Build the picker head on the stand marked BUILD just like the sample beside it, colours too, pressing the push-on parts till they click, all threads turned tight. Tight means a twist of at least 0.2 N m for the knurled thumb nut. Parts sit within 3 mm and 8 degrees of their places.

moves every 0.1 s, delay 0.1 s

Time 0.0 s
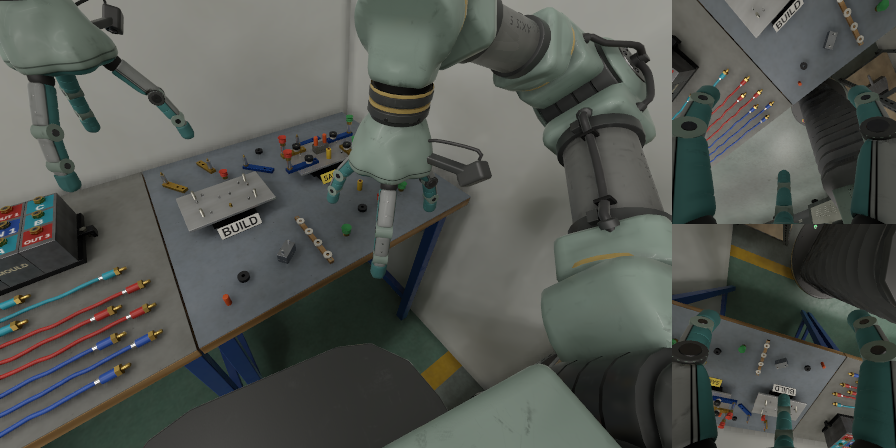C546 R513568319500600499408500462142t500418647i571541647m429541647e575533340 L427547334500600500592500539142t500582647i571459647m429459647e394508274 E477546

R500499498 L500499498
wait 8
Rt500501500i499500500m501500500 L499498497
Rt500509500i492496500m508496500 L495496489
Rt500512500i490494500m510494500 L490493478500499500500
Rt500511500i491494500m509494500 L482489462500498500500
R499498498t500508499i491495499m509495499 L476486450
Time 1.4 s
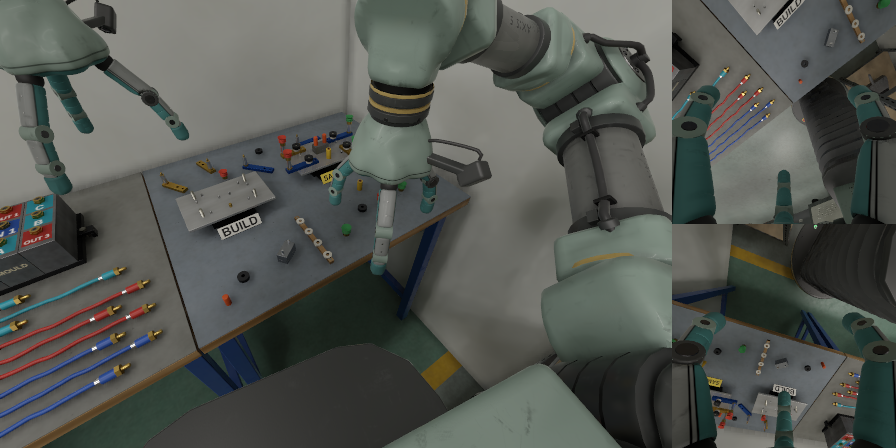C546 R513568319500600499408500462128t500428647i562536647m438536647e575533339 L425546329500600500592500539142t500582647i571459647m429459647e389507269 E477546

Rt500506500i491495500m509495500 L473483442500498500500
Rt500505500i491495500m509495500 L472483440500497500500
Rt500506500i490494500m510494500 L472483441500497500500
Rt500507500i490494500m510494500 L473483441500497500500
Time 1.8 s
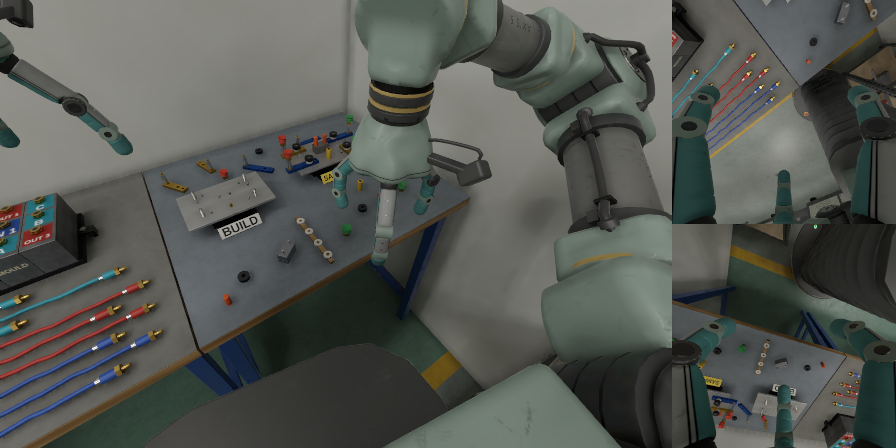C546 R513568320500600499408500462107t500436647i552530647m448530647e575533340 L415540309500600501591500542142t500582647i571459647m429459647e378505251 E477546

Rt500508500i490494500m510494500 L473483441499497500500
Rt500508500i490494500m510494500 L473482441
Rt500508500i490494500m510494500 L473482442499498500500
Rt500508500i490494500m510494500 L474483443499498500500
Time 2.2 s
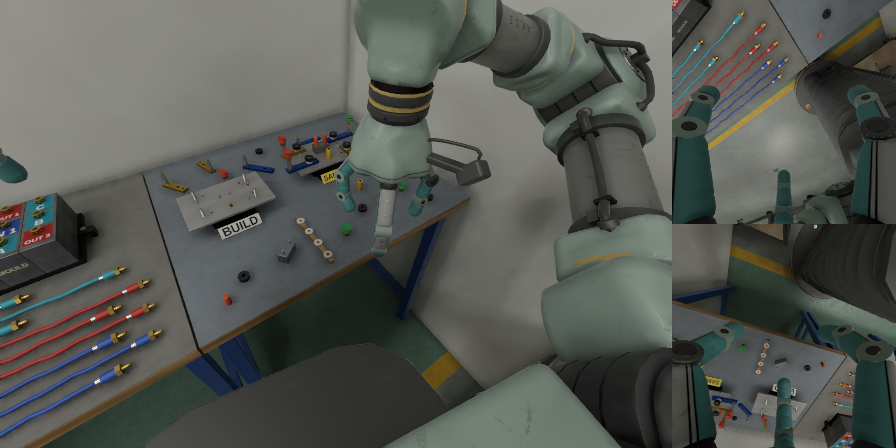C546 R513568320500600499408500462082t500445647i540523647m460523647e575533340 L405534288500600500589500545142t500582647i571459647m429459647e371503230 E477546

Rt500508500i489494500m511494500 L477485448499497500500
Rt500511500i489494500m511494500 L480487456
Rt500512500i489494500m511494500 L486490468500498500500
Rt500512500i494496500m506496500 L491493478
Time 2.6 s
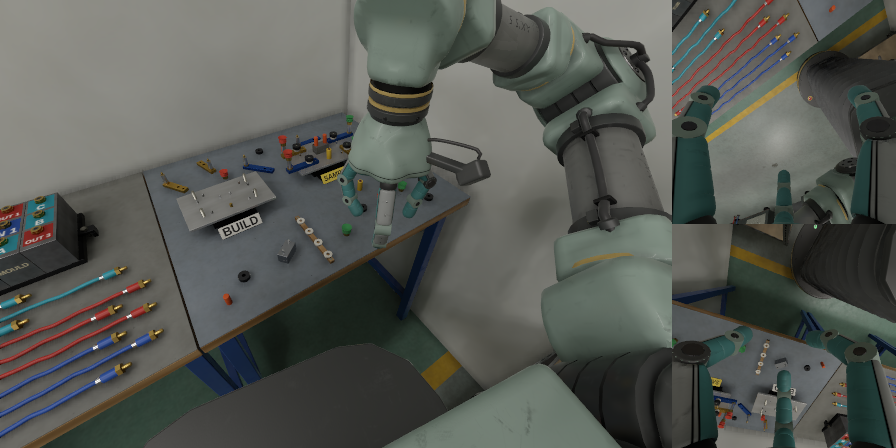C546 R513568320500600499408500462056t500457647i528516647m472516647e575533340 L396529270500600500588500548142t500582647i571459647m429459647e369503213 E477546

Rt500512500i495497500m505497500 L496496488
Rt500513500i496498500m504498500
Rt500504499i493496498m507496498
Rt500516493i477487488m523487488
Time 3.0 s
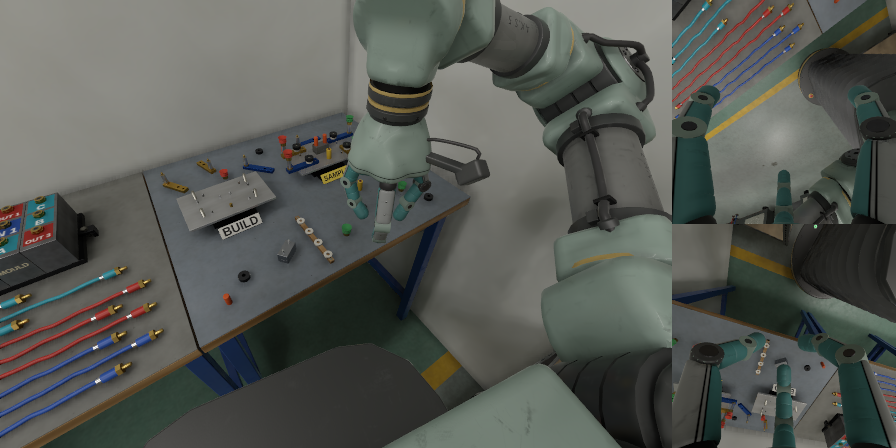C546 R513568320500600499408500462036t500472647i521512647m479512647e575533340 L394528266500600500588500548142t500582647i571459647m429459647e369503210 E477546

Rt500503499i496498499m504498499
Rt500513496i488493494m512493494
Rt500496504i512507506m488507506
R501499498 L502498498
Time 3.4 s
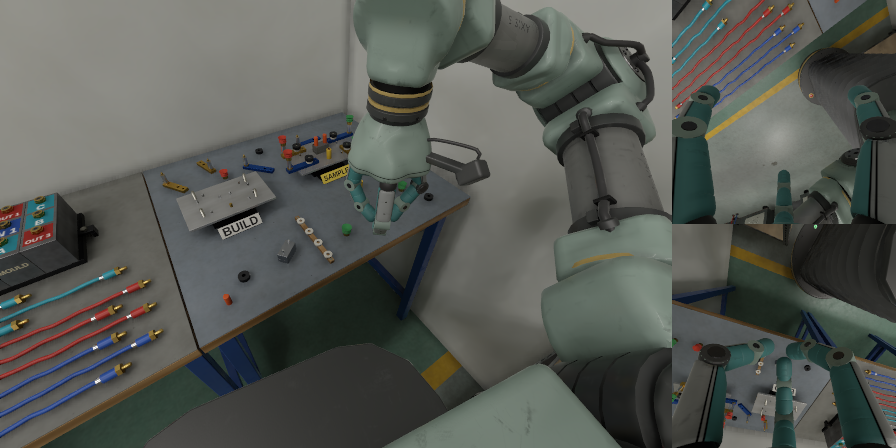C546 R513568320500600499408500462010t500482643i509505642m491505642e575533340 L394528266500600500588500548142t500582647i571459647m429459647e369503210 E477546

R502498498t500494503 L502497498
hold
Ri502501500m498501500
hold
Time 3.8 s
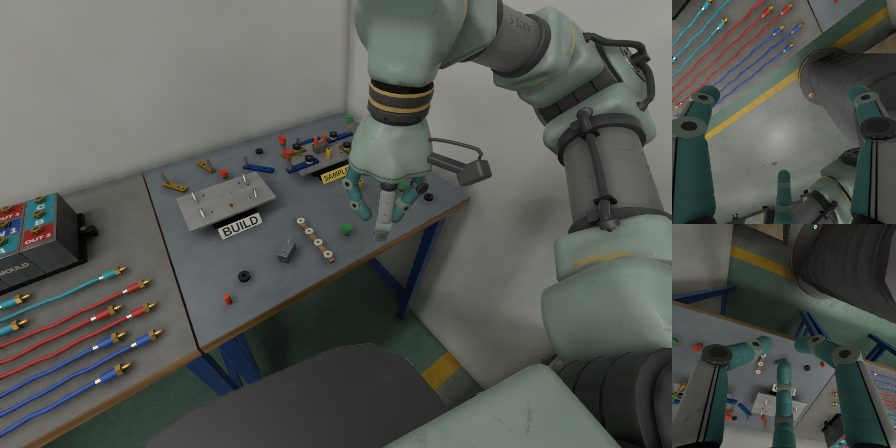C546 R513568320500600499408500462030t500477647i520512647m480512647e575533340 L394527266500600500588500548142t500582647i571459647m429459647e369503210 E477546

L501499499
hold
R501501499 L501501499
R501506499e499508500 L501506499e501505500
R501515499e499516500 L501514499e502513500
R501524499e499524500 L501523499e501522501
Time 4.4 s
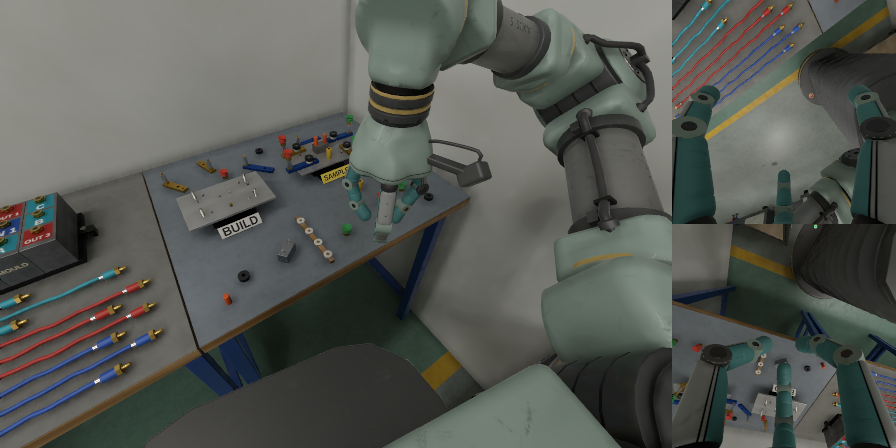C546 R513569320500600499408500462031t500477647i520512647m480512647e575534340 L394528266500600500588500548142t500582647i571459647m429459647e369503209 E477546

R500529499e500529501 L501529499e498529503
R500528499e500528501 L501528499e498529503
R501526499e500527500 L501526499e499527502
R501524499e500525500 L501524499e500524502
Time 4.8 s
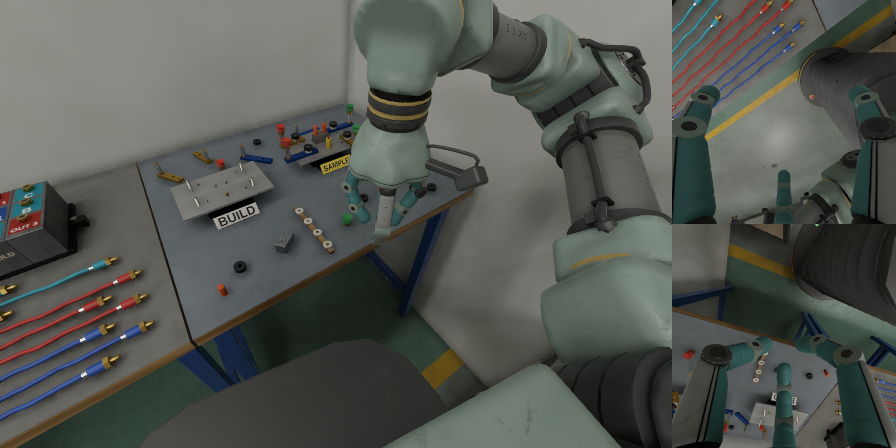C546 R513570320500600499408500462031t500477647i520512647m480512647e575535340 L394529266500600500588500548142t500582647i571459647m429459647e369504209 E477546

R501521499e500523500 L502522499e501522502
R501521499e499523500 L502521499e501522502
R501521499e499523500 L501521499e501523502
R501519499e499522500 L501518499e502521502
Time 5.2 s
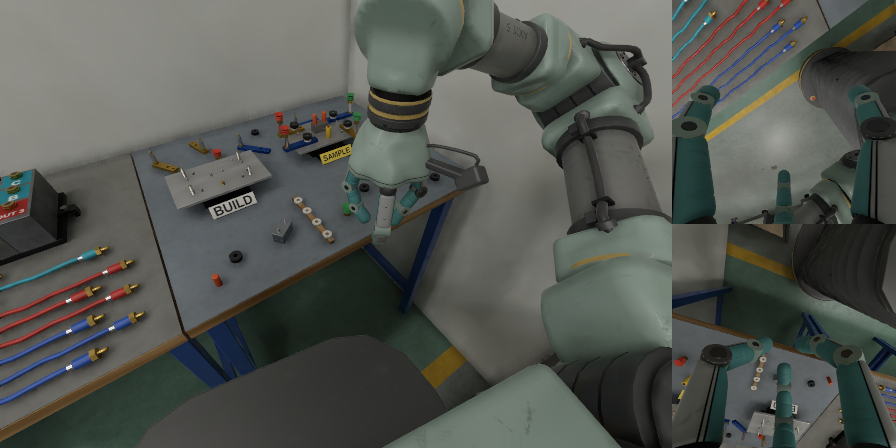C546 R513570320500600499408500462031t500477647i520512647m480512647e575534340 L394529266500600500588500548142t500582647i571459647m429459647e369504209 E477546

R501512499e499515499 L501511499e503514502
L501504499
hold
hold
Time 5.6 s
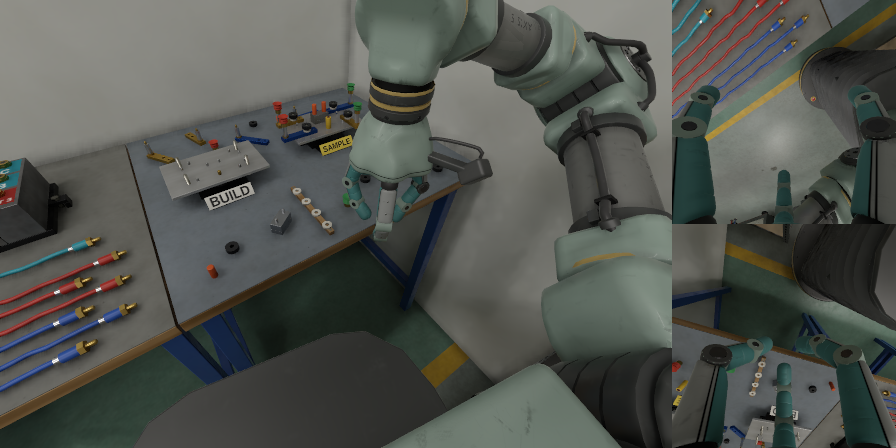C546 R513568320500600499408500462031t500477647i520512647m480512647e575533340 L394527266500600500588500548142t500582647i571459647m429459647e370502209 E477546

hold
hold
hold
B502500505
B508501518
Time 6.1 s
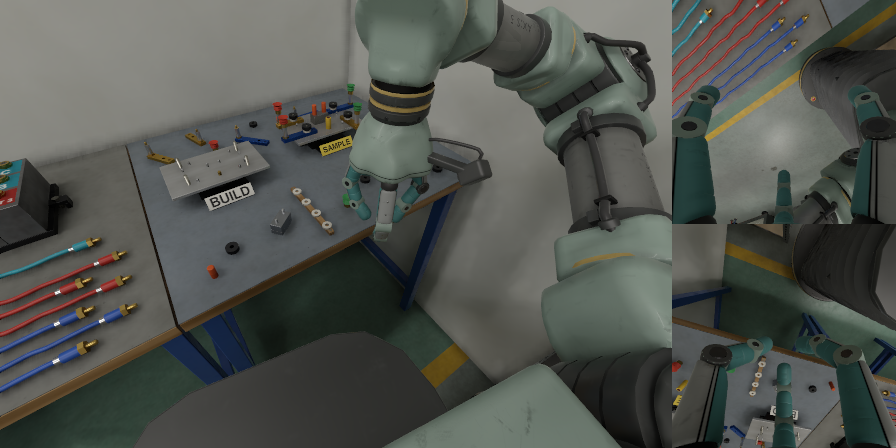C546 R513568320500600499408500462031t500477647i520512647m480512647e575533341 L394528266500600500588500548142t500582647i571459647m429459647e369503209 E477546

B515502536
R498500501 B522503552
B526504561
B526504561
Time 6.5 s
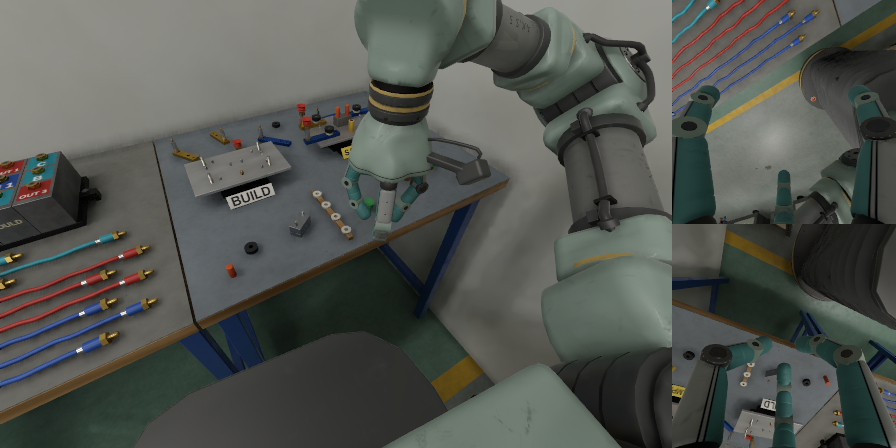C546 R513568320500600499408500462031t500477647i520512647m480512647e571534344 L394528266500600500588500548142t500582647i571459647m429459647e368503209 E477546

B522503553
B516502538
B508501519
B502499510
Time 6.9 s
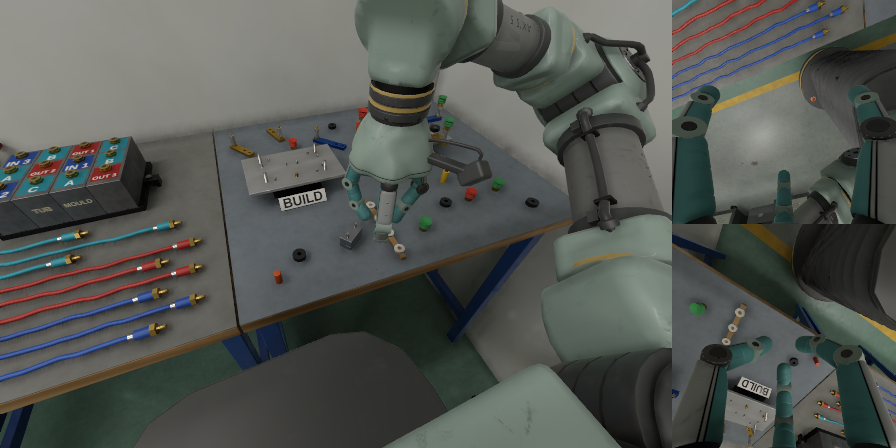C546 R513568319501600499408500462031t500477647i520512647m480512647e576533340 L395528265500600500588500548142t500582647i571459647m429459647e370503208 E477546

B501494515
B505489530
B508485544
B511482556
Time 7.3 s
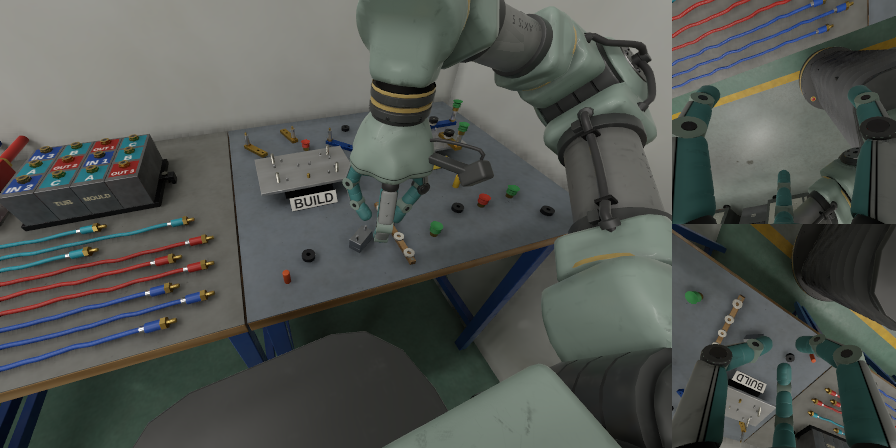C546 R513568320500600500408500462031t500477647i520512647m480512647e574534343 L395528266500600501588500548142t500582647i571459647m429459647e370503209 E477546

B513478565
B515476572
B515475576
B515475577
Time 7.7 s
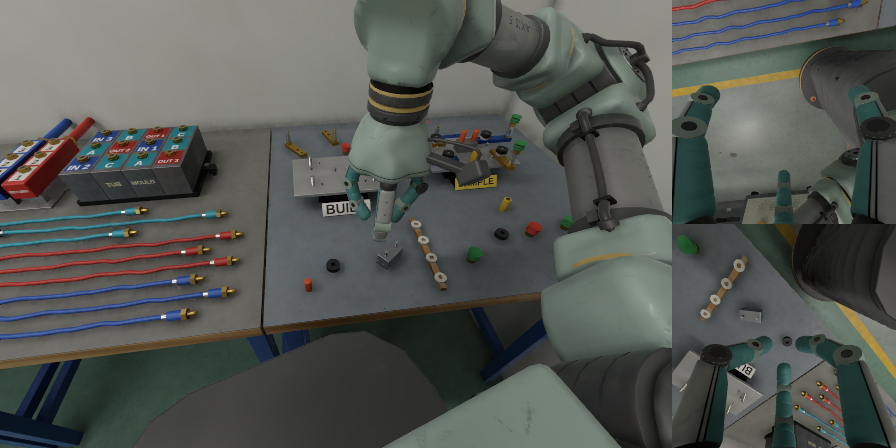C546 R513568320500600499408500462031t500477647i520512647m480512647e573533343 L394528266500600500588500548142t500582647i571459647m429459647e371503207 E477546

B514475576
B514477572
B512479565
B511482554
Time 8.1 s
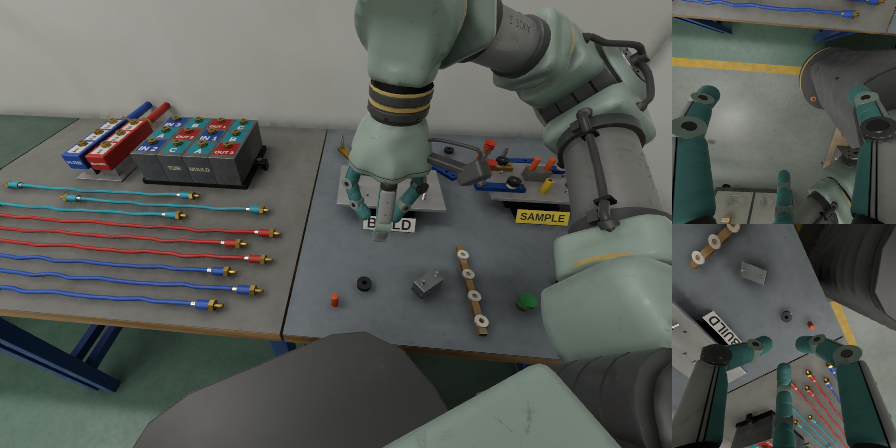C546 R513568320500600499408500462031t500477647i520512647m480512647e573533343 L394528266500600500588500548142t500582647i571459647m429459647e370503207 E477546

B508486543
B506490530
B502495516
hold
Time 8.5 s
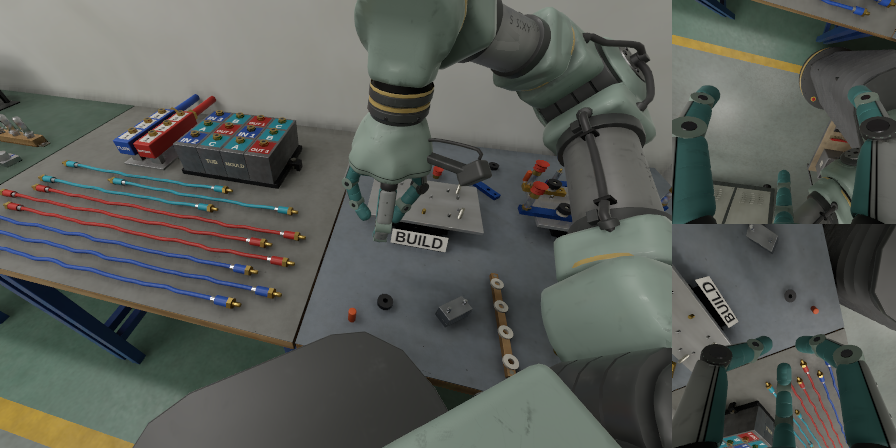C546 R513568319500600499408500462031t500477647i520512647m480512647e575533340 L394528265500600500588500548142t500582647i571459647m429459647e369503209 E477546

hold
hold
hold
hold
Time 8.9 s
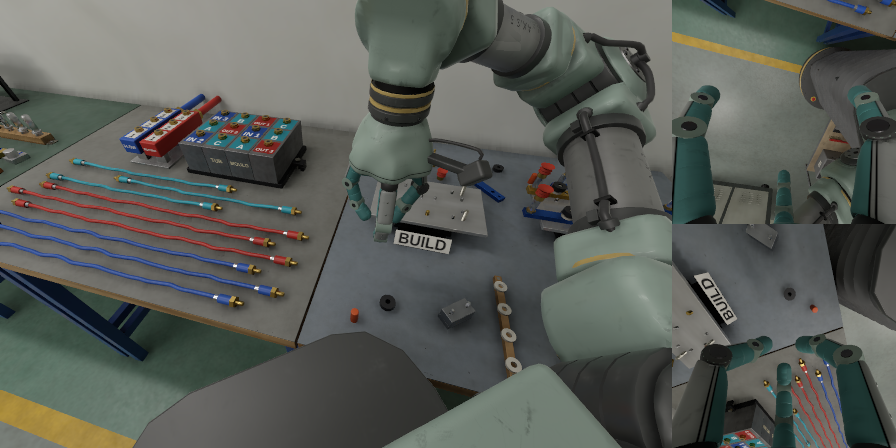C546 R513568320500600499408500462031t500477647i520512647m480512647e575533340 L394528266500600500588500548142t500582647i571459647m429459647e369503210 E477546

hold
hold
hold
R509499505500498500500
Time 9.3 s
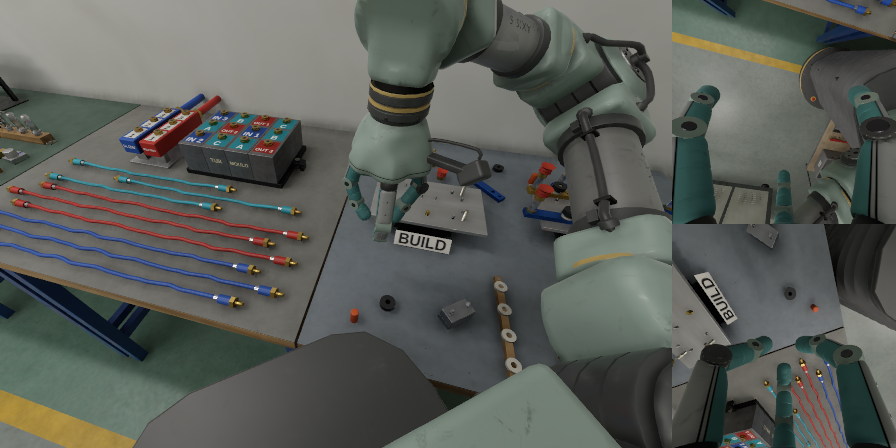C546 R513568320500600499408500462031t500477647i520512647m480512647e575533340 L394528266500600500588500548142t500582647i571459647m429459647e369503209 E477546

R518500512500496500500
R531500522501494500500
R541500528501491500500
R548500533501490499500
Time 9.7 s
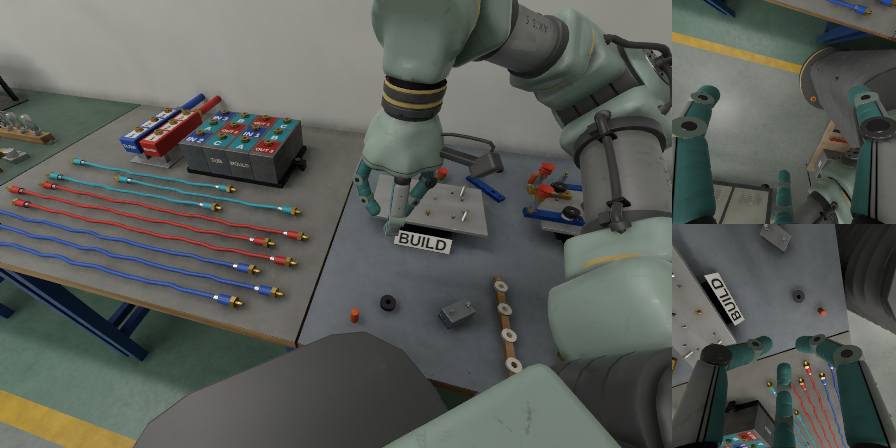C546 R520568325500600500410500457031t500477647i520512647m480512647e588533335 L394528266500600500588500548142t500582647i571459647m429459647e369503209 E477546

R551501535501489499500
R551501536502489499500
R551501536502488499500
R551501536502488499500
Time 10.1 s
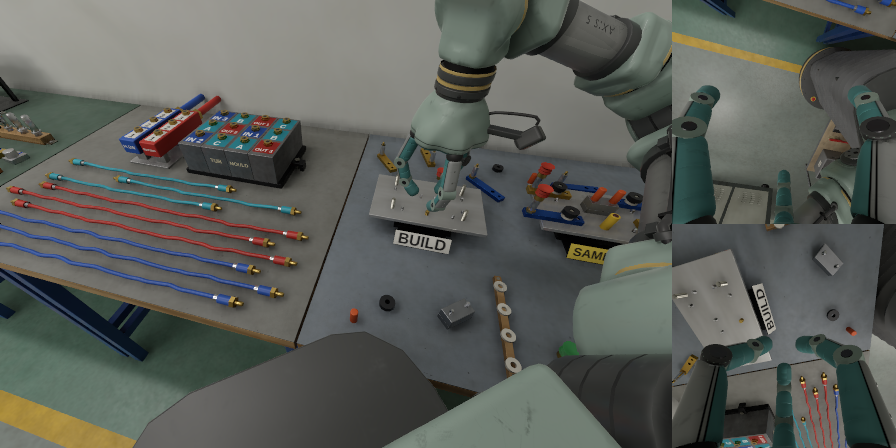C546 R538569338501600501417501445031t500477647i520512647m480512647e604534324 L394528266500600500588500548142t500582647i571459647m429459647e369503209 E477546

R551501536501488498500
R551501536501489498500
R551500536502489498500
R551500536502489498500
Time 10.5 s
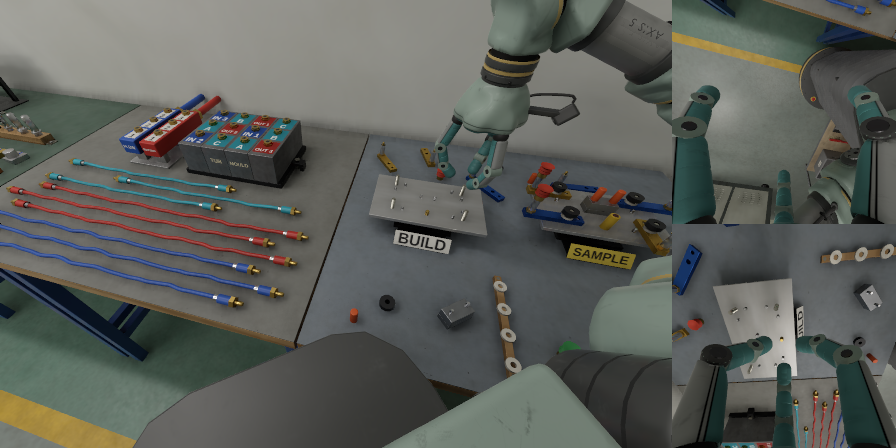C546 R557570352502600501425502433031t500477647i520512647m480512647e613536316 L394528266500600500588500548142t500582647i571459647m429459647e369503210 E477546

R551500535502488498500
R551500534501488498500
R552500533501488499500
R553500531501489498500
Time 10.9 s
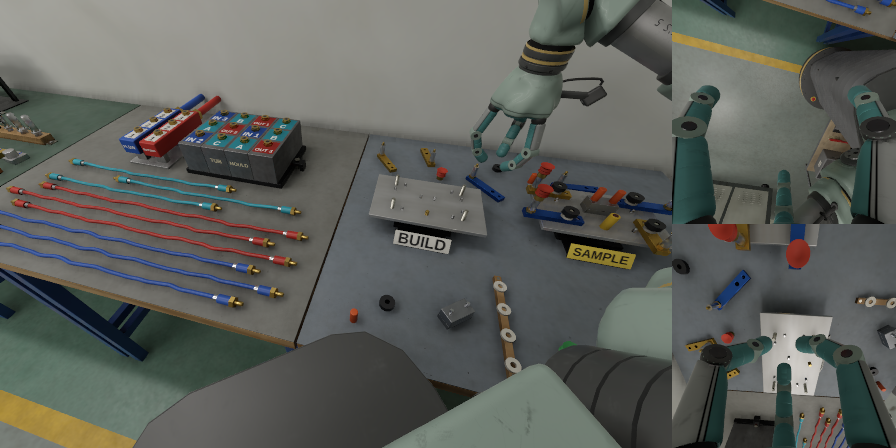C546 R576571365502600503436504423031t500477647i520512647m480512647e616537312 L394528266500600500588500548142t500582647i571459647m429459647e369503210 E477546

R554500529502489498500
R555500526502488498500
R557500524502488498500
R558500521501489498500
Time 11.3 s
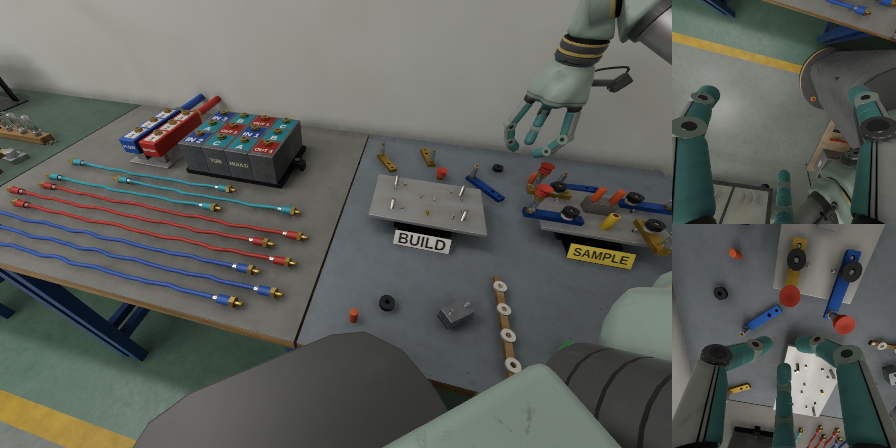C546 R596571376503600504448505415031t500477647i520512647m480512647e617536311 L394528266500600500588500548142t500582647i571459647m429459647e369503209 E477546

R558501520501489498500
R558504519501489498500
R556510519501489498500
R552520518501490498500
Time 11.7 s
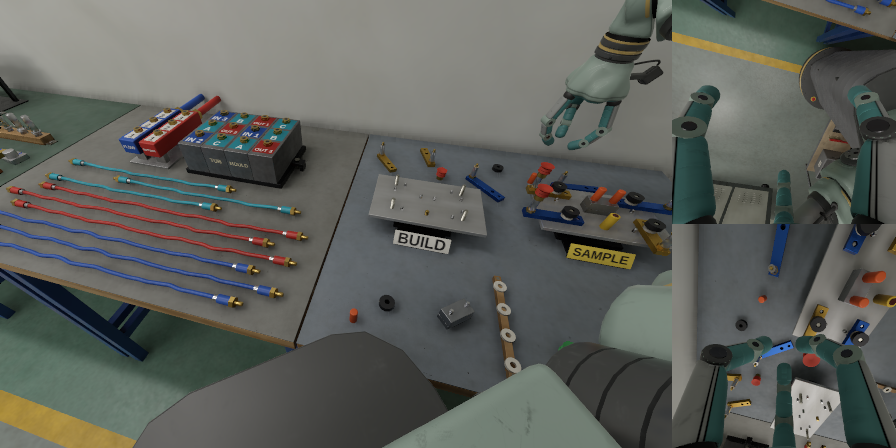C546 R618573384503600506460506409031t500477647i520512647m480512647e614535314 L394528266500600500588500548142t500582647i571459647m429459647e369503209 E477546

R545529517501491498500
R533536513501494498500
R520539510
R509534506501498499500
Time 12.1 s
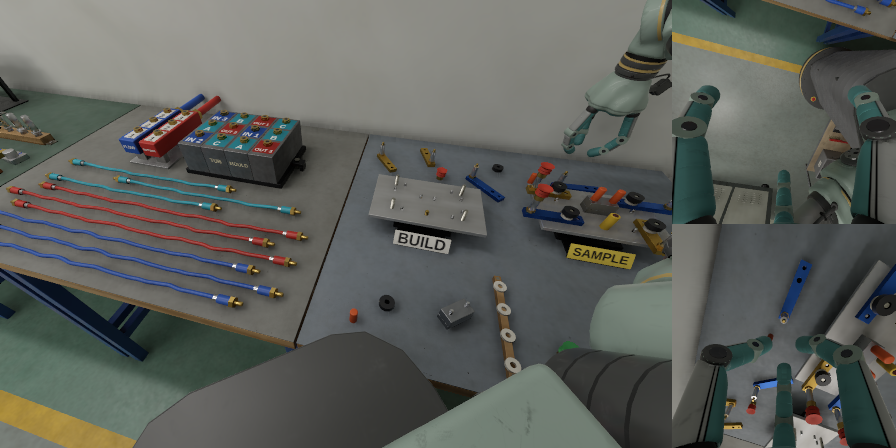C546 R634585390504600506469507405031t500477647i520512647m480512647e608538321 L394528266500600500588500548142t500582647i571459647m429459647e369503209 E477546

R503526503
R500513500
R499504499501500500500
R499499499
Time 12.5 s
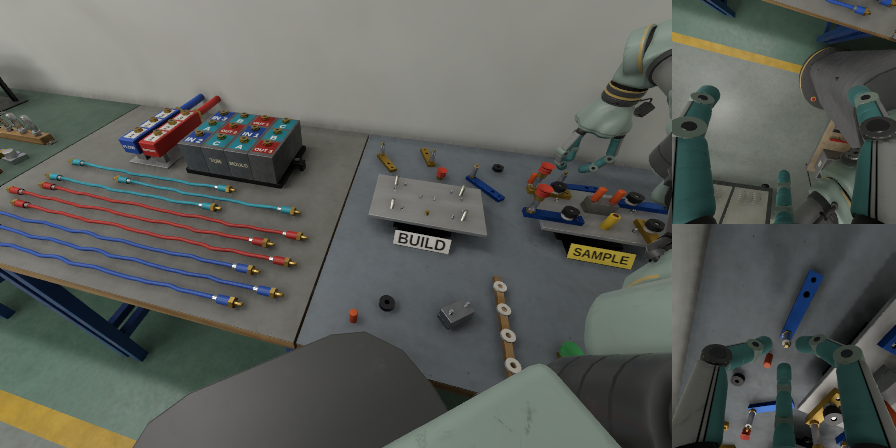C546 R636594391505600507470508405031t500477647i520512647m480512647e608542321 L394528266500600500588500548142t500582647i571459647m429459647e369503209 E477546

hold
hold
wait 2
R497497498
hold
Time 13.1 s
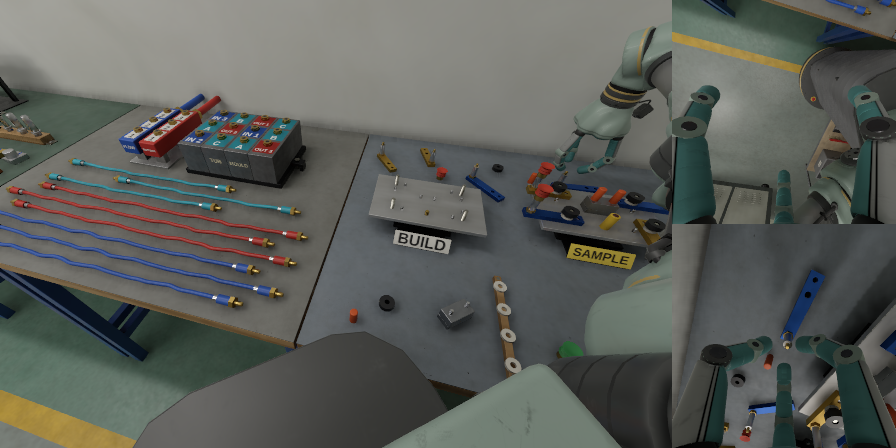C546 R636594391505600507470508405031t500477647i520512647m480512647e609542321 L394528266500600500588500548142t500582647i571459647m429459647e369503209 E477546

hold
hold
R500502497499495500500
R501507496499491500500
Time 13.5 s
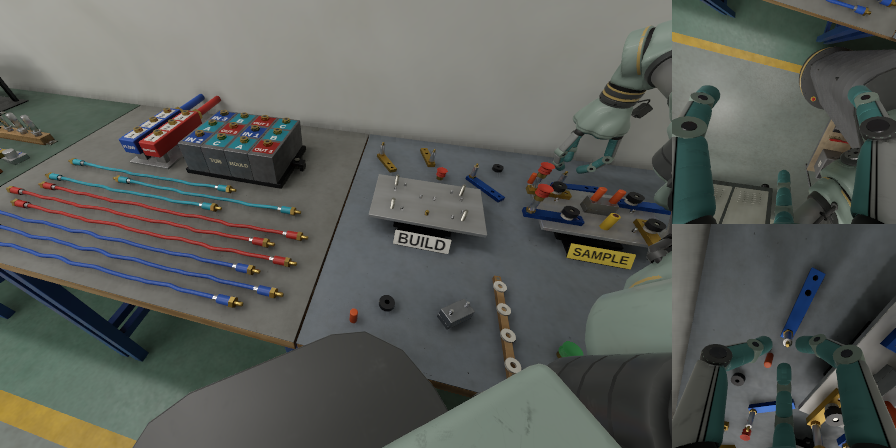C546 R635594391505600507471508404031t500477647i520512647m480512647e609542321 L394528266500600500588500548142t500582647i571459647m429459647e369503209 E477546

R501514496498490500500
R501518497499493500500
R500520498
R500517498
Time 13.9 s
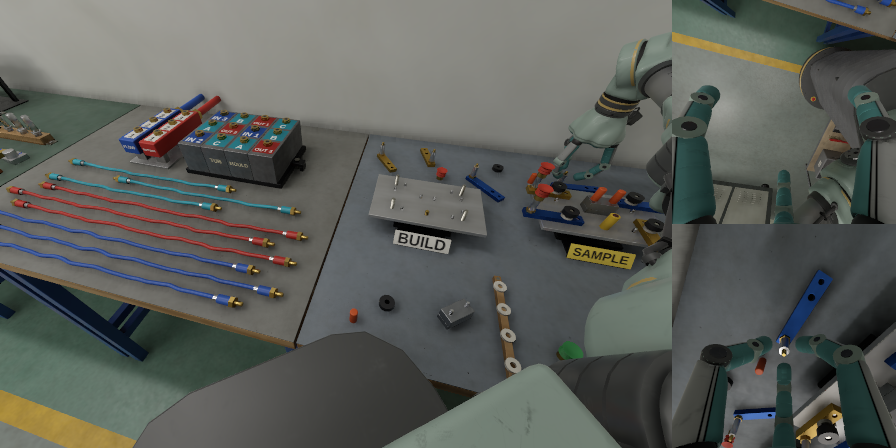C546 R636601390504600505481506402031t500477647i520512647m480512647e609545321 L394528266500600500588500548142t500582647i571459647m429459647e369503209 E477546

R500510498
R499503498
hold
hold
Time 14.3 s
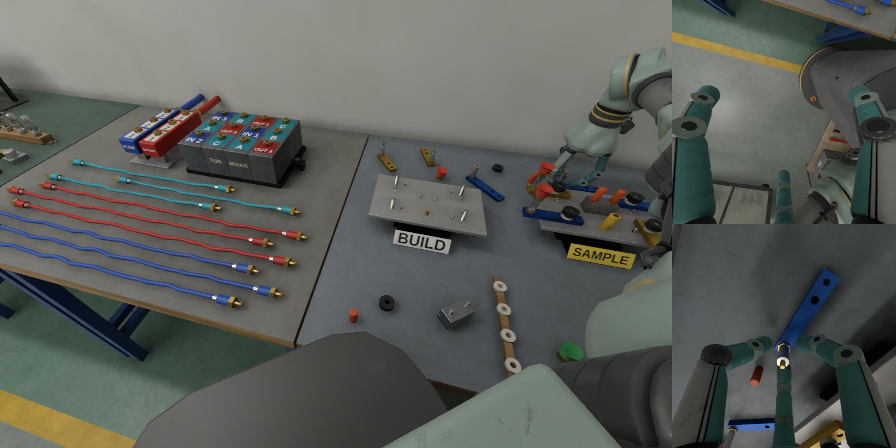C546 R636604390504600506481506402031t500477647i520512647m480512647e610547320 L394528266500600500588500548142t500582647i571459647m429459647e369503209 E477546

hold
Rt500505500i496498500m504498500
hold
Rt500505500i496497500m504497500
Rt500505500i496497500m504497500
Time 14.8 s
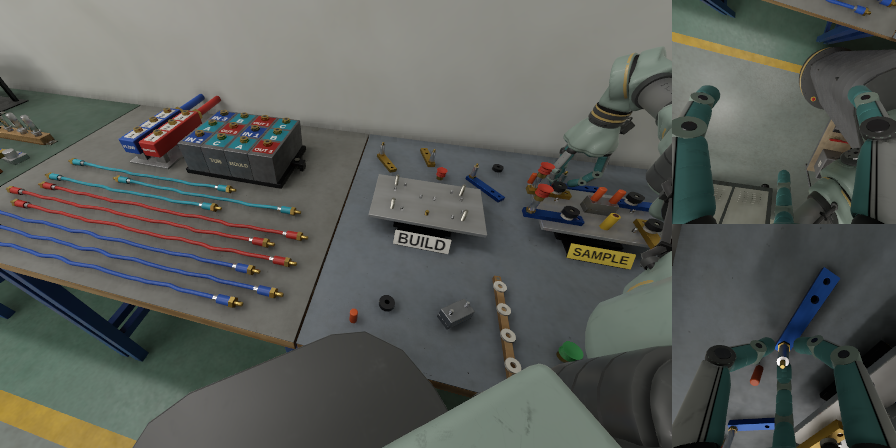C546 R636604390504600506481506402023t500481647i517510647m483510647e610547320 L394528266500600500588500548142t500582647i571459647m429459647e369503209 E477546

Rt500505500i496497500m504497500
Rt500505500i496498500m504498500
Rt500505500i495498500m505498500
Rt500505500i495498500m505498500
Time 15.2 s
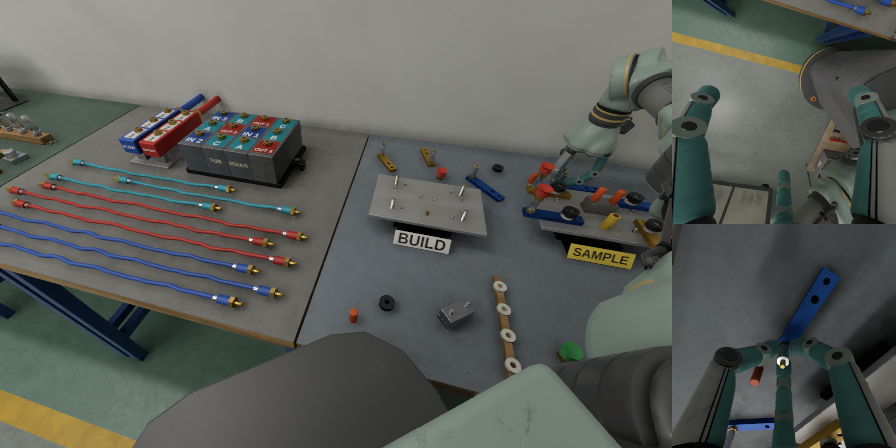C546 R636604390504600506481506402012t500487647i512507647m488507647e610547320 L394528266500600500588500548142t500582647i571459647m429459647e369503209 E477546

Rt500505500i495497500m505497500
Rt500505497i493495496m507495496
Rt500517489i478487484m521487484
Rt500527481i467481470m533481470
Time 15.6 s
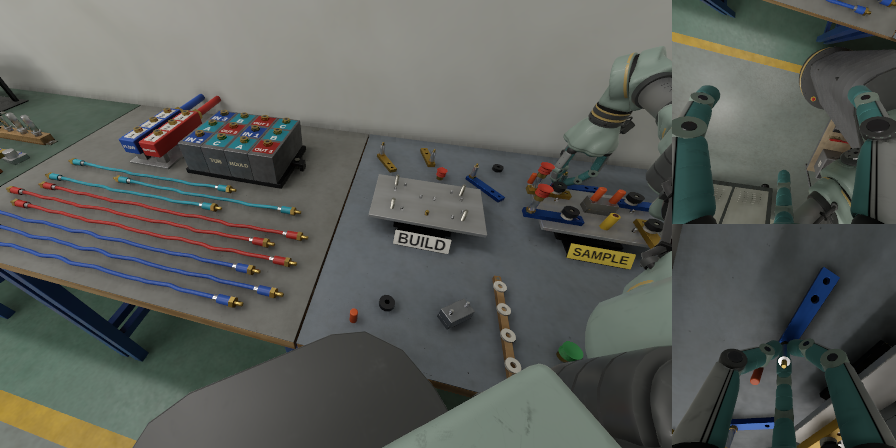C546 R636604390504600506481506402007t500489646i510506647m490506647e610547320 L394528266500600500588500548142t500582647i571459647m429459647e369503209 E477546

R499492498t500529479i465481467m535480467
R498481496i466481468m534481468
R497466494
R494452492t500527481
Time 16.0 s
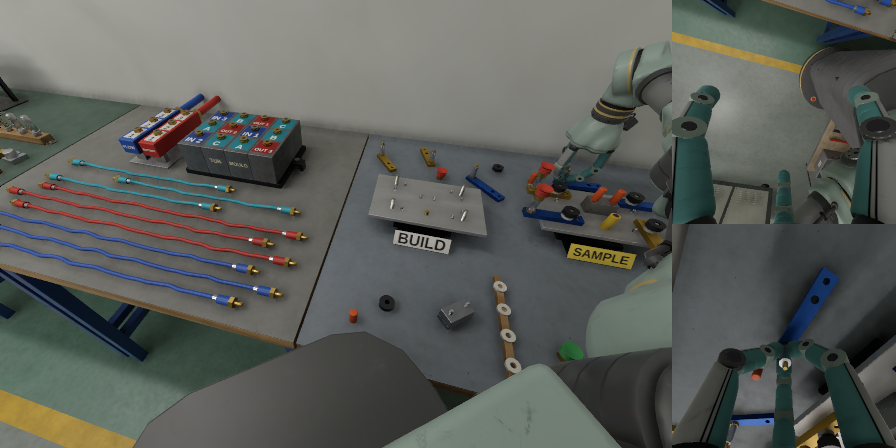C546 R635598390504600506481506402005t500491645i510506646m490506646e611544319 L394528266500600500588500548142t500582647i571459647m429459647e369503209 E477546

R490443491
R485439490
R477442489
R469447487
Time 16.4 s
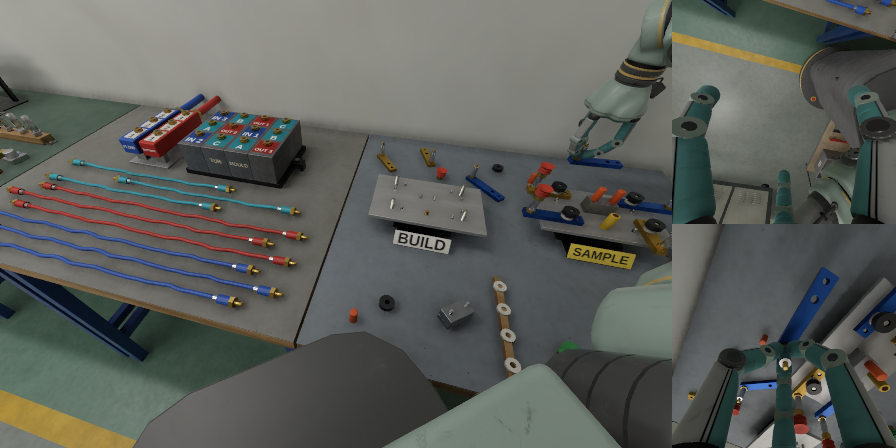C546 R630578387504600506481507402005t500491645i510506646m490506646e612536316 L394528266500600500588500548142t500582647i571459647m429459647e369503209 E477546

R459456486499500501500
R451468485499501501500
R444481486
R440494486
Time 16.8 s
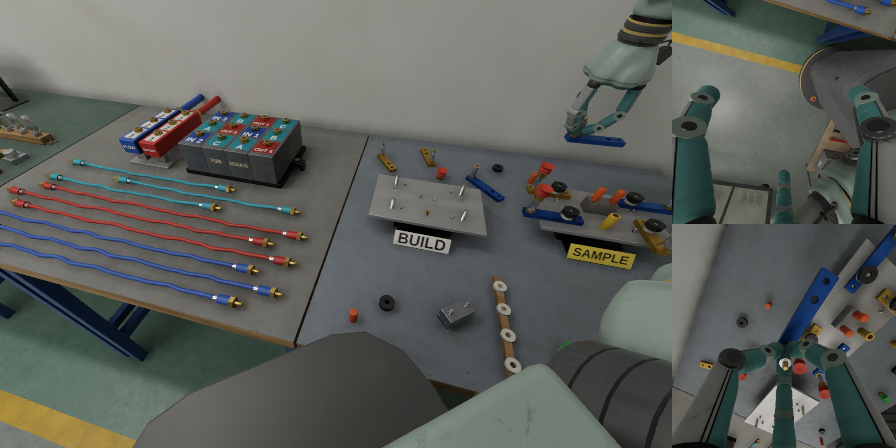C546 R614565382504600506480506402005t500491645i510506646m490506646e614532313 L394528266500600500588500548142t500582647i571459647m429459647e369503209 E477546

R439502487499501501500
R439507487e497503505
R439507488499501501500e494502507
R438507487499501501500e491500510
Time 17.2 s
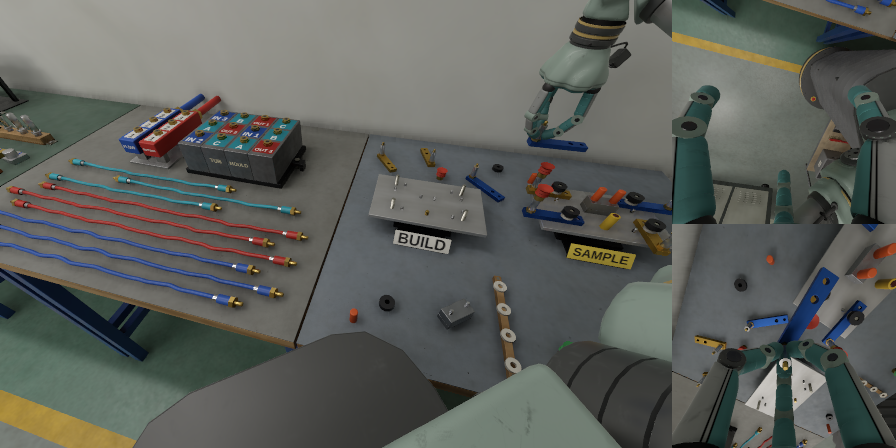C546 R591567378504600505479505402005t500491645i510506646m490506646e614533314 L394528266500600500588500548142t500582647i571459647m429459647e369503209 E477546

R438508487
R439508487499501501500
R439508488499501501500
R440508488499501502500
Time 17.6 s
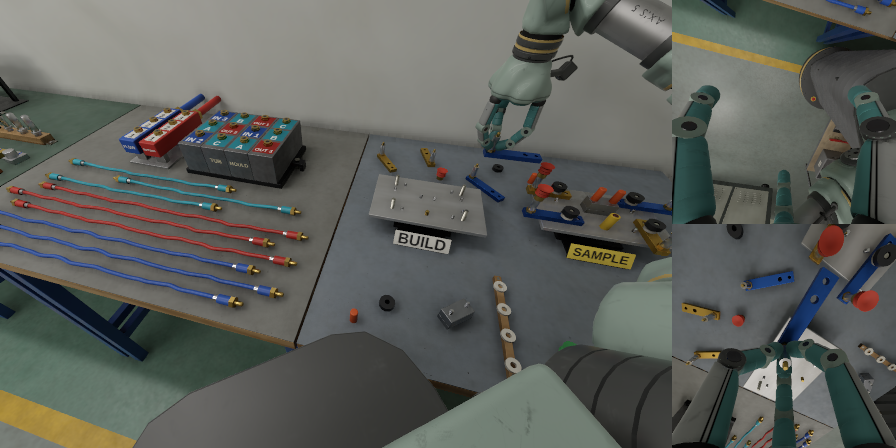C546 R569571374503600503478504403005t500491645i510506646m490506646e609533319 L394528266500600500588500548142t500582647i571459647m429459647e369503209 E477546

R439508488
R439507487500501501500
R439507487500501501500
R440507488499502501500
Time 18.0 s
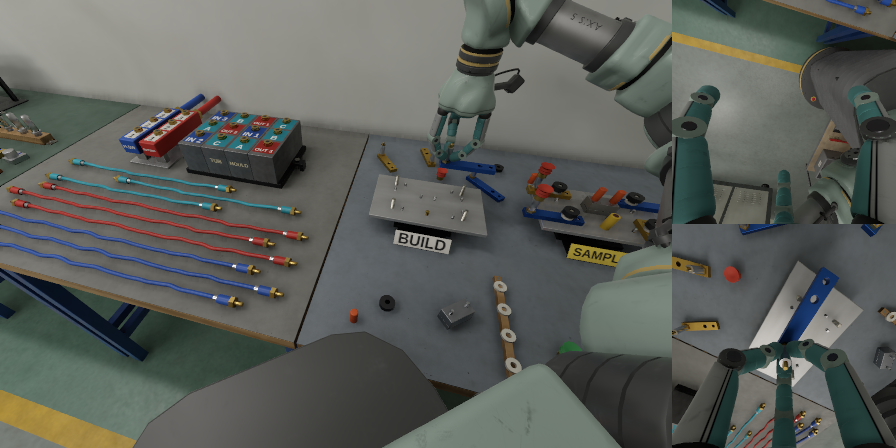C546 R547574369503600503477504403005t500491645i510506646m490506646e600533327 L394528266500600500588500548142t500582647i571459647m429459647e369503209 E477546

R440508488
R440509488499501501500
R442509488
R447510489500501501500
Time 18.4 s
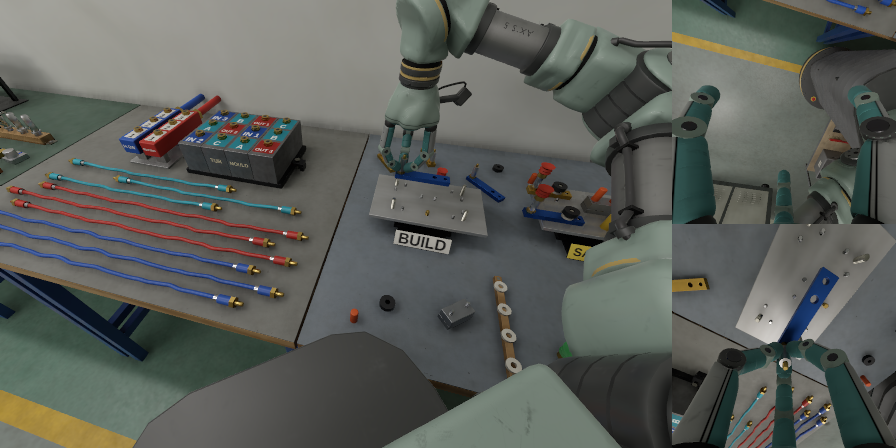C546 R525578365502600502475502403005t500491645i510506646m490506646e586535336 L394528266500600500588500548142t500582647i571459647m429459647e369503209 E477546

R457510491500501501500
R469511493
R482509495
hold
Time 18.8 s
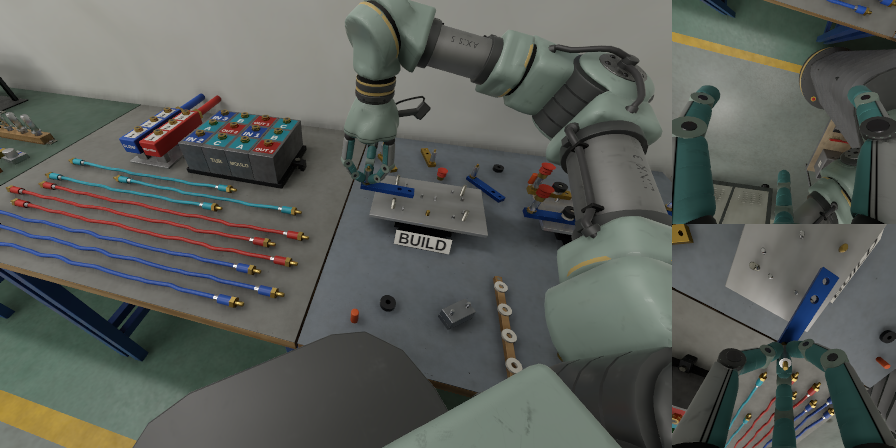C546 R512582363502600502475502403005t500491645i510506646m490506646e577537340 L394528266500600500588500548142t500582647i571459647m429459647e369503209 E477546

hold
hold
Ri465481467
hold
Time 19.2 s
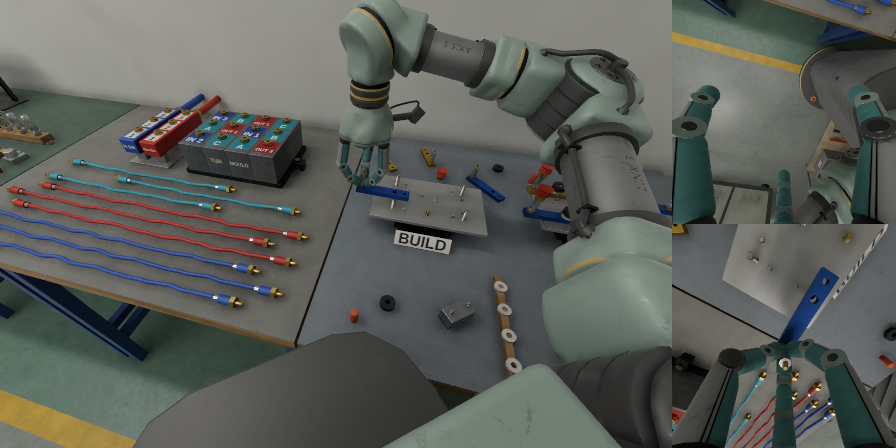C546 R511583363501600502475502403005t500491645i510506646m490506646e576538340 L394528266500600500588500548142t500582647i571459647m429459647e369503209 E477546

R501499500
R502499500
hold
hold
hold
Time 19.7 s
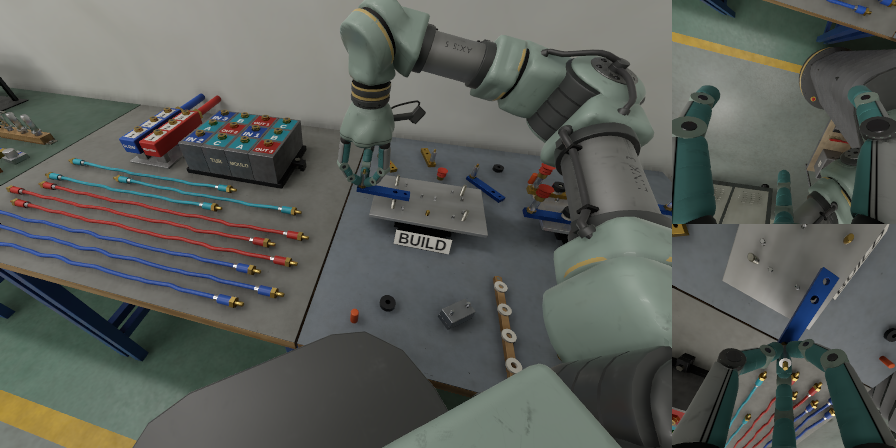C546 R511583363501600502475502403005t500491645i510506646m490506646e576538340 L394528266500600500588500548142t500582647i571459647m429459647e369503209 E477546

hold
R500499499499501498500
R500500499498502496500
R499502500498502496500
R500503500
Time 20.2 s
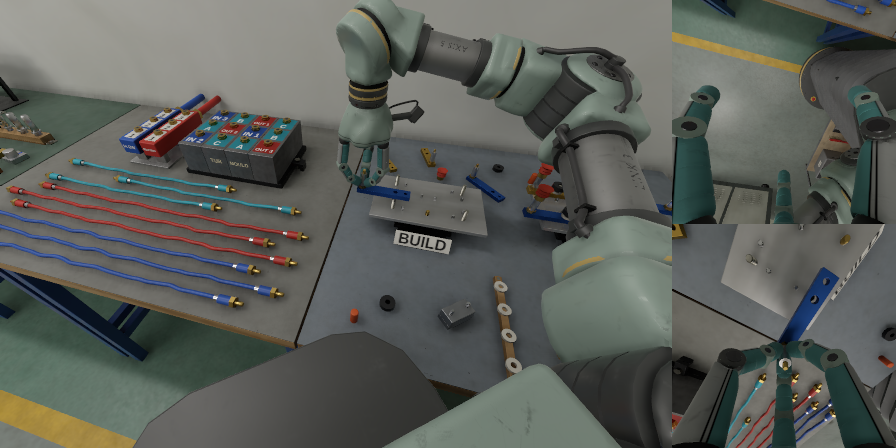C546 R511583363505600500473501404005t500491645i510506646m490506646e574537341 L394528266500600500588500548142t500582647i571459647m429459647e369503209 E477546

R500504499
R501505498
R501505499
R501505499
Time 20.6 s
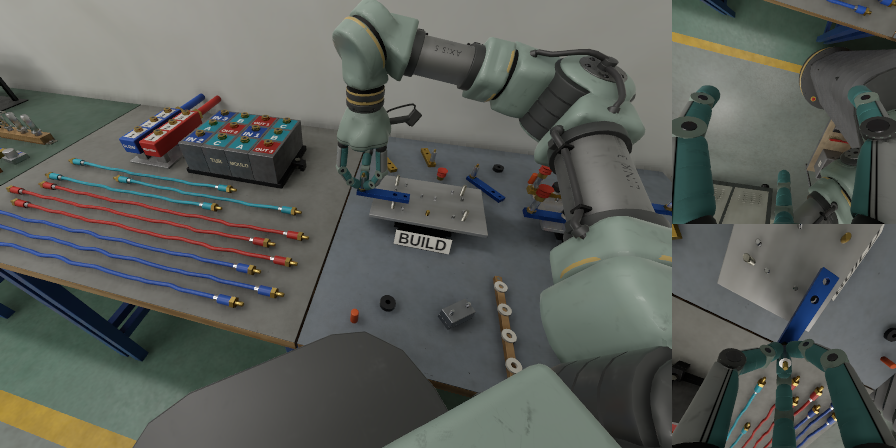C546 R511586363505600499473501404005t500491645i510506646m490506646e574538341 L394528266500600500588500548142t500582647i571459647m429459647e369503209 E477546

R501504499t500526482
R501504499
hold
R500501499
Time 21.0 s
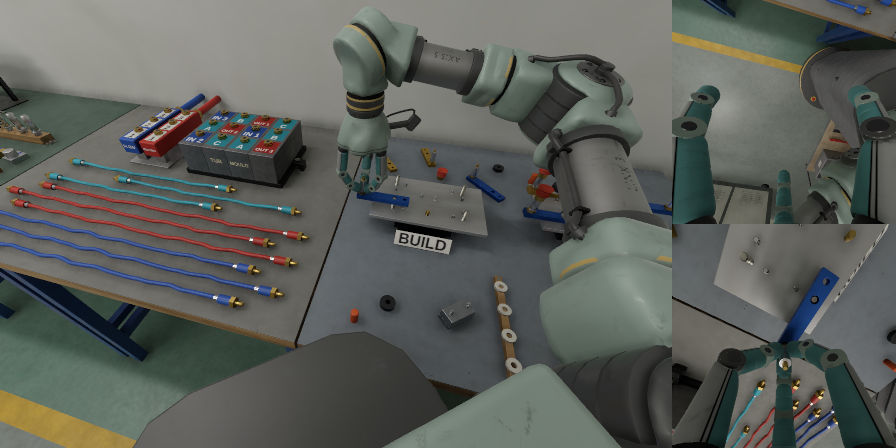C546 R511588363505600499473501404005t500491645i510506646m490506646e574539341 L394528266500600500588500548142t500582647i571459647m429459647e369503209 E477546

hold
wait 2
R501499499
R501501499
R502503499
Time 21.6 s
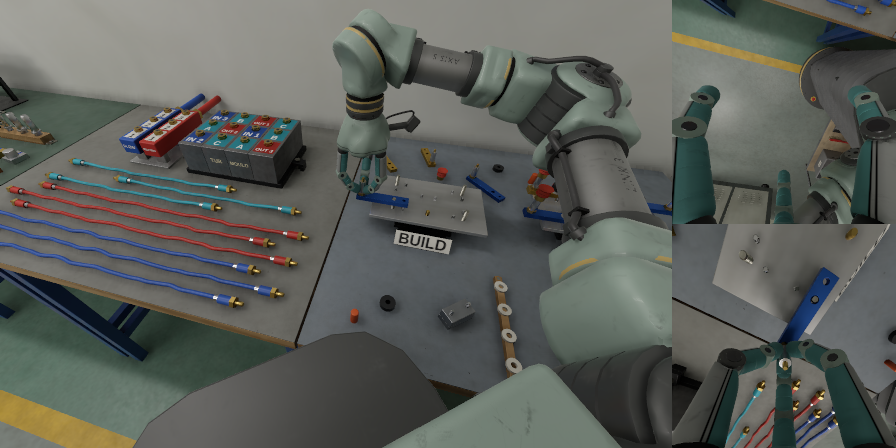C546 R511588363505600499473501404005t500491645i510506646m490506646e574540341 L394528266500600500588500548142t500582647i571459647m429459647e369503209 E477546

R502505499
R501505499
R501505499
R501505499
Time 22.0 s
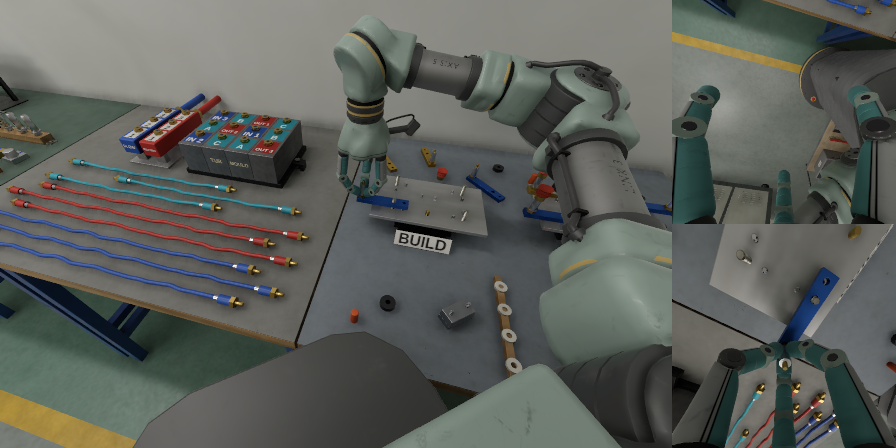C546 R511590363505600499473501404005t500491645i509506646m490506646e575541341 L394528266500600500588500548142t500582647i571459647m429459647e369503209 E477546

R501505499
R501504499
hold
hold
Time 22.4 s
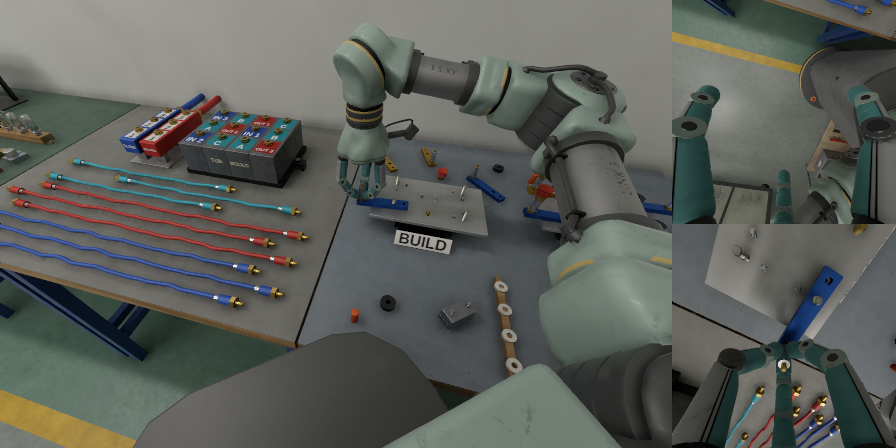C546 R511592363505600499473501404005t500490645i509505645m490506646e575542342 L394528266500600500588500548142t500582647i571459647m429459647e369503209 E477546

R502500499
hold
hold
hold
hold
hold
R501499499m535481467
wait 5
R500499500
hold
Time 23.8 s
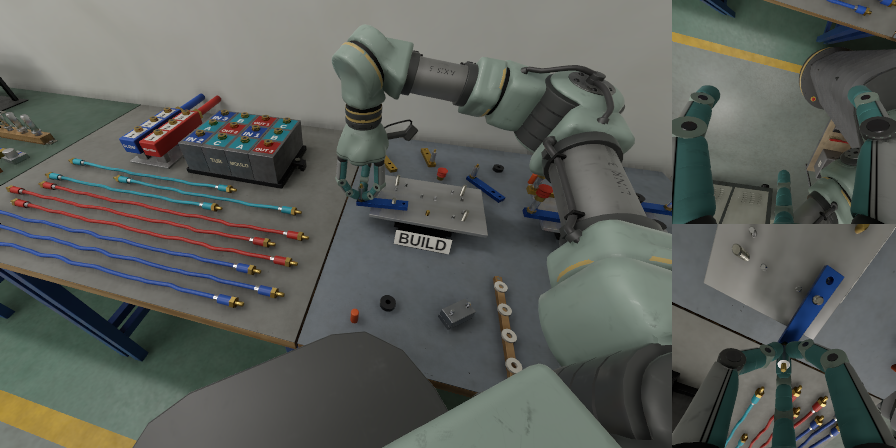C546 R511592363505600499473501404005t500490645i509505645m490506646e575542342 L394528266500600500588500548142t500582647i571459647m429459647e369503209 E477546

hold
hold
hold
R501499499501500502500
R502497498503500505500
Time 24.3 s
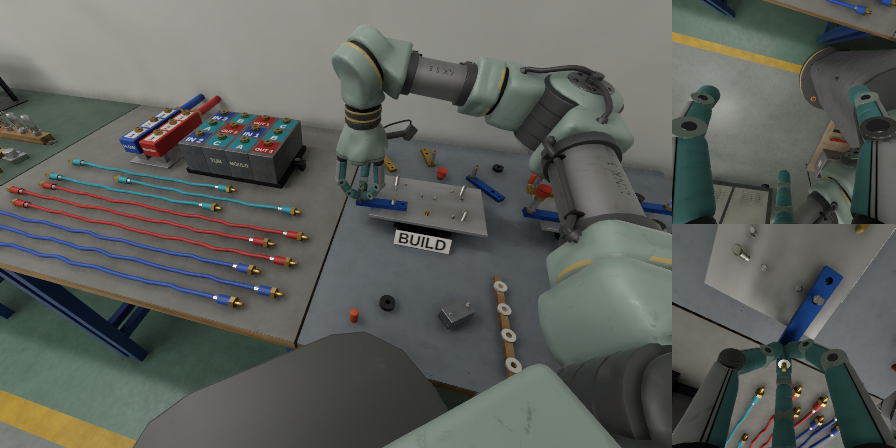C546 R511592363505600499473501404005t500490645i509506645m490506646e575542342 L394528266500600500588500548142t500582647i571459647m429459647e369503209 E477546

R503496498504500506500
R503497498
R502499499501500502500
R501501499
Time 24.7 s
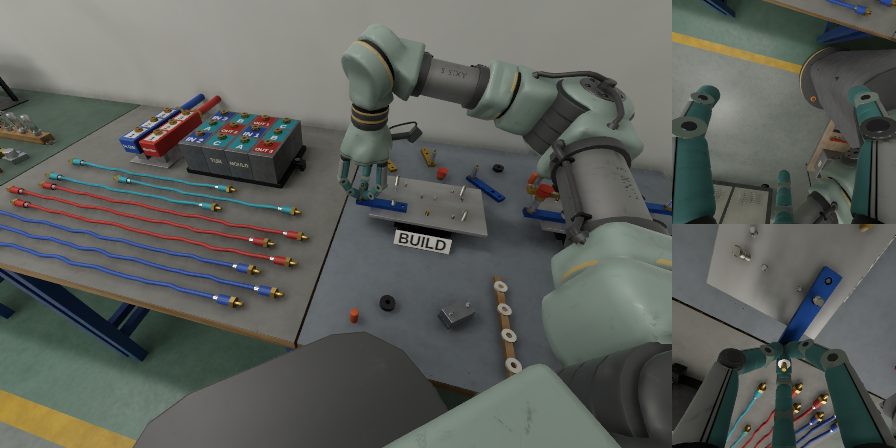C546 R511591363500600503473503404005t500490645i509505645m490506646e578544341 L394528266500600500588500548142t500582647i571459647m429459647e369503209 E477546

R500501499
hold
hold
R501501499t500516490i477488483m524487482
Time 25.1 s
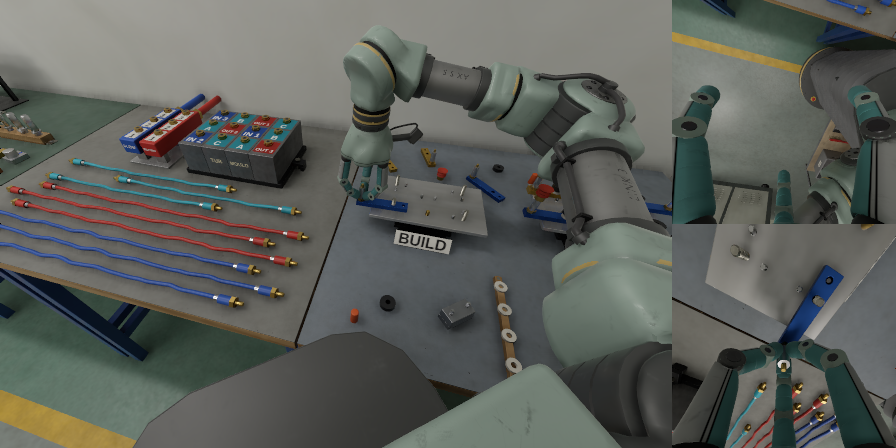C546 R511592363499600503472503404005t500490645i509505645m490506646e578544341 L394528266500600500588500548142t500582647i571459647m429459647e369503209 E477546

Rt500503499i496498498m505497498
Rt500499500i501500500m499500500
Rt500498500i502501500m498501500
Rt500497499i503502500m498502499
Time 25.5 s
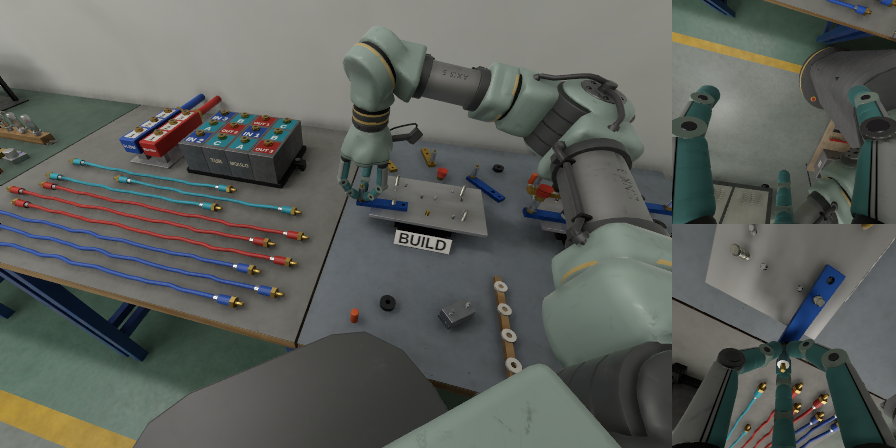C546 R511592363499600503473503404009t500488646i510506646m488506647e578544341 L394528266500600500588500548142t500582647i571459647m429459647e369503209 E477546

Rt500494499i505503500m496503499
Rt500489500i508505500m493505499
Rt500492501m494504500
Rt500495501i505503501
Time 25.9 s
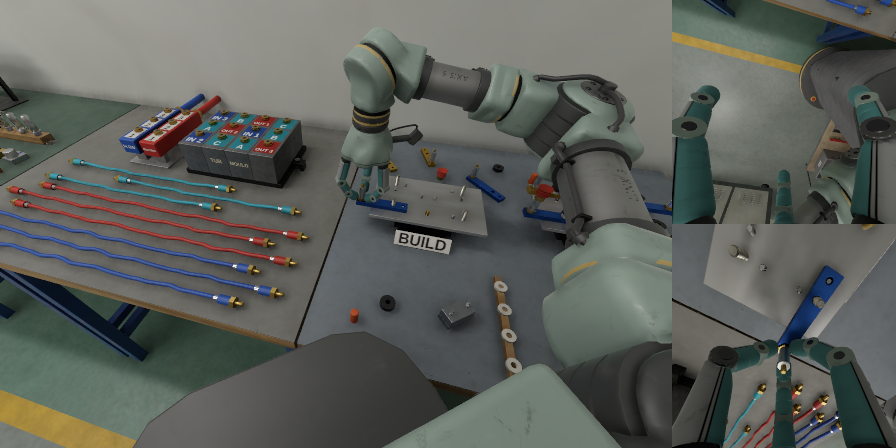C546 R512592363499600503472503404023t500480646i516510646m483510646e578544341 L394528266500600500588500548142t500582647i571459647m429459647e369503209 E477546

Rm498501501
R501494499
R501482500
R502473504500503500500
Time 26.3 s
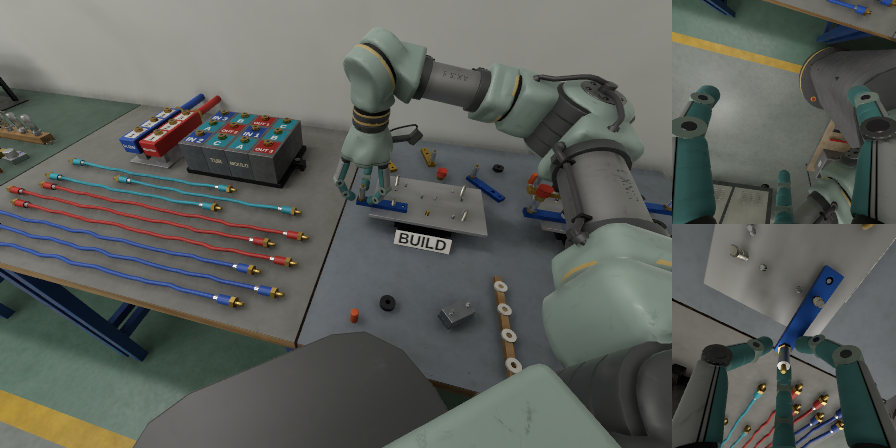C546 R512591363499600503473503404030t500477646i520512647m480512647e578543340 L394528266500600500588500548142t500582647i571459647m429459647e369503209 E477546

R505474515501508501500
R509483525502514501500
R512493533502517501500
R513500535503518501500
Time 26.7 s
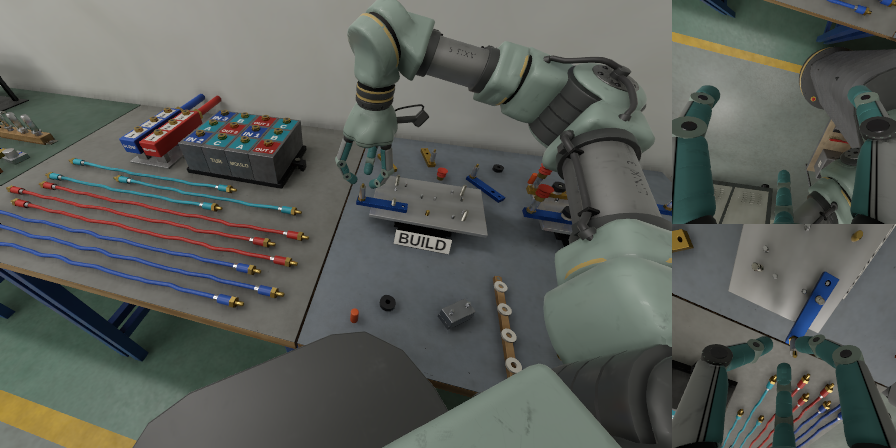C546 R514584369499600504462504408030t500477646i520512647m480512647e578539340 L394528266500600500588500548142t500582647i571459647m429459647e369503209 E477546

R512503535503519501500
R512504534503519501500
R512503535503519501500
R512504535503518502500
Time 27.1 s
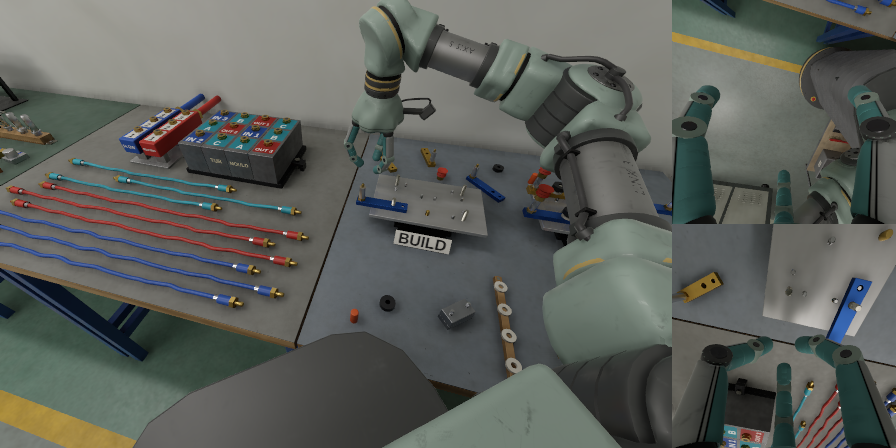C546 R518585382499600507441505420030t500477646i520512647m480512647e576540341 L394528266500600500588500548142t500582647i571459647m429459647e369503209 E477546

R512504534503518502500
R512504534503518502500
R512503534503518502500
R512503534503518502500
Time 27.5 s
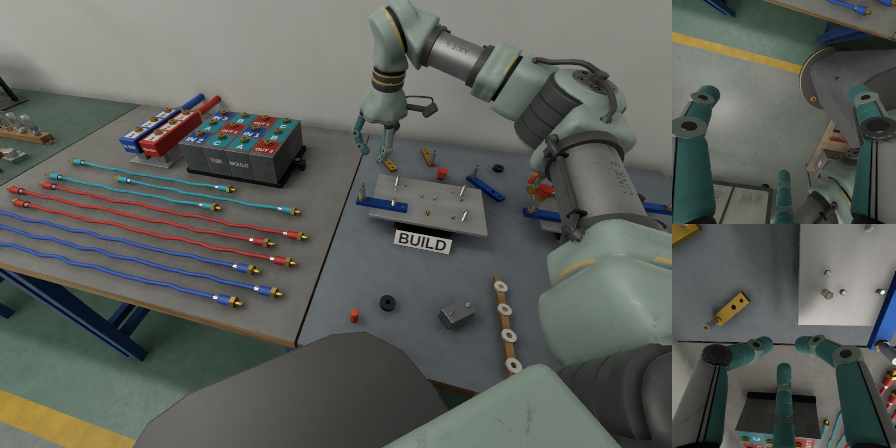C546 R522587396499599511424506436030t500477646i520512647m480512647e573542342 L394528266500600500588500548142t500582647i571459647m429459647e369503209 E477546

R512503534503518503500
R512504534503518503500
R512503534504518503500
R511503533504518503500
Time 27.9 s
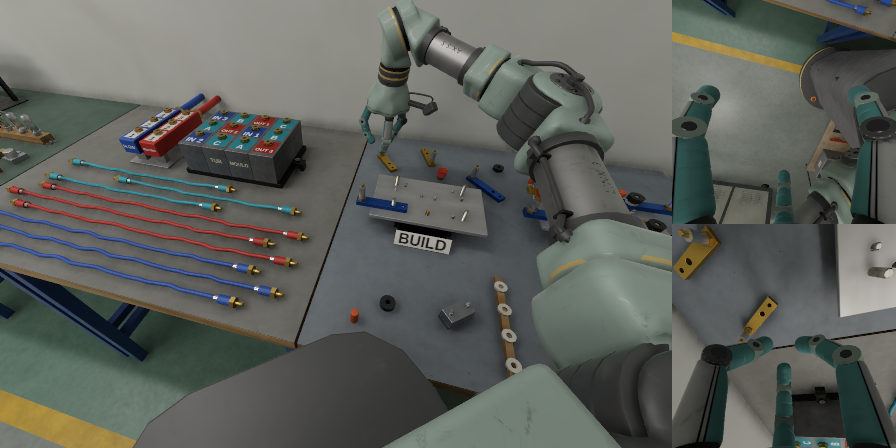C546 R526589409498599514411505455030t500477646i520512647m480512647e567543344 L394528265500600500588500548142t500582647i571459647m429459647e369503209 E477546

R511504534503518503500
R510507530503516503500
R508510522502512502500
R506511513502508501500
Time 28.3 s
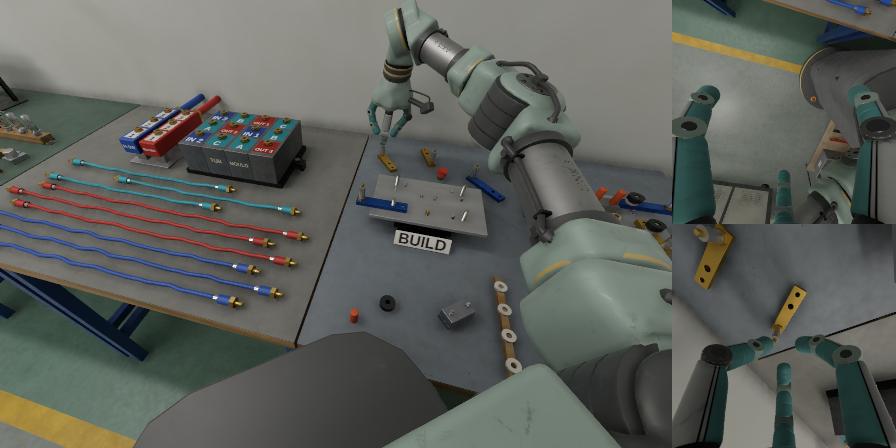C546 R530591421498598518403502476030t500477646i520512647m480512647e556544346 L394528265500600500588500548142t500582647i571459647m429459647e369503209 E477546

R503506505501504500500
R502502501
hold
hold
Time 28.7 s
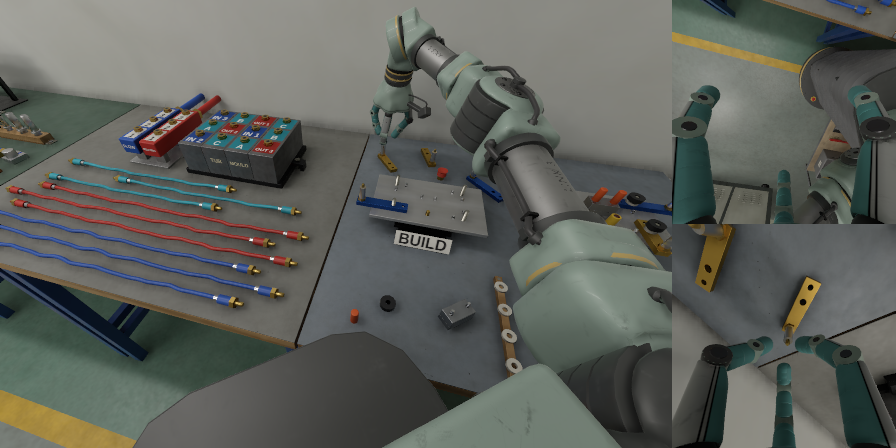C546 R531594424498598519402502481030t500477646i520512647m480512647e554545346 L394528265500600500588500548142t500582647i571459647m429459647e369503209 E477546

hold
hold
hold
R500498497
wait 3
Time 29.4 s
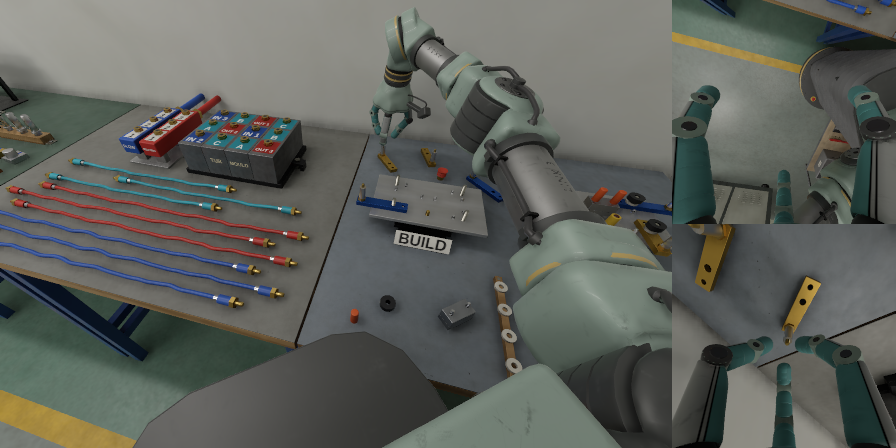C546 R531593424499598519402502481030t500477646i520512647m480512647e554545346 L394528265500600500588500548142t500582647i571459647m429459647e369503209 E477546

R500506498
R500513498
R500519498
R500519498
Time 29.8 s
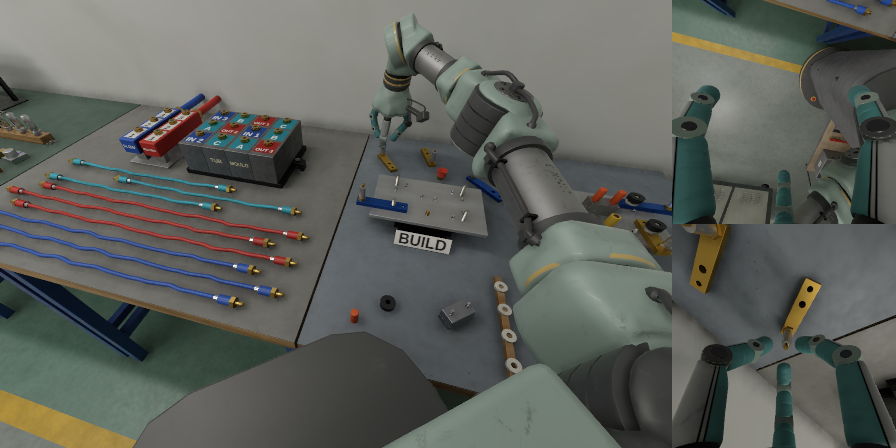C546 R531598424499598519402502481030t500477646i520512647m480512647e555547346 L394528265500600500588500548142t500582647i571459647m429459647e369503209 E477546

R500517498
R501514498
R501508498
hold
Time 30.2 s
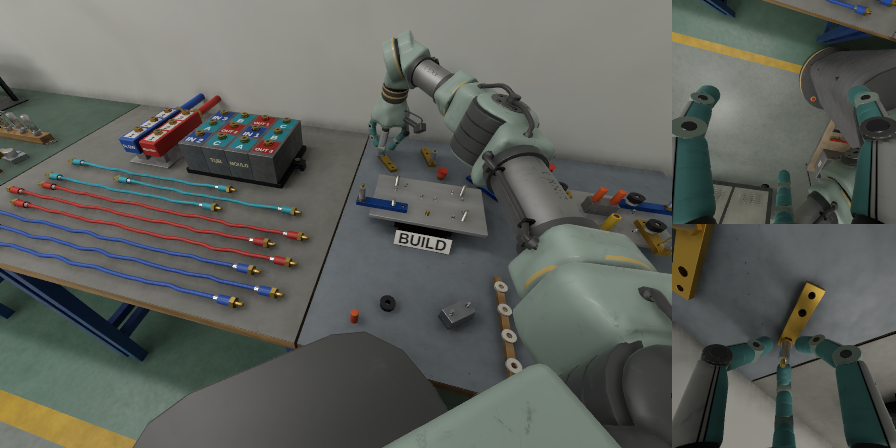C546 R531603424499598519402502481030t500477646i520512647m480512647e556551346 L394528265500600500588500548142t500582647i571459647m429459647e369503209 E477546

hold
hold
Rt500504500i496498500m504498500
Ri496497500m504497500
Rt500504500i496497500m505497500
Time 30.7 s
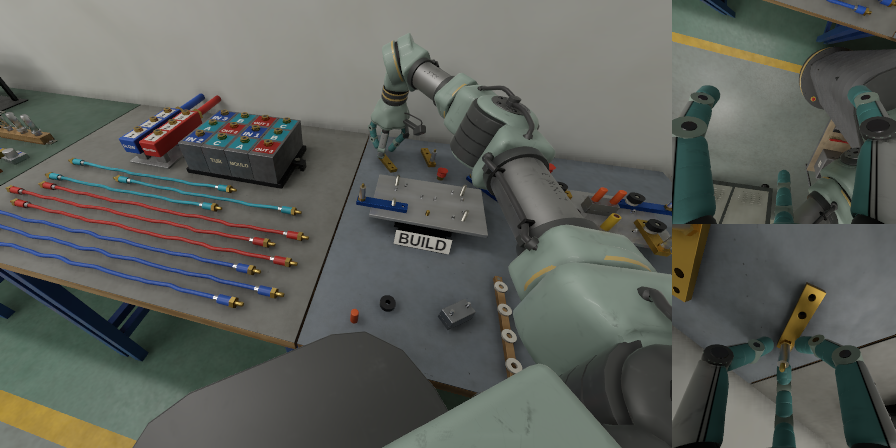C546 R531604424499598519402502481025t500480646i517510647m482510647e556551346 L394528265500600500588500548142t500582647i571459647m429459647e369503209 E477546

Rt500504500i495497500m505497500
Rt500504500i495497500m505497500
Rt500504500i495497500m505497500
Rt500504501i495497500m505497500
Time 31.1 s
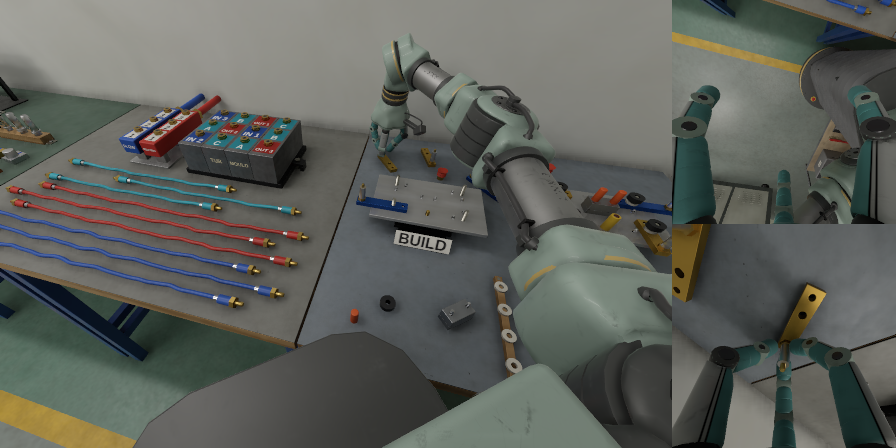C546 R531604424499598519402502481013t500485646i512507647m487507647e556551346 L394528265500600500588500548142t500582647i571459647m429459647e369503209 E477546

Rt500504501i495497500m505497500
Rt500505500i499500499m501500499
Rt500506497i491495495m509495495
Rt500517489i477487483m524487483
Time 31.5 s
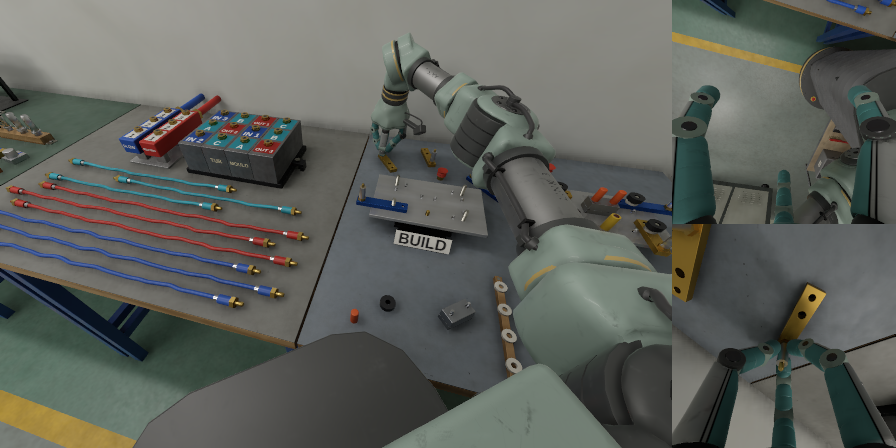C546 R531604424499598519402502481009t500488647i511506647m489507647e556551346 L394528265500600500588500548142t500582647i571459647m429459647e369503209 E477546

Rt500526481i466480470m534480470
R500497497t500529479i464480466m537479465
R499486494500498500500t500527481m536479466
R499474489499495499500i465481467
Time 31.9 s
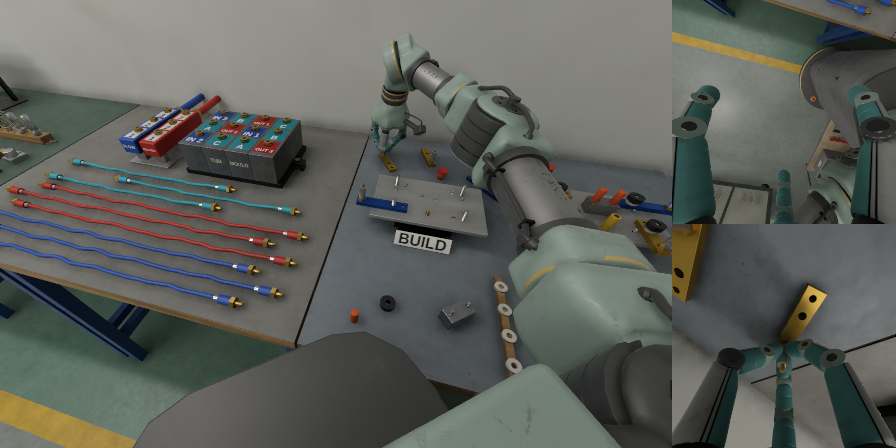C546 R531603423499598519402502480005t500490645i509505646m490506646e556551346 L394528265500600500588500548142t500582647i571459647m429459647e369503209 E477546

R497468481498488498500
R495470472498483498500
R494476466497479498500
R494481464496478498500
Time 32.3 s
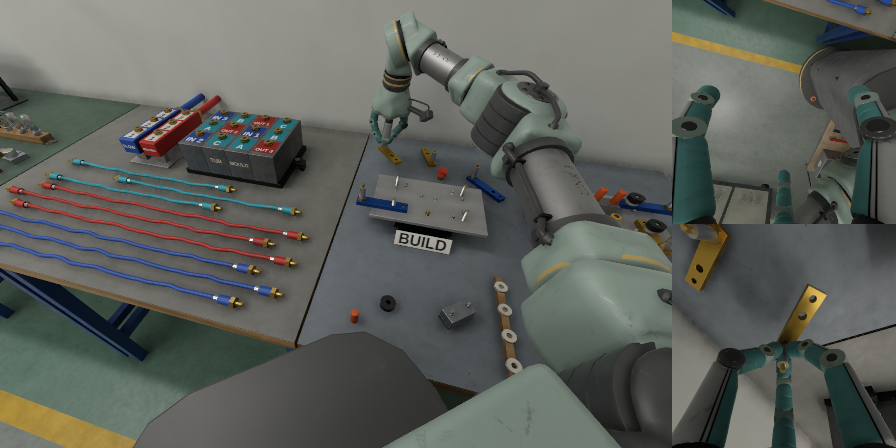C546 R529592415498599516408504462005t500490645i509505646m490506646e565545344 L395528265500600500588500548142t500582647i571459647m429459647e369503209 E477546

R494485465496478497500
R494486466496478497500
R493487466497478498500
R494488465497478498500
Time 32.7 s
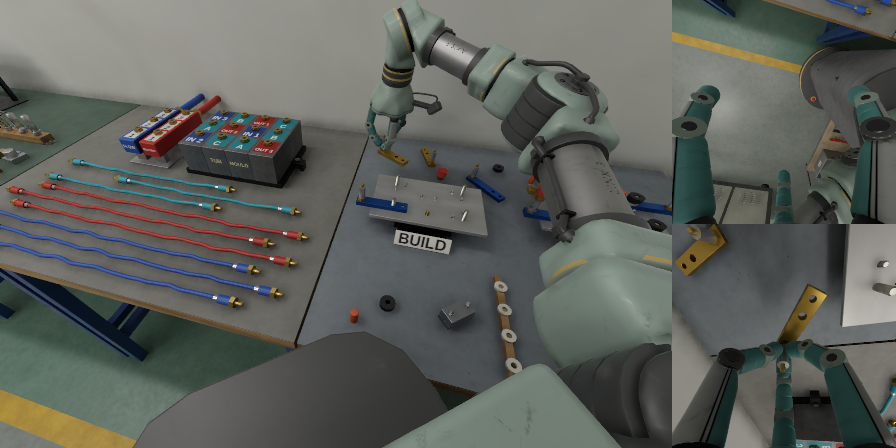C546 R526587402497599511422505438005t500490645i509505646m490506646e572542342 L394528265500600500588500548142t500582647i571459647m429459647e369503209 E477546

R494489465496478499500
R494489465496478499500
R494491466496478499500
R494492466497478499500
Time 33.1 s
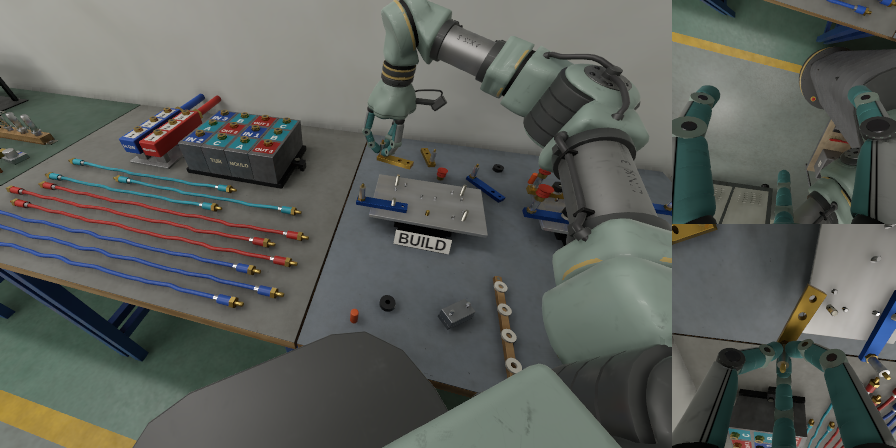C546 R524584390496600506443503418005t500490645i509505646m490506646e578539340 L394528265500600500588500548142t500582647i571459647m429459647e369503209 E477546

R495496470497481500500
R496500475498485500500
R497502485498491500500
hold
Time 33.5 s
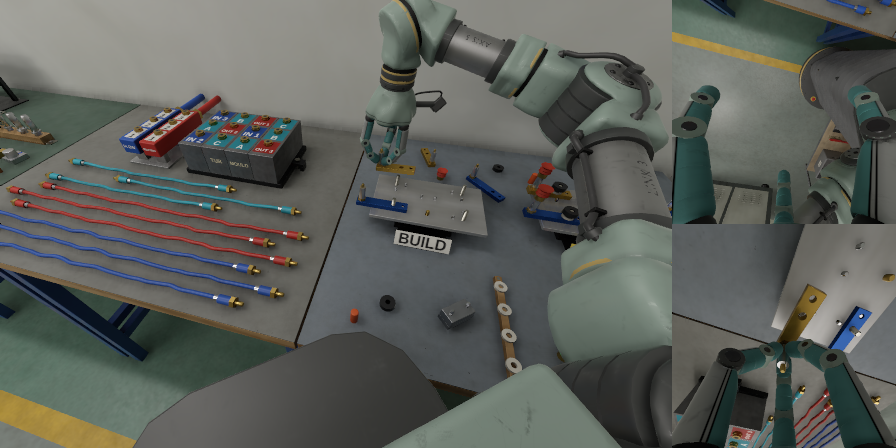C546 R522584381496600503461501408005t500490645i509505646m490506646e581539339 L394528266500600500588500548142t500582647i571459647m429459647e369503209 E477546

hold
hold
R501498499
hold
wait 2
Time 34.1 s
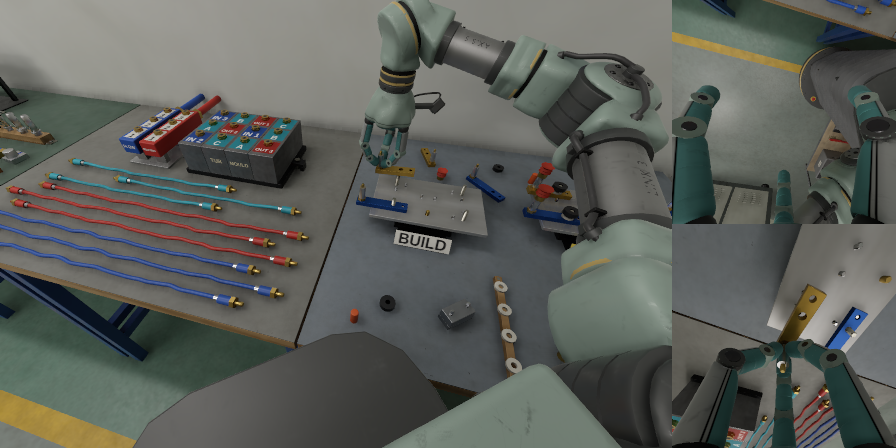C546 R522584380496600502461500408005t500490645i509505646m490506646e581539339 L394528266500600500588500548142t500582647i571459647m429459647e369503209 E477546

R501498500
hold
hold
Ri464482467m536479465
hold
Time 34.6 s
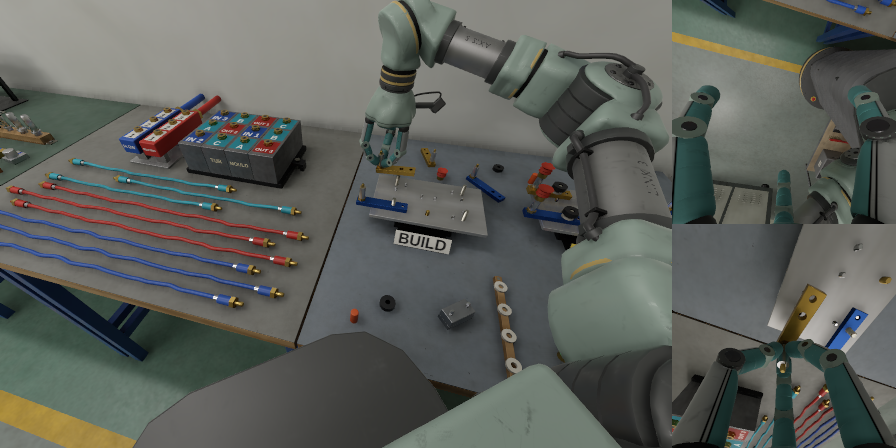C546 R522584381496600502461500408005t500490645i509505646m490506646e581539339 L394528266500600500588500548142t500582647i571459647m429459647e369503209 E477546

hold
R500498499501498503500
R500498499501496507500
R501498498501496508500
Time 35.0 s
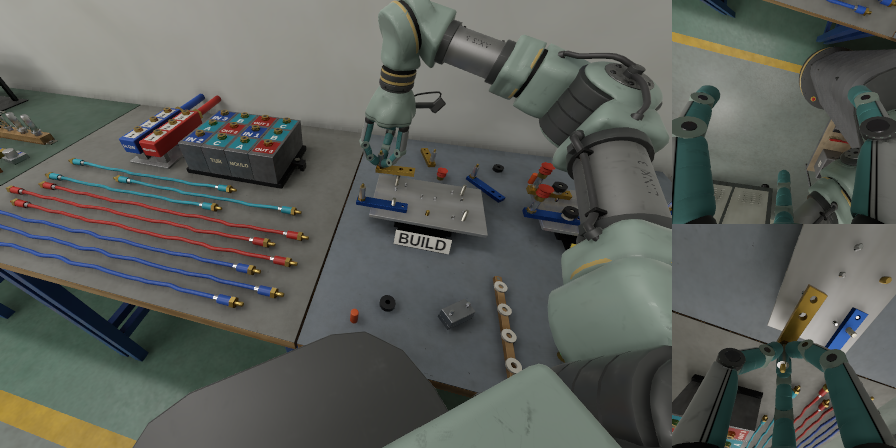C546 R522584381494600502462500407005t500490645i509505646m490506646e582540338 L394528266500600500588500548142t500582647i571459647m429459647e369503209 E477546

R502498498501497508500
hold
hold
hold
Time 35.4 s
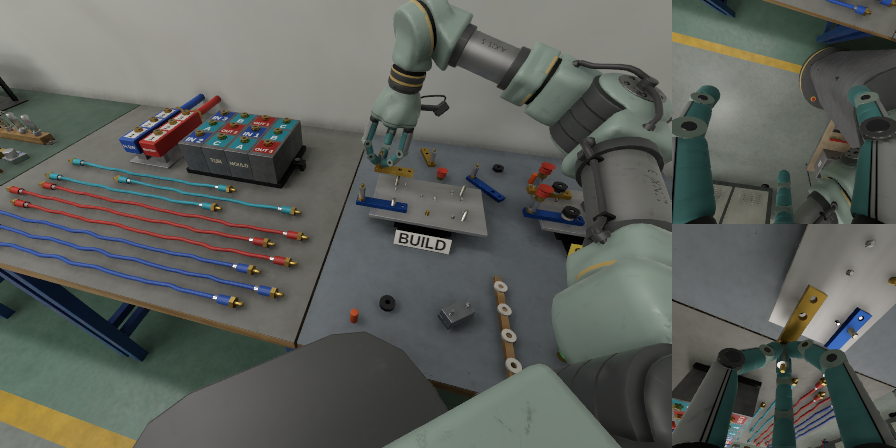C546 R522583381485599503466498406005t500490645i509505646m490506646e585542337 L394528266500600500588500548142t500582647i571459647m429459647e369503209 E477546

hold
hold
hold
R500500499
R500500499500499500500
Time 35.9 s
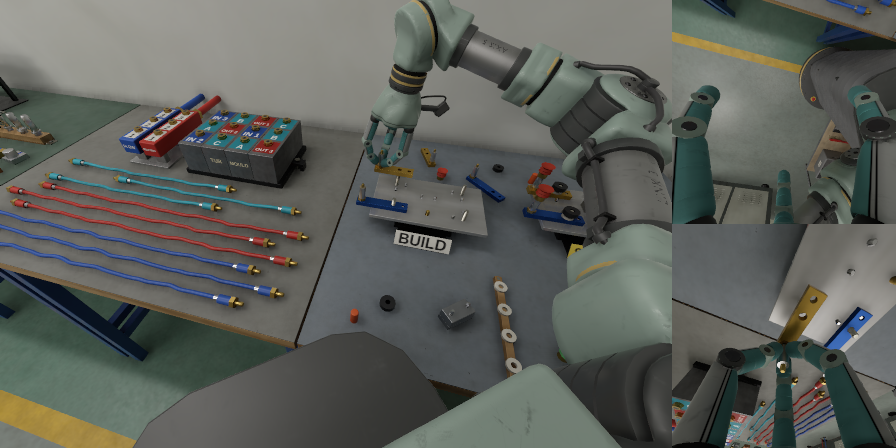C546 R522584381485599503466498406005t500490645i509505646m490506646e585542337 L394528266500600500588500548142t500582647i571459647m429459647e369503209 E477546

hold
Ri465482468m537480465
hold
hold
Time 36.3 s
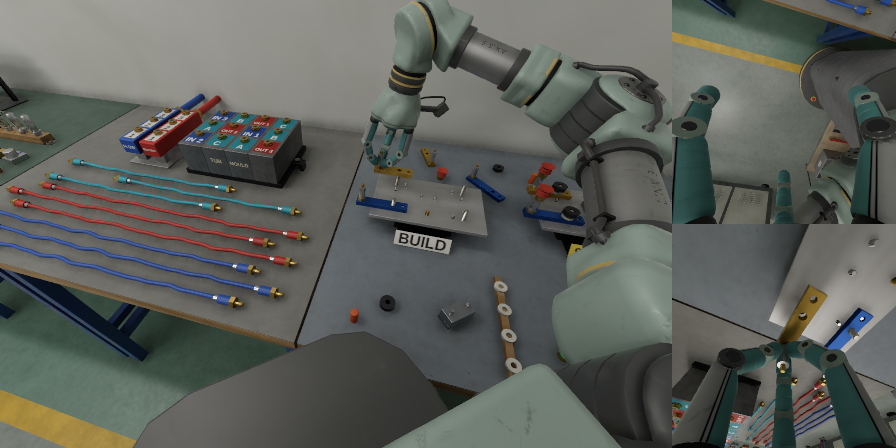C546 R522584381485599503467498406005t500490645i509505646m490506646e585542337 L394528266500600500588500548142t500582647i571459647m429459647e369503209 E477546

hold
R499499499
R499501499
R499503499
R500504499
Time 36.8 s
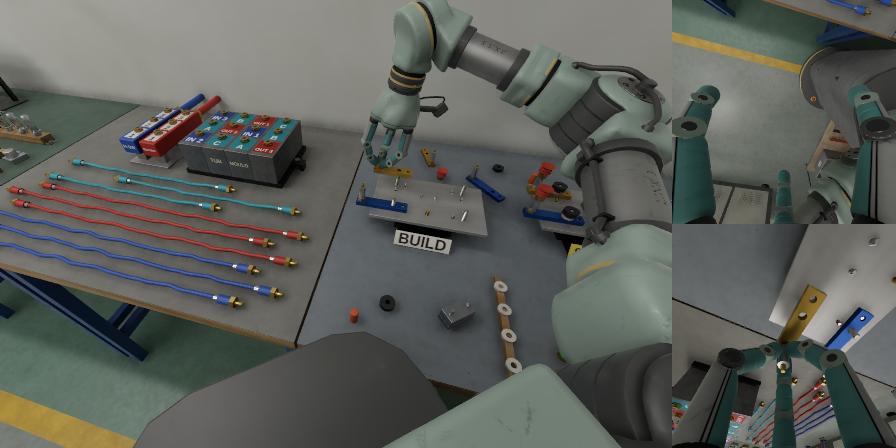C546 R522584381485599503467498406005t500490645i509505646m490506646e585542337 L394528266500600500588500548142t500582647i571459647m429459647e369503209 E477546

R501504499
R501505499
R501505499
R500504499
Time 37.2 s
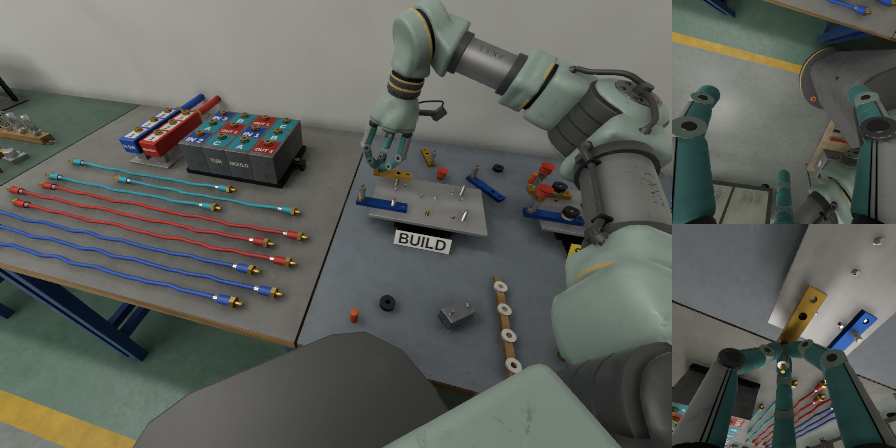C546 R522587381485599503467498406005t500490645i509505646m490506646e585544337 L394528266500600500588500548142t500582647i571459647m429459647e369503209 E477546

hold
hold
hold
hold
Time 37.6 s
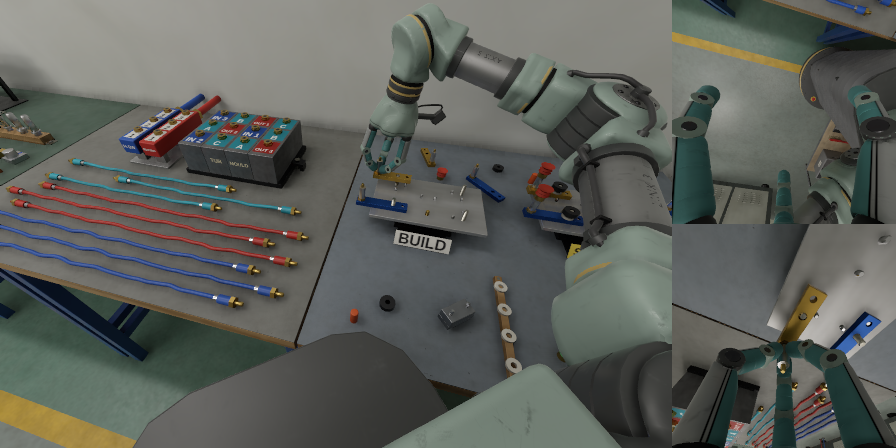C546 R522588381485599503467498406005t500490645i509505646m490506646e585544337 L394528266500600500588500548142t500582647i571459647m429459647e369503209 E477546

hold
hold
Rt500525482i464482467m537480464
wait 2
R500499499
R500501499
R501503499
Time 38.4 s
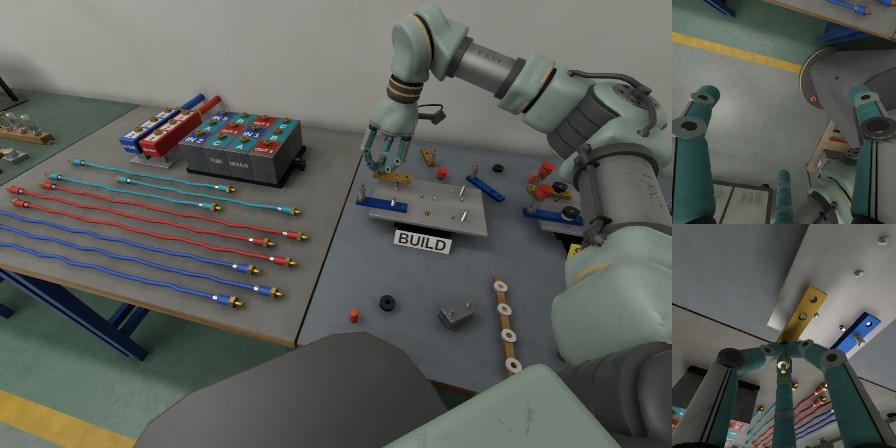C546 R522588381485599503467498406005t500490645i509505646m490506646e585544337 L394528266500600500588500548142t500582647i571459647m429459647e369503209 E477546

R501504498
R501505498
R500505499
R500505499
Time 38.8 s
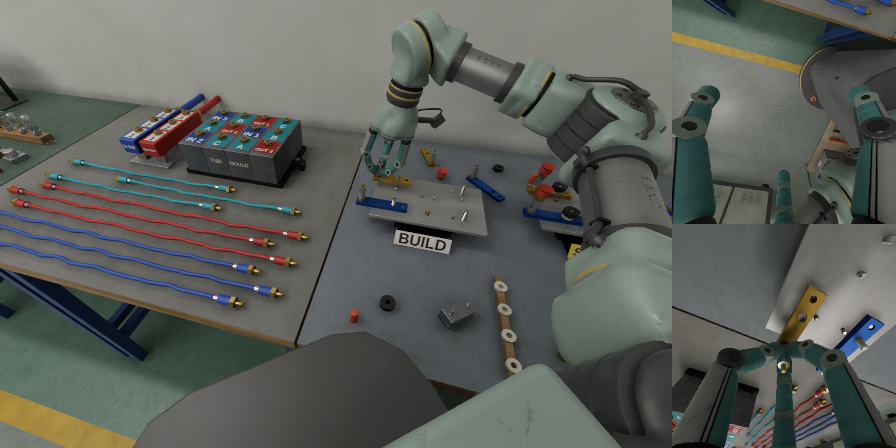C546 R522590380485599503467498406005t500490645i509506646m490506646e586545337 L394528266500600500588500548142t500582647i571459647m429459647e369503209 E477546

R500504499
R500503499
hold
R501500499
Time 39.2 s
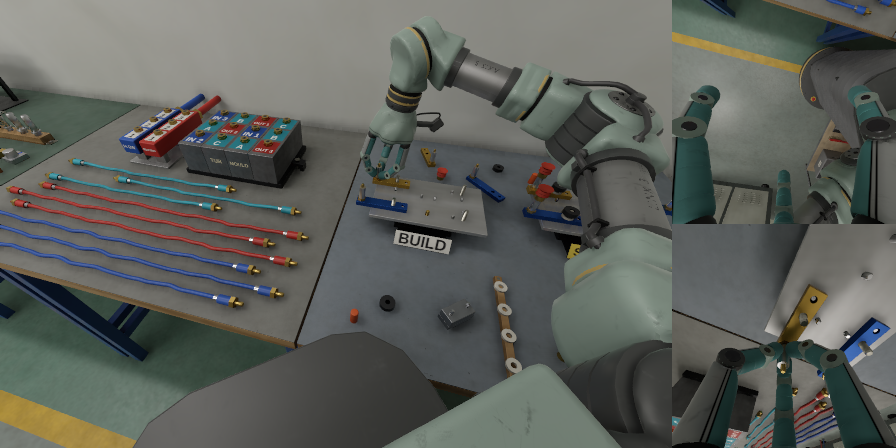C546 R522592381485599503467498406005t500490645i509506646m490506646e586546337 L394528266500600500588500548142t500582647i571459647m429459647e369503209 E477546

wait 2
Rt500513492i479490486m522488485
Rt500500501i499500500m501500500
Rt500499500i501501500m499501500
Rt500498500i502501500m498501500
Rt500497499i503502499m498502499
R500500499t500492500i508504500m493504500
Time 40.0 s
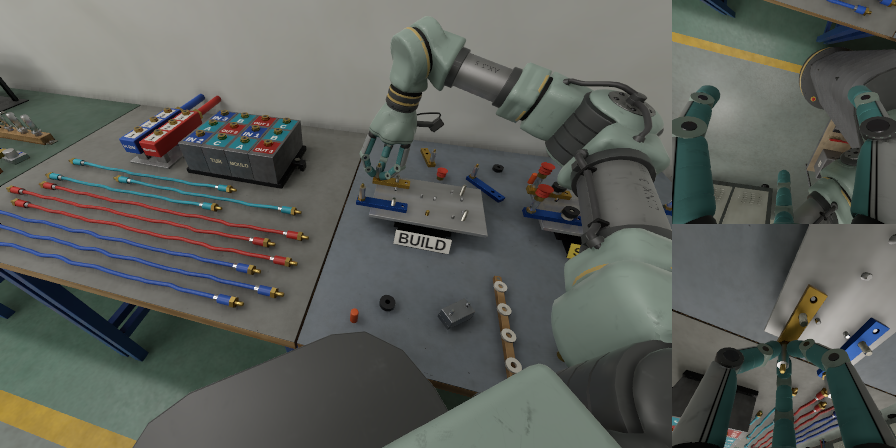C546 R522592381485599503467498406011t500487646i511507646m487507647e586546337 L394528266500600500588500548142t500582647i571459647m429459647e369503209 E477546

Rt500490500i509505500m491505499
Rt500493501m494503500
hold
Rt500499501
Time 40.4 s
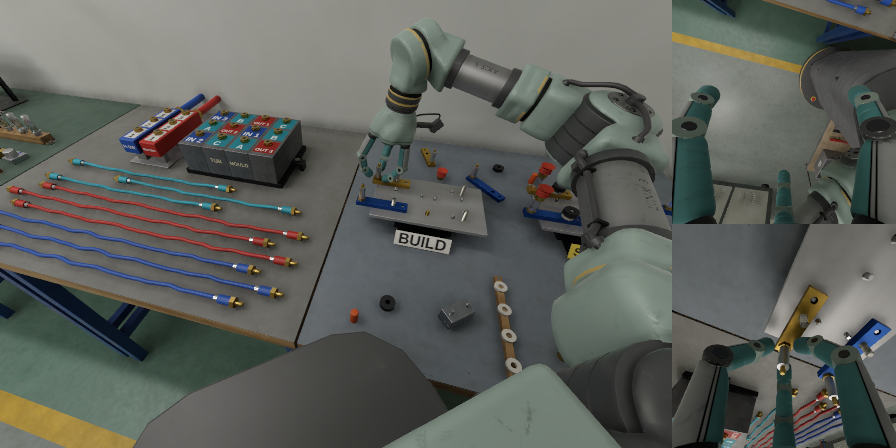C546 R522592381485599503467498406029t500478646i519511646m480512646e586546337 L394528266500600500588500548142t500582647i571459647m429459647e369503209 E477546

R500492499
R500480499
R503468501501498500500
R508462505501495499500
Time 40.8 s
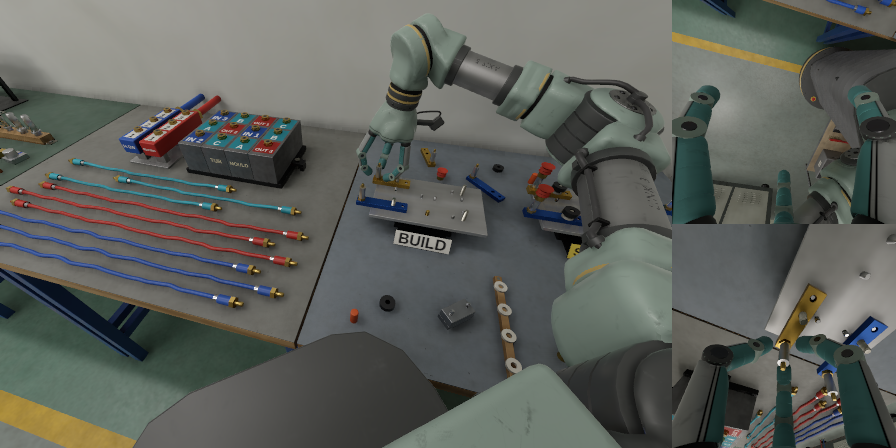C546 R522588381485599503467498406030t500477647i520512646m480512646e586543337 L394528266500600500588500548142t500582647i571459647m429459647e369503209 E477546

R515468511502491498500
R521482517502487497500
R526498521502484496500
R528507523502482496500
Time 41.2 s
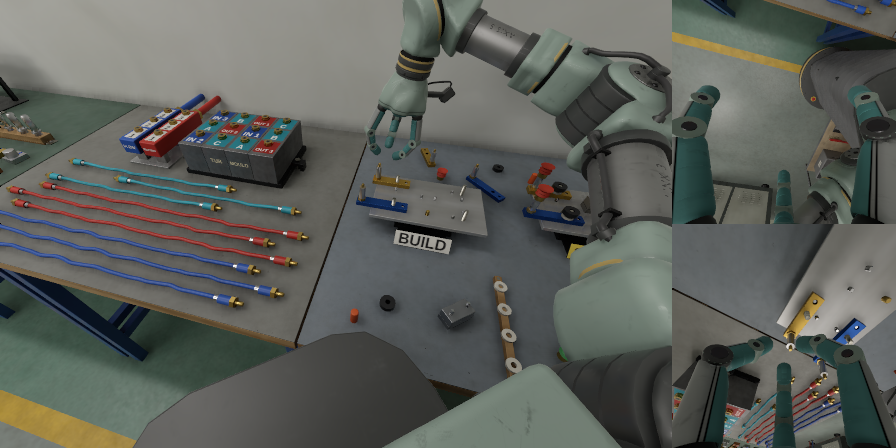C546 R528579385487599503479501402030t500477647i520512646m480512646e585537337 L394528266500600500588500548142t500582647i571459647m429459647e369503209 E477546

R529510523503482496500
R529510522503482496500
R529510522503482496500
R528510522502482496500
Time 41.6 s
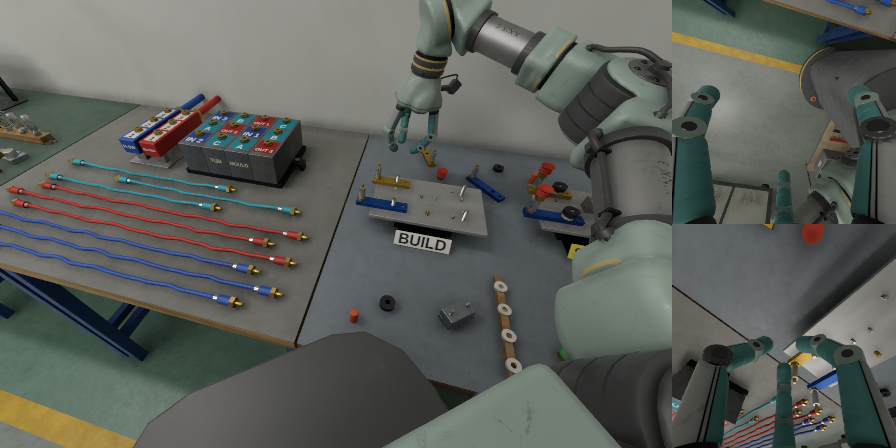C546 R538583394491600504501504400030t500477647i520512646m480512646e585537337 L394528266500600500588500548142t500582647i571459647m429459647e369503209 E477546

R528511523502482496500
R528511523502482496500
R528511523502482496500
R528510522502482496500
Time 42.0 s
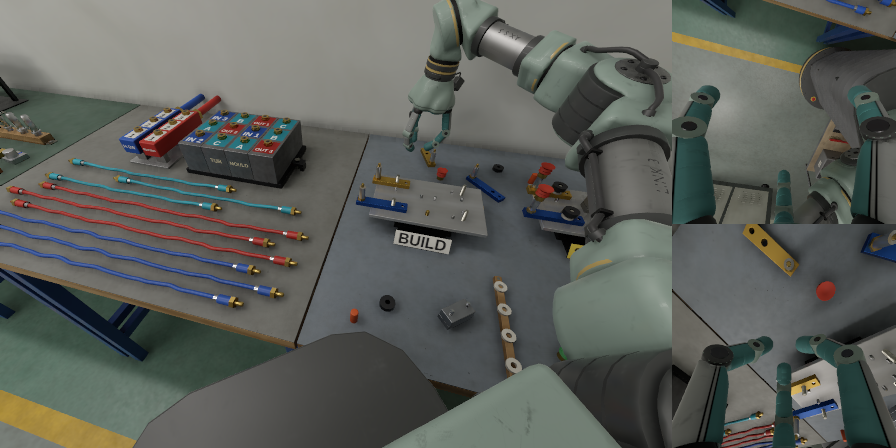C546 R549587403495600504524505403030t500477647i520512646m480512646e582537338 L394528266500600500588500548142t500582647i571459647m429459647e369503209 E477546

R528510522501482496500
R528510522501482496500
R524509519501484496500
R519507515501487496500
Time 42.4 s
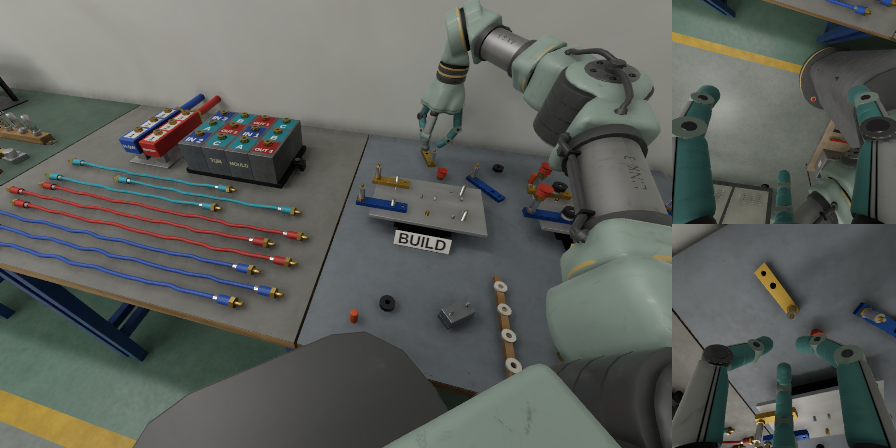C546 R559591412498600504546504411030t500477647i520512646m480512646e575539341 L394528266500600500588500548142t500582647i571459647m429459647e369503209 E477546

R513504509501491498500
hold
hold
R500499498
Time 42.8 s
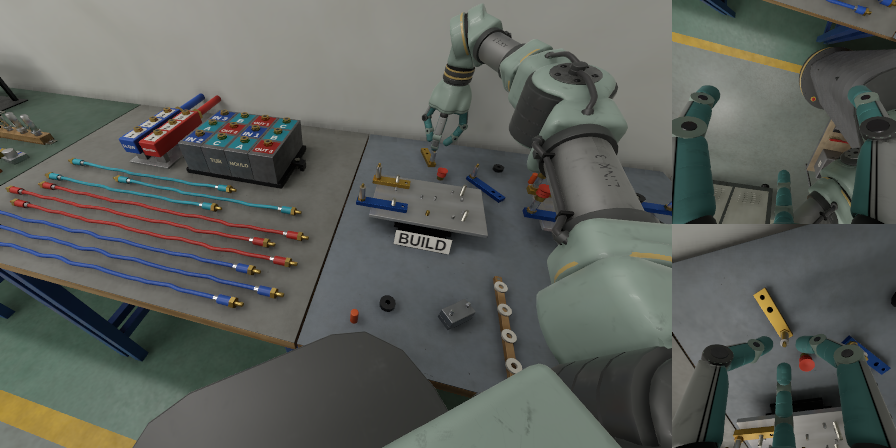C546 R563593415500600505555504417030t500477647i520512646m480512646e571540342 L394528265500600500588500548142t500582647i571459647m429459647e369503209 E477546

hold
hold
R499506499
R500513499
R500518499
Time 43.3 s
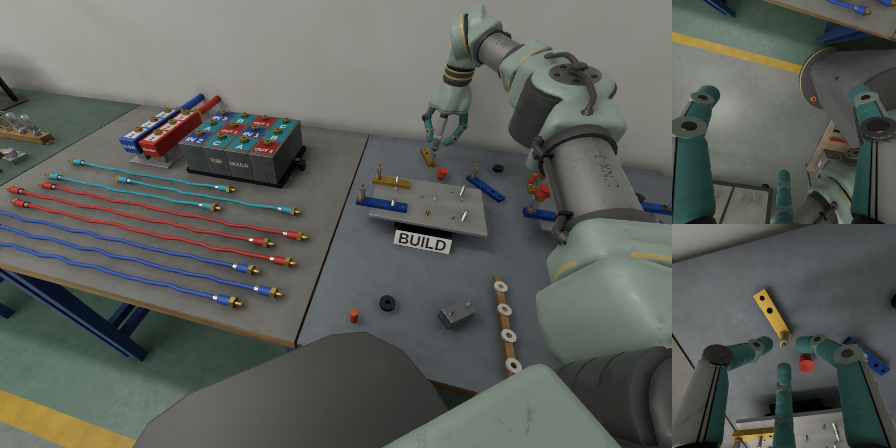C546 R563595416500600505555504416030t500477647i520512646m480512646e571541343 L394528265500600500588500548142t500582647i571459647m429459647e369503209 E477546

R500518498
R500517498
R500515498
R500508498
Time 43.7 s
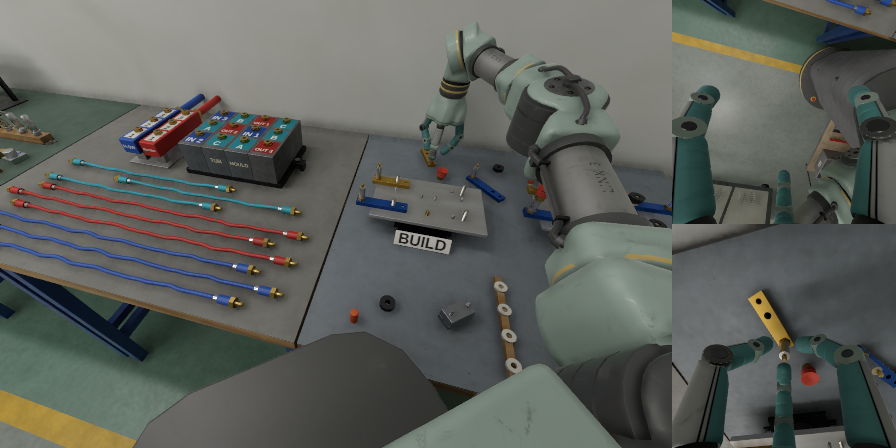C546 R563602416500600505555504416030t500477647i520512646m480512646e572545342 L394528265500600500588500548142t500582647i571459647m429459647e369503209 E477546

R500503498
hold
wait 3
R500498497
hold
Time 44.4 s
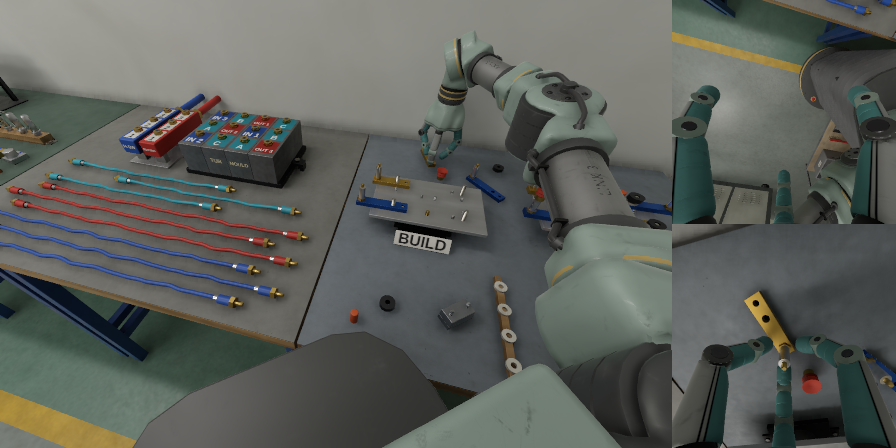C546 R563604416500600505555504416030t500477647i520512646m480512646e572545342 L394528265500600500588500548142t500582647i571459647m429459647e369503209 E477546

hold
hold
Rt500504500i497498500m503498500
Rt500505500i496498500m504498500
Rt500505500m504498500
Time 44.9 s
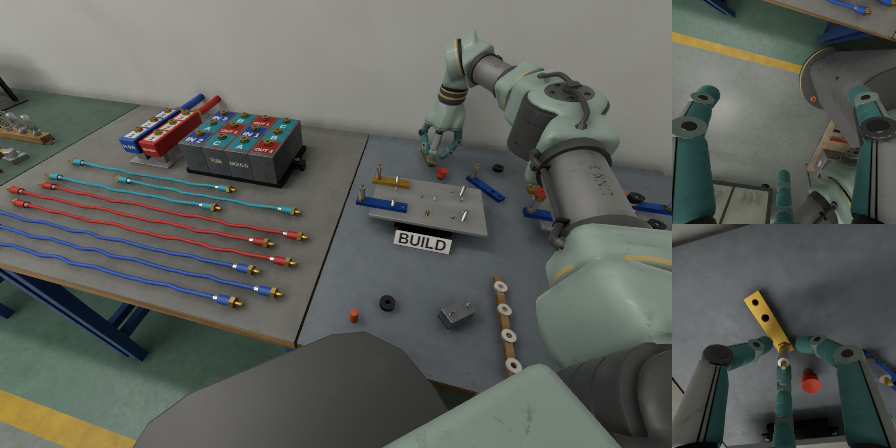C546 R563603415500600505555504416027t500479647i519511646m481511647e573545342 L394528265500600500588500548142t500582647i571459647m429459647e369503209 E477546

Rt500505500i496498500m504498500
Rt500505500i496498500m504497500
Rt500505500i496498500m504497500
Rt500505500i496497500m504497500
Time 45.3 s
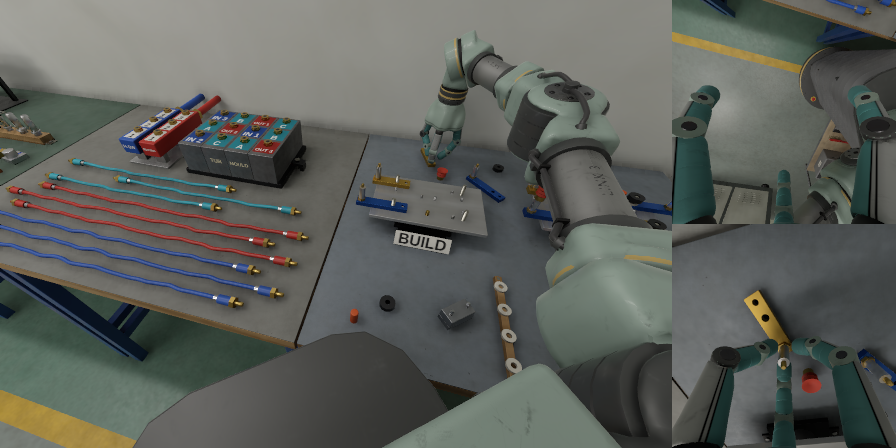C546 R563603415500600505555504416016t500486647i515509646m486508647e573545342 L394528265500600500588500548142t500582647i571459647m429459647e369503209 E477546

Rt500505500i496497500m505498500
Rt500501500i496497500m502499500
Ri498499500m500500499
Rt500512493i486492491m515491490
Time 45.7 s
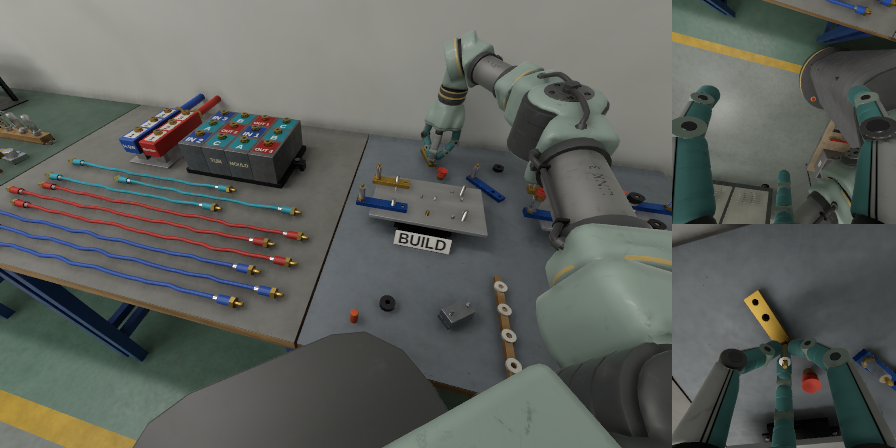C546 R563603416500600505555504416010t500488647i512507647m488507647e573545342 L394528265500600500588500548142t500582647i571459647m429459647e369503209 E477546

Rt500523486i474485480m528484479
R500497497t500523486i474485480
R500487494500501500500i475486481
R500476489t500521487
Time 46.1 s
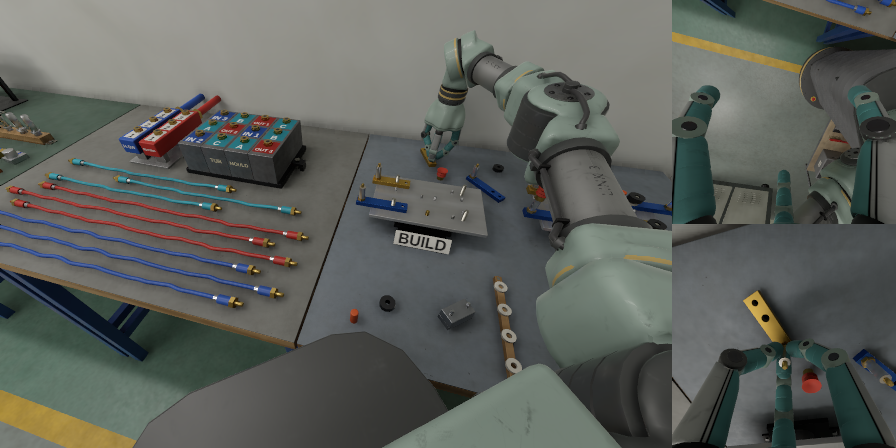C546 R563603415500600505555504416006t500491646i510505646m490506646e574545342 L394528265500600500588500548142t500582647i571459647m429459647e369503209 E477546

R499470478500503500500
R498470466500504500500t500522486i473485479m528484479
R498474454500505500500t500525484i470483475m531482475
R497477446499506500500t500527481i468482471m533481471
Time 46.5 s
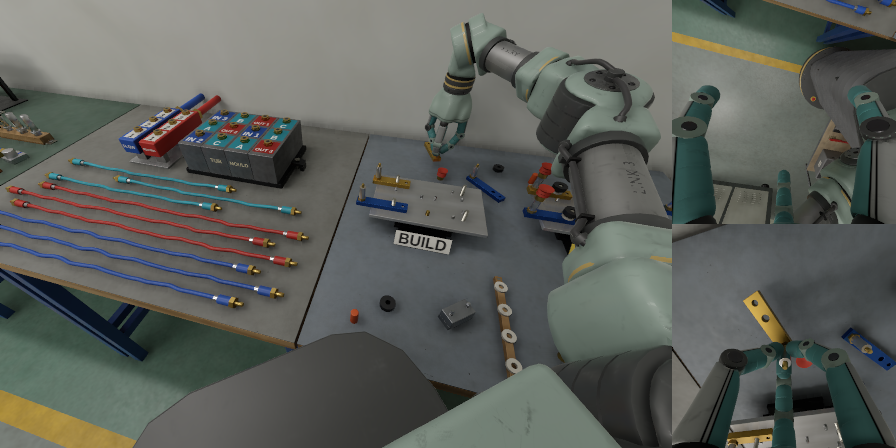C546 R563593407501600505551504414006t500491646i510506646m490506646e587539336 L394528265500600500588500548142t500582647i571459647m429459647e369503209 E477546

R497480442499506501500t500528480i466481469m535480469
R496482440498507501500
R496484439498507501500
R496485439498507500500
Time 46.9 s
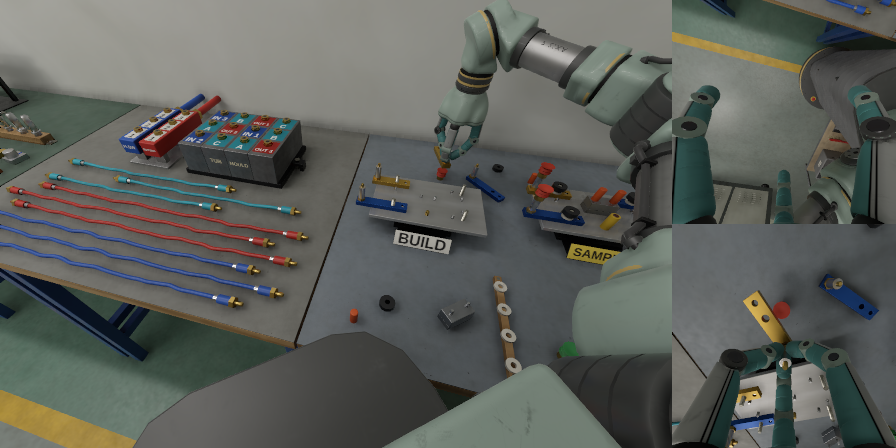C546 R561587386501600504544504410005t500491646i510505646m490506646e603537325 L394528266500600500588500548142t500582647i571459647m429459647e369503209 E477546

R496485439499507500500
R496485439498507500500
R497486439498507501500
R497487439498506501500
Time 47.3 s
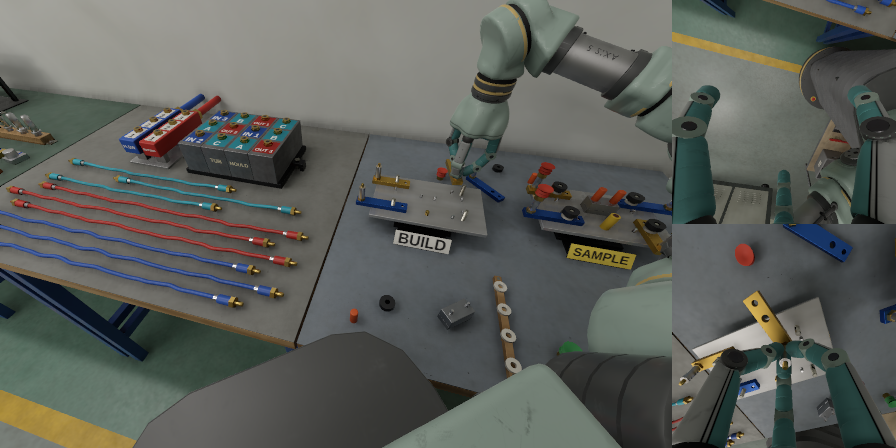C546 R560582364501600503536503407005t500491646i510505646m490506646e613539316 L394528266500600500588500548142t500582647i571459647m429459647e369503209 E477546

R497492441498506501500
R496497446498506500500
R497504459498505500500
R498511474499503500500
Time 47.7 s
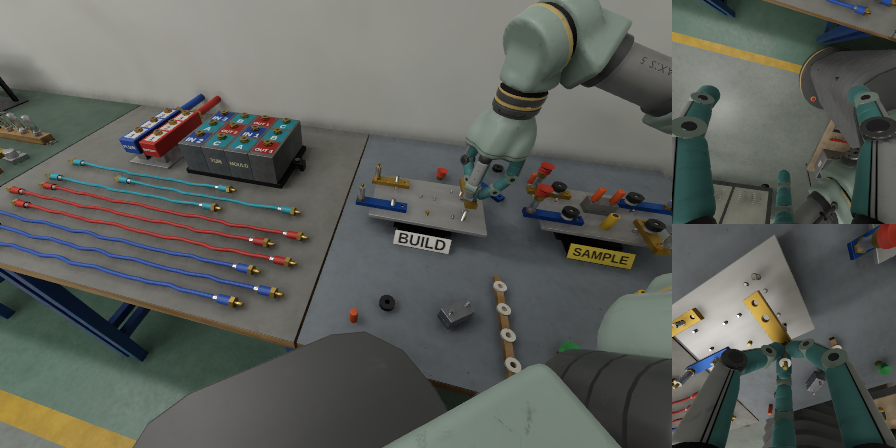C546 R559580344501600502529502404005t500491646i510505646m490506646e618541310 L394528266500600500588500548142t500582647i571459647m429459647e369503210 E477546

R499511487
R499507495
R500501498
Rt500525483i468483473m532482473
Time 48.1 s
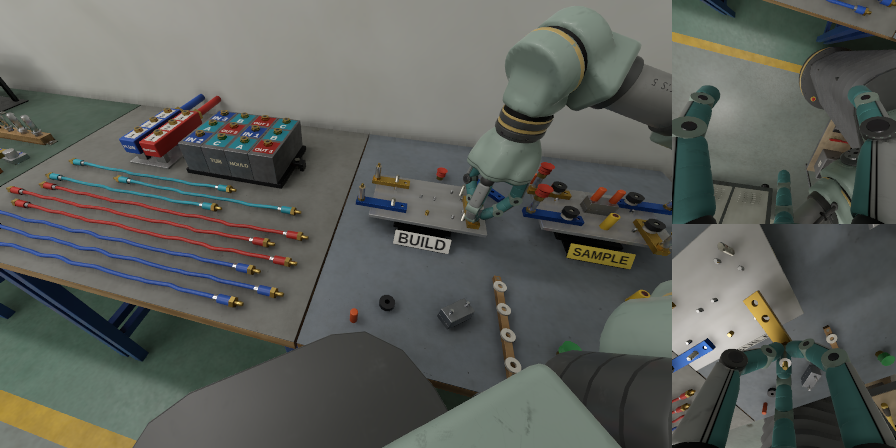C546 R559584339501600501527501404005t500491646i510505646m490506646e619543309 L394528266500600500588500548142t500582647i571459647m429459647e369503210 E477546

Rt500520488i474487481m526485481
hold
hold
Ri474487480
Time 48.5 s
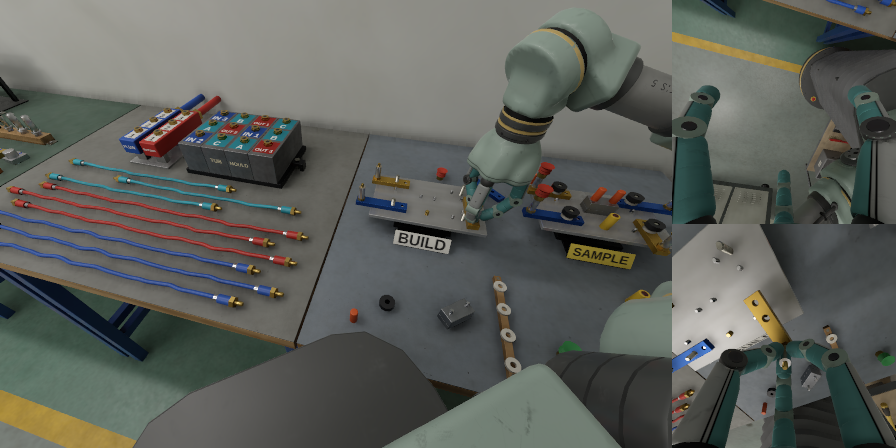C546 R559584339501600501527501404006t500491646i510506646m489506646e620543309 L394528266500600500588500548142t500582647i571459647m429459647e369503210 E477546

R500499500
hold
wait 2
R499498499
R498499499503502500500
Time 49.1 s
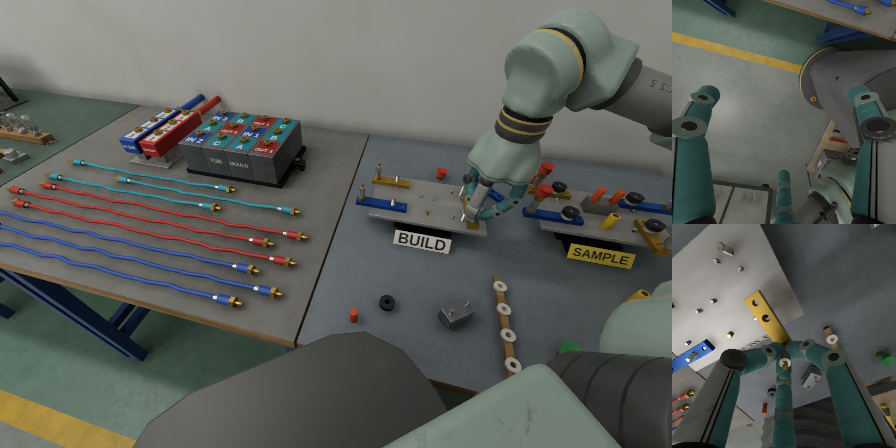C546 R559584339501600501527501404006t500491646i510506646m489506646e619543309 L394528266500600500588500548142t500582647i571459647m429459647e369503210 E477546

R497500499504503500500
R498502498
R499503498502501500500
R500504499
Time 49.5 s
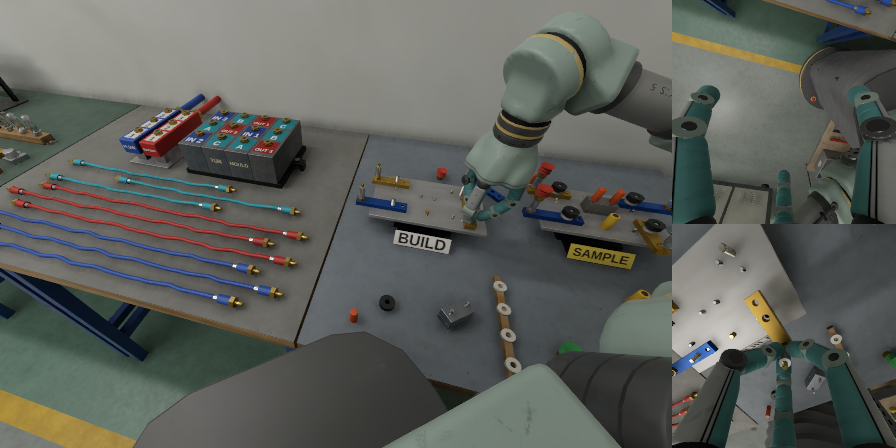C546 R558585339501600505525504403006t500491646i510506646m489506646e620543309 L394528266500600500588500548142t500582647i571459647m429459647e369503210 E477546

R500504499
R500504499
R500503499
R500502499
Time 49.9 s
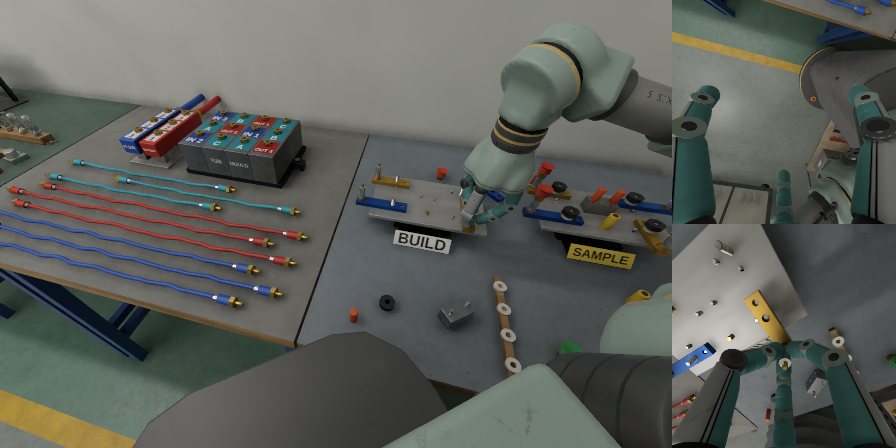C546 R558587339501600505524505403006t500491646i510506646m489506646e620544309 L394528266500600500588500548142t500582647i571459647m429459647e369503210 E477546

hold
hold
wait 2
R500500499
R500503500
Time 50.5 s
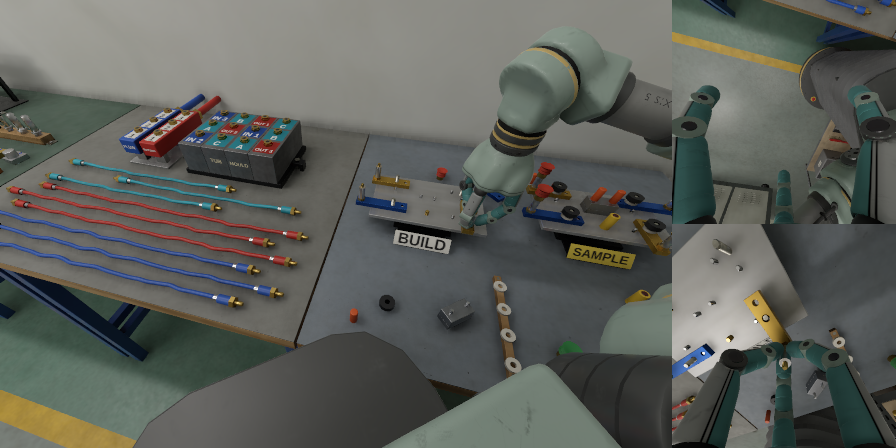C546 R558587339501600505524505403006t500491646i510506646m489506646e620544309 L394528266500600500588500548142t500582647i571459647m429459647e369503210 E477546

R500505500
R500505499
R500504499
R500504499t500523485i471485476m530484476
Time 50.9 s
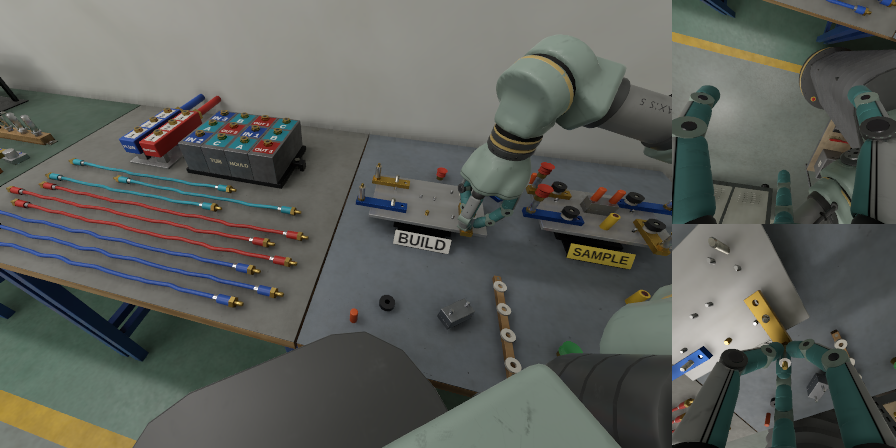C546 R558589340501600505525505403006t500491646i510506646m489506646e620545308 L394528266500600500588500548142t500582647i571459647m429459647e369503210 E477546

R500505499t500525482i468483472m533482472
R500504499t500528480i466482468m535481468
R500502499
hold
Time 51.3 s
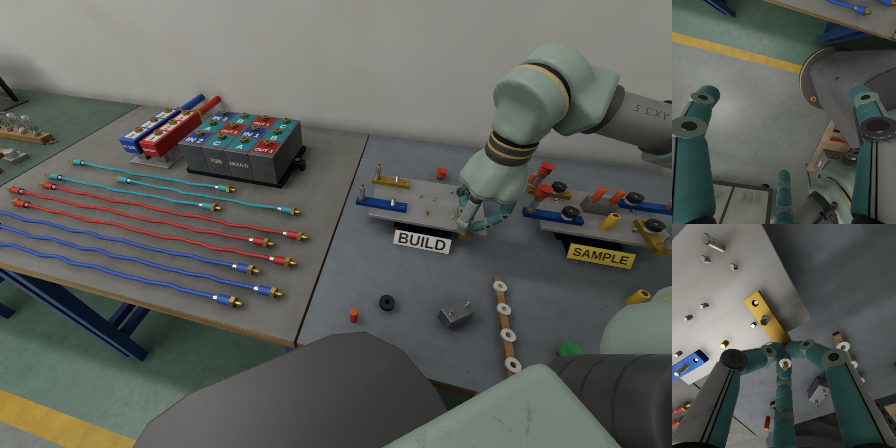C546 R558591340501600505524505403005t500492645i510506645m490506646e620545308 L394528266500600500588500548142t500582647i571459647m429459647e369503210 E477546

hold
Rt500520487i474486480m527485480
Rt500506497i491496496m509495496
Rt500499500i501500500m499500500
Rt500498500i502501500m498501500
Rt500497499i502501499m498501499
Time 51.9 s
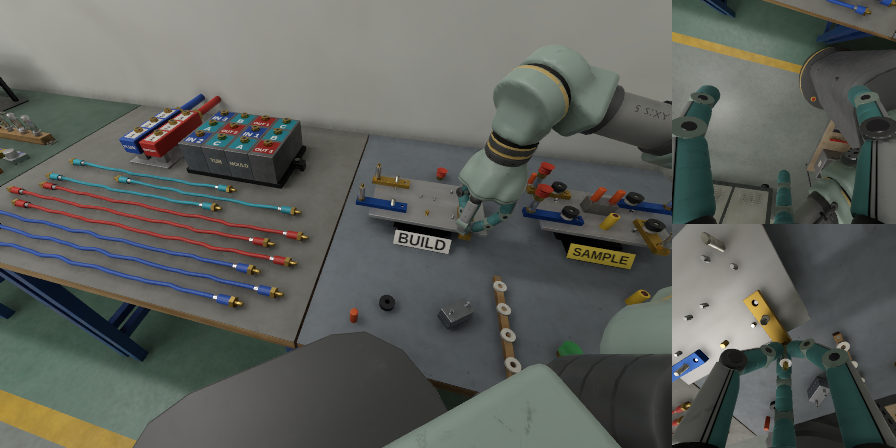C546 R558591340501600505524505403009t500490646i511507646m488507647e620545308 L394528266500600500588500548142t500582647i571459647m429459647e369503210 E477546

Rt500495499i503502499m497502499
Rt500488500i509505500m491505500
Rt500490501m493504501
Ri505503501
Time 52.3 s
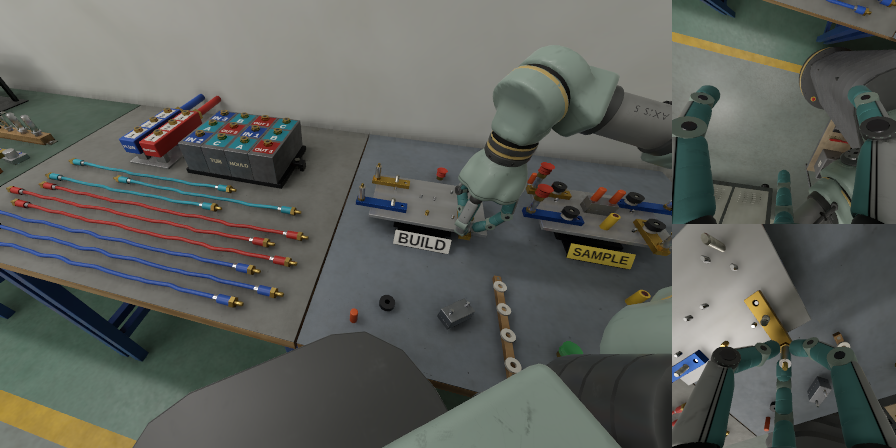C546 R558591340501600505524505403023t500482646i517510645m483510646e620545308 L394528266500600500588500548142t500582647i571459647m429459647e369503210 E477546

Rm499501500
R500496499
R500485499
R501472500500502500500
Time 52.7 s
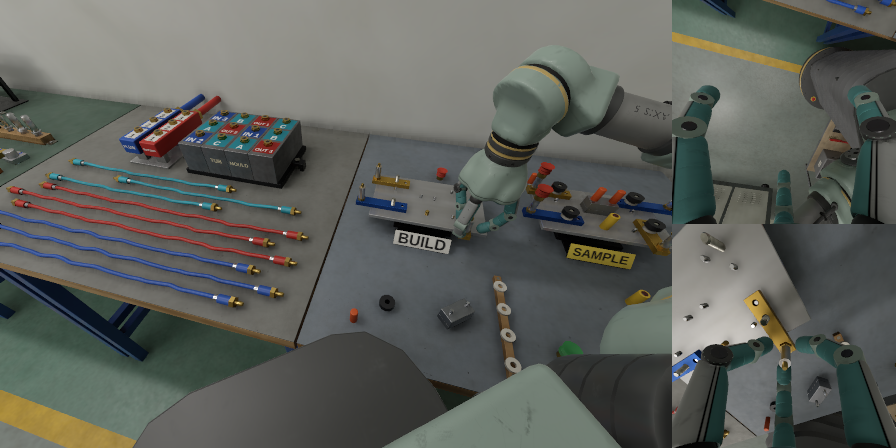C546 R558591340501600505524505403030t500478646i520512646m480512646e620545308 L394528266500600500588500548142t500582647i571459647m429459647e369503210 E477546

R504463506500511500500
R507464514500522501500
R511477524499535502500
R515492531499544502500
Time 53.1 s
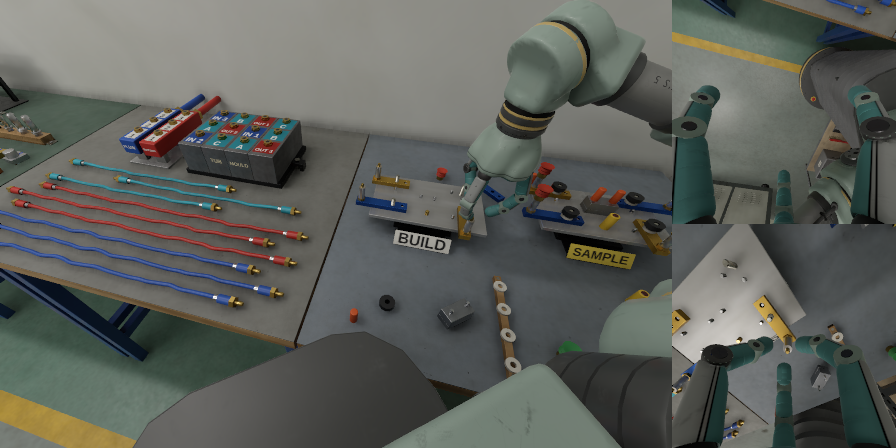C546 R560579343501600505507505400030t500478646i520512646m480512646e619542310 L394528266500600500588500548142t500582647i571459647m429459647e369503210 E477546

R517504535499549502500
R517508536500551502500
R517509535500551502500
R517509535500551502500
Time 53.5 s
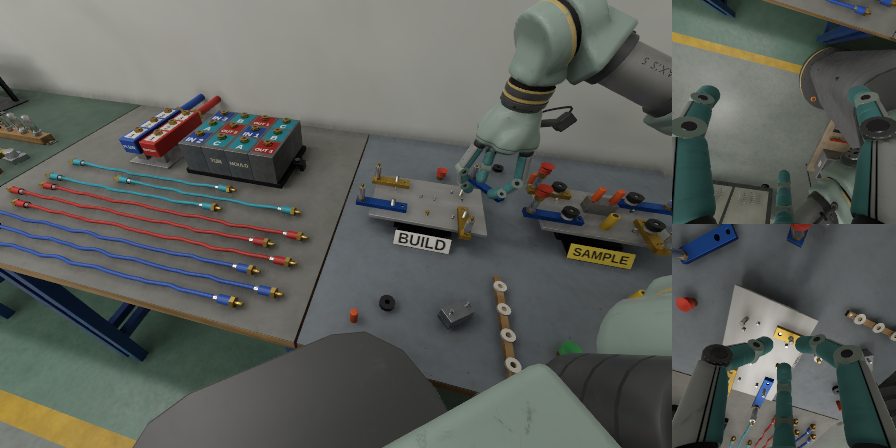C546 R565580356500600503448503415030t500478646i520512646m480512646e617543312 L394528266500600500588500548142t500582647i571459647m429459647e369503210 E477546

R517509535500551501500
R516510535500551501500
R516510535500551501500
R516510535500551501500
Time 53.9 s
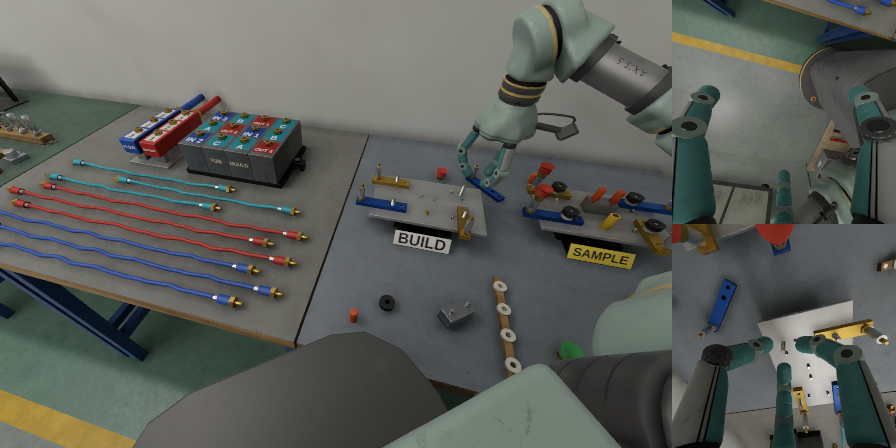C546 R572584369500600502407501464030t500478646i520512646m480512646e614545316 L394528266500600500588500548142t500582647i571459647m429459647e369503210 E477546

R517509535500551501500e486502515
R517509535500551501500e484501516
R517509534500551500500
R516509534500550500500
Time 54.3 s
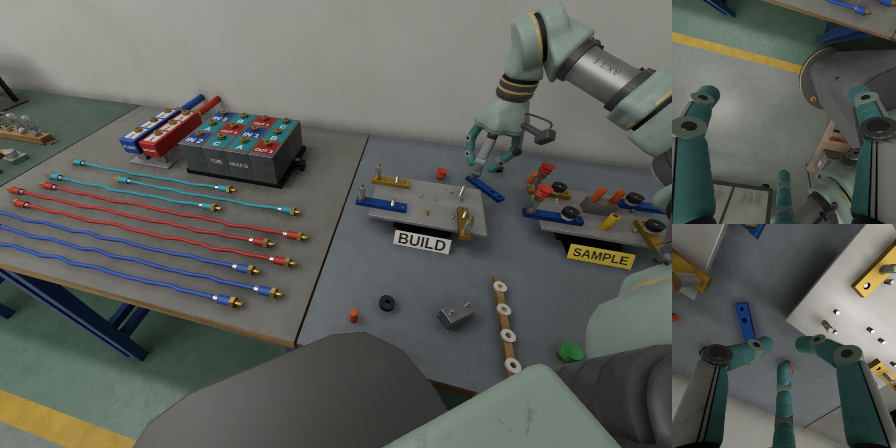C546 R578588383500600500404500528030t500478646i520512646m480512646e608545322 L394528266500600500588500548142t500582647i571459647m429459647e369503209 E477546

R516509534500550500500
R515508532500547500500
R512507526500539500500
R508504518501528500500
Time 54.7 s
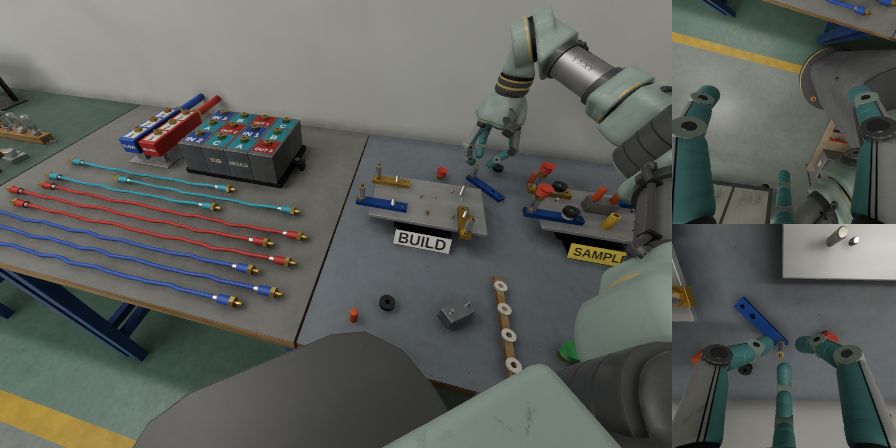C546 R584592395500600499438500579030t500478646i520512646m480512646e600546329 L394527266500600500588500548142t500582647i571459647m429459647e369503209 E477546

R505501509501515499500
hold
hold
hold
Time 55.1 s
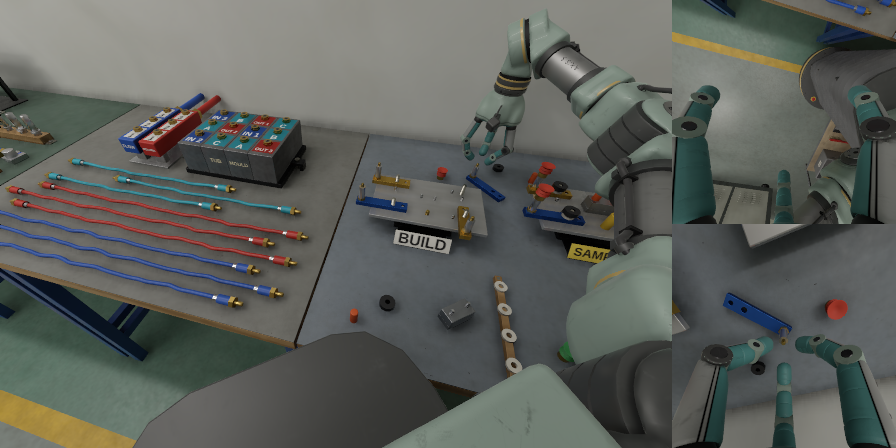C546 R585593399500600500454500589030t500478646i520512646m480512646e597547331 L394527266500600500588500548142t500582647i571459647m429459647e369503209 E477546

hold
R499506498
R499513497500499500500
R500518497
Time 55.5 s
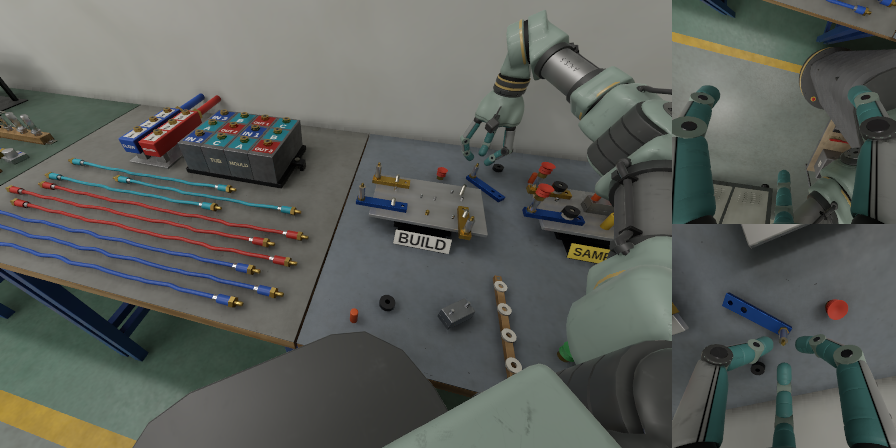C546 R585595399500600500453500589030t500478646i520512646m480512646e598548330 L394527266500600500588500548142t500582647i571459647m429459647e369503209 E477546

R500519498
R500517499
R500514499
R500508498
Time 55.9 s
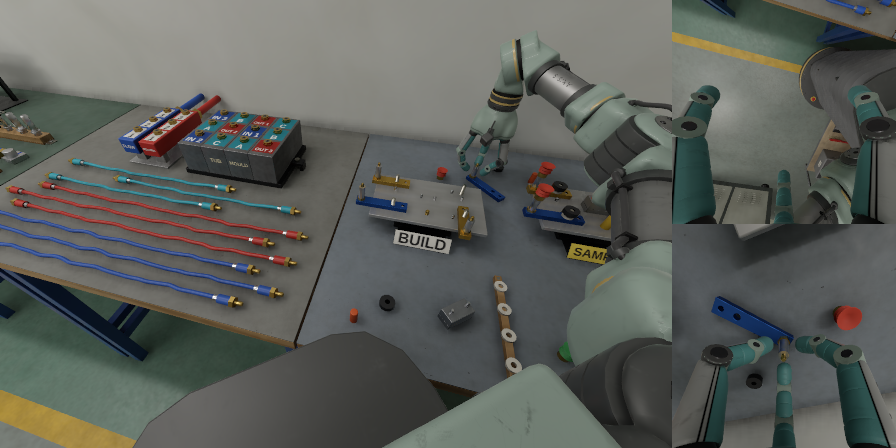C546 R585602399500600500453501588030t500478646i520512646m480512646e599552330 L394527266500600500588500548142t500582647i571459647m429459647e369503209 E477546

hold
hold
hold
Rt500504500i497498500m503498500
hold
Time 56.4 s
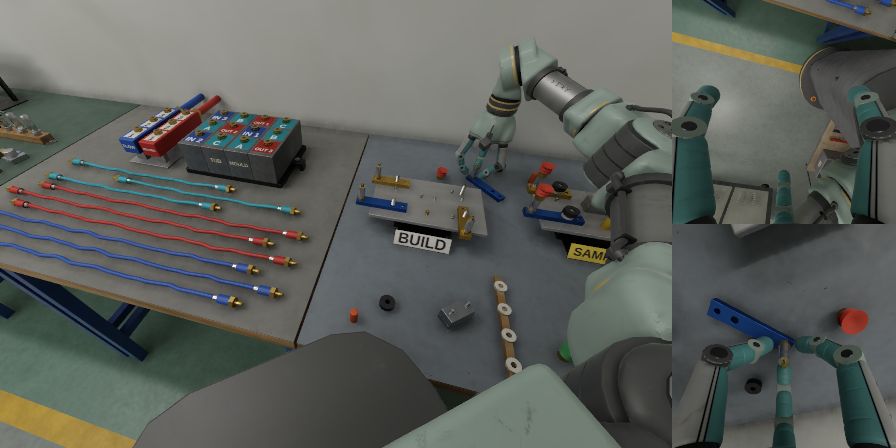C546 R585603398500600500453500588029t500478646i519511646m481511646e599552330 L394527266500600500588500548142t500582647i571459647m429459647e369503209 E477546

Rt500504500i496498500m504498500
Rt500504500i496498500m504498500
Rt500504500i496498500m504498500
Rt500504500i496498500m504498500
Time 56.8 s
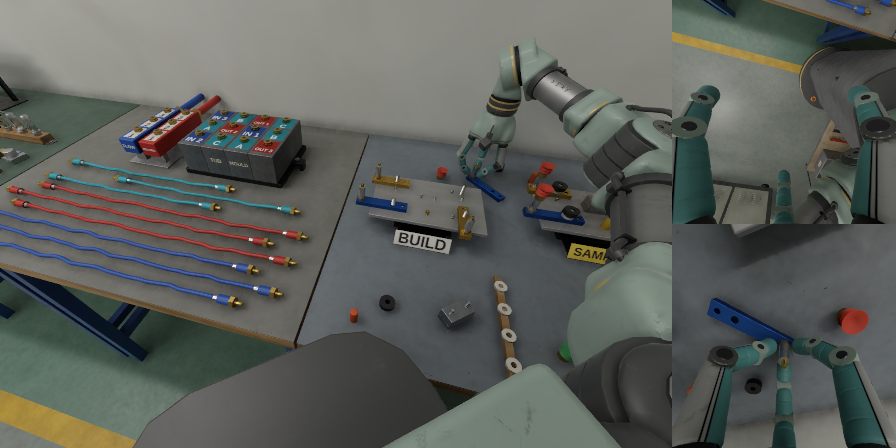C546 R585603398500600500453500588018t500484646i515509646m485509646e599552330 L394527266500600500588500548142t500582647i571459647m429459647e369503209 E477546

Rt500504500i496498500m504497500
Rt500504500i496498500m504497500
Rt500504500i496497500m504497500
Rt500499500i498499500m504498500
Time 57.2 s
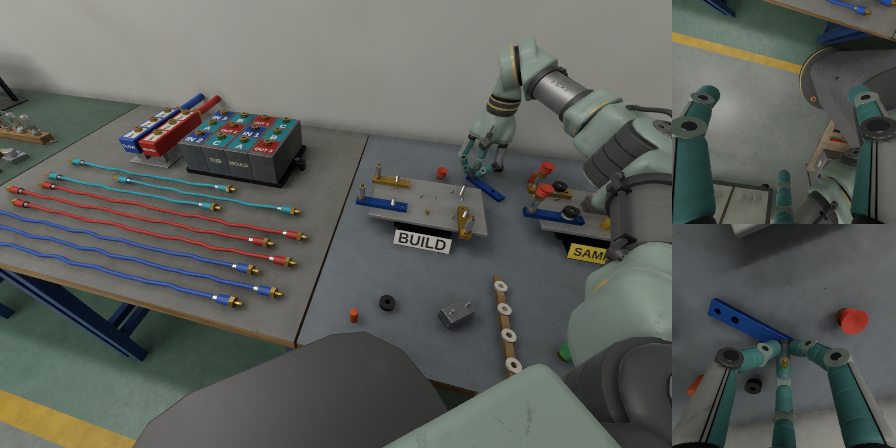C546 R585603398500600500453500588010t500488647i511507647m489506647e599552330 L394527266500600500588500548142t500582647i571459647m429459647e369503209 E477546

Rt500510495i487492492m514492492
Rt500522486i474485479m526485479
R500497499t500530479i465480467m534480467
R500486499m533481468
R499473499500498500500i466481469m532482469
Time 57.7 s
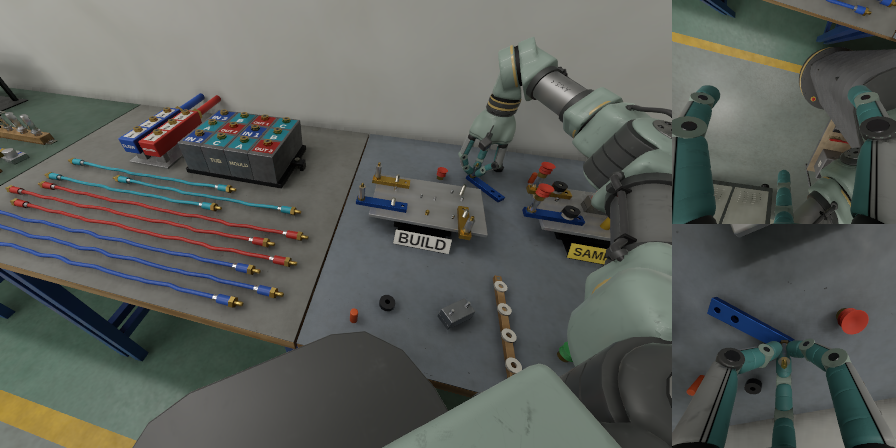C546 R585603398500600500453501588005t500489645i510506646m491505646e599552330 L394527266500600500588500548142t500582647i571459647m429459647e369503209 E477546

R499463496500490500500
R499461492500479500500t500527481m532482470
R499468488500466500500
R499478485500456500500
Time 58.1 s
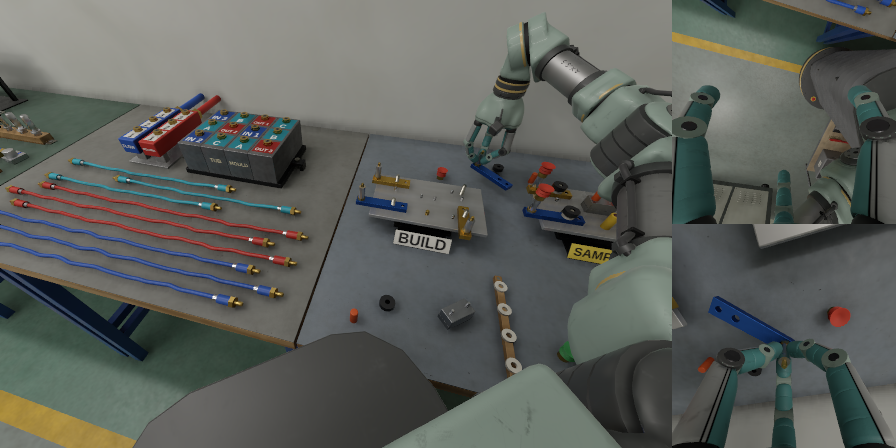C546 R585591397500600500439500579005t500490645i510506646m491505645e600545329 L394527266500600500588500548142t500582647i571459647m429459647e369503209 E477546

R498486484500450500500
R498490483500449500500
R498492484499448500500
R498493483499448500500
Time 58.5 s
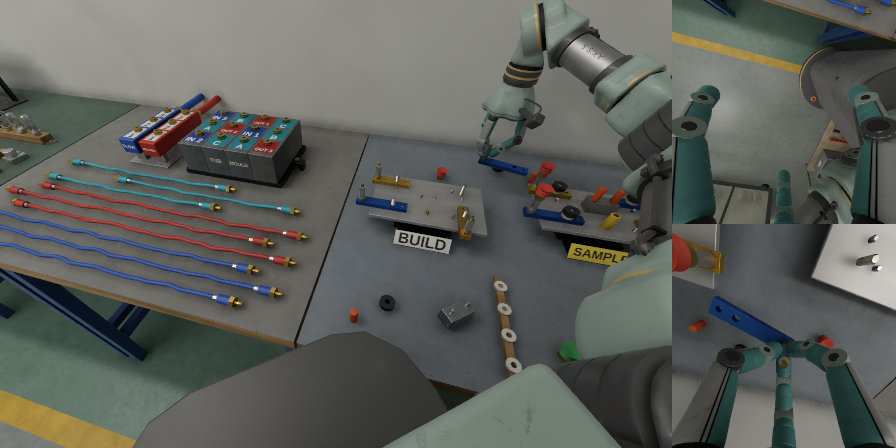C546 R584586392500600500404500529005t500490645i510506646m491505645e604542325 L394527266500600500588500548142t500582647i571459647m429459647e369503209 E477546

R498494484499448500500
R498495483500448500500
R498495483500448500500
R498495483500448500500
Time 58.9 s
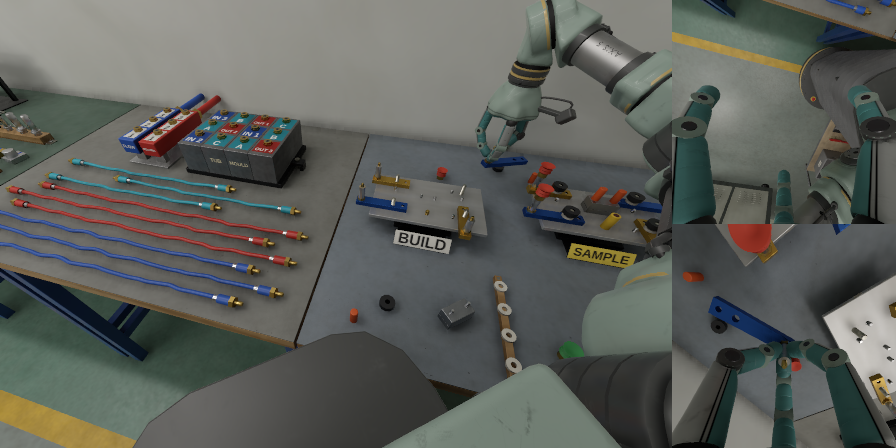C546 R584585386500600500407500464005t500490645i510506646m491505645e608541321 L394527266500600500588500548142t500582647i571459647m429459647e369503209 E477546

R498495484500448500500
R498495484500448500500
R499496484500448500500
R498496483500448500500
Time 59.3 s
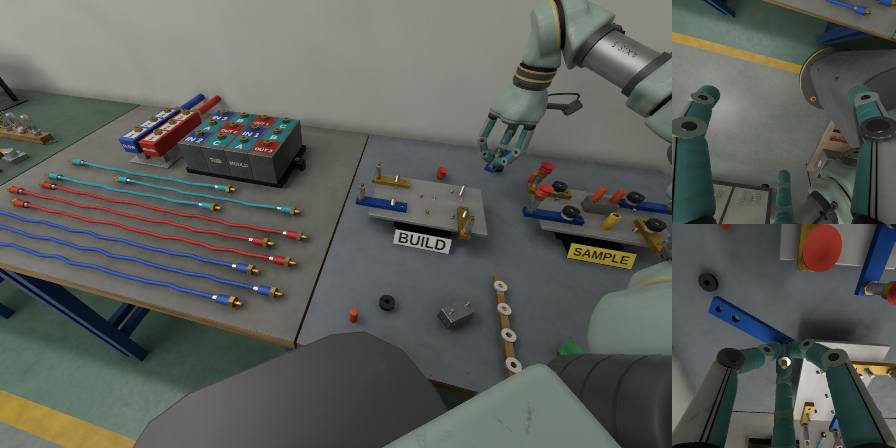C546 R583584381500600500448500414005t500490645i510506646m491505645e612540317 L394527266500600500588500548142t500582647i571459647m429459647e369503209 E477546

R498495483500448500500
R498495483500448500500
R498495484500448500500
R499496484500448500500
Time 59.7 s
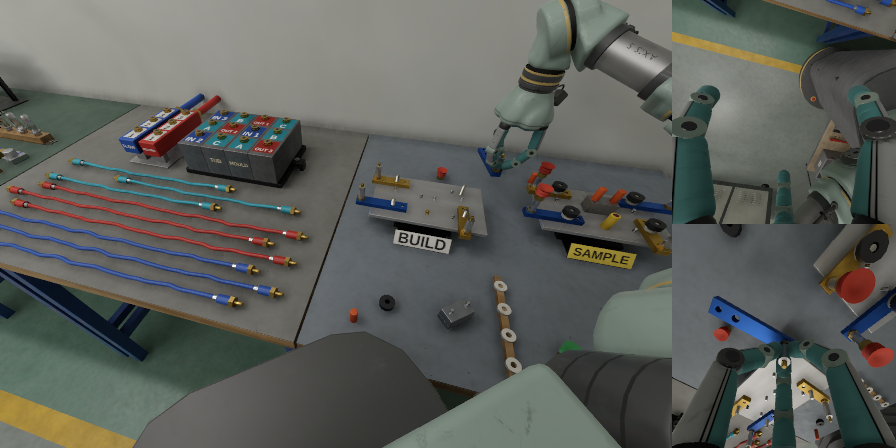C546 R583583375500600500512500401005t500490645i510506646m491505645e615540314 L394527266500600500588500548142t500582647i571459647m429459647e369503209 E477546

R498496484500448500500i467480469
R498496483500448500500
R498496483500448500500
R499497484500450500500
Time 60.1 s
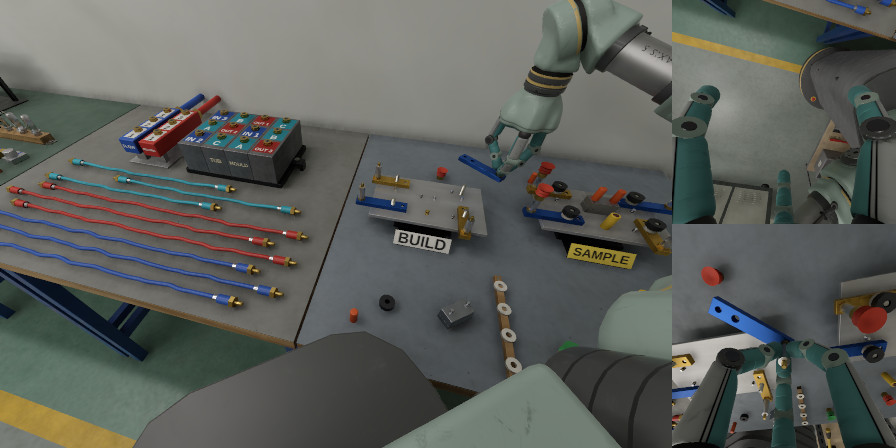C546 R582582369500600500570500429005t500489645i510506646m491505645e618540310 L394527266500600500588500548142t500582647i571459647m429459647e369503209 E477546

R499502487500458500500
R499506490500469500500
R499505493500482500500
hold
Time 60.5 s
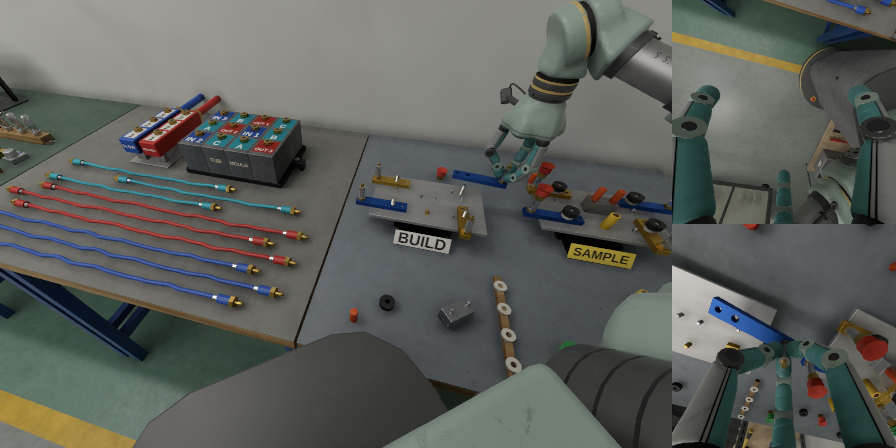C546 R582583365500600500596500471005t500489645i510506646m491505645e620541308 L394527266500600500588500548142t500582647i571459647m429459647e369503210 E477546

hold
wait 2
R500499498501499501500
R500500498502497502500
R500502497
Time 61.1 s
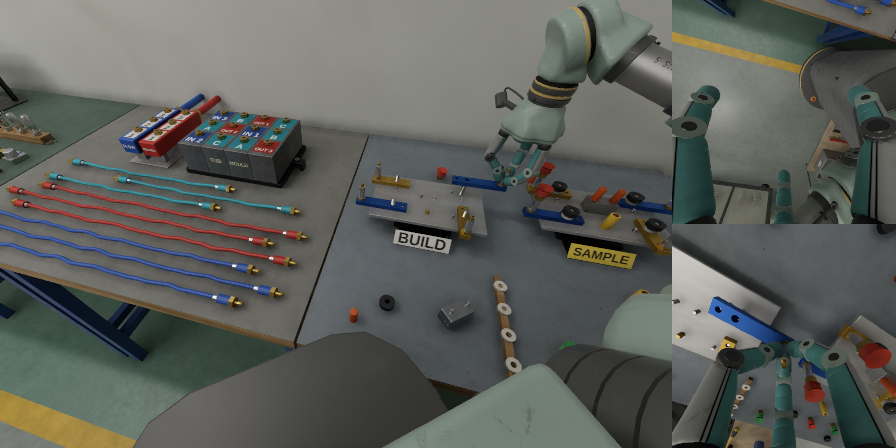C546 R582584365499600500597501475005t500489645i510506646m491505645e620542307 L394527266500600500588500548142t500582647i571459647m429459647e369503209 E477546

R500502498502499501500
R500503499
R499503499
R500504498
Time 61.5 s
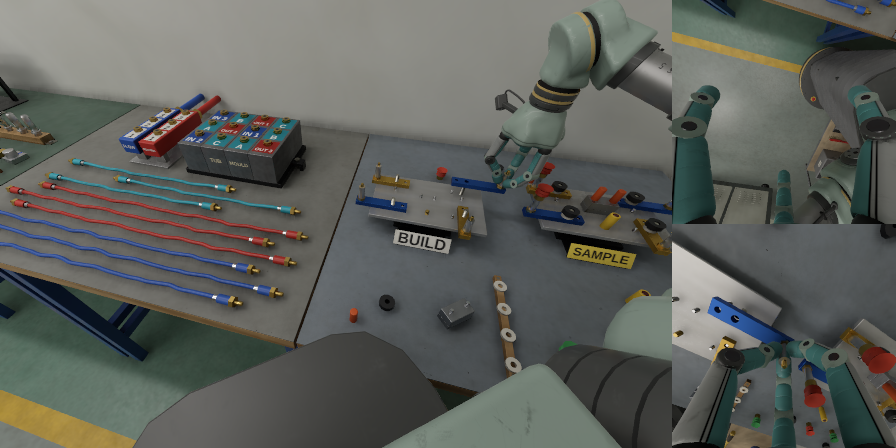C546 R582585365498600502597502477005t500489645i510506646m491505645e621543307 L394527266500600500588500548142t500582647i571459647m429459647e369503210 E477546

R500503498
hold
R500500499
hold
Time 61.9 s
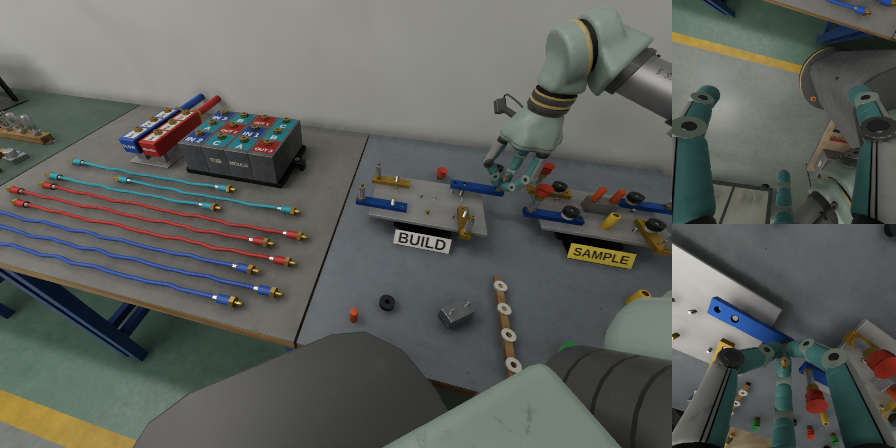C546 R582587364498600502597502477005t500489645i510506646m491505645e621544306 L394527266500600500588500548142t500582647i571459647m429459647e369503209 E477546

hold
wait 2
R499500499
R499502499
R499504499
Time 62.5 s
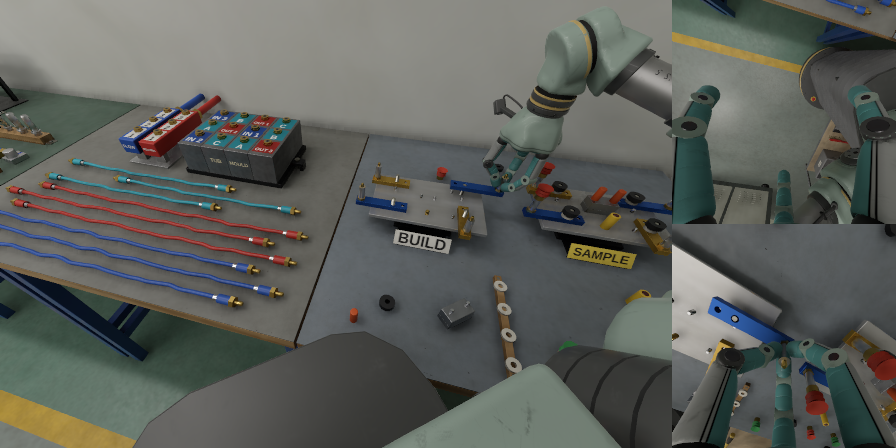C546 R582587365498600502597502477005t500489645i510506646m491505645e621544306 L394527266500600500588500548142t500582647i571459647m429459647e369503209 E477546

R500504499
R500504499
R500504498
R500504498
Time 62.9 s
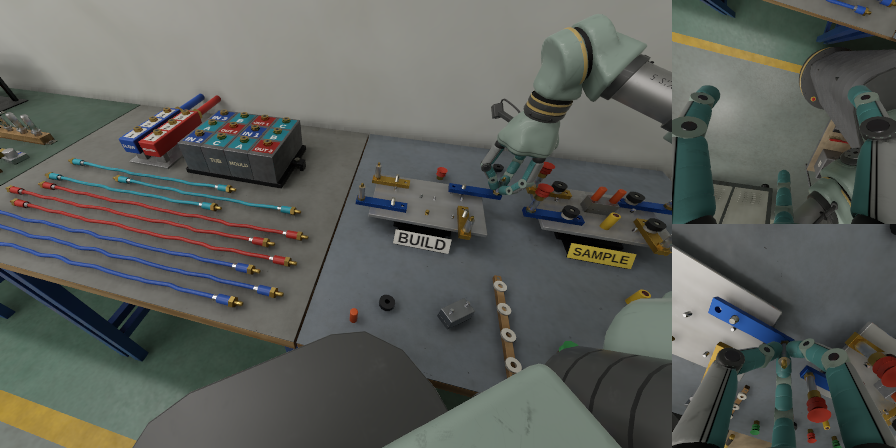C546 R582590365498600502597502477005t500489645i510506646m491505645e622544306 L394527266500600500588500548142t500582647i571459647m429459647e369503209 E477546

R500504499
R499502499
hold
hold
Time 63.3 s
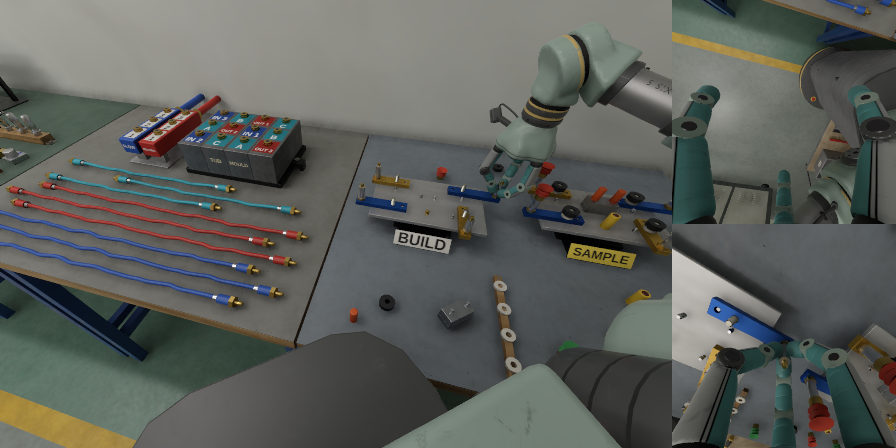C546 R582591365498600502597502477005t500490645i510506646m491505645e622545306 L394527266500600500588500548142t500582647i571459647m429459647e369503210 E477546

hold
R500499499t501521487i473483478m526486479
Rt500507496i490494494m510495494
Rt500499500i501500500m499500500
Rt500498500i502501500m499501500
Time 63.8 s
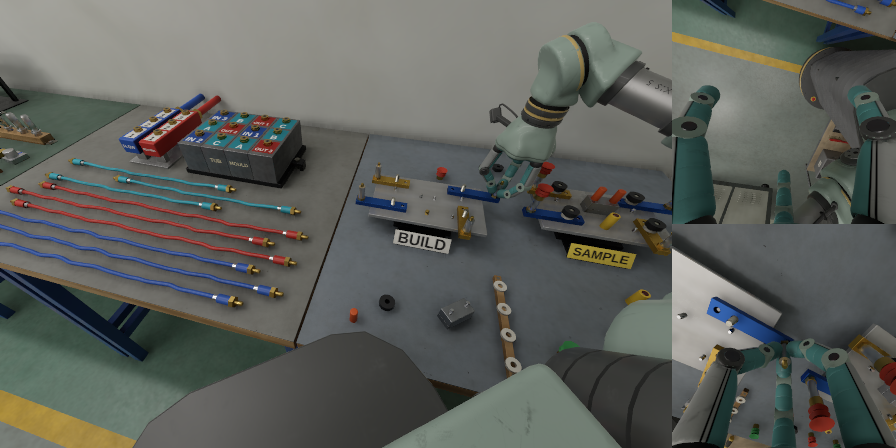C546 R582591365498600502597502477007t500489645i511506646m491505646e622545306 L394527266500600500588500548142t500582647i571459647m429459647e369503210 E477546

Rt500497500i502501500m498501500
Rt500496500i503501500m497502500
Rt500490500i508504500m491505500
Rt500492500i507504500
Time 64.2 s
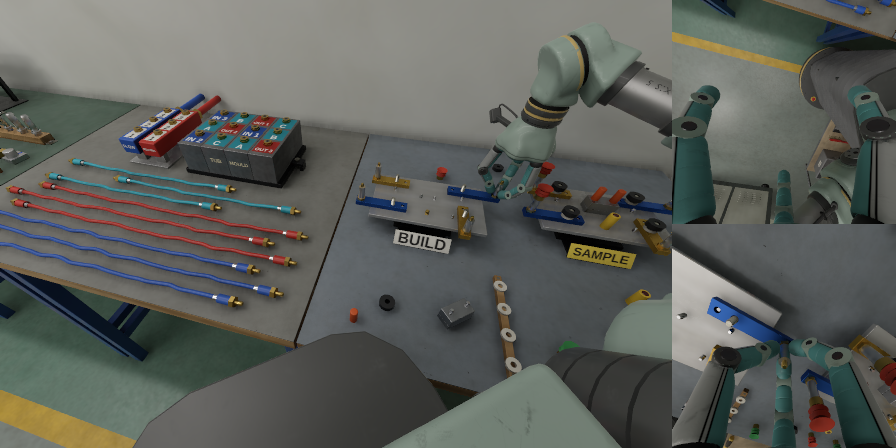C546 R582591365498600502597502477014t500485646i514508646m488507646e622545306 L394527266500600500588500548142t500582647i571459647m429459647e369503210 E477546

Rt500494501
hold
R500497499m499501501
R499488499
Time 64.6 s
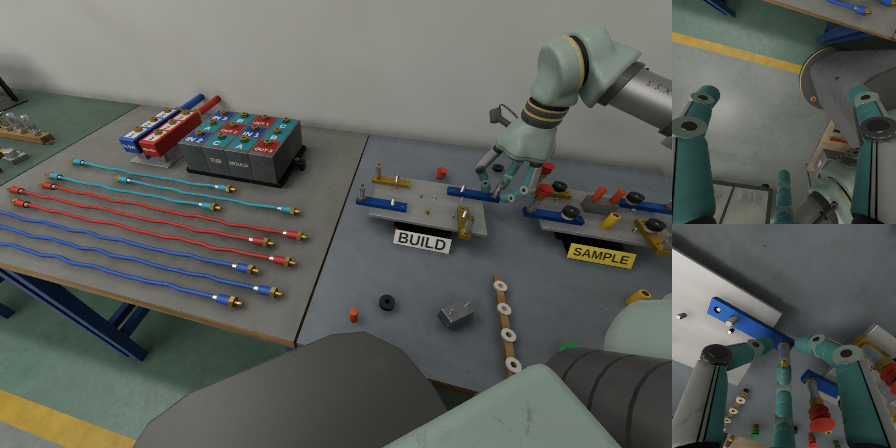C546 R582591365498600502597502477030t500477646i520511646m481511646e622545306 L394527266500600500588500548142t500582647i571459647m429459647e369503210 E477546

R498476498
R491462495499500500500e493483507
R484456491e490478510
R475460487499500499500e488476511
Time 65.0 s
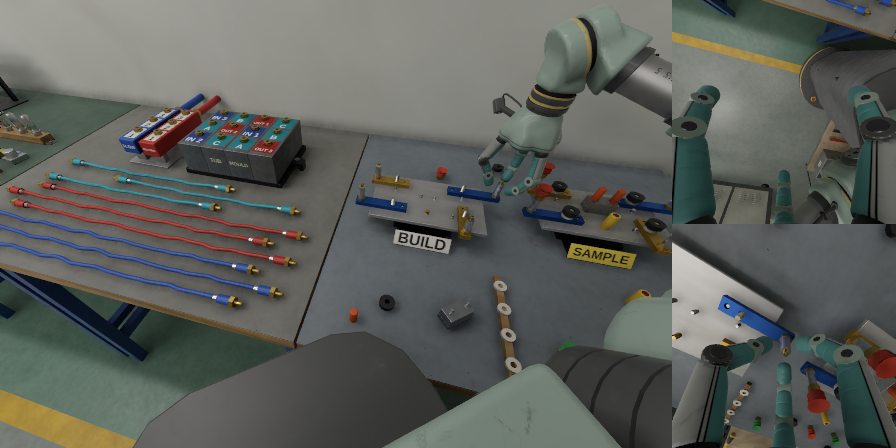C546 R580583364498600502597502477030t500477647i520511646m480512647e620540308 L394527266500600500588500548142t500582647i571459647m429459647e369503209 E477546

R471470485499500498500e488480511
R473481486e489485510
R479488490499500499500e491491509
R488494493
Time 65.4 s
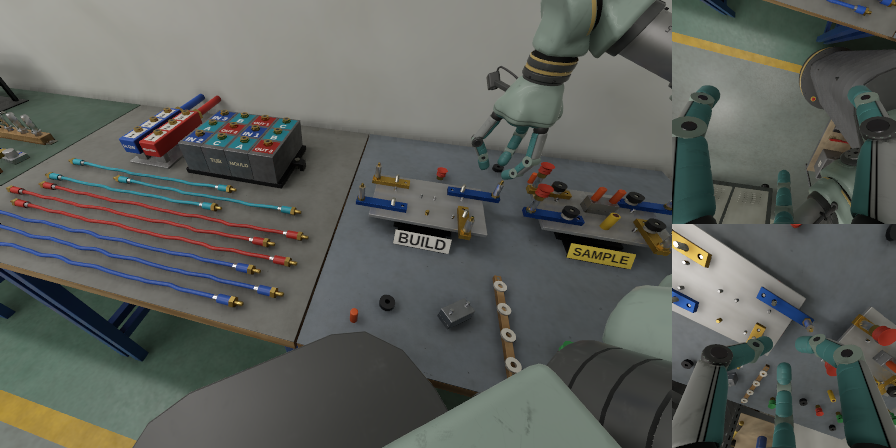C546 R570572359500600501597500477030t500477647i520511646m480512647e617535311 L394528266500600500588500548142t500582647i571459647m429459647e369503210 E477546

hold
hold
hold
hold
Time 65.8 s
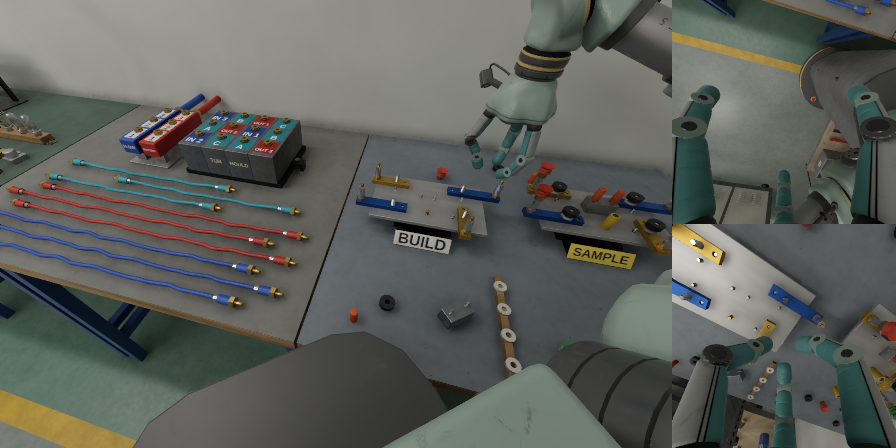C546 R568572358500600500597500477030t500477647i520511646m480512647e616534311 L394528266500600500588500548142t500582647i571459647m429459647e369503210 E477546

R499499500
R499499501500499500500 B500501498
R498499501 B500501496
R497498501500499500500 B500502495
R496498502500499500500 B501502494
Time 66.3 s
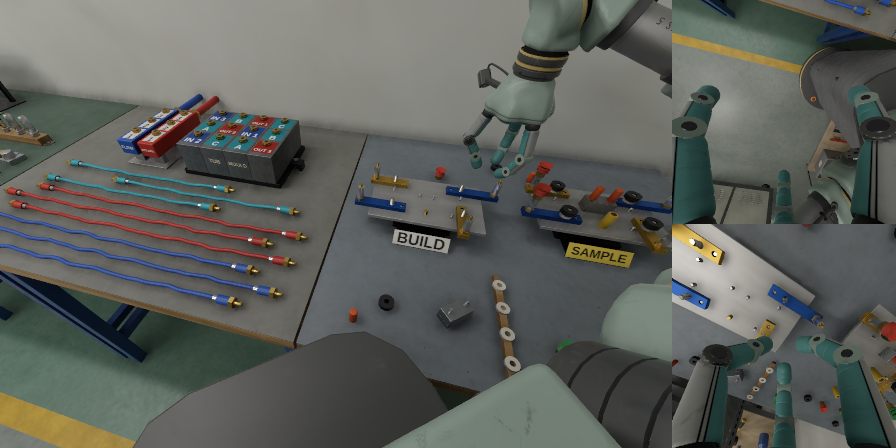C546 R568572359500600500598500478030t500477647i520511646m480512647e615534312 L394528266500600500588500548142t500582647i571459647m429459647e369503209 E477546

R495498503500498500500 B501503493
R493499505500498500500 B501503491
R493499505500498500500 B501503490
R492498505500498500500 B501504488
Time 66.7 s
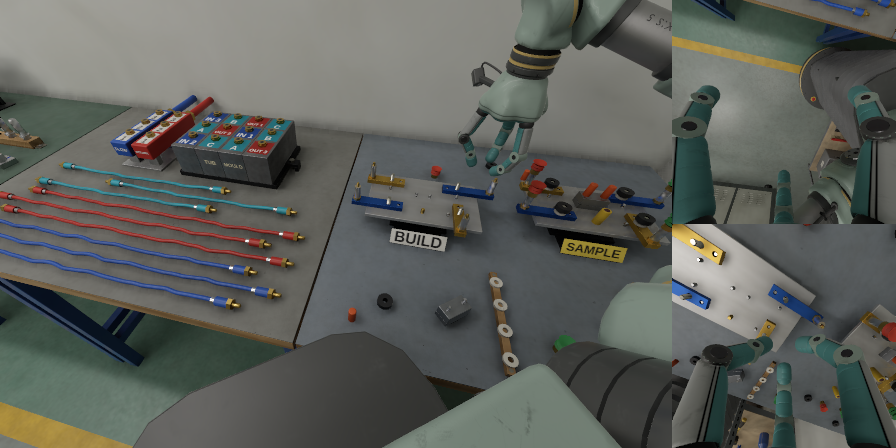C546 R565572361500600500598500480030t500477647i520511646m480512647e614533314 L394528266500600500588500548142t500582647i571459647m429459647e369503210 E477546

R492498506500497500500 B501504487
R490499507500497500500 B501505486
R489499507500496500500 B501505486
R489499508501496500500 B501506484
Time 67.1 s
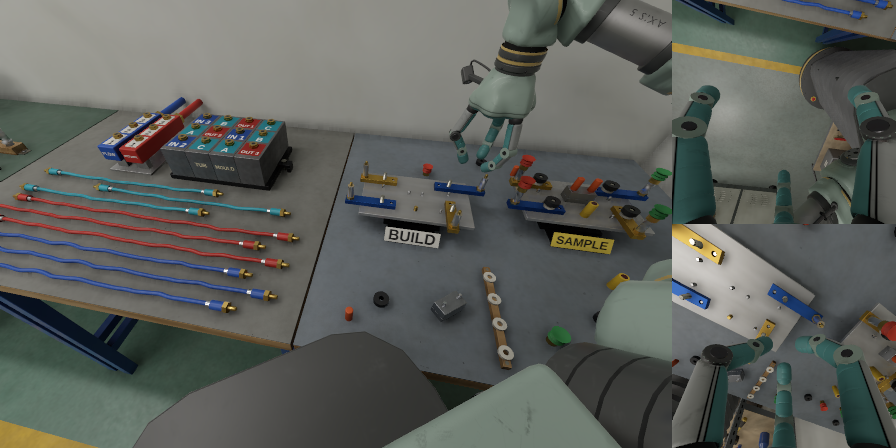C546 R562572364500600499599500484030t500477647i520511646m480512647e611531317 L394528266500600500588500548142t500582647i571459647m429459647e369503209 E477546

R488498508501496500500 B501506483
R487498508500496500500 B502506482
R486498509500496500500 B502506481
R485498510500495500500 B502507480
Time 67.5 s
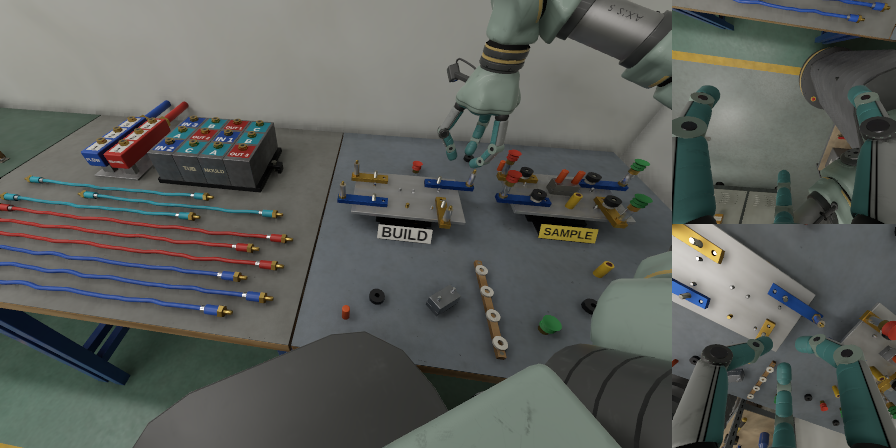C546 R557572367500600500599500489030t500477647i520511646m480512647e607530320 L394528266500600500588500548142t500582647i571459647m429459647e369503210 E477546

R485499510500495500500 B502507479
R484499509500495500500 B502507478
R483499509501495500500 B502508477
R483499510501495500500 B502508477
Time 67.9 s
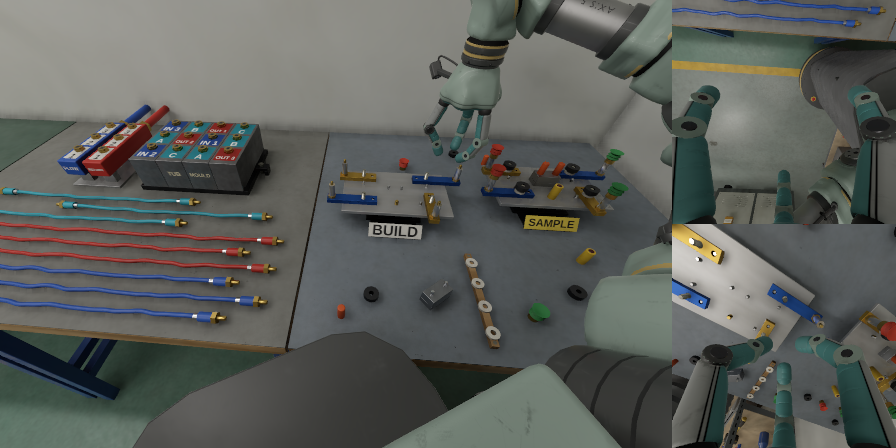C546 R552572371500600500600500496030t500477647i520511646m480512647e601528324 L394528266500600500588500548142t500582647i571459647m429459647e369503209 E477546

R481498509500495500500 B502508477
R481498510500494500500 B502508476
R481499510500494501500 B502509475
R480499509500494501500 B502509475
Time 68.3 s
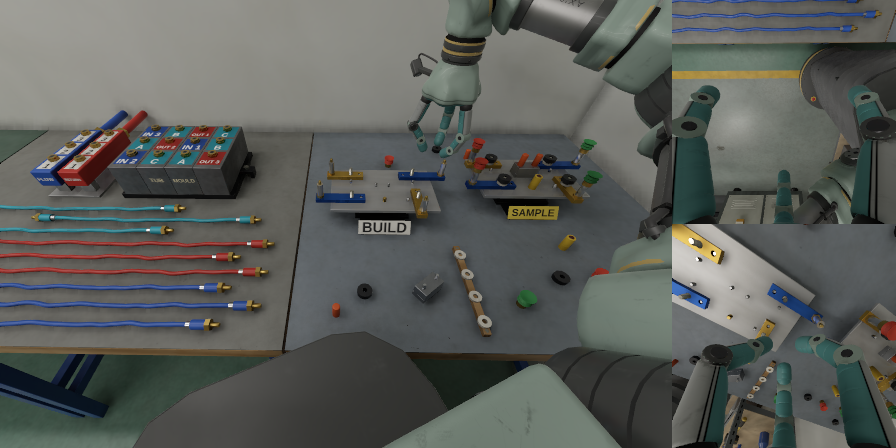C546 R545572375500600500600500503030t500477647i520511646m480512647e595527328 L394528266500600500588500548142t500582647i571459647m429459647e369503209 E477546

R480498509500494500500 B502509475
R479498509501494500500 B502508474
R479499509501494500500 B502508474
R479499508500494500500 B502509474
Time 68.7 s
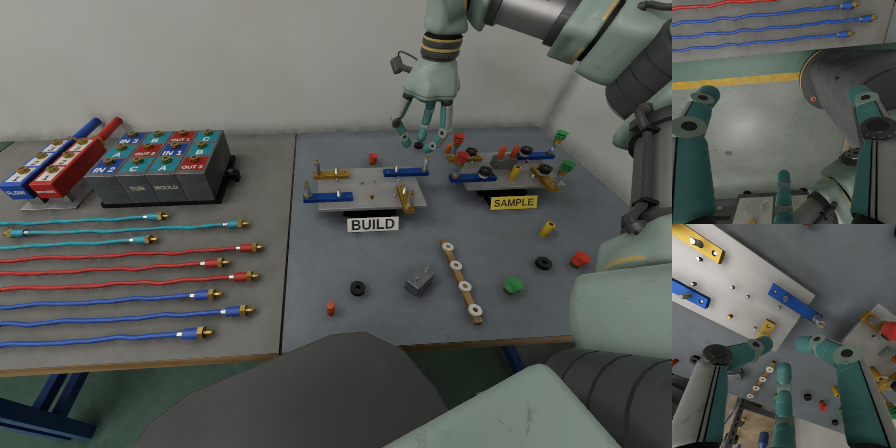C546 R537572379500600500599500510030t500477647i520511646m480512647e588525332 L394528266500600500588500548142t500582647i571459647m429459647e369503209 E477546

R479499508500494500500 B502509474
R478499507500495500500 B502509474
R479499506501495500500 B503509475
R480499506500494500500 B503509475
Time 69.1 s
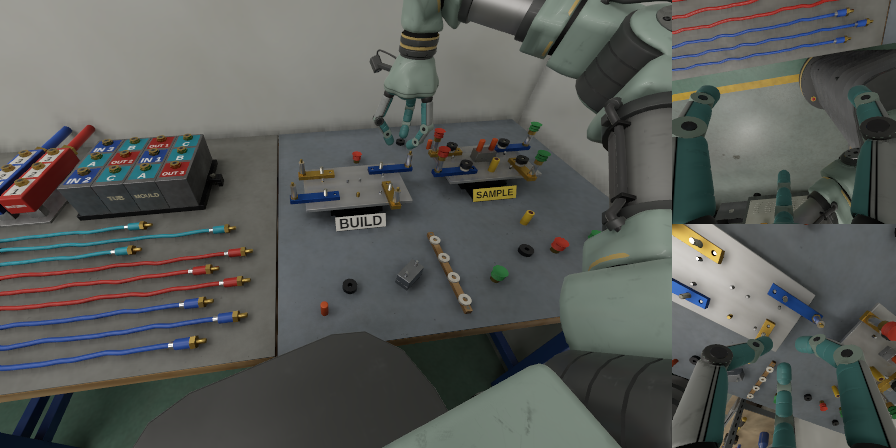C546 R529572382500600500599500517030t500477647i520511646m480512647e581524335 L394528266500600500588500548142t500582647i571459647m429459647e369503209 E477546

R479498506500494500500 B502508475
R479499506500494500500 B502508475
R480498505501495501500 B502508476
R480499504501495501500 B502508476
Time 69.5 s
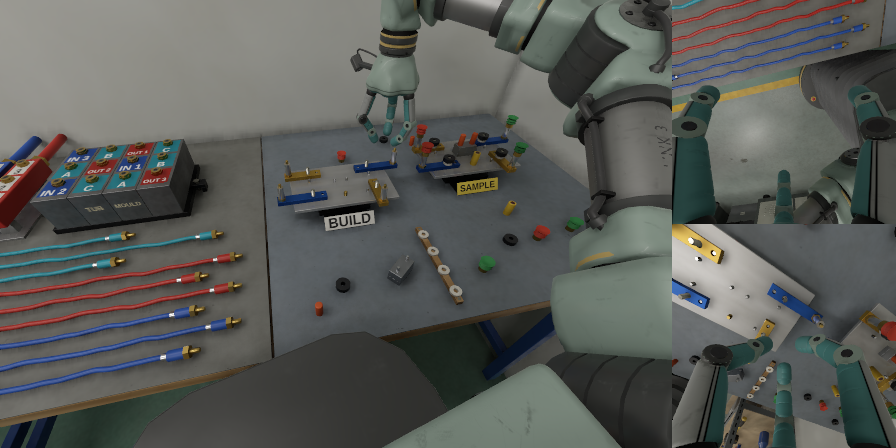C546 R521572384500600500597500525030t500477647i520511646m480512647e573523338 L394528266500600500588500548142t500582647i571459647m429459647e369503209 E477546

R480499504500495500500 B502508477
R481499503500495500500 B502508478
R481498503500495500500 B502508478
R482499503500495500500 B502507479
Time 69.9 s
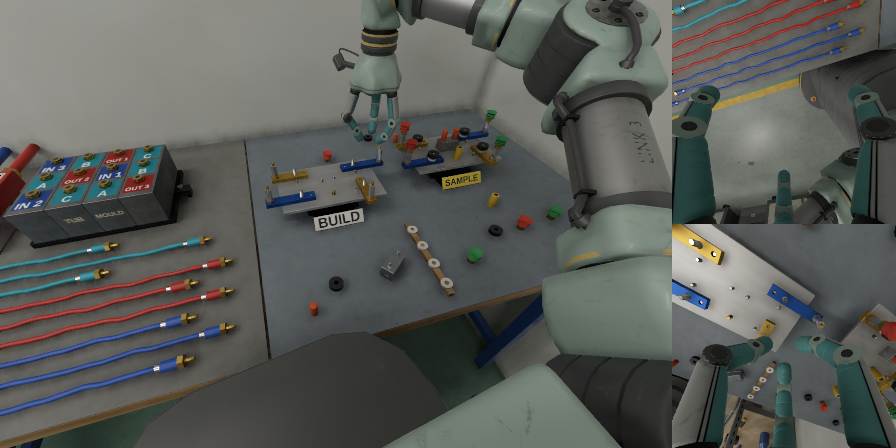C546 R514572386500600500595500531030t500477647i520511646m480512647e566523340 L394528266500600500588500548142t500582647i571459647m429459647e369503209 E477546

R483498502500495500500 B502507480
R484499502500495500500 B501506481
R485499501500496500500 B501506481
R486499501500496500500 B501506483
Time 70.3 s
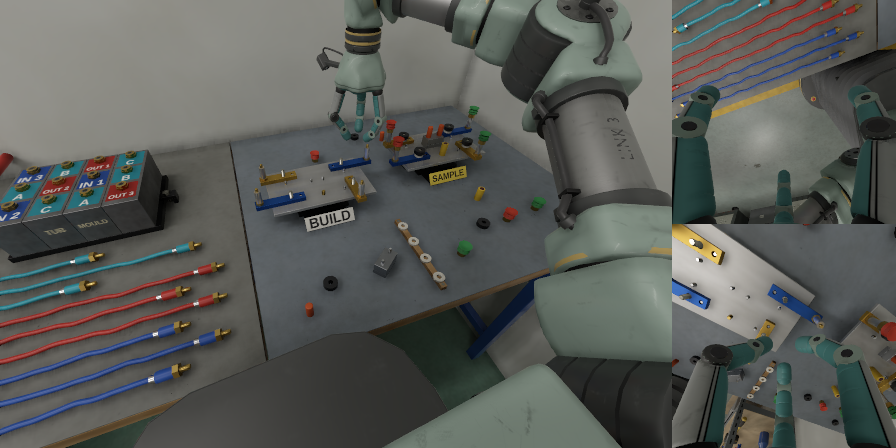C546 R507572387501600500593500537030t500477647i520511646m480512647e560522341 L394528265500600500588500548142t500582647i571459647m429459647e369503209 E477546

R487499501501496501500 B502506484
R487499501501496501500 B501505485
R488499500500497500500 B501504486
R490499500500497500500 B501504488
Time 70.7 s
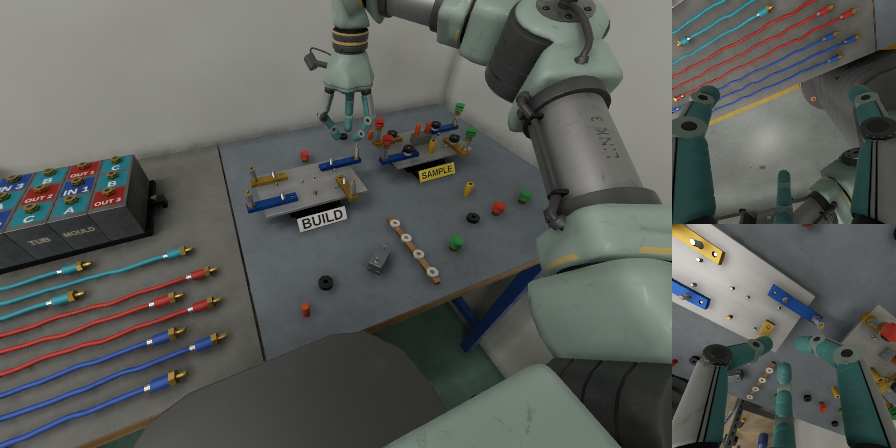C546 R502572388500600500591500541030t500477647i520511646m480512647e555522341 L394528265500600500588500548142t500582647i571459647m429459647e370503209 E477546

R492498499 B501504489
R492499500500498500500 B501504490
R492499499500498500500 B501503491
R494499499500498500500 B501502493
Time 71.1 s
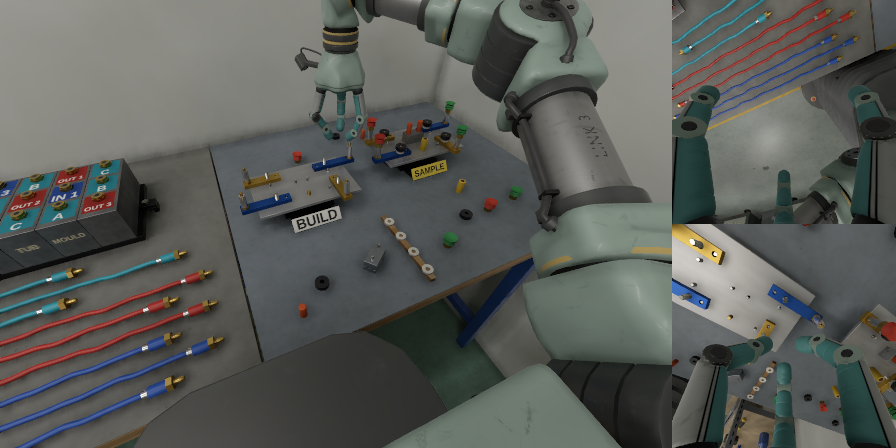C546 R499572388500600500590500544030t500477647i520511646m480512647e551522342 L394528265500600500588500548142t500582647i571459647m429459647e369503209 E477546

R496499500 B500502494
R497499499500499500500 B500502495
B500501496
R499499498
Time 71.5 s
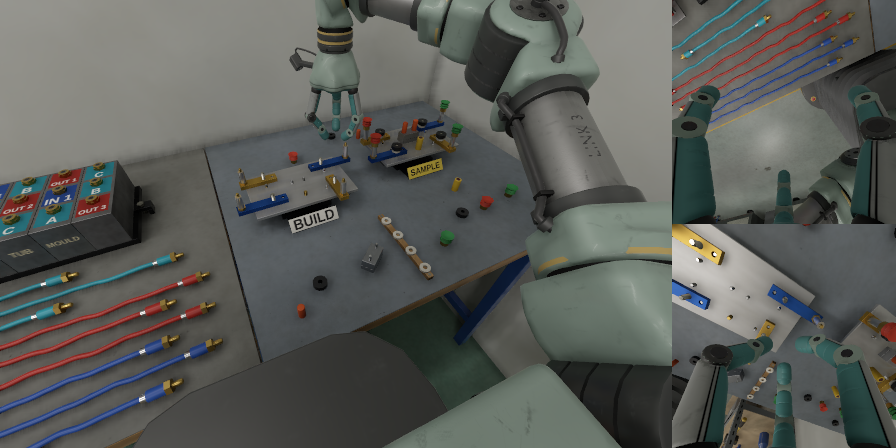C546 R497572388500600500589500545030t500477647i520511646m480512647e549522342 L394528265500600500588500548142t500582647i571459647m429459647e369503209 E477546

hold
R501499500
hold
hold
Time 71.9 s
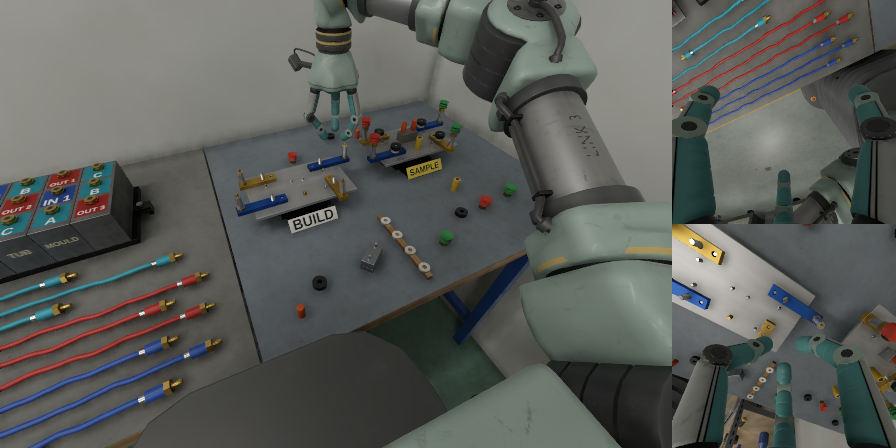C546 R497572388500600500589500545030t500477647i520511646m480512647e549522342 L394528265500600500588500548142t500582647i571459647m429459647e369503209 E477546

hold
Rt500498501i501501501m498501500
Rt500487504i511507504m488506503
Rt500468505i529517505m471517505
Rt500451501i543525501m457525501
Rt500454496i541523496m460523496
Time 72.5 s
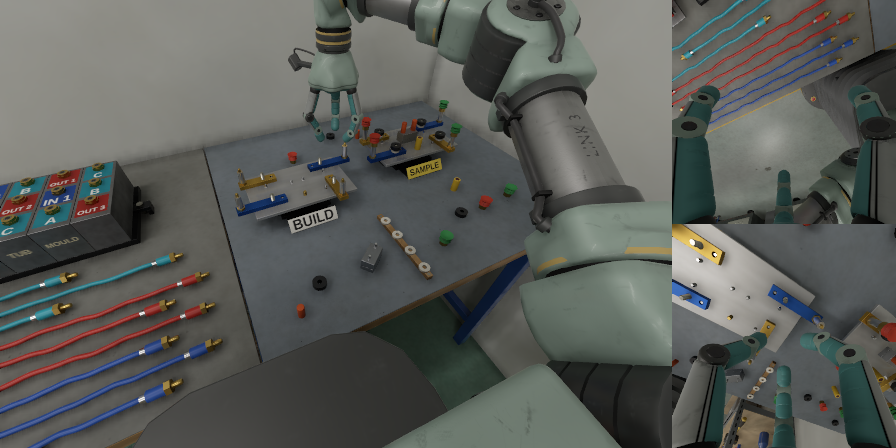C546 R497572388500600500589500545071t500456652i537522651m463522652e549522342 L394528265500600500588500548142t500582647i571459647m429459647e369503209 E477546

hold
hold
hold
hold
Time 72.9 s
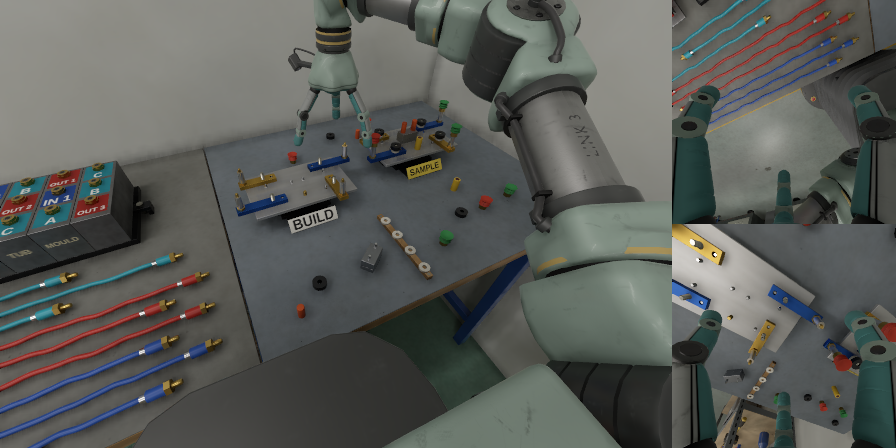C546 R497572388500600500589500545142t500418647i570540647m430540647e549522342 L394528265500600500588500548142t500582647i571459647m429459647e369503209 E477546

hold
R508504492500510500500t500510500i494497500m506496500
R514509485500522500500t500513500i489494500m511494500
R522514478500533500500t500511500i489494500m511494500
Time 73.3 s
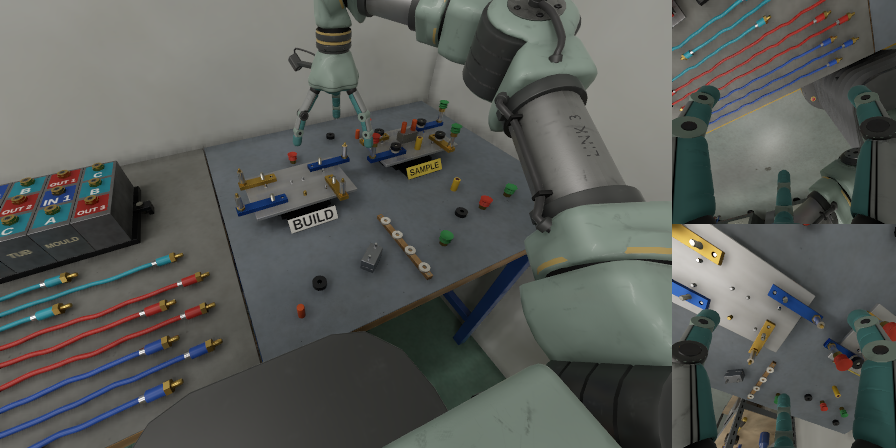C546 R498573387501600500592500539139t500423647i568539647m433538647e553523342 L394528265500600500588500548142t500582647i571459647m429459647e370503209 E477546

R525516474500538501500t500508500i490494500m510494500
R526517472500540501500t500506500i490494500m510494500
R526518472500541500500t500505500i490494500m510494500
R525518473500541500500t500505500i490494500m510494500
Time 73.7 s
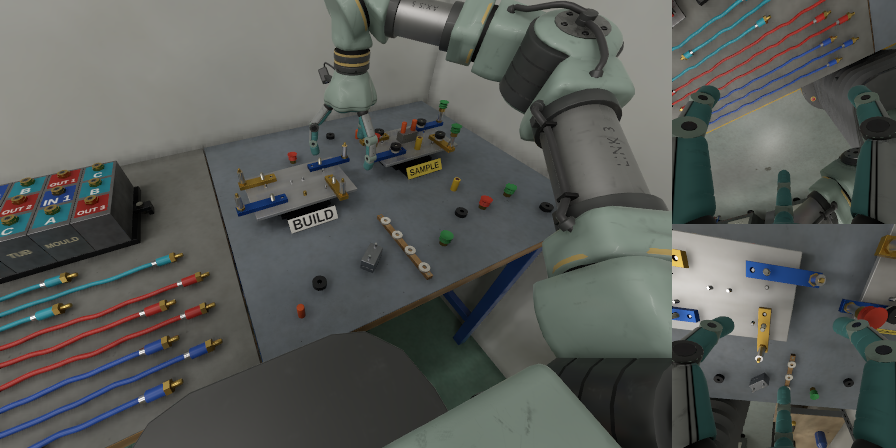C546 R506579378500600500600500493110t500435647i554531647m446531647e568529341 L394528265500600500588500548142t500582647i571459647m429459647e369503209 E477546

R525518473500542500500t500507500i490494500m510494500
R526519473500542500500t500508500i490494500m510494500
R526519473500541500500t500509500i490494498m510494497
R526520473499541501500t500509500i489494494m510494493
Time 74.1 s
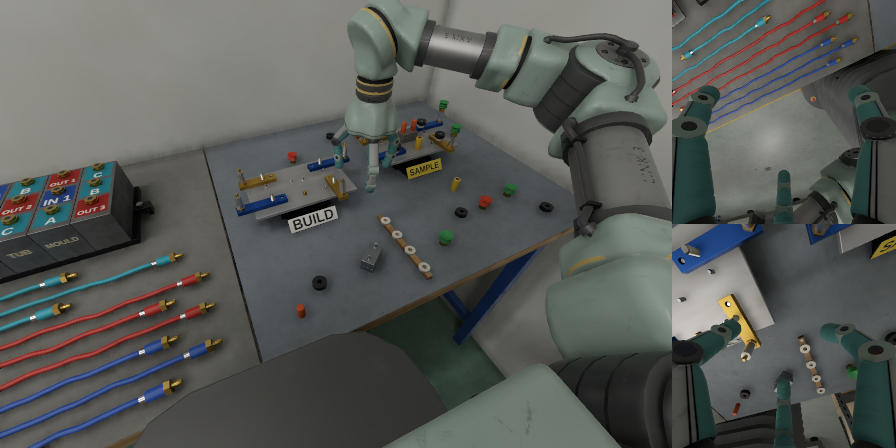C546 R516586368500600500582500443087t500443647i542524647m458524647e581536338 L394528266500600500588500548142t500582647i571459647m429459647e369503209 E477546

R524520474499539501500t500509499i490494490m510494489
R519519479499532500500t500508500i489494488m511494489
R513516485500522500500t500511494i490495492m510494493
R507510491500512500500t500512490i491495495m510495496
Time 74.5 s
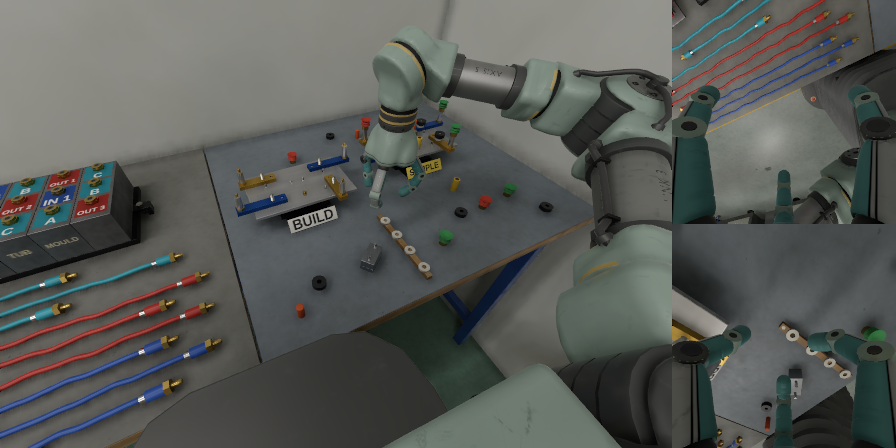C546 R524594360500600500549500413059t500453647i529516635m472516635e590543335 L394528266500600500588500548142t500582647i571459647m429459647e369503209 E477546

Rt500512488i493496498
Rt500512491m504498499
Rt500509495
Rt500507498
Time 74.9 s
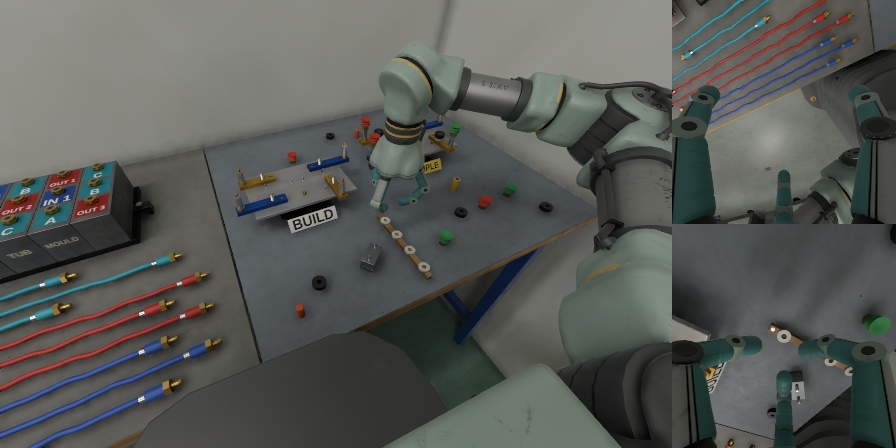C546 R525596358500600500543500410037t500470634i521512632m479512633e591544335 L394528266500600500588500548142t500582647i571459647m429459647e369503209 E477546

Rt500505499
Rt500496502i496497498m504497498
Rt500502500i500500501m500499500
hold
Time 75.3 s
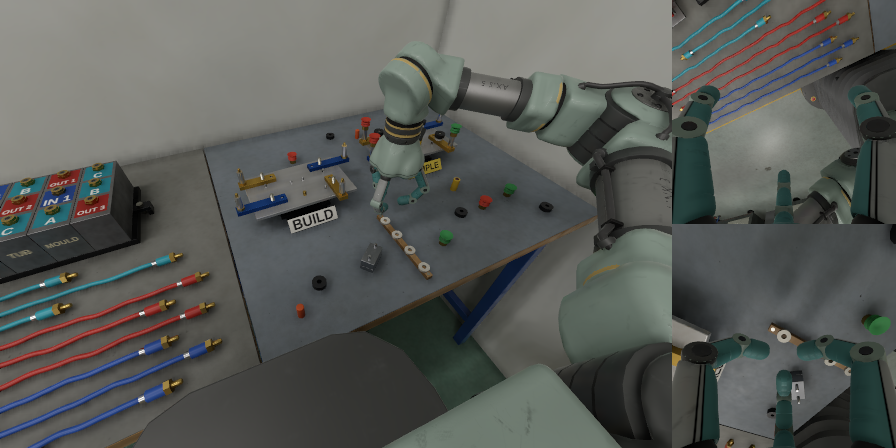C546 R525596358500600500543500410032t500472634i519511632m481511632e591544335 L394528266500600500588500548142t500582647i571459647m429459647e369503209 E477546

Ri502501501m498501501
hold
hold
R500508499
R500518498
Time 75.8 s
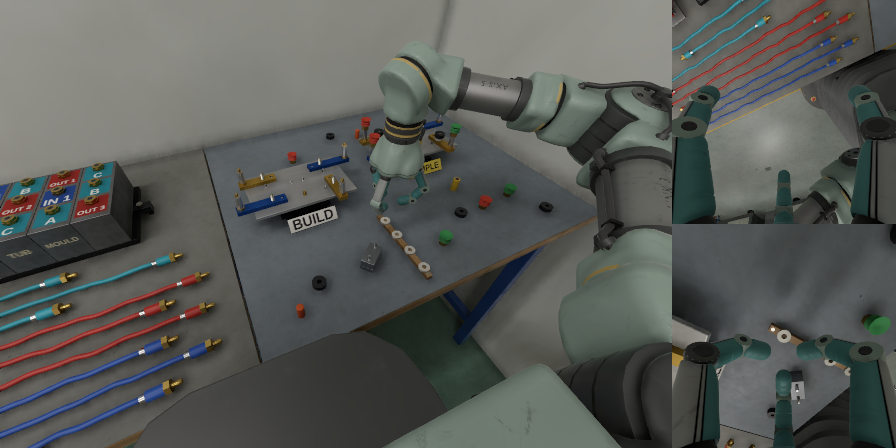C546 R525596359500600500543500410031t500476633i520512633m480511633e591544335 L394528266500600500588500548142t500582647i571459647m429459647e369503209 E477546

R501524498
R501524498
R501521499
R500518499
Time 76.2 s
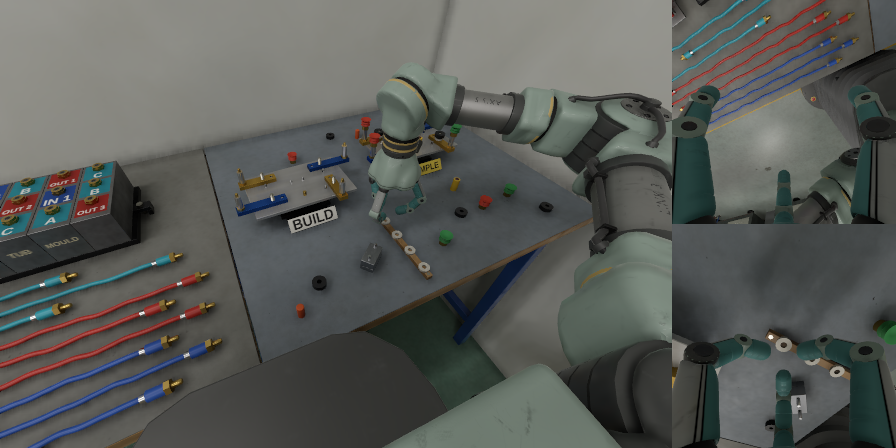C546 R525604358500600500543500410031t500476633i520512633m480511633e591549335 L394528266500600500588500548142t500582647i571459647m429459647e369503209 E477546

R500510499
hold
hold
hold
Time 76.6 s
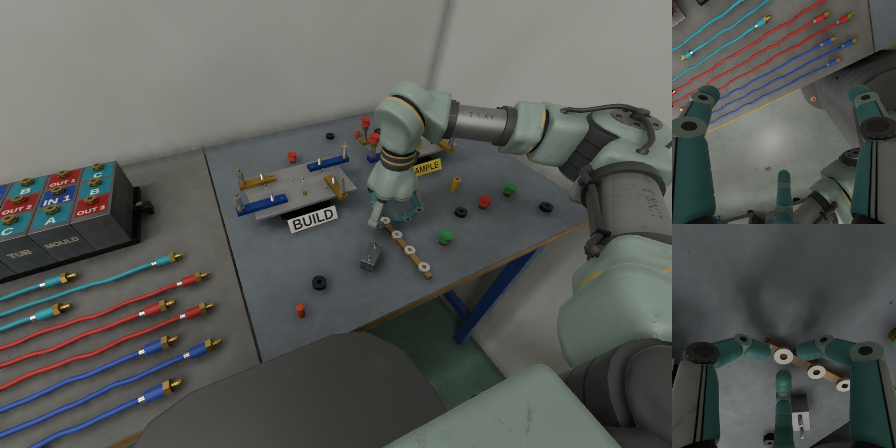C546 R525608358500600500543500410031t500476633i520512633m480511633e591551335 L394528266500600500588500548142t500582647i571459647m429459647e369503209 E477546

R501500499
R501501499
R500503499
R500503499
R500504499
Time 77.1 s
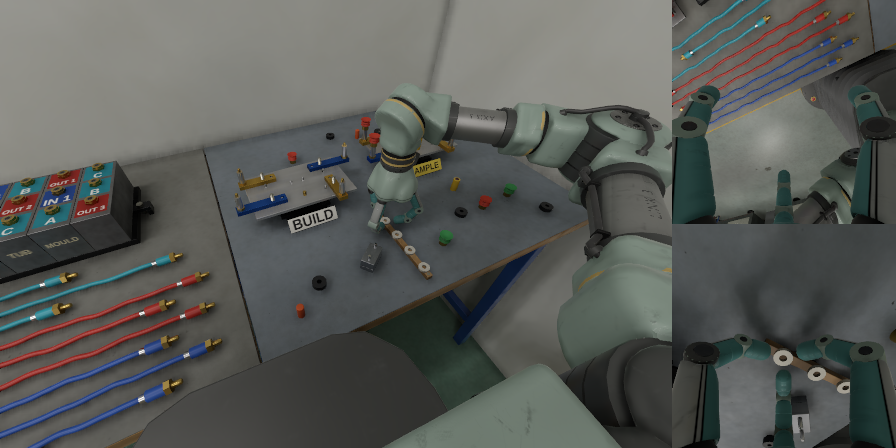C546 R525609358500600500543500410031t500476632i520512633m480511633e591551335 L394528266500600500588500548142t500582647i571459647m429459647e369503209 E477546

R500504498
R500499499t500500501
R501498498
hold
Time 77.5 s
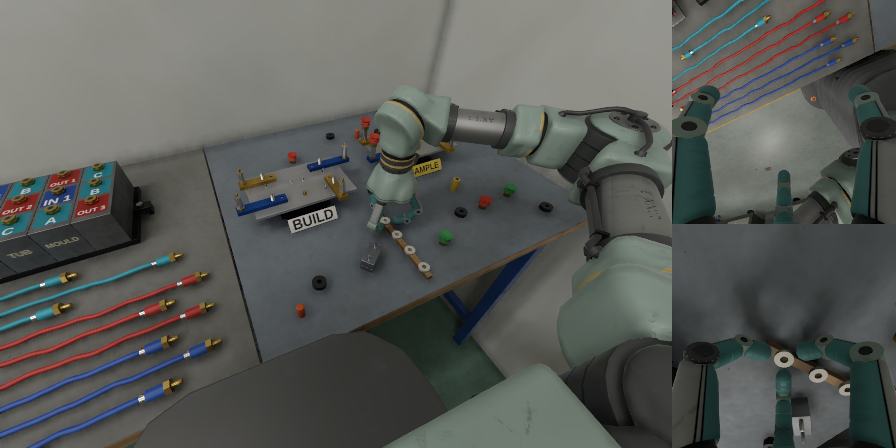C546 R525609358500600500543500410031t500477632i520512633m480511633e591551335 L394528266500600500588500548142t500582647i571459647m429459647e369503209 E477546

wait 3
Rt500503501i497498500m503499500
Rt500505500i495498500m505498500
hold
Rt500504500i495498500m504498500
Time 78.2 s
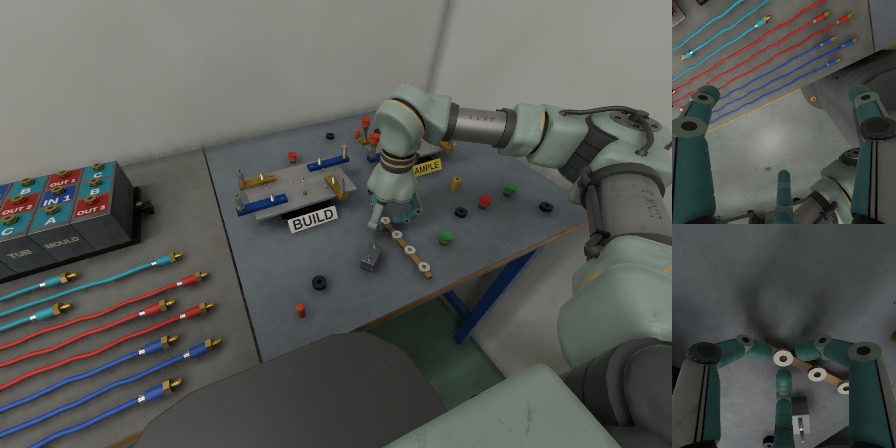C546 R525609358500600500543500410024t500480633i518510633m482510633e591551335 L394528266500600500588500548142t500582647i571459647m429459647e369503209 E477546

Rt500503500i496497500m504497500
Rt500503500i496497500m504497500
Rt500503500i496497500m504497500
Rt500499500i498499499m501499499
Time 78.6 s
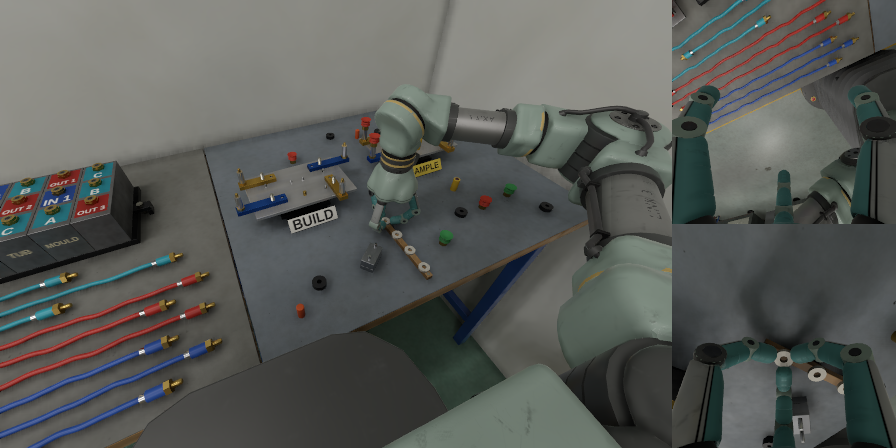C546 R525609358500600500543500410016t500483633i514508633m486508633e591551335 L394528266500600500588500548142t500582647i571459647m429459647e369503209 E477546

Rt500501499i496498497m504498497
Rt500502498i495498496m505498496
R500498499i496498497
R500489499m504499497
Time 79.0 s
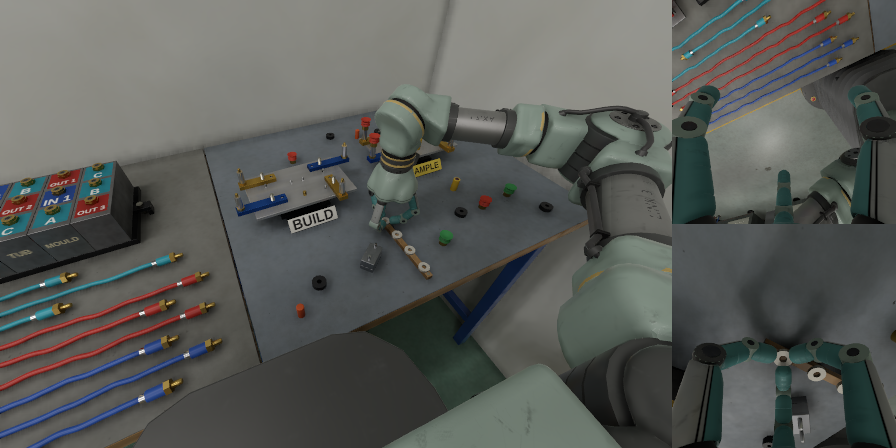C546 R525609358500600500543500410015t500483632i513507632m487507632e591551335 L394528266500600500588500548142t500582647i571459647m429459647e369503209 E477546

R500478499m504498498
R498462500m503498498
R494451500
R484447500
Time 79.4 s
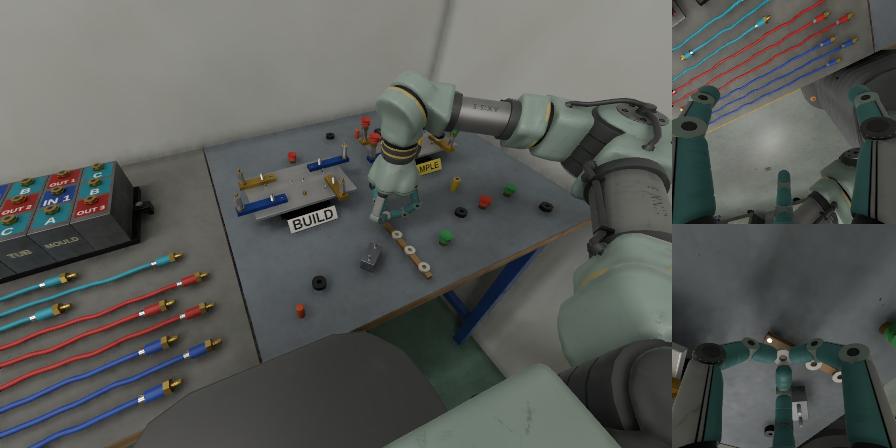C546 R524601358500600500543500410015t500483632i513507632m487507632e590545335 L394528266500600500588500548142t500582647i571459647m429459647e369503209 E477546

R474450500
R460462501
R451474502
R444490502
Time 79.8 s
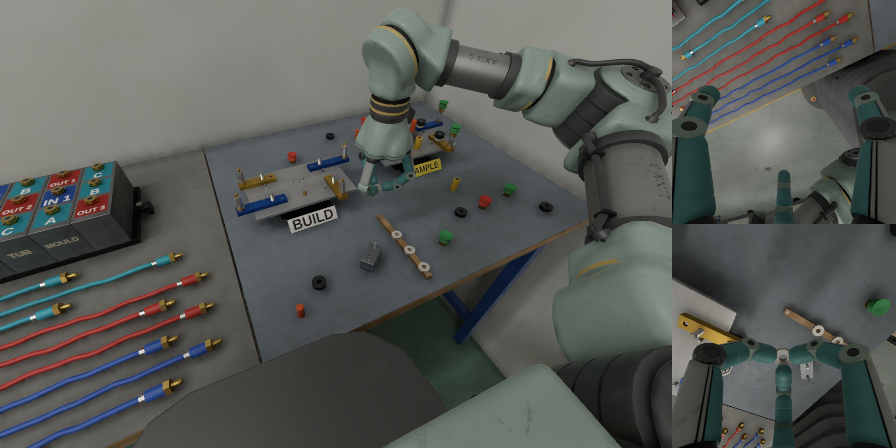C546 R513584359500600500543500410015t500483632i513507632m487507632e578536340 L394528266500600500588500548142t500582647i571459647m429459647e369503209 E477546

R442500502
R442508502
R443511503
R444512503
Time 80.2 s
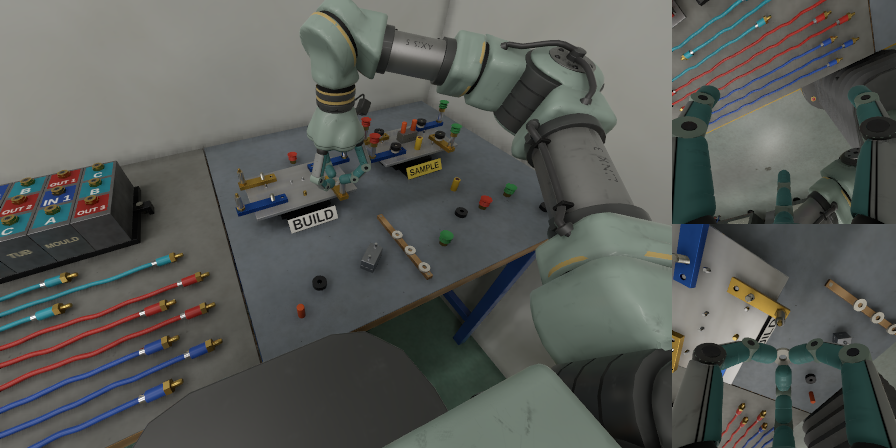C546 R492585360500600500543499410015t500483632i513507632m487507632e558536345 L394528266500600500588500548142t500582647i571459647m429459647e369503209 E477546

R445512503
R451511502
R458509501
R470506501
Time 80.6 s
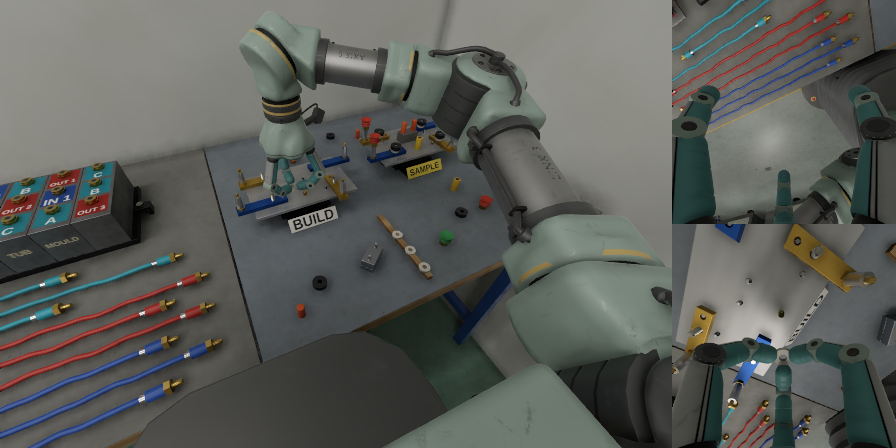C546 R473589361500600500543499410015t500483632i513507632m487507632e539538345 L394528265500600500588500548142t500582647i571459647m429459647e370503209 E477546

R480504500
R490502500
hold
hold
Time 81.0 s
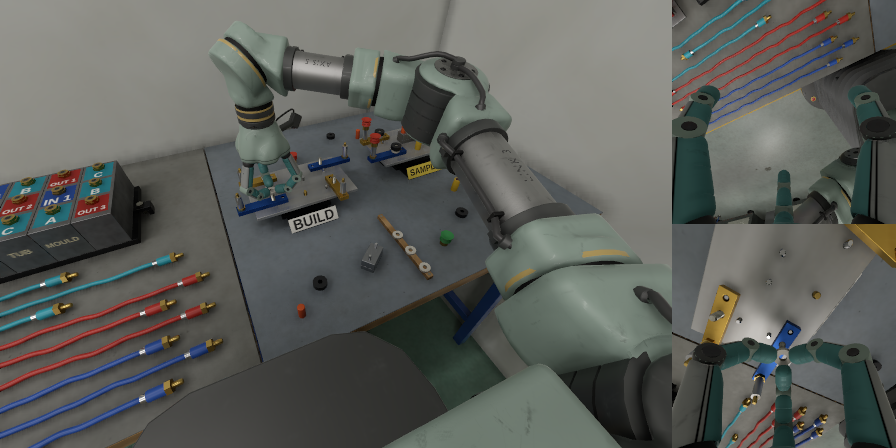C546 R465591361500600500543500410015t500483632i513507632m487507632e533539345 L395528265500600500588500548142t500582647i571459647m429459647e370503209 E477546

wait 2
Rt500503498i497497498
R502498500
R503498500
hold
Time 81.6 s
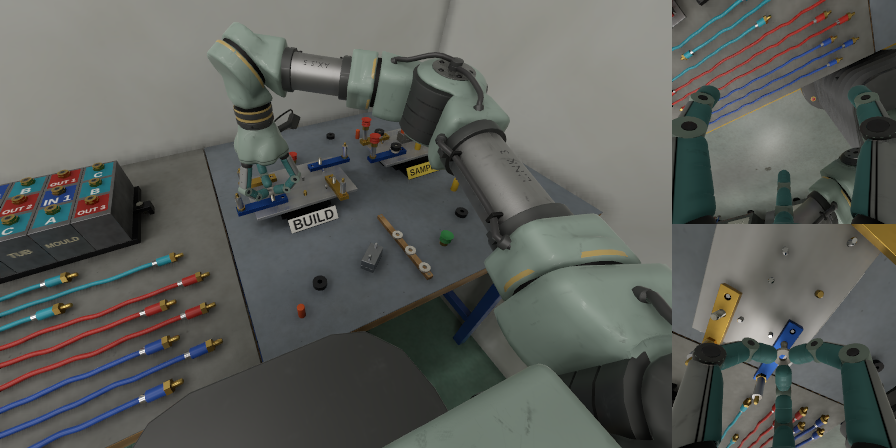C546 R465591361500600500543500410015t500483632i513507632m487507632e534539345 L395528265500600500588500548142t500582647i571459647m429459647e370503209 E477546

hold
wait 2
R501499499500500499500
R501500499
R501502499499500498500
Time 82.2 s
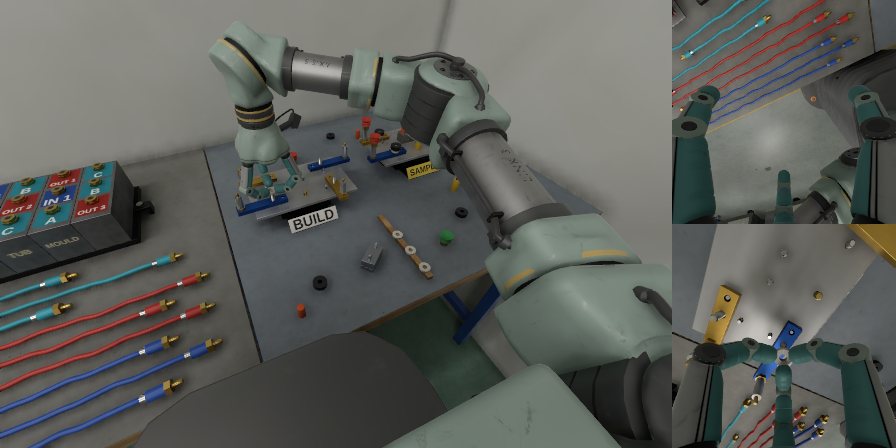C546 R465591362501600500543500410015t500483632i513507632m487507632e533539345 L395528265500600500588500548142t500582647i571459647m429459647e370503209 E477546

R502504499
R501505499
R501504499
R501504499
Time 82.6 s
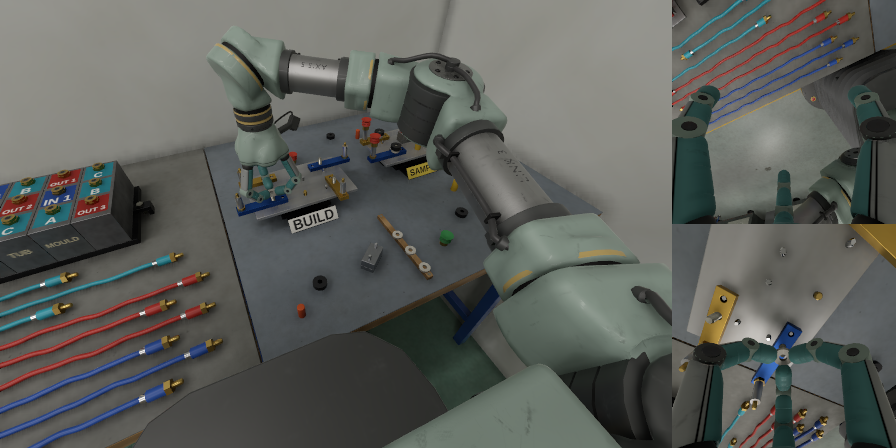C546 R465593361502600499543498410015t500483632i513507632m487507632e532540345 L395528265500600500588500548142t500582647i571459647m429459647e370503209 E477546

R501504499
R502504499
R502504500m502498499
R502505500
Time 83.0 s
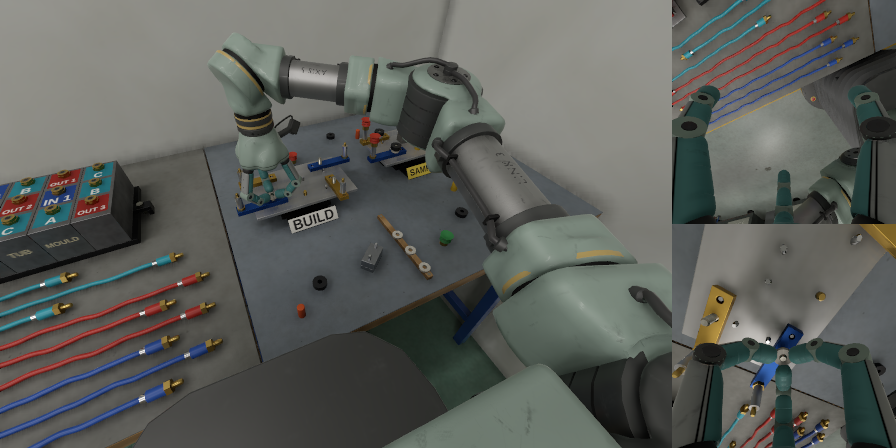C546 R465595361502600499543498410015t500483632i513507632m487507632e533541345 L395528265500600500588500548142t500582647i571459647m429459647e370503209 E477546

R501505499
hold
R501500499
hold
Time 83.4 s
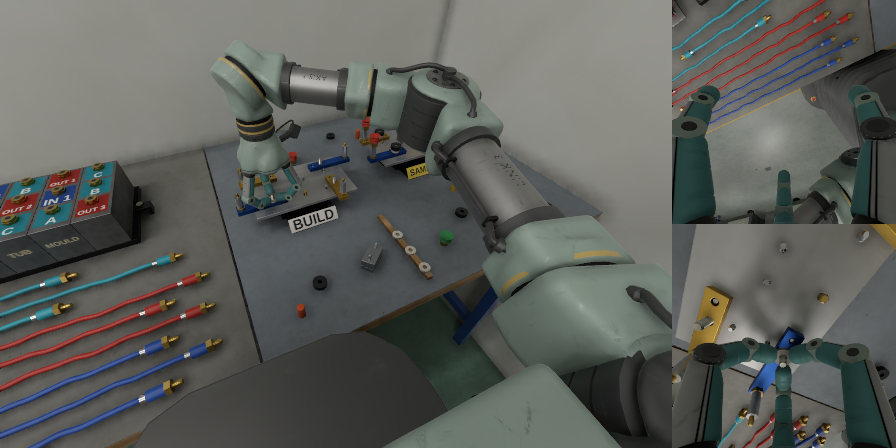C546 R465596361502600499543498410015t500483632i513507632m487507632e533542345 L395528265500600500588500548142t500582647i571459647m429459647e370503209 E477546

hold
Rt500502499i499498499m501499499
Rt500501500i500499500m501500500
Rt500498500i501501500m499501500
Rt500497500i503502500m497502500
Rt500495500i504502500m496502500
Rt500495500i507504500m494504500
hold
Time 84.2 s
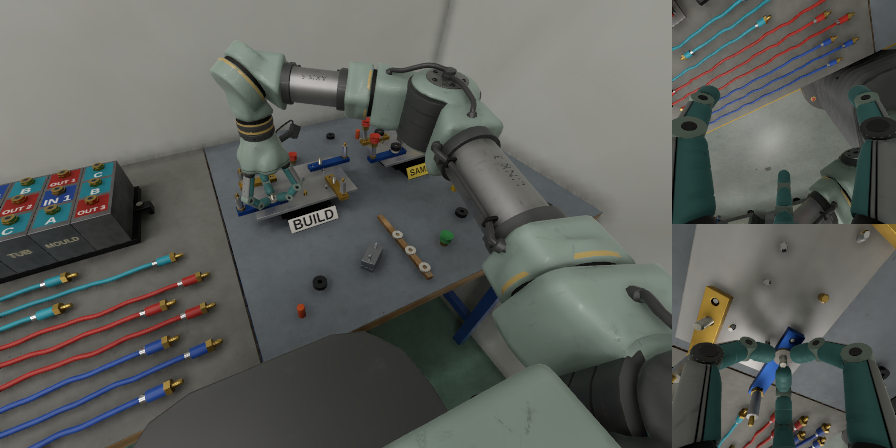C546 R465596361502600499543498410022t500479632i516508632m484509632e533542345 L395528265500600500588500548142t500582647i571459647m429459647e370503209 E477546

hold
hold
hold
R503494499
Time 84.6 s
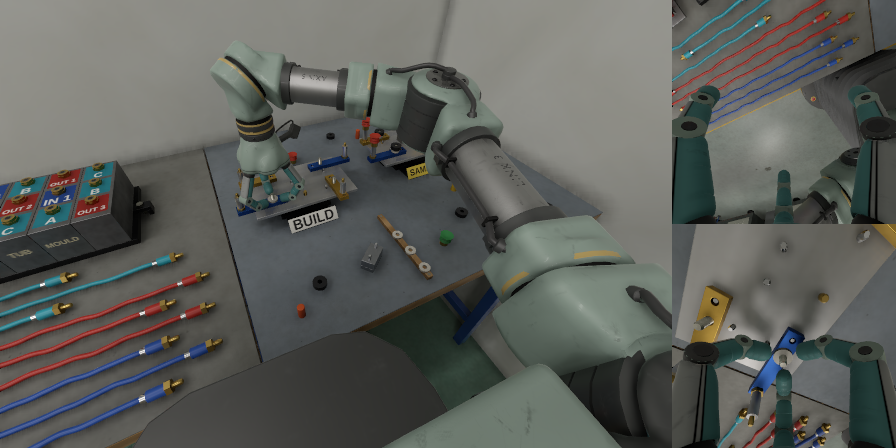C546 R465596361502600499543498410030t500477632i520511632m480511632e533542345 L395528265500600500588500548142t500582647i571459647m429459647e370503209 E477546

R508483498
R519474496501500501500
R536472492
R550476489
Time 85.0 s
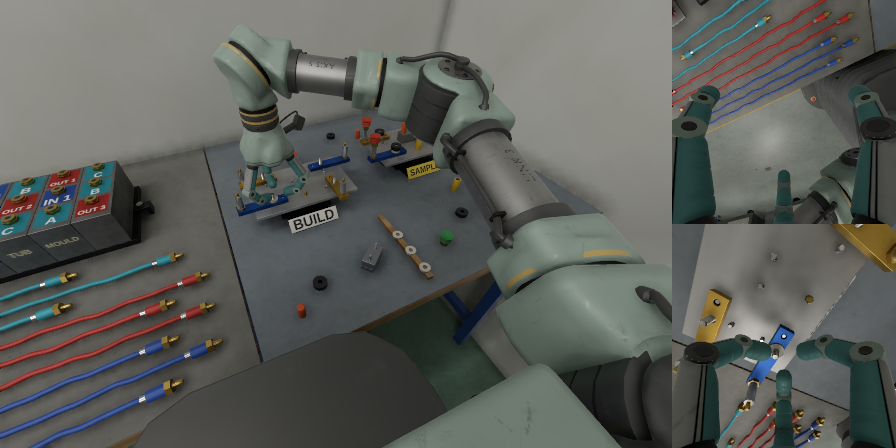C546 R471589360501600500543500410030t500477632i520511632m480511632e539538345 L395528265500600500588500548142t500582647i571459647m429459647e370503209 E477546

R560483487e555497500
R562488487e558501497
R563493487e560502493
R563494487499500500500
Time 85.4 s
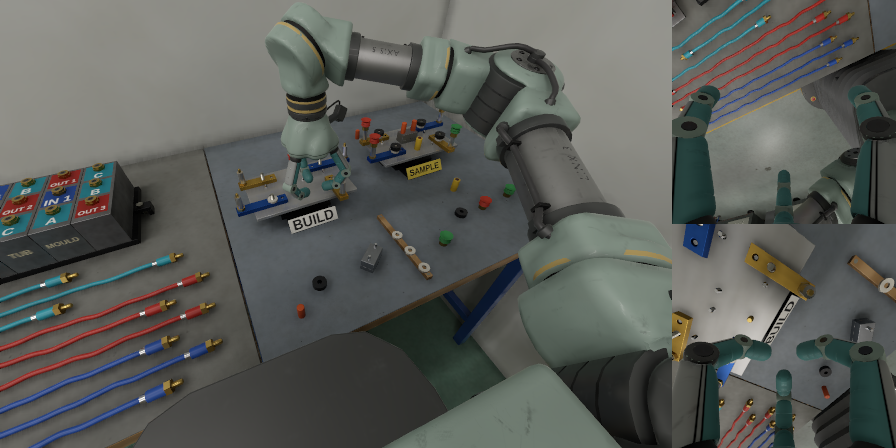C546 R493585356501600500543500410030t500477632i520511632m480511632e561537344 L394528265500600500588500548142t500582647i571459647m429459647e369503209 E477546

R563496487
R563498487500500500500
R562503487
R557510487500500500500
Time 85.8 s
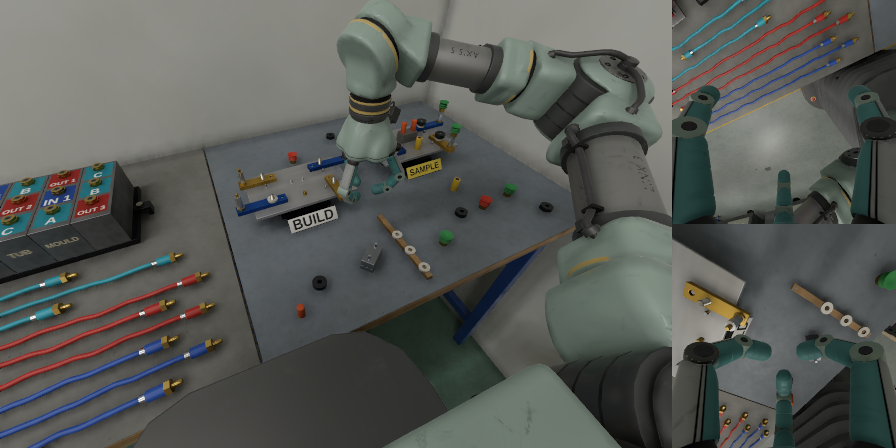C546 R516584351500600500543500410030t500477632i520511632m480511632e583537338 L394528266500600500588500548142t500582647i571459647m429459647e369503209 E477546

R548520489
R534526492
R519527496
R507520498500500500500
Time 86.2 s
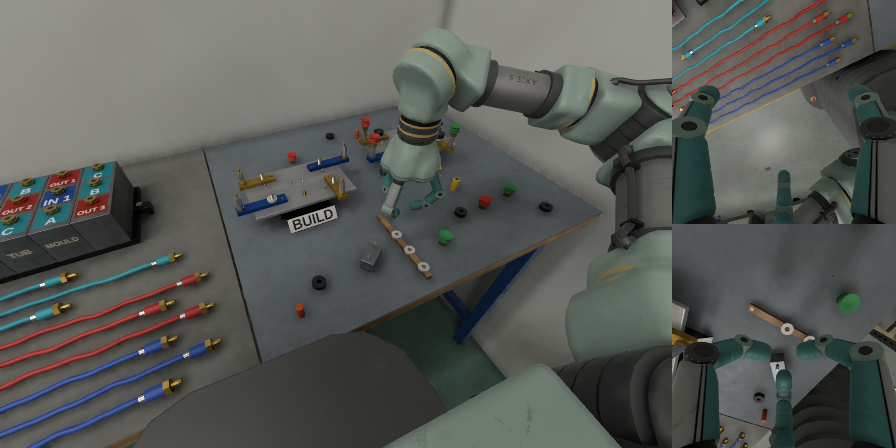C546 R529593348500600500543500410030t500477632i520511632m480511632e597543331 L394528266500600500588500548142t500582647i571459647m429459647e369503209 E477546

R501510499
hold
hold
hold
R500499499
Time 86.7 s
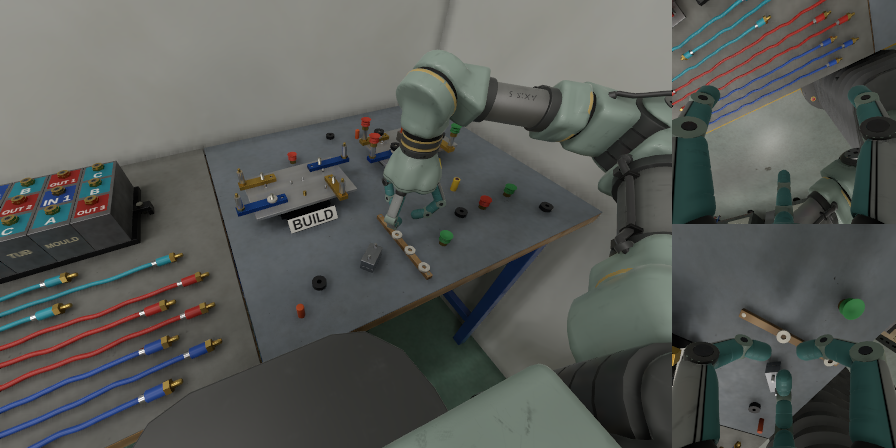C546 R530596348500600500543500410030t500477632i520511632m480511632e597545331 L394528266500600500588500548142t500582647i571459647m429459647e369503209 E477546

hold
R499500499
hold
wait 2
R500508498
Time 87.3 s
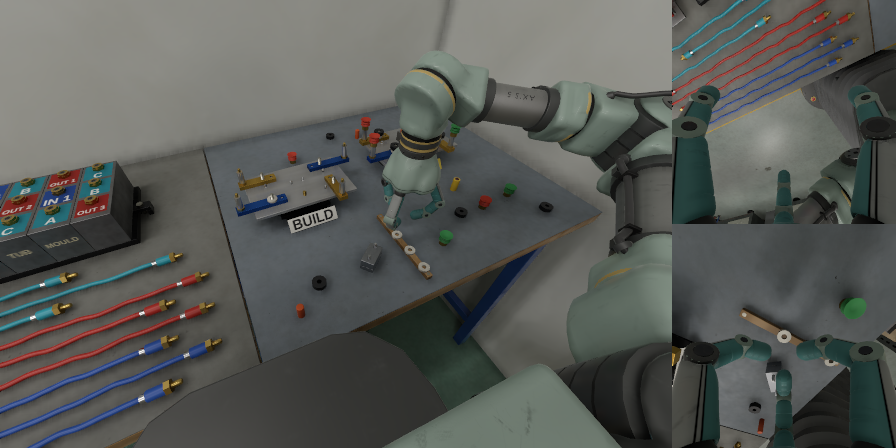C546 R530596348500600500543500410030t500477632i520511632m480511632e597545331 L394528266500600500588500548142t500582647i571459647m429459647e369503209 E477546

R500517498
R500523497
R500523498
R500521498
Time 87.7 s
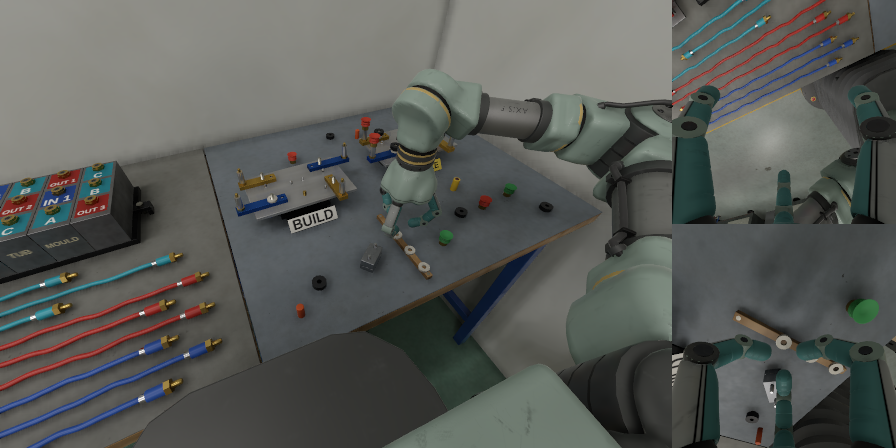C546 R529603348500600500543500410030t500477632i520511632m480511632e597549331 L394528266500600500588500548142t500582647i571459647m429459647e369503209 E477546

R501518499
R501511499
hold
hold
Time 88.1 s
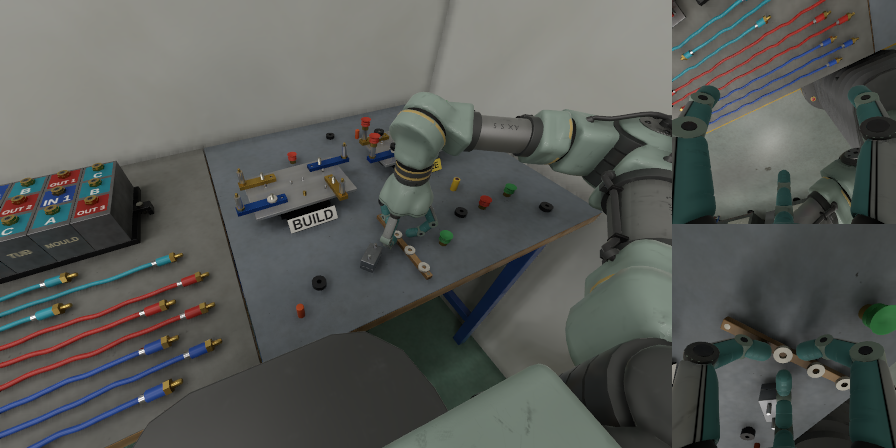C546 R529609348500600500543500410030t500477632i520511632m480511632e598551331 L394528266500600500588500548142t500582647i571459647m429459647e369503209 E477546

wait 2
R500500500
R500502500
R500503500
R500504499
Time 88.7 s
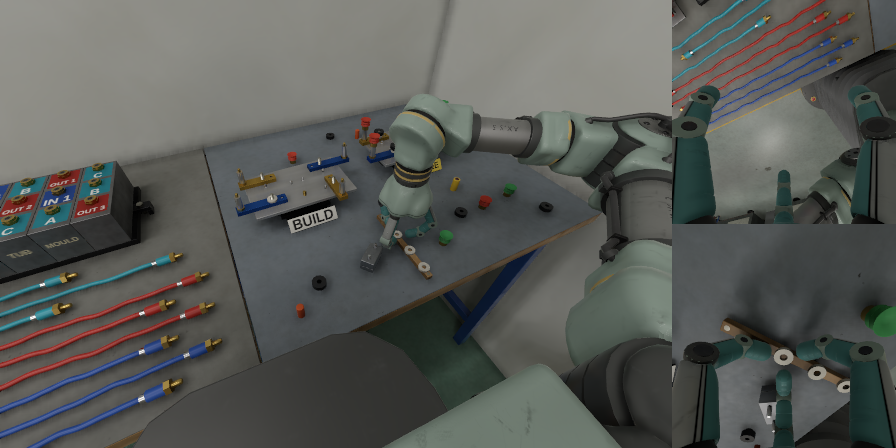C546 R529609348500600500543500410030t500477632i520511632m480511632e598552331 L394528266500600500588500548142t500582647i571459647m429459647e369503209 E477546

R501504499
R501504499t500499501
R501498499t500499502
hold
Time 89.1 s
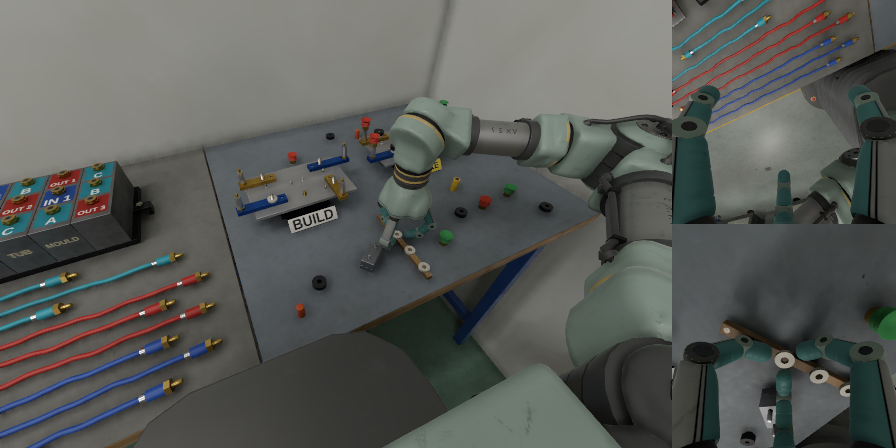C546 R529610348500600501543501410030t500477631i520511632m480511632e598552331 L394528266500600500588500548142t500582647i571459647m429459647e369503210 E477546

Rt500499503
Rt500499502
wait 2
Rt500504500i496498500m504498500
Rt500505500
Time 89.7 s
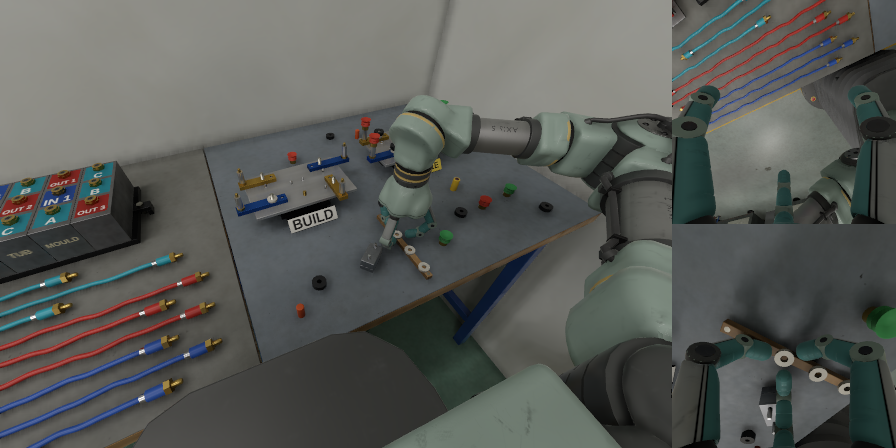C546 R529609348500600500543500410029t500478633i520511632m481511632e598552331 L394528266500600500588500548142t500582647i571459647m429459647e369503210 E477546

R501500498i496498500m504498500
Rt500504500i496498500m504498500
Ri496498500m504498500
Rt500503500i496498500m504498500
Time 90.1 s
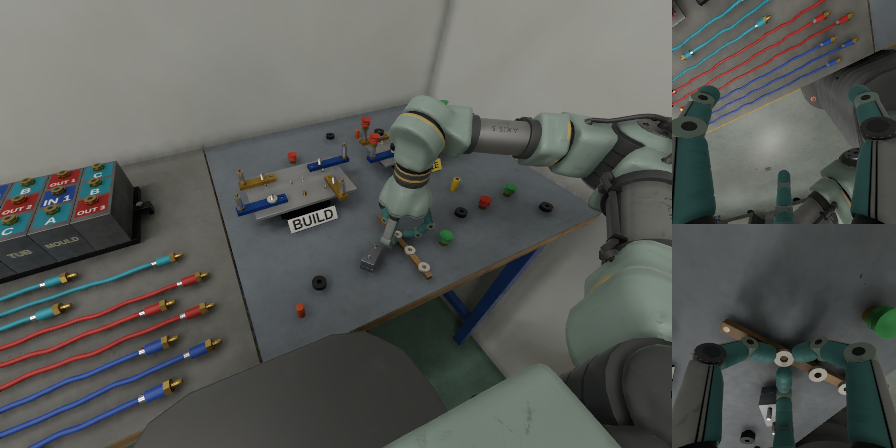C546 R529609348500600500543500410018t500483632i515508632m485509633e598552331 L394528266500600500588500548142t500582647i571459647m429459647e369503209 E477546

Rt500503500i496498500m504497500
Rt500499500i499500499m501499499
Rt500501498i496498497m504498497
Rt500502498
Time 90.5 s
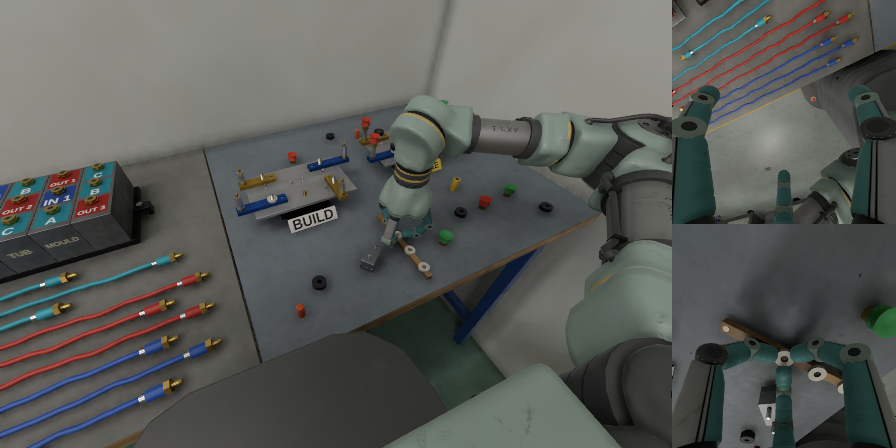C546 R530609348500600500543500410016t500484632i514508632m487507633e598552331 L394528266500600500588500548142t500582647i571459647m429459647e369503209 E477546

R500493500
R500480500
R497464503
R491450507
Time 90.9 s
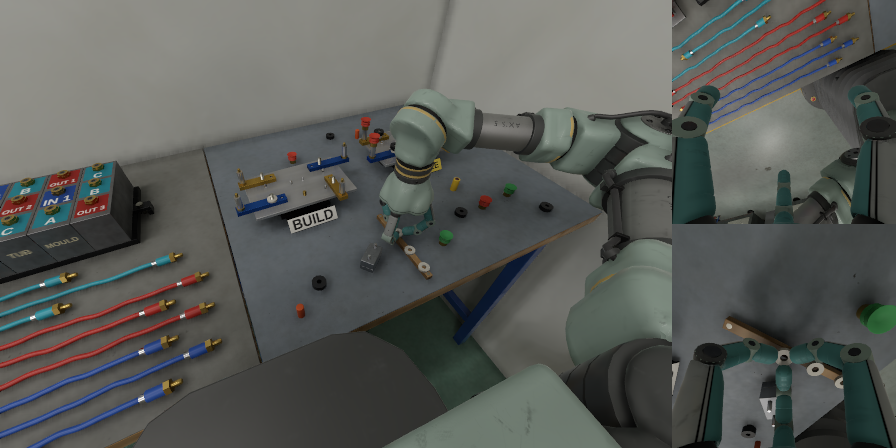C546 R529604348500600500543500410015t500484632i513508632m487507632e597549331 L394528266500600500588500548142t500582647i571459647m429459647e369503209 E477546

R482445514
R472449523
R464459531
R458471537
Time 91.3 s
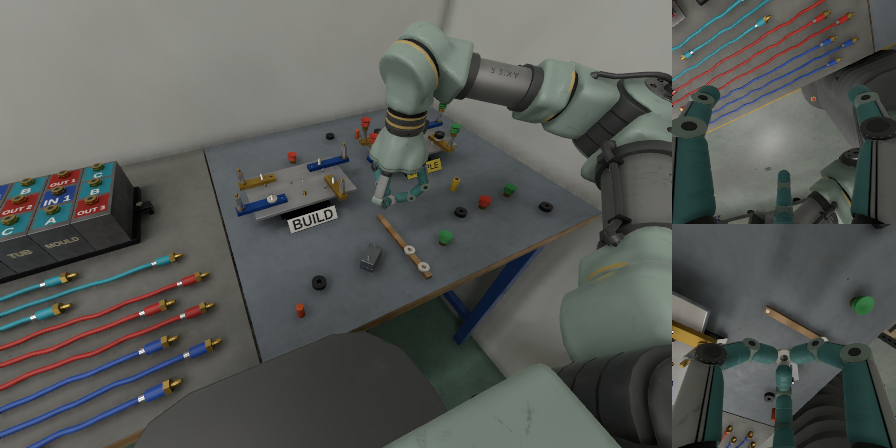C546 R520586356500600500543500410015t500484632i513508632m487507632e587539336 L394528266500600500588500548142t500582647i571459647m429459647e369503210 E477546

R454481540
R452490541
R456501538
R463515532
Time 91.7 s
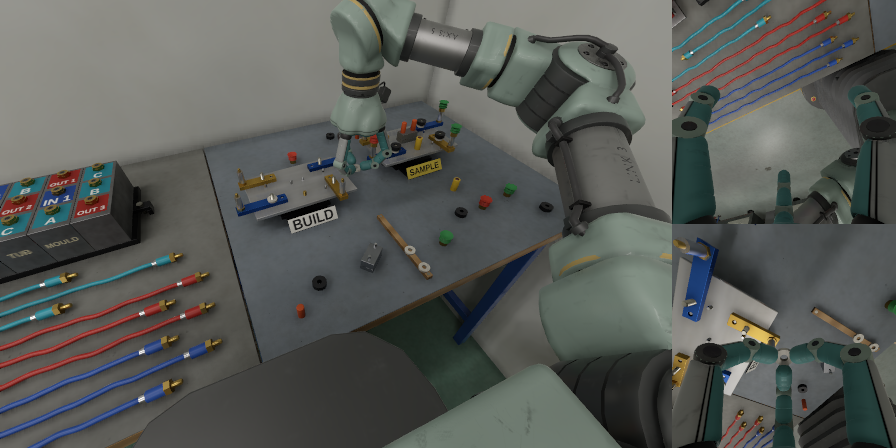C546 R503581371500600499543499410015t500484632i513508632m487507632e567534343 L394528266500600500588500548142t500582647i571459647m429459647e369503209 E477546

R475525522
R487527511
R496520504
R501510500
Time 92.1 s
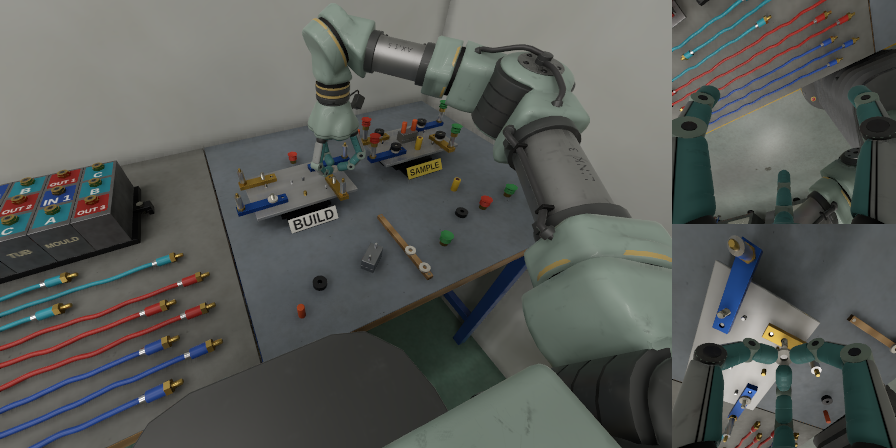C546 R496590377501600500543499410015t500484632i513508632m487507632e559539345 L394528265500600500588500548142t500582647i571459647m429459647e370503209 E477546

hold
hold
hold
hold
hold
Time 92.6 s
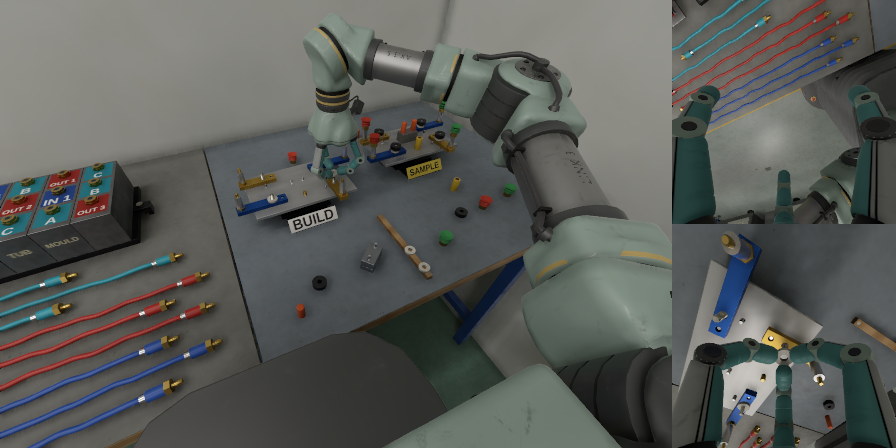C546 R496591377500600500543500410015t500484632i513508632m487507632e559539345 L394528265500600500588500548142t500582647i571459647m429459647e369503209 E477546

hold
R502499499i497497498
hold
hold
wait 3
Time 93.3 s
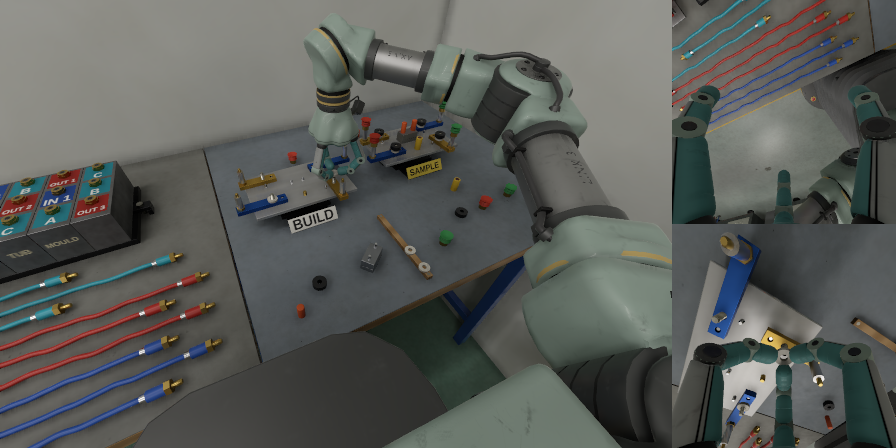C546 R497591377500600500543500410015t500484632i514507632m487507632e559539345 L394528265500600500588500548142t500582647i571459647m429459647e369503209 E477546

R501500498
R501502498
R501505498
R501506499
R501506499
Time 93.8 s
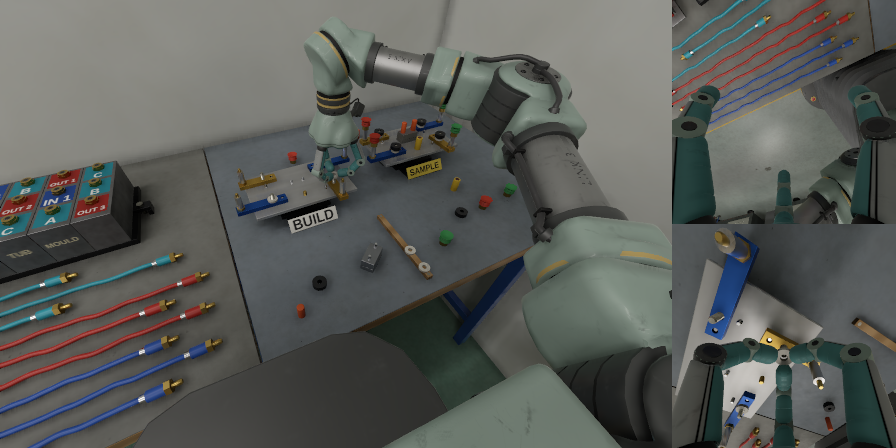C546 R497593377500600500543500410015t500484632i514507632m487507632e560541345 L394528265500600500588500548142t500582647i571459647m429459647e369503209 E477546

R501505499
R500505499
R500505499
R500505499
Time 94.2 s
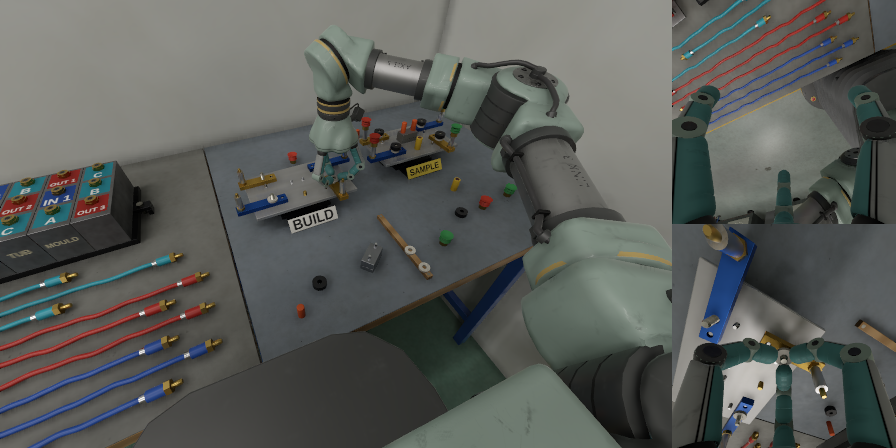C546 R497595377500600500543500410015t500484632i514507632m487507632e560542345 L394528265500600500588500548142t500582647i571459647m429459647e369503209 E477546

R501503499
hold
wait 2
Rt500501499i498498499m502499499
Rt500499500i499500500m501500500
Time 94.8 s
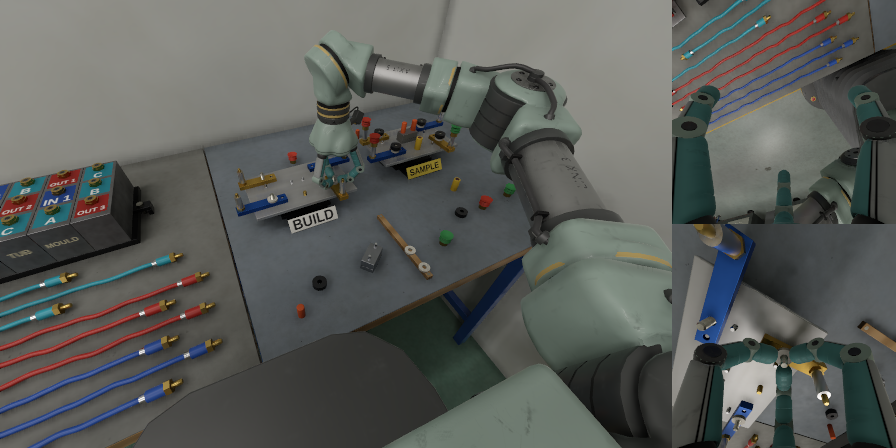C546 R497596377500600500543500410015t500484632i514507632m487507632e560543345 L394528265500600500588500548142t500582647i571459647m429459647e369503209 E477546

Rt500498500i501501500m499501500
Rt500497500i503502500m497502500
Rt500496500i504503500m496502500
Rt500495500i506503500m494504500
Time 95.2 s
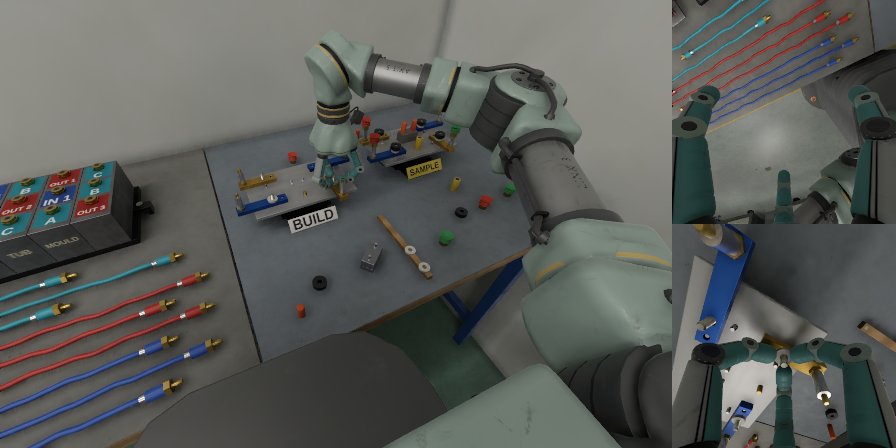C546 R497596377500600500543500410019t500482632i515508632m486508632e560543345 L394528265500600500588500548142t500582647i571459647m429459647e369503209 E477546

Ri505503500m495503500
Rt500497501
Rm498501501
hold
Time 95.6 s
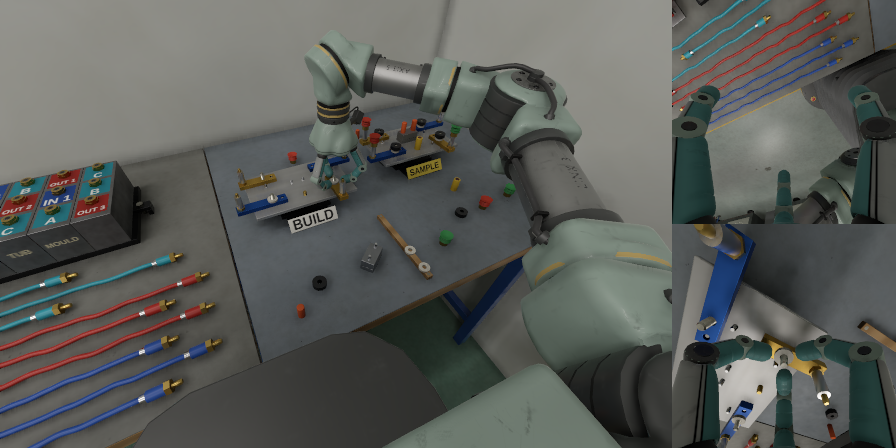C546 R497596377500600500543500410030t500477633i520511632m480512632e560543345 L394528265500600500588500548142t500582647i571459647m429459647e369503209 E477546

R501492499
R501479499
R505467495
R514460486
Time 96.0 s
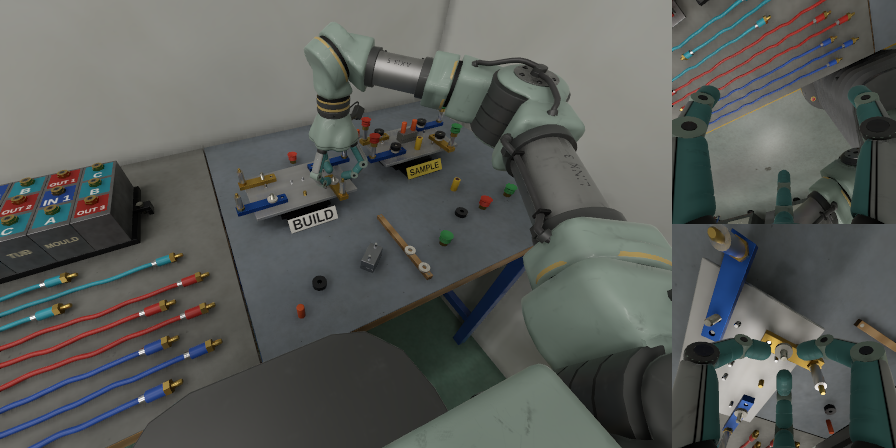C546 R497591376500600500543500410031t500476633i521511632m480512633e560539345 L394528265500600500588500548142t500582647i571459647m429459647e369503209 E477546

R526469474
R537486463
R544504456
R546512454
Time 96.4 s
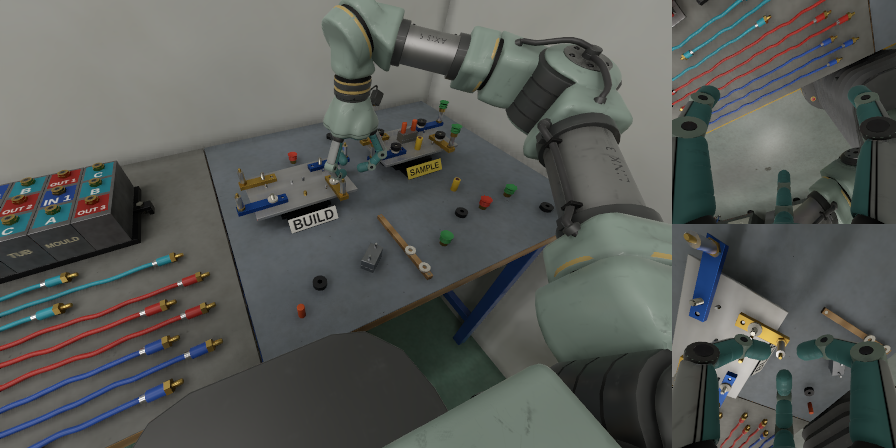C546 R508584365500600501543501410031t500476633i521511632m480512633e574536341 L394528265500600500588500548142t500582647i571459647m429459647e369503209 E477546

R546514454
R545515454
R543514455
R540513458
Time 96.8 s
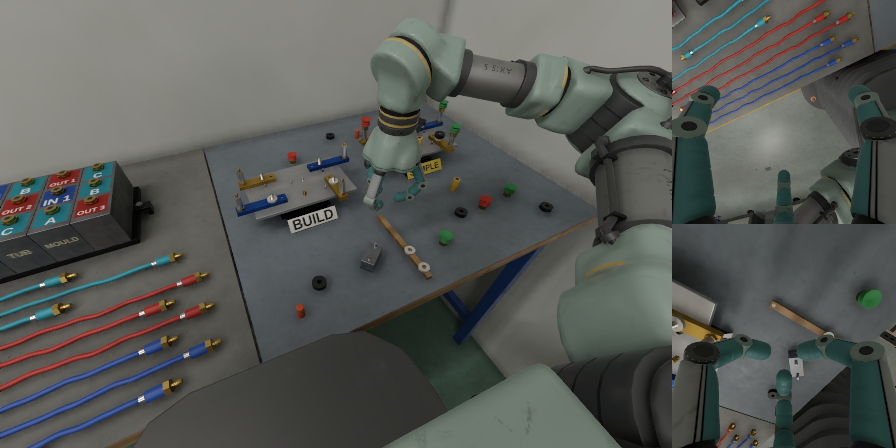C546 R525590348500600501543501410031t500476633i521511632m480512633e593541333 L394528266500600500588500548142t500582647i571459647m429459647e369503209 E477546

R533514466
R523515476
R513513487
R505507494
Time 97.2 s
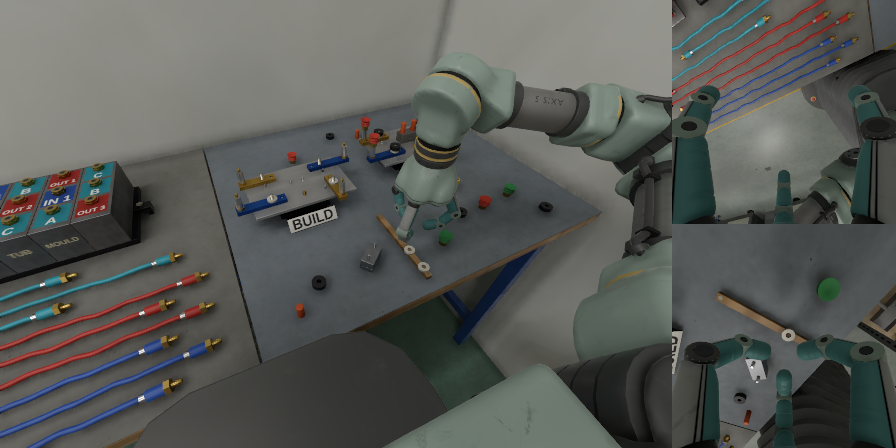C546 R534595339500600500543500410031t500476633i521511632m480512633e603545327 L394528266500600500588500548142t500582647i571459647m429459647e369503210 E477546

hold
hold
hold
hold
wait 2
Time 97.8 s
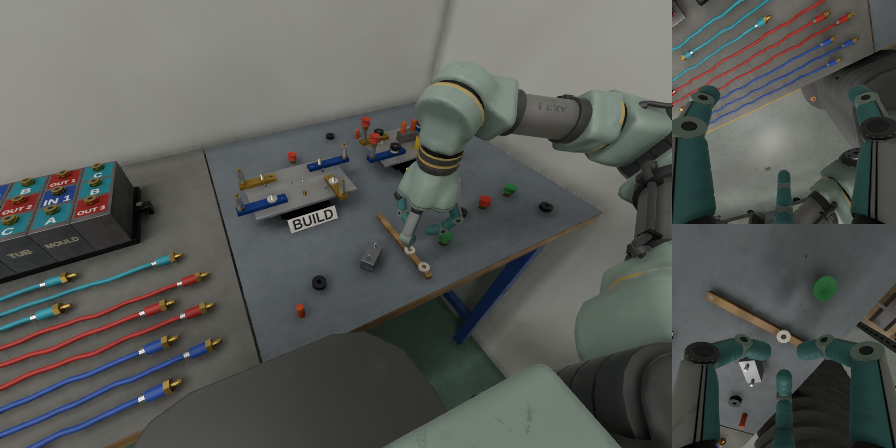C546 R534596338500600500543500410031t500476633i521511632m480512633e603545327 L394528266500600500588500548142t500582647i571459647m429459647e369503209 E477546

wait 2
R499508499
R499517498
R499524498
R500523498
R500521498
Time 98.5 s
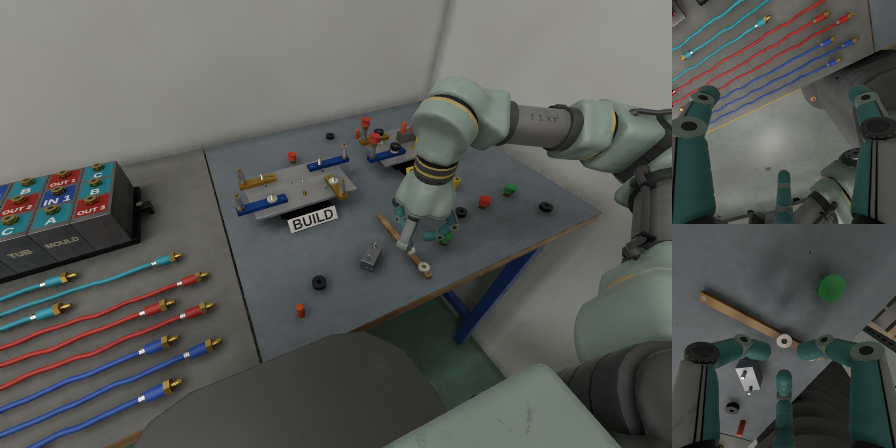C546 R534602338500600500543500410031t500476633i521511632m480512633e603549327 L394528266500600500588500548142t500582647i571459647m429459647e369503209 E477546

R501518499
R500511499
hold
hold
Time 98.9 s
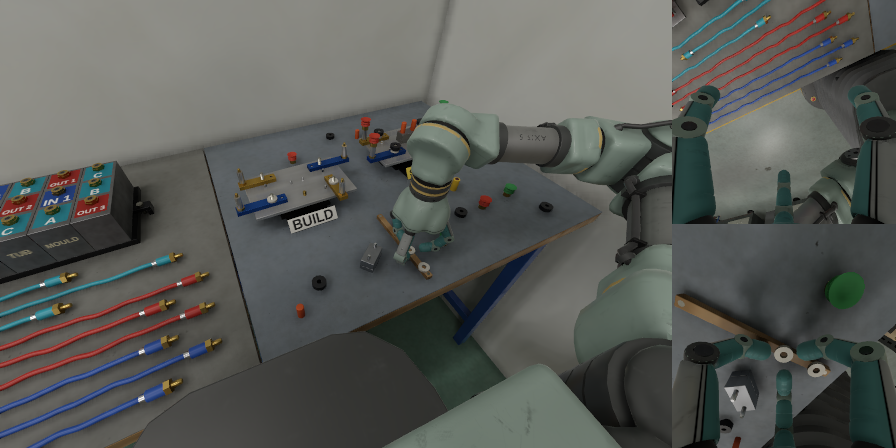C546 R534608338500600500543500410031t500476633i521511632m480512633e603551327 L394528266500600500588500548142t500582647i571459647m429459647e369503209 E477546

hold
hold
R501500499
R501502500
R501504500
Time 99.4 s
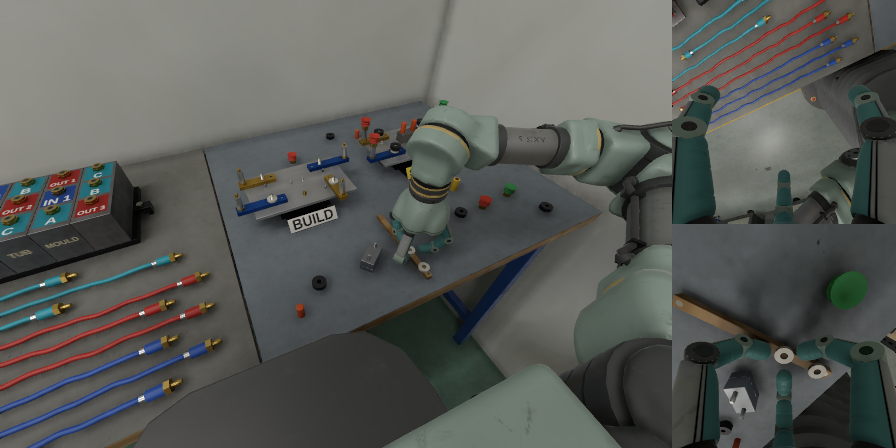C546 R534609338500600500543500410031t500476633i521511632m480512633e603552327 L394528266500600500588500548142t500582647i571459647m429459647e369503209 E477546

R501504499
R501504499
R501498499
hold
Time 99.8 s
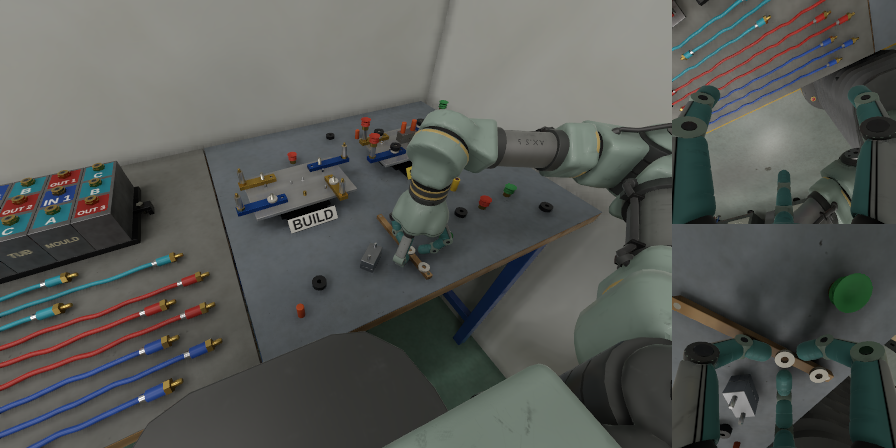C546 R534610338500600501543501410031t500477632i521511632m480512633e604552327 L394528266500600500588500548142t500582647i571459647m429459647e369503210 E477546

hold
hold
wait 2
R500499498t500506500i496498501m505497500
hold
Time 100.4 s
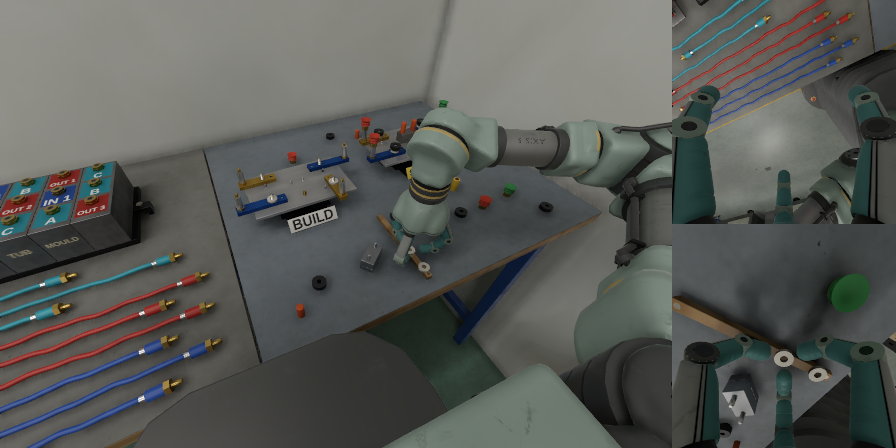C546 R534609338500600500543500410030t500477633i520511632m481511633e603552327 L394528266500600500588500548142t500582647i571459647m429459647e369503209 E477546

Ri496498500
Rt500504500i495497500m505497500
Ri495497500m505497500
Rt500503500i495498500m505497500
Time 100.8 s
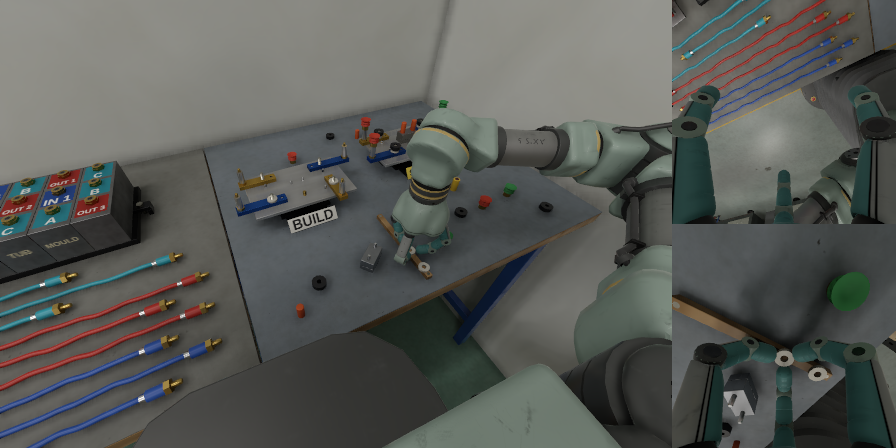C546 R534609338500600500543500410017t500484633i515508633m487508633e603552327 L394528266500600500588500548142t500582647i571459647m429459647e369503209 E477546

Rt500499500i499500499m501499499
Rt500501498i497498497m503498497
Rt500503498i495497496m505497496
Rt500503498m505498497
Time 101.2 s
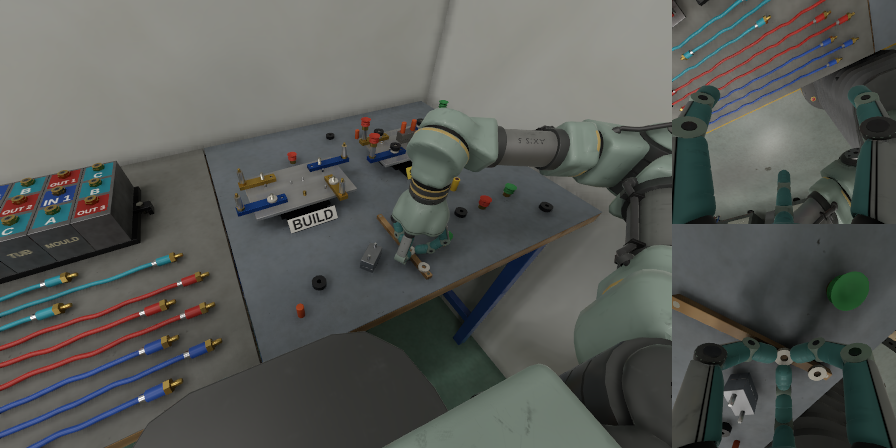C546 R534609338500600500543500410015t500484632i514508632m487507632e603552327 L394528266500600500588500548142t500582647i571459647m429459647e369503210 E477546

R501495499t500503499
R501485500
R499471502
R494457507t500503498
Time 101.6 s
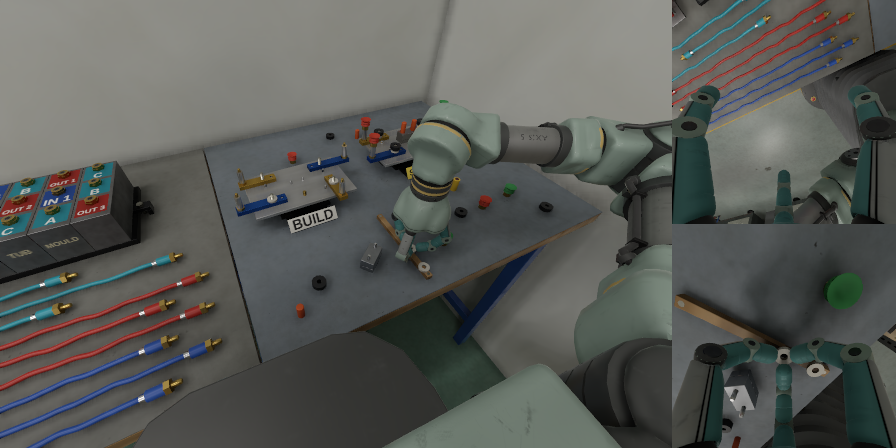C546 R534605338500600500543500410015t500484633i514508632m488507632e603550327 L394528266500600500588500548142t500582647i571459647m429459647e369503209 E477546

R488451514
R480453524
R473460532
R467470539
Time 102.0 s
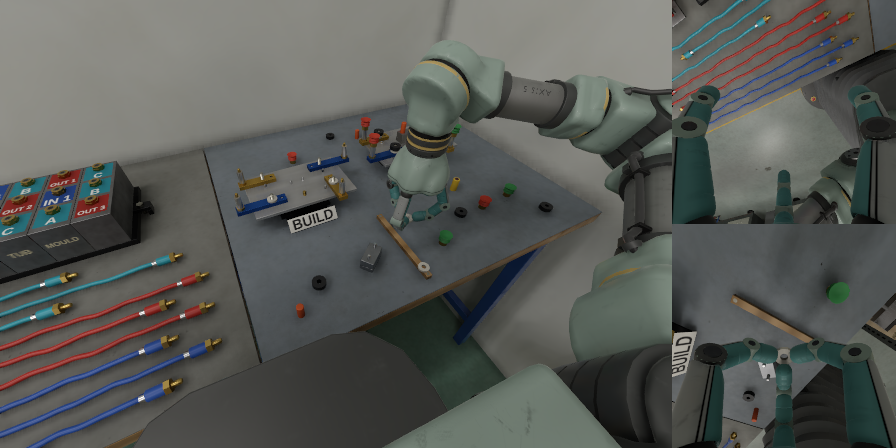C546 R528588346500600500543500410015t500484632i514508632m488507632e595541332 L394528266500600500588500548142t500582647i571459647m429459647e369503210 E477546

R465478543
R464485545
R463489545
R463491546
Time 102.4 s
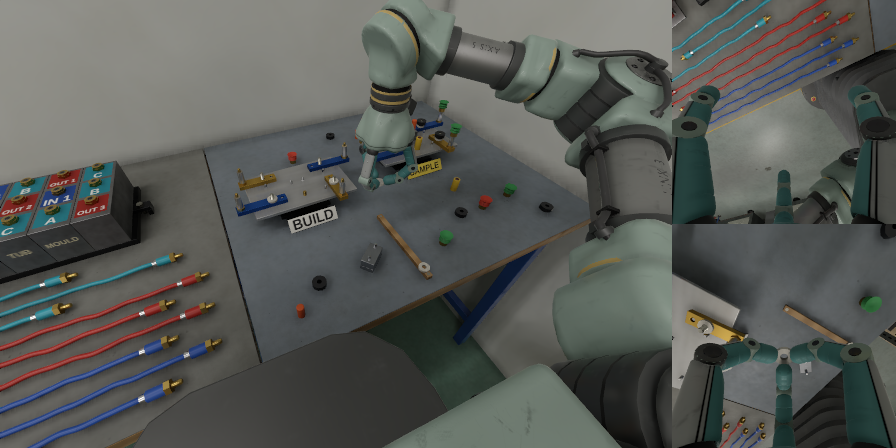C546 R514582362500600499543499410015t500484632i514508632m488507632e579536339 L394528266500600500588500548142t500582647i571459647m429459647e369503209 E477546

R463493546
R463494546
R463497546
R463501546
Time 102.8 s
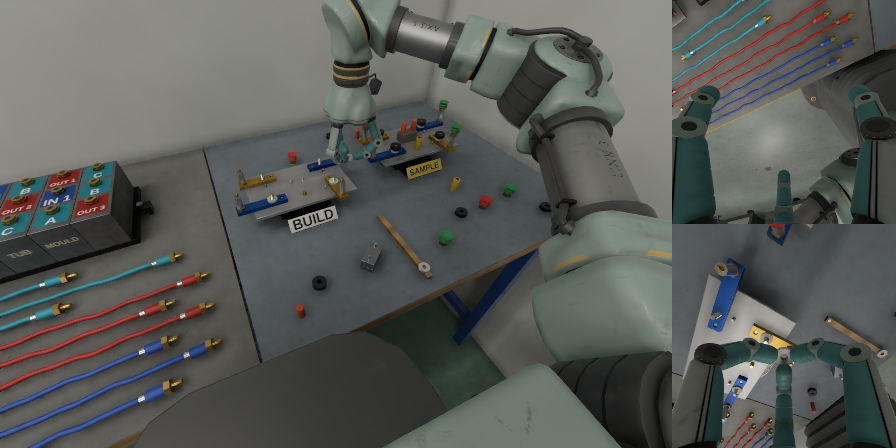C546 R500580380500600499543499410015t500484632i514508632m488507632e560532343 L394528266500600500588500548142t500582647i571459647m429459647e369503209 E477546

R466508543
R472518535
R480524525i496497498m504497498
R490525514
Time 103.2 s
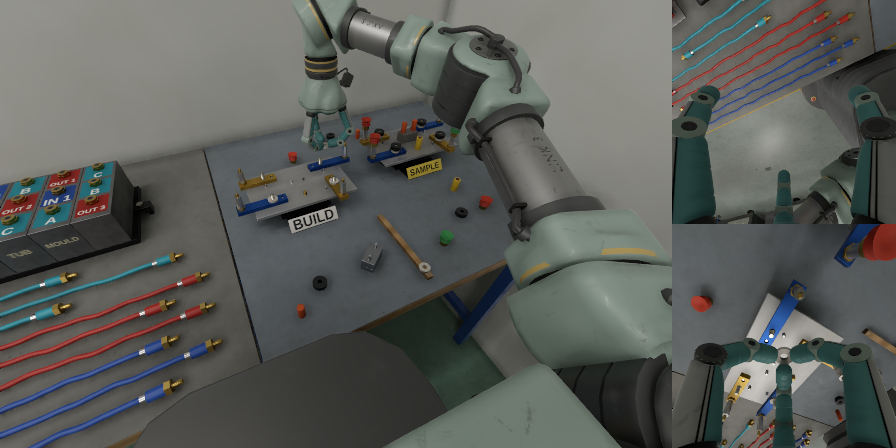C546 R489585393500600499543499410015t500484632i514508632m488507632e540535345 L395528265500600500588500548142t500582647i571459647m429459647e370503209 E477546

R497520505
R501511500
hold
hold
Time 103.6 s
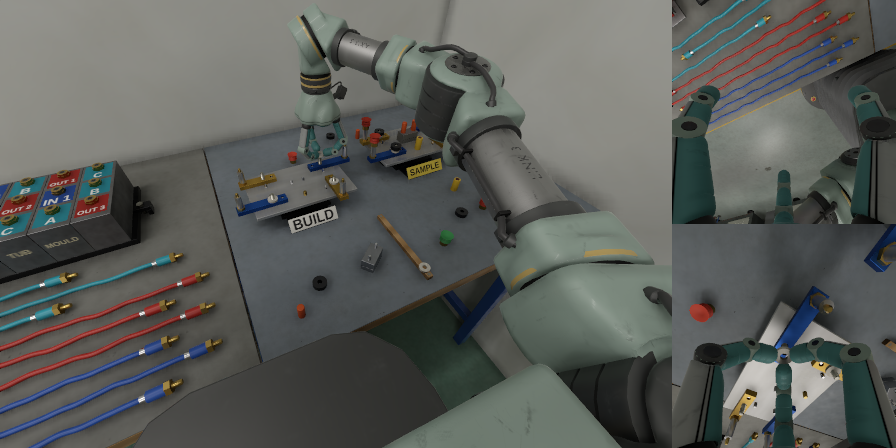C546 R488591395500600500543500410015t500484632i514507633m488507633e538538345 L395528265500600500588500548142t500582647i571459647m429459647e369503209 E477546

hold
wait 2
R502499499
R503499499
hold
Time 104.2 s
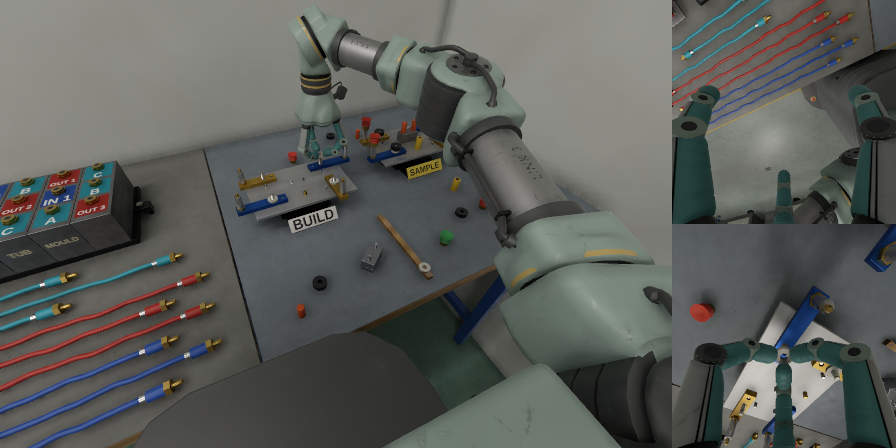C546 R488591395500600500543500410015t500484632i514507633m488507633e539538345 L394528265500600500588500548142t500582647i571459647m429459647e369503209 E477546

hold
hold
R501499498499500500500t500504497i497496497m503498497
R500500498497500501500
R499501497496500501500
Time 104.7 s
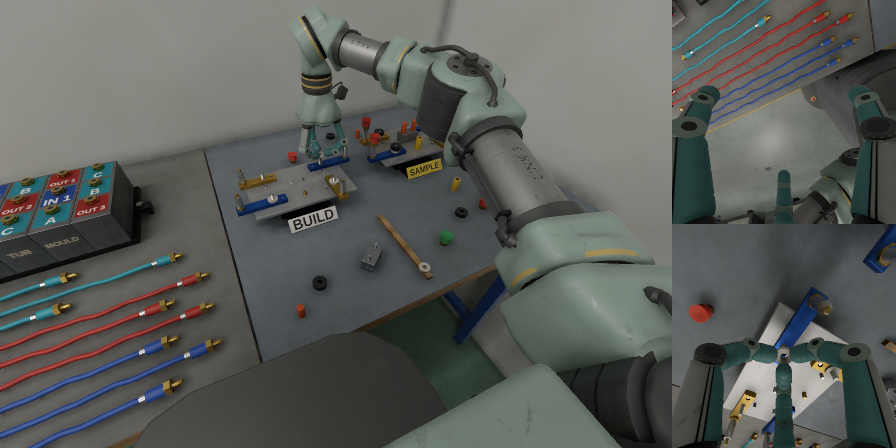C546 R488591395500600499543499410015t500484632i514507633m488507633e538538345 L394528265500600500588500548142t500582647i571459647m429459647e369503209 E477546

R499503497
R500505498
R501506499
R502506499
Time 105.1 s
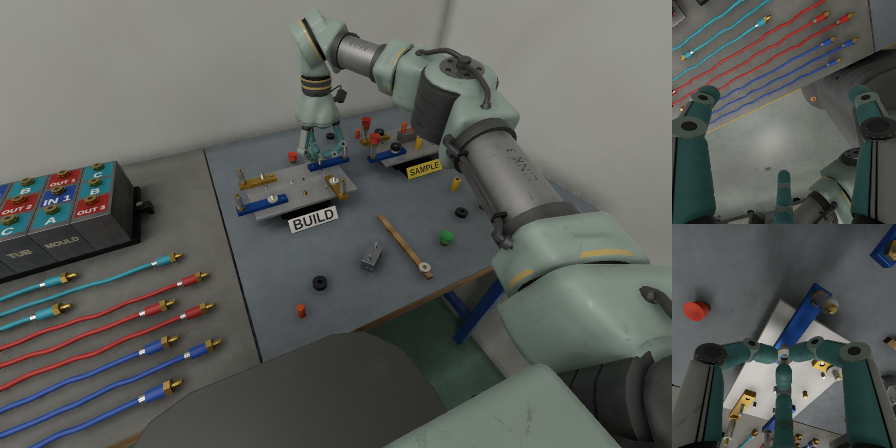C546 R488593395499600496543497410015t500484632i515506632m488507632e537539345 L395528265500600500588500548142t500582647i571459647m429459647e370503209 E477546

R502505498t500503498i496499498m503497498
R501505498
R501505499
R501505499
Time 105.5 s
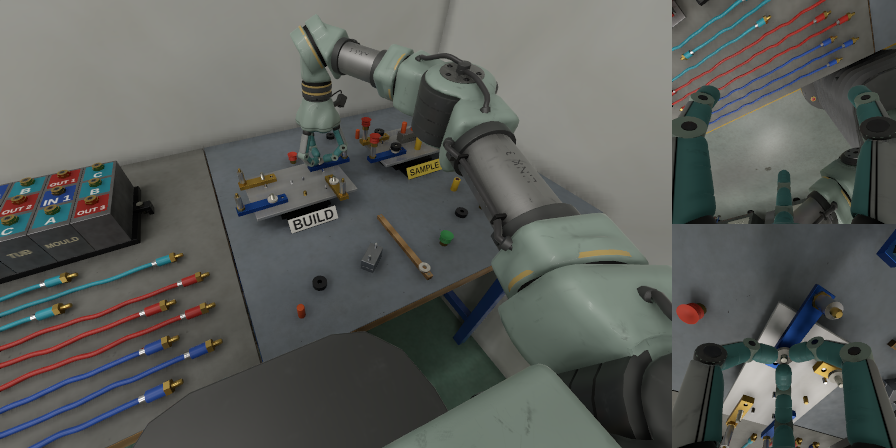C546 R488595394499600496543497410015t500484632i514506632m487507633e537541346 L395528265500600500588500548142t500582647i571459647m429459647e369503209 E477546

hold
hold
hold
Rt500502499i498499499m502498499
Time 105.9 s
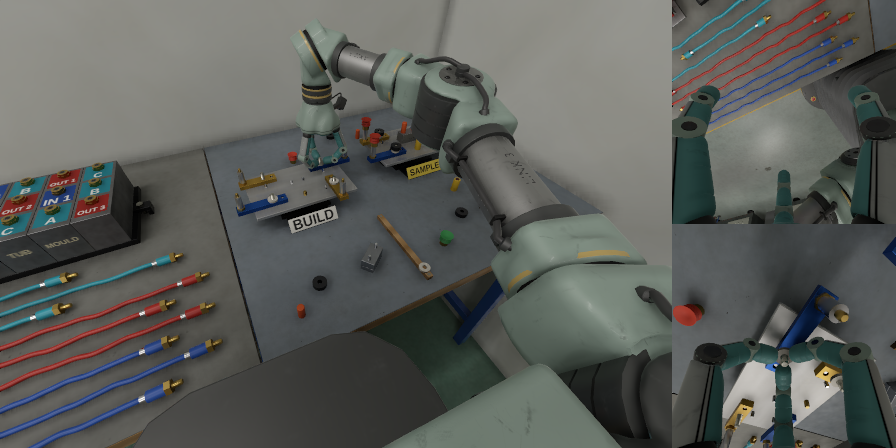C546 R488596394499600496543497410015t500484632i514507632m487507633e538541346 L395528265500600500588500548142t500582647i571459647m429459647e369503209 E477546

Rt500501500i499500500m501500500
Rt500499500i501501500m499501500
Rt500497500i503501500m497502500
Rt500495500i504502500m496502500
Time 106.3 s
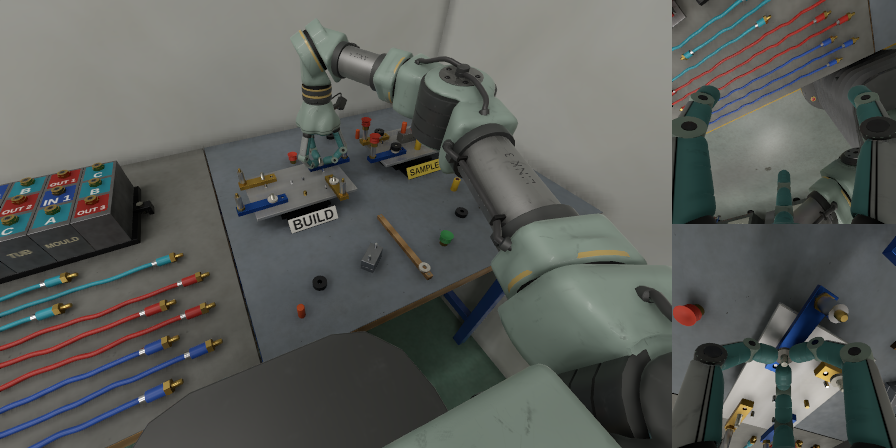C546 R488596394499600496543497410017t500483632i515507632m486507633e538541346 L394528265500600500588500548142t500582647i571459647m429459647e369503209 E477546

Rt500494500i506504500m493504500
Ri504504500
hold
Rt500499501
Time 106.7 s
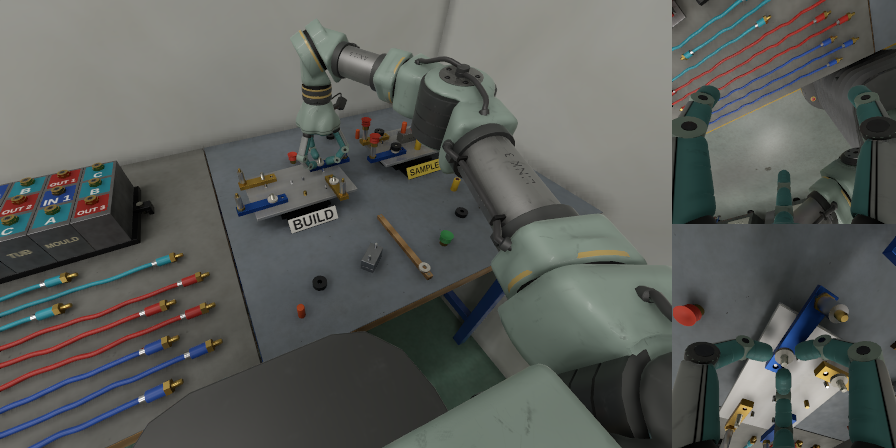C546 R488596394499600496543497410030t500477632i520511632m480511633e538541346 L394528265500600500588500548142t500582647i571459647m429459647e369503209 E477546

Rt500499501
R501494499
R501482498
R504468495
R510456487
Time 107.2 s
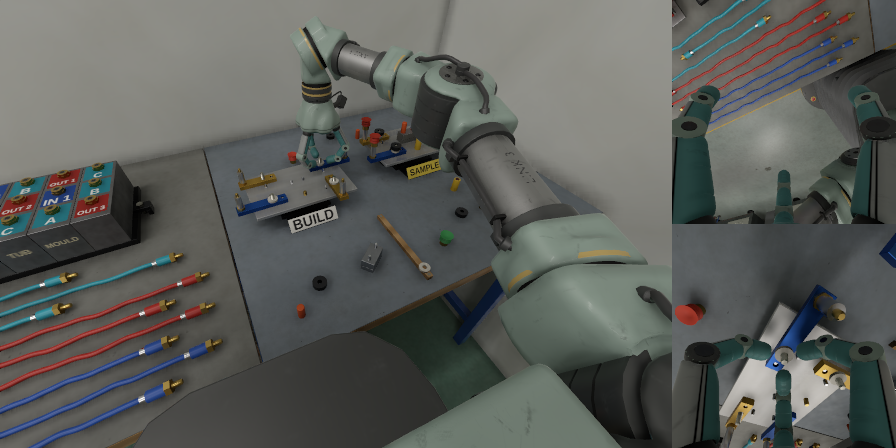C546 R488593394499600496543497410031t500477633i520511632m479511633e537538345 L394528265500600500588500548142t500582647i571459647m429459647e369503209 E477546

R518455477
R527466466
R534482458501500500500
R538498453
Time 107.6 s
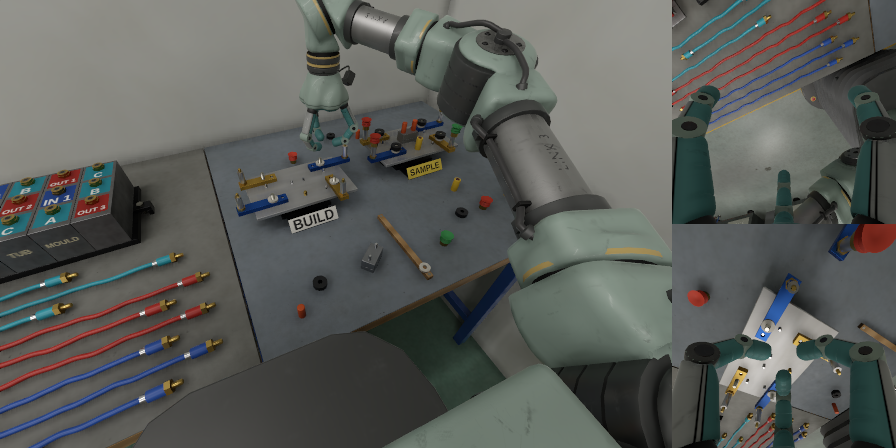C546 R495579386499600497543498410031t500477633i520511632m479511633e553530344 L395528265500600500588500548142t500582647i571459647m429459647e370503209 E477546

R539507451e558513494
R539513450e554518492
R539515450500500500500
R539516450
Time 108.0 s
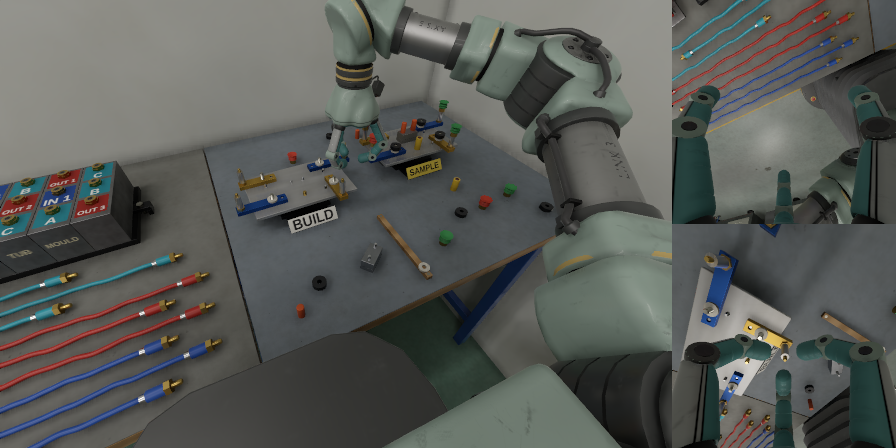C546 R508582368499600498543499410031t500477633i520511632m479511633e575535340 L394528265500600500588500548142t500582647i571459647m429459647e369503209 E477546

R539517449
R539517449
R539517450500500500500
R538516451
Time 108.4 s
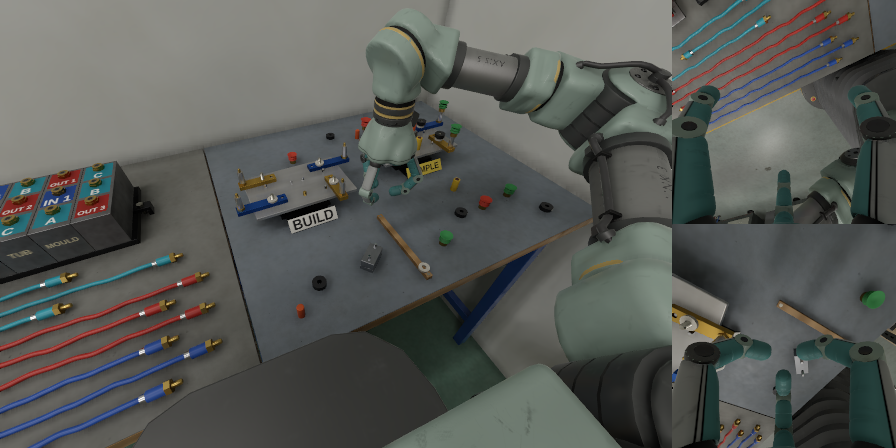C546 R522588350499600499543500410031t500477633i520511632m479511633e592541333 L394528266500600500588500548142t500582647i571459647m429459647e369503209 E477546

R536516453500500499500
R532513458
R527511465
R519507474
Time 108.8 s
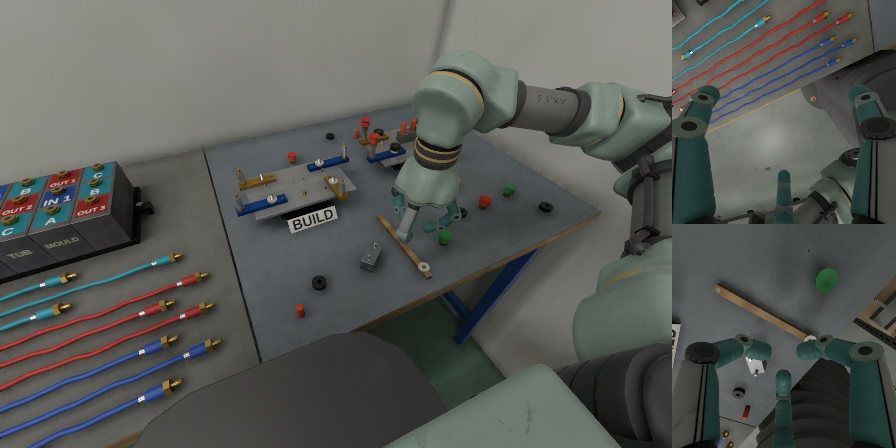C546 R535594334500600500543500410031t500477633i520511632m479511633e605546325 L394528266500600500588500548142t500582647i571459647m429459647e369503210 E477546

R513505483500500500500
R506502491
hold
hold
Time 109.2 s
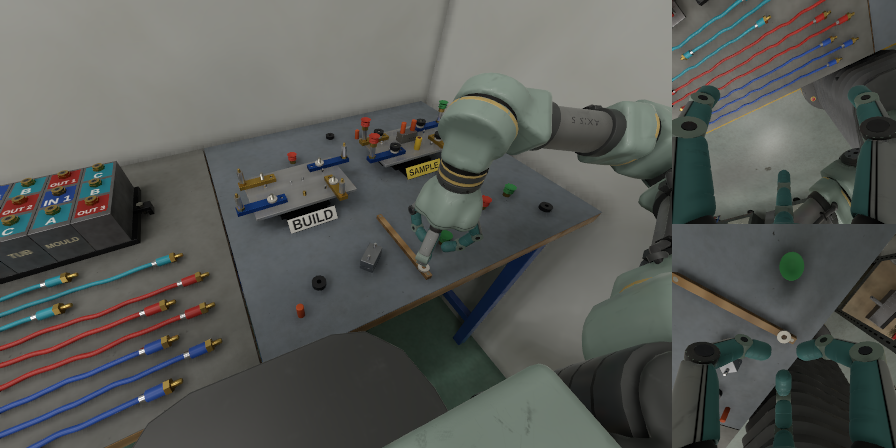C546 R539596328500600500543500410031t500477633i520511632m479511633e609547322 L394528266500600500588500548142t500582647i571459647m429459647e369503210 E477546

hold
hold
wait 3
R499508499
R499517498
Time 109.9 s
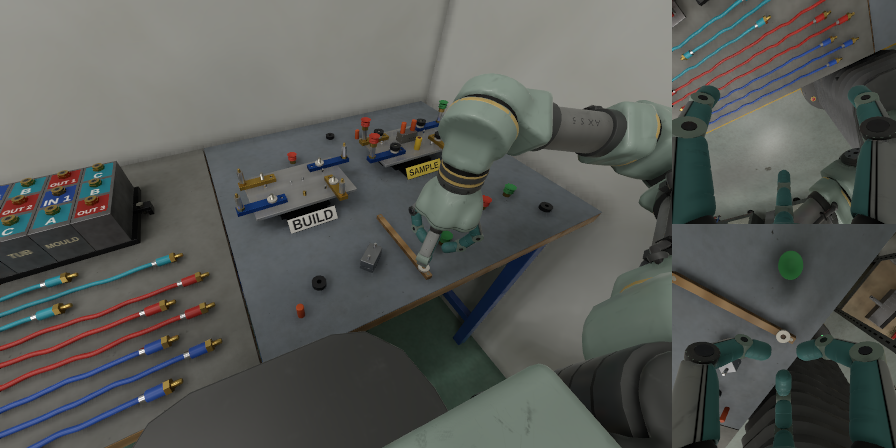C546 R539596328500600500543500410031t500477633i520511632m479511633e609547322 L394528266500600500588500548142t500582647i571459647m429459647e369503210 E477546

R499524498
R500524498
R500521499
R500517498
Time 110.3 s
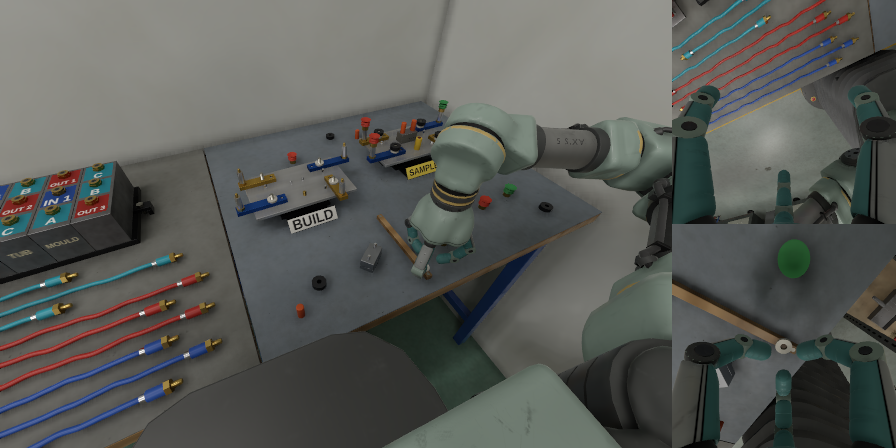C546 R539605328500600500543500410031t500477633i520511632m479511633e609551322 L394528266500600500588500548142t500582647i571459647m429459647e369503210 E477546

R500510499
R500504499
hold
hold
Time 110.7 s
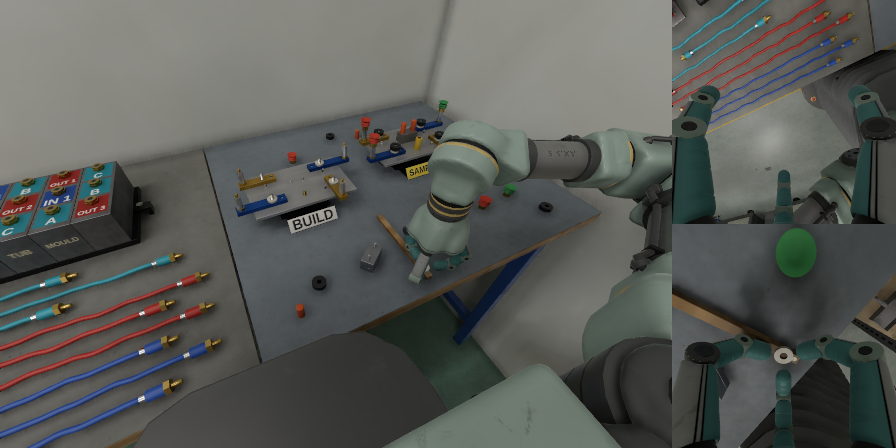C546 R539608328500600500543500410031t500477633i520511632m479511633e609552322 L394528266500600500588500548142t500582647i571459647m429459647e369503210 E477546

R500499499
R500501499
R501502499
R501503499
R501503499
R500504499
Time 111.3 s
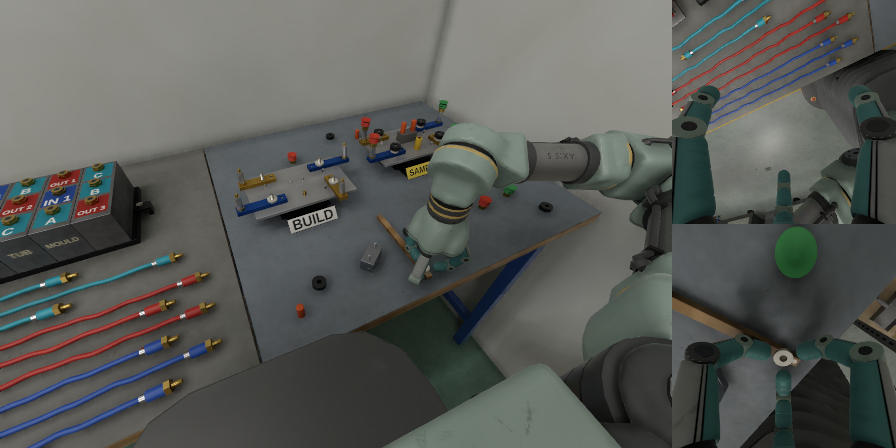C546 R539610328500600500543500410031t500477632i520511632m479511633e609553322 L394528266500600500588500548142t500582647i571459647m429459647e369503210 E477546

R500499499
hold
hold
Rt500499501
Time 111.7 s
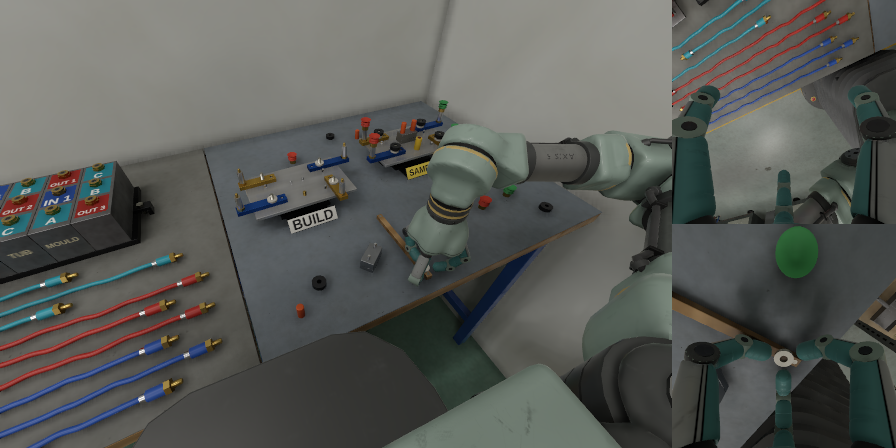C546 R539609328500600500543500410031t500477633i520511632m479511633e609553322 L394528266500600500588500548142t500582647i571459647m429459647e369503210 E477546

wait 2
Rt500500501i499500500m501500500
Rt500505500i496498500m505498500
hold
Ri496498500m505498500
Rt500503500i496498500m505497500
Rt500503500i496498500m505497500
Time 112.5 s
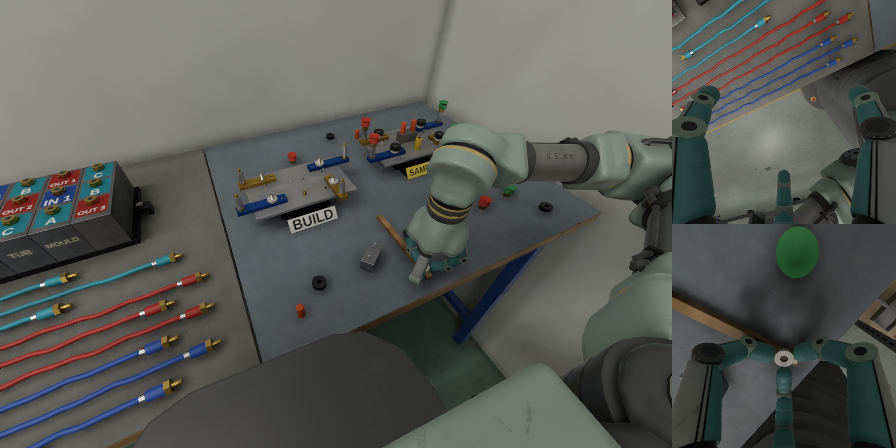C546 R539610328500600500543500410021t500481632i516509633m484509633e609553322 L394528266500600500588500548142t500582647i571459647m429459647e369503210 E477546

Rt500503500i496498500m505497499
Rt500501500i498499500m501499499
Rt500500499i497498498m503498498
Rt500502498i495497496m505497496
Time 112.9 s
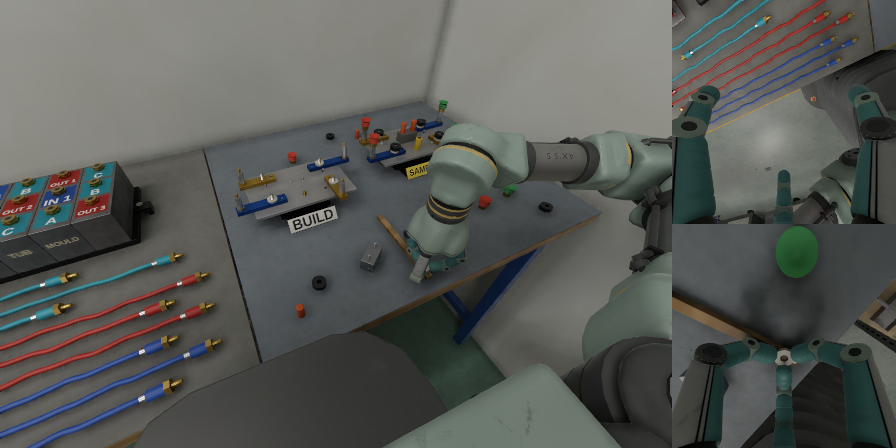C546 R539609328500600500543500410016t500483633i514508633m487507633e609553322 L394528266500600500588500548142t500582647i571459647m429459647e369503210 E477546

hold
R500492499i496498497m504498497
R499480500
R491468505i497498498m504499498
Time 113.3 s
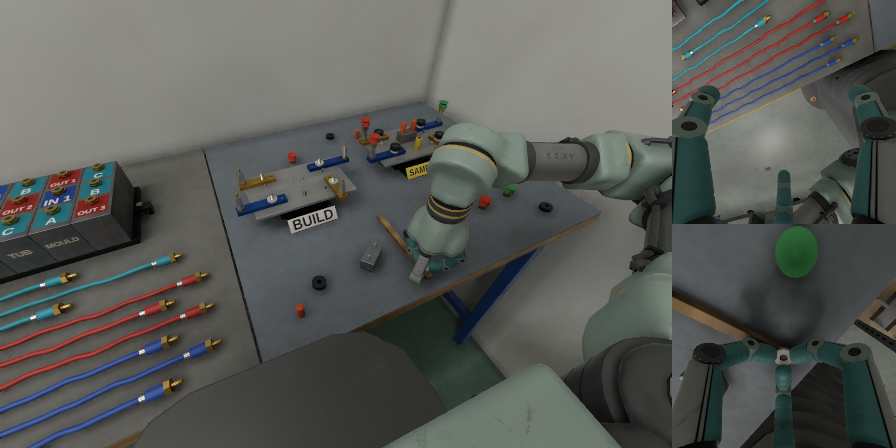C546 R539608328500600500543500410015t500483632i513508632m488507632e609552322 L394528266500600500588500548142t500582647i571459647m429459647e369503210 E477546

R479460512
R466462521
R457469527
R451479530
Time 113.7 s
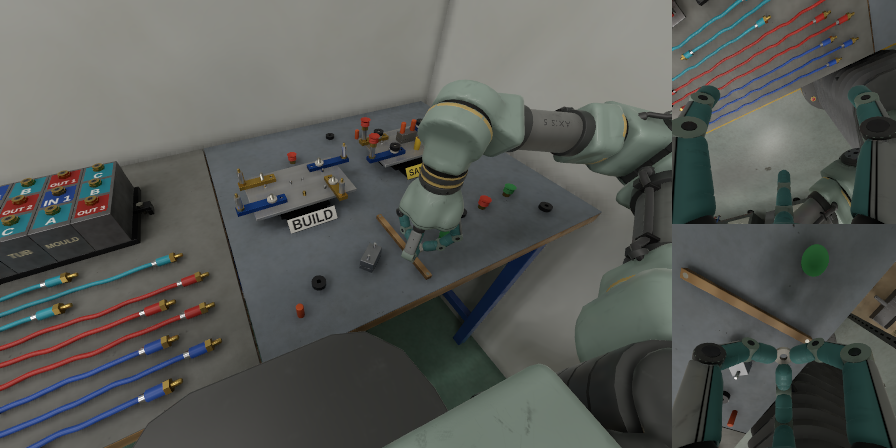C546 R530595333500600500543500410015t500483632i514508632m488507632e597546331 L394528266500600500588500548142t500582647i571459647m429459647e369503210 E477546

R449485531
R448490531
R449492532
R449493532
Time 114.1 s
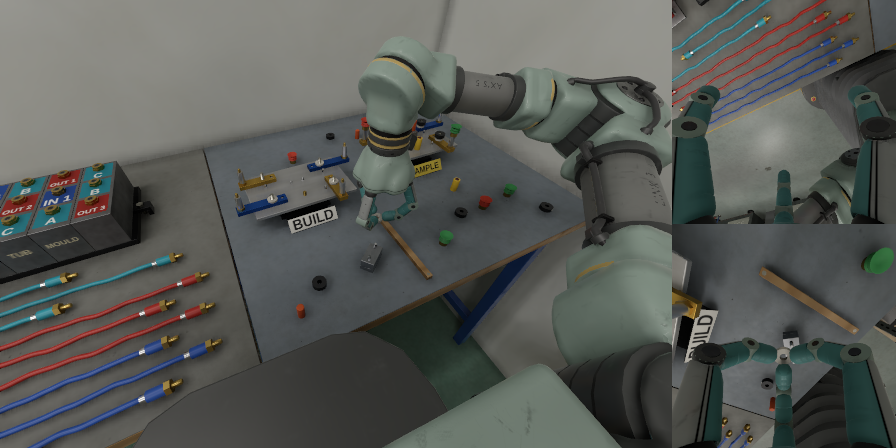C546 R512590345500600499543499410015t500483632i514508632m488507632e578542340 L394528266500600500588500548142t500582647i571459647m429459647e369503209 E477546

R449492532
R448492532
R448493532
R448493532
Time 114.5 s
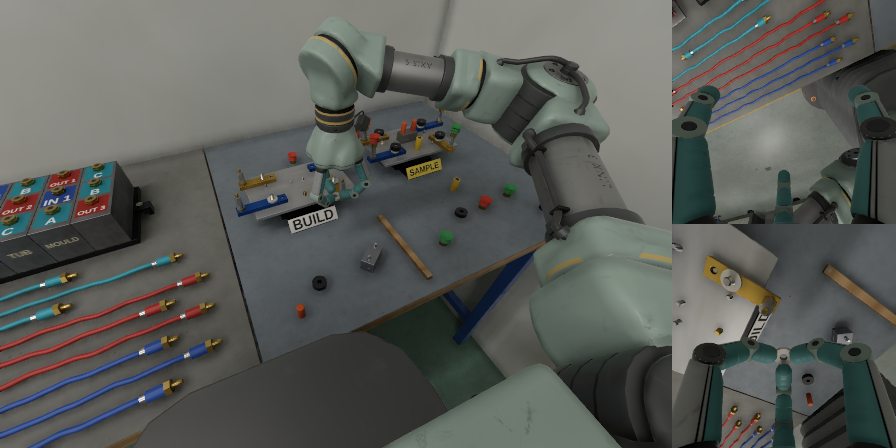C546 R493588357501600499543499410015t500483632i514508632m488507632e558538345 L394528266500600500588500548142t500582647i571459647m429459647e369503209 E477546

R449493532
R449494532
R449496532
R452500531
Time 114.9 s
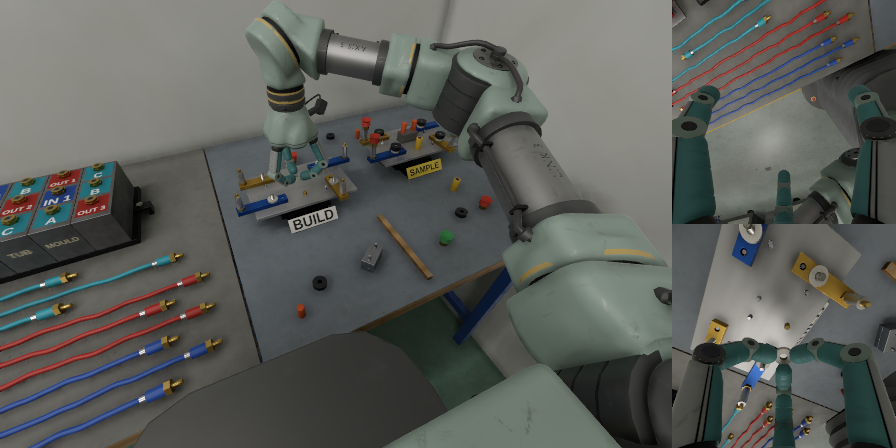C546 R473586369501600499543499410015t500483632i514508632m488507632e536535344 L394528265500600500588500548142t500582647i571459647m429459647e369503209 E477546

R456504529
R468509522
R481515513
R493514506
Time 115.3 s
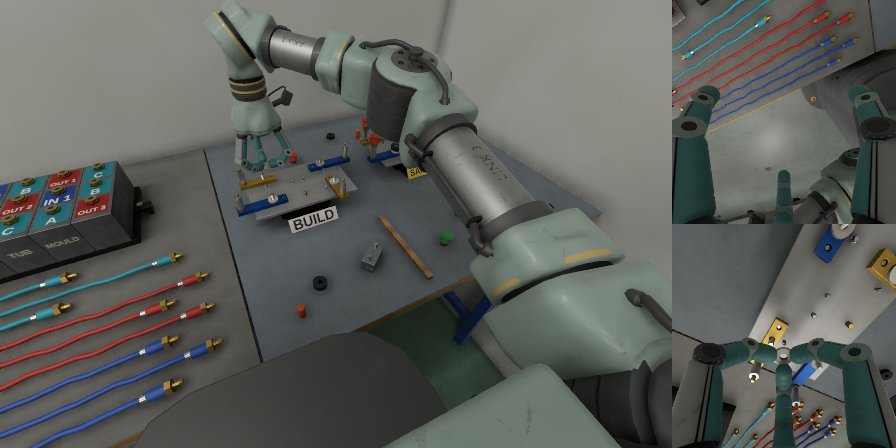C546 R458588379500600499543499410015t500483632i514507632m488507632e516537340 L395528265500600500588500548142t500582647i571459647m429459647e370503209 E477546

hold
hold
hold
R501499498
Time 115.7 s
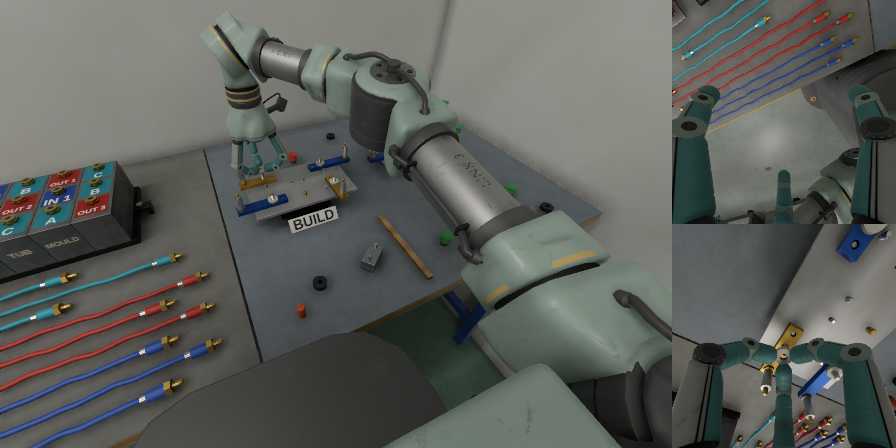C546 R457591380500600500543500410015t500483632i514508632m488507632e515538340 L395528265500600500588500548142t500582647i571459647m429459647e370503209 E477546

Rt500503498i497497498m503498499
R501499498499500500500
R502500498498500501500
R502502497
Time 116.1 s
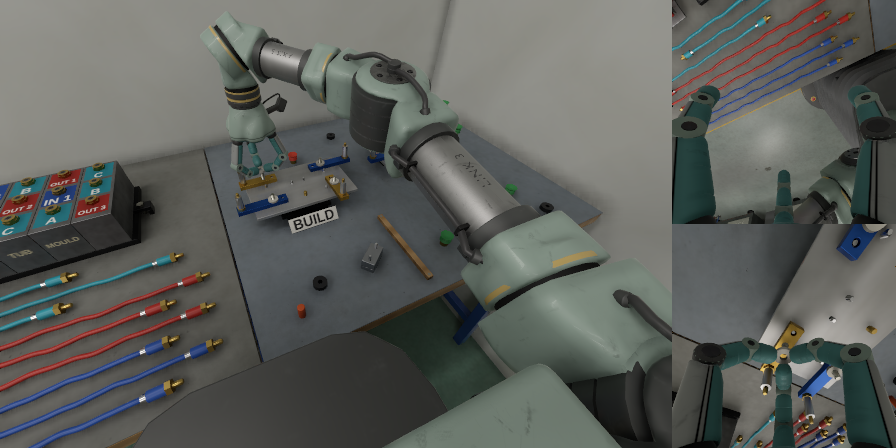C546 R456591380500600499543499410015t500483632i514507632m488507633e514538340 L395528265500600500588500548142t500582647i571459647m429459647e370503209 E477546

R502504497
R501505498
R501505499
R501505499
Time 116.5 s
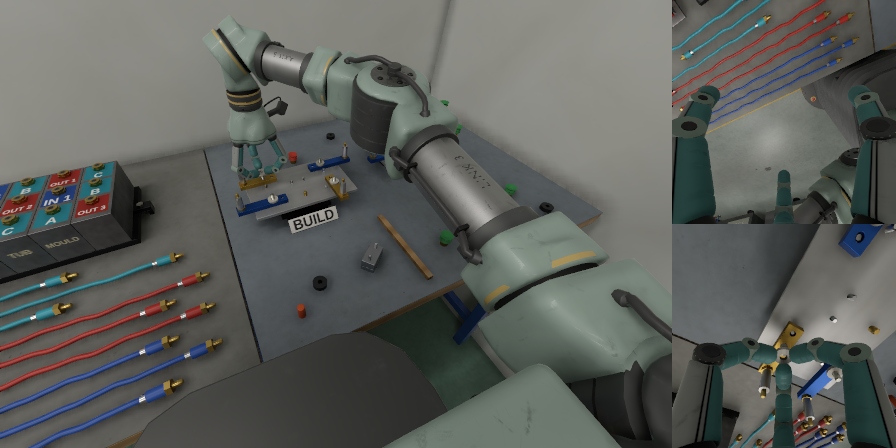C546 R456593379499600498543499410015t500483632i514507632m488507633e515540340 L395528265500600500588500548142t500582647i571459647m429459647e370503209 E477546

R501505499
R501506499
R501506499
R501505498
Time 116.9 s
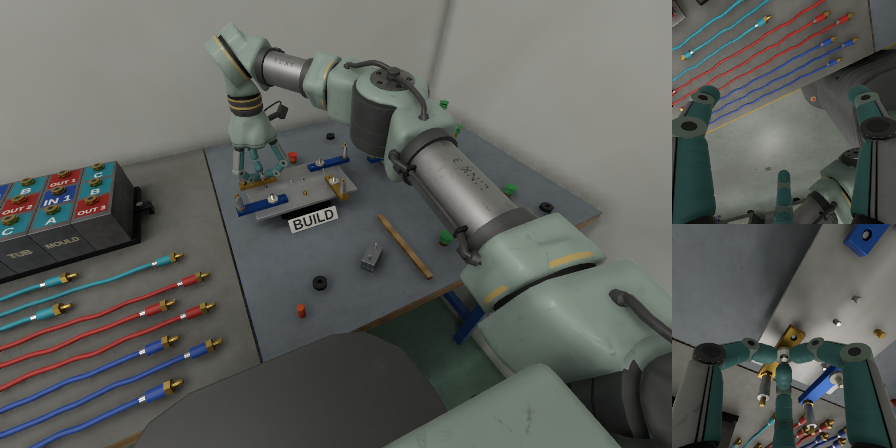C546 R456595380499600498543499410015t500483632i514507632m488507633e515541341 L395528265500600500588500548142t500582647i571459647m429459647e370503209 E477546

hold
hold
R501499499
hold
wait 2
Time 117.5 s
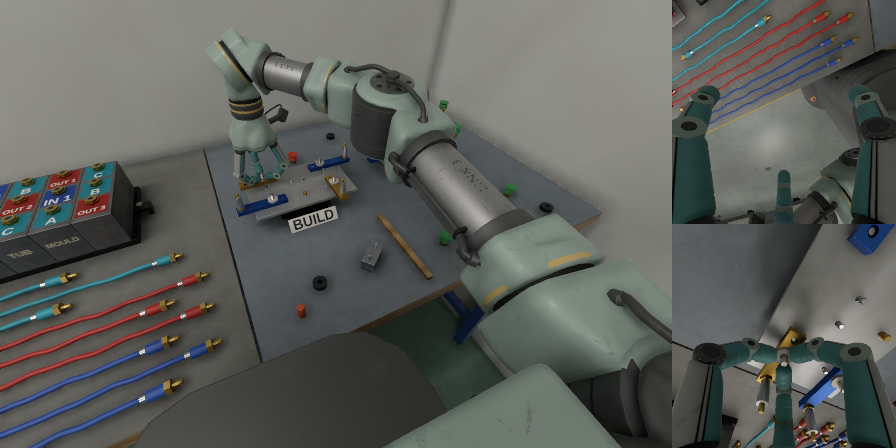C546 R456596379499600498543499410015t500483632i514507632m488507633e515542341 L395528265500600500588500548142t500582647i571459647m429459647e369503209 E477546

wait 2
Rt500501499i498499499m502499499
Rt500501500i499500500m501500500
Rt500499500i501501500m499501500
Rt500497500i502501500m497501500
Rt500495500i504502500m496502500
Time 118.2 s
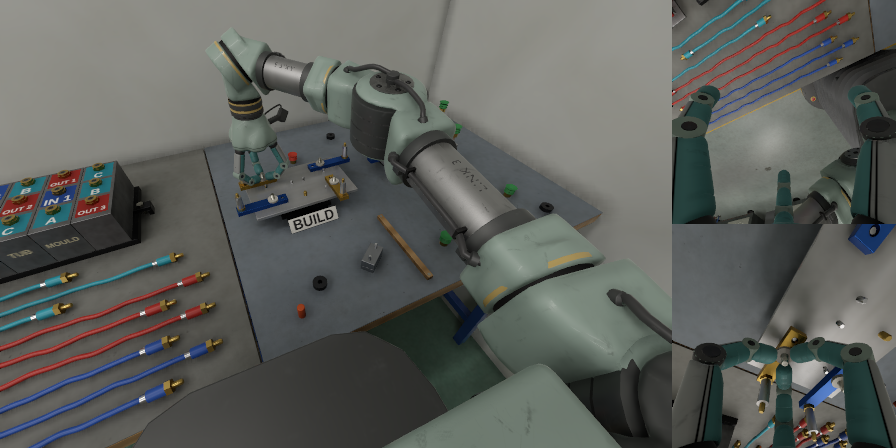C546 R456596379499600498543499410017t500482632i515508632m487507633e515542341 L395528265500600500588500548142t500582647i571459647m429459647e370503209 E477546

Rt500494500i505503500m492504500
Rt500496500m494504500
Rt500498501
Ri501501500
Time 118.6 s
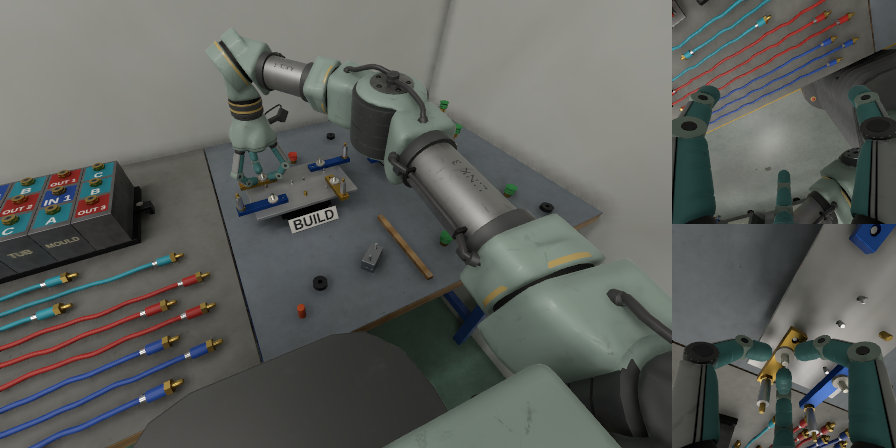C546 R456596379499600498543499410030t500477632i520511632m480511633e515542341 L395528265500600500588500548142t500582647i571459647m429459647e370503209 E477546

hold
R502495499
R502485499
R502472499
R502459498
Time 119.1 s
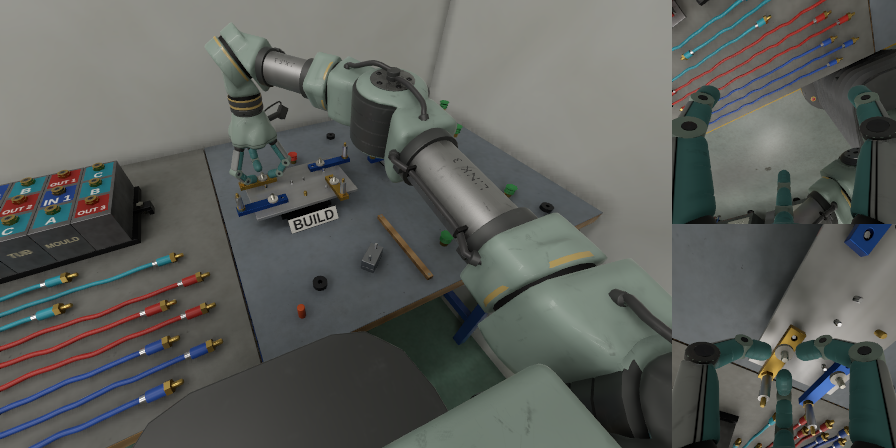C546 R456592379499600498543499410030t500477633i520511632m480512633e515539340 L395528265500600500588500548142t500582647i571459647m429459647e370503209 E477546

R502453498
R502453498501500500500
R502460498
R501468498501500499500
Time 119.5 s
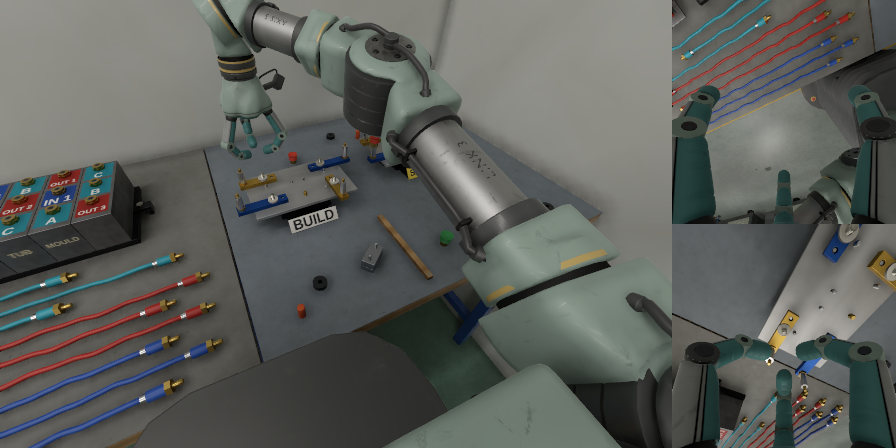C546 R456576379499600499543500410030t500477633i520511632m480512633e512529337 L395528265500600500588500548142t500582647i571459647m429459647e370503209 E477546

R502478499501500499500
hold
hold
hold
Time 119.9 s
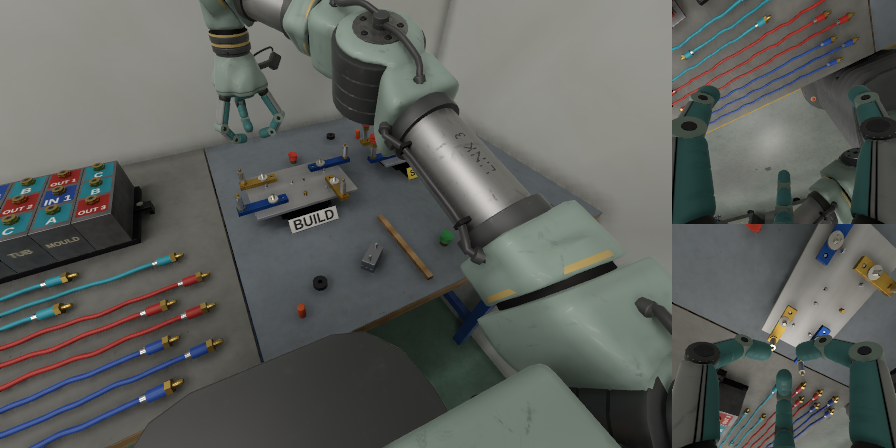C546 R456570380500600500543500410030t500477633i520511632m480512633e509525334 L395528265500600500588500548142t500582647i571459647m429459647e370503209 E477546

hold
R502499498
hold
R504499497
hold
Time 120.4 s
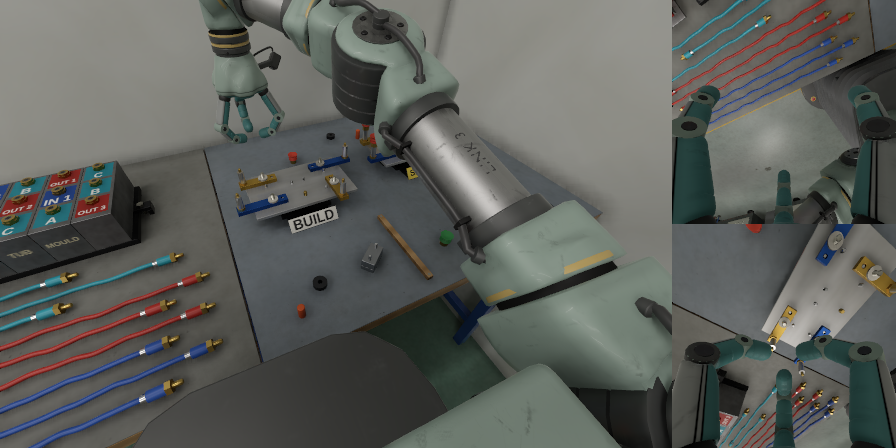C546 R456571379500600500543500410030t500477633i520511632m480512633e509525334 L395528265500600500588500548142t500582647i571459647m429459647e370503209 E477546

hold
hold
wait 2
Rt500496503i503502503m497502503
Rt500482512i516510513m484509512
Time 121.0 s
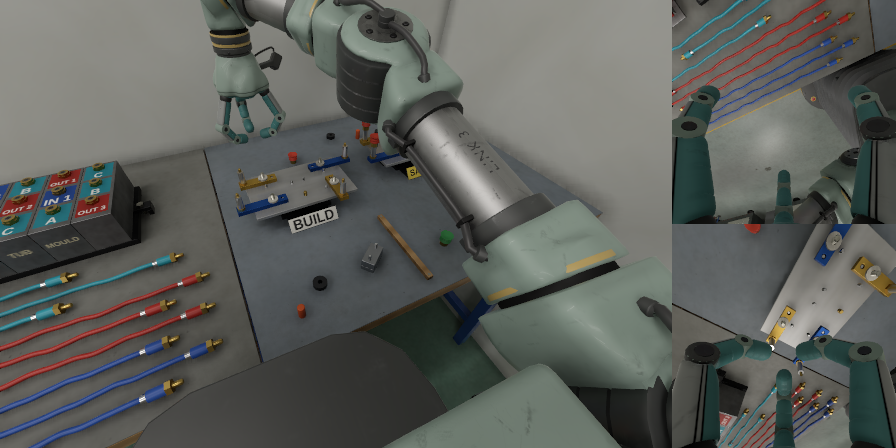C546 R457570379500600500543500410030t500477633i520511632m480512633e510525335 L395528265500600500588500548142t500582647i571459647m429459647e370503209 E477546

Rt500465515i535521516m465520516
Rt500453511i543525511m457525511
Rt500459503i536521502m464521502
Rt500474498m479512497
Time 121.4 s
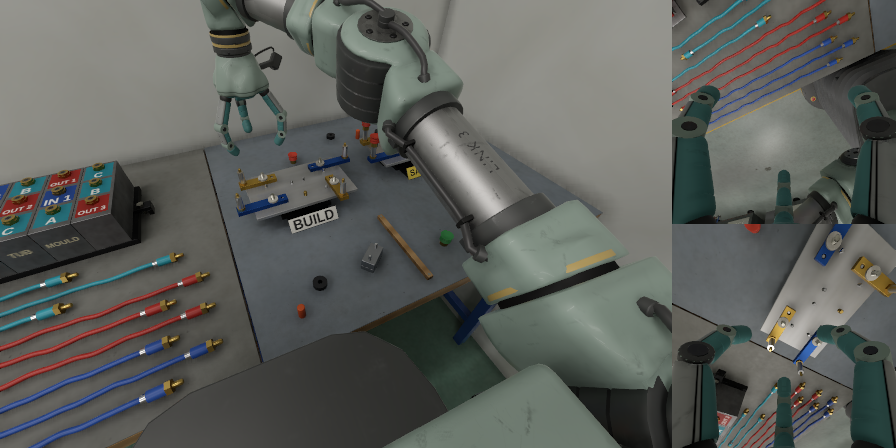C546 R457571379500600500543500410115t500435649i557533649m443533650e510525335 L395528265500600500588500548142t500582647i571459647m429459647e370503209 E477546

Ri509505498
hold
Rt500502500i499500500m501499500
R505501493500496500500t500513500i491495500m509495500
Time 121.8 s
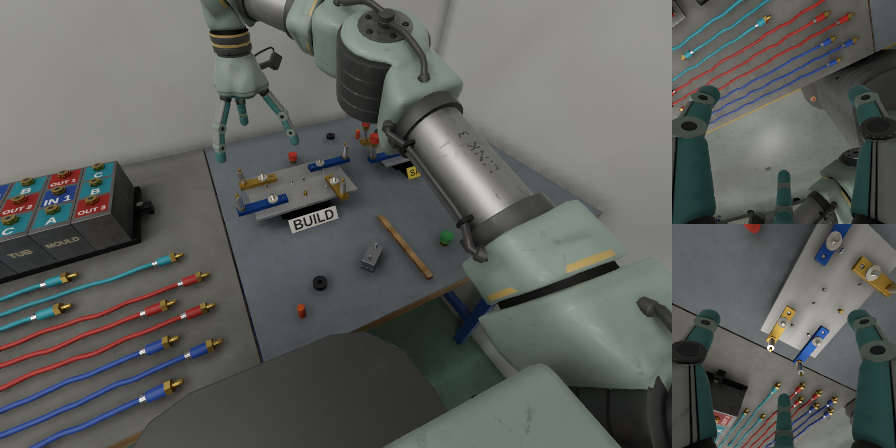C546 R457571379500600500543500410142t500418647i571541647m430541647e510525335 L395528265500600500588500548142t500582647i571459647m429459647e370503209 E477546

R510504485500491500500t500513500i490494500m510494500
R516508475500485500500t500511499i491495499m509495499
R520510468500480501500t500506499i492495499m509495499
R522512463500477501500t500505500i491495500m510494500
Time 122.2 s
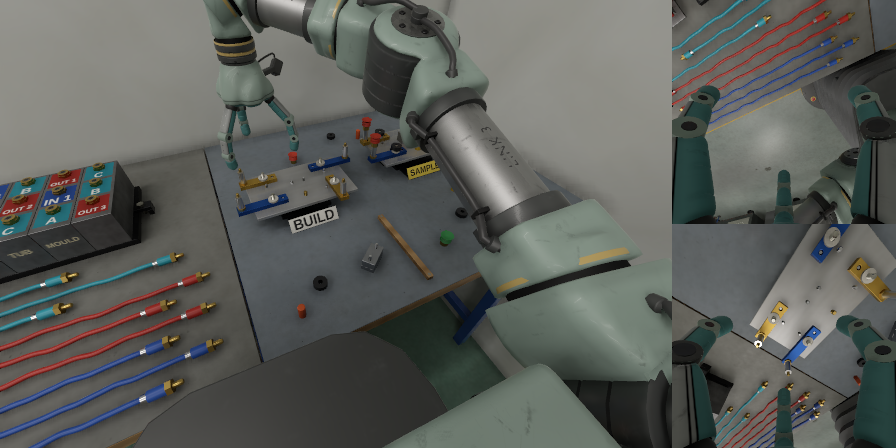C546 R461573372500600500557500418118t500433646i558534647m442534646e523526340 L395528265500600500588500548142t500582647i571459647m429459647e370503209 E477546

R522512462500476500500t500505500i490494500m511494500
R522513461499475500500t500505500i490494500m511494500
R522513462499475500500t500507500i490494500m511494500e530511507
R523513462499476500500t500508500i490494500m511494500e528512506
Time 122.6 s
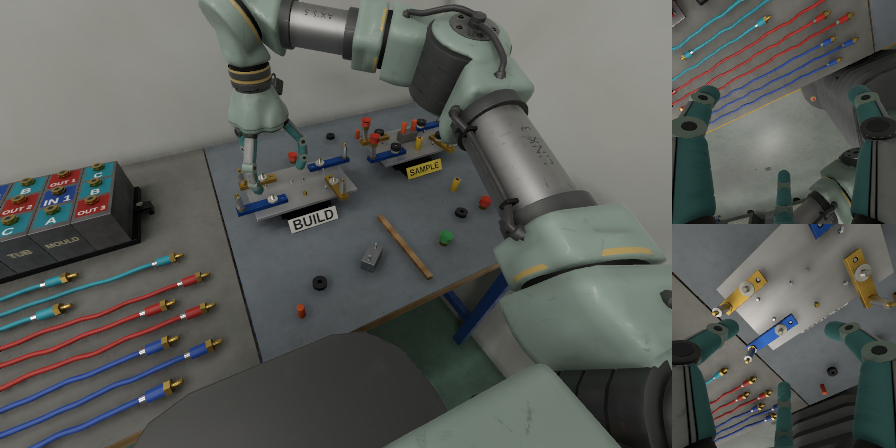C546 R469578358500600500580500440095t500440646i547527647m455526646e537528343 L394528265500600500588500548142t500582647i571459647m429459647e370503209 E477546

R523513463500476500500t500508500i490494500m511494500e524512505
R523512463500476500500t500508500i490494500m510494500
R522512463499475500500t500509500i490494500m510494500
R522512462499476499500t500509500i489494500m510494500
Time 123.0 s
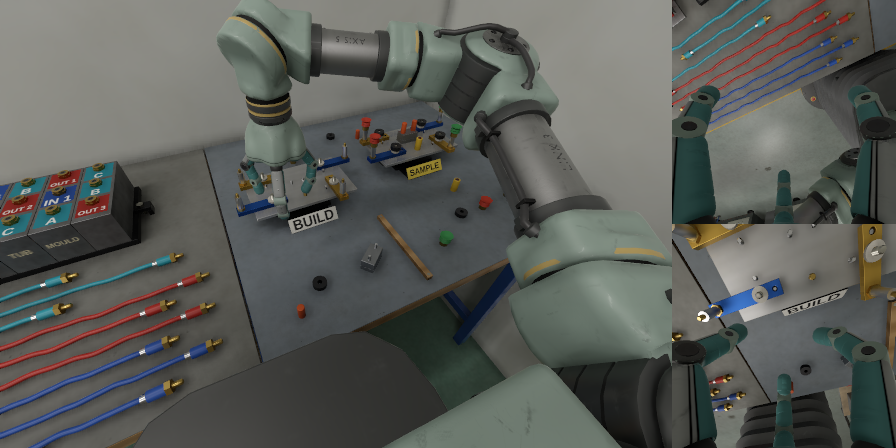C546 R476584345500600501594501467070t500450647i535520647m467520647e547532345 L394528265500600500588500548142t500582647i571459647m429459647e369503209 E477546

R522513463499476499500t500512500i489494500m510494500
R522513463500476500500t500512500i494497500m504497500
R522513463500476500500t500512500i495497500m504497500
R521512464500477500500t500512500i497498500
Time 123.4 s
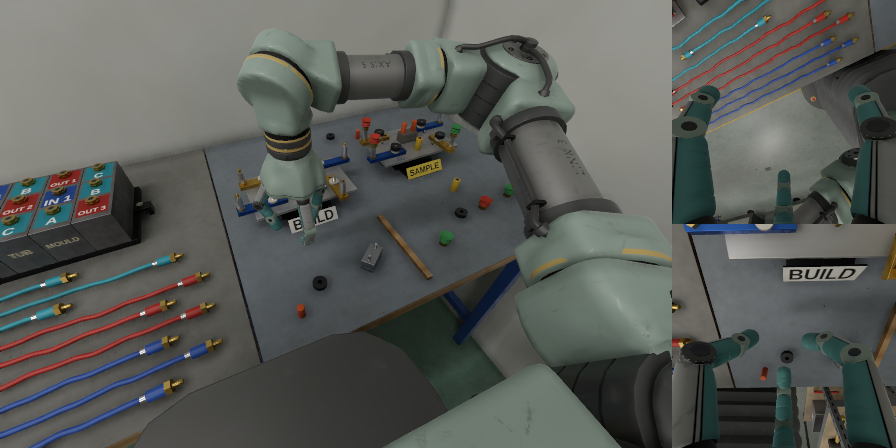C546 R484589331500600501600500497048t500464647i526515647m475515647e553534345 L394528266500600500588500548142t500582647i571459647m429459647e369503209 E477546

R520511466499478500500t500502500i495497499m505497499
R516508473499482500500t500501500i499499500m501500500
R512506480499487500500t500501500i499499500m501500500
R508503488500492500500t500506498i495497498m504498498
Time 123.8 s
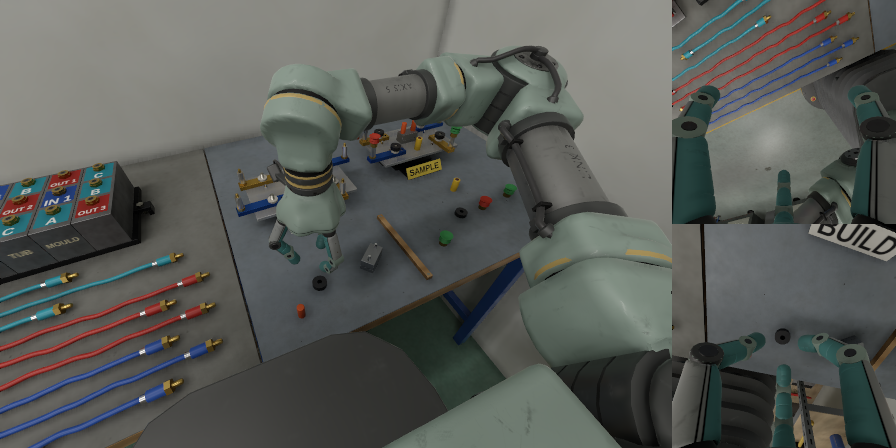C546 R490592321500600500598500521040t500469647i523513647m478513646e556536345 L394528266500600500588500548142t500582647i571459647m429459647e369503209 E477546

Rt500504500i501500500m499500500
Rt500502499i497499499m502498499
Rt500499501i503502501m497502501
Rt500500501
hold
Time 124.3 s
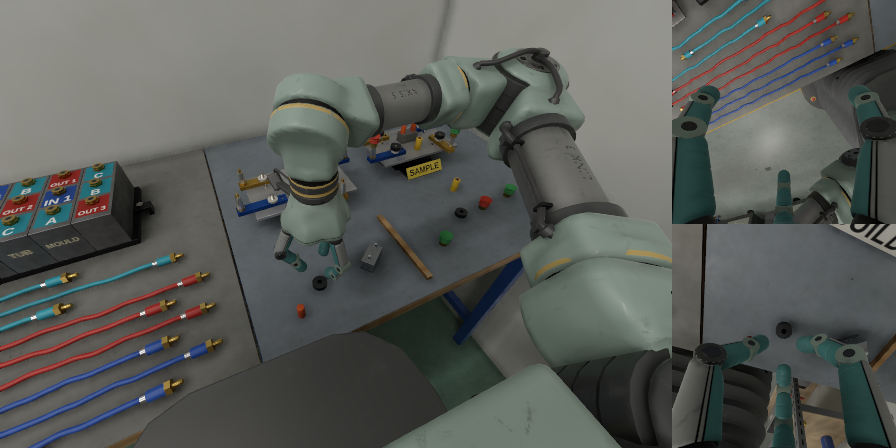C546 R491593320500600500597500525038t500472647i523513646m477513646e556536345 L394528266500600500588500548142t500582647i571459647m429459647e369503209 E477546

Rt500501500
hold
R500499500
hold
R500499500
hold
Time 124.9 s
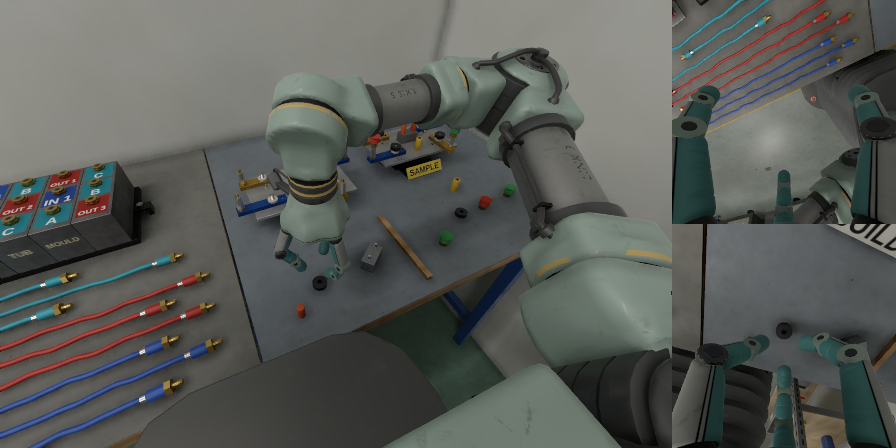C546 R491593320500600500597500525038t500473646i523514646m477514646e556536345 L394528266500600500588500548142t500582647i571459647m429459647e369503209 E477546

hold
R501510499
R501521499
R502529499
R502528500
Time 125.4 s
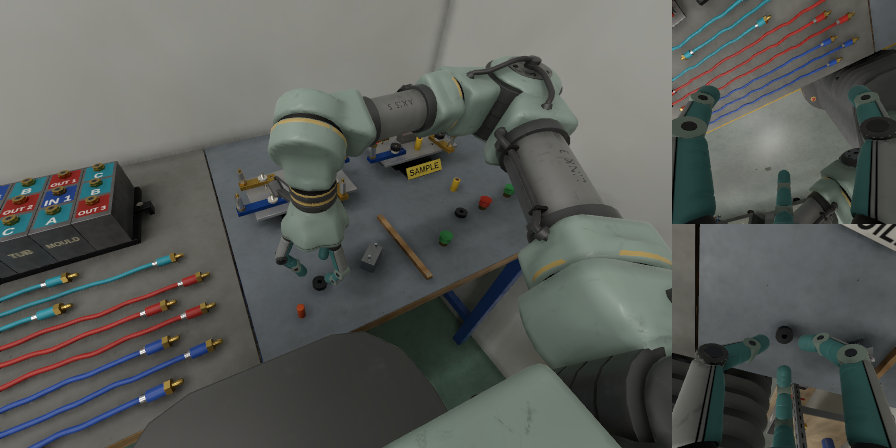C546 R491599320500600500597500525038t500473646i523514646m477514646e556541346 L394528266500600500588500548142t500582647i571459647m429459647e369503209 E477546

R502525500
R501521500
R501513499500500500500
R501505499
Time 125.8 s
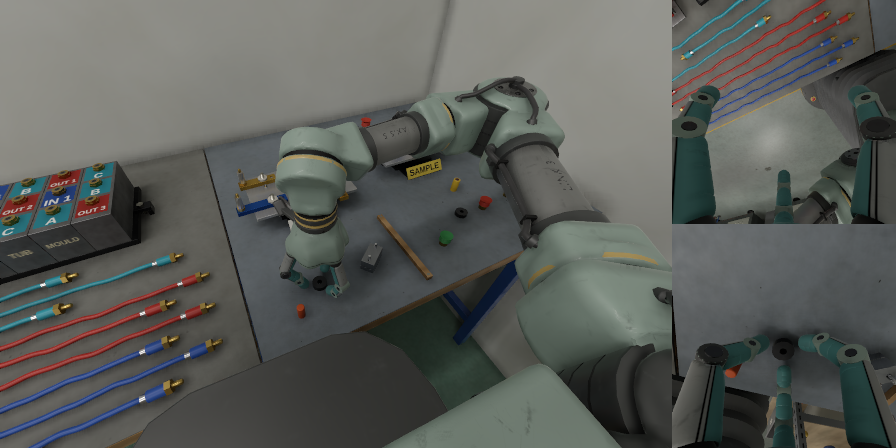C546 R491608320500600500597500525038t500473646i523514646m477514646e556546346 L394528266500600500588500548142t500582647i571459647m429459647e369503209 E477546

hold
hold
Rt500504500i497498500m503498500
Rt500505500i496498500
Ri496497500m504498500
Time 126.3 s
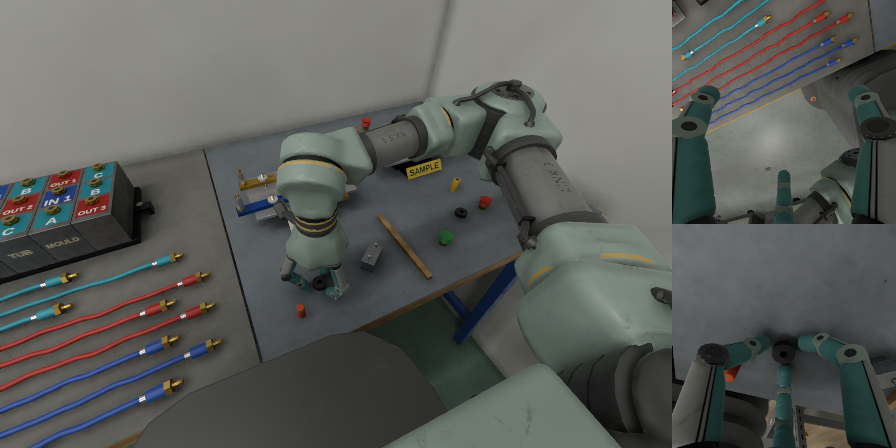C546 R491608320500600500597500525033t500476646i521513647m478513646e556546346 L394528266500600500588500548142t500582647i571459647m429459647e369503209 E477546

Rt500505500i496497500m504498500
Rt500505500i496497500m504498500
Rt500505500i496498500m504498500
Rt500505500i495498500m504498500
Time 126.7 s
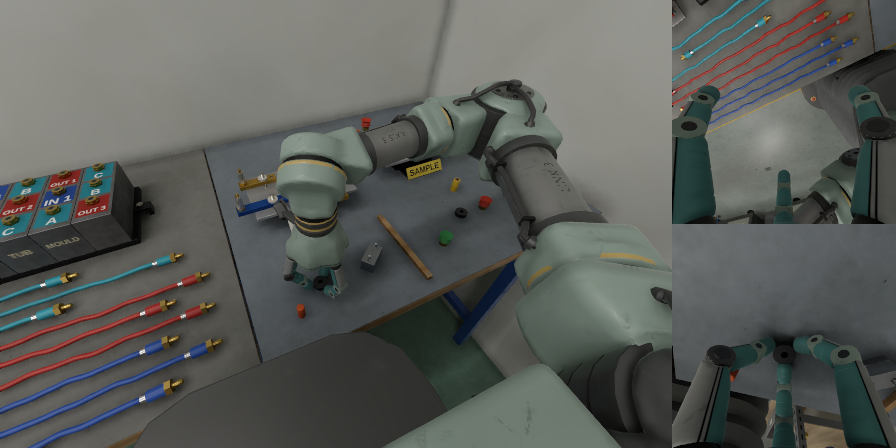C546 R491608320500600500597500525024t500481647i518510647m482511646e556546346 L394528266500600500588500548142t500582647i571459647m429459647e369503209 E477546

Rt500501499i498499499m501499499
Rt500506497i491495495m508495496
Rt500512493i484490490m516490491
R501497500t500516492i480488488m520488488
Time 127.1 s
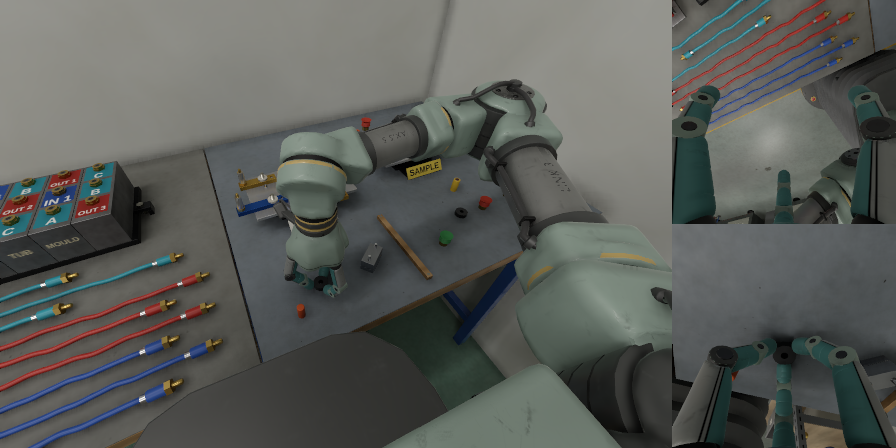C546 R491608320500600500597500525021t500483646i516509646m483510646e556546346 L394528266500600500588500548142t500582647i571459647m429459647e369503209 E477546

R499487502500497500500i481489489
R496475507500492500500i482490490
R490467517500482500500
R484466526500472500500
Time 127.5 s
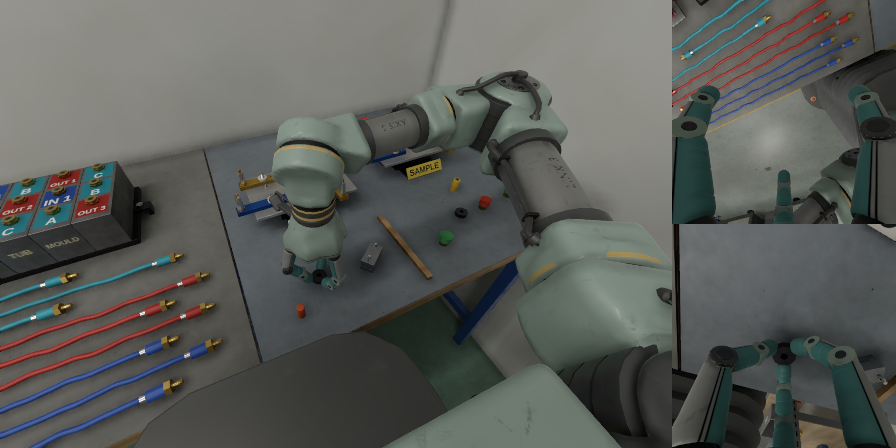C546 R489601323500600500594500534019t500483646i515508646m483510646e555541346 L394528266500600500588500548142t500582647i571459647m429459647e369503209 E477546

R480471532500466500500
R479475534500464500500
R480480535501464500500
R480481534501463500500
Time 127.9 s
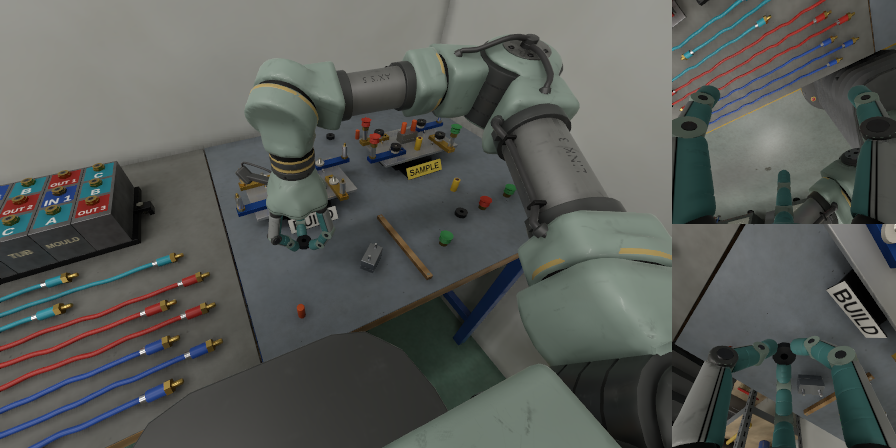C546 R481592335500600500571500571019t500483646i515508646m483510646e551531344 L394528266500600500588500548142t500582647i571459647m429459647e369503209 E477546

R480483534501463500500
R480484534500463500500
R480486534500464501500
R480488534500464501500
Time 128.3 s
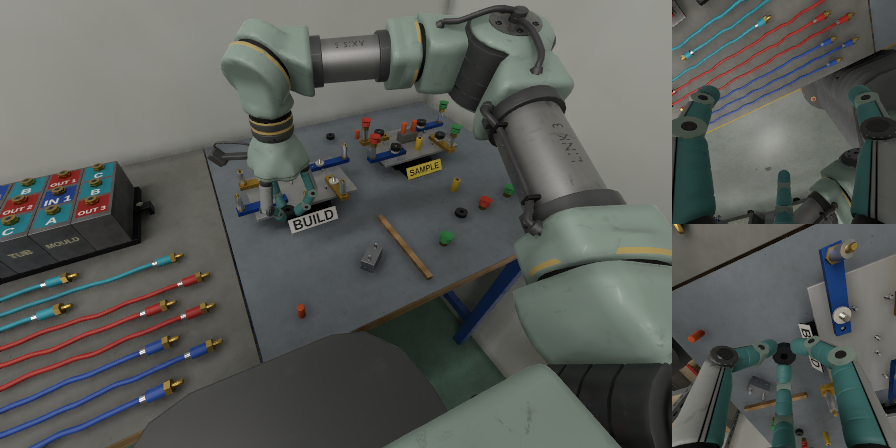C546 R474586348500600499532500595019t500483646i515508646m483510646e544525343 L394528266500600500588500548142t500582647i571459647m429459647e369503209 E477546

R480491534501463500500
R481495533501465500500
R485504524501473500500
R491510515501482501500i482492490
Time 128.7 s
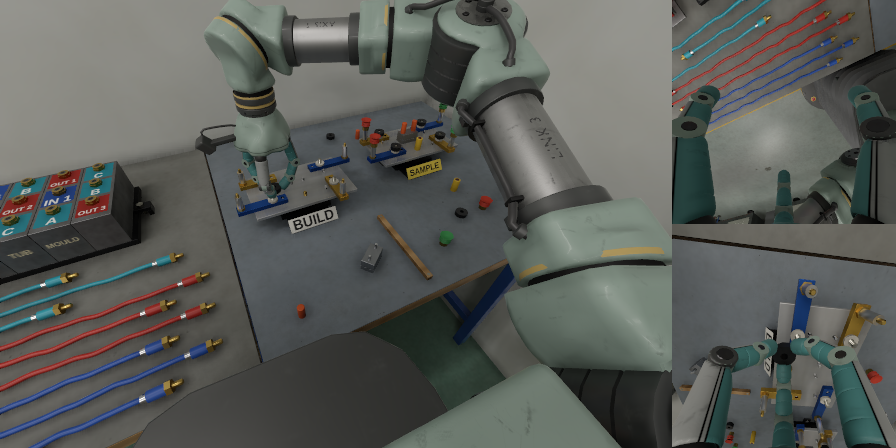C546 R466585360500600500490500599019t500483646i515508646m483510646e534523341 L394528265500600500588500548142t500582647i571459647m429459647e370503209 E477546

R497510506
hold
hold
R501499499500500500500
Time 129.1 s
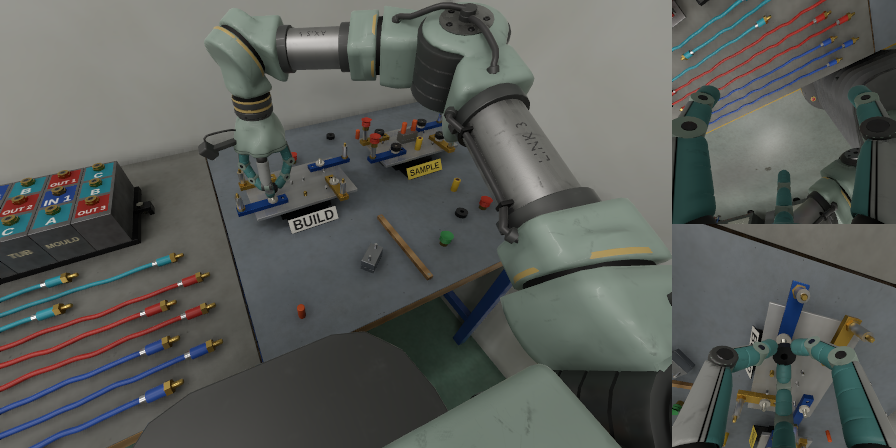C546 R465587362500600500482500598019t500483646i515509646m483510646e533525342 L395528265500600500588500548142t500582647i571459647m429459647e369503209 E477546

hold
hold
hold
hold
R501500498
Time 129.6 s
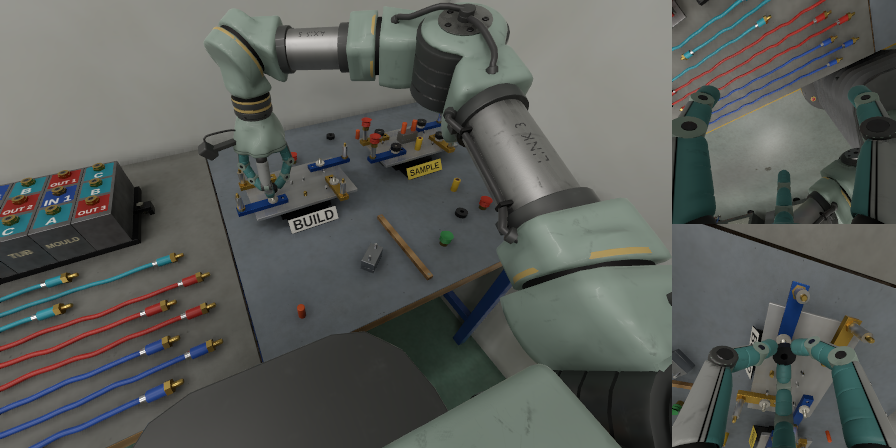C546 R465588362500600500482500598019t500483646i515509646m483510646e533525342 L395528265500600500588500548142t500582647i571459647m429459647e370503209 E477546

R501501498
R501503499
R501504499
R502504500
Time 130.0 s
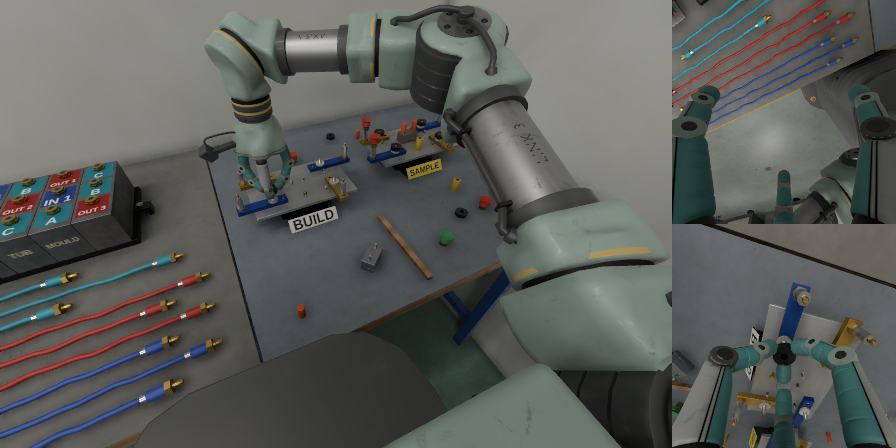C546 R465589361500600500482500598019t500483646i515509646m483510646e533526342 L395528265500600500588500548142t500582647i571459647m429459647e369503209 E477546

R502504499
R502504499
Rm521489488
hold
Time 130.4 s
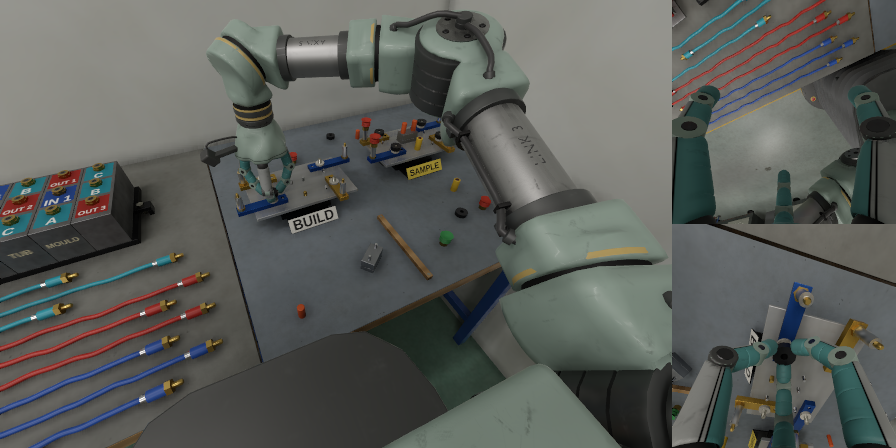C546 R465591361500600500482500598019t500484646i515509646m483510646e533527342 L395528265500600500588500548142t500582647i571459647m429459647e369503209 E477546

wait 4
R501498499i481490489m522488487
R501499499500503500500
R500499499500522500500e497507501
R500499500500543500500
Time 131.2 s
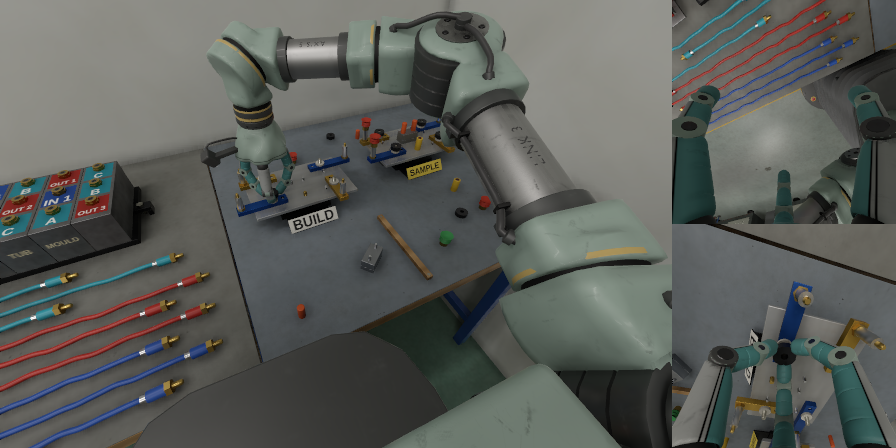C546 R465591361500600500490500600019t500484646i515508646m484510646e533528342 L395528265500600500588500548142t500582647i571459647m429459647e369503209 E477546

R500499500500558501500
R500499500500563501500
R500498500500564501500
R500498501500564500500
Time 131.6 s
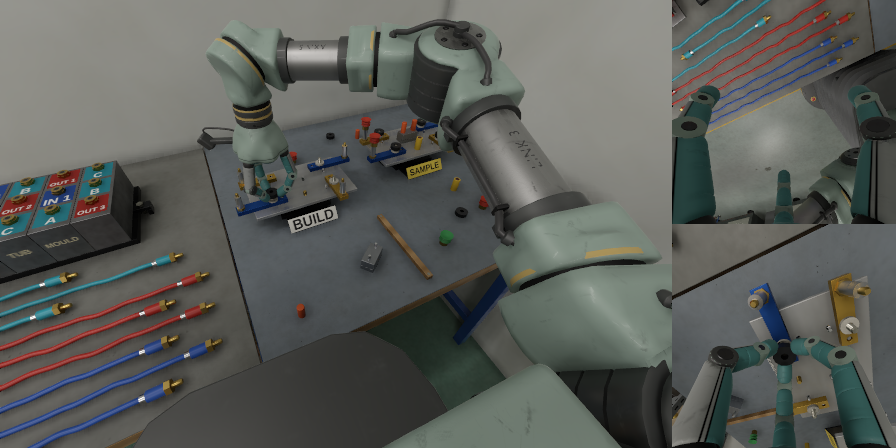C546 R465591362500600500561500579019t500484645i515508646m484511646e533530343 L394528265500600500588500548142t500582647i571459647m429459647e369503209 E477546

R500498501500563500500
R500499501500563500500
R501498501500563501500e499512503
R501498501500564501500t499513493i480492489m520486487
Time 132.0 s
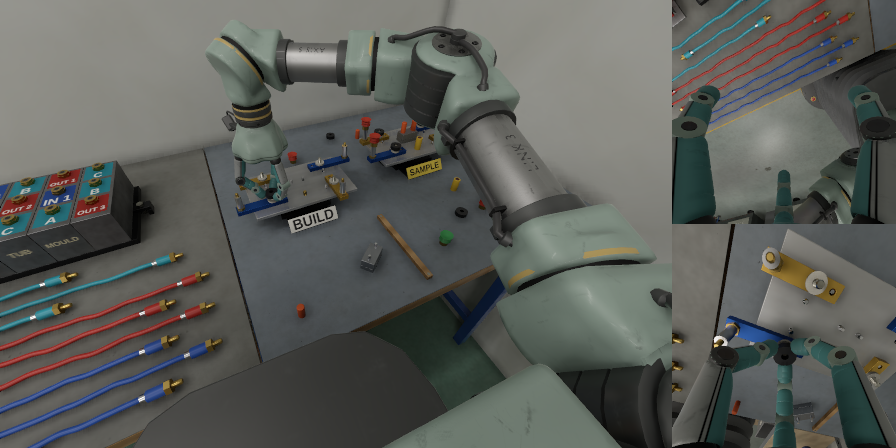C546 R465591362500600500599500511019t500484645i515508646m484511646e532532344 L394528265500600500588500548142t500582647i571459647m429459647e369503209 E477546

R501498501500564501500
R501498501501563500500
R502498500500563500500
R502498500500563500500
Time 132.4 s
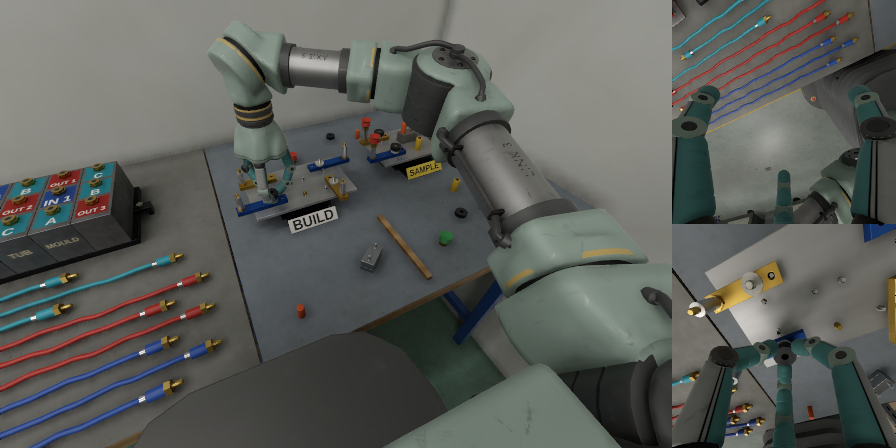C546 R465591362500600500577500436019t500484645i515509646m483510646e533536344 L394528265500600500588500548142t500582647i571459647m429459647e369503209 E477546

R502498500500564501500t499513493m522486486
R502498500501564500500
R502498500501563500500e499514501
R502498499500563500500
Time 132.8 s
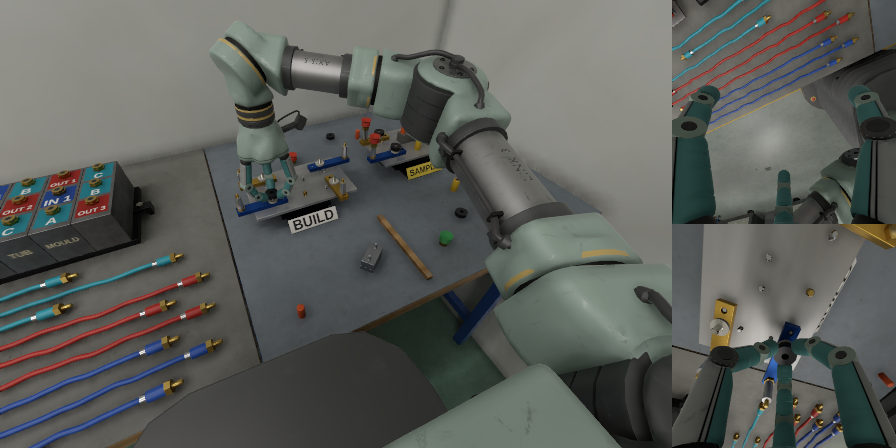C546 R465591362500600500508500400019t500484645i515509646m484510646e533539345 L394528265500600500588500548142t500582647i571459647m429459647e369503209 E477546

R502498499500563501500
R502498499500564501500
R501498499500564500500
R501498499500564500500
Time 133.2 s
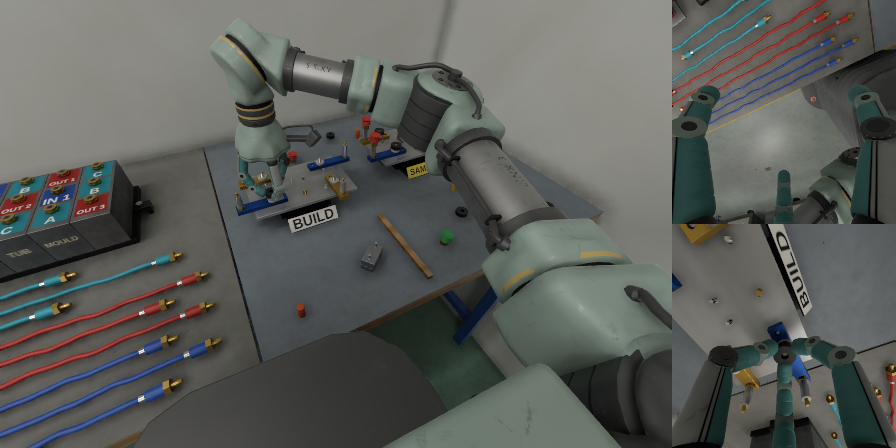C546 R466590362500600500434500425019t500484645i515509646m484510646e533544345 L394527265500600500588500548142t500582647i571459647m429459647e370502209 E477546

R501498499500563500500
R501498499500563501500
R501498499500563501500
R501498499500564500500
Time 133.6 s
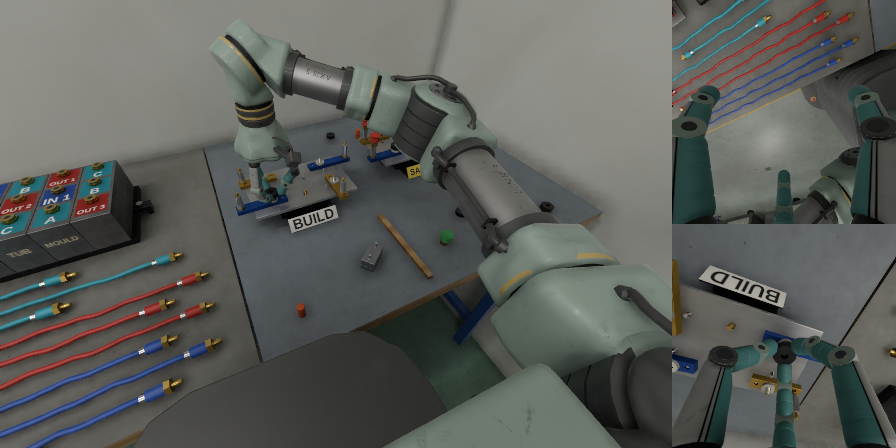C546 R466590362500600500400500495019t500483646i516508646m484510646e532548346 L394527265500600500588500548142t500582647i571459647m429459647e370502209 E477546

R501498499500564500500
R500498499500560500500
R501498499500541500500
R501498499500520500500
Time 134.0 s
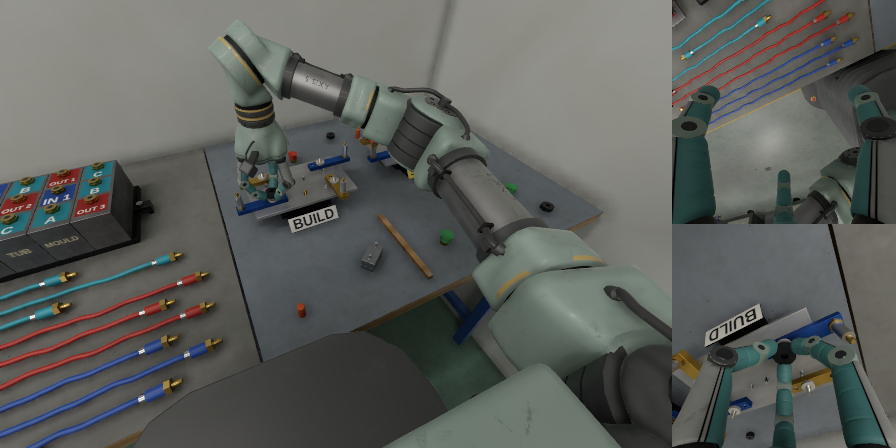C546 R465590361500600500422500563019t500483646i516508646m484510646e531552345 L395527265500600500588500548142t500582647i571459647m429459647e370502209 E477546

hold
hold
hold
R501498501t500507497i489496495m511493494
R500498501500496500500t500499500i499500500m501500500
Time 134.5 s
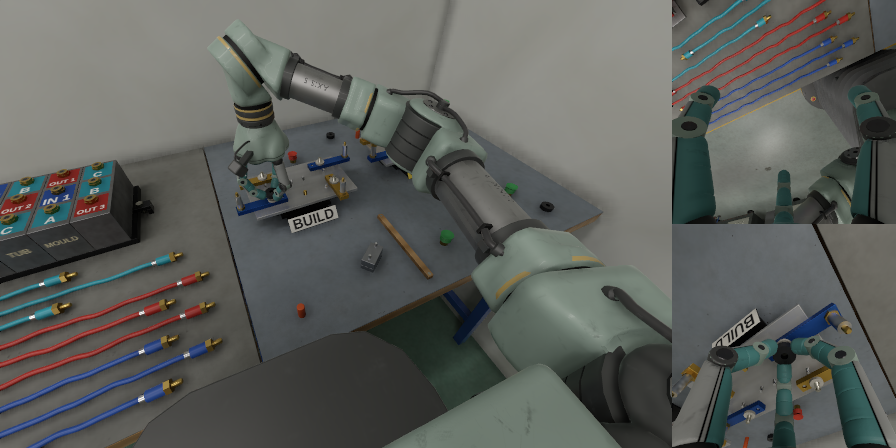C546 R465590361500600500425500566020t500483646i516508646m484510646e531552345 L395527265500600500588500548142t500582647i571459647m429459647e370502209 E477546

R500498502500478500500t500499500i501501500m499501500
R501498501501457500500t500498500i502502500m498502500
R501499501501442500500t500498500i503502500m497502500
R502499500500437500500t500498499i503502500m497502500
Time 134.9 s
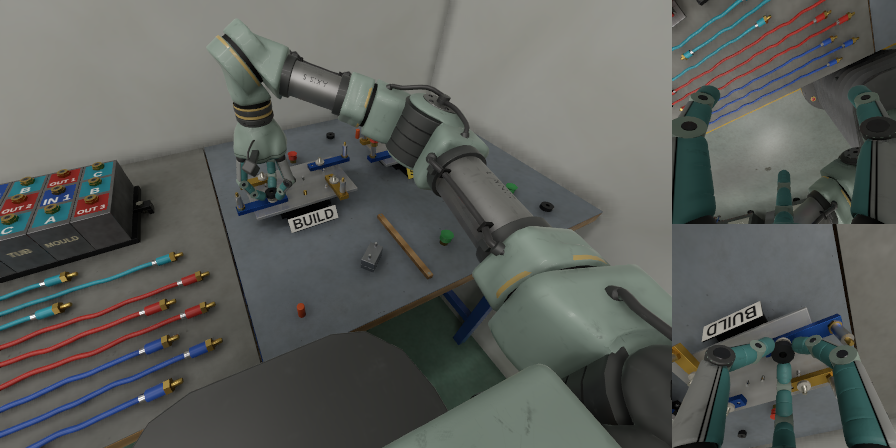C546 R465590362500600500404500529026t500479647i518510646m482511646e531549346 L394527266500600500588500548142t500582647i571459647m429459647e370502209 E477546

R501499500500436500500m499501500
R501498499500437500500i502501500m499500500
R501498499500437500500t500498500i502501500m499500500
R502499499500437500500t500498501i501501500
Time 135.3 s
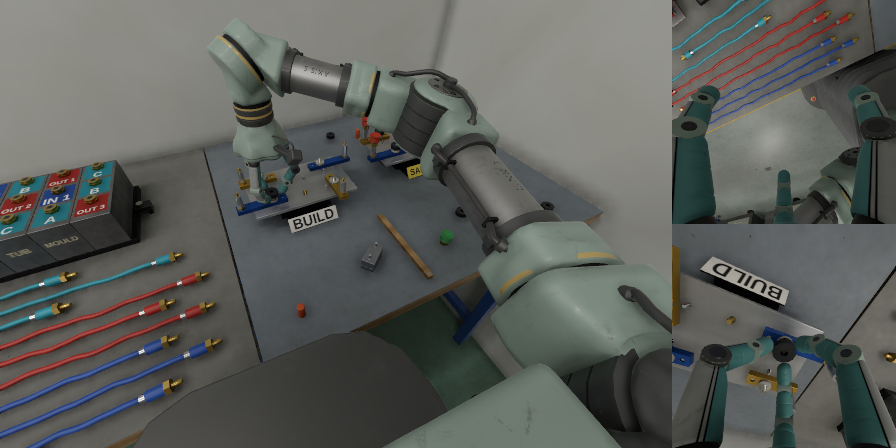C546 R465590362500600500413500451030t500477646i520511646m480512646e532544345 L395527265500600500588500548142t500582647i571459647m429459647e370502209 E477546

R502499499500437500500i501501500
R502499499500437500500
R501498499500437500500t500499500
R501499499500437500500
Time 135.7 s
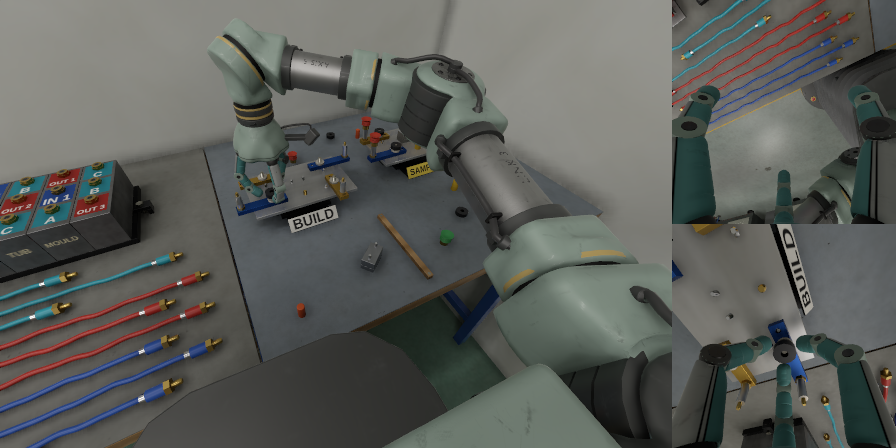C546 R465590362500600500474500403033t500476646i521512646m479512646e533539345 L395527265500600500588500548142t500582647i571459647m429459647e370502209 E477546

R501499499501437500500e499493499
R502499499501437500500
R502498500500437500500
R502498500500437500500
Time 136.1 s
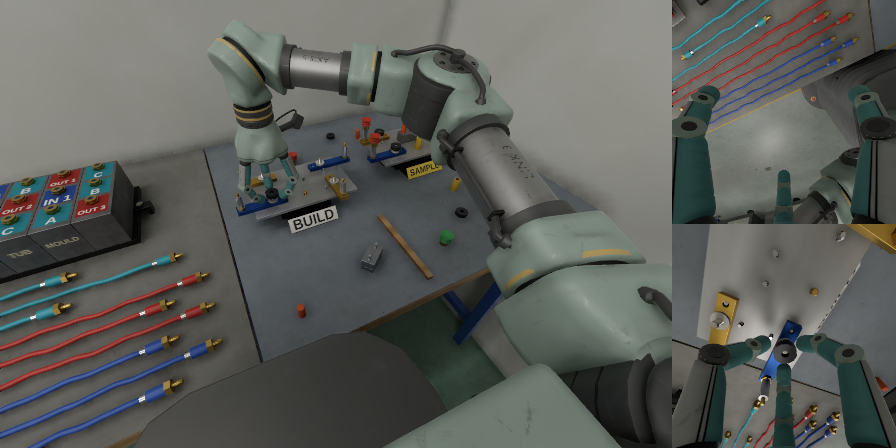C546 R465591362500600500551500414033t500475646i521512646m479512646e533536344 L395528265500600500588500548142t500582647i571459647m429459647e370503209 E477546

R501499499500437500500
R501499499500436500500
R501499499500437500500
R501499499500437500500
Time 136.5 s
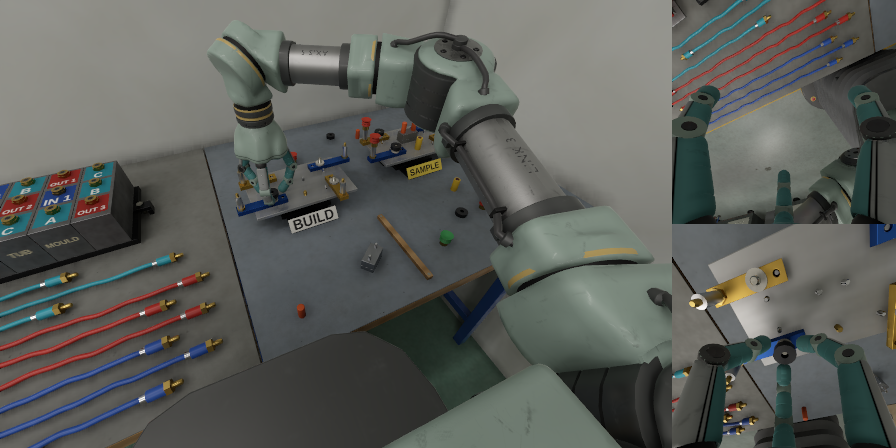C546 R465591362500600500597500477033t500475646i521512646m479512646e533532344 L395528265500600500588500548142t500582647i571459647m429459647e370503209 E477546

R501499499500437500500
R502498499500437500500e498497499
R502499500500437500500
R502498499500437500500
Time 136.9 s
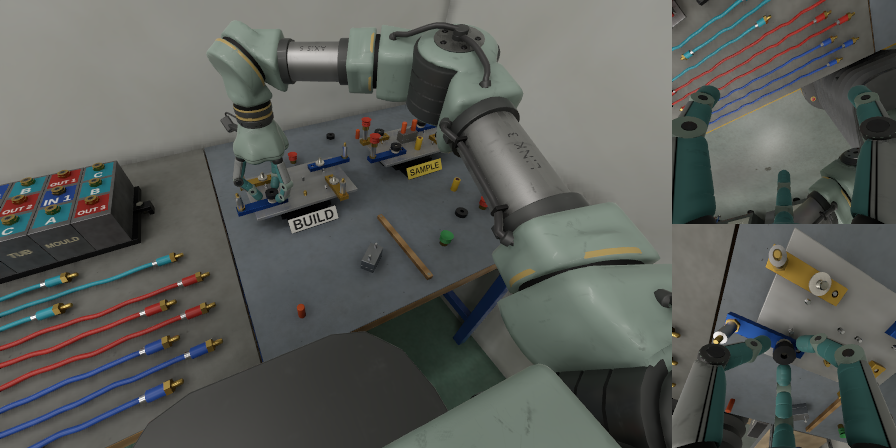C546 R465591362500600500584500554033t500475646i521512646m479512646e533530343 L395528265500600500588500548142t500582647i571459647m429459647e370503209 E477546

R501499499500437500500
R501498499500436500500
R501499499500436500500
R501499500500437500500
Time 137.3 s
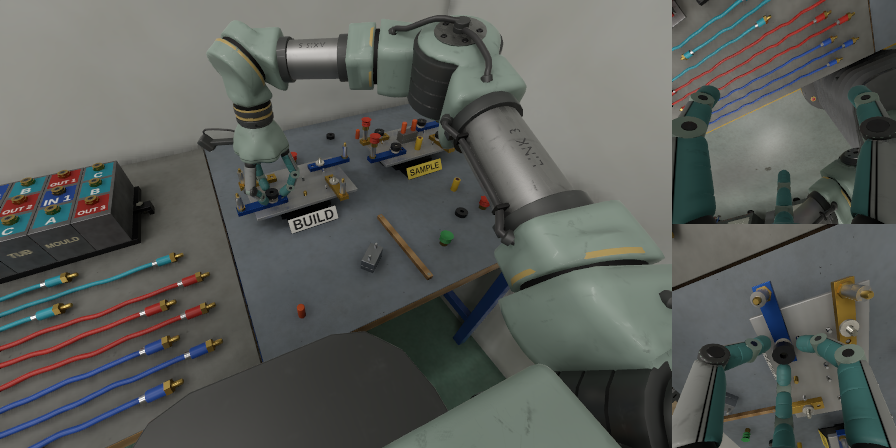C546 R465591362501600500519500598033t500475646i521512646m479512646e533527342 L395528265500600500588500548142t500582647i571459647m429459647e370503209 E477546

R501499499500437500500
R502498500500441500500
R502498499500459500500
R501499499500480500500
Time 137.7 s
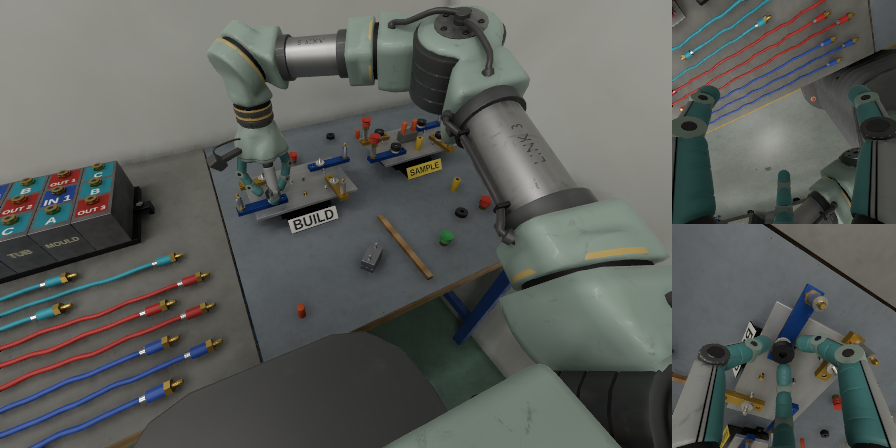C546 R465591362500600500450500587033t500475646i521512646m479512646e533526342 L395528265500600500588500548142t500582647i571459647m429459647e370503209 E477546

R501499499
hold
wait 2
R502500499t500504500i497499500m503499500
R502501499500504501500i496498500m503498500
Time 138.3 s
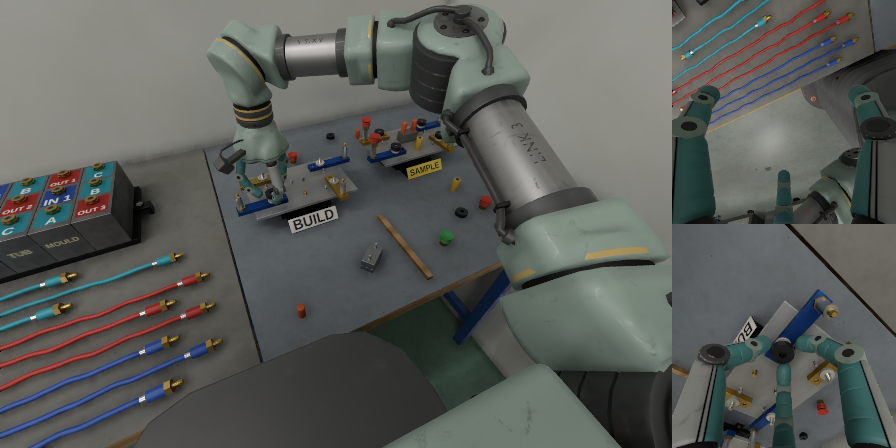C546 R465591362500600500446500584032t500476646i521512646m479512646e532525342 L395528265500600500588500548142t500582647i571459647m429459647e370503209 E477546

R501501500500522501500t500504500
R501500500500544500500t500504500i496498500m503498500
R501499500500558500500t500501500i499500500m501500500
R501499499500563500500t500507497i492496496m508496496e498511503
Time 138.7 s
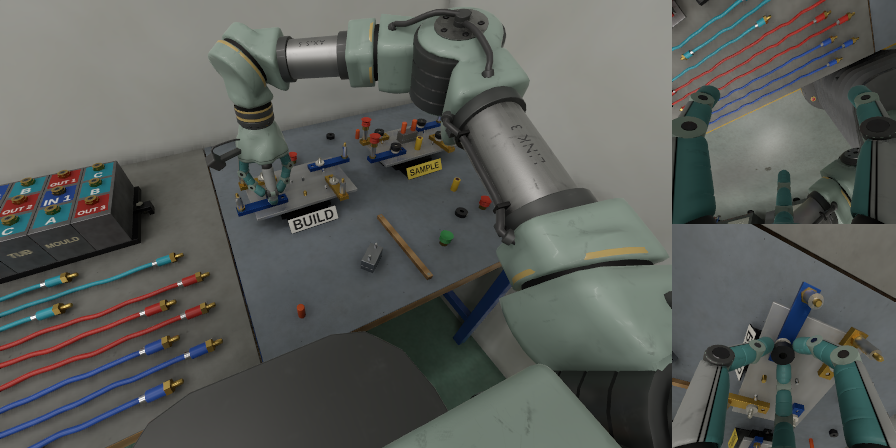C546 R465591362500600500487500599024t500479647i517510647m483510646e532527342 L395528265500600500588500548142t500582647i571459647m429459647e369503209 E477546

R501499499500564501500t500512494i485491491m515491492
R502499499500564501500t500516492i481489488m519487488
R501498499500563501500t500512494i486492492m515489491
R501498499500563500500t500509496i490494495m511491494
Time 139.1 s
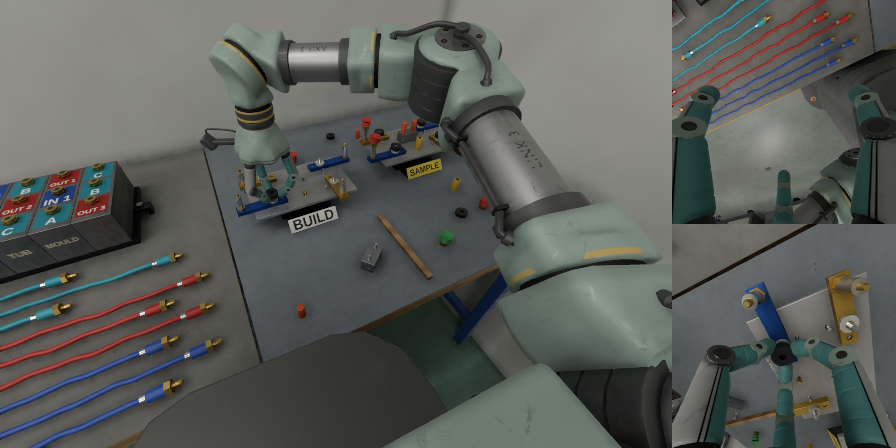C546 R465592362500600500563500578020t500481645i514509645m485510645e533530343 L395528265500600500588500548142t500582647i571459647m429459647e369503209 E477546

R501498499500564500500m510490494
R500498499500564500500t500511495i488492493m512489492
R500498499500564501500t500513494i485491491m515487490
R500498499500564501500t500514493i483490490m517486489
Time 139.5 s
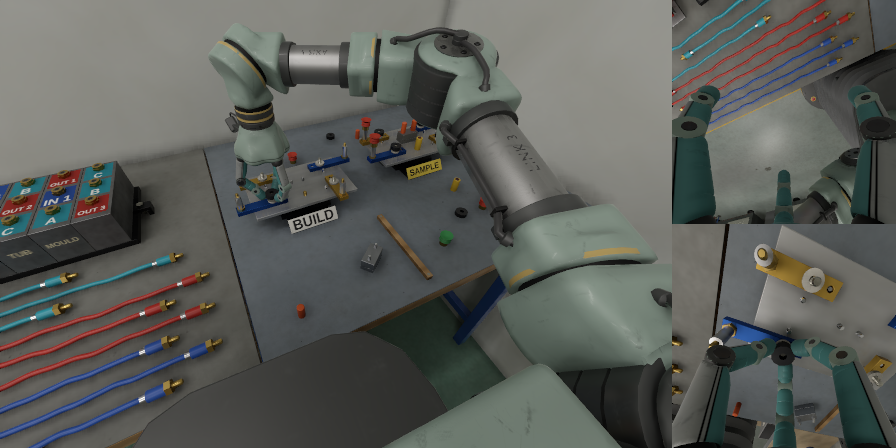C546 R465592362500600500600500509020t500482645i514509645m485511645e533532344 L394528265500600500588500548142t500582647i571459647m429459647e369503209 E477546

R500498499500564501500
R500498499500563500500m516486489
R500498499500563500500
R500498500500564500500
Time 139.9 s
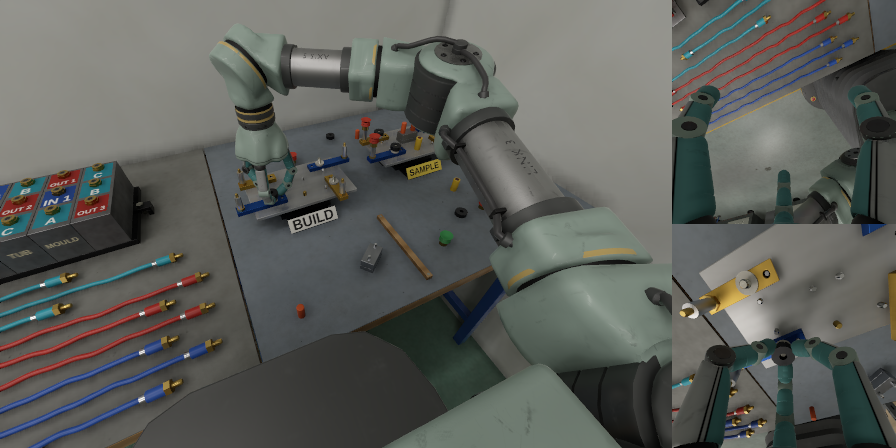C546 R465592362500600500575500434020t500482645i514509645m485510645e533535344 L394528265500600500588500548142t500582647i571459647m429459647e369503209 E477546

R500497500500564500500e496513502
R500498500500564500500
R500498500501564501500
R500498500501564501500m515485489
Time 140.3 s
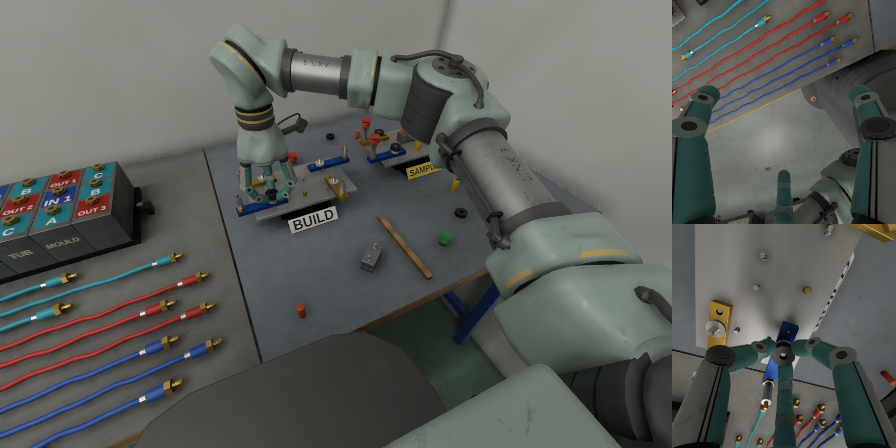C546 R465592362500600499504499400020t500482645i514509645m485510645e533540345 L394528266500600500588500548142t500582647i571459647m429459647e369503209 E477546

R500497500501563500500
R500497501500563500500
R500497501500564500500
R501497501500564501500
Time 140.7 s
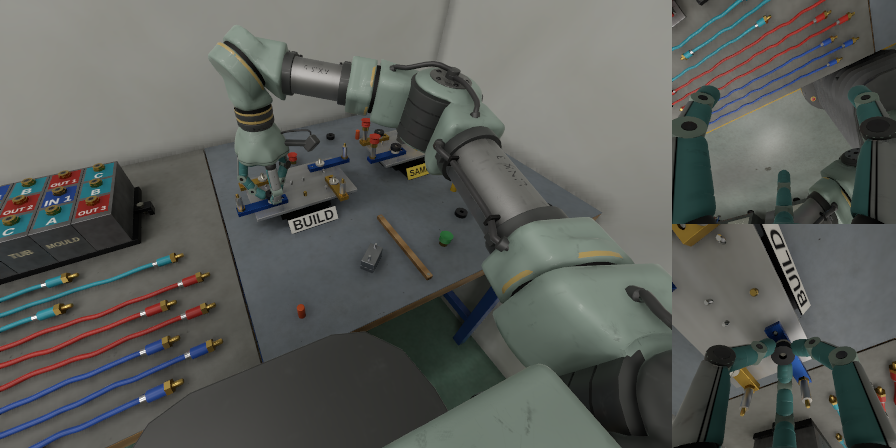C546 R465592362501600500431500427020t500481645i514509645m485510645e533543345 L394528266500600500588500548142t500582647i571459647m429459647e369503209 E477546

R501497501501564501500
R501497501501564501500
R501497501500564500500
R502497501500564500500e493514500
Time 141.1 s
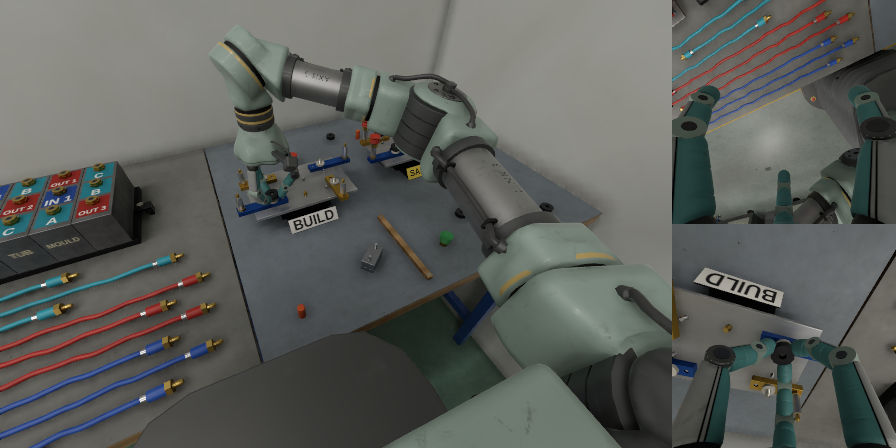C546 R465592362500600500400500500020t500481645i514509645m485509645e532547346 L395528265500600500588500548142t500582647i571459647m429459647e369503209 E477546

R502497501500564500500
R502497500501560501500m515485489
R502497500501541501500
R502497500500520500500
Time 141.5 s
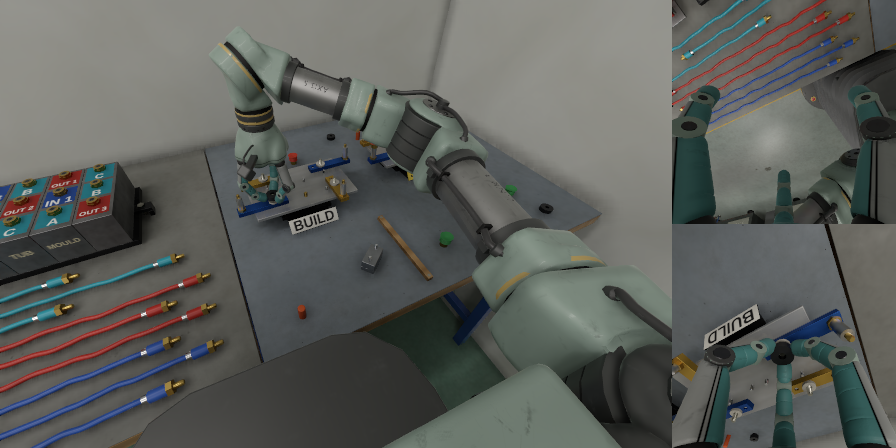C546 R465592362500600500425500566020t500481646i514509645m485509645e531553345 L395529265500600500588500548142t500582647i571459647m429459647e369503209 E477546

R502497500500505500500
hold
hold
Rt500511495i488492493m512490492
R502496500500496500500t500504499i496497498m504496498
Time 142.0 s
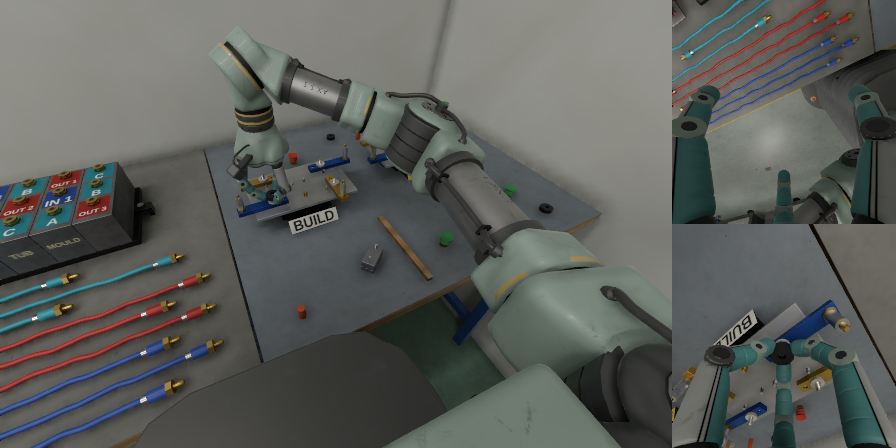C546 R465592362500600500428500570020t500481646i514509645m485509645e531553345 L395529265500600500588500548142t500582647i571459647m429459647e369503209 E477546

R502496500500478500500t500499500i501500500m499500500
R502496500500456500500t500498500i502501500m498501500
R503497500501441500500t500498500i502501500m498502500
R502498499500437500500t500499499
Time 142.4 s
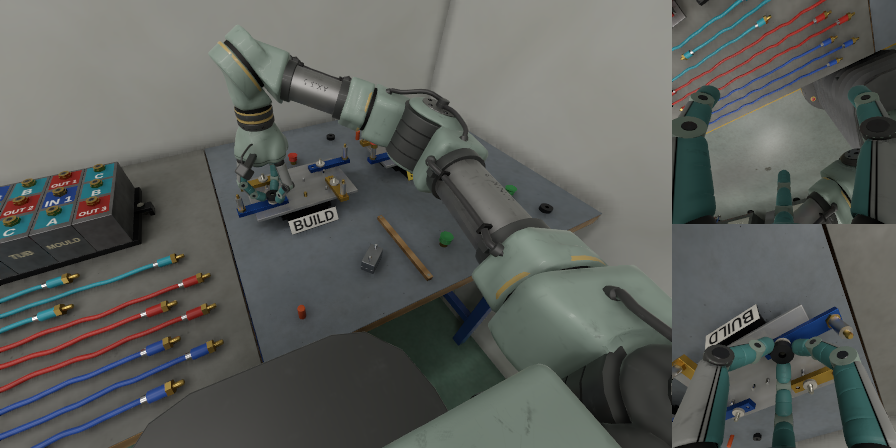C546 R465592362500600500409500542025t500478646i516511646m483509645e532549345 L395529265500600500588500548142t500582647i571459647m429459647e369503209 E477546

R501499499500437500500t500499499i500499499m499501500
R501499499500437500500t500500499
R501499499500437500500e500491499
R502499499500437500500
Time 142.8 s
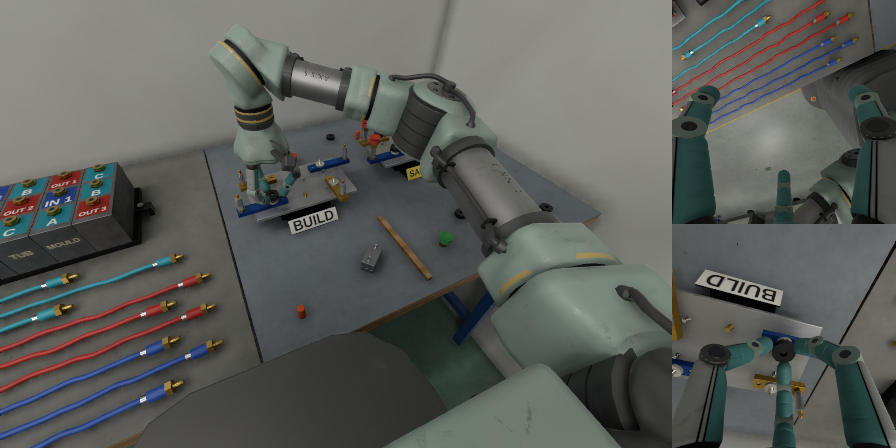C546 R465592362500600500407500464027t500477645i517511645m482511645e533544345 L395529265500600500588500548142t500582647i571459647m429459647e369503209 E477546

R502499500500437500500
R502498500501437500500
R501498499501437500500
R501498499500437500500
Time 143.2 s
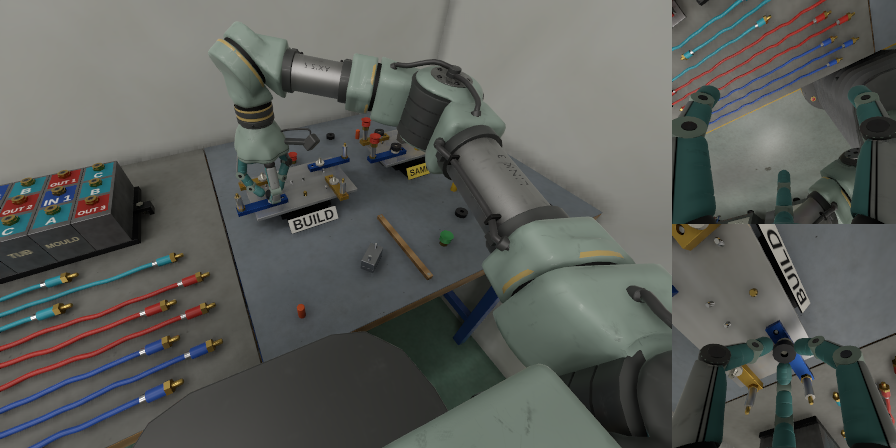C546 R465591362500600500461500408027t500477645i518512645m482511645e533540345 L395528265500600500588500548142t500582647i571459647m429459647e369503209 E477546

R501499499500437500500i499498499
R501499500500437500500
R502499499500437500500
R501498500500437500500e498493498
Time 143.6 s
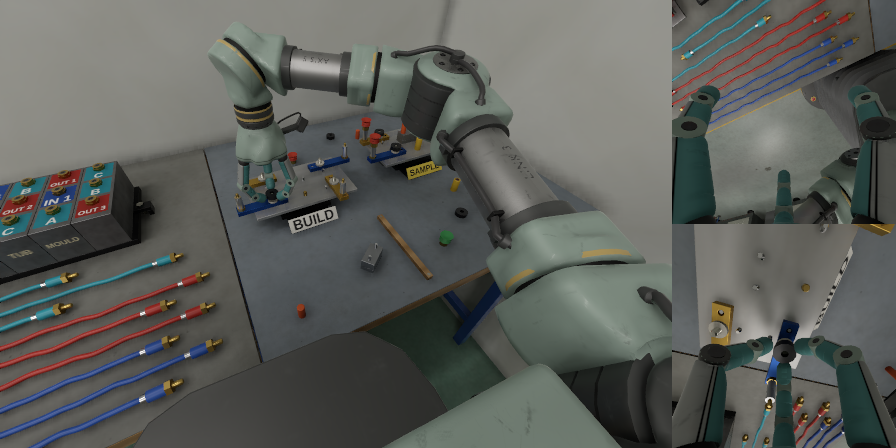C546 R465591362500600500539500408027t500477645i518511645m482511645e533535344 L395528265500600500588500548142t500582647i571459647m429459647e369503209 E477546

R501499499500436500500
R501499499501436500500i499500500
R501498499501437500500
R501499499500437500500
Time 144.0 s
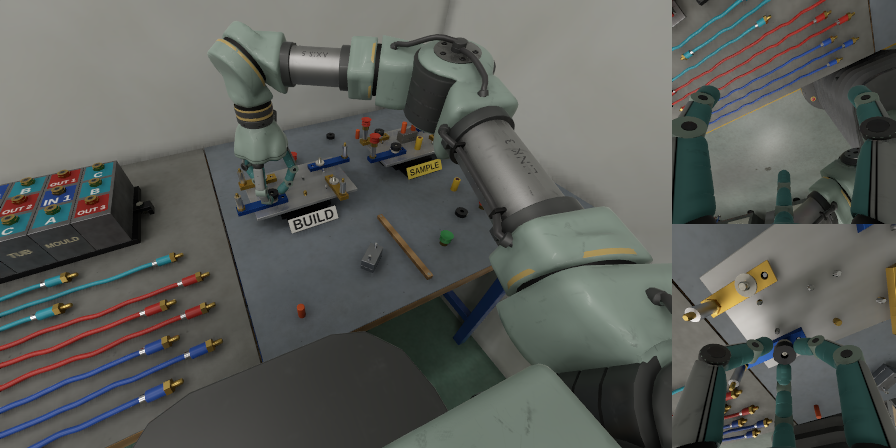C546 R465591362500600500593500464027t500477645i517511645m481511645e533532344 L394528265500600500588500548142t500582647i571459647m429459647e370503209 E477546

R501499499500437500500
R502499500500437500500
R502499499500437500500
R501498499500437500500
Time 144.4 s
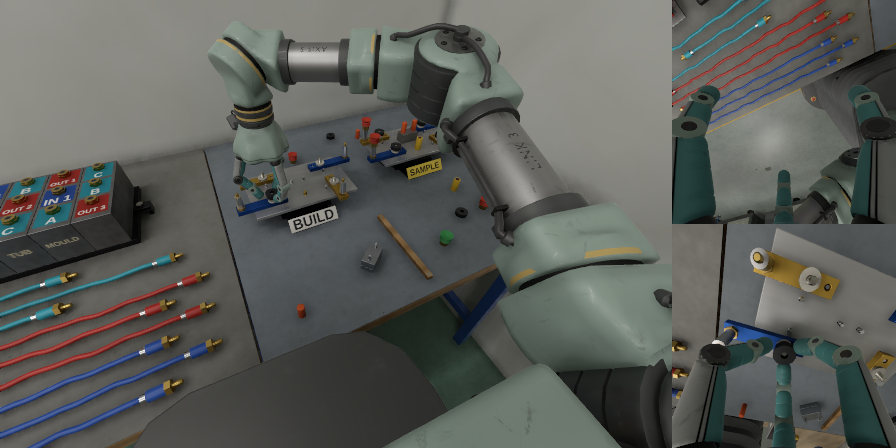C546 R465591362500600500591500542027t500477645i517511645m481511645e533529343 L395528265500600500588500548142t500582647i571459647m429459647e370503209 E477546

R501498499500437500500t500500501i502501501m499500500e497498499
R501499499500436500500
R501500500500436500500
R501499500500437500500t500499500i502501500m499501500
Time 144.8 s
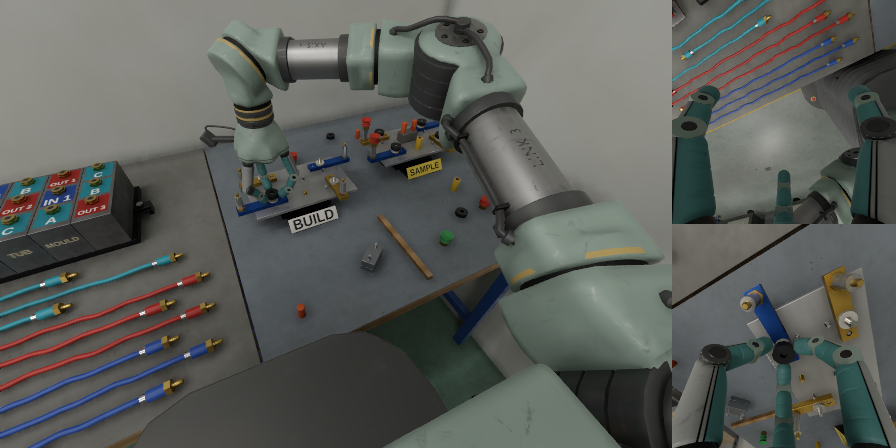C546 R465591362500600500533500594028t500477646i518511646m481511645e533528342 L395528265500600500588500548142t500582647i571459647m429459647e370503209 E477546

R501498499500437500500i502501501m499501501
R502498499500441500500t500498501i502501501m498501501
R502499499500459500500i502500501
R502499499500480500500
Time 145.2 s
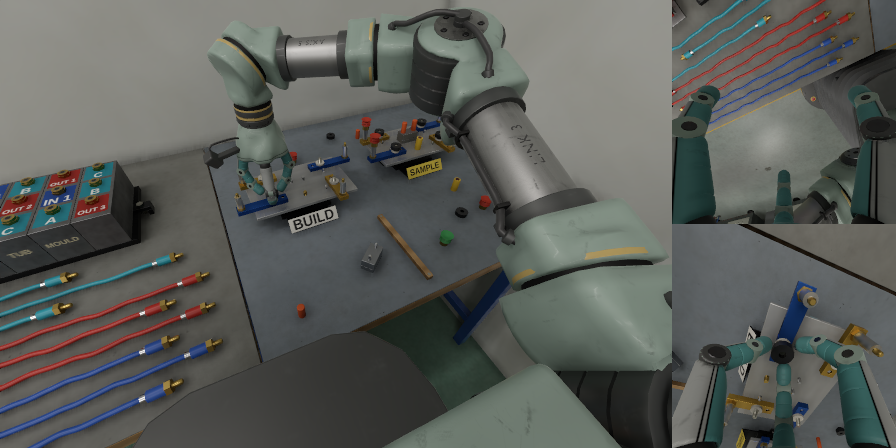C546 R465591362500600500458500591032t500476646i520512646m479512646e533526342 L395528265500600500588500548142t500582647i571459647m429459647e370503209 E477546

Ri501500500m499501500
hold
hold
R501500499t500506499i496498500m504498500
R501501499500504500500
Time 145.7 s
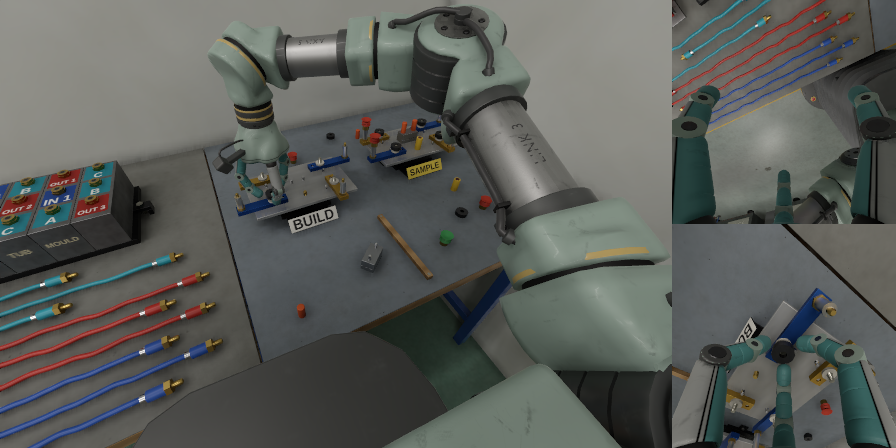C546 R465591362500600500449500586034t500475647i521512646m478512646e533526342 L395528265500600500588500548142t500582647i571459647m429459647e370503209 E477546

R501501499500522500500t500506500i496498500
R501500500500543500500t500499500i496498500m504498500
R501499500500558500500t500502499i498499499m502499499
R502499500500563501500t500508496i490494495m509494495
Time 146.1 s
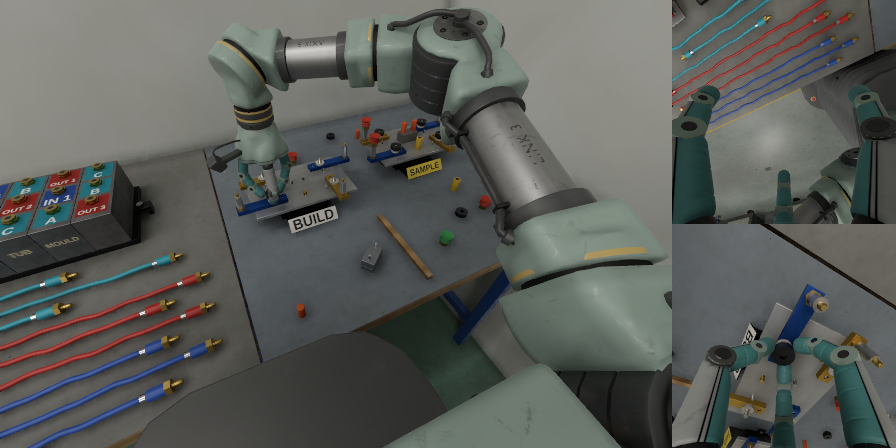C546 R465591362500600500481500598024t500479647i517510647m483510646e532527342 L395528265500600500588500548142t500582647i571459647m429459647e370503209 E477546

R502499499500563501500t500515493i483490490m516490490e500509503
R501498499500563501500t500517492i481489488m519487488
R501498499500563500500t500513494i485491491m515489491
R501498499500563500500t500510496i489493494m511491494
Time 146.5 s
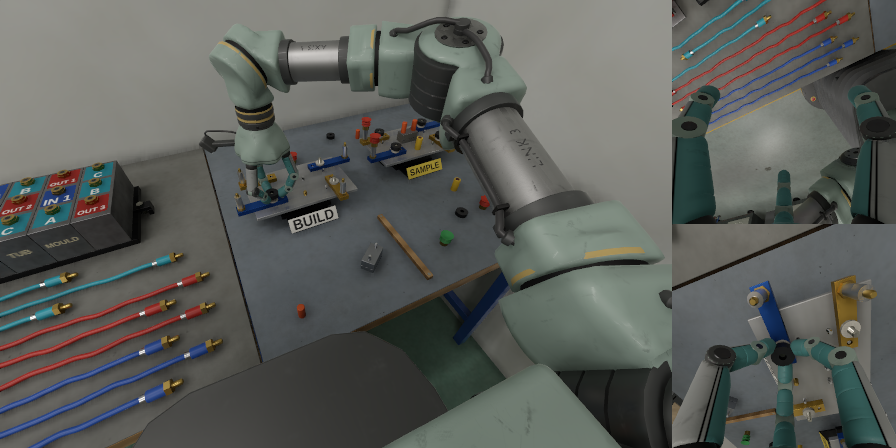C546 R465592362500600500557500582020t500482646i514509645m485511645e533529343 L395528265500600500588500548142t500582647i571459647m429459647e370503209 E477546

R501498499500563500500m511490494
R501498499500564500500t500511495i488492493m512490493
R501498499500564500500t500513494i486491491m514488491
R500498499500563500500t500514493i484490490m516487490e498511502
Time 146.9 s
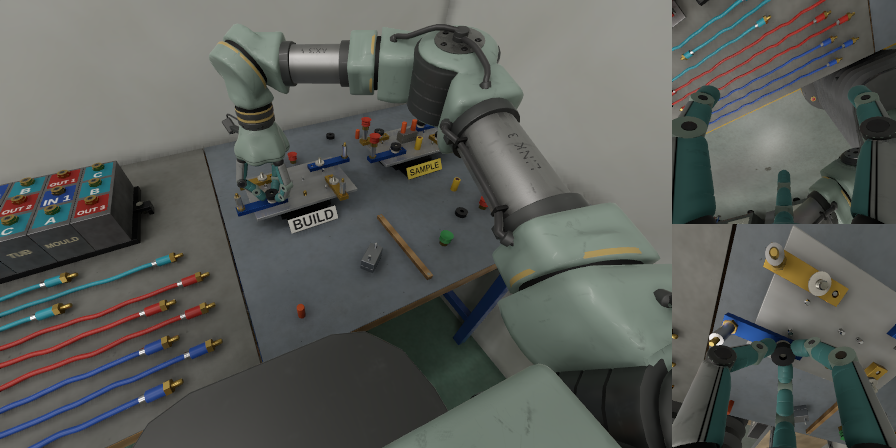C546 R465592362500600500599500516020t500482646i514509645m485511645e533531343 L394528265500600500588500548142t500582647i571459647m429459647e369503209 E477546

R500498499500563500500t500515492i483489489m517486489
R500497499500563500500
R500497499501563500500t500514493
R500497499501563501500
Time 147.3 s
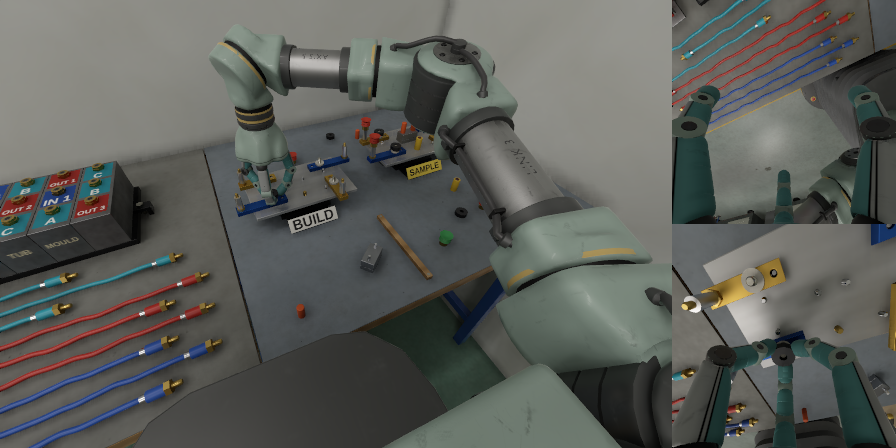C546 R465592362500600499580499441020t500482645i514509645m485511645e533535344 L394528265500600500588500548142t500582647i571459647m429459647e369503209 E477546

R500497499501563501500
R500497500500564501500
R500497500500564500500
R500497500500563500500e497513501
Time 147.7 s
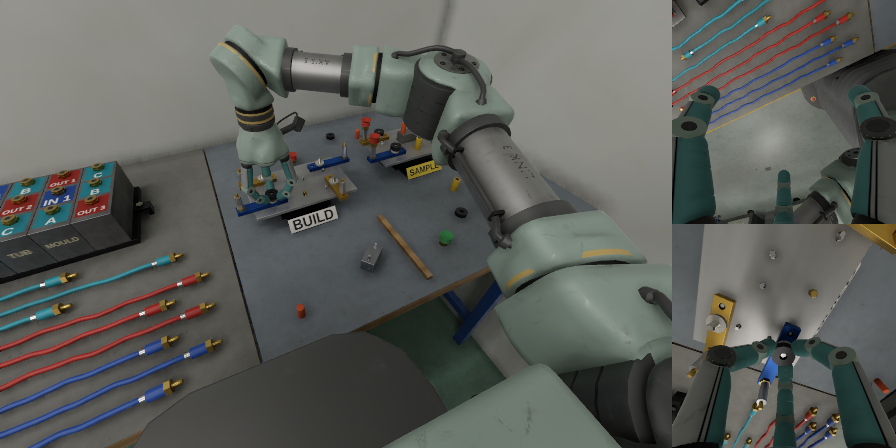C546 R465592362500600500513500401020t500482645i514509645m485511645e533538345 L394528265500600500588500548142t500582647i571459647m429459647e369503209 E477546

R500497500500563500500
R500497501500563501500
R500497501500563501500
R500497501501563500500
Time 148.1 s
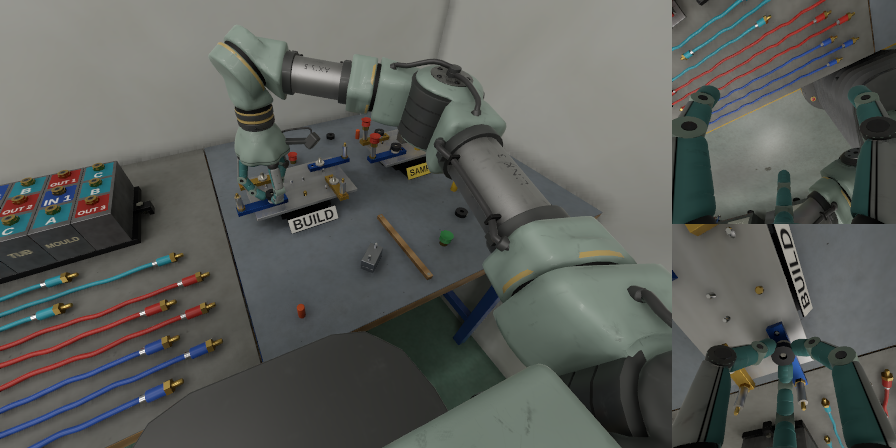C546 R465592362500600499438500421020t500482646i515509645m486510645e533543345 L394528265500600500588500548142t500582647i571459647m429459647e369503209 E477546

R501497501501564500500i482490489m515486490
R501497501501564500500
R501497501500563501500
R501497501500563501500
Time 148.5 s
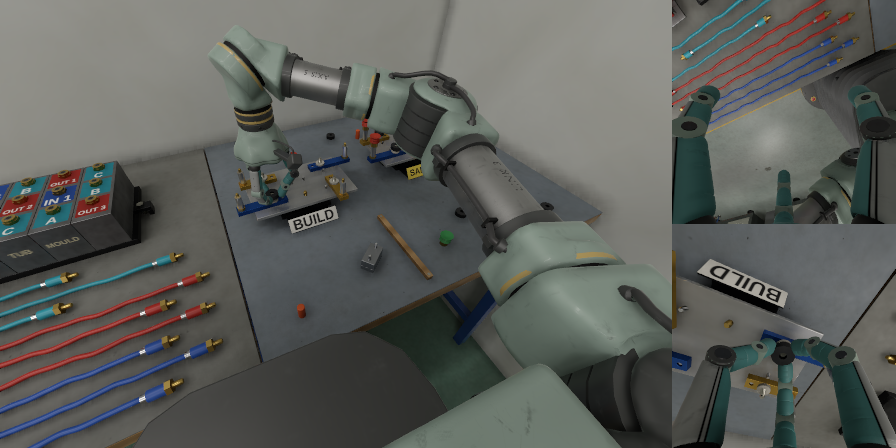C546 R465592362501600500401501490020t500481646i515509645m485510645e532547346 L394528266500600500588500548142t500582647i571459647m429459647e370503209 E477546

R502497501500563501500e495516500
R502497500501560500500
R502497500500541500500
R501497500500520500500
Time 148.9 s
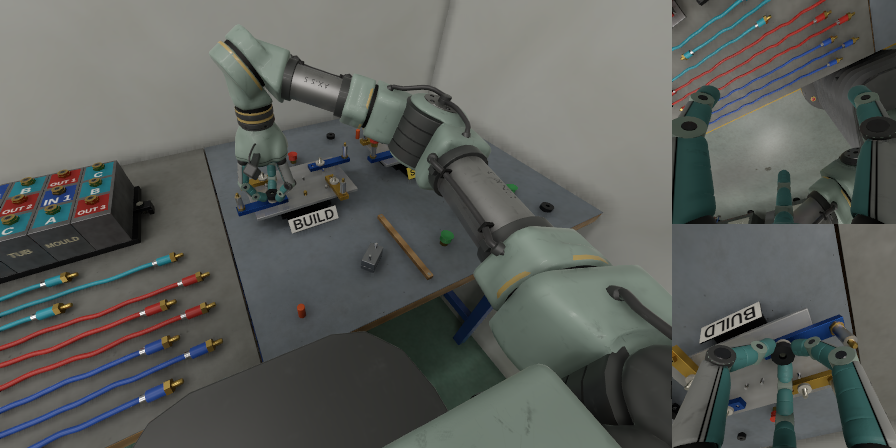C546 R465592362500600500421500562020t500481646i514509645m485510645e531551345 L395528265500600500588500548142t500582647i571459647m429459647e370503209 E477546

R502497500t500513494i486491492m512487492
Rt500515493i484490490m514486490
Rt500516492i483490489m515486489
Rt500512494i487492492m512490492
R502496500t500504498i495497498m504496498
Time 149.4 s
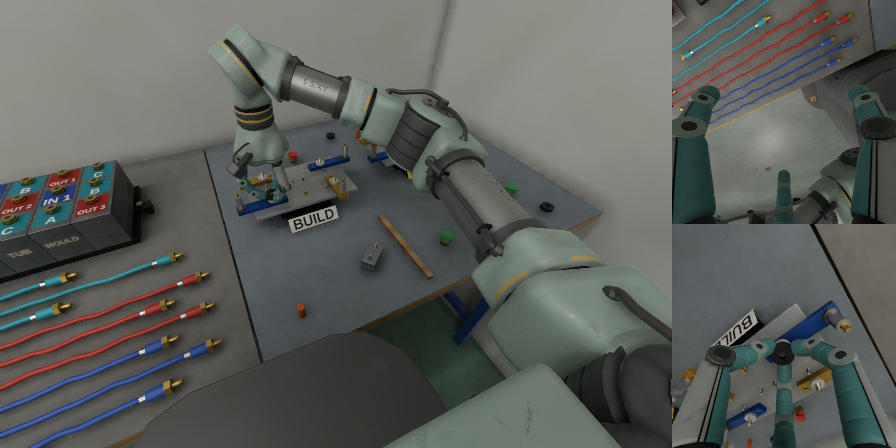C546 R465592362500600499428501569020t500481646i514509645m485510645e531552345 L395528265500600500588500548142t500582647i571459647m429459647e370503209 E477546

R502496500501497500500t500499500i501500500m499500500
R502496500501478500500t500498500i502501500m498501500
R502497499500456500500t500497500i502502500m497502500
R502498499500441500500i502501500
R501499499500438500500i501500499
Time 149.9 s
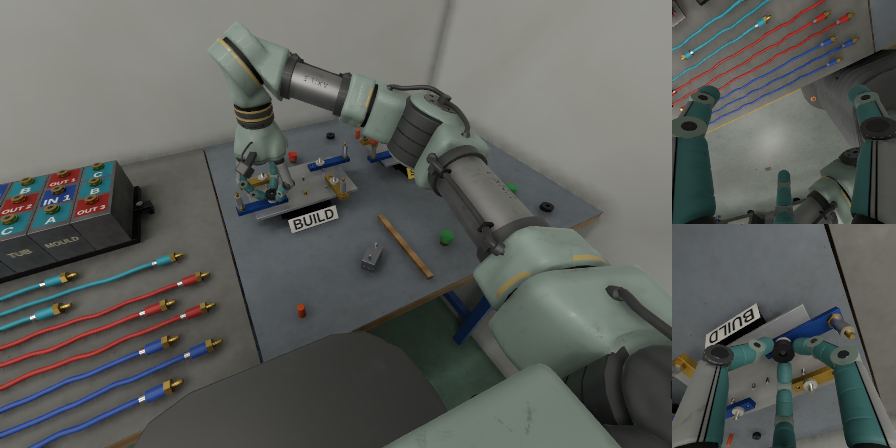C546 R465591362500600500409500541027t500478646i517511646m483511646e532548345 L395528265500600500588500548142t500582647i571459647m429459647e370503209 E477546

R501499499500437500500
R501499499500437500500i501500500
R501499499500437500500i502501500m499500500
R502499499500437500500i502501501
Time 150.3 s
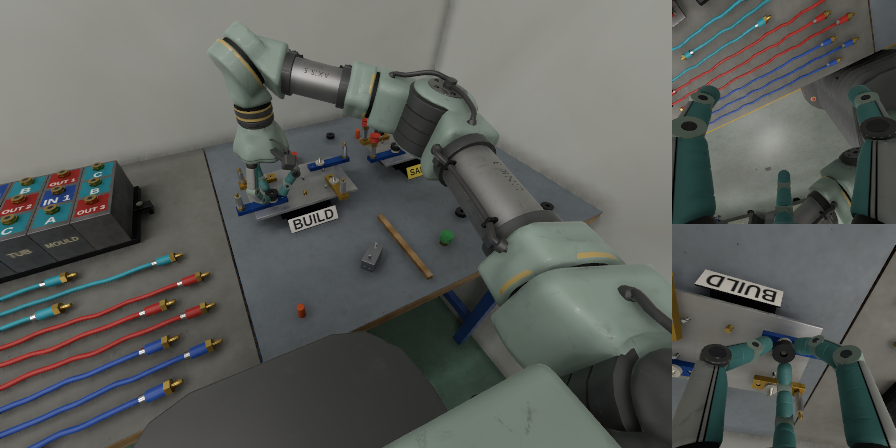C546 R465591362500600500407500463029t500477646i518511645m481512646e533543345 L395528265500600500588500548142t500582647i571459647m429459647e370503209 E477546

R502498499500437500500t500499500m499500500
R502498500500437500500m498501501e499492499
R501498499500437500500i501501500
R501499499500437500500t500499500
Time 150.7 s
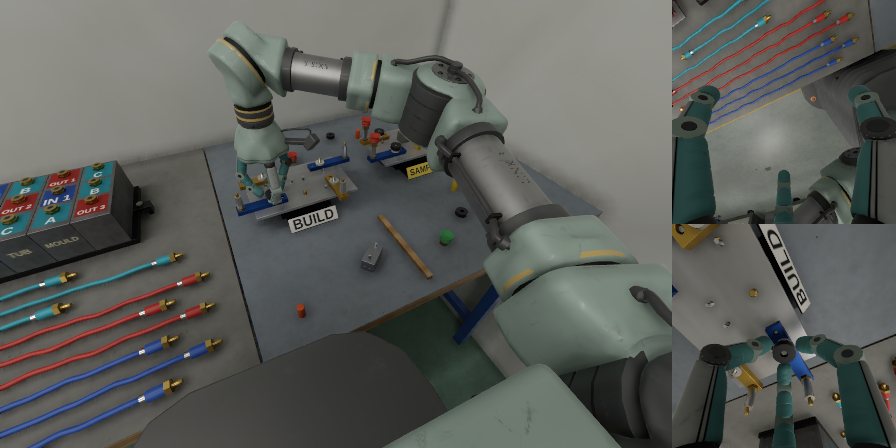C546 R465591362500600500462500408031t500476646i520512646m480512646e533539345 L395528265500600500588500548142t500582647i571459647m429459647e370503209 E477546

R501499499501437500500i501500500m499500500
R501499499501437500500
R502499499500437500500
R501498500500437500500
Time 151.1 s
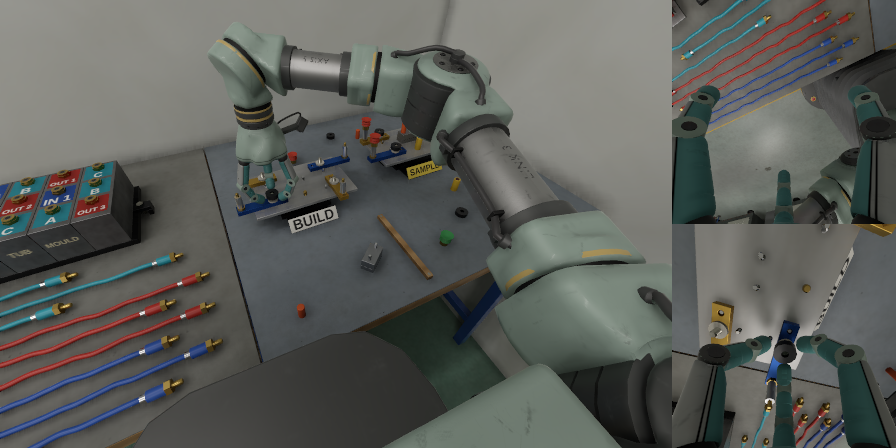C546 R465591362500600500539500408033t500475646i521512646m479512646e533535344 L395528265500600500588500548142t500582647i571459647m429459647e370503209 E477546

R501499500500437500500
R501499499500436500500
R502499499500436500500
R502498499500437500500
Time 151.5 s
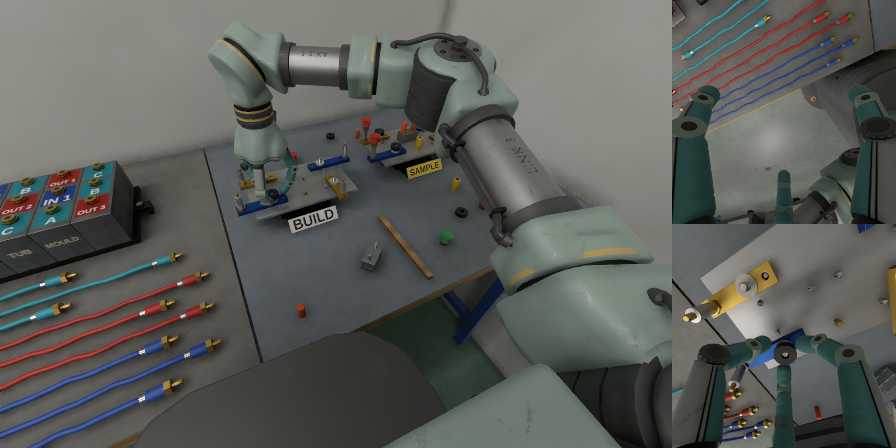C546 R465591362500600500594500465033t500475646i521512646m479512646e533532343 L395528265500600500588500548142t500582647i571459647m429459647e370503209 E477546

R502498499500437500500e498497499
R501499499500437500500
R501499499500437500500
R501499500500437500500
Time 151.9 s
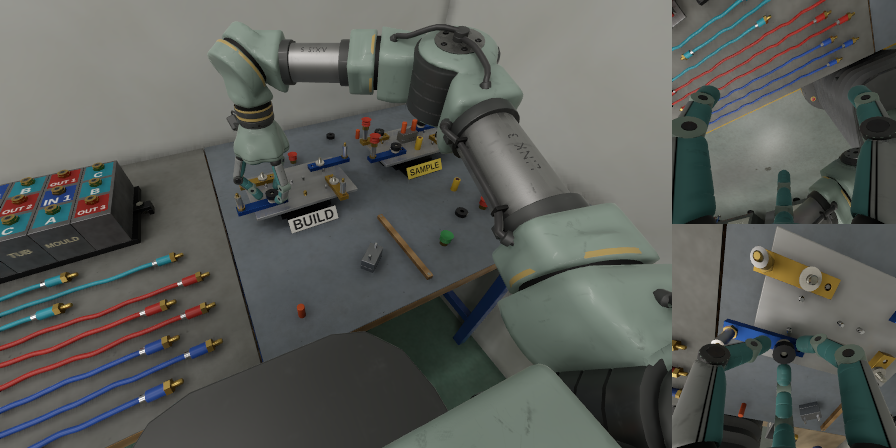C546 R465591362500600500591500542033t500475646i521512646m479512646e533530343 L395528265500600500588500548142t500582647i571459647m429459647e370503209 E477546

R501498499500437500500
R501499499500437500500
R501499499500436500500
R502499500500436500500
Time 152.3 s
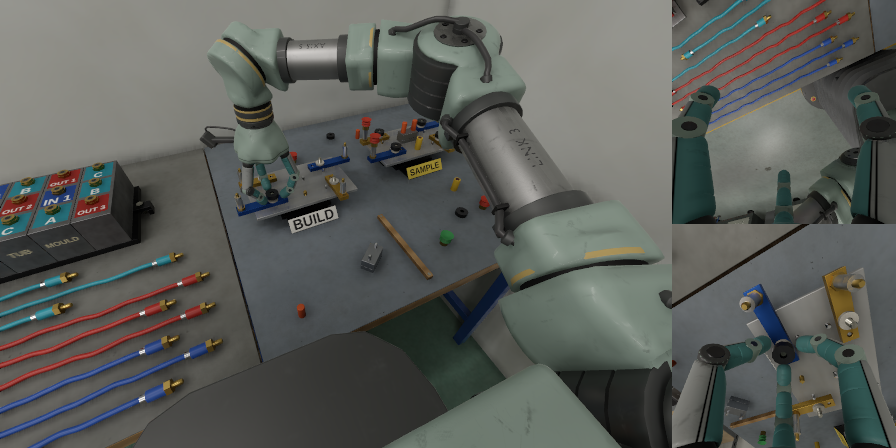C546 R465591362501600500533500594033t500475646i521512646m479512646e533527342 L395528265500600500588500548142t500582647i571459647m429459647e370503209 E477546

R502498500500437500500
R502498499500441500500
R501499499500459500500
R501499499500480500500
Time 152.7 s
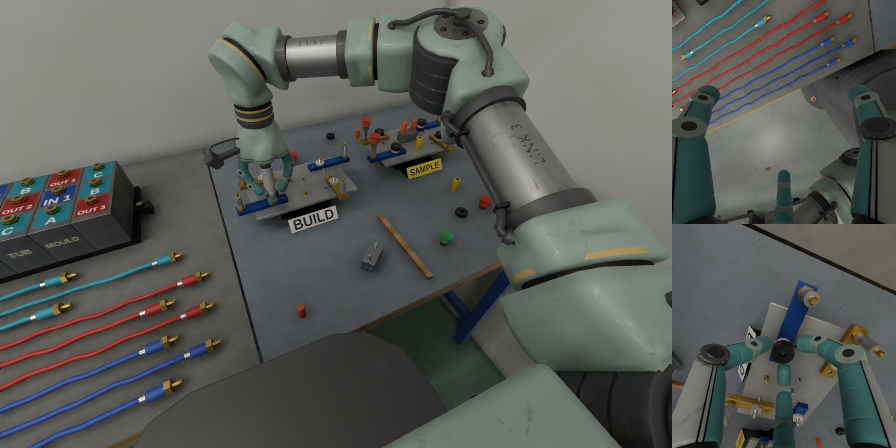C546 R465591362500600500458500591033t500475646i521512646m479512646e532526342 L395528265500600500588500548142t500582647i571459647m429459647e370503209 E477546

hold
hold
hold
R502500499t500504500i497498500m504498500
R502501499500504501500
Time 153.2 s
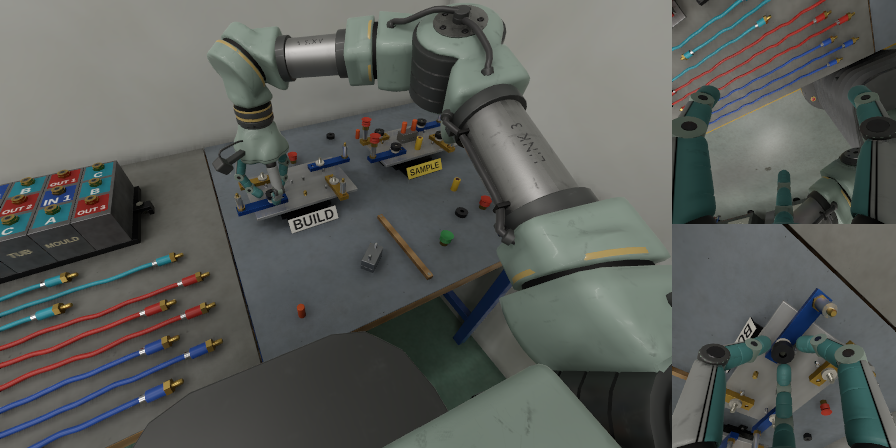C546 R465591362500600500449500586033t500475646i521512646m479512646e532525342 L395528265500600500588500548142t500582647i571459647m429459647e370503209 E477546

R501501499500522501500t500504500i497498500m504498500
R501500500500543500500t500504500i497498500m504498500
R501499500500558500500t500501500i499500500m501499500
R501499499500562500500t500506498i492496497m508495496e499508502
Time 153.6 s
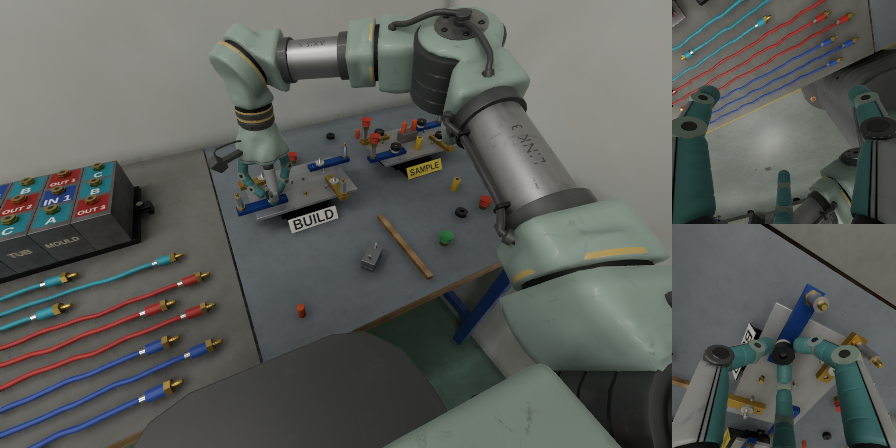C546 R465592362500600500480500598024t500480646i518510646m483510647e532527342 L395528265500600500588500548142t500582647i571459647m429459647e370503209 E477546

R501499499500563500500t500512494i485492492m515490491
R501499499500563501500t500514493i484491491m517488490
R501498499500564501500t500514493i484490490m518487489
R501498499500564501500t500512494i487491492m515488490
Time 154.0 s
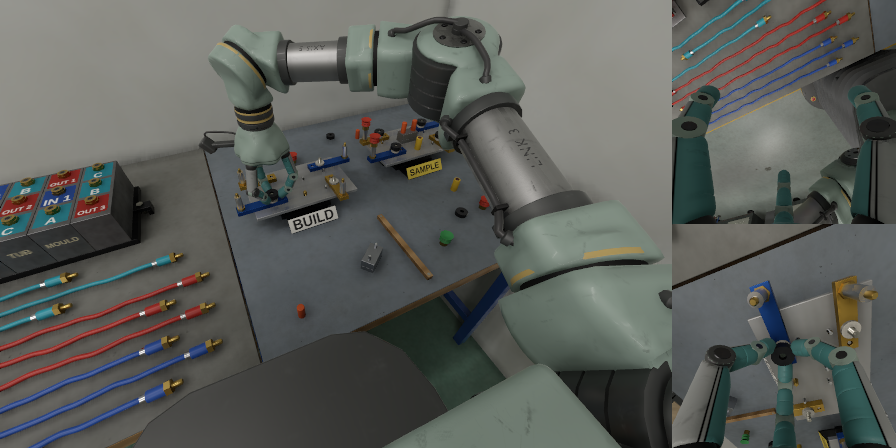C546 R465592362500600500556500583020t500481646i514509645m485511646e533529343 L394528265500600500588500548142t500582647i571459647m429459647e369503209 E477546

R501498499500563500500t500513493i485490491m517487489
R500498499500563500500t500514493i484490490m518486488
R500498499500563500500e498510502
R500498499500563501500
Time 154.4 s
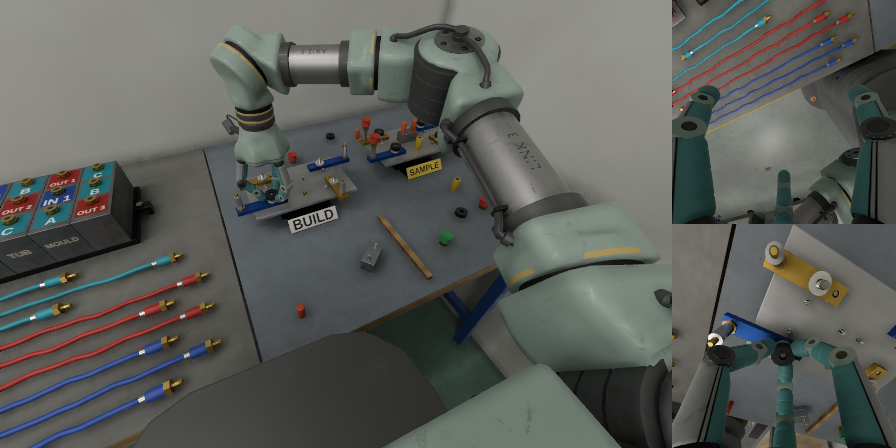C546 R465592362500600500599500517020t500482645i514509645m485511646e533531343 L394528265500600500588500548142t500582647i571459647m429459647e369503209 E477546

R500498499500563501500
R500497499500563500500
R500497499500564500500
R500497500500564500500i484489490m517485488
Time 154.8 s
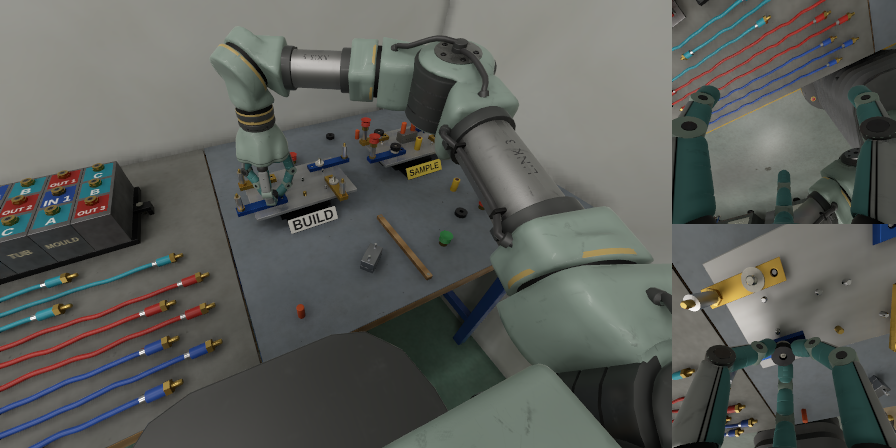C546 R465592362500600500581500441020t500482645i514509645m485511646e533535344 L394528265500600500588500548142t500582647i571459647m429459647e369503209 E477546

R500497500501563500500
R500497500501563501500e497513502
R500497500501563501500
R500497501500564501500
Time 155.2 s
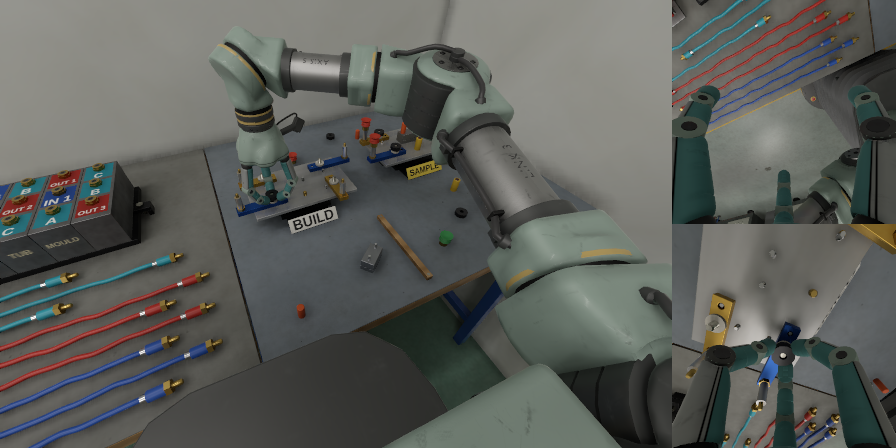C546 R465592362500600500514500401020t500481645i515509645m486510645e534539345 L394528265500600500588500548142t500582647i571459647m429459647e369503209 E477546

R500497501500563500500m516485489
R500497501500563500500
R500497501501563500500
R501497501501564501500
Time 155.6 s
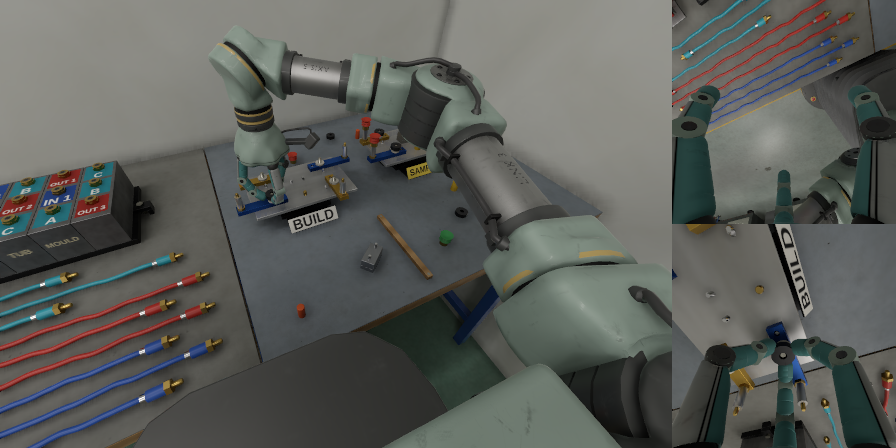C546 R465592362501600500439500421020t500481646i515508645m486510645e533542345 L394528266500600500588500548142t500582647i571459647m429459647e369503209 E477546

R501497501501564501500m515485489
R502497501500564501500
R502497501500563501500
R502497501500563500500e494514500
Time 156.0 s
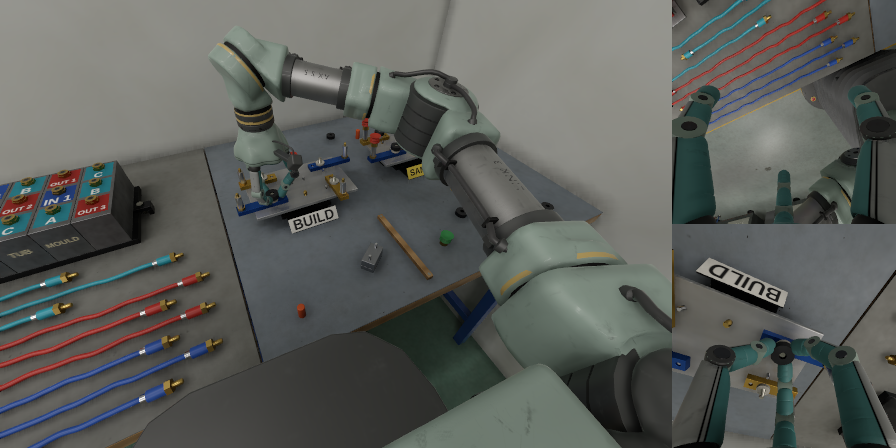C546 R465592362500600500401500489020t500481646i515508645m486510645e533546345 L395528265500600500588500548142t500582647i571459647m429459647e370503209 E477546

R502497500500563500500
R502497500500560500500m514484489
R502497500500542501500t500513494i487492492m511486492
Rt500514493i485491491m513485490
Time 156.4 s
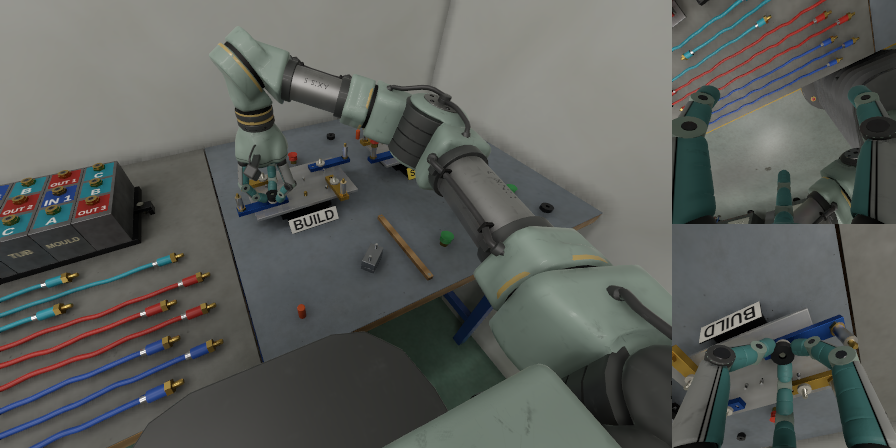C546 R465592362500600500421501562020t500481646i515508645m485509645e531551345 L395528265500600500588500548142t500582647i571459647m429459647e370503209 E477546

Rt500515492i484490490m515485489
Rt500514494i486491492m513486491
Rt500516492i484490490m515485489
Rt500512494i488493493m512490492
Rt500504498i496497498m504496498
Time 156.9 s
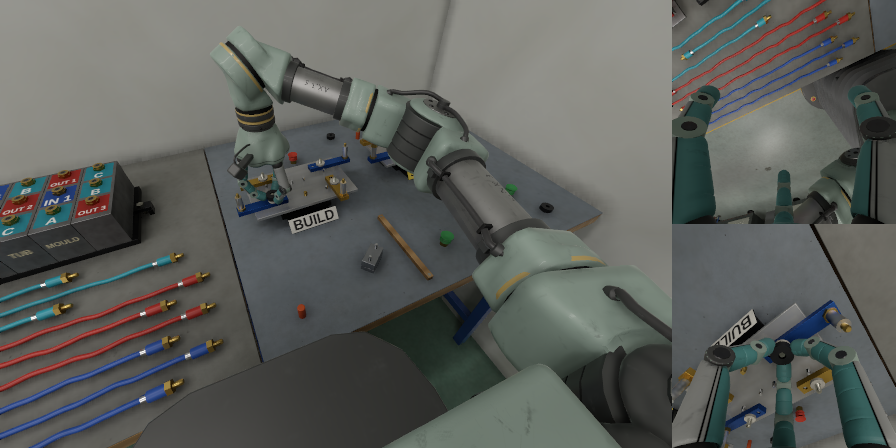C546 R465592362500600500428500569020t500480646i514508645m485509646e531552345 L395528265500600500588500548142t500582647i571459647m429459647e370503209 E477546

R502496499501496500500t500499500i501500500m499500500
R502496499501478500500t500498500i502501500m498501500
R502497499501457499500t500497500i502501500m497501500
R502498499500442499500
R501499499500438499500i501500499
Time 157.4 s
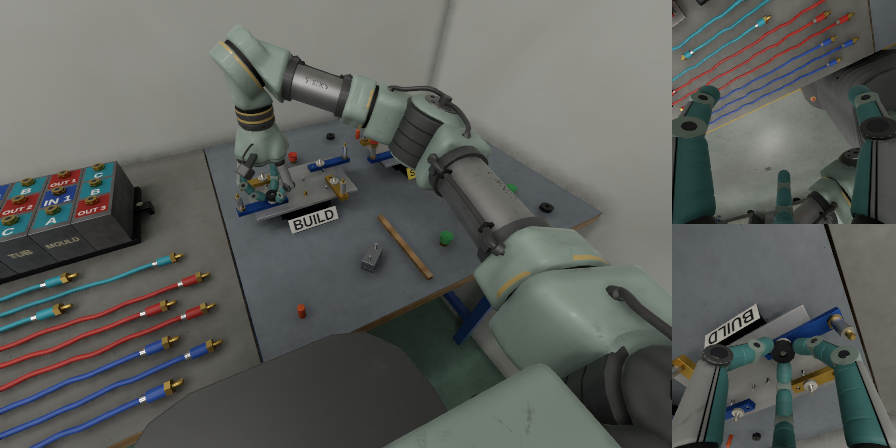C546 R465592362500600501409500541026t500477646i518511646m482510646e532548345 L395528265500600500588500548142t500582647i571459647m429459647e369503209 E477546

R501499500500437500500t500501500
R501499499500437500500t500501500
R502498499500437500500
R502499499500437500500e500491499
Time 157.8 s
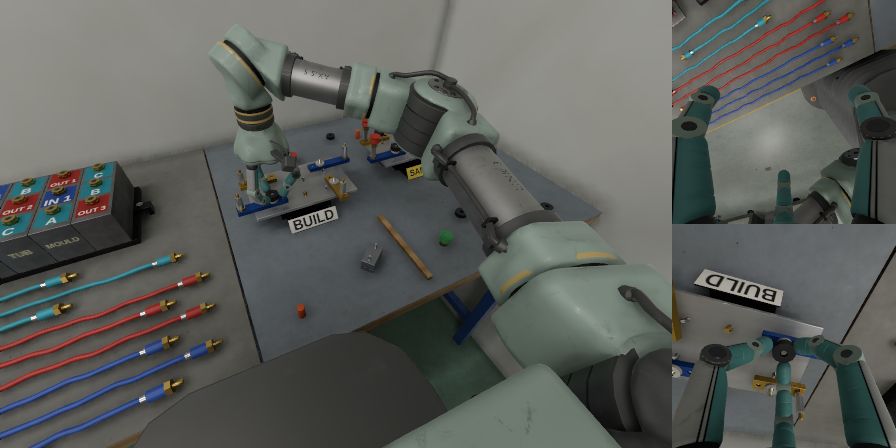C546 R465592362500600500407500464028t500477646i518511645m481511646e533543345 L395528265500600500588500548142t500582647i571459647m429459647e369503209 E477546

R502499500500437500500t500499500i501500501m499501500
R501499500500438500500i502501501m498502500
R501498500500438500500t500498500
R501499499500438500500
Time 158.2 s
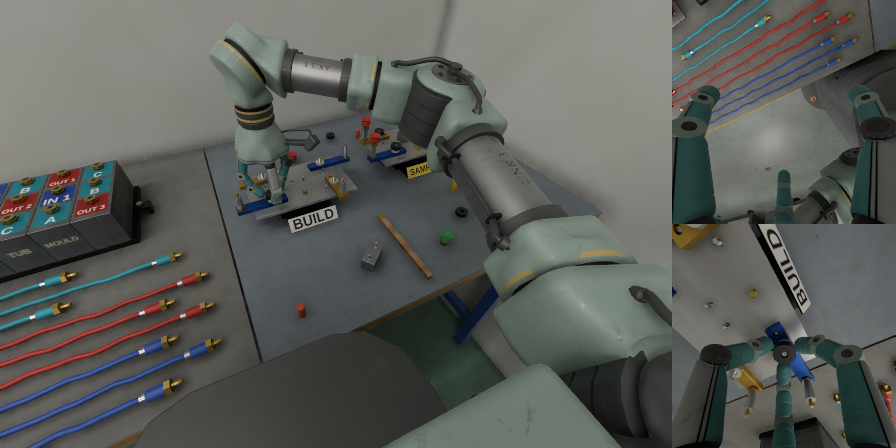C546 R465591362500600500460500408030t500477646i520511646m480512646e533539345 L394527265500600500588500548142t500582647i571459647m429459647e370502209 E477546

R501499499500437500500i501501501
R501498499500437500500t500499501i501501501m499500501
R501498499501437500500i501501501
R502499499501437500500m499500500e499494499
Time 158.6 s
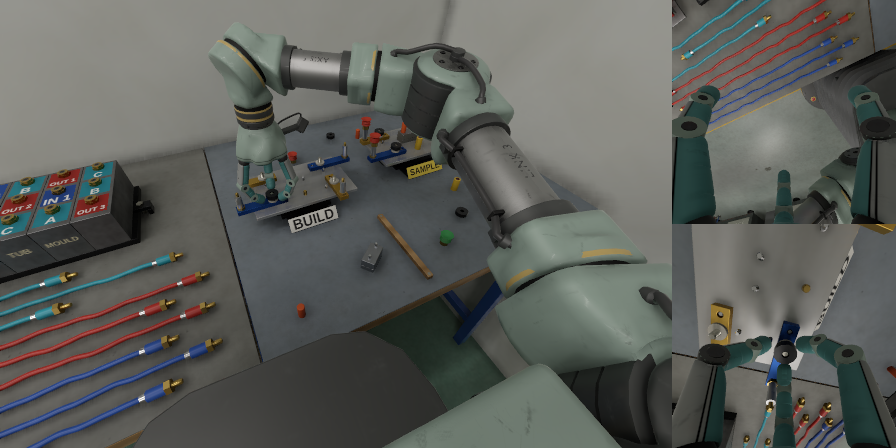C546 R465591362500600500538500407033t500475646i521512646m479512647e533535344 L395527265500600500588500548142t500582647i571459647m429459647e370503209 E477546

R502499499500437500500i501500500
R502498499500437500500
R501499499500438500500
R501499499500438500500
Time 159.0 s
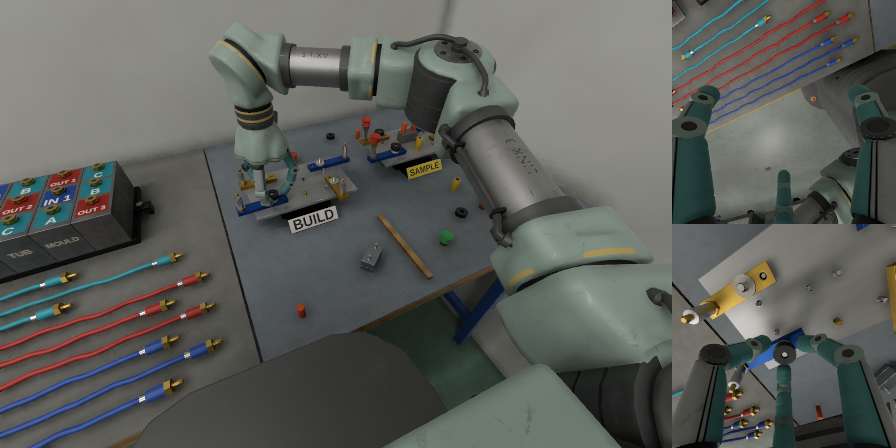C546 R465591362500600500593500463034t500475647i522512647m478512646e533532344 L395528265500600500588500548142t500582647i571459647m429459647e370503209 E477546

R501499499500437500500
R501498500500437500500
R502499499500437500500
R501499499500437500500
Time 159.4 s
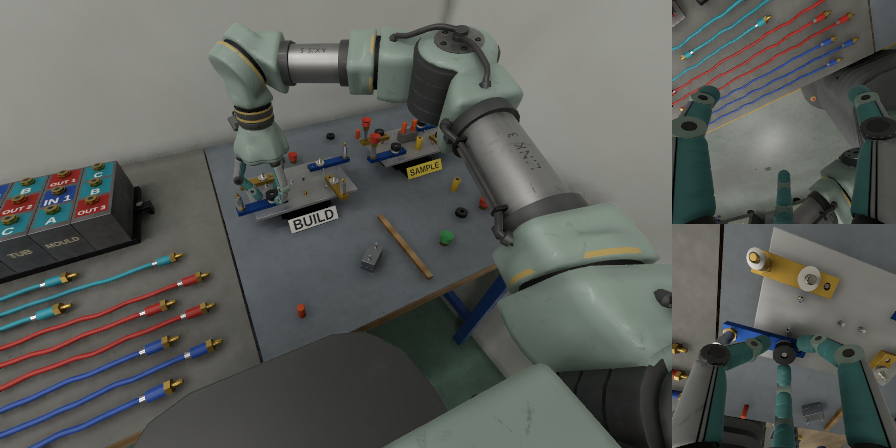C546 R465592362500600500592500540034t500475647i522512647m478512646e533529343 L395528265500600500588500548142t500582647i571459647m429459647e370503209 E477546

R501499499500437500500
R501499499500437500500
R502498500500438500500e499498499
R502498499500438500500
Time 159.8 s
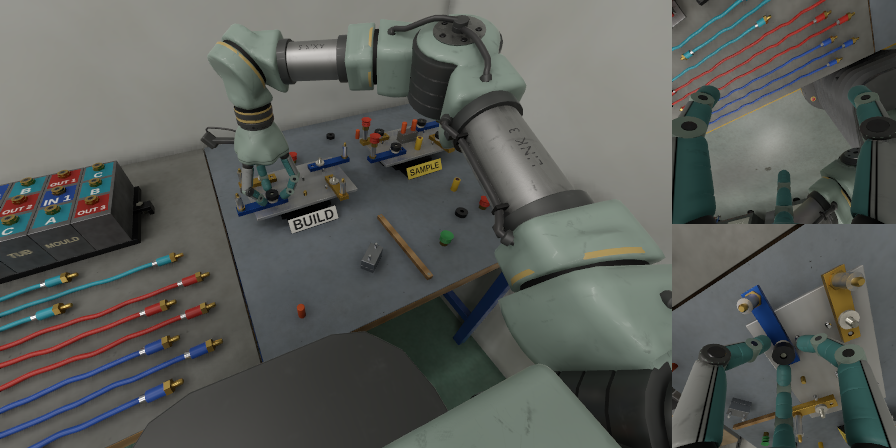C546 R465592362500600500536500593034t500475647i522512647m478512646e533527342 L395528265500600500588500548142t500582647i571459647m429459647e370503209 E477546

R502499500500437500500
R501499499500441500500
R501499499500459500500
hold
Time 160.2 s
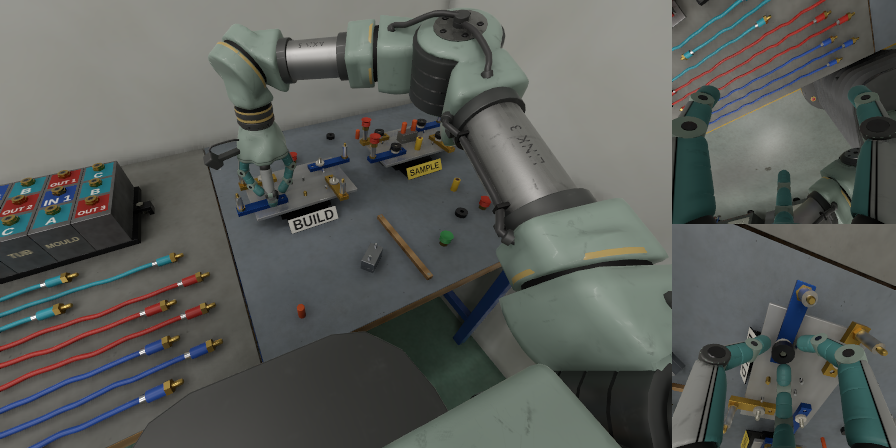C546 R465592362500600500461500592034t500475647i522512647m478512646e532526342 L395528265500600500588500548142t500582647i571459647m429459647e369503209 E477546

hold
hold
R501500500500500501500t500505500i496498500m503498500
R501501499500503501500t500506500m504498500
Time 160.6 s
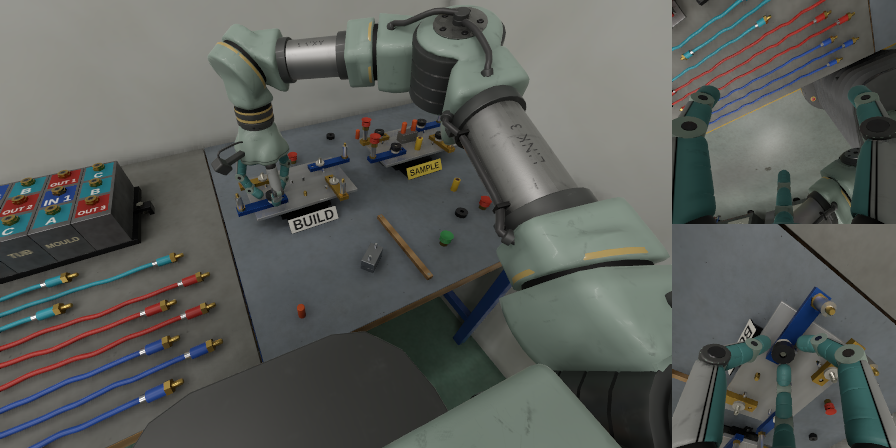C546 R465592362500600500453500588033t500476647i521512647m479512646e533526342 L395528265500600500588500548142t500582647i571459647m429459647e369503209 E477546

R501501499500521500500t500506500i496498500
R502499499500542500500t500501500i496498500m504498500
R501499500500556500500t500503499i497498499m502499499
R501499500500560500500t500510495i489493494m511494494
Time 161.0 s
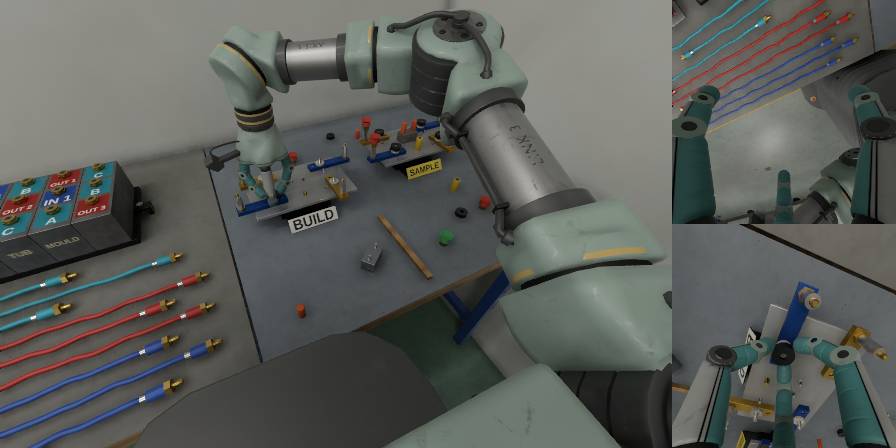C546 R465592362500600500493500600024t500480647i517510647m483511646e533527342 L395528265500600500588500548142t500582647i571459647m429459647e369503209 E477546

R501499499500561500500t500518491i480489488m519488488
R501498499500561501500t500521489i477487485m522485485e501508502
R501498499500561501500t500515492i484490490m516488490
R501498499500561501500
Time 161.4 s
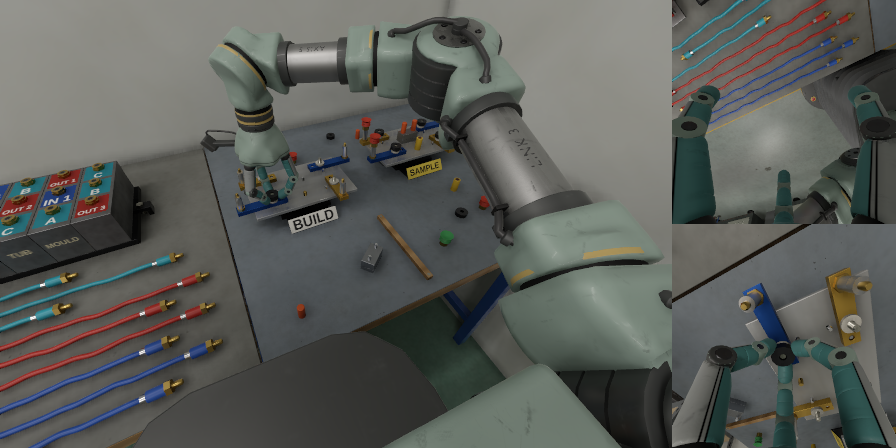C546 R465592362500600500564500577019t500482646i514509645m485511645e533529343 L394528265500600500588500548142t500582647i571459647m429459647e369503209 E477546

R501497499500561500500t500515493m516487490
R501497499500560500500t500517492i482488488m519486488
R501497499500560500500t500519490i479486485m521484485e498510502
R501498499500561500500t500522488i477484483m524483483
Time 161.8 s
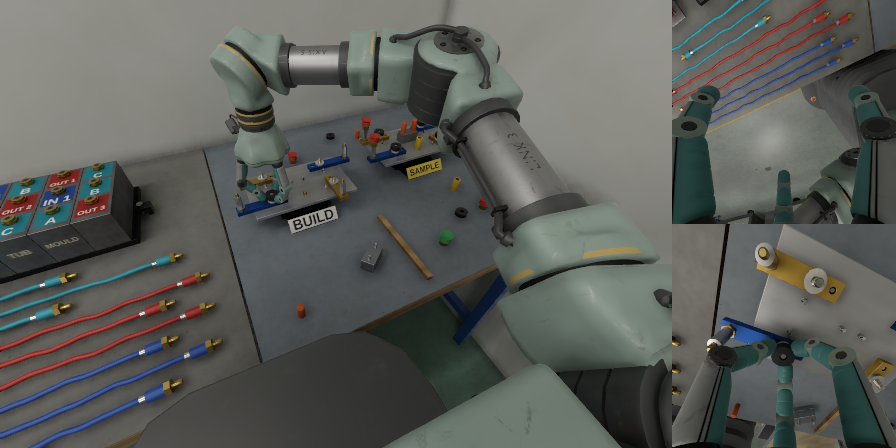C546 R465592362500600500599500511019t500482646i514509645m485511645e533531343 L394528265500600500588500548142t500582647i571459647m429459647e369503209 E477546

R500497499500561500500
R500497499500561500500
R500497499501561500500t500521488m523482483
R500497499501561501500
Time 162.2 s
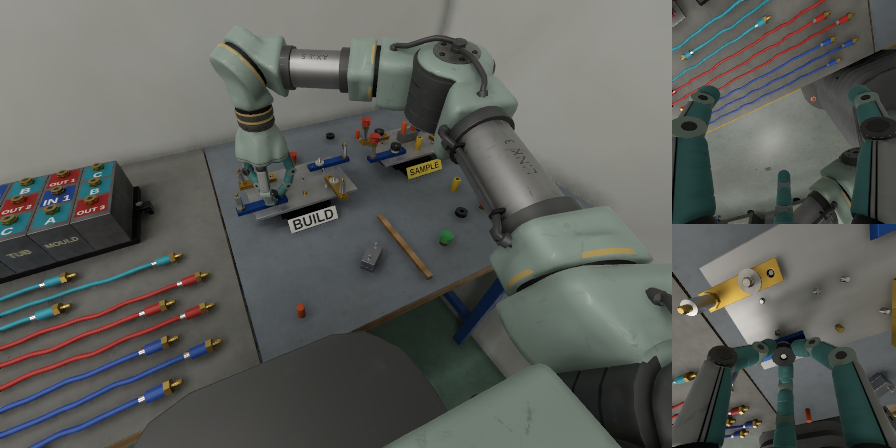C546 R465592362500600500579499438019t500483646i514509645m486511645e533534344 L394528265500600500588500548142t500582647i571459647m429459647e369503209 E477546

R500497500500561501500
R500497500500561501500m522482484
R500497500500561500500
R500497500500559500500
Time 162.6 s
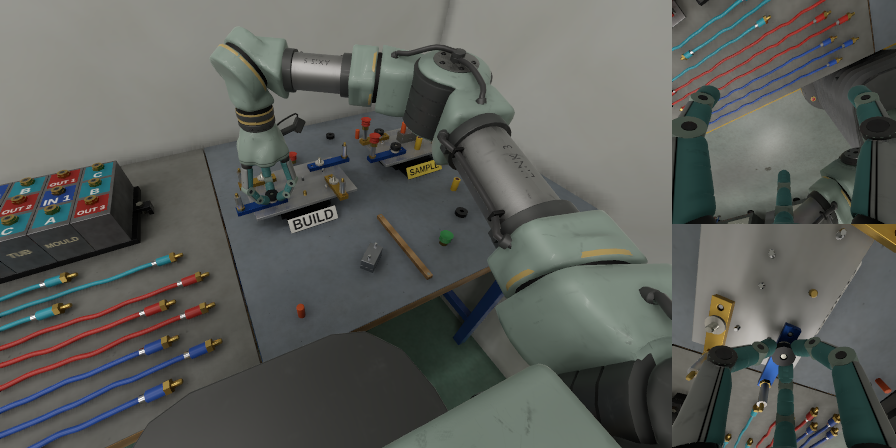C546 R465592362500600500513500401019t500482646i514509645m486511645e533537345 L394528265500600500588500548142t500582647i571459647m429459647e369503209 E477546

R500497500500551500500
R500497500500542500500e496511501
R500497500501536500500i476485483m521481484
R500497500501534501500
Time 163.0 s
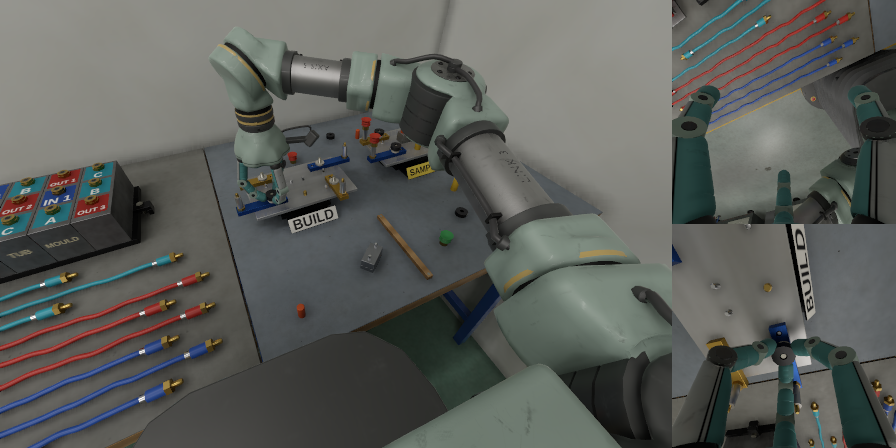C546 R465593362501600500457500410019t500482646i515508645m486511645e533541345 L394528265500600500588500548142t500582647i571459647m429459647e369503209 E477546

R501497501501533501500
R501497501500533501500
R501497501500533500500
R501497501500533500500m520480484
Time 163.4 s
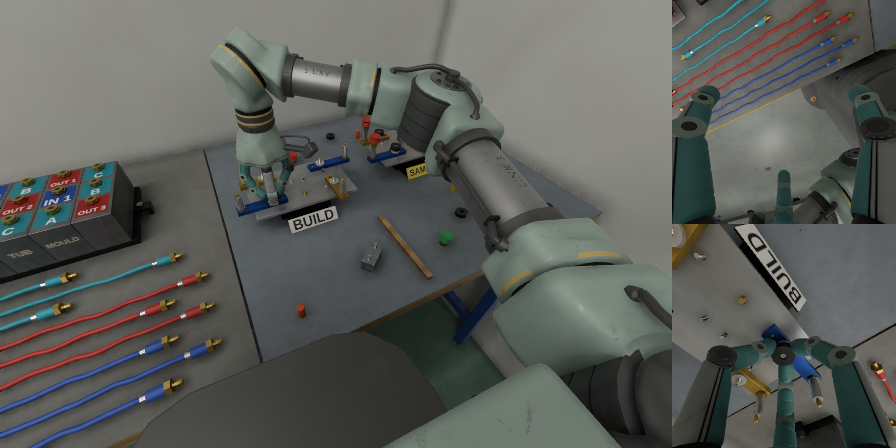C546 R465593362500600500424500435019t500482646i515508645m486511645e533543345 L394528265500600500588500548142t500582647i571459647m429459647e369503209 E477546

R501497501500533500500
R501497500500533501500
R501497500501533501500
R502497500501532501500i474488483m518480485
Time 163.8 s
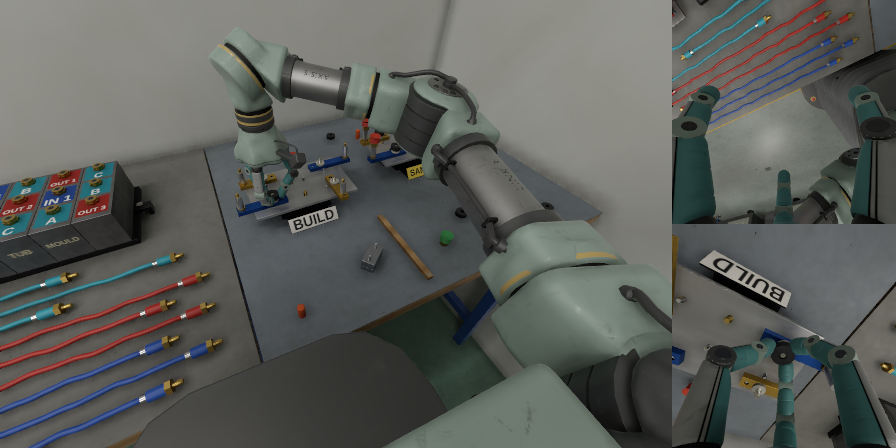C546 R465593362500600500404500471019t500481646i516506645m487511645e533545345 L395528265500600500588500548142t500582647i571459647m429459647e370503209 E477546

R502497500500526500500
R502497500500519500500m517478485
R502497500500514500500
R502497499500512500500i472490483m516477485
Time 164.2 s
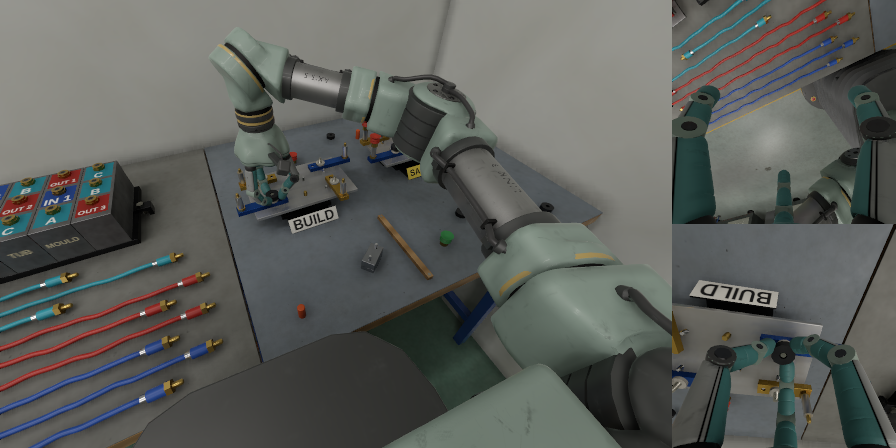C546 R465593362500600500400500498020t500481646i517506645m488511645e533547345 L395528265500600500588500548142t500582647i571459647m429459647e370503209 E477546

R502497499500511501500
R501497499500512501500
R502498499500499500500i471492482m515476485
hold
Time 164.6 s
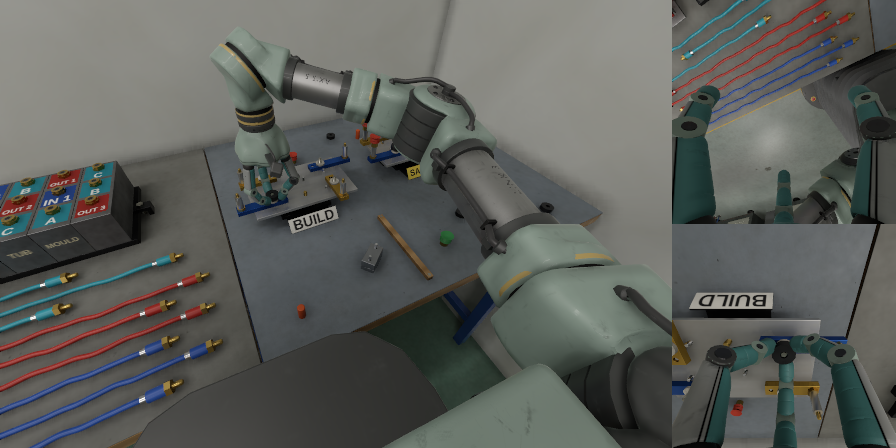C546 R465593362500600500400500509019t500482646i518506646m485504644e532547345 L395528265500600500588500548142t500582647i571459647m429459647e369503209 E477546

Rt501522488m519486487
Rt501521488i471490481m521490487
Rt501521488m522492487
R500499499500502500500t501520489i472490482m521492488
R500498498500509500500
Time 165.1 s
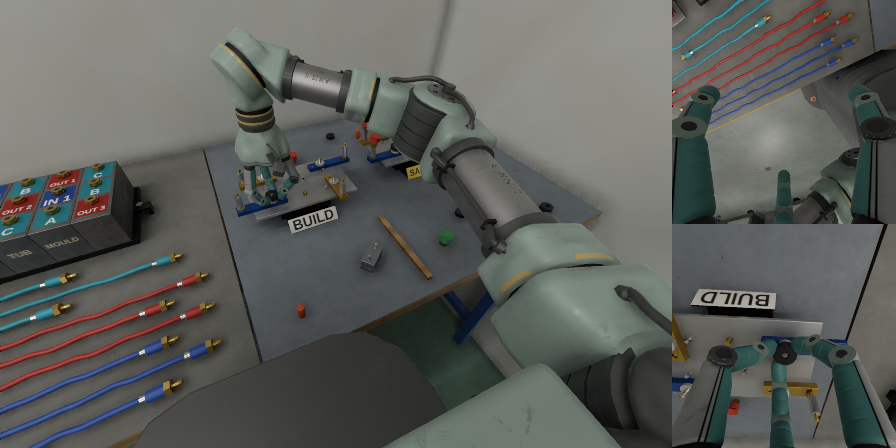C546 R465593362500600500400500504019t500483645i517508646m484503644e532547345 L394528265500600500588500548142t500582647i571459647m429459647e369503209 E477546

R500498498500519500500t501519489m521493488
R501498497500526501500
R500498497500529501500
R500498497500529500500t501520489i469492481m521490487
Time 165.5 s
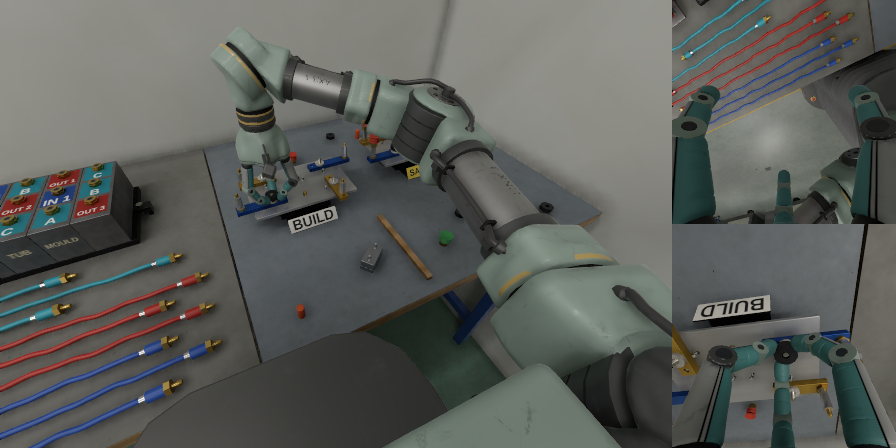C546 R465593362500600500405500530019t500483645i518505645m485507645e533549345 L394528265500600500588500548142t500582647i571459647m429459647e369503209 E477546

R499498498500529500500t501520489i468492480m522487485
R499498499500529500500t501519490i468494481m523485485
R499498499500528500500t501518490i468496481m523482484
R499498499500521500500t501518490i467499481m522481484
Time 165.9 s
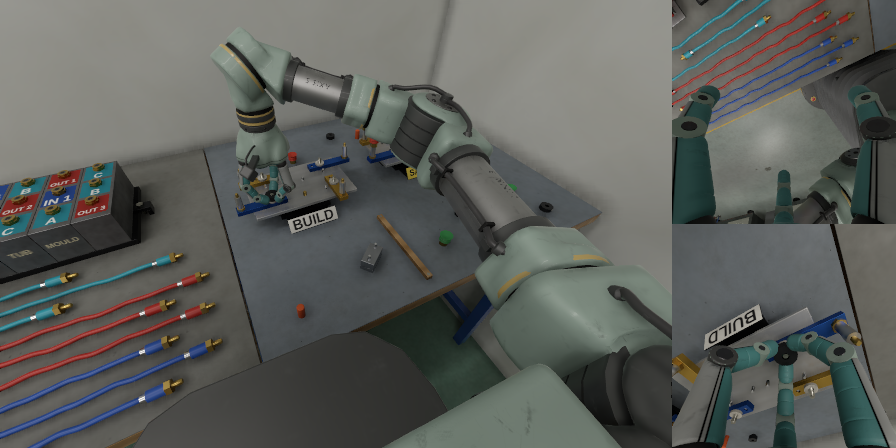C546 R465593362500600500421500561019t500485645i518501645m486512645e532550346 L394528265500600500588500548142t500582647i571459647m429459647e369503209 E477546

Rt501518490i466501481m521480484
Rt501518491i465503481
Rt501516492m523485484
R498498501t501514492i466503482
R500499499500500500500t501513493i467504483m521487487
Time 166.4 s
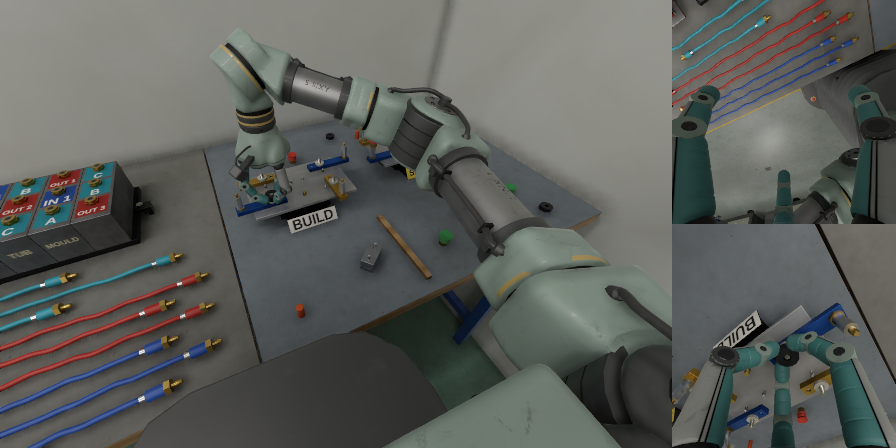C546 R466593361501600499427501568017t500486644i518502645m483507645e531551346 L394528266500600500588500548142t500582647i571459647m429459647e369503209 E477546

Rt501513493i467505482m522487486
Rt501512493i466505482
Rt501511494
R501499499500500500500t501511494
Rt501511494m523487485
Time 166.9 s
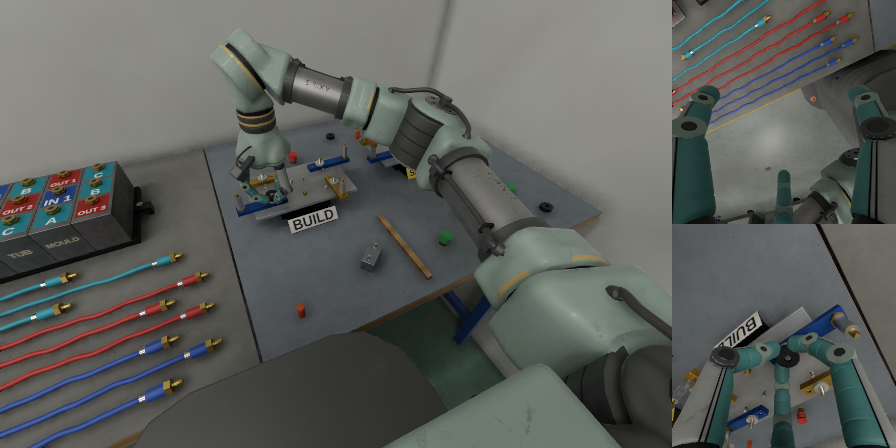C546 R466593361501600499426501568017t500487644i517503645m482507645e532551346 L394528266500600500588500548142t500582647i571459647m429459647e369503209 E477546

Rt501511494
Rt501510495m524488485
Rt501510495
R501499499500500500500t501509495
Rt501509496m525488485
Rt501509496i468503483
R501499500t501508496
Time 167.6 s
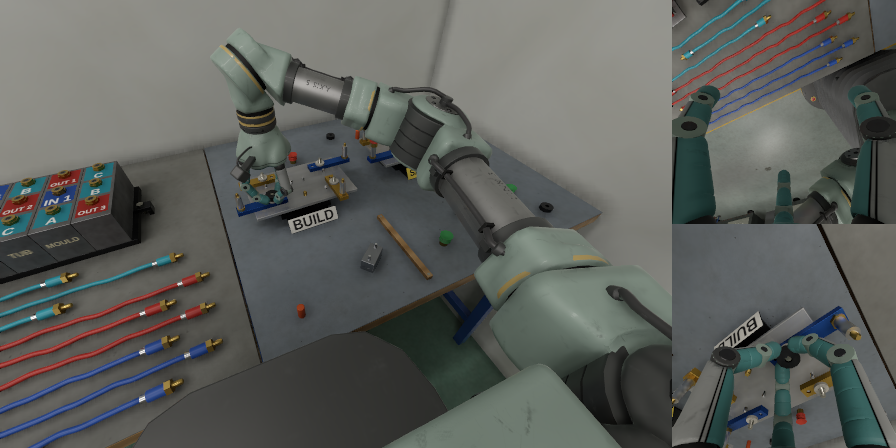C546 R466593361501600499426502567017t500488644i517504645m482508646e532551346 L394528266500600500588500548142t500582647i571459647m429459647e369503209 E477546

Rt501505497i478502490m517492491
Rt500501499i494500498m504498498
Rt500499500i501500500m499500500
Rt500498500i501501500m498501500
Rt500497500i502503500m497501500
Rt500493500i503505500m496503500
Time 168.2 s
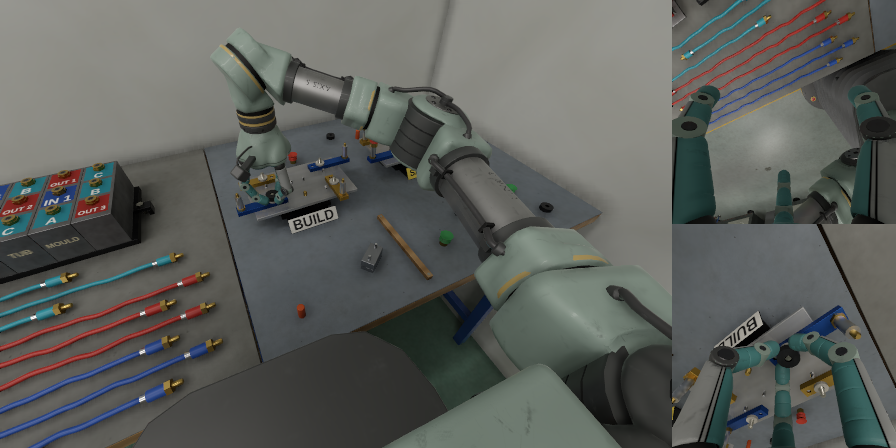C546 R466593361501600499426502567022t500485644i519504645m480509646e532551346 L394528266500600500588500548142t500582647i571459647m429459647e369503209 E477546

Rt500490501i505508501m495504500
Rt500491502i505509501m498503501
Rt500494502i502505501
hold
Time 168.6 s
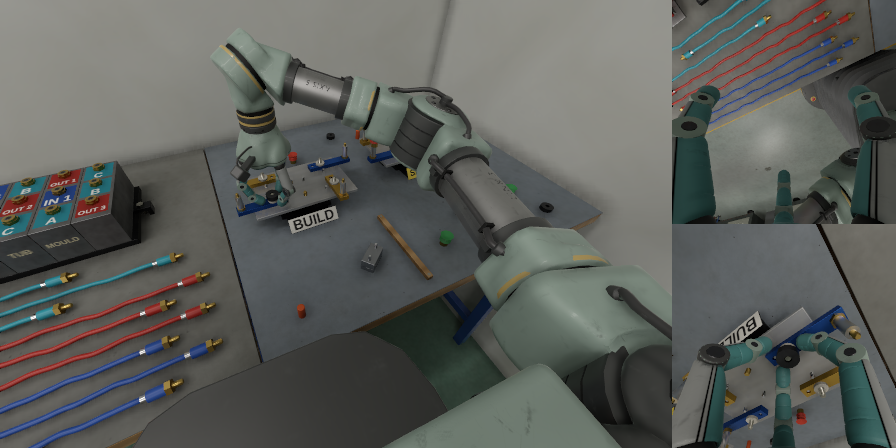C546 R466593361501600499426502567037t500474646i524513646m476513647e532551346 L395528265500600500588500548142t500582647i571459647m429459647e369503209 E477546

R501495500501501501500
R500483501501502501500t500499500
R501470503501499501500
R510457502500489501500
R522454501500477500500
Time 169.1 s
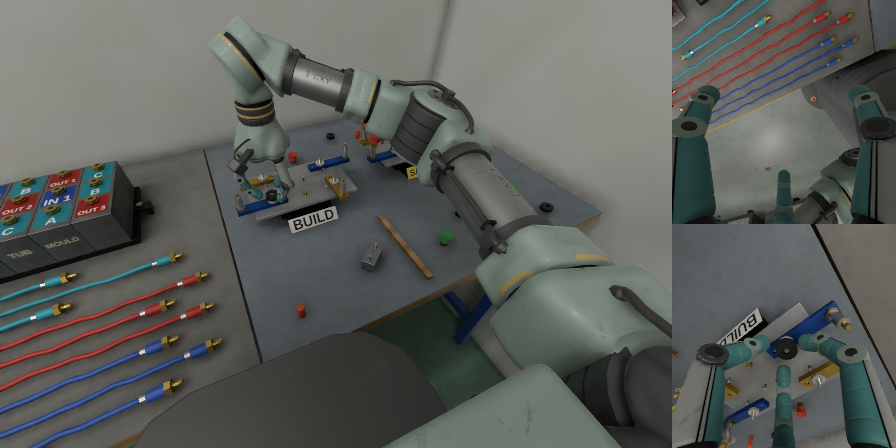C546 R466586362500600500426500567038t500473646i524513646m477513647e532544345 L395528265500600500588500548142t500582647i571459647m429459647e370503209 E477546

R536462501500464500500
R545476501500456500500
R550491502500451500500
R550499502500450500500
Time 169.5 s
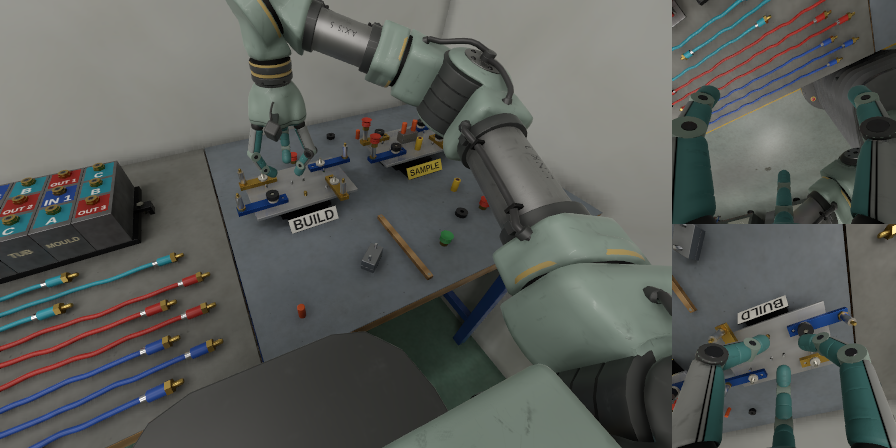C546 R479574362500600500404500528038t500473646i524513646m477513647e547535345 L395528265500600500588500548142t500582647i571459647m429459647e370503209 E477546

R550505502500449500500
R549507501500449499500
R549509501500449499500
R549510501500450499500
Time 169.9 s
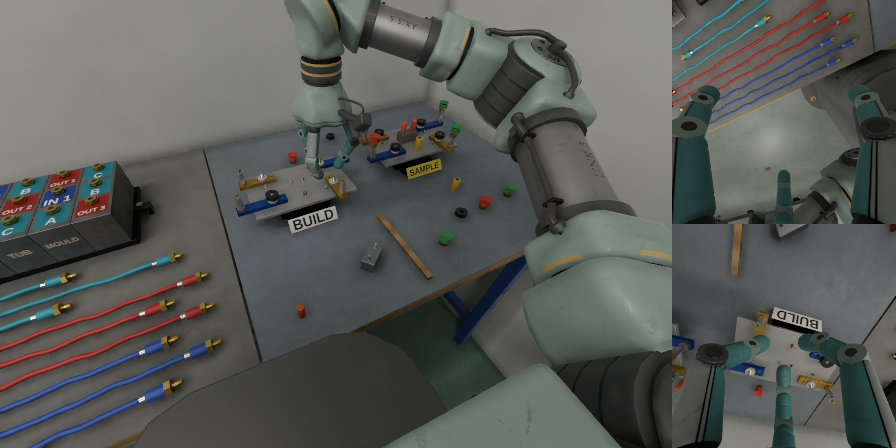C546 R497576363500600500407500464038t500473646i524513646m477513647e564533343 L394528265500600500588500548142t500582647i571459647m429459647e369503209 E477546

R549511501500450500500
R549511501500450500500
R549510501500449500500
R549510501500449499500
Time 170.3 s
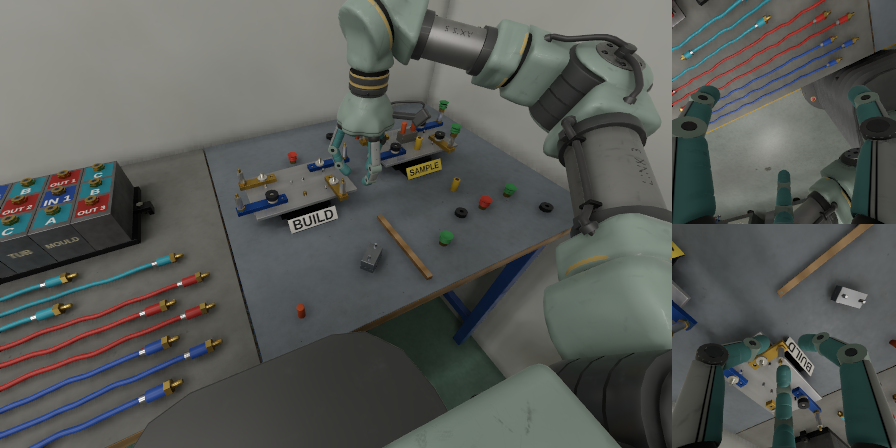C546 R514581364500600500446500416038t500473646i524513646m477513647e581534338 L394528266500600500588500548142t500582647i571459647m429459647e369503209 E477546

R549510501500450499500
R548510501500450499500
R548510501500450500500
R548510501500449500500
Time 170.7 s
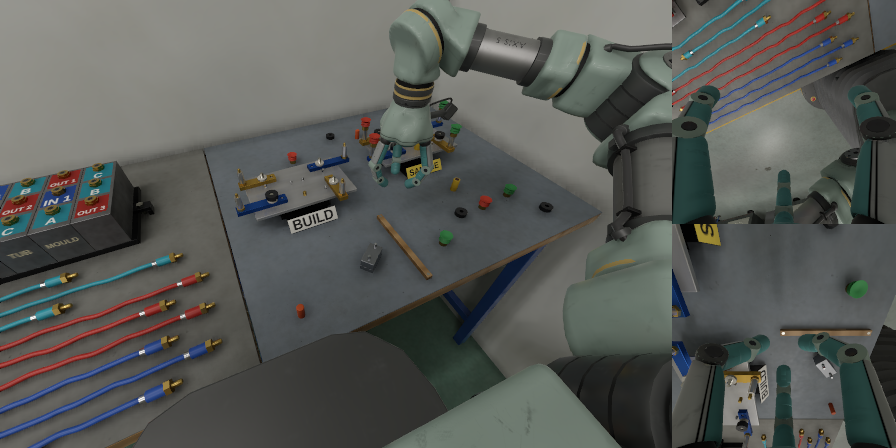C546 R532585365500600500507500400038t500473646i524513646m477513647e595535330 L394528266500600500588500548142t500582647i571459647m429459647e369503209 E477546

R549510501500449500500
R549510502501449499500
R548510502501449499500
R547510501500451499500
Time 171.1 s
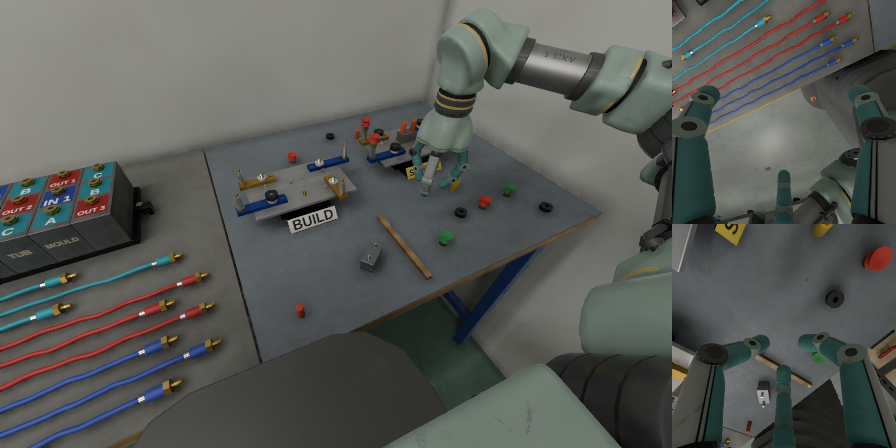C546 R550589366500600500565500424038t500473646i524513646m477513647e607537322 L394528266500600500588500548142t500582647i571459647m429459647e369503209 E477546

R543509501500455500500
R536507500500462500500
R526505500500471500500
R517502500500481499500
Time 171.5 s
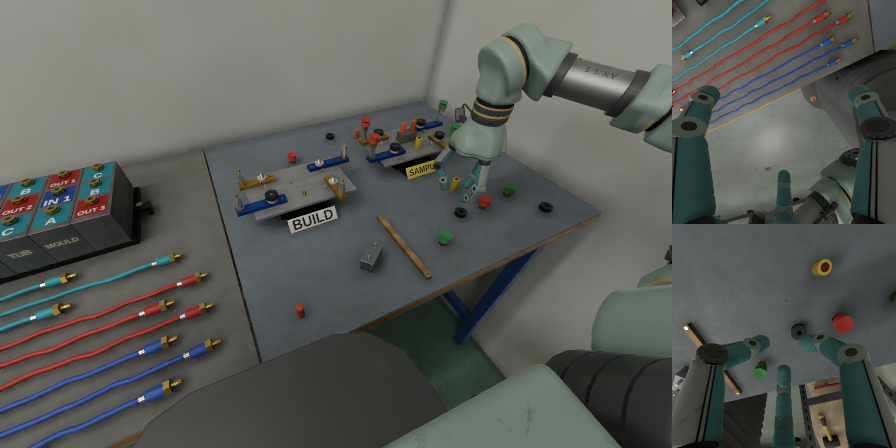C546 R565592366499600500595501469038t500473646i524513646m477513647e614540315 L394528266500600500588500548142t500582647i571459647m429459647e369503209 E477546

R508501500500490499500
R503499499
hold
hold
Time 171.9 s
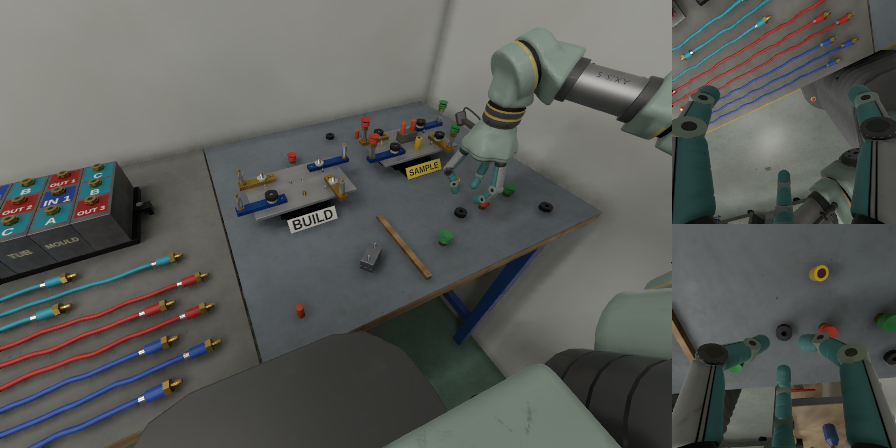C546 R568593366500600500598500481038t500473646i524513646m477513647e615540314 L394528266500600500588500548142t500582647i571459647m429459647e369503210 E477546

hold
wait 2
R498498499
hold
hold
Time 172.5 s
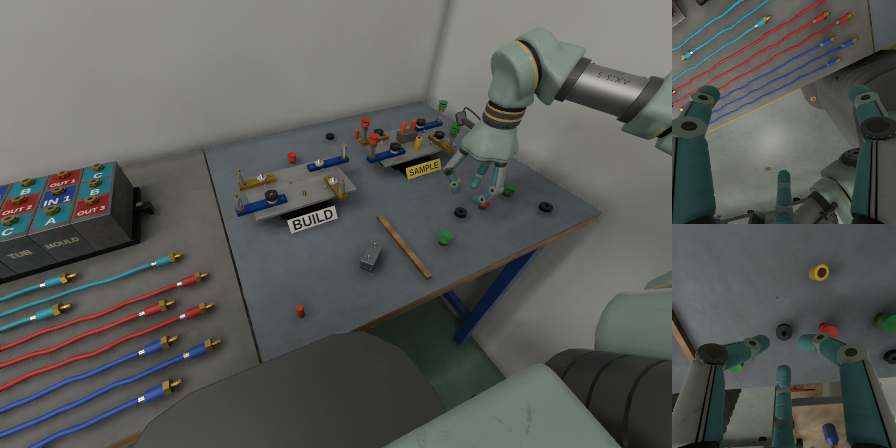C546 R568593366500600500598500481038t500473646i524513646m477513647e615540315 L394528266500600500588500548142t500582647i571459647m429459647e369503210 E477546

hold
R500509498
R501520498
R502528497
R502528498
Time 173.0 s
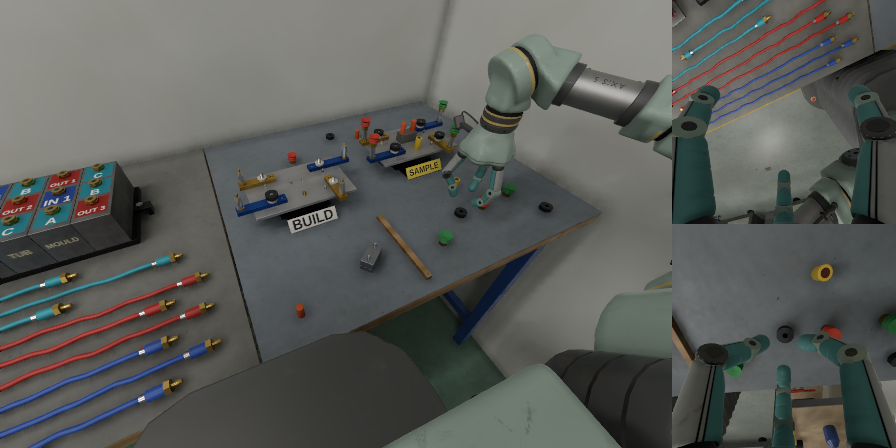C546 R568598366500600500598500481038t500473646i524513646m477513647e615542314 L394528266500600500588500548142t500582647i571459647m429459647e369503210 E477546

R501525498
R500520498
R500512498
hold
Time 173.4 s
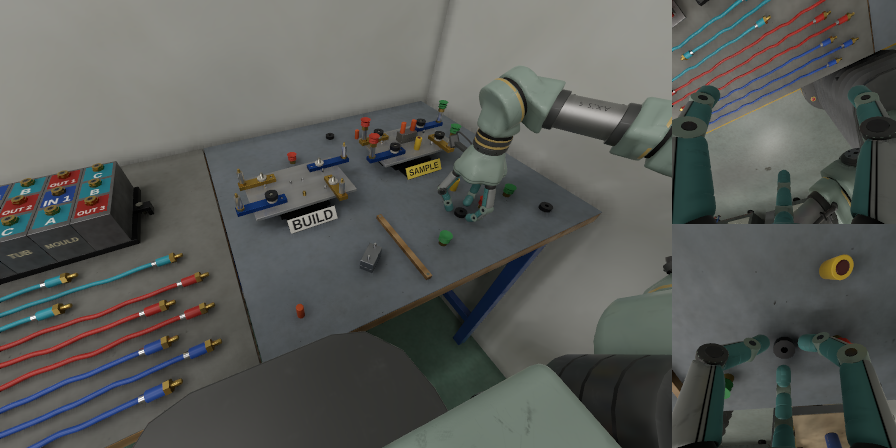C546 R568607366500600499598500481038t500473646i524513646m477513647e616545314 L394528266500600500588500548142t500582647i571459647m429459647e369503209 E477546

hold
hold
Rt500504500i497499500m504498500
Ri496498500m505498500
Rt500504500m505498500
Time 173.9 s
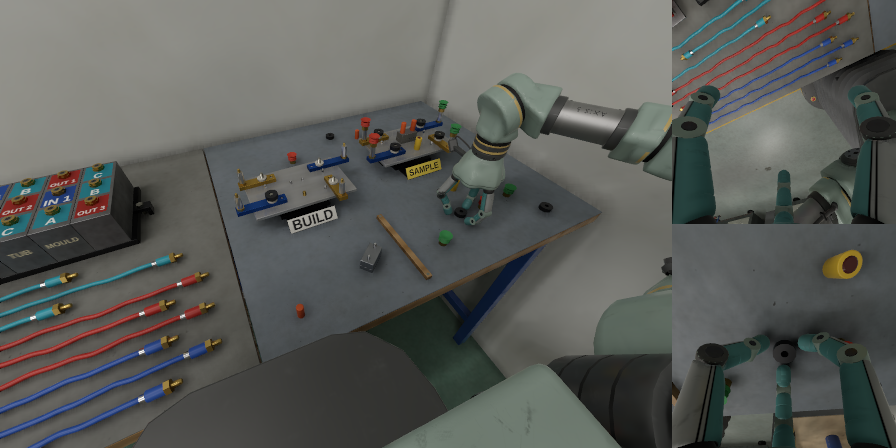C546 R568608366500600500598500481035t500475646i522513646m478512647e616545314 L394528266500600500588500548142t500582647i571459647m429459647e369503210 E477546

Rt500504500i496498500m505498500
Rt500504500i496498500m505497500
Rt500504500i496498500m505497500
Rt500504500i496498500m505497500
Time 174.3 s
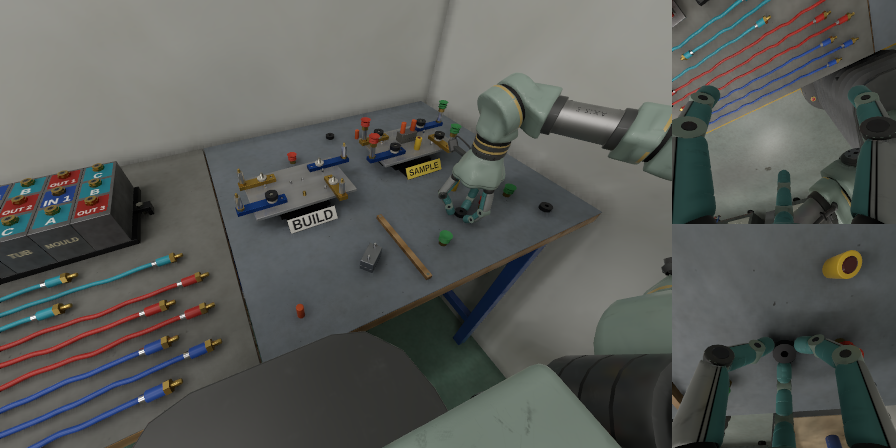C546 R568608366500600500598500481024t500480646i518510646m483510647e616545314 L394528266500600500588500548142t500582647i571459647m429459647e369503210 E477546

Rt500502499i497498499m504497498
Rt500508496i489494494m512493493
Rt500514493i482490489m519489488
R499497499t500516492i480489488m520489487
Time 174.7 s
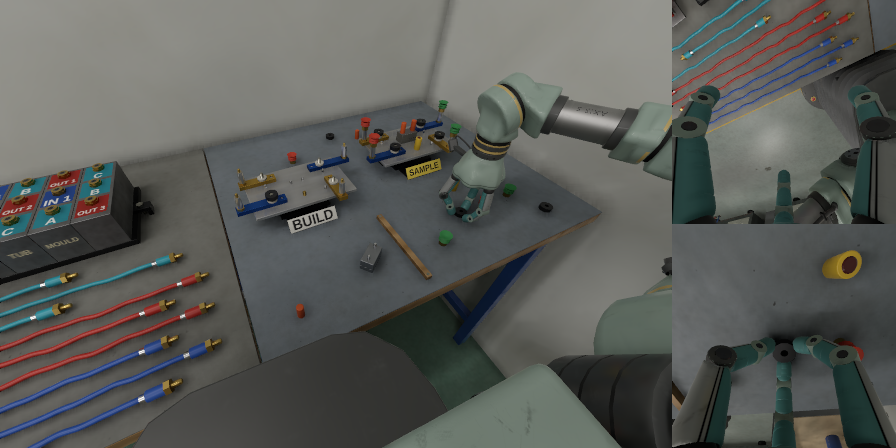C546 R568608366500600500598500481021t500481646i517509646m485508647e616545314 L394528266500600500588500548142t500582647i571459647m429459647e369503210 E477546

R497487500500498500500m519489488
R491476501501495500500
R479468502501487500500
R467467504500479500500m519490489
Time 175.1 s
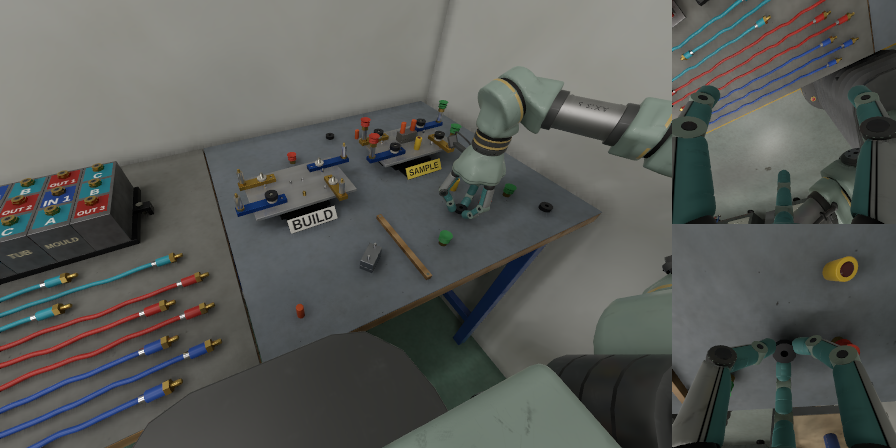C546 R566603366500600500599500485020t500482646i517509646m486508646e614543316 L394528266500600500588500548142t500582647i571459647m429459647e369503209 E477546

R459470505500474500500
R457475506500472500500
R456479505500472500500
R456481505500472500500e467480522
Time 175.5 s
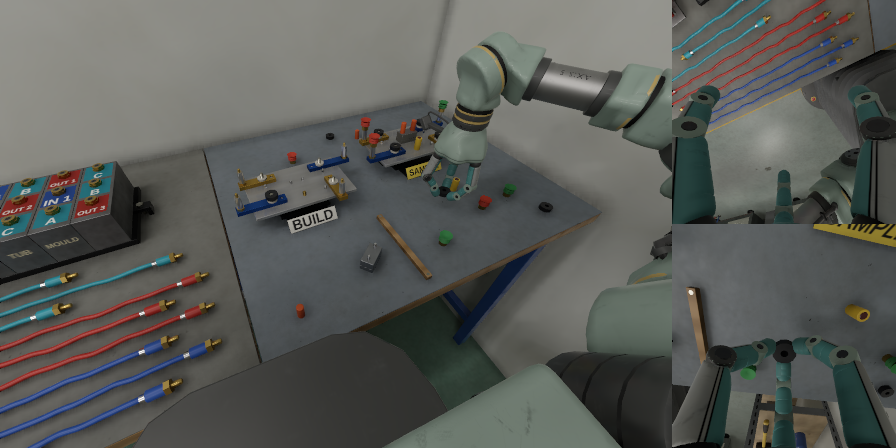C546 R552593368500600500598500517020t500482646i517509646m486508646e604536324 L394528266500600500588500548142t500582647i571459647m429459647e369503209 E477546

R457482505500473500500
R457484505500473500500
R457484505500473500500
R457484505500472500500
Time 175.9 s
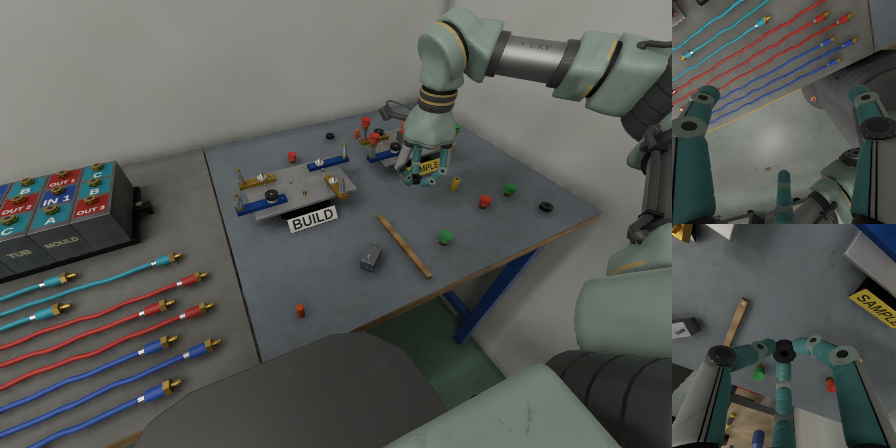C546 R536587371500600500586500550020t500482646i517509646m486508646e592529331 L394528266500600500588500548142t500582647i571459647m429459647e369503209 E477546

R457484506500472501500
R457485506500472501500
R457486505500473500500
R457488505501473500500
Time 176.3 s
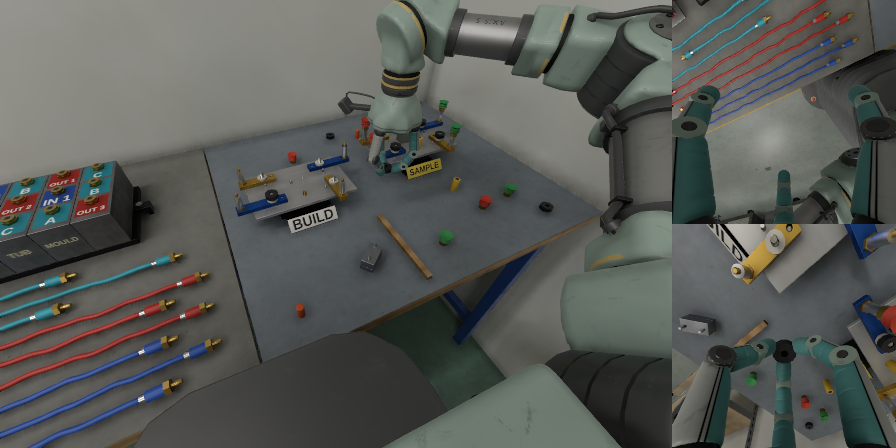C546 R520582373500600500563500577020t500482646i517509646m486508646e578524336 L394528266500600500588500548142t500582647i571459647m429459647e369503209 E477546

R457491505501473500500
R458496506501473500500
R462506505500475500500i481489489m519491489
R468515504500478500500
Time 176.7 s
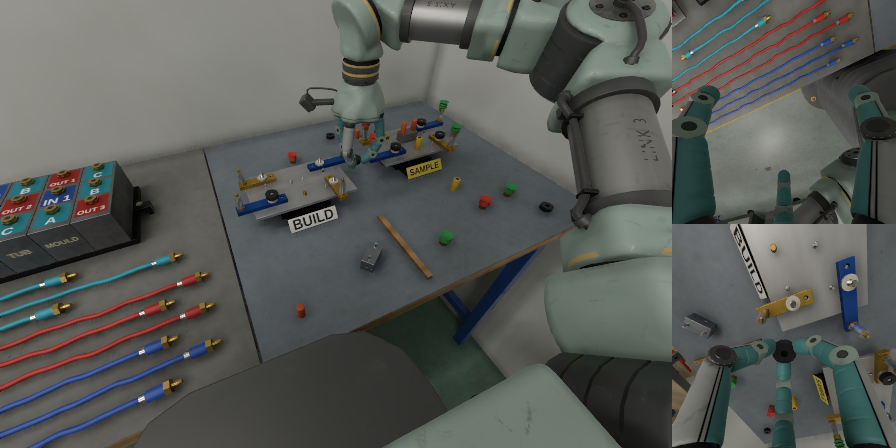C546 R504579375501600500533500594020t500482646i517509646m486508646e563522340 L394528266500600500588500548142t500582647i571459647m429459647e369503209 E477546

R480521502500486501500
R491520501500493501500
R499513500
hold
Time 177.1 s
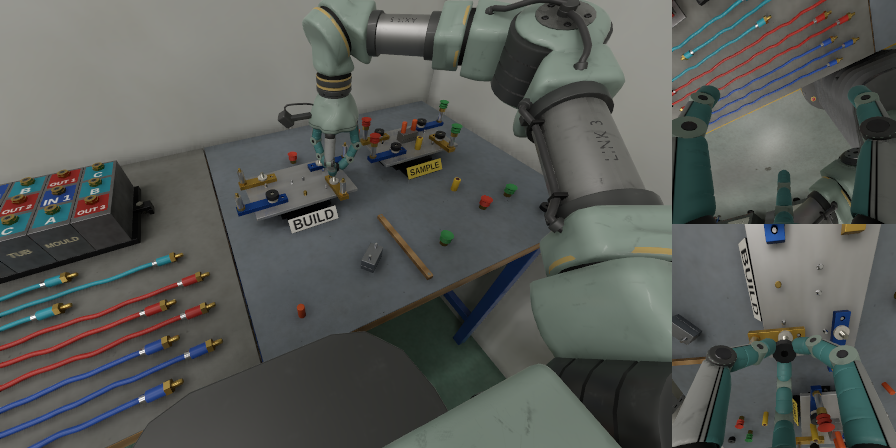C546 R497587376500600500517500599020t500482646i517509646m486508646e559526342 L394528265500600500588500548142t500582647i571459647m429459647e370503209 E477546

R501500499
hold
hold
hold
hold
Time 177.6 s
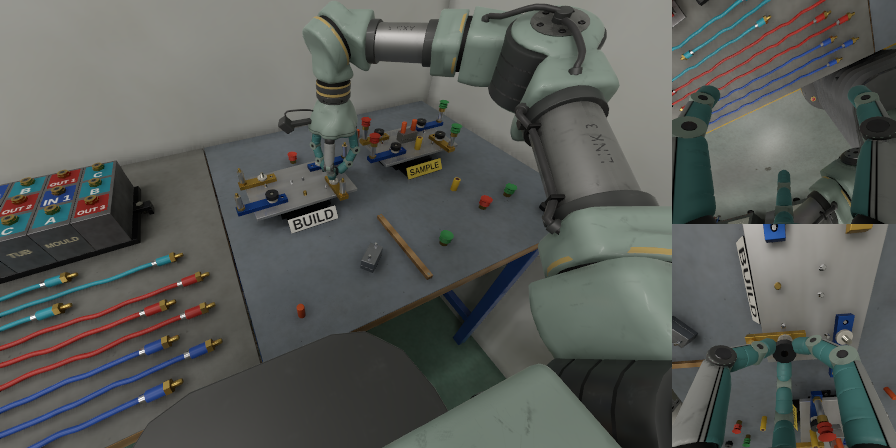C546 R497588376500600500517500599020t500482646i517509646m486508646e558526342 L394528265500600500588500548142t500582647i571459647m429459647e369503209 E477546

R502499499
R503499499
hold
hold
hold
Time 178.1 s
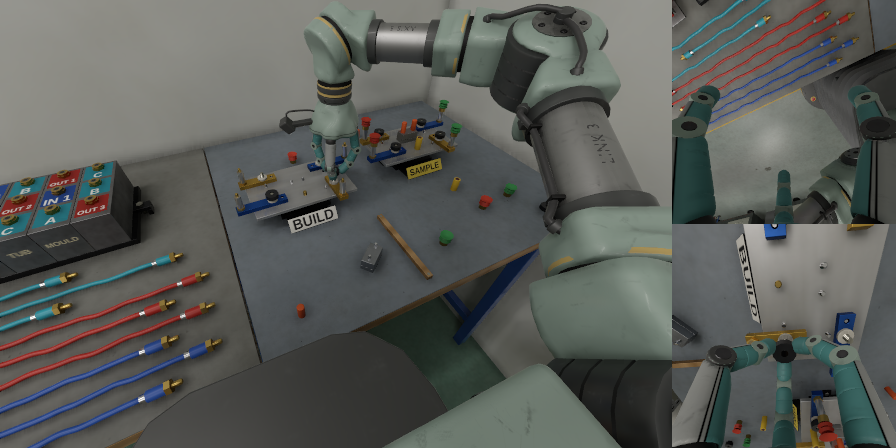C546 R497588377500600500517500599020t500482646i517509646m486508646e559526342 L394528265500600500588500548142t500582647i571459647m429459647e369503209 E477546

hold
R501499500
R501500500
R501502500
R501503499
R501504499
R501504499
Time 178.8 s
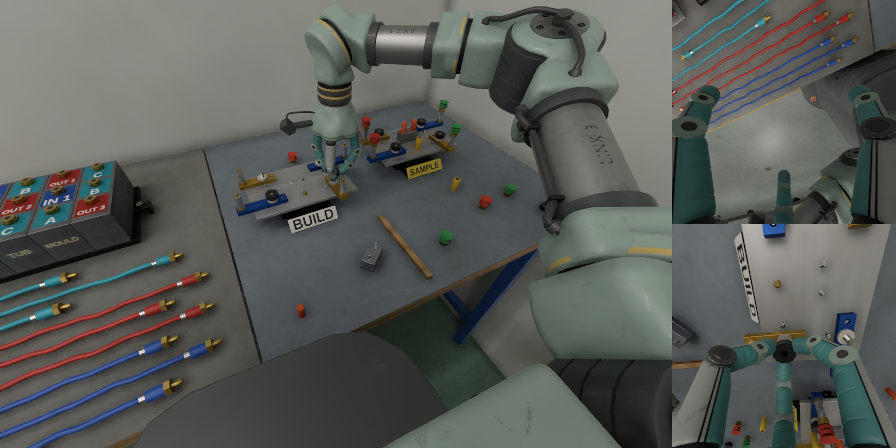C546 R497589377500600500517500599020t500482646i517509646m486508646e559527342 L394528265500600500588500548142t500582647i571459647m429459647e369503209 E477546

R501504499
R501503499
R501502499
hold
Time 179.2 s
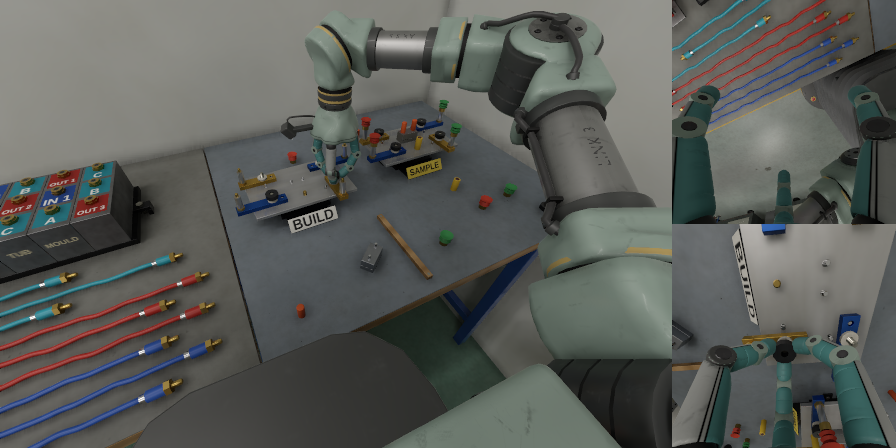C546 R497591377500600500517500599020t500482646i517509646m486508646e559528342 L394528265500600500588500548142t500582647i571459647m429459647e369503209 E477546

hold
Ri480489488
hold
R501500499500503500500t501515492i479488487
R501500499500518500500
R500500499500535500500
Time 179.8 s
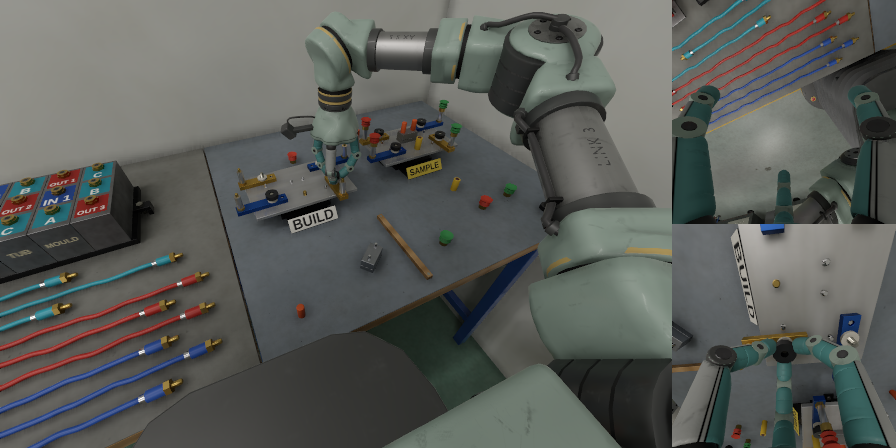C546 R497591377500600500523500597019t500482645i517509646m486509646e559528343 L394528265500600500588500548142t500582647i571459647m429459647e369503209 E477546

R500500499500547500500
R500499499500551500500
R500499499500552500500
R500500499500549500500
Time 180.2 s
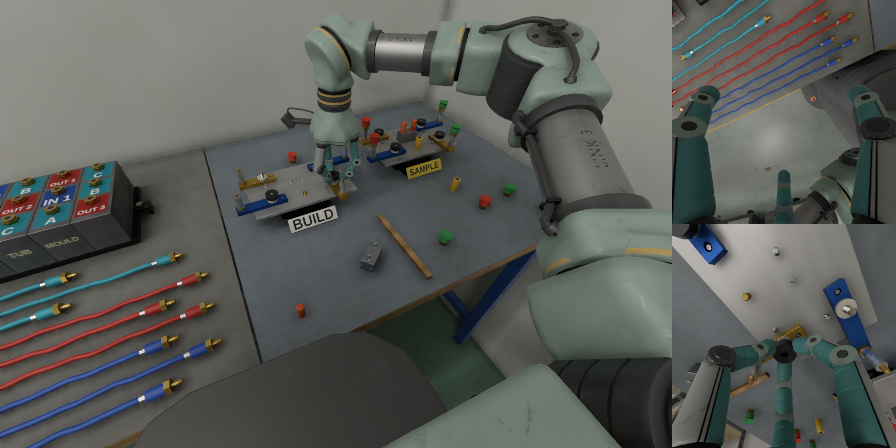C546 R497591377500600500575500566019t500482645i517509646m486509646e559529343 L394528266500600500588500548142t500582647i571459647m429459647e369503209 E477546

R500500499500533500500
R501499499500516500500
hold
hold
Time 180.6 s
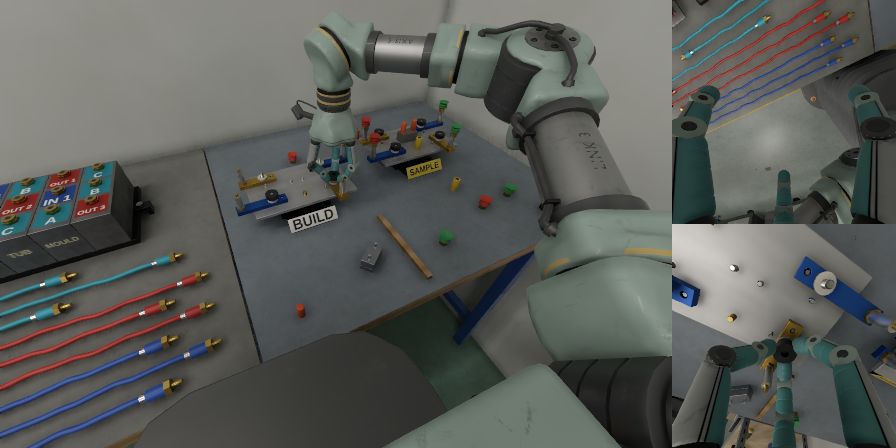C546 R497591376501600500591500541019t500482645i517509646m486509646e559530343 L394528266500600500588500548142t500582647i571459647m429459647e369503209 E477546

Rt501510496i484493492m512493493
Rt501508497i488495494m509494495
Rt500503499i496498499m503498499
Rt500500499i501500500m500501500
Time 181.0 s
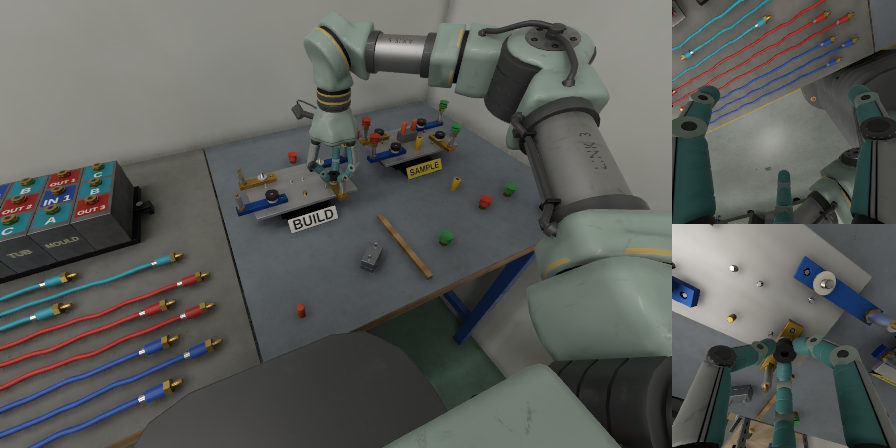C546 R497591376501600500591500541022t500481646i518510646m485509647e559530343 L394528266500600500588500548142t500582647i571459647m429459647e369503209 E477546

Rt500498500i502501500m499501500
Rt500497500i502501500m498501500
Ri502501500m498501500
hold
Rt500499500m496502500
Rt500498500
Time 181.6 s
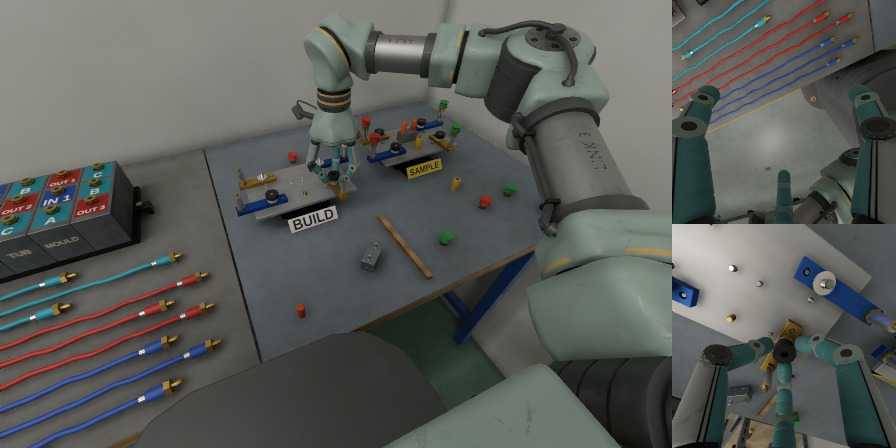C546 R497591376501600500591500541027t500478646i520511646m483511647e559530343 L394528265500600500588500548142t500582647i571459647m429459647e369503209 E477546

Ri500501500
Rm498501500
R500493500t500499501
R500487501i501501500m499500500
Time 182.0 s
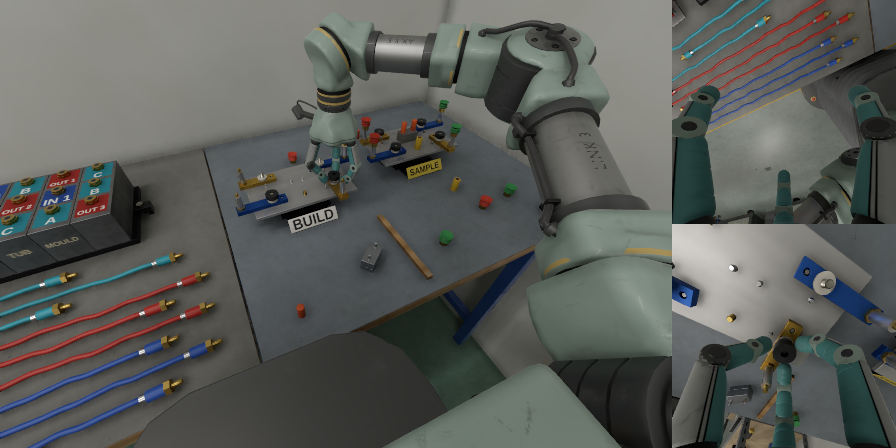C546 R497591376501600500591500541031t500476646i521512646m480512647e559530343 L394528265500600500588500548142t500582647i571459647m429459647e369503209 E477546

R500482500
R500482499
R500487499
hold
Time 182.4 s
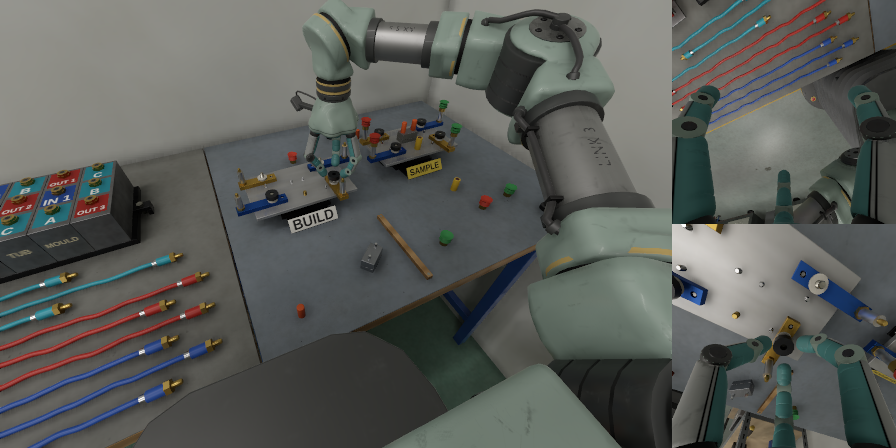C546 R497585377501600500591500541033t500476647i521512646m479512647e558526342 L394528265500600500588500548142t500582647i571459647m429459647e369503209 E477546

hold
hold
Rt500509500i493496500m507496500
Rt500512500i490494500m510494500
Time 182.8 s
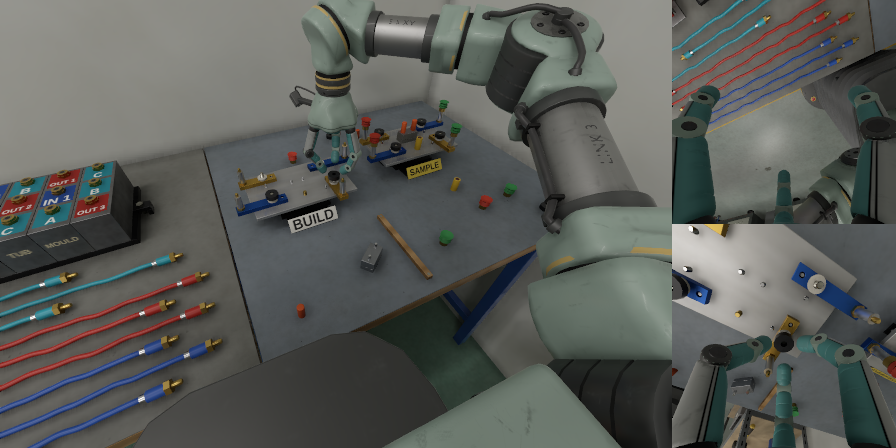C546 R497585377501600500591500541031t500477647i521512647m480512647e558526342 L394528265500600500588500548142t500582647i571459647m429459647e369503209 E477546

Rt500506500i490494500
Rt500505500i495497500m505497500
Rt500503499i498499499m503498499
Rt500509496i493496495m508495495
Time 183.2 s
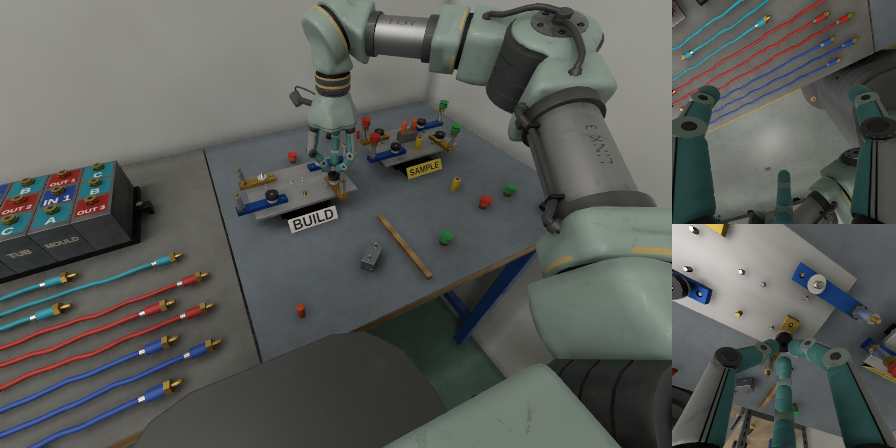C546 R497585377501600500591500541011t500487647i512507647m488507647e558526342 L394528265500600500588500548142t500582647i571459647m429459647e369503209 E477546

R501498499500489501500t500501500i499499500m501500500
R501498499500470501500i500500501
R501498499501454500500
R501499499501446500500m498501501
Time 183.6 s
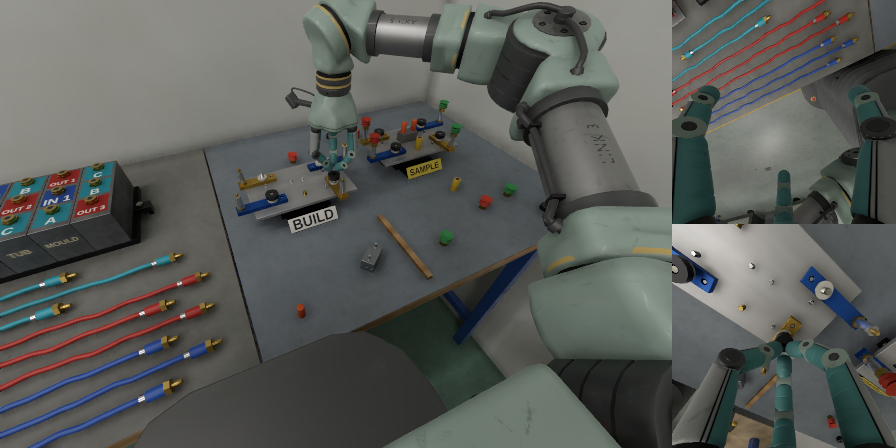C546 R497584377500600500575500567008t500488647i510506646m490506646e558525342 L394528265500600500588500548142t500582647i571459647m429459647e369503209 E477546

R501499499500445500500
R501499499500444500500
R501499499500455500500
R501499499500473500500
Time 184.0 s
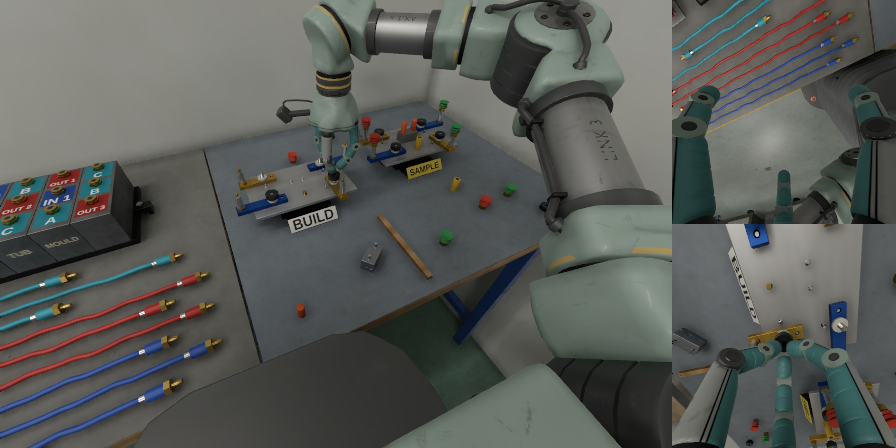C546 R497584377500600500517500599009t500488647i511506646m489507647e558524341 L394528265500600500588500548142t500582647i571459647m429459647e369503209 E477546

R501501499
R501505499
R501507499
hold
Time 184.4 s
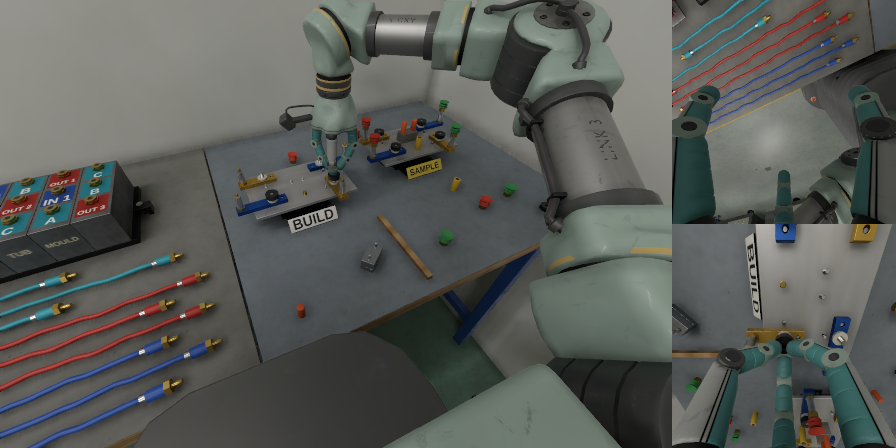C546 R497586377500600500508500600009t500488647i511506646m489507647e558524342 L394528265500600500588500548142t500582647i571459647m429459647e369503209 E477546

hold
hold
R501504499
R501508499500504500500
R501507499500522500500
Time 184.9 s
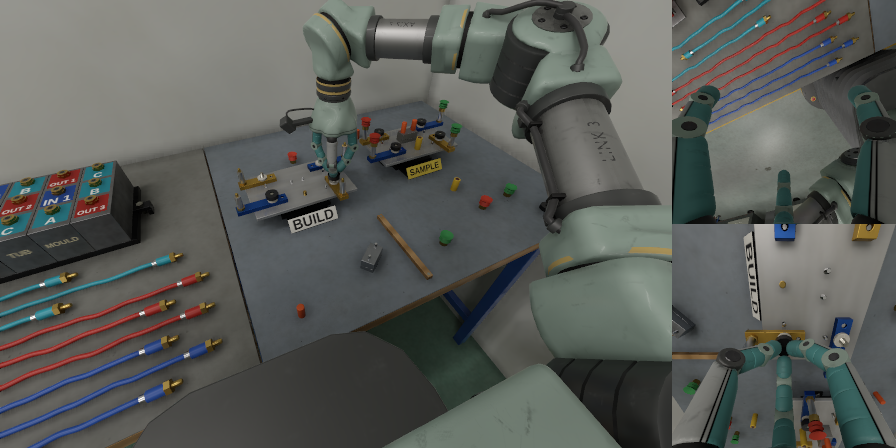C546 R497587377500600500508500600009t500488647i511506646m489506646e558525342 L394528265500600500588500548142t500582647i571459647m429459647e369503209 E477546

R501505499500543500500
R501505499499558500500
R501505499499563500500i500502501
R501505499499564500500
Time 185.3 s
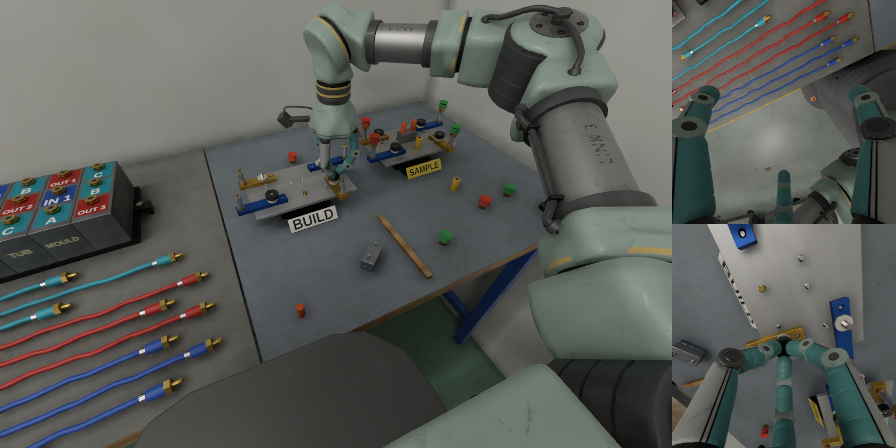C546 R497588377500600500557500582008t500488647i511505646m489507646e558527343 L394528266500600500588500548142t500582647i571459647m429459647e369503210 E477546

R501505499500564500500
R501505499500564500500
R501505499500564501500i501502501m499499501e500514504
R501505499500564501500
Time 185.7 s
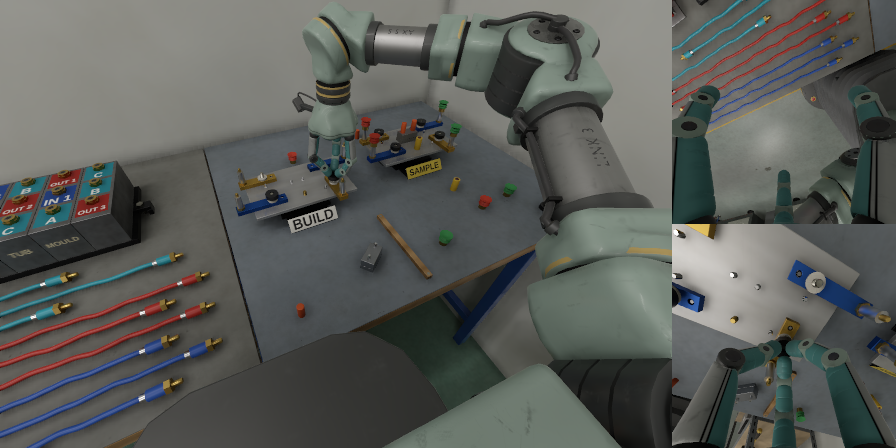C546 R497588377500600500599500516009t500488647i511505646m489507646e559529343 L394528266500600500588500548142t500582647i571459647m429459647e369503210 E477546

R501505499499564501500
R501504499499564500500i501503502m499499502
R501504499499564500500
R501505499500564500500m499499502
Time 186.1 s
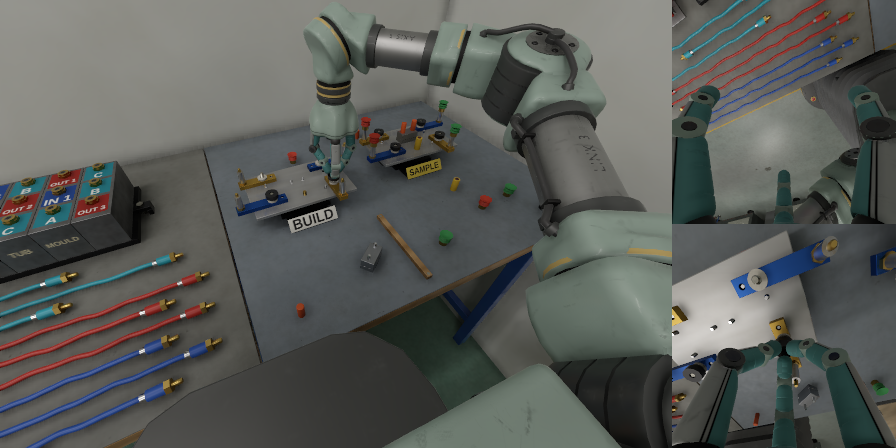C546 R497588377500600500580500440008t500488647i511505646m490507646e559532344 L394528266500600500588500548142t500582647i571459647m429459647e369503210 E477546

R501505499500564500500
R501505500500564500500m498499501
R502505500499564500500i500504501m497499501
R502505500500564500500
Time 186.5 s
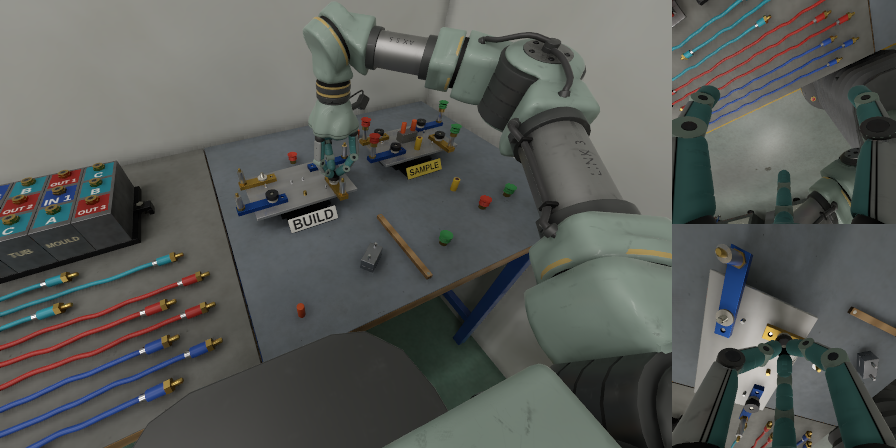C546 R496588377500600500513500401008t500488647i511505647m491506647e559535345 L394528266500600500588500548142t500582647i571459647m429459647e369503210 E477546

R502505499500564500500m497499501
R501505499500564500500m497499501e498517503
R501505499499564500500m496499501
R502505500499564500500i500505501
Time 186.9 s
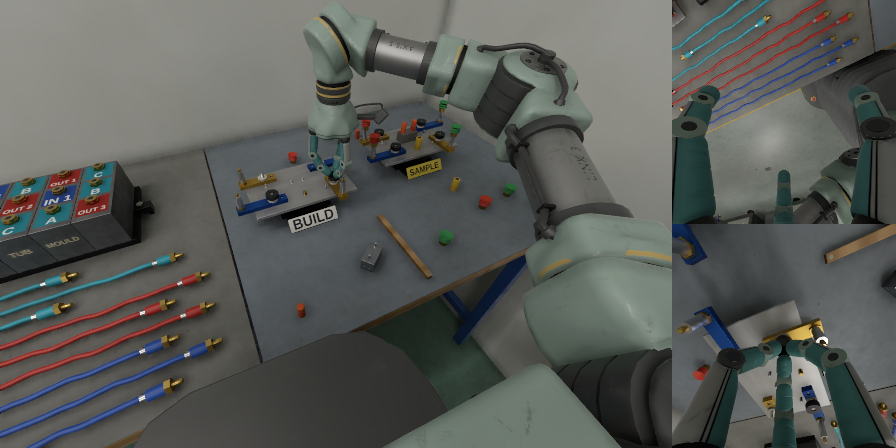C546 R496588377500600500438500421008t500488647i511505646m490506647e559539345 L394528266500600500588500548142t500582647i571459647m429459647e369503210 E477546

R502504500500564500500
R502504500500564500500i501505501
R501504499500564500500
R501504500499564500500
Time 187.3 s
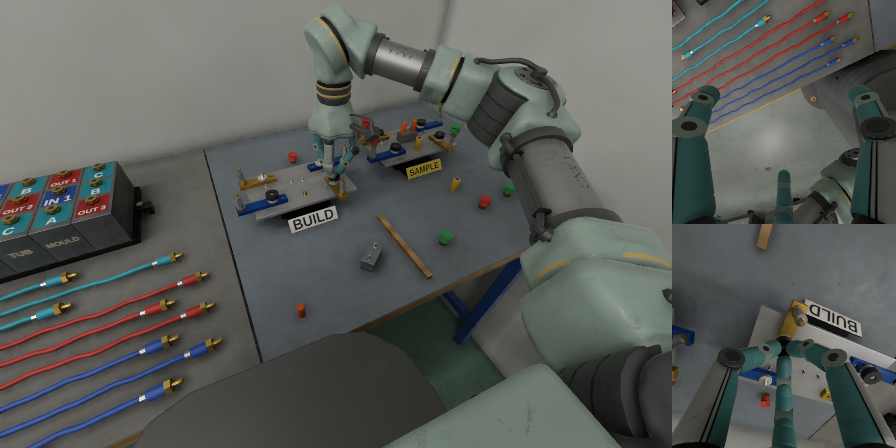C546 R497588377500600500401500489008t500488647i510506646m490506646e559543346 L394528266500600500588500548142t500582647i571459647m429459647e369503210 E477546

R501503499499561500500
R502500499499542500500i502504502m496500501
R502496499500517500500
R502495499500484500500i503502502
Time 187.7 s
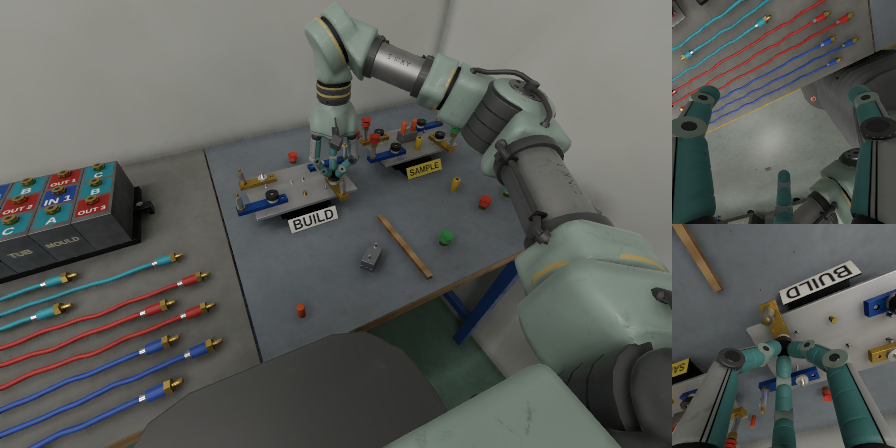C546 R497588377500600500414500552009t500488647i510508647m489506647e558546346 L394528266500600500588500548142t500582647i571459647m429459647e369503209 E477546

R501496499500458500500m499500500
R501497499500442499500i500497500m502501500
R501498499500438500500i499497499
R501498499500437500500m503500500
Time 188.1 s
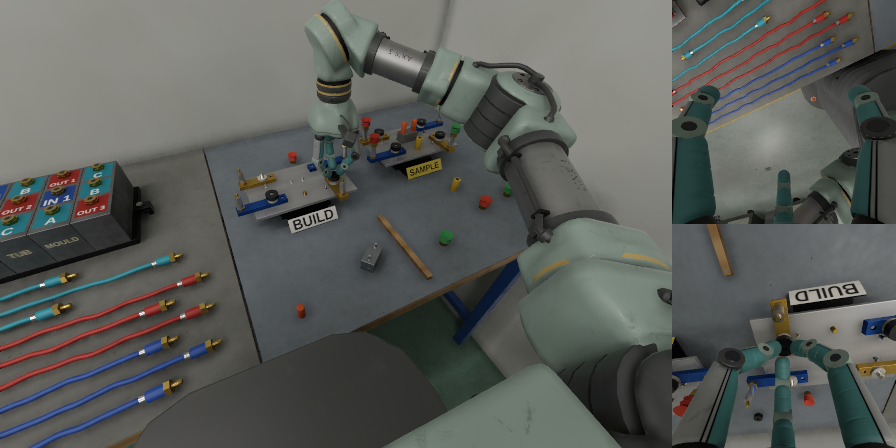C546 R497587377500600500400500503012t500488647i512509648m487506647e558541345 L394528265500600500588500548142t500582647i571459647m429459647e369503209 E477546

R501499499500437500500
R501499499501437500500
R501499499501437500500
R501499499500437500500
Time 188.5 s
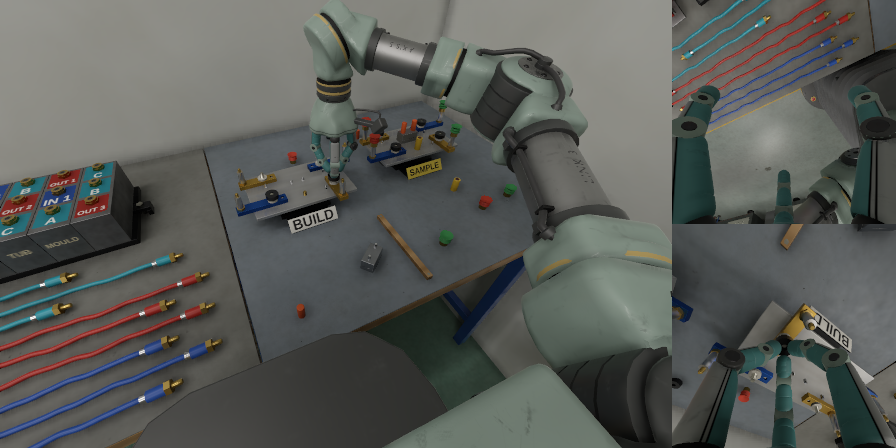C546 R497587377500600500428500431009t500488647i511507647m489506647e559537345 L394528265500600500588500548142t500582647i571459647m429459647e369503209 E477546

R501498499500437500500e498493499
R500499499500437500500
R500499499500437500500
R501499499500437500500
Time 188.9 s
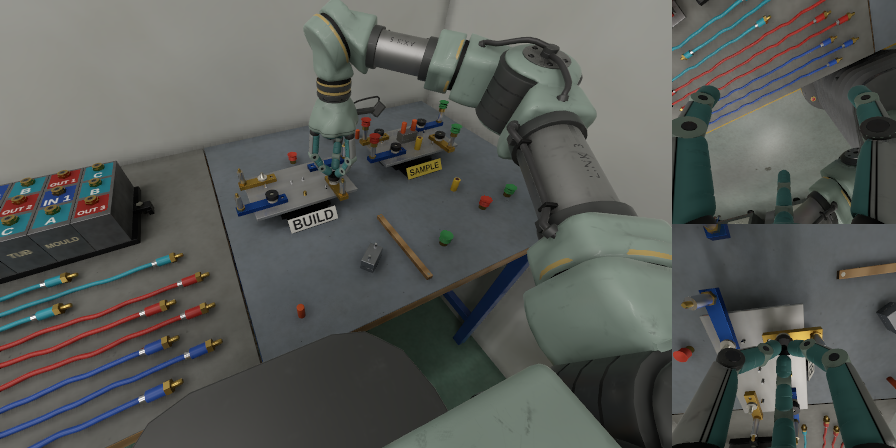C546 R497587377500600500500500400009t500488647i511507647m489506647e559534344 L394528265500600500588500548142t500582647i571459647m429459647e369503209 E477546

R501498499501437500500
R501498499501437500500
R501499499500437500500
R501499499500437500500
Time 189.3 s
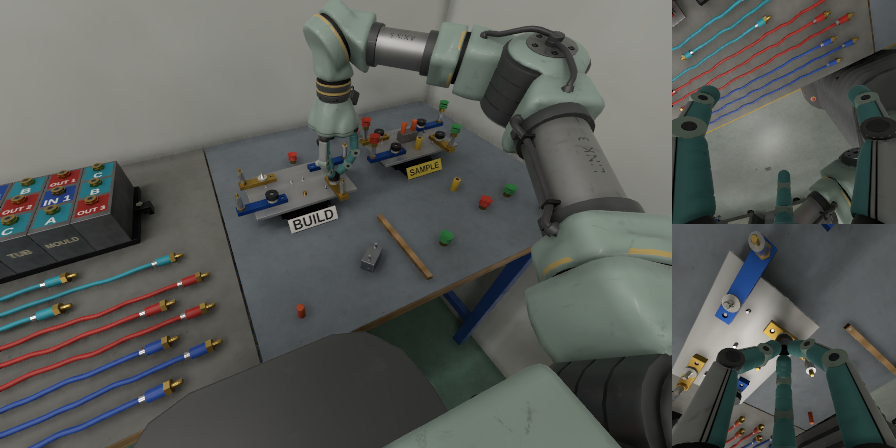C546 R497587377500600500571500430009t500488647i511507647m489506647e559531343 L394528265500600500588500548142t500582647i571459647m429459647e369503209 E477546

R501499499500437500500
R501499499500436500500
R501498499500436500500
R501499499500437500500
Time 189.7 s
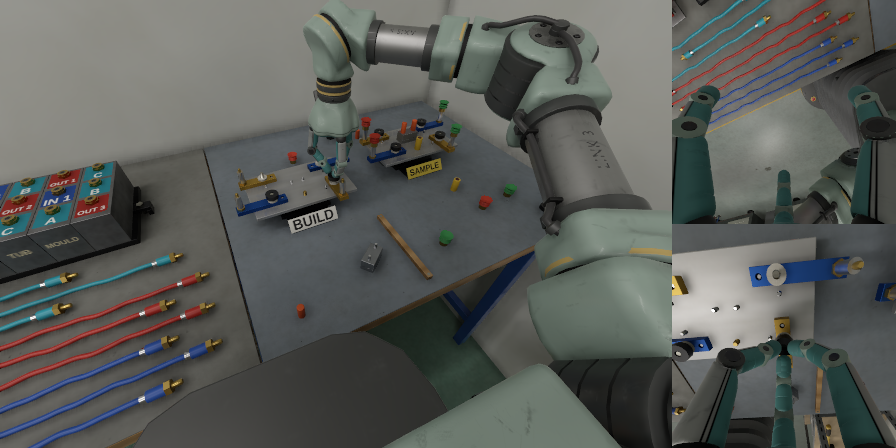C546 R497587377500600500600500503009t500488647i511507647m489506647e559528343 L394528265500600500588500548142t500582647i571459647m429459647e369503209 E477546

R501499500501437500500
R500499499500437500500
R501499499500437500500
R501499499500437500500
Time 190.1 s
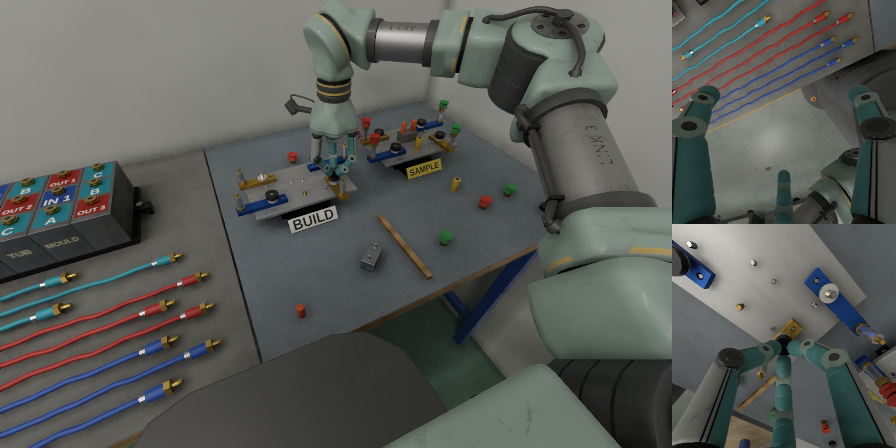C546 R497587377500600500568500573009t500488647i511507647m489506647e558526342 L394528265500600500588500548142t500582647i571459647m429459647e369503209 E477546

R501499500500440500500
R501499499500459500500
R501498499500480500500
hold
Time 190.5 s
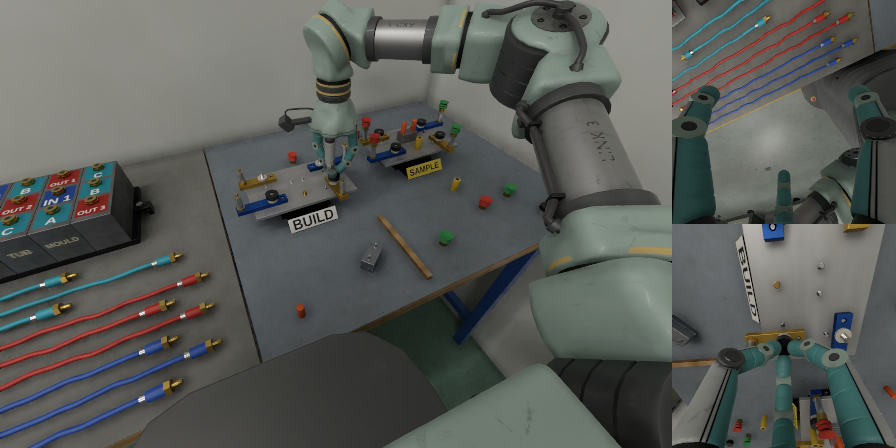C546 R497587377500600500510500600009t500488647i511507647m489506647e558524342 L394528265500600500588500548142t500582647i571459647m429459647e369503209 E477546

R501499499
hold
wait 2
R501503499
R501508499500504500500
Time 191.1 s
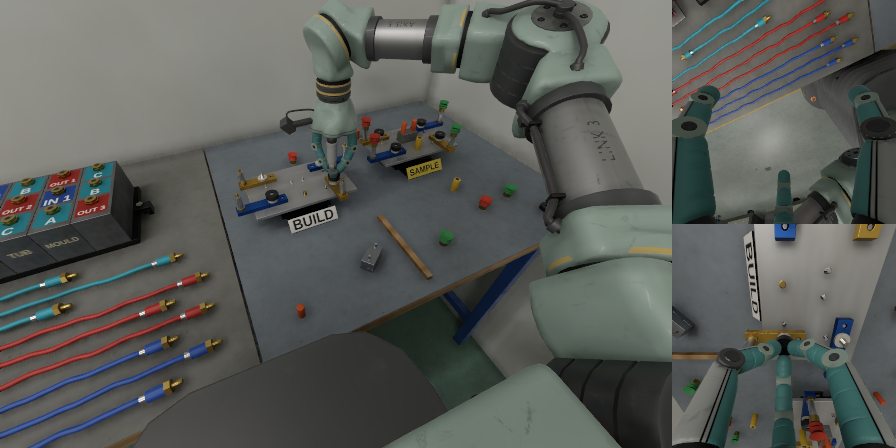C546 R497587377500600500508500600009t500488647i511507647m489506647e558525342 L394528265500600500588500548142t500582647i571459647m429459647e369503209 E477546

R501507499500522500500
R501506499500543500500m500501500
R501505499499558500500e499513504
R502505499499563500500
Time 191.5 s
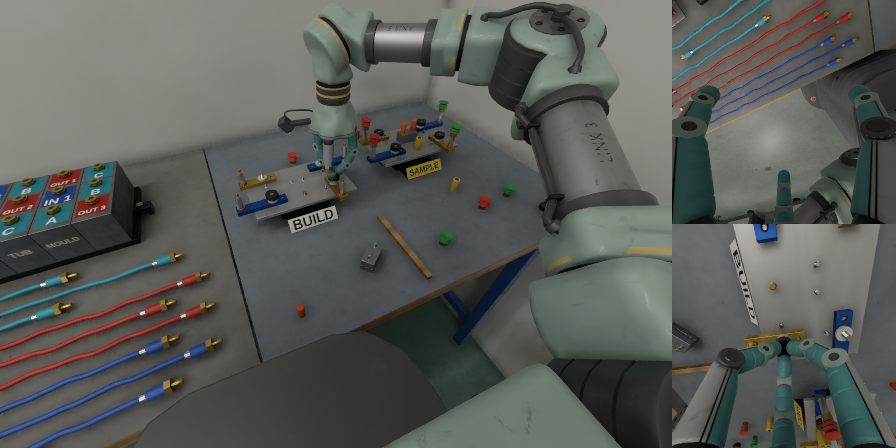C546 R496588377500600501540499592009t500488647i511506646m490506646e558526343 L394528266500600500588500548142t500582647i571459647m429459647e369503210 E477546

R502505499499564500500i500501500m499500500
R502505499500564500500
R501505498500564500500
R501504498500564501500
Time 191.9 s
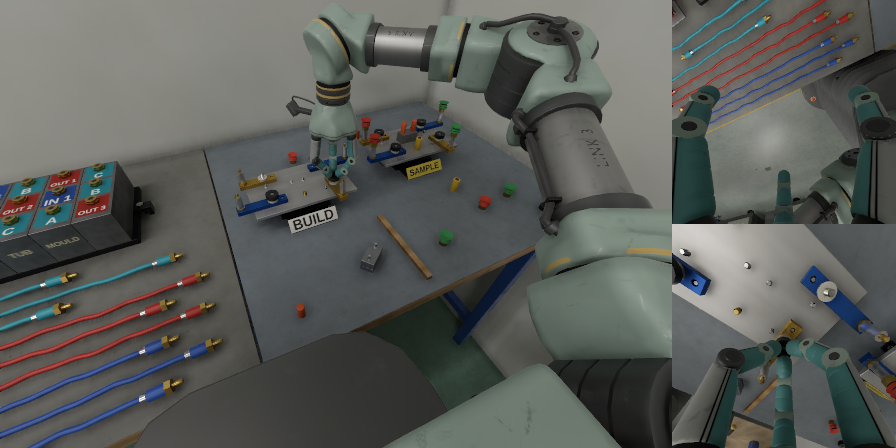C546 R497588377500600500593500535009t500488647i511505646m490506646e559529343 L394528266500600500588500548142t500582647i571459647m429459647e369503210 E477546

R501504499499564501500m498500501
R501504499499564501500i499502501
R501504499499564500500m498500502
R501504498499564500500m498499502
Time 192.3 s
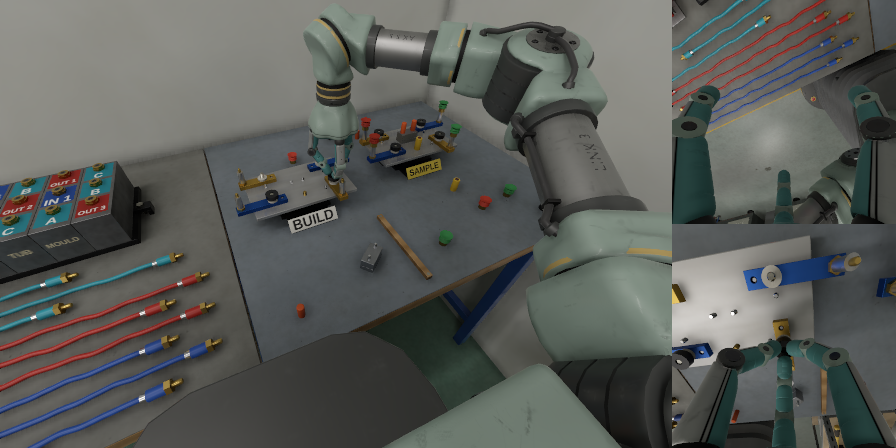C546 R497588377500600500591501458009t500488647i511506646m490507646e559532344 L394528266500600500588500548142t500582647i571459647m429459647e369503210 E477546

R501504498499564500500
R501504498500564500500
R501504499500564500500
R501505499500564500500m497500502
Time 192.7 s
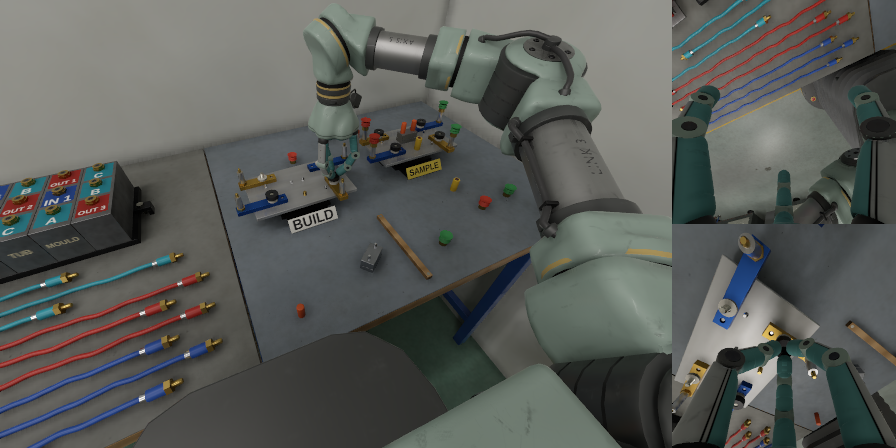C546 R497588377500600500533500405008t500488647i511505646m490506646e559534344 L394528266500600500588500548142t500582647i571459647m429459647e369503210 E477546

R501504499500564501500
R501504499500564501500i499503502m496500502
R501504500500564500500e497516503
R501504500499564500500m495500502
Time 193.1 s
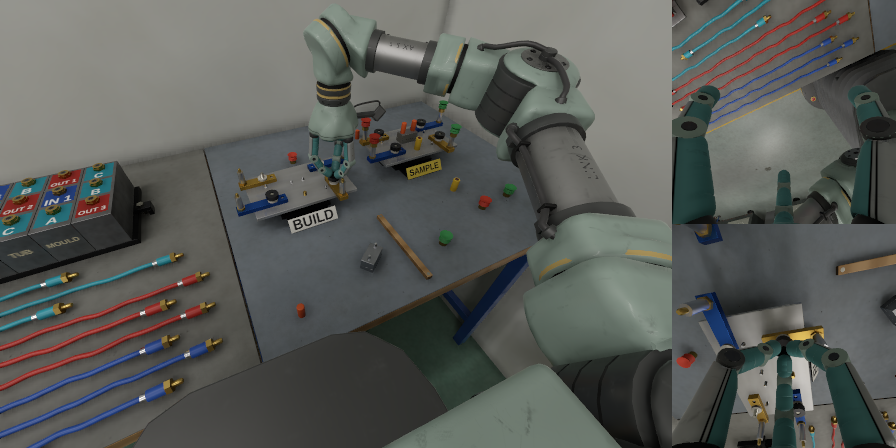C546 R497588377500600500455500411008t500487647i510506646m491506646e559538345 L394528266500600500588500548142t500582647i571459647m429459647e369503210 E477546

R501505500499564500500
R501505500500564500500i501503501
R501505500500564500500t500500499i502503501
R501504500500564500500m495501501
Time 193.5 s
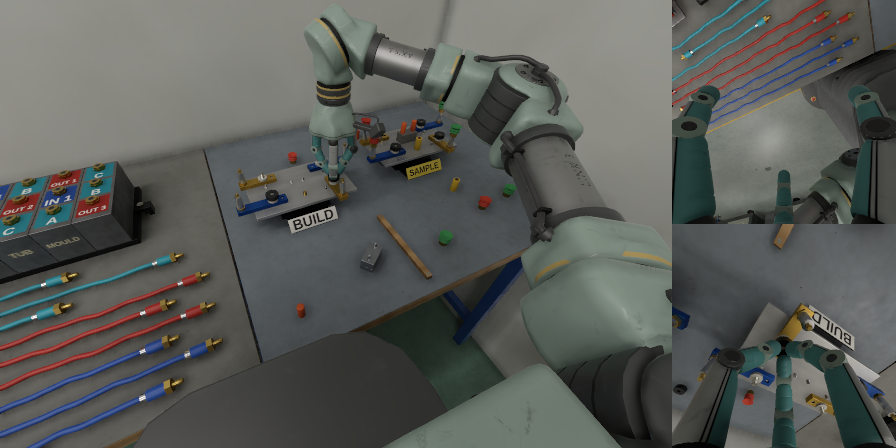C546 R497588377500600500405500470007t500487647i509506647m490506647e559542346 L394528266500600500588500548142t500582647i571459647m429459647e369503210 E477546

R501504500500564500500i503503501
R502503500500561500500
R502499500500542500500t500501500m495501502
R502496500500517500500i503503502
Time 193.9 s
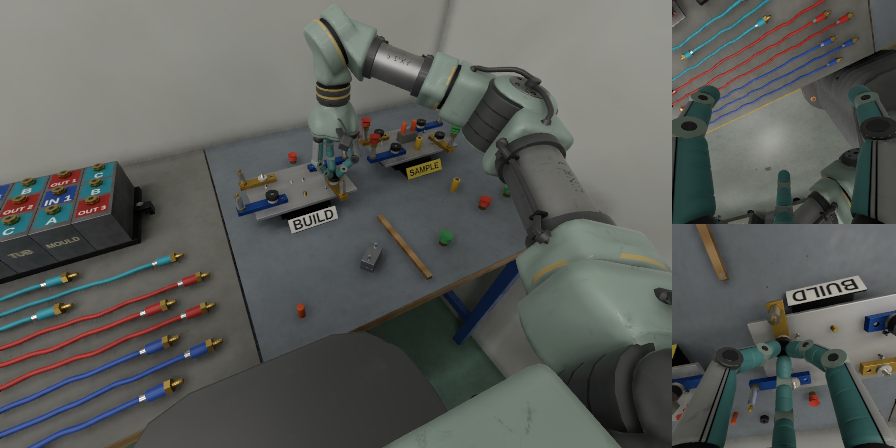C546 R497588377500600500411500545008t500487646i510506646m489506646e558546346 L394528266500600500588500548142t500582647i571459647m429459647e369503210 E477546

R501495500500484500500i503503502
R501496499500458500500i502501501m498500501
R501497498500442500500i499498499m502500499
R501498498500438500500m504500499
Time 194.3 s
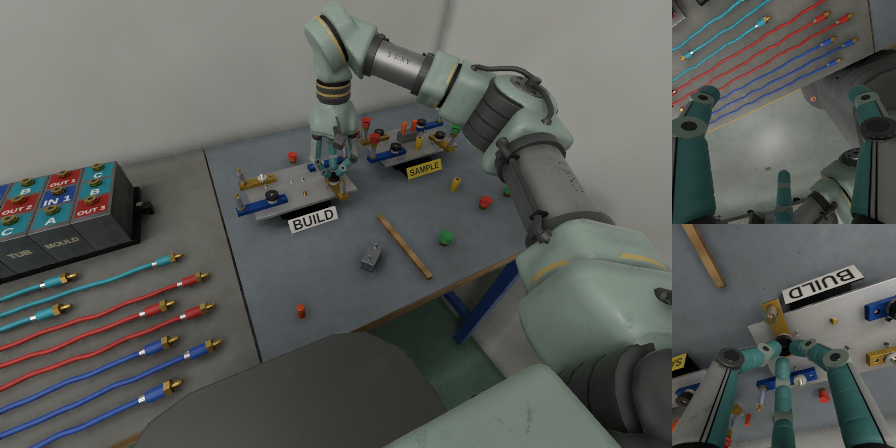C546 R497588377500600500403500523013t500488646i512509648m485507648e558543345 L394528265500600500588500548142t500582647i571459647m429459647e369503209 E477546

R501498499500437500500
R501498500500437500500
R501499500500437500500
R501499499501437500500
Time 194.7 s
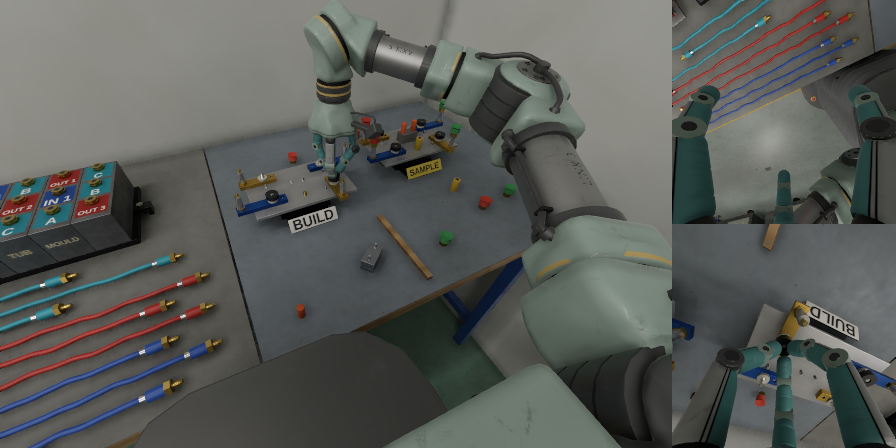C546 R497587377500600500416500446009t500488646i511507647m489507647e559538345 L394528265500600500588500548142t500582647i571459647m429459647e369503209 E477546

R501499499501437500500
R501498499500437500500e498494499
R501499499500437500500
R500499499500437500500
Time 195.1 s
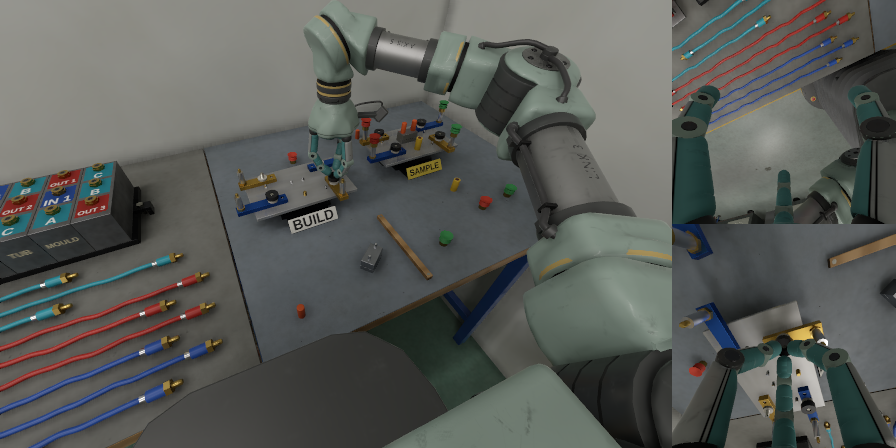C546 R497587377500600500480500402009t500488646i511507647m489507647e559535344 L394528265500600500588500548142t500582647i571459647m429459647e369503209 E477546

R501499499501437500500
R501499499500437500500
R501498499500437500500
R501499499500437500500
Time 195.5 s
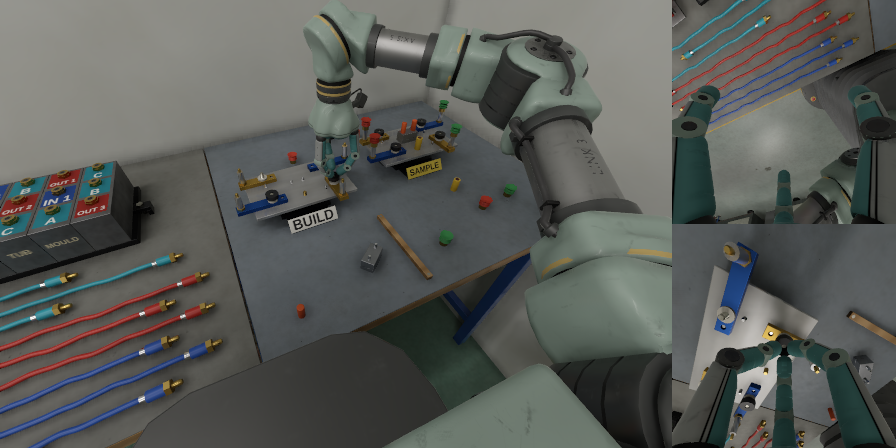C546 R497587377500600500556500417009t500488646i511507647m489507647e559532344 L394528265500600500588500548142t500582647i571459647m429459647e369503209 E477546

R501498499501436500500
R501499499500436500500
R501499499500437500500
R501499499500437500500
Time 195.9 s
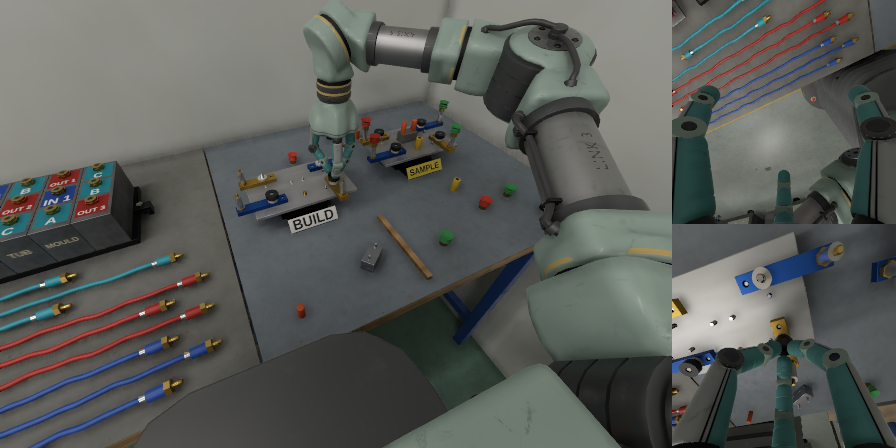C546 R497587377500600500599500483009t500488646i511507647m489507647e559529343 L394528265500600500588500548142t500582647i571459647m429459647e369503209 E477546

R501499499501437500500
R500498499501437500500
R500498499500437500500
R501499499500437500500
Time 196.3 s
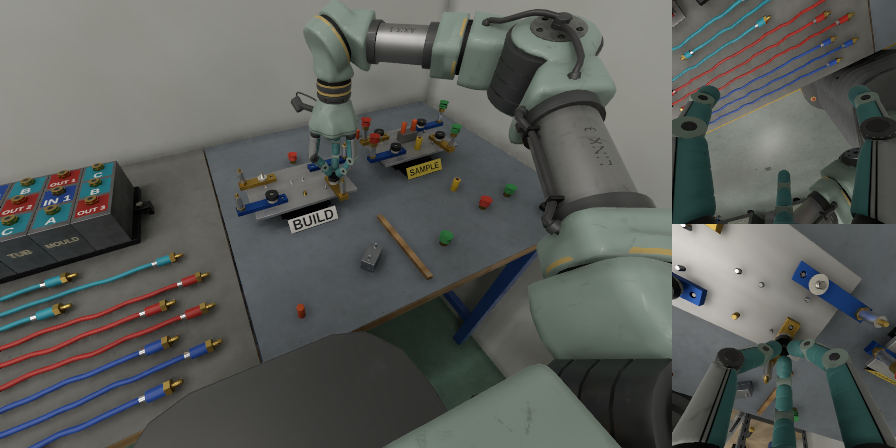C546 R497587377500600500581500558009t500488646i511507647m489507647e559526342 L394528265500600500588500548142t500582647i571459647m429459647e369503209 E477546

R501499499500437500500
R501499499500440500500
R501499499500459500500
R501499499500480500500
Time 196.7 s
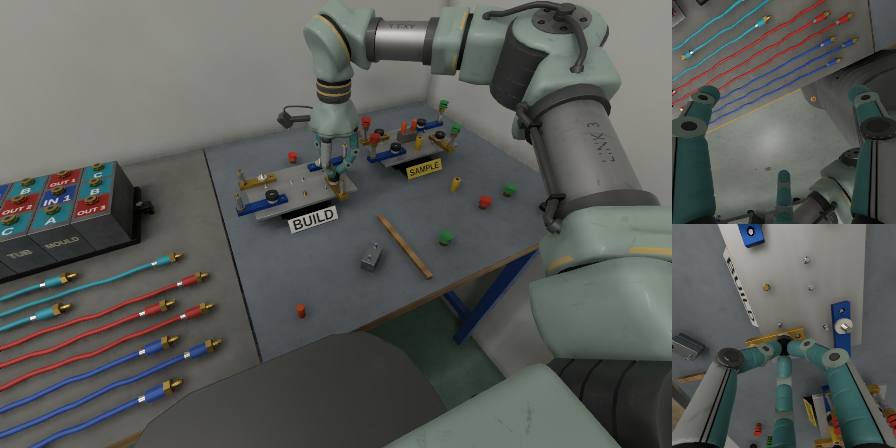C546 R497587377500600500517500598009t500488646i511507647m489507647e558525342 L394528265500600500588500548142t500582647i571459647m429459647e369503209 E477546

hold
hold
hold
R501504499
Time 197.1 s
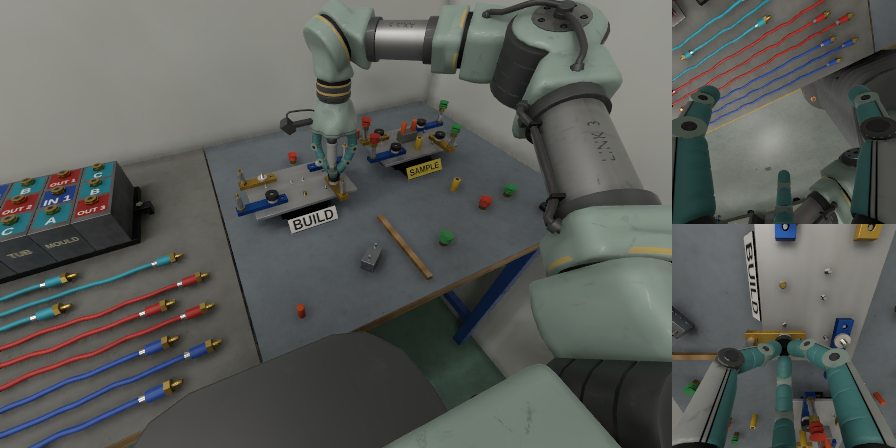C546 R497587377500600500508500600009t500488646i511507647m489507647e558525342 L394528265500600500588500548142t500582647i571459647m429459647e369503209 E477546

R501508499500504500500
R501508500500522500500
R501505499500543500500
R501505499499558500500
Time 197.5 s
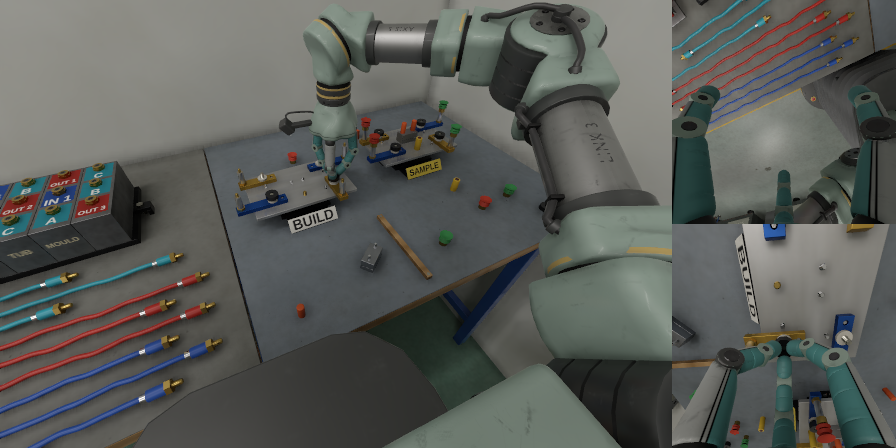C546 R497588377500600501531500595009t500488646i511505646m490506646e558526343 L394528266500600500588500548142t500582647i571459647m429459647e369503210 E477546

R501505499499563500500
R501505499499564500500e500512503
R501505499500564500500m499499501e500514504
R501505499500564501500i499502501
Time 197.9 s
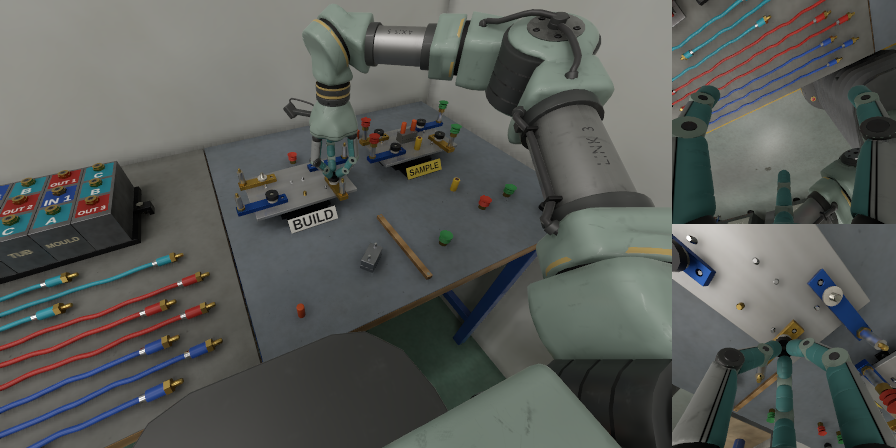C546 R497588377500600500589500545009t500488646i511505646m490507646e558528343 L394528266500600500588500548142t500582647i571459647m429459647e369503210 E477546

R501505499500564501500
R501505499499564501500
R501505499499564500500
R501505499499564500500m498499501
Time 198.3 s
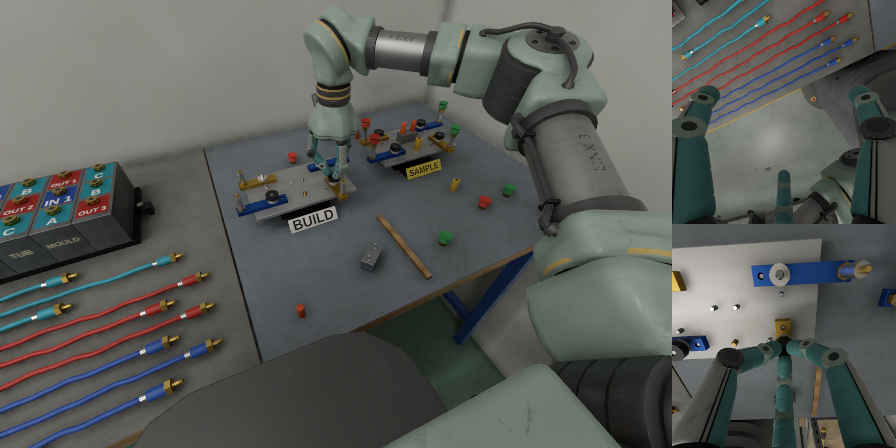C546 R497589377500600500594500467009t500488646i511506646m490507646e559531344 L394528266500600500588500548142t500582647i571459647m429459647e369503210 E477546

R501505499500564500500i499502501
R501505499500564500500i499503501
R501505499500564500500m498498501
R501505499499564501500
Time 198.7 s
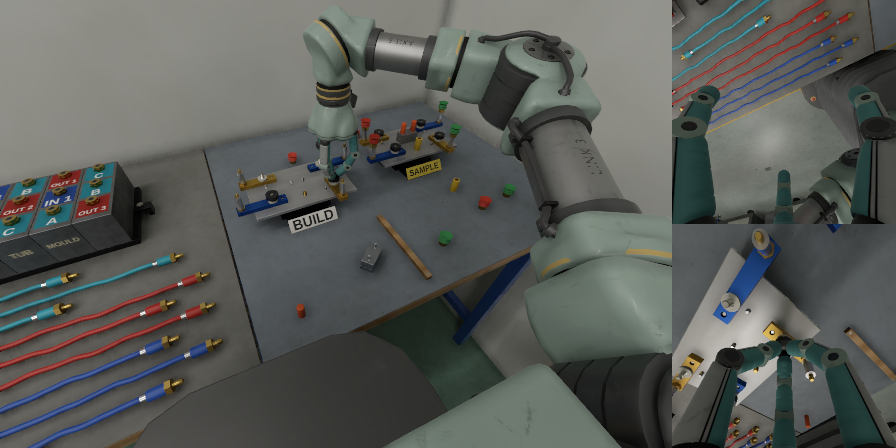C546 R497589377500600500542500409008t500488646i511505647m490507646e559534344 L394528266500600500588500548142t500582647i571459647m429459647e369503210 E477546

R501505499500564501500
R501505499500564501500
R501505499500564500500i499504501
R501505500499564500500m498499501
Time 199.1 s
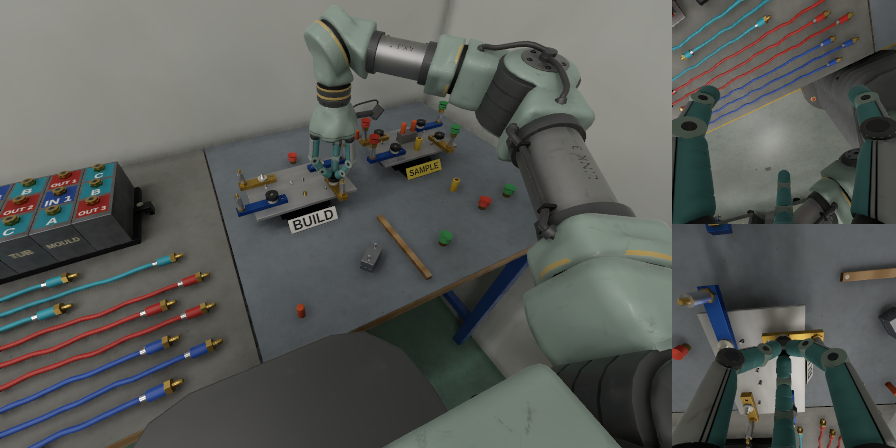C546 R497589377500600501464500407008t500488646i511505646m489506647e559537345 L394528266500600500588500548142t500582647i571459647m429459647e369503210 E477546

R501505500499564500500
R501504500500564500500
R501504500500564500500i500505501
R501504500500564500500t500499500
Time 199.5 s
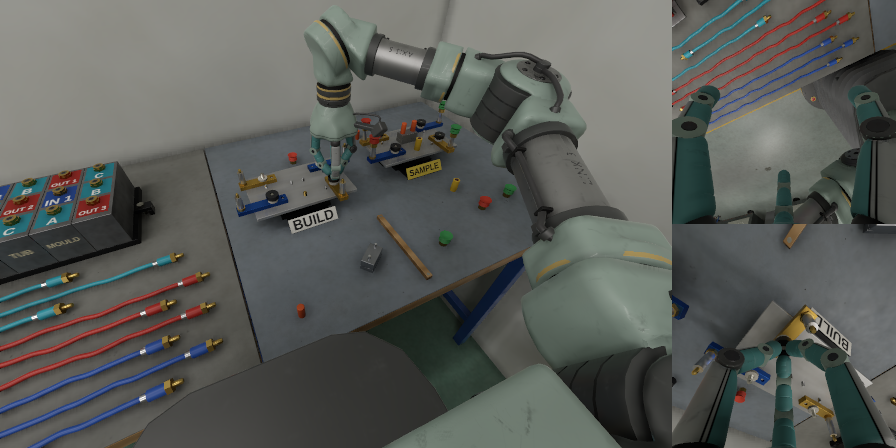C546 R497589377500600500408500460008t500488646i510505646m490506647e559541346 L394528266500600500588500548142t500582647i571459647m429459647e369503210 E477546

R501504500500565500500m497500501e496517502
R501504500500565500500e496519502
R502503500499561500500t500500501
R502500500499542500500i501505501
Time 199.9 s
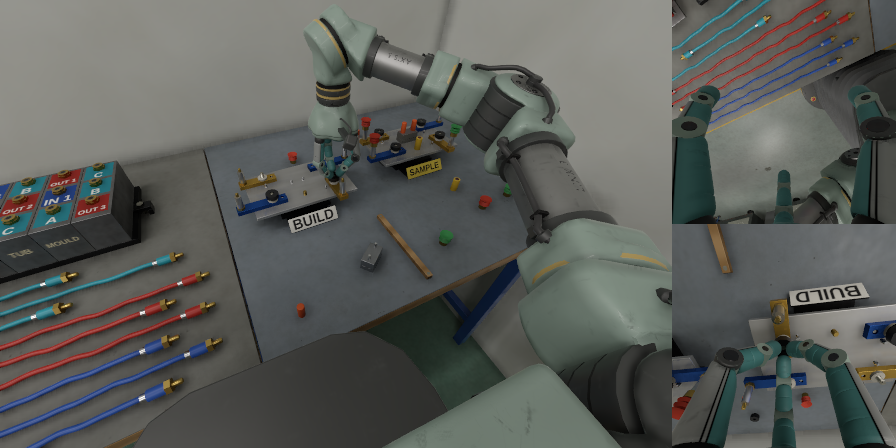C546 R497589377500600500407500538008t500488646i509507646m489506646e558546346 L394528266500600500588500548142t500582647i571459647m429459647e369503210 E477546

R502496499500517500500
R501495499500483500500i502503501
R501496499500458500500t500499500i502500501m499501501
R501497499500442500500i501497500m501501500
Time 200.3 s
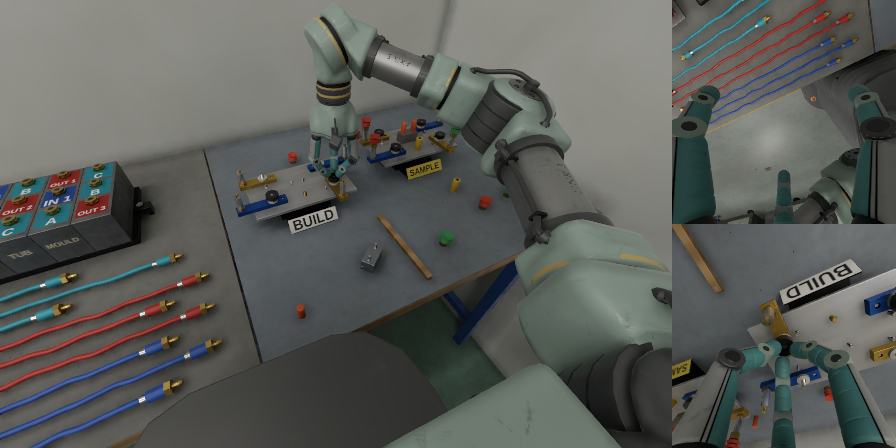C546 R497588377500600500405500532012t500488647i511510647m487506647e558544345 L394528266500600500588500548142t500582647i571459647m429459647e369503209 E477546

R501498499500438500500i500496499m502501499
R501498499500437500500m502500499
R501499499500437500500
R501499499500437500500
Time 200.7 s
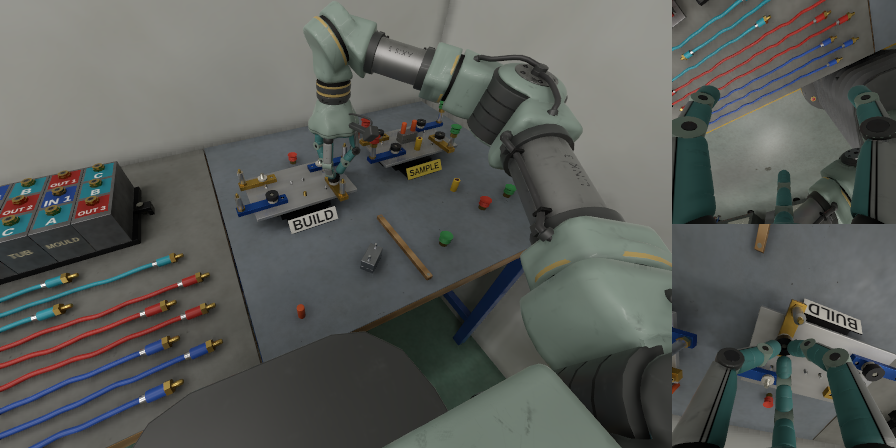C546 R497588377500600500411500455010t500487647i511507646m489506647e559540345 L394528265500600500588500548142t500582647i571459647m429459647e369503209 E477546

R501499499501437500500
R501499499501437500500
R501499499500437500500
R501499499500437500500
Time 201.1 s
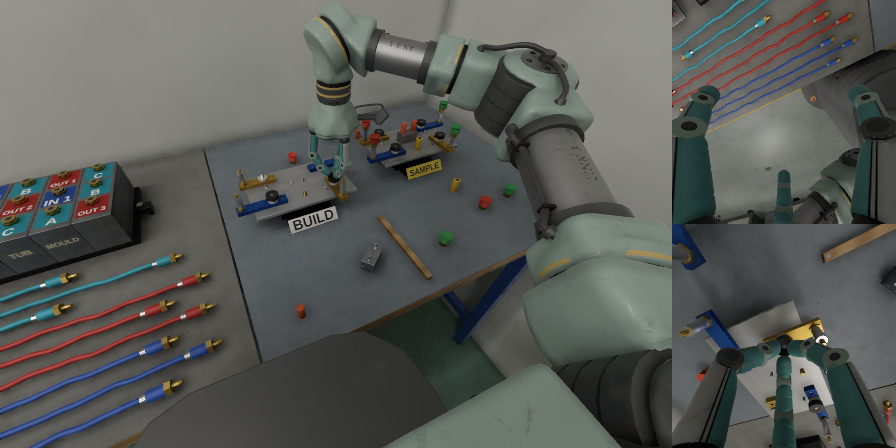C546 R497588377500600500470500405010t500487647i511507646m489506647e559536344 L394528265500600500588500548142t500582647i571459647m429459647e369503209 E477546

R500498499500437500500
R501499499500437500500
R501498499500437500500
R501499499500437500500
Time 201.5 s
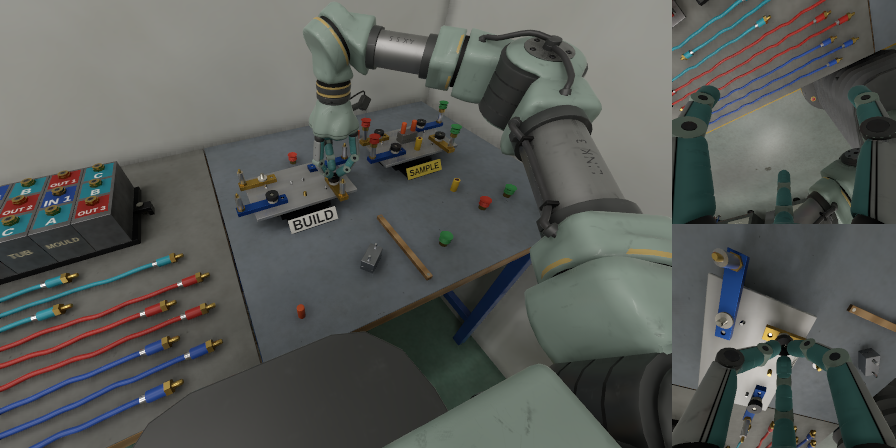C546 R497588377500600500547500412010t500487647i511507646m489506647e559532344 L394528265500600500588500548142t500582647i571459647m429459647e369503209 E477546

R500499499500437500500
R501499499500437500500
R501499499501437500500
R501498499500437500500
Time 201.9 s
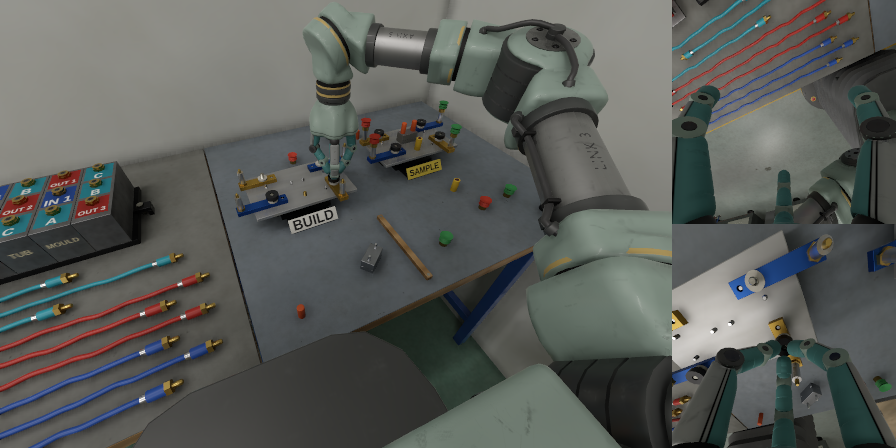C546 R497588377500600500596500473010t500487647i511507646m489506647e559529343 L394528265500600500588500548142t500582647i571459647m429459647e369503209 E477546

R501498499500436500500e496498500
R501499499500437500500
R501499499500437500500
R501499499500437500500
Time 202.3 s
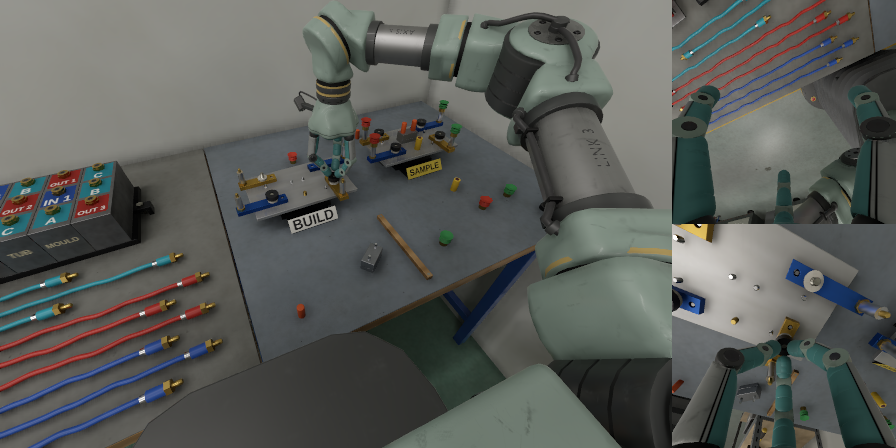C546 R497588377500600500587500550010t500487647i511507646m489506647e559528343 L394528265500600500588500548142t500582647i571459647m429459647e369503209 E477546

R500498499500436500500
R501499499500437500500
R501499499500441500500
R501499500500459500500
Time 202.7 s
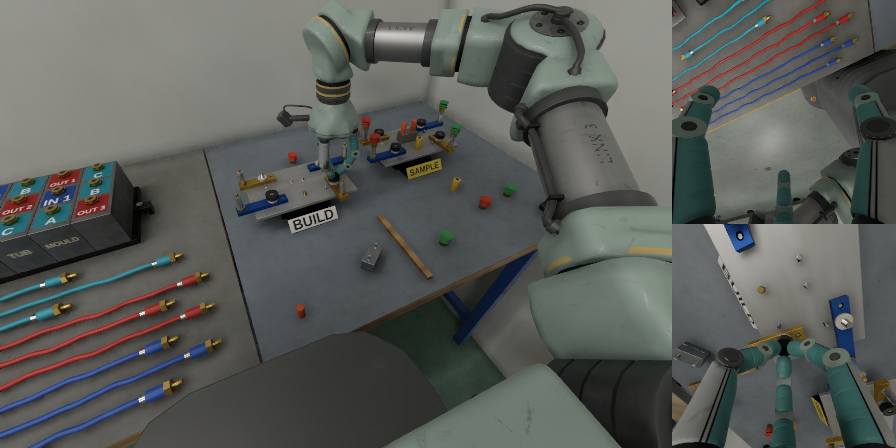C546 R497588377500600500526500597010t500487647i511507646m489506647e558526342 L394528265500600500588500548142t500582647i571459647m429459647e369503209 E477546

hold
hold
hold
R501504499
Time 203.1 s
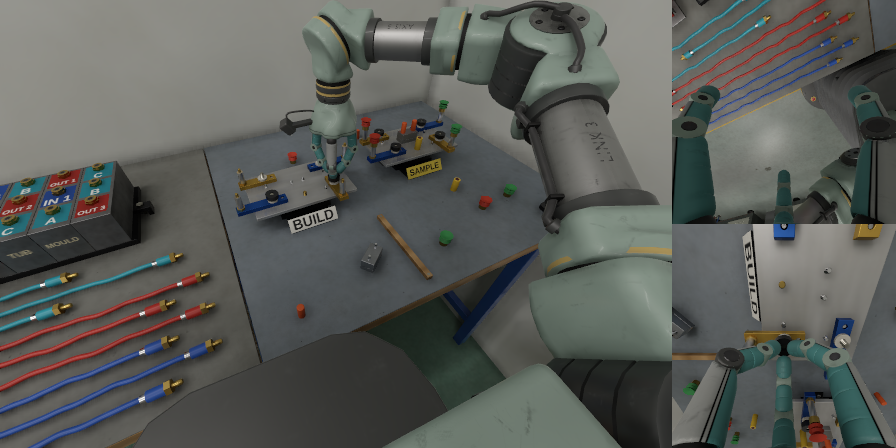C546 R497588377500600500508500600010t500487647i511507646m489506647e558525342 L394528265500600500588500548142t500582647i571459647m429459647e369503209 E477546

R501508499500503500500
R501507499500522500500
R501505499500543500500
R501505499500558501500i499501501
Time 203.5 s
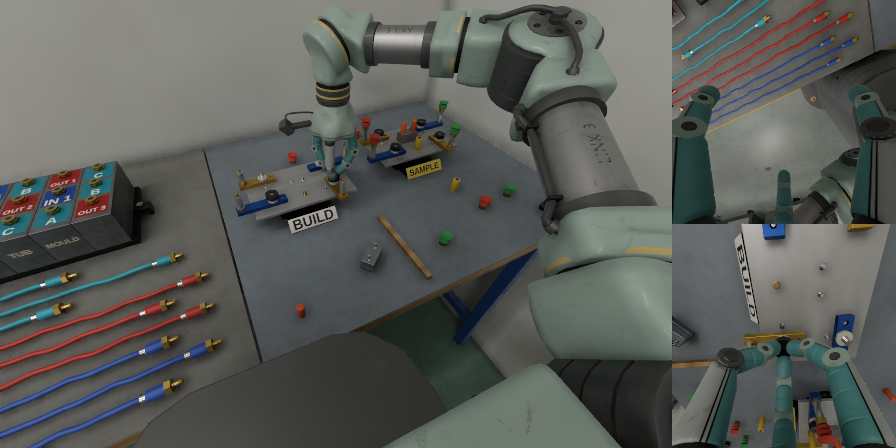C546 R496589377500600500531500595009t500487647i511505646m489507646e558526343 L394528266500600500588500548142t500582647i571459647m429459647e369503210 E477546

R502505499500563501500
R502505499499564501500
R501505498499564500500m500500501
R501505498499564500500i500502501
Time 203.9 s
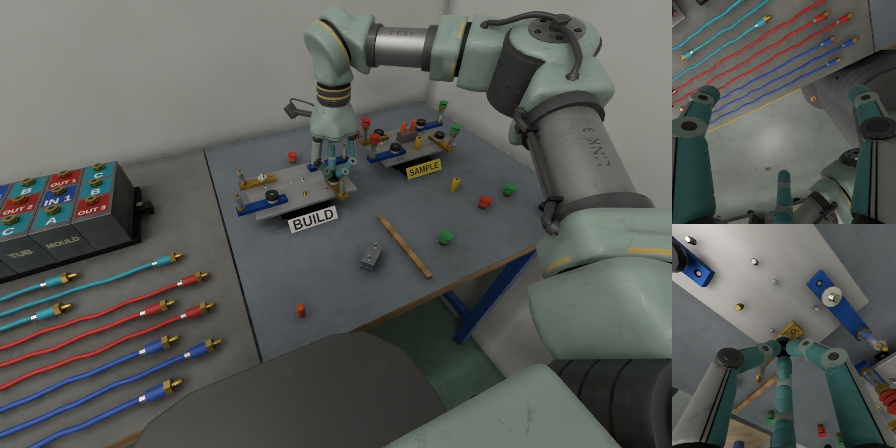C546 R497589377500600501589500545009t500487647i511505646m489507646e559528343 L394528266500600500588500548142t500582647i571459647m429459647e369503210 E477546

R501505498499564500500
R501505498499564501500
R501505499499564500500i499502501m499499501
R501505499499564500500
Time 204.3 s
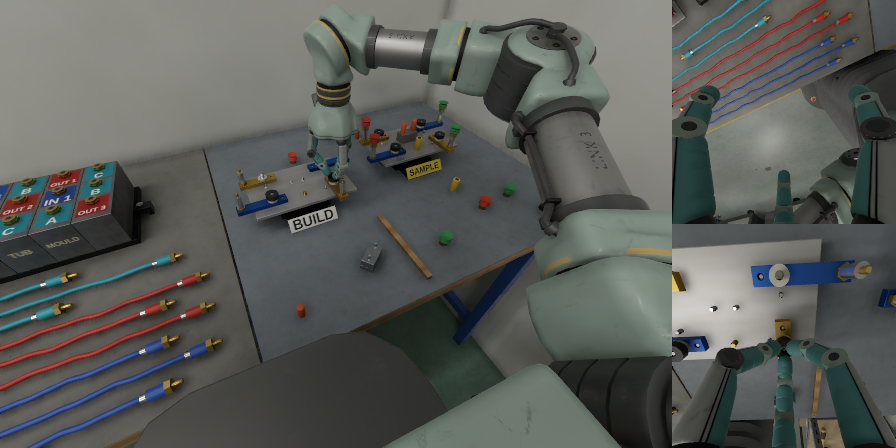C546 R497589377500600500594500467009t500487647i511506647m490507646e559530344 L394528266500600500588500548142t500582647i571459647m429459647e369503210 E477546

R501505499499564500500
R501505498500564501500m499498501e500516504
R501505498500564500500
R501505499500564500500
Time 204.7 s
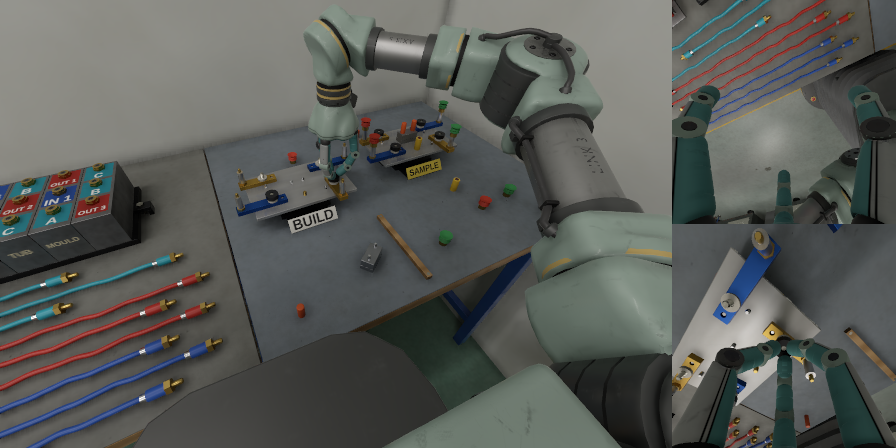C546 R497589377500600500542500409009t500487647i511505647m490506647e559534344 L394528266500600500588500548142t500582647i571459647m429459647e369503210 E477546

R501505499499564500500m498499501
R501505500500564501500i499503501
R501505500500564501500i499503500
R501505500500564500500i499504500
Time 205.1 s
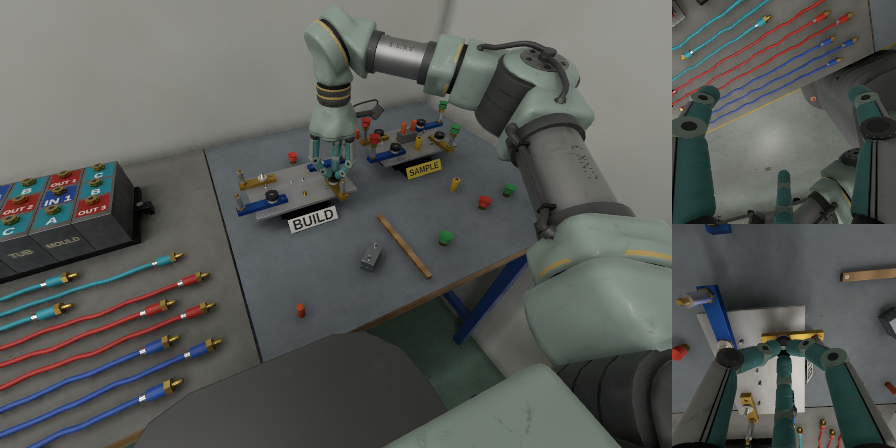C546 R497589377500600500464500407009t500487647i511505647m490506647e559537345 L394528266500600500588500548142t500582647i571459647m429459647e369503210 E477546

R501505500499565500500m497499500
R501505500499565500500
R501504500500564500500
R502504500500564500500
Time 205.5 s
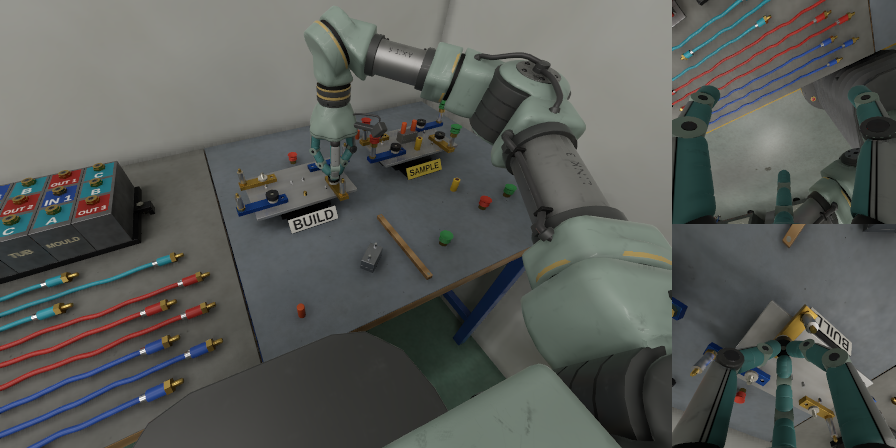C546 R497589377500600500408500461008t500487647i510506646m490506646e559541346 L394528266500600500588500548142t500582647i571459647m429459647e369503210 E477546

R502504500500564500500
R502504500500564500500i501503502m496499502
R502503500500561500500
R502499500500542500500
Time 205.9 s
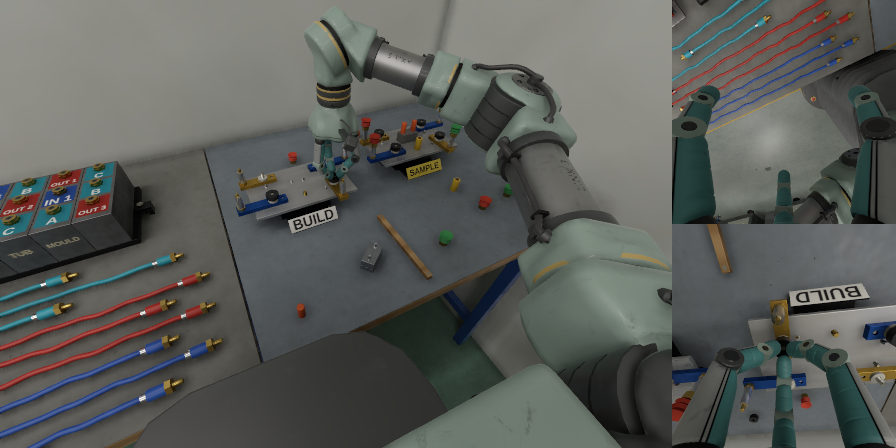C546 R497589377500600500407500537008t500487647i510506646m490506646e559545346 L394528266500600500588500548142t500582647i571459647m429459647e369503210 E477546

R502496500499517500500m496500502
R502495499499484500500i502503502
R501496499500458500500m499501501
R501497498501443500500i500498499m502501499e498492500
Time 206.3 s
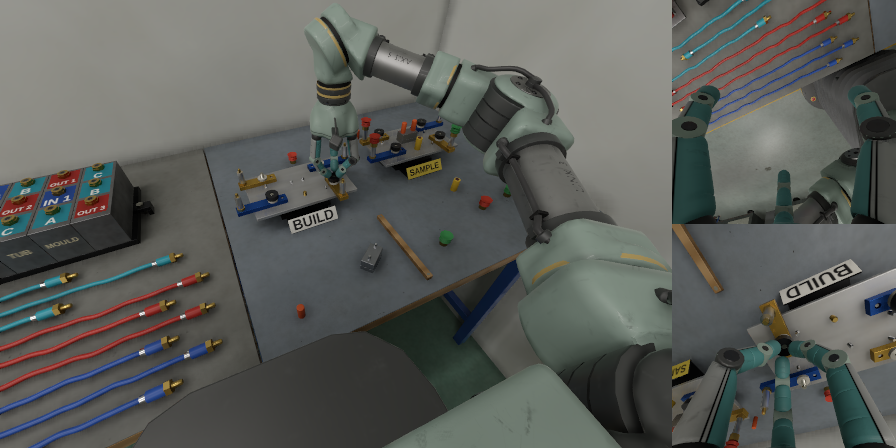C546 R497588377500600500405500532012t500487647i511509648m486506648e558543345 L394528266500600500588500548142t500582647i571459647m429459647e369503209 E477546

R501498498501438500500
R501499499500437500500
R501499500500437499500
R501499500500437499500m501500500
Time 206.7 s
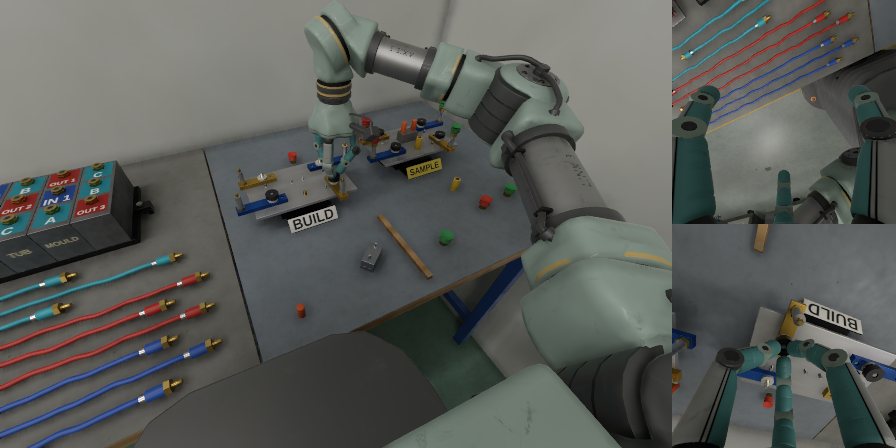C546 R497588377500600500411500455010t500487647i510507647m489506647e559540345 L394528265500600500588500548142t500582647i571459647m429459647e369503209 E477546

R501498499500437500500
R501498499500437500500
R501499499500437500500
R501499499501437500500
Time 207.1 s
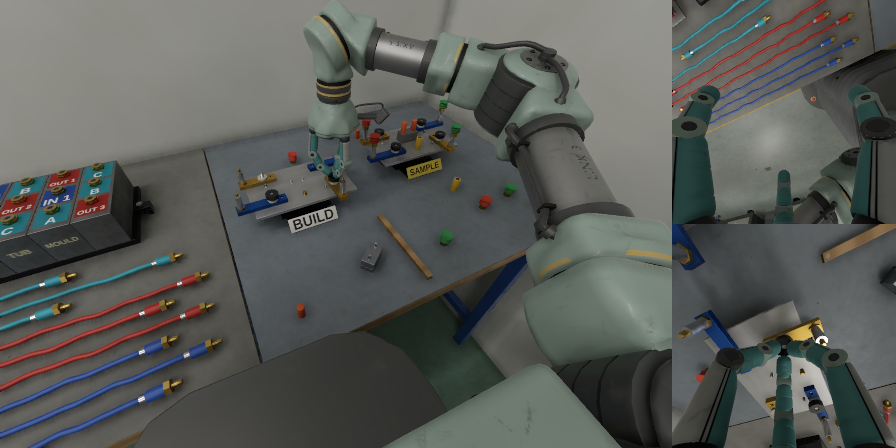C546 R497588377500600500470500405009t500487647i510507647m489506647e559535344 L394528265500600500588500548142t500582647i571459647m429459647e369503209 E477546

R501499499500437500500
R501499499500437500500
R501499499500437500500
R500499499500437500500
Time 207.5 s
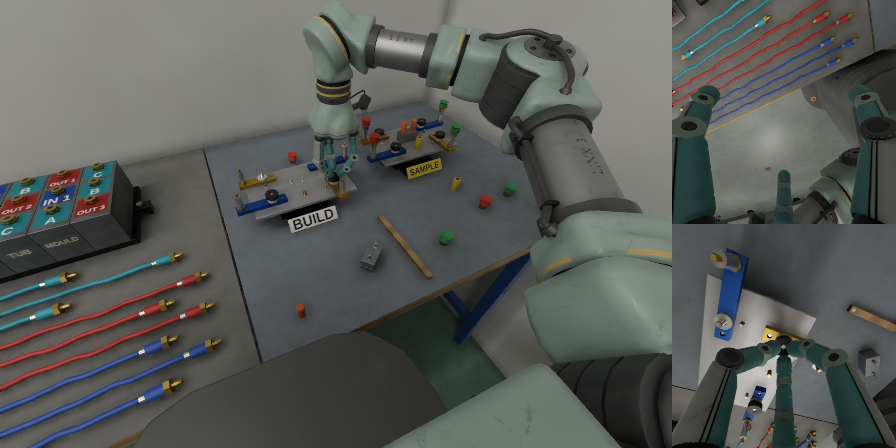C546 R497588377500600500547500412009t500487647i510507647m489506647e559532344 L394528265500600500588500548142t500582647i571459647m429459647e369503209 E477546

R500498499500436500500
R501498499500436500500
R501499499500437500500
R501499499500437500500
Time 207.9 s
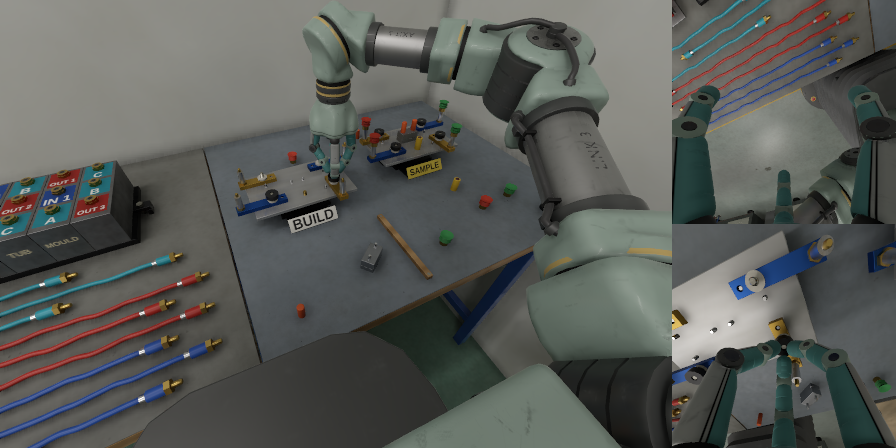C546 R497587377500600500596500473009t500487647i510507647m489506647e559529343 L394528265500600500588500548142t500582647i571459647m429459647e369503209 E477546

R501499499500437500500
R501499499500437500500
R501498499500437500500
R501499499500437500500
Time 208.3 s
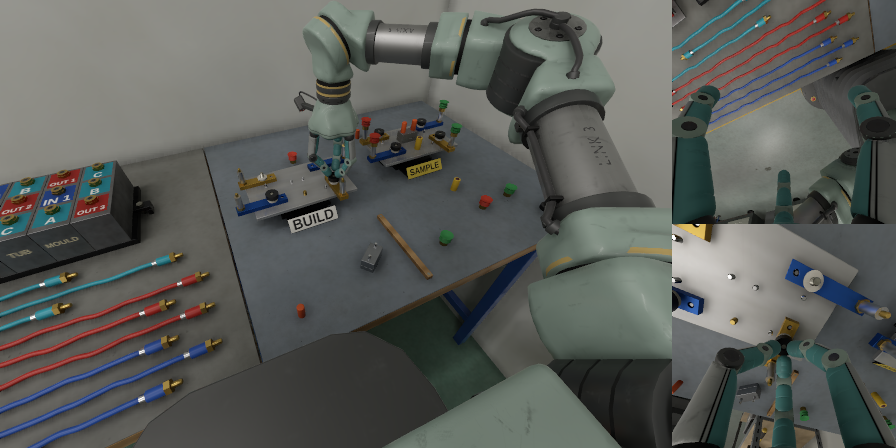C546 R497588377500600500587500550009t500487647i510507647m489506647e558527342 L394528265500600500588500548142t500582647i571459647m429459647e369503209 E477546

R501499499500437500500
R501499499500437500500
R501498499500440500500
R501499499500459500500
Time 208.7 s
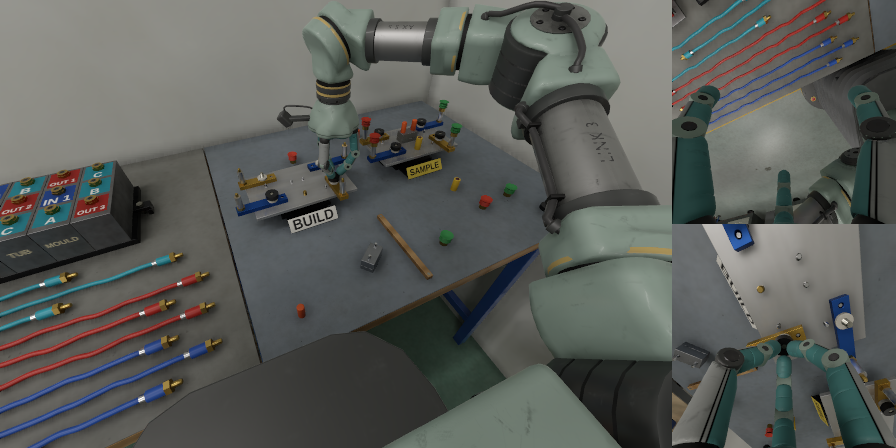C546 R497587377500600500525500597009t500487647i510507647m489506647e558525342 L394528265500600500588500548142t500582647i571459647m429459647e369503209 E477546

R501499499500480500500
R501499499
hold
hold
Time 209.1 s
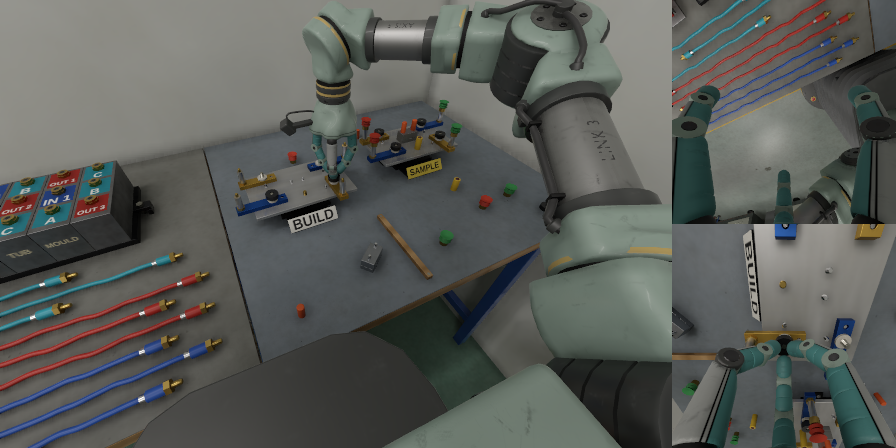C546 R497588377500600500508500600009t500487647i510507647m489506647e558524342 L394528265500600500588500548142t500582647i571459647m429459647e369503209 E477546

R501504499
R501509499500504501500
R501509499500522501500
R501506499500543500500
R501506499499558500500e498512504
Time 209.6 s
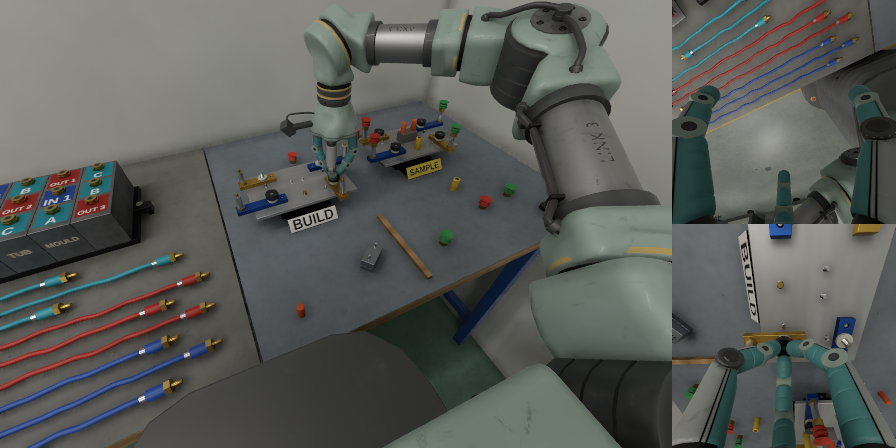C546 R497589377499600501523500597009t500487647i511506646m490506646e558526342 L394528266500600500588500548142t500582647i571459647m429459647e369503210 E477546

R501506499499563500500e499513504
R501506499499564501500m499500501
R501506499499564500500
R501506499499564500500i500501501
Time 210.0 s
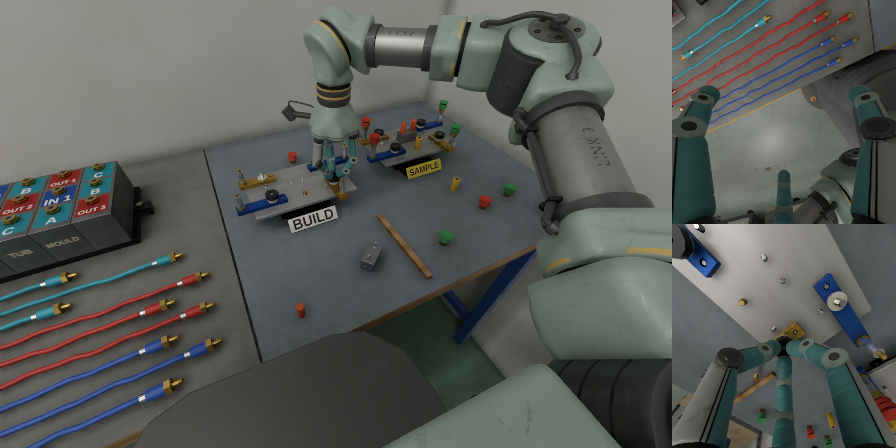C546 R497589377500600500585500553009t500487647i511506646m490506646e559529343 L394528266500600500588500548142t500582647i571459647m429459647e369503210 E477546

R501506499500564500500
R501506499500564500500i500502501
R501506499500564500500m498500501
R501506499499564501500
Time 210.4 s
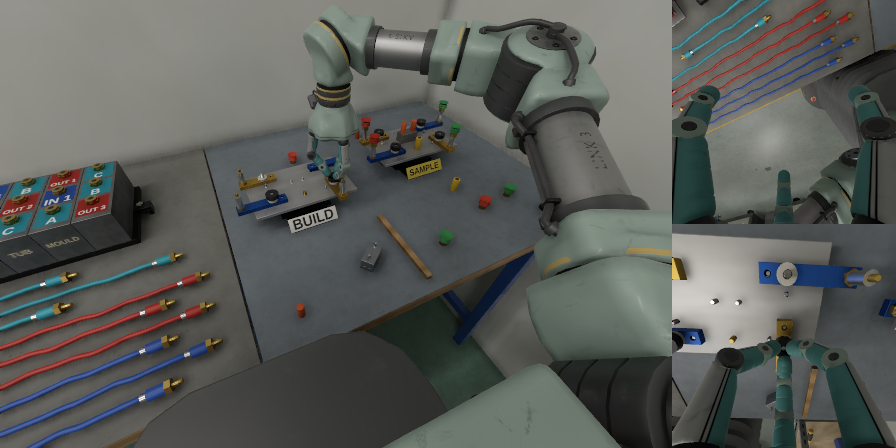C546 R497589377500600500597500476009t500487647i511506646m490507646e559531344 L394528266500600500588500548142t500582647i571459647m429459647e369503210 E477546

R501506500499564501500
R501506499499564500500m498499502
R501506499500564500500
R501505499500564500500i501502502
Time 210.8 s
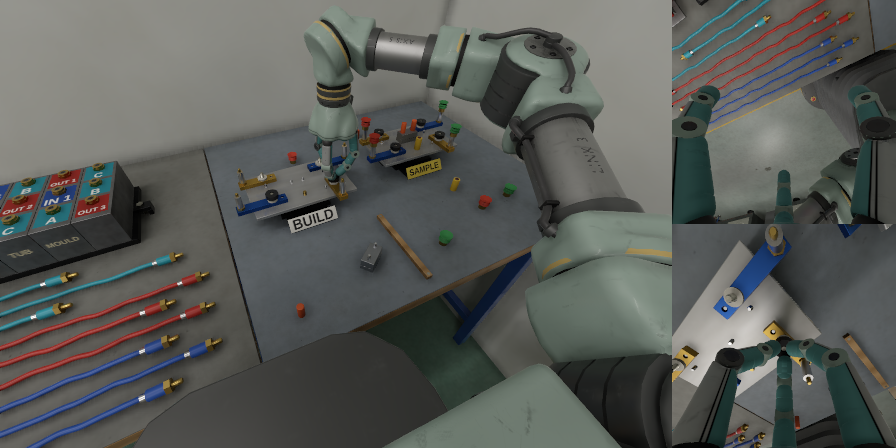C546 R497589377500600500551500414009t500487647i511505646m490506646e559533344 L394528266500600500588500548142t500582647i571459647m429459647e369503210 E477546

R501506500500564500500i500503502m497500502
R501506500500564500500
R501506500500564500500e499518503
R501506500500564500500m496500501e499519503
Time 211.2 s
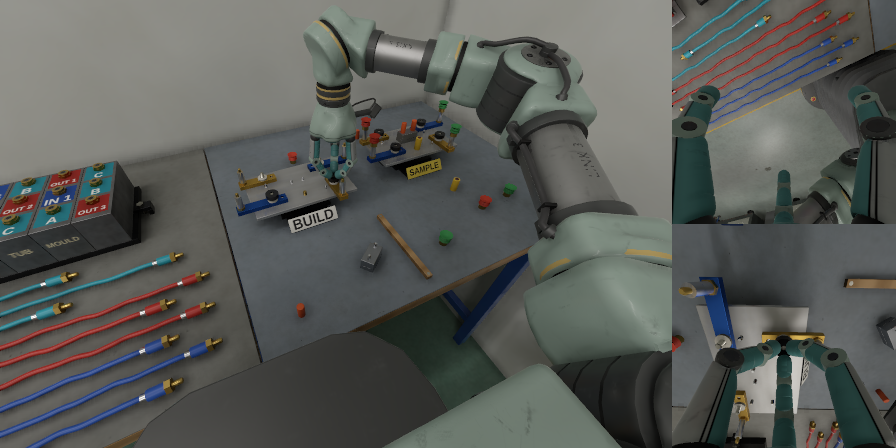C546 R496589377500600500473500404008t500487647i511505647m490506647e559537345 L394528266500600500588500548142t500582647i571459647m429459647e369503210 E477546

R501506500499564500500i501504501e497516503
R501506500499564500500e498515502
R501506500500564500500t500501500
R502505500500564500500i501505502
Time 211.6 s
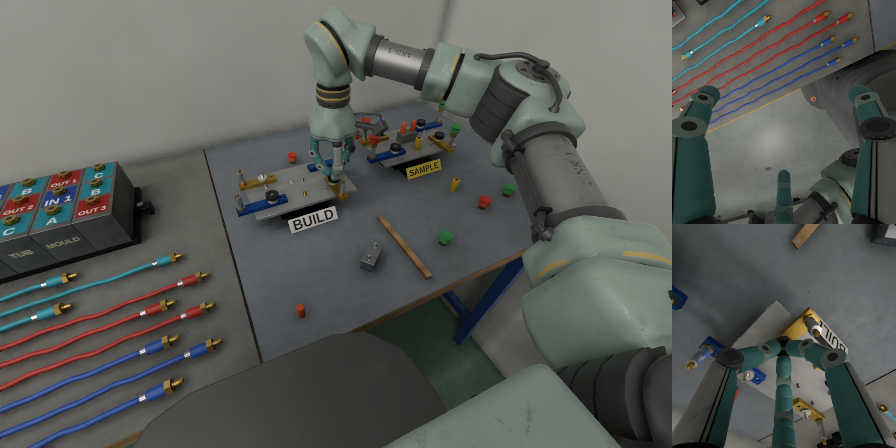C546 R496589377500600500412500452008t500487647i510505646m490506646e559541346 L394528266500600500588500548142t500582647i571459647m429459647e369503210 E477546

R502505500500564500500m496501502
R502505500500564500500t500501499
R501504500500561500500i502506502
R502500500500542500500
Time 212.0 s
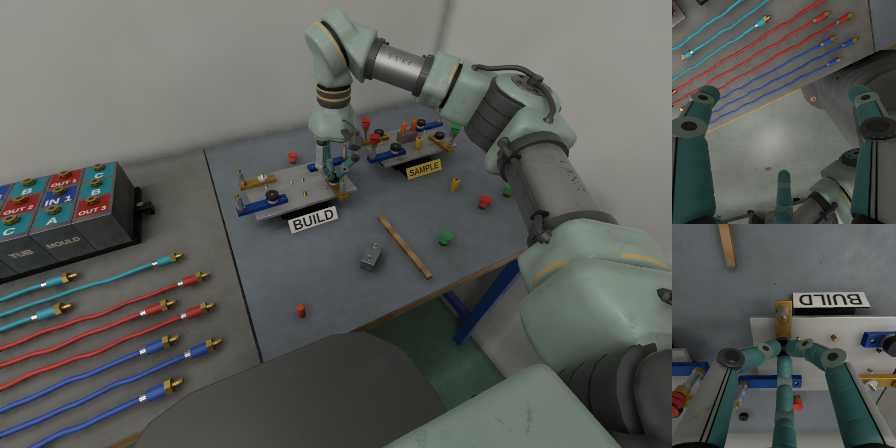C546 R496589377500600500404499529008t500487647i510505646m490508646e558545346 L394528266500600500588500548142t500582647i571459647m429459647e369503210 E477546

R502495500499521500500i503506502
R502489500i503505502m494497502
R501486499i502502501m497499501
R501488498i500497499m502500499
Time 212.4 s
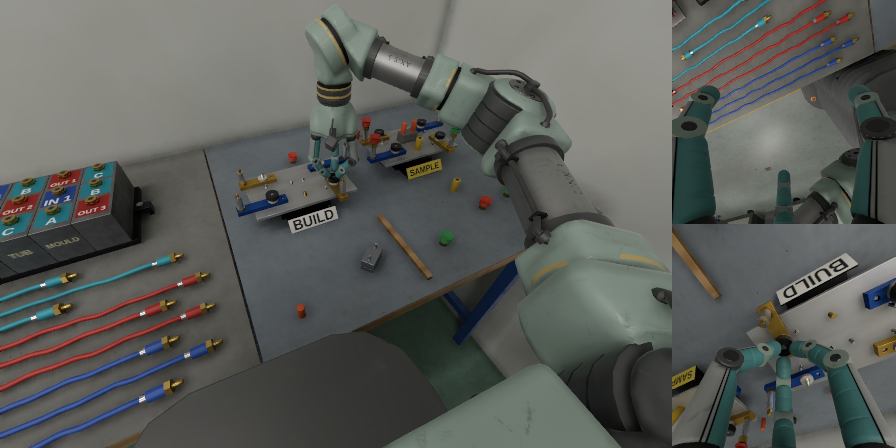C546 R497587377500600499416500554013t500488646i512511648m486506648e558544345 L394528266500600500588500548142t500582647i571459647m429459647e369503209 E477546

Ri499496499
Rm503500499
hold
hold
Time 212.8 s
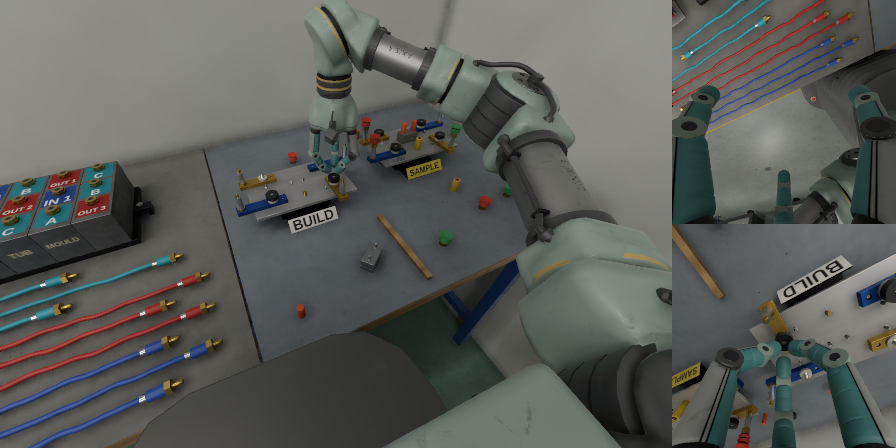C546 R497585377500600500416500554010t500488646i511507647m488506647e558543346 L394528265500600500588500548142t500582647i571459647m429459647e369503209 E477546

R501498500501485500500t500491501i507504500m493504500
R501497499501470500500t500488501i510505500m490506500
R501497499500459500500t500489500
R501498499500458500500
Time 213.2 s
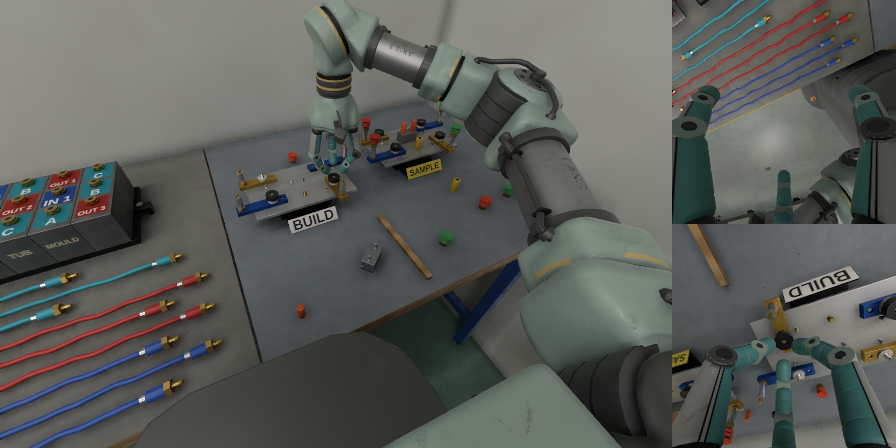C546 R497585377500600500404500527028t500477647i519511647m481511647e558541345 L394528265500600500588500548142t500582647i571459647m429459647e369503209 E477546

R501499499500458500500
R501499499500458500500
R501499499500457500500
R501500499500460500500
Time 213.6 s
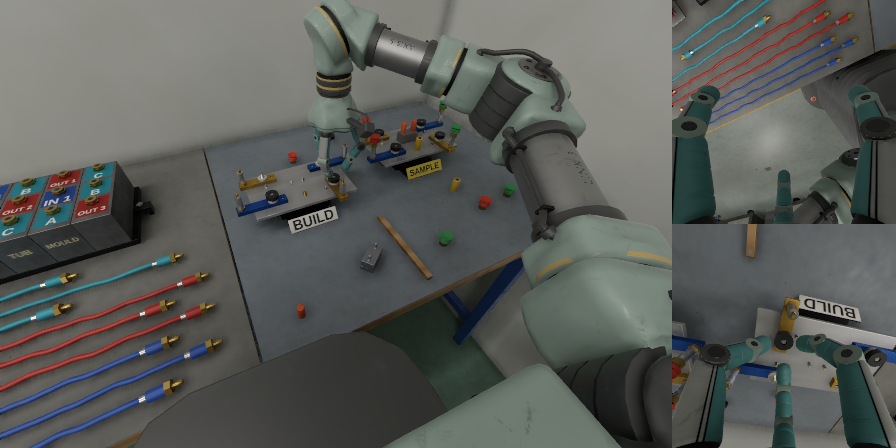C546 R497585377500600500404500473033t500475646i521512647m479512647e559538345 L394528265500600500588500548142t500582647i571459647m429459647e369503209 E477546

R501505499501472500500
R501511499
R501515499
R501514499
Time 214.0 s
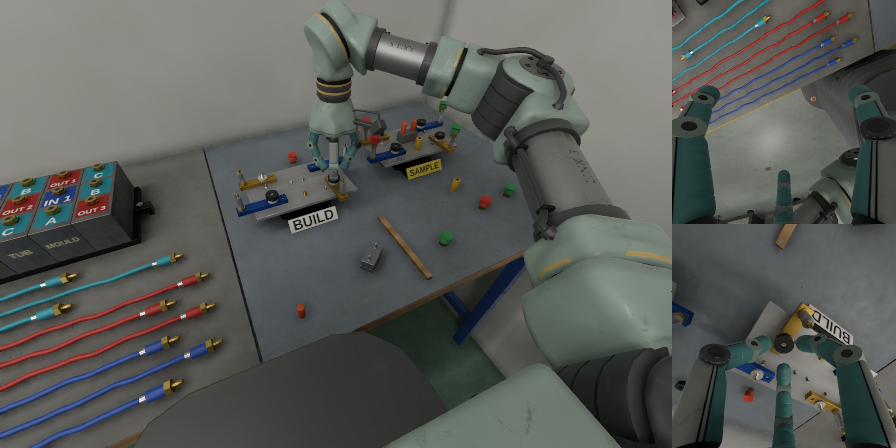C546 R497588377500600500413500451033t500475646i521512647m479512647e559539345 L394528265500600500588500548142t500582647i571459647m429459647e369503209 E477546

R501512500
R501510499
hold
hold
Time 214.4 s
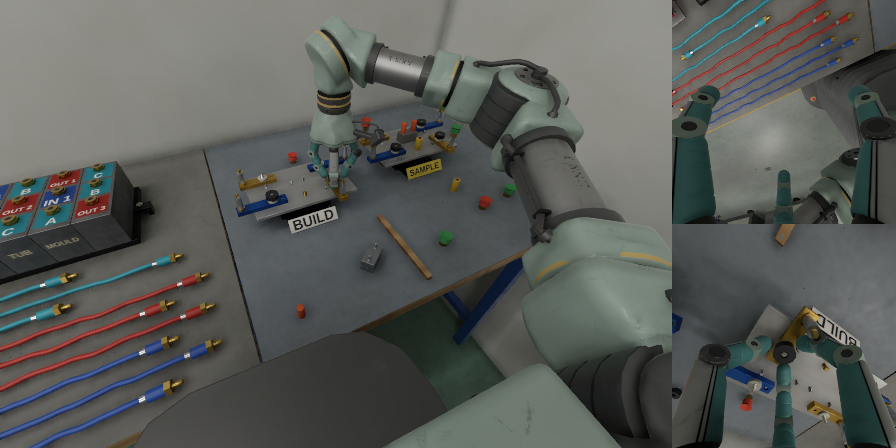C546 R497593377500600500413500451033t500475646i521512647m479512647e560542345 L394528265500600500588500548142t500582647i571459647m429459647e369503209 E477546

hold
Rt500504500i495498499m504498499
Rt500505500i495497499m505497499
Ri495497500m505497500
Ri499499500m502499500
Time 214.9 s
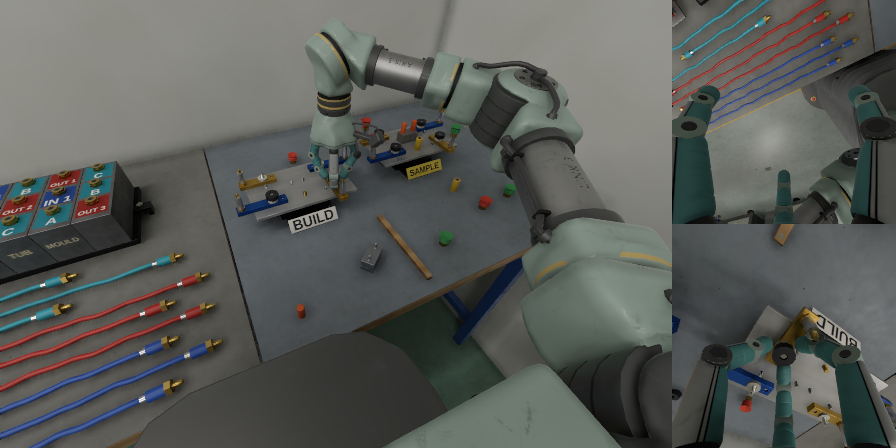C546 R497593377500600500413500451026t500479646i518510646m482510646e560542345 L394528265500600500588500548142t500582647i571459647m429459647e369503209 E477546

Rt500505498i493496497m507497497
Rt500511494i484491491m515492491
R501499500500502500500t500512494i483490490m516491490
R501499500500509500500t500513493i481489488m518489489
R501498500500518500500i481489488m518489489
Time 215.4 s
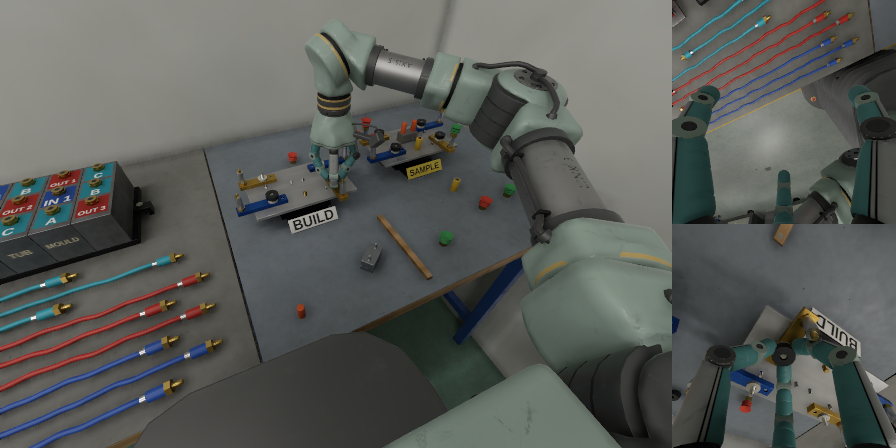C546 R497593377500600500412500452020t500482645i516509646m484509645e560542345 L394528265500600500588500548142t500582647i571459647m429459647e369503209 E477546

R501498500500525500500t500515493i479489487m519488488
R501498500500527500500t500516492i477488486m520486487
R501498499500527500500t500517491i475488484m520484486
R501498499500527500500t500519490i472487482m522483484
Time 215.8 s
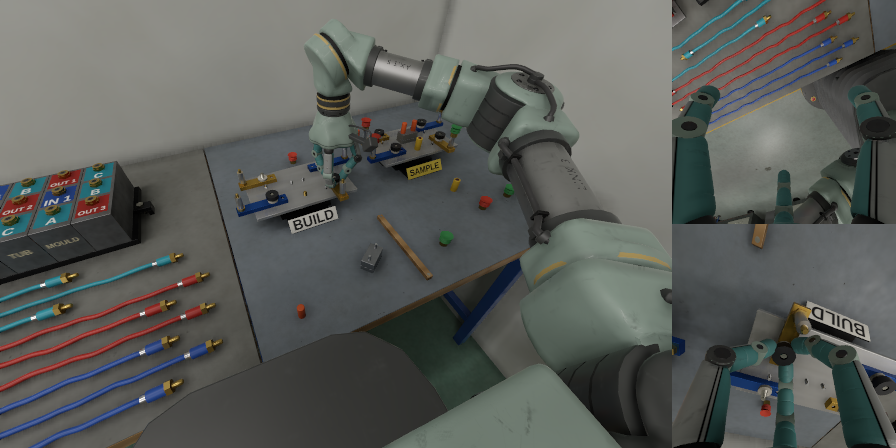C546 R497593377500600500402500480020t500482645i517508646m487511645e559544345 L394528265500600500588500548142t500582647i571459647m429459647e369503209 E477546

R502498499500527500500m521482484
R502498499500527501500
R502498499500527501500i472488482
R502498499500527500500
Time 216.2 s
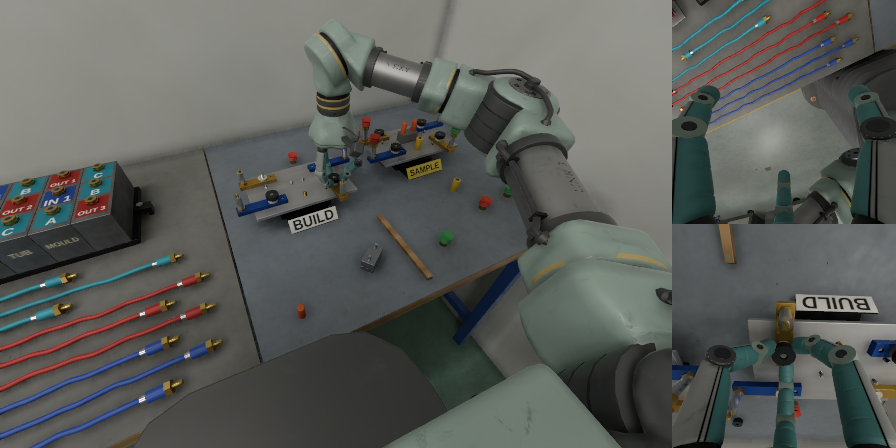C546 R497593377500600500401500514019t500482645i517507646m487511645e559546345 L395528265500600500588500548142t500582647i571459647m429459647e369503209 E477546

R501498498500527500500t500519489m519480484
R501498498500526500500
R501498498500521500500i471490481m518479484
R501498498500515500500
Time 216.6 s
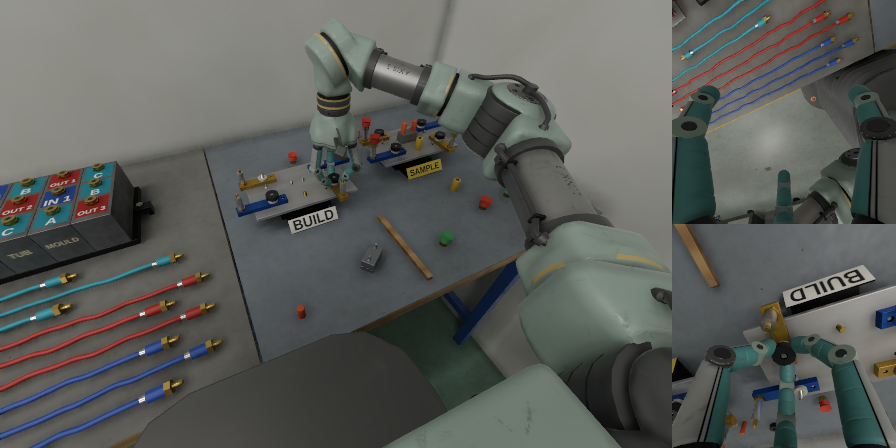C546 R497593377500600500411500545019t500482645i517506645m488512645e559547346 L395528265500600500588500548142t500582647i571459647m429459647e369503209 E477546

R501498498500511500500i470491481m517477484
R501498498500510500500
R501498499500510500500i470492482m516476484
R501498499500509500500
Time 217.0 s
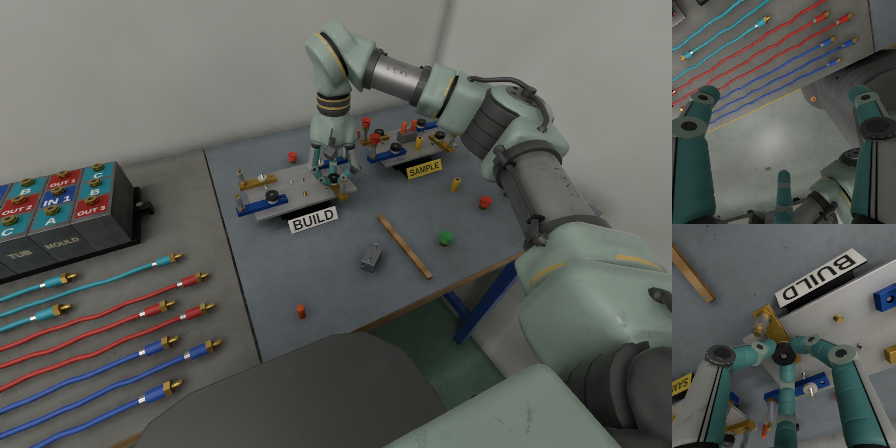C546 R497593377500600500418500558019t500482645i517506645m488512645e559548346 L395528265500600500588500548142t500582647i571459647m429459647e369503209 E477546

Rt501520489i470493482m516475484
R501499499500498500500
Rt501520490m515474484
hold
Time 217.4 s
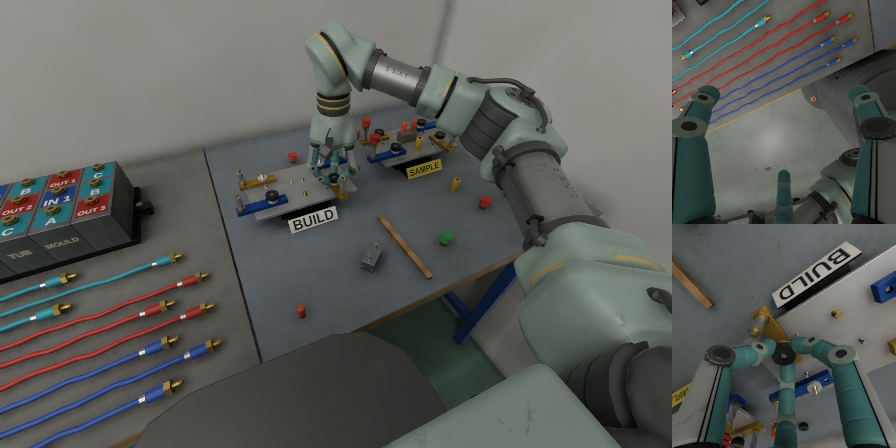C546 R497593377500600500420501560019t500482645i516508645m488512645e558548346 L395528265500600500588500548142t500582647i571459647m429459647e369503209 E477546

hold
Rt501520489m515474484
Rt501514493i481493490m512483490
Rt500503498i495498498m503496498
Rt500499500i501500500m499501500
Rt500498500i502501500m498501500
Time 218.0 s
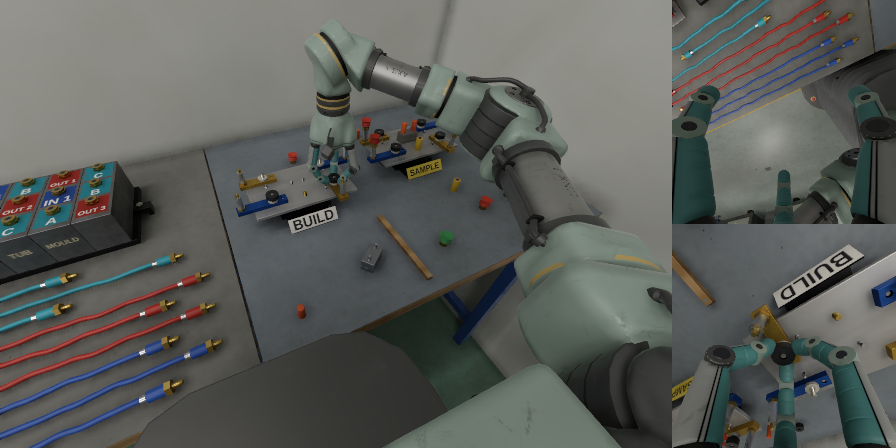C546 R497593377500600500419501559021t500480645i516509646m487512645e558548346 L394528265500600500588500548142t500582647i571459647m429459647e369503209 E477546

Rt500497500i502502500m497501500
R501499499t500495500i504503500m495501500
Rt500495501i505504501m492500501
Rm493500501
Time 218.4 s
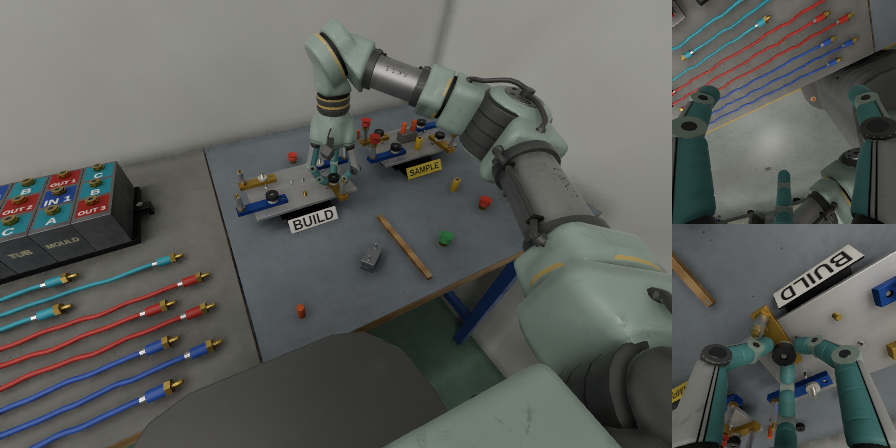C546 R497593377500600500420501559029t500476645i519511646m483514645e558548346 L394528265500600500588500548142t500582647i571459647m429459647e369503209 E477546

R501495499m495500501
R503483499500499500500
R509471499500493500500t500499500i501500500
R523465498500479500500
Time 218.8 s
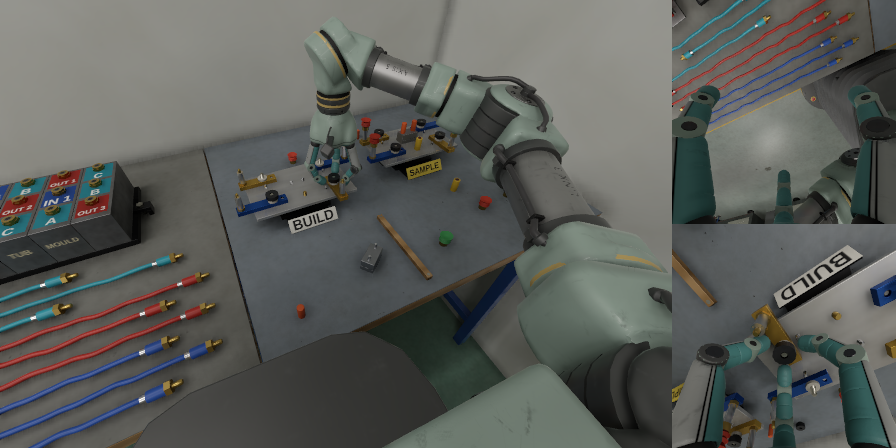C546 R497590377501600499419501559036t500474646i522513647m478514646e559545345 L394528265500600500588500548142t500582647i571459647m429459647e369503209 E477546

R537468497500466500500i501500500
R548478497500456500500
R552489497500453500500
R553498496500451500500
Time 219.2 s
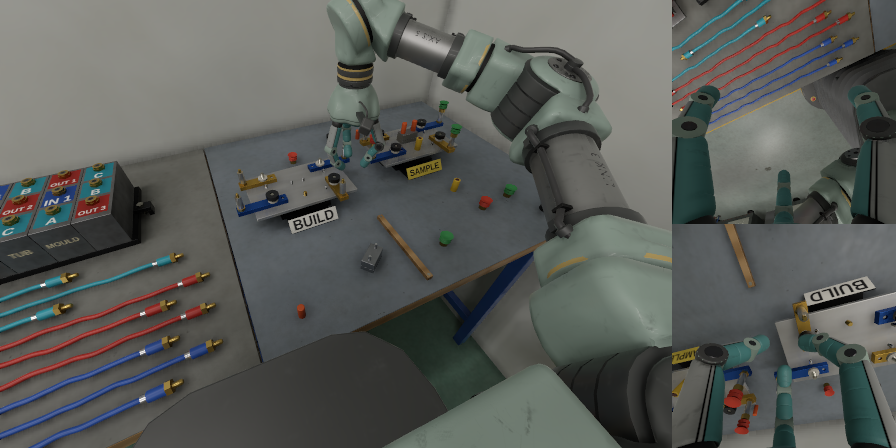C546 R510580376500600500402500520037t500473646i523513647m477514646e572537342 L394528265500600500588500548142t500582647i571459647m429459647e369503209 E477546

R552502496500451500500
R551504496500451500500
R551505496500451499500
R552506496500451499500
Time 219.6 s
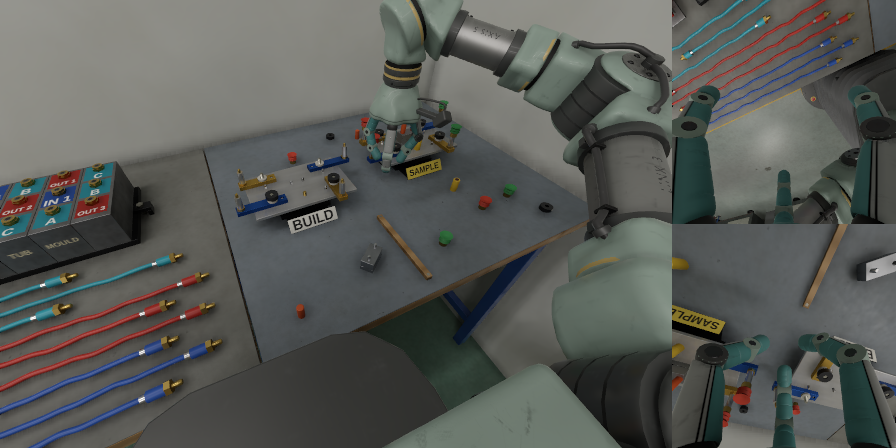C546 R529581375500600500409500459038t500473646i523513647m477514646e588536335 L394528266500600500588500548142t500582647i571459647m429459647e369503209 E477546

R552506496500451499500
R552505497500451500500
R552505497500451500500
R552505496500451499500
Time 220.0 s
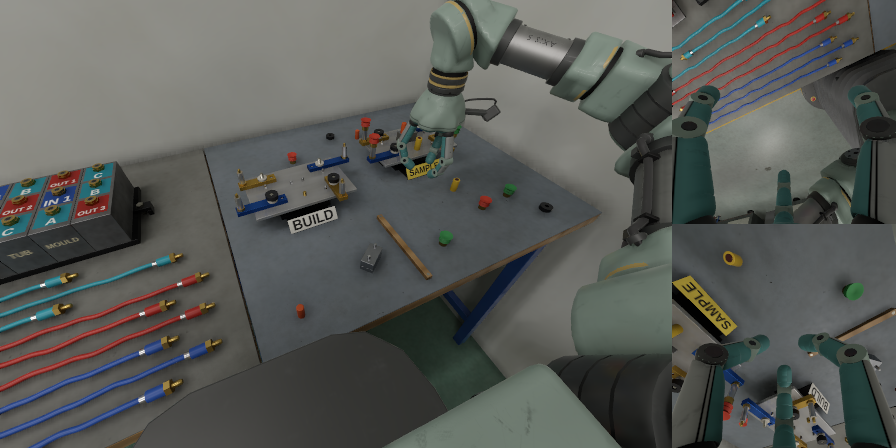C546 R548584374500600500450500414038t500473646i523513647m477514646e602536326 L394528266500600500588500548142t500582647i571459647m429459647e369503209 E477546

R551505496500450499500
R551505496500450499500
R551506496500451499500
R552506496500451499500
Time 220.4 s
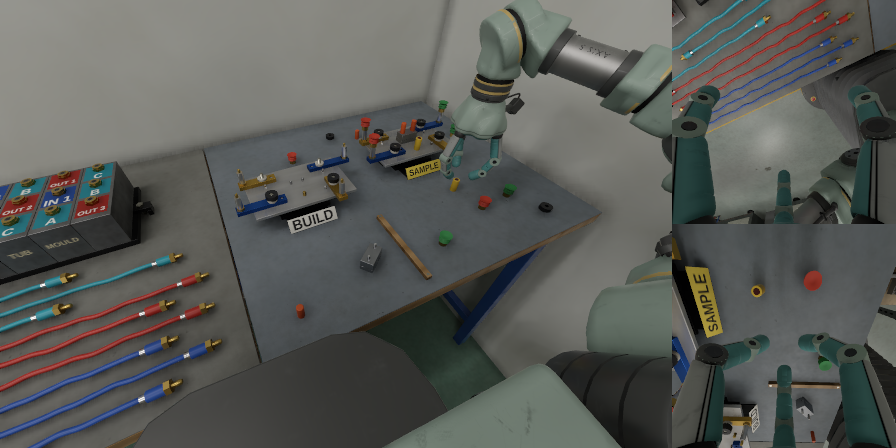C546 R567586373500600500510500400038t500473646i523513647m477514646e612538317 L394528266500600500588500548142t500582647i571459647m429459647e369503209 E477546

R552506496500451499500
R551505496500450500500
R551505496500450500500
R551505496500451499500
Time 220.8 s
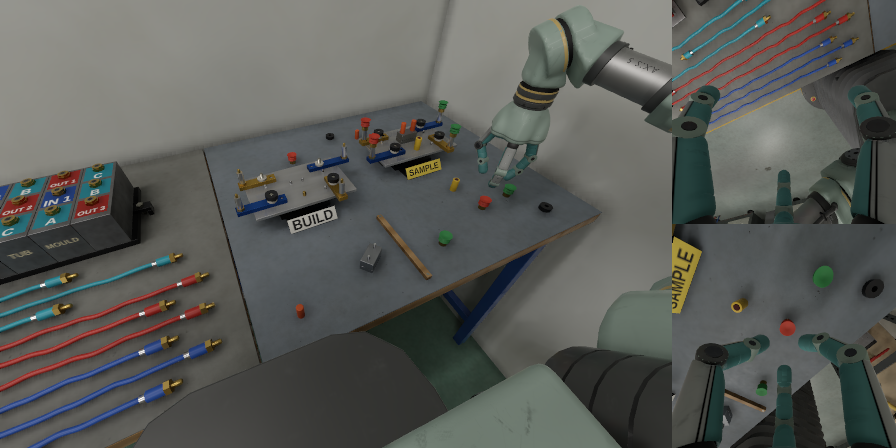C546 R586589372500600500566500425038t500473646i523513647m477514646e619541309 L394528266500600500588500548142t500582647i571459647m429459647e369503210 E477546

R551505496500451499500
R551505496500451499500
R550505496500452499500
R545504497500456499500
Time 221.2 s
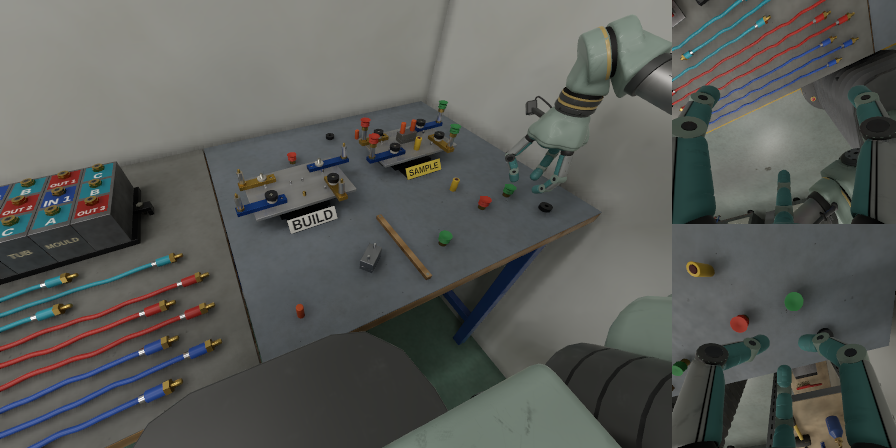C546 R605591371500600500597500477038t500473646i523513647m477514646e623545304 L394528266500600500588500548142t500582647i571459647m429459647e369503210 E477546

R537503497500463499500
R526501497500473500500
R516500498500483500500
R508499498
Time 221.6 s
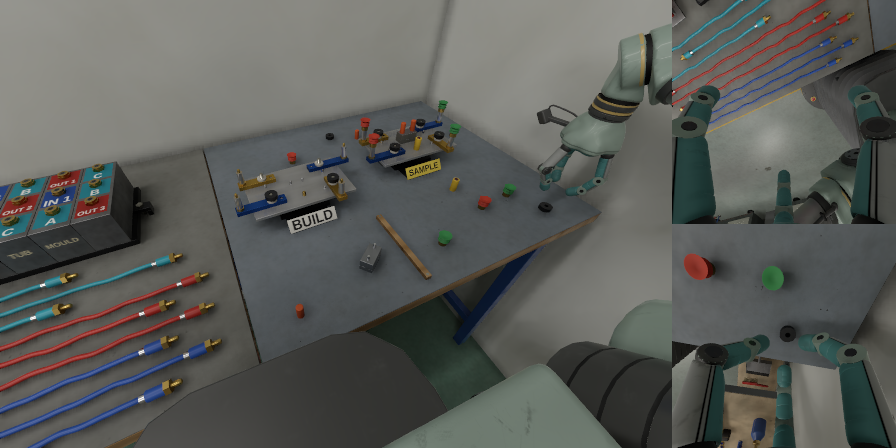C546 R618593371499600500598501520038t500473646i523513647m477514646e625547302 L394528266500600500588500548142t500582647i571459647m429459647e369503210 E477546

R502498499500497499500
hold
R499498499
hold
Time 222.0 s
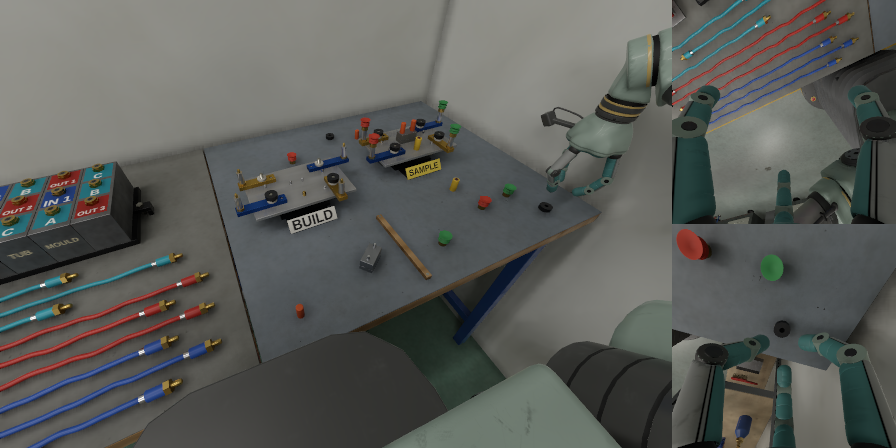C546 R619593371500600500597500524038t500473646i523513647m477514646e625547302 L394528266500600500588500548142t500582647i571459647m429459647e369503210 E477546

hold
hold
R498498498
hold
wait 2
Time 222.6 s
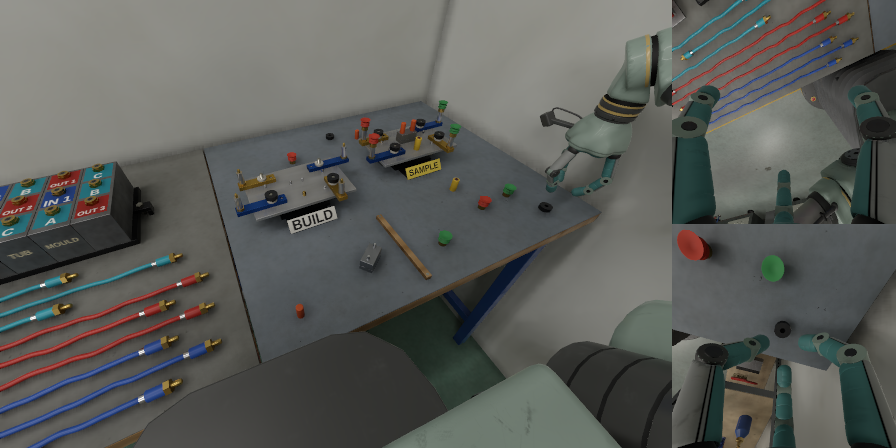C546 R619593370500600500597500524038t500473646i523513647m477514646e625547302 L394528266500600500588500548142t500582647i571459647m429459647e369503210 E477546

R499508498
R498519498
R498528498
R498528499
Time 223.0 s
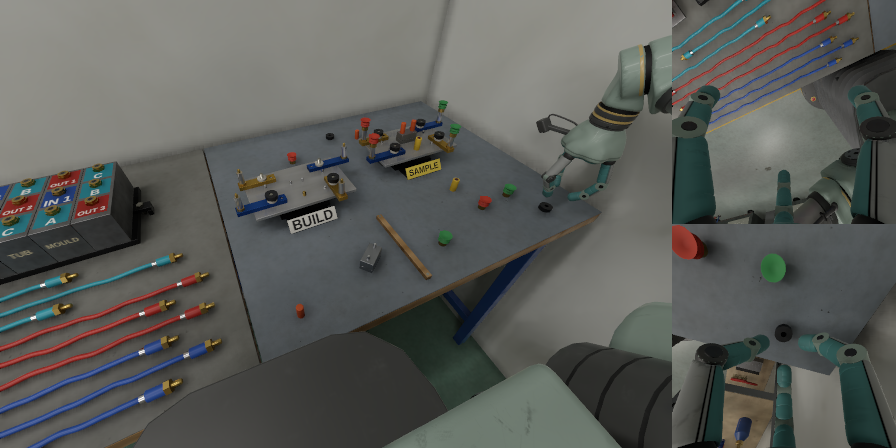C546 R618599370500600500597500524038t500473646i523513647m477514646e625548301 L394528266500600500588500548142t500582647i571459647m429459647e369503210 E477546

R499525499
R500520499
R500512498
hold
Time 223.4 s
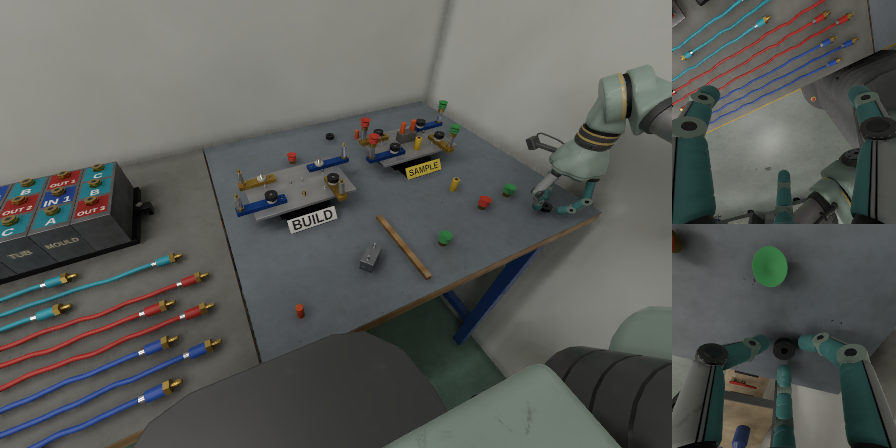C546 R618607370500600499597500524038t500473646i523513647m477514646e625550300 L394528266500600500588500548142t500582647i571459647m429459647e369503210 E477546

hold
hold
Rt500504500i496498500m503498500
hold
Rt500504500i496498500m503498500
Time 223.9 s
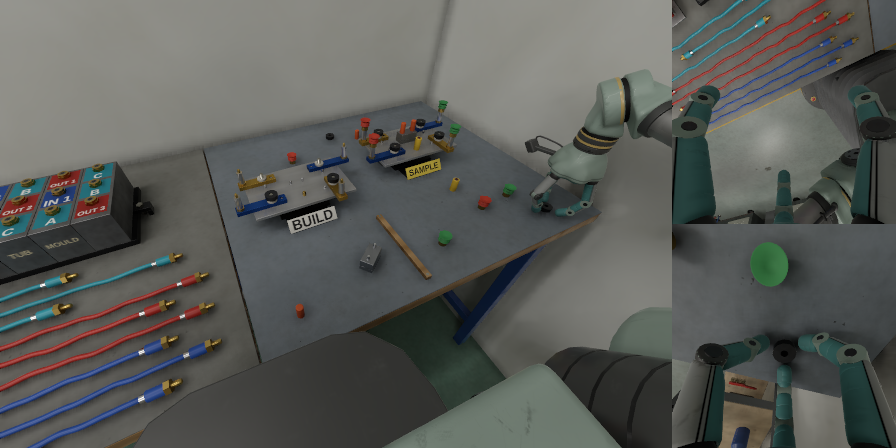C546 R618608370500600500597500524035t500475646i522513647m478513646e625550300 L394528266500600500588500548142t500582647i571459647m429459647e369503210 E477546

Rt500504500i496497500m503498500
Rt500504500i496497500m503498500
Rt500504500i496498500m503498500
Rt500505500i495498500m504498500
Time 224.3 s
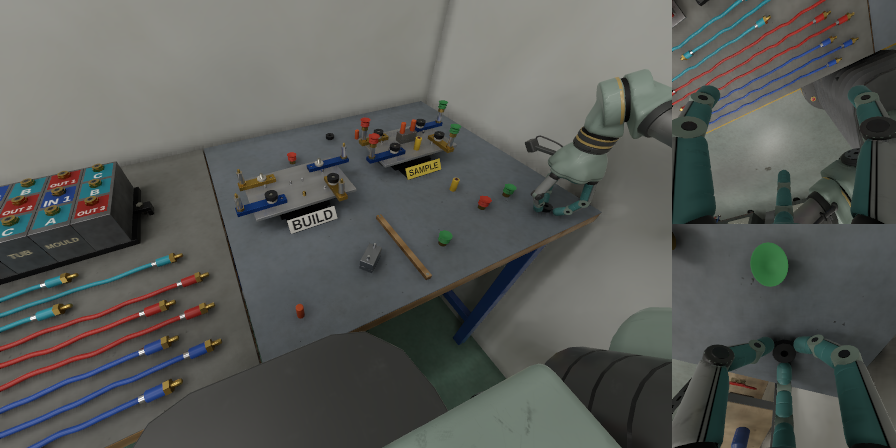C546 R618608370500600500597500524025t500480646i518510647m482511646e625550300 L394528266500600500588500548142t500582647i571459647m429459647e369503210 E477546

Rt500499500i499500500m504498500
Rt500503498i495497497m504497498
Rt500509496i487492493m511493494
Rt500512494i484491491m513492492
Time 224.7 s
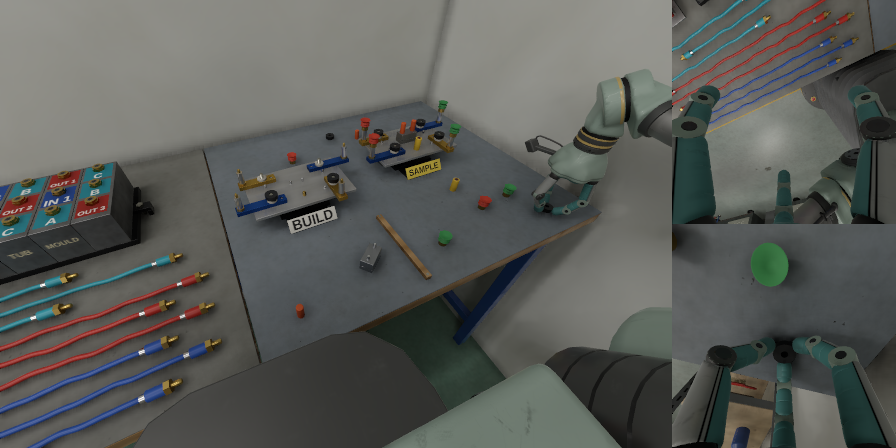C546 R618608370500600500597500524022t500480646i516509647m483509647e625550300 L394528266500600500588500548142t500582647i571459647m429459647e369503210 E477546

Rt500511495i486492492m513493493
R499496499
R495486500500499500500
R488474501500497500500
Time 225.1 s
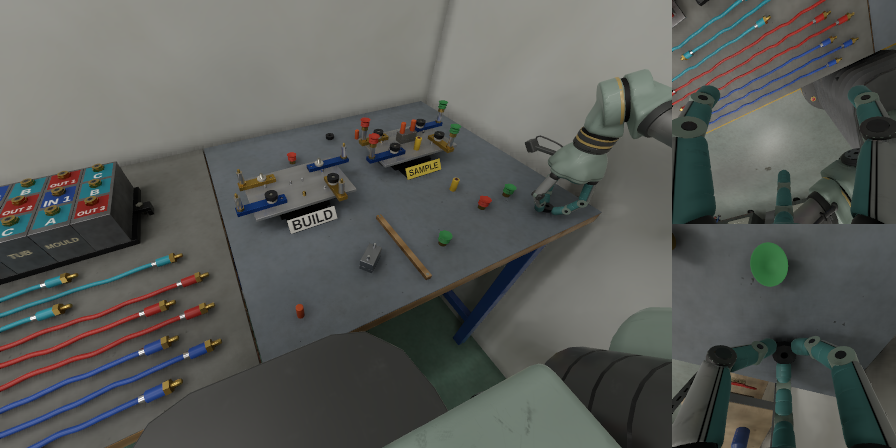C546 R618607370500600500597500524020t500482646i515509646m484509646e625550300 L394528266500600500588500548142t500582647i571459647m429459647e369503210 E477546

R472466504501494500500
R457465507501492500500
R445470509500490500500
R440475510500489500500
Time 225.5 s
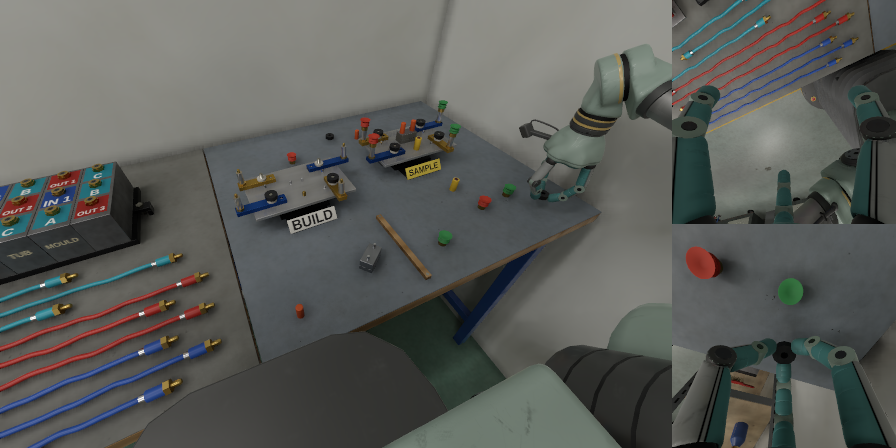C546 R607596373500600500595500532020t500482646i515509646m484509646e622545305 L394528266500600500588500548142t500582647i571459647m429459647e368503210 E477546

R438480510500488500500
R437482510500488500500e475476527
R437483510500487500500e471478530
R437482511500488500500e467478531
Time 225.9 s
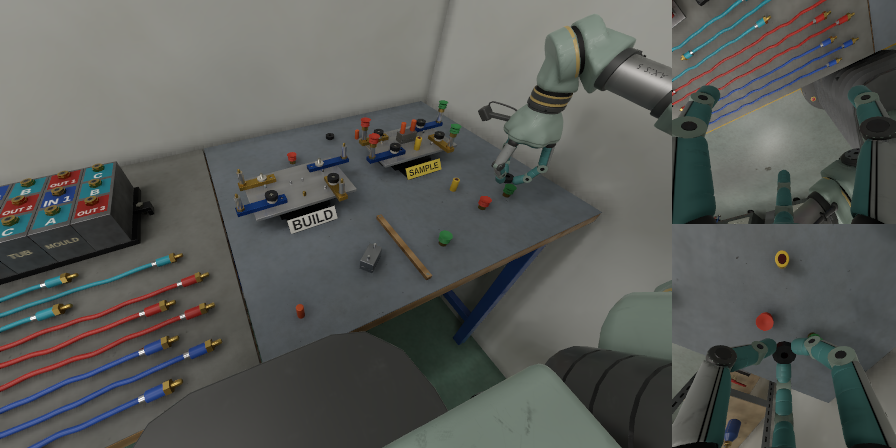C546 R585590377501600500589499546020t500482646i515509646m484509646e614537315 L394528266500600500588500548142t500582647i571459647m429459647e369503209 E477546

R437483510500488501500t500511495i486491492m514493492
R437483510500488501500
R437484510500487501500
R437484511500487500500i485492492
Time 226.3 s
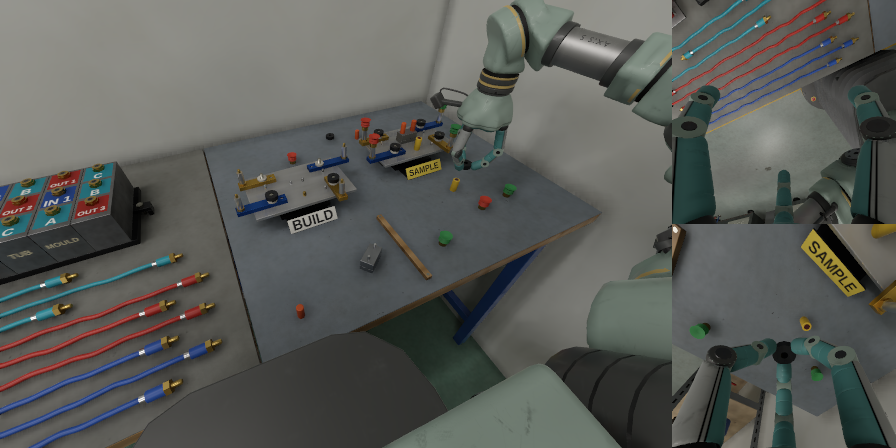C546 R562584381500600500581500559020t500482646i516508646m484510646e601531325 L394528266500600500588500548142t500582647i571459647m429459647e369503209 E477546

R438483511500488500500
R438483510500488500500t500512495i484493492m514491493
R438483510500488501500
R437483510500488501500i483492491m515490492
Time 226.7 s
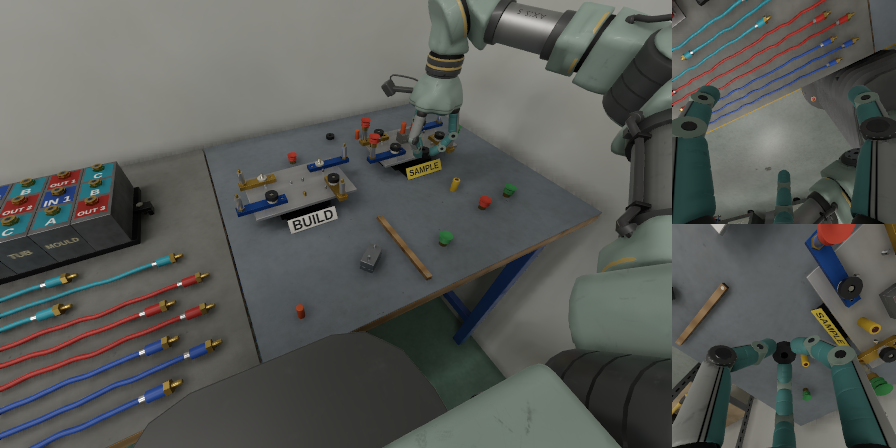C546 R539578385501600499570500571020t500482646i516508646m484510646e583525334 L394528266500600500588500548142t500582647i571459647m429459647e369503209 E477546

R438484511501488500500t500512494m516490491
R438484511501488500500t500513494i483491491
R438486511501487500500i482491490m517490490
R437489510500487501500
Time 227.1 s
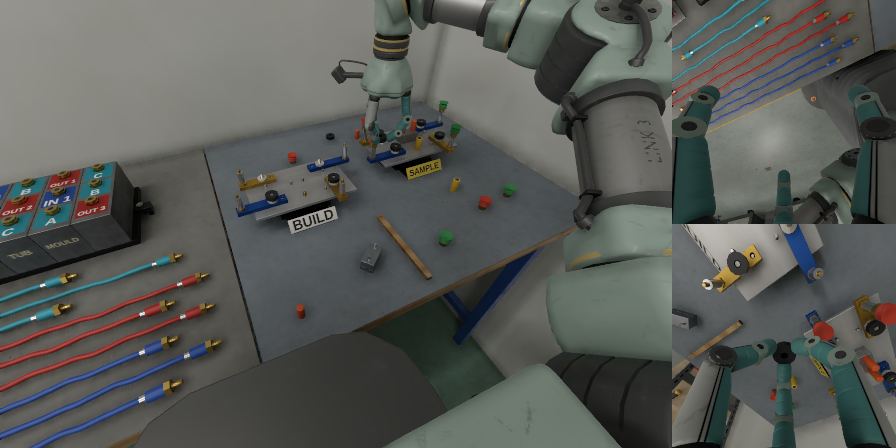C546 R516573390501600500559500581020t500482646i515508646m484509646e561521340 L394528266500600500588500548142t500582647i571459647m429459647e369503209 E477546

R438499510500488500500i482490490m518490490
R442511509500489500500
R456527507501491500500
R473536504501494501500
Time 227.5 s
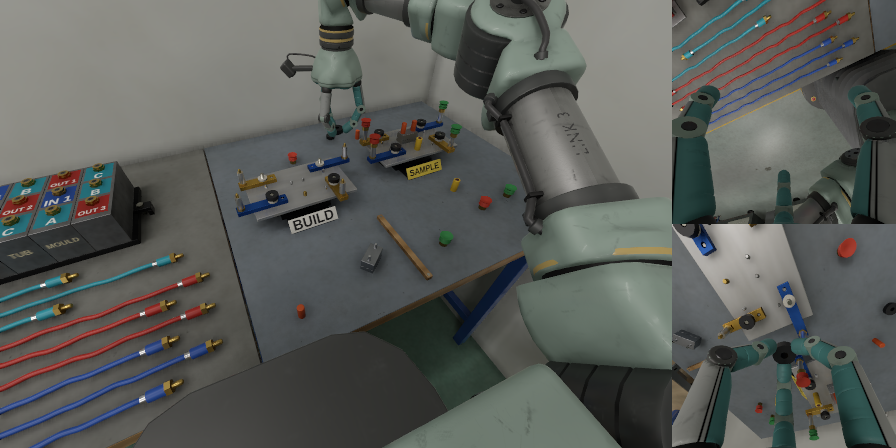C546 R493574394501600499546500589020t500482646i516508646m484510646e538524342 L394528265500600500588500548142t500582647i571459647m429459647e369503209 E477546

R489536502t500515493i480490489m518489489
R498528500
R501515499
hold
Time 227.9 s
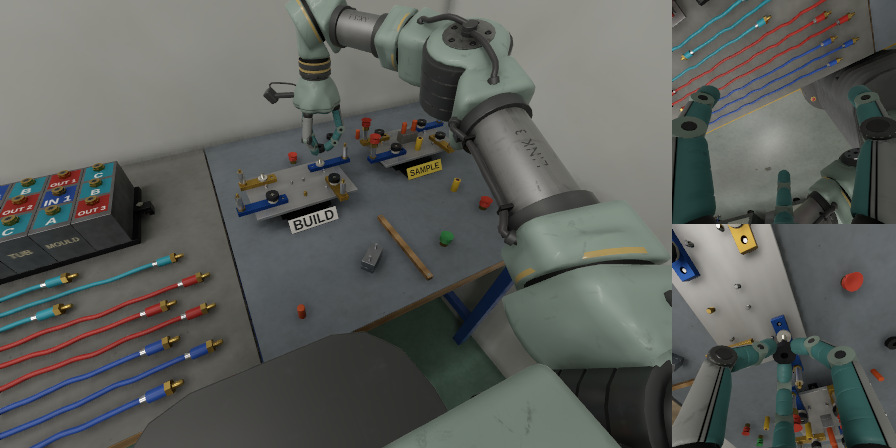C546 R488586394500600500542500591020t500482646i515508646m484510646e537530343 L395528265500600500588500548142t500582647i571459647m429459647e369503209 E477546

R501499499
hold
hold
R502499499
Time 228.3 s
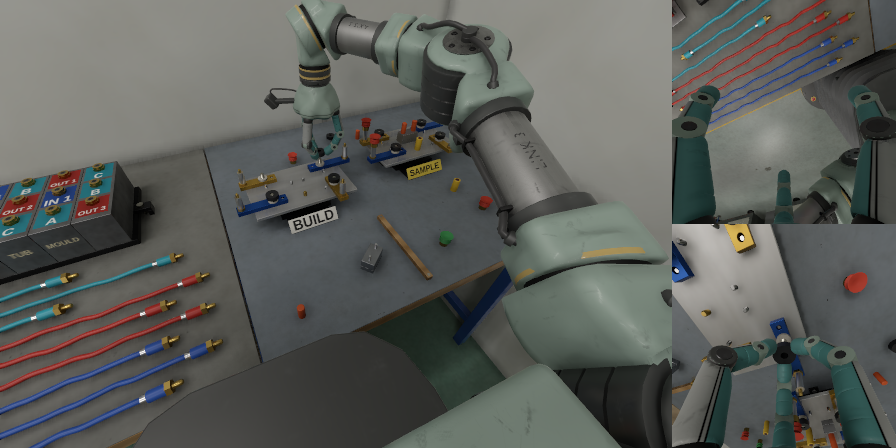C546 R488587395500600500542500591020t500482646i515508646m484510646e537530344 L395528265500600500588500548142t500582647i571459647m429459647e369503209 E477546

hold
R502499499
R503500499
hold
Ri480491489m518488489
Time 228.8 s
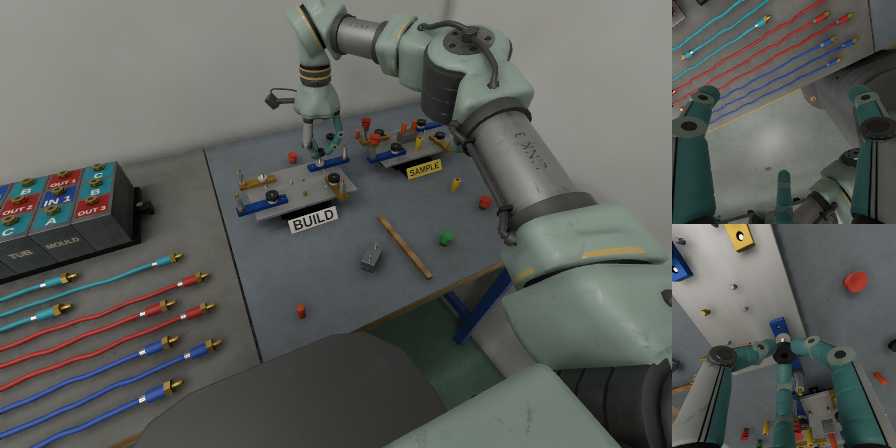C546 R488587395500600500542500591020t500482646i515508646m484510646e538531344 L394528265500600500588500548142t500582647i571459647m429459647e369503209 E477546

hold
hold
hold
R501499498
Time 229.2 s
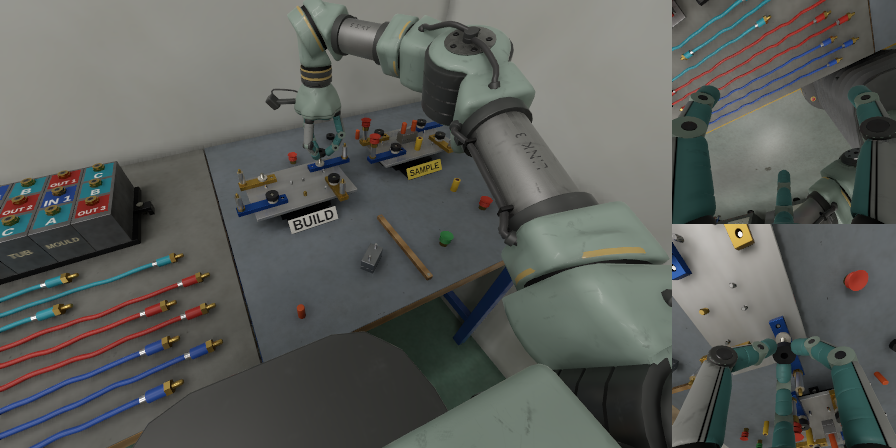C546 R488588395500600500542500591020t500482646i515509646m484509646e538531344 L394528265500600500588500548142t500582647i571459647m429459647e369503209 E477546

R500500498
R500502498
R500503498
R501504498
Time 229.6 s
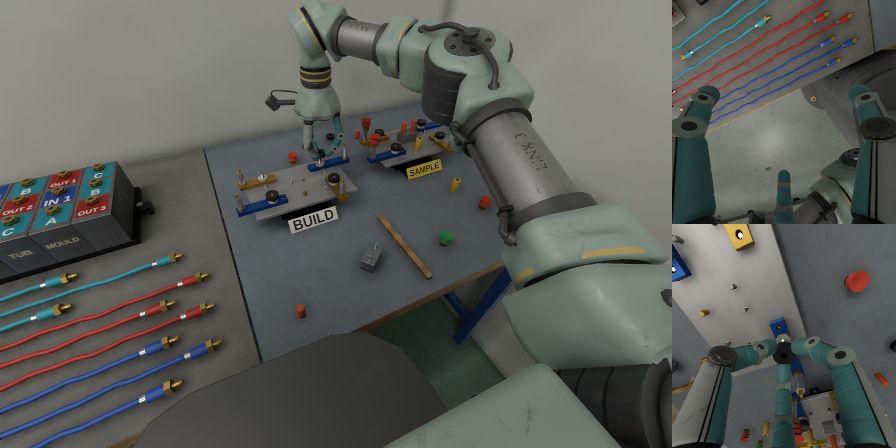C546 R488588394500600500542500591020t500482646i515509646m484509646e538531344 L394528265500600500588500548142t500582647i571459647m429459647e369503209 E477546

R502503499
R502504499
R501503499
hold
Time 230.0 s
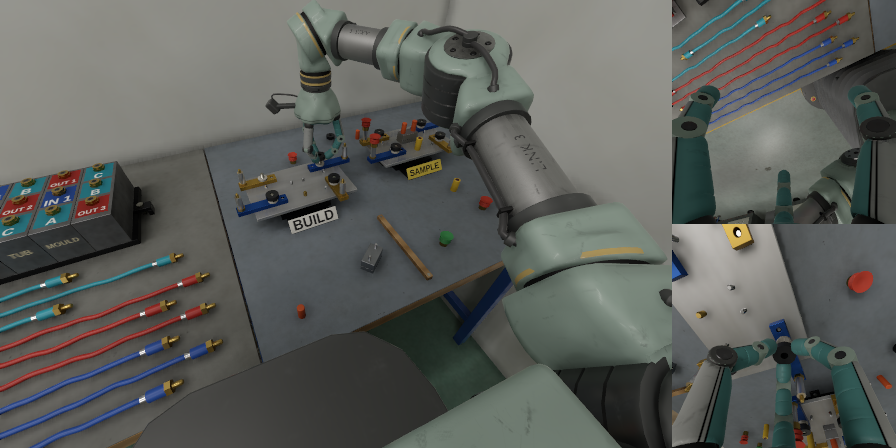C546 R488590394500600500542500591020t500482646i515509646m484509646e538532344 L395528265500600500588500548142t500582647i571459647m429459647e369503209 E477546

hold
Rm520489489
hold
hold
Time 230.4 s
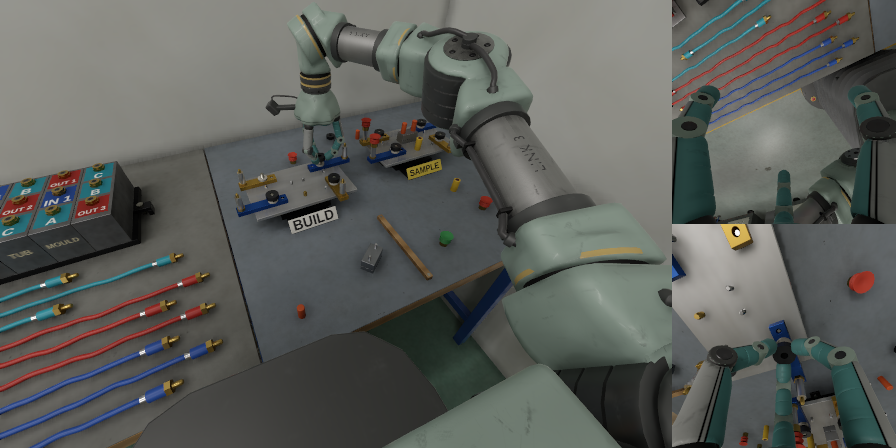C546 R488590395500600500542500591020t500483646i515509646m484509646e538532344 L395528265500600500588500548142t500582647i571459647m429459647e369503209 E477546

hold
Rm520489488
hold
R502500499
R501500499500516500500
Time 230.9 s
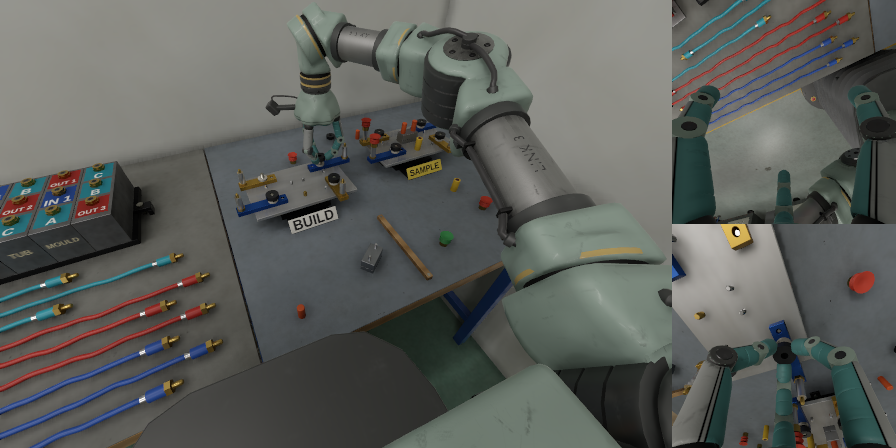C546 R488590394500600500542500591020t500483646i515509646m484510646e538532344 L394528265500600500588500548142t500582647i571459647m429459647e369503209 E477546

R501500499500537500500
R501498500500555500500
R501498500500561500500
R502498500500563500500
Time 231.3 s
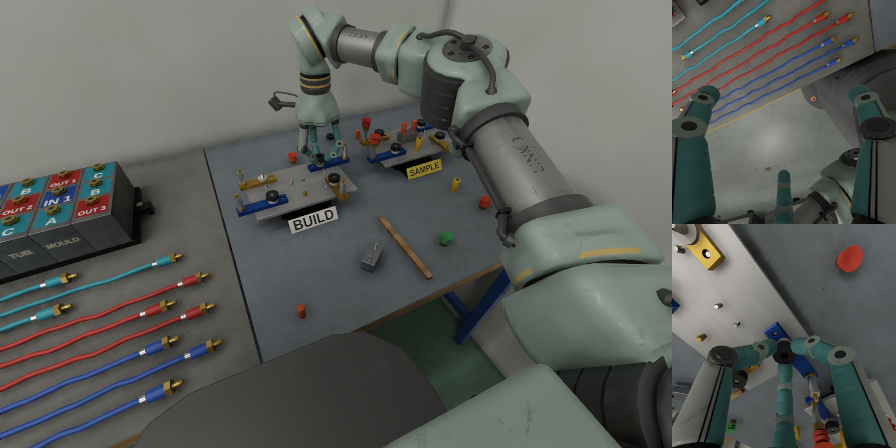C546 R488591395500600500579500562020t500483646i516508646m484510646e537533344 L395528265500600500588500548142t500582647i571459647m429459647e369503209 E477546

R502498500500563500500
R502498500501563501500
R502498500501563500500
R503498500500563500500
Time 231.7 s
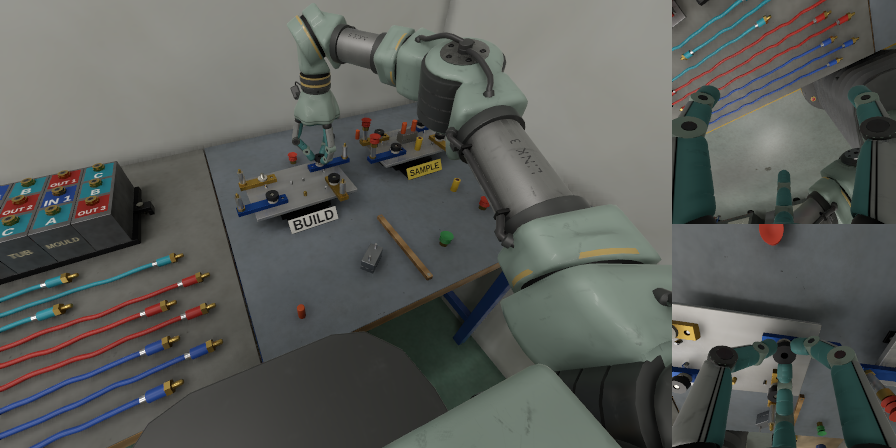C546 R488591395500600500599500487020t500483646i515508646m484510646e538534344 L395528265500600500588500548142t500582647i571459647m429459647e369503209 E477546

R503498500500563500500t500514493i480493489m518487488e497510501
R503498500500563501500
R503498500501563500500
R503498500500563500500
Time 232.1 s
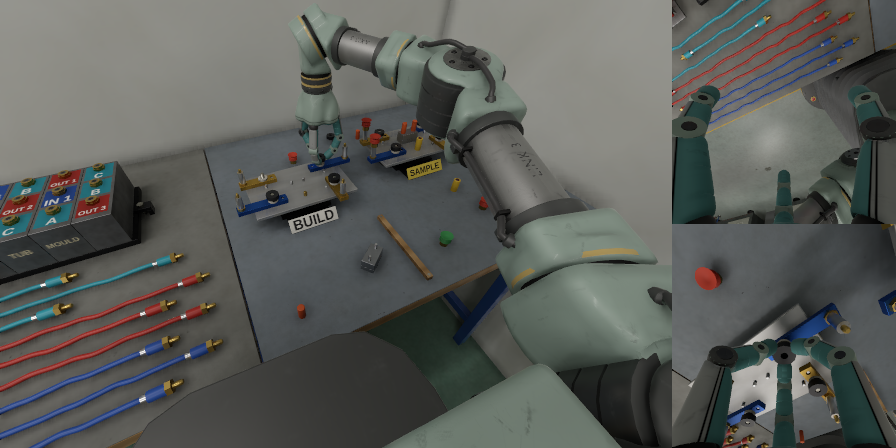C546 R488591395500600499560500420020t500483646i515509646m483510646e539537345 L394528265500600500588500548142t500582647i571459647m429459647e369503209 E477546

R503498499500563500500
R503498499500563501500i481490489m521487487
R503498499501563500500
R503498499500563500500
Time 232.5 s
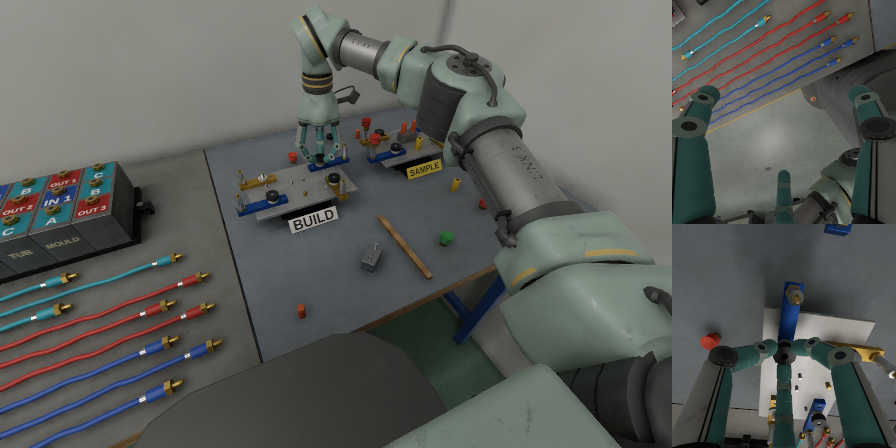C546 R489591395499600500485500401020t500483646i515509646m483510646e539539345 L395528265500600500588500548142t500582647i571459647m429459647e369503209 E477546

R503498498500563500500
R503498498500564500500
R503498498500564500500
R502498498500563500500i481492490m520487488
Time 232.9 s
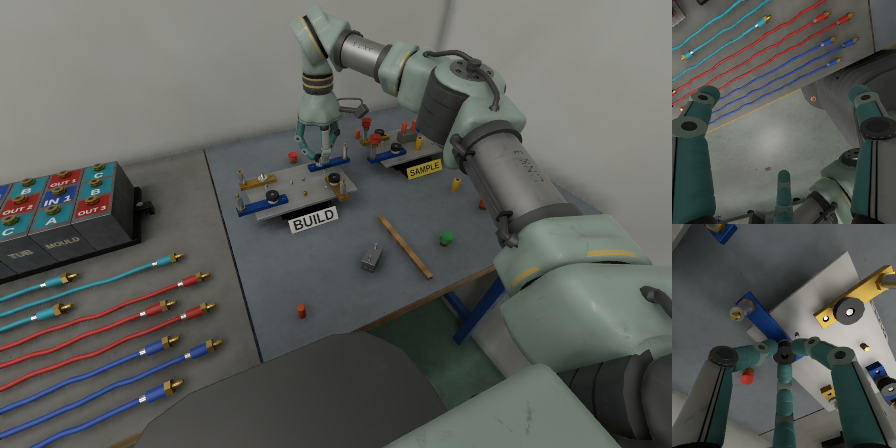C546 R489591395500600500418500442020t500484646i515509646m483510646e540540346 L395528265500600500588500548142t500582647i571459647m429459647e369503209 E477546

R502498498500563500500
R502498498500563500500
R502498498501563500500
R502498498501563500500t500512494m519486488
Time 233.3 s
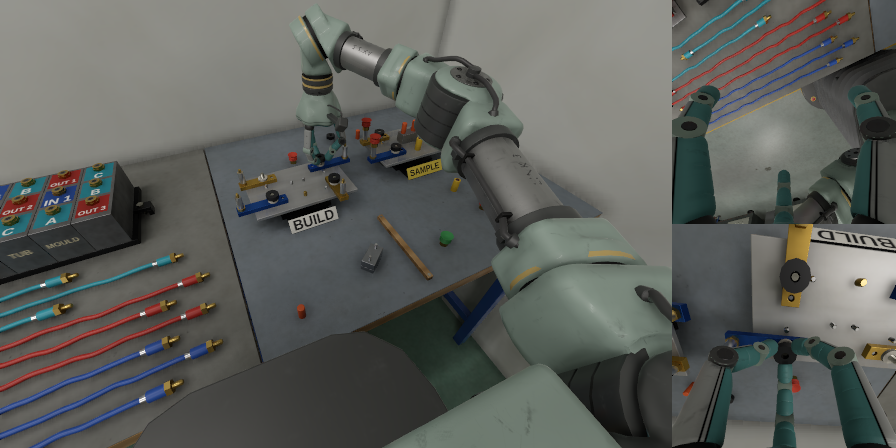C546 R489591394500600500402500518020t500484645i515509646m484511646e540543346 L395528265500600500588500548142t500582647i571459647m429459647e369503209 E477546

R501498499500563500500e494509499
R501498499500563501500
R501498499500562501500
R502498499500547500500
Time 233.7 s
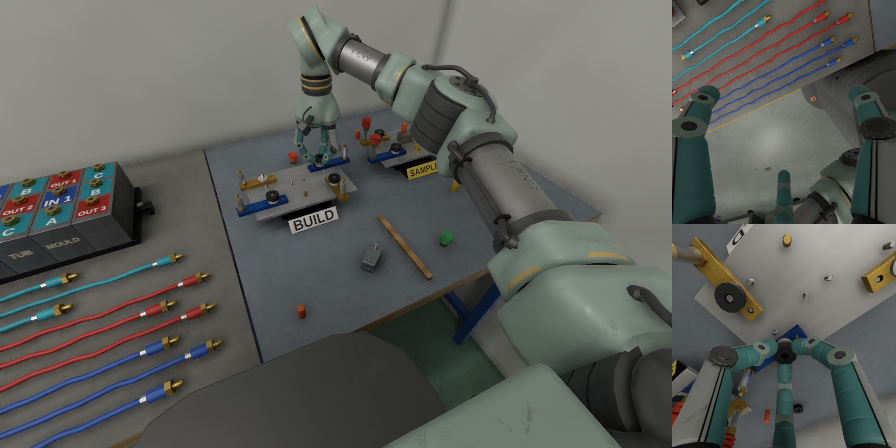C546 R488591394500600500444500583020t500483646i515509646m484510646e539546346 L395528265500600500588500548142t500582647i571459647m429459647e369503209 E477546

R502497499500526500500t500512494i481493490m518487489
hold
hold
hold
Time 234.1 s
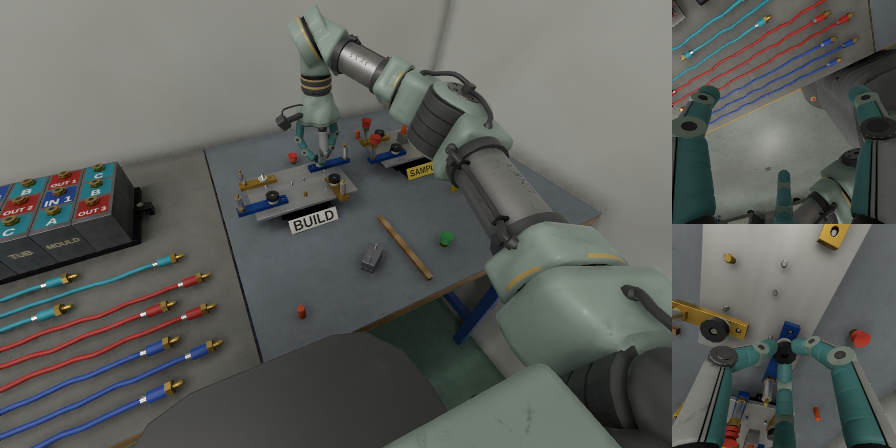C546 R488591394500600500474500596020t500483646i515509646m484510646e539547346 L395528265500600500588500548142t500582647i571459647m429459647e369503209 E477546

R503498500t500508496i487496494m512491493
R503499501500496500500t500502499i497499499m503498499
R503499501500478500500t500499500i501500500m499501500
R502499500500456500500t500498500i502501500m498501500
R502499500500441500500t500498500i502502500m497502500
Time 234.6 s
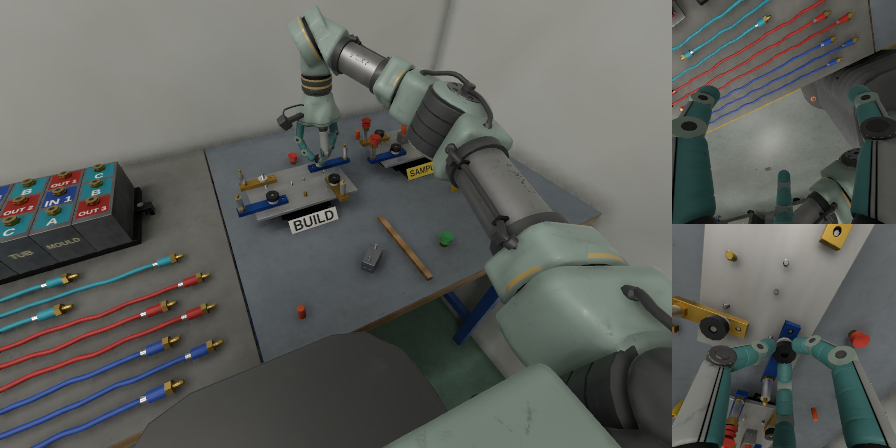C546 R489591395500600500460500592023t500481646i517510647m483510646e538546346 L395528265500600500588500548142t500582647i571459647m429459647e369503209 E477546

R501499499500437500500t500497500i503502500m496503500
R501499499500437500500i502501499m498502500
R501499498500437500500m499501500
R502498499500436500500t500498500i502501500m499500500
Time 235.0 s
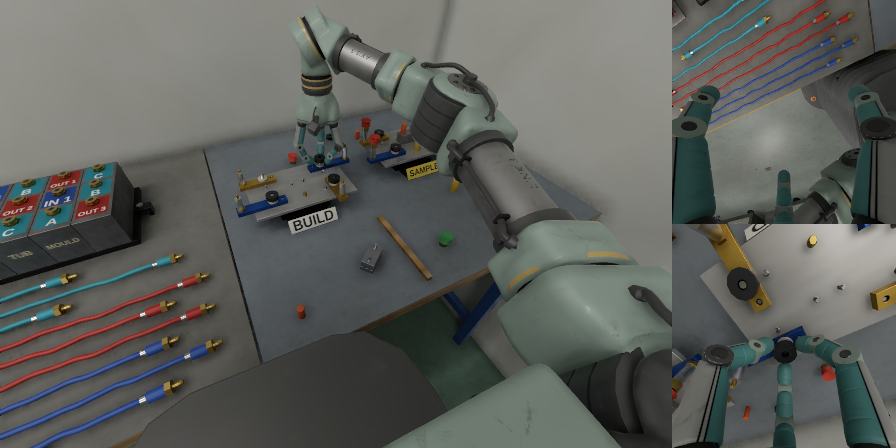C546 R488591395500600500407500536030t500478646i520512647m480513646e539543346 L394528265500600500588500548142t500582647i571459647m429459647e369503209 E477546

R502499499500436500500t500498500e495497500
R501499499500437500500t500498500
R501499499500437500500
R501498499501437500500m499500501
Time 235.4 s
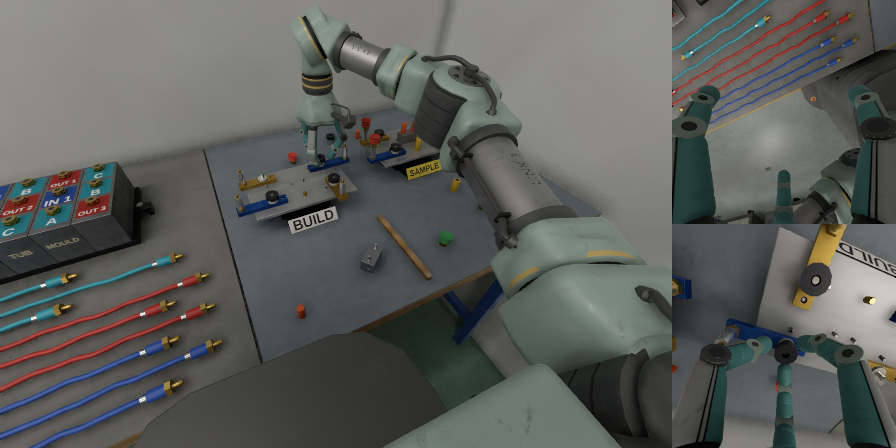C546 R489591395500600500409500458033t500476646i522512647m479513646e539541346 L394528265500600500588500548142t500582647i571459647m429459647e369503209 E477546

R501499498501437500500
R501499498500437500500
R501499499500437500500
R501499499500437500500
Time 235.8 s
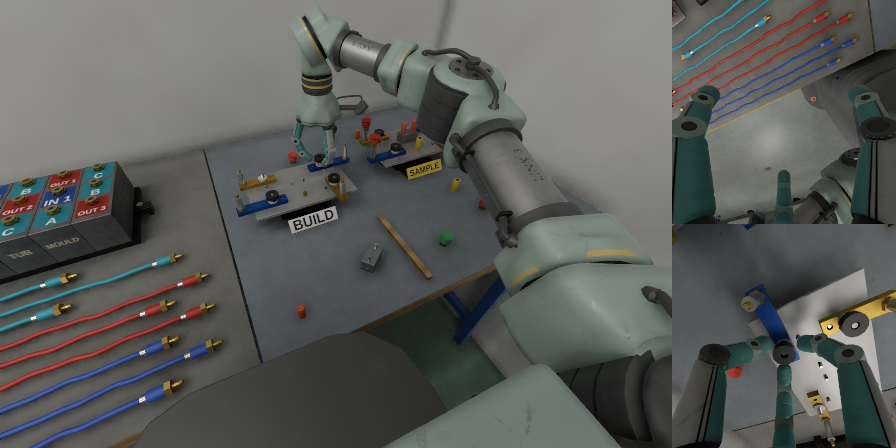C546 R489591395500600500467500406034t500476646i522512647m478513647e539538345 L395528265500600500588500548142t500582647i571459647m429459647e369503209 E477546

R501499499500437500500
R501498499500436500500
R501498499500436500500
R502499498501437500500
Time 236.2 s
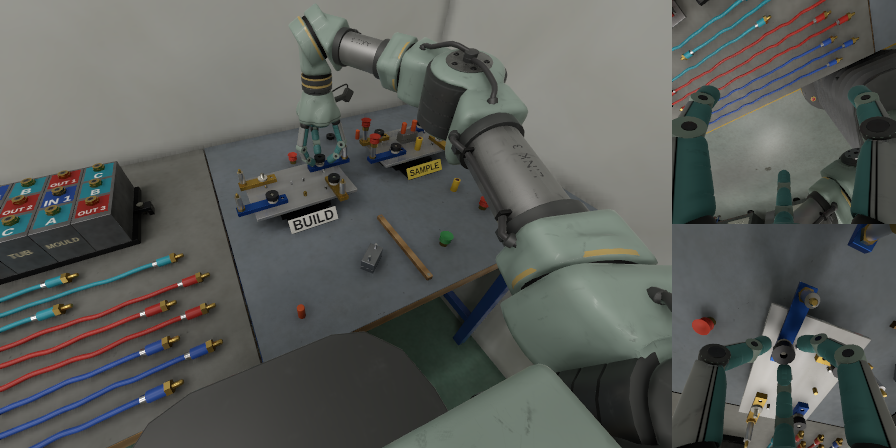C546 R488591395500600499545500411034t500476646i522512647m478513647e538536345 L394528265500600500588500548142t500582647i571459647m429459647e369503209 E477546

R502499498501437500500
R502499499500437500500
R501499499500437500500
R501499499500437500500
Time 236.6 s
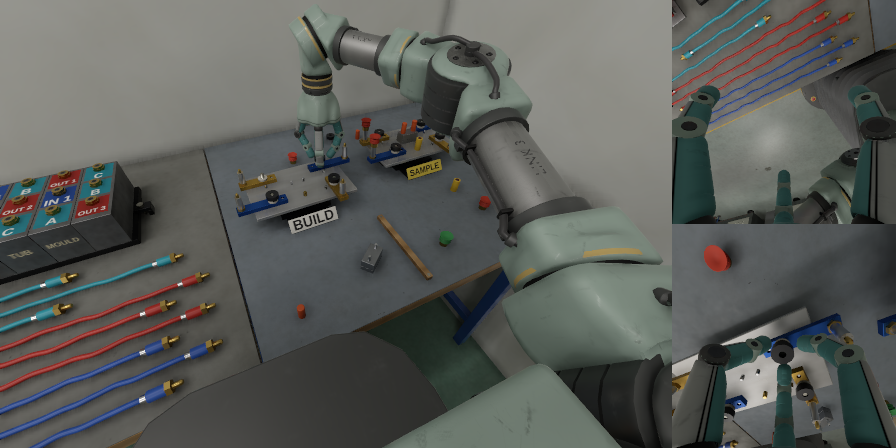C546 R489591395500600500595500470034t500476646i522512647m478513647e538534345 L394528265500600500588500548142t500582647i571459647m429459647e369503209 E477546

R501499499500437500500
R501498499500437500500
R501498499500437500500
R501498498500436500500e496502500
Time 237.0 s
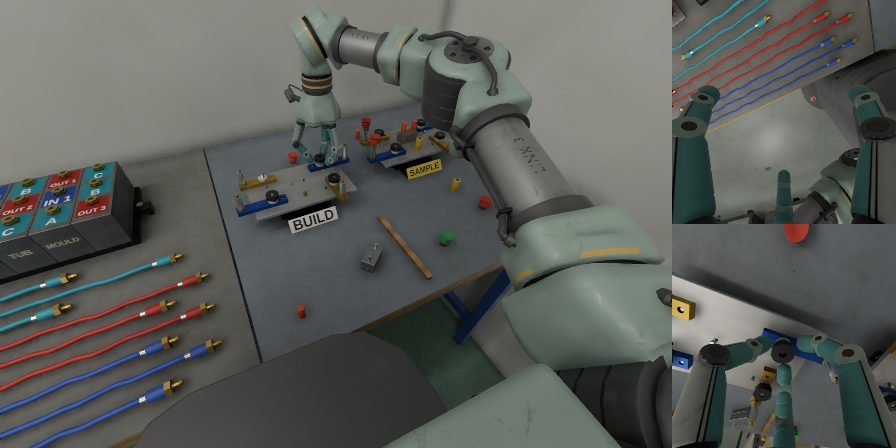C546 R489591395500600500588500548034t500476646i522512647m478513647e538533344 L394528265500600500588500548142t500582647i571459647m429459647e369503209 E477546

R502499498500436500500
R501500498500437500500
R501499499500441500500
R501499499500459500500
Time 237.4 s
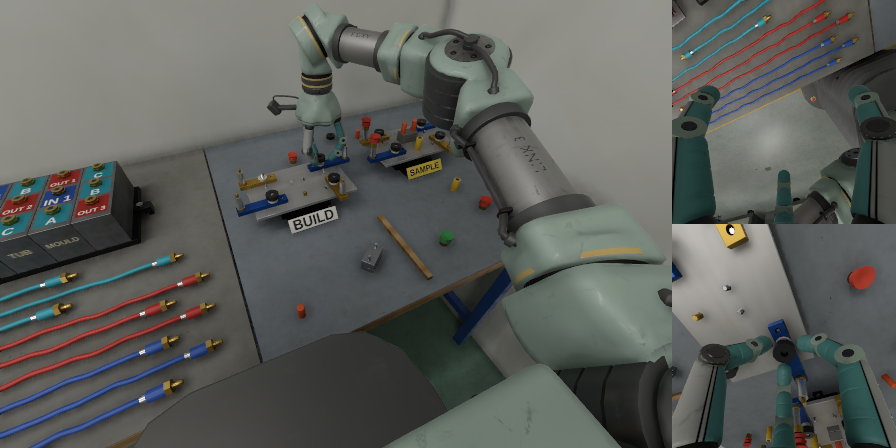C546 R489591395500600500527500596034t500476646i522512647m478513647e538532344 L394528265500600500588500548142t500582647i571459647m429459647e369503209 E477546

R501499499500480500500
hold
hold
hold
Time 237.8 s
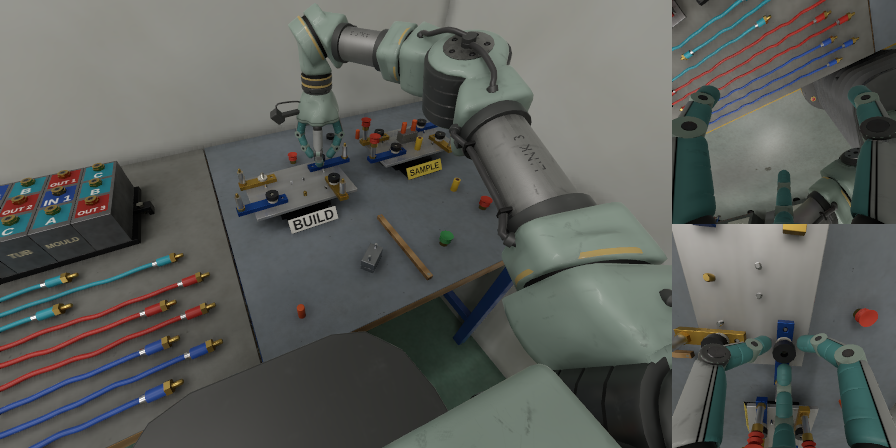C546 R488591395500600500500500600034t500476646i522512647m478513647e538532344 L394528265500600500588500548142t500582647i571459647m429459647e369503209 E477546

R502500499t500504501i495497500m505497500
R502501499500504500500
R502501499500522500500t500505500m505497499
R501500499500543500500t500503499i497498499m504498499
R501499498500558500500t500507496i491495495m509494495
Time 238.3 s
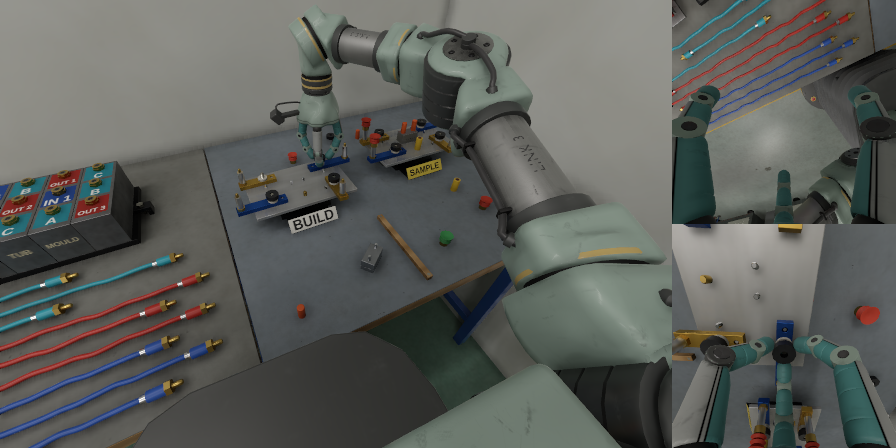C546 R489591395500600500516500599025t500480647i518510647m483510647e538532344 L394528265500600500588500548142t500582647i571459647m429459647e369503209 E477546

R501499498500562501500t500512494i485492492m514491492
R501498499501563501500m513492493
R501498499501563500500i485492492
R501498499500564500500m513493493
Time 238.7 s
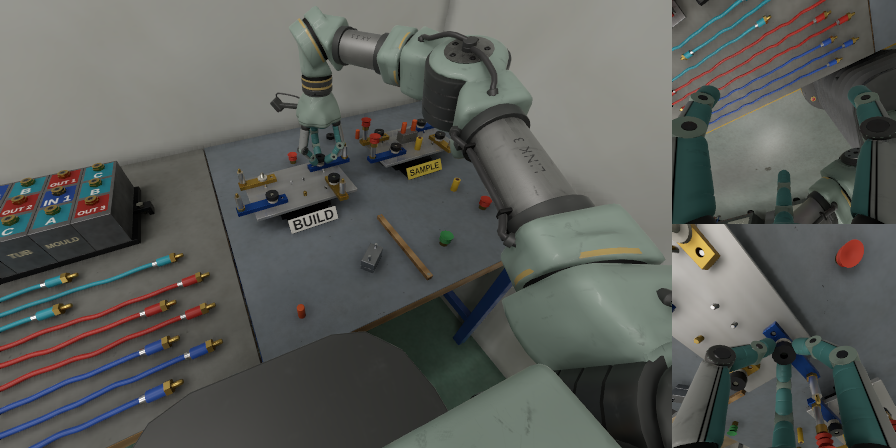C546 R488592395500600500581500559020t500481646i516509646m485508645e539533344 L394528265500600500588500548142t500582647i571459647m429459647e369503209 E477546

R501498500500564500500t500513494i484491491m515492492
R502497500500564501500t500511495i486492493m513494493
R502497500501563500500t500513495i485491492m515492492
R502498500501563500500t500514494i483489490m518491490e498508501
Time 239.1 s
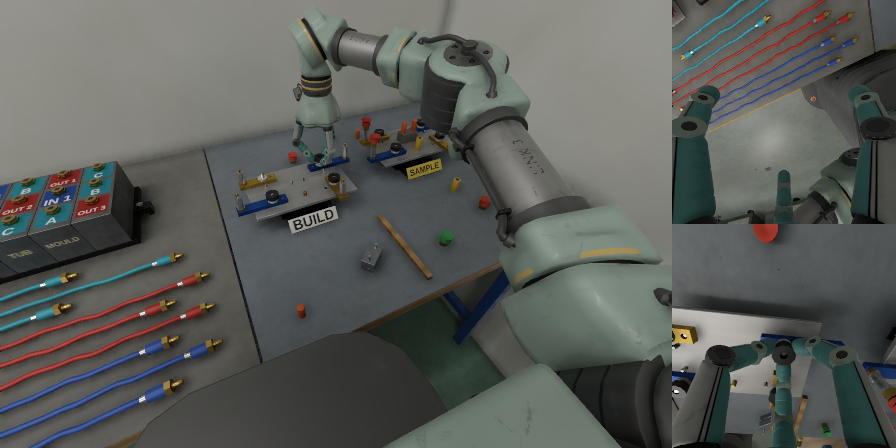C546 R488592395500600499598500483020t500481646i516509646m485508645e539535345 L394528265500600500588500548142t500582647i571459647m429459647e369503209 E477546

R502498500501563500500t500516492i481488488m520490488
R503498500500564501500
R503497500500564501500
R503497500500564500500
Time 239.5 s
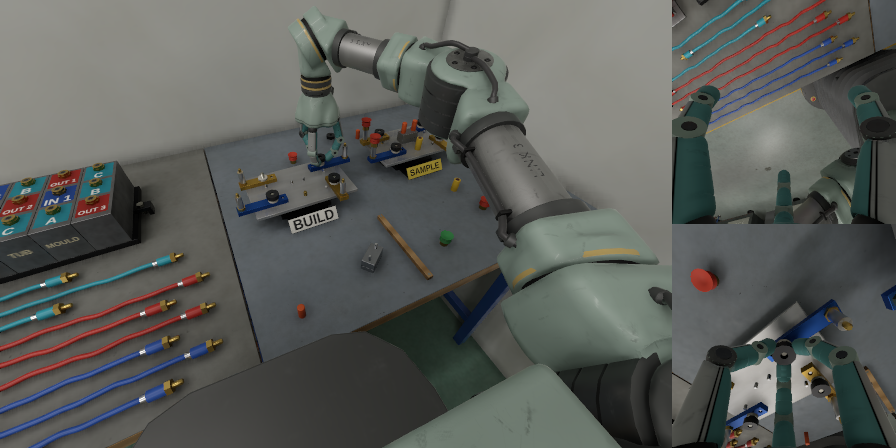C546 R488592395500600500556500417020t500482646i516509646m485508645e539537345 L394528265500600500588500548142t500582647i571459647m429459647e370503209 E477546

R503497500500563500500
R503497500500563500500
R503497499500564500500
R503497499500564500500
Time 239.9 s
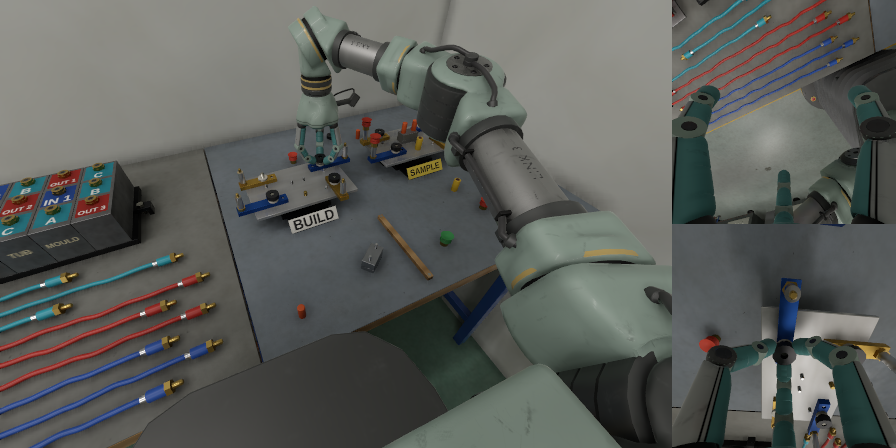C546 R488592395500600500480500402020t500482646i516509646m485509645e539538345 L395528265500600500588500548142t500582647i571459647m429459647e370503209 E477546

R503497499500564500500
R503497499500563500500
R503497499500563500500e496508500
R503497498500564500500
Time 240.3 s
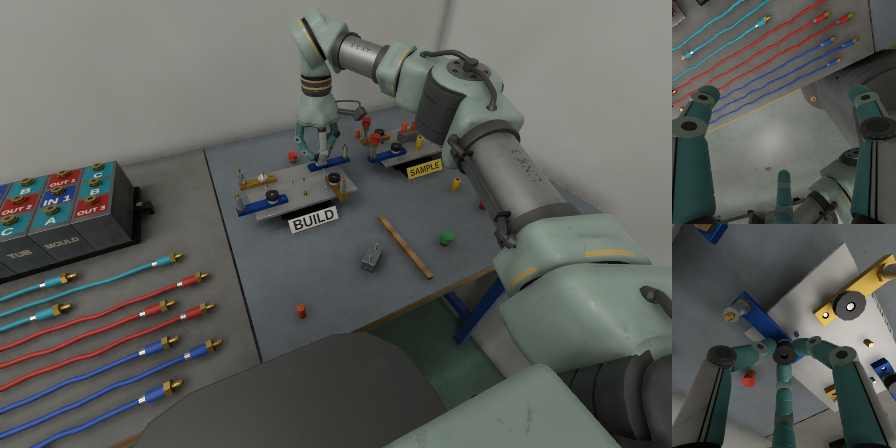C546 R488592395500600500416500446020t500482646i516509646m485509645e539540345 L395528265500600500588500548142t500582647i571459647m429459647e370503209 E477546

R503497498500564500500
R503497498500564500500
R502497498500563500500
R502497498500563500500
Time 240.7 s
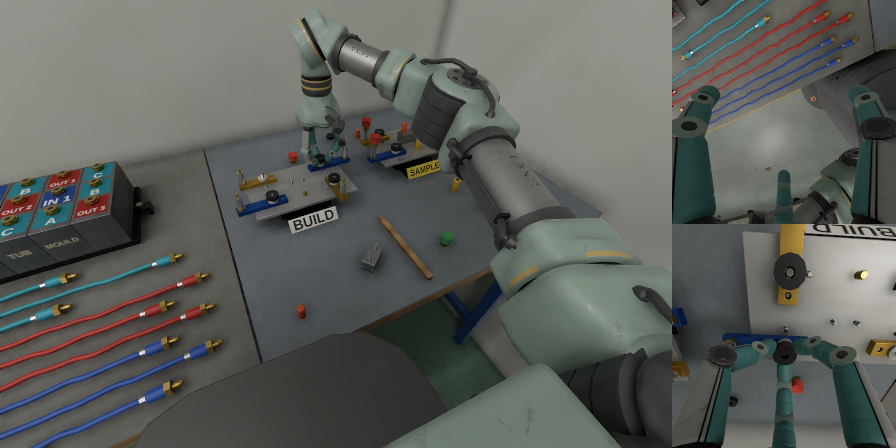C546 R489592395500600500403500523020t500482646i516510646m485509645e539543346 L395528265500600500588500548142t500582647i571459647m429459647e369503209 E477546

R502497498500563500500
R502497498501564500500
R502497498501560501500e496510501
R501497498500541501500
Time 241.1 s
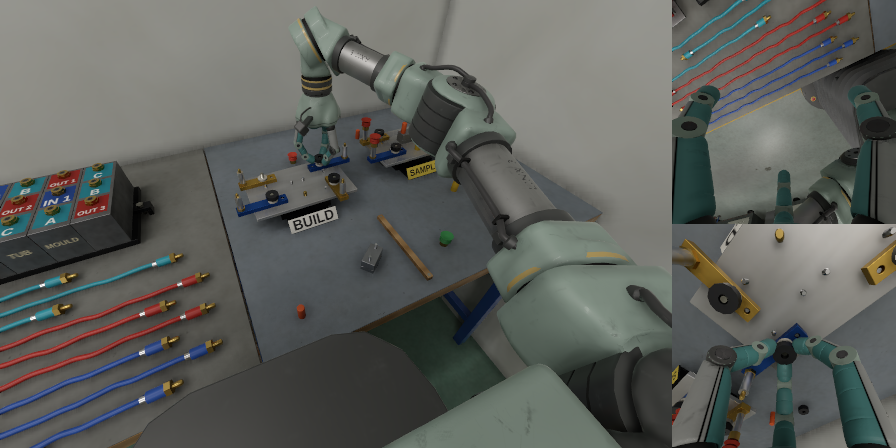C546 R489592395501600500449500586020t500482646i517509646m486509645e539546346 L395528265500600500588500548142t500582647i571459647m429459647e369503209 E477546

R501497499500520501500
R501496499500505500500
hold
hold
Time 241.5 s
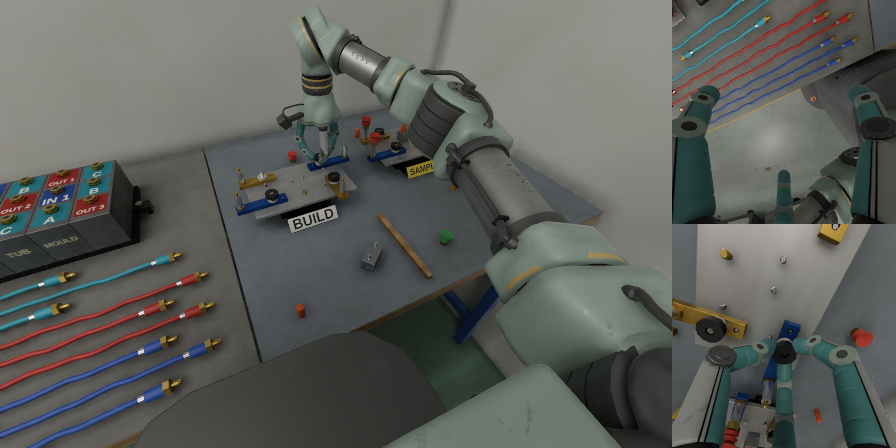C546 R489591395500600500474500596020t500482646i517509646m486509645e538546346 L395527265500600500588500548142t500582647i571459647m429459647e370502209 E477546

hold
hold
R500495498
R500494498
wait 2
R500494498t500508497i489494495m510495495
R500493498500496500500t500501500i499500500m501500500
R500493498500478500500t500499500i501501500m499501500
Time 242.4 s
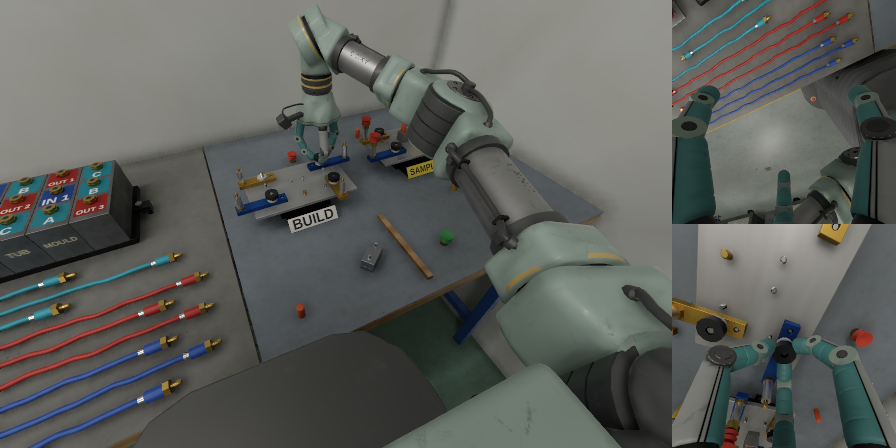C546 R488591395500600500473500596021t500481646i517509646m486509646e538546346 L395527265500600500588500548142t500582647i571459647m429459647e370502208 E477546

R500495498500457500500t500498499i502501499m498501499
R501499498500442500500t500497499i503501499m498502499
R502501499500438500500
R502500500500437500500
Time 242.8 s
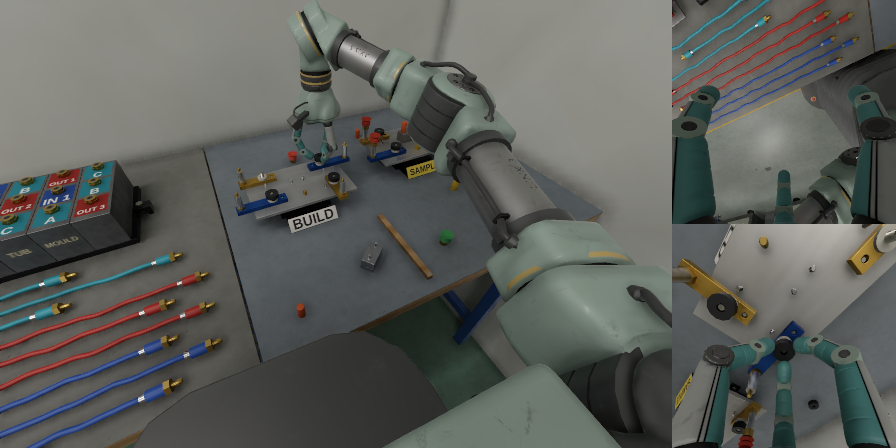C546 R488590395500600500428500569027t500478646i519510646m482510646e538543346 L395527265500600500588500548142t500582647i571459647m429459647e370503209 E477546

R502500499500437500500m498501500
R501500499500437500500t500499501i501501501m497501501
R501499498500437500500t500498501
R501499499500437500500i501501501m498501501
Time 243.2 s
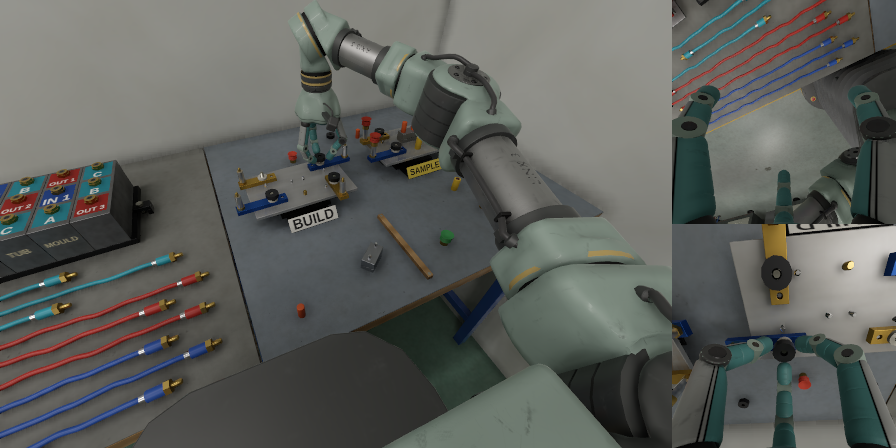C546 R488590395500600500400500497031t500477646i521511646m480512646e538540345 L394527265500600500588500548142t500582647i571459647m429459647e370502209 E477546

R501499499501437500500
R501499499501437500500
R502499499500437500500i500501500
R502499499500437499500
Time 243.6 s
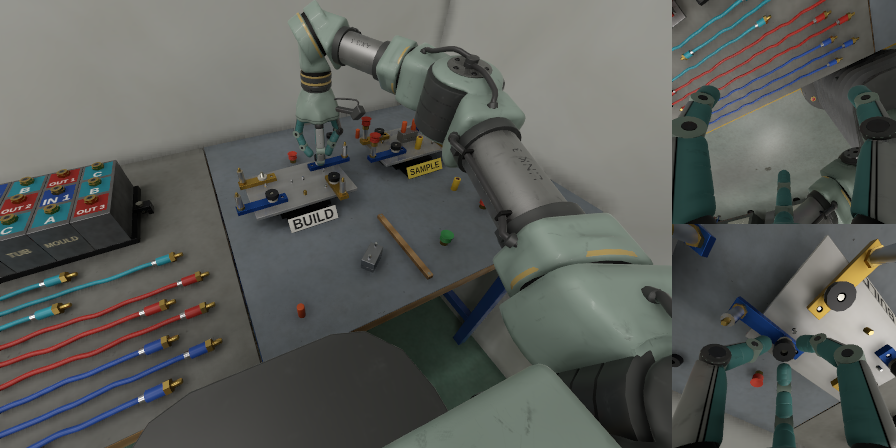C546 R488590395500600500433500426033t500476647i521512647m479512647e539538345 L394527265500600500588500548142t500582647i571459647m429459647e370502209 E477546

R501498499500436500500m499500500
R501498498500436500500
R501499498500437500500
R501499498500437500500
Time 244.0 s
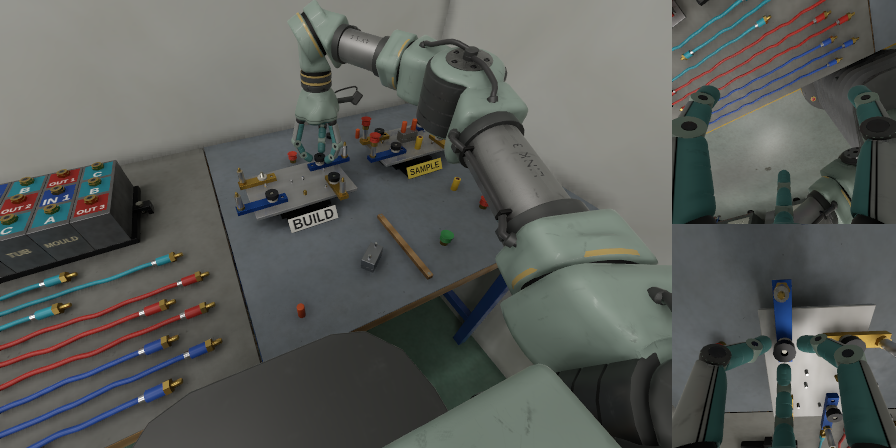C546 R488590395500600500507500400033t500476647i521513647m478512647e538535345 L394527265500600500588500548142t500582647i571459647m429459647e370502209 E477546

R501499499500437500500e497499499
R501498499500437500500
R502499499500437500500
R501499499500437500500
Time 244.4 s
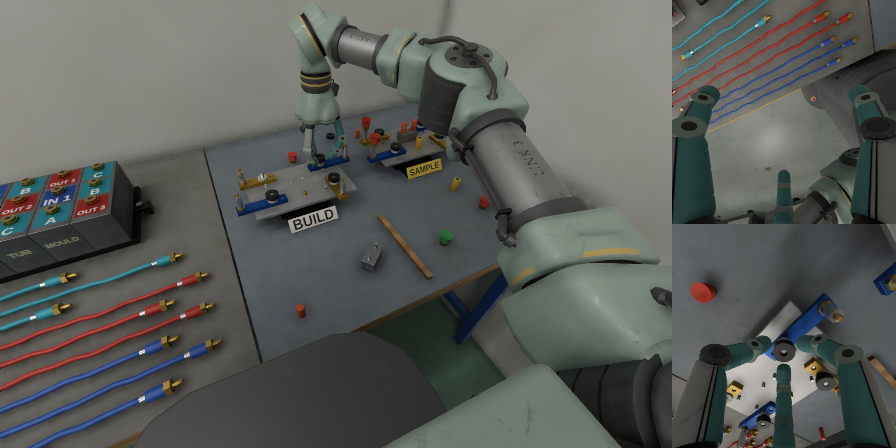C546 R488590395500600500576500435034t500476647i521513647m478512647e538535345 L395528265500600500588500548142t500582647i571459647m429459647e369503209 E477546

R501499499500436500500
R501499499500436500500
R502499498500437500500
R502499499500437500500
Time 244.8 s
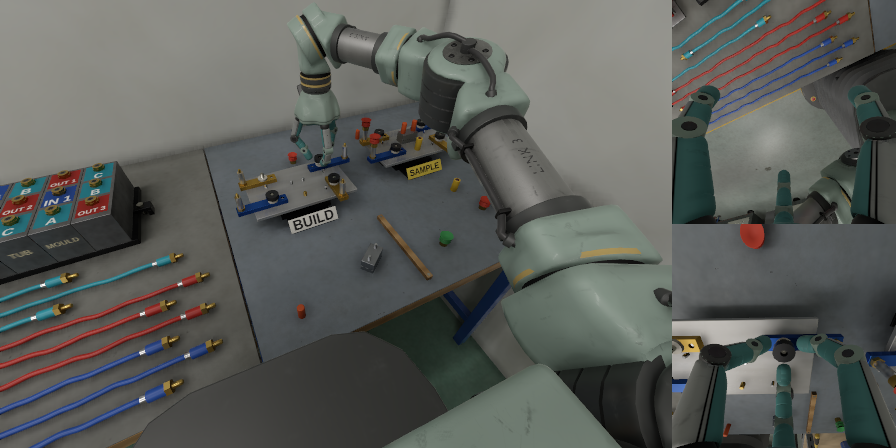C546 R488591395500600500599500510034t500476647i521513647m478512647e538533344 L394528265500600500588500548142t500582647i571459647m429459647e369503209 E477546

R502498499500437500500
R501498499500437500500
R501499499500437500500
R501499498500437500500
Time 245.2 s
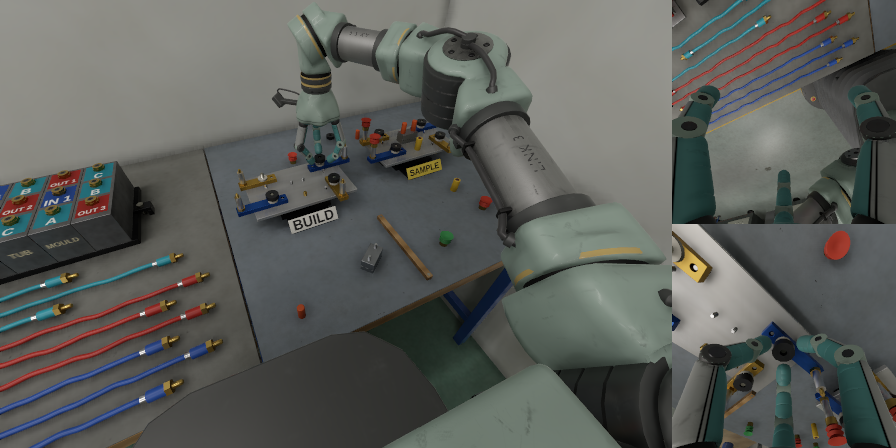C546 R488590395500600500562500578034t500476647i521513647m478512647e538532344 L394528265500600500588500548142t500582647i571459647m429459647e369503209 E477546

R501499499500440500500
R501498499500459500500
R501499499500480500500
hold
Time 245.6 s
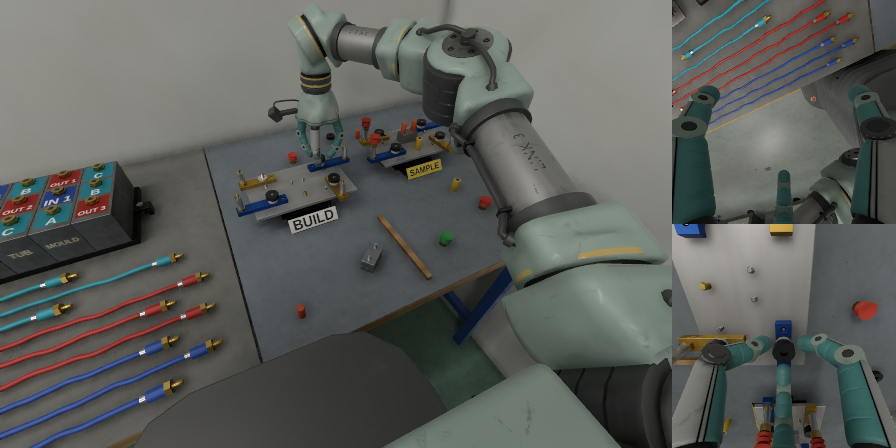C546 R488590395500600500502500600034t500476647i521513647m478512647e538531344 L394528265500600500588500548142t500582647i571459647m429459647e369503209 E477546

hold
R502499499
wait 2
R502500499
R502501499
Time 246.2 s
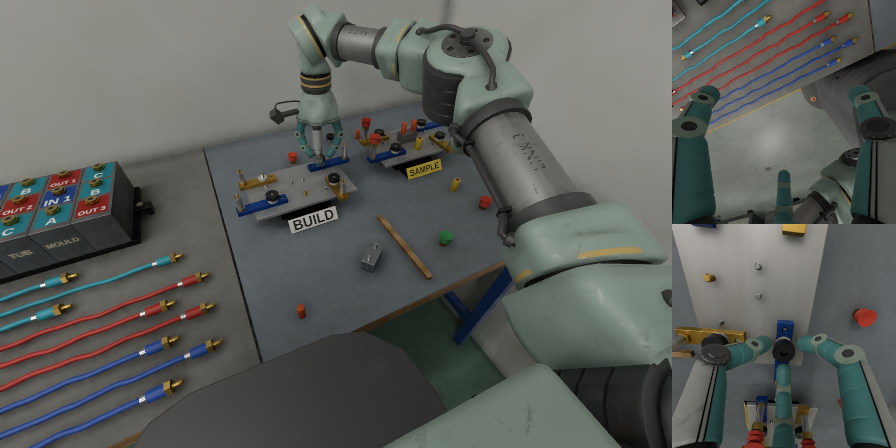C546 R488591395500600500501500600034t500476647i521513647m478512647e538531344 L394528265500600500588500548142t500582647i571459647m429459647e369503209 E477546

hold
hold
hold
R501500498t500505500i495497500m504498500
R502501498500504500500
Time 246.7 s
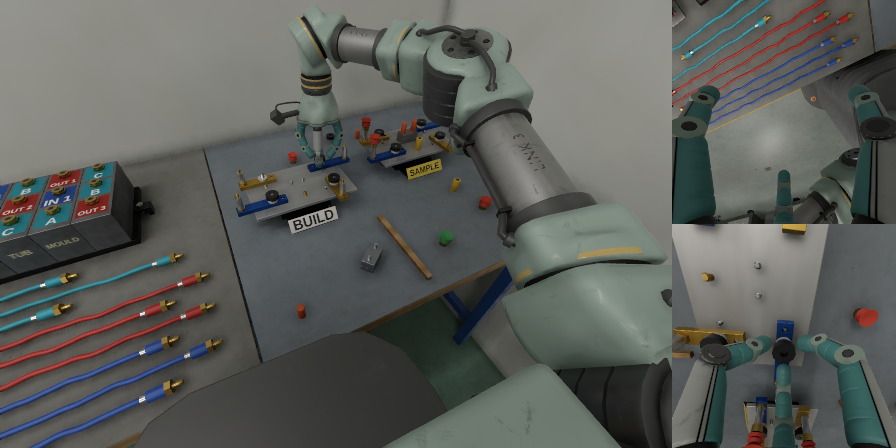C546 R488591395500600500501500600032t500476647i521512647m479512647e538531344 L394528265500600500588500548142t500582647i571459647m429459647e369503209 E477546

R502501499500522500500t500505500m504498500
R501500499500543501500t500502500i499499500e497508502
R501500499500558501500t500505498i493496496m506497497
R502499499500563501500t500509495i487492493m512493494
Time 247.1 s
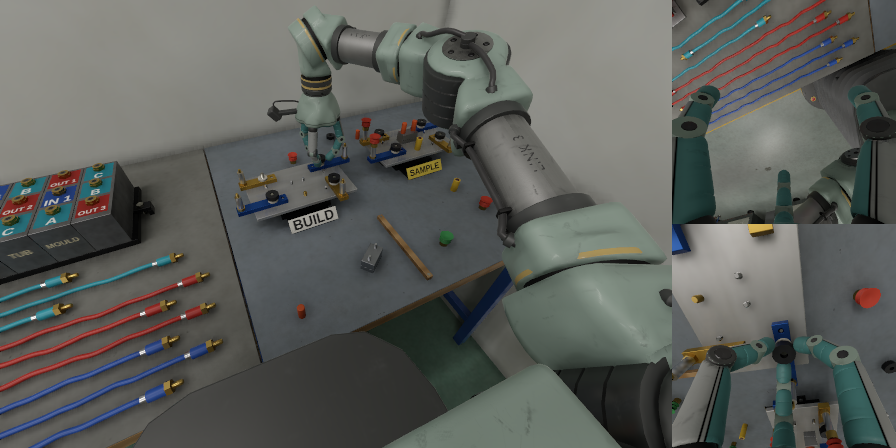C546 R488592395500600500543500590024t500480647i517510647m483510646e538533344 L394528265500600500588500548142t500582647i571459647m429459647e369503209 E477546

R502499499500563500500t500515493i481489489m517490490
R501498499500563500500t500513494i484491491m514492492
R501498499500563500500i483492491
R501498499500563500500t500514493i482491490m515492491
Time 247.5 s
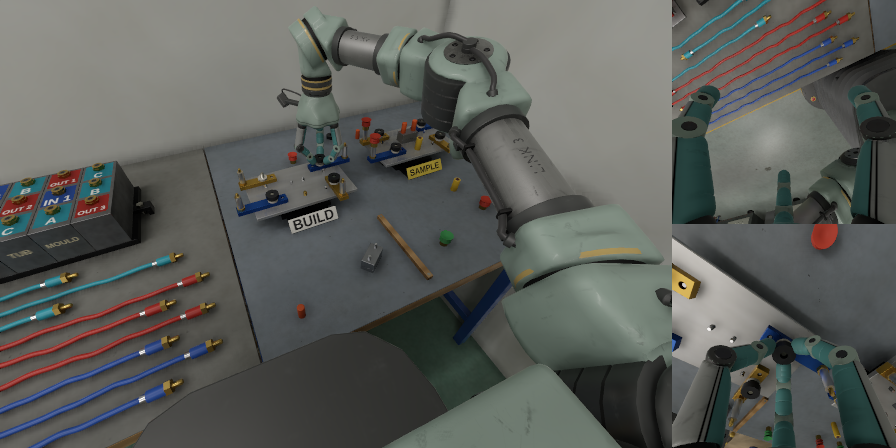C546 R488592395500600500595500532020t500482646i516509646m485508645e538534344 L394528265500600500588500548142t500582647i571459647m429459647e369503209 E477546

R502498500501564500500
R502498500501564500500t500515492i481489489m517491490
R502498500501564500500
R502498500500563501500
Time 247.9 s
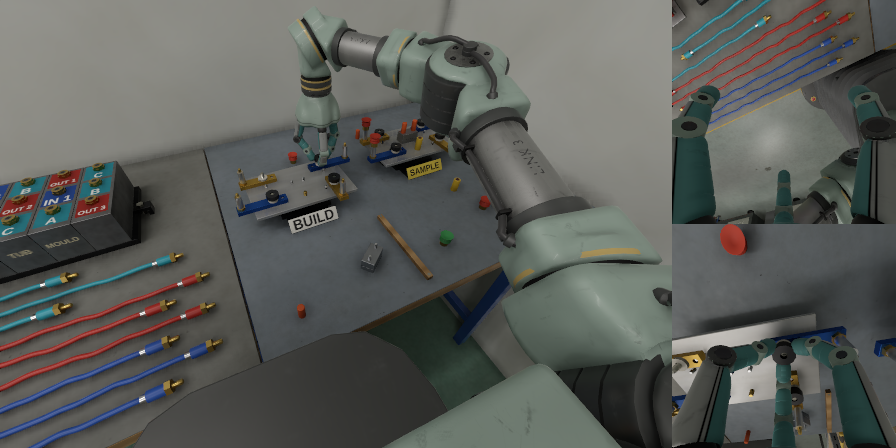C546 R488592395500600500589500454020t500482646i516509646m484508645e539535345 L395528265500600500588500548142t500582647i571459647m429459647e370503209 E477546

R502498500500563501500e498509501
R503497499500563500500
R503498499500564500500
R503498499500564500500
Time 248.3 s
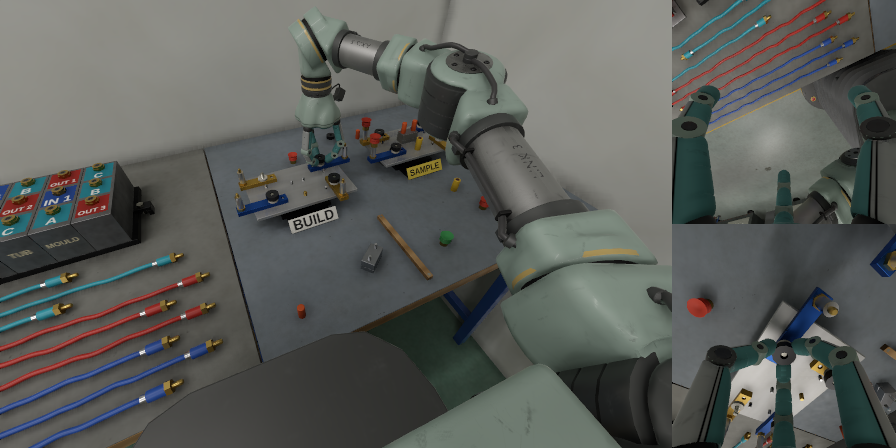C546 R488592395500600500530500404020t500482645i516509646m484508645e539537345 L395528265500600500588500548142t500582647i571459647m429459647e369503209 E477546

R503497499501564500500
R503497499500563500500
R503497499500563500500
R503497499500563501500
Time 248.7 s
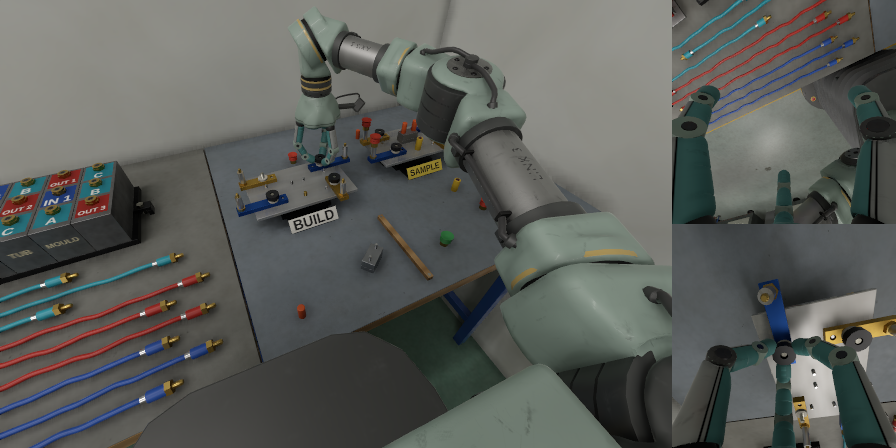C546 R488592395500600500452500412020t500482645i516509646m484509645e539539345 L395528265500600500588500548142t500582647i571459647m429459647e370503209 E477546

R503497499500564500500
R503497499500564500500
R502497499500564500500t500514493i481487488
R502497498501563500500e496510501
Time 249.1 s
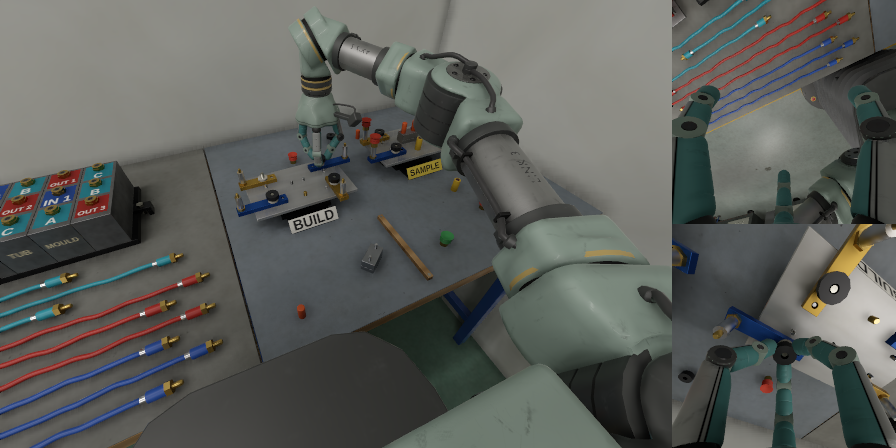C546 R488592395500600500403500474020t500482645i516509646m485509645e539541345 L395528265500600500588500548142t500582647i571459647m429459647e370503209 E477546

R502497498501563500500
R502497498500563501500
R502497498500564501500
R502497499500563501500
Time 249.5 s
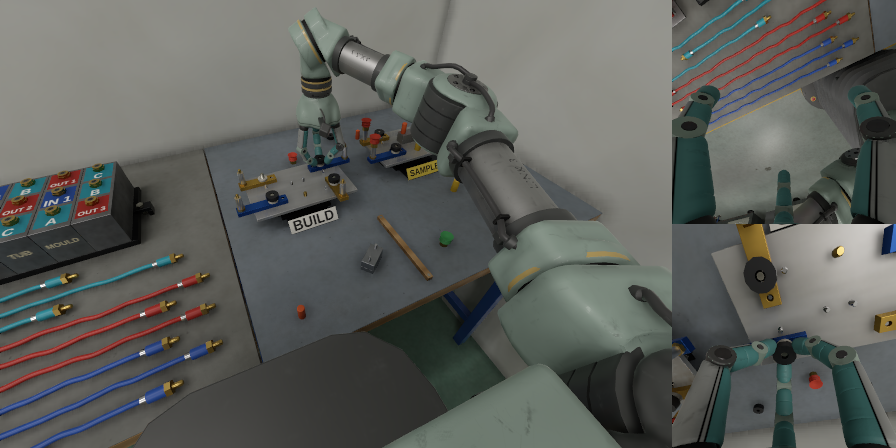C546 R488592395500600500414500551020t500482645i516509646m485509645e539545346 L395528265500600500588500548142t500582647i571459647m429459647e369503209 E477546

R502497499500563500500
R502497499500560500500
R501497498500541500500
R501497498500520500500
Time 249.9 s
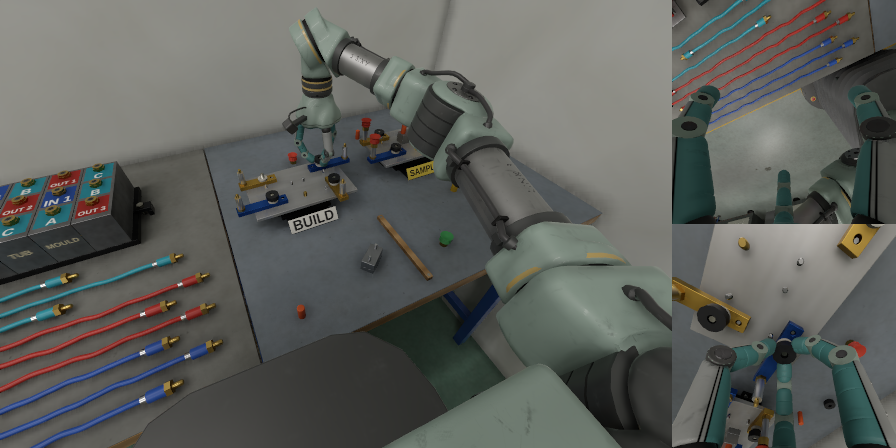C546 R489592395500600500469500595020t500482646i517508646m485509645e538547346 L395528265500600500588500548142t500582647i571459647m429459647e369503209 E477546

hold
hold
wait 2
Ri479489488m516489491
R501496498
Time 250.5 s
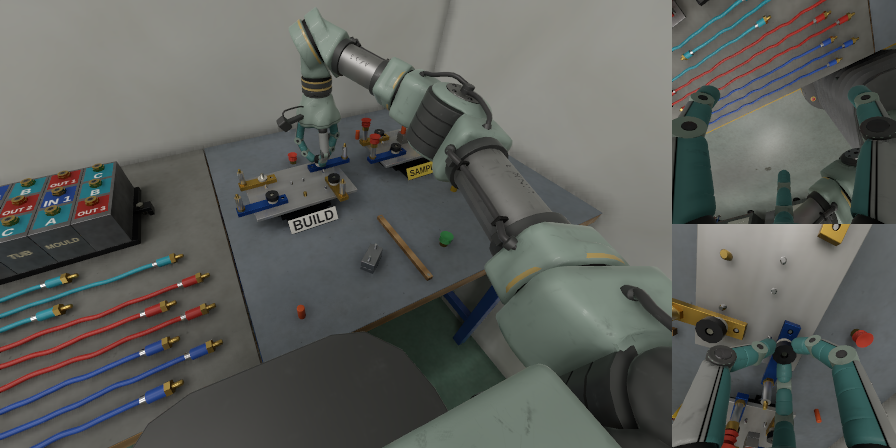C546 R488592395500600500473500596020t500482646i517508646m485509645e538547346 L395528265500600500588500548142t500582647i571459647m429459647e369503209 E477546

R501495498
hold
hold
R501495498t500508496i489493494m510494495
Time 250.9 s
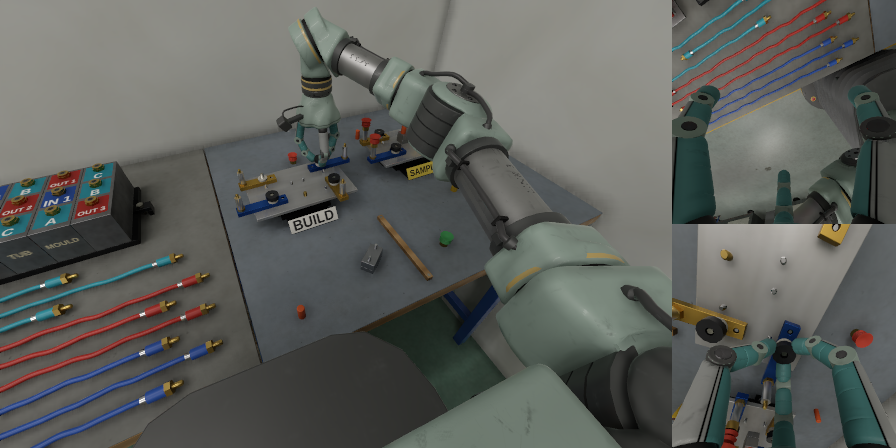C546 R488592394500600500473500596020t500482646i516509646m485508646e538547346 L395528265500600500588500548142t500582647i571459647m429459647e369503209 E477546

R501495498500497500500t500501500i499499500m501499500
R501495498500478500500t500499500i501501500m499501500
R501495498500457500500t500498500i502501500m498501500
R501497499500442500500t500496499i503501499m498502499
R501499499500438500500
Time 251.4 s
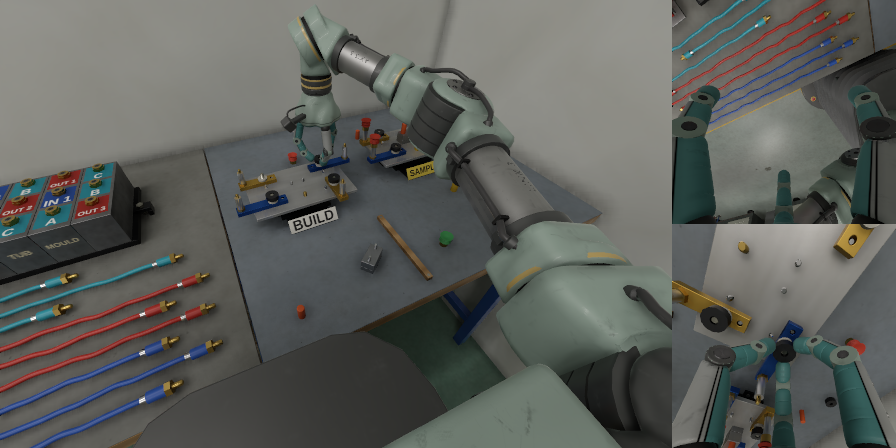C546 R488591395500600500443500582025t500480646i518511647m482509647e538544346 L395528265500600500588500548142t500582647i571459647m429459647e369503209 E477546

R501500499500437500500t500498500
R501500499500437500500i502501500m498502500
R502500499500436500500t500499501m498502501
R502499499500436500500t500498501i501501501m498502501
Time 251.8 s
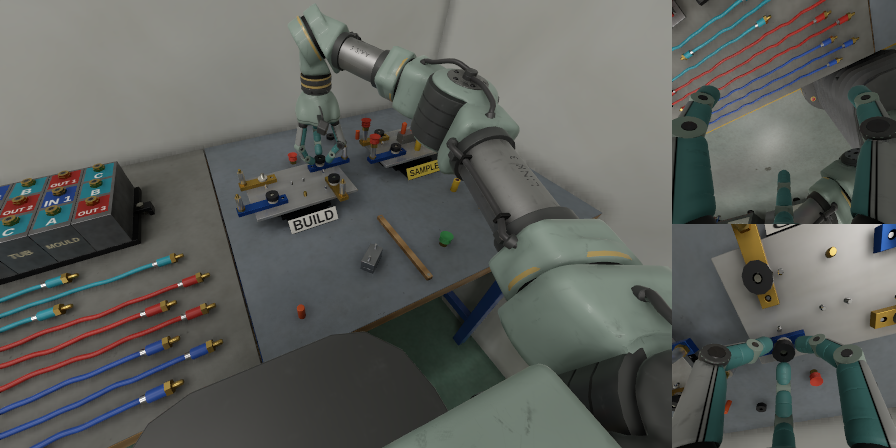C546 R488591395500600500401500517030t500477646i521511646m480511646e539542346 L394528265500600500588500548142t500582647i571459647m429459647e369503209 E477546

R502498499500437500500
R501499498500437500500
R501499499500437500500
R501499499500437500500m499500500
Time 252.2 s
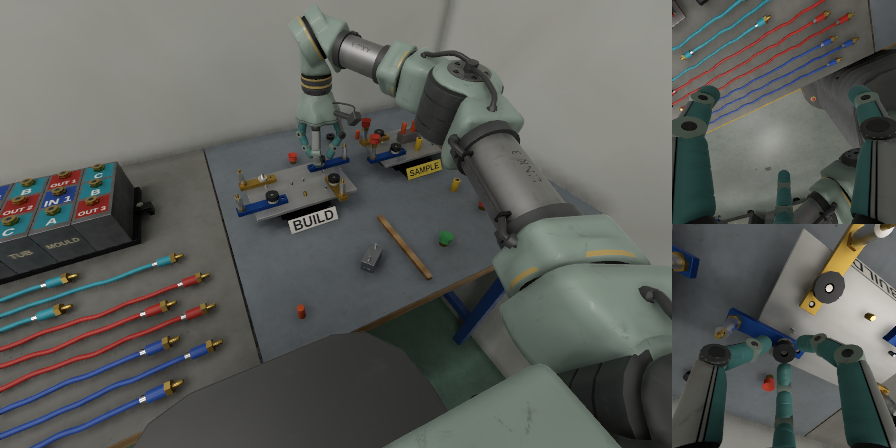C546 R488591395500600500420500440033t500475647i521512647m479512647e539539345 L394528265500600500588500548142t500582647i571459647m429459647e369503209 E477546

R501499499500437500500e497499498
R501499498500437500500
R501499499500437500500
R501498499501437500500
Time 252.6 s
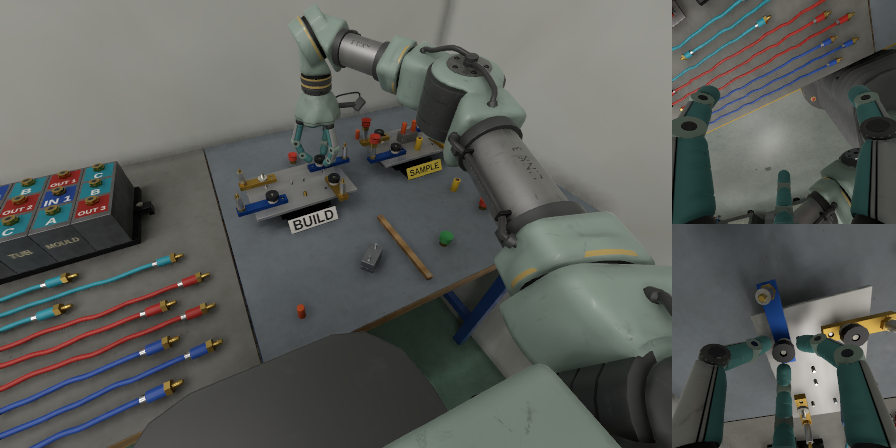C546 R488591395500600500487500401033t500475647i521512647m478512647e539537345 L394528265500600500588500548142t500582647i571459647m429459647e369503209 E477546

R501498499501437500500
R501499498500436500500
R502499499500437500500
R502499499500437500500
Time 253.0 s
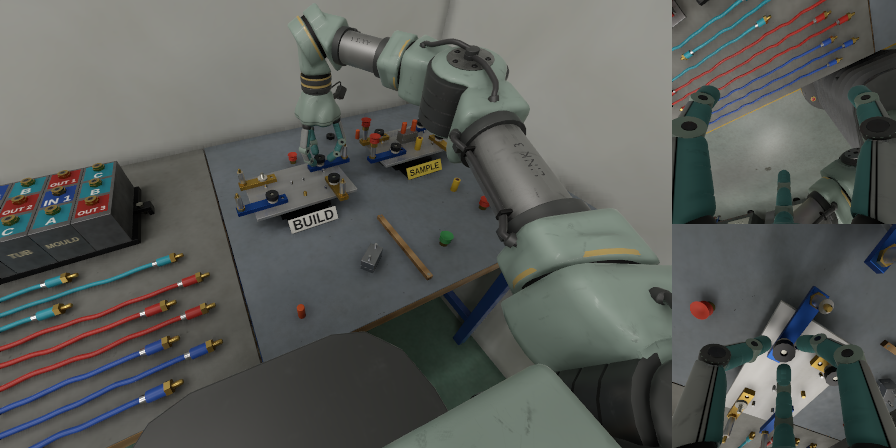C546 R488591395500600500562500422033t500475647i521512647m478512647e539535345 L395528265500600500588500548142t500582647i571459647m429459647e369503209 E477546

R501498499500437500500
R501499498500436500500
R501499499500437500500
R501499499500437500500
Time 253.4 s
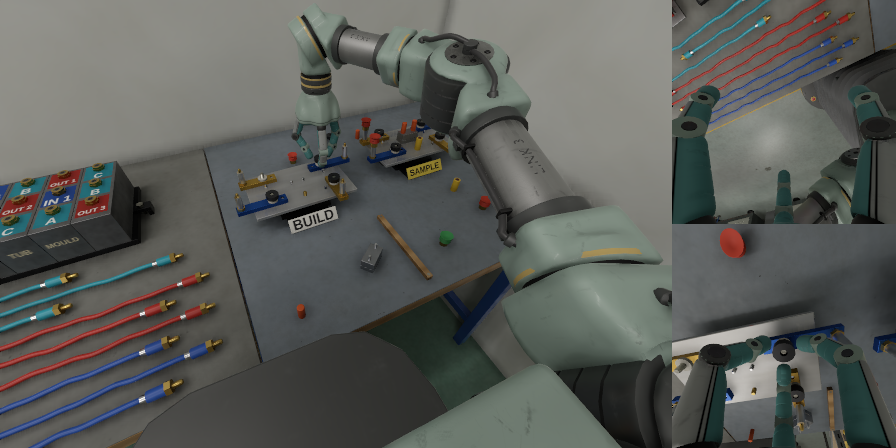C546 R488591395500600500600500490033t500475647i521512647m478512647e538534344 L394528265500600500588500548142t500582647i571459647m429459647e369503209 E477546

R501499499500437500500
R501499499500436500500
R502499499500437500500
R502499499500437500500
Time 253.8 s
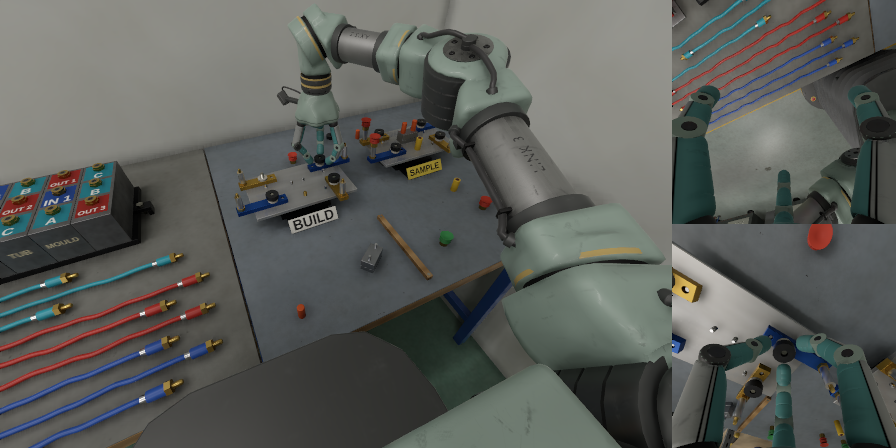C546 R488591395500600500576500565033t500475647i521512647m478512647e538532344 L394528265500600500588500548142t500582647i571459647m429459647e369503209 E477546

R501499498500437500500
R501499498500440500500
R501498499500459500500
R502498499500480500500
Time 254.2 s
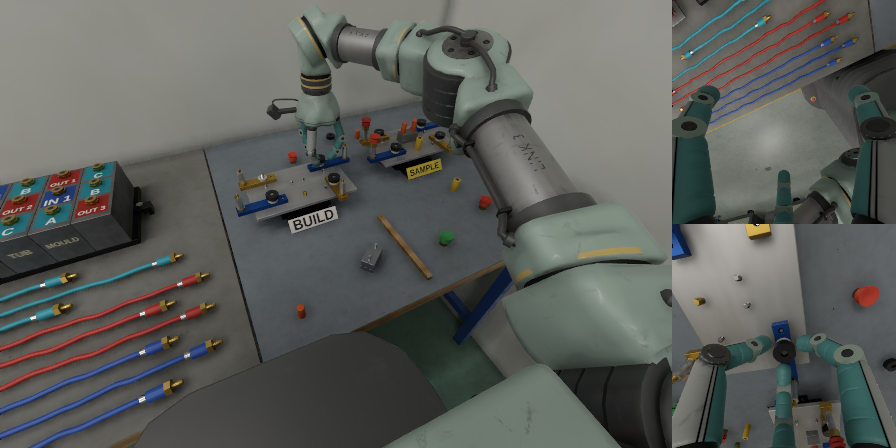C546 R488591395500600500510500600033t500475647i521512647m478512647e538531344 L394528265500600500588500548142t500582647i571459647m429459647e369503209 E477546

hold
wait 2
R501499499
Rt500504500i496498500m504498500
R501500499t500505500i495497500
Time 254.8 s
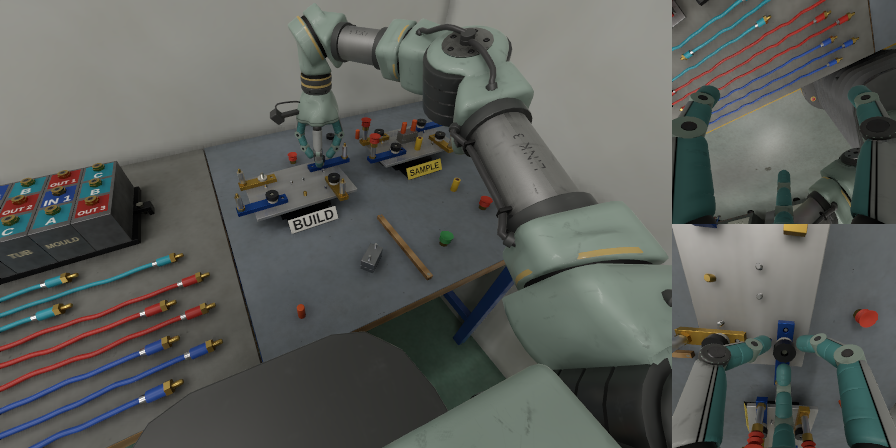C546 R488591395500600500500500600033t500475647i521512647m478512647e538531344 L394528265500600500588500548142t500582647i571459647m429459647e369503209 E477546

R501501499500504500500t500505500i495497500m504498500
R501501499500522500500i498499500
R501500499500543500500t500504498i493496497m506496497e498508501
R502500499500558500500t500508496i488494493m511494494
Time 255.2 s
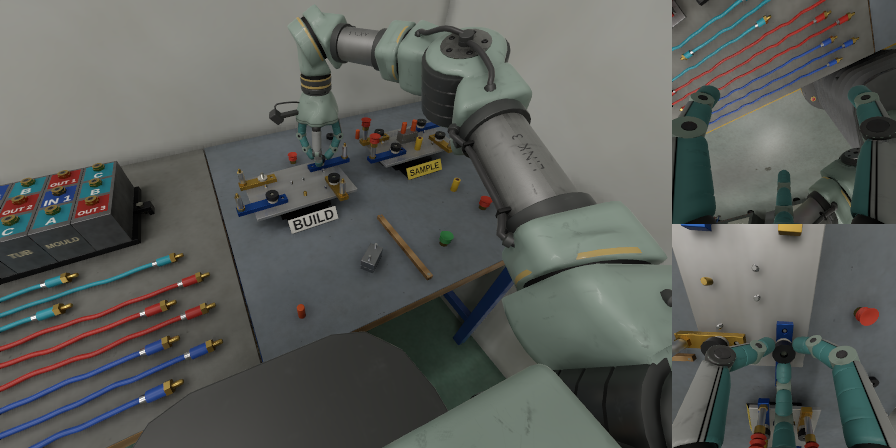C546 R488591395500600500516500599024t500480647i518509647m482510647e537532344 L394528265500600500588500548142t500582647i571459647m429459647e369503209 E477546

R502499498500563501500t500510495i485492492m514491493
R502499498501563500500t500510495i485493492m513491493
R502498498501563500500t500511495i484492492m513490493
R501498498500563500500t500513494i482491490m515489491
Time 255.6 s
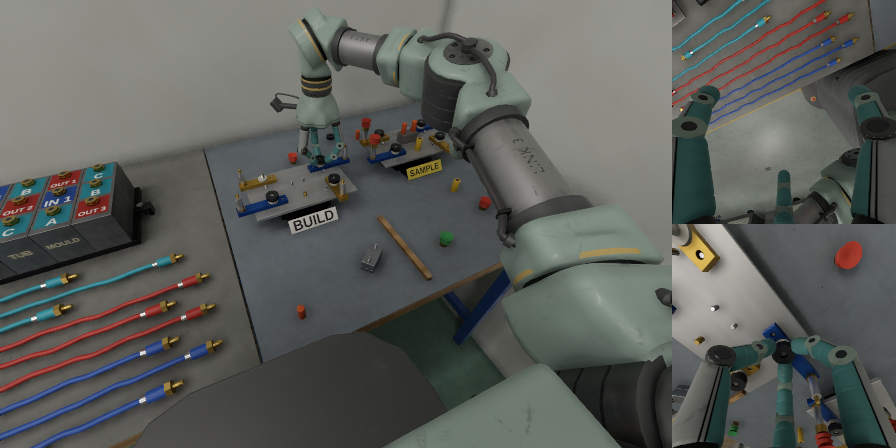C546 R488592395500600500581500559020t500482645i516508646m485510645e538534344 L395528265500600500588500548142t500582647i571459647m429459647e369503209 E477546

R501498498500564501500t500514493i480490488m516488489
R501498498500564501500t500515493i479490488m517487489
R501498498500563500500
R501498498500563500500i480490488
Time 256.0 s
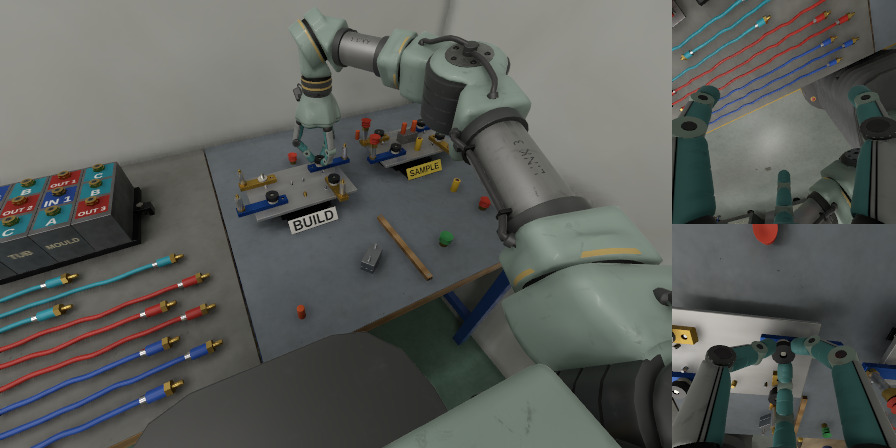C546 R488592395500600500598500483020t500482645i516508646m485510645e539535345 L395528265500600500588500548142t500582647i571459647m429459647e369503209 E477546

R501498498500563500500
R501498498500564500500
R501498499500564500500
R501498499500563500500
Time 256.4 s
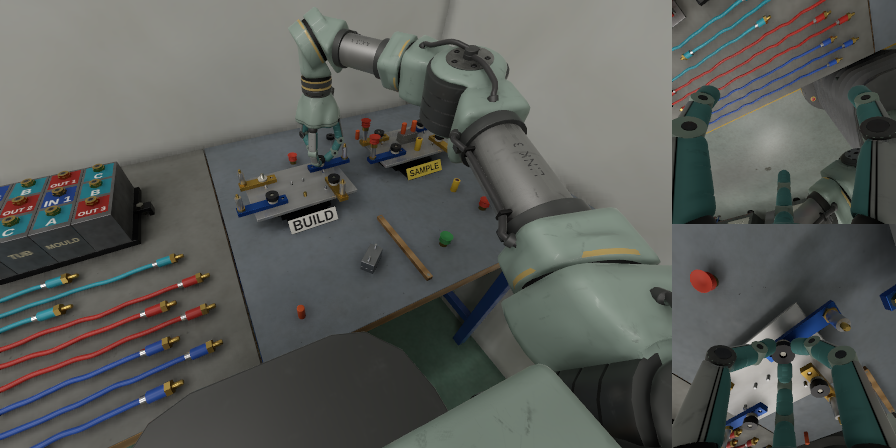C546 R488592394500600500556500417020t500482646i516508646m485510645e539536345 L395528265500600500588500548142t500582647i571459647m429459647e369503209 E477546

R501498499501563500500e496509501
R501498499501563500500
R501498499500564501500
R501498499500563501500
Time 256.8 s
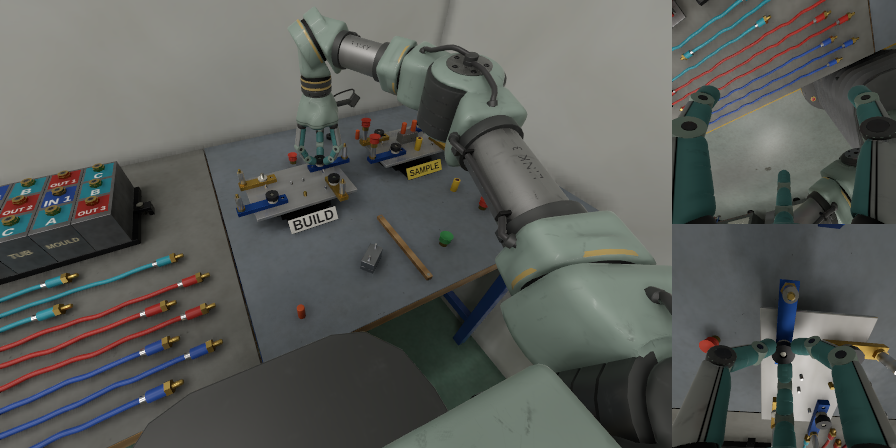C546 R488592395500600500480500402020t500482646i515508646m485510645e539539345 L394528265500600500588500548142t500582647i571459647m429459647e369503209 E477546

R501498499500563500500i481489488m516486489
R501498499500563500500
R501498499500564500500
R502497499500564501500
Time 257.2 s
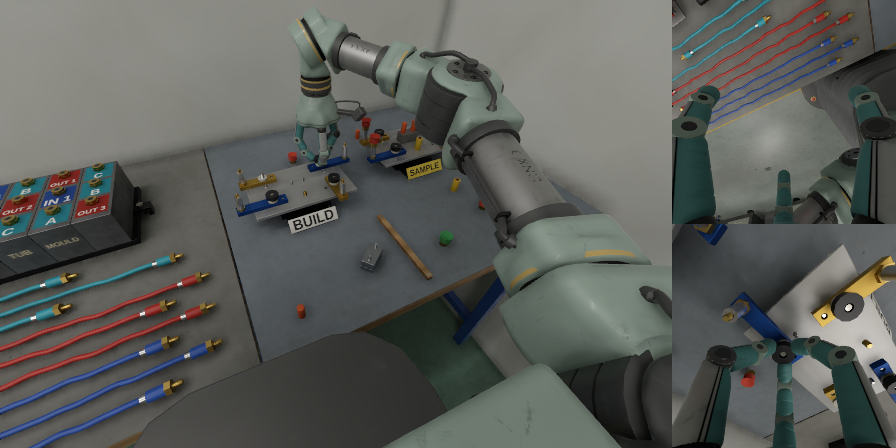C546 R488592395500600500416500446020t500482646i516508646m485510645e539540346 L395528265500600500588500548142t500582647i571459647m429459647e369503209 E477546

R502498499500563500500
R502498499500563500500
R502497499500563500500
R502497499500564501500
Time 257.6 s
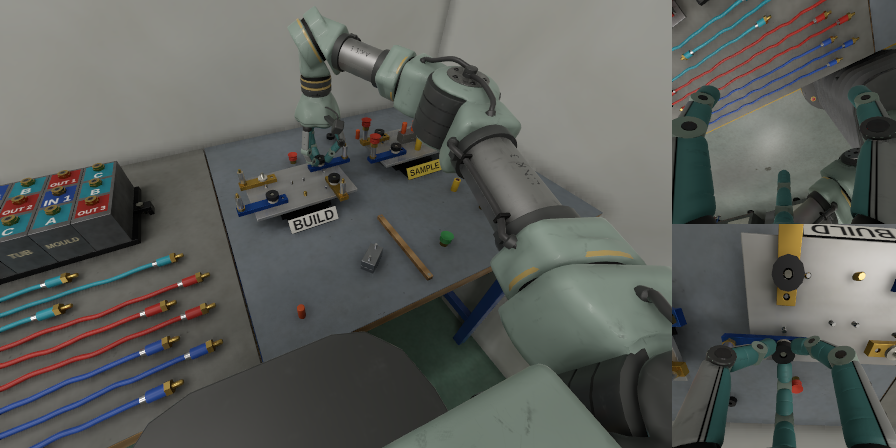C546 R488592394500600500403500523020t500482646i516508646m485510645e539542346 L395528265500600500588500548142t500582647i571459647m429459647e369503209 E477546

R502497499500564501500e496511500
R502497499500563500500
R502497499500559500500
R502497498501541500500
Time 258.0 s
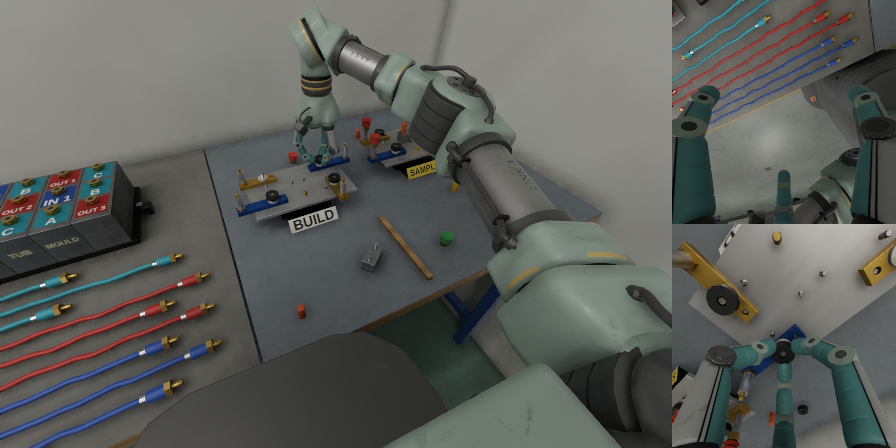C546 R488592395500600499449501586020t500482646i516508646m485510645e538546346 L395528265500600500588500548142t500582647i571459647m429459647e369503209 E477546

R502497498501520500500
hold
hold
Rt500512495i485491492m512489493
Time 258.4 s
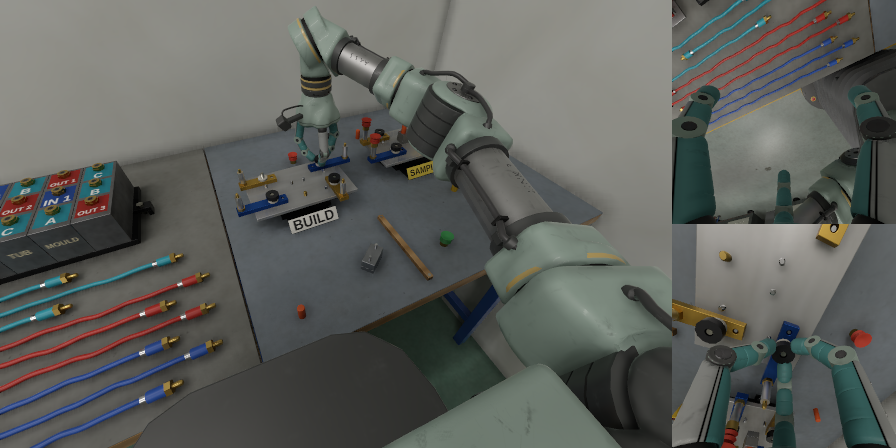C546 R488592395500600500474500596020t500482646i516508646m485510645e538546346 L395528265500600500588500548142t500582647i571459647m429459647e369503209 E477546

R502496498500496500500t500504498i495497498m504496498
R502496498500477500500t500499500i501500500m499500500
R502497498500456500500t500498500i501501500m498501500
R502497499500441500500t500497500i502501499m498501499
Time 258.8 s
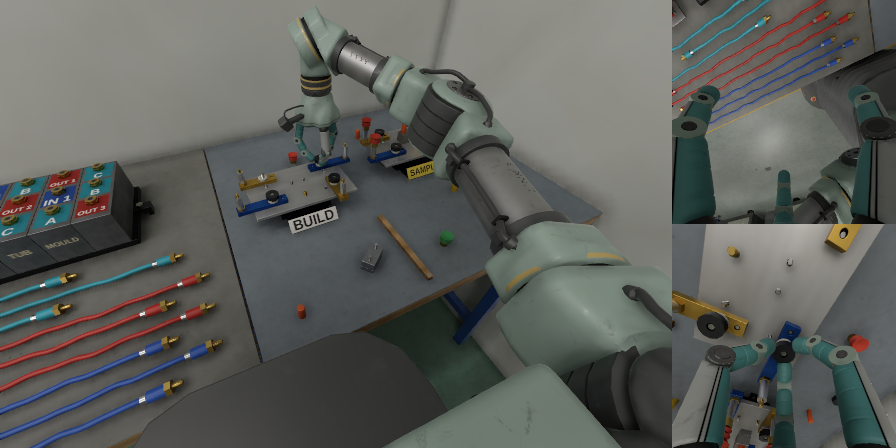C546 R488591394500600500451500587024t500480646i518510647m483510646e538545346 L395528265500600500588500548142t500582647i571459647m429459647e369503209 E477546

R502498499500437500500t500497500i502501499m498502500
R501499499500437500500
R501499499500437500500m499501500
R501500499500437500500
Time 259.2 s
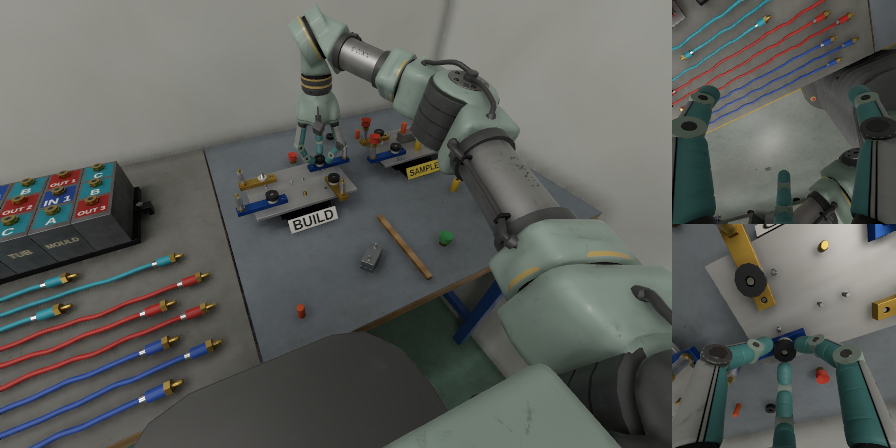C546 R488591395500600500404500526029t500477646i520511646m481512646e539542346 L394528265500600500588500548142t500582647i571459647m429459647e369503209 E477546

R501499499500437500500t500499500i502501500m499500500
R501499499500437500500i502501501m498501501
R501499498500437499500t500498501
R501499498500436499500i501501501m498501501
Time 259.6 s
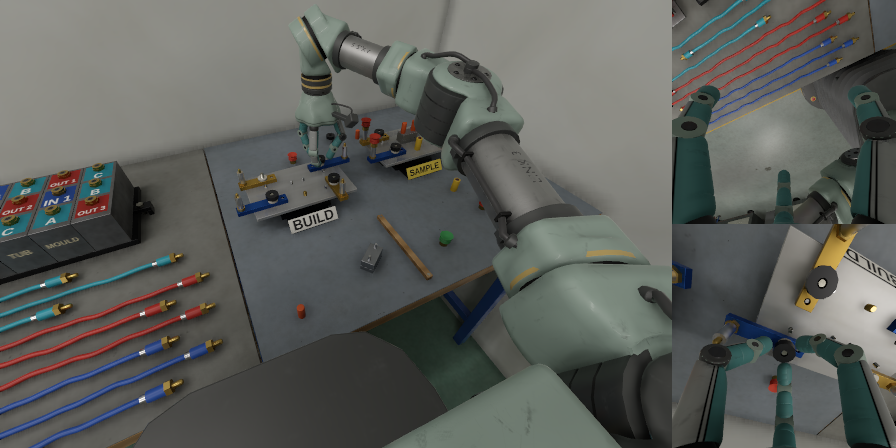C546 R488591395500600500414500449032t500476646i521512646m480512646e539540345 L394528265500600500588500548142t500582647i571459647m429459647e369503209 E477546

R501498499500436500500
R501498499500437500500m499500500
R501499499500437500500
R501499499500437500500
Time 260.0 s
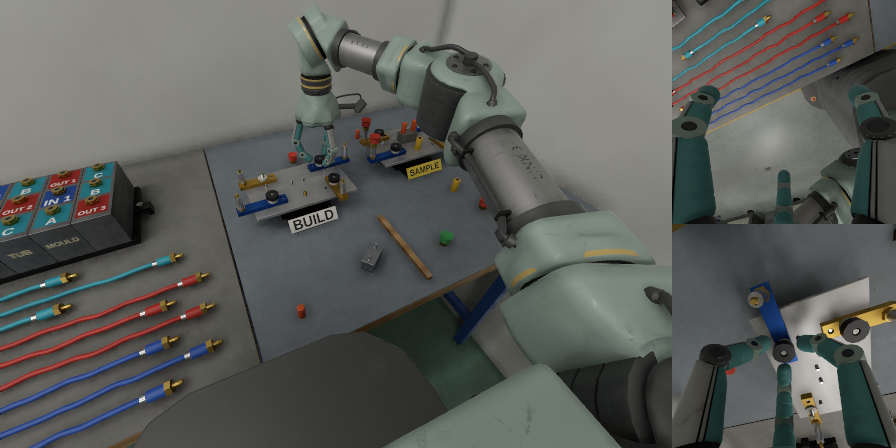C546 R488591395500600500477500403034t500475647i522512647m479513647e538537345 L394528265500600500588500548142t500582647i571459647m429459647e369503209 E477546

R501499499500437500500
R502499499500437500500
R501499498500437500500e498501499
R501498498500437500500
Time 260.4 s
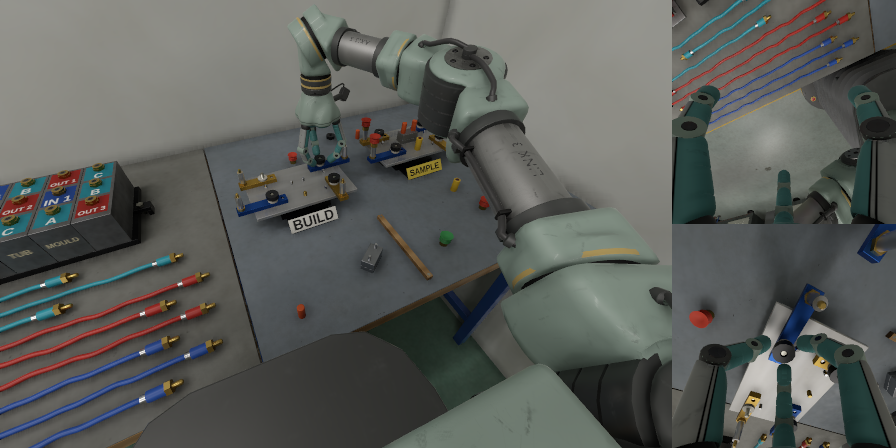C546 R488591395500600500554500416034t500475647i522512647m479513646e538535345 L394528265500600500588500548142t500582647i571459647m429459647e369503209 E477546

R501499499500437500500
R502499499500436500500
R502499499500436500500
R501499498500437500500
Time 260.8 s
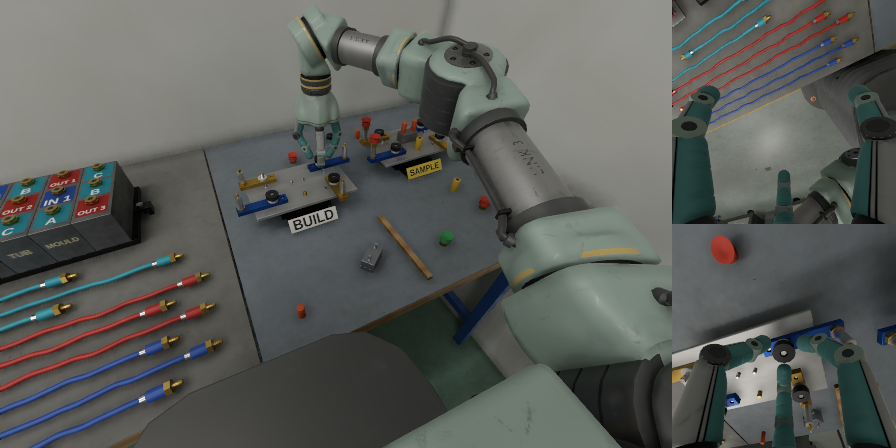C546 R488591395500600500598500480034t500475647i522512647m479513646e538534345 L394528265500600500588500548142t500582647i571459647m429459647e369503209 E477546

R501499499500437500500
R501499499500437500500
R501498499500437500500
R501498499500437500500
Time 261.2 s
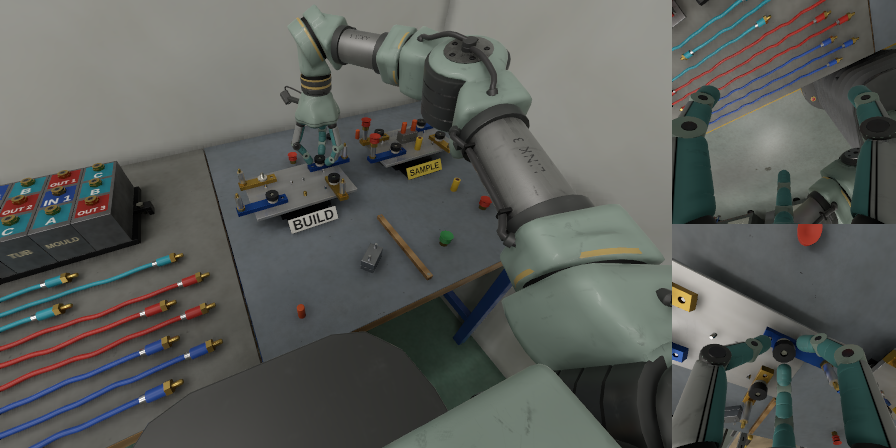C546 R488591395500600500583500556034t500475647i522512647m479513646e538533344 L394528265500600500588500548142t500582647i571459647m429459647e369503209 E477546

R501499499500437500500
R502499499500437500500
R502499499500440500500
R501499499500459500500
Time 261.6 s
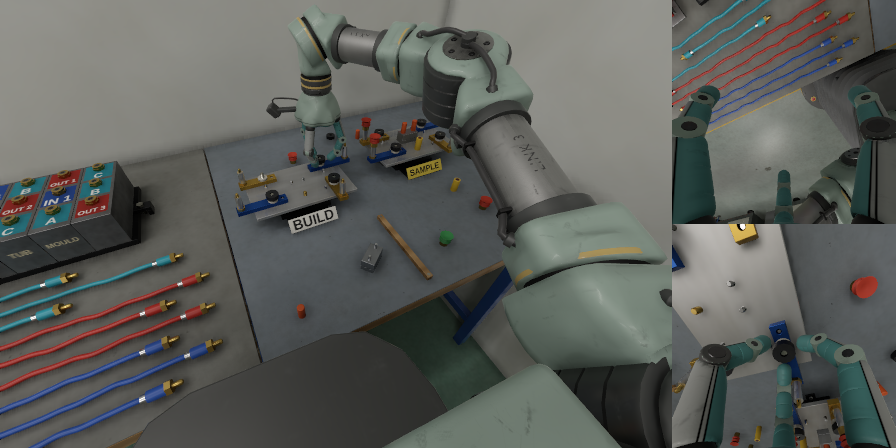C546 R488591395500600500518500598034t500475647i522512647m479513646e538531344 L394528265500600500588500548142t500582647i571459647m429459647e369503209 E477546

R501499498500480500500
hold
hold
hold
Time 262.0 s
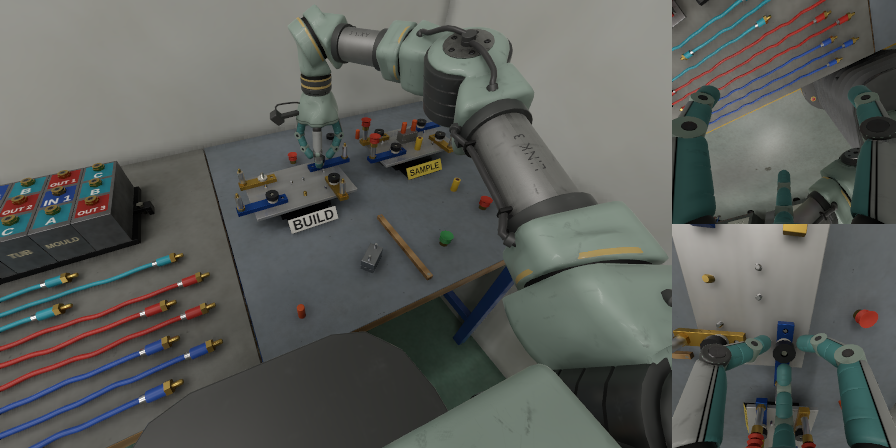C546 R488591395500600500501500600034t500475647i522512647m479513646e538531344 L394528265500600500588500548142t500582647i571459647m429459647e369503209 E477546

hold
hold
R502500499
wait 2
R501500499
hold
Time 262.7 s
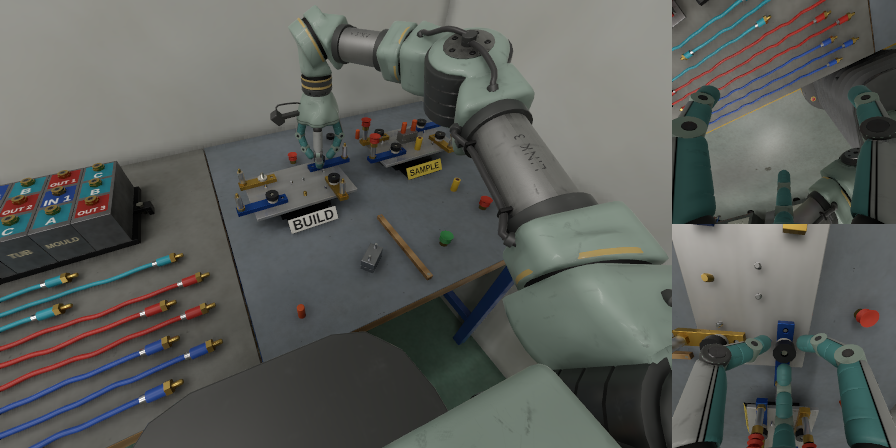C546 R488591395500600500501500600034t500475647i522512647m479513646e538531344 L394528265500600500588500548142t500582647i571459647m429459647e369503209 E477546

R501499499
hold
R501499499t500506500i495497500m504497500
R501500499
R501501499500511500500t500506499i495497499
R502501499500532500500t500502499i498499499m501500500
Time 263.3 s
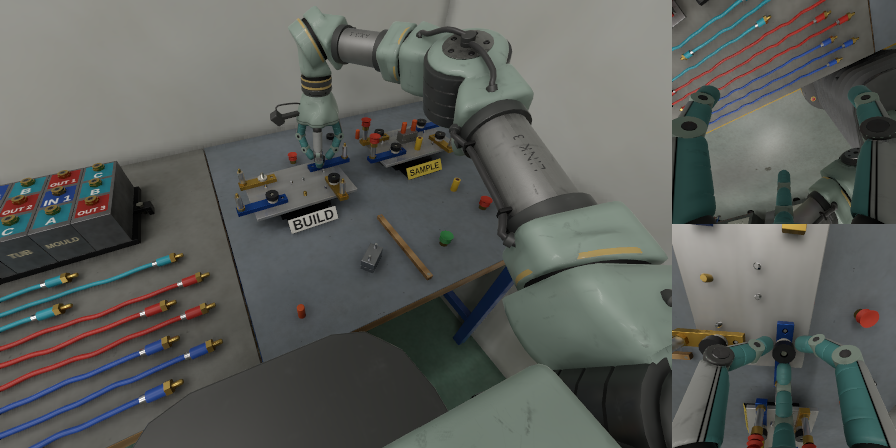C546 R488592395500600500501500600026t500480647i518510647m482510647e538532344 L394528265500600500588500548142t500582647i571459647m429459647e369503209 E477546

R502500499500551500500t500507497i492496496m507496497
R502499499500560500500t500514493i483491490m516491491
R502499499500562501500t500521489i473487483m524486484
R502499499500562501500t500521489i472487482m525485483e499508502
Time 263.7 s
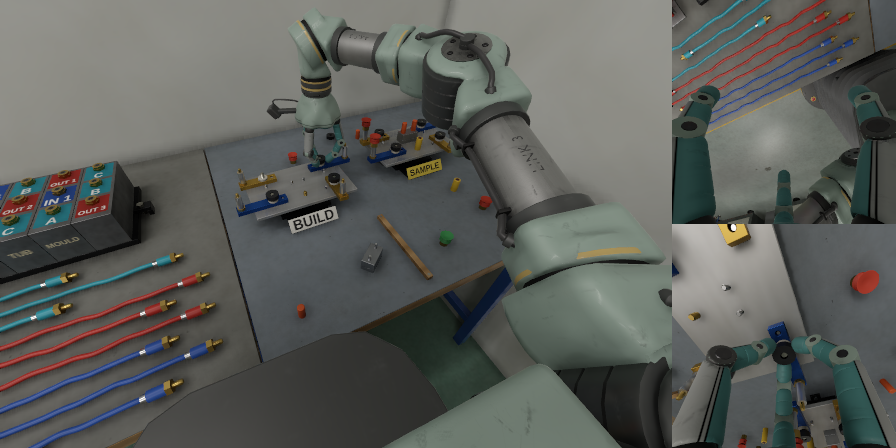C546 R488592395501600500559500581020t500482646i517508646m484509645e538533344 L394528265500600500588500548142t500582647i571459647m429459647e369503209 E477546

R502498499500562501500t500518490i475489485m522487485
R502498499500562500500t500519490i474489484m524486484
R502498499500562500500t500520489i473489483m525485483
R502498498500562500500
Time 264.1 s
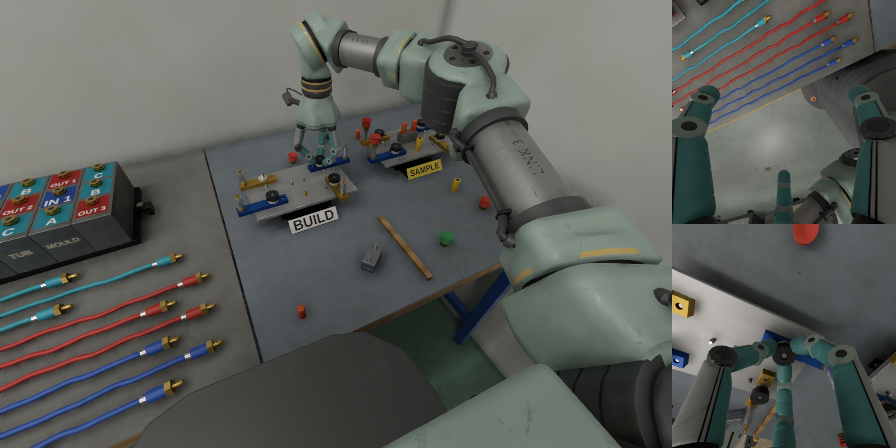C546 R488593395500600500599500516019t500483645i516507645m485509645e538535344 L395528265500600500588500548142t500582647i571459647m429459647e369503209 E477546

R502498498500562500500
R502498498500562500500t500518490i475490485m522486485
R502498498500562500500t500520489i473489483m525485483
R502498498500562500500
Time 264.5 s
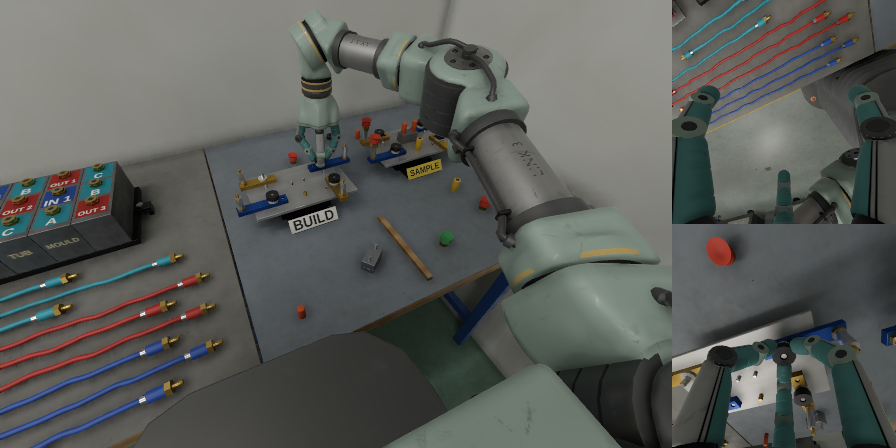C546 R488593395500600500581500442019t500483645i516507645m484509645e539536345 L395528265500600500588500548142t500582647i571459647m429459647e369503209 E477546

R502498498500562500500i473489483
R502498498500562500500
R501498498500562500500e497509500
R501498498500562500500t500518491i475492486m523486485
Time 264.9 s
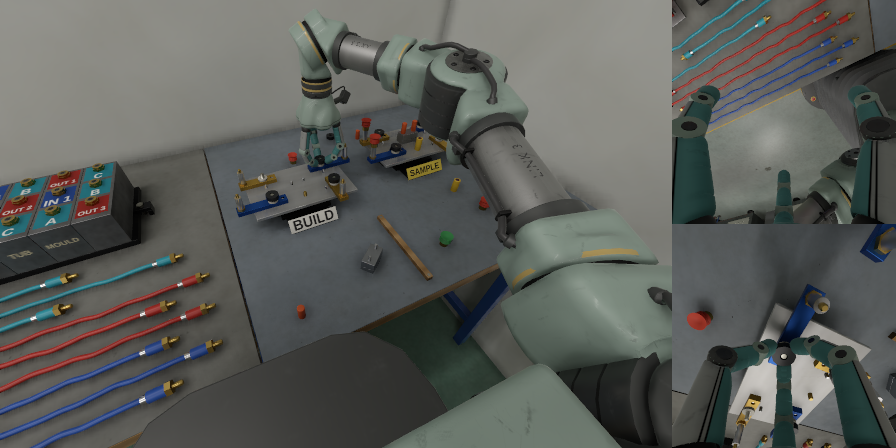C546 R488593395500600500516500401019t500483645i516507645m484509645e539538345 L395528265500600500588500548142t500582647i571459647m429459647e369503209 E477546

R501497498500562500500t500513493i480495490m517489489
R501497499500562500500
R501498499500557500500
R501498499501547500500m518488489
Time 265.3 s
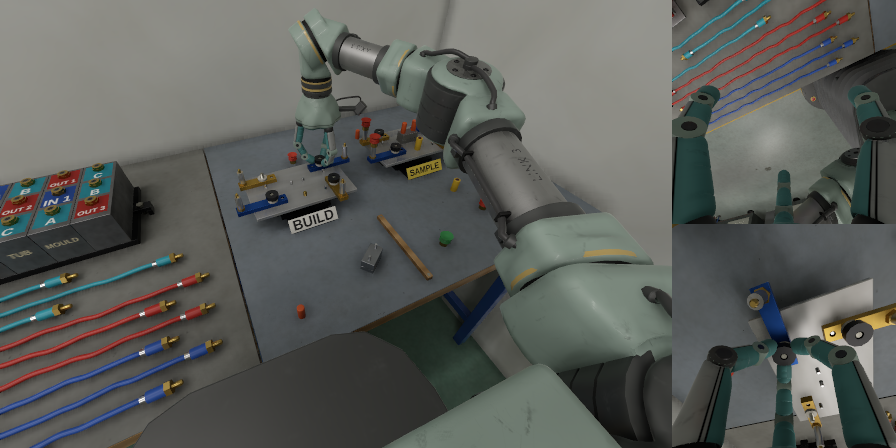C546 R488593395500600500442500418020t500483645i516508646m484510645e539540345 L395528265500600500588500548142t500582647i571459647m429459647e369503209 E477546

R501498499501538500500t500515493i476493487m520486487
R501498499500534500500t500517491i473493484m522483484
R501498499500533501500t500519490i470492482m524481482
R501498499500533501500i469494482m523479482
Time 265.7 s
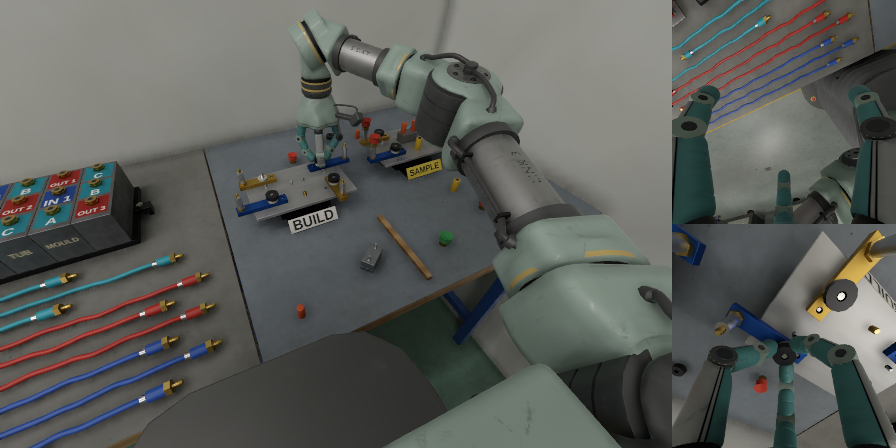C546 R488593395500600500410500456019t500484645i517506645m486512645e539541346 L394528265500600500588500548142t500582647i571459647m429459647e369503209 E477546

R501498499500529500500m521479482
R501497499500522500500i468497483m520477483
R501497499500516500500
R501498499500513500500t500518490i468498483m518475483
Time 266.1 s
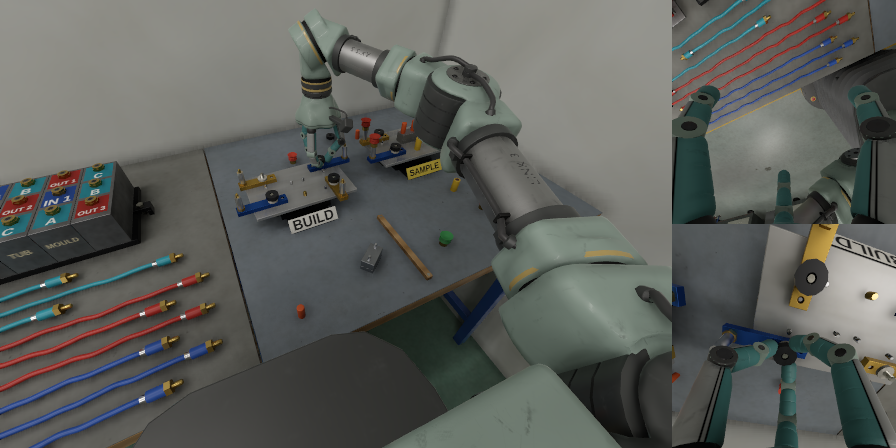C546 R488593395500600500401500487020t500483645i518505646m488514645e539542346 L394528265500600500588500548142t500582647i571459647m429459647e369503209 E477546

R501498499500512500500
R501498498501512500500i473492484m515476485
R502498498501512501500
R502499499500498500500t501518490i475490484m514475485
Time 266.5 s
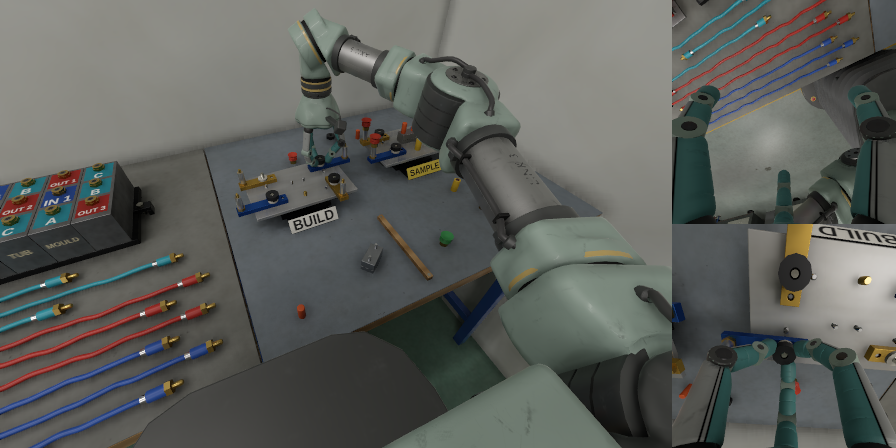C546 R488593395501600500400501501020t500482646i514512646m488513645e539542346 L395528265500600500588500548142t500582647i571459647m429459647e369503209 E477546

hold
hold
R502498499t501519490i476489485
hold
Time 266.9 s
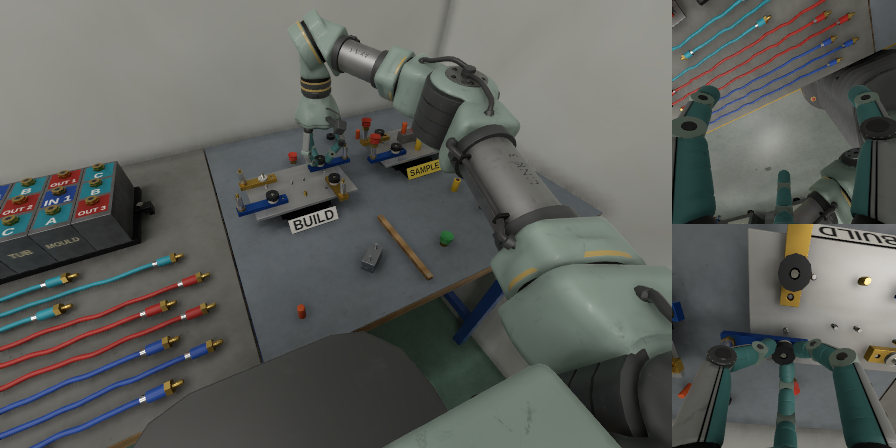C546 R488593395501600500400501497019t500482646i513511645m487511645e538542346 L395528265500600500588500548142t500582647i571459647m429459647e369503209 E477546

Rt500513494i484493491m512485490
Rt500503499i496498499m503496499
Rt500499500i501501500m499500500
Rt500498500i502501500m498501500
Rt500496499i502502499m497500499
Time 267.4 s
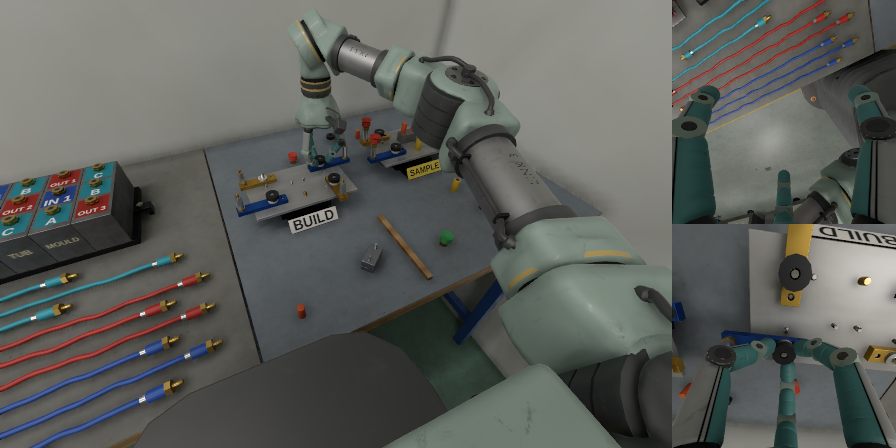C546 R488592395501600500400501498024t500480646i516512646m486514646e538541346 L395528265500600500588500548142t500582647i571459647m429459647e369503209 E477546

Rt500494500i504502500m495501500
Rt500491500i509504500m488502500
Rt500492501i509503501m489502501
hold
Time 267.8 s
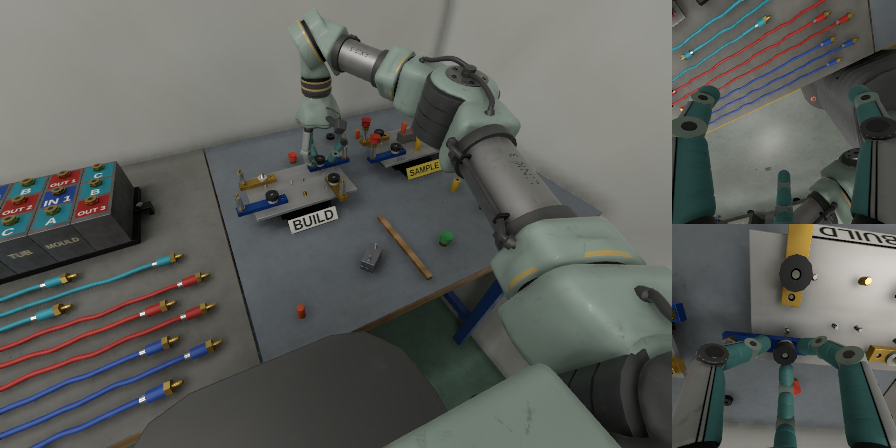C546 R488592395501600500400501498040t500472646i523516646m476515646e538541346 L394528265500600500588500548142t500582647i571459647m429459647e369503209 E477546

Ri504500501
R501496498
R502484497500499500500
R504471492500496500500
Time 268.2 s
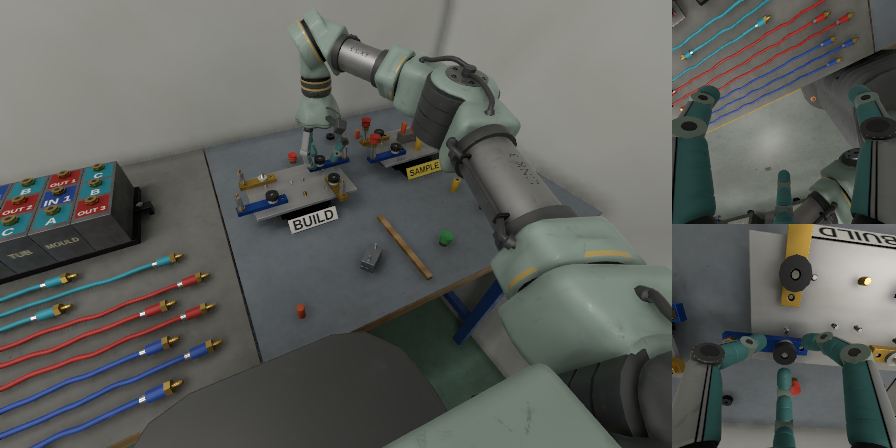C546 R488591395501600500400501498046t500470646i526516647m473516646e538541345 L394528265500600500588500548142t500582647i571459647m429459647e369503209 E477546

R510464481500490500500
R515466469500484501500
R520475461500480501500
R521484458500479500500
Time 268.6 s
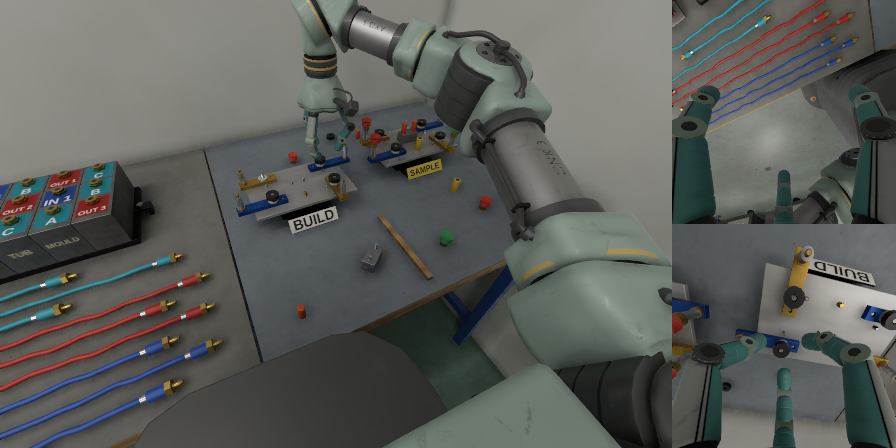C546 R493579386500600500402500481046t500470646i526515647m473516646e549533345 L395528265500600500588500548142t500582647i571459647m429459647e369503209 E477546

R521492457499478500500
R520496457499478500500
R520499458499478500500
R521500458499478500500
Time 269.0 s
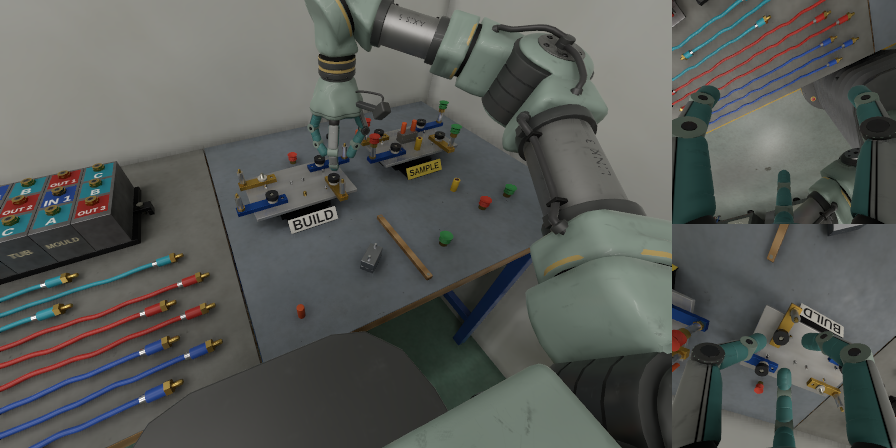C546 R500578370500600500411500454046t500470646i526515647m473516646e564533343 L394528265500600500588500548142t500582647i571459647m429459647e369503209 E477546

R521501458499478500500
R521502458500478500500
R520503458500478500500
R520505458500478500500
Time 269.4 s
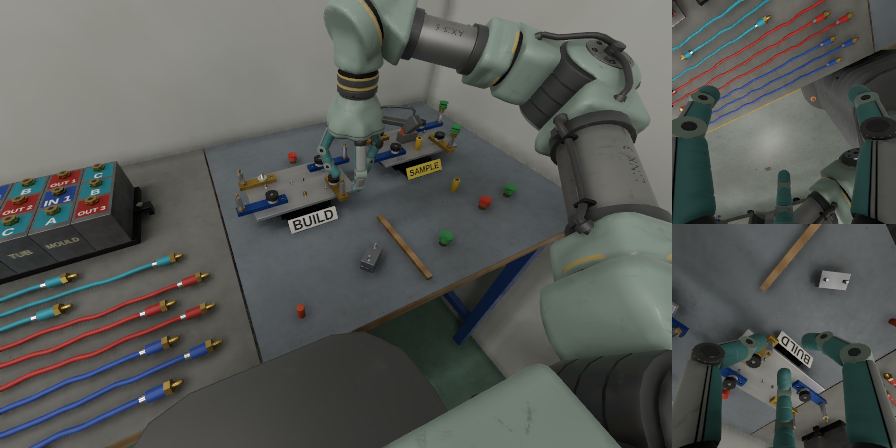C546 R507579355500600501427501431046t500470646i526515647m473516646e575534340 L394528266500600500588500548142t500582647i571459647m429459647e369503209 E477546

R520509458499478500500
R520514459499479500500
R518522463499481500500
R515528470499484500500
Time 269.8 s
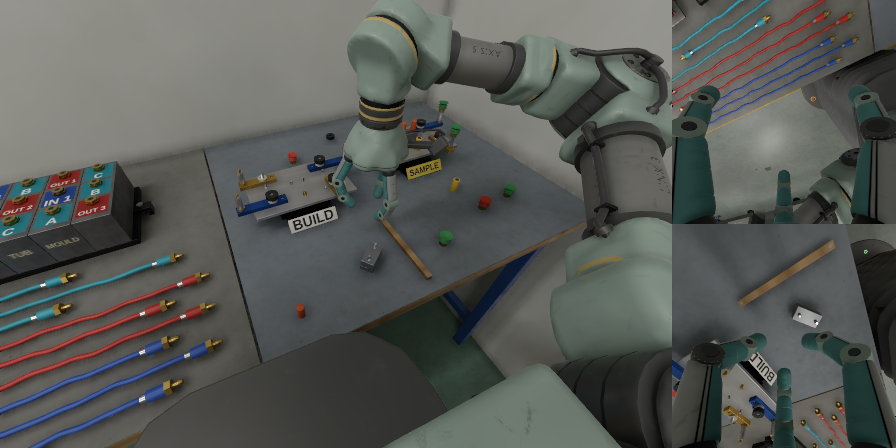C546 R514584340500600500448500414046t500470646i526515647m473516646e583537338 L394528266500600500588500548142t500582647i571459647m429459647e369503210 E477546

R509528481500490500500
R504523491
R501513497
hold
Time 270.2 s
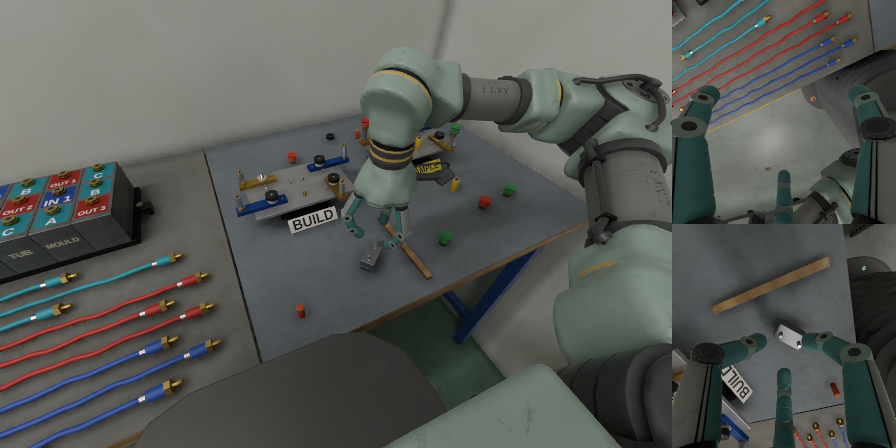C546 R516593336500600500456500410046t500470646i526515647m473516646e586543337 L394528266500600500588500548142t500582647i571459647m429459647e369503210 E477546

hold
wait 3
R500499500
hold
R500499500
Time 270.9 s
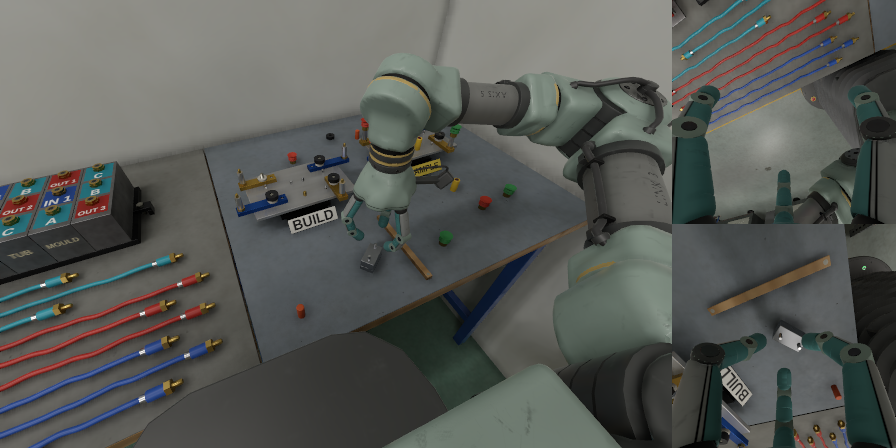C546 R516593336500600500456500410046t500470646i526515647m473516646e586543337 L394528266500600500588500548142t500582647i571459647m429459647e369503210 E477546

hold
hold
R500508499
R500517499500499500500
R500524499
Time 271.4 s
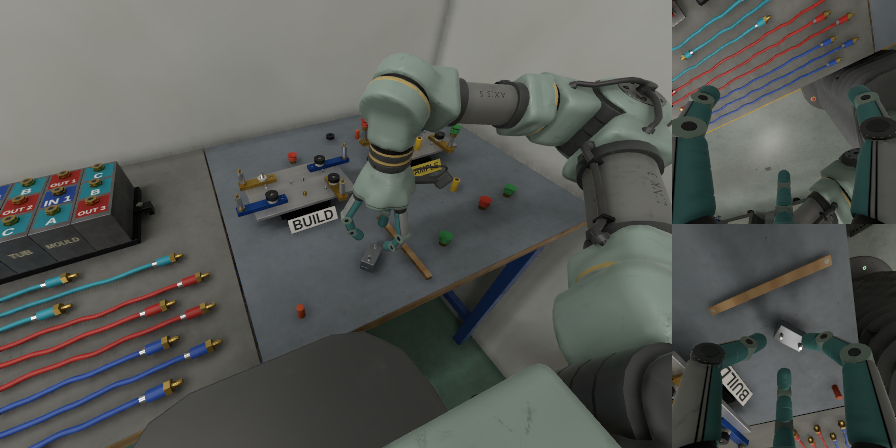C546 R516595336500600500456500410046t500470646i526515647m473516646e586544337 L394528266500600500588500548142t500582647i571459647m429459647e369503210 E477546

R500524499
R500522499
R500519499500500500500
R501512499
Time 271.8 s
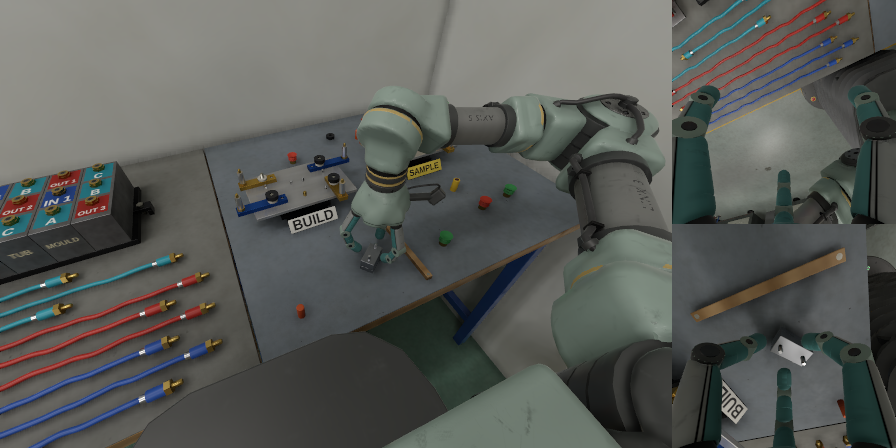C546 R516604336500600500457500410046t500470646i526515647m473516646e586549338 L394528266500600500588500548142t500582647i571459647m429459647e369503209 E477546

hold
hold
hold
Rt500504500i496498500m502498501
Rt500505500i495497500m503498501
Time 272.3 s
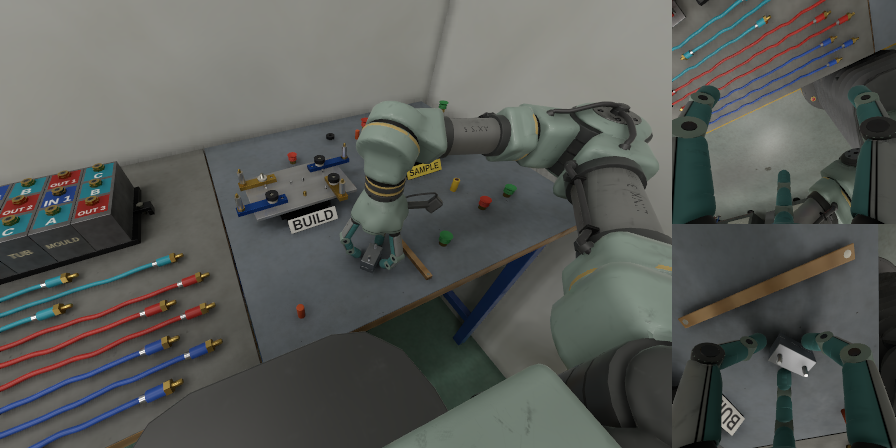C546 R516606336500600500457500410045t500470646i526515647m473516646e586550338 L394528266500600500588500548142t500582647i571459647m429459647e369503209 E477546

hold
Rt500505500i495497500m505497500
Rt500505500i495497500m505497500
Rt500505500i495497500m505497500
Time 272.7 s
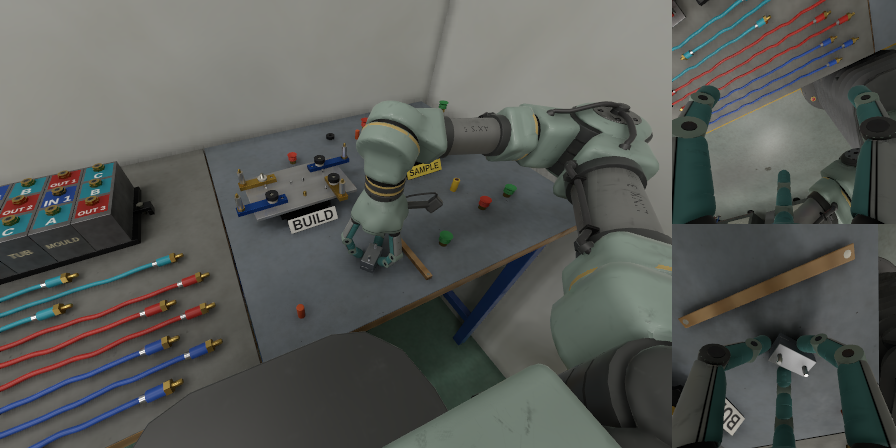C546 R516606336500600500457500410032t500477646i520512647m478513647e586550338 L394528266500600500588500548142t500582647i571459647m429459647e369503209 E477546

Rt500505500i495497500m505497500
R500499499t500505500i499499499m501500499
Rt500502499i495497498m505497498
Rt500508496i487493493m513493494
Rt500513493i480489489m520488489
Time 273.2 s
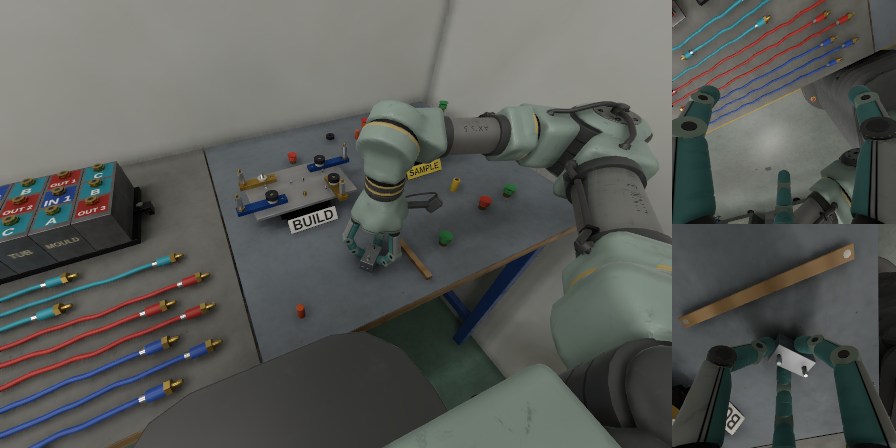C546 R516606336500600500457500410027t500480647i519510647m480511647e586550338 L394528266500600500588500548142t500582647i571459647m429459647e369503210 E477546

Rt500515493i478488488m522488488
R501497499i479489488
R501486499m521490489
R499471501500501500500
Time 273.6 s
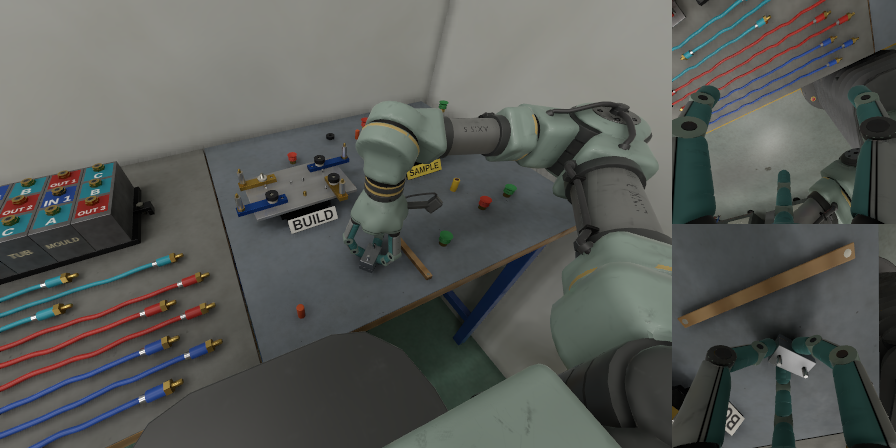C546 R516606336500600500457500410023t500482646i517509646m481510646e586550338 L394528266500600500588500548142t500582647i571459647m429459647e369503209 E477546

R494456507500503500500
R487447515500507500500
R478449526500511500500
R471458536500515500500
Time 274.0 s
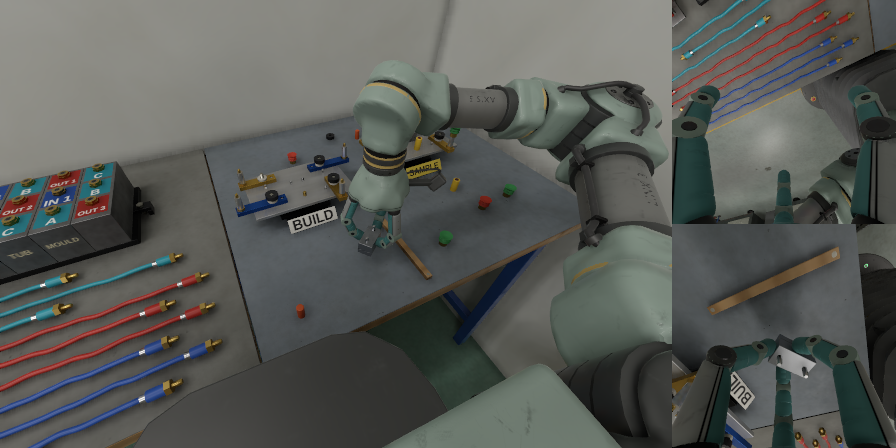C546 R513590339500600500452500412023t500482646i517509646m481510646e581540339 L394528266500600500588500548142t500582647i571459647m429459647e369503210 E477546

R465470543500518500500
R462479547500520500500i479491488
R461487549501521500500
R460491550501522500500
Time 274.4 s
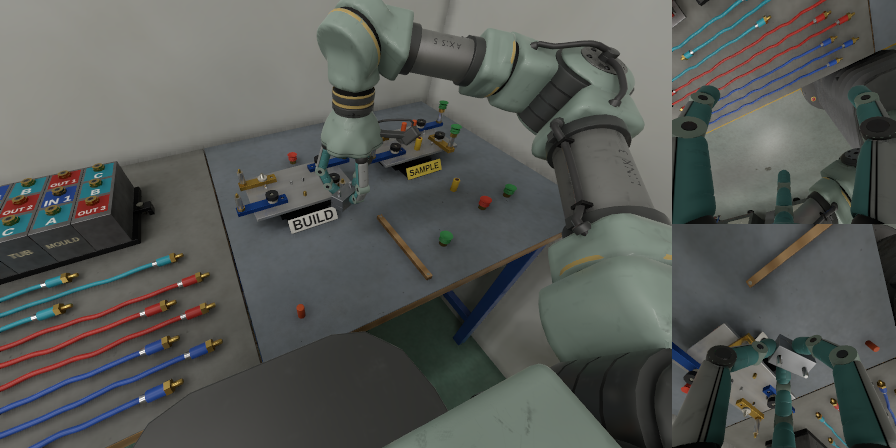C546 R500580355500600499433499426023t500482646i517509646m481510646e565534343 L394528266500600500588500548142t500582647i571459647m429459647e369503209 E477546

R460497551501522500500
R461503550501521501500
R466514543501519501500
R473523534501515500500
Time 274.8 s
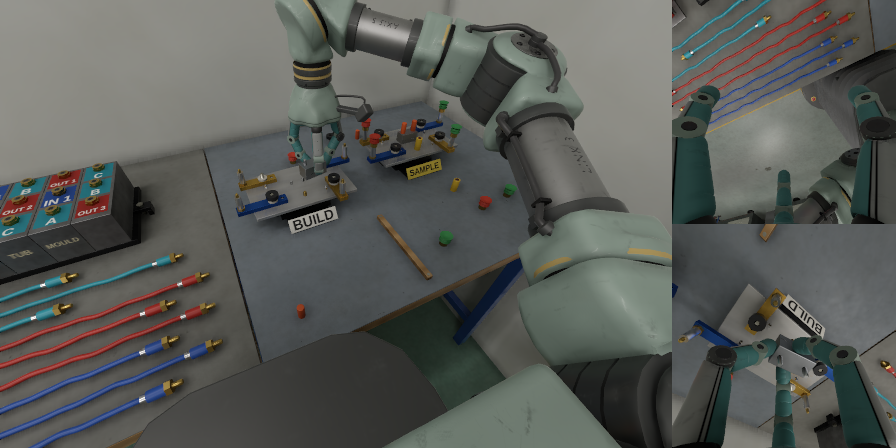C546 R485580374500600499416500446023t500482646i517510646m481510646e546533345 L394528265500600500588500548142t500582647i571459647m429459647e369503209 E477546

R484527521501510500500m522491488
R493525510
R500516502
hold
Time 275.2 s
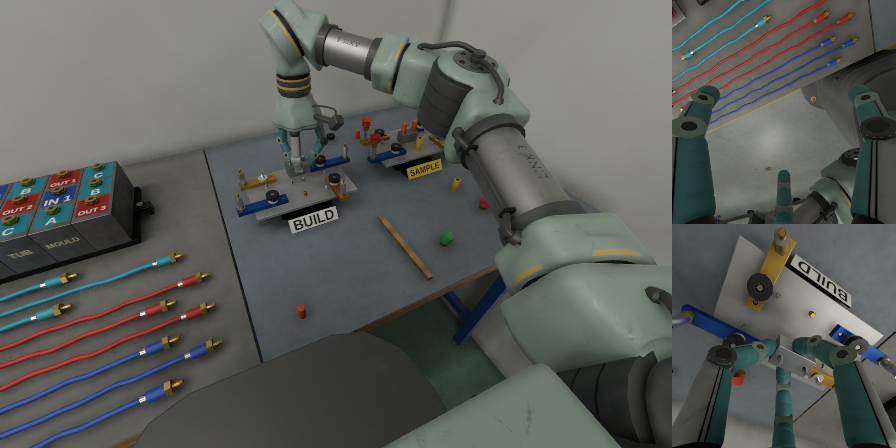C546 R479589381500600499410500457023t500482646i517510646m481510646e539539345 L395528265500600500588500548142t500582647i571459647m429459647e369503209 E477546

hold
hold
hold
R500499499500500501500
R500499498500500503500
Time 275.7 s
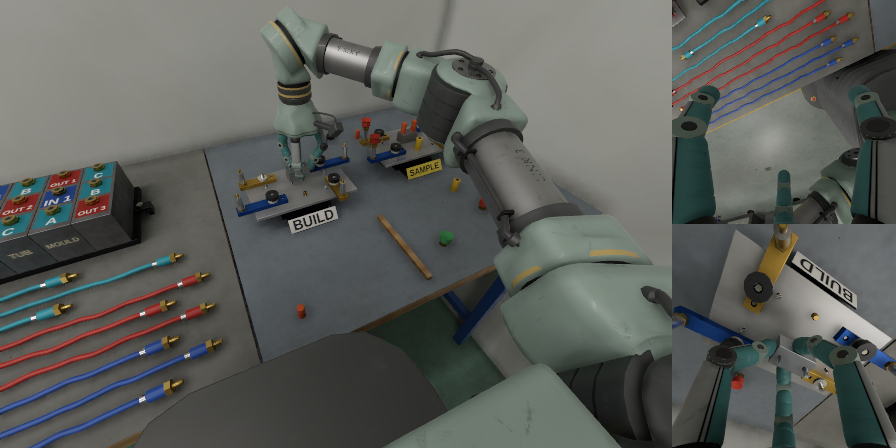C546 R479590381500600500410500456023t500482646i517510646m481511646e540539346 L394528265500600500588500548142t500582647i571459647m429459647e369503209 E477546

R500501498
R501502498i478491488
R500504498
R501504499
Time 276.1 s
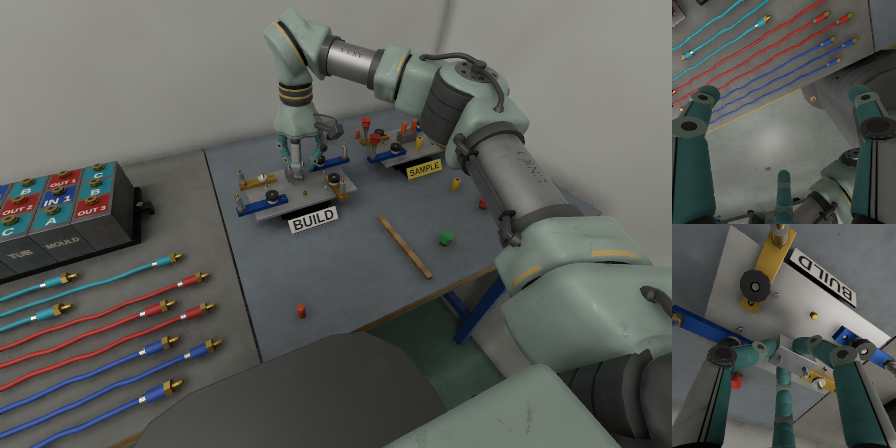C546 R479591381498600500410498457023t500482646i517510646m481511646e541541346 L394528265500600500588500548142t500582647i571459647m429459647e369503209 E477546

R501505499
R501504499
R501503499
hold
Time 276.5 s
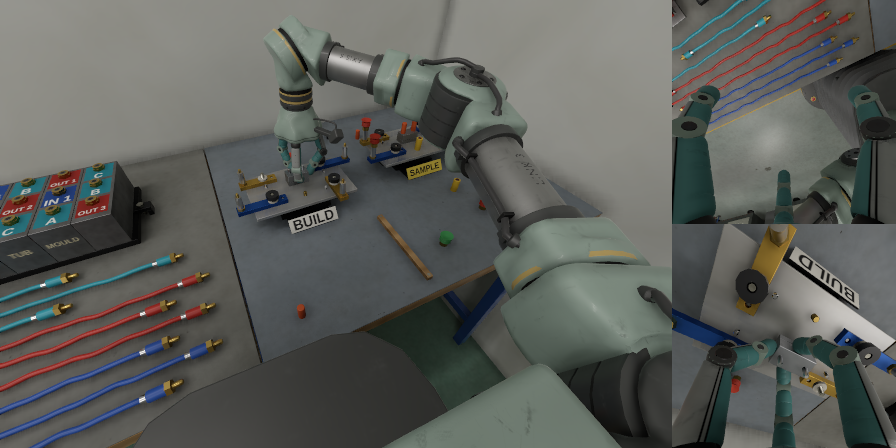C546 R479593381498600500410498456023t500482646i517510646m481511646e541542346 L394528265500600500588500548142t500582647i571459647m429459647e369503209 E477546

hold
hold
Rt500510495i483494492m517493492
Rt500503499i494498498m506498498
Rt500499500i501500500m499500500
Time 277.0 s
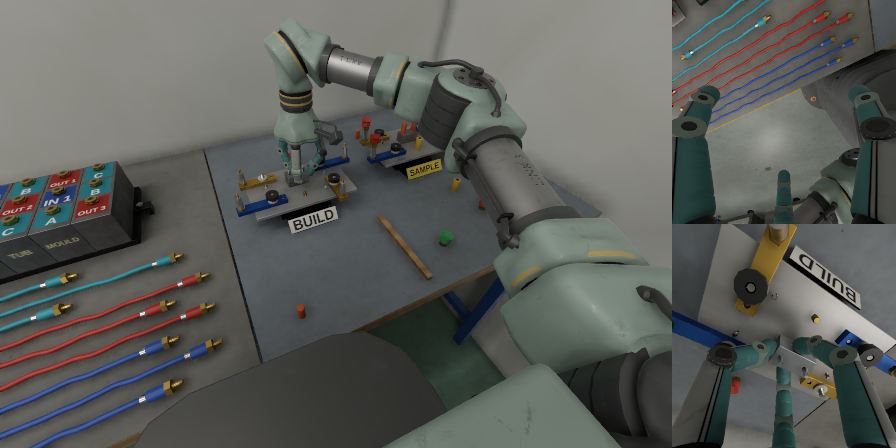C546 R479593381498600500410498456024t500482646i517510646m481511646e541542346 L394528265500600500588500548142t500582647i571459647m429459647e369503209 E477546

Rt500498500i502501500m499501500
Rt500497500i502501500m498501500
Rt500496500i503502500m497502500
Rt500493500i505503499m495503499
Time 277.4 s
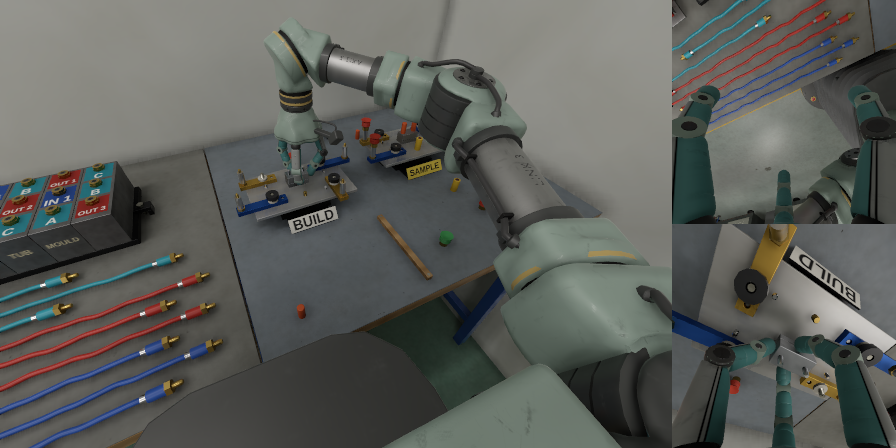C546 R479593381498600500410498456029t500480646i520511647m478512647e541542346 L394528265500600500588500548142t500582647i571459647m429459647e369503209 E477546

Ri504503500m497502500
Rt500496501i503502500m499501500
hold
R501497499t500499501
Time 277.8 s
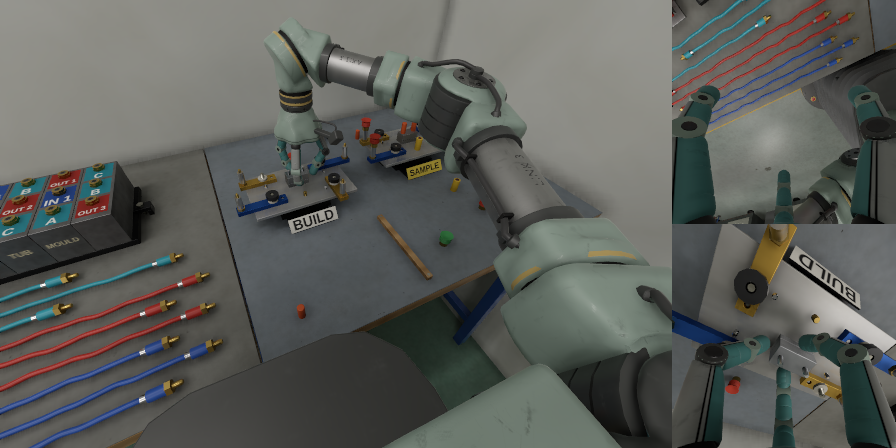C546 R479593381498600500410498456040t500473647i524514647m475514647e541542346 L394528265500600500588500548142t500582647i571459647m429459647e369503209 E477546

R501487499t500499500
R501477499501498500500
R499477499501491500500
R498484498501484500500
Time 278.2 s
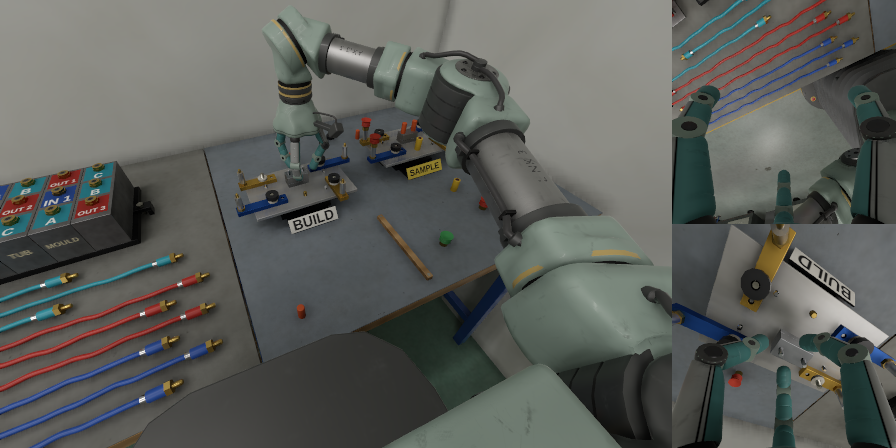C546 R478587381498600500412498453040t500472647i524514647m475514647e540538345 L394528265500600500588500548142t500582647i571459647m429459647e369503209 E477546

R497492499500480499500
R496495500500479499500
R496497500500479499500
R496497499500479499500
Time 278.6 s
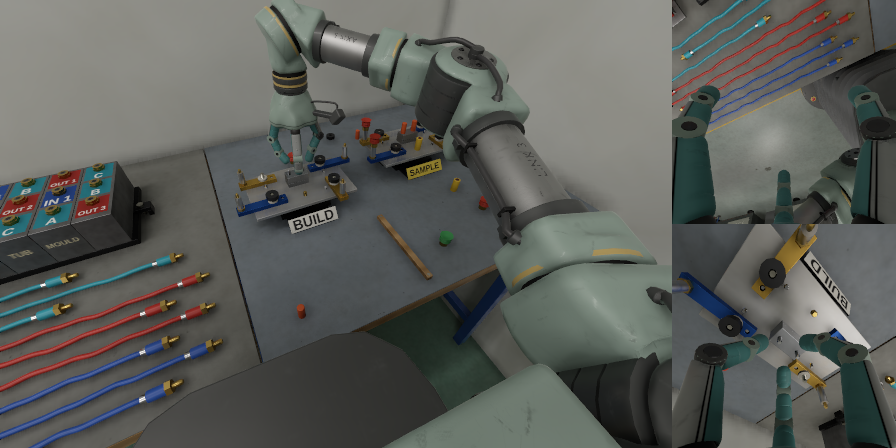C546 R477585381499600500427499432040t500472647i524514647m475514647e538535345 L394528265500600500588500548142t500582647i571459647m429459647e369503209 E477546

R497497499500481499500
R498497499501484499500
R500498499501490499500
hold
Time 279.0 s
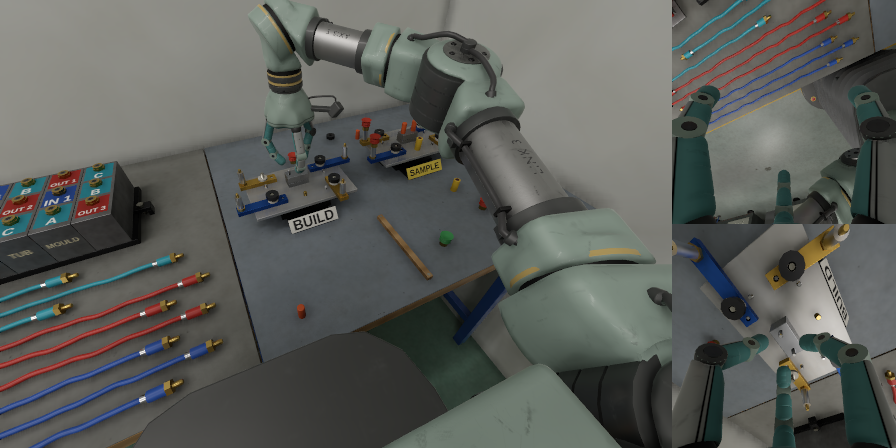C546 R475585381500600500442500418040t500472647i524514647m475514647e535534344 L395528265500600500588500548142t500582647i571459647m429459647e369503209 E477546

R501499499500499500500
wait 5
R502499498
hold
R502499499
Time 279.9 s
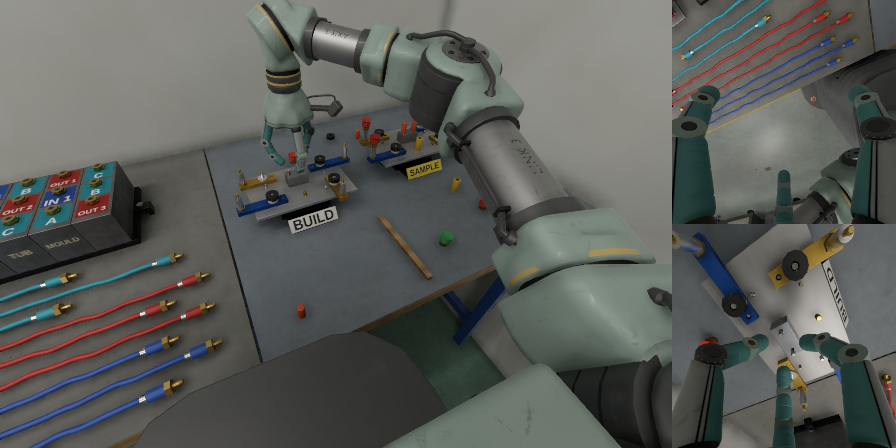C546 R475585381500600500443500418040t500472647i524514647m475514647e536534344 L394528265500600500588500548142t500582647i571459647m429459647e369503209 E477546

hold
hold
Rt500505500i496498500m505498500
hold
Rt500505500i496497500m505498500
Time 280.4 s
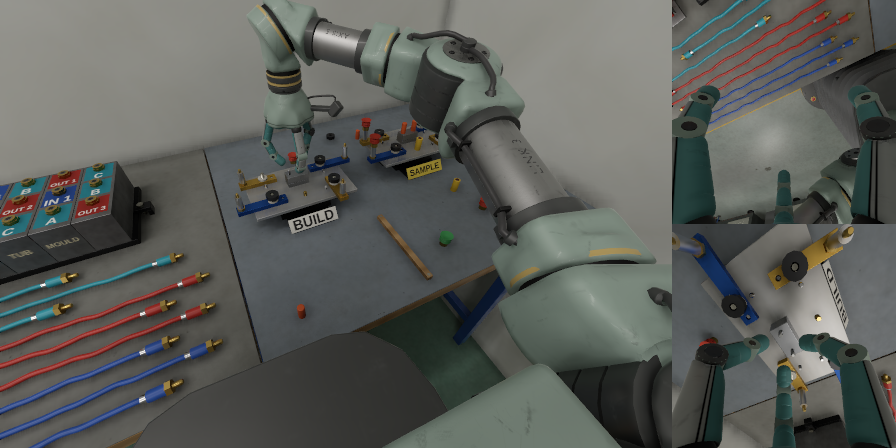C546 R476585381500600500443500418034t500475647i522513647m478513647e535534344 L394528265500600500588500548142t500582647i571459647m429459647e369503209 E477546

Rt500505500i496497500m504497500
Rt500505500i496497500m504497500
Rt500505500i496498500m504497500
Rt500505500i495498500m505497500
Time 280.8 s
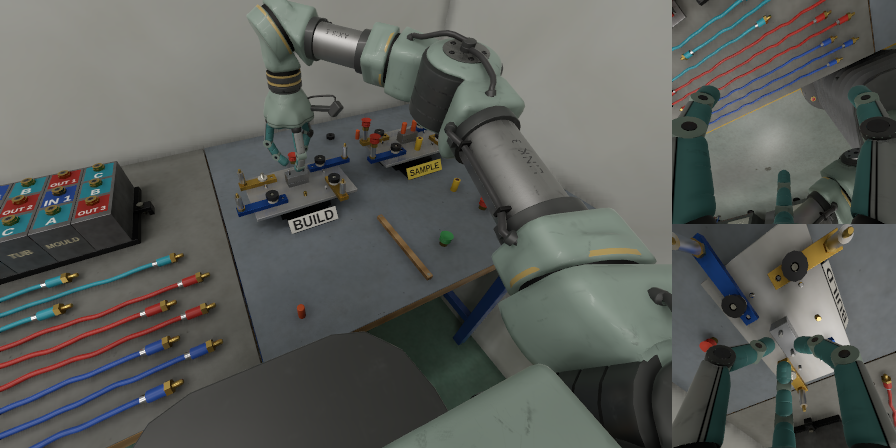C546 R475585381500600500443500418023t500481647i518510647m483510647e535534344 L394528265500600500588500548142t500582647i571459647m429459647e369503209 E477546

Rt500505500i495498500m505497500
Rt500505500i496497500m505497500
Rt500505500i496497500m505497500
Rt500505500i495497500m505497500
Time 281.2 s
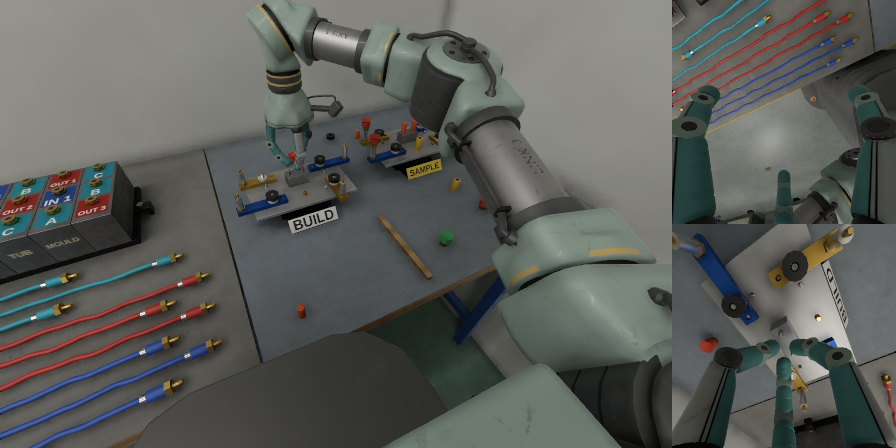C546 R475585381500600500443500418011t500487647i513507647m488507647e535534344 L394528265500600500588500548142t500582647i571459647m429459647e369503209 E477546

Rt500505500i495497500m505497500
Rt500505500i495497500m505497500
Rt500505500i495497500m505497500
R501500499t500504500i495497500
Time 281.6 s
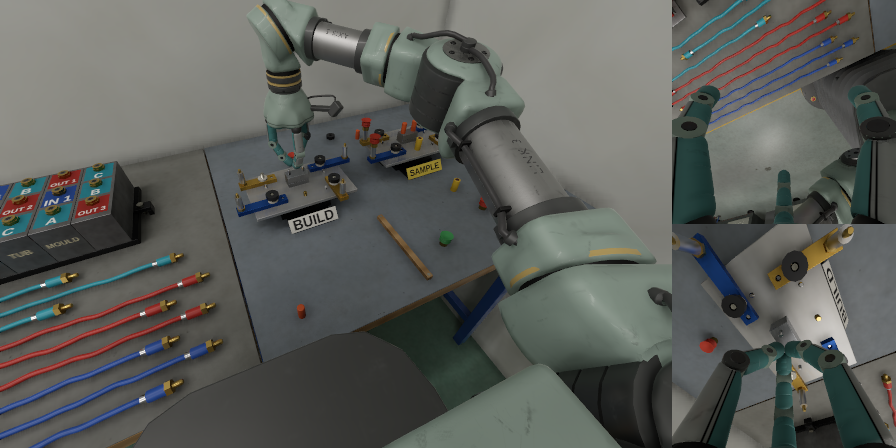C546 R475585381500600500443500418001t500492647i508504647m493504648e535534344 L394528265500600500588500548142t500582647i571459647m429459647e369503209 E477546

R501503499t500505498i494497497m506496497
R501505499t500506497i493496496m508496496
R502506499i494497496m507496496
R502505499i493496497m507496496
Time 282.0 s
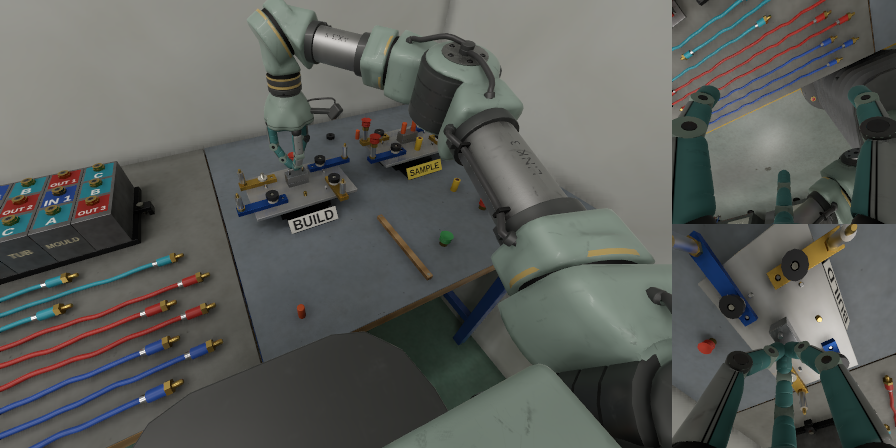C546 R475587381500600500443500418000t500493647i507504648m494504648e536535344 L394528265500600500588500548142t500582647i571459647m429459647e369503209 E477546

R502506499
R501506499
R501506499i494496496
R501506499
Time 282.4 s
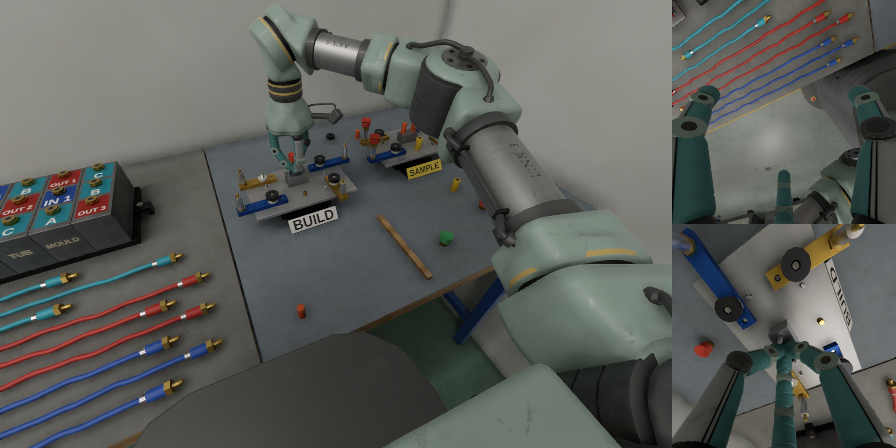C546 R475589381500600500443500418000t500493647i507504648m494504648e536536345 L394528265500600500588500548142t500582647i571459647m429459647e369503209 E477546

R502508499i494497496
R502510500
R502513500t500508495i490495494m510495494
R502515500t500512494i486493492m514492492
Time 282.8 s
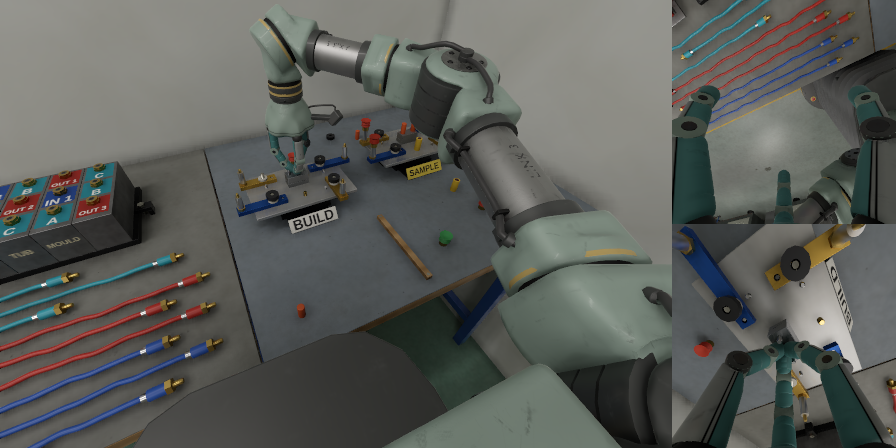C546 R475589382500600501443500418000t500493647i507503647m494503647e536537346 L394528266500600500588500548142t500582647i571459647m429459647e369503210 E477546

R502517500
R502519500
R502521499
R502523499
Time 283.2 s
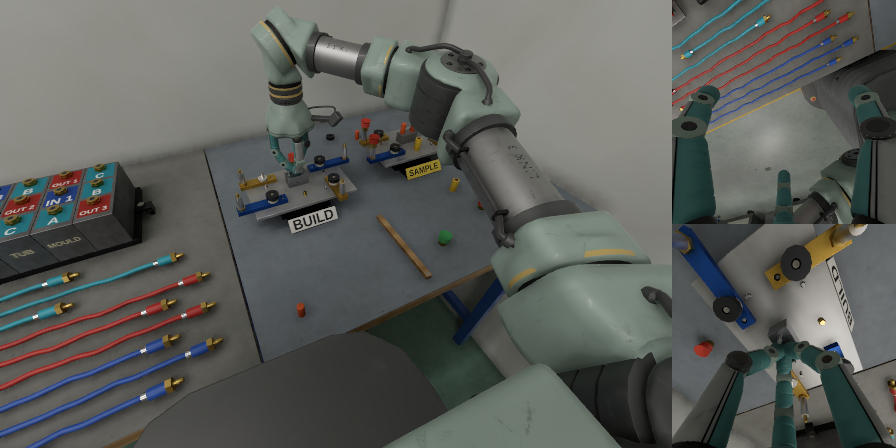C546 R475589382499600502443501418000t500494647i506503647m494503647e536537346 L394528266500600500588500548142t500582647i571459647m429459647e369503211 E477546

R502526500
R501501501499500500500
hold
R501501500
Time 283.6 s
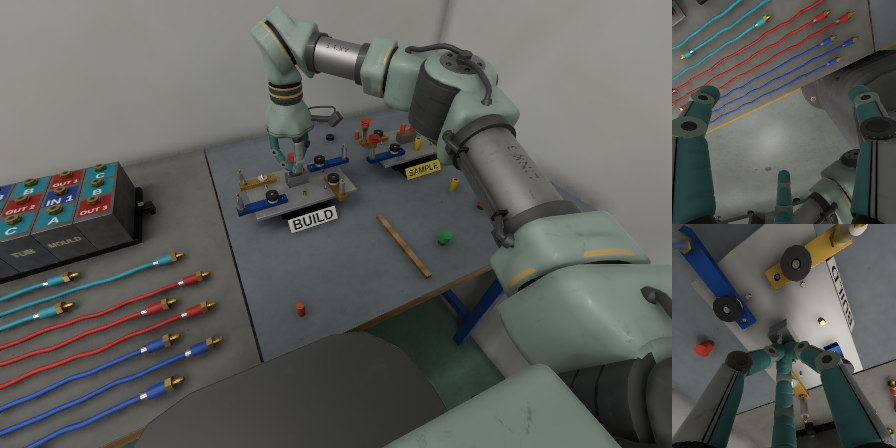C546 R475589382499600501443500418000t500494647i507504647m495504647e536537345 L394528266500600500588500548142t500582647i571459647m429459647e369503211 E477546

hold
hold
hold
R502492498499500499500
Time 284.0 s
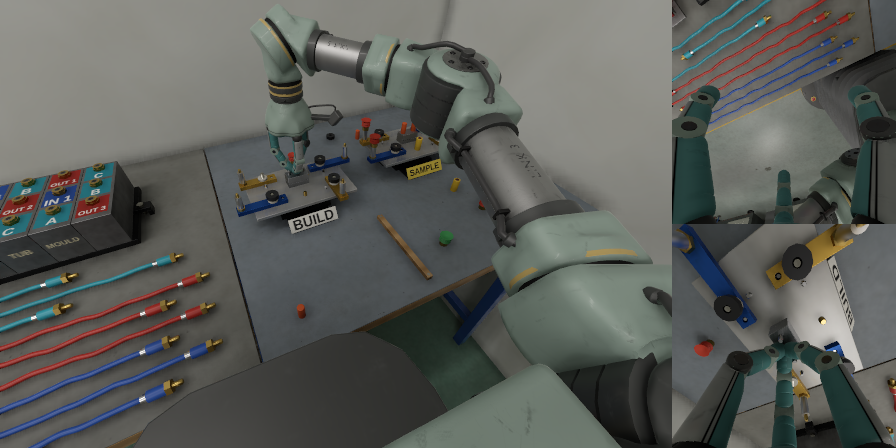C546 R475589381499600501443500418000t500494647i506504647m495503647e536537345 L394528266500600500588500548142t500582647i571459647m429459647e369503209 E477546

R502484498
R502476499
R502476499i487492492
R502482499
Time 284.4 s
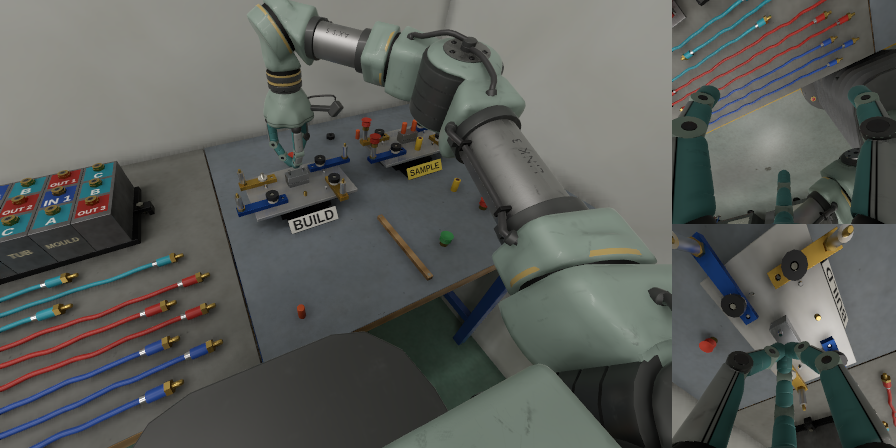C546 R476583381500600500443500418000t500494647i506504647m494504648e535532344 L395528265500600500588500548142t500582647i571459647m429459647e369503209 E477546

hold
R501497499
hold
Rt500505498i494496497m507496496
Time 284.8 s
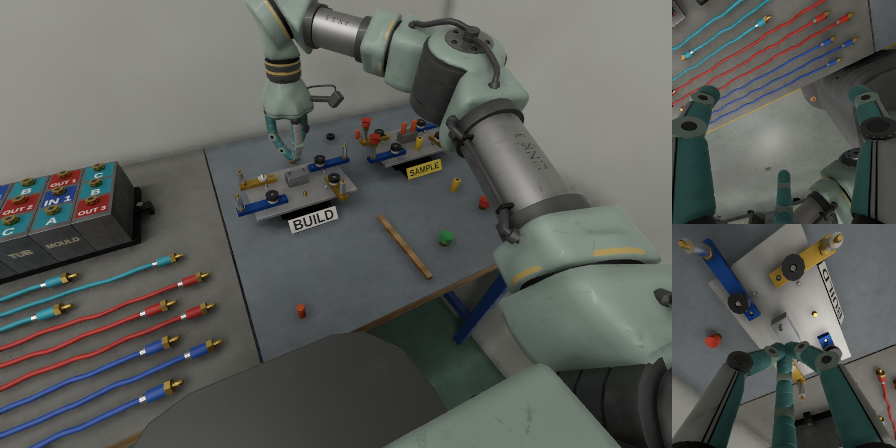C546 R475581381500600500443500418000t500494647i506504647m494504648e535531343 L394528265500600500588500548142t500582647i571459647m429459647e369503209 E477546

R503498499t500504498i495497497m506496497
R511494500t500499499i499500498m501499498
R523490501t500490499i507505499m492504499
R541492503t500484499i513508499m486508499
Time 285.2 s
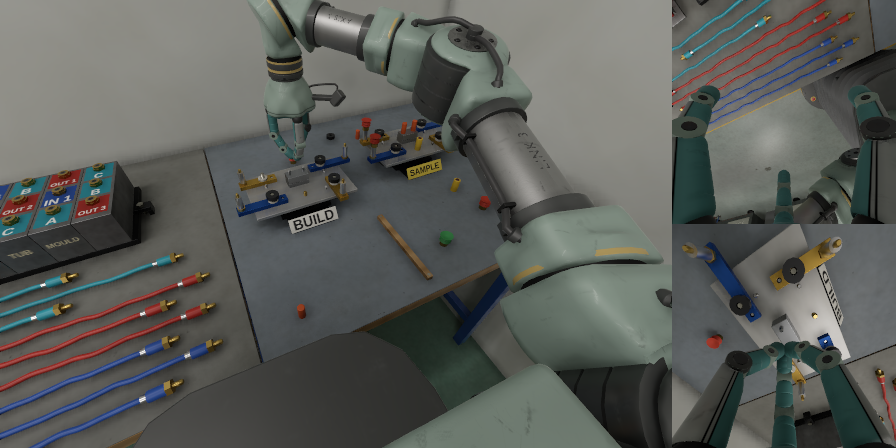C546 R479579381500600500443500418002t500491647i508505647m493504647e538530344 L395528265500600500588500548142t500582647i571459647m429459647e370503209 E477546

R555498504t500485500
R563505504t500491500
R564508504t500498500i504502500m496502500
R564510505
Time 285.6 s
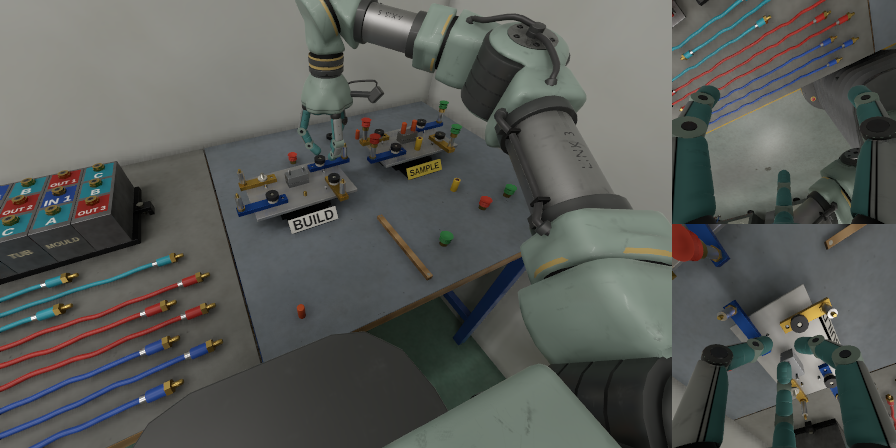C546 R499580383500600500443500418030t500477647i519512646m480512647e557530343 L395528265500600500588500548142t500582647i571459647m429459647e369503209 E477546

R564510505500501500500
R564511504
R563510504
R563510504
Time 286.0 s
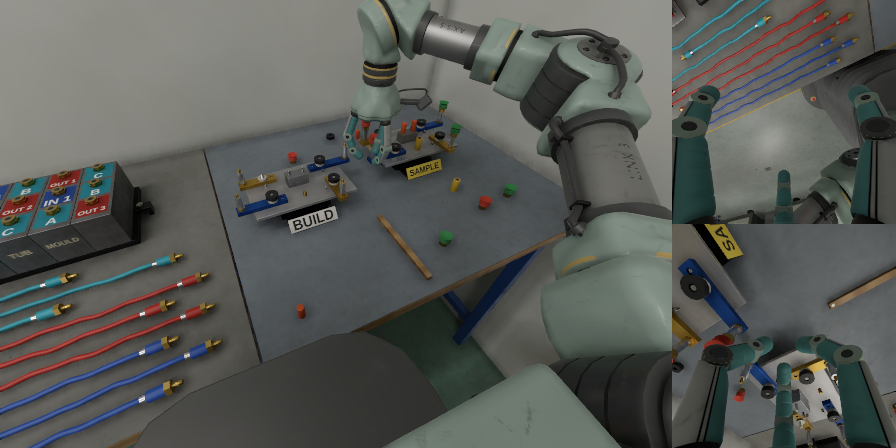C546 R522584385499600500442500418030t500477647i520512646m480512647e576534340 L394528265500600500588500548142t500582647i571459647m429459647e369503209 E477546

R563510505500500499500
R563511505
R563510505
R562510504500501500500
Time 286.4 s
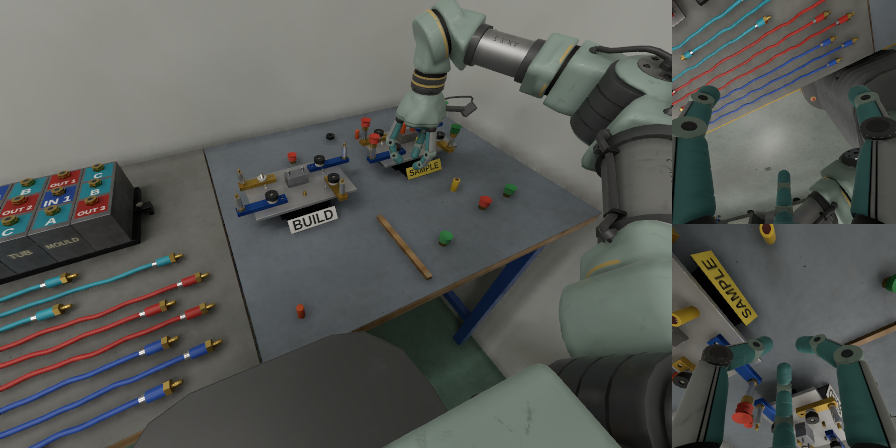C546 R545589387500600500442500418030t500477647i520512646m480512647e591537333 L394528266500600500588500548142t500582647i571459647m429459647e369503209 E477546

R560509504
R553508503
R543506503
R531504502500500499500
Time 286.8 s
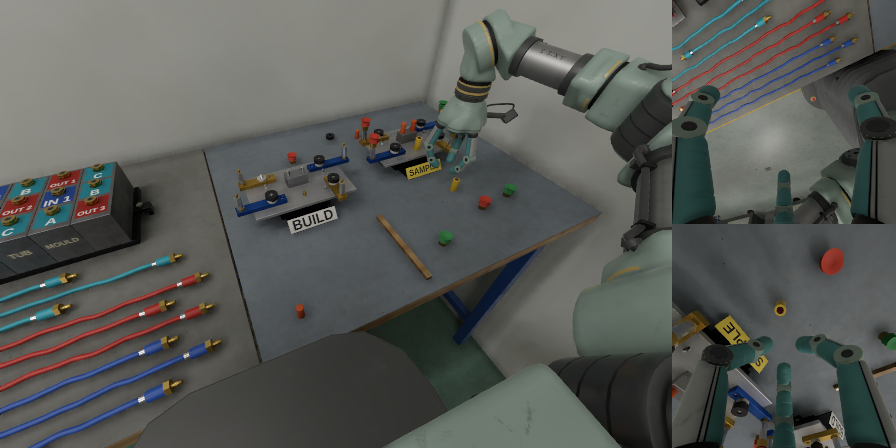C546 R565592389499600500442500419030t500477647i520512646m480512647e600539328 L394528266500600500588500548142t500582647i571459647m429459647e369503209 E477546

R520503501
R511501500
hold
hold
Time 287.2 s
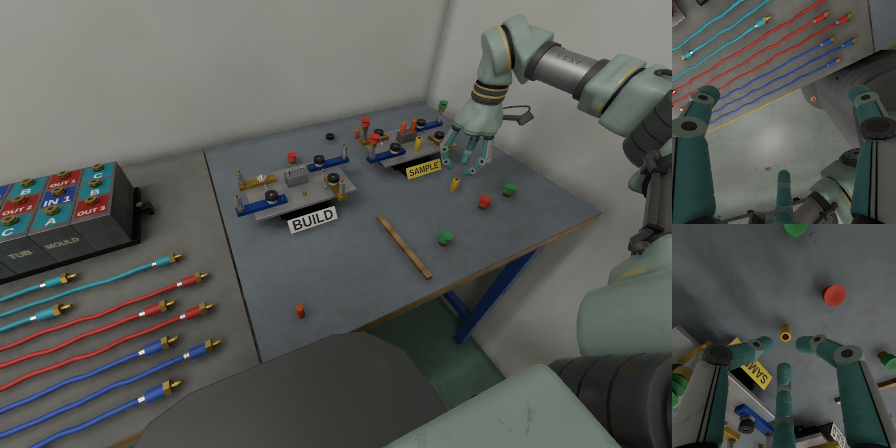C546 R571593389500600500442500419030t500477647i520512646m480512647e602540326 L394528266500600500588500548142t500582647i571459647m429459647e369503209 E477546

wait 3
R498498499
R498497499
hold
R499498498
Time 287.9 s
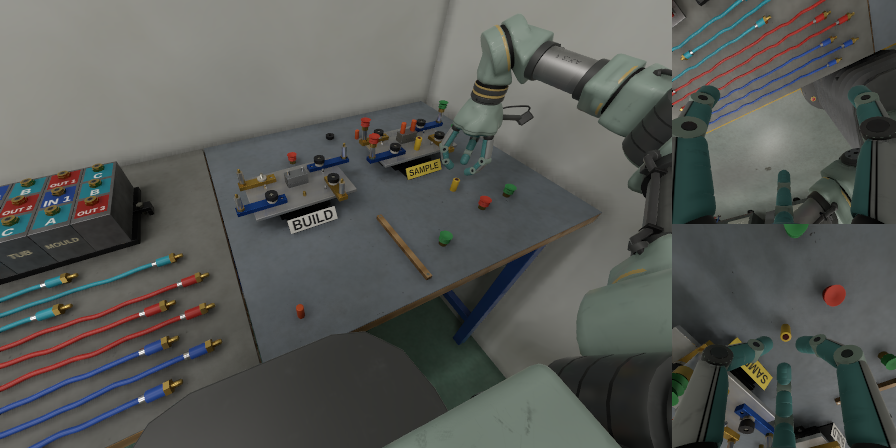C546 R570593390500600500442500419030t500477647i520512646m480512647e602540327 L394528266500600500588500548142t500582647i571459647m429459647e369503209 E477546

hold
hold
hold
R501507498
R501516498
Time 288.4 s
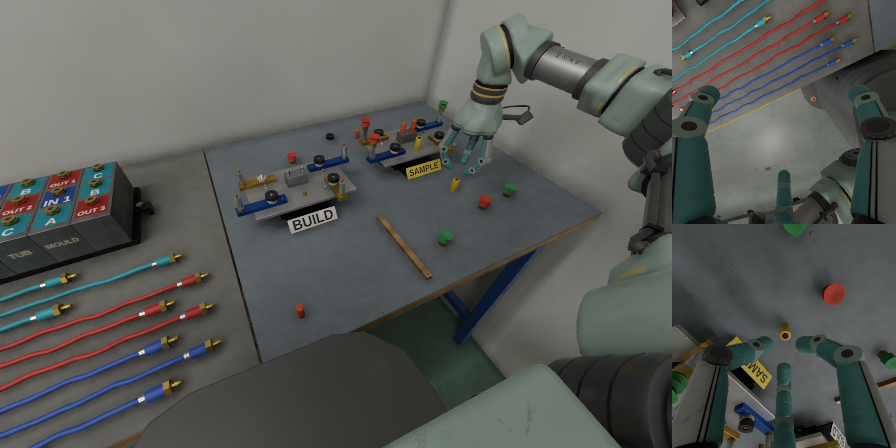C546 R570593389500600500442500419030t500477647i520512646m480512647e602540326 L394528266500600500588500548142t500582647i571459647m429459647e369503209 E477546

R502523497
R501523498
R501521498
R500518498
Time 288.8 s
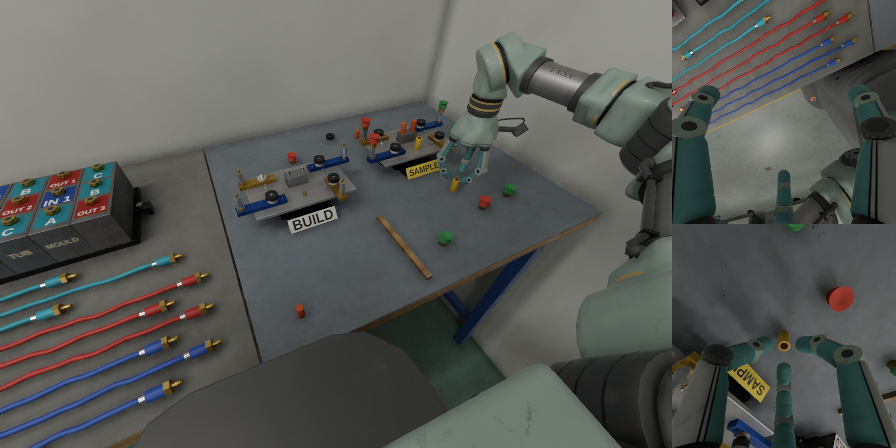C546 R571602389500600500442500419030t500477647i520512646m480512647e603544326 L394528266500600500588500548142t500582647i571459647m429459647e369503209 E477546

R500511498
hold
R500499499
hold
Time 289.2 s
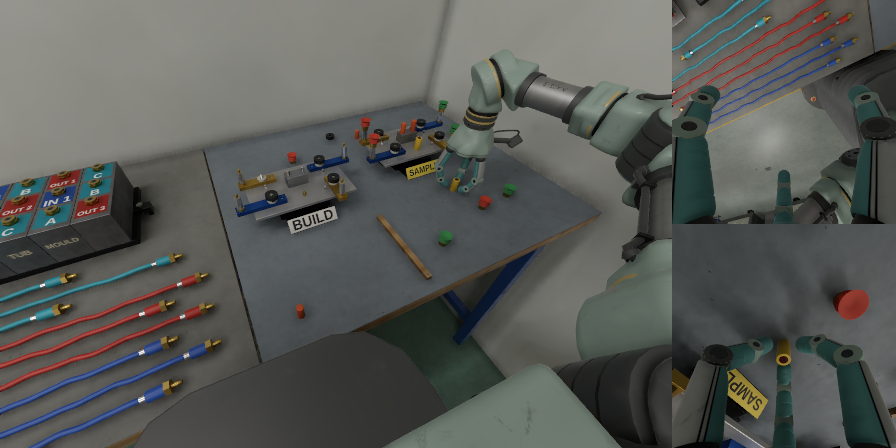C546 R571606389500600500442500419030t500477647i520512646m480512647e603546326 L394528266500600500588500548142t500582647i571459647m429459647e369503209 E477546

hold
Rt500505500i496498500m505497500
hold
Rt500505500i496498500m505497500
Rt500505500i496497500m505497500
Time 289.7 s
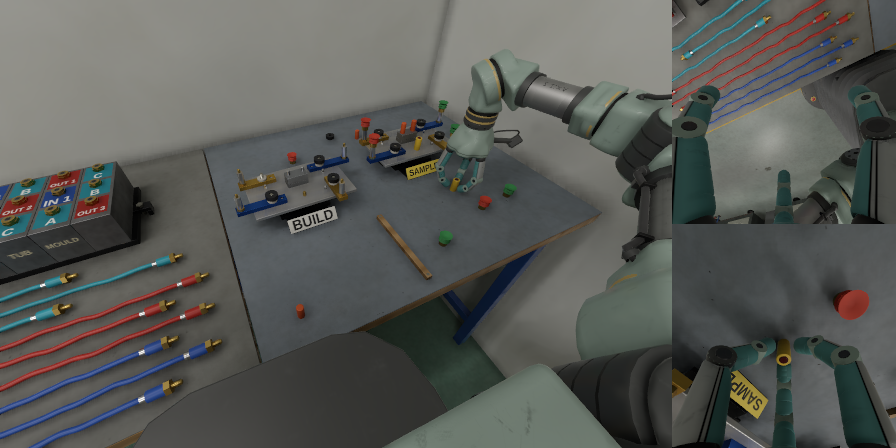C546 R571606389500600500442500419021t500482647i517510646m484509647e603546326 L394528266500600500588500548142t500582647i571459647m429459647e369503209 E477546

Rt500505500i496497500m505497500
Rt500505500m505497500
Rt500505500i496498500m505497500
Rt500505497i494496497m507496496
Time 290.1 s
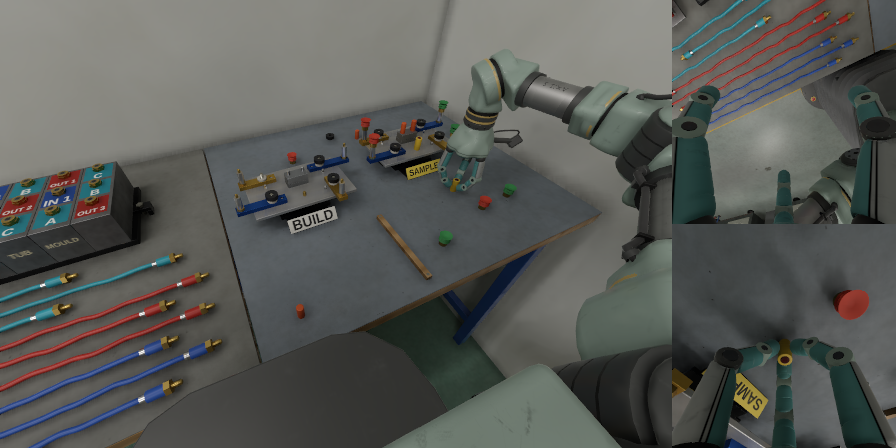C546 R571606389500600500442500419013t500486647i514508647m488507648e603545326 L394528266500600500588500548142t500582647i571459647m429459647e369503209 E477546

Rt500517490i479488486m522487484
Rt500526482i468481473m533481471
R499492499t500529480i465480469m535479467
R498480498m534480468
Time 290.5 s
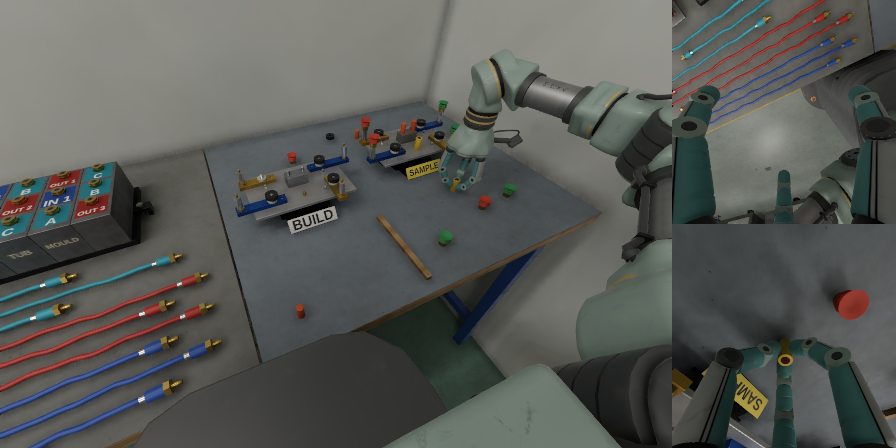C546 R571605389500600500442500419009t500488646i513507646m490506646e603545326 L394528266500600500588500548142t500582647i571459647m429459647e369503209 E477546

R490468497
R478460494
R464460491
R452465488
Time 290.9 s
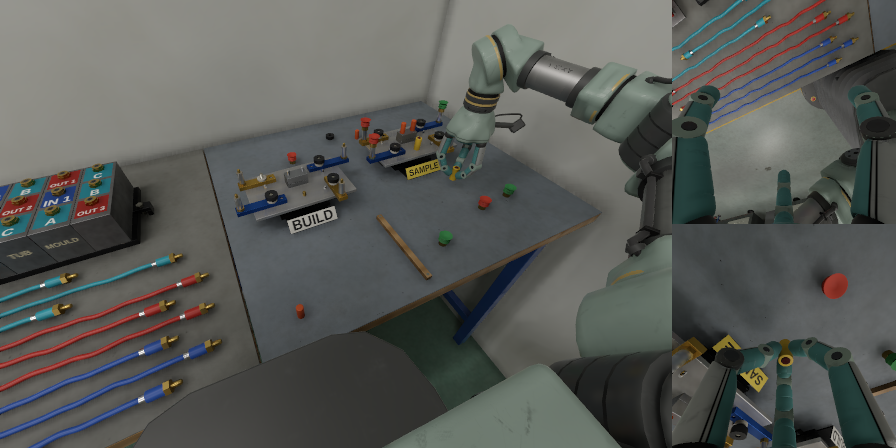C546 R564593387500600500442500419009t500489645i513507646m490506646e601540327 L394528266500600500588500548142t500582647i571459647m429459647e369503209 E477546

R445474487
R442482486
R441487486
R440489485500499501500
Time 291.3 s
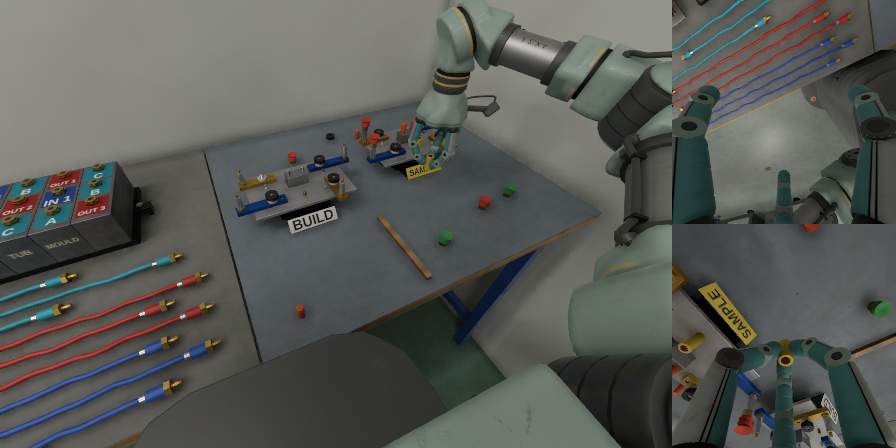C546 R543585383501600500442500419009t500489645i513507646m490506646e592536333 L394528266500600500588500548142t500582647i571459647m429459647e369503209 E477546

R440489485
R441489485
R441490485
R440490486
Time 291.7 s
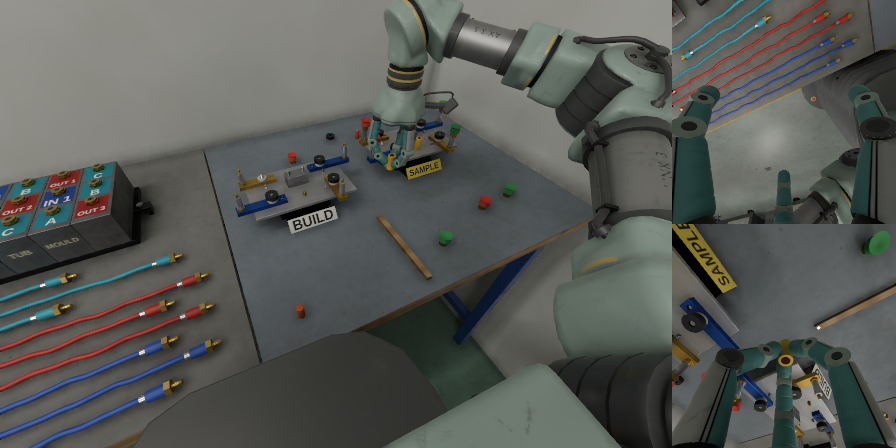C546 R521582378500600500442500418009t500489645i513507646m490506646e579533338 L394528266500600500588500548142t500582647i571459647m429459647e369503209 E477546

R440491486500499500500
R440491486
R441494485
R441498485
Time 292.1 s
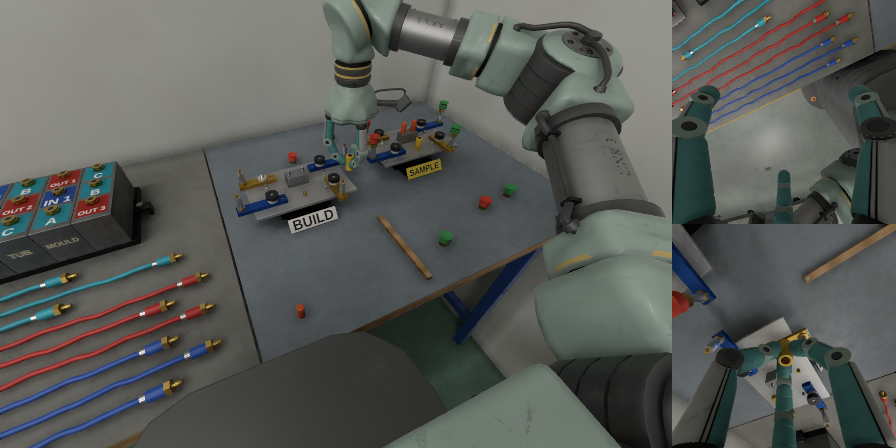C546 R499579373501600500443500418009t500489645i513507646m490506646e562531343 L394528266500600500588500548142t500582647i571459647m429459647e369503209 E477546

R447507487
R456518489
R471524493
R485525496
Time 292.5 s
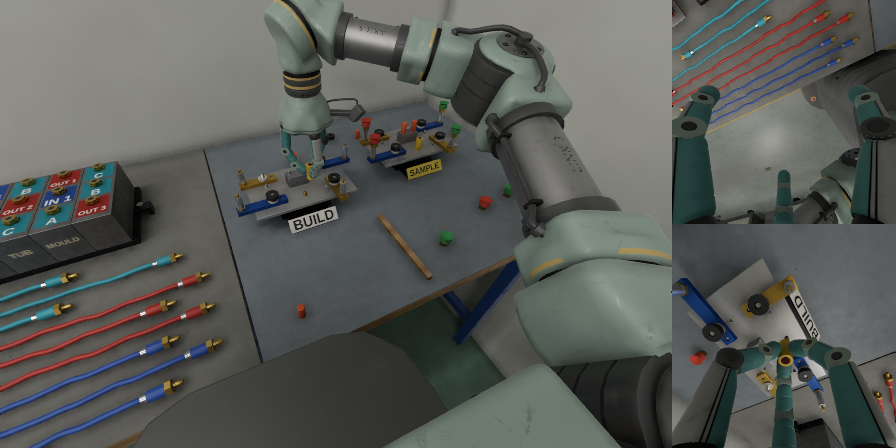C546 R482585369501600500443501418009t500489645i513507646m490506646e548534345 L394528265500600500588500548142t500582647i571459647m429459647e369503209 E477546

R496518498
R501509499
hold
Rt500527481i465481469
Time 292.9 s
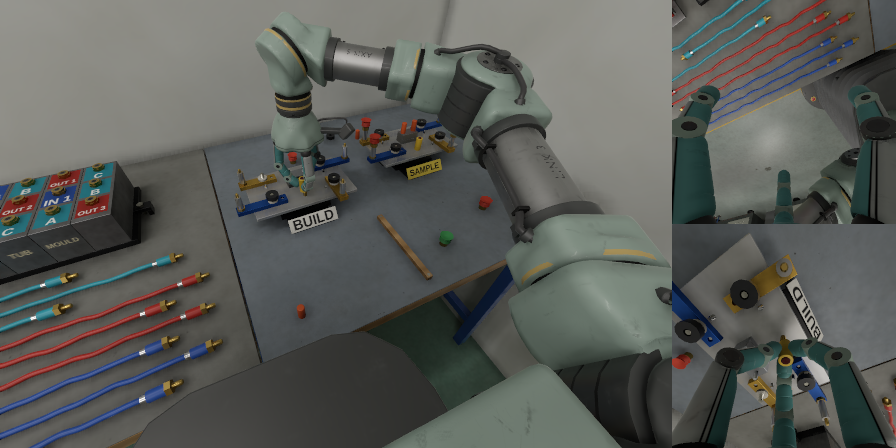C546 R480590369500600500443500418009t500489645i513507646m490506646e547537345 L394528265500600500588500548142t500582647i571459647m429459647e369503209 E477546

hold
hold
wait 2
R503499499
hold
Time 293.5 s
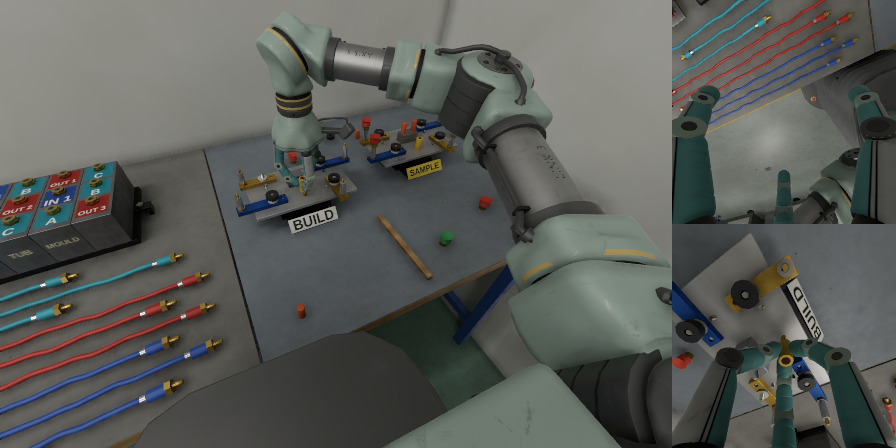C546 R481590369500600500443500418009t500489645i512507646m490506646e547537345 L394528265500600500588500548142t500582647i571459647m429459647e369503209 E477546

R503499500
hold
hold
R501499499
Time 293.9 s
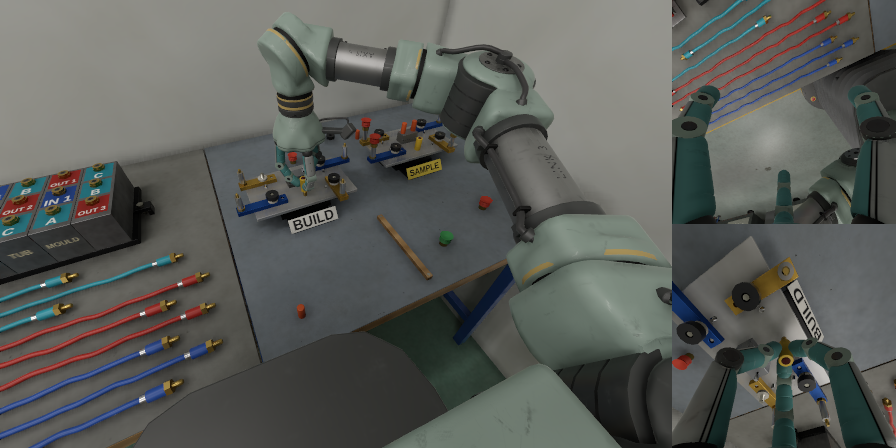C546 R481590369500600500443500418009t500489645i512507646m490506646e547537346 L394528265500600500588500548142t500582647i571459647m429459647e369503209 E477546

hold
R501499500499500501500
R501500501499500502500
R502502501
R502504500
R501505499
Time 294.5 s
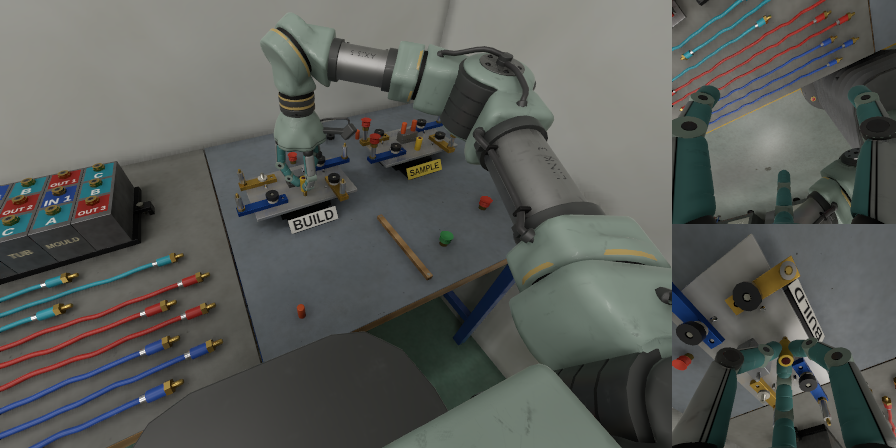C546 R481590369499600499443499418009t500489645i512507646m490506646e548538346 L394528265500600500588500548142t500582647i571459647m429459647e369503209 E477546

R501505499
R501505499t501526482i465481468m535481468
R501505499
R501505499
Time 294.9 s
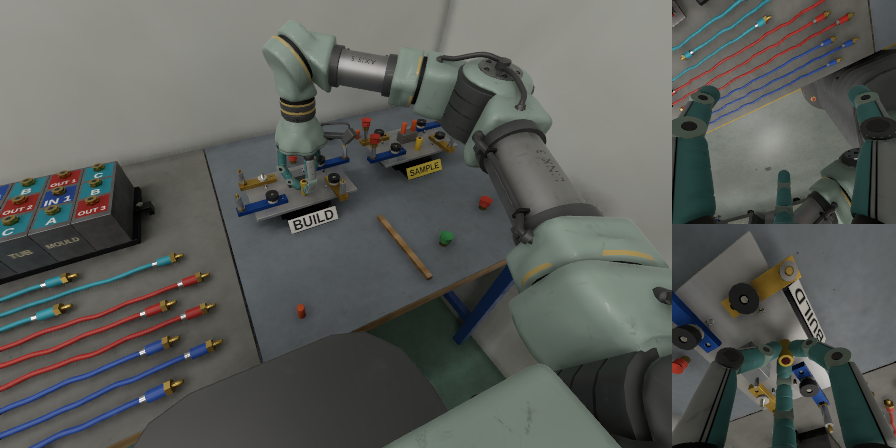C546 R481593369499600499443499418009t500489645i512507645m490506646e548540346 L394528265500600500588500548142t500582647i571459647m429459647e369503209 E477546

R501505499
R501506499
R501508499
R501510499
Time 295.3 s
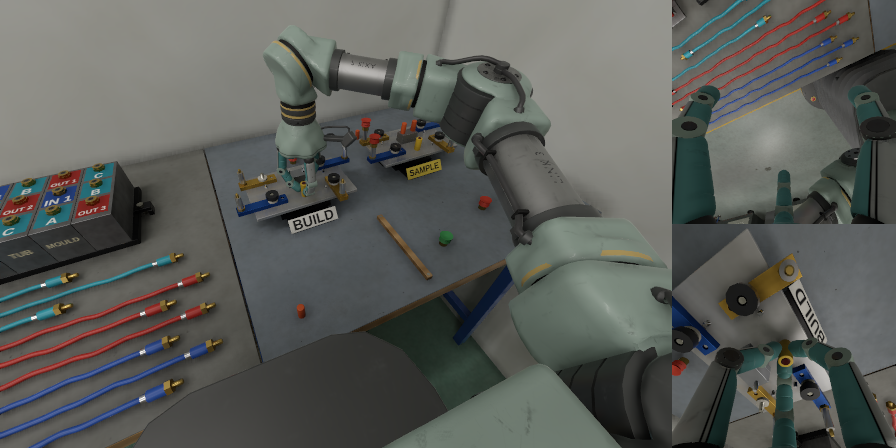C546 R481593370498600500443499418009t500489645i512507645m490506646e548541346 L394528266500600500588500548142t500582647i571459647m429459647e369503210 E477546

R501513500
R501515500t500527481i467480471m534480468
R501516500
R502518499
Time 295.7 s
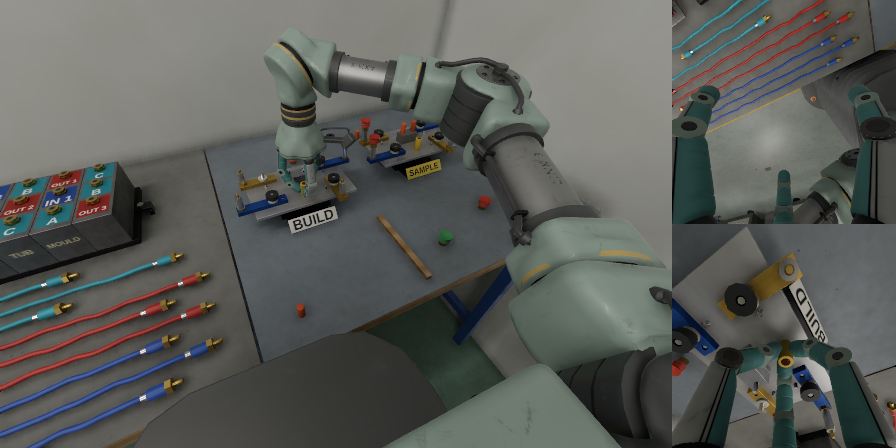C546 R481594370498600500443499418009t500489645i513507645m491506645e548541347 L394528266500600500588500548142t500582647i571459647m429459647e369503210 E477546

R502520499
R502522499
R502524499
R501500501500500500500
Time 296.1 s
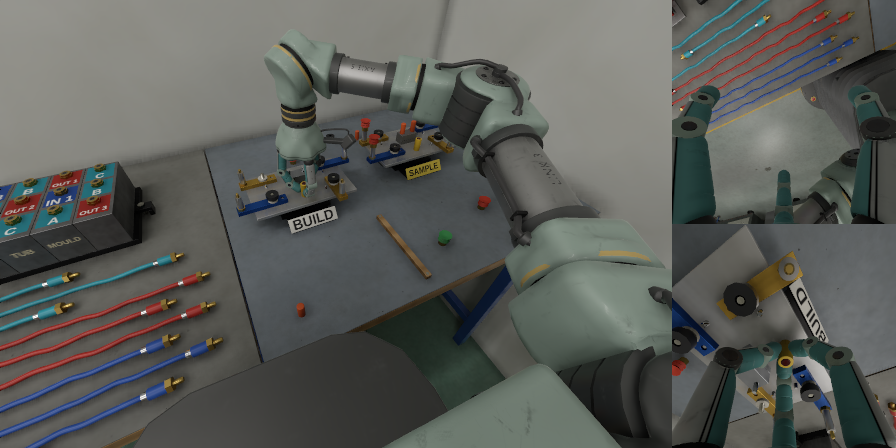C546 R481594371498600500443499418008t500489644i513507644m491505645e548542347 L394528266500600500588500548142t500582647i571459647m429459647e369503211 E477546

R502500500499500499500
R501501500
hold
hold
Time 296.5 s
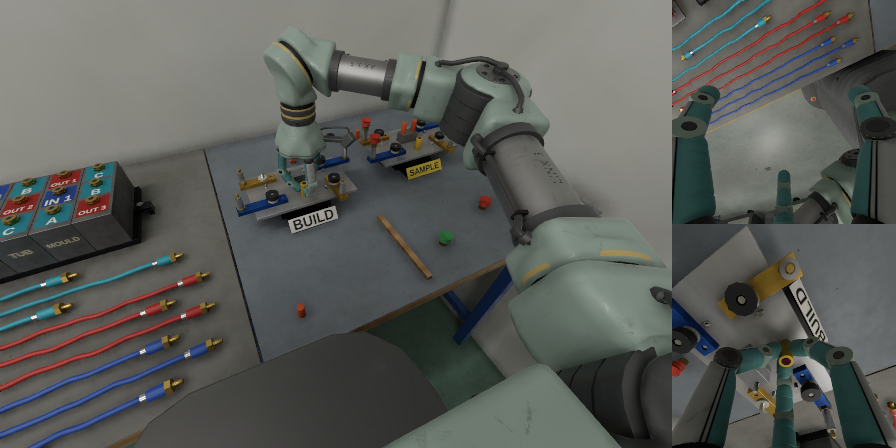C546 R481594370499600499443499418009t500489644i513507645m491506645e548541346 L394528266500600500588500548142t500582647i571459647m429459647e369503210 E477546

hold
R502501499499499500500
R502500499
hold
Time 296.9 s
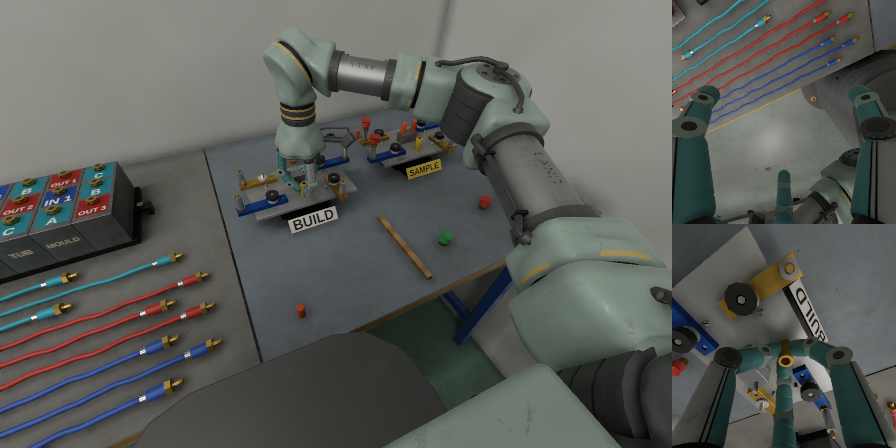C546 R481594370498600499443498418009t500489644i513507645m491506645e548541346 L394528266500600500588500548142t500582647i571459647m429459647e369503210 E477546

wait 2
Rt500515492i480489488m519489487
Rt500501500i499500500m501500500
Rt500499500i501500500m499501500
Rt500498500i502501500m498501500
Rt500497499i503501499m498501499
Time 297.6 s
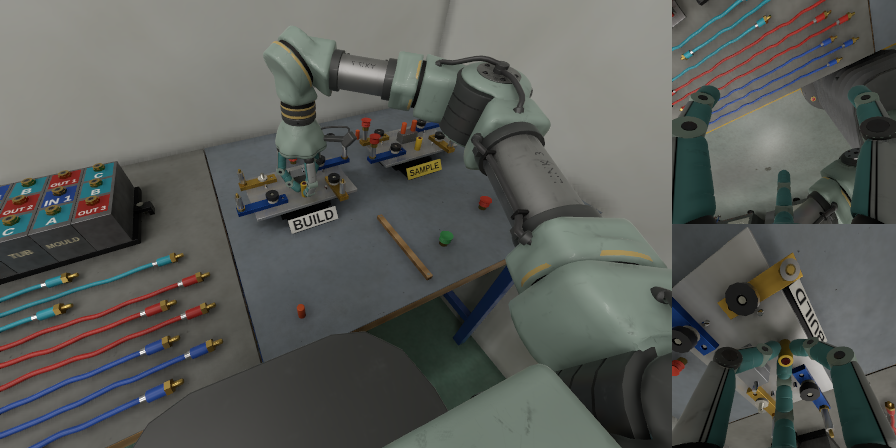C546 R481594369498600499443498418013t500487645i514508645m488507646e548541346 L394528265500600500588500548142t500582647i571459647m429459647e369503209 E477546

Rt500497500i503501500
Rt500497500m498501500
Rt500499500i500500501
R501492499t500498500m497502500
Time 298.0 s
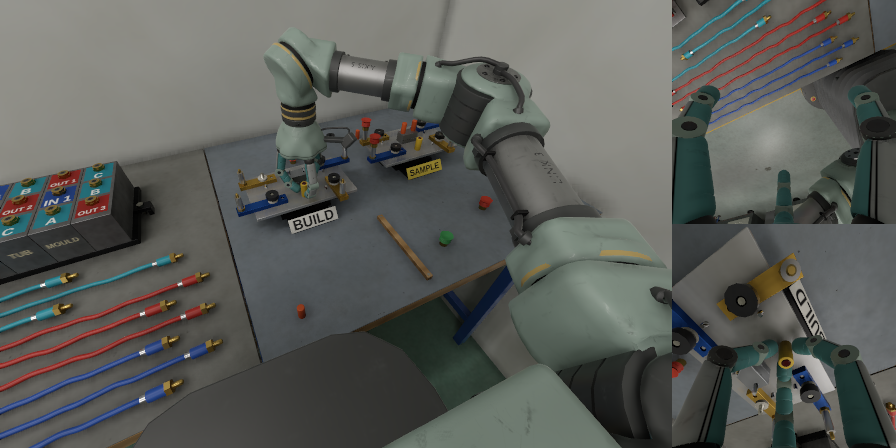C546 R481594369499600499443498418019t500483645i517509645m486508645e548541346 L394528265500600500588500548142t500582647i571459647m429459647e369503209 E477546

R501479499t500497501i500501501m496502501
R501467493t500496501i501501501
R502460482501501500500t500497501i501502501m497501501
R503468465500502500500t500498501
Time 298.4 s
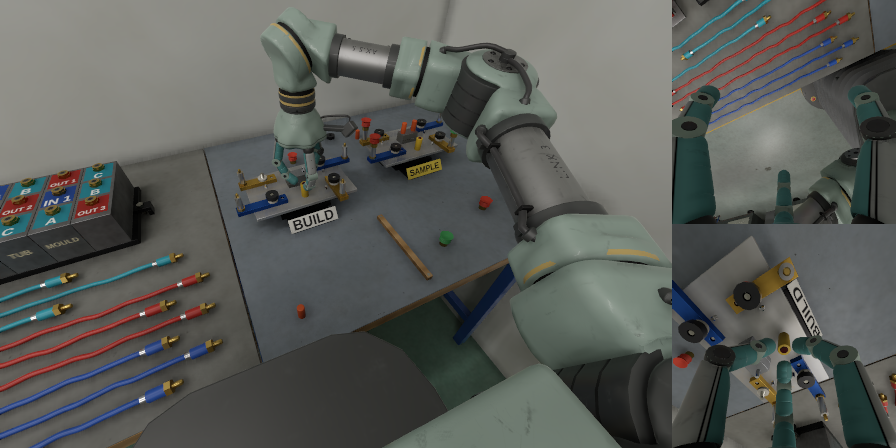C546 R481585367499600499443498418024t500480646i517510646m483510646e549535345 L394528265500600500588500548142t500582647i571459647m429459647e369503209 E477546

R503486450500503500500i501501500
R503503440500503500500
R504512437500503499500
R504514437500503499500
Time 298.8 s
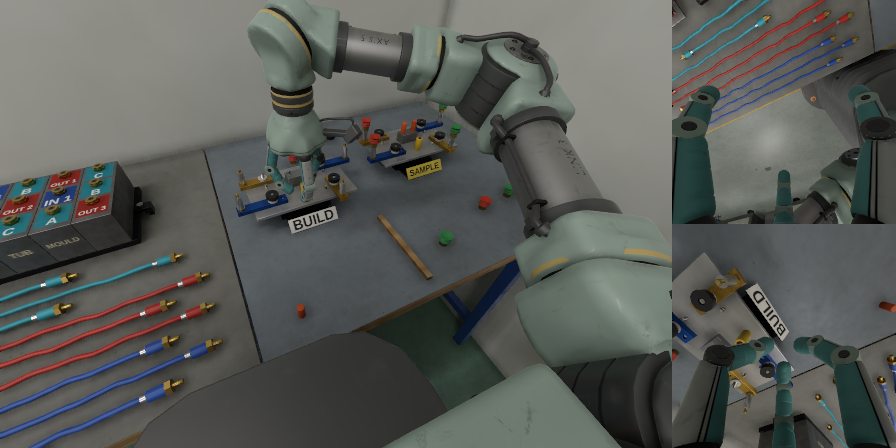C546 R482583347499600500440499420026t500479647i518511646m482510646e552535345 L394528265500600500588500548142t500582647i571459647m429459647e369503209 E477546

R503515437499503500500
R503515436499503500500
R503514437499503500500
R504513441500503499500
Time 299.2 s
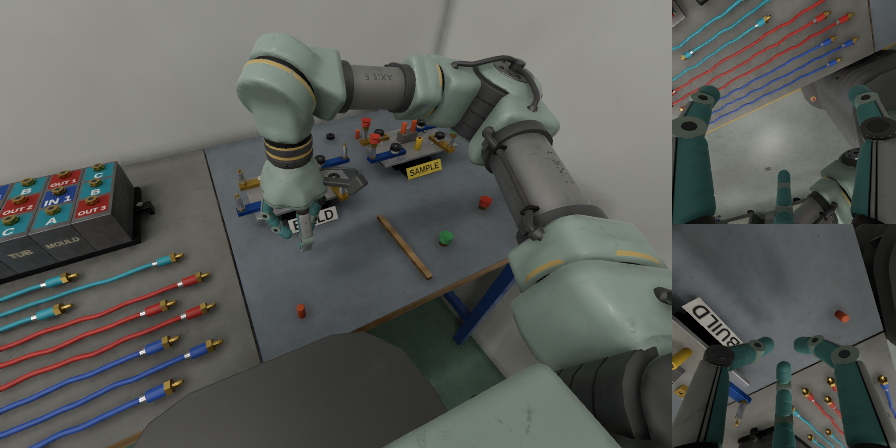C546 R483589324499600500437500422026t500479647i518511646m482510646e549541346 L394528266500600500588500548142t500582647i571459647m429459647e369503209 E477546

R503511447
R503509458499502500500
R502506470
R502504482
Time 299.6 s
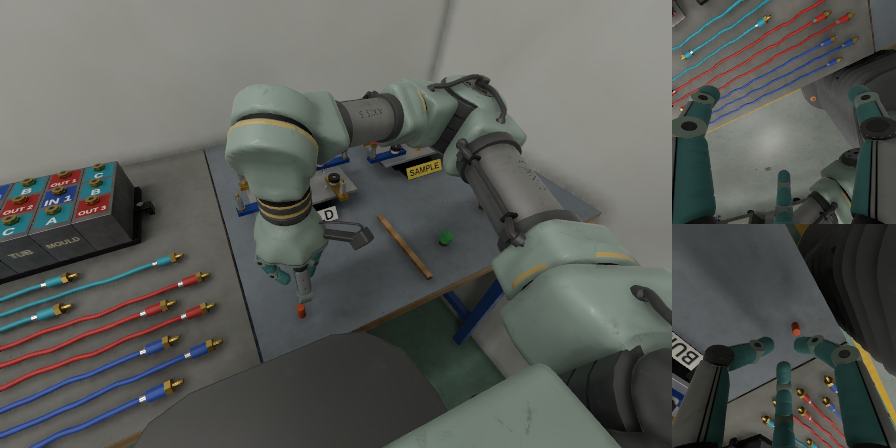C546 R484593308500600500435500424026t500479647i518511646m482510646e541546347 L394528266500600500588500548142t500582647i571459647m429459647e369503210 E477546

R502501491
hold
hold
hold
R501509499
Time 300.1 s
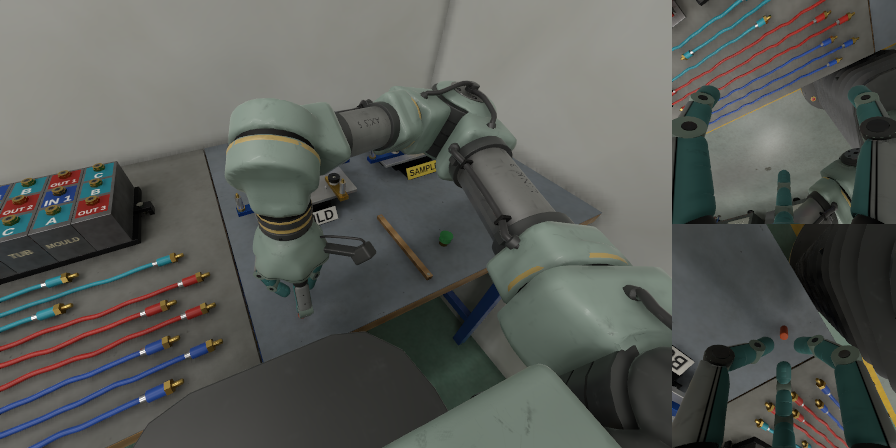C546 R484593306500600500435500424026t500479647i518511646m482510646e539547346 L394528266500600500588500548142t500582647i571459647m429459647e369503210 E477546

R501518499
R501525499
R501524500
R501522500
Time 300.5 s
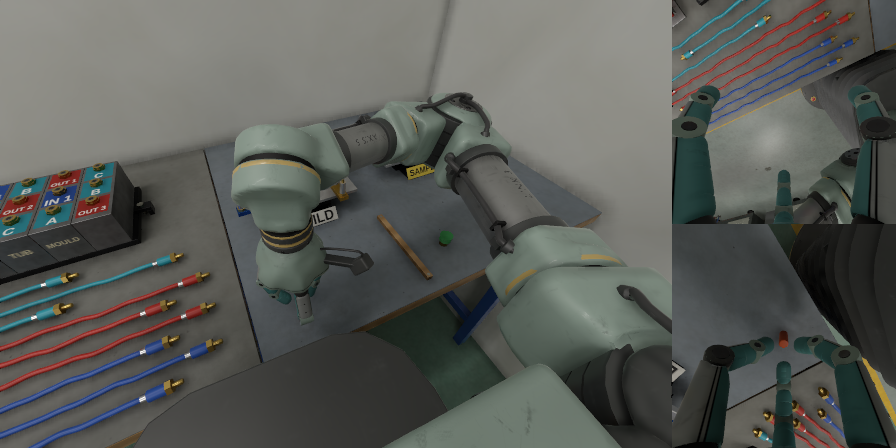C546 R484601306500600500435500424026t500479647i518511646m482510646e540552347 L394528266500600500588500548142t500582647i571459647m429459647e369503210 E477546

R501518500
R501511499
hold
R501500499
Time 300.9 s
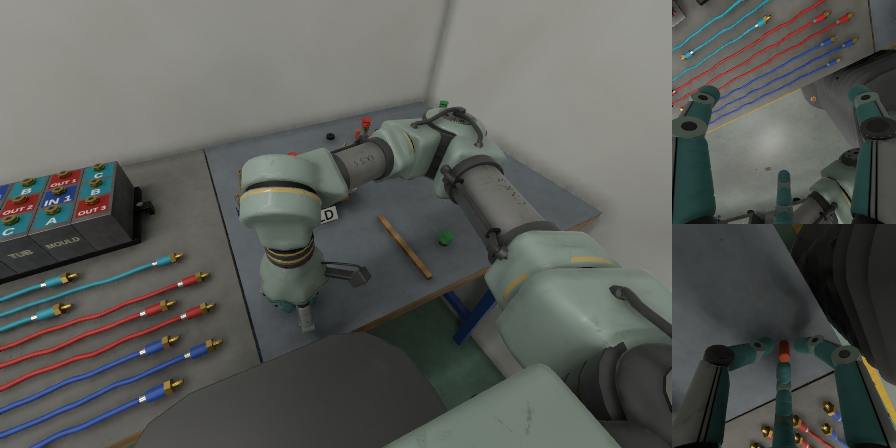C546 R484606306500600500435500424026t500479647i518511646m482510646e540556347 L394528266500600500588500548142t500582647i571459647m429459647e369503209 E477546

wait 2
Rt500505500i496498500m504498500
hold
Rt500505500i496498500m504498500
Rt500505500i496497500m504498500
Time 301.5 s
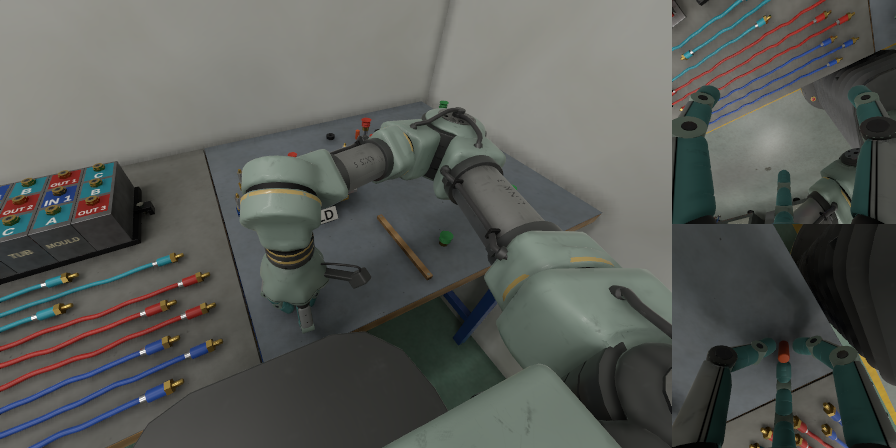C546 R484606306500600500435500424019t500483647i515509647m485509646e540556347 L394528266500600500588500548142t500582647i571459647m429459647e369503210 E477546

Rt500505500i496497500m504498500
Rt500505500i496497500m504498500
Rt500505500i496498500m504498500
Rt500501499i498499499m501499499
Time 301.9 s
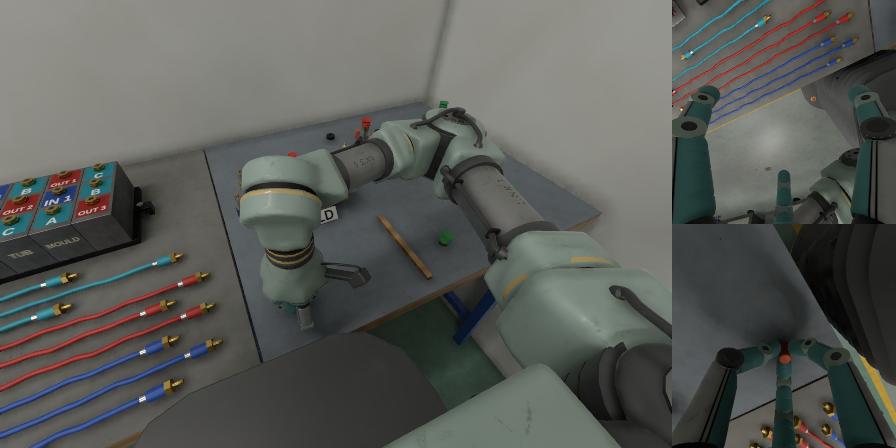C546 R484606306500600500435500424011t500488647i512507647m488507647e540556347 L394528266500600500588500548142t500582647i571459647m429459647e369503210 E477546

Rt500512493i484491490m515491490
Rt500522485i472484477m528484477
Rt500529479i465480467m535480468
Rt500528480i466480469
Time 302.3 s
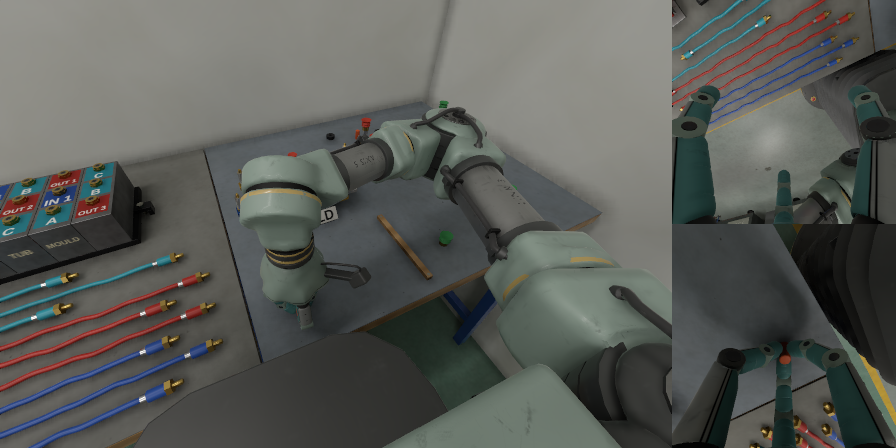C546 R484606306500600500435500424006t500490645i510506646m489506645e540556347 L394528266500600500588500548142t500582647i571459647m429459647e369503210 E477546

R501493501500501500500t500527481
R501482504
R501472516500502500500i466481469
R500467531500504500500
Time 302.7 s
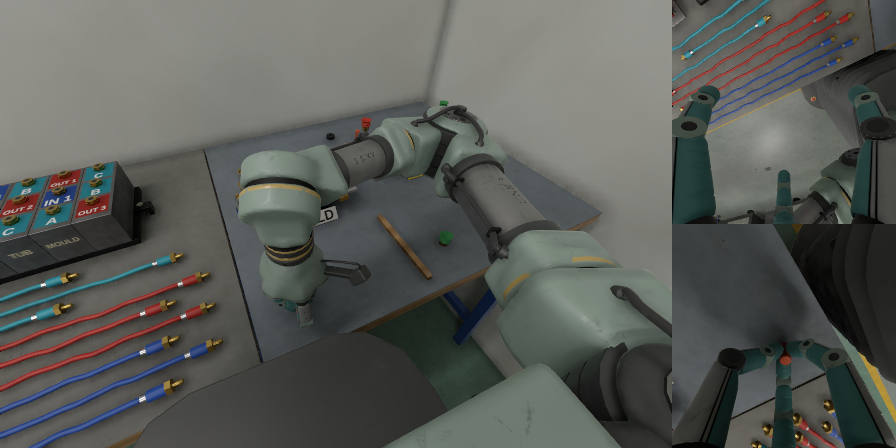C546 R484603307500600500434500425006t500491645i510506645m490505645e541552347 L394528266500600500588500548142t500582647i571459647m429459647e369503209 E477546

R499468545500506500500
R498472553500507500500
R498477557501507500500
R498480558501507500500
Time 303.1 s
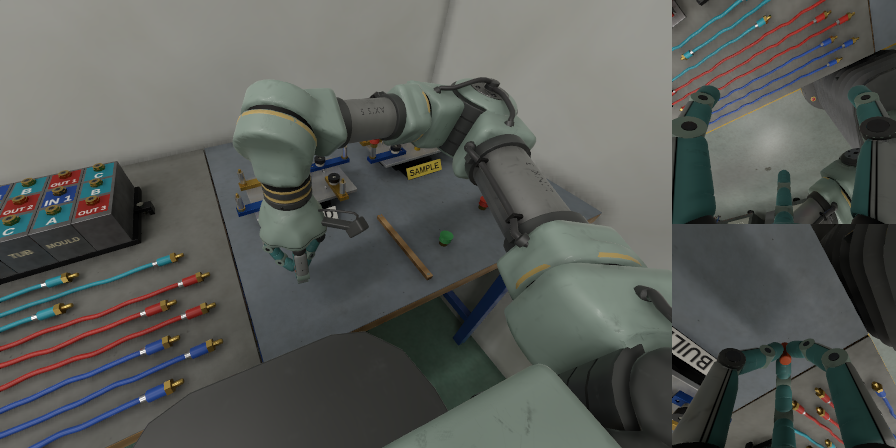C546 R483592323500600499429500430006t500491645i510506645m490505645e549543346 L394528266500600500588500548142t500582647i571459647m429459647e369503210 E477546

R498482559501507500500
R498482559501507500500
R499483559501507500500
R498483558501508500500
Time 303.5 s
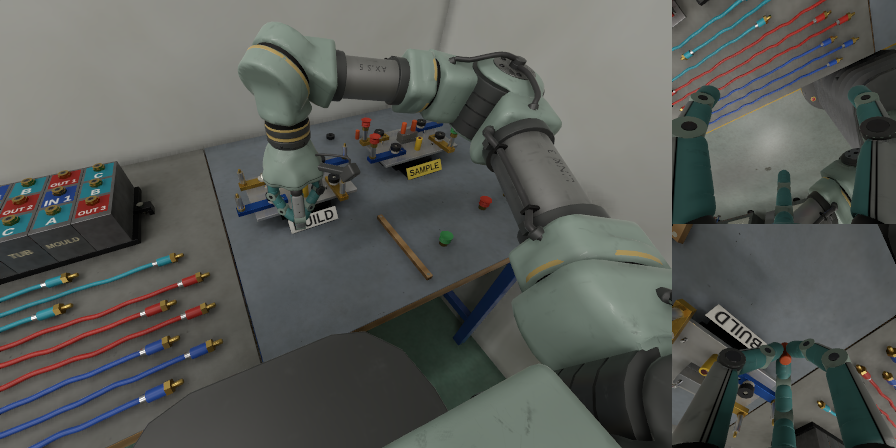C546 R481585345500600499423500436006t500491645i510506645m490505645e551536345 L394528266500600500588500548142t500582647i571459647m429459647e369503209 E477546

R498484559501508500500m534482469
R498485559501508500500
R498489557501507500500
R499494552501506500500
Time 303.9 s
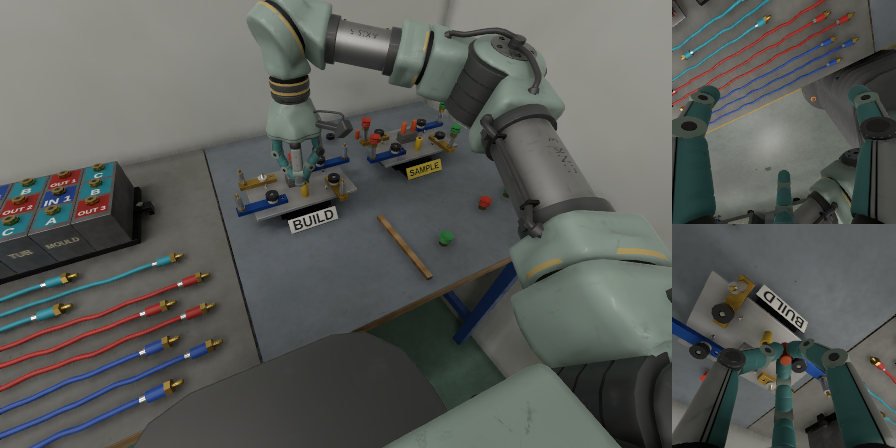C546 R480580367501600499417500444006t500491645i510506645m490506645e545531344 L394528265500600500588500548142t500582647i571459647m429459647e369503209 E477546

R499502541501505501500
R499509526
R500512512501502500500
R501507503
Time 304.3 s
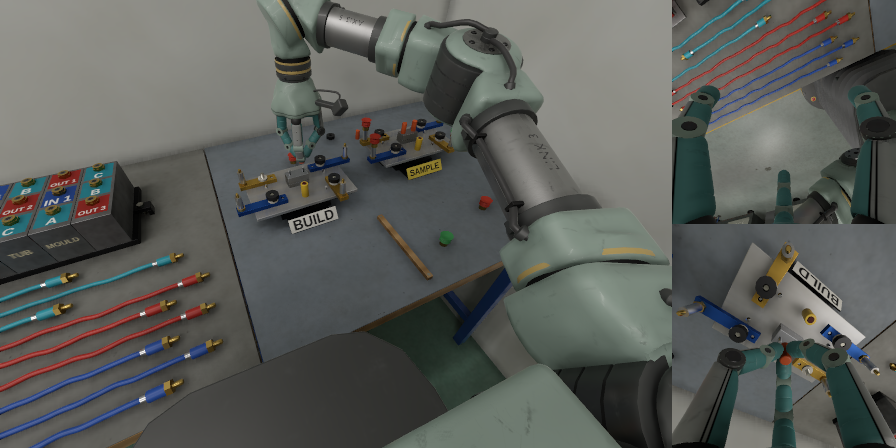C546 R480582381500600499414500449006t500491645i510506645m490506645e539532344 L394528265500600500588500548142t500582647i571459647m429459647e369503209 E477546

R501502500
hold
hold
hold
hold
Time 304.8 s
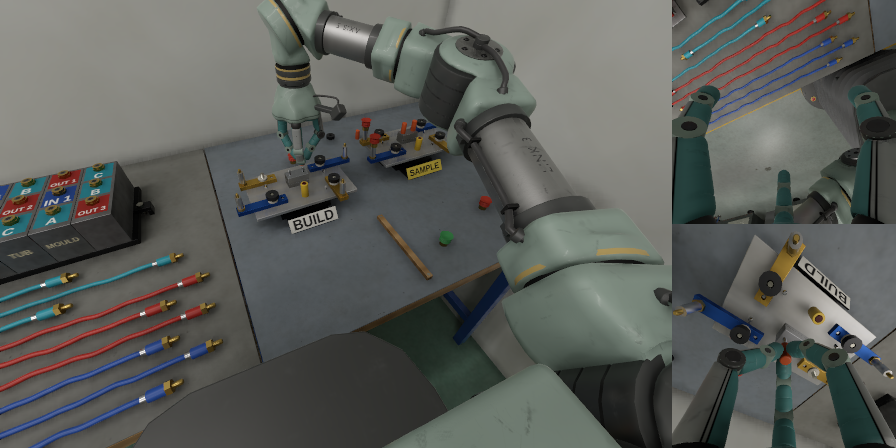C546 R480583382500600500414500449006t500491645i510506645m490506645e539533344 L394528265500600500588500548142t500582647i571459647m429459647e369503209 E477546

hold
R502500499
Rt500526482m535483469
R502502499
R502504499
R502506499
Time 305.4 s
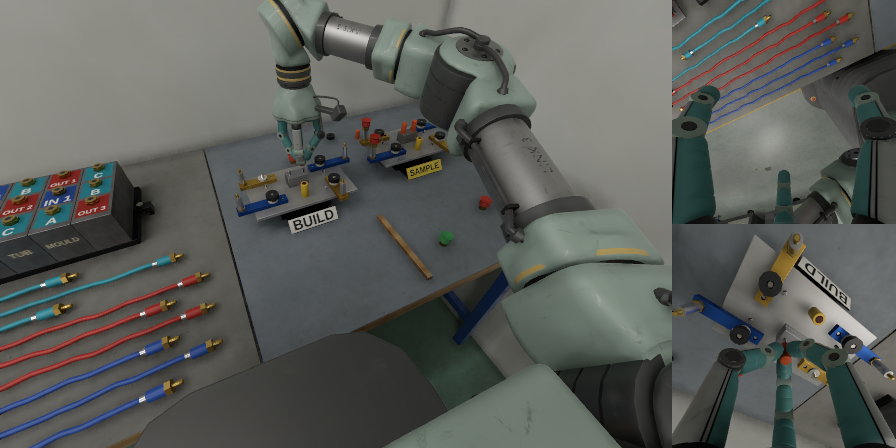C546 R480584382500600500414500449006t500491645i510506645m490506645e539534345 L394528265500600500588500548142t500582647i571459647m429459647e369503209 E477546

R502506499
R501505499
R501505499
R501505499
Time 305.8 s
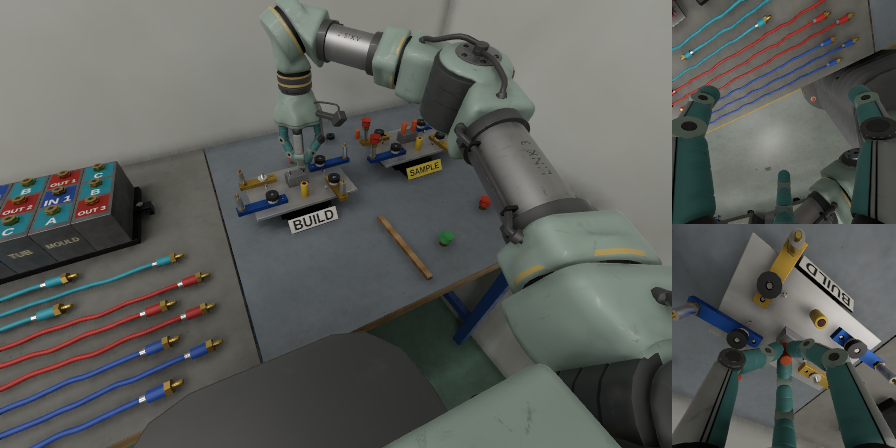C546 R480586382500600500414500449006t500491645i510506645m490506645e539535345 L394528265500600500588500548142t500582647i571459647m429459647e369503209 E477546

R502506499
R502506499
R502507499
R501509499
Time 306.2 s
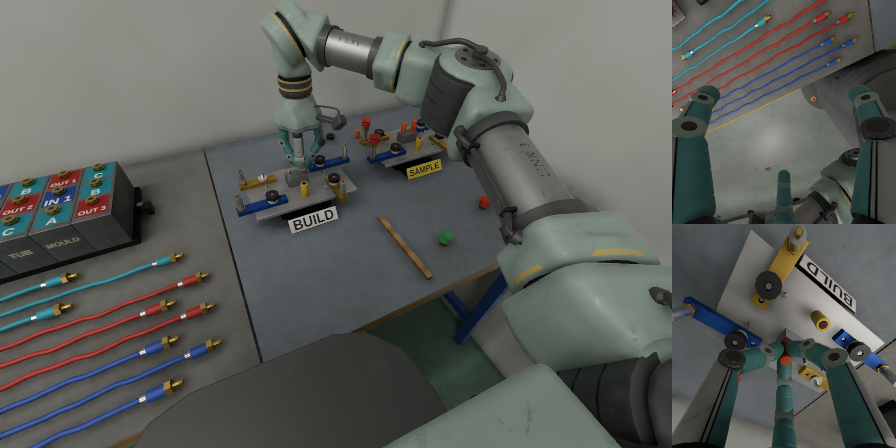C546 R480587382500600500414500449006t500491645i510506645m490506645e540536345 L394528265500600500588500548142t500582647i571459647m429459647e369503210 E477546

R501512499
R501514499
R501516499t500527481m533480470
R501518499
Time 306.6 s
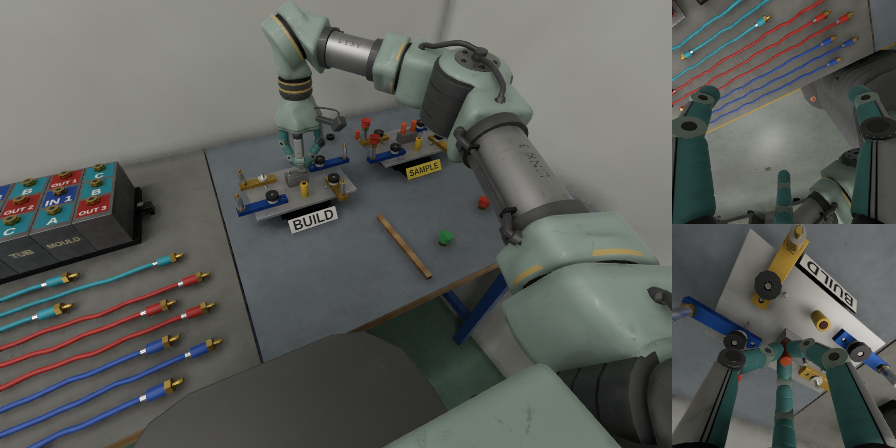C546 R479588383499600501414500449005t500491645i510505645m490506645e540537346 L394528266500600500588500548142t500582647i571459647m429459647e369503210 E477546

R501520499
R501521499
R501524499
R501526499
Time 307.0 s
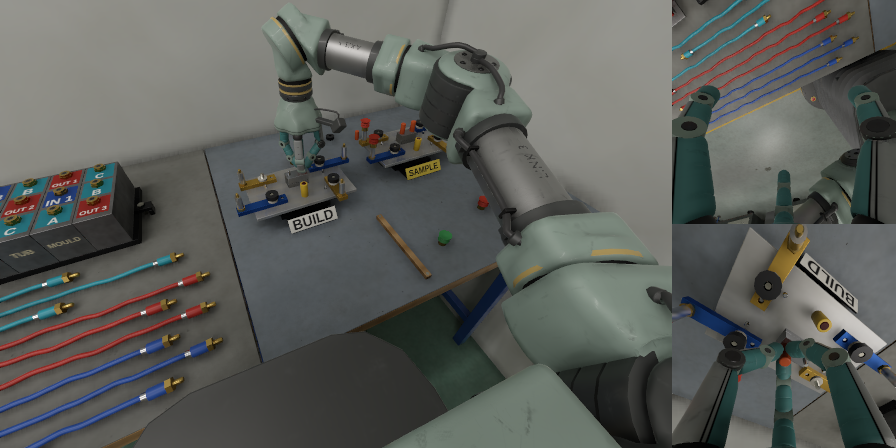C546 R479588383499600502414500449005t500491645i510505644m490505644e539537347 L394528266500600500588500548142t500582647i571459647m429459647e369503211 E477546

R501500501499500500500
R501500500t500527481i467482472m533482472
hold
hold
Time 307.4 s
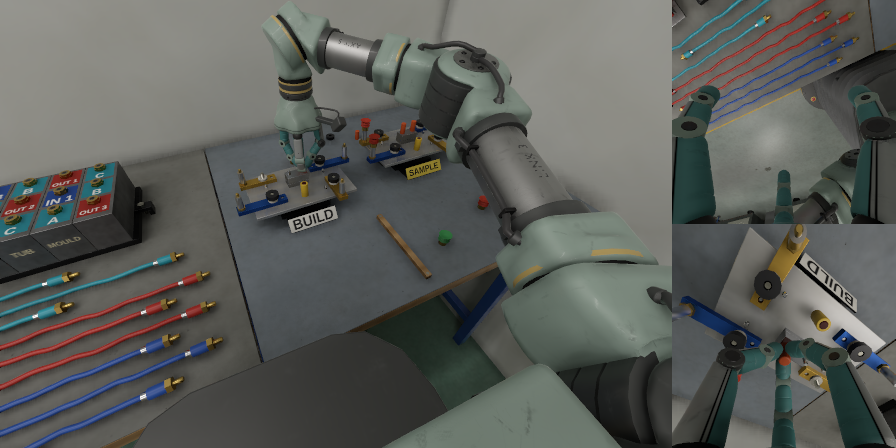C546 R480588382499600500414499450006t500490645i510504645m490505644e540536346 L394528266500600500588500548142t500582647i571459647m429459647e369503210 E477546

hold
hold
R501501499499499499500
hold
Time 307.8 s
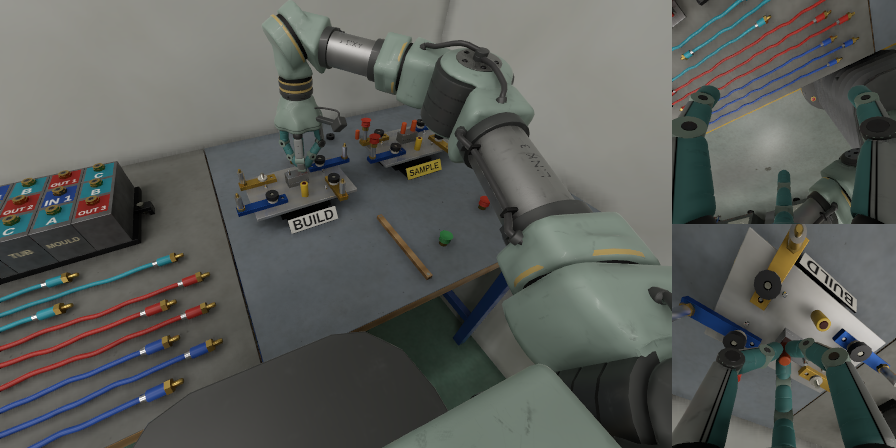C546 R480588382499600501414500449006t500490645i510504645m490505645e540537346 L394528266500600500588500548142t500582647i571459647m429459647e369503210 E477546

R501500499i466482470m533481471
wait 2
Rt500515492i481490488m519490488
Rt500501500i499500500m501500500
Rt500499500i501501500m499501500
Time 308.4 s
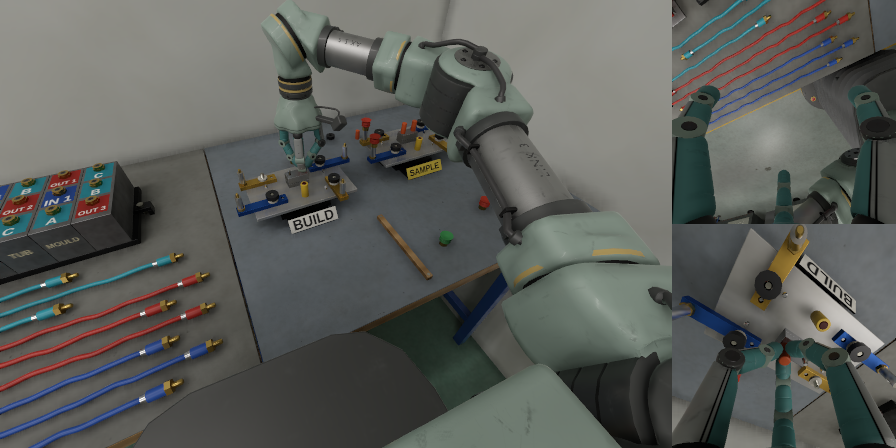C546 R480588382500600500414500449007t500489646i511505645m489505645e540536345 L394528265500600500588500548142t500582647i571459647m429459647e369503209 E477546

Rt500498500i502501500m498501500
Rt500497499i502501499m498501499
Rt500491500i507504500m493504500
Rt500487500i512508501m488507501
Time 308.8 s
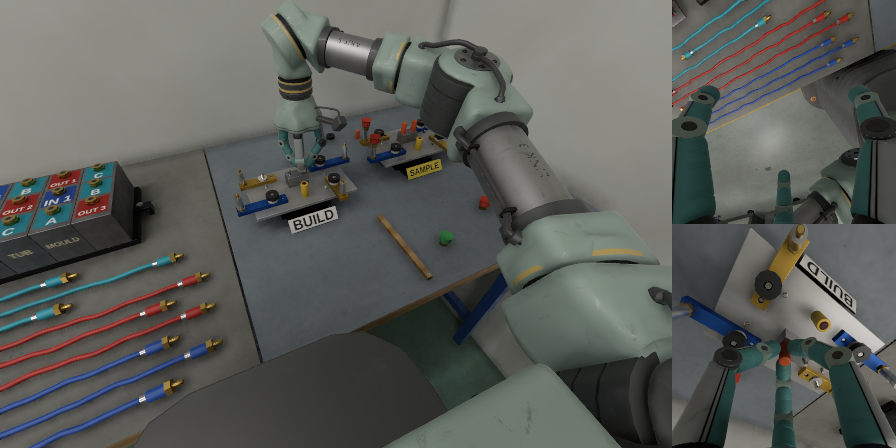C546 R480588382500600500414500449015t500485646i514507645m486507645e540536345 L394528265500600500588500548142t500582647i571459647m429459647e369503209 E477546

Rt500489501i509506502m491506502
Ri505504501
hold
R502492499
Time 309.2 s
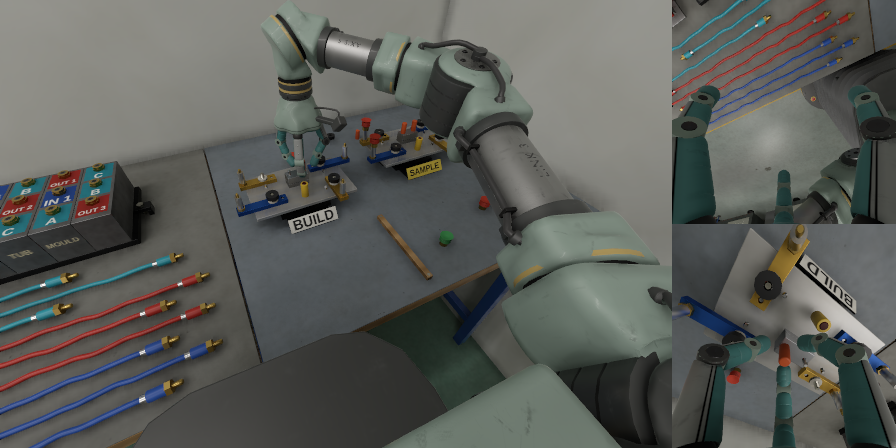C546 R480588382500600500414500449036t500474646i523513646m477513647e540536345 L394528265500600500588500548142t500582647i571459647m429459647e369503209 E477546

R502481499
R507468499500501500500
R516459497
R532465496
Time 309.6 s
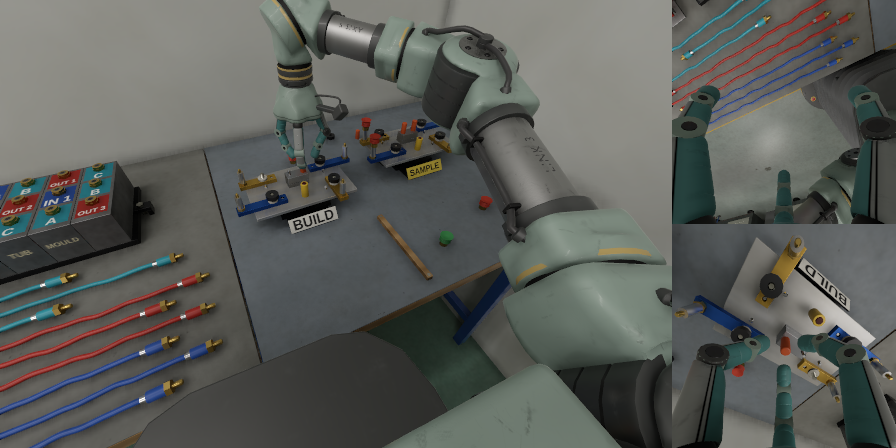C546 R482579382500600500414500449036t500474647i523513646m477513647e541530344 L395528265500600500588500548142t500582647i571459647m429459647e369503209 E477546

R548483495500501500500
R559501495500502500500
R563510495
R563511494500502500500
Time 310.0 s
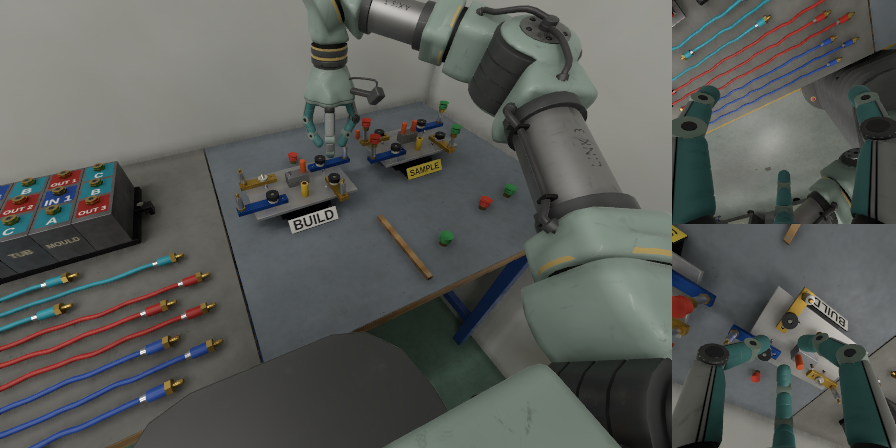C546 R501576380500600500413500451036t500474647i523513646m477513647e560529343 L395528265500600500588500548142t500582647i571459647m429459647e369503209 E477546

R562511494500502500500
R562511494500502500500
R562511494500502500500
R562511494
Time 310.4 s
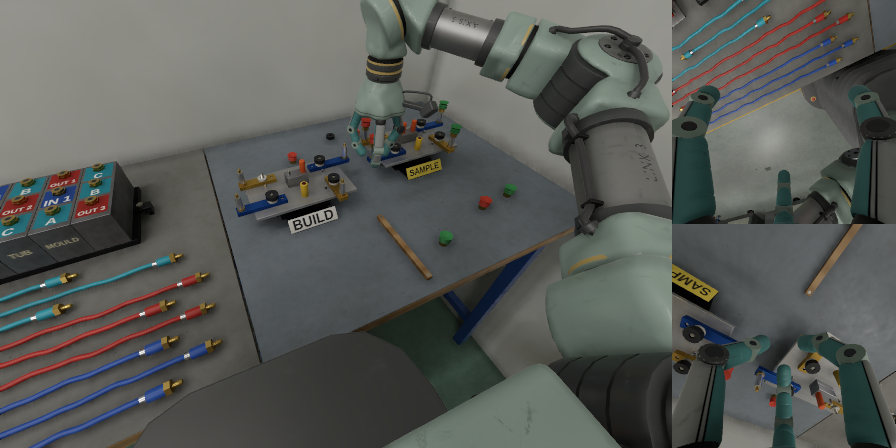C546 R523581378500600501412500453036t500474647i523513646m477513647e581533338 L394528265500600500588500548142t500582647i571459647m429459647e369503209 E477546

R562511494499502499500
R562511494499502499500
R562511494
R561511494500502500500
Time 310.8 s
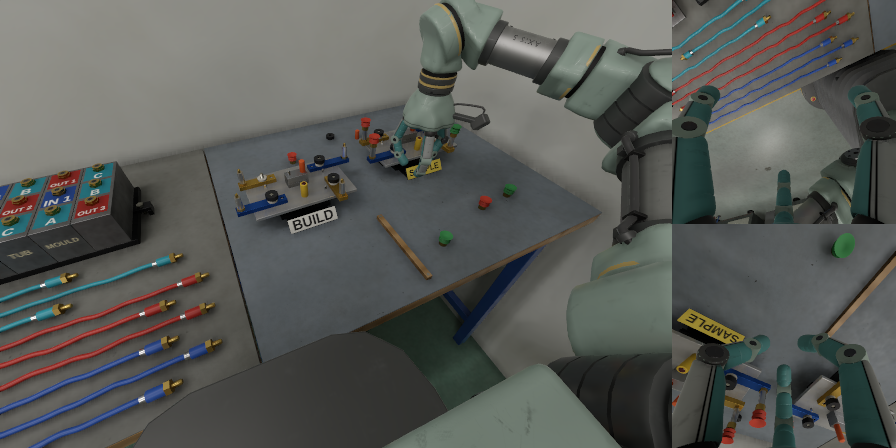C546 R546585377500600500411500455036t500474647i523513646m477513647e597537329 L394528266500600500588500548142t500582647i571459647m429459647e369503209 E477546

R561511494500502500500
R560511494500502500500
R560511494500502499500
R554510494
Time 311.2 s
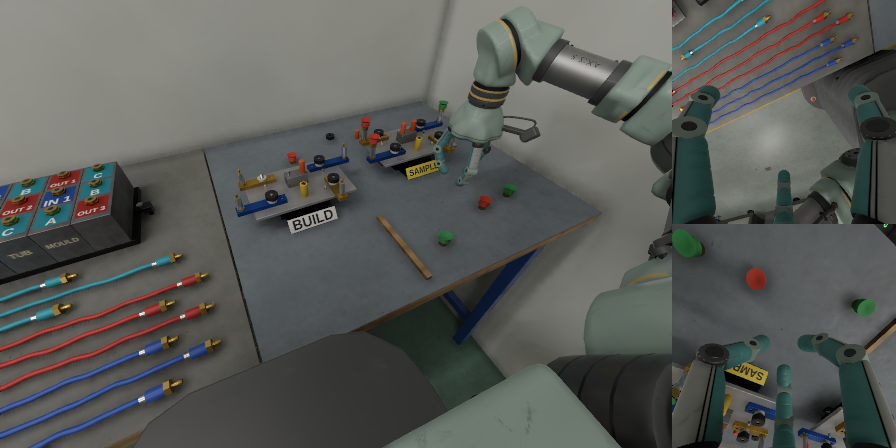C546 R568590375500600500410500457036t500474647i523513646m477513647e610541319 L394528266500600500588500548142t500582647i571459647m429459647e369503209 E477546

R546508495
R534505496500501500500
R524503497
R514501498
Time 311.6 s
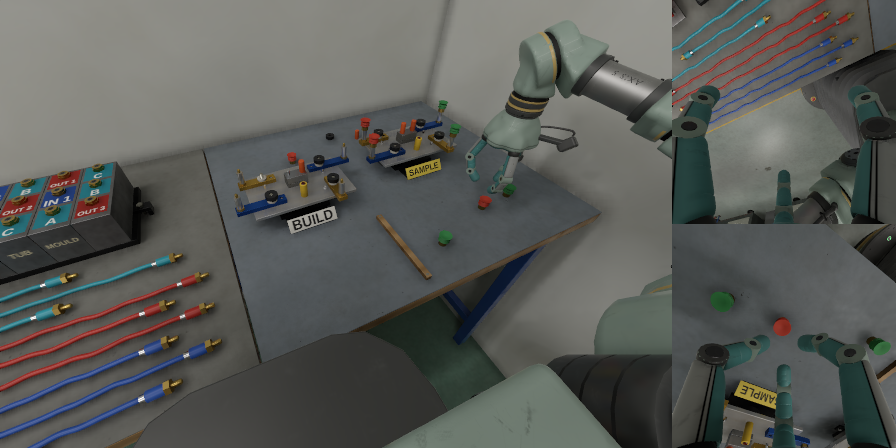C546 R582593373500600500409499459036t500474647i523513646m477513647e617544313 L394528266500600500588500548142t500582647i571459647m429459647e369503210 E477546

hold
hold
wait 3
R499498498
R498498498
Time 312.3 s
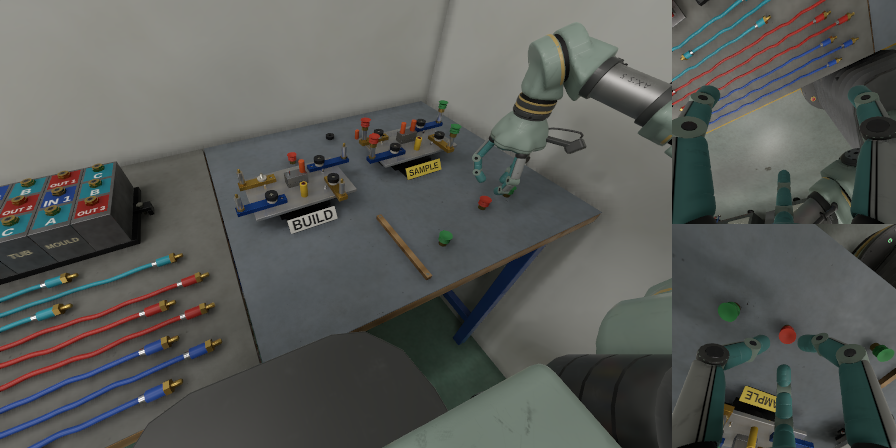C546 R584593373500600500409500459036t500474647i523513646m477513647e617544312 L394528266500600500588500548142t500582647i571459647m429459647e369503210 E477546

hold
hold
hold
R499508498
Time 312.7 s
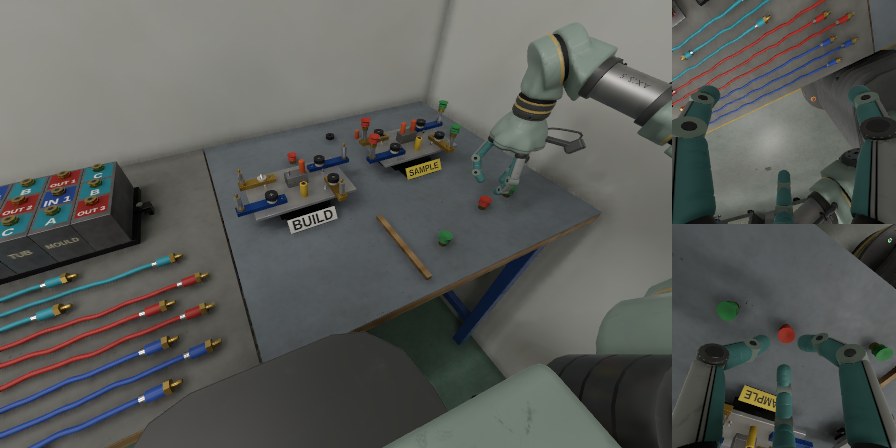C546 R583593373500600500409500459036t500474647i523513646m477513647e617544312 L394528266500600500588500548142t500582647i571459647m429459647e369503210 E477546

R498518497
R498526496
R498526497
R499523498
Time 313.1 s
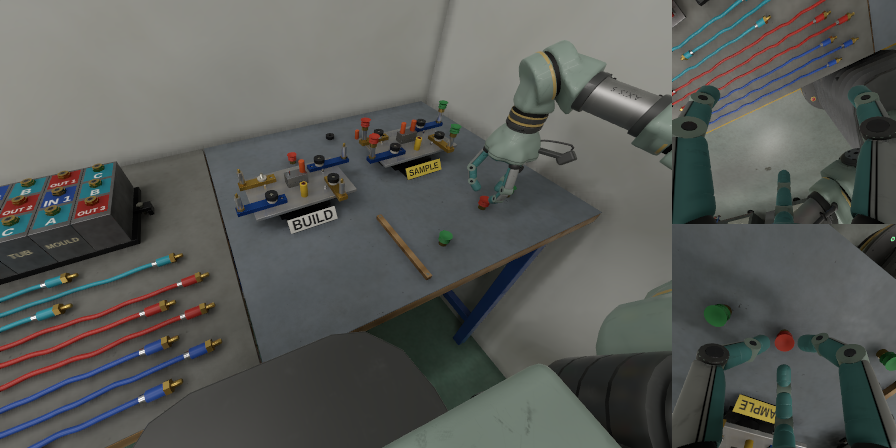C546 R583601372500600500409500459036t500474647i523513646m477513647e618547312 L394528266500600500588500548142t500582647i571459647m429459647e369503210 E477546

R499519499
R500511499
hold
hold
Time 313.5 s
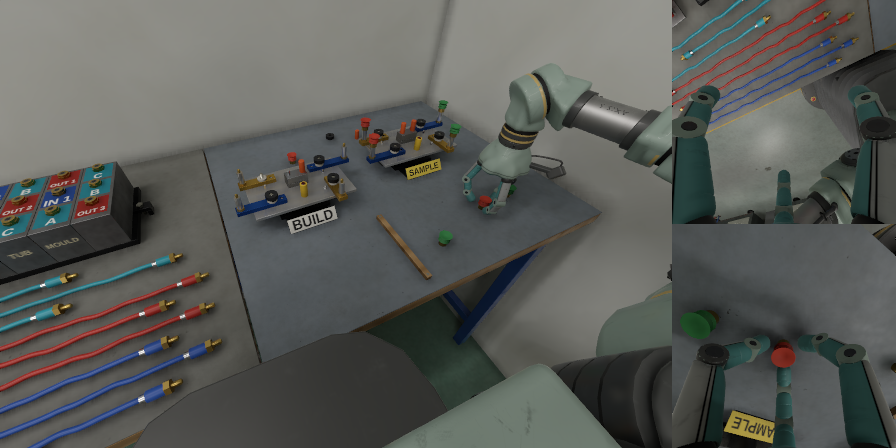C546 R583607372500600500409500459036t500474647i523513646m477513647e618548311 L394528266500600500588500548142t500582647i571459647m429459647e369503210 E477546

hold
Rt500505500i496498500m505497500
hold
Rt500505500i496498500
Rt500505500i496498500m505497500
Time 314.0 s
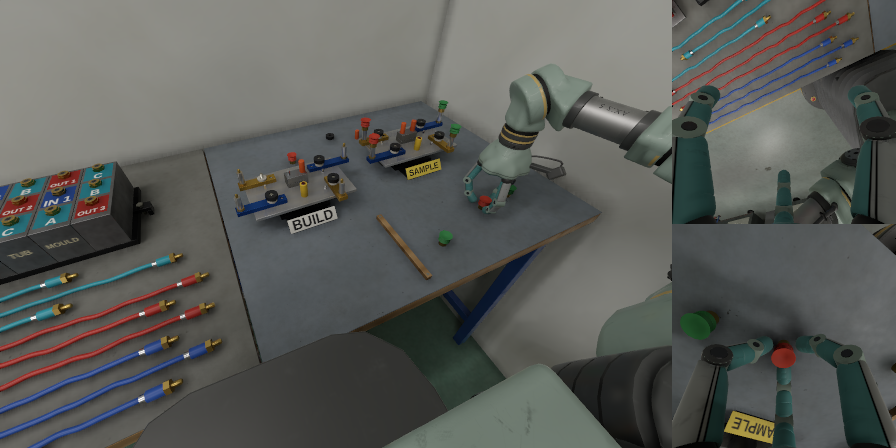C546 R583607372500600500409500459028t500478647i519511646m481511647e618548311 L394528266500600500588500548142t500582647i571459647m429459647e369503210 E477546

Rt500505500i496498500m505497500
Rt500505500i496498500m505497500
Rt500505500i496498500m505497500
Rt500506498i493496497m508495496
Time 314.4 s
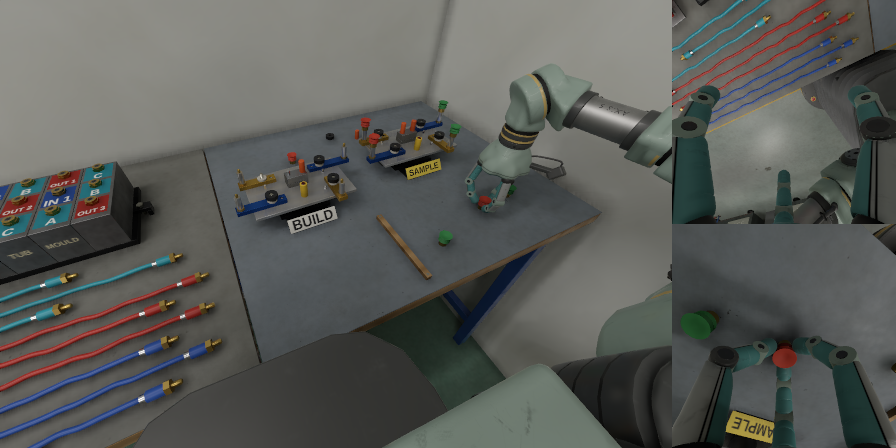C546 R583607373500600500409500459020t500483647i517510647m485509648e618548311 L394528266500600500588500548142t500582647i571459647m429459647e369503210 E477546

Rt500517490i479487486m522487485
Rt500527482i467481473m533481471
R499492499t500529480i465479470m535480468
R499480498m534480469
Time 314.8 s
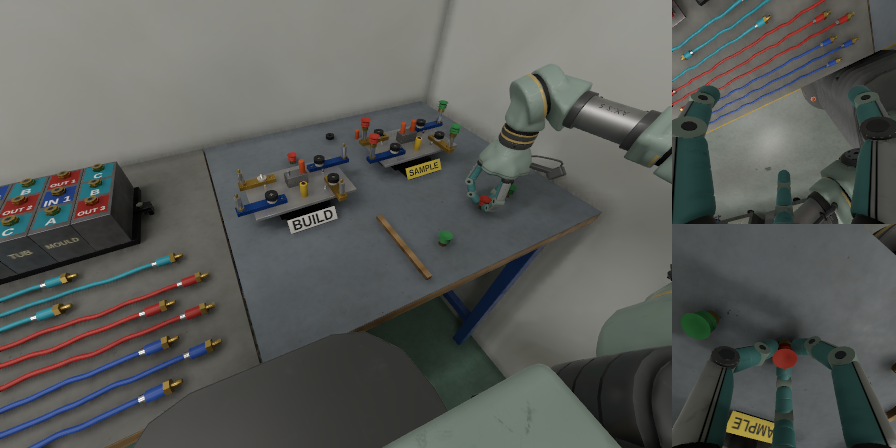C546 R583606372500600500409500459016t500485646i515509646m487508646e618548311 L394528266500600500588500548142t500582647i571459647m429459647e369503210 E477546

R494464498m534480470
R486451497
R473448496500501500500t500527482
R459453493
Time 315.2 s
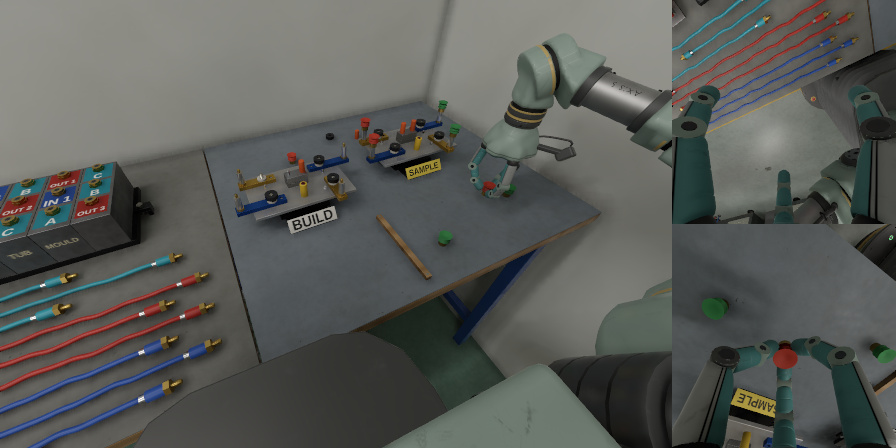C546 R578591372500600500409500459016t500485645i515509646m487508646e616544313 L394528266500600500588500548142t500582647i571459647m429459647e369503210 E477546

R447465492e477480522
R440476491e473483525
R437485490500501500500e470486526
R436490490e467490527
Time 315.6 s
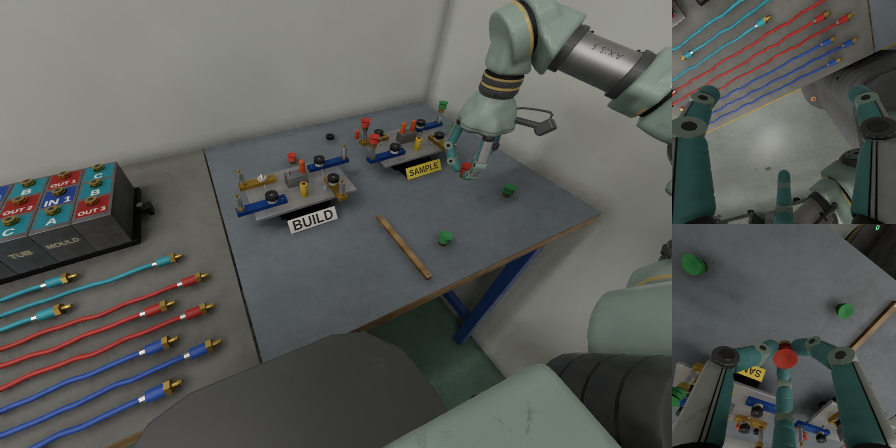C546 R558581369500600500408500460016t500485645i515509646m487508646e607538322 L394528266500600500588500548142t500582647i571459647m429459647e369503210 E477546

R435493490e463491528
R435494490500501501500
R435494490
R436494490
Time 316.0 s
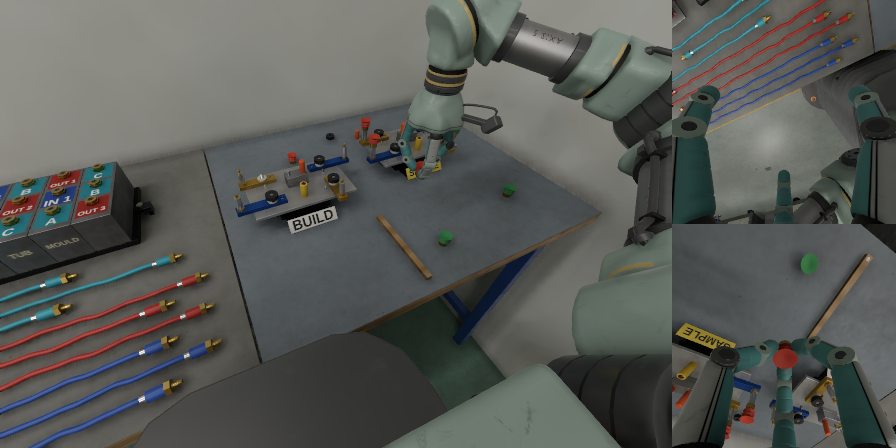C546 R534579366500600500408500461016t500485645i515509646m487508646e594535331 L394528266500600500588500548142t500582647i571459647m429459647e369503209 E477546

R436494490500501500500
R436494490
R436494491
R436494491500501501500
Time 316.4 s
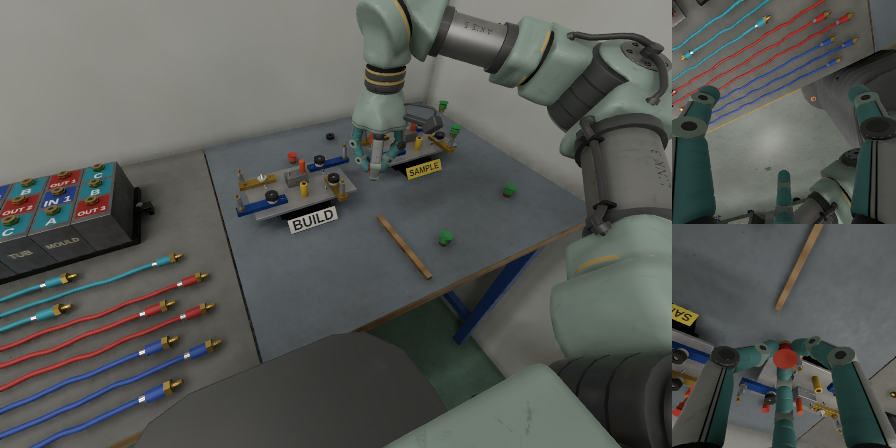C546 R510578363501600500408501462016t500485645i515509646m487508646e575532340 L394528266500600500588500548142t500582647i571459647m429459647e369503209 E477546

R436494490
R436494490500501501500
R436493490
R436494491500501501500
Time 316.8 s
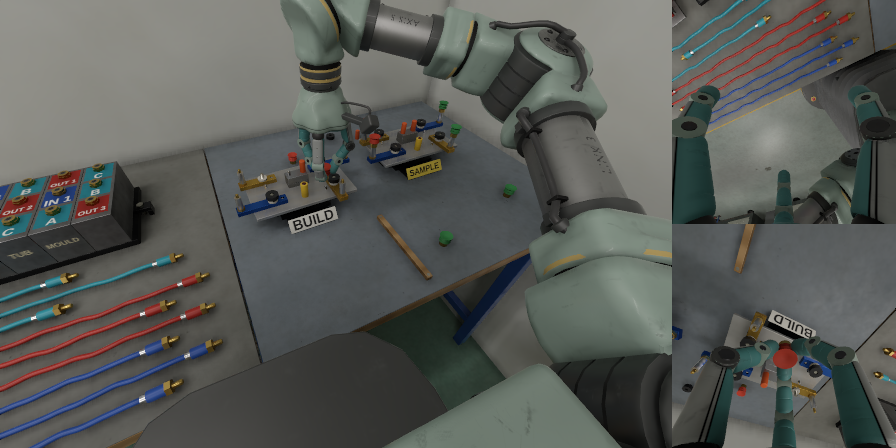C546 R486576360500600500407500463016t500485645i515509646m487508646e553531344 L394528266500600500588500548142t500582647i571459647m429459647e369503209 E477546

R436495491
R437496491
R439499491501501500500
R444504491
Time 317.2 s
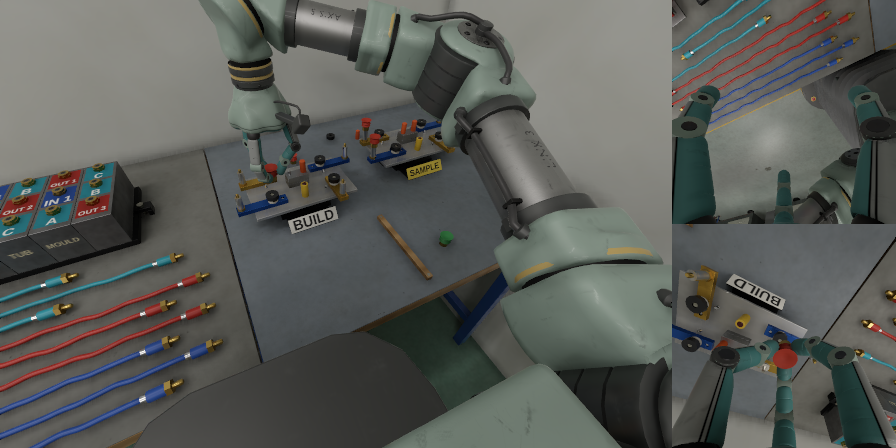C546 R463575356500600499407500464016t500485645i515509646m487508646e530529342 L394528265500600500588500548142t500582647i571459647m429459647e369503209 E477546

R456510493
R473515496
R488514498
R497508499
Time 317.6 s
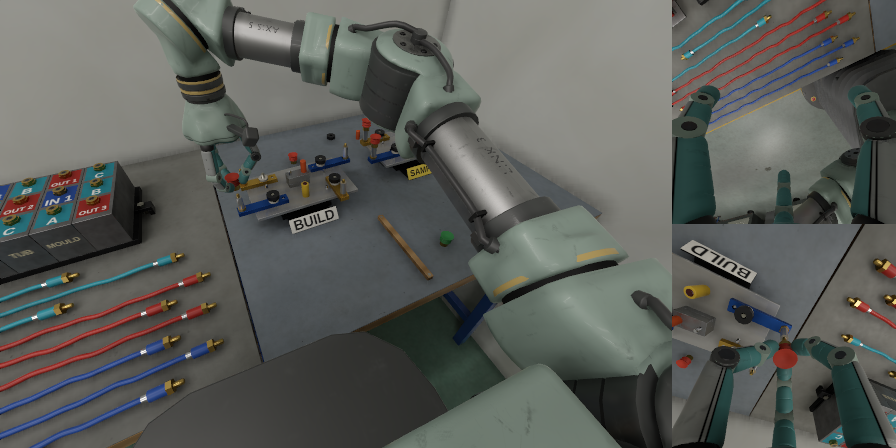C546 R450580355501600500406501465016t500485645i515509646m487508646e518532340 L395528266500600500588500548142t500582647i571459647m429459647e370503210 E477546

hold
R502499499500500501500
hold
hold
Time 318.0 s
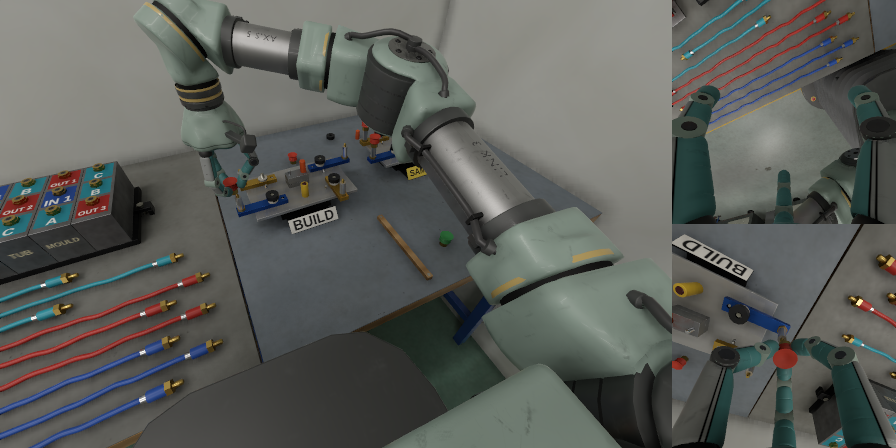C546 R450580355500600500406500465016t500485645i515509646m487508646e518532340 L395528265500600500588500548142t500582647i571459647m429459647e369503209 E477546

hold
R503500500
R503501500
R503503500
R502504500
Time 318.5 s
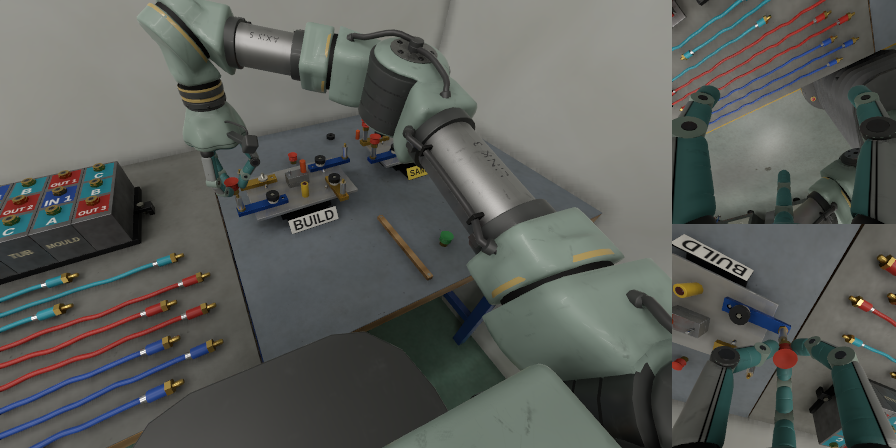C546 R450581355500600500406500465016t500485645i515509646m487508646e519533340 L395528265500600500588500548142t500582647i571459647m429459647e369503209 E477546

R501506500
R501506499
R501506499
R501509499
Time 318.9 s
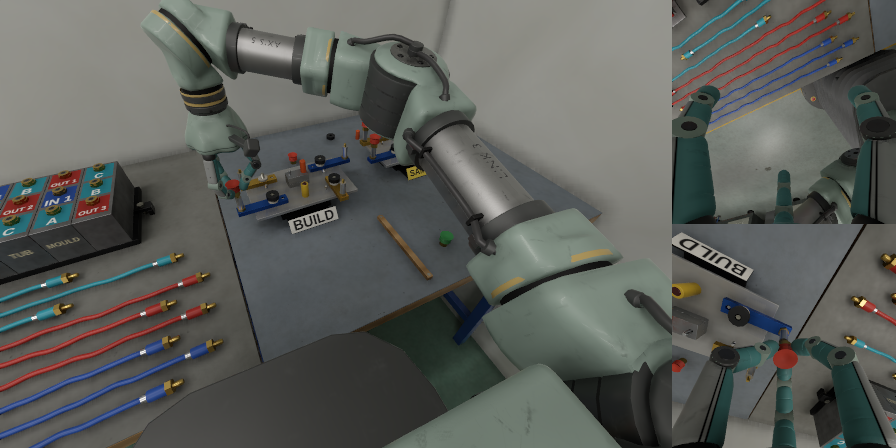C546 R450582355500600500406500465015t500485645i515509646m487508646e519534341 L395528266500600500588500548142t500582647i571459647m429459647e369503210 E477546

R501511500
R501513499
R502515499
R502517500
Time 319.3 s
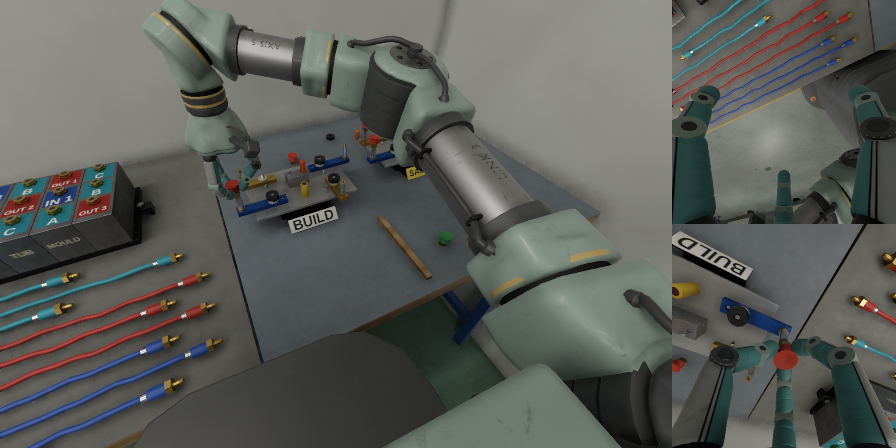C546 R450583356499600501406499465015t500485645i515509645m487508646e518534341 L394528266500600500588500548142t500582647i571459647m429459647e369503210 E477546

R502519500
R502522500
R502524500
R501500501500500500500
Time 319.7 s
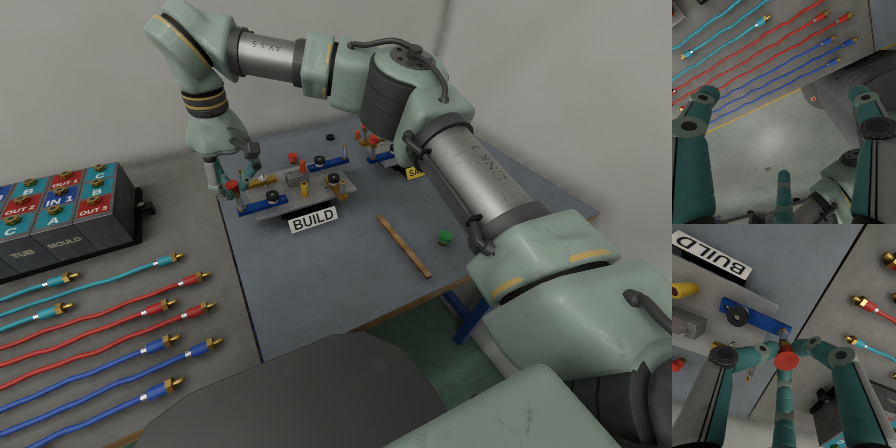C546 R449583356499600501406499465015t500486644i515510645m487508645e518535342 L394528266500600500588500548142t500582647i571459647m429459647e369503211 E477546

R501499500499500499500
hold
R502501499i466480472
hold
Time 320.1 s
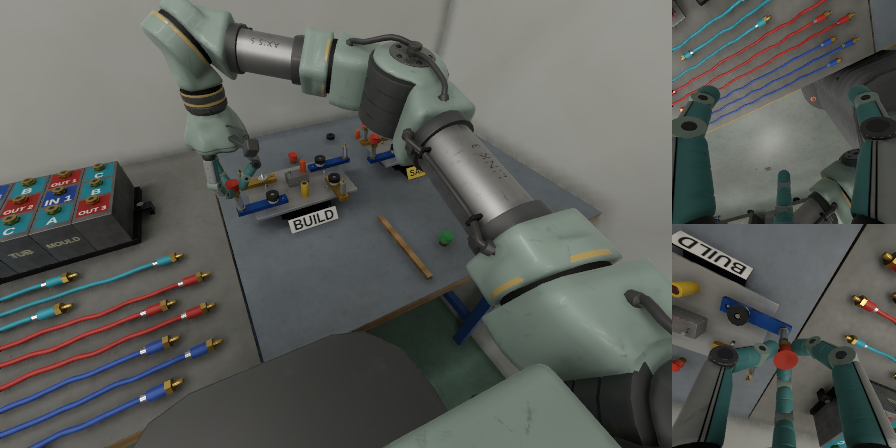C546 R450582355500600500406500465015t500485644i515509645m487508645e518534340 L394528266500600500588500548142t500582647i571459647m429459647e370503210 E477546

hold
R502501499
R502500499
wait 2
R502497499
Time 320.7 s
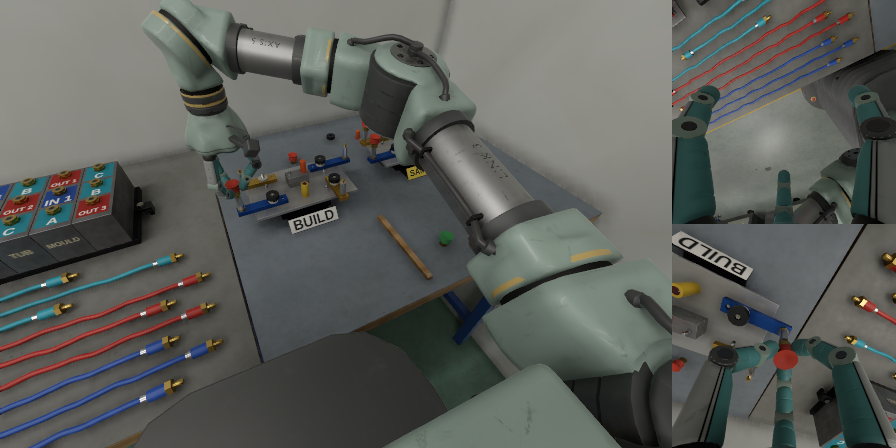C546 R450582355500600500407500464016t500485644i515509645m487508645e519534341 L395528266500600500588500548142t500582647i571459647m429459647e369503210 E477546

R502494499
R502493499
hold
hold
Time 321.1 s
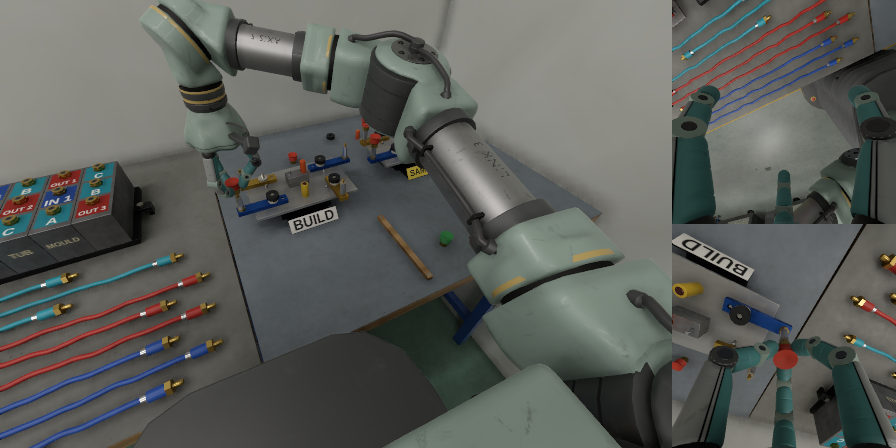C546 R450581355500600500406500465016t500485645i515509645m487508645e519533340 L395528265500600500588500548142t500582647i571459647m429459647e369503209 E477546

hold
hold
hold
R502499499t500528482m534481471
R503499500
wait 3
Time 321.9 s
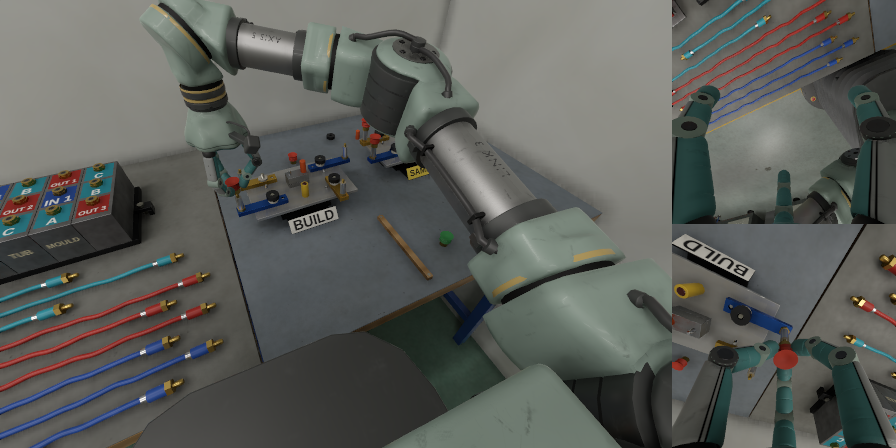C546 R450581355500600500407500465016t500485644i515509645m487508645e519533340 L395528265500600500588500548142t500582647i571459647m429459647e369503209 E477546

R502499499499501500500
R502500499498501501500
R502501499498500502500
R502503500
R502504500499500501500
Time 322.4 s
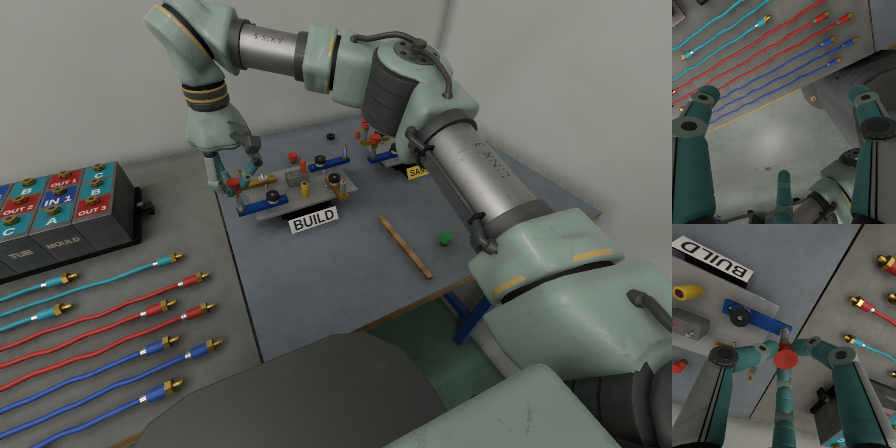C546 R451582355498600498406498465016t500485644i515509645m487508645e520534341 L395528265500600500588500548142t500582647i571459647m429459647e369503209 E477546

R501505499
R501505499
R501505499
R502505499
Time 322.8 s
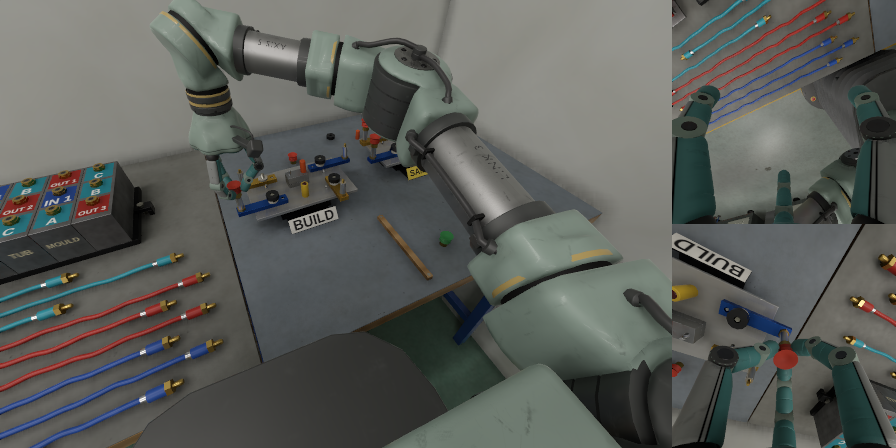C546 R451584355498600498406497465016t500485644i515509645m487508645e520535341 L395528265500600500588500548142t500582647i571459647m429459647e369503209 E477546

R502505499
R502507499
R502509500500500500500
R502512500
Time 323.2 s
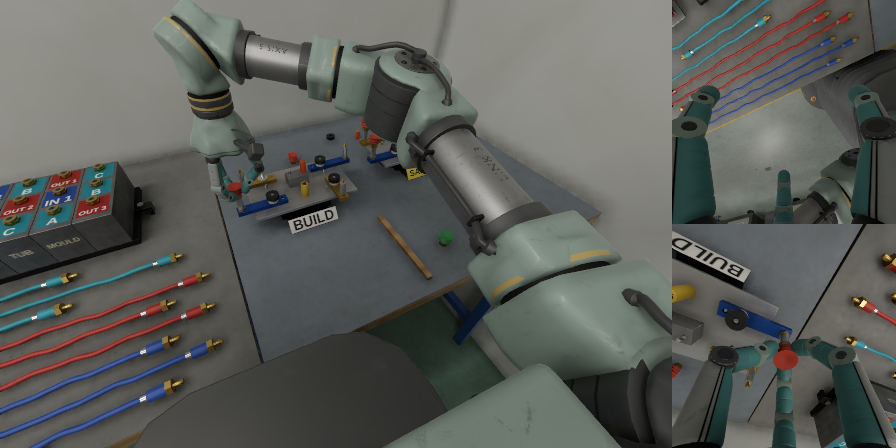C546 R450584356497600498406497465015t500485644i515509645m487508645e520536342 L395528266500600500588500548142t500582647i571459647m429459647e369503210 E477546

R502514500
R501516500
R501517499t500527483
R501519499
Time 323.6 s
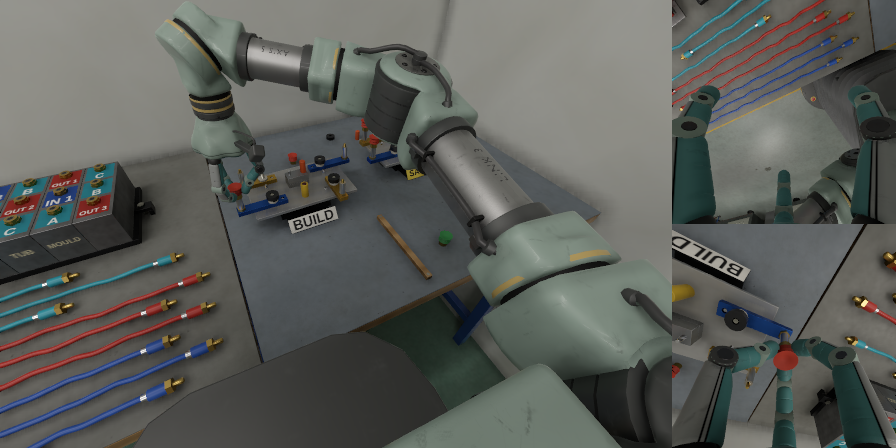C546 R450585356497600498406496465015t500485644i515509645m487508645e520537342 L394528266500600500588500548142t500582647i571459647m429459647e369503211 E477546

R502522499
R502524500
R501500501500500500500
R501499500499500499500
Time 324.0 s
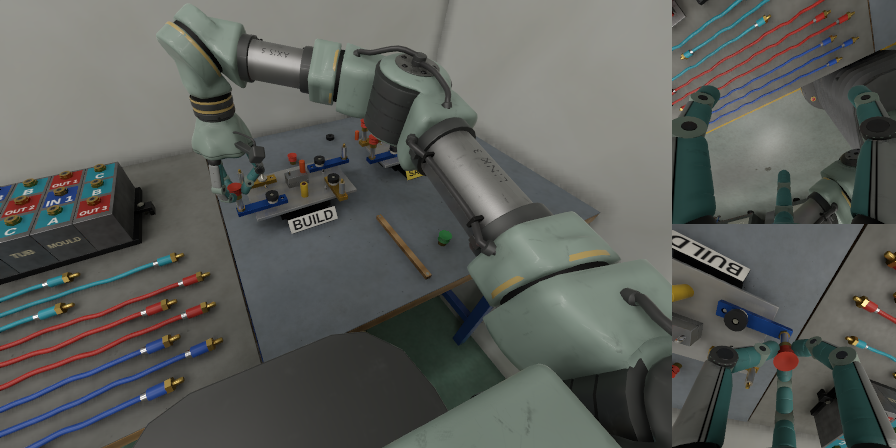C546 R450585357496600499406496465015t500486644i515510644m488508645e520537343 L394528266500600500588500548142t500582647i571459647m429459647e369503211 E477546

hold
hold
hold
hold
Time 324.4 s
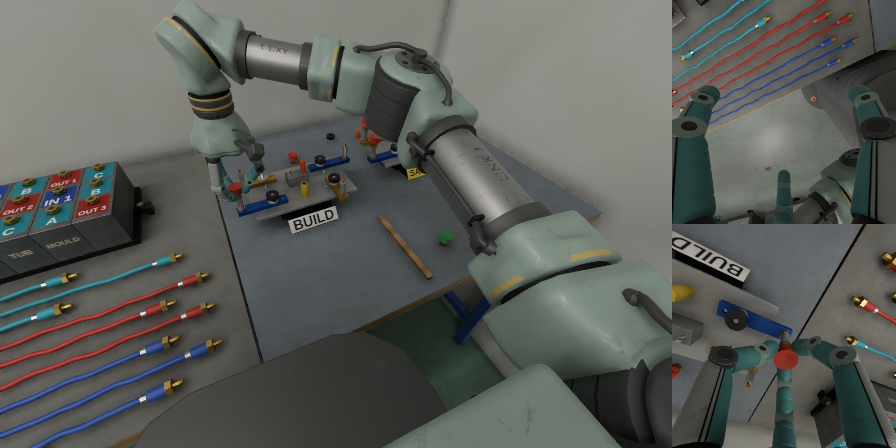C546 R450584356497600498406497465016t500485644i515509645m488508645e520536342 L394528266500600500588500548142t500582647i571459647m429459647e369503210 E477546

R501501499
R501500499
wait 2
Rt500515493i481489489m519489488
Rt500501500i499500500m501500500
Rt500499500i501501500m499501500
Rt500498500i502501500m498501500
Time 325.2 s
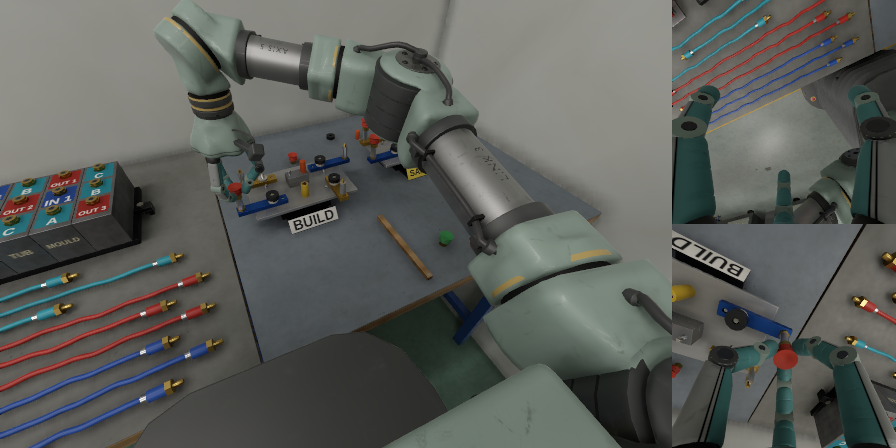C546 R450584355497600498406497465019t500483645i516510646m486509646e520536342 L395528266500600500588500548142t500582647i571459647m429459647e369503210 E477546

Rt500497499i502501499m498501499
Rt500494500i505502500m493504500
Rt500492501i506503501m492504501
Ri504502501m494503501
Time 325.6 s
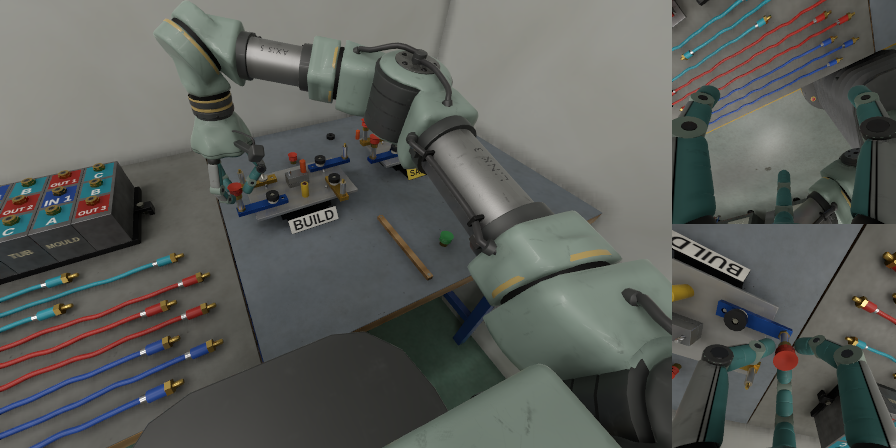C546 R450585355497600498406497465030t500478645i521512645m481512646e521536341 L395528266500600500588500548142t500582647i571459647m429459647e369503209 E477546

Ri502501501
hold
R503492499t500499501
R504480500
R513469502
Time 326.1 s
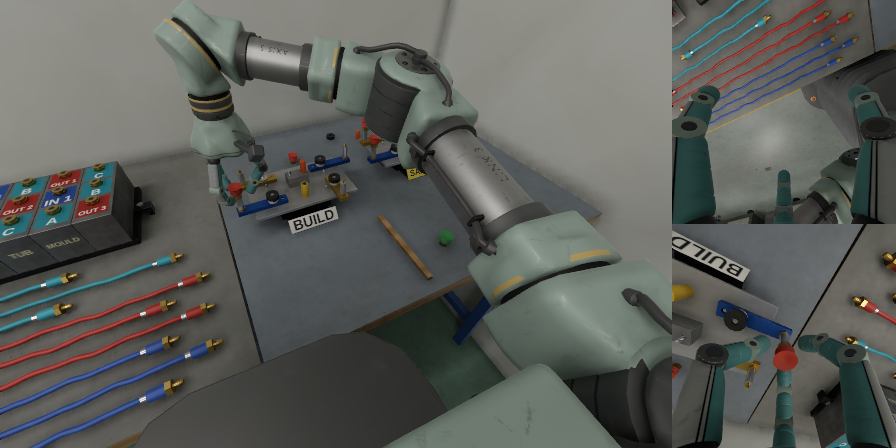C546 R451584355497600498406497465036t500474646i523513646m478513646e521534341 L395528265500600500588500548142t500582647i571459647m429459647e369503209 E477546

R528465504
R545471507500500499500
R557483510
R562495511m499500500
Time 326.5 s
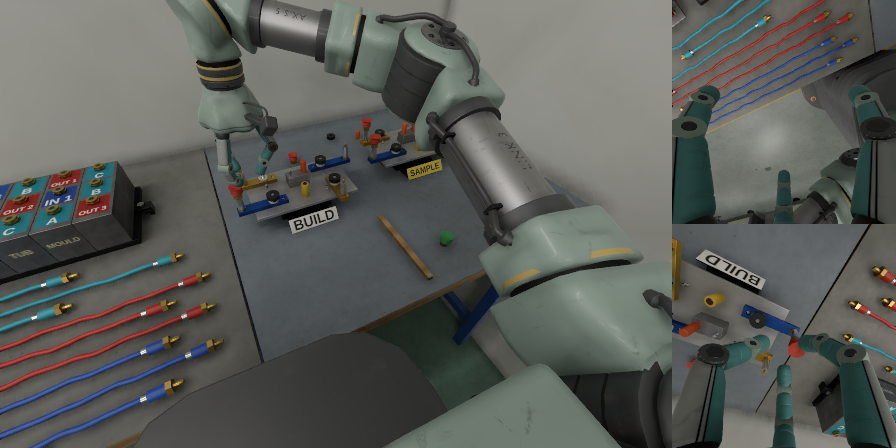C546 R462573357498600498406497465036t500474647i523513646m478513646e533527342 L395528265500600500588500548142t500582647i571459647m429459647e370503210 E477546

R564503511
R563507511
R562509511
R562509511500500499500
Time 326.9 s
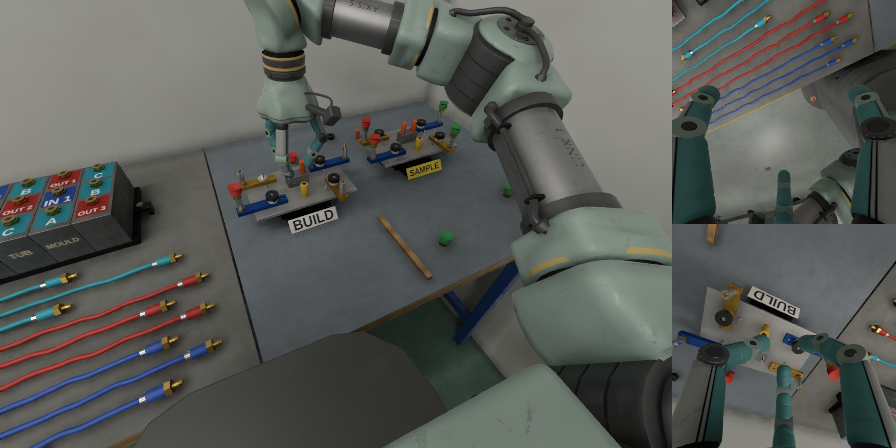C546 R484574362498600498406497465037t500473647i523513646m477513646e554529343 L394528265500600500588500548142t500582647i571459647m429459647e369503209 E477546

R562509511
R563509511
R562509511
R562509511501501499500
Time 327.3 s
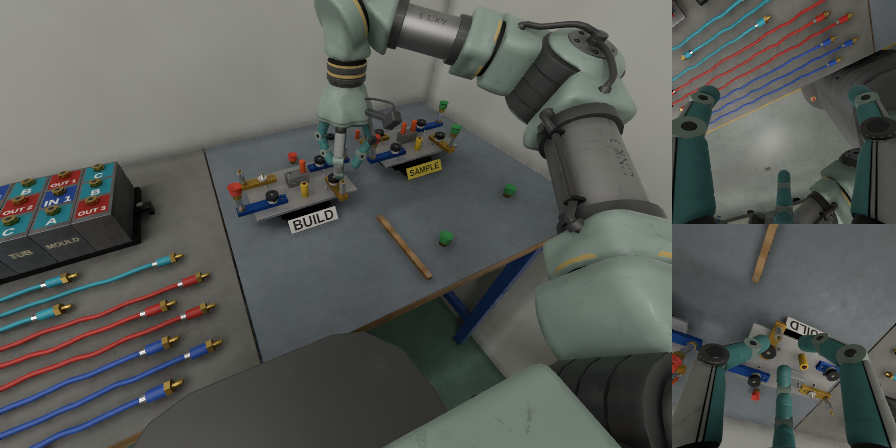C546 R507578366498600498406498465037t500473647i523513646m477513646e574532340 L394528265500600500588500548142t500582647i571459647m429459647e369503209 E477546

R562509511
R562509511
R562508510
R562508510
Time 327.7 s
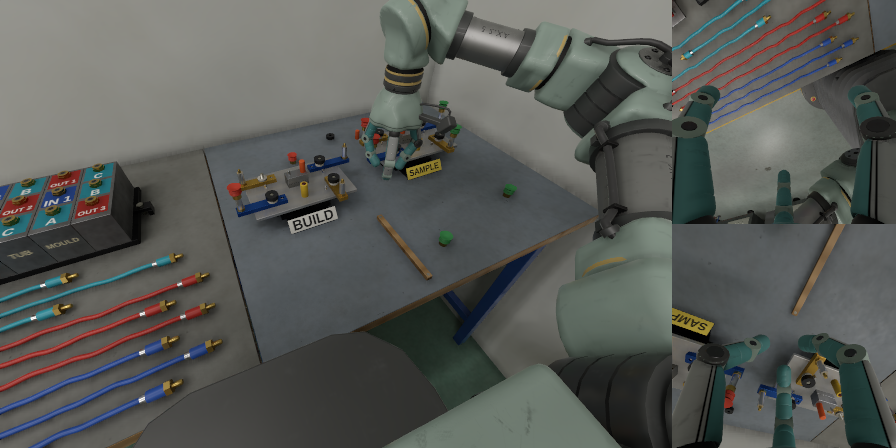C546 R529581371499600499406498466037t500473647i523513646m477513646e591535333 L394528266500600500588500548142t500582647i571459647m429459647e369503209 E477546

R562509510
R562509511
R562509511
R561508511501501499500
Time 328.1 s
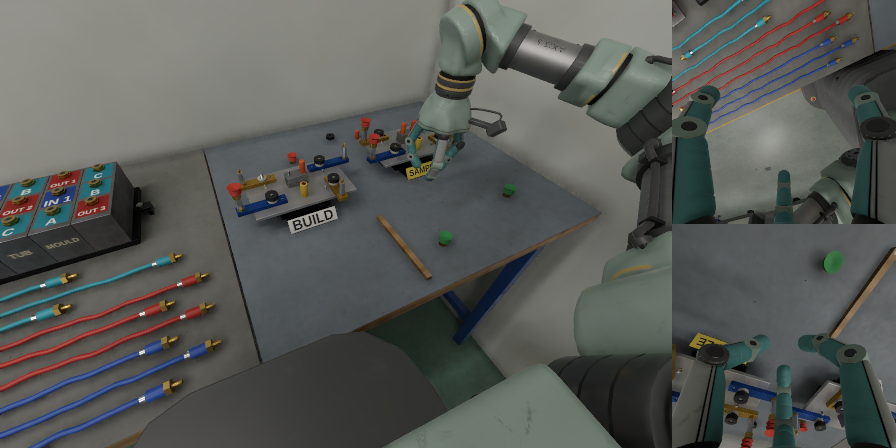C546 R552585375498600499406498466037t500473647i523513646m477513646e603538325 L394528266500600500588500548142t500582647i571459647m429459647e369503209 E477546

R561508511
R561508511
R561509510500500499500
R560508510
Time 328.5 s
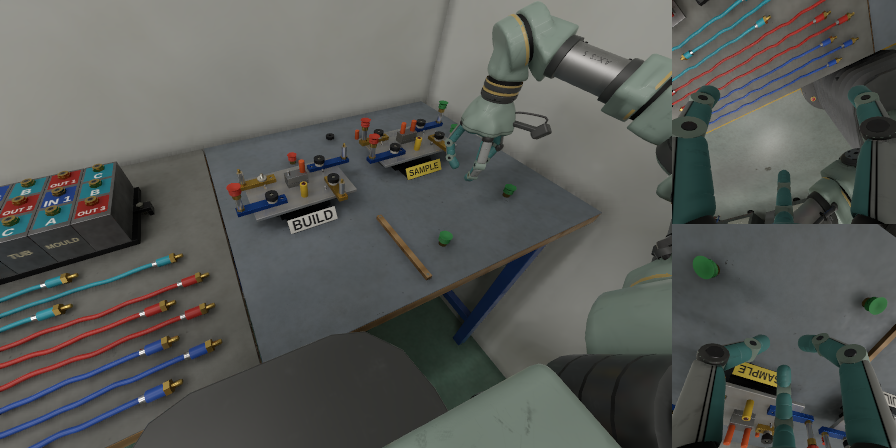C546 R574589379499600500406499467037t500473647i523513646m477513646e611541319 L394528266500600500588500548142t500582647i571459647m429459647e369503210 E477546

R557508509
R550506508
R540505506501500499500
R529503505
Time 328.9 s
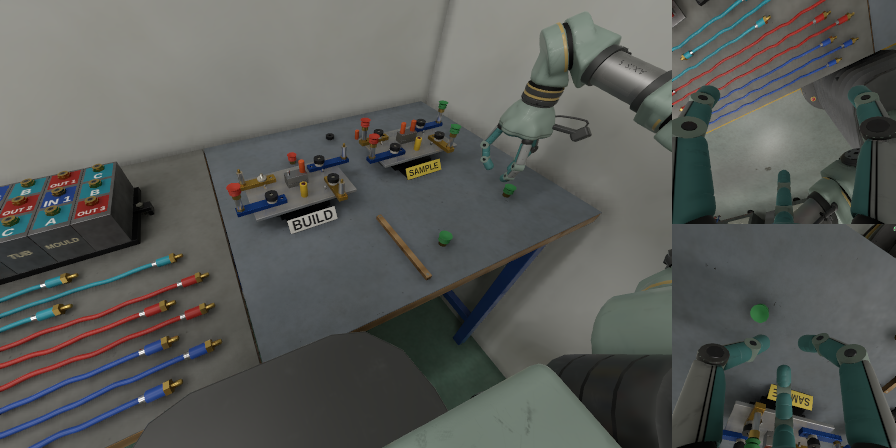C546 R595592383499600499406499467037t500473647i523513646m477513646e614543316 L394528266500600500588500548142t500582647i571459647m429459647e369503210 E477546

R519501503
R510500501
R504499500
hold
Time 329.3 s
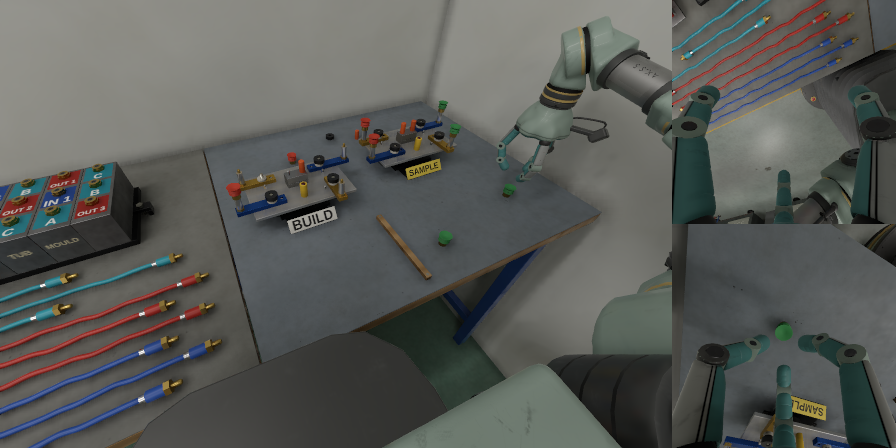C546 R602593384499600500406499467037t500473647i523513646m477513646e614543315 L394528266500600500588500548142t500582647i571459647m429459647e369503210 E477546

hold
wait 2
R499498498
R498497498
R498497498
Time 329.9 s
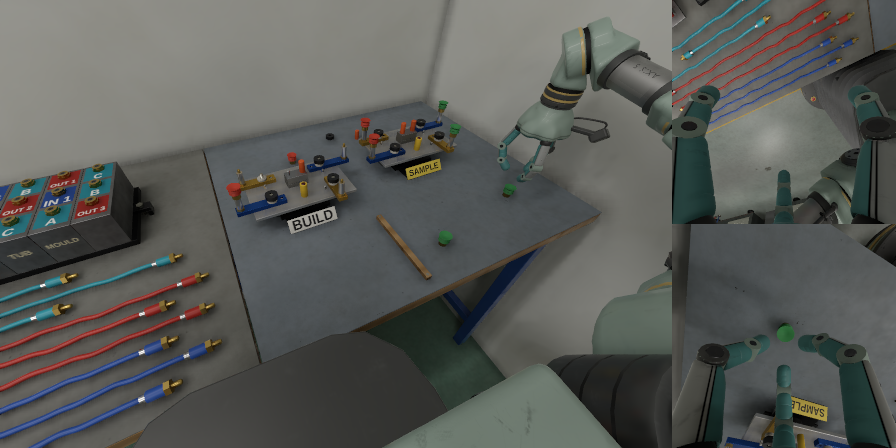C546 R602593384500600500406500467037t500473647i523513646m477513646e614543315 L394528266500600500588500548142t500582647i571459647m429459647e369503210 E477546

hold
hold
hold
R500508498
R500519497
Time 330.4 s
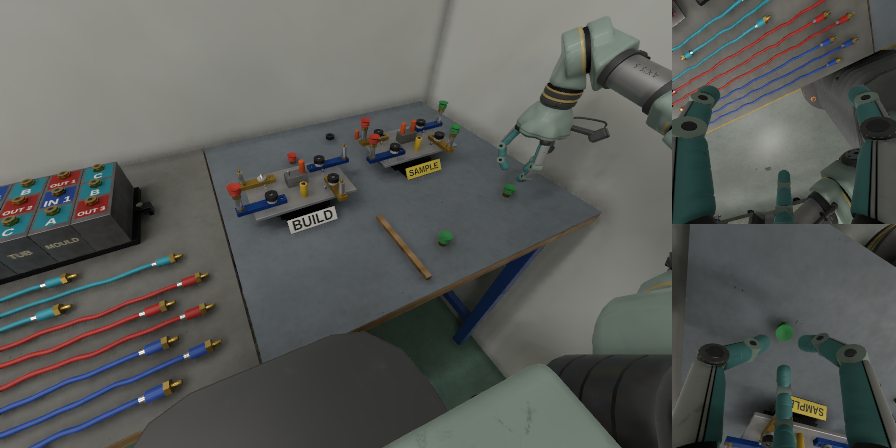C546 R601593384500600500406500467037t500473647i523513646m477513646e614543315 L394528266500600500588500548142t500582647i571459647m429459647e369503210 E477546

R501526496
R501525497
R501522498
R500519498
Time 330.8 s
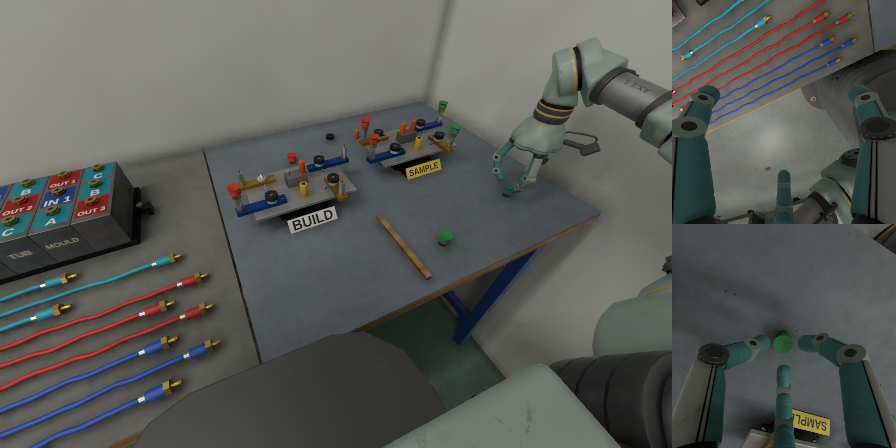C546 R602602384500600500406500467037t500473647i523513646m477513646e615547314 L394528266500600500588500548142t500582647i571459647m429459647e369503210 E477546

R499512498
hold
hold
hold
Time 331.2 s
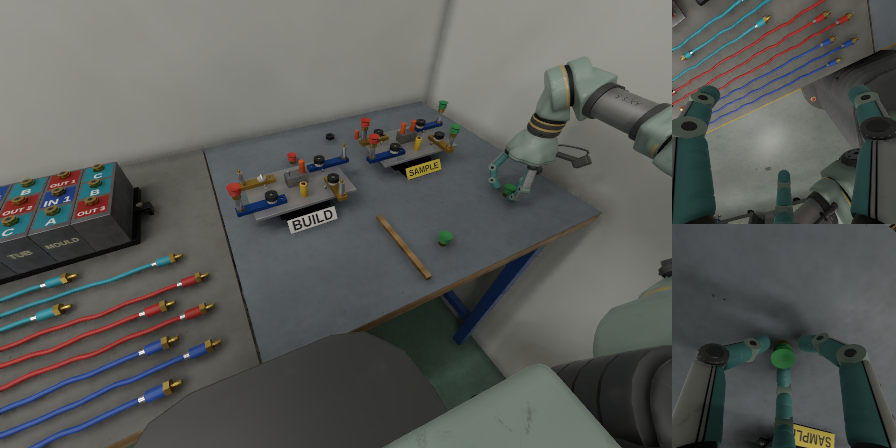C546 R602607383500600500406500467037t500473647i523513646m477513646e616548314 L394528266500600500588500548142t500582647i571459647m429459647e369503210 E477546

Rt500505500i497498500m503498500
R500498499i496498500
Rt500505500i496498500m504498500
Rt500505500i496498500m504498500
Rt500505500i496497500m504498500
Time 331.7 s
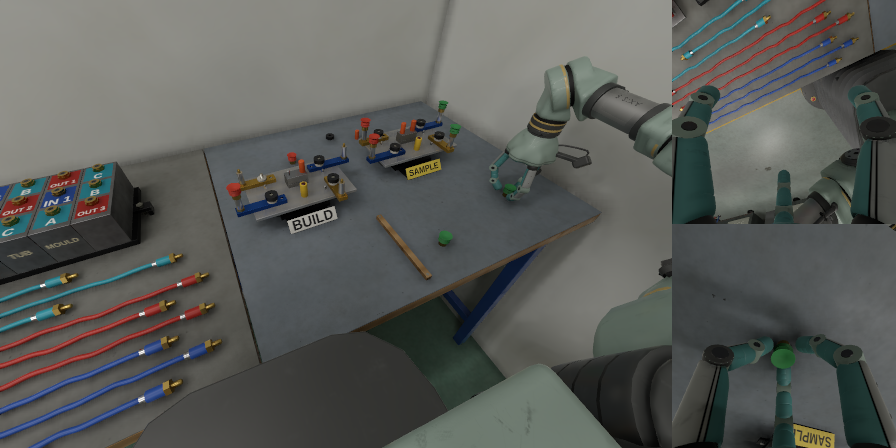C546 R602607383500600500406500467028t500479647i519511646m480511646e616548314 L394528266500600500588500548142t500582647i571459647m429459647e369503210 E477546

Rt500505500i496497500m504498500
Rt500505500i496497500m504498500
Ri498499500m504498500
Rt500506497i492496496m507496497
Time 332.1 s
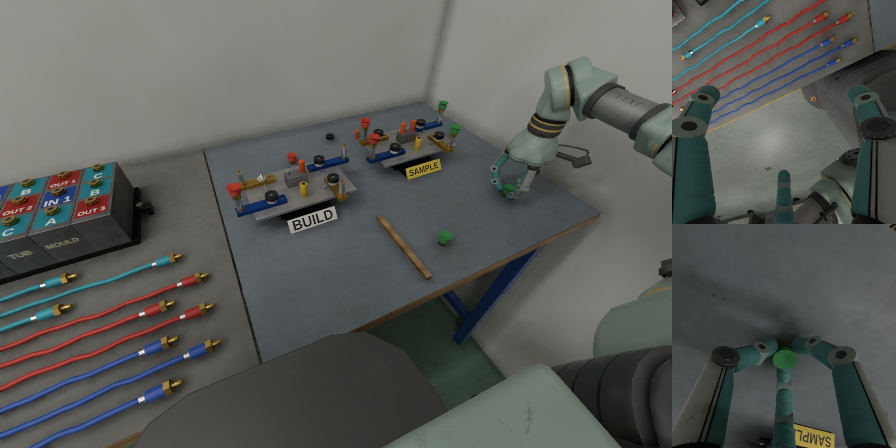C546 R602607384500600500406500467020t500484647i516509647m484510647e616548314 L394528266500600500588500548142t500582647i571459647m429459647e369503210 E477546

Rt500518490i478487486m521487487
Rt500527482i467480473m532481474
Rt500529480i465479469m535480469
R499496499t500528481i466480470m534480470
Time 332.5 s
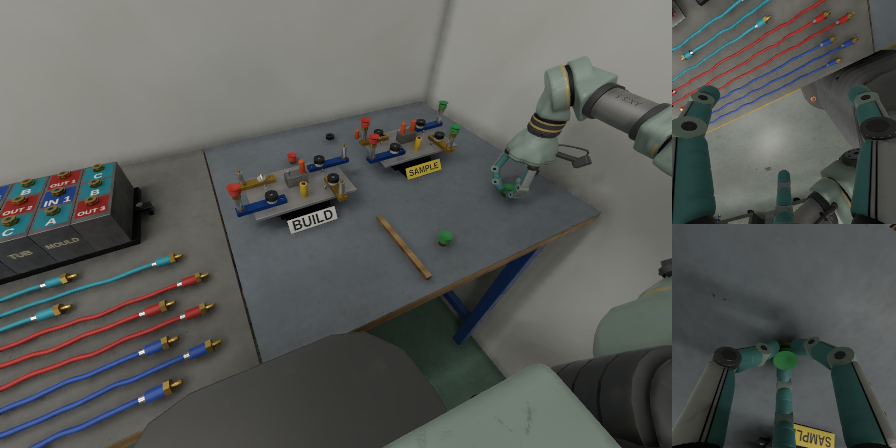C546 R602607384500600500406500467016t500486646i514509646m485509646e616548314 L394528266500600500588500548142t500582647i571459647m429459647e369503210 E477546

R496487498m534480471
R490476497500501500500
R475469495
R459469492
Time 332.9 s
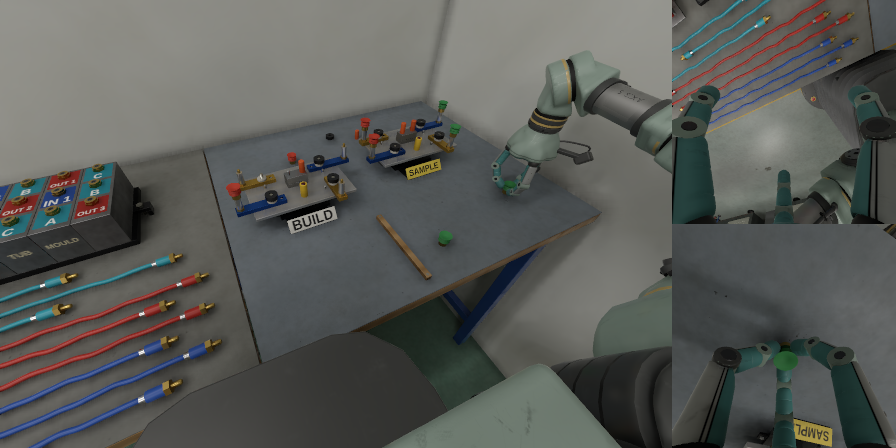C546 R599602383500600500405500467016t500486645i514509646m485509645e615546314 L394528266500600500588500548142t500582647i571459647m429459647e368503209 E477546

R447473490
R442478489500501500500e487488513
R440483489
R440485489500502500500
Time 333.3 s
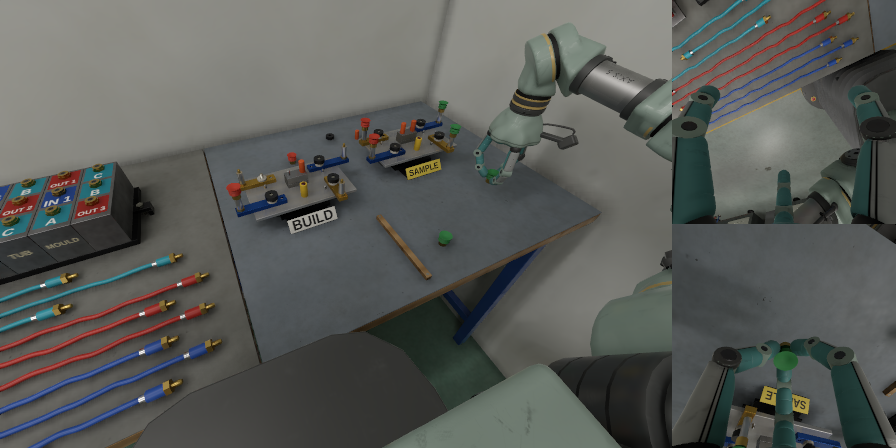C546 R581593380500600500405500468015t500486645i514509646m485509645e612542318 L394528266500600500588500548142t500582647i571459647m429459647e369503210 E477546

R440487489
R440487489
R440488489500501501500
R440487489
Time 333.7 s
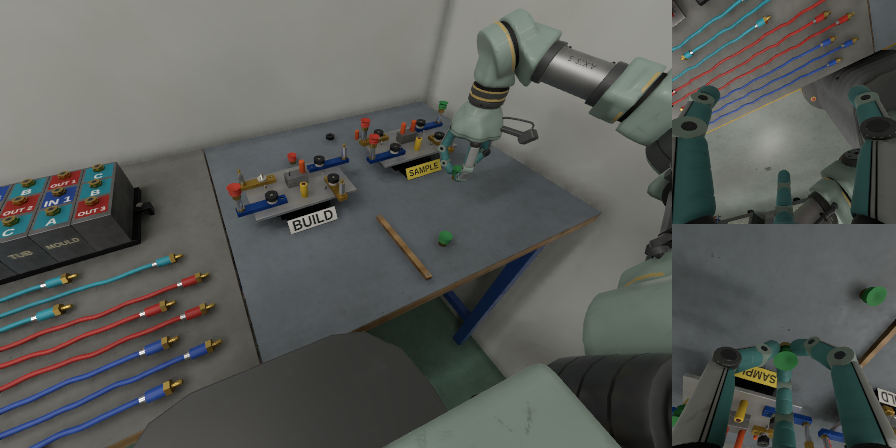C546 R559589376501600500405501470015t500486645i514509646m485509645e604540325 L394528266500600500588500548142t500582647i571459647m429459647e369503210 E477546

R440487488
R440487488500501500500
R440488489
R440488489500502500500
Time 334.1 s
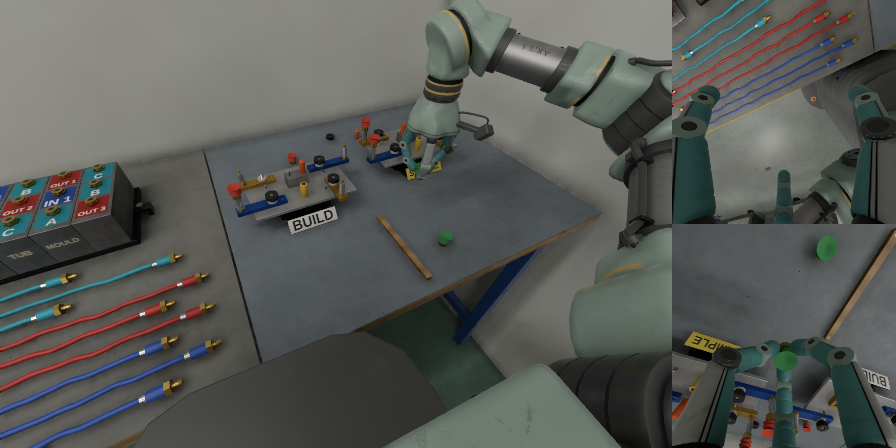C546 R537584373501600500404501471015t500486645i514509646m485509645e591537333 L394528266500600500588500548142t500582647i571459647m429459647e369503209 E477546

R440488489
R441488489
R445490490500501501500
R450493491t500527482i465480471m535481471
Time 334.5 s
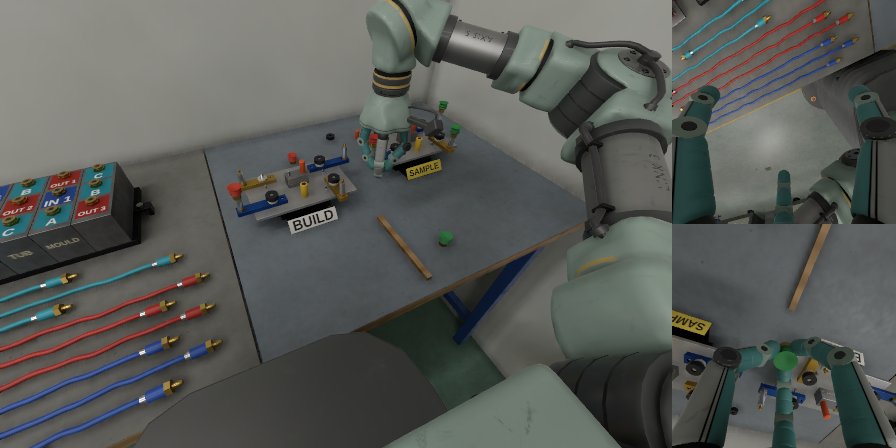C546 R515581369501600500404501472015t500486645i514509646m485509645e575534340 L394528266500600500588500548142t500582647i571459647m429459647e369503209 E477546

R462498492
R474502494
R488503497
hold
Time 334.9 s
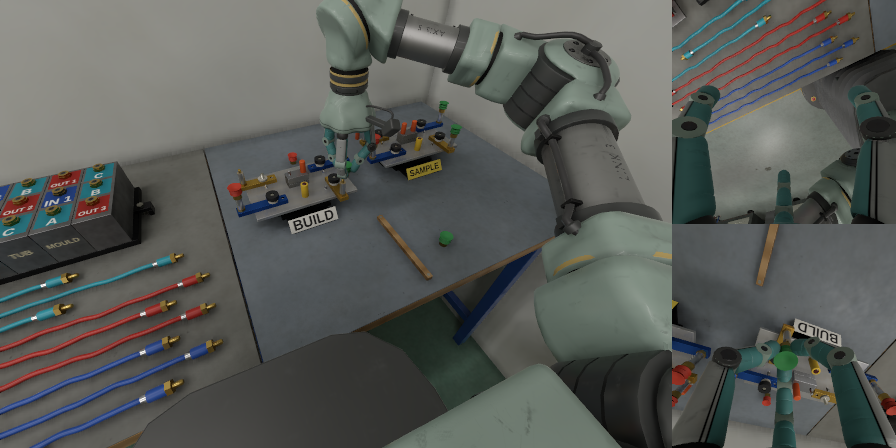C546 R501580367501600500404501473015t500486645i514509646m486509645e566534343 L394528266500600500588500548142t500582647i571459647m429459647e369503209 E477546

hold
hold
hold
hold
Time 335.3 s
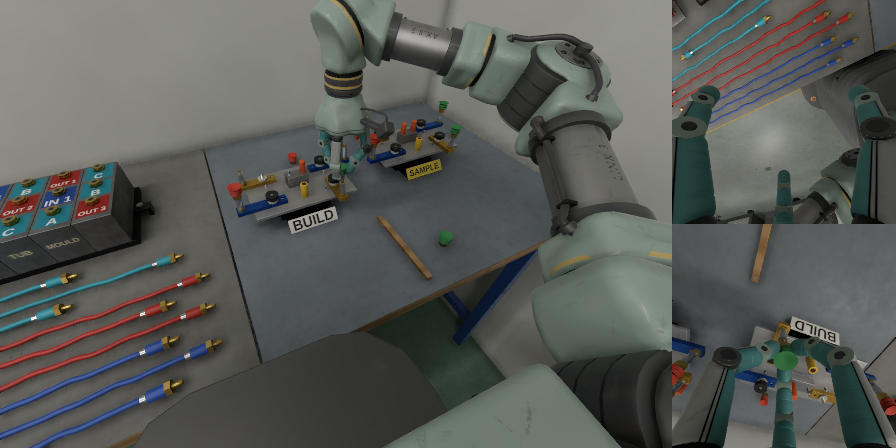C546 R501581367500600500404500473015t500486645i514509646m486509645e566534343 L394528266500600500588500548142t500582647i571459647m429459647e369503209 E477546

hold
hold
R502499499
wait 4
R503500500
R504501500
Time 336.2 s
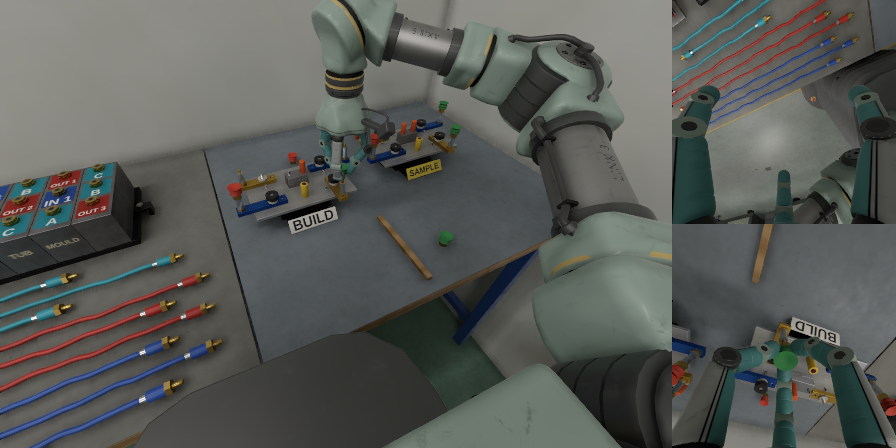C546 R501581367500600500404500473015t500486645i514509646m486509645e566534343 L394528266500600500588500548142t500582647i571459647m429459647e369503209 E477546

R504503500
R502504499
R501505499
R501505499
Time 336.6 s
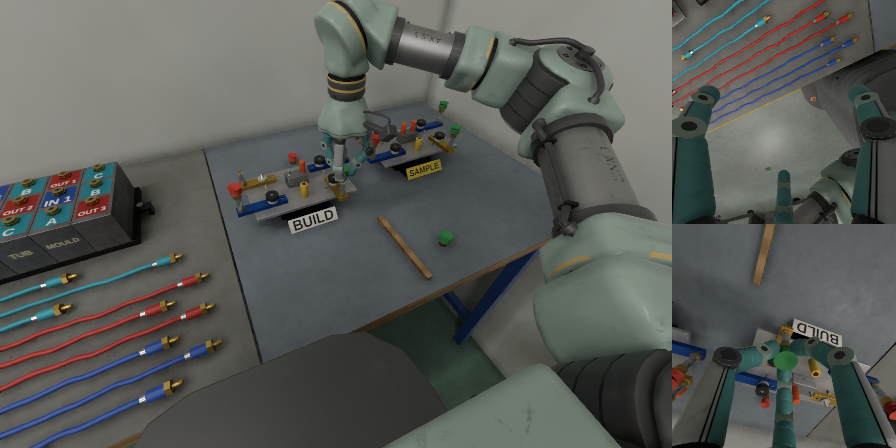C546 R502583367500600500404500473015t500486645i514509646m486509645e567536343 L394528266500600500588500548142t500582647i571459647m429459647e369503209 E477546

R501505499
R501506499
R501506499
R501507499
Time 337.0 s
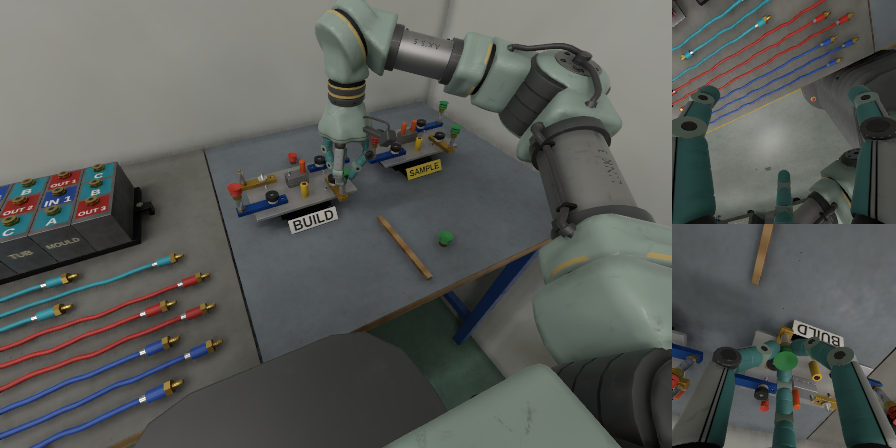C546 R502584367500600500404500473015t500487645i514509646m485509645e567537343 L394528266500600500588500548142t500582647i571459647m429459647e369503209 E477546

R501509499
R501511500
R501513500
R501515500i466480471m533480472
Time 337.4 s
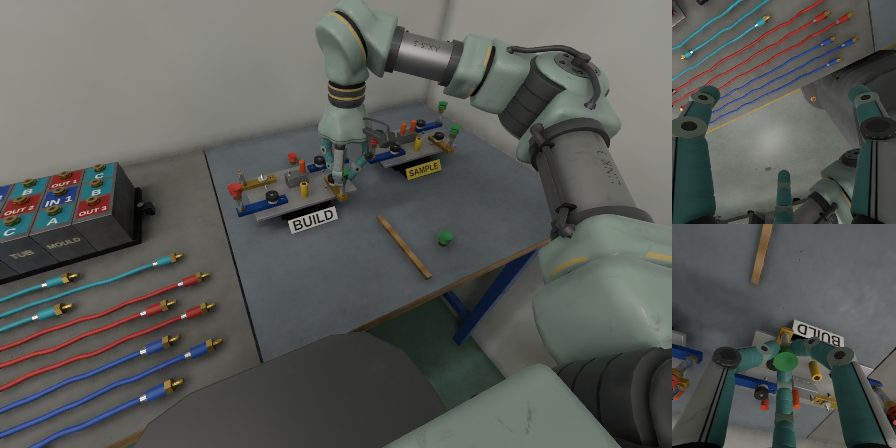C546 R502585368499600501404500473015t500487645i514509645m486509645e567537344 L394528266500600500588500548142t500582647i571459647m429459647e369503210 E477546

R501518500
R501519499
R501521499
R502523499
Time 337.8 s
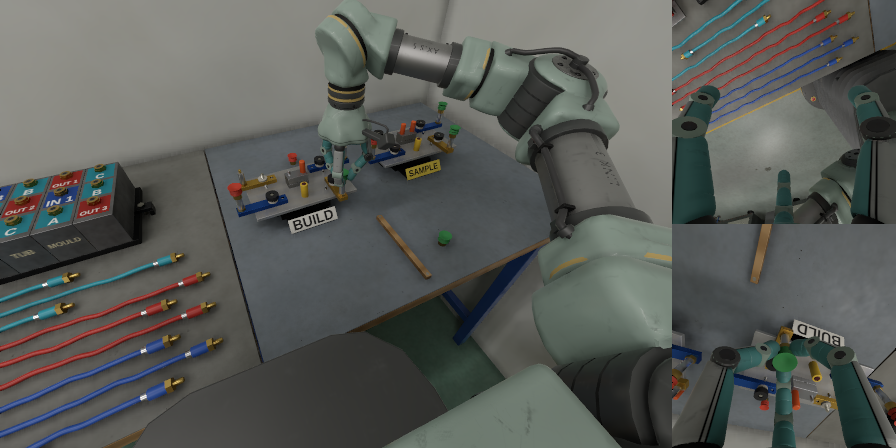C546 R501585368499600502404500473015t500486645i514508644m485508644e567538344 L394528266500600500588500548142t500582647i571459647m429459647e369503211 E477546

R501500501500500500500
R501500501499500499500
hold
hold
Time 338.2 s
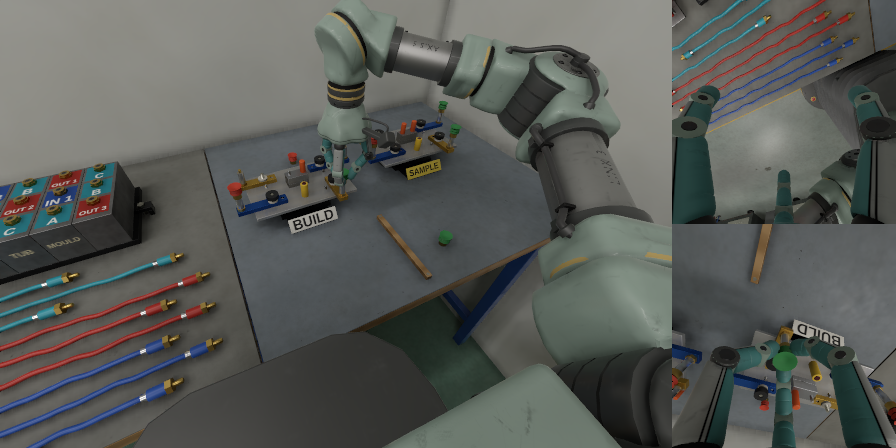C546 R502585367500600501404500473015t500486645i514508645m486508645e567537343 L394528266500600500588500548142t500582647i571459647m429459647e369503210 E477546

hold
hold
R502501499499500500500
R502500499
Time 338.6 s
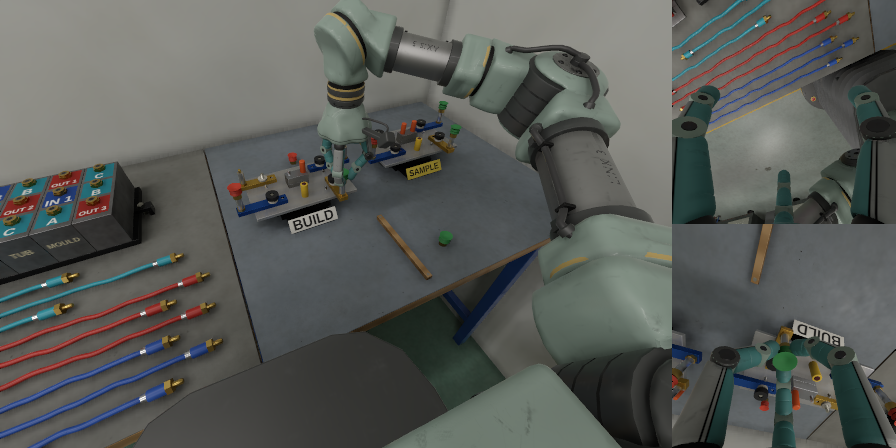C546 R502585367500600501404500473015t500486645i514508645m485508645e567537343 L394528266500600500588500548142t500582647i571459647m429459647e369503210 E477546

hold
hold
hold
R501499499
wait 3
Rt500518490i477487485m522487486
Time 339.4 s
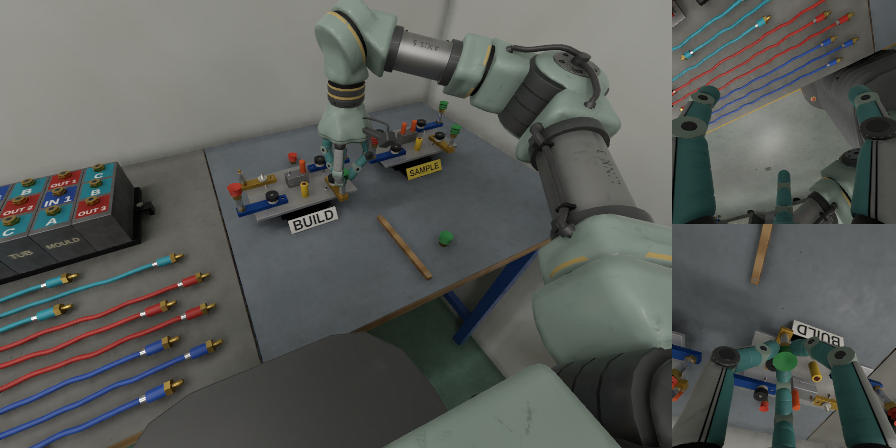C546 R502584367500600500404500473017t500485645i514508645m485508645e567537343 L394528266500600500588500548142t500582647i571459647m429459647e369503209 E477546

Rt500503498i496497498m504498498
Rt500499500i501500500m499500500
Rt500498500i502501500m498501500
Rt500497500i502501500m498501500
Rt500493500i505503500m495503500
Rt500491501i506504501m494504501
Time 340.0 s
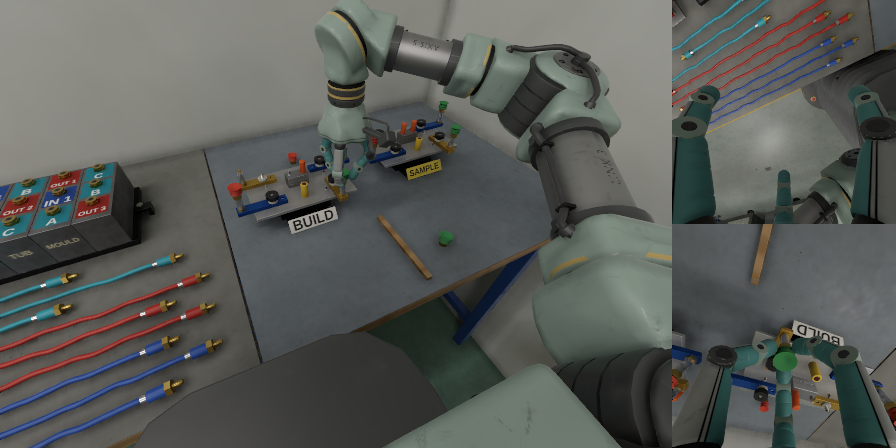C546 R502585367500600500404500473024t500481645i517510645m481510645e567537343 L394528266500600500588500548142t500582647i571459647m429459647e369503209 E477546

Rt500493501i505503501
Rm498502501
hold
R501494499
R501484499
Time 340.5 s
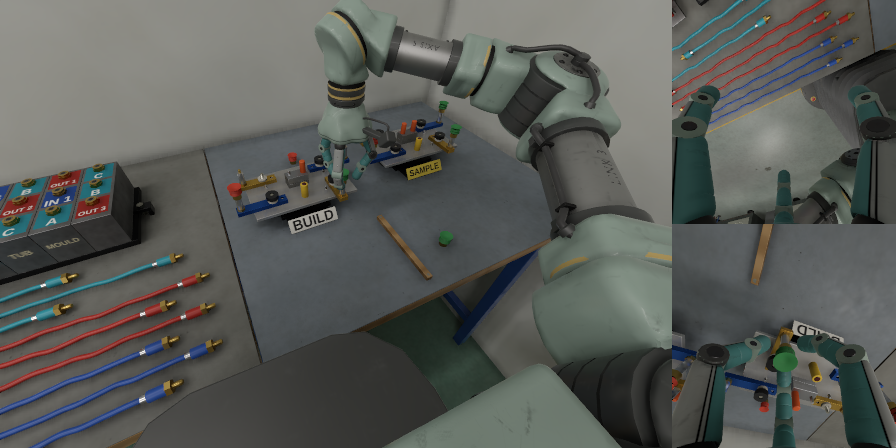C546 R502585367500600500404500473036t500474646i522513646m477513646e567537343 L394528266500600500588500548142t500582647i571459647m429459647e369503209 E477546

R505473498t500499500
R513465495
R524469489500501500500i501500500
R538488484
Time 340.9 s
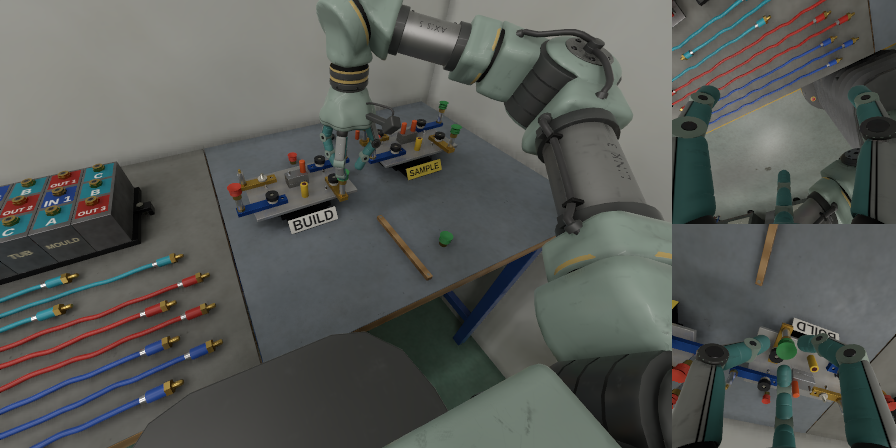C546 R504575366500600500404500473036t500474646i522513646m477513646e570530341 L394528265500600500588500548142t500582647i571459647m429459647e369503209 E477546

R548508480
R553521479
R553524478500501500500
R551524478
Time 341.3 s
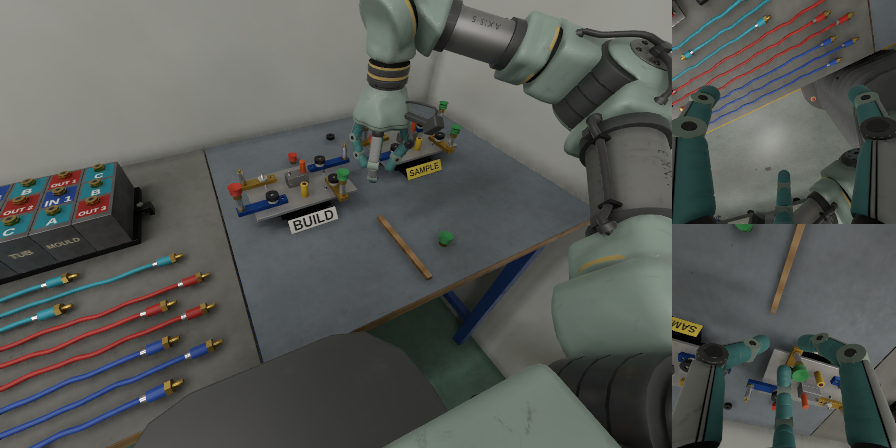C546 R521578359500600500403500474037t500473646i523513646m477513646e588535335 L394528266500600500588500548142t500582647i571459647m429459647e369503209 E477546

R551523478
R550522478
R548522479
R543520481499501500500
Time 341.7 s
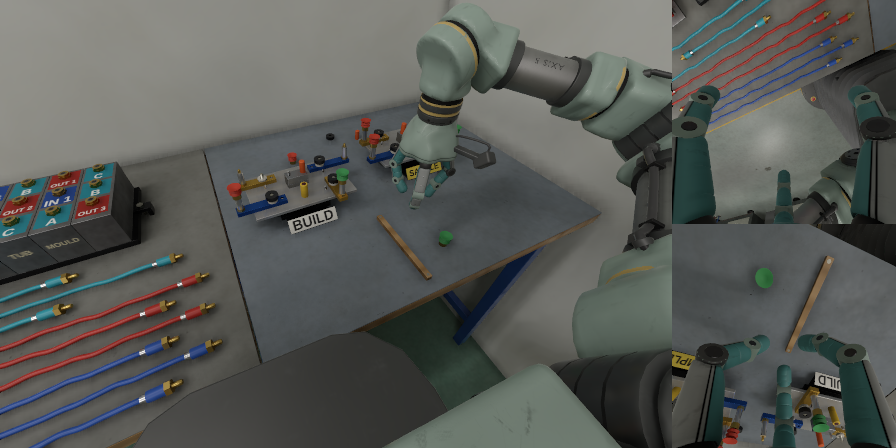C546 R540587351500600501403500475037t500473646i523513646m477513646e606542324 L394528266500600500588500548142t500582647i571459647m429459647e369503209 E477546

R535516485
R525511489
R516506492500500499500
R508502496
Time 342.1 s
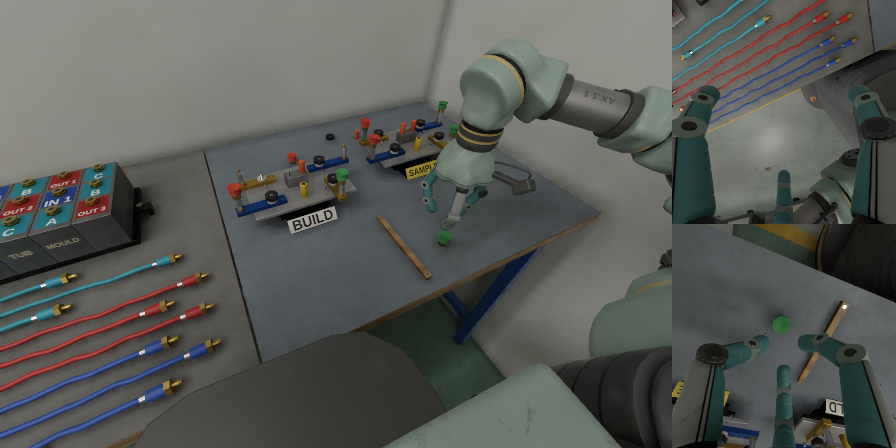C546 R552593346499600500403499476037t500473646i523513646m477513646e615546316 L394528266500600500588500548142t500582647i571459647m429459647e369503210 E477546

hold
R500499499
hold
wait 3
R499498499
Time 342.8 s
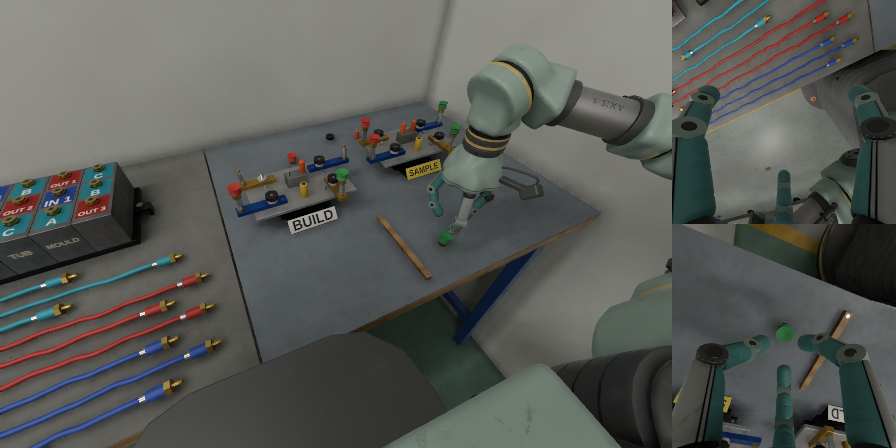C546 R553593346500600500403500476037t500473646i523513646m477513646e615546315 L394528266500600500588500548142t500582647i571459647m429459647e369503210 E477546

hold
hold
hold
R500509499
R501519498
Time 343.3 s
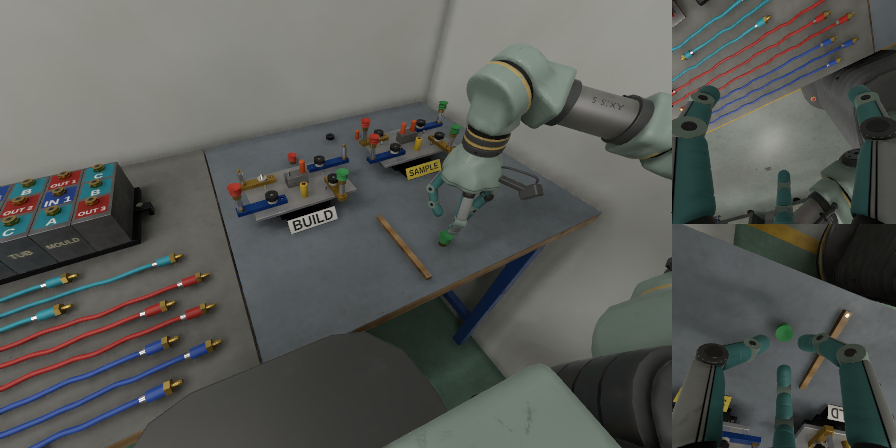C546 R553594346500600500403500476037t500473646i523513646m477513646e615546315 L394528266500600500588500548142t500582647i571459647m429459647e369503210 E477546

R501526497
R501525497
R501523498
R500520498
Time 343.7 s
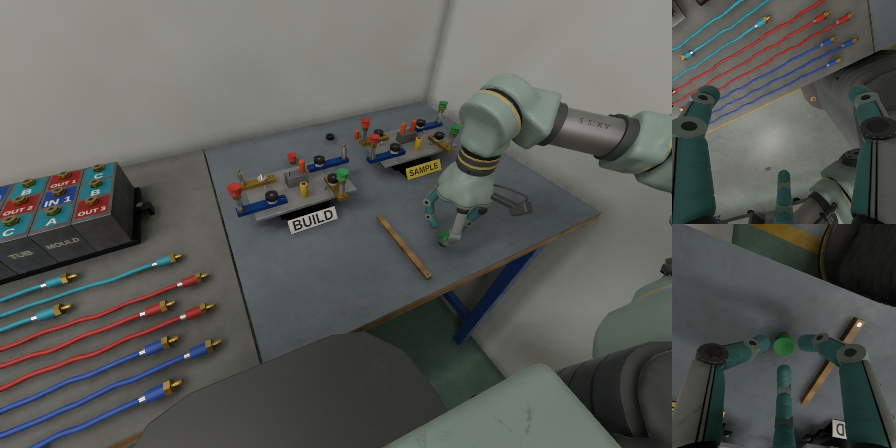C546 R553604345500600500403500476037t500473646i523513646m477513646e616549314 L394528266500600500588500548142t500582647i571459647m429459647e369503210 E477546

R500512499
hold
hold
R500499499
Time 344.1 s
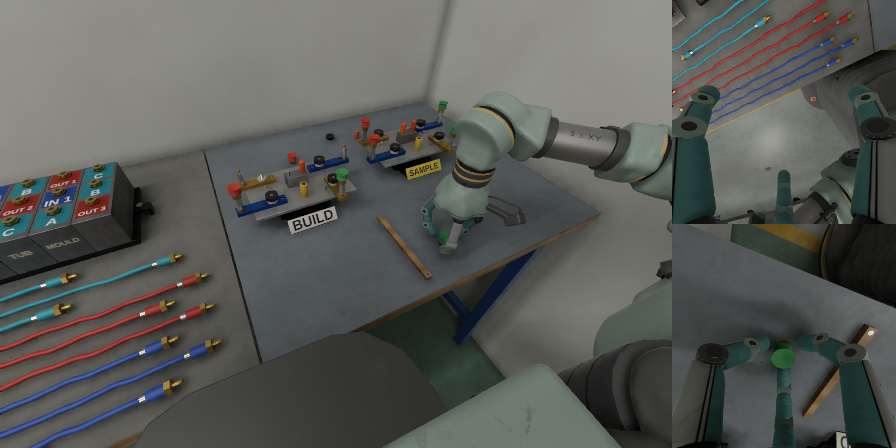C546 R553607345500600500403500476037t500473646i523513646m477513646e616551314 L394528266500600500588500548142t500582647i571459647m429459647e369503210 E477546

hold
Rt500503500i497499500m503498500
Rt500504500i496498500m504498500
Rt500504500m504498500
Rt500504500i496498500m504498500
Rt500504500i496498500m504497500
Rt500504500i496498500m504497500
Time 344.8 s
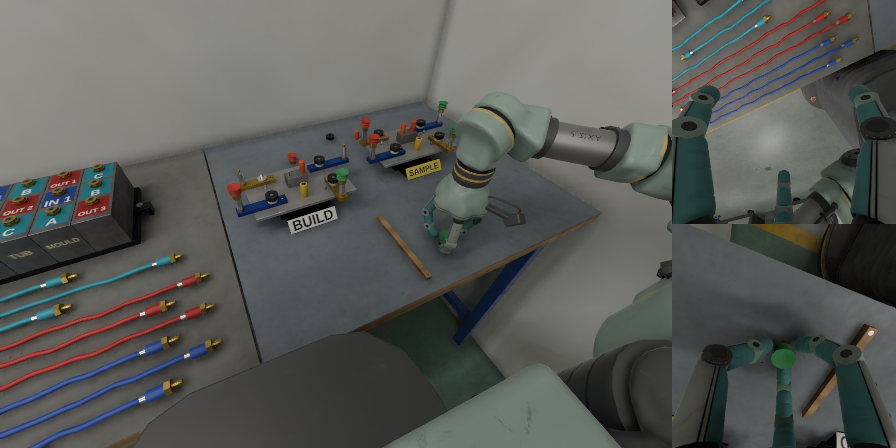C546 R553607345500600500403500476027t500479646i519511646m482511647e616551314 L394528266500600500588500548142t500582647i571459647m429459647e369503210 E477546

Rt500504500i496498500m504497500
Rt500504500i496498500m504498500
Rt500501500i499499500m501500500
Rt500511494i485491491m515492491
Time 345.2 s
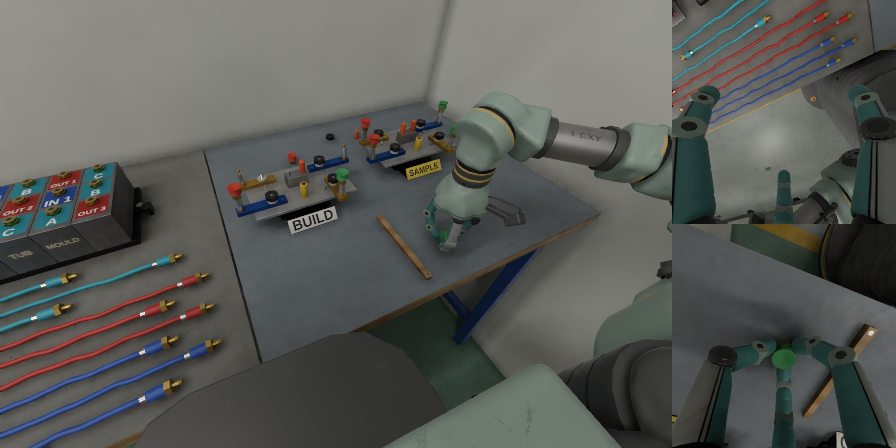C546 R553607345500600500403500476020t500482647i516509647m485509647e616551314 L394528266500600500588500548142t500582647i571459647m429459647e369503210 E477546

Rt500522487i472484480m528484479
Rt500529481i465479469m536479469
R500497499i466480470m534480470
R500487499m534481471
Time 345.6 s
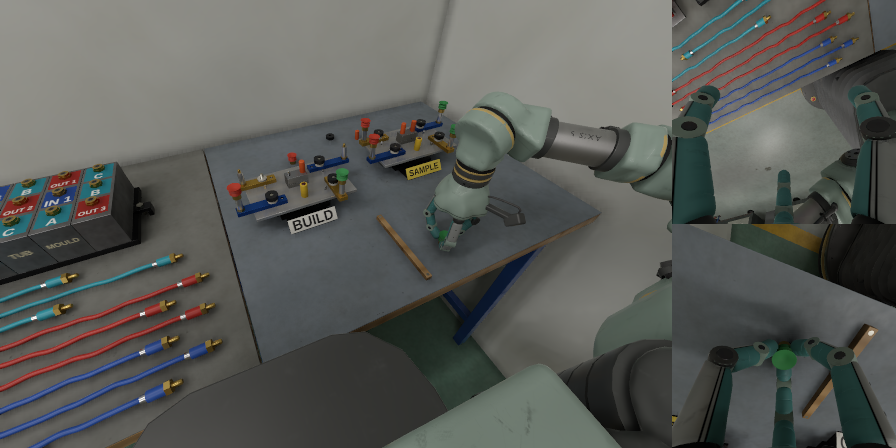C546 R553607345500600500403500476016t500484645i514509646m487507645e616551314 L394528266500600500588500548142t500582647i571459647m429459647e369503210 E477546

R499475500i467480471
R496461504
R490452510
R482451519e477477522
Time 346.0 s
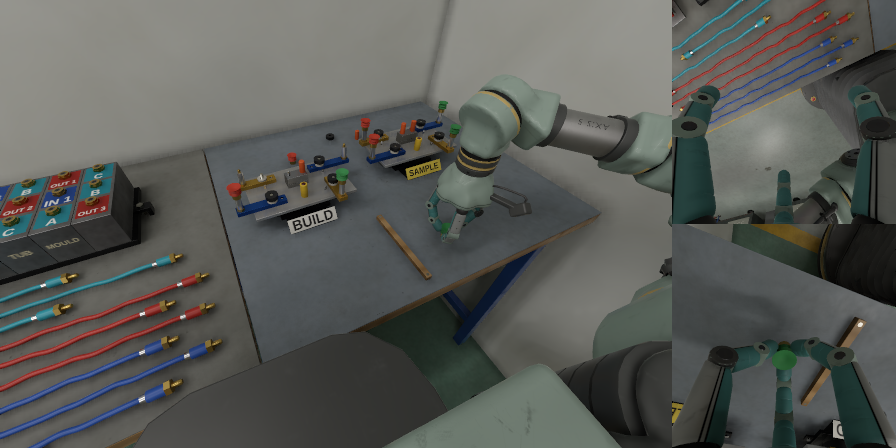C546 R552598346500600500403500476016t500484645i514509645m487508645e614547316 L394528266500600500588500548142t500582647i571459647m429459647e369503210 E477546

R474456528
R468466535
R464475539500499500500
R462483541
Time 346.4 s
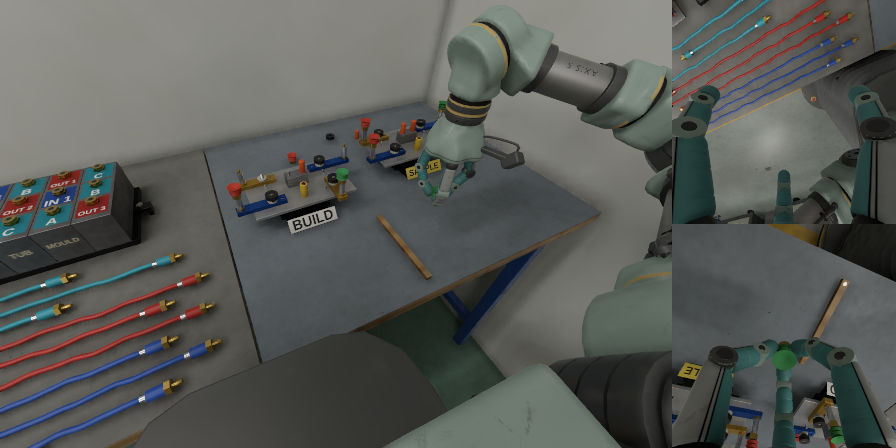C546 R542583357500600500403500476016t500484645i514509645m487508645e601538327 L394528266500600500588500548142t500582647i571459647m429459647e369503210 E477546

R462487543
R461489543
R461491543
R461491543
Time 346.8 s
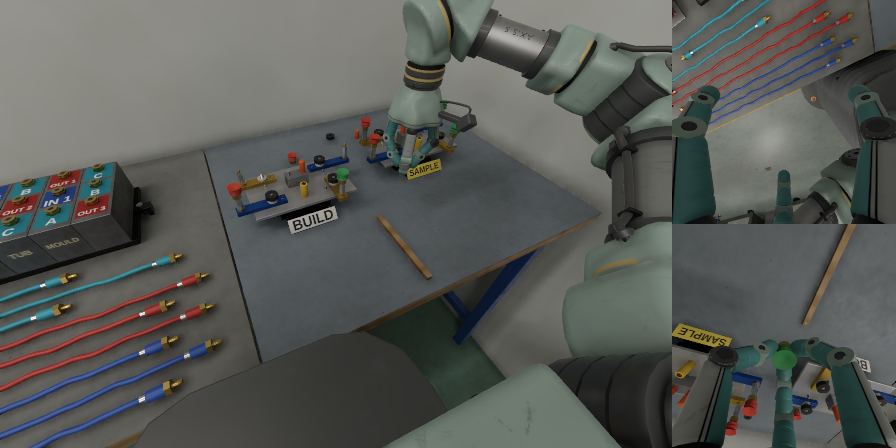C546 R528578373500600499403500475016t500484645i514509645m487508645e583534337 L394528266500600500588500548142t500582647i571459647m429459647e369503209 E477546

R461492543
R461493544
R461496543501499500500
R465500539
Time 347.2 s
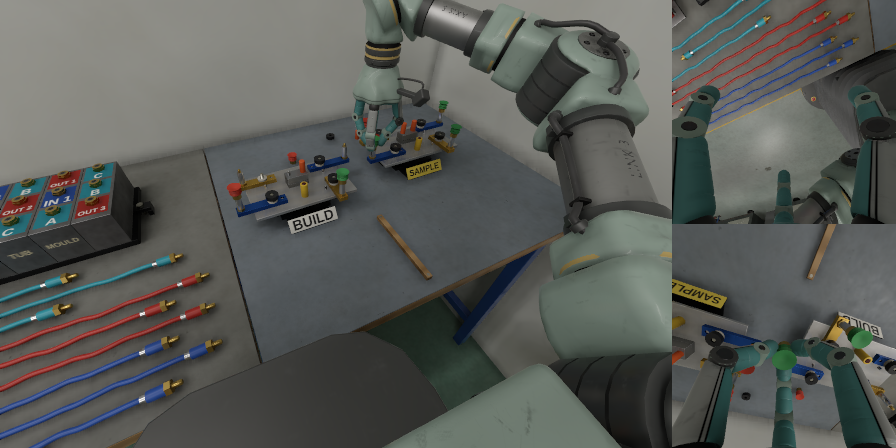C546 R514576390500600499403500475016t500484645i514509645m487508645e561530343 L394528266500600500588500548142t500582647i571459647m429459647e369503209 E477546

R470505534t500527483i467478471
R480511523
R489514513
R497511504
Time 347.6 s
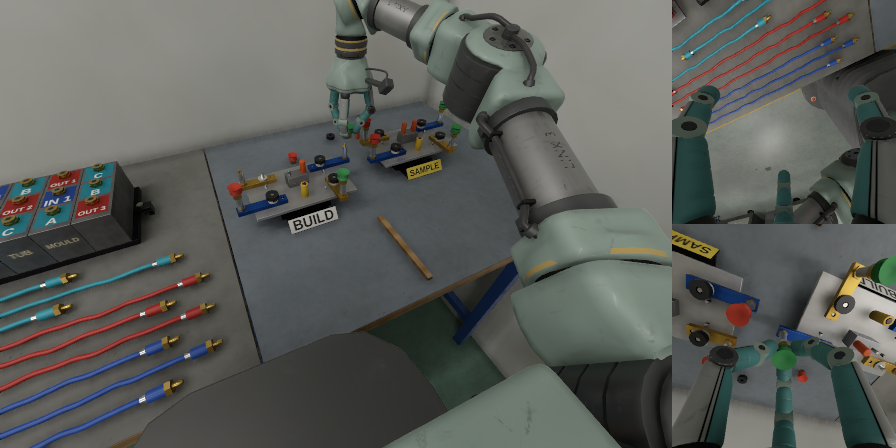C546 R503579401500600499404500474016t500484645i514509645m487508645e543532344 L395528265500600500588500548142t500582647i571459647m429459647e369503209 E477546

hold
R502500499
hold
hold
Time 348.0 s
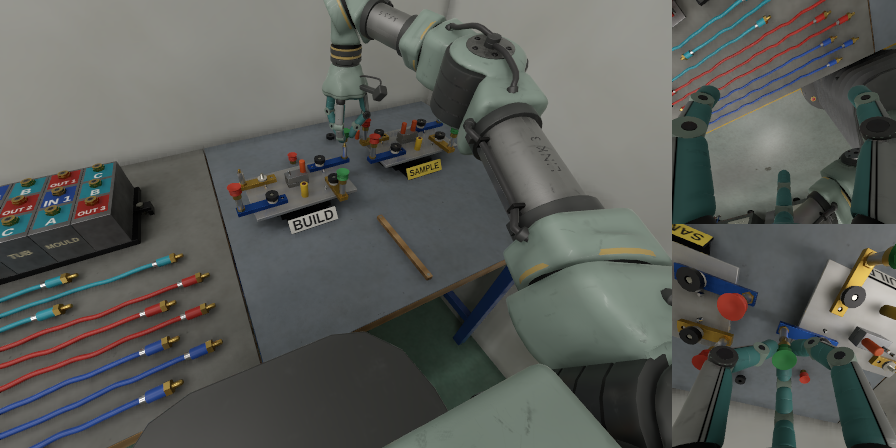C546 R502581402500600500403500474016t500484645i514509645m487508645e542533344 L394528265500600500588500548142t500582647i571459647m429459647e369503209 E477546

hold
hold
R502499498
R503499498
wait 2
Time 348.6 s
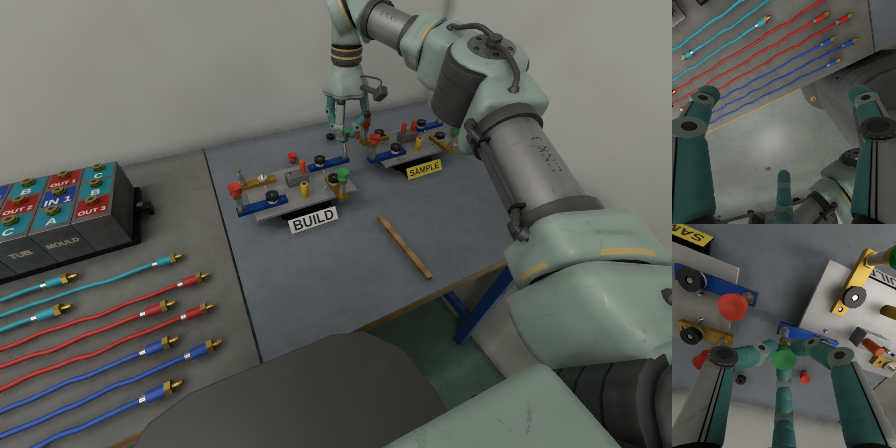C546 R503581402500600500403500474016t500484645i514509645m487508645e543533345 L394528265500600500588500548142t500582647i571459647m429459647e369503209 E477546

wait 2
R501500498
R501501497
R501503497
R501504498
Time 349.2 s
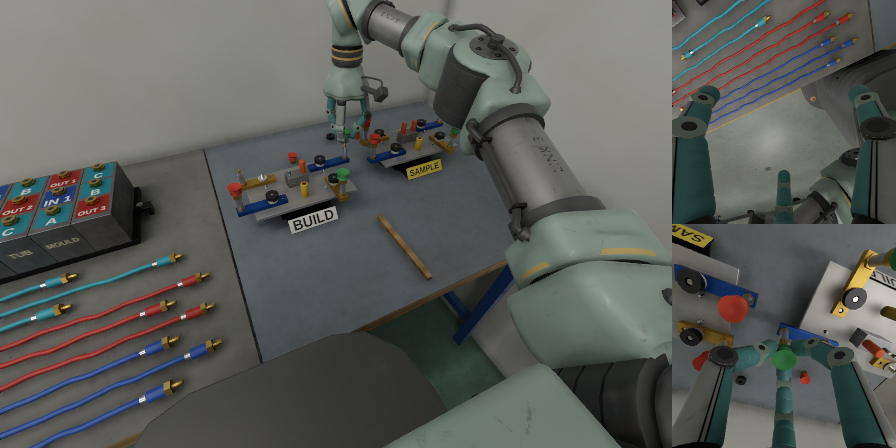C546 R503582402500600500403500474016t500484645i514509645m487508645e544533345 L394528265500600500588500548142t500582647i571459647m429459647e369503209 E477546

R501505499
R501506499
R501506499
R501506498
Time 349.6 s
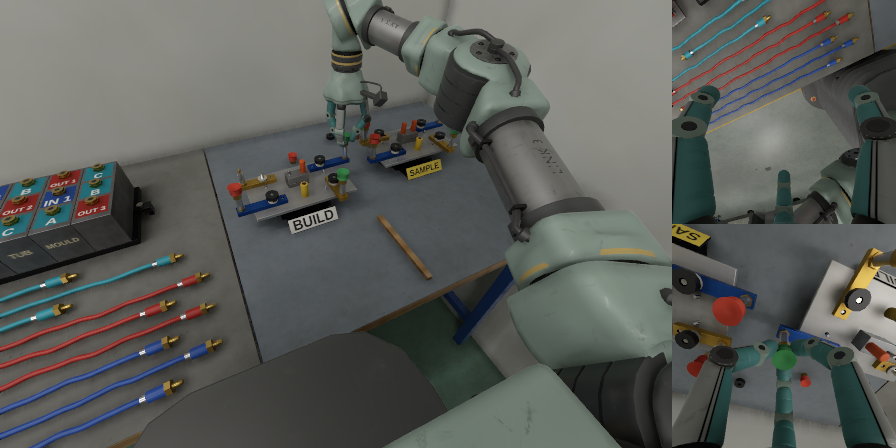C546 R503584402500600500403500474016t500484645i514509645m487508645e544535345 L394528265500600500588500548142t500582647i571459647m429459647e369503209 E477546

R501505498
R501507498
R501509499
R501511499
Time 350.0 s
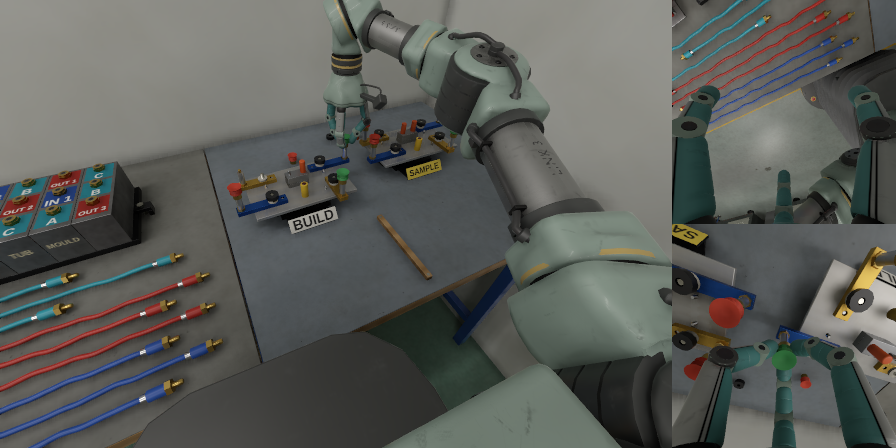C546 R503584402500600501403500474016t500484645i514509645m487507645e545535346 L394528266500600500588500548142t500582647i571459647m429459647e369503210 E477546

R501514499
R501516499i467480472
R501518499
R501520499
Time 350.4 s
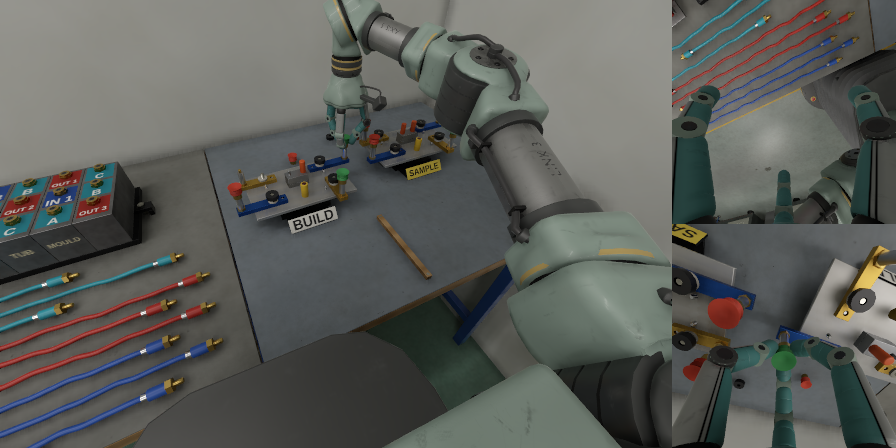C546 R503585403500600501403500474015t500484645i513508645m487507645e544536346 L394528266500600500588500548142t500582647i571459647m429459647e369503210 E477546

R501522499
R501524499
R501501501500500500500
R501501500499500500500
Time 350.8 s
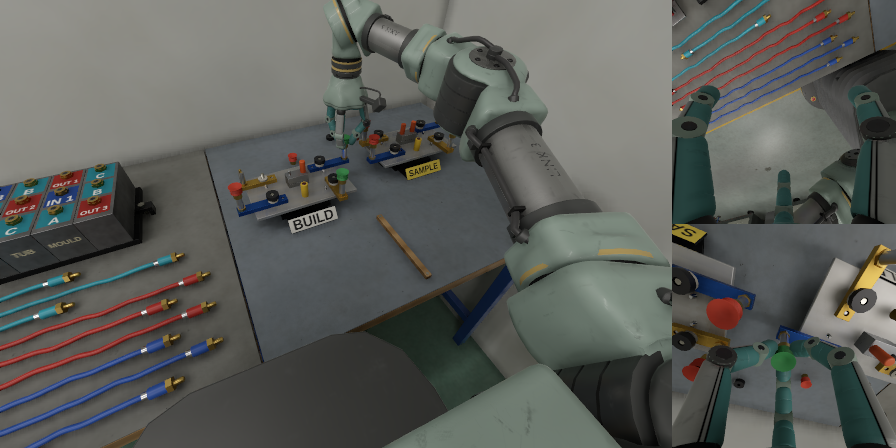C546 R503585403500600502404500474015t500484645i513508644m487507645e544536347 L394528266500600500588500548142t500582647i571459647m429459647e369503211 E477546

hold
hold
hold
hold
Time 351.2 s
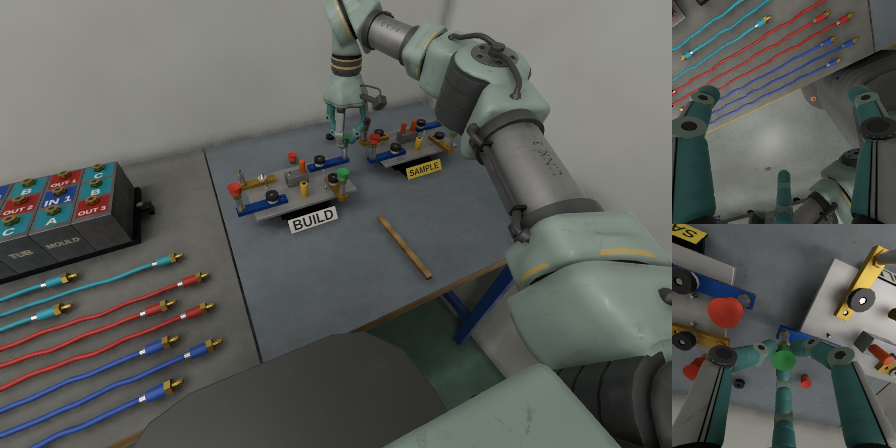C546 R503585402500600501403500474016t500484645i514508645m487507645e545535345 L394528266500600500588500548142t500582647i571459647m429459647e369503210 E477546

R501502499499500500500
R501501498
hold
hold
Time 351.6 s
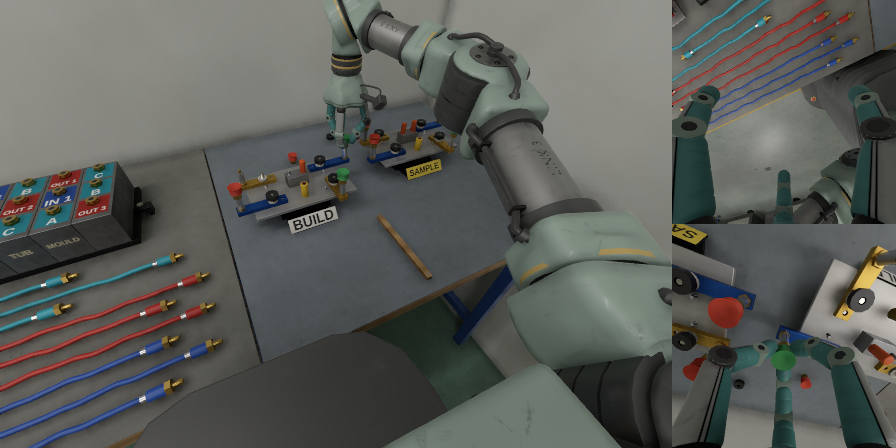C546 R503585402500600500403500474016t500484645i514508645m487507645e545535345 L394528266500600500588500548142t500582647i571459647m429459647e369503209 E477546

hold
R501499499
hold
hold
hold
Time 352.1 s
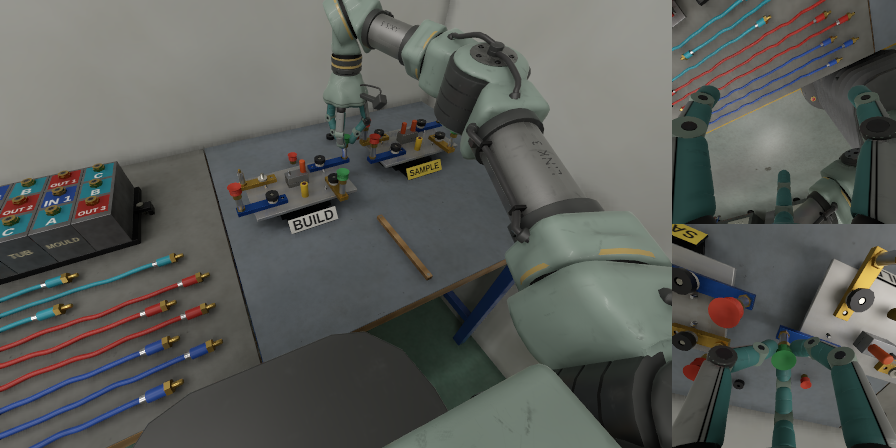C546 R503585402500600500403500474017t500483645i514509645m486507645e544535345 L394528265500600500588500548142t500582647i571459647m429459647e369503209 E477546

Rt500524486i470483477m529483477
Rt500511495i486492492m514492492
Rt500499500i500500501m500500501
Rt500498500i501501500m499501500
Rt500497500i502501500m498501500
Rt500497499i502501499m498501499
Rt500498500
Rt500499500
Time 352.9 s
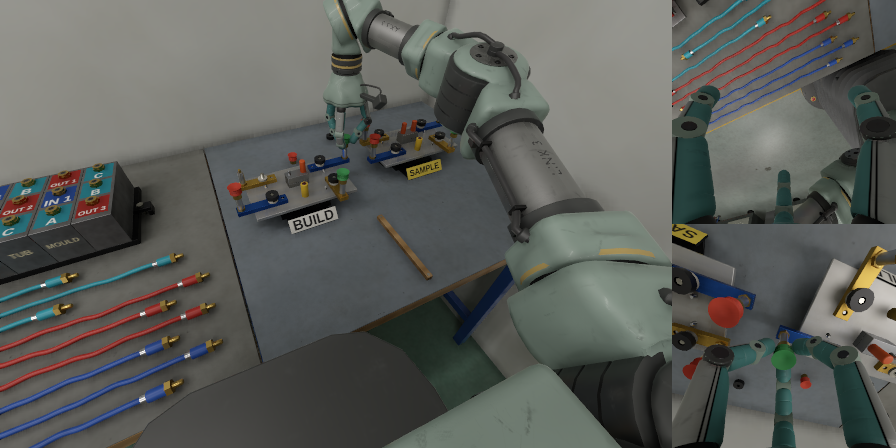C546 R503585402500600500403500474023t500479645i517510645m484509645e544535345 L394528265500600500588500548142t500582647i571459647m429459647e369503209 E477546

R501498498t500501500
R501490498t500499501i502501501m497502501
R501480498t500498501i503501501m496503501
R497467496t500497501
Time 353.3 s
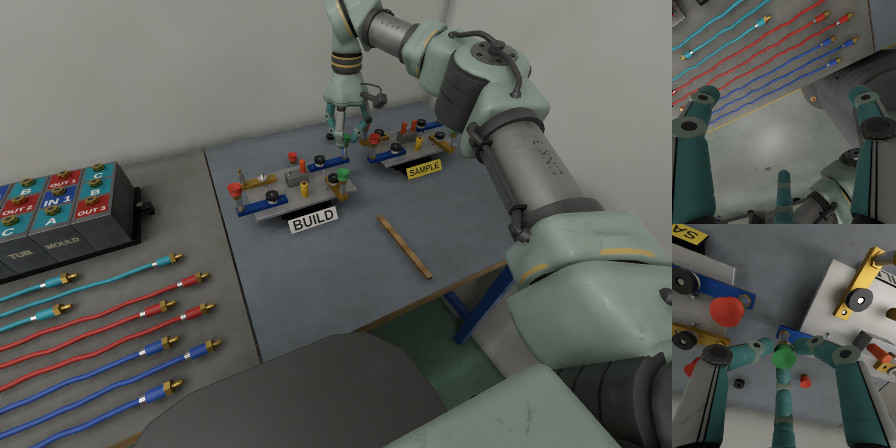C546 R503582402500600500403500474027t500478646i518511646m482510646e544533345 L394528265500600500588500548142t500582647i571459647m429459647e369503209 E477546

R491459492i503501501
R477463485
R465475478
R455489472
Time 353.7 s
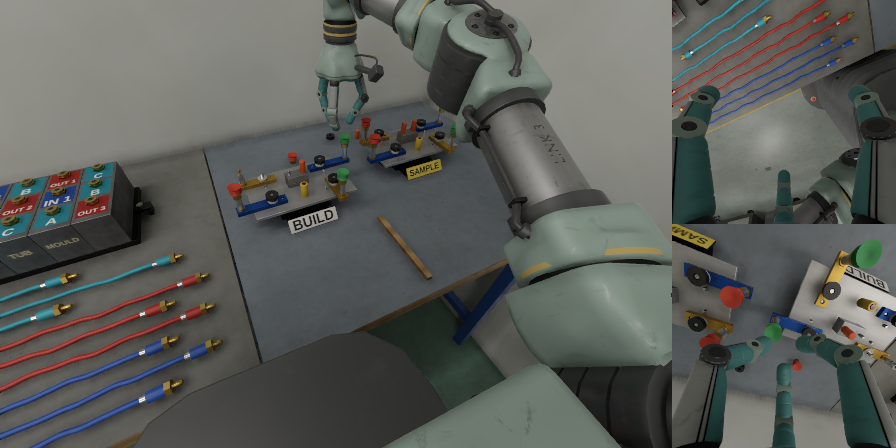C546 R496570398500600500403500474032t500476646i521512646m480512646e537526342 L394528265500600500588500548142t500582647i571459647m429459647e369503209 E477546

R452495471
R455499472
R460501475
R471505481
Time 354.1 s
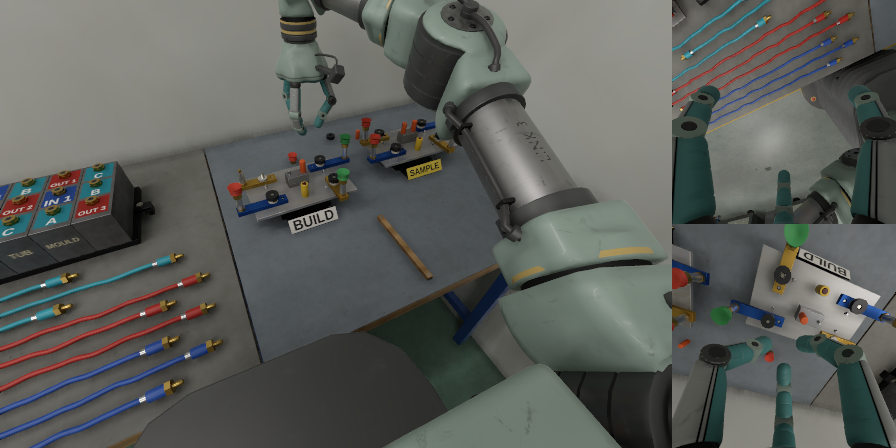C546 R479569388500600500403500474032t500476646i521512646m480512646e530525341 L394528265500600500588500548142t500582647i571459647m429459647e369503209 E477546

R483509488
R493508494
hold
hold
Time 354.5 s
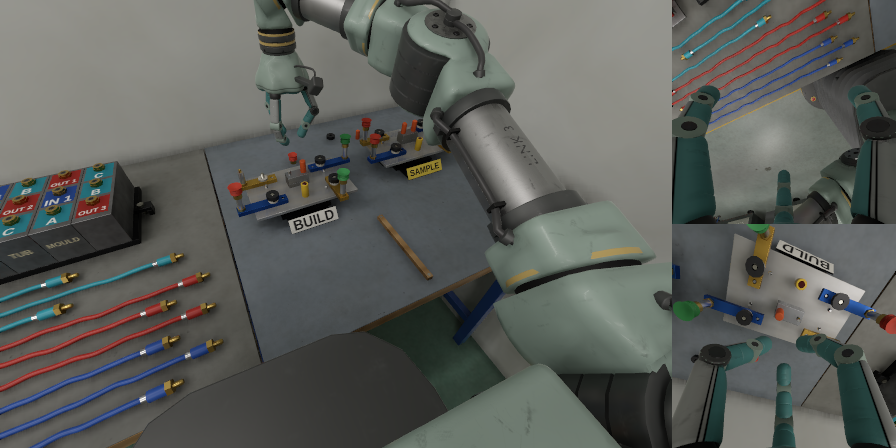C546 R474572385500600500403500474032t500476646i521512646m480512646e527526341 L395528265500600500588500548142t500582647i571459647m429459647e369503209 E477546

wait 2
R503499499
B500500501
R505499500500501500500 B500499503
R505499500 B500499504
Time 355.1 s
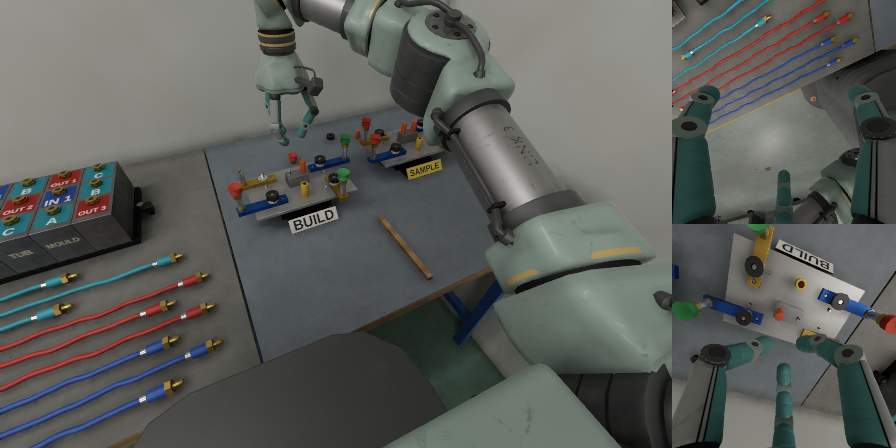C546 R474572385500600500403500474032t500476646i521512646m480512646e528526341 L395528265500600500588500548142t500582647i571459647m429459647e369503209 E477546

R507499500500501500500 B499498505
R508499500500501500500 B499498506
R509499499500502500500 B499498508
R510498500 B500498509
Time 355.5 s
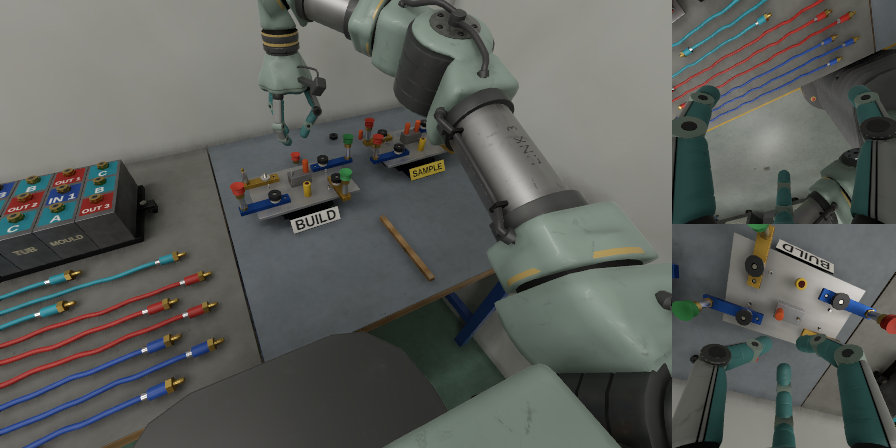C546 R476572385500600500403500475032t500476646i521512646m480512646e530526342 L395528265500600500588500548142t500582647i571459647m429459647e369503209 E477546

R510499500500502500500 B499498509
R512499501500503500500 B499497510
R514499500500503500500 B499497512
R515498500500503500500 B499496513
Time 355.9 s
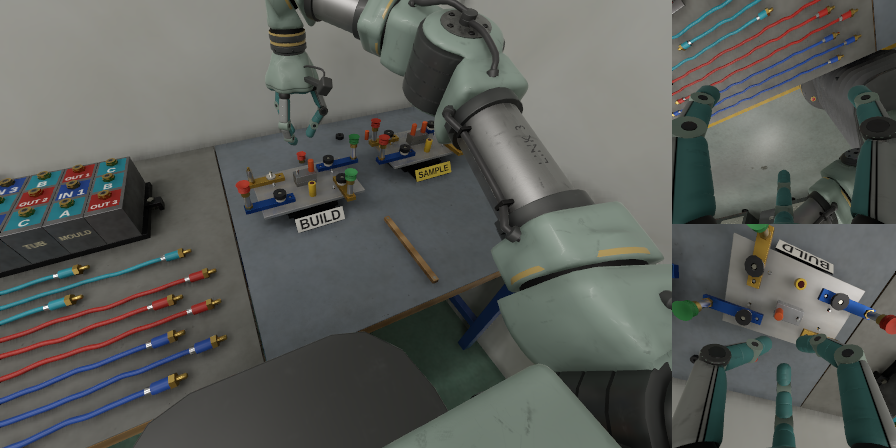C546 R479572386500600500402500479032t500476646i521512646m480512646e533526342 L395528265500600500588500548142t500582647i571459647m429459647e370503209 E477546

R515499501500503500500 B499496514
R516499501500504500500 B499496515
R517499501500504500500 B499496516
R517499500500504500500 B499495517
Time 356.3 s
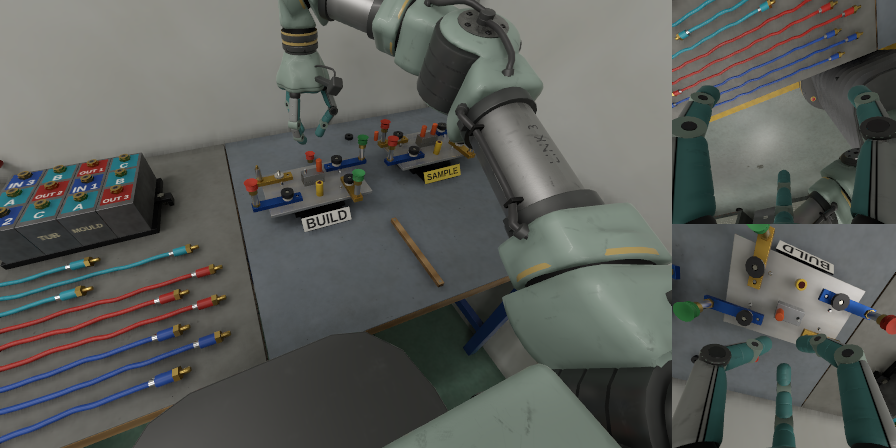C546 R484572387500600500402500483032t500476646i521512646m480512646e538527343 L394528265500600500588500548142t500582647i571459647m429459647e369503208 E477546

R519499500500504501500 B499495518
R520499500500504501500 B498495518
R521499500500504500500 B498495519
R521499499500505500500 B498494520
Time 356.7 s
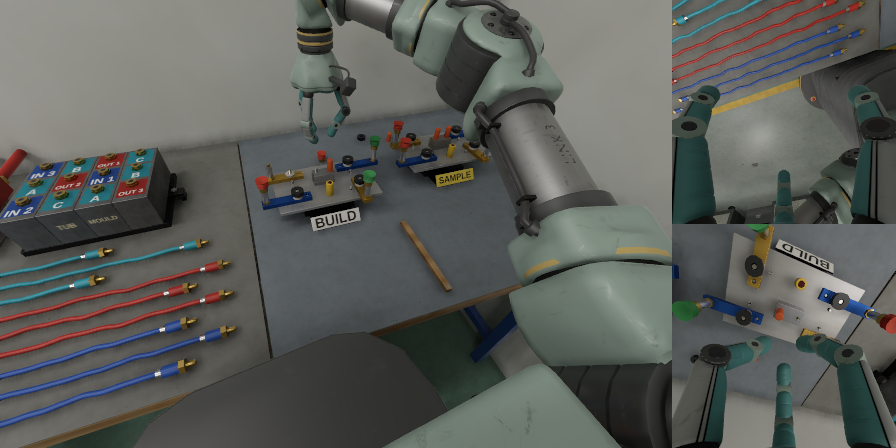C546 R491572387500600500401500488032t500476646i521512646m480512646e545527343 L394528265500600500588500548142t500582647i571459647m429459647e370503208 E477546

R522499499500505500500 B499494521
R523499500500505500500 B498494521
R523499499500505500500 B498494522
R523499498500505500500 B498494523
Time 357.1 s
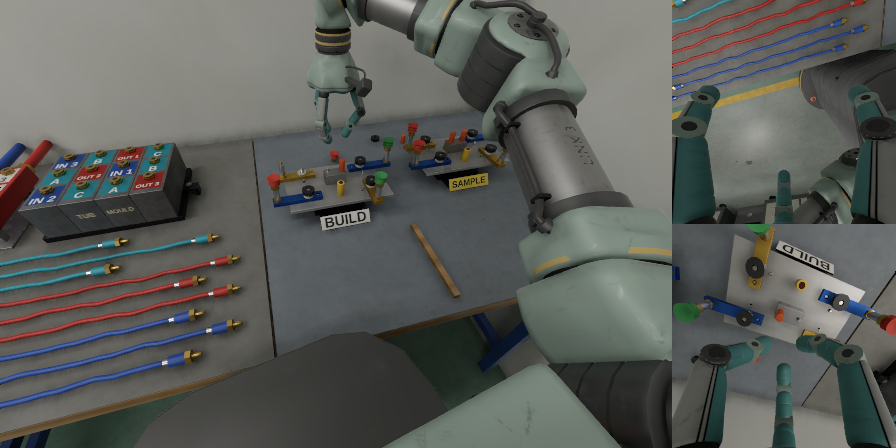C546 R498572387500600500400500494032t500476646i521512646m480512646e552527343 L394528265500600500588500548142t500582647i571459647m429459647e370503208 E477546

R524498497500506500500 B499494524
R525499497500506500500 B498493524
R525499497500506500500 B498493524
R526499497500505500500 B498493525
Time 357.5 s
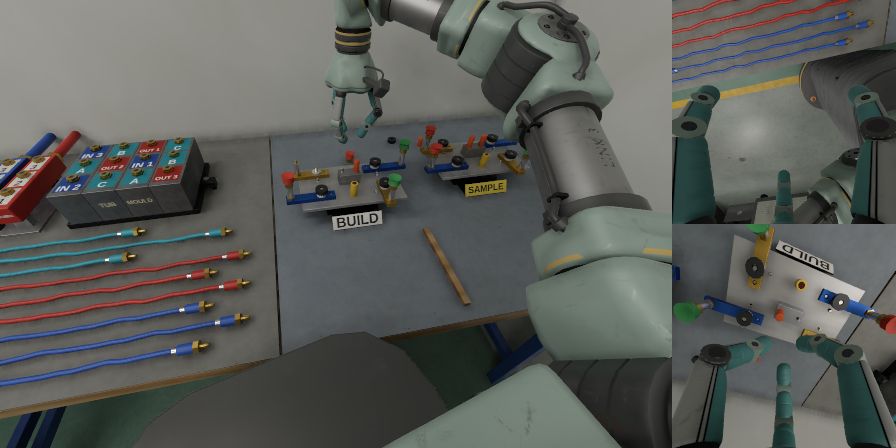C546 R507572387500600500400500501032t500476646i521512646m480512646e561528343 L394528265500600500588500548142t500582647i571459647m429459647e370503208 E477546

R526498496500505500500 B498493525
R525499495500506500500 B498493525
R526499495500506500500 B498493526
R526499494500506500500 B498493526
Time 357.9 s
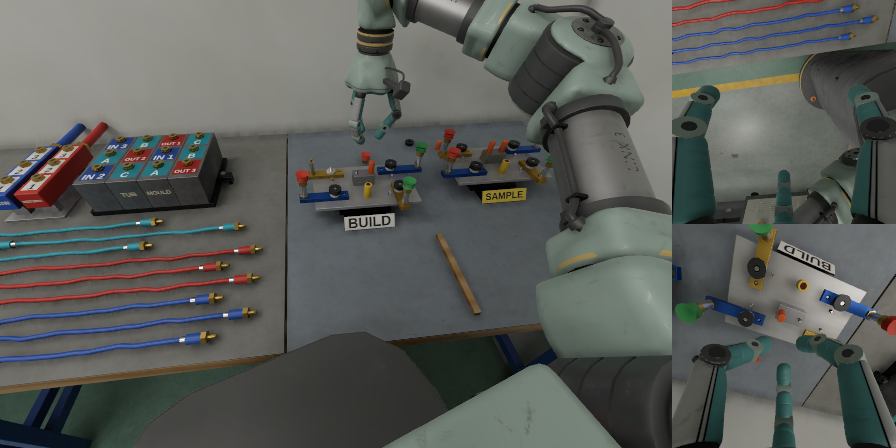C546 R516572385500600500400500509032t500476646i521512646m480512646e569528341 L394528265500600500588500548142t500582647i571459647m429459647e370503208 E477546

R526499494500506500500 B498493526
R526499493500506500500 B498493526
R526499493500506500500 B498493526
R525499493500506500500 B498492526
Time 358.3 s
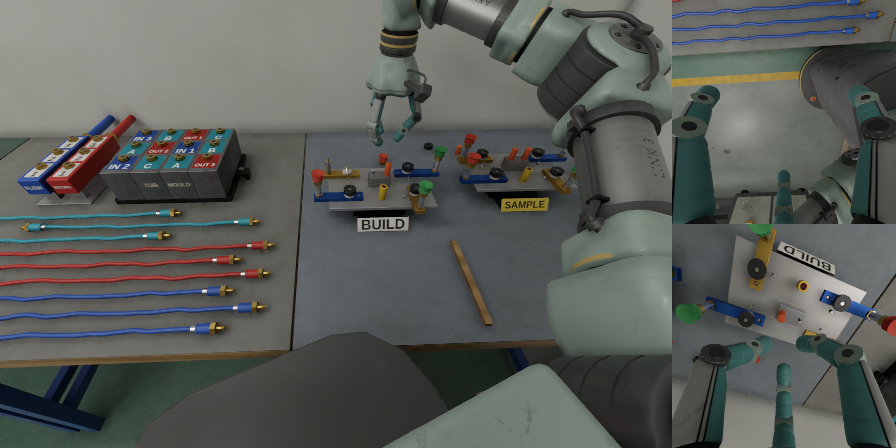C546 R525572384500600500401500516032t500476646i521512646m480512646e578529339 L394528266500600500588500548142t500582647i571459647m429459647e369503208 E477546

R525499492500506500500 B498492526
R525499491500506500500 B498493526
R525499491500506500500 B498493525
R524498491500506500500 B498493525
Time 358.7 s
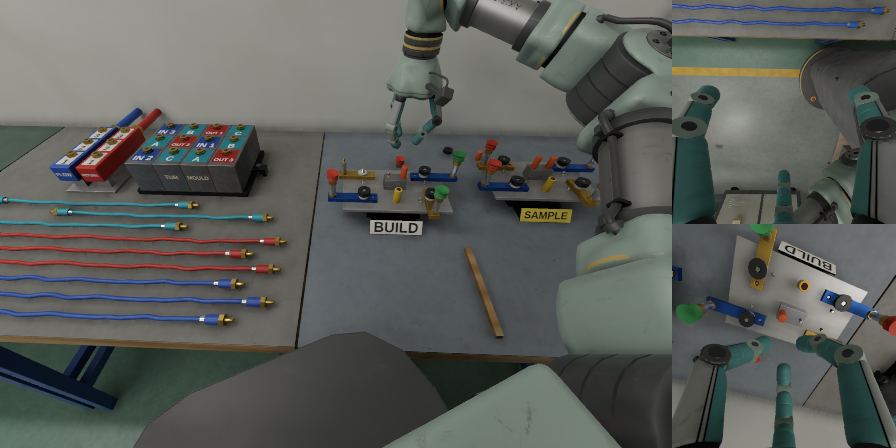C546 R534572381500600500403500524032t500476646i521512646m480512646e586530335 L394528266500600500588500548142t500582647i571459647m429459647e369503208 E477546

R523498490499506500500 B498493525
R524499490499506500500 B498494525
R522499490500506500500 B498493524
R522499490500506500500 B498493524
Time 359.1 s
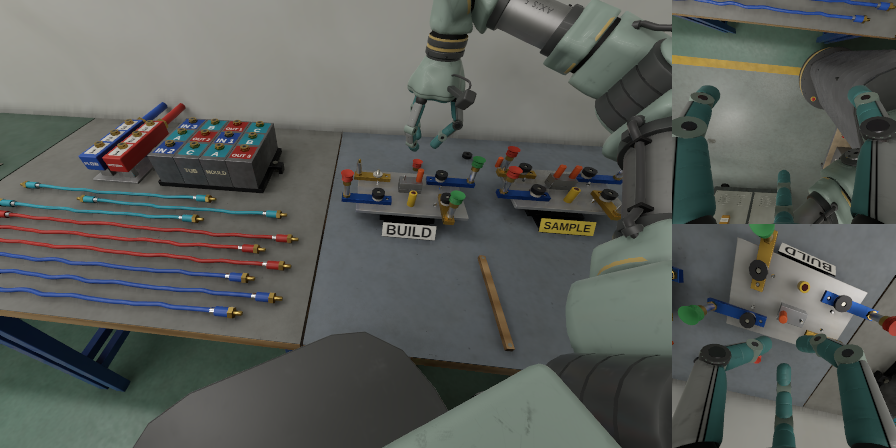C546 R543572378500600500405500531032t500476646i521512646m480512646e593531331 L394528266500600500588500548142t500582647i571459647m429459647e369503208 E477546

R521498489500505500500 B498493523
R521499489500505500500 B498494523
R519499489500505500500 B498494522
R519499489500505500500 B499494522
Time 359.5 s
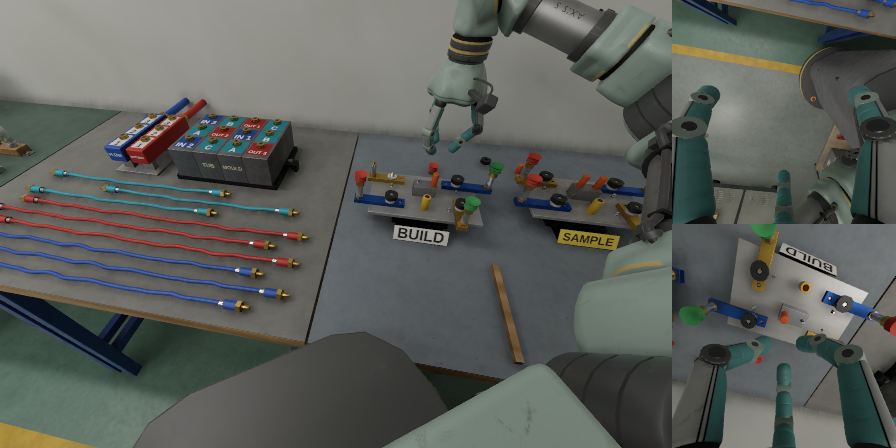C546 R551572374500600500407500538032t500476646i521512646m480512646e599533327 L394528266500600500588500548142t500582647i571459647m429459647e369503208 E477546

R518498489500505500500 B499494521
R518498490500505500500 B499495520
R517499490500505500500 B498495519
R516499489500504500500 B498495518
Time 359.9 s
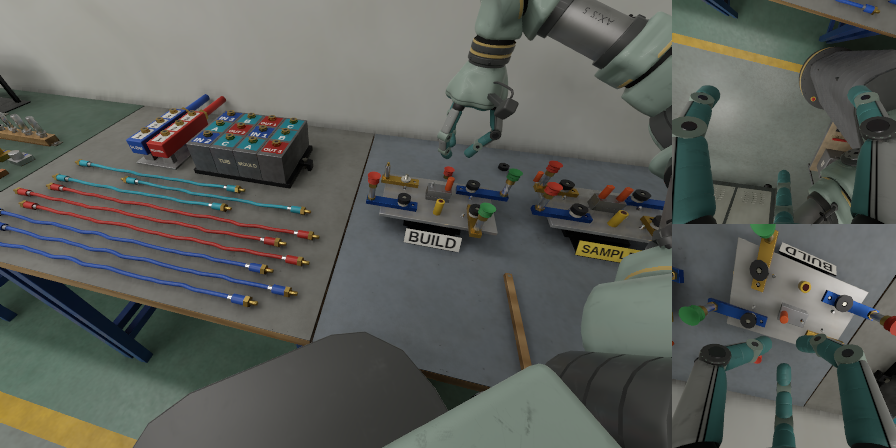C546 R557572371500600500410500543032t500476646i521512646m480512646e605534323 L394528266500600500588500548142t500582647i571459647m429459647e369503208 E477546

R514499489500504499500 B498495517
R514498490500504500500 B499495517
R513498491500504500500 B499496516
R512499491500503500500 B499496515
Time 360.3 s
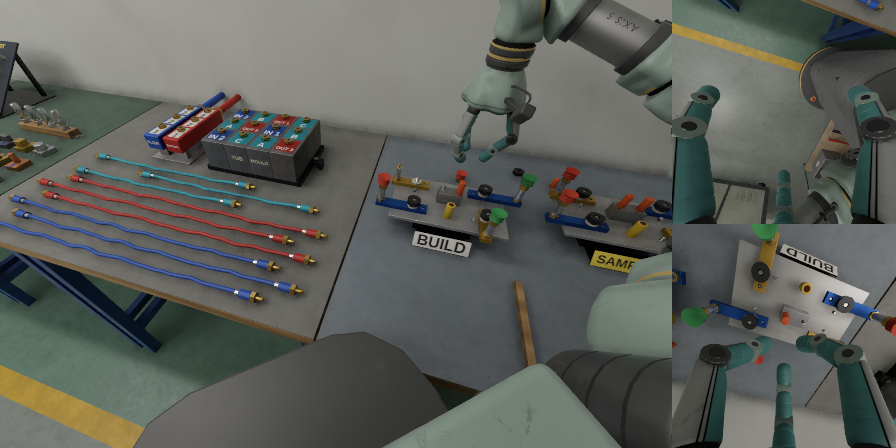C546 R563572367500600500412500548032t500476646i521512646m480512646e609535320 L394528266500600500588500548142t500582647i571459647m429459647e369503209 E477546

R511499491500503500500 B499496513
R510498491500503500500 B499496513
R510498492500503500500 B499497511
R508499493 B499497510
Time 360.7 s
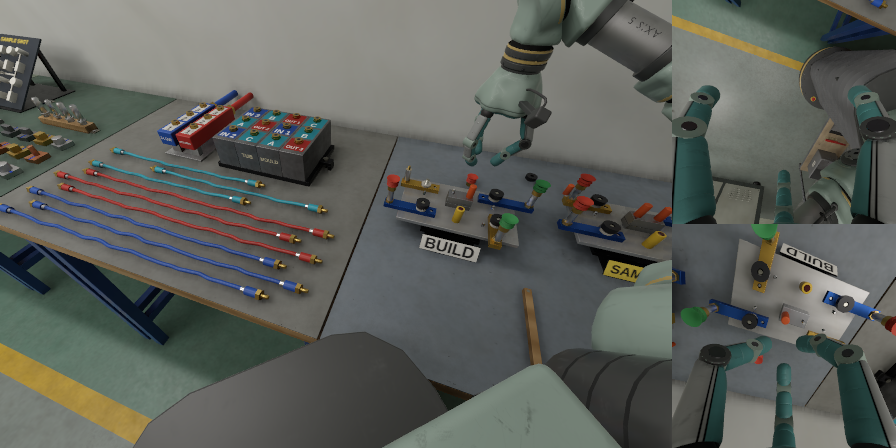C546 R567572365500600500414500552032t500476646i521512646m480512646e613536316 L394528266500600500588500548142t500582647i571459647m429459647e369503209 E477546

R507499493500502500500 B499498509
R506499494500502500500 B499498509
R506498495 B500498507
R505498495500501500500 B500498506
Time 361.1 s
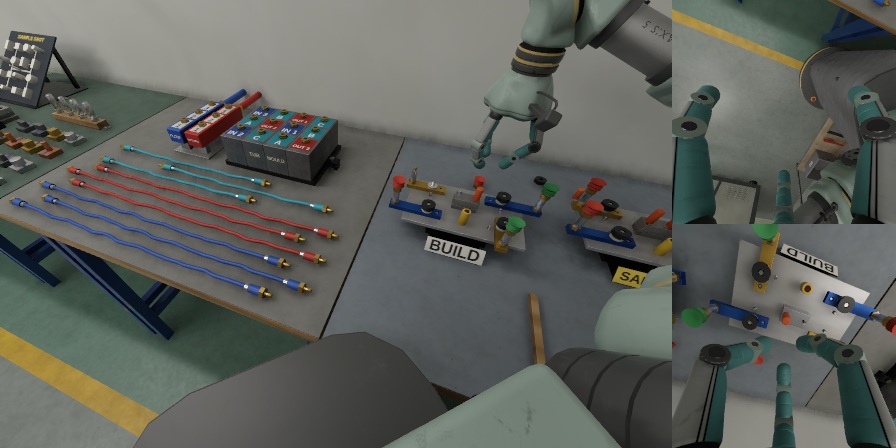C546 R569572363500600500416500554032t500476646i521512646m480512646e615537314 L394528266500600500588500548142t500582647i571459647m429459647e369503209 E477546

R504499496500501500500 B500499505
R503499497 B499499504
hold
R501498498
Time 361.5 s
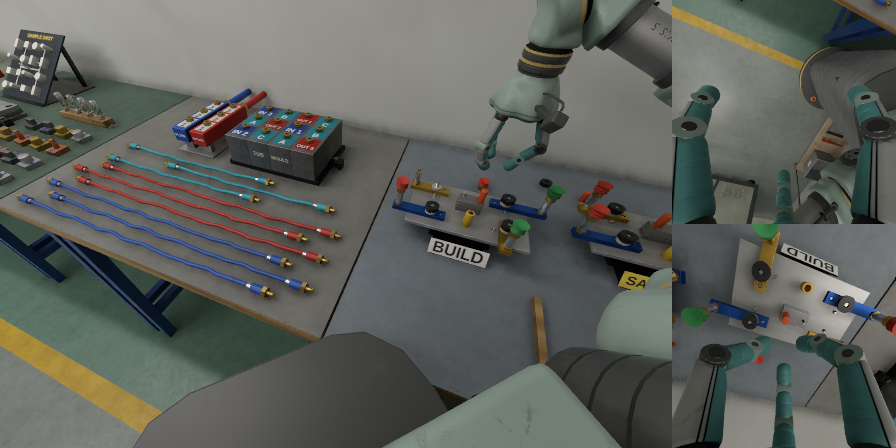C546 R571572362500600500416500555032t500476646i521512646m480512646e616538313 L394528266500600500588500548142t500582647i571459647m429459647e369503209 E477546

hold
hold
hold
E488498
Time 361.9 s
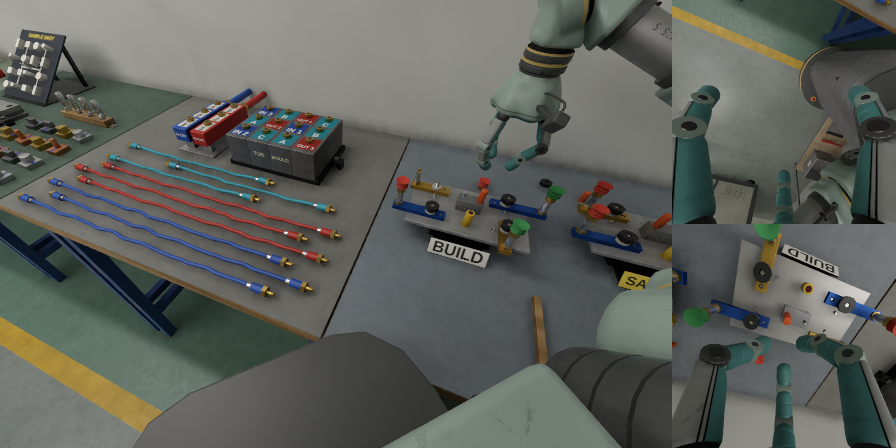C546 R571572362500600500416500555032t500476646i521512646m480512646e616538313 L394528266500600500588500548142t500582647i571459647m429459647e369503210 E477546

E461494
E429488
E408485
E407484
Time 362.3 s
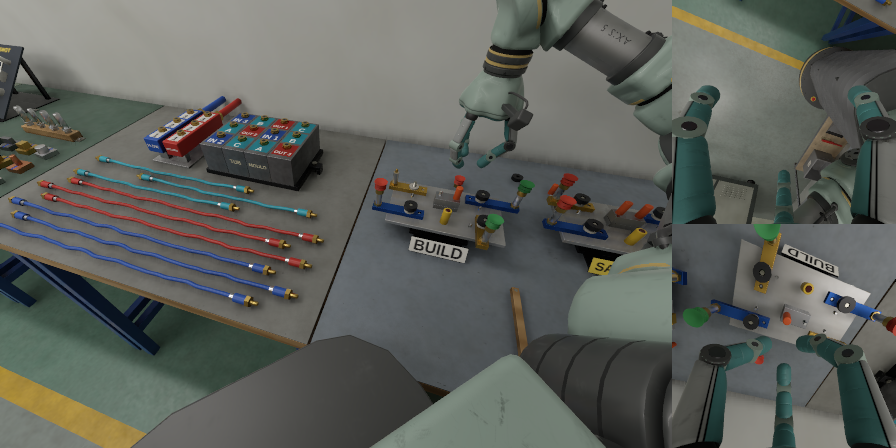C544 R547572372500600500408500539032t500476646i521512646m480512646e600538332 L390529247500600500578500563142t500582647i571459647m429459647e374504187 E467544

E430488
hold
hold
hold
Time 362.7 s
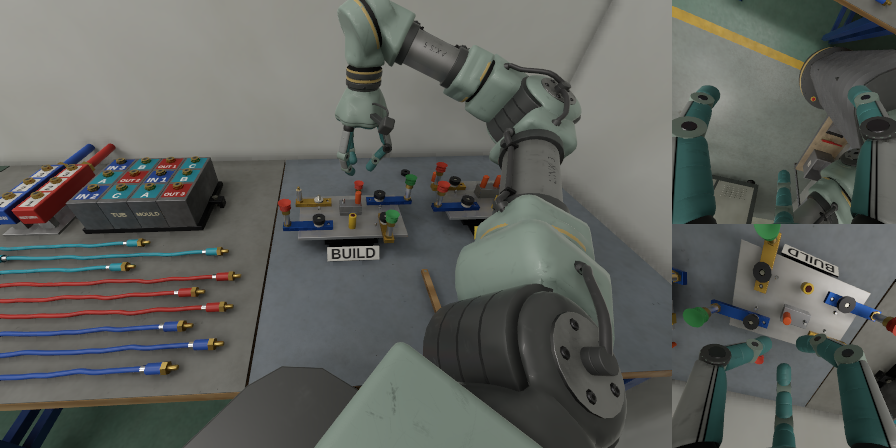C541 R505573380500600500401500512032t500476646i521512646m480512646e567539356 L389530215500600500557500582142t500582647i571459647m429459647e391505154 E451541

hold
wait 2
R502499500500499500500t500498500i501501500m498501500
R506501507500494500500t500497500i502502500m497502500
R512505515501487500500
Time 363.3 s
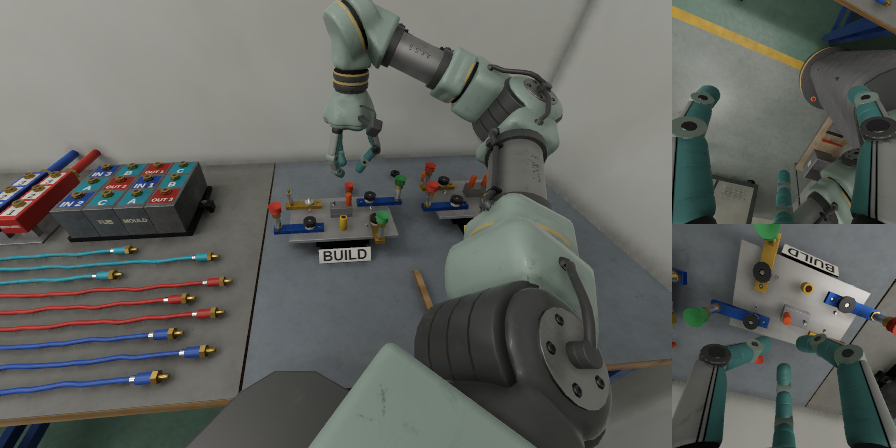C541 R504573380500600500400500510033t500475646i521512646m479512646e566539356 L390530214500600500556500583142t500582647i571459647m429459647e392505153 E450541

R518508524501480500500
R522511529502475500500i501500500
R524512532502473499500
R524512532502472499500
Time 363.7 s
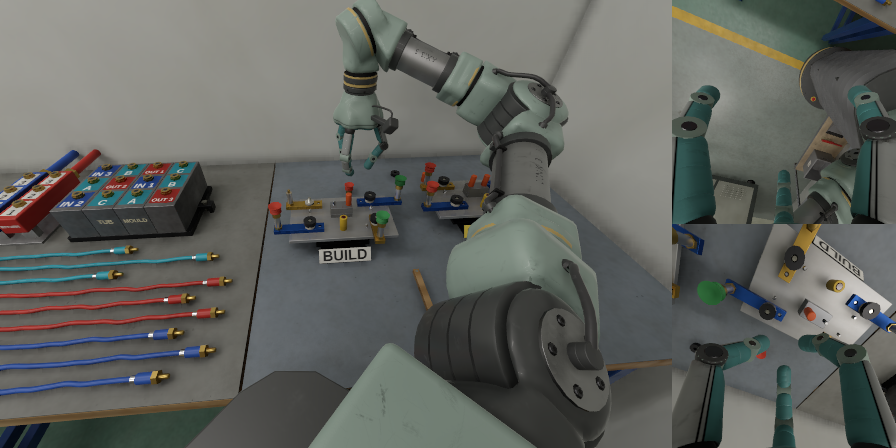C541 R510577389499600501401500484038t500473646i523514646m477514646e569541355 L390530214500600500556500583142t500582647i571459647m429459647e392505153 E450541

R524511532502473499500
R524511532502473499500
R524511532502472499500
R524512532502472498500
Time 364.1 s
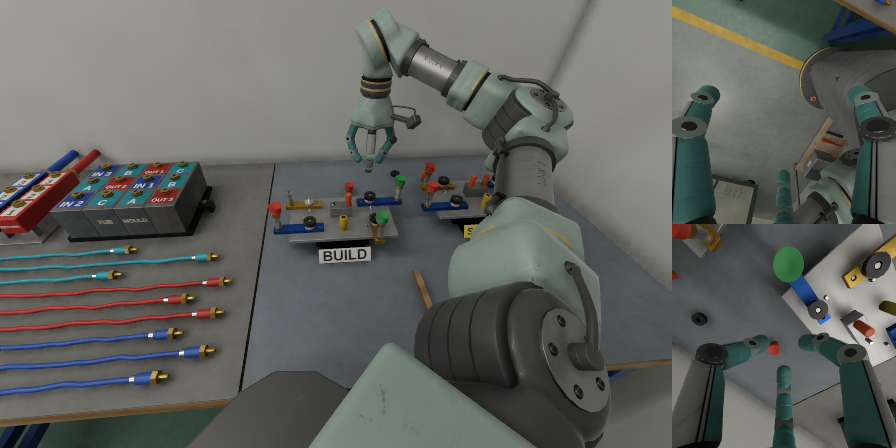C541 R519582401500600503412501452038t500473646i523513647m477514646e570543355 L390530214500600500556500583142t500582647i571459647m429459647e392505153 E450541

R524511532502472498500
R524511532502472498500
R524511532501472498500
R523512532501473498500
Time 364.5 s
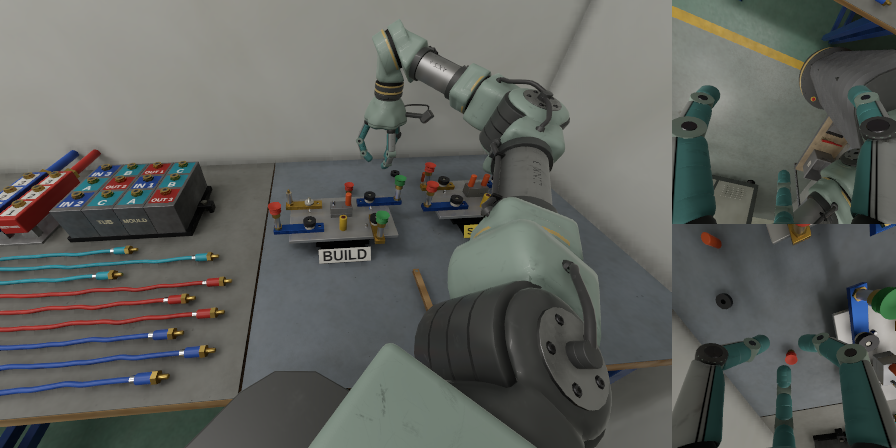C541 R528587414500600504435503424038t500473646i523513647m477514646e568543356 L390530214500600500556500583142t500582647i571459647m429459647e392505152 E450541

R523512532502473498500
R523511531502473499500
R523510530502473499500
R521509528502475498500
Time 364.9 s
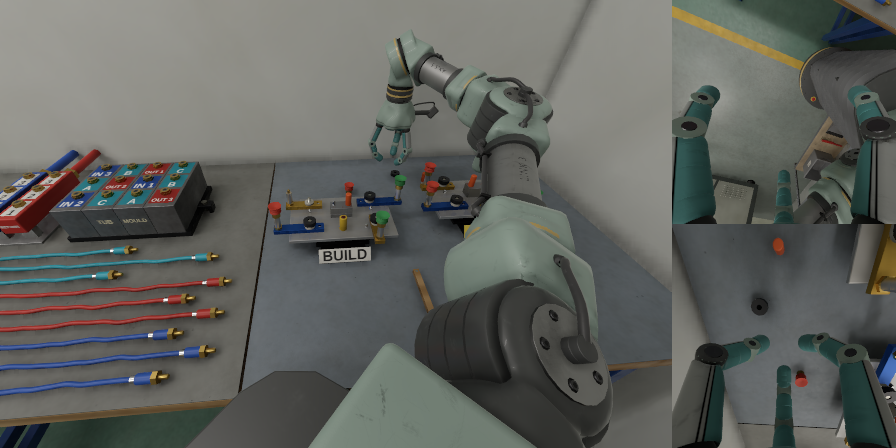C541 R536592426500600505464505407038t500473646i523513647m477514646e561542359 L390530214500600500556500583142t500582647i571459647m429459647e392505152 E450541

R517508522502480498500
R512505515501486498500
R507501508501492499500
hold
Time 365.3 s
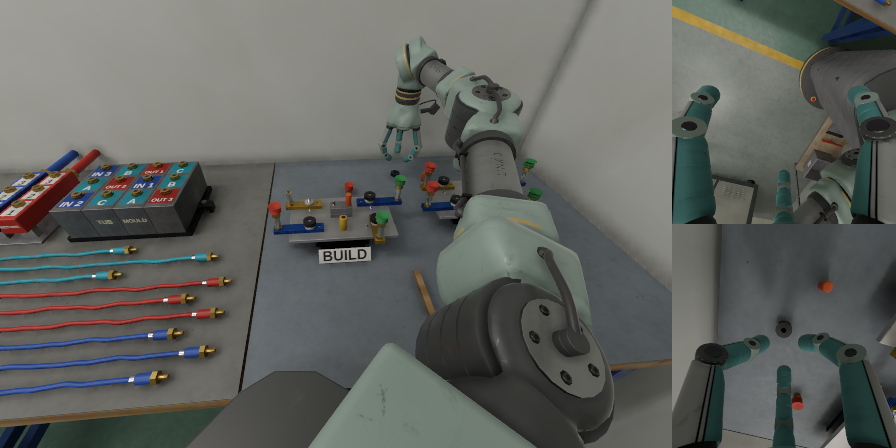C541 R542595434501600506488506401038t500473646i523513647m477514646e553542361 L390530214500600500556500583142t500582647i571459647m429459647e392505152 E450541

hold
R500498498
hold
hold
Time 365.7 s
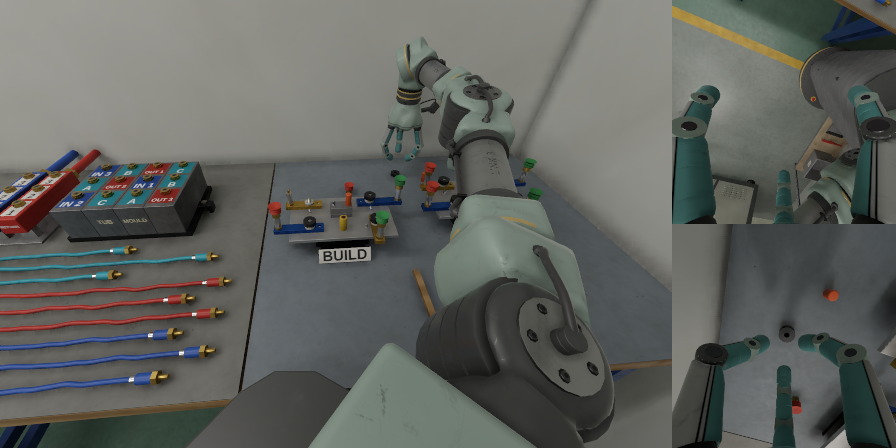C541 R543595435501600507489507401038t500473646i523513647m477514646e553542361 L390530214500600500556500583142t500582647i571459647m429459647e392505152 E450541

hold
R499498497
R498497497
hold
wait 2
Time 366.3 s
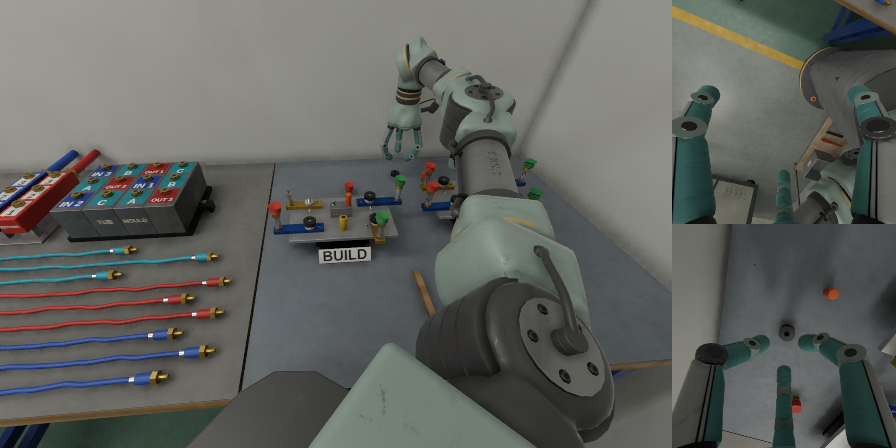C541 R542595435501600507489507401038t500473646i523513647m477514646e553542361 L390530214500600500556500583142t500582647i571459647m429459647e392505152 E450541

R500509497499500500500
R500520497
R500528497
R500527498499500500500
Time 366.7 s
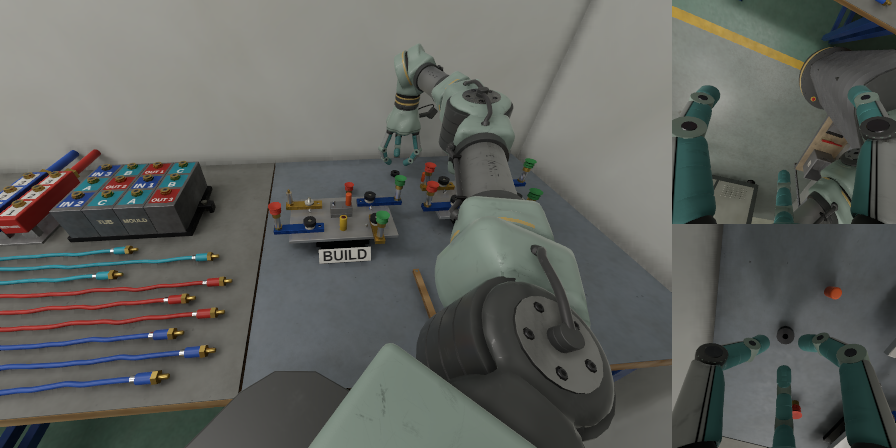C541 R542601434501600506489506401038t500473646i523513647m477514646e554545361 L390530214500600500556500583142t500582647i571459647m429459647e392505152 E450541

R500524498
R500519498
R500511498
hold
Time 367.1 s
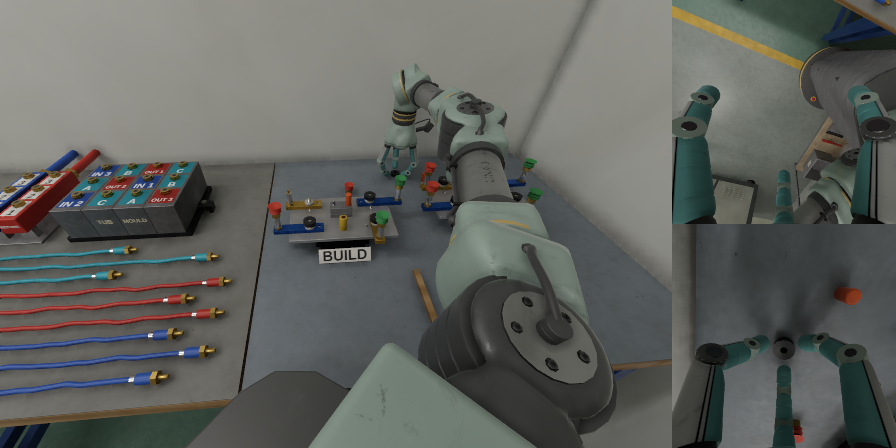C541 R542609434501600505489505401038t500473646i523513647m477514646e553549362 L390530214500600500556500583142t500582647i571459647m429459647e392505152 E450541

hold
hold
Rt500504500i496498500m503498500
hold
Ri496498500
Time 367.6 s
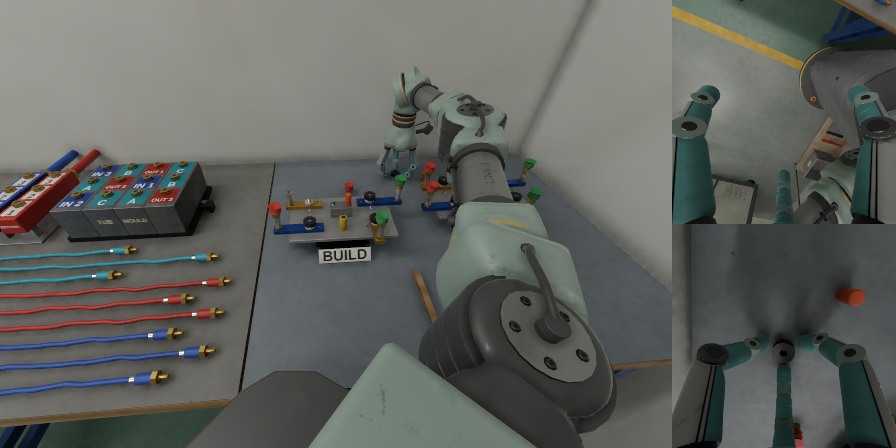C541 R542609434501600505489505401033t500476646i521512647m478512646e553549362 L390530214500600500556500583142t500582647i571459647m429459647e392505152 E450541

Rt500504500i496498500m503498500
Rt500504500i496498500m503498500
Ri496498500m503498500
Rt500504500i496497500m503498500
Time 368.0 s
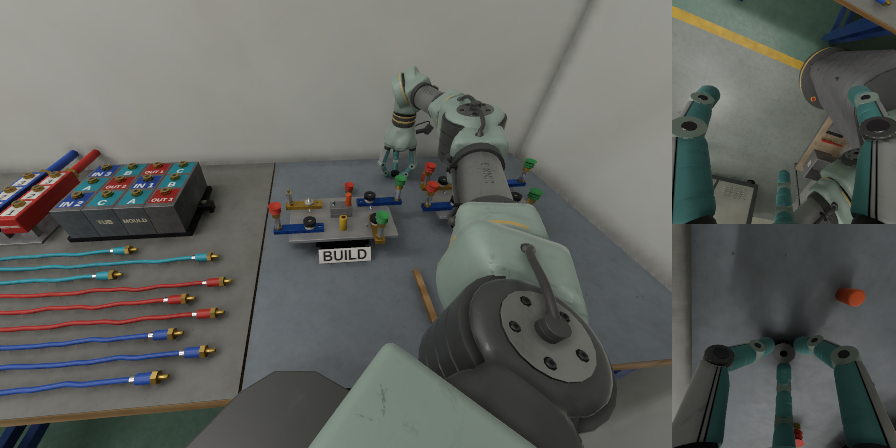C541 R542609434501600505489505401025t500480646i517510647m482510646e553549362 L390530214500600500556500583142t500582647i571459647m429459647e392505152 E450541

Rt500499501i501500500m503498501
Rt500498500m504498500
R500499498t500506497i492495496m506497497
Rt500513495i484491492m513493493
Rt500513495i484491492m512493493
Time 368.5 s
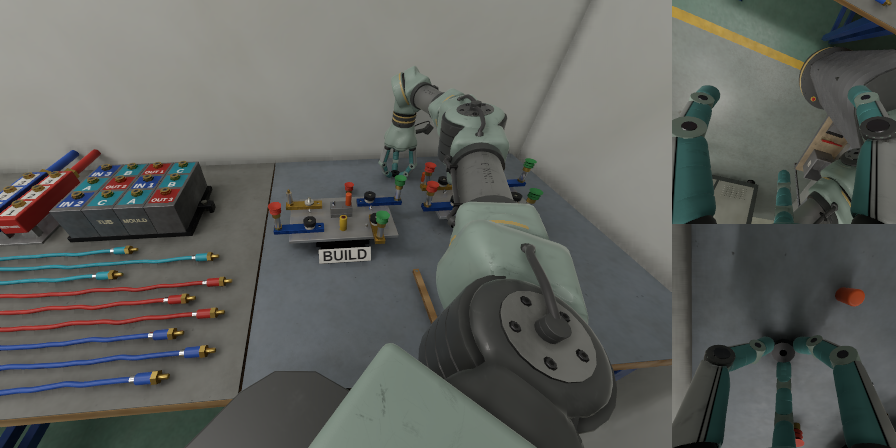C541 R542609434501600505489505401022t500480646i516509646m485509646e554549362 L390530214500600500556500583142t500582647i571459647m429459647e392505152 E450541

R498491497500497500500
R495480493500492500500i487490493
R487471487500480500500
R478470478499466499500
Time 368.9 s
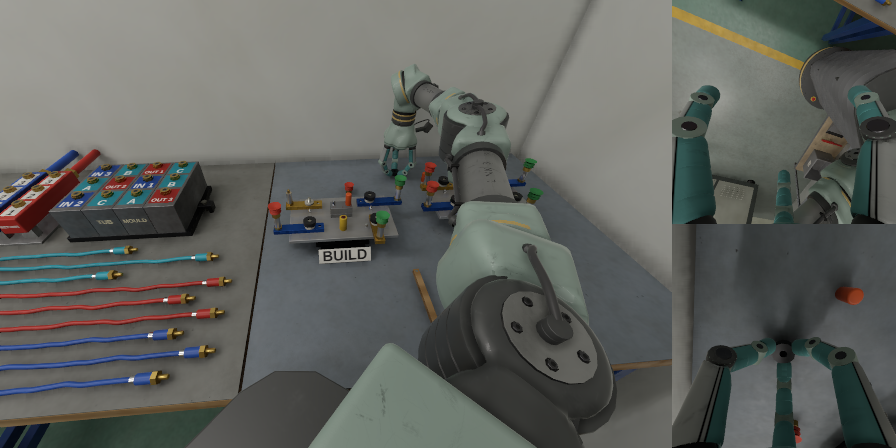C541 R541606433501600505495505400020t500481646i515510646m485509646e556547361 L390530214500600500556500583142t500582647i571459647m429459647e392505152 E450541

R470474472499454498500
R468480469499449497500e513490495
R467485469498448498500e508490495
R467488469498448498500t500513494i485489491m513491492
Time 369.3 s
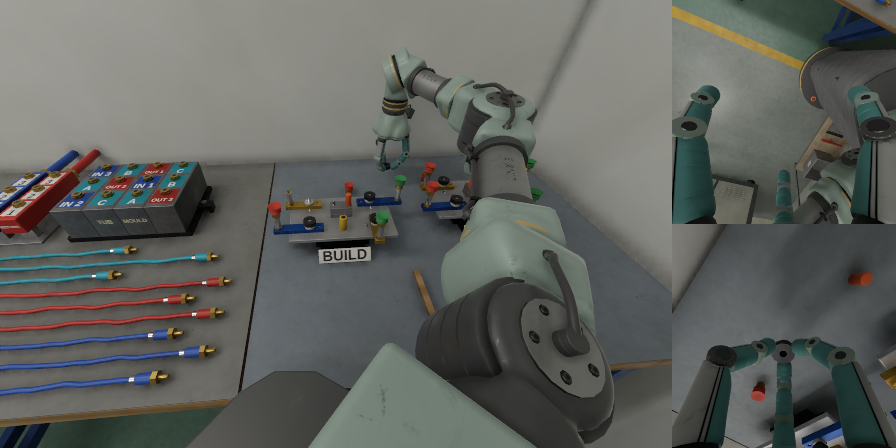C541 R530598424501600504550503413020t500481646i515510646m485509646e562543358 L390530214500600500556500583142t500582647i571459647m429459647e392505152 E450541

R467489469498448499500t500514493i483488489m515490490
R467490469498448499500t500516492i481487488m517489489
R468490469498449499500m516490490
R468491469498449499500
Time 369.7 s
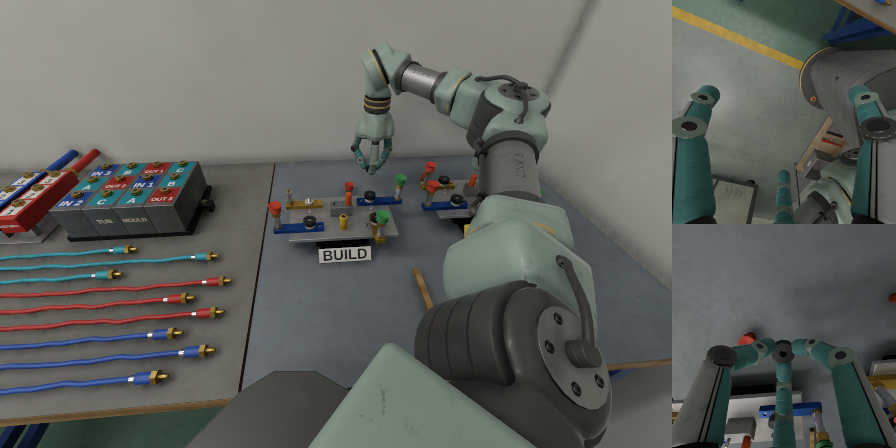C541 R518594413500600502593500463019t500481646i515509646m486509645e563540358 L390529214500600500556500583142t500582647i571459647m429459647e392504152 E450541

R467491469499448499500
R467491469499448500500
R467490469499448500500
R468491469498448500500
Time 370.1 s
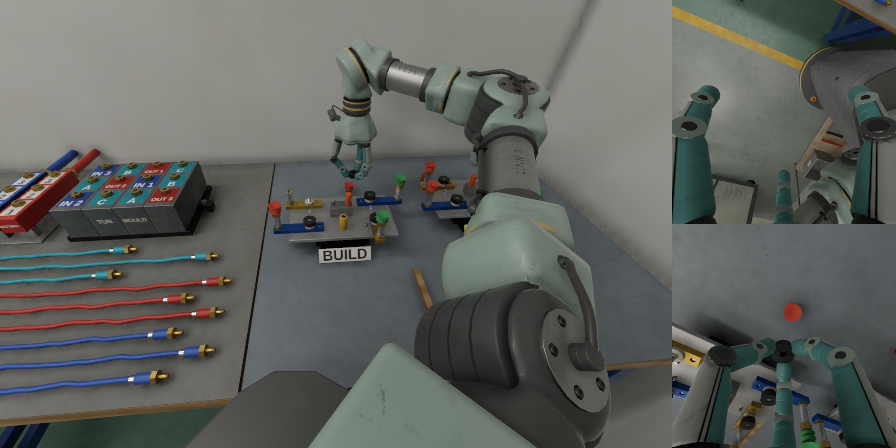C541 R506591402500600501596499527019t500481646i515509646m486509645e561538358 L390529214500600500556500583142t500582647i571459647m429459647e392504152 E450541

R468491470498448500500
R468492470498448500500
R467492470498449501500
R467493469498449501500e480486503
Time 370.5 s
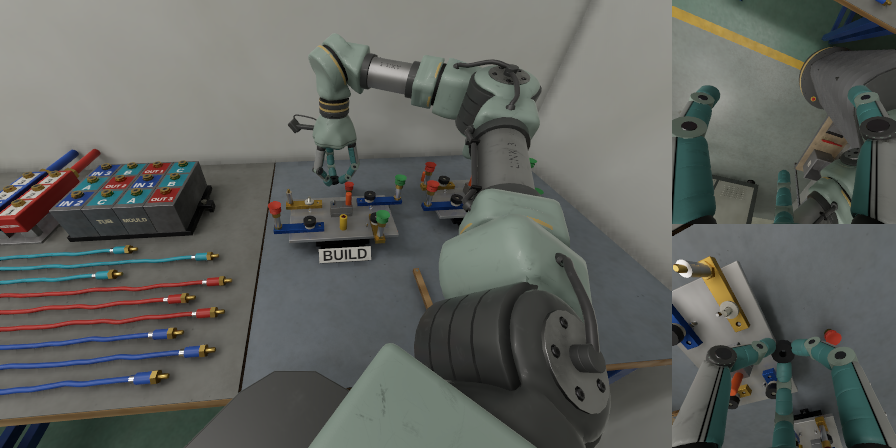C541 R494589391501600499559500581019t500481646i515509646m486509645e555534359 L390529214500600500556500583142t500582647i571459647m429459647e392504153 E450541

R471496472499453501500m515489491
R477501477499462501500
R485504485499475501500t500514493i484488490m512491493
R493502492499487501500t500512495i487490493m509493495
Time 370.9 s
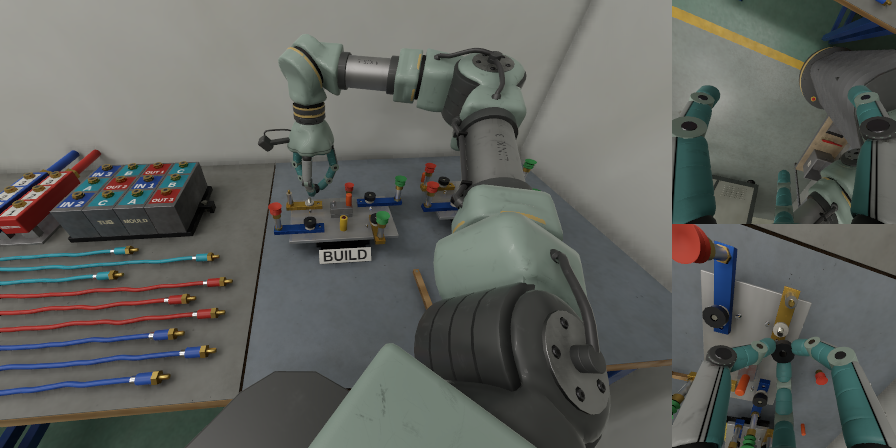C541 R484589382501600498507502600019t500481646i514509646m485508645e550532360 L390530214500600500556500583142t500582647i571459647m429459647e392505153 E450541

hold
hold
hold
hold
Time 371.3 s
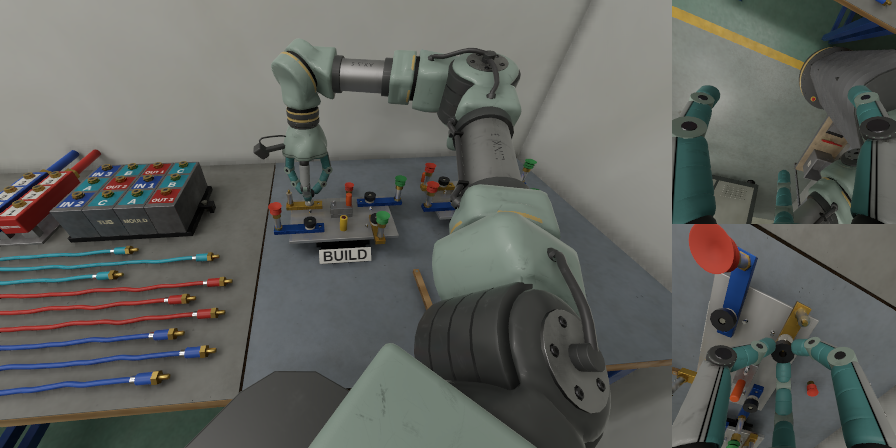C541 R483589381500600497500503600020t500481647i515509646m485508645e550532360 L390530214500600500556500583142t500582647i571459647m429459647e392505152 E450541

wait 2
R501499500
hold
R501499500
Rt499512494i488489492
hold
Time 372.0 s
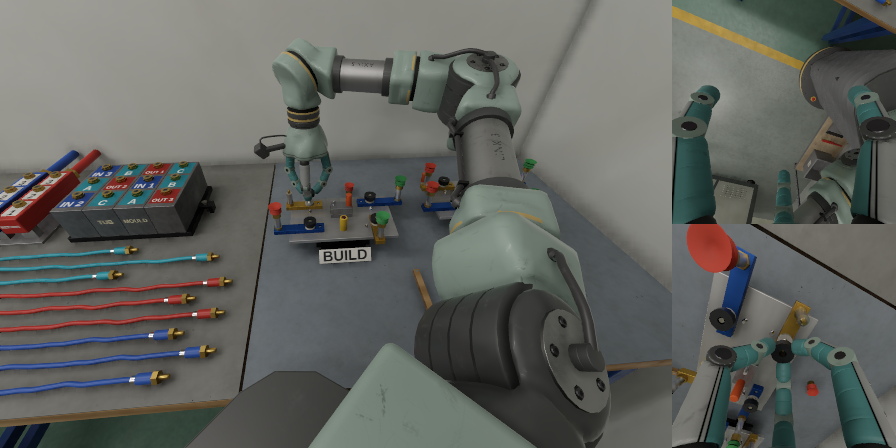C541 R483589381500600497500503600020t500481647i515509646m485508645e550532360 L390530214500600500556500583142t500582647i571459647m429459647e392505152 E450541

hold
R501499499
R501500500499500501500
R501501500
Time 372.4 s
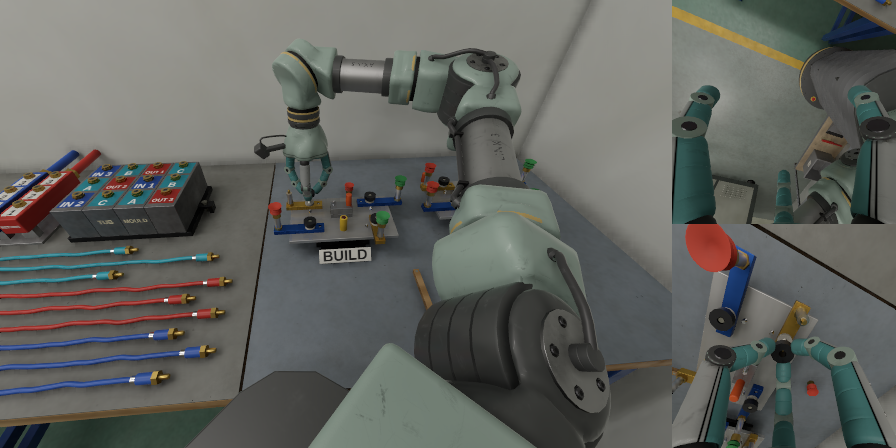C541 R483589381500600497500503600020t500481646i515509646m485508645e550532360 L390530214500600500556500583142t500582647i571459647m429459647e392505152 E450541

R501502500499500501500
R501502499
R500503499
R500503499
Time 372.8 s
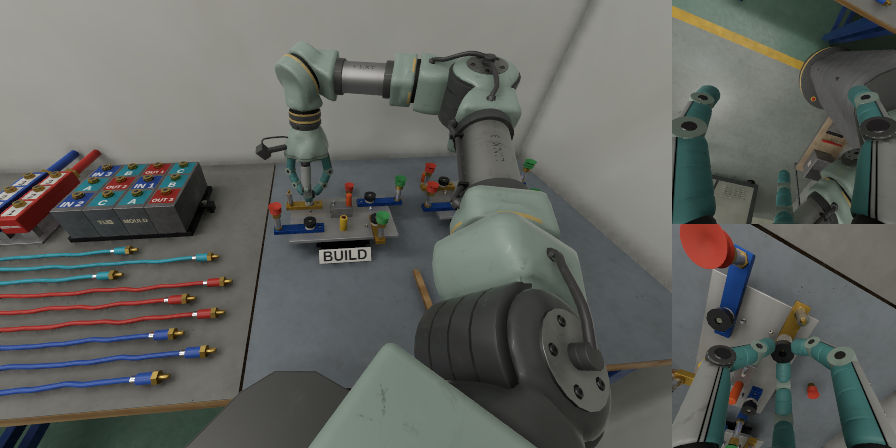C541 R483591381499600496500504600020t500481646i515509646m485508645e550533360 L390530214500600500556500583142t500582647i571459647m429459647e392505152 E450541

R500503499
R501502499
hold
hold
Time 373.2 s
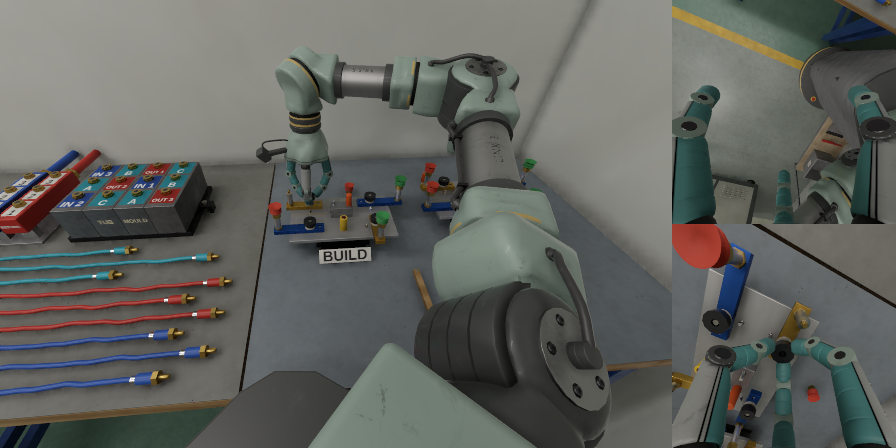C541 R483592381499600496500504600020t500481646i515509646m485508645e550534360 L390530214500600500556500583142t500582647i571459647m429459647e392505152 E450541

hold
Rt499513494
R500499499
R500499499500504500500
R501499498500521500500t499514493i486488491m511492494
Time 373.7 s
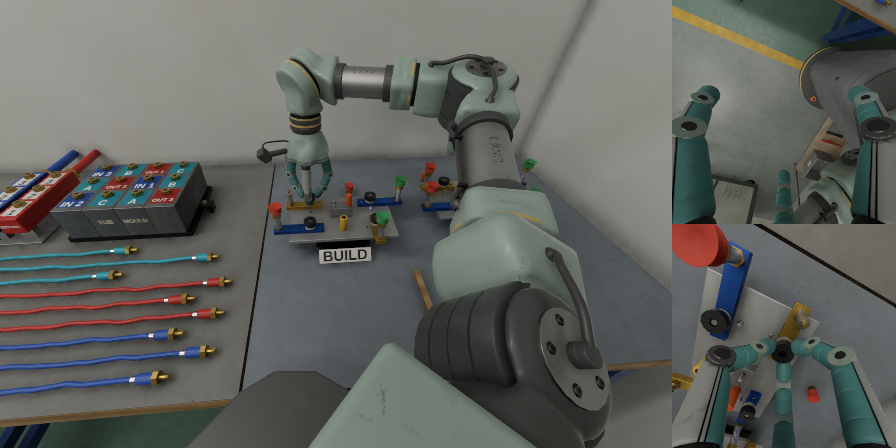C541 R483593381499600496501504600020t500481646i515509646m485508646e550534360 L390530214500600500556500583142t500582647i571459647m429459647e392505152 E450541

R501499498500540500500t499513494i487489492m510493495
R501499498500554501500t499513494
R501498498500558501500t499514493i486488491m511491494
R501498498500559501500t499515492i484487489m513490492
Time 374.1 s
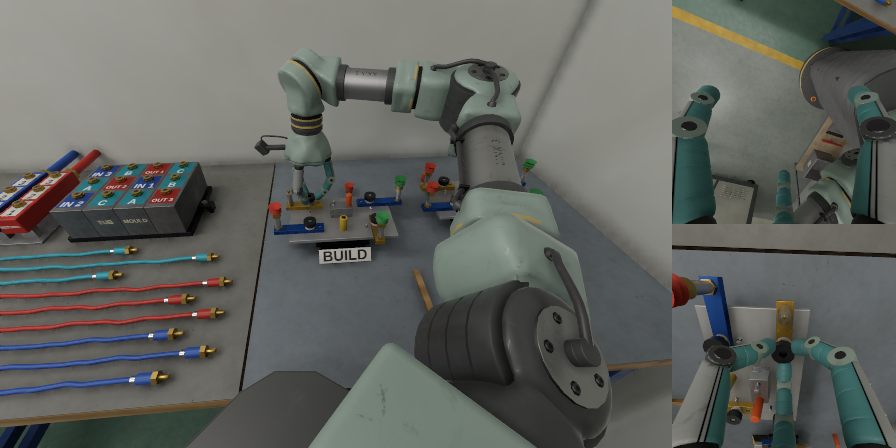C541 R483593381496600497556504583020t500481646i515509646m485509646e552536360 L390530214500600500556500583142t500582647i571459647m429459647e392505152 E450541

R501498498500555500500t499514493i486488491m511491494
R500498498500538500500t499513494i487489492m510492495
R500498498500519500500t499513494
Rt499513494
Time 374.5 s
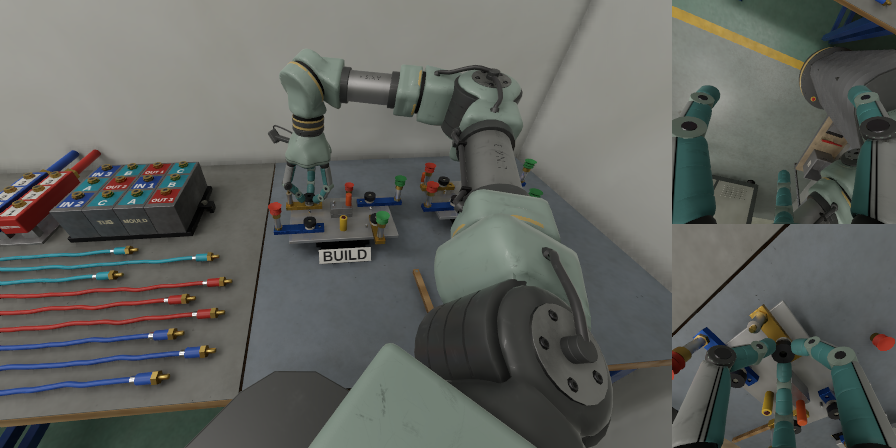C541 R483593381496600499590504544020t500481646i515509646m485509646e553538361 L390530214500600500556500583142t500582647i571459647m429459647e392505152 E450541

Rt499515493i485488490m512490493
Rt499516492i482486488m514489491
Rt499513494i486489491m511491493
Rt500504498i495496497m504497498
Rt500499500i501500500m499501500
Rt500498500i502501500m498501500
Rt500497500i503501500m497501500
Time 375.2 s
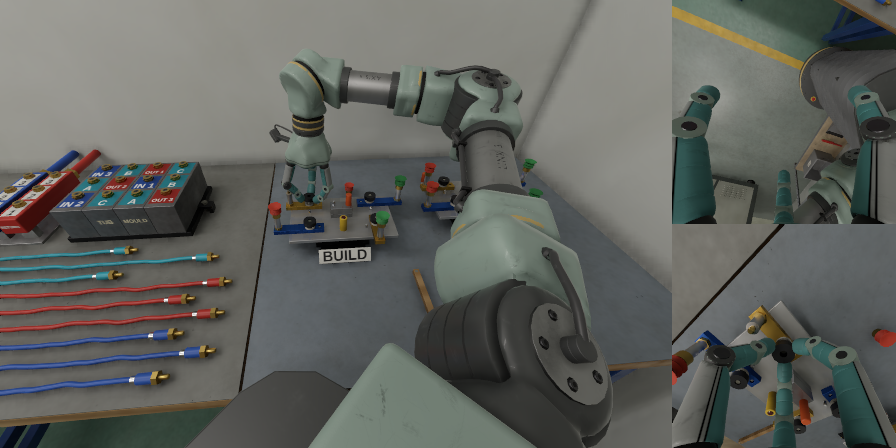C541 R483593381496600499590504543024t500480646i517510647m484510646e553538361 L390530214500600500556500583142t500582647i571459647m429459647e392505152 E450541

Rt500497500i502501500m497501500
Rt500498500i502501500
R501499499i502501500m498501500
R501498499t500499500i502501500m498501500
R500493499500500498500
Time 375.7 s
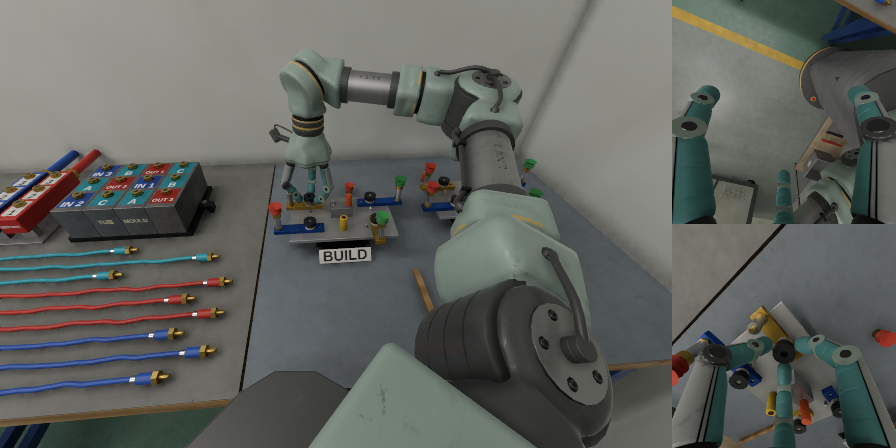C541 R483593381496600499590504543030t500477646i520512647m481512646e553538361 L390530214500600500556500583142t500582647i571459647m429459647e392505152 E450541

R499487499501500496500
R499483499501500496500i501500500m499500501
R499483498
R500488499500500499500
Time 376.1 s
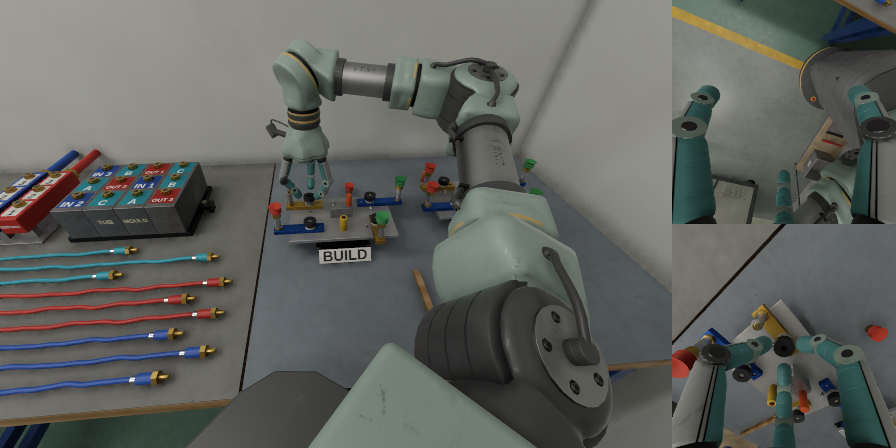C541 R483588381500600500590500543032t500476646i521512647m479512647e550534361 L390530214500600500556500583142t500582647i571459647m429459647e392505152 E450541

R501494499
hold
R501498499t500499501
hold
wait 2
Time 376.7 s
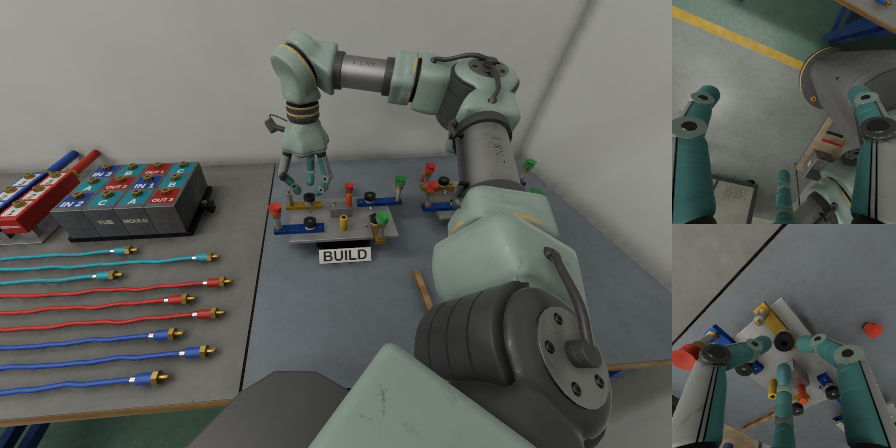C541 R483586381500600500590500543033t500475647i521512647m479512647e550534360 L390530214500600500556500583142t500582647i571459647m429459647e392505152 E450541

Rt500509500i493496500m508495500
Rt500503499i497499499m503498499
Rt500509497i490494496m510494496
Rt500506500i496497500m505497500
Rt500503501i498499501m503499501
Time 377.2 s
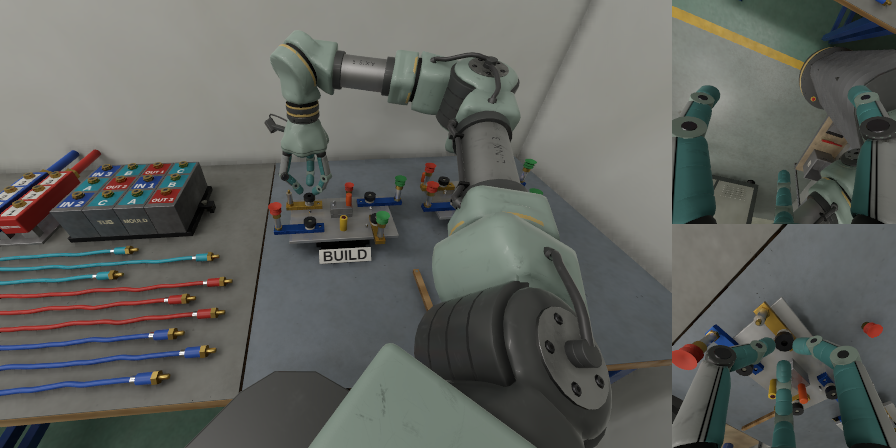C541 R483586381500600500590500543018t500482645i514508645m486508645e550534361 L390530214500600500556500583142t500582647i571459647m429459647e392505152 E450541

Rt500502501i499500502m501499502
Ri499500500m501499500
Rt500508496i491495495m510494494
Rt500502500i498498500m502499500
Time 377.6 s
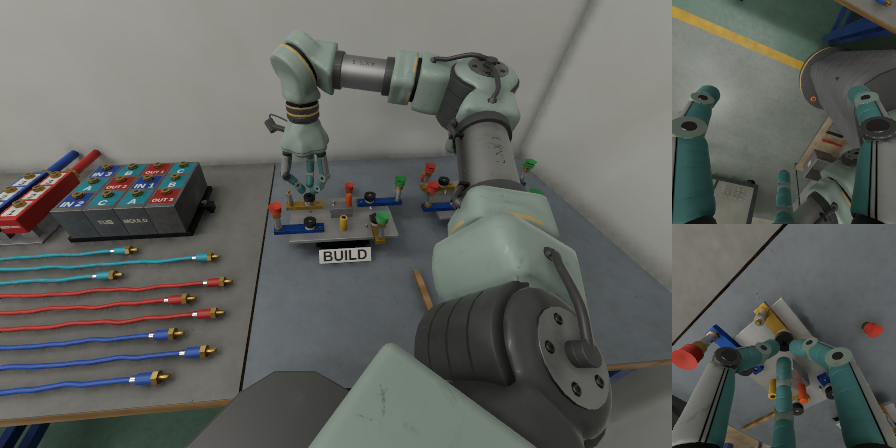C541 R483586381500600500590500543010t500487646i512507646m489506646e550534361 L390530214500600500556500583142t500582647i571459647m429459647e392505152 E450541

Rt500504498i494497497m506497497
Rt500508496i490494494m510494494
Rt500501500i499500500m501500500
R500499499500488500500t500504499i495497498m506497497
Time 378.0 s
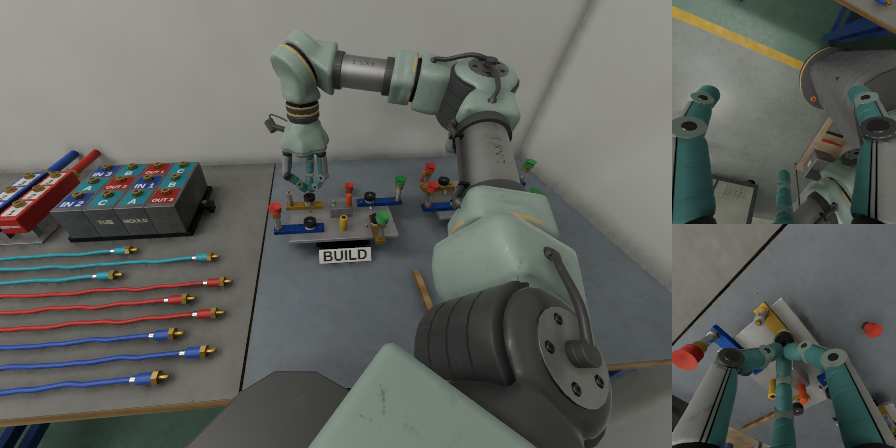C541 R483586381500600500590500543000t500491644i507504643m494503644e550534361 L390530214500600500556500583142t500582647i571459647m429459647e392505152 E450541

R500499499500467500500t500496502i504503503m495503503e498494499
R500499499500448500500t500497502
R501498499500439500500
R501498499500438500500
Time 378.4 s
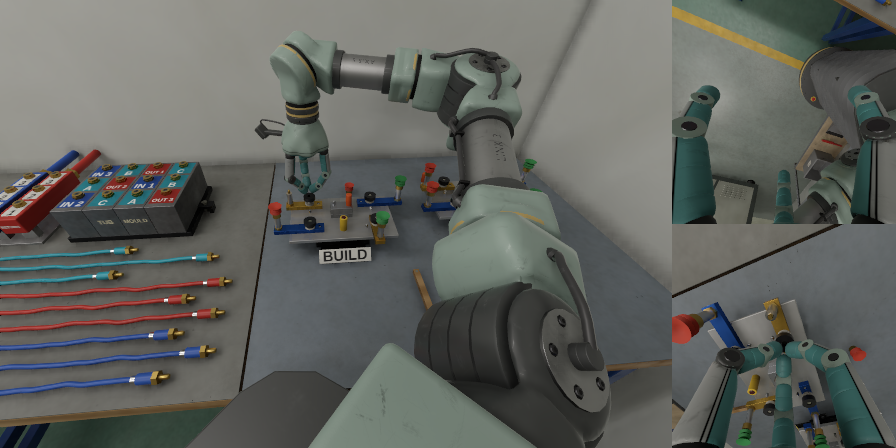C541 R483587381500600500555500583007t500488646i510506646m490506646e550532360 L390530214500600500556500583142t500582647i571459647m429459647e392505152 E450541

R501499499500437500500
R501499499500449500500
R501499499500470500500
R500501499
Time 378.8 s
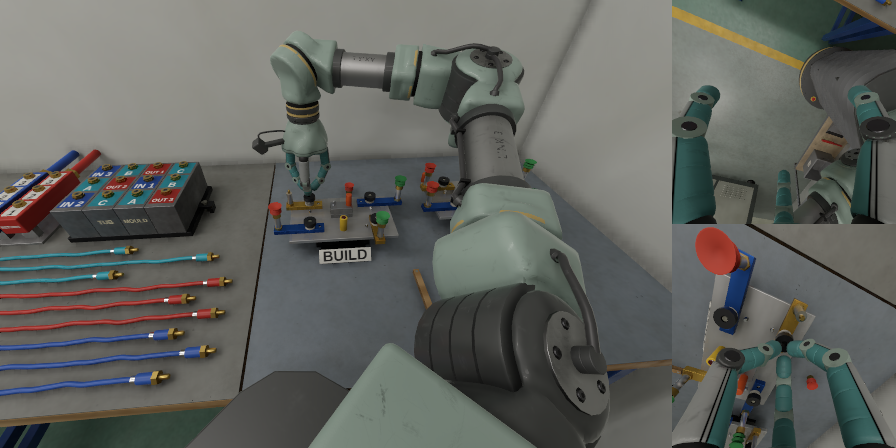C541 R483587381500600500494500600009t500488647i511506646m489506646e550530360 L390530214500600500556500583142t500582647i571459647m429459647e392505152 E450541

R500505499
R501507499
hold
hold
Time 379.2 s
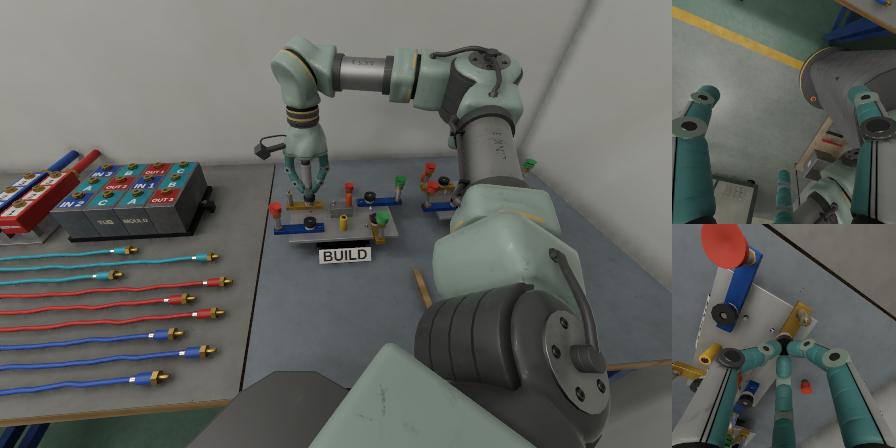C541 R483589381500600500493500600009t500488647i511506646m489506646e550531360 L390530214500600500556500583142t500582647i571459647m429459647e392505152 E450541

hold
R500503499
R500507499500503500500
R500507499500522500500
R501504499500543500500
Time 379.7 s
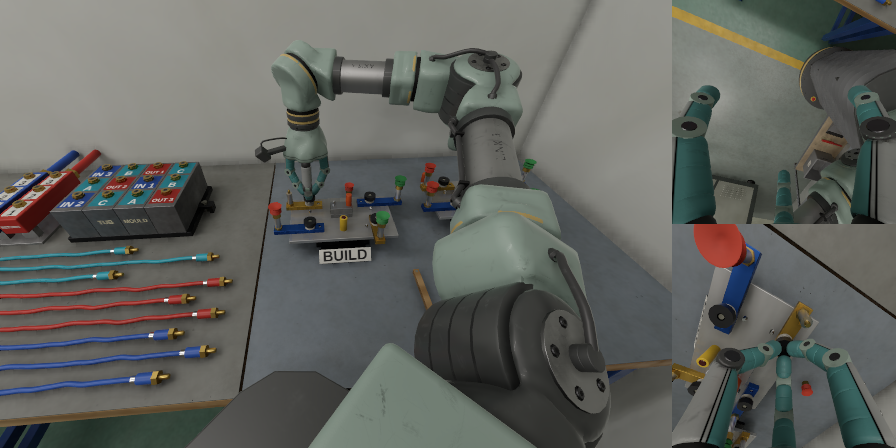C541 R483590381500600500495500600008t500488647i511506646m489506646e550532360 L390530214500600500556500583142t500582647i571459647m429459647e392505153 E450541

R501503499500558500500i500500501
R501503499500562500500
R501503499499563500500m499500501
R501503499499564500500i501501501e499504501
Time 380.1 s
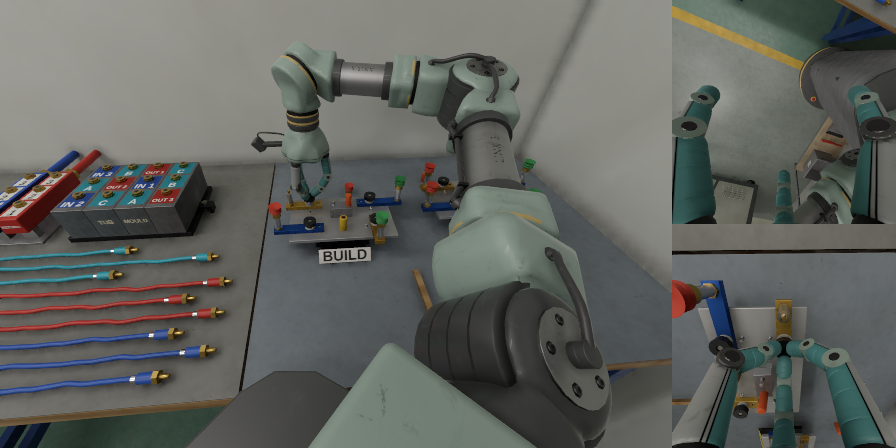C541 R482590381500600501560500580008t500488647i510506646m490507646e550534361 L390530214500600500556500583142t500582647i571459647m429459647e392505153 E450541

R501504499499564500500
R501504499500564500500
R501503498500563500500m499499501
R501503498500563500500i500502501
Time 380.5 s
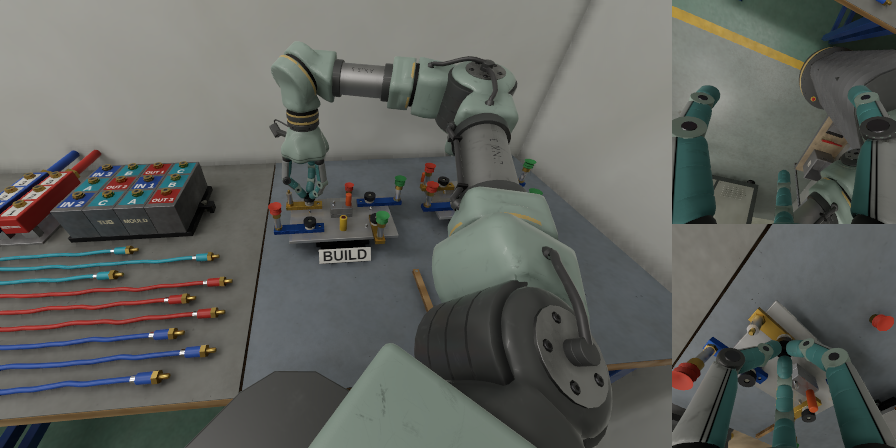C541 R482590381500600500599500512008t500488647i511506646m490507646e550536361 L390530214500600500556500583142t500582647i571459647m429459647e392505153 E450541

R501503499499563500500m498499502
R501503499499564500500
R501504499499564500500
R501504499500564500500m496499501
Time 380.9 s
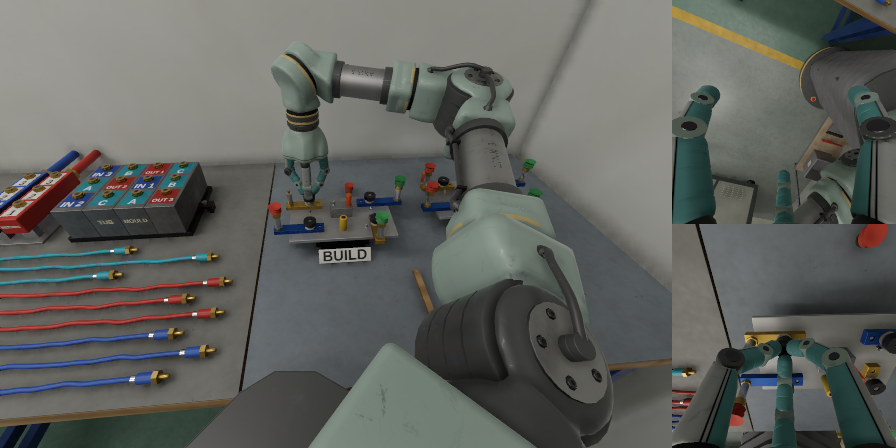C541 R482590381500600500578500438008t500488647i512505647m491506647e550538362 L390530214500600500556500583142t500582647i571459647m429459647e392505153 E450541

R501504499500564500500
R501503499500564500500i499503501
R501503499500563500500m495500502e499505501
R501503499500563500500i499504502
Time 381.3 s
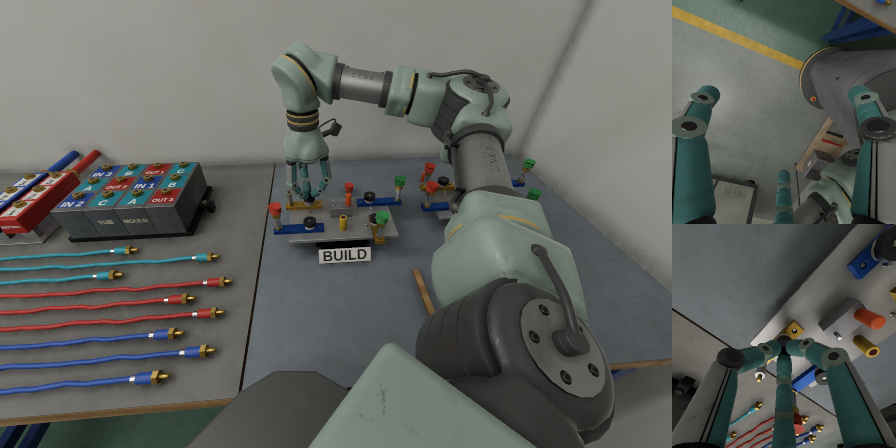C541 R483590381500600500510500401008t500487647i511505646m490505646e550540362 L390530214500600500556500583142t500582647i571459647m429459647e392505153 E450541

R500503499500563500500
R500503499500564501500m495501502
R500503499500564501500i500505501
R500503499500564500500
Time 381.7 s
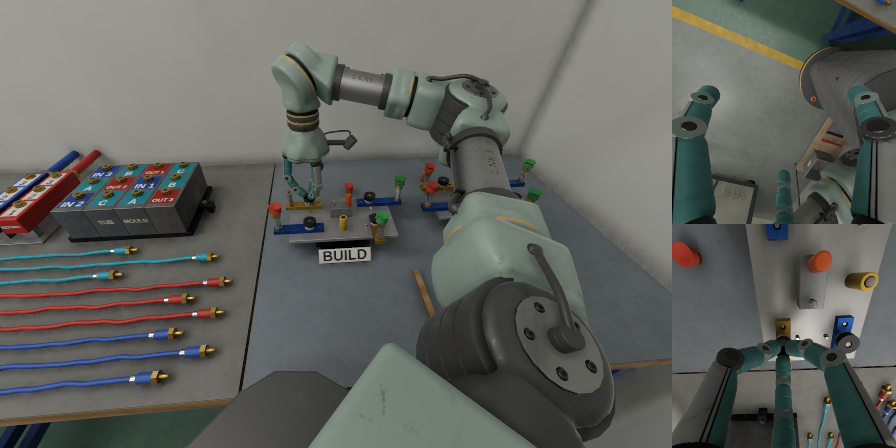C541 R483590381500600500436500423008t500487647i510505647m489505647e550542363 L390530214500600500556500583142t500582647i571459647m429459647e392505153 E450541

R500503500500563500500i501506501
R500503500500563500500t500501499m496502501
R501503500500563500500i502505502
R501502499500560500500
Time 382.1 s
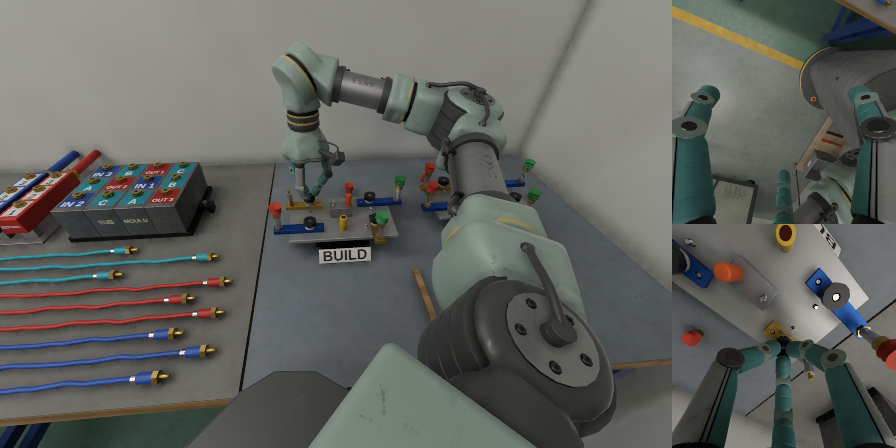C541 R483590381500600500400500491008t500487647i509506646m489505646e549545363 L390530214500600500556500583142t500582647i571459647m429459647e392505153 E450541

R501498500500542500500i503505502m496502502
R500495500500517500500
R500494500500484500500i504504502e497493500
R500495499500458500500i502500501m502500500e499489499
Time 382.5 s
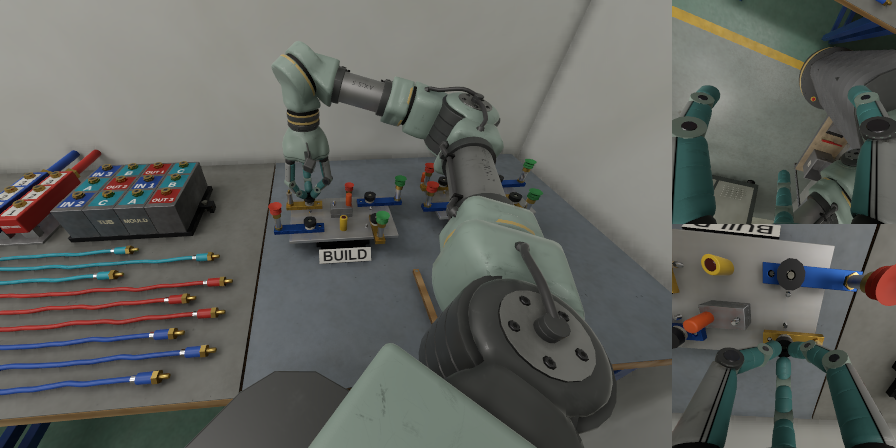C541 R483589381500600500406500534013t500488646i511510648m486507648e549545363 L390530214500600500556500583142t500582647i571459647m429459647e392505152 E450541

R501497498500442500500i500496499m503499499
R501498498500438500500i499496499
R501499499500437500500m502499499
R500499500500437500500
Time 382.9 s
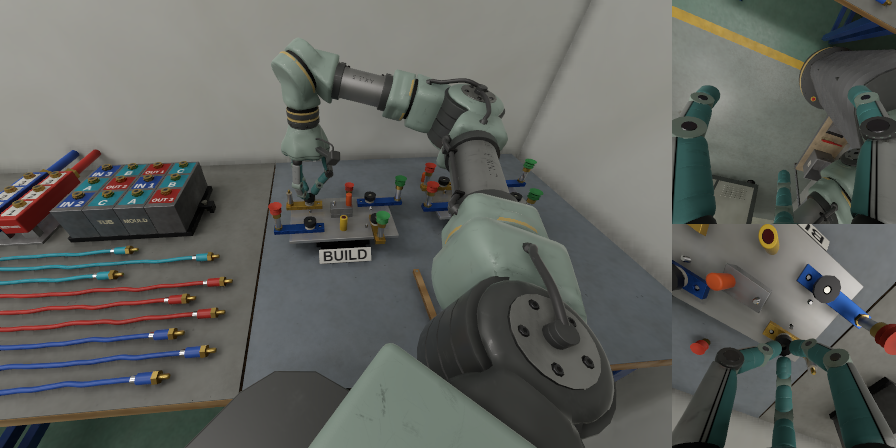C541 R483589381500600500406500466011t500488646i512507647m488507647e550542362 L390530214500600500556500583142t500582647i571459647m429459647e392505153 E450541

R500498499500437500500
R500498499500438500500
R501498499501438500500
R501499499501437500500
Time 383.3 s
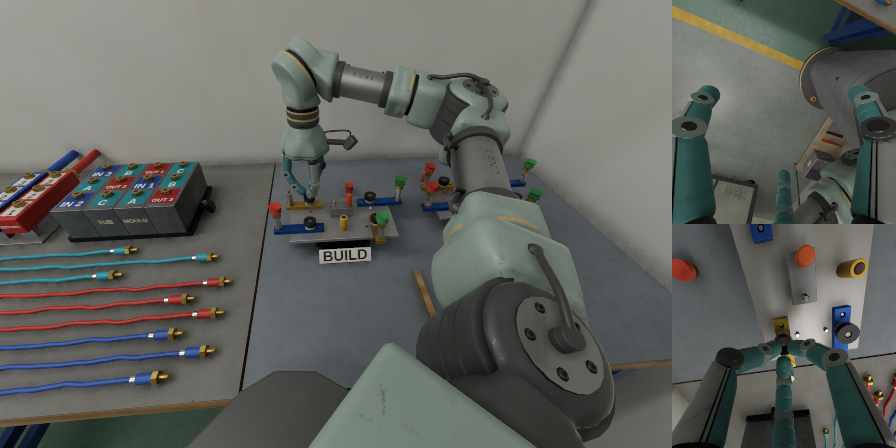C541 R483589381500600499458499409010t500488646i511507647m489506647e550540362 L390530214500600500556500583142t500582647i571459647m429459647e392505152 E450541

R501499499500437500500
R501499499500437499500
R500498499500437500500
R500498499500437500500
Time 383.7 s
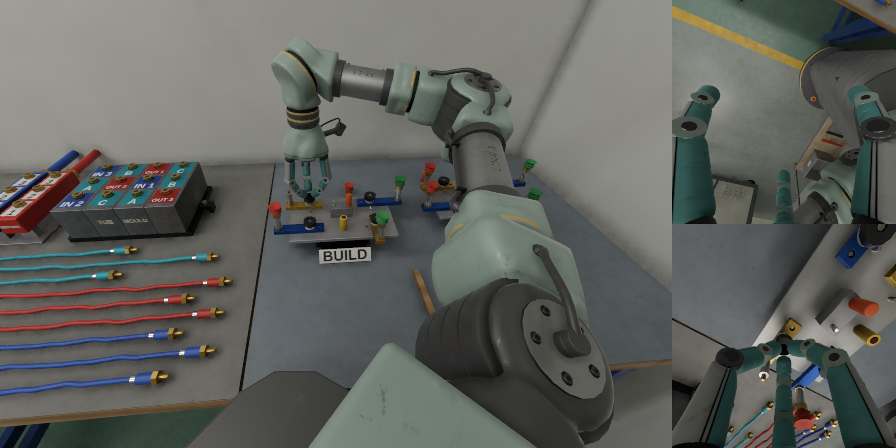C541 R483589381500600500536500407010t500488646i511507647m489506647e550538361 L390530214500600500556500583142t500582647i571459647m429459647e392505152 E450541

R501499499500437500500
R501499499501438500500
R501499499500437500500e499490498
R501498499500437500500
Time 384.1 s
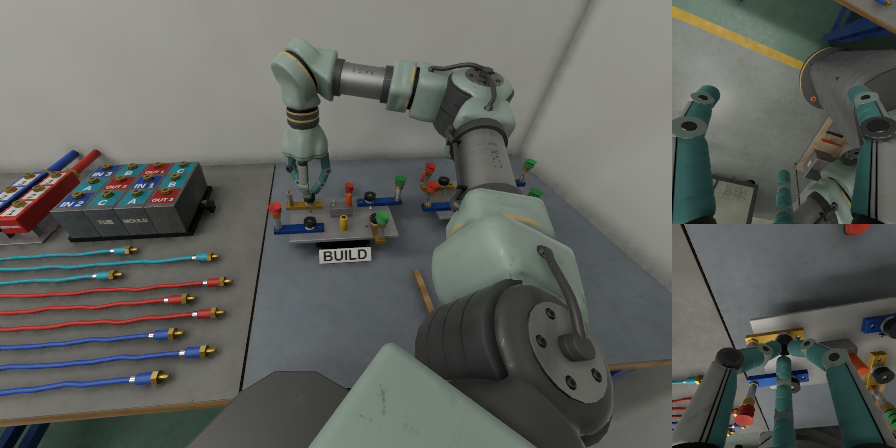C541 R483589381500600500592500460010t500488646i511507647m489506647e550536361 L390530214500600500556500583142t500582647i571459647m429459647e392505152 E450541

R500498499500437500500
R500498499500438500500
R500499499500437500500
R501499499500437500500
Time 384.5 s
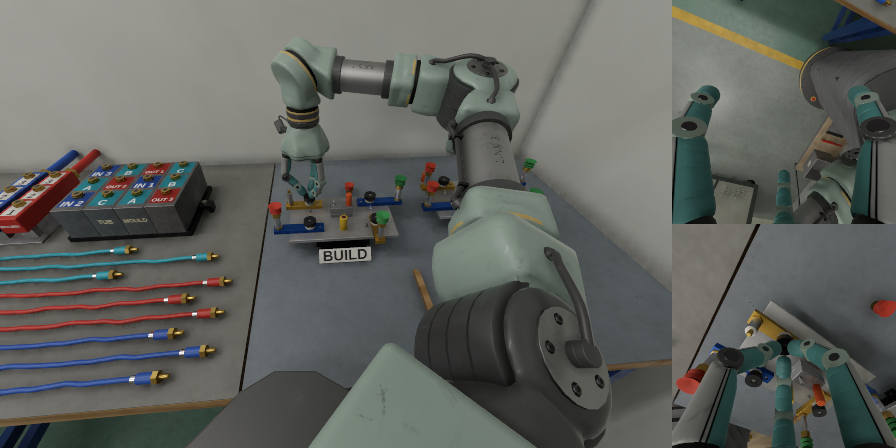C541 R483589381500600500593500538010t500488646i511507647m489506647e550533360 L390530214500600500556500583142t500582647i571459647m429459647e392505152 E450541

R501499499500437500500
R501498499500438500500
R500498499500437500500
R500499499500441500500
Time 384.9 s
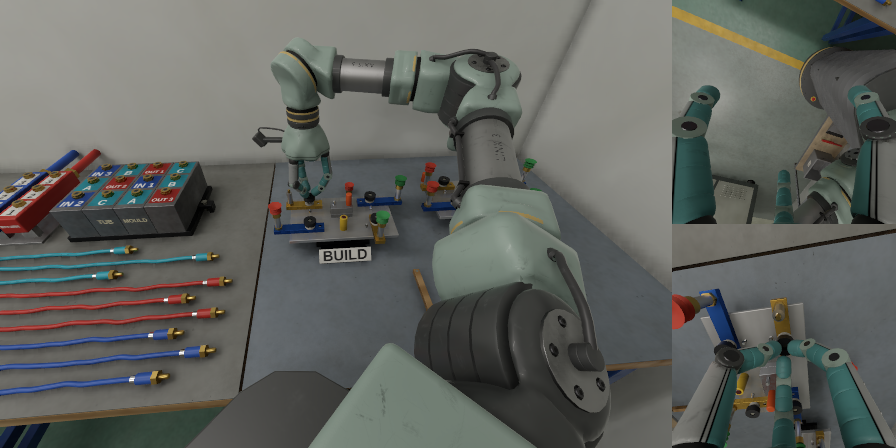C541 R483589381500600500538500593010t500488646i511507647m489506647e550531360 L390530214500600500556500583142t500582647i571459647m429459647e392505152 E450541

R500499499500459500500
hold
R501498499500495500500
hold
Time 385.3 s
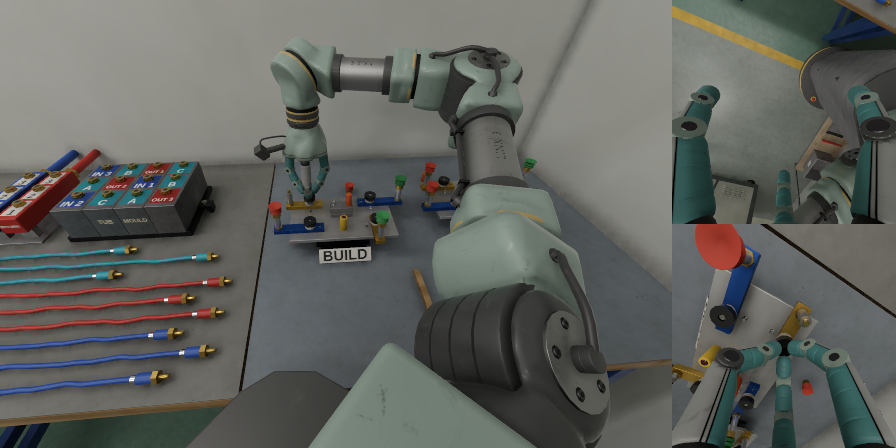C541 R483589381500600500493500600010t500488646i511507647m489506647e550531360 L390530214500600500556500583142t500582647i571459647m429459647e392505152 E450541

hold
R501504499
R501508499500504500500
R501508499500522500500
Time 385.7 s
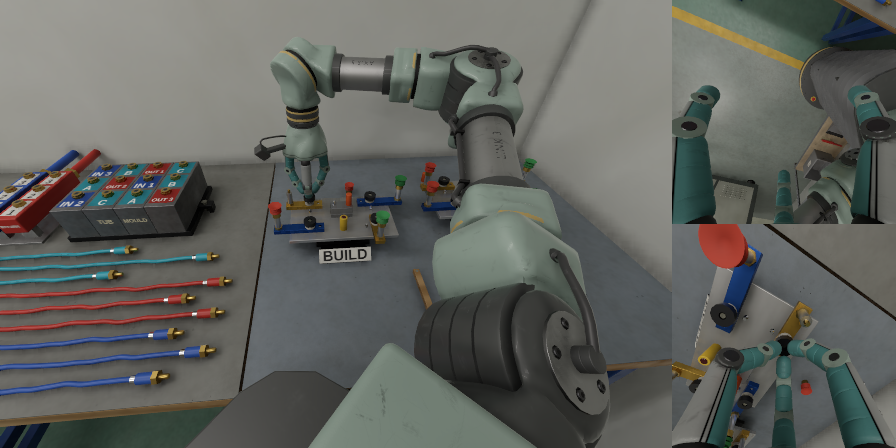C541 R483590381500600500493500600010t500488646i511507647m489506647e550531360 L390530214500600500556500583142t500582647i571459647m429459647e392505153 E450541

R501504499500543500500
R501504499500558500500
R501504499500563500500i500501500
R502504499499564500500
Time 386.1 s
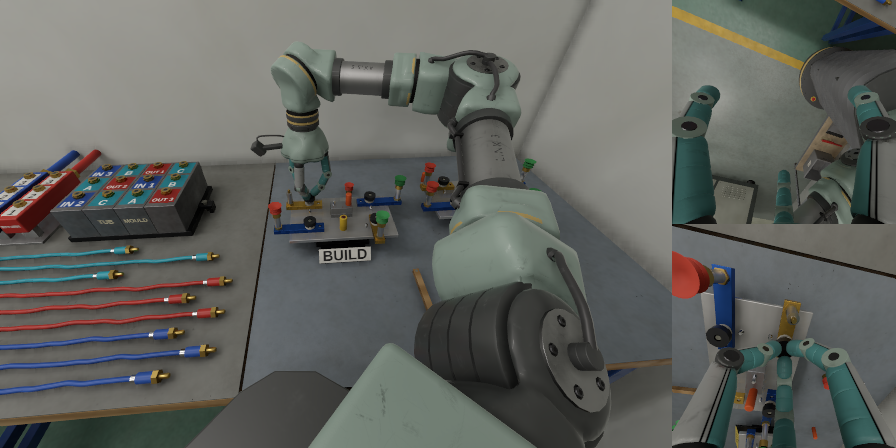C541 R482590381500600500544500590009t500488646i511506646m489507646e550533361 L390530214500600500556500583142t500582647i571459647m429459647e392505153 E450541

R502504499499563500500e499504501
R501504499499563500500m500499501
R501503499500564500500
R501503499500564500500i499502501m499499501
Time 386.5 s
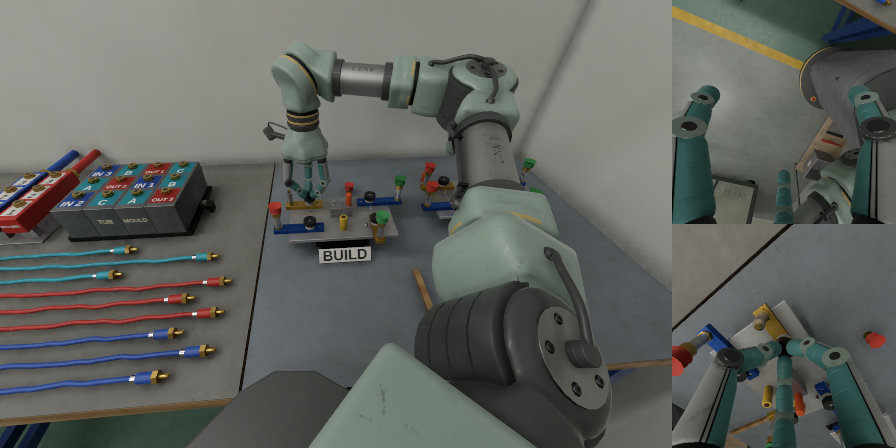C541 R482590381500600500595500532009t500488646i512506646m490507646e550534361 L390530214500600500556500583142t500582647i571459647m429459647e392505153 E450541

R501503499500564500500i498502501
R501503499500563501500
R501504499499564501500m498498501
R501504498499564501500
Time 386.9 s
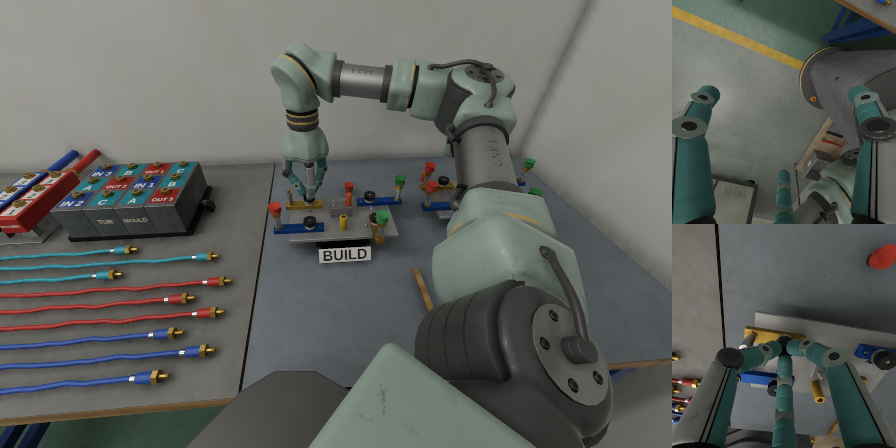C541 R482590381500600501589500455008t500488646i511506647m490507646e550537361 L390530214500600500556500583142t500582647i571459647m429459647e392505153 E450541

R501504498499564500500m497498501
R501504498500563500500i498503501m497499501
R500503499499563500500
R500503499499563500500e499505501
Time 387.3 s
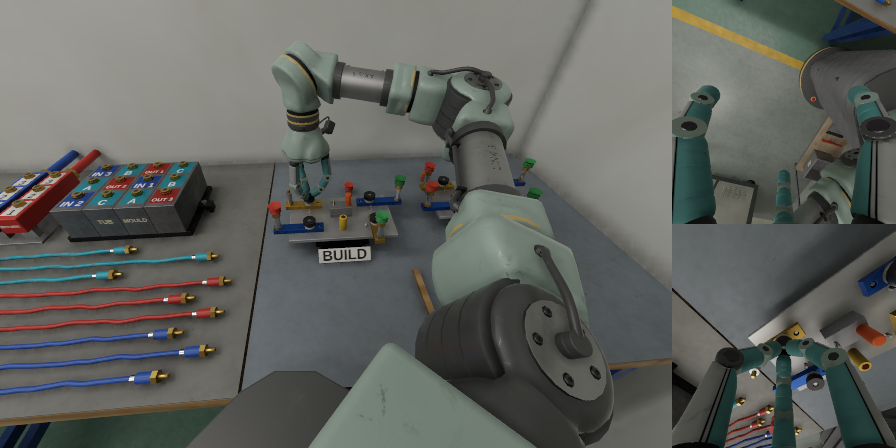C541 R483590381500600500530500405007t500488646i511505646m490505646e550539362 L390530214500600500556500583142t500582647i571459647m429459647e392505153 E450541

R500503499499564500500i499504501m497501501
R500503499500564500500i500504501
R500503499500564500500
R500503499500563500500t500499501m497502502
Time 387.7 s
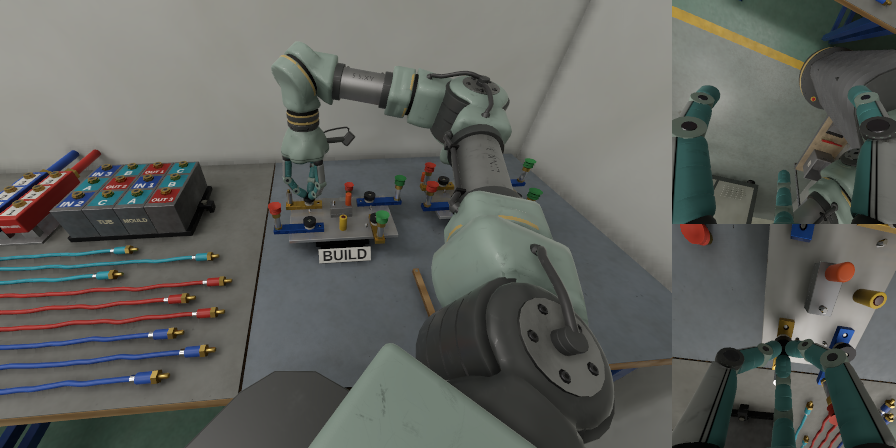C541 R482590381500600500453500412007t500488646i510505646m490505646e549541362 L390530214500600500556500583142t500582647i571459647m429459647e392505153 E450541

R501503499500563500500
R501503499500564500500i501505502
R501503499500564500500
R500503499500564500500m496503502
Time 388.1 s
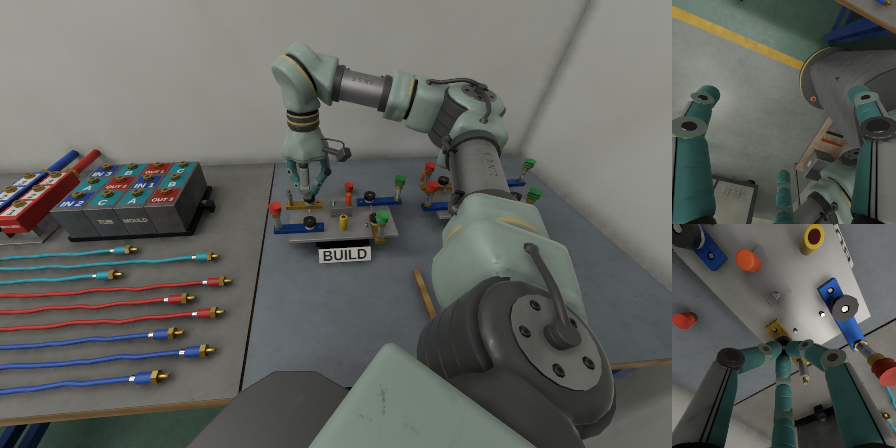C541 R483590381500600500404500472007t500488646i509506646m490505646e549544363 L390530214500600500556500583142t500582647i571459647m429459647e392505153 E450541

R501502499500560500500i502505502
R500499499499541500500t500498501
R500495499500517500500i503504502
R500494500500484500500t500499500i504504501
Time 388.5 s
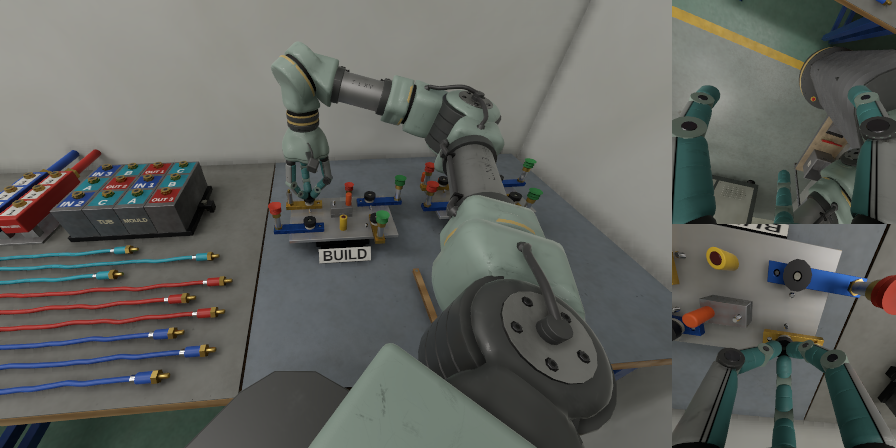C541 R483590381500600500406500535010t500487647i509508647m489507647e549545363 L390530214500600500556500583142t500582647i571459647m429459647e392505153 E450541

R501495499500458500500t500501499i503501500m499501500e500490499
R501497499500442500500i500497499m502499499
R501498498500438500500
R501499499500438500500m502499499
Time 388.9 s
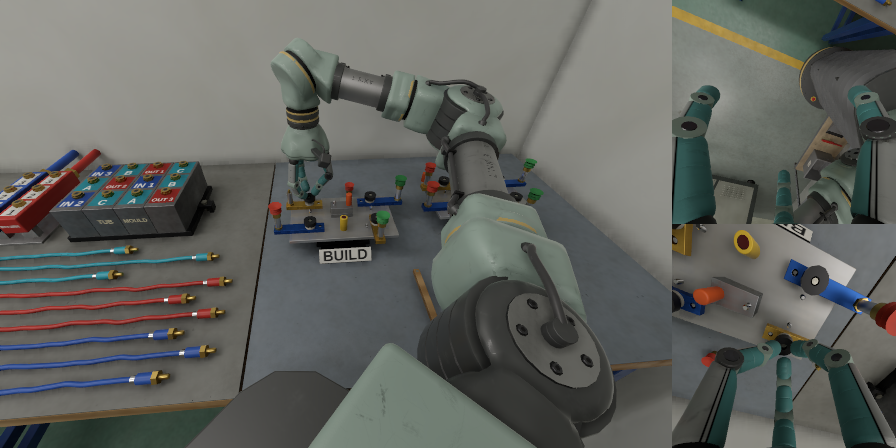C541 R483589381500600500401500485012t500488646i512509647m487507648e549542362 L390530214500600500556500583142t500582647i571459647m429459647e392505152 E450541

R500499499500437500500i499498499
R500499499500437500500
R500498499500437500500
R501498499500437500500
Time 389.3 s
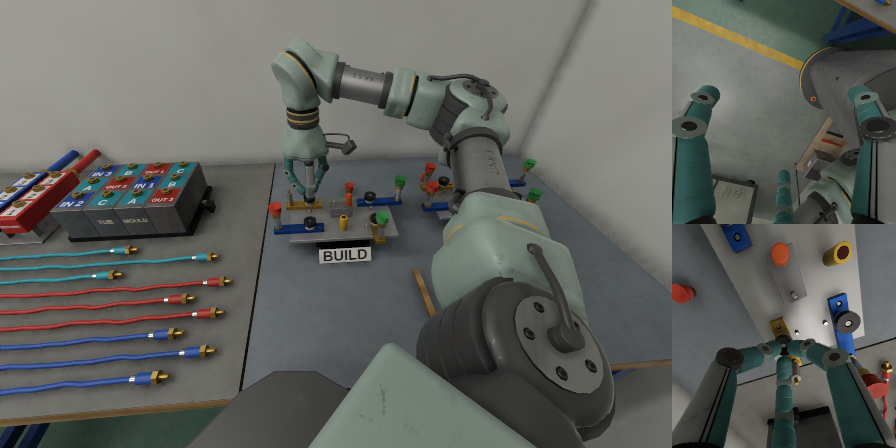C541 R483589381500600500442500419010t500488646i511506646m488507647e550540362 L390530214500600500556500583142t500582647i571459647m429459647e392505152 E450541

R501498499500437500500
R501499499500437500500
R500499499501438500500
R500499499501438500500
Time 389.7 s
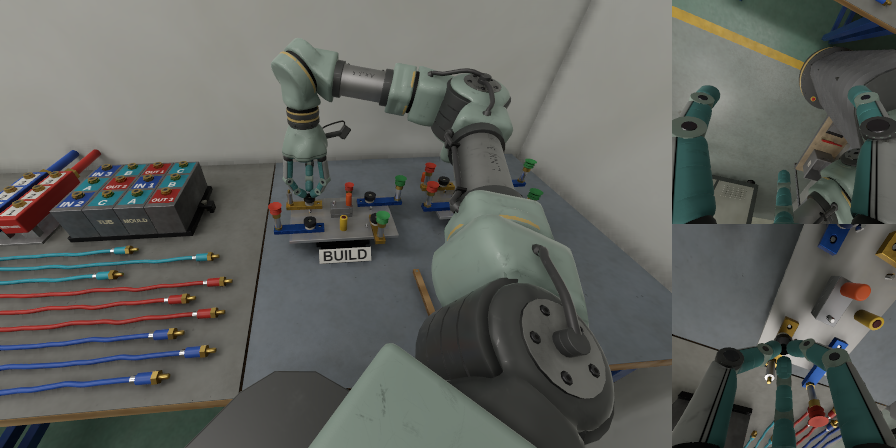C541 R483589381500600500517499401010t500488646i511506646m488507647e550538362 L390530214500600500556500583142t500582647i571459647m429459647e392505152 E450541

R501499499500437500500
R501498499500437500500e500491498
R501499499500437500500
R500498499500437500500
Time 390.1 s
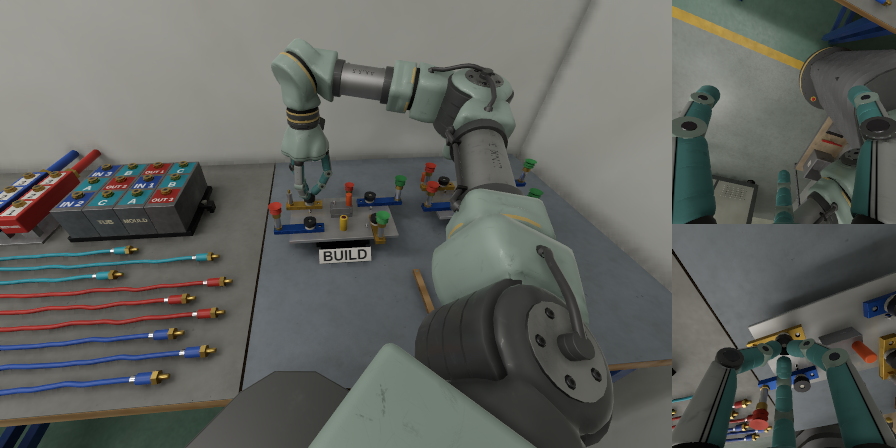C541 R483589381500600500582500443010t500488646i511506646m488507647e550536361 L390530214500600500556500583142t500582647i571459647m429459647e392505152 E450541

R500498499500437500500
R500498499500437500500
R501499499501438500500
R501499499501438500500
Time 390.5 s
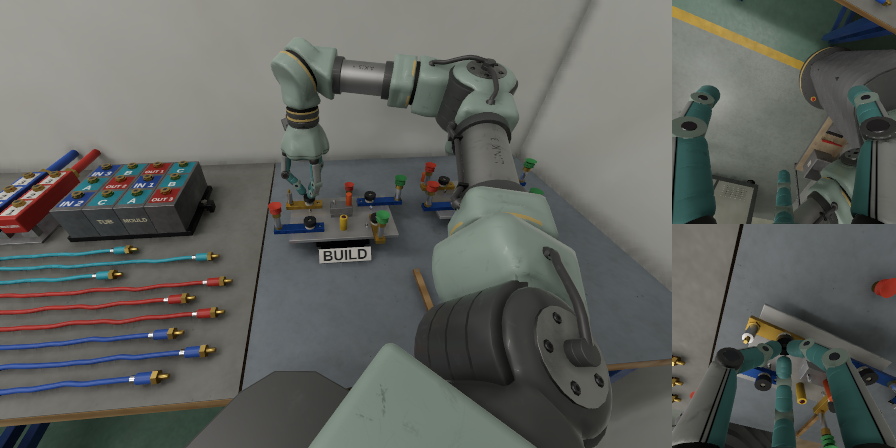C541 R483589381500600500598500519010t500488646i511506646m488507647e550534361 L390529214500600500556500583142t500582647i571459647m429459647e392505152 E450541

R501499499500437500500
R501498499500437500500
R501498499500437500500
R500498499500437500500
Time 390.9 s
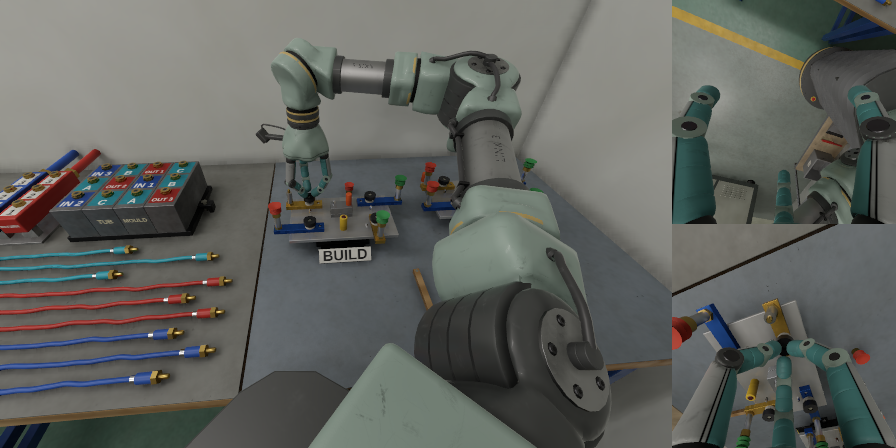C541 R483589381500600500555500583010t500488646i511506646m488507647e550532360 L390529214500600500556500583142t500582647i571459647m429459647e392505153 E450541

R500499499500441500500
R500499499500459500500
hold
hold
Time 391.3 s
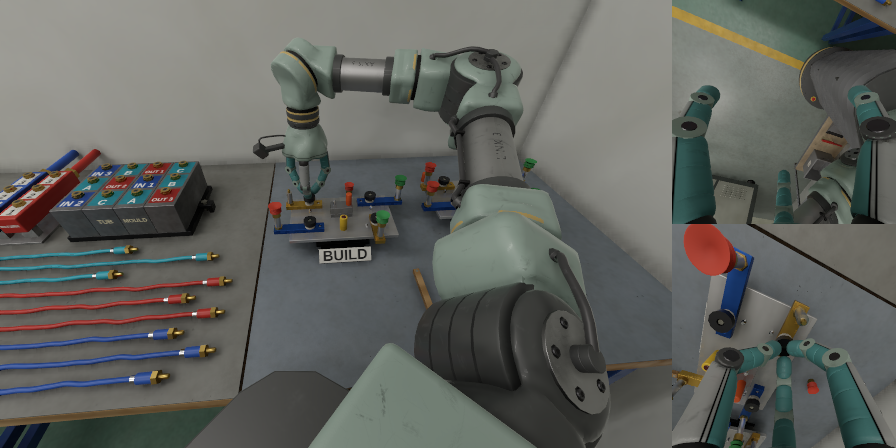C541 R483589381500600500494500600010t500488646i511506646m488507647e550531360 L390529214500600500556500583142t500582647i571459647m429459647e392505153 E450541

hold
R501504499
R501508499500504500500
R501507499500522500500e498502501
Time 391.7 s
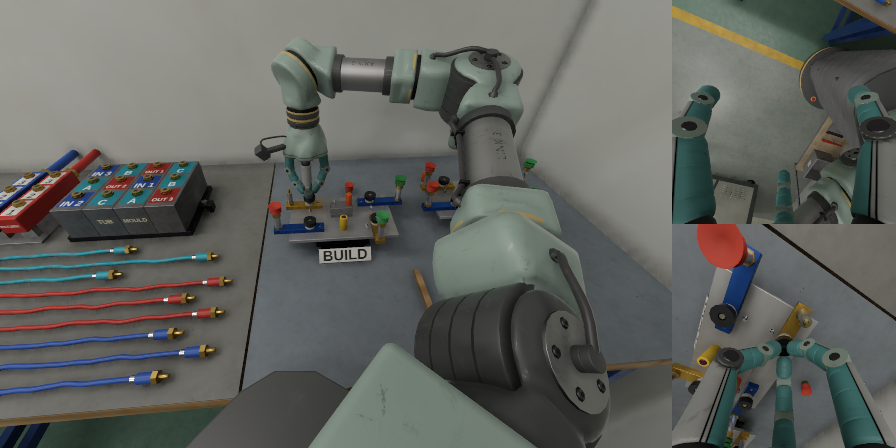C541 R483590381500600500493500600010t500488646i511506646m488507647e550532360 L390529214500600500556500583142t500582647i571459647m429459647e392505153 E450541

R501504499500543500500m501500500
R501504499500558500500
R501504499499562500500i500501501m500499501
R501504499499563500500
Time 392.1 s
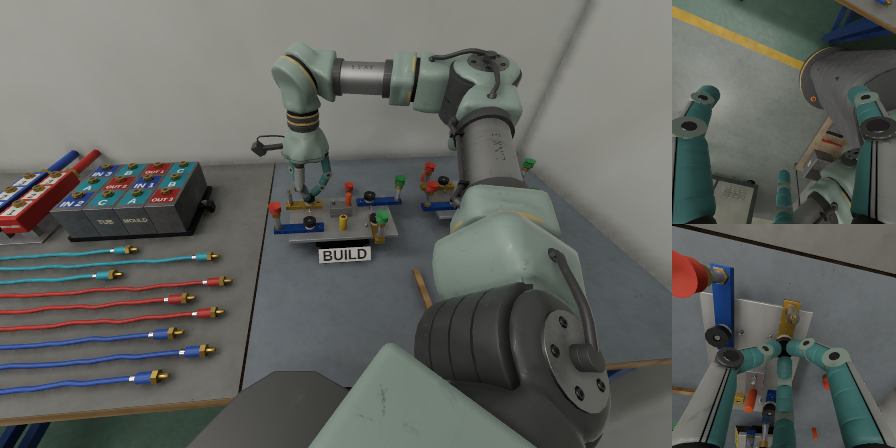C541 R482590381500600501544499590009t500488646i511505646m489507646e550533361 L390530214500600500556500583142t500582647i571459647m429459647e392505153 E450541

R501504499499564500500i499502501
R501504499500564500500m500498501
R501504499500564500500
R501504499500564500500
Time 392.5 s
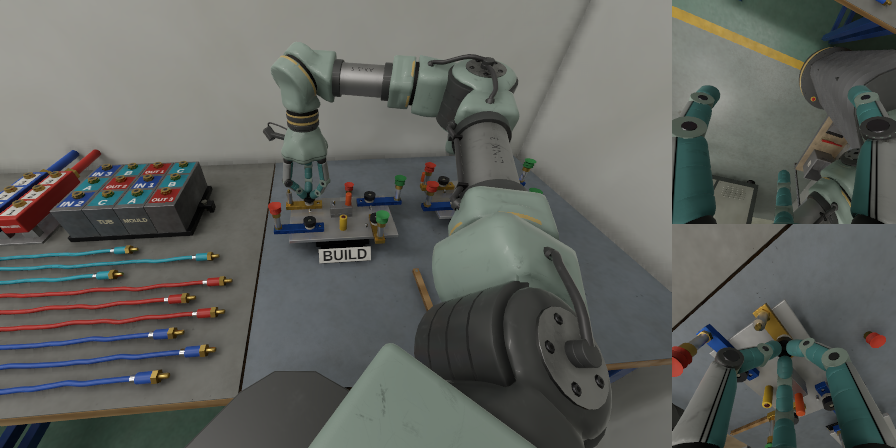C541 R482590381500600500595500532009t500488646i511506647m490507647e550535361 L390530214500600500556500583142t500582647i571459647m429459647e392505153 E450541

R501504499499564501500m499498501
R501504499499564501500e500505501
R501504499499563500500
R501504499500563500500i498502500m498498500
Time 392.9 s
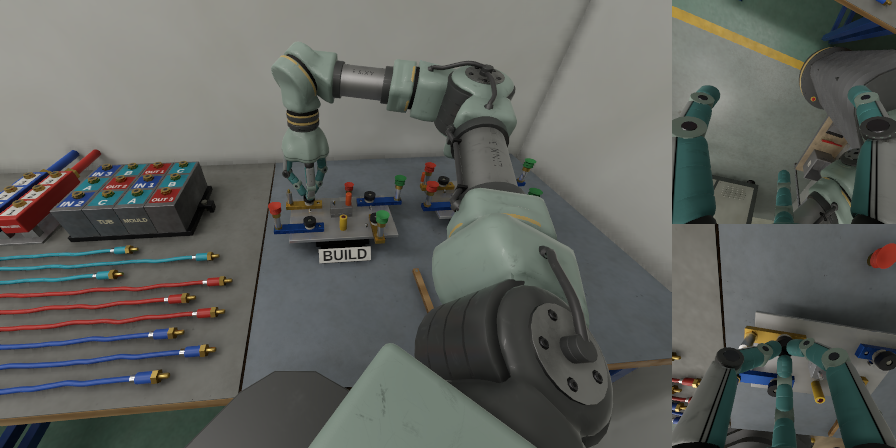C541 R482590381500600500589500454008t500488646i512505647m490506647e550536361 L390530214500600500556500583142t500582647i571459647m429459647e392505153 E450541

R501504499500564500500
R501504499500564500500i498503500m497499500
R501503499499564500500m497499501
R500503499499564501500m497500501
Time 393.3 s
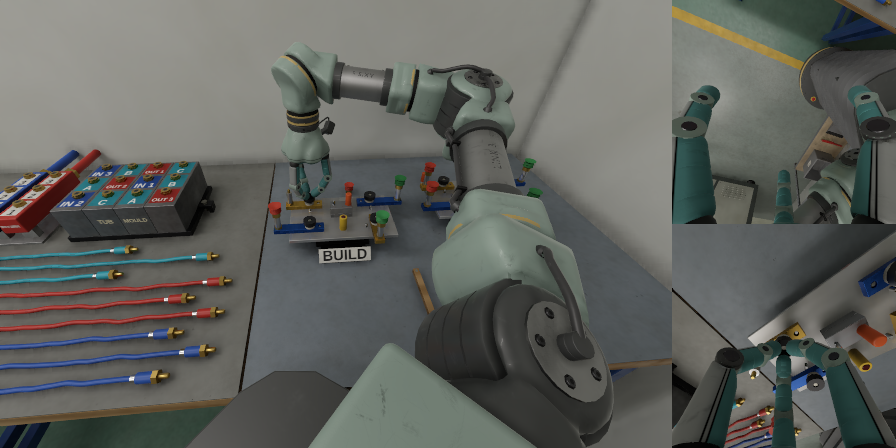C541 R482590381500600500530500405008t500488646i511505646m490505646e550539362 L390530214500600500556500583142t500582647i571459647m429459647e392505153 E450541

R500503499500564501500
R501503499500563500500i499504501
R501503499500563500500t500500501
R500503499500564500500m497501502
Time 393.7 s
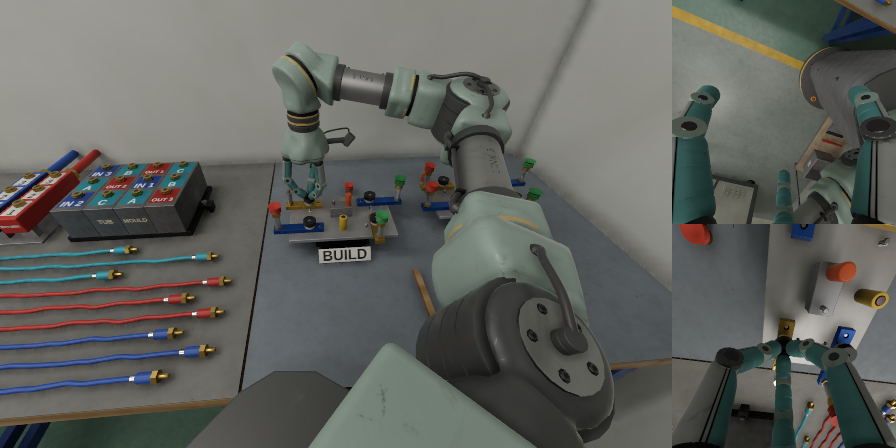C541 R482590381500600500453500412008t500488646i510506646m489505646e550541362 L390530214500600500556500583142t500582647i571459647m429459647e392505153 E450541

R500503499500564500500i500504502e499506501
R500503499499564500500
R501503499499563500500m497502502
R501503499500564500500t500500499
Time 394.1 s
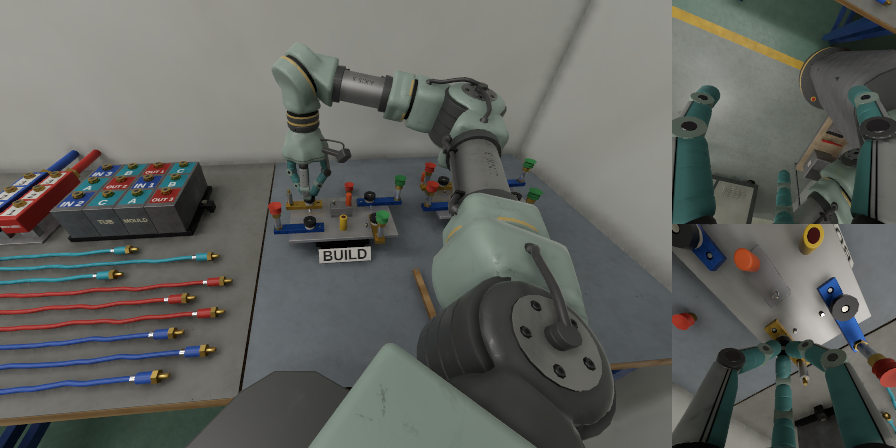C541 R482590381500600500404500472007t500487647i509505646m489505646e549543363 L390530214500600500556500583142t500582647i571459647m429459647e392505153 E450541

R501502500500560500500i502505502
R501498500500542500500i503505502m497502502
R501495500499517500500m497502502
R501494499500484500500i504504502
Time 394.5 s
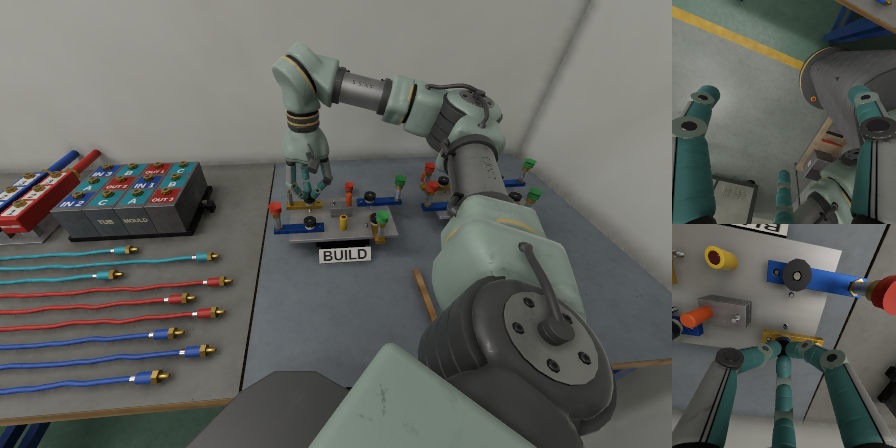C541 R483590381500600500406500535009t500487646i509508647m489506647e549545363 L390530214500600500556500583142t500582647i571459647m429459647e392505153 E450541

R501495499500458500500i502500500m499500500
R501497498500442500500i500497499m502499499
R500498498500438500500
R500499499500437500500i499497499
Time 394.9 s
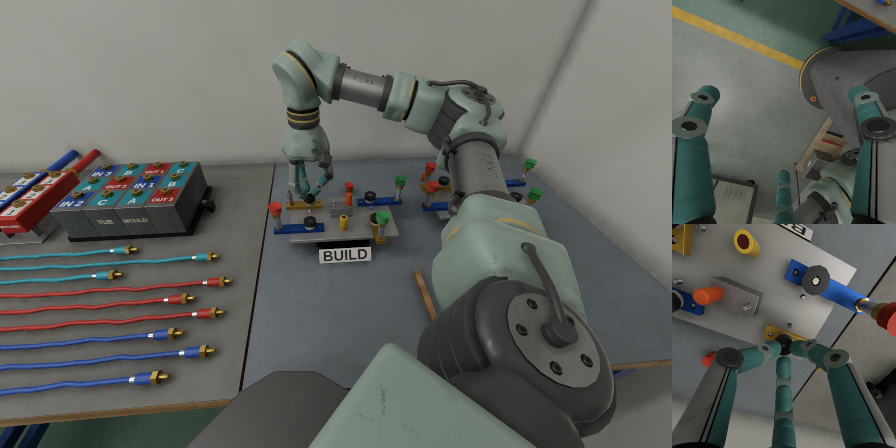C541 R483589381500600499401500485011t500487646i512508647m488507648e550543362 L390530214500600500556500583142t500582647i571459647m429459647e392505152 E450541

R500499499501437500500m501500499e499490499
R501499499501437500500
R500498499500438500500
R501499499500438500500
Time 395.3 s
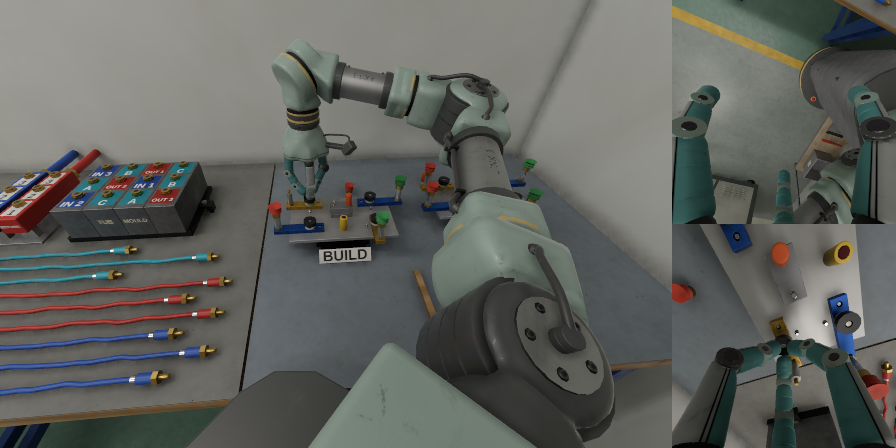C541 R483589381500600500442500419009t500487646i511506647m489506647e550540362 L390530214500600500556500583142t500582647i571459647m429459647e392505152 E450541

R500499499500437500500
R501499499501437500500
R501498499501437500500
R501498499501437500500
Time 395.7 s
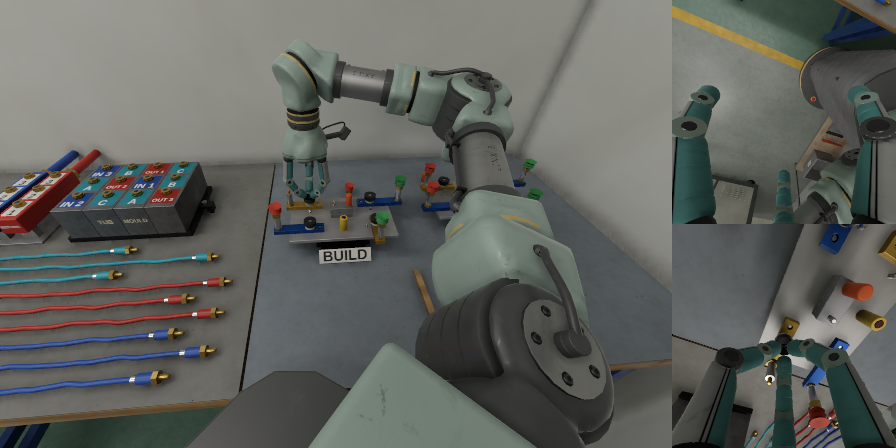C541 R483590381500600500517500401009t500487646i511506647m489506646e550538361 L390530214500600500556500583142t500582647i571459647m429459647e392505152 E450541

R500498499500437500500
R500499499500437499500
R500499499500438499500
R501499499500438500500
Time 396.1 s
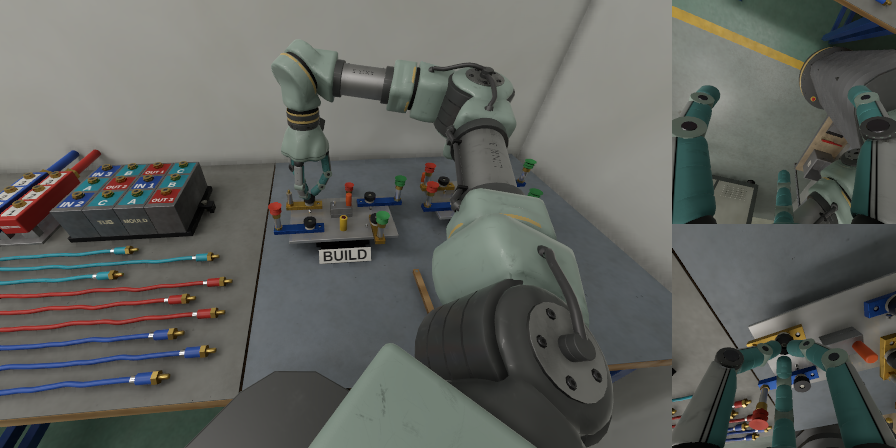C541 R483589381500600500582500443009t500487646i511506647m489506646e550536361 L390530214500600500556500583142t500582647i571459647m429459647e392505152 E450541

R501498499500437500500e500492498
R501498499500437500500
R501498499501437500500
R500499499500437500500
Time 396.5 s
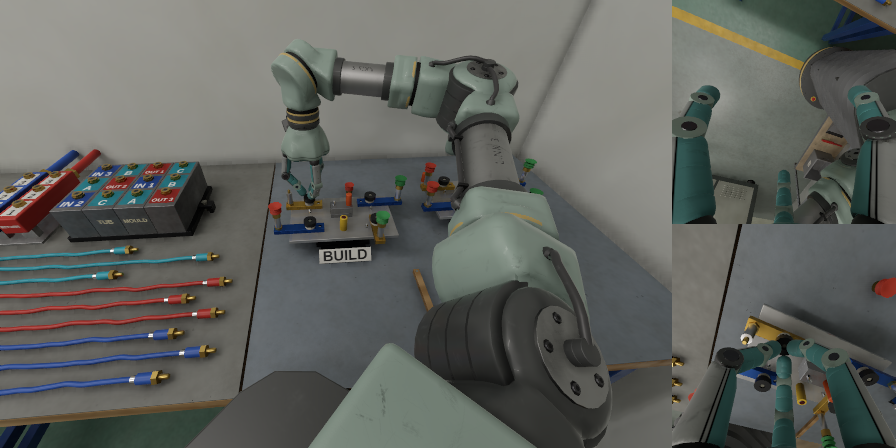C541 R483589381500600500598500519009t500487646i511506647m489506646e550533360 L390530214500600500556500583142t500582647i571459647m429459647e392505152 E450541

R500499499500437500500
R500499499500437500500
R501498499500437500500
R501498499500437500500
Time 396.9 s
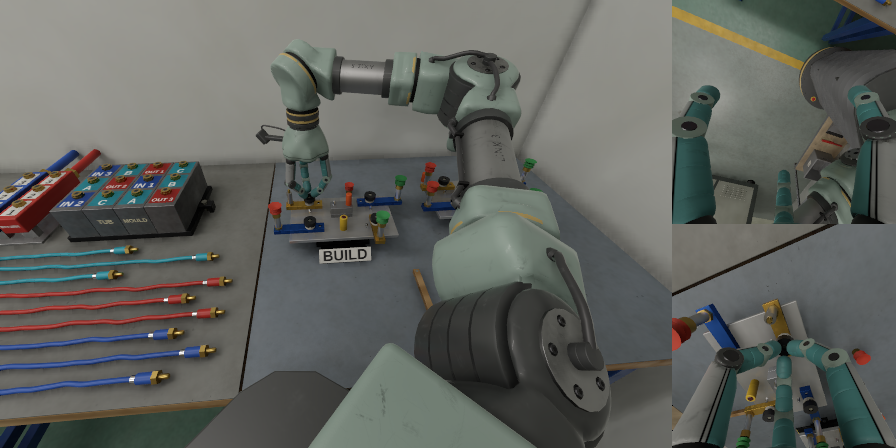C541 R483589381500600500555500583009t500487646i511506647m489506646e550532360 L390530214500600500556500583142t500582647i571459647m429459647e392505152 E450541

R501499499500441500500
R501499499500460500500
R501499500500481500500
R500498499500495500500
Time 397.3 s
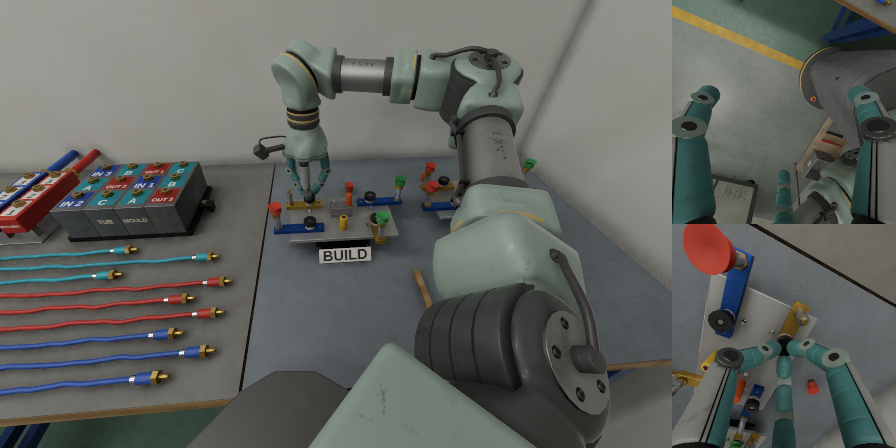C541 R483589381500600500494500600009t500487646i511506647m489506646e550531360 L390530214500600500556500583142t500582647i571459647m429459647e392505153 E450541

R500498499
hold
R501500499
R501504499
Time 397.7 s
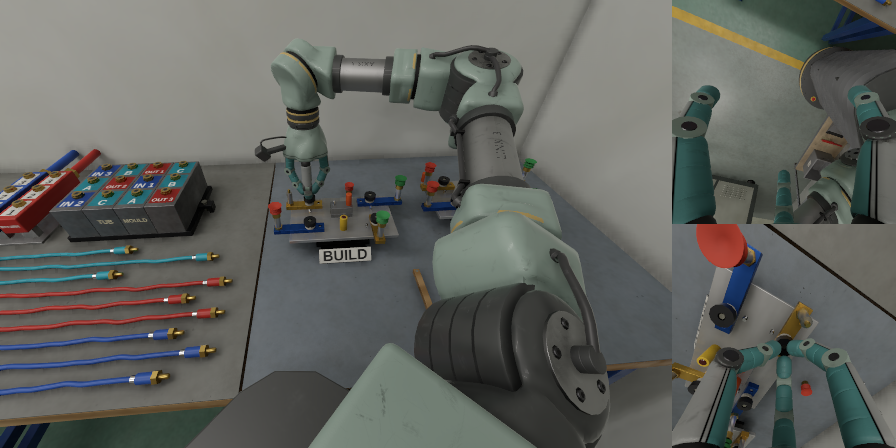C541 R483589381500600500492500600009t500487646i511506647m489506646e550531360 L390530214500600500556500583142t500582647i571459647m429459647e392505153 E450541

R501508499500504500500
R501506499500522500500
R501504499500543500500e498502501
R501504499500558500500
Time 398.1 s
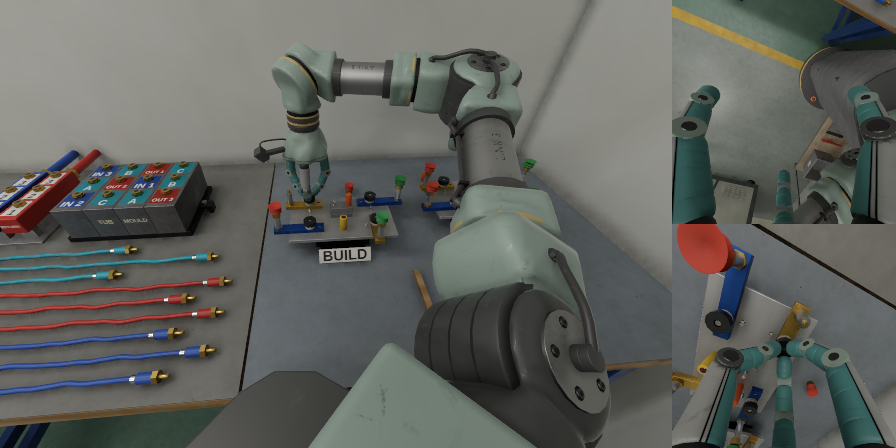C541 R482590381500600500516500599009t500487646i511505646m489507646e550532360 L390530214500600500556500583142t500582647i571459647m429459647e392505153 E450541

R501504499499563500500i500501501m500499501
R501504499499564500500
R501504499499564500500i500502501
R502504499499563500500
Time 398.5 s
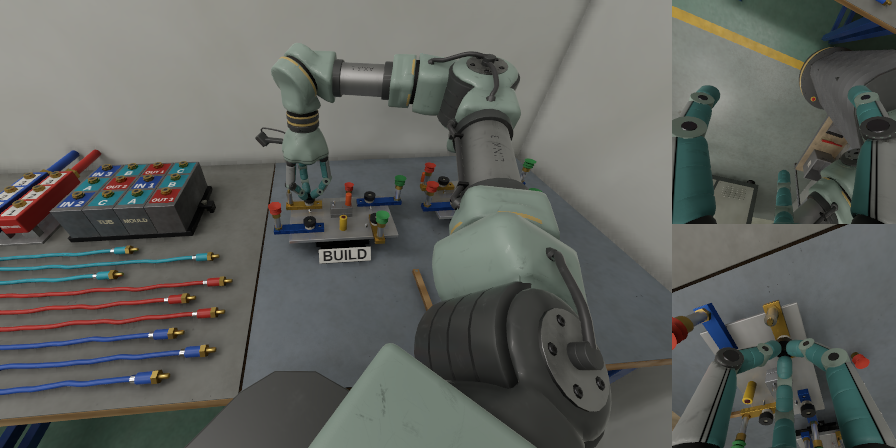C541 R482590381500600500581500558009t500487646i511506647m490507646e550533361 L390530214500600500556500583142t500582647i571459647m429459647e392505153 E450541

R502504499499563500500
R501504499499564500500m499498501
R501504499500564500500
R501504498500564500500
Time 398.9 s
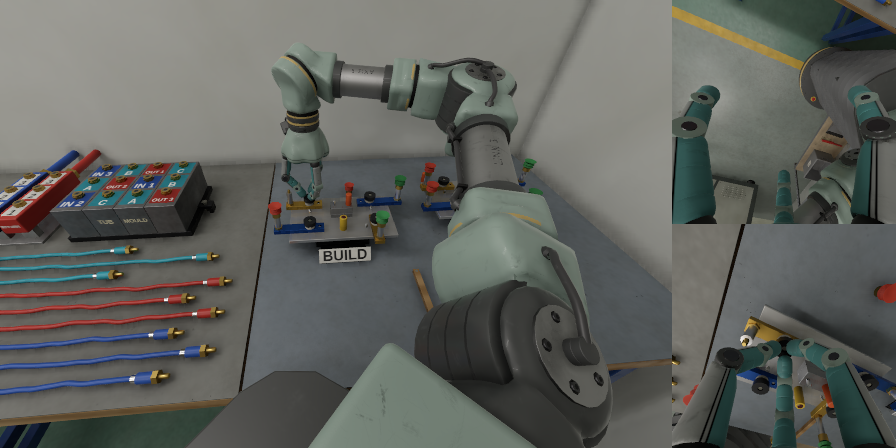C541 R482590381500600500599500483009t500487646i511506647m490507647e550536361 L390530214500600500556500583142t500582647i571459647m429459647e392505153 E450541

R501504498500564500500
R501504499499564500500e499505501
R501504499499563500500m497499500
R501504499499563500500m497499501
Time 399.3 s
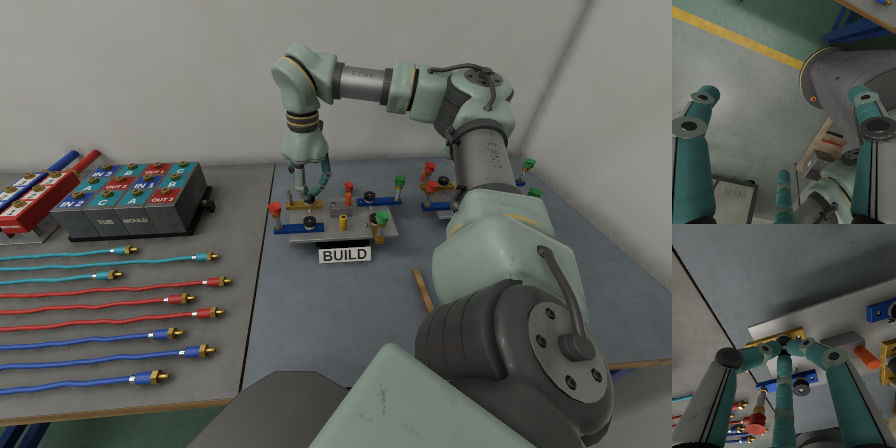C541 R482590381500600500557500418008t500487646i512505647m491506646e550537362 L390530214500600500556500583142t500582647i571459647m429459647e392505153 E450541

R501504499500564500500i499503501
R501503499500564501500m497500501
R500503499500564501500i499504500
R500503499500564500500i499504501m496500501
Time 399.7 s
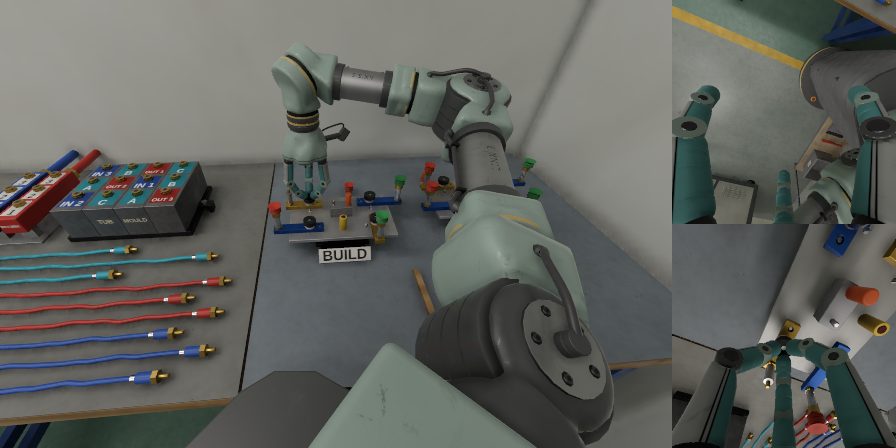C541 R483590381500600500481500402008t500487646i511505646m490505646e550540362 L390529214500600500556500583142t500582647i571459647m429459647e392505153 E450541

R500503499500564500500i499505501m496501501
R501503499499563500500
R501503499499563501500t500500501e499505501
R501503499499564500500m497502502
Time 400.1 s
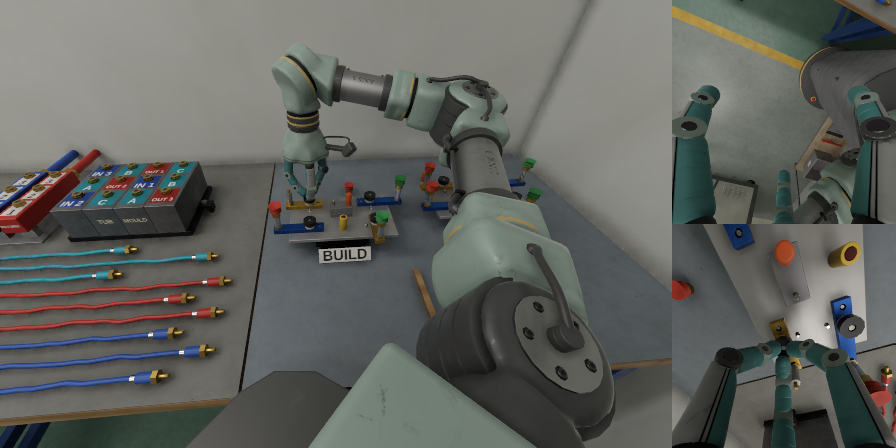C541 R483591381500600500417500445008t500488646i510506646m489505646e550542362 L390529214500600500556500583142t500582647i571459647m429459647e392505153 E450541

R500503499500564500500
R500503498500564500500
R500502498500560500500i501502502
R500499499499541500500i502502502m498502502
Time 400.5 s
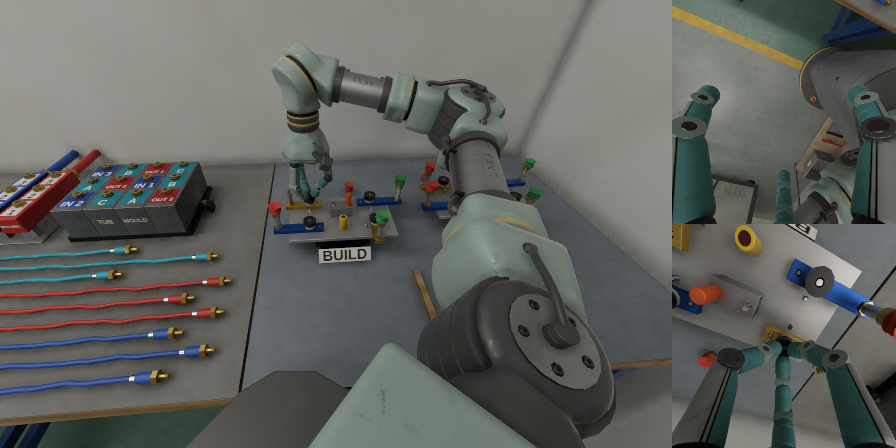C541 R483590381500600501402500521009t500488647i509508646m488505647e549544363 L390530214500600500556500583142t500582647i571459647m429459647e392505153 E450541

R500495499499517500500
R500495499500484500500i503501501
R501496499500458500500m500501500
R501497498500442500500i500498499m502500499
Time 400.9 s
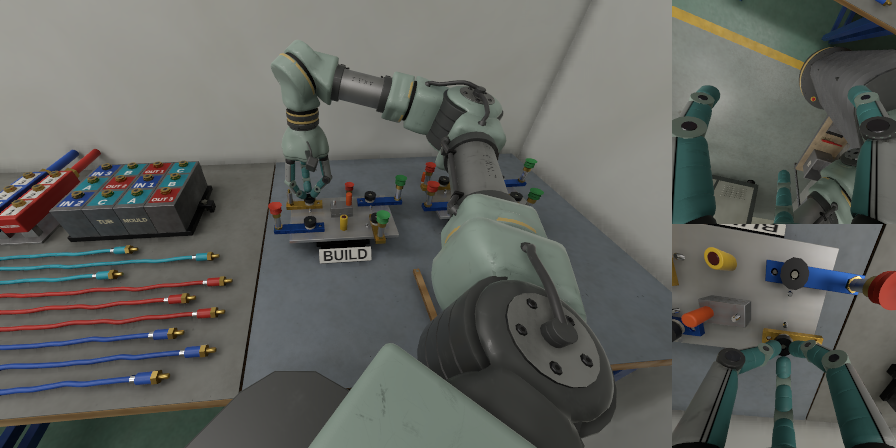C541 R483590381500600500401500514012t500488647i511509648m487507648e549543362 L390529214500600500556500583142t500582647i571459647m429459647e393505152 E450541

R501497499500438500500i500498499
R501498499500437500500m502499499
R500499499500437500500
R500499499500437500500
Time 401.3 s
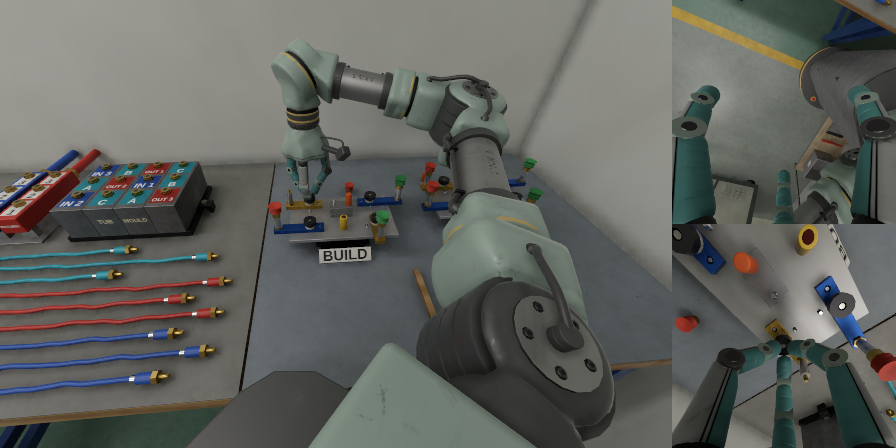C541 R483589381500600500420500440010t500487647i511507647m489507647e550541362 L390529214500600500556500583142t500582647i571459647m429459647e392505153 E450541

R500499499500438500500
R501499499501438500500
R501498499500437500500e499492499
R501498499500437500500
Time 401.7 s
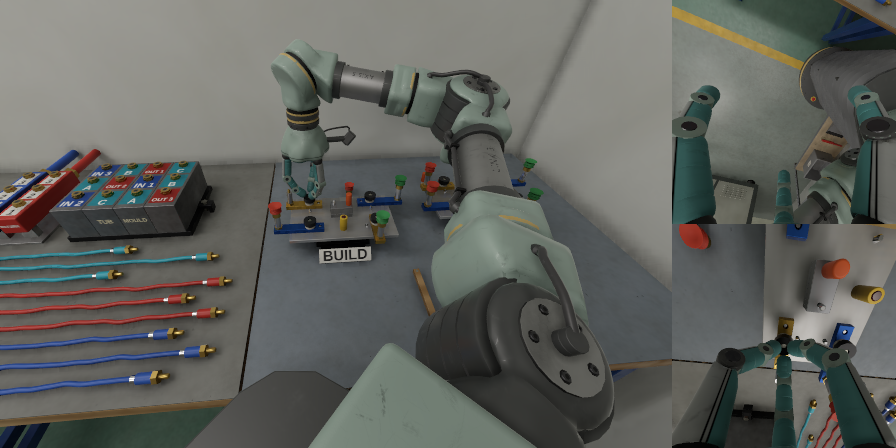C541 R483589381500600500487500401009t500487647i511507647m489506647e550539362 L390530214500600500556500583142t500582647i571459647m429459647e392505152 E450541

R501498499500437500500
R501499499501437500500
R501499499500437500500
R500498499500437500500
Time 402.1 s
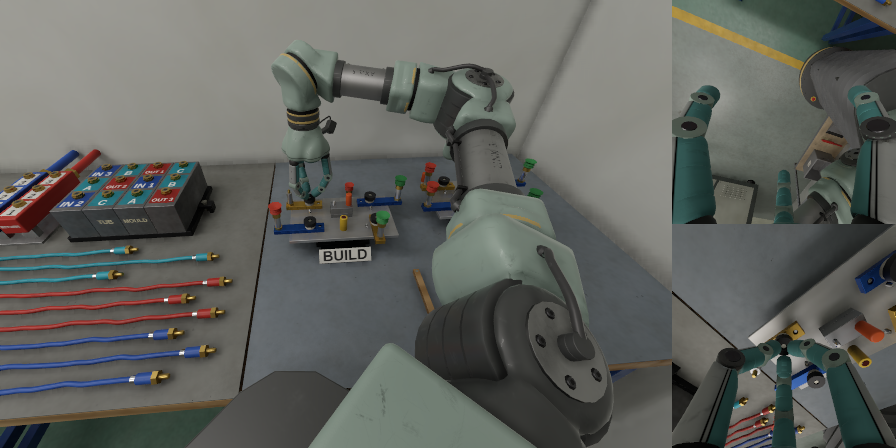C541 R483589381500600500562500422009t500487647i511507647m489506647e550537361 L390530214500600500556500583142t500582647i571459647m429459647e392505152 E450541

R500499499500438500500
R500499499501437500500e498493499
R501499499500437500500
R501498499500437500500
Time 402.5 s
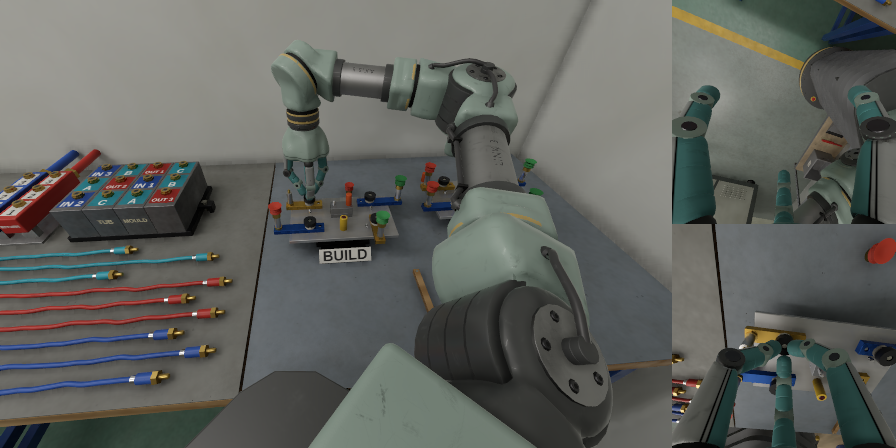C541 R483590381500600500599500489009t500487647i511507647m489506647e550535361 L390530214500600500556500583142t500582647i571459647m429459647e392505152 E450541

R501498499500438500500
R500498499501437500500
R500499499500437500500
R500499499500437500500
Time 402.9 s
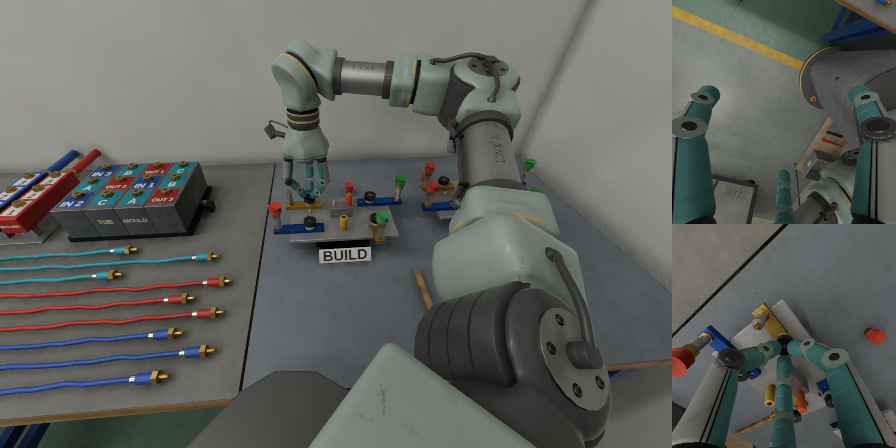C541 R483589381500600500577500564009t500487647i511507647m489506647e550533360 L390530214500600500556500583142t500582647i571459647m429459647e392505152 E450541

R501499499500437500500
R501498499500437500500e499492498
R501499499500441500500
R500498499500460500500
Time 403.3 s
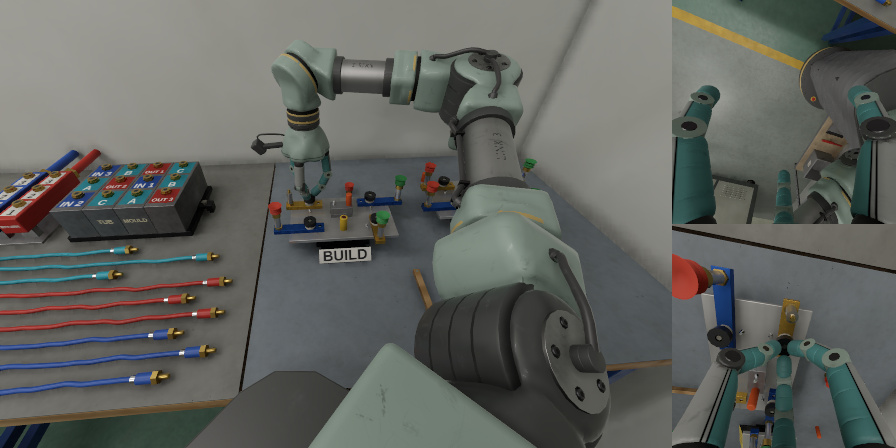C541 R483589381500600500510500600009t500487647i511507647m489506647e550531360 L390530214500600500556500583142t500582647i571459647m429459647e392505152 E450541

R501499499500481500500
hold
hold
hold
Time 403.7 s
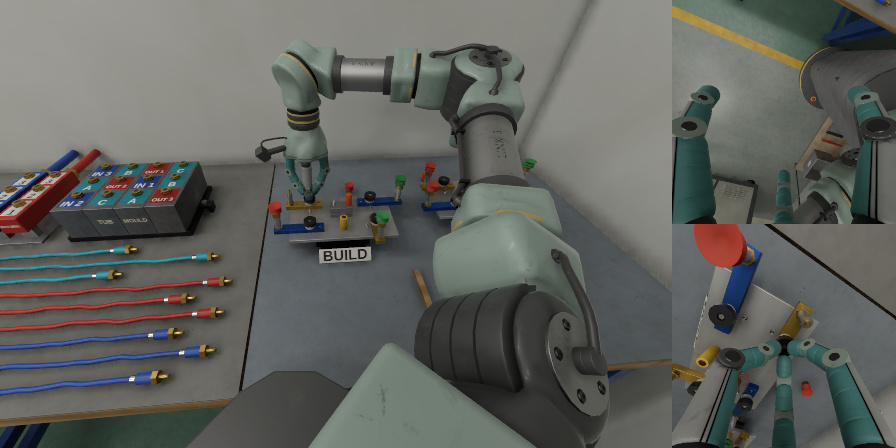C541 R483589381500600500493500600009t500487647i511507647m489506647e550530360 L390530214500600500556500583142t500582647i571459647m429459647e392505152 E450541

R500504499
R500508499500503500500
R500508499500522500500
R501505499500543500500
R501505499500558500500
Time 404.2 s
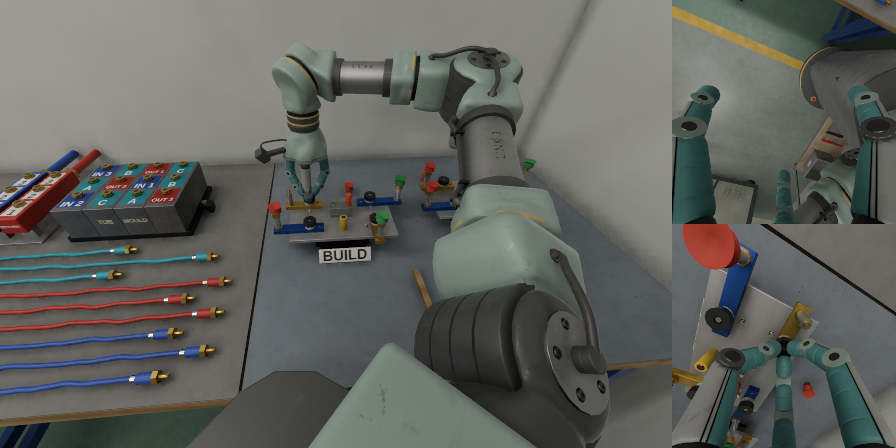C541 R482591381500600500508500600009t500487647i511506646m489507646e550532360 L390530214500600500556500583142t500582647i571459647m429459647e392505153 E450541

R501505499499562500500i500501500
R501505499499563500500
R501505499499564500500i499501500
R501505499500564500500m499499501
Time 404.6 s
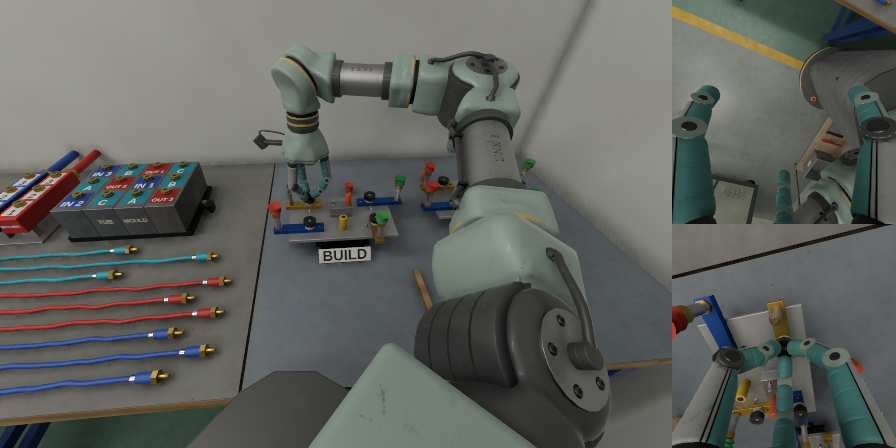C541 R482591381500600500575500566009t500487647i512506646m490507646e550534361 L390530214500600500556500583142t500582647i571459647m429459647e392505153 E450541

R501505499500564500500e500505501
R501505499499564501500i498500501m498498501
R502505499499564501500
R502505499499564500500
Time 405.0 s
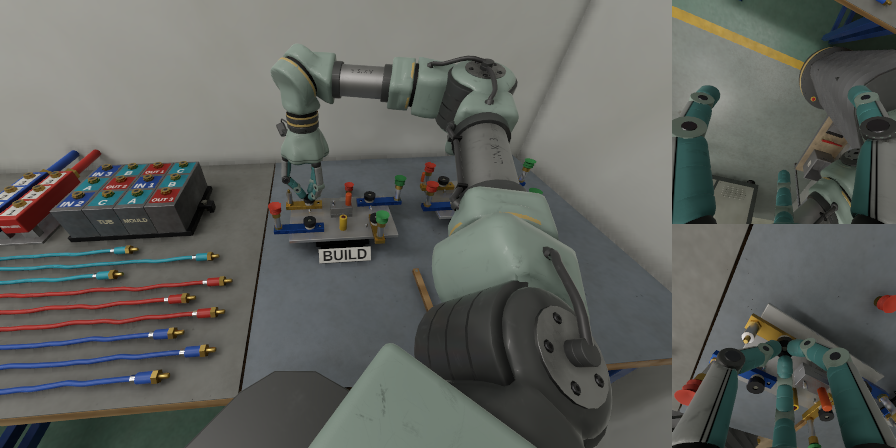C541 R482591381500600500600500493009t500487647i512506647m490507646e550535361 L390530214500600500556500583142t500582647i571459647m429459647e392505153 E450541

R501505498499563500500
R500505498499563500500
R500505498499564500500m497499501
R500505498499564500500i498502501
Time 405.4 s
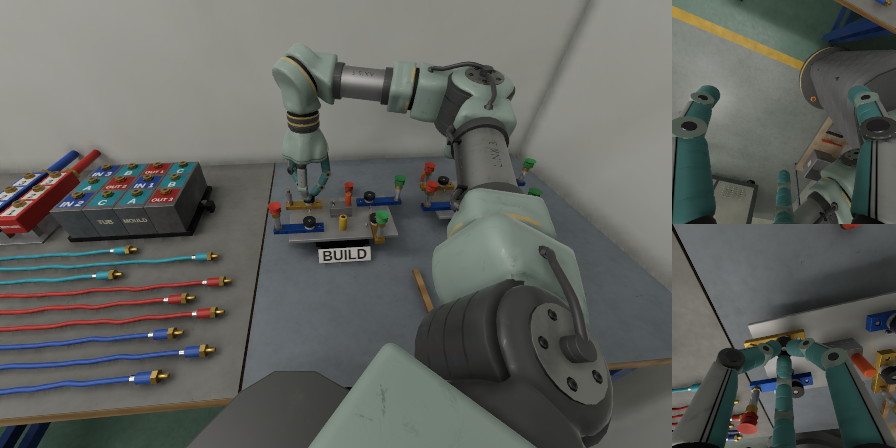C541 R482591381500600500565500424008t500487647i511505647m490506646e550537362 L390530214500600500556500583142t500582647i571459647m429459647e392505153 E450541

R500505499500564500500
R500505499500563500500e500506501
R500505499500563500500i498503500m498501501e499505501
R500505499500564501500
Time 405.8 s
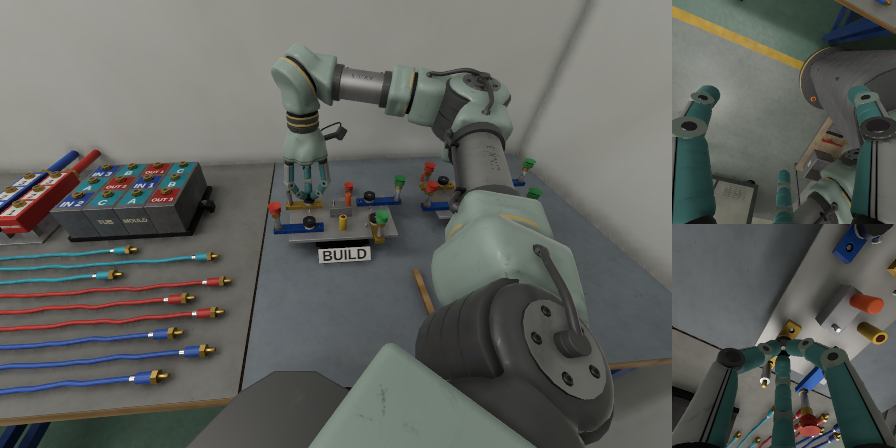C541 R482591381500600500491500400008t500487647i511505647m489504646e549539362 L389530214500600500556500583142t500582647i571459647m429459647e392505153 E450541

R500505499500564501500t500500499i499504500m498502501
R501504500500564501500t500501499i499504501m497503502
R501504500499563500500
R501504499499564500500i499505502m497504502
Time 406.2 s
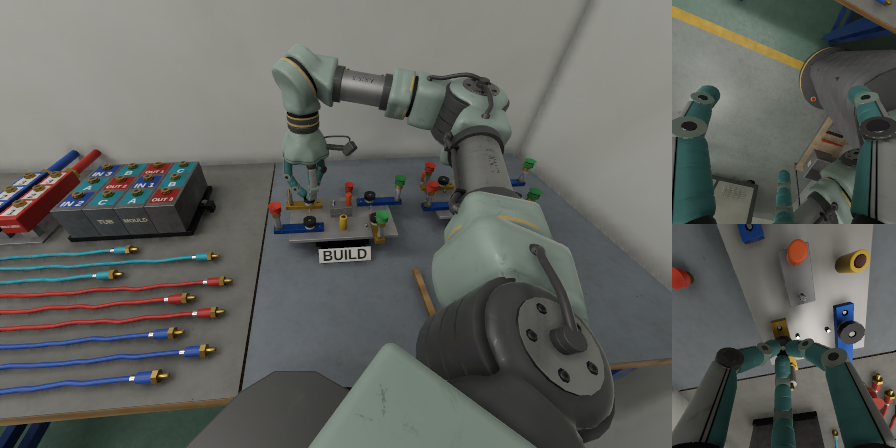C541 R482591381500600500422500437008t500487647i510505646m490505646e550542362 L390530214500600500556500583142t500582647i571459647m429459647e392505153 E450541

R501504499499564500500i500505502
R501504499500564500500
R500503500500560500500m497503502
R501499500500541499500i502506502
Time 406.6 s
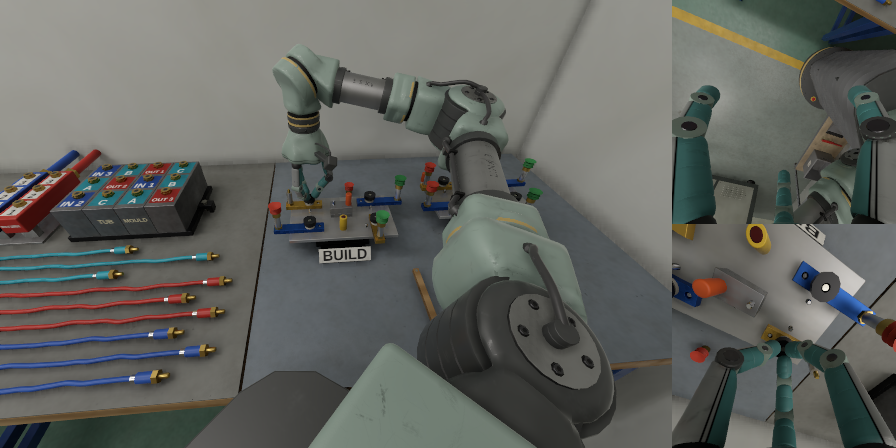C541 R482591381499600500401499511008t500487647i508505646m490508646e550544363 L390530214500600500556500583142t500582647i571459647m429459647e392505153 E450541

R501494500499520499500i503505502
R501488499500506500500m495500502
R501485499i502500500m499499500
R501488498i501497499m501498499
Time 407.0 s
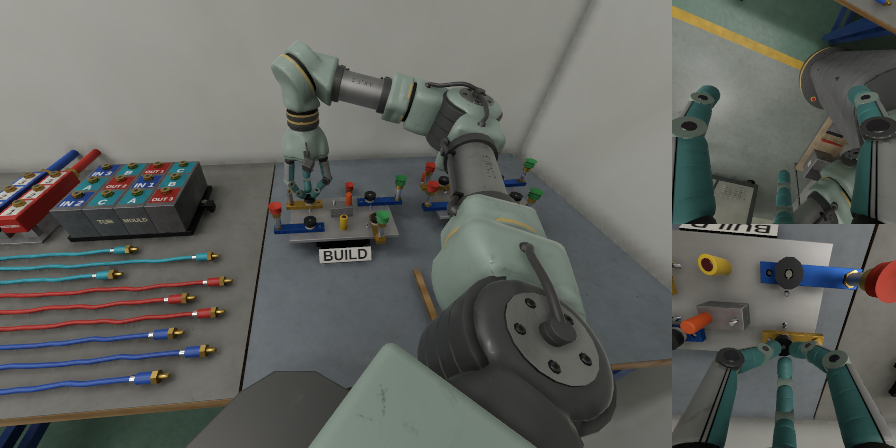C541 R483589381500600500407500537013t500488646i511510648m487508648e549543362 L390529214500600500556500583142t500582647i571459647m429459647e393505152 E450541

R501493499500500500500m502498499
hold
hold
Ri500499500m501500500
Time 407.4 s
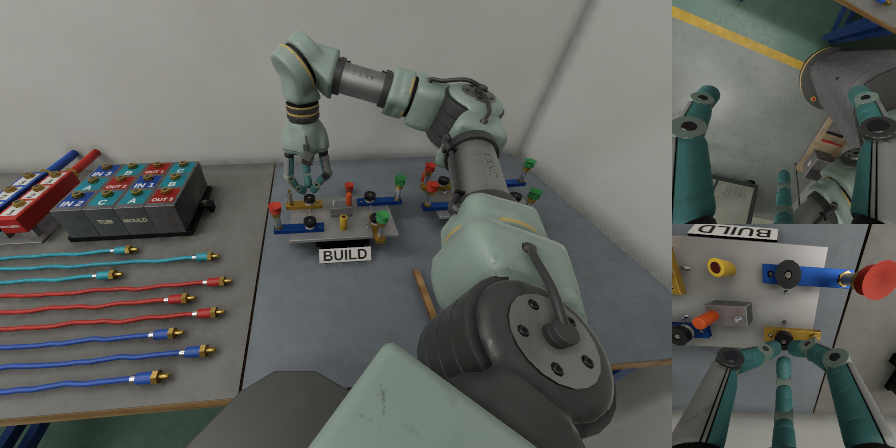C541 R483586381500600500407500537010t500488646i511507647m488507647e549543362 L390529214500600500556500583142t500582647i571459647m429459647e392505153 E450541

R501499499500498500500t500495500i504502500m497502500
R501498499500485500500t500488500i510505500m490506500
R501497499500471500500e500492499
R500497499500461500500i507504500
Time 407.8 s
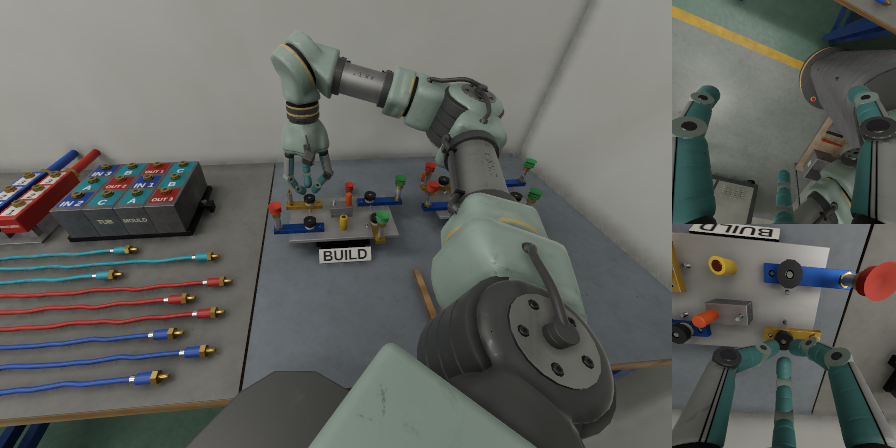C541 R483586381500600500404500528022t500480646i516509647m484509647e549542362 L390529214500600500556500583142t500582647i571459647m429459647e392505152 E450541

R500497499500458500500
R500499499500458500500
R501499499500458500500
R501499499500458500500
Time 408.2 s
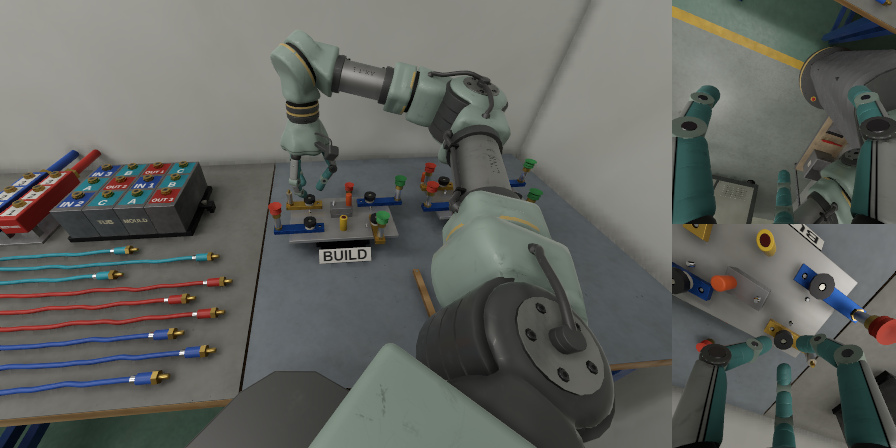C541 R483586381500600500403500476033t500476646i521512647m479512647e549540362 L390530214500600500556500583142t500582647i571459647m429459647e392505152 E450541

R501499499501460500500
R500505499501473500500
R500511499
R501515499
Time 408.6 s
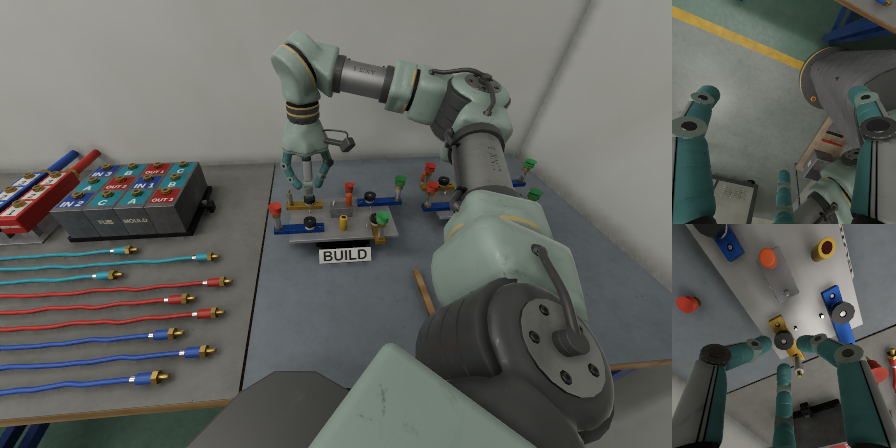C541 R483588381500600500422500437033t500476646i521512647m479512647e550540362 L390530214500600500556500583142t500582647i571459647m429459647e392505153 E450541

R501514499500500500500
R501512499
R500510498
hold
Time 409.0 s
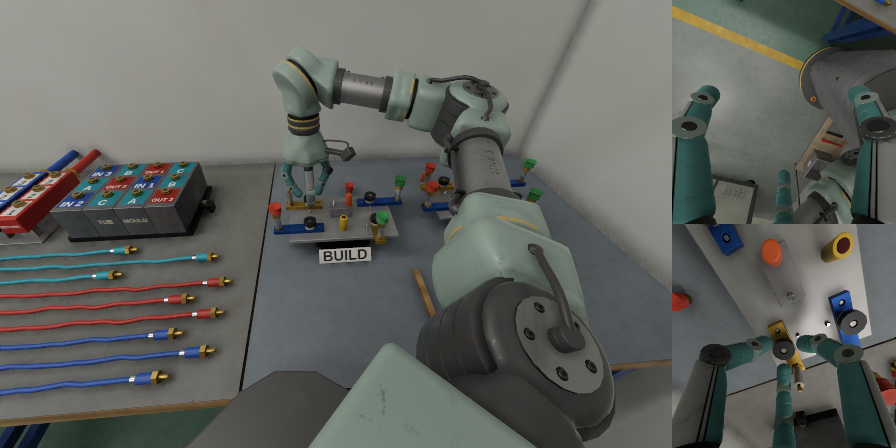C541 R483593381500600500423500437033t500476646i521512647m479512647e550542362 L390530214500600500556500583142t500582647i571459647m429459647e392505152 E450541

R500501499
hold
hold
Rt500505500i496498500m505497500
hold
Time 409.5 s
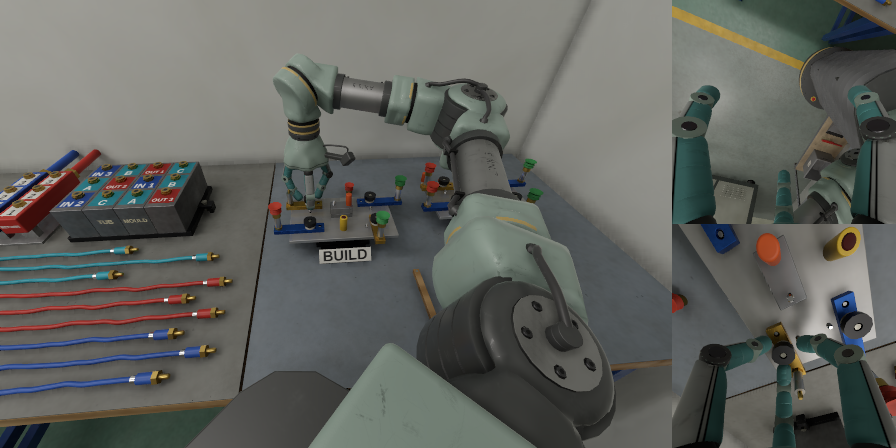C541 R483594381500600500423500437032t500477646i521512647m479512647e550543362 L390530214500600500556500583142t500582647i571459647m429459647e392505152 E450541

Ri496498500m505497500
Rt500501500i499499500m502499499
Rt500506497i492495496m508495495
Rt500512494i484491491m516491491
Rt500516492i480489488m519489488
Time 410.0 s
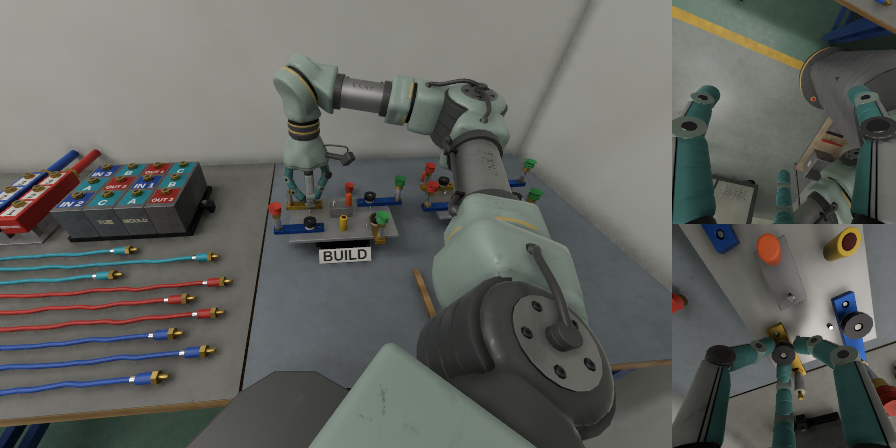C541 R483594381500600500422500437021t500481646i516509646m484509646e550543362 L390530214500600500556500583142t500582647i571459647m429459647e392505152 E450541

Ri481489488m519489488
R501498499500505500500
R500498499500514500500
R500498499500522500500t500515493i481490489
R501498499500526500500m518488489
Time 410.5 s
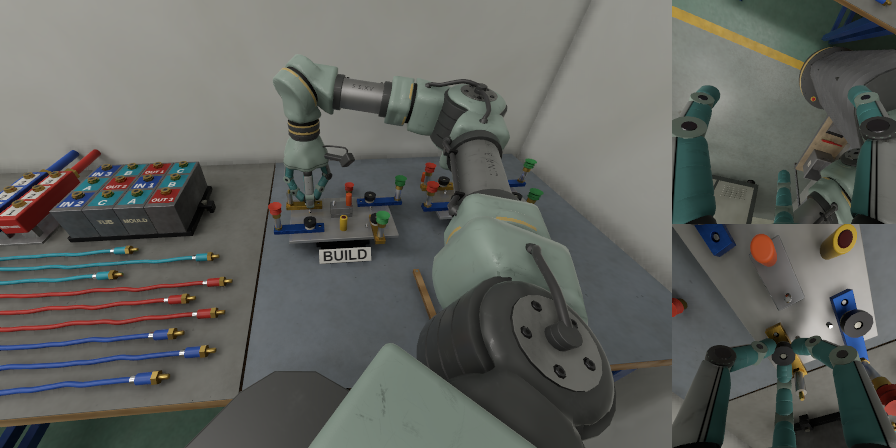C541 R483595381500600500416500445020t500482645i516508645m486509645e550543362 L390530214500600500556500583142t500582647i571459647m429459647e392505152 E450541

R501498499500527500500
R501498499500527500500
R501498498500527500500t500517491i477489486m519485487
R501498498500527501500t500519490i475488484m521483485
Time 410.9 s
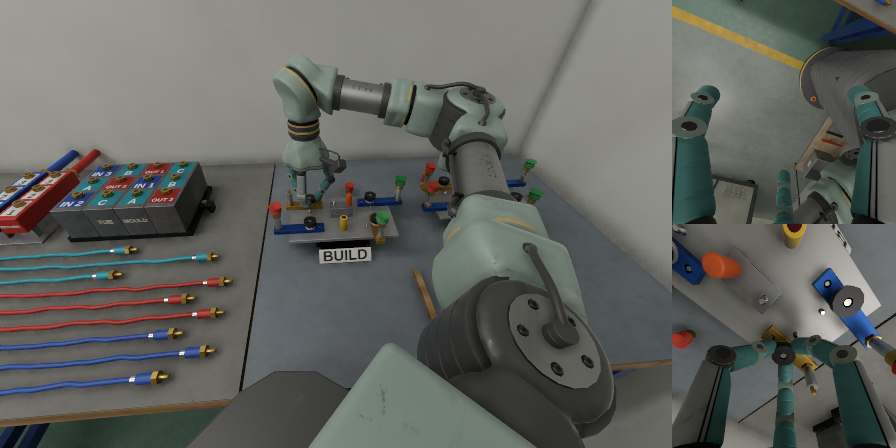C541 R483595381501600500403500476020t500482645i516508645m487510645e550544362 L390530214500600500556500583142t500582647i571459647m429459647e392505152 E450541

R501498498500527501500t500521489i473487483m522482484
R501498498500526500500i474488483
R501497498500527500500m521481484
R501497498500527500500
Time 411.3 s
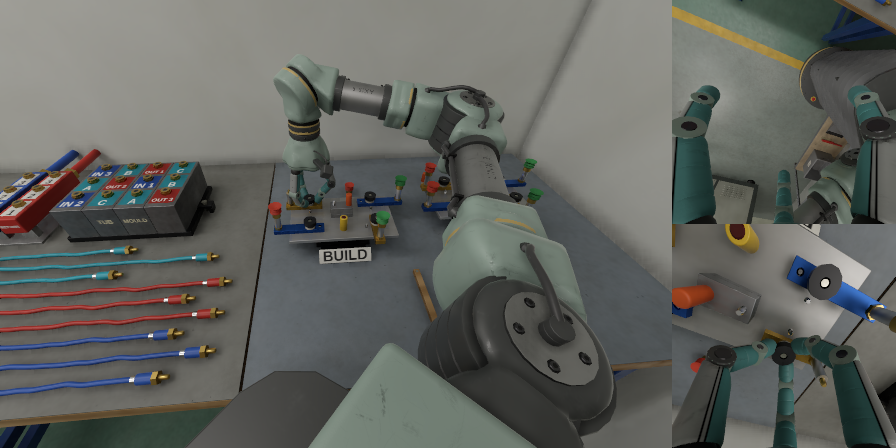C541 R483595381500600500400500509019t500482645i516508645m487511645e550545362 L390530214500600500556500583142t500582647i571459647m429459647e392505152 E450541

R501498498500527500500e499499500
R501498498500527500500i473489483m520479484
R500497498500522500500
R500497498500513500500i472490483m518477484
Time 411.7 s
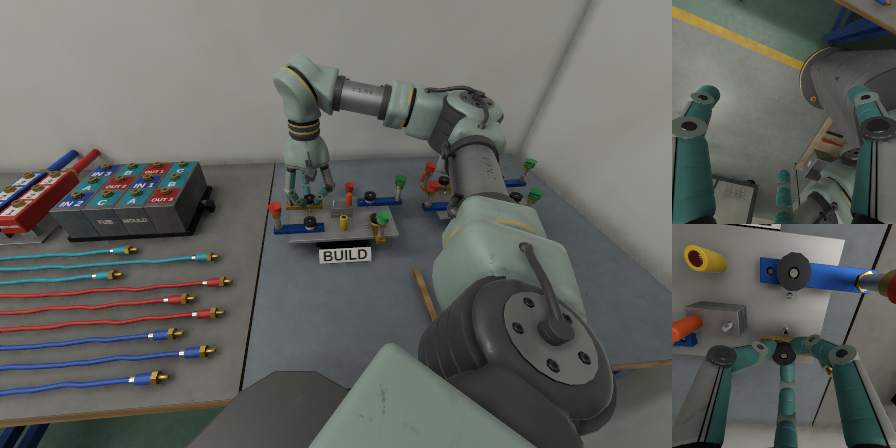C541 R483594381500600500409500542019t500482645i517507645m488512645e550545362 L390530214500600500556500583142t500582647i571459647m429459647e393505152 E450541

hold
Rt500521488i472491483m518475483
hold
hold
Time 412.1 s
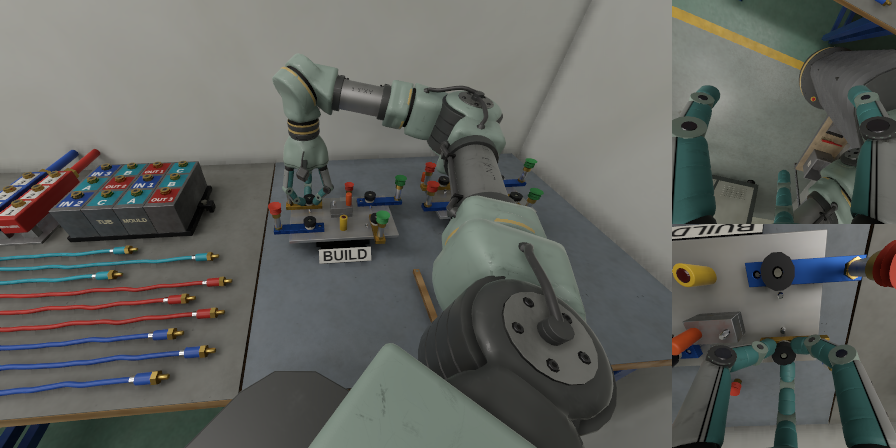C541 R483594381501600500412500548019t500482645i516507645m488512645e550545362 L390529214500600500556500583142t500582647i571459647m429459647e392505152 E450541

Rt500511495i485495493m511488493
Rt500500501i500499500m501500500
Rt500498500i501500500m499501500
Rt500497500i502501500m498501500
Ri502502499m498500499
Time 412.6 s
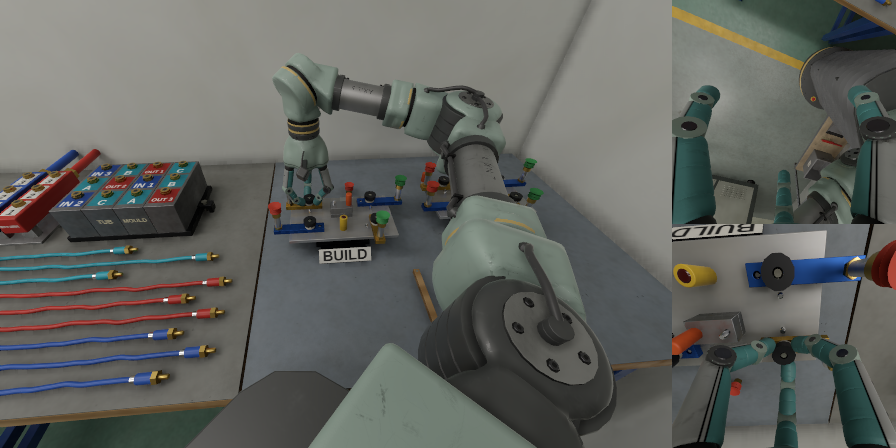C541 R483594381500600500412500548024t500480646i518508646m487514646e550545362 L390530214500600500556500583142t500582647i571459647m429459647e392505152 E450541

hold
R501499499i501501500m499499499
hold
R501494499m499499500
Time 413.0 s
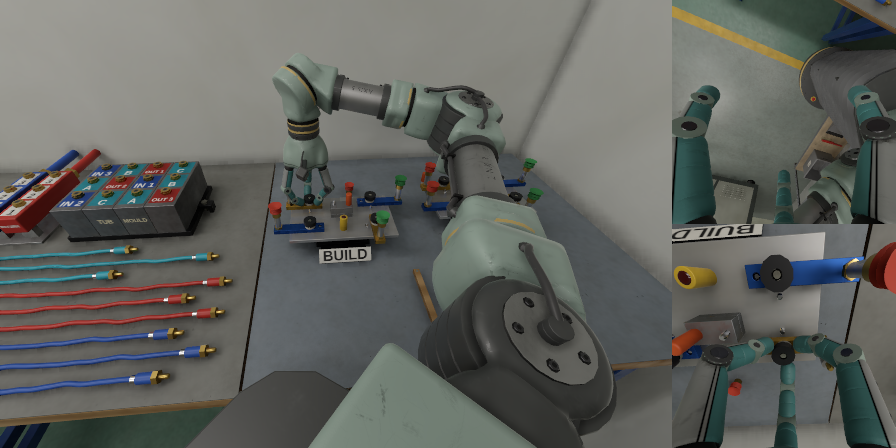C541 R483594381500600500412500548027t500478646i520509645m485514645e550545362 L390530214500600500556500583142t500582647i571459647m429459647e392505152 E450541

R501486499
R500477499
R500473499
R500477499500488500500t500499500i501501501m497500501
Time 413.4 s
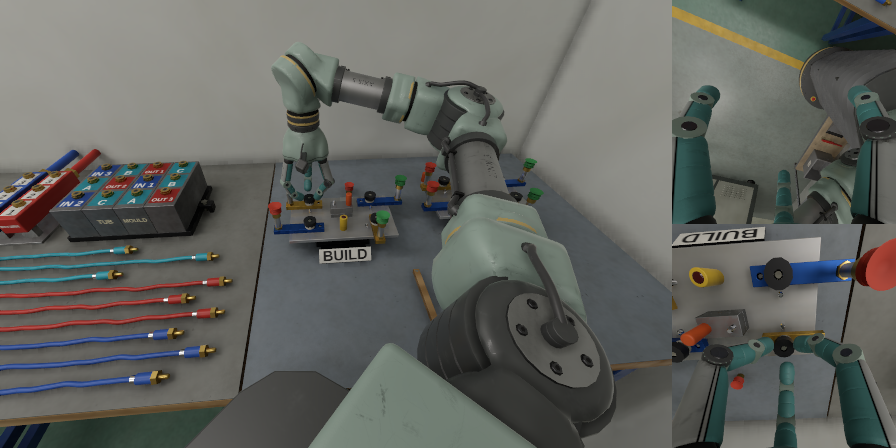C541 R483588381500600500412500548027t500478646i520509645m484513645e549542362 L390530214500600500556500583142t500582647i571459647m429459647e392505152 E450541

R501486499500466500500t500498500i501502501m496499501
R501495499500447500500i501502501
R501498499500437500500t500498501i501502501m497499501
R501499499500435500500
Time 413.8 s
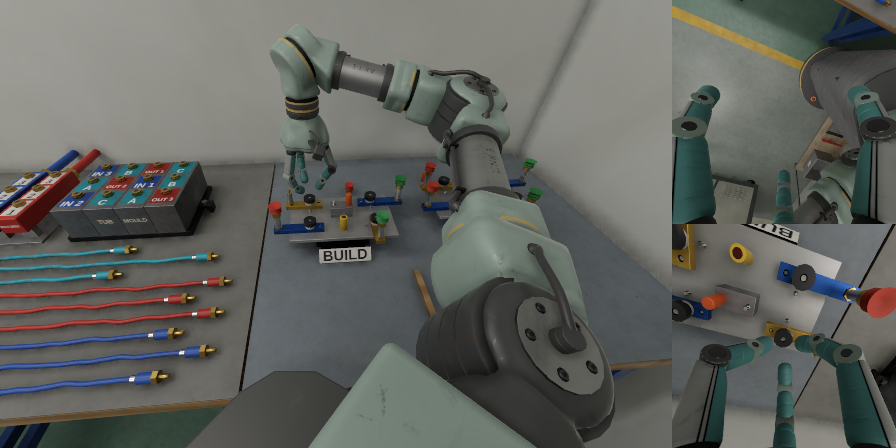C541 R483585381500600500400500496031t500476646i521511646m480512646e549540362 L390530214500600500556500583142t500582647i571459647m429459647e392505153 E450541

R501498499500435500500
R500499499500435500500i500501500
R500499499501435500500
R500499499501435500500
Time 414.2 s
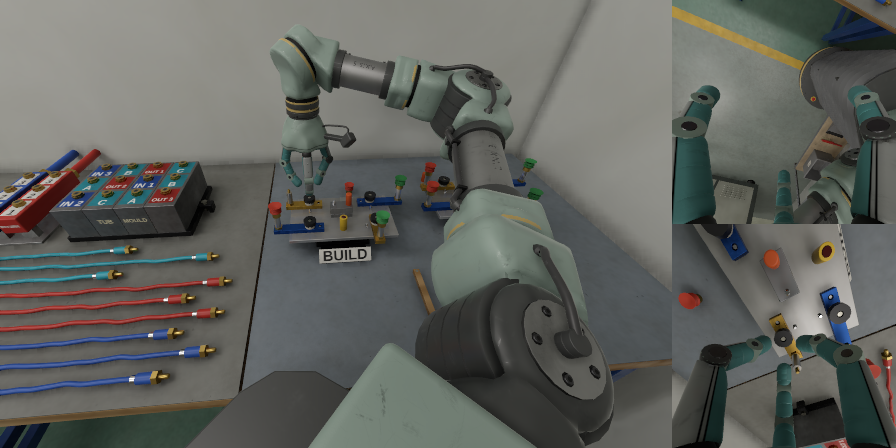C541 R483585381500600500435500424032t500476647i521512647m479512647e549537361 L390530214500600500556500583142t500582647i571459647m429459647e392505153 E450541

R501498499501435500500
R501498499500435499500e499490498
R501498499500435499500
R500499499500435500500
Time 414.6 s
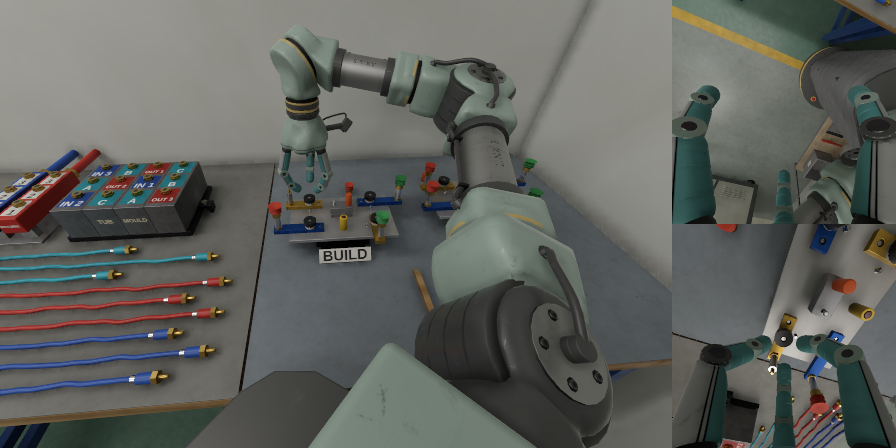C541 R483585381500600500512500401033t500476647i521512647m479512647e550534361 L390530214500600500556500583142t500582647i571459647m429459647e392505152 E450541

R500499499500435500500
R501499499500435500500
R501498499500435500500
R501503499500447500500
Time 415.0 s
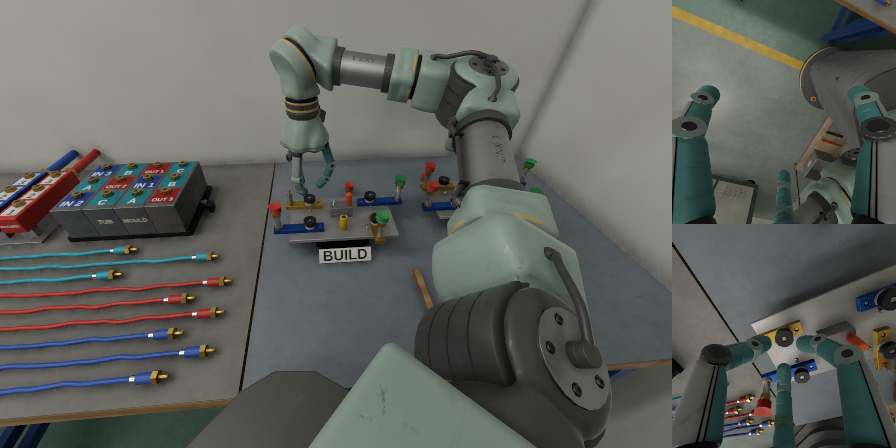C541 R483585381500600500581500441033t500476647i521512647m479512647e550533360 L390529214500600500556500583142t500582647i571459647m429459647e392505152 E450541

R500513499500469500500
R500519499
R501519499500498500500
R501514499
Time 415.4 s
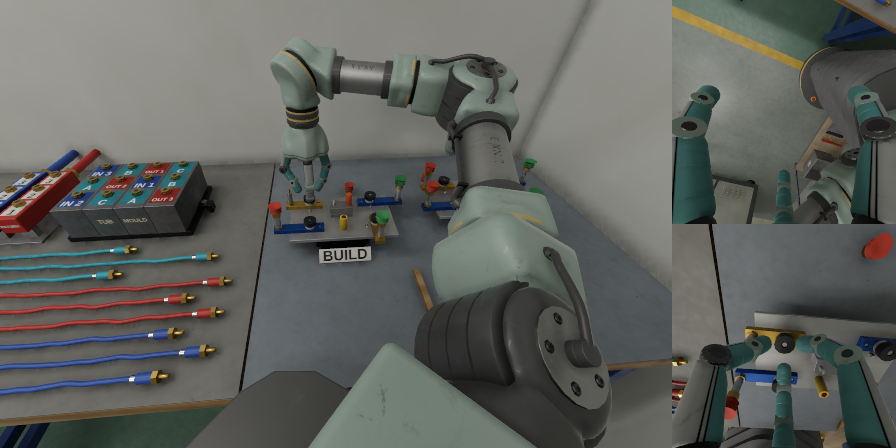C541 R483590381500600500594499466033t500476647i521512647m479512647e550535361 L390529214500600500556500583142t500582647i571459647m429459647e392505152 E450541

R501511499
R501507499
hold
hold
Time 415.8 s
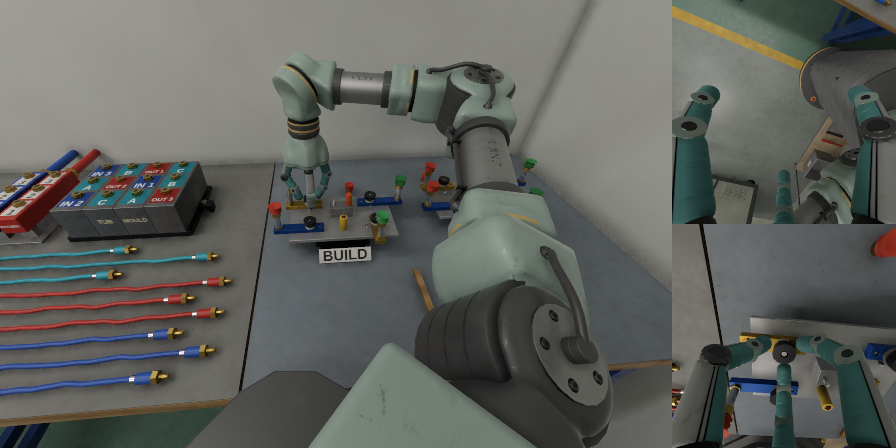C541 R483594381500600500594499466033t500476647i521512647m479512647e550536361 L390529214500600500556500583142t500582647i571459647m429459647e392505152 E450541

R500499499
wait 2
Rt500506500i495497500m504497500
hold
Rt500506500i495497500m505497500
Rt500503498i496497498m504498498
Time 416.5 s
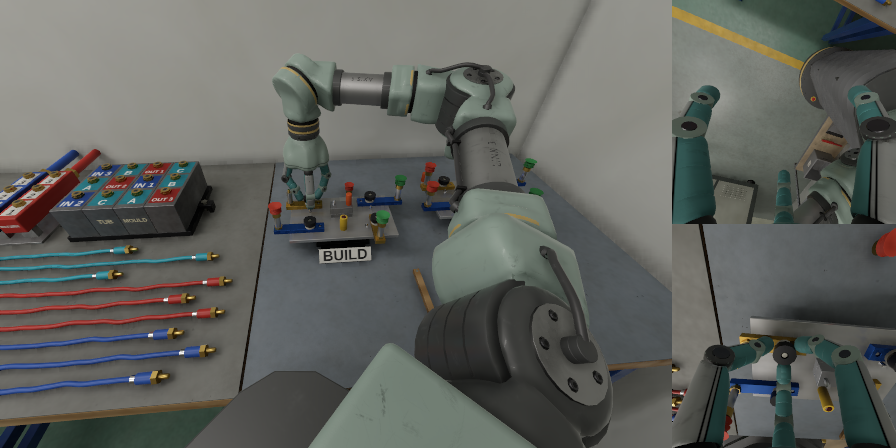C541 R483594381500600500594500466025t500480647i518510647m482510647e550536361 L390529214500600500556500583142t500582647i571459647m429459647e392505152 E450541

Rt500508496i489494494m510495495
Rt500510495i486492492m513493493
R501498499500505500500t500510495m513493493
R501498499500514500500t500512494i484490491m515491491
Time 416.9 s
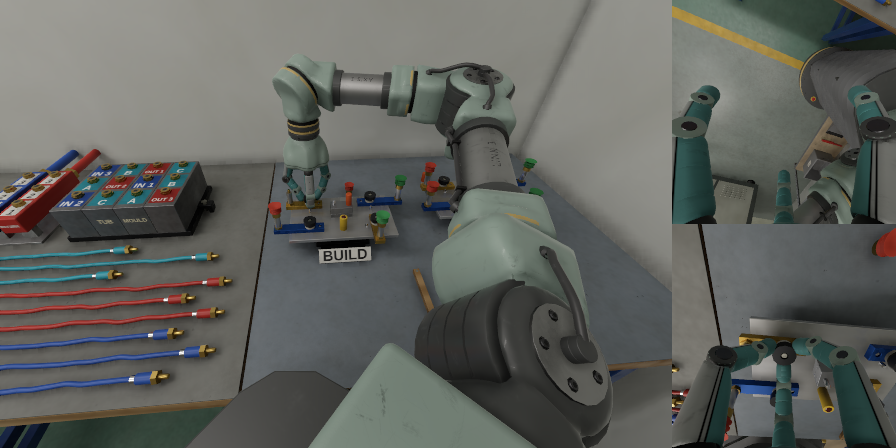C541 R483594381500600500593499464021t500482646i516510646m484509646e550537361 L390529214500600500556500583142t500582647i571459647m429459647e392505152 E450541

R500498499500522500500m515491491
R501497499501526501500t500513494i482490490m516490491
R501497500501527501500t500514493i479490488m517489490
R501497500500527500500t500517491i475490485m518486487
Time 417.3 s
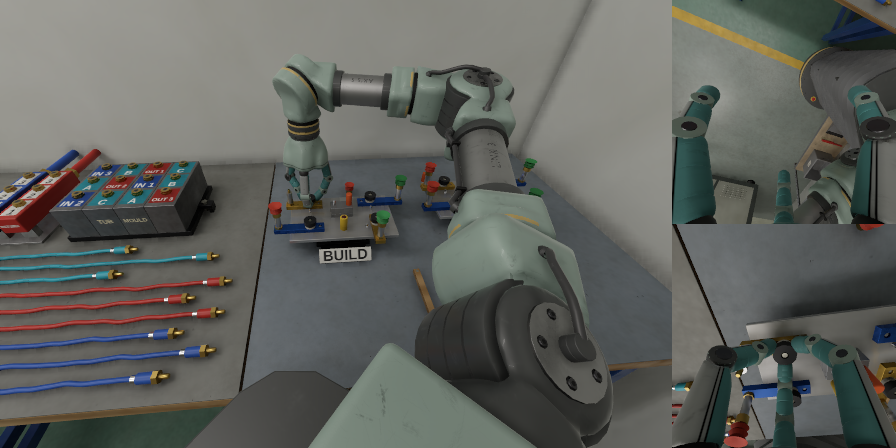C541 R483594381500600500579500439020t500482646i518506646m487510645e551538361 L390530214500600500556500583142t500582647i571459647m429459647e393505152 E450541

R501498500500527500500t500519490i472490483m519485486
R502498500500527500500t500520489i470491482m519483485e498497500
R502497500500524500500i470493483m517483487
R501497499500518500500i471495484m517481486
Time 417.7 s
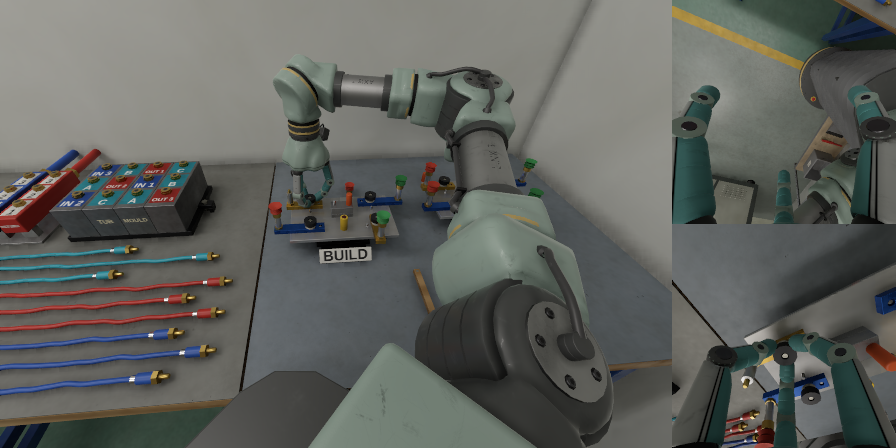C541 R483595381500600500555500416019t500483645i517503645m487512645e551537361 L390530214500600500556500583142t500582647i571459647m429459647e392505152 E450541

R500497498500512500500i472498485m518479485
R500497498500509500500t500518490i472499485m517477485
R501497498500509500500
R501497498500509500500t501517491i472501486m515476486
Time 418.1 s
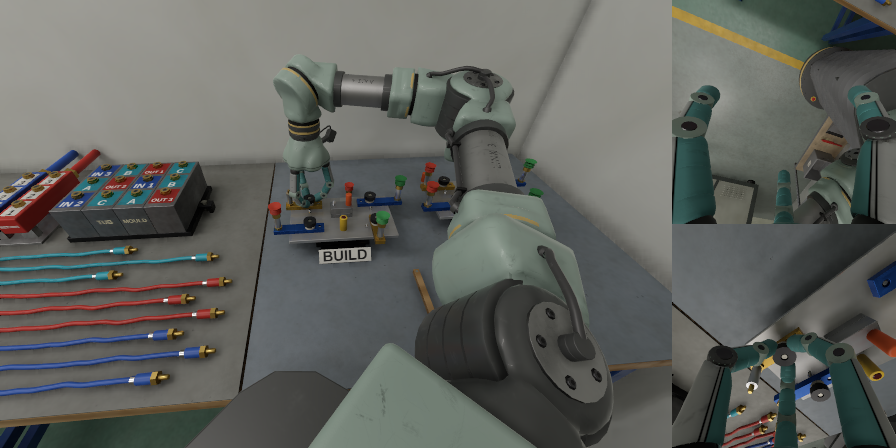C541 R483595381500600500543500410019t500483645i517502645m488513645e551538361 L390530214500600500556500583142t500582647i571459647m429459647e392505152 E450541

R500497498500509500500
R500497498500510500500t501517491i471503486m514474485
R500497498500510500500
R500497498500510500500t501517491i471505486m513473485
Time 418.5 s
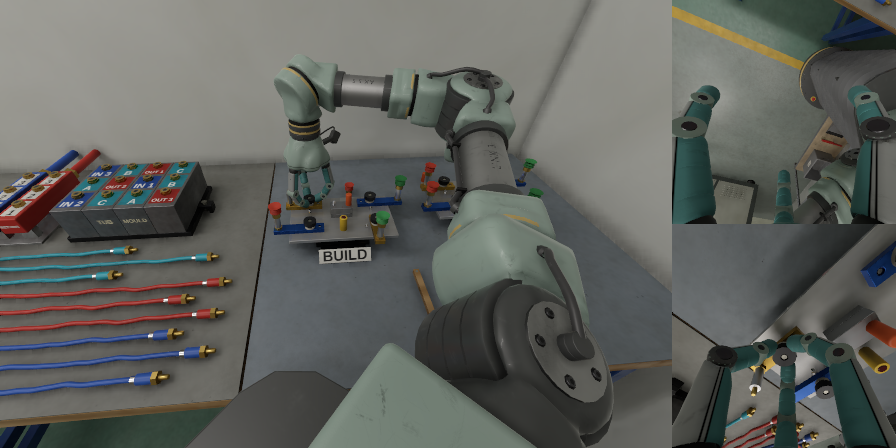C541 R483595381500600500532500405019t500483645i517502645m487513645e551538361 L390530214500600500556500583142t500582647i571459647m429459647e392505152 E450541

R500497497500509500500
R500497497500509500500t501517491i471506486m513472485
R499497497501509500500
R500498498500498500500t501518491i470506486m515472484
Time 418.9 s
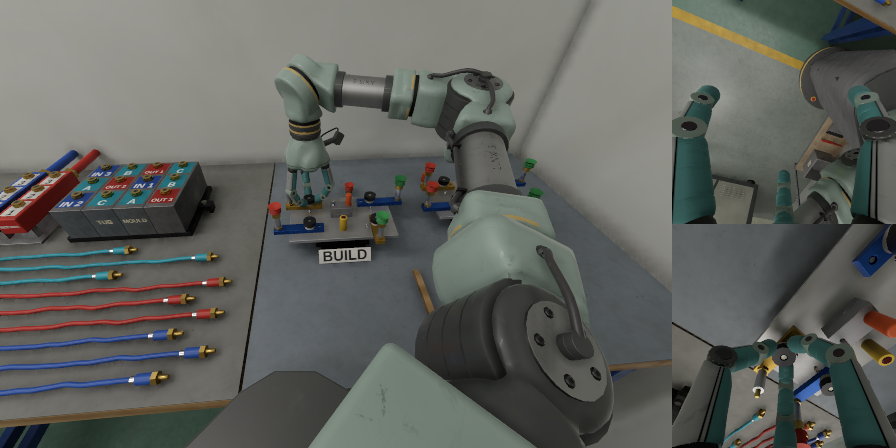C541 R483595381500600500522500403019t500483645i516504645m485511645e551539361 L390530214500600500556500583142t500582647i571459647m429459647e392505152 E450541

hold
hold
hold
hold
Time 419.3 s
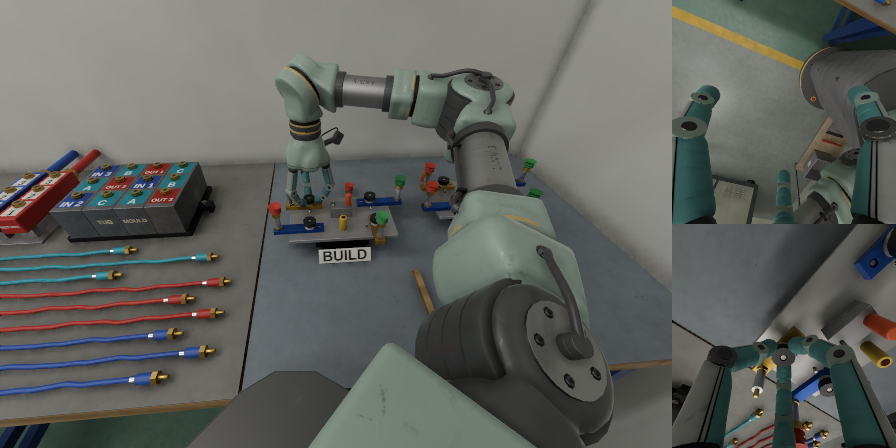C541 R483595381499600500527500404019t500483645i515505645m483509646e551539361 L390530214500600500556500583142t500582647i571459647m429459647e392505152 E450541

R500498499500500500500
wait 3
Rt501514493i477502489m517480486
Rt500505498i492499497m507492496
Rt500499500i501500500m499500500
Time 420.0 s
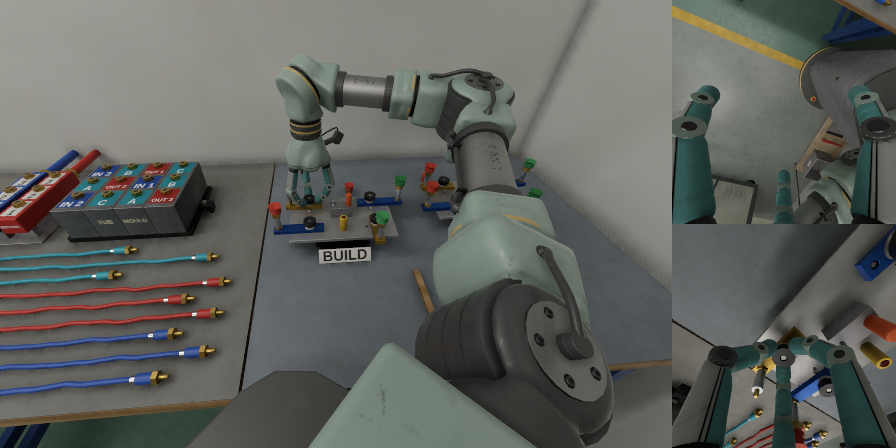C541 R483595381499600499528500404020t500483646i515506645m482510646e551539361 L390530214500600500556500583142t500582647i571459647m429459647e392505152 E450541

Rt500498500i501501500m498501500
Rt500497500i502503500m497501500
Rt500497500m497501500
Ri501503500
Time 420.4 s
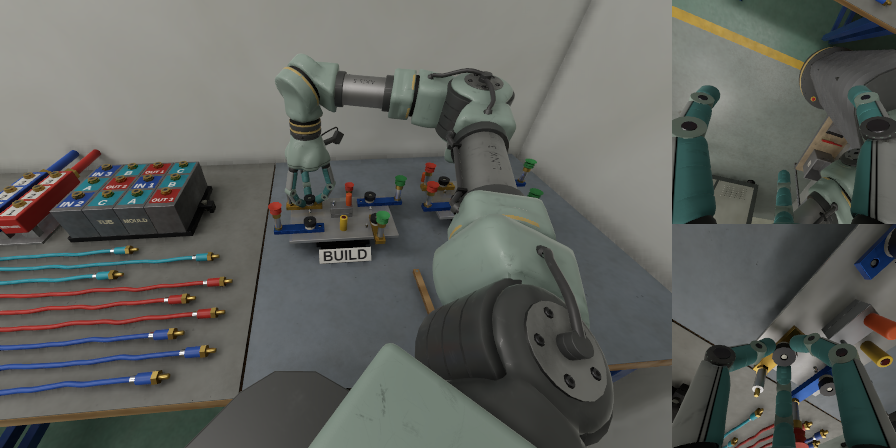C541 R483594381499600499527500404026t500480646i519507646m480511646e551539361 L390530214500600500556500583142t500582647i571459647m429459647e392505152 E450541

Rm499500500
R501498499
R501487499500501500500t500499500i501502500
R503475500t500498500i502503500
R516473509501502500500
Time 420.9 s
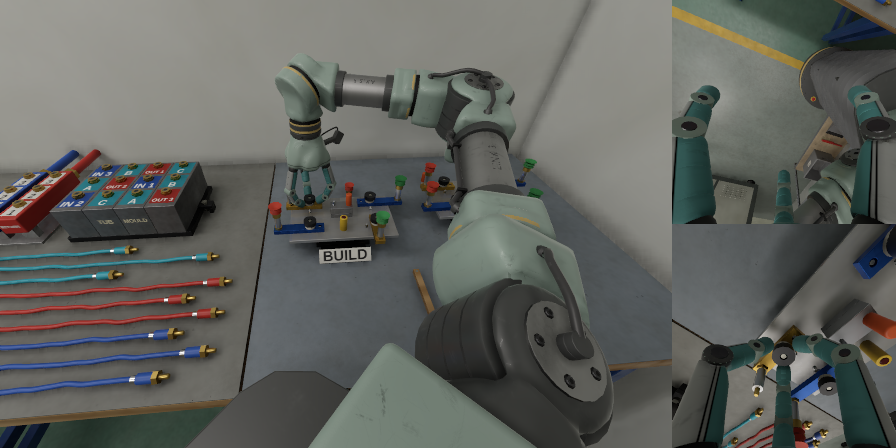C541 R483592381500600499527499404029t500478646i519509646m479512646e551537361 L390530214500600500556500583142t500582647i571459647m429459647e392505152 E450541

R534480519t500498501i501502501m500501500
R550492528500502500500
R555499531500502500500
R557505532500503500500
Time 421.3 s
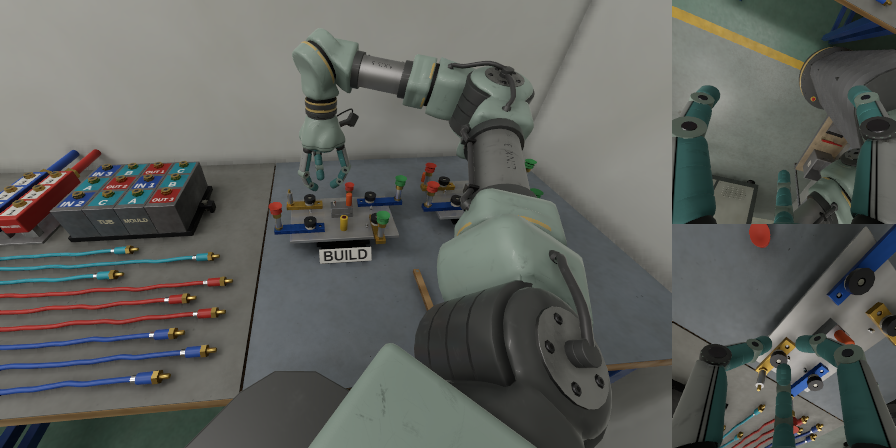C541 R496586389499600500525500403032t500476647i521512647m479512646e561538358 L390530214500600500556500583142t500582647i571459647m429459647e392505153 E450541

R556506531
R555506531500502499500
R555505531500502499500
R555505531501503499500
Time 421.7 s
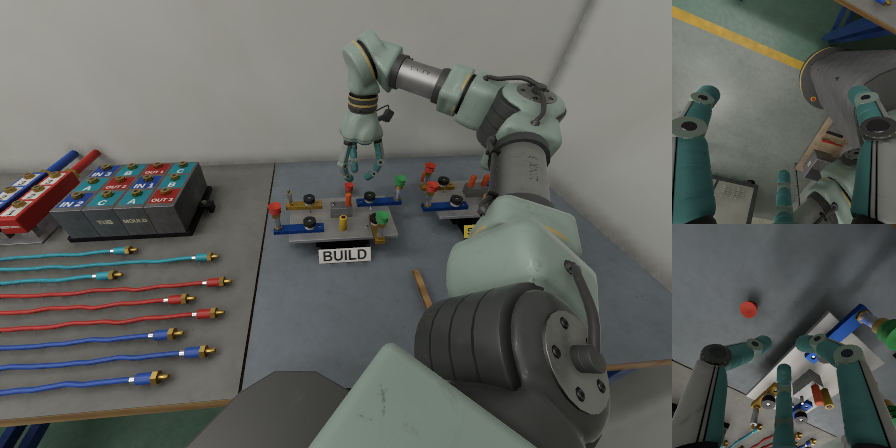C541 R516589401499600499522499402033t500476647i521512647m479512646e569542355 L390530214500600500556500583142t500582647i571459647m429459647e392505152 E450541

R556506531i500501500
R556506530501502499500
R556506531500502499500
R554505531500502499500
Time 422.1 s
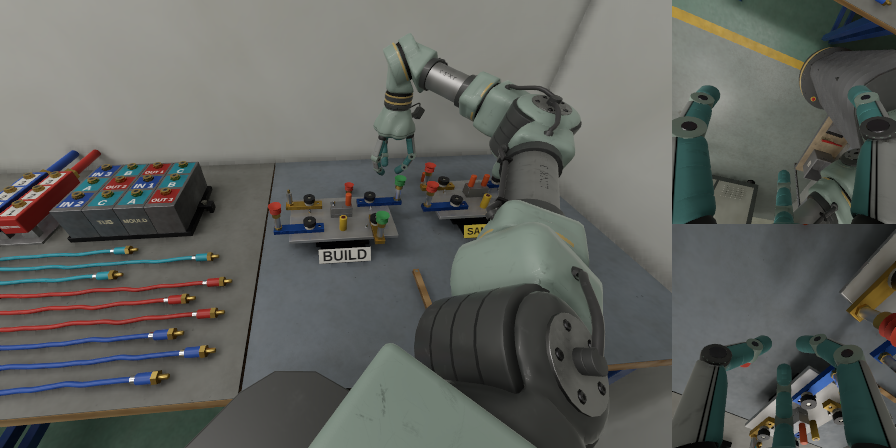C541 R536592412499600500519500402033t500476647i521512647m479512646e573545353 L390530214500600500556500583142t500582647i571459647m429459647e392505152 E450541

R553505530501502499500
R547504526501502499500
R540503521501502499500
R529501515
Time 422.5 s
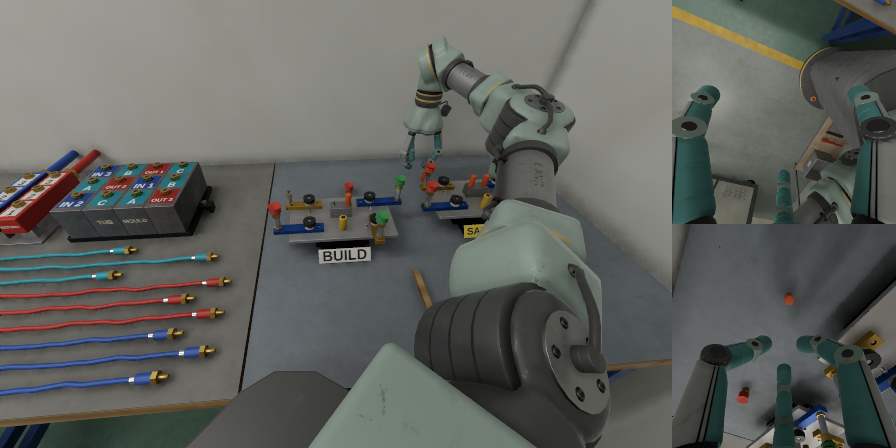C541 R555594423500600499516499401033t500476647i521513647m479512646e568543356 L390530214500600500556500583142t500582647i571459647m429459647e392505152 E450541

R519500510
R510499505
hold
hold
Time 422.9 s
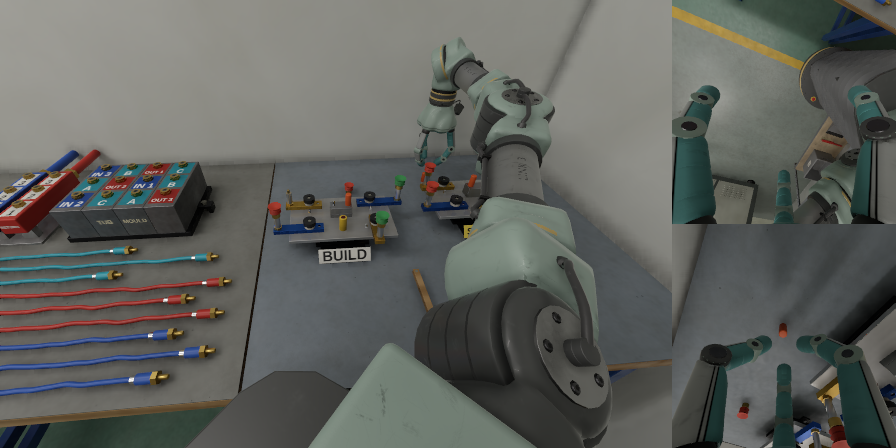C541 R562595427500600500515500401033t500476647i521513647m479512646e564543357 L390530214500600500556500583142t500582647i571459647m429459647e392505152 E450541

hold
hold
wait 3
R499508498t500503499i497498499m502499499
R499517499t500510496i488493495m511493495
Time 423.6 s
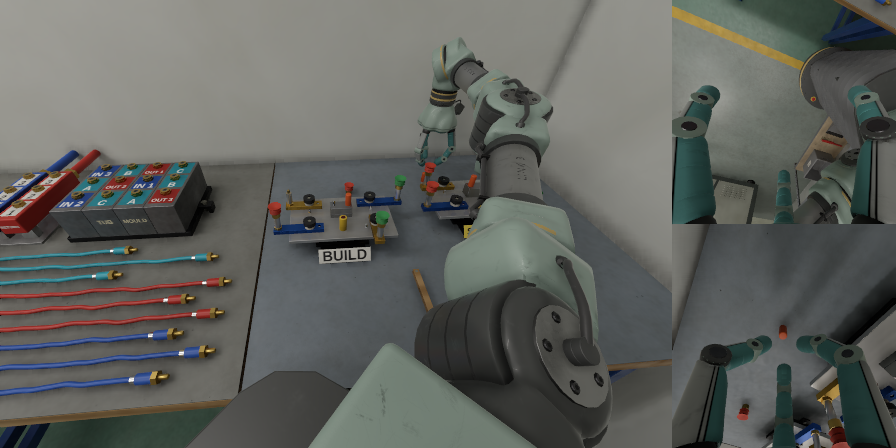C541 R562596427500600500515500401032t500476647i521512647m479512646e565543357 L390530214500600500556500583142t500582647i571459647m429459647e392505152 E450541

R500524499t500504499i496497499m504498499
R500524499t500510496i488493494m512493494
R500521499t500499501i500500501m499500501
R500517499t500496502i505503503m496502503
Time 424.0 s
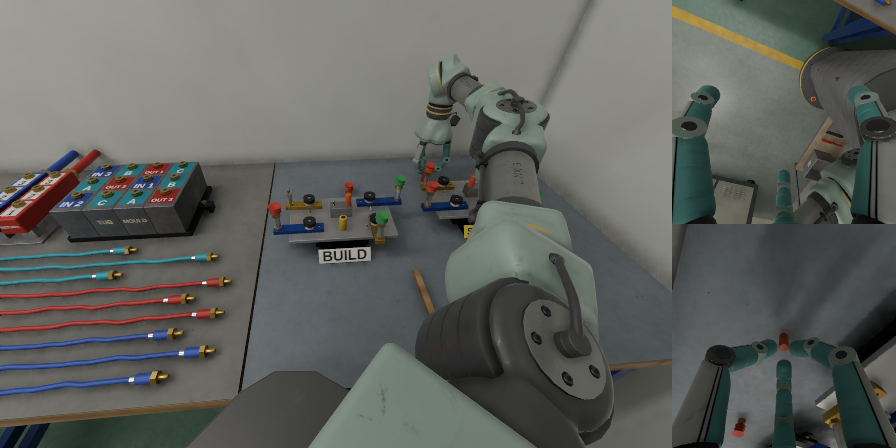C541 R562605428501600500515500401011t500485644i510506643m489507642e566547357 L390530214500600500556500583142t500582647i571459647m429459647e392505152 E450541

R500510498
hold
hold
Rm499501500
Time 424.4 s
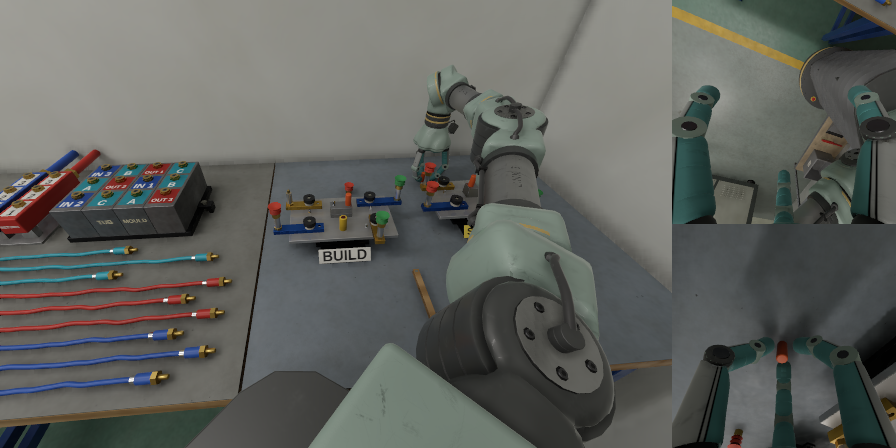C541 R561608428500600500515500401026t500479646i518511647m482510647e566548357 L390530214500600500556500583142t500582647i571459647m429459647e392505152 E450541

R500498499
hold
hold
Rt500504500i496497500m503498500
Rt500505500i495497500m504498500
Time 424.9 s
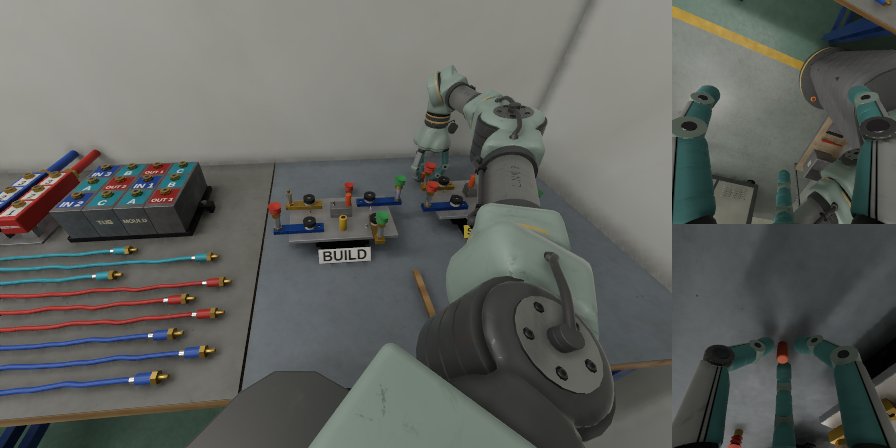C541 R562608428500600500515500401026t500479647i518511647m482511646e566548357 L390530214500600500556500583142t500582647i571459647m429459647e392505152 E450541

Rt500505500m504498500
Rt500505500i495497500m504498500
Rt500505500i495497500m504498500
Rt500505500i495497500m504497500
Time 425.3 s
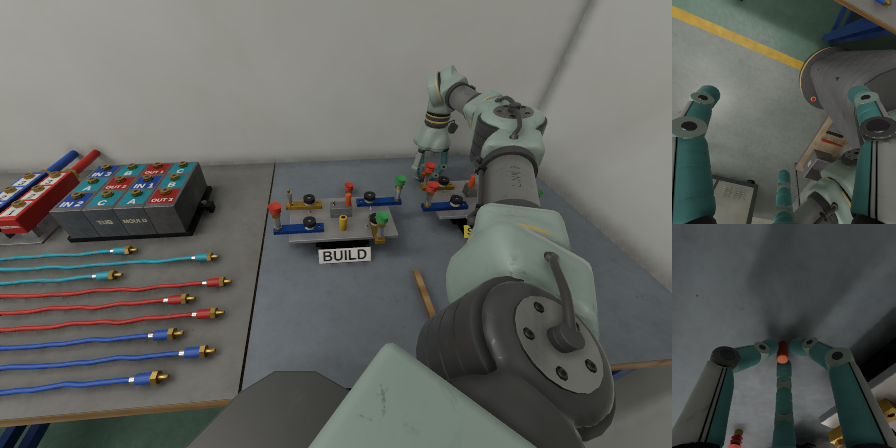C541 R561608428500600500515500401014t500485647i513507647m486508647e566548357 L390530214500600500556500583142t500582647i571459647m429459647e392505152 E450541

Rt500505500i495497499m504497500
Rt500505498i492496496m506496497
Rt500516490i478487484m521488485
Rt500526481i467481470m532482472
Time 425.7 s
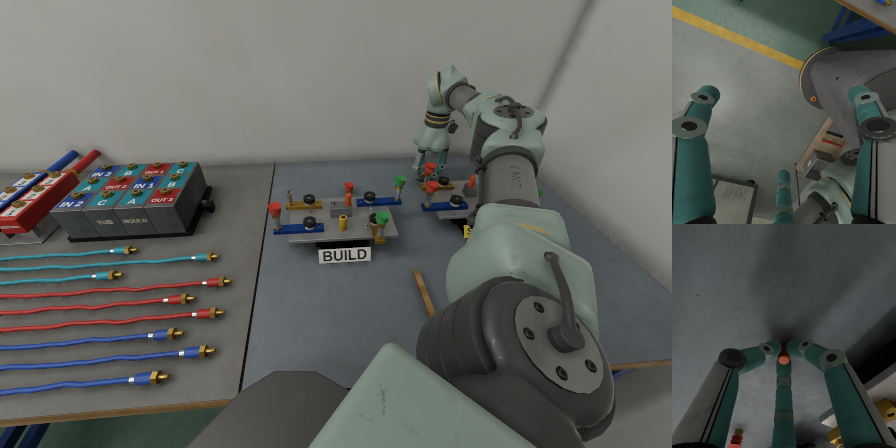C541 R561608428500600500515500401009t500488647i510506647m488507647e566548357 L390530214500600500556500583142t500582647i571459647m429459647e392505152 E450541

R500496498t500527481i467480469m533482471
R497486497500501500500t500520487i473484479m526485480
R493476494t500519488i474485479
R480468488500503500500e508486494
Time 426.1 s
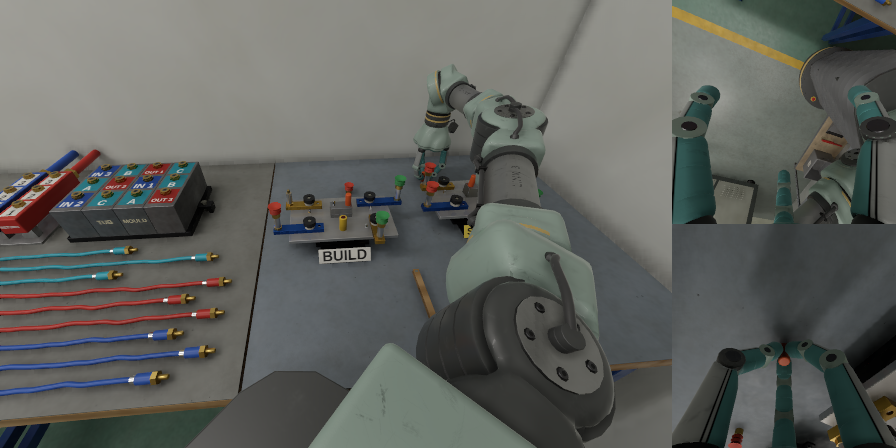C541 R561606427500600500515500401006t500490645i509505646m489506646e566547357 L390530214500600500556500583142t500582647i571459647m429459647e392505152 E450541

R467468481500505500500m526486480
R455471475500506500500
R450477472500507500500
R448482471500507501500
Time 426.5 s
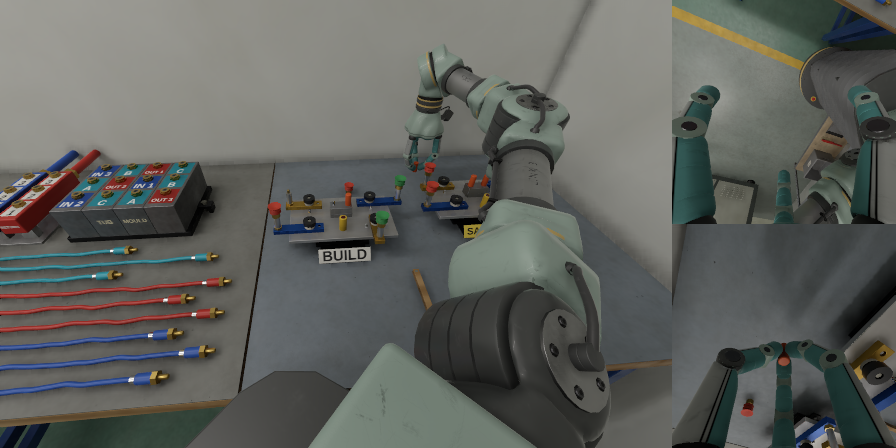C541 R548595421501600500509500400006t500490646i509505646m489506646e571544354 L390530214500600500556500583142t500582647i571459647m429459647e392505152 E450541

R449484470500508501500
R450485468500508501500t500522486i471483476m529484477
R452484465500508500500t500525483i468481471m532482472
R454484461499508500500t500527480i466480467m534481468
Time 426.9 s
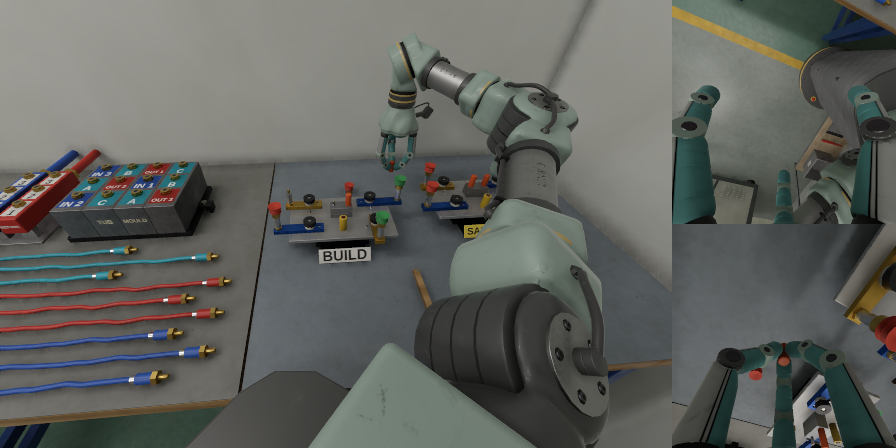C541 R530590410500600501499501400006t500490646i509505646m489506646e571543354 L390530214500600500556500583142t500582647i571459647m429459647e392505152 E450541

R457484459499508501500t500525484i468481472m532482473
R459483456499509501500t500527481i466480468m534481469
R462484454500509501500
R463484453500509500500
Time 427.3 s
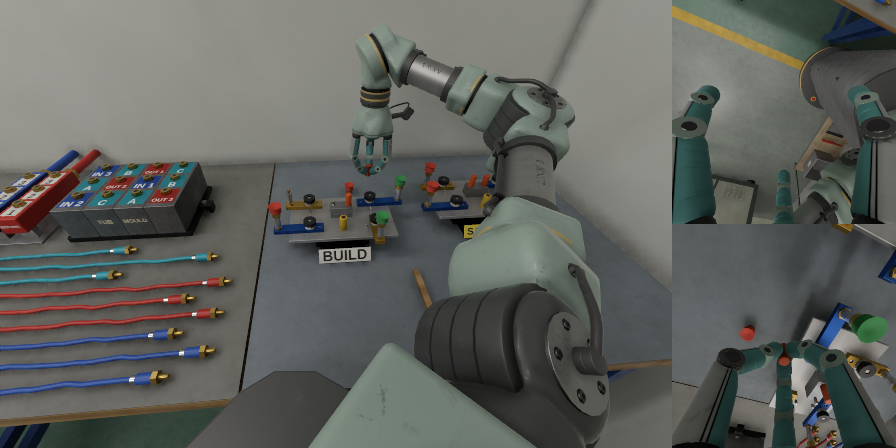C541 R514584395500600500488500401006t500490645i509505646m489506646e569541355 L390530214500600500556500583142t500582647i571459647m429459647e392505153 E450541

R465487453499509501500e487488504
R467492456499508501500e485490505
R472498461499507501500
R481507472500505500500
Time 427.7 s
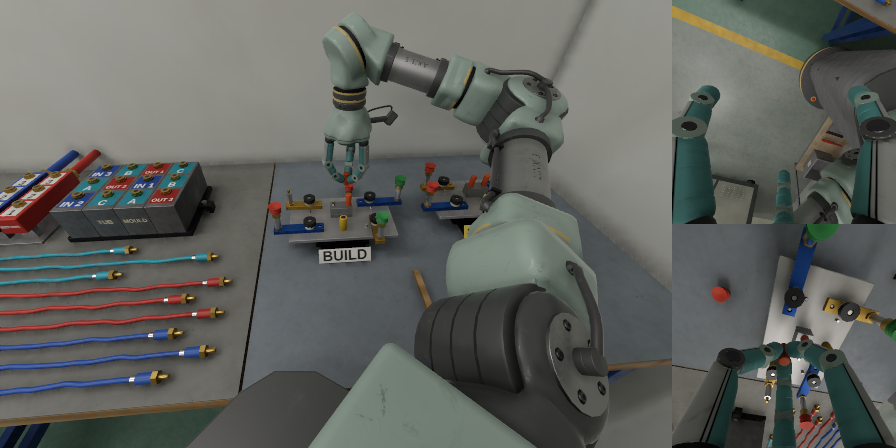C541 R501581379500600500478500402006t500490645i509505646m489506646e565538357 L390530214500600500556500583142t500582647i571459647m429459647e392505153 E450541

R489512484t500522486i470483475m529483476
R496511494t500519489i474485480m526486481
hold
R501500499499500501500m526486480
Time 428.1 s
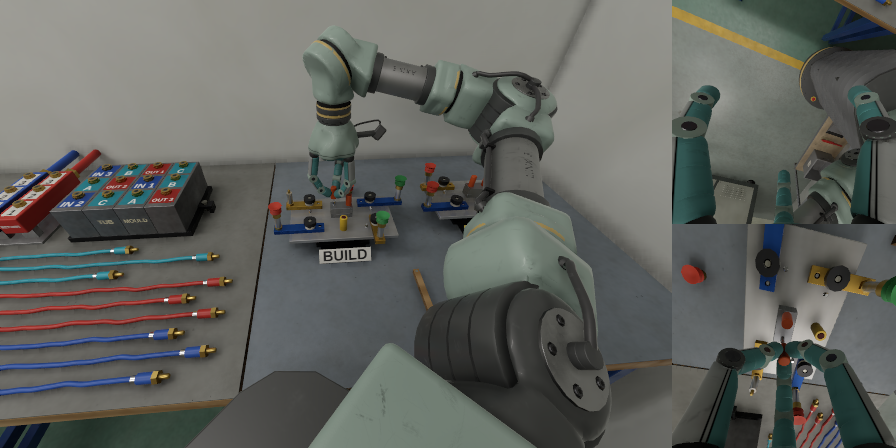C541 R497585374501600501475501403006t500490646i509505646m489506646e564539357 L390530214500600500556500583142t500582647i571459647m429459647e392505153 E450541

hold
hold
hold
hold
R501499500
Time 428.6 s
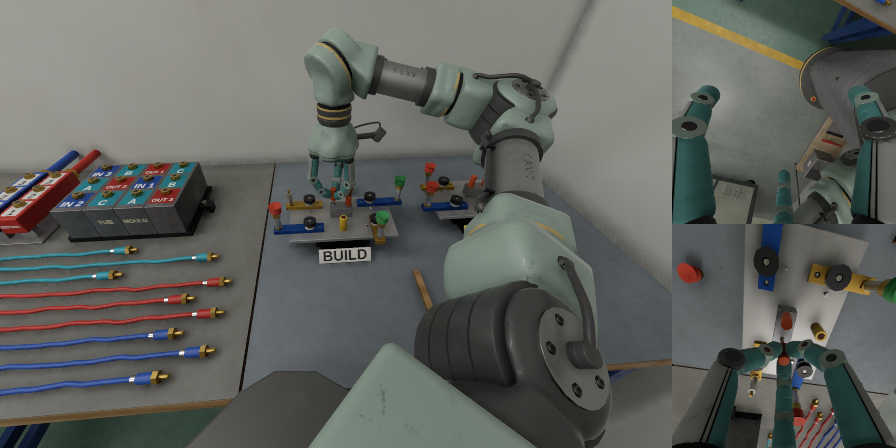C541 R497585374500600500475500403006t500489646i509505646m489506646e564540357 L390530214500600500556500583142t500582647i571459647m429459647e392505153 E450541

hold
R501499500
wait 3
R501500500
R501501501
R501503500
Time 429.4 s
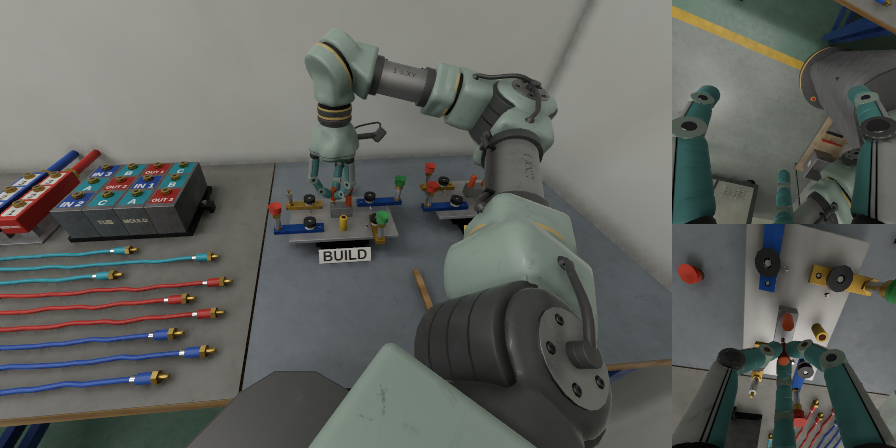C541 R497585374500600500475500403006t500489646i509505646m489506646e564540357 L390530214500600500556500583142t500582647i571459647m429459647e392505153 E450541

R501504500
R501505499
R500505499
R500505499
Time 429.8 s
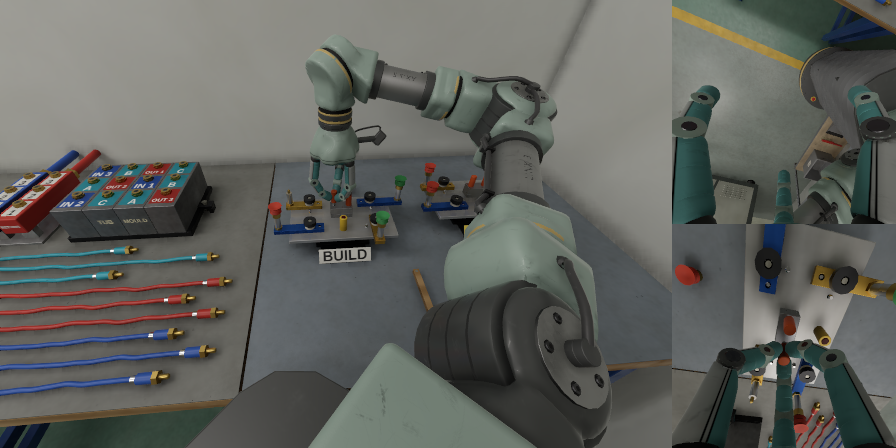C541 R497588374500600500475500403006t500489646i509505646m489506646e564541357 L390530214500600500556500583142t500582647i571459647m429459647e392505153 E450541

R500505499
R501505499
R501505499
R501506499
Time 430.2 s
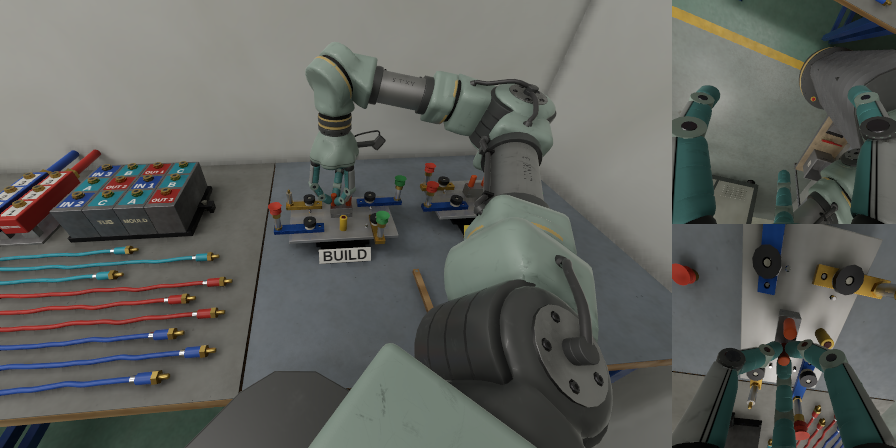C541 R497589374500600500475500403006t500489646i509505646m489506646e565542357 L390530214500600500556500583142t500582647i571459647m429459647e392505153 E450541

R500508499t500522485i471484476m529484476
R501510499t500525483i468482472m532482473
R501512499t500527481i465481468m534481469
R501514499m533481470
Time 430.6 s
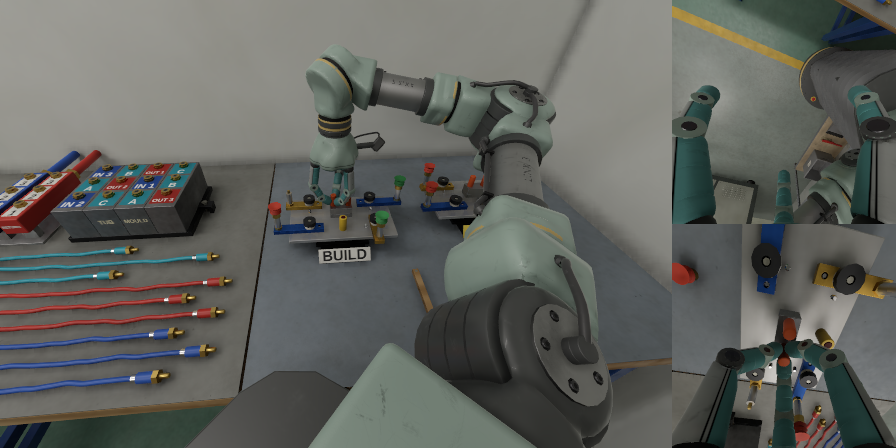C541 R497590375499600500475500403006t500490645i509505646m490506645e565542358 L389530214500600500556500583142t500582647i571459647m429459647e392505153 E450541

R501515499t500527481
R501517499
R501520500
R501522500
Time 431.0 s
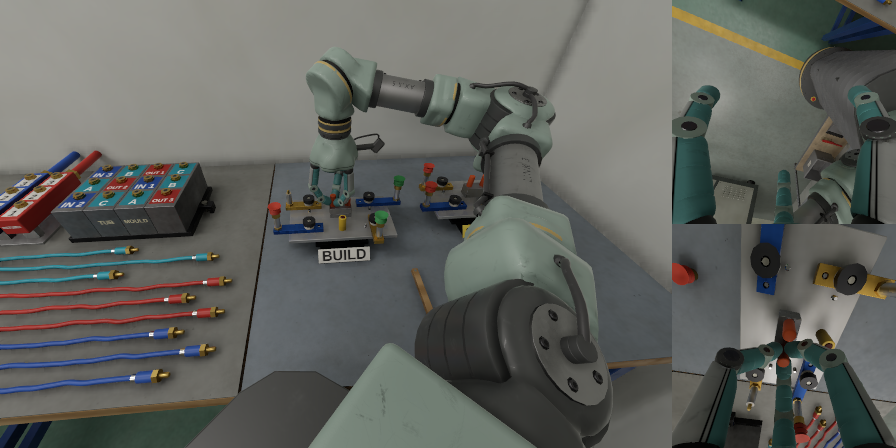C541 R496591375499600501474501403005t500489645i509504645m490506644e564543359 L389530215500600500556500583142t500582647i571459647m429459647e391505154 E450541

R500500501499500499500
hold
R500501501
hold
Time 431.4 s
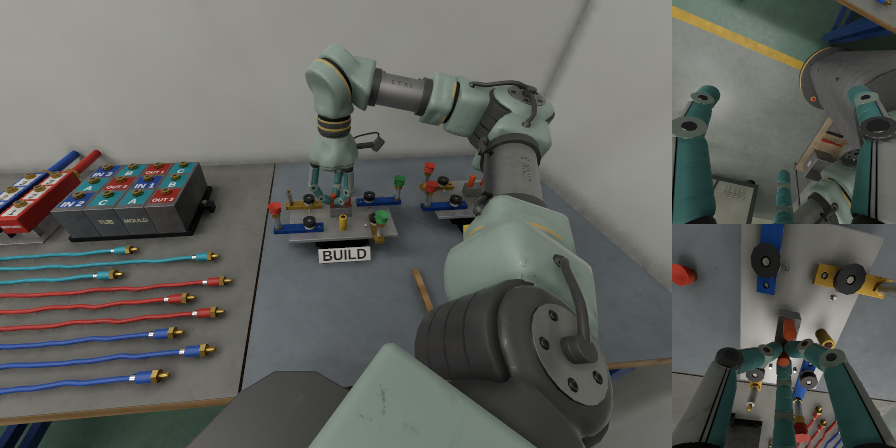C541 R497590374500600500474500403006t500490645i509505645m490506645e564542358 L389530215500600500556500583142t500582647i571459647m429459647e392505153 E450541

hold
hold
R500501499
R500500499
hold
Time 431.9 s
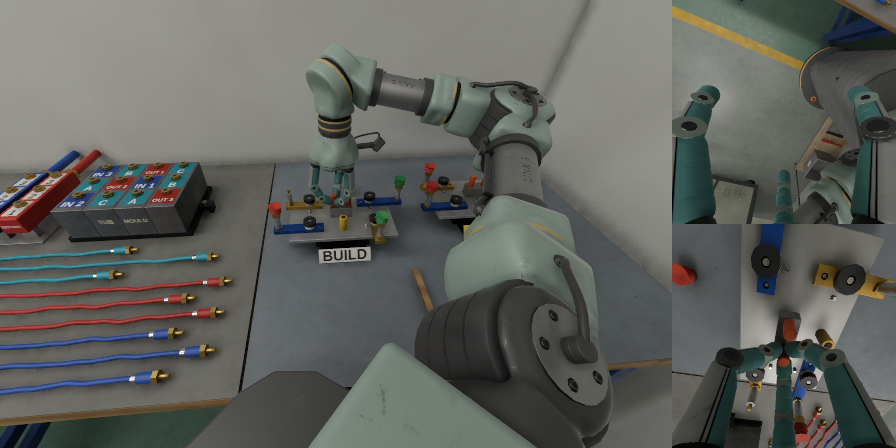C541 R497590375499600500474500403006t500489645i509504645m490506645e565542358 L389530214500600500556500583142t500582647i571459647m429459647e392505153 E450541

hold
hold
R500499499
hold
Ri466481468
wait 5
Rt500520488i474485479m525485481
Rt500506497i491495495m508495496
Rt500499500i501500500m499500500
R501499499t500498500i502501500m498501500
Rt500497500i502502500m498502500
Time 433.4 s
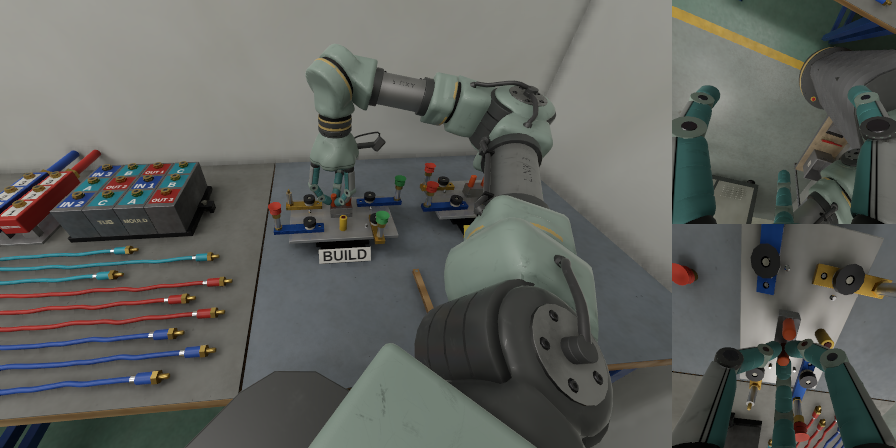C541 R497590374499600500474500403009t500487646i510505646m488507646e565542357 L390530214500600500556500583142t500582647i571459647m429459647e392505153 E450541

Rt500496500i504503500m497502500
Rt500487500i513508500m489507500
Rt500489501i511507501m491506501
Rm493504501
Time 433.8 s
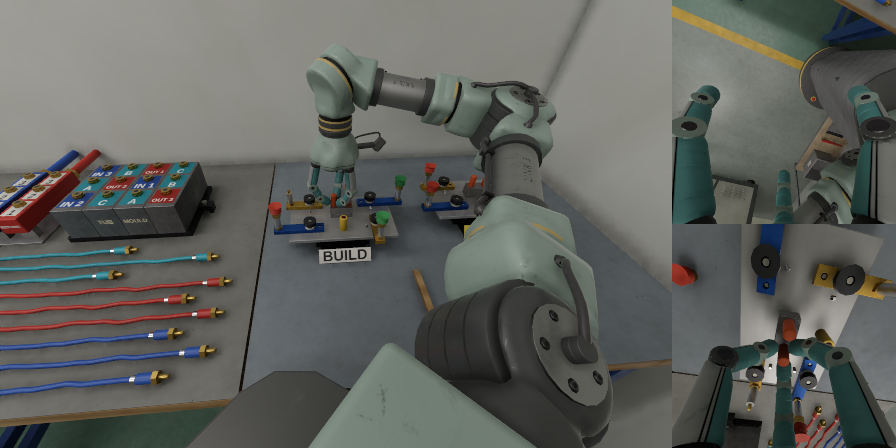C541 R497590374500600500474500403026t500479646i518509646m482510645e565542357 L390530214500600500556500583142t500582647i571459647m429459647e392505153 E450541

hold
R500496499i501501500
R500488499
R501477501500500499500
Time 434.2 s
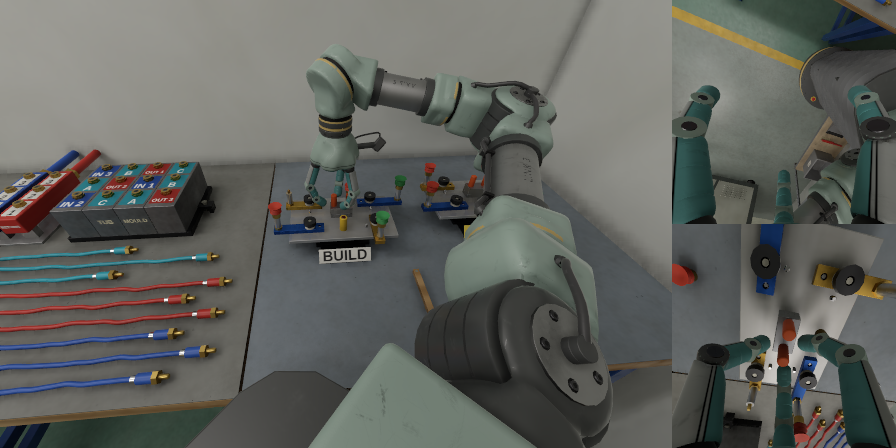C541 R497589374499600500474500403036t500474646i523513647m478513646e565542357 L390530214500600500556500583142t500582647i571459647m429459647e392505153 E450541

R502467507
R505465516
R508482531500501500500
R511503542
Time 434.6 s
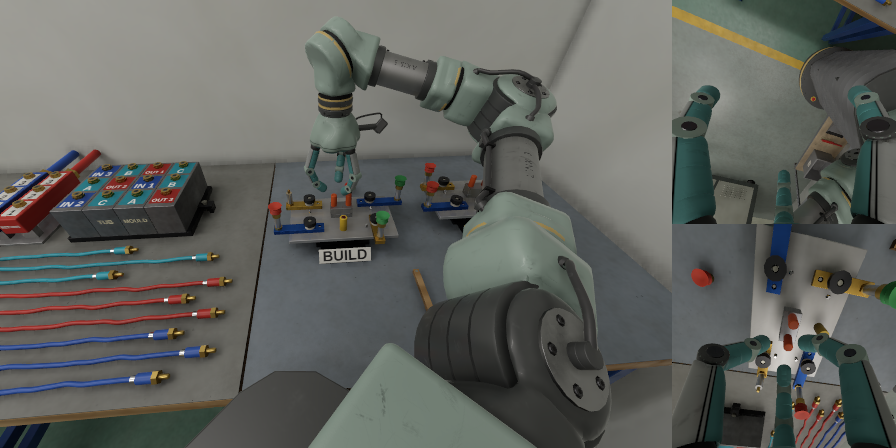C541 R498579378500600500474500403036t500474646i523513647m478513646e563537357 L390530214500600500556500583142t500582647i571459647m429459647e392505153 E450541

R513519548
R514524549501501500500
R513525548501501500500
R512524545501501500500
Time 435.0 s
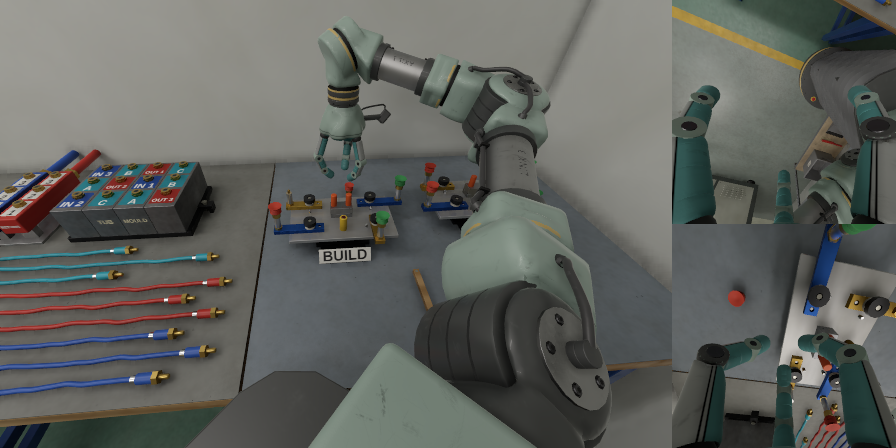C541 R502585396500600499473499404036t500474646i523513647m478513646e560540359 L390530214500600500556500583142t500582647i571459647m429459647e392505152 E450541

R511521540
R509517533501501500500
R507512524
R505507516
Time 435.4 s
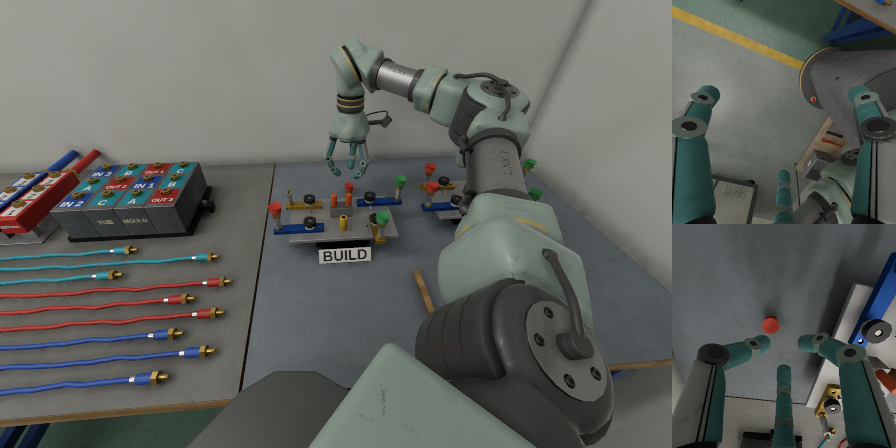C541 R506593410500600499472499404036t500474646i523513647m478513646e555541361 L390530214500600500556500583142t500582647i571459647m429459647e392505152 E450541

R503503508
hold
hold
hold
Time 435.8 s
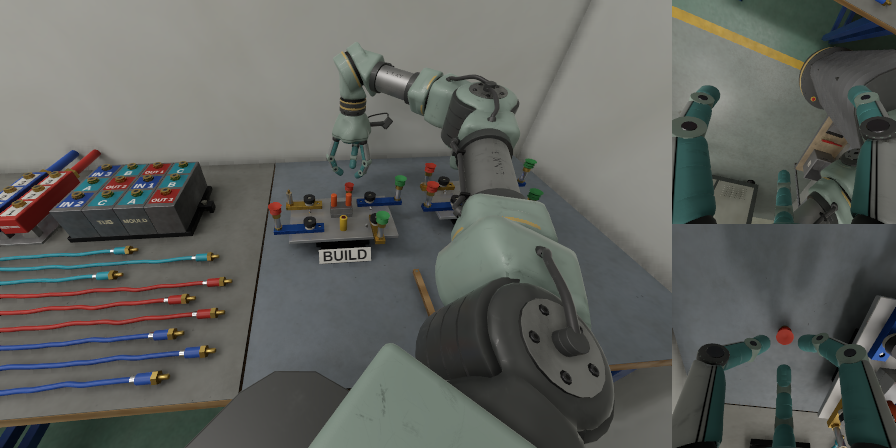C541 R507595414500600500472500404036t500474646i523513647m478513646e554542361 L390530214500600500556500583142t500582647i571459647m429459647e392505152 E450541

hold
hold
R500497499
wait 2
R500498498
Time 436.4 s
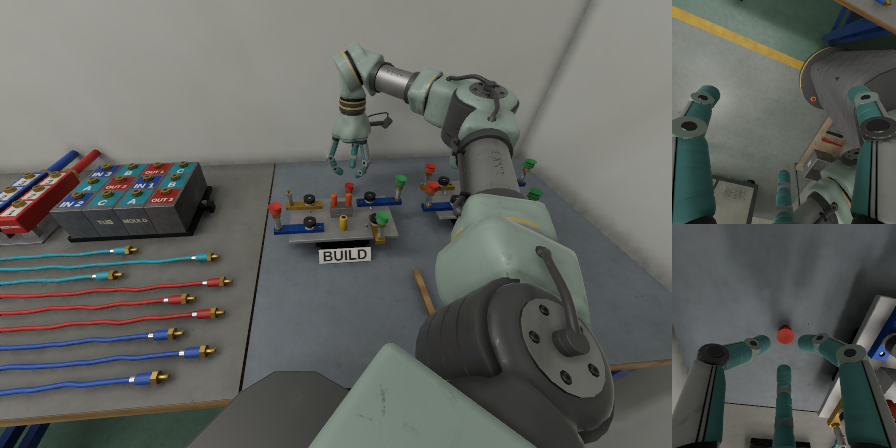C541 R507595413500600500472500404036t500474646i523513647m478513646e554542361 L390530214500600500556500583142t500582647i571459647m429459647e392505152 E450541

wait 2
R500509498
R500519498
R500526497
R500525498
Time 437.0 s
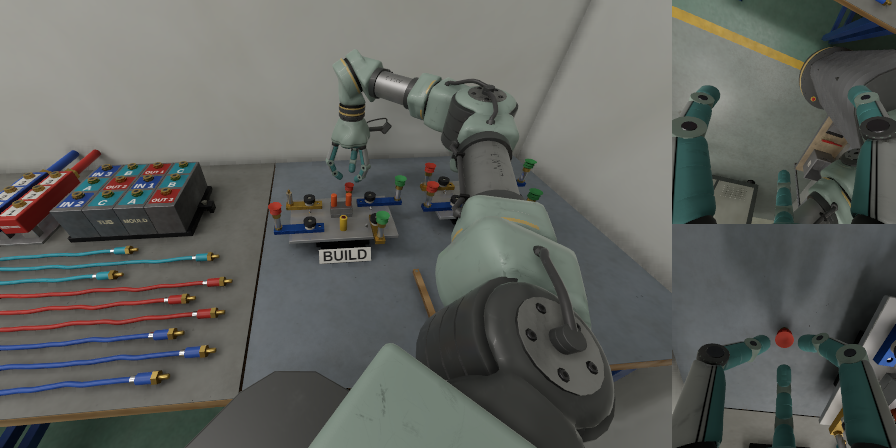C541 R507601413500600500472500404036t500474646i523513647m478513646e554544361 L390530214500600500556500583142t500582647i571459647m429459647e392505152 E450541

R500523498
R500519498
R500511498
hold
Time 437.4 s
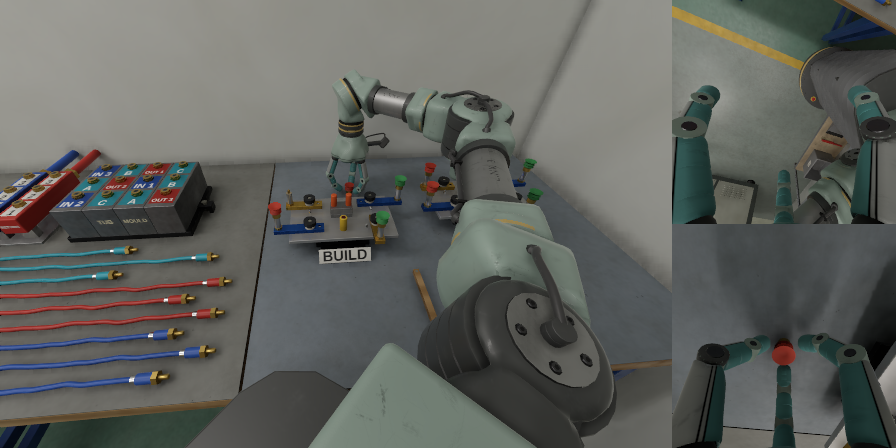C541 R507608413500600500472500404036t500474646i523513647m478513646e555547361 L390530214500600500556500583142t500582647i571459647m429459647e392505152 E450541

hold
hold
Rt500504500i496498500m503498500
Rt500505500m504498500
Ri496498500m504498500
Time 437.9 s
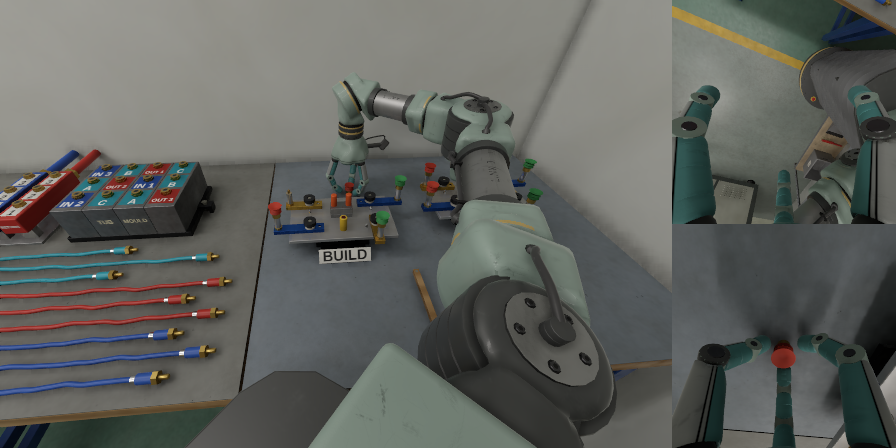C541 R507609413500600500472500404031t500477647i521512647m479512646e555548361 L390530214500600500556500583142t500582647i571459647m429459647e392505152 E450541

Rt500505500i496497500m504498500
Rt500505500i496497500m504498500
Rt500505500i496497500m504498500
R500499499t500505500i495498500m504498500
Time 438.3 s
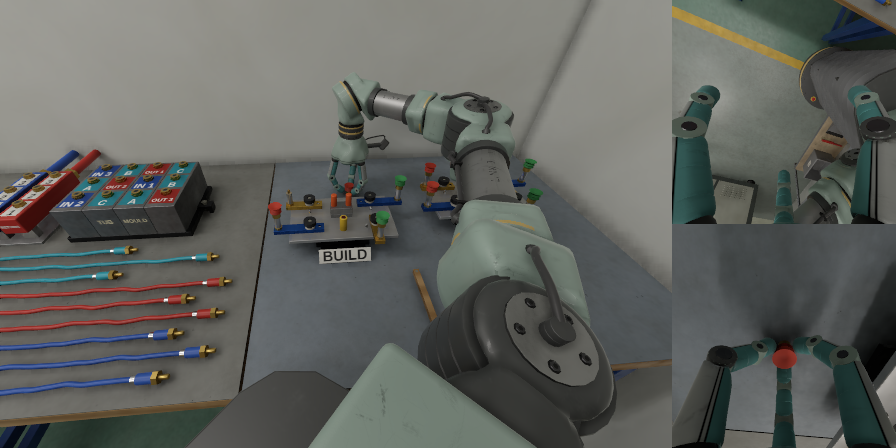C541 R507609413500600500472500404021t500482647i517509647m484510647e555547361 L390530214500600500556500583142t500582647i571459647m429459647e392505152 E450541

Rt500499500i499500500m504497500
Rt500506497i491495495m508495496
Rt500518490i477486485m522487486
Rt500527483i468481474m531483475
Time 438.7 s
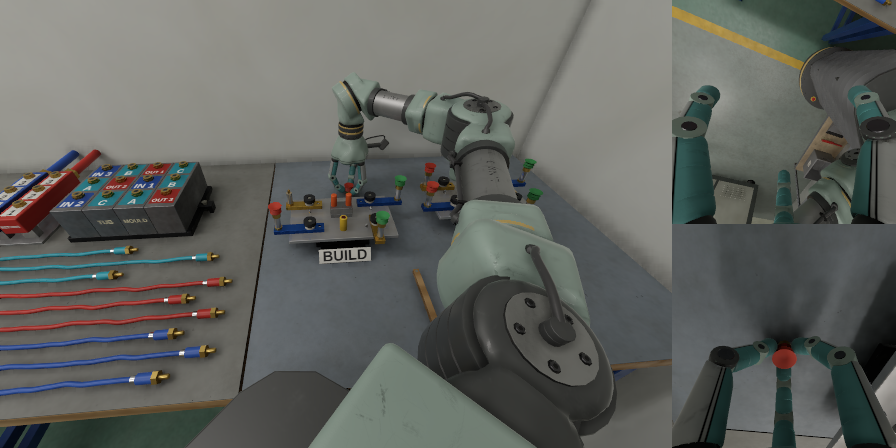C541 R507609413500600500472500404018t500484646i515509646m486508646e555548361 L390530214500600500556500583142t500582647i571459647m429459647e392505152 E450541

Rt500522487i473484481m526486481
R500496498t500521488m525486482
R499487497
R496477494
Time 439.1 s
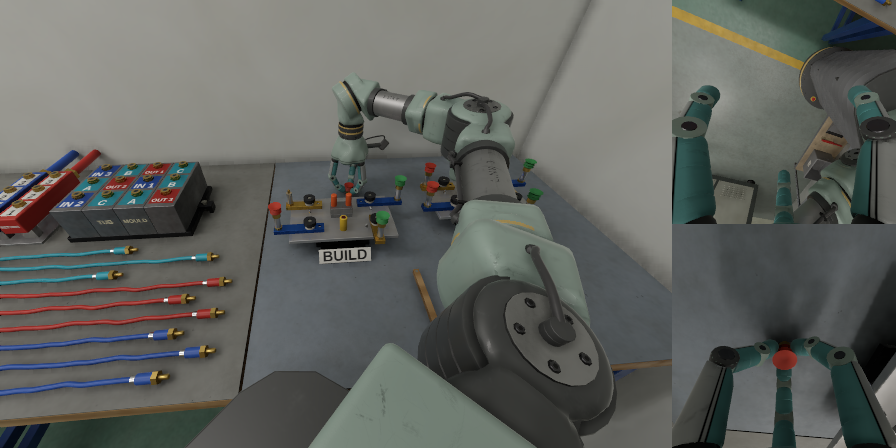C541 R506608413500600500472500404016t500485646i515509646m486508646e555547361 L390530214500600500556500583142t500582647i571459647m429459647e392505152 E450541

R487468486500501500500
R477464477
R469465470500502500500e489482501
R465469466500502500500
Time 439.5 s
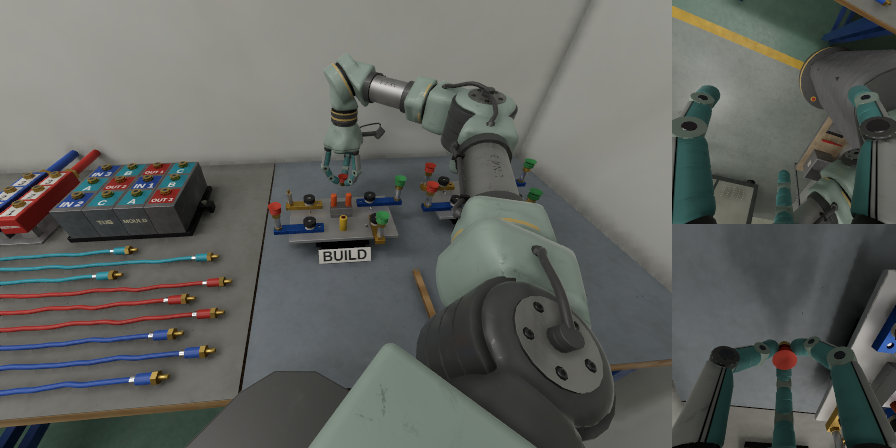C541 R499596406500600500471500404016t500485646i515509646m486508646e554542361 L390530214500600500556500583142t500582647i571459647m429459647e392505152 E450541

R463473464500502500500
R462475463500502500500
R462477463
R462479463499502500500
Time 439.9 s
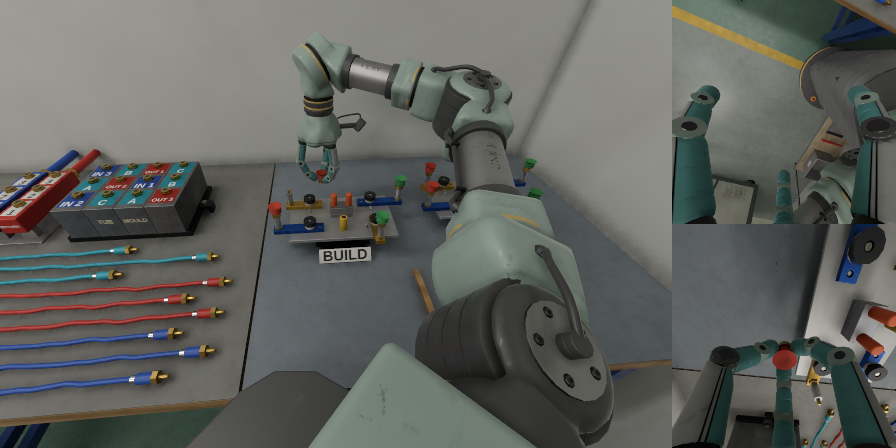C541 R486587393500600500468501405016t500485646i515509646m486508646e548537362 L390530214500600500556500583142t500582647i571459647m429459647e392505152 E450541

R465482465499502500500
R469485469
R477492476500501501500
R484498483500501501500
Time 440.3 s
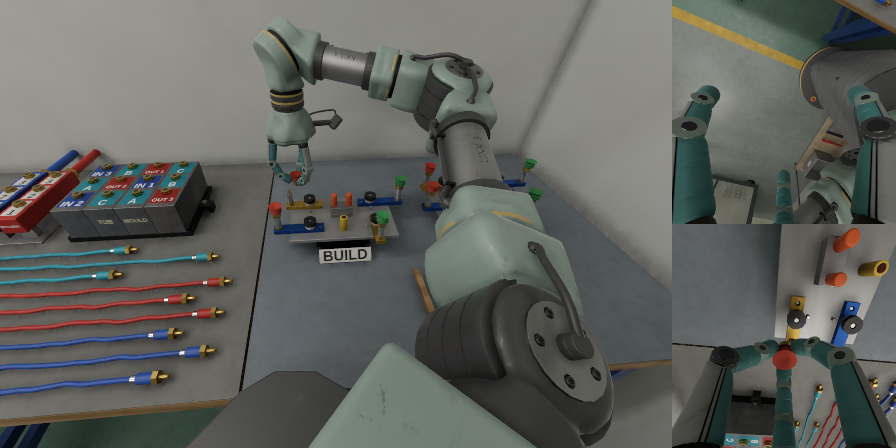C541 R474582382500600500466500406016t500485646i515509646m486508646e541534362 L390530214500600500556500583142t500582647i571459647m429459647e393505153 E450541

R492501491
hold
Rt500520489i474483482
hold
R501498499
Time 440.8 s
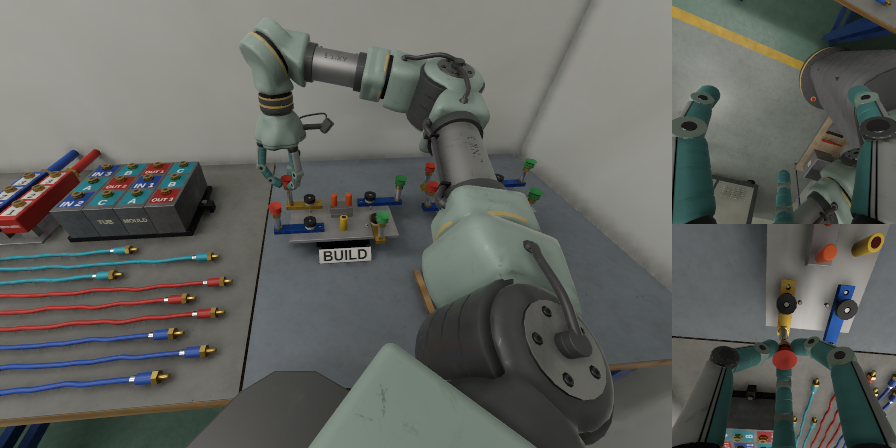C541 R471582380500600500466500406016t500485646i515508646m486508646e539534362 L390530214500600500556500583142t500582647i571459647m429459647e392505152 E450541

hold
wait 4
R502499500
R502500501
R502501501
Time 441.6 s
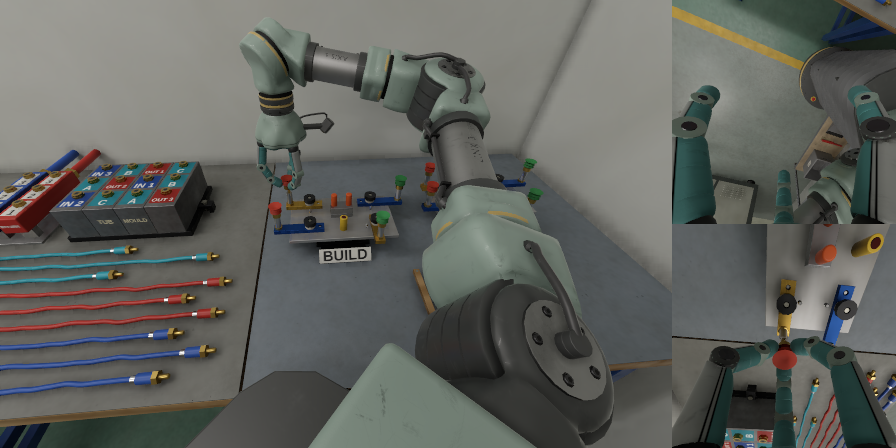C541 R472582380500600500466500406016t500484646i515508646m486508646e539534363 L390530214500600500556500583142t500582647i571459647m429459647e392505152 E450541

R501503500
R501505499
R501506499
R501506499
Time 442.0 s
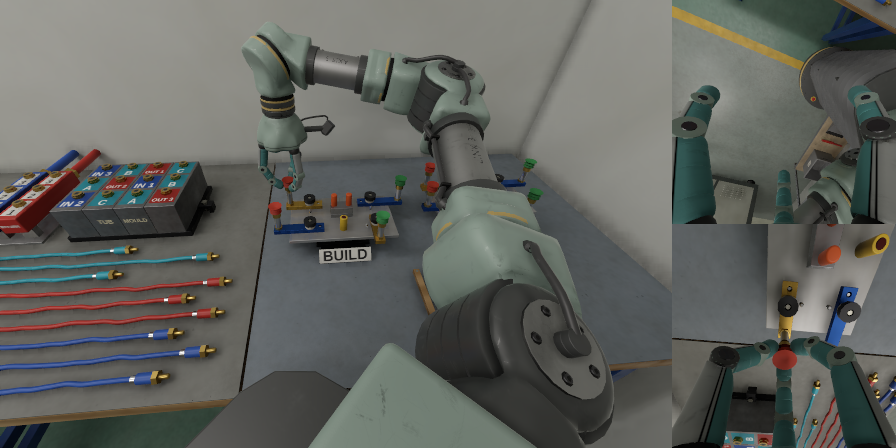C541 R472584380500600500466500406016t500484646i515508646m486508646e540535363 L390530214500600500556500583142t500582647i571459647m429459647e392505152 E450541

R501505499
R501505499
R501505499t500522488i473482480m527486481
R501508499t500525486i470481476m530484477
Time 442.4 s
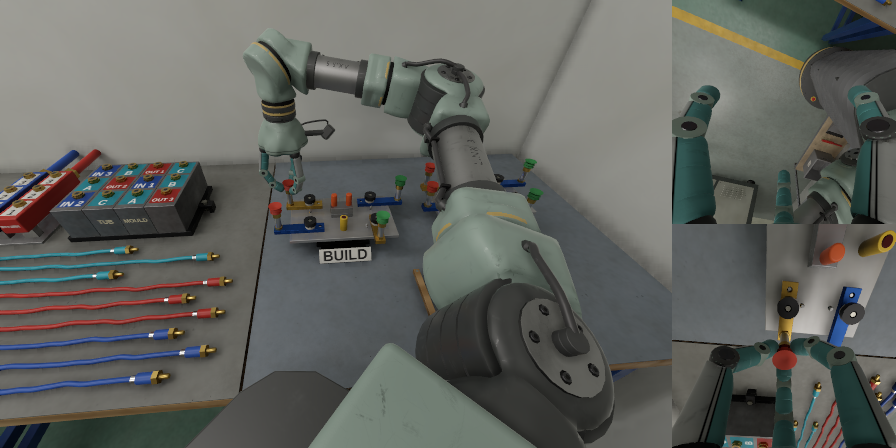C541 R472586381499600500465500406016t500485646i515508646m486508646e540536363 L390530214500600500556500583142t500582647i571459647m429459647e392505153 E450541

R501510499t500527483i467479472m533482473
R501512499t500528482i465479471m534482472
R501513499i466479471
R502515499i465481471m533481472
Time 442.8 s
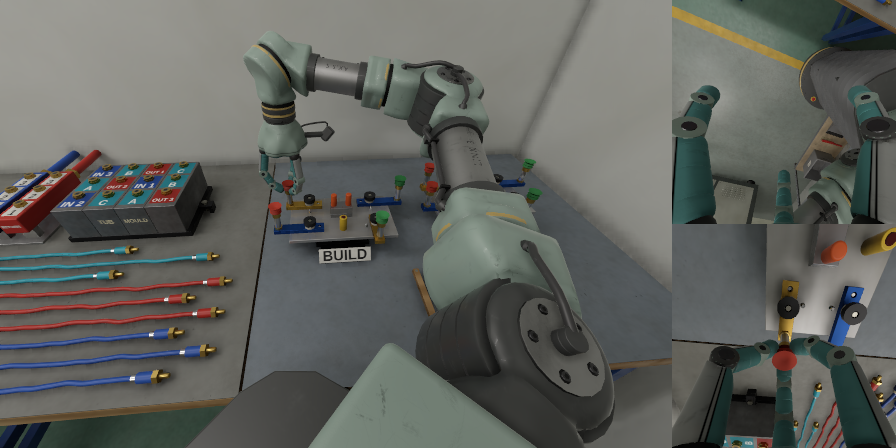C541 R471586381499600501465500406016t500485645i515507645m487508645e540537364 L390530214500600500556500583142t500582647i571459647m429459647e392505153 E450541

R502517499
R502520499
R502522500
R502524500
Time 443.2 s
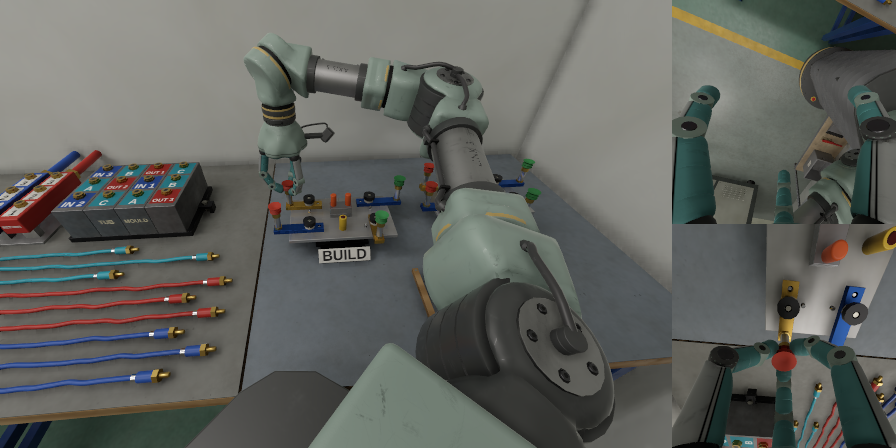C541 R471587382498600501466501406015t500484645i515507644m487507644e539538364 L389530215500600500556500583142t500582647i571459647m429459647e392505154 E450541

R501500501499500499500
hold
hold
hold
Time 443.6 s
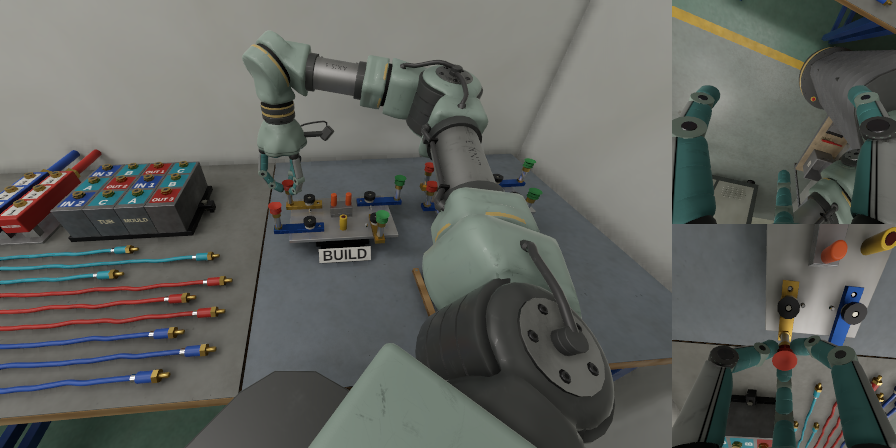C541 R472586381500600500465500406016t500485645i515508645m487508645e540537363 L389530215500600500556500583142t500582647i571459647m429459647e392505153 E450541

hold
hold
R501501499499500499500
R501500499
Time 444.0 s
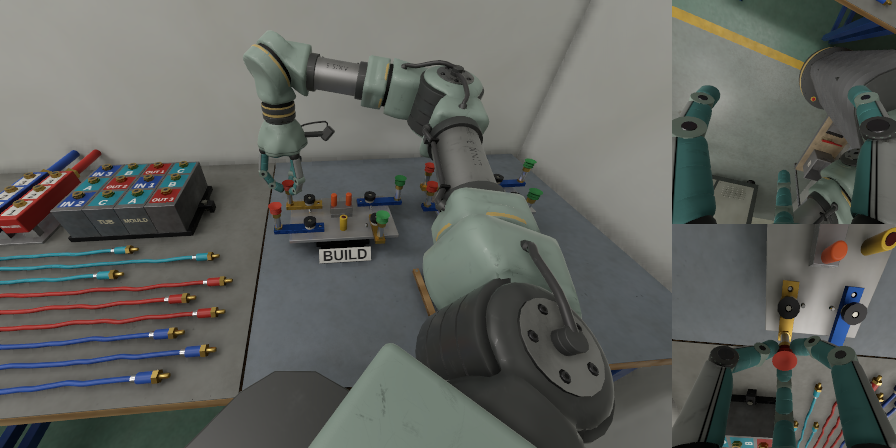C541 R472586381499600500465500406016t500485645i515508645m487508645e540537363 L390530214500600500556500583142t500582647i571459647m429459647e392505153 E450541

hold
hold
hold
R501499499
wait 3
Rt500518491i476487485m522487486
Rt500503498i495497498m504497498
Rt500499500i501500500m499500500
Rt500498500i502501500m498501500
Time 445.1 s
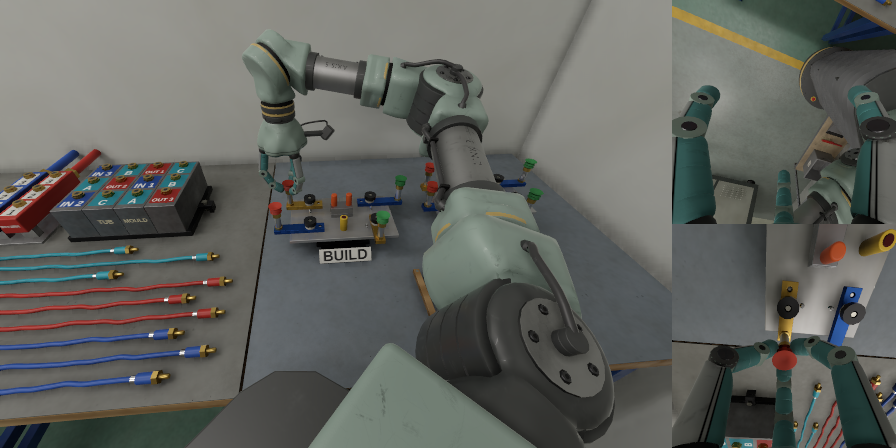C541 R472586380500600500465500406020t500482646i516509646m485508646e540536363 L390530214500600500556500583142t500582647i571459647m429459647e392505153 E450541

Rt500497500i503502500m498502500
Rt500497500m498502500
Ri502501500
Rm498501500
Rt500498500i501501500m497501500
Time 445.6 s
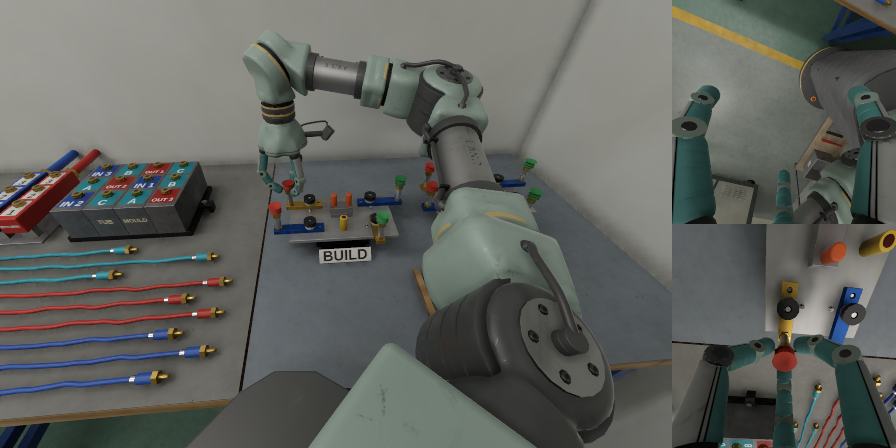C541 R472586380500600500465500406026t500479646i519510646m482511646e539536363 L390530214500600500556500583142t500582647i571459647m429459647e392505152 E450541

Rt500497501i502502501m497501501
R501494499
R501482499t500498501m498501501
R501469499
R501457499t500499500
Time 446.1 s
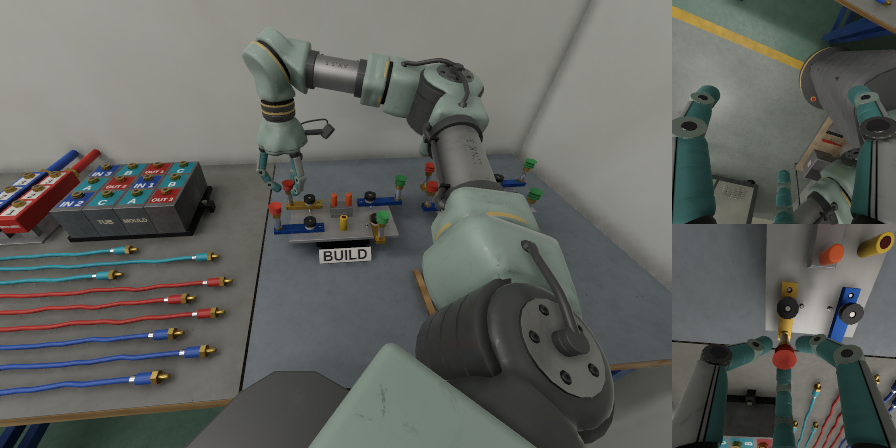C541 R472583380500600500466500406031t500476647i521512647m480512647e539534362 L390530214500600500556500583142t500582647i571459647m429459647e392505152 E450541

R501455499
R501461499
R501472499
R501485499
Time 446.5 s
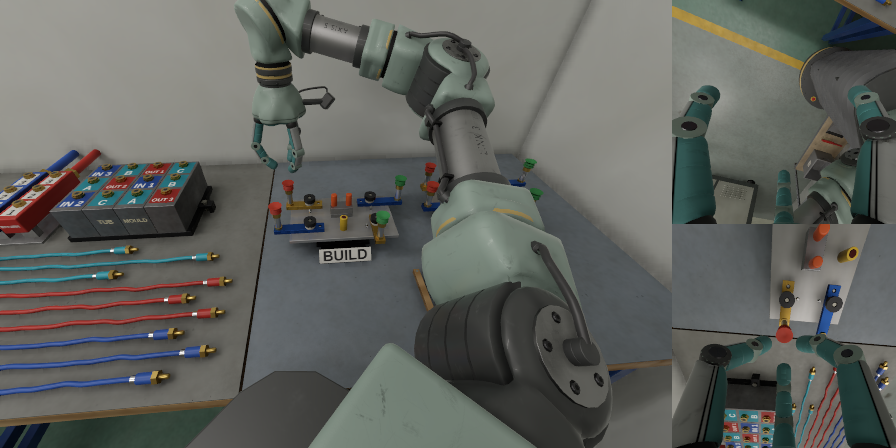C541 R472568380500600500466500406032t500476647i521512647m479512647e537526361 L390530214500600500556500583142t500582647i571459647m429459647e392505153 E450541

hold
hold
hold
hold
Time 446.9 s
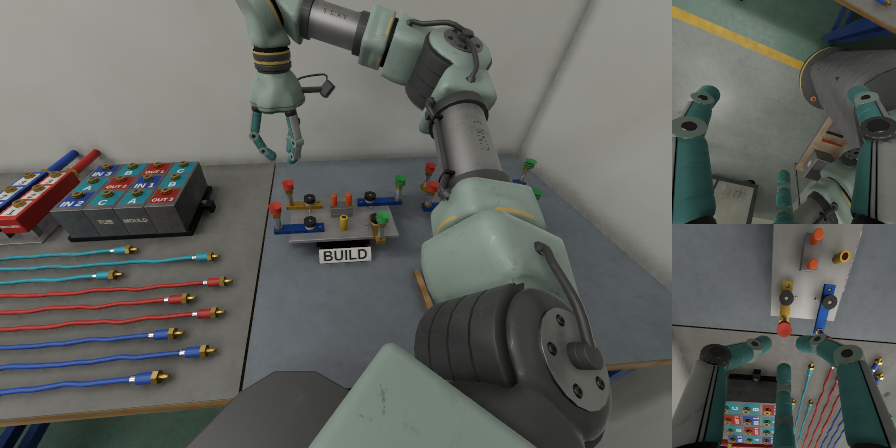C541 R472566380500600500465500406032t500476647i521512647m479512647e537525360 L390530214500600500556500583142t500582647i571459647m429459647e392505152 E450541

hold
hold
hold
hold
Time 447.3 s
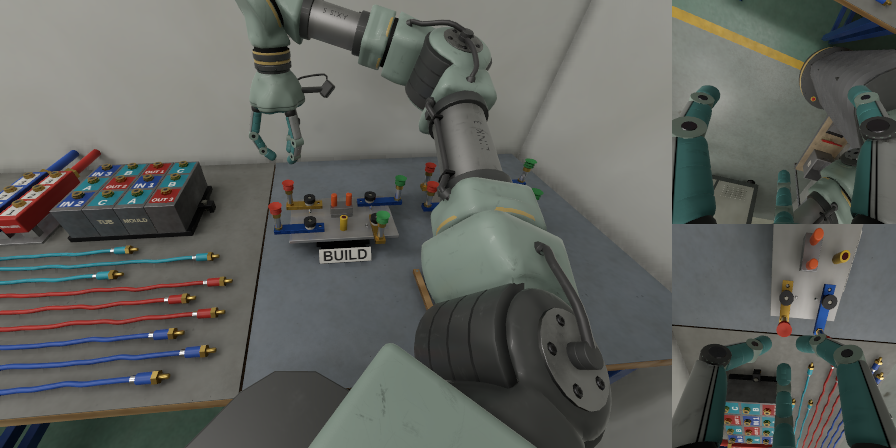C541 R472566380500600500465500406032t500476647i521512647m479512647e537525360 L390530214500600500556500583142t500582647i571459647m429459647e392505152 E450541

hold
hold
hold
hold
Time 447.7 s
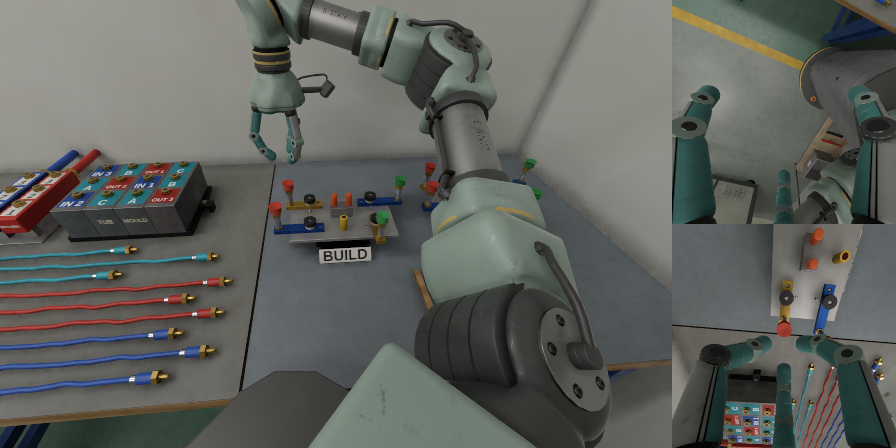C541 R472566380500600500465500406032t500476647i521512647m479512647e537525360 L390530214500600500556500583142t500582647i571459647m429459647e392505152 E450541

done
